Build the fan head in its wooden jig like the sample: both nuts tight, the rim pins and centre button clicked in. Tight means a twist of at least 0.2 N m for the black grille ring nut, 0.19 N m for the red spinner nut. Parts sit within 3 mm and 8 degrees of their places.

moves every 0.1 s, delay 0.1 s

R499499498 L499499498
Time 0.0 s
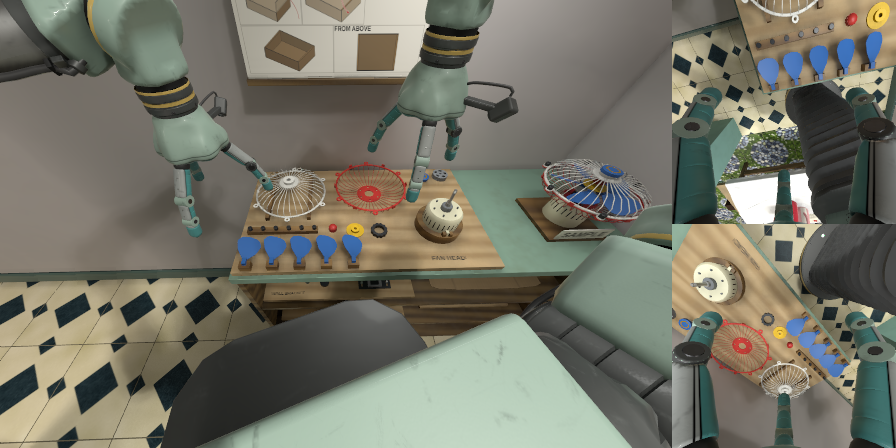C551 R535560336500600500406500467142t500418647i571541647m429541647e599495307 L450571327500600500595500533142t500582647i571459647m429459647e394519284 E481550

B501496495
B503486481
B506472463
R507500502 L507499502 B508460447
B509452437
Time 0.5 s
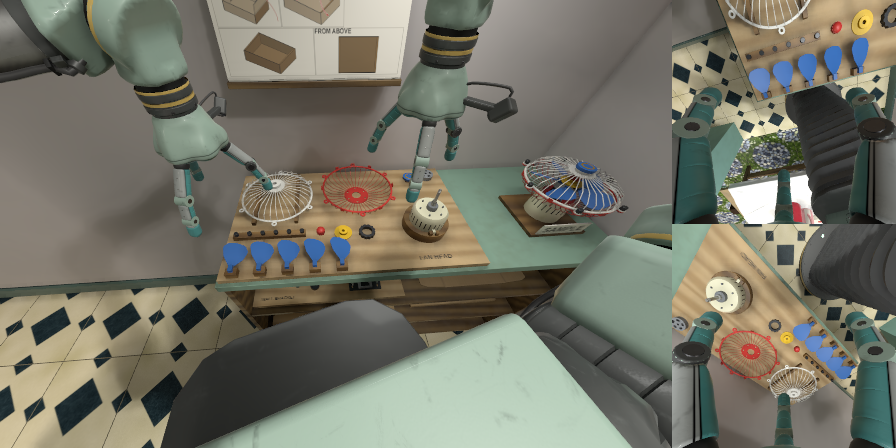C550 R536560336501600500406501467142t500418647i571541647m429541647e599495310 L451571327501600500595499533142t500582647i571459647m429459647e395519283 E481550

B509449433
B509451436
B507459445
B505471460
B503485479
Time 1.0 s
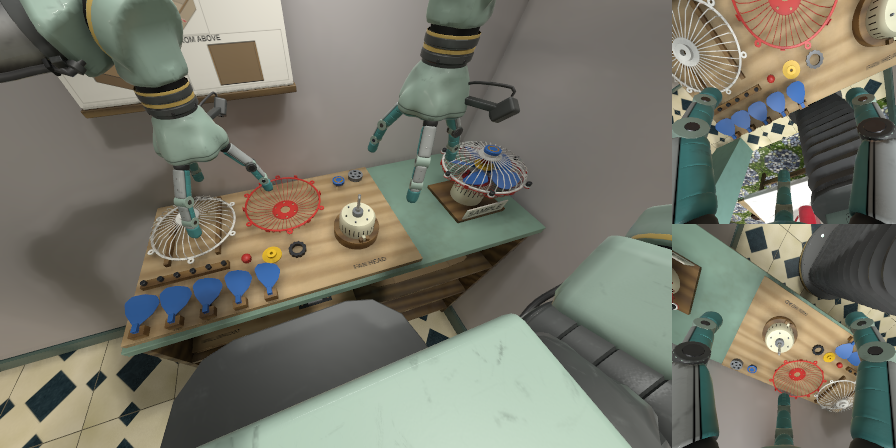C551 R534561335499600499406499467142t500418647i571541647m429541647e595495305 L449571326499600499595501532142t500582647i571459647m429459647e390519280 E481550

hold
hold
hold
hold
hold
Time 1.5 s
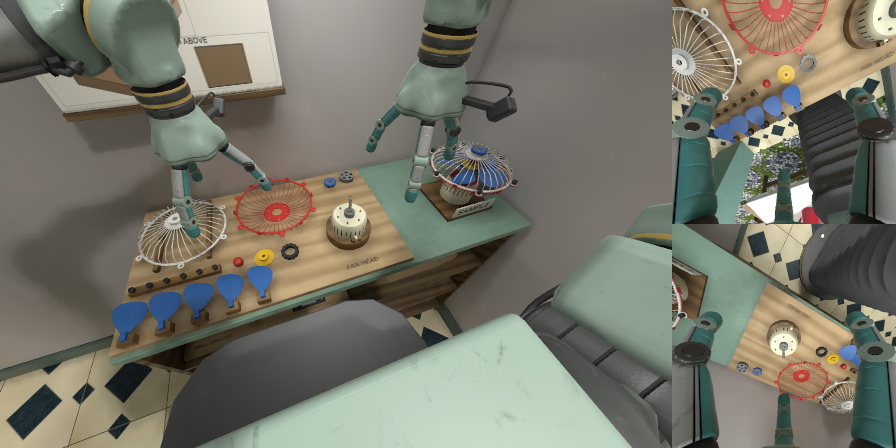C550 R535560336500600500406500467142t500418647i571541647m429541647e600495308 L450571327500600500595500533142t500582647i571459647m429459647e395519284 E481550

hold
hold
hold
hold
hold
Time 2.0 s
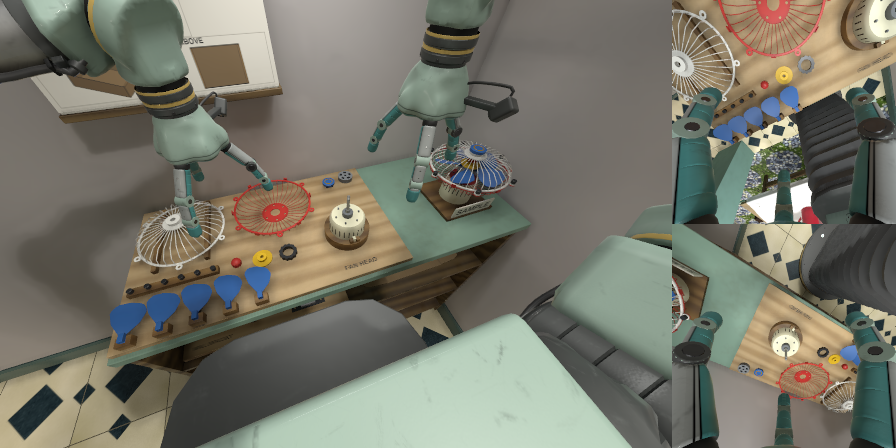C551 R535560335500600500406500467142t500418647i571541647m429541647e599495307 L450571327500600500595500533142t500582647i571459647m429459647e394519284 E481550

hold
hold
hold
R501498499
R503497499501500500500
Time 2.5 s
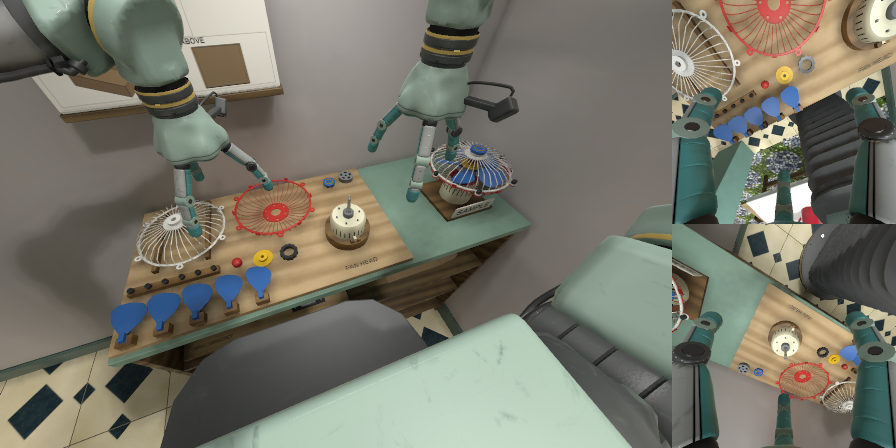C551 R535560336500600500406500467142t500418647i571541647m429541647e599495307 L450571327500600500595500533142t500582647i571459647m429459647e394519284 E481550

R508497500
R514496501502499500500
R520495501502499501500
R525495502503499501500e518504485
R530495502503499501500e522505482
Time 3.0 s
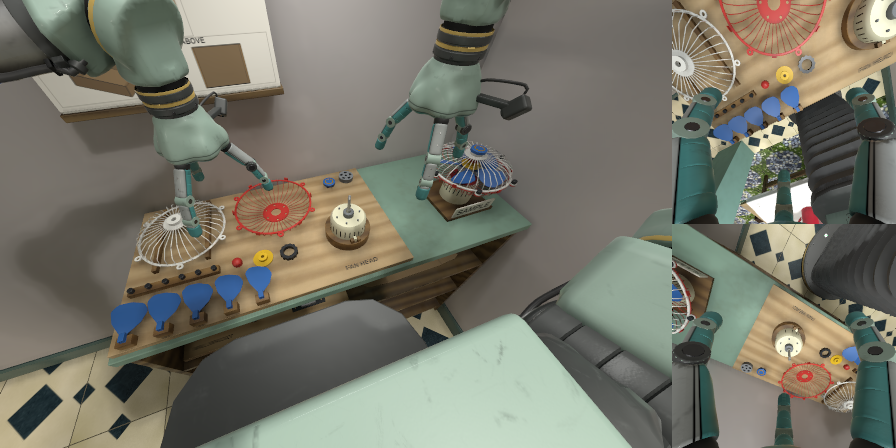C551 R540559336499600502406500467142t500418647i571541647m429541647e603496305 L450571327500600500595500533142t500582647i571459647m429459647e395519284 E481550

R534495501504498501500e524507479
R537496500504497502500e528511478
R539498499504496502500e530515476
R541500498503495503500e532520475
R542504497503494503500e533525475
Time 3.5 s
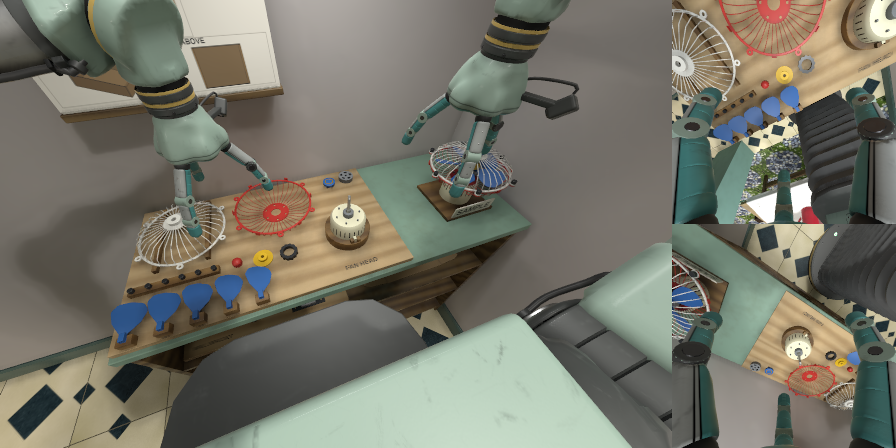C550 R553559337496600506407499463142t500418647i571541647m429541647e613500296 L450571327500600500595500533142t500582647i571459647m429459647e394519284 E481550

R540507495503492504500e533530476
R538511493503491505500e532534478
R534515492502489505500e531539481
R529519492502487506500e529544484
R523523493502484506500e525547489
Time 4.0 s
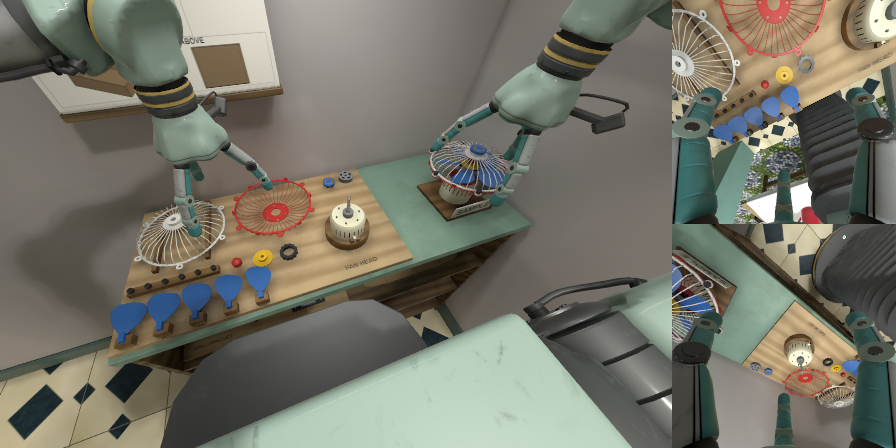C550 R568562336488599509412494453142t500418647i571541647m429541647e627512286 L450571327500600500595500533142t500582647i571459647m429459647e394519284 E481550

R515526494502481507500
R507528494503478507500
R499530495503476507500e512556507
R491529497504474507500e507555513
R483528499505471506500e501554521
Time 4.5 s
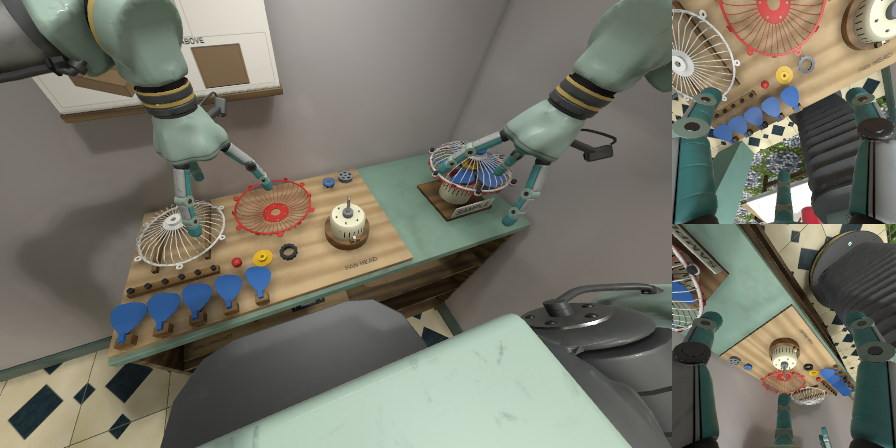C550 R572573335476597508429488431142t500418647i571541647m429541647e635533283 L450571327500600500595500533142t500582647i571459647m429459647e394519284 E481550

R476526500506469505500
R470524500507467504500e490548532 Le501501501
R465520501508466504500e485543536
R460515502509464503500e480536540
R456511502511463501500e474530545
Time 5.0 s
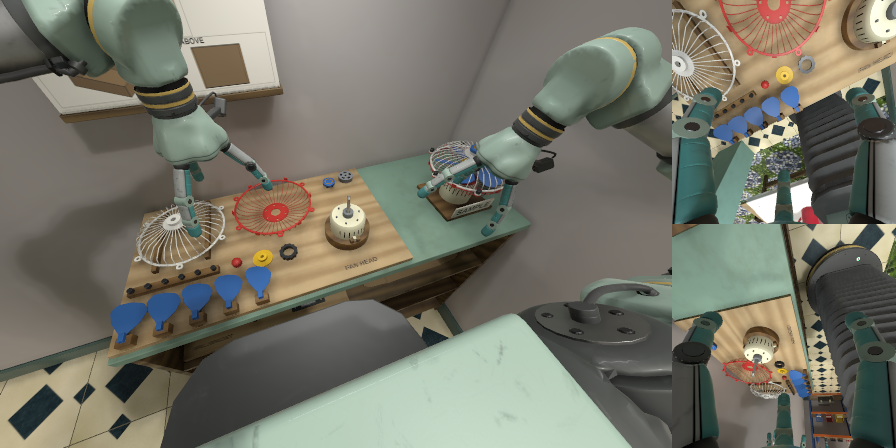C551 R562583335467594503464491407142t500418647i571541647m429541647e634552292 L450571327500600500595500533142t500582647i571459647m429459647e394519284 E481550

R455507502511463500500e471522546
R455503502512464498500e470514545
R457499501513465497500e467507544
R458496500513466496500e467501542
R461494499513468495500e465496540
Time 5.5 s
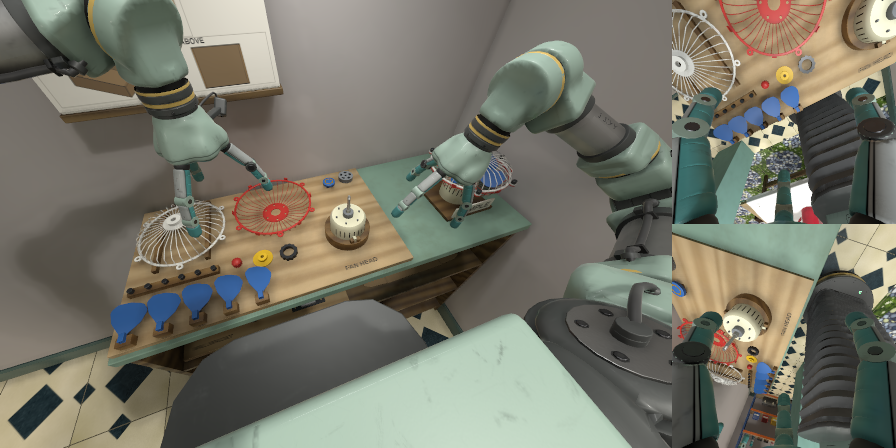C551 R546586336467594501512505401142t500418647i571541647m429541647e624560309 L450571327500600500595500533142t500582647i571459647m429459647e394519284 E481550

R464493499513469494500e465491537
R467492498513471493500e468487533
R471491498512474493500
R474491498511476493500
R478491498510479493500
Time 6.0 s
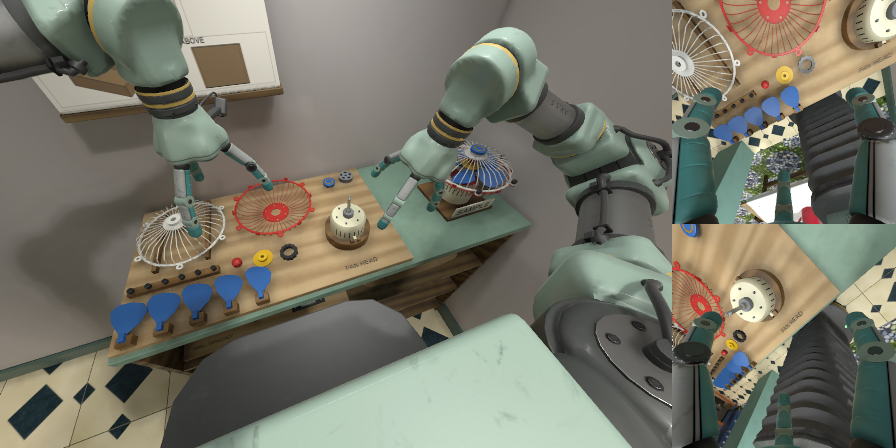C551 R533583336474596506550518415142t500418647i571541647m429541647e612557323 L450571327500600500595500533142t500582647i571459647m429459647e394519284 E481550

R481492498509482494500
R485492498508485494500e481485514
R488493498507488495500e486485510
R491494498506490496500
R493496498504493497500
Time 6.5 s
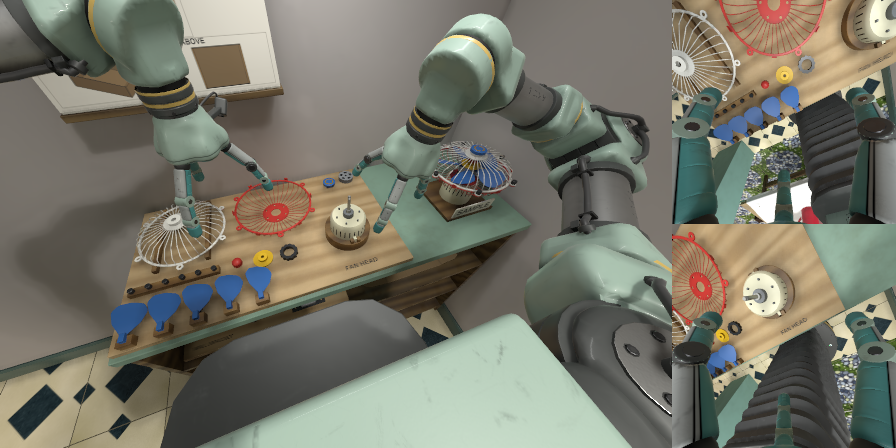C551 R527581337480597511569522431142t500418647i571541647m429541647e603551330 L450571327500600500595500533142t500582647i571459647m429459647e395519284 E481550

hold
hold
hold
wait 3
R499497497
hold
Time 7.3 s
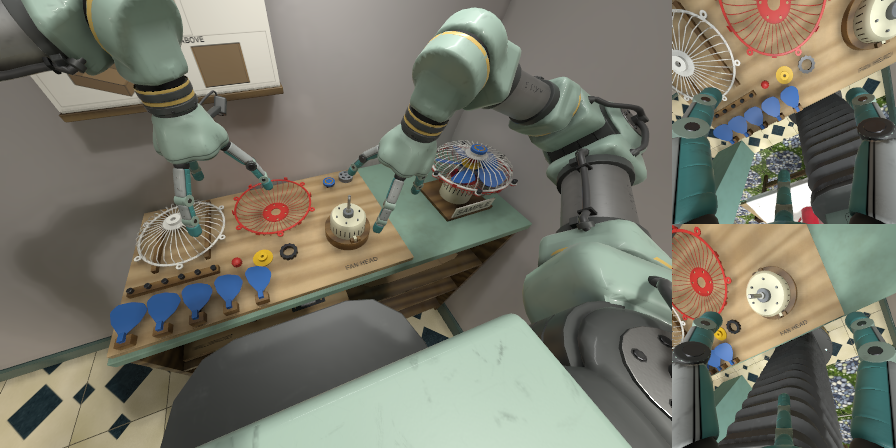C551 R526580336482597513573522435142t500418647i571541647m429541647e601549331 L450571327500600500595500533142t500582647i571459647m429459647e395519284 E481550

hold
R499498498
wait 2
R488503506t500507500i494496500m506496500 L492509506501493500500t500492500i493504500m507504500
R476508514501500499500t500512500i490494500m510494500 L484521513503486501500t500488500i489506500m511506500
R459515525501500498500t500511500i490494500m510494500 L473536524504476501500t500489500i490506500m510506500
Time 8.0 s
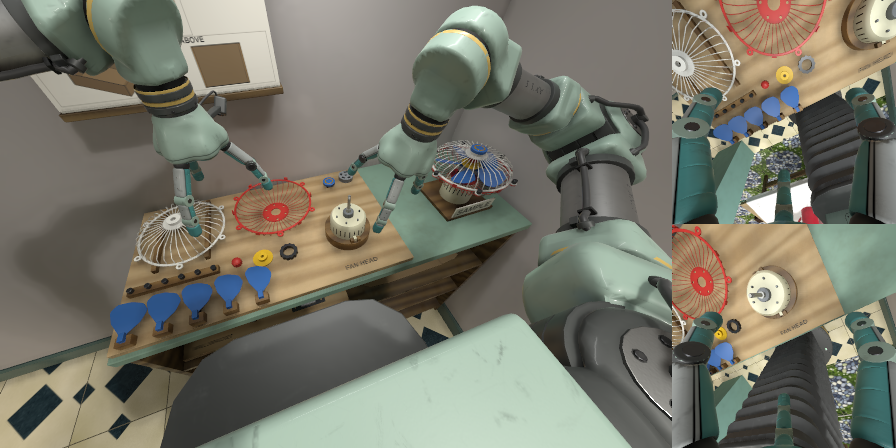C551 R525580336482597513573522435142t500420647i569540647m431540647e600548331 L450571327500600500594500533142t500580647i569460647m431460647e394519284 E481550

R448520533501500496500t500509499i491495499m509495499 L466546531505470501500t500491500i491505500m509505500
R440523538501500496500t500506500i491495500m509495500 L463552537506465500500t500494500i490506500m510506500
R438525541502500496500t500505500i490495500m510495500 L465554540507464500500t500495500i490506500m510506500
R440527542502500496500t500505500i490494500m510494500 L469555542508463500500t500495500i491505500m509505500
R443530544502500496500t500507500i490494500m510494500 L472554544508463499500t500493500i490506500m510506500
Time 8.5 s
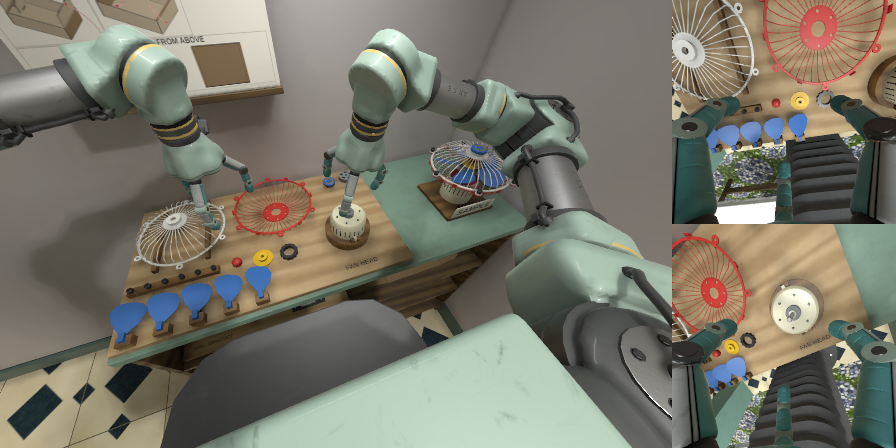C551 R507587349486598513573520435110t500435647i553531647m447531647e582550340 L439588339498600505575498566108t500565647i552470647m448470647e391531285 E481550

R449534546502500496500t500508500i490494500m510494500 L477554547508463499500t500492500i490506500m510506500
R454539549502500497500t500508500i490494500m510494500 L480553549508464498500t500492500i490506500m510506500
R462544552502500497500t500508500i490494500m510494500 L485548546507468498500t500492500i490506500m510506500
R469547553502500497500t500509500i490494500m510494500 L488540540506472498500t500491500i490506500m511506500
R477545549502500497500t500509500i489494500m511494500 L493526527505481499500t500492500i489506500m511506500
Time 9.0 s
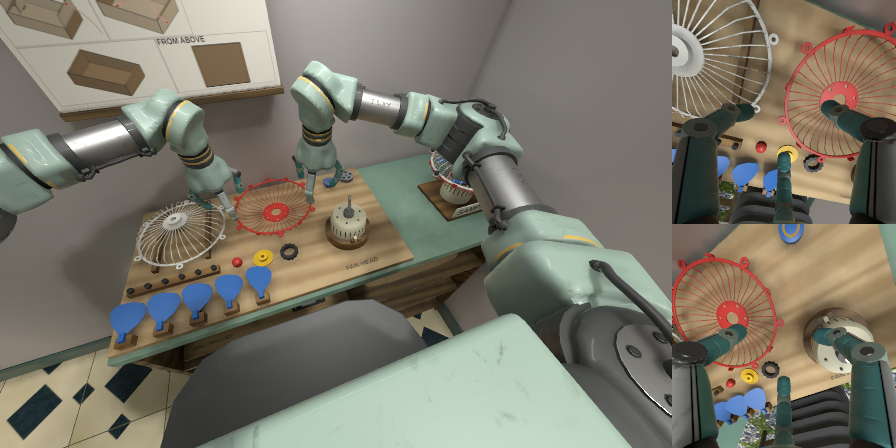C551 R487601367491599514574516435079t500446647i538522647m462522647e561554345 L429609358495599513535489593079t500554647i538478647m462478647e393547291 E481550

R483539541502500497500t500511500i489494500m511494500 Lt500489500i489506500m511506500
R490526527t500512500i490495500m510495500 Lt500488500i494504500m505503500
Rt500512500i495497500m505497500 Lt500488500i495503500m505503500
Rt500512500i497498500m503498500 Lt500487500i496502500m504502500
Rt500503500i496497499m504497499 Lt500497499i494503498m506503498
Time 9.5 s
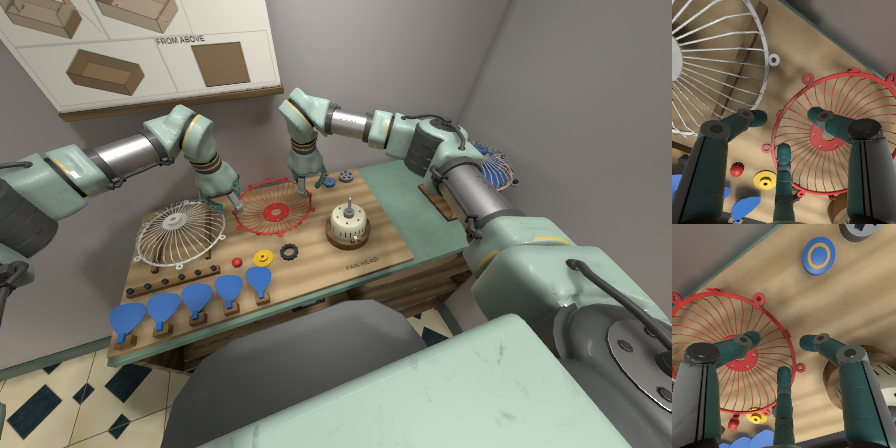C551 R480615382495599515575514435046t500463647i524514647m476514647e549560345 L428616365494599516519485597049t500537647i526485647m474485647e397553293 E481550

Rt500509497i486492494m514492494 Lt500489496i484509493m516509493
Rt500503499i499499499m501499499 Lt500497499i498501499m502502499
Rt500509498i493496497m507496497 Lt500490498i492505497m508505497
Rt500500502i507504503m493504503 Lt500501502i508496503m492496503
R501498499t500501500i500501500m500501500 L501498498t500501502
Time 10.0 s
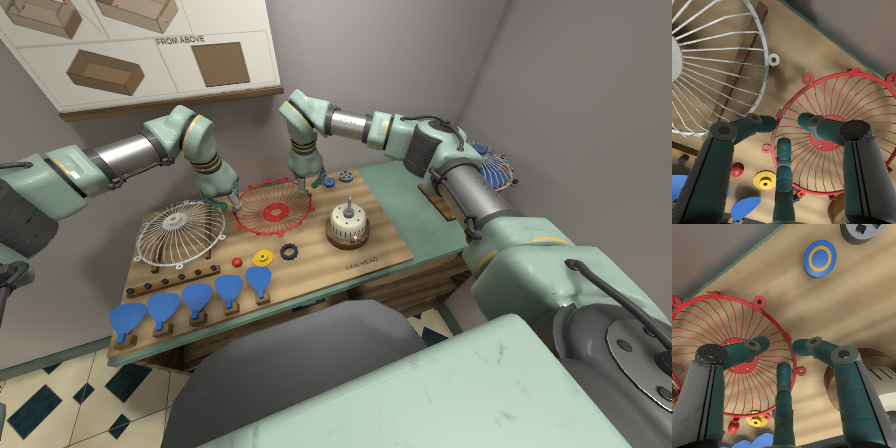C551 R480615383495599516575515436028t500473645i517510644m483510644e548561345 L427616365494598516520485597026t500526645i516490644m484491644e397553293 E481550

Rt500498501i506504502m494504502 L501497498
L501497498
Li501499501m499499501
Ri502501501m498501501
hold
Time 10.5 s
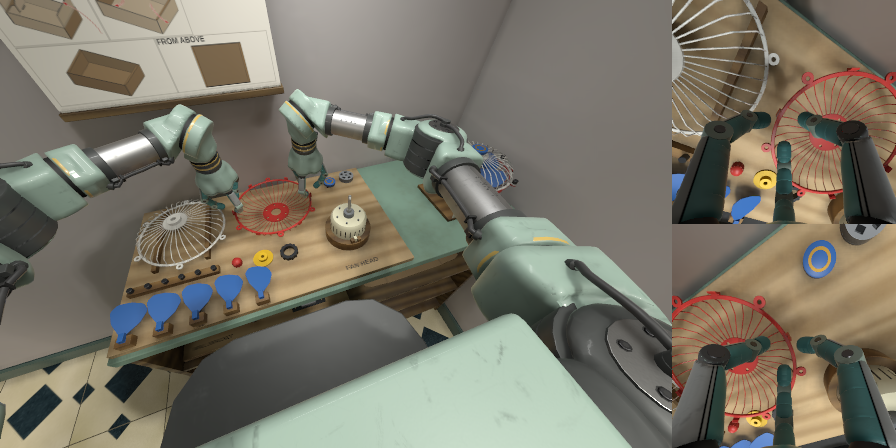C551 R480615383495599516575515436036t500473646i522513646m478513646e548561345 L428615365494598516520485597037t500527647i523487647m477487647e397552293 E481550

hold
R500505501496500499500 L500504500496500498500
R499511503492500497500 L499510502491500496500
R498516505488500496500 L499516504488500495500
R498518505487500496500 L498518506487500495500
R498517504490500497500 L498516504490500496500
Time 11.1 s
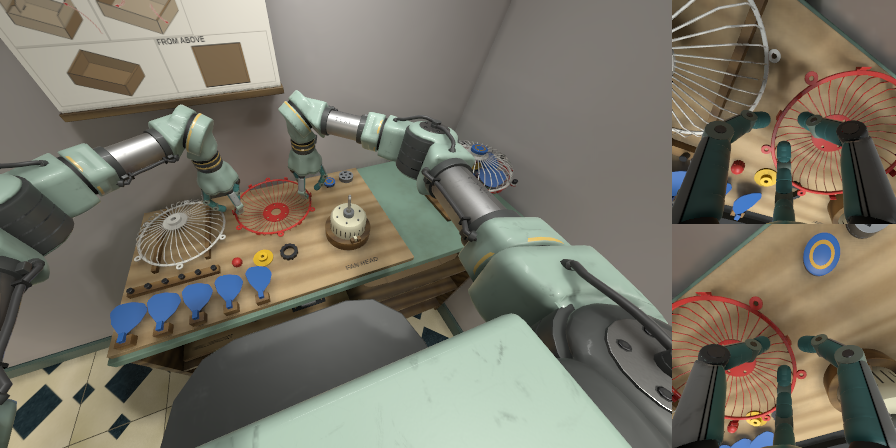C551 R480619384497600508575507435037t500473646i523513647m477513647e545561345 L427619366497600508519493598037t500527647i523487647m477487647e400554296 E481550

R500515501494500498500 L499514502
R501512499 L500512499497500499500
R501510498 L501511498
R500507498 L501508498
hold
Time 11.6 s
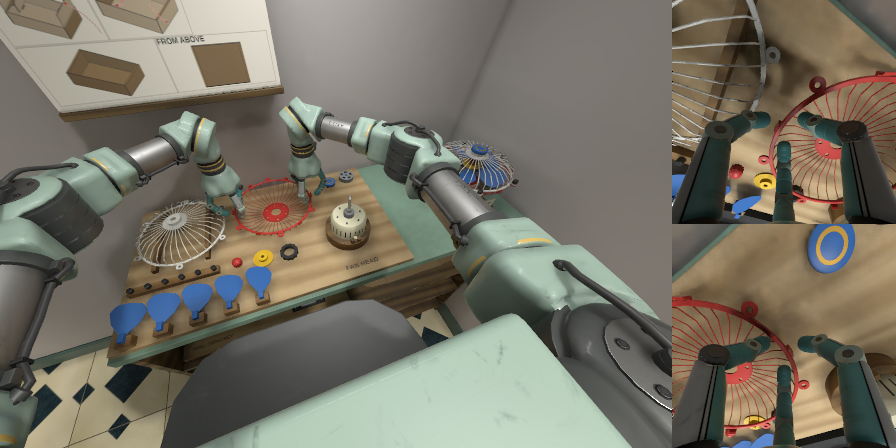C551 R480625385500600500575501434037t500473646i523513647m477513647e539563344 L427625366500600500519500598037t500527647i523487647m477487647e406557299 E481550

hold
Rt500503500i496498500m504498500 Lt500495500i496502500m504502500
R501499498t500511500i490494500m510494500 Lt500487500i489506500m511506500
Rt500511500i489494500m511494500 Lt500487500i489506500m511506500
Rt500511501i490494500m510494500 Lt500493499i494503499m506504499
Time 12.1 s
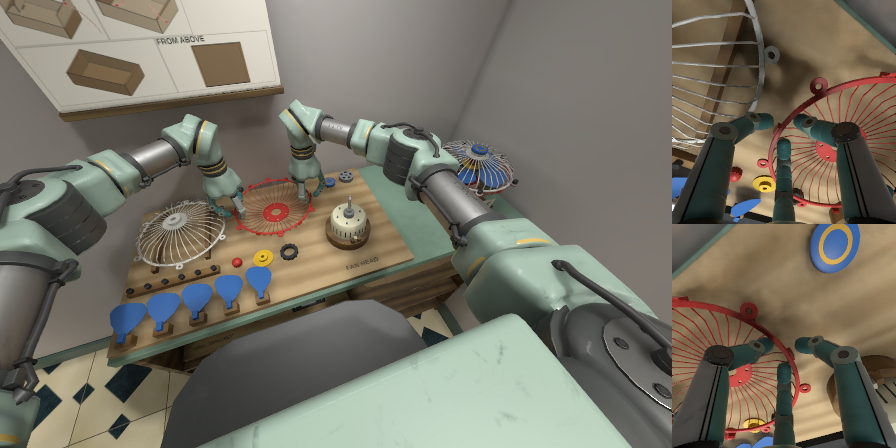C551 R480626385500600501575501434025t500480646i518510647m482510647e538564344 L427626366500600500519500598023t500518647i517490647m483490647e406558299 E481550

Rt500502499i496497498m504497498 Lt500495498i494504497m506504497
Rt500504497i493495495m507496495 Lt500493496i490506494m508505495
Rt500506496i489493493m509495494 Lm508504496
Ri489494494 Lt500496498i492505496m505502498
Li492505496m503500499
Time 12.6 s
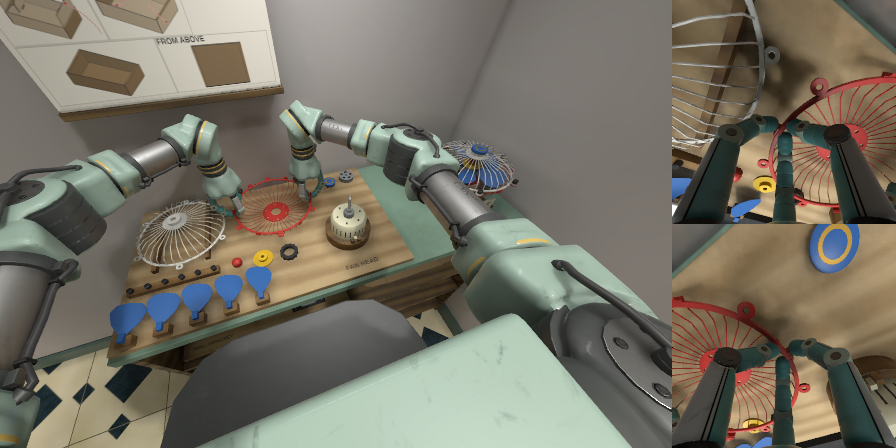C551 R480626384500600500575501434010t500487645i513507646m491503644e538564344 L427626366500600500519500598009t500511645i514492646m491496644e406558299 E481550

Rt500504498
Li491505496m503499499
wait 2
R503487493500502500500 L501486496500502500500
R505474486500504500500e509492502 L503473493500504500500
R510455477500507500500 L506455490500507500500
R514441470500510500500 L509442487500509500500
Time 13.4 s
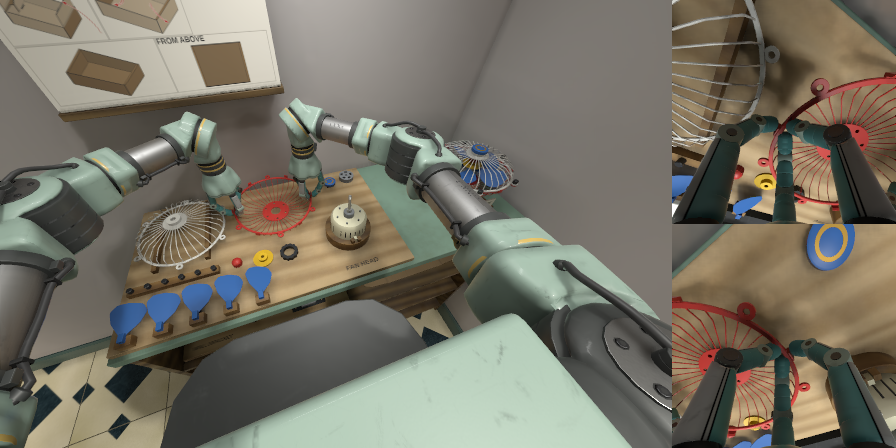C551 R480623383500600500575500433008t500488645i513507646m492502643e540563344 L427623366500600500521500598009t500511645i514492647m491496644e405556298 E481550

R517431465500512500500 L512431486500511500500t500496499i491507495
R519426462500513500500 L514426485500513500500t500496498i490507494m505499498
R525426460499514500500 L521426486500514500500t500495498i489508494m506500498
R534431459499514500500 L530431487500514499500t500495497i488508493
R549444461499515500500e548475495 L546445490500515499500e525469508
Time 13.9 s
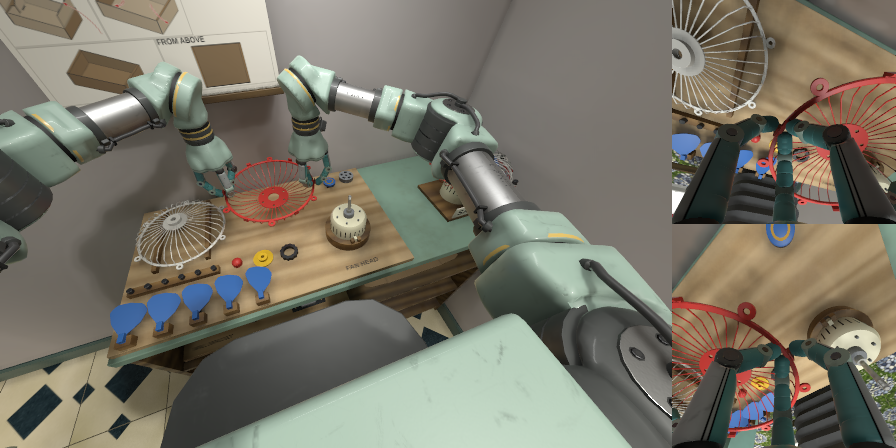C551 R486599371500600501564501423008t500488645i513507646m492502643e552550345 L431599362500600500535500594008t500511645i514492646m491496644e403540296 E481550

R562460464499515500500 L561460493499515500500e537478514
R573476469499515500500 L573476497499515500500e546489519
R579488472499514500500 L579486500500514500500
R582494474499513500500 L583493501500514501500i488506494m506502497
R580498475499513499500 L582498500500513500500
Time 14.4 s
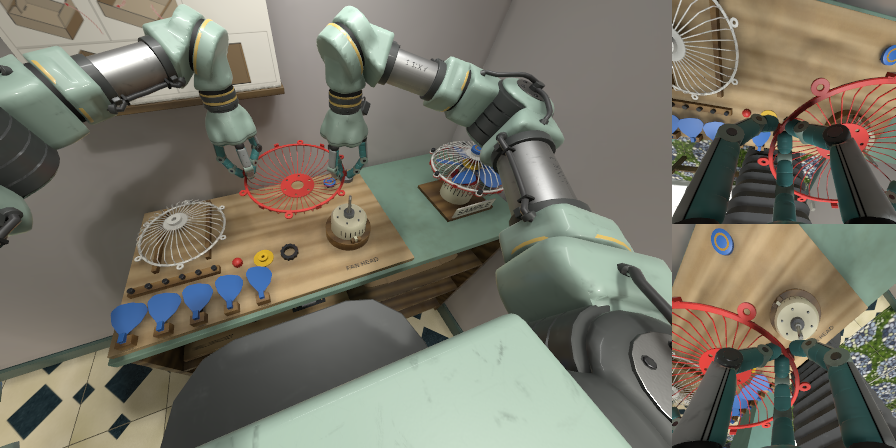C551 R509584359499600501548501412008t500488644i513508646m492502643e575544342 L453584360501600500552500585007t500510645i514493647m492497644e415531300 E481550

R572498477499512499500 L574499500500512500500
R560499480499510499500 L562499499501510500500
R539499486499507500500 L541499498t500495498m504500498
R521499492 L522499498
hold
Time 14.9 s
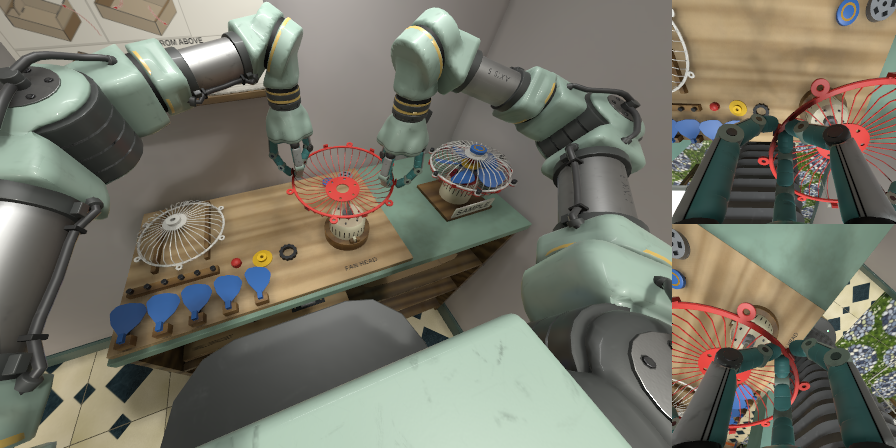C551 R535584351500600501534501406008t500488644i513508646m492502643e599546332 L480584360500600500565501576007t500510645i514492647m493498643e434530306 E481550

L501499499500500499500
R499498498 Li489508494
hold
hold
L500498497
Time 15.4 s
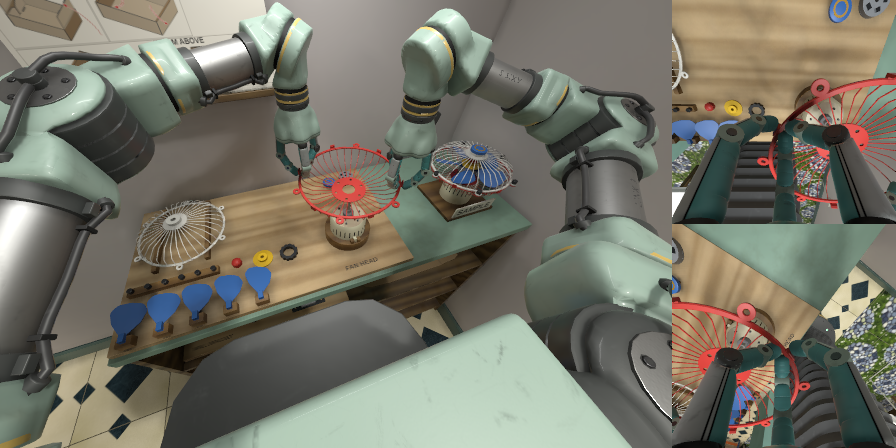C551 R537584350500600500533500406008t500488644i513508646m492502643e601546330 L482584361500600500565500576007t500510645i514492647m493498643e437530306 E481550

hold
hold
hold
hold
hold
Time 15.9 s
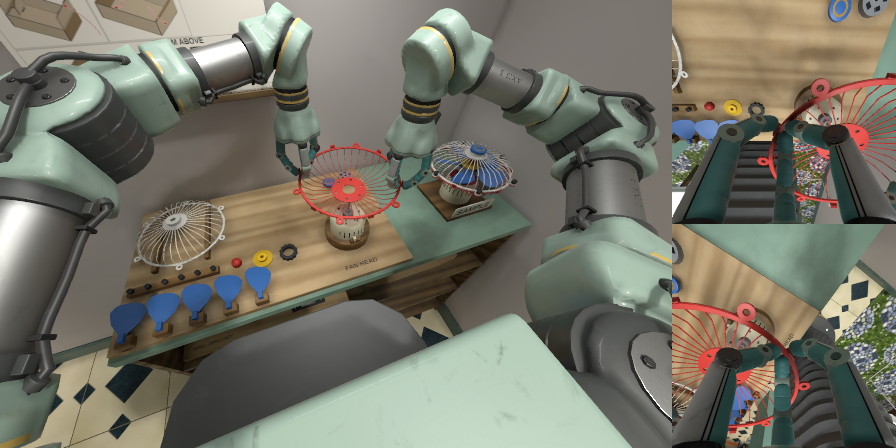C551 R537584350500600500533500406008t500488644i513508646m492502643e601546330 L482584360500600500565500576007t500510645i514492647m493498643e436530306 E481550

R500512498498500500500 L500512498498500500500
R500527498496501501500 L501526499496501501500
R501540498495501501500 L502540499494501501500
R501544499495501501500 L502544500495501501500
R501539499 L501540499
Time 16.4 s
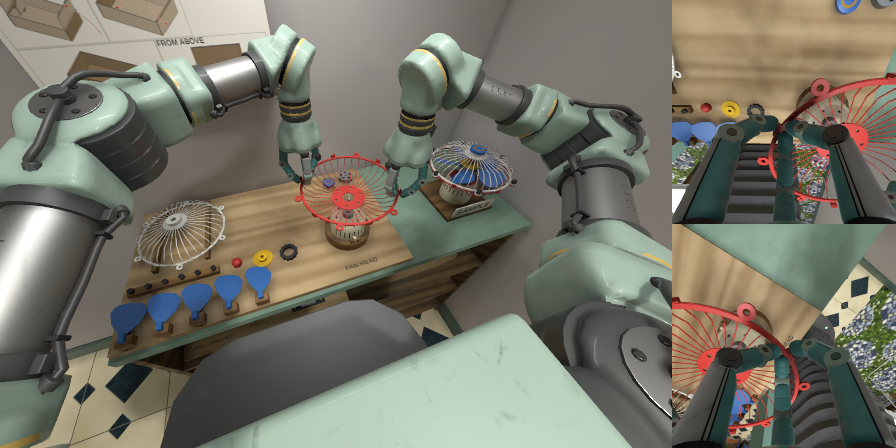C551 R537592350499600496532497405008t500488644i513508646m492502643e602550330 L483592361500600495566504575007t500510645i514492647m493498643e438534308 E481550

R500532498 L500533498
R499523497 L499523497
R499517497 L499517497500500500500
R499513498 L499512498
R499511499 L500511498
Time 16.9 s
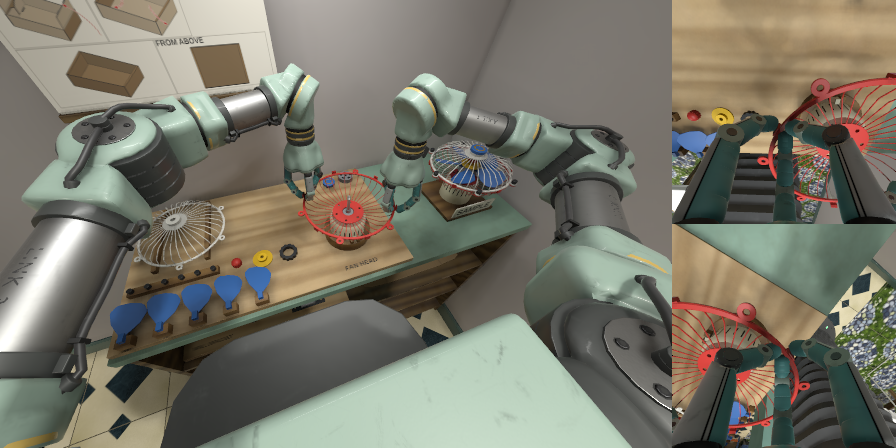C551 R537604350499600494532495406008t500488644i513508646m492502643e603557329 L483604361499600493566506575007t500510645i514492647m493498643e439542309 E481550

R499507499 L500507498
hold
hold
hold
Lt500496498i488506494m504501498
Rt500499500i493496496m500503500 Lt500500499i492504496m501499499
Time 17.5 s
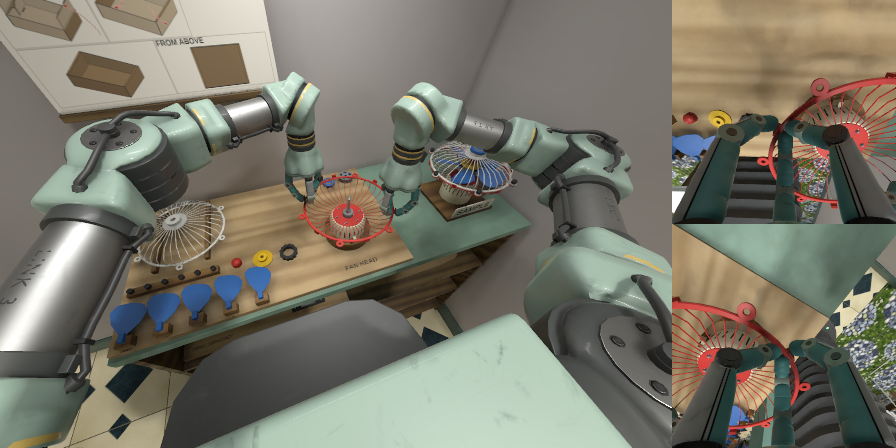C551 R537607350499600494532495405008t500488644i513508646m492502643e603559329 L483606361499600493566506575007t500510645i514492647m493498643e439544309 E481550

Rt500494501i501501499m493507502 Lt500507501i500500498m493494502
Rt500490502i506503500m489509503 Lt500512502i505497500m488491503
Rt500490502i506504500m489509503 L500499498t500512502i506497500m488491503
Ri505503501 Li505497500m492495502
Rm497502501 L499499498t500502500i502498500m497498501
Ri501500500
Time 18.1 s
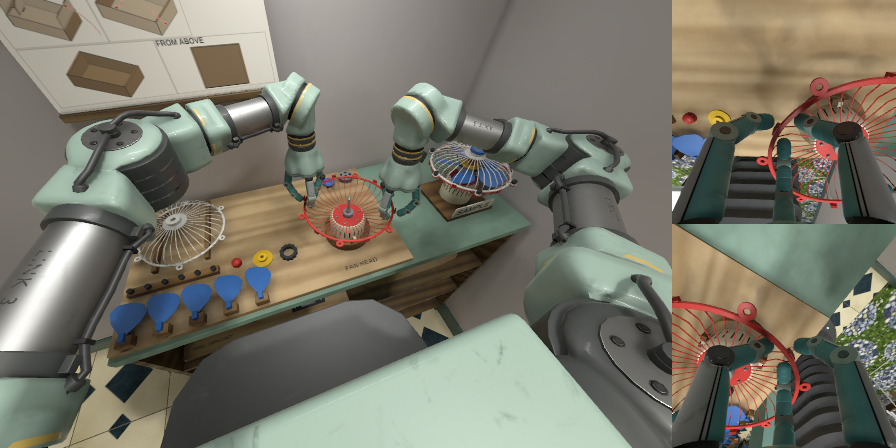C551 R537607350498600494532495405029t500477646i519511646m481511646e603559329 L483606361499600493566506575029t500523647i519489646m481489646e439544309 E481550

hold
Rt500501500
hold
R500499499 Li500501500
R500497499 L499497498
R500487499 L499488498
R500474498 L499478498t500504500i504498500m496498500
R503462496 L498468496500499500500t500513500i511493500m489494500
R509456493 L496465491500496500500t500514500i512492500m488493500e497482497
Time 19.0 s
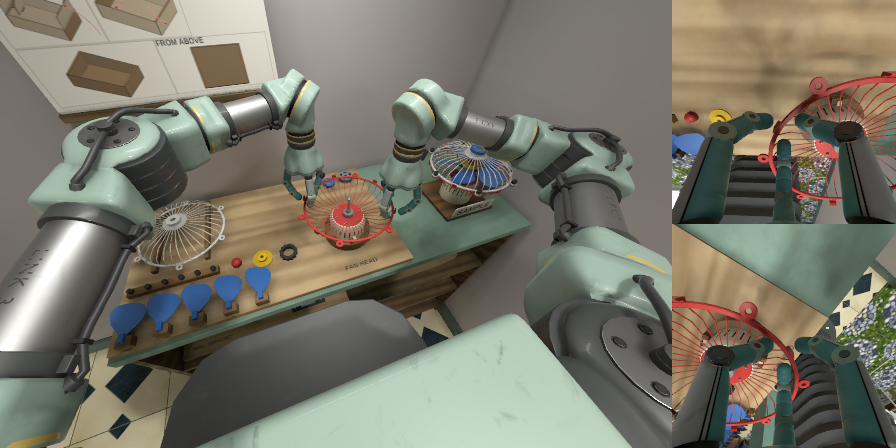C551 R537604350498600494532495405030t500478647i520511646m480512647e603558329 L483604361499600493566506575031t500524647i520489646m479488647e439542309 E481550

R524453486501500500500 L488472477501486501500e475488495
R539451478502500499500 L479483462502475501500i505497500
R553448472503500499500 L471497448503463502500
R559447468504500499500 L466508440503455502500t500501500
R557452469504500499500 L469527444503449502500
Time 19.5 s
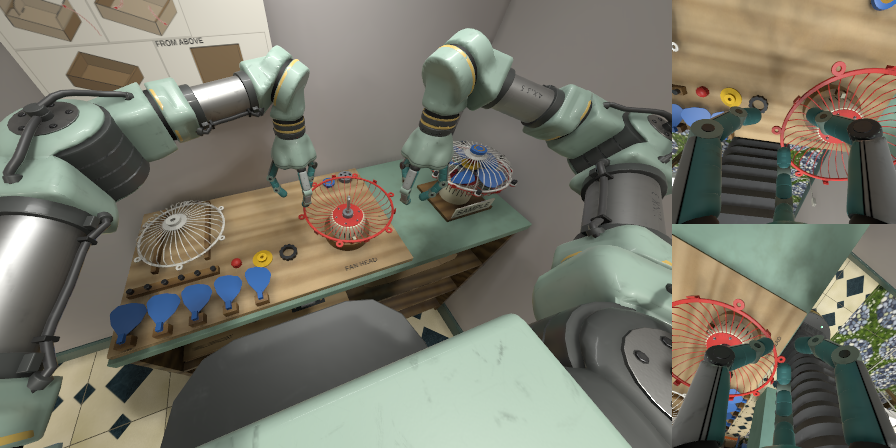C551 R547587345499600496532497405030t500478647i520511646m480512647e610548323 L478595352499600495549505587059t500537647i532481646m468481647e427538306 E481550

R549459472 L476544455503445501500
R533472481 L485560472503447500500e471560490
R518485490500500499500 L492566485502451500500e487564494
L497561494501463500500
R501498498 L499551497501475500500
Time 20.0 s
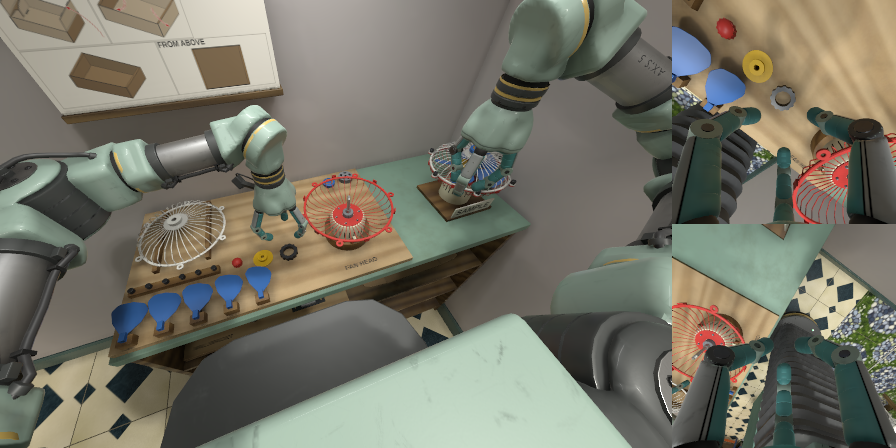C550 R565573337499600500532500405030t500478647i520511646m480512647e623542310 L469612337500600499483501599060t500538647i533481646m468481647e409555302 E481550

L499533498
L499517497501494500500
hold
hold
hold
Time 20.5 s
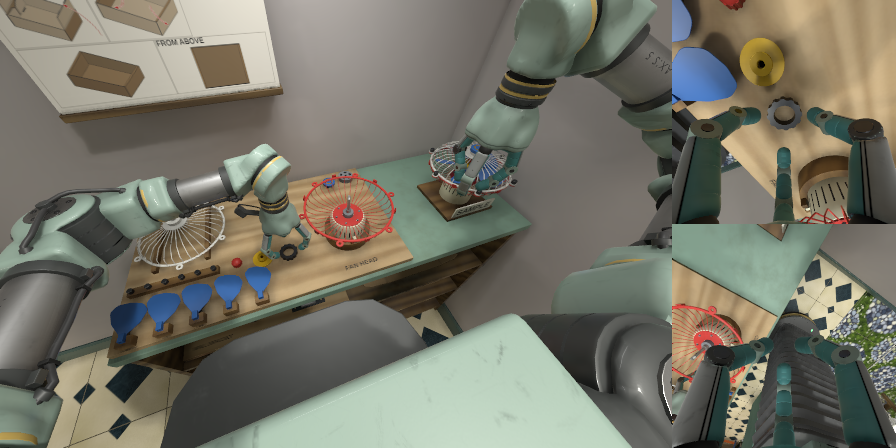C551 R565572336500600500532500405030t500478647i520511646m480512647e623542309 L469625336500600500462500592060t500538647i533481646m467481647e409566300 E481550

hold
hold
hold
L499499499
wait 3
L497507499
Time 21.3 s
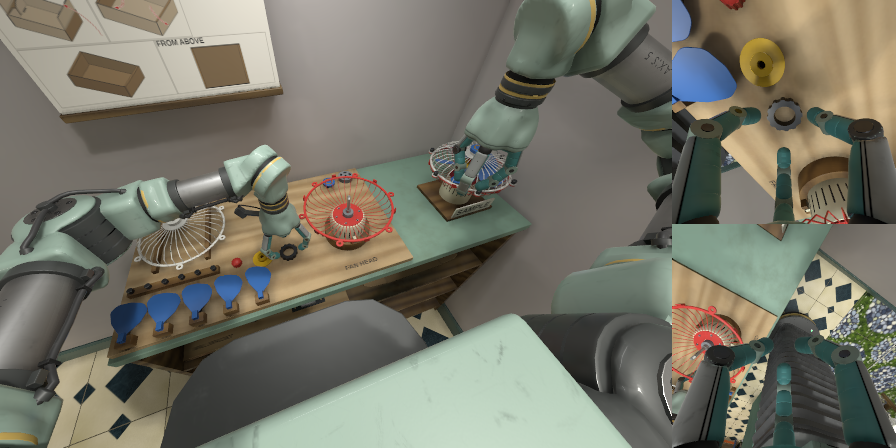C551 R565572336500600500532500405030t500478647i520511646m480512647e623542309 L469625337500600500462500592060t500538647i533481646m468481647e409566300 E481550

L496515500
L496521500
L497521500
L499515499
hold
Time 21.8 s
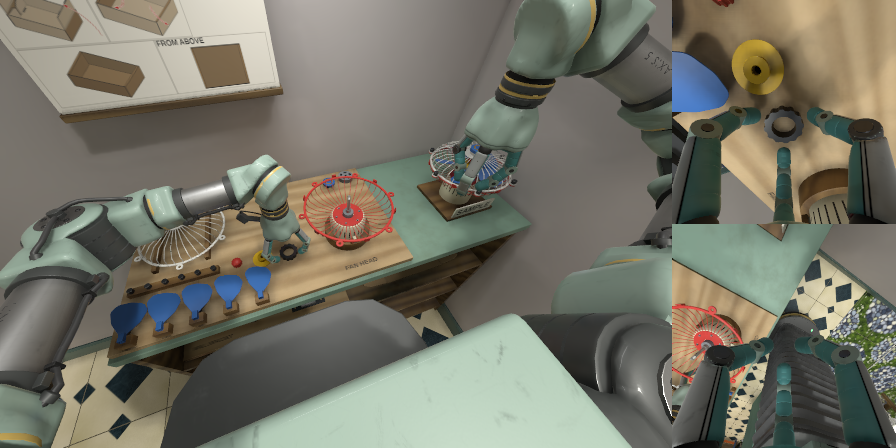C551 R565572336500600500532500405030t500478647i520511646m480512647e623542309 L468632337500600500462500592060t500538647i533481646m467481647e409570299 E481550

L500502499501499500500
Lt500496500i497502500m504502500
Lt500495500i496503500m505503500
Lt500495500
Lt500495500i496502500m505503500
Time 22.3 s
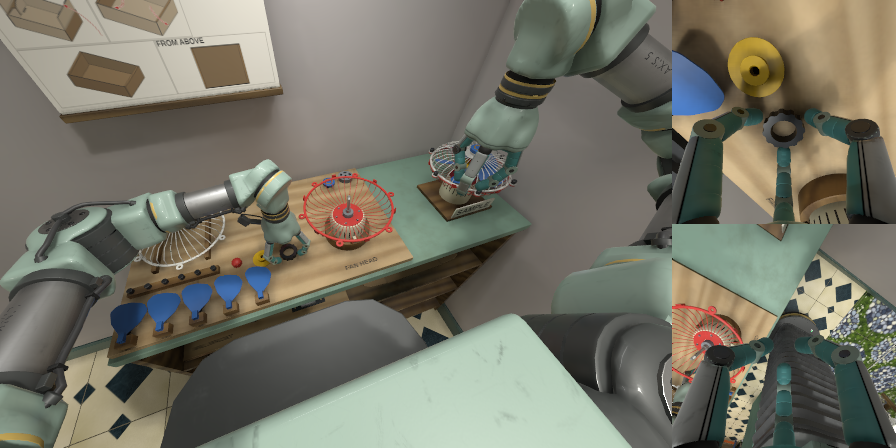C551 R565572336500600500532500405030t500478647i520511646m480512647e623542309 L468633337500600500461500592052t500534647i530483646m471483647e409571299 E481550

Lt500496500i496502500
Lt500498500i497501500m503502499
Lt500492497i489506496m512507495
Lt500485494i482511492m519511491
Li482511492m519511492
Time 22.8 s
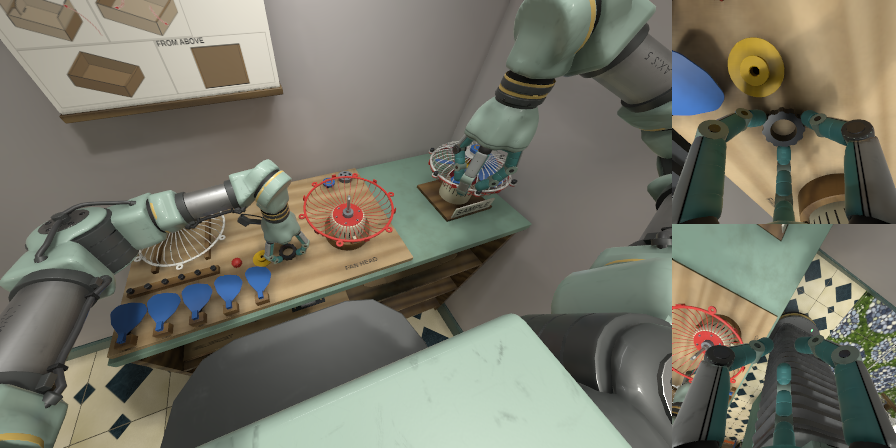C551 R565572336500600500532500405030t500478647i520511646m480512647e623542309 L468633337500600500461500592045t500530646i527484646m474485646e409571299 E481550

Li483510493m517510493
hold
hold
L499481499i483509493
L499463499
L500439499
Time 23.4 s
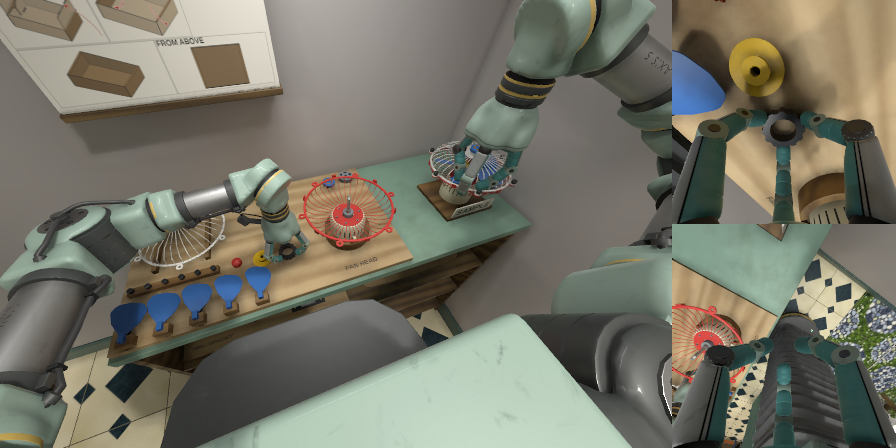C551 R565572336500600500532500405030t500478647i520511646m480512647e623542309 L468631337500600500461500592044t500530646i527485646m475485646e409571299 E481550

L502426499500497500500
L512421503500484500500
L523424508500469500500
L535438514499453500500
L543453517499442499500e550484519
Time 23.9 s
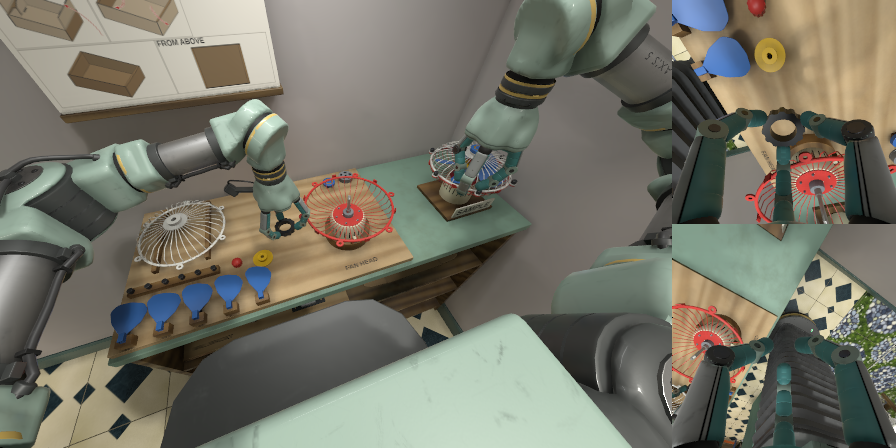C551 R565572336500600500532500405030t500478647i520511646m480512647e623542309 L472604339500600501445499583044t500529646i527485646m475485646e411554302 E481550

L547466520500436499500i482509493m515511493
L549473520500433500500
R499498498 L549477520500432500500
L549478519500432500500e561485509
L549478519501432500500e563480506
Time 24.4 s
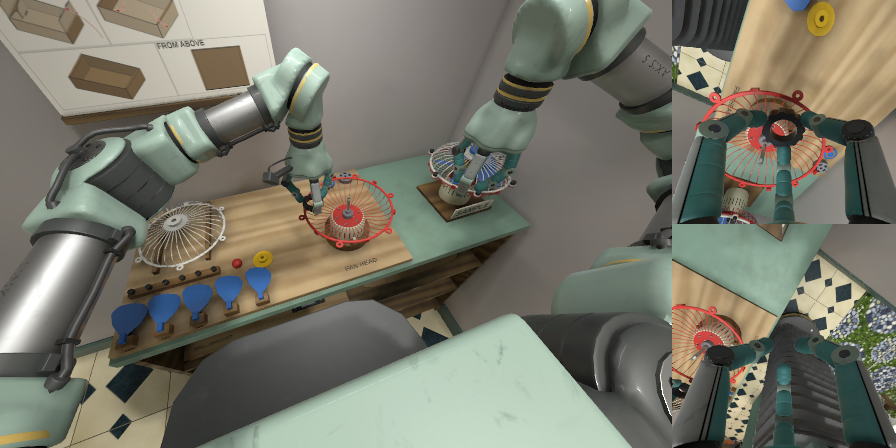C551 R565573336500600500532500405030t500478647i520511646m480512647e623542309 L490593347500600499401500513043t500530646i526485646m475485646e431549308 E481550

L548481519501433500500e565477503
L544494518501439500500e560488500
L537510515501448500500
L524529509501464500500
L512543504
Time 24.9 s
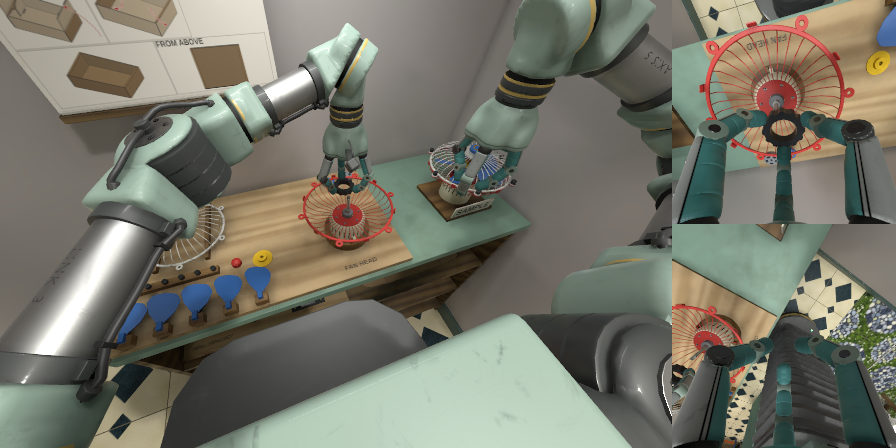C551 R565572336500600500532500405030t500478647i520511646m480512647e623542309 L507589355500600499423499437043t500530646i526485646m475485646e453543310 E481550

L503549501
L500548499
L499534498
hold
hold
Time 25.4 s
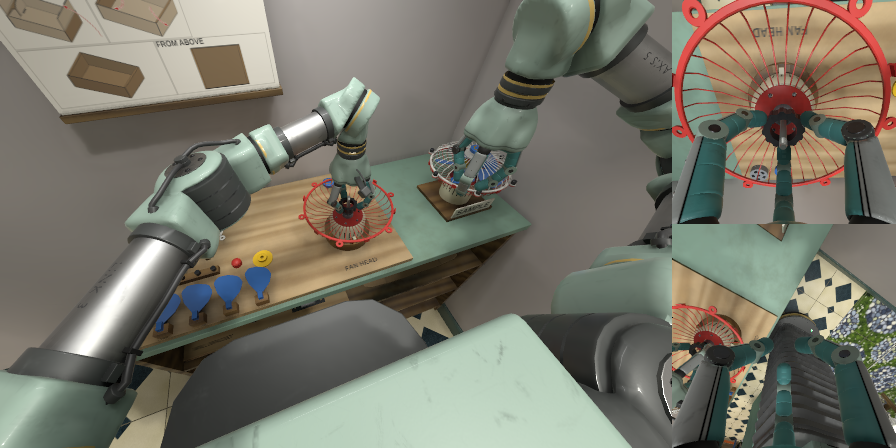C551 R565572336500600500532500405030t500478647i520511646m480512647e623542309 L510606355500600500431500428043t500530646i526485646m475485646e456555310 E481550

L500501498
hold
hold
L499503498
L499507498
L499510498
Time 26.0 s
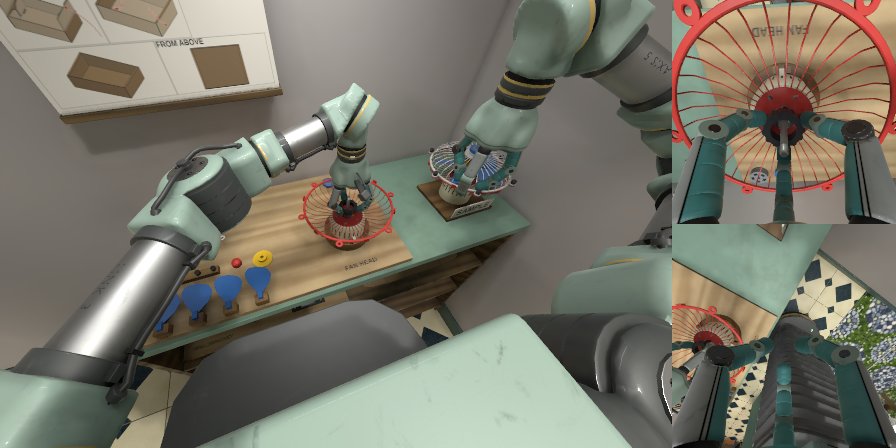C551 R565572336500600500532500405030t500478647i520511646m480512647e623542309 L510608355500600500430500428043t500530646i526485646m475485646e456556310 E481550

L499510498
L499507498
hold
hold
hold
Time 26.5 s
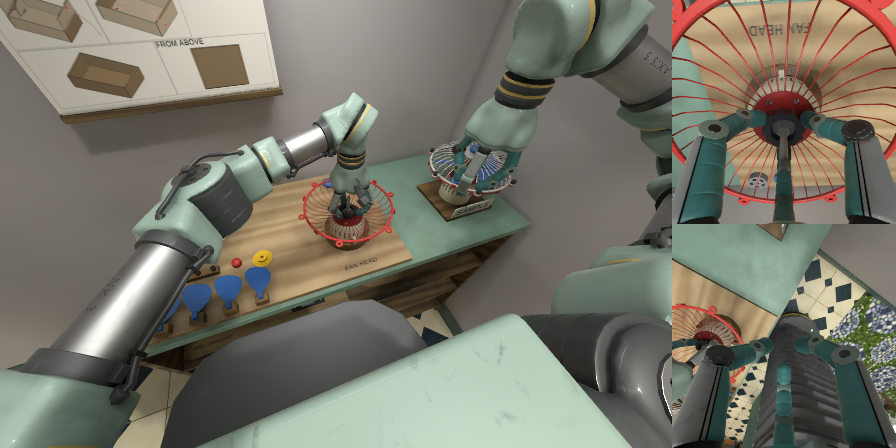C551 R565572336500600500532500405030t500478647i520511646m480512647e623542309 L510611355500600500430500428043t500530646i526485646m475486646e456559310 E481550

L499500499500522500500
L499500499500544500500
L499500499500563500500i483510492m517510493
L500500499500571500500
L500500499500574500500
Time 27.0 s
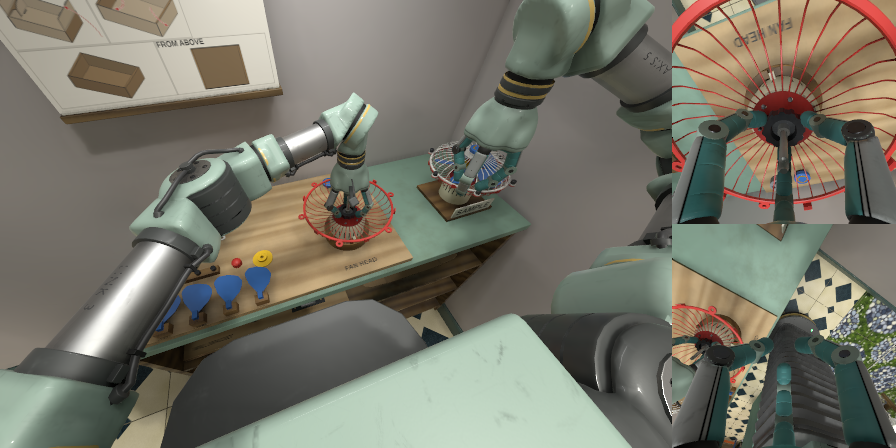C551 R565572336500600500532500405030t500478647i520511646m480512647e623542309 L510611355500600500411500455043t500530646i526485646m474486646e456557310 E481550

L500500499500575500500e504492500
L500500498500576499500t500485495i482511493m518510493
L500500498500576499500
L500500498500576500500i481511492
L500500498500576500500
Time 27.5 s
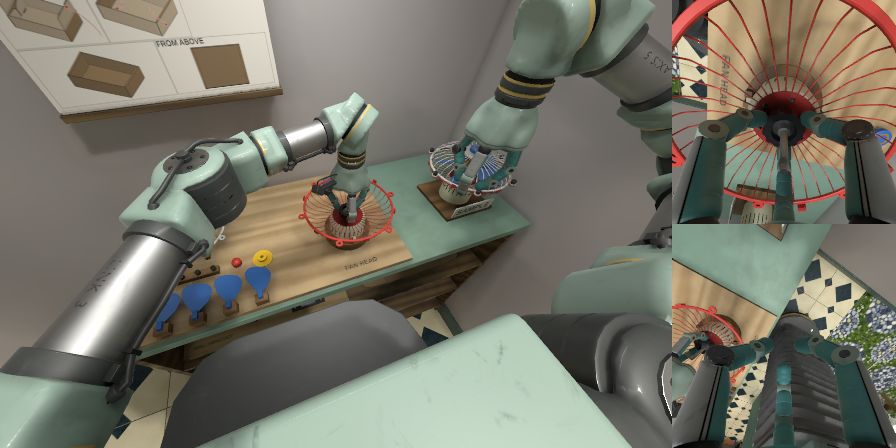C551 R565572336500600500532500405030t500478647i520511646m480512647e623542310 L510611355500600500413500549043t500530646i526485646m475486646e455553310 E481550

L500500498500576500500t500486495i482511492
L499500497500576500500m517510493
L499500497500575500500
L499500497500575500500e503495500
L499500497500575500500
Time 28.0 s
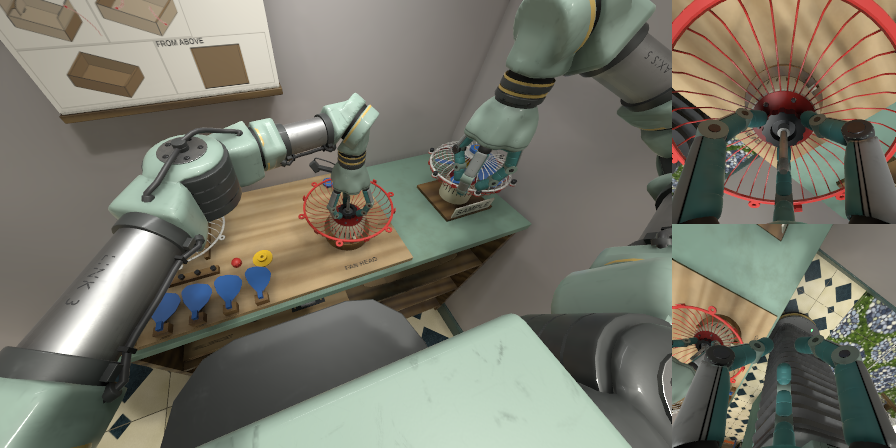C551 R565572336500600500532500405030t500478647i520511646m480512647e623542309 L510611355500600500494500600043t500530646i526485646m475485646e455549310 E481550

L499500497499576500500
L499500497499576500500
L499500498499576500500
L498500498500576500500
L498500498500576500500
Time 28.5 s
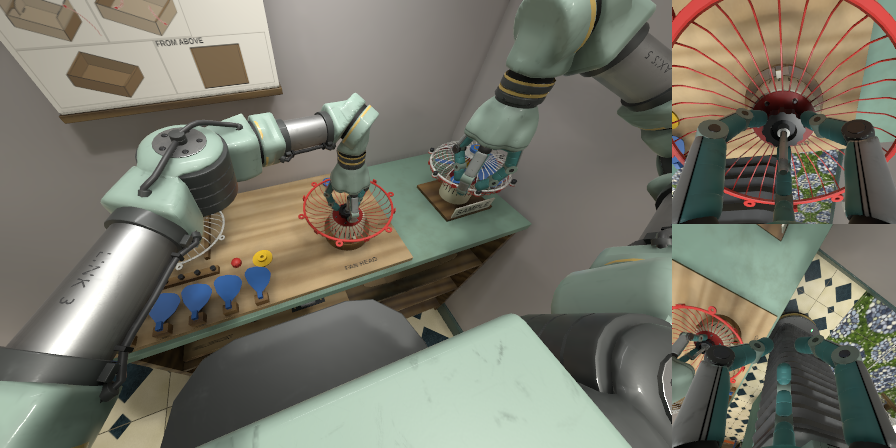C551 R565572336500600500532500405030t500478647i520511646m480512647e623542309 L510611355500600500581500559043t500530646i526485646m475485646e456546310 E481550

L498500498500576500500
L498500498500575500500e503500500
L498500498500575500500
L498500498500575500500
L498500499500576500500
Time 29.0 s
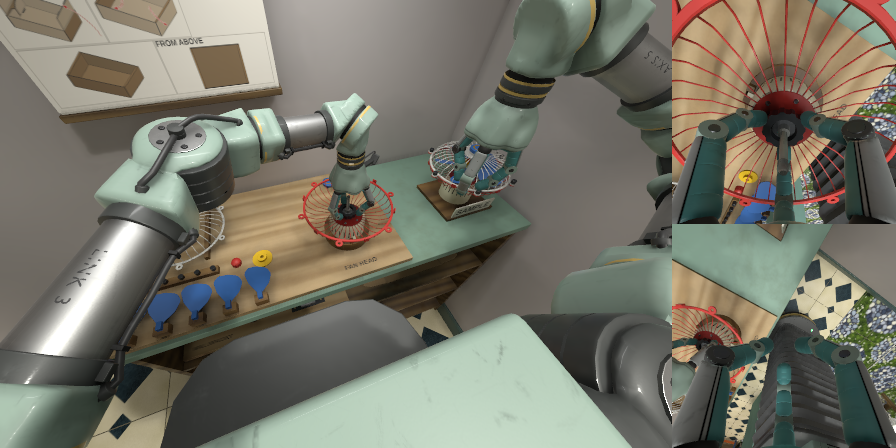C551 R565572336500600500532500405030t500478647i520511646m480512647e623542309 L509612355500600500594500465043t500530646i526485646m475485646e455544310 E481550

L498500499500576500500
L498500499500576500500i482510492m516510493
L499501499500572500500t500490497i487507495m512508496
L499500499500553500500t500496499i495503499m504503499
L499500499500532500500t500501500i501500500m499500500
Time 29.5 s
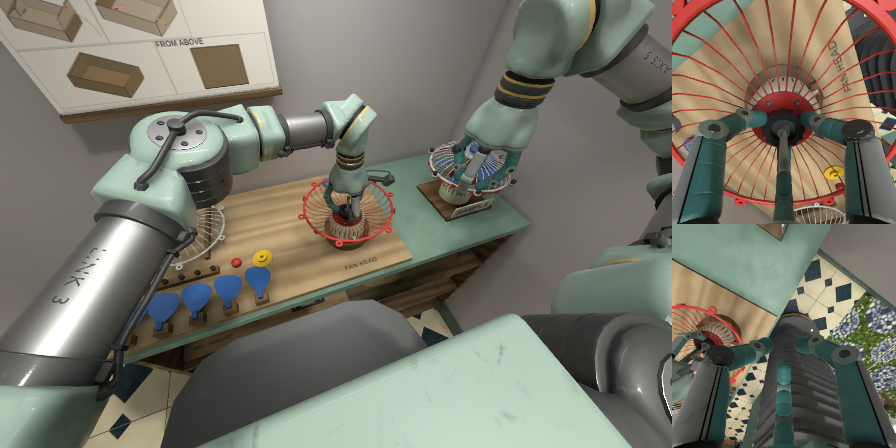C551 R565572336500600500532500405030t500478647i520511646m480512647e623542310 L509612355500600500521500402044t500530646i526485646m475486646e456542309 E481550

Lt500502500i502499500m499499500
Lt500503500i503499500m498498500
L499500498t500503500i503499500m497498500
Li502499500
Lm497498500
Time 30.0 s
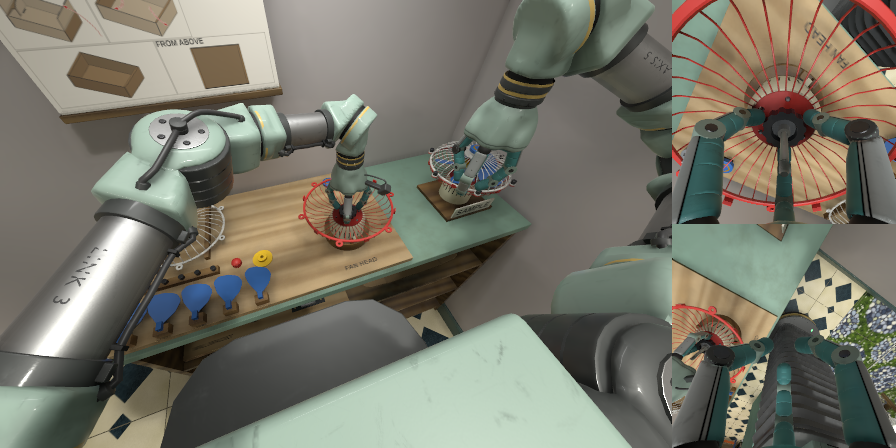C551 R565572336500600500532500405030t500478647i520511646m480512647e623542309 L509612355500600500494500400051t500534646i530484646m473484646e457542309 E481550

hold
Lm498498500
L499499498500496500500i499500500
L499499498500477500500
L499499498500454500500m501501500
L499498498500435500500m501501500
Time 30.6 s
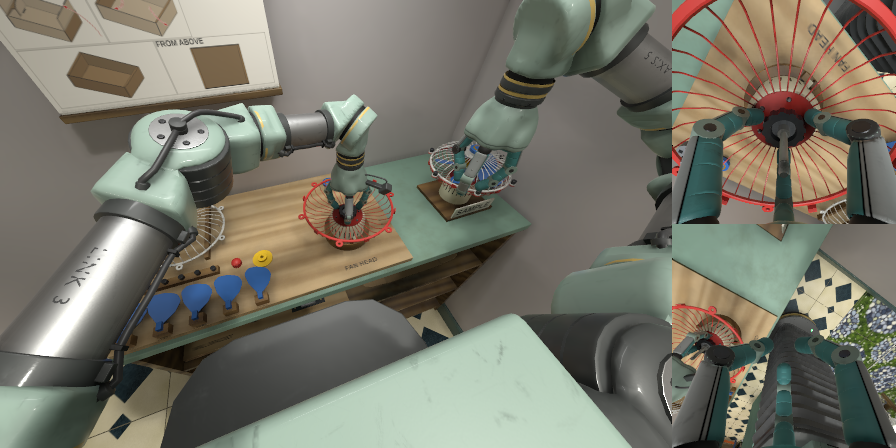C551 R565572336500600500532500405030t500478647i520511646m480512647e623542309 L509612355500600500504500400054t500535646i530483646m470482646e456542309 E481550

L499498498500426500500i501499500m499500500e502508501
L499498498500423500500t500501500
L499498498500422500500i502499501m498499501
L500498498501421500500
L499498498500421501500
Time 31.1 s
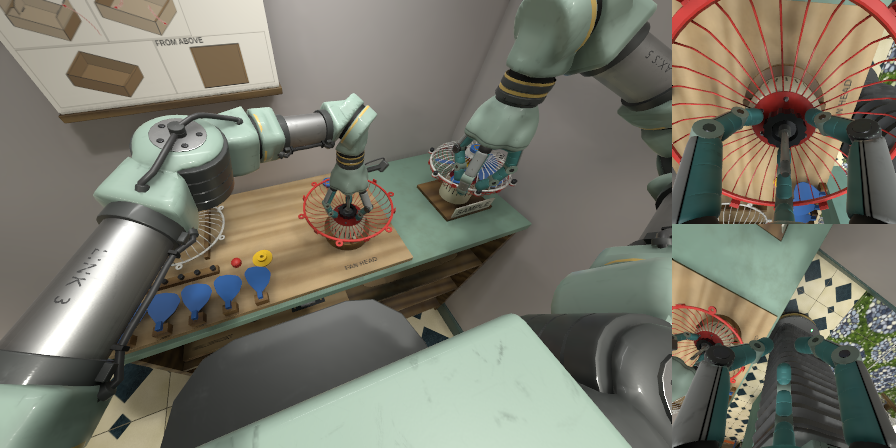C551 R565572336500600500532500405030t500478647i520511646m480512647e623542309 L509612355500600499585499447056t500536646i531482646m469482646e456543309 E481550

L500499498500421500500
L499498498500421500500e502510501
L499499498500421500500
L499498498500421500500
L499499498500421500500
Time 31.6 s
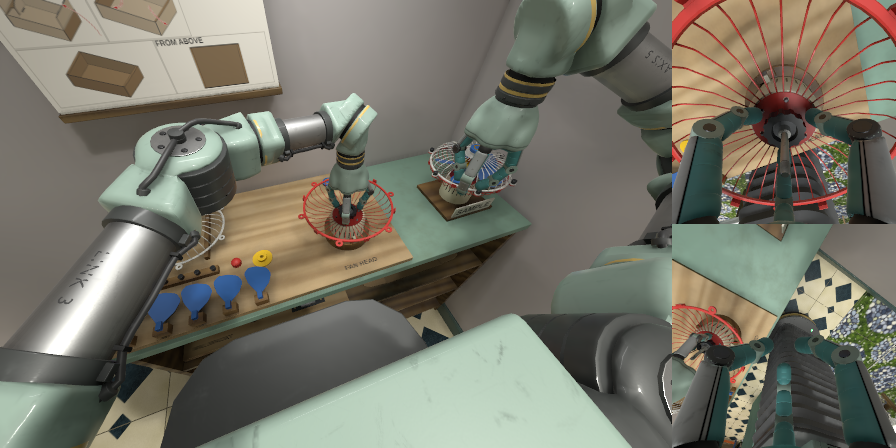C551 R565572336500600500532500405030t500478647i520511646m480512647e623542309 L509612355500600500588500547057t500536646i532482647m468482647e455546310 E481550

L500498498500421501500
L499498498500421501500
L500498498500421501500
L500498498501421500500e503512501
L499499498501421500500
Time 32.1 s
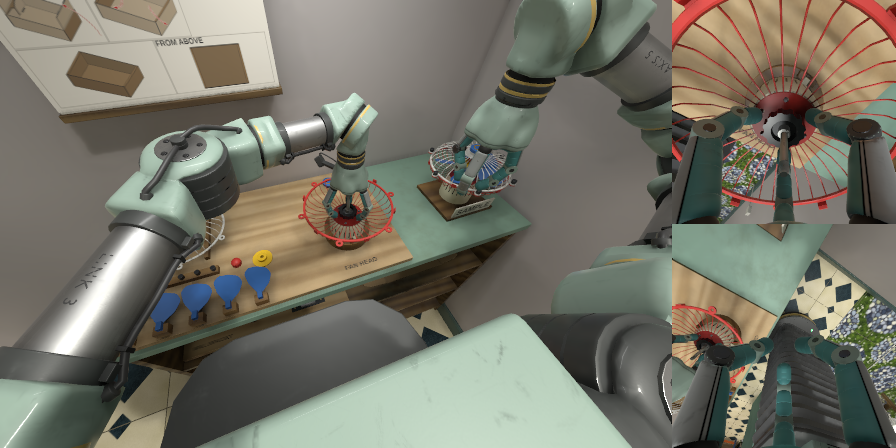C551 R565572336500600500532500405030t500478647i520511646m480512647e623542309 L510611355500600499503501600057t500536646i532482647m468482647e455548310 E481550

L499499498501421500500
L499499498500421500500
L499498498500421500500
L500498498500422500500
L499498498500422500500
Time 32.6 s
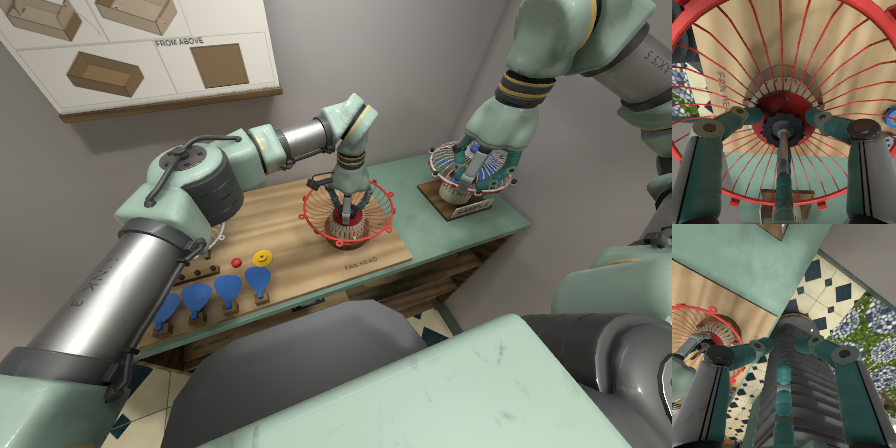C551 R565572336500600500532500405030t500478647i520511646m480512647e623542309 L510611355500600500415500552057t500536646i532482647m468482647e455552310 E481550

L499498498500422500500e504513499
L499498498500421500500
L499499498500421500500
L500499498500421500500
L500499498500425500500t500497501i496502500m504502500
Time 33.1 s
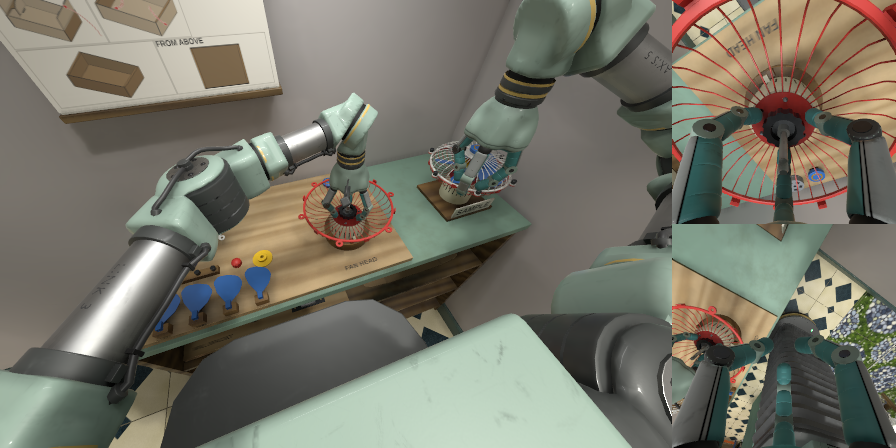C551 R565572336500600500532500405030t500478647i520511646m480512647e623542309 L510611355500600500412500453057t500536646i532482647m468482647e455557310 E481550

L500498498500444500500t500496501i495502500m505503500
L499498498t500496500i495502500
Li498501499
Lt500493498i492505497m508505497
Lt500488496i485509494m515509494
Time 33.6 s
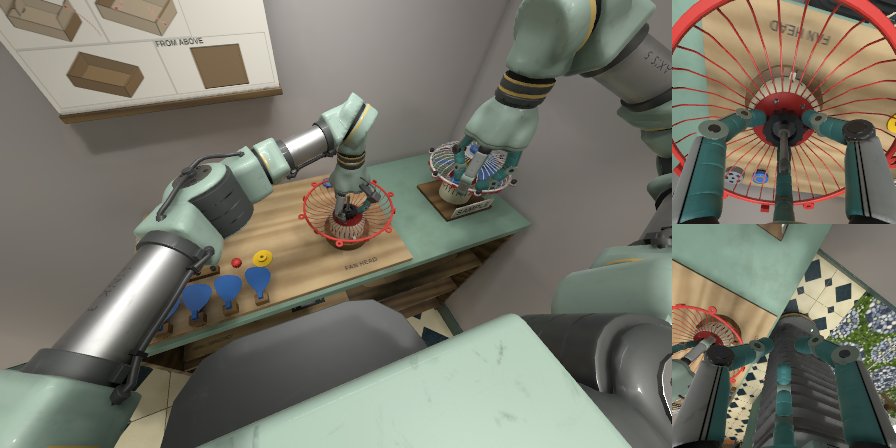C551 R565572336500600500532500405030t500478647i520511646m480512647e623542309 L510611355500600499453500412047t500532647i527484646m472484647e456560310 E481550

Lt500484494i480511492m520512491
Li482511493m519511492
Lt500487495i483510493m518510492
Lt500487496i484509494m517509493
Lt500488496i485509494m516509494
hold
Lt500489496i486508494m515509494
Lm514508494
Lt500490497i487508495
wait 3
L499498497501523500500i487507495m513507495
L498498497501546500500
L498498497501566500500i488507495e500492501
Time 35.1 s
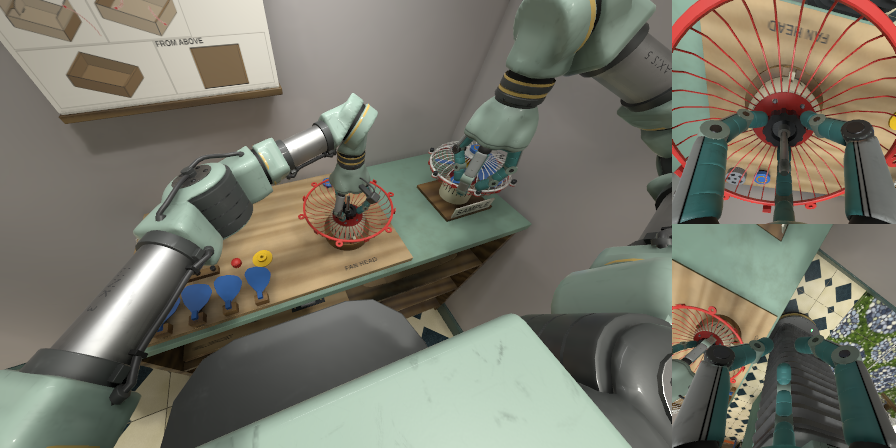C551 R565572336500600500532500405030t500478647i520511646m480512647e623542309 L510611355500600500445500416043t500530646i525485646m474485646e456559310 E481550

L498498498500574500500t500491497
L498498498500577500500
L498498498500578500500
L498498498500579500500
L498498498500579500500
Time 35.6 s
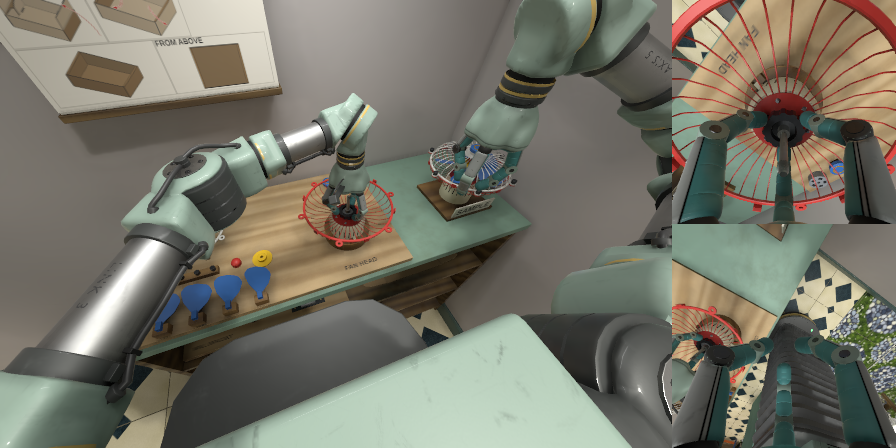C551 R565572336500600500532500405030t500478647i520511646m480512647e623542309 L509611355500600500400500499044t500529646i525484646m474485646e454555310 E481550

L498498498500579500500
L498498498500579500500
L499498498500578500500
L499498498500578500500e504495499
L499498498500578500500
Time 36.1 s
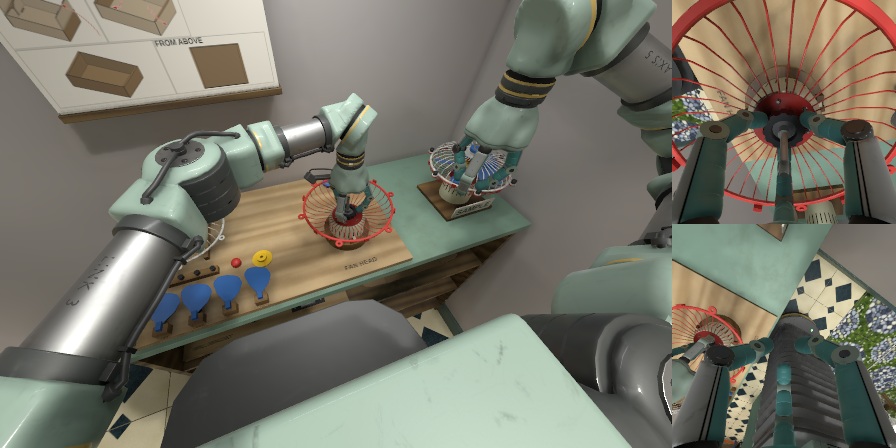C551 R565572336500600500532500405030t500478647i520511646m480512647e623542309 L509611355500600500449500586044t500529646i525484646m473485646e454550310 E481550

L499498498500579500500
L499498498500579500500
L499498498500579500500t500490496i488509495m515506494
L499498498500579500500
L499498498500579500500
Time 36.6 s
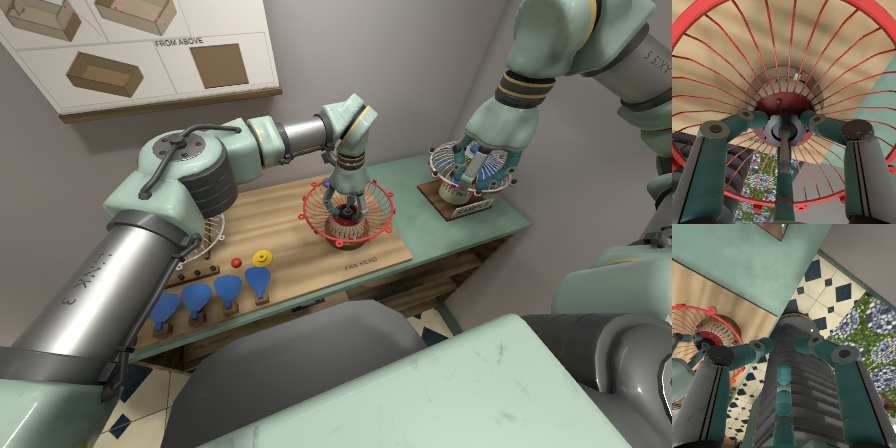C551 R565572336500600500532500405030t500478647i520511646m480512647e623542309 L509612355500600500548500588043t500530646i525485646m473485646e455548310 E481550

L499498498500579500500t500488496i486509494m517507494
L499498498500579500500t500486495i484509493m518508493
L499498498500579500500i483510493m518509493
L499498498500579500500
L499498498500579500500i483509493
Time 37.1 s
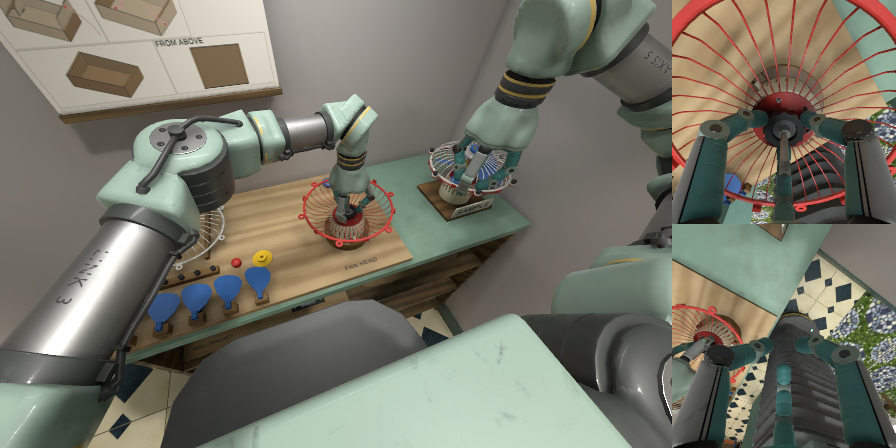C551 R565572336500600500532500405030t500478647i520511646m480512647e623542309 L509612355500600500600500502043t500530646i525486646m474485646e456544309 E481550

L499498498500579500500m517508493e505500500
L499498498500578500500
L499498498500578500500
L499498498500578500500
L499498498500575500500t500490497i488507496m512506496
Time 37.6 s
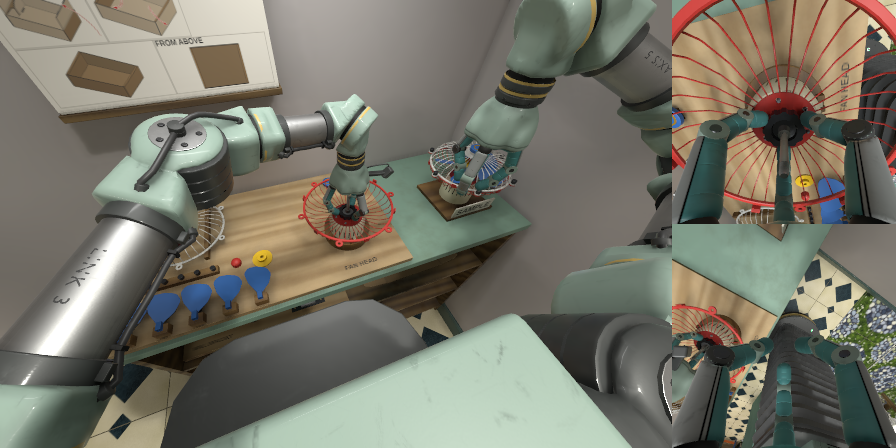C551 R565572336500600500532500405030t500478647i520511646m480512647e623542309 L510612355500600500552500415043t500530646i526486646m475485646e456543309 E481550

L499498498500556500500t500497499i496502499m504502499
Lt500501500i501500500m499500500
Lt500502500i502499500m498499500
L499498498500505500500t500503500i502499500m497498500
Lt500503500i502499500
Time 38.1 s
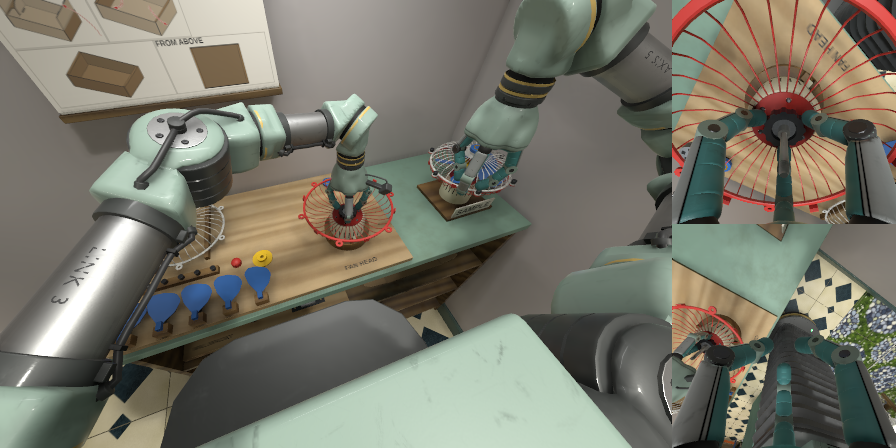C551 R565572336500600500532500405030t500478647i520511646m480512647e623542309 L510612355500600500496500400048t500532646i528484646m473484646e456541309 E481550

hold
Li502499500m498499500
Lt500501500i502499500m498499500
Lt500502500i502499500
hold
Li501499500m499500500
L499499498500496500500
L499499498500477500500
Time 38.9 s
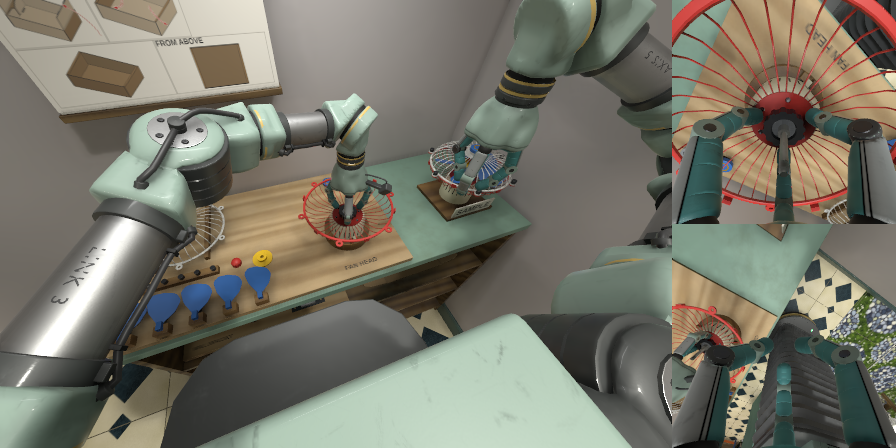C551 R565572336500600500532500405030t500478647i520511646m480512647e623542309 L510612355500600500495500400056t500536646i531482646m469482647e456541309 E481550

L499499498500454500500
L499498498500435500500
L499498498500426500500
L499498498500423500500
L499498498500422500500e502509501
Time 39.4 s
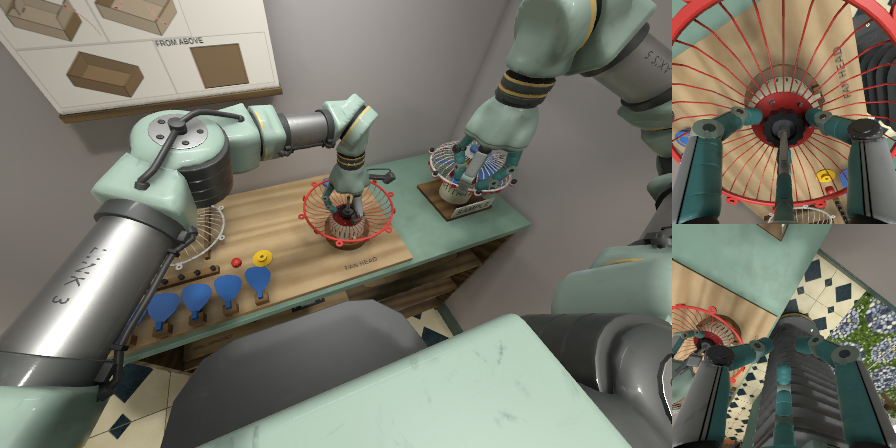C551 R565572336500600500532500405030t500478647i520511646m480512647e623542309 L510612355500600500549500413057t500536646i531482646m469482647e456542309 E481550

L499498498500421500500
L499498498500421500500
L499499498500421500500
L499499498500421500500
L499499498500421500500
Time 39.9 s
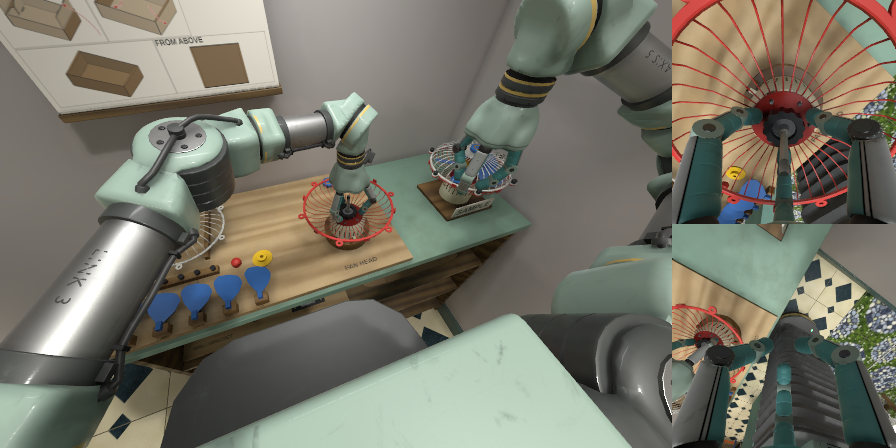C551 R565572336500600500532500405030t500478647i520511646m480512647e623542309 L510611355500600499600500498057t500536646i531482646m469482647e456544309 E481550

L499498498500421501500
L499498498500421501500e502511500
L499498498500421501500
L499498498501421500500
L499498498501421500500
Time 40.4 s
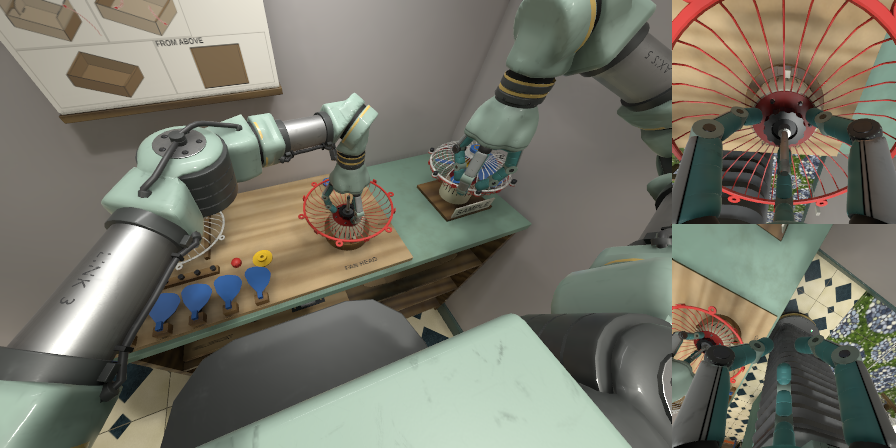C551 R565572336500600500532500405030t500478647i520511646m480512647e623542309 L510612355500600499551501586057t500536646i531482646m469482647e455547310 E481550

L499499498501421500500
L499498498500421500500
L499499498500421500500
L499499498500421500500
L499499498500422500500
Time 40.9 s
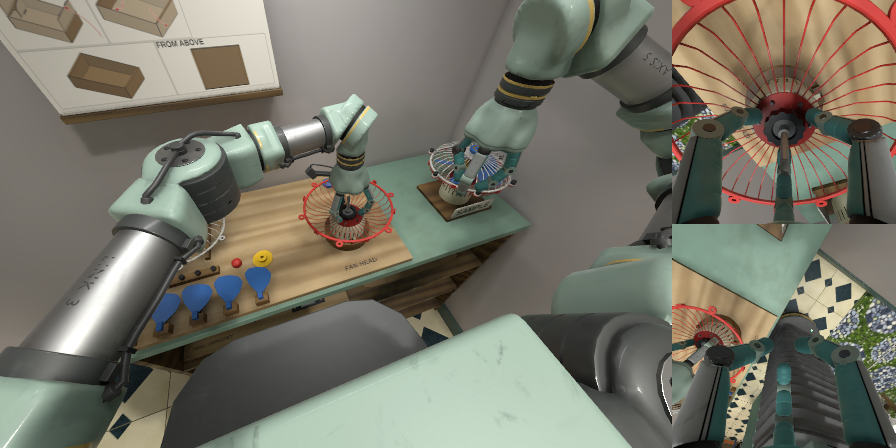C551 R565573336500600500532500405030t500478647i520511646m480512647e623542309 L509612355500600500451500587057t500536646i531482646m469482647e455551310 E481550

L499498498500422500500e505512500
L499498498500422500500
L499498498500421500500
L500498498500421500500
L500498498500421500500
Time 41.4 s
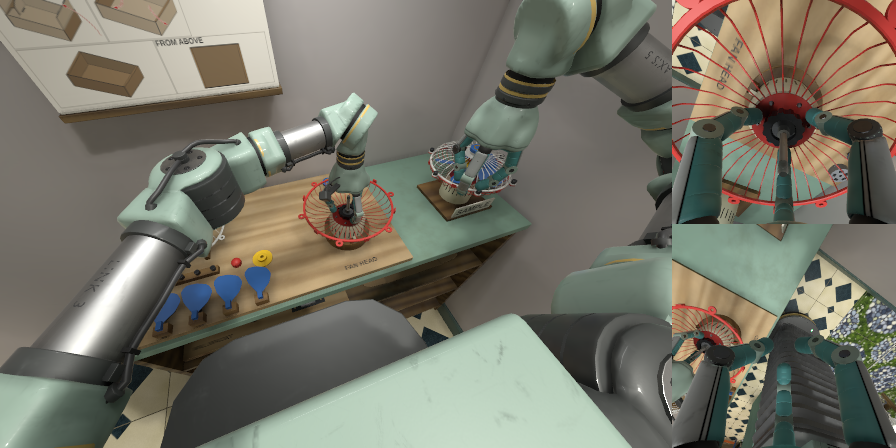C551 R565572336500600500532500405030t500478647i520511646m480512647e623542309 L509611355500600500400500502057t500536646i531482646m469482647e455554310 E481550

L500499498500421500500e507515499
L499498498500425500500t500497500i497502500m504502500
L499499498500444500500t500496500i496502500
Lt500496500i496502500m504502500
Lt500496500i496502500m504502500
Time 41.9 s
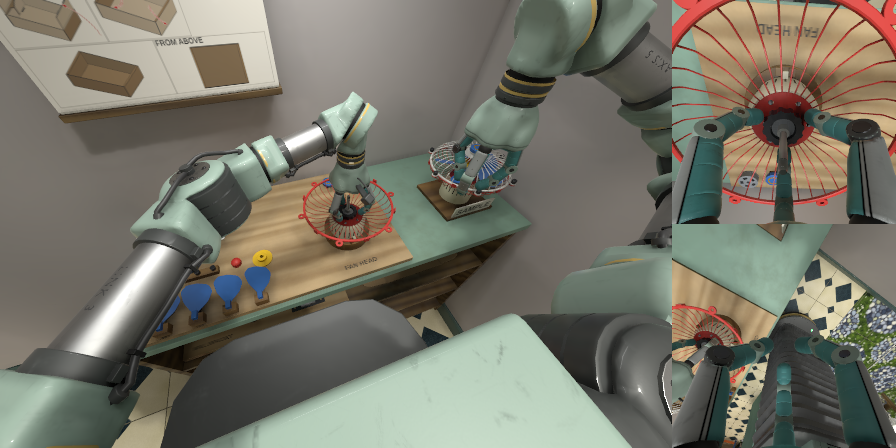C551 R565572336500600500532500405030t500478647i520511646m480512647e623542309 L510611355500600500444500417052t500534646i529483646m471483647e455559310 E481550

Lt500500501i499501500m501501500
Lt500495498i492505497m508505497
Lt500489496i484509493m516510493
Lt500485494i480511491m521512490
Li480511491
Lt500486495
Li480511491m520511491
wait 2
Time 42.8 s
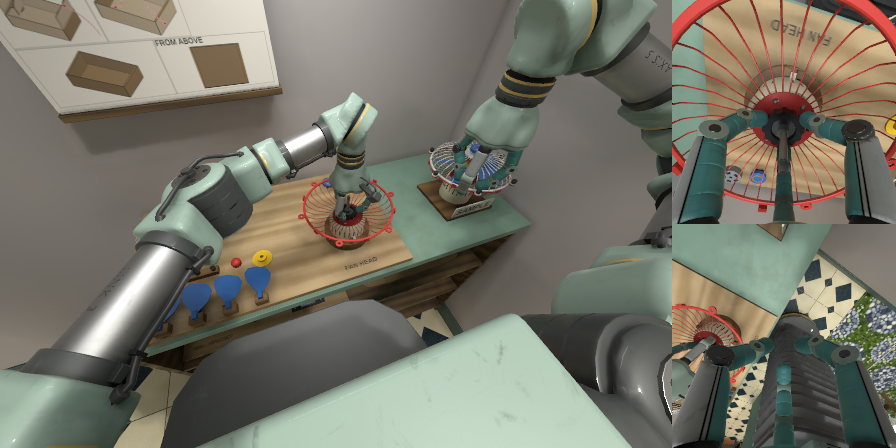C551 R565572336500600500532500405030t500478647i520511646m480512647e623542309 L510611355500600499455500411043t500529645i526485645m474485646e456560310 E481550

L499498498500523500500
L499498498500546500500
L499498499501566500500
L499498499500574500500
L499498498500577500500
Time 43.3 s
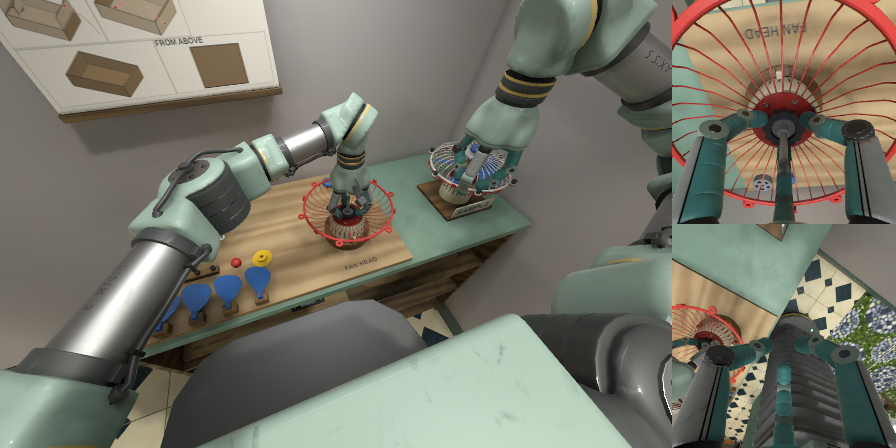C551 R565572336500600500532500405030t500478647i520511646m480512647e623542309 L510611355500600500420500440043t500529645i526485645m474485646e455558310 E481550

L499498498500578500500
L499498498500579500500t500488496i481511492m520510491
L499498498500579499500
L499498498500579499500e504493501
L499498498500579500500
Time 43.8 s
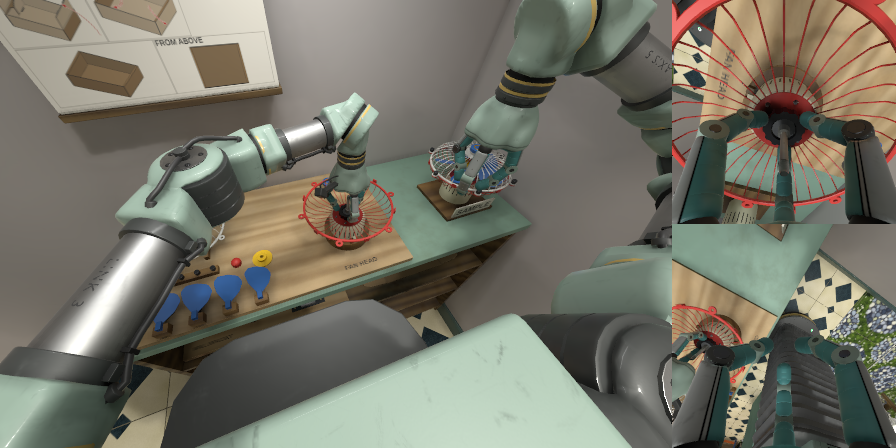C551 R565572336500600500532500405030t500478647i520511646m480512647e623542309 L510611355500600500408500538043t500529645i526486646m474486646e455552310 E481550

L499498498500579500500
L500498498500579500500
L499498498500579500500i482510493m520509492
L499498498500579500500
L499498497500579500500
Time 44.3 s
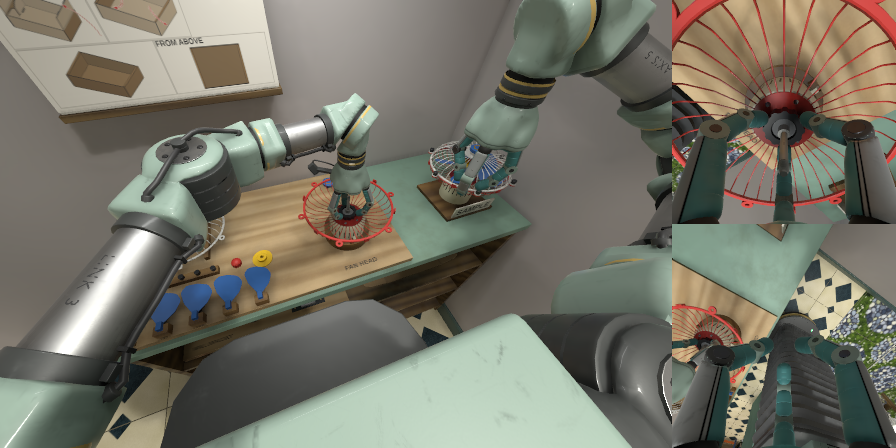C551 R565572336500600500532500405030t500478647i520511646m480512647e623542309 L510612355499600500487500599043t500529645i526486646m474486646e455549310 E481550

L499498497500579500500
L499499497500579499500t500488496i483509492m519509492
L499499497500579500500t500489496i483509493m518508493e504497500
L499499498500579500500i483508493m517508493
L499498497500579500500
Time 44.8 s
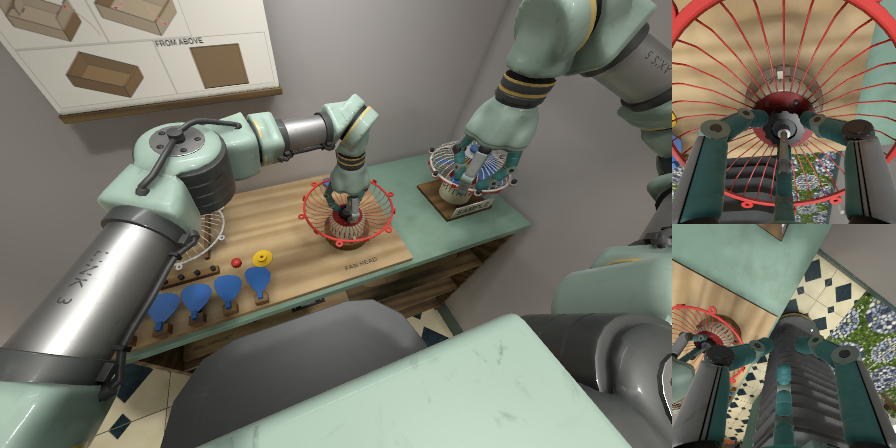C551 R565572336500600500532500405030t500478647i520511646m480512647e623542309 L510612355500600500579500561043t500530646i526486646m475486646e455545309 E481550

L499498498499579500500i484508493m517507493
L499498497499579500500
L499499498500579500500
L498499498500579500500
L498499498500579500500
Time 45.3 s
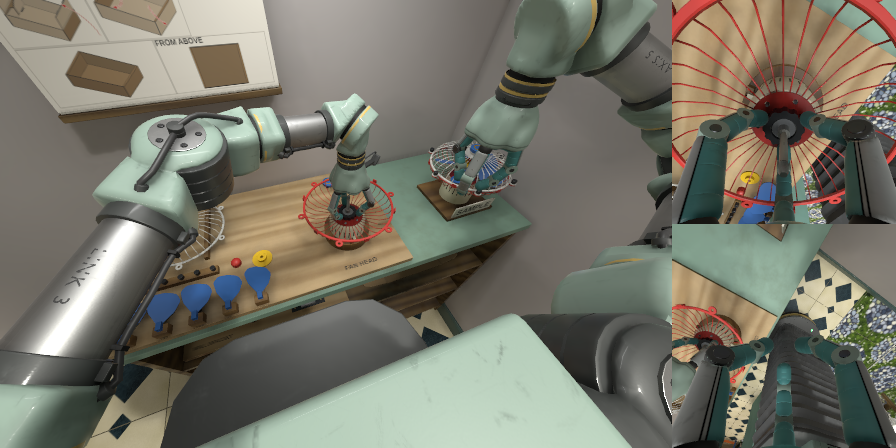C551 R565572336500600500532500405030t500478647i520511646m480512647e623542309 L510612355500600500592500462043t500529645i526486646m475485646e456543309 E481550

L498498498500579500500i482508492m517509493
L499498498500579500500
L499498498500575500500t500492497i486506495m513507495
L499498498500556500500t500497499i495503499m505502499
Lt500501500i501500500m500499500
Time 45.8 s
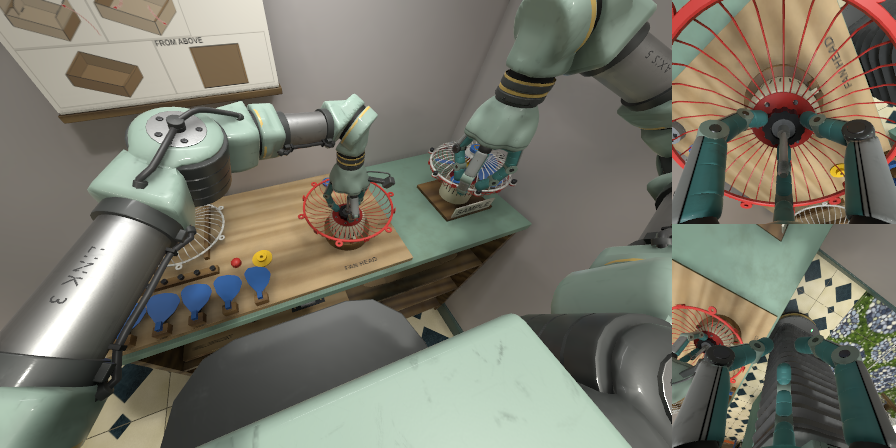C551 R565572336500600500532500405030t500478647i520511646m480512647e623542309 L509612355500600500515500401043t500529645i526485646m474485646e456541309 E481550

Lt500502500i502499500m499499500
L499499498t500503500i503499500m498498500
Lt500503500i503499500m498498500
L499499498
Lt500502500i502499500m497499500
Li501499500
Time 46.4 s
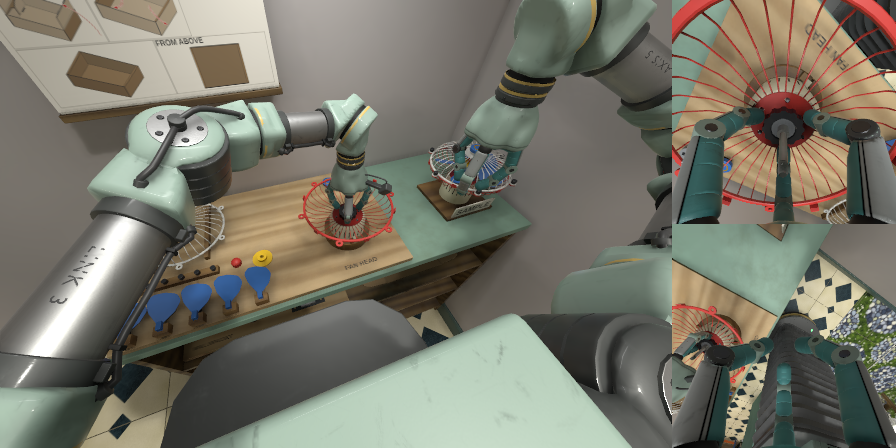C551 R565572336500600500532500405030t500478647i520511646m480512647e623542309 L510612355500600500495500400053t500534646i531483646m471483646e457541309 E481550

hold
L499499498500497500500
L499499498500477500500t500501501i500499500e502508501
L499499498500454500500
L499498498500435500500t500501501
L499498498500426500500t500501500m499499500
L499498498501423500500
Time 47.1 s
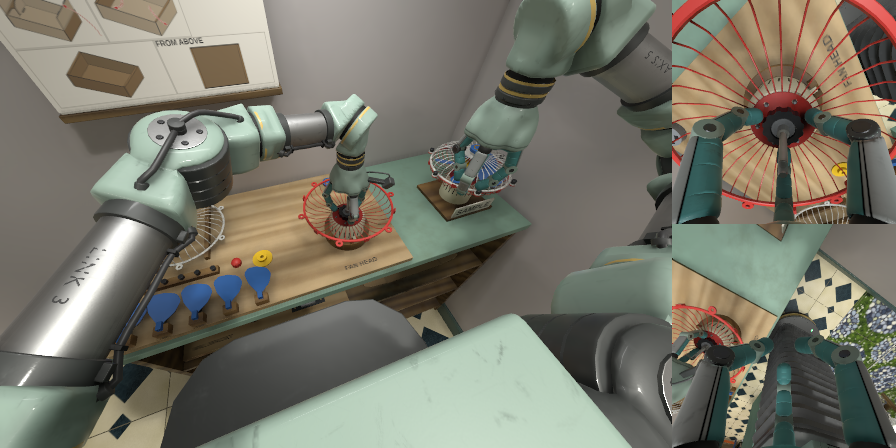C551 R565572336500600500532500405030t500478647i520511646m480512647e623542309 L509612355500600499531499405055t500536647i531482646m469482646e456542309 E481550

L500498499501422500500
L500499498500421500500
L499499498500421500500
L499499498500421500500
L499498498500421500500e502510501
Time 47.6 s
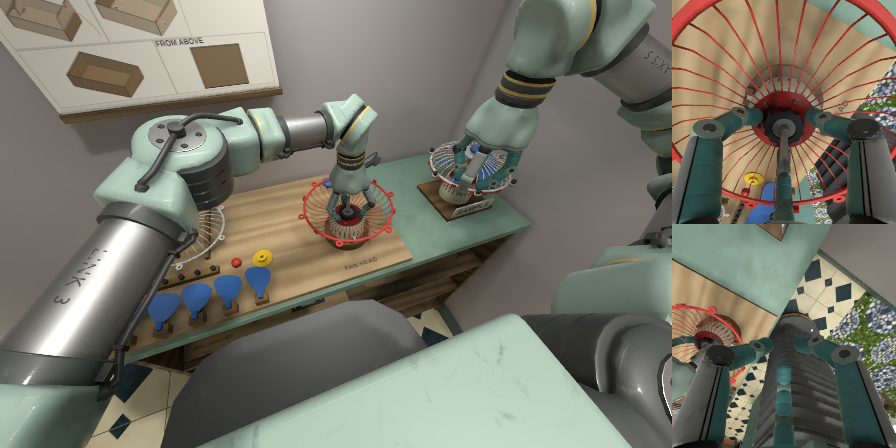C551 R565572336500600500532500405030t500478647i520511646m480512647e623542309 L510612355500600500597500478057t500536646i531482646m469481646e456543309 E481550

L499498498500421500500
L499498498500421500500
L499499498500421500500
L499499498500421500500
L500498498500421500500
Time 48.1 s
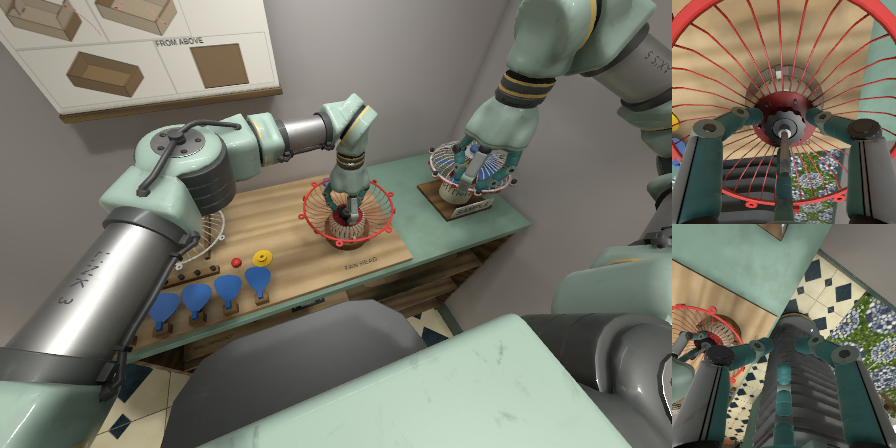C551 R565572336500600500532500405030t500478647i520511646m480512647e623542309 L510612355500600500568500573057t500536646i531482646m469481646e455546310 E481550

L500498498500425500500t500496500i497502500m503502500
L499498498500445500500t500490500i496502500m509505500
L499499498500467500500t500495500i496502500m505503500
Lt500495500i496502500m504503500
L499499498t500501500i496502500m499500500
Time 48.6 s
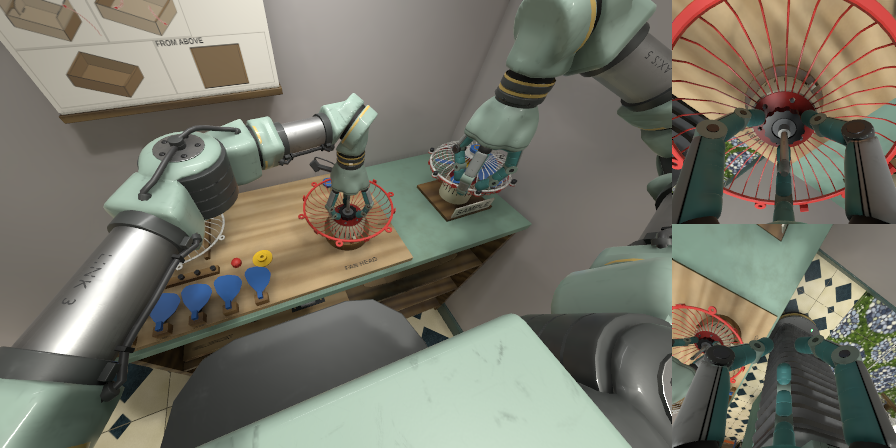C551 R565572336500600500532500405030t500478647i520511646m480512647e623542309 L510611355500600500488500599047t500531647i528484646m474484647e455548310 E481550

Lt500499500i500501500m501501500
Lt500490497i489506496m512507496
Lt500480492i479512490m523514489
Lt500474489i471516484m530518483
Lt500476489i473515485m528517484
Lt500477490i474515486
Lt500478490m527517485
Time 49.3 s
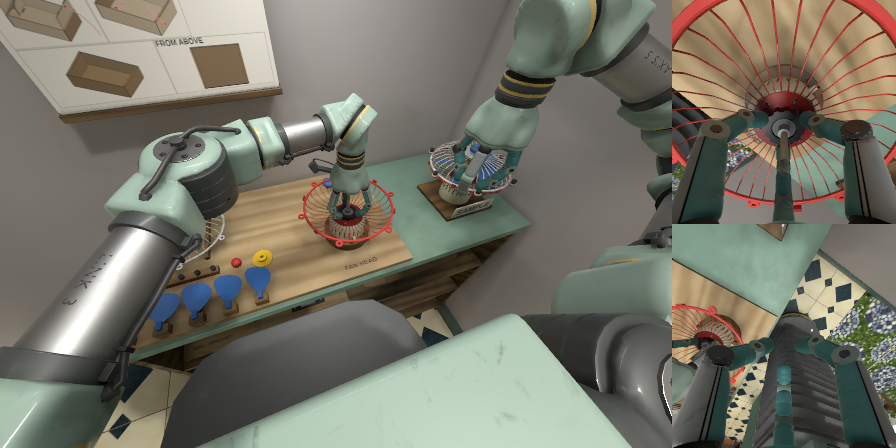C551 R565572336500600500532500405030t500478647i520511646m480512647e623542309 L510611355500600500484500599041t500529646i525486646m475485646e455548310 E481550

Lt500478491
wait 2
L499499498500519500500
L499499498500537500500t500479491i475514487m526517486
L499499498500553500500
L499500498501559500500
L500499498501562500500e505498500
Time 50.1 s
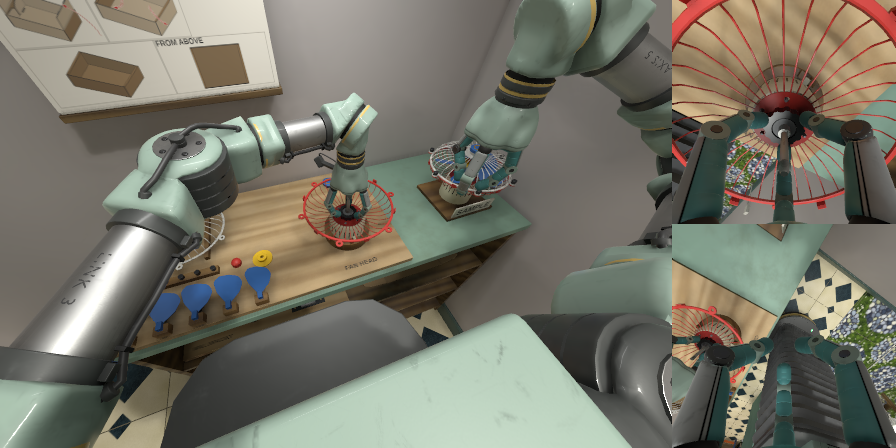C551 R565572336500600500532500405030t500478647i520511646m480512647e623542309 L510611355500600499520501598041t500529646i524485646m475486646e455547310 E481550

L500499498501561500500
L500499498500552500500
L500499498500542500500
L500499497500533500500
L499499497500529500500i476515487m527515485
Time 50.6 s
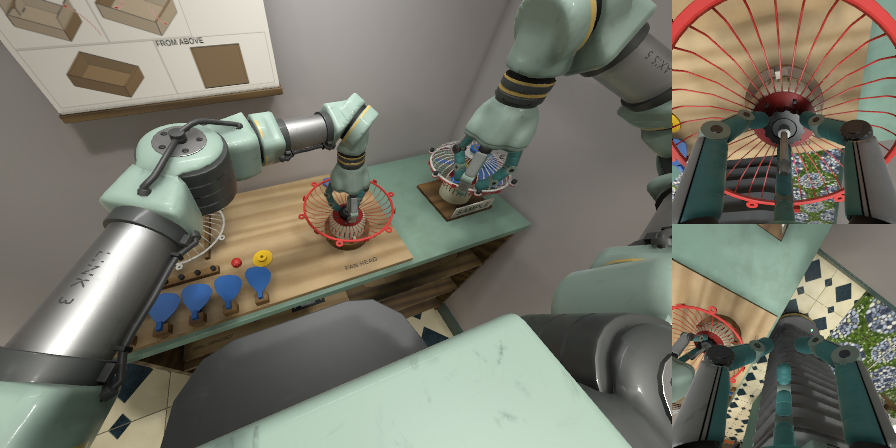C551 R565572336500600500532500405030t500478647i520511646m480512647e623542309 L510611355500600500579500561041t500529646i524485646m475486646e456546310 E481550

L499499497500528500500t500481492i478514489m525514487
L499499497500527500500i479514490m523514488
L500499497500527500500
L500499497500527500500
L499499497500527500500
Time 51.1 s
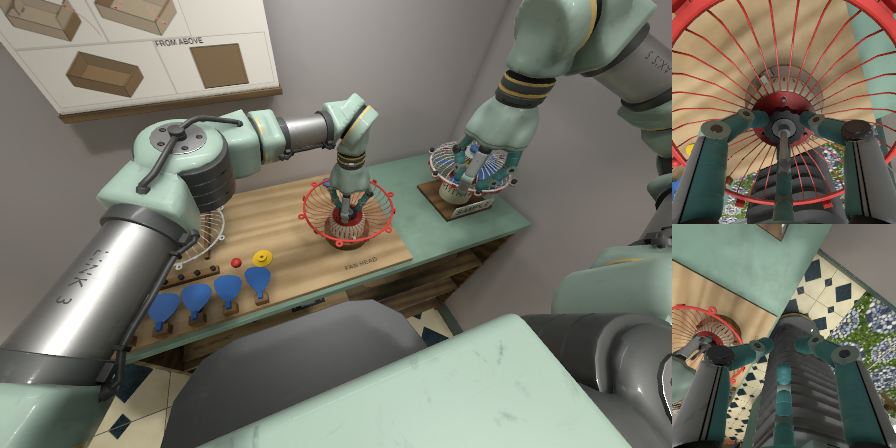C551 R565572336500600500532500405030t500478647i520511646m480512647e623542309 L510612355500600500596500529042t500529646i525486646m476485646e456544309 E481550

L499499497500527500500
L499499497500527500500
L499499497500527500500
L499499497500527499500
L499499497500527499500
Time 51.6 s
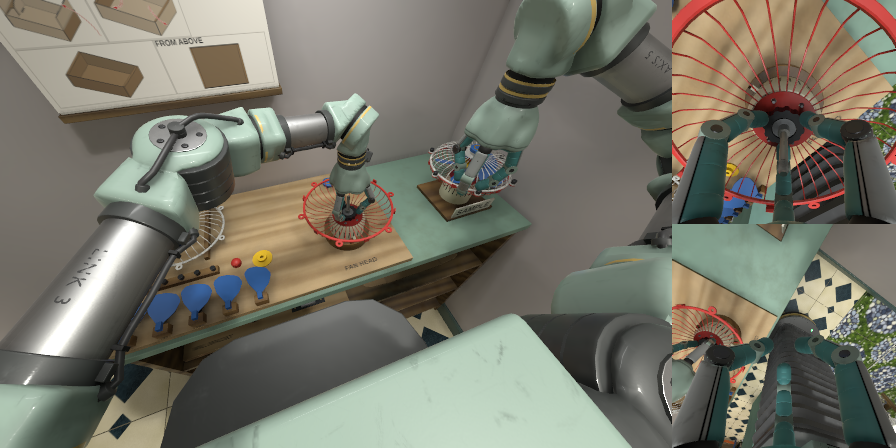C551 R565572336500600500532500405030t500478647i520511646m480512647e623542309 L510612355499600500600501493042t500529646i525486646m476485646e456543309 E481550

L499499497500527500500
L499499497500527500500
L500499497500527500500
L499499497500527500500
L499499497500527500500
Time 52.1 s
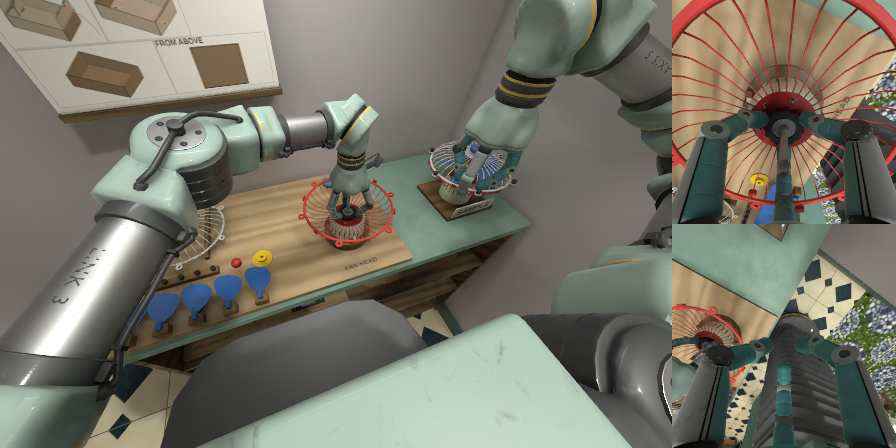C551 R565572336500600500532500405030t500478647i520511646m480512647e623542309 L510612355500600500591500458042t500529646i525485646m475486646e456542309 E481550

L499499497500526500500
L499499497500522500500t500486495i484514492m520510491
L500502497499517500500t500491497i487509494m515507494
L499499498500498500500t500490497i486510493m517507493
L499499498t500489496i485511492m518508492
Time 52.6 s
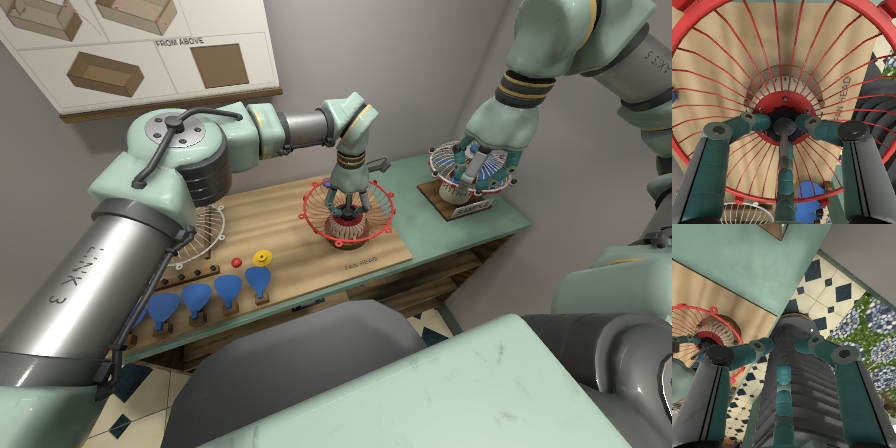C551 R565572336500600500532500405030t500478647i520511646m480512647e623542309 L510611355500600500575500434034t500523644i521485645m477490645e456541309 E481550

Li484512491m519508491
Lt500488495i482512491m519510491
Lt500487495i480512490m520510490
Lt500488495i482511491m518510491
L500500499500506500500t500490496i484510492m515508492
L500500499500512500500t500492497i487508494m513507494
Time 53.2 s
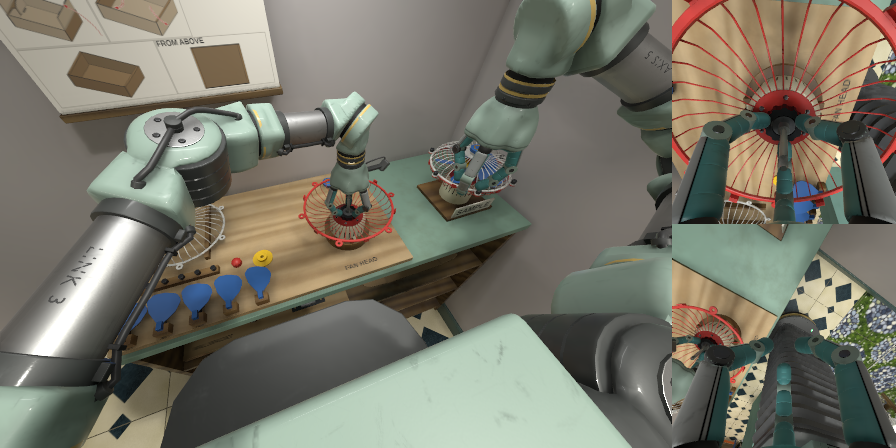C551 R565572336500600500532500405030t500478647i520511646m480512647e623542310 L510611355500600500579500439033t500523645i523486646m479489645e456541309 E481550

L500500499501512500500t500494498i488507495m512506495
Li490507496m512504496
L499500498t500495498i492508496m512503496
L499500498500502500500i493508496m511503496
Lt500496499i494507497m511502497
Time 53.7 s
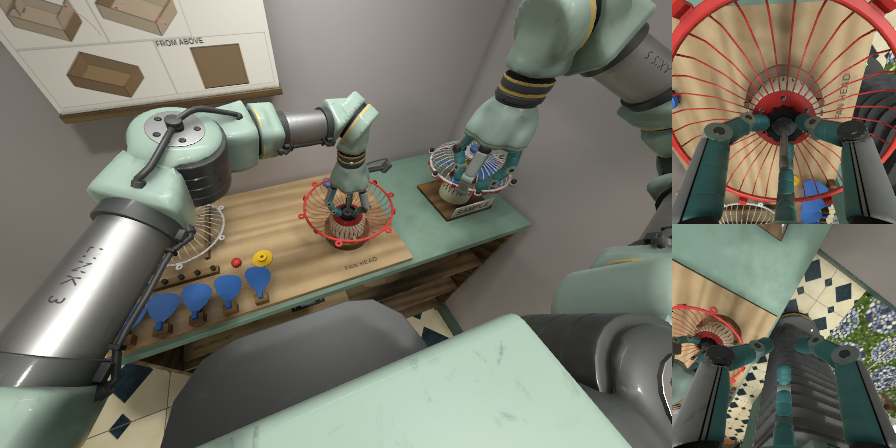C551 R565572336500600500532500405030t500478647i520511646m480512647e623542309 L510611355500600501573500431034t500524645i520484646m476490646e456541309 E481550

Lt500497499i495507497m510502497
Lm510501497
Li496506497m509501497
L499500498501504500500
L499500498501506500500
hold
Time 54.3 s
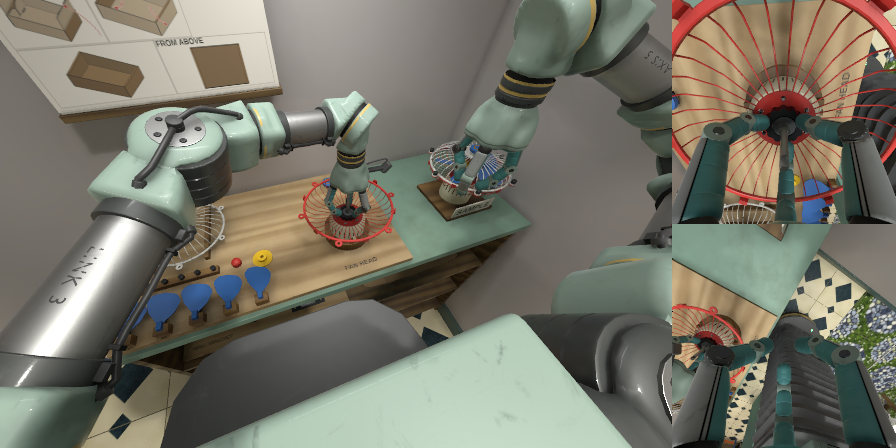C551 R565572336500600500532500405030t500478647i520511646m480512647e623542309 L510611355500600500572500431035t500524645i521484645m476490646e456541309 E481550

L499500498500504500500t500496499i494507497m511501497
Li493508497m511502496
Lm512502496
hold
hold
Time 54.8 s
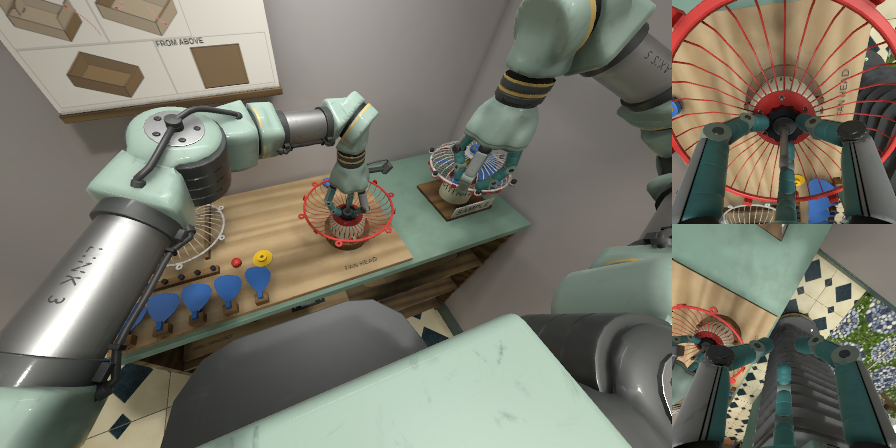C551 R565572336500600500532500405030t500478647i520511646m480512647e623542309 L510610355500600500568500427035t500524645i521484646m475491646e456541309 E481550

L499500498500503500500i494507497m511501497
L499500498500506500500
hold
Lt500497499i496507498m510500497
hold
Lt500498499m509499497
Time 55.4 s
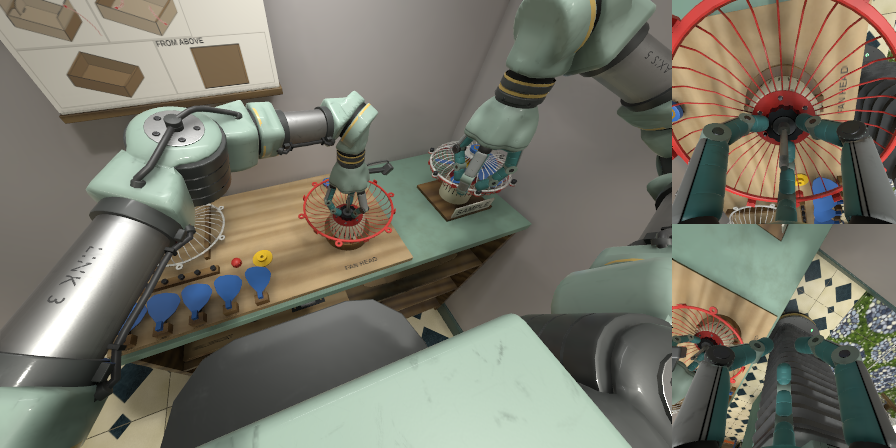C551 R565572336500600500532500405030t500478647i520511646m480512647e623542309 L510610355500600500565500424035t500524645i520483646m475492646e456541309 E481550

hold
hold
L499500498501504500500t500497499i495508497m510500497
L499500498501506500500t500496499i494508497m511501497
L499500498500506500500t500495498m512501496
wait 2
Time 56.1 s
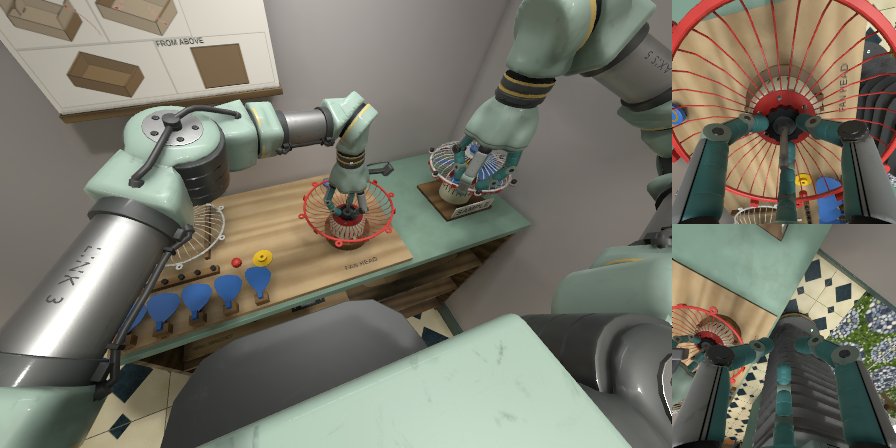C551 R565572336500600500532500405030t500478647i520511646m480512647e623542309 L510610355501600501562500421035t500524645i520482646m475492646e456541309 E481550

hold
hold
L500500498500504500500
L500500498500506500500
L500500498500506500500
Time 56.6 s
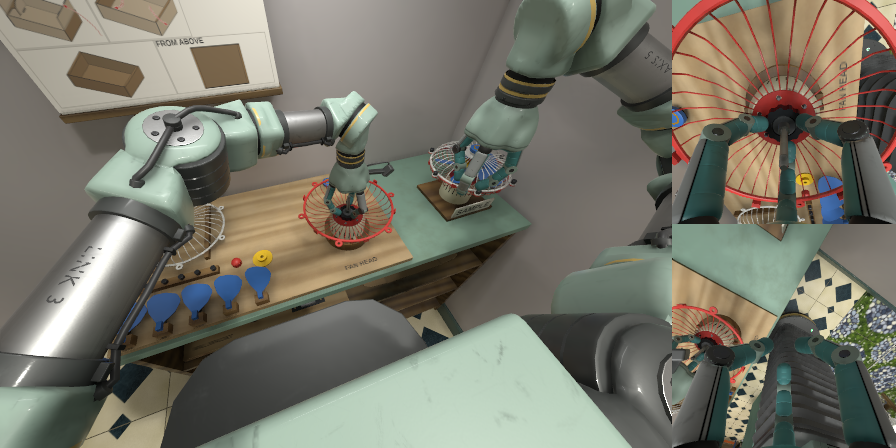C551 R565572336500600500532500405030t500478647i520511646m480512647e623542309 L510610355501600500560500420035t500524645i520482646m475493645e456541309 E481550

hold
hold
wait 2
L500500498500504500500
L500500498500506500500i494511497
L500500498500506500500
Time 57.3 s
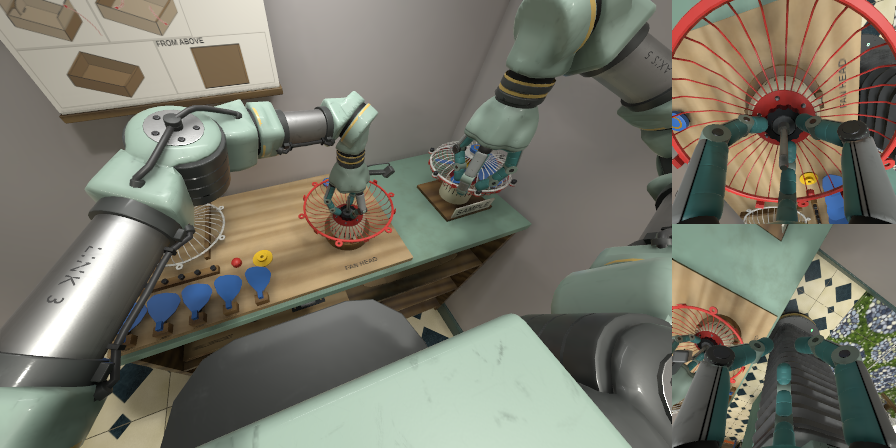C551 R565572336500600500532500405030t500478647i520511646m480512647e623542309 L510610355501600500556500417036t500524645i520481645m475493645e456541309 E481550

hold
hold
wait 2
L499499498500500500500
hold
hold
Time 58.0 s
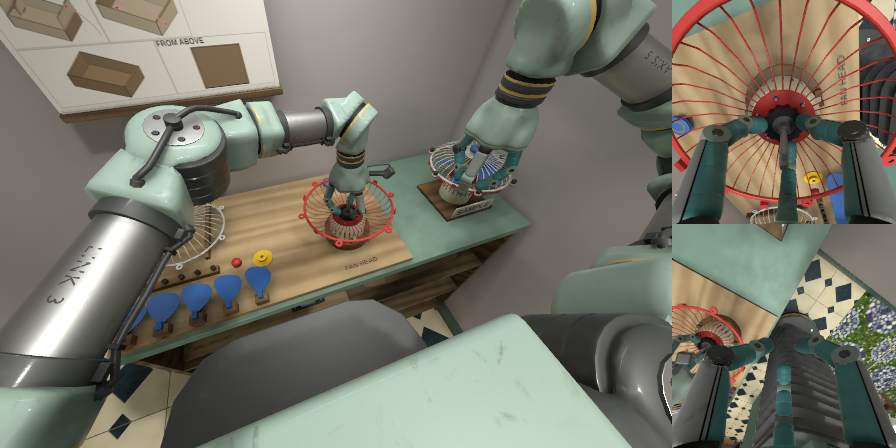C551 R565572336500600500532500405030t500478647i520511646m480512647e623542309 L510610355501600500552500415036t500524645i519481646m475494645e456541309 E481550

hold
L499499498500500500500
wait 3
Lt500496499i493508497m510502497
Lt500500499i498505498m505499498
Lt500507501i505501500m497494500
Lt500512502i510498501m492492501
Lt500512502i511498501m491490502
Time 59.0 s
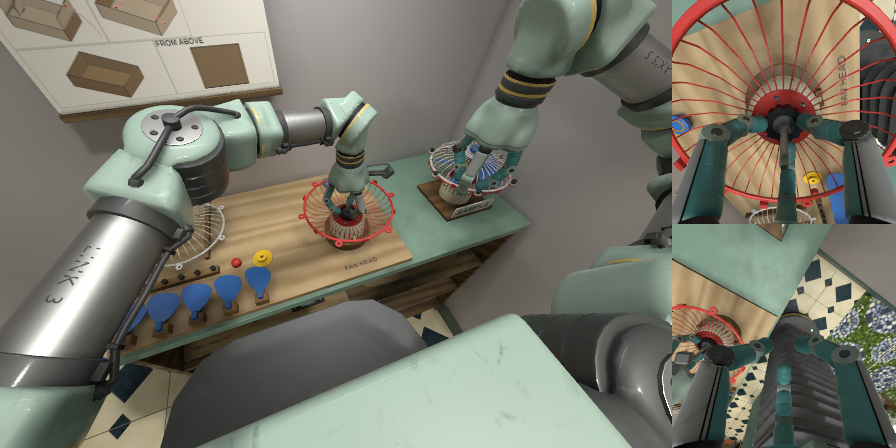C551 R565572336500600500532500405030t500478647i520511646m480512647e623542309 L509611355501600500553500415039t500527645i521482645m475491645e456541309 E481550

Li510500501m495492501
Lt500502500i505501500
hold
hold
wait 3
L499498498500496500500
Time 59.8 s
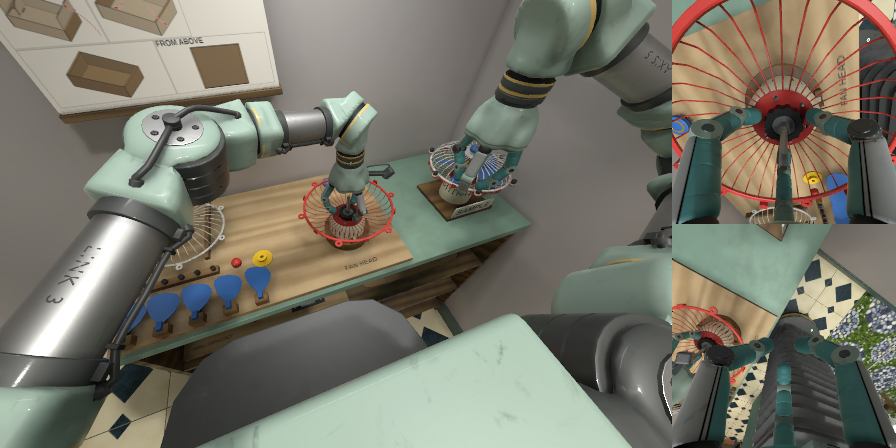C551 R565572336500600500532500405030t500478647i520511646m480512647e623542309 L509611355500600500553500415058t500537646i532481646m468482646e456541309 E481550

L500499498501476500500
L500500499501453500500
L500501499500435500500
L500500498500426499500
L500500498500423499500
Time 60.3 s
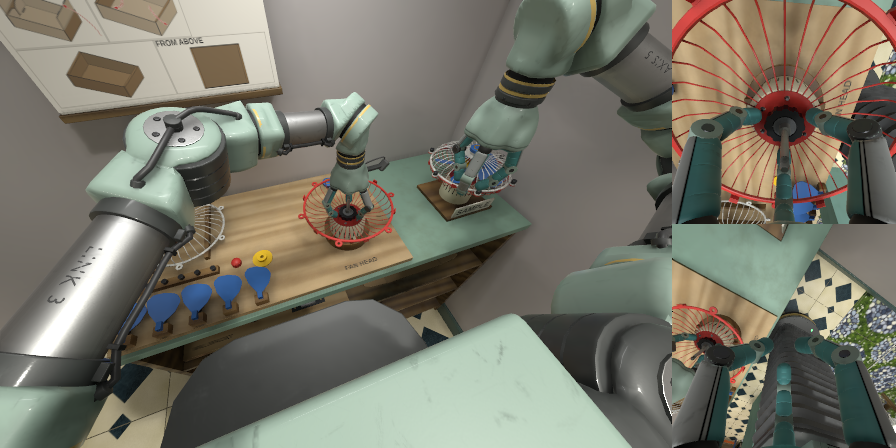C551 R565572336500600500532500405030t500478647i520511646m480512647e623542309 L510611355500600501585500448058t500537646i532481646m468482646e456541309 E481550

L499499498500422499500
L499499498500421499500
L499499498500421499500
L499499498500421500500e503511501
L499499498500421500500
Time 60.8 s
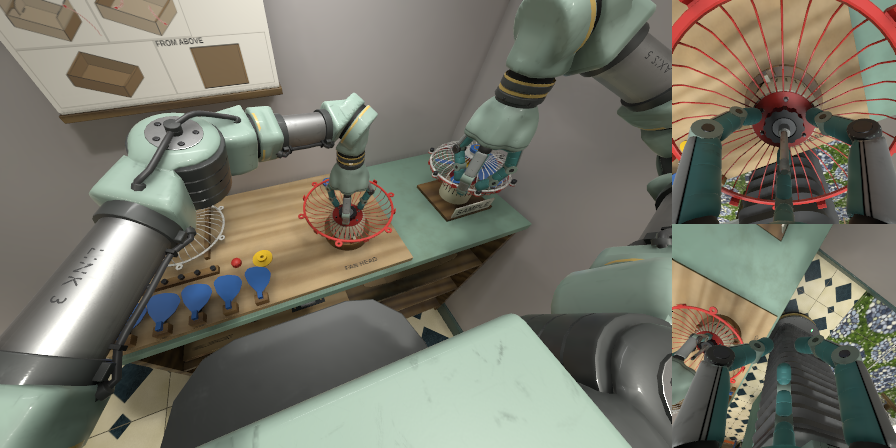C551 R565572336500600500532500405030t500478647i520511646m480512647e623542309 L510611355501600501588499547058t500537646i532481646m468481646e455543309 E481550

L499499498500421499500
L499499498500421499500
L499499498500421499500
L499499498500421499500
L499499498500421500500
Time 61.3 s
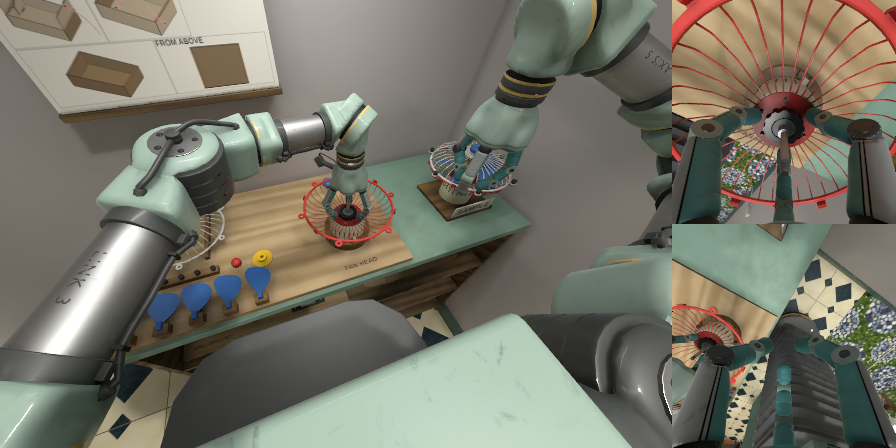C551 R565572336500600500532500405030t500478647i520511646m480512647e623542309 L510611355501600501503499600058t500537646i532481646m468481646e454546310 E481550

L499499498500421500500
L500499498500421499500
L500499498500421499500
L499500498500422499500
L499499498500427499500t500495500i496502500m504502500e503514501
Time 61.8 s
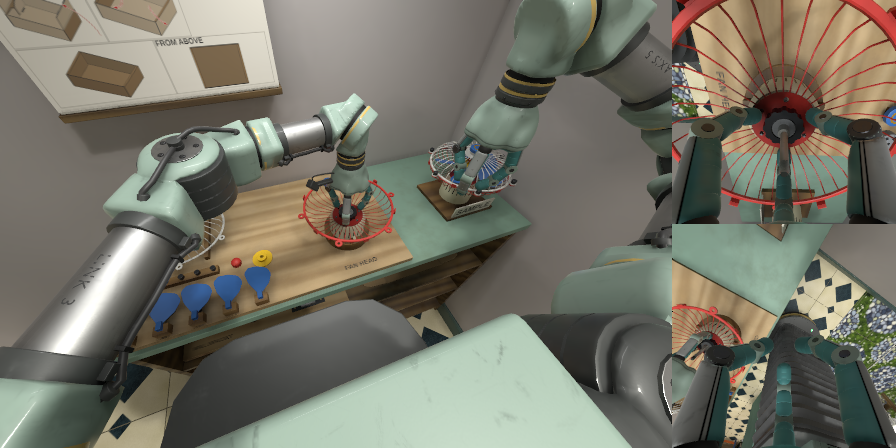C551 R565572336500600500532500405030t500478647i520511646m480512647e623542309 L510611355500600501415500553058t500537646i532481646m468481646e454549310 E481550

L499499498500447499500t500492500i494504500m506504500
Lt500494498i492505498m508505498
L499499499500487500500t500497500i498501500m502501500
Lt500500501
Lt500491498i489506497m511507497
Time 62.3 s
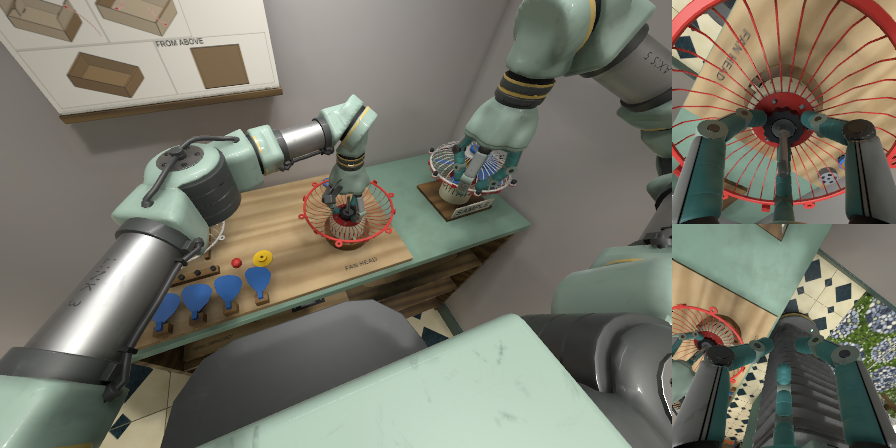C551 R565572336500600500532500405030t500478647i520511646m480512647e623542309 L510612355500600501400500499046t500530646i527485646m473484646e454552310 E481550

Lt500482493i477513490m522514490
Lt500476489i471516484m528517484
L499499498i472515485m526516485
Lt500481493i477512489m519513491
Li478512489m521512489
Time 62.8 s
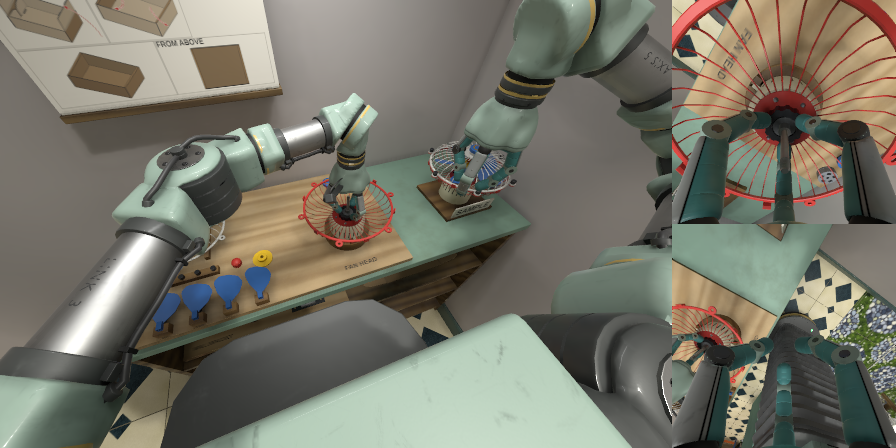C551 R565572336500600500532500405030t500478647i520511646m480512647e623542310 L510611355500600501400500499034t500523644i523488645m478487645e454552310 E481550

Lt500484493m522513488
Lt500485494m521512489
Lt500487494i480511490m520511490
Lt500488495i482510491m518510491
L499502498500501500500t500490496i483509493m517510493
L499502498500508500500i484509493m516509493
L499502498500516500500
L498502499500523500500t500491496i486508493m515508493
L498502499500527500500t500491497i488508494m515507494
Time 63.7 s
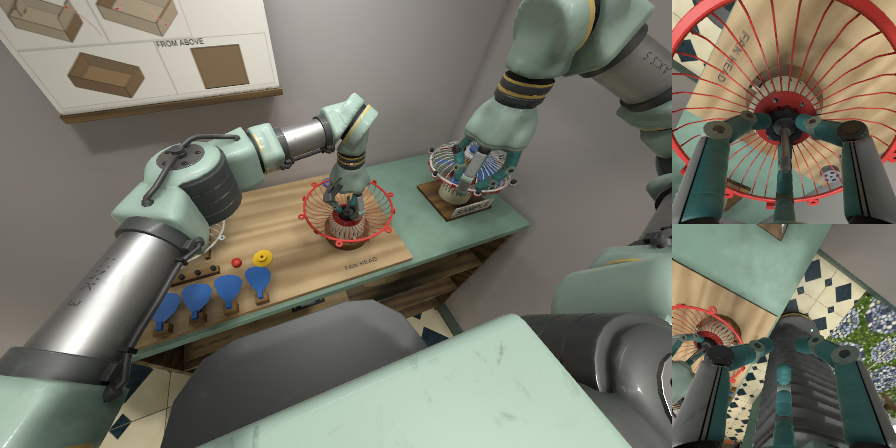C550 R565572336500600500532500405030t500478647i520511646m480512647e623542310 L510611355500600501400500505034t500524645i521487645m477489645e454552310 E481550

L498502499500528500500t500492497i489509495m515505494
L499499499500494500500i490510495
hold
hold
hold
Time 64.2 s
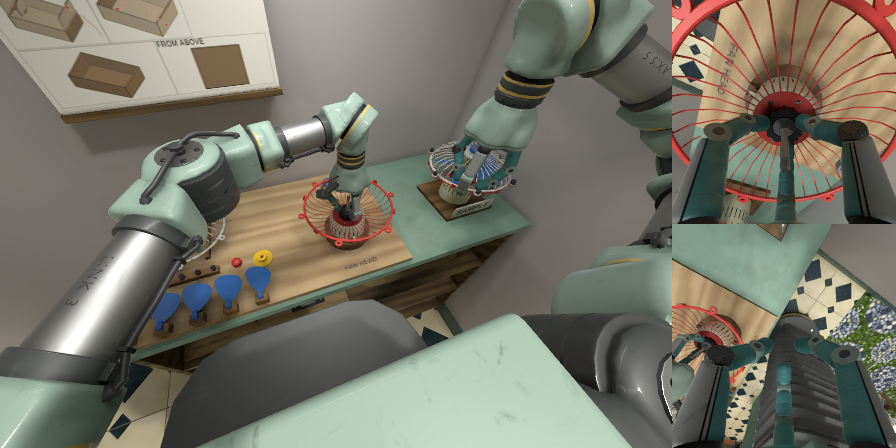C550 R565572336500600500532500405030t500478647i520511646m480512647e623542310 L510611355500600501402500518034t500523645i521485645m476490645e454551310 E481550

hold
L499500497500507500500t500493498i489507495m512505495
L499500497500513500500t500494498m511505495
L499500497500514500500i490507496
Lt500495498i492507496m511503496
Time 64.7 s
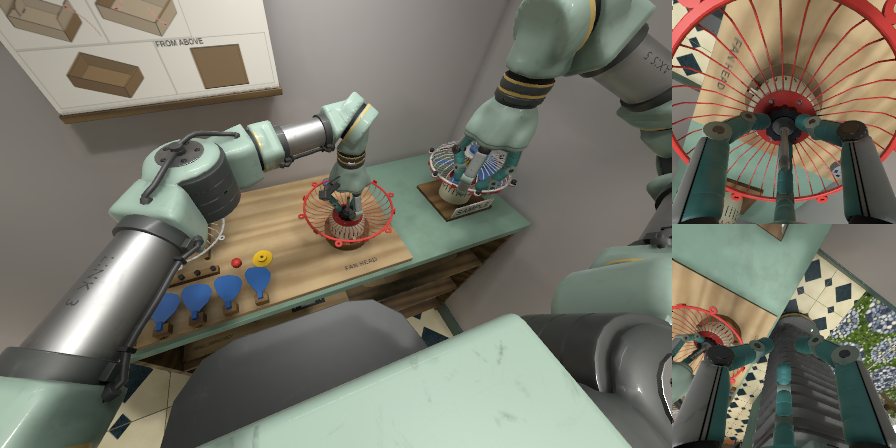C551 R565572336500600500532500405030t500478647i520511646m480512647e623542309 L510611355500600501401500517034t500523645i521486645m476490645e454550310 E481550

Lt500495498
Lm512502496
Lt500496498i494507496
hold
Rt500495500i503503500m496502500 Li494507497m511502496
Rt500487500i511507500m489506500 Lt500499500i498505499m506500498
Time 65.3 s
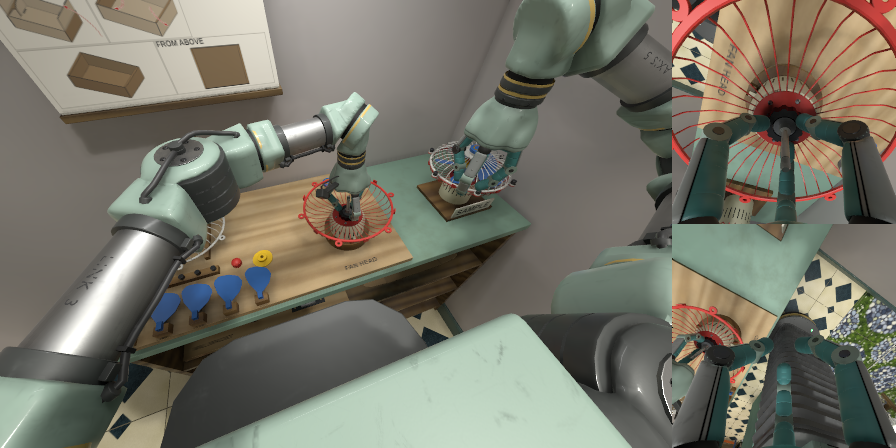C551 R565572336500600500532500405030t500477647i520511646m480512647e623542309 L510611355500600501403500524035t500524645i520484645m475491645e454550310 E481550

Rt500484500i514508500m486508500 Lt500507501i506501500m499495500
Rt500488500 Lt500512502i511498501m493492501
Lt500513502i512496502m492491502
Lt500509501
Ri501501500 Lt500503501i503498501m498497501
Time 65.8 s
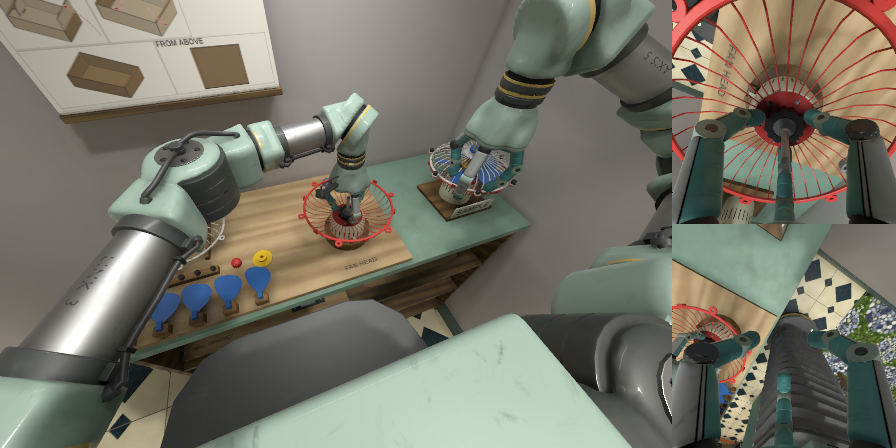C551 R565572336500600500532500405062t500461647i534519646m466519647e623542309 L510611355500600501403500525054t500536646i530483646m469483647e454550310 E481550

Lm500499500
Lt500499500
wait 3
L499496499
L499481498
L499465498
L500452498
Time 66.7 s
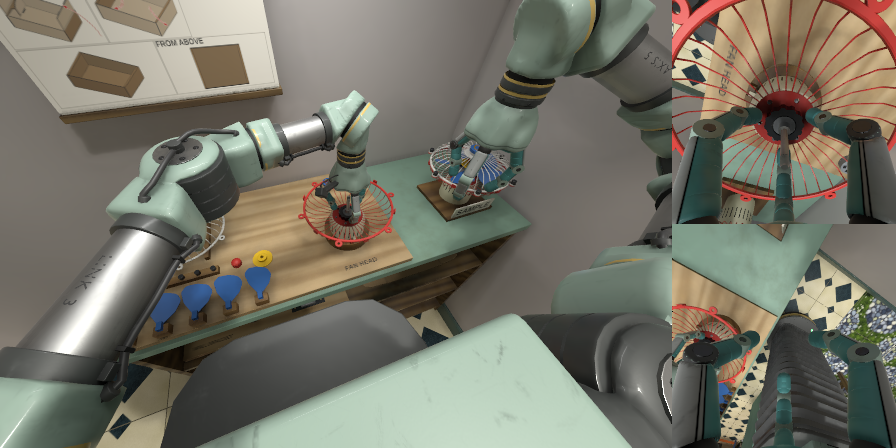C551 R565572336500600500532500405063t500460647i534520646m466520647e623542309 L510609355500600501403500526057t500537647i532482647m469482647e454550310 E481550

L497448497
L486451489
L471456480
L453466468
L439474460e426488492
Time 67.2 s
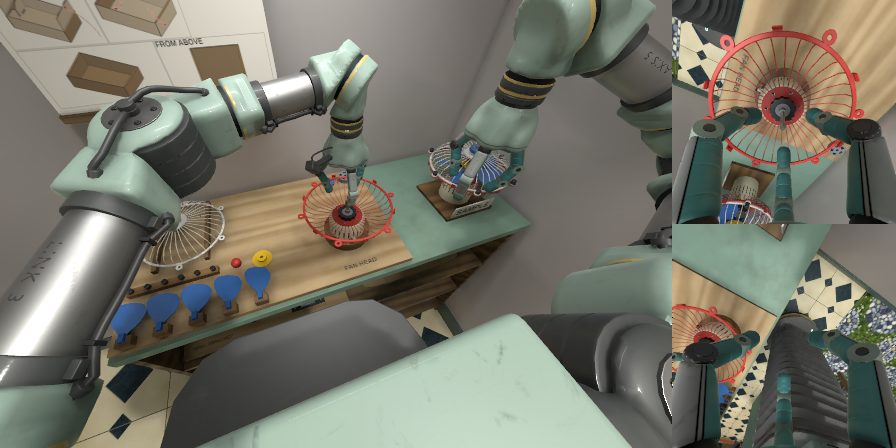C551 R565572336500600500532500405063t500460647i534520646m466520647e622542309 L505591352500600501403500525057t500537647i532482647m469482647e450537309 E481550

L430481454
L427484452
L427486450
L428486450
L427486450
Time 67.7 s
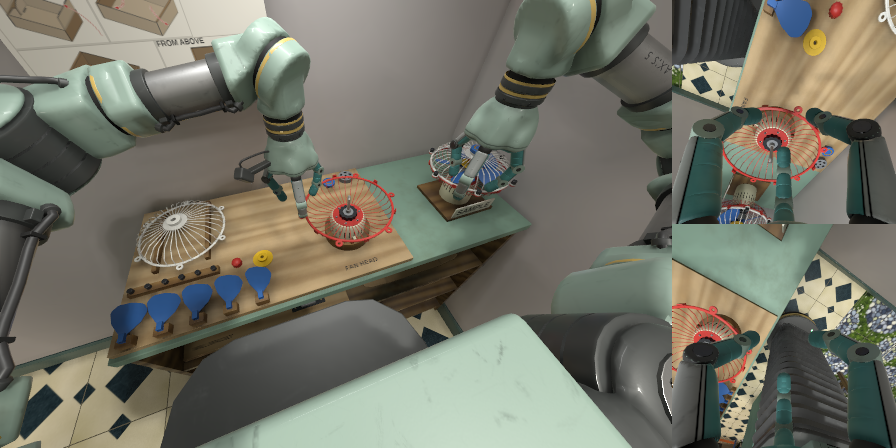C551 R565572336500600500532500405063t500460647i534520646m466520647e623542309 L480584336501600502403500526057t500537647i532482647m469482647e420533303 E481550

L427486451
L426486451
L426487450
L426487450
L427487451
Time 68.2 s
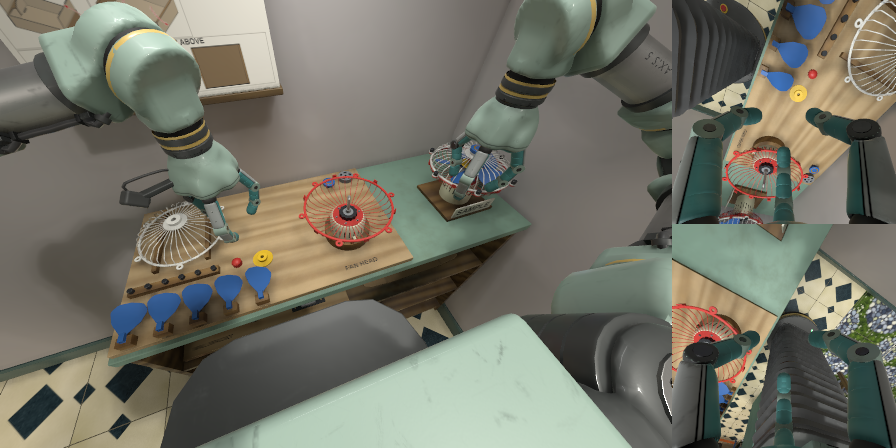C551 R565572336500600500532500405063t500460647i534520646m466520647e623542309 L451579317501600501403500525057t500537647i532482647m469482647e392531287 E481550

L427487451
L428487451
L429487452
L433487454498500501500
L445489462
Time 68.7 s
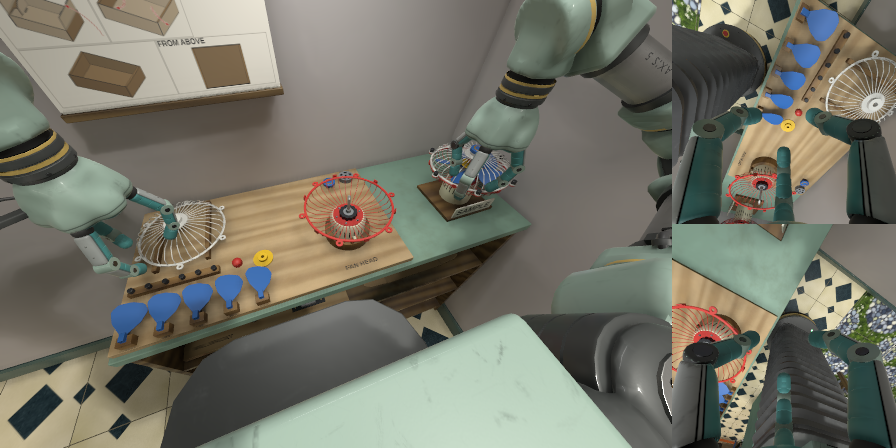C550 R566572336500600500532500405063t500460647i534520646m466520647e624542309 L424574300501600501403500525057t500537647i532482647m469482647e370530260 E481550

L459492471
L476495482
L488497491500500500500
hold
hold
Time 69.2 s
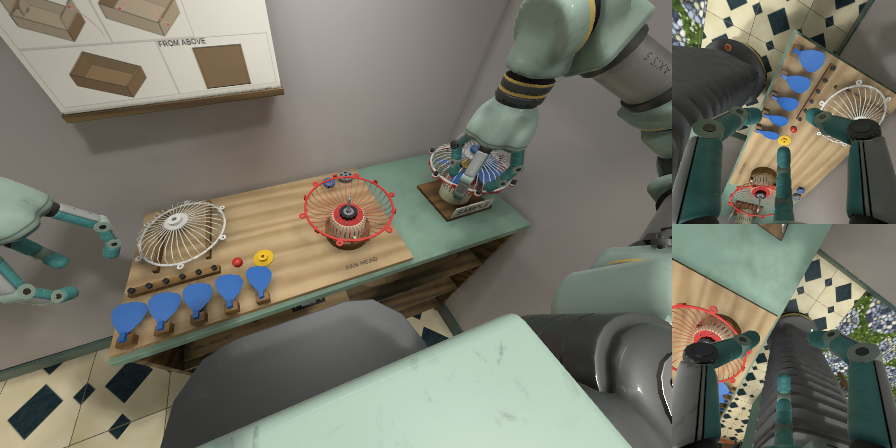C550 R566572337500600500532500405063t500460647i534520646m466520647e624542310 L411572291500600500403500526057t500537647i532482647m469482647e363530242 E481550

hold
hold
hold
hold
L501500499
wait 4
B500500503
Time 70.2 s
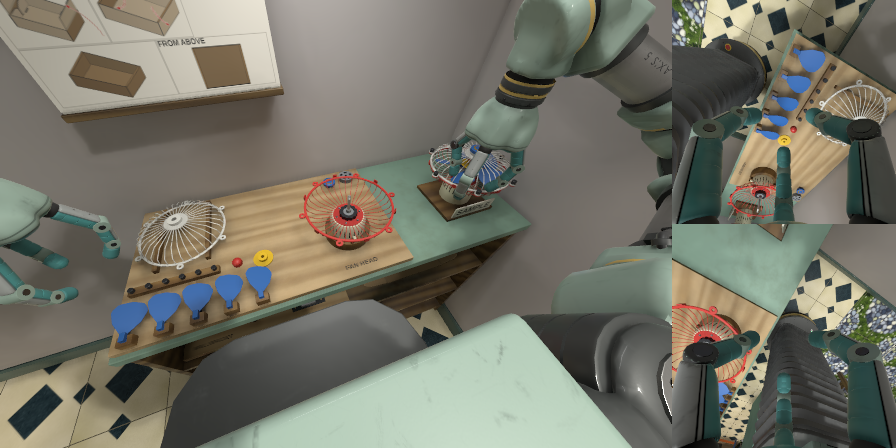C550 R566572336500600500532500405063t500460647i534520646m466520647e624542310 L411572291500600500403500525057t500537647i532482647m469482647e363530242 E481550

B500500513
B499499528
B499499543
B499498556
B499498566
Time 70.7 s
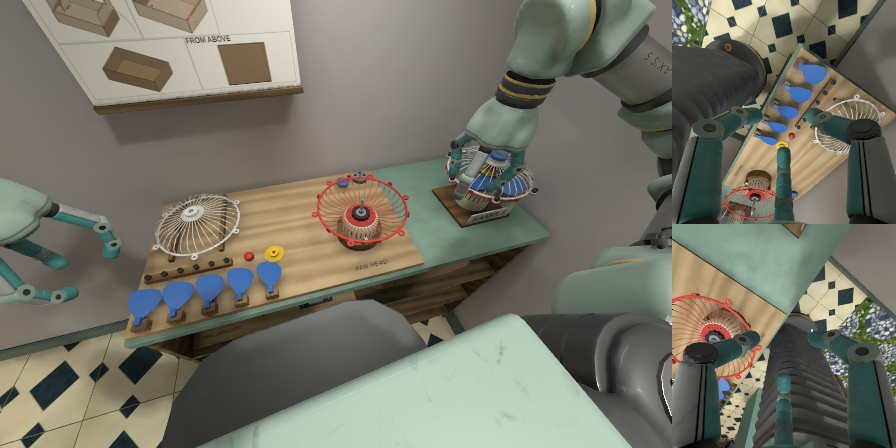C550 R566572336500600500532500405063t500460647i534520646m466520647e625542307 L411572291500600500403500525057t500537647i532482647m469482647e363530245 E481550

B499498573
B499498577
B499498577
B498498575
B499498568
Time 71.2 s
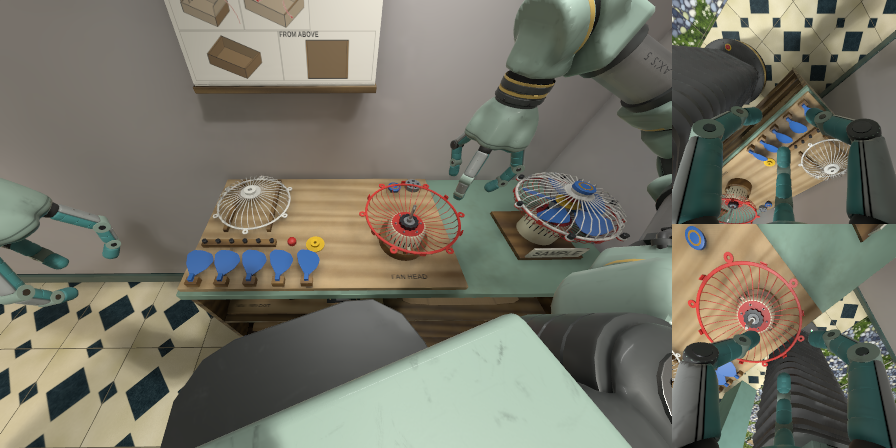C550 R566572336500600500532500405063t500460647i534520646m466520647e626542306 L411572291500600500403500525057t500537647i532482647m469482647e363530245 E481550

B499498559
B499499547
B499499533
B500500518
hold
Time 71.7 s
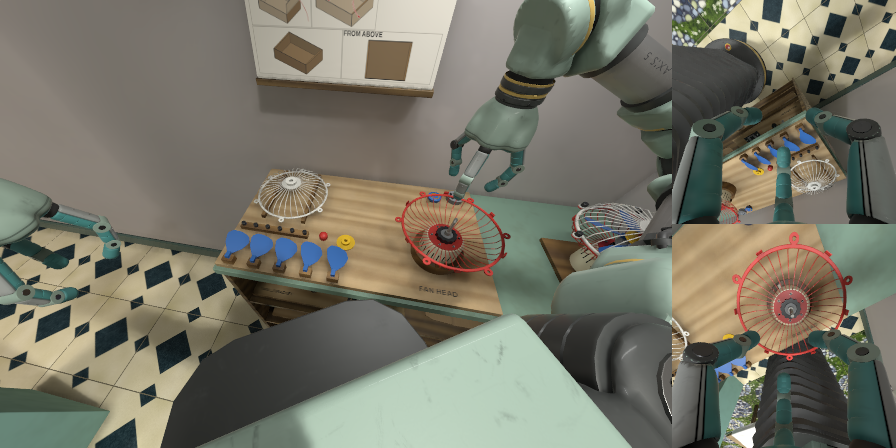C550 R566572336500600500532500405063t500460647i534520646m466520647e624542309 L411572291500600500403500525057t500537647i532482647m469482647e363530243 E481550

hold
hold
hold
hold
hold
R506496507500506500500
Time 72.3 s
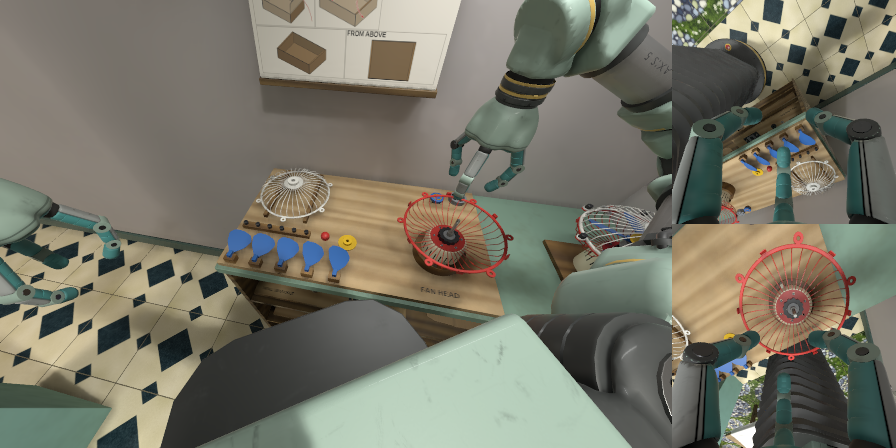C550 R566572336500600500532500405063t500460647i534520646m466520647e624542310 L411572291500600500403500525057t500537647i532482647m469482647e363530242 E481550

R513497517500512500500
R524509531500522500500
R532525542500529500500
R538539549500535500500
R542545553501537499500
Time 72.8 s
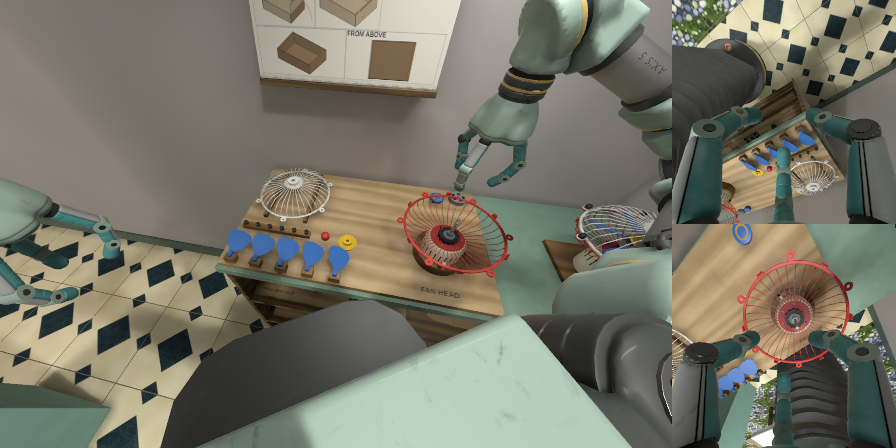C550 R571574344500600499515499401063t500460647i534520646m466520647e625543309 L411572291500600500403500525057t500537647i532482647m469482647e363530242 E481550

R542547554501538499500
R542547554501538499500
R542547554501538499500
R542548554501538499500
R541548554501539499500
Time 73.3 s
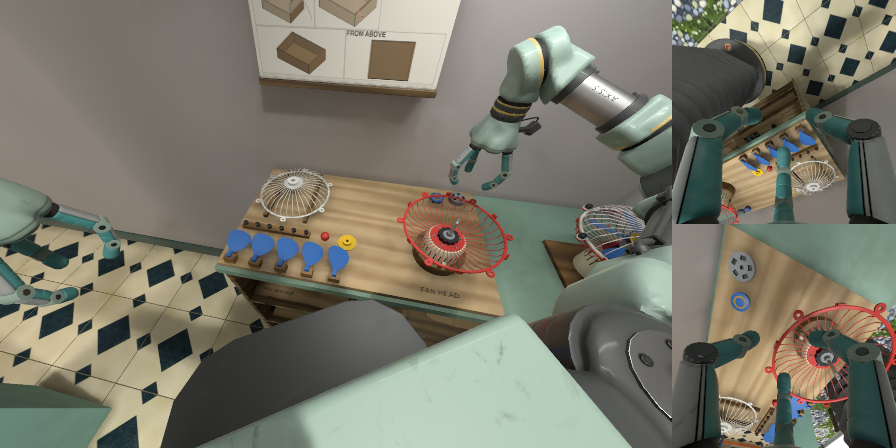C550 R587592365500600499466499406064t500460647i534520646m466520647e625550309 L411572291500600500403500525057t500537647i532482647m469482647e363530242 E481550

R540550553501539499500
R537552549501539500500
R532554542502537499500
R522552528502529499500
R512546515502520499500
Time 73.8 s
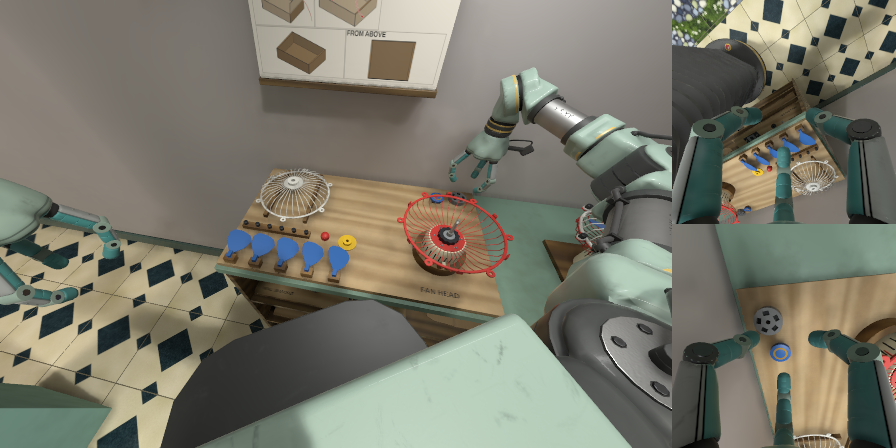C551 R602612385499600499424499435064t500460647i534520646m466520647e618557317 L411572291500600500403500525057t500537647i532482647m469482647e363530242 E481550

R504531505501511500500
R500516501
hold
hold
hold
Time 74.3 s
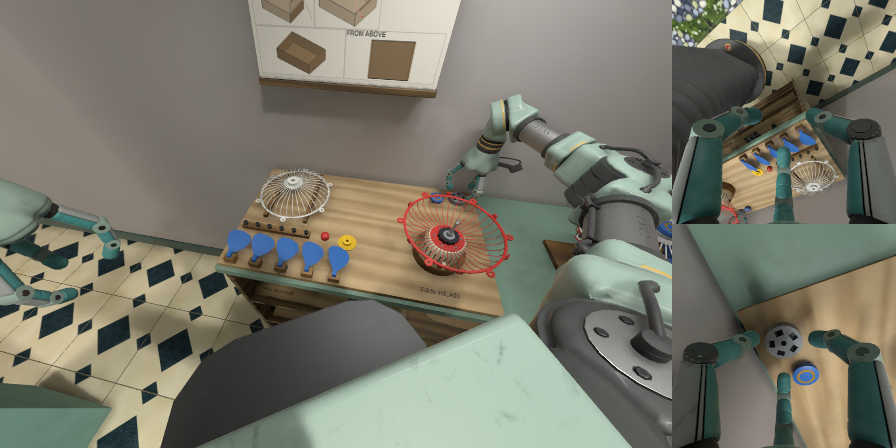C550 R605624389500600499414499449064t500460647i534520646m466520647e615563319 L411572291500600500403500525057t500537647i532482647m469482647e363530241 E481550

hold
hold
R499508499
R498516499501500499500
R498523499
R499522499
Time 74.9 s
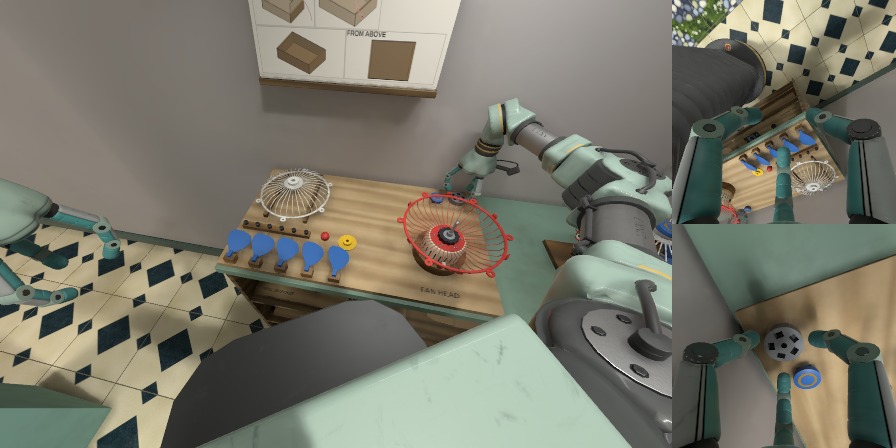C550 R605627389500600500414500450064t500460647i534520646m466520647e615564319 L411572291500600500403500525057t500537647i532482647m469482647e363530242 E481550

R499515498
R500508498
hold
Rt500504500i497498500m504498500
Rt500505500i496498500
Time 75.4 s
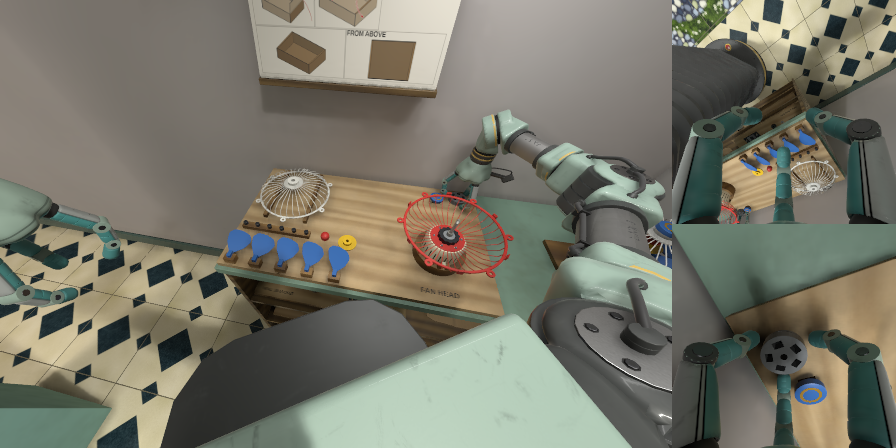C551 R605633389500600500414501450063t500460647i534520646m466520647e614566319 L411572291500600500403500525057t500537647i532482647m469482647e363530242 E481550

R499498499t500505500i496498500m504498500
Rt500505500i496498500m504497500
Rt500504500i496498500m504498500
Rt500501500i499499500m501499500
Rt500507498i492495498m509495497
Rt500513495i485491494m516490493
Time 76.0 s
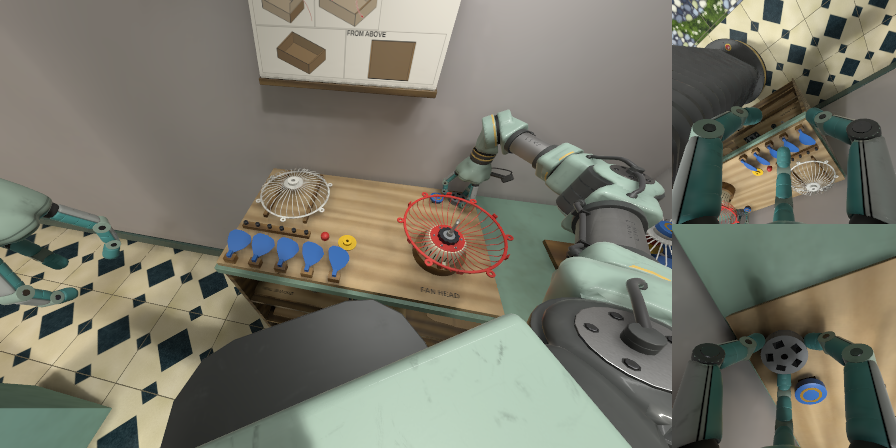C550 R605633390500600500414501450052t500467647i530517647m470517647e614567319 L411572291500600500403500525057t500537647i532482647m469482647e363530242 E481550

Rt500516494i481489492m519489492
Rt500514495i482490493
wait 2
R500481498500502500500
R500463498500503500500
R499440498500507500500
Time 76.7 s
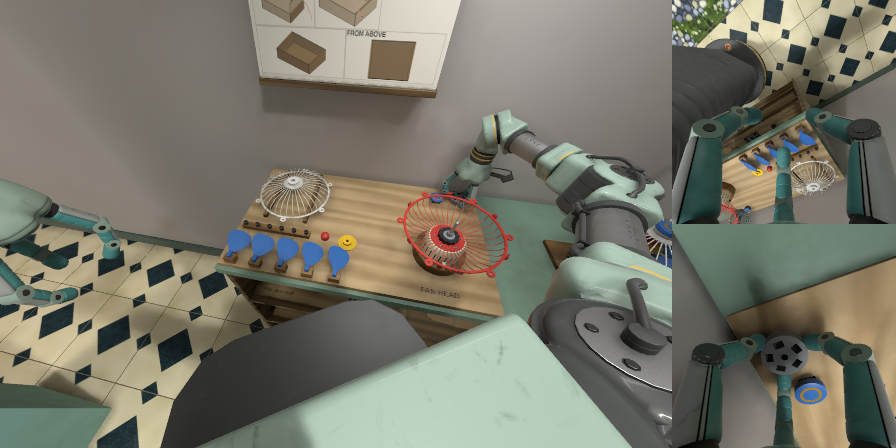C551 R605632389500600500414501450048t500469646i528517646m472516646e614566319 L411572291500600500403500525057t500537647i532482647m469482647e363530241 E481550

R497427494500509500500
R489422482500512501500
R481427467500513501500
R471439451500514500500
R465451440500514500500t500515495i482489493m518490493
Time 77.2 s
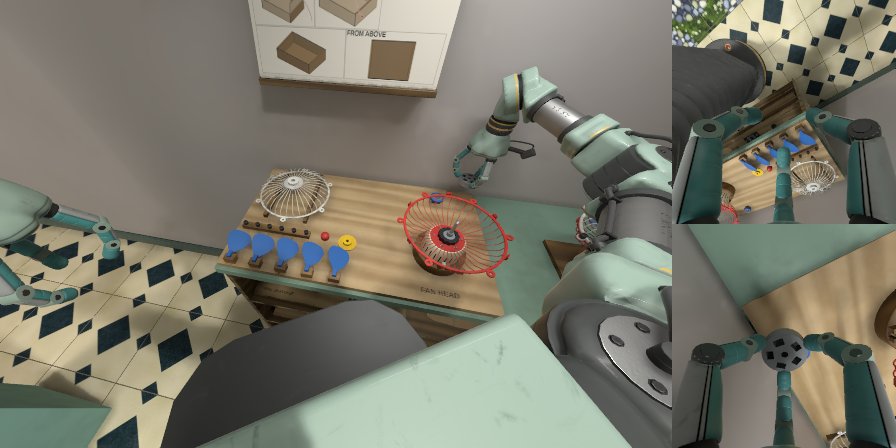C551 R602607386500600501408500460046t500469646i527517646m473515645e618556317 L411572291500600500403500525057t500537647i532482647m469482647e363530241 E481550

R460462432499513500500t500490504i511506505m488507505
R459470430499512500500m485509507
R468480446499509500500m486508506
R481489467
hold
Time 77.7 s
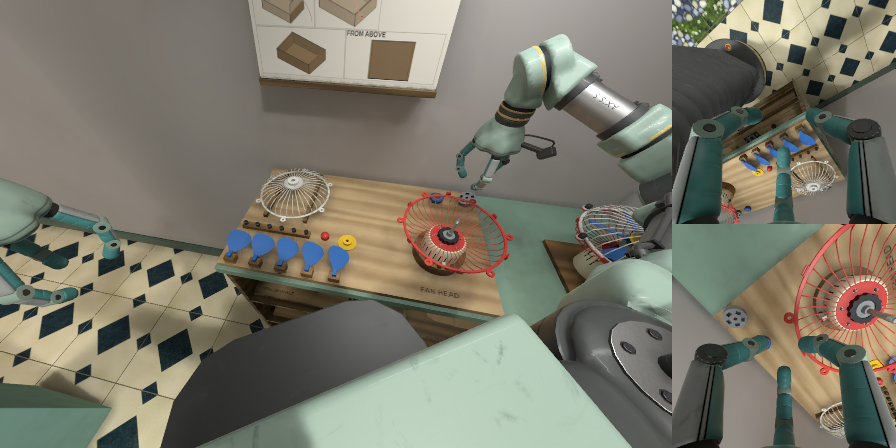C550 R589592363501600501403501476042t500470646i525515646m475515646e627552306 L411572291500600500403500525057t500537647i532482647m469482647e363530242 E481550

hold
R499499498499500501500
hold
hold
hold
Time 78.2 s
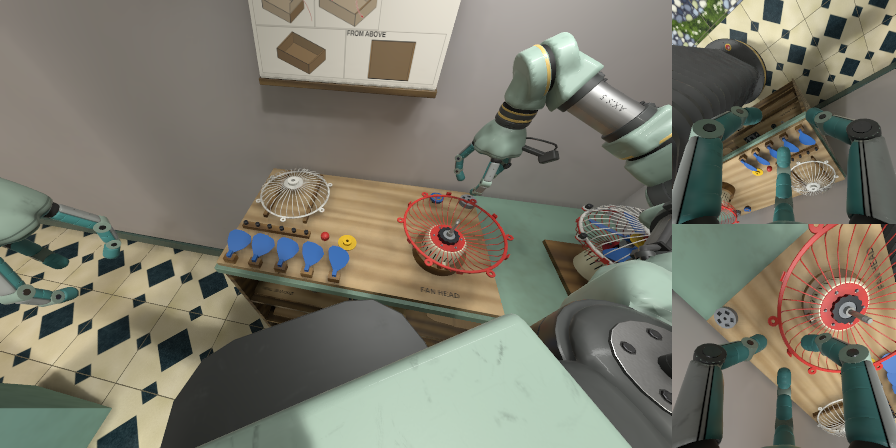C550 R587591360500600500402500478045t500469646i526516646m474515647e627552305 L411572291500600500403500525057t500537647i532482647m469482647e363530242 E481550

R508497507t500494500i506503500m495503500
R517499516t500491500i508504500m492504500
R530512530m493504500
R540529539
R547544546i502501500
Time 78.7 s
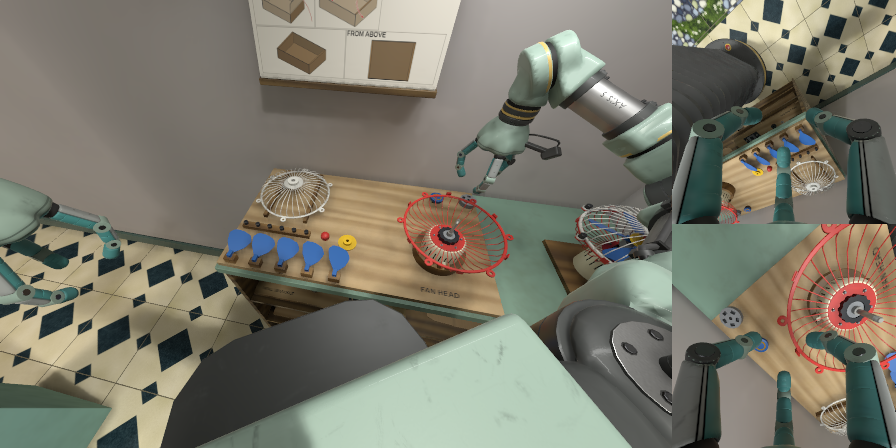C550 R591592364500600500402500478060t500462646i533519646m467519647e627552306 L411572291500600500403500525057t500537647i532482647m469482647e363530242 E481550

R550552548
R548556546
R543559540
R530556527
R517550514
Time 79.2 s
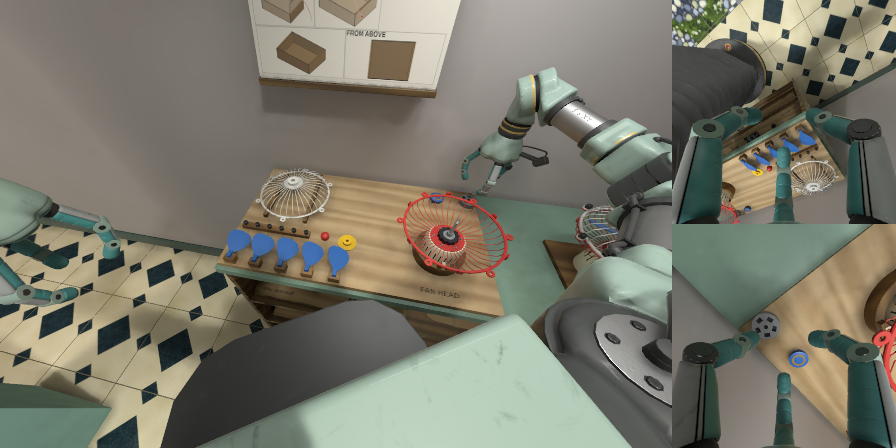C550 R608611382499600499402499478063t500460646i534520646m466520647e622557313 L411572291500600500403500525057t500537647i532482647m469482647e363530242 E481550

R506534505
hold
R500506499
hold
hold
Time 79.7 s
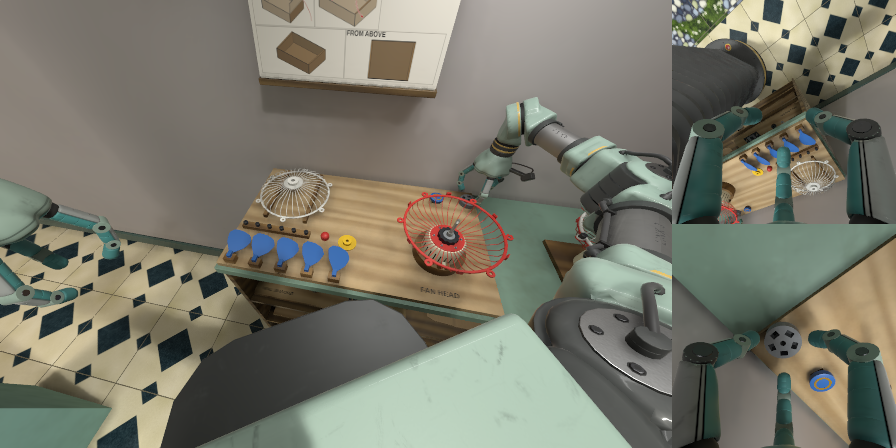C550 R613624386500600500402500478063t500460646i534520646m466520647e619562315 L411572291500600500403500525057t500537647i532482647m469482647e363530241 E481550

hold
R499507500
R499516500
R499522500
R499522500
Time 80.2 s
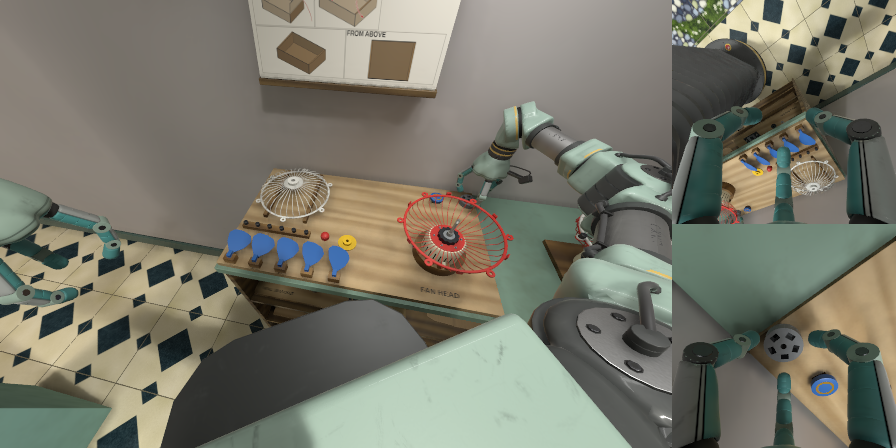C550 R613627386500600500402500478063t500460646i534520646m466520647e619563315 L411572291500600500403500525057t500537647i532482647m469482647e363530242 E481550

R499515499
R499508499
hold
Rt500504500i497498500m504498500
Rt500505500i496498500m504497500
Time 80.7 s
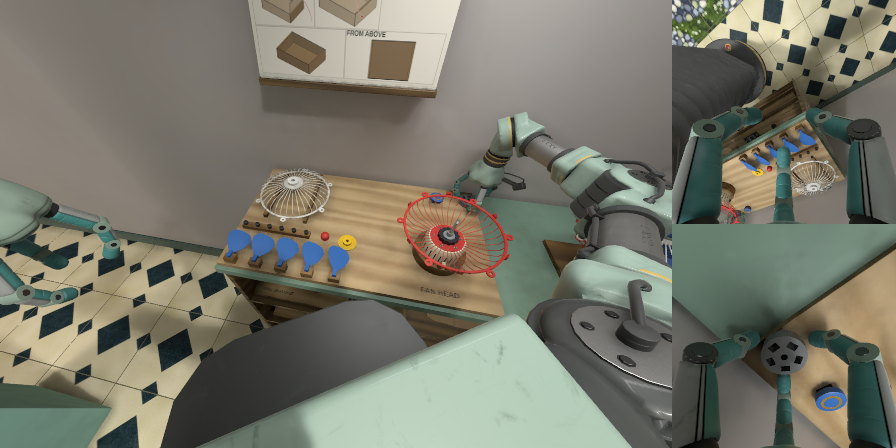C550 R613633386500600500402500478063t500460646i534520646m466520647e618566316 L411572291500600500403500525057t500537647i532482647m469482647e363530242 E481550

Rt500505500i496498500m504497500
Rt500505500i496498500m504497500
Rt500504500i496498500m504498500
Rt500503499i496498499m504498499
Rt500509497i489493496m512493496
Rt500515495i482489493m519489492
Rt500515495i480488492m520488491
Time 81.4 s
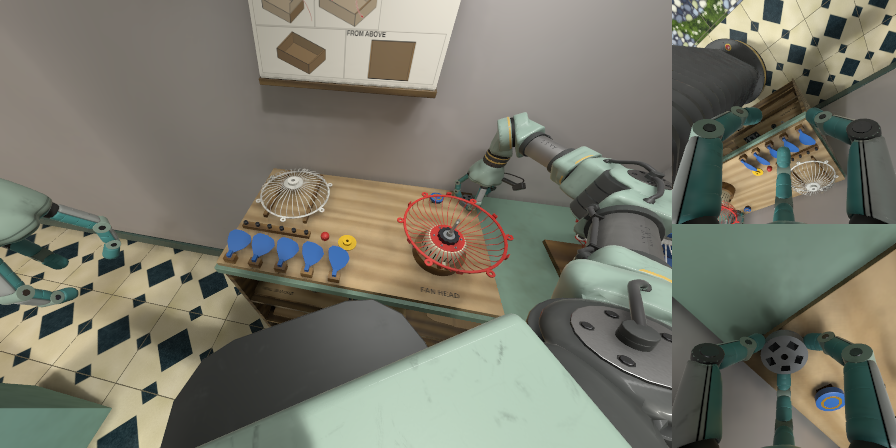C550 R613633386500600500402500478050t500468646i529517646m472516646e618566316 L411572291500600500403500525057t500537647i532482647m469482647e363530242 E481550

Rt500515495
Ri481490493
Ri482490493m518490493
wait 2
R499481499500502500500
R499462498500504500500
R498439497500507500500
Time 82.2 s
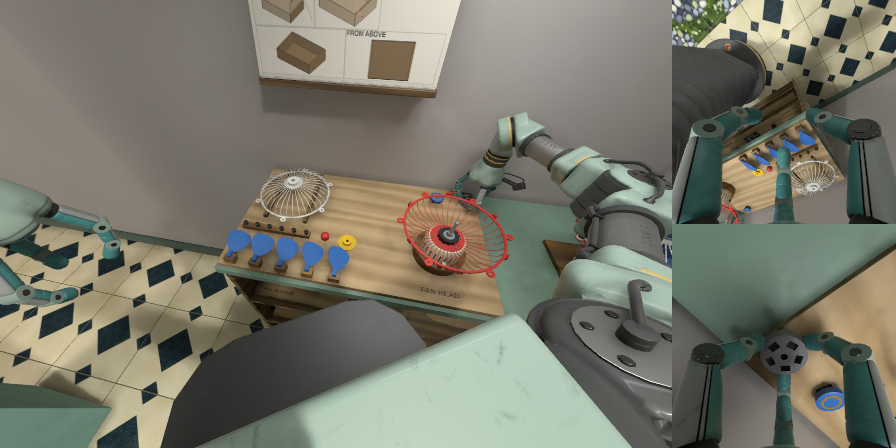C550 R613632386500600500402500479048t500468646i528516646m472516646e618566316 L411572291500600500403500525057t500537647i532482647m469482647e363530242 E481550

R496425493500509500500
R486422482500512500500
R476427469500514500500
R463440454500514500500
R456452443500514500500
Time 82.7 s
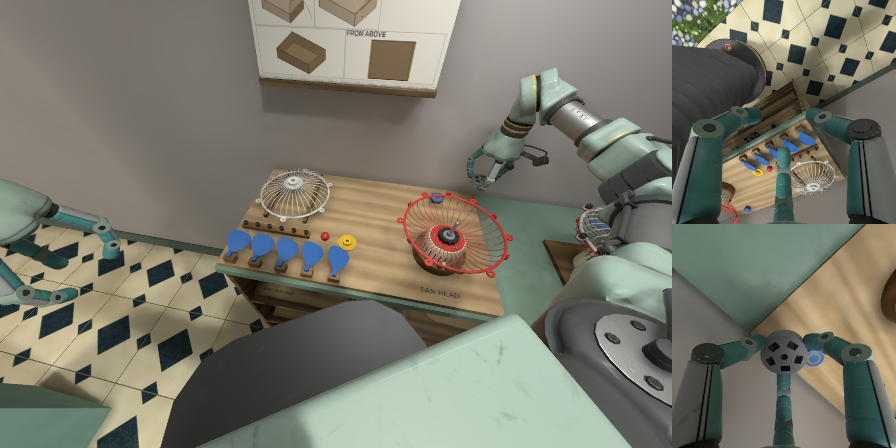C551 R610607383500600500400500491048t500468646i528516646m472516646e622556313 L411572291500600500403500525057t500537647i532482647m469482647e363530241 E481550

R450463436499513500500
R447470432499513500500
R446474431499513500500
R446476430499513501500
R445479430499513501500
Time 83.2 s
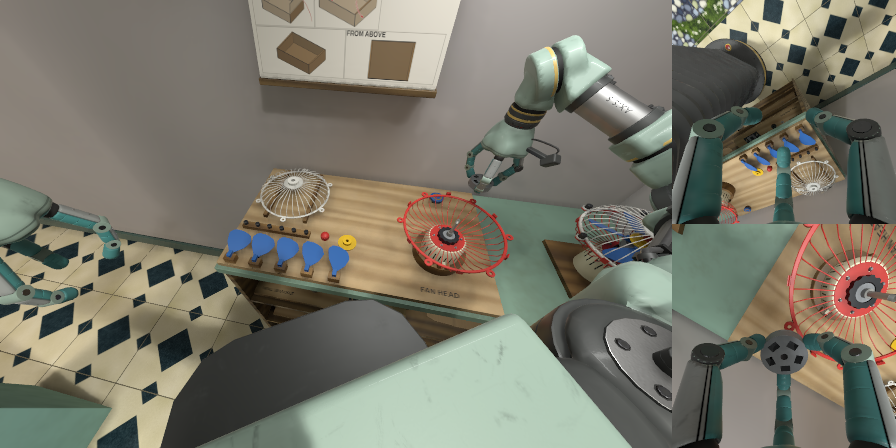C550 R591592360501600501400500509048t500468646i528516646m472516646e629552303 L411572291500600500403500525057t500537647i532482647m469482647e363530242 E481550

R448485432499513501500
R459502446499511500500
R472519463499509501500
R485522480499506501500
hold
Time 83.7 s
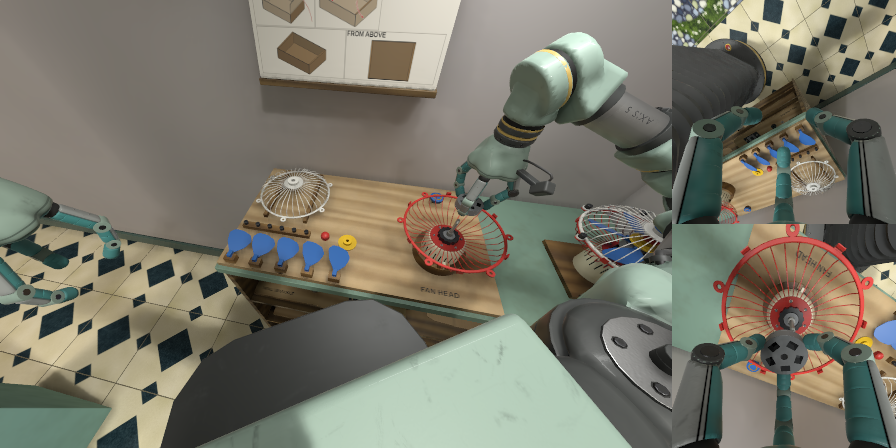C550 R574589338501600501403501524048t500468646i528516646m472516646e630552302 L411572291500600500403500525057t500537647i532482647m469482647e363530242 E481550

Rt500514495i483490493m517490493
hold
hold
hold
R500500499
R500503499
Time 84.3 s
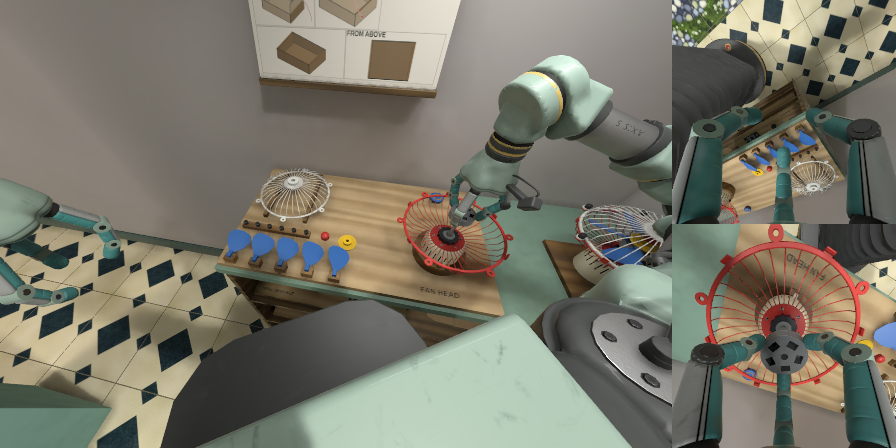C550 R572593336500600500404500527048t500468646i528516646m472516646e630553301 L411572291500600500403500525057t500537647i532482647m469482647e363530242 E481550

R500505499
R500506499500499500500
R500507499
R500507499
R500507499
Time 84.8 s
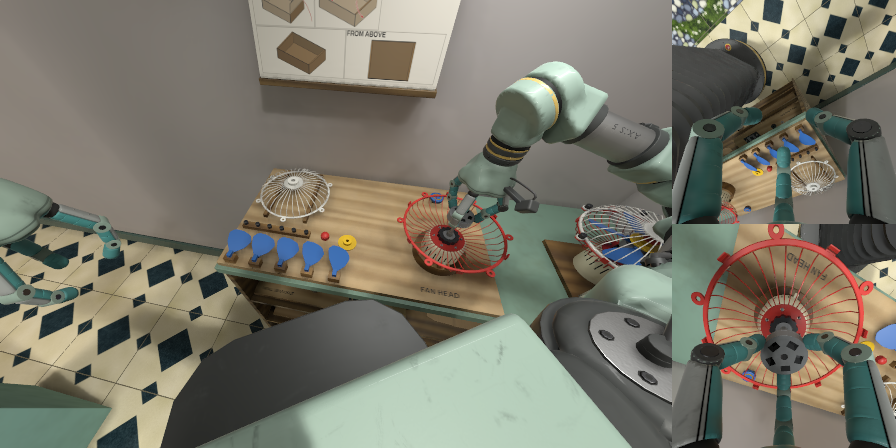C550 R572595336500600500404500527048t500468646i528516646m472516646e631553300 L411572291500600500403500525057t500537647i532482647m469482647e363530242 E481550

R500506499
R500507498t500515495i482489493m518489493
R500507498
R500507498
R500507499
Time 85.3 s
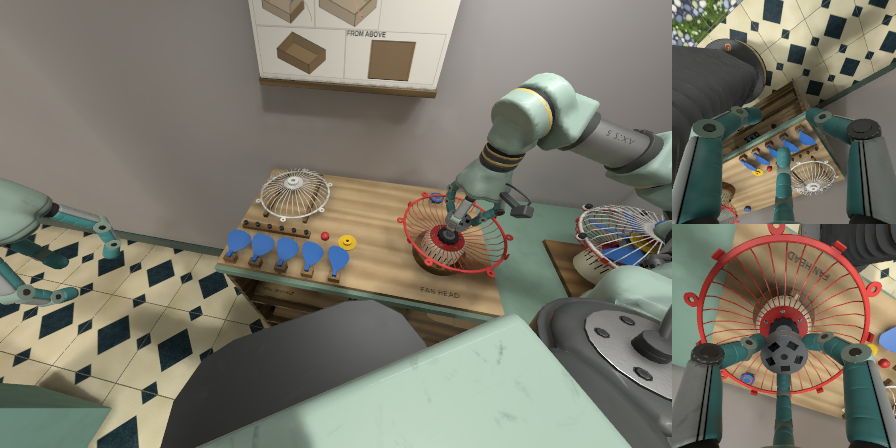C550 R572598336500600500404500526048t500468646i528516646m472515646e631554300 L411572291500600500403500525057t500537647i532482647m469482647e363530242 E481550

R500507499
R500507499
R500506499
R500506499
R500506498
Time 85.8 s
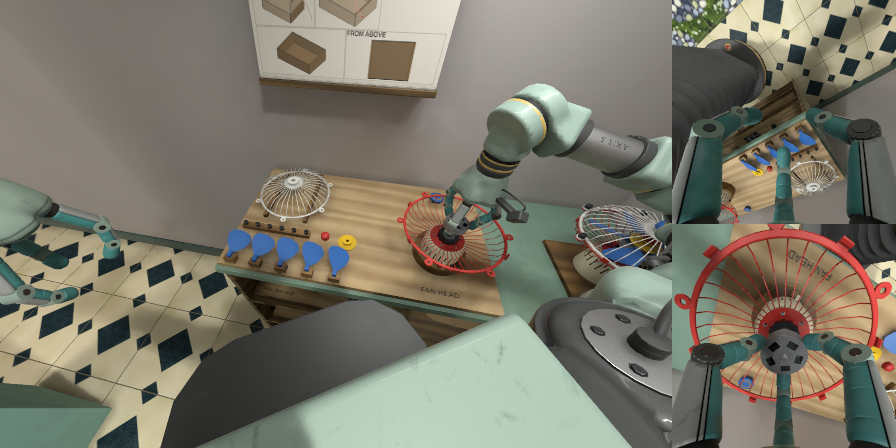C550 R572601336500600500404500526048t500468646i528516646m472515646e631554299 L411572291500600500403500525057t500537647i532482647m469482647e363530242 E481550

R499507498
R499507498
R500507499
R500507499
R500506499
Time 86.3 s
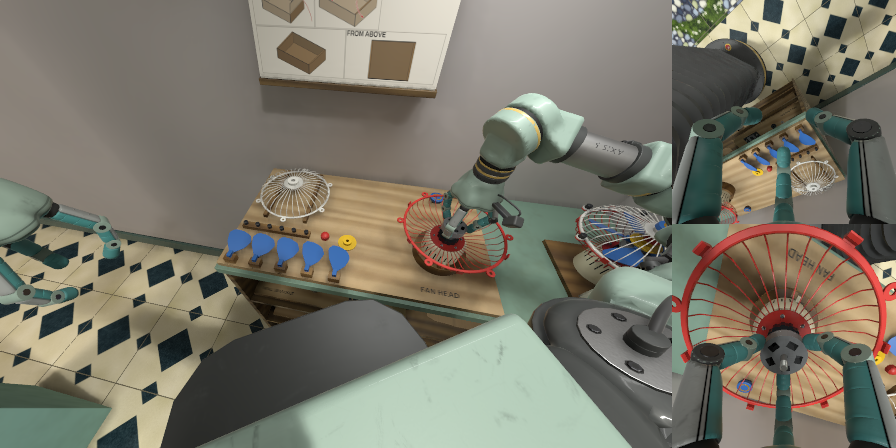C550 R572604336500600500404500526048t500468646i528516646m472515646e631555299 L411572291500600500403500525057t500537647i532482647m469482647e363530242 E481550

R500506499
R500507499
R500506499t500514495i483490493m517490493
R500504498
R500499499
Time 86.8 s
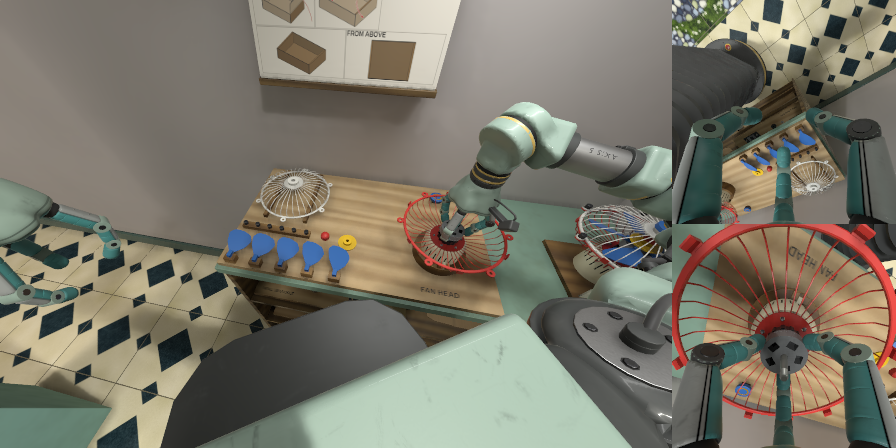C550 R572607336500600500404500526048t500468646i528516646m472515646e632555298 L411572291500600500403500525057t500537647i532482647m469482647e363530242 E481550

hold
hold
R500499499
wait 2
Rt500515495i482488493m518489493
Lt500504501i503498501m497498501
Lt500516504i514492503m486492503
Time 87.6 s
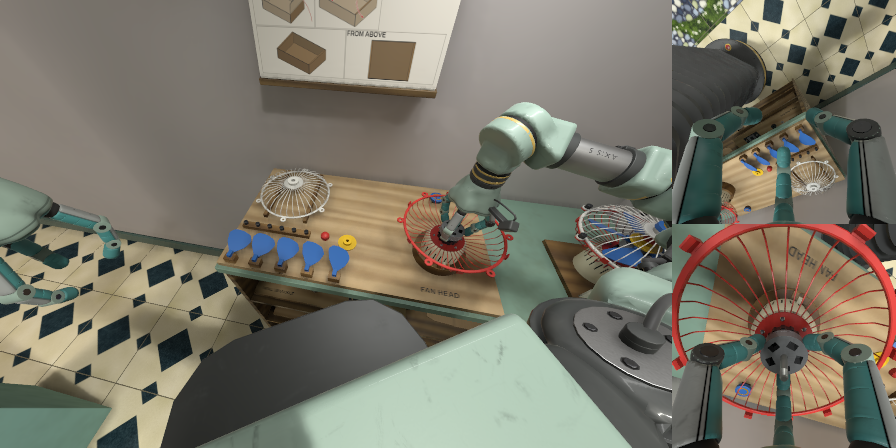C550 R572607336500600500404500526048t500468646i528516646m472515646e632555298 L411572291500600500403500525057t500537647i532482647m469482647e363530242 E481550

Lt500529503i527484502m473485502
Lt500538499i533481499m467481499
Lt500529497i526485497m473485497
hold
Lt500506498
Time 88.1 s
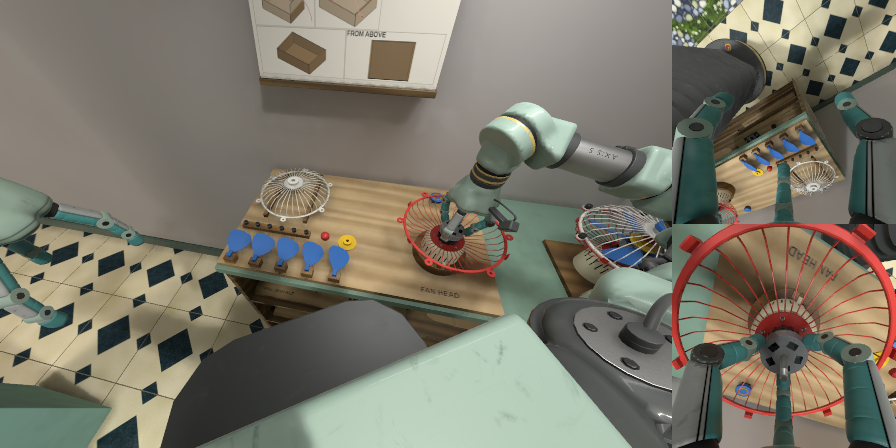C550 R572607336500600500404500526048t500468646i528516646m472515646e632555298 L411572291500600500403500525135t500576649i565462649m435463649e363530242 E481550

Li502499499m498499499
Rt500514496i484490494m517490494 Lt500499499i500500499m501500499
Rt500506498i493495498m508495498 Lt500486500i492505500m508505500
Rt500499500i501500500m499500500 Lt500487500i490506500m510506500
Rt500498500i501501500m499501500 Lt500490500i490506500m510506500
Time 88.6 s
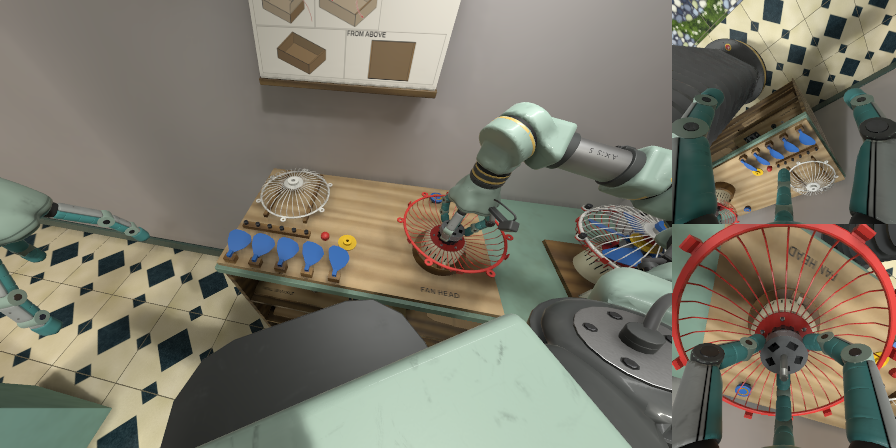C550 R572607336500600500404500526049t500468646i528516646m472515646e632555298 L411572291500600500403500525140t500577647i568461647m432461647e363530242 E481550

Rt500497500i502501500m498501500 Lt500494499i491505499m509505499
Rt500497500i502501500m498501500 Li491505500m509505500
Ri502501500m498501500 Lt500496500i490506500m510505500
Rm498501500 Lt500494500i490506500m510506500
Rt500499500i502501500m498502500 Lt500492500i490506500m510506500
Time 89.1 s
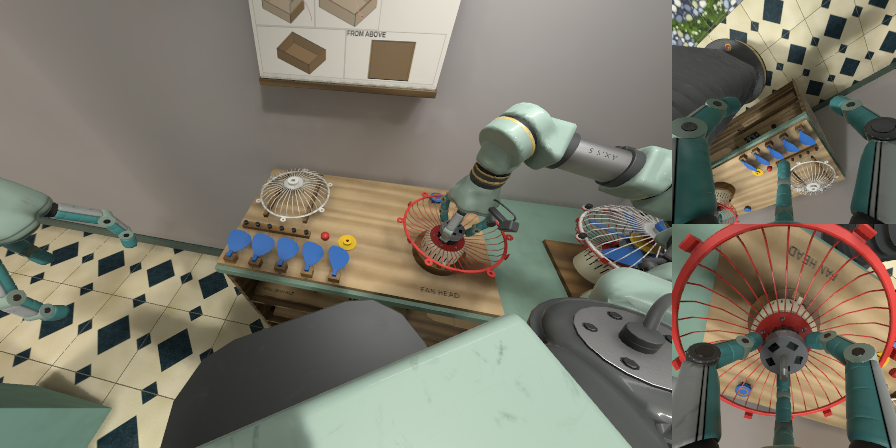C550 R572607336500600500404500526056t500464646i531518646m469517646e632555298 L411572291500600500403500525107t500564647i552470647m448470647e363530242 E481550

Lt500492500i490506500m510506500
Rt500499500 Lt500492500i490506497m510506497
Lt500492500i490506493m510506493
Lt500492500i490506489m510506489
Lt500491499i490506489m511506489
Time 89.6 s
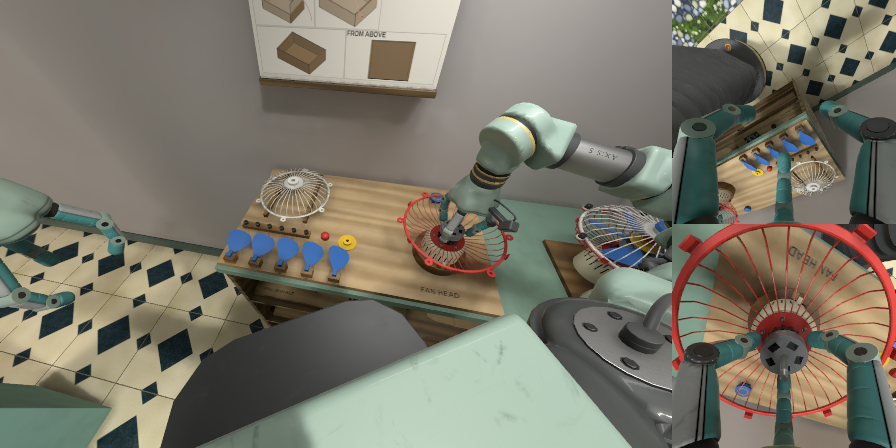C550 R572607336500600500404500526060t500462646i533519646m467519646e632555298 L411572291500600500403500525074t500552647i536479644m464479644e363530242 E481550

Lt500488493i490505493m510506493
Lt500488490i491505496m509505496
Lt500488488i492505499m508504499
Lt500489492i495503499m505503499
Lt500492496i496502500m504502500
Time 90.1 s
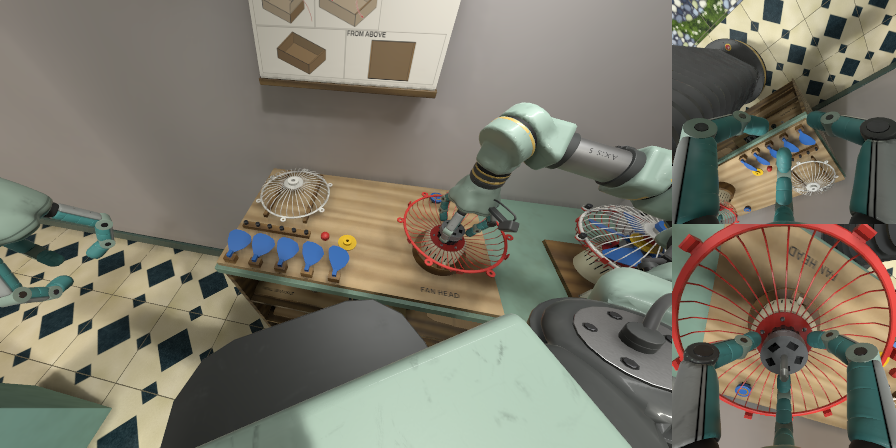C550 R572607336500600500404500526060t500462646i533519646m467519646e632555298 L411572291500600500403500525040t500534637i522487633m478488633e363530242 E481550

Lt500494499
Lt500495500
Lt500495500
Lt500497499i499501499m501501499
Lt500496498i496503497m504503497
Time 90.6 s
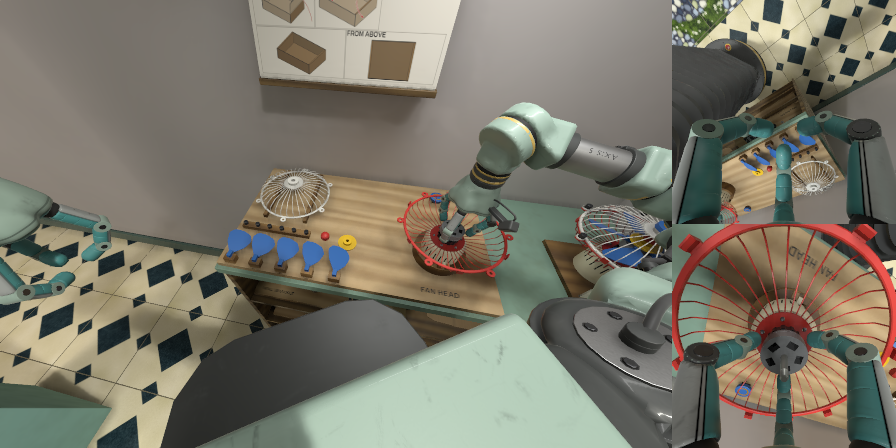C550 R572607336500600500404500526060t500462646i533519646m467519646e632555298 L411572291500600500403500525027t500523633i518489633m482489633e363530242 E481550

Lt500498500i500500499m500500499
Li501499501m499499501
hold
R500488499
R499474498
R497463498500499500500
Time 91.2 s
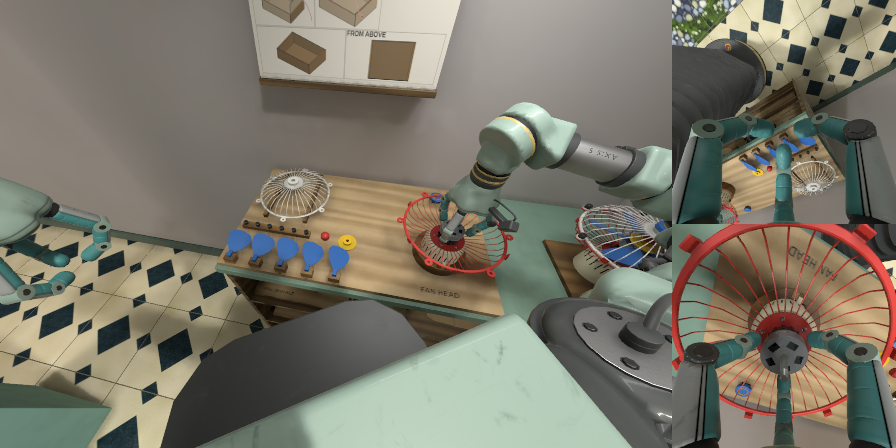C550 R572607336500600500404500526060t500462646i533519646m467519646e632555298 L411572291500600500403500525025t500520633i518490633m482490633e363530242 E481550

R492458497500496500500
R479458494500488500500
R463459490500479500500
R448460486500470500500
R439459484500465499500
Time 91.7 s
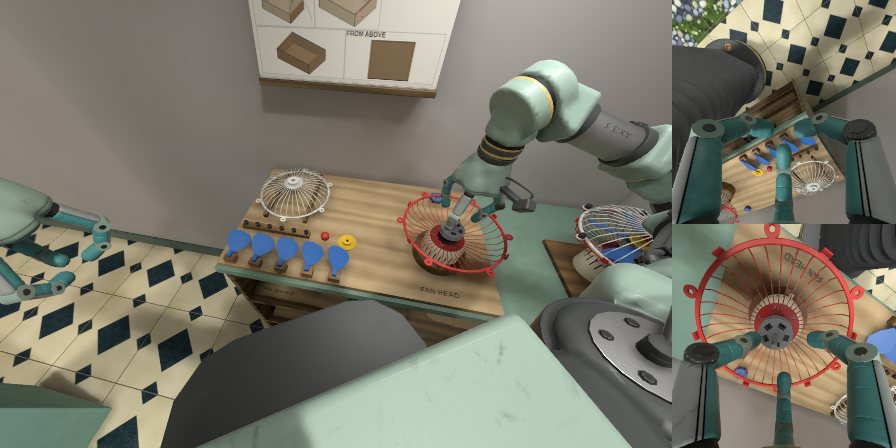C550 R567592335500600500401499517060t500462646i533519646m467519646e628554305 L411572291500600500403500525025t500520633i518490633m482490633e363530242 E481550

R435459483500462499500
R434459483500461499500e438469556
R440463484499465500500e442466545
R450468486500470500500e448470535
R466477489500480500500e463480523
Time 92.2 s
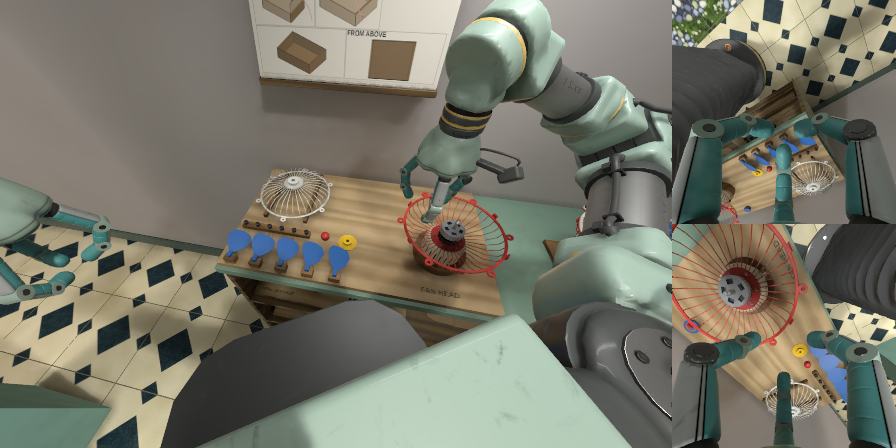C550 R544577329500600500405501469060t500462646i533519646m467519646e608546326 L411572291500600500403500525025t500520633i518490633m482490633e363530242 E481550

R481487493500488501500e478489512
Re491497505
hold
hold
hold
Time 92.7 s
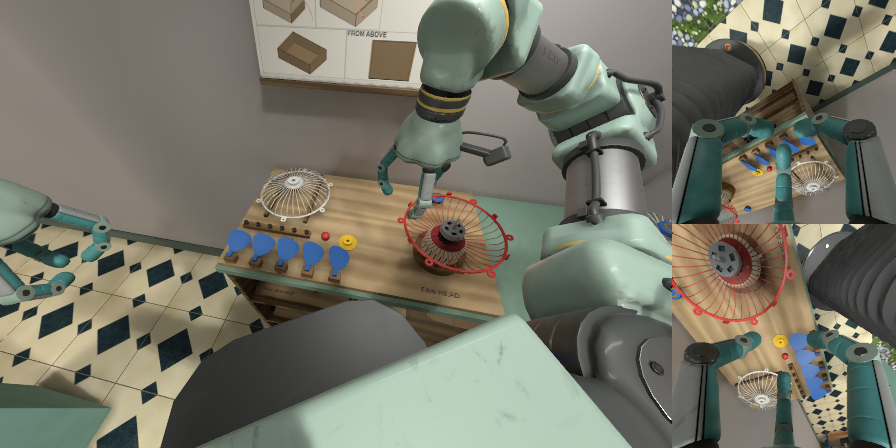C550 R535572327500600500412500452060t500462646i533519646m467519646e599541332 L411572291500600500403500525025t500520633i518490633m482490633e363530242 E481550

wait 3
R501499499
hold
hold
R501499499
hold
hold
R501499499 B500500499
B500499491
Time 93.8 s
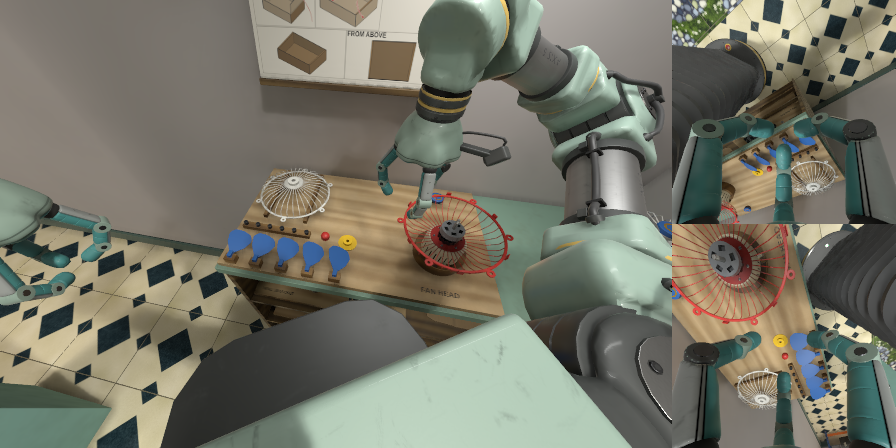C550 R535572327500600500412500452060t500462646i533519646m467519646e599541332 L411572291500600500403500525025t500520633i518490633m482490633e363530242 E481550

B499496479
B498494465
R503500500500500500500 B498492453
B498490441
B497488432
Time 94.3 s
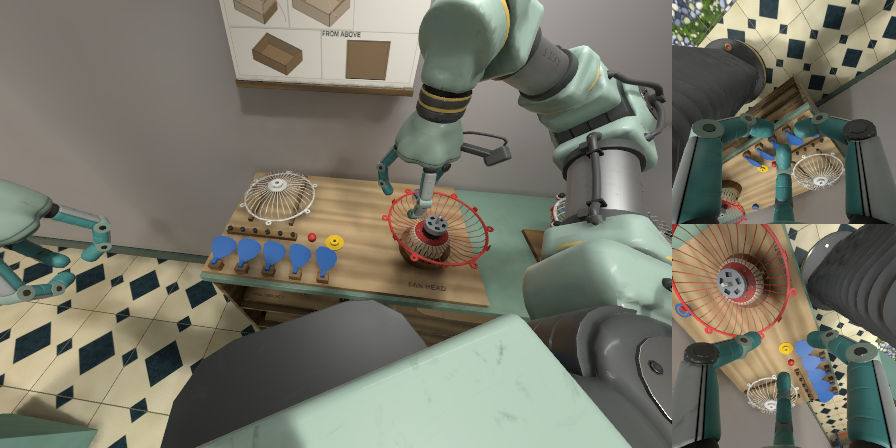C550 R535572327500600500412500452060t500462646i533519646m467519646e600541332 L411572291501600500403500525025t500520633i518490633m482490633e364530242 E481550

R501499499 B496487426
B496487422
B496487420
B496487420
B497488424
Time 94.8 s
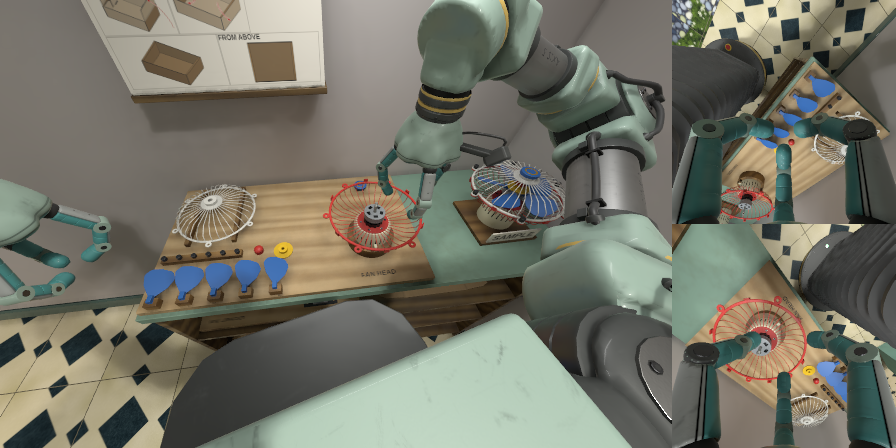C551 R535572327500600500412500452060t500462646i533519646m467519646e599541332 L411572291500600500403500525025t500520633i518490633m482490633e363530241 E481550

B497489430
B497490439
B498491449
B499493461
B499496474
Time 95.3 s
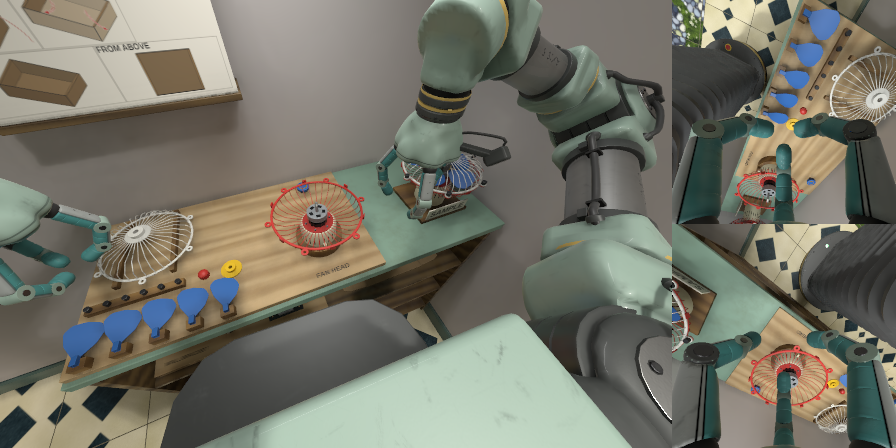C551 R535572327500600500412500452060t500462646i533519646m467519646e598541332 L411572291500600500403500525025t500520633i518490633m482490633e363530242 E481550

B499498488
hold
hold
hold
hold
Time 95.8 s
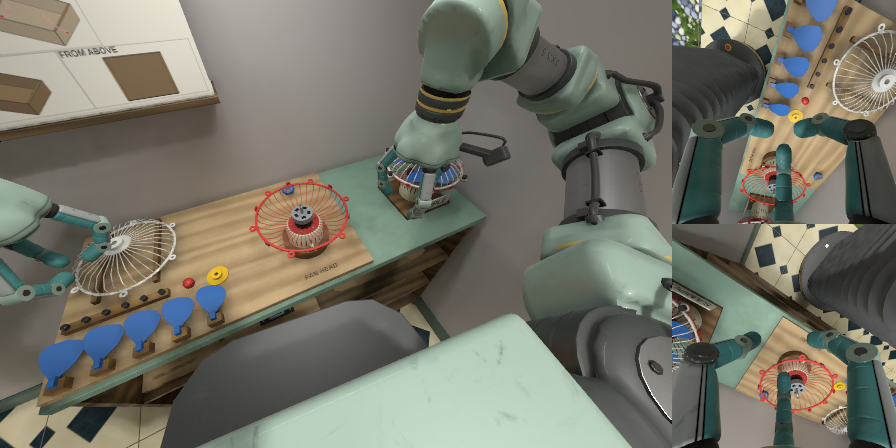C550 R535572327500600500412500452060t500462646i533519646m467519646e599541332 L411572291500600500403500525025t500520633i518490633m482490633e363530242 E481550

hold
E501500
E516500
E545500
E580499
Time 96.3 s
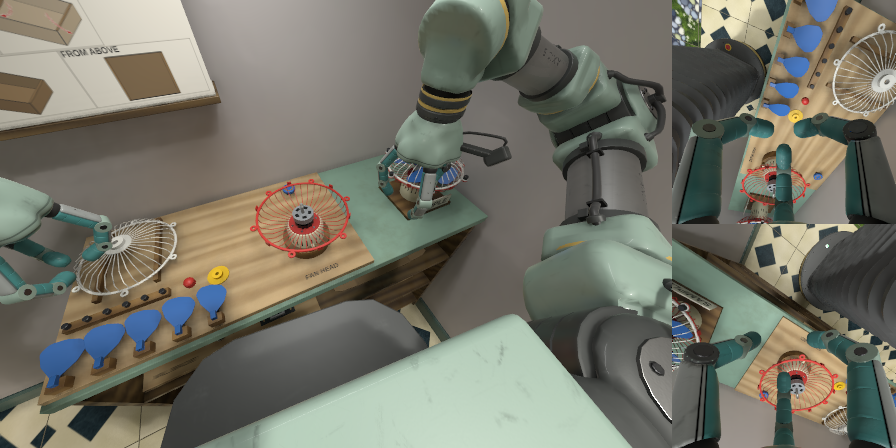C550 R536572326500600500412500453060t500462646i533519646m467519646e600541331 L411572292500600500404500526025t500520633i518490633m482490633e363530243 E481550

E609499
E622499
E616499
E591499
hold
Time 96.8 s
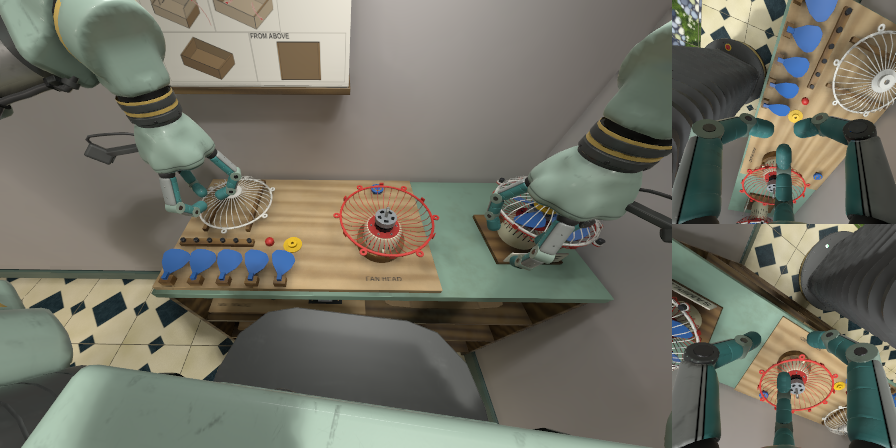C550 R577572298500600500400500502060t500462646i533519646m467519646e635541271 L451572328500600500428500570025t500520633i518490633m482490633e385530309 E510550

hold
hold
hold
hold
hold
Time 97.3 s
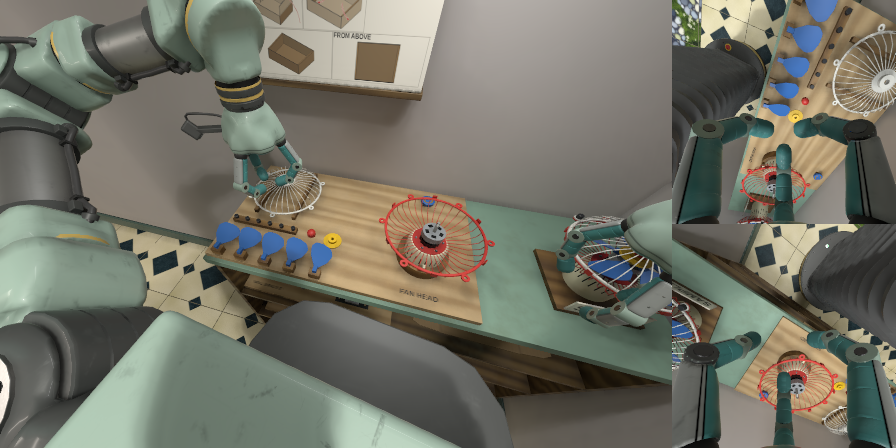C550 R588572283500600500402500521060t500462646i533519646m467519646e640541245 L470572336500600500443500582025t500520633i518490633m482490633e402531329 E521550

hold
L503504496500517500500
L506511494500535500500
L510520492501552500500
L512527491501560499500
L512531490501564499500
L512533490501566499500
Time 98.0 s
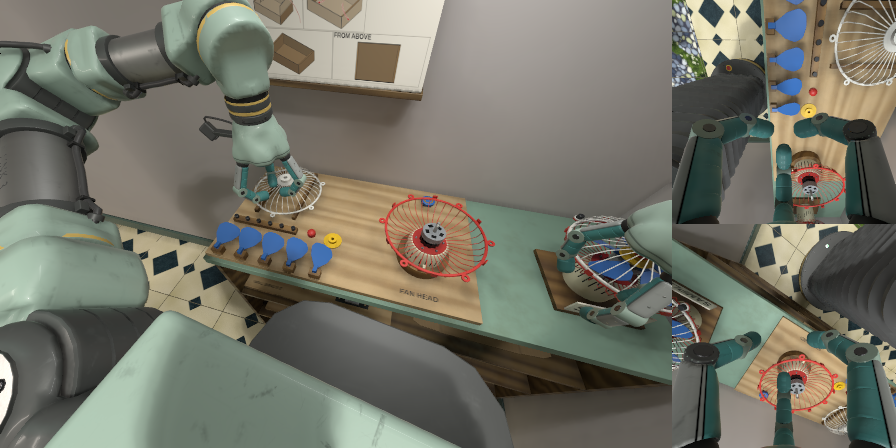C550 R588572283500600500402500521060t500462646i533519646m467519646e640541245 L472577334500600500483500598025t500520633i518490633m482490633e403532331 E521550

L512534490501567499500
L512535489501567500500
L512534489501566500500
L512534489501566500500
L512534490501566499500e512507508
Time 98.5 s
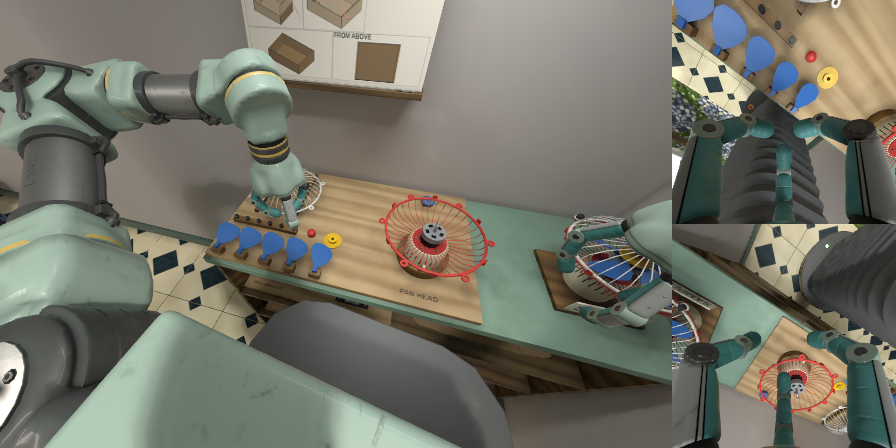C550 R588572283500600500402500521060t500462646i533519646m467519646e640541245 L477591331501600500565499576025t500520633i518490633m482490633e406536334 E521550

L512535490501566499500e513509509
L512534490501567499500e515508509
L512534489501567499500e516511510
L512534490502567499500e517508509
L512535490502566499500e518508510
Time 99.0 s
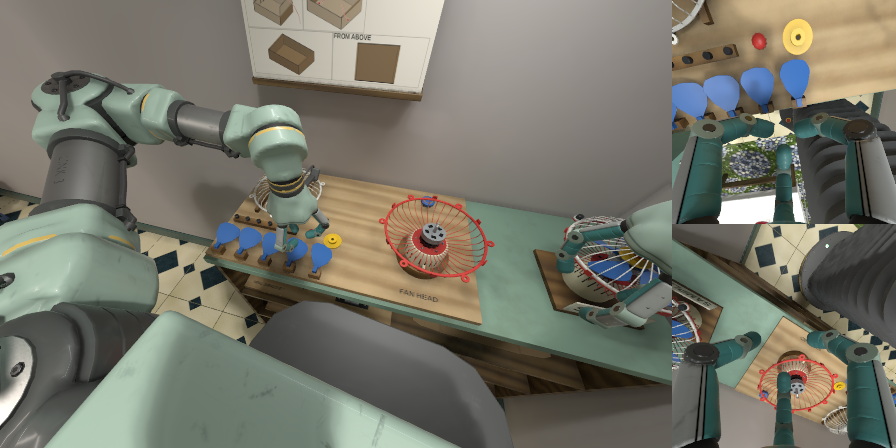C550 R588573283500600500402500521060t500462646i533519646m467519646e640542245 L482605327502600500600498498025t500520633i518490633m482490633e412540337 E521550

L512535490502566500500e519509511
L512534490502565500500e521510511
L511535490502561500500e523512510
L509534491502553500500e520512509
L506525494501537499500e515509505
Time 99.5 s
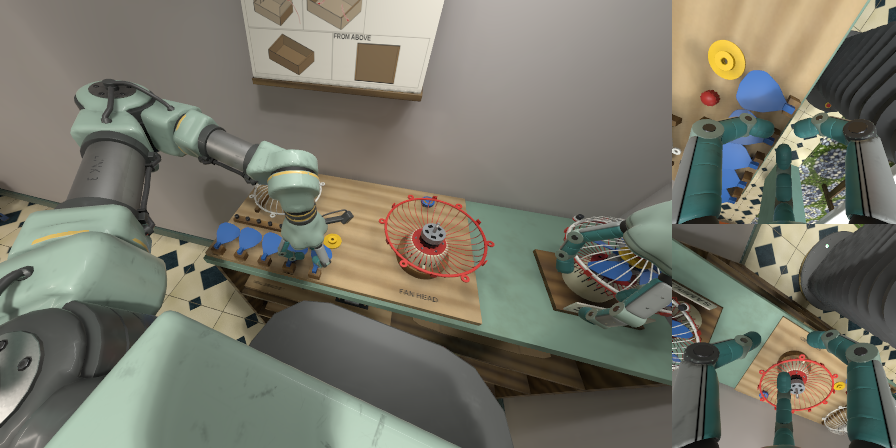C550 R588573283500600500402500521060t500462646i533519646m467519646e640542245 L487619324502600501562499422025t500520633i518490633m482490633e419543341 E521550

L503514496
hold
hold
hold
hold
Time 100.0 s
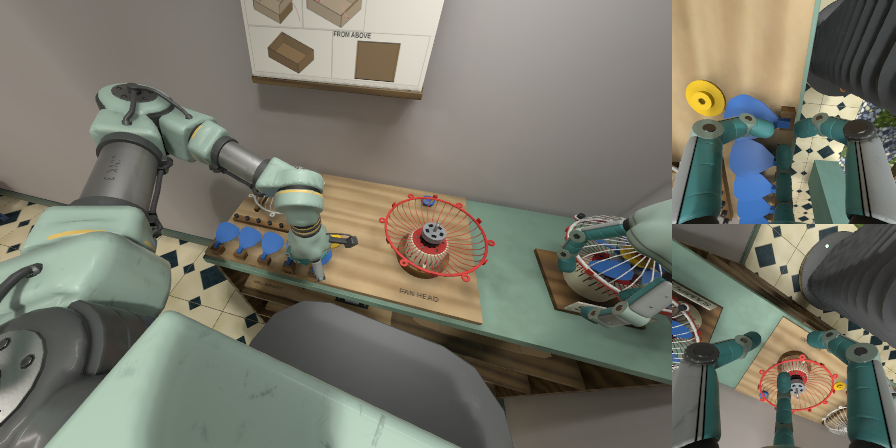C550 R588572283500600500402500521060t500462646i533519646m467519646e639541245 L488625322503600500534499406025t500520633i518490633m482490633e423545343 E521550

L500507500501500500500
L501515500
L501519500
L501516499
L500510499
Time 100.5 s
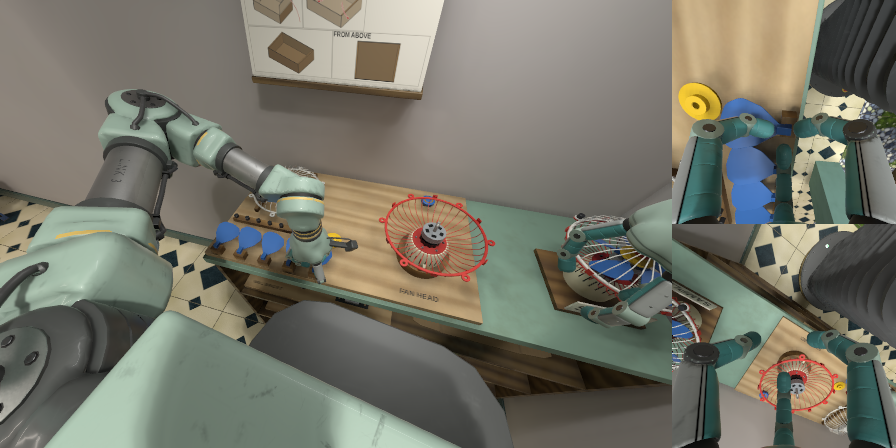C550 R588572283500600500402500521060t500462646i533519646m467519646e639541245 L489629323503600501534500406025t500520633i518490633m482490633e423547343 E521550

hold
hold
Lt500496500i496502500m504502500
Lt500495500i496503500m504503500
Lt500495500i496503500m505503500
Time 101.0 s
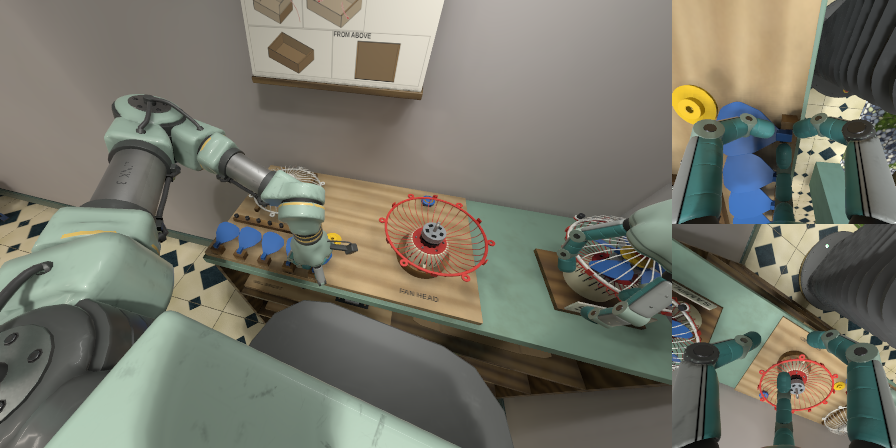C550 R588572283500600500402500521060t500462646i533519646m467519646e639541245 L489631323503600501534500406022t500518633i516490633m484490633e424549343 E521550

Lt500496500i495503500m505503500
Lt500496500i495503500m505503500
Lt500498500i498501500m500500499
Lt500499498i497502497m504502497
Lt500496496i493504494m507504494
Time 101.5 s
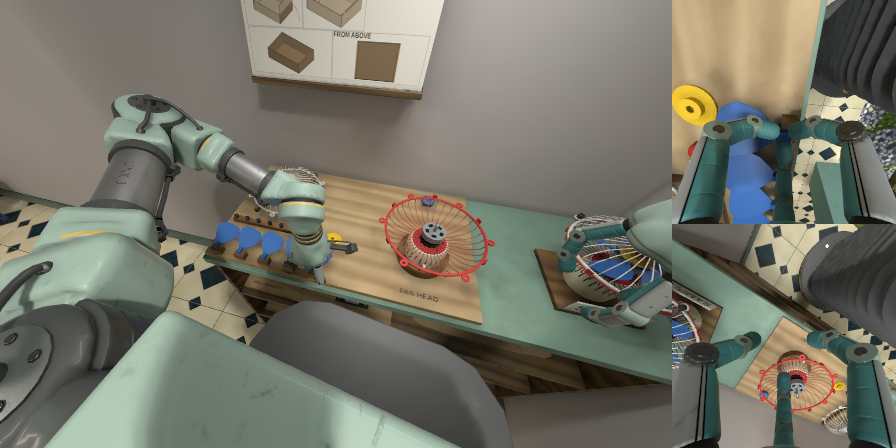C550 R588572283500600500402500521060t500462646i533519646m467519646e639541245 L489631323503600501534500406013t500514633i512493634m487493633e424549343 E521550

Li494503495
hold
hold
L500494499
L500489499m508504495
L500482499500499500500
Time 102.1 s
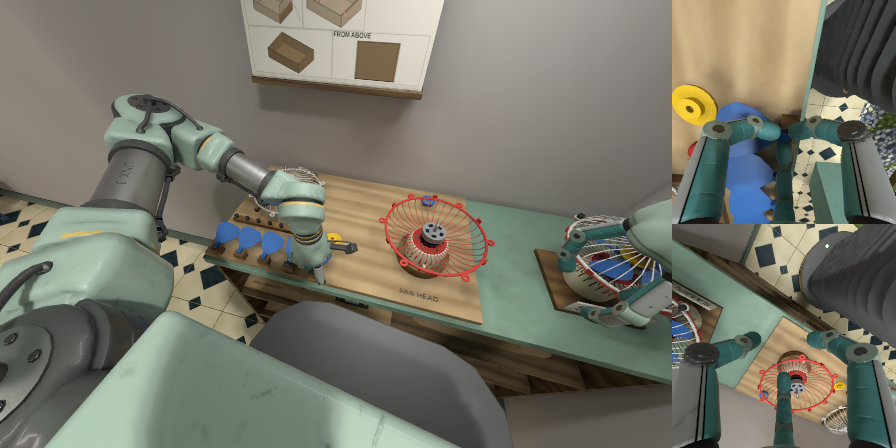C550 R588572283500600500402500521060t500462646i533519646m467519646e639541245 L489630322503600501534500406012t500514632i512494632m487493633e424549343 E521550

L499476499500495500500
L499466499499479500500
L500456499498461499500
L502450500497445499500m506504495
L505449500497438499500
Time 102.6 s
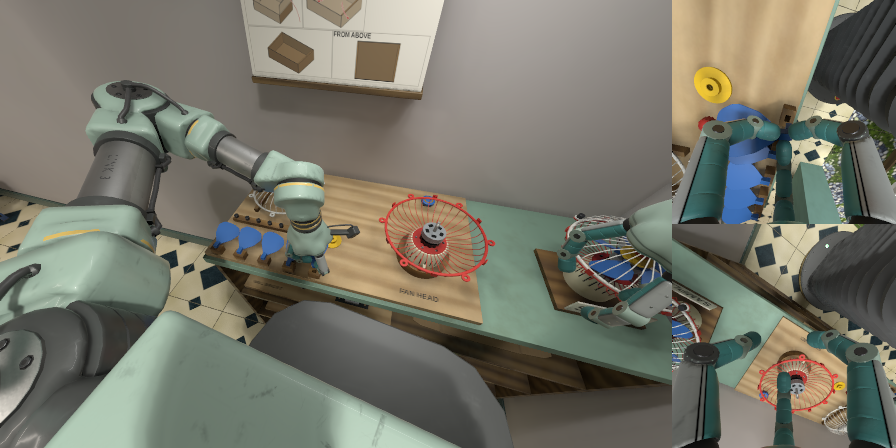C550 R588572283500600500402500521060t500462646i533519646m467519646e639541245 L489619323503600501555499417012t500514632i512493632m488493633e422544342 E521550

L512454501496435499500i494503496m507505495
L520461501496434499500t500495496i493504495m508505494
L528468502496434500500t500494496i492504495m509506494
L535474503496434500500
L541479503496434500500
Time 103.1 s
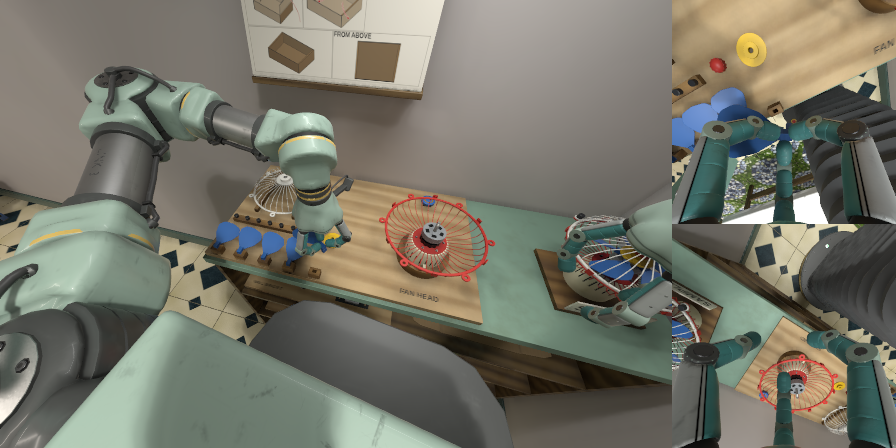C550 R588572283500600500402500521060t500462646i533519646m467519646e640541245 L495603323504600499599496488012t500514632i512493632m487493632e424539342 E521550

L546483504496434500500
L550486504496434500500
L552488504496433500500
L553490504496433500500
L554490504495433500500
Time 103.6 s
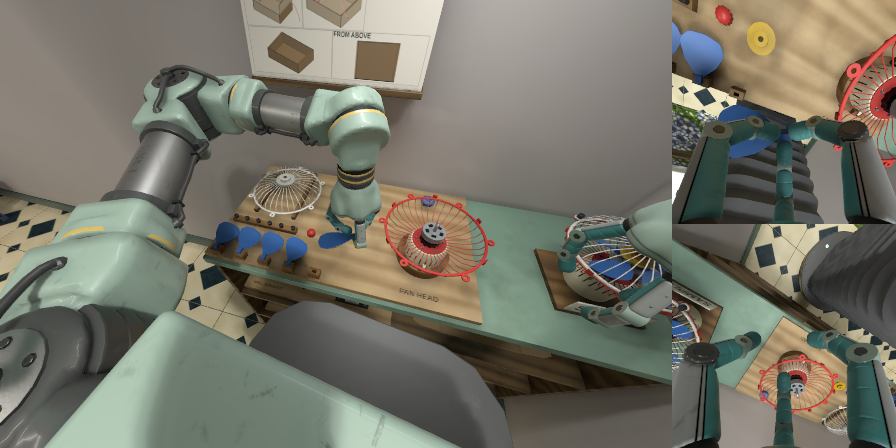C550 R588572283500600500402500521060t500462646i533519646m467519646e639541245 L514597325505600498572498569012t500514632i511493632m487493633e441541346 E521550

L554490505495434501500
L554490505495434501500
L554490505495434501500
L554490505495434501500
L553491505495434501500
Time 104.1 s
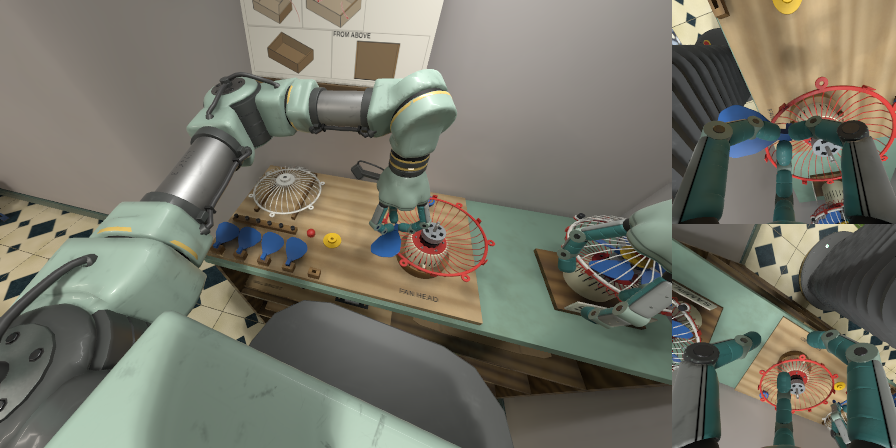C550 R587572283500600500402500521060t500462646i533519646m467519646e639541245 L535594327506600496493504600012t500514632i511493632m487493633e462544347 E521550

L552491505495434502500
L551492505495434502500
L550494504495434502500
L545500503495434502500
L537508503495437502500
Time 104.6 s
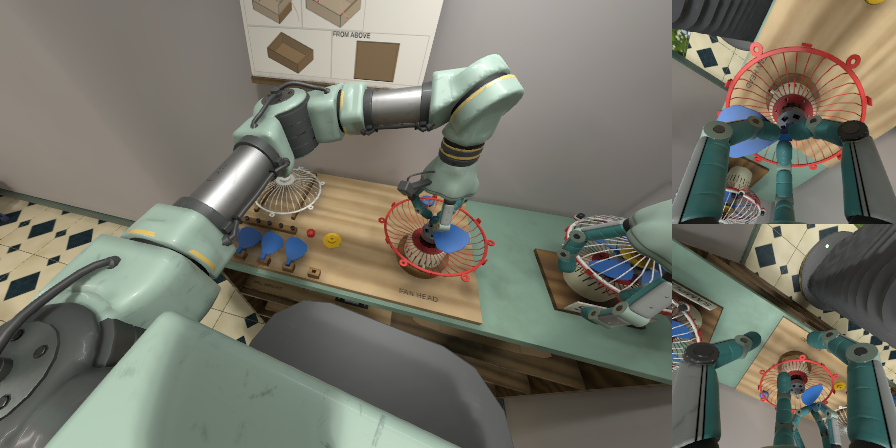C550 R587572283500600500402500521060t500462646i533519646m467519646e639541245 L555591330507600495418509557012t500514632i511493632m487493633e481546343 E521550

L524519502496451501500
L512526501497468501500
L504522500499484500500
Lt500495497i494504496m508505495
Lt500496497i496503496m506505495
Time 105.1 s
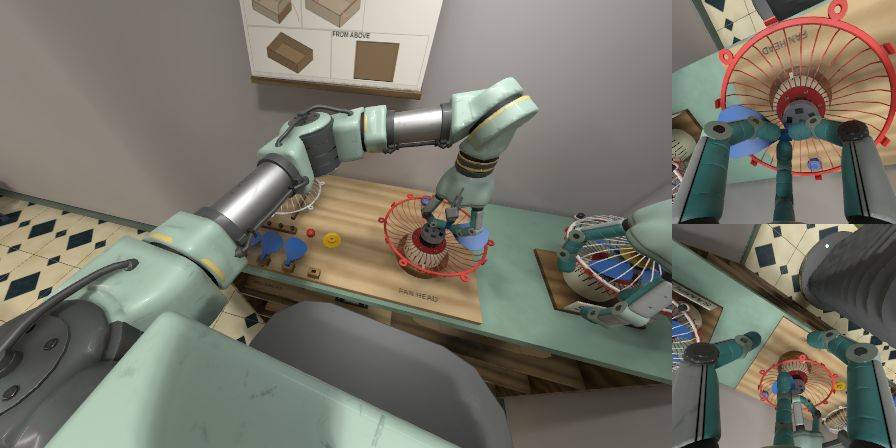C550 R587572283500600500402500521060t500462646i533519646m467519646e639541246 L563599330508600494401508507012t500514632i511493632m487493633e490554339 E521550

hold
hold
L497501499503501494500i496503497m506504496
L496504498506502489500
L495506498509503484500
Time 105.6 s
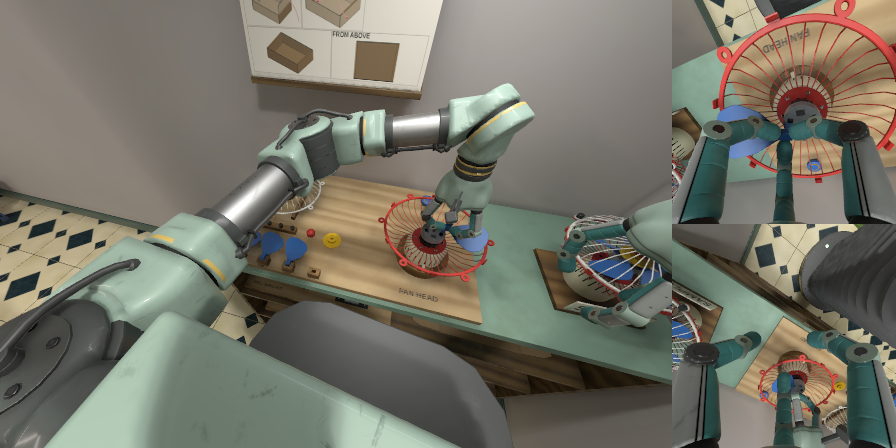C550 R587572283500600500402500521060t500462646i533519646m467519646e639541246 L564600330510599495401510507012t500515632i512494632m487493632e490555340 E521550

L495506497510504483500
L496504498508503487500
L497503498
L498502498
L497501499500501499500
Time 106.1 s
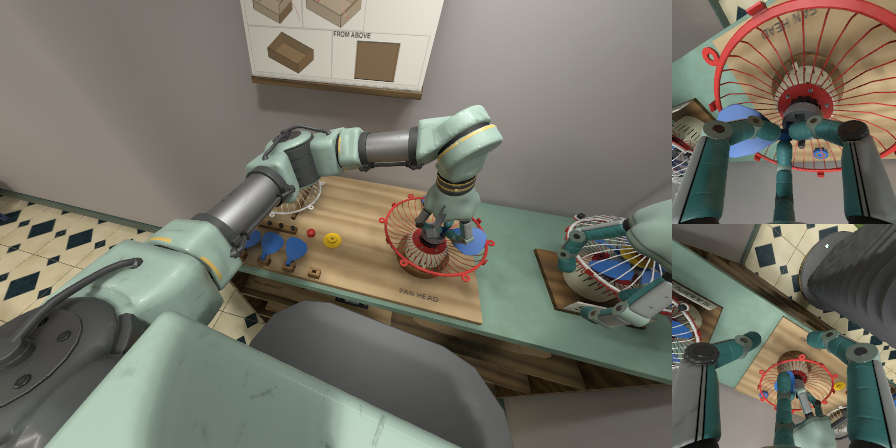C550 R587572283500600500402500521060t500462646i533519646m467519646e639541245 L563602330527596505404526512012t500515632i512494632m488493632e482563342 E521550

L497501499500503500500
L496500500500505501500
L498500499499506506500
L500500500499505511500
L502501499498504516500
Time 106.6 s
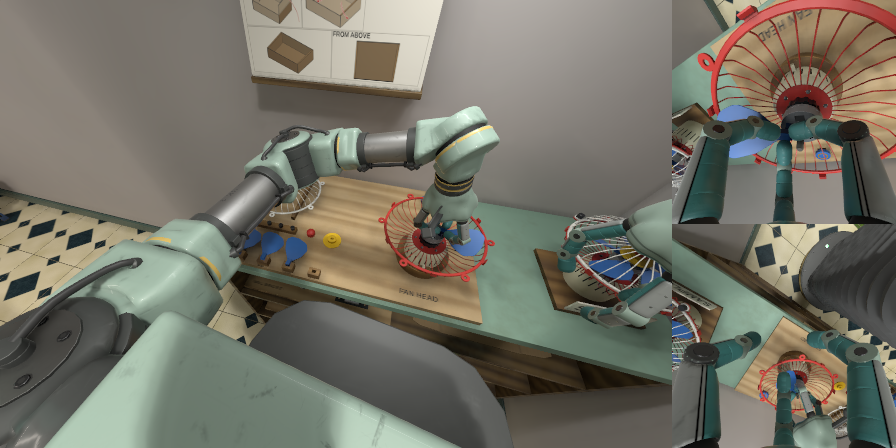C550 R587572283500600500402500521060t500462646i533519646m467519646e639541245 L563603330525597503404524517012t500515632i512494632m488493632e481563343 E521550

L503501500498502517500
L502501499498501514500
L501500499499500508500
hold
hold
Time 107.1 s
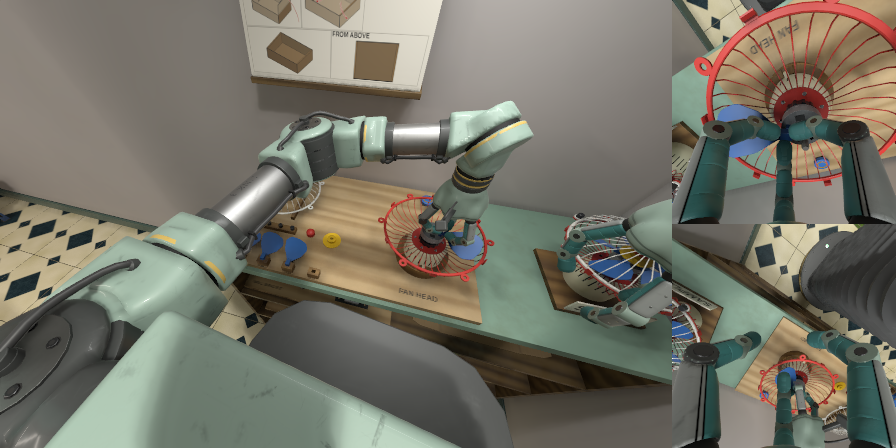C550 R587572283500600500402500521060t500462646i533519646m467519646e639541246 L563604330507600501402507519012t500515632i512494632m488493632e490556340 E521550

hold
hold
hold
L499500500500496500500
L500501501500491500500
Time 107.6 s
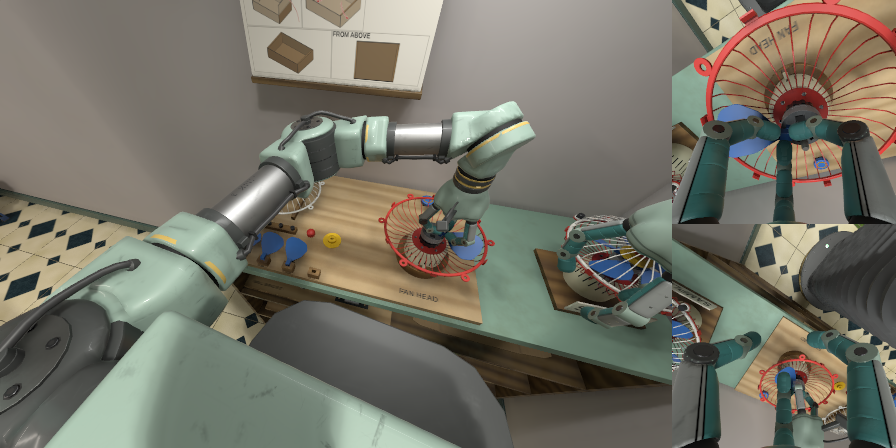C550 R587572283500600500402500521060t500462646i533519646m467519646e639541246 L563604330507600501402506519012t500515632i512494632m488493632e490555339 E521550

L500502501500488499500
L500502501500486499500
L500502501500486499500
L500502501500486500500i497502499m505504497
L500501501500490500500t500499499i499501499m502501499
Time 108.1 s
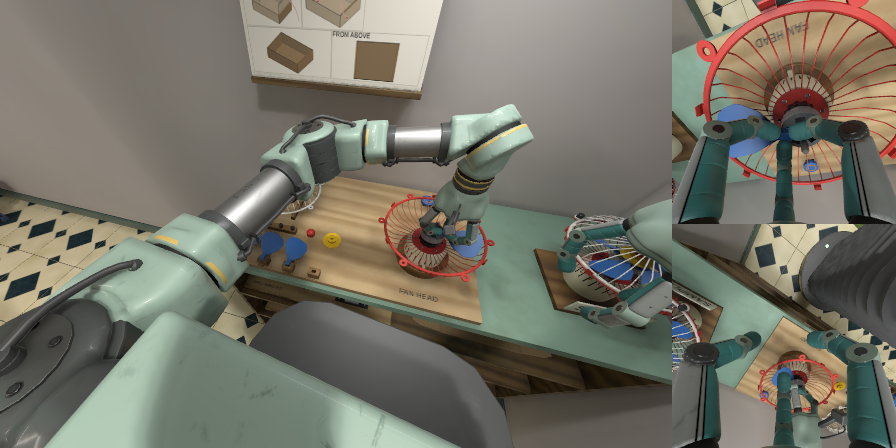C550 R587572283500600500402500521060t500462646i533519646m467519646e639541246 L564605331507600502400507503012t500515632i512494632m488493632e491557339 E521550

L500500501500494500500t500501500i501500500m499500500
L499499500t500503500i502499499m498499500
Lm497498500
hold
Li501499500
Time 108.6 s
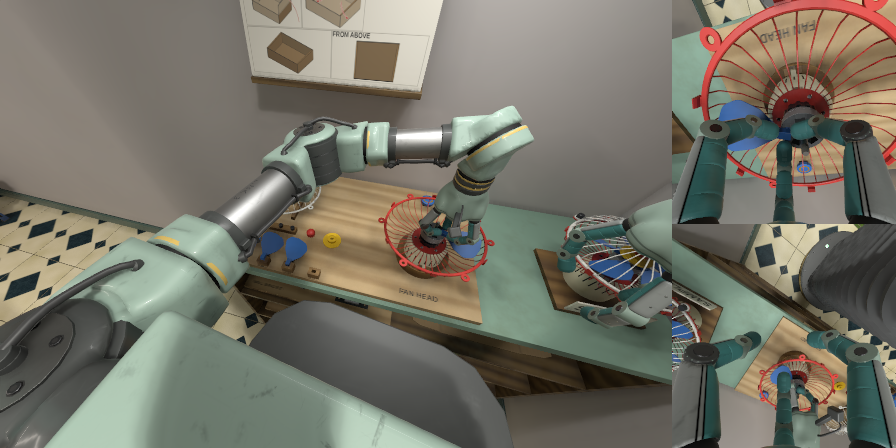C550 R587572283500600500402500521060t500462646i533519646m467519646e639541246 L564605331507600502400507496017t500517632i514493632m486492632e491558339 E521550

hold
L499497499
L499489499
L499479499500501500500t500503500i503498500m497498500
L498467499501508500500
L496461499501518500500
L486466499502534501500
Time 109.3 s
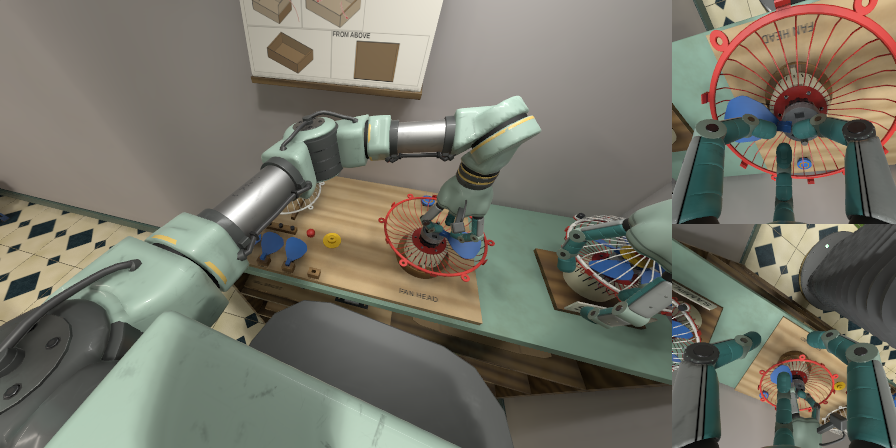C550 R587572283500600500402500521060t500462646i533519646m467519646e639541246 L564601331507600502400507498022t500520632i516491632m483490632e492554339 E521550

L474476498503549501500
L460490498504561502500
L450499498504566502500
L444506497504568502500e450496516
L441510496504568502500
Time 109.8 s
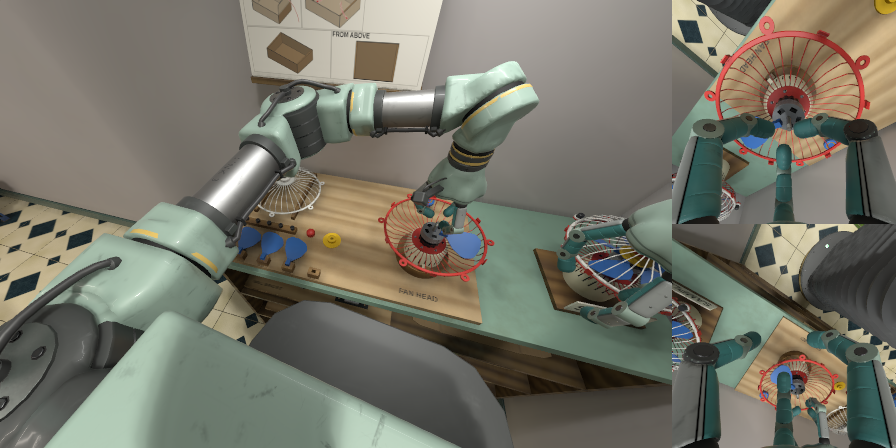C550 R587572283500600500402500521060t500462646i533519646m467519646e639541246 L555593331506600502417504556025t500520632i517490632m482490633e482545342 E521550

L440512496504569502500
L440514496503569502500
L440514496503569503500
L440514496503568502500
L439514496503568502500
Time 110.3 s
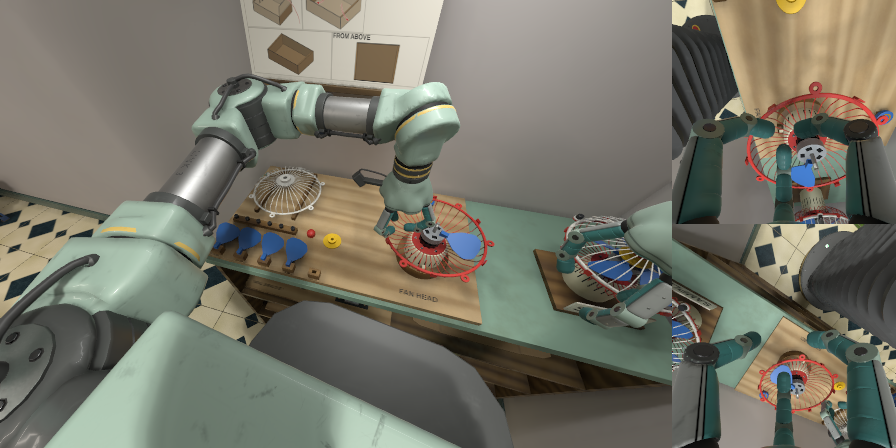C550 R587573283500600500402500521060t500462646i533519646m467519646e639542245 L533598330506600502494499600025t500520632i517490632m482490633e462544347 E521550

L439514497503568502500
L439514497503569502500
L439514496503569502500
L439514496503569502500
L439514496503569502500
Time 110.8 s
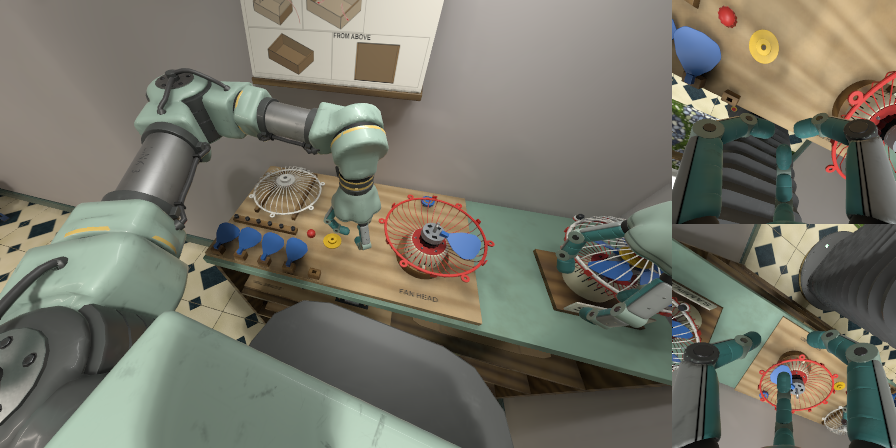C550 R588573283500600500402500521060t500462646i533519646m467519646e639542245 L510604329505600501575495566025t500520632i517490632m482490633e439541346 E521550

L440514496503569502500
L441514496503569502500
L442515496502569501500
L444517496502569501500
L448520497502569501500
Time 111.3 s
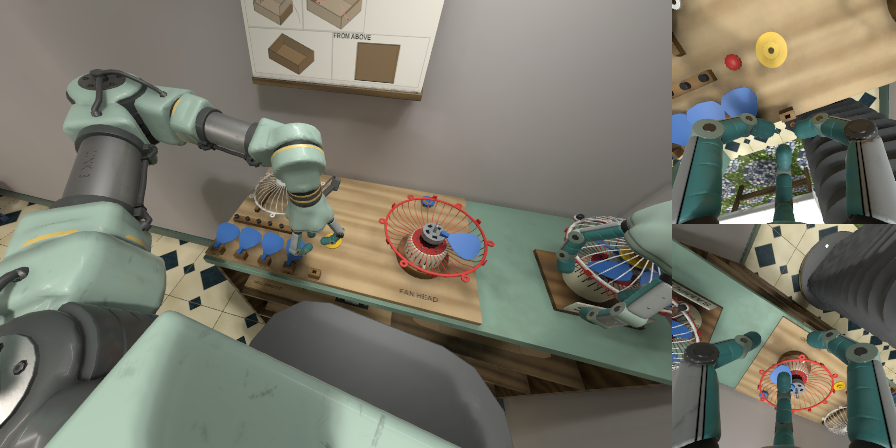C550 R588573283500600500402500521060t500462646i533519646m467519646e640542245 L487610328504600501598496480025t500520632i517490632m482490633e417540340 E521550

L454525497503568502500
L468532498502561502500
L482537498502552501500
L492530498501535501500
hold
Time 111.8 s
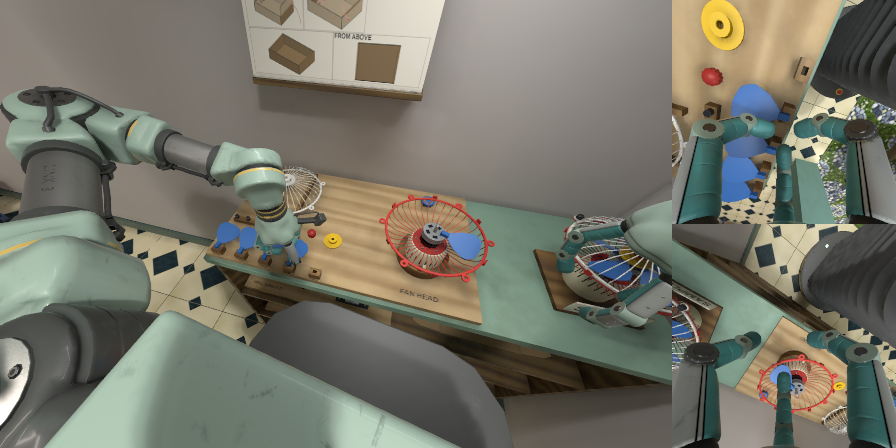C550 R588572283500600500402500521060t500462646i533519646m467519646e640542246 L472620328504600501550499413025t500520632i517490632m482490633e402543332 E521550

hold
hold
hold
L500499499
hold
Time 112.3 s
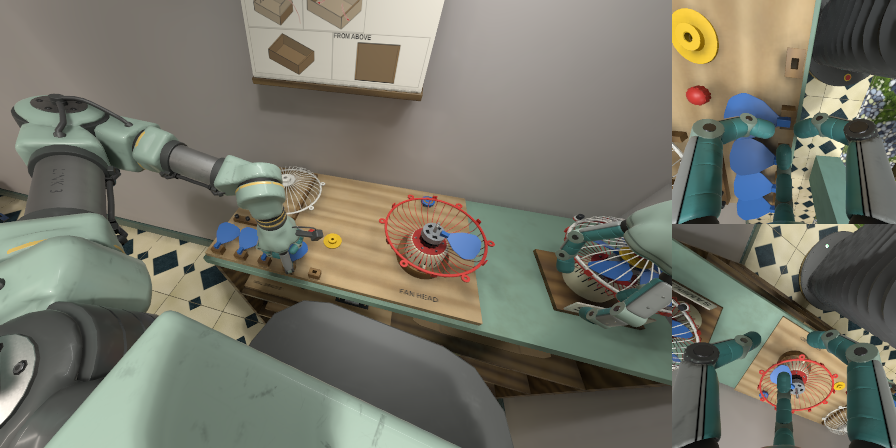C550 R588573283500600500402500521060t500462646i533519646m467519646e640542245 L471625327503600501534500406025t500520632i517490632m482490633e402545332 E521550

hold
L501499500
hold
hold
hold
L501507498500501500500
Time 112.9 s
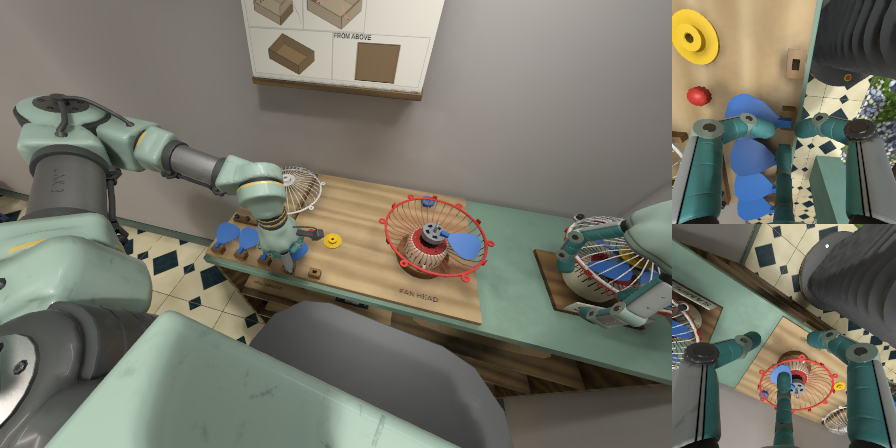C550 R588573283500600500402500521060t500462646i533519646m467519646e640542245 L471625327503600501534500406025t500520632i517490632m482490633e402545333 E521550

L502514498
L502518498e509507506
L501517498
L501511499
hold
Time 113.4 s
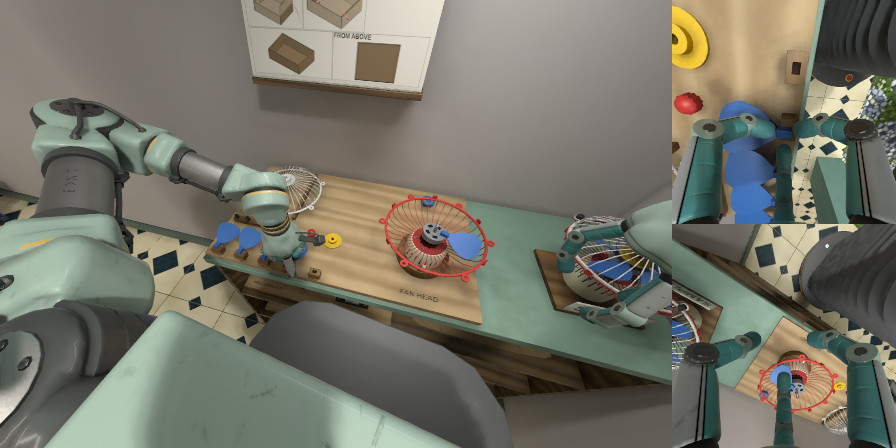C550 R588572283500600500402500521060t500462646i533519646m467519646e640541245 L472630327503600501533499406025t500520632i517490632m482490633e404547334 E521550

hold
Lt500495500i497502500m504502500
Li496502500
Lt500495500m504503500
Lt500496501i496502501m504503500
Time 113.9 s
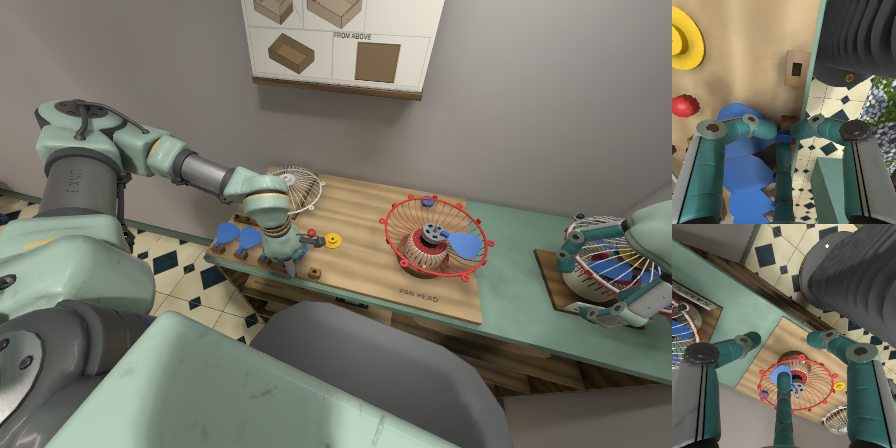C550 R588572283500600500402500521060t500462646i533519646m467519646e640541245 L472631327503600501534499406018t500516632i515492632m485491633e405547334 E521550

Li496502501m504503500
Lt500496500i496502500m500499500
Lt500499498i498501498m502501498
Lt500497497i495503496m506503496
Lt500497496i494503495m508505494
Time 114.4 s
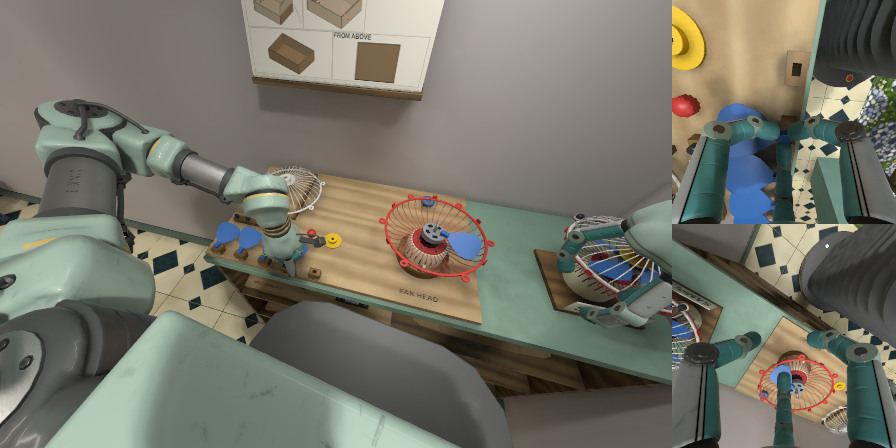C550 R588572283500600500402500521060t500462646i533519646m467519646e640541245 L472631327503600501534499406013t500513633i512493633m486492633e405547334 E521550

Lt500496497m508505495
hold
hold
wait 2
L499499498
hold
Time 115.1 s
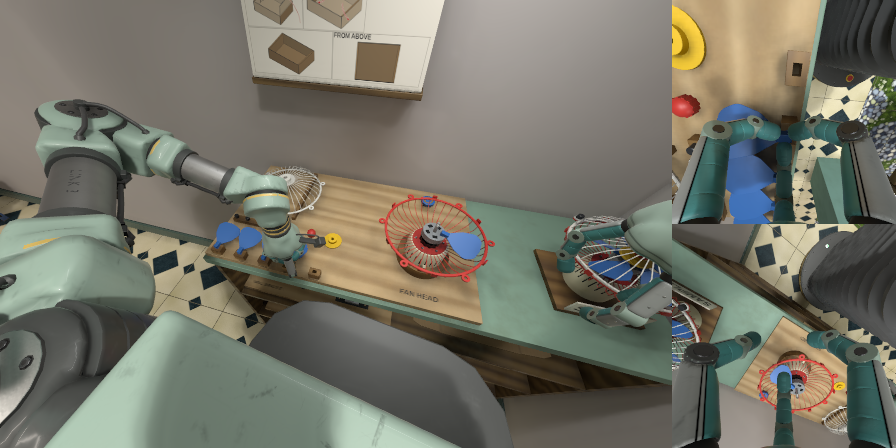C550 R588572283500600500402500521060t500462646i533519646m467519646e640541245 L472631327503600501534499406012t500514632i512494632m487492633e405547334 E521550

Li493503496m508505494
Lt500495497
Lm509506494
Li492503495
Lt500494496m510506493
L499498498
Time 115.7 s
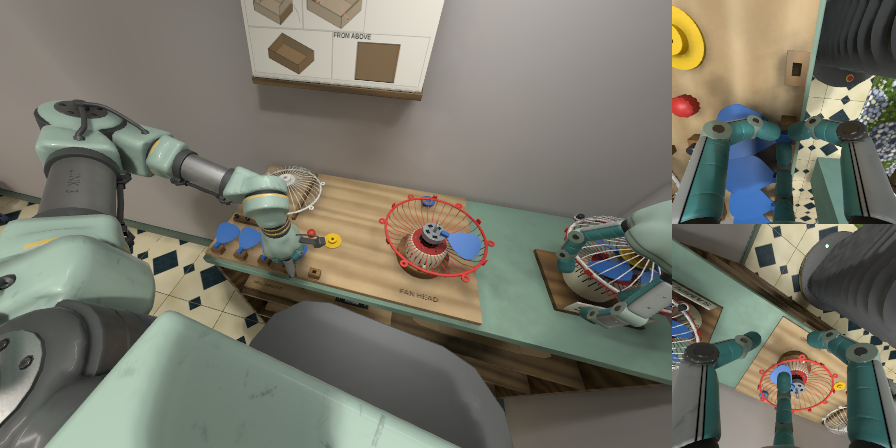C550 R588572283500600500402500521060t500462646i533519646m467519646e640541245 L472631327503600501533500406012t500514632i512494632m487493633e404547334 E521550

L499493498
L499488498
L499481499500499500500
L502476499500495500500
L512468499499480500500
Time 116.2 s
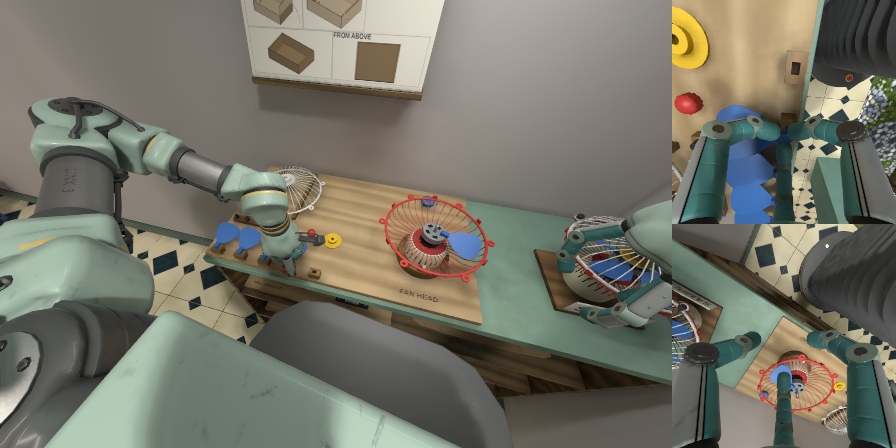C550 R588572283500600500402500521060t500462646i533519646m467519646e640541245 L472629327503600501534500406012t500513632i512493632m487492633e404546333 E521550

L527462500498462500500
L544460501497447501500
L558462502496438502500
L567465501496435502500
L572467500496433502500
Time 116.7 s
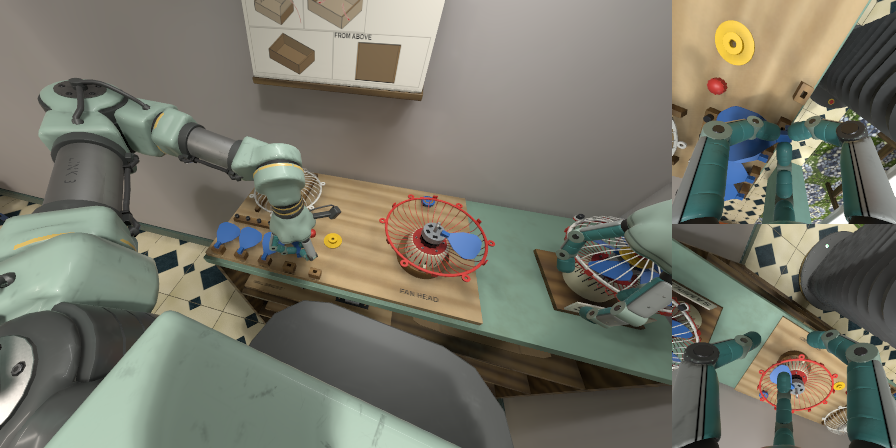C550 R588572283500600500402500521060t500462646i533519646m467519646e640541246 L482616328503600500573498432012t500513632i512493632m487493633e413541338 E521550

L573468500497433502500e575492520
L573468500497433502500
L573468500497433502500
L573468500497433503500
L573468500498432503500
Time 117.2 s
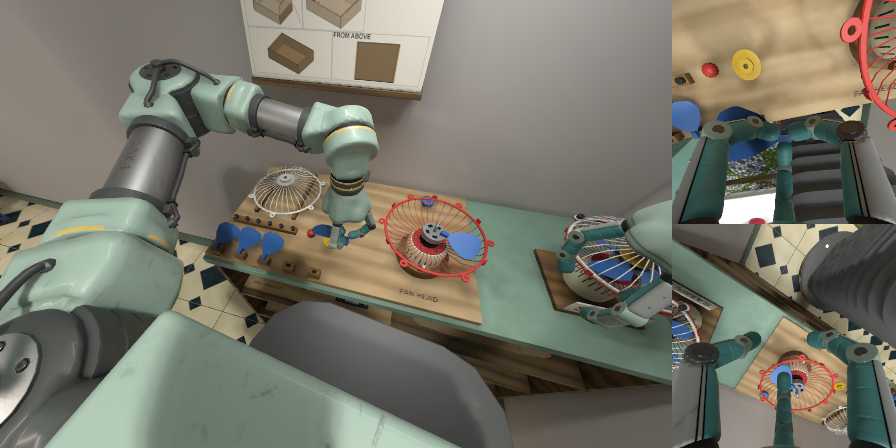C550 R588572283500600500402500521060t500462646i533519646m467519646e639541245 L510604328501600496599500513012t500513632i512493632m487493633e441538346 E521550

L573469501498432504500
L572469501498433504500
L571470501498433505500
L568474500498433505500
L563482500499433505500
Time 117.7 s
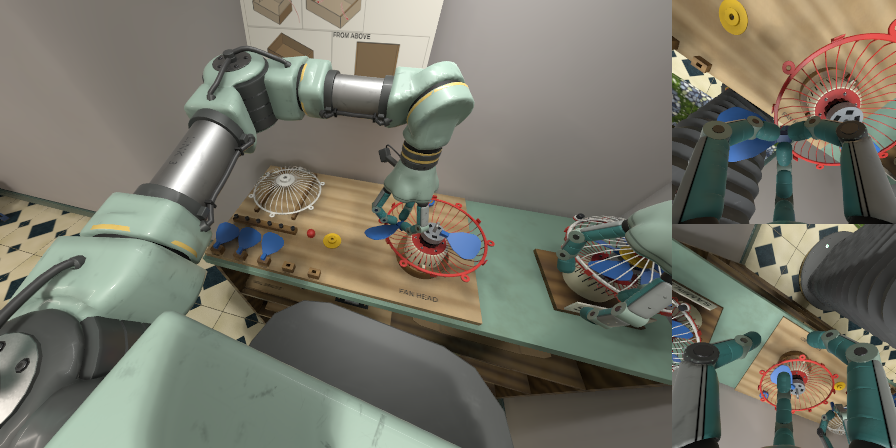C550 R587572283500600500402500521060t500462646i533519646m467519646e639541245 L538592329500600493551506586012t500513632i512493632m487493633e469535344 E521550

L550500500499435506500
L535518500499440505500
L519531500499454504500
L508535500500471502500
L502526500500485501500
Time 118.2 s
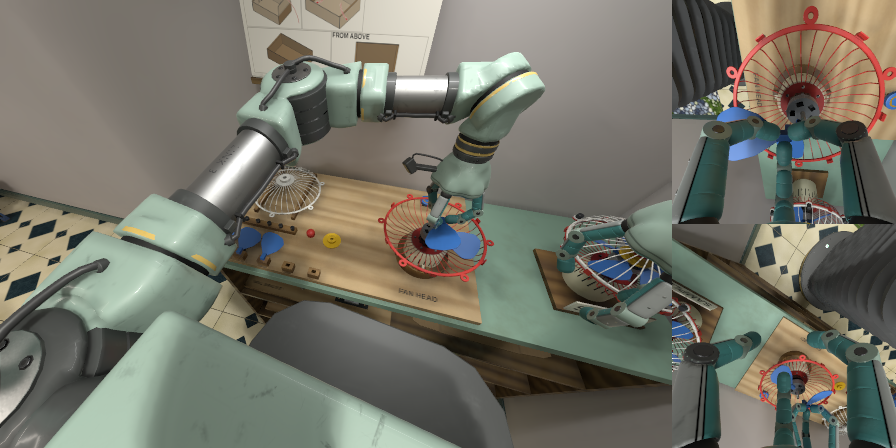C550 R587572283500600500402500521060t500462646i533519646m467519646e639541246 L557593329498600490471509595012t500513632i512493632m487493633e487538340 E521550

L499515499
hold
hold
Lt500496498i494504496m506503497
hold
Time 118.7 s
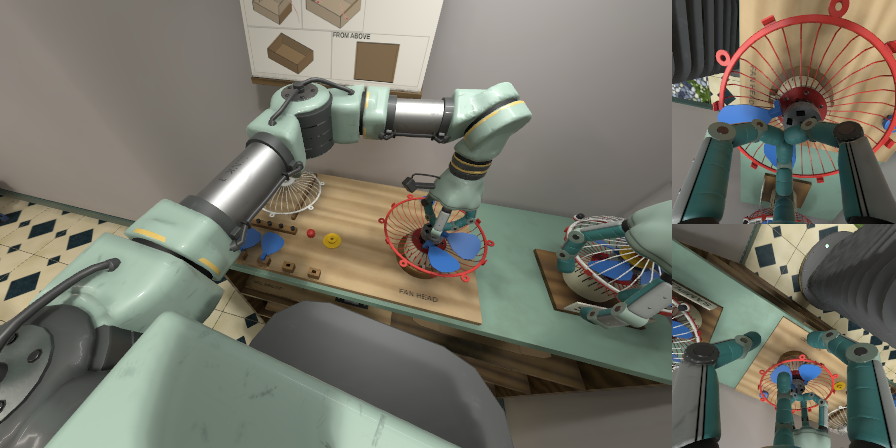C550 R587572283500600500402500521060t500462646i533519646m467519646e639541245 L558600329499599490459509591000t500509629i507496629m493497628e488543340 E521550

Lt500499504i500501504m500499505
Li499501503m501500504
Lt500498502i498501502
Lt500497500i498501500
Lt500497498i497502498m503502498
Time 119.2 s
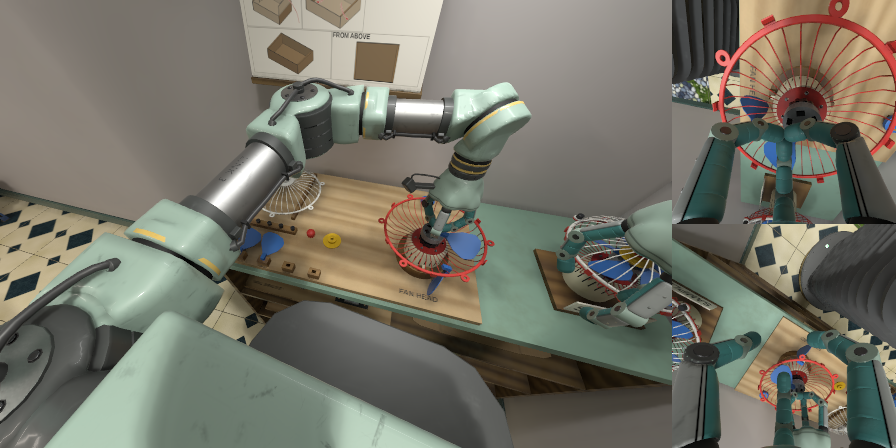C550 R587572283500600500402500521060t500462646i533519646m467519646e639541245 L558600329499599490459509591000t500509633i507496633m493496633e488543340 E521550

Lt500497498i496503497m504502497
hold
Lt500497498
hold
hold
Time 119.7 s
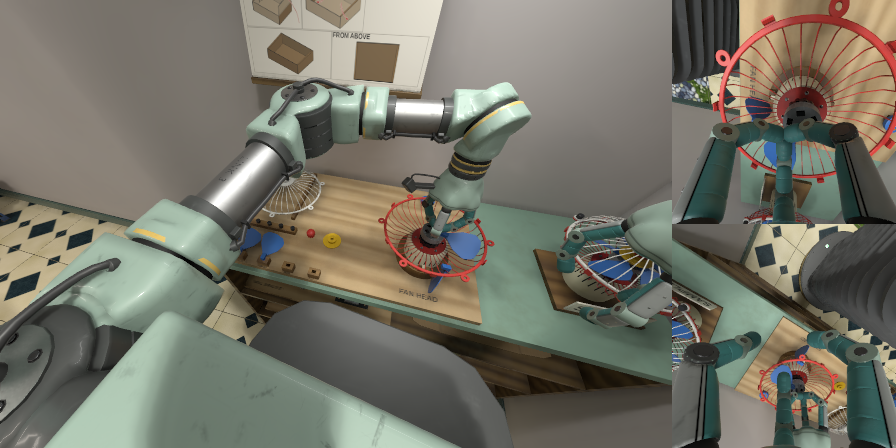C550 R587572283500600500402500521060t500462646i533519646m467519646e639541246 L558600329499599490459509591000t500508633i506496633m493496633e488543340 E521550

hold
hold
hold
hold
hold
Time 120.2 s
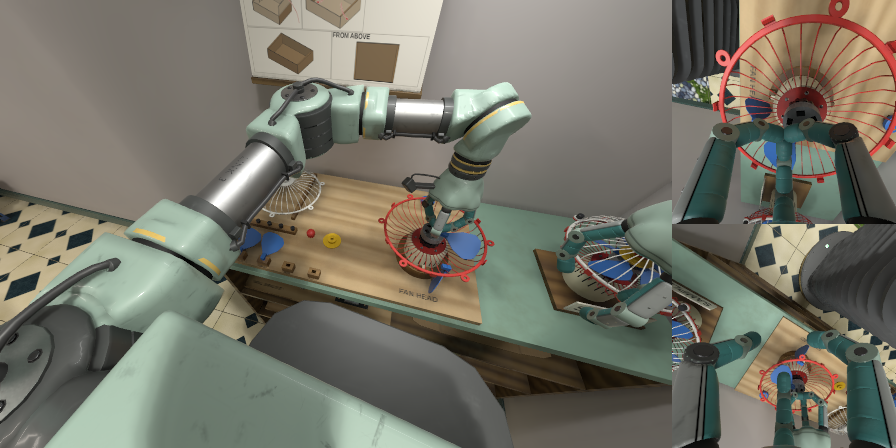C550 R587572283500600500402500521060t500462646i533519646m467519646e639541245 L558600329499599490459509591000t500508633i506496633m493496633e488543340 E521550

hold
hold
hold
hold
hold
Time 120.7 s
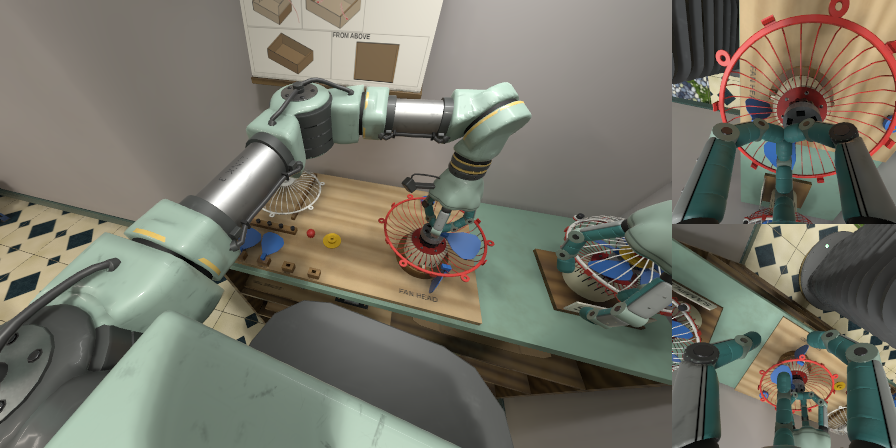C550 R587572283500600500402500521060t500462646i533519646m467519646e639541245 L558600329499599490459509591000t500508633i506496633m493496633e488543340 E521550

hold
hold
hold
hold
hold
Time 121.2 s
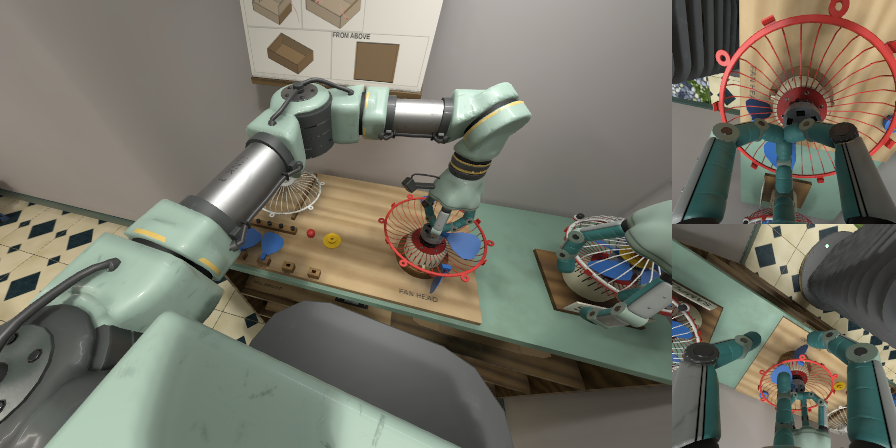C550 R587572283500600500402500521060t500462646i533519646m467519646e639541245 L558600329499599490459509591000t500508633i506496633m493496633e488543340 E521550

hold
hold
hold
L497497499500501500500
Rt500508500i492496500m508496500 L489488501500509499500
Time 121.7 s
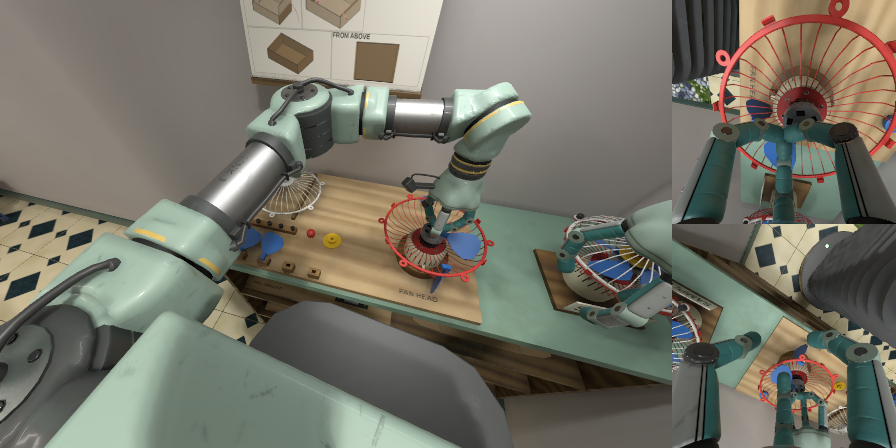C550 R587572283500600500402500521060t500462646i533519646m467519646e639541245 L558600329499599490459509591000t500508633i506496633m493496633e488543340 E521550

Rt500511500i490495500m510494500 L478479503501519498500
Rt500511500i490494500m510494500 L461477506501535496500t500501499i500500499m500500499
Rt500511500i490494500m510494500 L446481508501550495500t500508499i507497499m494496500
Rt500503500i498499500m502499500 L434487510501560495500t500512500i511494499m489494500
Rt500504499i494496498m507496498 L429490511501565495500t500511500i510494500m490494500
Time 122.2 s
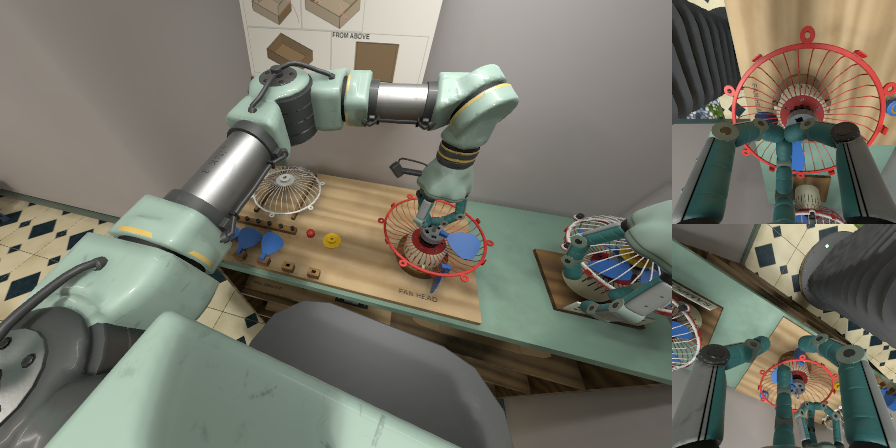C550 R587572283500600500402500521035t500475646i522513646m478513647e639541246 L549594331499600491487509599003t500510633i508495633m492496632e479538342 E521550

Rt500502500i497499500m503498500 L428491511501567495500t500506500
R498500501t500504500i497498500m504498500 L428491511501568495500
R492504511498498502500t500503501i498499501m502499501 L429491511501568496500
R484509524496496504500t500502499i496498498m504498498 L428491511502568496500
R476513538494494506500t500508496i488493494m512493494 L428491511502568497500
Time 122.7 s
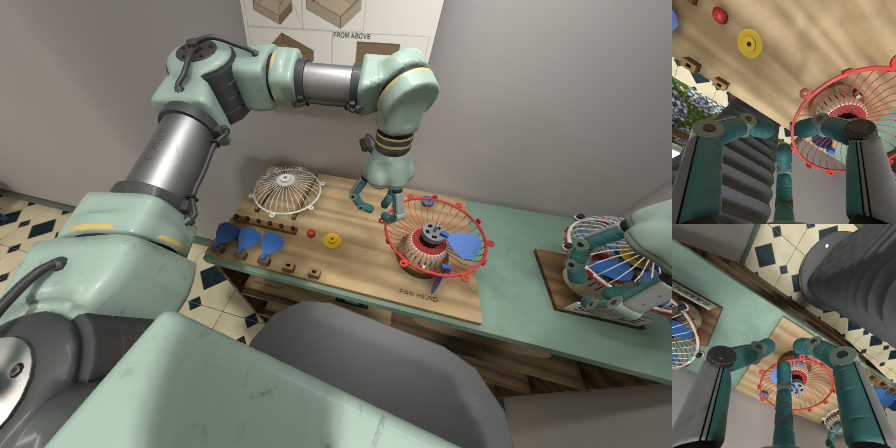C550 R587573283500600500402500520024t500480646i518510646m483510646e639542246 L522591336500600494568505573025t500521633i518490633m482490632e452531345 E521550

R471517547492494506500t500502499i498499499m503498499 L428491512502568497500
R469518550492493507500t500506498i494496497m506496497 L428492511501568498500
R468520551492493507500t500508497i491495496m509495495 L428492511501568498500
R470522548493493507500t500497502i505503503m494503503 L428491510501568498500
R473525544495494507500 L429491510502568498500
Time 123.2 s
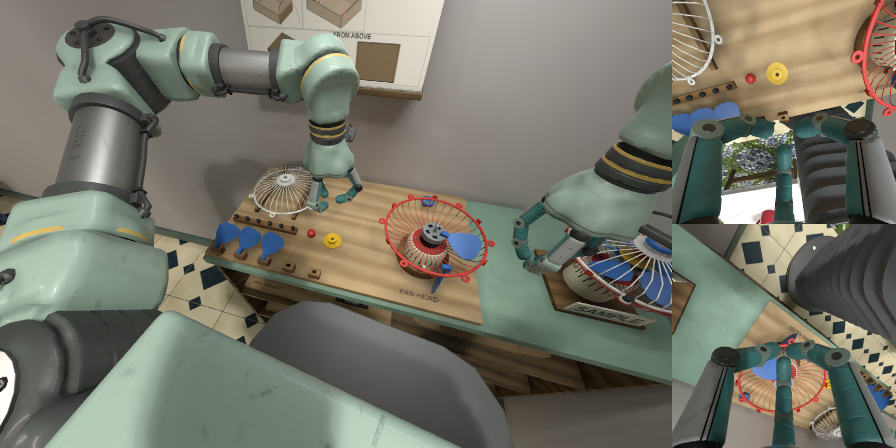C550 R577579300491599489401493513004t500488643i508505642m493504642e632546263 L495588340500600497600500492025t500521633i518490633m482490632e425527339 E521550

R478529537496496505500 L429491510502568499500
R482533531 L432491510502567499500
R486536523499499502500 L441492508502558500500
R489537516 L454494506501546500500
R492536507 L472496503501529501500
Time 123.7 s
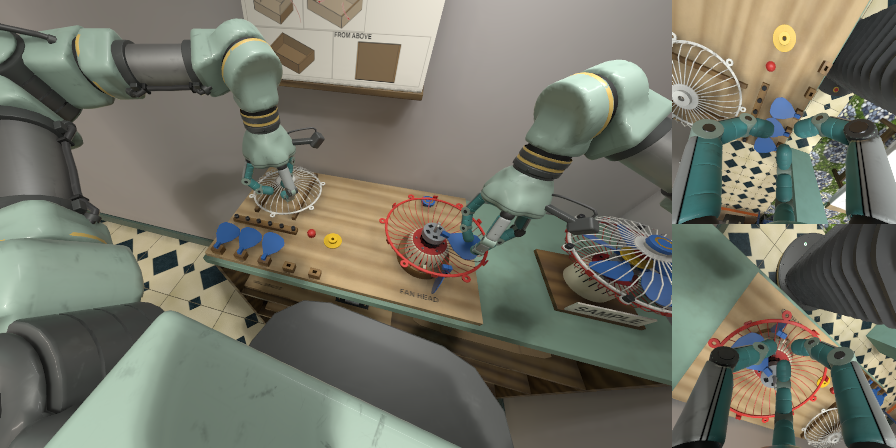C550 R569590314486597482401487508020t500482646i516509646m484509646e623553276 L469585345501600499557499418025t500521633i518490633m482490632e401526327 E521550

R495532501 L486497501
R498522498
R499512497
L500499498500501500500
L500499498
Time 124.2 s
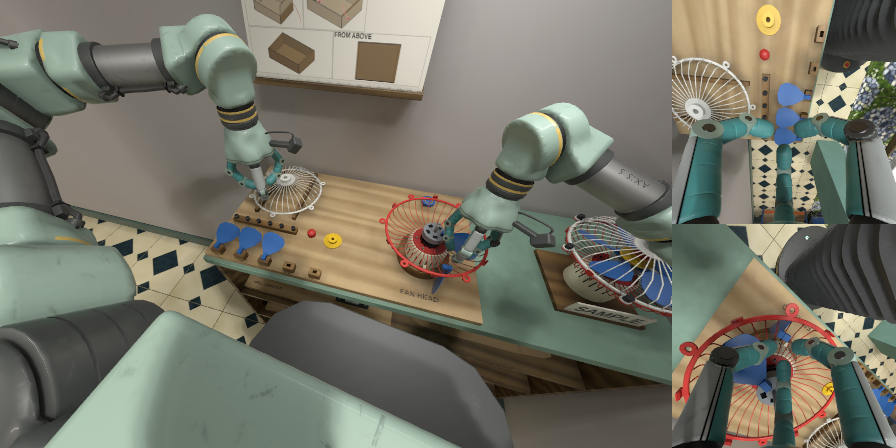C550 R566602317485597482401486508021t500482646i516509646m484509646e622561277 L462584346500600500535500406025t500521633i518490633m482490632e395527323 E521550

hold
hold
hold
hold
R502499499 L501498499
L502498499
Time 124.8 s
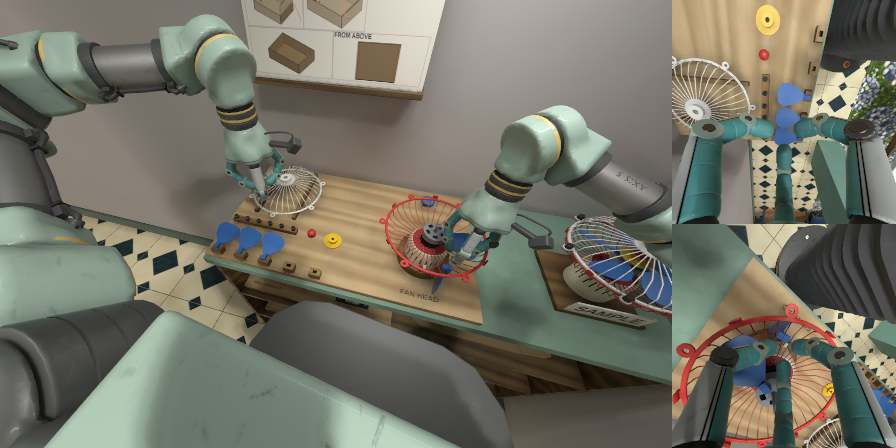C550 R566602316485597483401486508021t500482646i516509646m484509646e622561277 L461584346500600500534500406025t500521633i518490633m482490632e395527322 E521550

hold
L501498498
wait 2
R500500498
R500502497
R500505497500499500500
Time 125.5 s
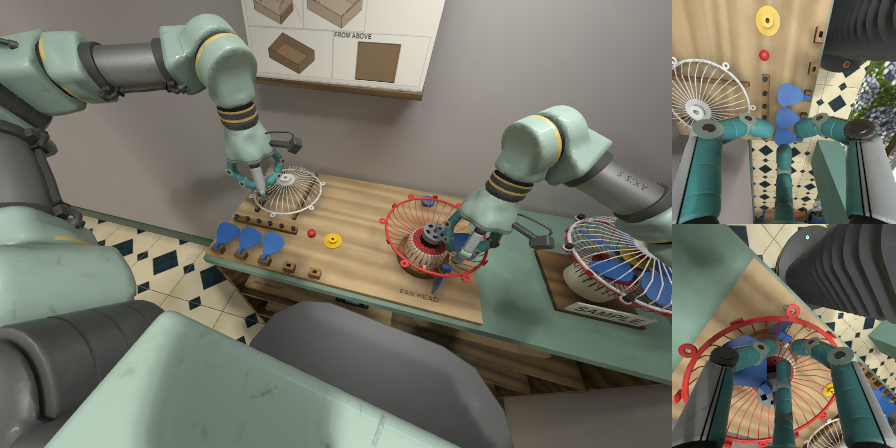C550 R566602316485597483401486508021t500482646i516509646m484509646e622561277 L462584346500600500534500406025t500521633i518490633m482490632e395527323 E521550

R500506497
R500507497
R500506497
R500507497500499500500
R500507497
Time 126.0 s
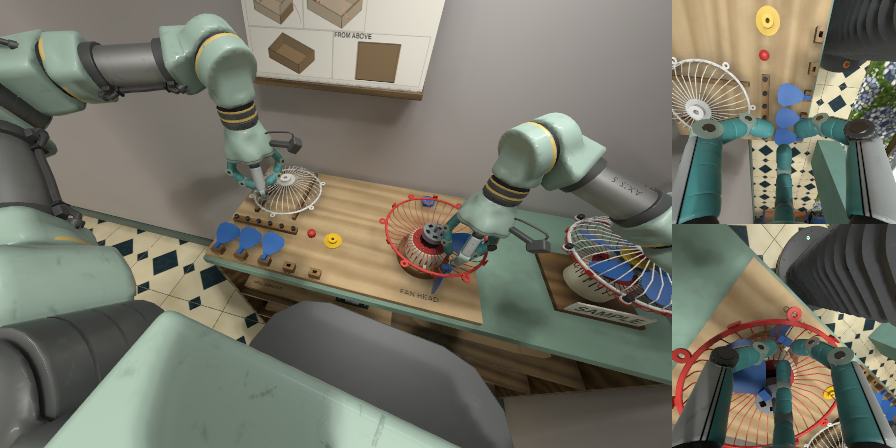C550 R566605316485597482401486507021t500482646i516509646m484509646e622563276 L462584346500600500534500406025t500521633i518490633m482490632e395527323 E521550

R500507497
R500507497
R500506497
R500506497
R500505497
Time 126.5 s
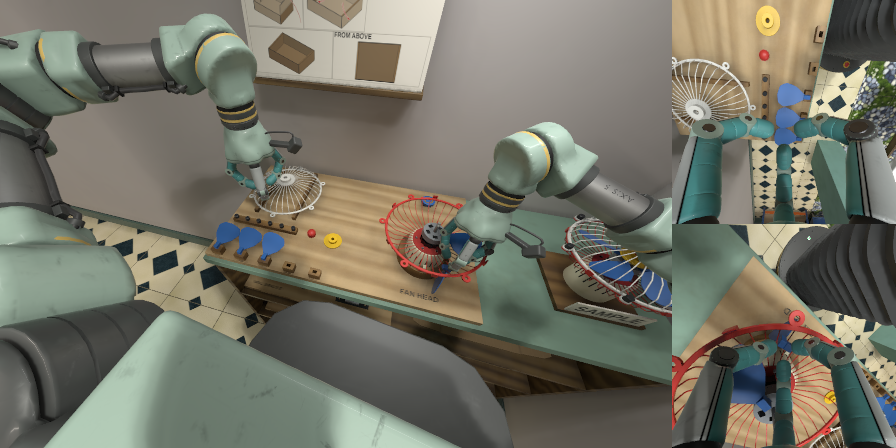C550 R566608315486597482401486506021t500482646i516509646m484509646e622565276 L462584346500600500534500406025t500521633i518490633m482490632e395527323 E521550

R499505497
R499505497
R499505497
R499505498
R499505498
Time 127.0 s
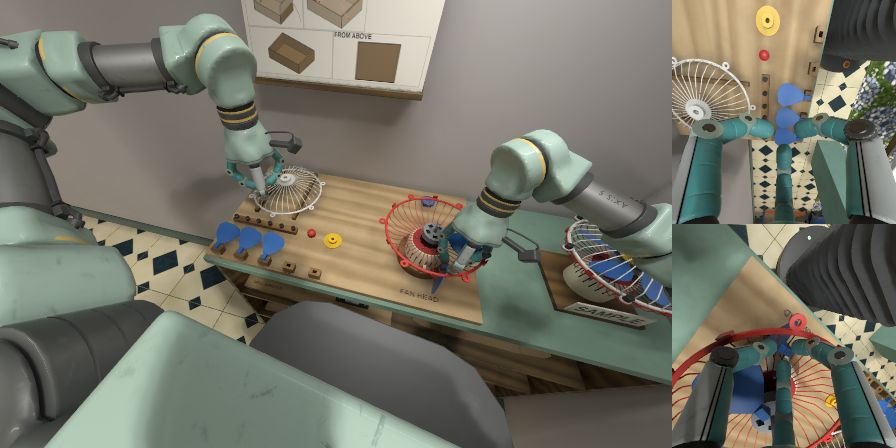C550 R566610315486597482401486506021t500482646i516509646m484509646e622566276 L462584346500600500534500406025t500521633i518490633m482490632e395527323 E521550

R501498498
R501496498
Ri503499501
hold
Ri502499501
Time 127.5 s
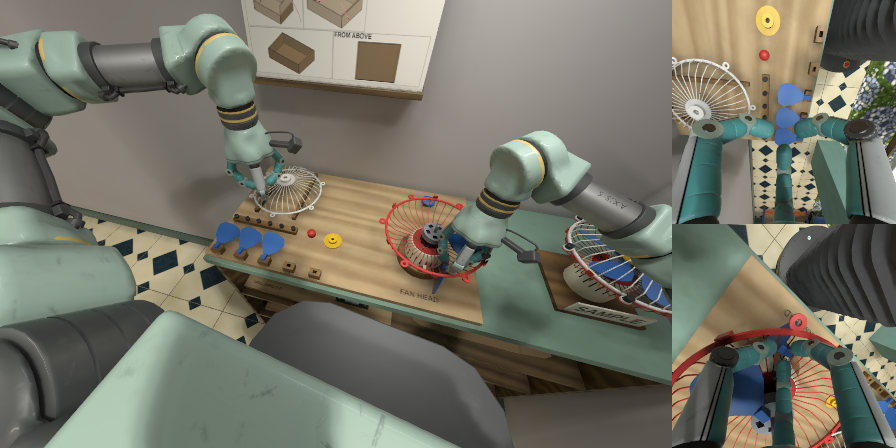C550 R566610315486597482401486506020t500482646i515509646m484509646e622566275 L462584346500600500534500406025t500521633i518490633m482490632e395527322 E521550

Ri502500501
R501497499i502500501
R502488501i502500501
R503480502501496501500
R504475503502487502500i499500500
R503477503504475504500
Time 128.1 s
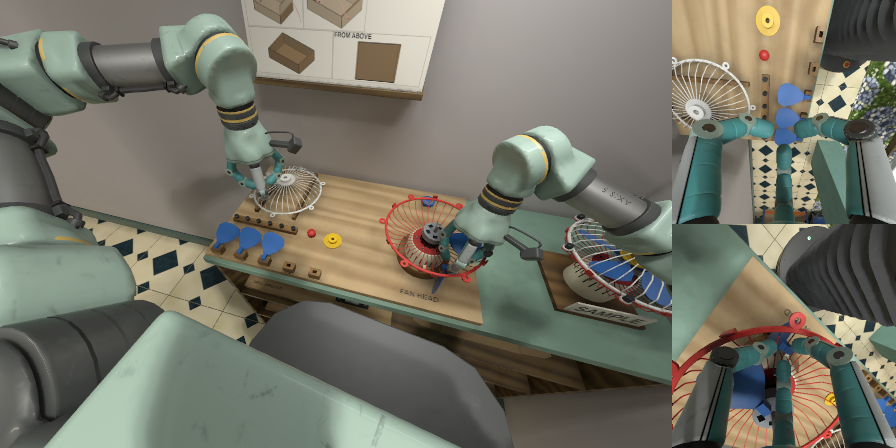C550 R566608315486597482401486505021t500482646i517509647m484509646e622565276 L462584346500600500534500406025t500521633i518490633m482490632e395527323 E521550

R502483501506459507500i499500499
R501489500508447509500
R501494499509438510500
R500496499510434510500
R500497498510433511500
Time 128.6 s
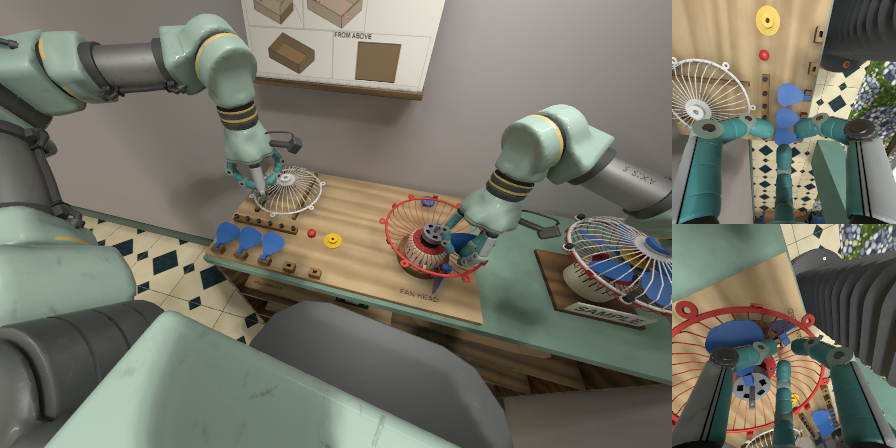C550 R567602316486597482413480455020t500482646i516509646m484509646e623556276 L462584346500600500534500406025t500521633i518490633m482490632e395527323 E521550

R500497498510432511500
R500498498509432511500
R500498499509432510500
R500498499509432510500e498490502
R499498498509432510500
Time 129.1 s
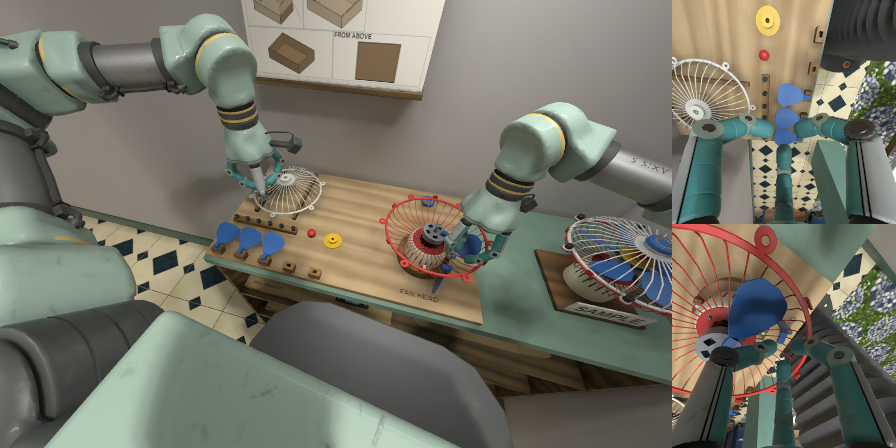C550 R567601316488598483485482403021t500482646i516509646m484509646e623550276 L462584346500600500534500406025t500521633i518490633m482490632e395527323 E521550

R499498498509432510500
R499499498508432510500
R500499498508432510500
R500498498508432509500
R500498498508432509500
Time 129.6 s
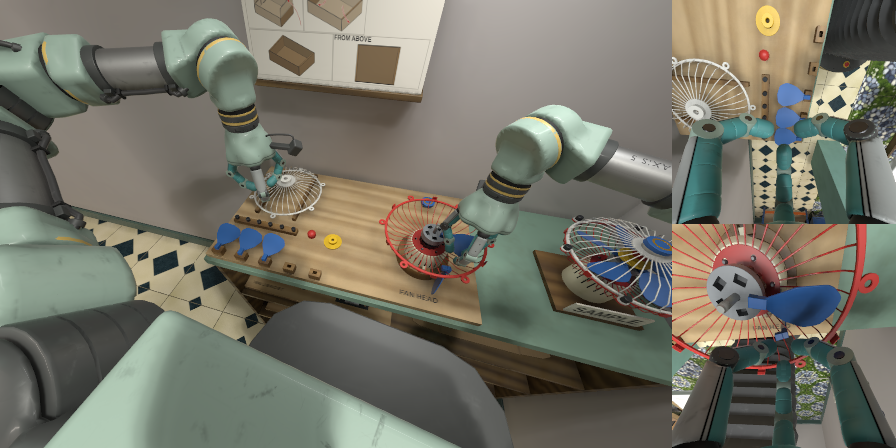C550 R566602316490598484569496428021t500482646i516509646m484509646e623546276 L462585346500600500534500406025t500521633i518490633m482490632e395528323 E521550

R500499498507431509500
R499499499507431509500
R499499498506431509500
R499500498506432509500
R499500498506433508500
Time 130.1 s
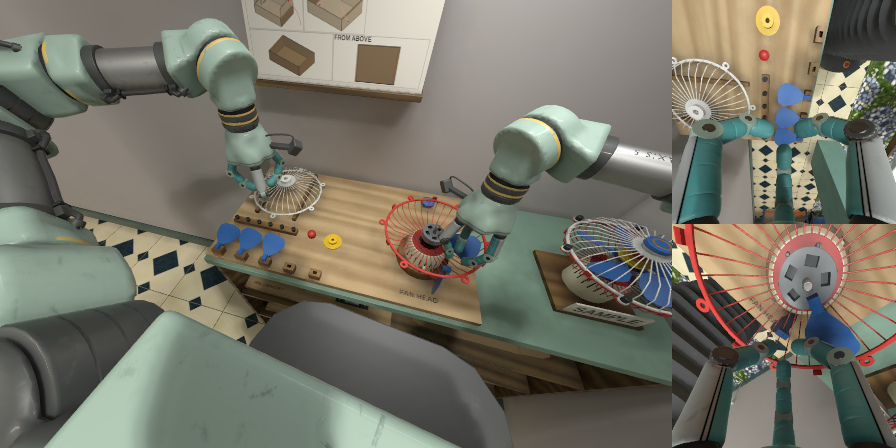C550 R566602316492599486599510511021t500482646i516509646m484509646e622541276 L462585346500600500534500406025t500521633i518490633m482490632e395528323 E521550

R499503498506437508500
R499507497505445507500
R499513496503463505500
R499516496
R500513497501492501500
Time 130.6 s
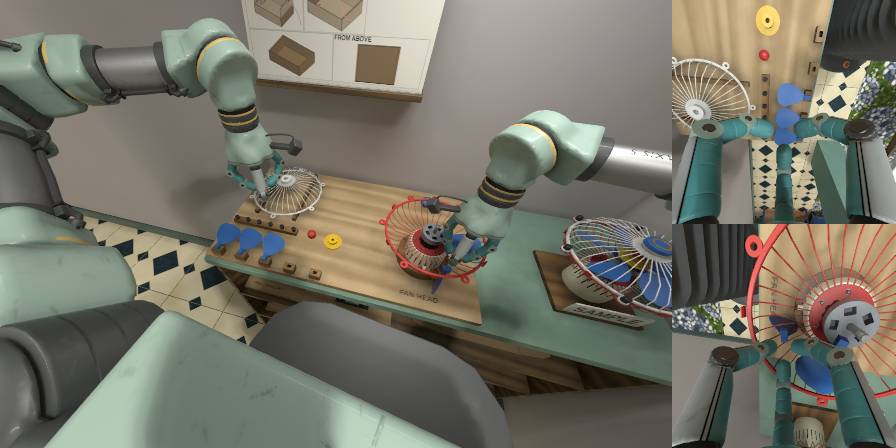C550 R566604316493599487560515578021t500482646i516509646m484509646e622539276 L462585346500600500534500406025t500521633i518490633m482490632e395528323 E521550

hold
hold
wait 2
R500499498
R500502498
R499504498
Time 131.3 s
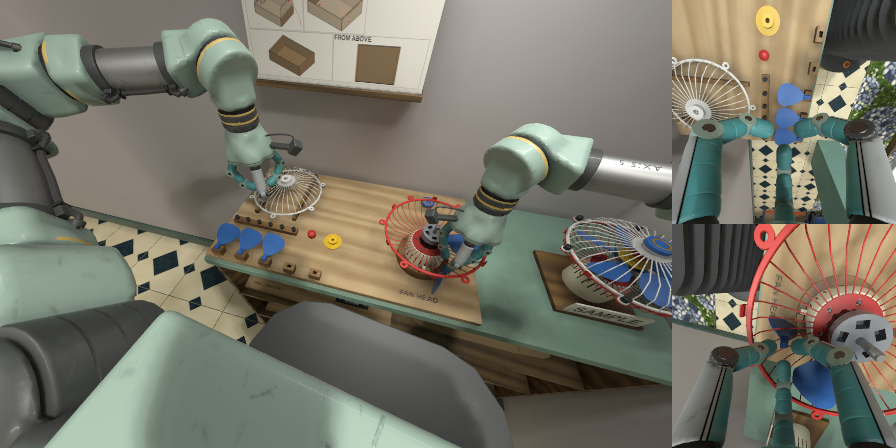C550 R566608315493599487555515582021t500482646i516509646m484509646e622541276 L462585346500600500534500406025t500521633i518490633m482490632e395528323 E521550

R499506498
R499506498
R499507498
R499506498501500501500
R499505498
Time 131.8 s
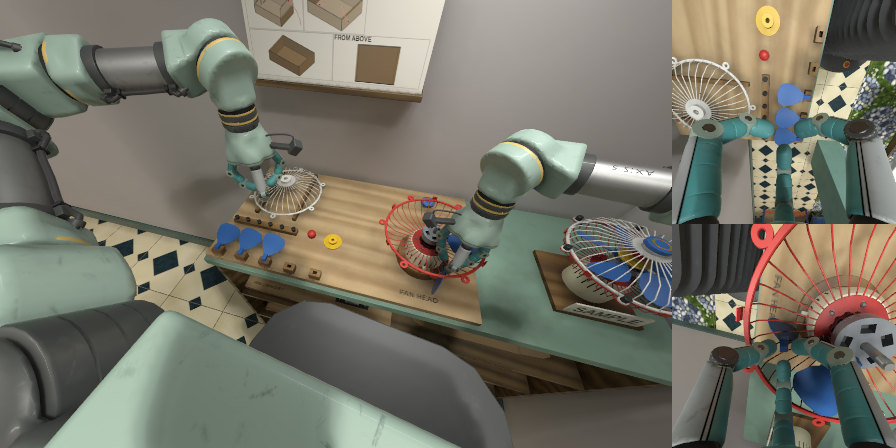C550 R565610315493599487555515582021t500482646i516509646m484509646e622542277 L462585346500600500534500406025t500521633i518490633m482490632e395528323 E521550

R500504498
R500504498
R500504498
R500504498
R500503498
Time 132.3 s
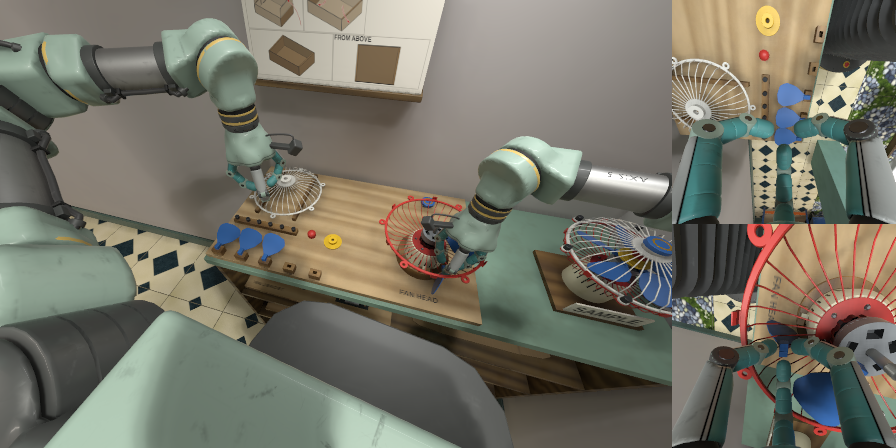C550 R565612315492599488555515583021t500482646i516509646m484509646e622544277 L462585346500600500534500406025t500521633i518490633m482490632e395528323 E521550

hold
hold
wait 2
Rt500504500i496498500m504498500
hold
Rt500504500m504498500
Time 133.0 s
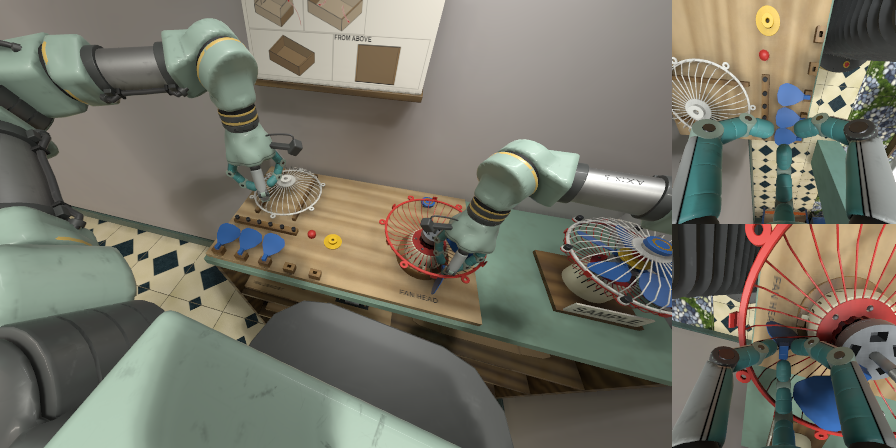C550 R565613315492599488555514583019t500483646i515509646m484508647e622544277 L462585346500600500534500406025t500521633i518490633m482490632e395528323 E521550

Rt500504501i496498501m505497500
R500500498t500501499i498499499m503498498
Rt500504497i494497496m507495496
Rt500506496i492496495m508494494
Rt500505497i494496496m508494495
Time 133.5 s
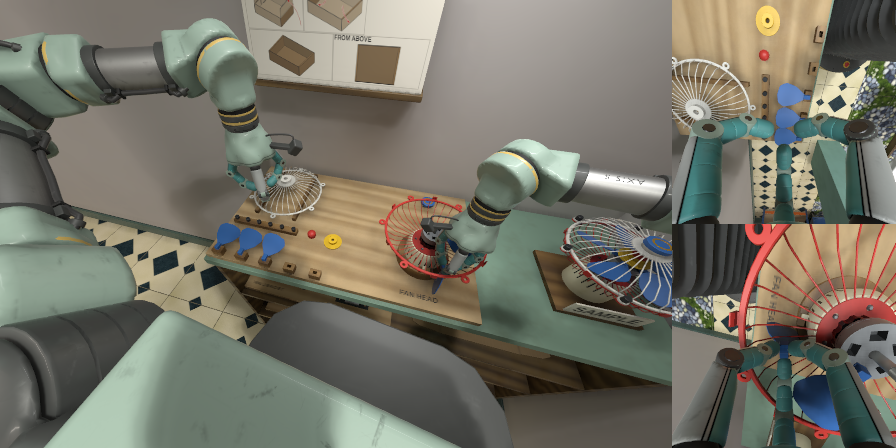C550 R565613315492599488555514582013t500486646i512507646m487508647e622544277 L462585346500600500534500406025t500521633i518490633m482490632e395528323 E521550

Ri495496497
Rm507495496
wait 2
R501497498496499501500
R502495498492496503500
R503493498491491505500
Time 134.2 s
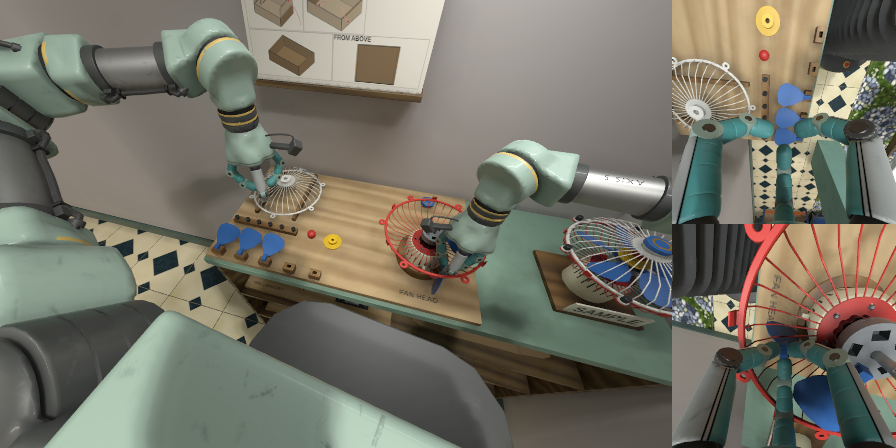C550 R565613315492599487554515583011t500487645i511507645m488508646e622544277 L462585346500600500534500406025t500521633i518490633m482490632e395528323 E521550

R503492498493486506500t500502500i498497499m504496498
R503492499497482508500t500503499i497497498m505495497
R503491499500482508500t500505498i496497498m506495496
R503493499501486507500t500504498m505497498
R502496498t500502499i497499499m503499499
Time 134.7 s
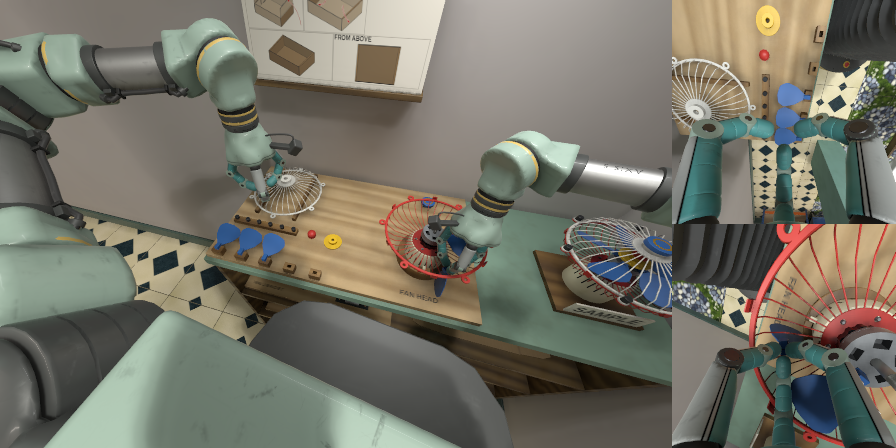C550 R566611314488597477538526589005t500489645i509505644m491504644e622543277 L462585346500600500534500406025t500521633i518490633m482490632e395528323 E521550

Rt500499502i502502503m497502503
Rt500498501i502502501m498502501
Rt500497502i503502503m496503503
Rt500499501i500500501m499501501
R500492498i501500501m499501501
R500483498t500498500i502501500m498501500
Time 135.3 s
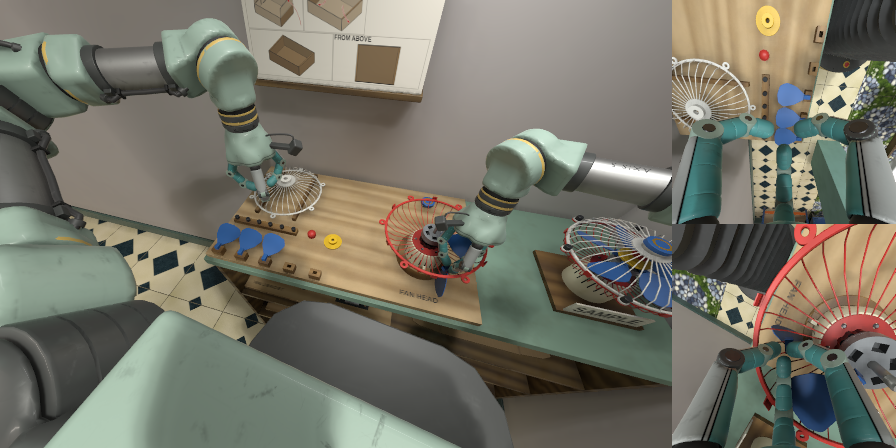C550 R566610314486596477531526592009t500487646i510506647m490506646e622543276 L462585346500600500534500406025t500521633i518490633m482490632e395528323 E521550

R500477499499509498500t500496500i504503500m496503500
R500477499497522494500t500495500i505503500m496503500
R499483499495539490500t500497500
R499488500494551486500i502501500
R499493500493560484500
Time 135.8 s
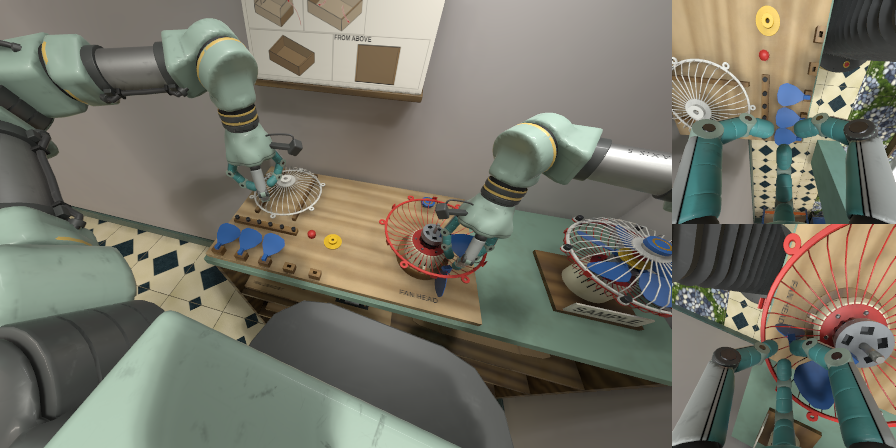C550 R566604314486596477547527584018t500483646i514508646m486508646e622539276 L462585346500600500534500406025t500521633i518490633m482490632e395528323 E521550

R499496500493563483500
R498498499493565483500
R498498499493566483500
R498498499494566483500
R498498500494566483500
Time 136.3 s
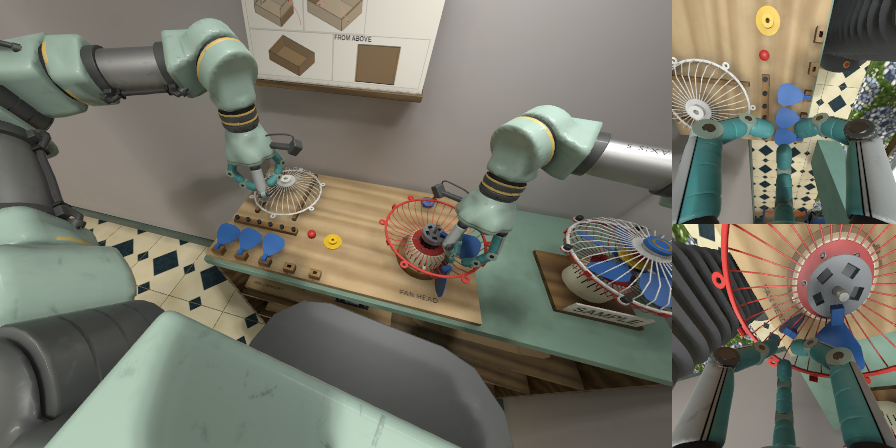C550 R565602315489597478597515519019t500483646i515509646m485509646e621539277 L462585346500600500534500406025t500521633i518490633m482490632e395528323 E521550

R499499499495566483500
R499499499495566483500
R499499499496567483500
R498499500496567483500
R498499500497567483500e496511506
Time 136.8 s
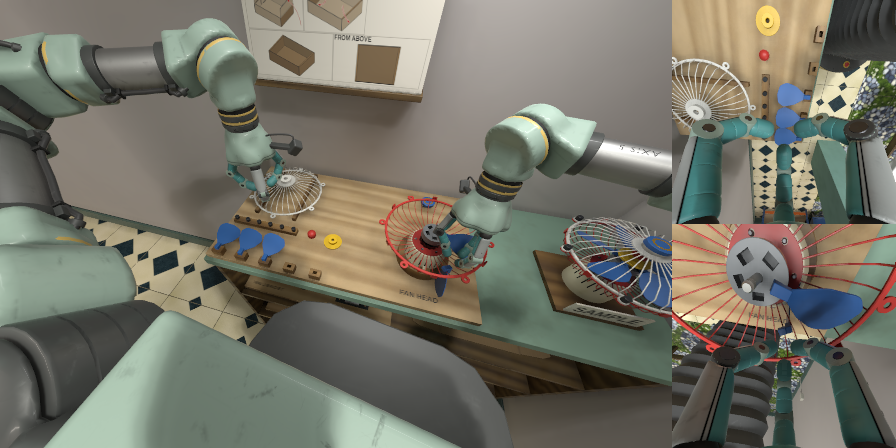C550 R565602315493597479577492436019t500483646i515509646m485509646e620541278 L462585346500600500534500406025t500521633i518490633m482490632e395528323 E521550

R498499500497566483500
R499499500497566484500
R499499499498567484500
R499498499498567484500
R498498499499567484500
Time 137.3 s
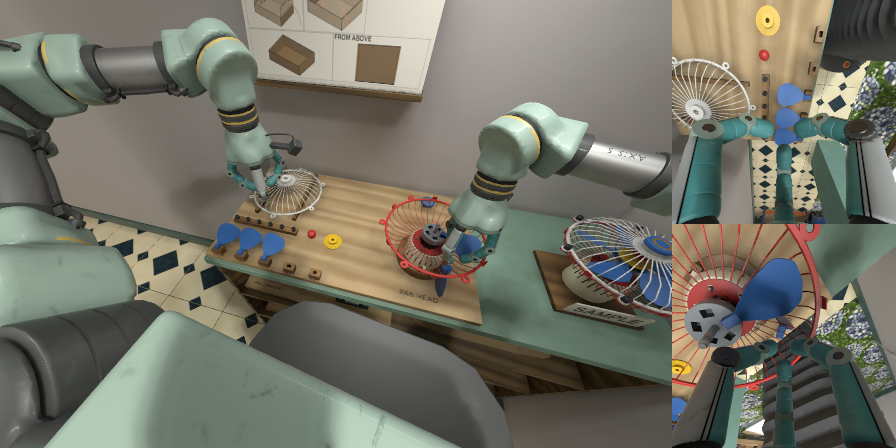C550 R564602315496598480497479402019t500483646i515509646m485509646e619545280 L462585346500600500534500406025t500521633i518490633m482490632e395528323 E521550

R498499500499567484500
R498499500500567484500
R498499499500567484500
R499499499500566484500
R499499499501566484500e495516506
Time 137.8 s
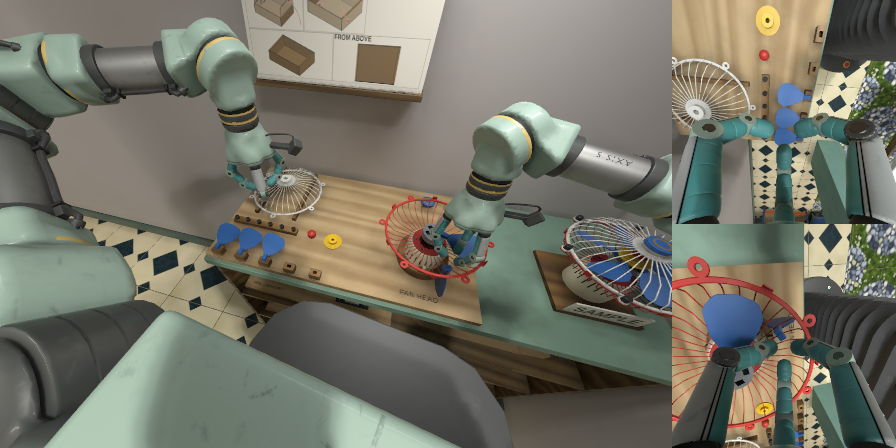C550 R563602316499598480419488443019t500483646i515509646m485509646e618548282 L462585346500600500534500406025t500521633i518490633m482490632e395528323 E521550

R499500499501567485500
R498500499502567485500
R498501499503567485500
R498503499503561486500
R499507498503554488500
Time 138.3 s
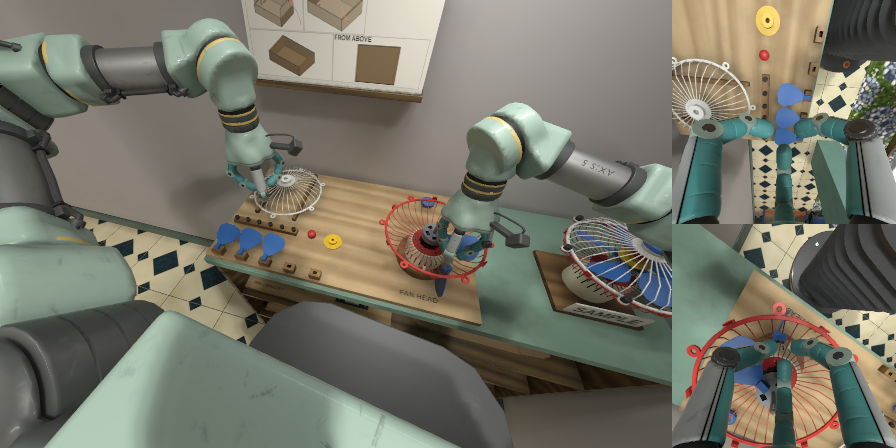C550 R563602316503598481404508527019t500483646i515509646m485509646e616555284 L462585346500600500534500406025t500521633i518490633m482490632e395528323 E521550

R500512497502539491500
R501517495501523495500
R501515495
R501510496
R501504498
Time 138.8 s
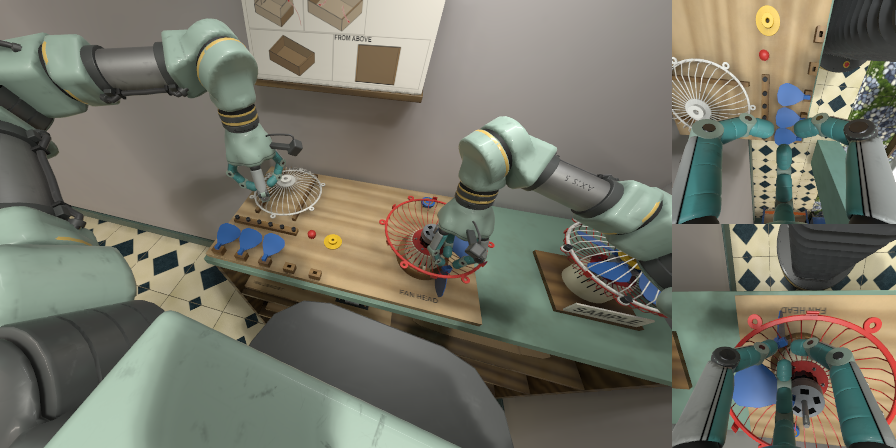C550 R563607315504598481431516570019t500483646i515509646m485509646e615561284 L462585346500600500534500406025t500521633i518490633m482490632e395528323 E521550

hold
hold
hold
R501500498
R501502498
R502504497
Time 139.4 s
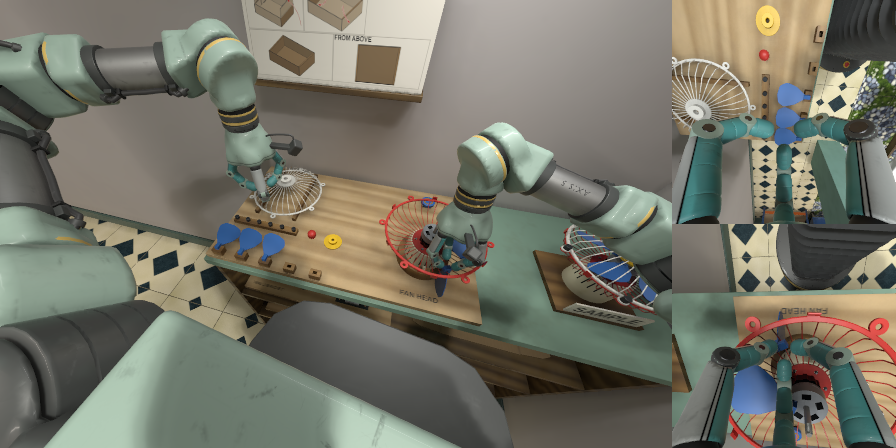C550 R563609315505598482431517571019t500483646i515509646m485509646e615562284 L462585346500600500534500406025t500521633i518490633m482490632e395528323 E521550

R502505497
R502506497499500500500
R501506497
R501505497
R501504498
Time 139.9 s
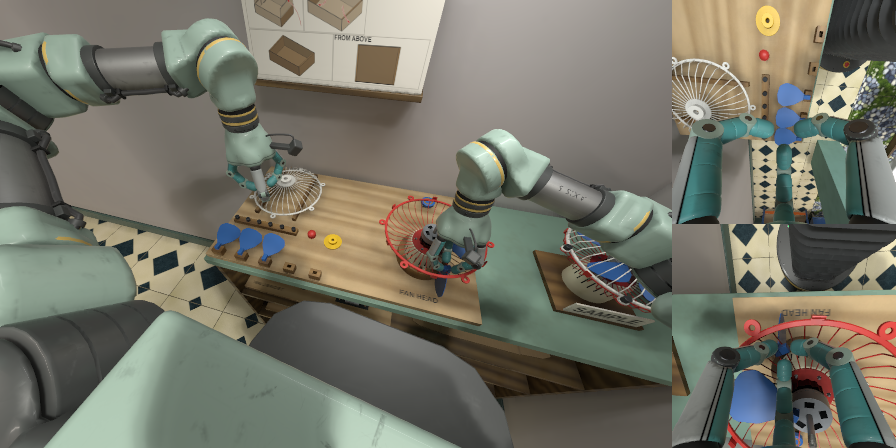C550 R563611315505598481431517571019t500483646i515509646m485509646e616564283 L462585346500600500534500406025t500521633i518490633m482490632e395528323 E521550

R501503498
R501503498
R501503498
R501503498
R501503498
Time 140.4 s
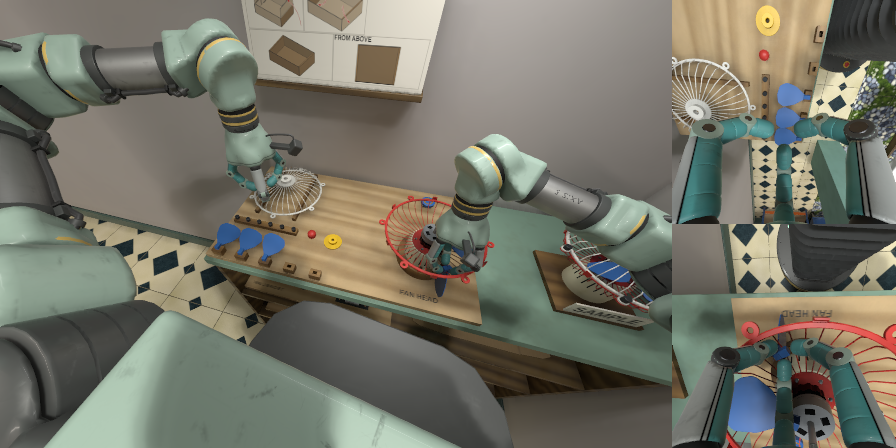C550 R563613314505598480431517571019t500483646i515509646m486509646e616565283 L462585346500600500534500406025t500521633i518490633m482490632e395528323 E521550

R500503497
Rm499500501
hold
hold
R501499498
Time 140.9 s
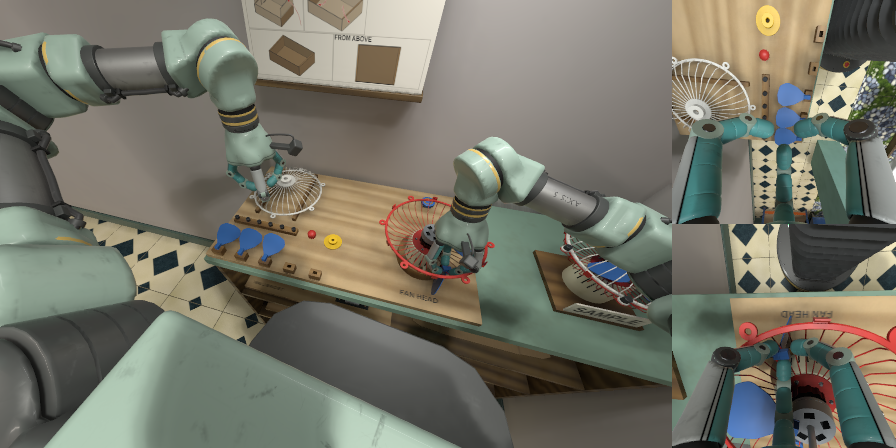C550 R563614314505598481431517571018t500484646i515509646m485508646e616566283 L462585346500600500534500406025t500521633i518490633m482490632e395528323 E521550

hold
Rt500498501
hold
Rm499501501
hold
Rt500504500i496498500m504498500
Rt500505500
Rt500505500i496498500m505497500
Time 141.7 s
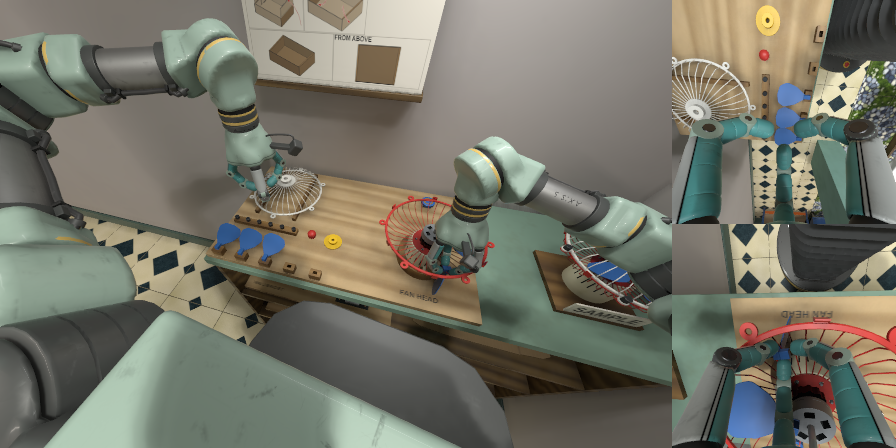C550 R563613314505598480431517571016t500485647i514508647m486508647e616566283 L462585346500600500534500406025t500521633i518490633m482490632e395528323 E521550

Rt500501499i497498498m503499498
Rt500504497i493495496m507496496
Rt500505497m508496495
Rm507497497
Rt500504498
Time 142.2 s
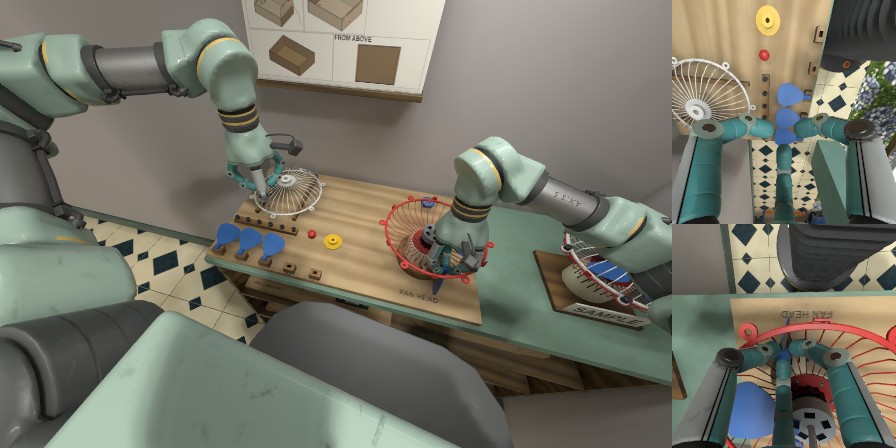C550 R563613314504598480432517571013t500487646i513508647m487507646e616566283 L462585346500600500534500406025t500521633i518490633m482490632e395528323 E521550

Ri493496496
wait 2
R501498498
R501497498t500503499m507498497
R501496498t500502499i494497497m506498497
R500495499m506498497
R500494499
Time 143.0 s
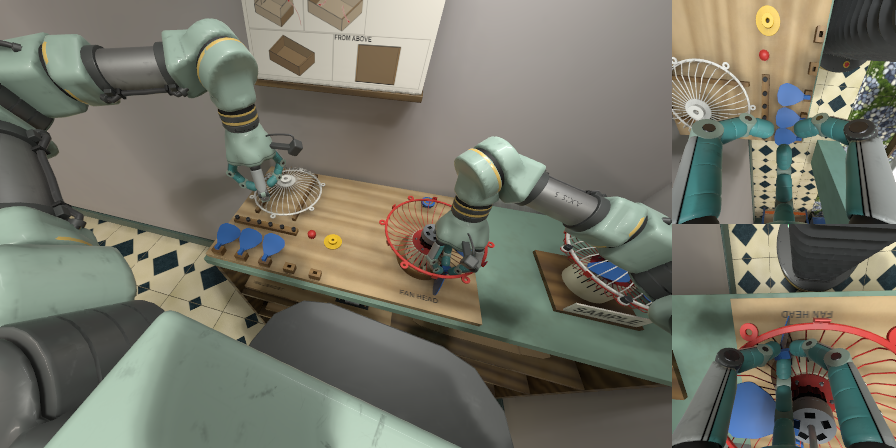C550 R563613314505598480432517571013t500487646i513508647m487507647e616565283 L462585346500600500534500406025t500521633i518490633m482490632e395528323 E521550

R500493499m506498497
Ri495496497
Rm506497497
hold
hold
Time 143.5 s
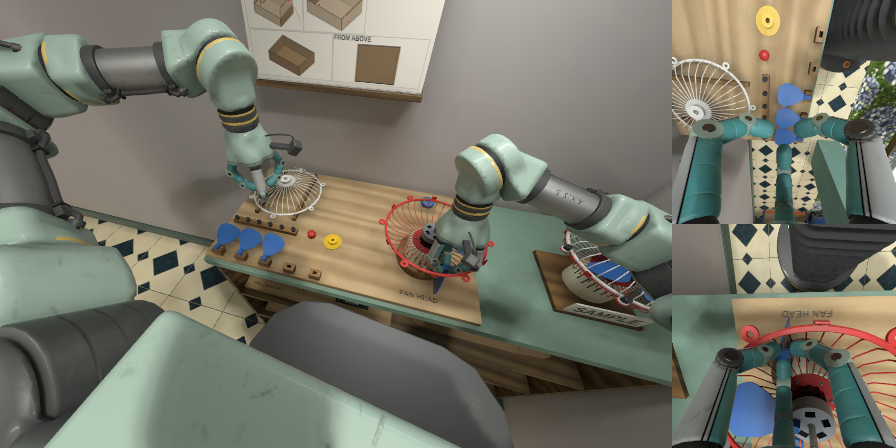C550 R563612314505598480432517571014t500487645i513509647m486507647e616565283 L462585346500600500534500406025t500521633i518490633m482490632e395528322 E521550

hold
hold
Rt500501500i499499500
hold
hold
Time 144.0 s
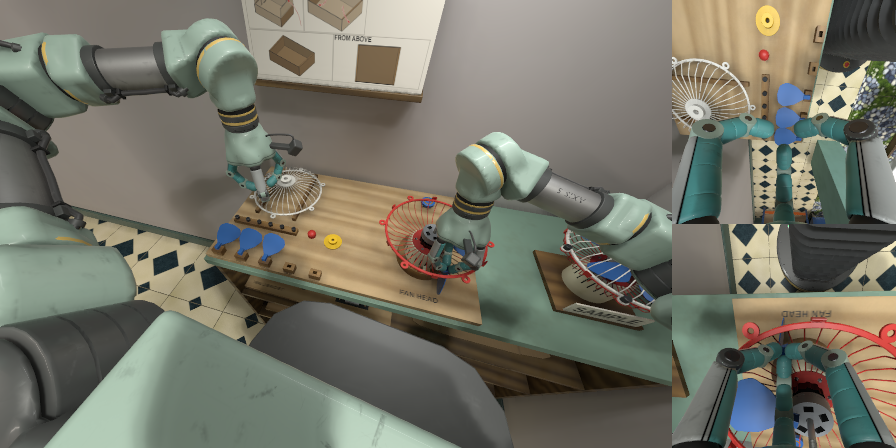C550 R563612314505598481431517571005t500489645i509505644m492505644e616564283 L462585346500600500534500406025t500521633i518490633m482490632e395528323 E521550

R501496499t500499500i501500500m499500500
R500491500t500497501i503502501m496502501
R500486501t500494501i506504502m493503502
R499483501t500494501i506504502m493504502
R500485501
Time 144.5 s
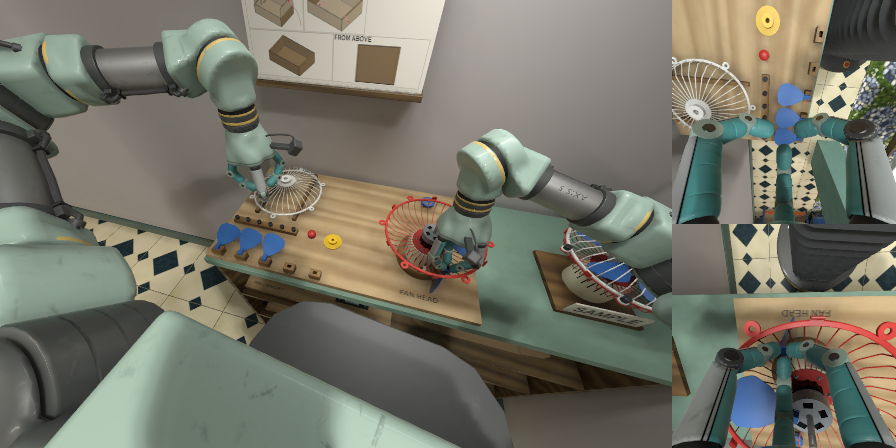C550 R563610314505598480431517571011t500486646i511507645m489507645e616563283 L462585346500600500534500406025t500521633i518490633m482490632e395528323 E521550

hold
hold
hold
hold
hold
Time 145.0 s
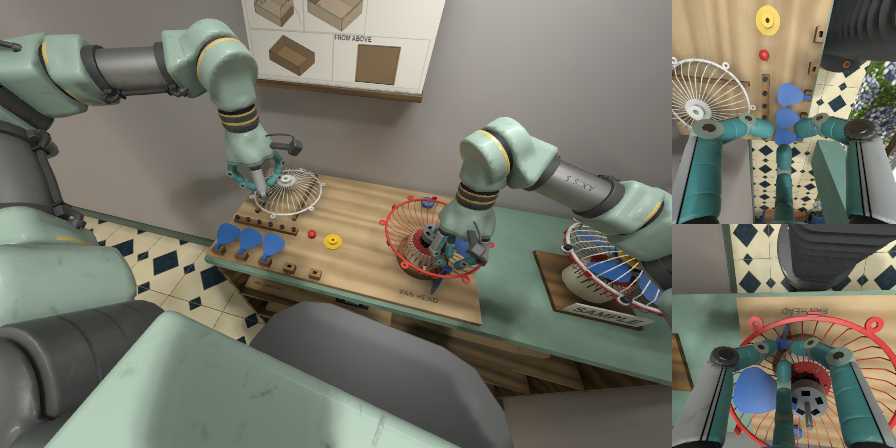C550 R563607315505598481431517571020t500482646i515509646m484509646e615560284 L462585346500600500534500406025t500521633i518490633m482490632e395528323 E521550

hold
hold
hold
hold
hold
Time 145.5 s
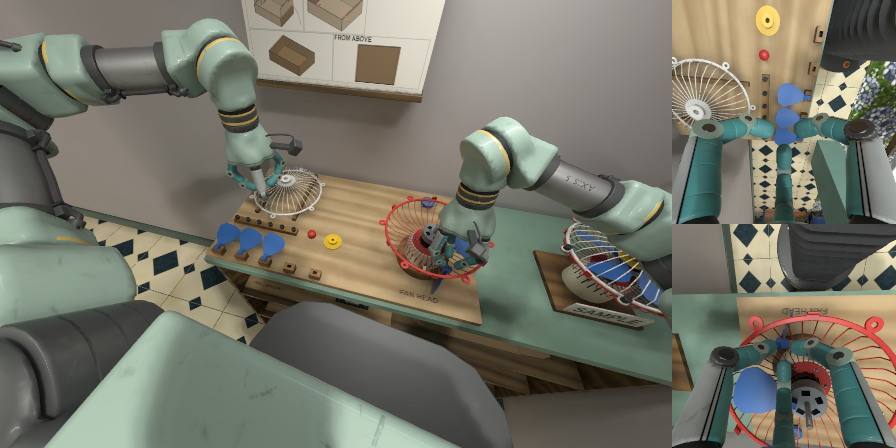C550 R563607315505598480431517571020t500482646i515509646m484509646e615560284 L462585346500600500534500406025t500521633i518490633m482490632e395528323 E521550

hold
hold
hold
R500485501501495501500t500498500i502501500m498501500
R499473504501489502500t500497500i503501500
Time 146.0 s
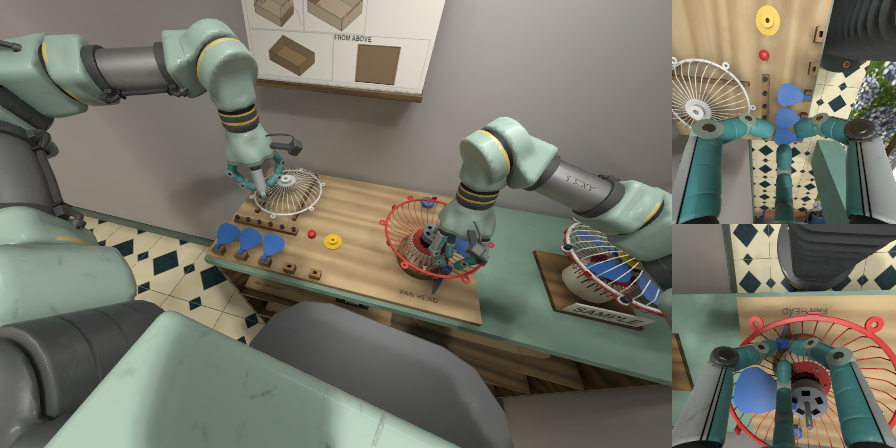C550 R563607315505598481431517571020t500482646i515509646m484509646e615560284 L462585346500600500534500406025t500521633i518490633m482490632e395528323 E521550

R498467505502472504500m498501500
R497470503503456506500i502501500
R497475501504443507500
R498479500504436507500
R498482500504434506500
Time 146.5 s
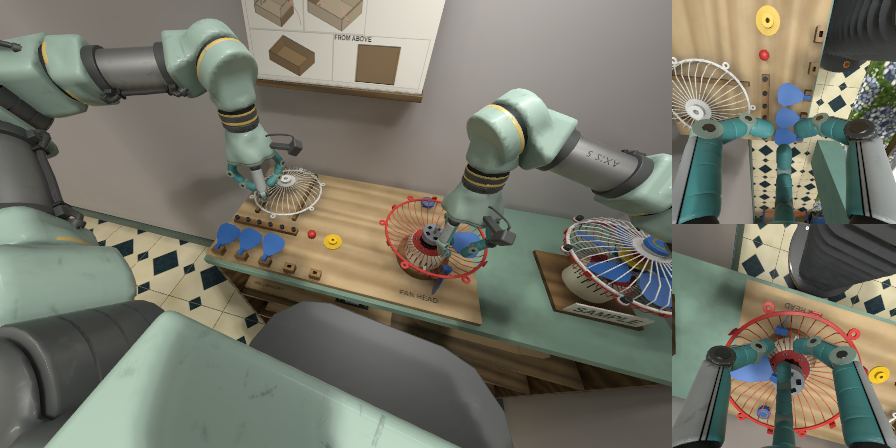C550 R562597317506599485409511540026t500479646i518510646m482510647e615550284 L462585346500600500534500406025t500521633i518490633m482490632e395528323 E521550

R498483500503433504500
R498483500503433503500
R498483500503433501500
R498483500502433500500
R498484500502432498500e500476494
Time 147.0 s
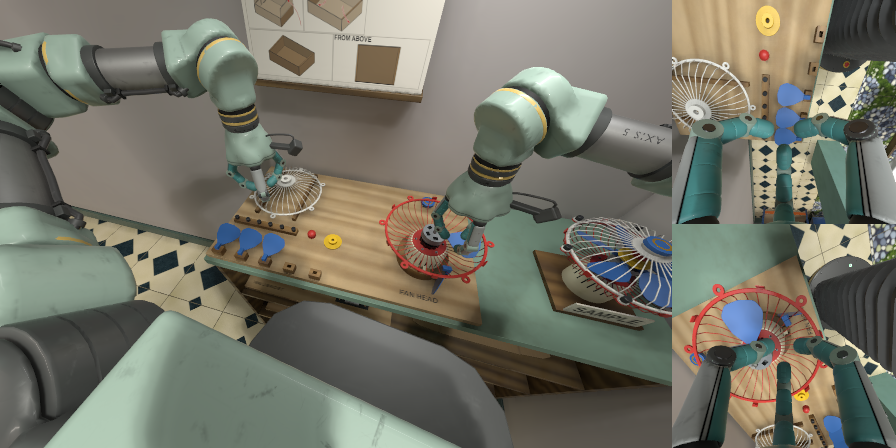C550 R561591318508600496411506455026t500479646i518511646m482510647e616539282 L462585346500600500534500406025t500521633i518490633m482490632e395528323 E521550

R498483500501432497500e500478494
R499484500501432496500
R498483499501433494500
R498483500501433493500
R498483500501433491500
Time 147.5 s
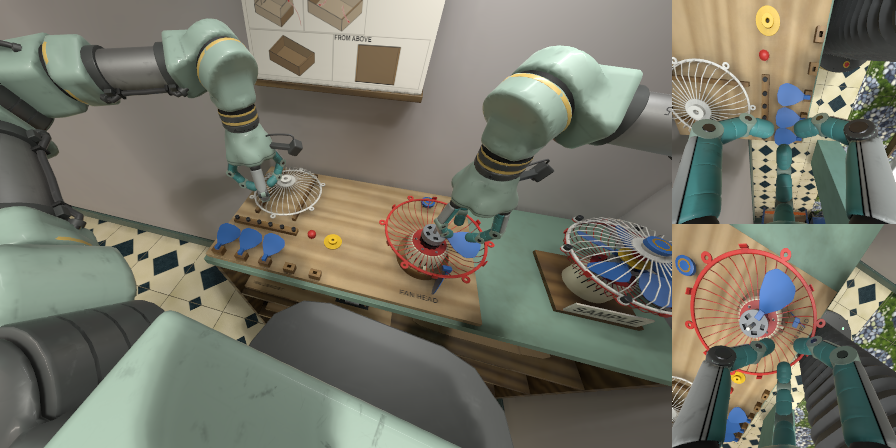C550 R561585319510599507480509402026t500479646i518511646m482510647e616530280 L462585346500600500534500406025t500521633i518490633m482490632e395528323 E521550

R498483500500433490500
R498484500500434488500
R498485499500437488500
R499488499500454490500
R500492499500473494500
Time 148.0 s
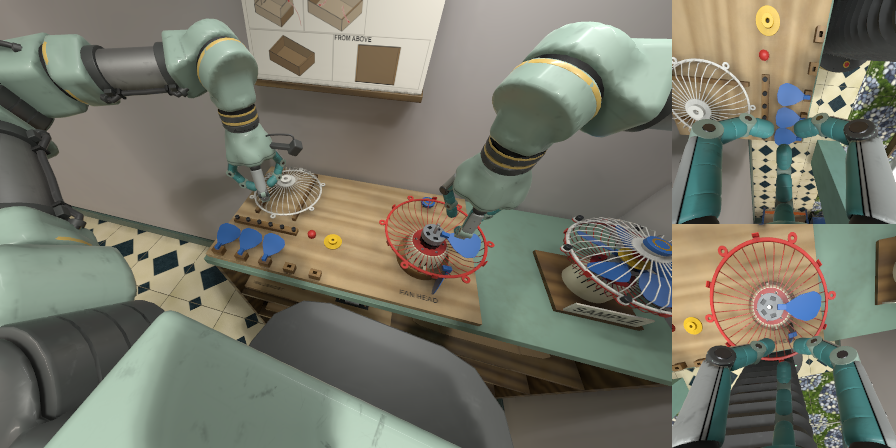C550 R560579320513598518564506423026t500479646i518511646m482510647e615520276 L462585346500600500534500406025t500521633i518490633m482490632e395528323 E521550

hold
hold
R501499498500499500500
hold
B499500500
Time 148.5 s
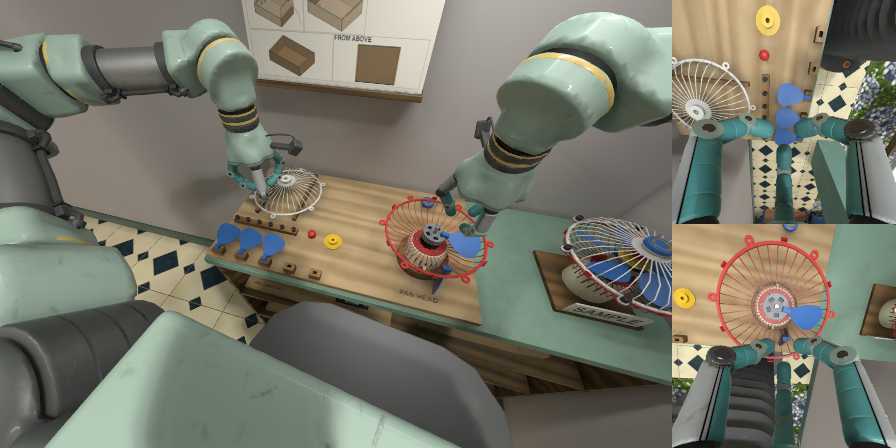C550 R560577320513597521580502440026t500479646i518511646m482510647e614517275 L462585346500600500534500406025t500521633i518490633m482490632e395528323 E521550

B493496499
R500499498 B482489498
B468481496
B457475495
B449470494
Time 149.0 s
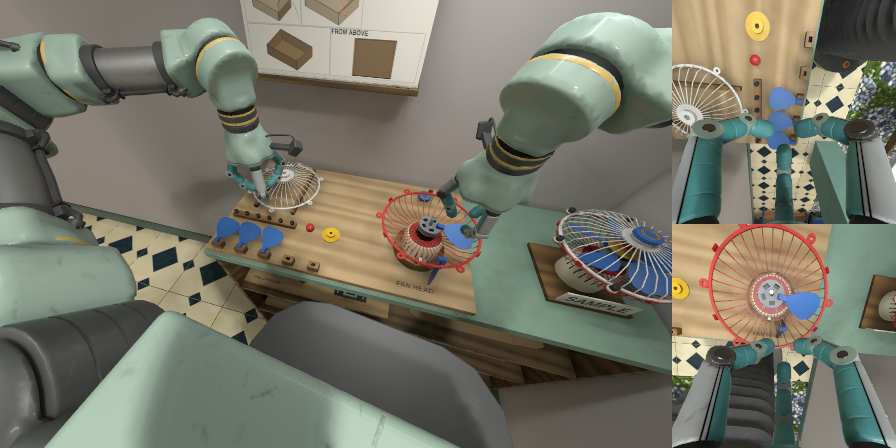C551 R560577318513597520580501440026t500479646i518511646m482510647e615517274 L462586344500600499534499406025t500521633i518490633m482490632e395527322 E521550

B447469494
B448470494
B455474494
B465479495
B477487497
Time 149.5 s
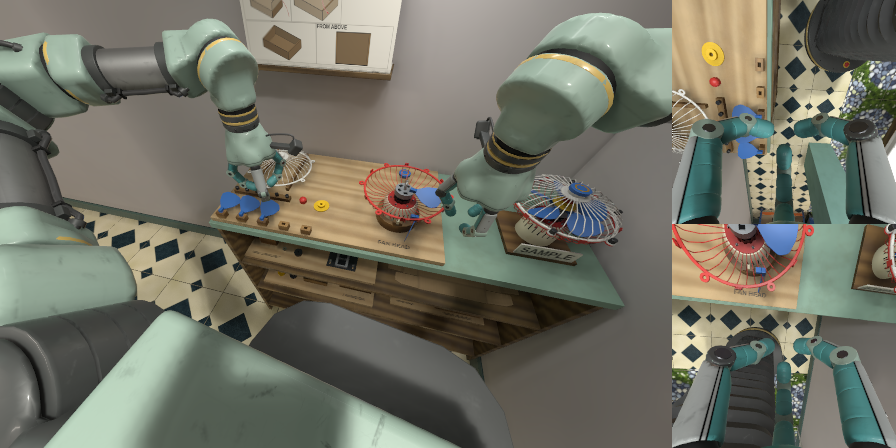C550 R560577321513597522580502440026t500479646i518511646m482510647e613517280 L462585347500600500534500406025t500521633i518490633m482490632e394528327 E521550

hold
hold
hold
hold
hold
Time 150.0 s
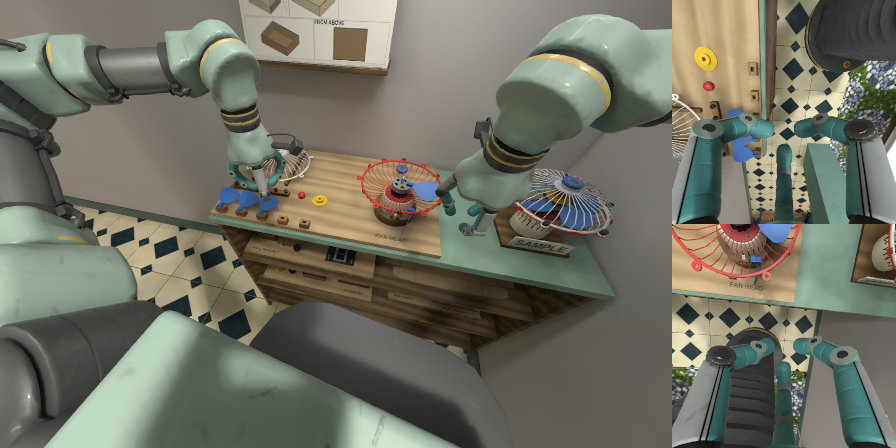C550 R560578320513597521580502440026t500479646i518511646m482510647e614517275 L462586347500600499534499406025t500521633i518490633m482490632e396528322 E521550

hold
hold
R501499499
hold
hold
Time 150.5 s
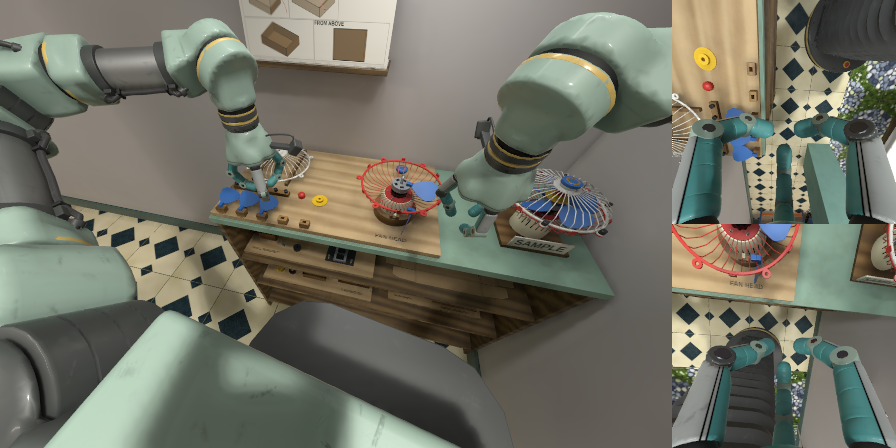C550 R560577320513597521580502440026t500479646i518511646m482510647e614517276 L462585347500600500534500406025t500521633i518490633m482490632e395528323 E521550

hold
hold
hold
R501501498 L501501498
R501508499e500510501 L501507499e502509502
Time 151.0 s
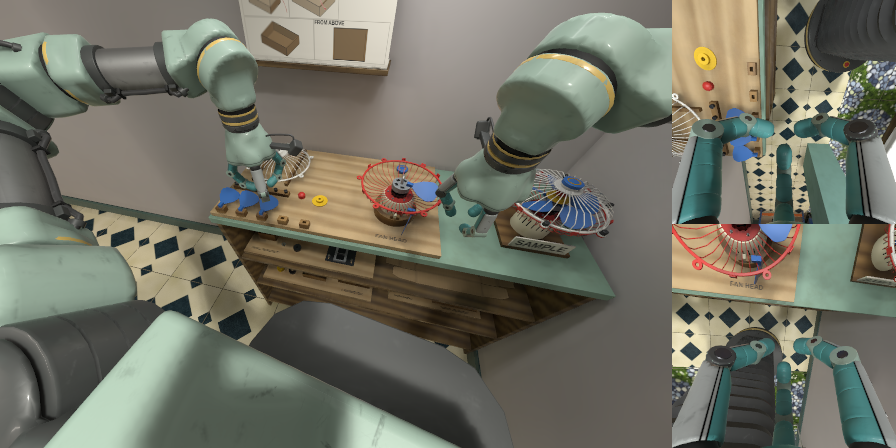C550 R560577320513597521580502440026t500479646i518511646m482510647e614517275 L462585346500600500534500406025t500521633i518490633m482490632e395528323 E521550

R501517499e500519501 L501517499e502518502
R501527499e500528501 L500527499e502527502
R500532499e500533502 L500532499e502531502
R500532499e500533502 L500532498e502531502
R500531498e500532502 L501530498e502530502
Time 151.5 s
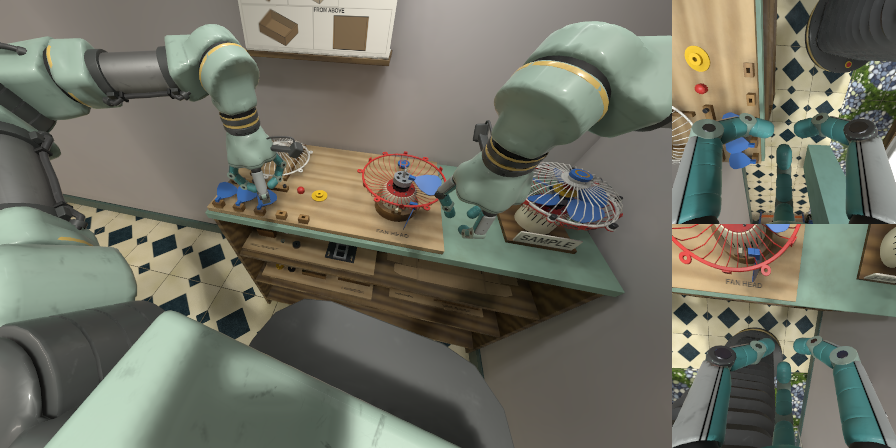C550 R560579320513597521580502440026t500479646i518511646m482510647e614517276 L462587346500600500534500406025t500521633i518490633m482490632e395527323 E521550

R501527498e500529501 L501526498e502528502
R501525498e500527500 L501524498e502526501
R501524499e500527500 L501523499e502526501
R501521499e499526499 L500521499e502525501
R500514499e499520499 L500514499e502519501
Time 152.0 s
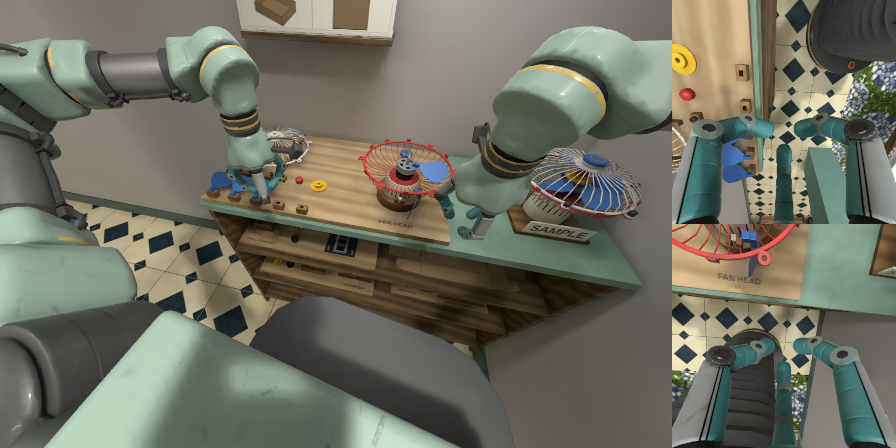C550 R560579320513597521580502440026t500479646i518511646m482510647e614517276 L462587346500600500534500406025t500521633i518490633m482490632e395527323 E521550

hold
R500501498
hold
hold
hold
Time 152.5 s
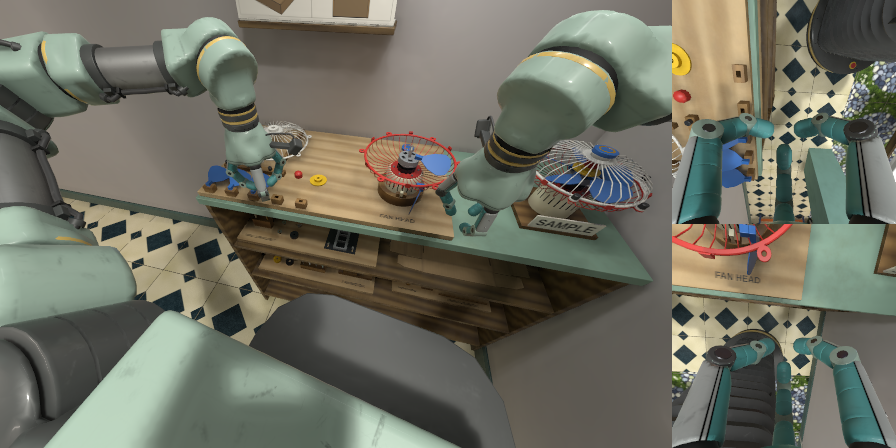C550 R560577320513597521580502440026t500479646i518511646m482510647e614517275 L462585347500600500534500406025t500521633i518490633m482490632e395528323 E521550

R492508507507500496500
R483515516514499492500
R473524525522498487500
R467528531526498484500
R464530533529498483500
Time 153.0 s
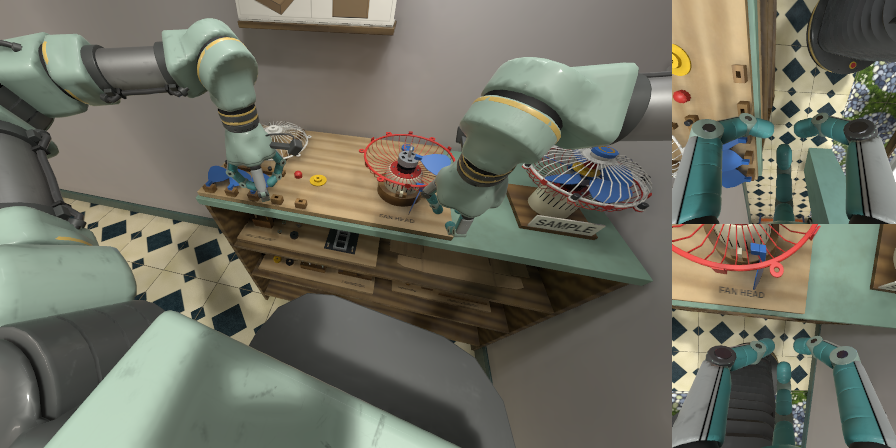C550 R555582326521591535581503441026t500479646i518511646m482510647e609517280 L462585347500600500534500406025t500521633i518490633m482490632e395528323 E521550

R465530533529498483500
R473529530525498486500e438505535
R483526527519498490500e450505525
R495523524e471507515
R504521521506499497500e488512510
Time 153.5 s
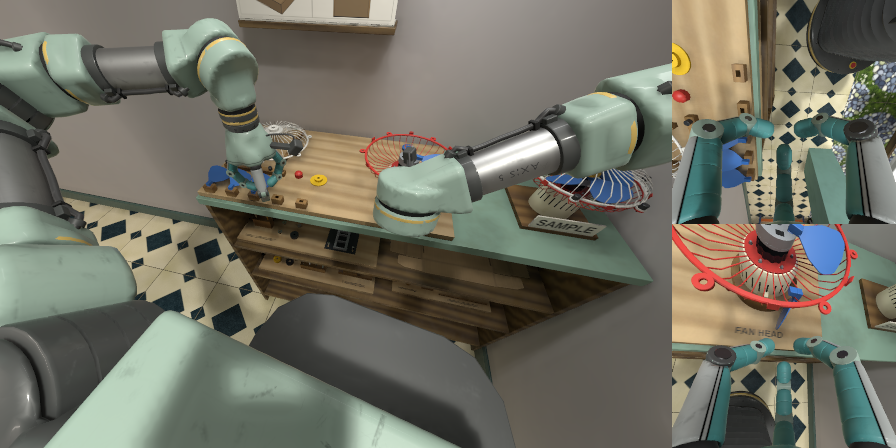C550 R545593339537570562583505444026t500479646i518511646m482510647e586518295 L462585346500600500534500406025t500521633i518490633m482490632e396528323 E521550

R509520519
R510519517
R508514512
hold
hold
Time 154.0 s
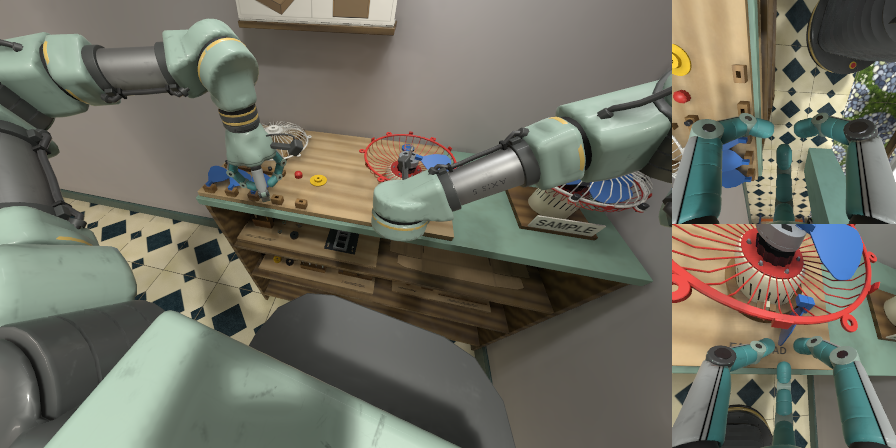C550 R547600346537567564583506445026t500479646i518511646m482510647e583523298 L462585346500600500534500406025t500521633i518490633m482490632e396528323 E521550

hold
hold
R501499500
R503501501
R504502503501499500500
R505503504
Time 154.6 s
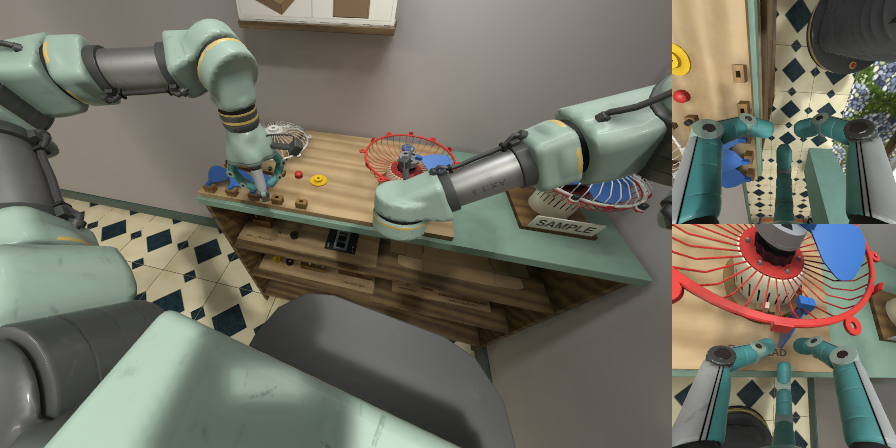C550 R548601347537567564583506445026t500479646i518511646m482510647e584523298 L462585346500600500534500406025t500521633i518490633m482490632e396528323 E521550

R504503504
R504503504501499501500
R504503504501499501500
R505504504
R504504504501499500500
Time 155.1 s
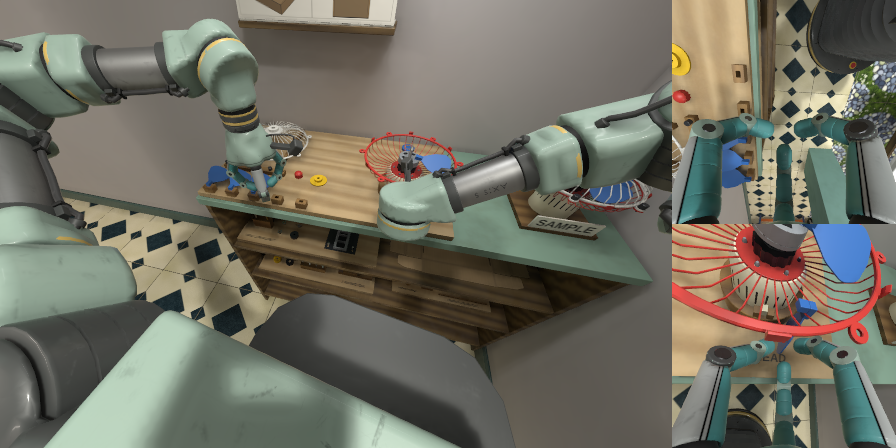C550 R549603349536567565584507446026t500479646i518511646m482510647e586525298 L462585346500600500534500406025t500521633i518490633m482490632e396528323 E521550

R504504504
R503504504
R504504504
R504504504
R504504504
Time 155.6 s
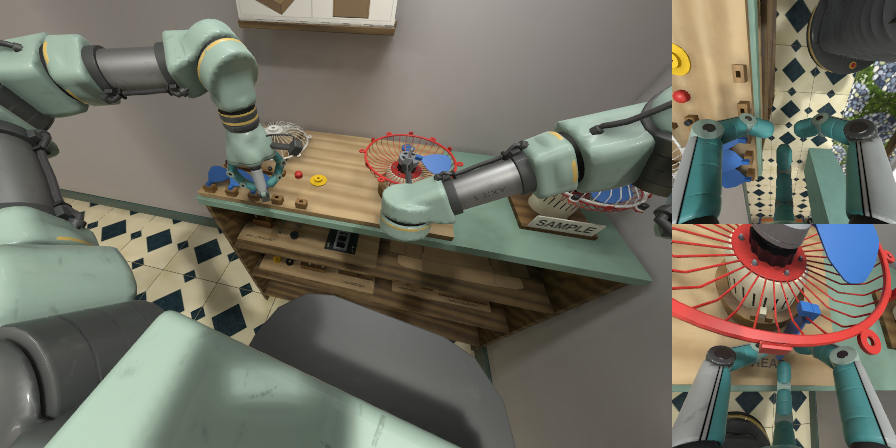C550 R550605351536566566585507447026t500479646i518511646m482510647e587527298 L462585346500600500534500406025t500521633i518490633m482490632e396528323 E521550

R503504504
R503504504
R503503503
hold
hold
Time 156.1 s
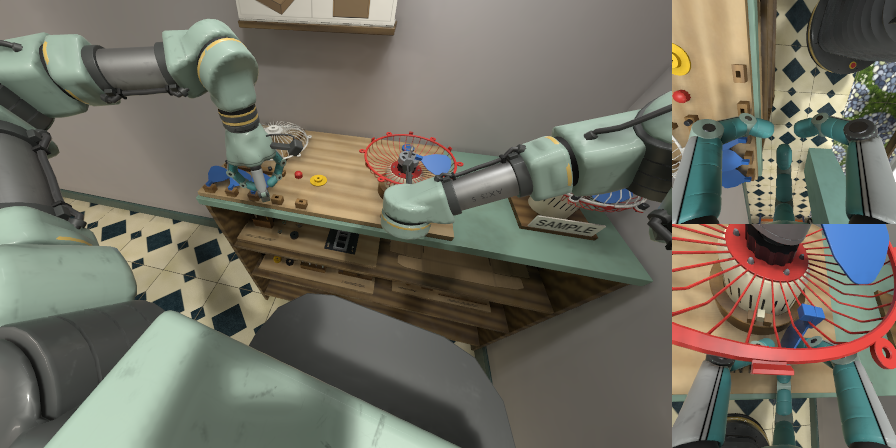C550 R552607353536566566585507447026t500479646i518511646m482510647e587529299 L462585346500600500534500406025t500521633i518490633m482490632e396528323 E521550

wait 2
Rt500504500i496498500m504498500
hold
Rt500504500i496498500m504498500
Rt500504500i496498500m504497500
Rt500504500i496498500m504497500
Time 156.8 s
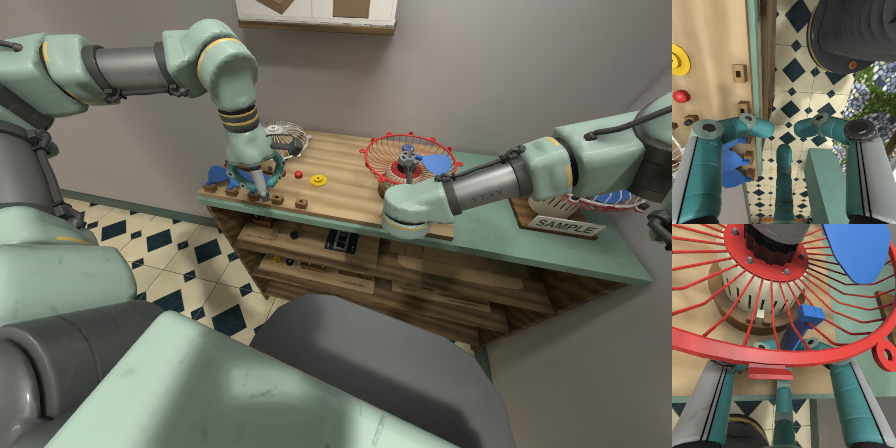C550 R552607353536566566585507447019t500483646i515509646m485509647e588529299 L462585346500600500534500406025t500521633i518490633m482490632e396528323 E521550

Rt500504500i496497500m504497500
Rt500504500i496497500m504498500
Rt500501500i498499499m502499499
Rt500504498i494497497m506497497
Rt500501500i498499499m502499499
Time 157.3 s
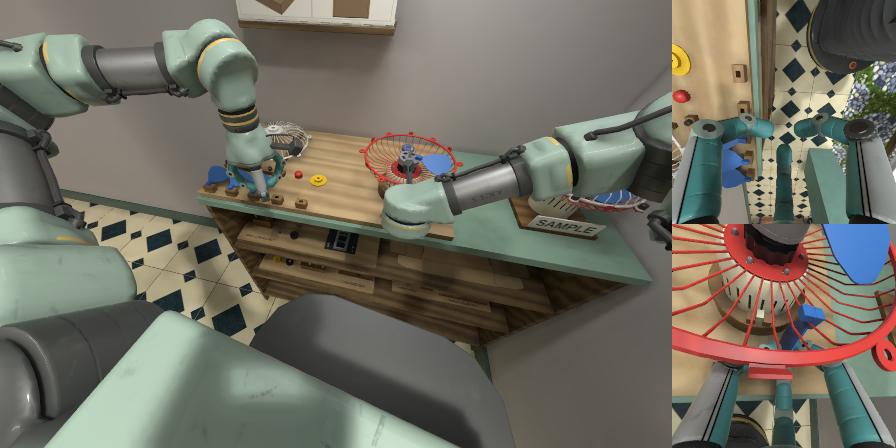C550 R552607353536566566585507447007t500488646i510506647m490505647e588529299 L462585346500600500534500406025t500521633i518490633m482490632e396528323 E521550

Rt500504499i495497498m505497498
Rt500507497i493495496m508495496
Rt500508496i491494495m509494495
Rt500508496
hold
Ri492495495
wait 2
R502498497499496500500
R504497495498491499500
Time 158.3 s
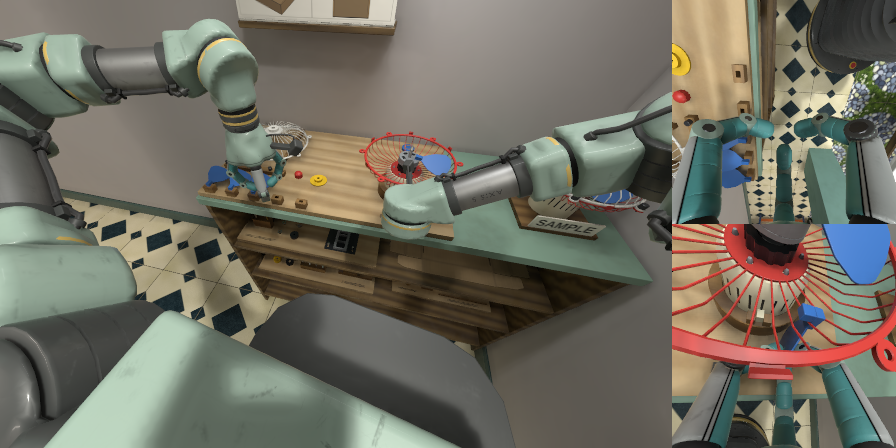C550 R552607353536566566585507447000t500490646i506504645m494504645e587529299 L462585346500600500534500406025t500521633i518490633m482490632e396528323 E521550

R505496494497487499500
R506496494496486499500
R506496494496485499500
R507496494496486499500
R505496494498488501500
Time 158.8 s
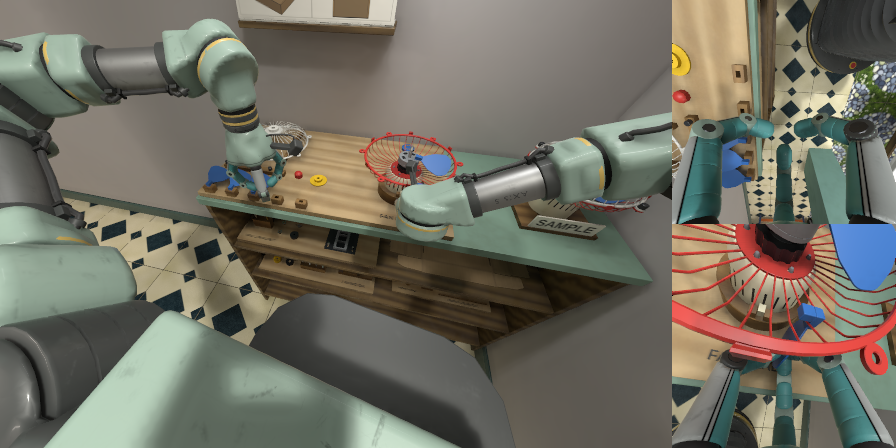C550 R553606352527568568591504460000t500490646i506504645m494504645e594528295 L462585346500600500534500406025t500521633i518490633m482490632e395528323 E521550

R504496494500491503500
R502496495501494505500
R502496495501496506500
R501495494498496506500m507494495
R501494493494497506500
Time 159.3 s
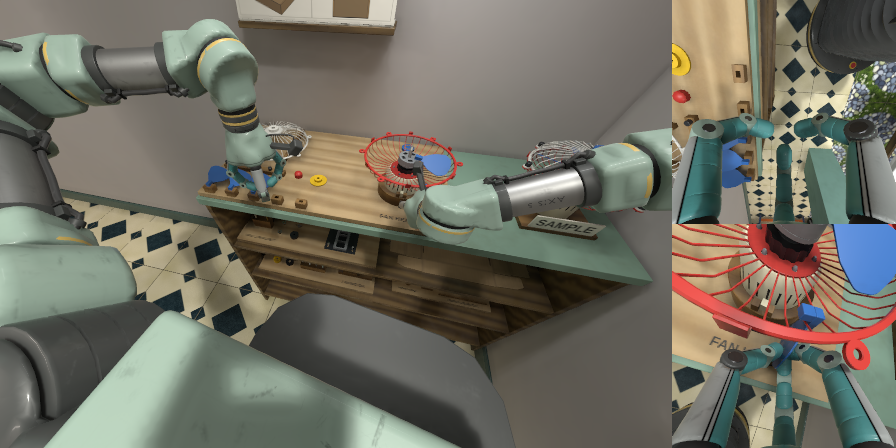C550 R554605351516570570595507471000t500490646i506504645m494504645e602529290 L462585346500600500534500406025t500521633i518490633m482490632e395528323 E521550

R501493492491497506500
R501493491490497506500
R501493491489497505500
R501493492489497505500
R501494494
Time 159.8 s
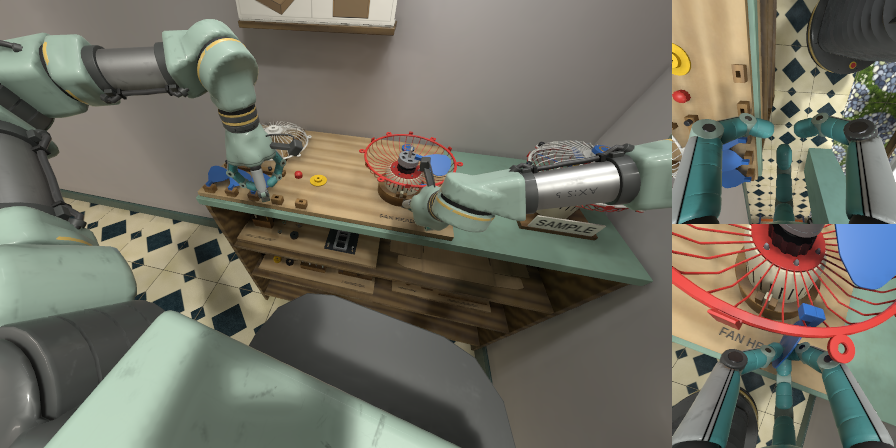C550 R554604348508578563596512474000t500490646i506504645m494504645e608528286 L462585346500600500534500406025t500521633i518490633m482490632e395528323 E521550

R501496496495499502500
hold
hold
Rt500508496m506494496
hold
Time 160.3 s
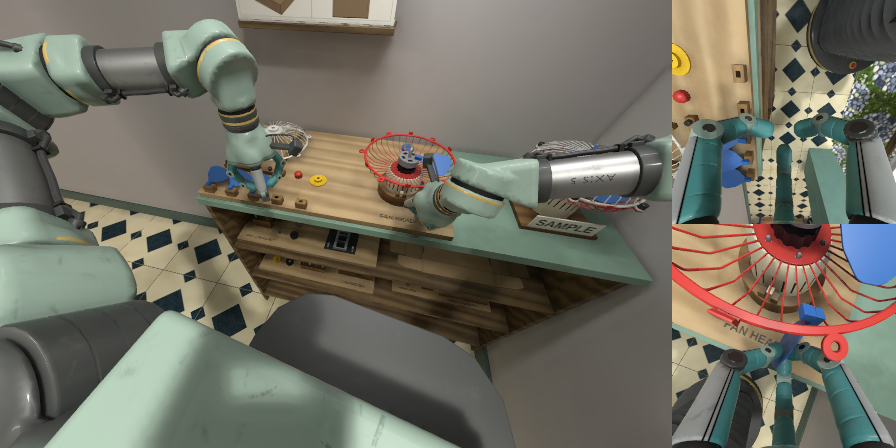C550 R554603346504582557596512475000t500490646i506504645m494504645e610527284 L462585346500600500534500406025t500521633i518490633m482490632e395528323 E521550

R500498499500500501500
R499497498498501505500
R497495497495501509500
R496494495492502512500
R495493495491502514500
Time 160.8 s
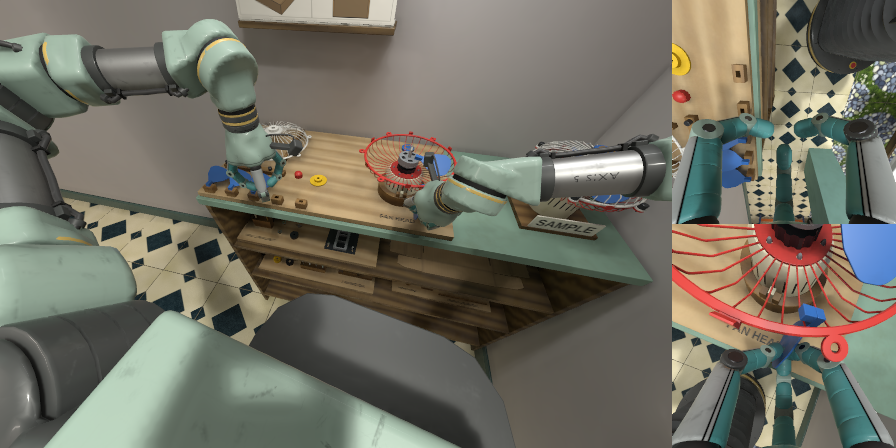C550 R553602346502583555595515474000t500490646i506504645m494503645e611527284 L462585346500600500534500406025t500521633i518490633m482490632e395528323 E521550

R495493495491503514500
R495494496491504513500
R495494496491505512500
R495493497490505512500
R496493497490505512500
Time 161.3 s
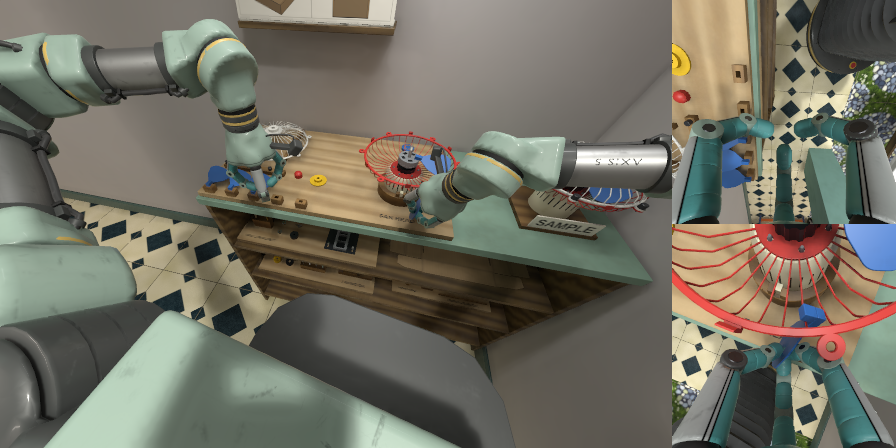C550 R551600345489589545590528467000t500490646i506504645m494503645e615530281 L462585346500600500534500406025t500521633i518490633m482490632e395528323 E521550

R496493497491505512500
R497494497493505514500
R497495498496505515500
R499495498498505517500
R499496498499505518500
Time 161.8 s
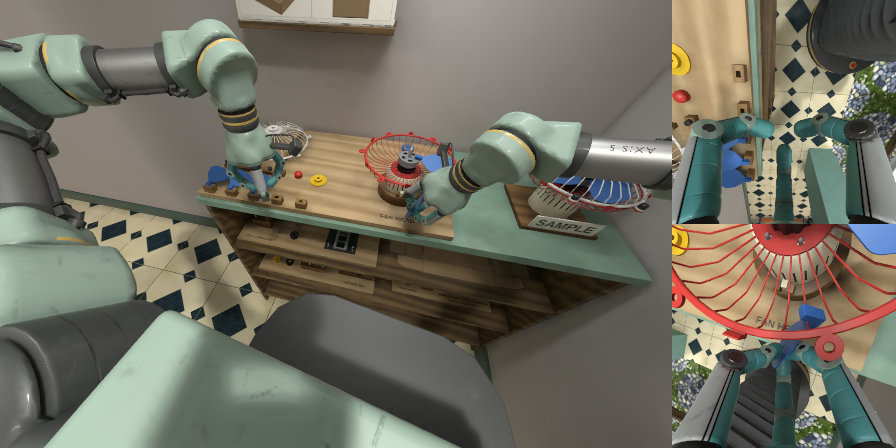C550 R549598344476590536582538458000t500490646i506504645m494503645e618534279 L462585346500600500534500406025t500521633i518490633m482490632e395528323 E521550

R499495498499505518500i492494495m505494496
R499495499499504517500
R500496499499503513500
hold
hold
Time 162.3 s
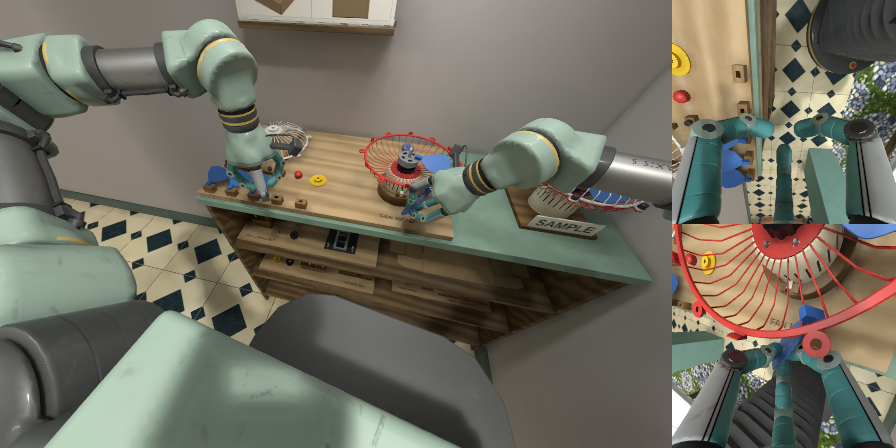C550 R548597344459584537569555452000t500490646i506504645m493503645e624542275 L462585346500600500534500406025t500521633i518490633m482490632e395528323 E521550

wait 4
R500499498
R499499498
Ri493493495m505494497
hold
hold
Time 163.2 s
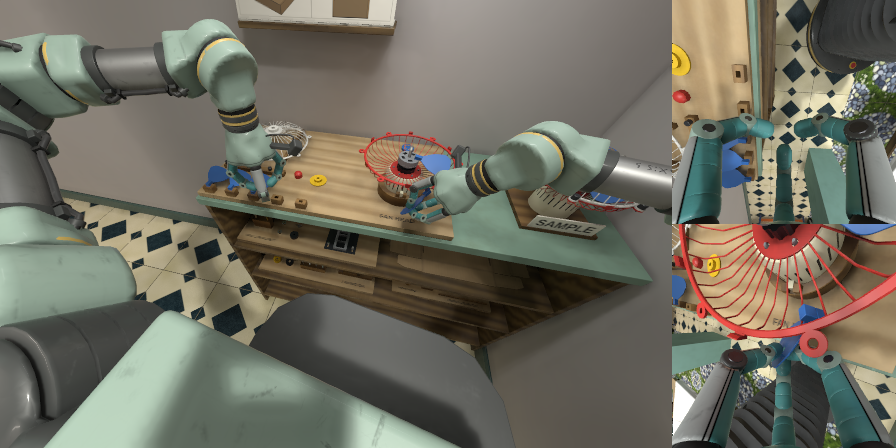C550 R547597344457582537567557452000t500490646i506504645m493503645e624543274 L462585346500600500534500406025t500521633i518490633m482490632e395528323 E521550

hold
R502500498500500499500
R503502498500499497500
R504503498500499496500i494494496m504495497
R505503498500498495500t500508496
R505503498500498495500
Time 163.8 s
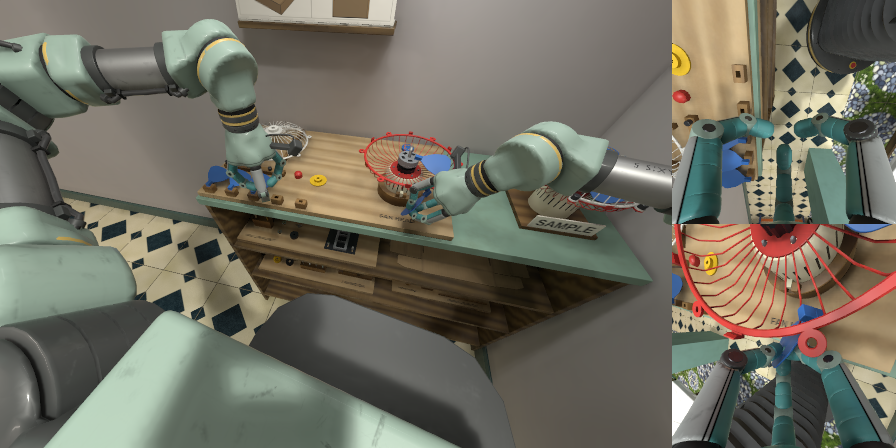C550 R548597344458583536568555452000t500490646i506504645m493503646e624543274 L462585346500600500534500406025t500521633i518490633m482490632e395528323 E521550

R505503498500498495500t500507496
R503504498499498494500
R501504497499499493500
R500505497499499493500
R499505496500499492500t500509496i493494495
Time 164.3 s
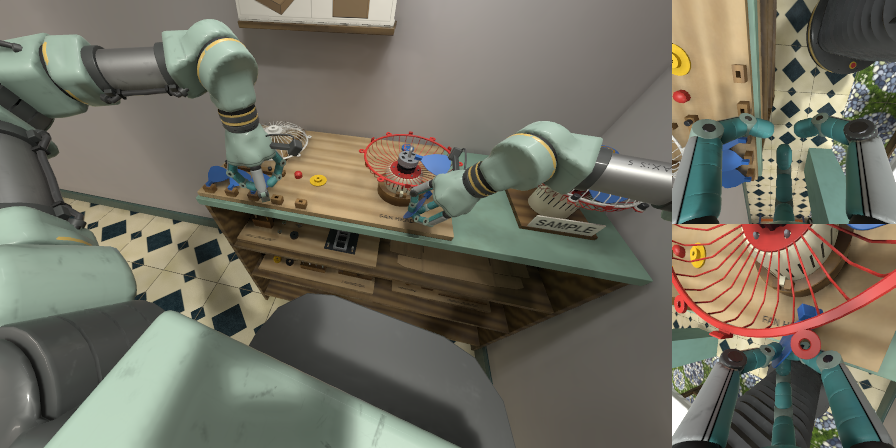C550 R550599343464586535573550453001t500489646i506503645m493503646e623541275 L462585346500600500534500406025t500521633i518490633m482490632e395528323 E521550

R498505496500499492500i493493495m505495497e490490509
R498504495500499492500e489489509
R498503496499498493500
R498503495499498493500t500508496i494494495m504495497
R499502494i494494496m503496498
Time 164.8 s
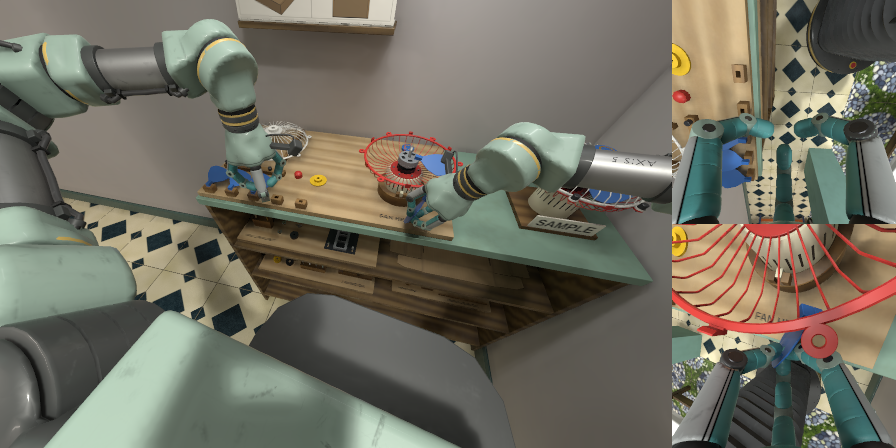C550 R549602342472590533579541454000t500490646i506503645m493503646e620537278 L462585346500600500534500406025t500521633i518490633m482490632e395528323 E521550

R500502490t500507496i495495496
R501502487m502496498
R501501485m502497498
R502501481m503496498
R502500477t500509495i494494495m504495497
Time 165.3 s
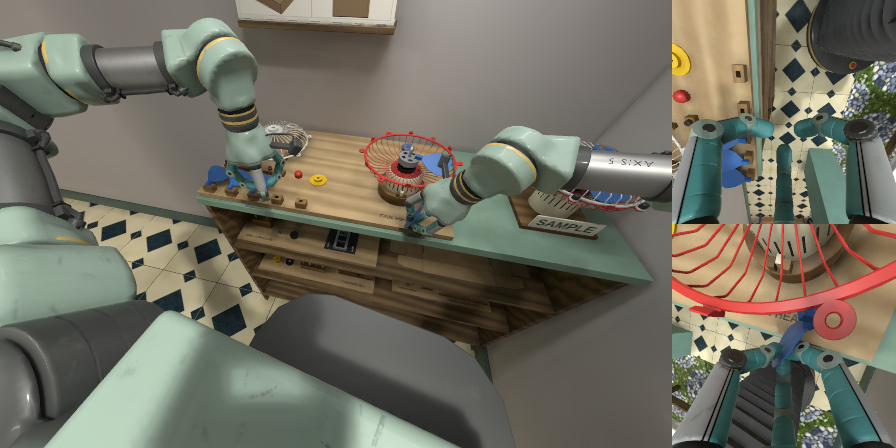C550 R549603339476591533581538455001t500489646i506503645m493503646e619536278 L462585346500600500534500406025t500521633i518490633m482490632e395528323 E521550

R502499474i493493495m505495497
R502499474
R502499480
hold
hold
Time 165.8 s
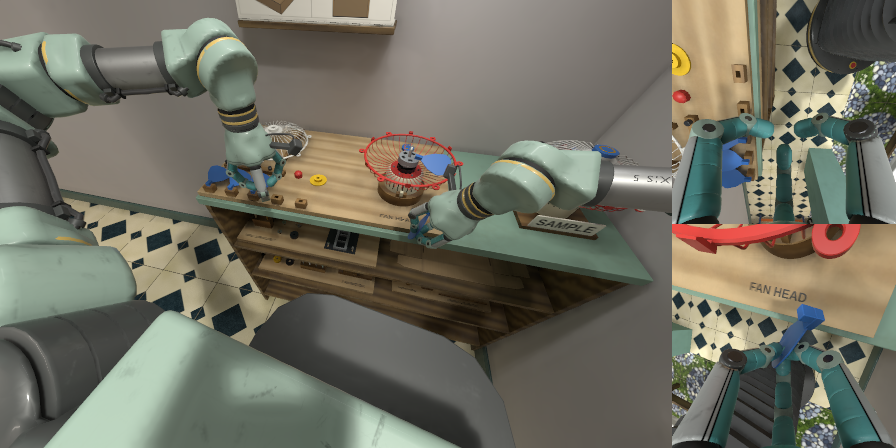C550 R550603331476591533581538455000t500490646i506503645m493503646e623535275 L462585346500600500534500406025t500521633i518490633m482490632e395528323 E521550

hold
hold
R490496500506488495500
R480494502512477490500
R471492503518467485500
R467492503519463483500
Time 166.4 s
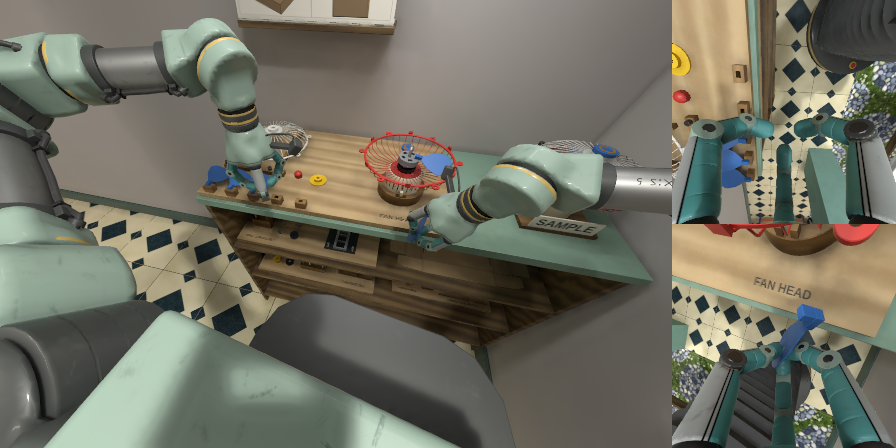C550 R548603330476591535586536464000t500490646i506503645m493503646e621534275 L462585347500600500534500406025t500521633i518490633m482490632e395528323 E521550

R466492503520462482500e471480521
R466492503520462481500e470477520
R466492504520462479500
R467493506520463478500
R467493509520464477500
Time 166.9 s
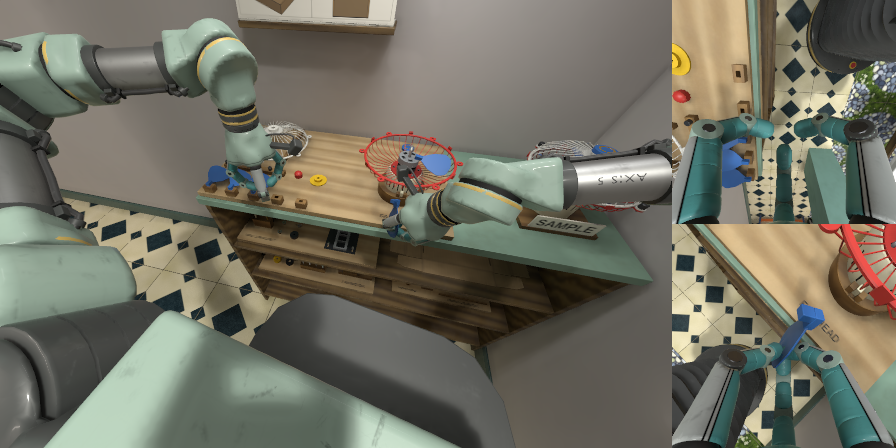C550 R535600332478586546597516518000t500490646i506503645m493503646e611526283 L462585346500600500534500406025t500521633i518490633m482490632e395528323 E521550

R469494512520464476500
R470494516519465475500
R471495521519465475500
R472497527519466474500
R474498533519467473500e451482514
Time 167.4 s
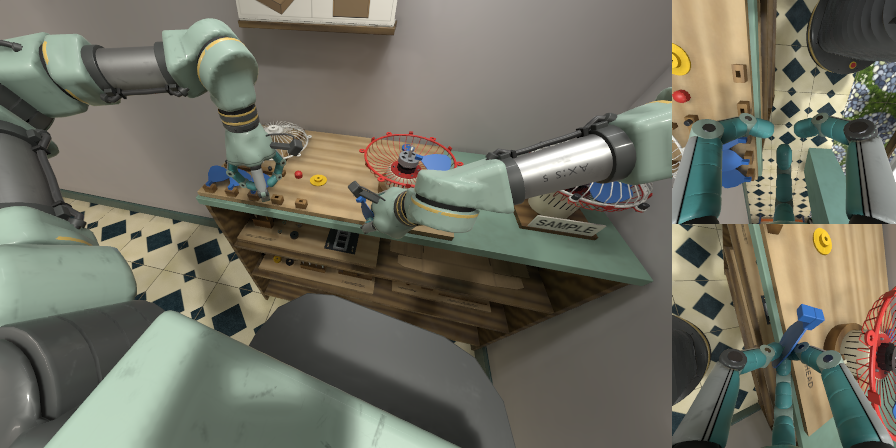C550 R523598338479579557576476560000t500490646i506503645m493503646e595517290 L462585346500600500534500406025t500521633i518490633m482490632e396528323 E521550

R475499539519468471500
R476499543519469470500
R476500544519469469500
R477500545519470469500e452500512
R477500545518470468500e461511513
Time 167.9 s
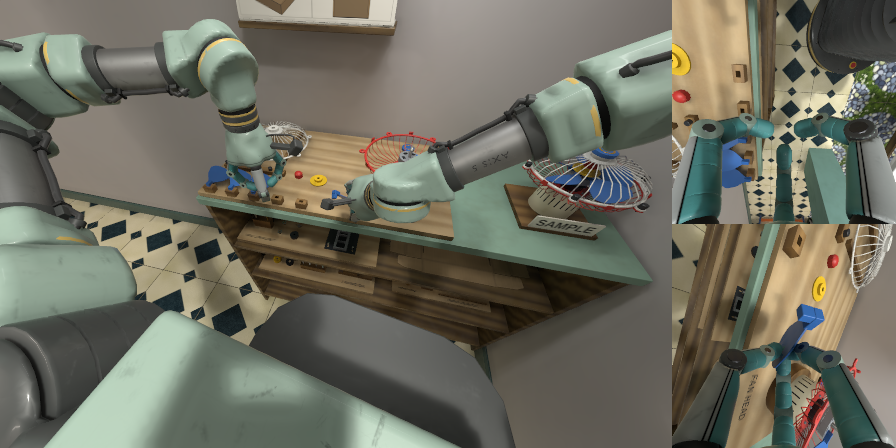C550 R513598353481571567529439573000t500490646i506503645m493503646e576511295 L462586346500600500534500406025t500521633i518490633m482490632e396528323 E521550

R478500544518472468500e470521515
R481502539515476472500e477525515
R484504532513481477500e483525513
R489506522508488485500e490523511
R493509513505493491500e496523509
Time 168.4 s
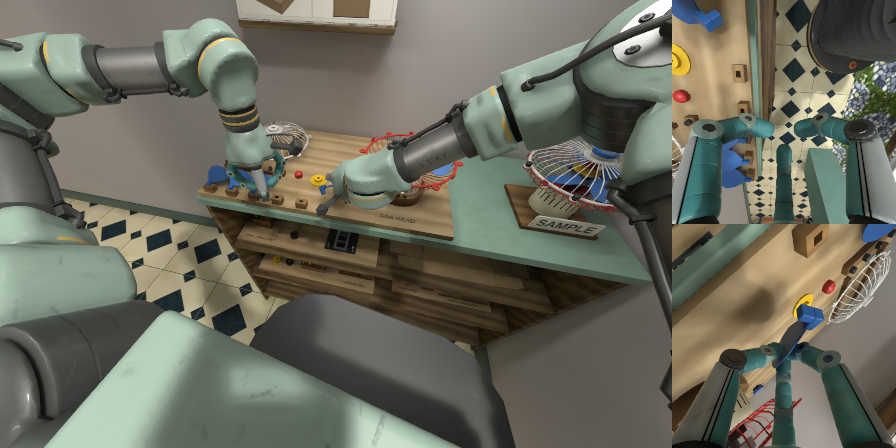C550 R505599370482563576477423559000t500490646i506503645m493503646e563516300 L462585346500600500534500406025t500521633i518490633m482490632e396528323 E521550

R497509507e501521508
R499511504e503521507
R500510503e505521507
R500511503e505521506
R500511503
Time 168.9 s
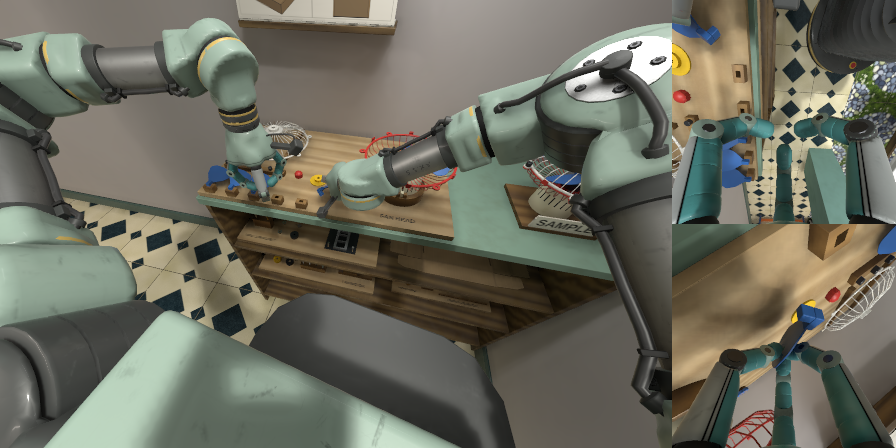C550 R503603374482561577467423554000t500490646i506503645m493503646e563524303 L462585346500600500534500406025t500521633i518490633m482490632e396528323 E521550

R500510502
R500507501
hold
hold
hold
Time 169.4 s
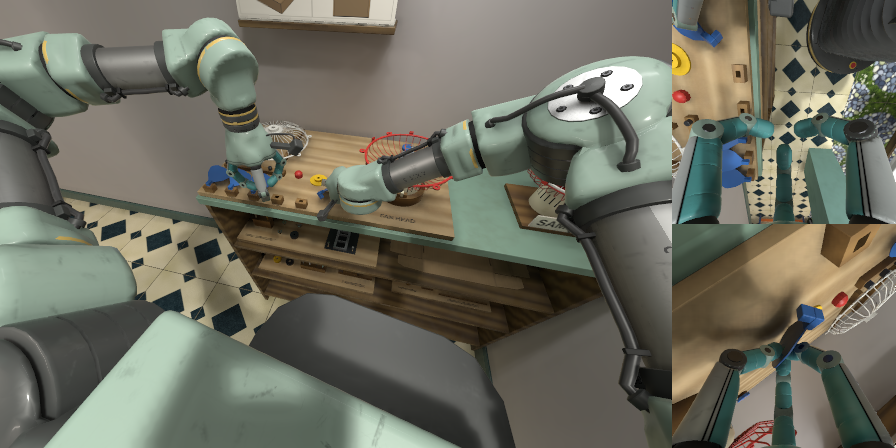C550 R503607376483561577467423554000t500490646i506503645m493503646e564529304 L462585346500600500534500406025t500521633i518490633m482490632e396527323 E521550

hold
R500501499
R500502499t500507497i495494496m503496498
Rt500502499i498498499m501499499
R501501498t500499500i501500500m499500500
Rt500498500i502501500m498501500
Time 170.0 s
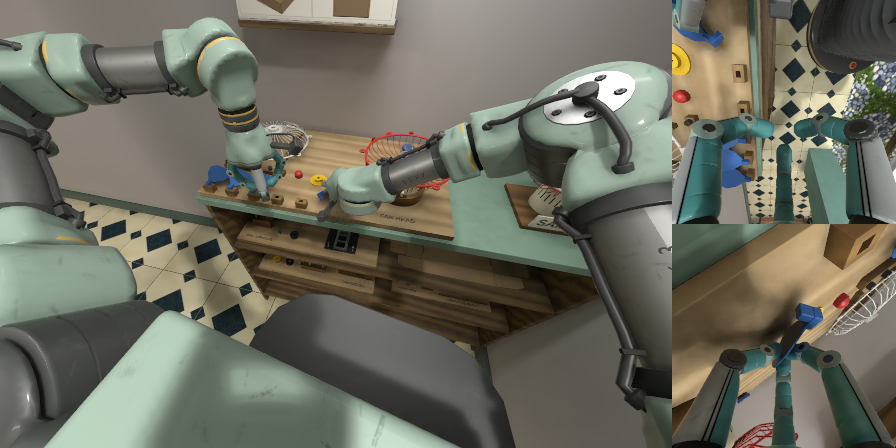C550 R503608376483561577467423554002t500489646i506503645m493503646e564529305 L462585346500600500534500406025t500521633i518490633m482490632e396527323 E521550

Rt500497500i503502500m497502500
Rt500496499i504502500m496502500
Rt500495500i506504501m493504501
Ri506504501m494504501
Ri505503501
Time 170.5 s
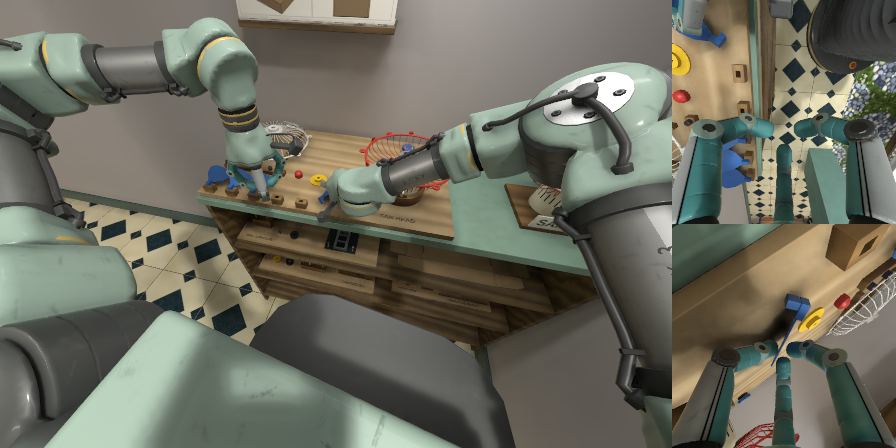C550 R503608376482561577467423554014t500483646i512507645m487506646e564530305 L462585346500600500534500406025t500521633i518490633m482490632e396527323 E521550

hold
Rm499501500
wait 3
R500498498
R501495494
R502492490
R503488486
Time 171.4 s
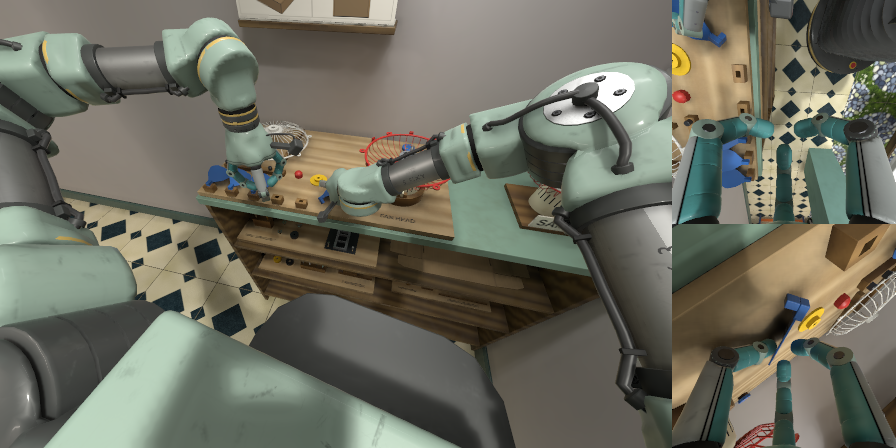C550 R503608376482561577467423554020t500482646i515509646m484509646e564529305 L462585346500600500534500406025t500521633i518490633m482490632e396527323 E521550

R504487485
R504487484
R505487482499501501500t500496500i504503500m496502500
R506485473495504503500t500493500i507504500m493504500
R509481463491507507500
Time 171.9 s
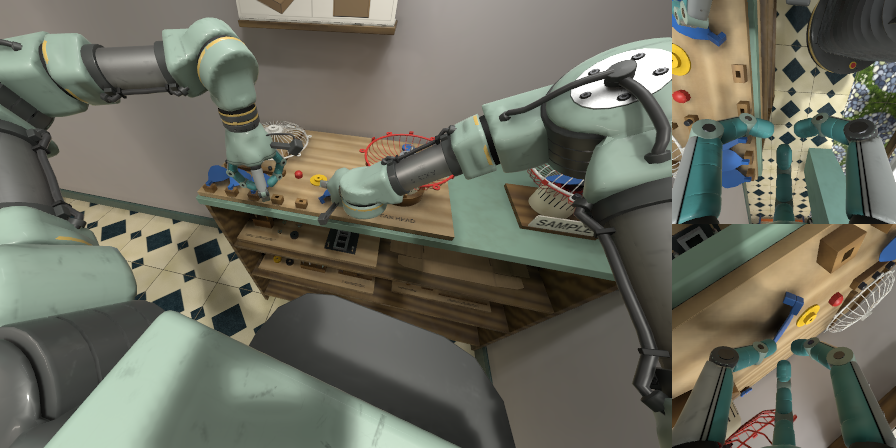C550 R504604370482561577467423554022t500481646i516509646m484509646e566525303 L462585346500600500534500406025t500521633i518490633m482490632e396527323 E521550

R512475447485512510500t500496500
R515471435481516513500m499501500
R517468426478519514500
R519467423477521514500
R525468423476523513500
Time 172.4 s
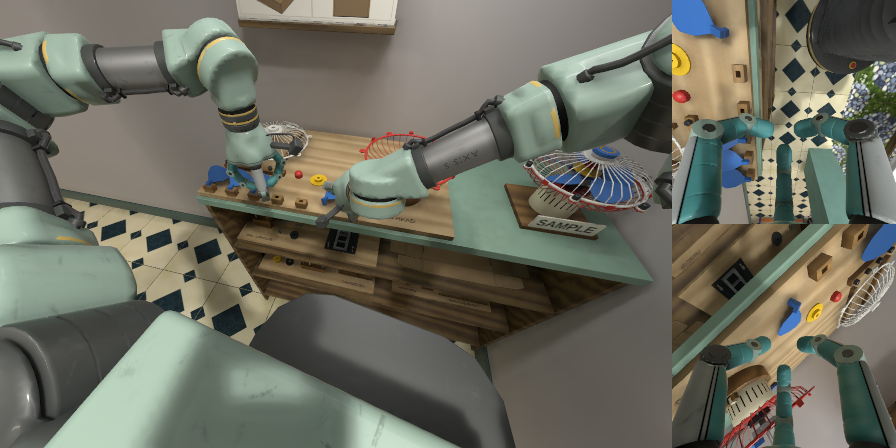C550 R508595351485572567487431571036t500474647i522513646m478513647e574513297 L462585346500600500534500406025t500521633i518490633m482490632e396527323 E521550

R534470426476525513500t500496500i504502500m496502500
R546474433477527513500t500490500i509505500m491505500
R557478440478529512500
R565481447480530511500
R570484451481530510500
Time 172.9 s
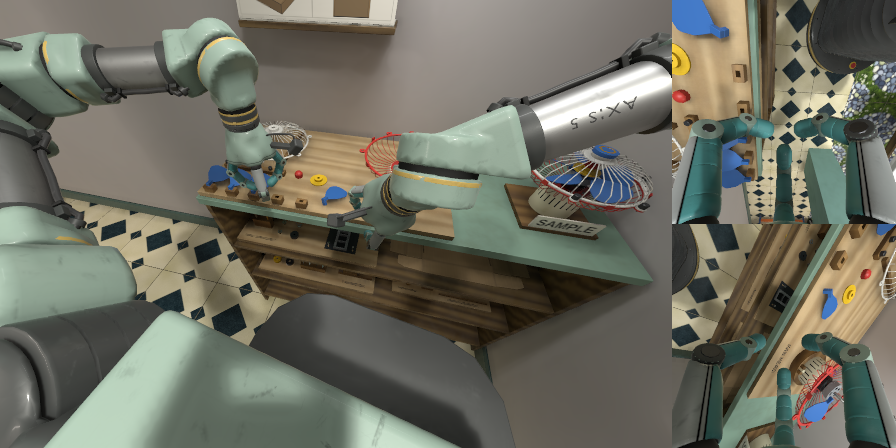C550 R522585324490587548523456587051t500466647i529516646m471517647e590503284 L462585346500600500534500406025t500521633i518490633m482490632e396528323 E521550

R572485454482531509500
R573485455482531508500
R573485456482532507500
R574485456482532506500
R574486455482533504500e545508433
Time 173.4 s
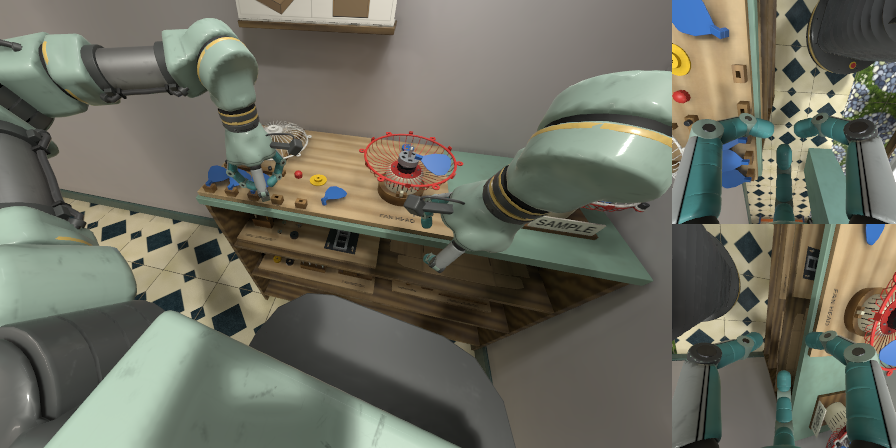C550 R549579306494596529561481577056t500464647i531518646m469518647e615504264 L462585347500600500534500406025t500521633i518490633m482490632e395528323 E521550

R574486455483533503500
R572486456484533501500
R569487458485531500500
R559489464487527499500
R546491471489521499500
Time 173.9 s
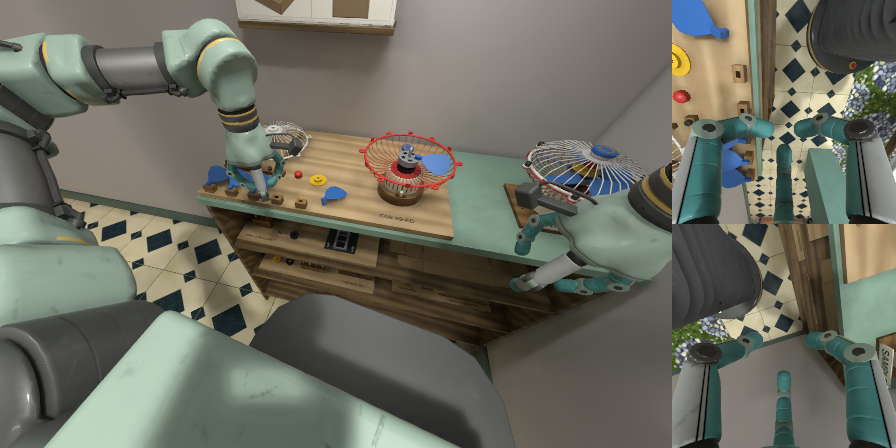C550 R577574289498600510589497546056t500464647i531518646m469518647e631508238 L462585347500600500534500406025t500521633i518490633m482490632e395528323 E521550

R529494481493514499500
hold
R506498496
hold
hold
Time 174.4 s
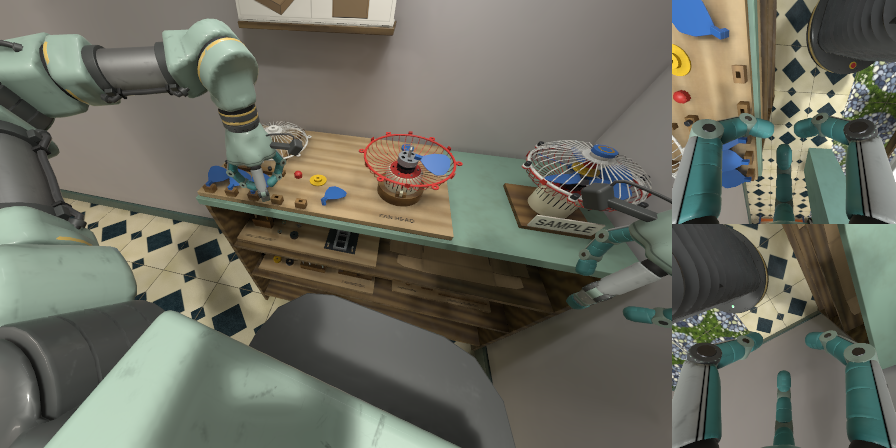C550 R588572282499600501596500529056t500464647i531518646m469518647e634511228 L462585347500600500534500406025t500521633i518490633m482490632e395528323 E521550

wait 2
R500498499
R500494499e498492502 L500494499e502496501
R500487499e498485501 L500487499e502488501
R500477499e498477501 L500477499e502479501
R500469499500500500500e498472501 L500469499e502472501
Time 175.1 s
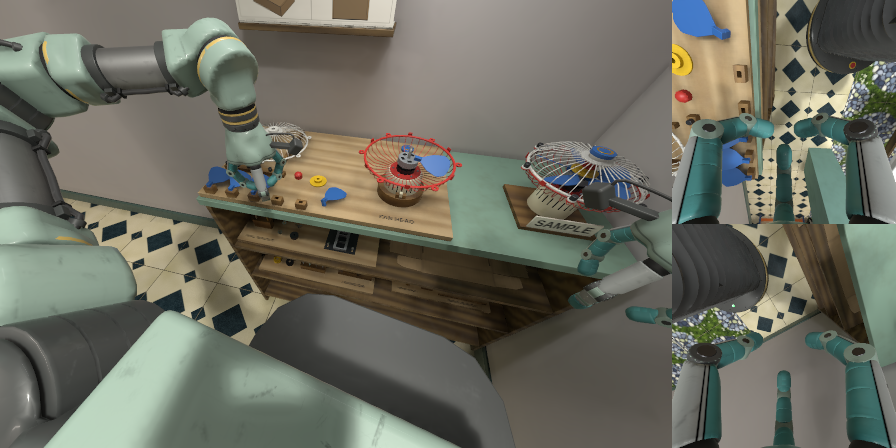C550 R589572282500600500596500528056t500464647i531518646m469518647e634511227 L462585347500600500534500406025t500521633i518490633m482490632e395528323 E521550

R500466499e499470501 L500466498e502470501
R500467499e499470502 L500466499e502470501
R500469499e499471502 L500468499e502471501
R500472499e500472502 L500472499e502472501
R500471498e500472502 L500472499e502472501
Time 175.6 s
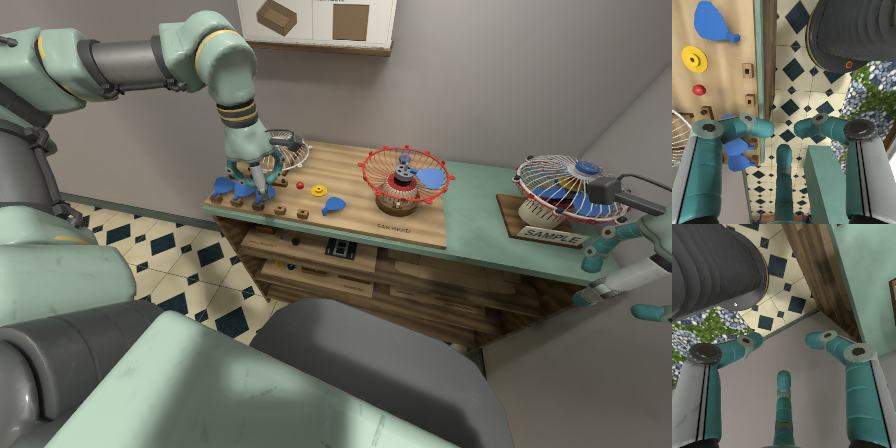C550 R589570282500600500596500528056t500464647i531518646m469518647e633510227 L462583347500600500534500406025t500521633i518490633m482490632e395528323 E521550

R499473498e501472503 L500474499e501473502
R499479498e501476504 L500478499e501476502
hold
R500495499 L499494498
hold
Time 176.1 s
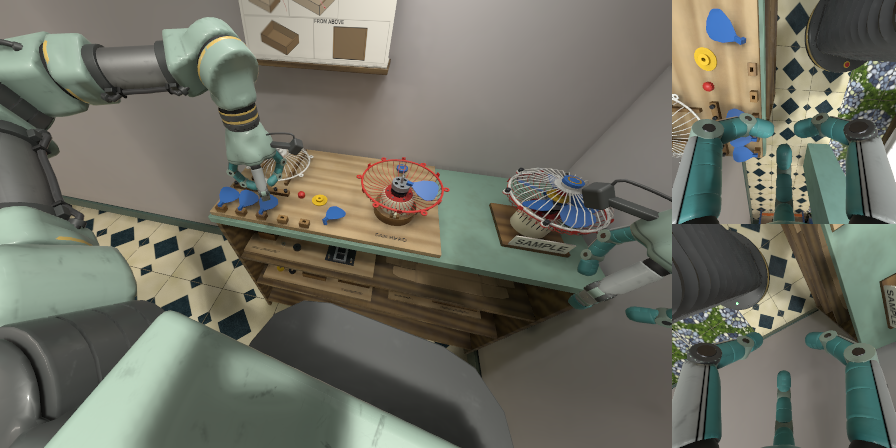C550 R589572282500600500596500528056t500464647i531518646m469518647e634510228 L462585347500600500534500406025t500521633i518490633m482490632e395528323 E521550

hold
L500498499
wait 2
B502501500
B509505501
B520512503
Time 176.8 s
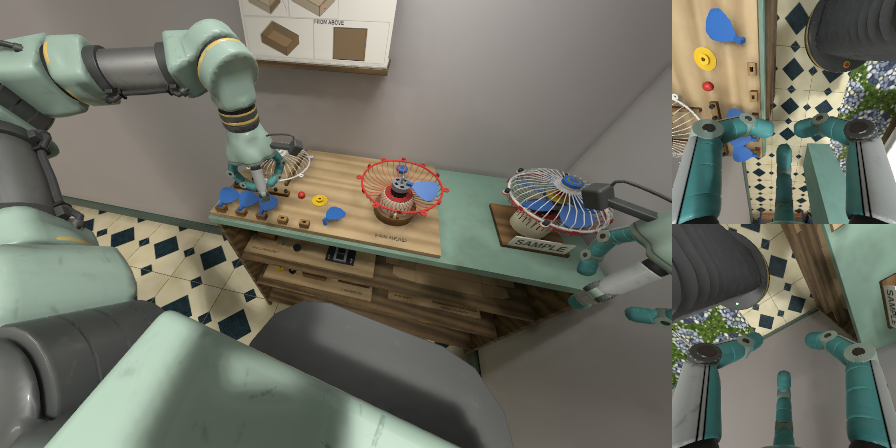C550 R589572282500600500596500528056t500464647i531518646m469518647e634510228 L462585347500600500534500406025t500521633i518490633m482490632e395528324 E521550

B532520505
B541526506
B547530507
B550531507
B549530507
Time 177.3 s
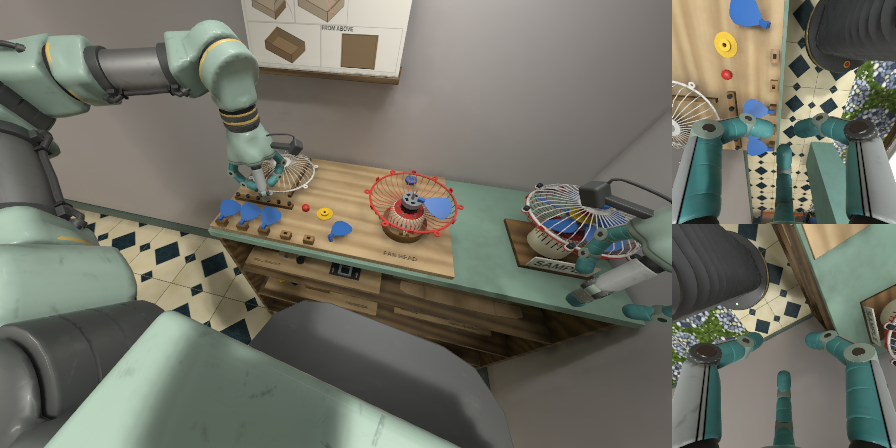C550 R589572283500600500596500528056t500464647i531518646m469518647e633510229 L462586348500600500534500406025t500521633i518490633m482490632e395528324 E521550

B543526506
B534521506
B524515504
B512507502
hold
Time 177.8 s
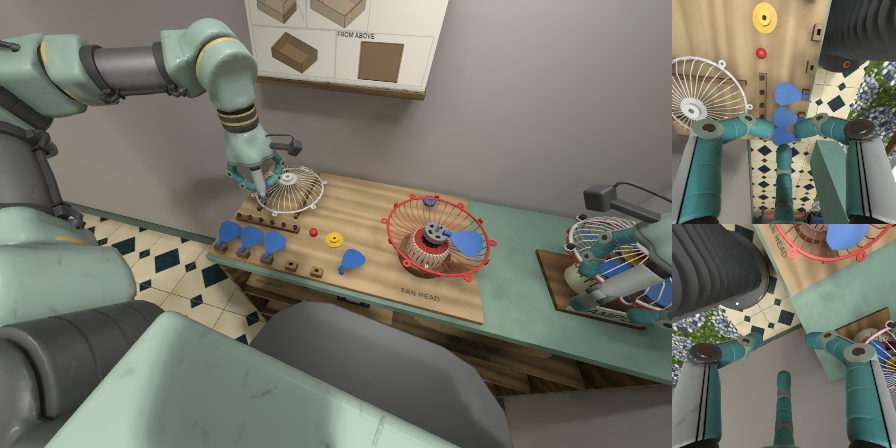C550 R589572281500600500596500528056t500464647i531518646m469518647e634510225 L462586345500600499534499406025t500521633i518490633m482490632e395528321 E521550

hold
hold
hold
hold
hold
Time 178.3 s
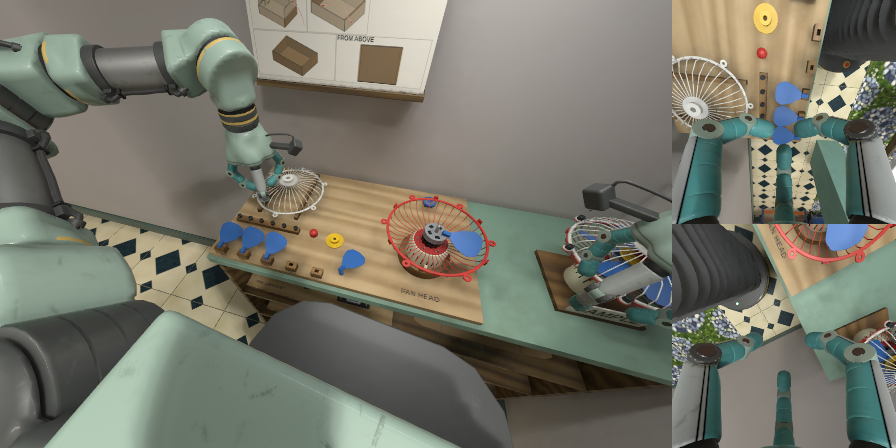C550 R589572282500600500596500528056t500464647i531518646m469518647e633510229 L462585347500600500534500406025t500521633i518490633m482490632e395528324 E521550

hold
hold
hold
hold
hold
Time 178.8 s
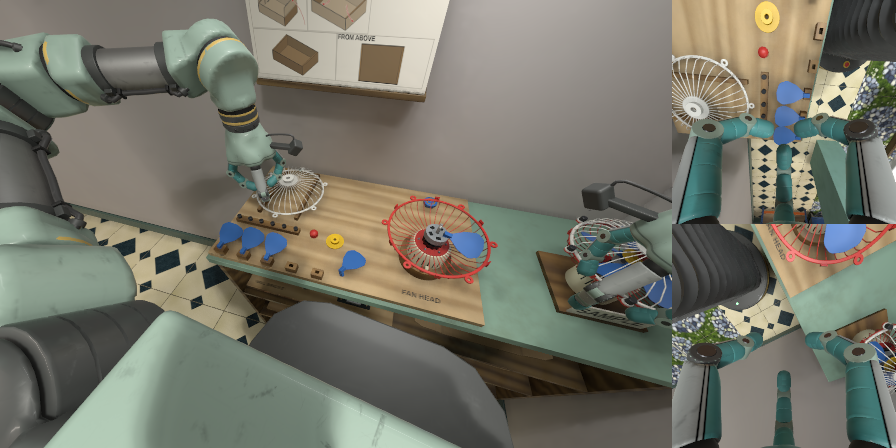C550 R589572282500600500596500528056t500464647i531518646m469518647e634510227 L462585347500600500534500406025t500521633i518490633m482490632e395528323 E521550

hold
hold
L511506494497503498500
L523515487494506495500
L537529481490510493500
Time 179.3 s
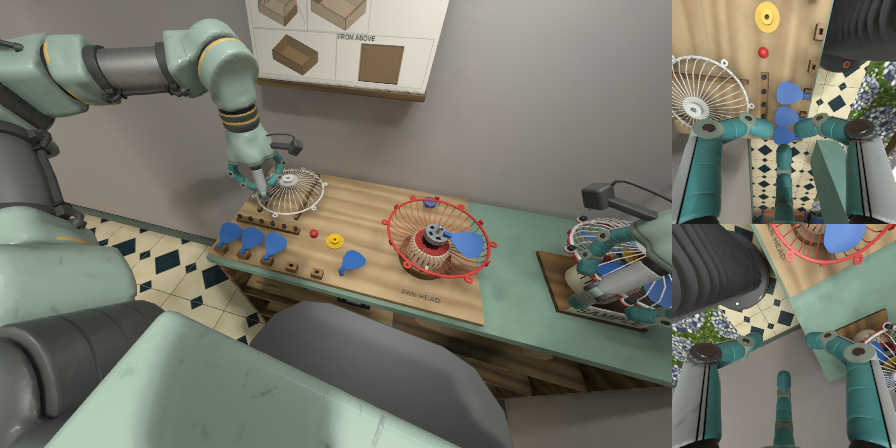C550 R589572282500600500596500528056t500464647i531518646m469518647e634510227 L462586346500600499534499406025t500521633i518490633m482490632e395528323 E521550

L546540477488512491500
L551547476487514489500
L553551475487514487500
L553552474487514486500
L553553473488514486500
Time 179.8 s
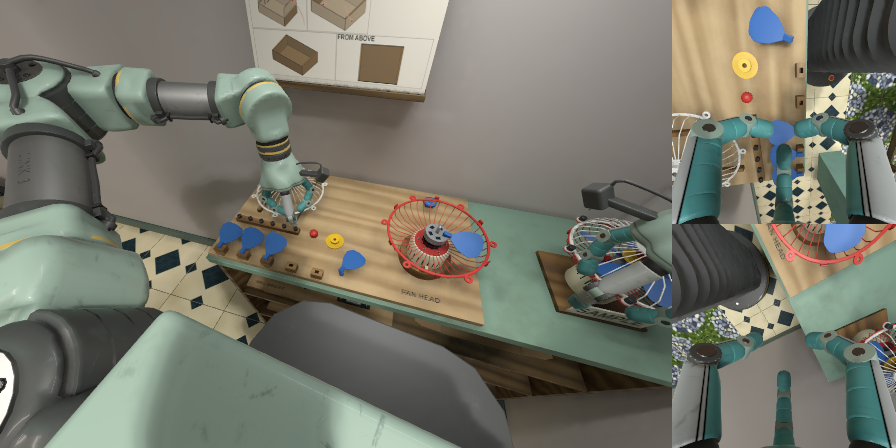C550 R589572282500600500596500528056t500464647i531518646m469518647e634510227 L479600338510598484518482403025t500521633i518490633m482490632e405536332 E521550

L553553473488514485500
L552552474489513485500
L545549478490511487500e534540516
L536543482493509489500e527536511
L523530488
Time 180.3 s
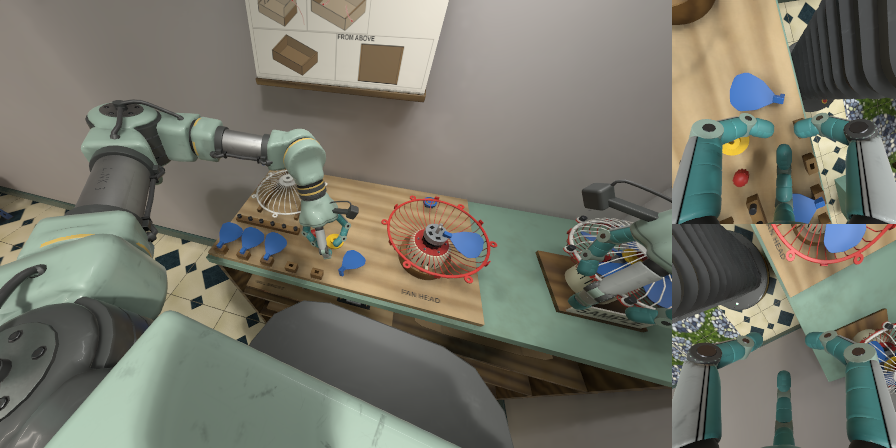C550 R589572282500600500596500528056t500464647i531518646m469518647e633510227 L499620328522591465496465406025t500521633i518490633m482490632e418552341 E521550

L512516493498503495500
hold
hold
hold
L499499499
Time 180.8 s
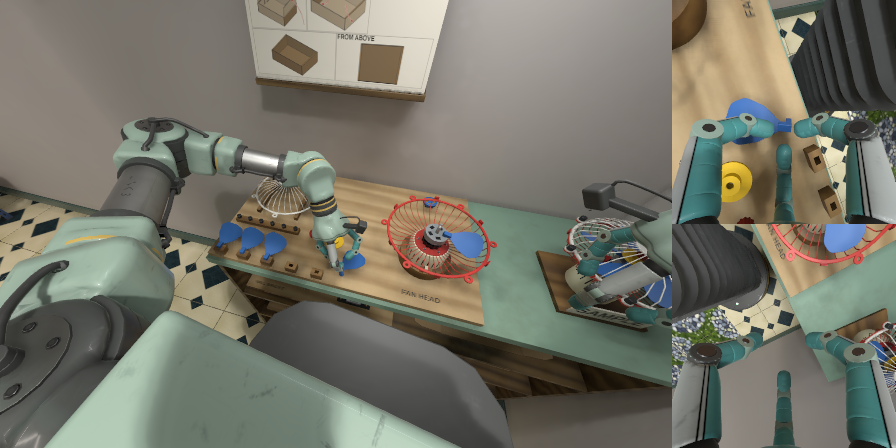C550 R589572282500600500596500528056t500464647i531518646m469518647e633510227 L505628325527588461488462408025t500521633i518490633m482490632e422558343 E521550

hold
hold
L498499499
hold
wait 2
L499499499
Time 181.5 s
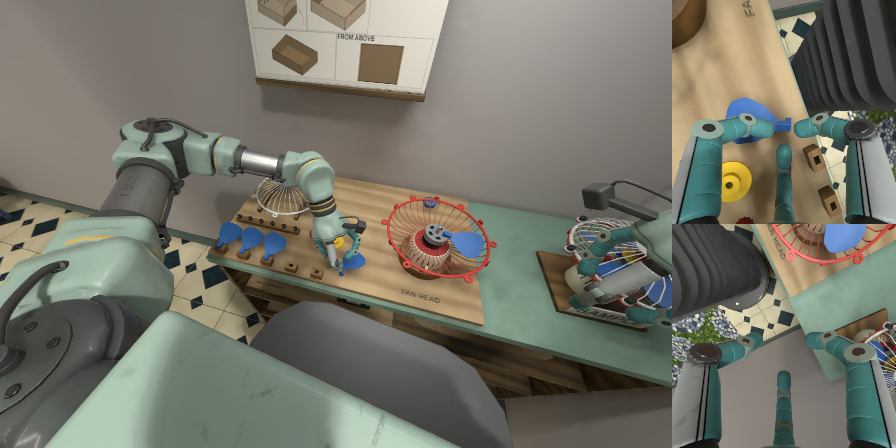C550 R589572282500600500596500528056t500464647i531518646m469518647e633510227 L505628325527588461488462408025t500521633i518490633m482490632e421558342 E521550

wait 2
L500507496500500501500
L501513494
L502517492
L503514493
L502509495
hold
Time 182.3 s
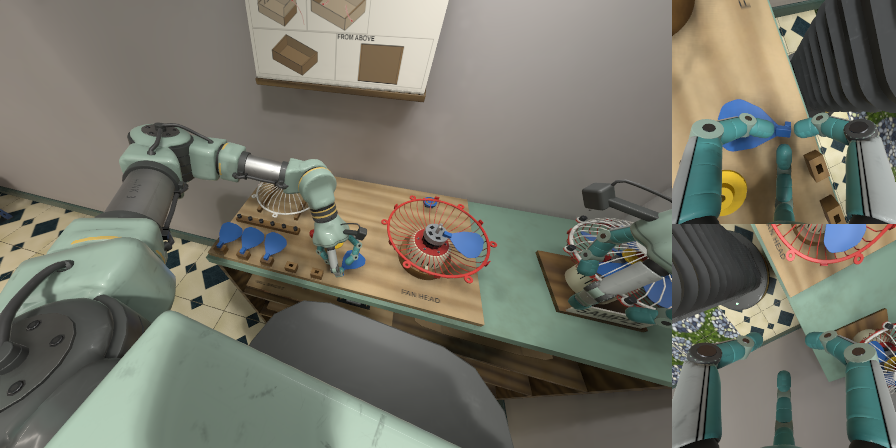C550 R589572282500600500596500528056t500464647i531518646m469518647e633510227 L506632324526588460489462408025t500521633i518490633m482490632e423561343 E521550

hold
Lt500495500i496502500m503502500
Lt500494500i496503500m504502500
Li496503500m504502500
L500499499t500496500i496503500m504502500
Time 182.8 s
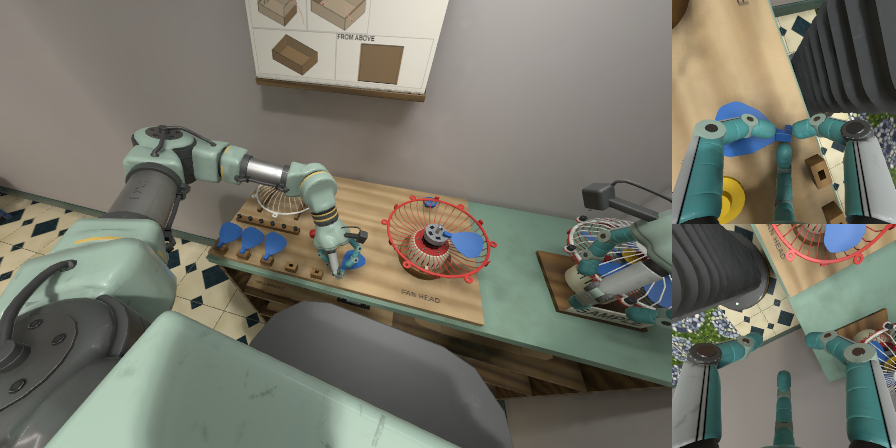C550 R589572282500600500596500528056t500464647i531518646m469518647e633510227 L506634323526588461489462408019t500517633i515491633m484491632e423561343 E521550

Lt500496500i496502500m504502500
Lt500496500i498501500m504502500
Lt500499499i497501498m502501499
Lt500497496i494503495m505503495
Lt500495495i491505493m508505493
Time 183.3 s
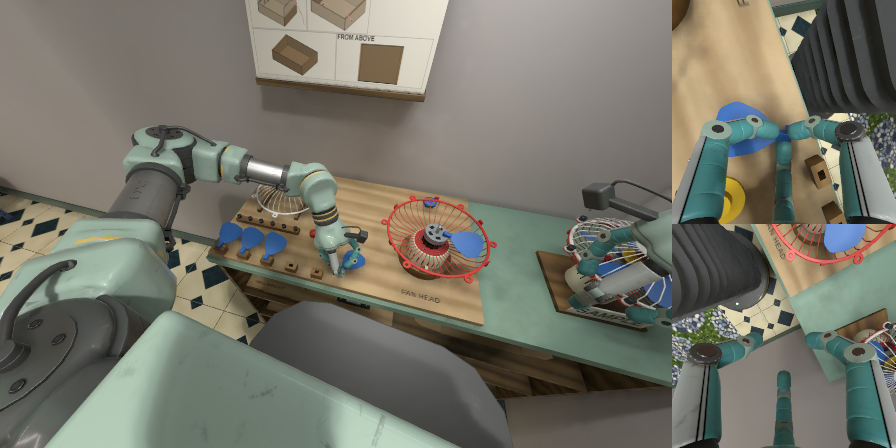C550 R589572282500600500596500528056t500464647i531518646m469518647e633510227 L506634323526588461489462408013t500513633i513493633m487492633e423561343 E521550

Lt500496497i494503496m506504495
Lm506503496
hold
hold
L499494499
L499488499
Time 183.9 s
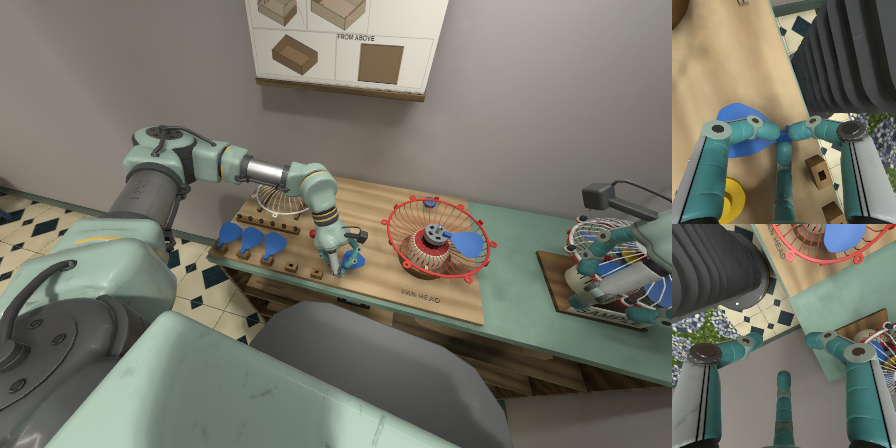C550 R589572282500600500596500528056t500464647i531518646m469518647e633510227 L506634323526588461489462408012t500514632i512493632m487493632e423561343 E521550

L499481499500499501500
L499475499499495503500
L500466499497480510500
L500456499494464518500
L502450499492450524500
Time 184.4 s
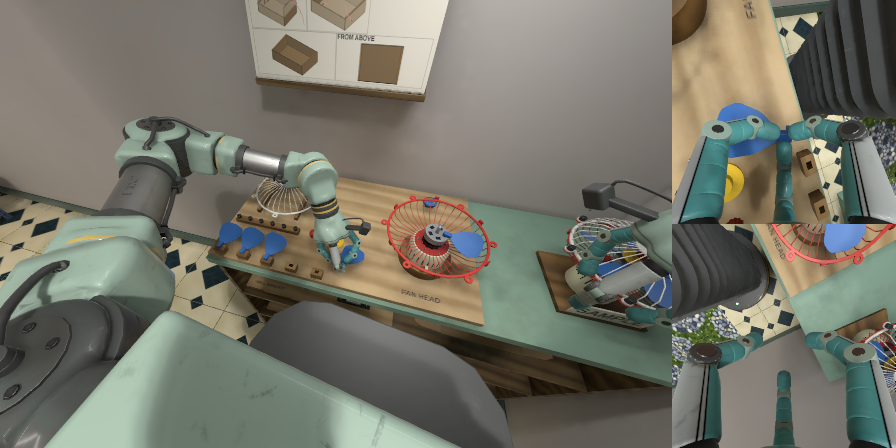C550 R589572282500600500596500528056t500464647i531518646m469518647e633510227 L506626323525589462500460408012t500514632i512493632m487493632e423558343 E521550

L504448498491444527500m507504495e512465503
L510452499491441528500t500495496i493504495m508504494e518464504
L516457500492439527500t500494496m509505494
L524464501492438526500
L531469501493437525500
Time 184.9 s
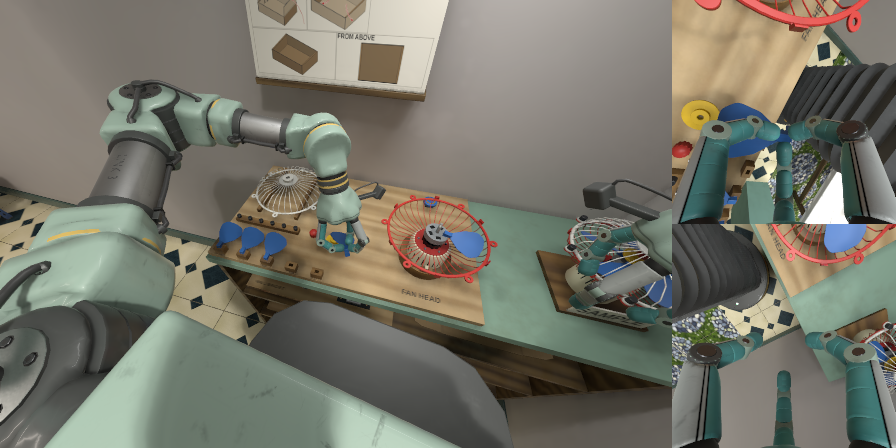C550 R589572282500600500596500528056t500464647i531518646m469518647e633510227 L509607324519593468573465442012t500514632i512493632m487493632e427544344 E521550

L537474502494437524500
L542478503496437523500
L546481503497437523500
L549484504498436521500
L551485504498436520500
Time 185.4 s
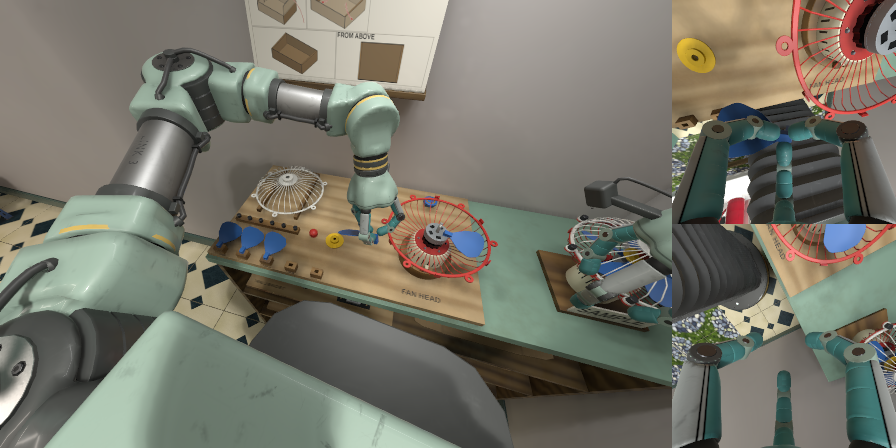C550 R589571282500600500596500528056t500464647i531518646m469518647e633510227 L524598325512596475598493520012t500514632i512493632m487493632e445535346 E521550

L552486504499435519500
L552487504500435518500
L552488503501435517500
L550489503502435516500
L549491503503434515500
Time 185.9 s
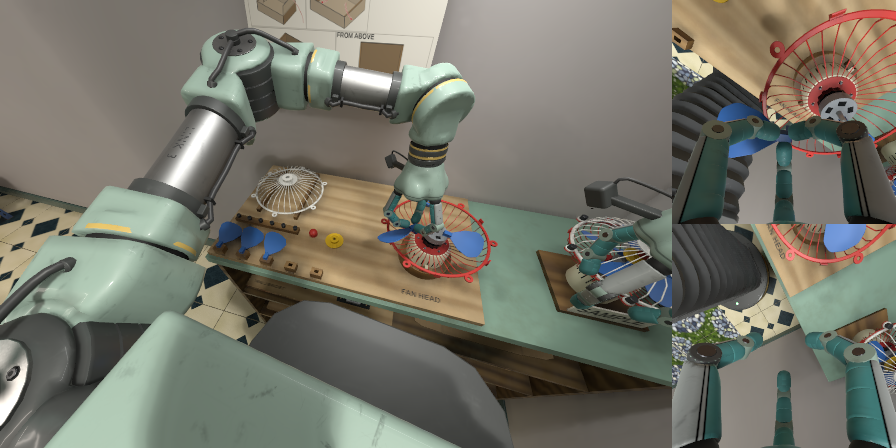C550 R589572282500600500596500528056t500464647i531518646m469518647e633510227 L544594327506598482548513587012t500514632i512493632m487493632e468530343 E521550

L543497503504434514500
L536506503505437513500
L524517502505451509500
L512525501503468506500
L504523499502483503500
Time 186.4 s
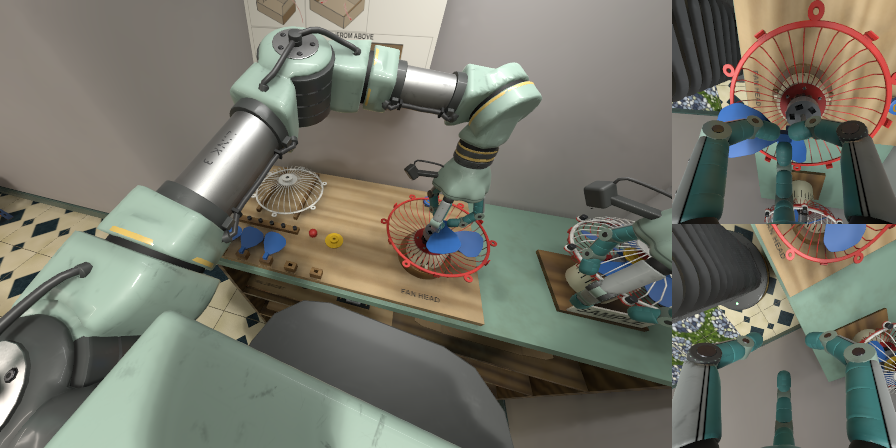C550 R588572282500600500596500528056t500464647i531518646m469518647e633510227 L559595329499599489469510594012t500514632i512493632m487493632e488528337 E521550

Lt500496497i496503498m506504496
hold
hold
hold
hold
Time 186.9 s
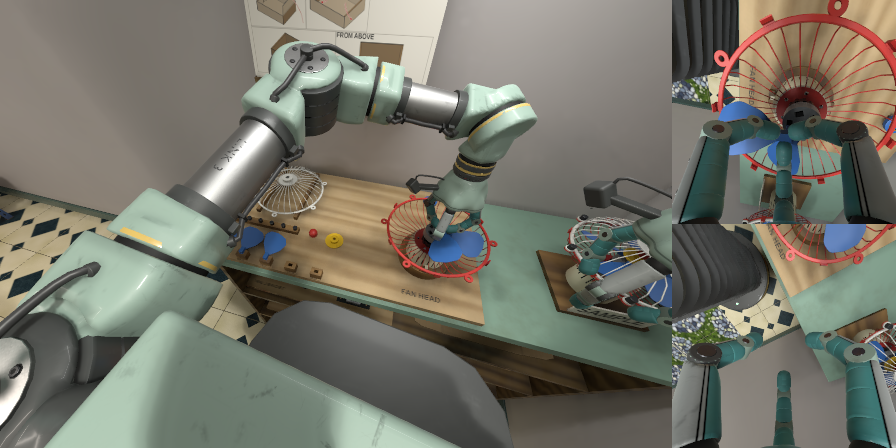C550 R588571282500600500596500528056t500464647i531518646m469518647e633509227 L560600329498600490459508591012t500514632i512494633m487493632e491531336 E521550

L499503501492497498500
L499507502485494498500
L498509502485494498500
L498507502
L498504501496498499500
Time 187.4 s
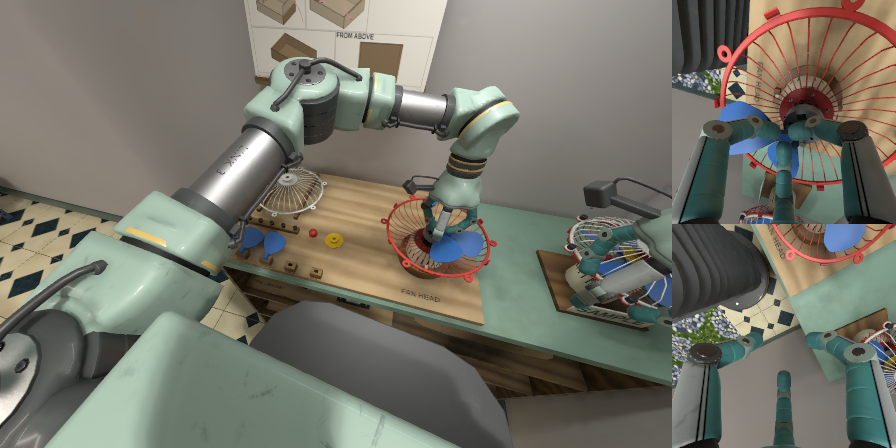C550 R588572282500600500596500528056t500464647i531518646m469518647e633510227 L560602329500598478455520587012t500514632i512494633m487493632e489536338 E521550

L498501500
L497500500499502500500
L497499501500505500500
L498500500504506504500
L499500498509506507500
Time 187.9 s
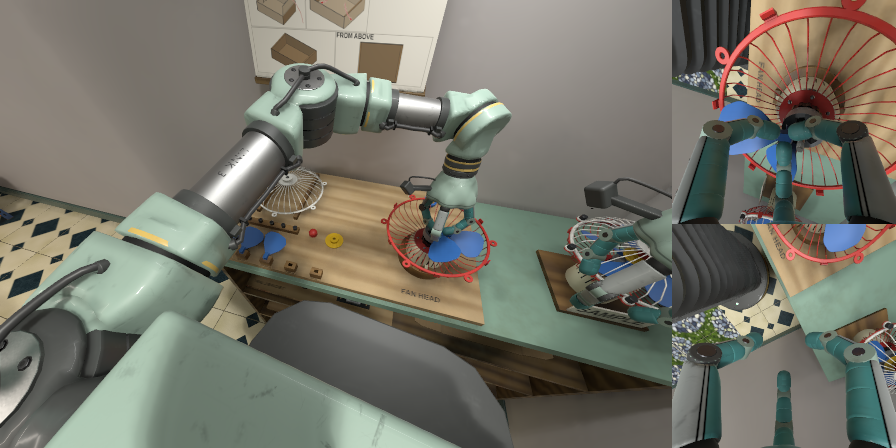C550 R588571282500600500596500528056t500464647i531518646m469518647e633510227 L559603330500597476456522587012t500514632i512494633m487493632e489538339 E521550

L501501496513504510500
L501502495514502511500
L501501496511501508500
hold
hold
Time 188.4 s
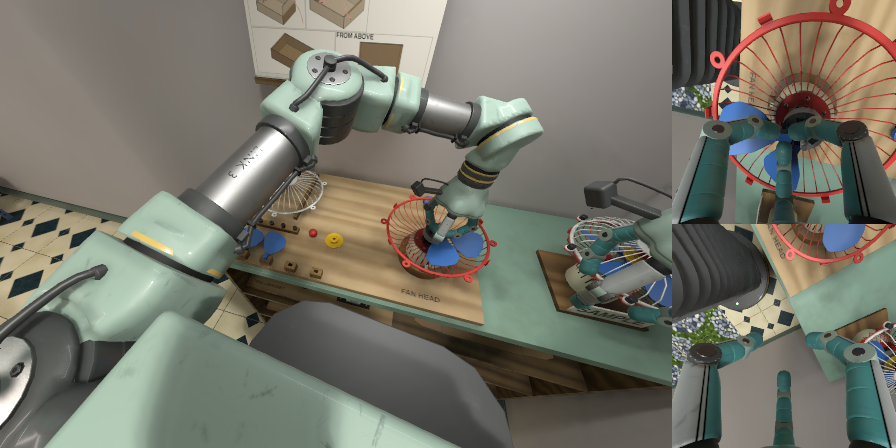C550 R588572282500600500596500528056t500464647i531518646m469518647e632510227 L560604329488599491459504591012t500514632i512494633m487493632e497533334 E521550

hold
hold
hold
L499500499500496499500
L500501499500491498500
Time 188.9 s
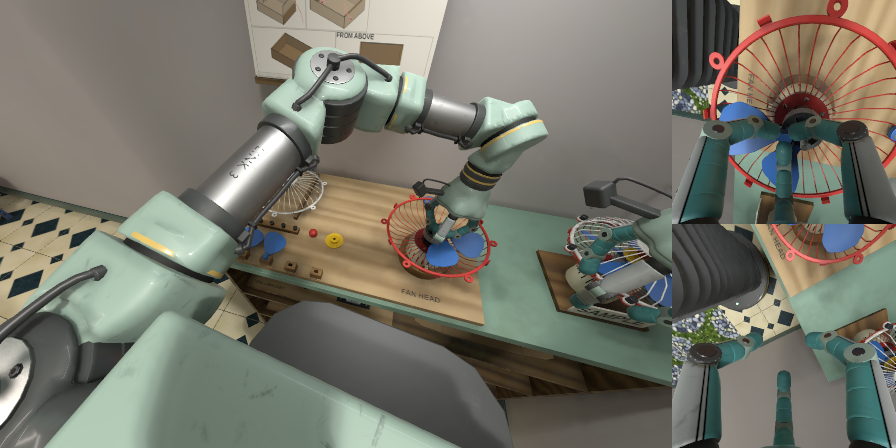C550 R588572282500600500596500528056t500464647i531518646m469518647e633509227 L560604329487599492459502591012t500514632i512494633m487493632e498532333 E521550

L500502499499488497500
L500502499499486497500
L500502499499486496500
L501502499499486497500t500497498i496502497m504504497
L500502499499490497500t500499499i499501499m501501499
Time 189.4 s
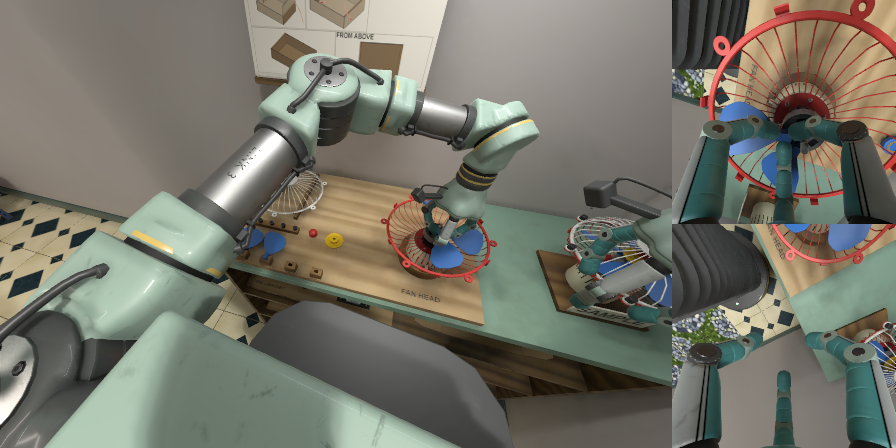C550 R588572282500600500596500528056t500464647i531518646m469518647e633509227 L561605329492599489445505584012t500514632i512494633m487493632e496534335 E521550

L499501499499494499500t500501500i501500500m499500500
Lt500502500i502499500m498499500
Lt500503500i503498500m498498500
hold
Li501499500m499499500
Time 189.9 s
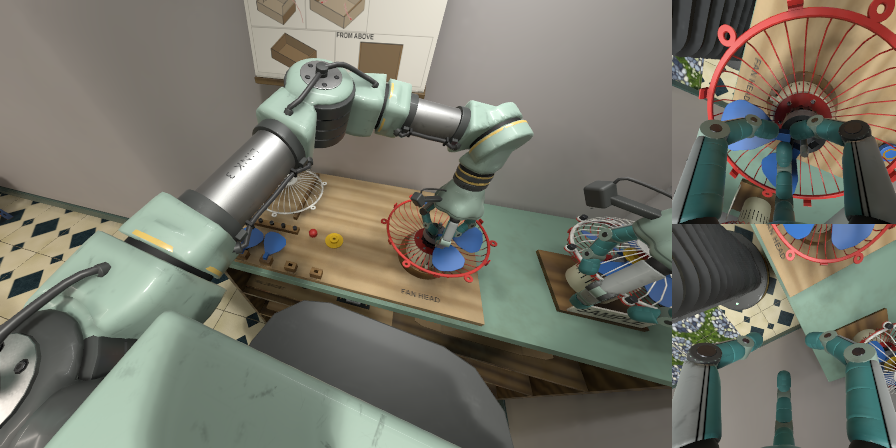C550 R588572282500600500596500528056t500464647i531518646m469518647e633510227 L561606329494599488439506579017t500516632i514493633m486492632e494536336 E521550

Li501499500
L499497499
L499489499
L499479499500501499500
L498469499500505499500
L495463499500511498500t500503501i502498500m497499501
L483468499500527496500
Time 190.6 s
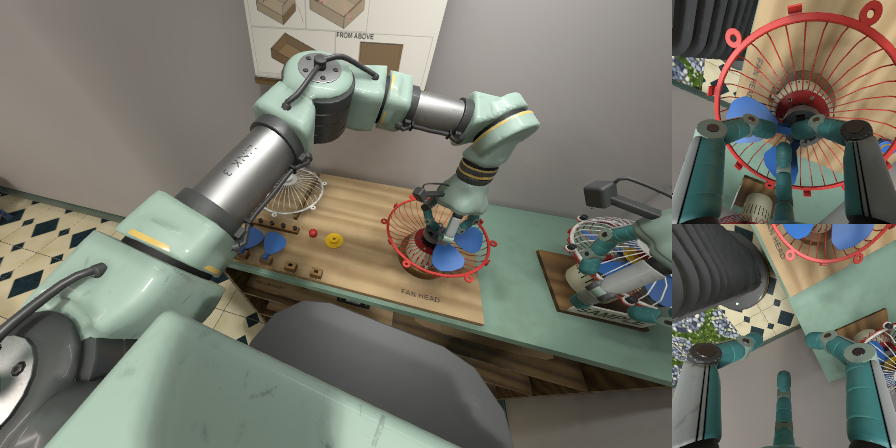C550 R588572282500600500596500528056t500464647i531518646m469518647e633510227 L561602329495599488440506580019t500517632i516491633m485491632e494533335 E521550

L468477500499543494500t500503500m498499500
L451492501499556493500m499499500
L438504502499562492500
L430513502500564492500
L426518501500565493500
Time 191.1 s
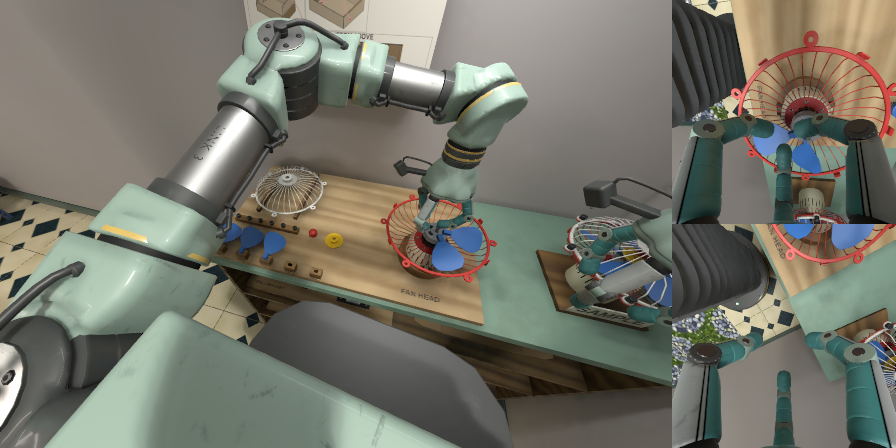C550 R588572282500600500596500528056t500464647i531518646m469518647e632509227 L549594329496599490490510599025t500521632i518490633m482490633e481526339 E521550

L425521500501565493500
L425522500501566494500
L425522500501566494500
L424522500501566495500
L424522501501565495500
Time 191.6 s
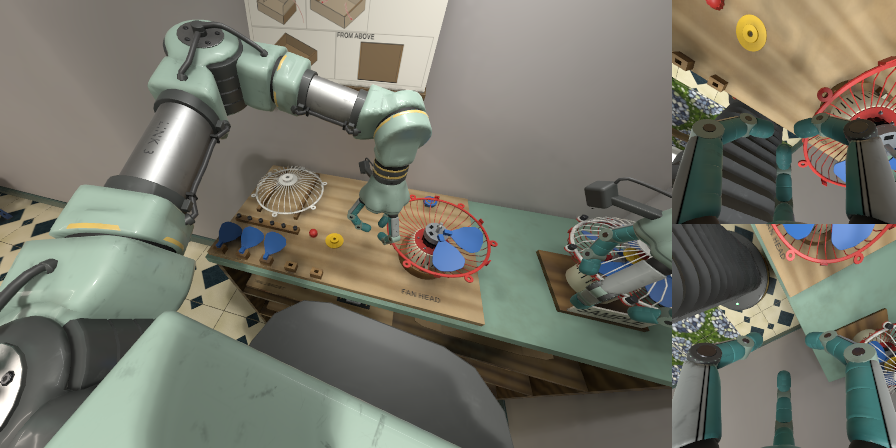C550 R589572282500600500596500528056t500464647i531518646m469518647e633510227 L522602330498600494570506571025t500521632i518490633m482490633e455527344 E521550

L424522501502565496500e429504492
L424522501502565496500e429503487
L424522500502566496500
L424522500502566497500
L425522500503566497500e425514471
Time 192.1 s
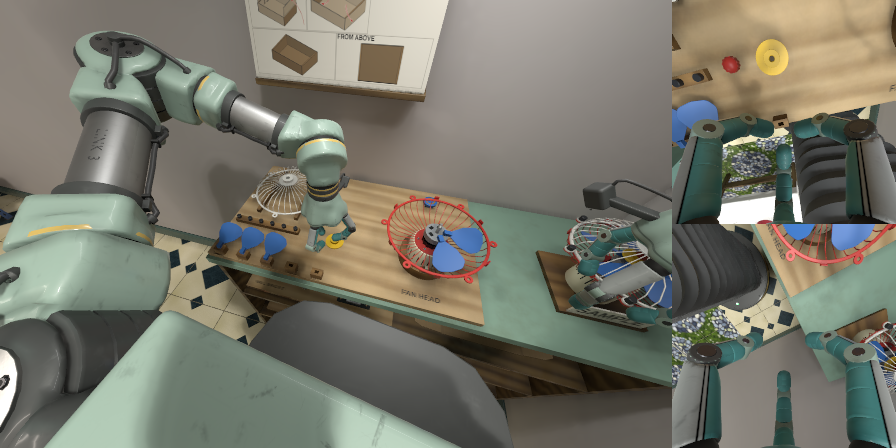C550 R589572282500600500596500528056t500464647i531518646m469518647e633510227 L493612331501600497600499493025t500521632i518490633m482490633e426530341 E521550

L425522500504566498500e427519466
L427523500504564498500e426522460
L434523500504558499500e436528460
L445523499503549499500e445533462
L463517499502534500500e465526474
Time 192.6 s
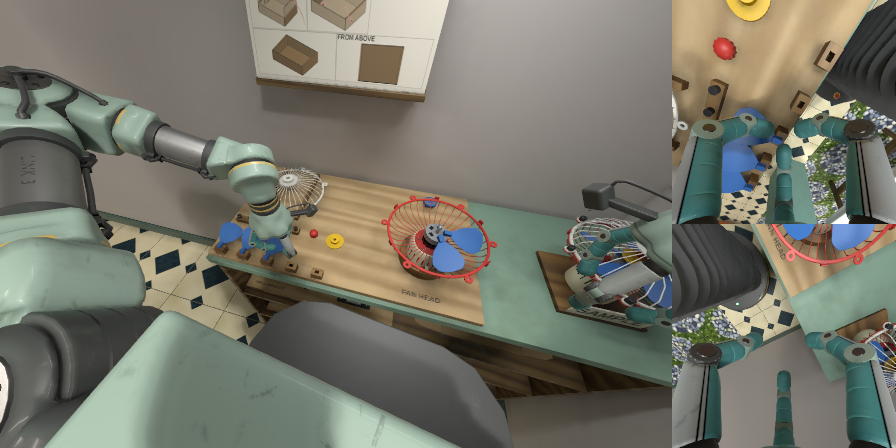C550 R589572282500600500596500528056t500464647i531518646m469518647e634510227 L465621332503600500560498420025t500521632i518490633m482490633e397537328 E521550

L479510499e480515485
Le494507495
hold
hold
hold
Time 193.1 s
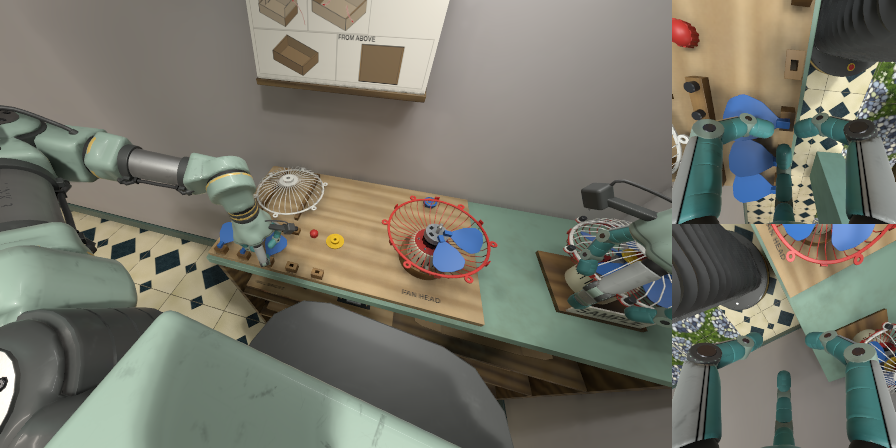C550 R589572282500600500596500528056t500464647i531518646m469518647e634510228 L455626332503600500534499406025t500521632i518490633m482490633e388544321 E521550

L501506499501501500500
L502513500e503512505
L502517500
L501516500
hold
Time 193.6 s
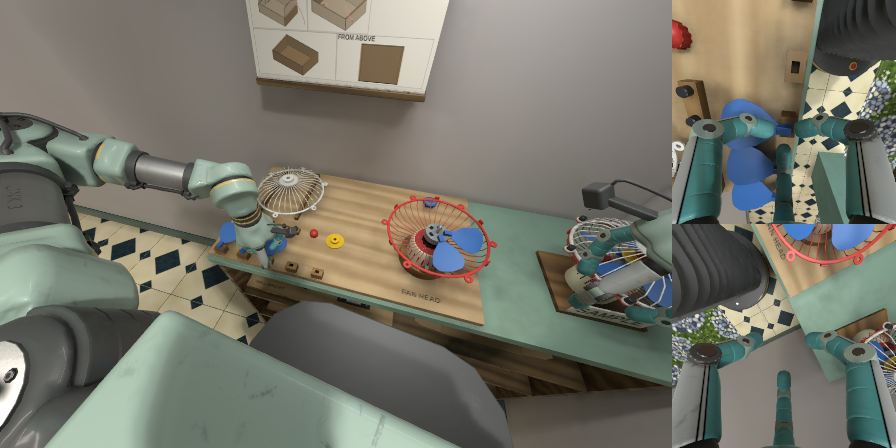C550 R589572282500600500596500528056t500464647i531518646m469518647e634510228 L456630333503600501533500406025t500521632i518490633m482490633e389546322 E521550

L500505499
hold
Lt500496500i496502500m504502500
Lt500495500i496503500m504503500
Lt500495500i496503500m504503500
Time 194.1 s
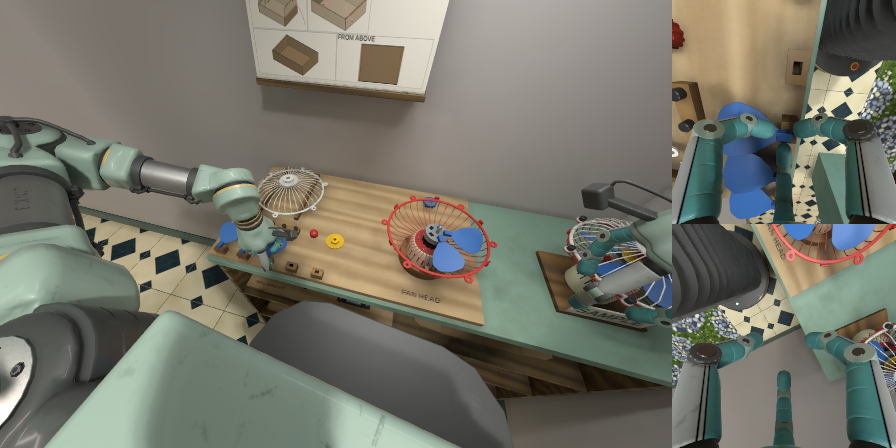C550 R589572282500600500596500528056t500464647i531518646m469518647e634510228 L456632333503600501533500406022t500519632i516490633m484490633e389548322 E521550

Lt500496501i495503500m505503500
Lt500496501i495503500m505502500
Lt500499500i495503500m501500500
Lt500499498i497502497m504502497
Lt500496496i494503494m507504494
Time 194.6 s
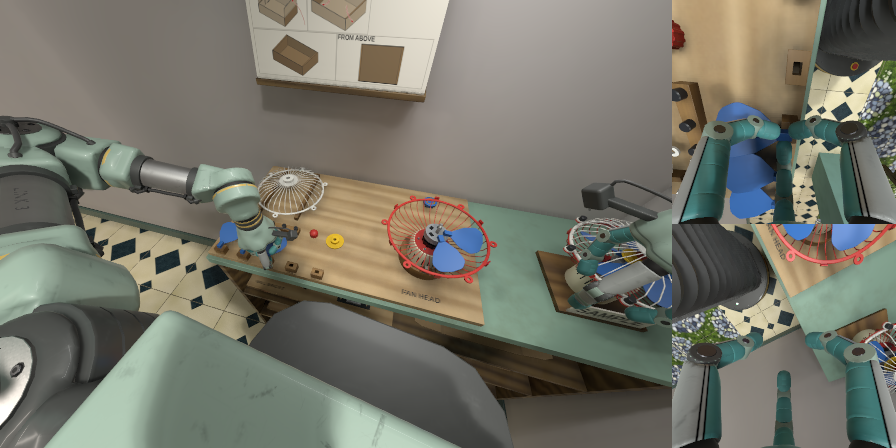C550 R589572282500600500596500528056t500464647i531518646m469518647e634510228 L456632333503600501533500406013t500515633i512494634m487493634e389548322 E521550

Lt500495495i493504493m509505493
Lt500495496i493503495
Lm508505494
hold
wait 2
L500493498
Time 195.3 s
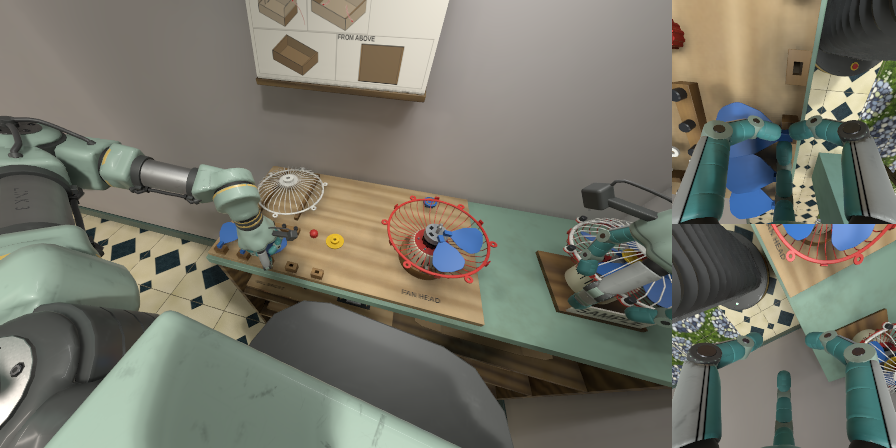C550 R589572282500600500596500528056t500464647i531518646m469518647e634510227 L456632333503600501533500406012t500515632i512494632m487493633e389548322 E521550

L500488498
L500480499500499500500
L503474499500495500500
L519467499499483501500
L538463500499469502500
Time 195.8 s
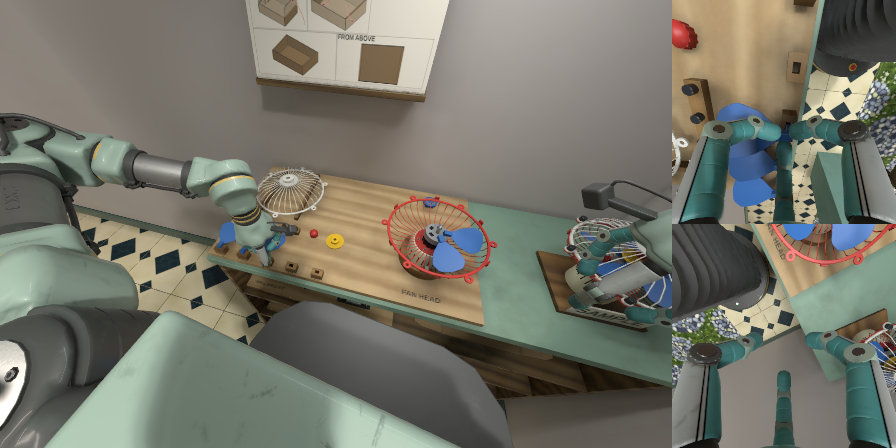C550 R589572282500600500596500528056t500464647i531518646m469518647e634510227 L456626333503600501535500406012t500515632i511494632m487493633e388546321 E521550

L560463500498459502500i494503496m508506494
L574466500498453503500e576478550
L583469500498451503500t500493496i493503496m509506493
L586471499499450503500
L587472498500450502500
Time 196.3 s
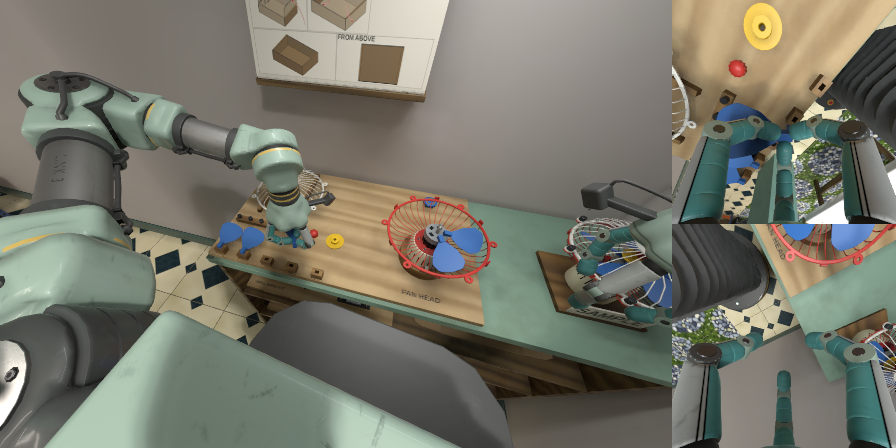C550 R589572282500600500596500528056t500464647i531518646m469518647e634510227 L480614333499600499579500438012t500515632i511494632m487493633e408539335 E521550

L587473497500450502500m509507493
L586473498501450502500
L586474498500450503500
L586473499501450503500
L586473499501450503500
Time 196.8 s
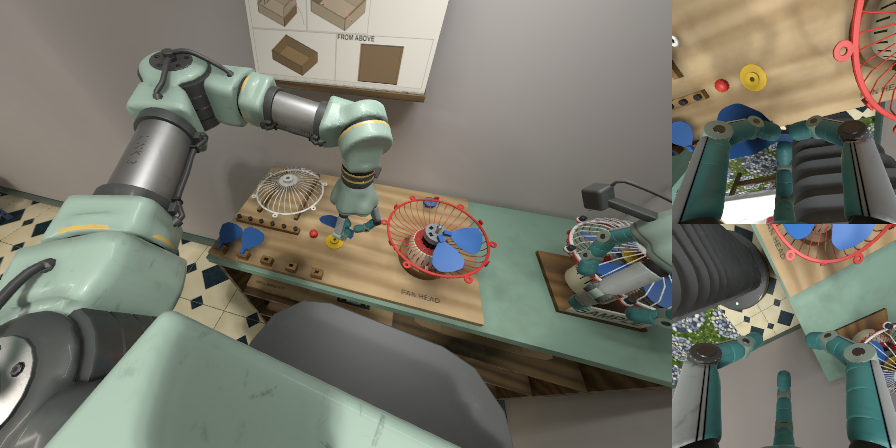C550 R589572282500600500596500528056t500464647i531518646m469518647e633510227 L513604333496600498600504500012t500515633i511494632m487493633e444535346 E521550

L586473499502450503500
L585475499503450503500
L581482499503450504500
L572492499503451504500
L550508499503462503500
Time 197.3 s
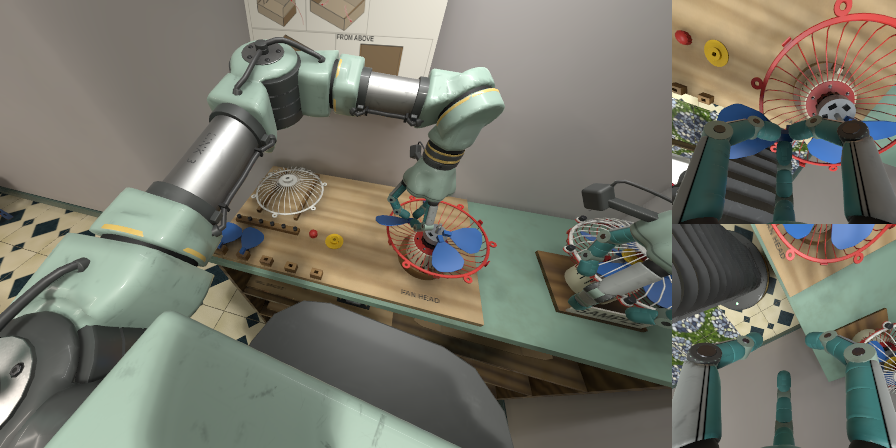C550 R589572282500600500596500528056t500464647i531518646m469518647e633510227 L546595333492600496578509562012t500515633i511494632m487493633e477532342 E521550

L527521499502475501500
L509522500
Lt500495497i496502498m506506495
hold
hold
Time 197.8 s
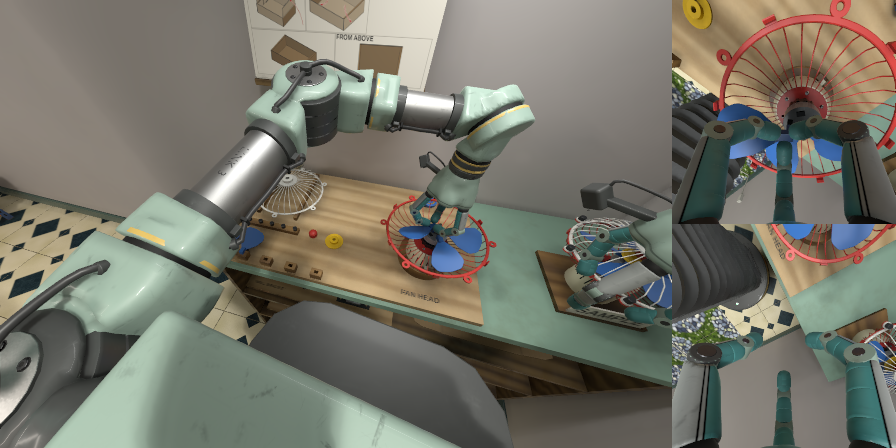C550 R588572282500600500596500528056t500464647i531518646m469518647e633510227 L556601333491599496557509582012t500515633i511494633m487493633e490536338 E521550

Lt500495496
hold
L499499499500500501500
L500502500497501505500
L501505500494502508500
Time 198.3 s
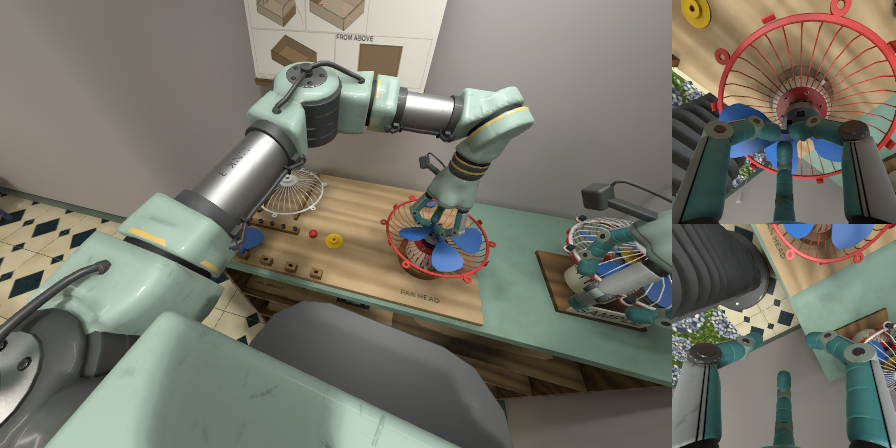C550 R588572282500600500596500528056t500464647i531518646m469518647e633510227 L556601333491599496557509582012t500515632i511494633m487493633e490537338 E521550

L501506500493502508500
L500505500
L499503500498500502500
L499501501
L499500501500502500500
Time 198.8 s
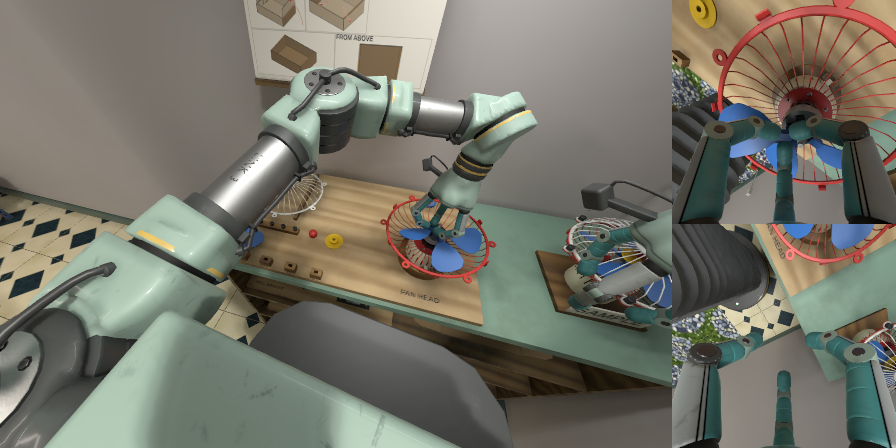C550 R588572282500600500596500528056t500464647i531518646m469518647e633510227 L556603333483598490557519580012t500515632i511494633m487493633e496538335 E521550

L499500501501505500500
L499500499505506498500
L498500498511506495500
L497501496515505493500
L496501495516503492500
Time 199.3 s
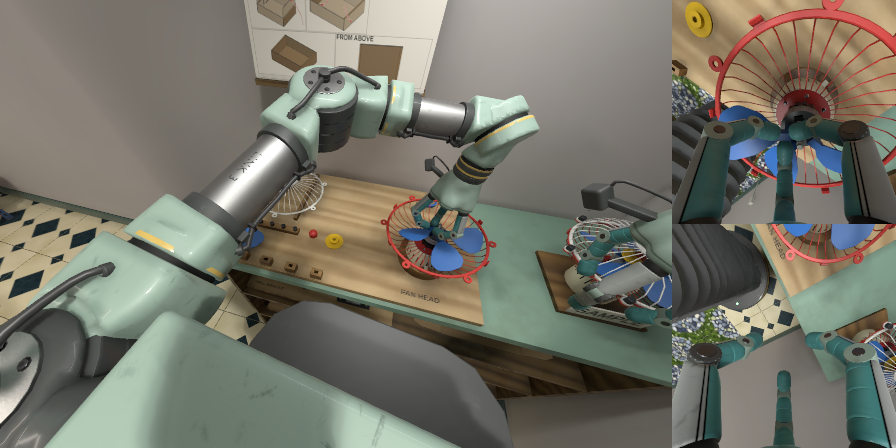C550 R588572282500600500596500528056t500464647i531518646m469518647e633510227 L556604334485599497562512577012t500515632i511493633m487494632e496537335 E521550

L496501496512502494500
Lt500494496i495503496m508506494
Li494504495
Lt500493496i493505495m509507494
hold
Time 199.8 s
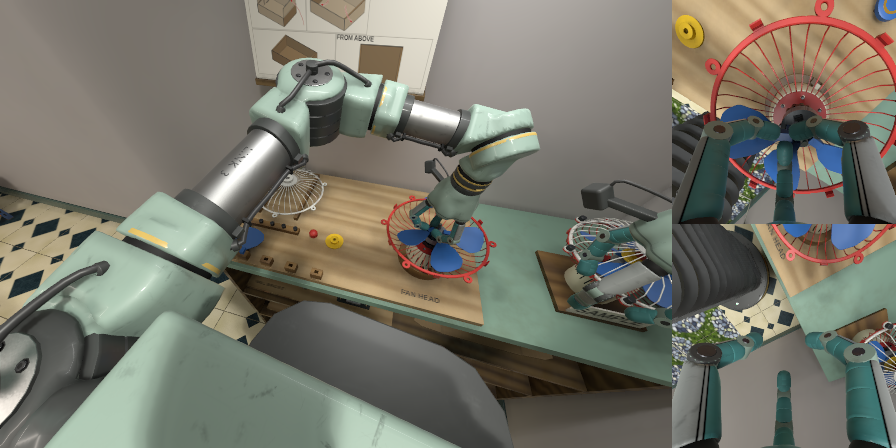C550 R588572282500600500596500528056t500464647i531518646m469518647e633510228 L556604333491599510564498577012t500515632i511493633m487494632e492536337 E521550

Lt500494496
hold
L498502499499498499500
L498504499497496498500
L498506499496495497500
L498507499496495497500t500495497i495504496m506505496
L498507499497496498500t500498500i498501499m502502499
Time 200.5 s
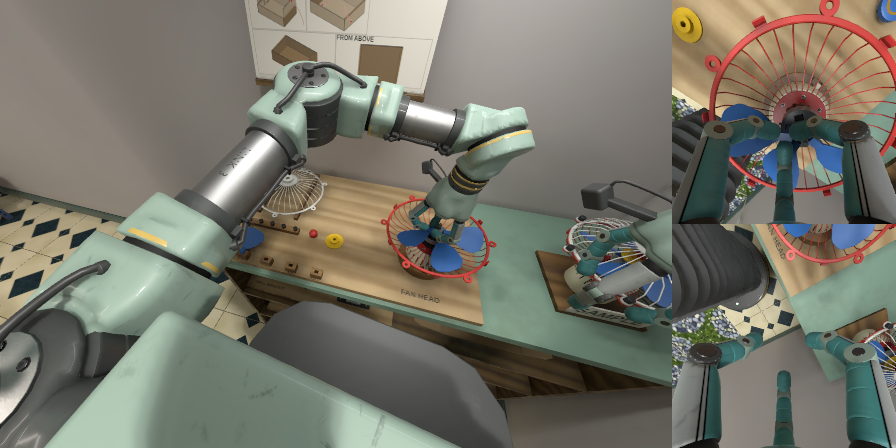C550 R589572282500600500596500528056t500464647i531518646m469518647e633510228 L556604333493599507562498579012t500515631i512493633m488494632e491537338 E521550

Lt500501501i500500499m499500501
Lt500503501i501500500m497499501
Lt500504500i501500499
Lt500502500m498499500
hold
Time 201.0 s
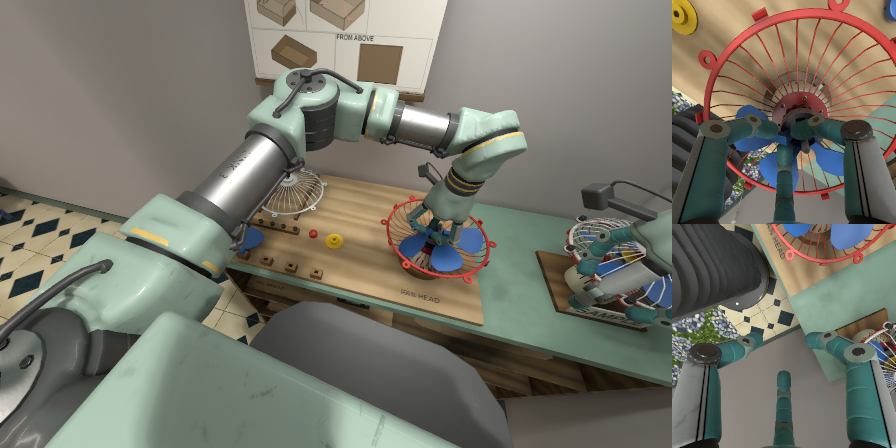C550 R589572282500600500596500528056t500464647i531518646m469518647e633510227 L556606333494600505559499580017t500518632i514492633m486493632e490539338 E521550

hold
L498497499
L499490499
L499480499i502499500m499499500
L499470499500503500500
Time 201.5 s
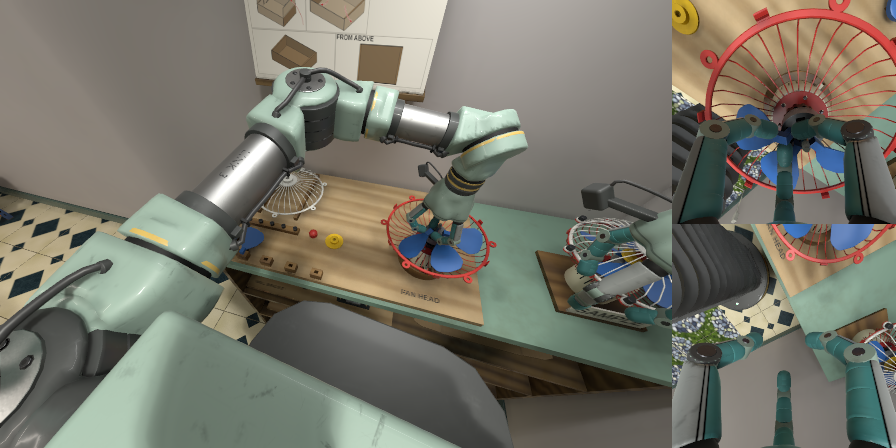C550 R588572282500600500596500528056t500464647i531518646m469518647e633510227 L556605333494600505559500581018t500518632i514492633m485493632e490539338 E521550

L495464499499507500500t500503500i503498499m497497500
L477469500498519500500
L455479501498531500500
L435495502497539500500i501499500
L424507503497542500500
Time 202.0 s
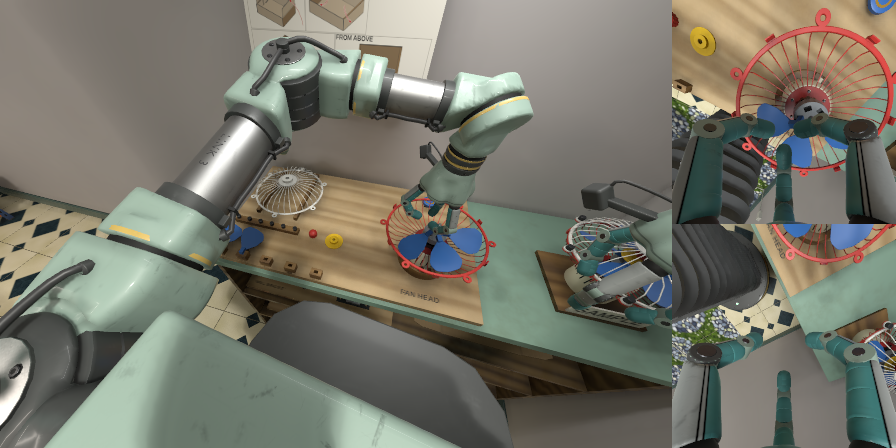C550 R588572282500600500596500528056t500464647i531518646m469518647e632510228 L549595333495600505575500567024t500520632i517490632m482490632e484531339 E521550

L419516502497541500500
L418520501498541500500
L418521501498540500500
L418521501498540500500
L418521501498540500500
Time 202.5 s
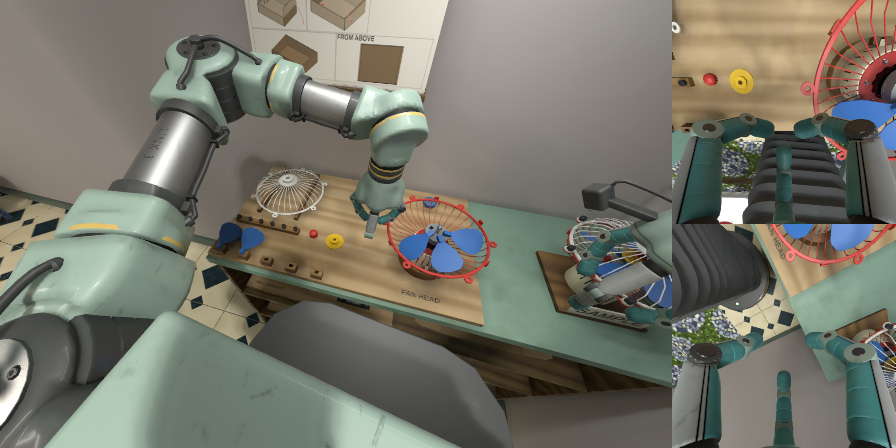C550 R589572282500600500596500528056t500464647i531518646m469518647e633510227 L519601335498600504598501518025t500520632i518490632m482490632e455531345 E521550

L417521501498540500500
L417522501498541500500
L418522501499541500500
L418522501499541500500
L419522501499540500500
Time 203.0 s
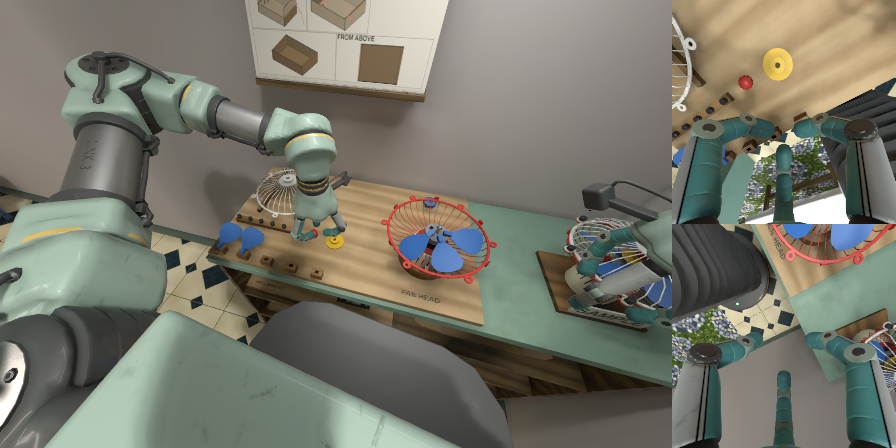C550 R589572282500600500596500528056t500464647i531518646m469518647e634510227 L488610336500600502593501464025t500520632i518490632m482490632e423535341 E521550

L418521501499540500500
L419522501500540499500
L419522500500541499500
L421522500500540499500e434530439
L429523500500536500500e446530443
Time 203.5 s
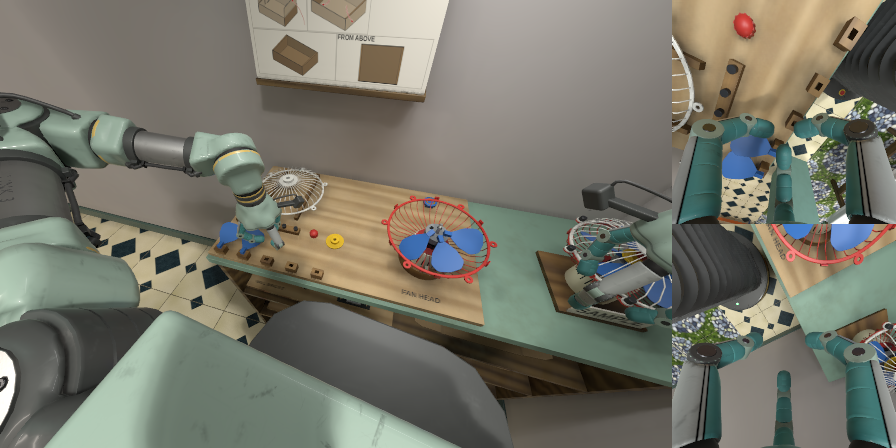C550 R589572282500600500596500528056t500464647i531518646m469518647e634510227 L457619337503600501562499422025t500520632i518490632m482490632e391541324 E521550

L441523500500530500500e459528452
L460517500501520500500
hold
L492503499501505501500
hold
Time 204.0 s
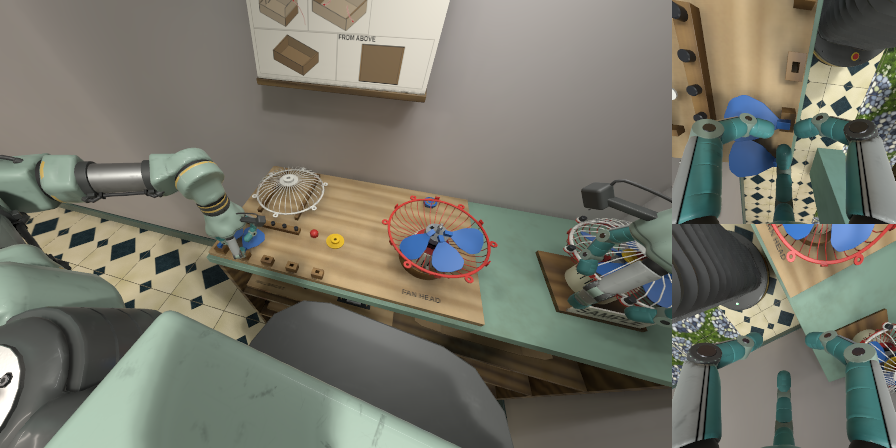C550 R589572282500600500596500528056t500464647i531518646m469518647e634510228 L439626337504600501535499406025t500520632i518490632m482490632e376551306 E521550

hold
hold
hold
L500498499
L501502499
L502509500
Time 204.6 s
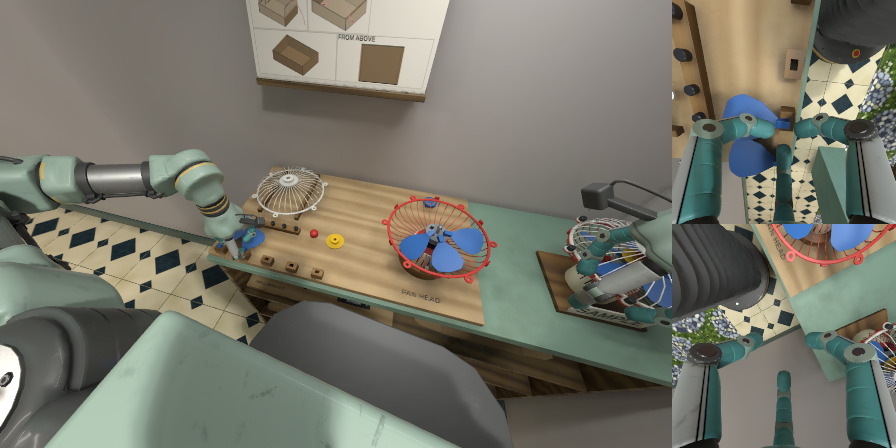C550 R589572282500600500596500528056t500464647i531518646m469518647e634510228 L438626337503600501534500406025t500520632i518490632m482490632e375551305 E521550

L502515500500501500500
L502516500
L501512499
hold
L500502498
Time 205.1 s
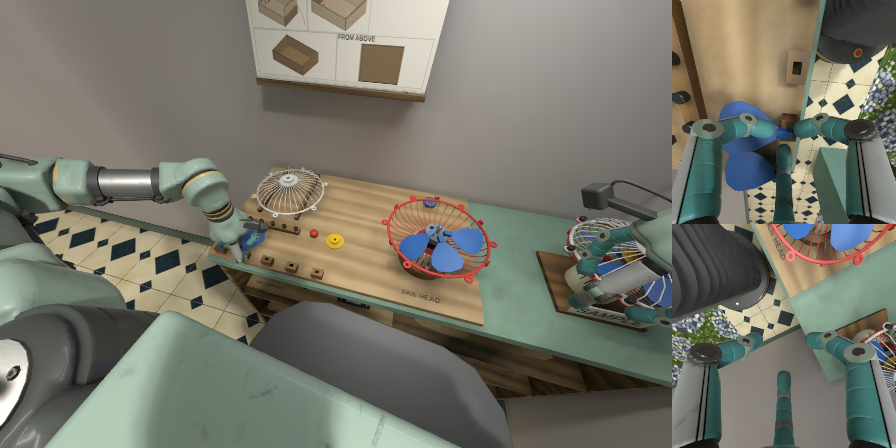C550 R589572282500600500596500528056t500464647i531518646m469518647e634510228 L439631337503600501533500405025t500520632i518490632m482490632e376552307 E521550

hold
Lt500495500i496502500m504502500
L500499499
Li496502500m504502500
Lt500497500i496503500m504503500
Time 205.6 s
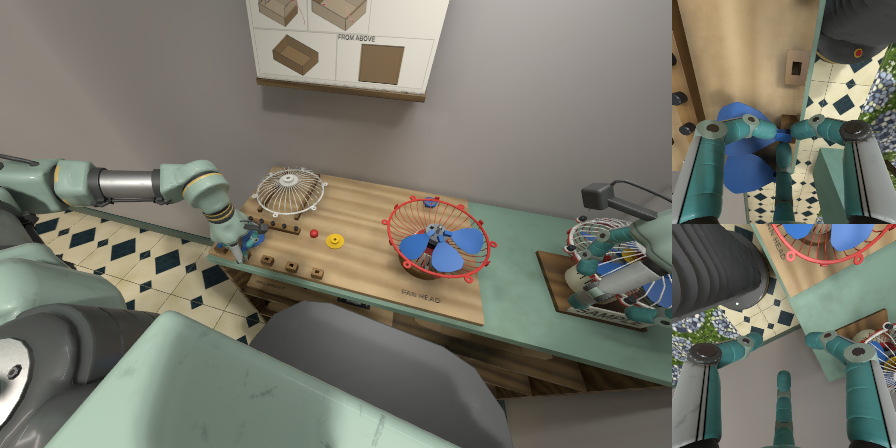C550 R589572282500600500596500528056t500464647i531518646m469518647e634510228 L439632337503600501533500406018t500516632i515491632m485491632e376552307 E521550

Lt500497501i496503500m504503500
Lt500497500i496503500m504503500
Lt500501500i499500499m501500499
Lt500498498i496502497m504502497
Lt500497497i495502496m505503496
hold
Lt500496498i495503497m506503496
Li494503497m507504496
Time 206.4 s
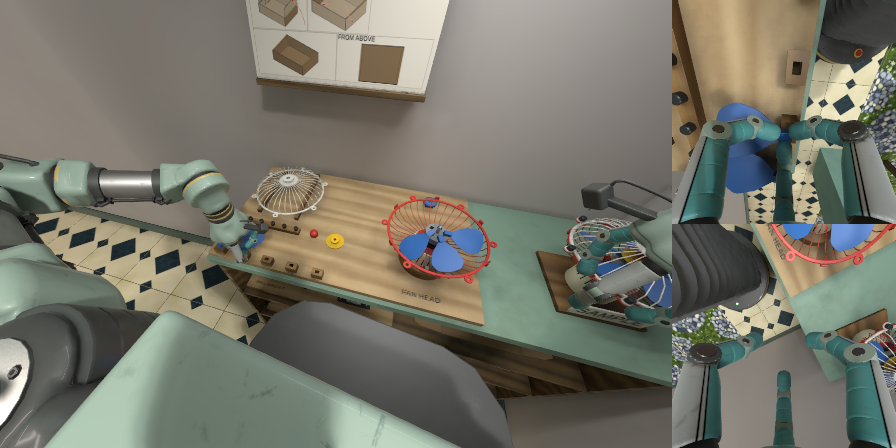C550 R589572282500600500596500528056t500464647i531518646m469518647e634510228 L439632337503600501533500405012t500515632i512494632m488493633e376552307 E521550

Lt500495497i493503496
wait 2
L500494499
L500489499
L500482499
L503477499500498500500
L516470499500494500500
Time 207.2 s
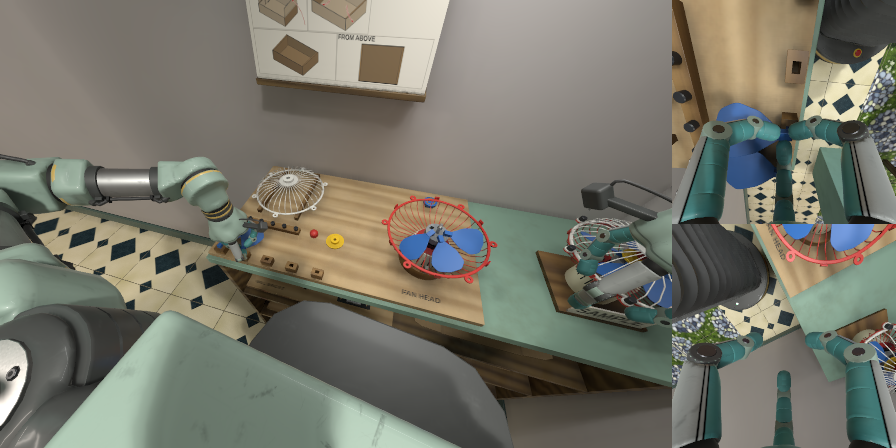C550 R589572282500600500596500528056t500464647i531518646m469518647e634510228 L439630337503600501533500405012t500515633i512493632m488493633e376552307 E521550

L533465500500490501500
L553465501501486501500
L569469500501484502500
L578474500501483502500
L583476499501483501500i494504496m508504495
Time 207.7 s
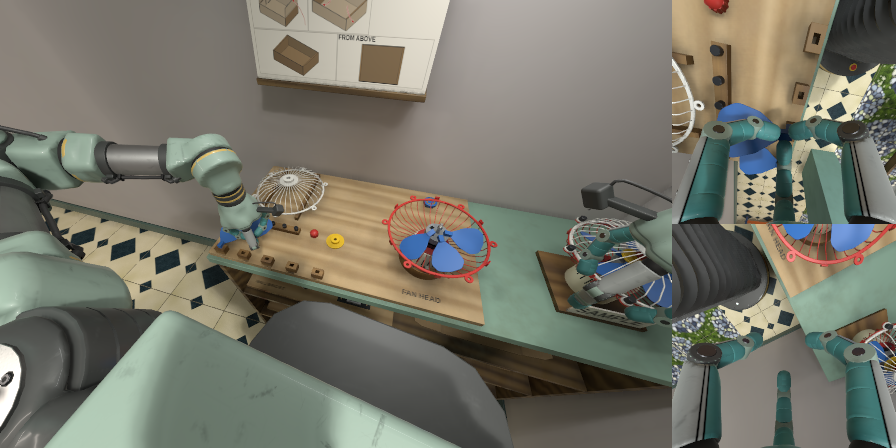C550 R589572282500600500596500528056t500464647i531518646m469518647e634510228 L452618338502600502545501410012t500515633i511493632m488493633e384546317 E521550

L584477499501483501500t500494496i493505495m509505494
L584478499501483501500i492505494m510505493
L583478499501483501500t500493496i491505494m510506493
L583478500501483500500
L583478500502482500500t500494496i492505494m509505493
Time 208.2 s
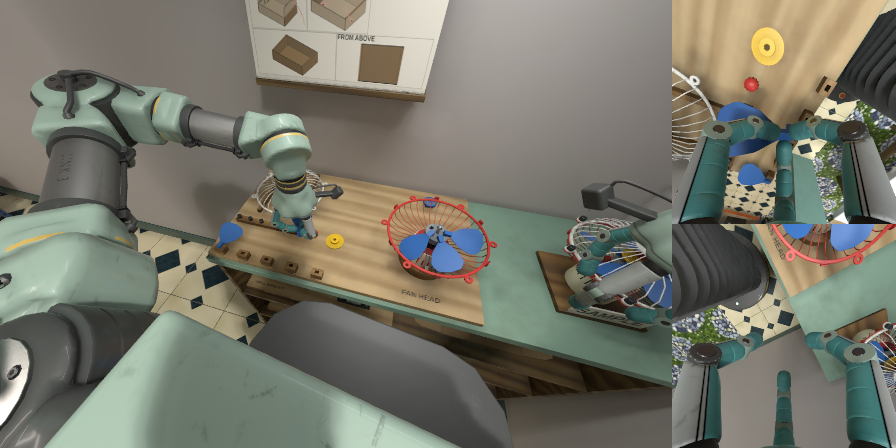C550 R589572282500600500596500528056t500464647i531518646m469518647e634510227 L483610338499600503563503423012t500515633i512494632m488493633e414538338 E521550

L584478500502482500500t500495497i494504496m507504495
L584478499502483500500
L583478499502483500500
L583478499502483500500
L582478500502483500500
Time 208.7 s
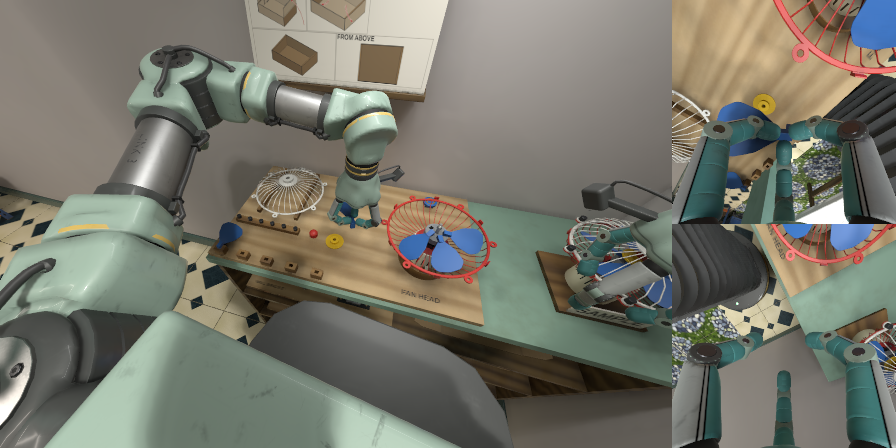C550 R589572282500600500596500528056t500464647i531518646m469518647e633510227 L515602339497600504580505440012t500515633i512494633m488493633e448534346 E521550

L582479500502483500500
L581481500502483500500
L576488500503483500500i493504495m508505494
L567497500503483500500t500494496i492505494m509505493
L546512499503487500500t500493496i491505494m510506493
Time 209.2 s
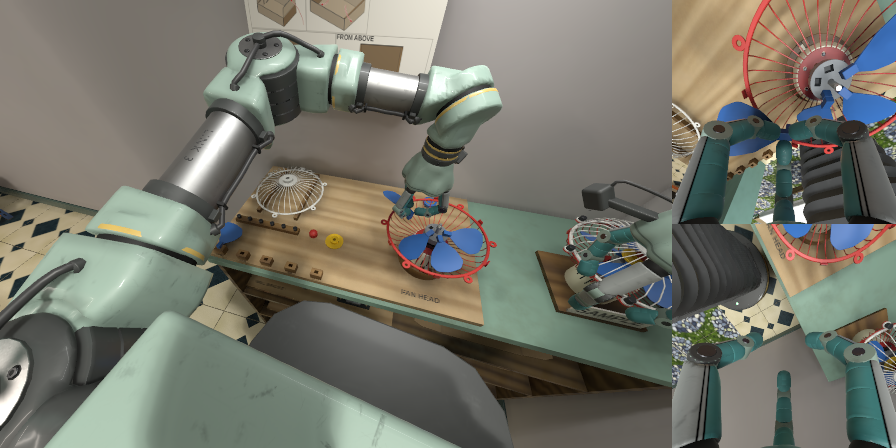C550 R589572282500600500596500528056t500464647i531518646m469518647e633510227 L547594339494600506591507460012t500515633i512494633m488493633e480530340 E521550

L524522500
L508522500
Lt500495497i494504496m507504495
hold
hold
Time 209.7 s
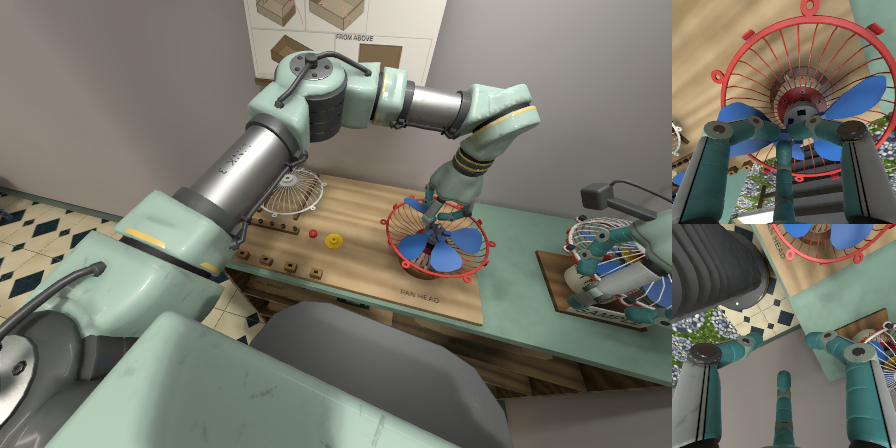C550 R588572282500600500596500528056t500464647i531518646m469518647e633510228 L558600340493600507595509471012t500514633i512494633m488493633e492534336 E521550

hold
hold
L501499497504500508500
L502500496507501515500
L503501495507501516500
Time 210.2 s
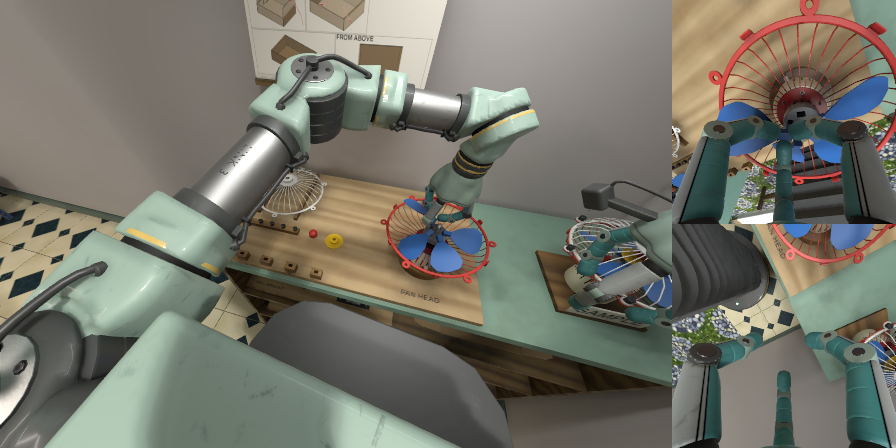C550 R588572282500600500596500528056t500464647i531518646m469518647e633510227 L559601340492599508595510471012t500514633i512494633m488493633e493534336 E521550

L502504496
L500504498
L498505500
L498503501
L499502500
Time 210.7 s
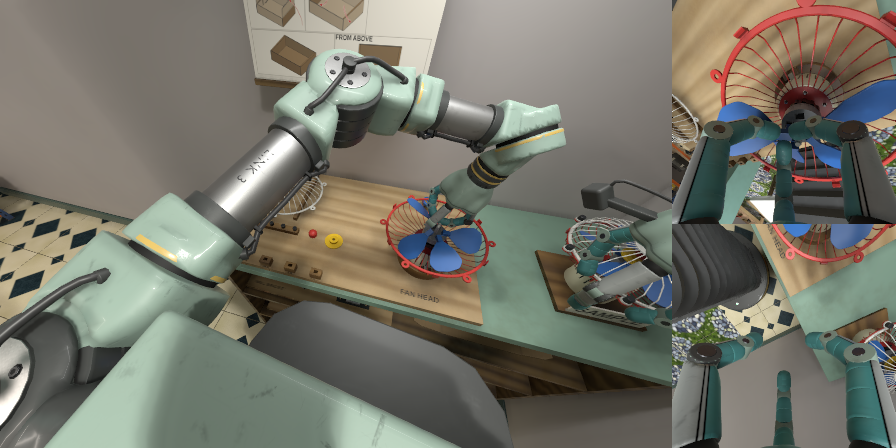C550 R588572282500600500596500528056t500464647i531518646m469518647e632510228 L559603339478597514592525471012t500514633i512494633m488493633e502532330 E521550

L501500498500503500500
L501500498500505499500
L500500498500506494500
L497500499499506489500
L494501500498505484500
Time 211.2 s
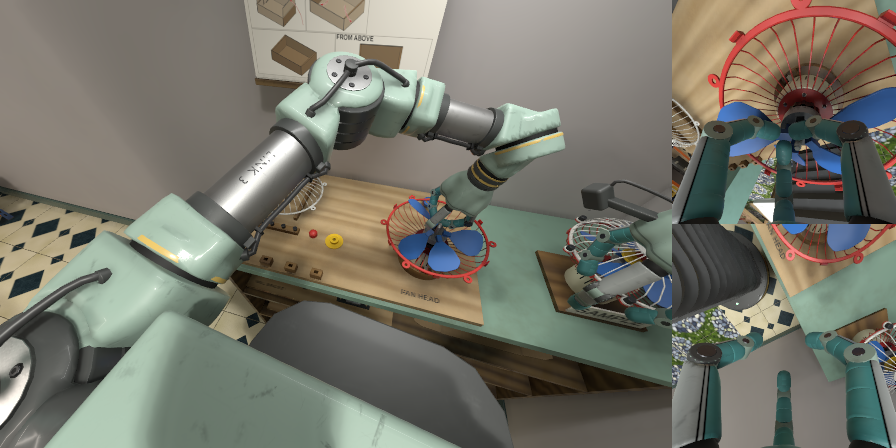C550 R588572282500600500596500528056t500464647i531518646m469518647e633510228 L560603339480597515591524467012t500514633i512494633m488493633e502533330 E521550

L493501500497503482500
L494501500498502486500t500495496i492504494m507505494
Lt500494496i491504494m508506494
Li490505493m509506493
Lt500493496i491505493
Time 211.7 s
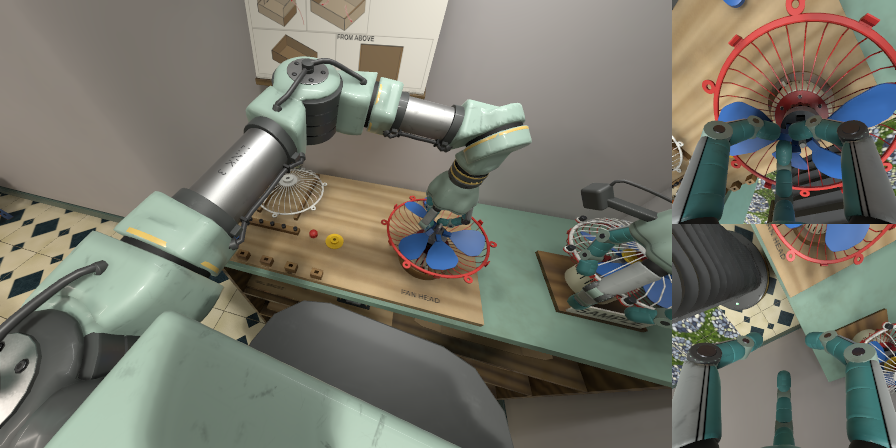C550 R588572282500600500596500528056t500464647i531518646m469518647e633510227 L560604339499599513593506463012t500514632i512493633m488493633e490536338 E521550

hold
hold
hold
L497503500498497500500
L497504500497495500500
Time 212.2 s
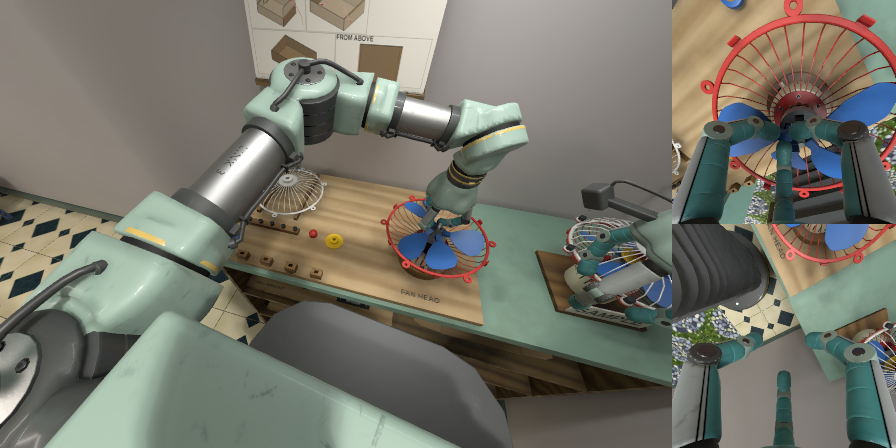C550 R588572282500600500596500528056t500464647i531518646m469518647e633510228 L559604339500599513593505463012t500514632i512493633m488493633e489536338 E521550

L497506500495492500500
L497508500495492500500t500495497i493504495m507505496
L497507499496494500500t500498499i497502498m502502499
Lt500501501i499500500m499500501
L498505498t500503501i501499500m497499501
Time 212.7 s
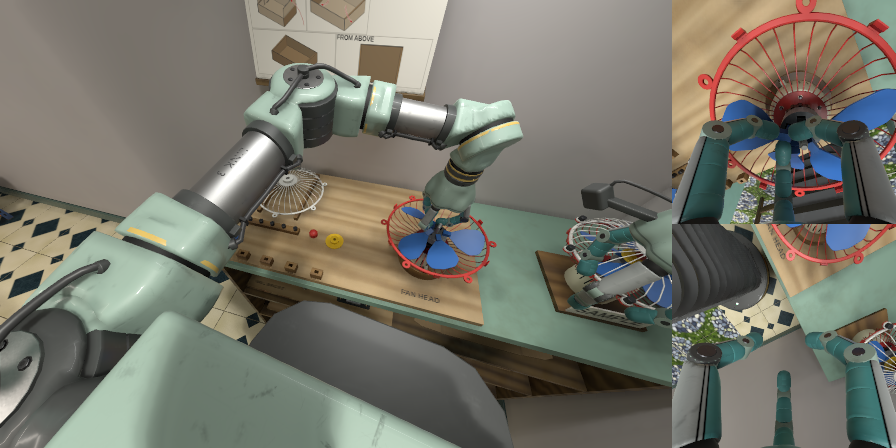C550 R589572282500600500596500528056t500464647i531518646m469518647e633510228 L559605340500600508595502470013t500514632i513493633m489492632e489538339 E521550

Lt500504500i501499499m496499500
Lm497499500
Lt500501500i501500500
hold
hold
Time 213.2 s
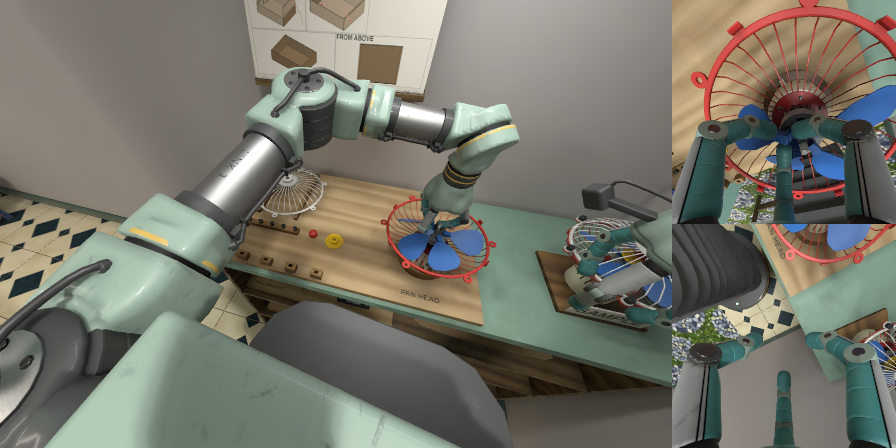C550 R588572282500600500596500528056t500464647i531518646m469518647e633510227 L559606339499600507596503471019t500518632i514491633m485492632e489539339 E521550

hold
L499497499
L499489499
L499479499t500503500i504498500m497498500
L498468500500501500500i503498500
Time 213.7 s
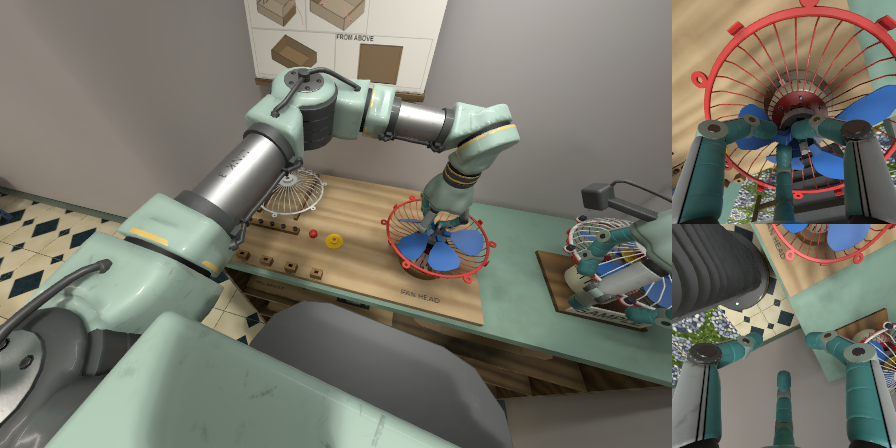C550 R588572282500600500596500528056t500464647i531518646m469518647e633510227 L559606339499600507596503471019t500518633i515491633m485491632e489538339 E521550

L494462500500503500500
L474468500499508500500
L450480500499512500500
L429496501499515500500
L418507501499516500500e424504520
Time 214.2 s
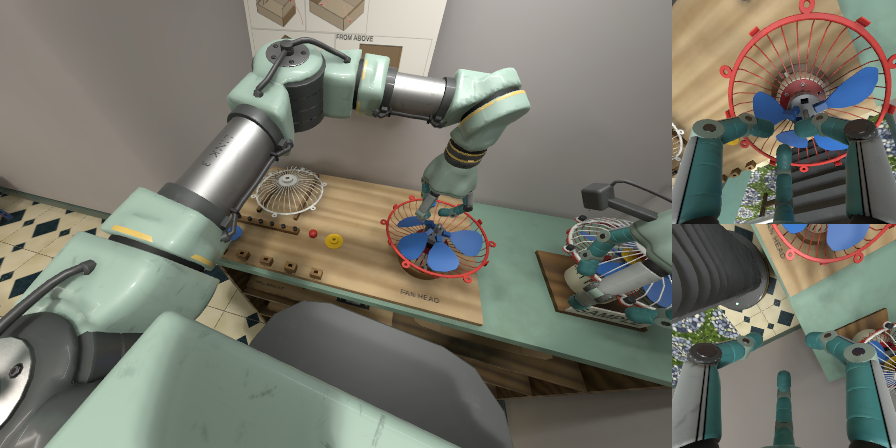C550 R588572282500600500596500528056t500464647i531518646m469518647e632510228 L553595339500600507594503465025t500521633i518490633m482490632e483530340 E521550

L414514501499516500500e420512517
L414518500498516501500e420512511
L415519500498516501500e419512505
L415519500498516501500e417513499
L414519500499516501500e416513493
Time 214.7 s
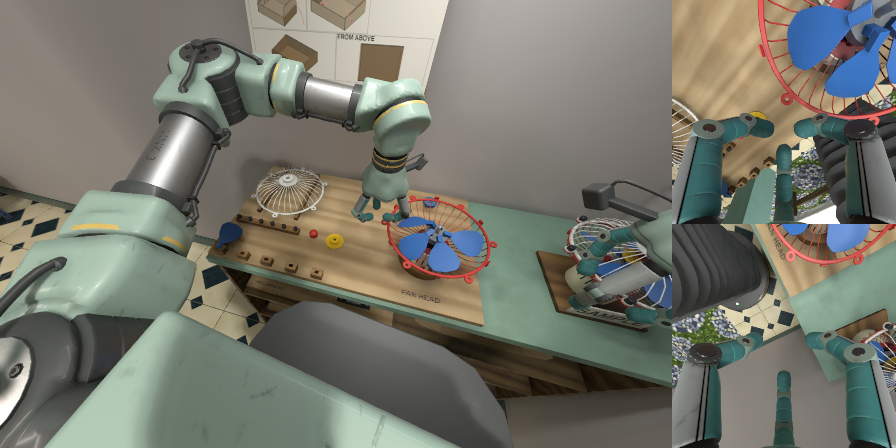C550 R589572282500600500596500528056t500464647i531518646m469518647e633510227 L522600340501600505584502446026t500521633i518490633m482490632e452533345 E521550

L413519500499515501500e415513486
L413520500499515501500e415512479
L414519500499515500500
L414519500499516500500
L415519500499516500500
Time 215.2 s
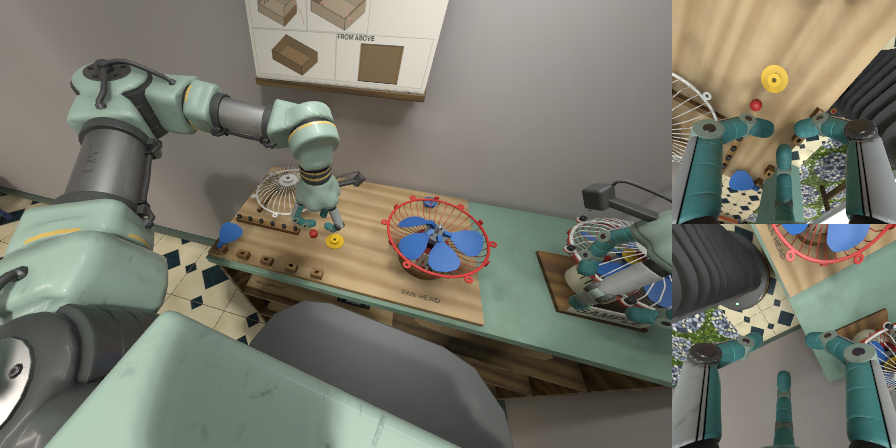C550 R589572282500600500596500528056t500464647i531518646m469518647e634510227 L490607341502600504571502430026t500521633i518490633m482490632e419537340 E521550

L415520500499516501500
L415520500499515501500
L415519500499516500500
L415519499499516500500
L415519500500516500500
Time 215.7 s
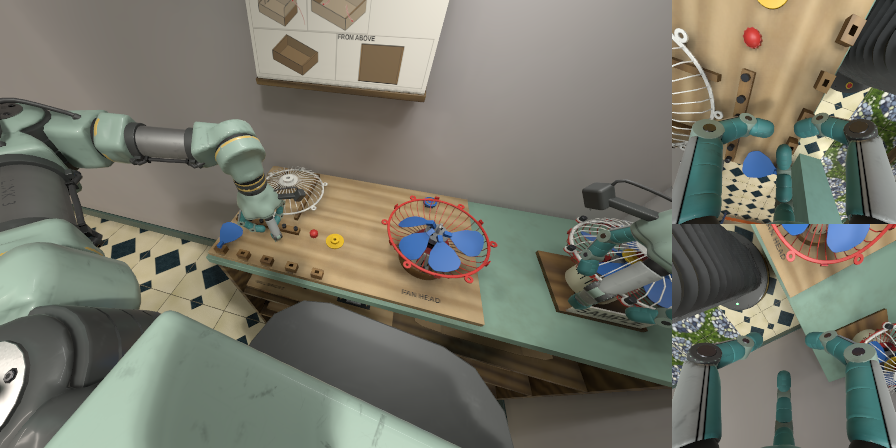C550 R589572282500600500596500528056t500464647i531518646m469518647e634510227 L457615341503600502555500416026t500521633i518490633m482490632e389544321 E521550

L417520499500515500500
L425521499500514501500
L437521499499512501500
L458516499
L477509499500505501500
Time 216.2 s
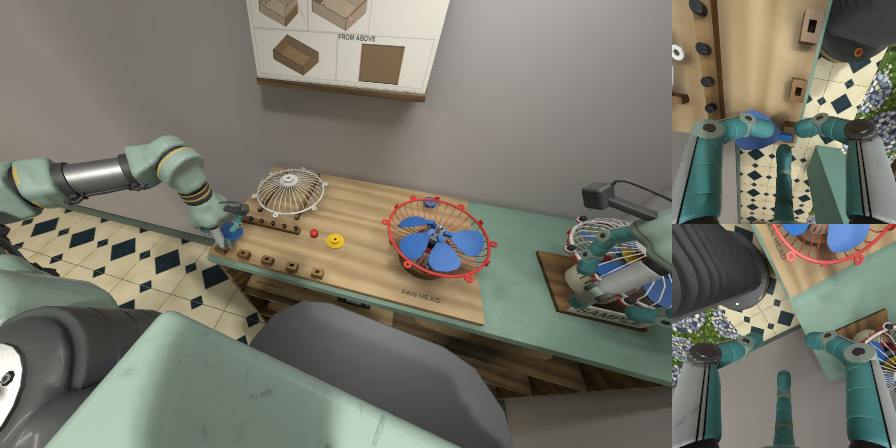C550 R589572282500600500596500528056t500464647i531518646m469518647e634510228 L427623342504600501537499407026t500521633i518490633m482490632e371554297 E521550

hold
hold
hold
hold
hold
hold
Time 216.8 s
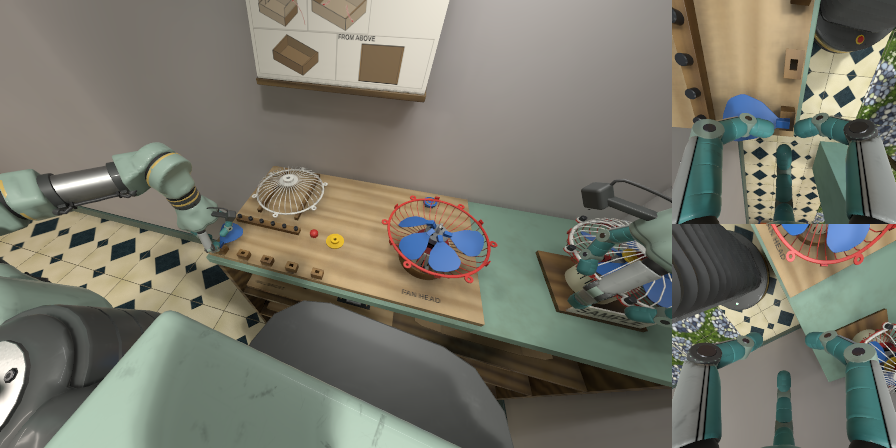C550 R589572282500600500596500528056t500464647i531518646m469518647e634510228 L421626342503600501533500406026t500521633i518490633m482490632e369555293 E521550

hold
L502498499
hold
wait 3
L501507500
L501514500
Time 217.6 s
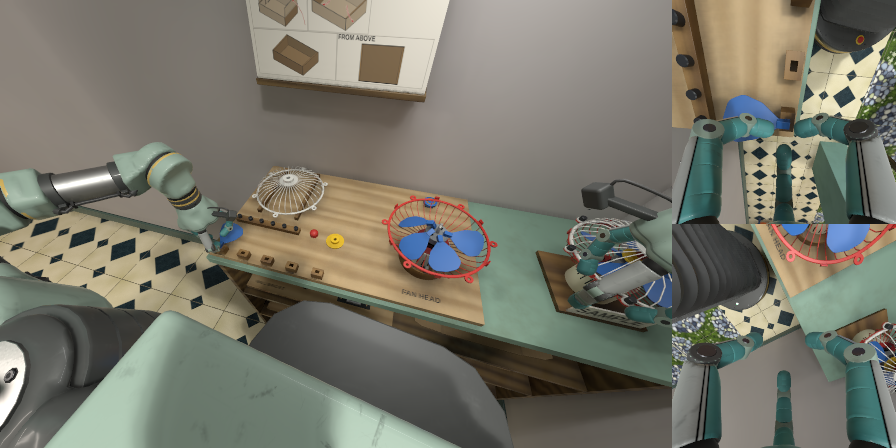C550 R589572282500600500596500528056t500464647i531518646m469518647e634510228 L421626342503600501533500406026t500521633i518490633m482490632e369555294 E521550

L501518500
L501515500500501499500
L500510499
hold
hold
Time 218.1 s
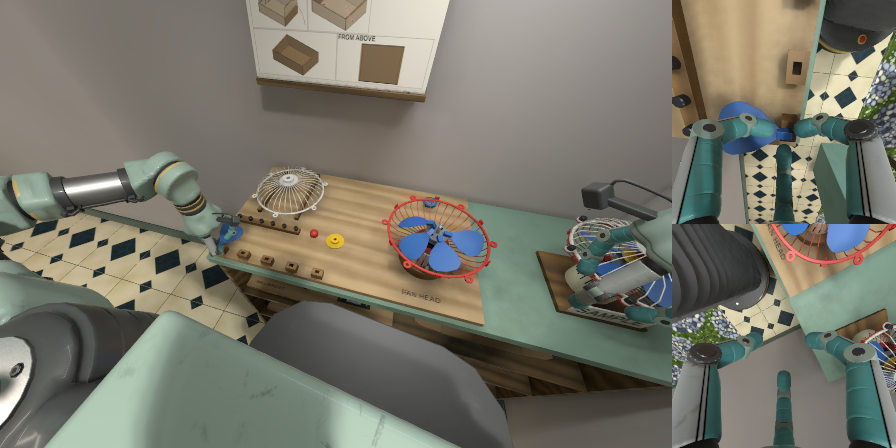C550 R589572282500600500596500528056t500464647i531518646m469518647e634510228 L421632342503600500533499406026t500521633i518490633m482490632e370555295 E521550

Lt500495500i496503500m503502500
Lt500494500i495503500m504502500
Lm504502500
Lt500496500i495503499m504502500
Lt500496500i495503499m504503500
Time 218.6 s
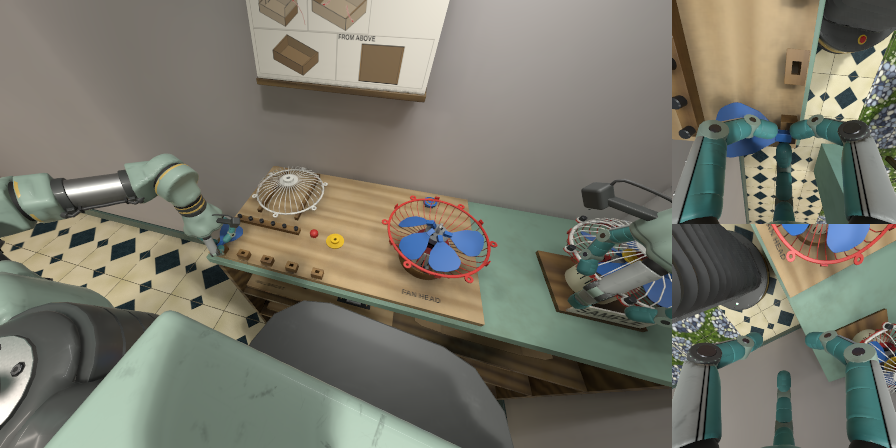C550 R589572282500600500596500528056t500464647i531518646m469518647e634510228 L421632342504600500533499405017t500515633i514492633m485491633e370555295 E521550

Lt500501500i499500499m504503500
Lt500499498i498501498m502501498
Lt500497497i495503496m505502496
hold
hold
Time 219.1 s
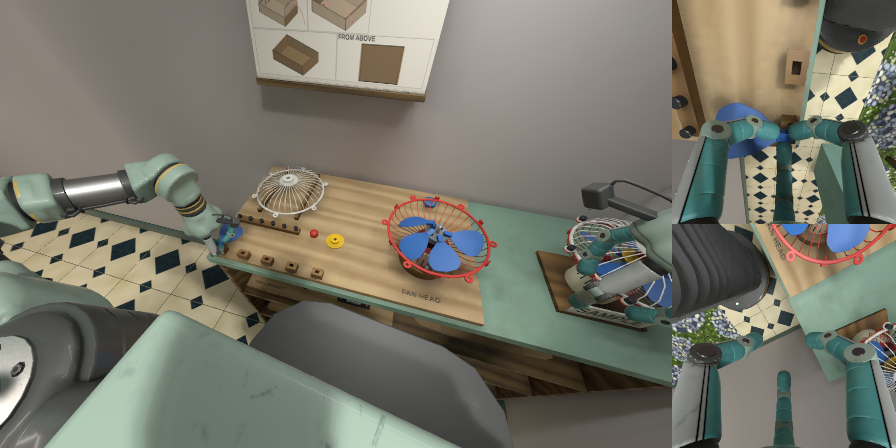C550 R589572282500600500596500528056t500464647i531518646m469518647e634510228 L421632342504600500533499405013t500514632i512493632m487493632e370555295 E521550

L501493499t500496498m505503497
L501488499i494503497
L502482499t500495497m506503496
L507479499
L526477498501501500500
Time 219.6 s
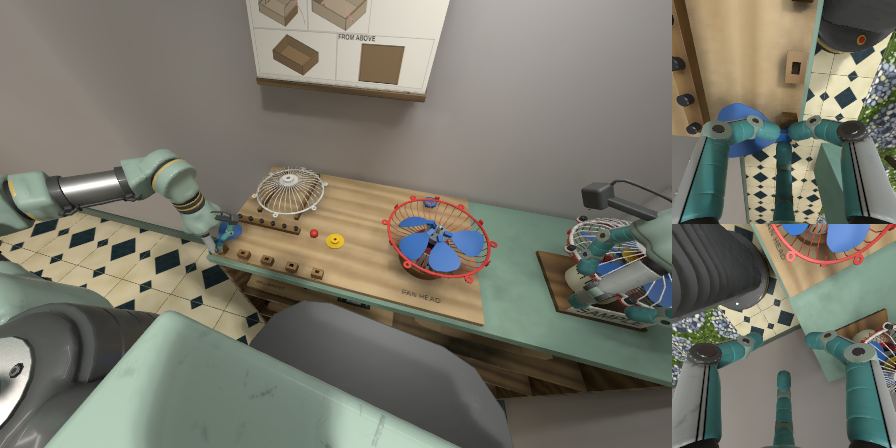C550 R589572282500600500596500528056t500464647i531518646m469518647e634510228 L422629342504600501532499405012t500514632i512493633m487493632e369555294 E521550

L548476498501502500500
Re500500501 L567476497501504500500e530478552
L577475498501505500500
L581475497501505500500
L581475496501505500500
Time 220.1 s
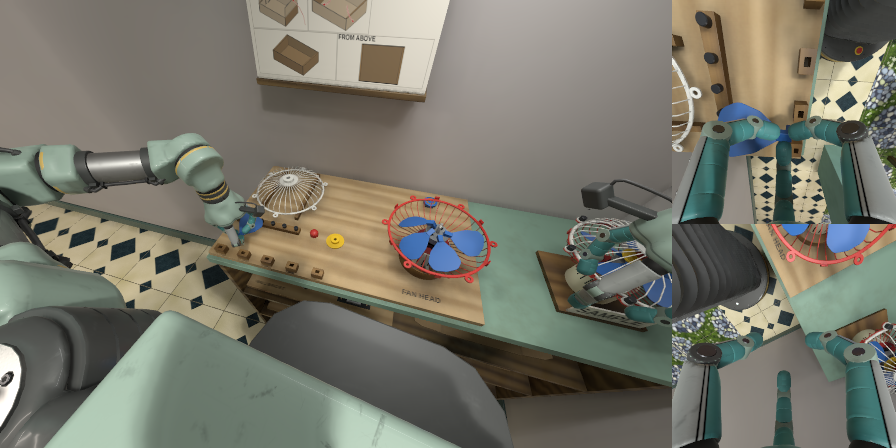C550 R589572282500600500596500528056t500464647i531518646m469518647e634510228 L442620342504600502529501404012t500514632i512493633m488492632e376550307 E521550

L582475496502505500500
L582475496502505499500
L582475496502505499500
L582476496501504499500i493504495m506505495
L582476496501504499500e581479540
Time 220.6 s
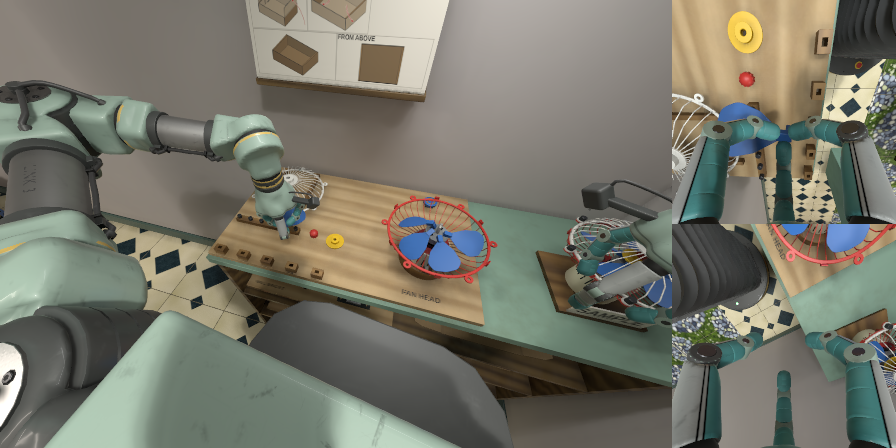C550 R589572282500600500596500528056t500464647i531518646m469518647e634510227 L473611341504600504523503403012t500514632i512493633m488492632e399540330 E521550

L583475496501505499500i494504496m506504496e582478533
L582475496501505499500
L582475496501505499500
L582475496501505500500
L582475497502505500500
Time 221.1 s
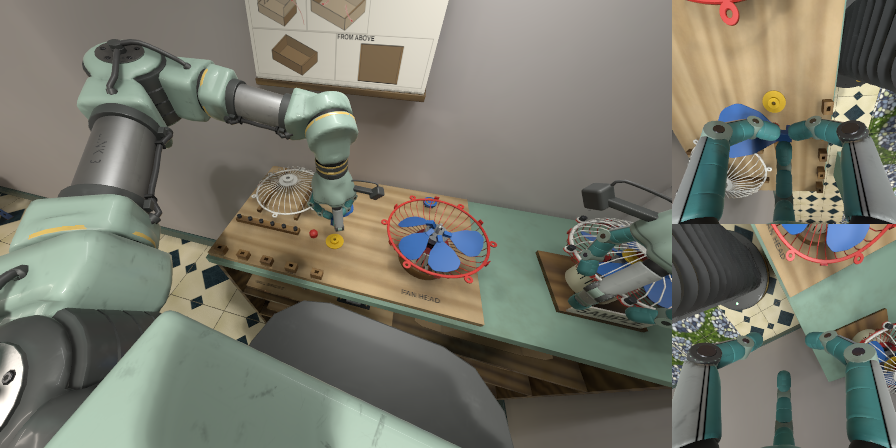C550 R589572282500600500596500528056t500464647i531518646m469518647e633510227 L504602340504600504517504401012t500514632i512493633m487493632e430532342 E521550

L581475497502505499500
L581475497502505499500
L581476497502505499500
L581476496502505499500
L581478496502505499500
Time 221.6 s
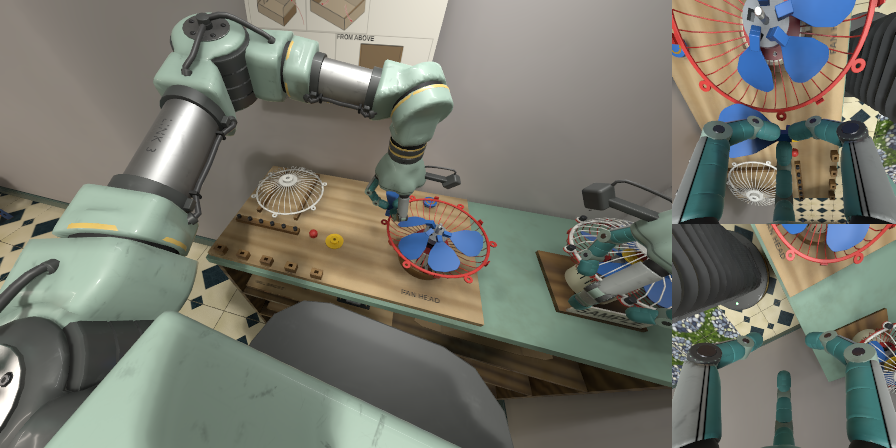C550 R589572282500600500596500528056t500464647i531518646m469518647e633510227 L536593340504600506510506401012t500514632i512493633m487493632e461525343 E521550

L579483496502505499500
L567500497502505499500i495505496m506504495
L552519498502505500500i494505495m507505494
L531533499t500494497i493506495m508505494
L515536499t500493496i492506494
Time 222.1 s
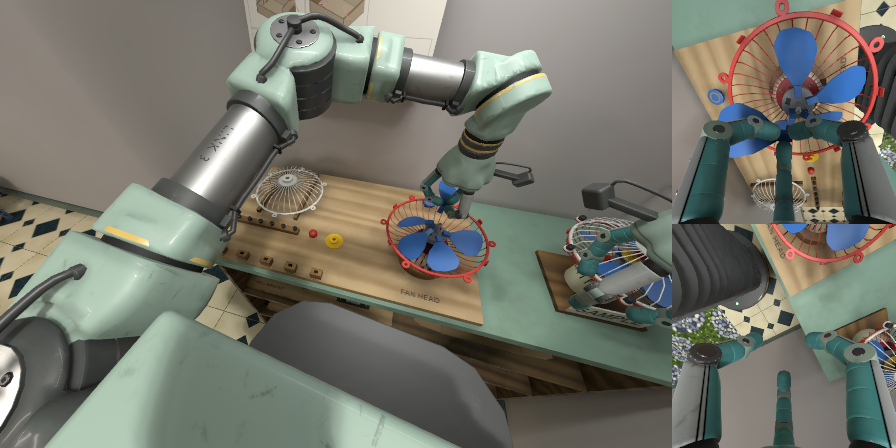C550 R588572282500600500596500528056t500464647i531518646m469518647e633510228 L563592339504600508504508400012t500514632i512494633m487493632e488525336 E521550

L504527499500501499500t500495497i495504496m506504495
L499515499m506504496
hold
hold
hold
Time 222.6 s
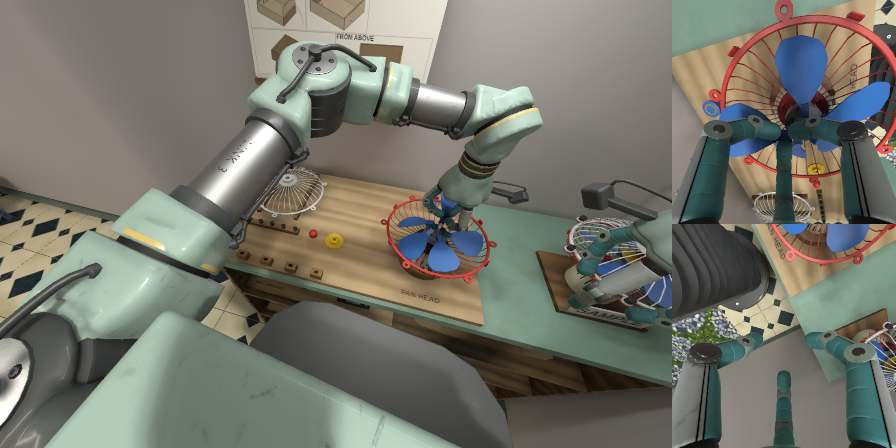C550 R588572282500600500596500528056t500464647i531518646m469518647e633510227 L566601339505600508502508400012t500514633i512494633m487493632e493531335 E521550

hold
hold
hold
L497499500
L496499500
hold
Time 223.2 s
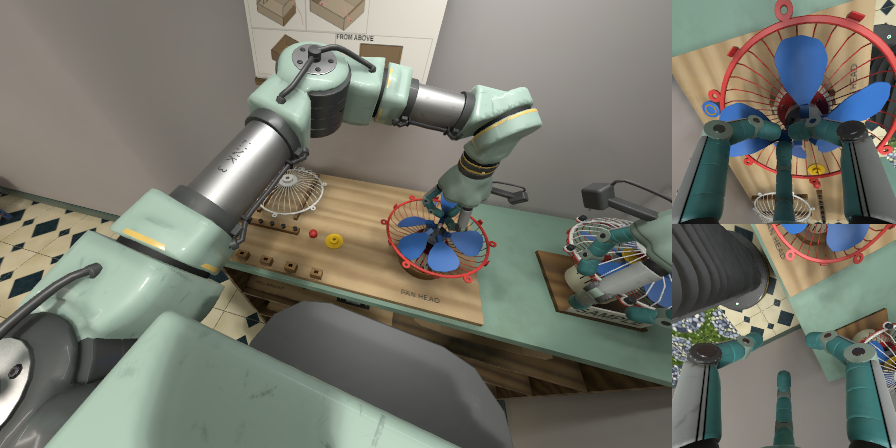C550 R588572282500600500596500528056t500464647i531518646m469518647e633510227 L566601339505600508502508400012t500514633i512494632m487493632e493531335 E521550

hold
hold
hold
L499499494511510497500
L500499490521518495500
L500502489521519495500
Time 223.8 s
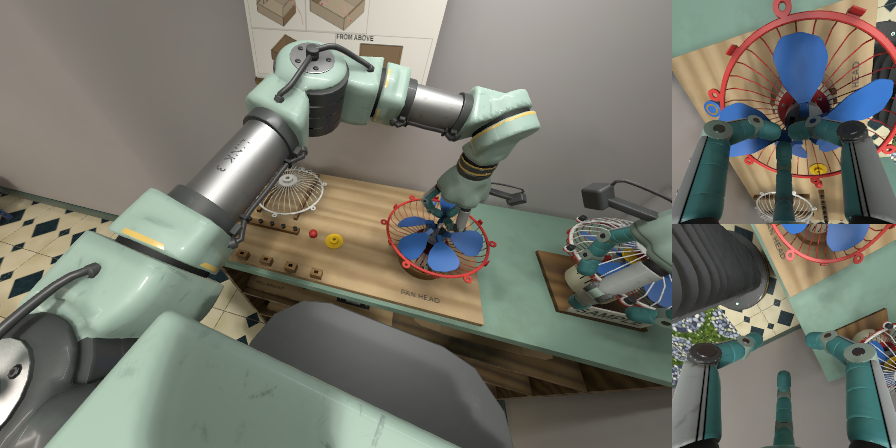C550 R588572282500600500596500528056t500464647i531518646m469518647e633510227 L565601339506599512498512401012t500514633i512494632m487493632e492531335 E521550

L499504492515513496500
L499506496
L499506498i495502497m506505495
hold
L499502498
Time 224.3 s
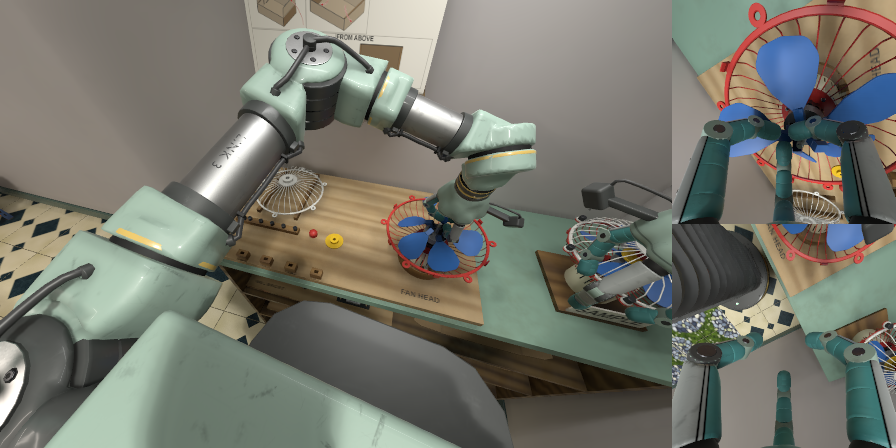C550 R588572282500600500596500528056t500464647i531518646m469518647e633510228 L566603337513595527485529405012t500514633i512494632m487493632e491528335 E521550

L498501497500502500500
L498500496499505501500
L498500498494506500500
L498500501489506500500
L499501504484504499500
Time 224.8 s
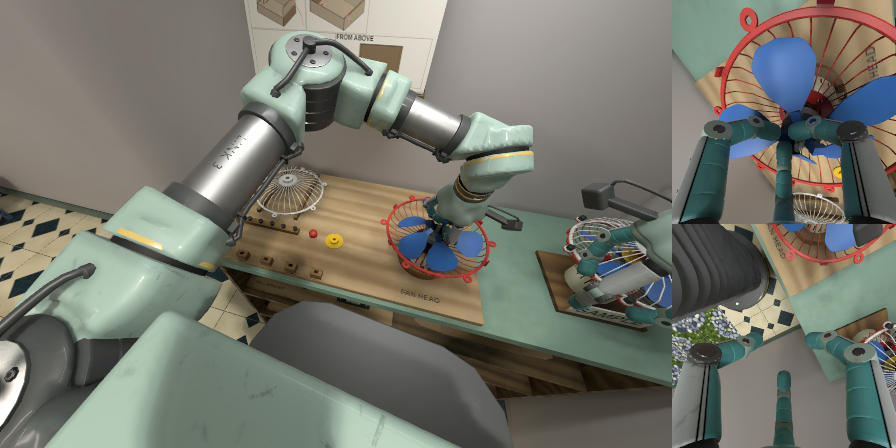C550 R588572282500600500596500528056t500464647i531518646m469518647e633510228 L566604336514596524481526405012t500514633i512494632m487493632e491529336 E521550

L499501505482503499500
L499501503486501499500
hold
hold
hold
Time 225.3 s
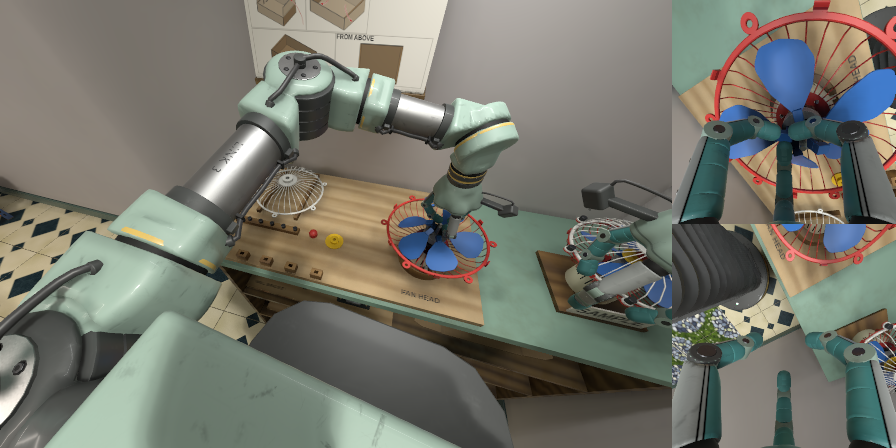C550 R588572282500600500596500528056t500464647i531518646m469518647e633510227 L566604337515599506478509403012t500514633i512494632m487493632e488534338 E521550

hold
hold
L497499501499494501500
L497500502497488501500
L496501503496482502500
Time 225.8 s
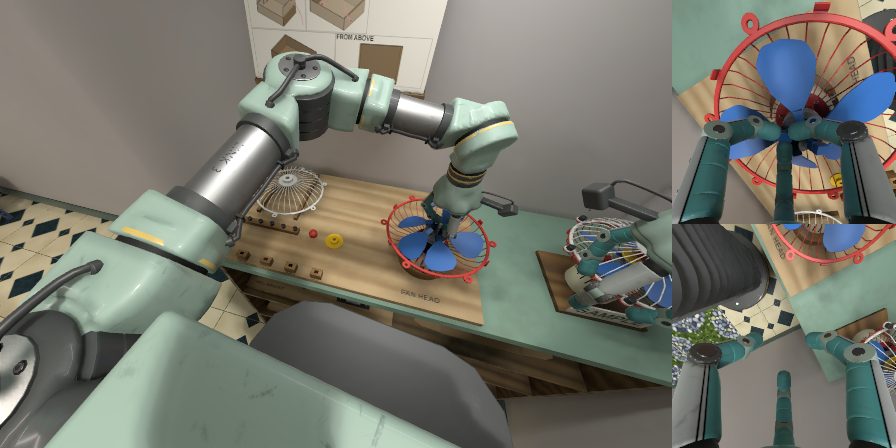C550 R588572282500600500596500528056t500464647i531518646m469518647e633510227 L566605337514599505481508402012t500514633i512494633m487493632e488534339 E521550

L497502503496481502500t500496497i496502498m505504496e504509500
L497501502497486501500t500499499i499501499m502501499
Lt500501500i501500500m499500500
Lt500502500i502499500m498499500
L498499499500499500500t500503500i503498500m497498500
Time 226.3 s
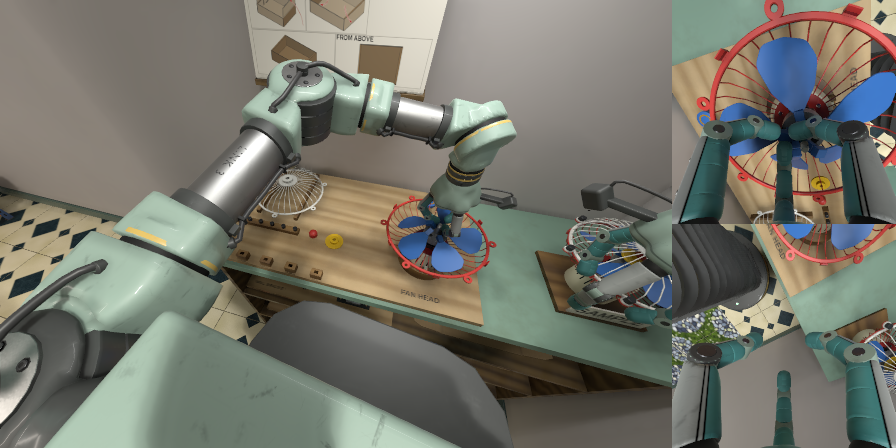C550 R588572282500600500596500528056t500464647i531518646m469518647e633510227 L565606338512599503499503400013t500515633i512494633m487493632e488537339 E521550

Li503498500m498499500
Lm499499500
Li501499500
hold
hold
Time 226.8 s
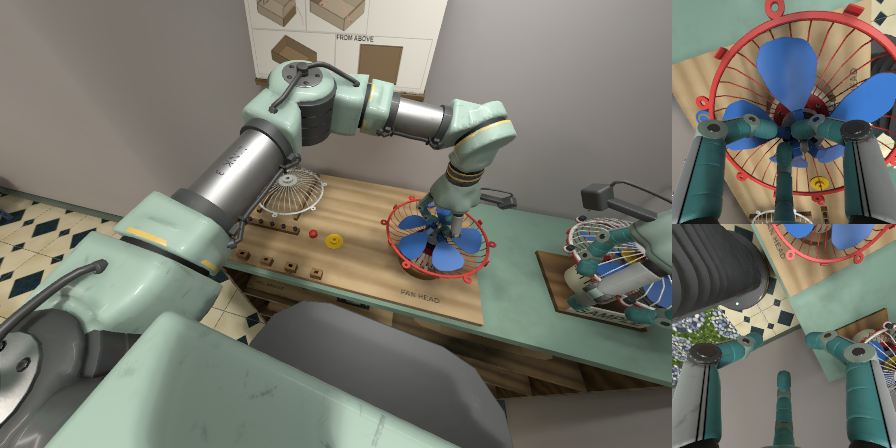C550 R588572282500600500596500528056t500464647i531518646m469518647e633510227 L565606338512599503500504400019t500517633i515492633m485492632e488537339 E521550

L499497499
L499489499
L498479499
L496470500
L490466501t500504500i503498500m497498500
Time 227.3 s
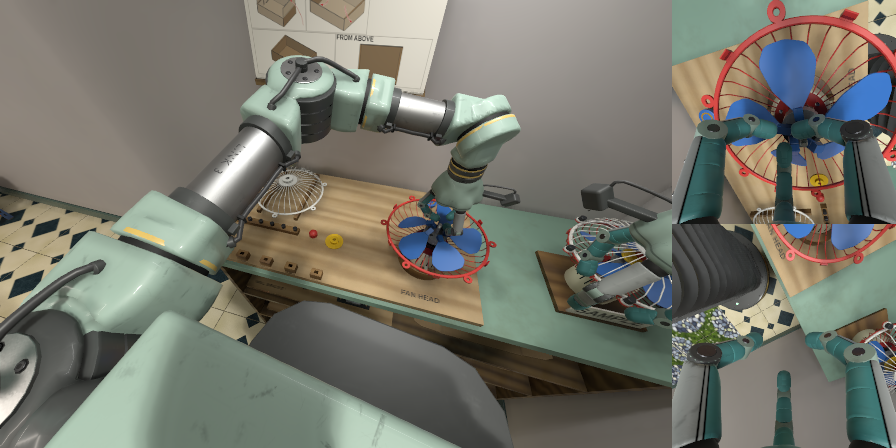C550 R588572282500600500596500528056t500464647i531518646m469518647e633510227 L565603338512599503500504400019t500517633i515492633m485491632e488535338 E521550

L472475504500503501500t500508500i507496500m493496500
L451487507500506502500
L432499510500508503500
L420506512500510504500t500502500
L415509512500510504500i501499500
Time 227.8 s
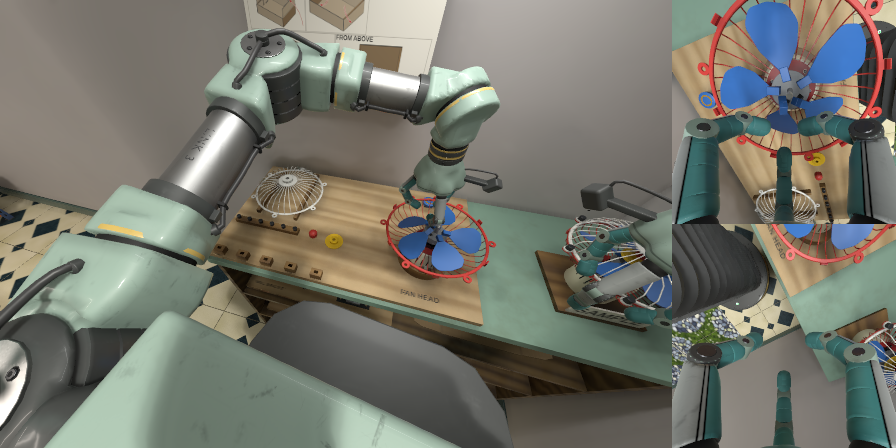C550 R588572282500600500596500528056t500464647i531518646m469518647e633510228 L551596341510599503494504400034t500525633i522488633m478488632e477529341 E521550

L413511512499511504500
L414512511499511504500
L415514511499511504500
L418522511499511505500
L424532511499512505500
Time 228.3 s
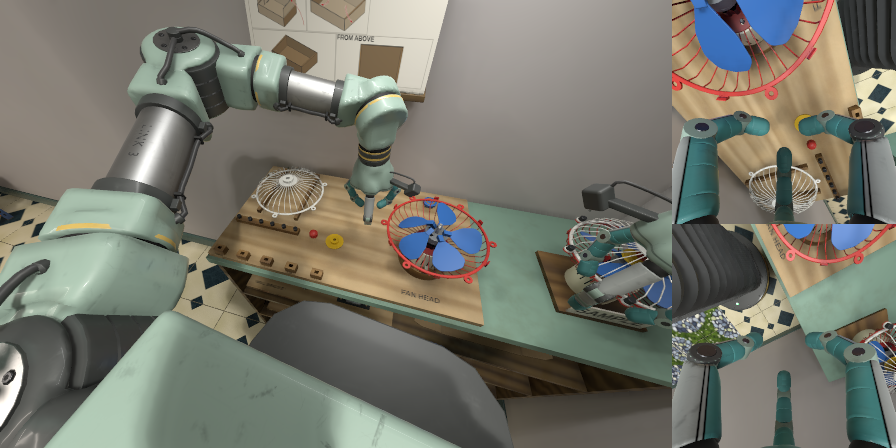C550 R589572282500600500596500528056t500464647i531518646m469518647e633510227 L519601346506600502479503402036t500526633i522487633m478487632e449529345 E521550

L443549508499512505500
L463562504499512504500
L482563501499509503500
L493555500
L498535499500503501500
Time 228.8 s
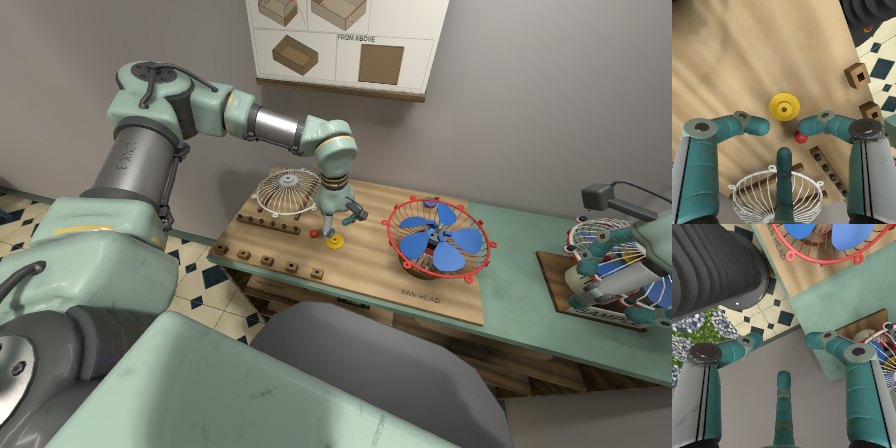C550 R589572282500600500596500528056t500464647i531518646m469518647e634510227 L501621349501600500465500406036t500526633i522487633m478487632e434538345 E521550

hold
L499506498
hold
hold
hold
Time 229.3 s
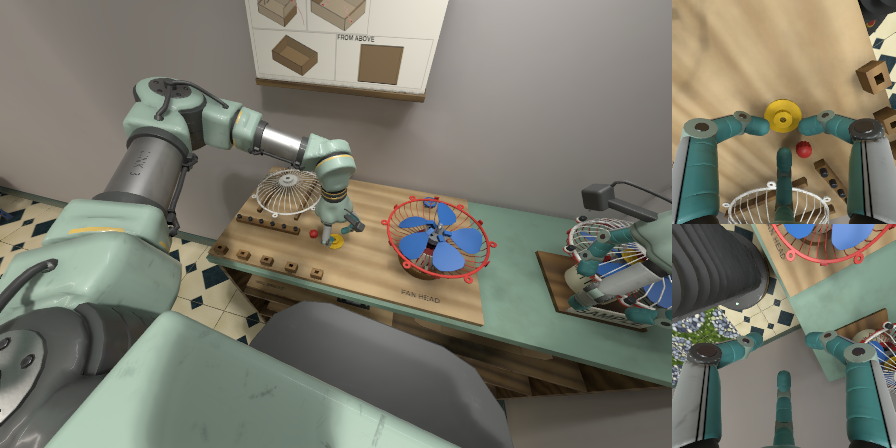C550 R589572282500600500596500528056t500464647i531518646m469518647e633510227 L500628348500600500463500407036t500526633i522487633m478487632e435544346 E521550

hold
hold
L500498499
L501498499
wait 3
L499499499
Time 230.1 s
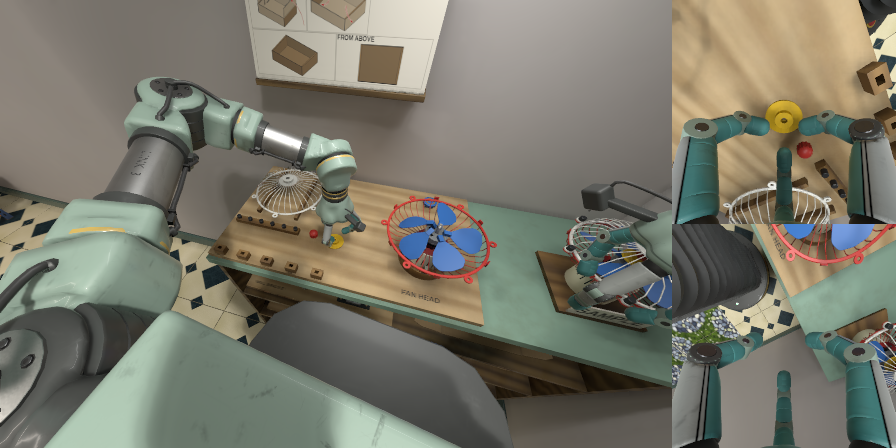C550 R589572282500600500596500528056t500464647i531518646m469518647e633510227 L501628348500600500463500407036t500526633i522487633m478487632e435544346 E521550

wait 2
L498509499
L498519500501500500500
L498526500
L498525500
L498517499
L499509499
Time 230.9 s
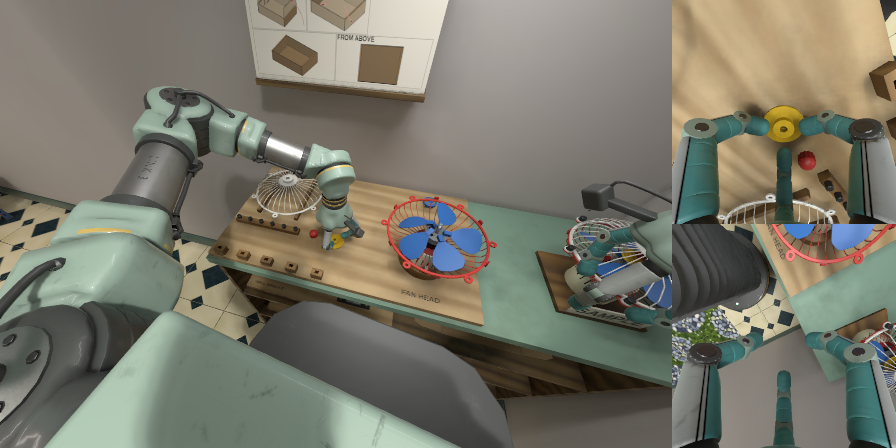C550 R589572282500600500596500528056t500464647i531518646m469518647e633510227 L501634349500600500463500407036t500526633i522487633m478487632e436548346 E521550

hold
Lt500495500i496502500m504502500
Lt500494500i491505500m509505500
Li495503500m504502500
Lt500497500i495503500m504502500
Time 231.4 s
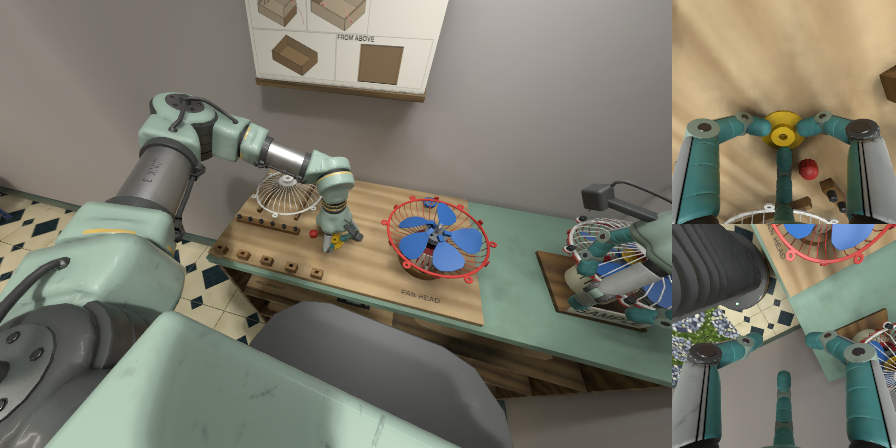C550 R589572282500600500596500528056t500464647i531518646m469518647e633510227 L500637349500600501463500407028t500522633i519489633m481489633e436549346 E521550

Lt500497500i499500499m501500500
Lt500497500
Lt500500499i497502498m503501498
Lt500498498i493505496m506504496
Lt500498497i492505495m507504495
Li493503496m506503497
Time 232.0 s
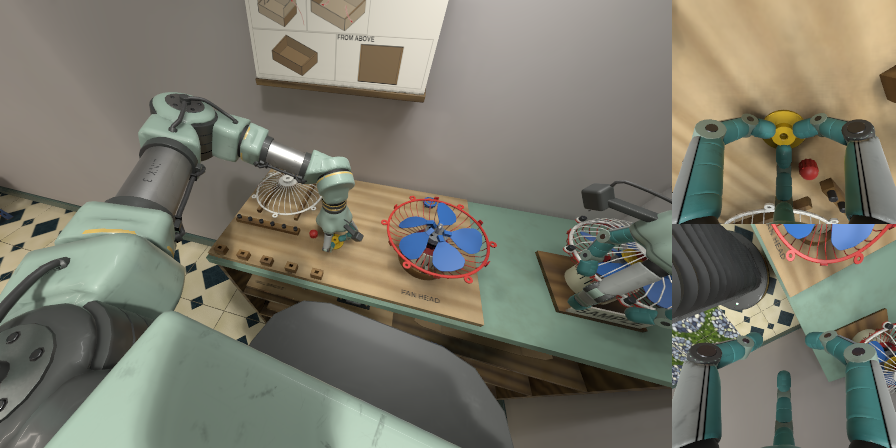C550 R589572282500600500596500528056t500464647i531518646m469518647e633510227 L500637349500600501463500407021t500519632i516491633m484491632e436549346 E521550

hold
hold
L499482499
L499464499500499500500i494503497
L500441499500498500500
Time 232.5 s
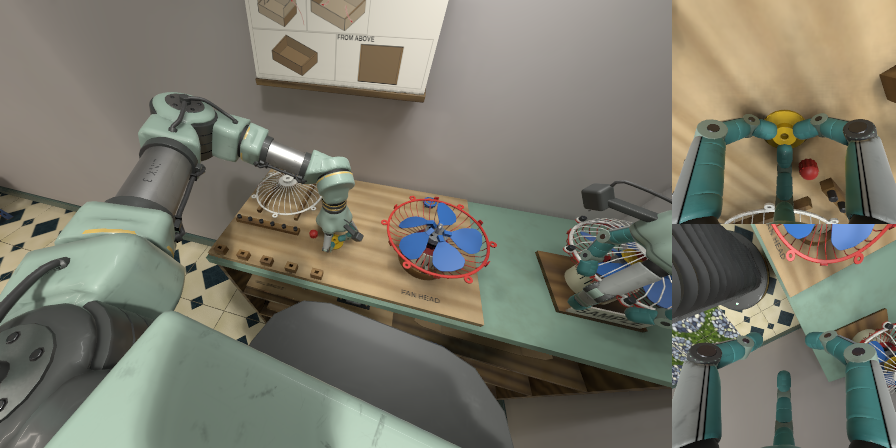C550 R589572282500600500596500528056t500464647i531518646m469518647e633510227 L500636349500600500463500407020t500519631i515492632m484492632e436549346 E521550

L503428498500497500500
L514423495499496500500
L529425492499496500500t500497499m507503496
L548438488499496500500t500496498i493504495
L563451485500496500500i492504495m508503495
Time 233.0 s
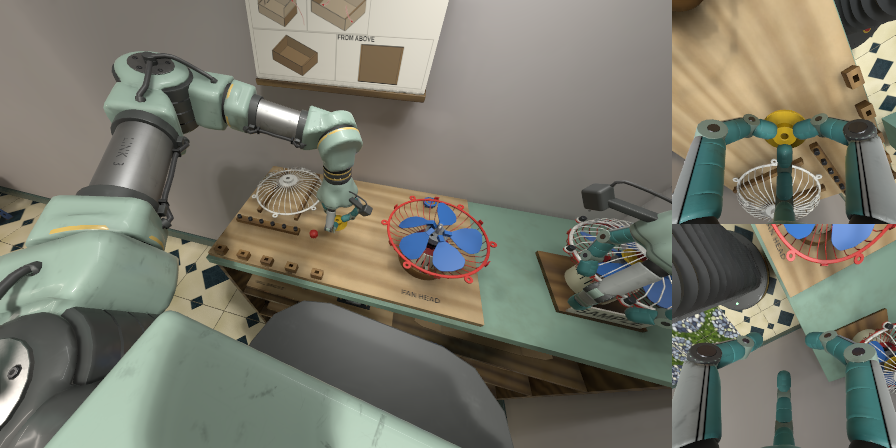C550 R589572282500600500596500528056t500464647i531518646m469518647e634510227 L504612348500600500467500406020t500519631i515492632m484492632e436534344 E521550

L574465482500496500500
L579474480500496500500
L581479479500496500500
L582482479500496500500
L582484480500496500500
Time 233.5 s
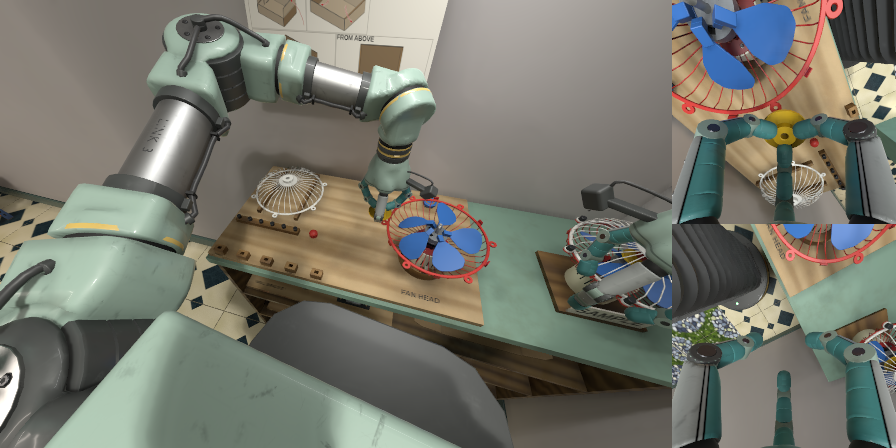C550 R589573282500600500596500528056t500464647i531518646m469518647e633510227 L531597342500600500472500404020t500519631i515492632m485492632e461525343 E521550

L579488480500497499500
L564499484500497499500m508504495
L545511488t500495498
L524514493
L510510496
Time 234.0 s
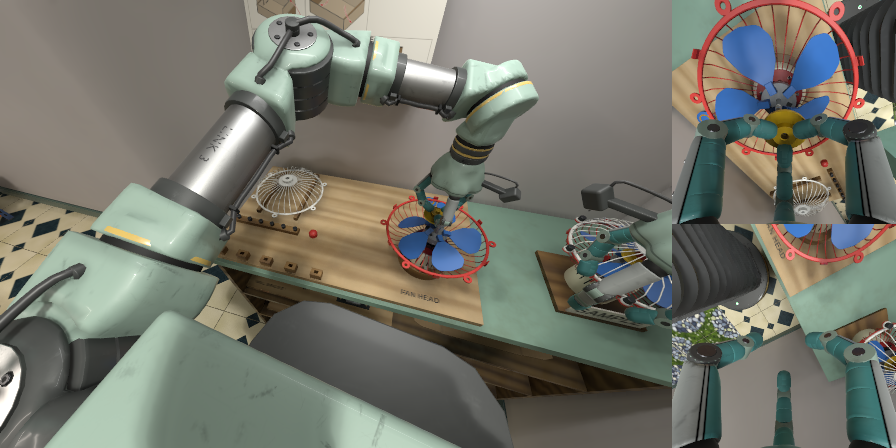C550 R588573282500600500596500528056t500464647i531518646m469518647e633510228 L559594336499600500477499403020t500519631i515492632m485492632e489526336 E521550

Lt500498499i494503497m506502497
hold
L499499499
hold
hold
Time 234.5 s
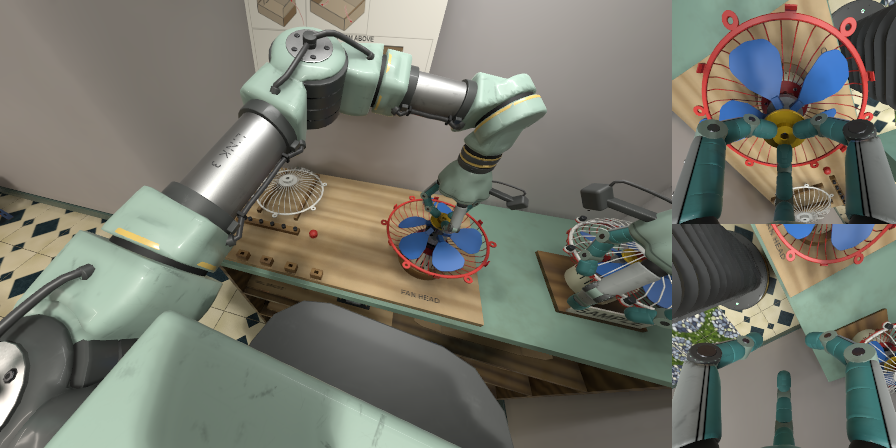C550 R588572282500600500596500528056t500464647i531518646m469518647e633510227 L562597335500600500477500403020t500519632i515492632m485492632e492528335 E521550

L498501500
L497503500
L497505499
L497506499
L498507499
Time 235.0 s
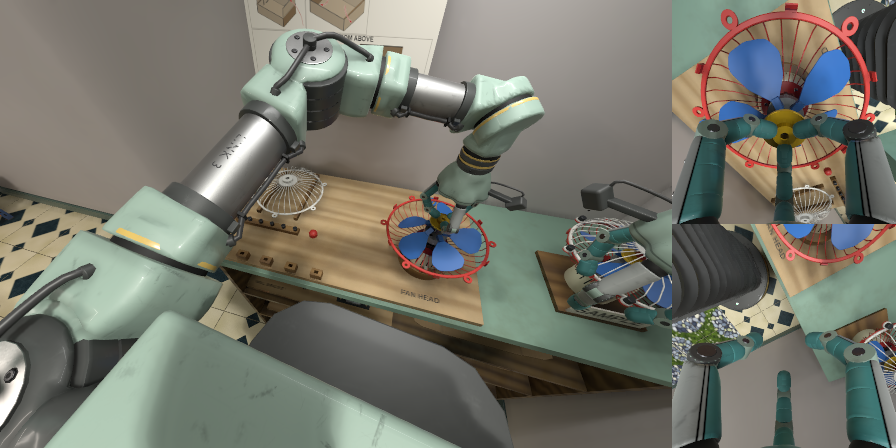C550 R588572282500600500596500528056t500464647i531518646m469518647e633510227 L562598335500600500477500403020t500519632i515492632m485492632e492528335 E521550

L498507499
L498507499
L498507499
L498507500
L499507500
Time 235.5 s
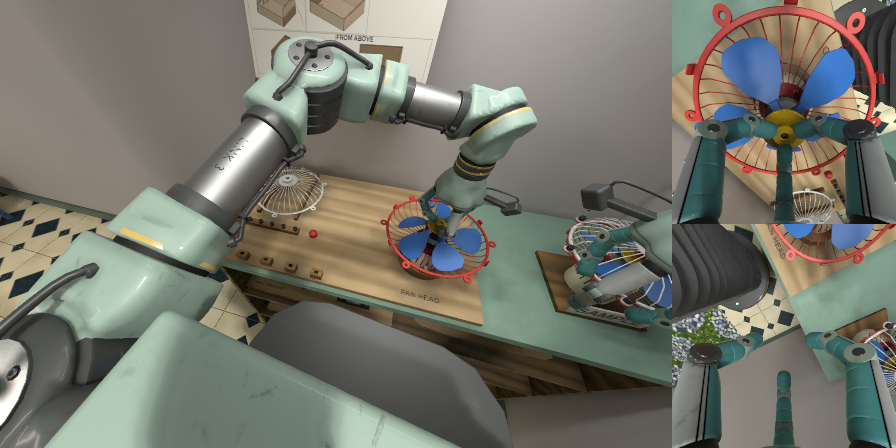C550 R588572282500600500596500528056t500464647i531518646m469518647e633510227 L562601335500600500477500403020t500519632i515492632m485492632e492530336 E521550

L499507499
L499508499t500496498i493503496m506503497
L499498499t500495497i491503495m507504496
Lm507504497
hold
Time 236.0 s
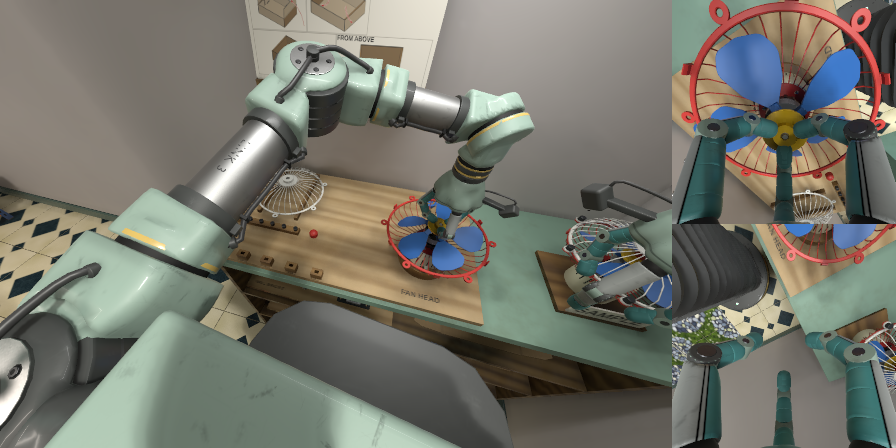C550 R589572282500600500596500528056t500464647i531518646m469518647e633510228 L562603335500600500477500403020t500520632i516493632m485492630e492531336 E521550

hold
L498499499
hold
L498500499t500496498i493502496m507503496
L498503499t500497499i494502497m505502497
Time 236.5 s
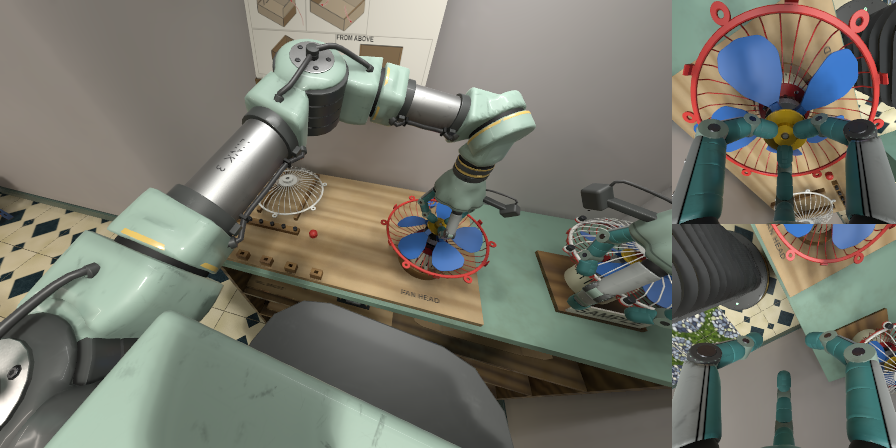C550 R588572282500600500596500528056t500464647i531518646m469518647e633510228 L562602335500600500477500403020t500520632i515493632m484492632e492531336 E521550

L498505499m506503497
L498507499t500496498i493503496
L498509499t500495498i491503495m507504497
L499511499t500495497
L499499500500500500500
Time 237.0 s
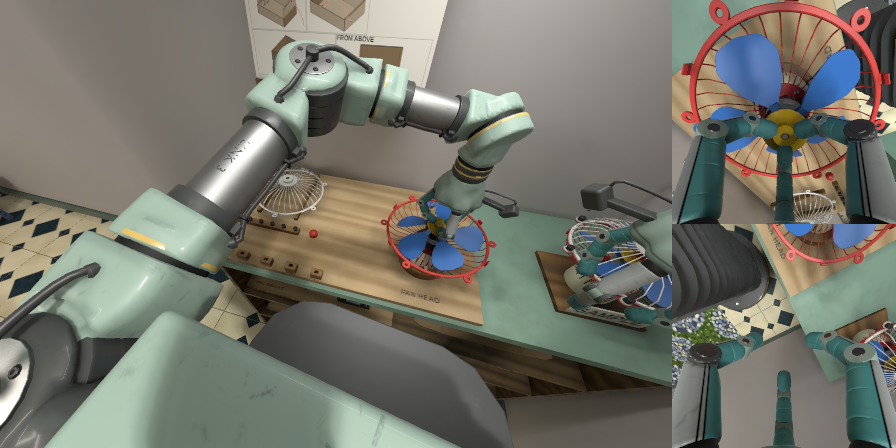C550 R588572282500600500596500528056t500464647i531518646m469518647e633510228 L562603335500600500477500403020t500520632i516493632m485492630e492531336 E521550

Li491504494m508504497
hold
hold
hold
hold
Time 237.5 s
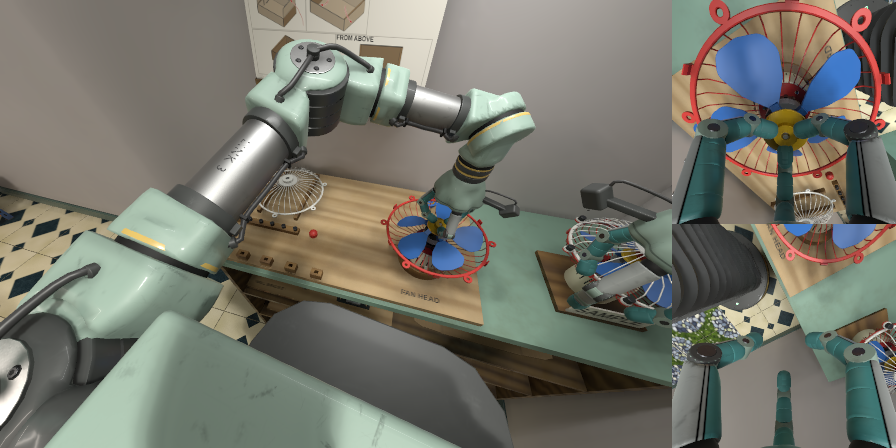C550 R589573282500600500596500528056t500464647i531518646m469518647e633510228 L562602335500600500477500403020t500520631i515493632m484493631e492531336 E521550

L498495499
L498490499
L498485499
L498481499499499500500t500497498i494502497m507502496
L495476499500495500500t500497499
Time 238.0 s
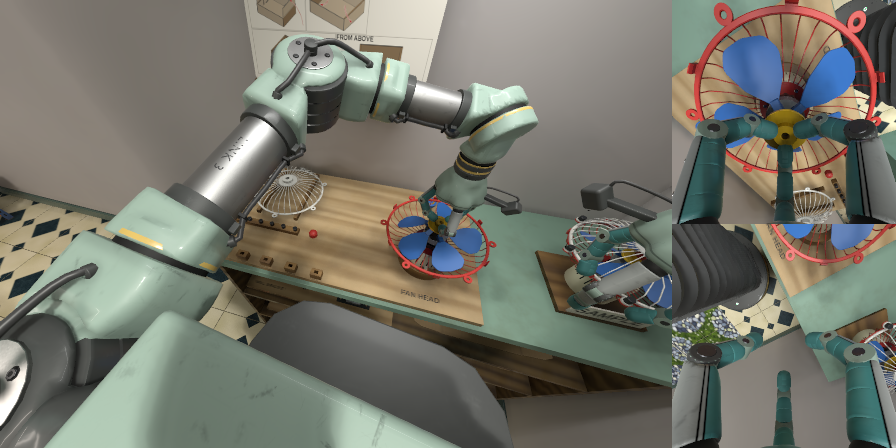C550 R588572282500600500596500528056t500464647i531518646m469518647e633510227 L561600335500600500477500403020t500520631i515493632m484493632e492530335 E521550

L489473499500489500500i495502498
L468481500500478500500
L445492501500468500500
L427504501500461500500
L418510502500459500500
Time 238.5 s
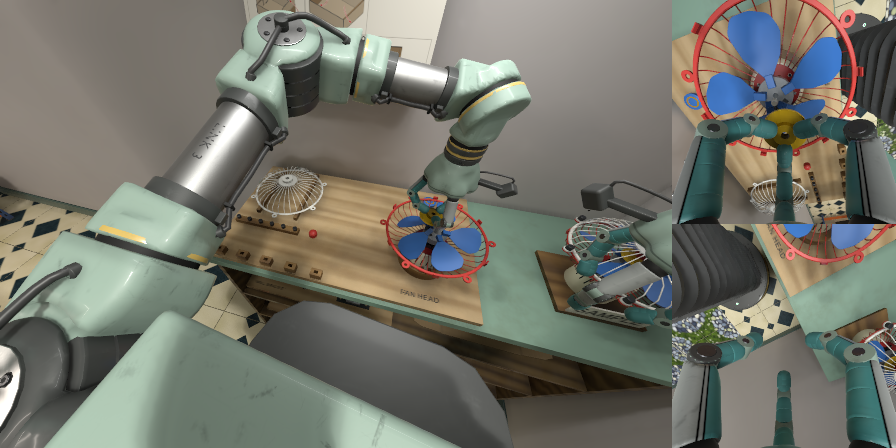C550 R588573282500600500596500528056t500464647i531518646m469518647e632510228 L552594335500600500500500400020t500520632i516492633m485492632e484524337 E521550

L416514501500458500500i494503496m507503495
L416517501499458500500t500496498i493504495m508504494
L418522501500456500500t500497498i494503496m507503495
L422530501500454500500t500497499i494502497
L433544500500452501500
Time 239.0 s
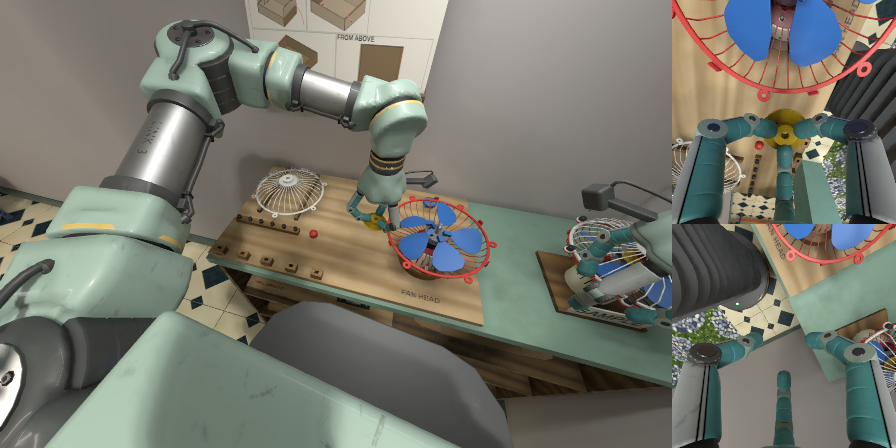C550 R589572282500600500596500528056t500464647i531518646m469518647e633510227 L521600336500600500554500416020t500520632i516493632m485492631e455527344 E521550

L446557500499451500500
L465568499499453500500t500496498i493503496m508504494
L481573499500457500500i492504496m509504494
L492564498500466501500t500495497i492504495
L498551499500475501500
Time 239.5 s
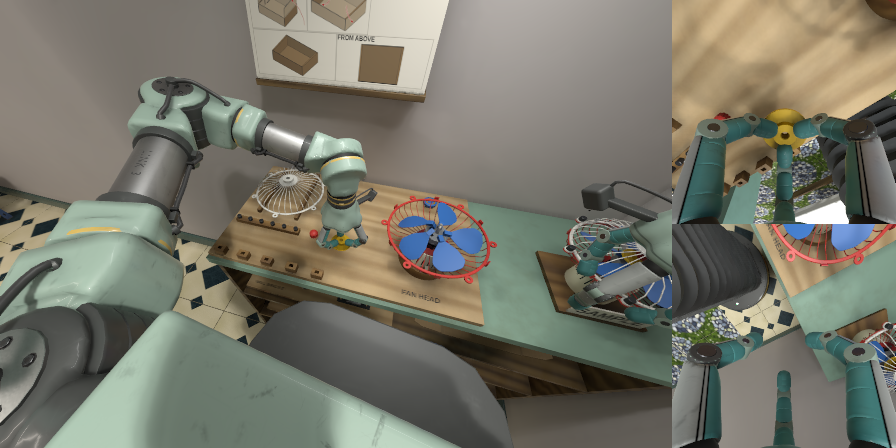C550 R589572282500600500596500528056t500464647i531518646m469518647e634510227 L504623337500600500593500462020t500520632i516493632m485492631e437544346 E521550

L499536499500485500500m509505493
L499525499t500496498i493503496m508504494
L499515499t500497498i494502497m507503495
hold
hold
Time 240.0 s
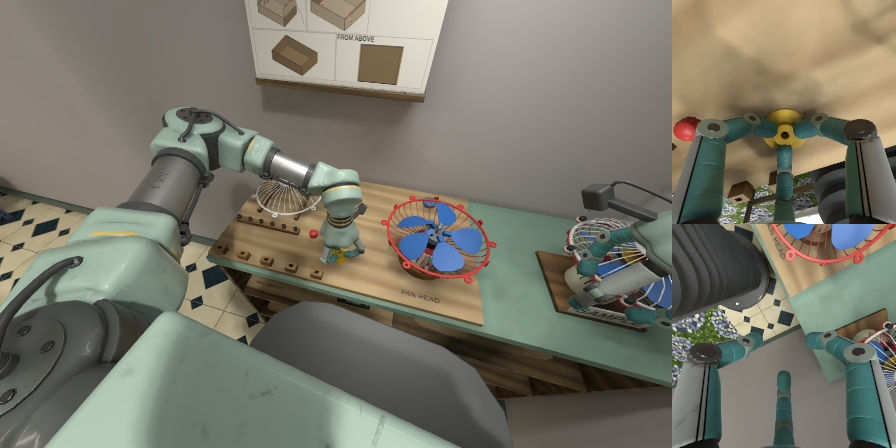C550 R589572282500600500596500528056t500464647i531518646m469518647e633510227 L504636337500600499598500479020t500520632i516493632m485492631e438555347 E521550

Lt500497499
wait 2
L499499499t500499500i497501499m503502498
Lt500500499i499500500m501500500
Lt500502500i501499500m499499500
Lt500503500i502499500m497498500
Lt500504500i503498499m496498500
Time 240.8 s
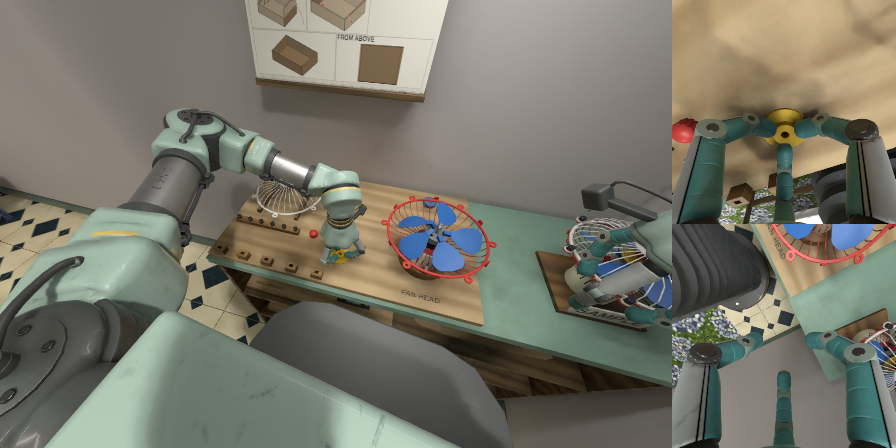C550 R589572282500600500596500528056t500464647i531518646m469518647e633510227 L504637337500600500598500479022t500521632i517492633m485492631e438556347 E521550

Li503498500
Lt500501500i504497500m497498501
hold
Li501498500m498498502
Lt500500501
L499490499501498499500m499499501
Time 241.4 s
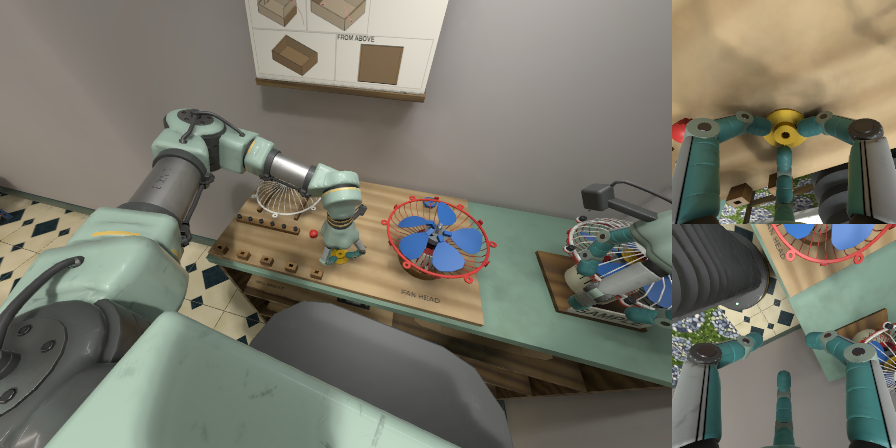C550 R589572282500600500596500528056t500464647i531518646m469518647e633510227 L504637337500600499598500479031t500524632i521488633m480489632e438556347 E521550

L499475499502495499500
L500455499505486496500t500498499i498501499m502501499
L502436498507475493500t500496498i495503497m505503497
L512428496509464489500t500499499i499501499m501501499
L529428493510457486500t500497499i496502498m504502498
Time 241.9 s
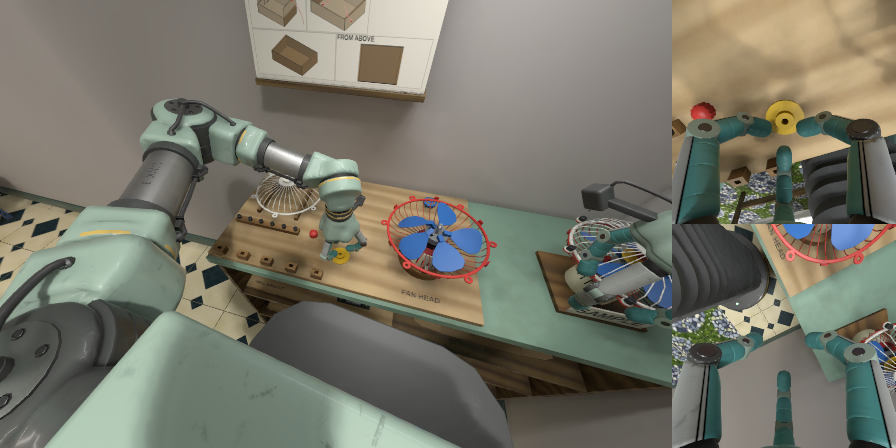C550 R589572282500600500596500528056t500464647i531518646m469518647e633510227 L504627337503600504600497490028t500523632i519489632m481489632e435550346 E521550

L547437491510454483500t500499501i500500502m500500502
L563447489509454482500t500499500i499501500m501501500
L573457488507455480500t500500501i501500502m499499502
L578464488506457479500
L580469487504458477500
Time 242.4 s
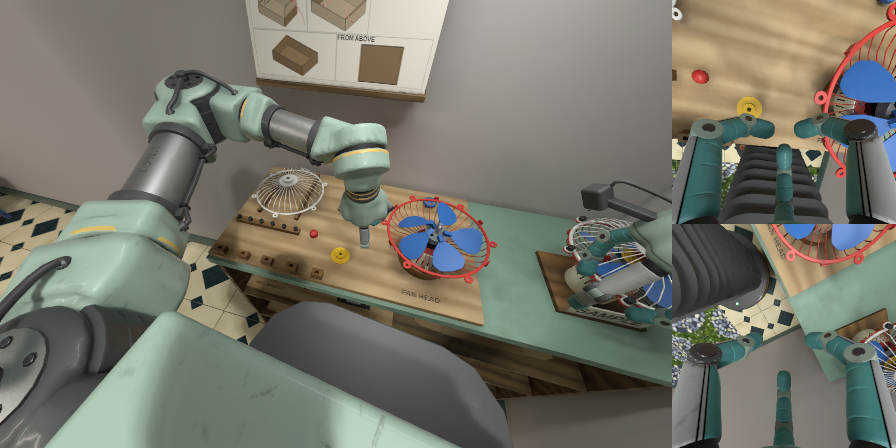C550 R589572282500600500596500528056t500464647i531518646m469518647e633510227 L522603335516596522586475545024t500521632i517490632m483490632e447541347 E521550

L581474486503458474500
L569487487502462475500
L547508491502470479500
L524519495501480485500e524516496
L508518498e509513499
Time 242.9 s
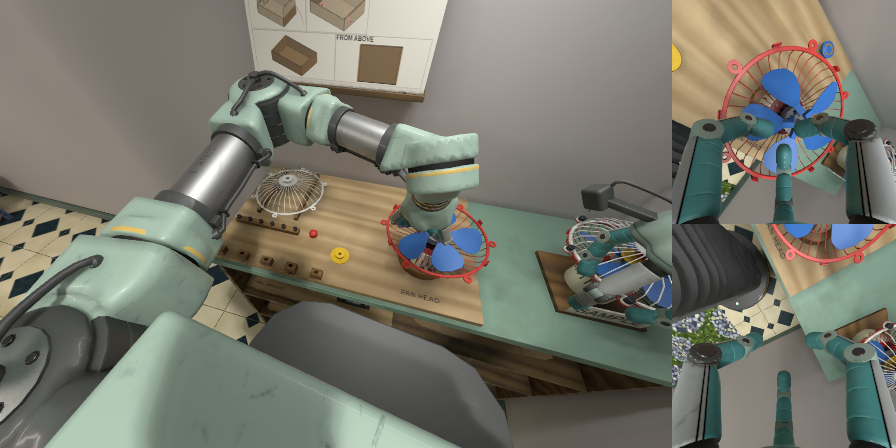C550 R589573282500600500596500528056t500464647i531518646m469518647e633510228 L551595331528588538541453578025t500521632i518490633m483490633e474542345 E521550

Le502505500
hold
hold
hold
hold
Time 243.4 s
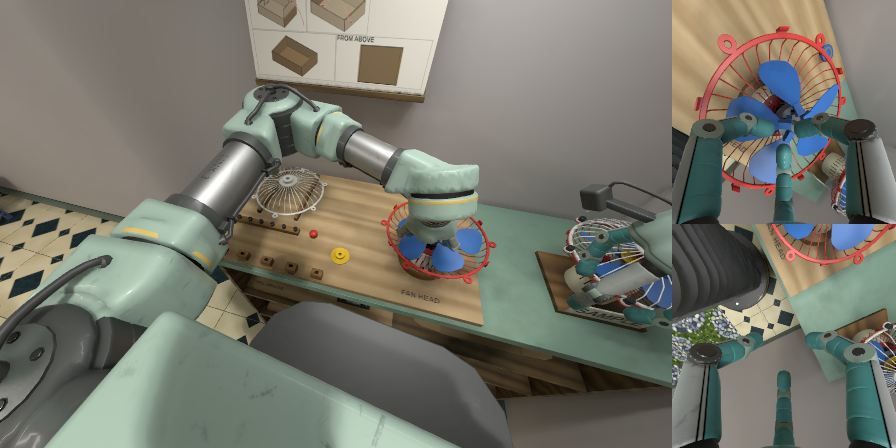C550 R589573282500600500596500528056t500464647i531518646m469518647e633510227 L553600330531585541530450581025t500521632i518490633m483490633e477545344 E521550

L502505503500499500500e501501500
L504512506e502503500
L505515508500499499500e503504499
L505513506
L503509504
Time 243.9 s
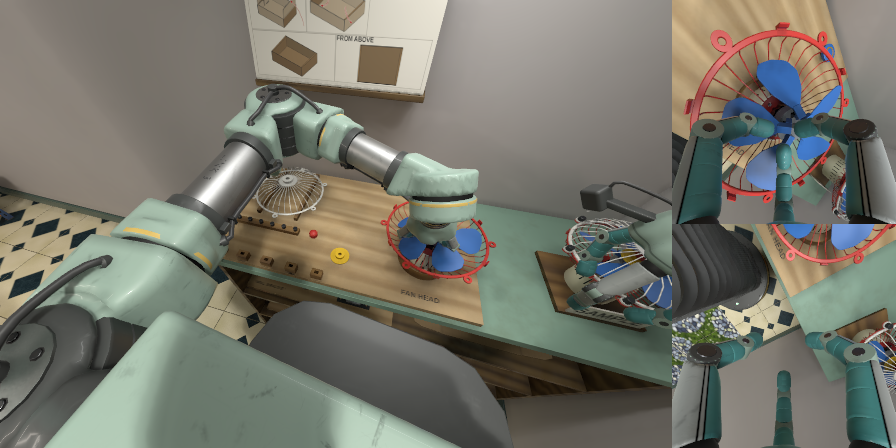C550 R589573282500600500596500528056t500464647i531518646m469518647e633510228 L555603332531586542530450581025t500521632i518490633m483490633e477546344 E521550

hold
hold
Lt500496500i496502500m504502500
Lt500495500i495502500m504503500
Lt500495500i495502500m504503500
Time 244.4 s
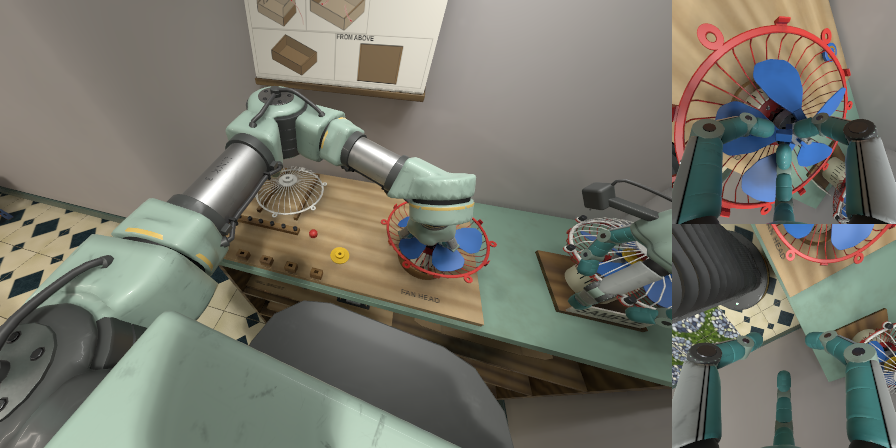C550 R589572282500600500596500528056t500464647i531518646m469518647e633510227 L556605333532585542529450581024t500520632i517490633m483490633e477546344 E521550

Lt500496500i495503500m505503500
Lt500496500i495503500m505503500
Lt500501500i495503500m500500499
Lt500499498i497502497m504502497
Lt500496496i494503494m507504494
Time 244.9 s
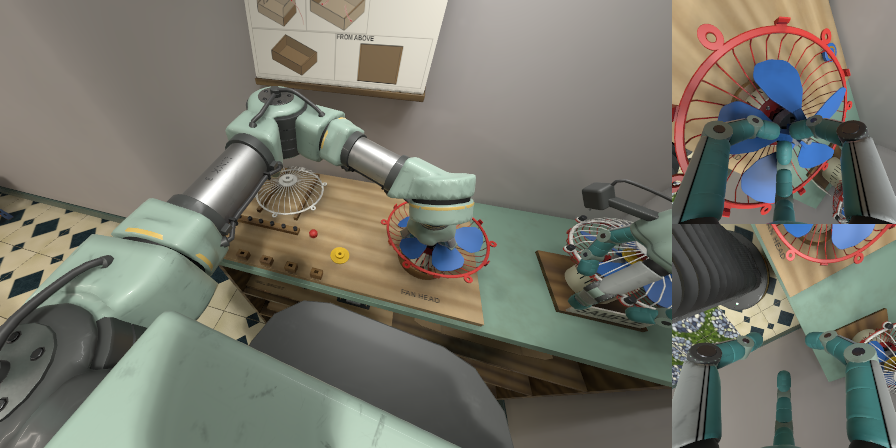C550 R589572282500600500596500528056t500464647i531518646m469518647e633510227 L556605333532585542529450581013t500515633i512493634m487493634e477546344 E521550

Lt500494497i494503495m508504495
hold
Lm504505497
Lm502507497
Lt500495497
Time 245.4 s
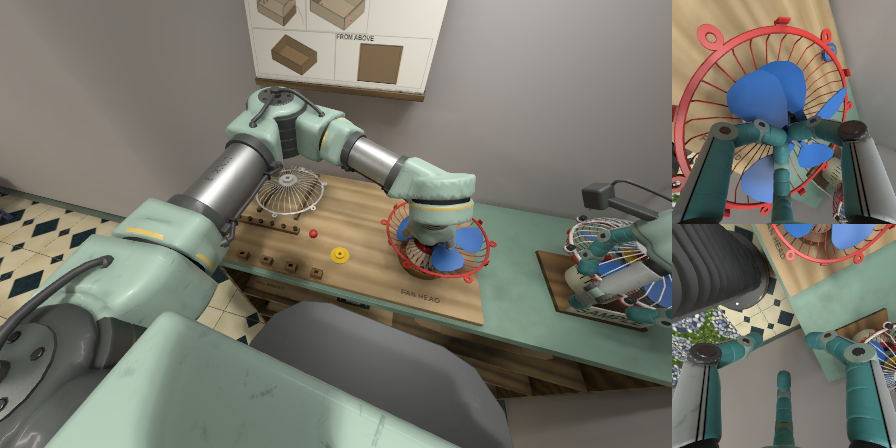C550 R589572282500600500596500528056t500464647i531518646m469518647e633510227 L556605333532585542529450581005t500514632i505497629m492492631e477546344 E521550

Lt500494497m503508497
Li498501499
L499498499499500501500
L499496499498499505500t500493496m503509496
L499494499496497509500
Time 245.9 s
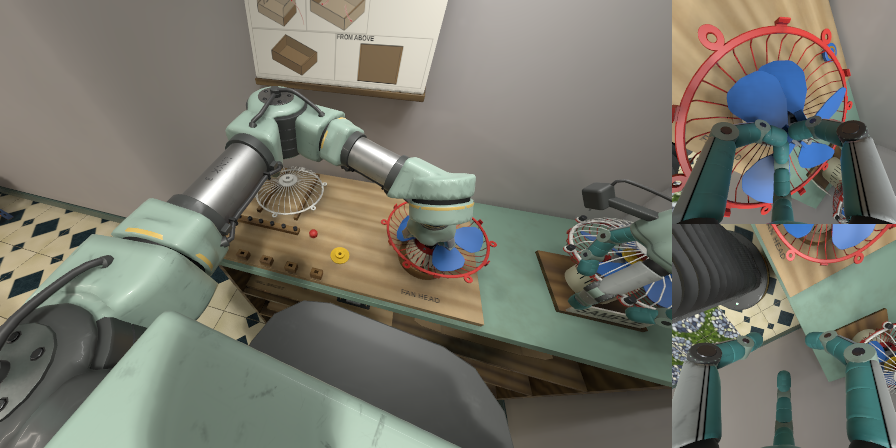C550 R589572282500600500596500528056t500464647i531518646m469518647e633510227 L556605333531585541529450581005t500514633i505498628m492492632e477546344 E521550

L499492499494494513500
L499491498492493514500t500493495m503510496
L499491498491490513500
L499491498490488511500
L499492498490487511500t500492495i498501499m503511495
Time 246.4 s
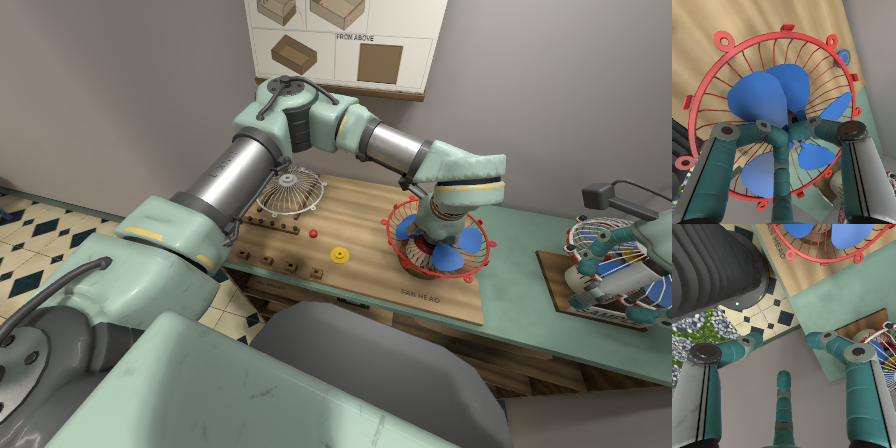C550 R589572282500600500596500528056t500464647i531518646m469518647e633510227 L555603333515592536530461587004t500514633i504498628m492492632e483541342 E521550

L499492498489486511500
L499492498490486511500t500492494
L499492498491486510500i498500499
L499493498494490507500
L499495498496494504500
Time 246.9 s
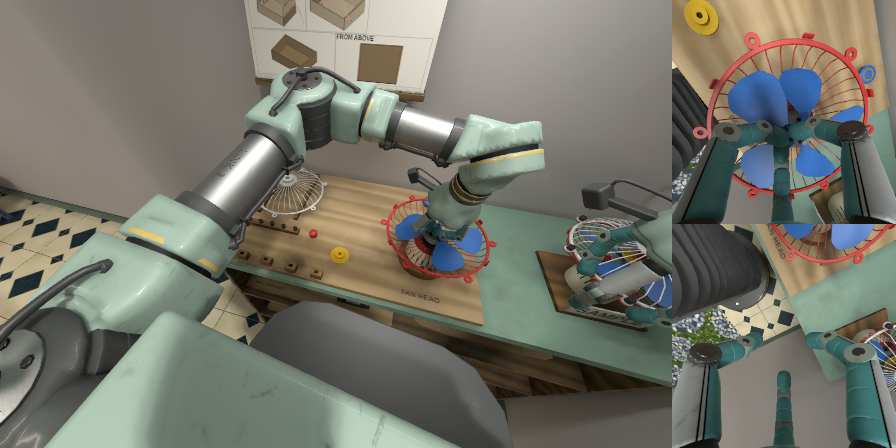C550 R588572282500600500596500528056t500464647i531518646m469518647e633510227 L555601332496597524518477596003t500514633i503499628m492492632e490538338 E521550

hold
L498498499
hold
hold
hold
hold
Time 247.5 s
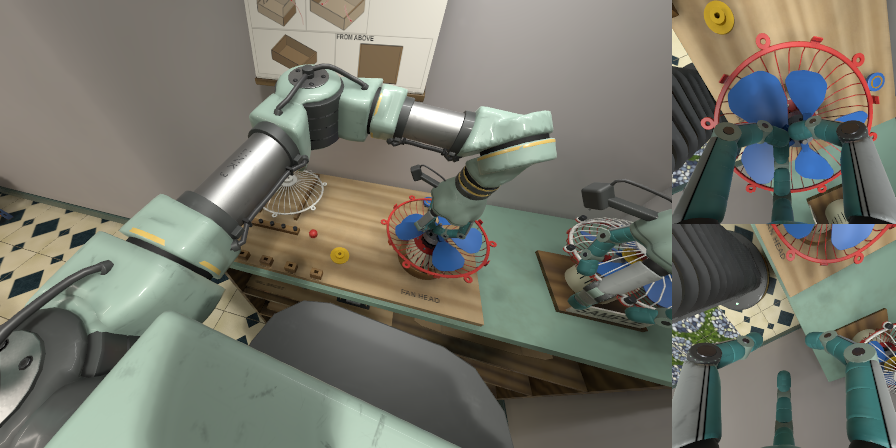C550 R588572282500600500596500528056t500464647i531518646m469518647e633510227 L555600331491597521513481597003t500514633i503499628m492492632e492537337 E521550

L498499500
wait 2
L498492500
L498484500
L496477501
L492476504501500500500
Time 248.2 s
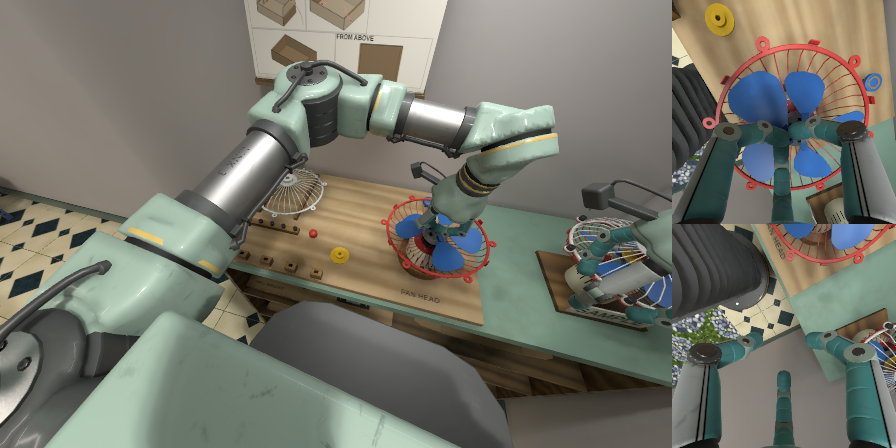C550 R588572282500600500596500528056t500464647i531518646m469518647e633510227 L554597332491597521513481597003t500514633i503499628m492492632e491536337 E521550

L480483514502499501500
L469490524503498501500
L458496534504498502500
L453499538504498502500
L450501540505498502500
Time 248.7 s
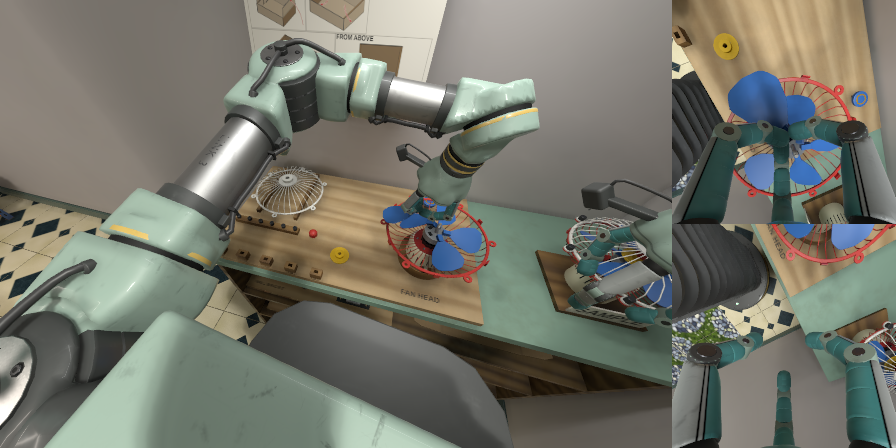C550 R588572282500600500596500528056t500464647i531518646m469518647e633510228 L545593340490597524512478597003t500514633i503499628m492492632e484531339 E521550

L450503540505497502500
L450507538505497503500
L451513537506497503500
L453523533506497503500
L455533529507496503500
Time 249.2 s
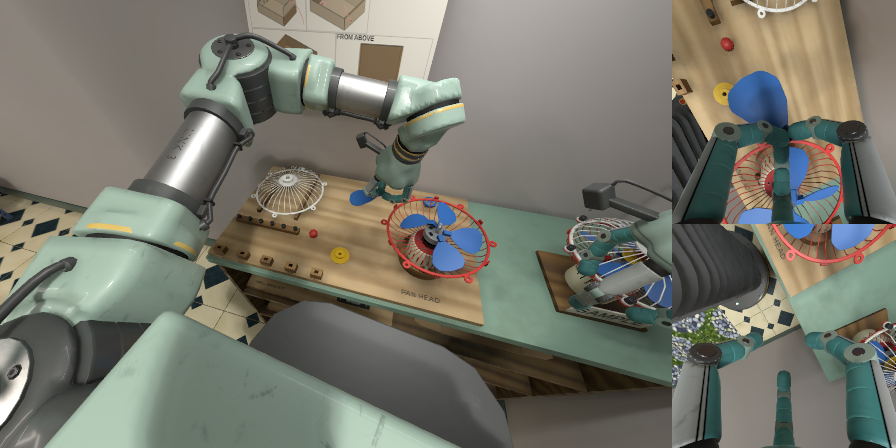C550 R589572282500600500596500528056t500464647i531518646m469518647e633510227 L527595355486594530510471595003t500514633i503499628m492492632e467531344 E521550

L459541524507496502500
L463546521507496502500
L471550516506497502500
L478552511
L486554506503499501500
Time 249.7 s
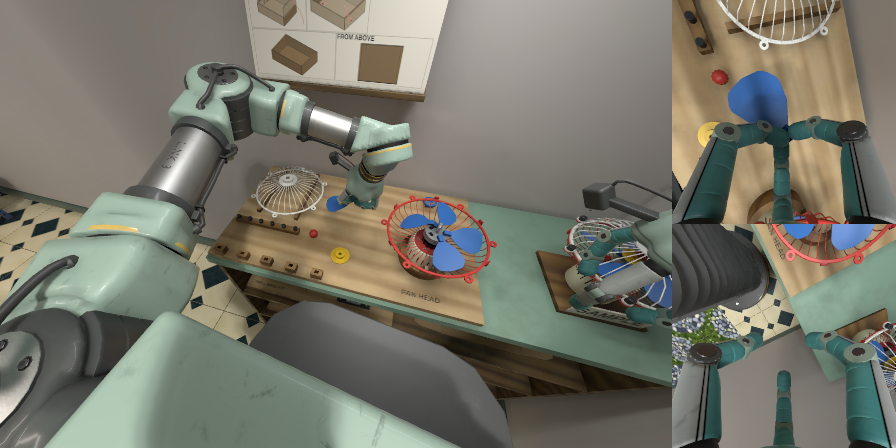C550 R589572282500600500596500528056t500464647i531518646m469518647e633510227 L513612364481591537506464593003t500514633i503499628m492492632e456539347 E521550

L493553502
L496545500
L499534499
L499523499
L499516499
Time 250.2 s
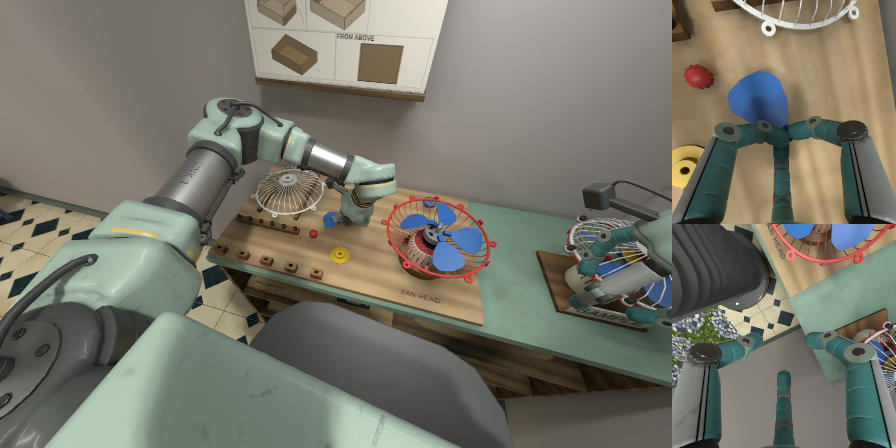C550 R589572282500600500596500528056t500464647i531518646m469518647e633510227 L510630366480590538506462592003t500514633i503499628m492492632e456552348 E521550

L499509499
L499504499
L499501499
hold
hold
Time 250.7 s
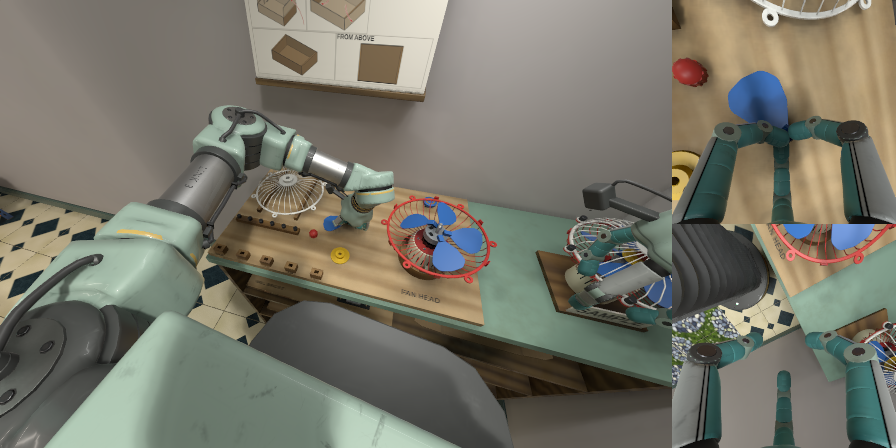C550 R589572282500600500596500528056t500464647i531518646m469518647e633510227 L510634366481590538506462592003t500514633i503499628m492492632e456555348 E521550

hold
Lt500496497i499500500m502504498
Lt500499500i499500500m501500500
Lt500502500i501499500m499499500
Lt500503500i503498500m497499500
Lt500506500i507496501m495498500
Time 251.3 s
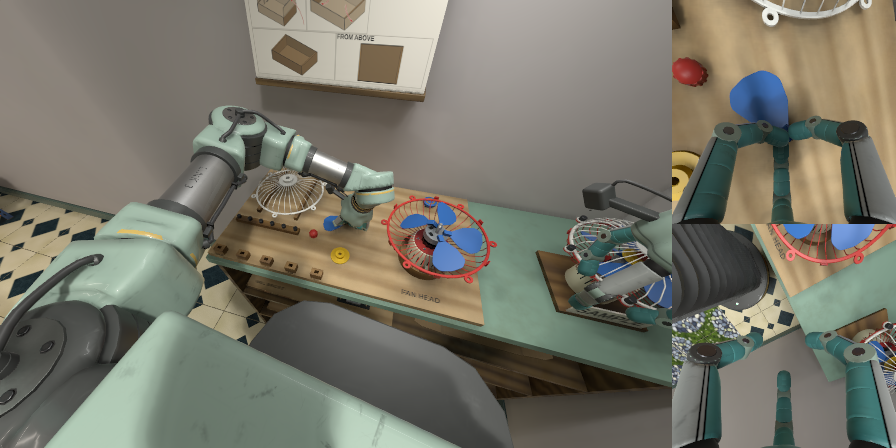C550 R589572282500600500596500528056t500464647i531518646m469518647e633510227 L510634366481590538506462592005t500515633i504499628m492491632e456555348 E521550

Lt500506500i511493503m492498500
Li511493503
Lt500501499i508495503m495499500
Lm497500500
Li502498502
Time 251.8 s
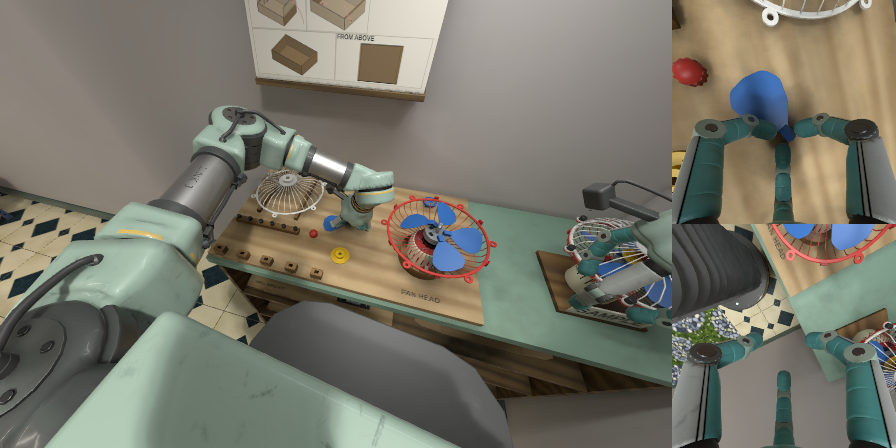C550 R589572282500600500596500528056t500464647i531518646m469518647e633510227 L510634366481590538506462592024t500521633i516491631m483489632e456555348 E521550

Li501499501
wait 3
L500496498
L501490495
L502482493
L502476493499501499500
L501464495497509498500
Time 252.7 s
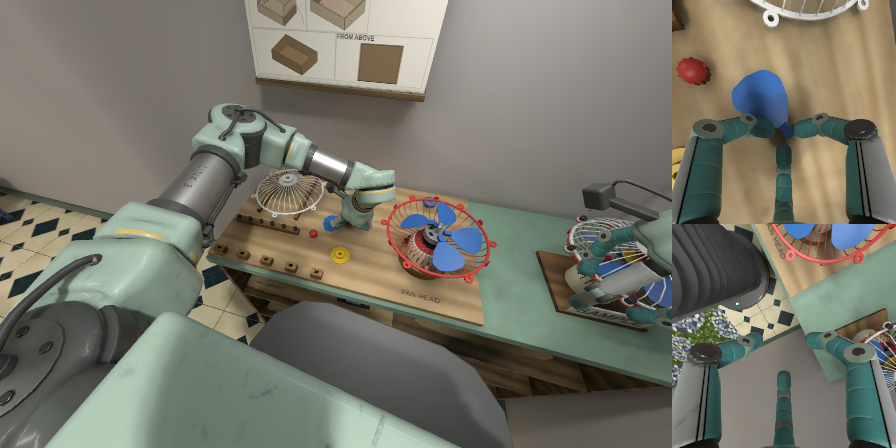C550 R589572282500600500596500528056t500464647i531518646m469518647e633510227 L511632365481590538506462592025t500521632i517490632m482490632e456554348 E521550

L499447497492522495500
L500433497488537492500
L505425495487548489500
L517431488489555486500
L533444480493558483500
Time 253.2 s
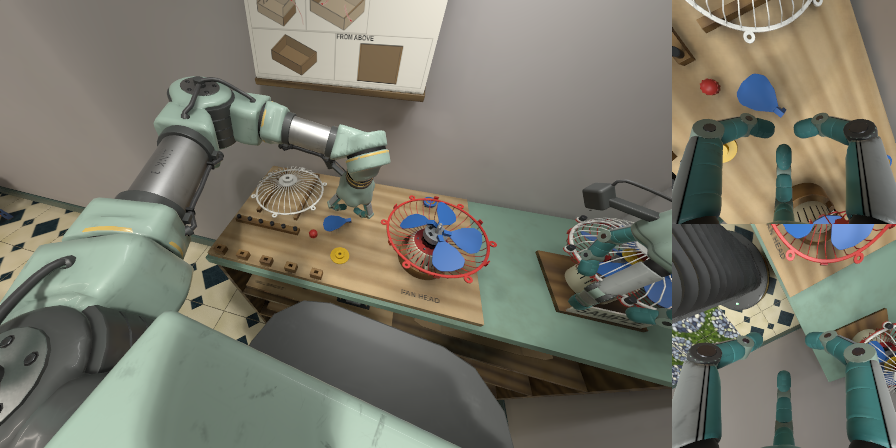C550 R589572282500600500596500528056t500464647i531518646m469518647e633510227 L512613363498595532532470590025t500521632i517490632m482490632e444542347 E521550

L549461471497559481500
L562477465502557480500
L569489461506554478500
L573497458510552476500
L568503460512546476500
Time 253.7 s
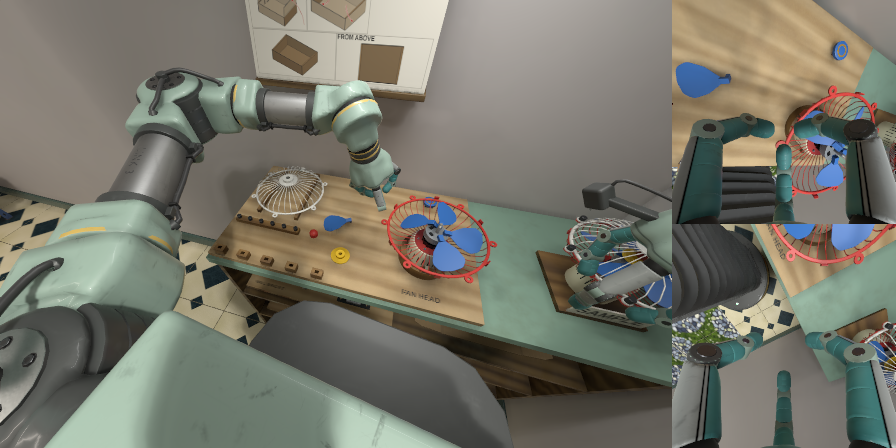C550 R589572282500600500596500528056t500464647i531518646m469518647e633510227 L532597353538591514579460547025t500520632i517490632m482490632e439543346 E521550

L558509465512538479500
L542511474510526484500
L525508484506515490500
L511504492
hold
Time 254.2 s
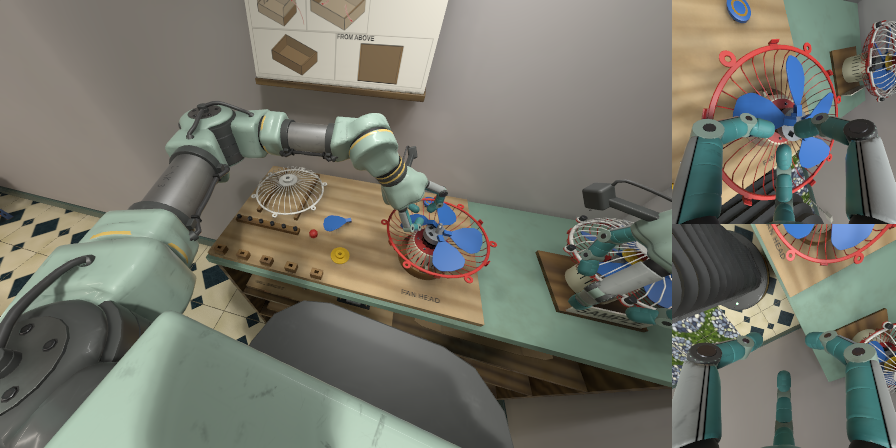C550 R589572282500600500596500528056t500464647i531518646m469518647e633510227 L554600340563578501578437501025t500520632i517490632m482490632e446555348 E521550

hold
hold
L505505500501503500500
L511510500503505500500
L514513500503505500500
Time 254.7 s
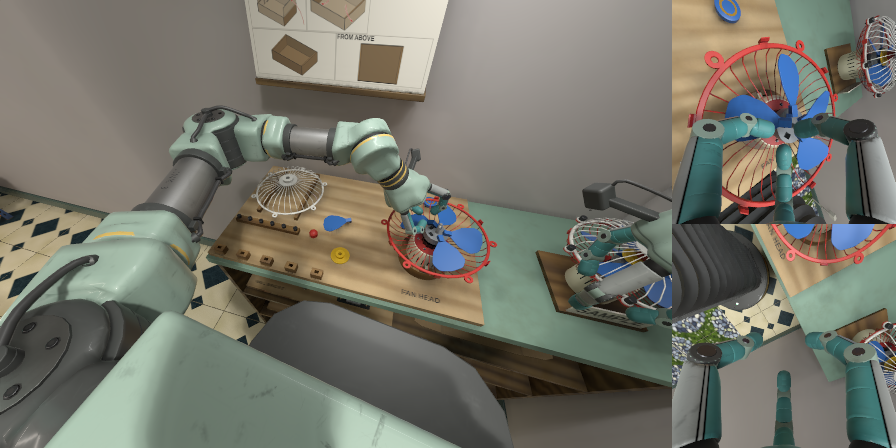C550 R589572282500600500596500528056t500464647i531518646m469518647e633510227 L555600340565576500576435498025t500520632i517490632m482490632e447556348 E521550

L512512499502504500500
L508508500
hold
L500500499
Lt500496500i497502500m503502500
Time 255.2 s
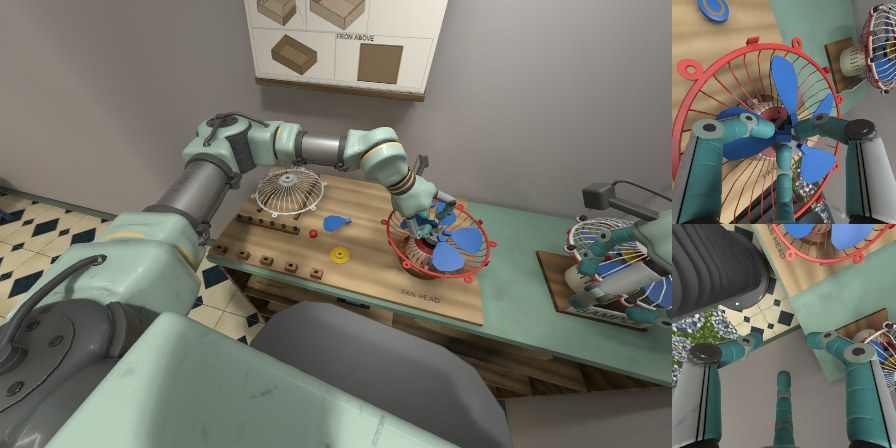C550 R589572282500600500596500528056t500464647i531518646m469518647e633510227 L559605340564576498576436493025t500520632i517490632m482490632e451559348 E521550

Lt500495500i496502500m504502500
Li496502500m504502500
Lt500496500i496502500m504502500
Lt500497500i496502500m504503500
Lt500497500i496503500m504503500
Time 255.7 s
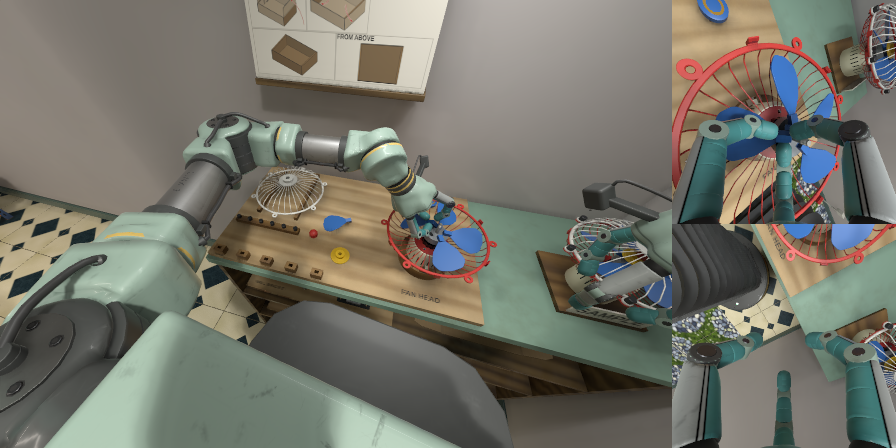C550 R589572282500600500596500528056t500464647i531518646m469518647e633510227 L560605340564576498576436493015t500515632i514492633m486492633e451559348 E521550

Lt500500499i498501498m502501498
Lt500498498i496502496m505502496
Lm504502496
hold
hold
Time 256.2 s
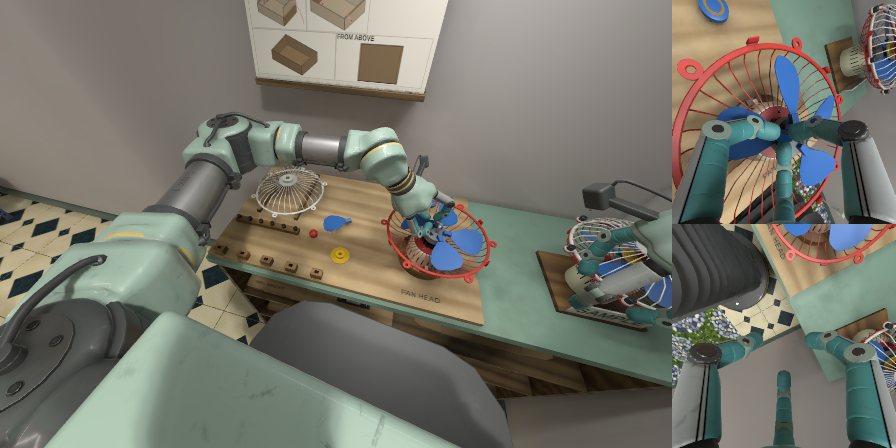C550 R589572282500600500596500528056t500464647i531518646m469518647e633510227 L559605340564576498576436493012t500515632i512494632m488493632e451559348 E521550

L499497499t500497498i495502497m504503497
L498494499501501502500m505503497
L499492499503503508500
L500491499505506515500
L501492499507509521500
L502493498507511525500
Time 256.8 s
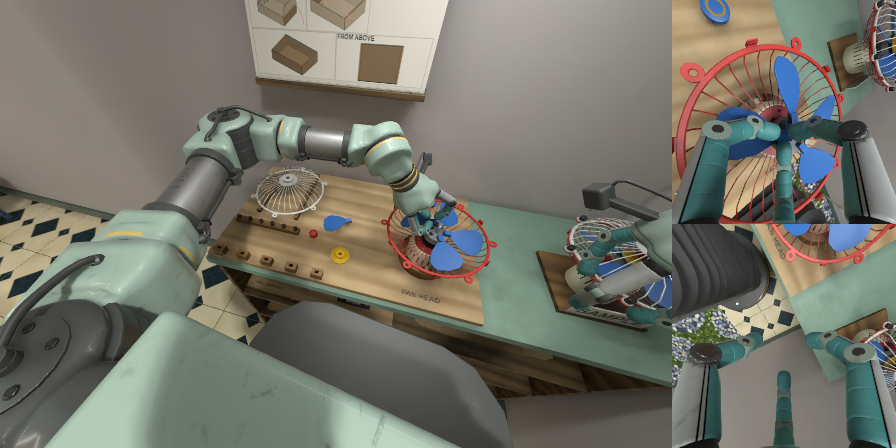C550 R589572282500600500596500528056t500464647i531518646m469518647e633510227 L559603340560580499580441490012t500514632i512493632m488493632e454555348 E521550

L502493498507512526500
L502494498506512526500
L501494499505512526500
L501494499504512526500
L501494499503513526500
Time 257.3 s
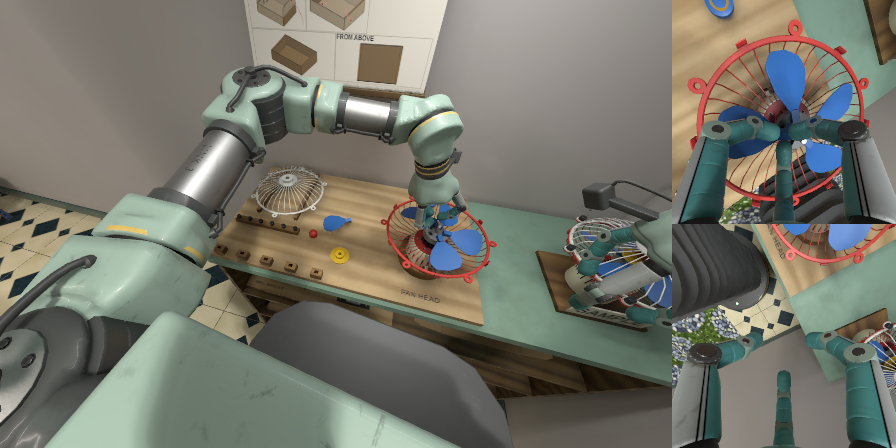C550 R589572282500600500596500528056t500464647i531518646m469518647e633510227 L559602340530595499592471472012t500514632i512493632m488493632e472539345 E521550

L502494499503513526500t500496497i495504497
L502495499502513526500i496503497
L502495499501513525500m504503497
L501496498500509518500
hold
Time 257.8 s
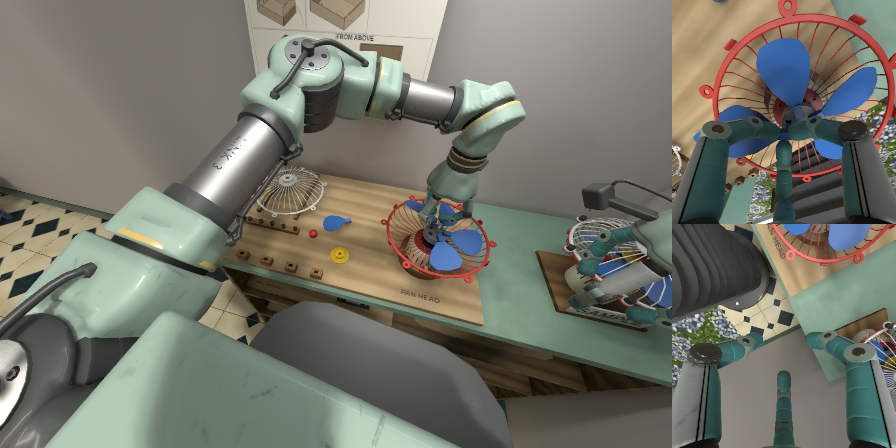C550 R588572282500600500596500528056t500464647i531518646m469518647e633510227 L559601340495600500590504456012t500514632i512493632m488493632e493529335 E521550

L498497499500502504500
hold
hold
hold
L500501498503499505500
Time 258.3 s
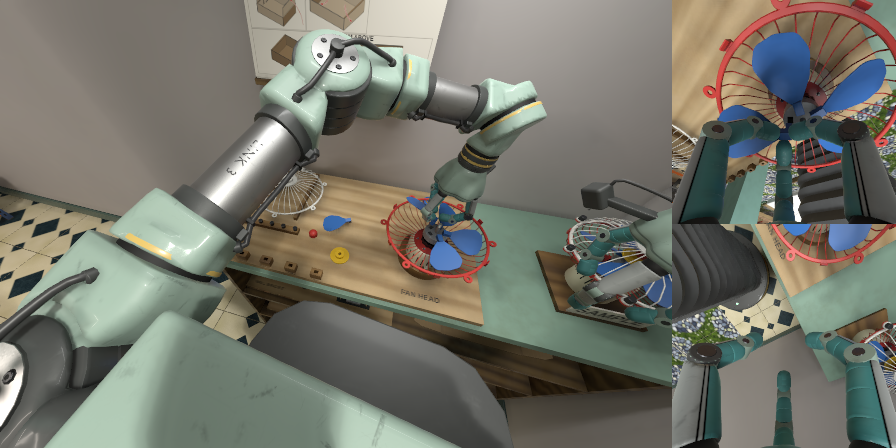C550 R588572282500600500596500528056t500464647i531518646m469518647e633510228 L559600340486599500587512452012t500514632i512493632m488493632e498528331 E521550

L502503497505498510500
L502505496508497514500
L503506496508497514500
L501505497506498511500
L500504498
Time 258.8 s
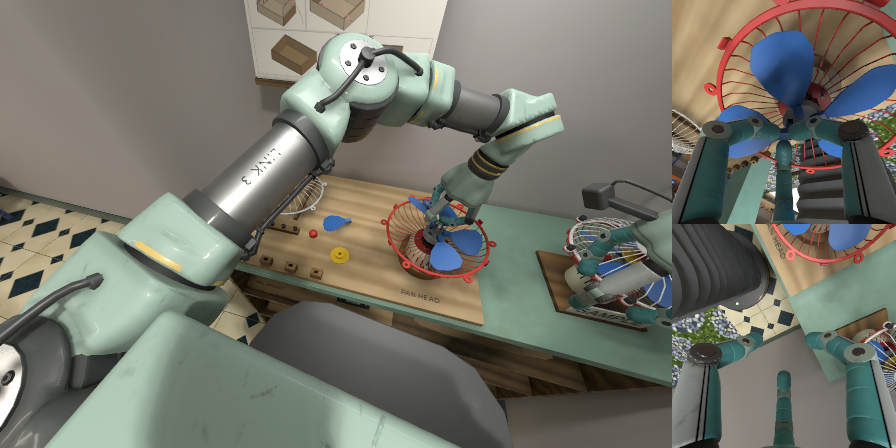C550 R588572282500600500596500528056t500464647i531518646m469518647e633510227 L560602339474597506586525455012t500514632i512493632m488493632e506528326 E521550

hold
L499502499
L500501499501503500500
L500501498500505499500
L499500498499506494500i496504497
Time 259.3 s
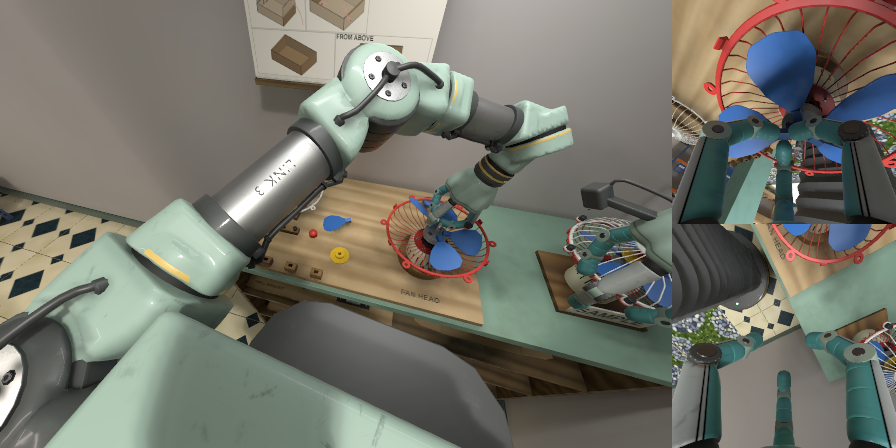C550 R588572282500600500596500528056t500464647i531518646m469518647e633510228 L560603339469595508584532457012t500514632i512493632m488493632e511530323 E521550

L496500499498505489500
L494500500497504484500
L493501500496502482500
L494501500497501486500
hold
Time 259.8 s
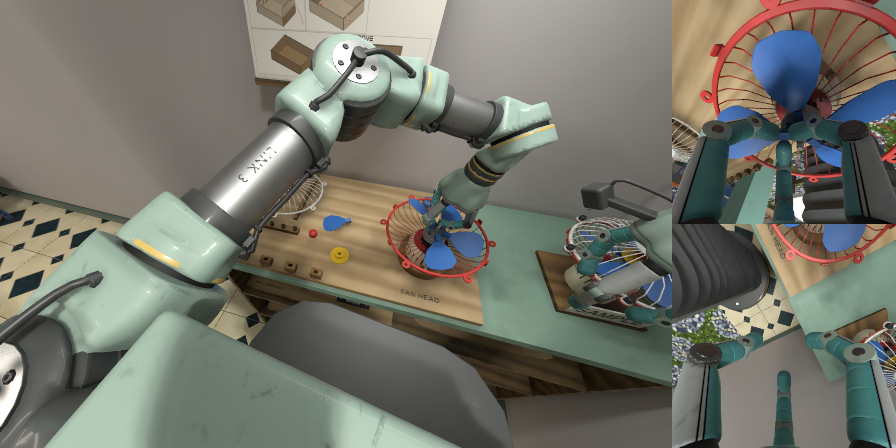C550 R588572282500600500596500528056t500464647i531518646m469518647e633510228 L560604339482598508585519451012t500514632i512493632m488493632e502529329 E521550

hold
hold
hold
hold
L498498499
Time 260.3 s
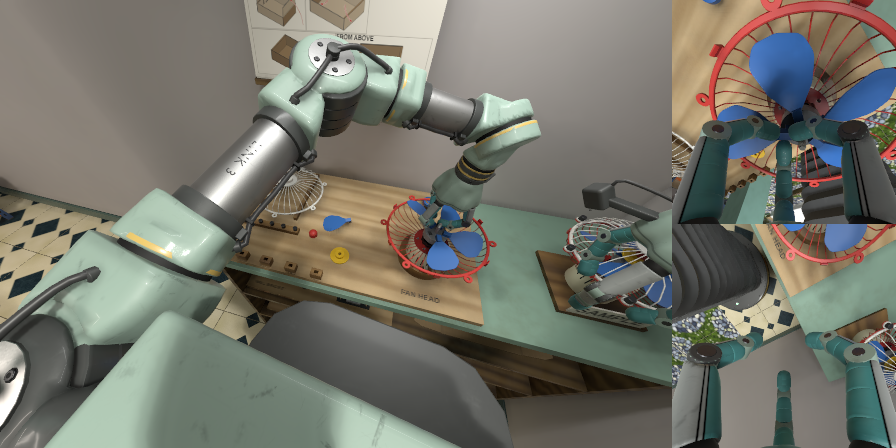C550 R588572282500600500596500528056t500464647i531518646m469518647e633510227 L560604339489599507586512450012t500514632i512493632m488493632e497529332 E521550

hold
hold
L498497498i496504497m503504498
hold
hold
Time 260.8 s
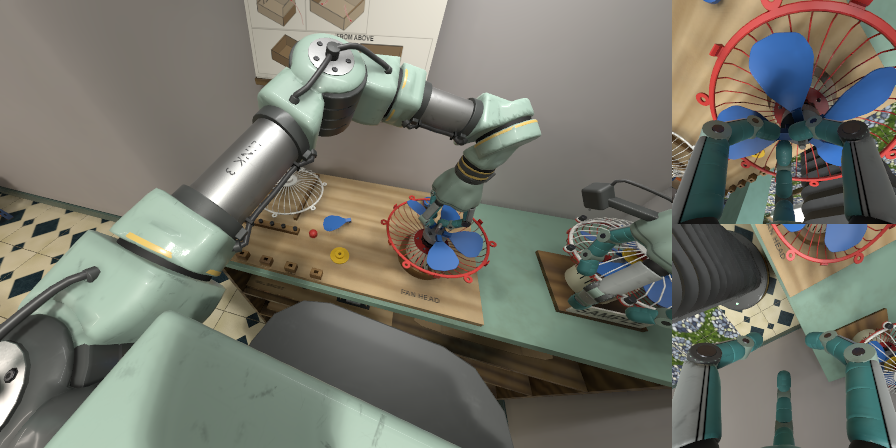C550 R588572282500600500596500528056t500464647i531518646m469518647e633510227 L560604339489599507586512450012t500514632i512494632m488493632e497529332 E521550

hold
hold
L498500499498496500500
L497501499496491500500
L496502499494487500500i495504496m505502497
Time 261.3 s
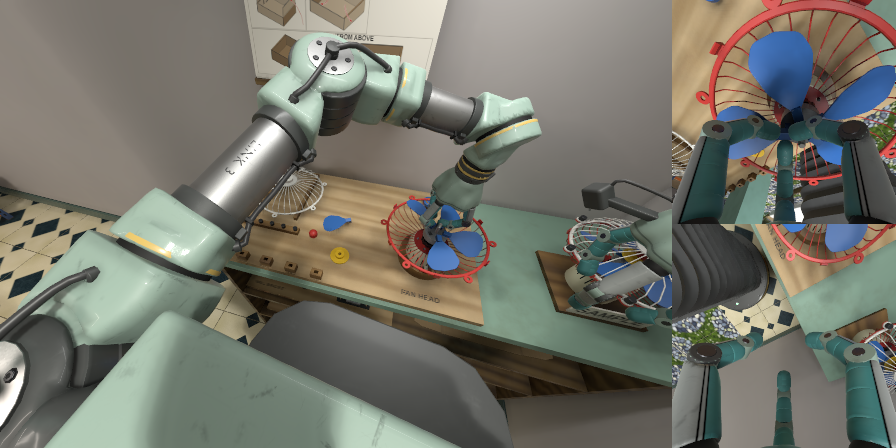C550 R588572282500600500596500528056t500464647i531518646m469518647e633510227 L560604339489599506586512451012t500514632i512494632m487494632e497529332 E521550

L496503500493486500500t500497498i496503498m504502498
L496502499495489499500t500499499i499501499m501501499
Lt500501500i501500500m499500500
L498499499t500503500i502499500m498499500
hold
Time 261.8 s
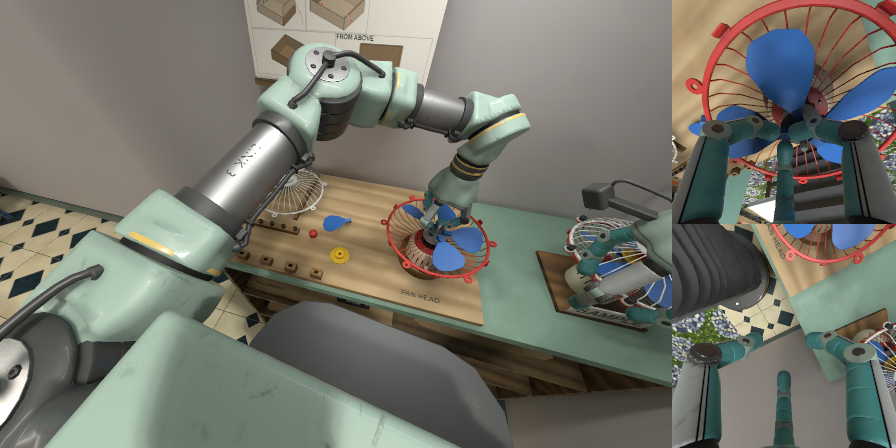C550 R588572282500600500596500528056t500464647i531518646m469518647e633510227 L559605339490599497593509464013t500515632i513494632m487494632e496532334 E521550

L499499499500500500500m498499500
Li501499500m499499500
Li501499500m499499500
L498497500t500500501m500499500
L498489499i501499500m500499500
L498479499m500499500
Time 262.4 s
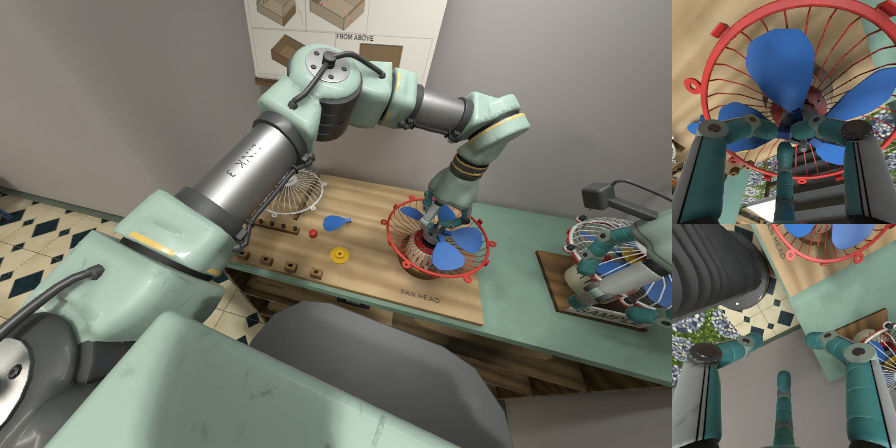C550 R588572282500600500596500528056t500464647i531518646m469518647e633510227 L559605339489599497593509464018t500517632i515492632m485492632e496532334 E521550

L498469499501498500500
L495464501504495499500t500503500i503498500m497498500
L478472509509486497500
L457486518515477494500
L438503527518470492500e432493526
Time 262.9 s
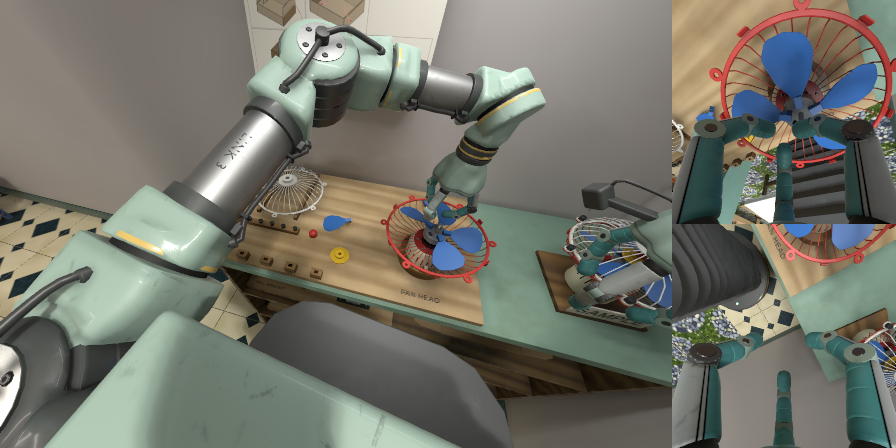C550 R588572282500600500596500528056t500464647i531518646m469518647e633510227 L558595340490600500594509468023t500519633i517491632m483491632e493525333 E521550

L429514531518468490500
L426521533517469488500
L426525532517469487500
L428530531517469486500
L431535529517469484500
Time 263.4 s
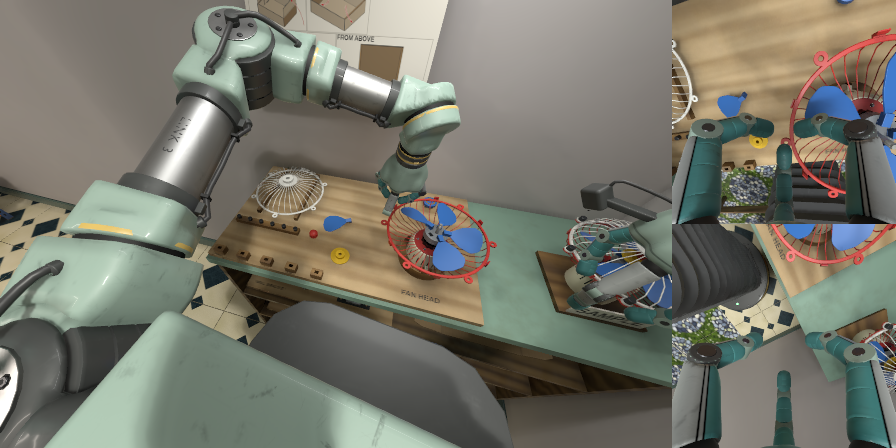C550 R588572282500600500596500528056t500464647i531518646m469518647e633510227 L533600352499598521600499509025t500520633i518490632m482490632e466525342 E521550

L441546525517469482500
L453556519516470481500
L470559511513474483500
L484554504510480486500
L494538500506488491500
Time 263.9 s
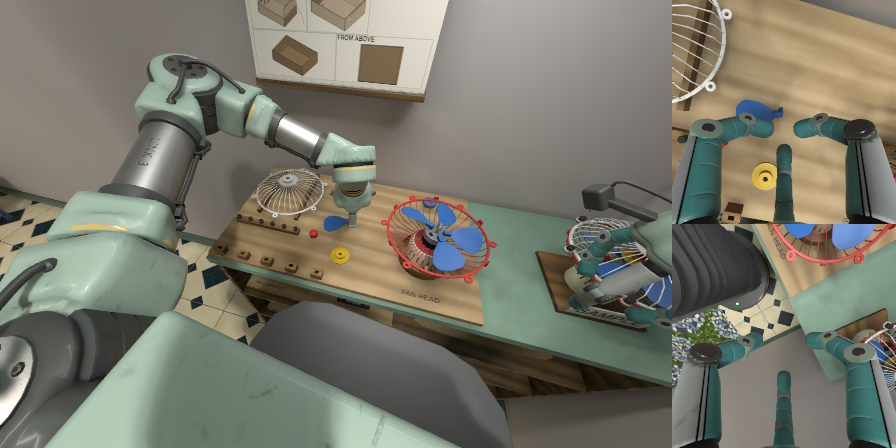C550 R589572282500600500596500528056t500464647i531518646m469518647e634510227 L512618363507590543585472544025t500520633i518490632m482490632e444539346 E521550

hold
hold
hold
hold
hold
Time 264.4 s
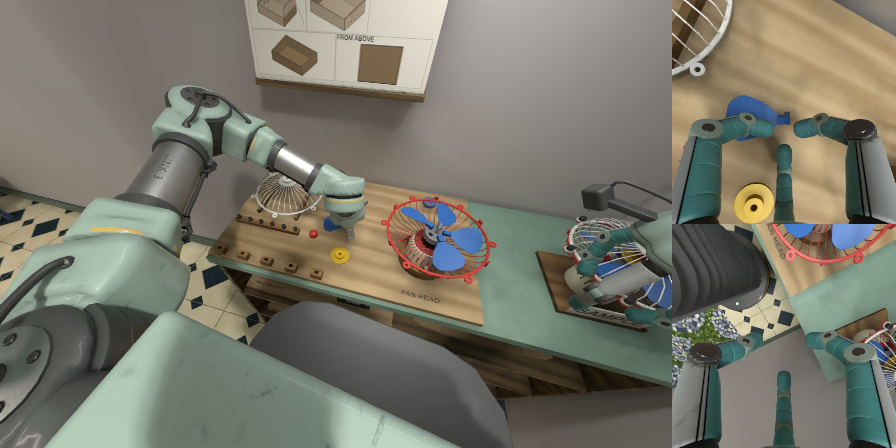C550 R589572282500600500596500528056t500464647i531518646m469518647e633510227 L511628363509587548578463551025t500520633i518490632m482490632e443547347 E521550

hold
hold
L500499500
hold
L500500500
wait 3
L500506506499500500500
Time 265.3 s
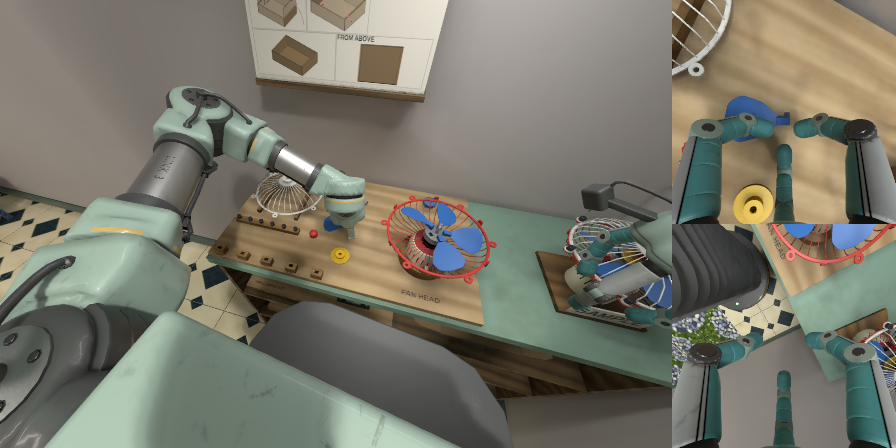C550 R589572282500600500596500528056t500464647i531518646m469518647e633510227 L511628363509587548578463551025t500520633i518490632m482490632e443548347 E521550

L500513511497500500500
L500517513
L500515511497500501500
L500510507
hold
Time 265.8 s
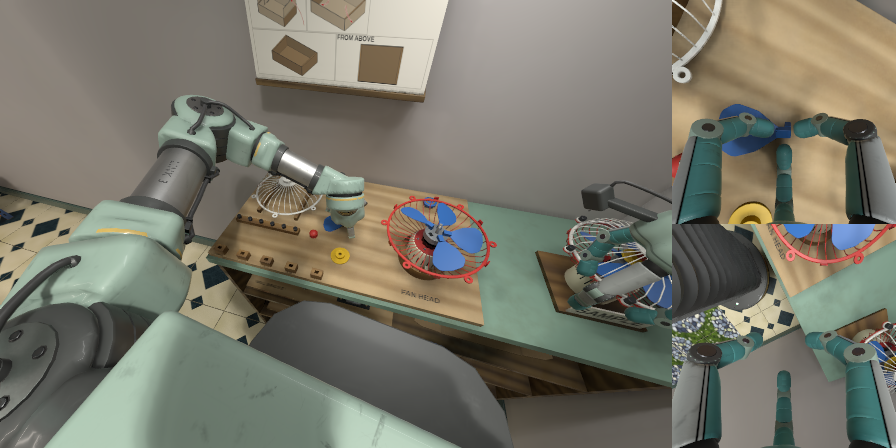C550 R589572282500600500596500528056t500464647i531518646m469518647e633510227 L511633367508589546578466552025t500520633i518490632m482490632e443551347 E521550

L499501500
Lt500495500i496502500m504502500
Lt500494500
Li496502500m504502500
Lt500496500i496502500m504502500
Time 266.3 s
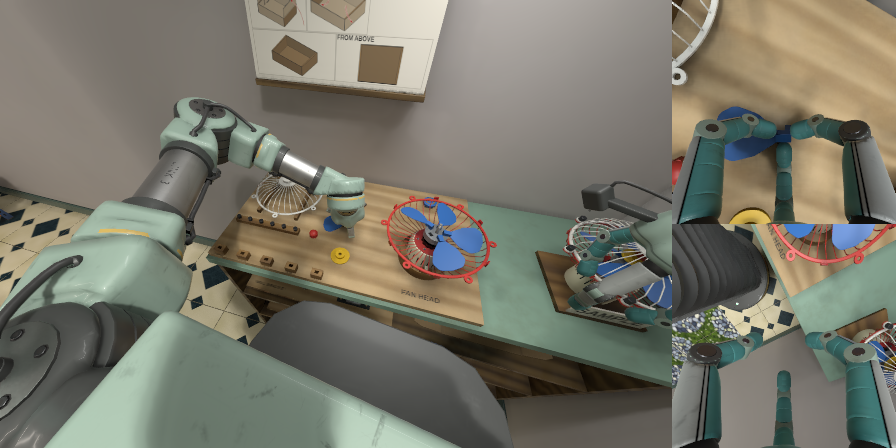C550 R589572282500600500596500528056t500464647i531518646m469518647e633510227 L511634367508589545578466552018t500516633i515491632m485492633e443552347 E521550

Lt500496500i496502500m504502500
Lt500501500i496502500m501500500
Lt500500499i498501499m502501499
Lt500497497i495503496m506503496
Lt500495497i494503495m507504495
hold
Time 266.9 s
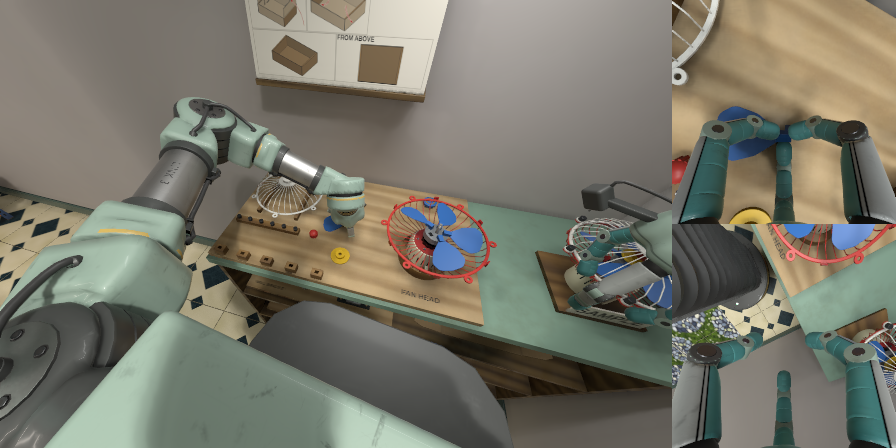C550 R589572282500600500596500528056t500464647i531518646m469518647e633510227 L511634367508589545578466552013t500514632i512493633m487493633e443552347 E521550

hold
hold
L499494499
L499488499
L500481499
L500475499499499500500i494503495m507504495
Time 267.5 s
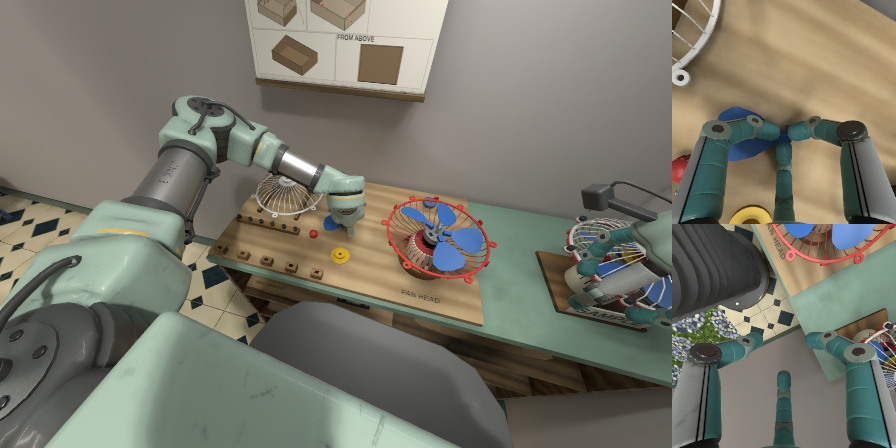C550 R589572282500600500596500528056t500464647i531518646m469518647e633510227 L511633367508589545578466552012t500514632i512493632m487493632e443551347 E521550

L500460500496498500500
L500444500493496501500t500495497i493503495
L503429498489495502500
L510423492486494503500m507505495
L525430481484494504500i493504495
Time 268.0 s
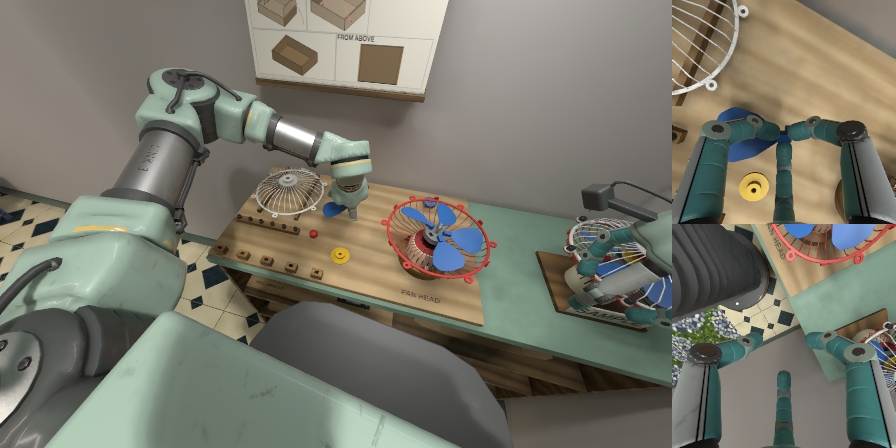C550 R589572282500600500596500528056t500464647i531518646m469518647e633510227 L512615367505592539576471558012t500513632i512493632m487493632e441541346 E521550

L541443469483494504500i492504494m508505494
L555462458483494505500t500494496
L563477452484493505500
L567488449485493505500
L568494449486494504500
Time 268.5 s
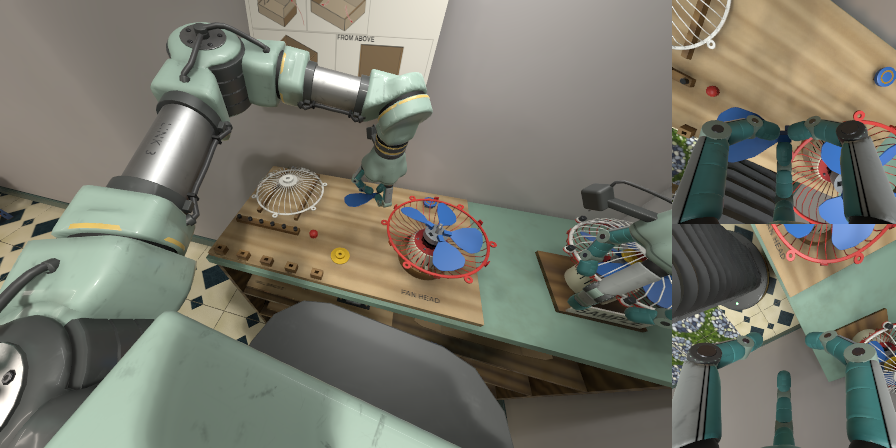C550 R589572282500600500596500528056t500464647i531518646m469518647e633510227 L529597354497598518572489569012t500513632i512493632m487493632e458528344 E521550

L567497449486494504500
L563500451487495504500
L550508460490495503500
L535516472493497502500
L518515484
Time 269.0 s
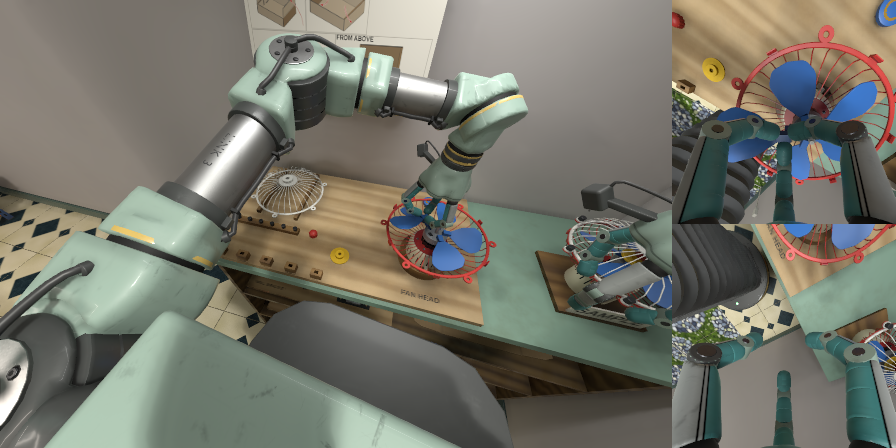C550 R588573282500600500596500528056t500464647i531518646m469518647e633510227 L553598336490600501567506574012t500513632i512493632m487493632e486530338 E521550

L507510492
hold
hold
hold
L499499499
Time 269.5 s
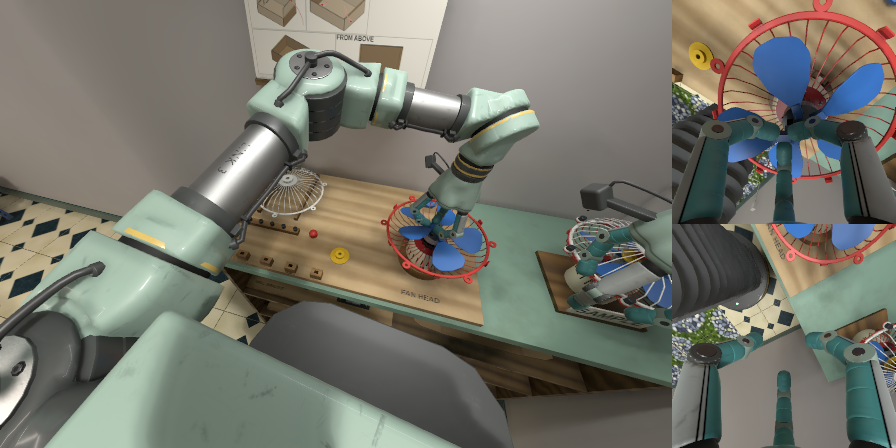C550 R588572282500600500596500528056t500464647i531518646m469518647e633510227 L556601333490599499566508575012t500513632i512493632m487493632e492533336 E521550

L499500500500500499500
L498501501498499495500
L497504501496499490500
L496505501494499486500
L496506501494499484500
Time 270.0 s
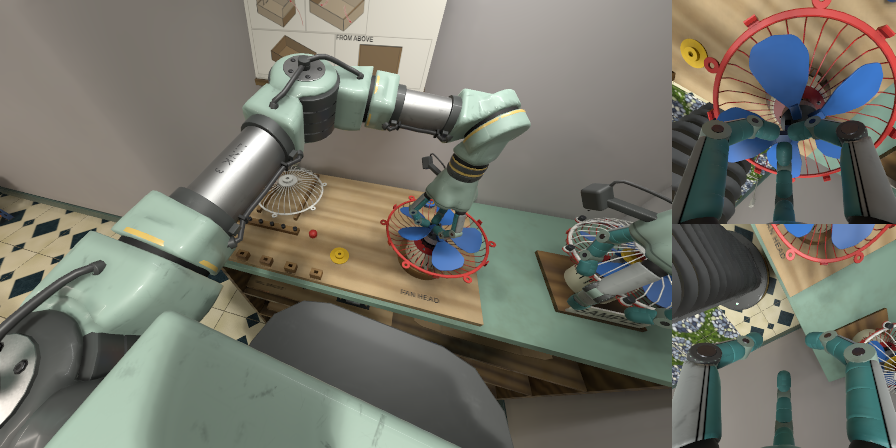C550 R588573282500600500596500528056t500464647i531518646m469518647e633510228 L556602333496600496566506575012t500513632i512493632m487493632e489535338 E521550

L497506501495499488500
L498505500
hold
L498501500
L497500500500503499500
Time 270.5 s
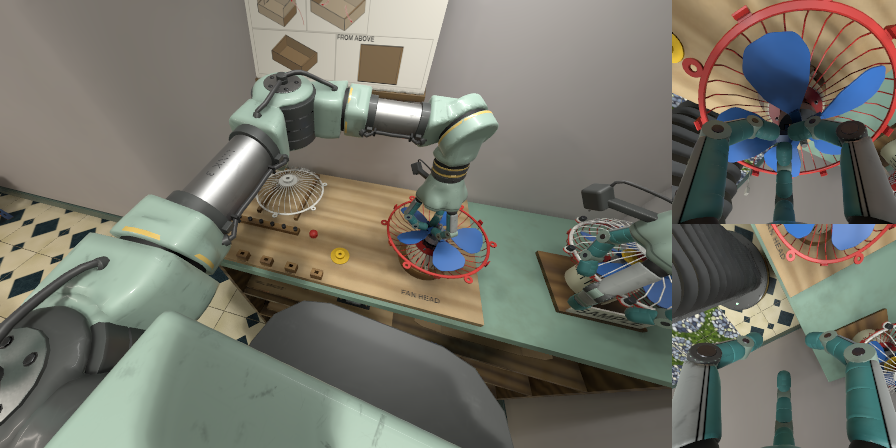C550 R589572282500600500596500528056t500464647i531518646m469518647e633510227 L556604334508599491566501575012t500513632i512493632m487493632e481541342 E521550

L496500501500505500500
L497500500502506504500
L499500499505504509500
L502500498507502513500
L503500497508501513500
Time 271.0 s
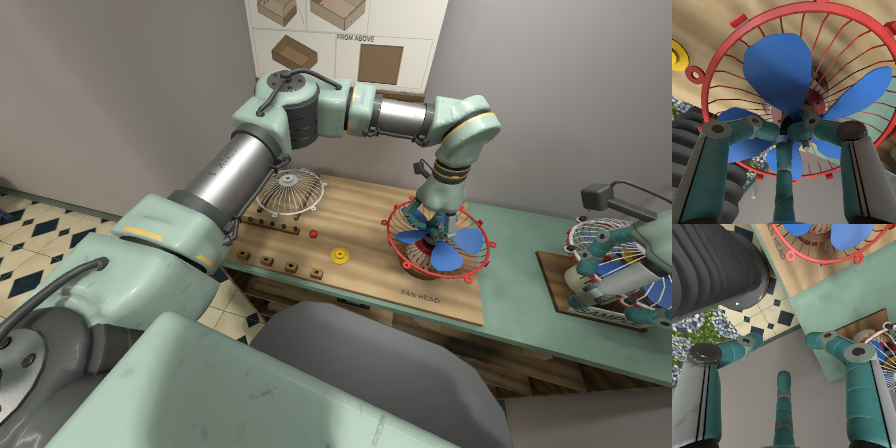C550 R589572282500600500596500528056t500464647i531518646m469518647e633510227 L556605334503600493569503572012t500513632i512493632m487493632e483540341 E521550

L502500498507500510500
hold
L499499499502500502500t500495497i491505493m508506494
hold
hold
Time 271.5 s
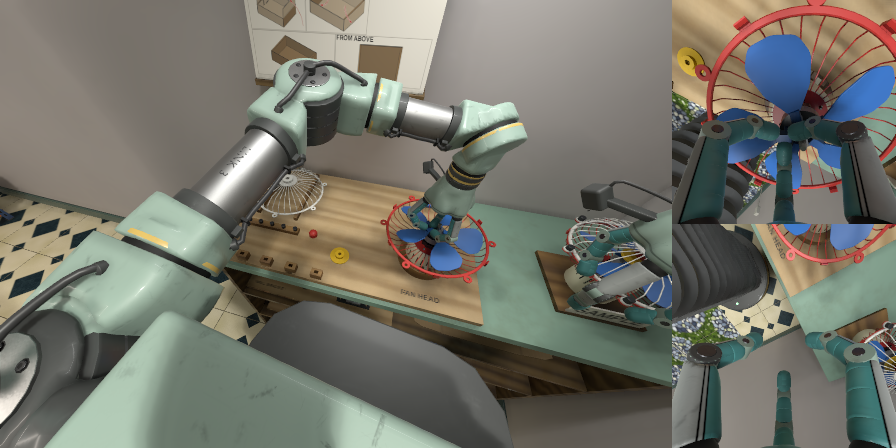C550 R588572282500600500596500528056t500464647i531518646m469518647e633510228 L556605334492600500569505572012t500514632i512493632m487493632e491536338 E521550

hold
hold
hold
hold
L498499498
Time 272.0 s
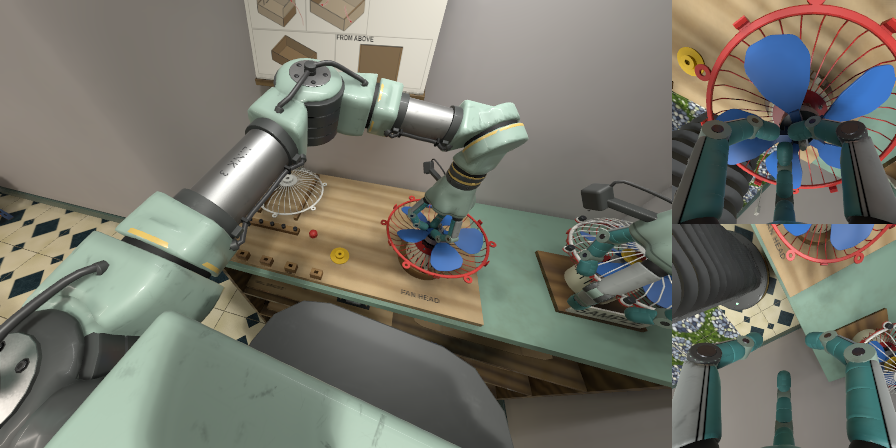C550 R588572282500600500596500528056t500464647i531518646m469518647e633510227 L556605334492600500569505572012t500514632i512493632m487494632e491536337 E521550

hold
hold
hold
hold
hold
L498499499500496500500
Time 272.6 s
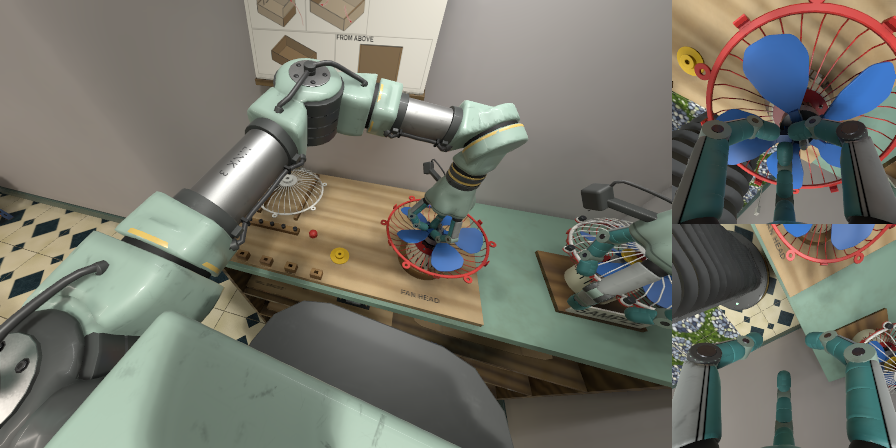C550 R588572282500600500596500528056t500464647i531518646m469518647e633510227 L556605333492600500569505572012t500514632i512493632m487494632e491536337 E521550

L498500499500493500500t500496497i494504495m506503496
L499500499500493500500t500498499i498501499m502501499
L499500499500495500500t500501500i501500500m499500500
Lt500502500i502499500m498499500
Lt500503500i502498500m498499500
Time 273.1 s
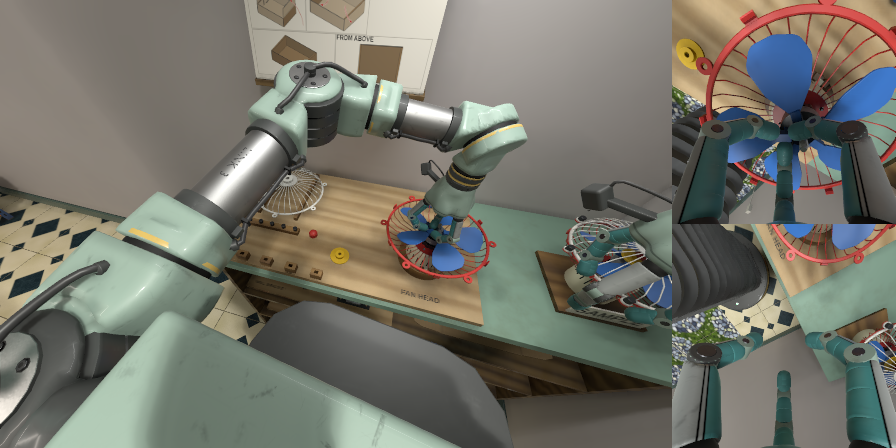C550 R588572282500600500596500528056t500464647i531518646m469518647e633510227 L556606333492600499564505576013t500514632i513493632m487493632e491536337 E521550

Lt500503500
hold
L498499499
L498497499
L498489499
L498480499
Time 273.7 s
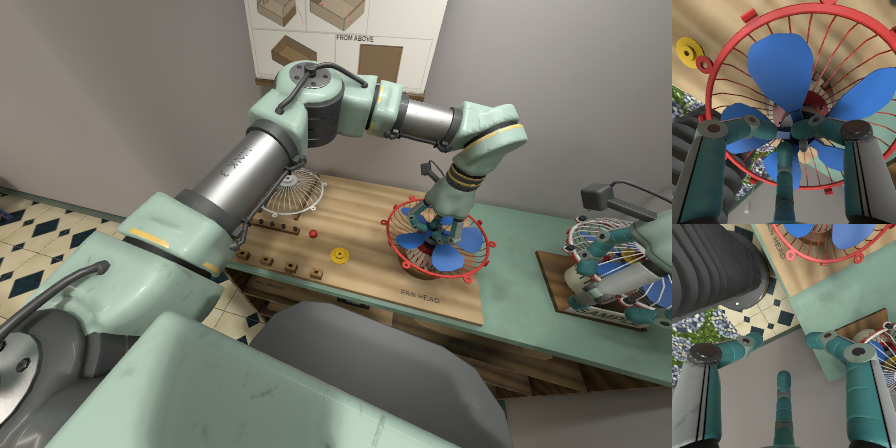C550 R588572282500600500596500528056t500464647i531518646m469518647e633510227 L556606333492600499564505577018t500517632i515492632m485492632e491537337 E521550

L496470499m500499500
L490467500t500504500i504498500m497497500
L471476501500501499500t500508500i508496500m493495500
L450489502500501498500
L430502504
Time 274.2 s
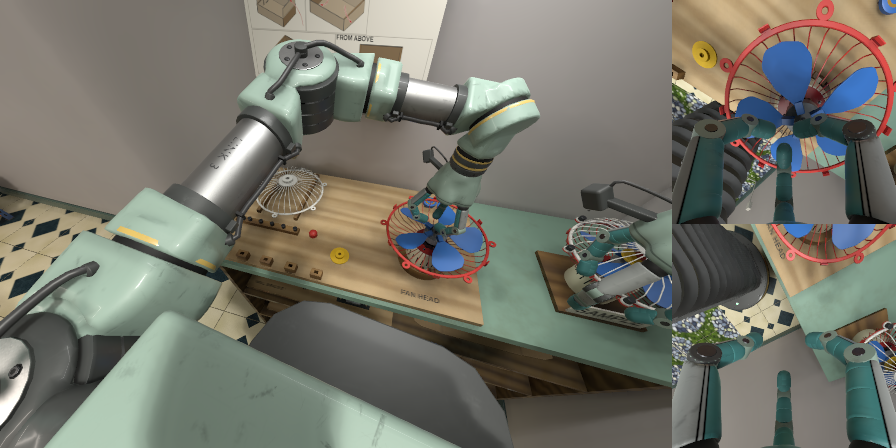C550 R588573282500600500596500528056t500464647i531518646m469518647e633510228 L554597333492600500564505577025t500521632i518490632m482490632e488530337 E521550

L419508505500501497500t500502500
L414512505
L414516503500501497500
L417524502500502498500
L424535502500502498500
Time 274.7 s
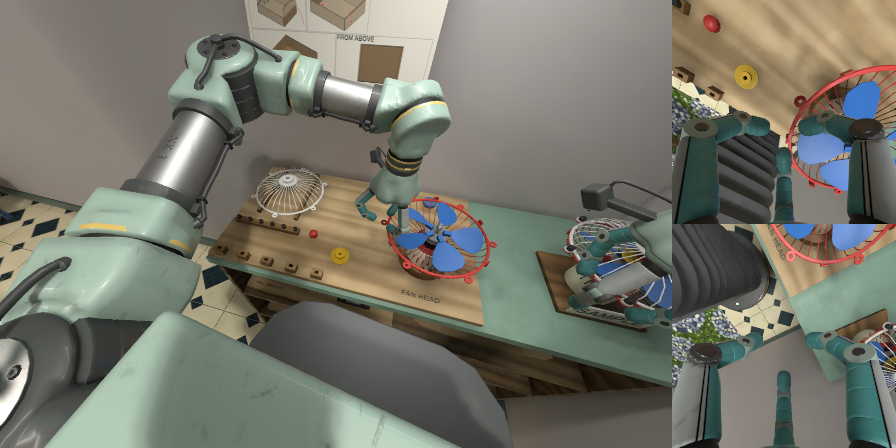C550 R588572282500600500596500528056t500464647i531518646m469518647e633510227 L526600335496600500565503576035t500526632i522488632m478487633e459531345 E521550

L442551501499502498500
L463563501499501498500
L481564500500501498500
L492555499
L497535498
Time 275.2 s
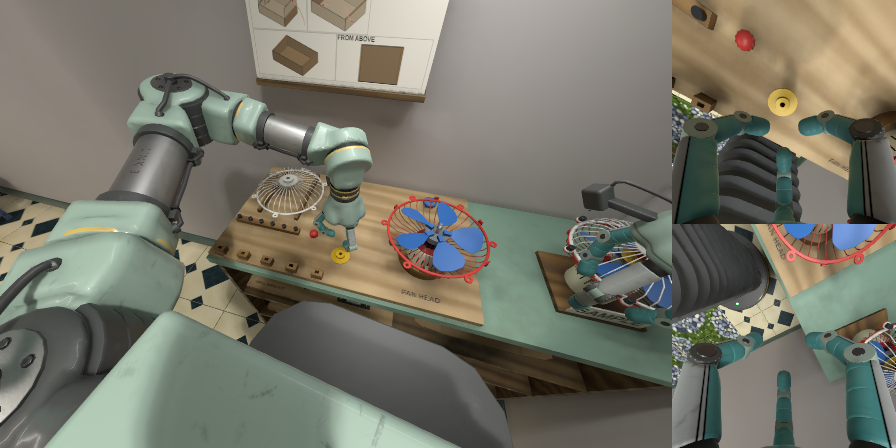C550 R589572282500600500596500528056t500464647i531518646m469518647e634510227 L505619337499600500567501574035t500526632i522488632m478487633e438544346 E521550

L499518498
hold
hold
hold
hold
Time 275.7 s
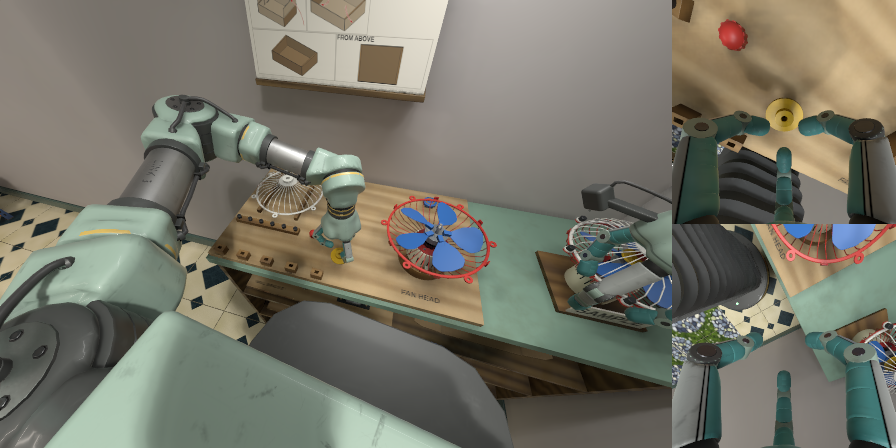C550 R589572282500600500596500528056t500464647i531518646m469518647e633510227 L504628336500600500567500574035t500526632i522488632m478487633e437550347 E521550

hold
hold
hold
L499498500
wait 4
L500510499
L500519500
L500526500
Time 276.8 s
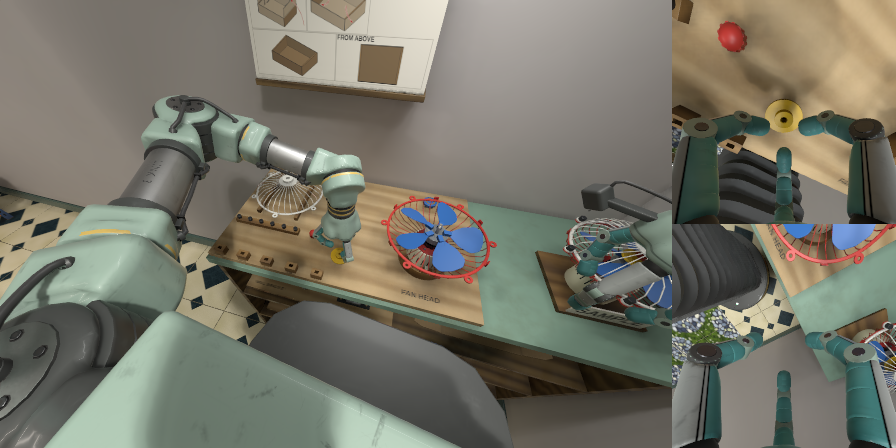C550 R589572282500600500596500528056t500464647i531518646m469518647e633510227 L504629337500600500567500574035t500526632i522488632m478487633e437550347 E521550

L499525500
L499518499
hold
hold
Lt500495500i496502500m504502500
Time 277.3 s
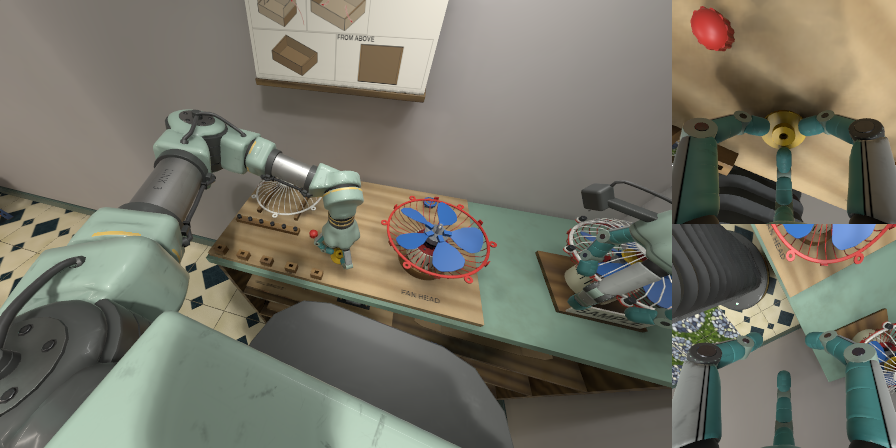C550 R589572282500600500596500528056t500464647i531518646m469518647e633510227 L504637337500600500567500574035t500526632i522488632m478487633e438556347 E521550

Lt500494500i491505500m509505500
Lm504502500
Lt500497500i496502500m504503500
Lt500497500i500499500m501500500
Lt500502500i499500499m501501499
Lt500500498i495503497m505502497
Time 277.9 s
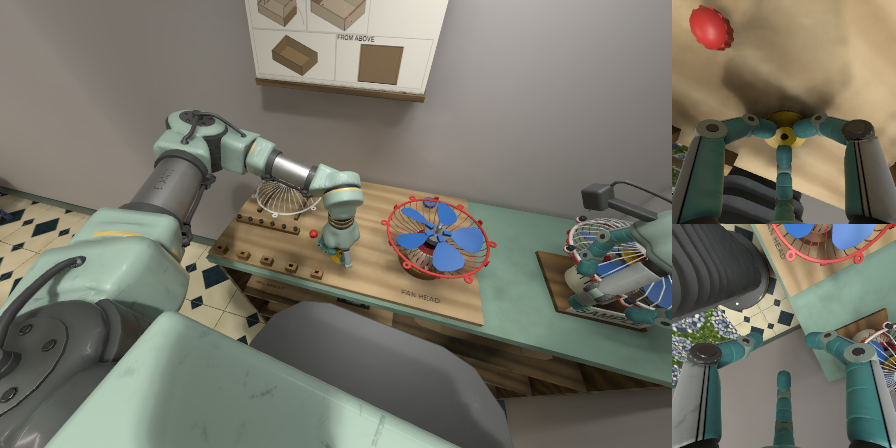C550 R589572282500600500596500528056t500464647i531518646m469518647e633510227 L504637337500600500567500574022t500519633i516491633m483490633e438556347 E521550

Lt500498497i492505495m507504495
Lt500498498i494503497m505503497
Lt500497499m505503497
Li494502497
hold
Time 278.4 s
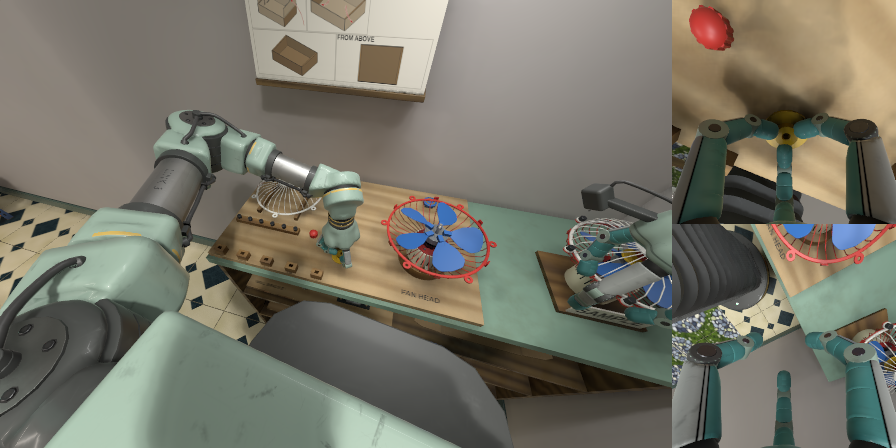C550 R589572282500600500596500528056t500464647i531518646m469518647e633510227 L504637337500600500567500574020t500520631i514493632m484492632e438556347 E521550

hold
L499484500
L499467500
L500446500i495502497
L501432499
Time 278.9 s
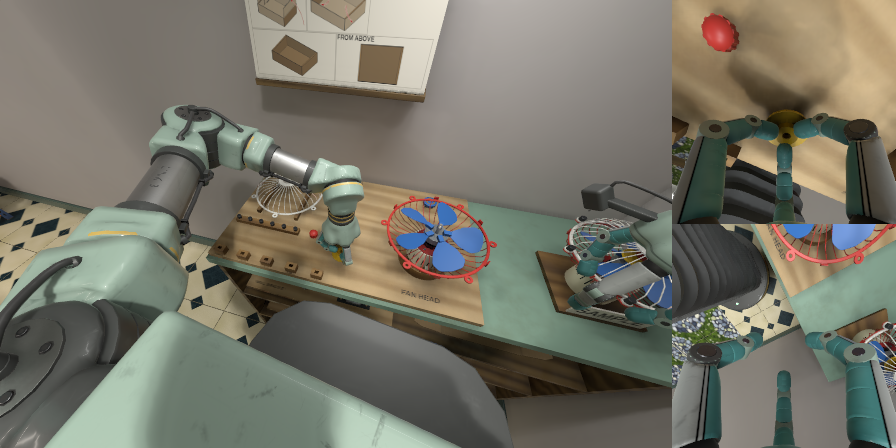C550 R589572282500600500596500528056t500464647i531518646m469518647e633510227 L504632337500600500567500574020t500520632i514493632m484492632e438554347 E521550

L510426498
L522426497
L540436497
L556447496
L568461496
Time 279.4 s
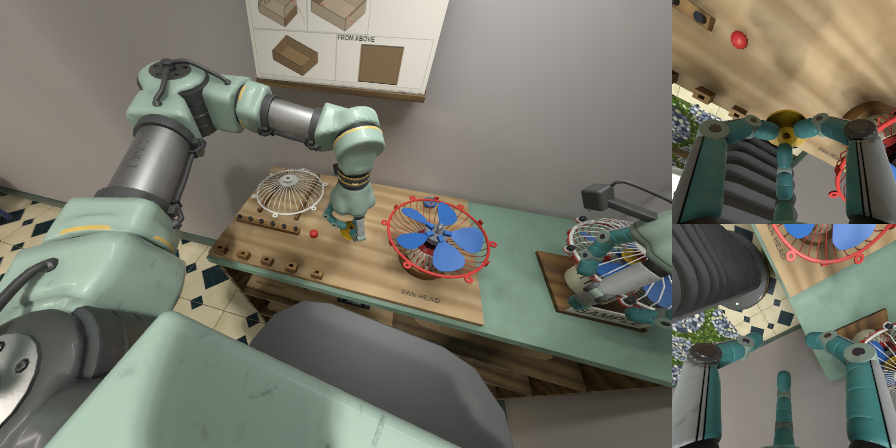C550 R589572282500600500596500528056t500464647i531518646m469518647e634510227 L512606337500600500567500574020t500520632i514493632m484492632e441538346 E521550

L575471495
L577477495
L578480495
L578483495
L576487495
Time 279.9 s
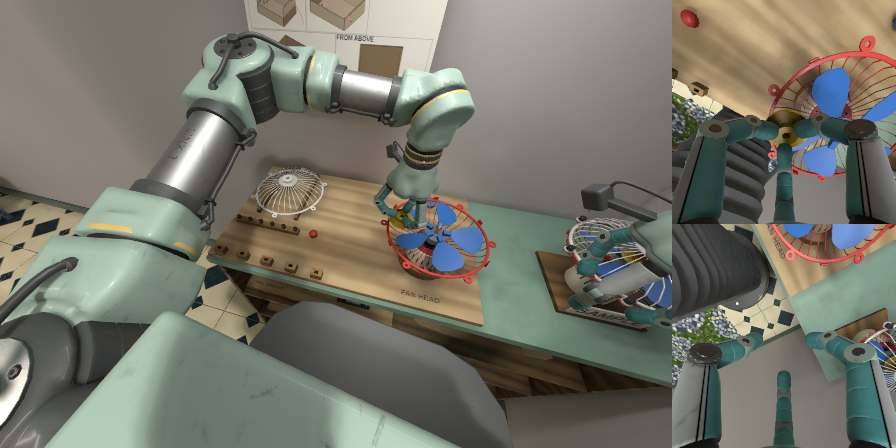C550 R589573282500600500596500528056t500464647i531518646m469518647e633510227 L541595335499600500567501574020t500520632i514493632m484492632e468530344 E521550

L561499496t500496498i495503497m506503497
L542510497t500495497i494503496m507504496
L522513498i493504496
L508509499500500499500i494503496m506504496
Lt500497498i496502498m505503497
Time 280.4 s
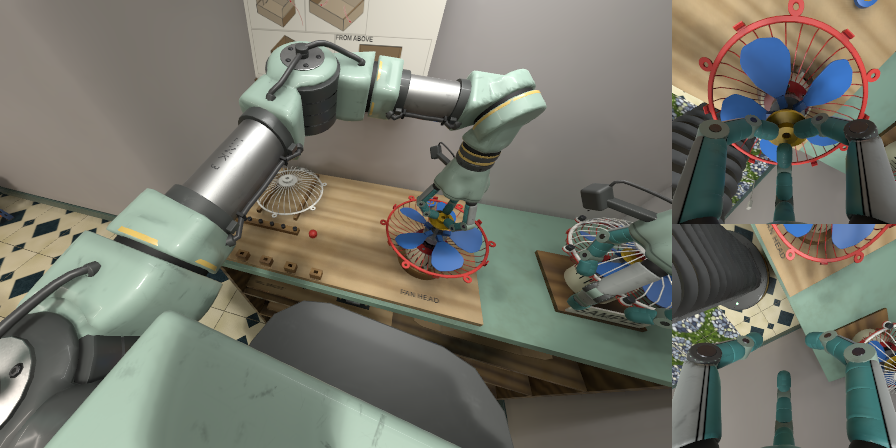C550 R588573282500600500596500528056t500464647i531518646m469518647e632510228 L560596334499600500567501574020t500520632i514493632m485492632e490531337 E521550

L499500499
hold
hold
hold
L499501499
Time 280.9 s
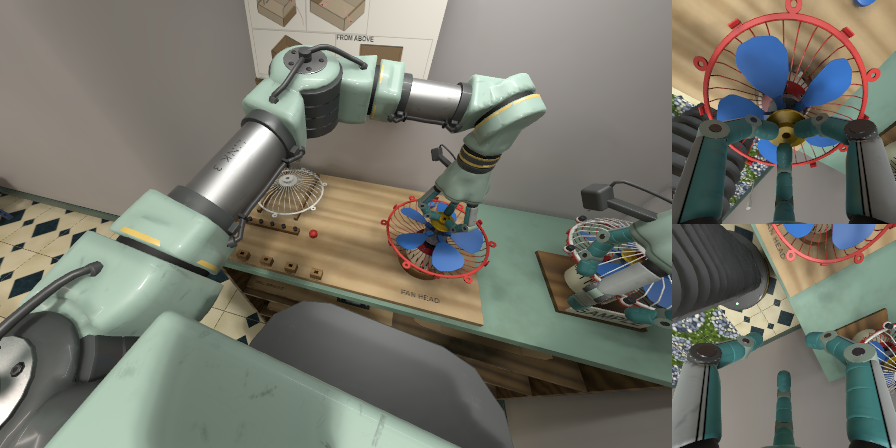C550 R588572282500600500596500528056t500464647i531518646m469518647e633510227 L561597334500600500567500574020t500520632i514493632m485492632e491532337 E521550

L499503499
L498506498
L498507498
L498507499
L499507499
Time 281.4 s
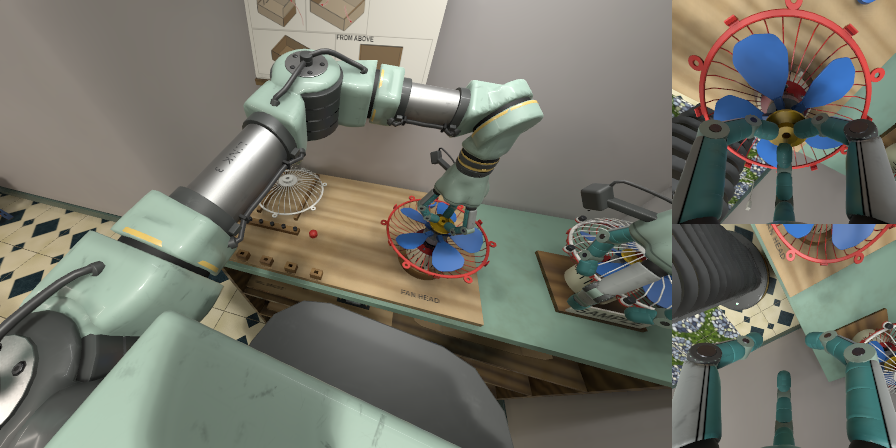C550 R588572282500600500596500528056t500464647i531518646m469518647e633510227 L561599334500600500567500574020t500520632i514493632m485492632e491533337 E521550

L499507499t500496498i495503497m505504497
L499509500t500496497m506504496
L499508500t500495497i494504496m506505496
L499507499i493504496
L499507499i492505495m507505495
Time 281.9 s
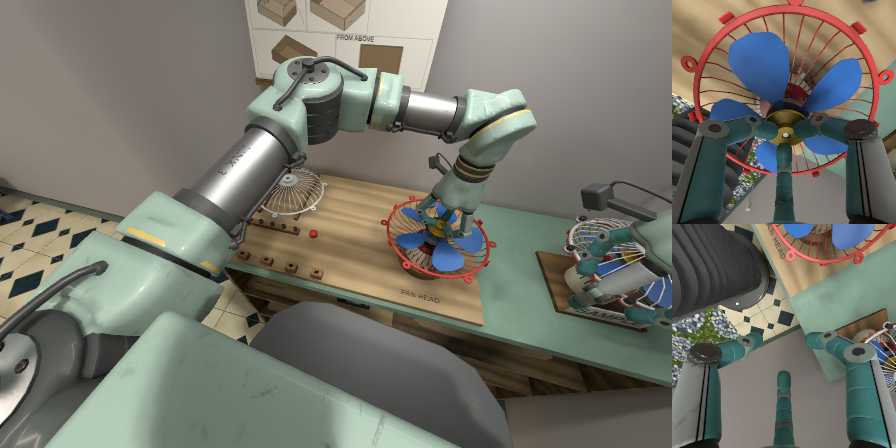C550 R589572282500600500596500528056t500464647i531518646m469518647e633510227 L561602334500600500567500574020t500520632i514492632m485492632e491535337 E521550

L499507499
L499507499
L499507499
L499506499
L499499499
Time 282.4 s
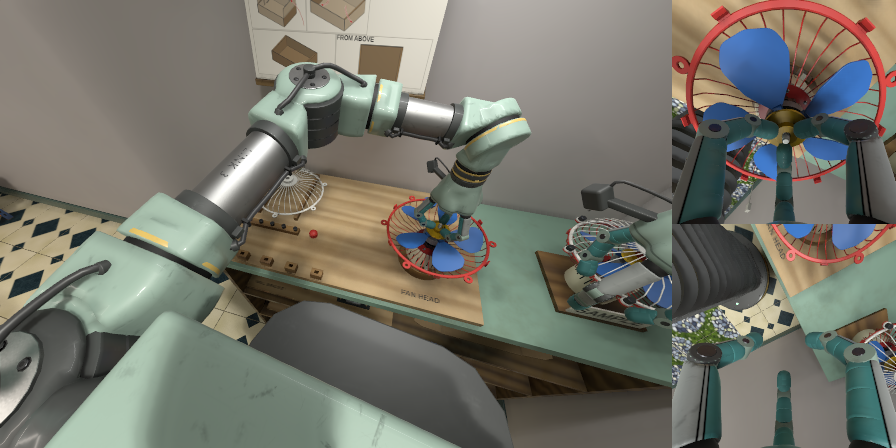C550 R589572282500600500596500528056t500464647i531518646m469518647e633510227 L561604334500600500567500574020t500520632i514493632m485492631e491537338 E521550

hold
Lt500494497i492504495m506505497
hold
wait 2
Lt500496498i494503497m505504498
Lt500499499i498501499m502501499
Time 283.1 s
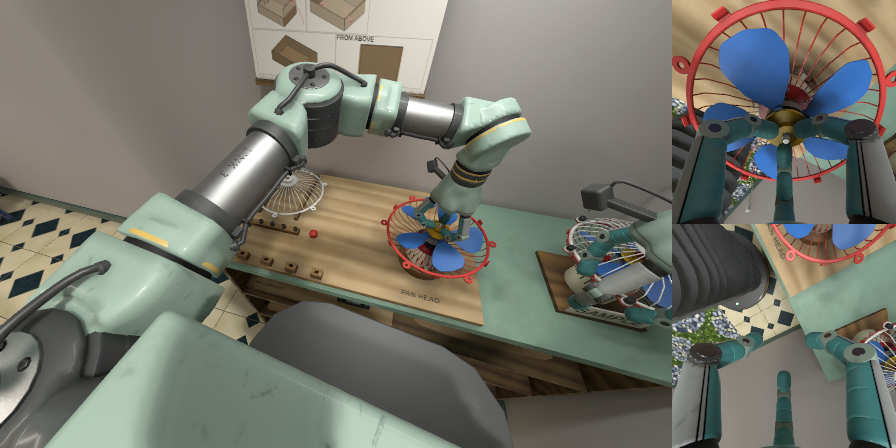C550 R589572282500600500596500528056t500464647i531518646m469518647e633510227 L561604334500600500567500574020t500520632i514493632m485492631e491537338 E521550

Lt500501500i501500500m499500500
Lt500502500i502499500m498499500
L499499499t500504500i503498500m496498500
Lt500504500i503498500m496498500
Lt500502500i503498500m497498500
Li504497500
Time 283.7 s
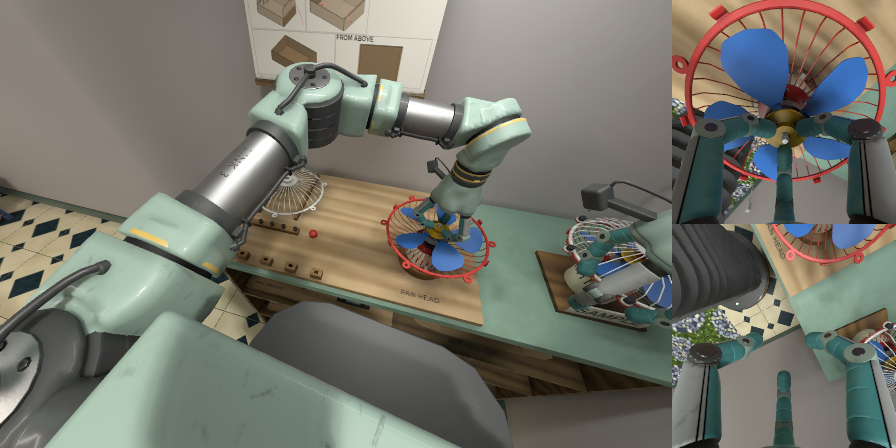C550 R588573282500600500596500528056t500464647i531518646m469518647e633510227 L561604334500600500567500574026t500524632i517492632m482490631e491537337 E521550

Lm498498501
Lt500500501i502498501
hold
hold
L499497499
L499487499
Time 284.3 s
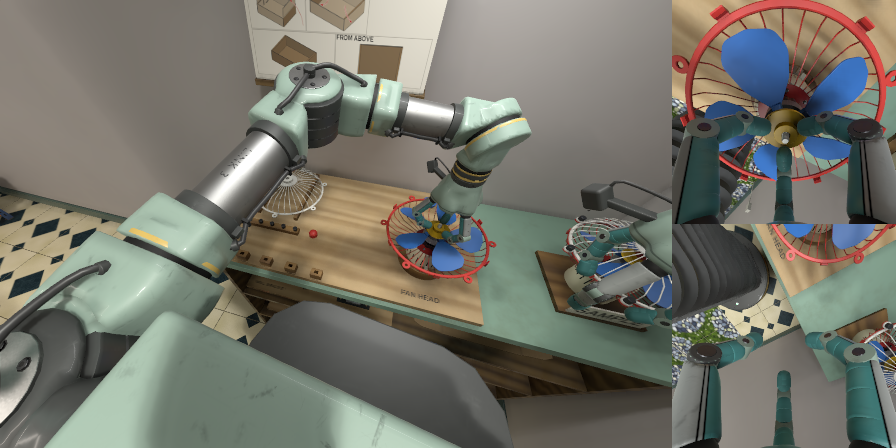C550 R588572282500600500596500528056t500464647i531518646m469518647e633510227 L561604334500600500567500574032t500525633i521488633m479488632e491537338 E521550

L497475499t500502500i502498500m498499501
L489469502500497500500
L477471505500492500500m498499500
L456484511500485500500
L437498516500478500500
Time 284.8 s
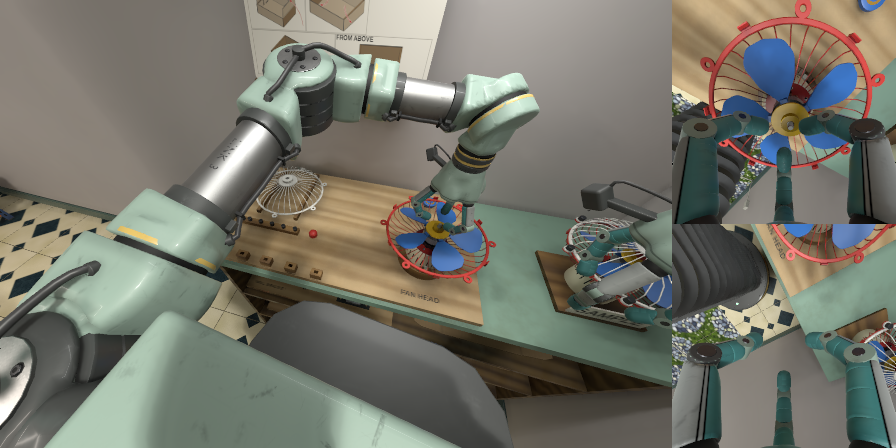C550 R588573282500600500596500528056t500464647i531518646m469518647e633510228 L558596335500600500564500577037t500526633i523487633m477487633e488532338 E521550

L423509520500473500500
L416514521500470500500
L414516521500469500500
L414516521500469500500
L414516520500469500500
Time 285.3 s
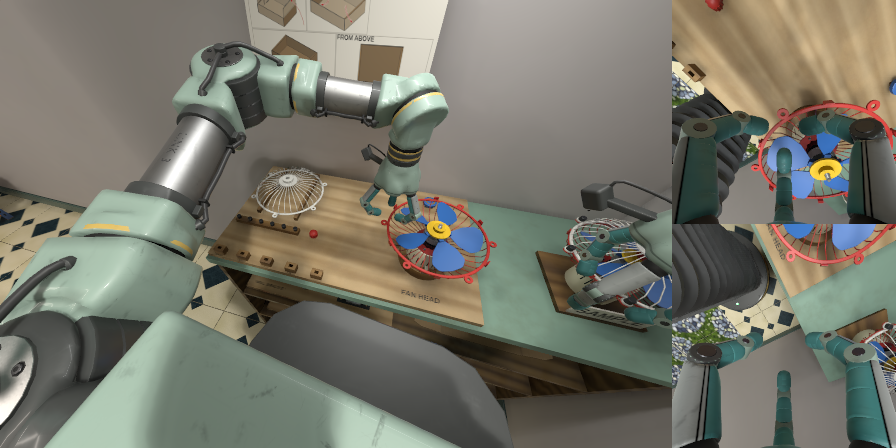C550 R589572282500600500596500528056t500464647i531518646m469518647e633510227 L529600343500600500532500595037t500526633i523487633m477487632e462533345 E521550

L414517521500469501500
L414518521499469501500
L417522521500468501500
L427533517500468500500
L441545514500468500500
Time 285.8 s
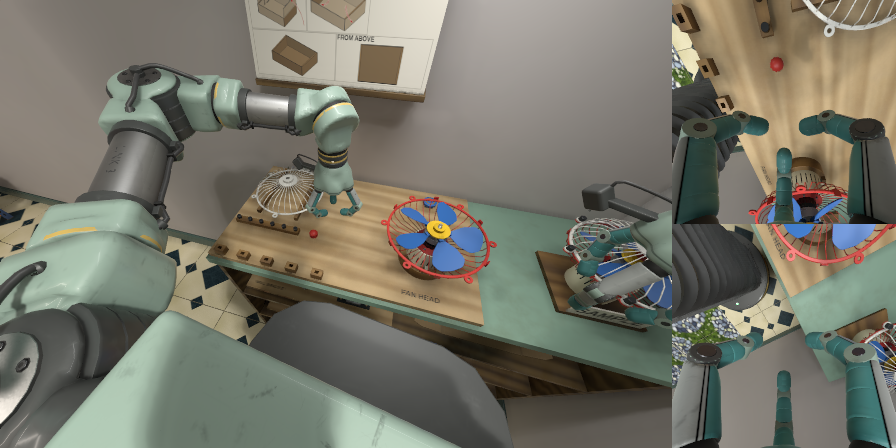C550 R589572282500600500596500528056t500464647i531518646m469518647e633510227 L497607352500600500491500600037t500526633i523487633m477487632e430540344 E521550

L461550508500474500500
L479547504500482501500
L492532501
hold
L500506499
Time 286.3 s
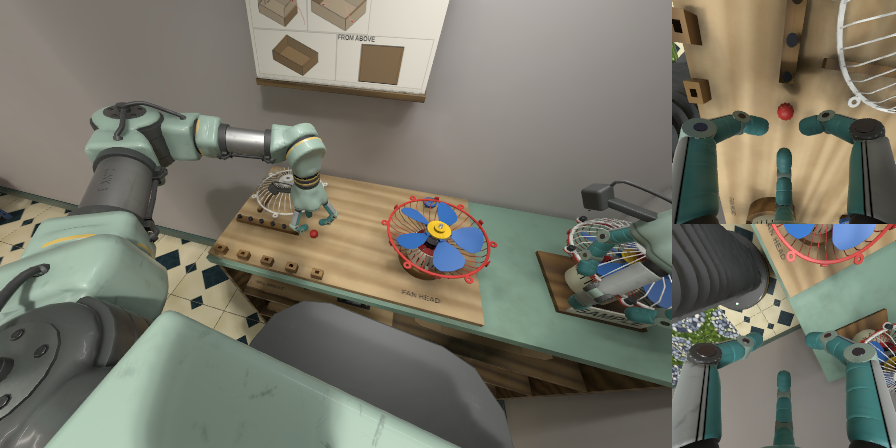C550 R589572282500600500596500528056t500464647i531518646m469518647e634510227 L485624355500600500463500593037t500527633i523487633m477487632e417551341 E521550

hold
hold
hold
L499510500
L499520501500499499500
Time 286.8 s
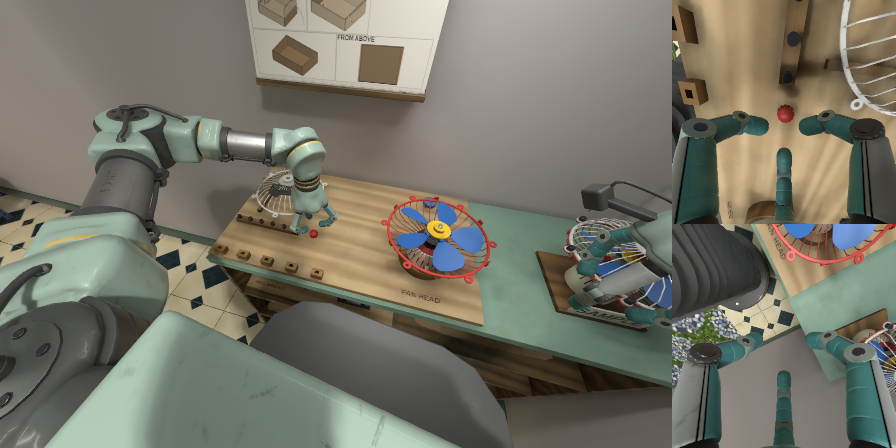C550 R589572282500600500596500528056t500464647i531518646m469518647e634510227 L485625355500600500463500593037t500527633i523487633m477487632e417552341 E521550

L498527501
L499527501
L498524500
L499521500
L499514499
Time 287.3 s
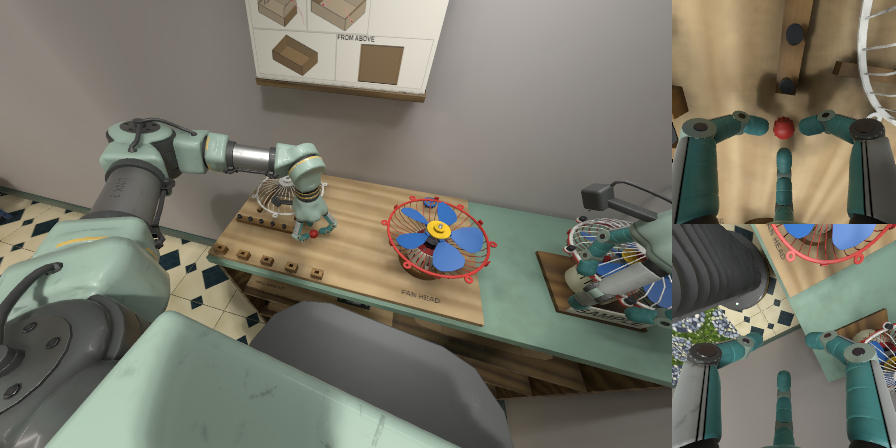C550 R589572282500600500596500528056t500464647i531518646m469518647e634510227 L484635355500600500462500593037t500527633i523487633m477487632e417558341 E521550

hold
hold
Lt500495500i496502500m504502500
Lt500494500i496503500
Li496503500m504502500
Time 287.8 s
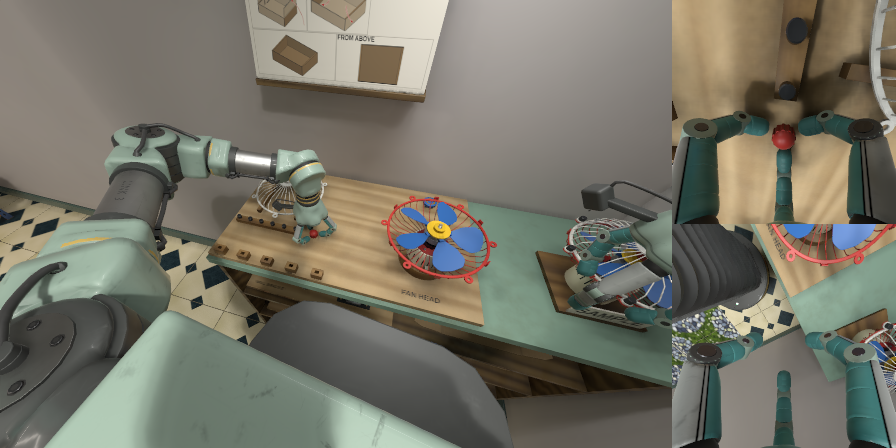C550 R589572282500600500596500528056t500464647i531518646m469518647e634510227 L484638355500600500462500593033t500524633i522487633m479488632e418560341 E521550

Lt500497500i495503500m504502500
Lt500497500i495502500m504502500
Li496502500m504502500
Lt500501500i499500500m501500500
Lt500498498i494503496m505503497
Lt500494495i489506492m510506493
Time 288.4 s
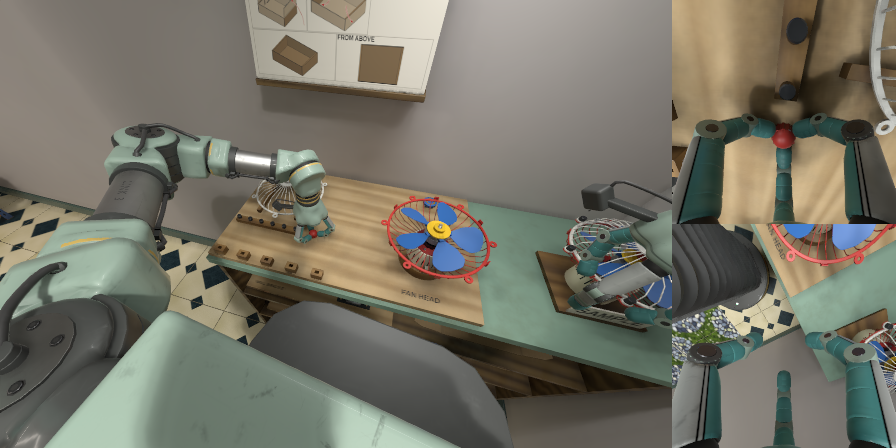C550 R589572282500600500596500528056t500464647i531518646m469518647e634510227 L484638355500600500462500593023t500520633i516490633m483490633e418560341 E521550

Lt500491494i487508490m513507490
Li488507492m512506492
Lt500493496i489506493
Lm511505493
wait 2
L500483499500497500500
L501466499500492500500
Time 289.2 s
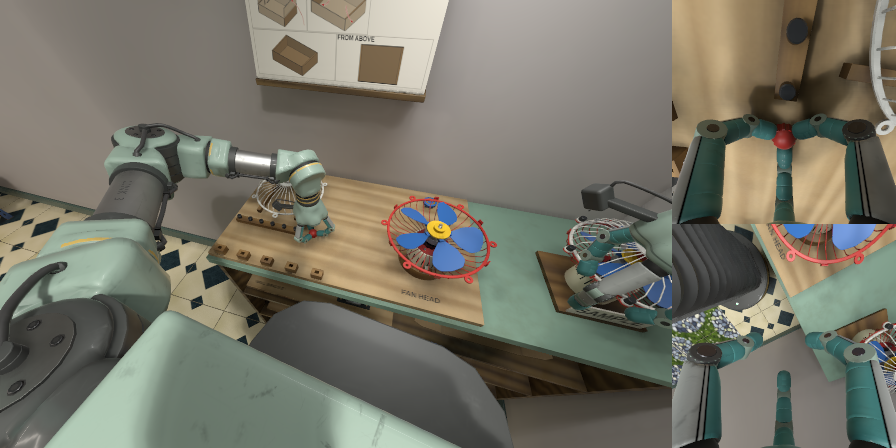C550 R589572282500600500596500528056t500464647i531518646m469518647e634510227 L484638355500600500462500593020t500519631i515491632m484492631e418560341 E521550

L506445498500484500500
L515434495500477500500i490506493
L533435490500472500500
L550443485500470500500
L564455482499469500500
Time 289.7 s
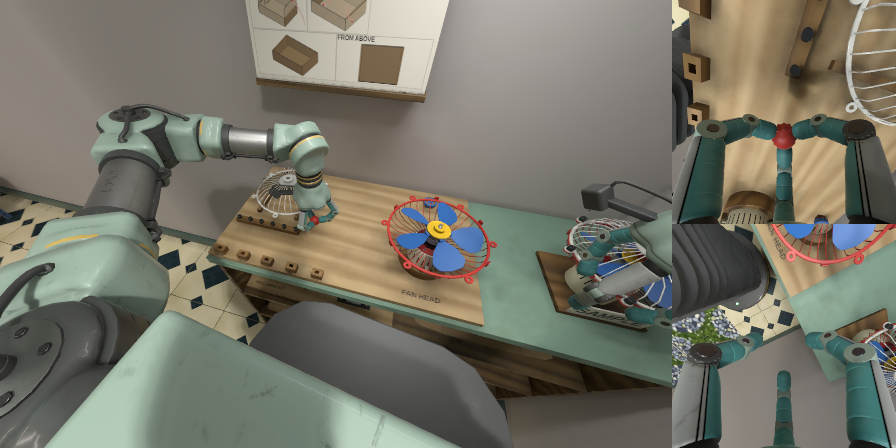C550 R589572282500600500596500528056t500464647i531518646m469518647e634510227 L488620354501600500444500583020t500519631i515491632m484492631e419551342 E521550

L573464480500470500500
L577470479500471500500e577488513
L578473478500471500500e580488508
L578473477500471500500
L578474477500471500500
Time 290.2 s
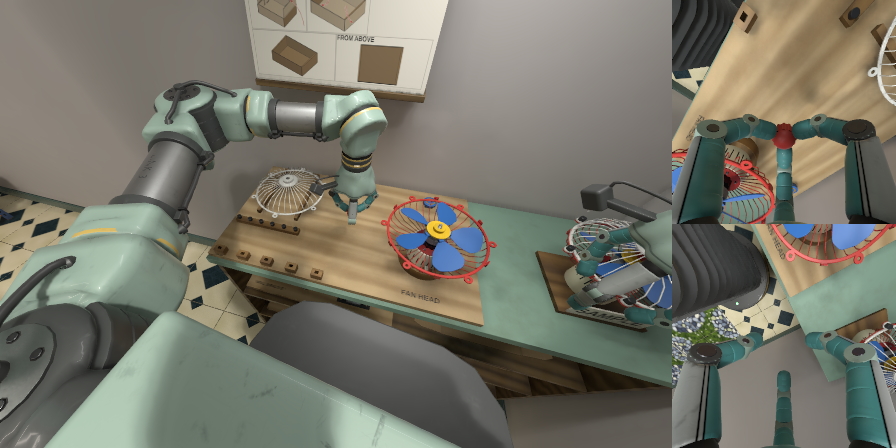C550 R589573282500600500596500528056t500464647i531518646m469518647e633510227 L515606347500600500416500555020t500519631i515491632m484492631e444546347 E521550

L578474477500471500500
L578475478500471499500
L578477478500471499500
L575481478500471499500
L559497482500474500500
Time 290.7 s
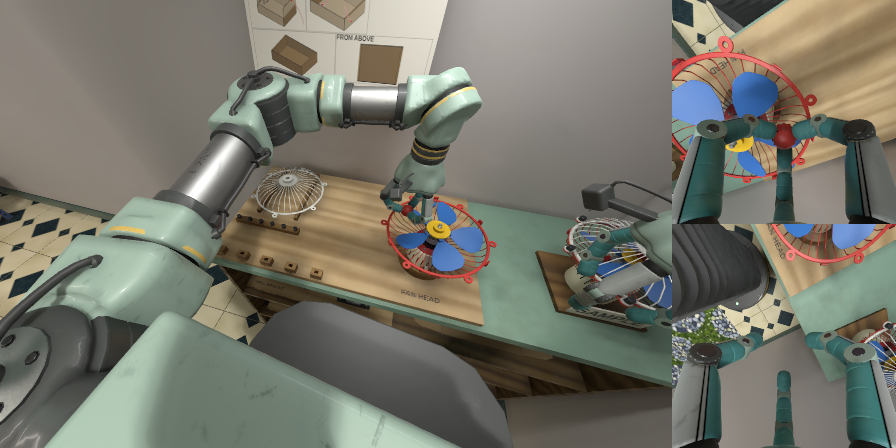C550 R589572282500600500596500528056t500464647i531518646m469518647e633510227 L545596339500600500402500518020t500519631i515491632m484492631e475541344 E521550

L540511487500479500500
L520516493500486499500
L508511497
hold
Lm511504494
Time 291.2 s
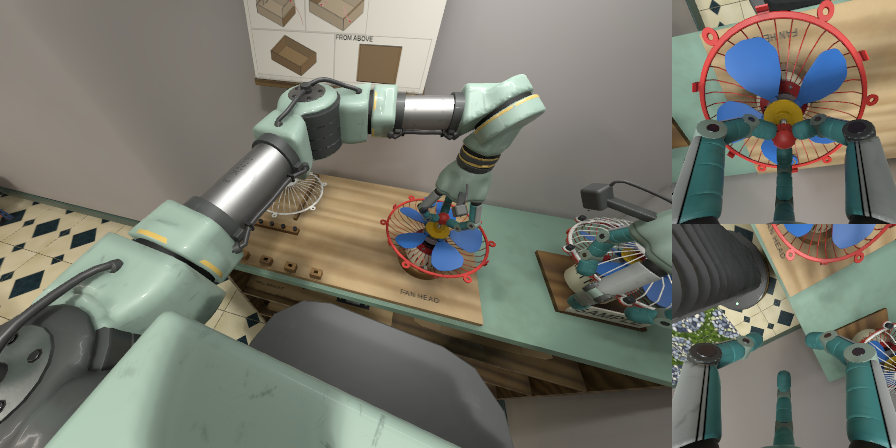C550 R588572282500600500596500528056t500464647i531518646m469518647e632510228 L561598335499600499400499492020t500519631i515491632m484492631e491543338 E521550

hold
hold
L498503498
L497507498
L497510498
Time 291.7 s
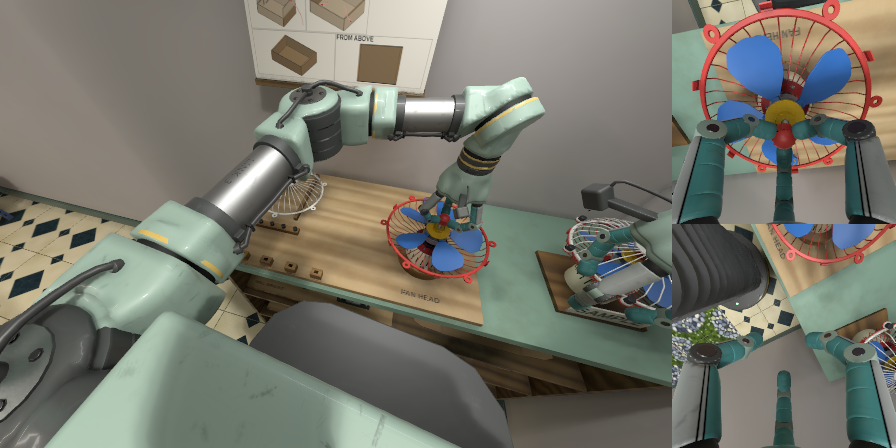C550 R588572282500600500596500528056t500464647i531518646m469518647e633510227 L562598335500600500400500491020t500519631i515491632m484491631e492544338 E521550

L498510499
L498507499
hold
hold
hold
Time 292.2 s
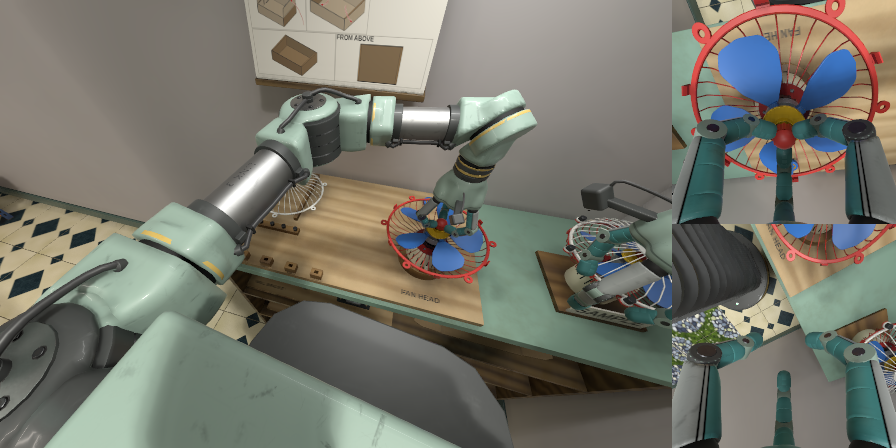C550 R588572282500600500596500528056t500464647i531518646m469518647e633510227 L562602334500600500400500491020t500519631i515492632m485491631e491547339 E521550

L499500499500523500500
L499500498500545500500
L499500498500565500500
L499500498500573500500
L499500498500576500500
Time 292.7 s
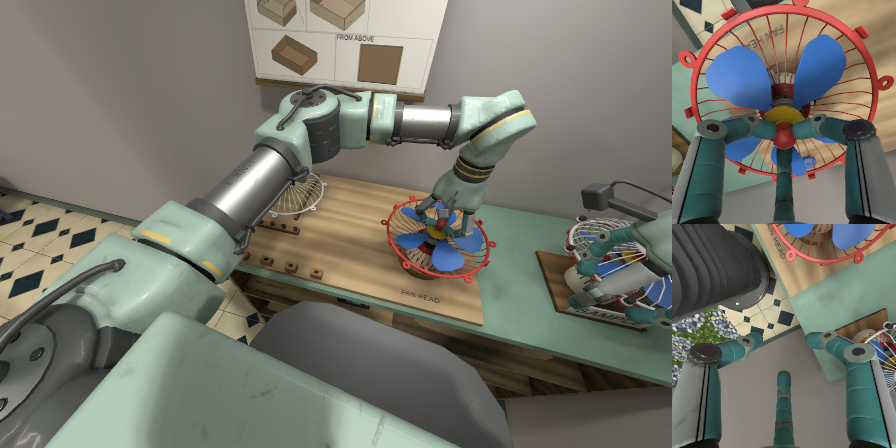C550 R589572282500600500596500528056t500464647i531518646m469518647e633510227 L562602334500600500403500525020t500519631i515492632m484492631e491545339 E521550

L499500498500577500500
L499500498500577500500
L499500498500577500500
L498500498500577500500
L498500498500577500500
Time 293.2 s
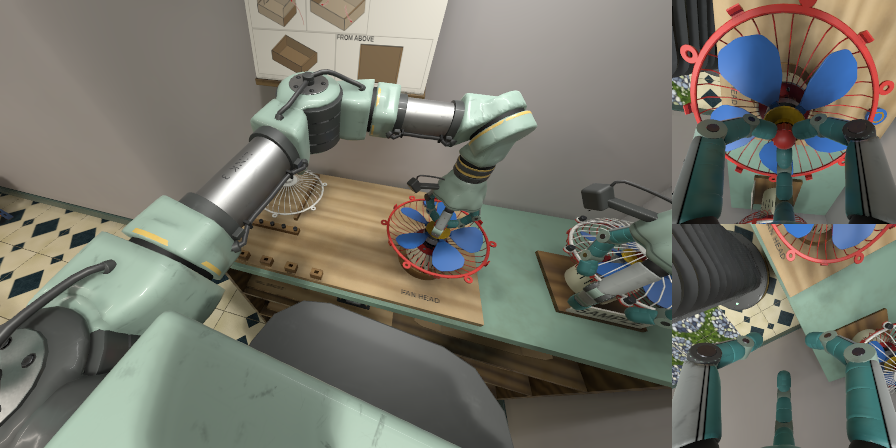C550 R589572282500600500596500528056t500464647i531518646m469518647e633510227 L562602334500600500470500595020t500519631i515492632m485492631e491539338 E521550

L498500498500577500500
L498500498500577500500
L498500498500577500500
L498500498500577500500
L498500499500577500500e500498499
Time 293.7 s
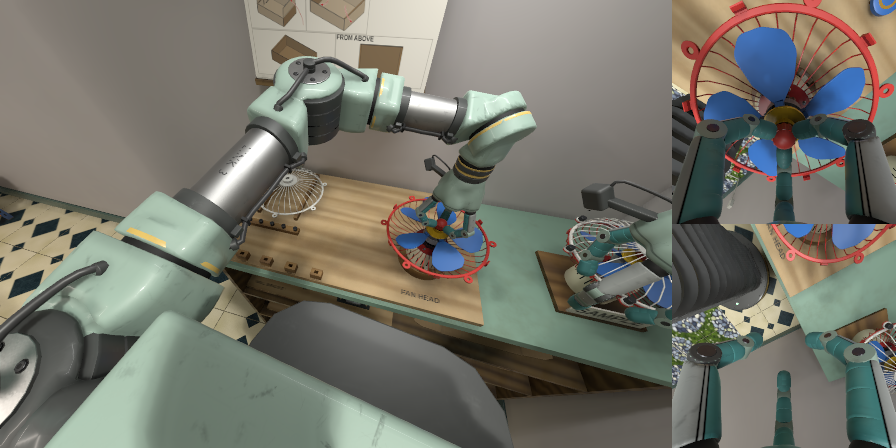C550 R588572282500600500596500528056t500464647i531518646m469518647e633510227 L562602334500600500565500576020t500519631i515492632m485492631e491535337 E521550

L498500499500577500500
L498500499500577500500
L498500499500577500500
L498500499500577500500
L498500500500577500500
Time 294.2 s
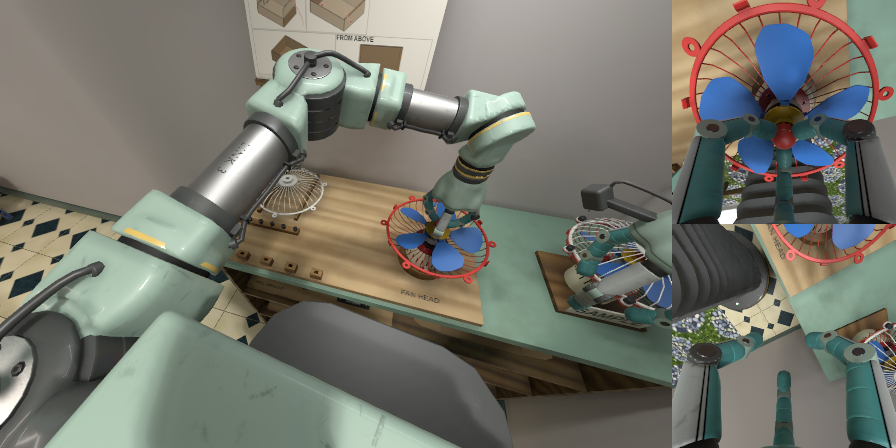C550 R588573282500600500596500528056t500464647i531518646m469518647e633510227 L561602334500600500599500485020t500519631i515492632m485491631e492533336 E521550

L498500500500577500500
L498500500500577500500
L499500500500577500500
L499500500500576500500
L499500500500576500500
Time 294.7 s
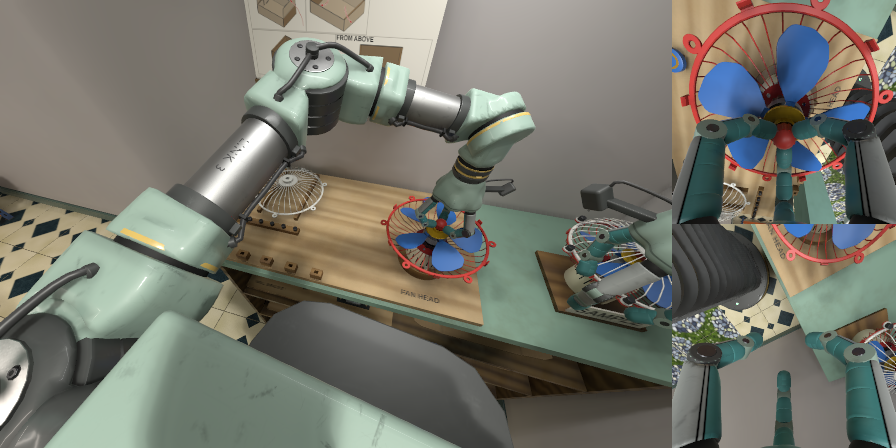C550 R588573282500600500596500528056t500464647i531518646m469518647e633510228 L561602334500600500539500408020t500519631i515492632m485491631e492530336 E521550

L499500500500577500500
L499500499500577500500
L499500499500573500500t500495497i492504495m509503495
L499500499500554500500t500498499i497501499m503501499
L499500499500532500500t500501500i501500500m499500500
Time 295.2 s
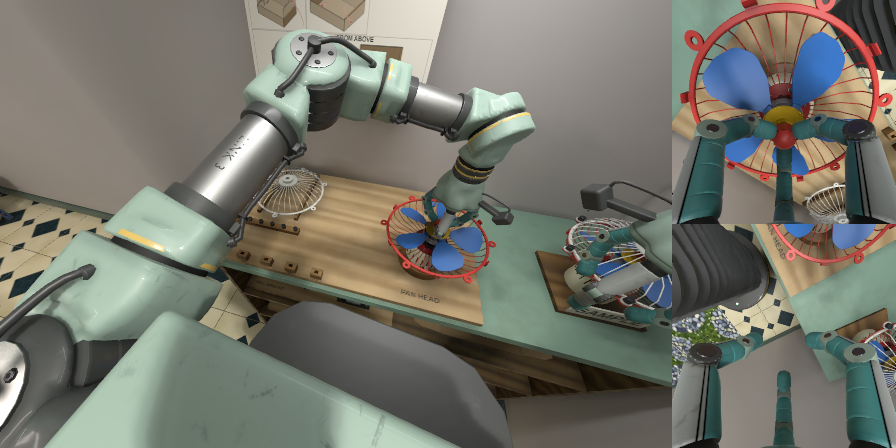C550 R588573282500600500596500528056t500464647i531518646m469518647e633510228 L562602335500600500443500418020t500519631i515492632m485491631e492528335 E521550

Lt500502500i502499500m498499500
L499500500500505500500t500504500i503499500m498498500
Li503499500m498498500
hold
L498498499i502499500m498499500
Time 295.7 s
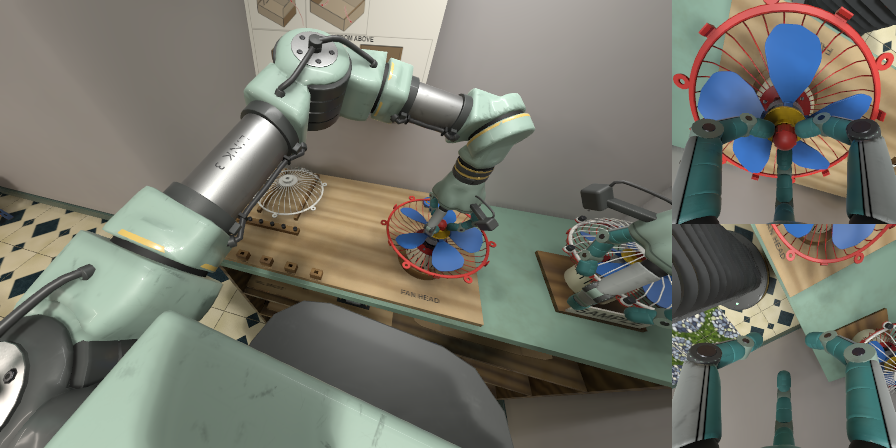C550 R588573282500600500596500528056t500464647i531518646m469518647e633510227 L562603335500600500422500437027t500522631i518490632m482490632e492528335 E521550

Lt500501501i502499501
Li501499501m499499501
L498498499500496500500m499499501
L499498499500477500500
L499499499500454500500
L499499499500435500500
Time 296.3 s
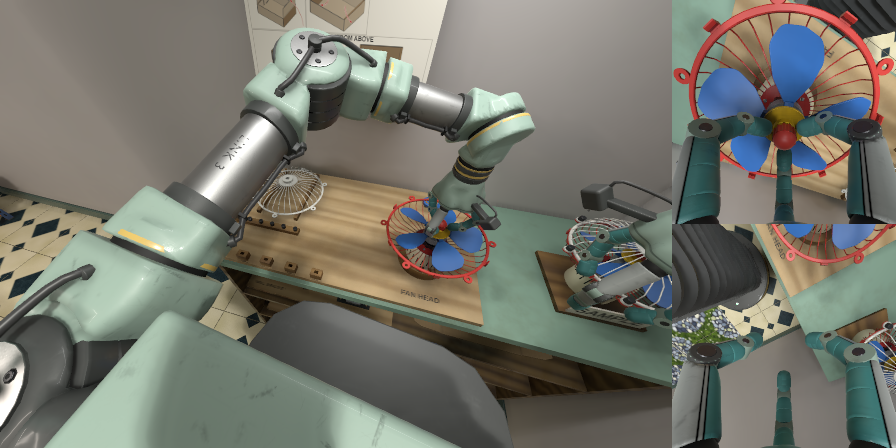C550 R588573282500600500596500528056t500464647i531518646m469518647e633510227 L562603334500600500429500429031t500524632i520489633m480488632e492528335 E521550

L498499499500426500500e500508502
L498498499500423500500
L498498499500422499500
L498498499500421500500
L498499499500421500500
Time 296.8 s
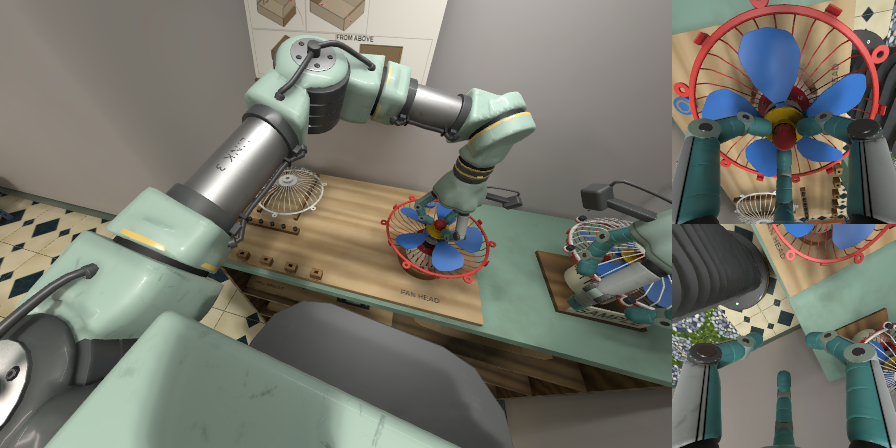C550 R588572282500600500596500528056t500464647i531518646m469518647e633510227 L562602334500600500518500402031t500524632i520489633m480488633e492530335 E521550

L498499499500421500500
L499499499501421500500
L499499499501421500500
L498499499500421500500
L498499499500421500500e500512503
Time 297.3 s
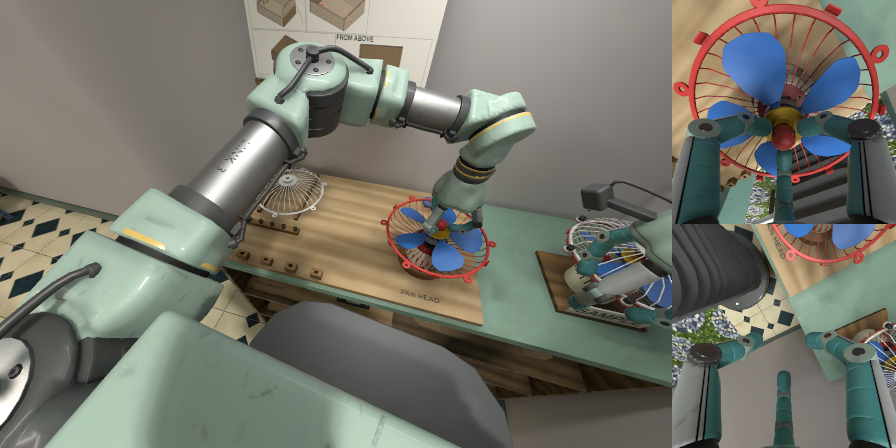C550 R588572282500600500596500528056t500464647i531518646m469518647e633510227 L562603334500600500594500467031t500524632i520489633m480488633e492532336 E521550

L498498499500421500500
L498498499500421500500
L498498499501421500500
L499499499501421500500
L499499499501421500500
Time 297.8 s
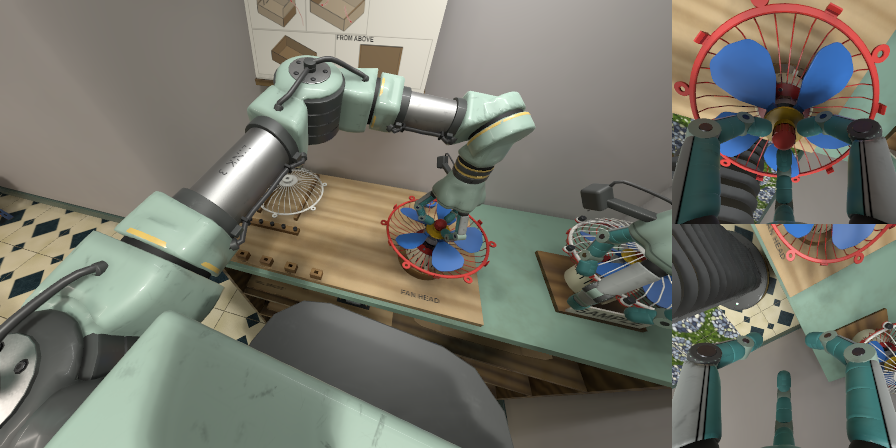C550 R588573282500600500596500528056t500464647i531518646m469518647e633510227 L561602334500600500576500565031t500524632i520489633m480488633e491535337 E521550

L499499499500421500500
L498499499500422500500
L498498499500422500500
L498498499500421500500
L498498499500421500500
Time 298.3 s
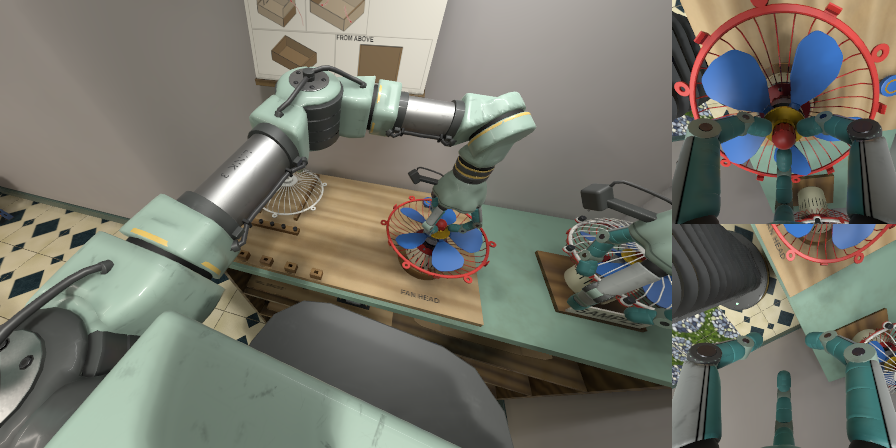C550 R588573282500600500596500528056t500464647i531518646m469518647e633510227 L561602334500600500482500598031t500524632i520489633m480488633e491538338 E521550

L498499499500421500500
L498499499500421500500e501517502
L499499499501421500500
L499499499501421500500
L499499499501425500500t500495500i496502500m504502500
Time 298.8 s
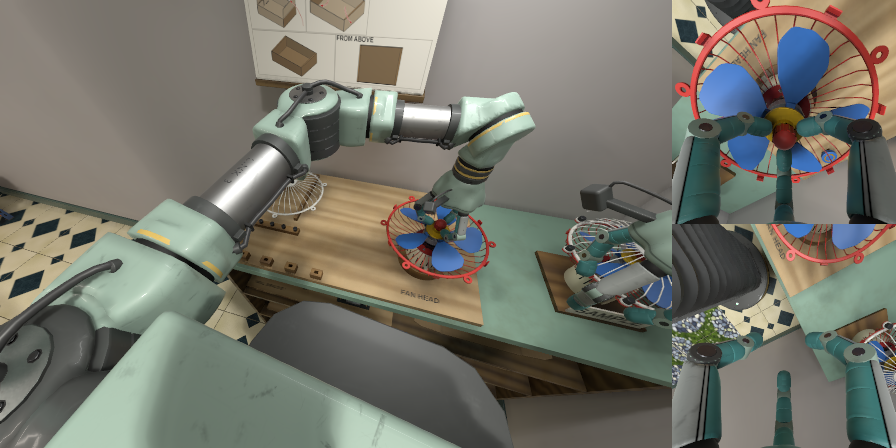C550 R588573282500600500596500528056t500464647i531518646m469518647e633510228 L561603334500600500406500533031t500524632i520489633m480488633e491543339 E521550

L498499499500445500500i495502500
L498498499500467500500t500495500i495502500m504502500
Lt500501500i499500500m501501500
Lt500499498i496503497m504503497
Lt500494496i490506493m510506493
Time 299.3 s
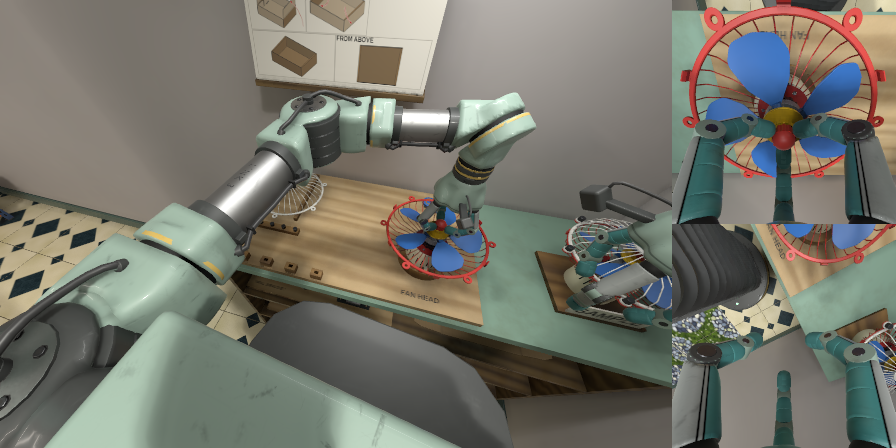C550 R588573282500600500596500528056t500464647i531518646m469518647e633510228 L561603334499600500403499475024t500520632i517490633m483490633e491547339 E521550

Lt500489494i484509488m515509489
Lt500491495
Li486507490
Lt500493495i487507490m512507491
Lt500493496i488506491m512507492
Lt500497498i492504494m507505495
L498498499500500499500i492504495
Li492503495m507504495
Lt500496498i491504494m508505495
L498498499500504500500t500497498i492503495m507504495
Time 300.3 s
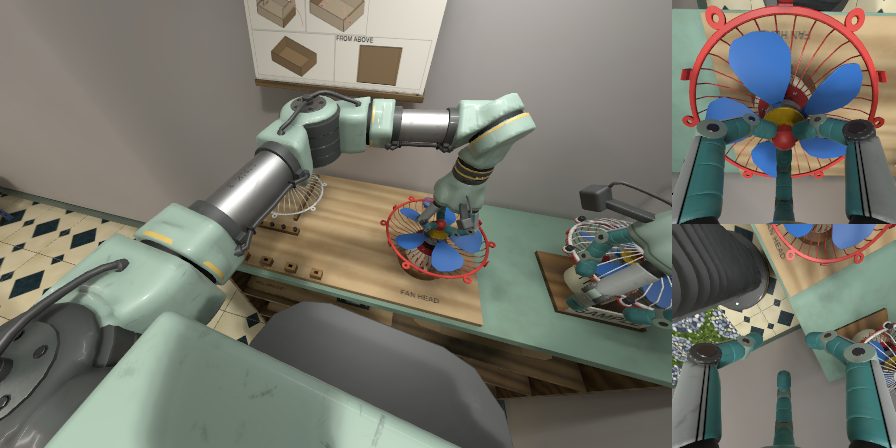C550 R588573282500600500596500528056t500464647i531518646m469518647e633510228 L561603334500600500403500474020t500518631i516492632m484491632e491547339 E521550

L498498499500523500500
L499498499500546500500
L499498499500565500500
L498498499500574500500
L499498499500577500500t500496498i492504495m508504495
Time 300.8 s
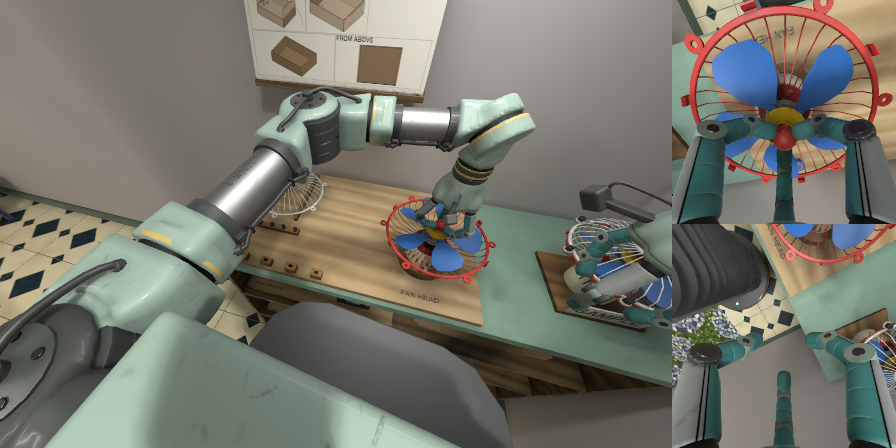C550 R588573282500600500596500528056t500464647i531518646m469518647e633510228 L561603334500600500400500510020t500519631i515491632m484491632e491545339 E521550

L499498499500578499500t500495498i491505494m510504494
L499498499500579499500t500494497i490506493m511505493
L499498499500579500500t500493496i489506492
L499498499500579500500m511505493
L499498499500579500500
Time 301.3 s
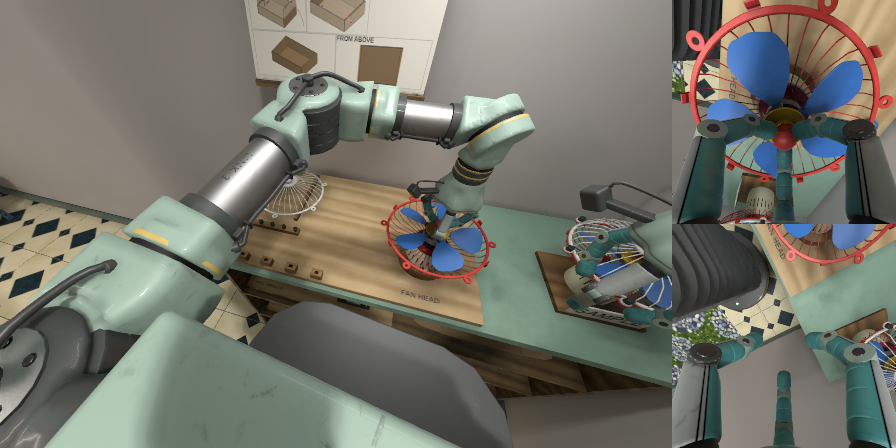C550 R588573282500600500596500528056t500464647i531518646m469518647e633510227 L562603334500600500457500591020t500519631i515492632m484491631e491540338 E521550

L499498499500579500500
L499498498500579500500e501496498
L499498498500579500500
L499498498500579500500
L499498498500579500500
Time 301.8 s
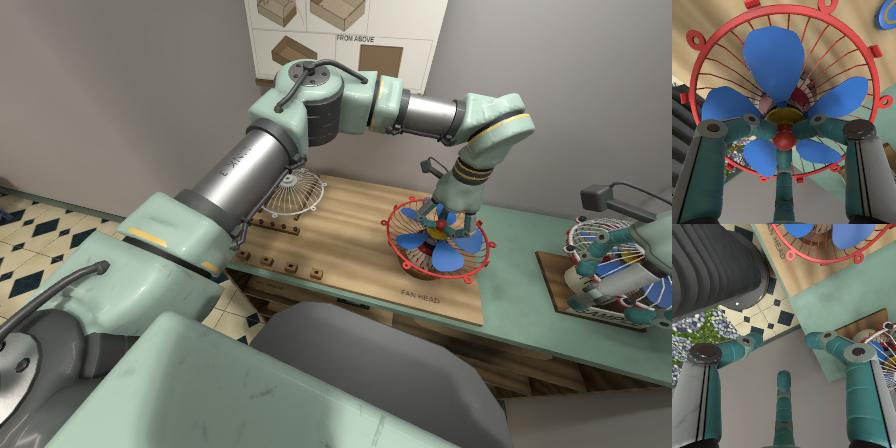C550 R589573282500600500596500528056t500464647i531518646m469518647e633510227 L561603334500600500557500582020t500519631i515492632m484491631e491536337 E521550

L499498498500579500500
L499498498500579500500
L499498497500579500500
L498498497500579500500
L498498497500579500500
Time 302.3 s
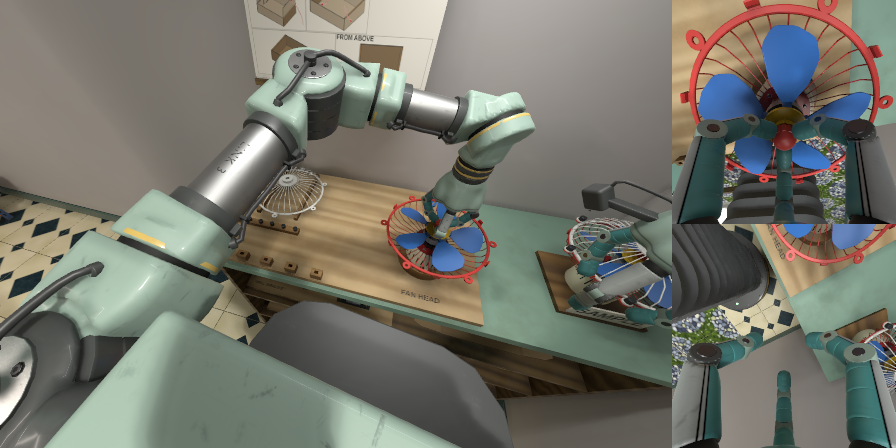C550 R588572282500600500596500528056t500464647i531518646m469518647e633510227 L561603334500600500600500492020t500518631i515492632m484491631e491533336 E521550

L498498498500579500500
L498498498500579500500
L498498498500579501500
L498498498500579501500t500494497i490506493m510505494
L498498498500579500500
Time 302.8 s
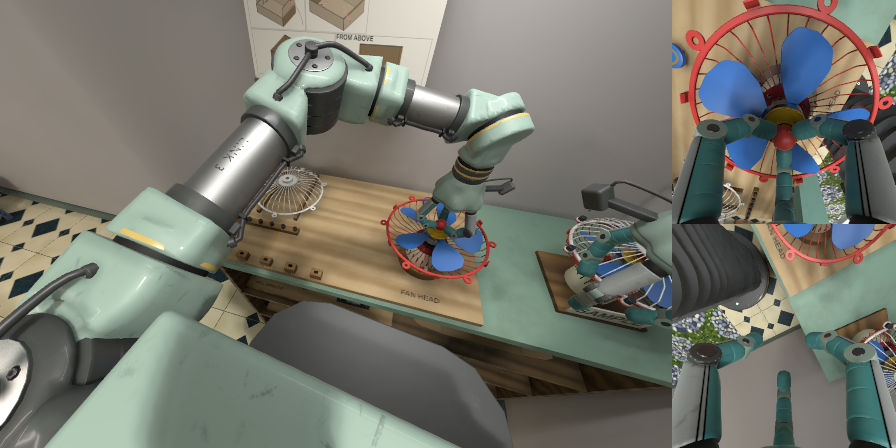C550 R588572281500600500596500528056t500464647i531518646m469518647e633510227 L561603334500600500543500410020t500518631i515492632m484491631e491530335 E521550

L498498499500579500500
L498498499500579500500
L498498499500576500500t500496498i492504495m508503496
L498498499500556500500t500499499i497502498m503501498
L498498499500533500500t500501500i501500500m499500500
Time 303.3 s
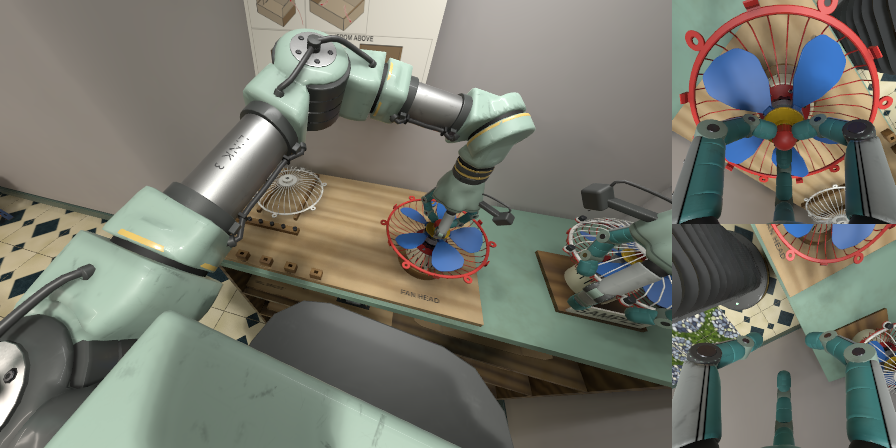C550 R588572282500600500596500528056t500464647i531518646m469518647e633510227 L561603334500600500443500418020t500518631i515492632m484491632e492528335 E521550

Lt500502500i502499500m498499500
Lt500503500i503498500m498498500
Lt500503500m498498500
hold
Lt500502501i502499500m498499500
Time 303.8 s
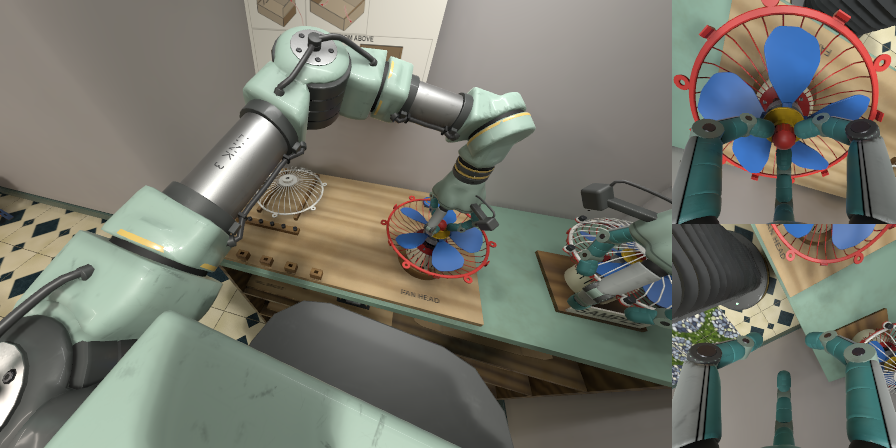C550 R588572282500600500596500528056t500464647i531518646m469518647e633510228 L561602334500600500422500437026t500522631i518490632m482489632e492528335 E521550

Li502499500
Li502499500
L498499499500496500500
L498499499500477500500
L498499499500455500500
L498499500500436500500
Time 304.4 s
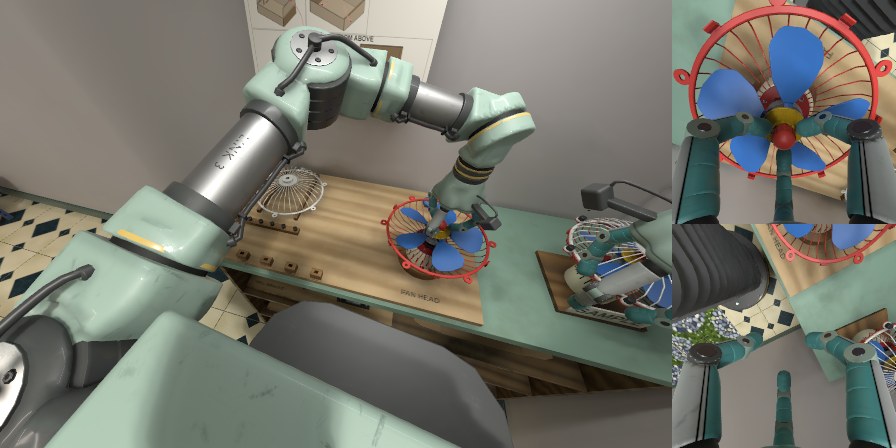C550 R588572282500600500596500528056t500464647i531518646m469518647e633510227 L561603334500600500429500429031t500523632i521488632m480488632e492528335 E521550

L498499500500426500500e500507502
L498499500500423500500
L499499499501421500500
L499499499500421500500
L499498499501421500500
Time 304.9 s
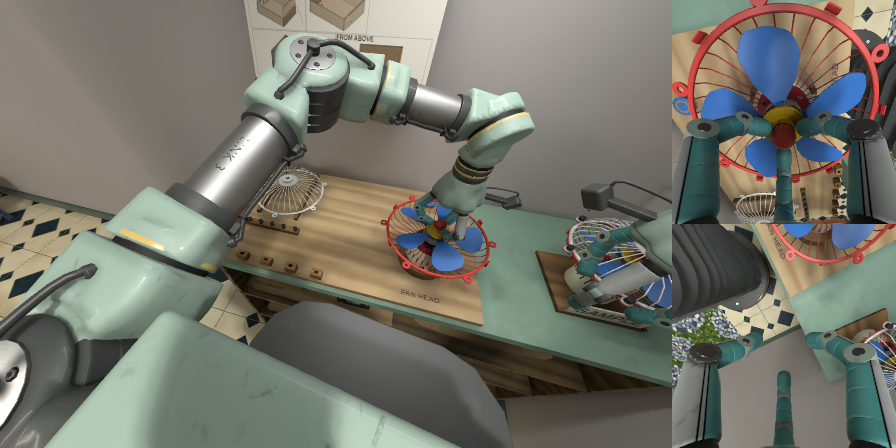C550 R588572282500600500596500528056t500464647i531518646m469518647e633510227 L561603334500600500518500402031t500523632i521488632m480488632e492529335 E521550

L498498499500421500500
L498498499501421500500e500508502
L498499499500421500500
L498499499500421500500
L498499499500421500500
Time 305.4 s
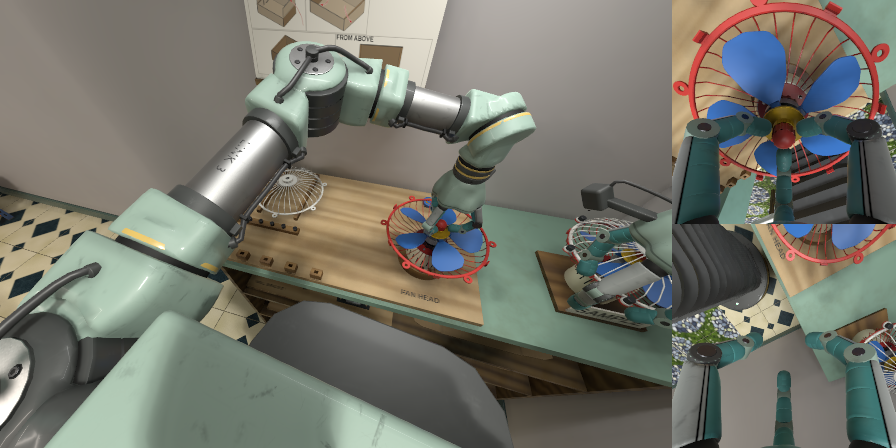C550 R588572282500600500596500528056t500464647i531518646m469518647e633510227 L561603334500600500594500467031t500523632i521488632m480488632e492531336 E521550

L499499499501421500500
L499499499501421500500
L499499499501421500500
L498499499500421500500
L498499499500421500500e499514503
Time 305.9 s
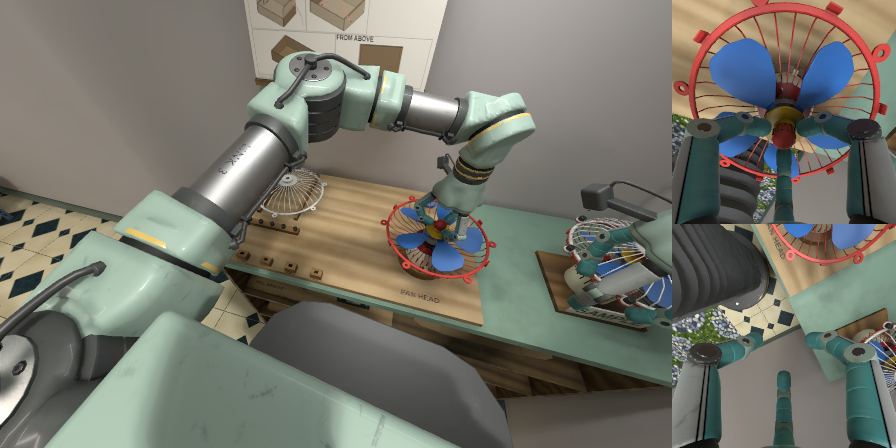C550 R588572282500600500596500528056t500464647i531518646m469518647e633510227 L561603334500600500576500565031t500523632i521488632m480488632e492534337 E521550

L498499500500422500500
L499498499500422500500
L499499499500421500500
L499498499501421500500
L498499499501421500500
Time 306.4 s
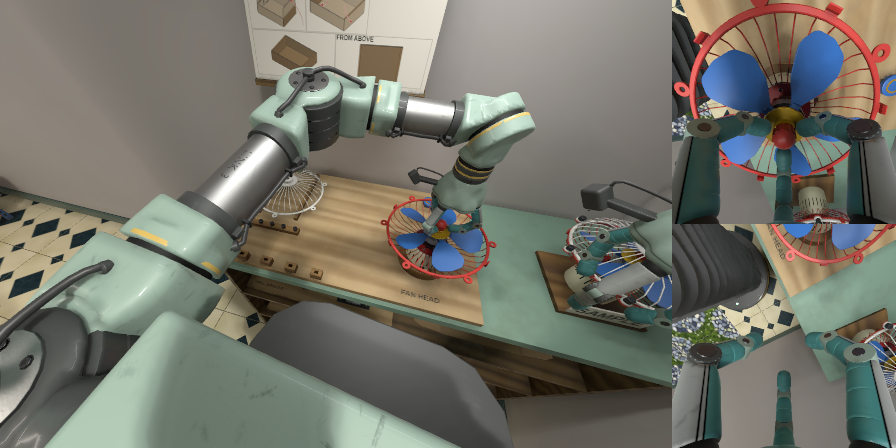C550 R588572282500600500596500528056t500464647i531518646m469518647e633510227 L562603334500600500482500598031t500523632i521488632m480488632e491538338 E521550

L498499499501421500500
L498499499500421500500
L499499499500421499500
L499499500500421500500
L498498500500425500500t500496500i496502500m503502500
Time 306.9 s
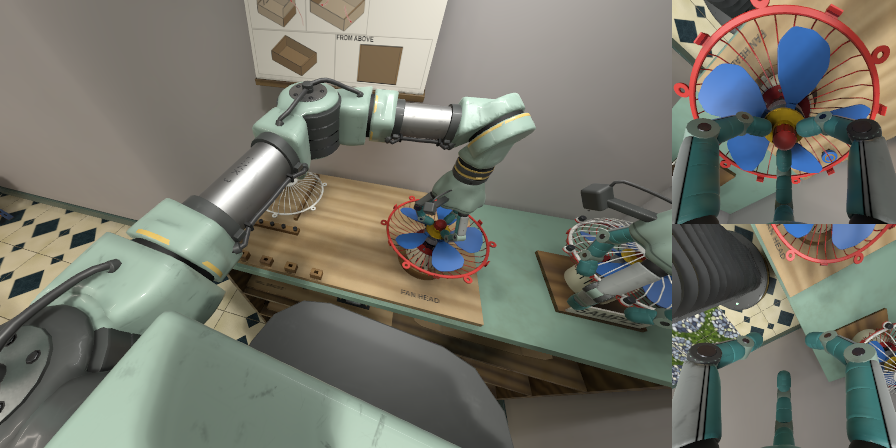C550 R588573282500600500596500528056t500464647i531518646m469518647e633510227 L561603334500600500406500533031t500523632i521488632m480488632e491543338 E521550

L498499499500444500500t500495500m504502500
L498499499i496502500m504502500
Lt500497500i496502500m504502500
Lt500500499i497501498m502502498
Lt500497497i493504495m506504495
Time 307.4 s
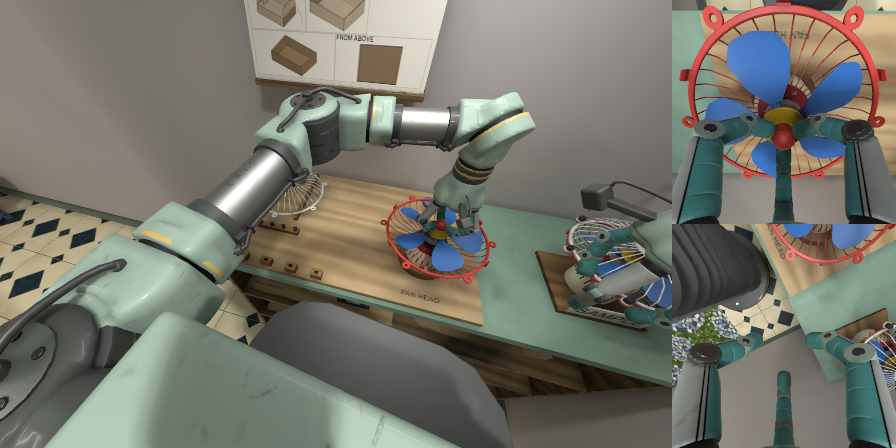C550 R588573282500600500596500528056t500464647i531518646m469518647e633510227 L561603334500600500403500475022t500519632i517491633m483490633e491546339 E521550

Lt500494496i490506493m510506493
hold
Lt500494497i490505494m510506494
hold
Lm509506494
Li491505495m508506495
Lt500494497i490506494m509507494
Lt500495498i492505495m508506495
Li491505495
L498498499500503500500t500494497i490506494m509507494
L498498499500521500500t500493496i489506493m510507493
L498498499500543500500i490506493
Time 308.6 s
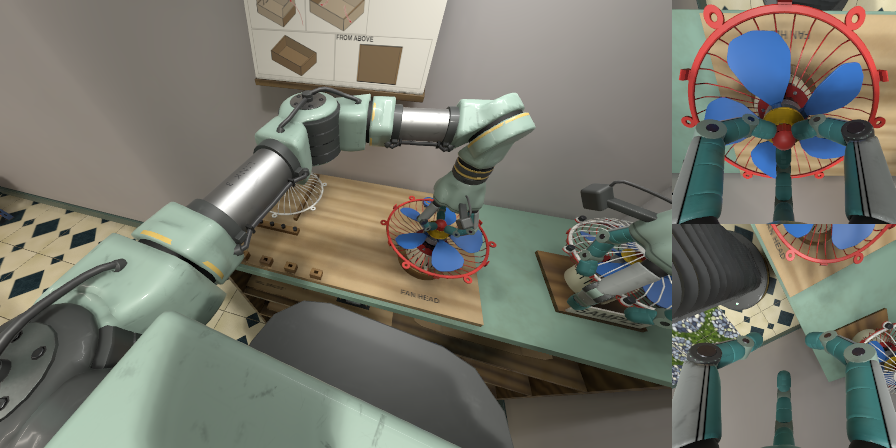C550 R588573282500600500596500528056t500464647i531518646m469518647e633510227 L561603334500600500403500475020t500518631i516491632m484490632e491546339 E521550

L498498499500560499500t500494497m510506494
L498498499500569499500i491506494
L498498500500572500500t500495497i492506495m508505495
L498498500500573500500i492506494m509506494
L498498500500574500500m509505494
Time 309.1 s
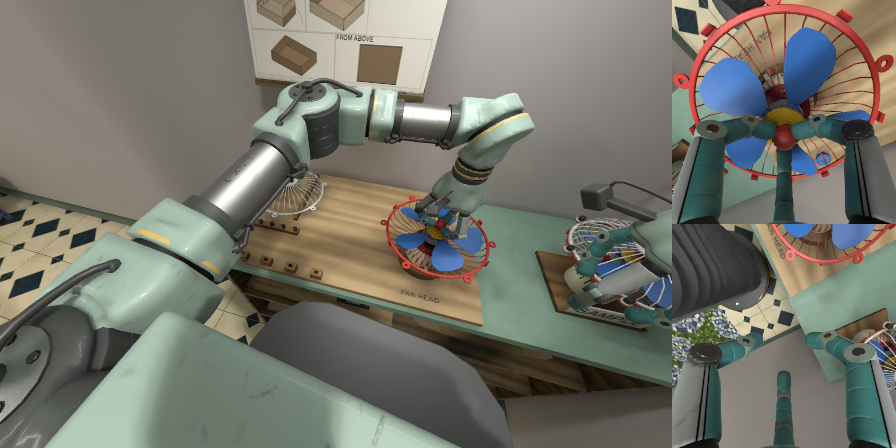C550 R588572282500600500596500528056t500464647i531518646m469518647e633510227 L561603334500600500410500544020t500518631i515491632m484491632e491542338 E521550

L498498500500574500500
L498498500500574500500
L498498500500574500500e502495498
L499498500500574500500
L499498500500574500500
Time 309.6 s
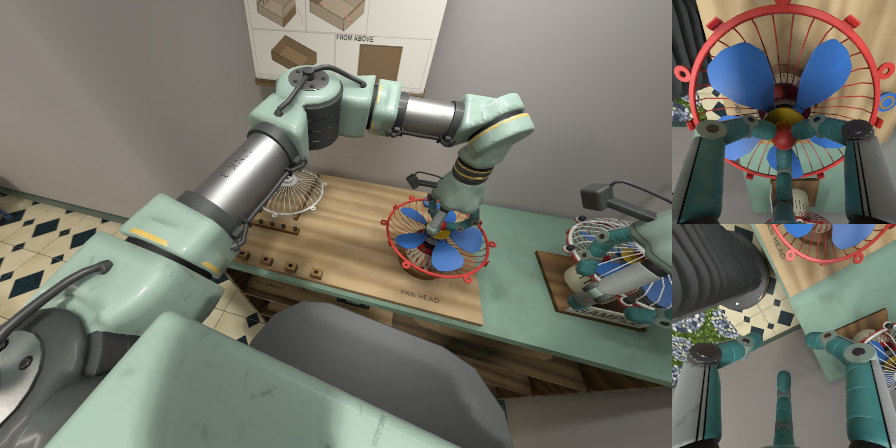C550 R588572282500600500596500528056t500464647i531518646m469518647e633510228 L561603334500600500487500599020t500518631i515491632m484491632e491538338 E521550

L499498500500574499500
L499498500500574499500
L499499499500574500500
L499498499500573500500
L499498499500573500500i493507494
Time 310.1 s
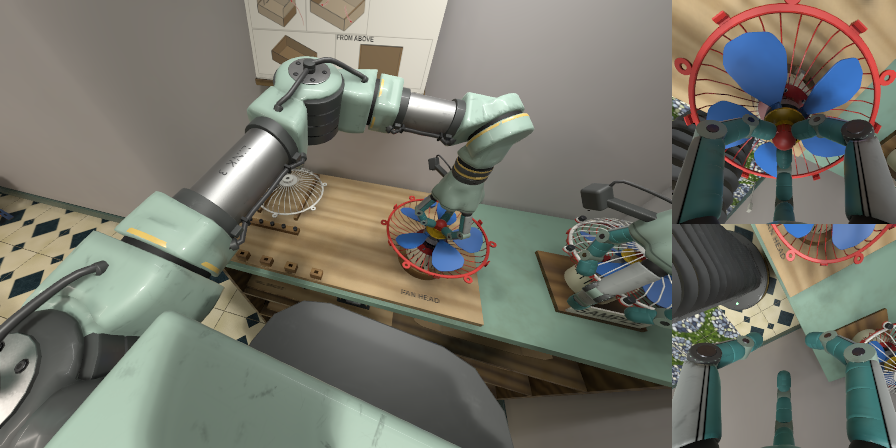C550 R588572282500600500596500528056t500464647i531518646m469518647e633510228 L561603334500600500575500566020t500518631i515491632m484491632e491535337 E521550

L499498499500573500500
L499498499500574500500
L499498499500574500500
L499498499500574500500
L499499499500574500500
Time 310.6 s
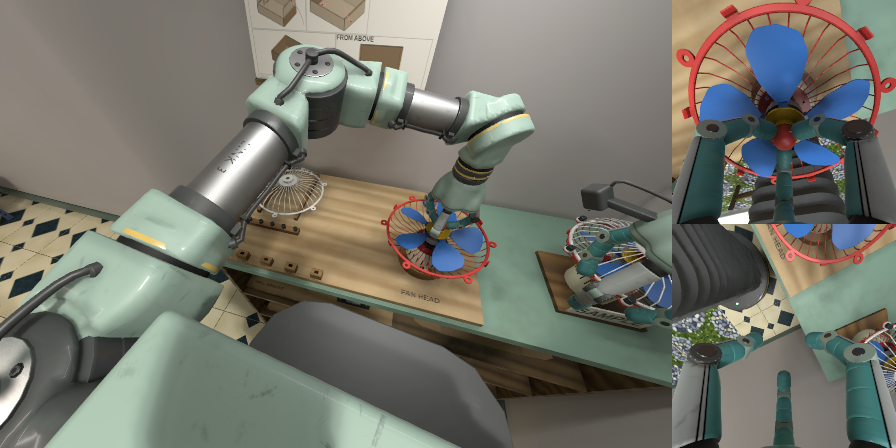C550 R588572282500600500596500528056t500464647i531518646m469518647e633510227 L562603334500600500597500475020t500518631i515491632m484491632e492532336 E521550

L499499499500574500500
L499498499500574500500
L499498499500574500500
L499498498500574500500
L498498498500574500500
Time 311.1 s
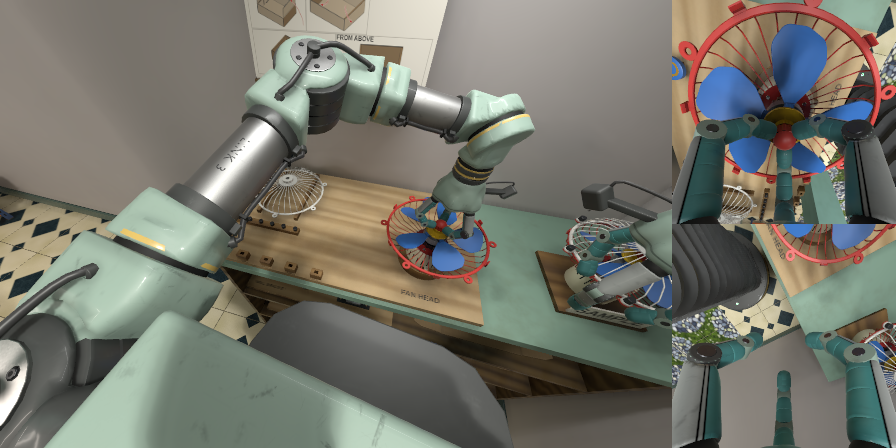C550 R588572282500600500596500528056t500464647i531518646m469518647e633510227 L562603334500600500533500406020t500518631i515491632m484491632e492530335 E521550

L498498498500574500500
L498499498500574500500
L498499499500570500500t500495498i494505496m507504496
L498498499500552500500t500498499i498502499m503501499
Lt500501500i501500500m499500500
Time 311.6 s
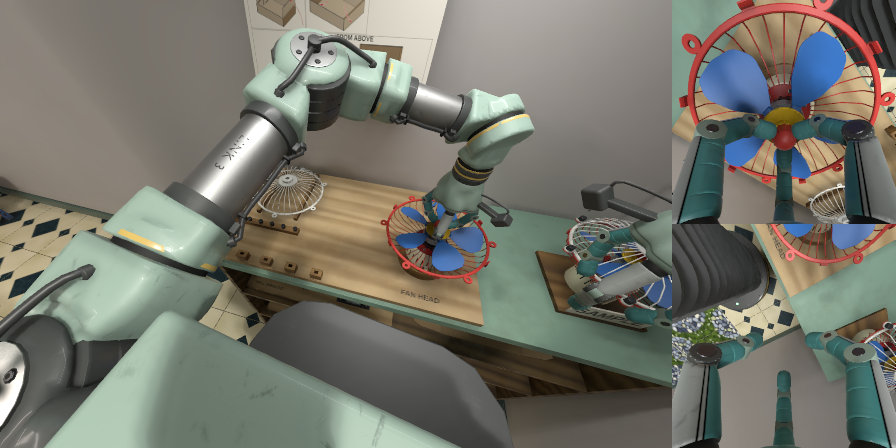C550 R588572282500600500596500528056t500464647i531518646m469518647e633510227 L562603334500600500441500419020t500518631i515491632m484491632e492528334 E521550

L498498499500513500500t500502500i502499500m498499500
Lt500504500i503499500m497499500
Lm497498500
Li502499500
Lt500501500i502499500
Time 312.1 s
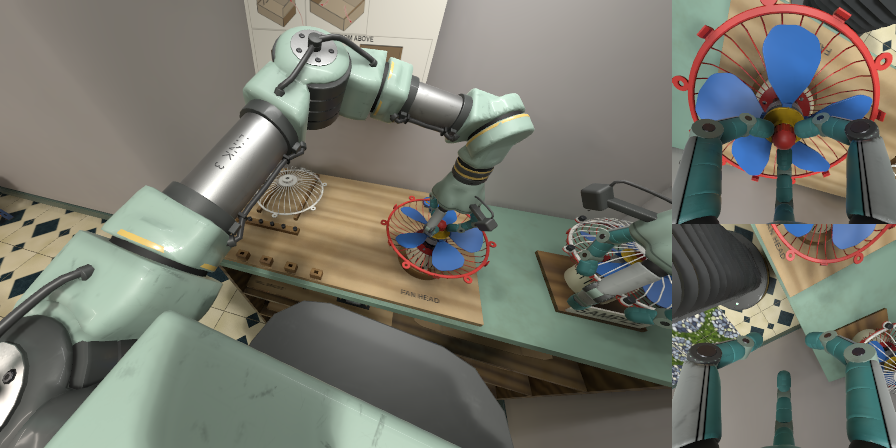C550 R588572282500600500596500528056t500464647i531518646m469518647e633510227 L561603334500600500422500438027t500522632i518490632m481490632e492528335 E521550

Lt500501501i502499500
Lt500501501
L499499499500496500500i501499500
L499499499500477500500
L498499499500454500500
L498499499500435500500e501508502
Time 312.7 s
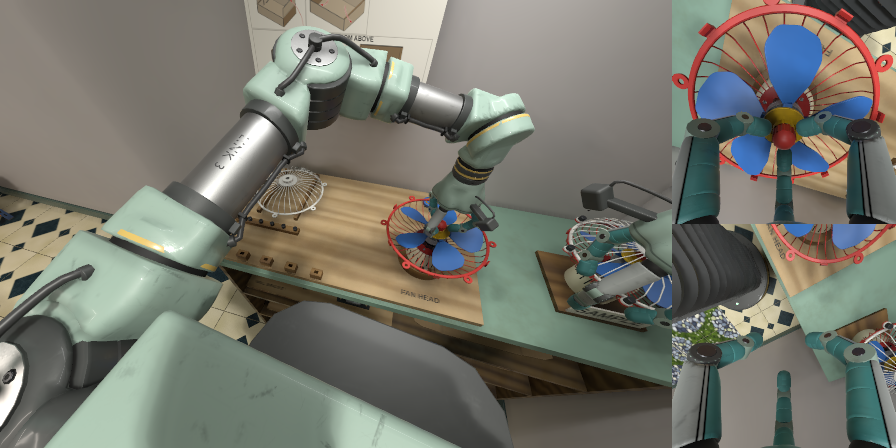C550 R588572282500600500596500528056t500464647i531518646m469518647e633510228 L562603334500600500425500434031t500523633i521488632m480488632e492528334 E521550

L498498499500426500500
L498499499500423500500
L498498500500422500500
L498499500500421500500
L498498500501421500500
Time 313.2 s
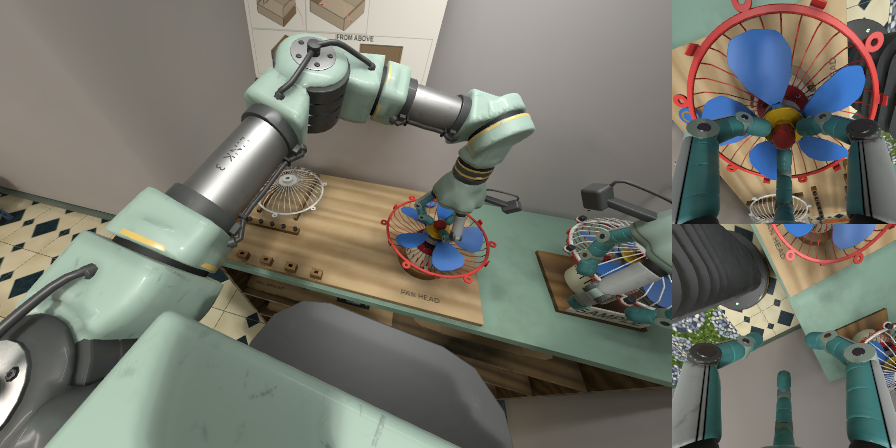C550 R588572282500600500596500528056t500464647i531518646m469518647e633510227 L561603334500600500507500400031t500523633i521488632m480488632e492530335 E521550

L499498499501421500500
L499498499501421500500
L499498499500421500500
L498499499500421499500
L498499499500421499500
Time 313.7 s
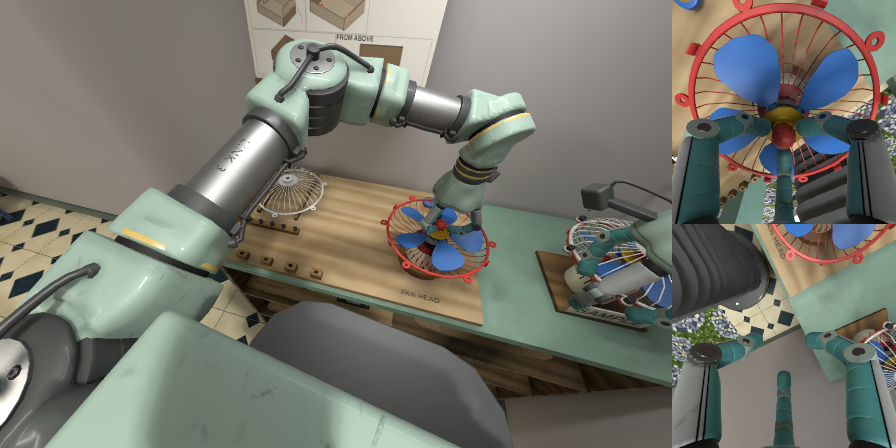C550 R588572282500600500596500528056t500464647i531518646m469518647e633510227 L562603334500600500590500456031t500523633i521488632m480488632e492531336 E521550

L498499499500425500500t500495500i496502500m504502500e500512503
L499498499500445500500
L499498499500467500500t500495500i496502500m504502500
Lt500501500i496503500m504502500
L498499499t500501500i499500500m501500500
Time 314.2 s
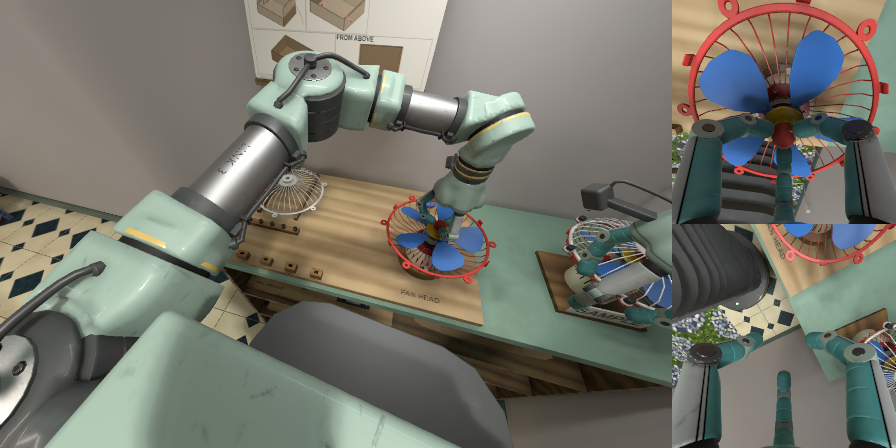C550 R588572282500600500596500528056t500464647i531518646m469518647e633510227 L562603334500600500591500540024t500519633i518490633m483490633e491534337 E521550

Lt500497497i495503496m505503496
Lt500492495i490506493m510506493
Lt500490494i486508490m514508490
Lt500493496i489505493m511506493
Li490505494m510505494
hold
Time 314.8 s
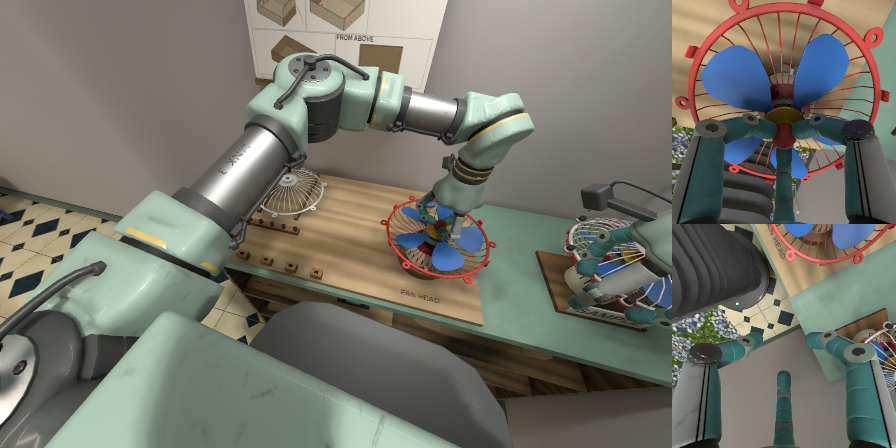C550 R588572282500600500596500528056t500464647i531518646m469518647e633510227 L561603334500600500590500544020t500518632i516492632m485491632e491534337 E521550

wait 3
L498498499
hold
hold
L498497499500518500500
L498497499500535500500
L498497498500550500500
L498498498500555500500
L498498498500549500500
L498498498500541500500i489505493m511505493
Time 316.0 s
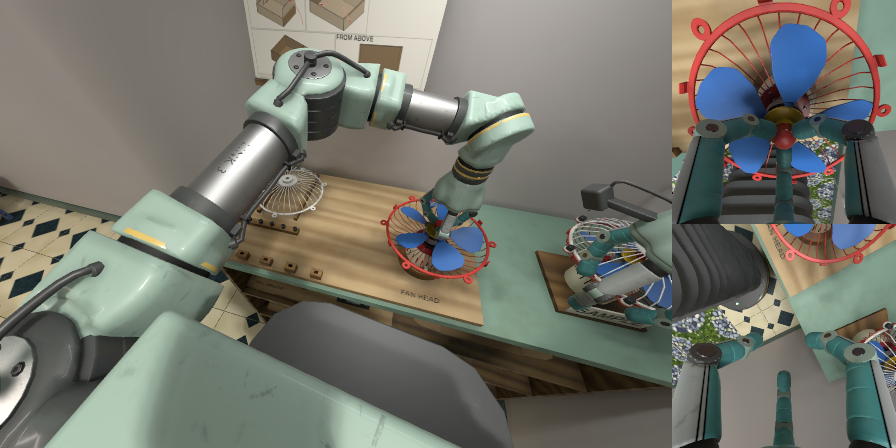C550 R588572282500600500596500528056t500464647i531518646m469518647e633510227 L561603334500600500600500504020t500518632i516492632m485491632e491533336 E521550

L498498498500533500500t500492495i487506491m512506491
L498497498500529500500t500491494i486506490m513507490
L498497498500528500500t500490494i485507490m514508490
L498497498500528500500
L498497498500528500500
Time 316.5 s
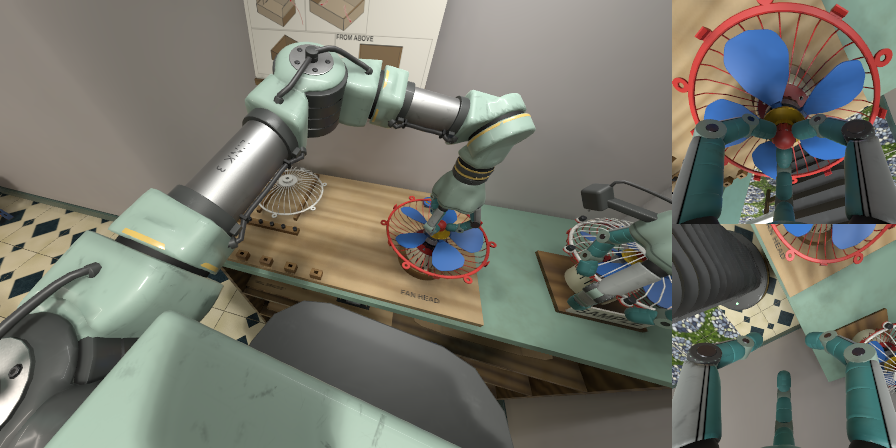C550 R588572282500600500596500528056t500464647i531518646m469518647e633510227 L561603334500600500590500457020t500518632i516491632m485491632e492531336 E521550

L498497498500527500500
L498498498500527500500
L498498498500527500500
L498498498500527500500
L497497498500527500500
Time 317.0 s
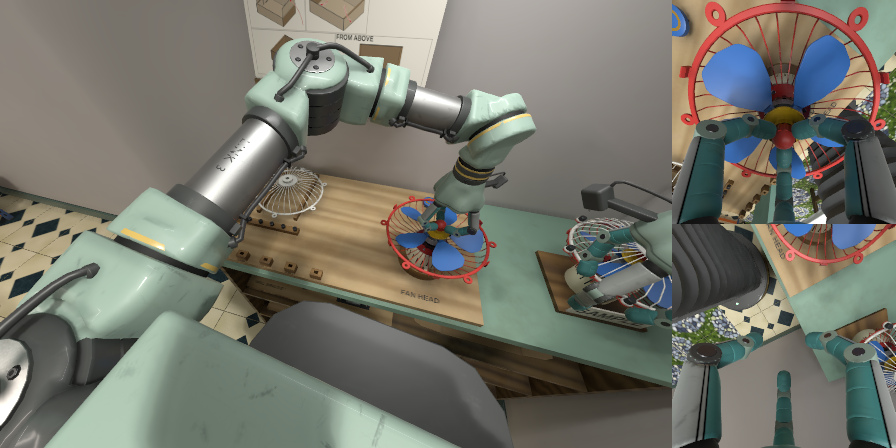C550 R588572281500600500596500528056t500464647i531518646m469518647e633510227 L561603334499600500569501428020t500518632i515491632m485491632e492530335 E521550

L497497498500527500500
L497498498500528499500
L498498498500528499500t500491494i487509489m515506489
L498498499500527499500
L498498499500522500500
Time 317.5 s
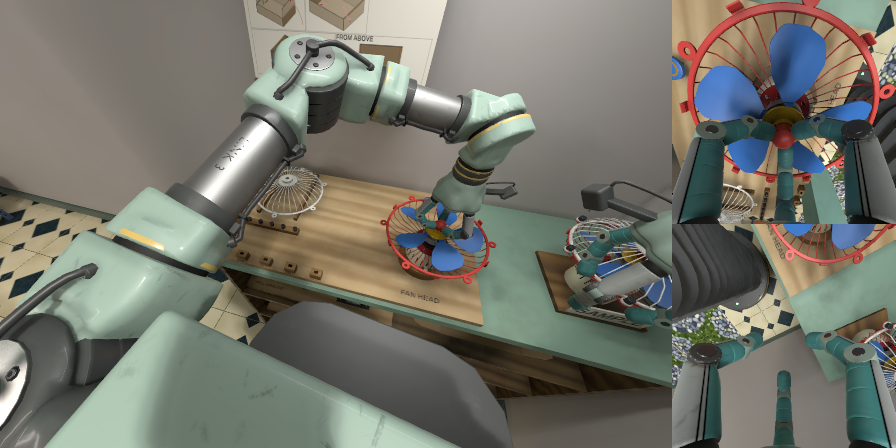C550 R588572282500600500596500528056t500464647i531518646m469518647e633510227 L561603334500600500539500408020t500518632i515489632m484493632e492530335 E521550

L498498499500516500500m516504490
L498498499500512500500
L498498499500510500500i488512490m517503490
L498498499500510500500
L498498499500510500500
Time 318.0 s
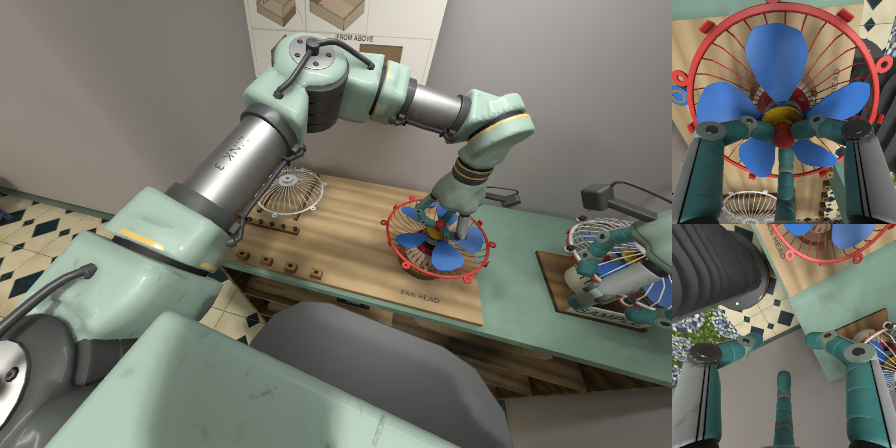C550 R588572282500600500596500528056t500464647i531518646m469518647e633510227 L561603334500600500517500401020t500518631i514489632m484493632e492529335 E521550

L498498499500510500500t500492495m517502490
L498498498500509500500
L498499499500498500500
Li489513489m518501489
hold
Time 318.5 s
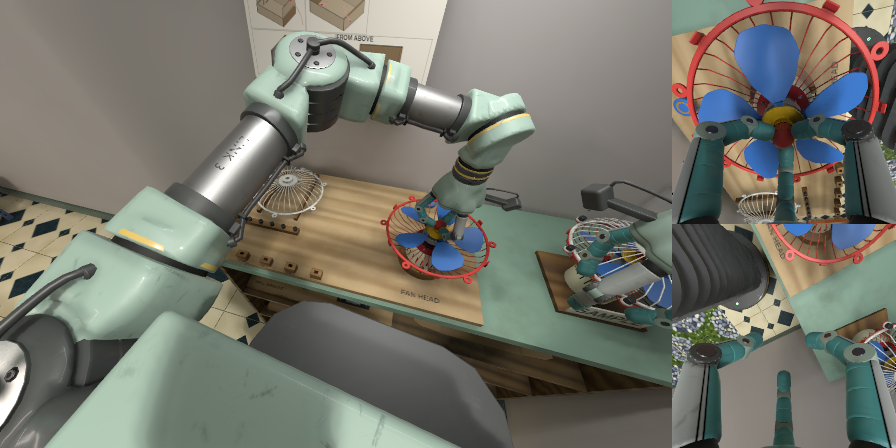C550 R588572282500600500596500528056t500464647i531518646m469518647e633510227 L561603334499600500506500400020t500518631i515489632m484493632e492529335 E521550

hold
hold
L499498499500508500500
L499498499500516500500i487514489m518500489
L499498499500522500500
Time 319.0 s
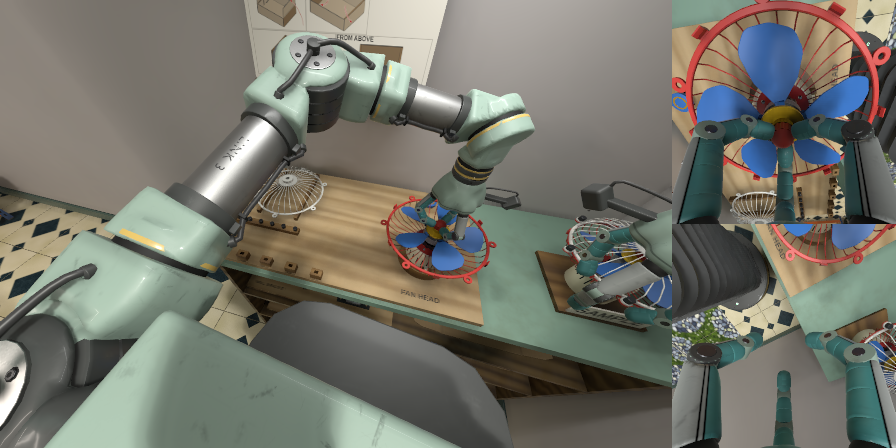C550 R588572282500600500596500528056t500464647i531518646m469518647e633510227 L561603334499600500510500401020t500518631i516489632m485493632e492529335 E521550

L499498499500524499500
L499498499500519499500
hold
hold
Li488515488m519499489
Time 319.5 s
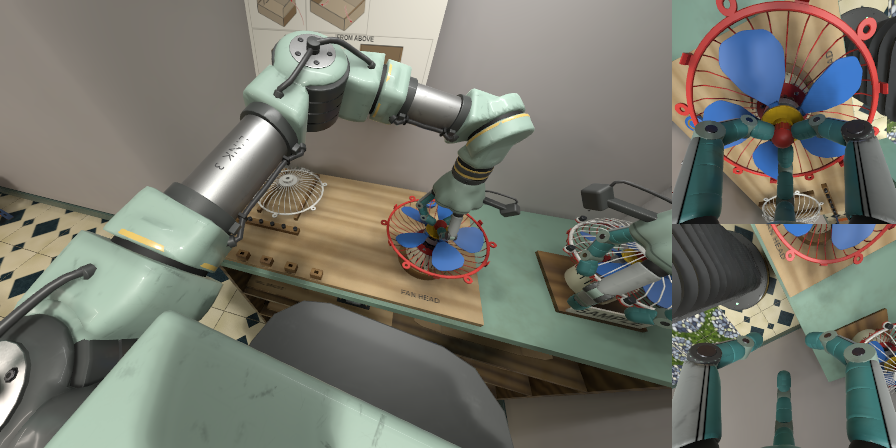C550 R588572282500600500596500528056t500464647i531518646m469518647e633510227 L561603334500600500485500401020t500518631i515489632m484493632e492529335 E521550

hold
hold
Lt500496498i493507495m509501495
Lt500500501i499500500m501500500
Lt500502500i501499500m499499500
Lt500503500i503499500m498498500
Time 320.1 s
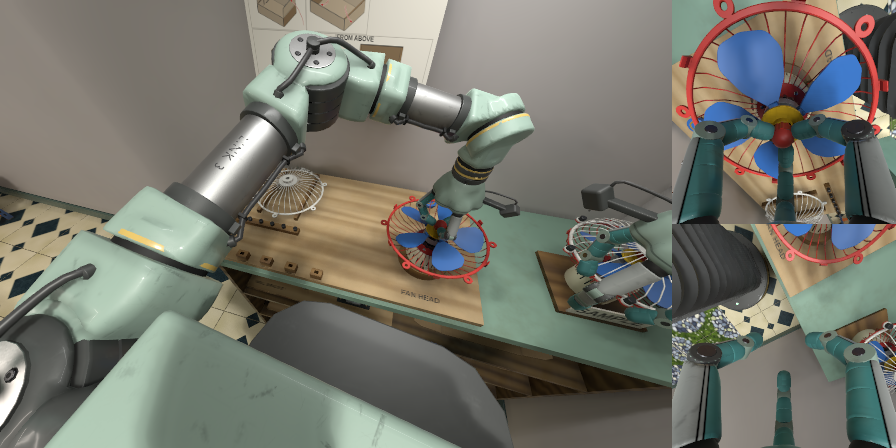C550 R588572282500600500596500528056t500464647i531518646m469518647e633510227 L561603334500600500484500401020t500518632i515488632m484494632e492529335 E521550

Lt500504500i504499500m497498500
Lt500505500i505499500m495496500
Lm496496500
Li502500500
Lm499498500
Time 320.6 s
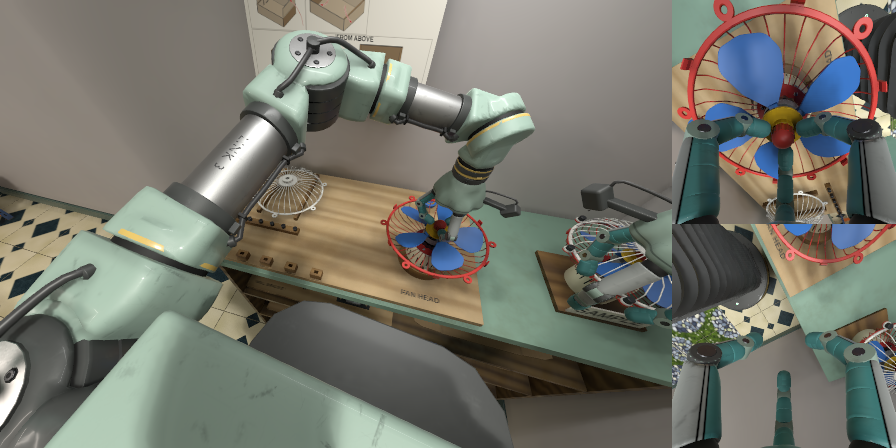C550 R588572282500600500596500528056t500464647i531518646m469518647e633510227 L561603334500600500483500401032t500524632i520487632m479490632e492529335 E521550

Lt500501501m500499500
L498499499
hold
L498493499
L498481499
L491471504500497500500t500504500i504499500m497498500
L479468512501492500500
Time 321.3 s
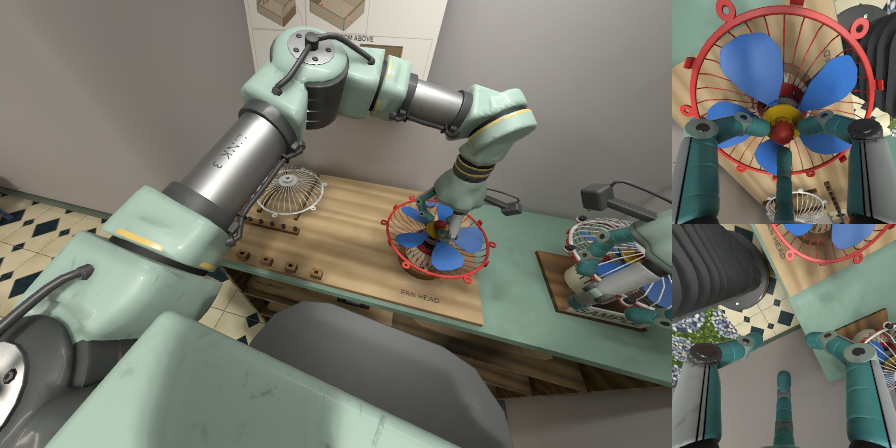C550 R588572282500600500596500528056t500464647i531518646m469518647e633510227 L561600334500600500483500401034t500525633i521487633m478488632e492528335 E521550

L461476523500487500500t500503500
L444490533500484500500
L432503540500483500500
L426511544500482500500
L425514545500482500500
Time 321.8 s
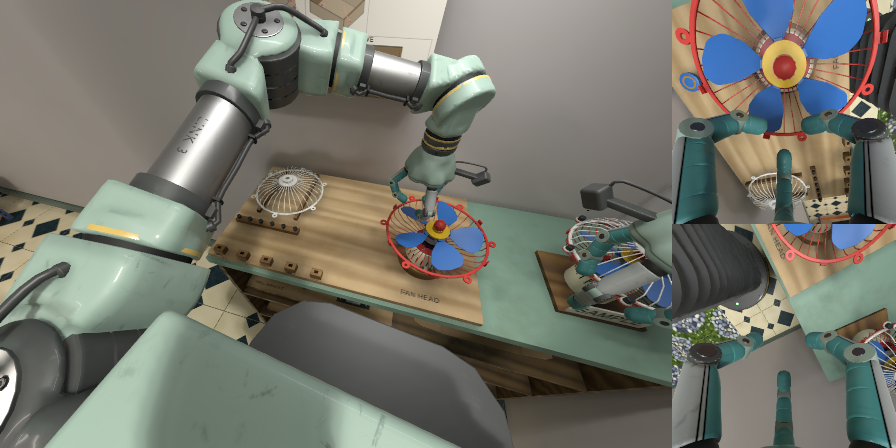C550 R588572282500600500596500528056t500464647i531518646m469518647e633510228 L544595345500600500501500400041t500529633i525486633m475486632e477523339 E521550

L425516544500482500500
L425516544500483500500
L424516544500483500500
L424516545500483500500
L424516544500483501500
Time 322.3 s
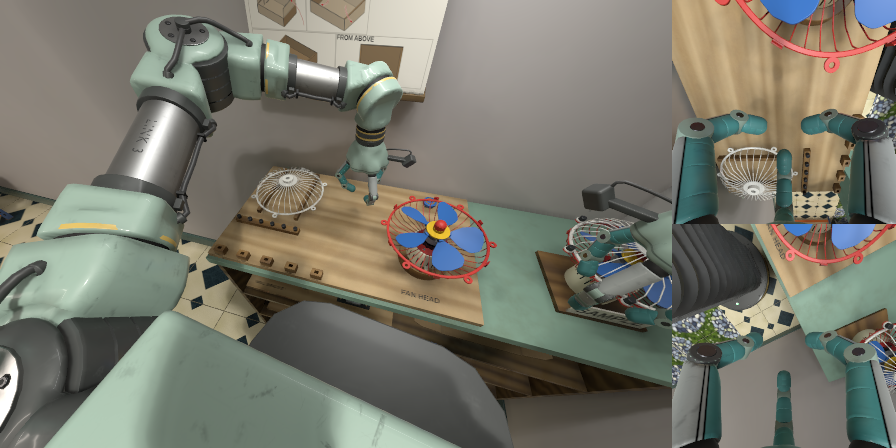C550 R589572282500600500596500528056t500464647i531518646m469518647e633510227 L516601362500600500524500403041t500529633i525486633m475486632e452526344 E521550

L424516545500482501500
L424516545500482501500
L424516545500482500500
L425516544500483500500
L425516543500483500500
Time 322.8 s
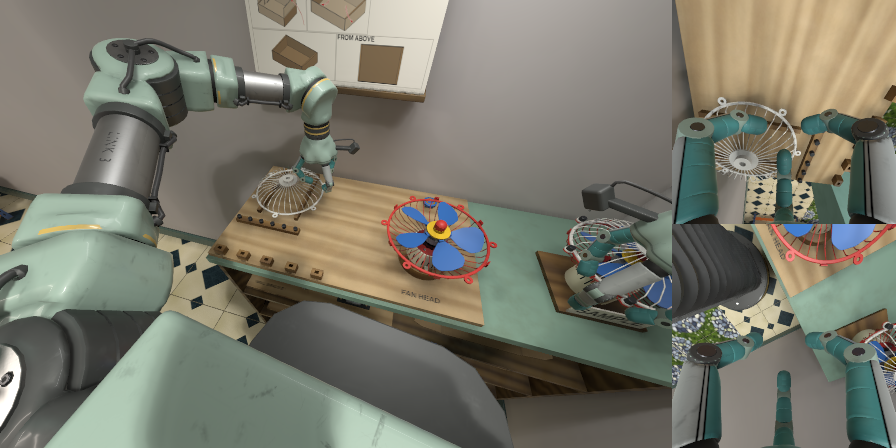C550 R589572282500600500596500528056t500464647i531518646m469518647e633510227 L488607380500600500546500411041t500529633i525486633m475486632e431532343 E521550

L427516542500483500500
L436513538501485500500
L449510530501488501500
L466506520501492501500
L481503510
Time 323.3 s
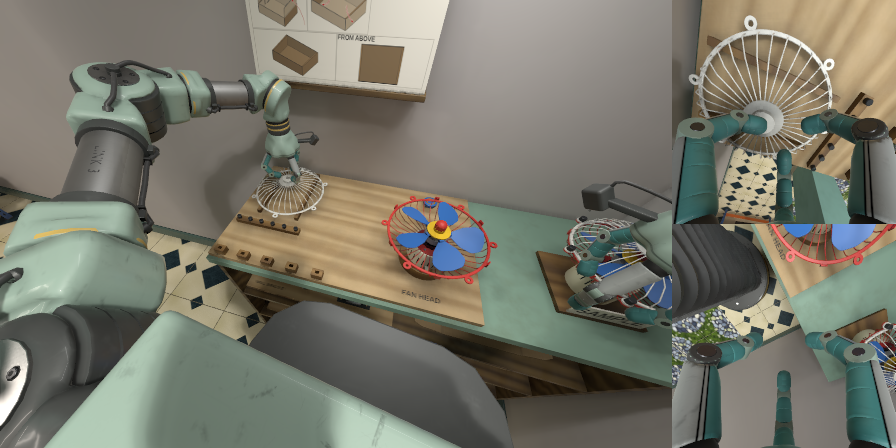C550 R589572282500600500596500528056t500464647i531518646m469518647e634510227 L463613395500600499563499422041t500529633i525486633m475486632e421538341 E521550

hold
hold
hold
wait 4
L502499498
hold
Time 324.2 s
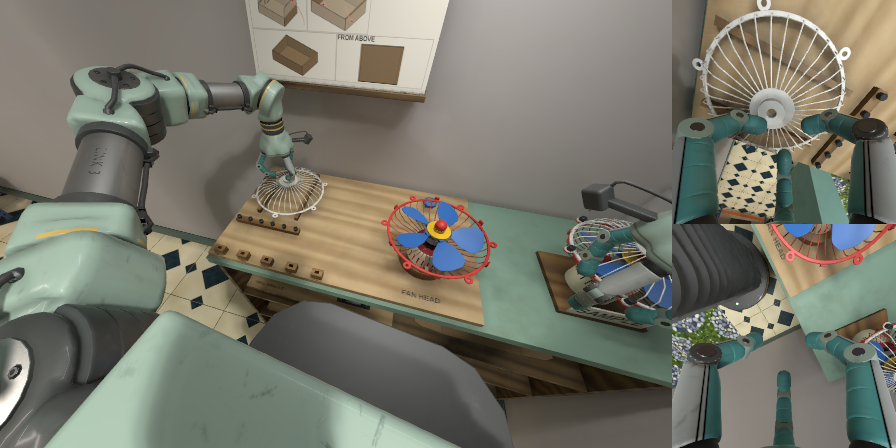C550 R589572282500600500596500528056t500464647i531518646m469518647e634510227 L460614397500600500565500424041t500529633i525486633m475486632e420539341 E521550

hold
hold
hold
L502505505
L504511511500500499500
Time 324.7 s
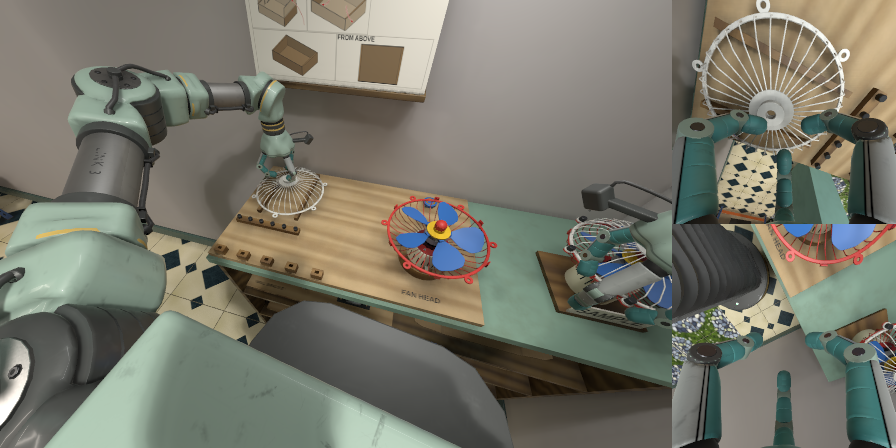C550 R589572282500600500596500528056t500464647i531518646m469518647e634510227 L460614397500600500565500424041t500529633i525486633m475486632e420539341 E521550

L505516514
L504517512
L503516507
L501514502
L500510499
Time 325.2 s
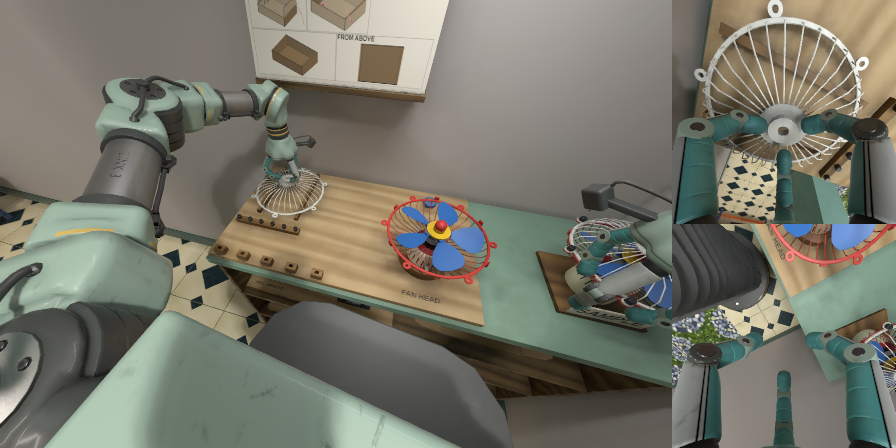C550 R589572282500600500596500528056t500464647i531518646m469518647e633510227 L462621402501600500565499424041t500529633i525486633m475486632e425543343 E521550

hold
hold
Lt500494500i496502500m504502500
Lt500488500i490506500m510506500
Lt500496498i496502498m503502498
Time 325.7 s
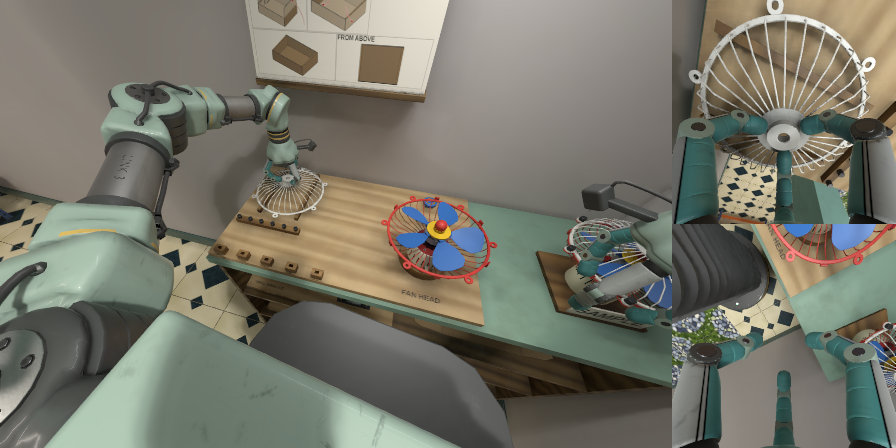C550 R589572282500600500596500528056t500464647i531518646m469518647e634510227 L462623402501600500565499424037t500526633i523487633m477487632e426545343 E521550

Lt500496497i494503496m507504496
Lt500493494i490506492m511506492
Lt500494497i493504495m508504495
hold
Lt500496498
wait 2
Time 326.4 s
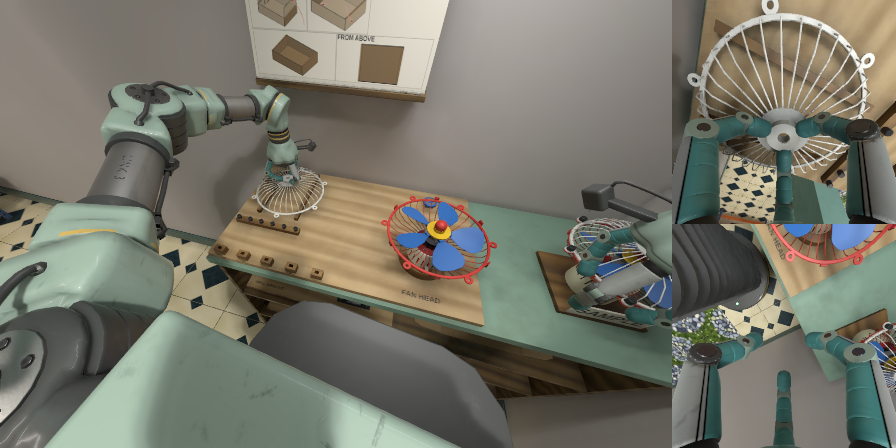C550 R589572282500600500596500528056t500464647i531518646m469518647e634510227 L462623402501600500565499424031t500523632i520488631m479488631e426545343 E521550

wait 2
L499491496
L499484493
L500476489500499500500
L503469484500498500500
L510457475500495500500t500495497i493504496m507504496
L517445465500493500500t500494496i491505495m508505495
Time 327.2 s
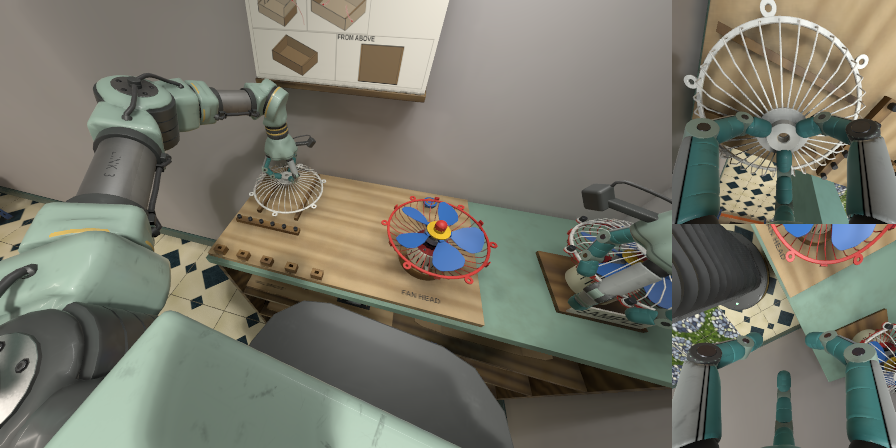C550 R589572281500600500596500528056t500464647i531518646m469518647e634510227 L462618399501600500565499424031t500523632i520488631m479488631e423541342 E521550

L524436457500491500500t500493496i490505494m510505494
L530434451500491500500t500492496i490506494m511505494
L538441447500490501500
L546450444499489501500
L555463443499489501500
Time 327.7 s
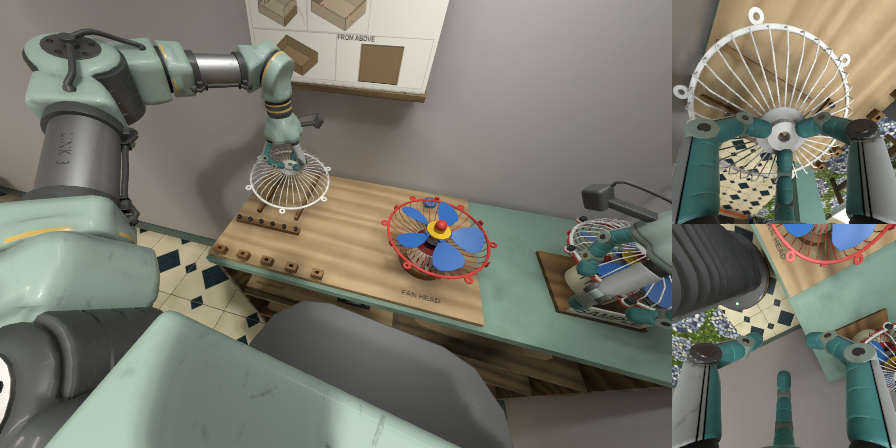C550 R589572282500600500596500528056t500464647i531518646m469518647e634510227 L471596384501600501573500432030t500522632i520488631m479489631e418528337 E521550

L562473443499489500500
L566481443500490500500
L569486444500490500500
L570489446500490500500
L572491449499491500500e560490508
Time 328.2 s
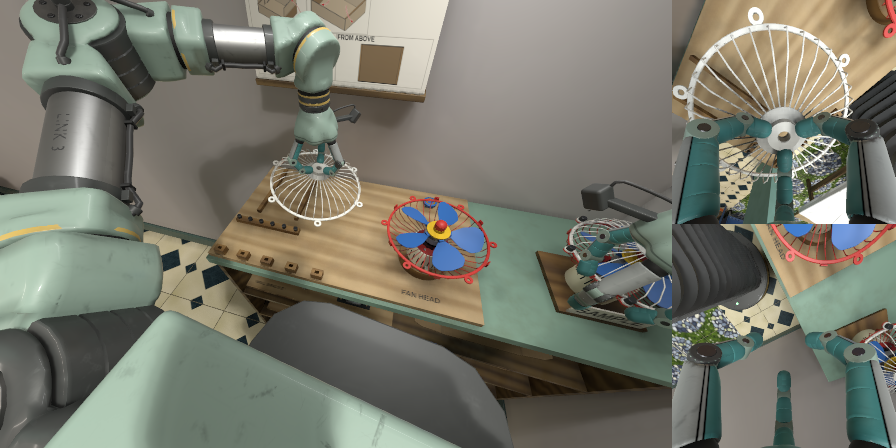C550 R589572282500600500596500528056t500464647i531518646m469518647e633510227 L494585363500600500582500443030t500522632i520488631m479489631e428520338 E521550

L571493455499491499500e564492506
L570495461500492499500
L568496467500492499500
L568497472500492500500
L568497475500492500500
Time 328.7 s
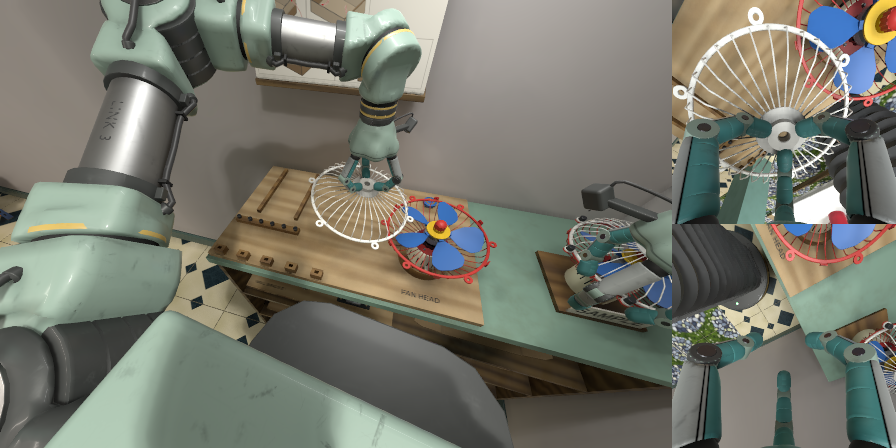C550 R589572282500600500596500528056t500464647i531518646m469518647e633510227 L521583346500600500588500453030t500522632i520488631m479489631e452517340 E521550

L568498477500492499500
L569499478500493499500t500492495i491507495
L570503479500494499500t500496499i490507496m512510495
L569514480500495499500i488510494m514517494
L552516487i486507493
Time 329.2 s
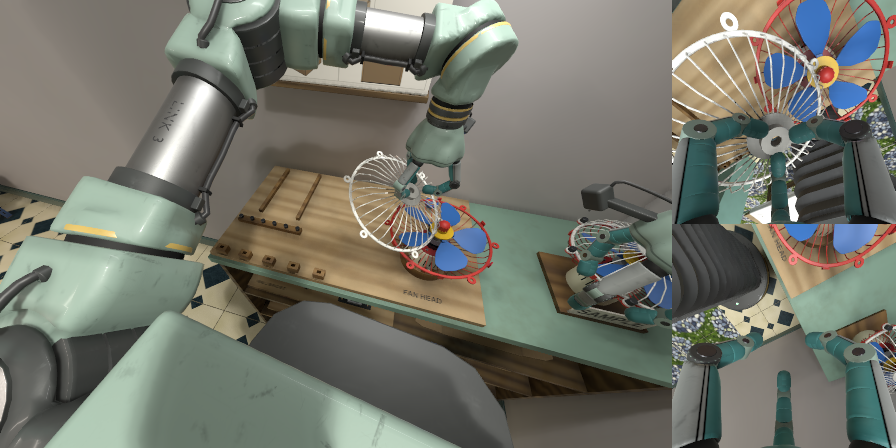C550 R589572282501600500596499528056t500464647i531518646m469518647e636510228 L548580339500600500593500462028t500514628i520489631m477482632e480516337 E521550

Lt500496500i493503498m507505497
Lt500506504i506496507m493496507
Lt500502503i502498505m498498505
Lt500505504i506496506m494496506
Li504498503
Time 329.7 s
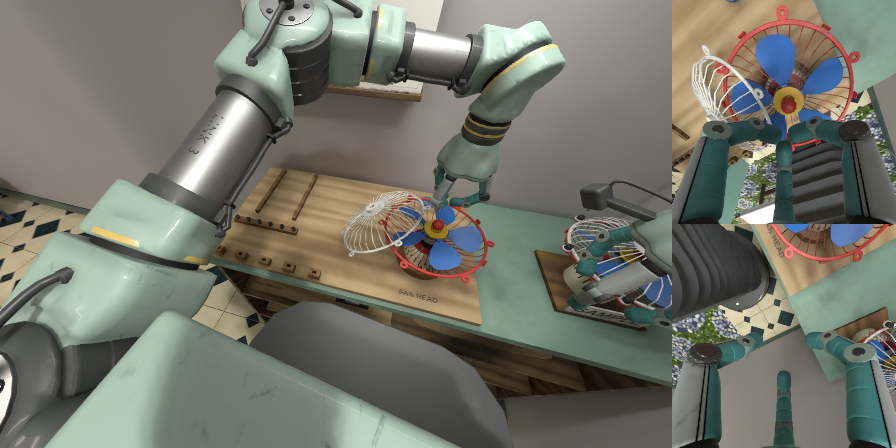C550 R588572282500600500596500528056t500464647i531518646m469518647e632510228 L558585335500600500594500466011t500515631i511494630m488493630e486519334 E521550

hold
hold
hold
hold
hold
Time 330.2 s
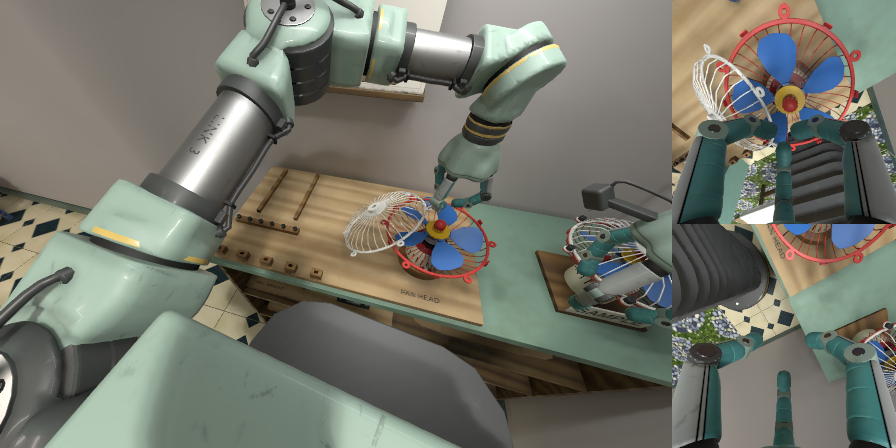C550 R589573282500600500596500528056t500464647i531518646m469518647e633510227 L558585335500600500594500465018t500517633i515492633m486491632e487519333 E521550

L481505510496500493500t500506500i505497500m495497500
L466513521491499485500t500513501i510494500m490494500
L447524534485498478500t500511501
L436531542482498473500t500506500
L430535545480498470500
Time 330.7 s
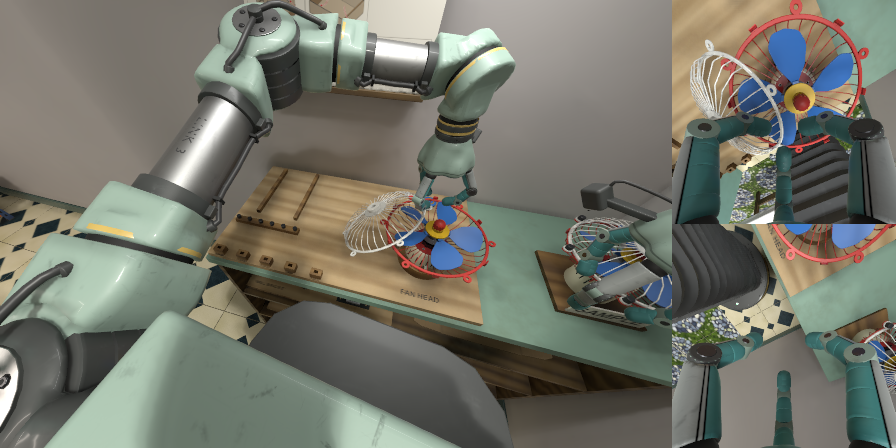C550 R588572282500600500596500528056t500464647i531518646m469518647e632510228 L551588340511599493593487466036t500527634i522487633m478487632e474525341 E521550

L430536545480498470500
L437532539482498473500m499500500
L448527532486498478500
R501499498 L466517521491499486500
L482509511
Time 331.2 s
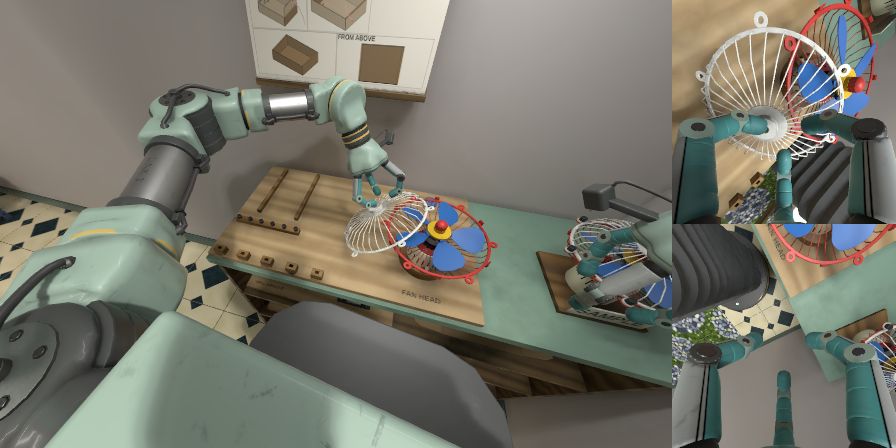C550 R589572281500600500596500528056t500464647i531518646m469518647e634510227 L529600355546584470582447477041t500529633i525486633m475486632e436550346 E521550

L493503503498500497500
L498500500
hold
hold
hold
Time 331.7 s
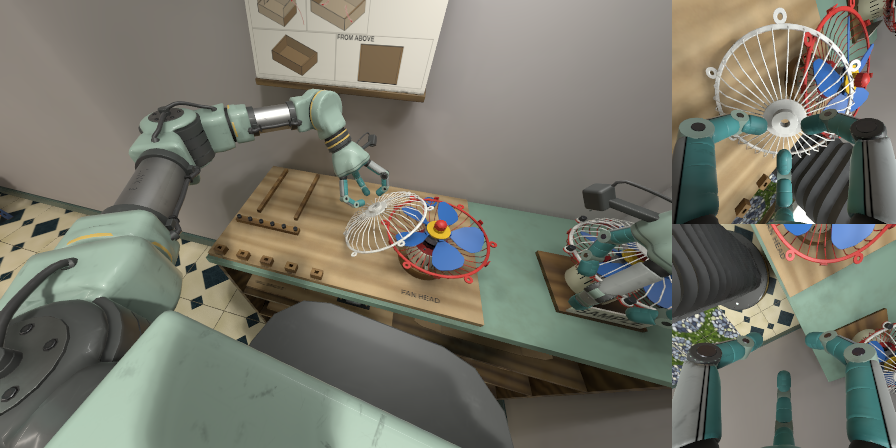C550 R589572282500600500596500528056t500464647i531518646m469518647e633510227 L524603358551579467578441480041t500529633i525486633m475486632e431555345 E521550

L503505494501499500500
L507511491
L509515489
L509513491
L507511493501500499500
L506509494
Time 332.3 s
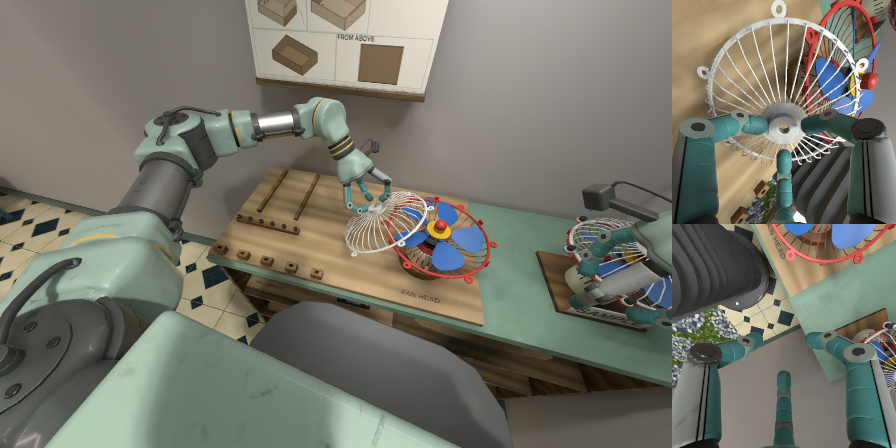C550 R589572282500600500596500528056t500464647i531518646m469518647e633510227 L527607356552579468578441480041t500529633i525486633m475486632e432557345 E521550

hold
hold
hold
Lt500495500i496502500m504502500
Lt500488500i490506500m510506500
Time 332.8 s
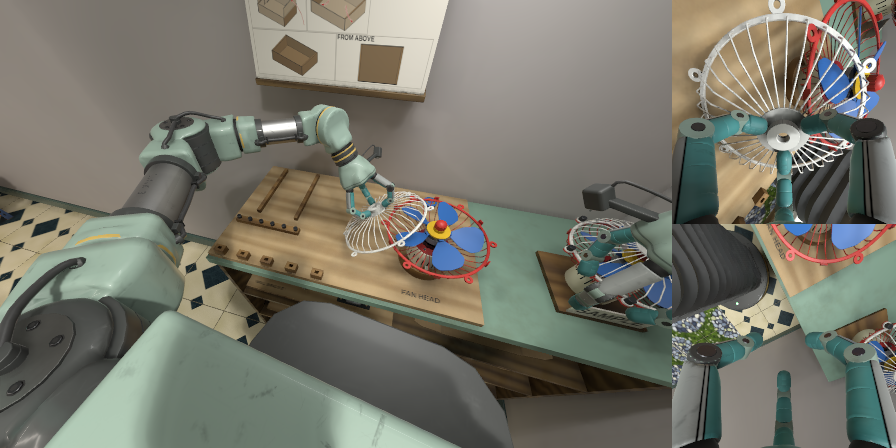C550 R589572282500600500596500528056t500464647i531518646m469518647e633510227 L528609355552579468578440480041t500528633i524486633m475486632e432558345 E521550

Lt500497498i496502498m504502498
Lt500495496i491505494m508505495
Lt500491493i486508489m513508490
Lt500490494i485508490m514508490
Lm514507491
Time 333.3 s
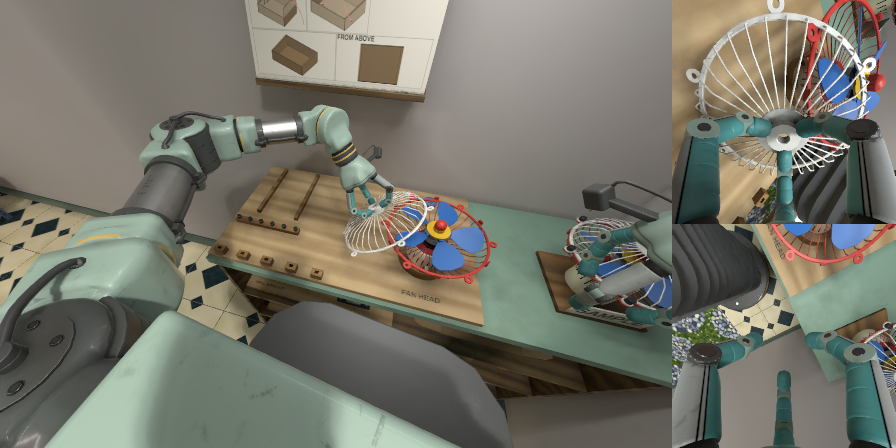C550 R589572282500600500596500528056t500464647i531518646m469518647e633510227 L528609355552579468578440480030t500522631i520488631m479489631e433559345 E521550

Li486508491
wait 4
L499499499
hold
L498499499
hold
hold
L497493500
L497487500
L496481501
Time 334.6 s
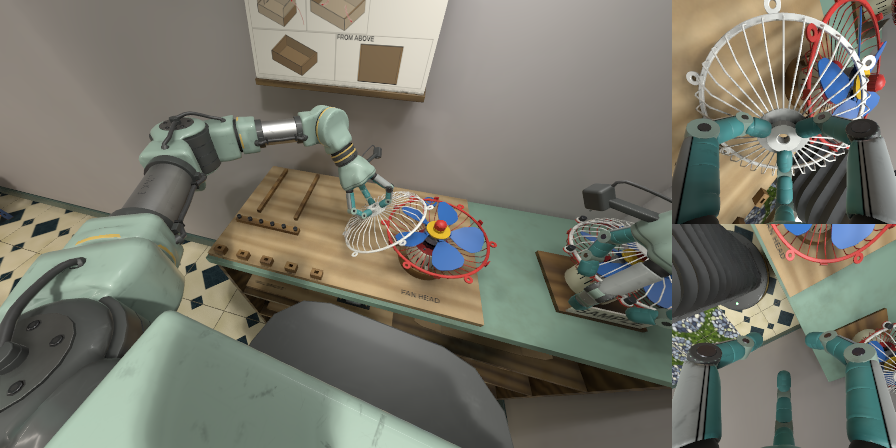C550 R589572282500600500596500528056t500464647i531518646m469518647e633510227 L528609355552579468578440480030t500522631i520488631m479489631e432559345 E521550

L496478501501500502500
L497474500504500506500
L499470499507500511500
L503464496511501517500
L506459494515501522500
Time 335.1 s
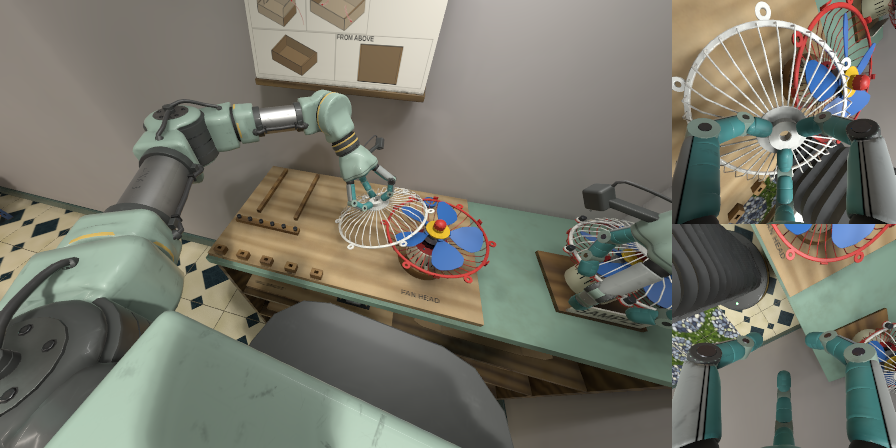C550 R589572282500600500596500528056t500464647i531518646m469518647e633510227 L528602355548582470580445478030t500524633i520489631m480490631e433552346 E521550

L511457490517502526500
L516458487518502527500t500490493i488508492m514505492
L523464483516502525500
L531471479513501520500
L537481476510501514500
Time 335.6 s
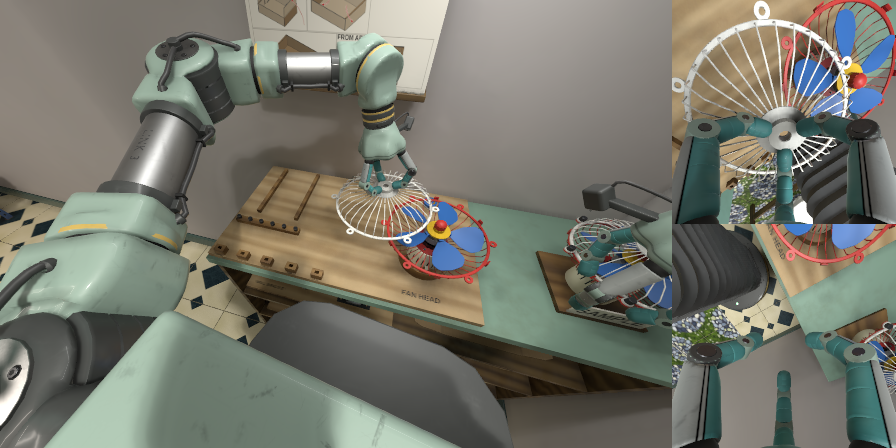C550 R589572282500600500596500528056t500464647i531518646m469518647e633510227 L531588352519597488592478468030t500523633i520489631m480489631e451530345 E521550

L541489473506501509500
L544495471504501506500
L550501467502501504500t500495496i484512490m512511491
L557507463501502503500t500500501m511514492
L561512460501502503500
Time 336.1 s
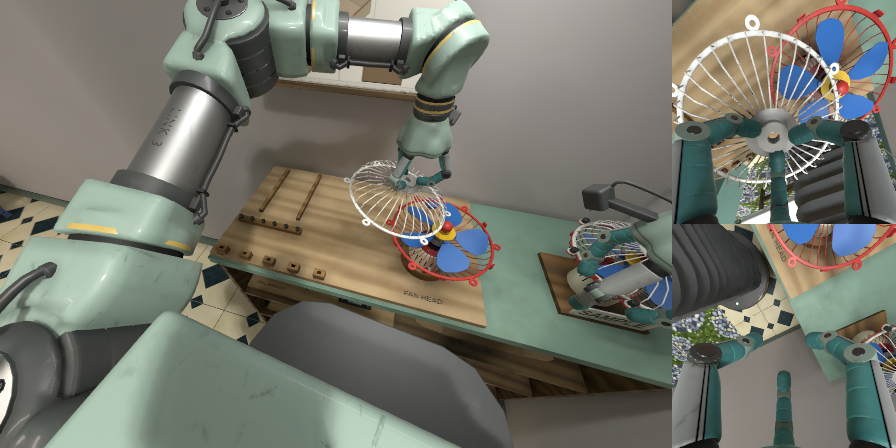C550 R589572281501600500596499528056t500464647i531518646m469518647e636510226 L545581345505600499594495467035t500514626i526476632m482480631e474519338 E521550

L543507474t500497501i487510494m509506496
Lt500494499i494504499m505503500
L500499497500500499500t500503505i507495510m493496509
L493498501i507495507m493496507
Li507495507m493496506
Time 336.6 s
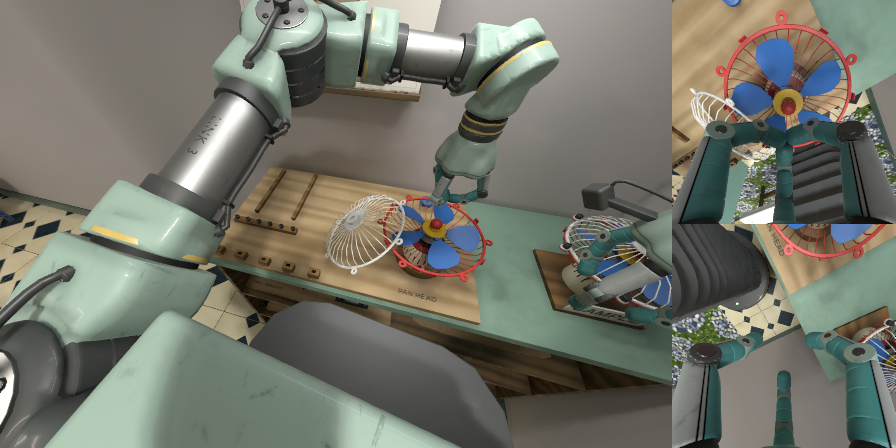C550 R588573282499600500596501528056t500464647i531518646m469518647e631510228 L557584336501600500594499465003t500511628i507496626m492496627e484520335 E521550

hold
hold
hold
hold
hold
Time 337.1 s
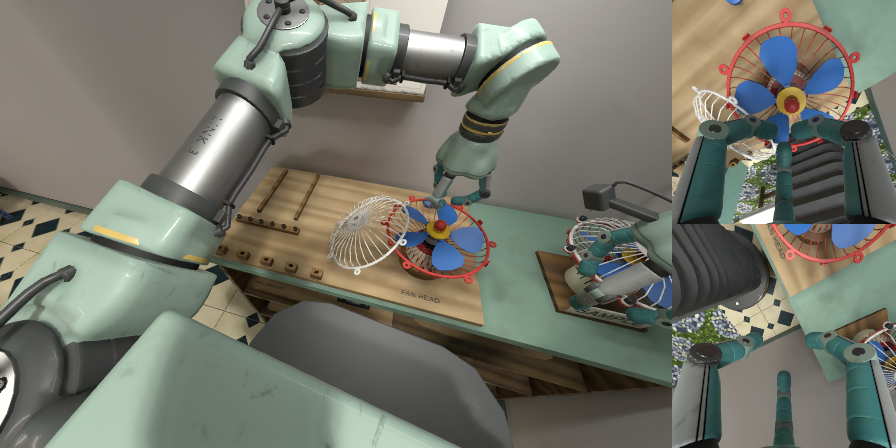C550 R589573282500600500596500528056t500464647i531518646m469518647e633510227 L558584336502600499594498465017t500517633i514492633m485492632e486520335 E521550

hold
L481504504498500494500t500505500i505497500m495497500
R499499499 L464511508497499488500t500512500i511494500m490494500
L444519514494498481500
L432525517493498476500
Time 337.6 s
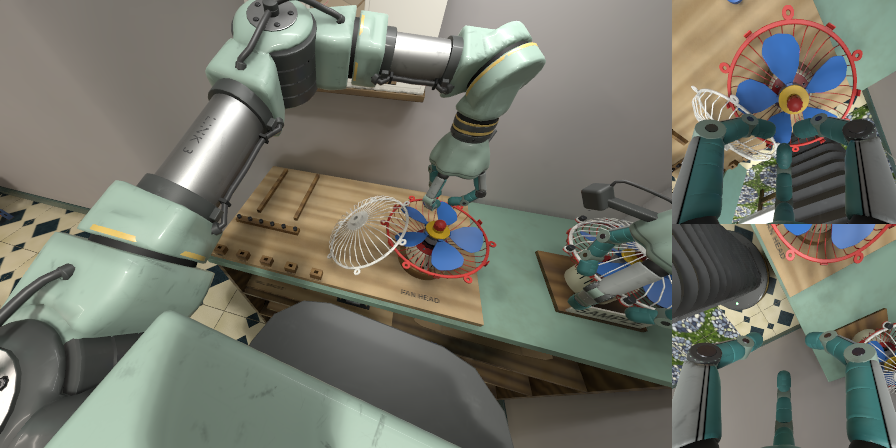C550 R589572282500600500596500528056t500464647i531518646m469518647e633510228 L555585337506600498594494465027t500522633i518489633m481489632e480522338 E521550

L425529518492498474500
L423532518492498473500
L424532518492498474500
L426532517492499475500
L435527515493499478500
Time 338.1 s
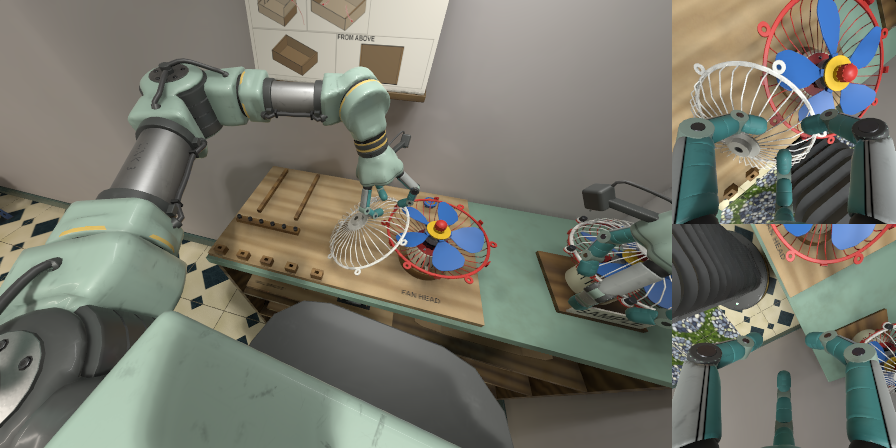C550 R589572281500600500596500528056t500464647i531518646m469518647e634510227 L530596344538592489587460470041t500529633i525486633m475486633e437542346 E521550

L448522512494499482500
L466514508
L482507503498499494500
hold
hold
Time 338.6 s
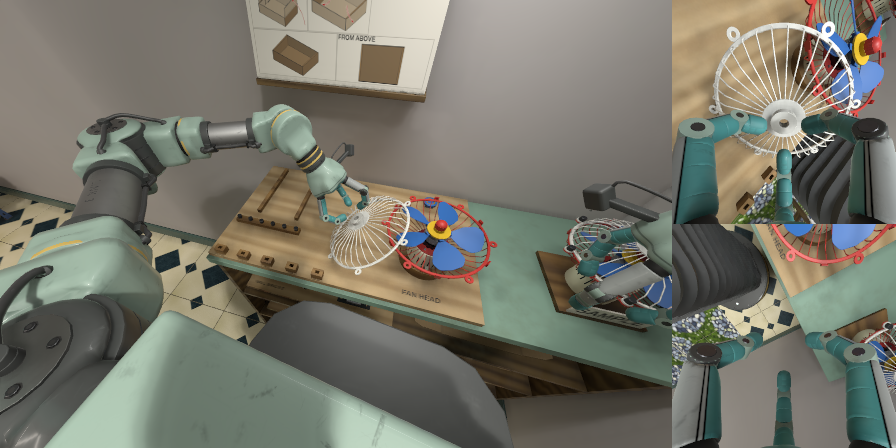C550 R589572282500600500596500528056t500464647i531518646m469518647e634510227 L512604349558580483576440474041t500529633i525486633m475486633e410556337 E521550

hold
L500499499
hold
hold
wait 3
L501498498
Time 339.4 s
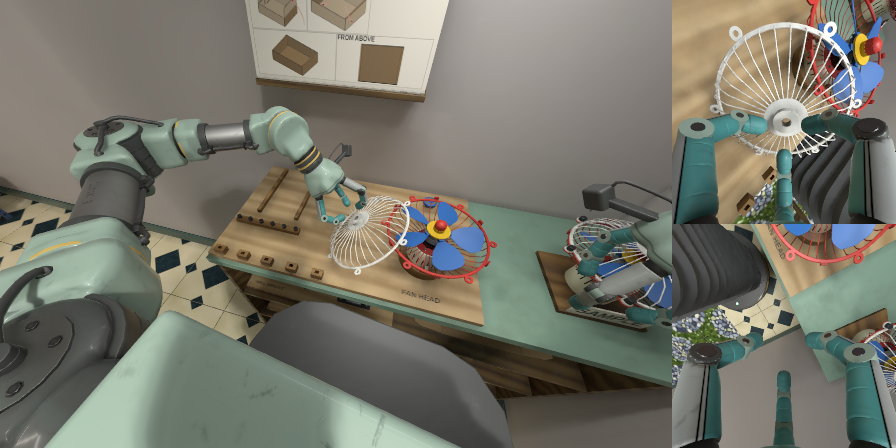C550 R589572282500600500596500528056t500464647i531518646m469518647e634510227 L511605349558579484575439475041t500529633i525486633m475486633e409556337 E521550

hold
hold
L500499499
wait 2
L505506496501500500500
L509512494
L511515493
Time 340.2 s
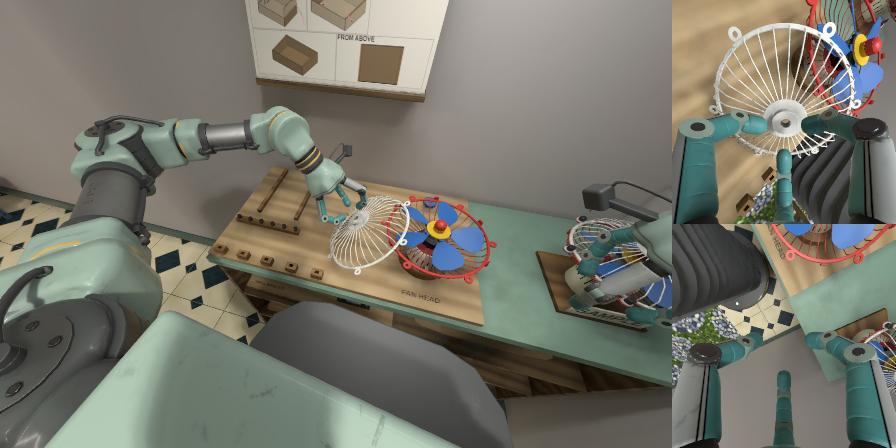C550 R589572282500600500596500528056t500464647i531518646m469518647e634510227 L511605349558579484575439475041t500529633i525486633m475486633e410557337 E521550

L510513494501500500500
L509511495
L507509496
L505505497
hold
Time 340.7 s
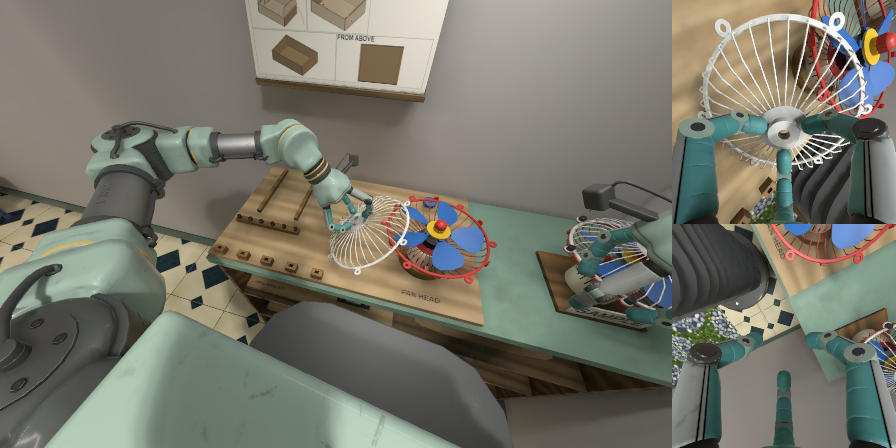C550 R589572282500600500596500528056t500464647i531518646m469518647e634510227 L515610347558580484576440474041t500529633i525486633m475486633e413559339 E521550

L501500499
Lt500494500i496502500m504502500
Lt500493500
Li496502500m504502500
Lt500501500i496503500m504503500
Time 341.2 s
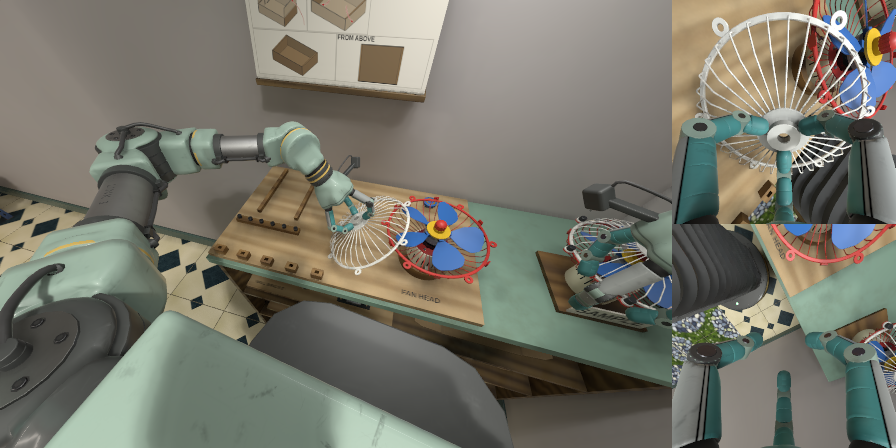C550 R589572282500600500596500528056t500464647i531518646m469518647e634510227 L516611347558580484576440474035t500525633i522487633m478487633e413560339 E521550

Lt500499498i497502498m503502498
Lt500494496i490506494m510506494
Lt500488493i484508489m516509489
Lt500487493i483509488m517509488
L499498499t500488494i484509490m516509489
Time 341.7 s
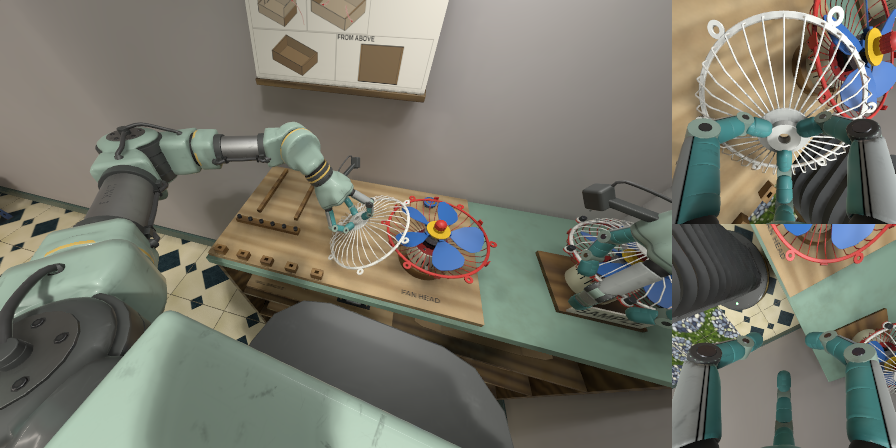C550 R589572282500600500596500528056t500464647i531518646m469518647e634510227 L516611347558580484576440474030t500523632i520489632m480489632e413560339 E521550

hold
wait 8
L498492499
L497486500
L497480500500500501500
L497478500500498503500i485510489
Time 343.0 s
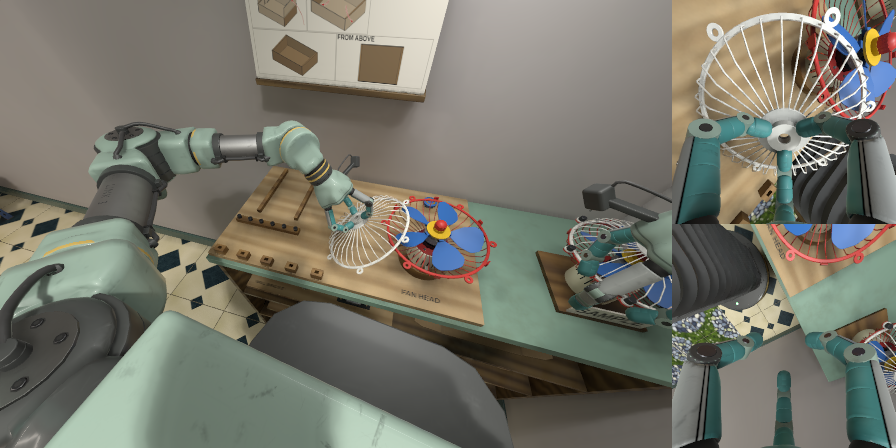C550 R589572282500600500596500528056t500464647i531518646m469518647e634510227 L516610347558580484576440474030t500523632i519488632m480489632e413559339 E521550

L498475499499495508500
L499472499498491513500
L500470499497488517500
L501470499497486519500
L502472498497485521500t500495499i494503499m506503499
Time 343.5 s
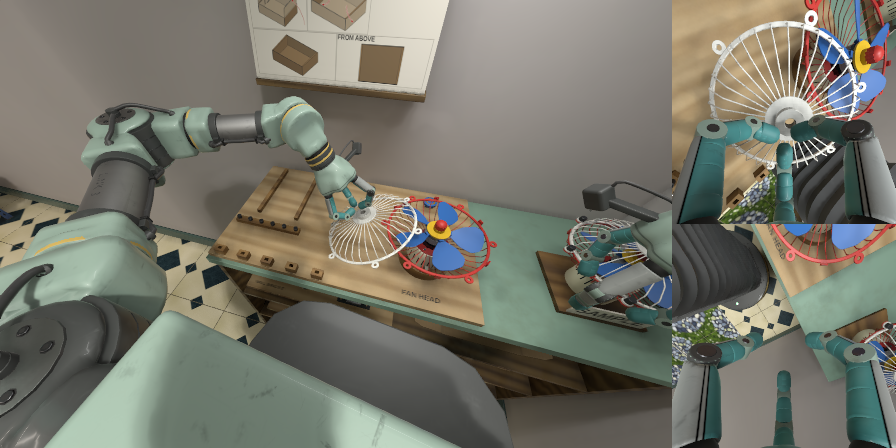C550 R589572282500600500596500528056t500464647i531518646m469518647e634510227 L515601347550585487583448481007t500514627i509496624m491495624e416551340 E521550

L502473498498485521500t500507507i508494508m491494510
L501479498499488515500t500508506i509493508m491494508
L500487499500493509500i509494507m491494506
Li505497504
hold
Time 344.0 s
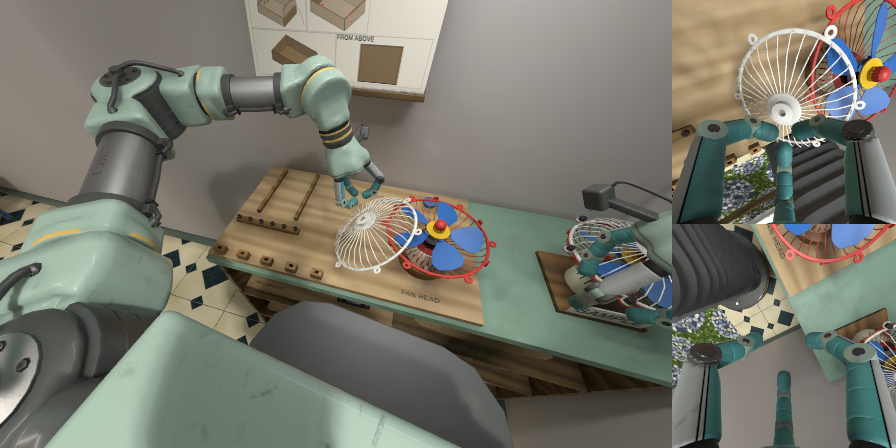C550 R589573282500600500596500528056t500464647i531518646m469518647e633510227 L515592347531595492595468498019t500519632i514492631m485492631e426539343 E521550

hold
L499505499499500496500t500501500i502499500m499499500
L500512498497500491500t500509500i509495500m492495500
L500518497496500488500t500509501i508495500
L500520497495500486500
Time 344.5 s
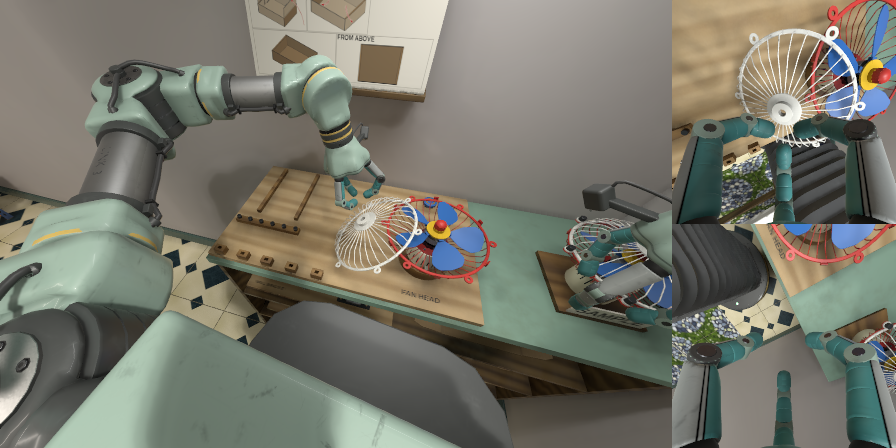C550 R589572282500600500596500528056t500464647i531518646m469518647e633510227 L515593347533594491594467499027t500522632i519490632m482489632e426540343 E521550

L500520497496500486500
L500520497496500485500t500501500
L501520497496500486500
L501519497495500486500
L500514498
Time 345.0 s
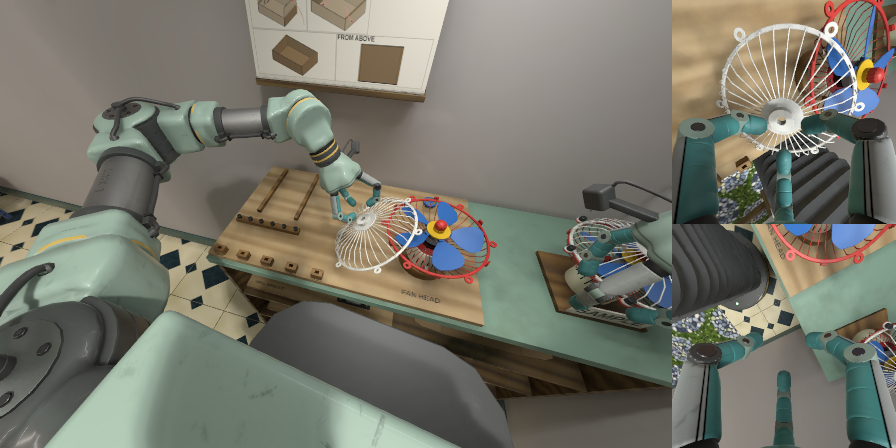C550 R589572282500600500596500528056t500464647i531518646m469518647e634510227 L516601346550586485587450501041t500529633i525486633m476486632e418552341 E521550

L500508498498500494500
hold
hold
hold
hold
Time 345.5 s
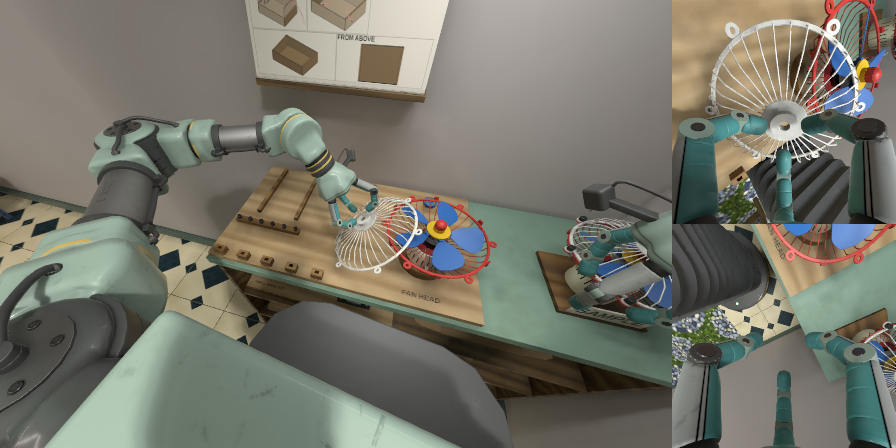C550 R589572282500600500596500528056t500464647i531518646m469518647e634510227 L517605346557580483582443503041t500529633i525486633m476486632e414558339 E521550

L504504498
L508509497
L510513496
L509512496
hold
L503503497
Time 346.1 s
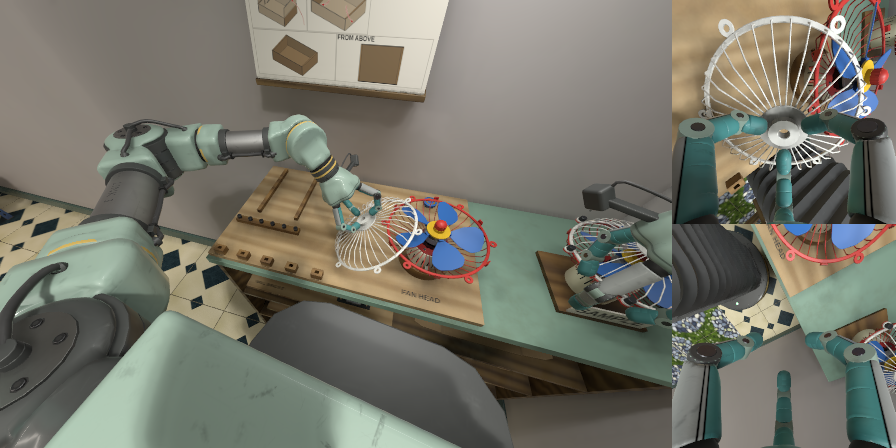C550 R589572282500600500596500528056t500464647i531518646m469518647e634510227 L519608345557580483582443503041t500529633i525486633m476486632e417560340 E521550

hold
Lt500495500i496502500m503502501
Lt500494500m504502500
Li496503500m504503500
Lt500497500i500501500m504503500
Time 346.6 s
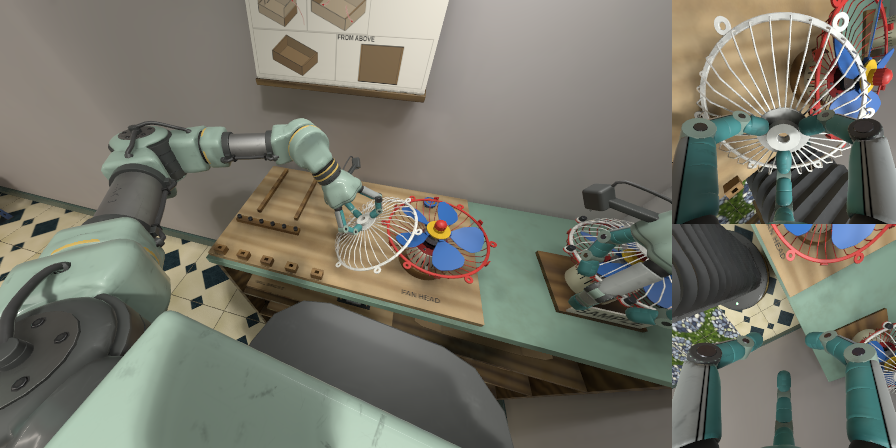C550 R589572282500600500596500528056t500464647i531518646m469518647e634510227 L520609345557580483582443503035t500525633i522487633m478487633e417560341 E521550

Lt500501499i499501499m501501499
Lt500499498i496502498m504502498
Lt500497497i493504496m506503496
Lt500497499i494503498m504502498
Lt500498499
Li495502498m504502498
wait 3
Li495503497m504503498
Lt500497499
Lm505503498
hold
hold
L499496500i494503497m505503497
L499494500
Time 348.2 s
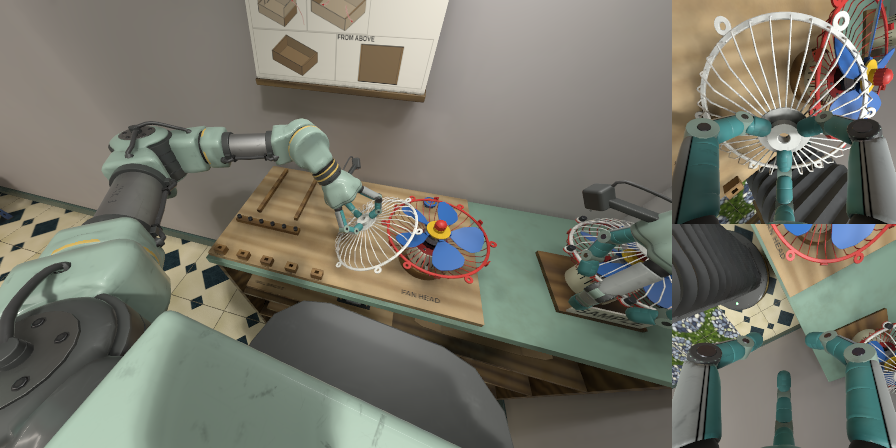C550 R589572282500600500596500528056t500464647i531518646m469518647e634510227 L520610344557580483582443503032t500524632i521488632m479489632e417560341 E521550

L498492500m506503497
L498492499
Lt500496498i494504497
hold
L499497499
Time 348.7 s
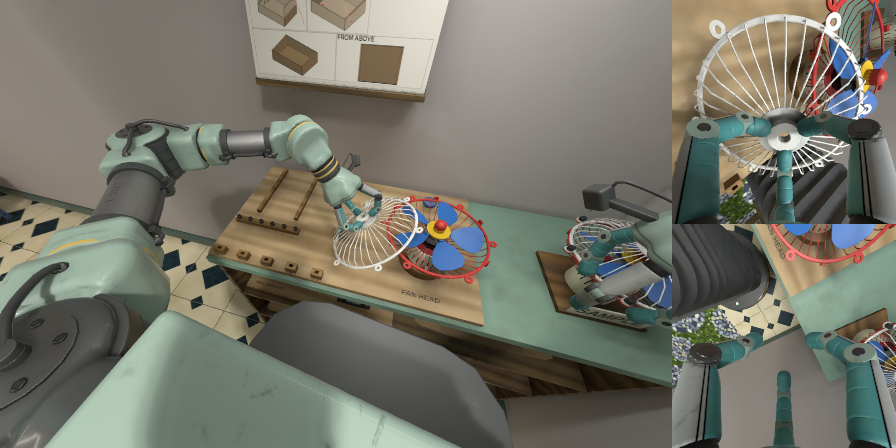C550 R589572282500600500596500528056t500464647i531518646m469518647e634510227 L520608345557580483582443503032t500524632i521488632m479489632e417559340 E521550

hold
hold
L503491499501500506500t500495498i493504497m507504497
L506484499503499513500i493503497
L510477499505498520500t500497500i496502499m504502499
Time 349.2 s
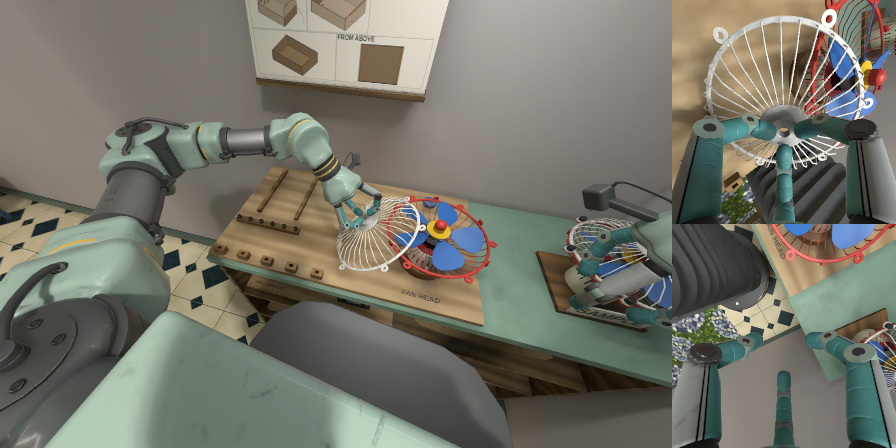C550 R589572282500600500596500528056t500464647i531518646m469518647e634510227 L520607345555582483583445502020t500520630i515492629m485492629e417559341 E521550

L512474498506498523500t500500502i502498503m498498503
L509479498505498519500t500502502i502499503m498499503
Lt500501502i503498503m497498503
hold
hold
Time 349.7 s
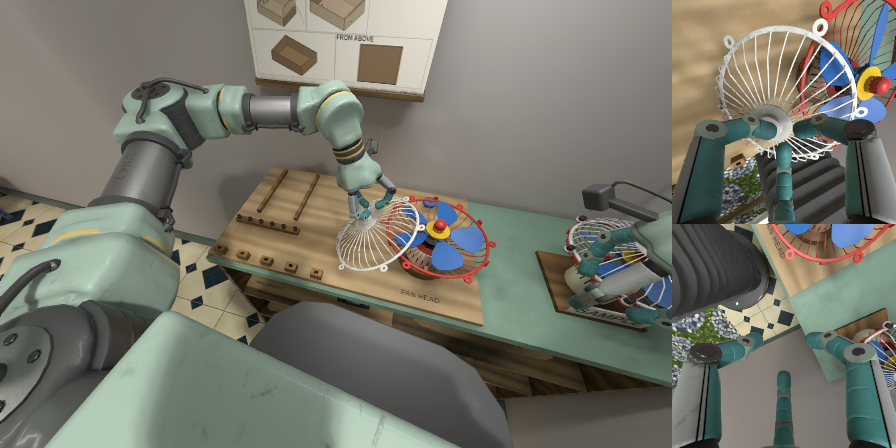C550 R589573282500600500596500528056t500464647i531518646m469518647e633510227 L522600345535593489594465502021t500520632i515491632m484491632e431545345 E521550

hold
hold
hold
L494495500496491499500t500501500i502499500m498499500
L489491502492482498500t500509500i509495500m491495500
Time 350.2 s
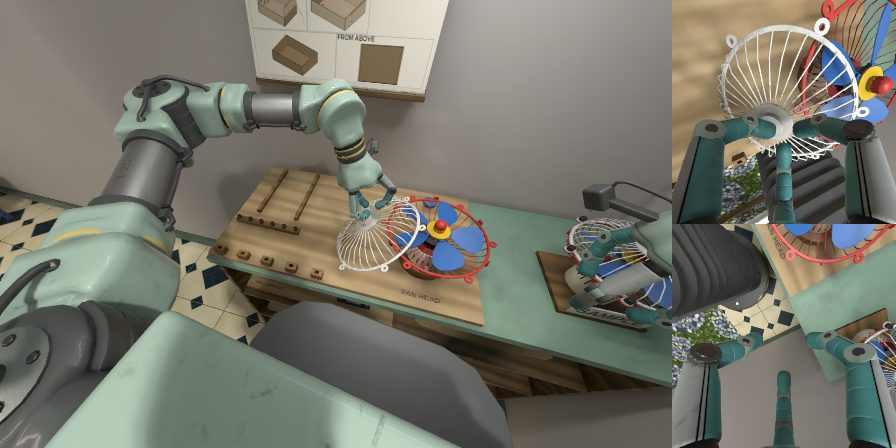C550 R589572282500600500596500528056t500464647i531518646m469518647e634510227 L523600345534593490594466502022t500519633i516491632m484491632e432544345 E521550

L485492502486470497500t500511500i510494500m490495500
L485495502481463496500
L486499502478458496500m496498500
L487501502476457496500
L487501501474456496500
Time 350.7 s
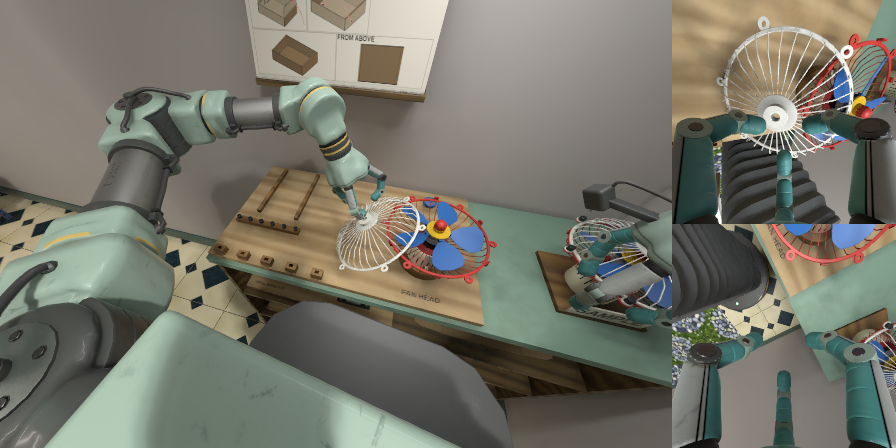C550 R589572282500600500596500528056t500464647i531518646m469518647e634510227 L518598346543589487582467547044t500530633i526485632m474485632e424548343 E521550

L488501501473457497500
L488501501471457497500
L488501501472460498500
L491501501479471498500
hold
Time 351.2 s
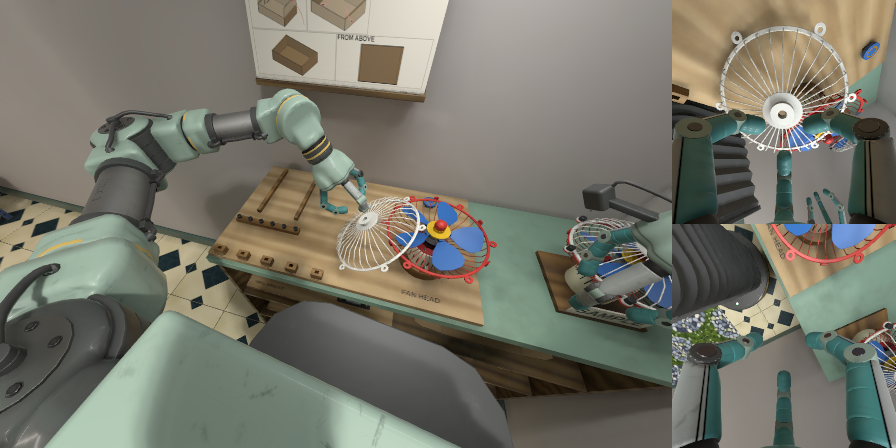C550 R589572282500600500596500528056t500464647i531518646m469518647e634510227 L514598347555582483541491591045t500530633i526485632m474485632e414556340 E521550

hold
L500499499498498500500
hold
hold
hold
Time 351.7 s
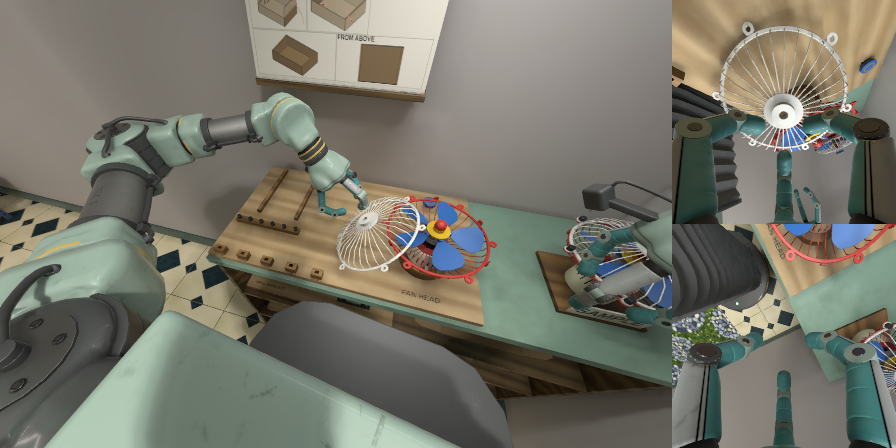C550 R589572282500600500596500528056t500464647i531518646m469518647e634510227 L513599347557580482532498595045t500530633i526485632m474485632e412558338 E521550

Lt500506506i505497506m495497506
Lt500518512i519489514m481489514
Lt500536515i530483515m470482515
Lt500540508i534480508m466480508
Lt500531502
Lt500518498i516491498m484491498
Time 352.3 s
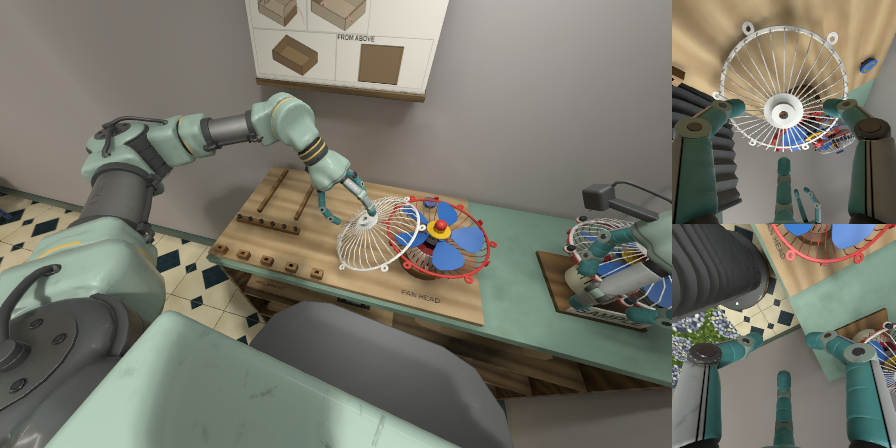C550 R589572282500600500596500528056t500464647i531518646m469518647e634510227 L513599347557580482532498595112t500564649i555468649m445468649e412558338 E521550

hold
Lt500503499
Lt500495500i497502500m504502500
Lt500487500i490506500m510506500
L500500498t500488500i490506500m510506500
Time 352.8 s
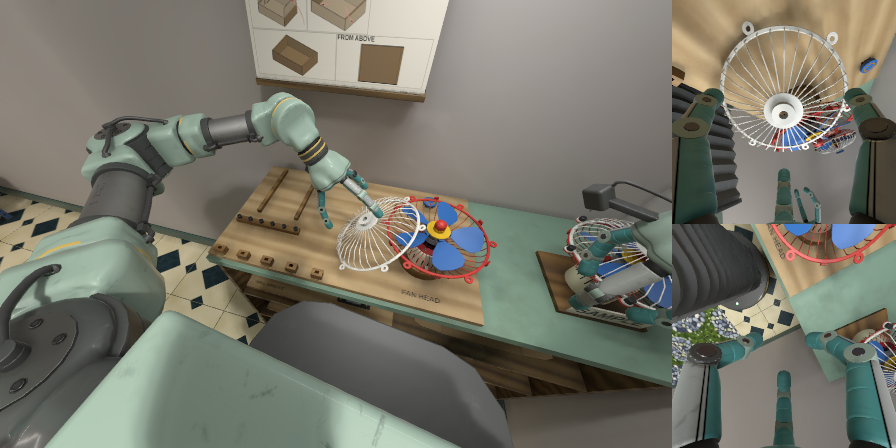C550 R589572282500600500596500528056t500464647i531518646m469518647e634510227 L513599347557580482532498595141t500579647i568461647m432461647e412558338 E521550

L501501498t500490499i491505499m509505499
L502502498t500494499i491505499m509505499
L502503498t500495500i490506500m510505500
L502503498t500495500i490506500m511506500
L502503498t500493500i489506500m511506500
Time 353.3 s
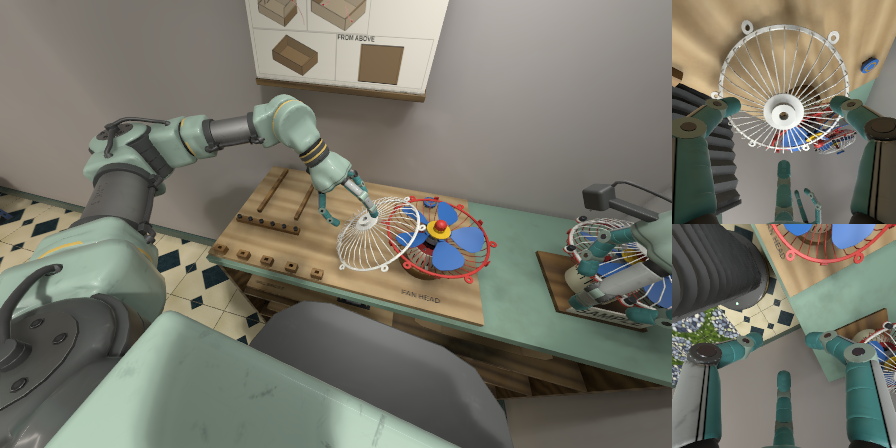C550 R589572282500600500596500528056t500464647i531518646m469518647e634510227 L514599346557580482532498595107t500564647i552470647m448470647e413558339 E521550

L502503498t500492500i490506500m510506500
L502503498t500492500i490506500m510506500
L502503498t500492500i490506500m510506500
L502502498t500492500i490506500m510506500
L502502498t500491500i490506500m510506500
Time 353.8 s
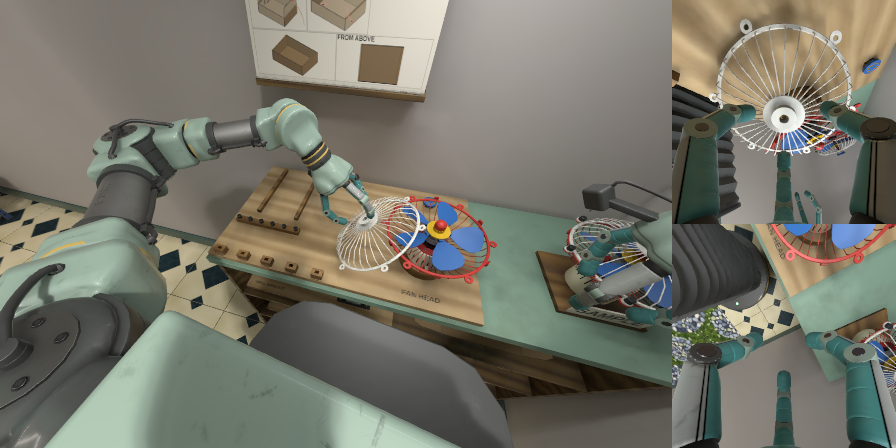C550 R589572282500600500596500528056t500464647i531518646m469518647e634510227 L515601346557580482532498595075t500552647i537479647m464479647e413559339 E521550

Lt500488500i491505500m509505500
Lt500488500i496502500m504503500
L500499499t500488500i496502500m503502500
Lt500499500m502501500
Lt500497499i492505498m508504498
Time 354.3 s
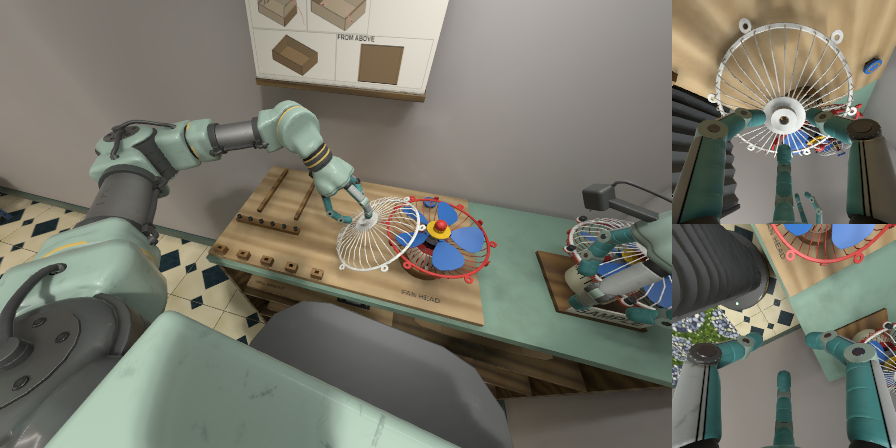C550 R589572282500600500596500528056t500464647i531518646m469518647e634510227 L516602346557580482532498595050t500535647i527484647m473484647e414559339 E521550

Lt500498500i499500500m501500500
Lt500494499i497502499m503502499
L500499499501501499500t500497500i503498501m497498501
L501501498508510498500t500499500i500501500m500501500
L502503498515520495500t500497499i496503498m505503498
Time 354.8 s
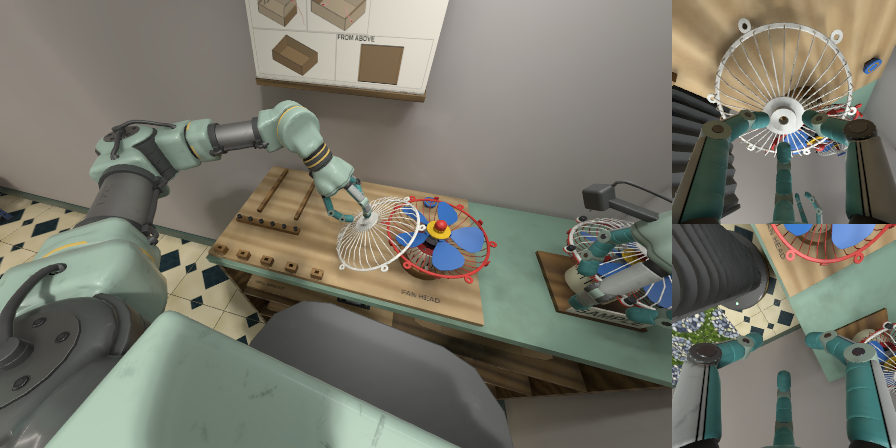C550 R589572282500600500596500528056t500464647i531518646m469518647e634510227 L516602346557580482533497594043t500532646i524486646m476486646e414559339 E521550

L504505497520528494500t500498500i502499500m498499500
L505506497522531493500m497498501
L505506497518525495500t500500501
L505507498512516496500e507499503
L505507498506508498500e507500503
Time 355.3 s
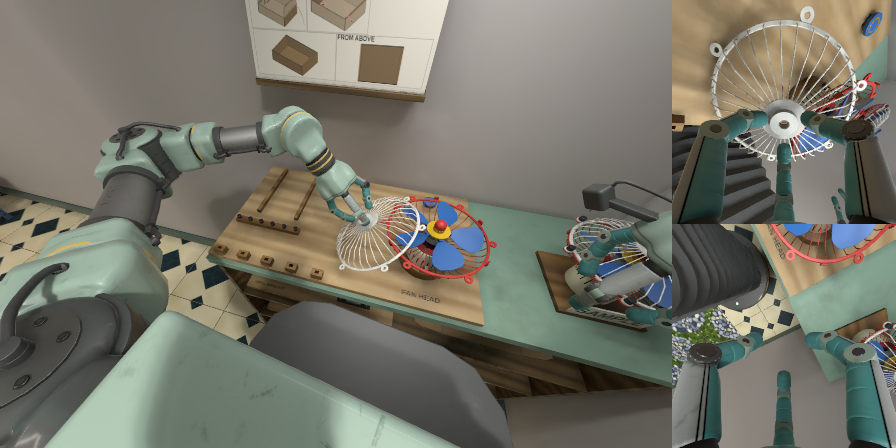C550 R589572282500600500596500528056t500464647i531518646m469518647e634510227 L517604345557580483560473575044t500530646i526485646m474485647e415560340 E521550

L505506498t500496500i497501500m504502500e505503502
L504504497t500489500i490505500m510505500e506504502
L502502498t500495499i495503499m506504498
Lt500498500i499501500m502501500
Lt500496498i495503498m506503498
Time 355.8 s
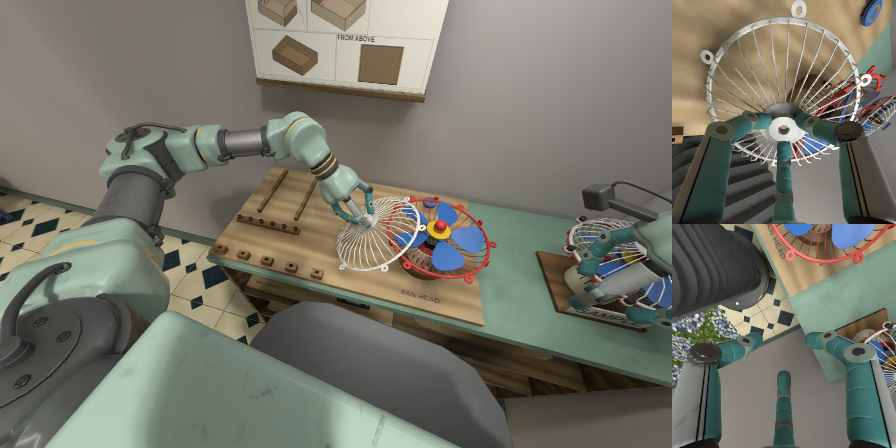C550 R589572282500600500596500528056t500464647i531518646m469518647e634510227 L519606345557580483563470571033t500524647i521488646m479488646e416561340 E521550

Lt500488495i487507494m514508494
Lt500481492i479512489m522512488
Li478512488m523513487
Lt500482492i479512489
Li480513489
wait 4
L501496498501500503500
L502492498502500507500
L503488498503500510500
L504485498503500511500
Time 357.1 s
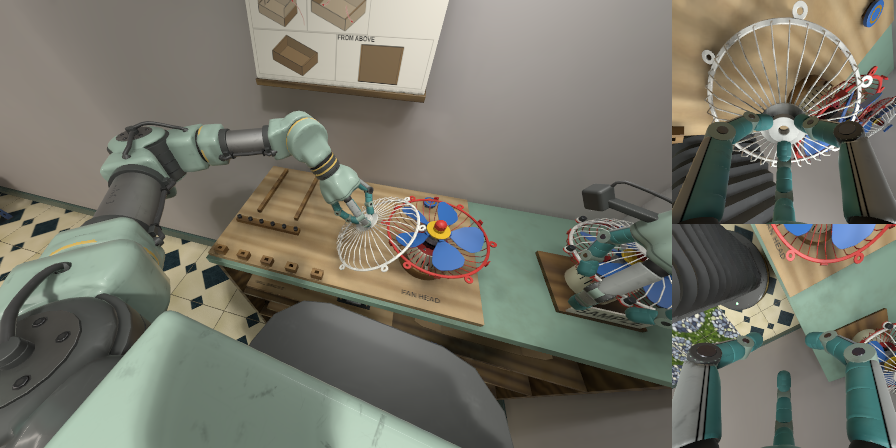C550 R589572282500600500596500528056t500464647i531518646m469518647e634510227 L519606345556581483564471571029t500522646i520488645m480489646e418560341 E521550

L504486498504500512500t500488494m517510490
L504485497504500511500
L503485498504500512500
L503485498504500511500
L503485498504500512500
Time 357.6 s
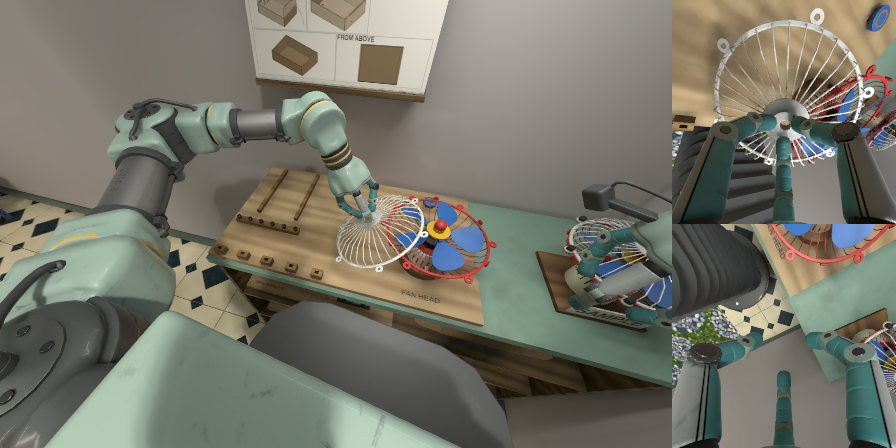C550 R589573282500600500596500528056t500464647i531518646m469518647e633510227 L520601345543589487568478570020t500518644i517492645m486491644e425551344 E521550

L502486498504500511500
L502486498503500511500
L501487498503500511500
L500487498503500512500
L500487498504500512500
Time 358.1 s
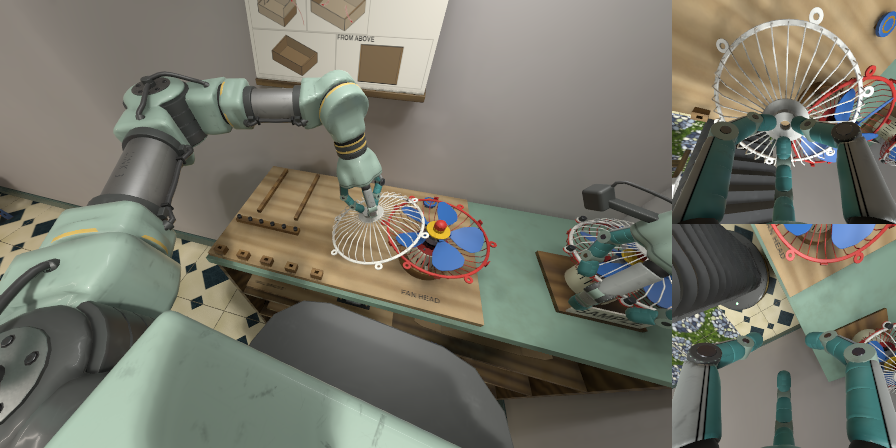C550 R589573282500600500596500528056t500464647i531518646m469518647e633510227 L521597344529595491571485569020t500518644i517491645m485491644e434542345 E521550

L500487499504500512500
L500488498504500511500
L500489498504500511500
L500488499504500511500
L500488499504500511500
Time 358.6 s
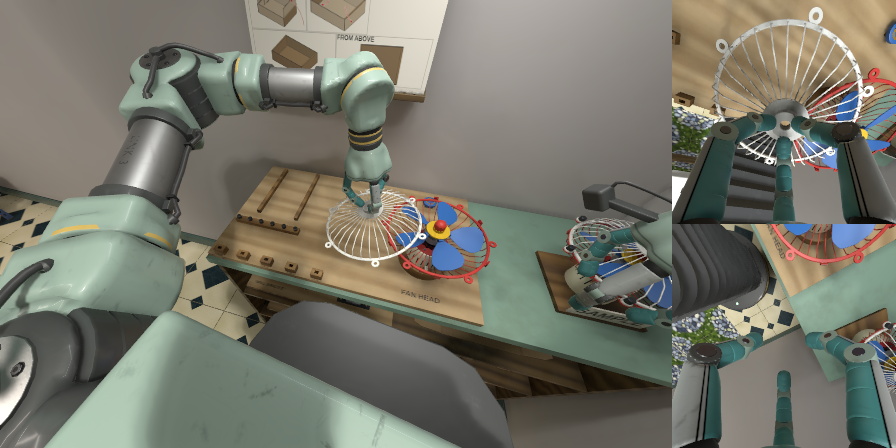C550 R589573282500600500596500528056t500464647i531518646m469518647e633510227 L521593344514599496573493568021t500518645i517491645m485491644e442534345 E521550

L501488498503500511500
L500491498503500508500
hold
L499496499501500502500
hold
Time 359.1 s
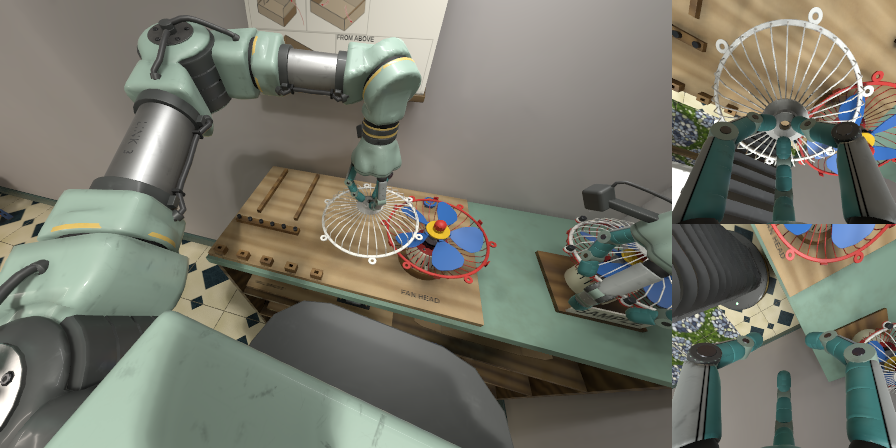C550 R589573282500600500596500528056t500464647i531518646m469518647e633510227 L521590344501600500573499568021t500518645i517491645m485491644e450527344 E521550

hold
hold
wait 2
L499497499
L499496499
L499493499
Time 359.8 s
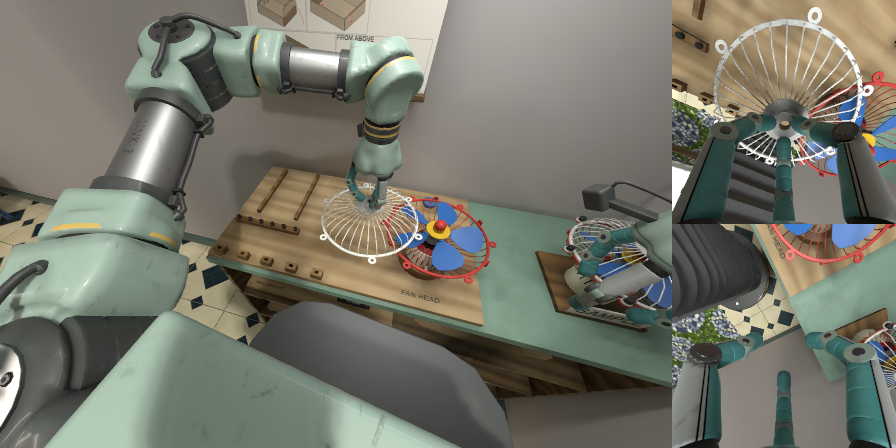C550 R589573282500600500596500528056t500464647i531518646m469518647e633510227 L521589344500600500573500568021t500518645i517491645m485491644e450526344 E521550

L499491499
L499488499
L498486499
L498485499
L498484499
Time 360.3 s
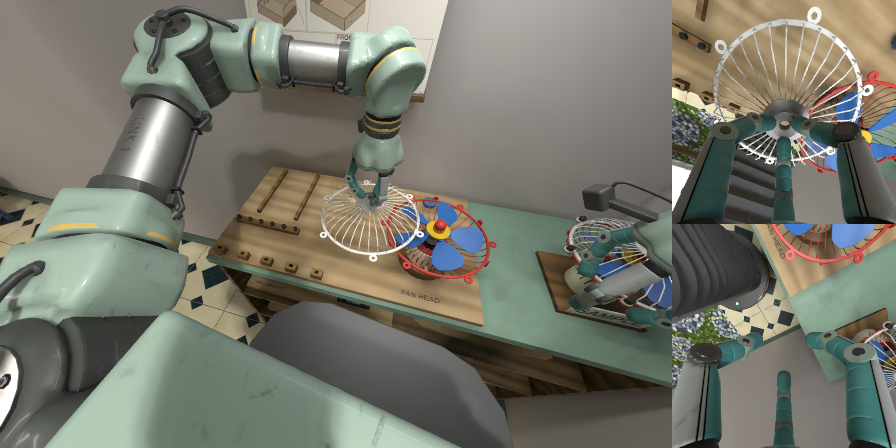C550 R589573282500600500596500528056t500464647i531518646m469518647e633510227 L521586344500600500573500568021t500518645i517491645m485491644e450525343 E521550

L499483499
L499482499
L499482499
L499483499
L499484499
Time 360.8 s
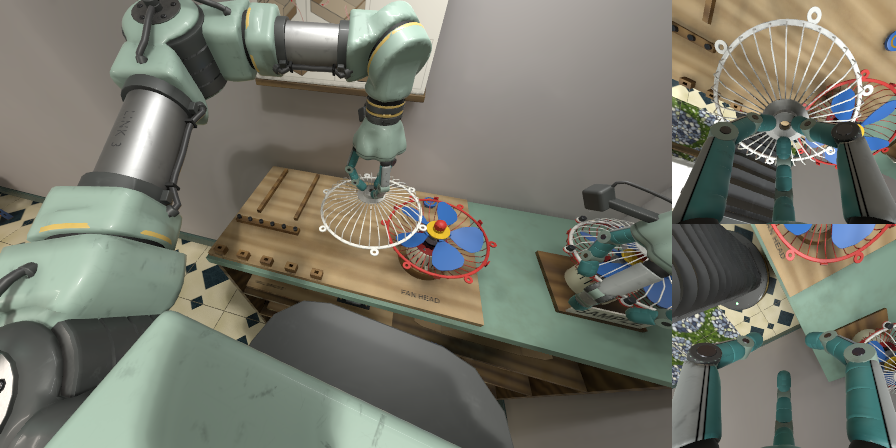C550 R589573282500600500596500528056t500464647i531518646m469518647e633510227 L521581344500600500573500568021t500518645i517491645m485491644e450521342 E521550

L499486499
L499488499
L498490499
L498492499
L498494499
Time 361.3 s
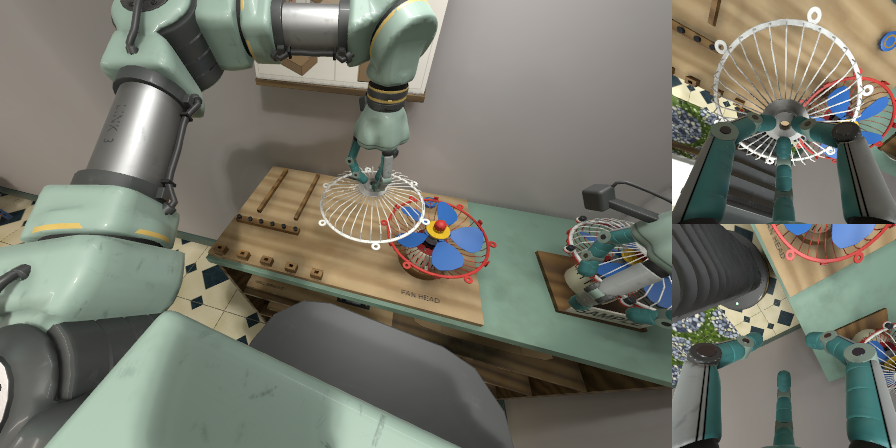C550 R589573282500600500596500528056t500464647i531518646m469518647e633510227 L521576344500600500573500568021t500518645i517491645m485491644e450518341 E521550

hold
L499497499
hold
hold
L500498499
L502498498500499500500
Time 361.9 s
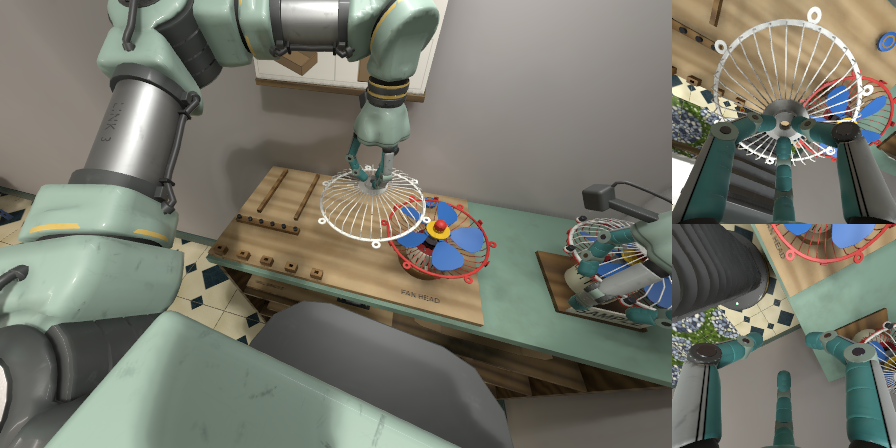C550 R589573282500600500596500528056t500464647i531518646m469518647e633510227 L521575344500600500573500568021t500518645i517491645m485491644e450517341 E521550

L505498497
L508499496500498500500
L512499495500497500500
L515499495500496500500
L518498494500496501500
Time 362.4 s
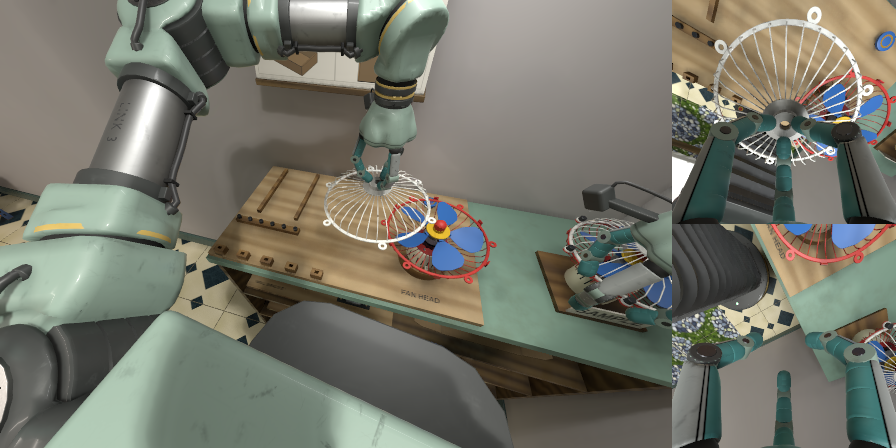C550 R589573282500600500596500528056t500464647i531518646m469518647e633510227 L524575343500600500572500570021t500518645i517491645m485491644e453517341 E521550

L521498493501496501500
L523498493501495501500
L525498492501495501500
L526499492500495501500
L527499491500494501500
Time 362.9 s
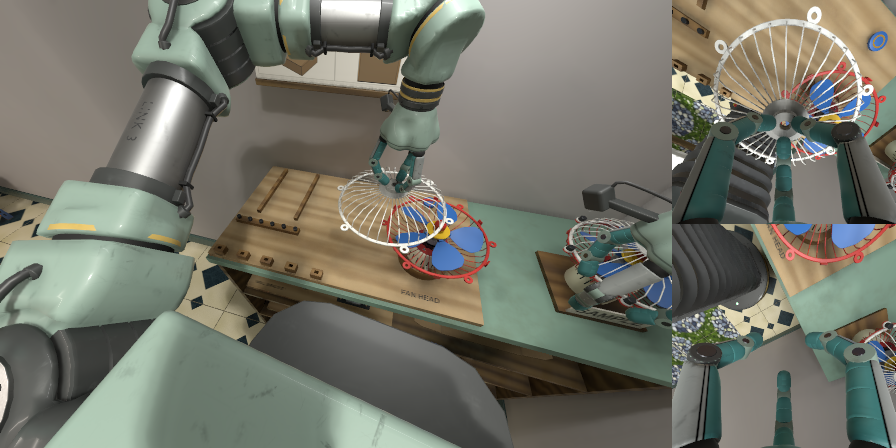C550 R589573282500600500596500528056t500464647i531518646m469518647e633510227 L533575341498600501567501574021t500518645i517491645m485491644e462517340 E521550

L528499491500494501500
L529498491501494500500
L529498491501494500500
L529498491501494500500
L528499491500494501500
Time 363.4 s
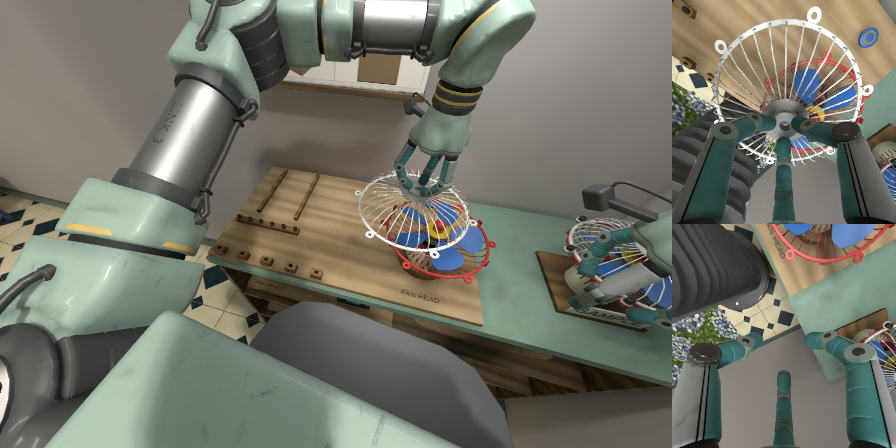C550 R589573282500600500596500528056t500464647i531518646m469518647e633510227 L544575338497600501561501579021t500518645i517491645m485491644e474516337 E521550

L527500492500494501500
L525502492500495501500
L524504493501495501500
L521506493501495500500
L519507494501496500500
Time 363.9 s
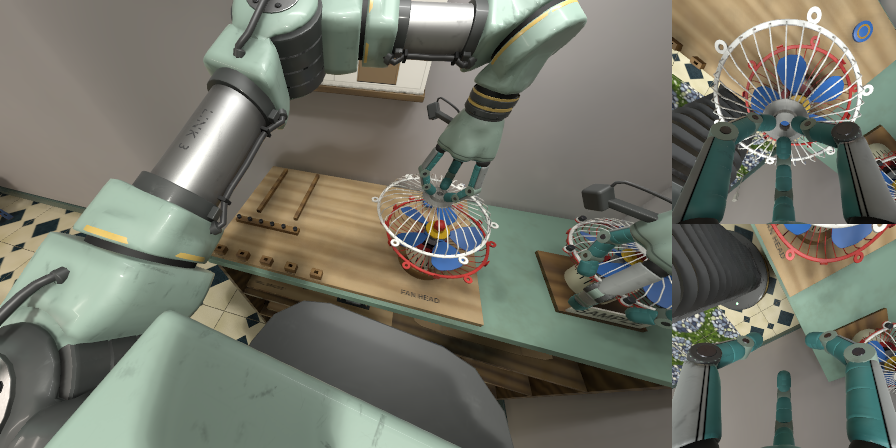C550 R589573282500600500596500528056t500464647i531518646m469518647e633510227 L555576335495600501555502584021t500518645i517491645m485491644e486517334 E521550

L516508494500496500500
L514509495
L510510496500498500500
L506511497
L503511498
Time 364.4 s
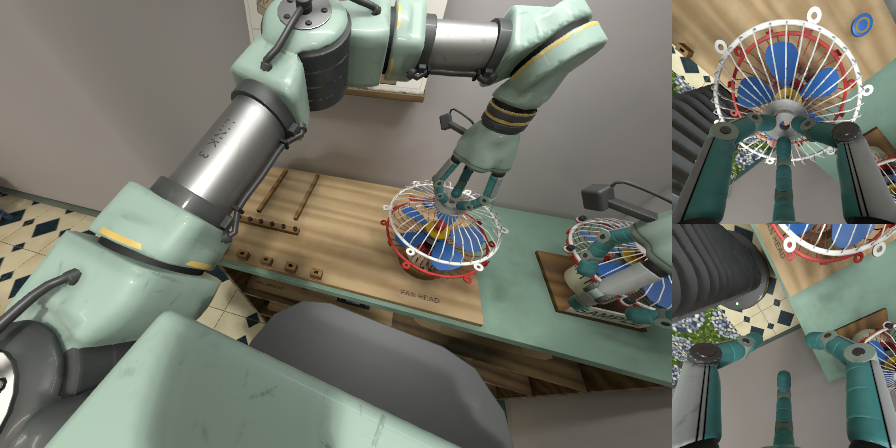C550 R589573282500600500596500528056t500464647i531518646m469518647e633510227 L561580334495600501551502586021t500518645i517491645m485491644e493520331 E521550

L500510499
L499509499
L498509499
L498508499
L498507499
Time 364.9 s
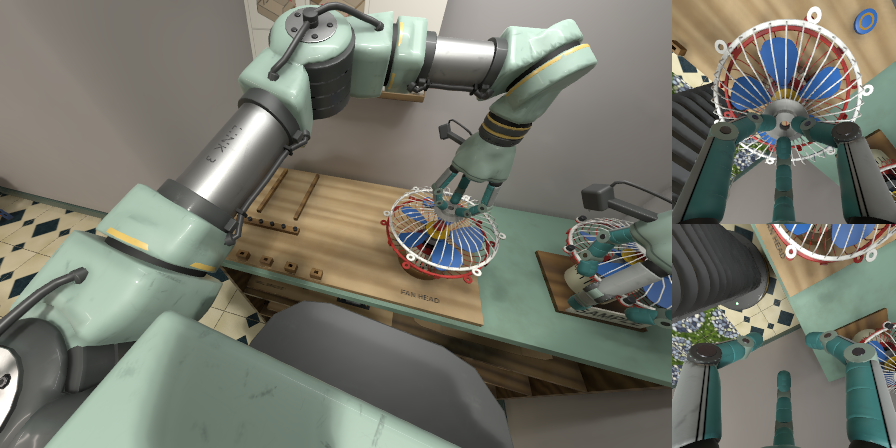C550 R589573282500600500596500528056t500464647i531518646m469518647e633510227 L562584333495600501551502586021t500518645i517491645m485491644e494523332 E521550

L498504499
L498502499
hold
L498500499
hold
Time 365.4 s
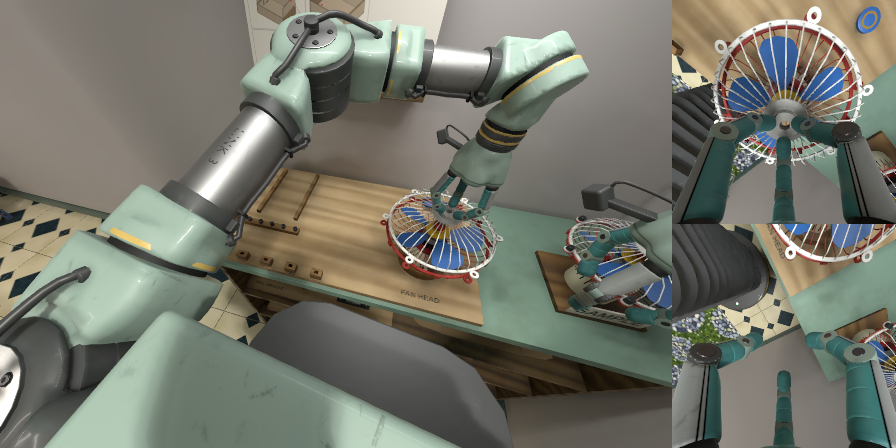C550 R589573282500600500596500528056t500464647i531518646m469518647e633510227 L562586333495600501551502586021t500518645i517491645m485491644e494524332 E521550

hold
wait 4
L497498499
hold
hold
hold
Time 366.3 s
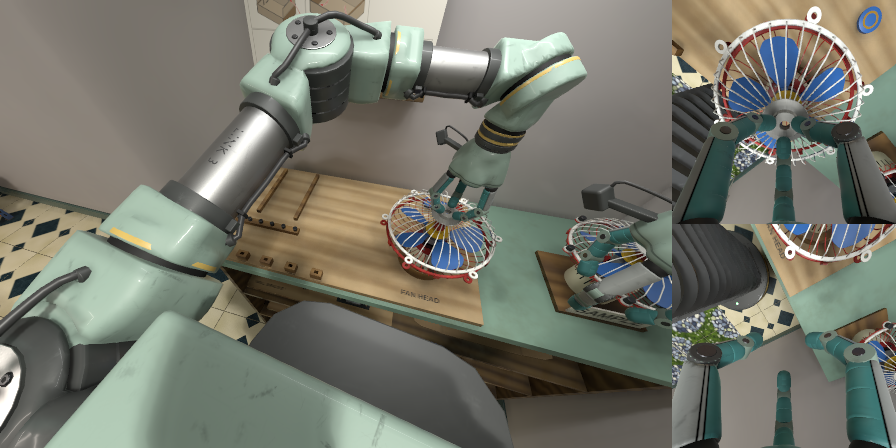C550 R589573282500600500596500528056t500464647i531518646m469518647e633510227 L561586333495600501551502586021t500518645i517491645m485491644e494525333 E521550

hold
L499502500500499501500
L500507500
L500509500
L499508500501499500500
L498506499
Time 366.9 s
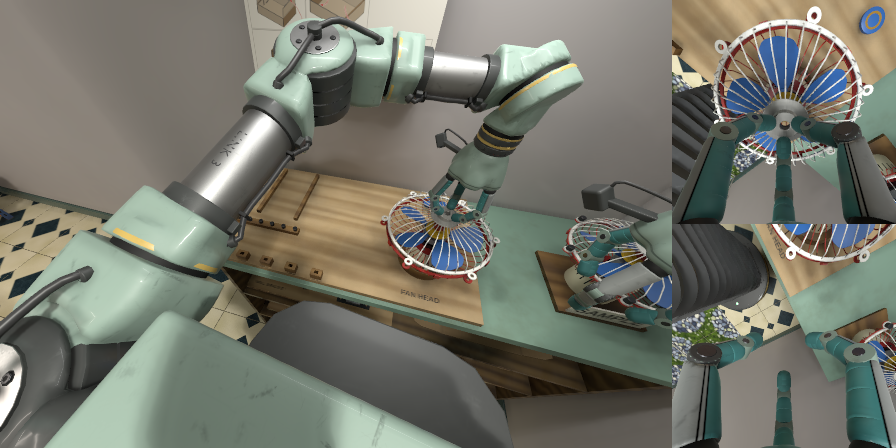C550 R589573282500600500596500528056t500464647i531518646m469518647e633510227 L562589334494600501550503586021t500518645i517491645m485491644e494526333 E521550

L498505499
L498504499
L499504499
hold
hold
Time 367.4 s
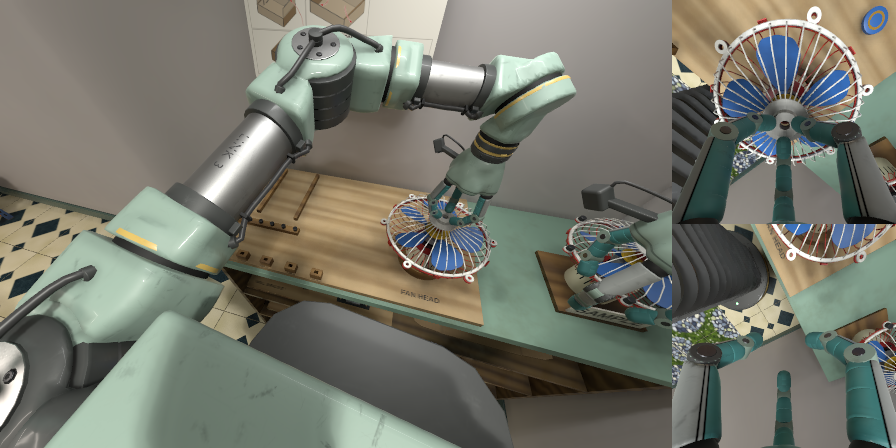C550 R589573282500600500596500528056t500464647i531518646m469518647e633510227 L562591334494600501550502587021t500518645i517491645m485491644e495527333 E521550

L498499499
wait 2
L498499499
Lt500493496i488506493m511507494
Lt500503500i500499499m499500500
Lt500511502i508494501m490495502
Lt500512502i510493502m488493502
Lt500512502
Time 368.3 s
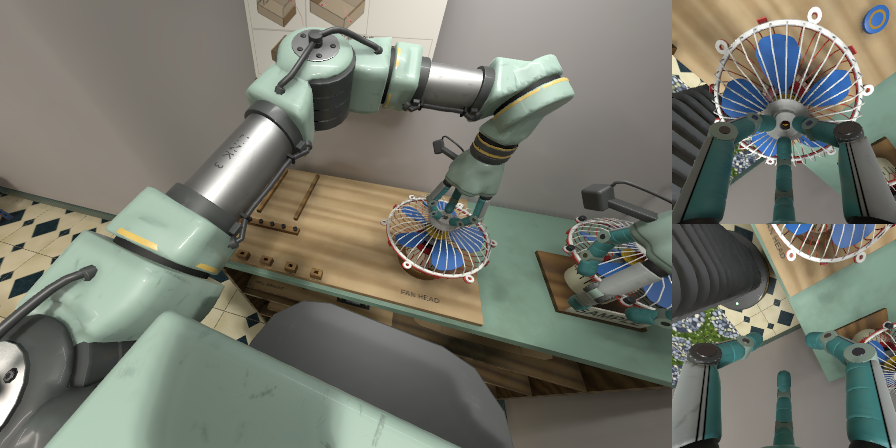C550 R589573282500600500596500528056t500464647i531518646m469518647e633510227 L562591334494600501550502587024t500521645i518490644m483491644e494528333 E521550

Lt500504501i504498501m495497501
hold
Lt500499500
hold
L498497499
L498489500
L497479500
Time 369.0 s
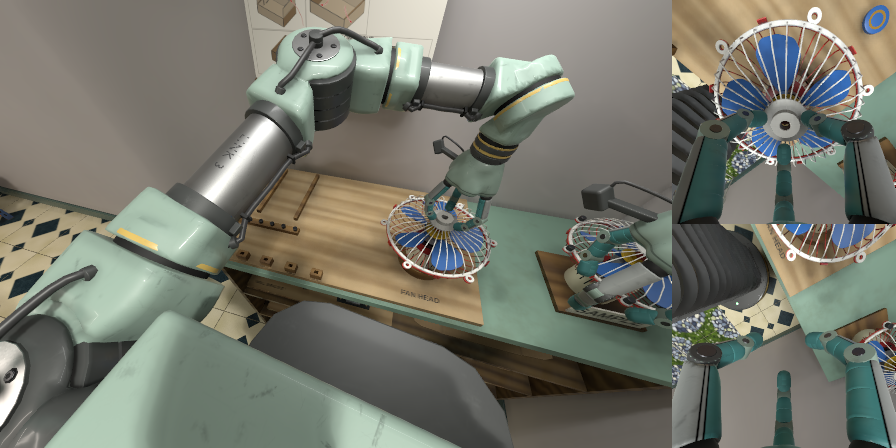C550 R589573282500600500596500528056t500464647i531518646m469518647e633510227 L562591334494600501550502587045t500530647i526485647m473485647e495528333 E521550

L489471500
L477469499t500496500i497502500m504502500
L454475499499500499500t500488500i490506500m510506500
L434482499t500491500i492504500m508504500
L419488500t500495498i493504497m507504497
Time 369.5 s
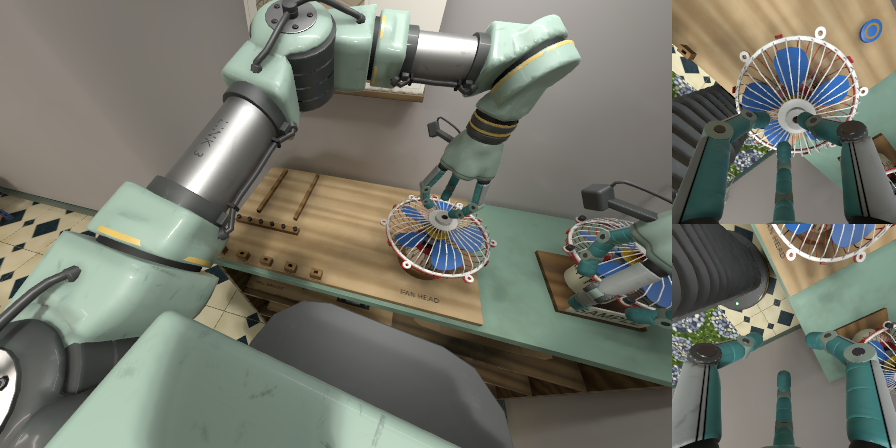C550 R588573282500600500596500528056t500464647i531518646m469518647e633510228 L554582334495600501550502587032t500523647i521488647m479488647e489521334 E521550

L412490500500500499500t500497500i497501500m503501500
L410491500500500499500t500495499i495503498m505503498
L410491499t500489496i488507494m512507494
L410491499499500499500t500500501i500500501m501501501
L410492499499500499500t500498500i498502500m502502500
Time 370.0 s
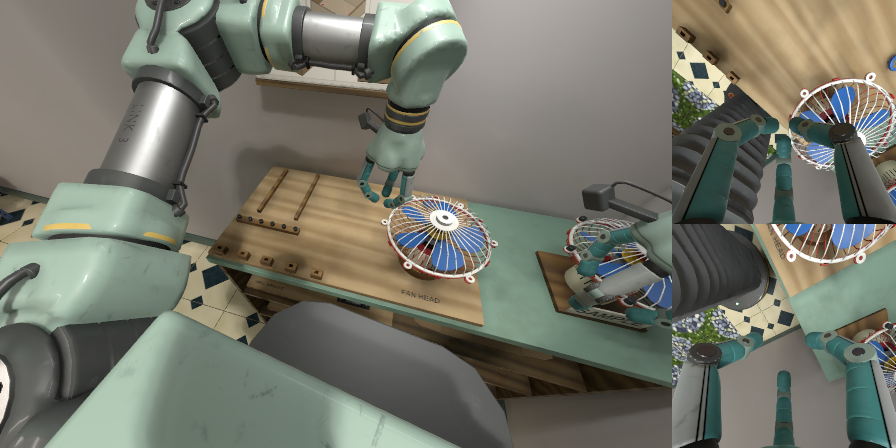C550 R589573282500600500596500528056t500464647i531518646m469518647e633510227 L522579334497600502550500587009t500513644i510494643m489494643e457518341 E521550

L409492499t500505503i506496504m494496504
L409492499499500499500t500503501i503498502m496498502
L409492499i503498502
L410492499499500499500
L413492499
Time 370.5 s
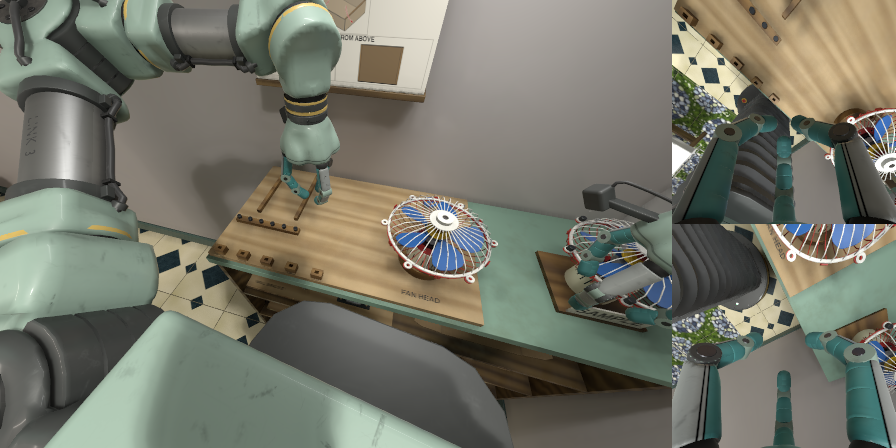C550 R589573282500600500596500528056t500464647i531518646m469518647e634510227 L487576335499600501550500587020t500518647i515491647m484491646e421519336 E521550

L418493499
L432494498500500500500
L449495498
L470497499500501500500
hold
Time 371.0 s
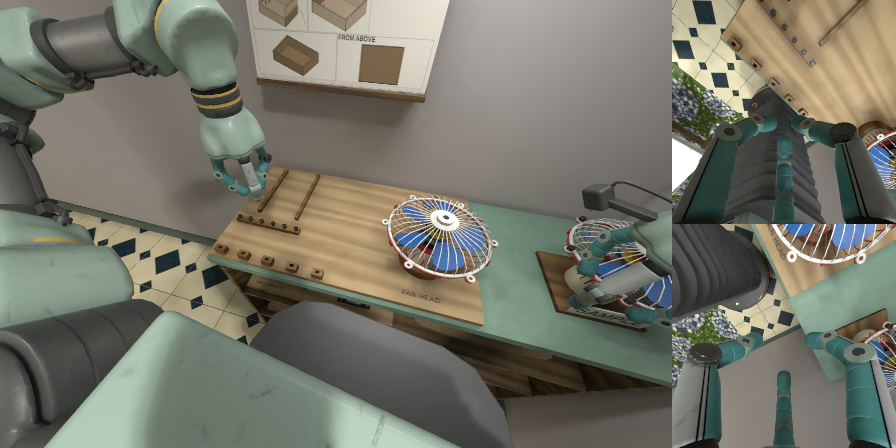C550 R589572282500600500596500528056t500464647i531518646m469518647e634510227 L460574335500600500550500587021t500518647i515491647m484491647e394526321 E521550

hold
L499498499
hold
hold
hold
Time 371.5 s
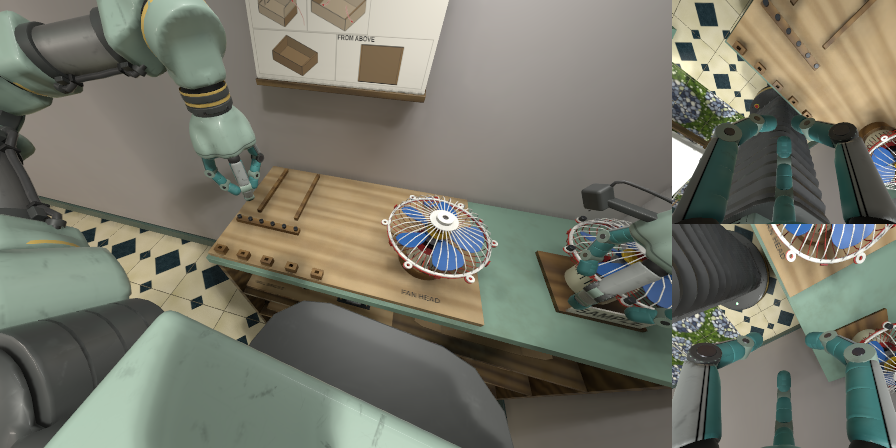C550 R589573282500600500596500528056t500464647i531518646m469518647e634510227 L458573335500600500551500586021t500518647i515491647m484491647e390527318 E521550

hold
hold
hold
L501499499
L502499499
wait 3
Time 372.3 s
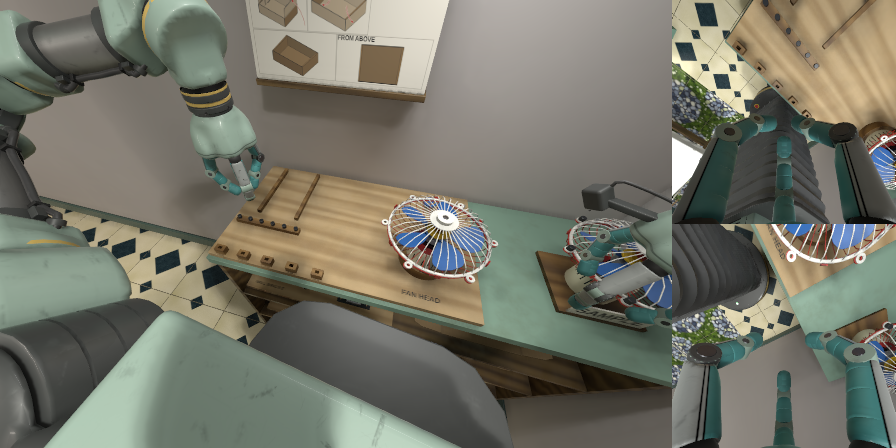C550 R589572282500600500596500528056t500464647i531518646m469518647e634510227 L458573335500600500551500586021t500518647i515491647m484491647e391527319 E521550

hold
B500500496
B500500485
B500501469
B499501453
B499502440
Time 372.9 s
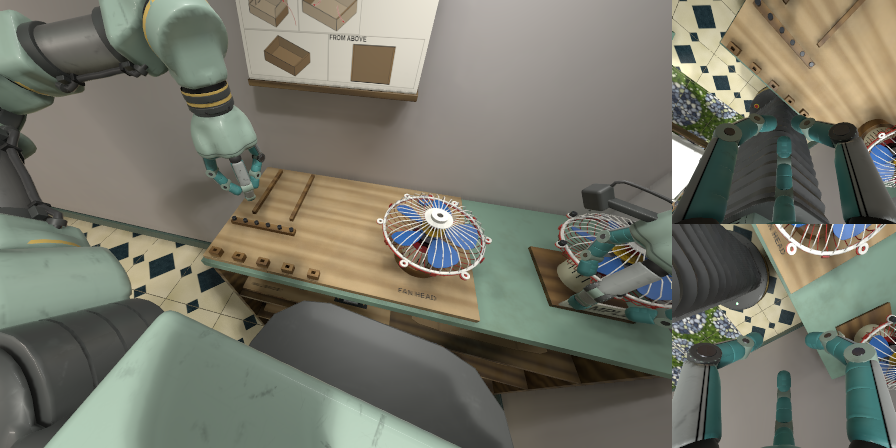C550 R589572282500600500596500528056t500464647i531518646m469518647e634510227 L458573335500600500551500586021t500518647i515491647m484491647e391527319 E521550

B499502431
B499502427
B499501427
B499501432
B500502441
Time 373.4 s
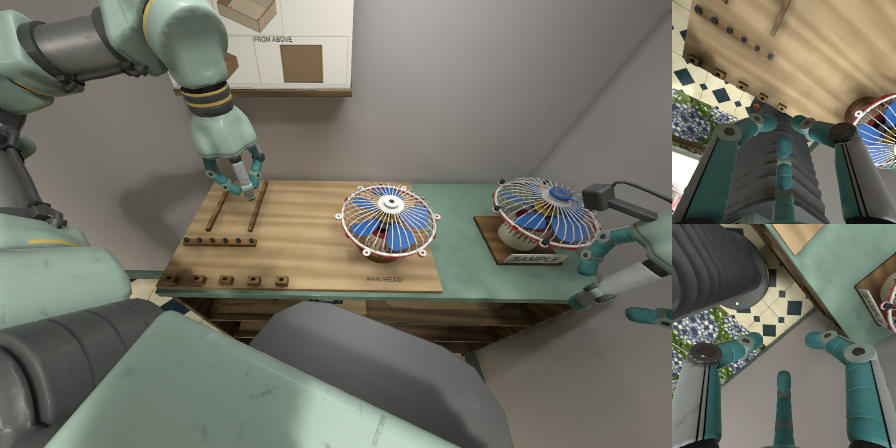C550 R589572282500600500596500528056t500464647i531518646m469518647e634510227 L458573335500600500551500586021t500518647i515491647m484491647e391527319 E521550

B500502454
B500501470
B499500487
hold
hold
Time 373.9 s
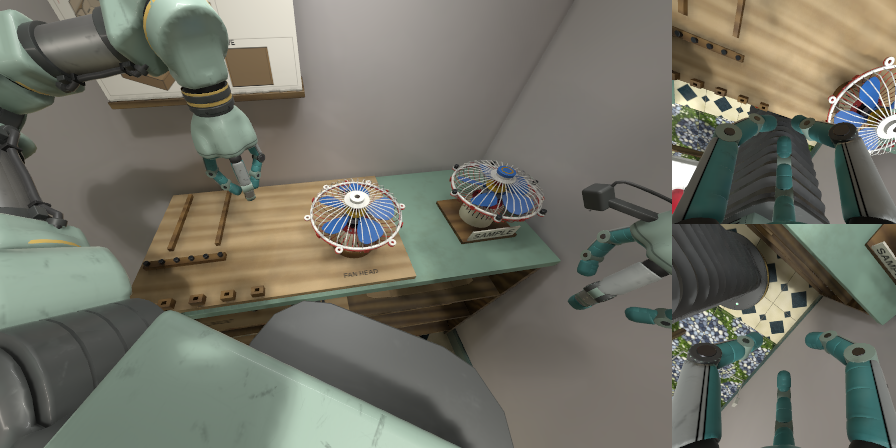C550 R589573282500600500596500528056t500464647i531518646m469518647e634510227 L458573335500600500551500586021t500518647i515491647m484491647e391527319 E521550

hold
hold
hold
L490510499500503500500
L479523499500506500500
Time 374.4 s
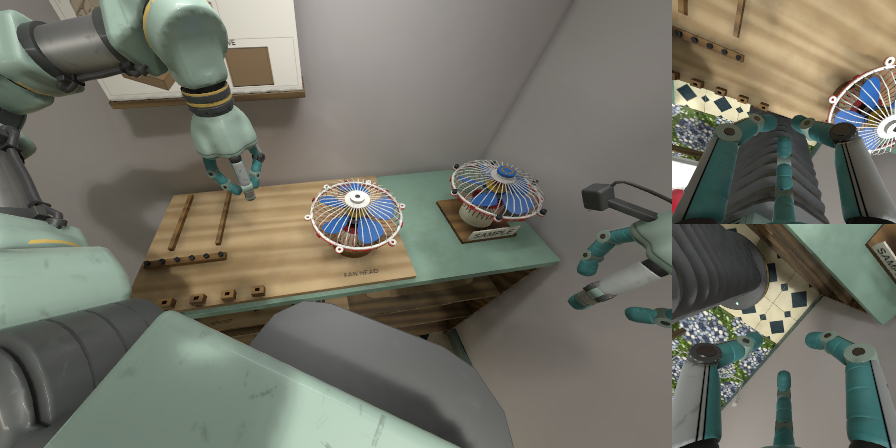C550 R589572282500600500596500528056t500464647i531518646m469518647e634510227 L458573335500600500551500586021t500518647i515491647m484491647e391527319 E521550

L467540499500509500500
L460551499500511500500
L456558499500512500500
L455562499500513500500
L455563499500513500500
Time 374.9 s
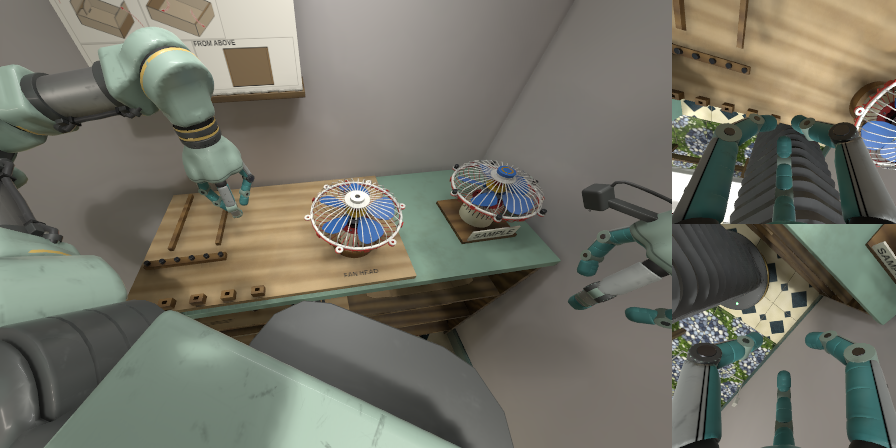C550 R589572282500600500596500528056t500464647i531518646m469518647e634510227 L447588335500600500560500580021t500518647i515491647m484491647e381538312 E521550

L456563498501513500500
L455562498501513501500
L456561498501513501500
L462556498500511501500
L470548498500509500500
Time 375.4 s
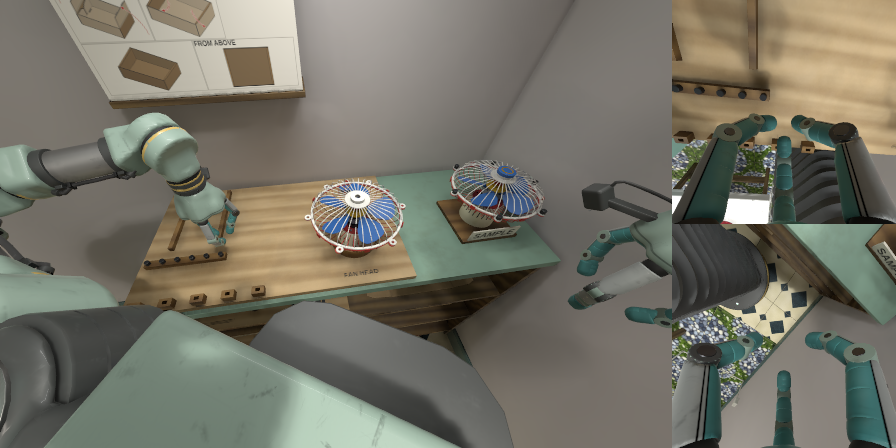C550 R589572282500600500596500528056t500464647i531518646m469518647e634510227 L430613336500600500573500569021t500518647i515491647m484491647e371553298 E521550

L481532499
L490517499501503500500
hold
hold
hold
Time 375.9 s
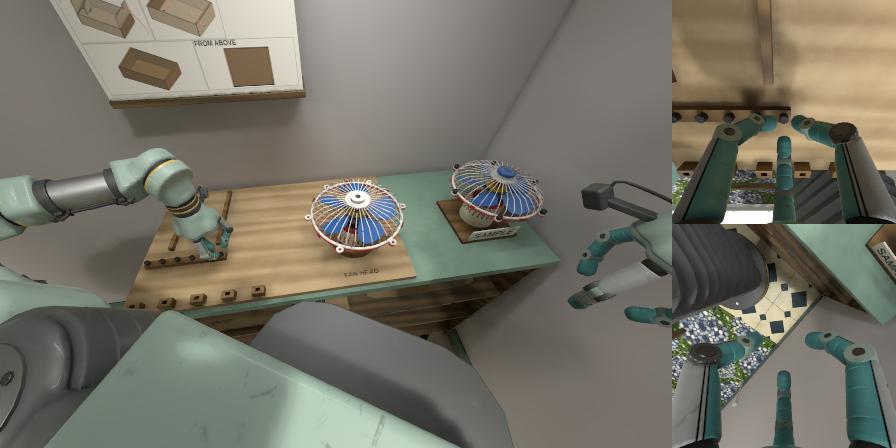C550 R589572282500600500596500528056t500464647i531518646m469518647e634510228 L422626336500600500578500563021t500518647i515491647m484491647e368556292 E521550

hold
L501504499
L501509500
L501512500
L501512500
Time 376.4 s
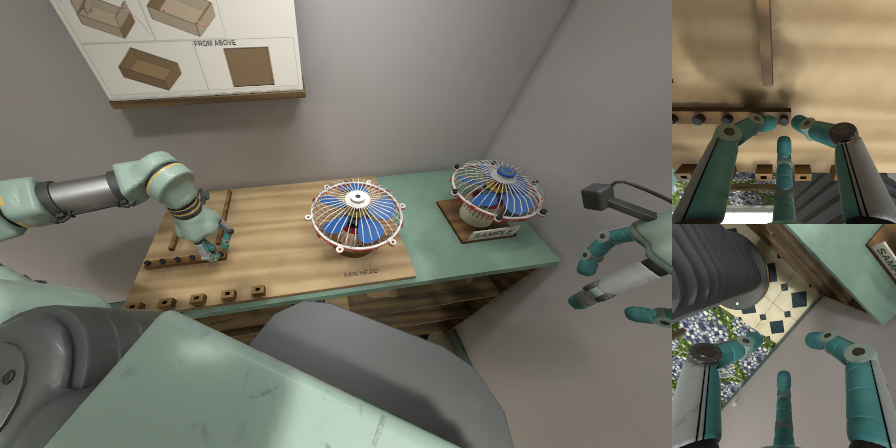C550 R589572282500600500596500528056t500464647i531518646m469518647e634510228 L422627336500600500578500563021t500518647i515491647m484491647e368556292 E521550

L500510499
L500509499
hold
hold
Li501500500
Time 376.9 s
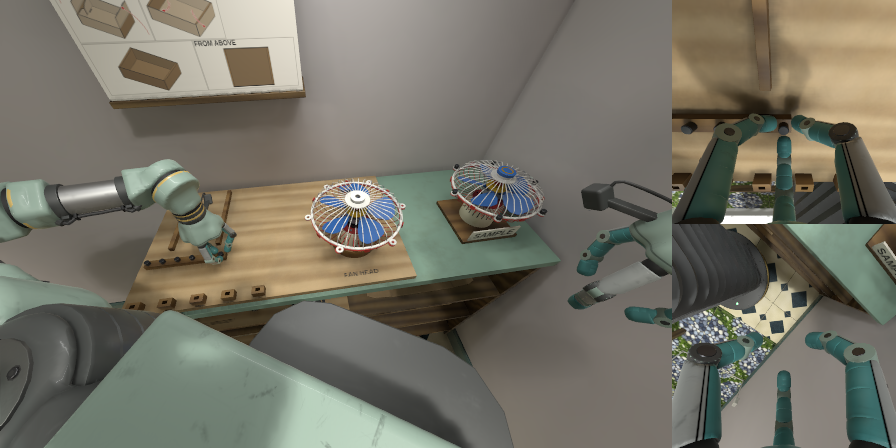C550 R589572282500600500596500528056t500464647i531518646m469518647e634510228 L422631336500600500578500563020t500518647i515491646m484491647e369556293 E521550

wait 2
L500499499
L500498499t500496500i498502501m504502500
Lt500495500
Lt500495500i497502501m505502500
Lt500496500i496503500m504502500
Lt500498499i497502499m503502499
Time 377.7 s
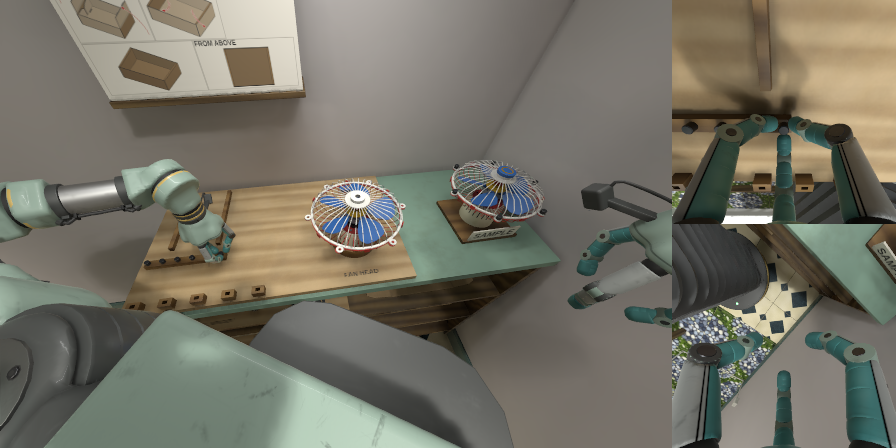C550 R589572282500600500596500528056t500464647i531518646m469518647e634510228 L422631336500600500578500563014t500514647i514491647m487493647e369556293 E521550

L501499498t500492495i489507493m511507493
Lt500486492i482511488m519511487
Lt500485492i482511488m519511487
L500498499t500484491i480511486m521512485
Lt500484491i479511486m521512485
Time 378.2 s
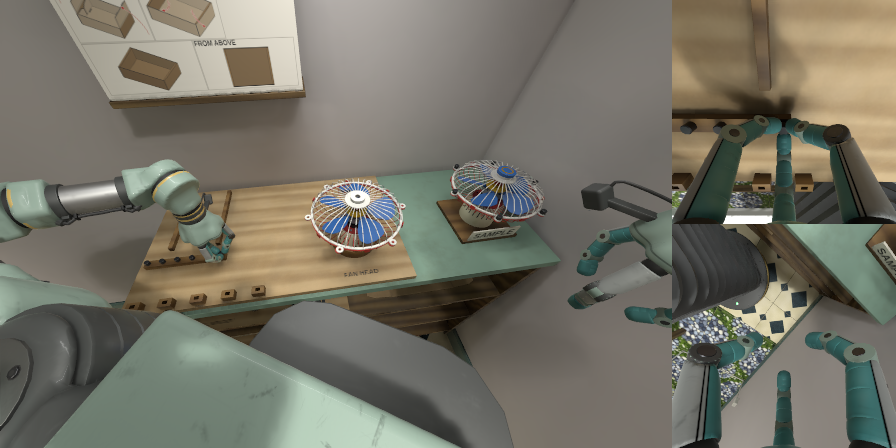C550 R589572282500600500596500528056t500464647i531518646m469518647e634510228 L422631336500600500578500563007t500511645i511494645m490494646e369556293 E521550

hold
hold
L500492499
L502486499
L511478501500497500500
L524472503500494500500
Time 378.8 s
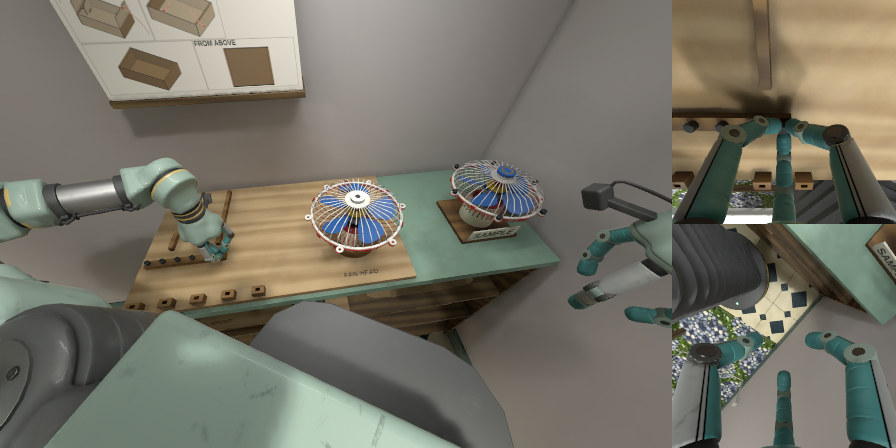C550 R589572282500600500596500528056t500464647i531518646m469518647e634510228 L422630336500600500578500563007t500511645i510494645m490494645e369556293 E521550

L543466507500489499500
L560463510500485498500
L572460512500483497500e539470561
L578459513500481497500
L579459513500481497500
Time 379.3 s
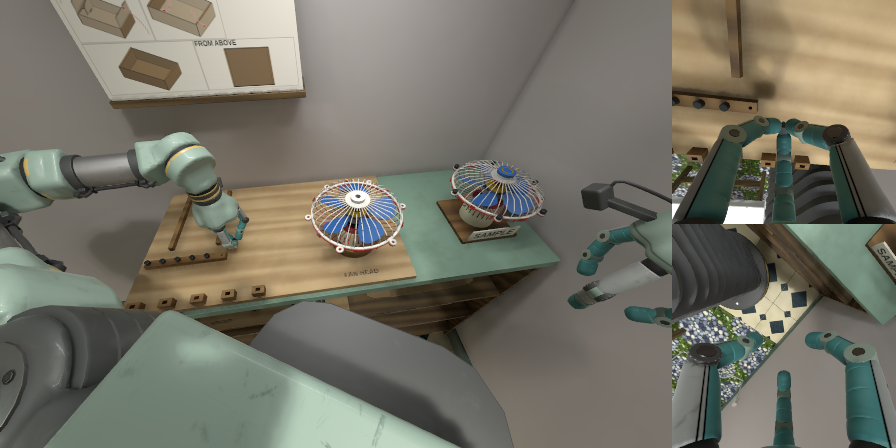C550 R589572282500600500596500528056t500464647i531518646m469518647e634510228 L438618339502600500569499573007t500511645i510494645m490494645e376550306 E521550

L580459512500480497500
L580459512499480496500
L578461511499481496500
L568472510499483496500
L554485507499487497500e546488528
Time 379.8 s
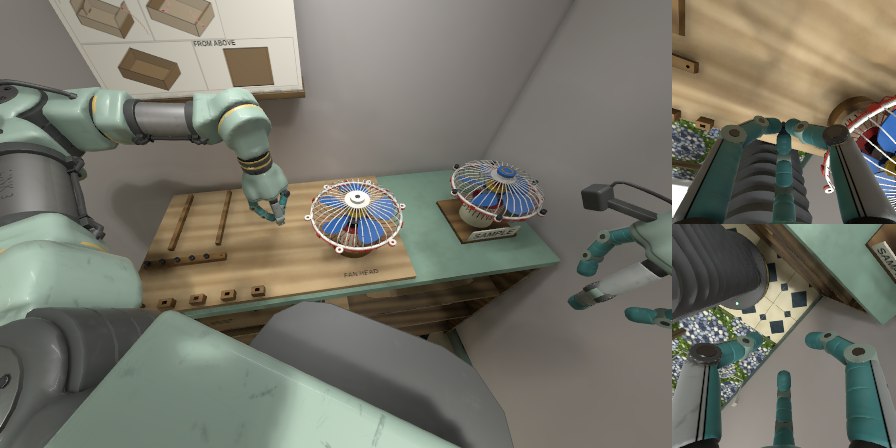C550 R589573282500600500596500528056t500464647i531518646m469518647e634510227 L469603344505600501547497588007t500511645i510494645m490494645e397539328 E521550

L534495504500491498500
hold
L506499500
hold
hold
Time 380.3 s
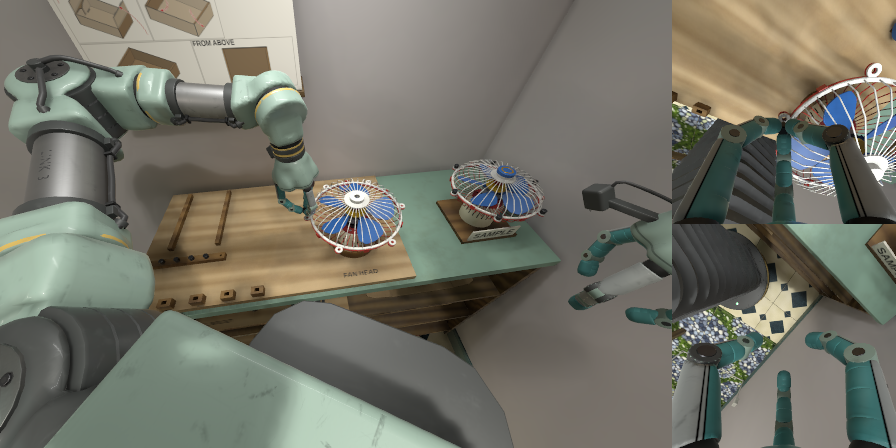C550 R589572282500600500596500528056t500464647i531518646m469518647e633510227 L483599346507600501536496593007t500511645i510494645m490494645e409535335 E521550

hold
L500502500
L500505501
L500506500
L500506500i479510486
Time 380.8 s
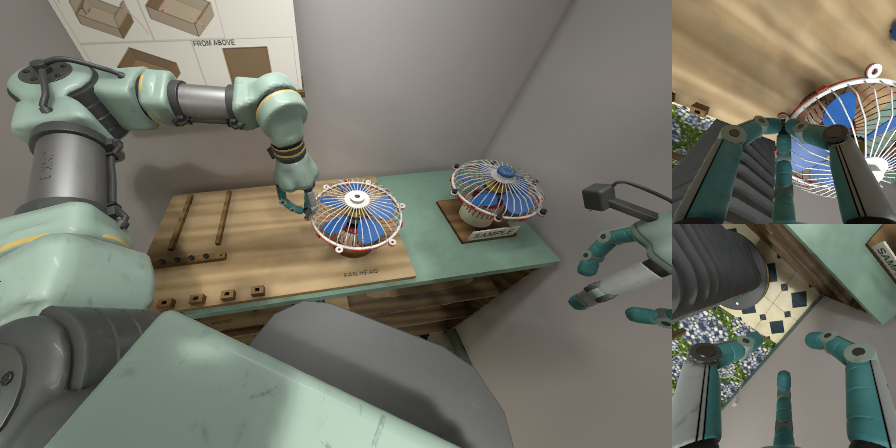C550 R589572282500600500596500528056t500464647i531518646m469518647e634510227 L483600347508600501536496593007t500511645i510494645m490494645e409536335 E521550

L500506499
L500507499
L499508499
L499508499
L499508499
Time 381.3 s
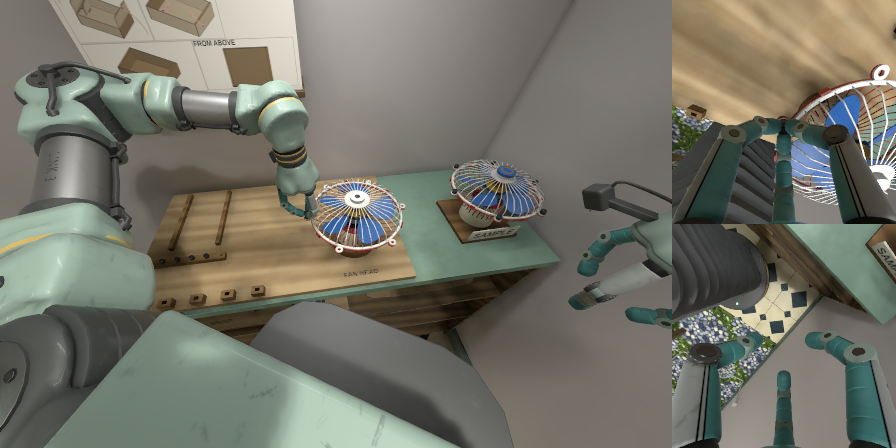C550 R589572282500600500596500528056t500464647i531518646m469518647e634510227 L483603347508600501536496593007t500510645i510493645m490494645e409537336 E521550

L500508500
L500508500
L500508500
Li479511486m522513484
L499507499
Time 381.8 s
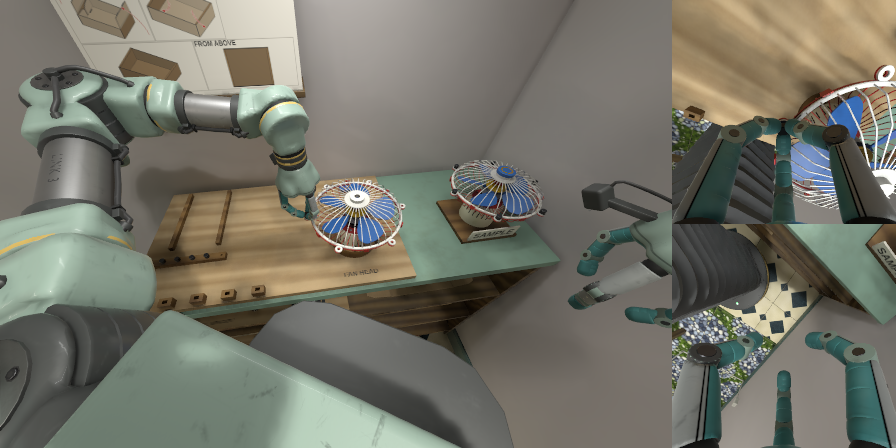C550 R589572282500600500596500528056t500464647i531518646m469518647e634510228 L483604347508600502536496593007t500510645i510494645m490494645e410538336 E521550

hold
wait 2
L500502499t500488494i483508490m516511489
L500500499t500496498i494503497m506504497
L500498500t500501500i501500500m499500500
L500496499t500502500i502499500m498499500
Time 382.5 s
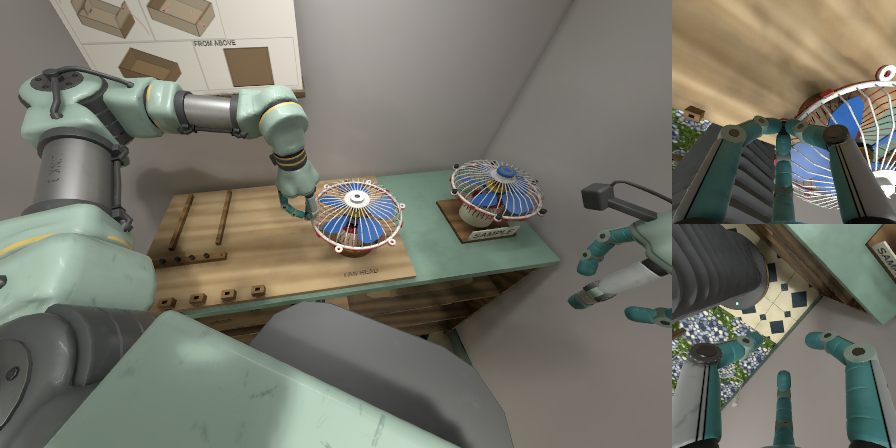C550 R589572282500600500596500528056t500464647i531518646m469518647e634510228 L483604347508600501536496593007t500511645i511494645m490494645e409538336 E521550

L500492499500500502500t500503500i503499500m497499500
L500488499499500504500t500503500i502499500m497499500
L501484499499500506500
L501484498499500507500t500502500
L501487498t500503500i501499500m498499500
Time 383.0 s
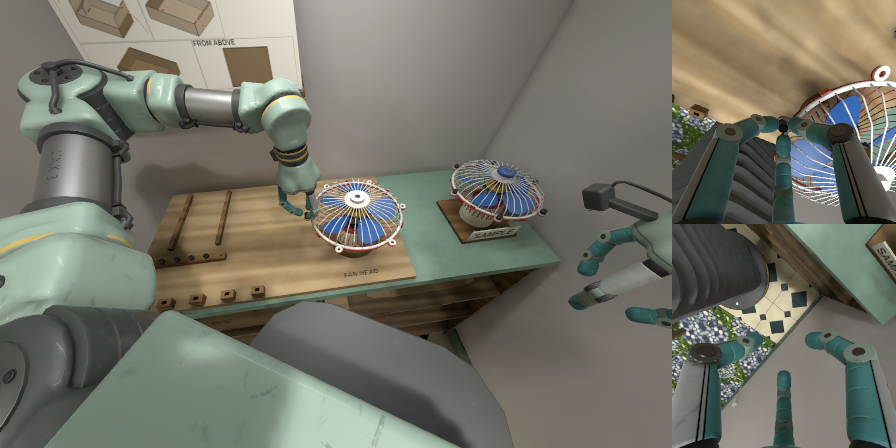C550 R589572282500600500596500528056t500464647i531518646m469518647e634510227 L483601347505600500536498593015t500515645i514492645m487492646e411536336 E521550

Lt500503501i502499501m498499501
L500496499t500503501m498499501
Li502499501
Lm499500500
Lm499500500
Lt500497500i497502500m503502500
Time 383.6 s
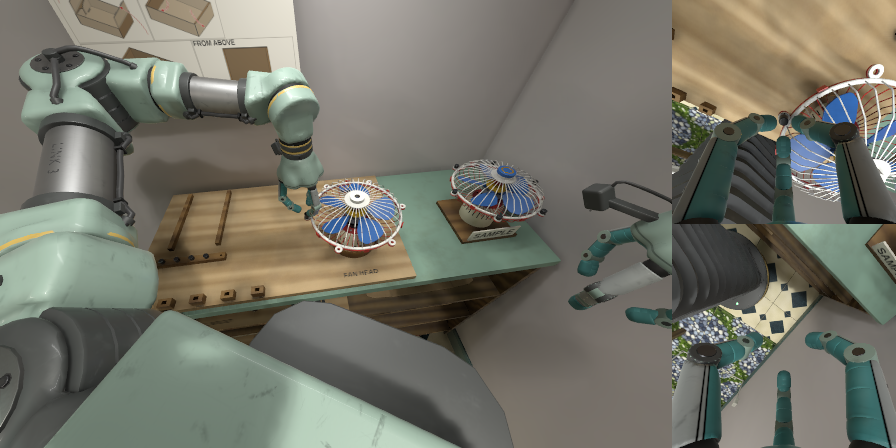C550 R589572282500600500596500528056t500464647i531518646m469518647e634510227 L483599347500600500536500593021t500519646i516491646m484490646e414533337 E521550

Lt500496500i496502500m504503500
L500500500t500496500i496502500
L500503500t500496500i496502500m504503500
L499506500t500496500i496502500m504502500
L499507499t500496500i496502500m504502500
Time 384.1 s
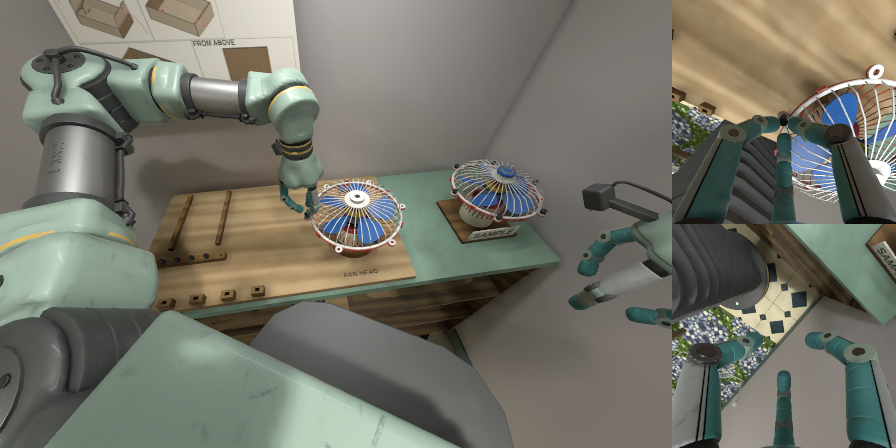C550 R589572282500600500596500528056t500464647i531518646m469518647e634510227 L484599347500600500536500593011t500513646i512493647m489494647e414533337 E521550

L499506499t500496500i495503500m505502500
L499505499t500496500i495503500m505503500
L499505499t500496501i495503500m505503500
L499505499t500496500m501501499
L499506499t500498499i496502498m504502498
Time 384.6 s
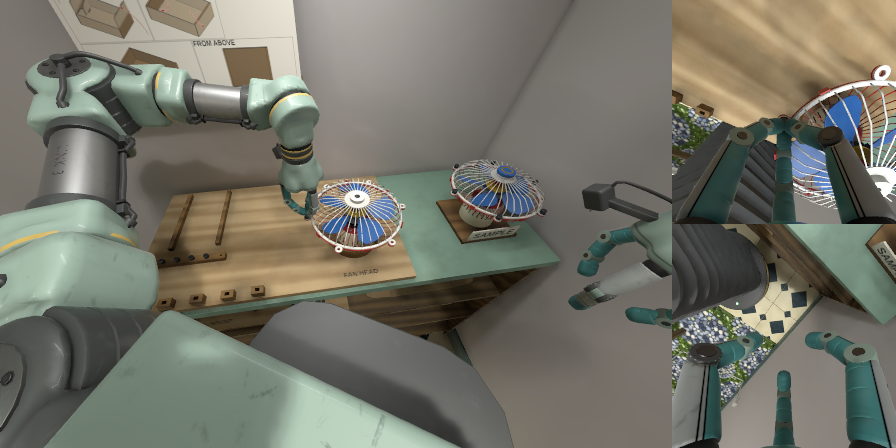C550 R589572282500600500596500528056t500464647i531518646m469518647e634510227 L483601347500600500536500593000t500508647i507496648m493496648e414535338 E521550

Lt500497497i494503496m506503496
Lt500494496i491505494m510506494
L499504500t500487492i481510487m519511487
Lt500481488i474514479m527515479
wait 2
L500499501
L499495500i474513480m526514480
L496488500500501500500t500490493i481509486m519509486
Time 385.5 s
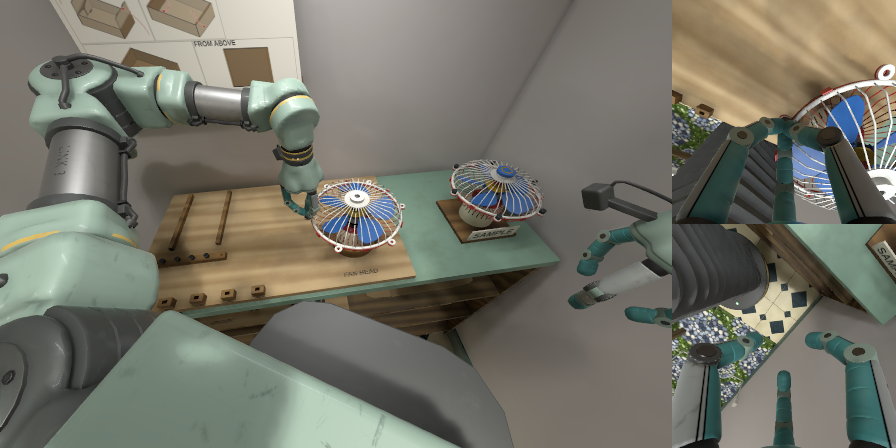C550 R589572282500600500596500528056t500464647i531518646m469518647e634510228 L483602347500600500536500593000t500506645i507497647m493497647e414535338 E521550

L489484498500502500500t500499498i493503495m507503495
L469492494500506500500t500512501i509495500m491495500
L448507489500511500500t500512502i510494501m490494501
L431520486500514500500
L422527484500516500500t500504501i505497501
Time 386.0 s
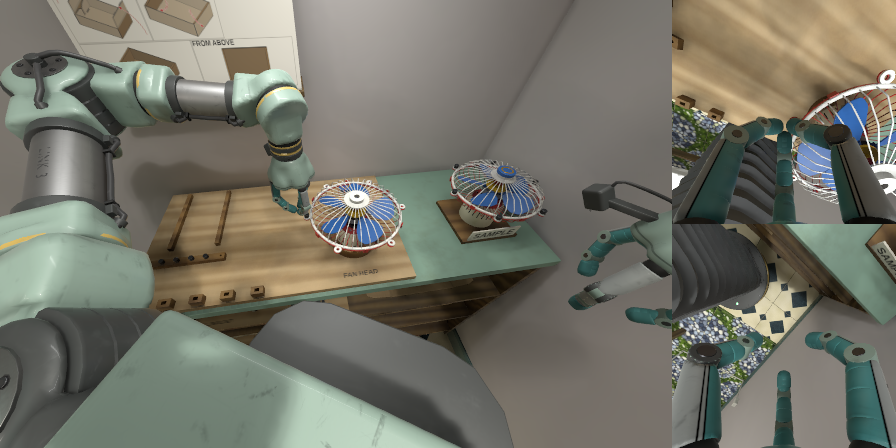C550 R589573282500600500596500528056t500464647i531518646m469518647e633510227 L476600346500600500541500591010t500515646i511494646m489494646e407534334 E521550

L420529484500517500500
L419529484500517500500
L420529484500517501500
L420529483500517501500
L420530483500517501500
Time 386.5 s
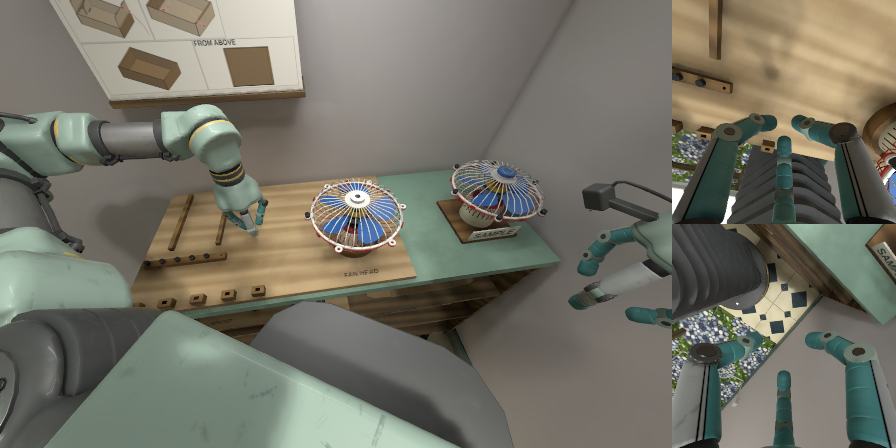C550 R589572282500600500596500528056t500464647i531518646m469518647e634510227 L446611341501600500560500580021t500519647i516491647m484491647e382545313 E521550

L422530483500517501500
L430530485500515501500
L442528487500513501500e480526447
L462520491e489517467
L480511495e494510482
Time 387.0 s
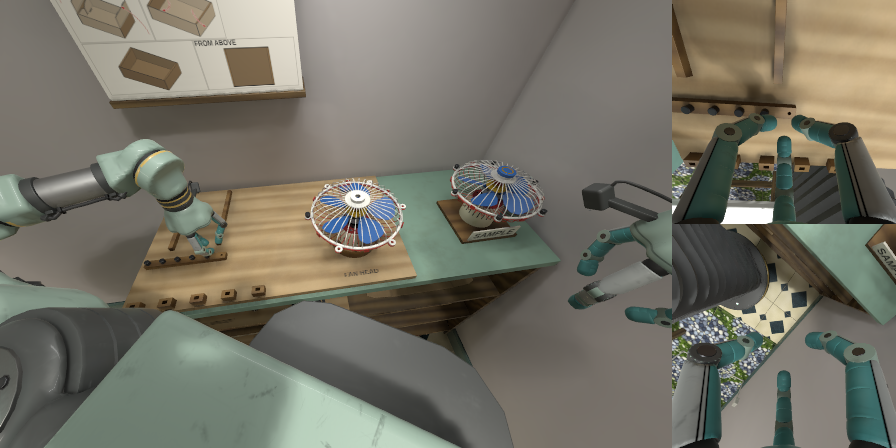C550 R589572282500600500596500528056t500464647i531518646m469518647e634510228 L418623336500600500575500566021t500519647i516491647m484491647e367558288 E521550

hold
hold
hold
hold
L501505498501501500500
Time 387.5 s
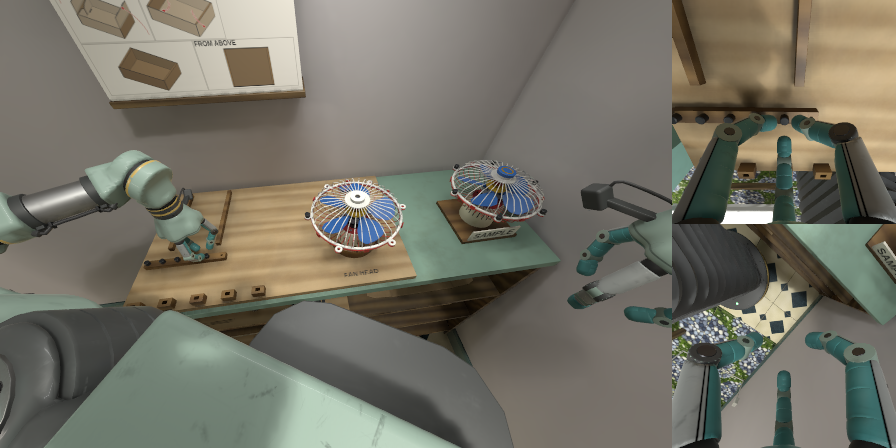C550 R589573282500600500596500528056t500464647i531518646m469518647e634510228 L413626335500600500578500563021t500519647i516491647m484491647e365560283 E521550

L501511499
L501515499
L501514499
hold
hold
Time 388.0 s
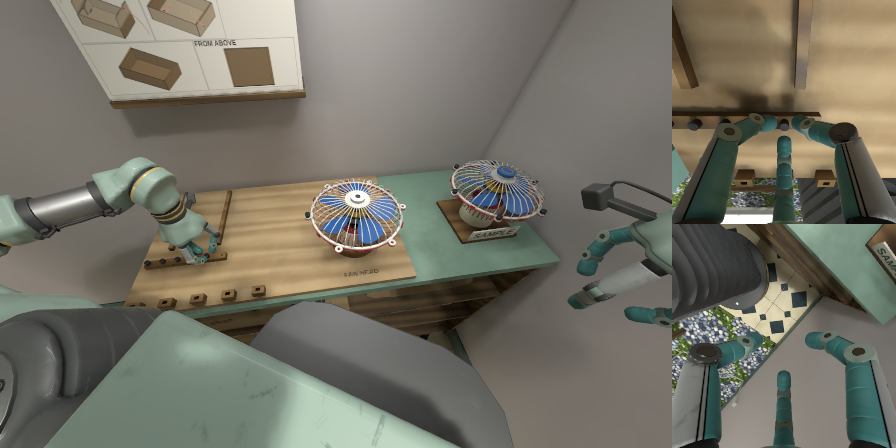C550 R589573282500600500596500528056t500464647i531518646m469518647e634510228 L413630335500600500578500562021t500519647i516491647m484491647e366560283 E521550

hold
Lt500495500i496502500m505502500
Li495503500m505503500
Lt500495500m505503500
Lt500497499i497502498m504502498
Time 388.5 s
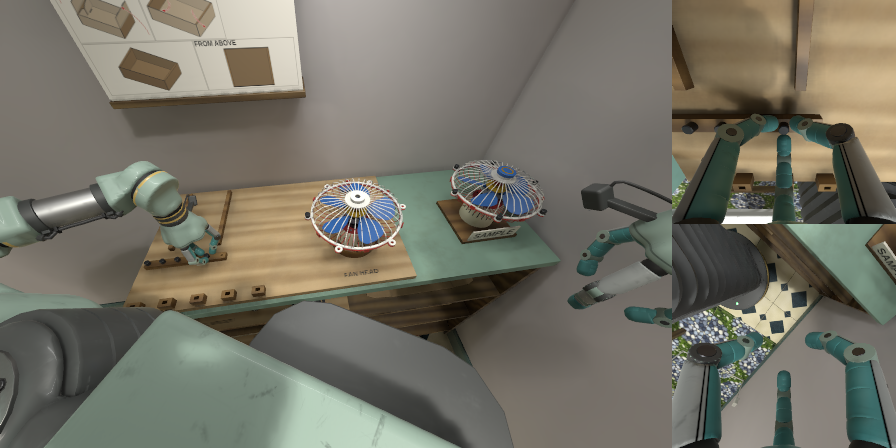C550 R589573282500600500596500528056t500464647i531518646m469518647e634510228 L413631335500600500578500562014t500515647i513492647m487492647e366560284 E521550

Lt500492496i490506494m511506494
Lt500487493i484509490m517509489
Lt500486492i483510489m518510488
Lt500486492i482510488m519511487
Lt500486492i481510488
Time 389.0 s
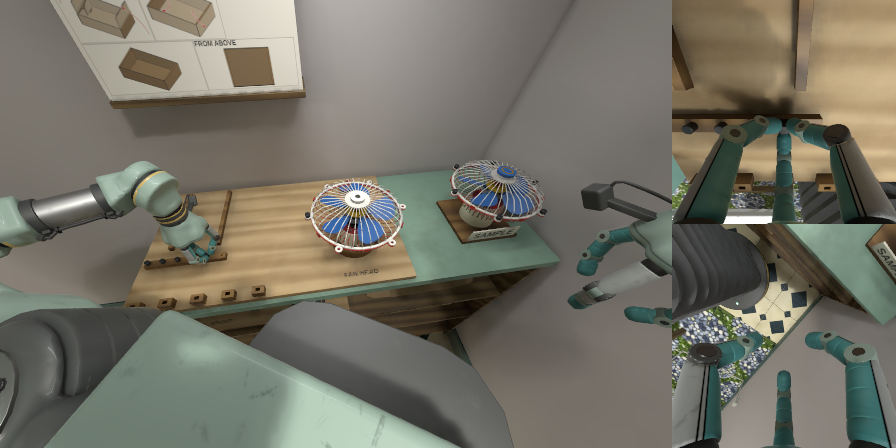C550 R589573282500600500596500528056t500464647i531518646m469518647e634510228 L413631335500600500578500562007t500512646i510495646m490494646e366560284 E521550

Lt500485492i480510487m520511487
Li480511487m520512486
hold
hold
L500493499
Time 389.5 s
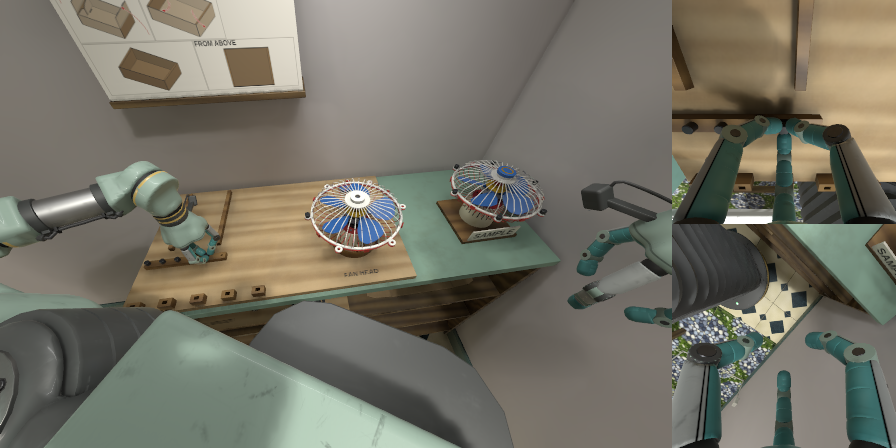C550 R589573282500600500596500528056t500464647i531518646m469518647e634510228 L413631335500600500578500562007t500511645i510495645m490495646e366560284 E521550

L500486499
L501475499500501500500
L502464499500502500500
L510450500500504500500i481510488m520511487
L521440502500506501500
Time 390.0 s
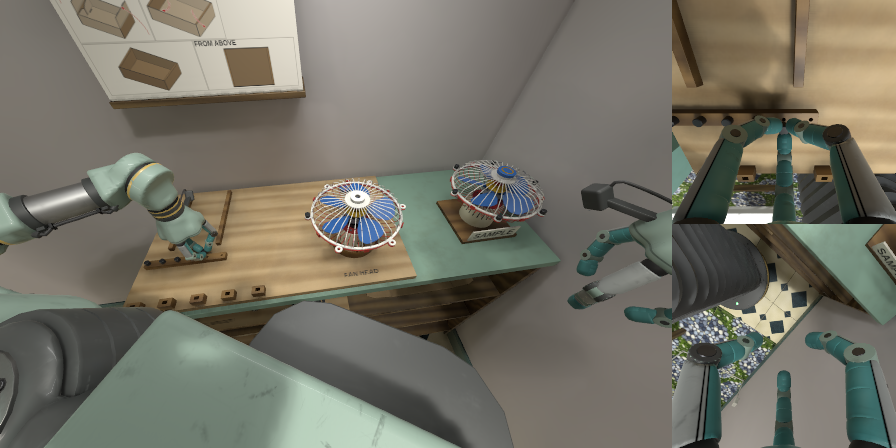C550 R589573282500600500596500528056t500464647i531518646m469518647e634510228 L413625335500600501579500562007t500511645i510495645m490495646e365560283 E521550

L541441506499507501500
L559449508499508502500
L573460511499508502500
L580468512499508501500
L582473511499507501500e553461574
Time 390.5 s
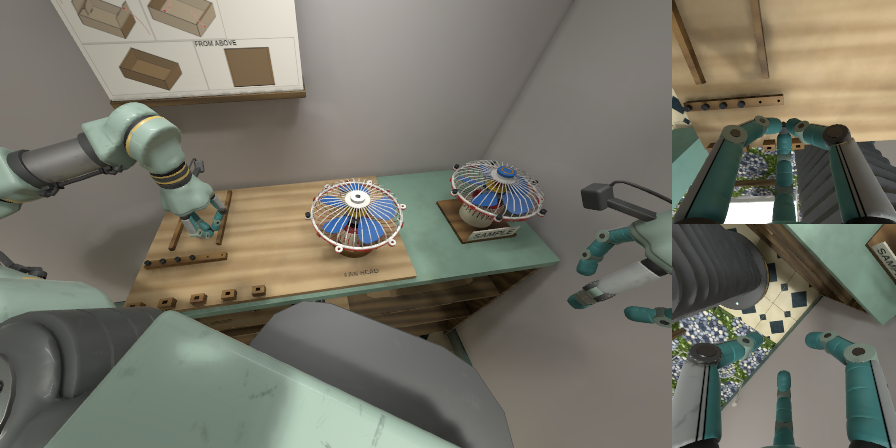C550 R589572282500600500596500528056t500464647i531518646m469518647e634510228 L428605338498600500584501554007t500511645i510494645m490494646e371552298 E521550

L583475511500507500500e560461569
L583476511500507501500e568465566
L583476511500507501500e572469560
L584476512499507500500e577473554
L584476512499507500500
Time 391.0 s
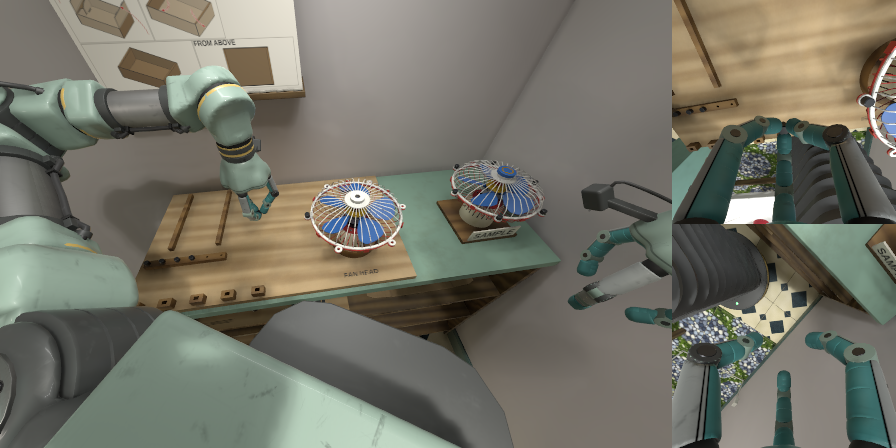C550 R589572282500600500596500528056t500464647i531518646m469518647e634510227 L460596342496600500589503546007t500511645i510494645m490494646e394537325 E521550

L584477512500507500500
L583477512500508500500
L583477511500508500500
L583476512500507500500
L583476511500507500500
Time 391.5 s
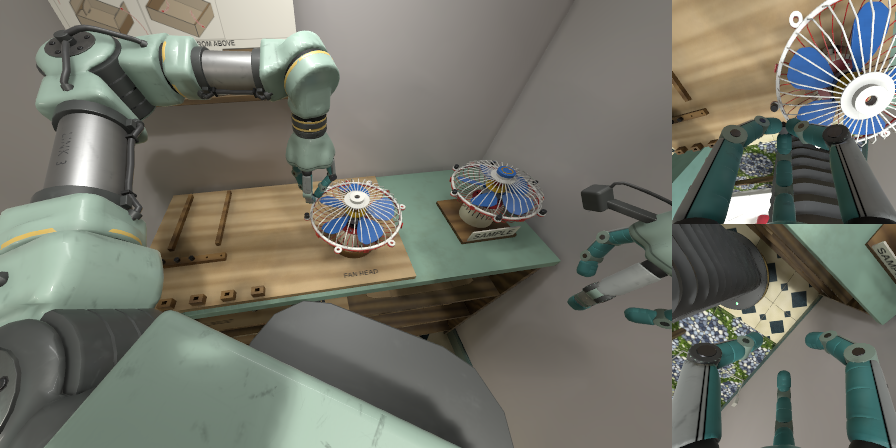C550 R589573282500600500596500528056t500464647i531518646m469518647e634510227 L492587348495600499593505537007t500511645i510494645m490494646e424528340 E521550

L583476512500507501500
L583477512500508501500
L583480512500508501500t500486492i481509488m519510487
L581491512500508500500
L576506511500509500500
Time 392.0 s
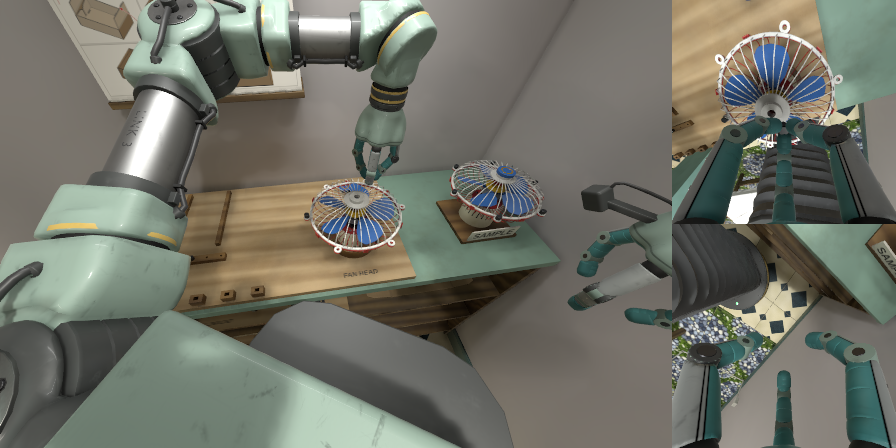C550 R589573282500600500596500528056t500464647i531518646m469518647e633510227 L524579353493600499596507528007t500511645i510494645m490494646e458521342 E521550

L557531508500509500500
L534552505500508500500
L514559503500506500500
L503554501500504500500
L499536500
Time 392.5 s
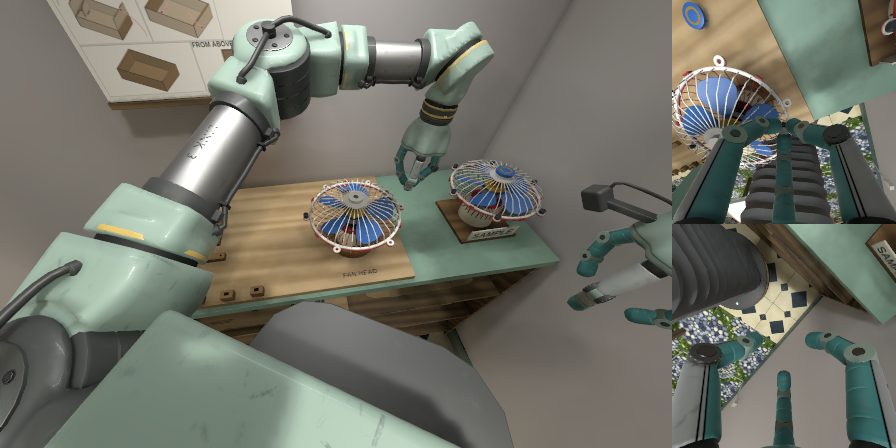C550 R589573282500600500596500528056t500464647i531518646m469518647e633510227 L545590356492600499598508517007t500511645i510494645m490494646e480528340 E521550

hold
hold
hold
hold
hold
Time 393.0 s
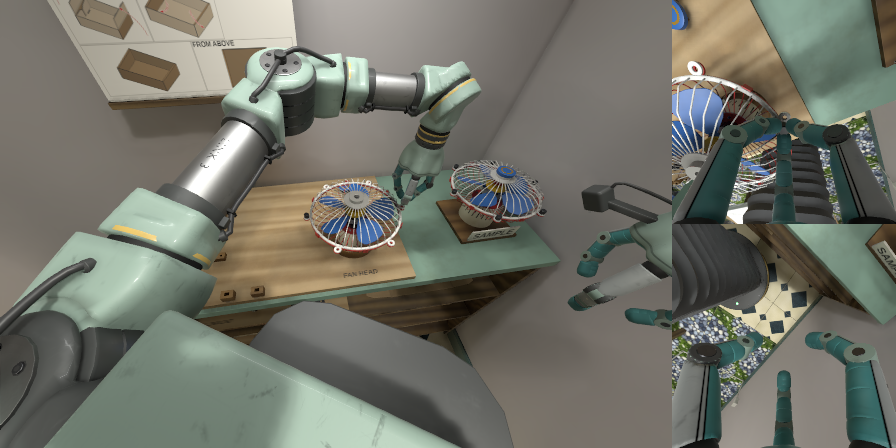C550 R589573281500600500596500528056t500464647i531518646m469518647e633510227 L545599356492600499598508515007t500511645i510494645m490494646e481534341 E521550

hold
hold
L497499499
hold
hold
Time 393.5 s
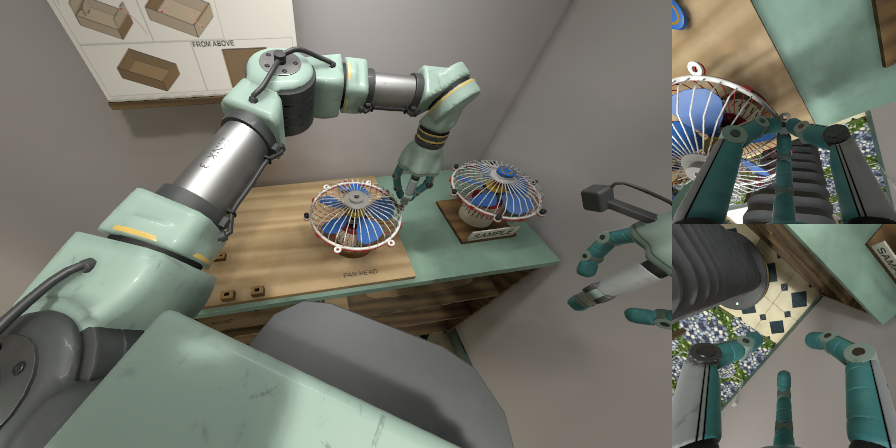C550 R589573282500600500596500528056t500464647i531518646m469518647e633510227 L545599356492600499598508515007t500511645i510494645m490494646e481534341 E521550

hold
L499501500
L500504500
L501506500
L500506499
L499504499
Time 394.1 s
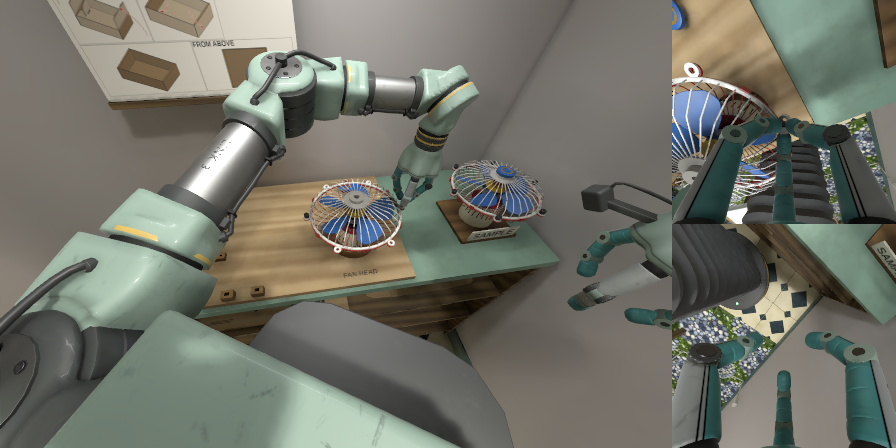C550 R589573282500600500596500528056t500464647i531518646m469518647e633510227 L546601356492600499598508515007t500511645i510494645m490494646e481535341 E521550

L498503499
L498502499
L498502499
hold
hold
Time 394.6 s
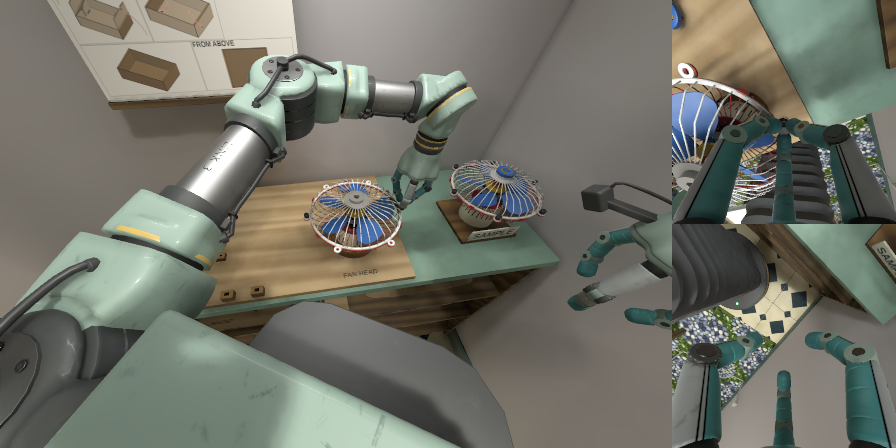C550 R589573282500600500596500528056t500464647i531518646m469518647e633510227 L546603356492600499598508515007t500511645i510494645m490494646e481536341 E521550

hold
hold
L498502499
L498505499
L498507499
L498507499
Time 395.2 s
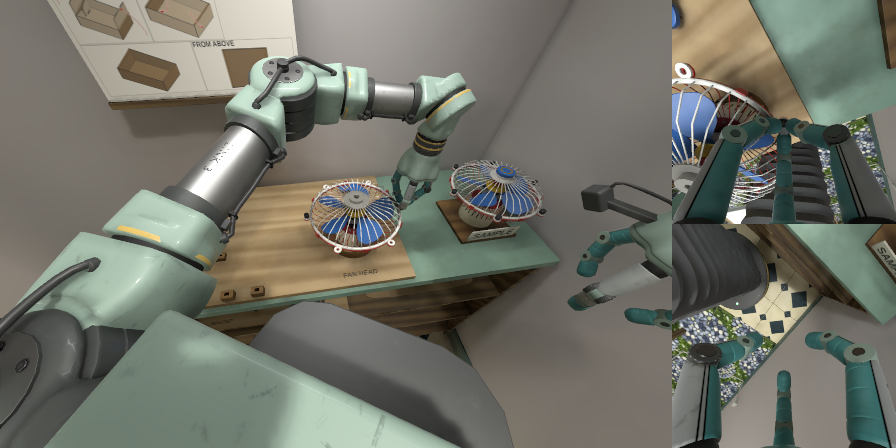C550 R589573282500600500596500528056t500464647i531518646m469518647e633510227 L546603356492600499598508515007t500511645i510494645m490494646e481536341 E521550

L498508499t500485492i480510487m520511487
L498508499
L498508499i479511486m521511486
hold
hold
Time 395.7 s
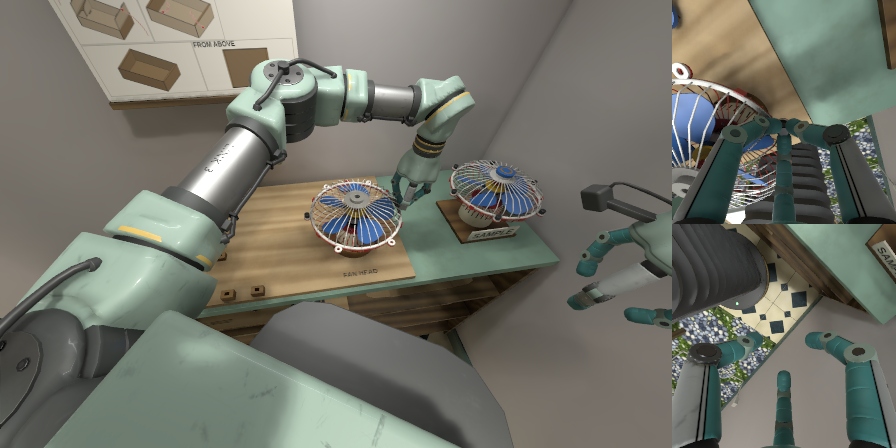C550 R589573282500600500596500528056t500464647i531518646m469518647e633510228 L546604356492600499598508515007t500511645i510494645m490494645e482537342 E521550

hold
L497502499t500488494i484508491m516508491
L497499499t500496498i494503497m506503497
L497498499t500501500i501500500m499500500
L498497499t500502500i502499500m498499500
L497493499500501498500t500503500i502499500m498499500
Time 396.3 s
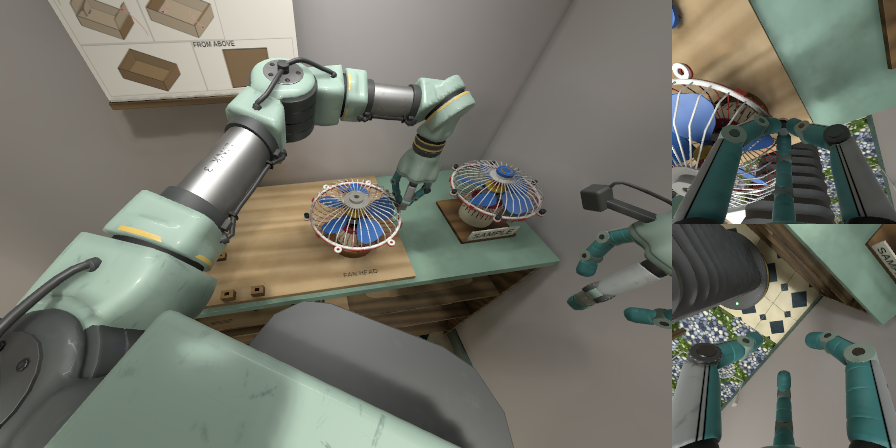C550 R589573282500600500596500528056t500464647i531518646m469518647e633510228 L546604356492600499598508515009t500512646i511494646m489494646e481537342 E521550

L497488499501501495500t500503500i502498500m498499500
L496484499501500493500i502499500m498499500
L496483498501500493500
Lt500502500i502499500m498499500
L498492499t500502501i502499501
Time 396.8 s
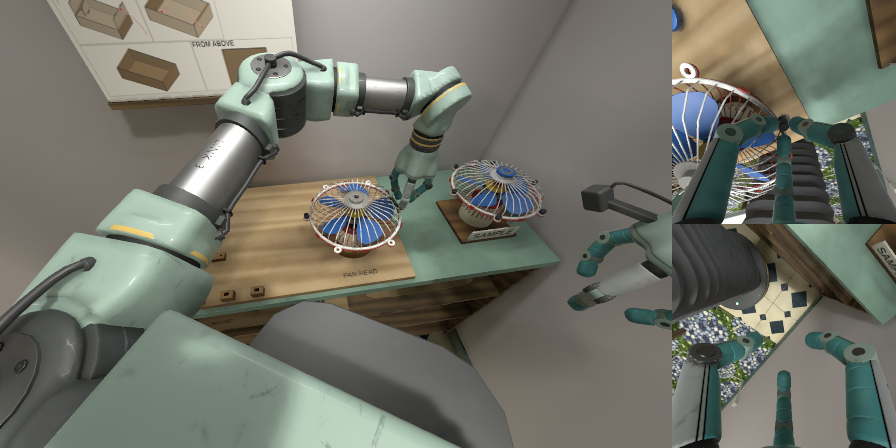C550 R589573282500600500596500528056t500464647i531518646m469518647e633510227 L545600356497600500599503515016t500516646i514492646m486492646e477535343 E521550

Lt500502501i502499501m498499501
Lt500502501
Li501499500
hold
Lt500496500i496502500m504502500
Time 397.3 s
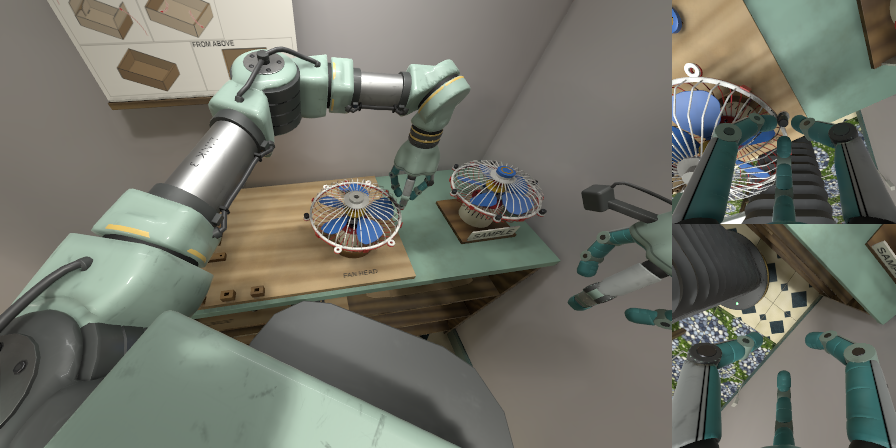C550 R589573282500600500596500528056t500464647i531518646m469518647e633510227 L545599356499600500599501515021t500519647i516491646m484491647e476535343 E521550

L498499499t500495500m505503500
L498501499t500495500m505503500
L499503499t500495500i496503500m505503500
L499506499t500495500i496503500m505503500
L499506500t500495500i496503500m505503500
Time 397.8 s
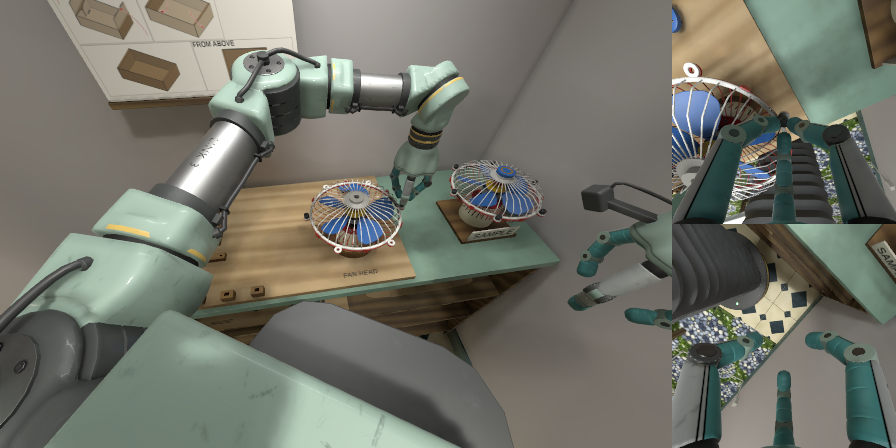C550 R589573282500600500596500528056t500464647i531518646m469518647e633510227 L545599356500600500599501515009t500512647i511494647m490494647e476535343 E521550

L499506500t500495500i495502500m506503500
L498505499t500495500i495502500
L498505499i495502500m502501499
L498507500t500496498i495503497m505503497
L499508500t500491495i490506493m511507493
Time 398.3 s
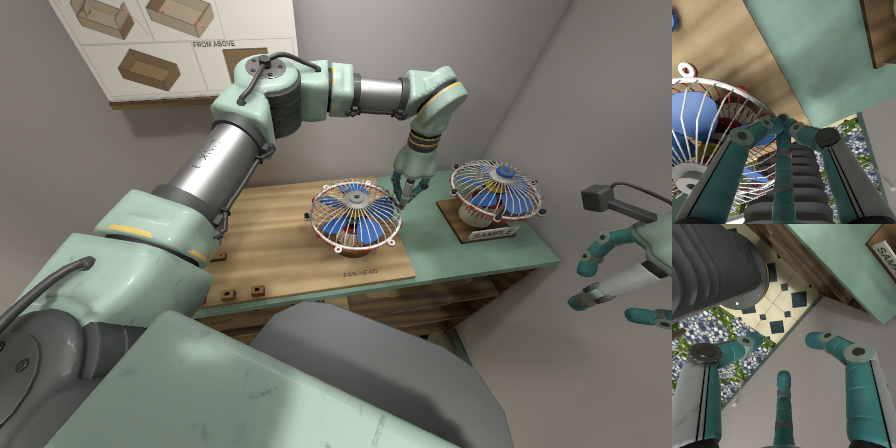C550 R589573282500600500596500528056t500464647i531518646m469518647e633510228 L545601356500600500599500515000t500507648i507496648m493496648e476536343 E521550

L499508500t500484490i481511486m521512486
Lt500478486i473515479m528516478
hold
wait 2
L498499500
L498494500i474515480
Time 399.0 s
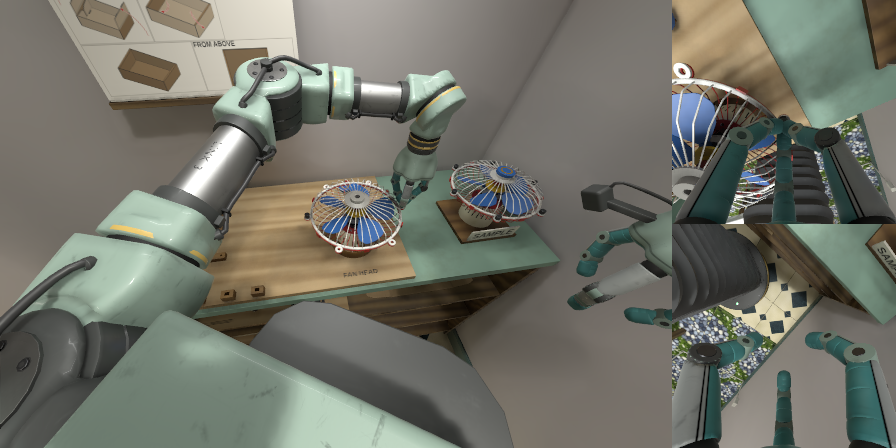C550 R589573282500600500596500528056t500464647i531518646m469518647e633510228 L545602356500600500599500515000t500505646i507496647m494496647e476537344 E521550

L498483500t500488492i481511486m520511486
L499470500500501499500t500497497i492504494m508505494
L498449499500503499500t500512500i509495499m491496499
L493436497500505500500t500512500i510494500m490494499
L475437494500507500500t500510501m491495501
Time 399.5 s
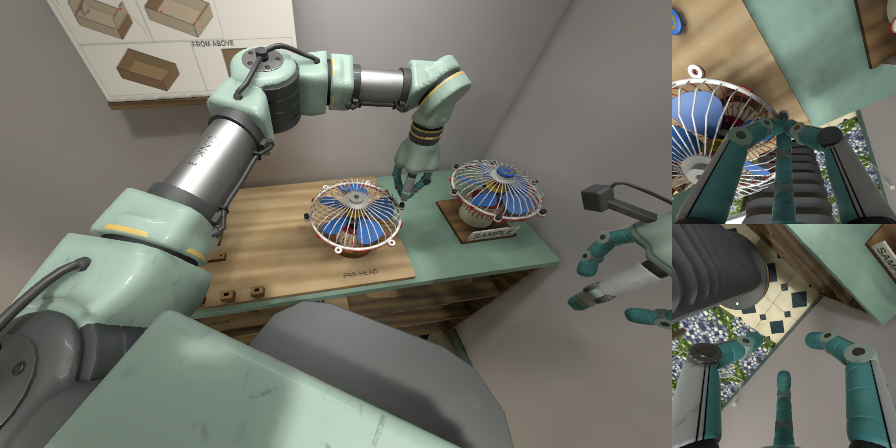C550 R589573282500600500596500528056t500464647i531518646m469518647e633510227 L545595356500600500599500514000t500508646i507496646m493496646e475532342 E521550

L453449491500509500500m494497501e457471499
L432474488500509500500
L420495487500509500500
L414512486500508500500
L414519485500508500500
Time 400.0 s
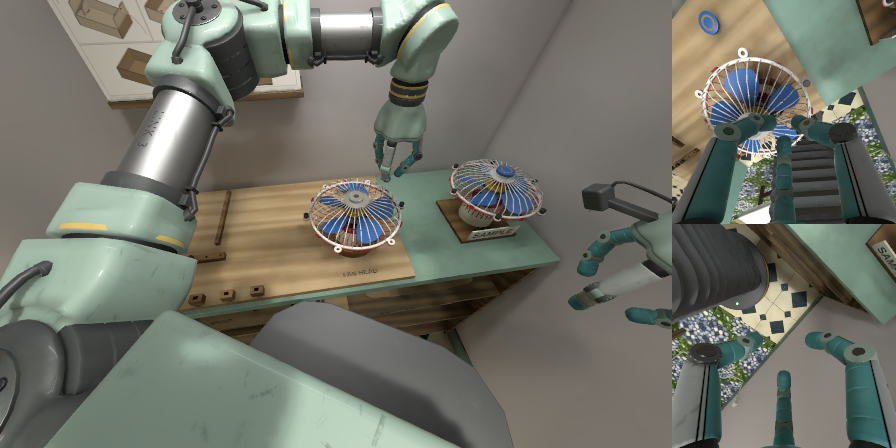C550 R589572282500600500596500528056t500464647i531518646m469518647e633510227 L528578354500600500600500503021t500518647i516491646m484491647e458521342 E521550

L414523484499507500500
L415524484499507501500
L414524484499507501500
L414524484500507501500
L414524484500508500500
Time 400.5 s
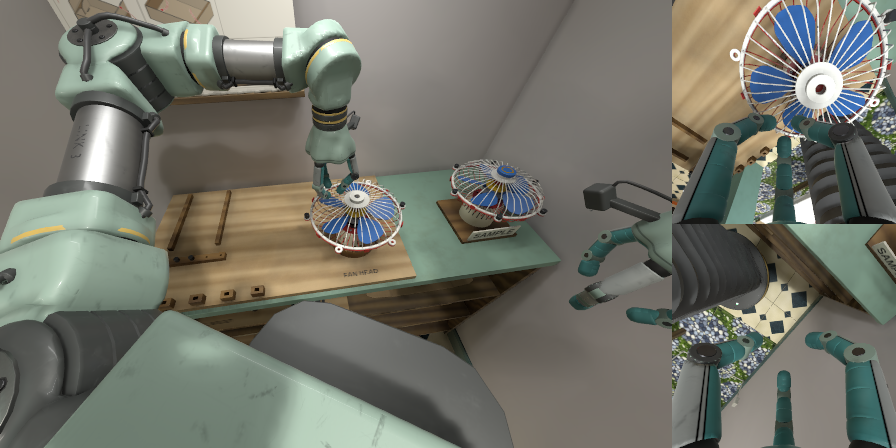C550 R589572282500600500596500528056t500464647i531518646m469518647e633510227 L496587348500600500600500494021t500518647i516491646m484491647e426527340 E521550

L414524484500508500500
L415524485499508500500
L415524485499507501500
L416524484499507501500
L416524484500507501500
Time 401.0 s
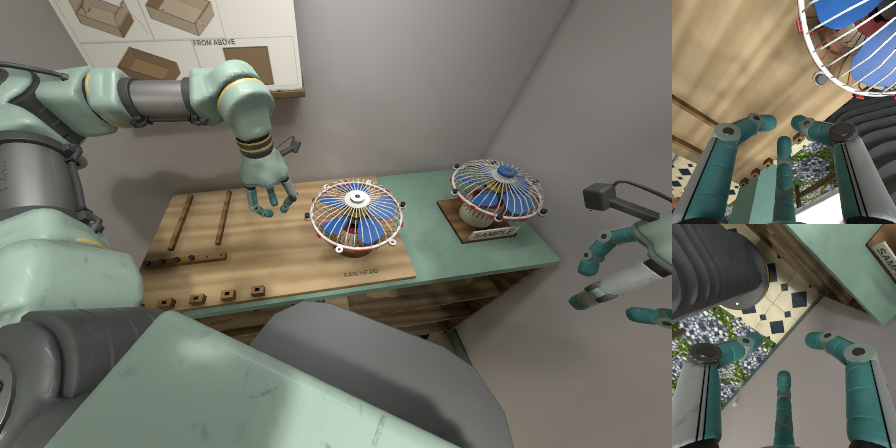C550 R589572282500600500596500528056t500464647i531518646m469518647e634510227 L463596343501600500599499483021t500518647i516491646m484491647e395536325 E521550

L416524484500507501500
L416524484500507501500
L416525484500507501500
L416525484500508500500
L418529485500508501500
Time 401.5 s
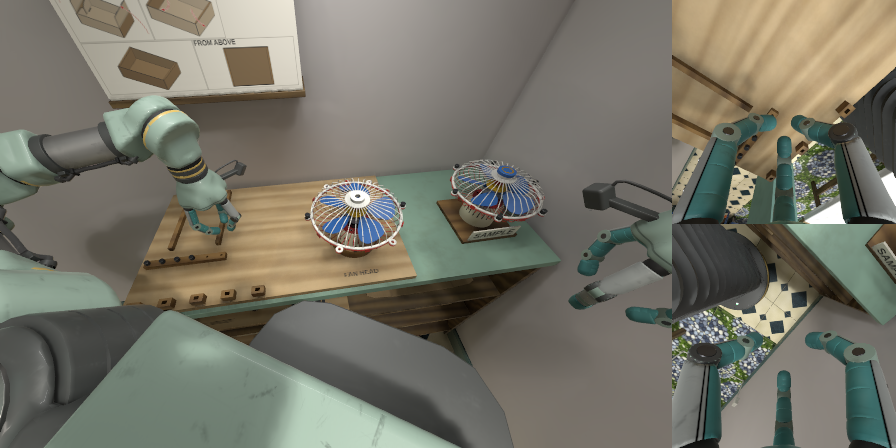C550 R589572282500600500596500528056t500464647i531518646m469518647e634510227 L431606338500600500597500474021t500518647i516491646m484491647e372551299 E521550

L423534485500508501500e480531434
L443541489500507501500e489523454
L465544492500505501500e494516471
L484534496
L495520498500502501500
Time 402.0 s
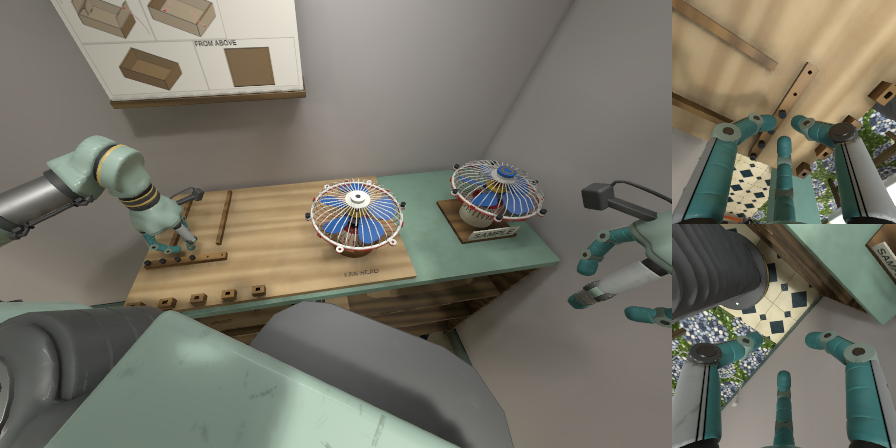C550 R589572282500600500596500528056t500464647i531518646m469518647e634510228 L405620334501600500594499465021t500518647i516491646m484491647e364563276 E521550

L499507499
hold
hold
hold
hold
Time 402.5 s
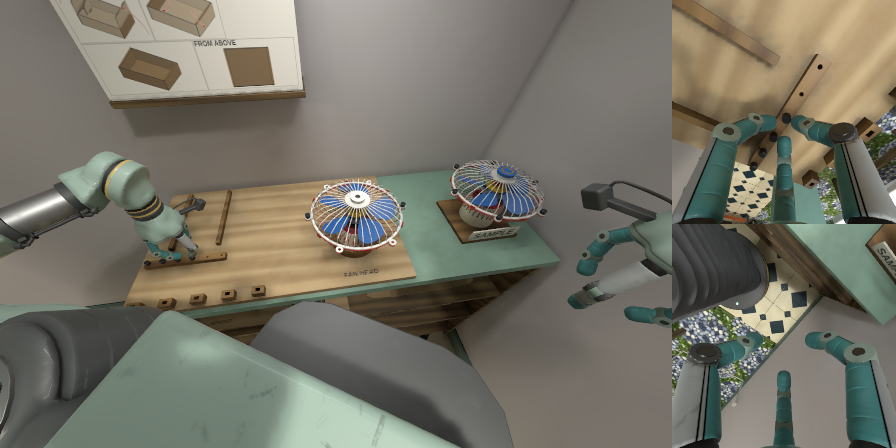C550 R589573282500600500596500528056t500464647i531518646m469518647e634510228 L403626333500600500593500463021t500518647i516491646m484491647e364564275 E521550

hold
L502498499
L503498499
hold
hold
hold
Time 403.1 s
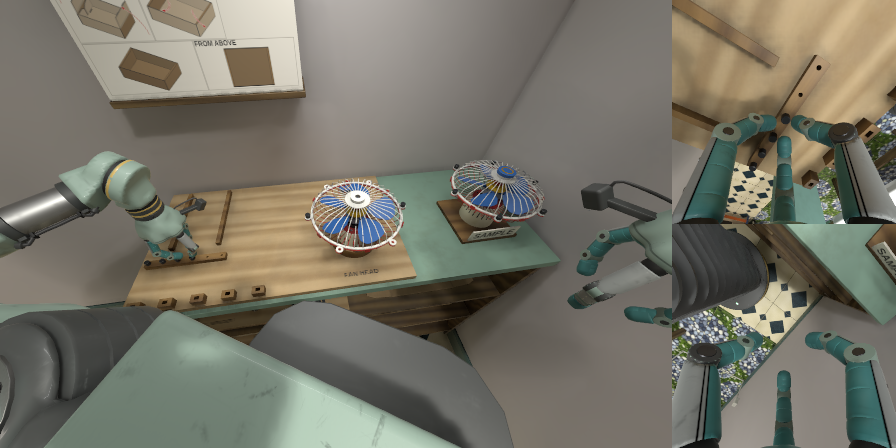C550 R589573282500600500596500528056t500464647i531518646m469518647e634510228 L403626333500600500593500463021t500518647i516491646m484491647e364564275 E521550

hold
L501505498501500500500
L502511497
L502515496
L501514497
L501510498
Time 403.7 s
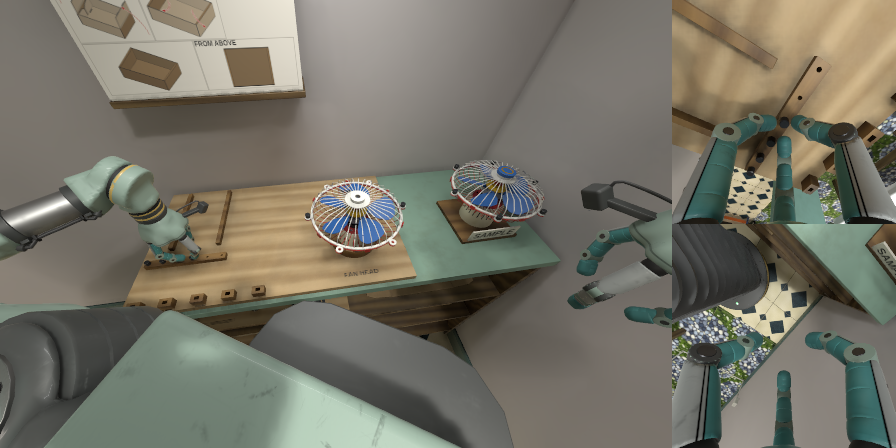C550 R589573282500600500596500528056t500464647i531518646m469518647e634510228 L404628333500600500593500463021t500518647i516491646m484491647e364564275 E521550

hold
hold
L500499499t500495500i497502500m504502500
Li496502500
Lt500495500i496502500m504502500
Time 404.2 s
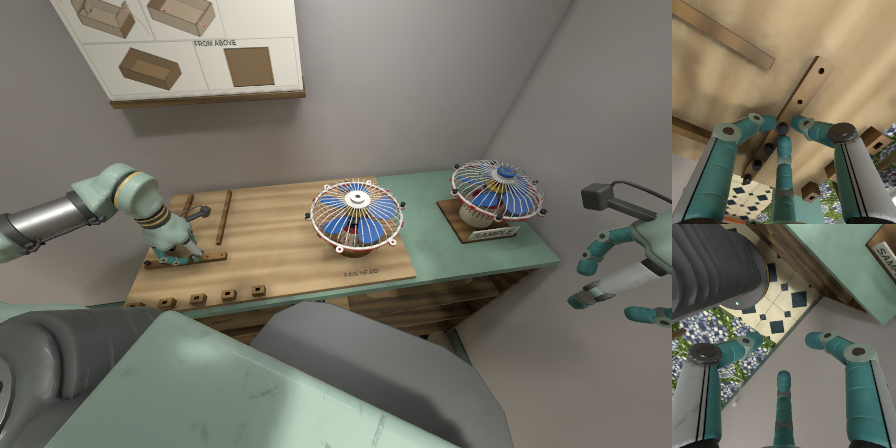C550 R589573282500600500596500528056t500464647i531518646m469518647e634510228 L404631333500600500593500463020t500517647i516491646m484491647e364564275 E521550

Lt500496500i496502500m504502500
Lt500496498i495503498m505503498
Lt500489494i486508492m514508492
Lt500489493i485508490m515508490
Lt500491495i488507492m513507492
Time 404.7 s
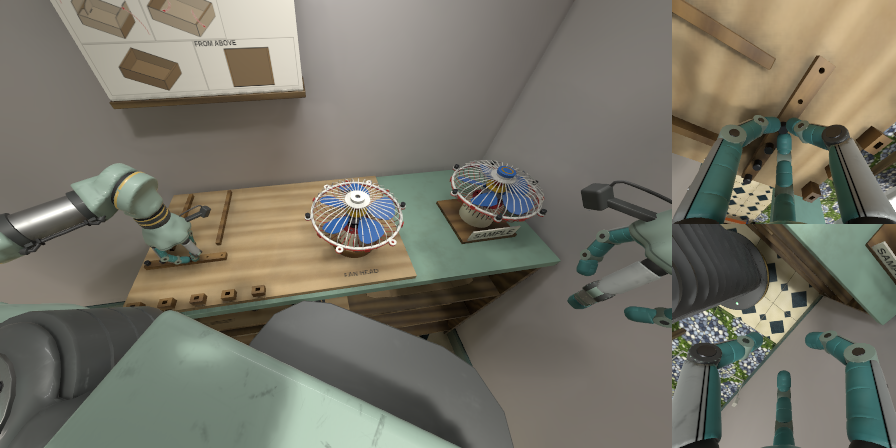C550 R589573282500600500596500528056t500464647i531518646m469518647e634510228 L404631333500600500593500463009t500511646i511494646m489494646e364564275 E521550

Lt500489495i485508491m515508491
Lt500487493i483510489m518510488
Lt500486492i481511488m520510487
Li482510488m519510487
Lt500487493m519510488
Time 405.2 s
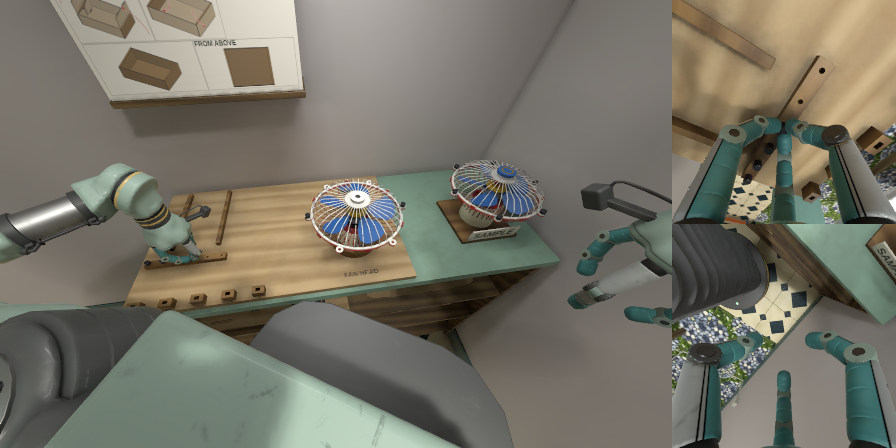C550 R589573282500600500596500528056t500464647i531518646m469518647e634510228 L404631333500600500593500463007t500510645i511494645m489494646e364564275 E521550

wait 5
Lt500494497i491505495m510505495
Lt500499500i499500500m501500500
Lt500501500i501499500m499499500
Lt500503500i502499500m498499500
Lt500504499i503499499m497498499
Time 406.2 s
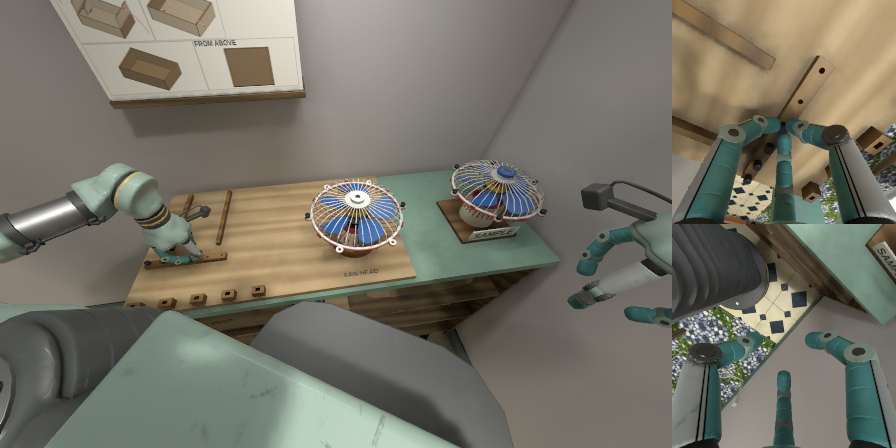C550 R589573282500600500596500528056t500464647i531518646m469518647e634510228 L404631333500600500593500463010t500511646i512493646m488494646e364564275 E521550

Lt500506500i504498500m496498500
Lm496498500
Lt500504501m497498501
hold
L501498499
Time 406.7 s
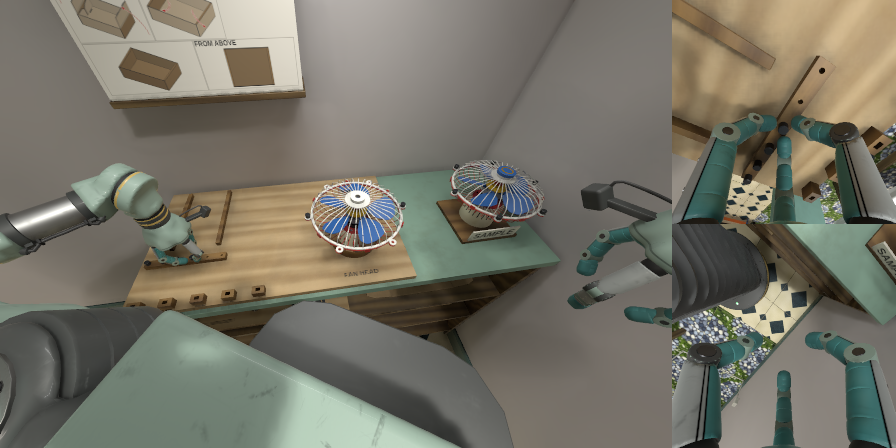C550 R589573282500600500596500528056t500464647i531518646m469518647e634510228 L404631333500600500593500463022t500519646i516491646m483491646e364564275 E521550

hold
L500499499t500501500
L500500499t500496500i497502500m504502500
Li497502501
Lt500495500i497502500m505502500
Lt500495500i496502500m504503500
Lt500499500i499500500m501501500
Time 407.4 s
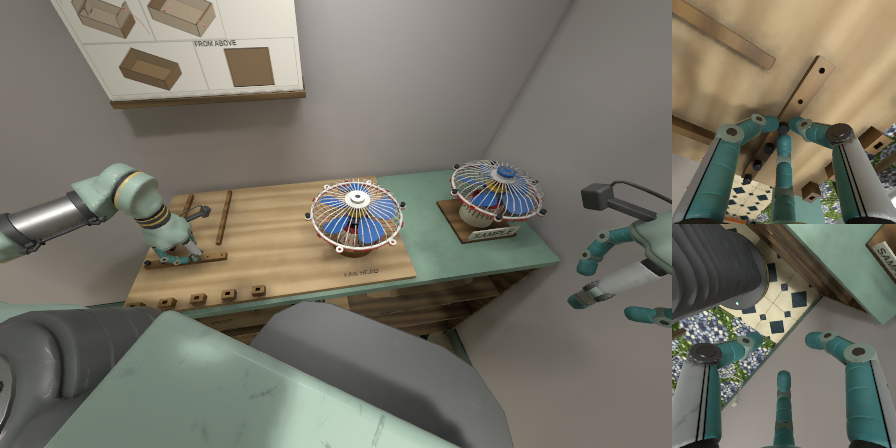C550 R589573282500600500596500528056t500464647i531518646m469518647e634510228 L404631333500600500593500464014t500515646i514492647m487492647e364564276 E521550

Lt500494497i491505496m508505496
Lt500488493i483510489m517510489
Lt500482490i477513484m523513484
Lt500483490i477513484m523512484
hold
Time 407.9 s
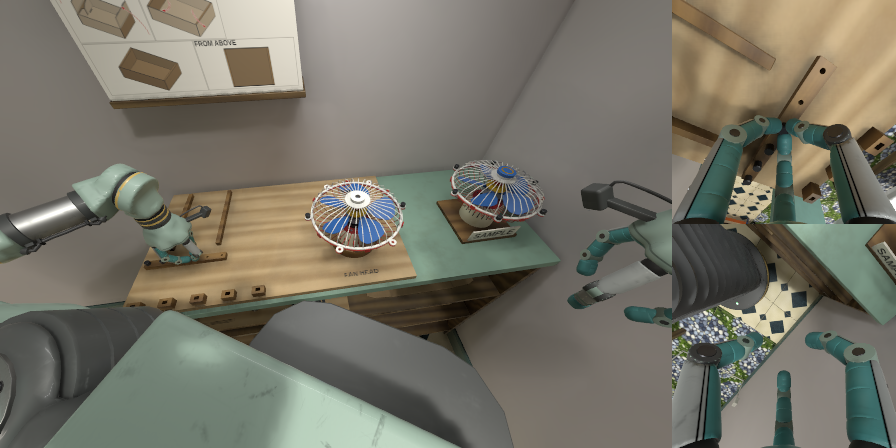C550 R589573282500600500596500528056t500464647i531518646m469518647e634510228 L404632333500600500593500463007t500511645i510495645m490495645e364564276 E521550

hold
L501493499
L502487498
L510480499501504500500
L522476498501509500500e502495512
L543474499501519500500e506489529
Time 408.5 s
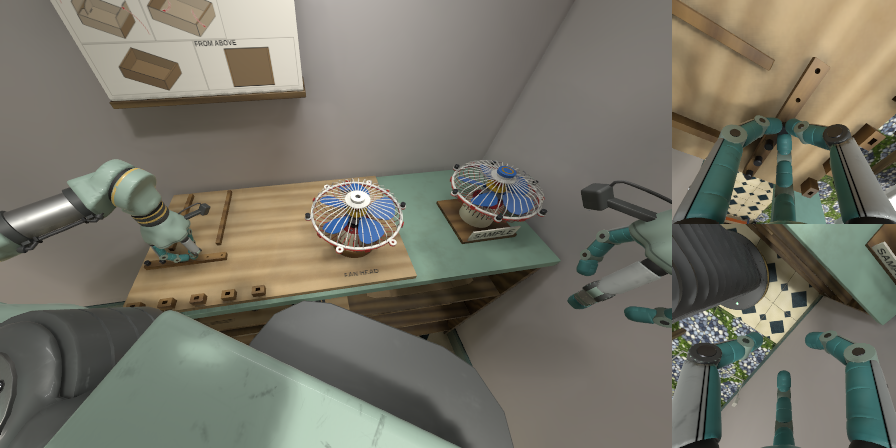C550 R589572282500600500596500528056t500464647i531518646m469518647e634510228 L405628333500600501593500462007t500511645i510495645m490495645e364563275 E521550

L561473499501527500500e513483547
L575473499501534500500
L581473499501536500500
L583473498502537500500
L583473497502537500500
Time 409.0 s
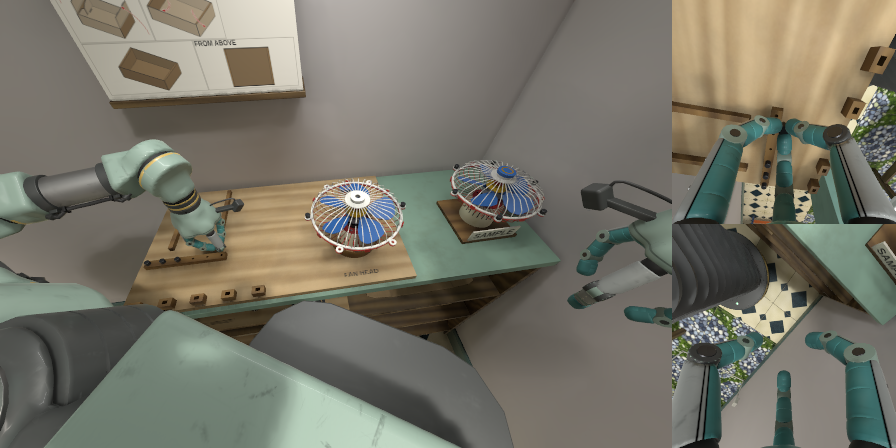C550 R589573282500600500596500528056t500464647i531518646m469518647e634510228 L429618333500600502572501431007t500510645i511495645m490495645e368556292 E521550

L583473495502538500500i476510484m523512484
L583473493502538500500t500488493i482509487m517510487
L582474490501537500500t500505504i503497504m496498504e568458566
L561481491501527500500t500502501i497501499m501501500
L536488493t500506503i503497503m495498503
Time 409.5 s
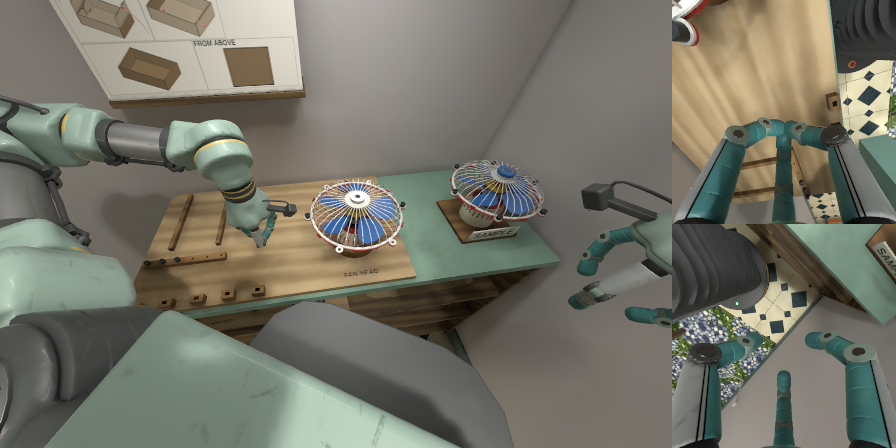C550 R589572282500600500596500528056t500464647i531518646m469518647e634510227 L461608332501600505530504405000t500508644i508497645m493496645e388540320 E521550

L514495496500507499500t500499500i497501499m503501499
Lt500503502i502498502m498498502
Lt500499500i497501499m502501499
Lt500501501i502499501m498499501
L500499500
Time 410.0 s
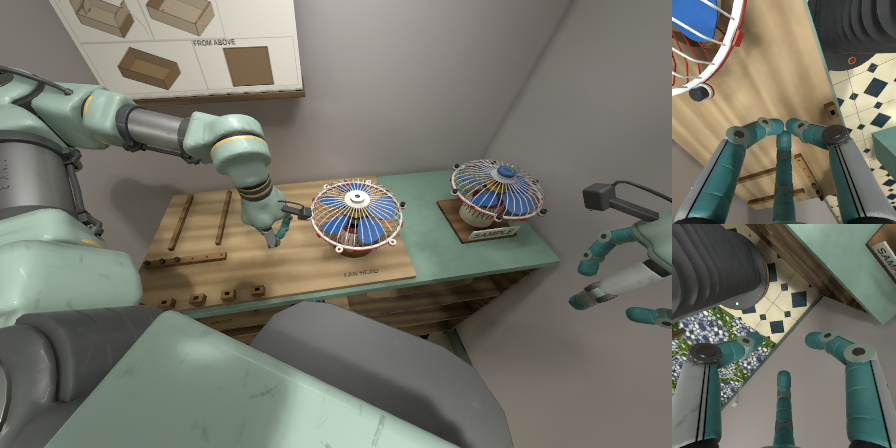C550 R589572282500600500596500528056t500464647i531518646m469518647e634510227 L467606330502600505520504402003t500511646i507496646m492496645e397535327 E521550

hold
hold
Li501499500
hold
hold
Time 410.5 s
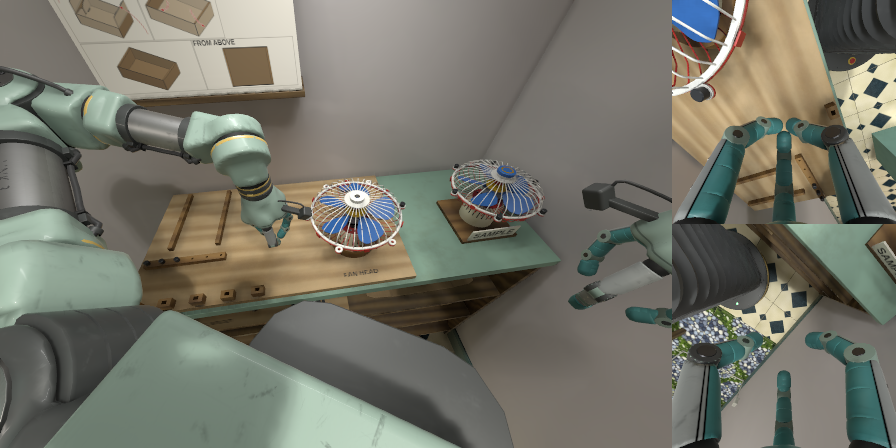C550 R589572282500600500596500528056t500464647i531518646m469518647e634510227 L467606331502600505521504402006t500511647i509495646m491495646e396535327 E521550

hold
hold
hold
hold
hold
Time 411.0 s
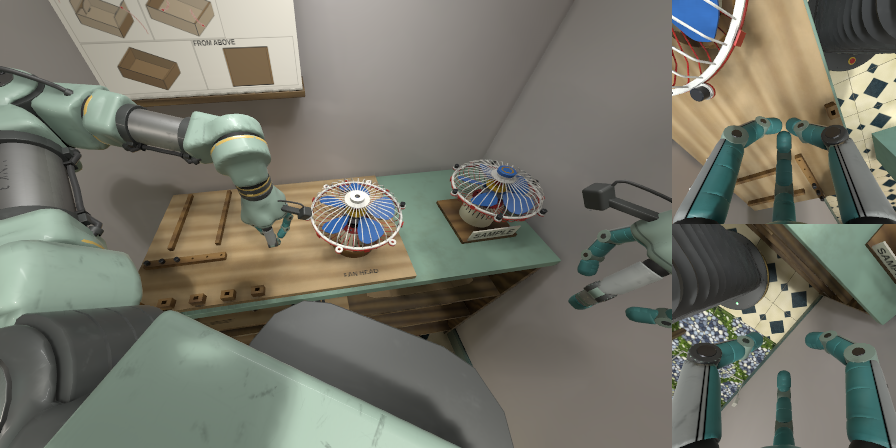C550 R589572282500600500596500528056t500464647i531518646m469518647e634510227 L467606331502600505521504402006t500511647i510494646m491495646e396535327 E521550

L496499498500499500500t500501500i501499500m498499500
L480501498500493500500t500507500i506496500m493496500
L460504499499485500500
L439509500499476499500
L424514499498470499500
L415519499498467499500
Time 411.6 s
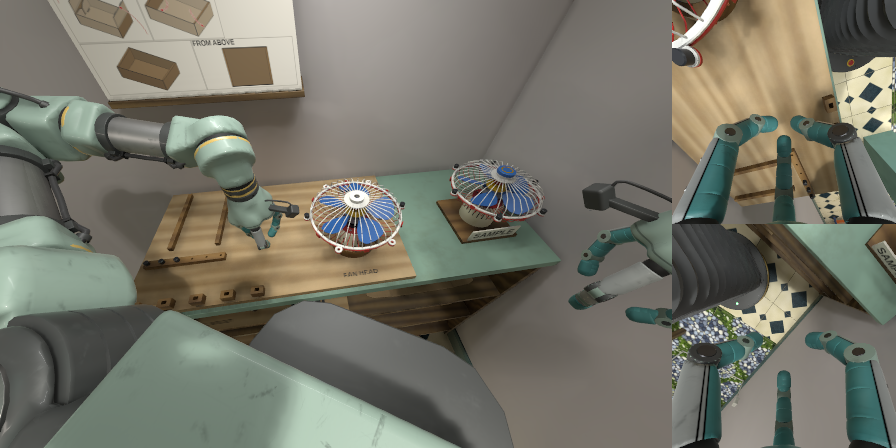C550 R589572282500600500596500528056t500464647i531518646m469518647e633510227 L457608331501600504532503405019t500518647i515491646m485491646e387539319 E521550

L412521499498466500500
L412522499498465501500
L413521499498465501500e469546423
L413521499498465501500e479540430
L414521499498466501500e486533438
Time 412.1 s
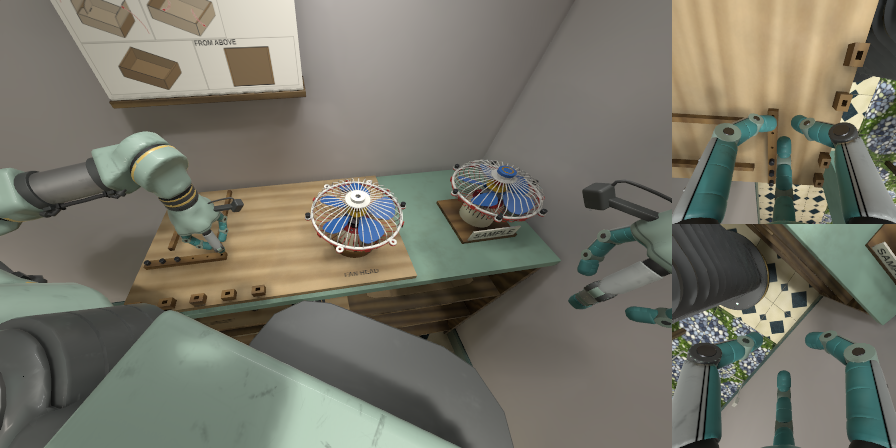C550 R589572282500600500596500528056t500464647i531518646m469518647e634510228 L425616331502600502570500429021t500518647i516491646m484491646e367558289 E521550

L422523499498469501500e492523452
L434523498499474502500e496516465
L455517499499483502500e498509480
hold
L490502499500496501500
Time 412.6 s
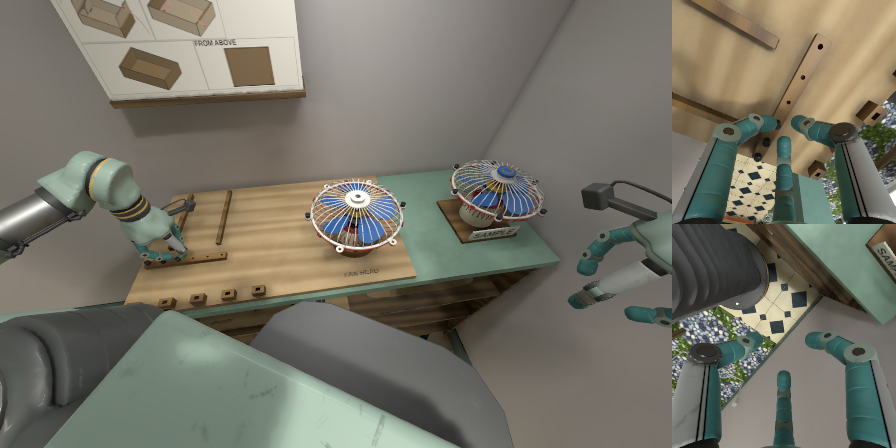C550 R589572282500600500596500528056t500464647i531518646m469518647e634510228 L397625332501600500592499461021t500518647i516491646m484491646e364568270 E521550

hold
hold
hold
L501504499
L502509499
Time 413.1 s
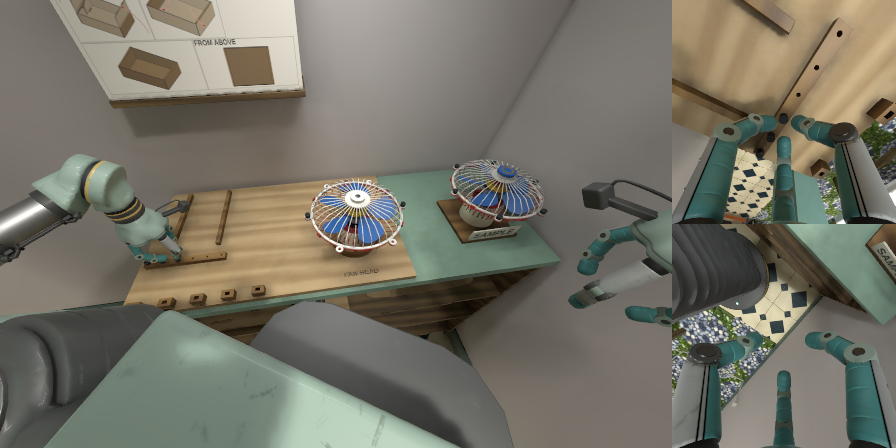C550 R589572282500600500596500528056t500464647i531518646m469518647e634510228 L394625331500600500593500464021t500518647i516491646m484491646e363568268 E521550

L502512500
L501512500501500501500
L501510499
L501508499
L501505498
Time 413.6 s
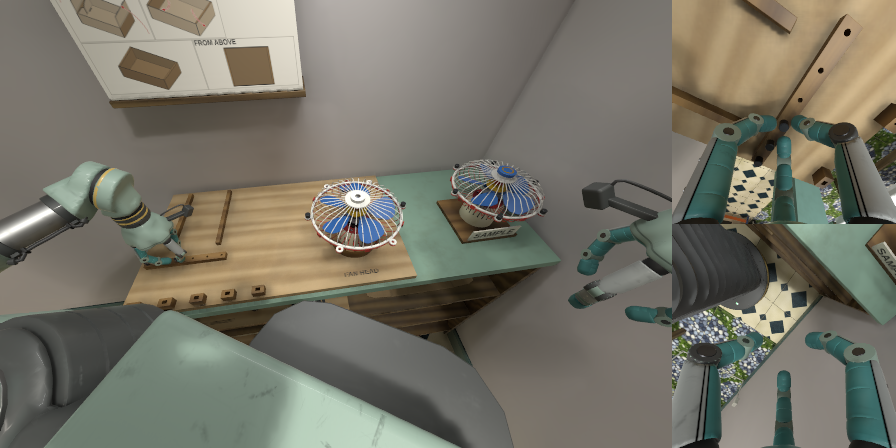C550 R589572282500600500596500528056t500464647i531518646m469518647e634510228 L395630332499600500593500464021t500518647i516491646m484491646e363569269 E521550

hold
hold
hold
L499500499
L498500499499500499500t500497500i497502500m503502500
Lt500496500i496503500
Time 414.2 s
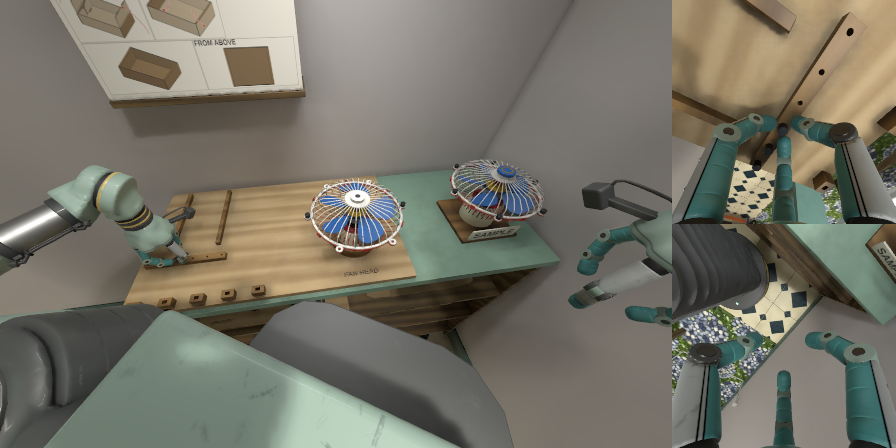C550 R589572282500600500596500528056t500464647i531518646m469518647e634510228 L395631332499600501593501464020t500518646i516491646m484491646e363569269 E521550

Lm504502500
Lt500496500i496503500m504502500
hold
Lt500499499i497501498m502501499
Lt500495497i492504495m507504496
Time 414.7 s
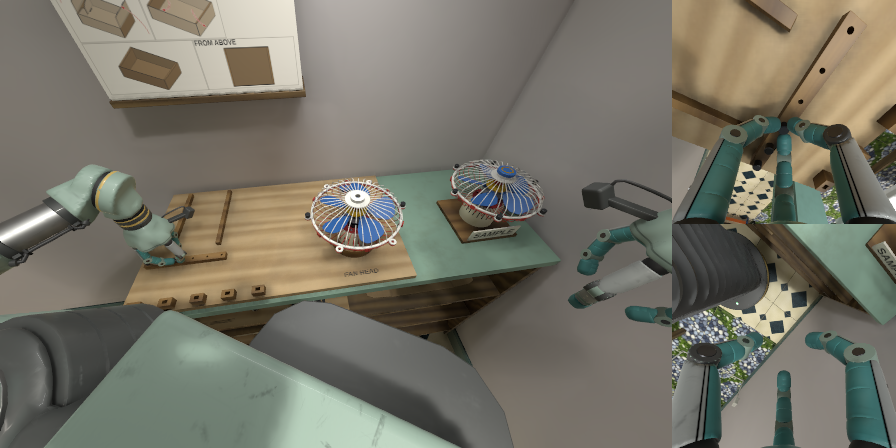C550 R589572282500600500596500528056t500464647i531518646m469518647e634510228 L394631332500600500593500464011t500513647i511494647m488493647e363569269 E521550

Lt500491495i487507492m513507492
Lt500490495i487508492m513507492
hold
hold
L500495498
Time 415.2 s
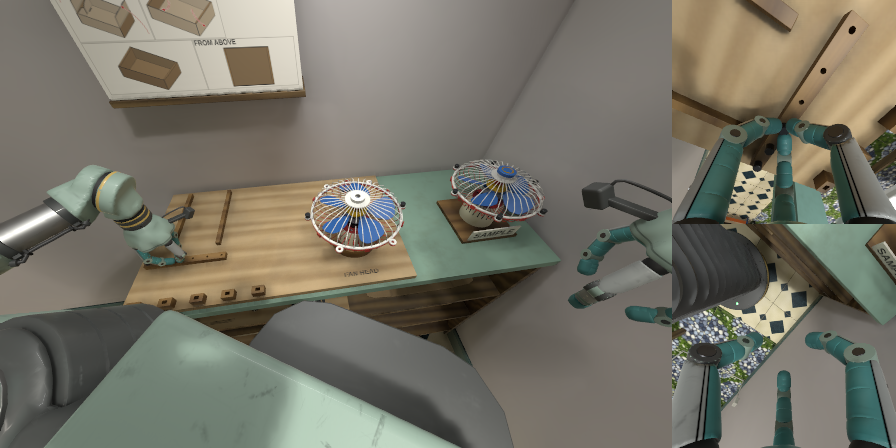C550 R589572282500600500596500528056t500464647i531518646m469518647e634510228 L394631332500600500593500464008t500512645i510494646m489494645e363569269 E521550

L500491498
L500487498
L501486499
L501489499
hold
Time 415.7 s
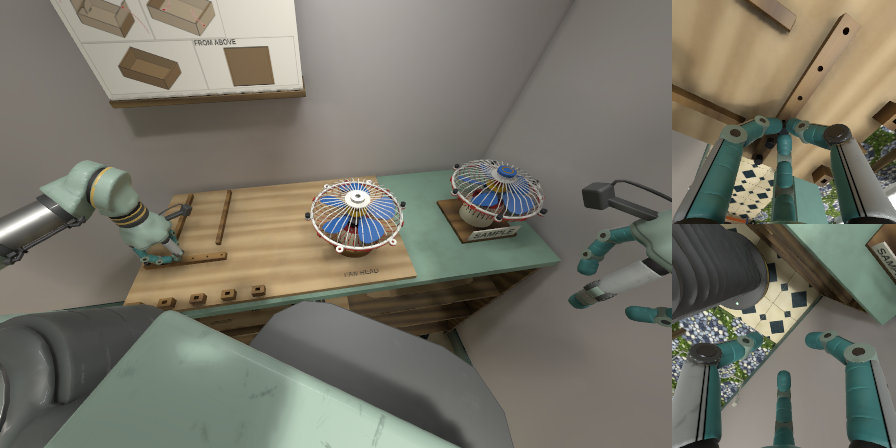C550 R589572282500600500596500528056t500464647i531518646m469518647e634510228 L394628332500600500593500464008t500512645i510495645m489494645e363568268 E521550

hold
hold
hold
L515491499501506500500e501500507
L531483500501513500500e502496517
L551477500502521500500e504489530
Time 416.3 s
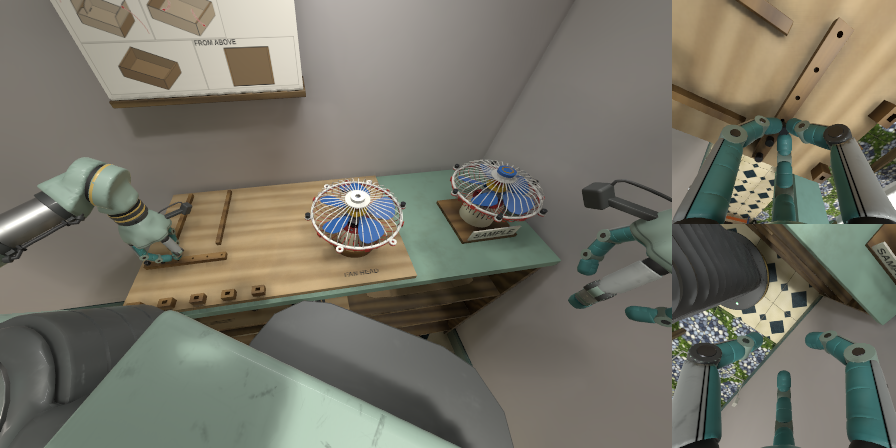C550 R589572282500600500596500528056t500464647i531518646m469518647e634510228 L396626332500600500592500462008t500512645i510495645m489494645e363568269 E521550

L565476500501527500500e506481543
L574476500501530500500e510473554
L578476500501532500500e516468562
L579476500502532500500
L579477499502532500500
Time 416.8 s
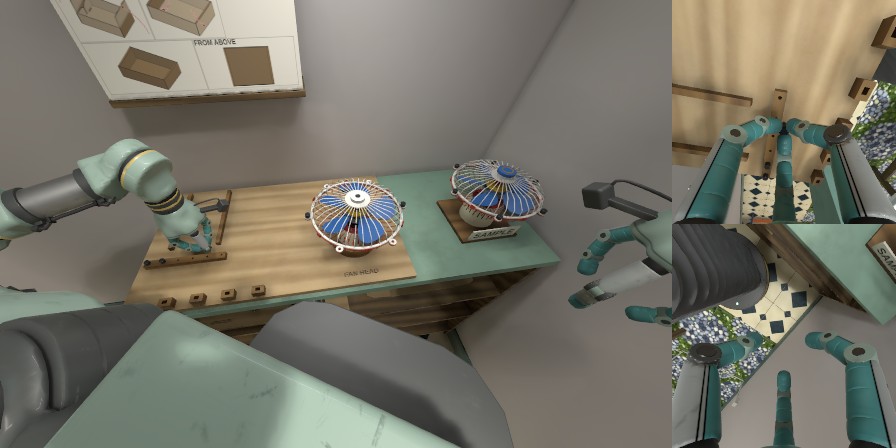C550 R589572282500600500596500528056t500464647i531518646m469518647e634510228 L421618332500600502573501431008t500512645i510495645m489494645e366561285 E521550

L579477498502532499500
L580477498501533499500
L580477496501533499500
L580477493501533500500
L580477489502533500500
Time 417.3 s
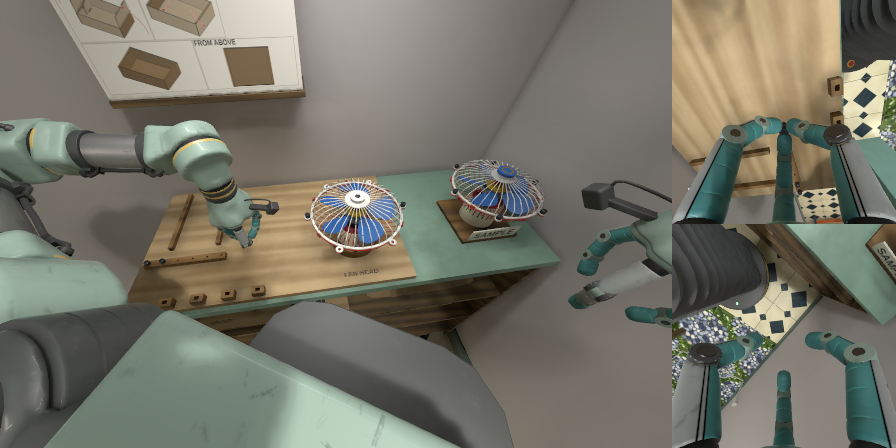C550 R589572282500600500596500528056t500464647i531518646m469518647e634510228 L451609332501600504537503407008t500512645i510495645m489494645e381543312 E521550

L580477485502533500500e577460555
L579477483502533500500
L578478481502533500500
L577478480502532500500
L574480480502531500500
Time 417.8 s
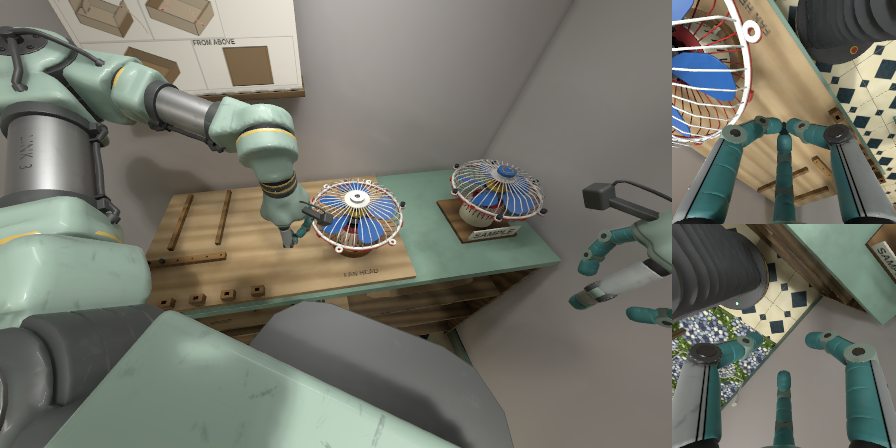C550 R589572282500600500596500528056t500464647i531518646m469518647e634510227 L481601327501600506494506400008t500512645i510495645m489494645e410527333 E521550

L563489483501526500500
L548499486501520500500
L529504491500512500500
hold
hold
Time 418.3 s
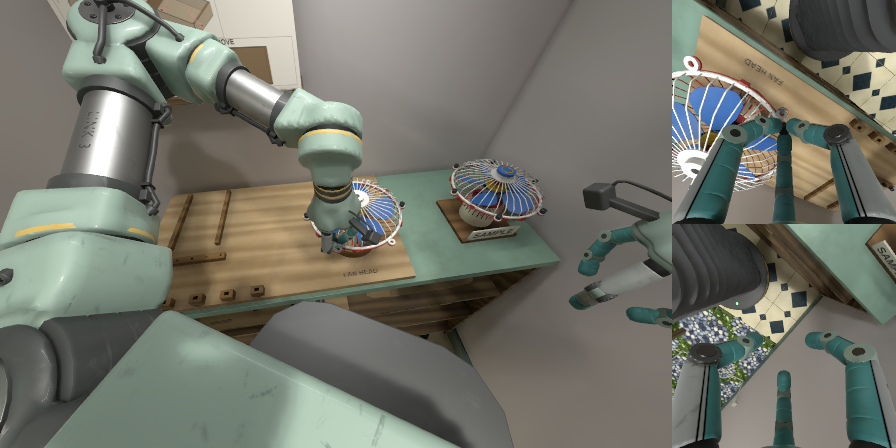C550 R589572282500600500596500528056t500464647i531518646m469518647e633510227 L502598322502600507465508407008t500512645i510495645m489494645e436521341 E521550

hold
hold
hold
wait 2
L498499499
L497499499
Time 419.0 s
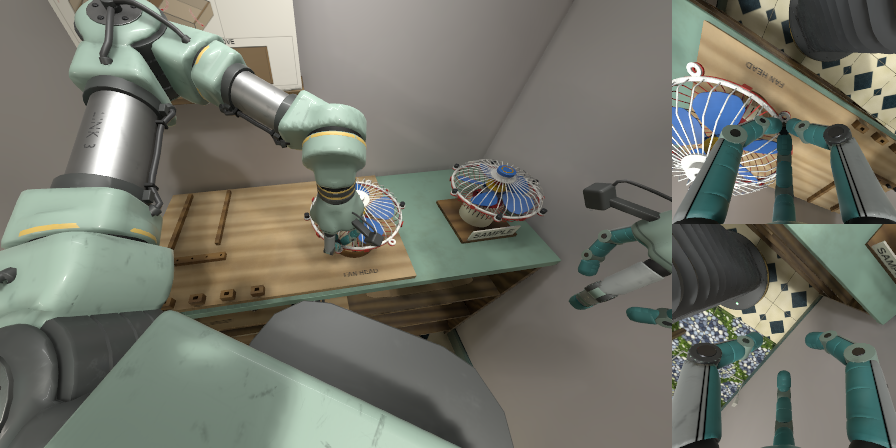C550 R589572282500600500596500528056t500464647i531518646m469518647e633510227 L503599322503600507464508407008t500512645i510495645m489494645e438521341 E521550

hold
hold
hold
hold
L500502499
L501505498
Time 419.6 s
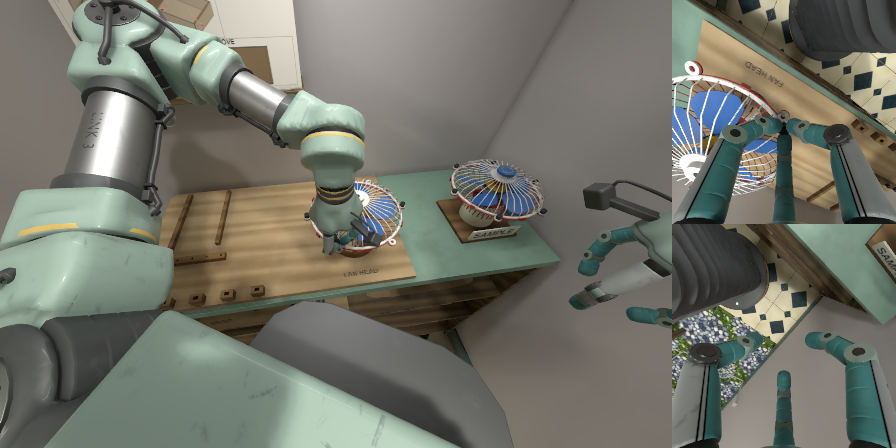C550 R589572282500600500596500528056t500464647i531518646m469518647e633510227 L502599322503600507464508407008t500512645i510495645m489494645e437521341 E521550

L501507497
L501507498i487506492
L500507499
L499507499
L499508499
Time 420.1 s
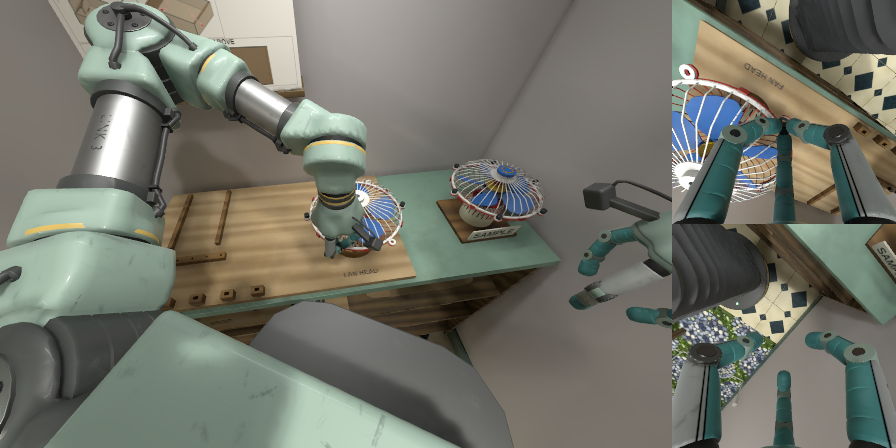C550 R589572282500600500596500528056t500464647i531518646m469518647e633510227 L503602321503600507464508407008t500512645i510494645m489494645e438523342 E521550

L499508499
L499508499500501500500
L499507500
L499507500i489506494m513505494
L499508500
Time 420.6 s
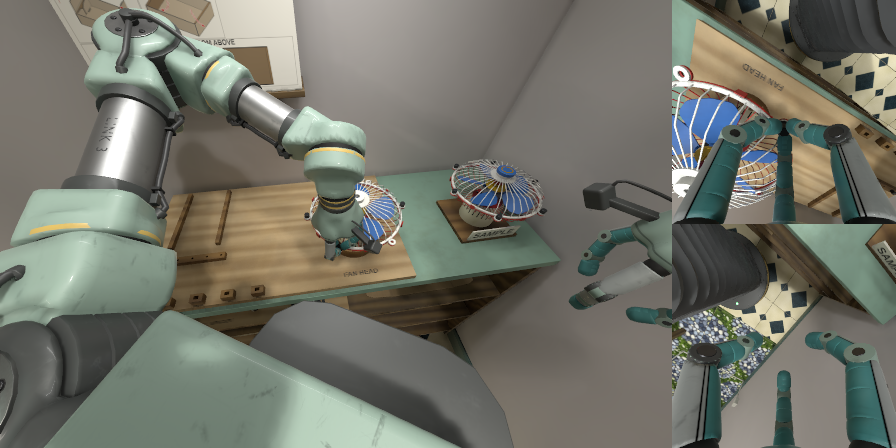C550 R589572282500600500596500528056t500464647i531518646m469518647e633510228 L503603322503600507464508407007t500511645i509494645m489495645e439524343 E521550

L499507500500500500500
hold
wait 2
L498502500t500496498i494503497m506503497
L498499500t500501500i499500500m501500500
L498498499t500502500i501499500m499499500
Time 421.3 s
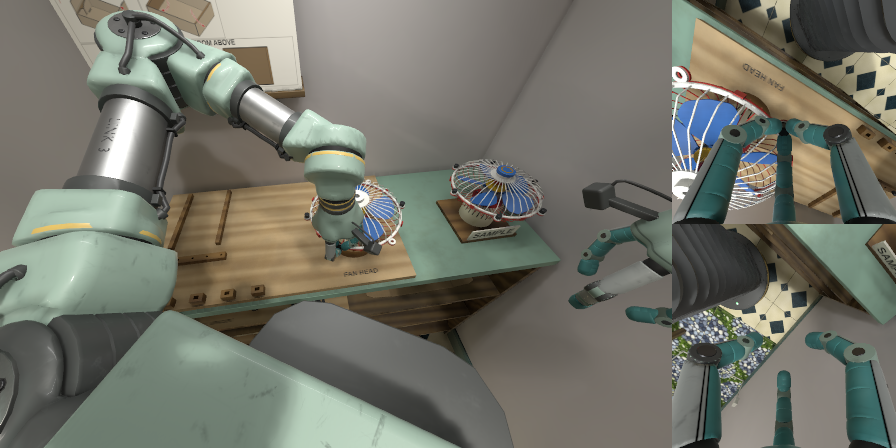C550 R589572282500600500596500528056t500464647i531518646m469518647e633510228 L503604322503600508464509407008t500511645i510494645m489494645e439525343 E521550

L499496499t500503500i502499500m498499500
L499492500498500501500i502498500m497498500
L499488500496500502500
L499484501494500502500t500501500
L500483501494500502500t500502500i502499500
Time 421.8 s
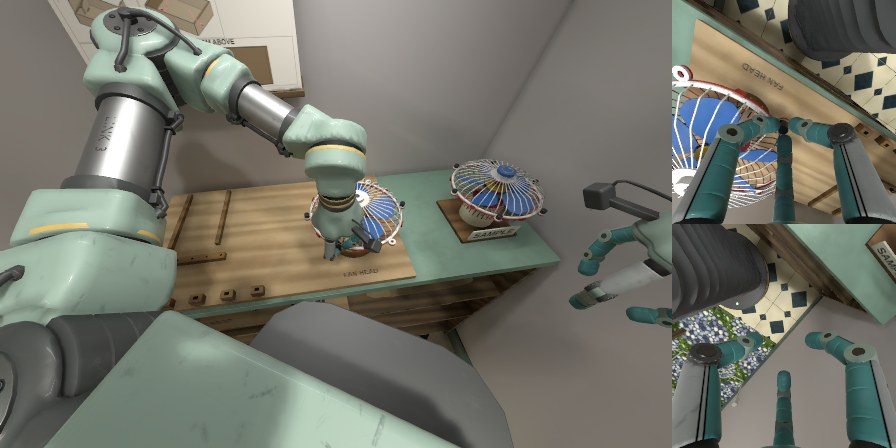C550 R589572282500600500596500528056t500464647i531518646m469518647e633510227 L503602322502600506464506407014t500515645i513493646m486493645e439524342 E521550

L499487500495500502500t500503501i503499501m499499501
Lt500503501i503499501m499499501
Li502499501m498499501
Lm499499501
Lt500501501i501499500
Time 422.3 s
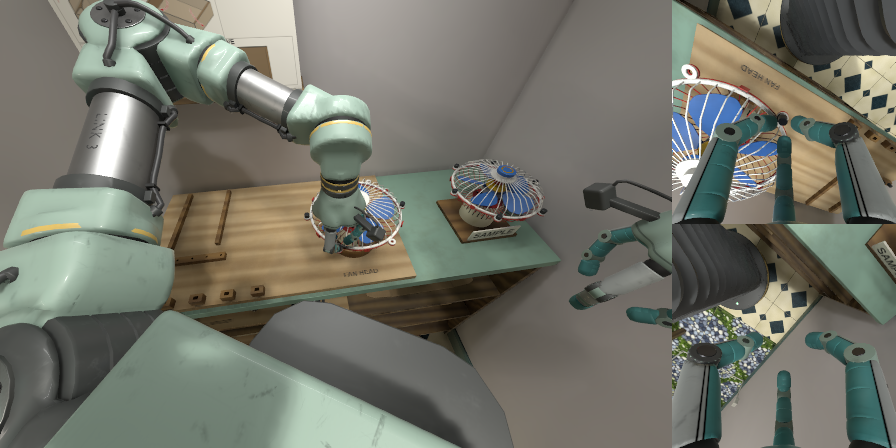C550 R589572282500600500596500528056t500464647i531518646m469518647e633510227 L503598322500600500463500407020t500518646i515491646m484492646e438522341 E521550

hold
L498497500500499500500i499500500m501500500
L491488501500493500500i499500500
L479479504500485499500i500501500
L457484508500477499500i501500500
L436496513500472500500
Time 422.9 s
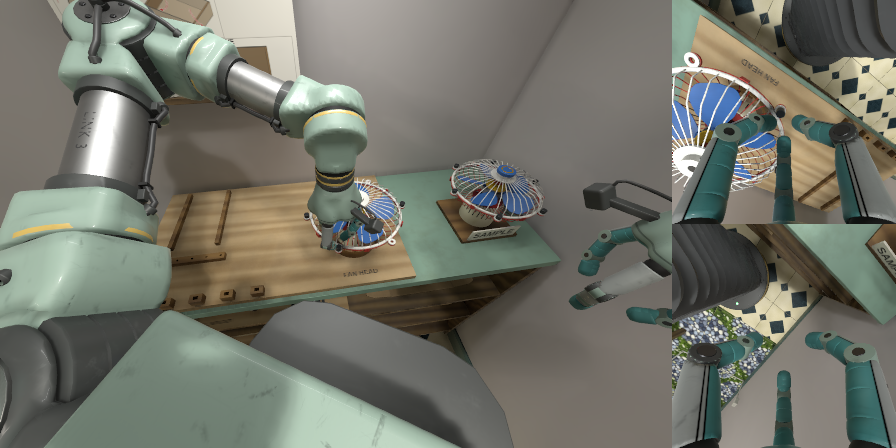C550 R589572282500600500596500528056t500464647i531518646m469518647e633510227 L500595323500600500471500404021t500519647i516491647m484491647e435521340 E521550

L421510516500469500500e417519474
L415518517500469500500e413525466
L414522516500469500500
L414523514500469501500i499500500
L415523511500469501500
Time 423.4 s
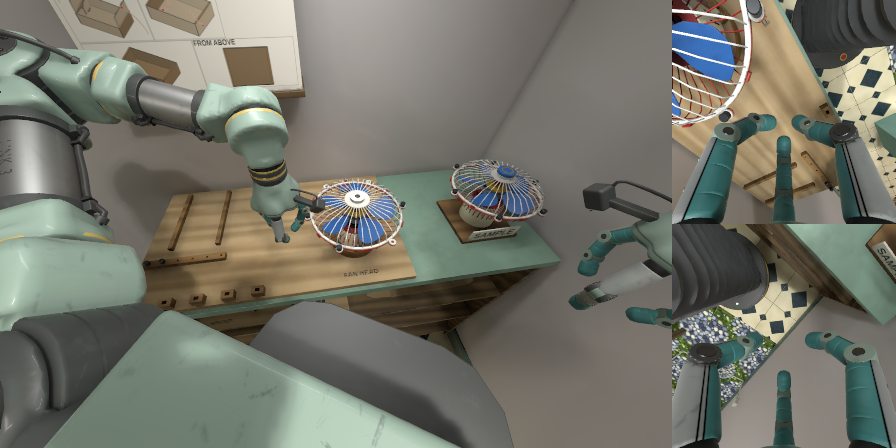C550 R589572282500600500596500528056t500464647i531518646m469518647e634510227 L471599329501600500512500401021t500519647i516491647m485491647e405527330 E521550

L414523507500469501500
L414523503500469501500
L413523499500469501500
L413523497500469501500
L413523495500469501500
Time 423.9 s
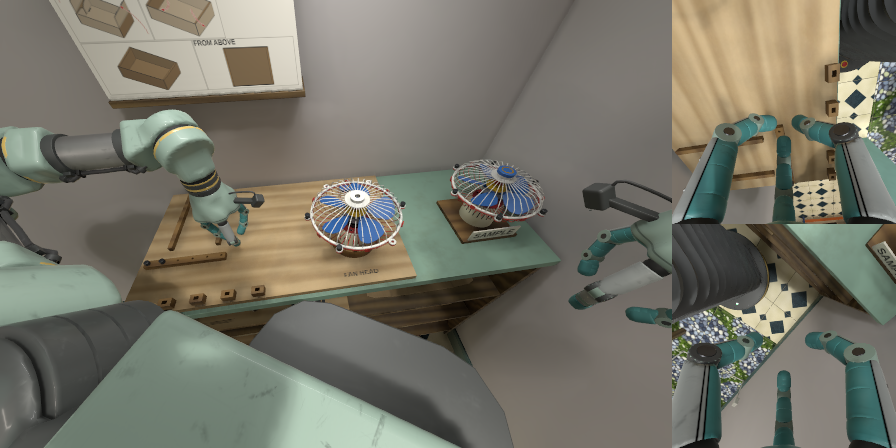C550 R589572282500600500596500528056t500464647i531518646m469518647e634510227 L438608332501600500551499414021t500519647i516491647m485491647e376546306 E521550

L413523495500469501500
L413523494500468501500
L412523495500468502500
L413523495500469502500e492523444
L422523495500473502500e496518456
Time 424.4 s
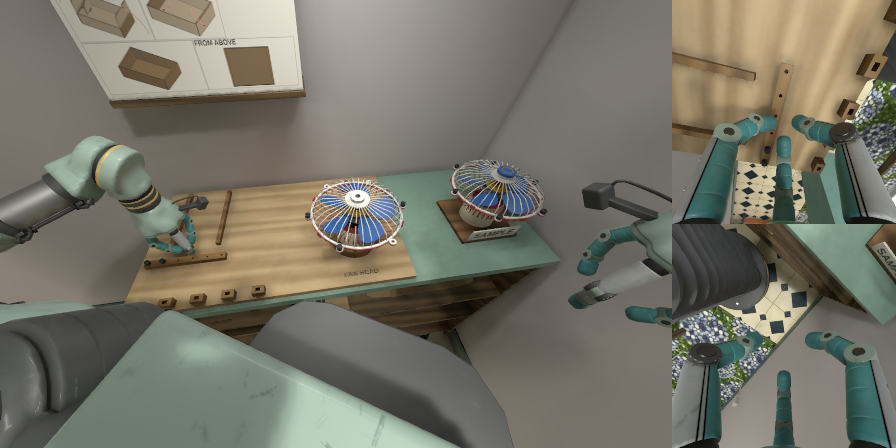C550 R589572282500600500596500528056t500464647i531518646m469518647e634510228 L405618331501600500581499442021t500519647i516491647m485491647e364565276 E521550

L435523496500478502500e499516469
L457517497500485501500e500510482
hold
L491502499
hold
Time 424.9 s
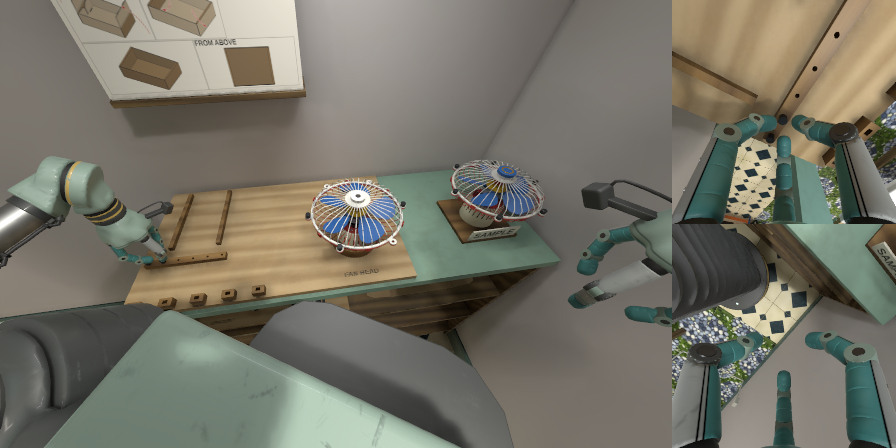C550 R589572282500600500596500528056t500464647i531518646m469518647e634510228 L385625330501600500593499463021t500519647i516491647m485491647e364571264 E521550

hold
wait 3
L501498499
L502498499
hold
hold
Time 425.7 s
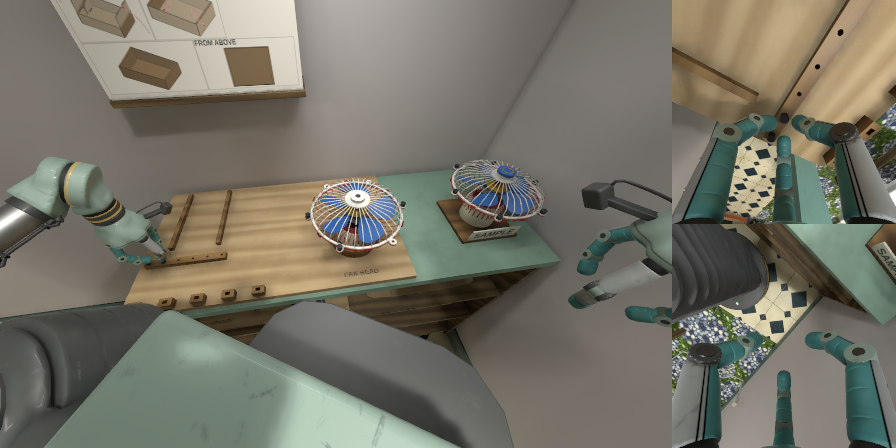C550 R589572282500600500596500528056t500464647i531518646m469518647e634510228 L385625330500600500593500464021t500519647i516491647m485491647e363571263 E521550

hold
hold
L500505499
L500512499
L500516499
L500515499
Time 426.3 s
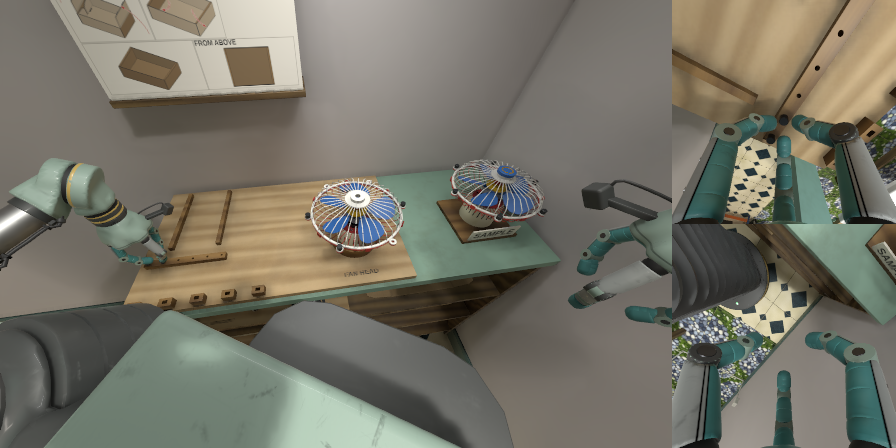C550 R589572282500600500596500528056t500464647i531518646m469518647e634510228 L385627330500600500593500464021t500519647i516491647m485491647e363571263 E521550

L500510499
hold
hold
Lt500495500i497502500m503502500
Li496503500m504503500
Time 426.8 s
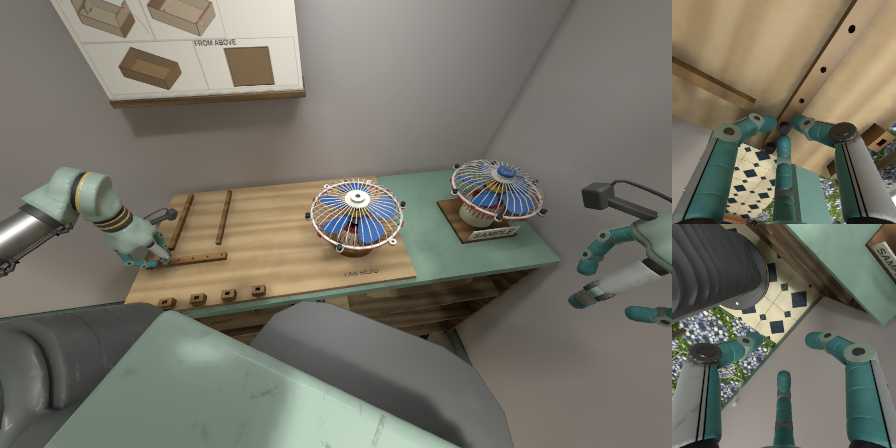C550 R589572282500600500596500528056t500464647i531518646m469518647e634510228 L385631330500600500593500464021t500519647i516491647m485491647e364572263 E521550

Lt500495500i496503500
Lt500499500i499501500m501501500
Lt500494498i493504497m506504497
Lt500490495i488507493m512507493
Lt500488494i485508491m515508491
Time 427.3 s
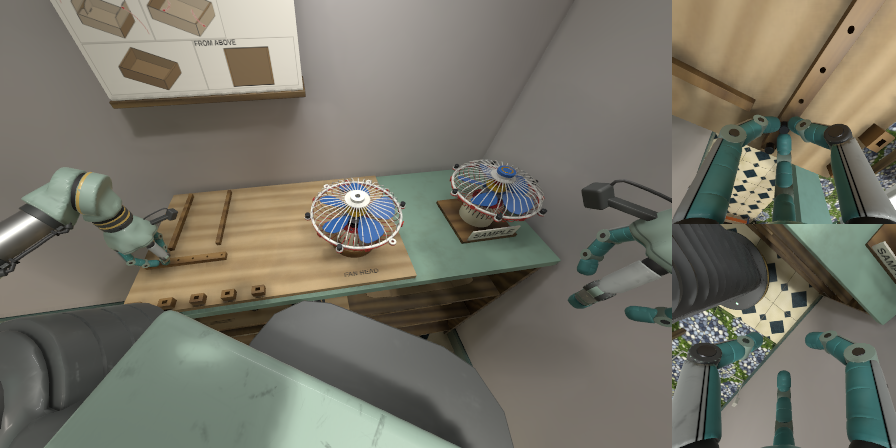C550 R589572282500600500596500528056t500464647i531518646m469518647e634510228 L385631330501600500593499464011t500514647i512494647m488494646e363572263 E521550

hold
hold
L500494498
L502488499
L510480502500501501500
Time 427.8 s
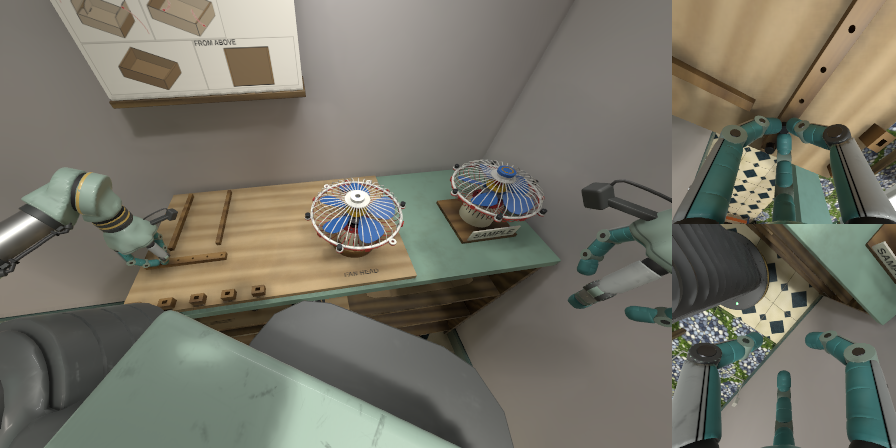C550 R589572282500600500596500528056t500464647i531518646m469518647e634510228 L385631330500600500593499464008t500512646i510494646m490494645e364572263 E521550

L522475507500502501500e500492518
L542473514500504501500e502487535
L559472521500506500500e505483550
L570472524499507500500e508469562
L575472526499507500500
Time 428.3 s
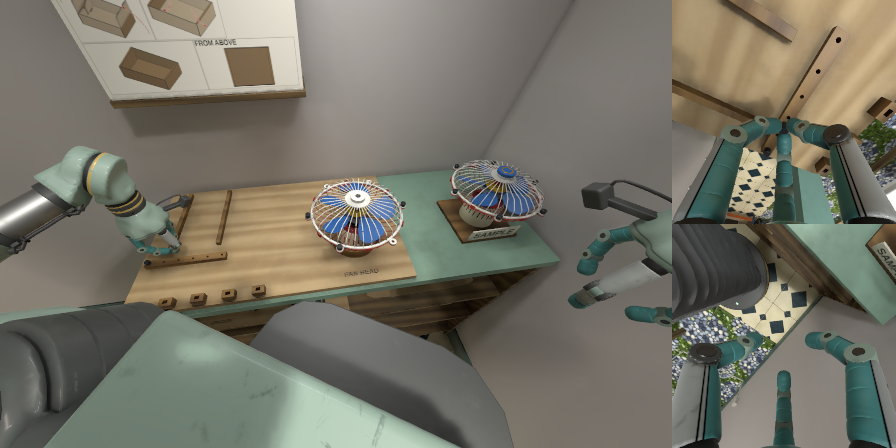C550 R589572282500600500596500528056t500464647i531518646m469518647e634510228 L397622335500600500592500460008t500512646i510494646m490494645e364568271 E521550

L577472526499507500500
L578473526499507500500
L578473525499508500500
L578472525499508500500
L579472526499508499500
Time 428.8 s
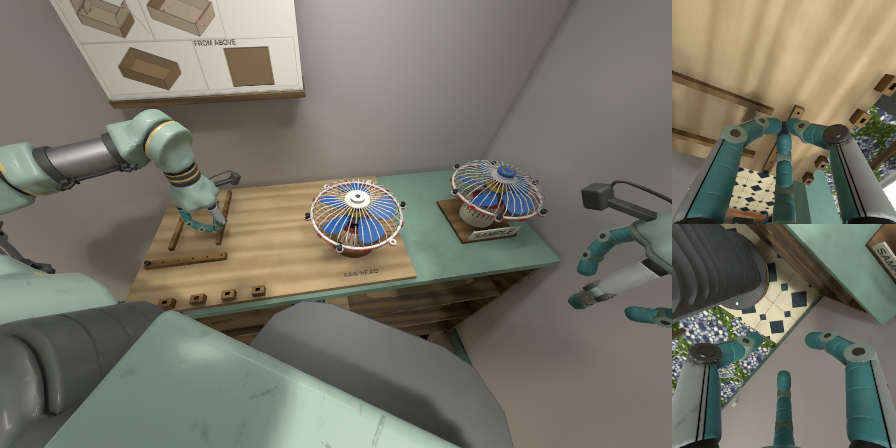C550 R589572282500600500596500528056t500464647i531518646m469518647e634510228 L426612345498600498587501451008t500512646i510494646m490494645e372552299 E521550

L579472527499507499500
L579473526499507499500
L579473526499507499500
L579473526499508499500e570469549
L578473526499508499500
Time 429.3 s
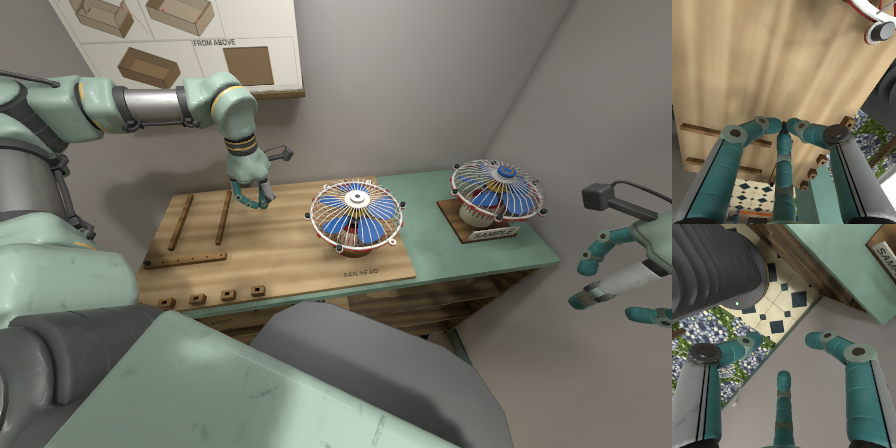C550 R589572282500600500596500528056t500464647i531518646m469518647e634510227 L456602356498600496582500443008t500512646i510494646m490494645e393536323 E521550

L578472526499508499500
L578472526499507500500
L578473526499507500500
L578473526499507500500
L578473526500508499500
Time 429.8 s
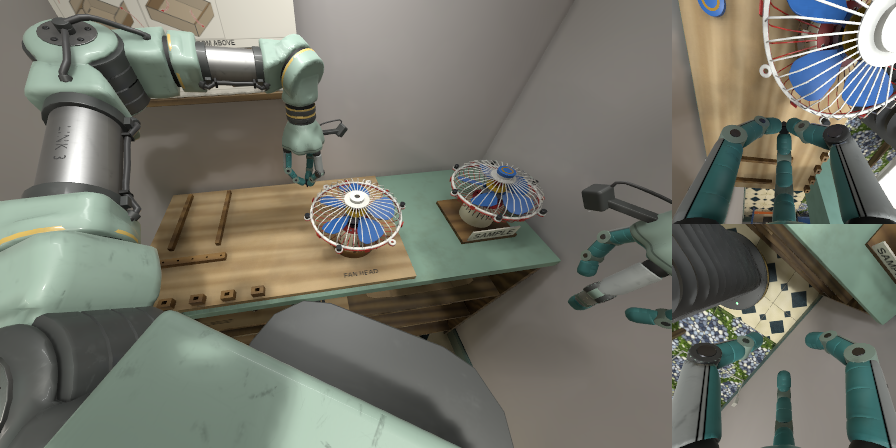C550 R589573282500600500596500528056t500464647i531518646m469518647e634510227 L486592367497600495576498435008t500512646i510494646m490494645e421526338 E521550

L577473526500508499500
L578477526500508499500
L576485526499508499500
L564508521499509499500
L547531516499509499500
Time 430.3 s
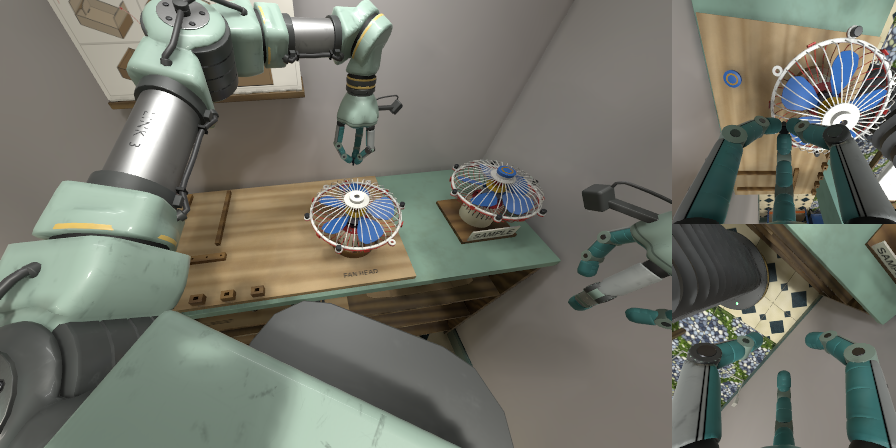C550 R589573282500600500596500528056t500464647i531518646m469518647e633510227 L516584377497600493568497427008t500512646i510494646m490494645e455522342 E521550

L527545509500507500500
L511545504
L502532501
L498517499500501499500
hold
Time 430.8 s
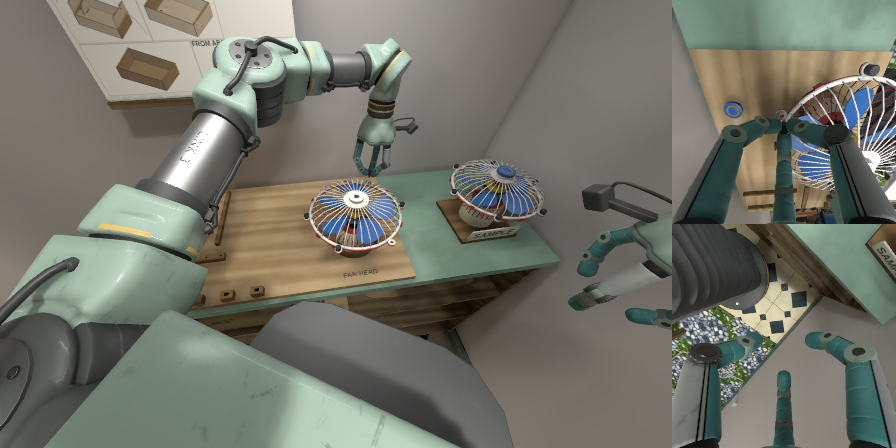C550 R589573281500600500596500528056t500464647i531518646m469518647e633510227 L526598380496600493563497422008t500512646i510494646m490494645e470532343 E521550

hold
hold
L499499499
hold
L499502500
L499505501
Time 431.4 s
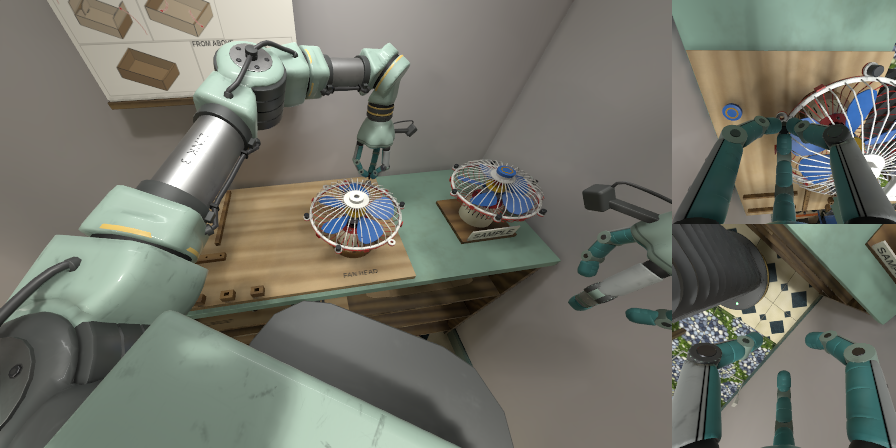C550 R589573281500600500596500528056t500464647i531518646m469518647e633510227 L526599380497600492562496422008t500512646i510494646m490494645e470533344 E521550

L499507501
L499507500
L499507499i487508492m513506493
L498507498
L498507498
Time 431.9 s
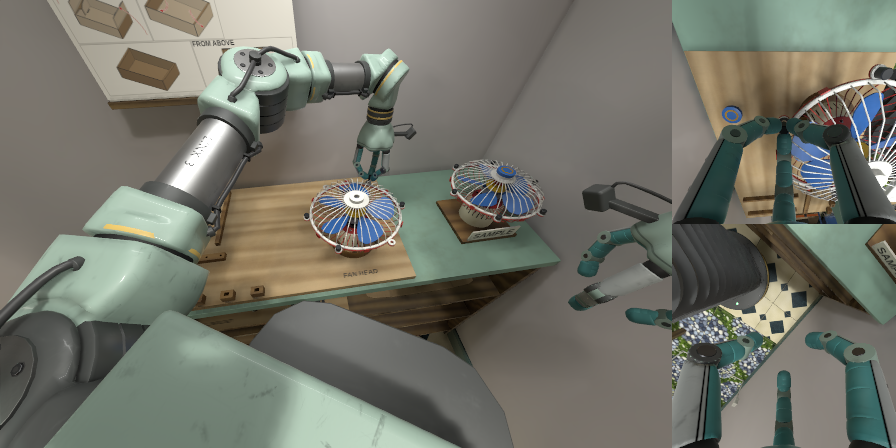C550 R589573281500600500596500528056t500464647i531518646m469518647e633510227 L526602381497600492562496422008t500512646i510494646m490494645e470535344 E521550

L498508498
L498508499
L498508499
L498509499
L498509499
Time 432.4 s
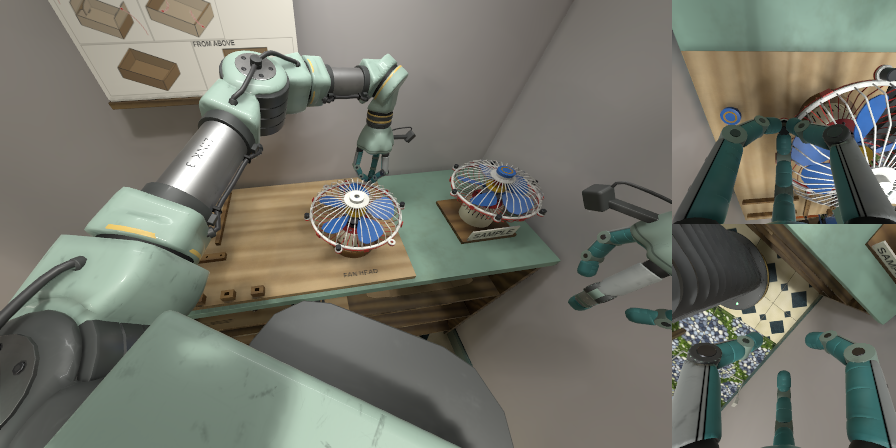C550 R589573282500600500596500528056t500464647i531518646m469518647e633510227 L526603381497600493563496422007t500512646i510494646m490494645e470536345 E521550

hold
hold
L498507498
hold
hold
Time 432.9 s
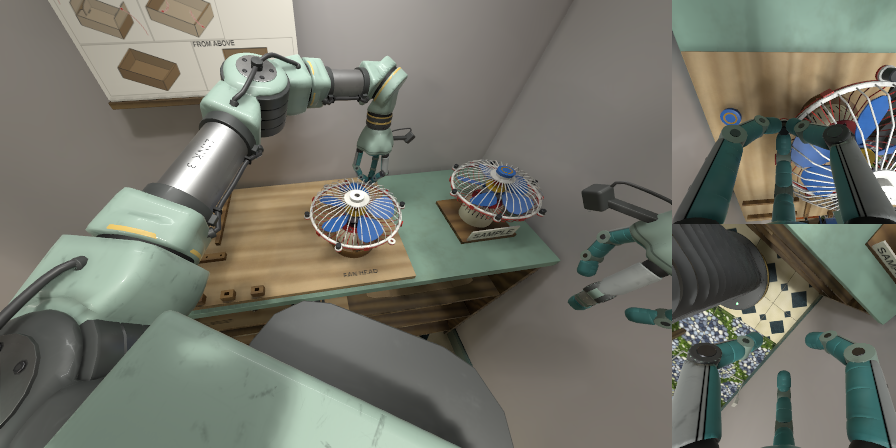C550 R589573282500600500596500528056t500464647i531518646m469518647e633510227 L526604382497600493563496422007t500511645i511494646m490494645e470536345 E521550

hold
hold
L498502498t500495498i493504496m506504497
L498498498t500501500i499500500m501500500
L498496498t500502500i501499500m499499500
L498495499501500500500t500503500i502499500m498499500
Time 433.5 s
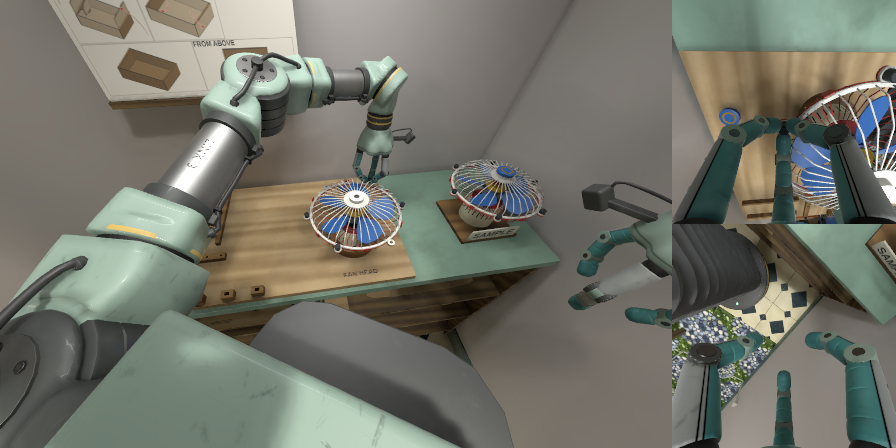C550 R589573282500600500596500528056t500464647i531518646m469518647e633510227 L526604381497600492562496422009t500513646i511494646m489493646e470536345 E521550

L498492499502500499500t500503500i503498500m497498500
L497488498505500498500
L497485497506500497500i502499500
L497484497506500497500t500502500i502499500m498499500
L498487498505500498500
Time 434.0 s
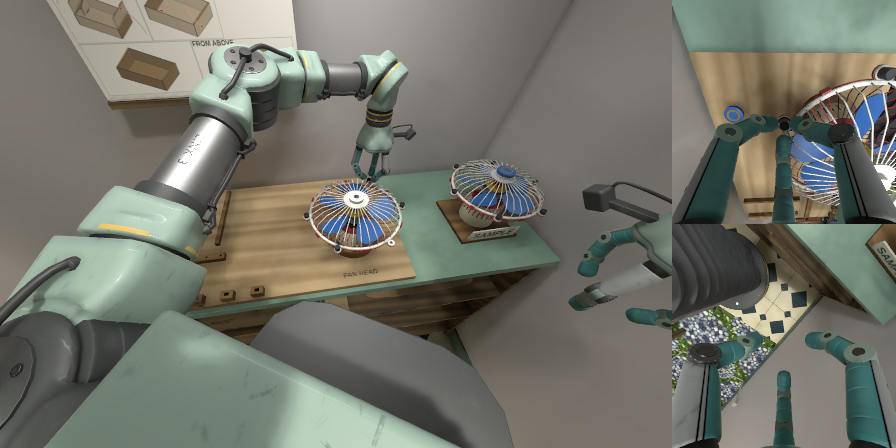C550 R589573281500600500596500528056t500464647i531518646m469518647e633510227 L526601381499600497562498422017t500516646i514492646m486491646e467534344 E521550

Lt500502501m498499501
Li501499501
Lt500501501
Lt500501500m499500500
hold
L498499498
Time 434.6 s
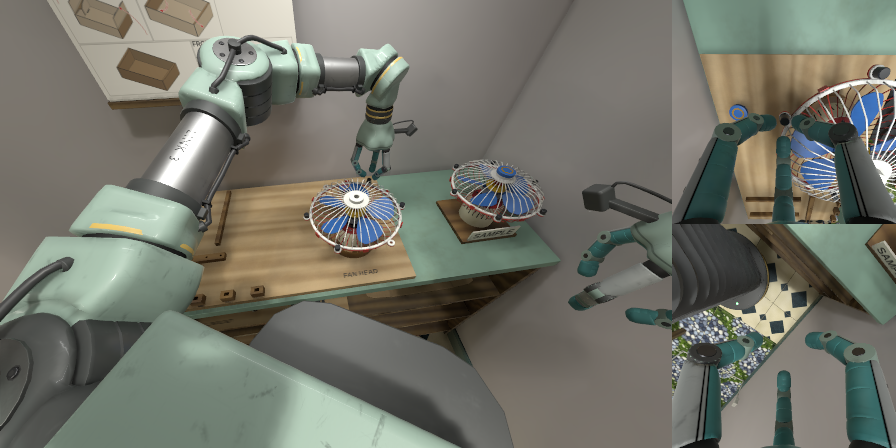C550 R589573281500600500596500528056t500464647i531518646m469518647e633510227 L526599381500600500562500422022t500519647i516490647m484490646e465532344 E521550

hold
Lt500495500i495503500m504503500
L499500498
L499502498t500495500i495503499
L499504498t500495500i495503499m504502500
L498506498t500495500i495503500m504502500
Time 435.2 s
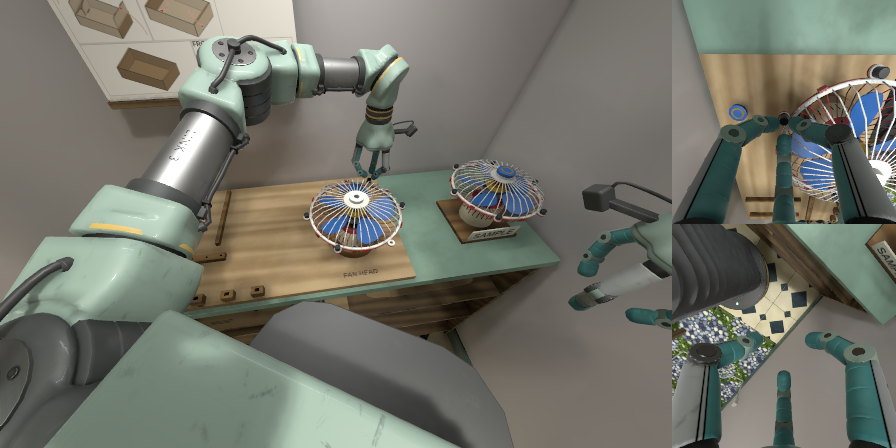C550 R589573281500600500596500528056t500464647i531518646m469518647e633510227 L526599380500600500562500422013t500514647i512493647m487493646e465532344 E521550

L498506499t500495500m504502500
L498506499t500495500i496503500m504503500
L499505499t500495500i495503500m504503500
L499505499t500495500m505503500
L499505499t500498498i497502498m503501498
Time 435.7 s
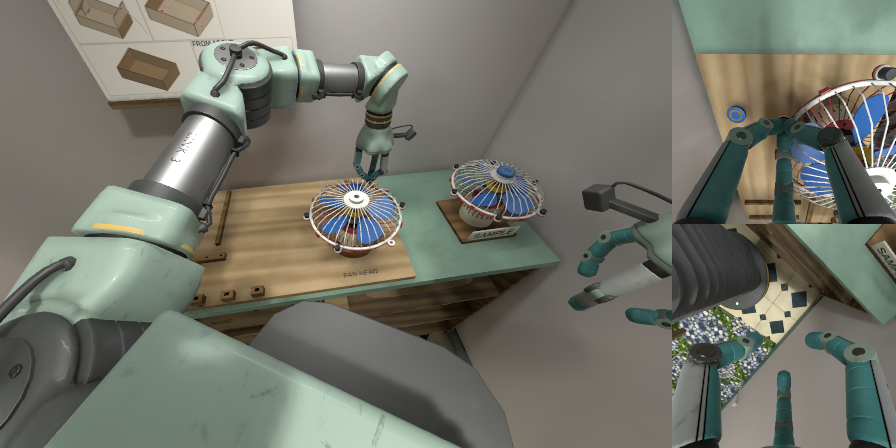C550 R589573281500600500596500528056t500464647i531518646m469518647e633510227 L526601380500600500562500422001t500508647i507496647m492496647e465533345 E521550

L498506499t500492496i490506494m510505495
Lt500487493i484510490m515509490
Lt500485493i482511489m518510489
hold
hold
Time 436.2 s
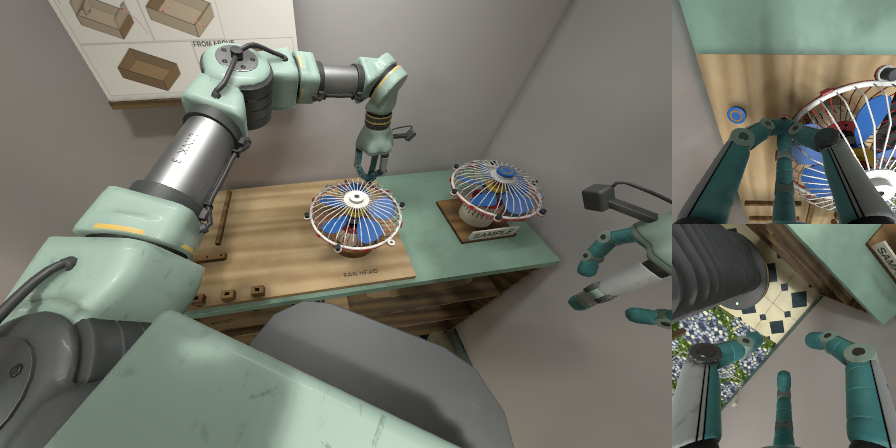C550 R589573282500600500596500528056t500464647i531518646m469518647e633510227 L526602381500600501562500422000t500506647i506496648m493496647e465534345 E521550

hold
L499501498
L498495498
L498485498t500493495i489507492m512506492
L498471498499499500500t500498497i495503496m505503496
L493451496500497500500t500511499i509496498m492496499
L485440493500495500500t500512500i510495500m491494500
L464451486500493500500i509495500
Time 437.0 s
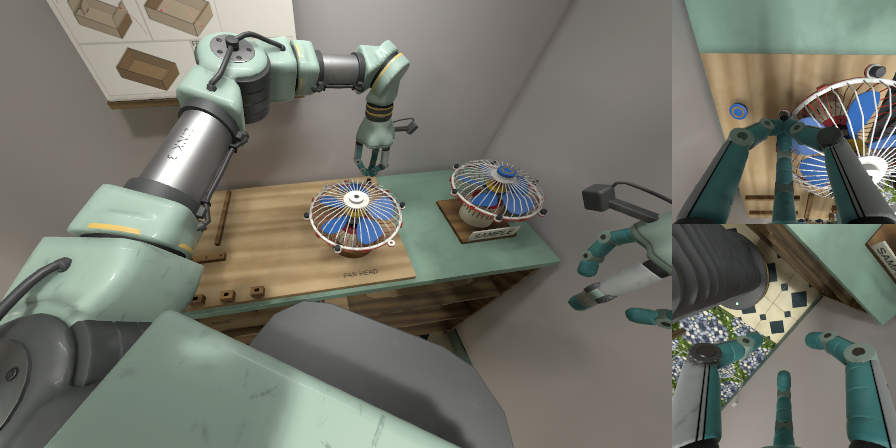C550 R589573281500600500596500528056t500464647i531518646m469518647e633510227 L525595380500600500563500422001t500509646i507496646m492496646e464529343 E521550

L442472479500491500500m495497501
L425496474500491500500t500501500
L417510472500491500500
L416518471499492500500
L417522470499493500500
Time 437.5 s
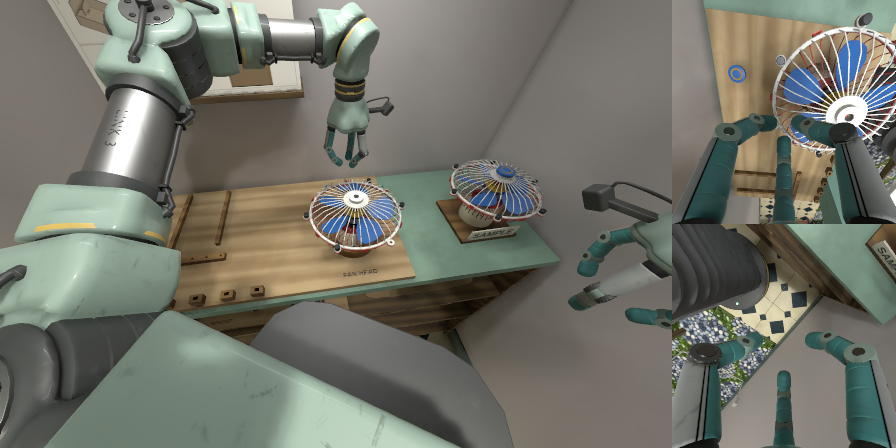C550 R589573282500600500596500528056t500464647i531518646m469518647e633510227 L505585374500600501571501430020t500518647i516491646m484491647e442521342 E521550

L418523469499493500500
L418524469499493500500
L418523469500492500500
L417524469499492500500
L418524470500493500500
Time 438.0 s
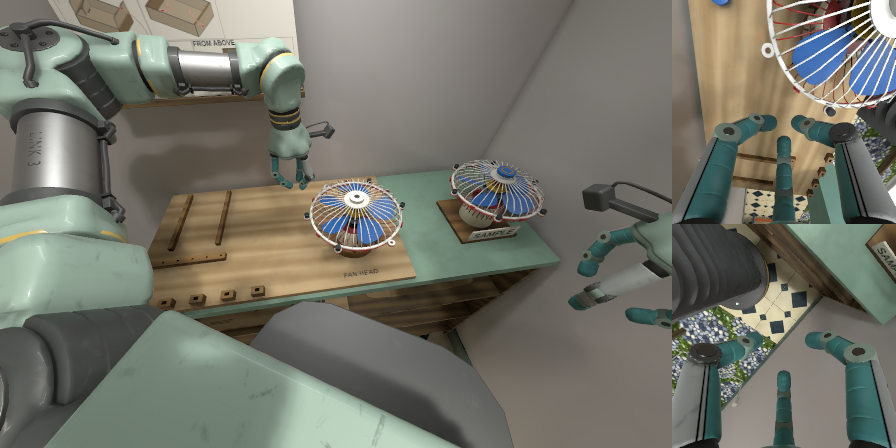C550 R589573282500600500596500528056t500464647i531518646m469518647e634510227 L474594363500600500578500437020t500518647i516491646m484491647e409527333 E521550

L418524470499493501500
L418523470500493501500
L418523470500493501500
L419524470500493500500
L419524469499492500500
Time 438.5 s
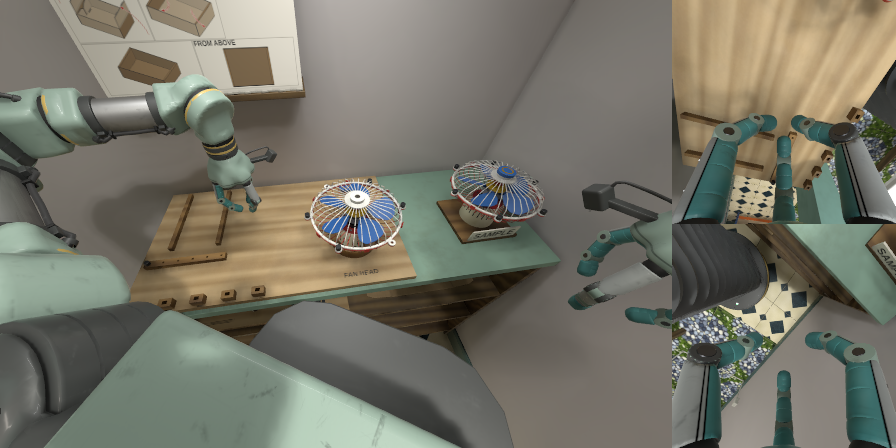C550 R589573282500600500596500528056t500464647i531518646m469518647e634510227 L442603352500600501583500445020t500518647i516491646m484491647e382540314 E521550

L419524470499492501500
L419524470499492501500
L419524470500493501500
L418524470500493501500
L417523469500493501500
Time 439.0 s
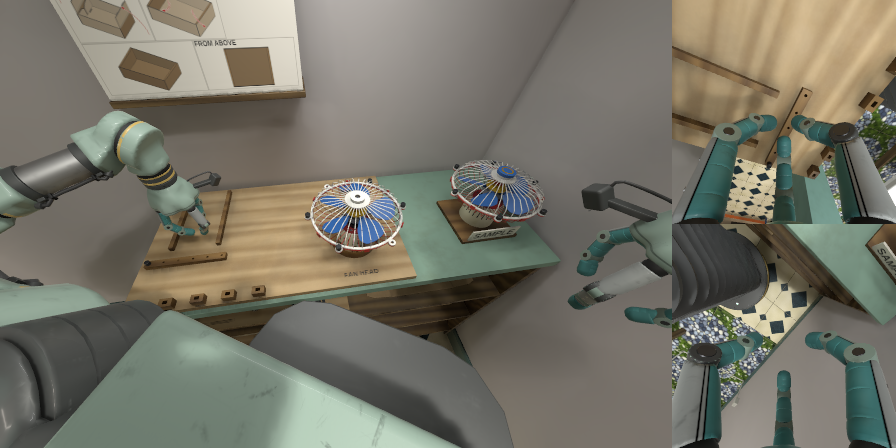C550 R589572282500600500596500528056t500464647i531518646m469518647e634510228 L411613341501600500589499453020t500518647i516491646m484491647e367560286 E521550

L418523470500492501500
L426523472500493501500e496516450
L437523477500494502500e498512460
L458517484e500509476
L477510491
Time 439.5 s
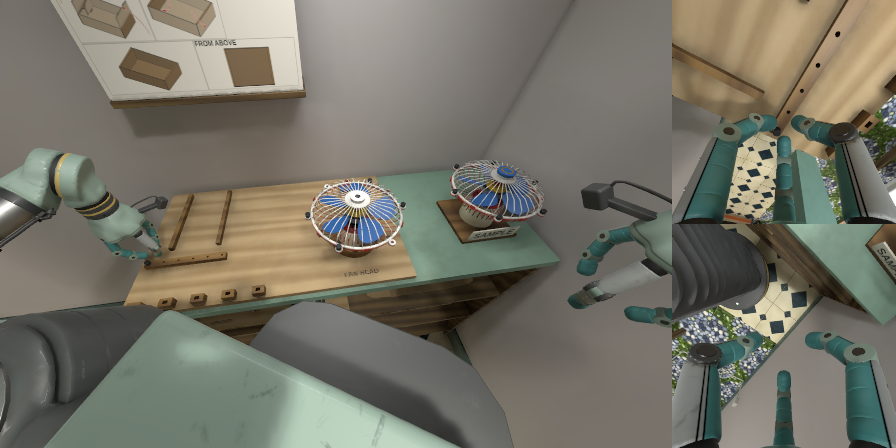C550 R589572282500600500596500528056t500464647i531518646m469518647e634510228 L381623331501600500592499462020t500518647i516491646m484491647e363569263 E521550

hold
hold
hold
hold
L500504499
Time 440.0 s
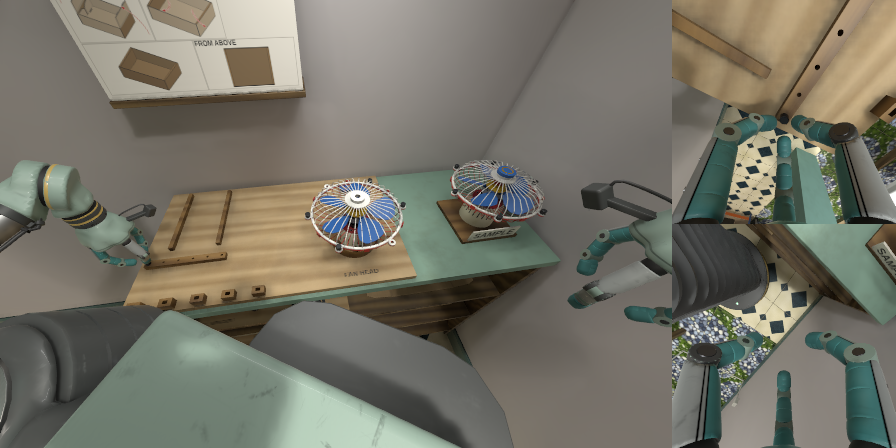C550 R589572282500600500596500528056t500464647i531518646m469518647e634510228 L375626329500600500593500463020t500518647i516491646m484491647e363570259 E521550

L500509499
L500512499
L501511499
L501509499
L501508499
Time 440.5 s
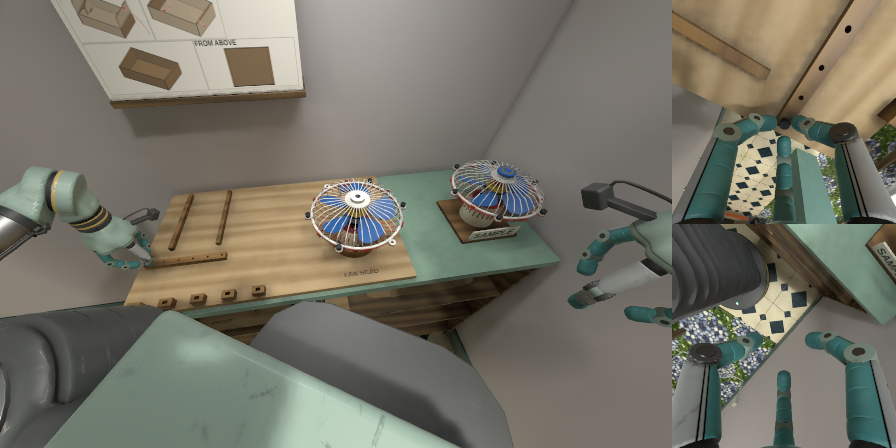C550 R589572282500600500596500528056t500464647i531518646m469518647e634510228 L375630329500600500593500463020t500518647i516491646m484491647e363571260 E521550

hold
hold
hold
Lt500497500i497502500m504502500
Lt500496500i496502500m505503500
L500500499500500500500i496502500
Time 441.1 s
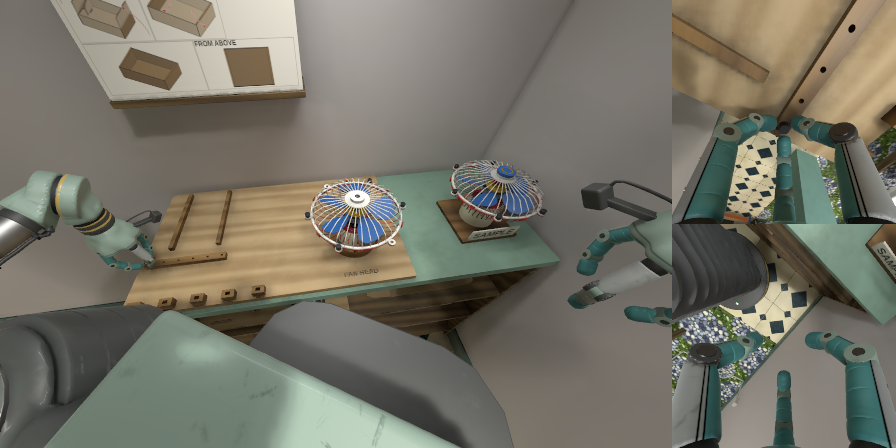C550 R589572282500600500596500528056t500464647i531518646m469518647e634510228 L375631329500600500593500463019t500517646i515491646m485491647e363572260 E521550

Lt500496500i496502500m504502499
Lt500499500i498501499m504502498
Lt500495498i493504496m510506495
Lt500491495i488507492m515509491
Lt500490495i487507492m517510490
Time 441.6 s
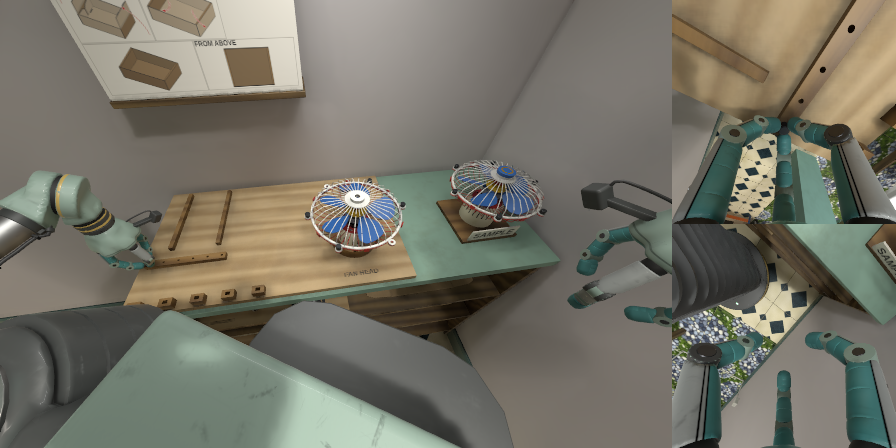C550 R589572282500600500596500528056t500464647i531518646m469518647e634510228 L375631329500600500593500464011t500513646i511494646m487493647e363572260 E521550

hold
Lt500492496
Lm517508490
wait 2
Lt500496498i494503497m509504496
Lt500501500i499500500m500501500
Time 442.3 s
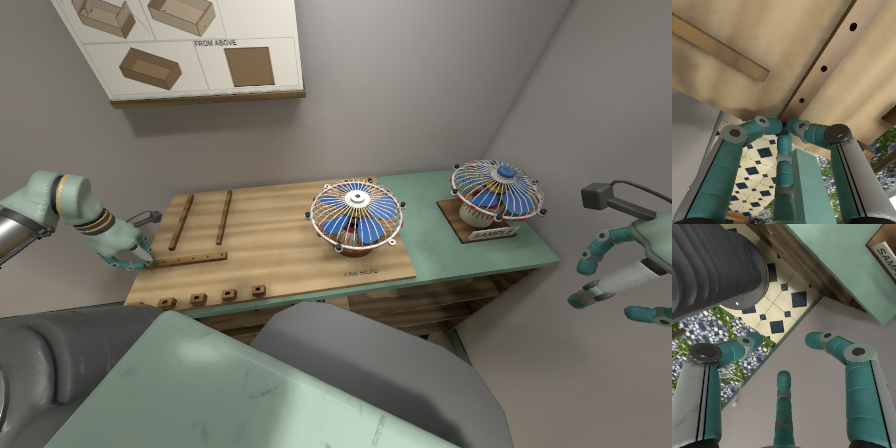C550 R589572282500600500596500528056t500464647i531518646m469518647e634510228 L375631329500600500593500464009t500512645i510494645m488493647e363572260 E521550

L501498499t500502500i501499500m499499500
Lt500503500i502499500m497498500
Li502499500
L500499499
Lt500498501i498501501m505502499
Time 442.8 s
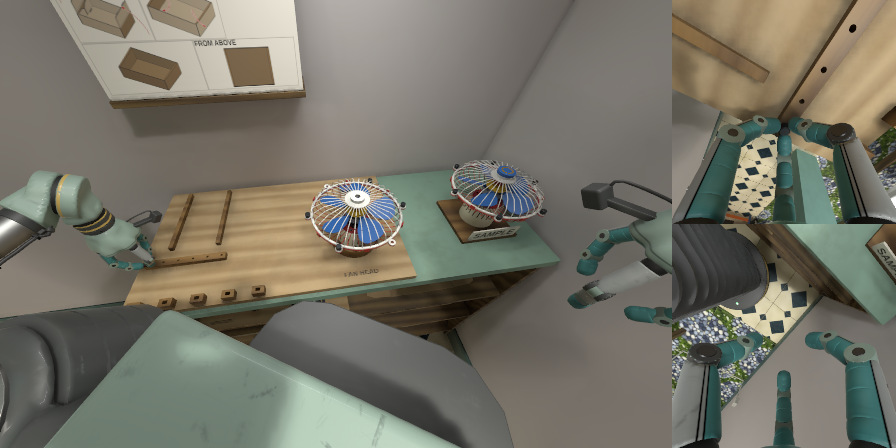C550 R589572282500600500596500528056t500464647i531518646m469518647e634510228 L375631329500600500593500463014t500515645i511493645m485492647e363572259 E521550

hold
Lt500497501
Lt500499500i499501499m503502498
Lt500496498i493504496m509505495
L500500499t500491495i488507492m514509491
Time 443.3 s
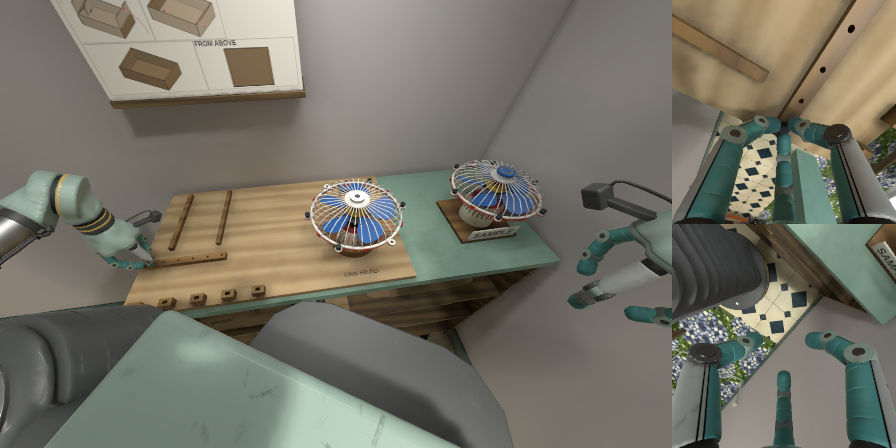C550 R589572282500600500596500528056t500464647i531518646m469518647e634510228 L375631329500600500593500463012t500514647i511493647m487492647e363572260 E521550

Lt500490494i487508492m516509490
Lt500491495
hold
Lm516508490
Li489507493
hold
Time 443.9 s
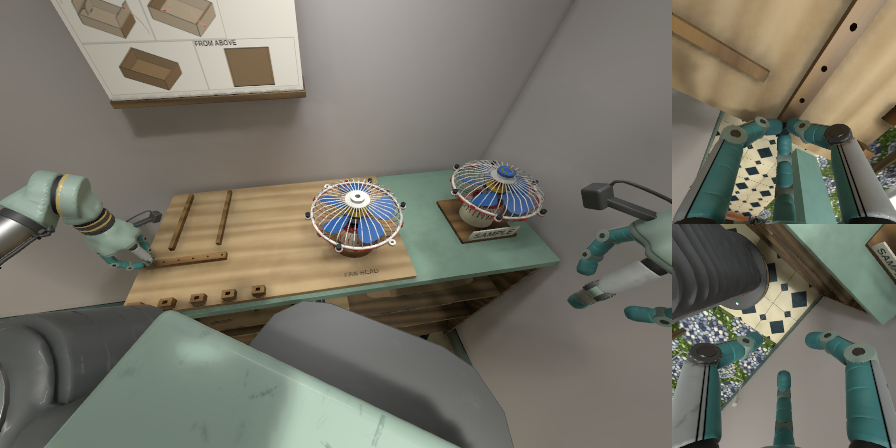C550 R589572282500600500596500528056t500464647i531518646m469518647e634510228 L375631329500600500593500463009t500512645i509494645m488493647e363572260 E521550

hold
L501498499t500496498i494504497m509504496
Lt500501500i499500500m500501500
L501497499t500502500i501499500m499499500
Lt500503500i503499500m497499500
hold
Lt500501500
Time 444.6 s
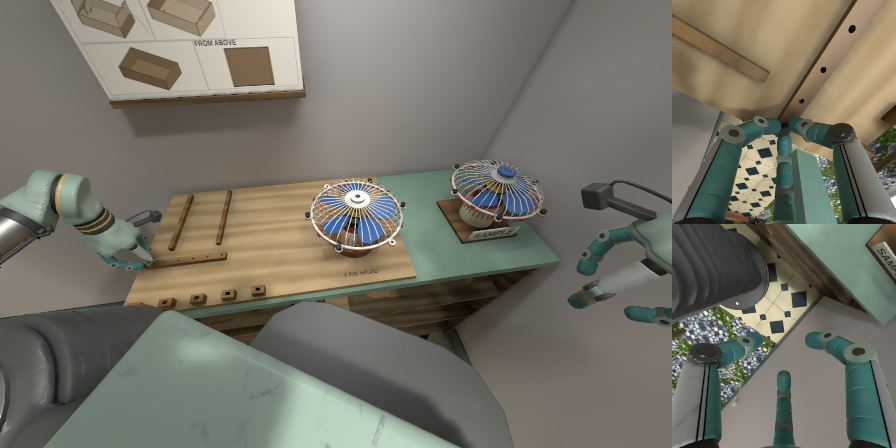C550 R589572282500600500596500528056t500464647i531518646m469518647e634510228 L375631329500600500593500463013t500515645i511493645m486492647e363572260 E521550

Lt500498501i499501501m505502500
hold
Lt500497501i498502501
Lt500501500i499501500m503501499
Lt500498498i496502497m506503496
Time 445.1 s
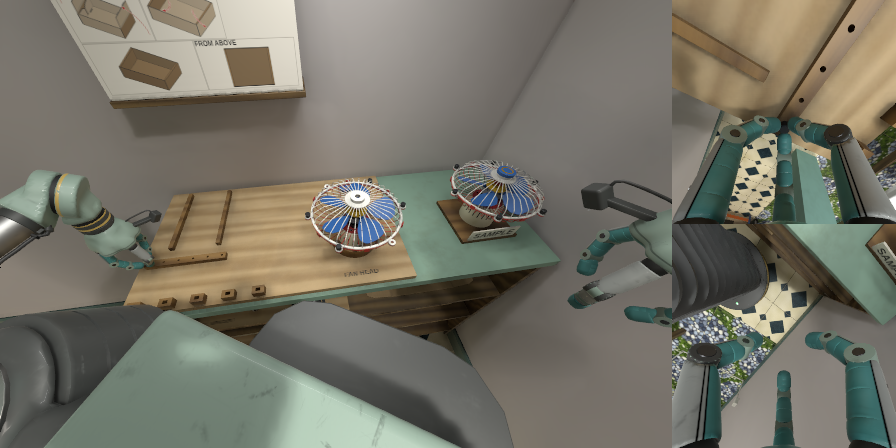C550 R589572282500600500596500528056t500464647i531518646m469518647e634510228 L375631329500600500593500463011t500514647i511493647m488493648e363572260 E521550

Lm505503497
Lt500497499i496502498m505503497
Li497502499m504502499
hold
hold
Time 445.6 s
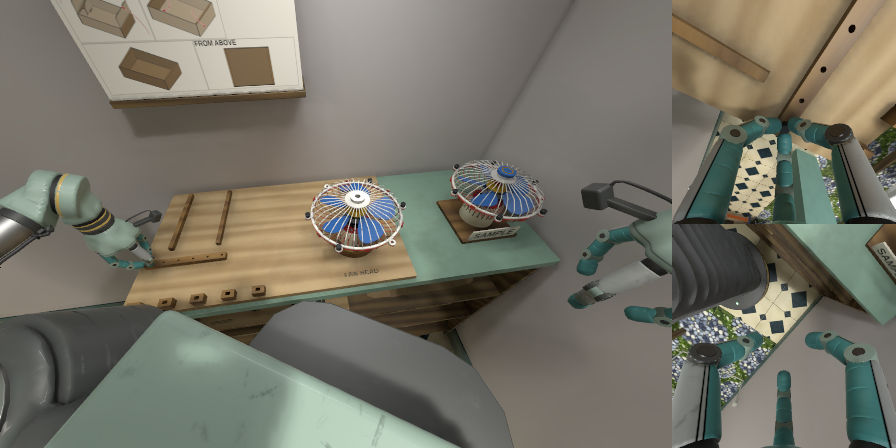C550 R589572282500600500596500528056t500464647i531518646m469518647e634510228 L375631329500600500593500463010t500514646i510494646m489494647e363572260 E521550

Lm504502498
hold
hold
L500499499
L500500499
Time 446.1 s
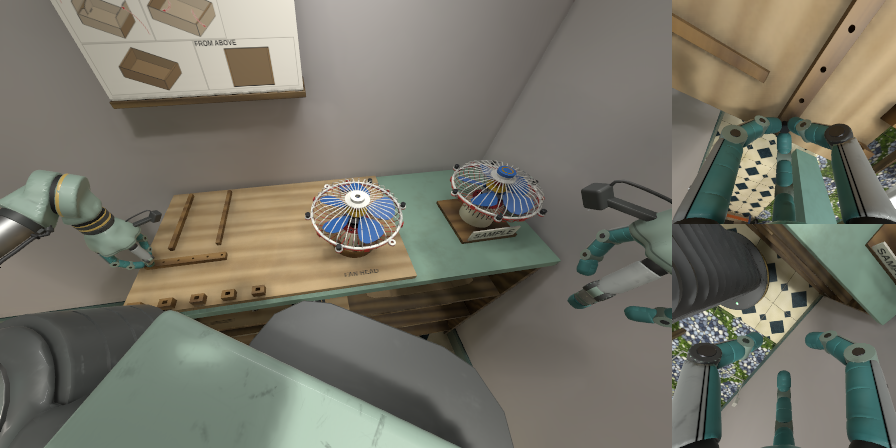C550 R589572282500600500596500528056t500464647i531518646m469518647e634510228 L375631329500600500593500463010t500514646i511494646m489494647e363572260 E521550

L500501499
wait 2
Lt500496499i495503498m504502498
L500501499t500496498
hold
Lm505503497
Lm505503498
Lt500495498i494504496m507504497
Lt500491496i489506493m511506494
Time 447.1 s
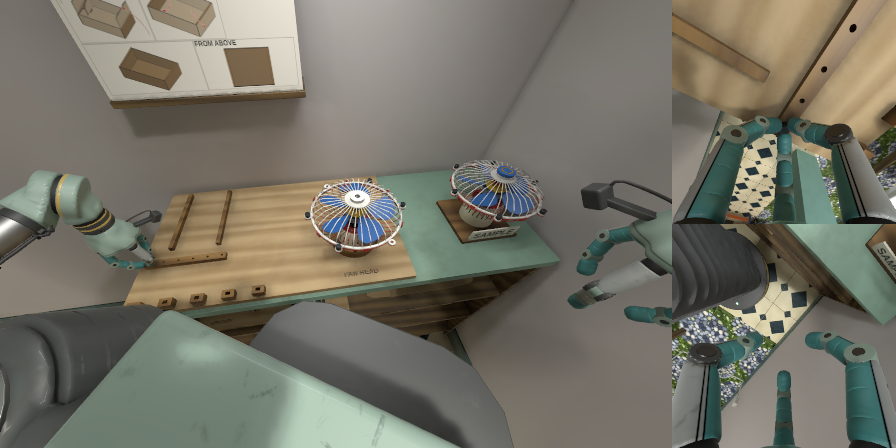C550 R589572282500600500596500528056t500464647i531518646m469518647e634510228 L375631329500600500593500464009t500513646i510494646m489494646e363572260 E521550

Lt500490495i487507492m513507493
Li488507493
L501500498
L501496498e501504501
L501492498e500501500
L500488499t500492496i490506494m510506494e500500501
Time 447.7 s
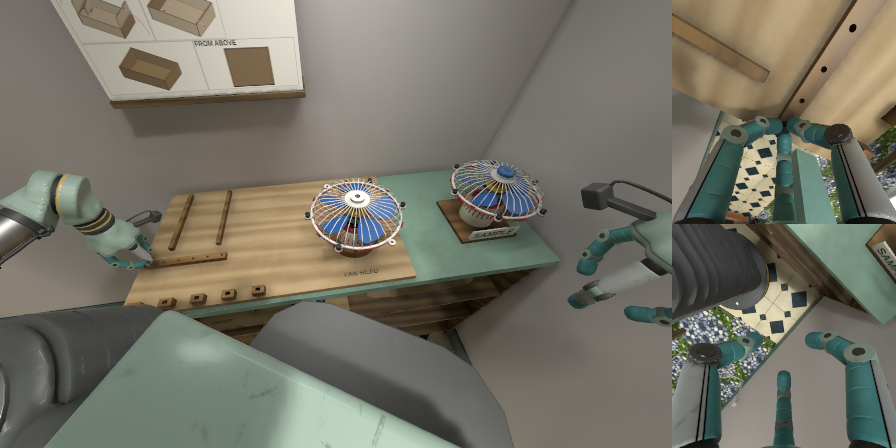C550 R589572282500600500596500528056t500464647i531518646m469518647e634510228 L375631329500600500593500463008t500513645i509495646m490494646e363572260 E521550

L500486499t500494498i492505496m508505496e499496501
hold
L501493499t500493497
hold
hold
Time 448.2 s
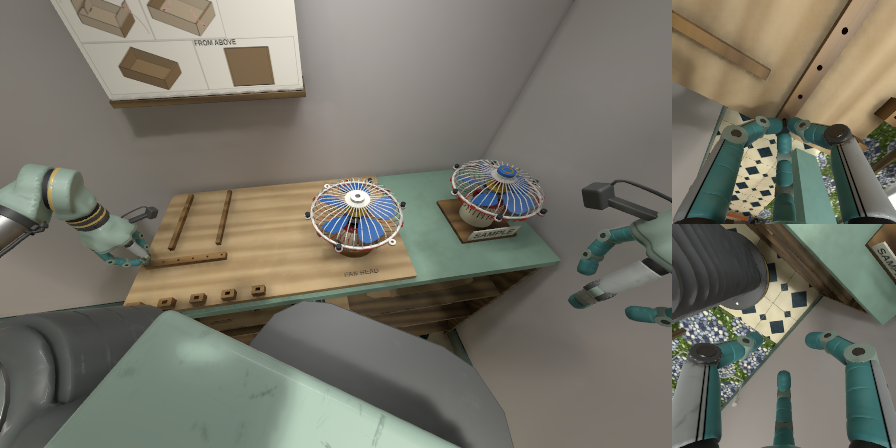C550 R589572282500600500596500528056t500464647i531518646m469518647e634510228 L375628329500600500593500463008t500513646i510495646m489494647e363571260 E521550

hold
L515490504500498500500
L532483511500496499500
L552478519499494499500
L565477525499492499500e504487550
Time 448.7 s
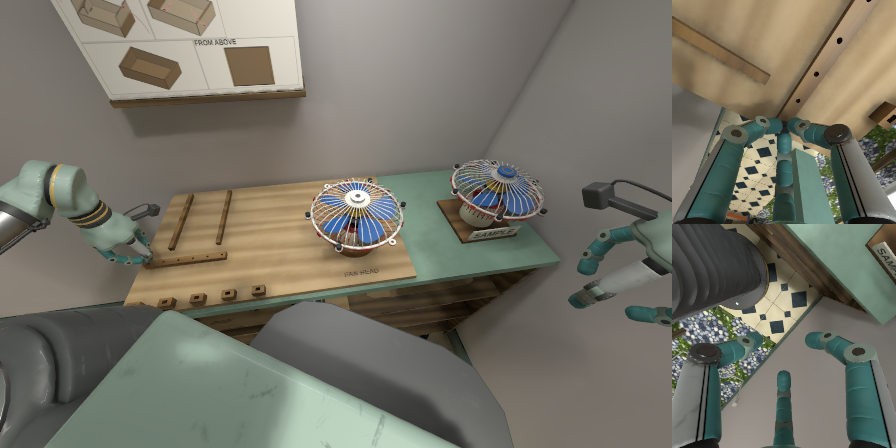C550 R589572282500600500596500528056t500464647i531518646m469518647e634510228 L379626330500600500594500465008t500513646i510495646m489494647e363570262 E521550

L573478528499491499500e507482559
L575478529499490499500e511472565
L576478528499490499500
L576479528499490499500t500491496i490506494m511506494
L577479528499490499500t500490495i488507493m512507493
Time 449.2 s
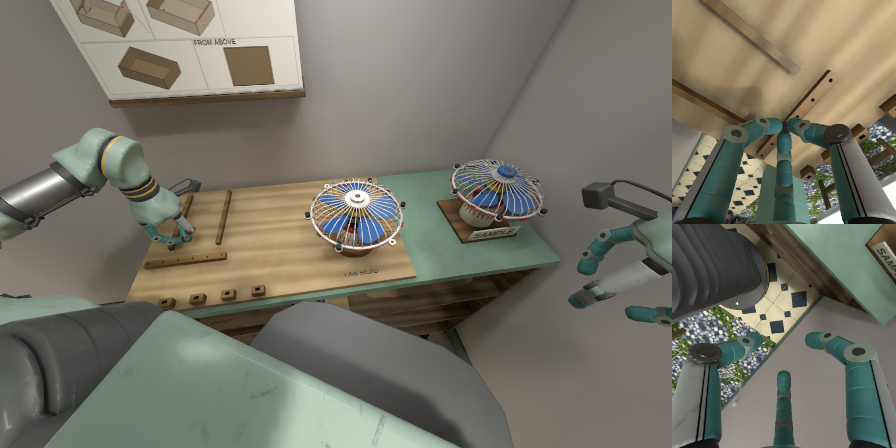C550 R589572282500600500596500528056t500464647i531518646m469518647e634510228 L405618341501600498597499476008t500513646i510495646m489494647e366562283 E521550

L577479528499490499500
L577479529499490499500m512508493
L577480529499490498500
L578480529499490498500
L578479529499490498500
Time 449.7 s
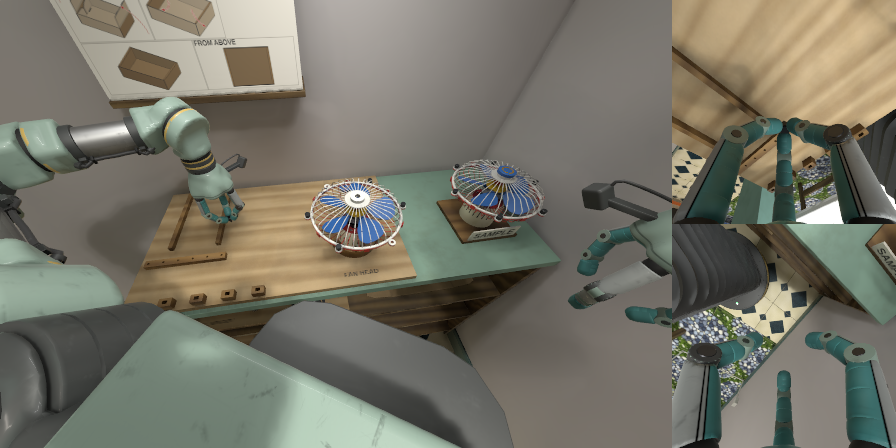C550 R589572282500600500596500528056t500464647i531518646m469518647e634510227 L434610352501600497599498489008t500512646i509494646m489494647e379544310 E521550

L578479528499491499500
L578479528499491499500
L577480528499491499500t501492495i490506494m510506494
L577480529499490498500t501493497i492505496m508505496
L577480529499490499500
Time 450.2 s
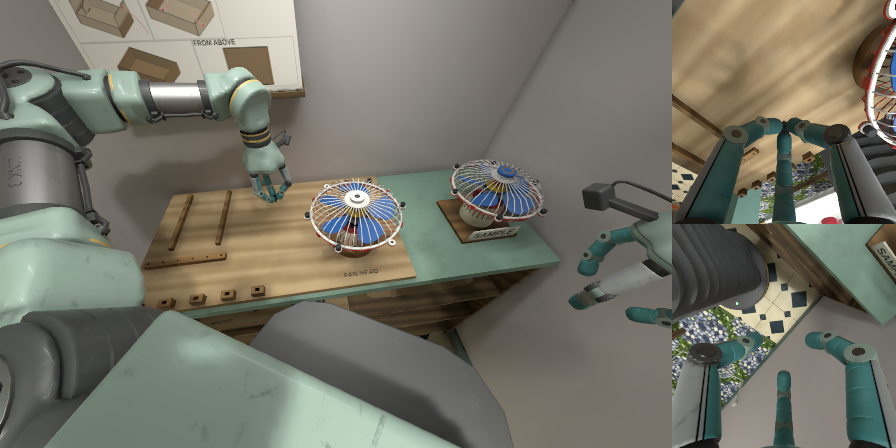C550 R589572282500600500596500528056t500464647i531518646m469518647e634510227 L464603364503600495600497502008t500512646i509494646m489494647e402534330 E521550

L575481528499490499500
L564490523499492499500t501492496i491505495m509505495
L550499517500494499500
L530504510
hold
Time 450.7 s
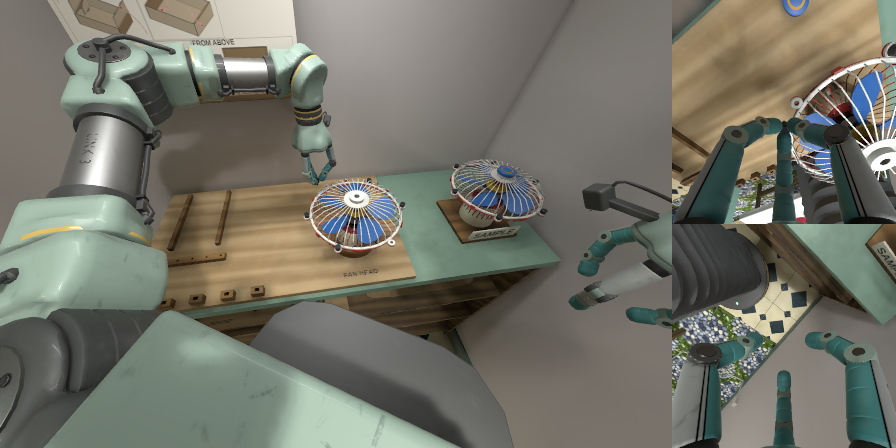C550 R589572282500600500596500528056t500464647i531518646m469518647e633510227 L490598374504600493599497514008t500512646i509494646m489494647e427531342 E521550

hold
hold
hold
hold
L500499499
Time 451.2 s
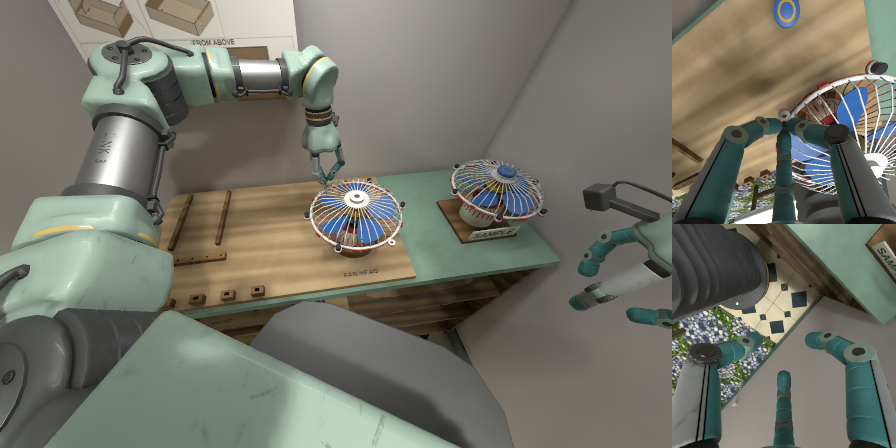C550 R589572282500600500596500528056t500464647i531518646m469518647e634510227 L494599376505600494599496515008t500512646i509494646m489494647e431532343 E521550

hold
L499499499
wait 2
L500502500
L502504502
L502506502
L502506501
L501506499
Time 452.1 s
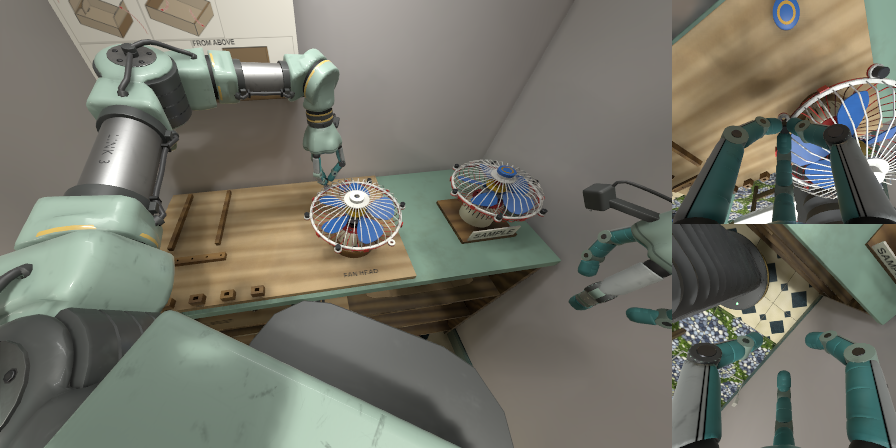C550 R589572282500600500596500528056t500464647i531518646m469518647e633510227 L495600376505600494599496515008t500512646i509494646m489494647e432533343 E521550

L500507498
L499507498
L499508498
L499509499t501492496i490507494m510506495
L500508499t501491495i489508493m511507494
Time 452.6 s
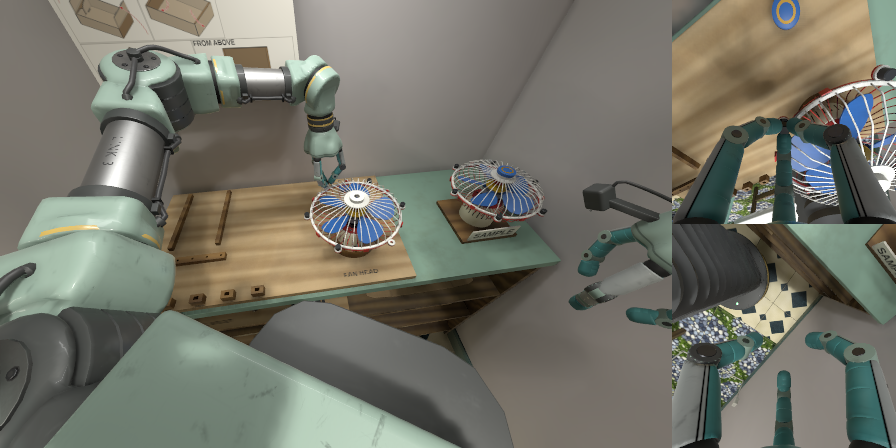C550 R589572282500600500596500528056t500464647i531518646m469518647e634510227 L495603377505600494599496515008t500512646i509494646m489494647e432534344 E521550

L499508499t501490494i488508492m512508493
L499509499t501490495
Lt501490495
Lt501490495m511508494
hold
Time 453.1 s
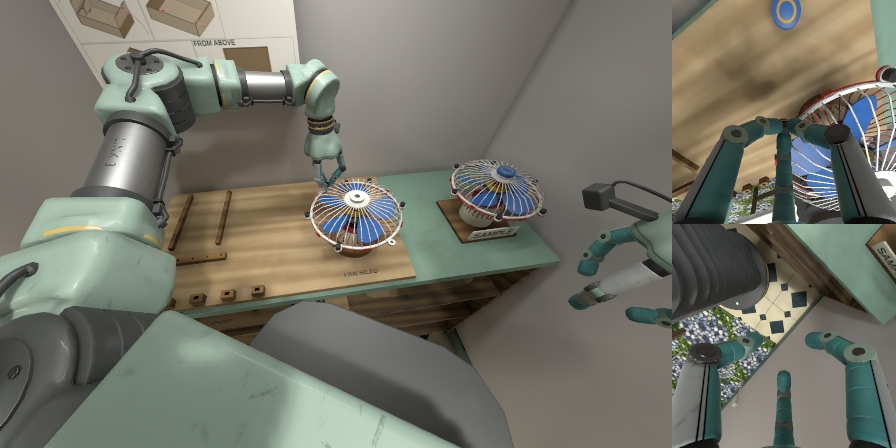C550 R589572282500600500596500528056t500464647i531518646m469518647e634510228 L495604377505600494599496515007t500512645i509495645m490494646e432535344 E521550

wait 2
L500502498t500495498i494504497m506504497
L500500498t500501500i499500500m501500500
L500498498t500502500i501499500m499499500
L499496499t500503500i502499500m497499500
L499490498t500503500i503498500m496498500
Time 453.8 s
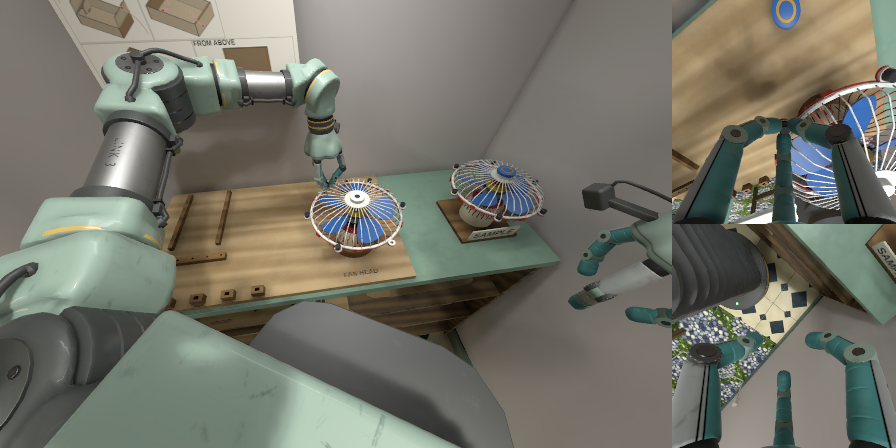C550 R589572282500600500596500528056t500464647i531518646m469518647e634510227 L495604377505600494599496515010t500514646i510494646m489493646e432535344 E521550

L499483498
L497474496i502499500
L493468491i503499500m498499500
L481466477t500501500i503499500m498499500
L468466462501500501500
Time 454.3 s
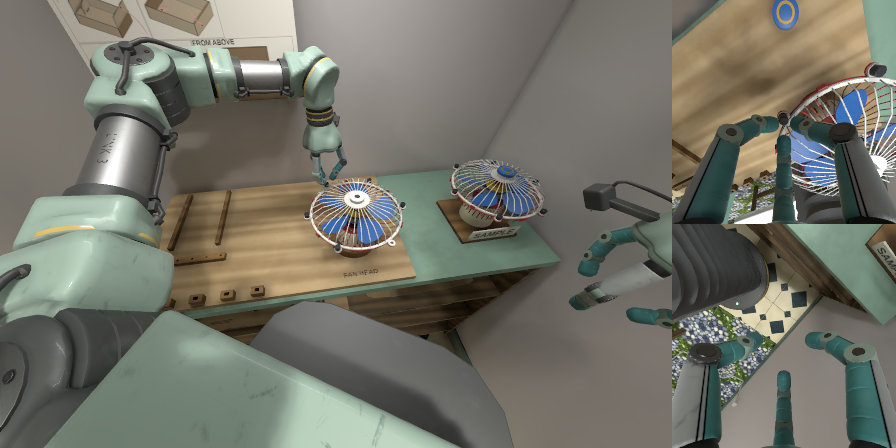C550 R589572281500600500596500528056t500464647i531518646m469518647e633510227 L494598376505600494599496515017t500517646i513492646m485491646e431532343 E521550

L457468449502500502500t500502501i502499501
L450468442
L448469439502500502500
L447469437502499502500
L448469437502500503500
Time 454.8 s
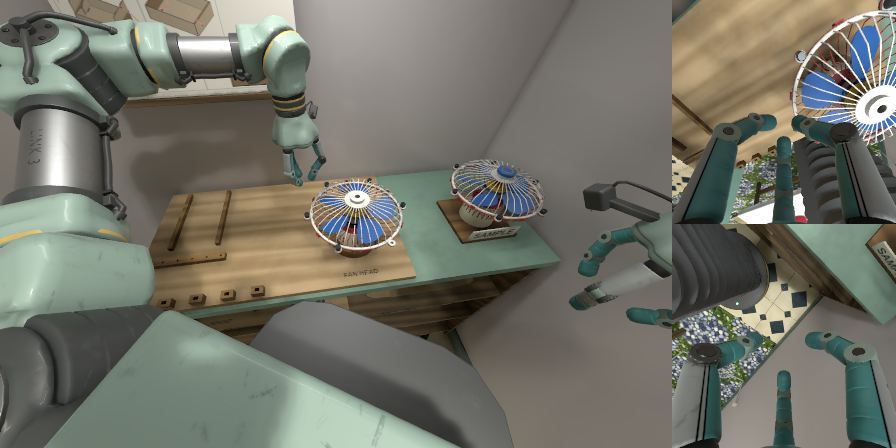C550 R589572282500600500596500528056t500464647i531518646m469518647e634510227 L480585358503600497599497515022t500519647i516491647m484490646e412525334 E521550

L449470439502500503500
L456474447
L464479457501500502500
L477486472
R500499499
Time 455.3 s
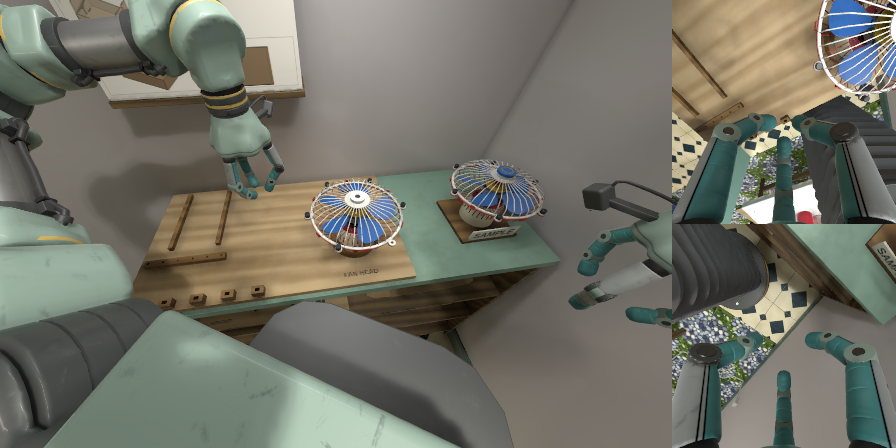C550 R589572282500600500596500528056t500464647i531518646m469518647e634510227 L461575337501600500599499515022t500519647i517491647m484490646e393524320 E521550

hold
L499498497
hold
hold
hold
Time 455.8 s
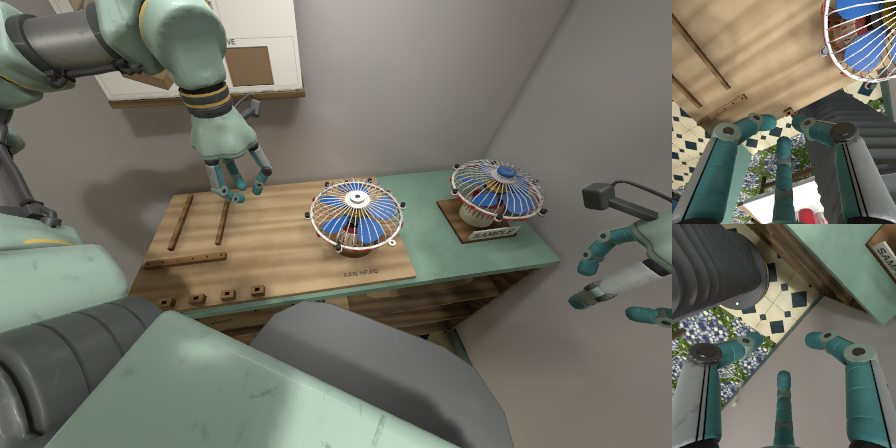C550 R589572282500600500596500528056t500464647i531518646m469518647e634510227 L458573334500600500599500515022t500519647i517491647m484490646e391524317 E521550

hold
hold
B495496500
B487489500
B476481500
B467475500
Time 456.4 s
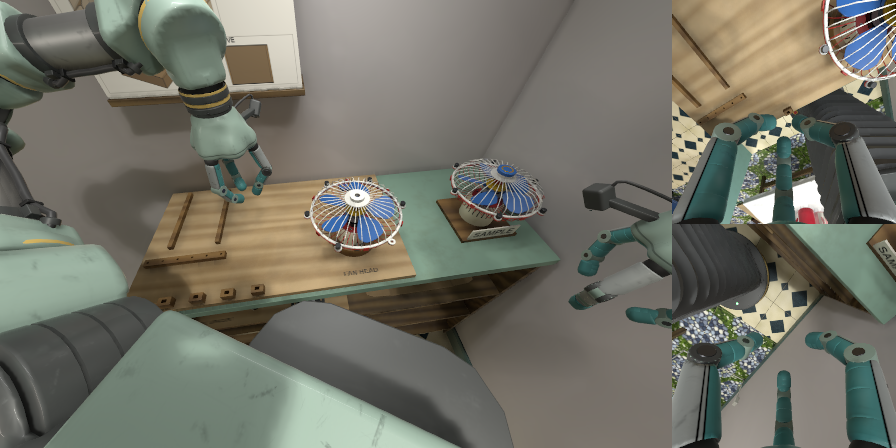C550 R589572281500600499596500528056t500464647i531518646m469518647e634510225 L458574333500600500599500515022t500519647i517491647m484490646e391524315 E521550

B459468500
B453463500
B448460501
B446458501
B446458500
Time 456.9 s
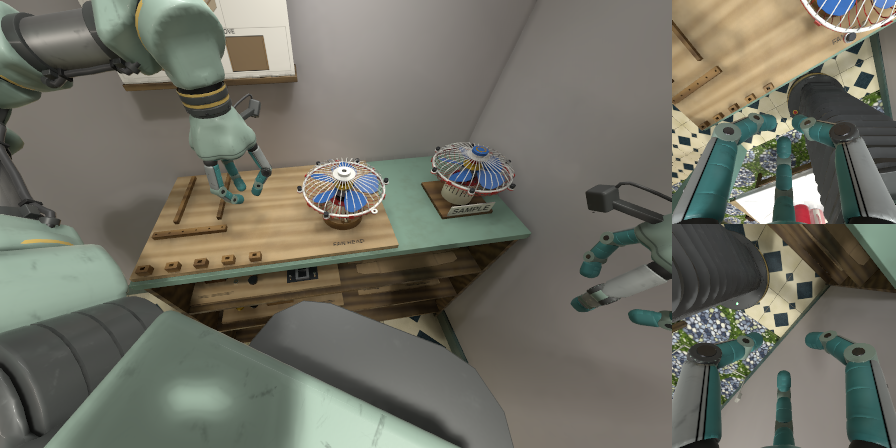C550 R589572281500600500596500528056t500464647i531518646m469518647e634510227 L458573333500600500599500515022t500519647i517491647m484490646e390524317 E521550

B448459500
B452462500
B457466500
B464472500
B473479500
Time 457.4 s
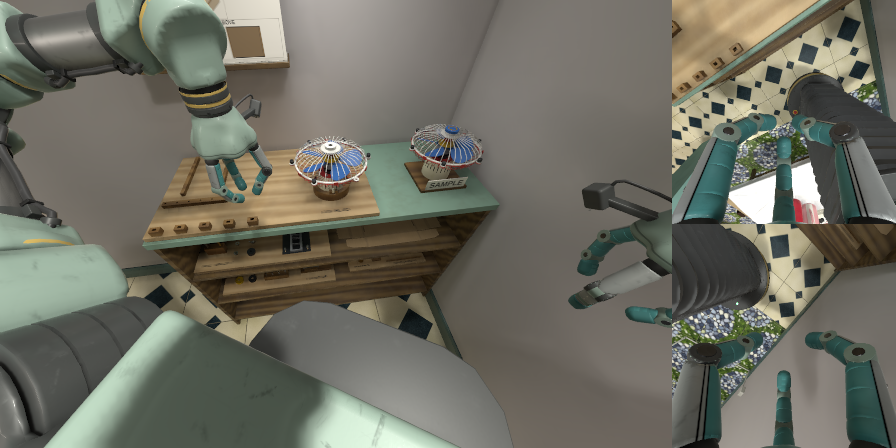C550 R589572282500600500596500528056t500464647i531518646m469518647e633510229 L458573334500600500599500515022t500519647i517491647m484490646e390524319 E521550

B483487500
B492494500
hold
hold
hold
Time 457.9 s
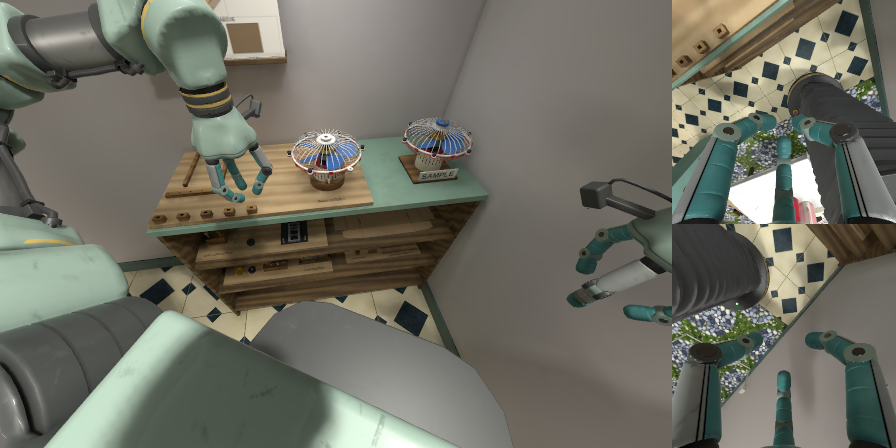C550 R589572283500600500596500528056t500464647i531518646m469518647e633510229 L458573335500600500599500515022t500519647i517491647m484490646e390524319 E521550

hold
hold
hold
hold
hold
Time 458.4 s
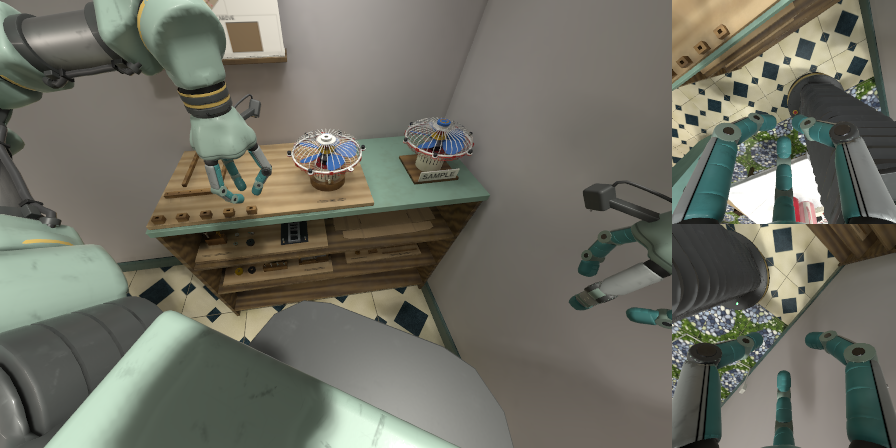C550 R589572282500600500596500528056t500464647i531518646m469518647e634510227 L458573334500600500599500515022t500519647i517491647m484490646e390524318 E521550

L487509496500504500500t500504500i503498500m497498500
L474519491500509500500
L458530485500513500500
L448538483500517500500m498499500
L443543481500518500500
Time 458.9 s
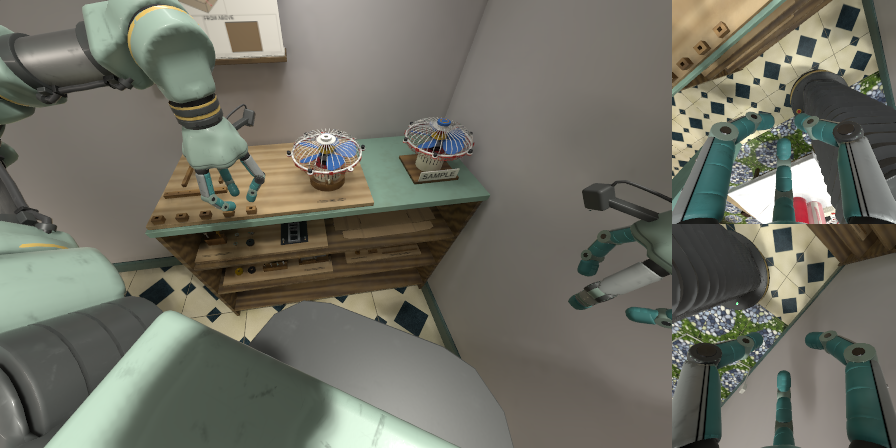C550 R589572282500600500596500528056t500464647i531518646m469518647e633510227 L452578332500600500600500508028t500523647i519489647m481489646e385529313 E521550

L442545481500520500500
R500499499 L444548481500521500500
L447551481500522500500
L453557481500524501500
L460560481500525501500e483551444
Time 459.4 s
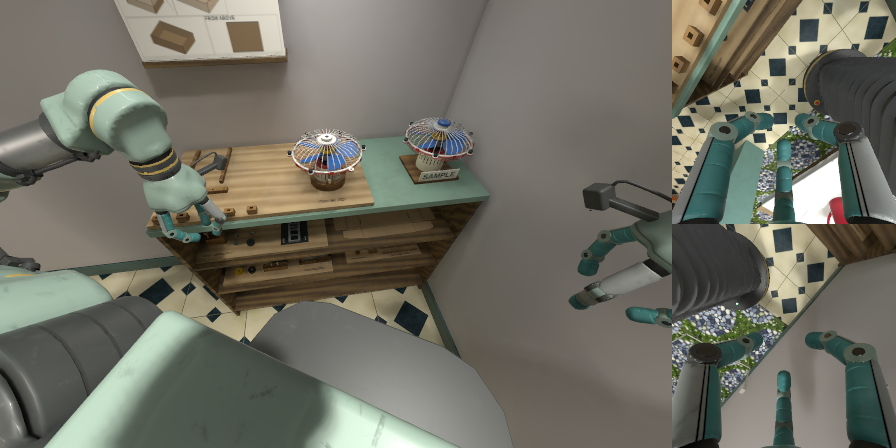C550 R589572282500600500596500528056t500464647i531518646m469518647e634510227 L431596326501600500598499482030t500523647i519489647m480488646e370553295 E521550

L468564481500527501500e488540448
L475566482500527501500e491523455
L481567483500528501500e493508464
L485568483500528501500e493492474
L488568483501528500500e495483485
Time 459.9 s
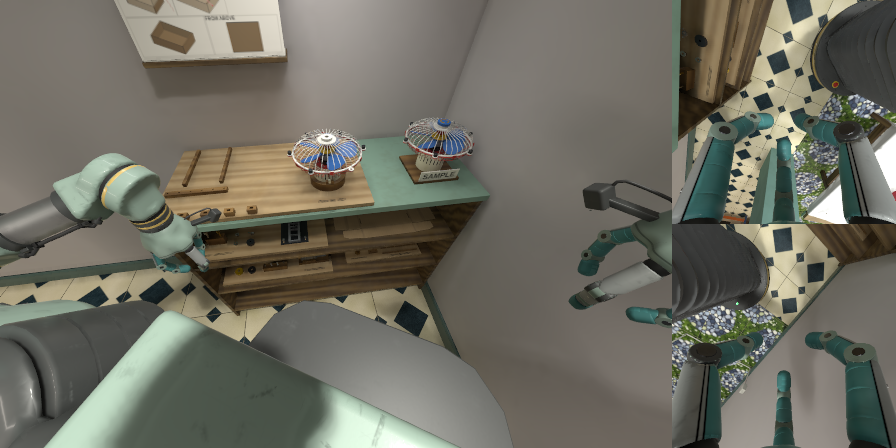C550 R589572282500600500596500528056t500464647i531518646m469518647e634510228 L418621319500600500586500450030t500523647i519489647m480488646e364567275 E521550

L489568483501527500500e497478498
L489567484501527500500e499476511
L490567484500527500500e503479526
L490568484500528499500e506481538
L490568484500528499500e512491547
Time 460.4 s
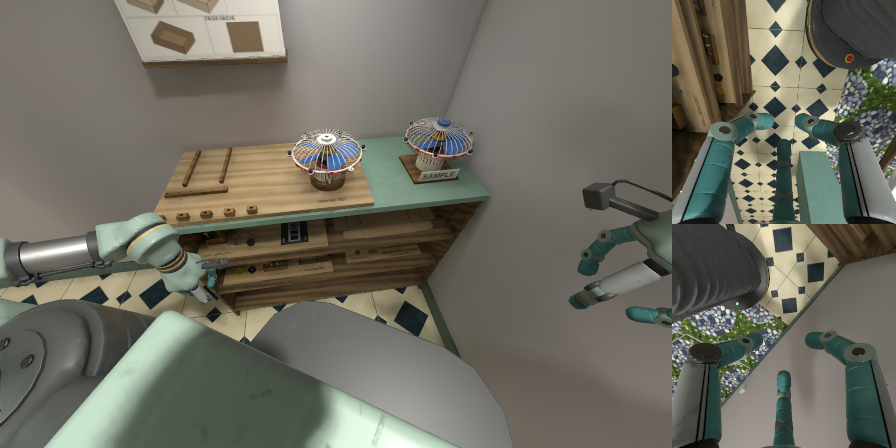C550 R589572282500600500596500528056t500464647i531518646m469518647e634510228 L413647314499600500563500422030t500523647i519489647m480488646e363560274 E521550

L490568484500528499500e516500551
L491567484500528499500e519512552
Re500501502 L492566484500528499500e522523548
L492566484501528499500e522533540
L492567484500528499500e522542532
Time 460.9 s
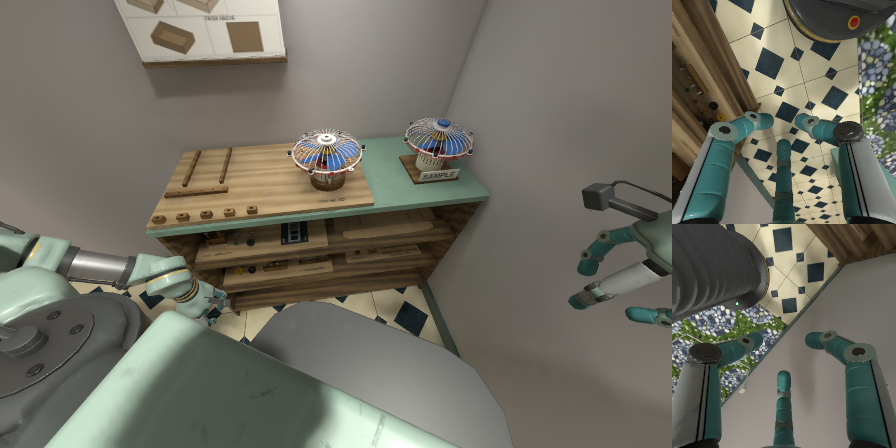C550 R589572282500600500596500528056t500464647i531518646m469518647e634510228 L409674308500600500530500405030t500523647i519489647m480488646e369560293 E521550

L493571482500529499500e523550526
L493566483500527500500e519551513
L494559485500525500500e515550501
L493557485500524500500e512551490
L493559485500525500500e513553485
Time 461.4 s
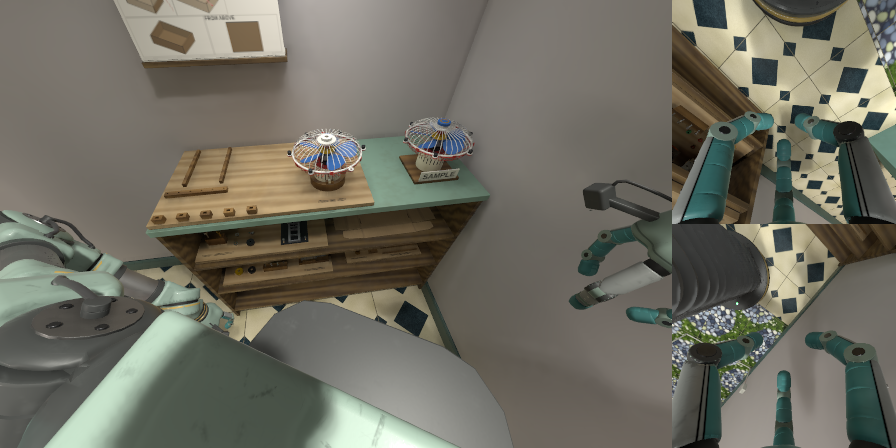C550 R589572282500600500596500528056t500464647i531518646m469518647e634510227 L406699303500600500494500400030t500523647i519489647m480488646e377577302 E521550

L493563483500525500500e516555483
L494565482500524500500e520557481
L499562480500521500500e522556478
L505556477501515500500e522553474
L511550474e521549470
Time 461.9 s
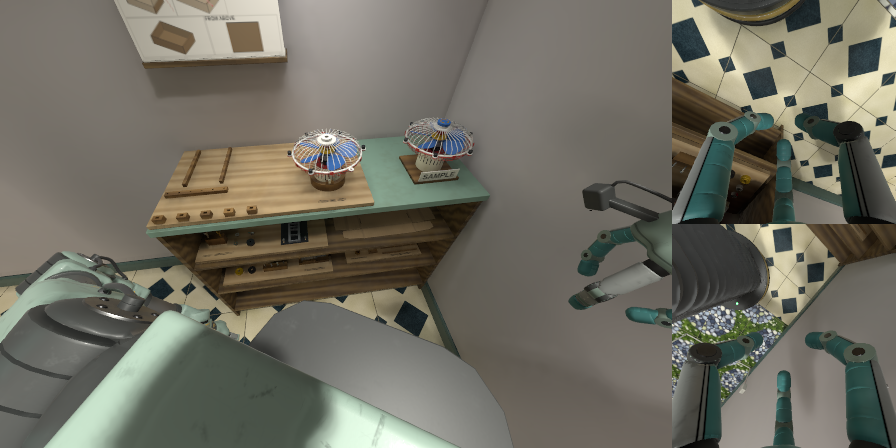C550 R589572282500600500596500528056t500464647i531518646m469518647e634510228 L404724298501600499463500407030t500523647i519489647m480488646e383598296 E521550

L514544473e520545467
L513535476500501501500e517536471
L508521484
hold
hold
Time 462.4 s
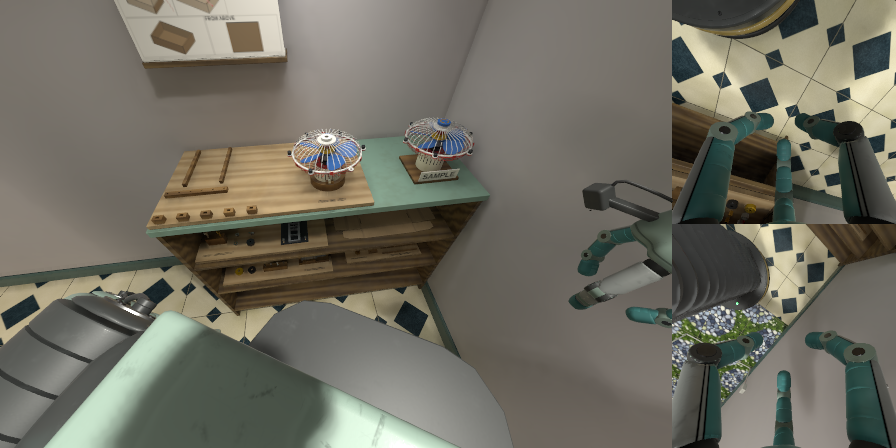C550 R589572282500600500596500528056t500464647i531518646m469518647e634510228 L408740289500600500456500410030t500523647i519489647m480488646e390614285 E521550

hold
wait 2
L501500499
R500502499 L501502499
R500506499e499506501 L501506499e501507500
R500511499e499511500 L500510500e500511500
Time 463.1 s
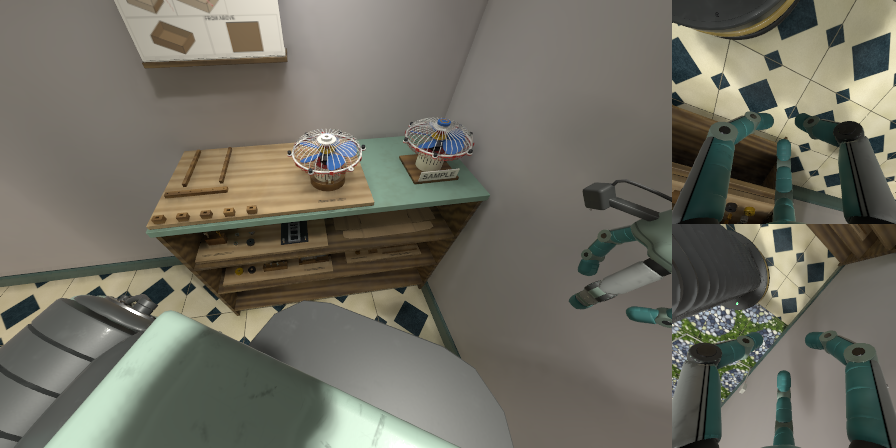C550 R589572282500600500596500528056t500464647i531518646m469518647e634510228 L409741288500600500456500410030t500523647i519489647m480488646e391615284 E521550

R500516499e499516500 L500515500e499517501
R500519499e499521500 L500519500e499520501
R500523499e500525500 L500523500e500525501
R500527499e500528501 L500528500e501529501
R500532498e501531501 L500532499e503532500
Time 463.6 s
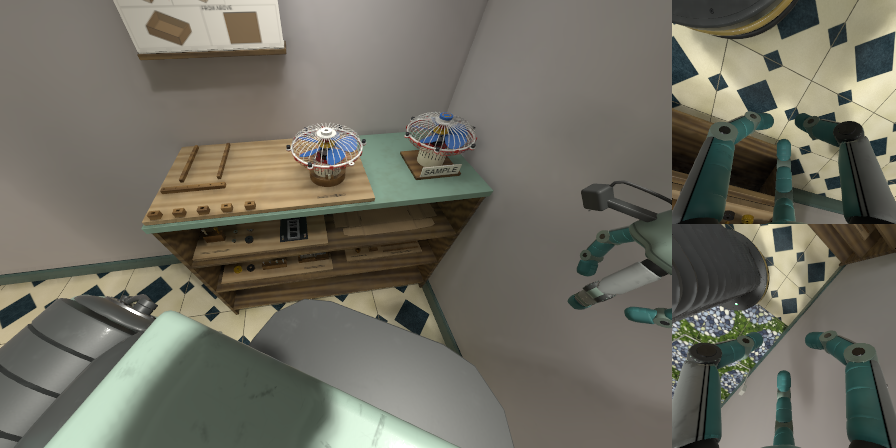C550 R589573282500600500596500528056t500464647i531518646m469518647e634510228 L409741288500600500456500410030t500523647i519489647m480488646e391615284 E521550

R500534498e501533502 L500534499e505534500
R500532499e501531502 L500532499e503532500
R500530499e501531502 L499530500e502531500
R500529499e500529501 L500528500e501529500
R500527499e500528501 L500526499e500528501
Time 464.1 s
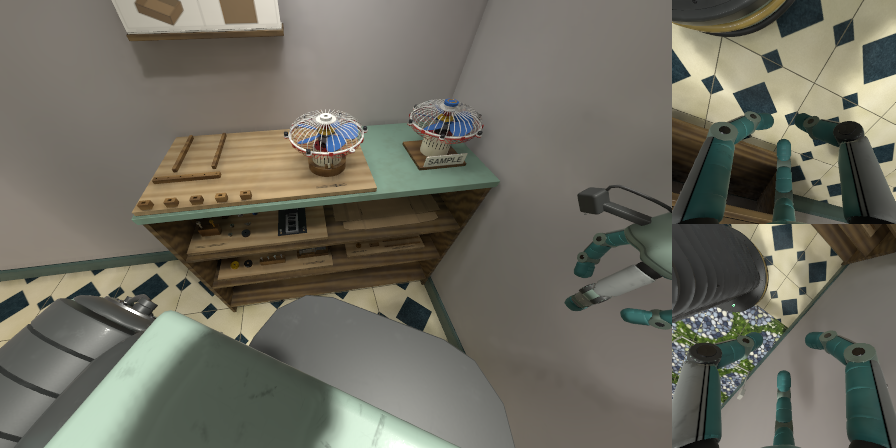C550 R589574282500600500596500528056t500464647i531518646m469518647e634511228 L409743288500600500456500410030t500523647i519489647m480488646e392616284 E521550

R500527499e500528501 L500526499e500528501
R500525499e499527500 L500526499e499527501
R499527498e500528500 L500527500e499528501
R499528498e500529501 L500528500e500529501
R500528499e500529501 L500528500e500529500
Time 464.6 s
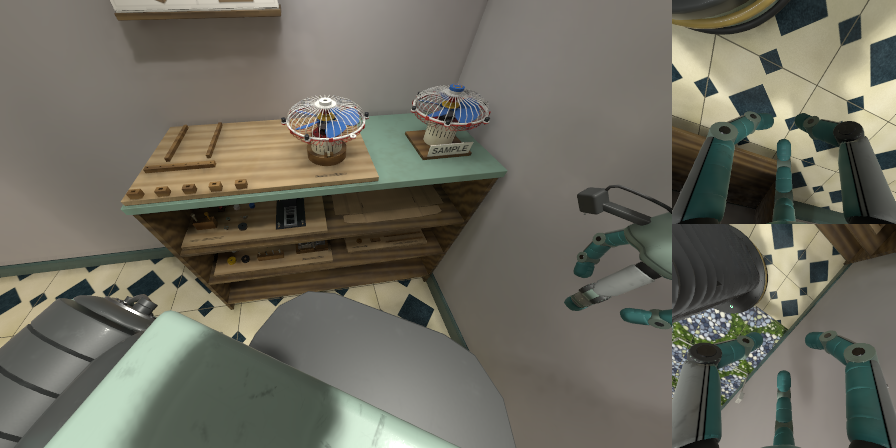C550 R589574282500600500596500528056t500464647i531518646m469518647e634511228 L409743288500600500456500410030t500523647i519489647m480488646e392616284 E521550

R500529499e500530501 L500529499e501530500
R500528499e500530501 L500528499e500529500
R500528499e500529501 L500528499e500529501
R500527499e500529500 L500527500e499528501
R500528499e500529500 L500528500e500529501
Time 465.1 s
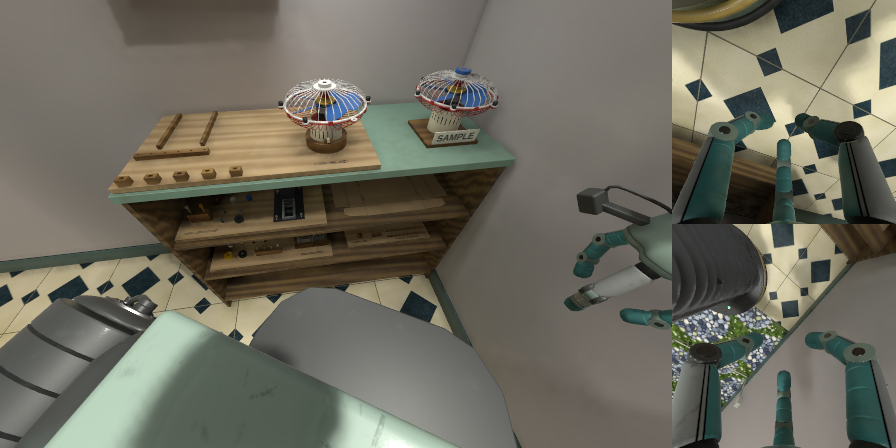C550 R589574282500600500596500528056t500464647i531518646m469518647e634511228 L409743288500600500456500410030t500523647i519489647m480488646e392616284 E521550

R500528499e500530501 L500528500e500529501
R500528499e500529501 L500528500e500529500
R500527499e500529501 L500528499e500529500
R500529499e500529501 L500529499e501530500
R500529499e500529501 L500529499e501530500
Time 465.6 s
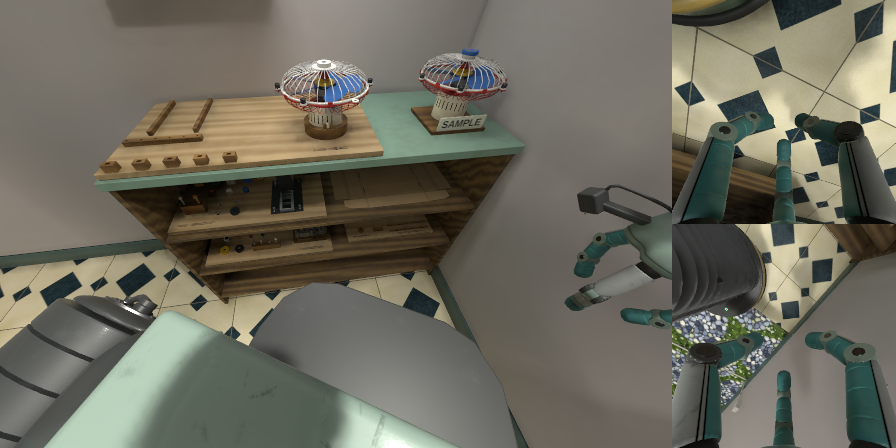C550 R589574282500600500596500528056t500464647i531518646m469518647e634511228 L409743289500600500456500410030t500523647i519489647m480488646e392616284 E521550

R500528499e500529501 L500528500e500529501
R500529499e500530501 L500528500e500529501
R500528499e500530500 L500527500e499529501
R500528499e500530500 L500528500e500530500
R500529499e500530500 L500529500e500530500
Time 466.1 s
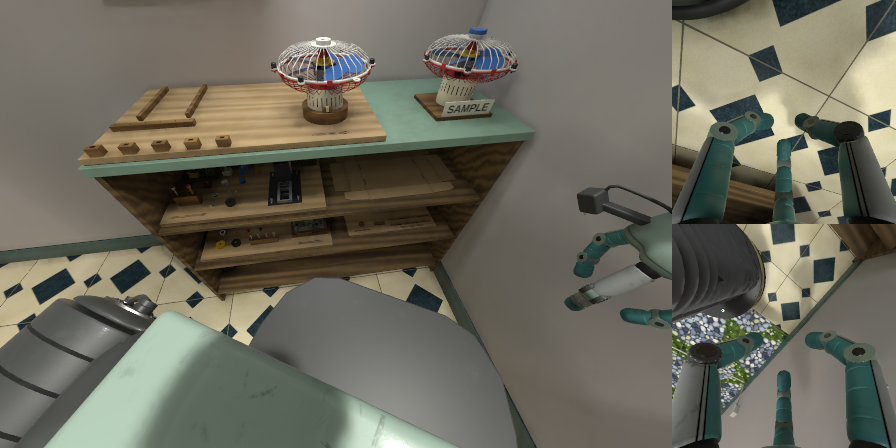C550 R589574282500600500596500528056t500464647i531518646m469518647e634511228 L409743289500600500456500410030t500523647i519489647m480488646e392616284 E521550

R500529499e500530500 L500529499e500530500
R500530499e500531501 L500530499e501531501
R500529499e500530501 L500529499e500530501
R500529499e500530501 L500529500e500530501
R500529499e500530501 L500530500e501530500
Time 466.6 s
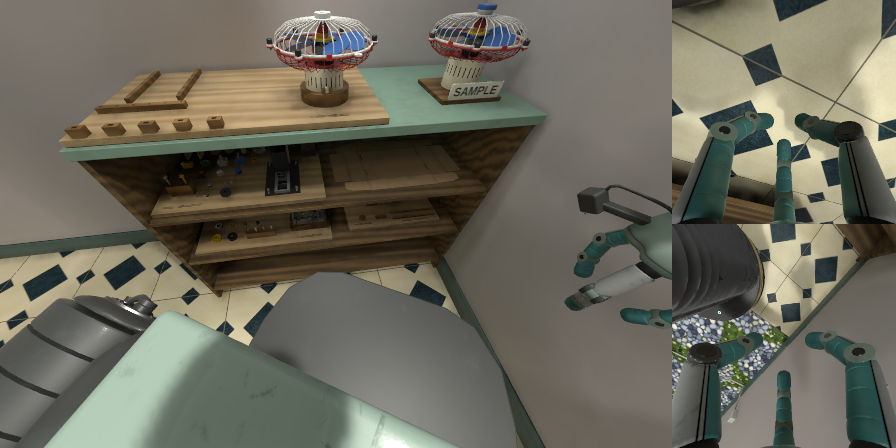C550 R589574282500600500596500528056t500464647i531518646m469518647e634511228 L409743288500600500456500410030t500523647i519489647m480488646e392616284 E521550

R500528499e500530501 L500528500e500529500
R500528499e500529501 L500528500e500529500
R500527499e500529500 L500527500e499528500
R500527499e500528500 L500526500e499528501
R500524499e499527500 L500524500e498526501
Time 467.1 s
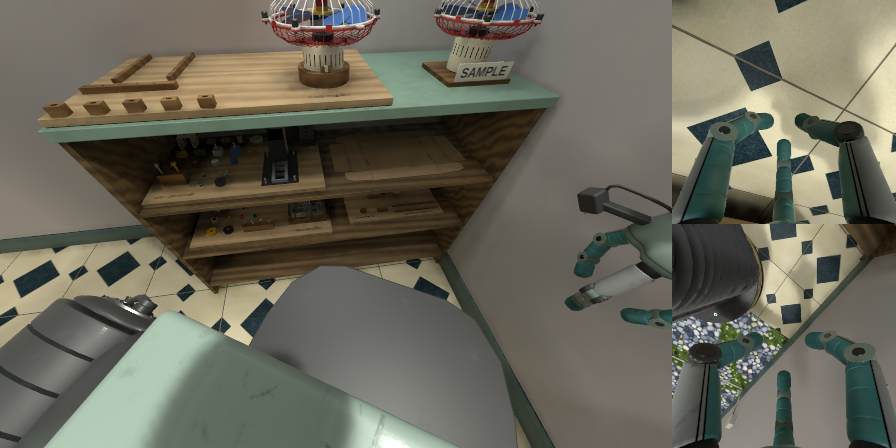C550 R589574282500600500596500528056t500464647i531518646m469518647e634511228 L409743289500600500456500410030t500523647i519489647m480488646e392616284 E521550

R500521499e499525500 L500521500e496523501
R500517499e499521500 L499518500e496519501
R500513499e499516500 L499513500e497515501
R500508499 L500509500e499510501
Le500505500
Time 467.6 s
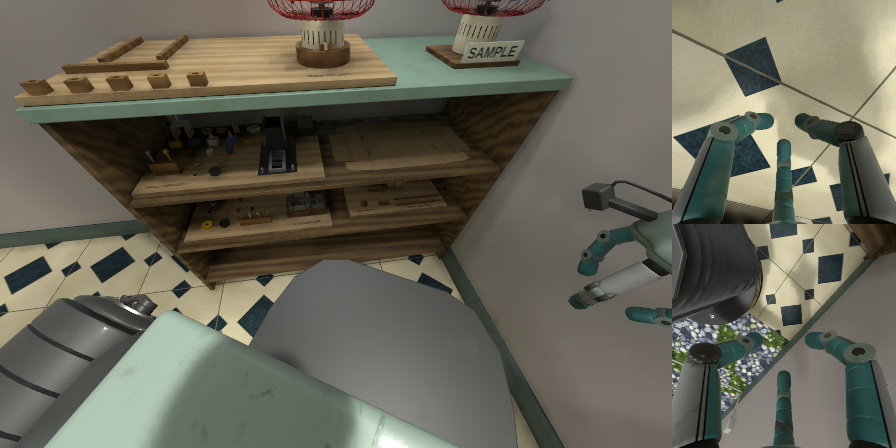C550 R589572282500600500596500528056t500464647i531518646m469518647e634510228 L409741289500600500456500410030t500523647i519489647m480488646e391615284 E521550

R500502499
hold
hold
Lt500502501i502499501m499499501
Lt500518504i516491504m485491504
Lt500548502i543475502m457476502
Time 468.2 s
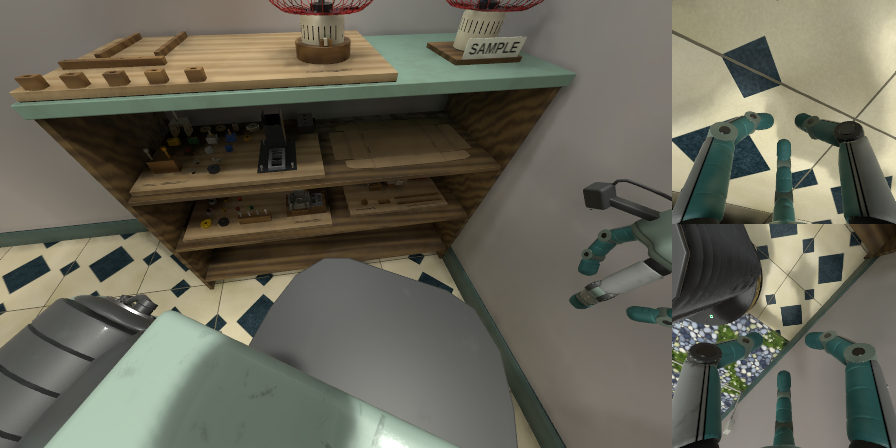C550 R589572282500600500596500528056t500464647i531518646m469518647e634510228 L409741289500600500456500410030t500523647i520489647m480488647e391614284 E521550

Lt500567490i556468493m439465490
Lt500562480i557467481m443468481
Lt500540479i540477477m461477478
Lt500520486
Li509494492
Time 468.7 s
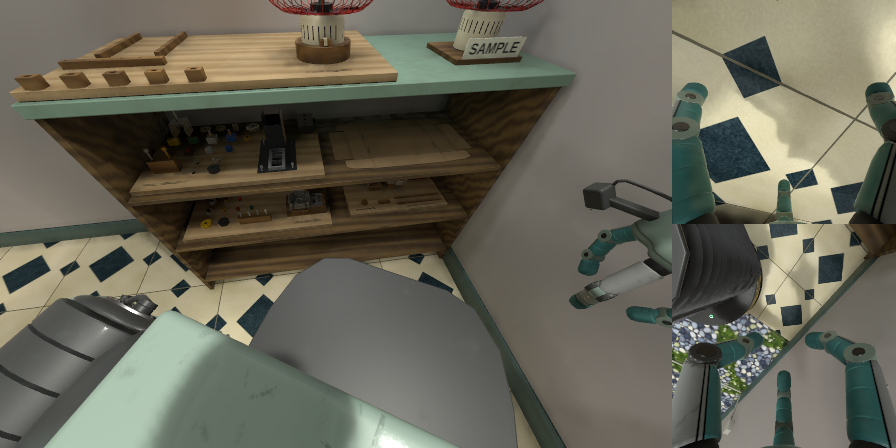C550 R589572282500600500596500528056t500464647i531518646m469518647e634510228 L409741289500600500456500410142t500600635i587450637m413450636e391615284 E521550

hold
hold
L499508493500503500500
L497518486500506500500
L496527480500509500500e517523480
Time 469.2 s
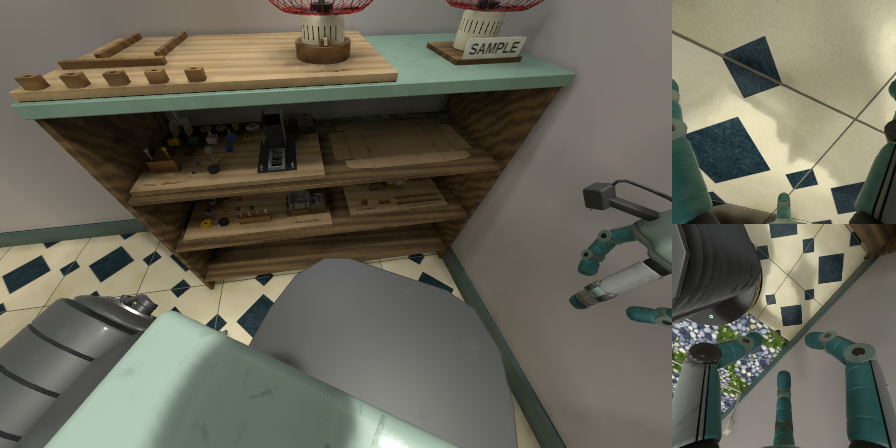C550 R589572282500600500596500528056t500464647i531518646m469518647e634510228 L409742289500600500456500410142t500609627i596444629m405445629e391615284 E521550

L494531478501509500500e521527475
L494532477500510500500e524528474
L494530478500509500500e527527477
L496521484500507500500e521520484
L498511491e513511491
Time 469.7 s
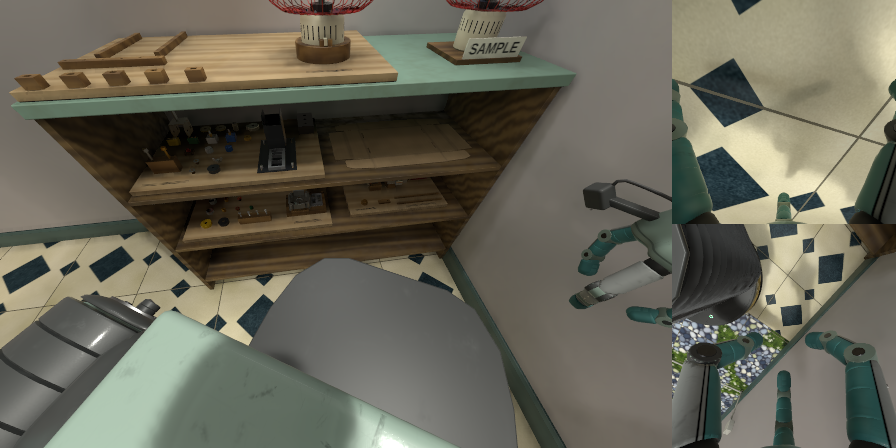C550 R589572282500600500596500528056t500464647i531518646m469518647e634510228 L407753281500600499445500417142t500609627i596444629m405445629e399624276 E521550

Le506504496
hold
hold
hold
hold
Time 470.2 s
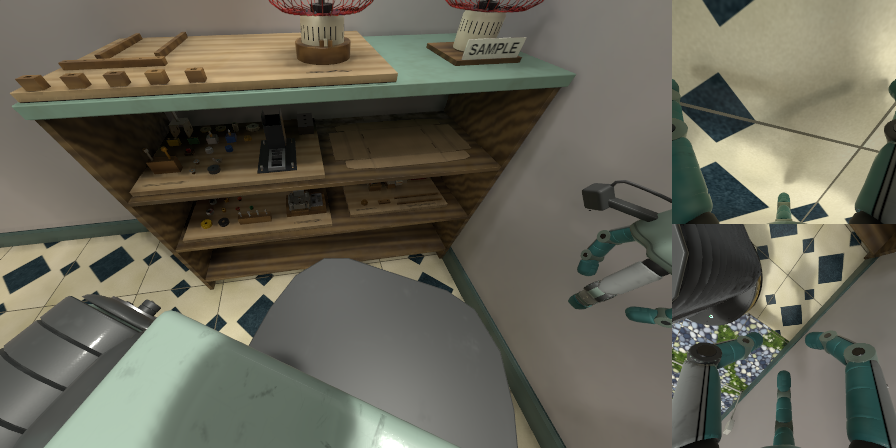C550 R589572282500600500596500528056t500464647i531518646m469518647e634510228 L406756278500600500442500418142t500609627i596444629m405445629e402627274 E521550

hold
L500500500
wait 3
B501500499
B506505493
B517512482
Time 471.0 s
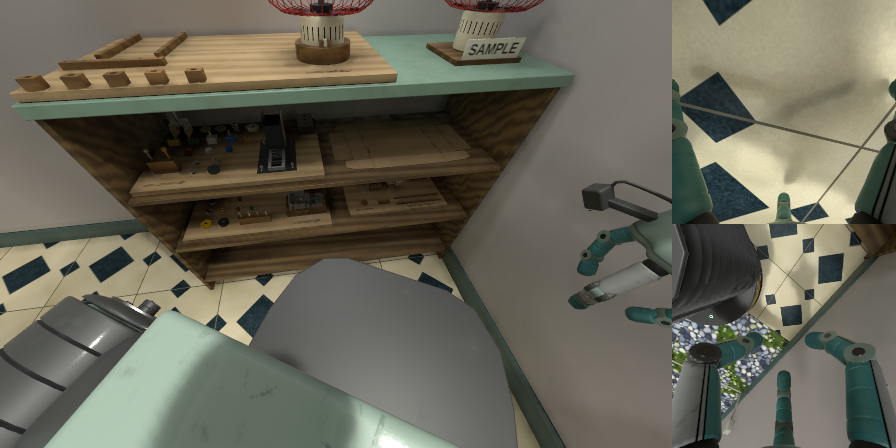C550 R589572282500600500596500528056t500464647i531518646m469518647e634510228 L406757279500600500442500418142t500609627i596444629m405445629e402628274 E521550

L500500501 B530521470
B541528459
B548533452
R499499501 B552534448
B552534448
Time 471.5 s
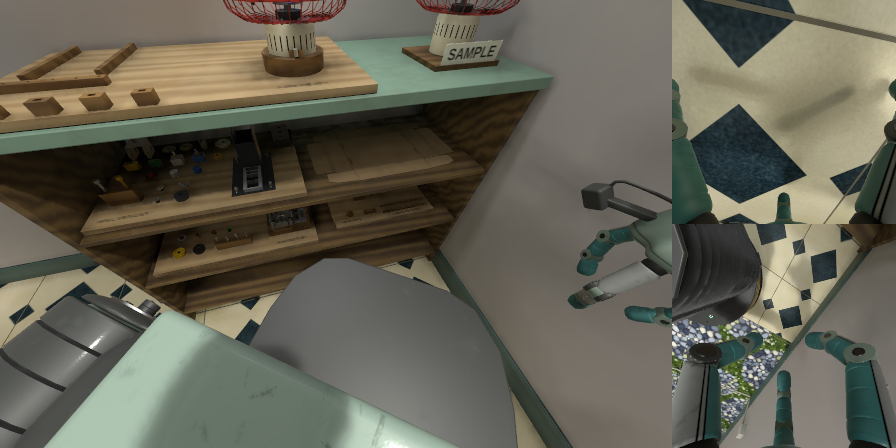C550 R589572282500600500596500528056t500464647i531518646m469518647e635510228 L406757279500600500442500418142t500609627i596444629m405445629e403628269 E521550

B547531452
B539527460
B529520470
B517512483
hold
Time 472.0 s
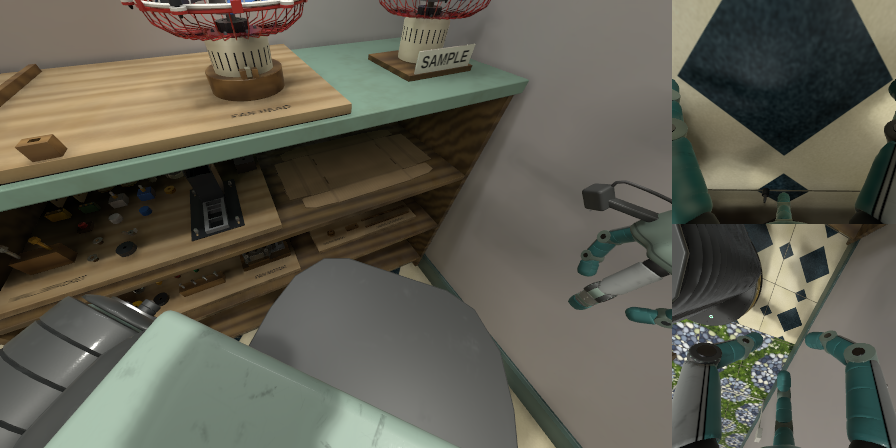C550 R589572282500600500596500528056t500464647i531518646m469518647e635510227 L407757278500600499442500418142t500609627i596444629m405445629e403628271 E521550

hold
hold
L500499500
hold
hold
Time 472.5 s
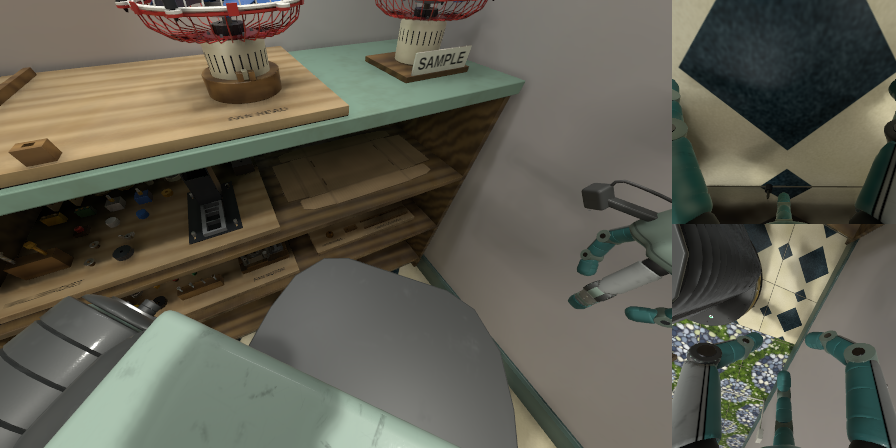C550 R589572282500600500596500528056t500464647i531518646m469518647e634510228 L406757278500600500442500418142t500609627i596444629m405445629e403628274 E521550

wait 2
L500501501
L499503503
L499505504
L499505505
L498505505
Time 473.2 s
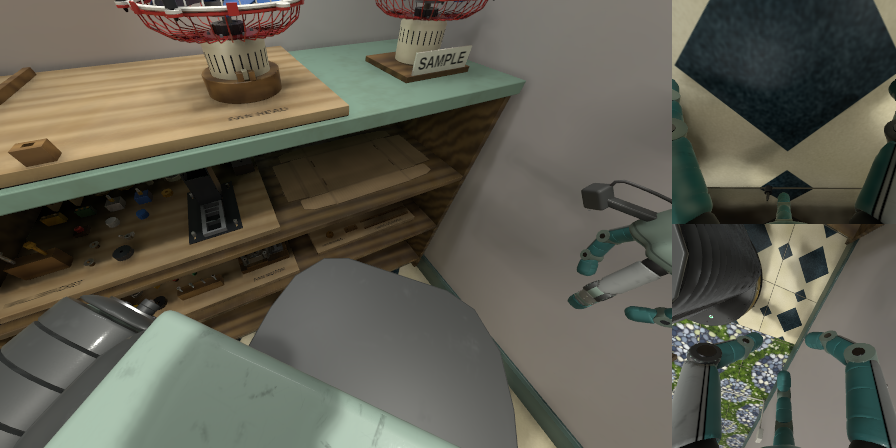C550 R589572282500600500596500528056t500464647i531518646m469518647e634510228 L406758279500600500442500418142t500609627i596444629m405445629e404629275 E521550

L498505505
L499505505
L499505505
L498505505
L498505506
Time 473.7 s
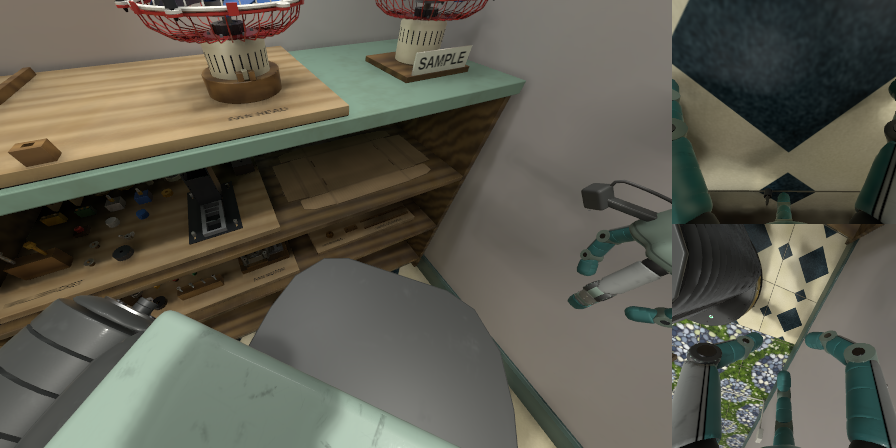C550 R589572282500600500596500528056t500464647i531518646m469518647e634510228 L405760281500600500442500418142t500609627i596444629m405445629e409631277 E521550

L498503507
L497501507
L498500507
L497499506
L498499507
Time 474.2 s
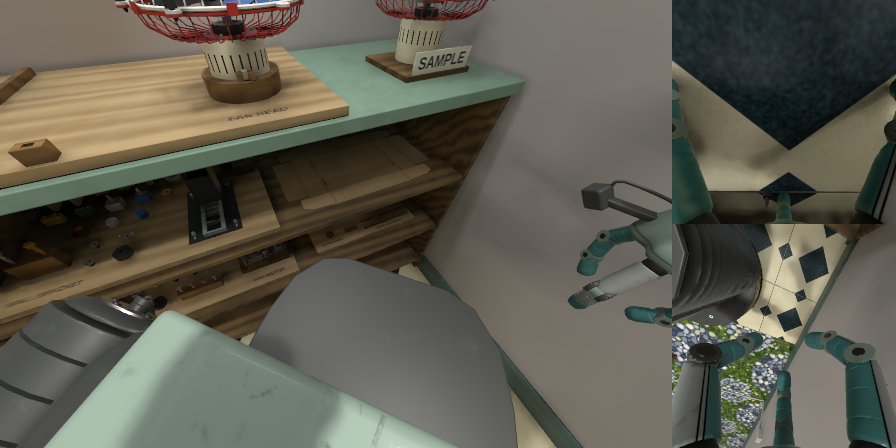C550 R589572282500600500596500528056t500464647i531518646m469518647e634510228 L404761283500600500442500418142t500609627i596444629m405445629e414633280 E521550

L498499507
L498499506
L498499506
L498499506
L497499506
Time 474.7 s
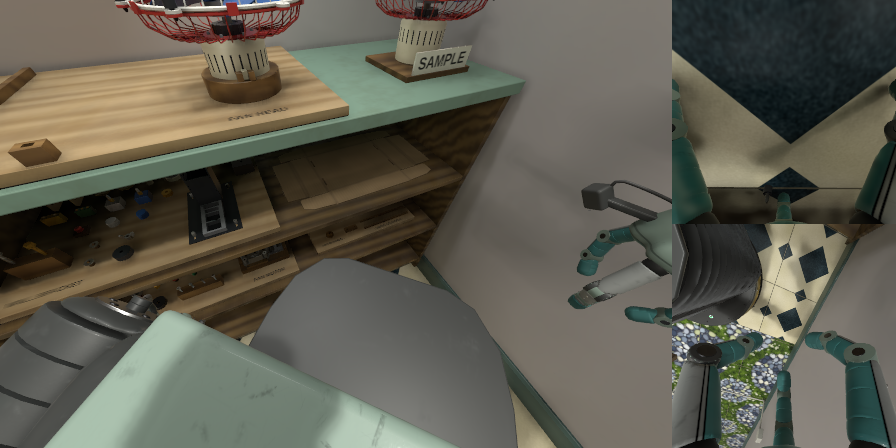C550 R589572282500600500596500528056t500464647i531518646m469518647e634510228 L404761286500600500442500418142t500609627i596444629m405445629e417634281 E521550

L498499504
hold
hold
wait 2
L501499501
L503499503
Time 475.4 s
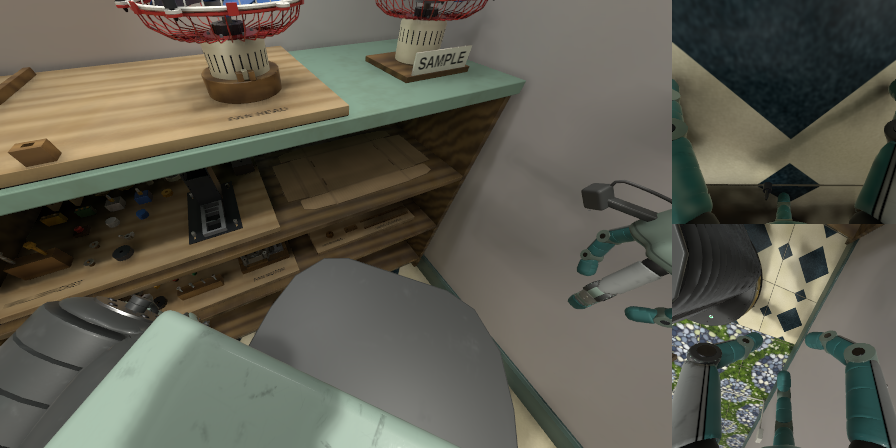C550 R589572282500600500596500528056t500464647i531518646m469518647e634510228 L403761287500600500442500418142t500609627i596444629m405445629e418634281 E521550

L505500504
L506500504
L507499503
L506499503
L506499503
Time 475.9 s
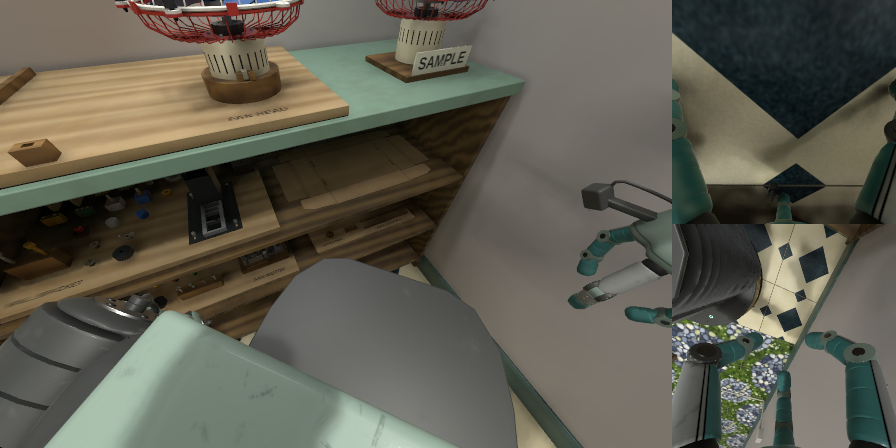C550 R589572282500600500596500528056t500464647i531518646m469518647e634510228 L405762288500600500442500418142t500609627i596444629m405445629e419634282 E521550

L506499503
L507499503
L507499503
L506499502
hold
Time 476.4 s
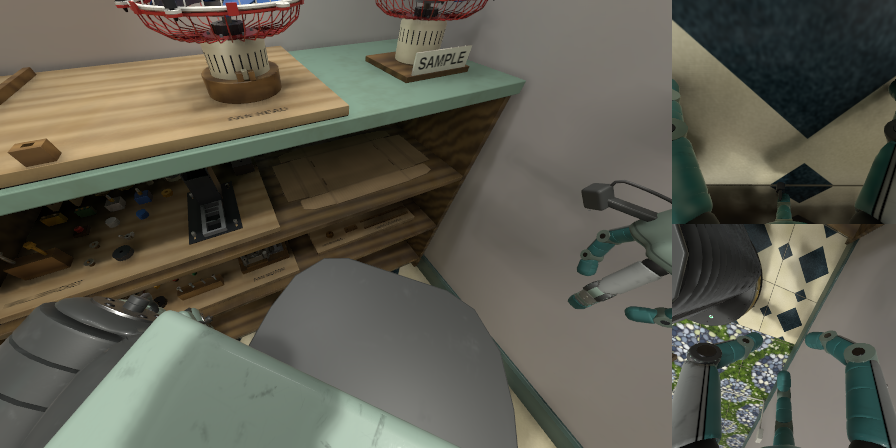C550 R589572282500600500596500528056t500464647i531518646m469518647e634510228 L407762289500600500442500418142t500609627i596444629m405445629e419634284 E521550

hold
L502498498
L502498496
L502499495
L502499495
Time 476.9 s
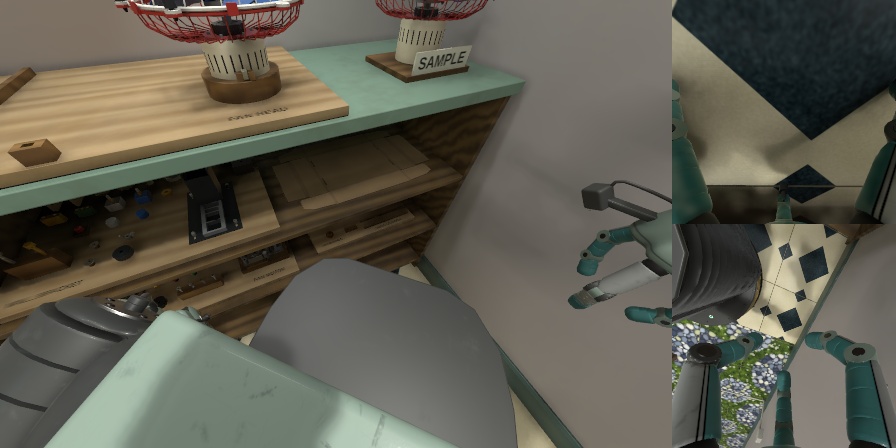C550 R589572282500600500596500528056t500464647i531518646m469518647e634510228 L408762289500600500442500418142t500609627i596444629m405445629e418633284 E521550

L502499494
L502499494
L503499494
L503499495
L503499494
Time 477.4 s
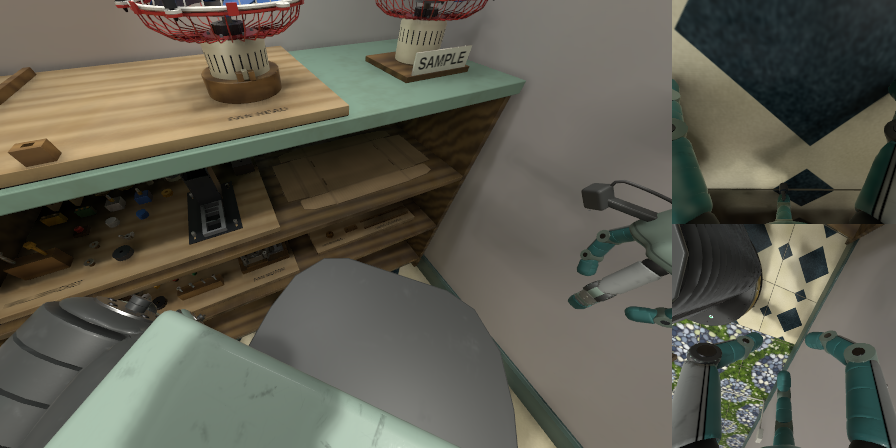C550 R589572282500600500596500528056t500464647i531518646m469518647e634510228 L409762287500600500442500418142t500609627i596444629m404444628e417633283 E521550

L502499495
L502499495
L502499496m501501501
hold
hold
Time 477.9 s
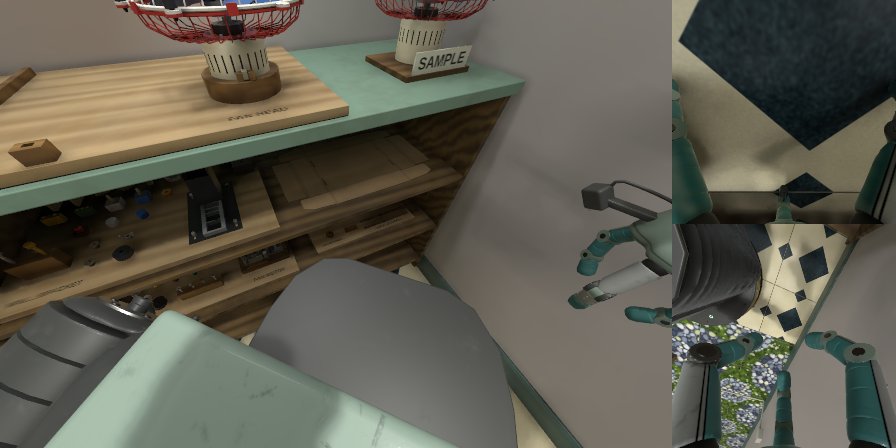C550 R589572282500600500596500528056t500464647i531518646m469518647e634510228 L410762286500600500442500418142t500609627i596444629m404444628e415633281 E521550

hold
L501498499500500500500
L500498500
hold
hold
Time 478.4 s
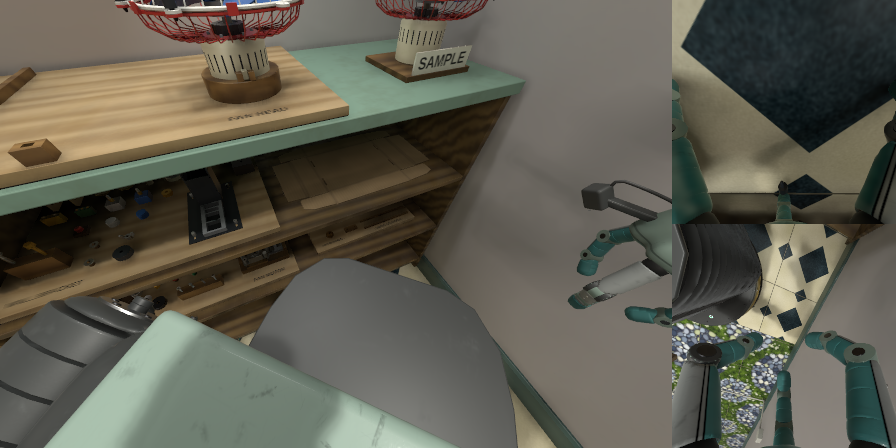C550 R589572282500600500596500528056t500464647i531518646m469518647e634510228 L410762285500600500442500418142t500609627i596444629m405445629e414633281 E521550

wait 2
L501499501
L502499500
L502499498
L503499496
L502499495
L502499495
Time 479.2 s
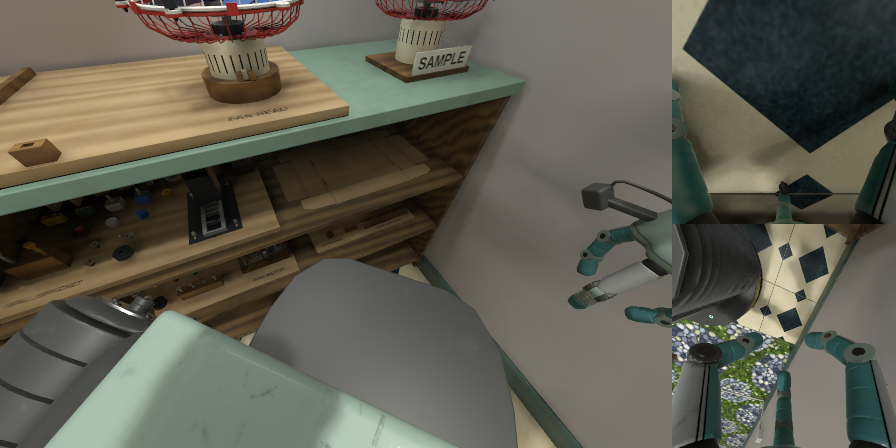C550 R589572282500600500596500528056t500464647i531518646m469518647e634510228 L411762285500600500442500419142t500609627i596444629m405445629e414633280 E521550

L502499494
L502499494
L503499494
hold
hold
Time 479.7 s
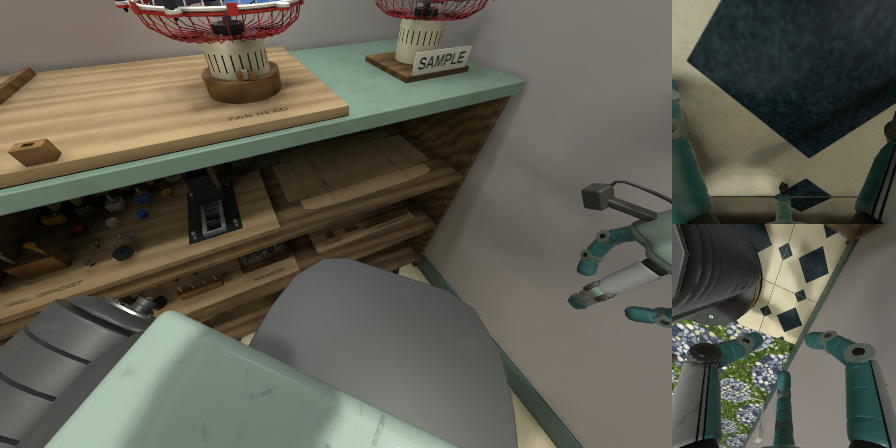C550 R589572282500600500596500528056t500464647i531518646m469518647e634510228 L412762283500600500442500418142t500609627i596444629m405445629e413633278 E521550

hold
hold
hold
hold
L499499501
L497498503
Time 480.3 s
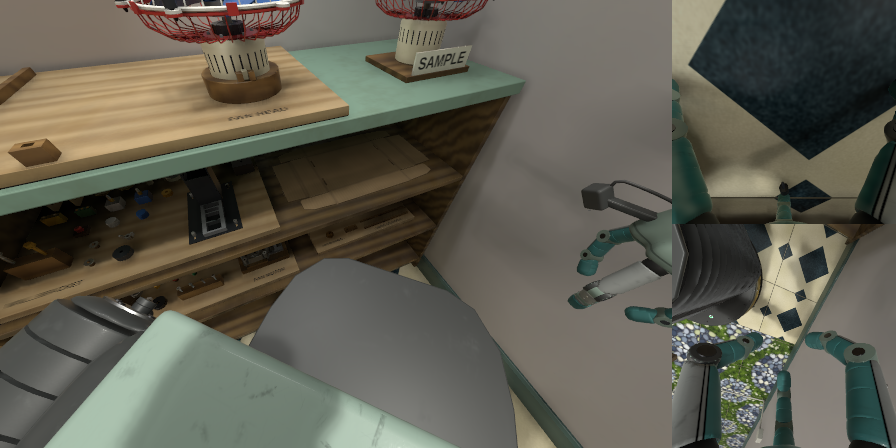C550 R589572282500600500596500528056t500464647i531518646m469518647e634510228 L412762282500600500442500419142t500609627i596444629m405445629e412633278 E521550

L497498505
L497497505t500497502i497502502m503501502
L497497505i497502503m503502503
L498496504t500497502m503502502
L498495504t500496503i497502501m504502502
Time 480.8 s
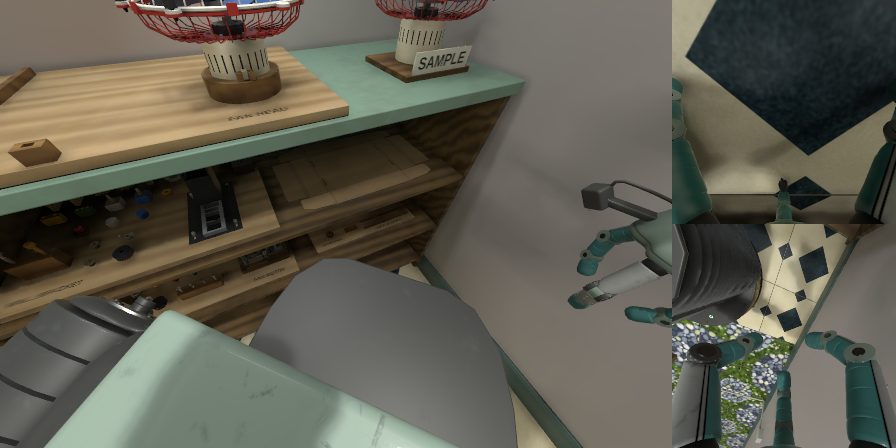C550 R589572282500600500596500528056t500464647i531518646m469518647e634510228 L411761283500600500442500418142t500607629i593446631m407446630e412632279 E521550

L498495503t500495504m504502503
L498495503t500495505m504502503
L498495503t500495504i496503503m505503503
L499495503t500495504i495503503m503502502
L499495504t500494504i495503503m503502502
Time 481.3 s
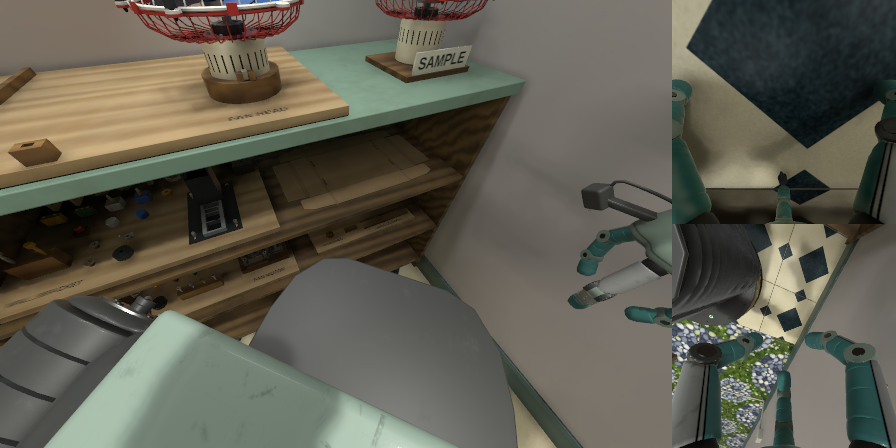C550 R589572282500600500596500528056t500464647i531518646m469518647e634510228 L410760285500600500442500418142t500601634i589449633m413449635e410631280 E521550

L499496504i496502503m504503503
L498496504t500496503i497501503m504502504
L498496503m504502503
L498496503t500497502i497502503m503502503
L498496503t500496503i496503504m505503504
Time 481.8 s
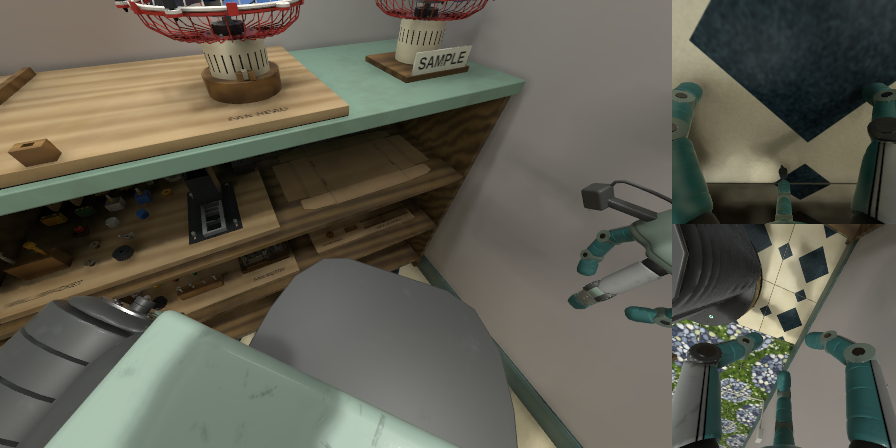C550 R589572282500600500596500528056t500464647i531518646m469518647e634510228 L410758286500600500442500418142t500594639i583452638m418453639e409630282 E521550

L499496503i495503504
L499496503t500497502i495503503m505503503
L499497503t500493504i494503504m505503503
L498497503t500496502i495503503m504503503
L498497503t500497502
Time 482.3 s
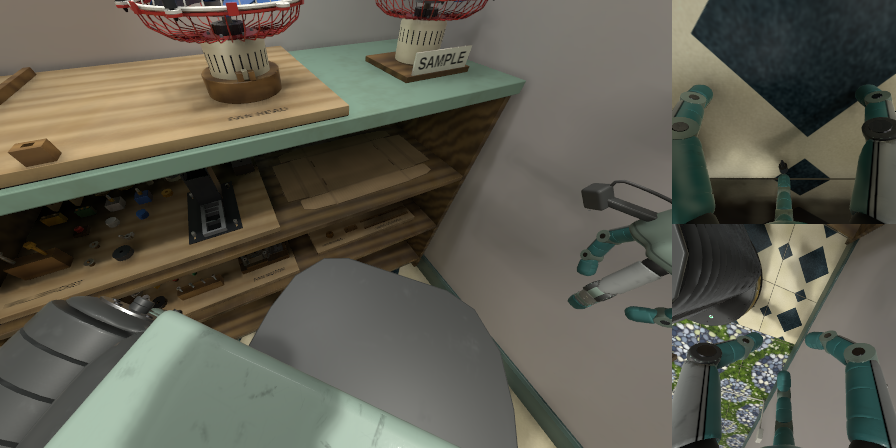C550 R589572282500600500596500528056t500464647i531518646m469518647e634510228 L409757288500600500442500418142t500588643i577456643m424456643e408628283 E521550

Lt500498501i496502502m503502502
Li497502502
Lt500497502
Lt500497501i496503502m506503503
Lt500498501i500500501m501500501
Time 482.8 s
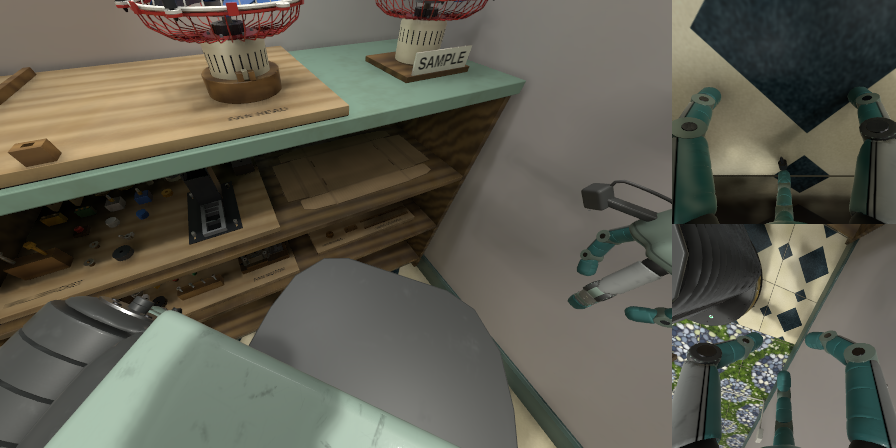C550 R589572282500600500596500528056t500464647i531518646m469518647e634510228 L409757288500600500442500418142t500584646i571459646m428459646e407628283 E521550

hold
Lm498499499
hold
Lt500497500i497502500m502501500
Lt500496502i494503502m505503502
L501499499t500497500i497501500m502501500
L501499498t500496499i498501499m503502499
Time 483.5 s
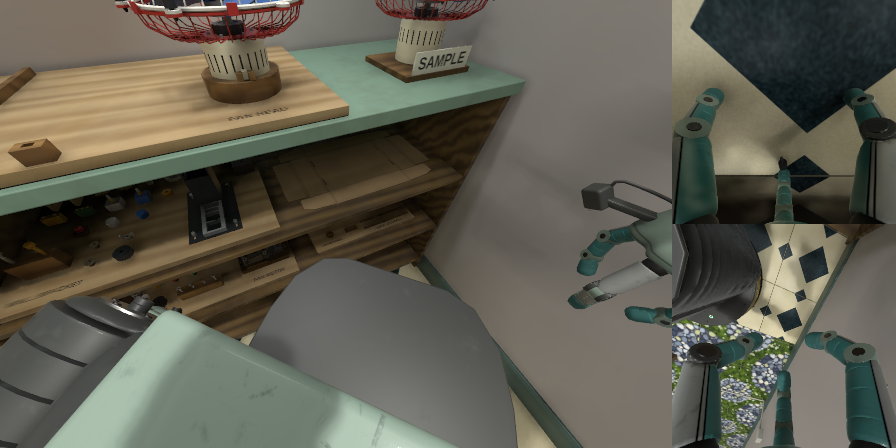C550 R589572282500600500596500528056t500464647i531518646m469518647e634510228 L409757288500600500442500418142t500579647i569461648m431460647e407628283 E521550

Lt500498499
L501499498t500497500i498501499m503501499
L501499498t500497500i497502500m504502500
Lt500496500i496502500m504502500
L501499498t500493500i493504500m504503500
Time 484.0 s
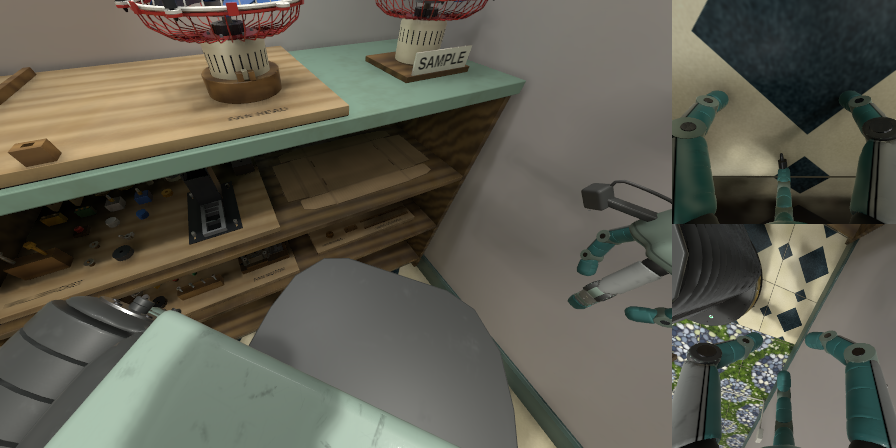C550 R589572282500600500596500528056t500464647i531518646m469518647e634510228 L409757288500600500442500419133t500574647i565462647m436463647e407628283 E521550

L501499498i497502500m504502500
L501499498t500495500i494503500m504502500
L501499498t500494500i497502500m504502500
L501499498t500499500i497502500m504503500
Lt500499500i497502500m504503500
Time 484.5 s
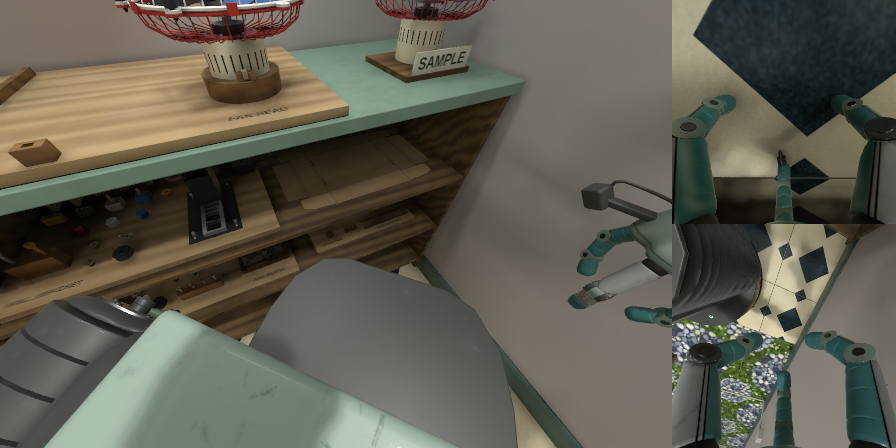C550 R589572282500600500596500528056t500464647i531518646m469518647e634510228 L409757287500600500442500418116t500565647i557467647m442466647e407628282 E521550

Lt500499500i497502500m503502500
Lt500497500
Lt500499500m503501500
Lt500496500i493504500m508505500
Li497502500m503502500
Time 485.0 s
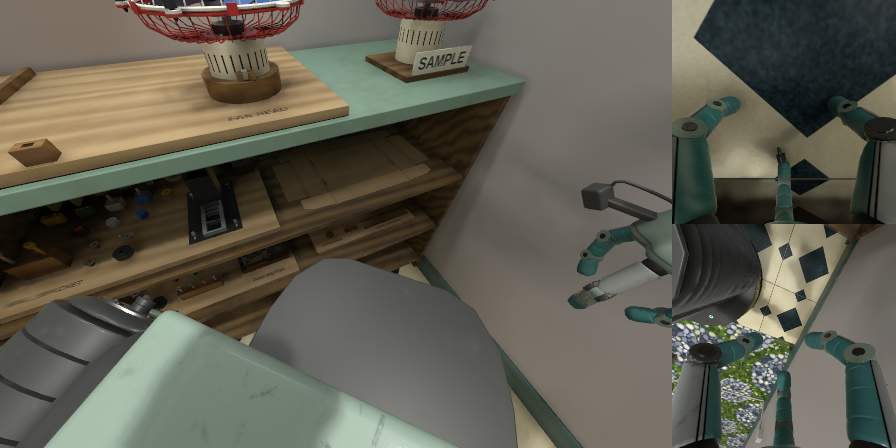C550 R589572282500600500596500528056t500464647i531518646m469518647e634510228 L409757287500600500442500418109t500563647i554469647m446469647e407628282 E521550

Lt500496500
Lt500497500i496502500m504502500
Lt500499500i500500499m499499500
Lt500499500i496502500m503502500
Lt500501500i502499500m497498500
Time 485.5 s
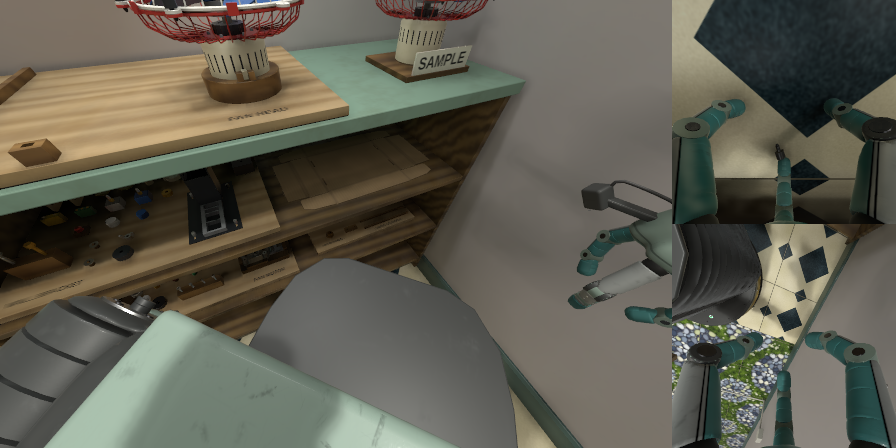C550 R589572282500600500596500528056t500464647i531518646m469518647e634510228 L409757287500600500442500418097t500558647i549472647m452472647e407628282 E521550

hold
hold
hold
hold
hold
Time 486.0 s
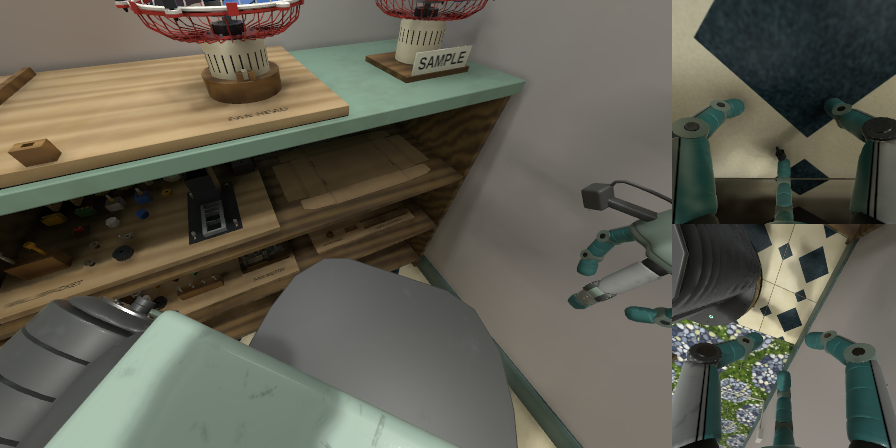C550 R589572282500600500596500528056t500464647i531518646m469518647e634510228 L409757287500600500442500418101t500559647i550471647m449471647e407628282 E521550

L501499501500497500500
L502499502500492500500
L504499504500487500500
L505499505500484500500
L506499506500482500500
L506499506500482500500
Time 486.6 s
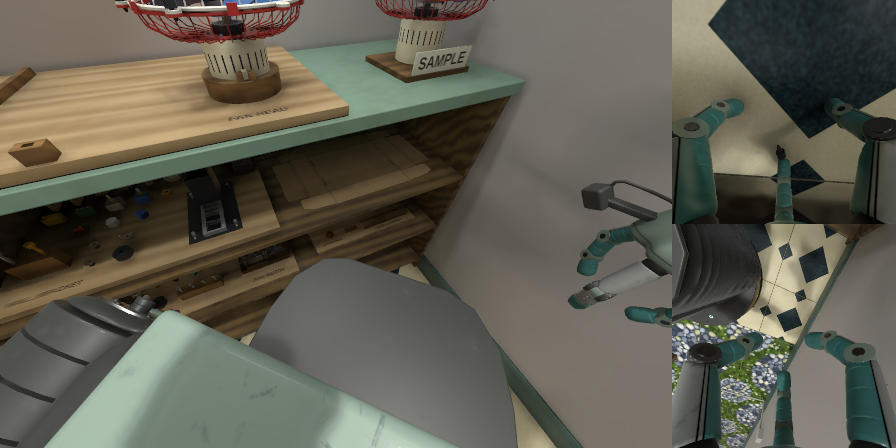C550 R589572282500600500596500528056t500464647i531518646m469518647e634510228 L411757288500600500453500412101t500559647i550471647m449471647e407628282 E521550

L506499505500482500500
L504499504500487500500
hold
hold
Lt500495500i497501500m503502500
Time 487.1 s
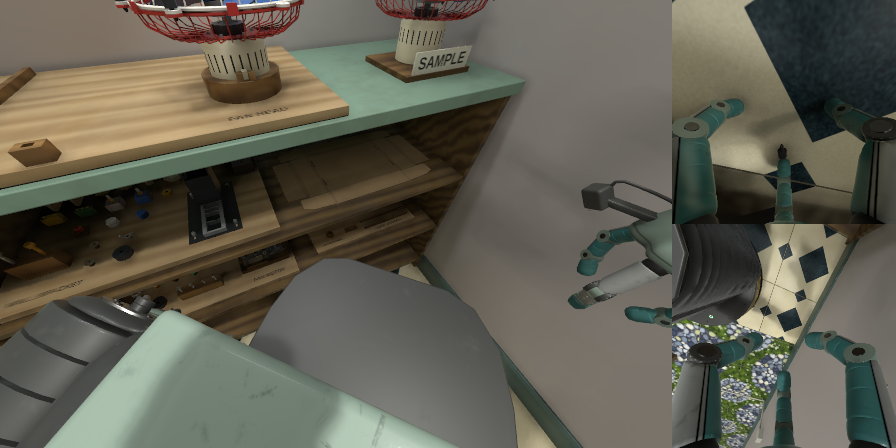C550 R589572282500600500596500528056t500464647i531518646m469518647e634510228 L412757290500600500470500405101t500559647i550471647m449471647e408628283 E521550

Li496502500m504502500
Lt500497500i498501500m502501500
Lt500498500i497502500m503502500
Lt500494500i491505500m509505500
Lt500502500i499501500m501501500
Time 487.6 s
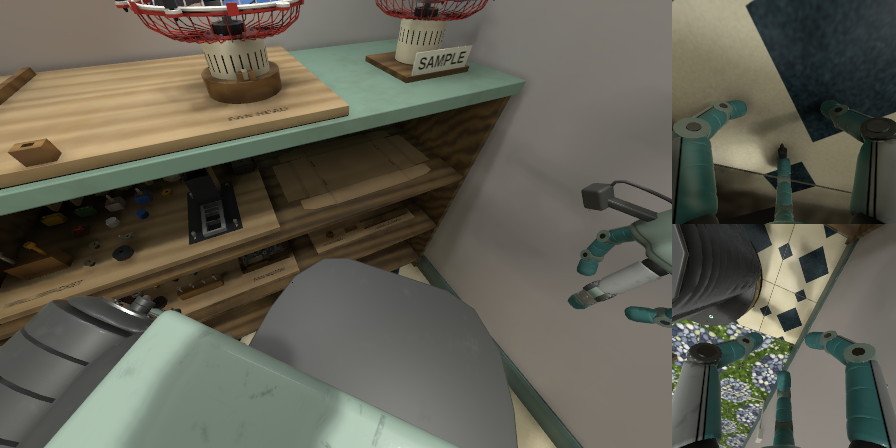C550 R589572282500600500596500528056t500464647i531518646m469518647e634510228 L412757290500600500470500404092t500554647i547473647m453473647e408628283 E521550

Lt500497500i494504500m506504500
Li501500500m499500500
L499499501m501500500
Lm499499500
hold
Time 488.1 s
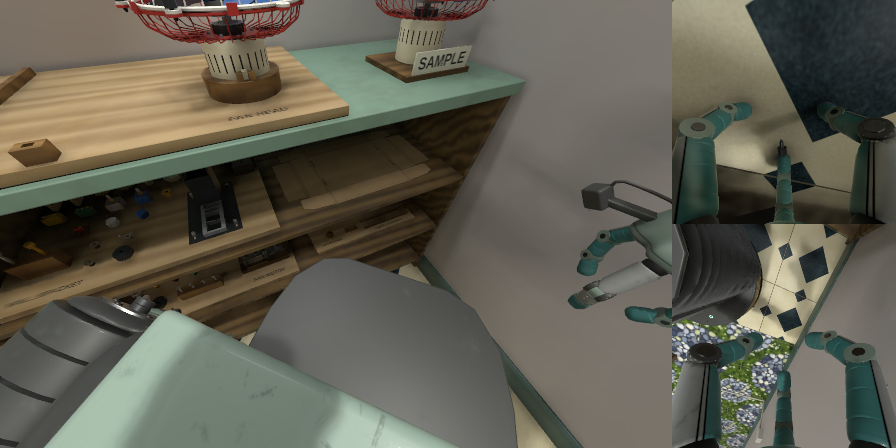C550 R589572282500600500596500528056t500464647i531518646m469518647e634510228 L412757290500600500470500404083t500550647i543476647m457475647e408628283 E521550

hold
hold
Lt500497500i497502500m503502500
hold
Lt500494499i492505499m508505499
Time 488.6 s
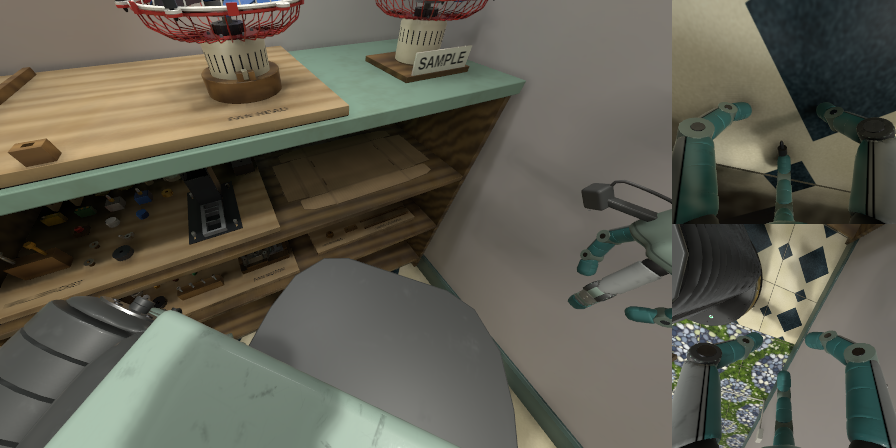C550 R589572282500600500596500528056t500464647i531518646m469518647e634510228 L412757290500600500470500404081t500549647i542476647m458476647e408628283 E521550

Lt500499500i498501500m502501500
Lt500494499i493504499m507504499
Lt500499500i499500500m500500501
L499499500t500496499i494503499m505503499
Lt500498500i500499500m500500501
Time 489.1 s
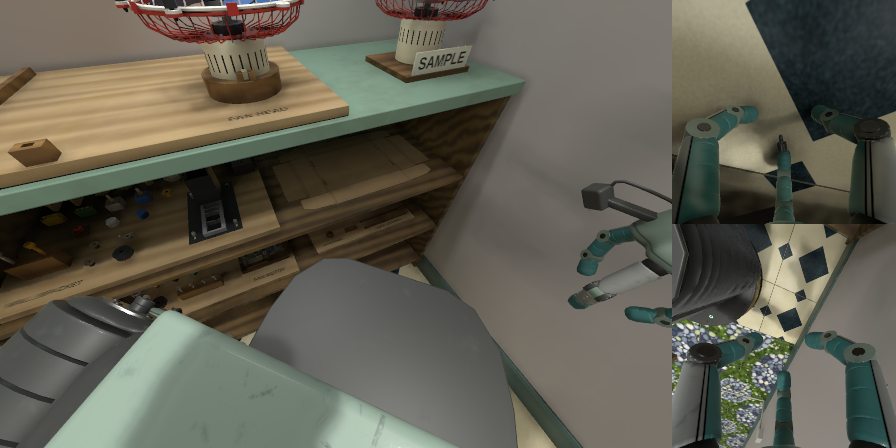C550 R589572282500600500596500528056t500464647i531518646m469518647e634510228 L412757290500600500470500404068t500543646i536480646m464479646e408628283 E521550

Lt500497500i496502500m504502499
Lt500500501i502499501m499499501
Lm499499500
Lt500500501i500501500m501500500
Lt500495499i494504499m506503499
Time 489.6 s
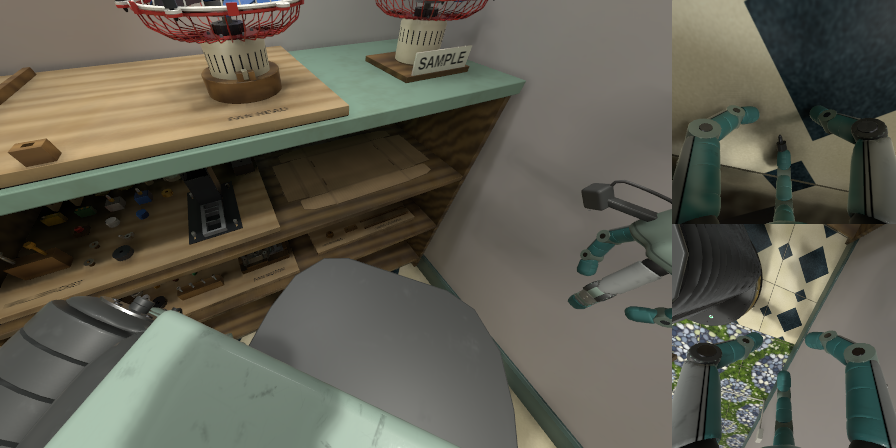C550 R589572282500600500596500528056t500464647i531518646m469518647e634510228 L412757290500600500470500404066t500542647i535480647m465480647e408628283 E521550

L500499501t500497500i498501500m502501500
Lt500496499i497502499m503502499
Lt500493499i493504499m507504499
Lt500495500i497501500m503502500
Lt500499500m501501500
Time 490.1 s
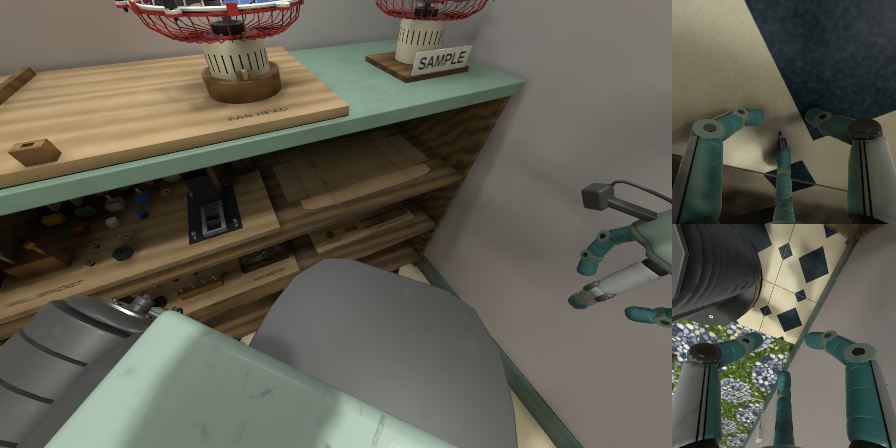C550 R589572282500600500596500528056t500464647i531518646m469518647e634510228 L412757290500600500470500404051t500535646i528484646m472483646e408629283 E521550

Lt500495499i494503499m506504499
Lt500499500i499501500m501501500
Lt500496499i495503499m505503499
Lt500502501i504498501m496498501
hold
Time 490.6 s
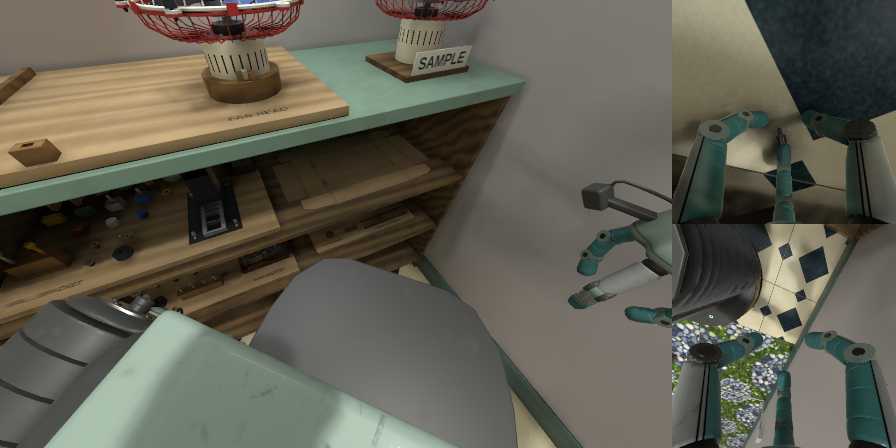C550 R589572282500600500596500528056t500464647i531518646m469518647e634510228 L412757290500600500470500404042t500531645i525486645m475486645e408629283 E521550

hold
hold
hold
L500499501501493500500
L499499503501486500500
L499500504500480500500
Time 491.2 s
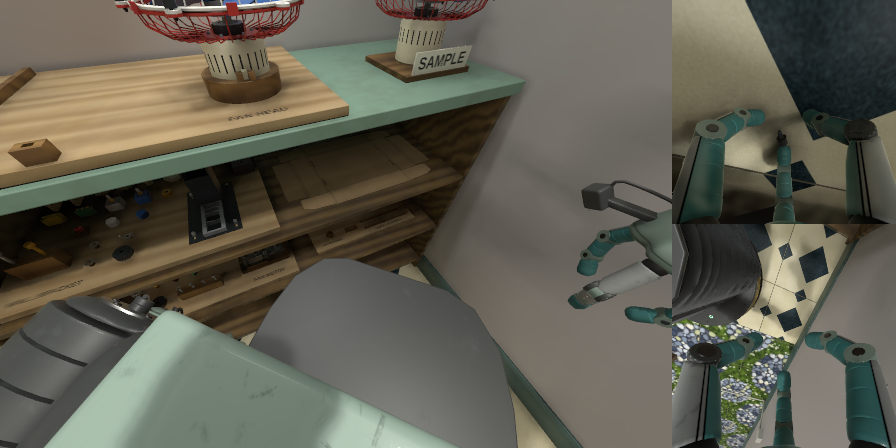C550 R589572282500600500596500528056t500464647i531518646m469518647e634510228 L412757290500600500471500404050t500533646i529483646m471484646e408629283 E521550

L499500504500478500500
L500500504500484500500
L500499502500490500500
hold
Lt500497500i497502500m503501500
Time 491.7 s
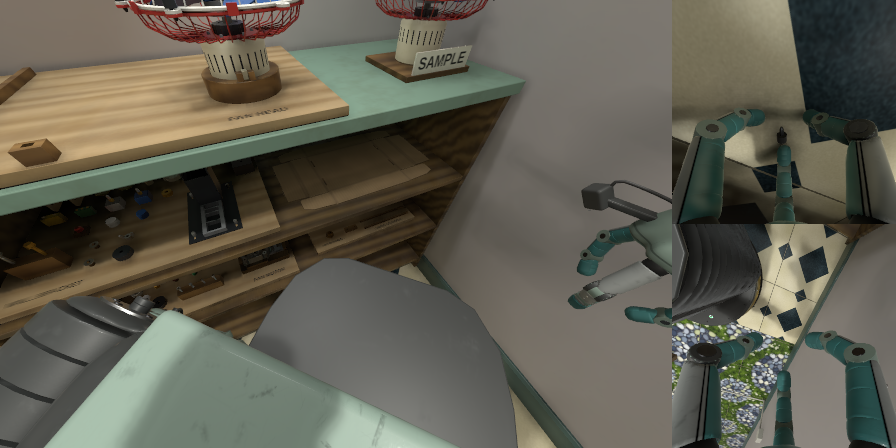C550 R589572282500600500596500528056t500464647i531518646m469518647e634510228 L411757292500600500494500400050t500533646i529484646m471484646e409629283 E521550

Li496502499m503502499
L499499500t500494499i492504498m508504498
Lt500499500i499500500m501500500
Lt500497499i496502499m504502499
Lt500502501i502499502m498499502
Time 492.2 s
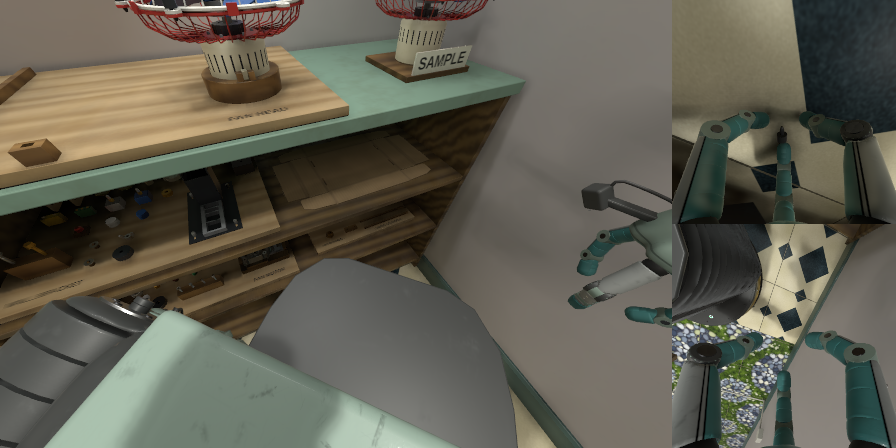C550 R589572282500600500596500528056t500464647i531518646m469518647e634510228 L411757292500600500496500400039t500528646i523486645m476486645e409629283 E521550

Li502499501
Lt500498501i500500501m501501501
L500499500t500497499i496502499m503502499
Lt500493498i492505497m508505497
L500499501t500492497i490506496m510506496
Li492505497
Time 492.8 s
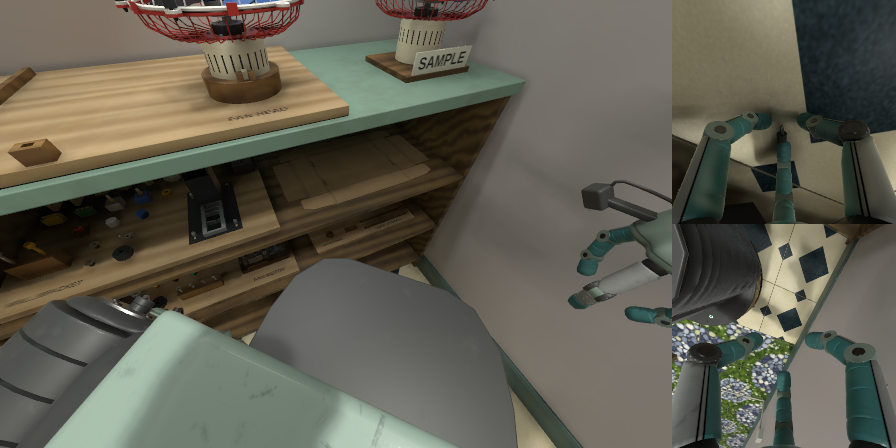C550 R589572282500600500596500528056t500464647i531518646m469518647e634510228 L411758292500600500495500400031t500524645i519489645m480489645e409629283 E521550

Lt500503502i505497503m496497503
L500499500m493496503
Li507496503m493496503
Lt500499500i499501500m501501500
L499499500t500495498i493504498m507504498
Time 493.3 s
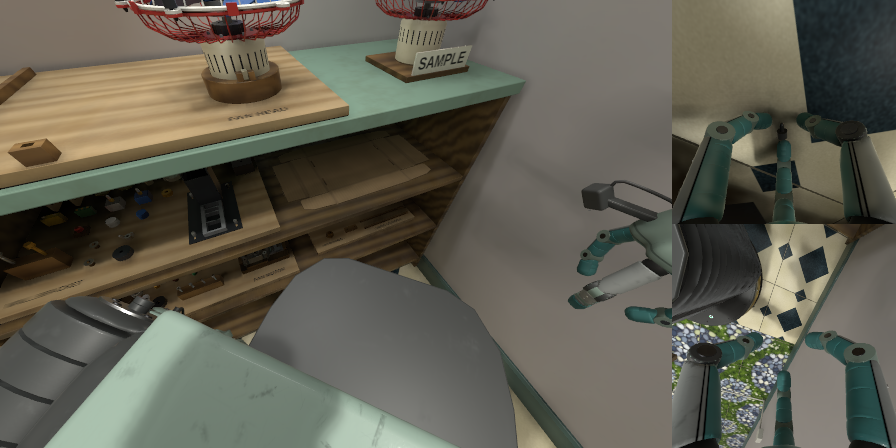C550 R589572282500600500596500528056t500464647i531518646m469518647e634510228 L411758292500600500495500400034t500525647i521488646m478488646e409629283 E521550

Lt500492497i489506496m511506496
Li491505496m509505496
Lt500502502i504498502m496498502
hold
Lt500504502i504498503m495497503
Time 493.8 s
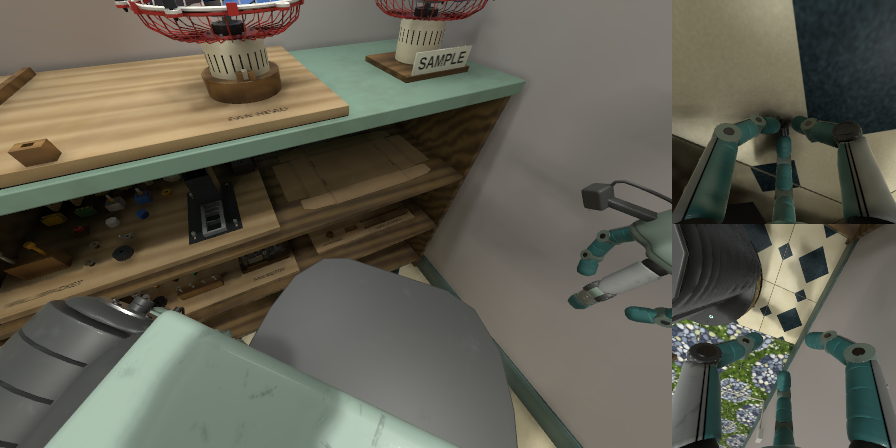C550 R589572282500600500596500528056t500464647i531518646m469518647e634510228 L411758292500600500495500400020t500520645i515492645m485492644e409629284 E521550

L500500500t500497499i496502499m504502499
Lt500493497i490505496m510505496
Lt500493497i491505496m510506496
L500499501t500495498i493504497
Lt500504502i504498502m496498502
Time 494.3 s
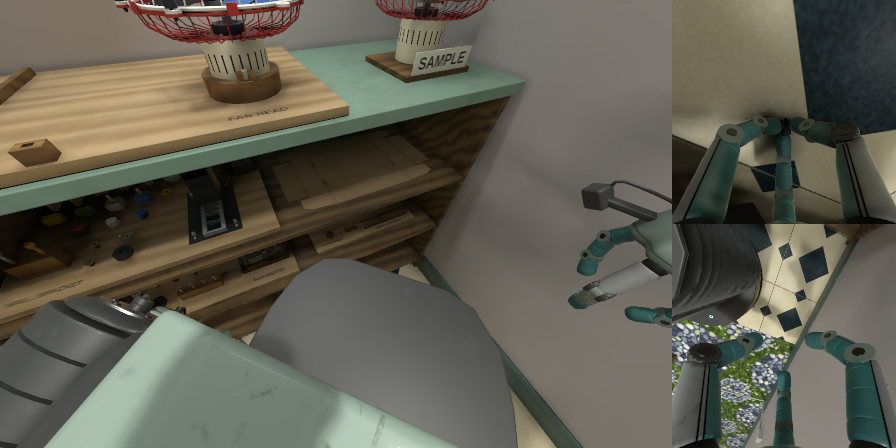C550 R589572282500600500596500528056t500464647i531518646m469518647e634510228 L411758292500600500495500400010t500516644i510494643m490494643e410629284 E521550

Lt500500501i501500501m498499501
Lt500499500i500501500m500500501
Lt500501501i505497502m495497502
hold
hold
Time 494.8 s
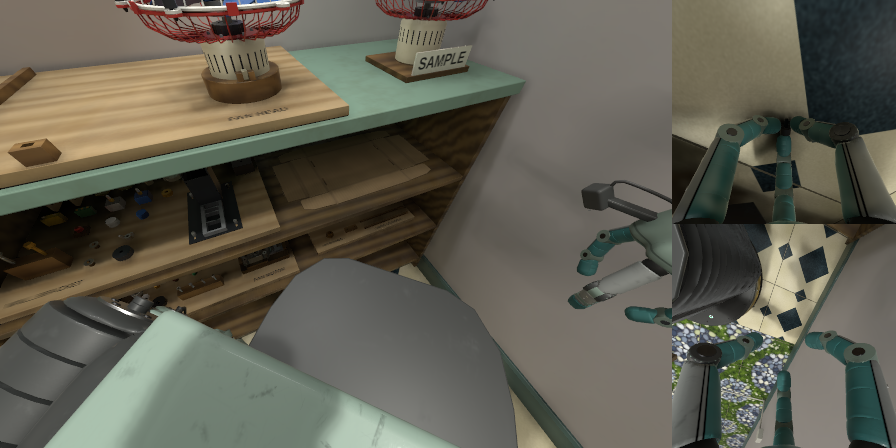C550 R589572282500600500596500528056t500464647i531518646m469518647e634510228 L411758293500600500495500400016t500517645i513493645m487492645e410629284 E521550

L500499499t500502501m498499501
Lt500502501i502499501
Li502499501
L500499500t500502501m498499501
L500499498500502500500i502499501
L500498496500505500500t500503501
L500498496500505500500i502499501
L500499497500504500500t500502501i502499501
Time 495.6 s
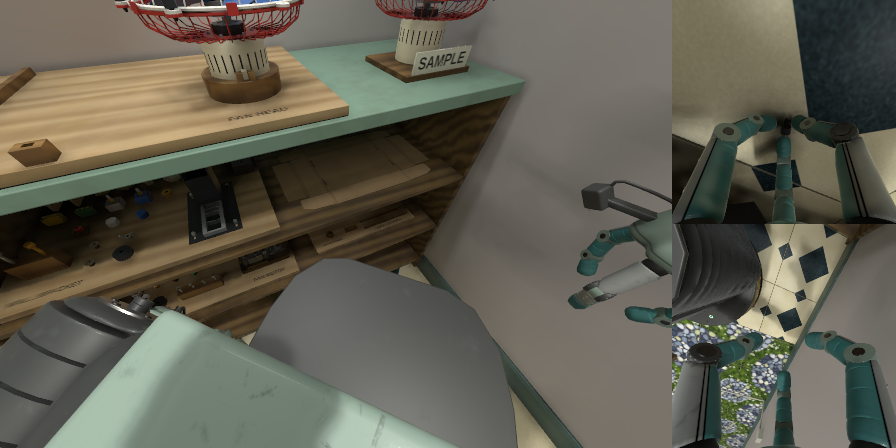C550 R589572282500600500596500528056t500464647i531518646m469518647e634510228 L411758292500600500494500400022t500519647i516490646m484490646e409629284 E521550

L500500499t500499500
Lm500501500
Lm501501500
Lt500497500i499501501m502501500
Lt500494500i496503500m505503500
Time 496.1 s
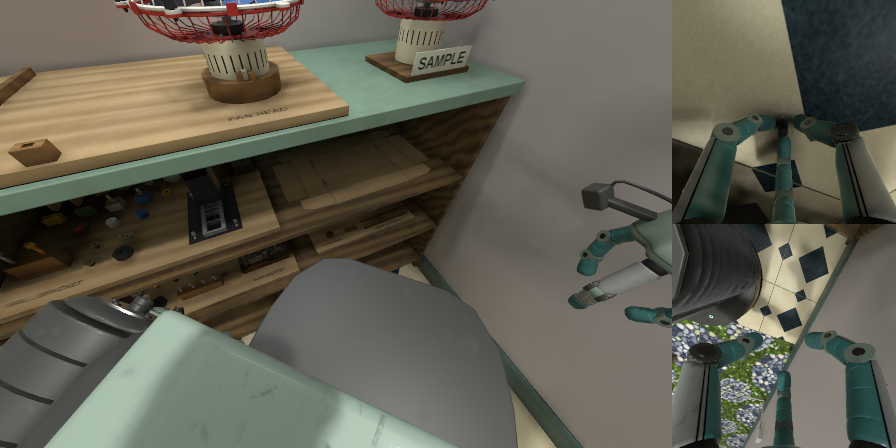C550 R589573282500600500596500528056t500464647i531518646m469518647e634510228 L411757292500600500490500400024t500520647i517490647m483490647e409629284 E521550

Li495503500
Lt500494500i495503500m505503500
Lt500494500i494503500m505503500
Lt500496499i494504499m505503499
Lt500500499i493504499m501500499
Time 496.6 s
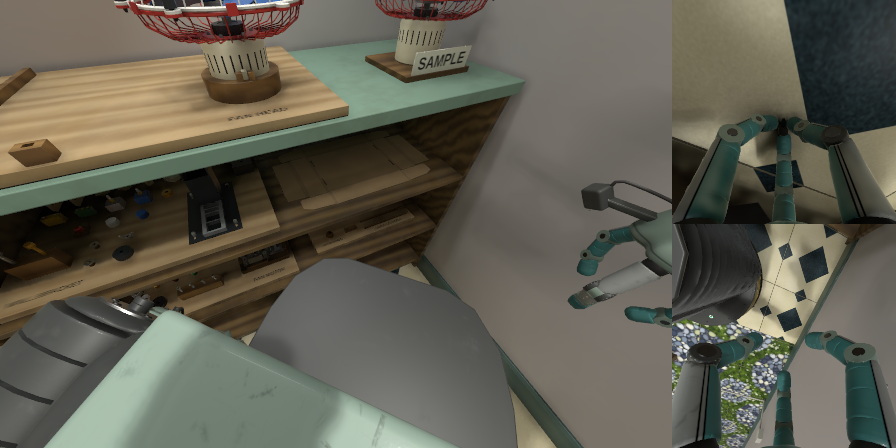C550 R589573282500600500596500528056t500464647i531518646m469518647e634510228 L411757292501600500490500400013t500512648i515492648m488493648e409629284 E521550

hold
Lt500496499i496502498m504503498
Lt500492497i493504496m509505496
Lt500489496i489506494m512507494
Lt500491496i489507494
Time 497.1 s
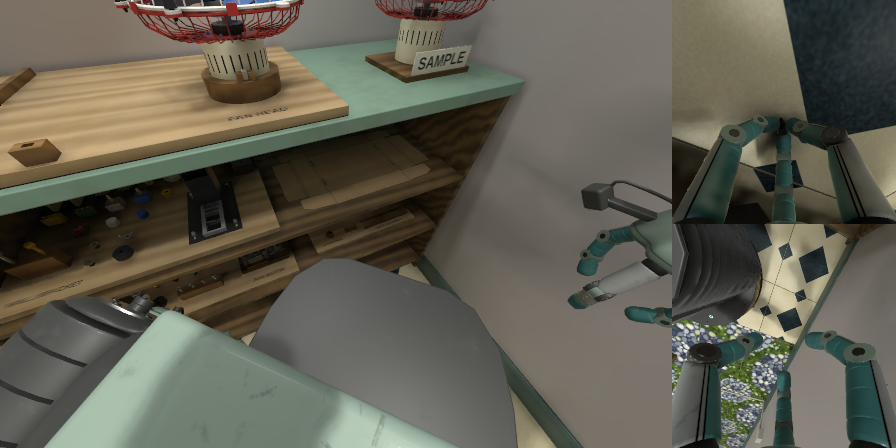C550 R589573282500600500596500528056t500464647i531518646m469518647e634510228 L411757292501600500490500400009t500511647i513493647m490494647e409629284 E521550

Li489507494
hold
hold
L499498499
L499497499
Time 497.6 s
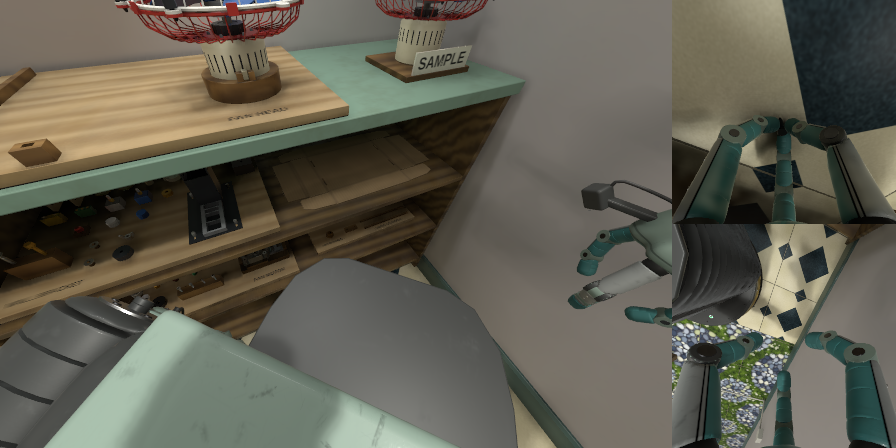C550 R589572282500600500596500528056t500464647i531518646m469518647e634510228 L411757292500600500490500400008t500510647i512493647m490494647e409629284 E521550

L499495499
L500494499t500495497i493505496m508504496
L500493496
L501493494
L501494492
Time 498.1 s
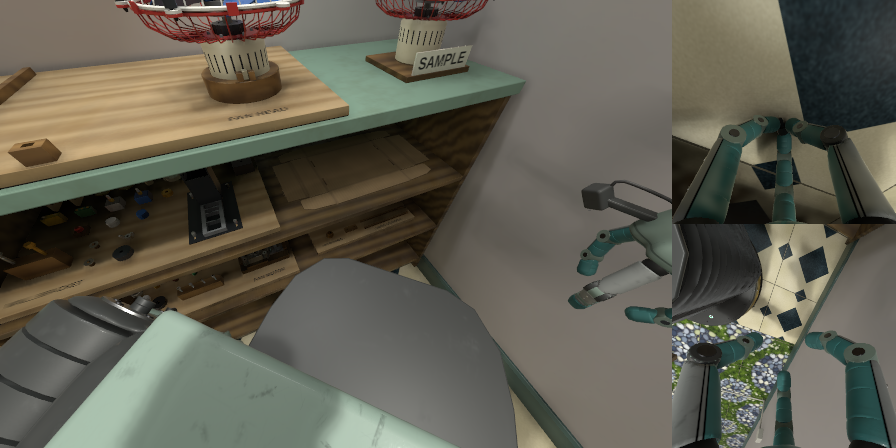C550 R589572282500600500596500528056t500464647i531518646m469518647e634510228 L411756291500600500490500400008t500511647i512493647m490494647e406628283 E521550

L501495491
hold
L500497496
hold
hold
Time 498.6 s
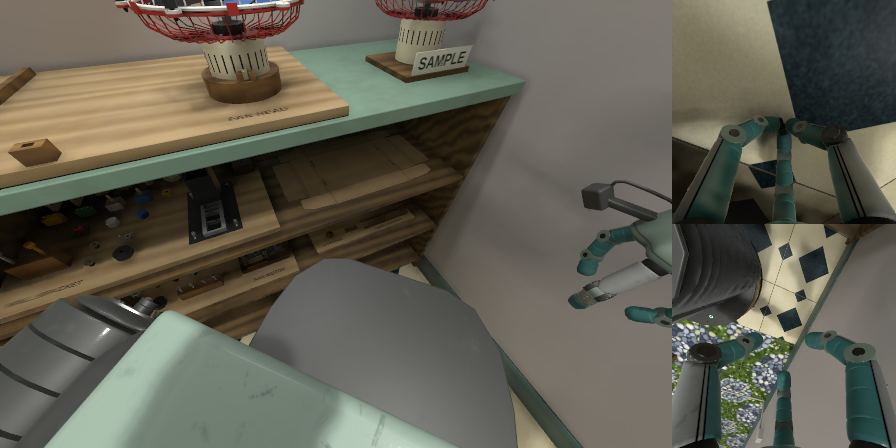C550 R589572282500600500596500528056t500464647i531518646m469518647e634510228 L411755288500600500490500400008t500511646i512493647m490494647e403627280 E521550

hold
hold
B497498504
B487492517
B473484536
B460476552
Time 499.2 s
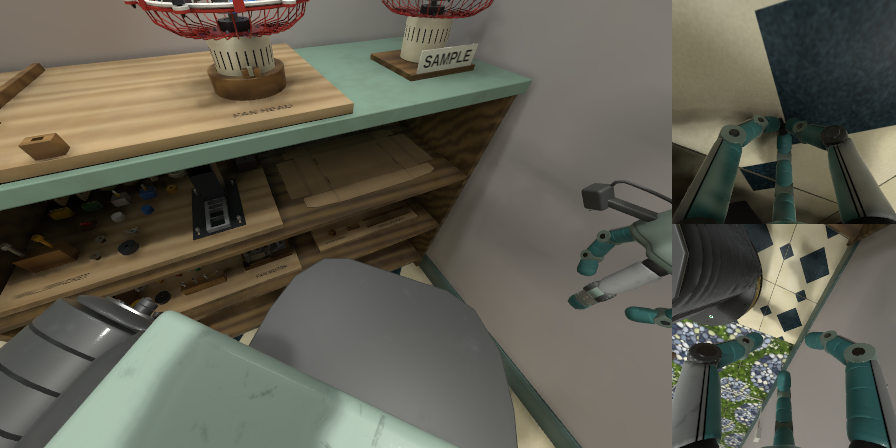C550 R589573282500600499596500528056t500464647i531518646m469518647e634510226 L411755287500600499490499400008t500511646i512493647m490494647e403626281 E521550

B453472561
Li493506496m509503496 B452470564
L501499500 B455472560
B463477549
B475485533
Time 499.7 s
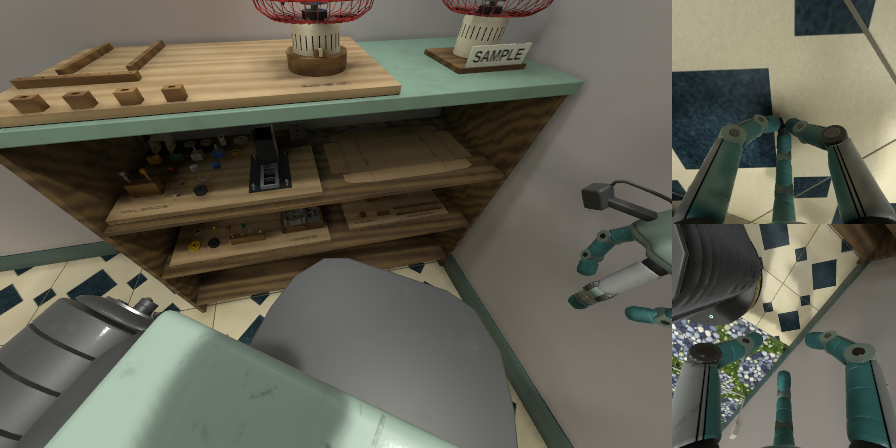C550 R589572282500600500596500528056t500464647i531518646m469518647e634510229 L411754289500600500490500400008t500511647i513493647m490494647e404626284 E521550

hold
hold
hold
hold
hold
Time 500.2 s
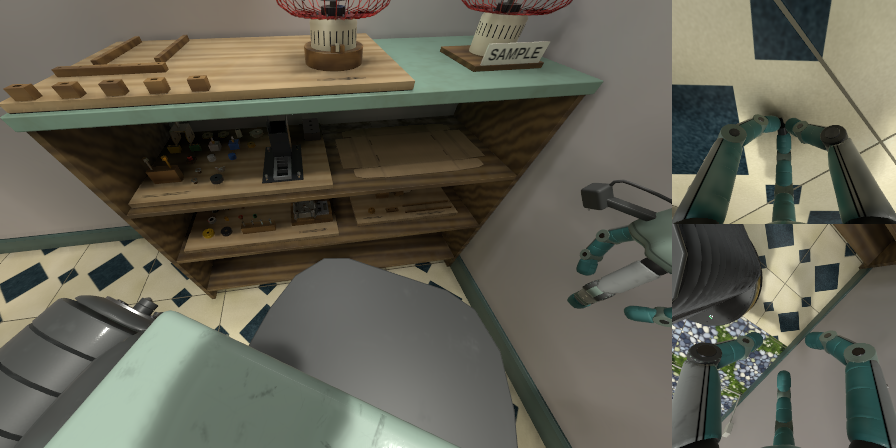C550 R589573282500600500596500528056t500464647i531518646m469518647e634510228 L411755288500600499490499400008t500511647i513494647m490494647e403626279 E521550

hold
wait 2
R500498499 L500498500
R500496499e500497501 L500496500e500497500
R500492499e500493501 L500492500t500494497i492504496m508503496e500493500
R500488499e500488501 L500488500e501489500
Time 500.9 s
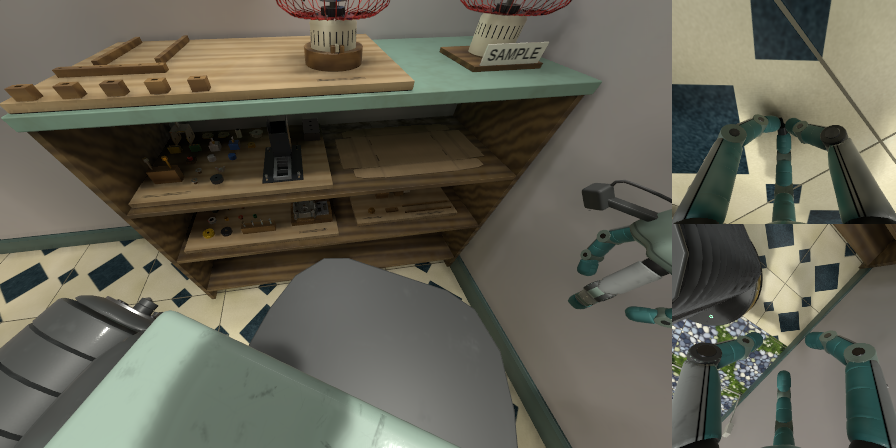C550 R589572282500600500596500528056t500464647i531518646m469518647e634510228 L411754288500600500490500400008t500511647i513494647m490494647e403626280 E521550

R500483499e500484501 L500483500e501484500
R500479499e500480501 L500479500e501480501
R500474499e500476501 L500474499e500476500
R500470499e500472501 L500470499e498471500
R500466499e499469500 L500466500e495468500
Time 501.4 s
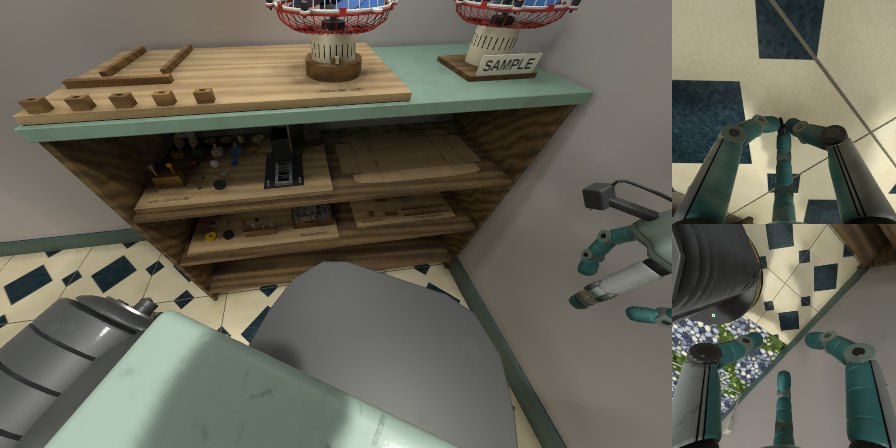C550 R589572282500600500596500528056t500464647i531518646m469518647e634510228 L411754288500600500490500400008t500511646i512493647m490494647e403626279 E521550

R499465499e499468500 L500465500e494467500
R499465499e499469500 L501465500e494467500
R500468499e499470501 L500467499e497469500
R500469499e500471501 L500469499e499470500
R500470499e500471501 L500470500e500471500
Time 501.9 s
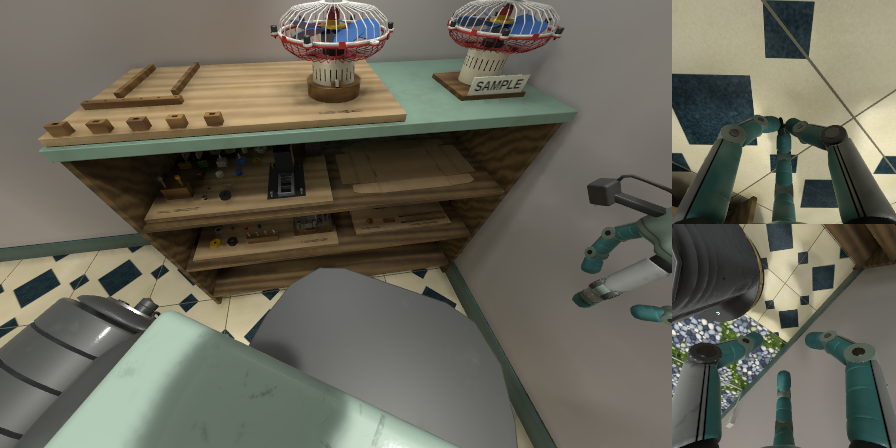C550 R589571282500600500596500528056t500464647i531518646m469518647e634509228 L411753288500600500490500400008t500511646i512493647m490494647e401625279 E521550

R500471499e500472501 L500471500e501472500
R500470499e500471501 L500470500e500471500
R500471499e500471501 L500471500e502472501
R500470499e500470501 L500469500e500470500
R500470499e500471501 L500470500e501471501
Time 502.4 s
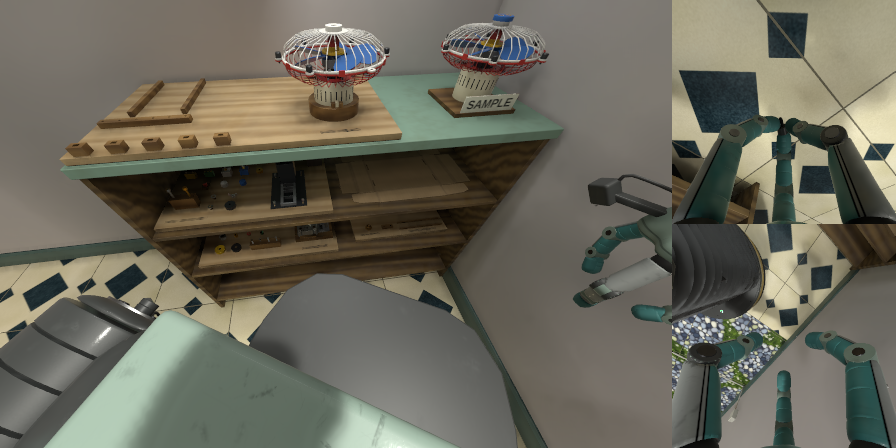C550 R589570282500600500596500528056t500464647i531518646m469518647e634509227 L411753288500600500490500400008t500511646i512493647m490494647e401625279 E521550

R500470499e500471501 L501470500e501471500
R500469499e500471501 L500469499e500470500
R500470499e500470501 L500469500e501470501
R500468500e500469501 L500468499e500469500
R499469499e500470501 L500469500e501470501
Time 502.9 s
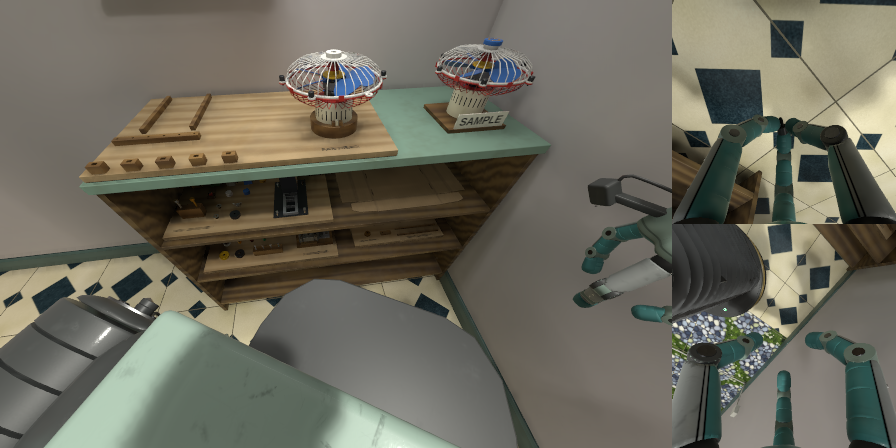C550 R589571282500600500596500528056t500464647i531518646m469518647e634510227 L411753288500600500490500400008t500511646i512493647m490494647e401625279 E521550

R499470499e500470502 L500470500e501471501
R499471499e500471501 L500471499e501472501
R500471499e500472501 L500471500e501472501
R500469499e500471501 L500470499e499471500
R500470499e500471501 L500470500e500471500
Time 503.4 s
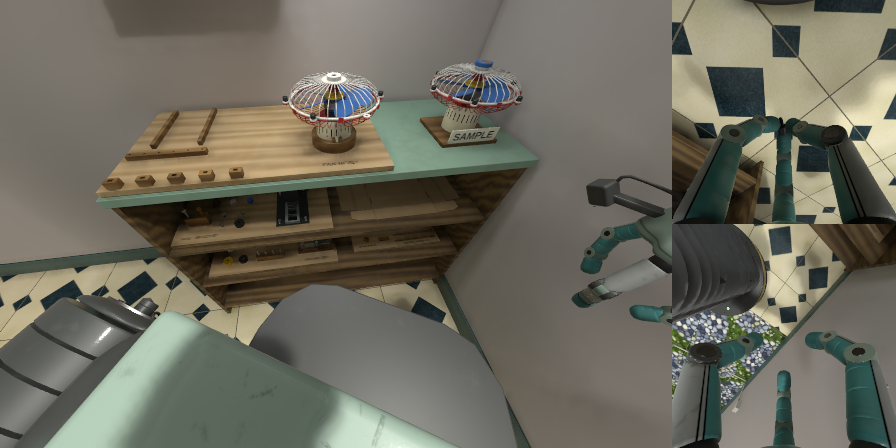C550 R589571282500600500596500528056t500464647i531518646m469518647e634509228 L411753288500600500490500400008t500511646i512493647m490494647e401625279 E521550

R500471499e500471501 L500470499e501471500
R500470499e500471501 L500470500e501471500
R500469499e500471501 L500469500e500470501
R500470499e500471501 L500470500e501471501
R500470499e500471501 L500470499e501471501
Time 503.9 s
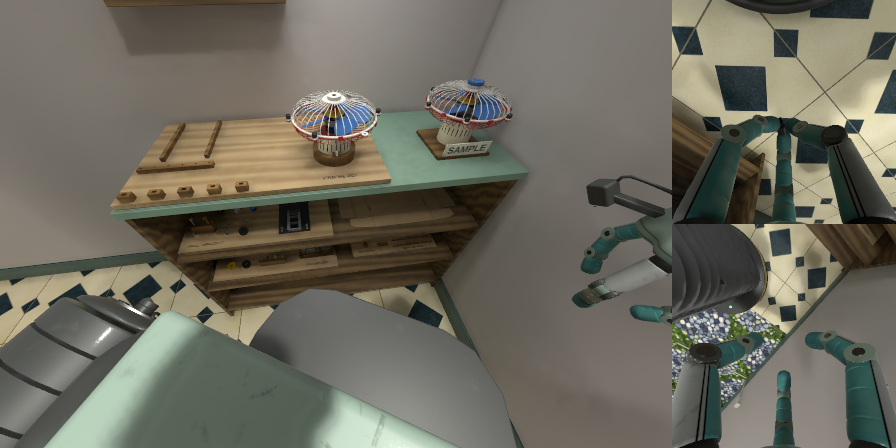C550 R589571282500600500596500528056t500464647i531518646m469518647e634510228 L411753288500600500490500400008t500511646i512493647m490494647e401625279 E521550

R500470499e500470501 L500469499e500471500
R500470499e500470501 L500470499e501471500
R500469499e500470501 L500469500e500470500
R500469499e500470501 L500469500e500470501
R500469499e500471501 L501470500e501471501
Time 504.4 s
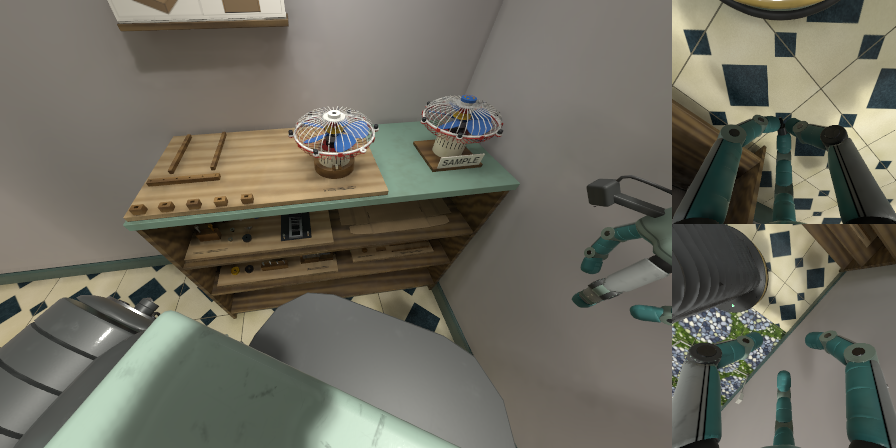C550 R589571282500600500596500528056t500464647i531518646m469518647e634510227 L411753288500600500490500400008t500511646i512493647m490494647e401625279 E521550

R500470499e500471501 L500470500e500471501
R499470499e500471501 L500470500e500472501
R499471499e500472501 L500470499e500472501
R499471499e500472501 L500471499e501472501
R500473499e501473501 L500473499e504474501
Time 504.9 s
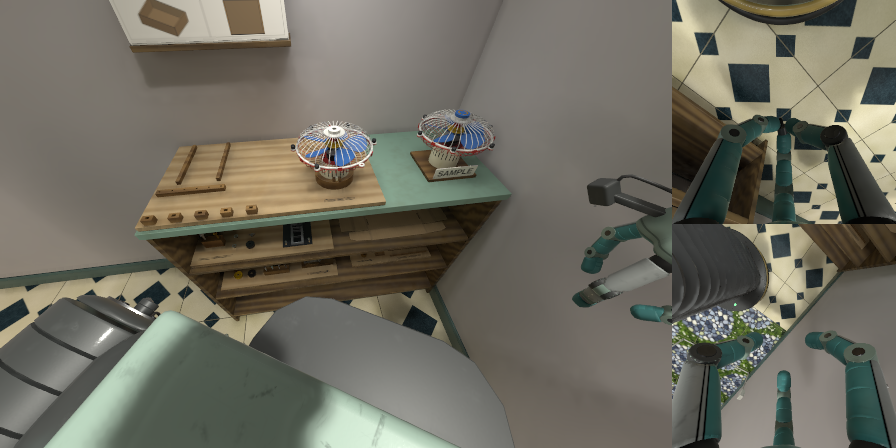C550 R589571282500600500596500528056t500464647i531518646m469518647e634509227 L411753288500600500490500400008t500511646i512493647m490494647e401625279 E521550

R500476499e501474502 L500476500e508476501
R500480498e501478502 L500480499e508480501
R500485498e501483501 L500485499e506485501
R500490498 L501490499e503491501
R500494499
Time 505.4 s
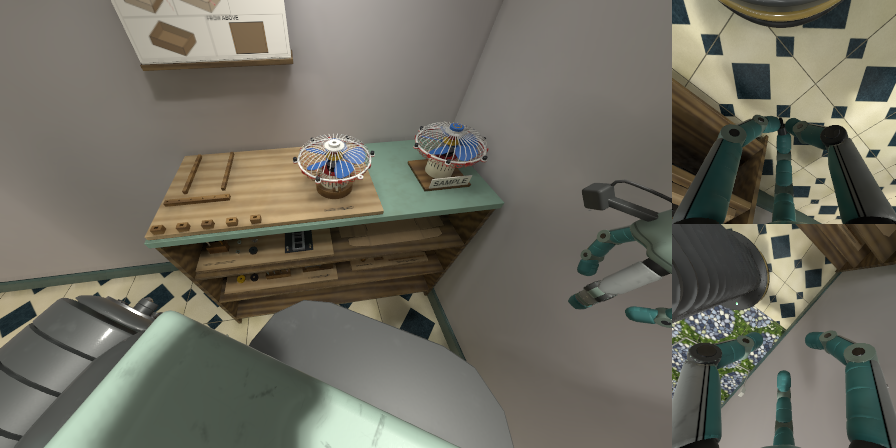C550 R589573282500600500596500528056t500464647i531518646m469518647e634510228 L411755288500600500490500400008t500510646i512493647m490494647e403626279 E521550

hold
hold
hold
hold
L495485504500499500500
L492472509500498500500
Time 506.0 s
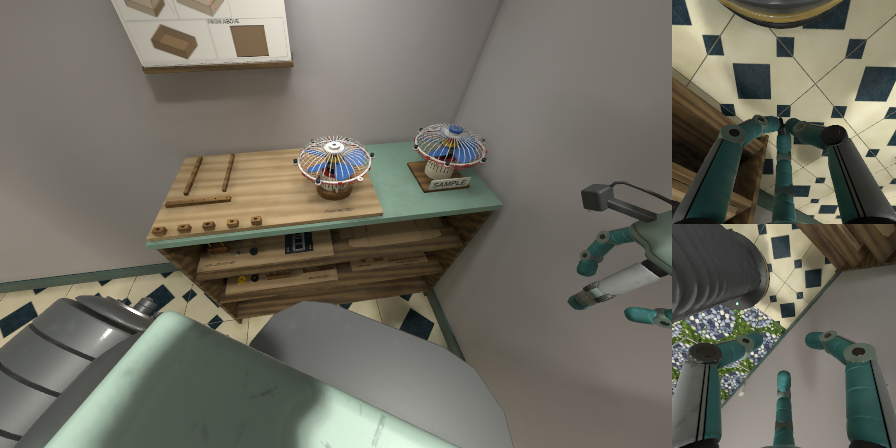C550 R589573282500600500596500528056t500464647i531518646m469518647e634510228 L411755288500600500490500400008t500510646i512493647m490494647e403627279 E521550

L488459514
L487452515500497500500
L487449516
L488447517500497500500t499493497i491506496m510504495
L490446516500496500500t499492497i490506495m511505495
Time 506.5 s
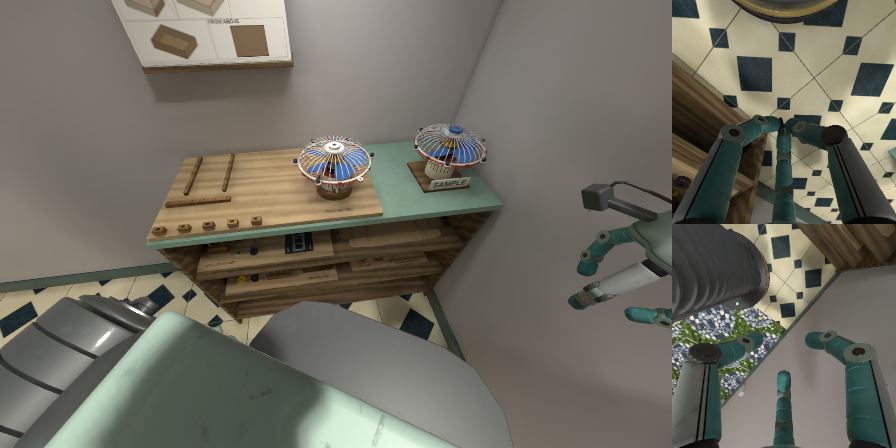C550 R589573282500600500596500528056t500464647i531518646m469518647e634510228 L407741293500600500493500400008t500510646i512493647m490494647e390615282 E521550

L493443515500496500500t499492496m511505494
L497439514500495499500t499492496i489507494
L501434514500495499500t499492496
L504431514500494499500t499493496
L507430514500494500500
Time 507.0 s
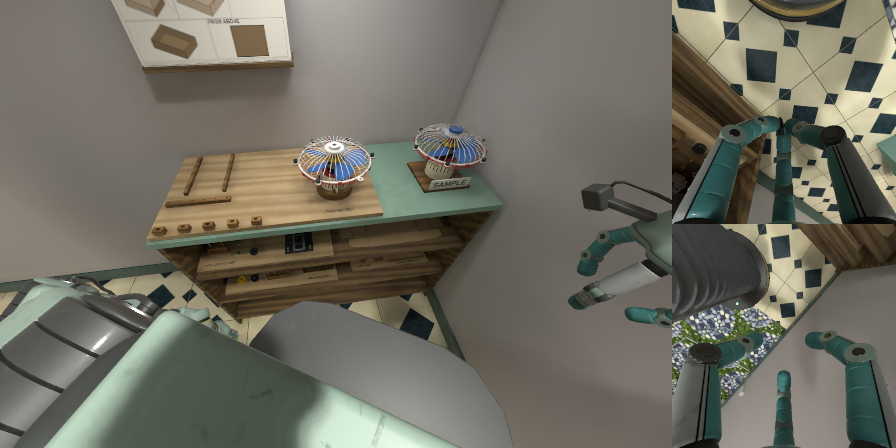C550 R589573282500600500596500528056t500464647i531518646m469518647e634510228 L405720299500600500499500400008t500510646i512493647m490494647e378597287 E521550

L508430513500494500500
L509430513500494500500
L509430512500493500500
L510430512500493500500
L510430513500493500500
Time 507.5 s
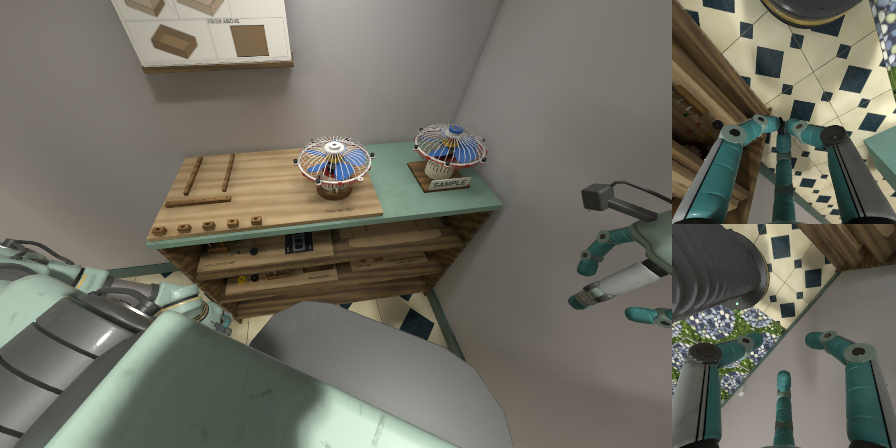C550 R589572282500600500596500528056t500464647i531518646m469518647e634510228 L408693304500600500507500400008t500510646i512493647m490494647e371575291 E521550

L510430513500494500500
L510430513500494500500
L511430513500494500500
L512430513500493499500
L512431514500493499500
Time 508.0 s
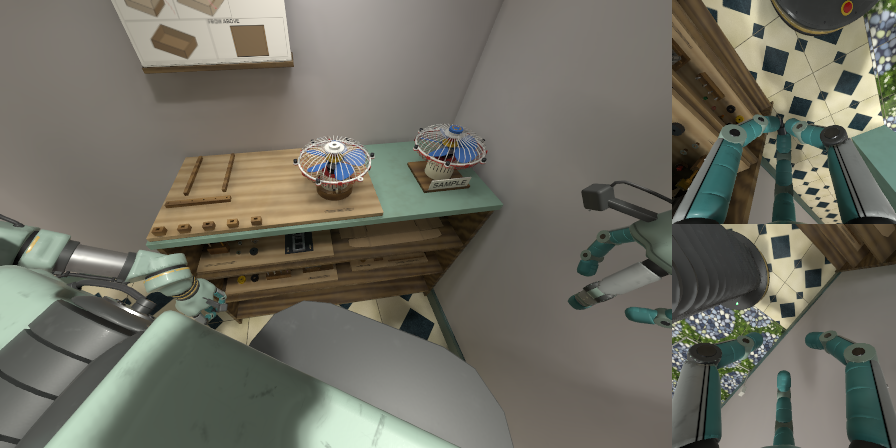C550 R589572282500600500596500528056t500464647i531518646m469518647e634510228 L411666310500600500516500401008t500510646i512493647m490494647e369554293 E521550

L512431514500493500500
L512431514500493500500
L512431514500493500500
L512431515500493500500
L514431515499493500500
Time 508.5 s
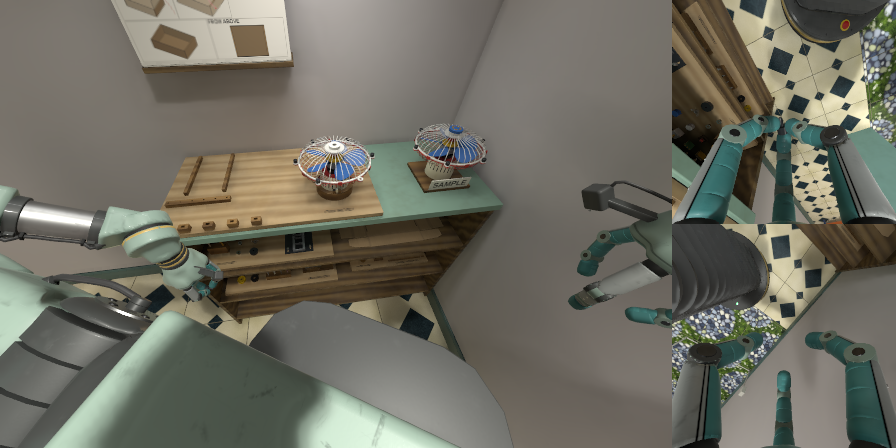C550 R589572282500600500596500528056t500464647i531518646m469518647e634510228 L416640316500600501525501403008t500510646i512493647m490494647e370535290 E521550

L516432516499493500500
L521437518500492499500
L526443521500491499500
L530454522500491499500e503513517
L531465521500492500500e502527526
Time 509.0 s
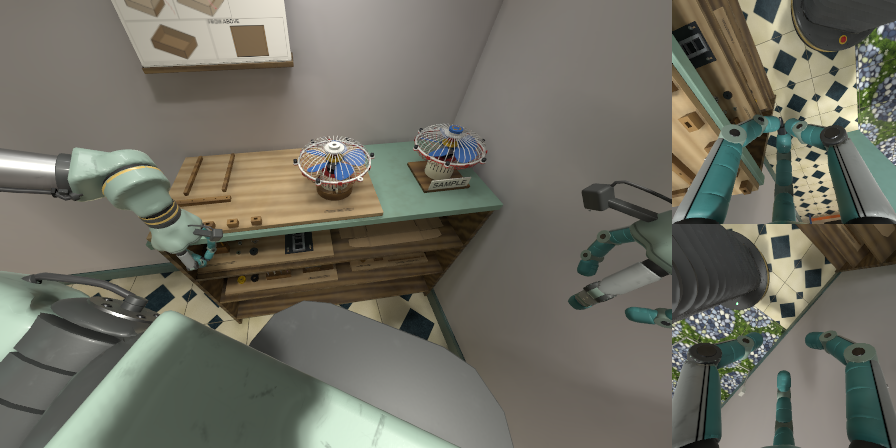C550 R589572282500600500596500528056t500464647i531518646m469518647e634510228 L422615323500600500535500406008t500510646i512493647m490494647e372523287 E521550

L531474520500492500500e507520531
L531479521500492500500e517500535
L533481522500492500500t499495498i491505495m508503496e526481537
L529486517500494499500t499495498m509503496
L520491511t499494497i490505494m510504495
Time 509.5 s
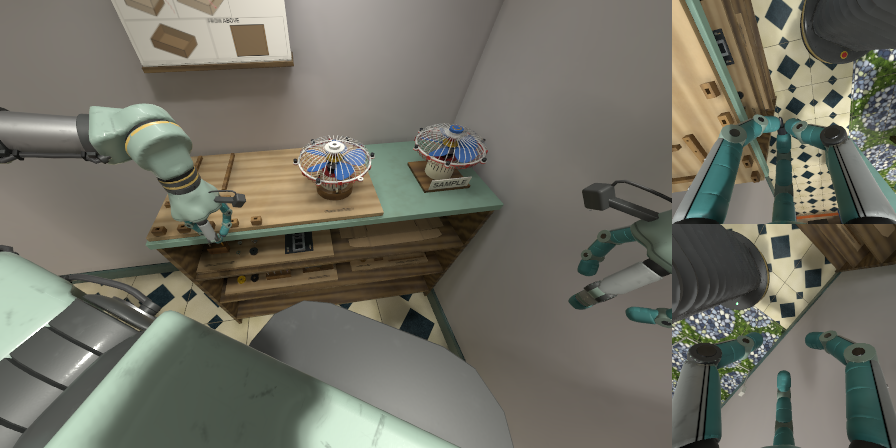C550 R589572282500600500596500528056t500464647i531518646m469518647e634510227 L434604332499600500545500411008t500510646i513493647m490494647e376526298 E521550

L510495504t499493496i489506494
Lt499493496m511504494
Lt499493497
Lt499493497
hold
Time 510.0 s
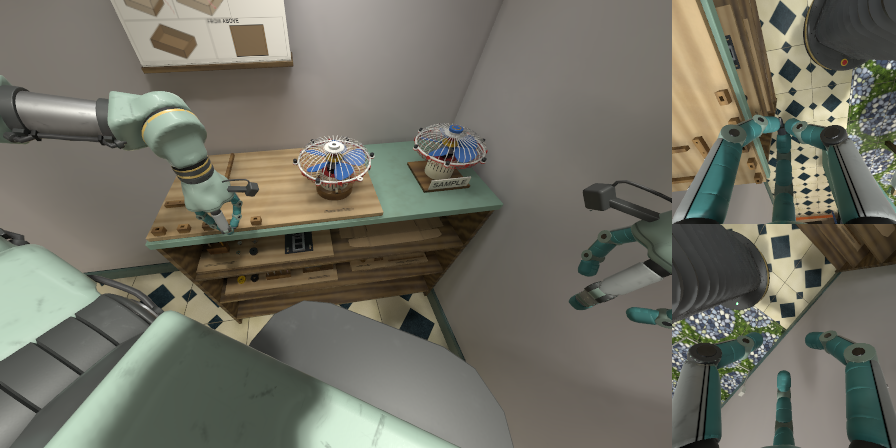C550 R589572282500600500596500528056t500464647i531518646m469518647e634510227 L439602335500600500548500412008t500510646i512493647m490494647e380523303 E521550

hold
hold
hold
L500498498
hold
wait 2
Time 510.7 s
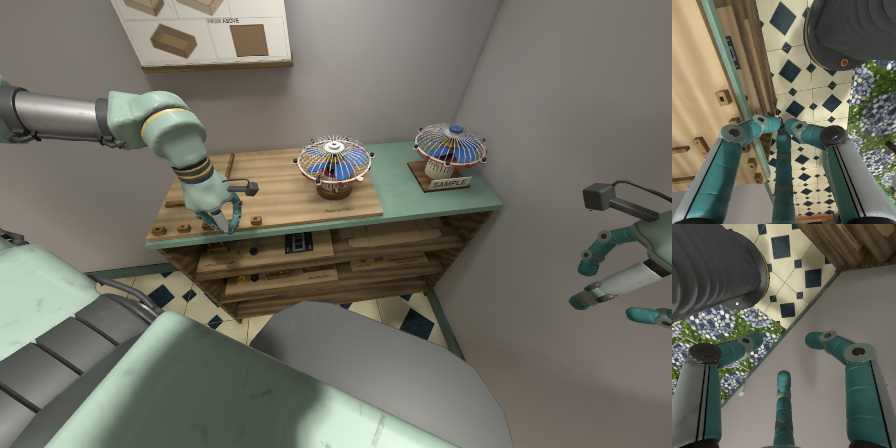C550 R589572282500600500596500528056t500464647i531518646m469518647e634510227 L439602335500600500548500412008t500510646i512493647m490494647e380523303 E521550

B501501500
B507505500
B518513500
B529521500
B539528500
B546534499
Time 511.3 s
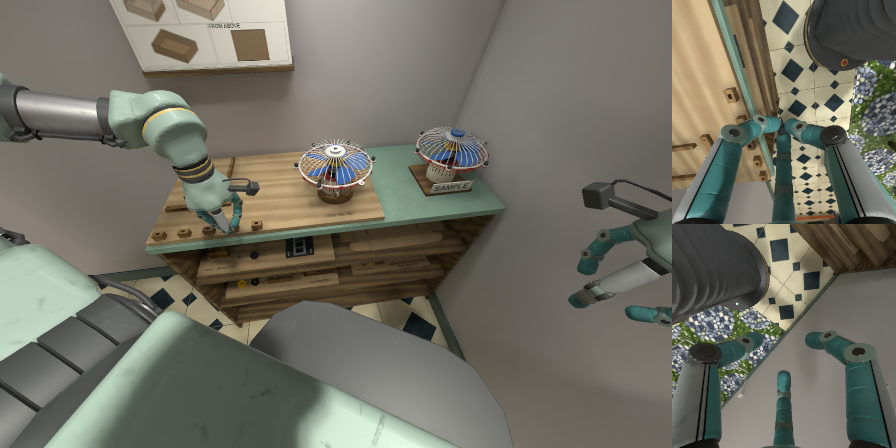C550 R589572283500600501596500528056t500464647i531518646m469518647e633510231 L439601336500600501548501412008t500510646i512493647m490494647e379523306 E521550

B551538499
B553539499
B553538500
B549535500
B543531500
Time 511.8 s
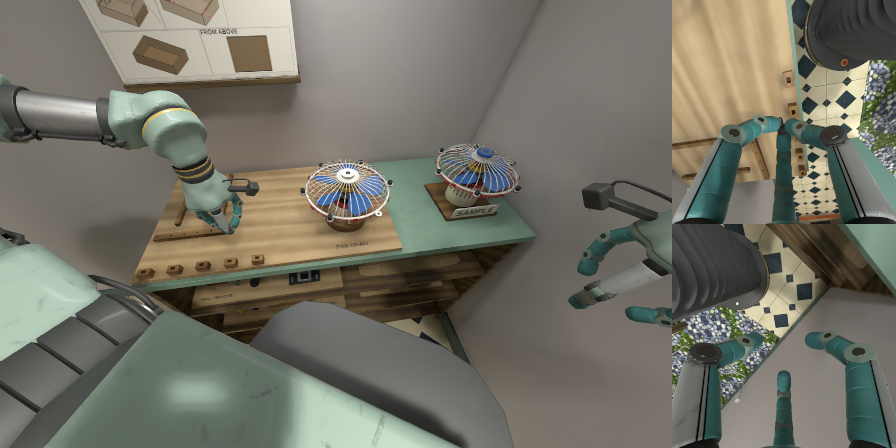C550 R589572282500600500596500528056t500464647i531518646m469518647e634510227 L439602334500600500548499412008t500510646i512493647m490494647e380522302 E521550

L501498496 B535525500
B525518500
B513510500
hold
hold
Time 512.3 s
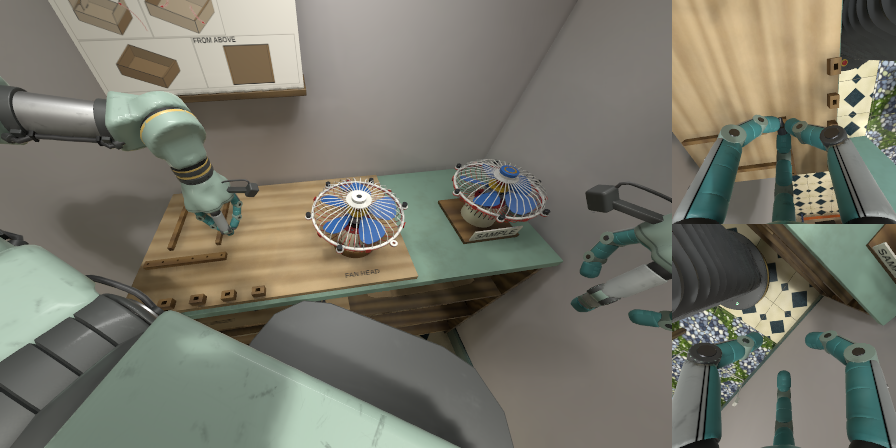C550 R589572280500600500596500528056t500464647i531518646m469518647e635510224 L440603333500600499548499412008t500510646i512493647m490494647e380522300 E521550

hold
hold
hold
hold
hold
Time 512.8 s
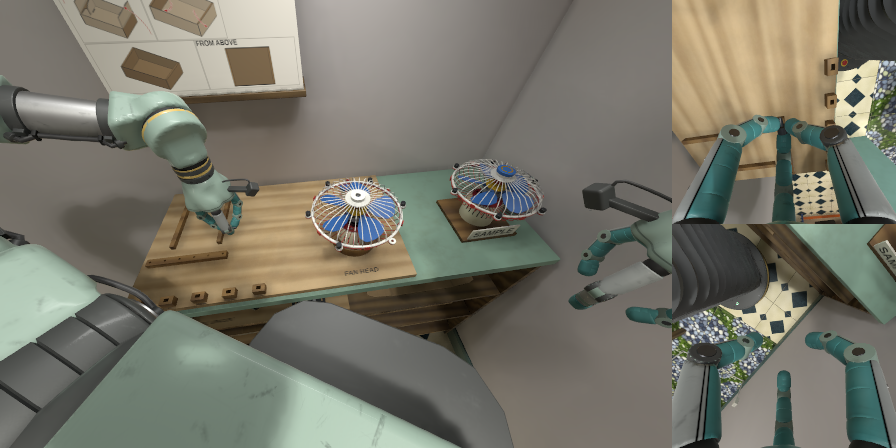C550 R589572282500600500596500528056t500464647i531518646m469518647e634510228 L439602335500600500548500412008t500510646i512493647m490494647e380523304 E521550

hold
hold
hold
hold
hold
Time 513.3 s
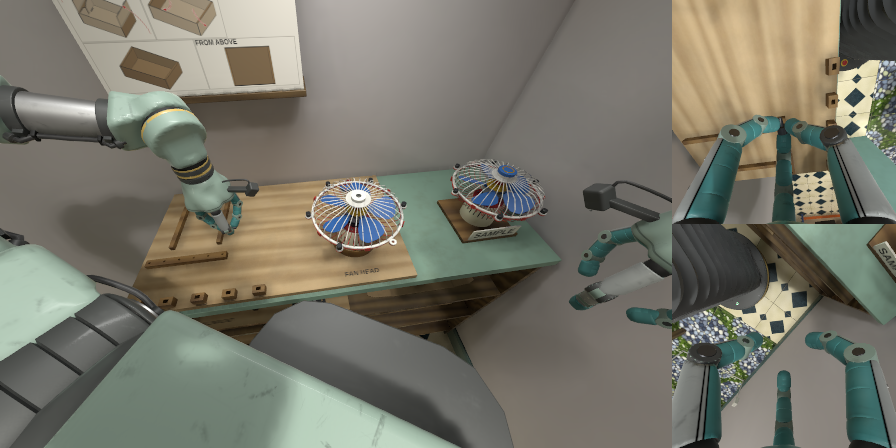C550 R589572282500600500596500528056t500464647i531518646m469518647e634510227 L439602335500600500548500412008t500510646i512493647m490494647e380523303 E521550

L506508509
L512516518
L519525528
L523531534
L526534537t499493497i488506494
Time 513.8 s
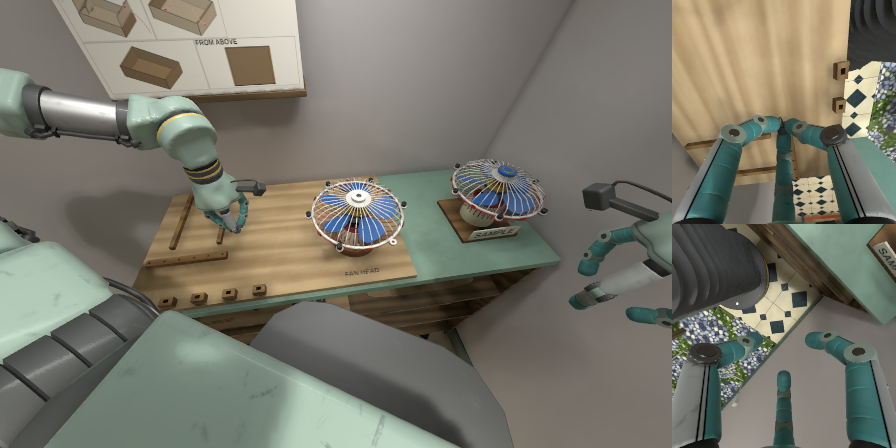C550 R589572282500600500596500528056t500464647i531518646m469518647e634510228 L442606339500600500548500412008t500510646i512493647m490494647e384521308 E521550

L526535538t499493497
L523535533t499493497
L519534527t499493497
L513532518
L508529511
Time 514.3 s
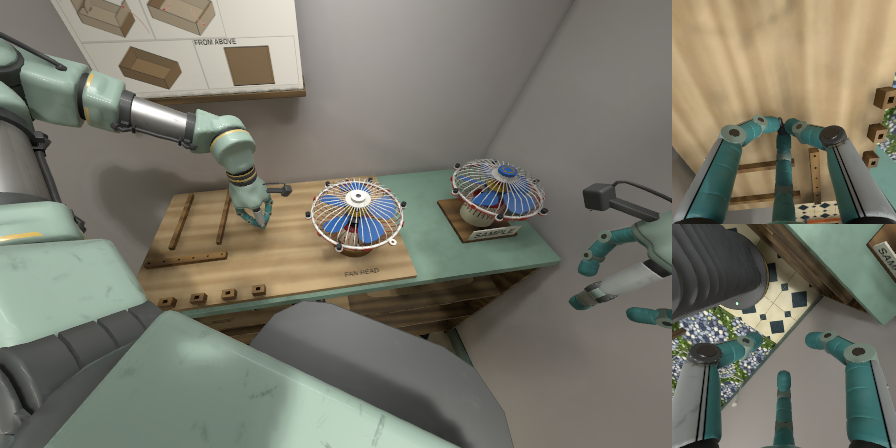C550 R589572282500600500596500528056t500464647i531518646m469518647e634510227 L451620352500600499548499412008t500510647i512493647m490494647e399523324 E521550

L503527505
L501524501
L500519499
L500514499
L500510499e508503506
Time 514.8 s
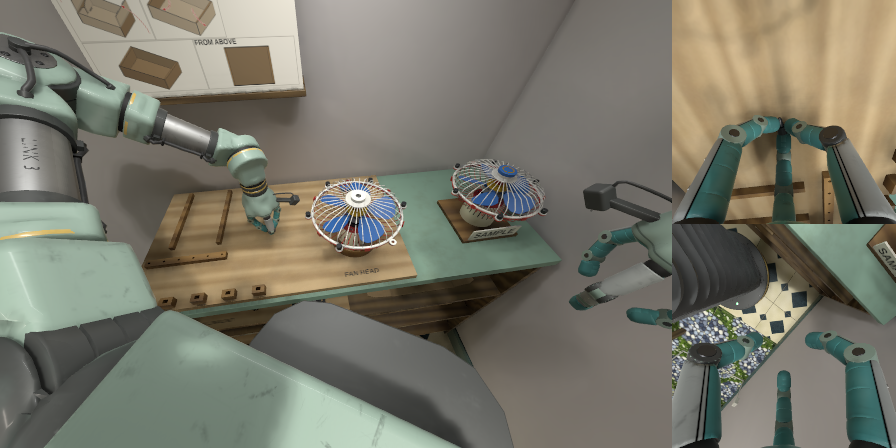C550 R589572282500600500596500528056t500464647i531518646m469518647e634510227 L453631355500600499548499412008t500510647i512493647m490494647e404528330 E521550

L500508499e509500506
hold
hold
L500500499
hold
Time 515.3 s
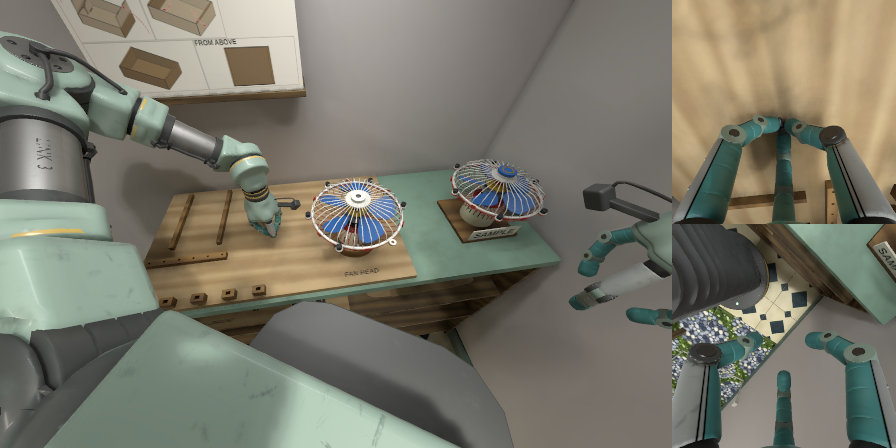C550 R589572282500600500596500528056t500464647i531518646m469518647e634510227 L453634356500600500548500412008t500510647i512493647m490494647e406528331 E521550

hold
Lt499493496m512503495
hold
hold
L500500499t499495498i491505496m509503496
Lt500498500i497502499m503501499
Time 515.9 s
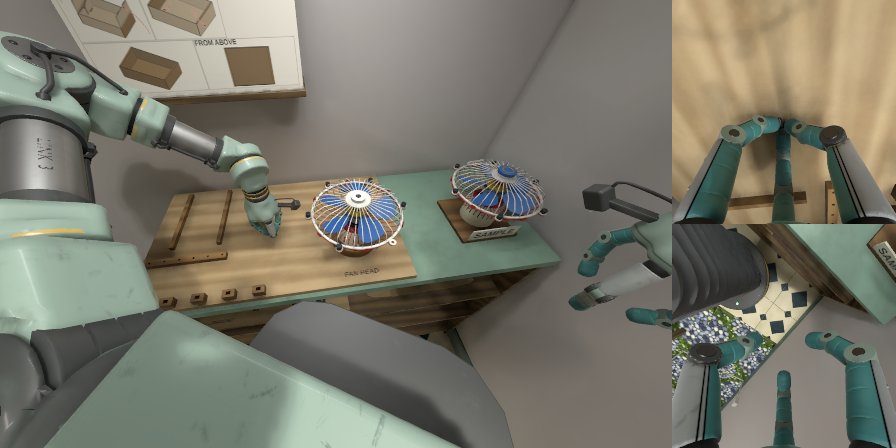C550 R589572282500600500596500528056t500464647i531518646m469518647e634510227 L453634356500600500548500412008t500509646i512493647m490493647e406528331 E521550

Lt500501500i501500500m499500500
Lt500502500i502499500m498499500
L499500499t500503499i503498499m497498499
Lt500504500i504498500m496498500
Lt500509500i508496500m492496500
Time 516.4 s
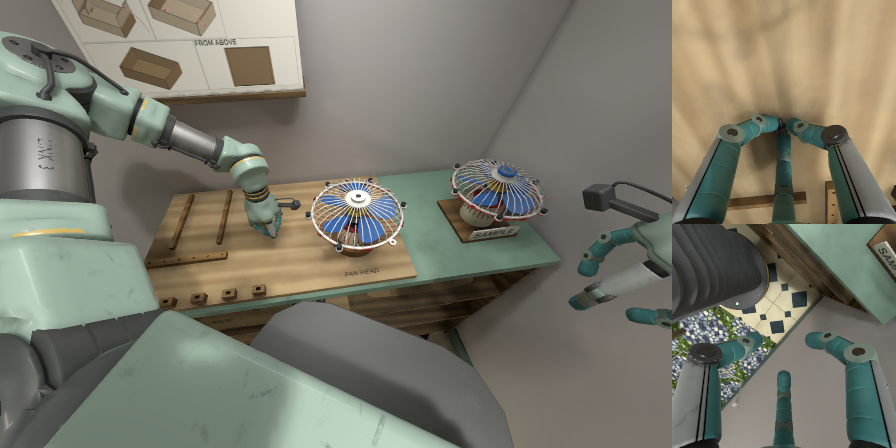C550 R589572282500600500596500528056t500464647i531518646m469518647e634510227 L453634356500600500548500412012t500512647i514492647m488493647e406529331 E521550

Li508496500m493496500
Li507496500m493496500
Lt500502500i505497500
Li501500500m499500500
Li498501500m501501500
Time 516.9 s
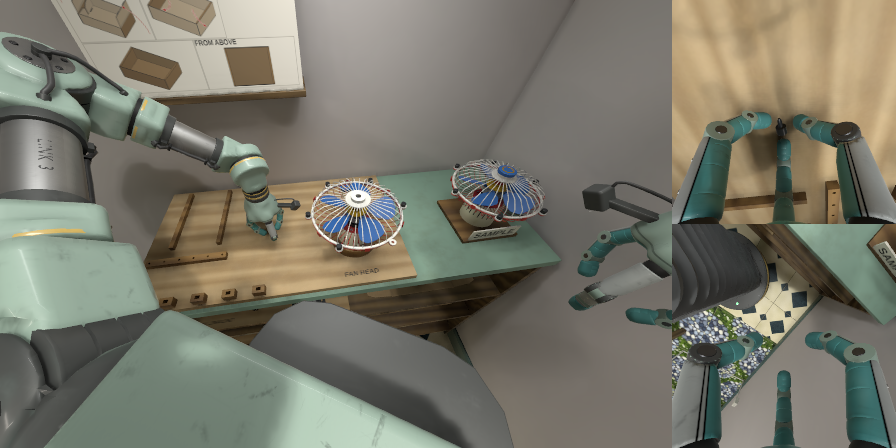C550 R589572282500600500596500528056t500464647i531518646m469518647e634510227 L453634356500600500548500412030t500521647i522487646m480488646e406529331 E521550

Li496502500m502501500
Li498501500m500501500
L500498499t500497498i496502498m504502498
L500493499t500493497i493504496m508505496
L499487498t500501500i499501500m500500501
L496481498
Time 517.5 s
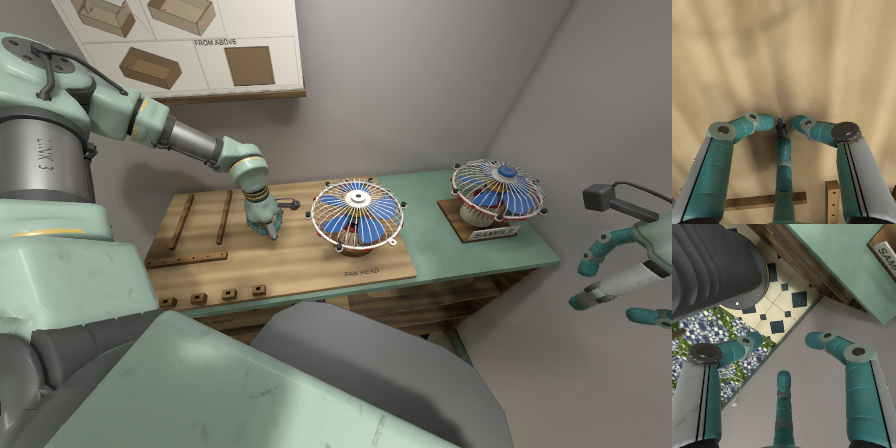C550 R589572282500600500596500528056t500464647i531518646m469518647e634510227 L453634356500600500548500412022t500518645i518490645m484491645e406528331 E521550

L491477497
L484474496t500502501i501499501
L481473496
L484479497
hold
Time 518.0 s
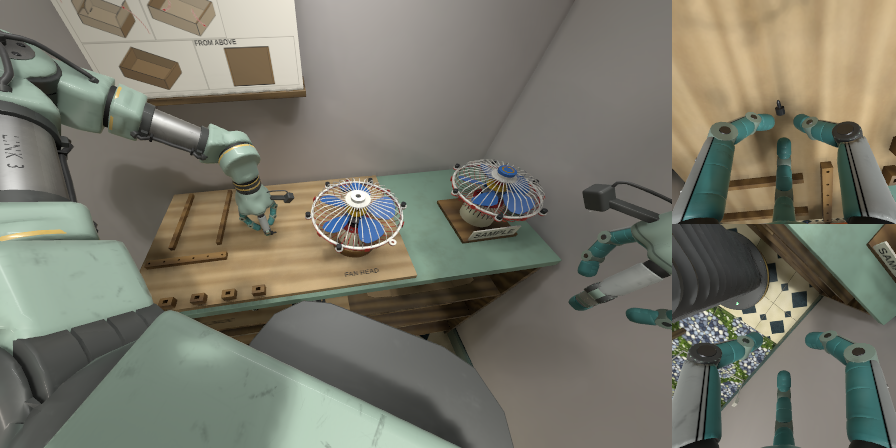C550 R589572282500600500596500528056t500464647i531518646m469518647e634510227 L449626355500600500548500412026t500521646i518489646m482490647e401524326 E521550

L496494498
hold
hold
hold
hold
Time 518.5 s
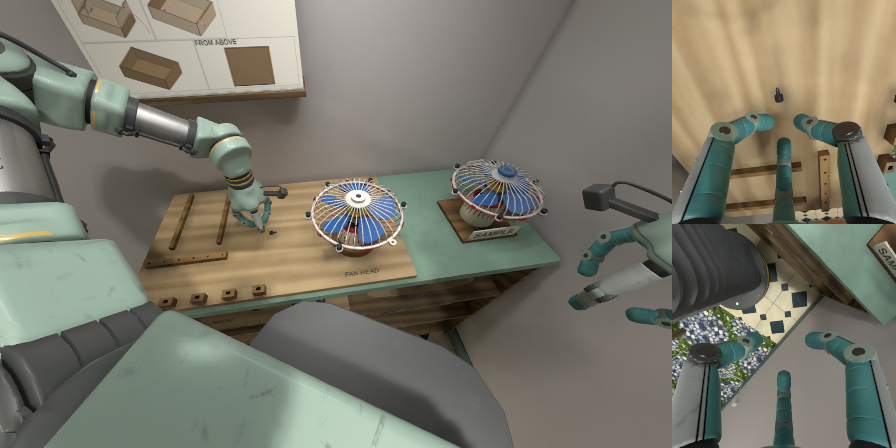C550 R589572282500600500596500528056t500464647i531518646m469518647e634510227 L447623355500600500548500412027t500521647i518489646m482490647e398523324 E521550

Lt500508503i507496503m492496502
Lt500524506i523487506m478487505
Lt500545504i535480505m465480505
Lt500544500i542476499m458476499
Lt500532495i527485496m471483495
Lt500519495i520489494m480488494
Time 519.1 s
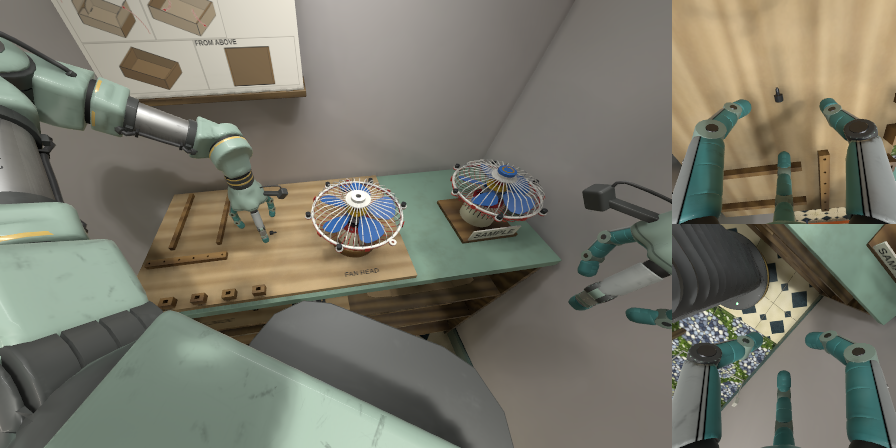C550 R589572282500600500596500528056t500464647i531518646m469518647e634510227 L447623355500600500548500412105t500563652i551470653m449471653e398523324 E521550

hold
Lt500505498
Lt500503499
L499498499500498499500t500496499i497501499m503502499
L499497499501487490500t500487500i490505500m510506500
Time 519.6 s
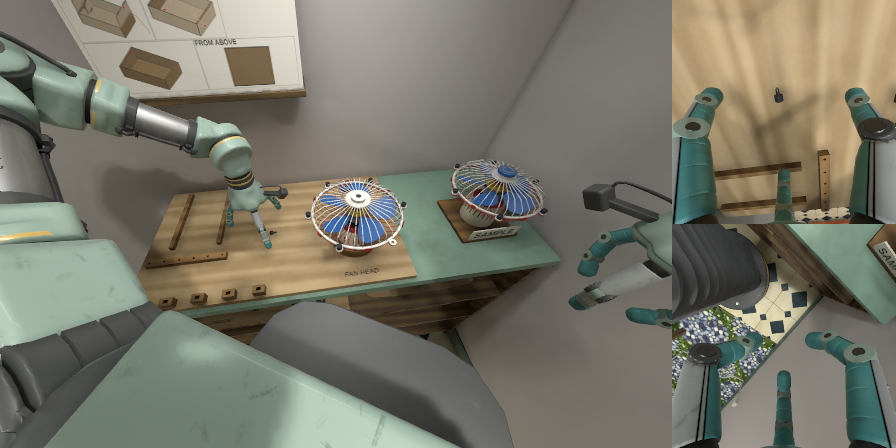C550 R589572282500600500596500528056t500464647i531518646m469518647e634510227 L447623355500600500548500412142t500582647i571460647m429459647e398523324 E521550

L498495499501474480500i490506500m510506500
L498497499499463470500t500490500i490506500m510505500
L497500499496458465500t500494500i491506500m509505500
L498504499491456463500t500495500i490505500m509505500
L498506500487457462500t500495500i490505500m509506500
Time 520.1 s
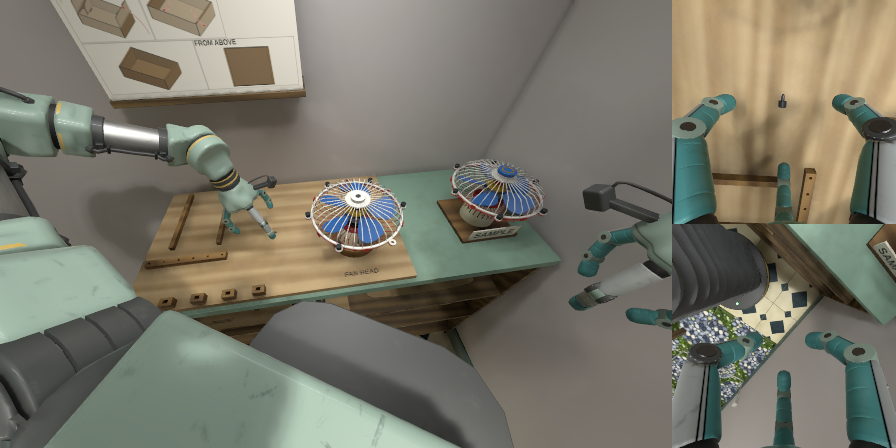C550 R589572282500600500596500528056t500464647i531518646m469518647e634510227 L447623355525597503571484432116t500567647i557467647m443467647e383534313 E521550

L499507500483459461500t500494500i490505500m509506500
L499508499480461461500t500493500i490506500m509505500
L499509499480467464500t500492500i490506500m510505500
L499510499480473469500t500492500i490506500m510506500
L499510500482479473500t500492500i490506500m510506500
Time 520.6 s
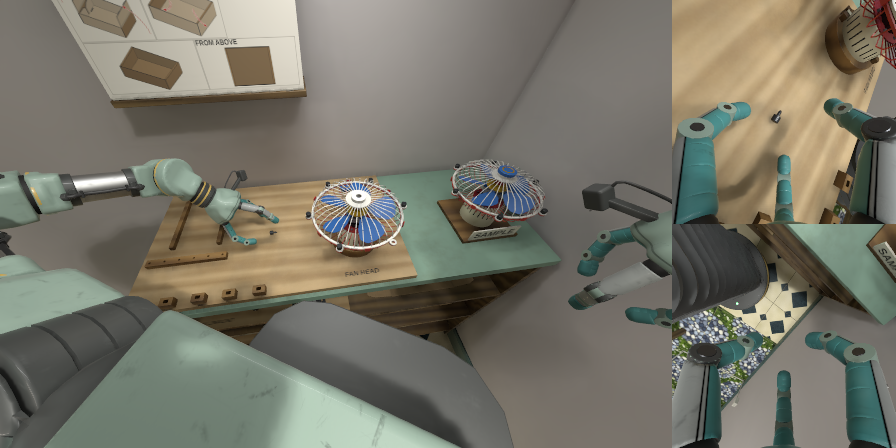C550 R589572282500600500596500528056t500464647i531518646m469518647e634510227 L448625355566574509574435483088t500557647i542476647m457475647e371555297 E521550

L499508500487485481500t500492500i490506500m510506500
Lt500491500i489506500m511506500
Lt500488500i489507500m511506500
Lt500488500i489507500m511506500
Lt500487499i495503499m510506499
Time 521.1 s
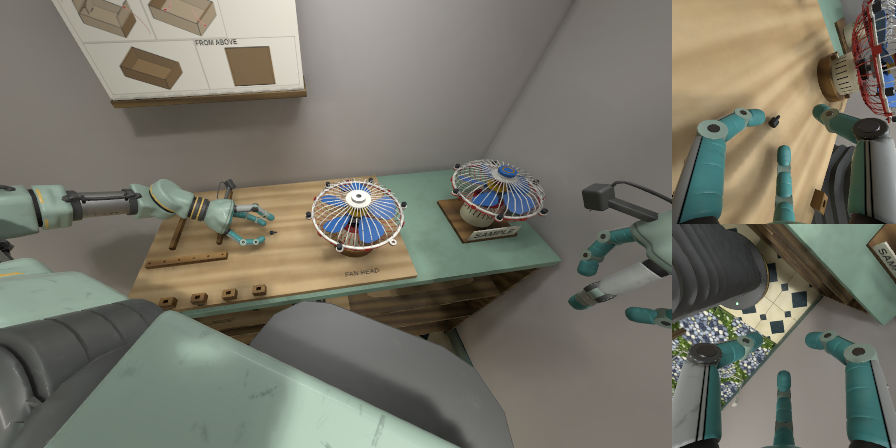C550 R589572282500600500596500528056t500464647i531518646m469518647e634510227 L448628356581558512557418509055t500543647i527484647m472484647e371556297 E521550

Lt500487499i494503499m506503499
Lt500487500m504502500
Lt500499499m503502499
Lt500497498i493504497m508505497
L501497498t500498500i501500500m500501500
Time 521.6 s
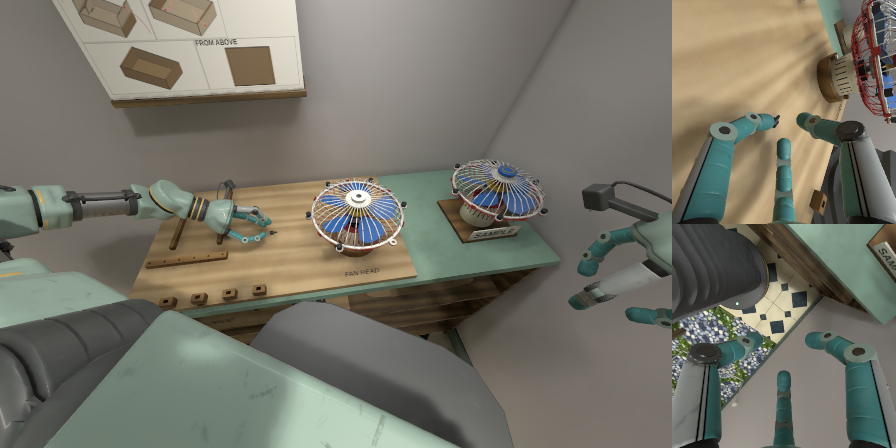C550 R589572282500600500596500528056t500464647i531518646m469518647e634510227 L449628356581557512557418509029t500525647i518489646m482489647e371556297 E521550

Lt500494500i498501499m503502499
Lt500493499i495503498m505503498
L500497498t500499500i501499501m498498501
Lt500500501i500500501m499499501
Li504498502m495497502
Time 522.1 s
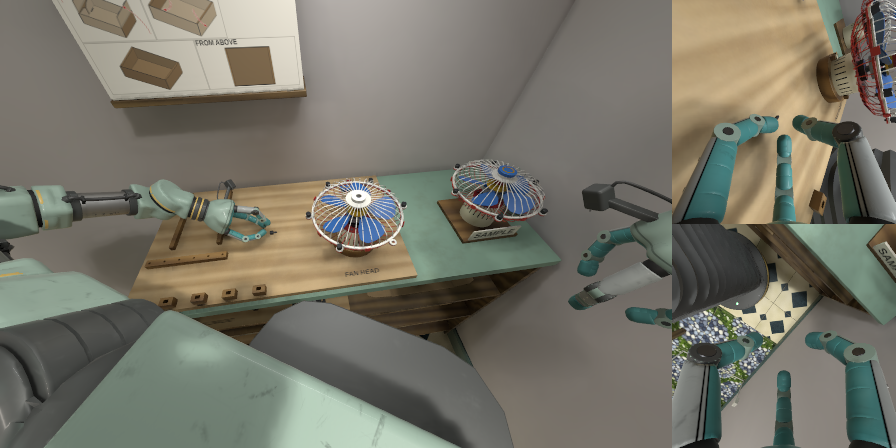C550 R589572282500600500596500528056t500464647i531518646m469518647e634510227 L449628356581558512557418509018t500520645i514492644m487493644e371556297 E521550

hold
L502499499500501500500i502499501
L505501500500504500500
L508504502500507500500e518479532
L511505503500508500500e521480536
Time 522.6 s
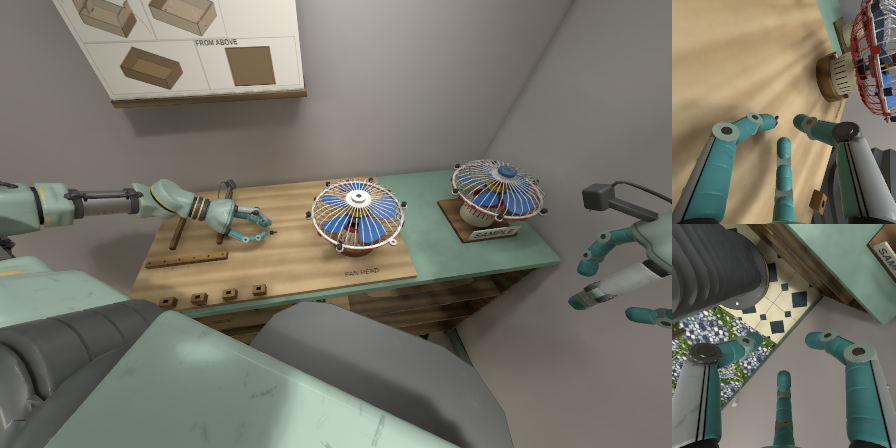C550 R589572282500600500596500528056t500464647i531518646m469518647e634510227 L449628356581557511557418508025t500521647i518490647m483490646e371555298 E521550

L512507503501508500500e522485535
L510507502501506500500
L507507500
L503507499500502500500
L501507499t500499499i498501499m501501499e509498512
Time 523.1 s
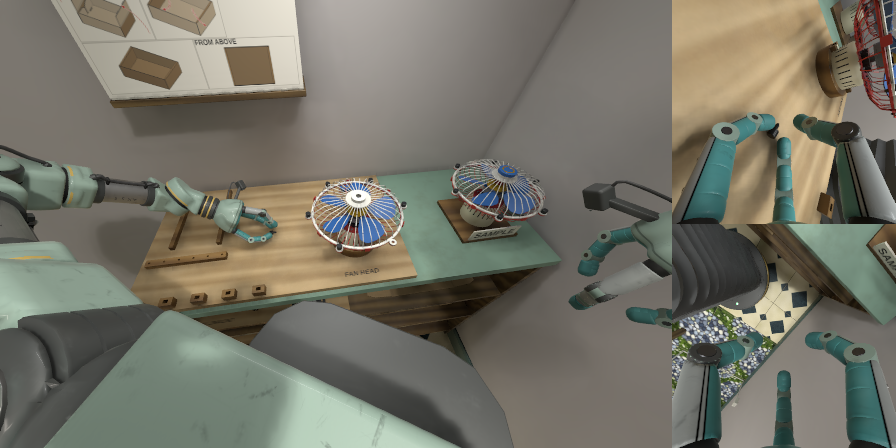C550 R589572282500600500596500528056t500464647i531518646m469518647e634510227 L453631356582557504557418503025t500521647i518490647m482490646e378549309 E521550

L500505499t500494498i492504497m507504497e507497509
Lt500495500i496502500m504502500e507496509
L500502499t500497501m502501501
Lt500502500i501500500m499499500
Lt500497497i494504496m506503496
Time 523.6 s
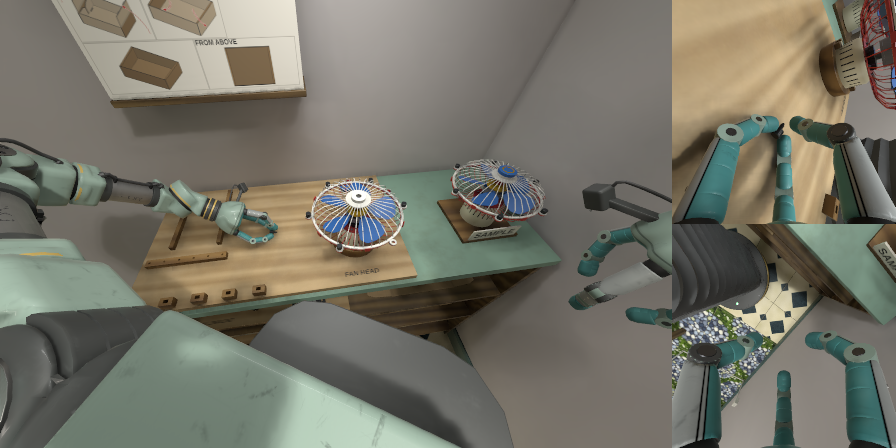C550 R589572282500600500596500528056t500464647i531518646m469518647e634510227 L453634357582557503557418502016t500516646i514492646m486492646e380549312 E521550

Lt500492495i488506493m511506493
Lt500489495i485508491m514508492
Lt500494498i489504494m510505495
Lt500496498i487504493m513504493
Lm514504493
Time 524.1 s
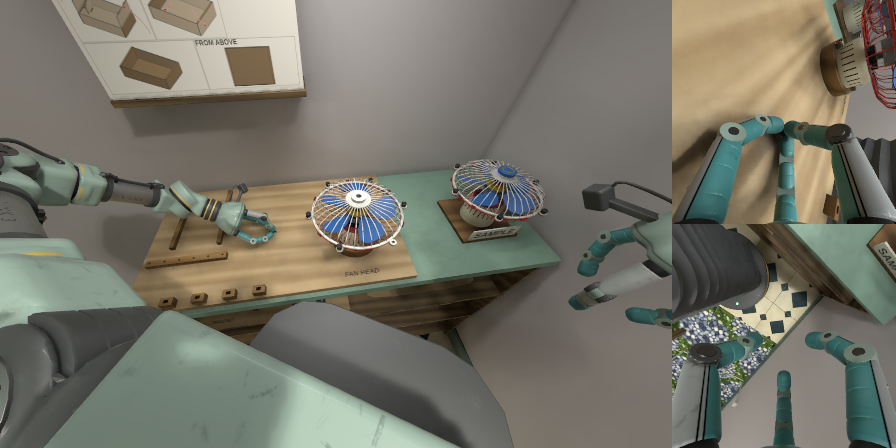C550 R589572282500600500596500528056t500464647i531518646m469518647e634510227 L453634357582557503557418503006t500509642i511497643m488497643e380549312 E521550

Li486504493
hold
hold
L501492499
L501487498i486503492m514503493e500492499
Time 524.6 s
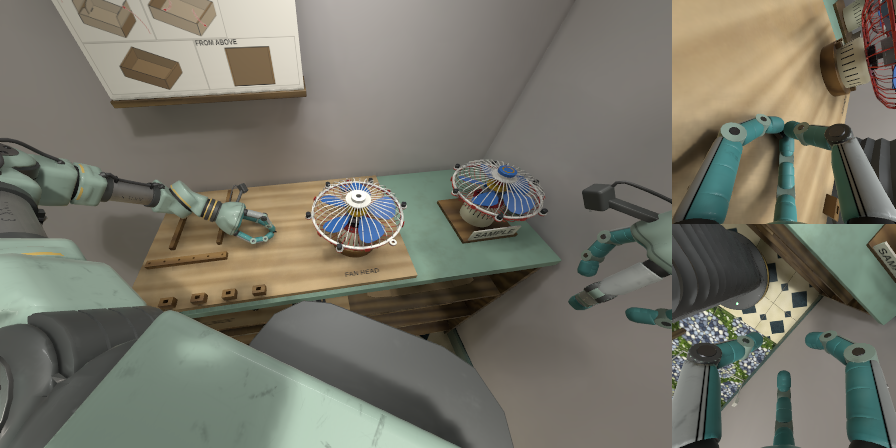C550 R589572282500600500596500528056t500464647i531518646m469518647e634510227 L453634357582557503557418503005t500508641i511498644m488497643e380549312 E521550

L500480498
L498477497498499501500
L491479494487495506500
L483483490475489512500
L476487486466484517500e525447517
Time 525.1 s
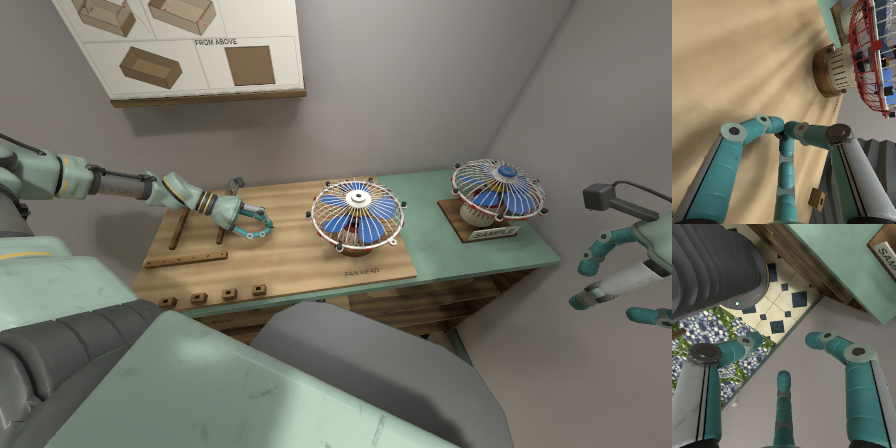C550 R589572282500600500596500528056t500464647i531518646m469518647e634510227 L452627356580560502559420509005t500508641i511498643m488497643e379544310 E521550

L471490485462481520500e535441522
L470491484462478522500
L469492484462477524500t500498499
L470493484464476526500
L470493484465475527500
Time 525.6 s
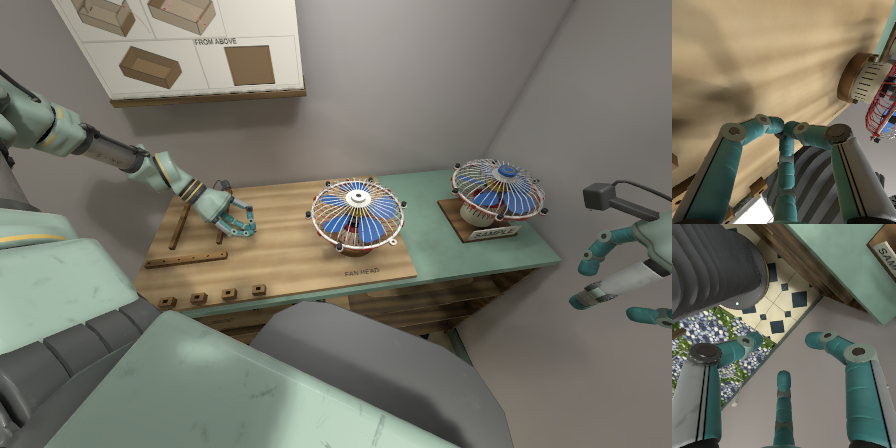C550 R589572282500600500596500528056t500464647i531518646m469518647e634510227 L440625350563577487567455558005t500508641i511498643m488497643e391524317 E521550

L471494484467475528500
L471494484469474529500i486502493e548479523
L471494485471473530500e540486518
L471494484473473531500e531491514
L470495484475472533500e528495513
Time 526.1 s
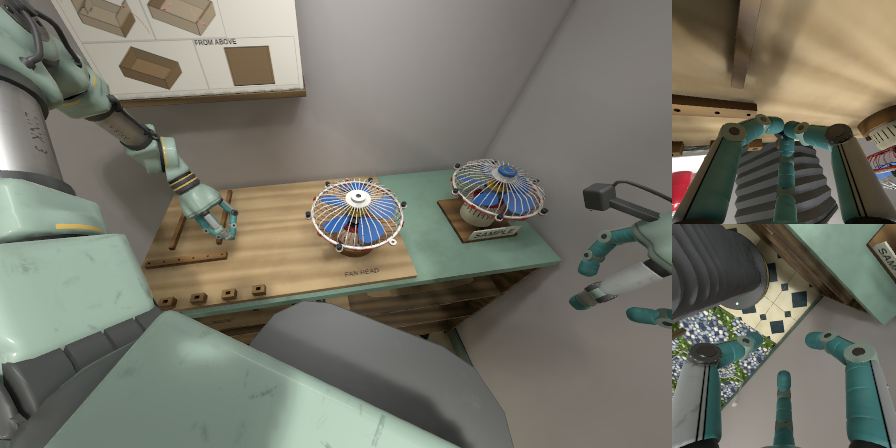C550 R589572282500600500596500528056t500464647i531518646m469518647e634510227 L428624344539587469548509587005t500508642i511498643m488497643e409512326 E521550

L470495484476472534500e526499513
L471498484478472535500e524504514
L473501485481474534500e520509514
L479508488486480527500e511514513
L486513492491487519500m515502492e503517510
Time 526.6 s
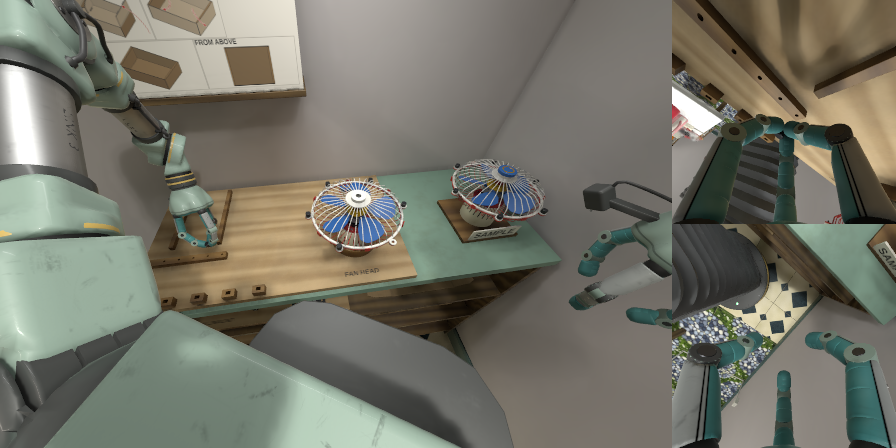C550 R589572282500600500596500528056t500464647i531518646m469518647e634510227 L416623338515587452501548588005t500508642i511498643m488497643e418511330 E521550

L492512495495493511500
Li485502492
L498502498
hold
hold
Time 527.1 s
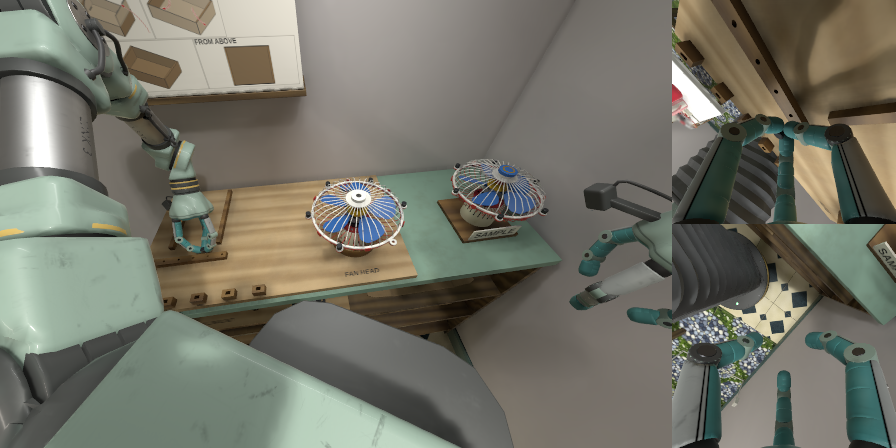C550 R589572282500600500596500528056t500464647i531518646m469518647e634510227 L413627336508585448487553584005t500508641i511497643m488497643e419515333 E521550

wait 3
L500500499
hold
hold
Li485501492
hold
hold
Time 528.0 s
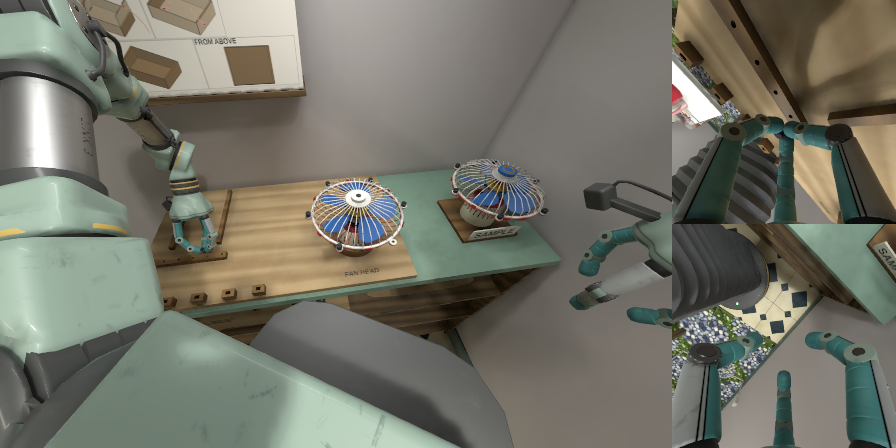C550 R589572282500600500596500528056t500464647i531518646m469518647e634510227 L413627336508585448487552584005t500508641i511497643m488497643e419515333 E521550

L500501499i485502492
L500503499e494505500
L500505499e490507499
L500506499e488507498
L500505499
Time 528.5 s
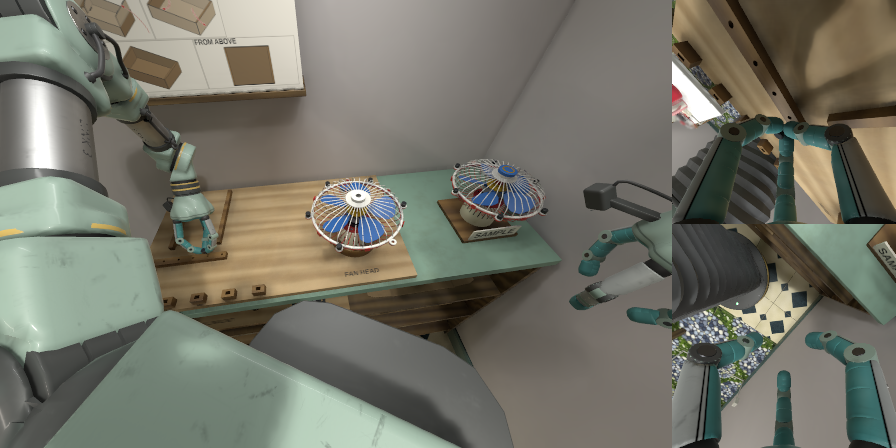C550 R589572282500600500596500528056t500464647i531518646m469518647e634510227 L413628336508585448487553584005t500508641i511497643m488497643e418516333 E521550

L500505499501500500500
L500504499e492507499
L500504498e490507498
L500503498e492505498
L500501499
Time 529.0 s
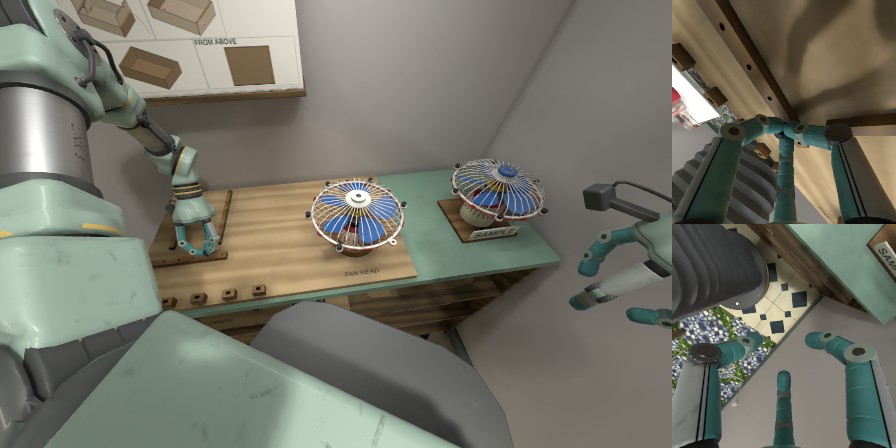C550 R589572282500600500596500528056t500464647i531518646m469518647e634510227 L413630336508585448487552584005t500508641i511497643m488497643e414519332 E521550

hold
hold
Li484502492
Lt500499500
Lm516502492
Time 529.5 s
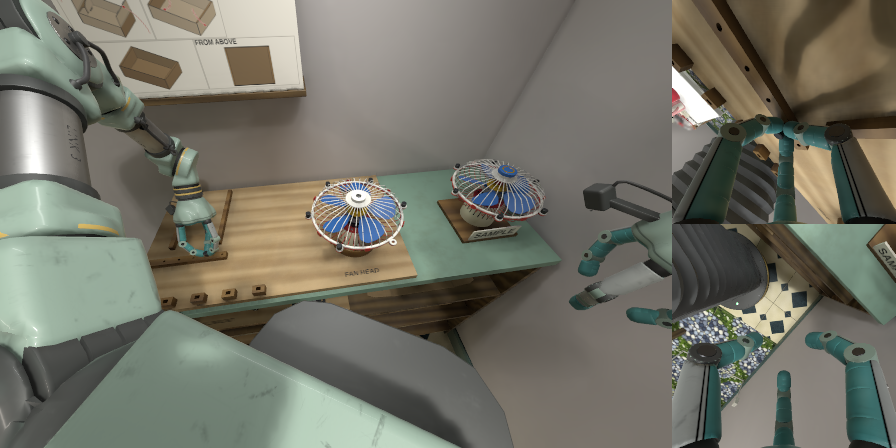C550 R589572282500600500596500528056t500464647i531518646m469518647e634510227 L413631336508585449487552584005t500508641i511497644m488497643e413519332 E521550

L500500499
L500501499e496505500
hold
Li484502491
L501500498
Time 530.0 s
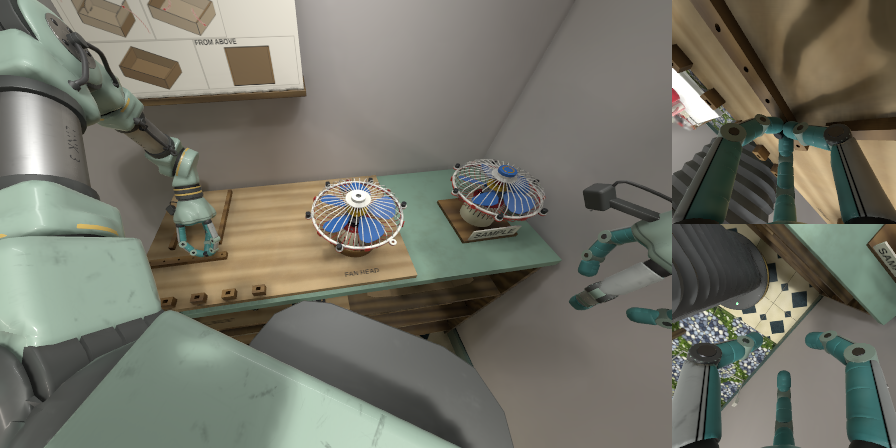C550 R589572282500600500596500528056t500464647i531518646m469518647e634510227 L413631336508585449487552584005t500507641i511497644m488496643e412520331 E521550

hold
hold
hold
Li491501496m508501496
Li499500500m500501500
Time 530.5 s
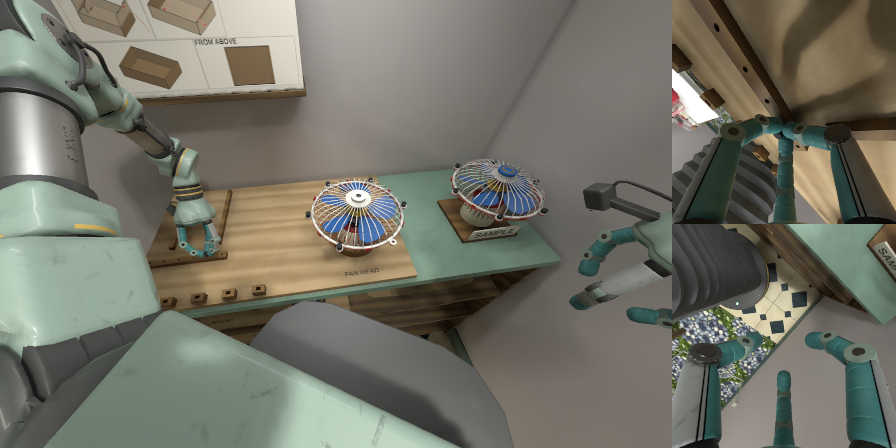C550 R589572282500600500596500528056t500464647i531518646m469518647e634510227 L413632336508586449487552585004t500507641i511496644m489496643e412520331 E521550

Lt500502500i501499500m499499500
Lt500503500i502499500m498499500
Lt500504501
L500499499m499499500
Lt500504502
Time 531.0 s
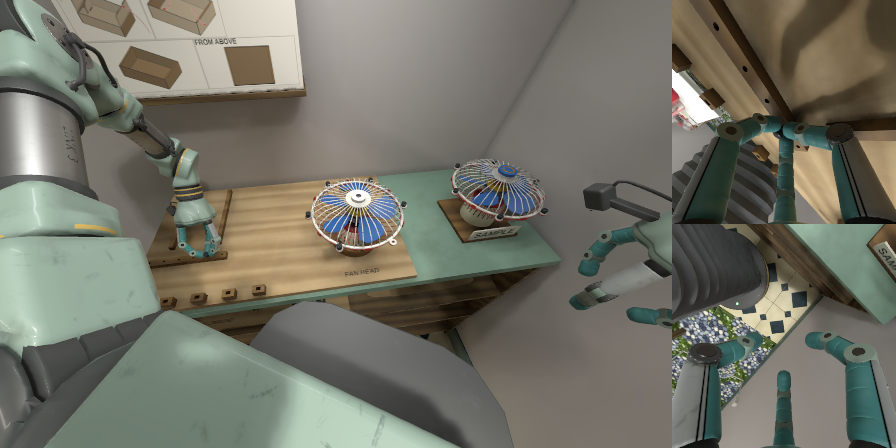C550 R589572282500600500596500528056t500464647i531518646m469518647e634510227 L413632336508585449487552584009t500508640i514495644m486495644e412520331 E521550

Lt500504502
Lt500505502
hold
Lt500505503
Lt500505503
L500497500t500506503
L499492500
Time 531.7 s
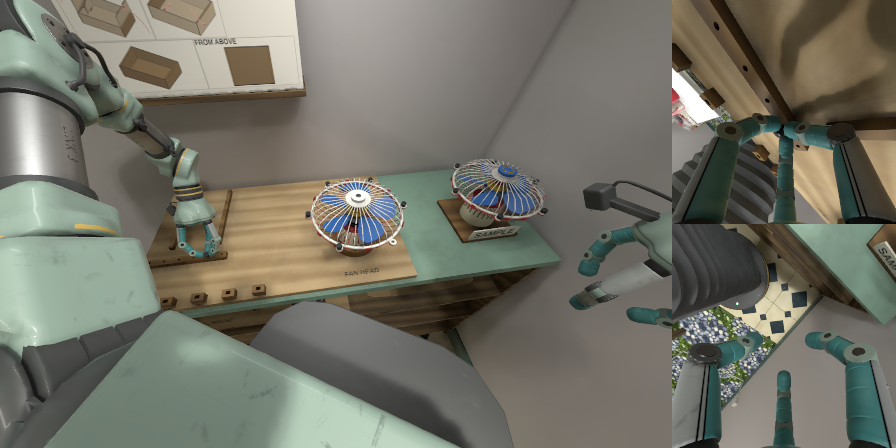C550 R589572282500600500596500528056t500464647i531518646m469518647e634510227 L413632336508585449487552584010t500509640i514495644m485495644e412520331 E521550

L499487501t500506503e495495495
L499483501t500504502i502498500m500499500e492493492
L499482499507500501500t500507504i501496502m499496502e483483481
L500481495520500503500t500501501i495500499m504500499e478466467
L501485492530500505500t500503502i500498501m499498501e479456459
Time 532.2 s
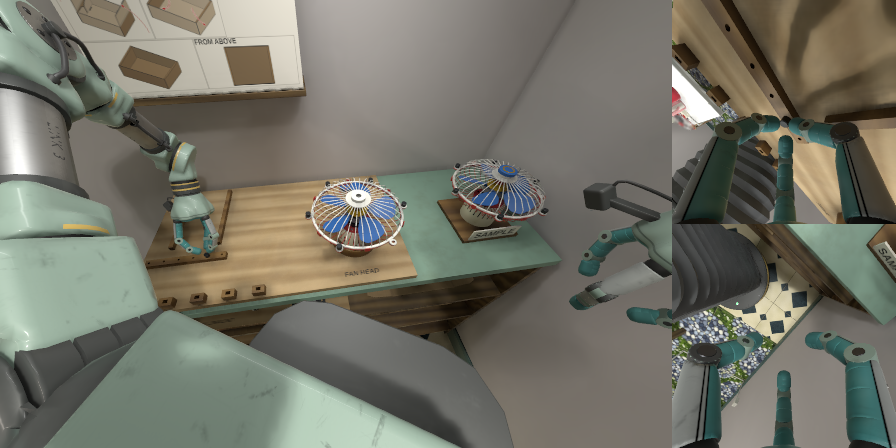C550 R589572282500600500596500528056t500464647i531518646m469518647e634510227 L413628337508586450487551585016t500516644i515494644m485493644e409517328 E521550

L502490491534500505500t500494498i493503497m507503497e484458460
L503496491533500505500t500501501i501499501m499499501e495467471
L503500492531500504500t500496498i495503498m505503498e512472486
L505500494523500502500t500503502i506497503m495497503e521479498
L505500496514500500500e519487503
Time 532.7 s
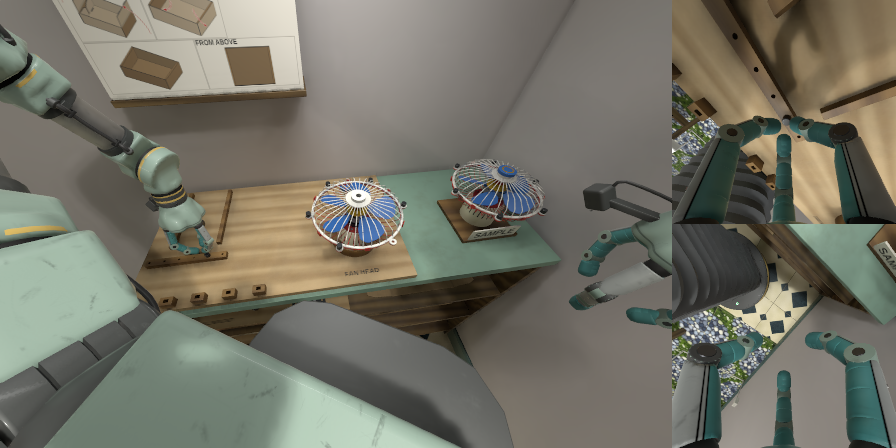C550 R589572282500600500596500528056t500464647i531518646m469518647e634510228 L412625336500599487485512598012t500516645i511494644m488493644e404502316 E521550

Le511494503
Le504499502
L500498499501500500500e501500501
Le500500501
hold
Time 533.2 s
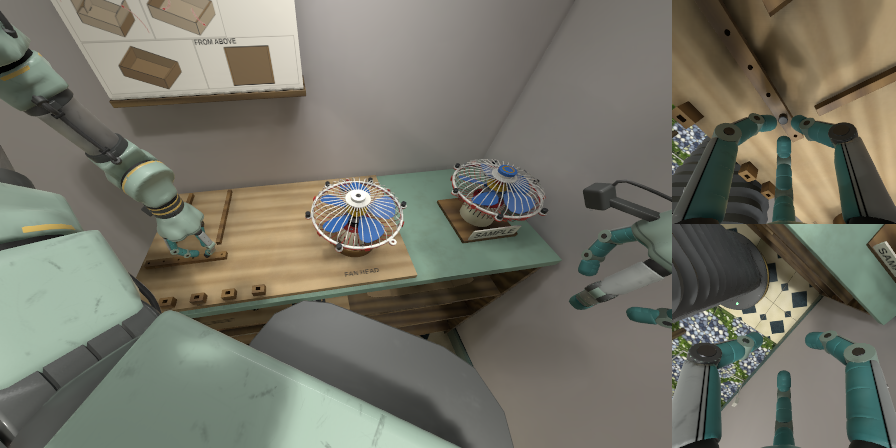C550 R589572282500600500596500528056t500464647i531518646m469518647e634510227 L413625335500600499485501599020t500518647i516491647m484491646e409499316 E521550

hold
L500505498
L499510498
L498512498
L498512499
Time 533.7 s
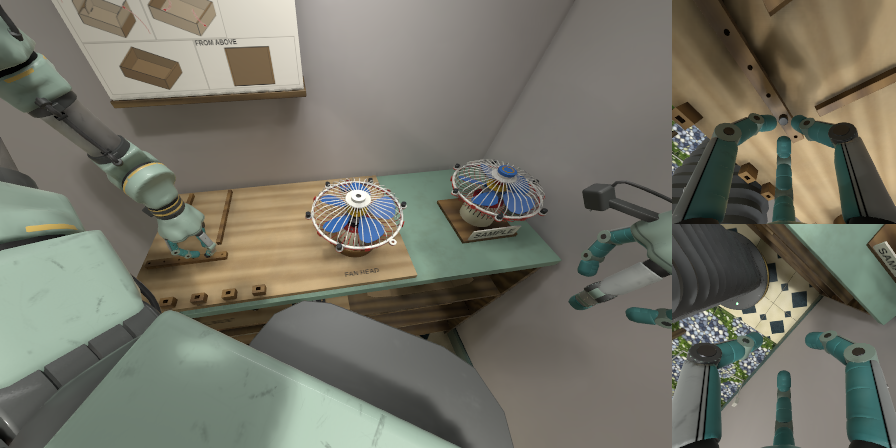C550 R589572282500600500596500528056t500464647i531518646m469518647e634510227 L413627335500600500485500599021t500518647i516491647m484491646e409500317 E521550

L499510499
L499509499
hold
L500503499
hold
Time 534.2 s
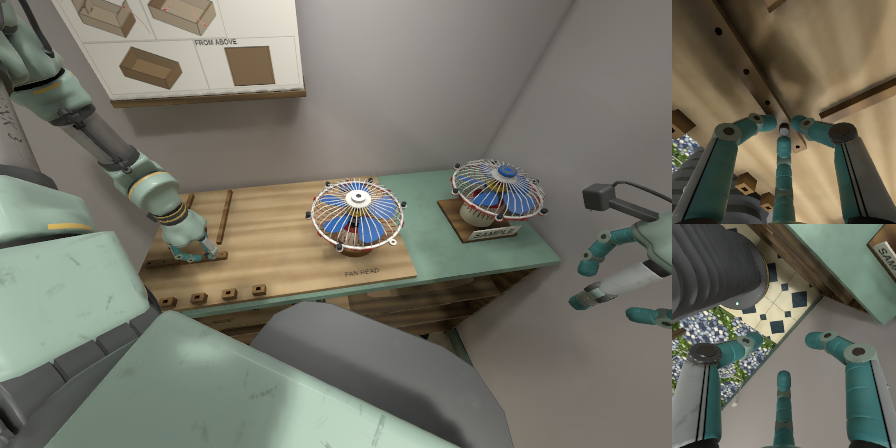C550 R589572282500600500596500528056t500464647i531518646m469518647e634510227 L413631335500600499485501599020t500518647i516491646m484491646e411503321 E521550

Lt500495500i496502500m504502500
L500501499
Lt500495500
Lt500496500i496502500m504502500
Lt500498499i498501499m502501499
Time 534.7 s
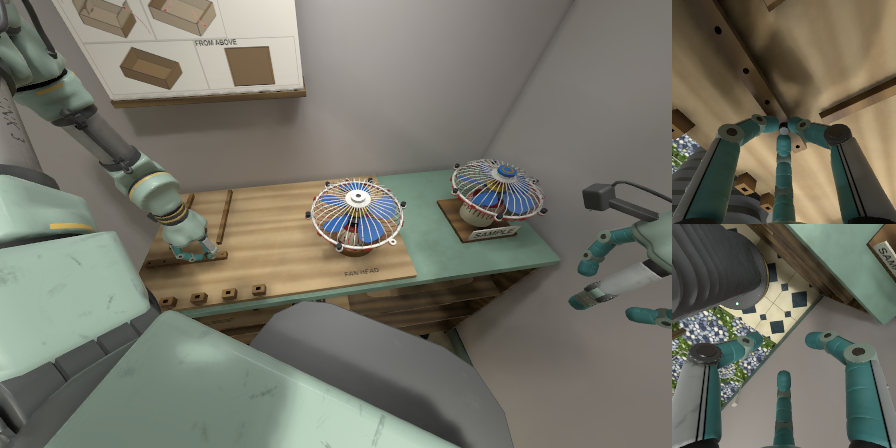C550 R589572282500600500596500528056t500464647i531518646m469518647e634510228 L413631335500600500485500599013t500514647i513493646m487492646e412503322 E521550

Lt500494497i493504497m507505497
Lt500490495i488507493m512508493
Lt500489494i487507492m513509492
Lm513508492
hold
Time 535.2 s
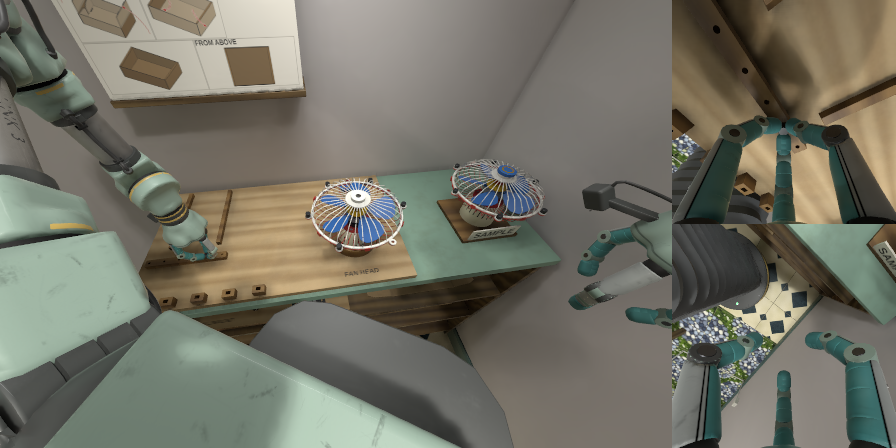C550 R589572282500600500596500528056t500464647i531518646m469518647e634510227 L413631335500600500485500599008t500511646i511494645m489493645e412503322 E521550

hold
L499495499
L499491499
L499487498
L500485498
hold
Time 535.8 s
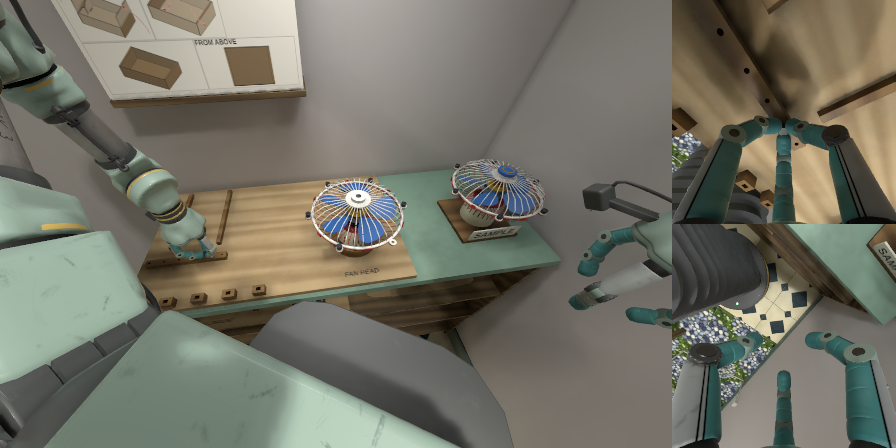C550 R589572282500600500596500528056t500464647i531518646m469518647e634510227 L413629335500600500485500599008t500511646i510494645m489493645e411502320 E521550

hold
hold
R500499499 L500498499
hold
hold
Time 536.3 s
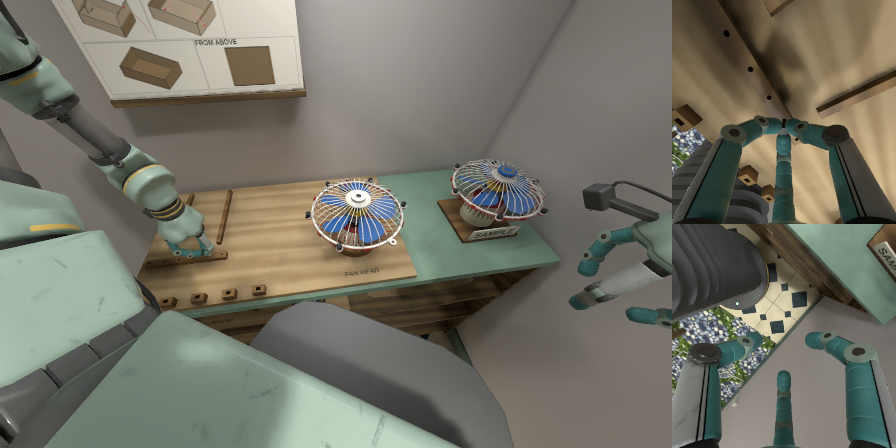C550 R589572282500600500596500528056t500464647i531518646m469518647e634510227 L413627335500600500485500599008t500511646i510494645m489493645e409500317 E521550

Le497501499
Le492503496
Le485504492
Le479507489
Le474509486
Le471511484
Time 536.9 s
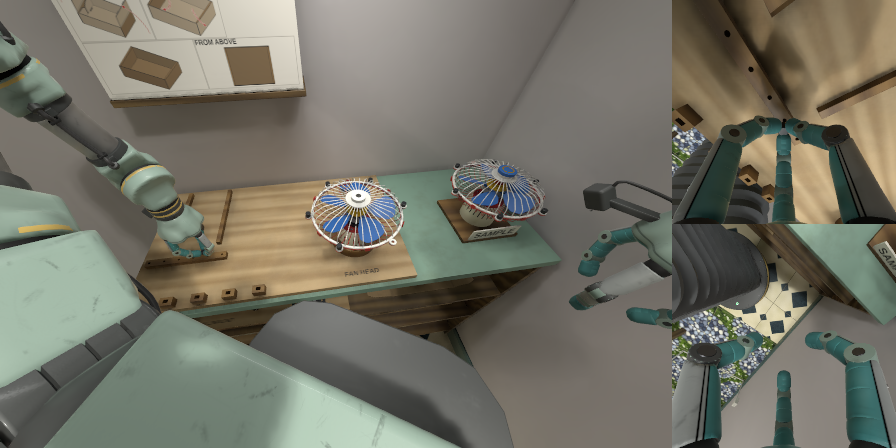C550 R589572282500600500596500528056t500464647i531518646m469518647e634510227 L413627335500600500485500599008t500511646i510494645m489493645e406500315 E521550

Le469514483
Le467517482
Le467519481
Le467522480
Le468524480
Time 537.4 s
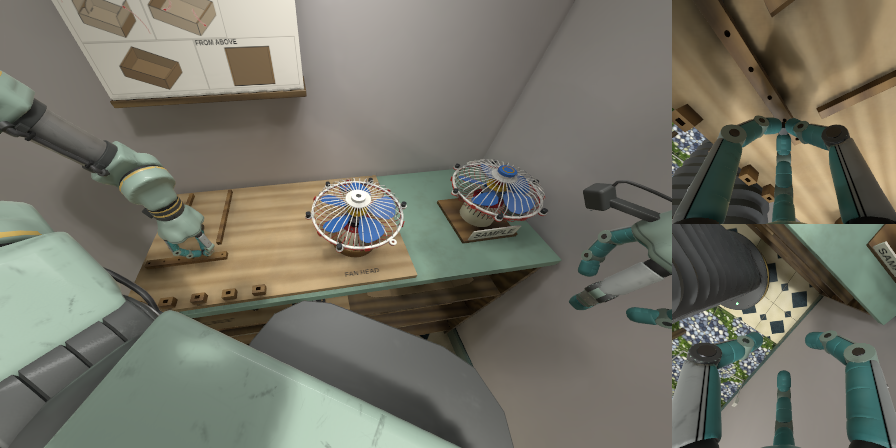C550 R589572282500600500596500528056t500464647i531518646m469518647e634510227 L413627335500600500485500599008t500511646i510494645m489493645e394505308 E521550

Le469528481
Le470528481
Le472530482
Le474531483
L500499499e476531483
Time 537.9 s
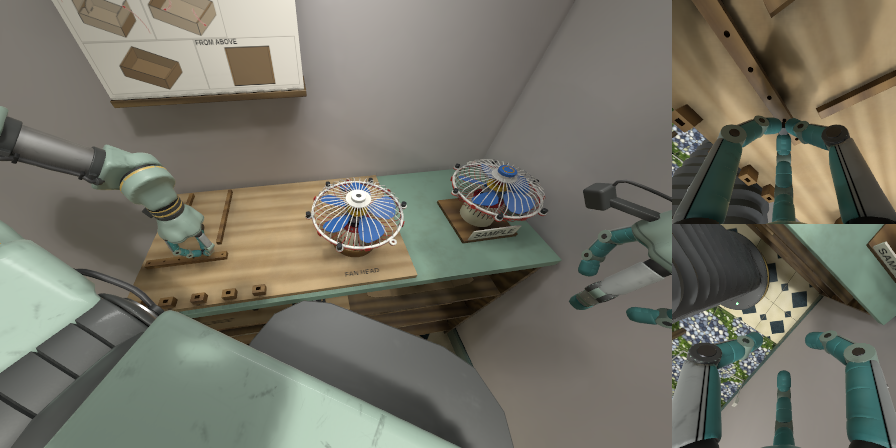C550 R589572282500600500596500528056t500464647i531518646m469518647e634510227 L413627335500600500485500599008t500511646i510494645m489493645e382515300 E521550

Le478532484
Le481533486
Le483532487
Le485530488
Le487530490
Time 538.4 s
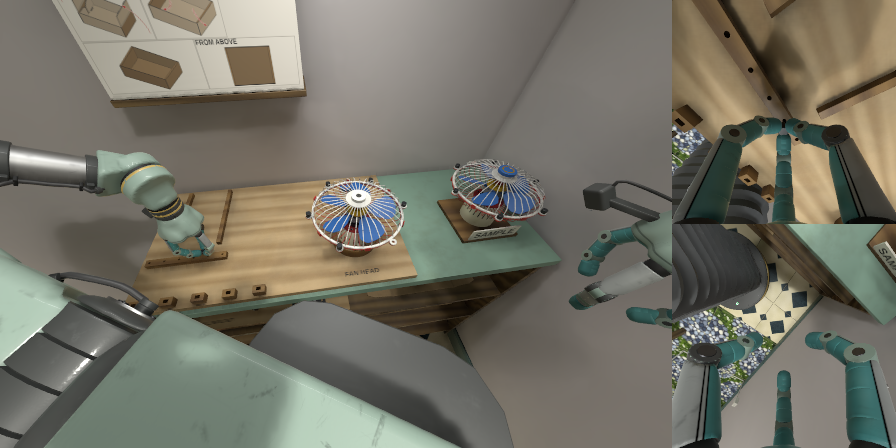C550 R589572282500600500596500528056t500464647i531518646m469518647e634510227 L413627335500600500485500599008t500511646i510494645m489493645e373527293 E521550

Le489528491
Le492526494
Le493524494
Le494521495
Le494521494
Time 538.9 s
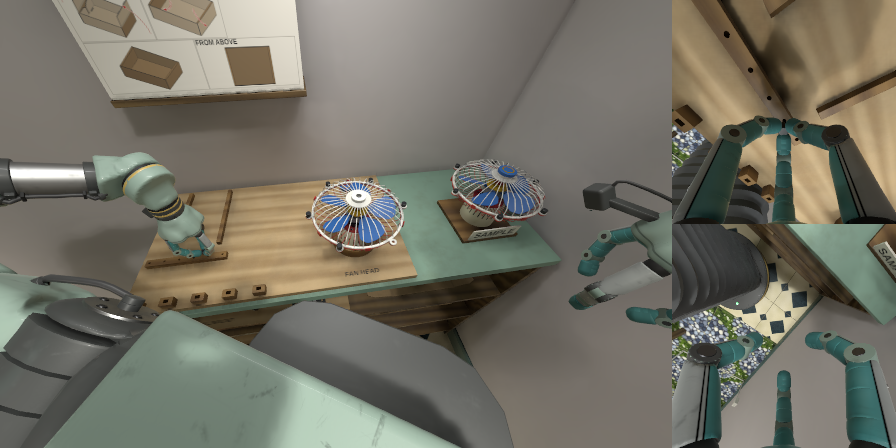C550 R589572282500600500596500528056t500464647i531518646m469518647e634510227 L413627335500600500485500599008t500511646i510494645m489493645e369536290 E521550

Le495519495
Le496518496
Le498516499
Le498515499
Le497514497
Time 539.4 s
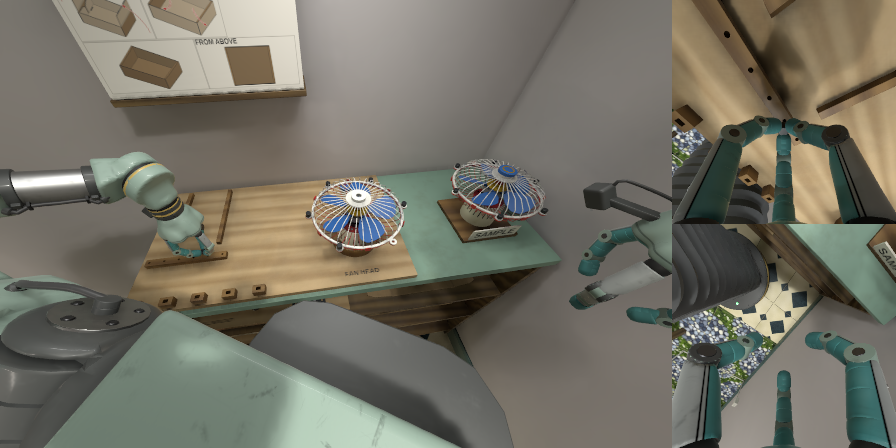C550 R589572282500600500596500528056t500464647i531518646m469518647e634510227 L413627335500600500485500599008t500511646i510494645m489493645e367543287 E521550

hold
Le499513500
hold
L501497499e498512499
L501486499500505501500e498509498
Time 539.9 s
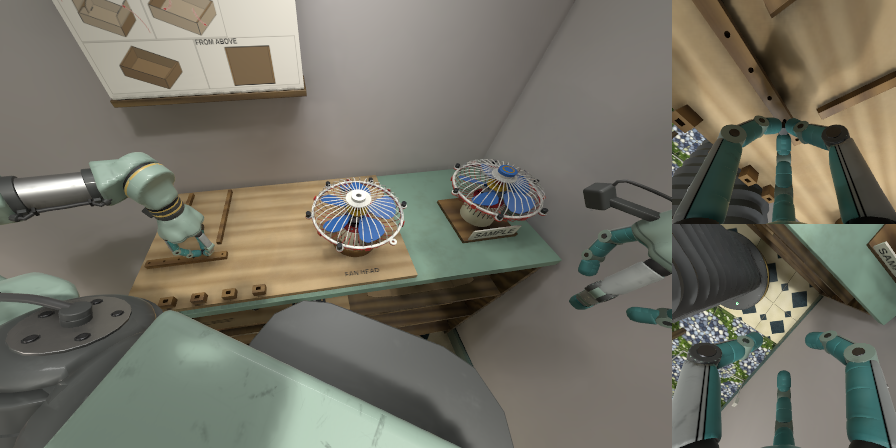C550 R589572282500600500596500528056t500464647i531518646m469518647e634510227 L413627335500600500485500599008t500511646i510494645m489493645e366547286 E521550

L502470499501511501500
L513460498501520501500
L528458497501527500500
L544463496500532501500
L554469495500533501500
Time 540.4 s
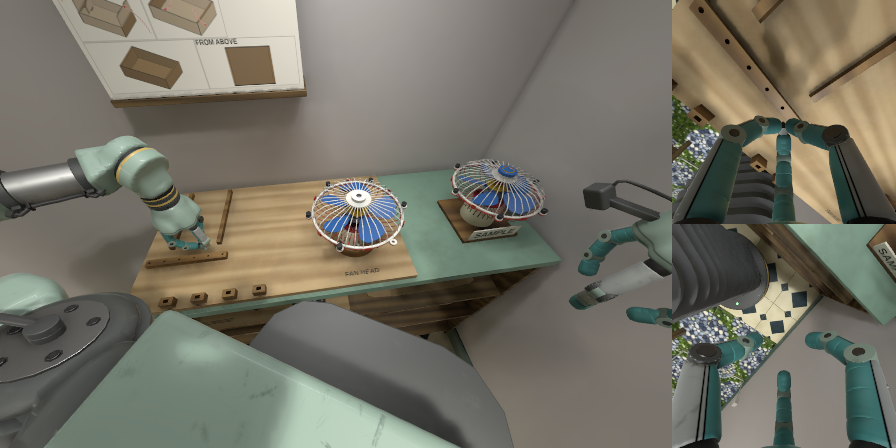C550 R589572282500600500596500528056t500464647i531518646m469518647e634510227 L416617335500600501502499600008t500511646i510494645m489493645e366549286 E521550

L559474495500533501500
L560477495500532501500
L561479495500532501500
L562480495500532501500
L562480494500532501500
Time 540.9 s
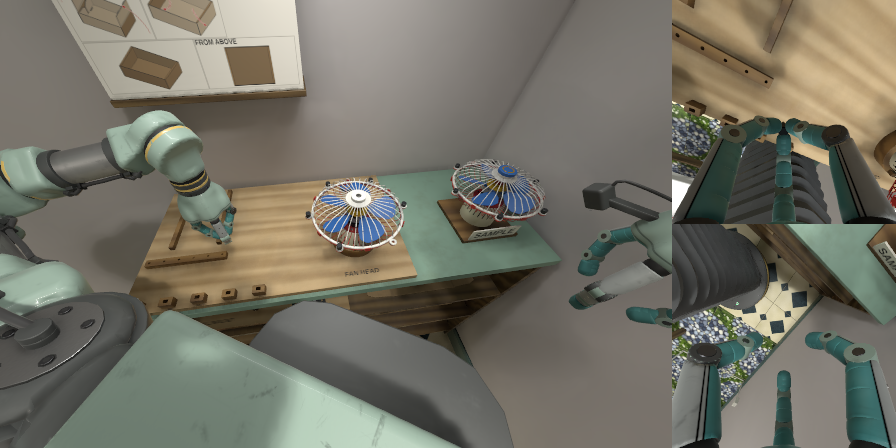C550 R589572282500600500596500528056t500464647i531518646m469518647e634510227 L437607334498600501544500590007t500511646i510494645m489493645e374555304 E521550

L562480494500531501500e554502561
L562480494500531501500
L562480495500531501500
L562480495500532501500
L562480495500532501500
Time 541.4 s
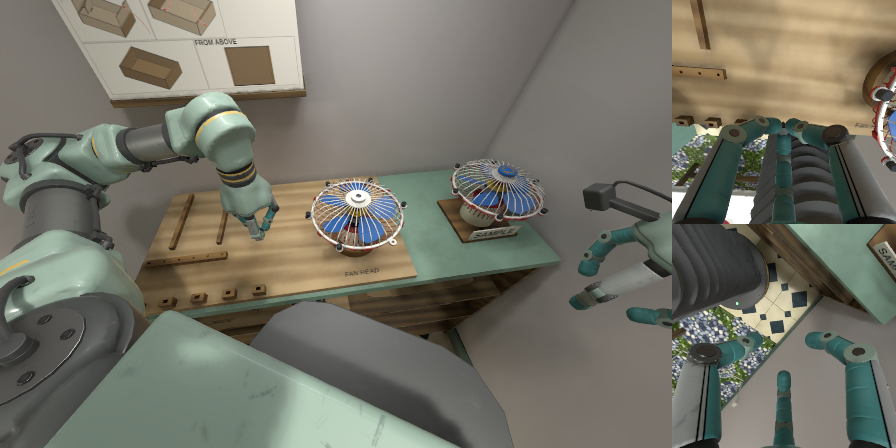C550 R589572282500600500596500528056t500464647i531518646m469518647e634510227 L461600332498600502577501564008t500511646i510494645m489493645e394557327 E521550

L562481494500532501500
L562481494500531501500
L562481494500531501500
L562480495500531501500
L561480495500531501500
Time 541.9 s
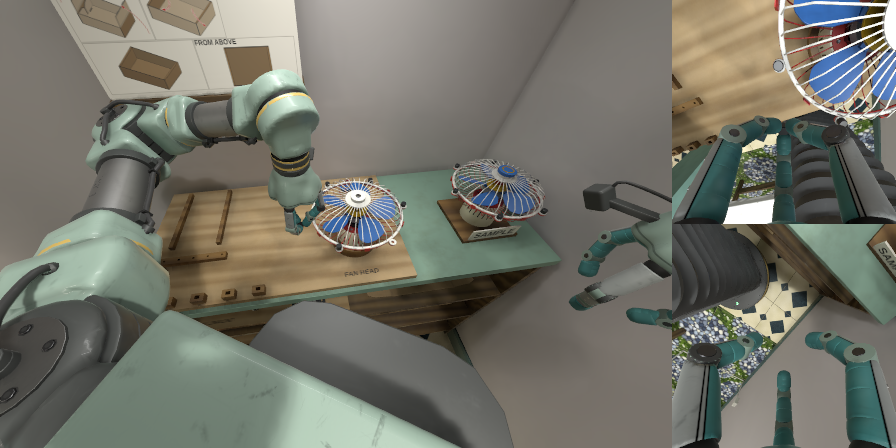C550 R589572281500600500596500528056t500464647i531518646m469518647e634510227 L485593330497600503596502526007t500511646i510494645m489493645e420551342 E521550

L561480495500532501500
L561481494500532501500
L561481494500532502500
L561482494500532502500
L562484495500533502500
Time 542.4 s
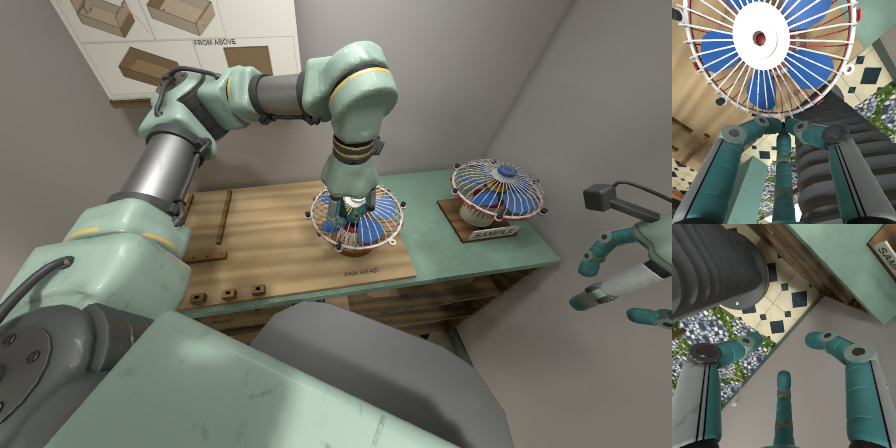C550 R589572281500600500596500528056t500464647i531518646m469518647e633510227 L509586329496600504599505484007t500511646i510494645m489493645e446541347 E521550

L559491495499534502500
L554499496499536501500t500491495i488505493m513508492
L541516496499536501500
L526532498500535501500
L513543498500528501500
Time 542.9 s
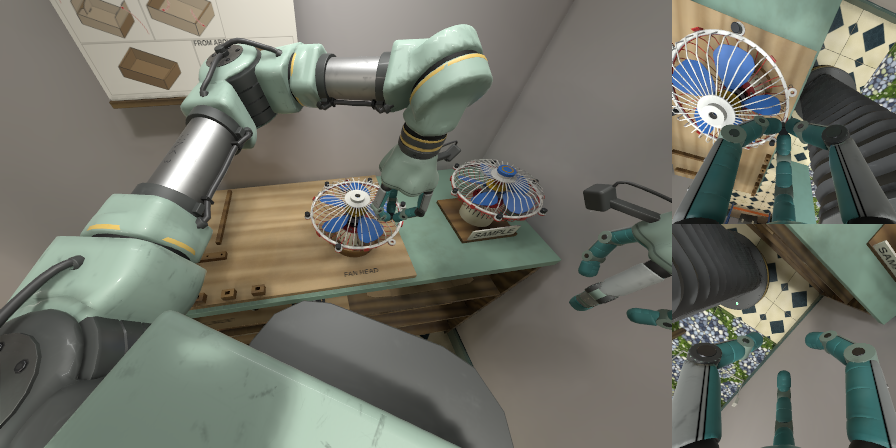C550 R589572281500600500596500528056t500464647i531518646m469518647e633510227 L531584327495600505581507442008t500511646i510494645m489494645e467533345 E521550

L504544499500520501500e506530504
L500533499
L499519499500506500500
hold
hold
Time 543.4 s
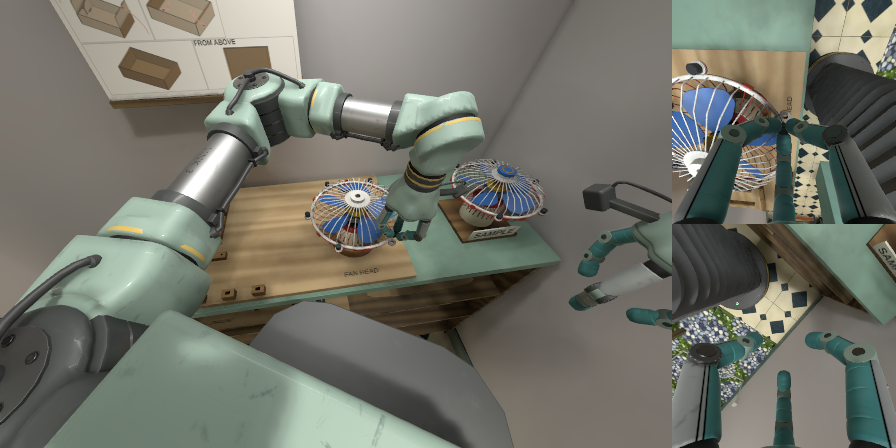C550 R589572281500600500596500528056t500464647i531518646m469518647e633510227 L534598327495600506563508423008t500511646i510494645m489494645e471542345 E521550

hold
L498499499
hold
L498502499
L498505498
L498507498
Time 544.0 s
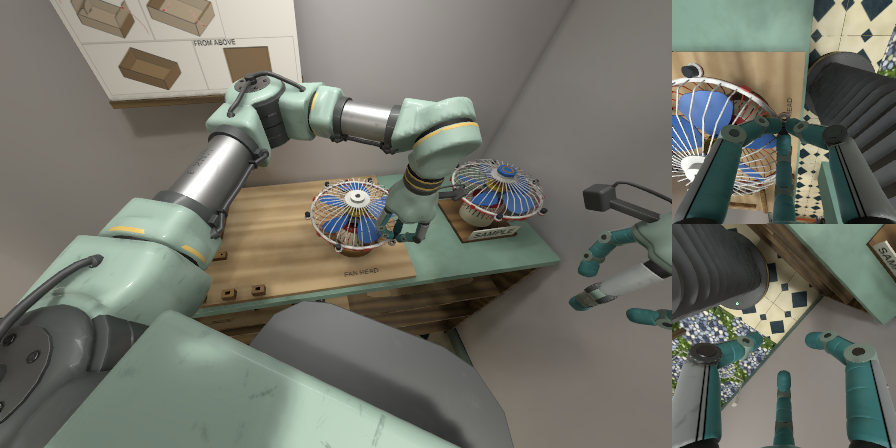C550 R589572281500600500596500528056t500464647i531518646m469518647e633510227 L535599327495600506562508422008t500511646i510494645m489494645e471542345 E521550

L498506498
L499505499
L499503499
L498503500
L498502500
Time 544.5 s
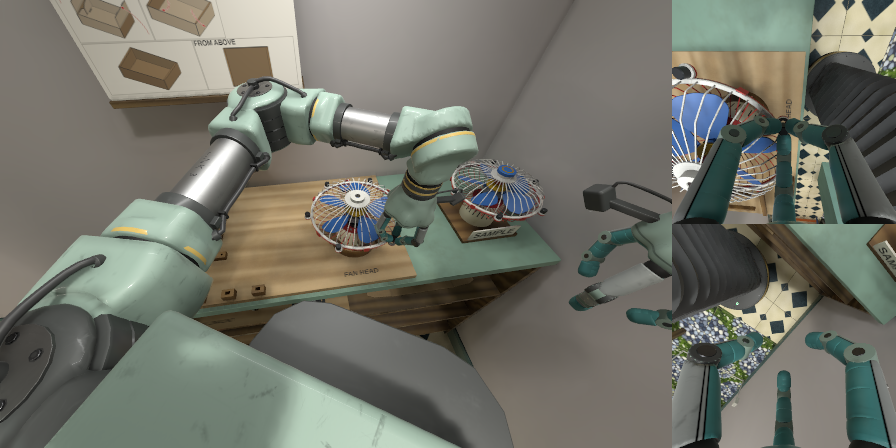C550 R589572281500600500596500528056t500464647i531518646m469518647e633510227 L534602327495600506562508422008t500511646i510494645m489494645e471544346 E521550

L498502500
hold
hold
hold
L498504499
L498507499
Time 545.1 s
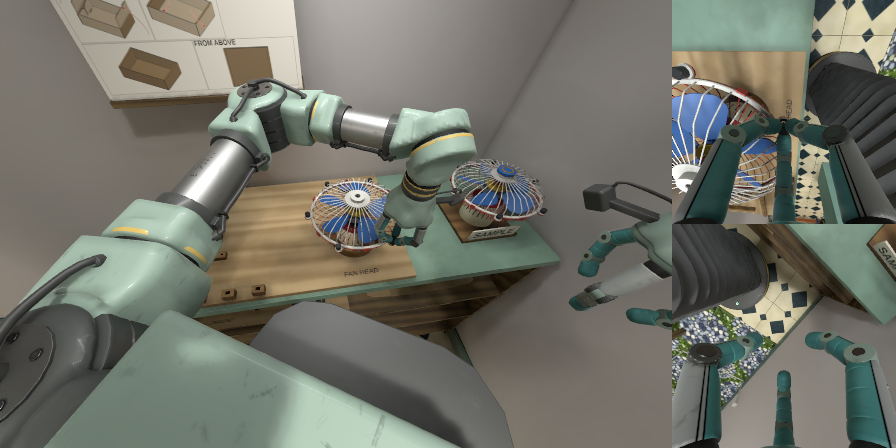C550 R589572281500600500596500528056t500464647i531518646m469518647e633510227 L534602327495600506562508422007t500511645i510494645m489494645e471545346 E521550

L498508499
L498508500
L498508500
L498509500
hold
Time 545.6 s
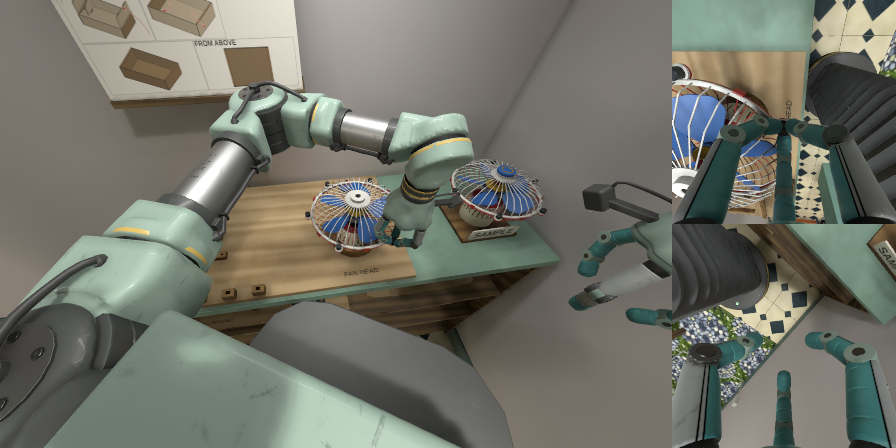C550 R589572282500600500596500528056t500464647i531518646m469518647e633510228 L534604327495600507562508422007t500511645i510494644m489494645e471546346 E521550

Lt499492496i489506494m514507492
hold
hold
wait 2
L498502500t499494497i491504496m511505494
L498500500t500498499i497501499m504502498
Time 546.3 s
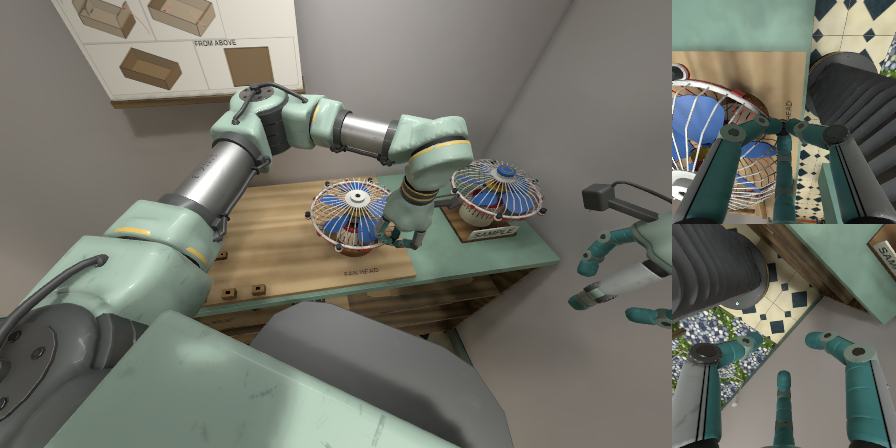C550 R589572282500600500596500528056t500464647i531518646m469518647e633510228 L534605327495600507562508422007t500511645i510495644m489494645e471546346 E521550

L498498500t500501500i501500500m499500500
L498497500t500502500i502499500m498499500
L498493500498500498500t500503500i503498500m497499500
L498488501496500497500
L497483501495500496500m498499500
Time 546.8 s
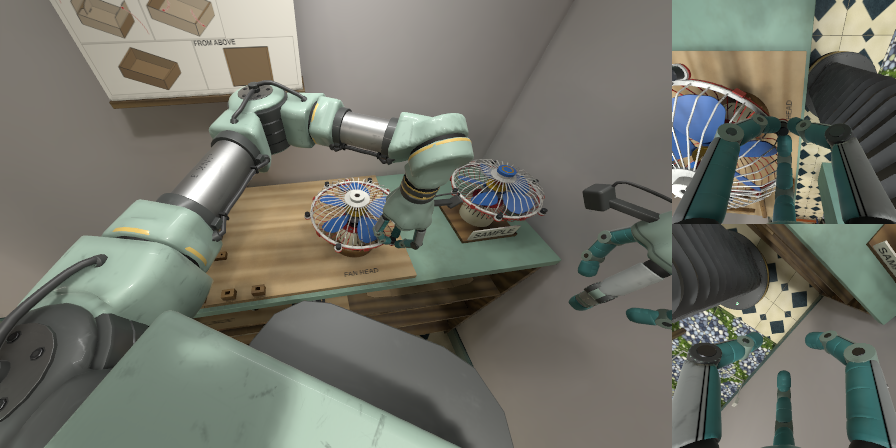C550 R589572281500600500596500528056t500464647i531518646m469518647e633510227 L534604327496600506562507422013t500514646i513493645m487493645e470545346 E521550

L497482501495500496500t500503500m499499500
L497486500496500497500t500503501i501499501m499499501
Lt500503501i502499501m499498501
Li502498501m498498501
Lt500502500i502499501
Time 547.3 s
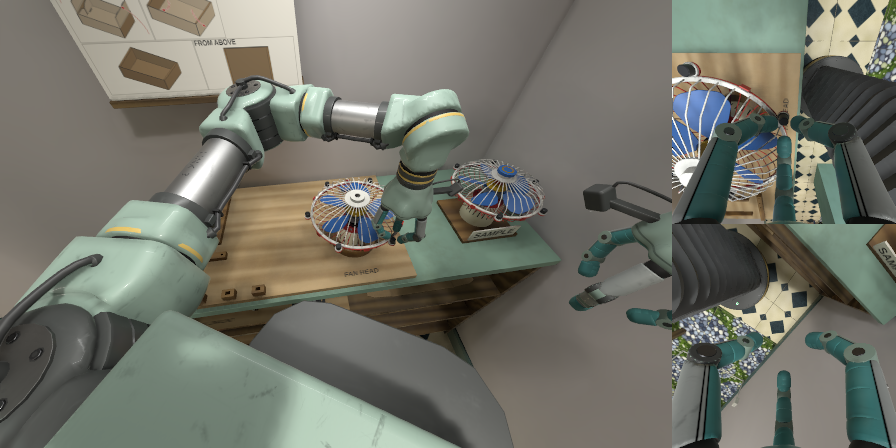C550 R589572281500600500596500528056t500464647i531518646m469518647e633510227 L534599327500600500562500422019t500517646i515492646m485491646e467544346 E521550

Li501499501
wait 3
L498499500
L497500500
hold
hold
L498499499
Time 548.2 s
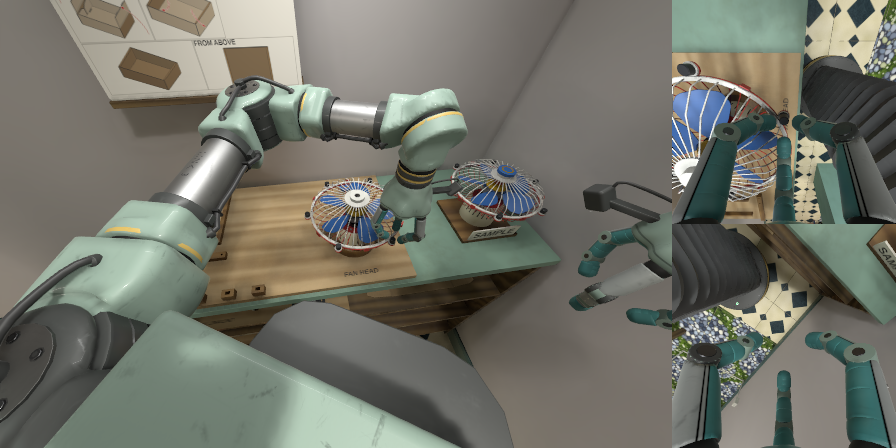C550 R589572281500600500596500528056t500464647i531518646m469518647e633510227 L534599327500600500562500422022t500519646i516491647m484490646e466545346 E521550

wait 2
L500498499t500496500i496502500m503502500
L501499499
L501501499t500496500i496503500m503502500
L500504499t500496500i495503500m504502500
L499506499t500496501
L499506499t500496501i495503500m504502501
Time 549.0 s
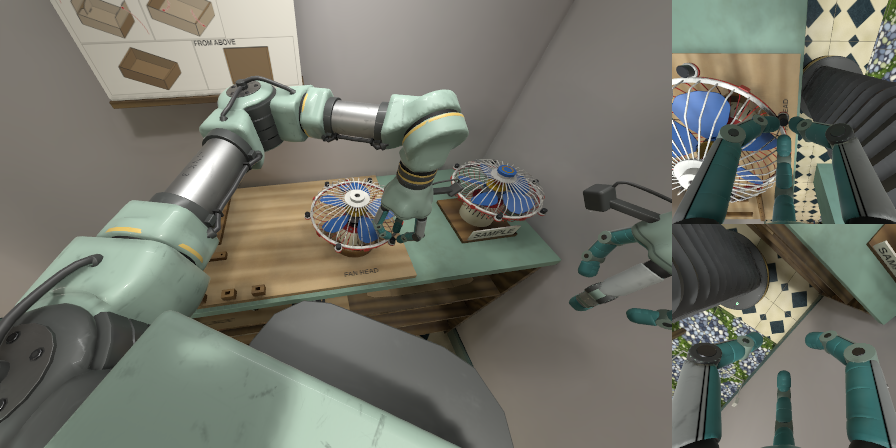C550 R589572281500600500596500528056t500464647i531518646m469518647e633510227 L534599327500600500562500422013t500514646i512493647m487492646e467545346 E521550

L499506499t500495500i495503500m504502500
L499505499t500494500i495503500m504503500
L499505499t500494500i495502500m505503500
L498505499m504503500
Lt500497498i497502498m502501498
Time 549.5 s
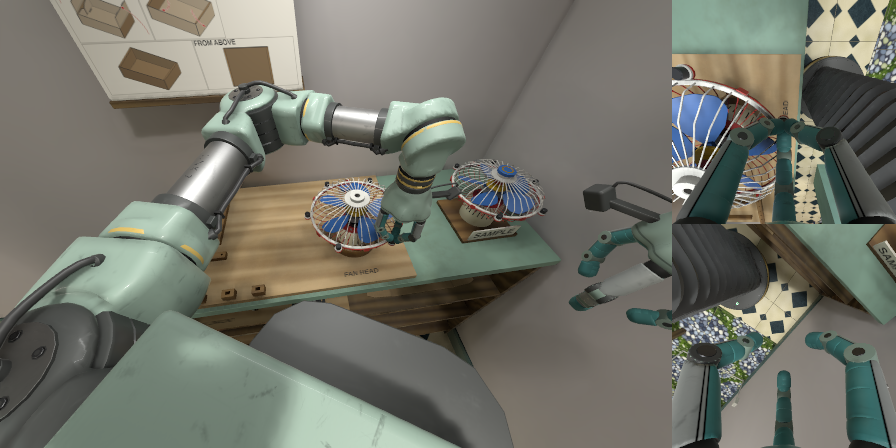C550 R589572281500600500596500528056t500464647i531518646m469518647e633510227 L534601327500600500562500422001t500508648i506496648m492495647e467546346 E521550

Lt500492496i491506495m508505495
Lt500487493i485509490m514508491
Lt500485492i481511488m518510489
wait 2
L499505499
L499506499
hold
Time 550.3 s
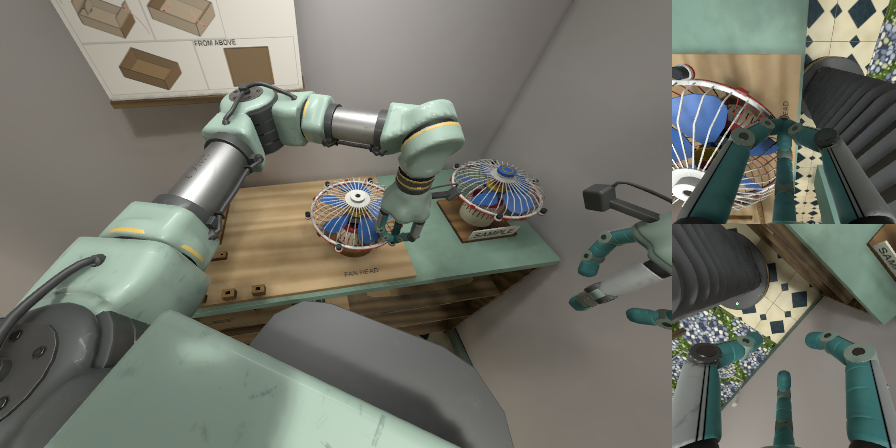C550 R589572281500600500596500528056t500464647i531518646m469518647e633510227 L534602327500600500562500422000t500506647i506497648m492496647e467547347 E521550

L498506499
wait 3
L497506500
L497507500
L497508500
hold
hold
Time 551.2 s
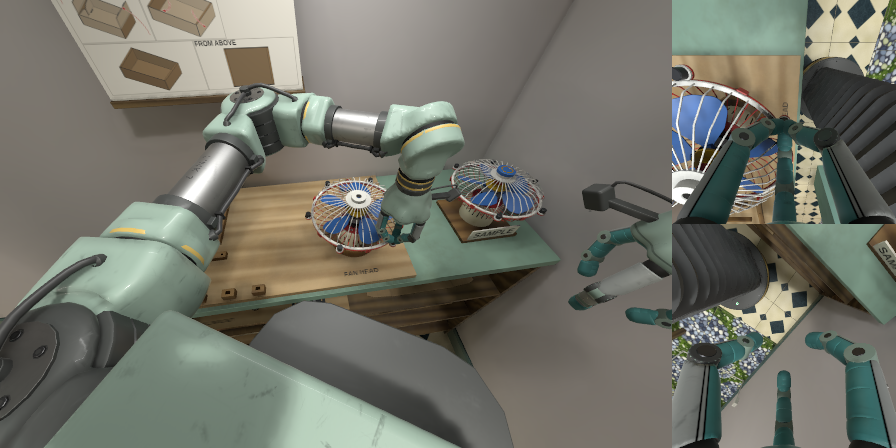C550 R589572282500600500596500528056t500464647i531518646m469518647e633510228 L535602327500600500562500421000t500506647i506497647m492497647e467547347 E521550

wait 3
L496503500
L496500501
L496496501
L496494501i482510488
L497492499t500493495i488507492m512506493
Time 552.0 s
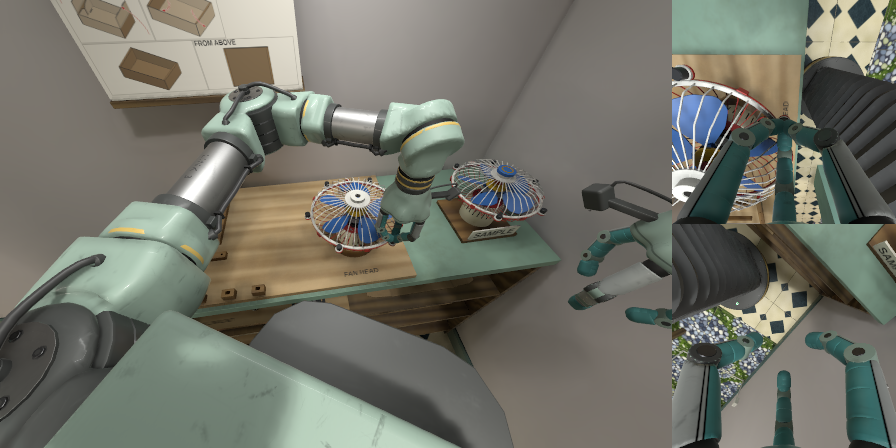C550 R589572282500600500596500528056t500464647i531518646m469518647e633510227 L534602327500600500562500422000t500505647i506496648m492496647e467547347 E521550

L499491498t500504498i500500497m501500497
L499489498t500511500i509496499m492495500
L499489499t500511500i510495500m491494500
Li508495501
L498495500
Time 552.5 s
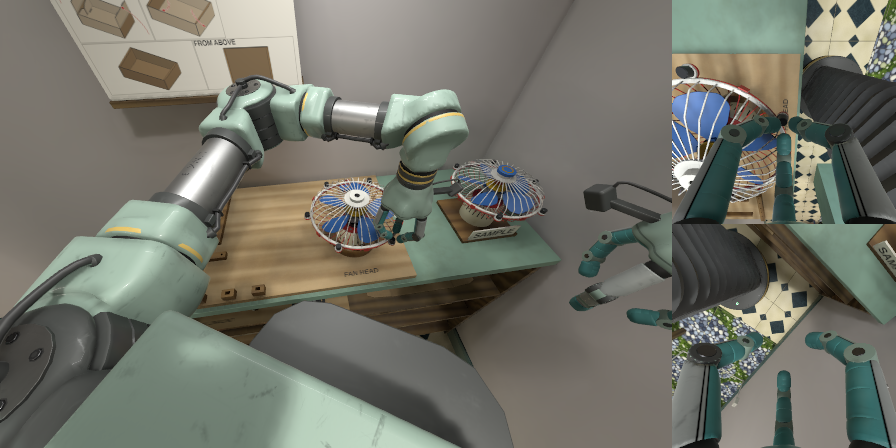C550 R589572281500600500596500528056t500464647i531518646m469518647e633510227 L534599327500600500562500422015t500516646i513493646m487492646e467544346 E521550

hold
hold
hold
L500504498503500502500e508505499
L501508498505500504500e513504498
L501512498506500504500e513504498
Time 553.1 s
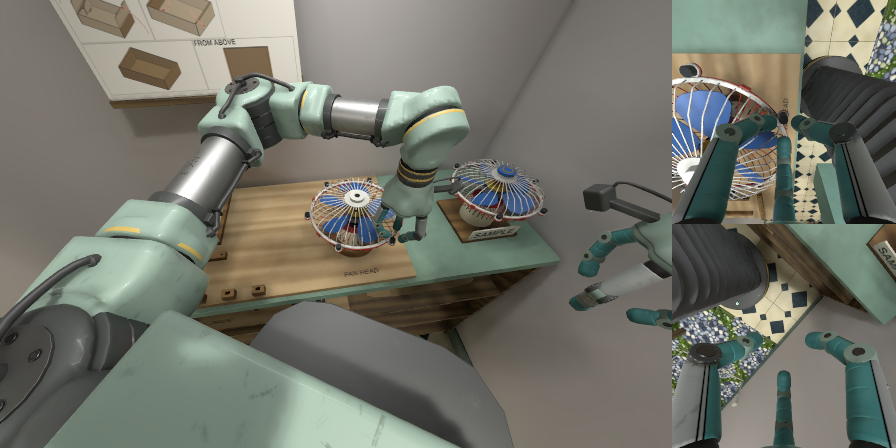C550 R589572281500600500596500528056t500464647i531518646m469518647e633510227 L534598327499600500562501422020t500518646i515491647m484491646e467544346 E521550

L500511499505500503500
L499510499
L499508499
L498506499
hold
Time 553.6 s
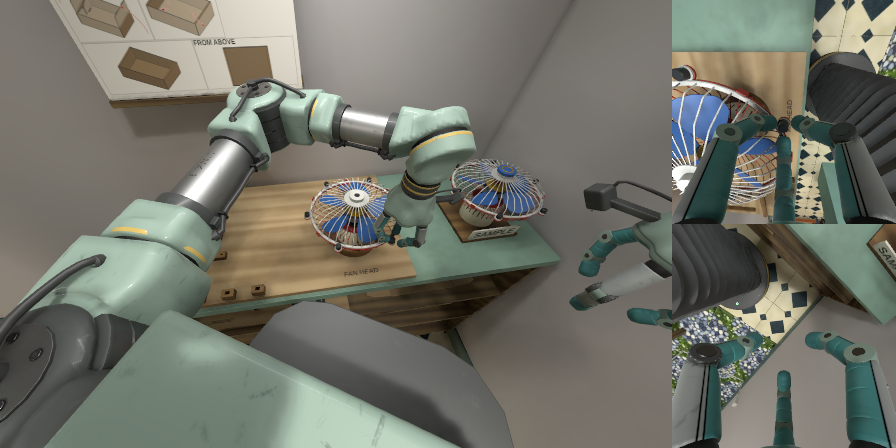C550 R589572281500600500596500528056t500464647i531518646m469518647e633510227 L534603327495600506562508422020t500518646i515491647m484491646e470545346 E521550

hold
Lt500496500i496502500m503502500
Lt500495500i495503500m504502500
L499500500t500495500
Lt500496500i496502500m504502500
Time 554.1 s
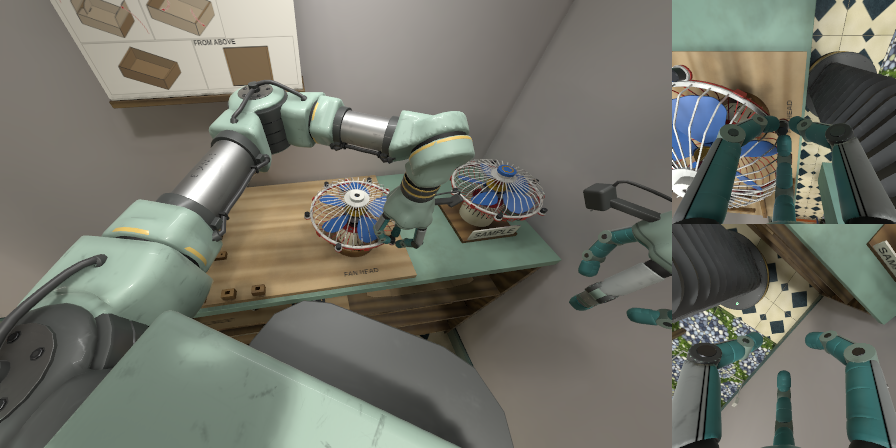C550 R589572281500600500596500528056t500464647i531518646m469518647e633510227 L534603327495600506562508422013t500514646i512493647m486493646e471545346 E521550

Lt500499499i497502498m503501499
Lt500496497i492504495m507503496
Lt500492496i487507492m512506493
Lt500491495i486508491m514507491
Lt500494497i488506493m512506493
Lt500496498i491505495m510504495
hold
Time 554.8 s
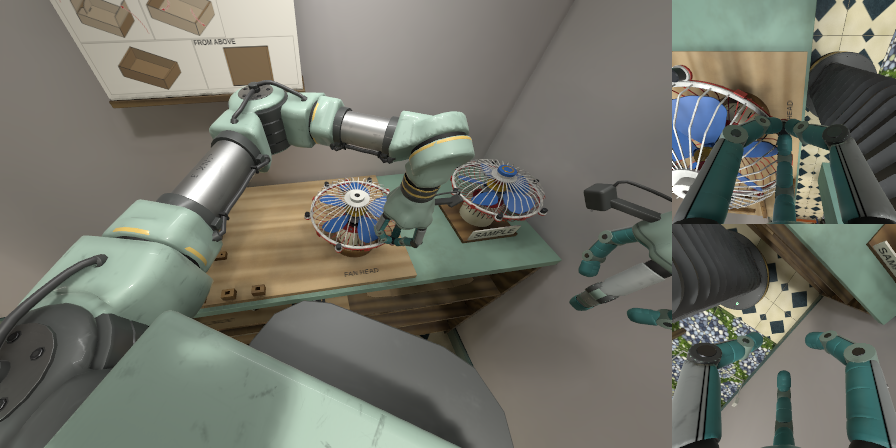C550 R589572281500600500596500528056t500464647i531518646m469518647e633510227 L535604327495600506562508422007t500510645i510495646m488494646e471545346 E521550

Li490505495
hold
hold
L499498499
hold
L499497499
hold
L499497499i489505494
Lt500494497i488506493m512505494
Lt500493496i486507491m513506492
Lt500492496m514507492
Lt500493496i486507491
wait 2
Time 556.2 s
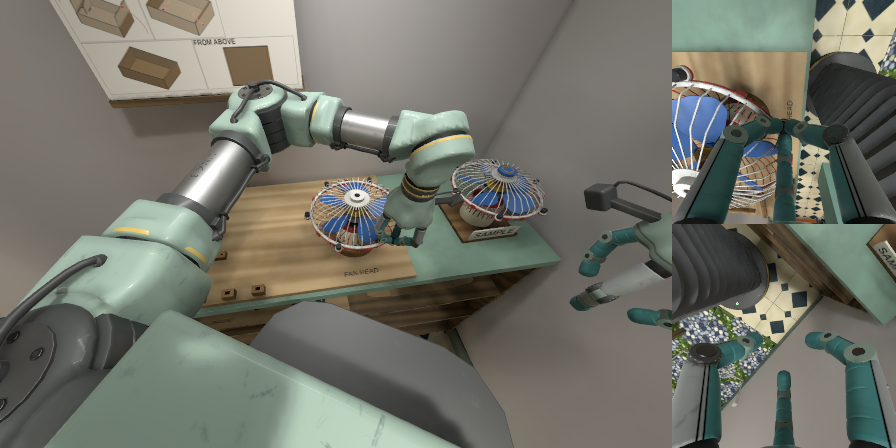C550 R589572281500600500596500528056t500464647i531518646m469518647e633510227 L535603327495600506562508422007t500510645i510495646m488494646e471545346 E521550

Lt500498499i494502497m507503497
Lt500503502i502499502m498499502
Lt500504502i504498502m496498502
Lt500505501i505497501m495497501
hold
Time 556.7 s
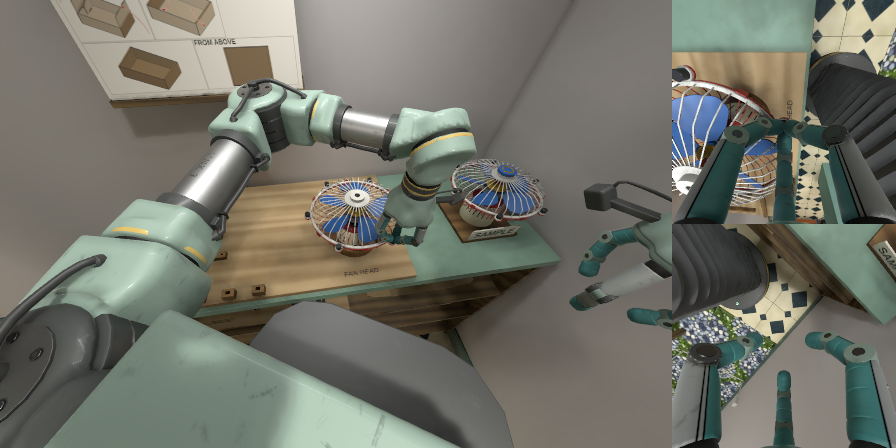C550 R589572281500600500596500528056t500464647i531518646m469518647e633510227 L535602327495600506562508422004t500509644i508496645m490495645e471545346 E521550

hold
Lt500501500m498499500
hold
Lt500502501i502499501m500500501
Lt500503502i502498501m500500501
Lt500504502i502498501
Lm500499500
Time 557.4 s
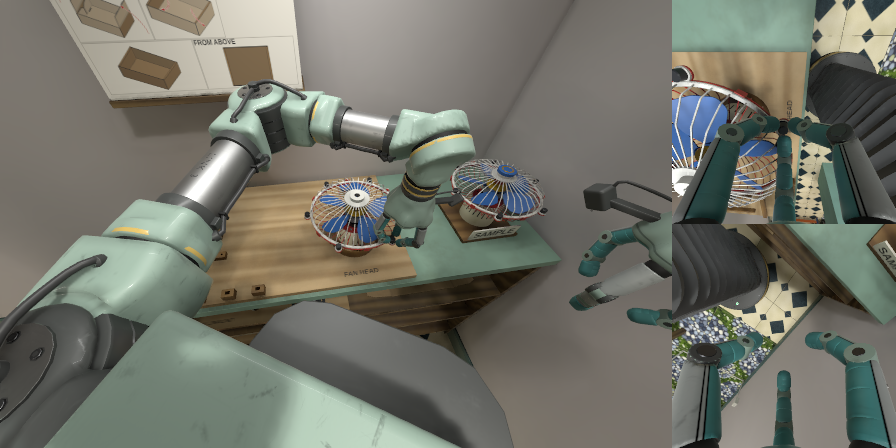C550 R589572281500600500596500528056t500464647i531518646m469518647e633510227 L535603327495600506562508422016t500515646i514492646m485492647e471545346 E521550

Li501499500
hold
Li501500500
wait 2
L498501499
L498503499t500496500i497502500m503502500
Lt500495500i496502500m504502500
Lt500495500
Lt500499500m501500500
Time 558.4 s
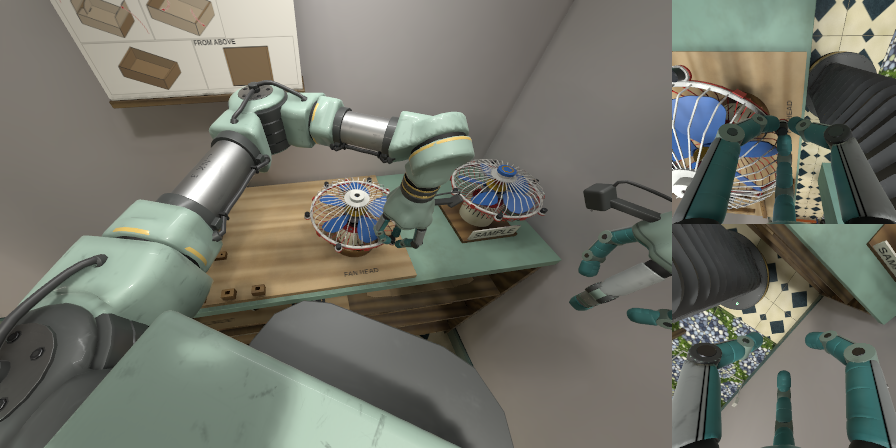C550 R589572281500600500596500528056t500464647i531518646m469518647e633510227 L534604327495600506562508422012t500513647i513493646m487493647e471545346 E521550

Lt500497498i496501498m504502498
L499500500t500494496i491504495m509505495
Lt500490494i486507491m515507491
hold
Lt500492496i487506493
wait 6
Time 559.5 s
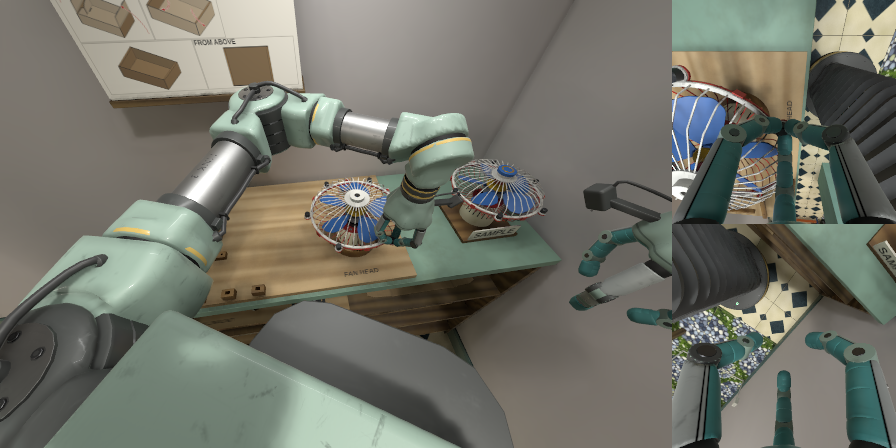C550 R589572281500600500596500528056t500464647i531518646m469518647e633510227 L534604327495600506562508422007t500510645i511495645m488495645e471546346 E521550

L498498500
L498497500
L498496500
hold
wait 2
L498499499
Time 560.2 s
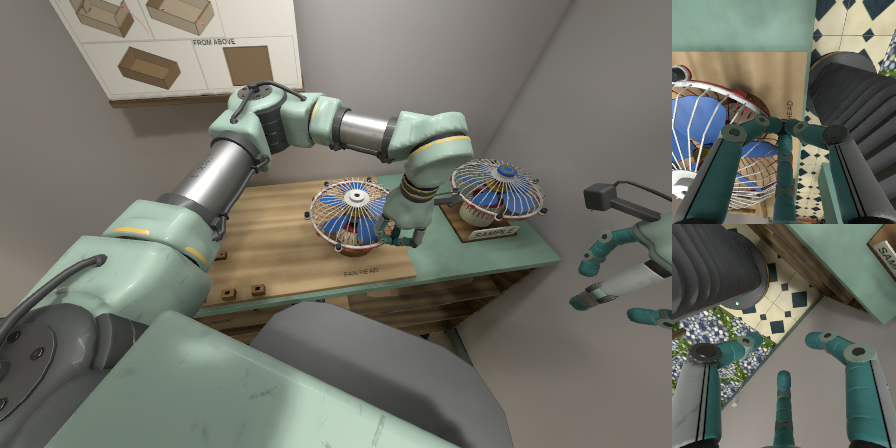C550 R589572281500600500596500528056t500464647i531518646m469518647e633510227 L534604327495600506562508422008t500510645i511495645m488495645e470545346 E521550

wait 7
Lt500494497i490503495m510504495
Lt500498499i497501499m503501499
Lt500501500i501500500m499500500
Lt500502500i502499500m498499500
Lt500503500i503498500m497498500
hold
Lm498498500
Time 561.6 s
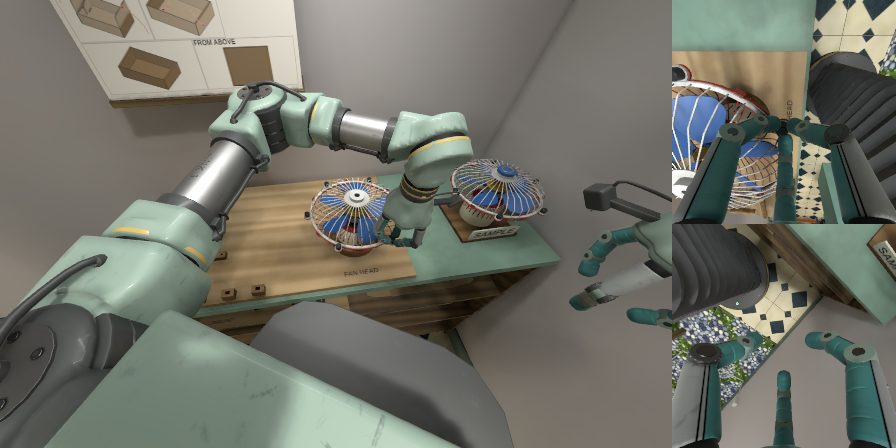C550 R589572281500600500596500528056t500464647i531518646m469518647e633510227 L534604327495600506562508422012t500513645i513494646m486494646e470545346 E521550

hold
Lm498498500
Li501498500
L499498500m498497501
L498494500
L498489500
L498485499
L499485499t500502500m501500500
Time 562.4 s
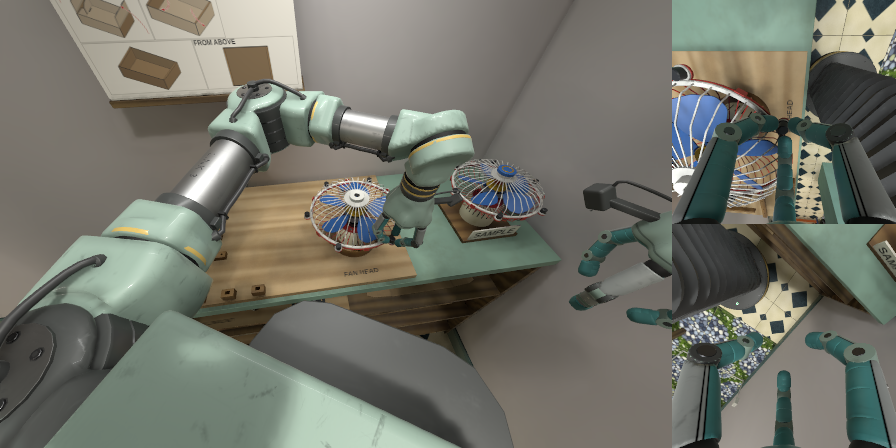C550 R589572281500600500596500528056t500464647i531518646m469518647e633510227 L534603327495600506562508422017t500514645i515492645m484492646e470545346 E521550

L499489499t500503501i500499501
Lt500503501i501499501
Lt500503501m500500501
Lm500499501
hold
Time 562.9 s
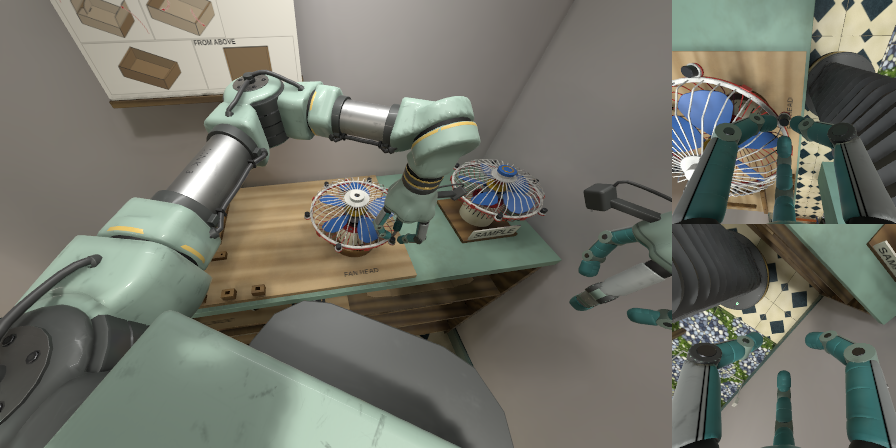C550 R589572281500600500596500528056t500464647i531518646m469518647e633510227 L534599327495600506562508422020t500518646i516491646m484491647e470542345 E521550

hold
L492487500
L484477501
L465470504499500499500
L448470506
L433472508498500499500
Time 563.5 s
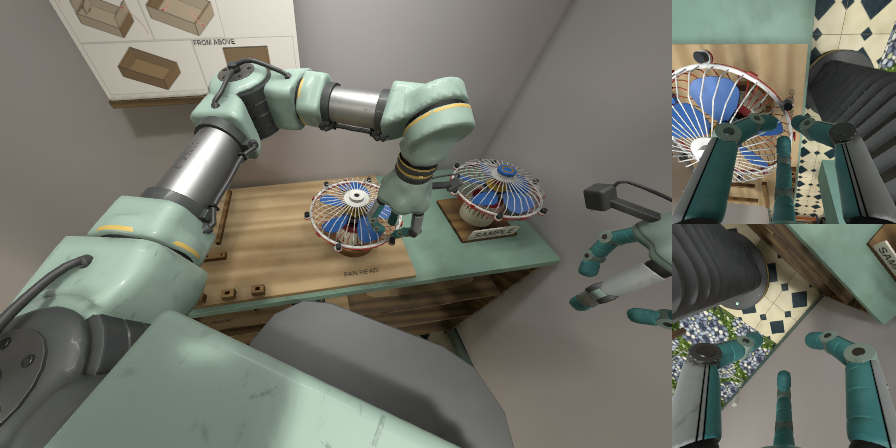C550 R589572281500600500596500528056t500464647i531518646m469518647e633510227 L529593328496600506562507422020t500518646i516491646m484491647e466539346 E521550

L426474509498499499500e424492499
L424475509497500499500e420494494
L424475509497500498500
L424475509
L424474508498500499500
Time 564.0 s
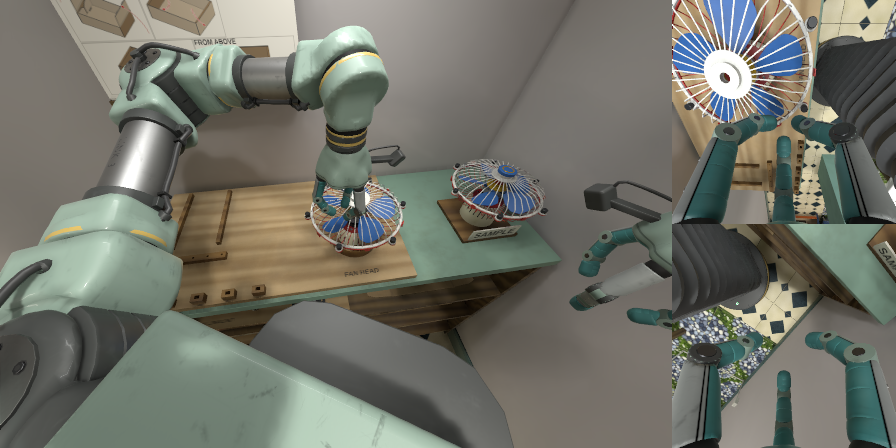C550 R589572281500600500596500528056t500464647i531518646m469518647e634510227 L502583332498600503562503422020t500518646i516491646m484491647e438534345 E521550

L425475508498500499500
L428476508
L438480507498500499500
L452484505
L470490502
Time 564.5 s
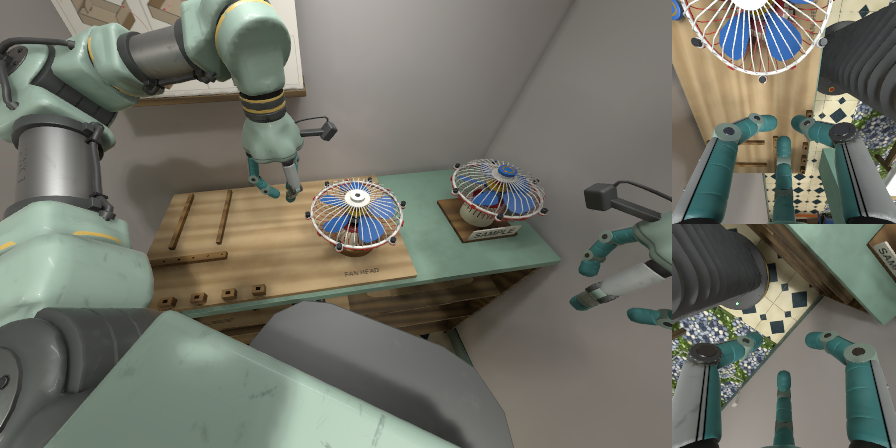C550 R589572281500600500596500528056t500464647i531518646m469518647e634510227 L475575336500600501562500422020t500518646i516491646m484491647e408531334 E521550

L485494501
hold
hold
hold
hold
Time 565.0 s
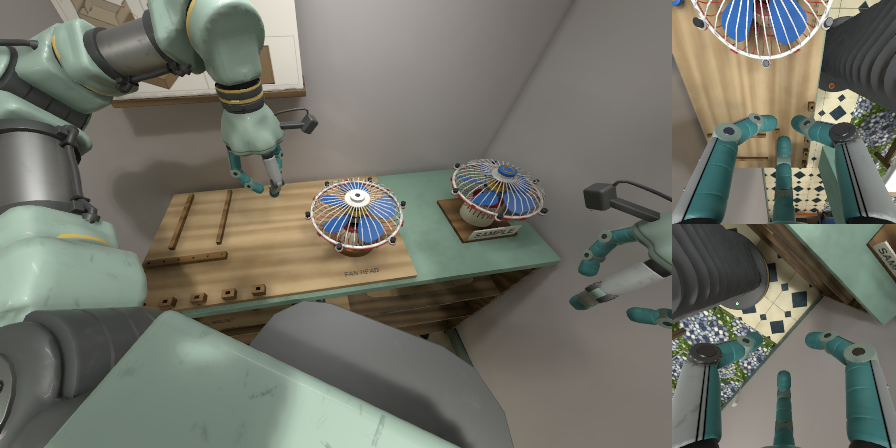C550 R589572282500600500596500528056t500464647i531518646m469518647e634510227 L469573336500600500562500422020t500518646i516491646m484491647e401531329 E521550

L499499498
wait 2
B500500505
B500500515
B500500527
B500501538
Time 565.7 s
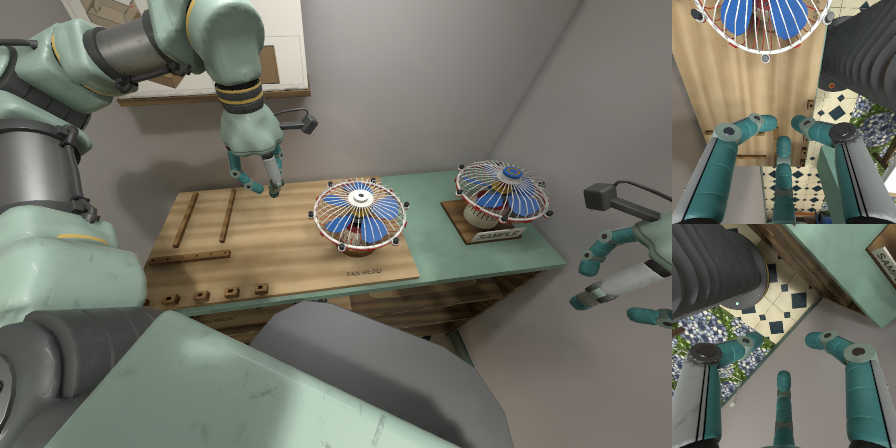C550 R589572282500600500596500528056t500464647i531518646m469518647e633510226 L469573336500600500562500422020t500518646i516491646m484491647e402531330 E521550

B500501549
B501501558
B501501566
B501501572
B500501578
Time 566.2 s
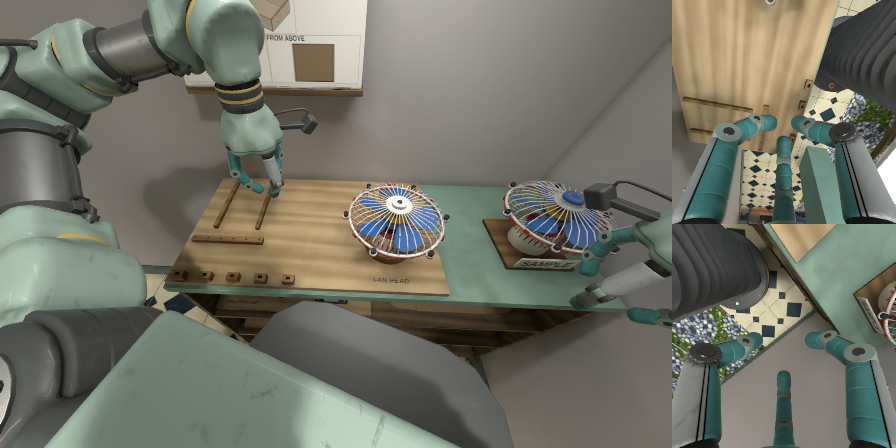C550 R589572282500600500596500528056t500464647i531518646m469518647e634510223 L469573336500600500562500422020t500518646i516491646m484491647e404531332 E521550

B500501582
B500502584
B501502584
B501501583
B500501580
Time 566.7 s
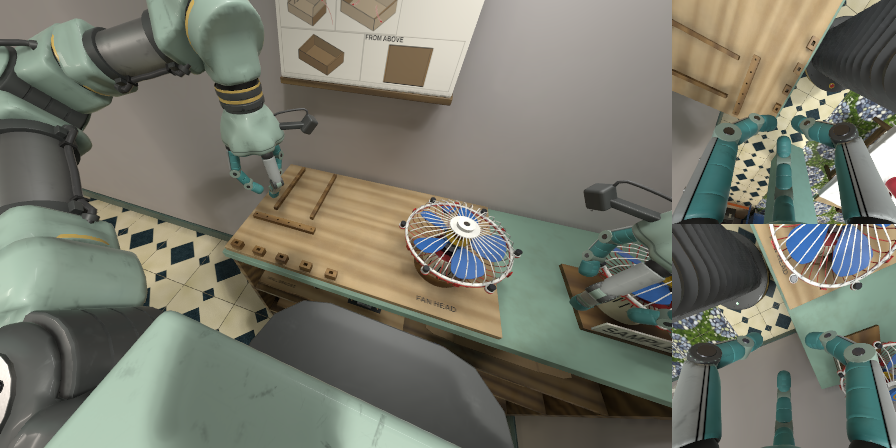C550 R589572281500600500596500528056t500464647i531518646m469518647e634510223 L469573336500600500562500422020t500518646i516491646m484491647e404531332 E521550

B500501575
B500501569
B500501562
B500501553
B501501543
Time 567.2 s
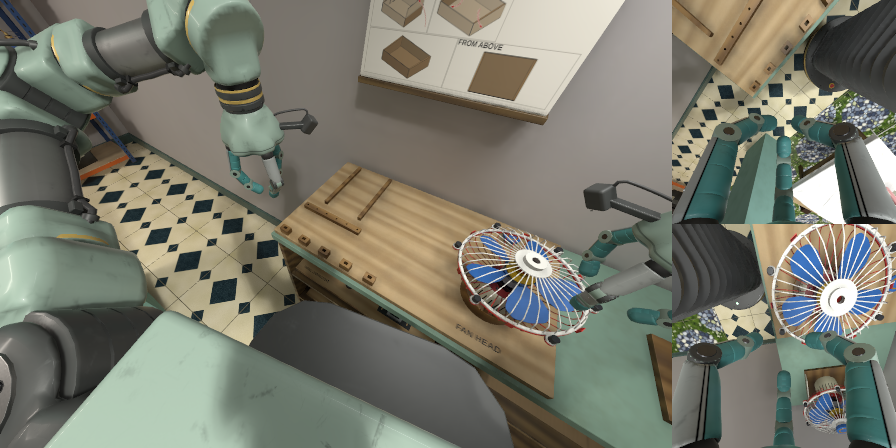C550 R589572281500600500596500528056t500464647i531518646m469518647e634510224 L469573336500600500562500422020t500518646i516491646m484491647e403531331 E521550

B501500532
B500500521
hold
hold
hold
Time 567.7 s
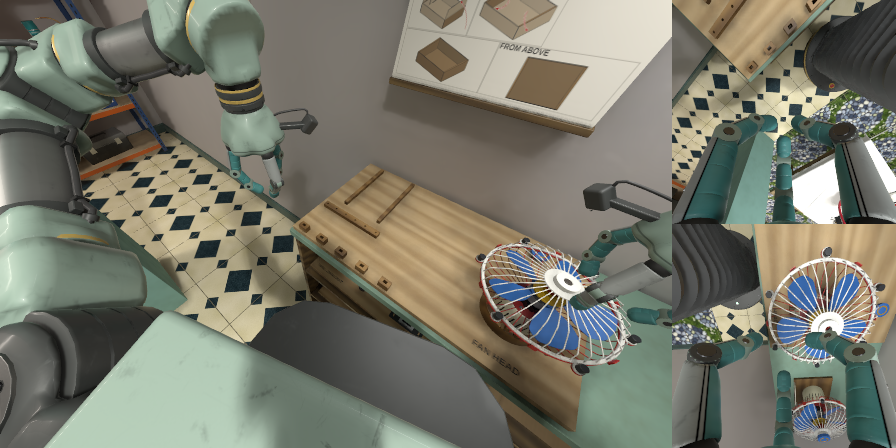C550 R589572281500600500596500528056t500464647i531518646m469518647e634510227 L469573336500600500562500422020t500518646i516491646m484491647e401531329 E521550

hold
hold
E499500
E484500
E456500
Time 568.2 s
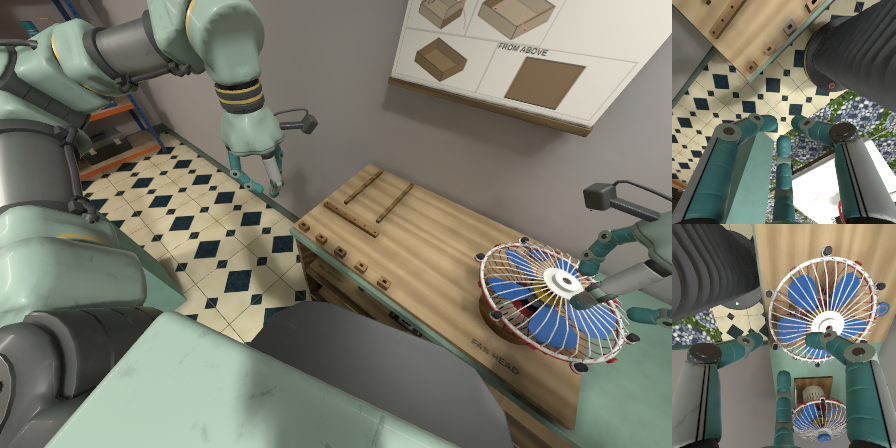C550 R589572282500600500596500529056t500464647i531518646m469518647e634510227 L469573336500600500562500422020t500518646i516491646m484491647e401531329 E521550

E422500
E397500
E391500
E407500
E439500
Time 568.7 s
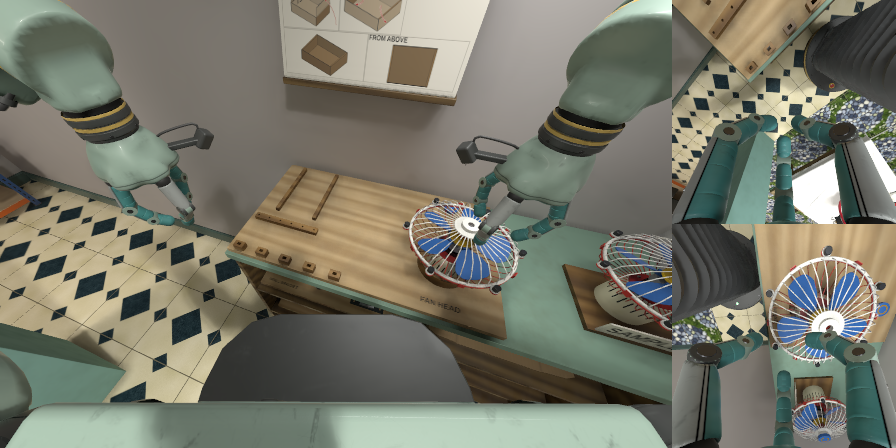C550 R561572313500600500576500565056t500464647i531518646m469518647e625510282 L430573314500600500589500454020t500518646i516491646m484491647e371531280 E497550

hold
hold
hold
hold
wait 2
R503493509
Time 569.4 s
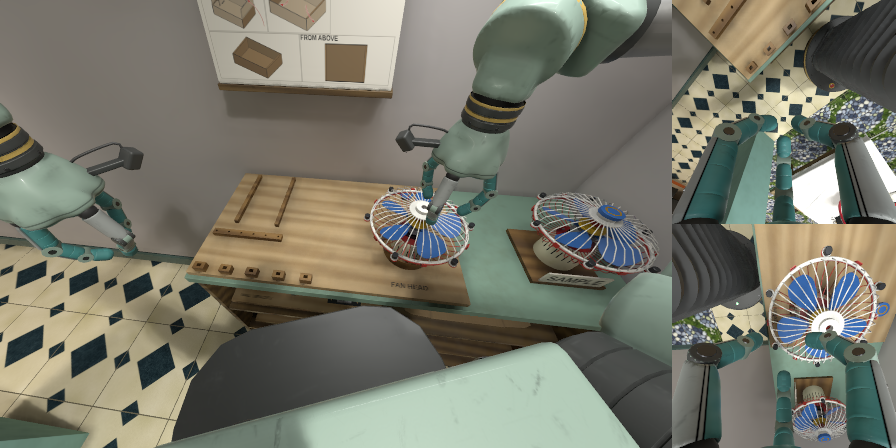C550 R548572322500600500565500576056t500464647i531518646m469518647e615510300 L418573301500600500595500469020t500518646i516491646m484491647e365531258 E488550

R505490522
R509498543
R512511559
R515523570
R517529576
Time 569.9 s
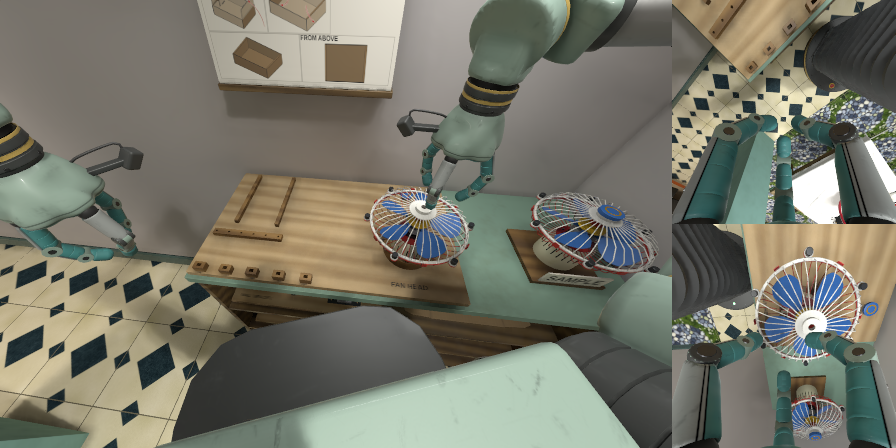C550 R550571332500600500565501576056t500464647i531518646m469518647e614511303 L418573302500600500595500469020t500518646i516491646m484491647e365531259 E488550

R518531578
R518531578e475514531
R517531577
R517531577
R516534576
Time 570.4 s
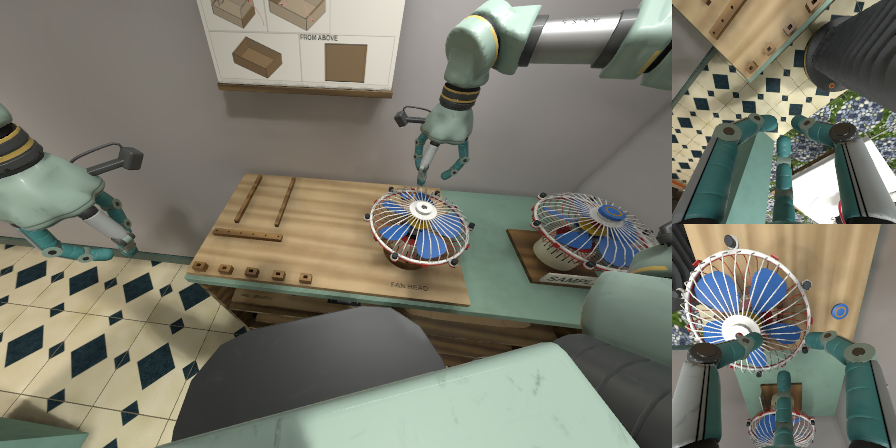C550 R556583362499600499565501576056t500464647i531518646m469518647e607516313 L418573301500600500595500469020t500518646i516491646m484491647e365531258 E488550

R516537574
R514547567
R512556557
R508567539
R504572522
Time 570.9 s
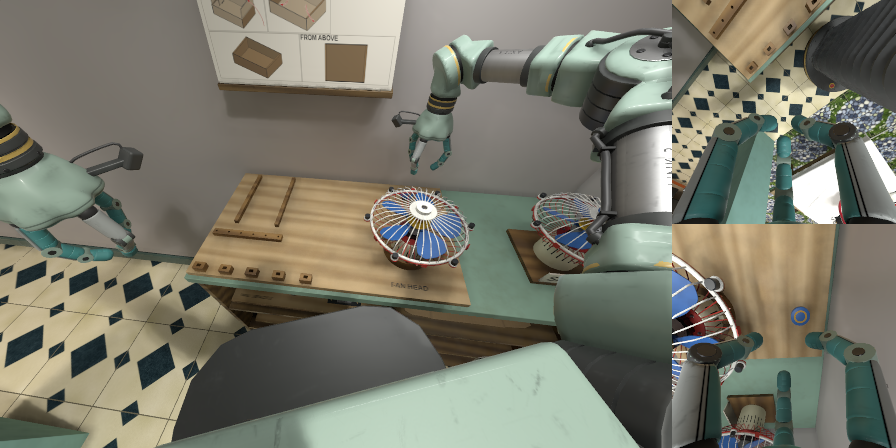C550 R562599389500600499565501576056t500464647i531518646m469518647e593528327 L418573301500600500595500469020t500518646i516491646m484491647e365531258 E488550

R502567508
R501556501
R500536499
R500519498501501500500
hold
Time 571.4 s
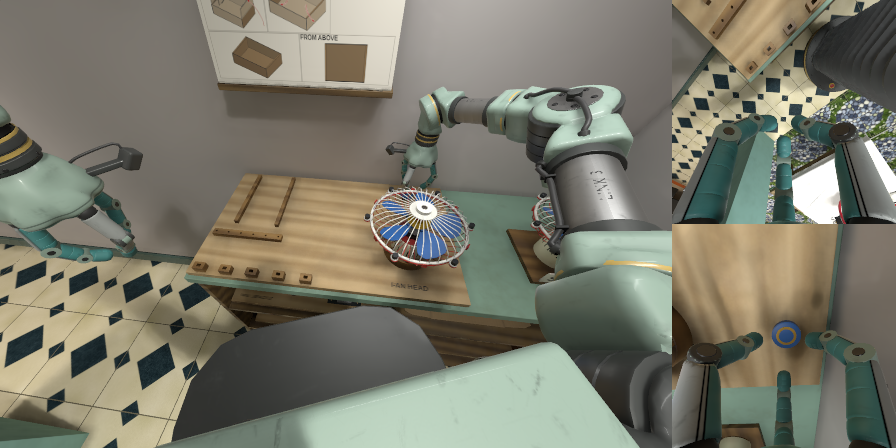C550 R564623395500600499565501576056t500464647i531518646m469518647e589543332 L418573301500600500595500469020t500518646i516491646m484491647e365531258 E488550

hold
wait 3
R500498499
hold
R499498499
hold
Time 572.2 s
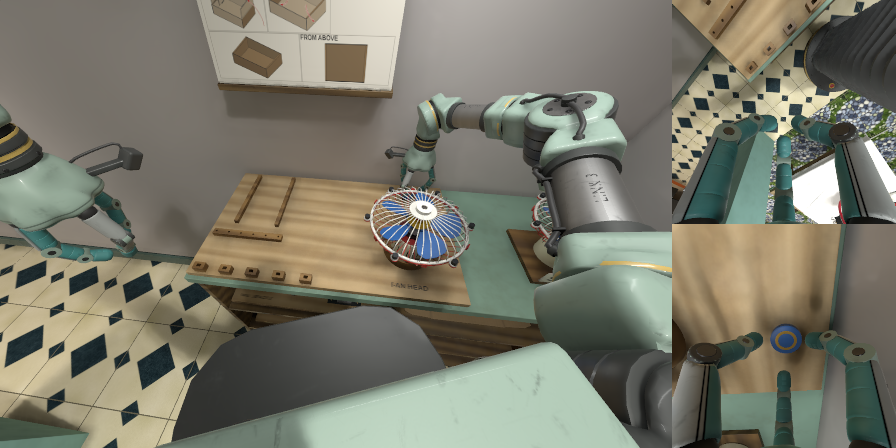C550 R563625395500600500565500576056t500464647i531518646m469518647e589544332 L418573301500600500595500469020t500518646i516491646m484491647e365531258 E488550

hold
R500498498
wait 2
R499507500
R498515501500499499500
R498522501
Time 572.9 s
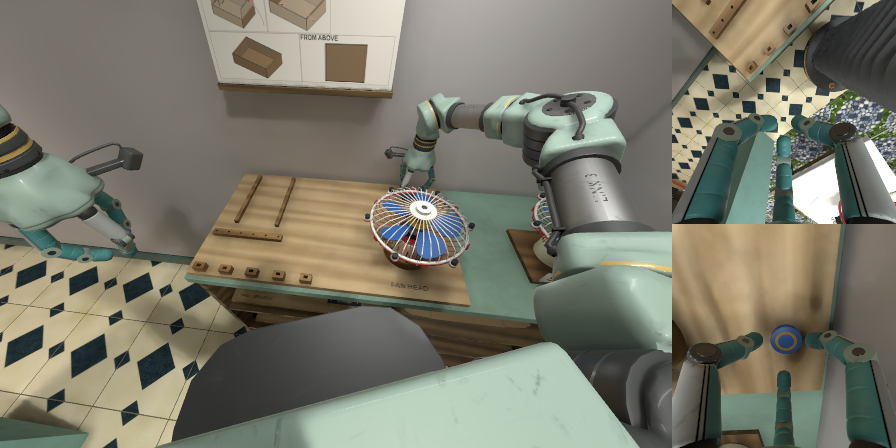C550 R563626395500600500565500576056t500464647i531518646m469518647e589544332 L418573301500600500595500469020t500518646i516491646m484491647e365531258 E488550

R499522500
R500515500
hold
hold
Rt500504500i497498500m504498500
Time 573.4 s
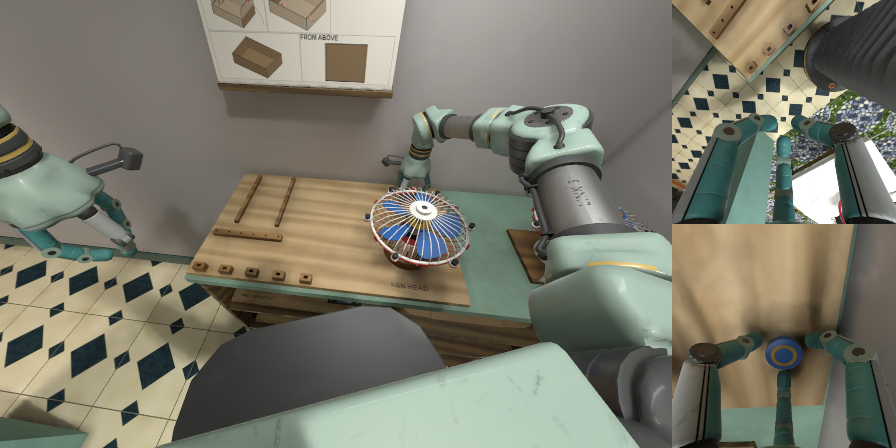C550 R563632396501600500565500576056t500464647i531518646m469518647e586549333 L418573301500600500595500469020t500518646i516491646m484491647e365531258 E488550

Rt500507500i494497500m506496500
Rt500505499i493496499m507496499
Rt500502500i498499500m502499500
Rt500504500i497498500m504498500
Ri497498501
hold
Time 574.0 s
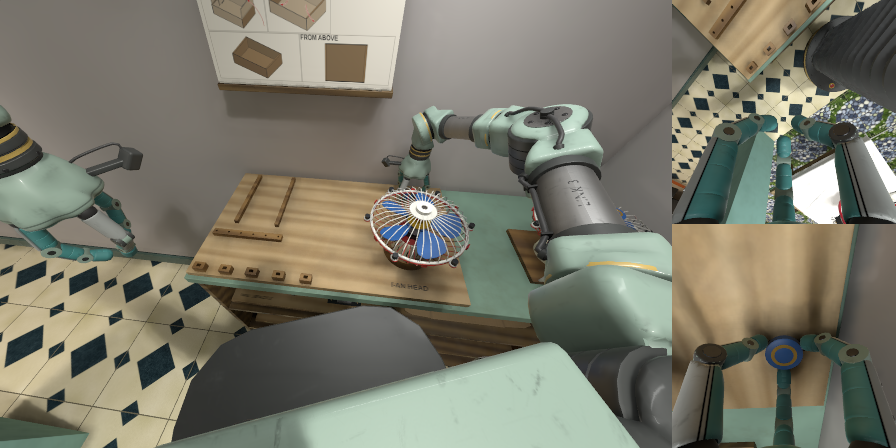C550 R563633396501600500565500576042t500471646i525515646m475514647e586549333 L418573301500600500595500469020t500518646i516491646m484491647e365531258 E488550

Rt500506498i493496497m508495497
Rt500512495i484491492m517490492
Rt500513494i483490491m518490491
Rt500509496i488494495m513493494
Rt500510496i486493494m515492493
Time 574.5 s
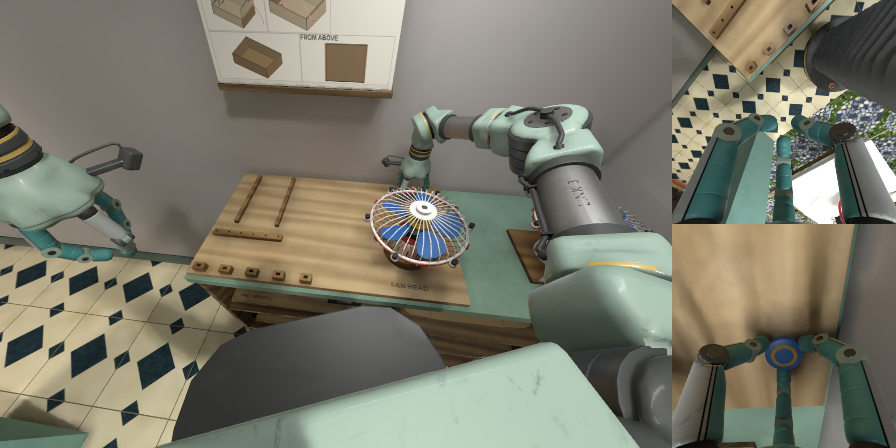C550 R563633396501600500565500576038t500473646i524513646m476513646e586549333 L418573301500600500595500469020t500518646i516491646m484491647e365531258 E488550

Rt500514495i482490492m519490491
Rt500517493i478488489m523488489
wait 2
R500483498i479489489m521488489
R500465498
R500443498
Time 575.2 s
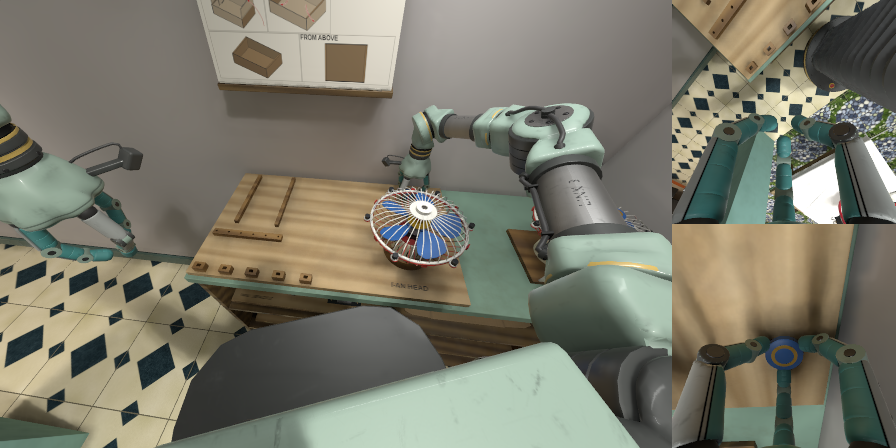C550 R563631396501600500565500576038t500474646i524513646m477513646e586549333 L418573301500600500595500469020t500518646i516491646m484491647e365531258 E488550

R500428497
R499421489
R496421478
R494429461
R491439446
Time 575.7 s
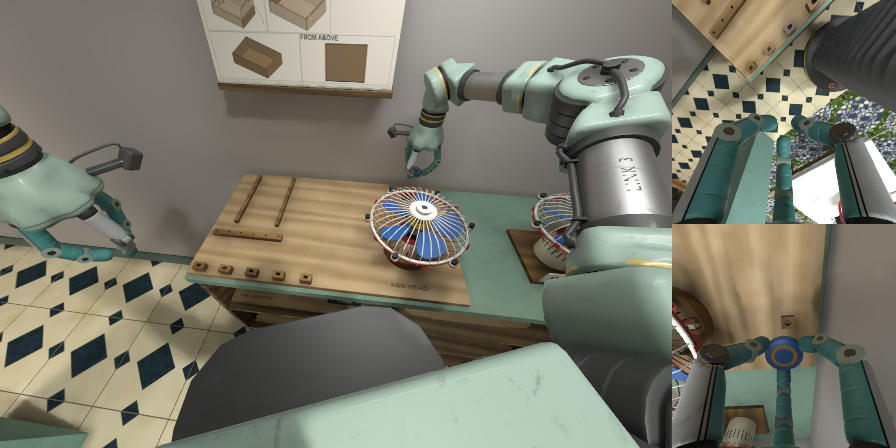C550 R562604393501600500565499576038t500474646i523513645m477513646e590534330 L418573301500600500595500469020t500518646i516491646m484491647e365531258 E488550

R489452433e538471468
R488461425e539479467
R487468421e537485468
R486471420499500501500e532486469
R486475419e528488471
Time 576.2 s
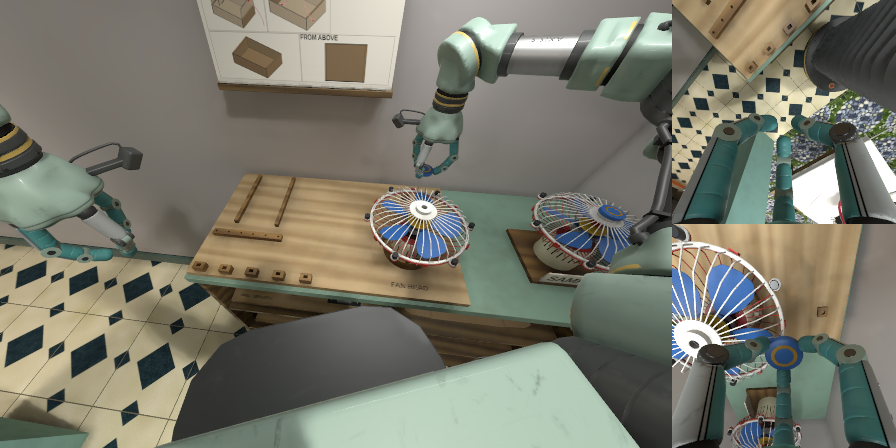C550 R558587367501600501565499576038t500474646i523513645m477513646e604521317 L418573301500600500595500469020t500518646i516491646m484491647e365531258 E488550

R486480421
R489495435
R493510454
R496515475
hold
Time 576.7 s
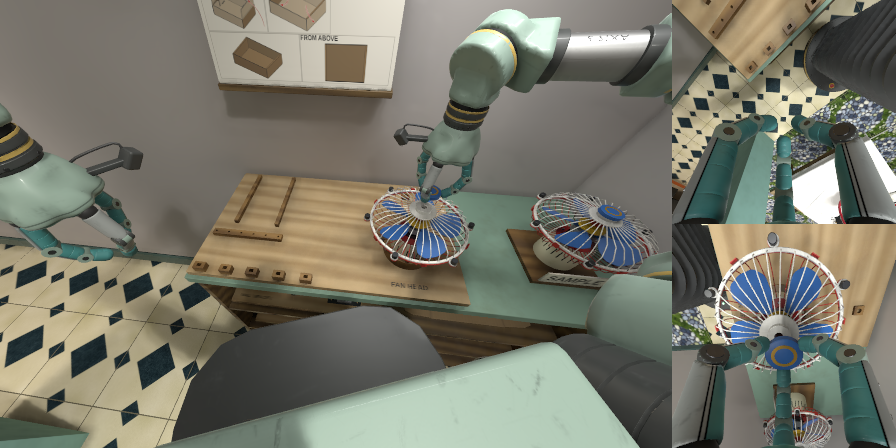C550 R553584343500600501565499576038t500474646i523513645m477513646e614519308 L418573301500600500595500469020t500518646i516491646m484491647e365531259 E488550

hold
hold
hold
hold
R499501499
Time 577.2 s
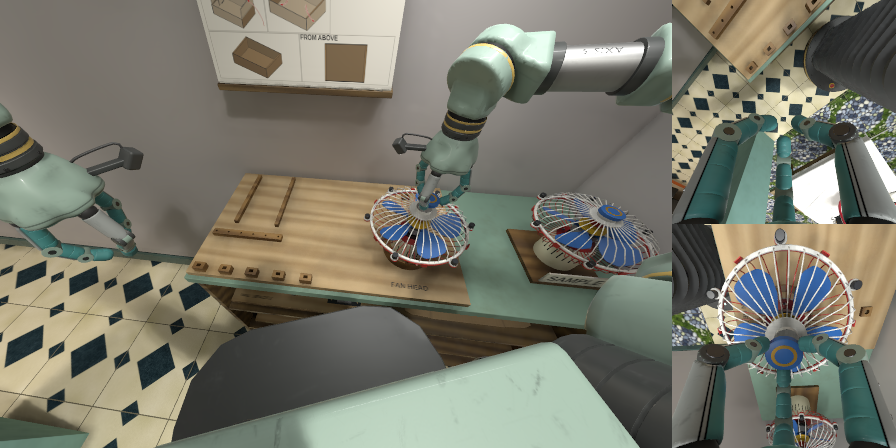C550 R553586341500600500565500576038t500474646i523513645m477513646e615520308 L418573301500600500595500469020t500518646i516491646m484491647e365531258 E488550

R499504500
R498506501
R498507501
R498507500
R499507499
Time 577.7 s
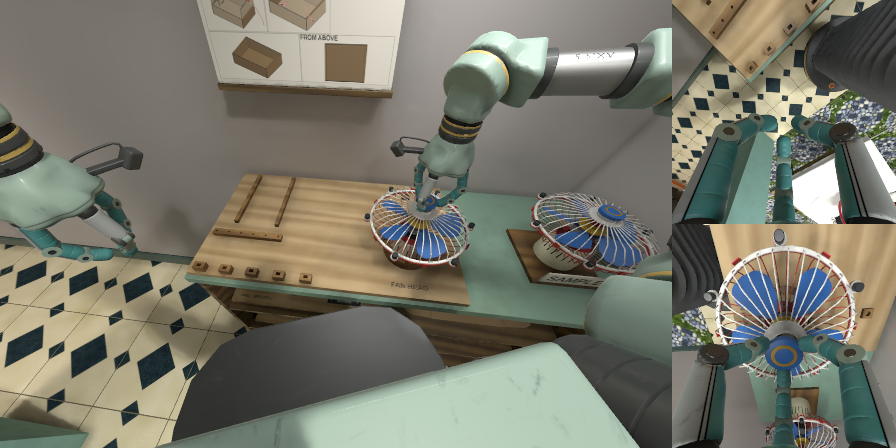C550 R552588341500600500565500576038t500474646i523513645m477513646e614521309 L418573301500600500595500469020t500518646i516491646m484491647e365531258 E488550

R500507499
R500507499
R501506499
R500506499
R500506499i478488489m523488488
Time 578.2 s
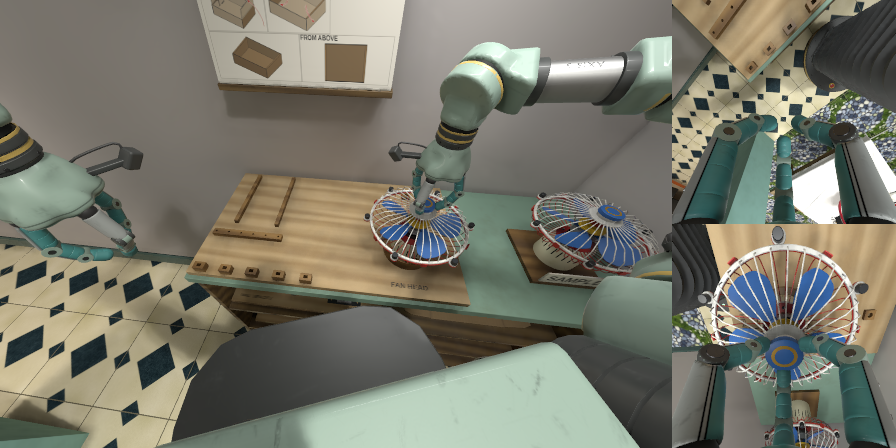C550 R552590342500600500565500576037t500474645i523514645m476513646e614522310 L418573301500600500595500469020t500518646i516491646m484491647e365531258 E488550

R500505499
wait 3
R500501498
R500500498
R500499498
R500498498
hold
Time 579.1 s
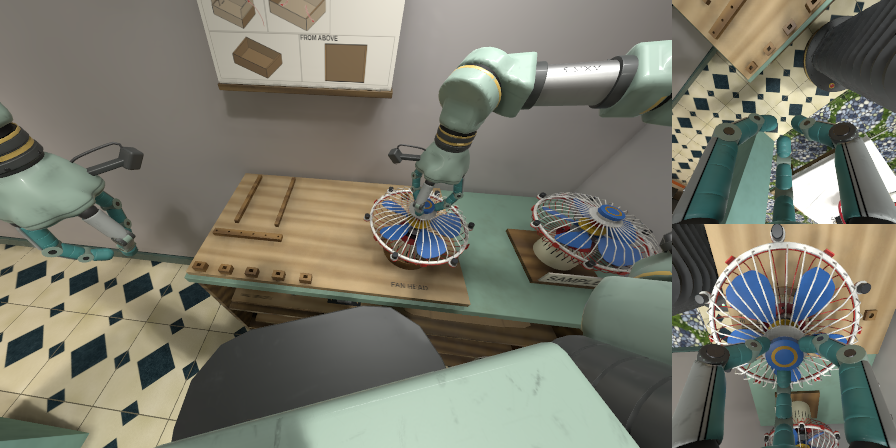C550 R552591342500600500565500576037t500474645i523514645m477513646e614523310 L418573301500600500595500469020t500518646i516491646m484491647e365531258 E488550

hold
hold
R500497498
R501496499
R501495499
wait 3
R500499498
hold
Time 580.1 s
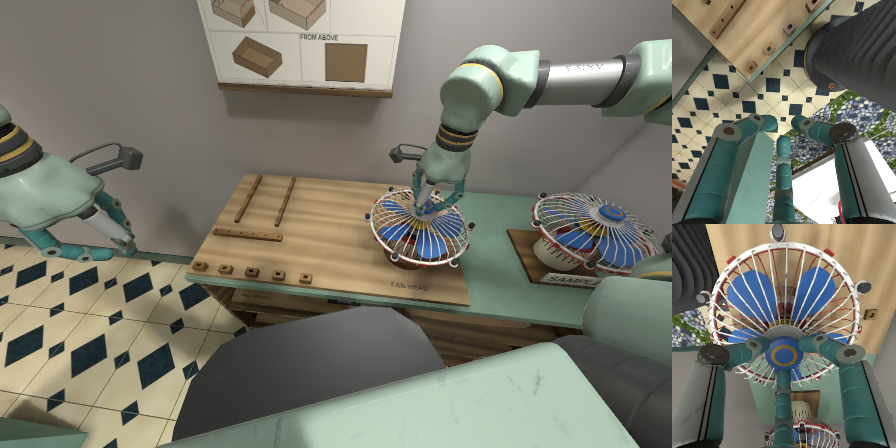C550 R552591341500600499565500576038t500474646i523513646m477513646e615523309 L418573301500600500595500469020t500518646i516491646m484491647e365531258 E488550

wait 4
Rm524489488
hold
hold
Re500510504
Re502521507
Re504528508
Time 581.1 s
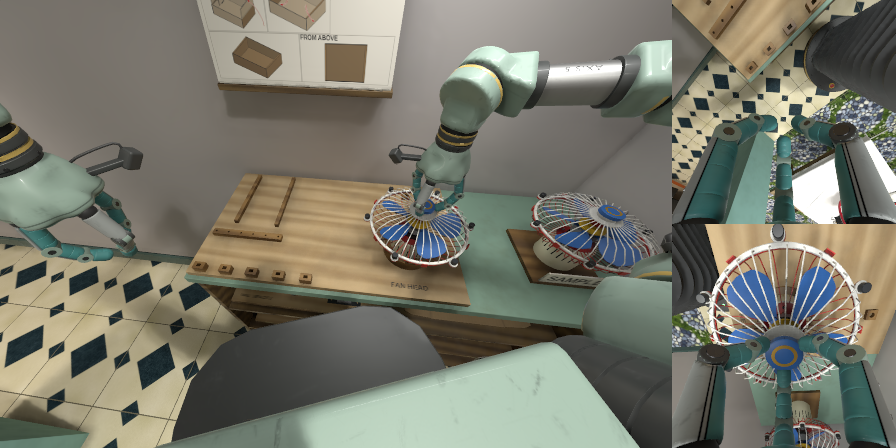C550 R552591341500600500565500576038t500474646i523514645m477513646e615523310 L418573301500600500595500469020t500518646i516491646m484491647e365531258 E488550

Re504530508
Re502529508
Re501529508
Re500529508
Re498527508
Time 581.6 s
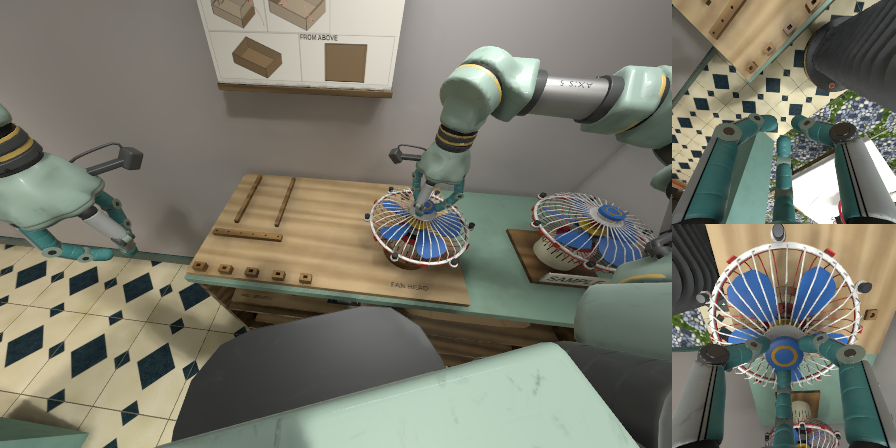C550 R552591341500600500565500576038t500474646i523514645m477514646e616534312 L418573301500600500595500469020t500518646i516491646m484491647e365531258 E488550

Re497527508
Re496528508
Rm523489489e497528507
R500498499t500511496i484492493m517492493e495524507
R500497499t500503499i495497499m505498499e495517506
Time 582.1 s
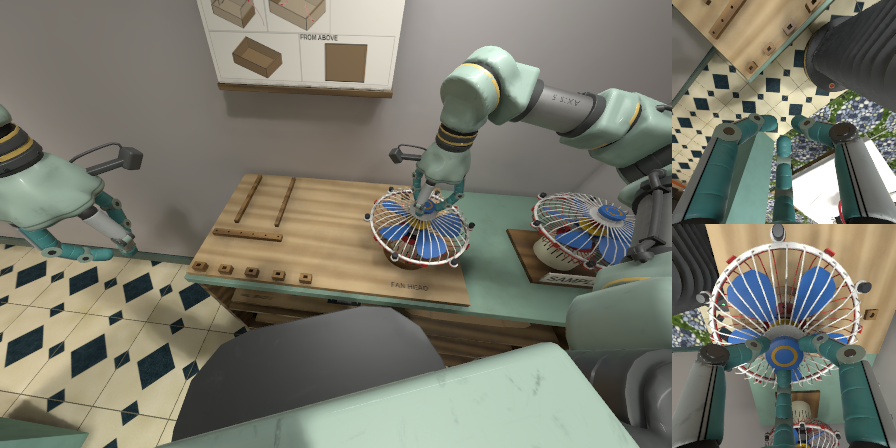C550 R552591341500600500565500576038t500474646i523514645m477513646e616545314 L418573301500600500595500469020t500518646i516491646m484491647e365531258 E488550

R500496499t500499500i501500500m499500500
Rt500498500i502501500m498501500
Rt500497500i502502500m498502500
Rt500496500i503502500m497502500
Rt500494500i505503500m495503500
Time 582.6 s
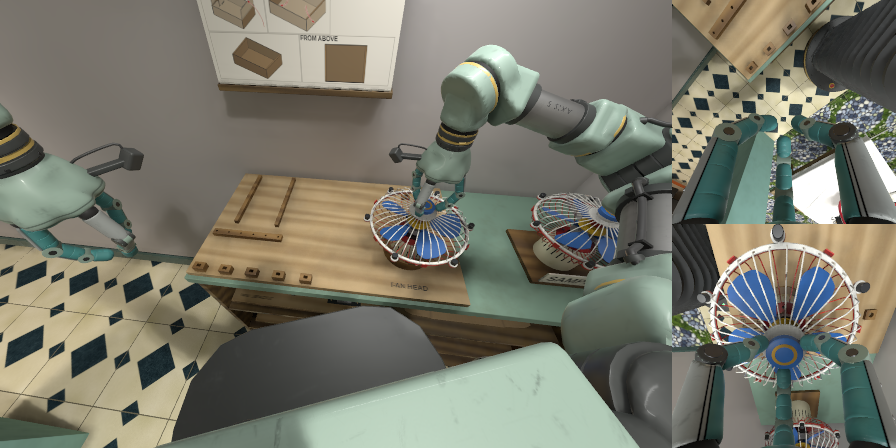C550 R552591341500600500565500576043t500471646i526515646m474515646e615549316 L418573301500600500595500469020t500518646i516491646m484491647e365531258 E488550

hold
Rt500496500
R500499499
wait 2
R500499499
R500500499
R500497499
R500488499
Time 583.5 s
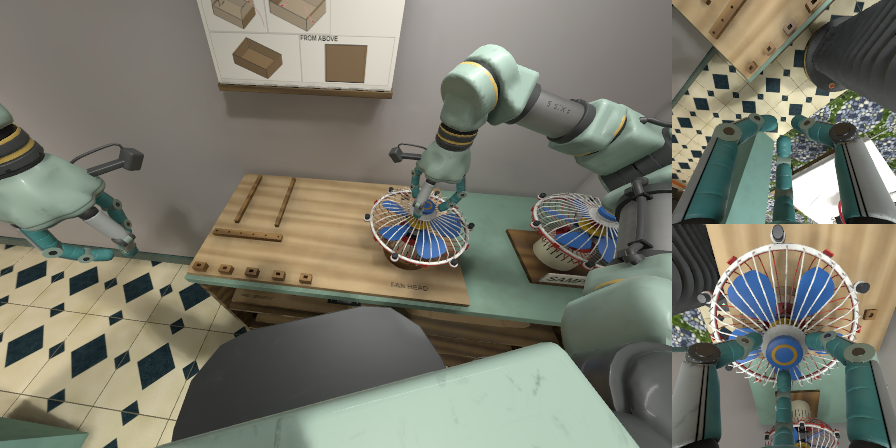C550 R552591342500600500565500576056t500464646i531518646m469518646e615549316 L418573301500600500595500469020t500518646i516491646m484491647e365531258 E488550

R502477498500501500500
R507469495500504500500
R516467490501509500500
R533472480501519500500
R549479470500529500500
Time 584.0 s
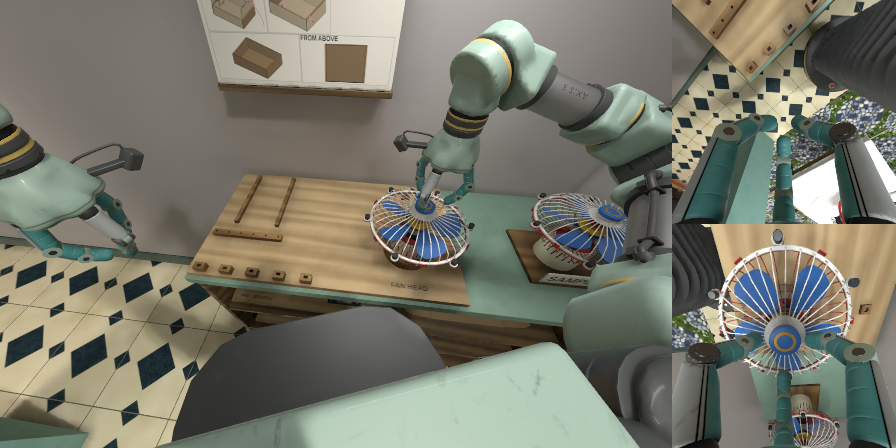C550 R554584341500600500567500574056t500464646i531518646m469518646e616545315 L418573301500600500595500469020t500518646i516491646m484491647e365531258 E488550

R562485462500536500500
R568488459500539500500
R570489458500540500500
R569488458500541500500
R569489458499541500500
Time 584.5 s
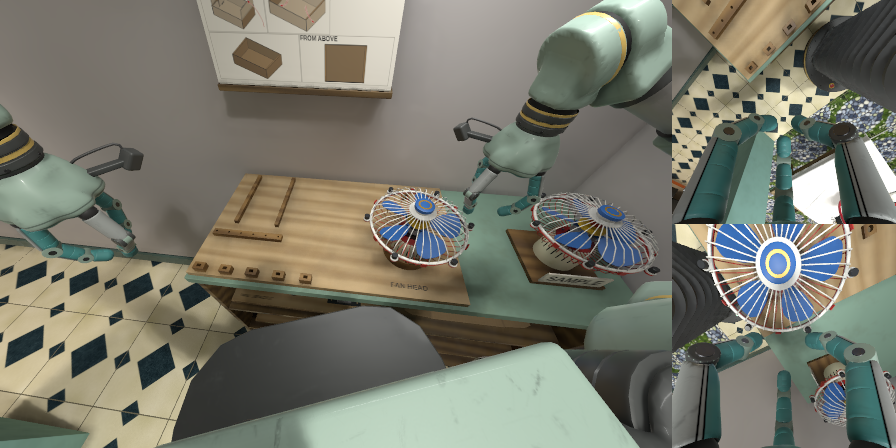C550 R576577328500600501592500539056t500464646i531518646m469518646e632545295 L418573301500600500595500469020t500518646i516491646m484491647e365531258 E488550

R564490460499538500500
R551492468499531500500
R537494476499523500500
R526495483499516499500
R517496489500510499500
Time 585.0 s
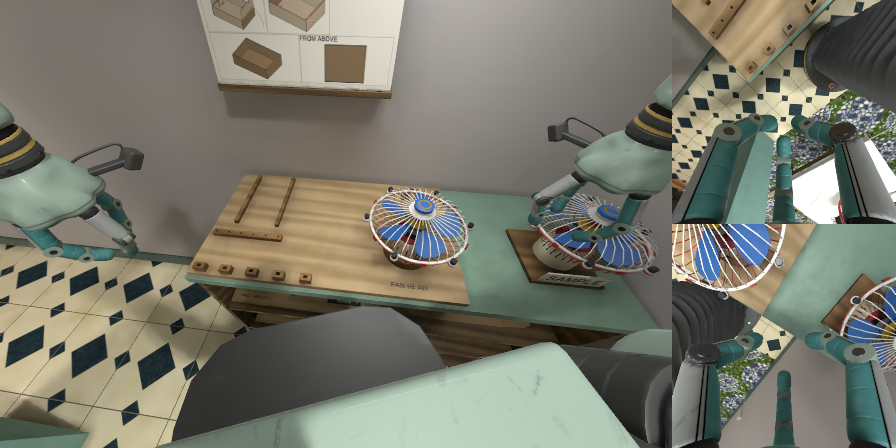C550 R599574315499600500600501492056t500464646i531518646m469518646e642549271 L418573302500600500595500469020t500518646i516491646m484491647e365531259 E488550

R510497493500506499500
hold
hold
hold
hold
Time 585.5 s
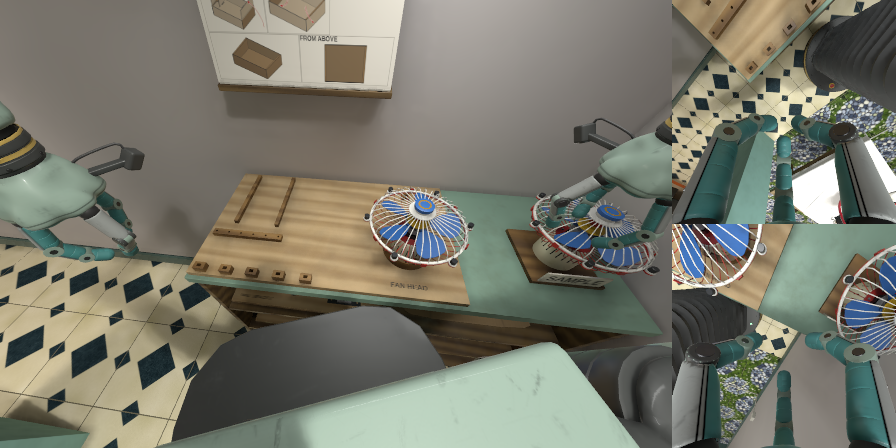C550 R603573312500600500599500483056t500464646i531518646m469518646e643549266 L418573302500600500595500469020t500518646i516491646m484491647e365531259 E488550

R499499499
hold
hold
hold
hold
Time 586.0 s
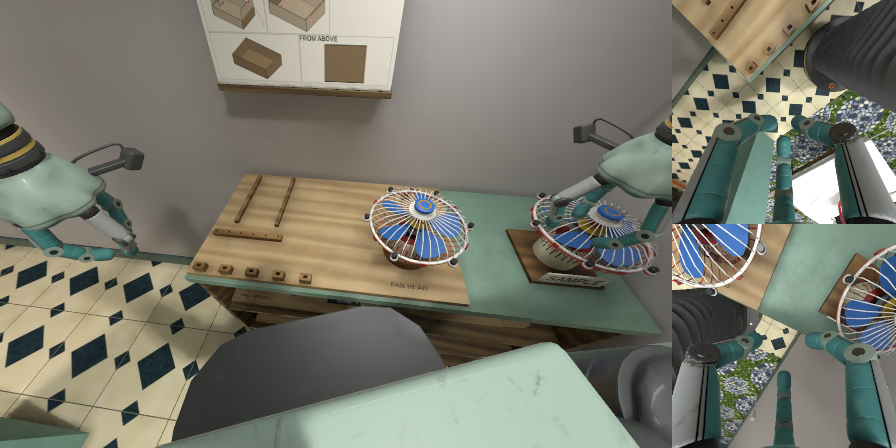C550 R603573312500600500599500483056t500464646i531518646m469518646e643549266 L418573302500600500595500469020t500518646i516491646m484491647e365531259 E488550

hold
hold
hold
hold
hold
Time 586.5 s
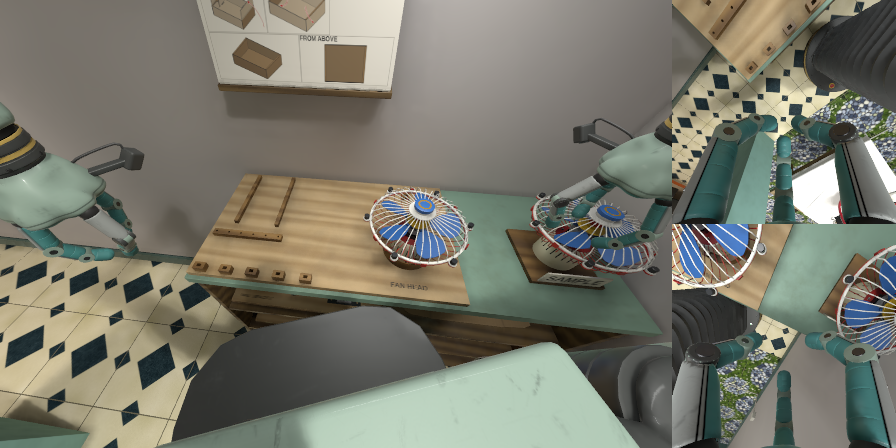C550 R603573312500600500599500483056t500464646i531518646m469518646e643549266 L418573302500600500595500469020t500518646i516491646m484491647e365531259 E488550

done
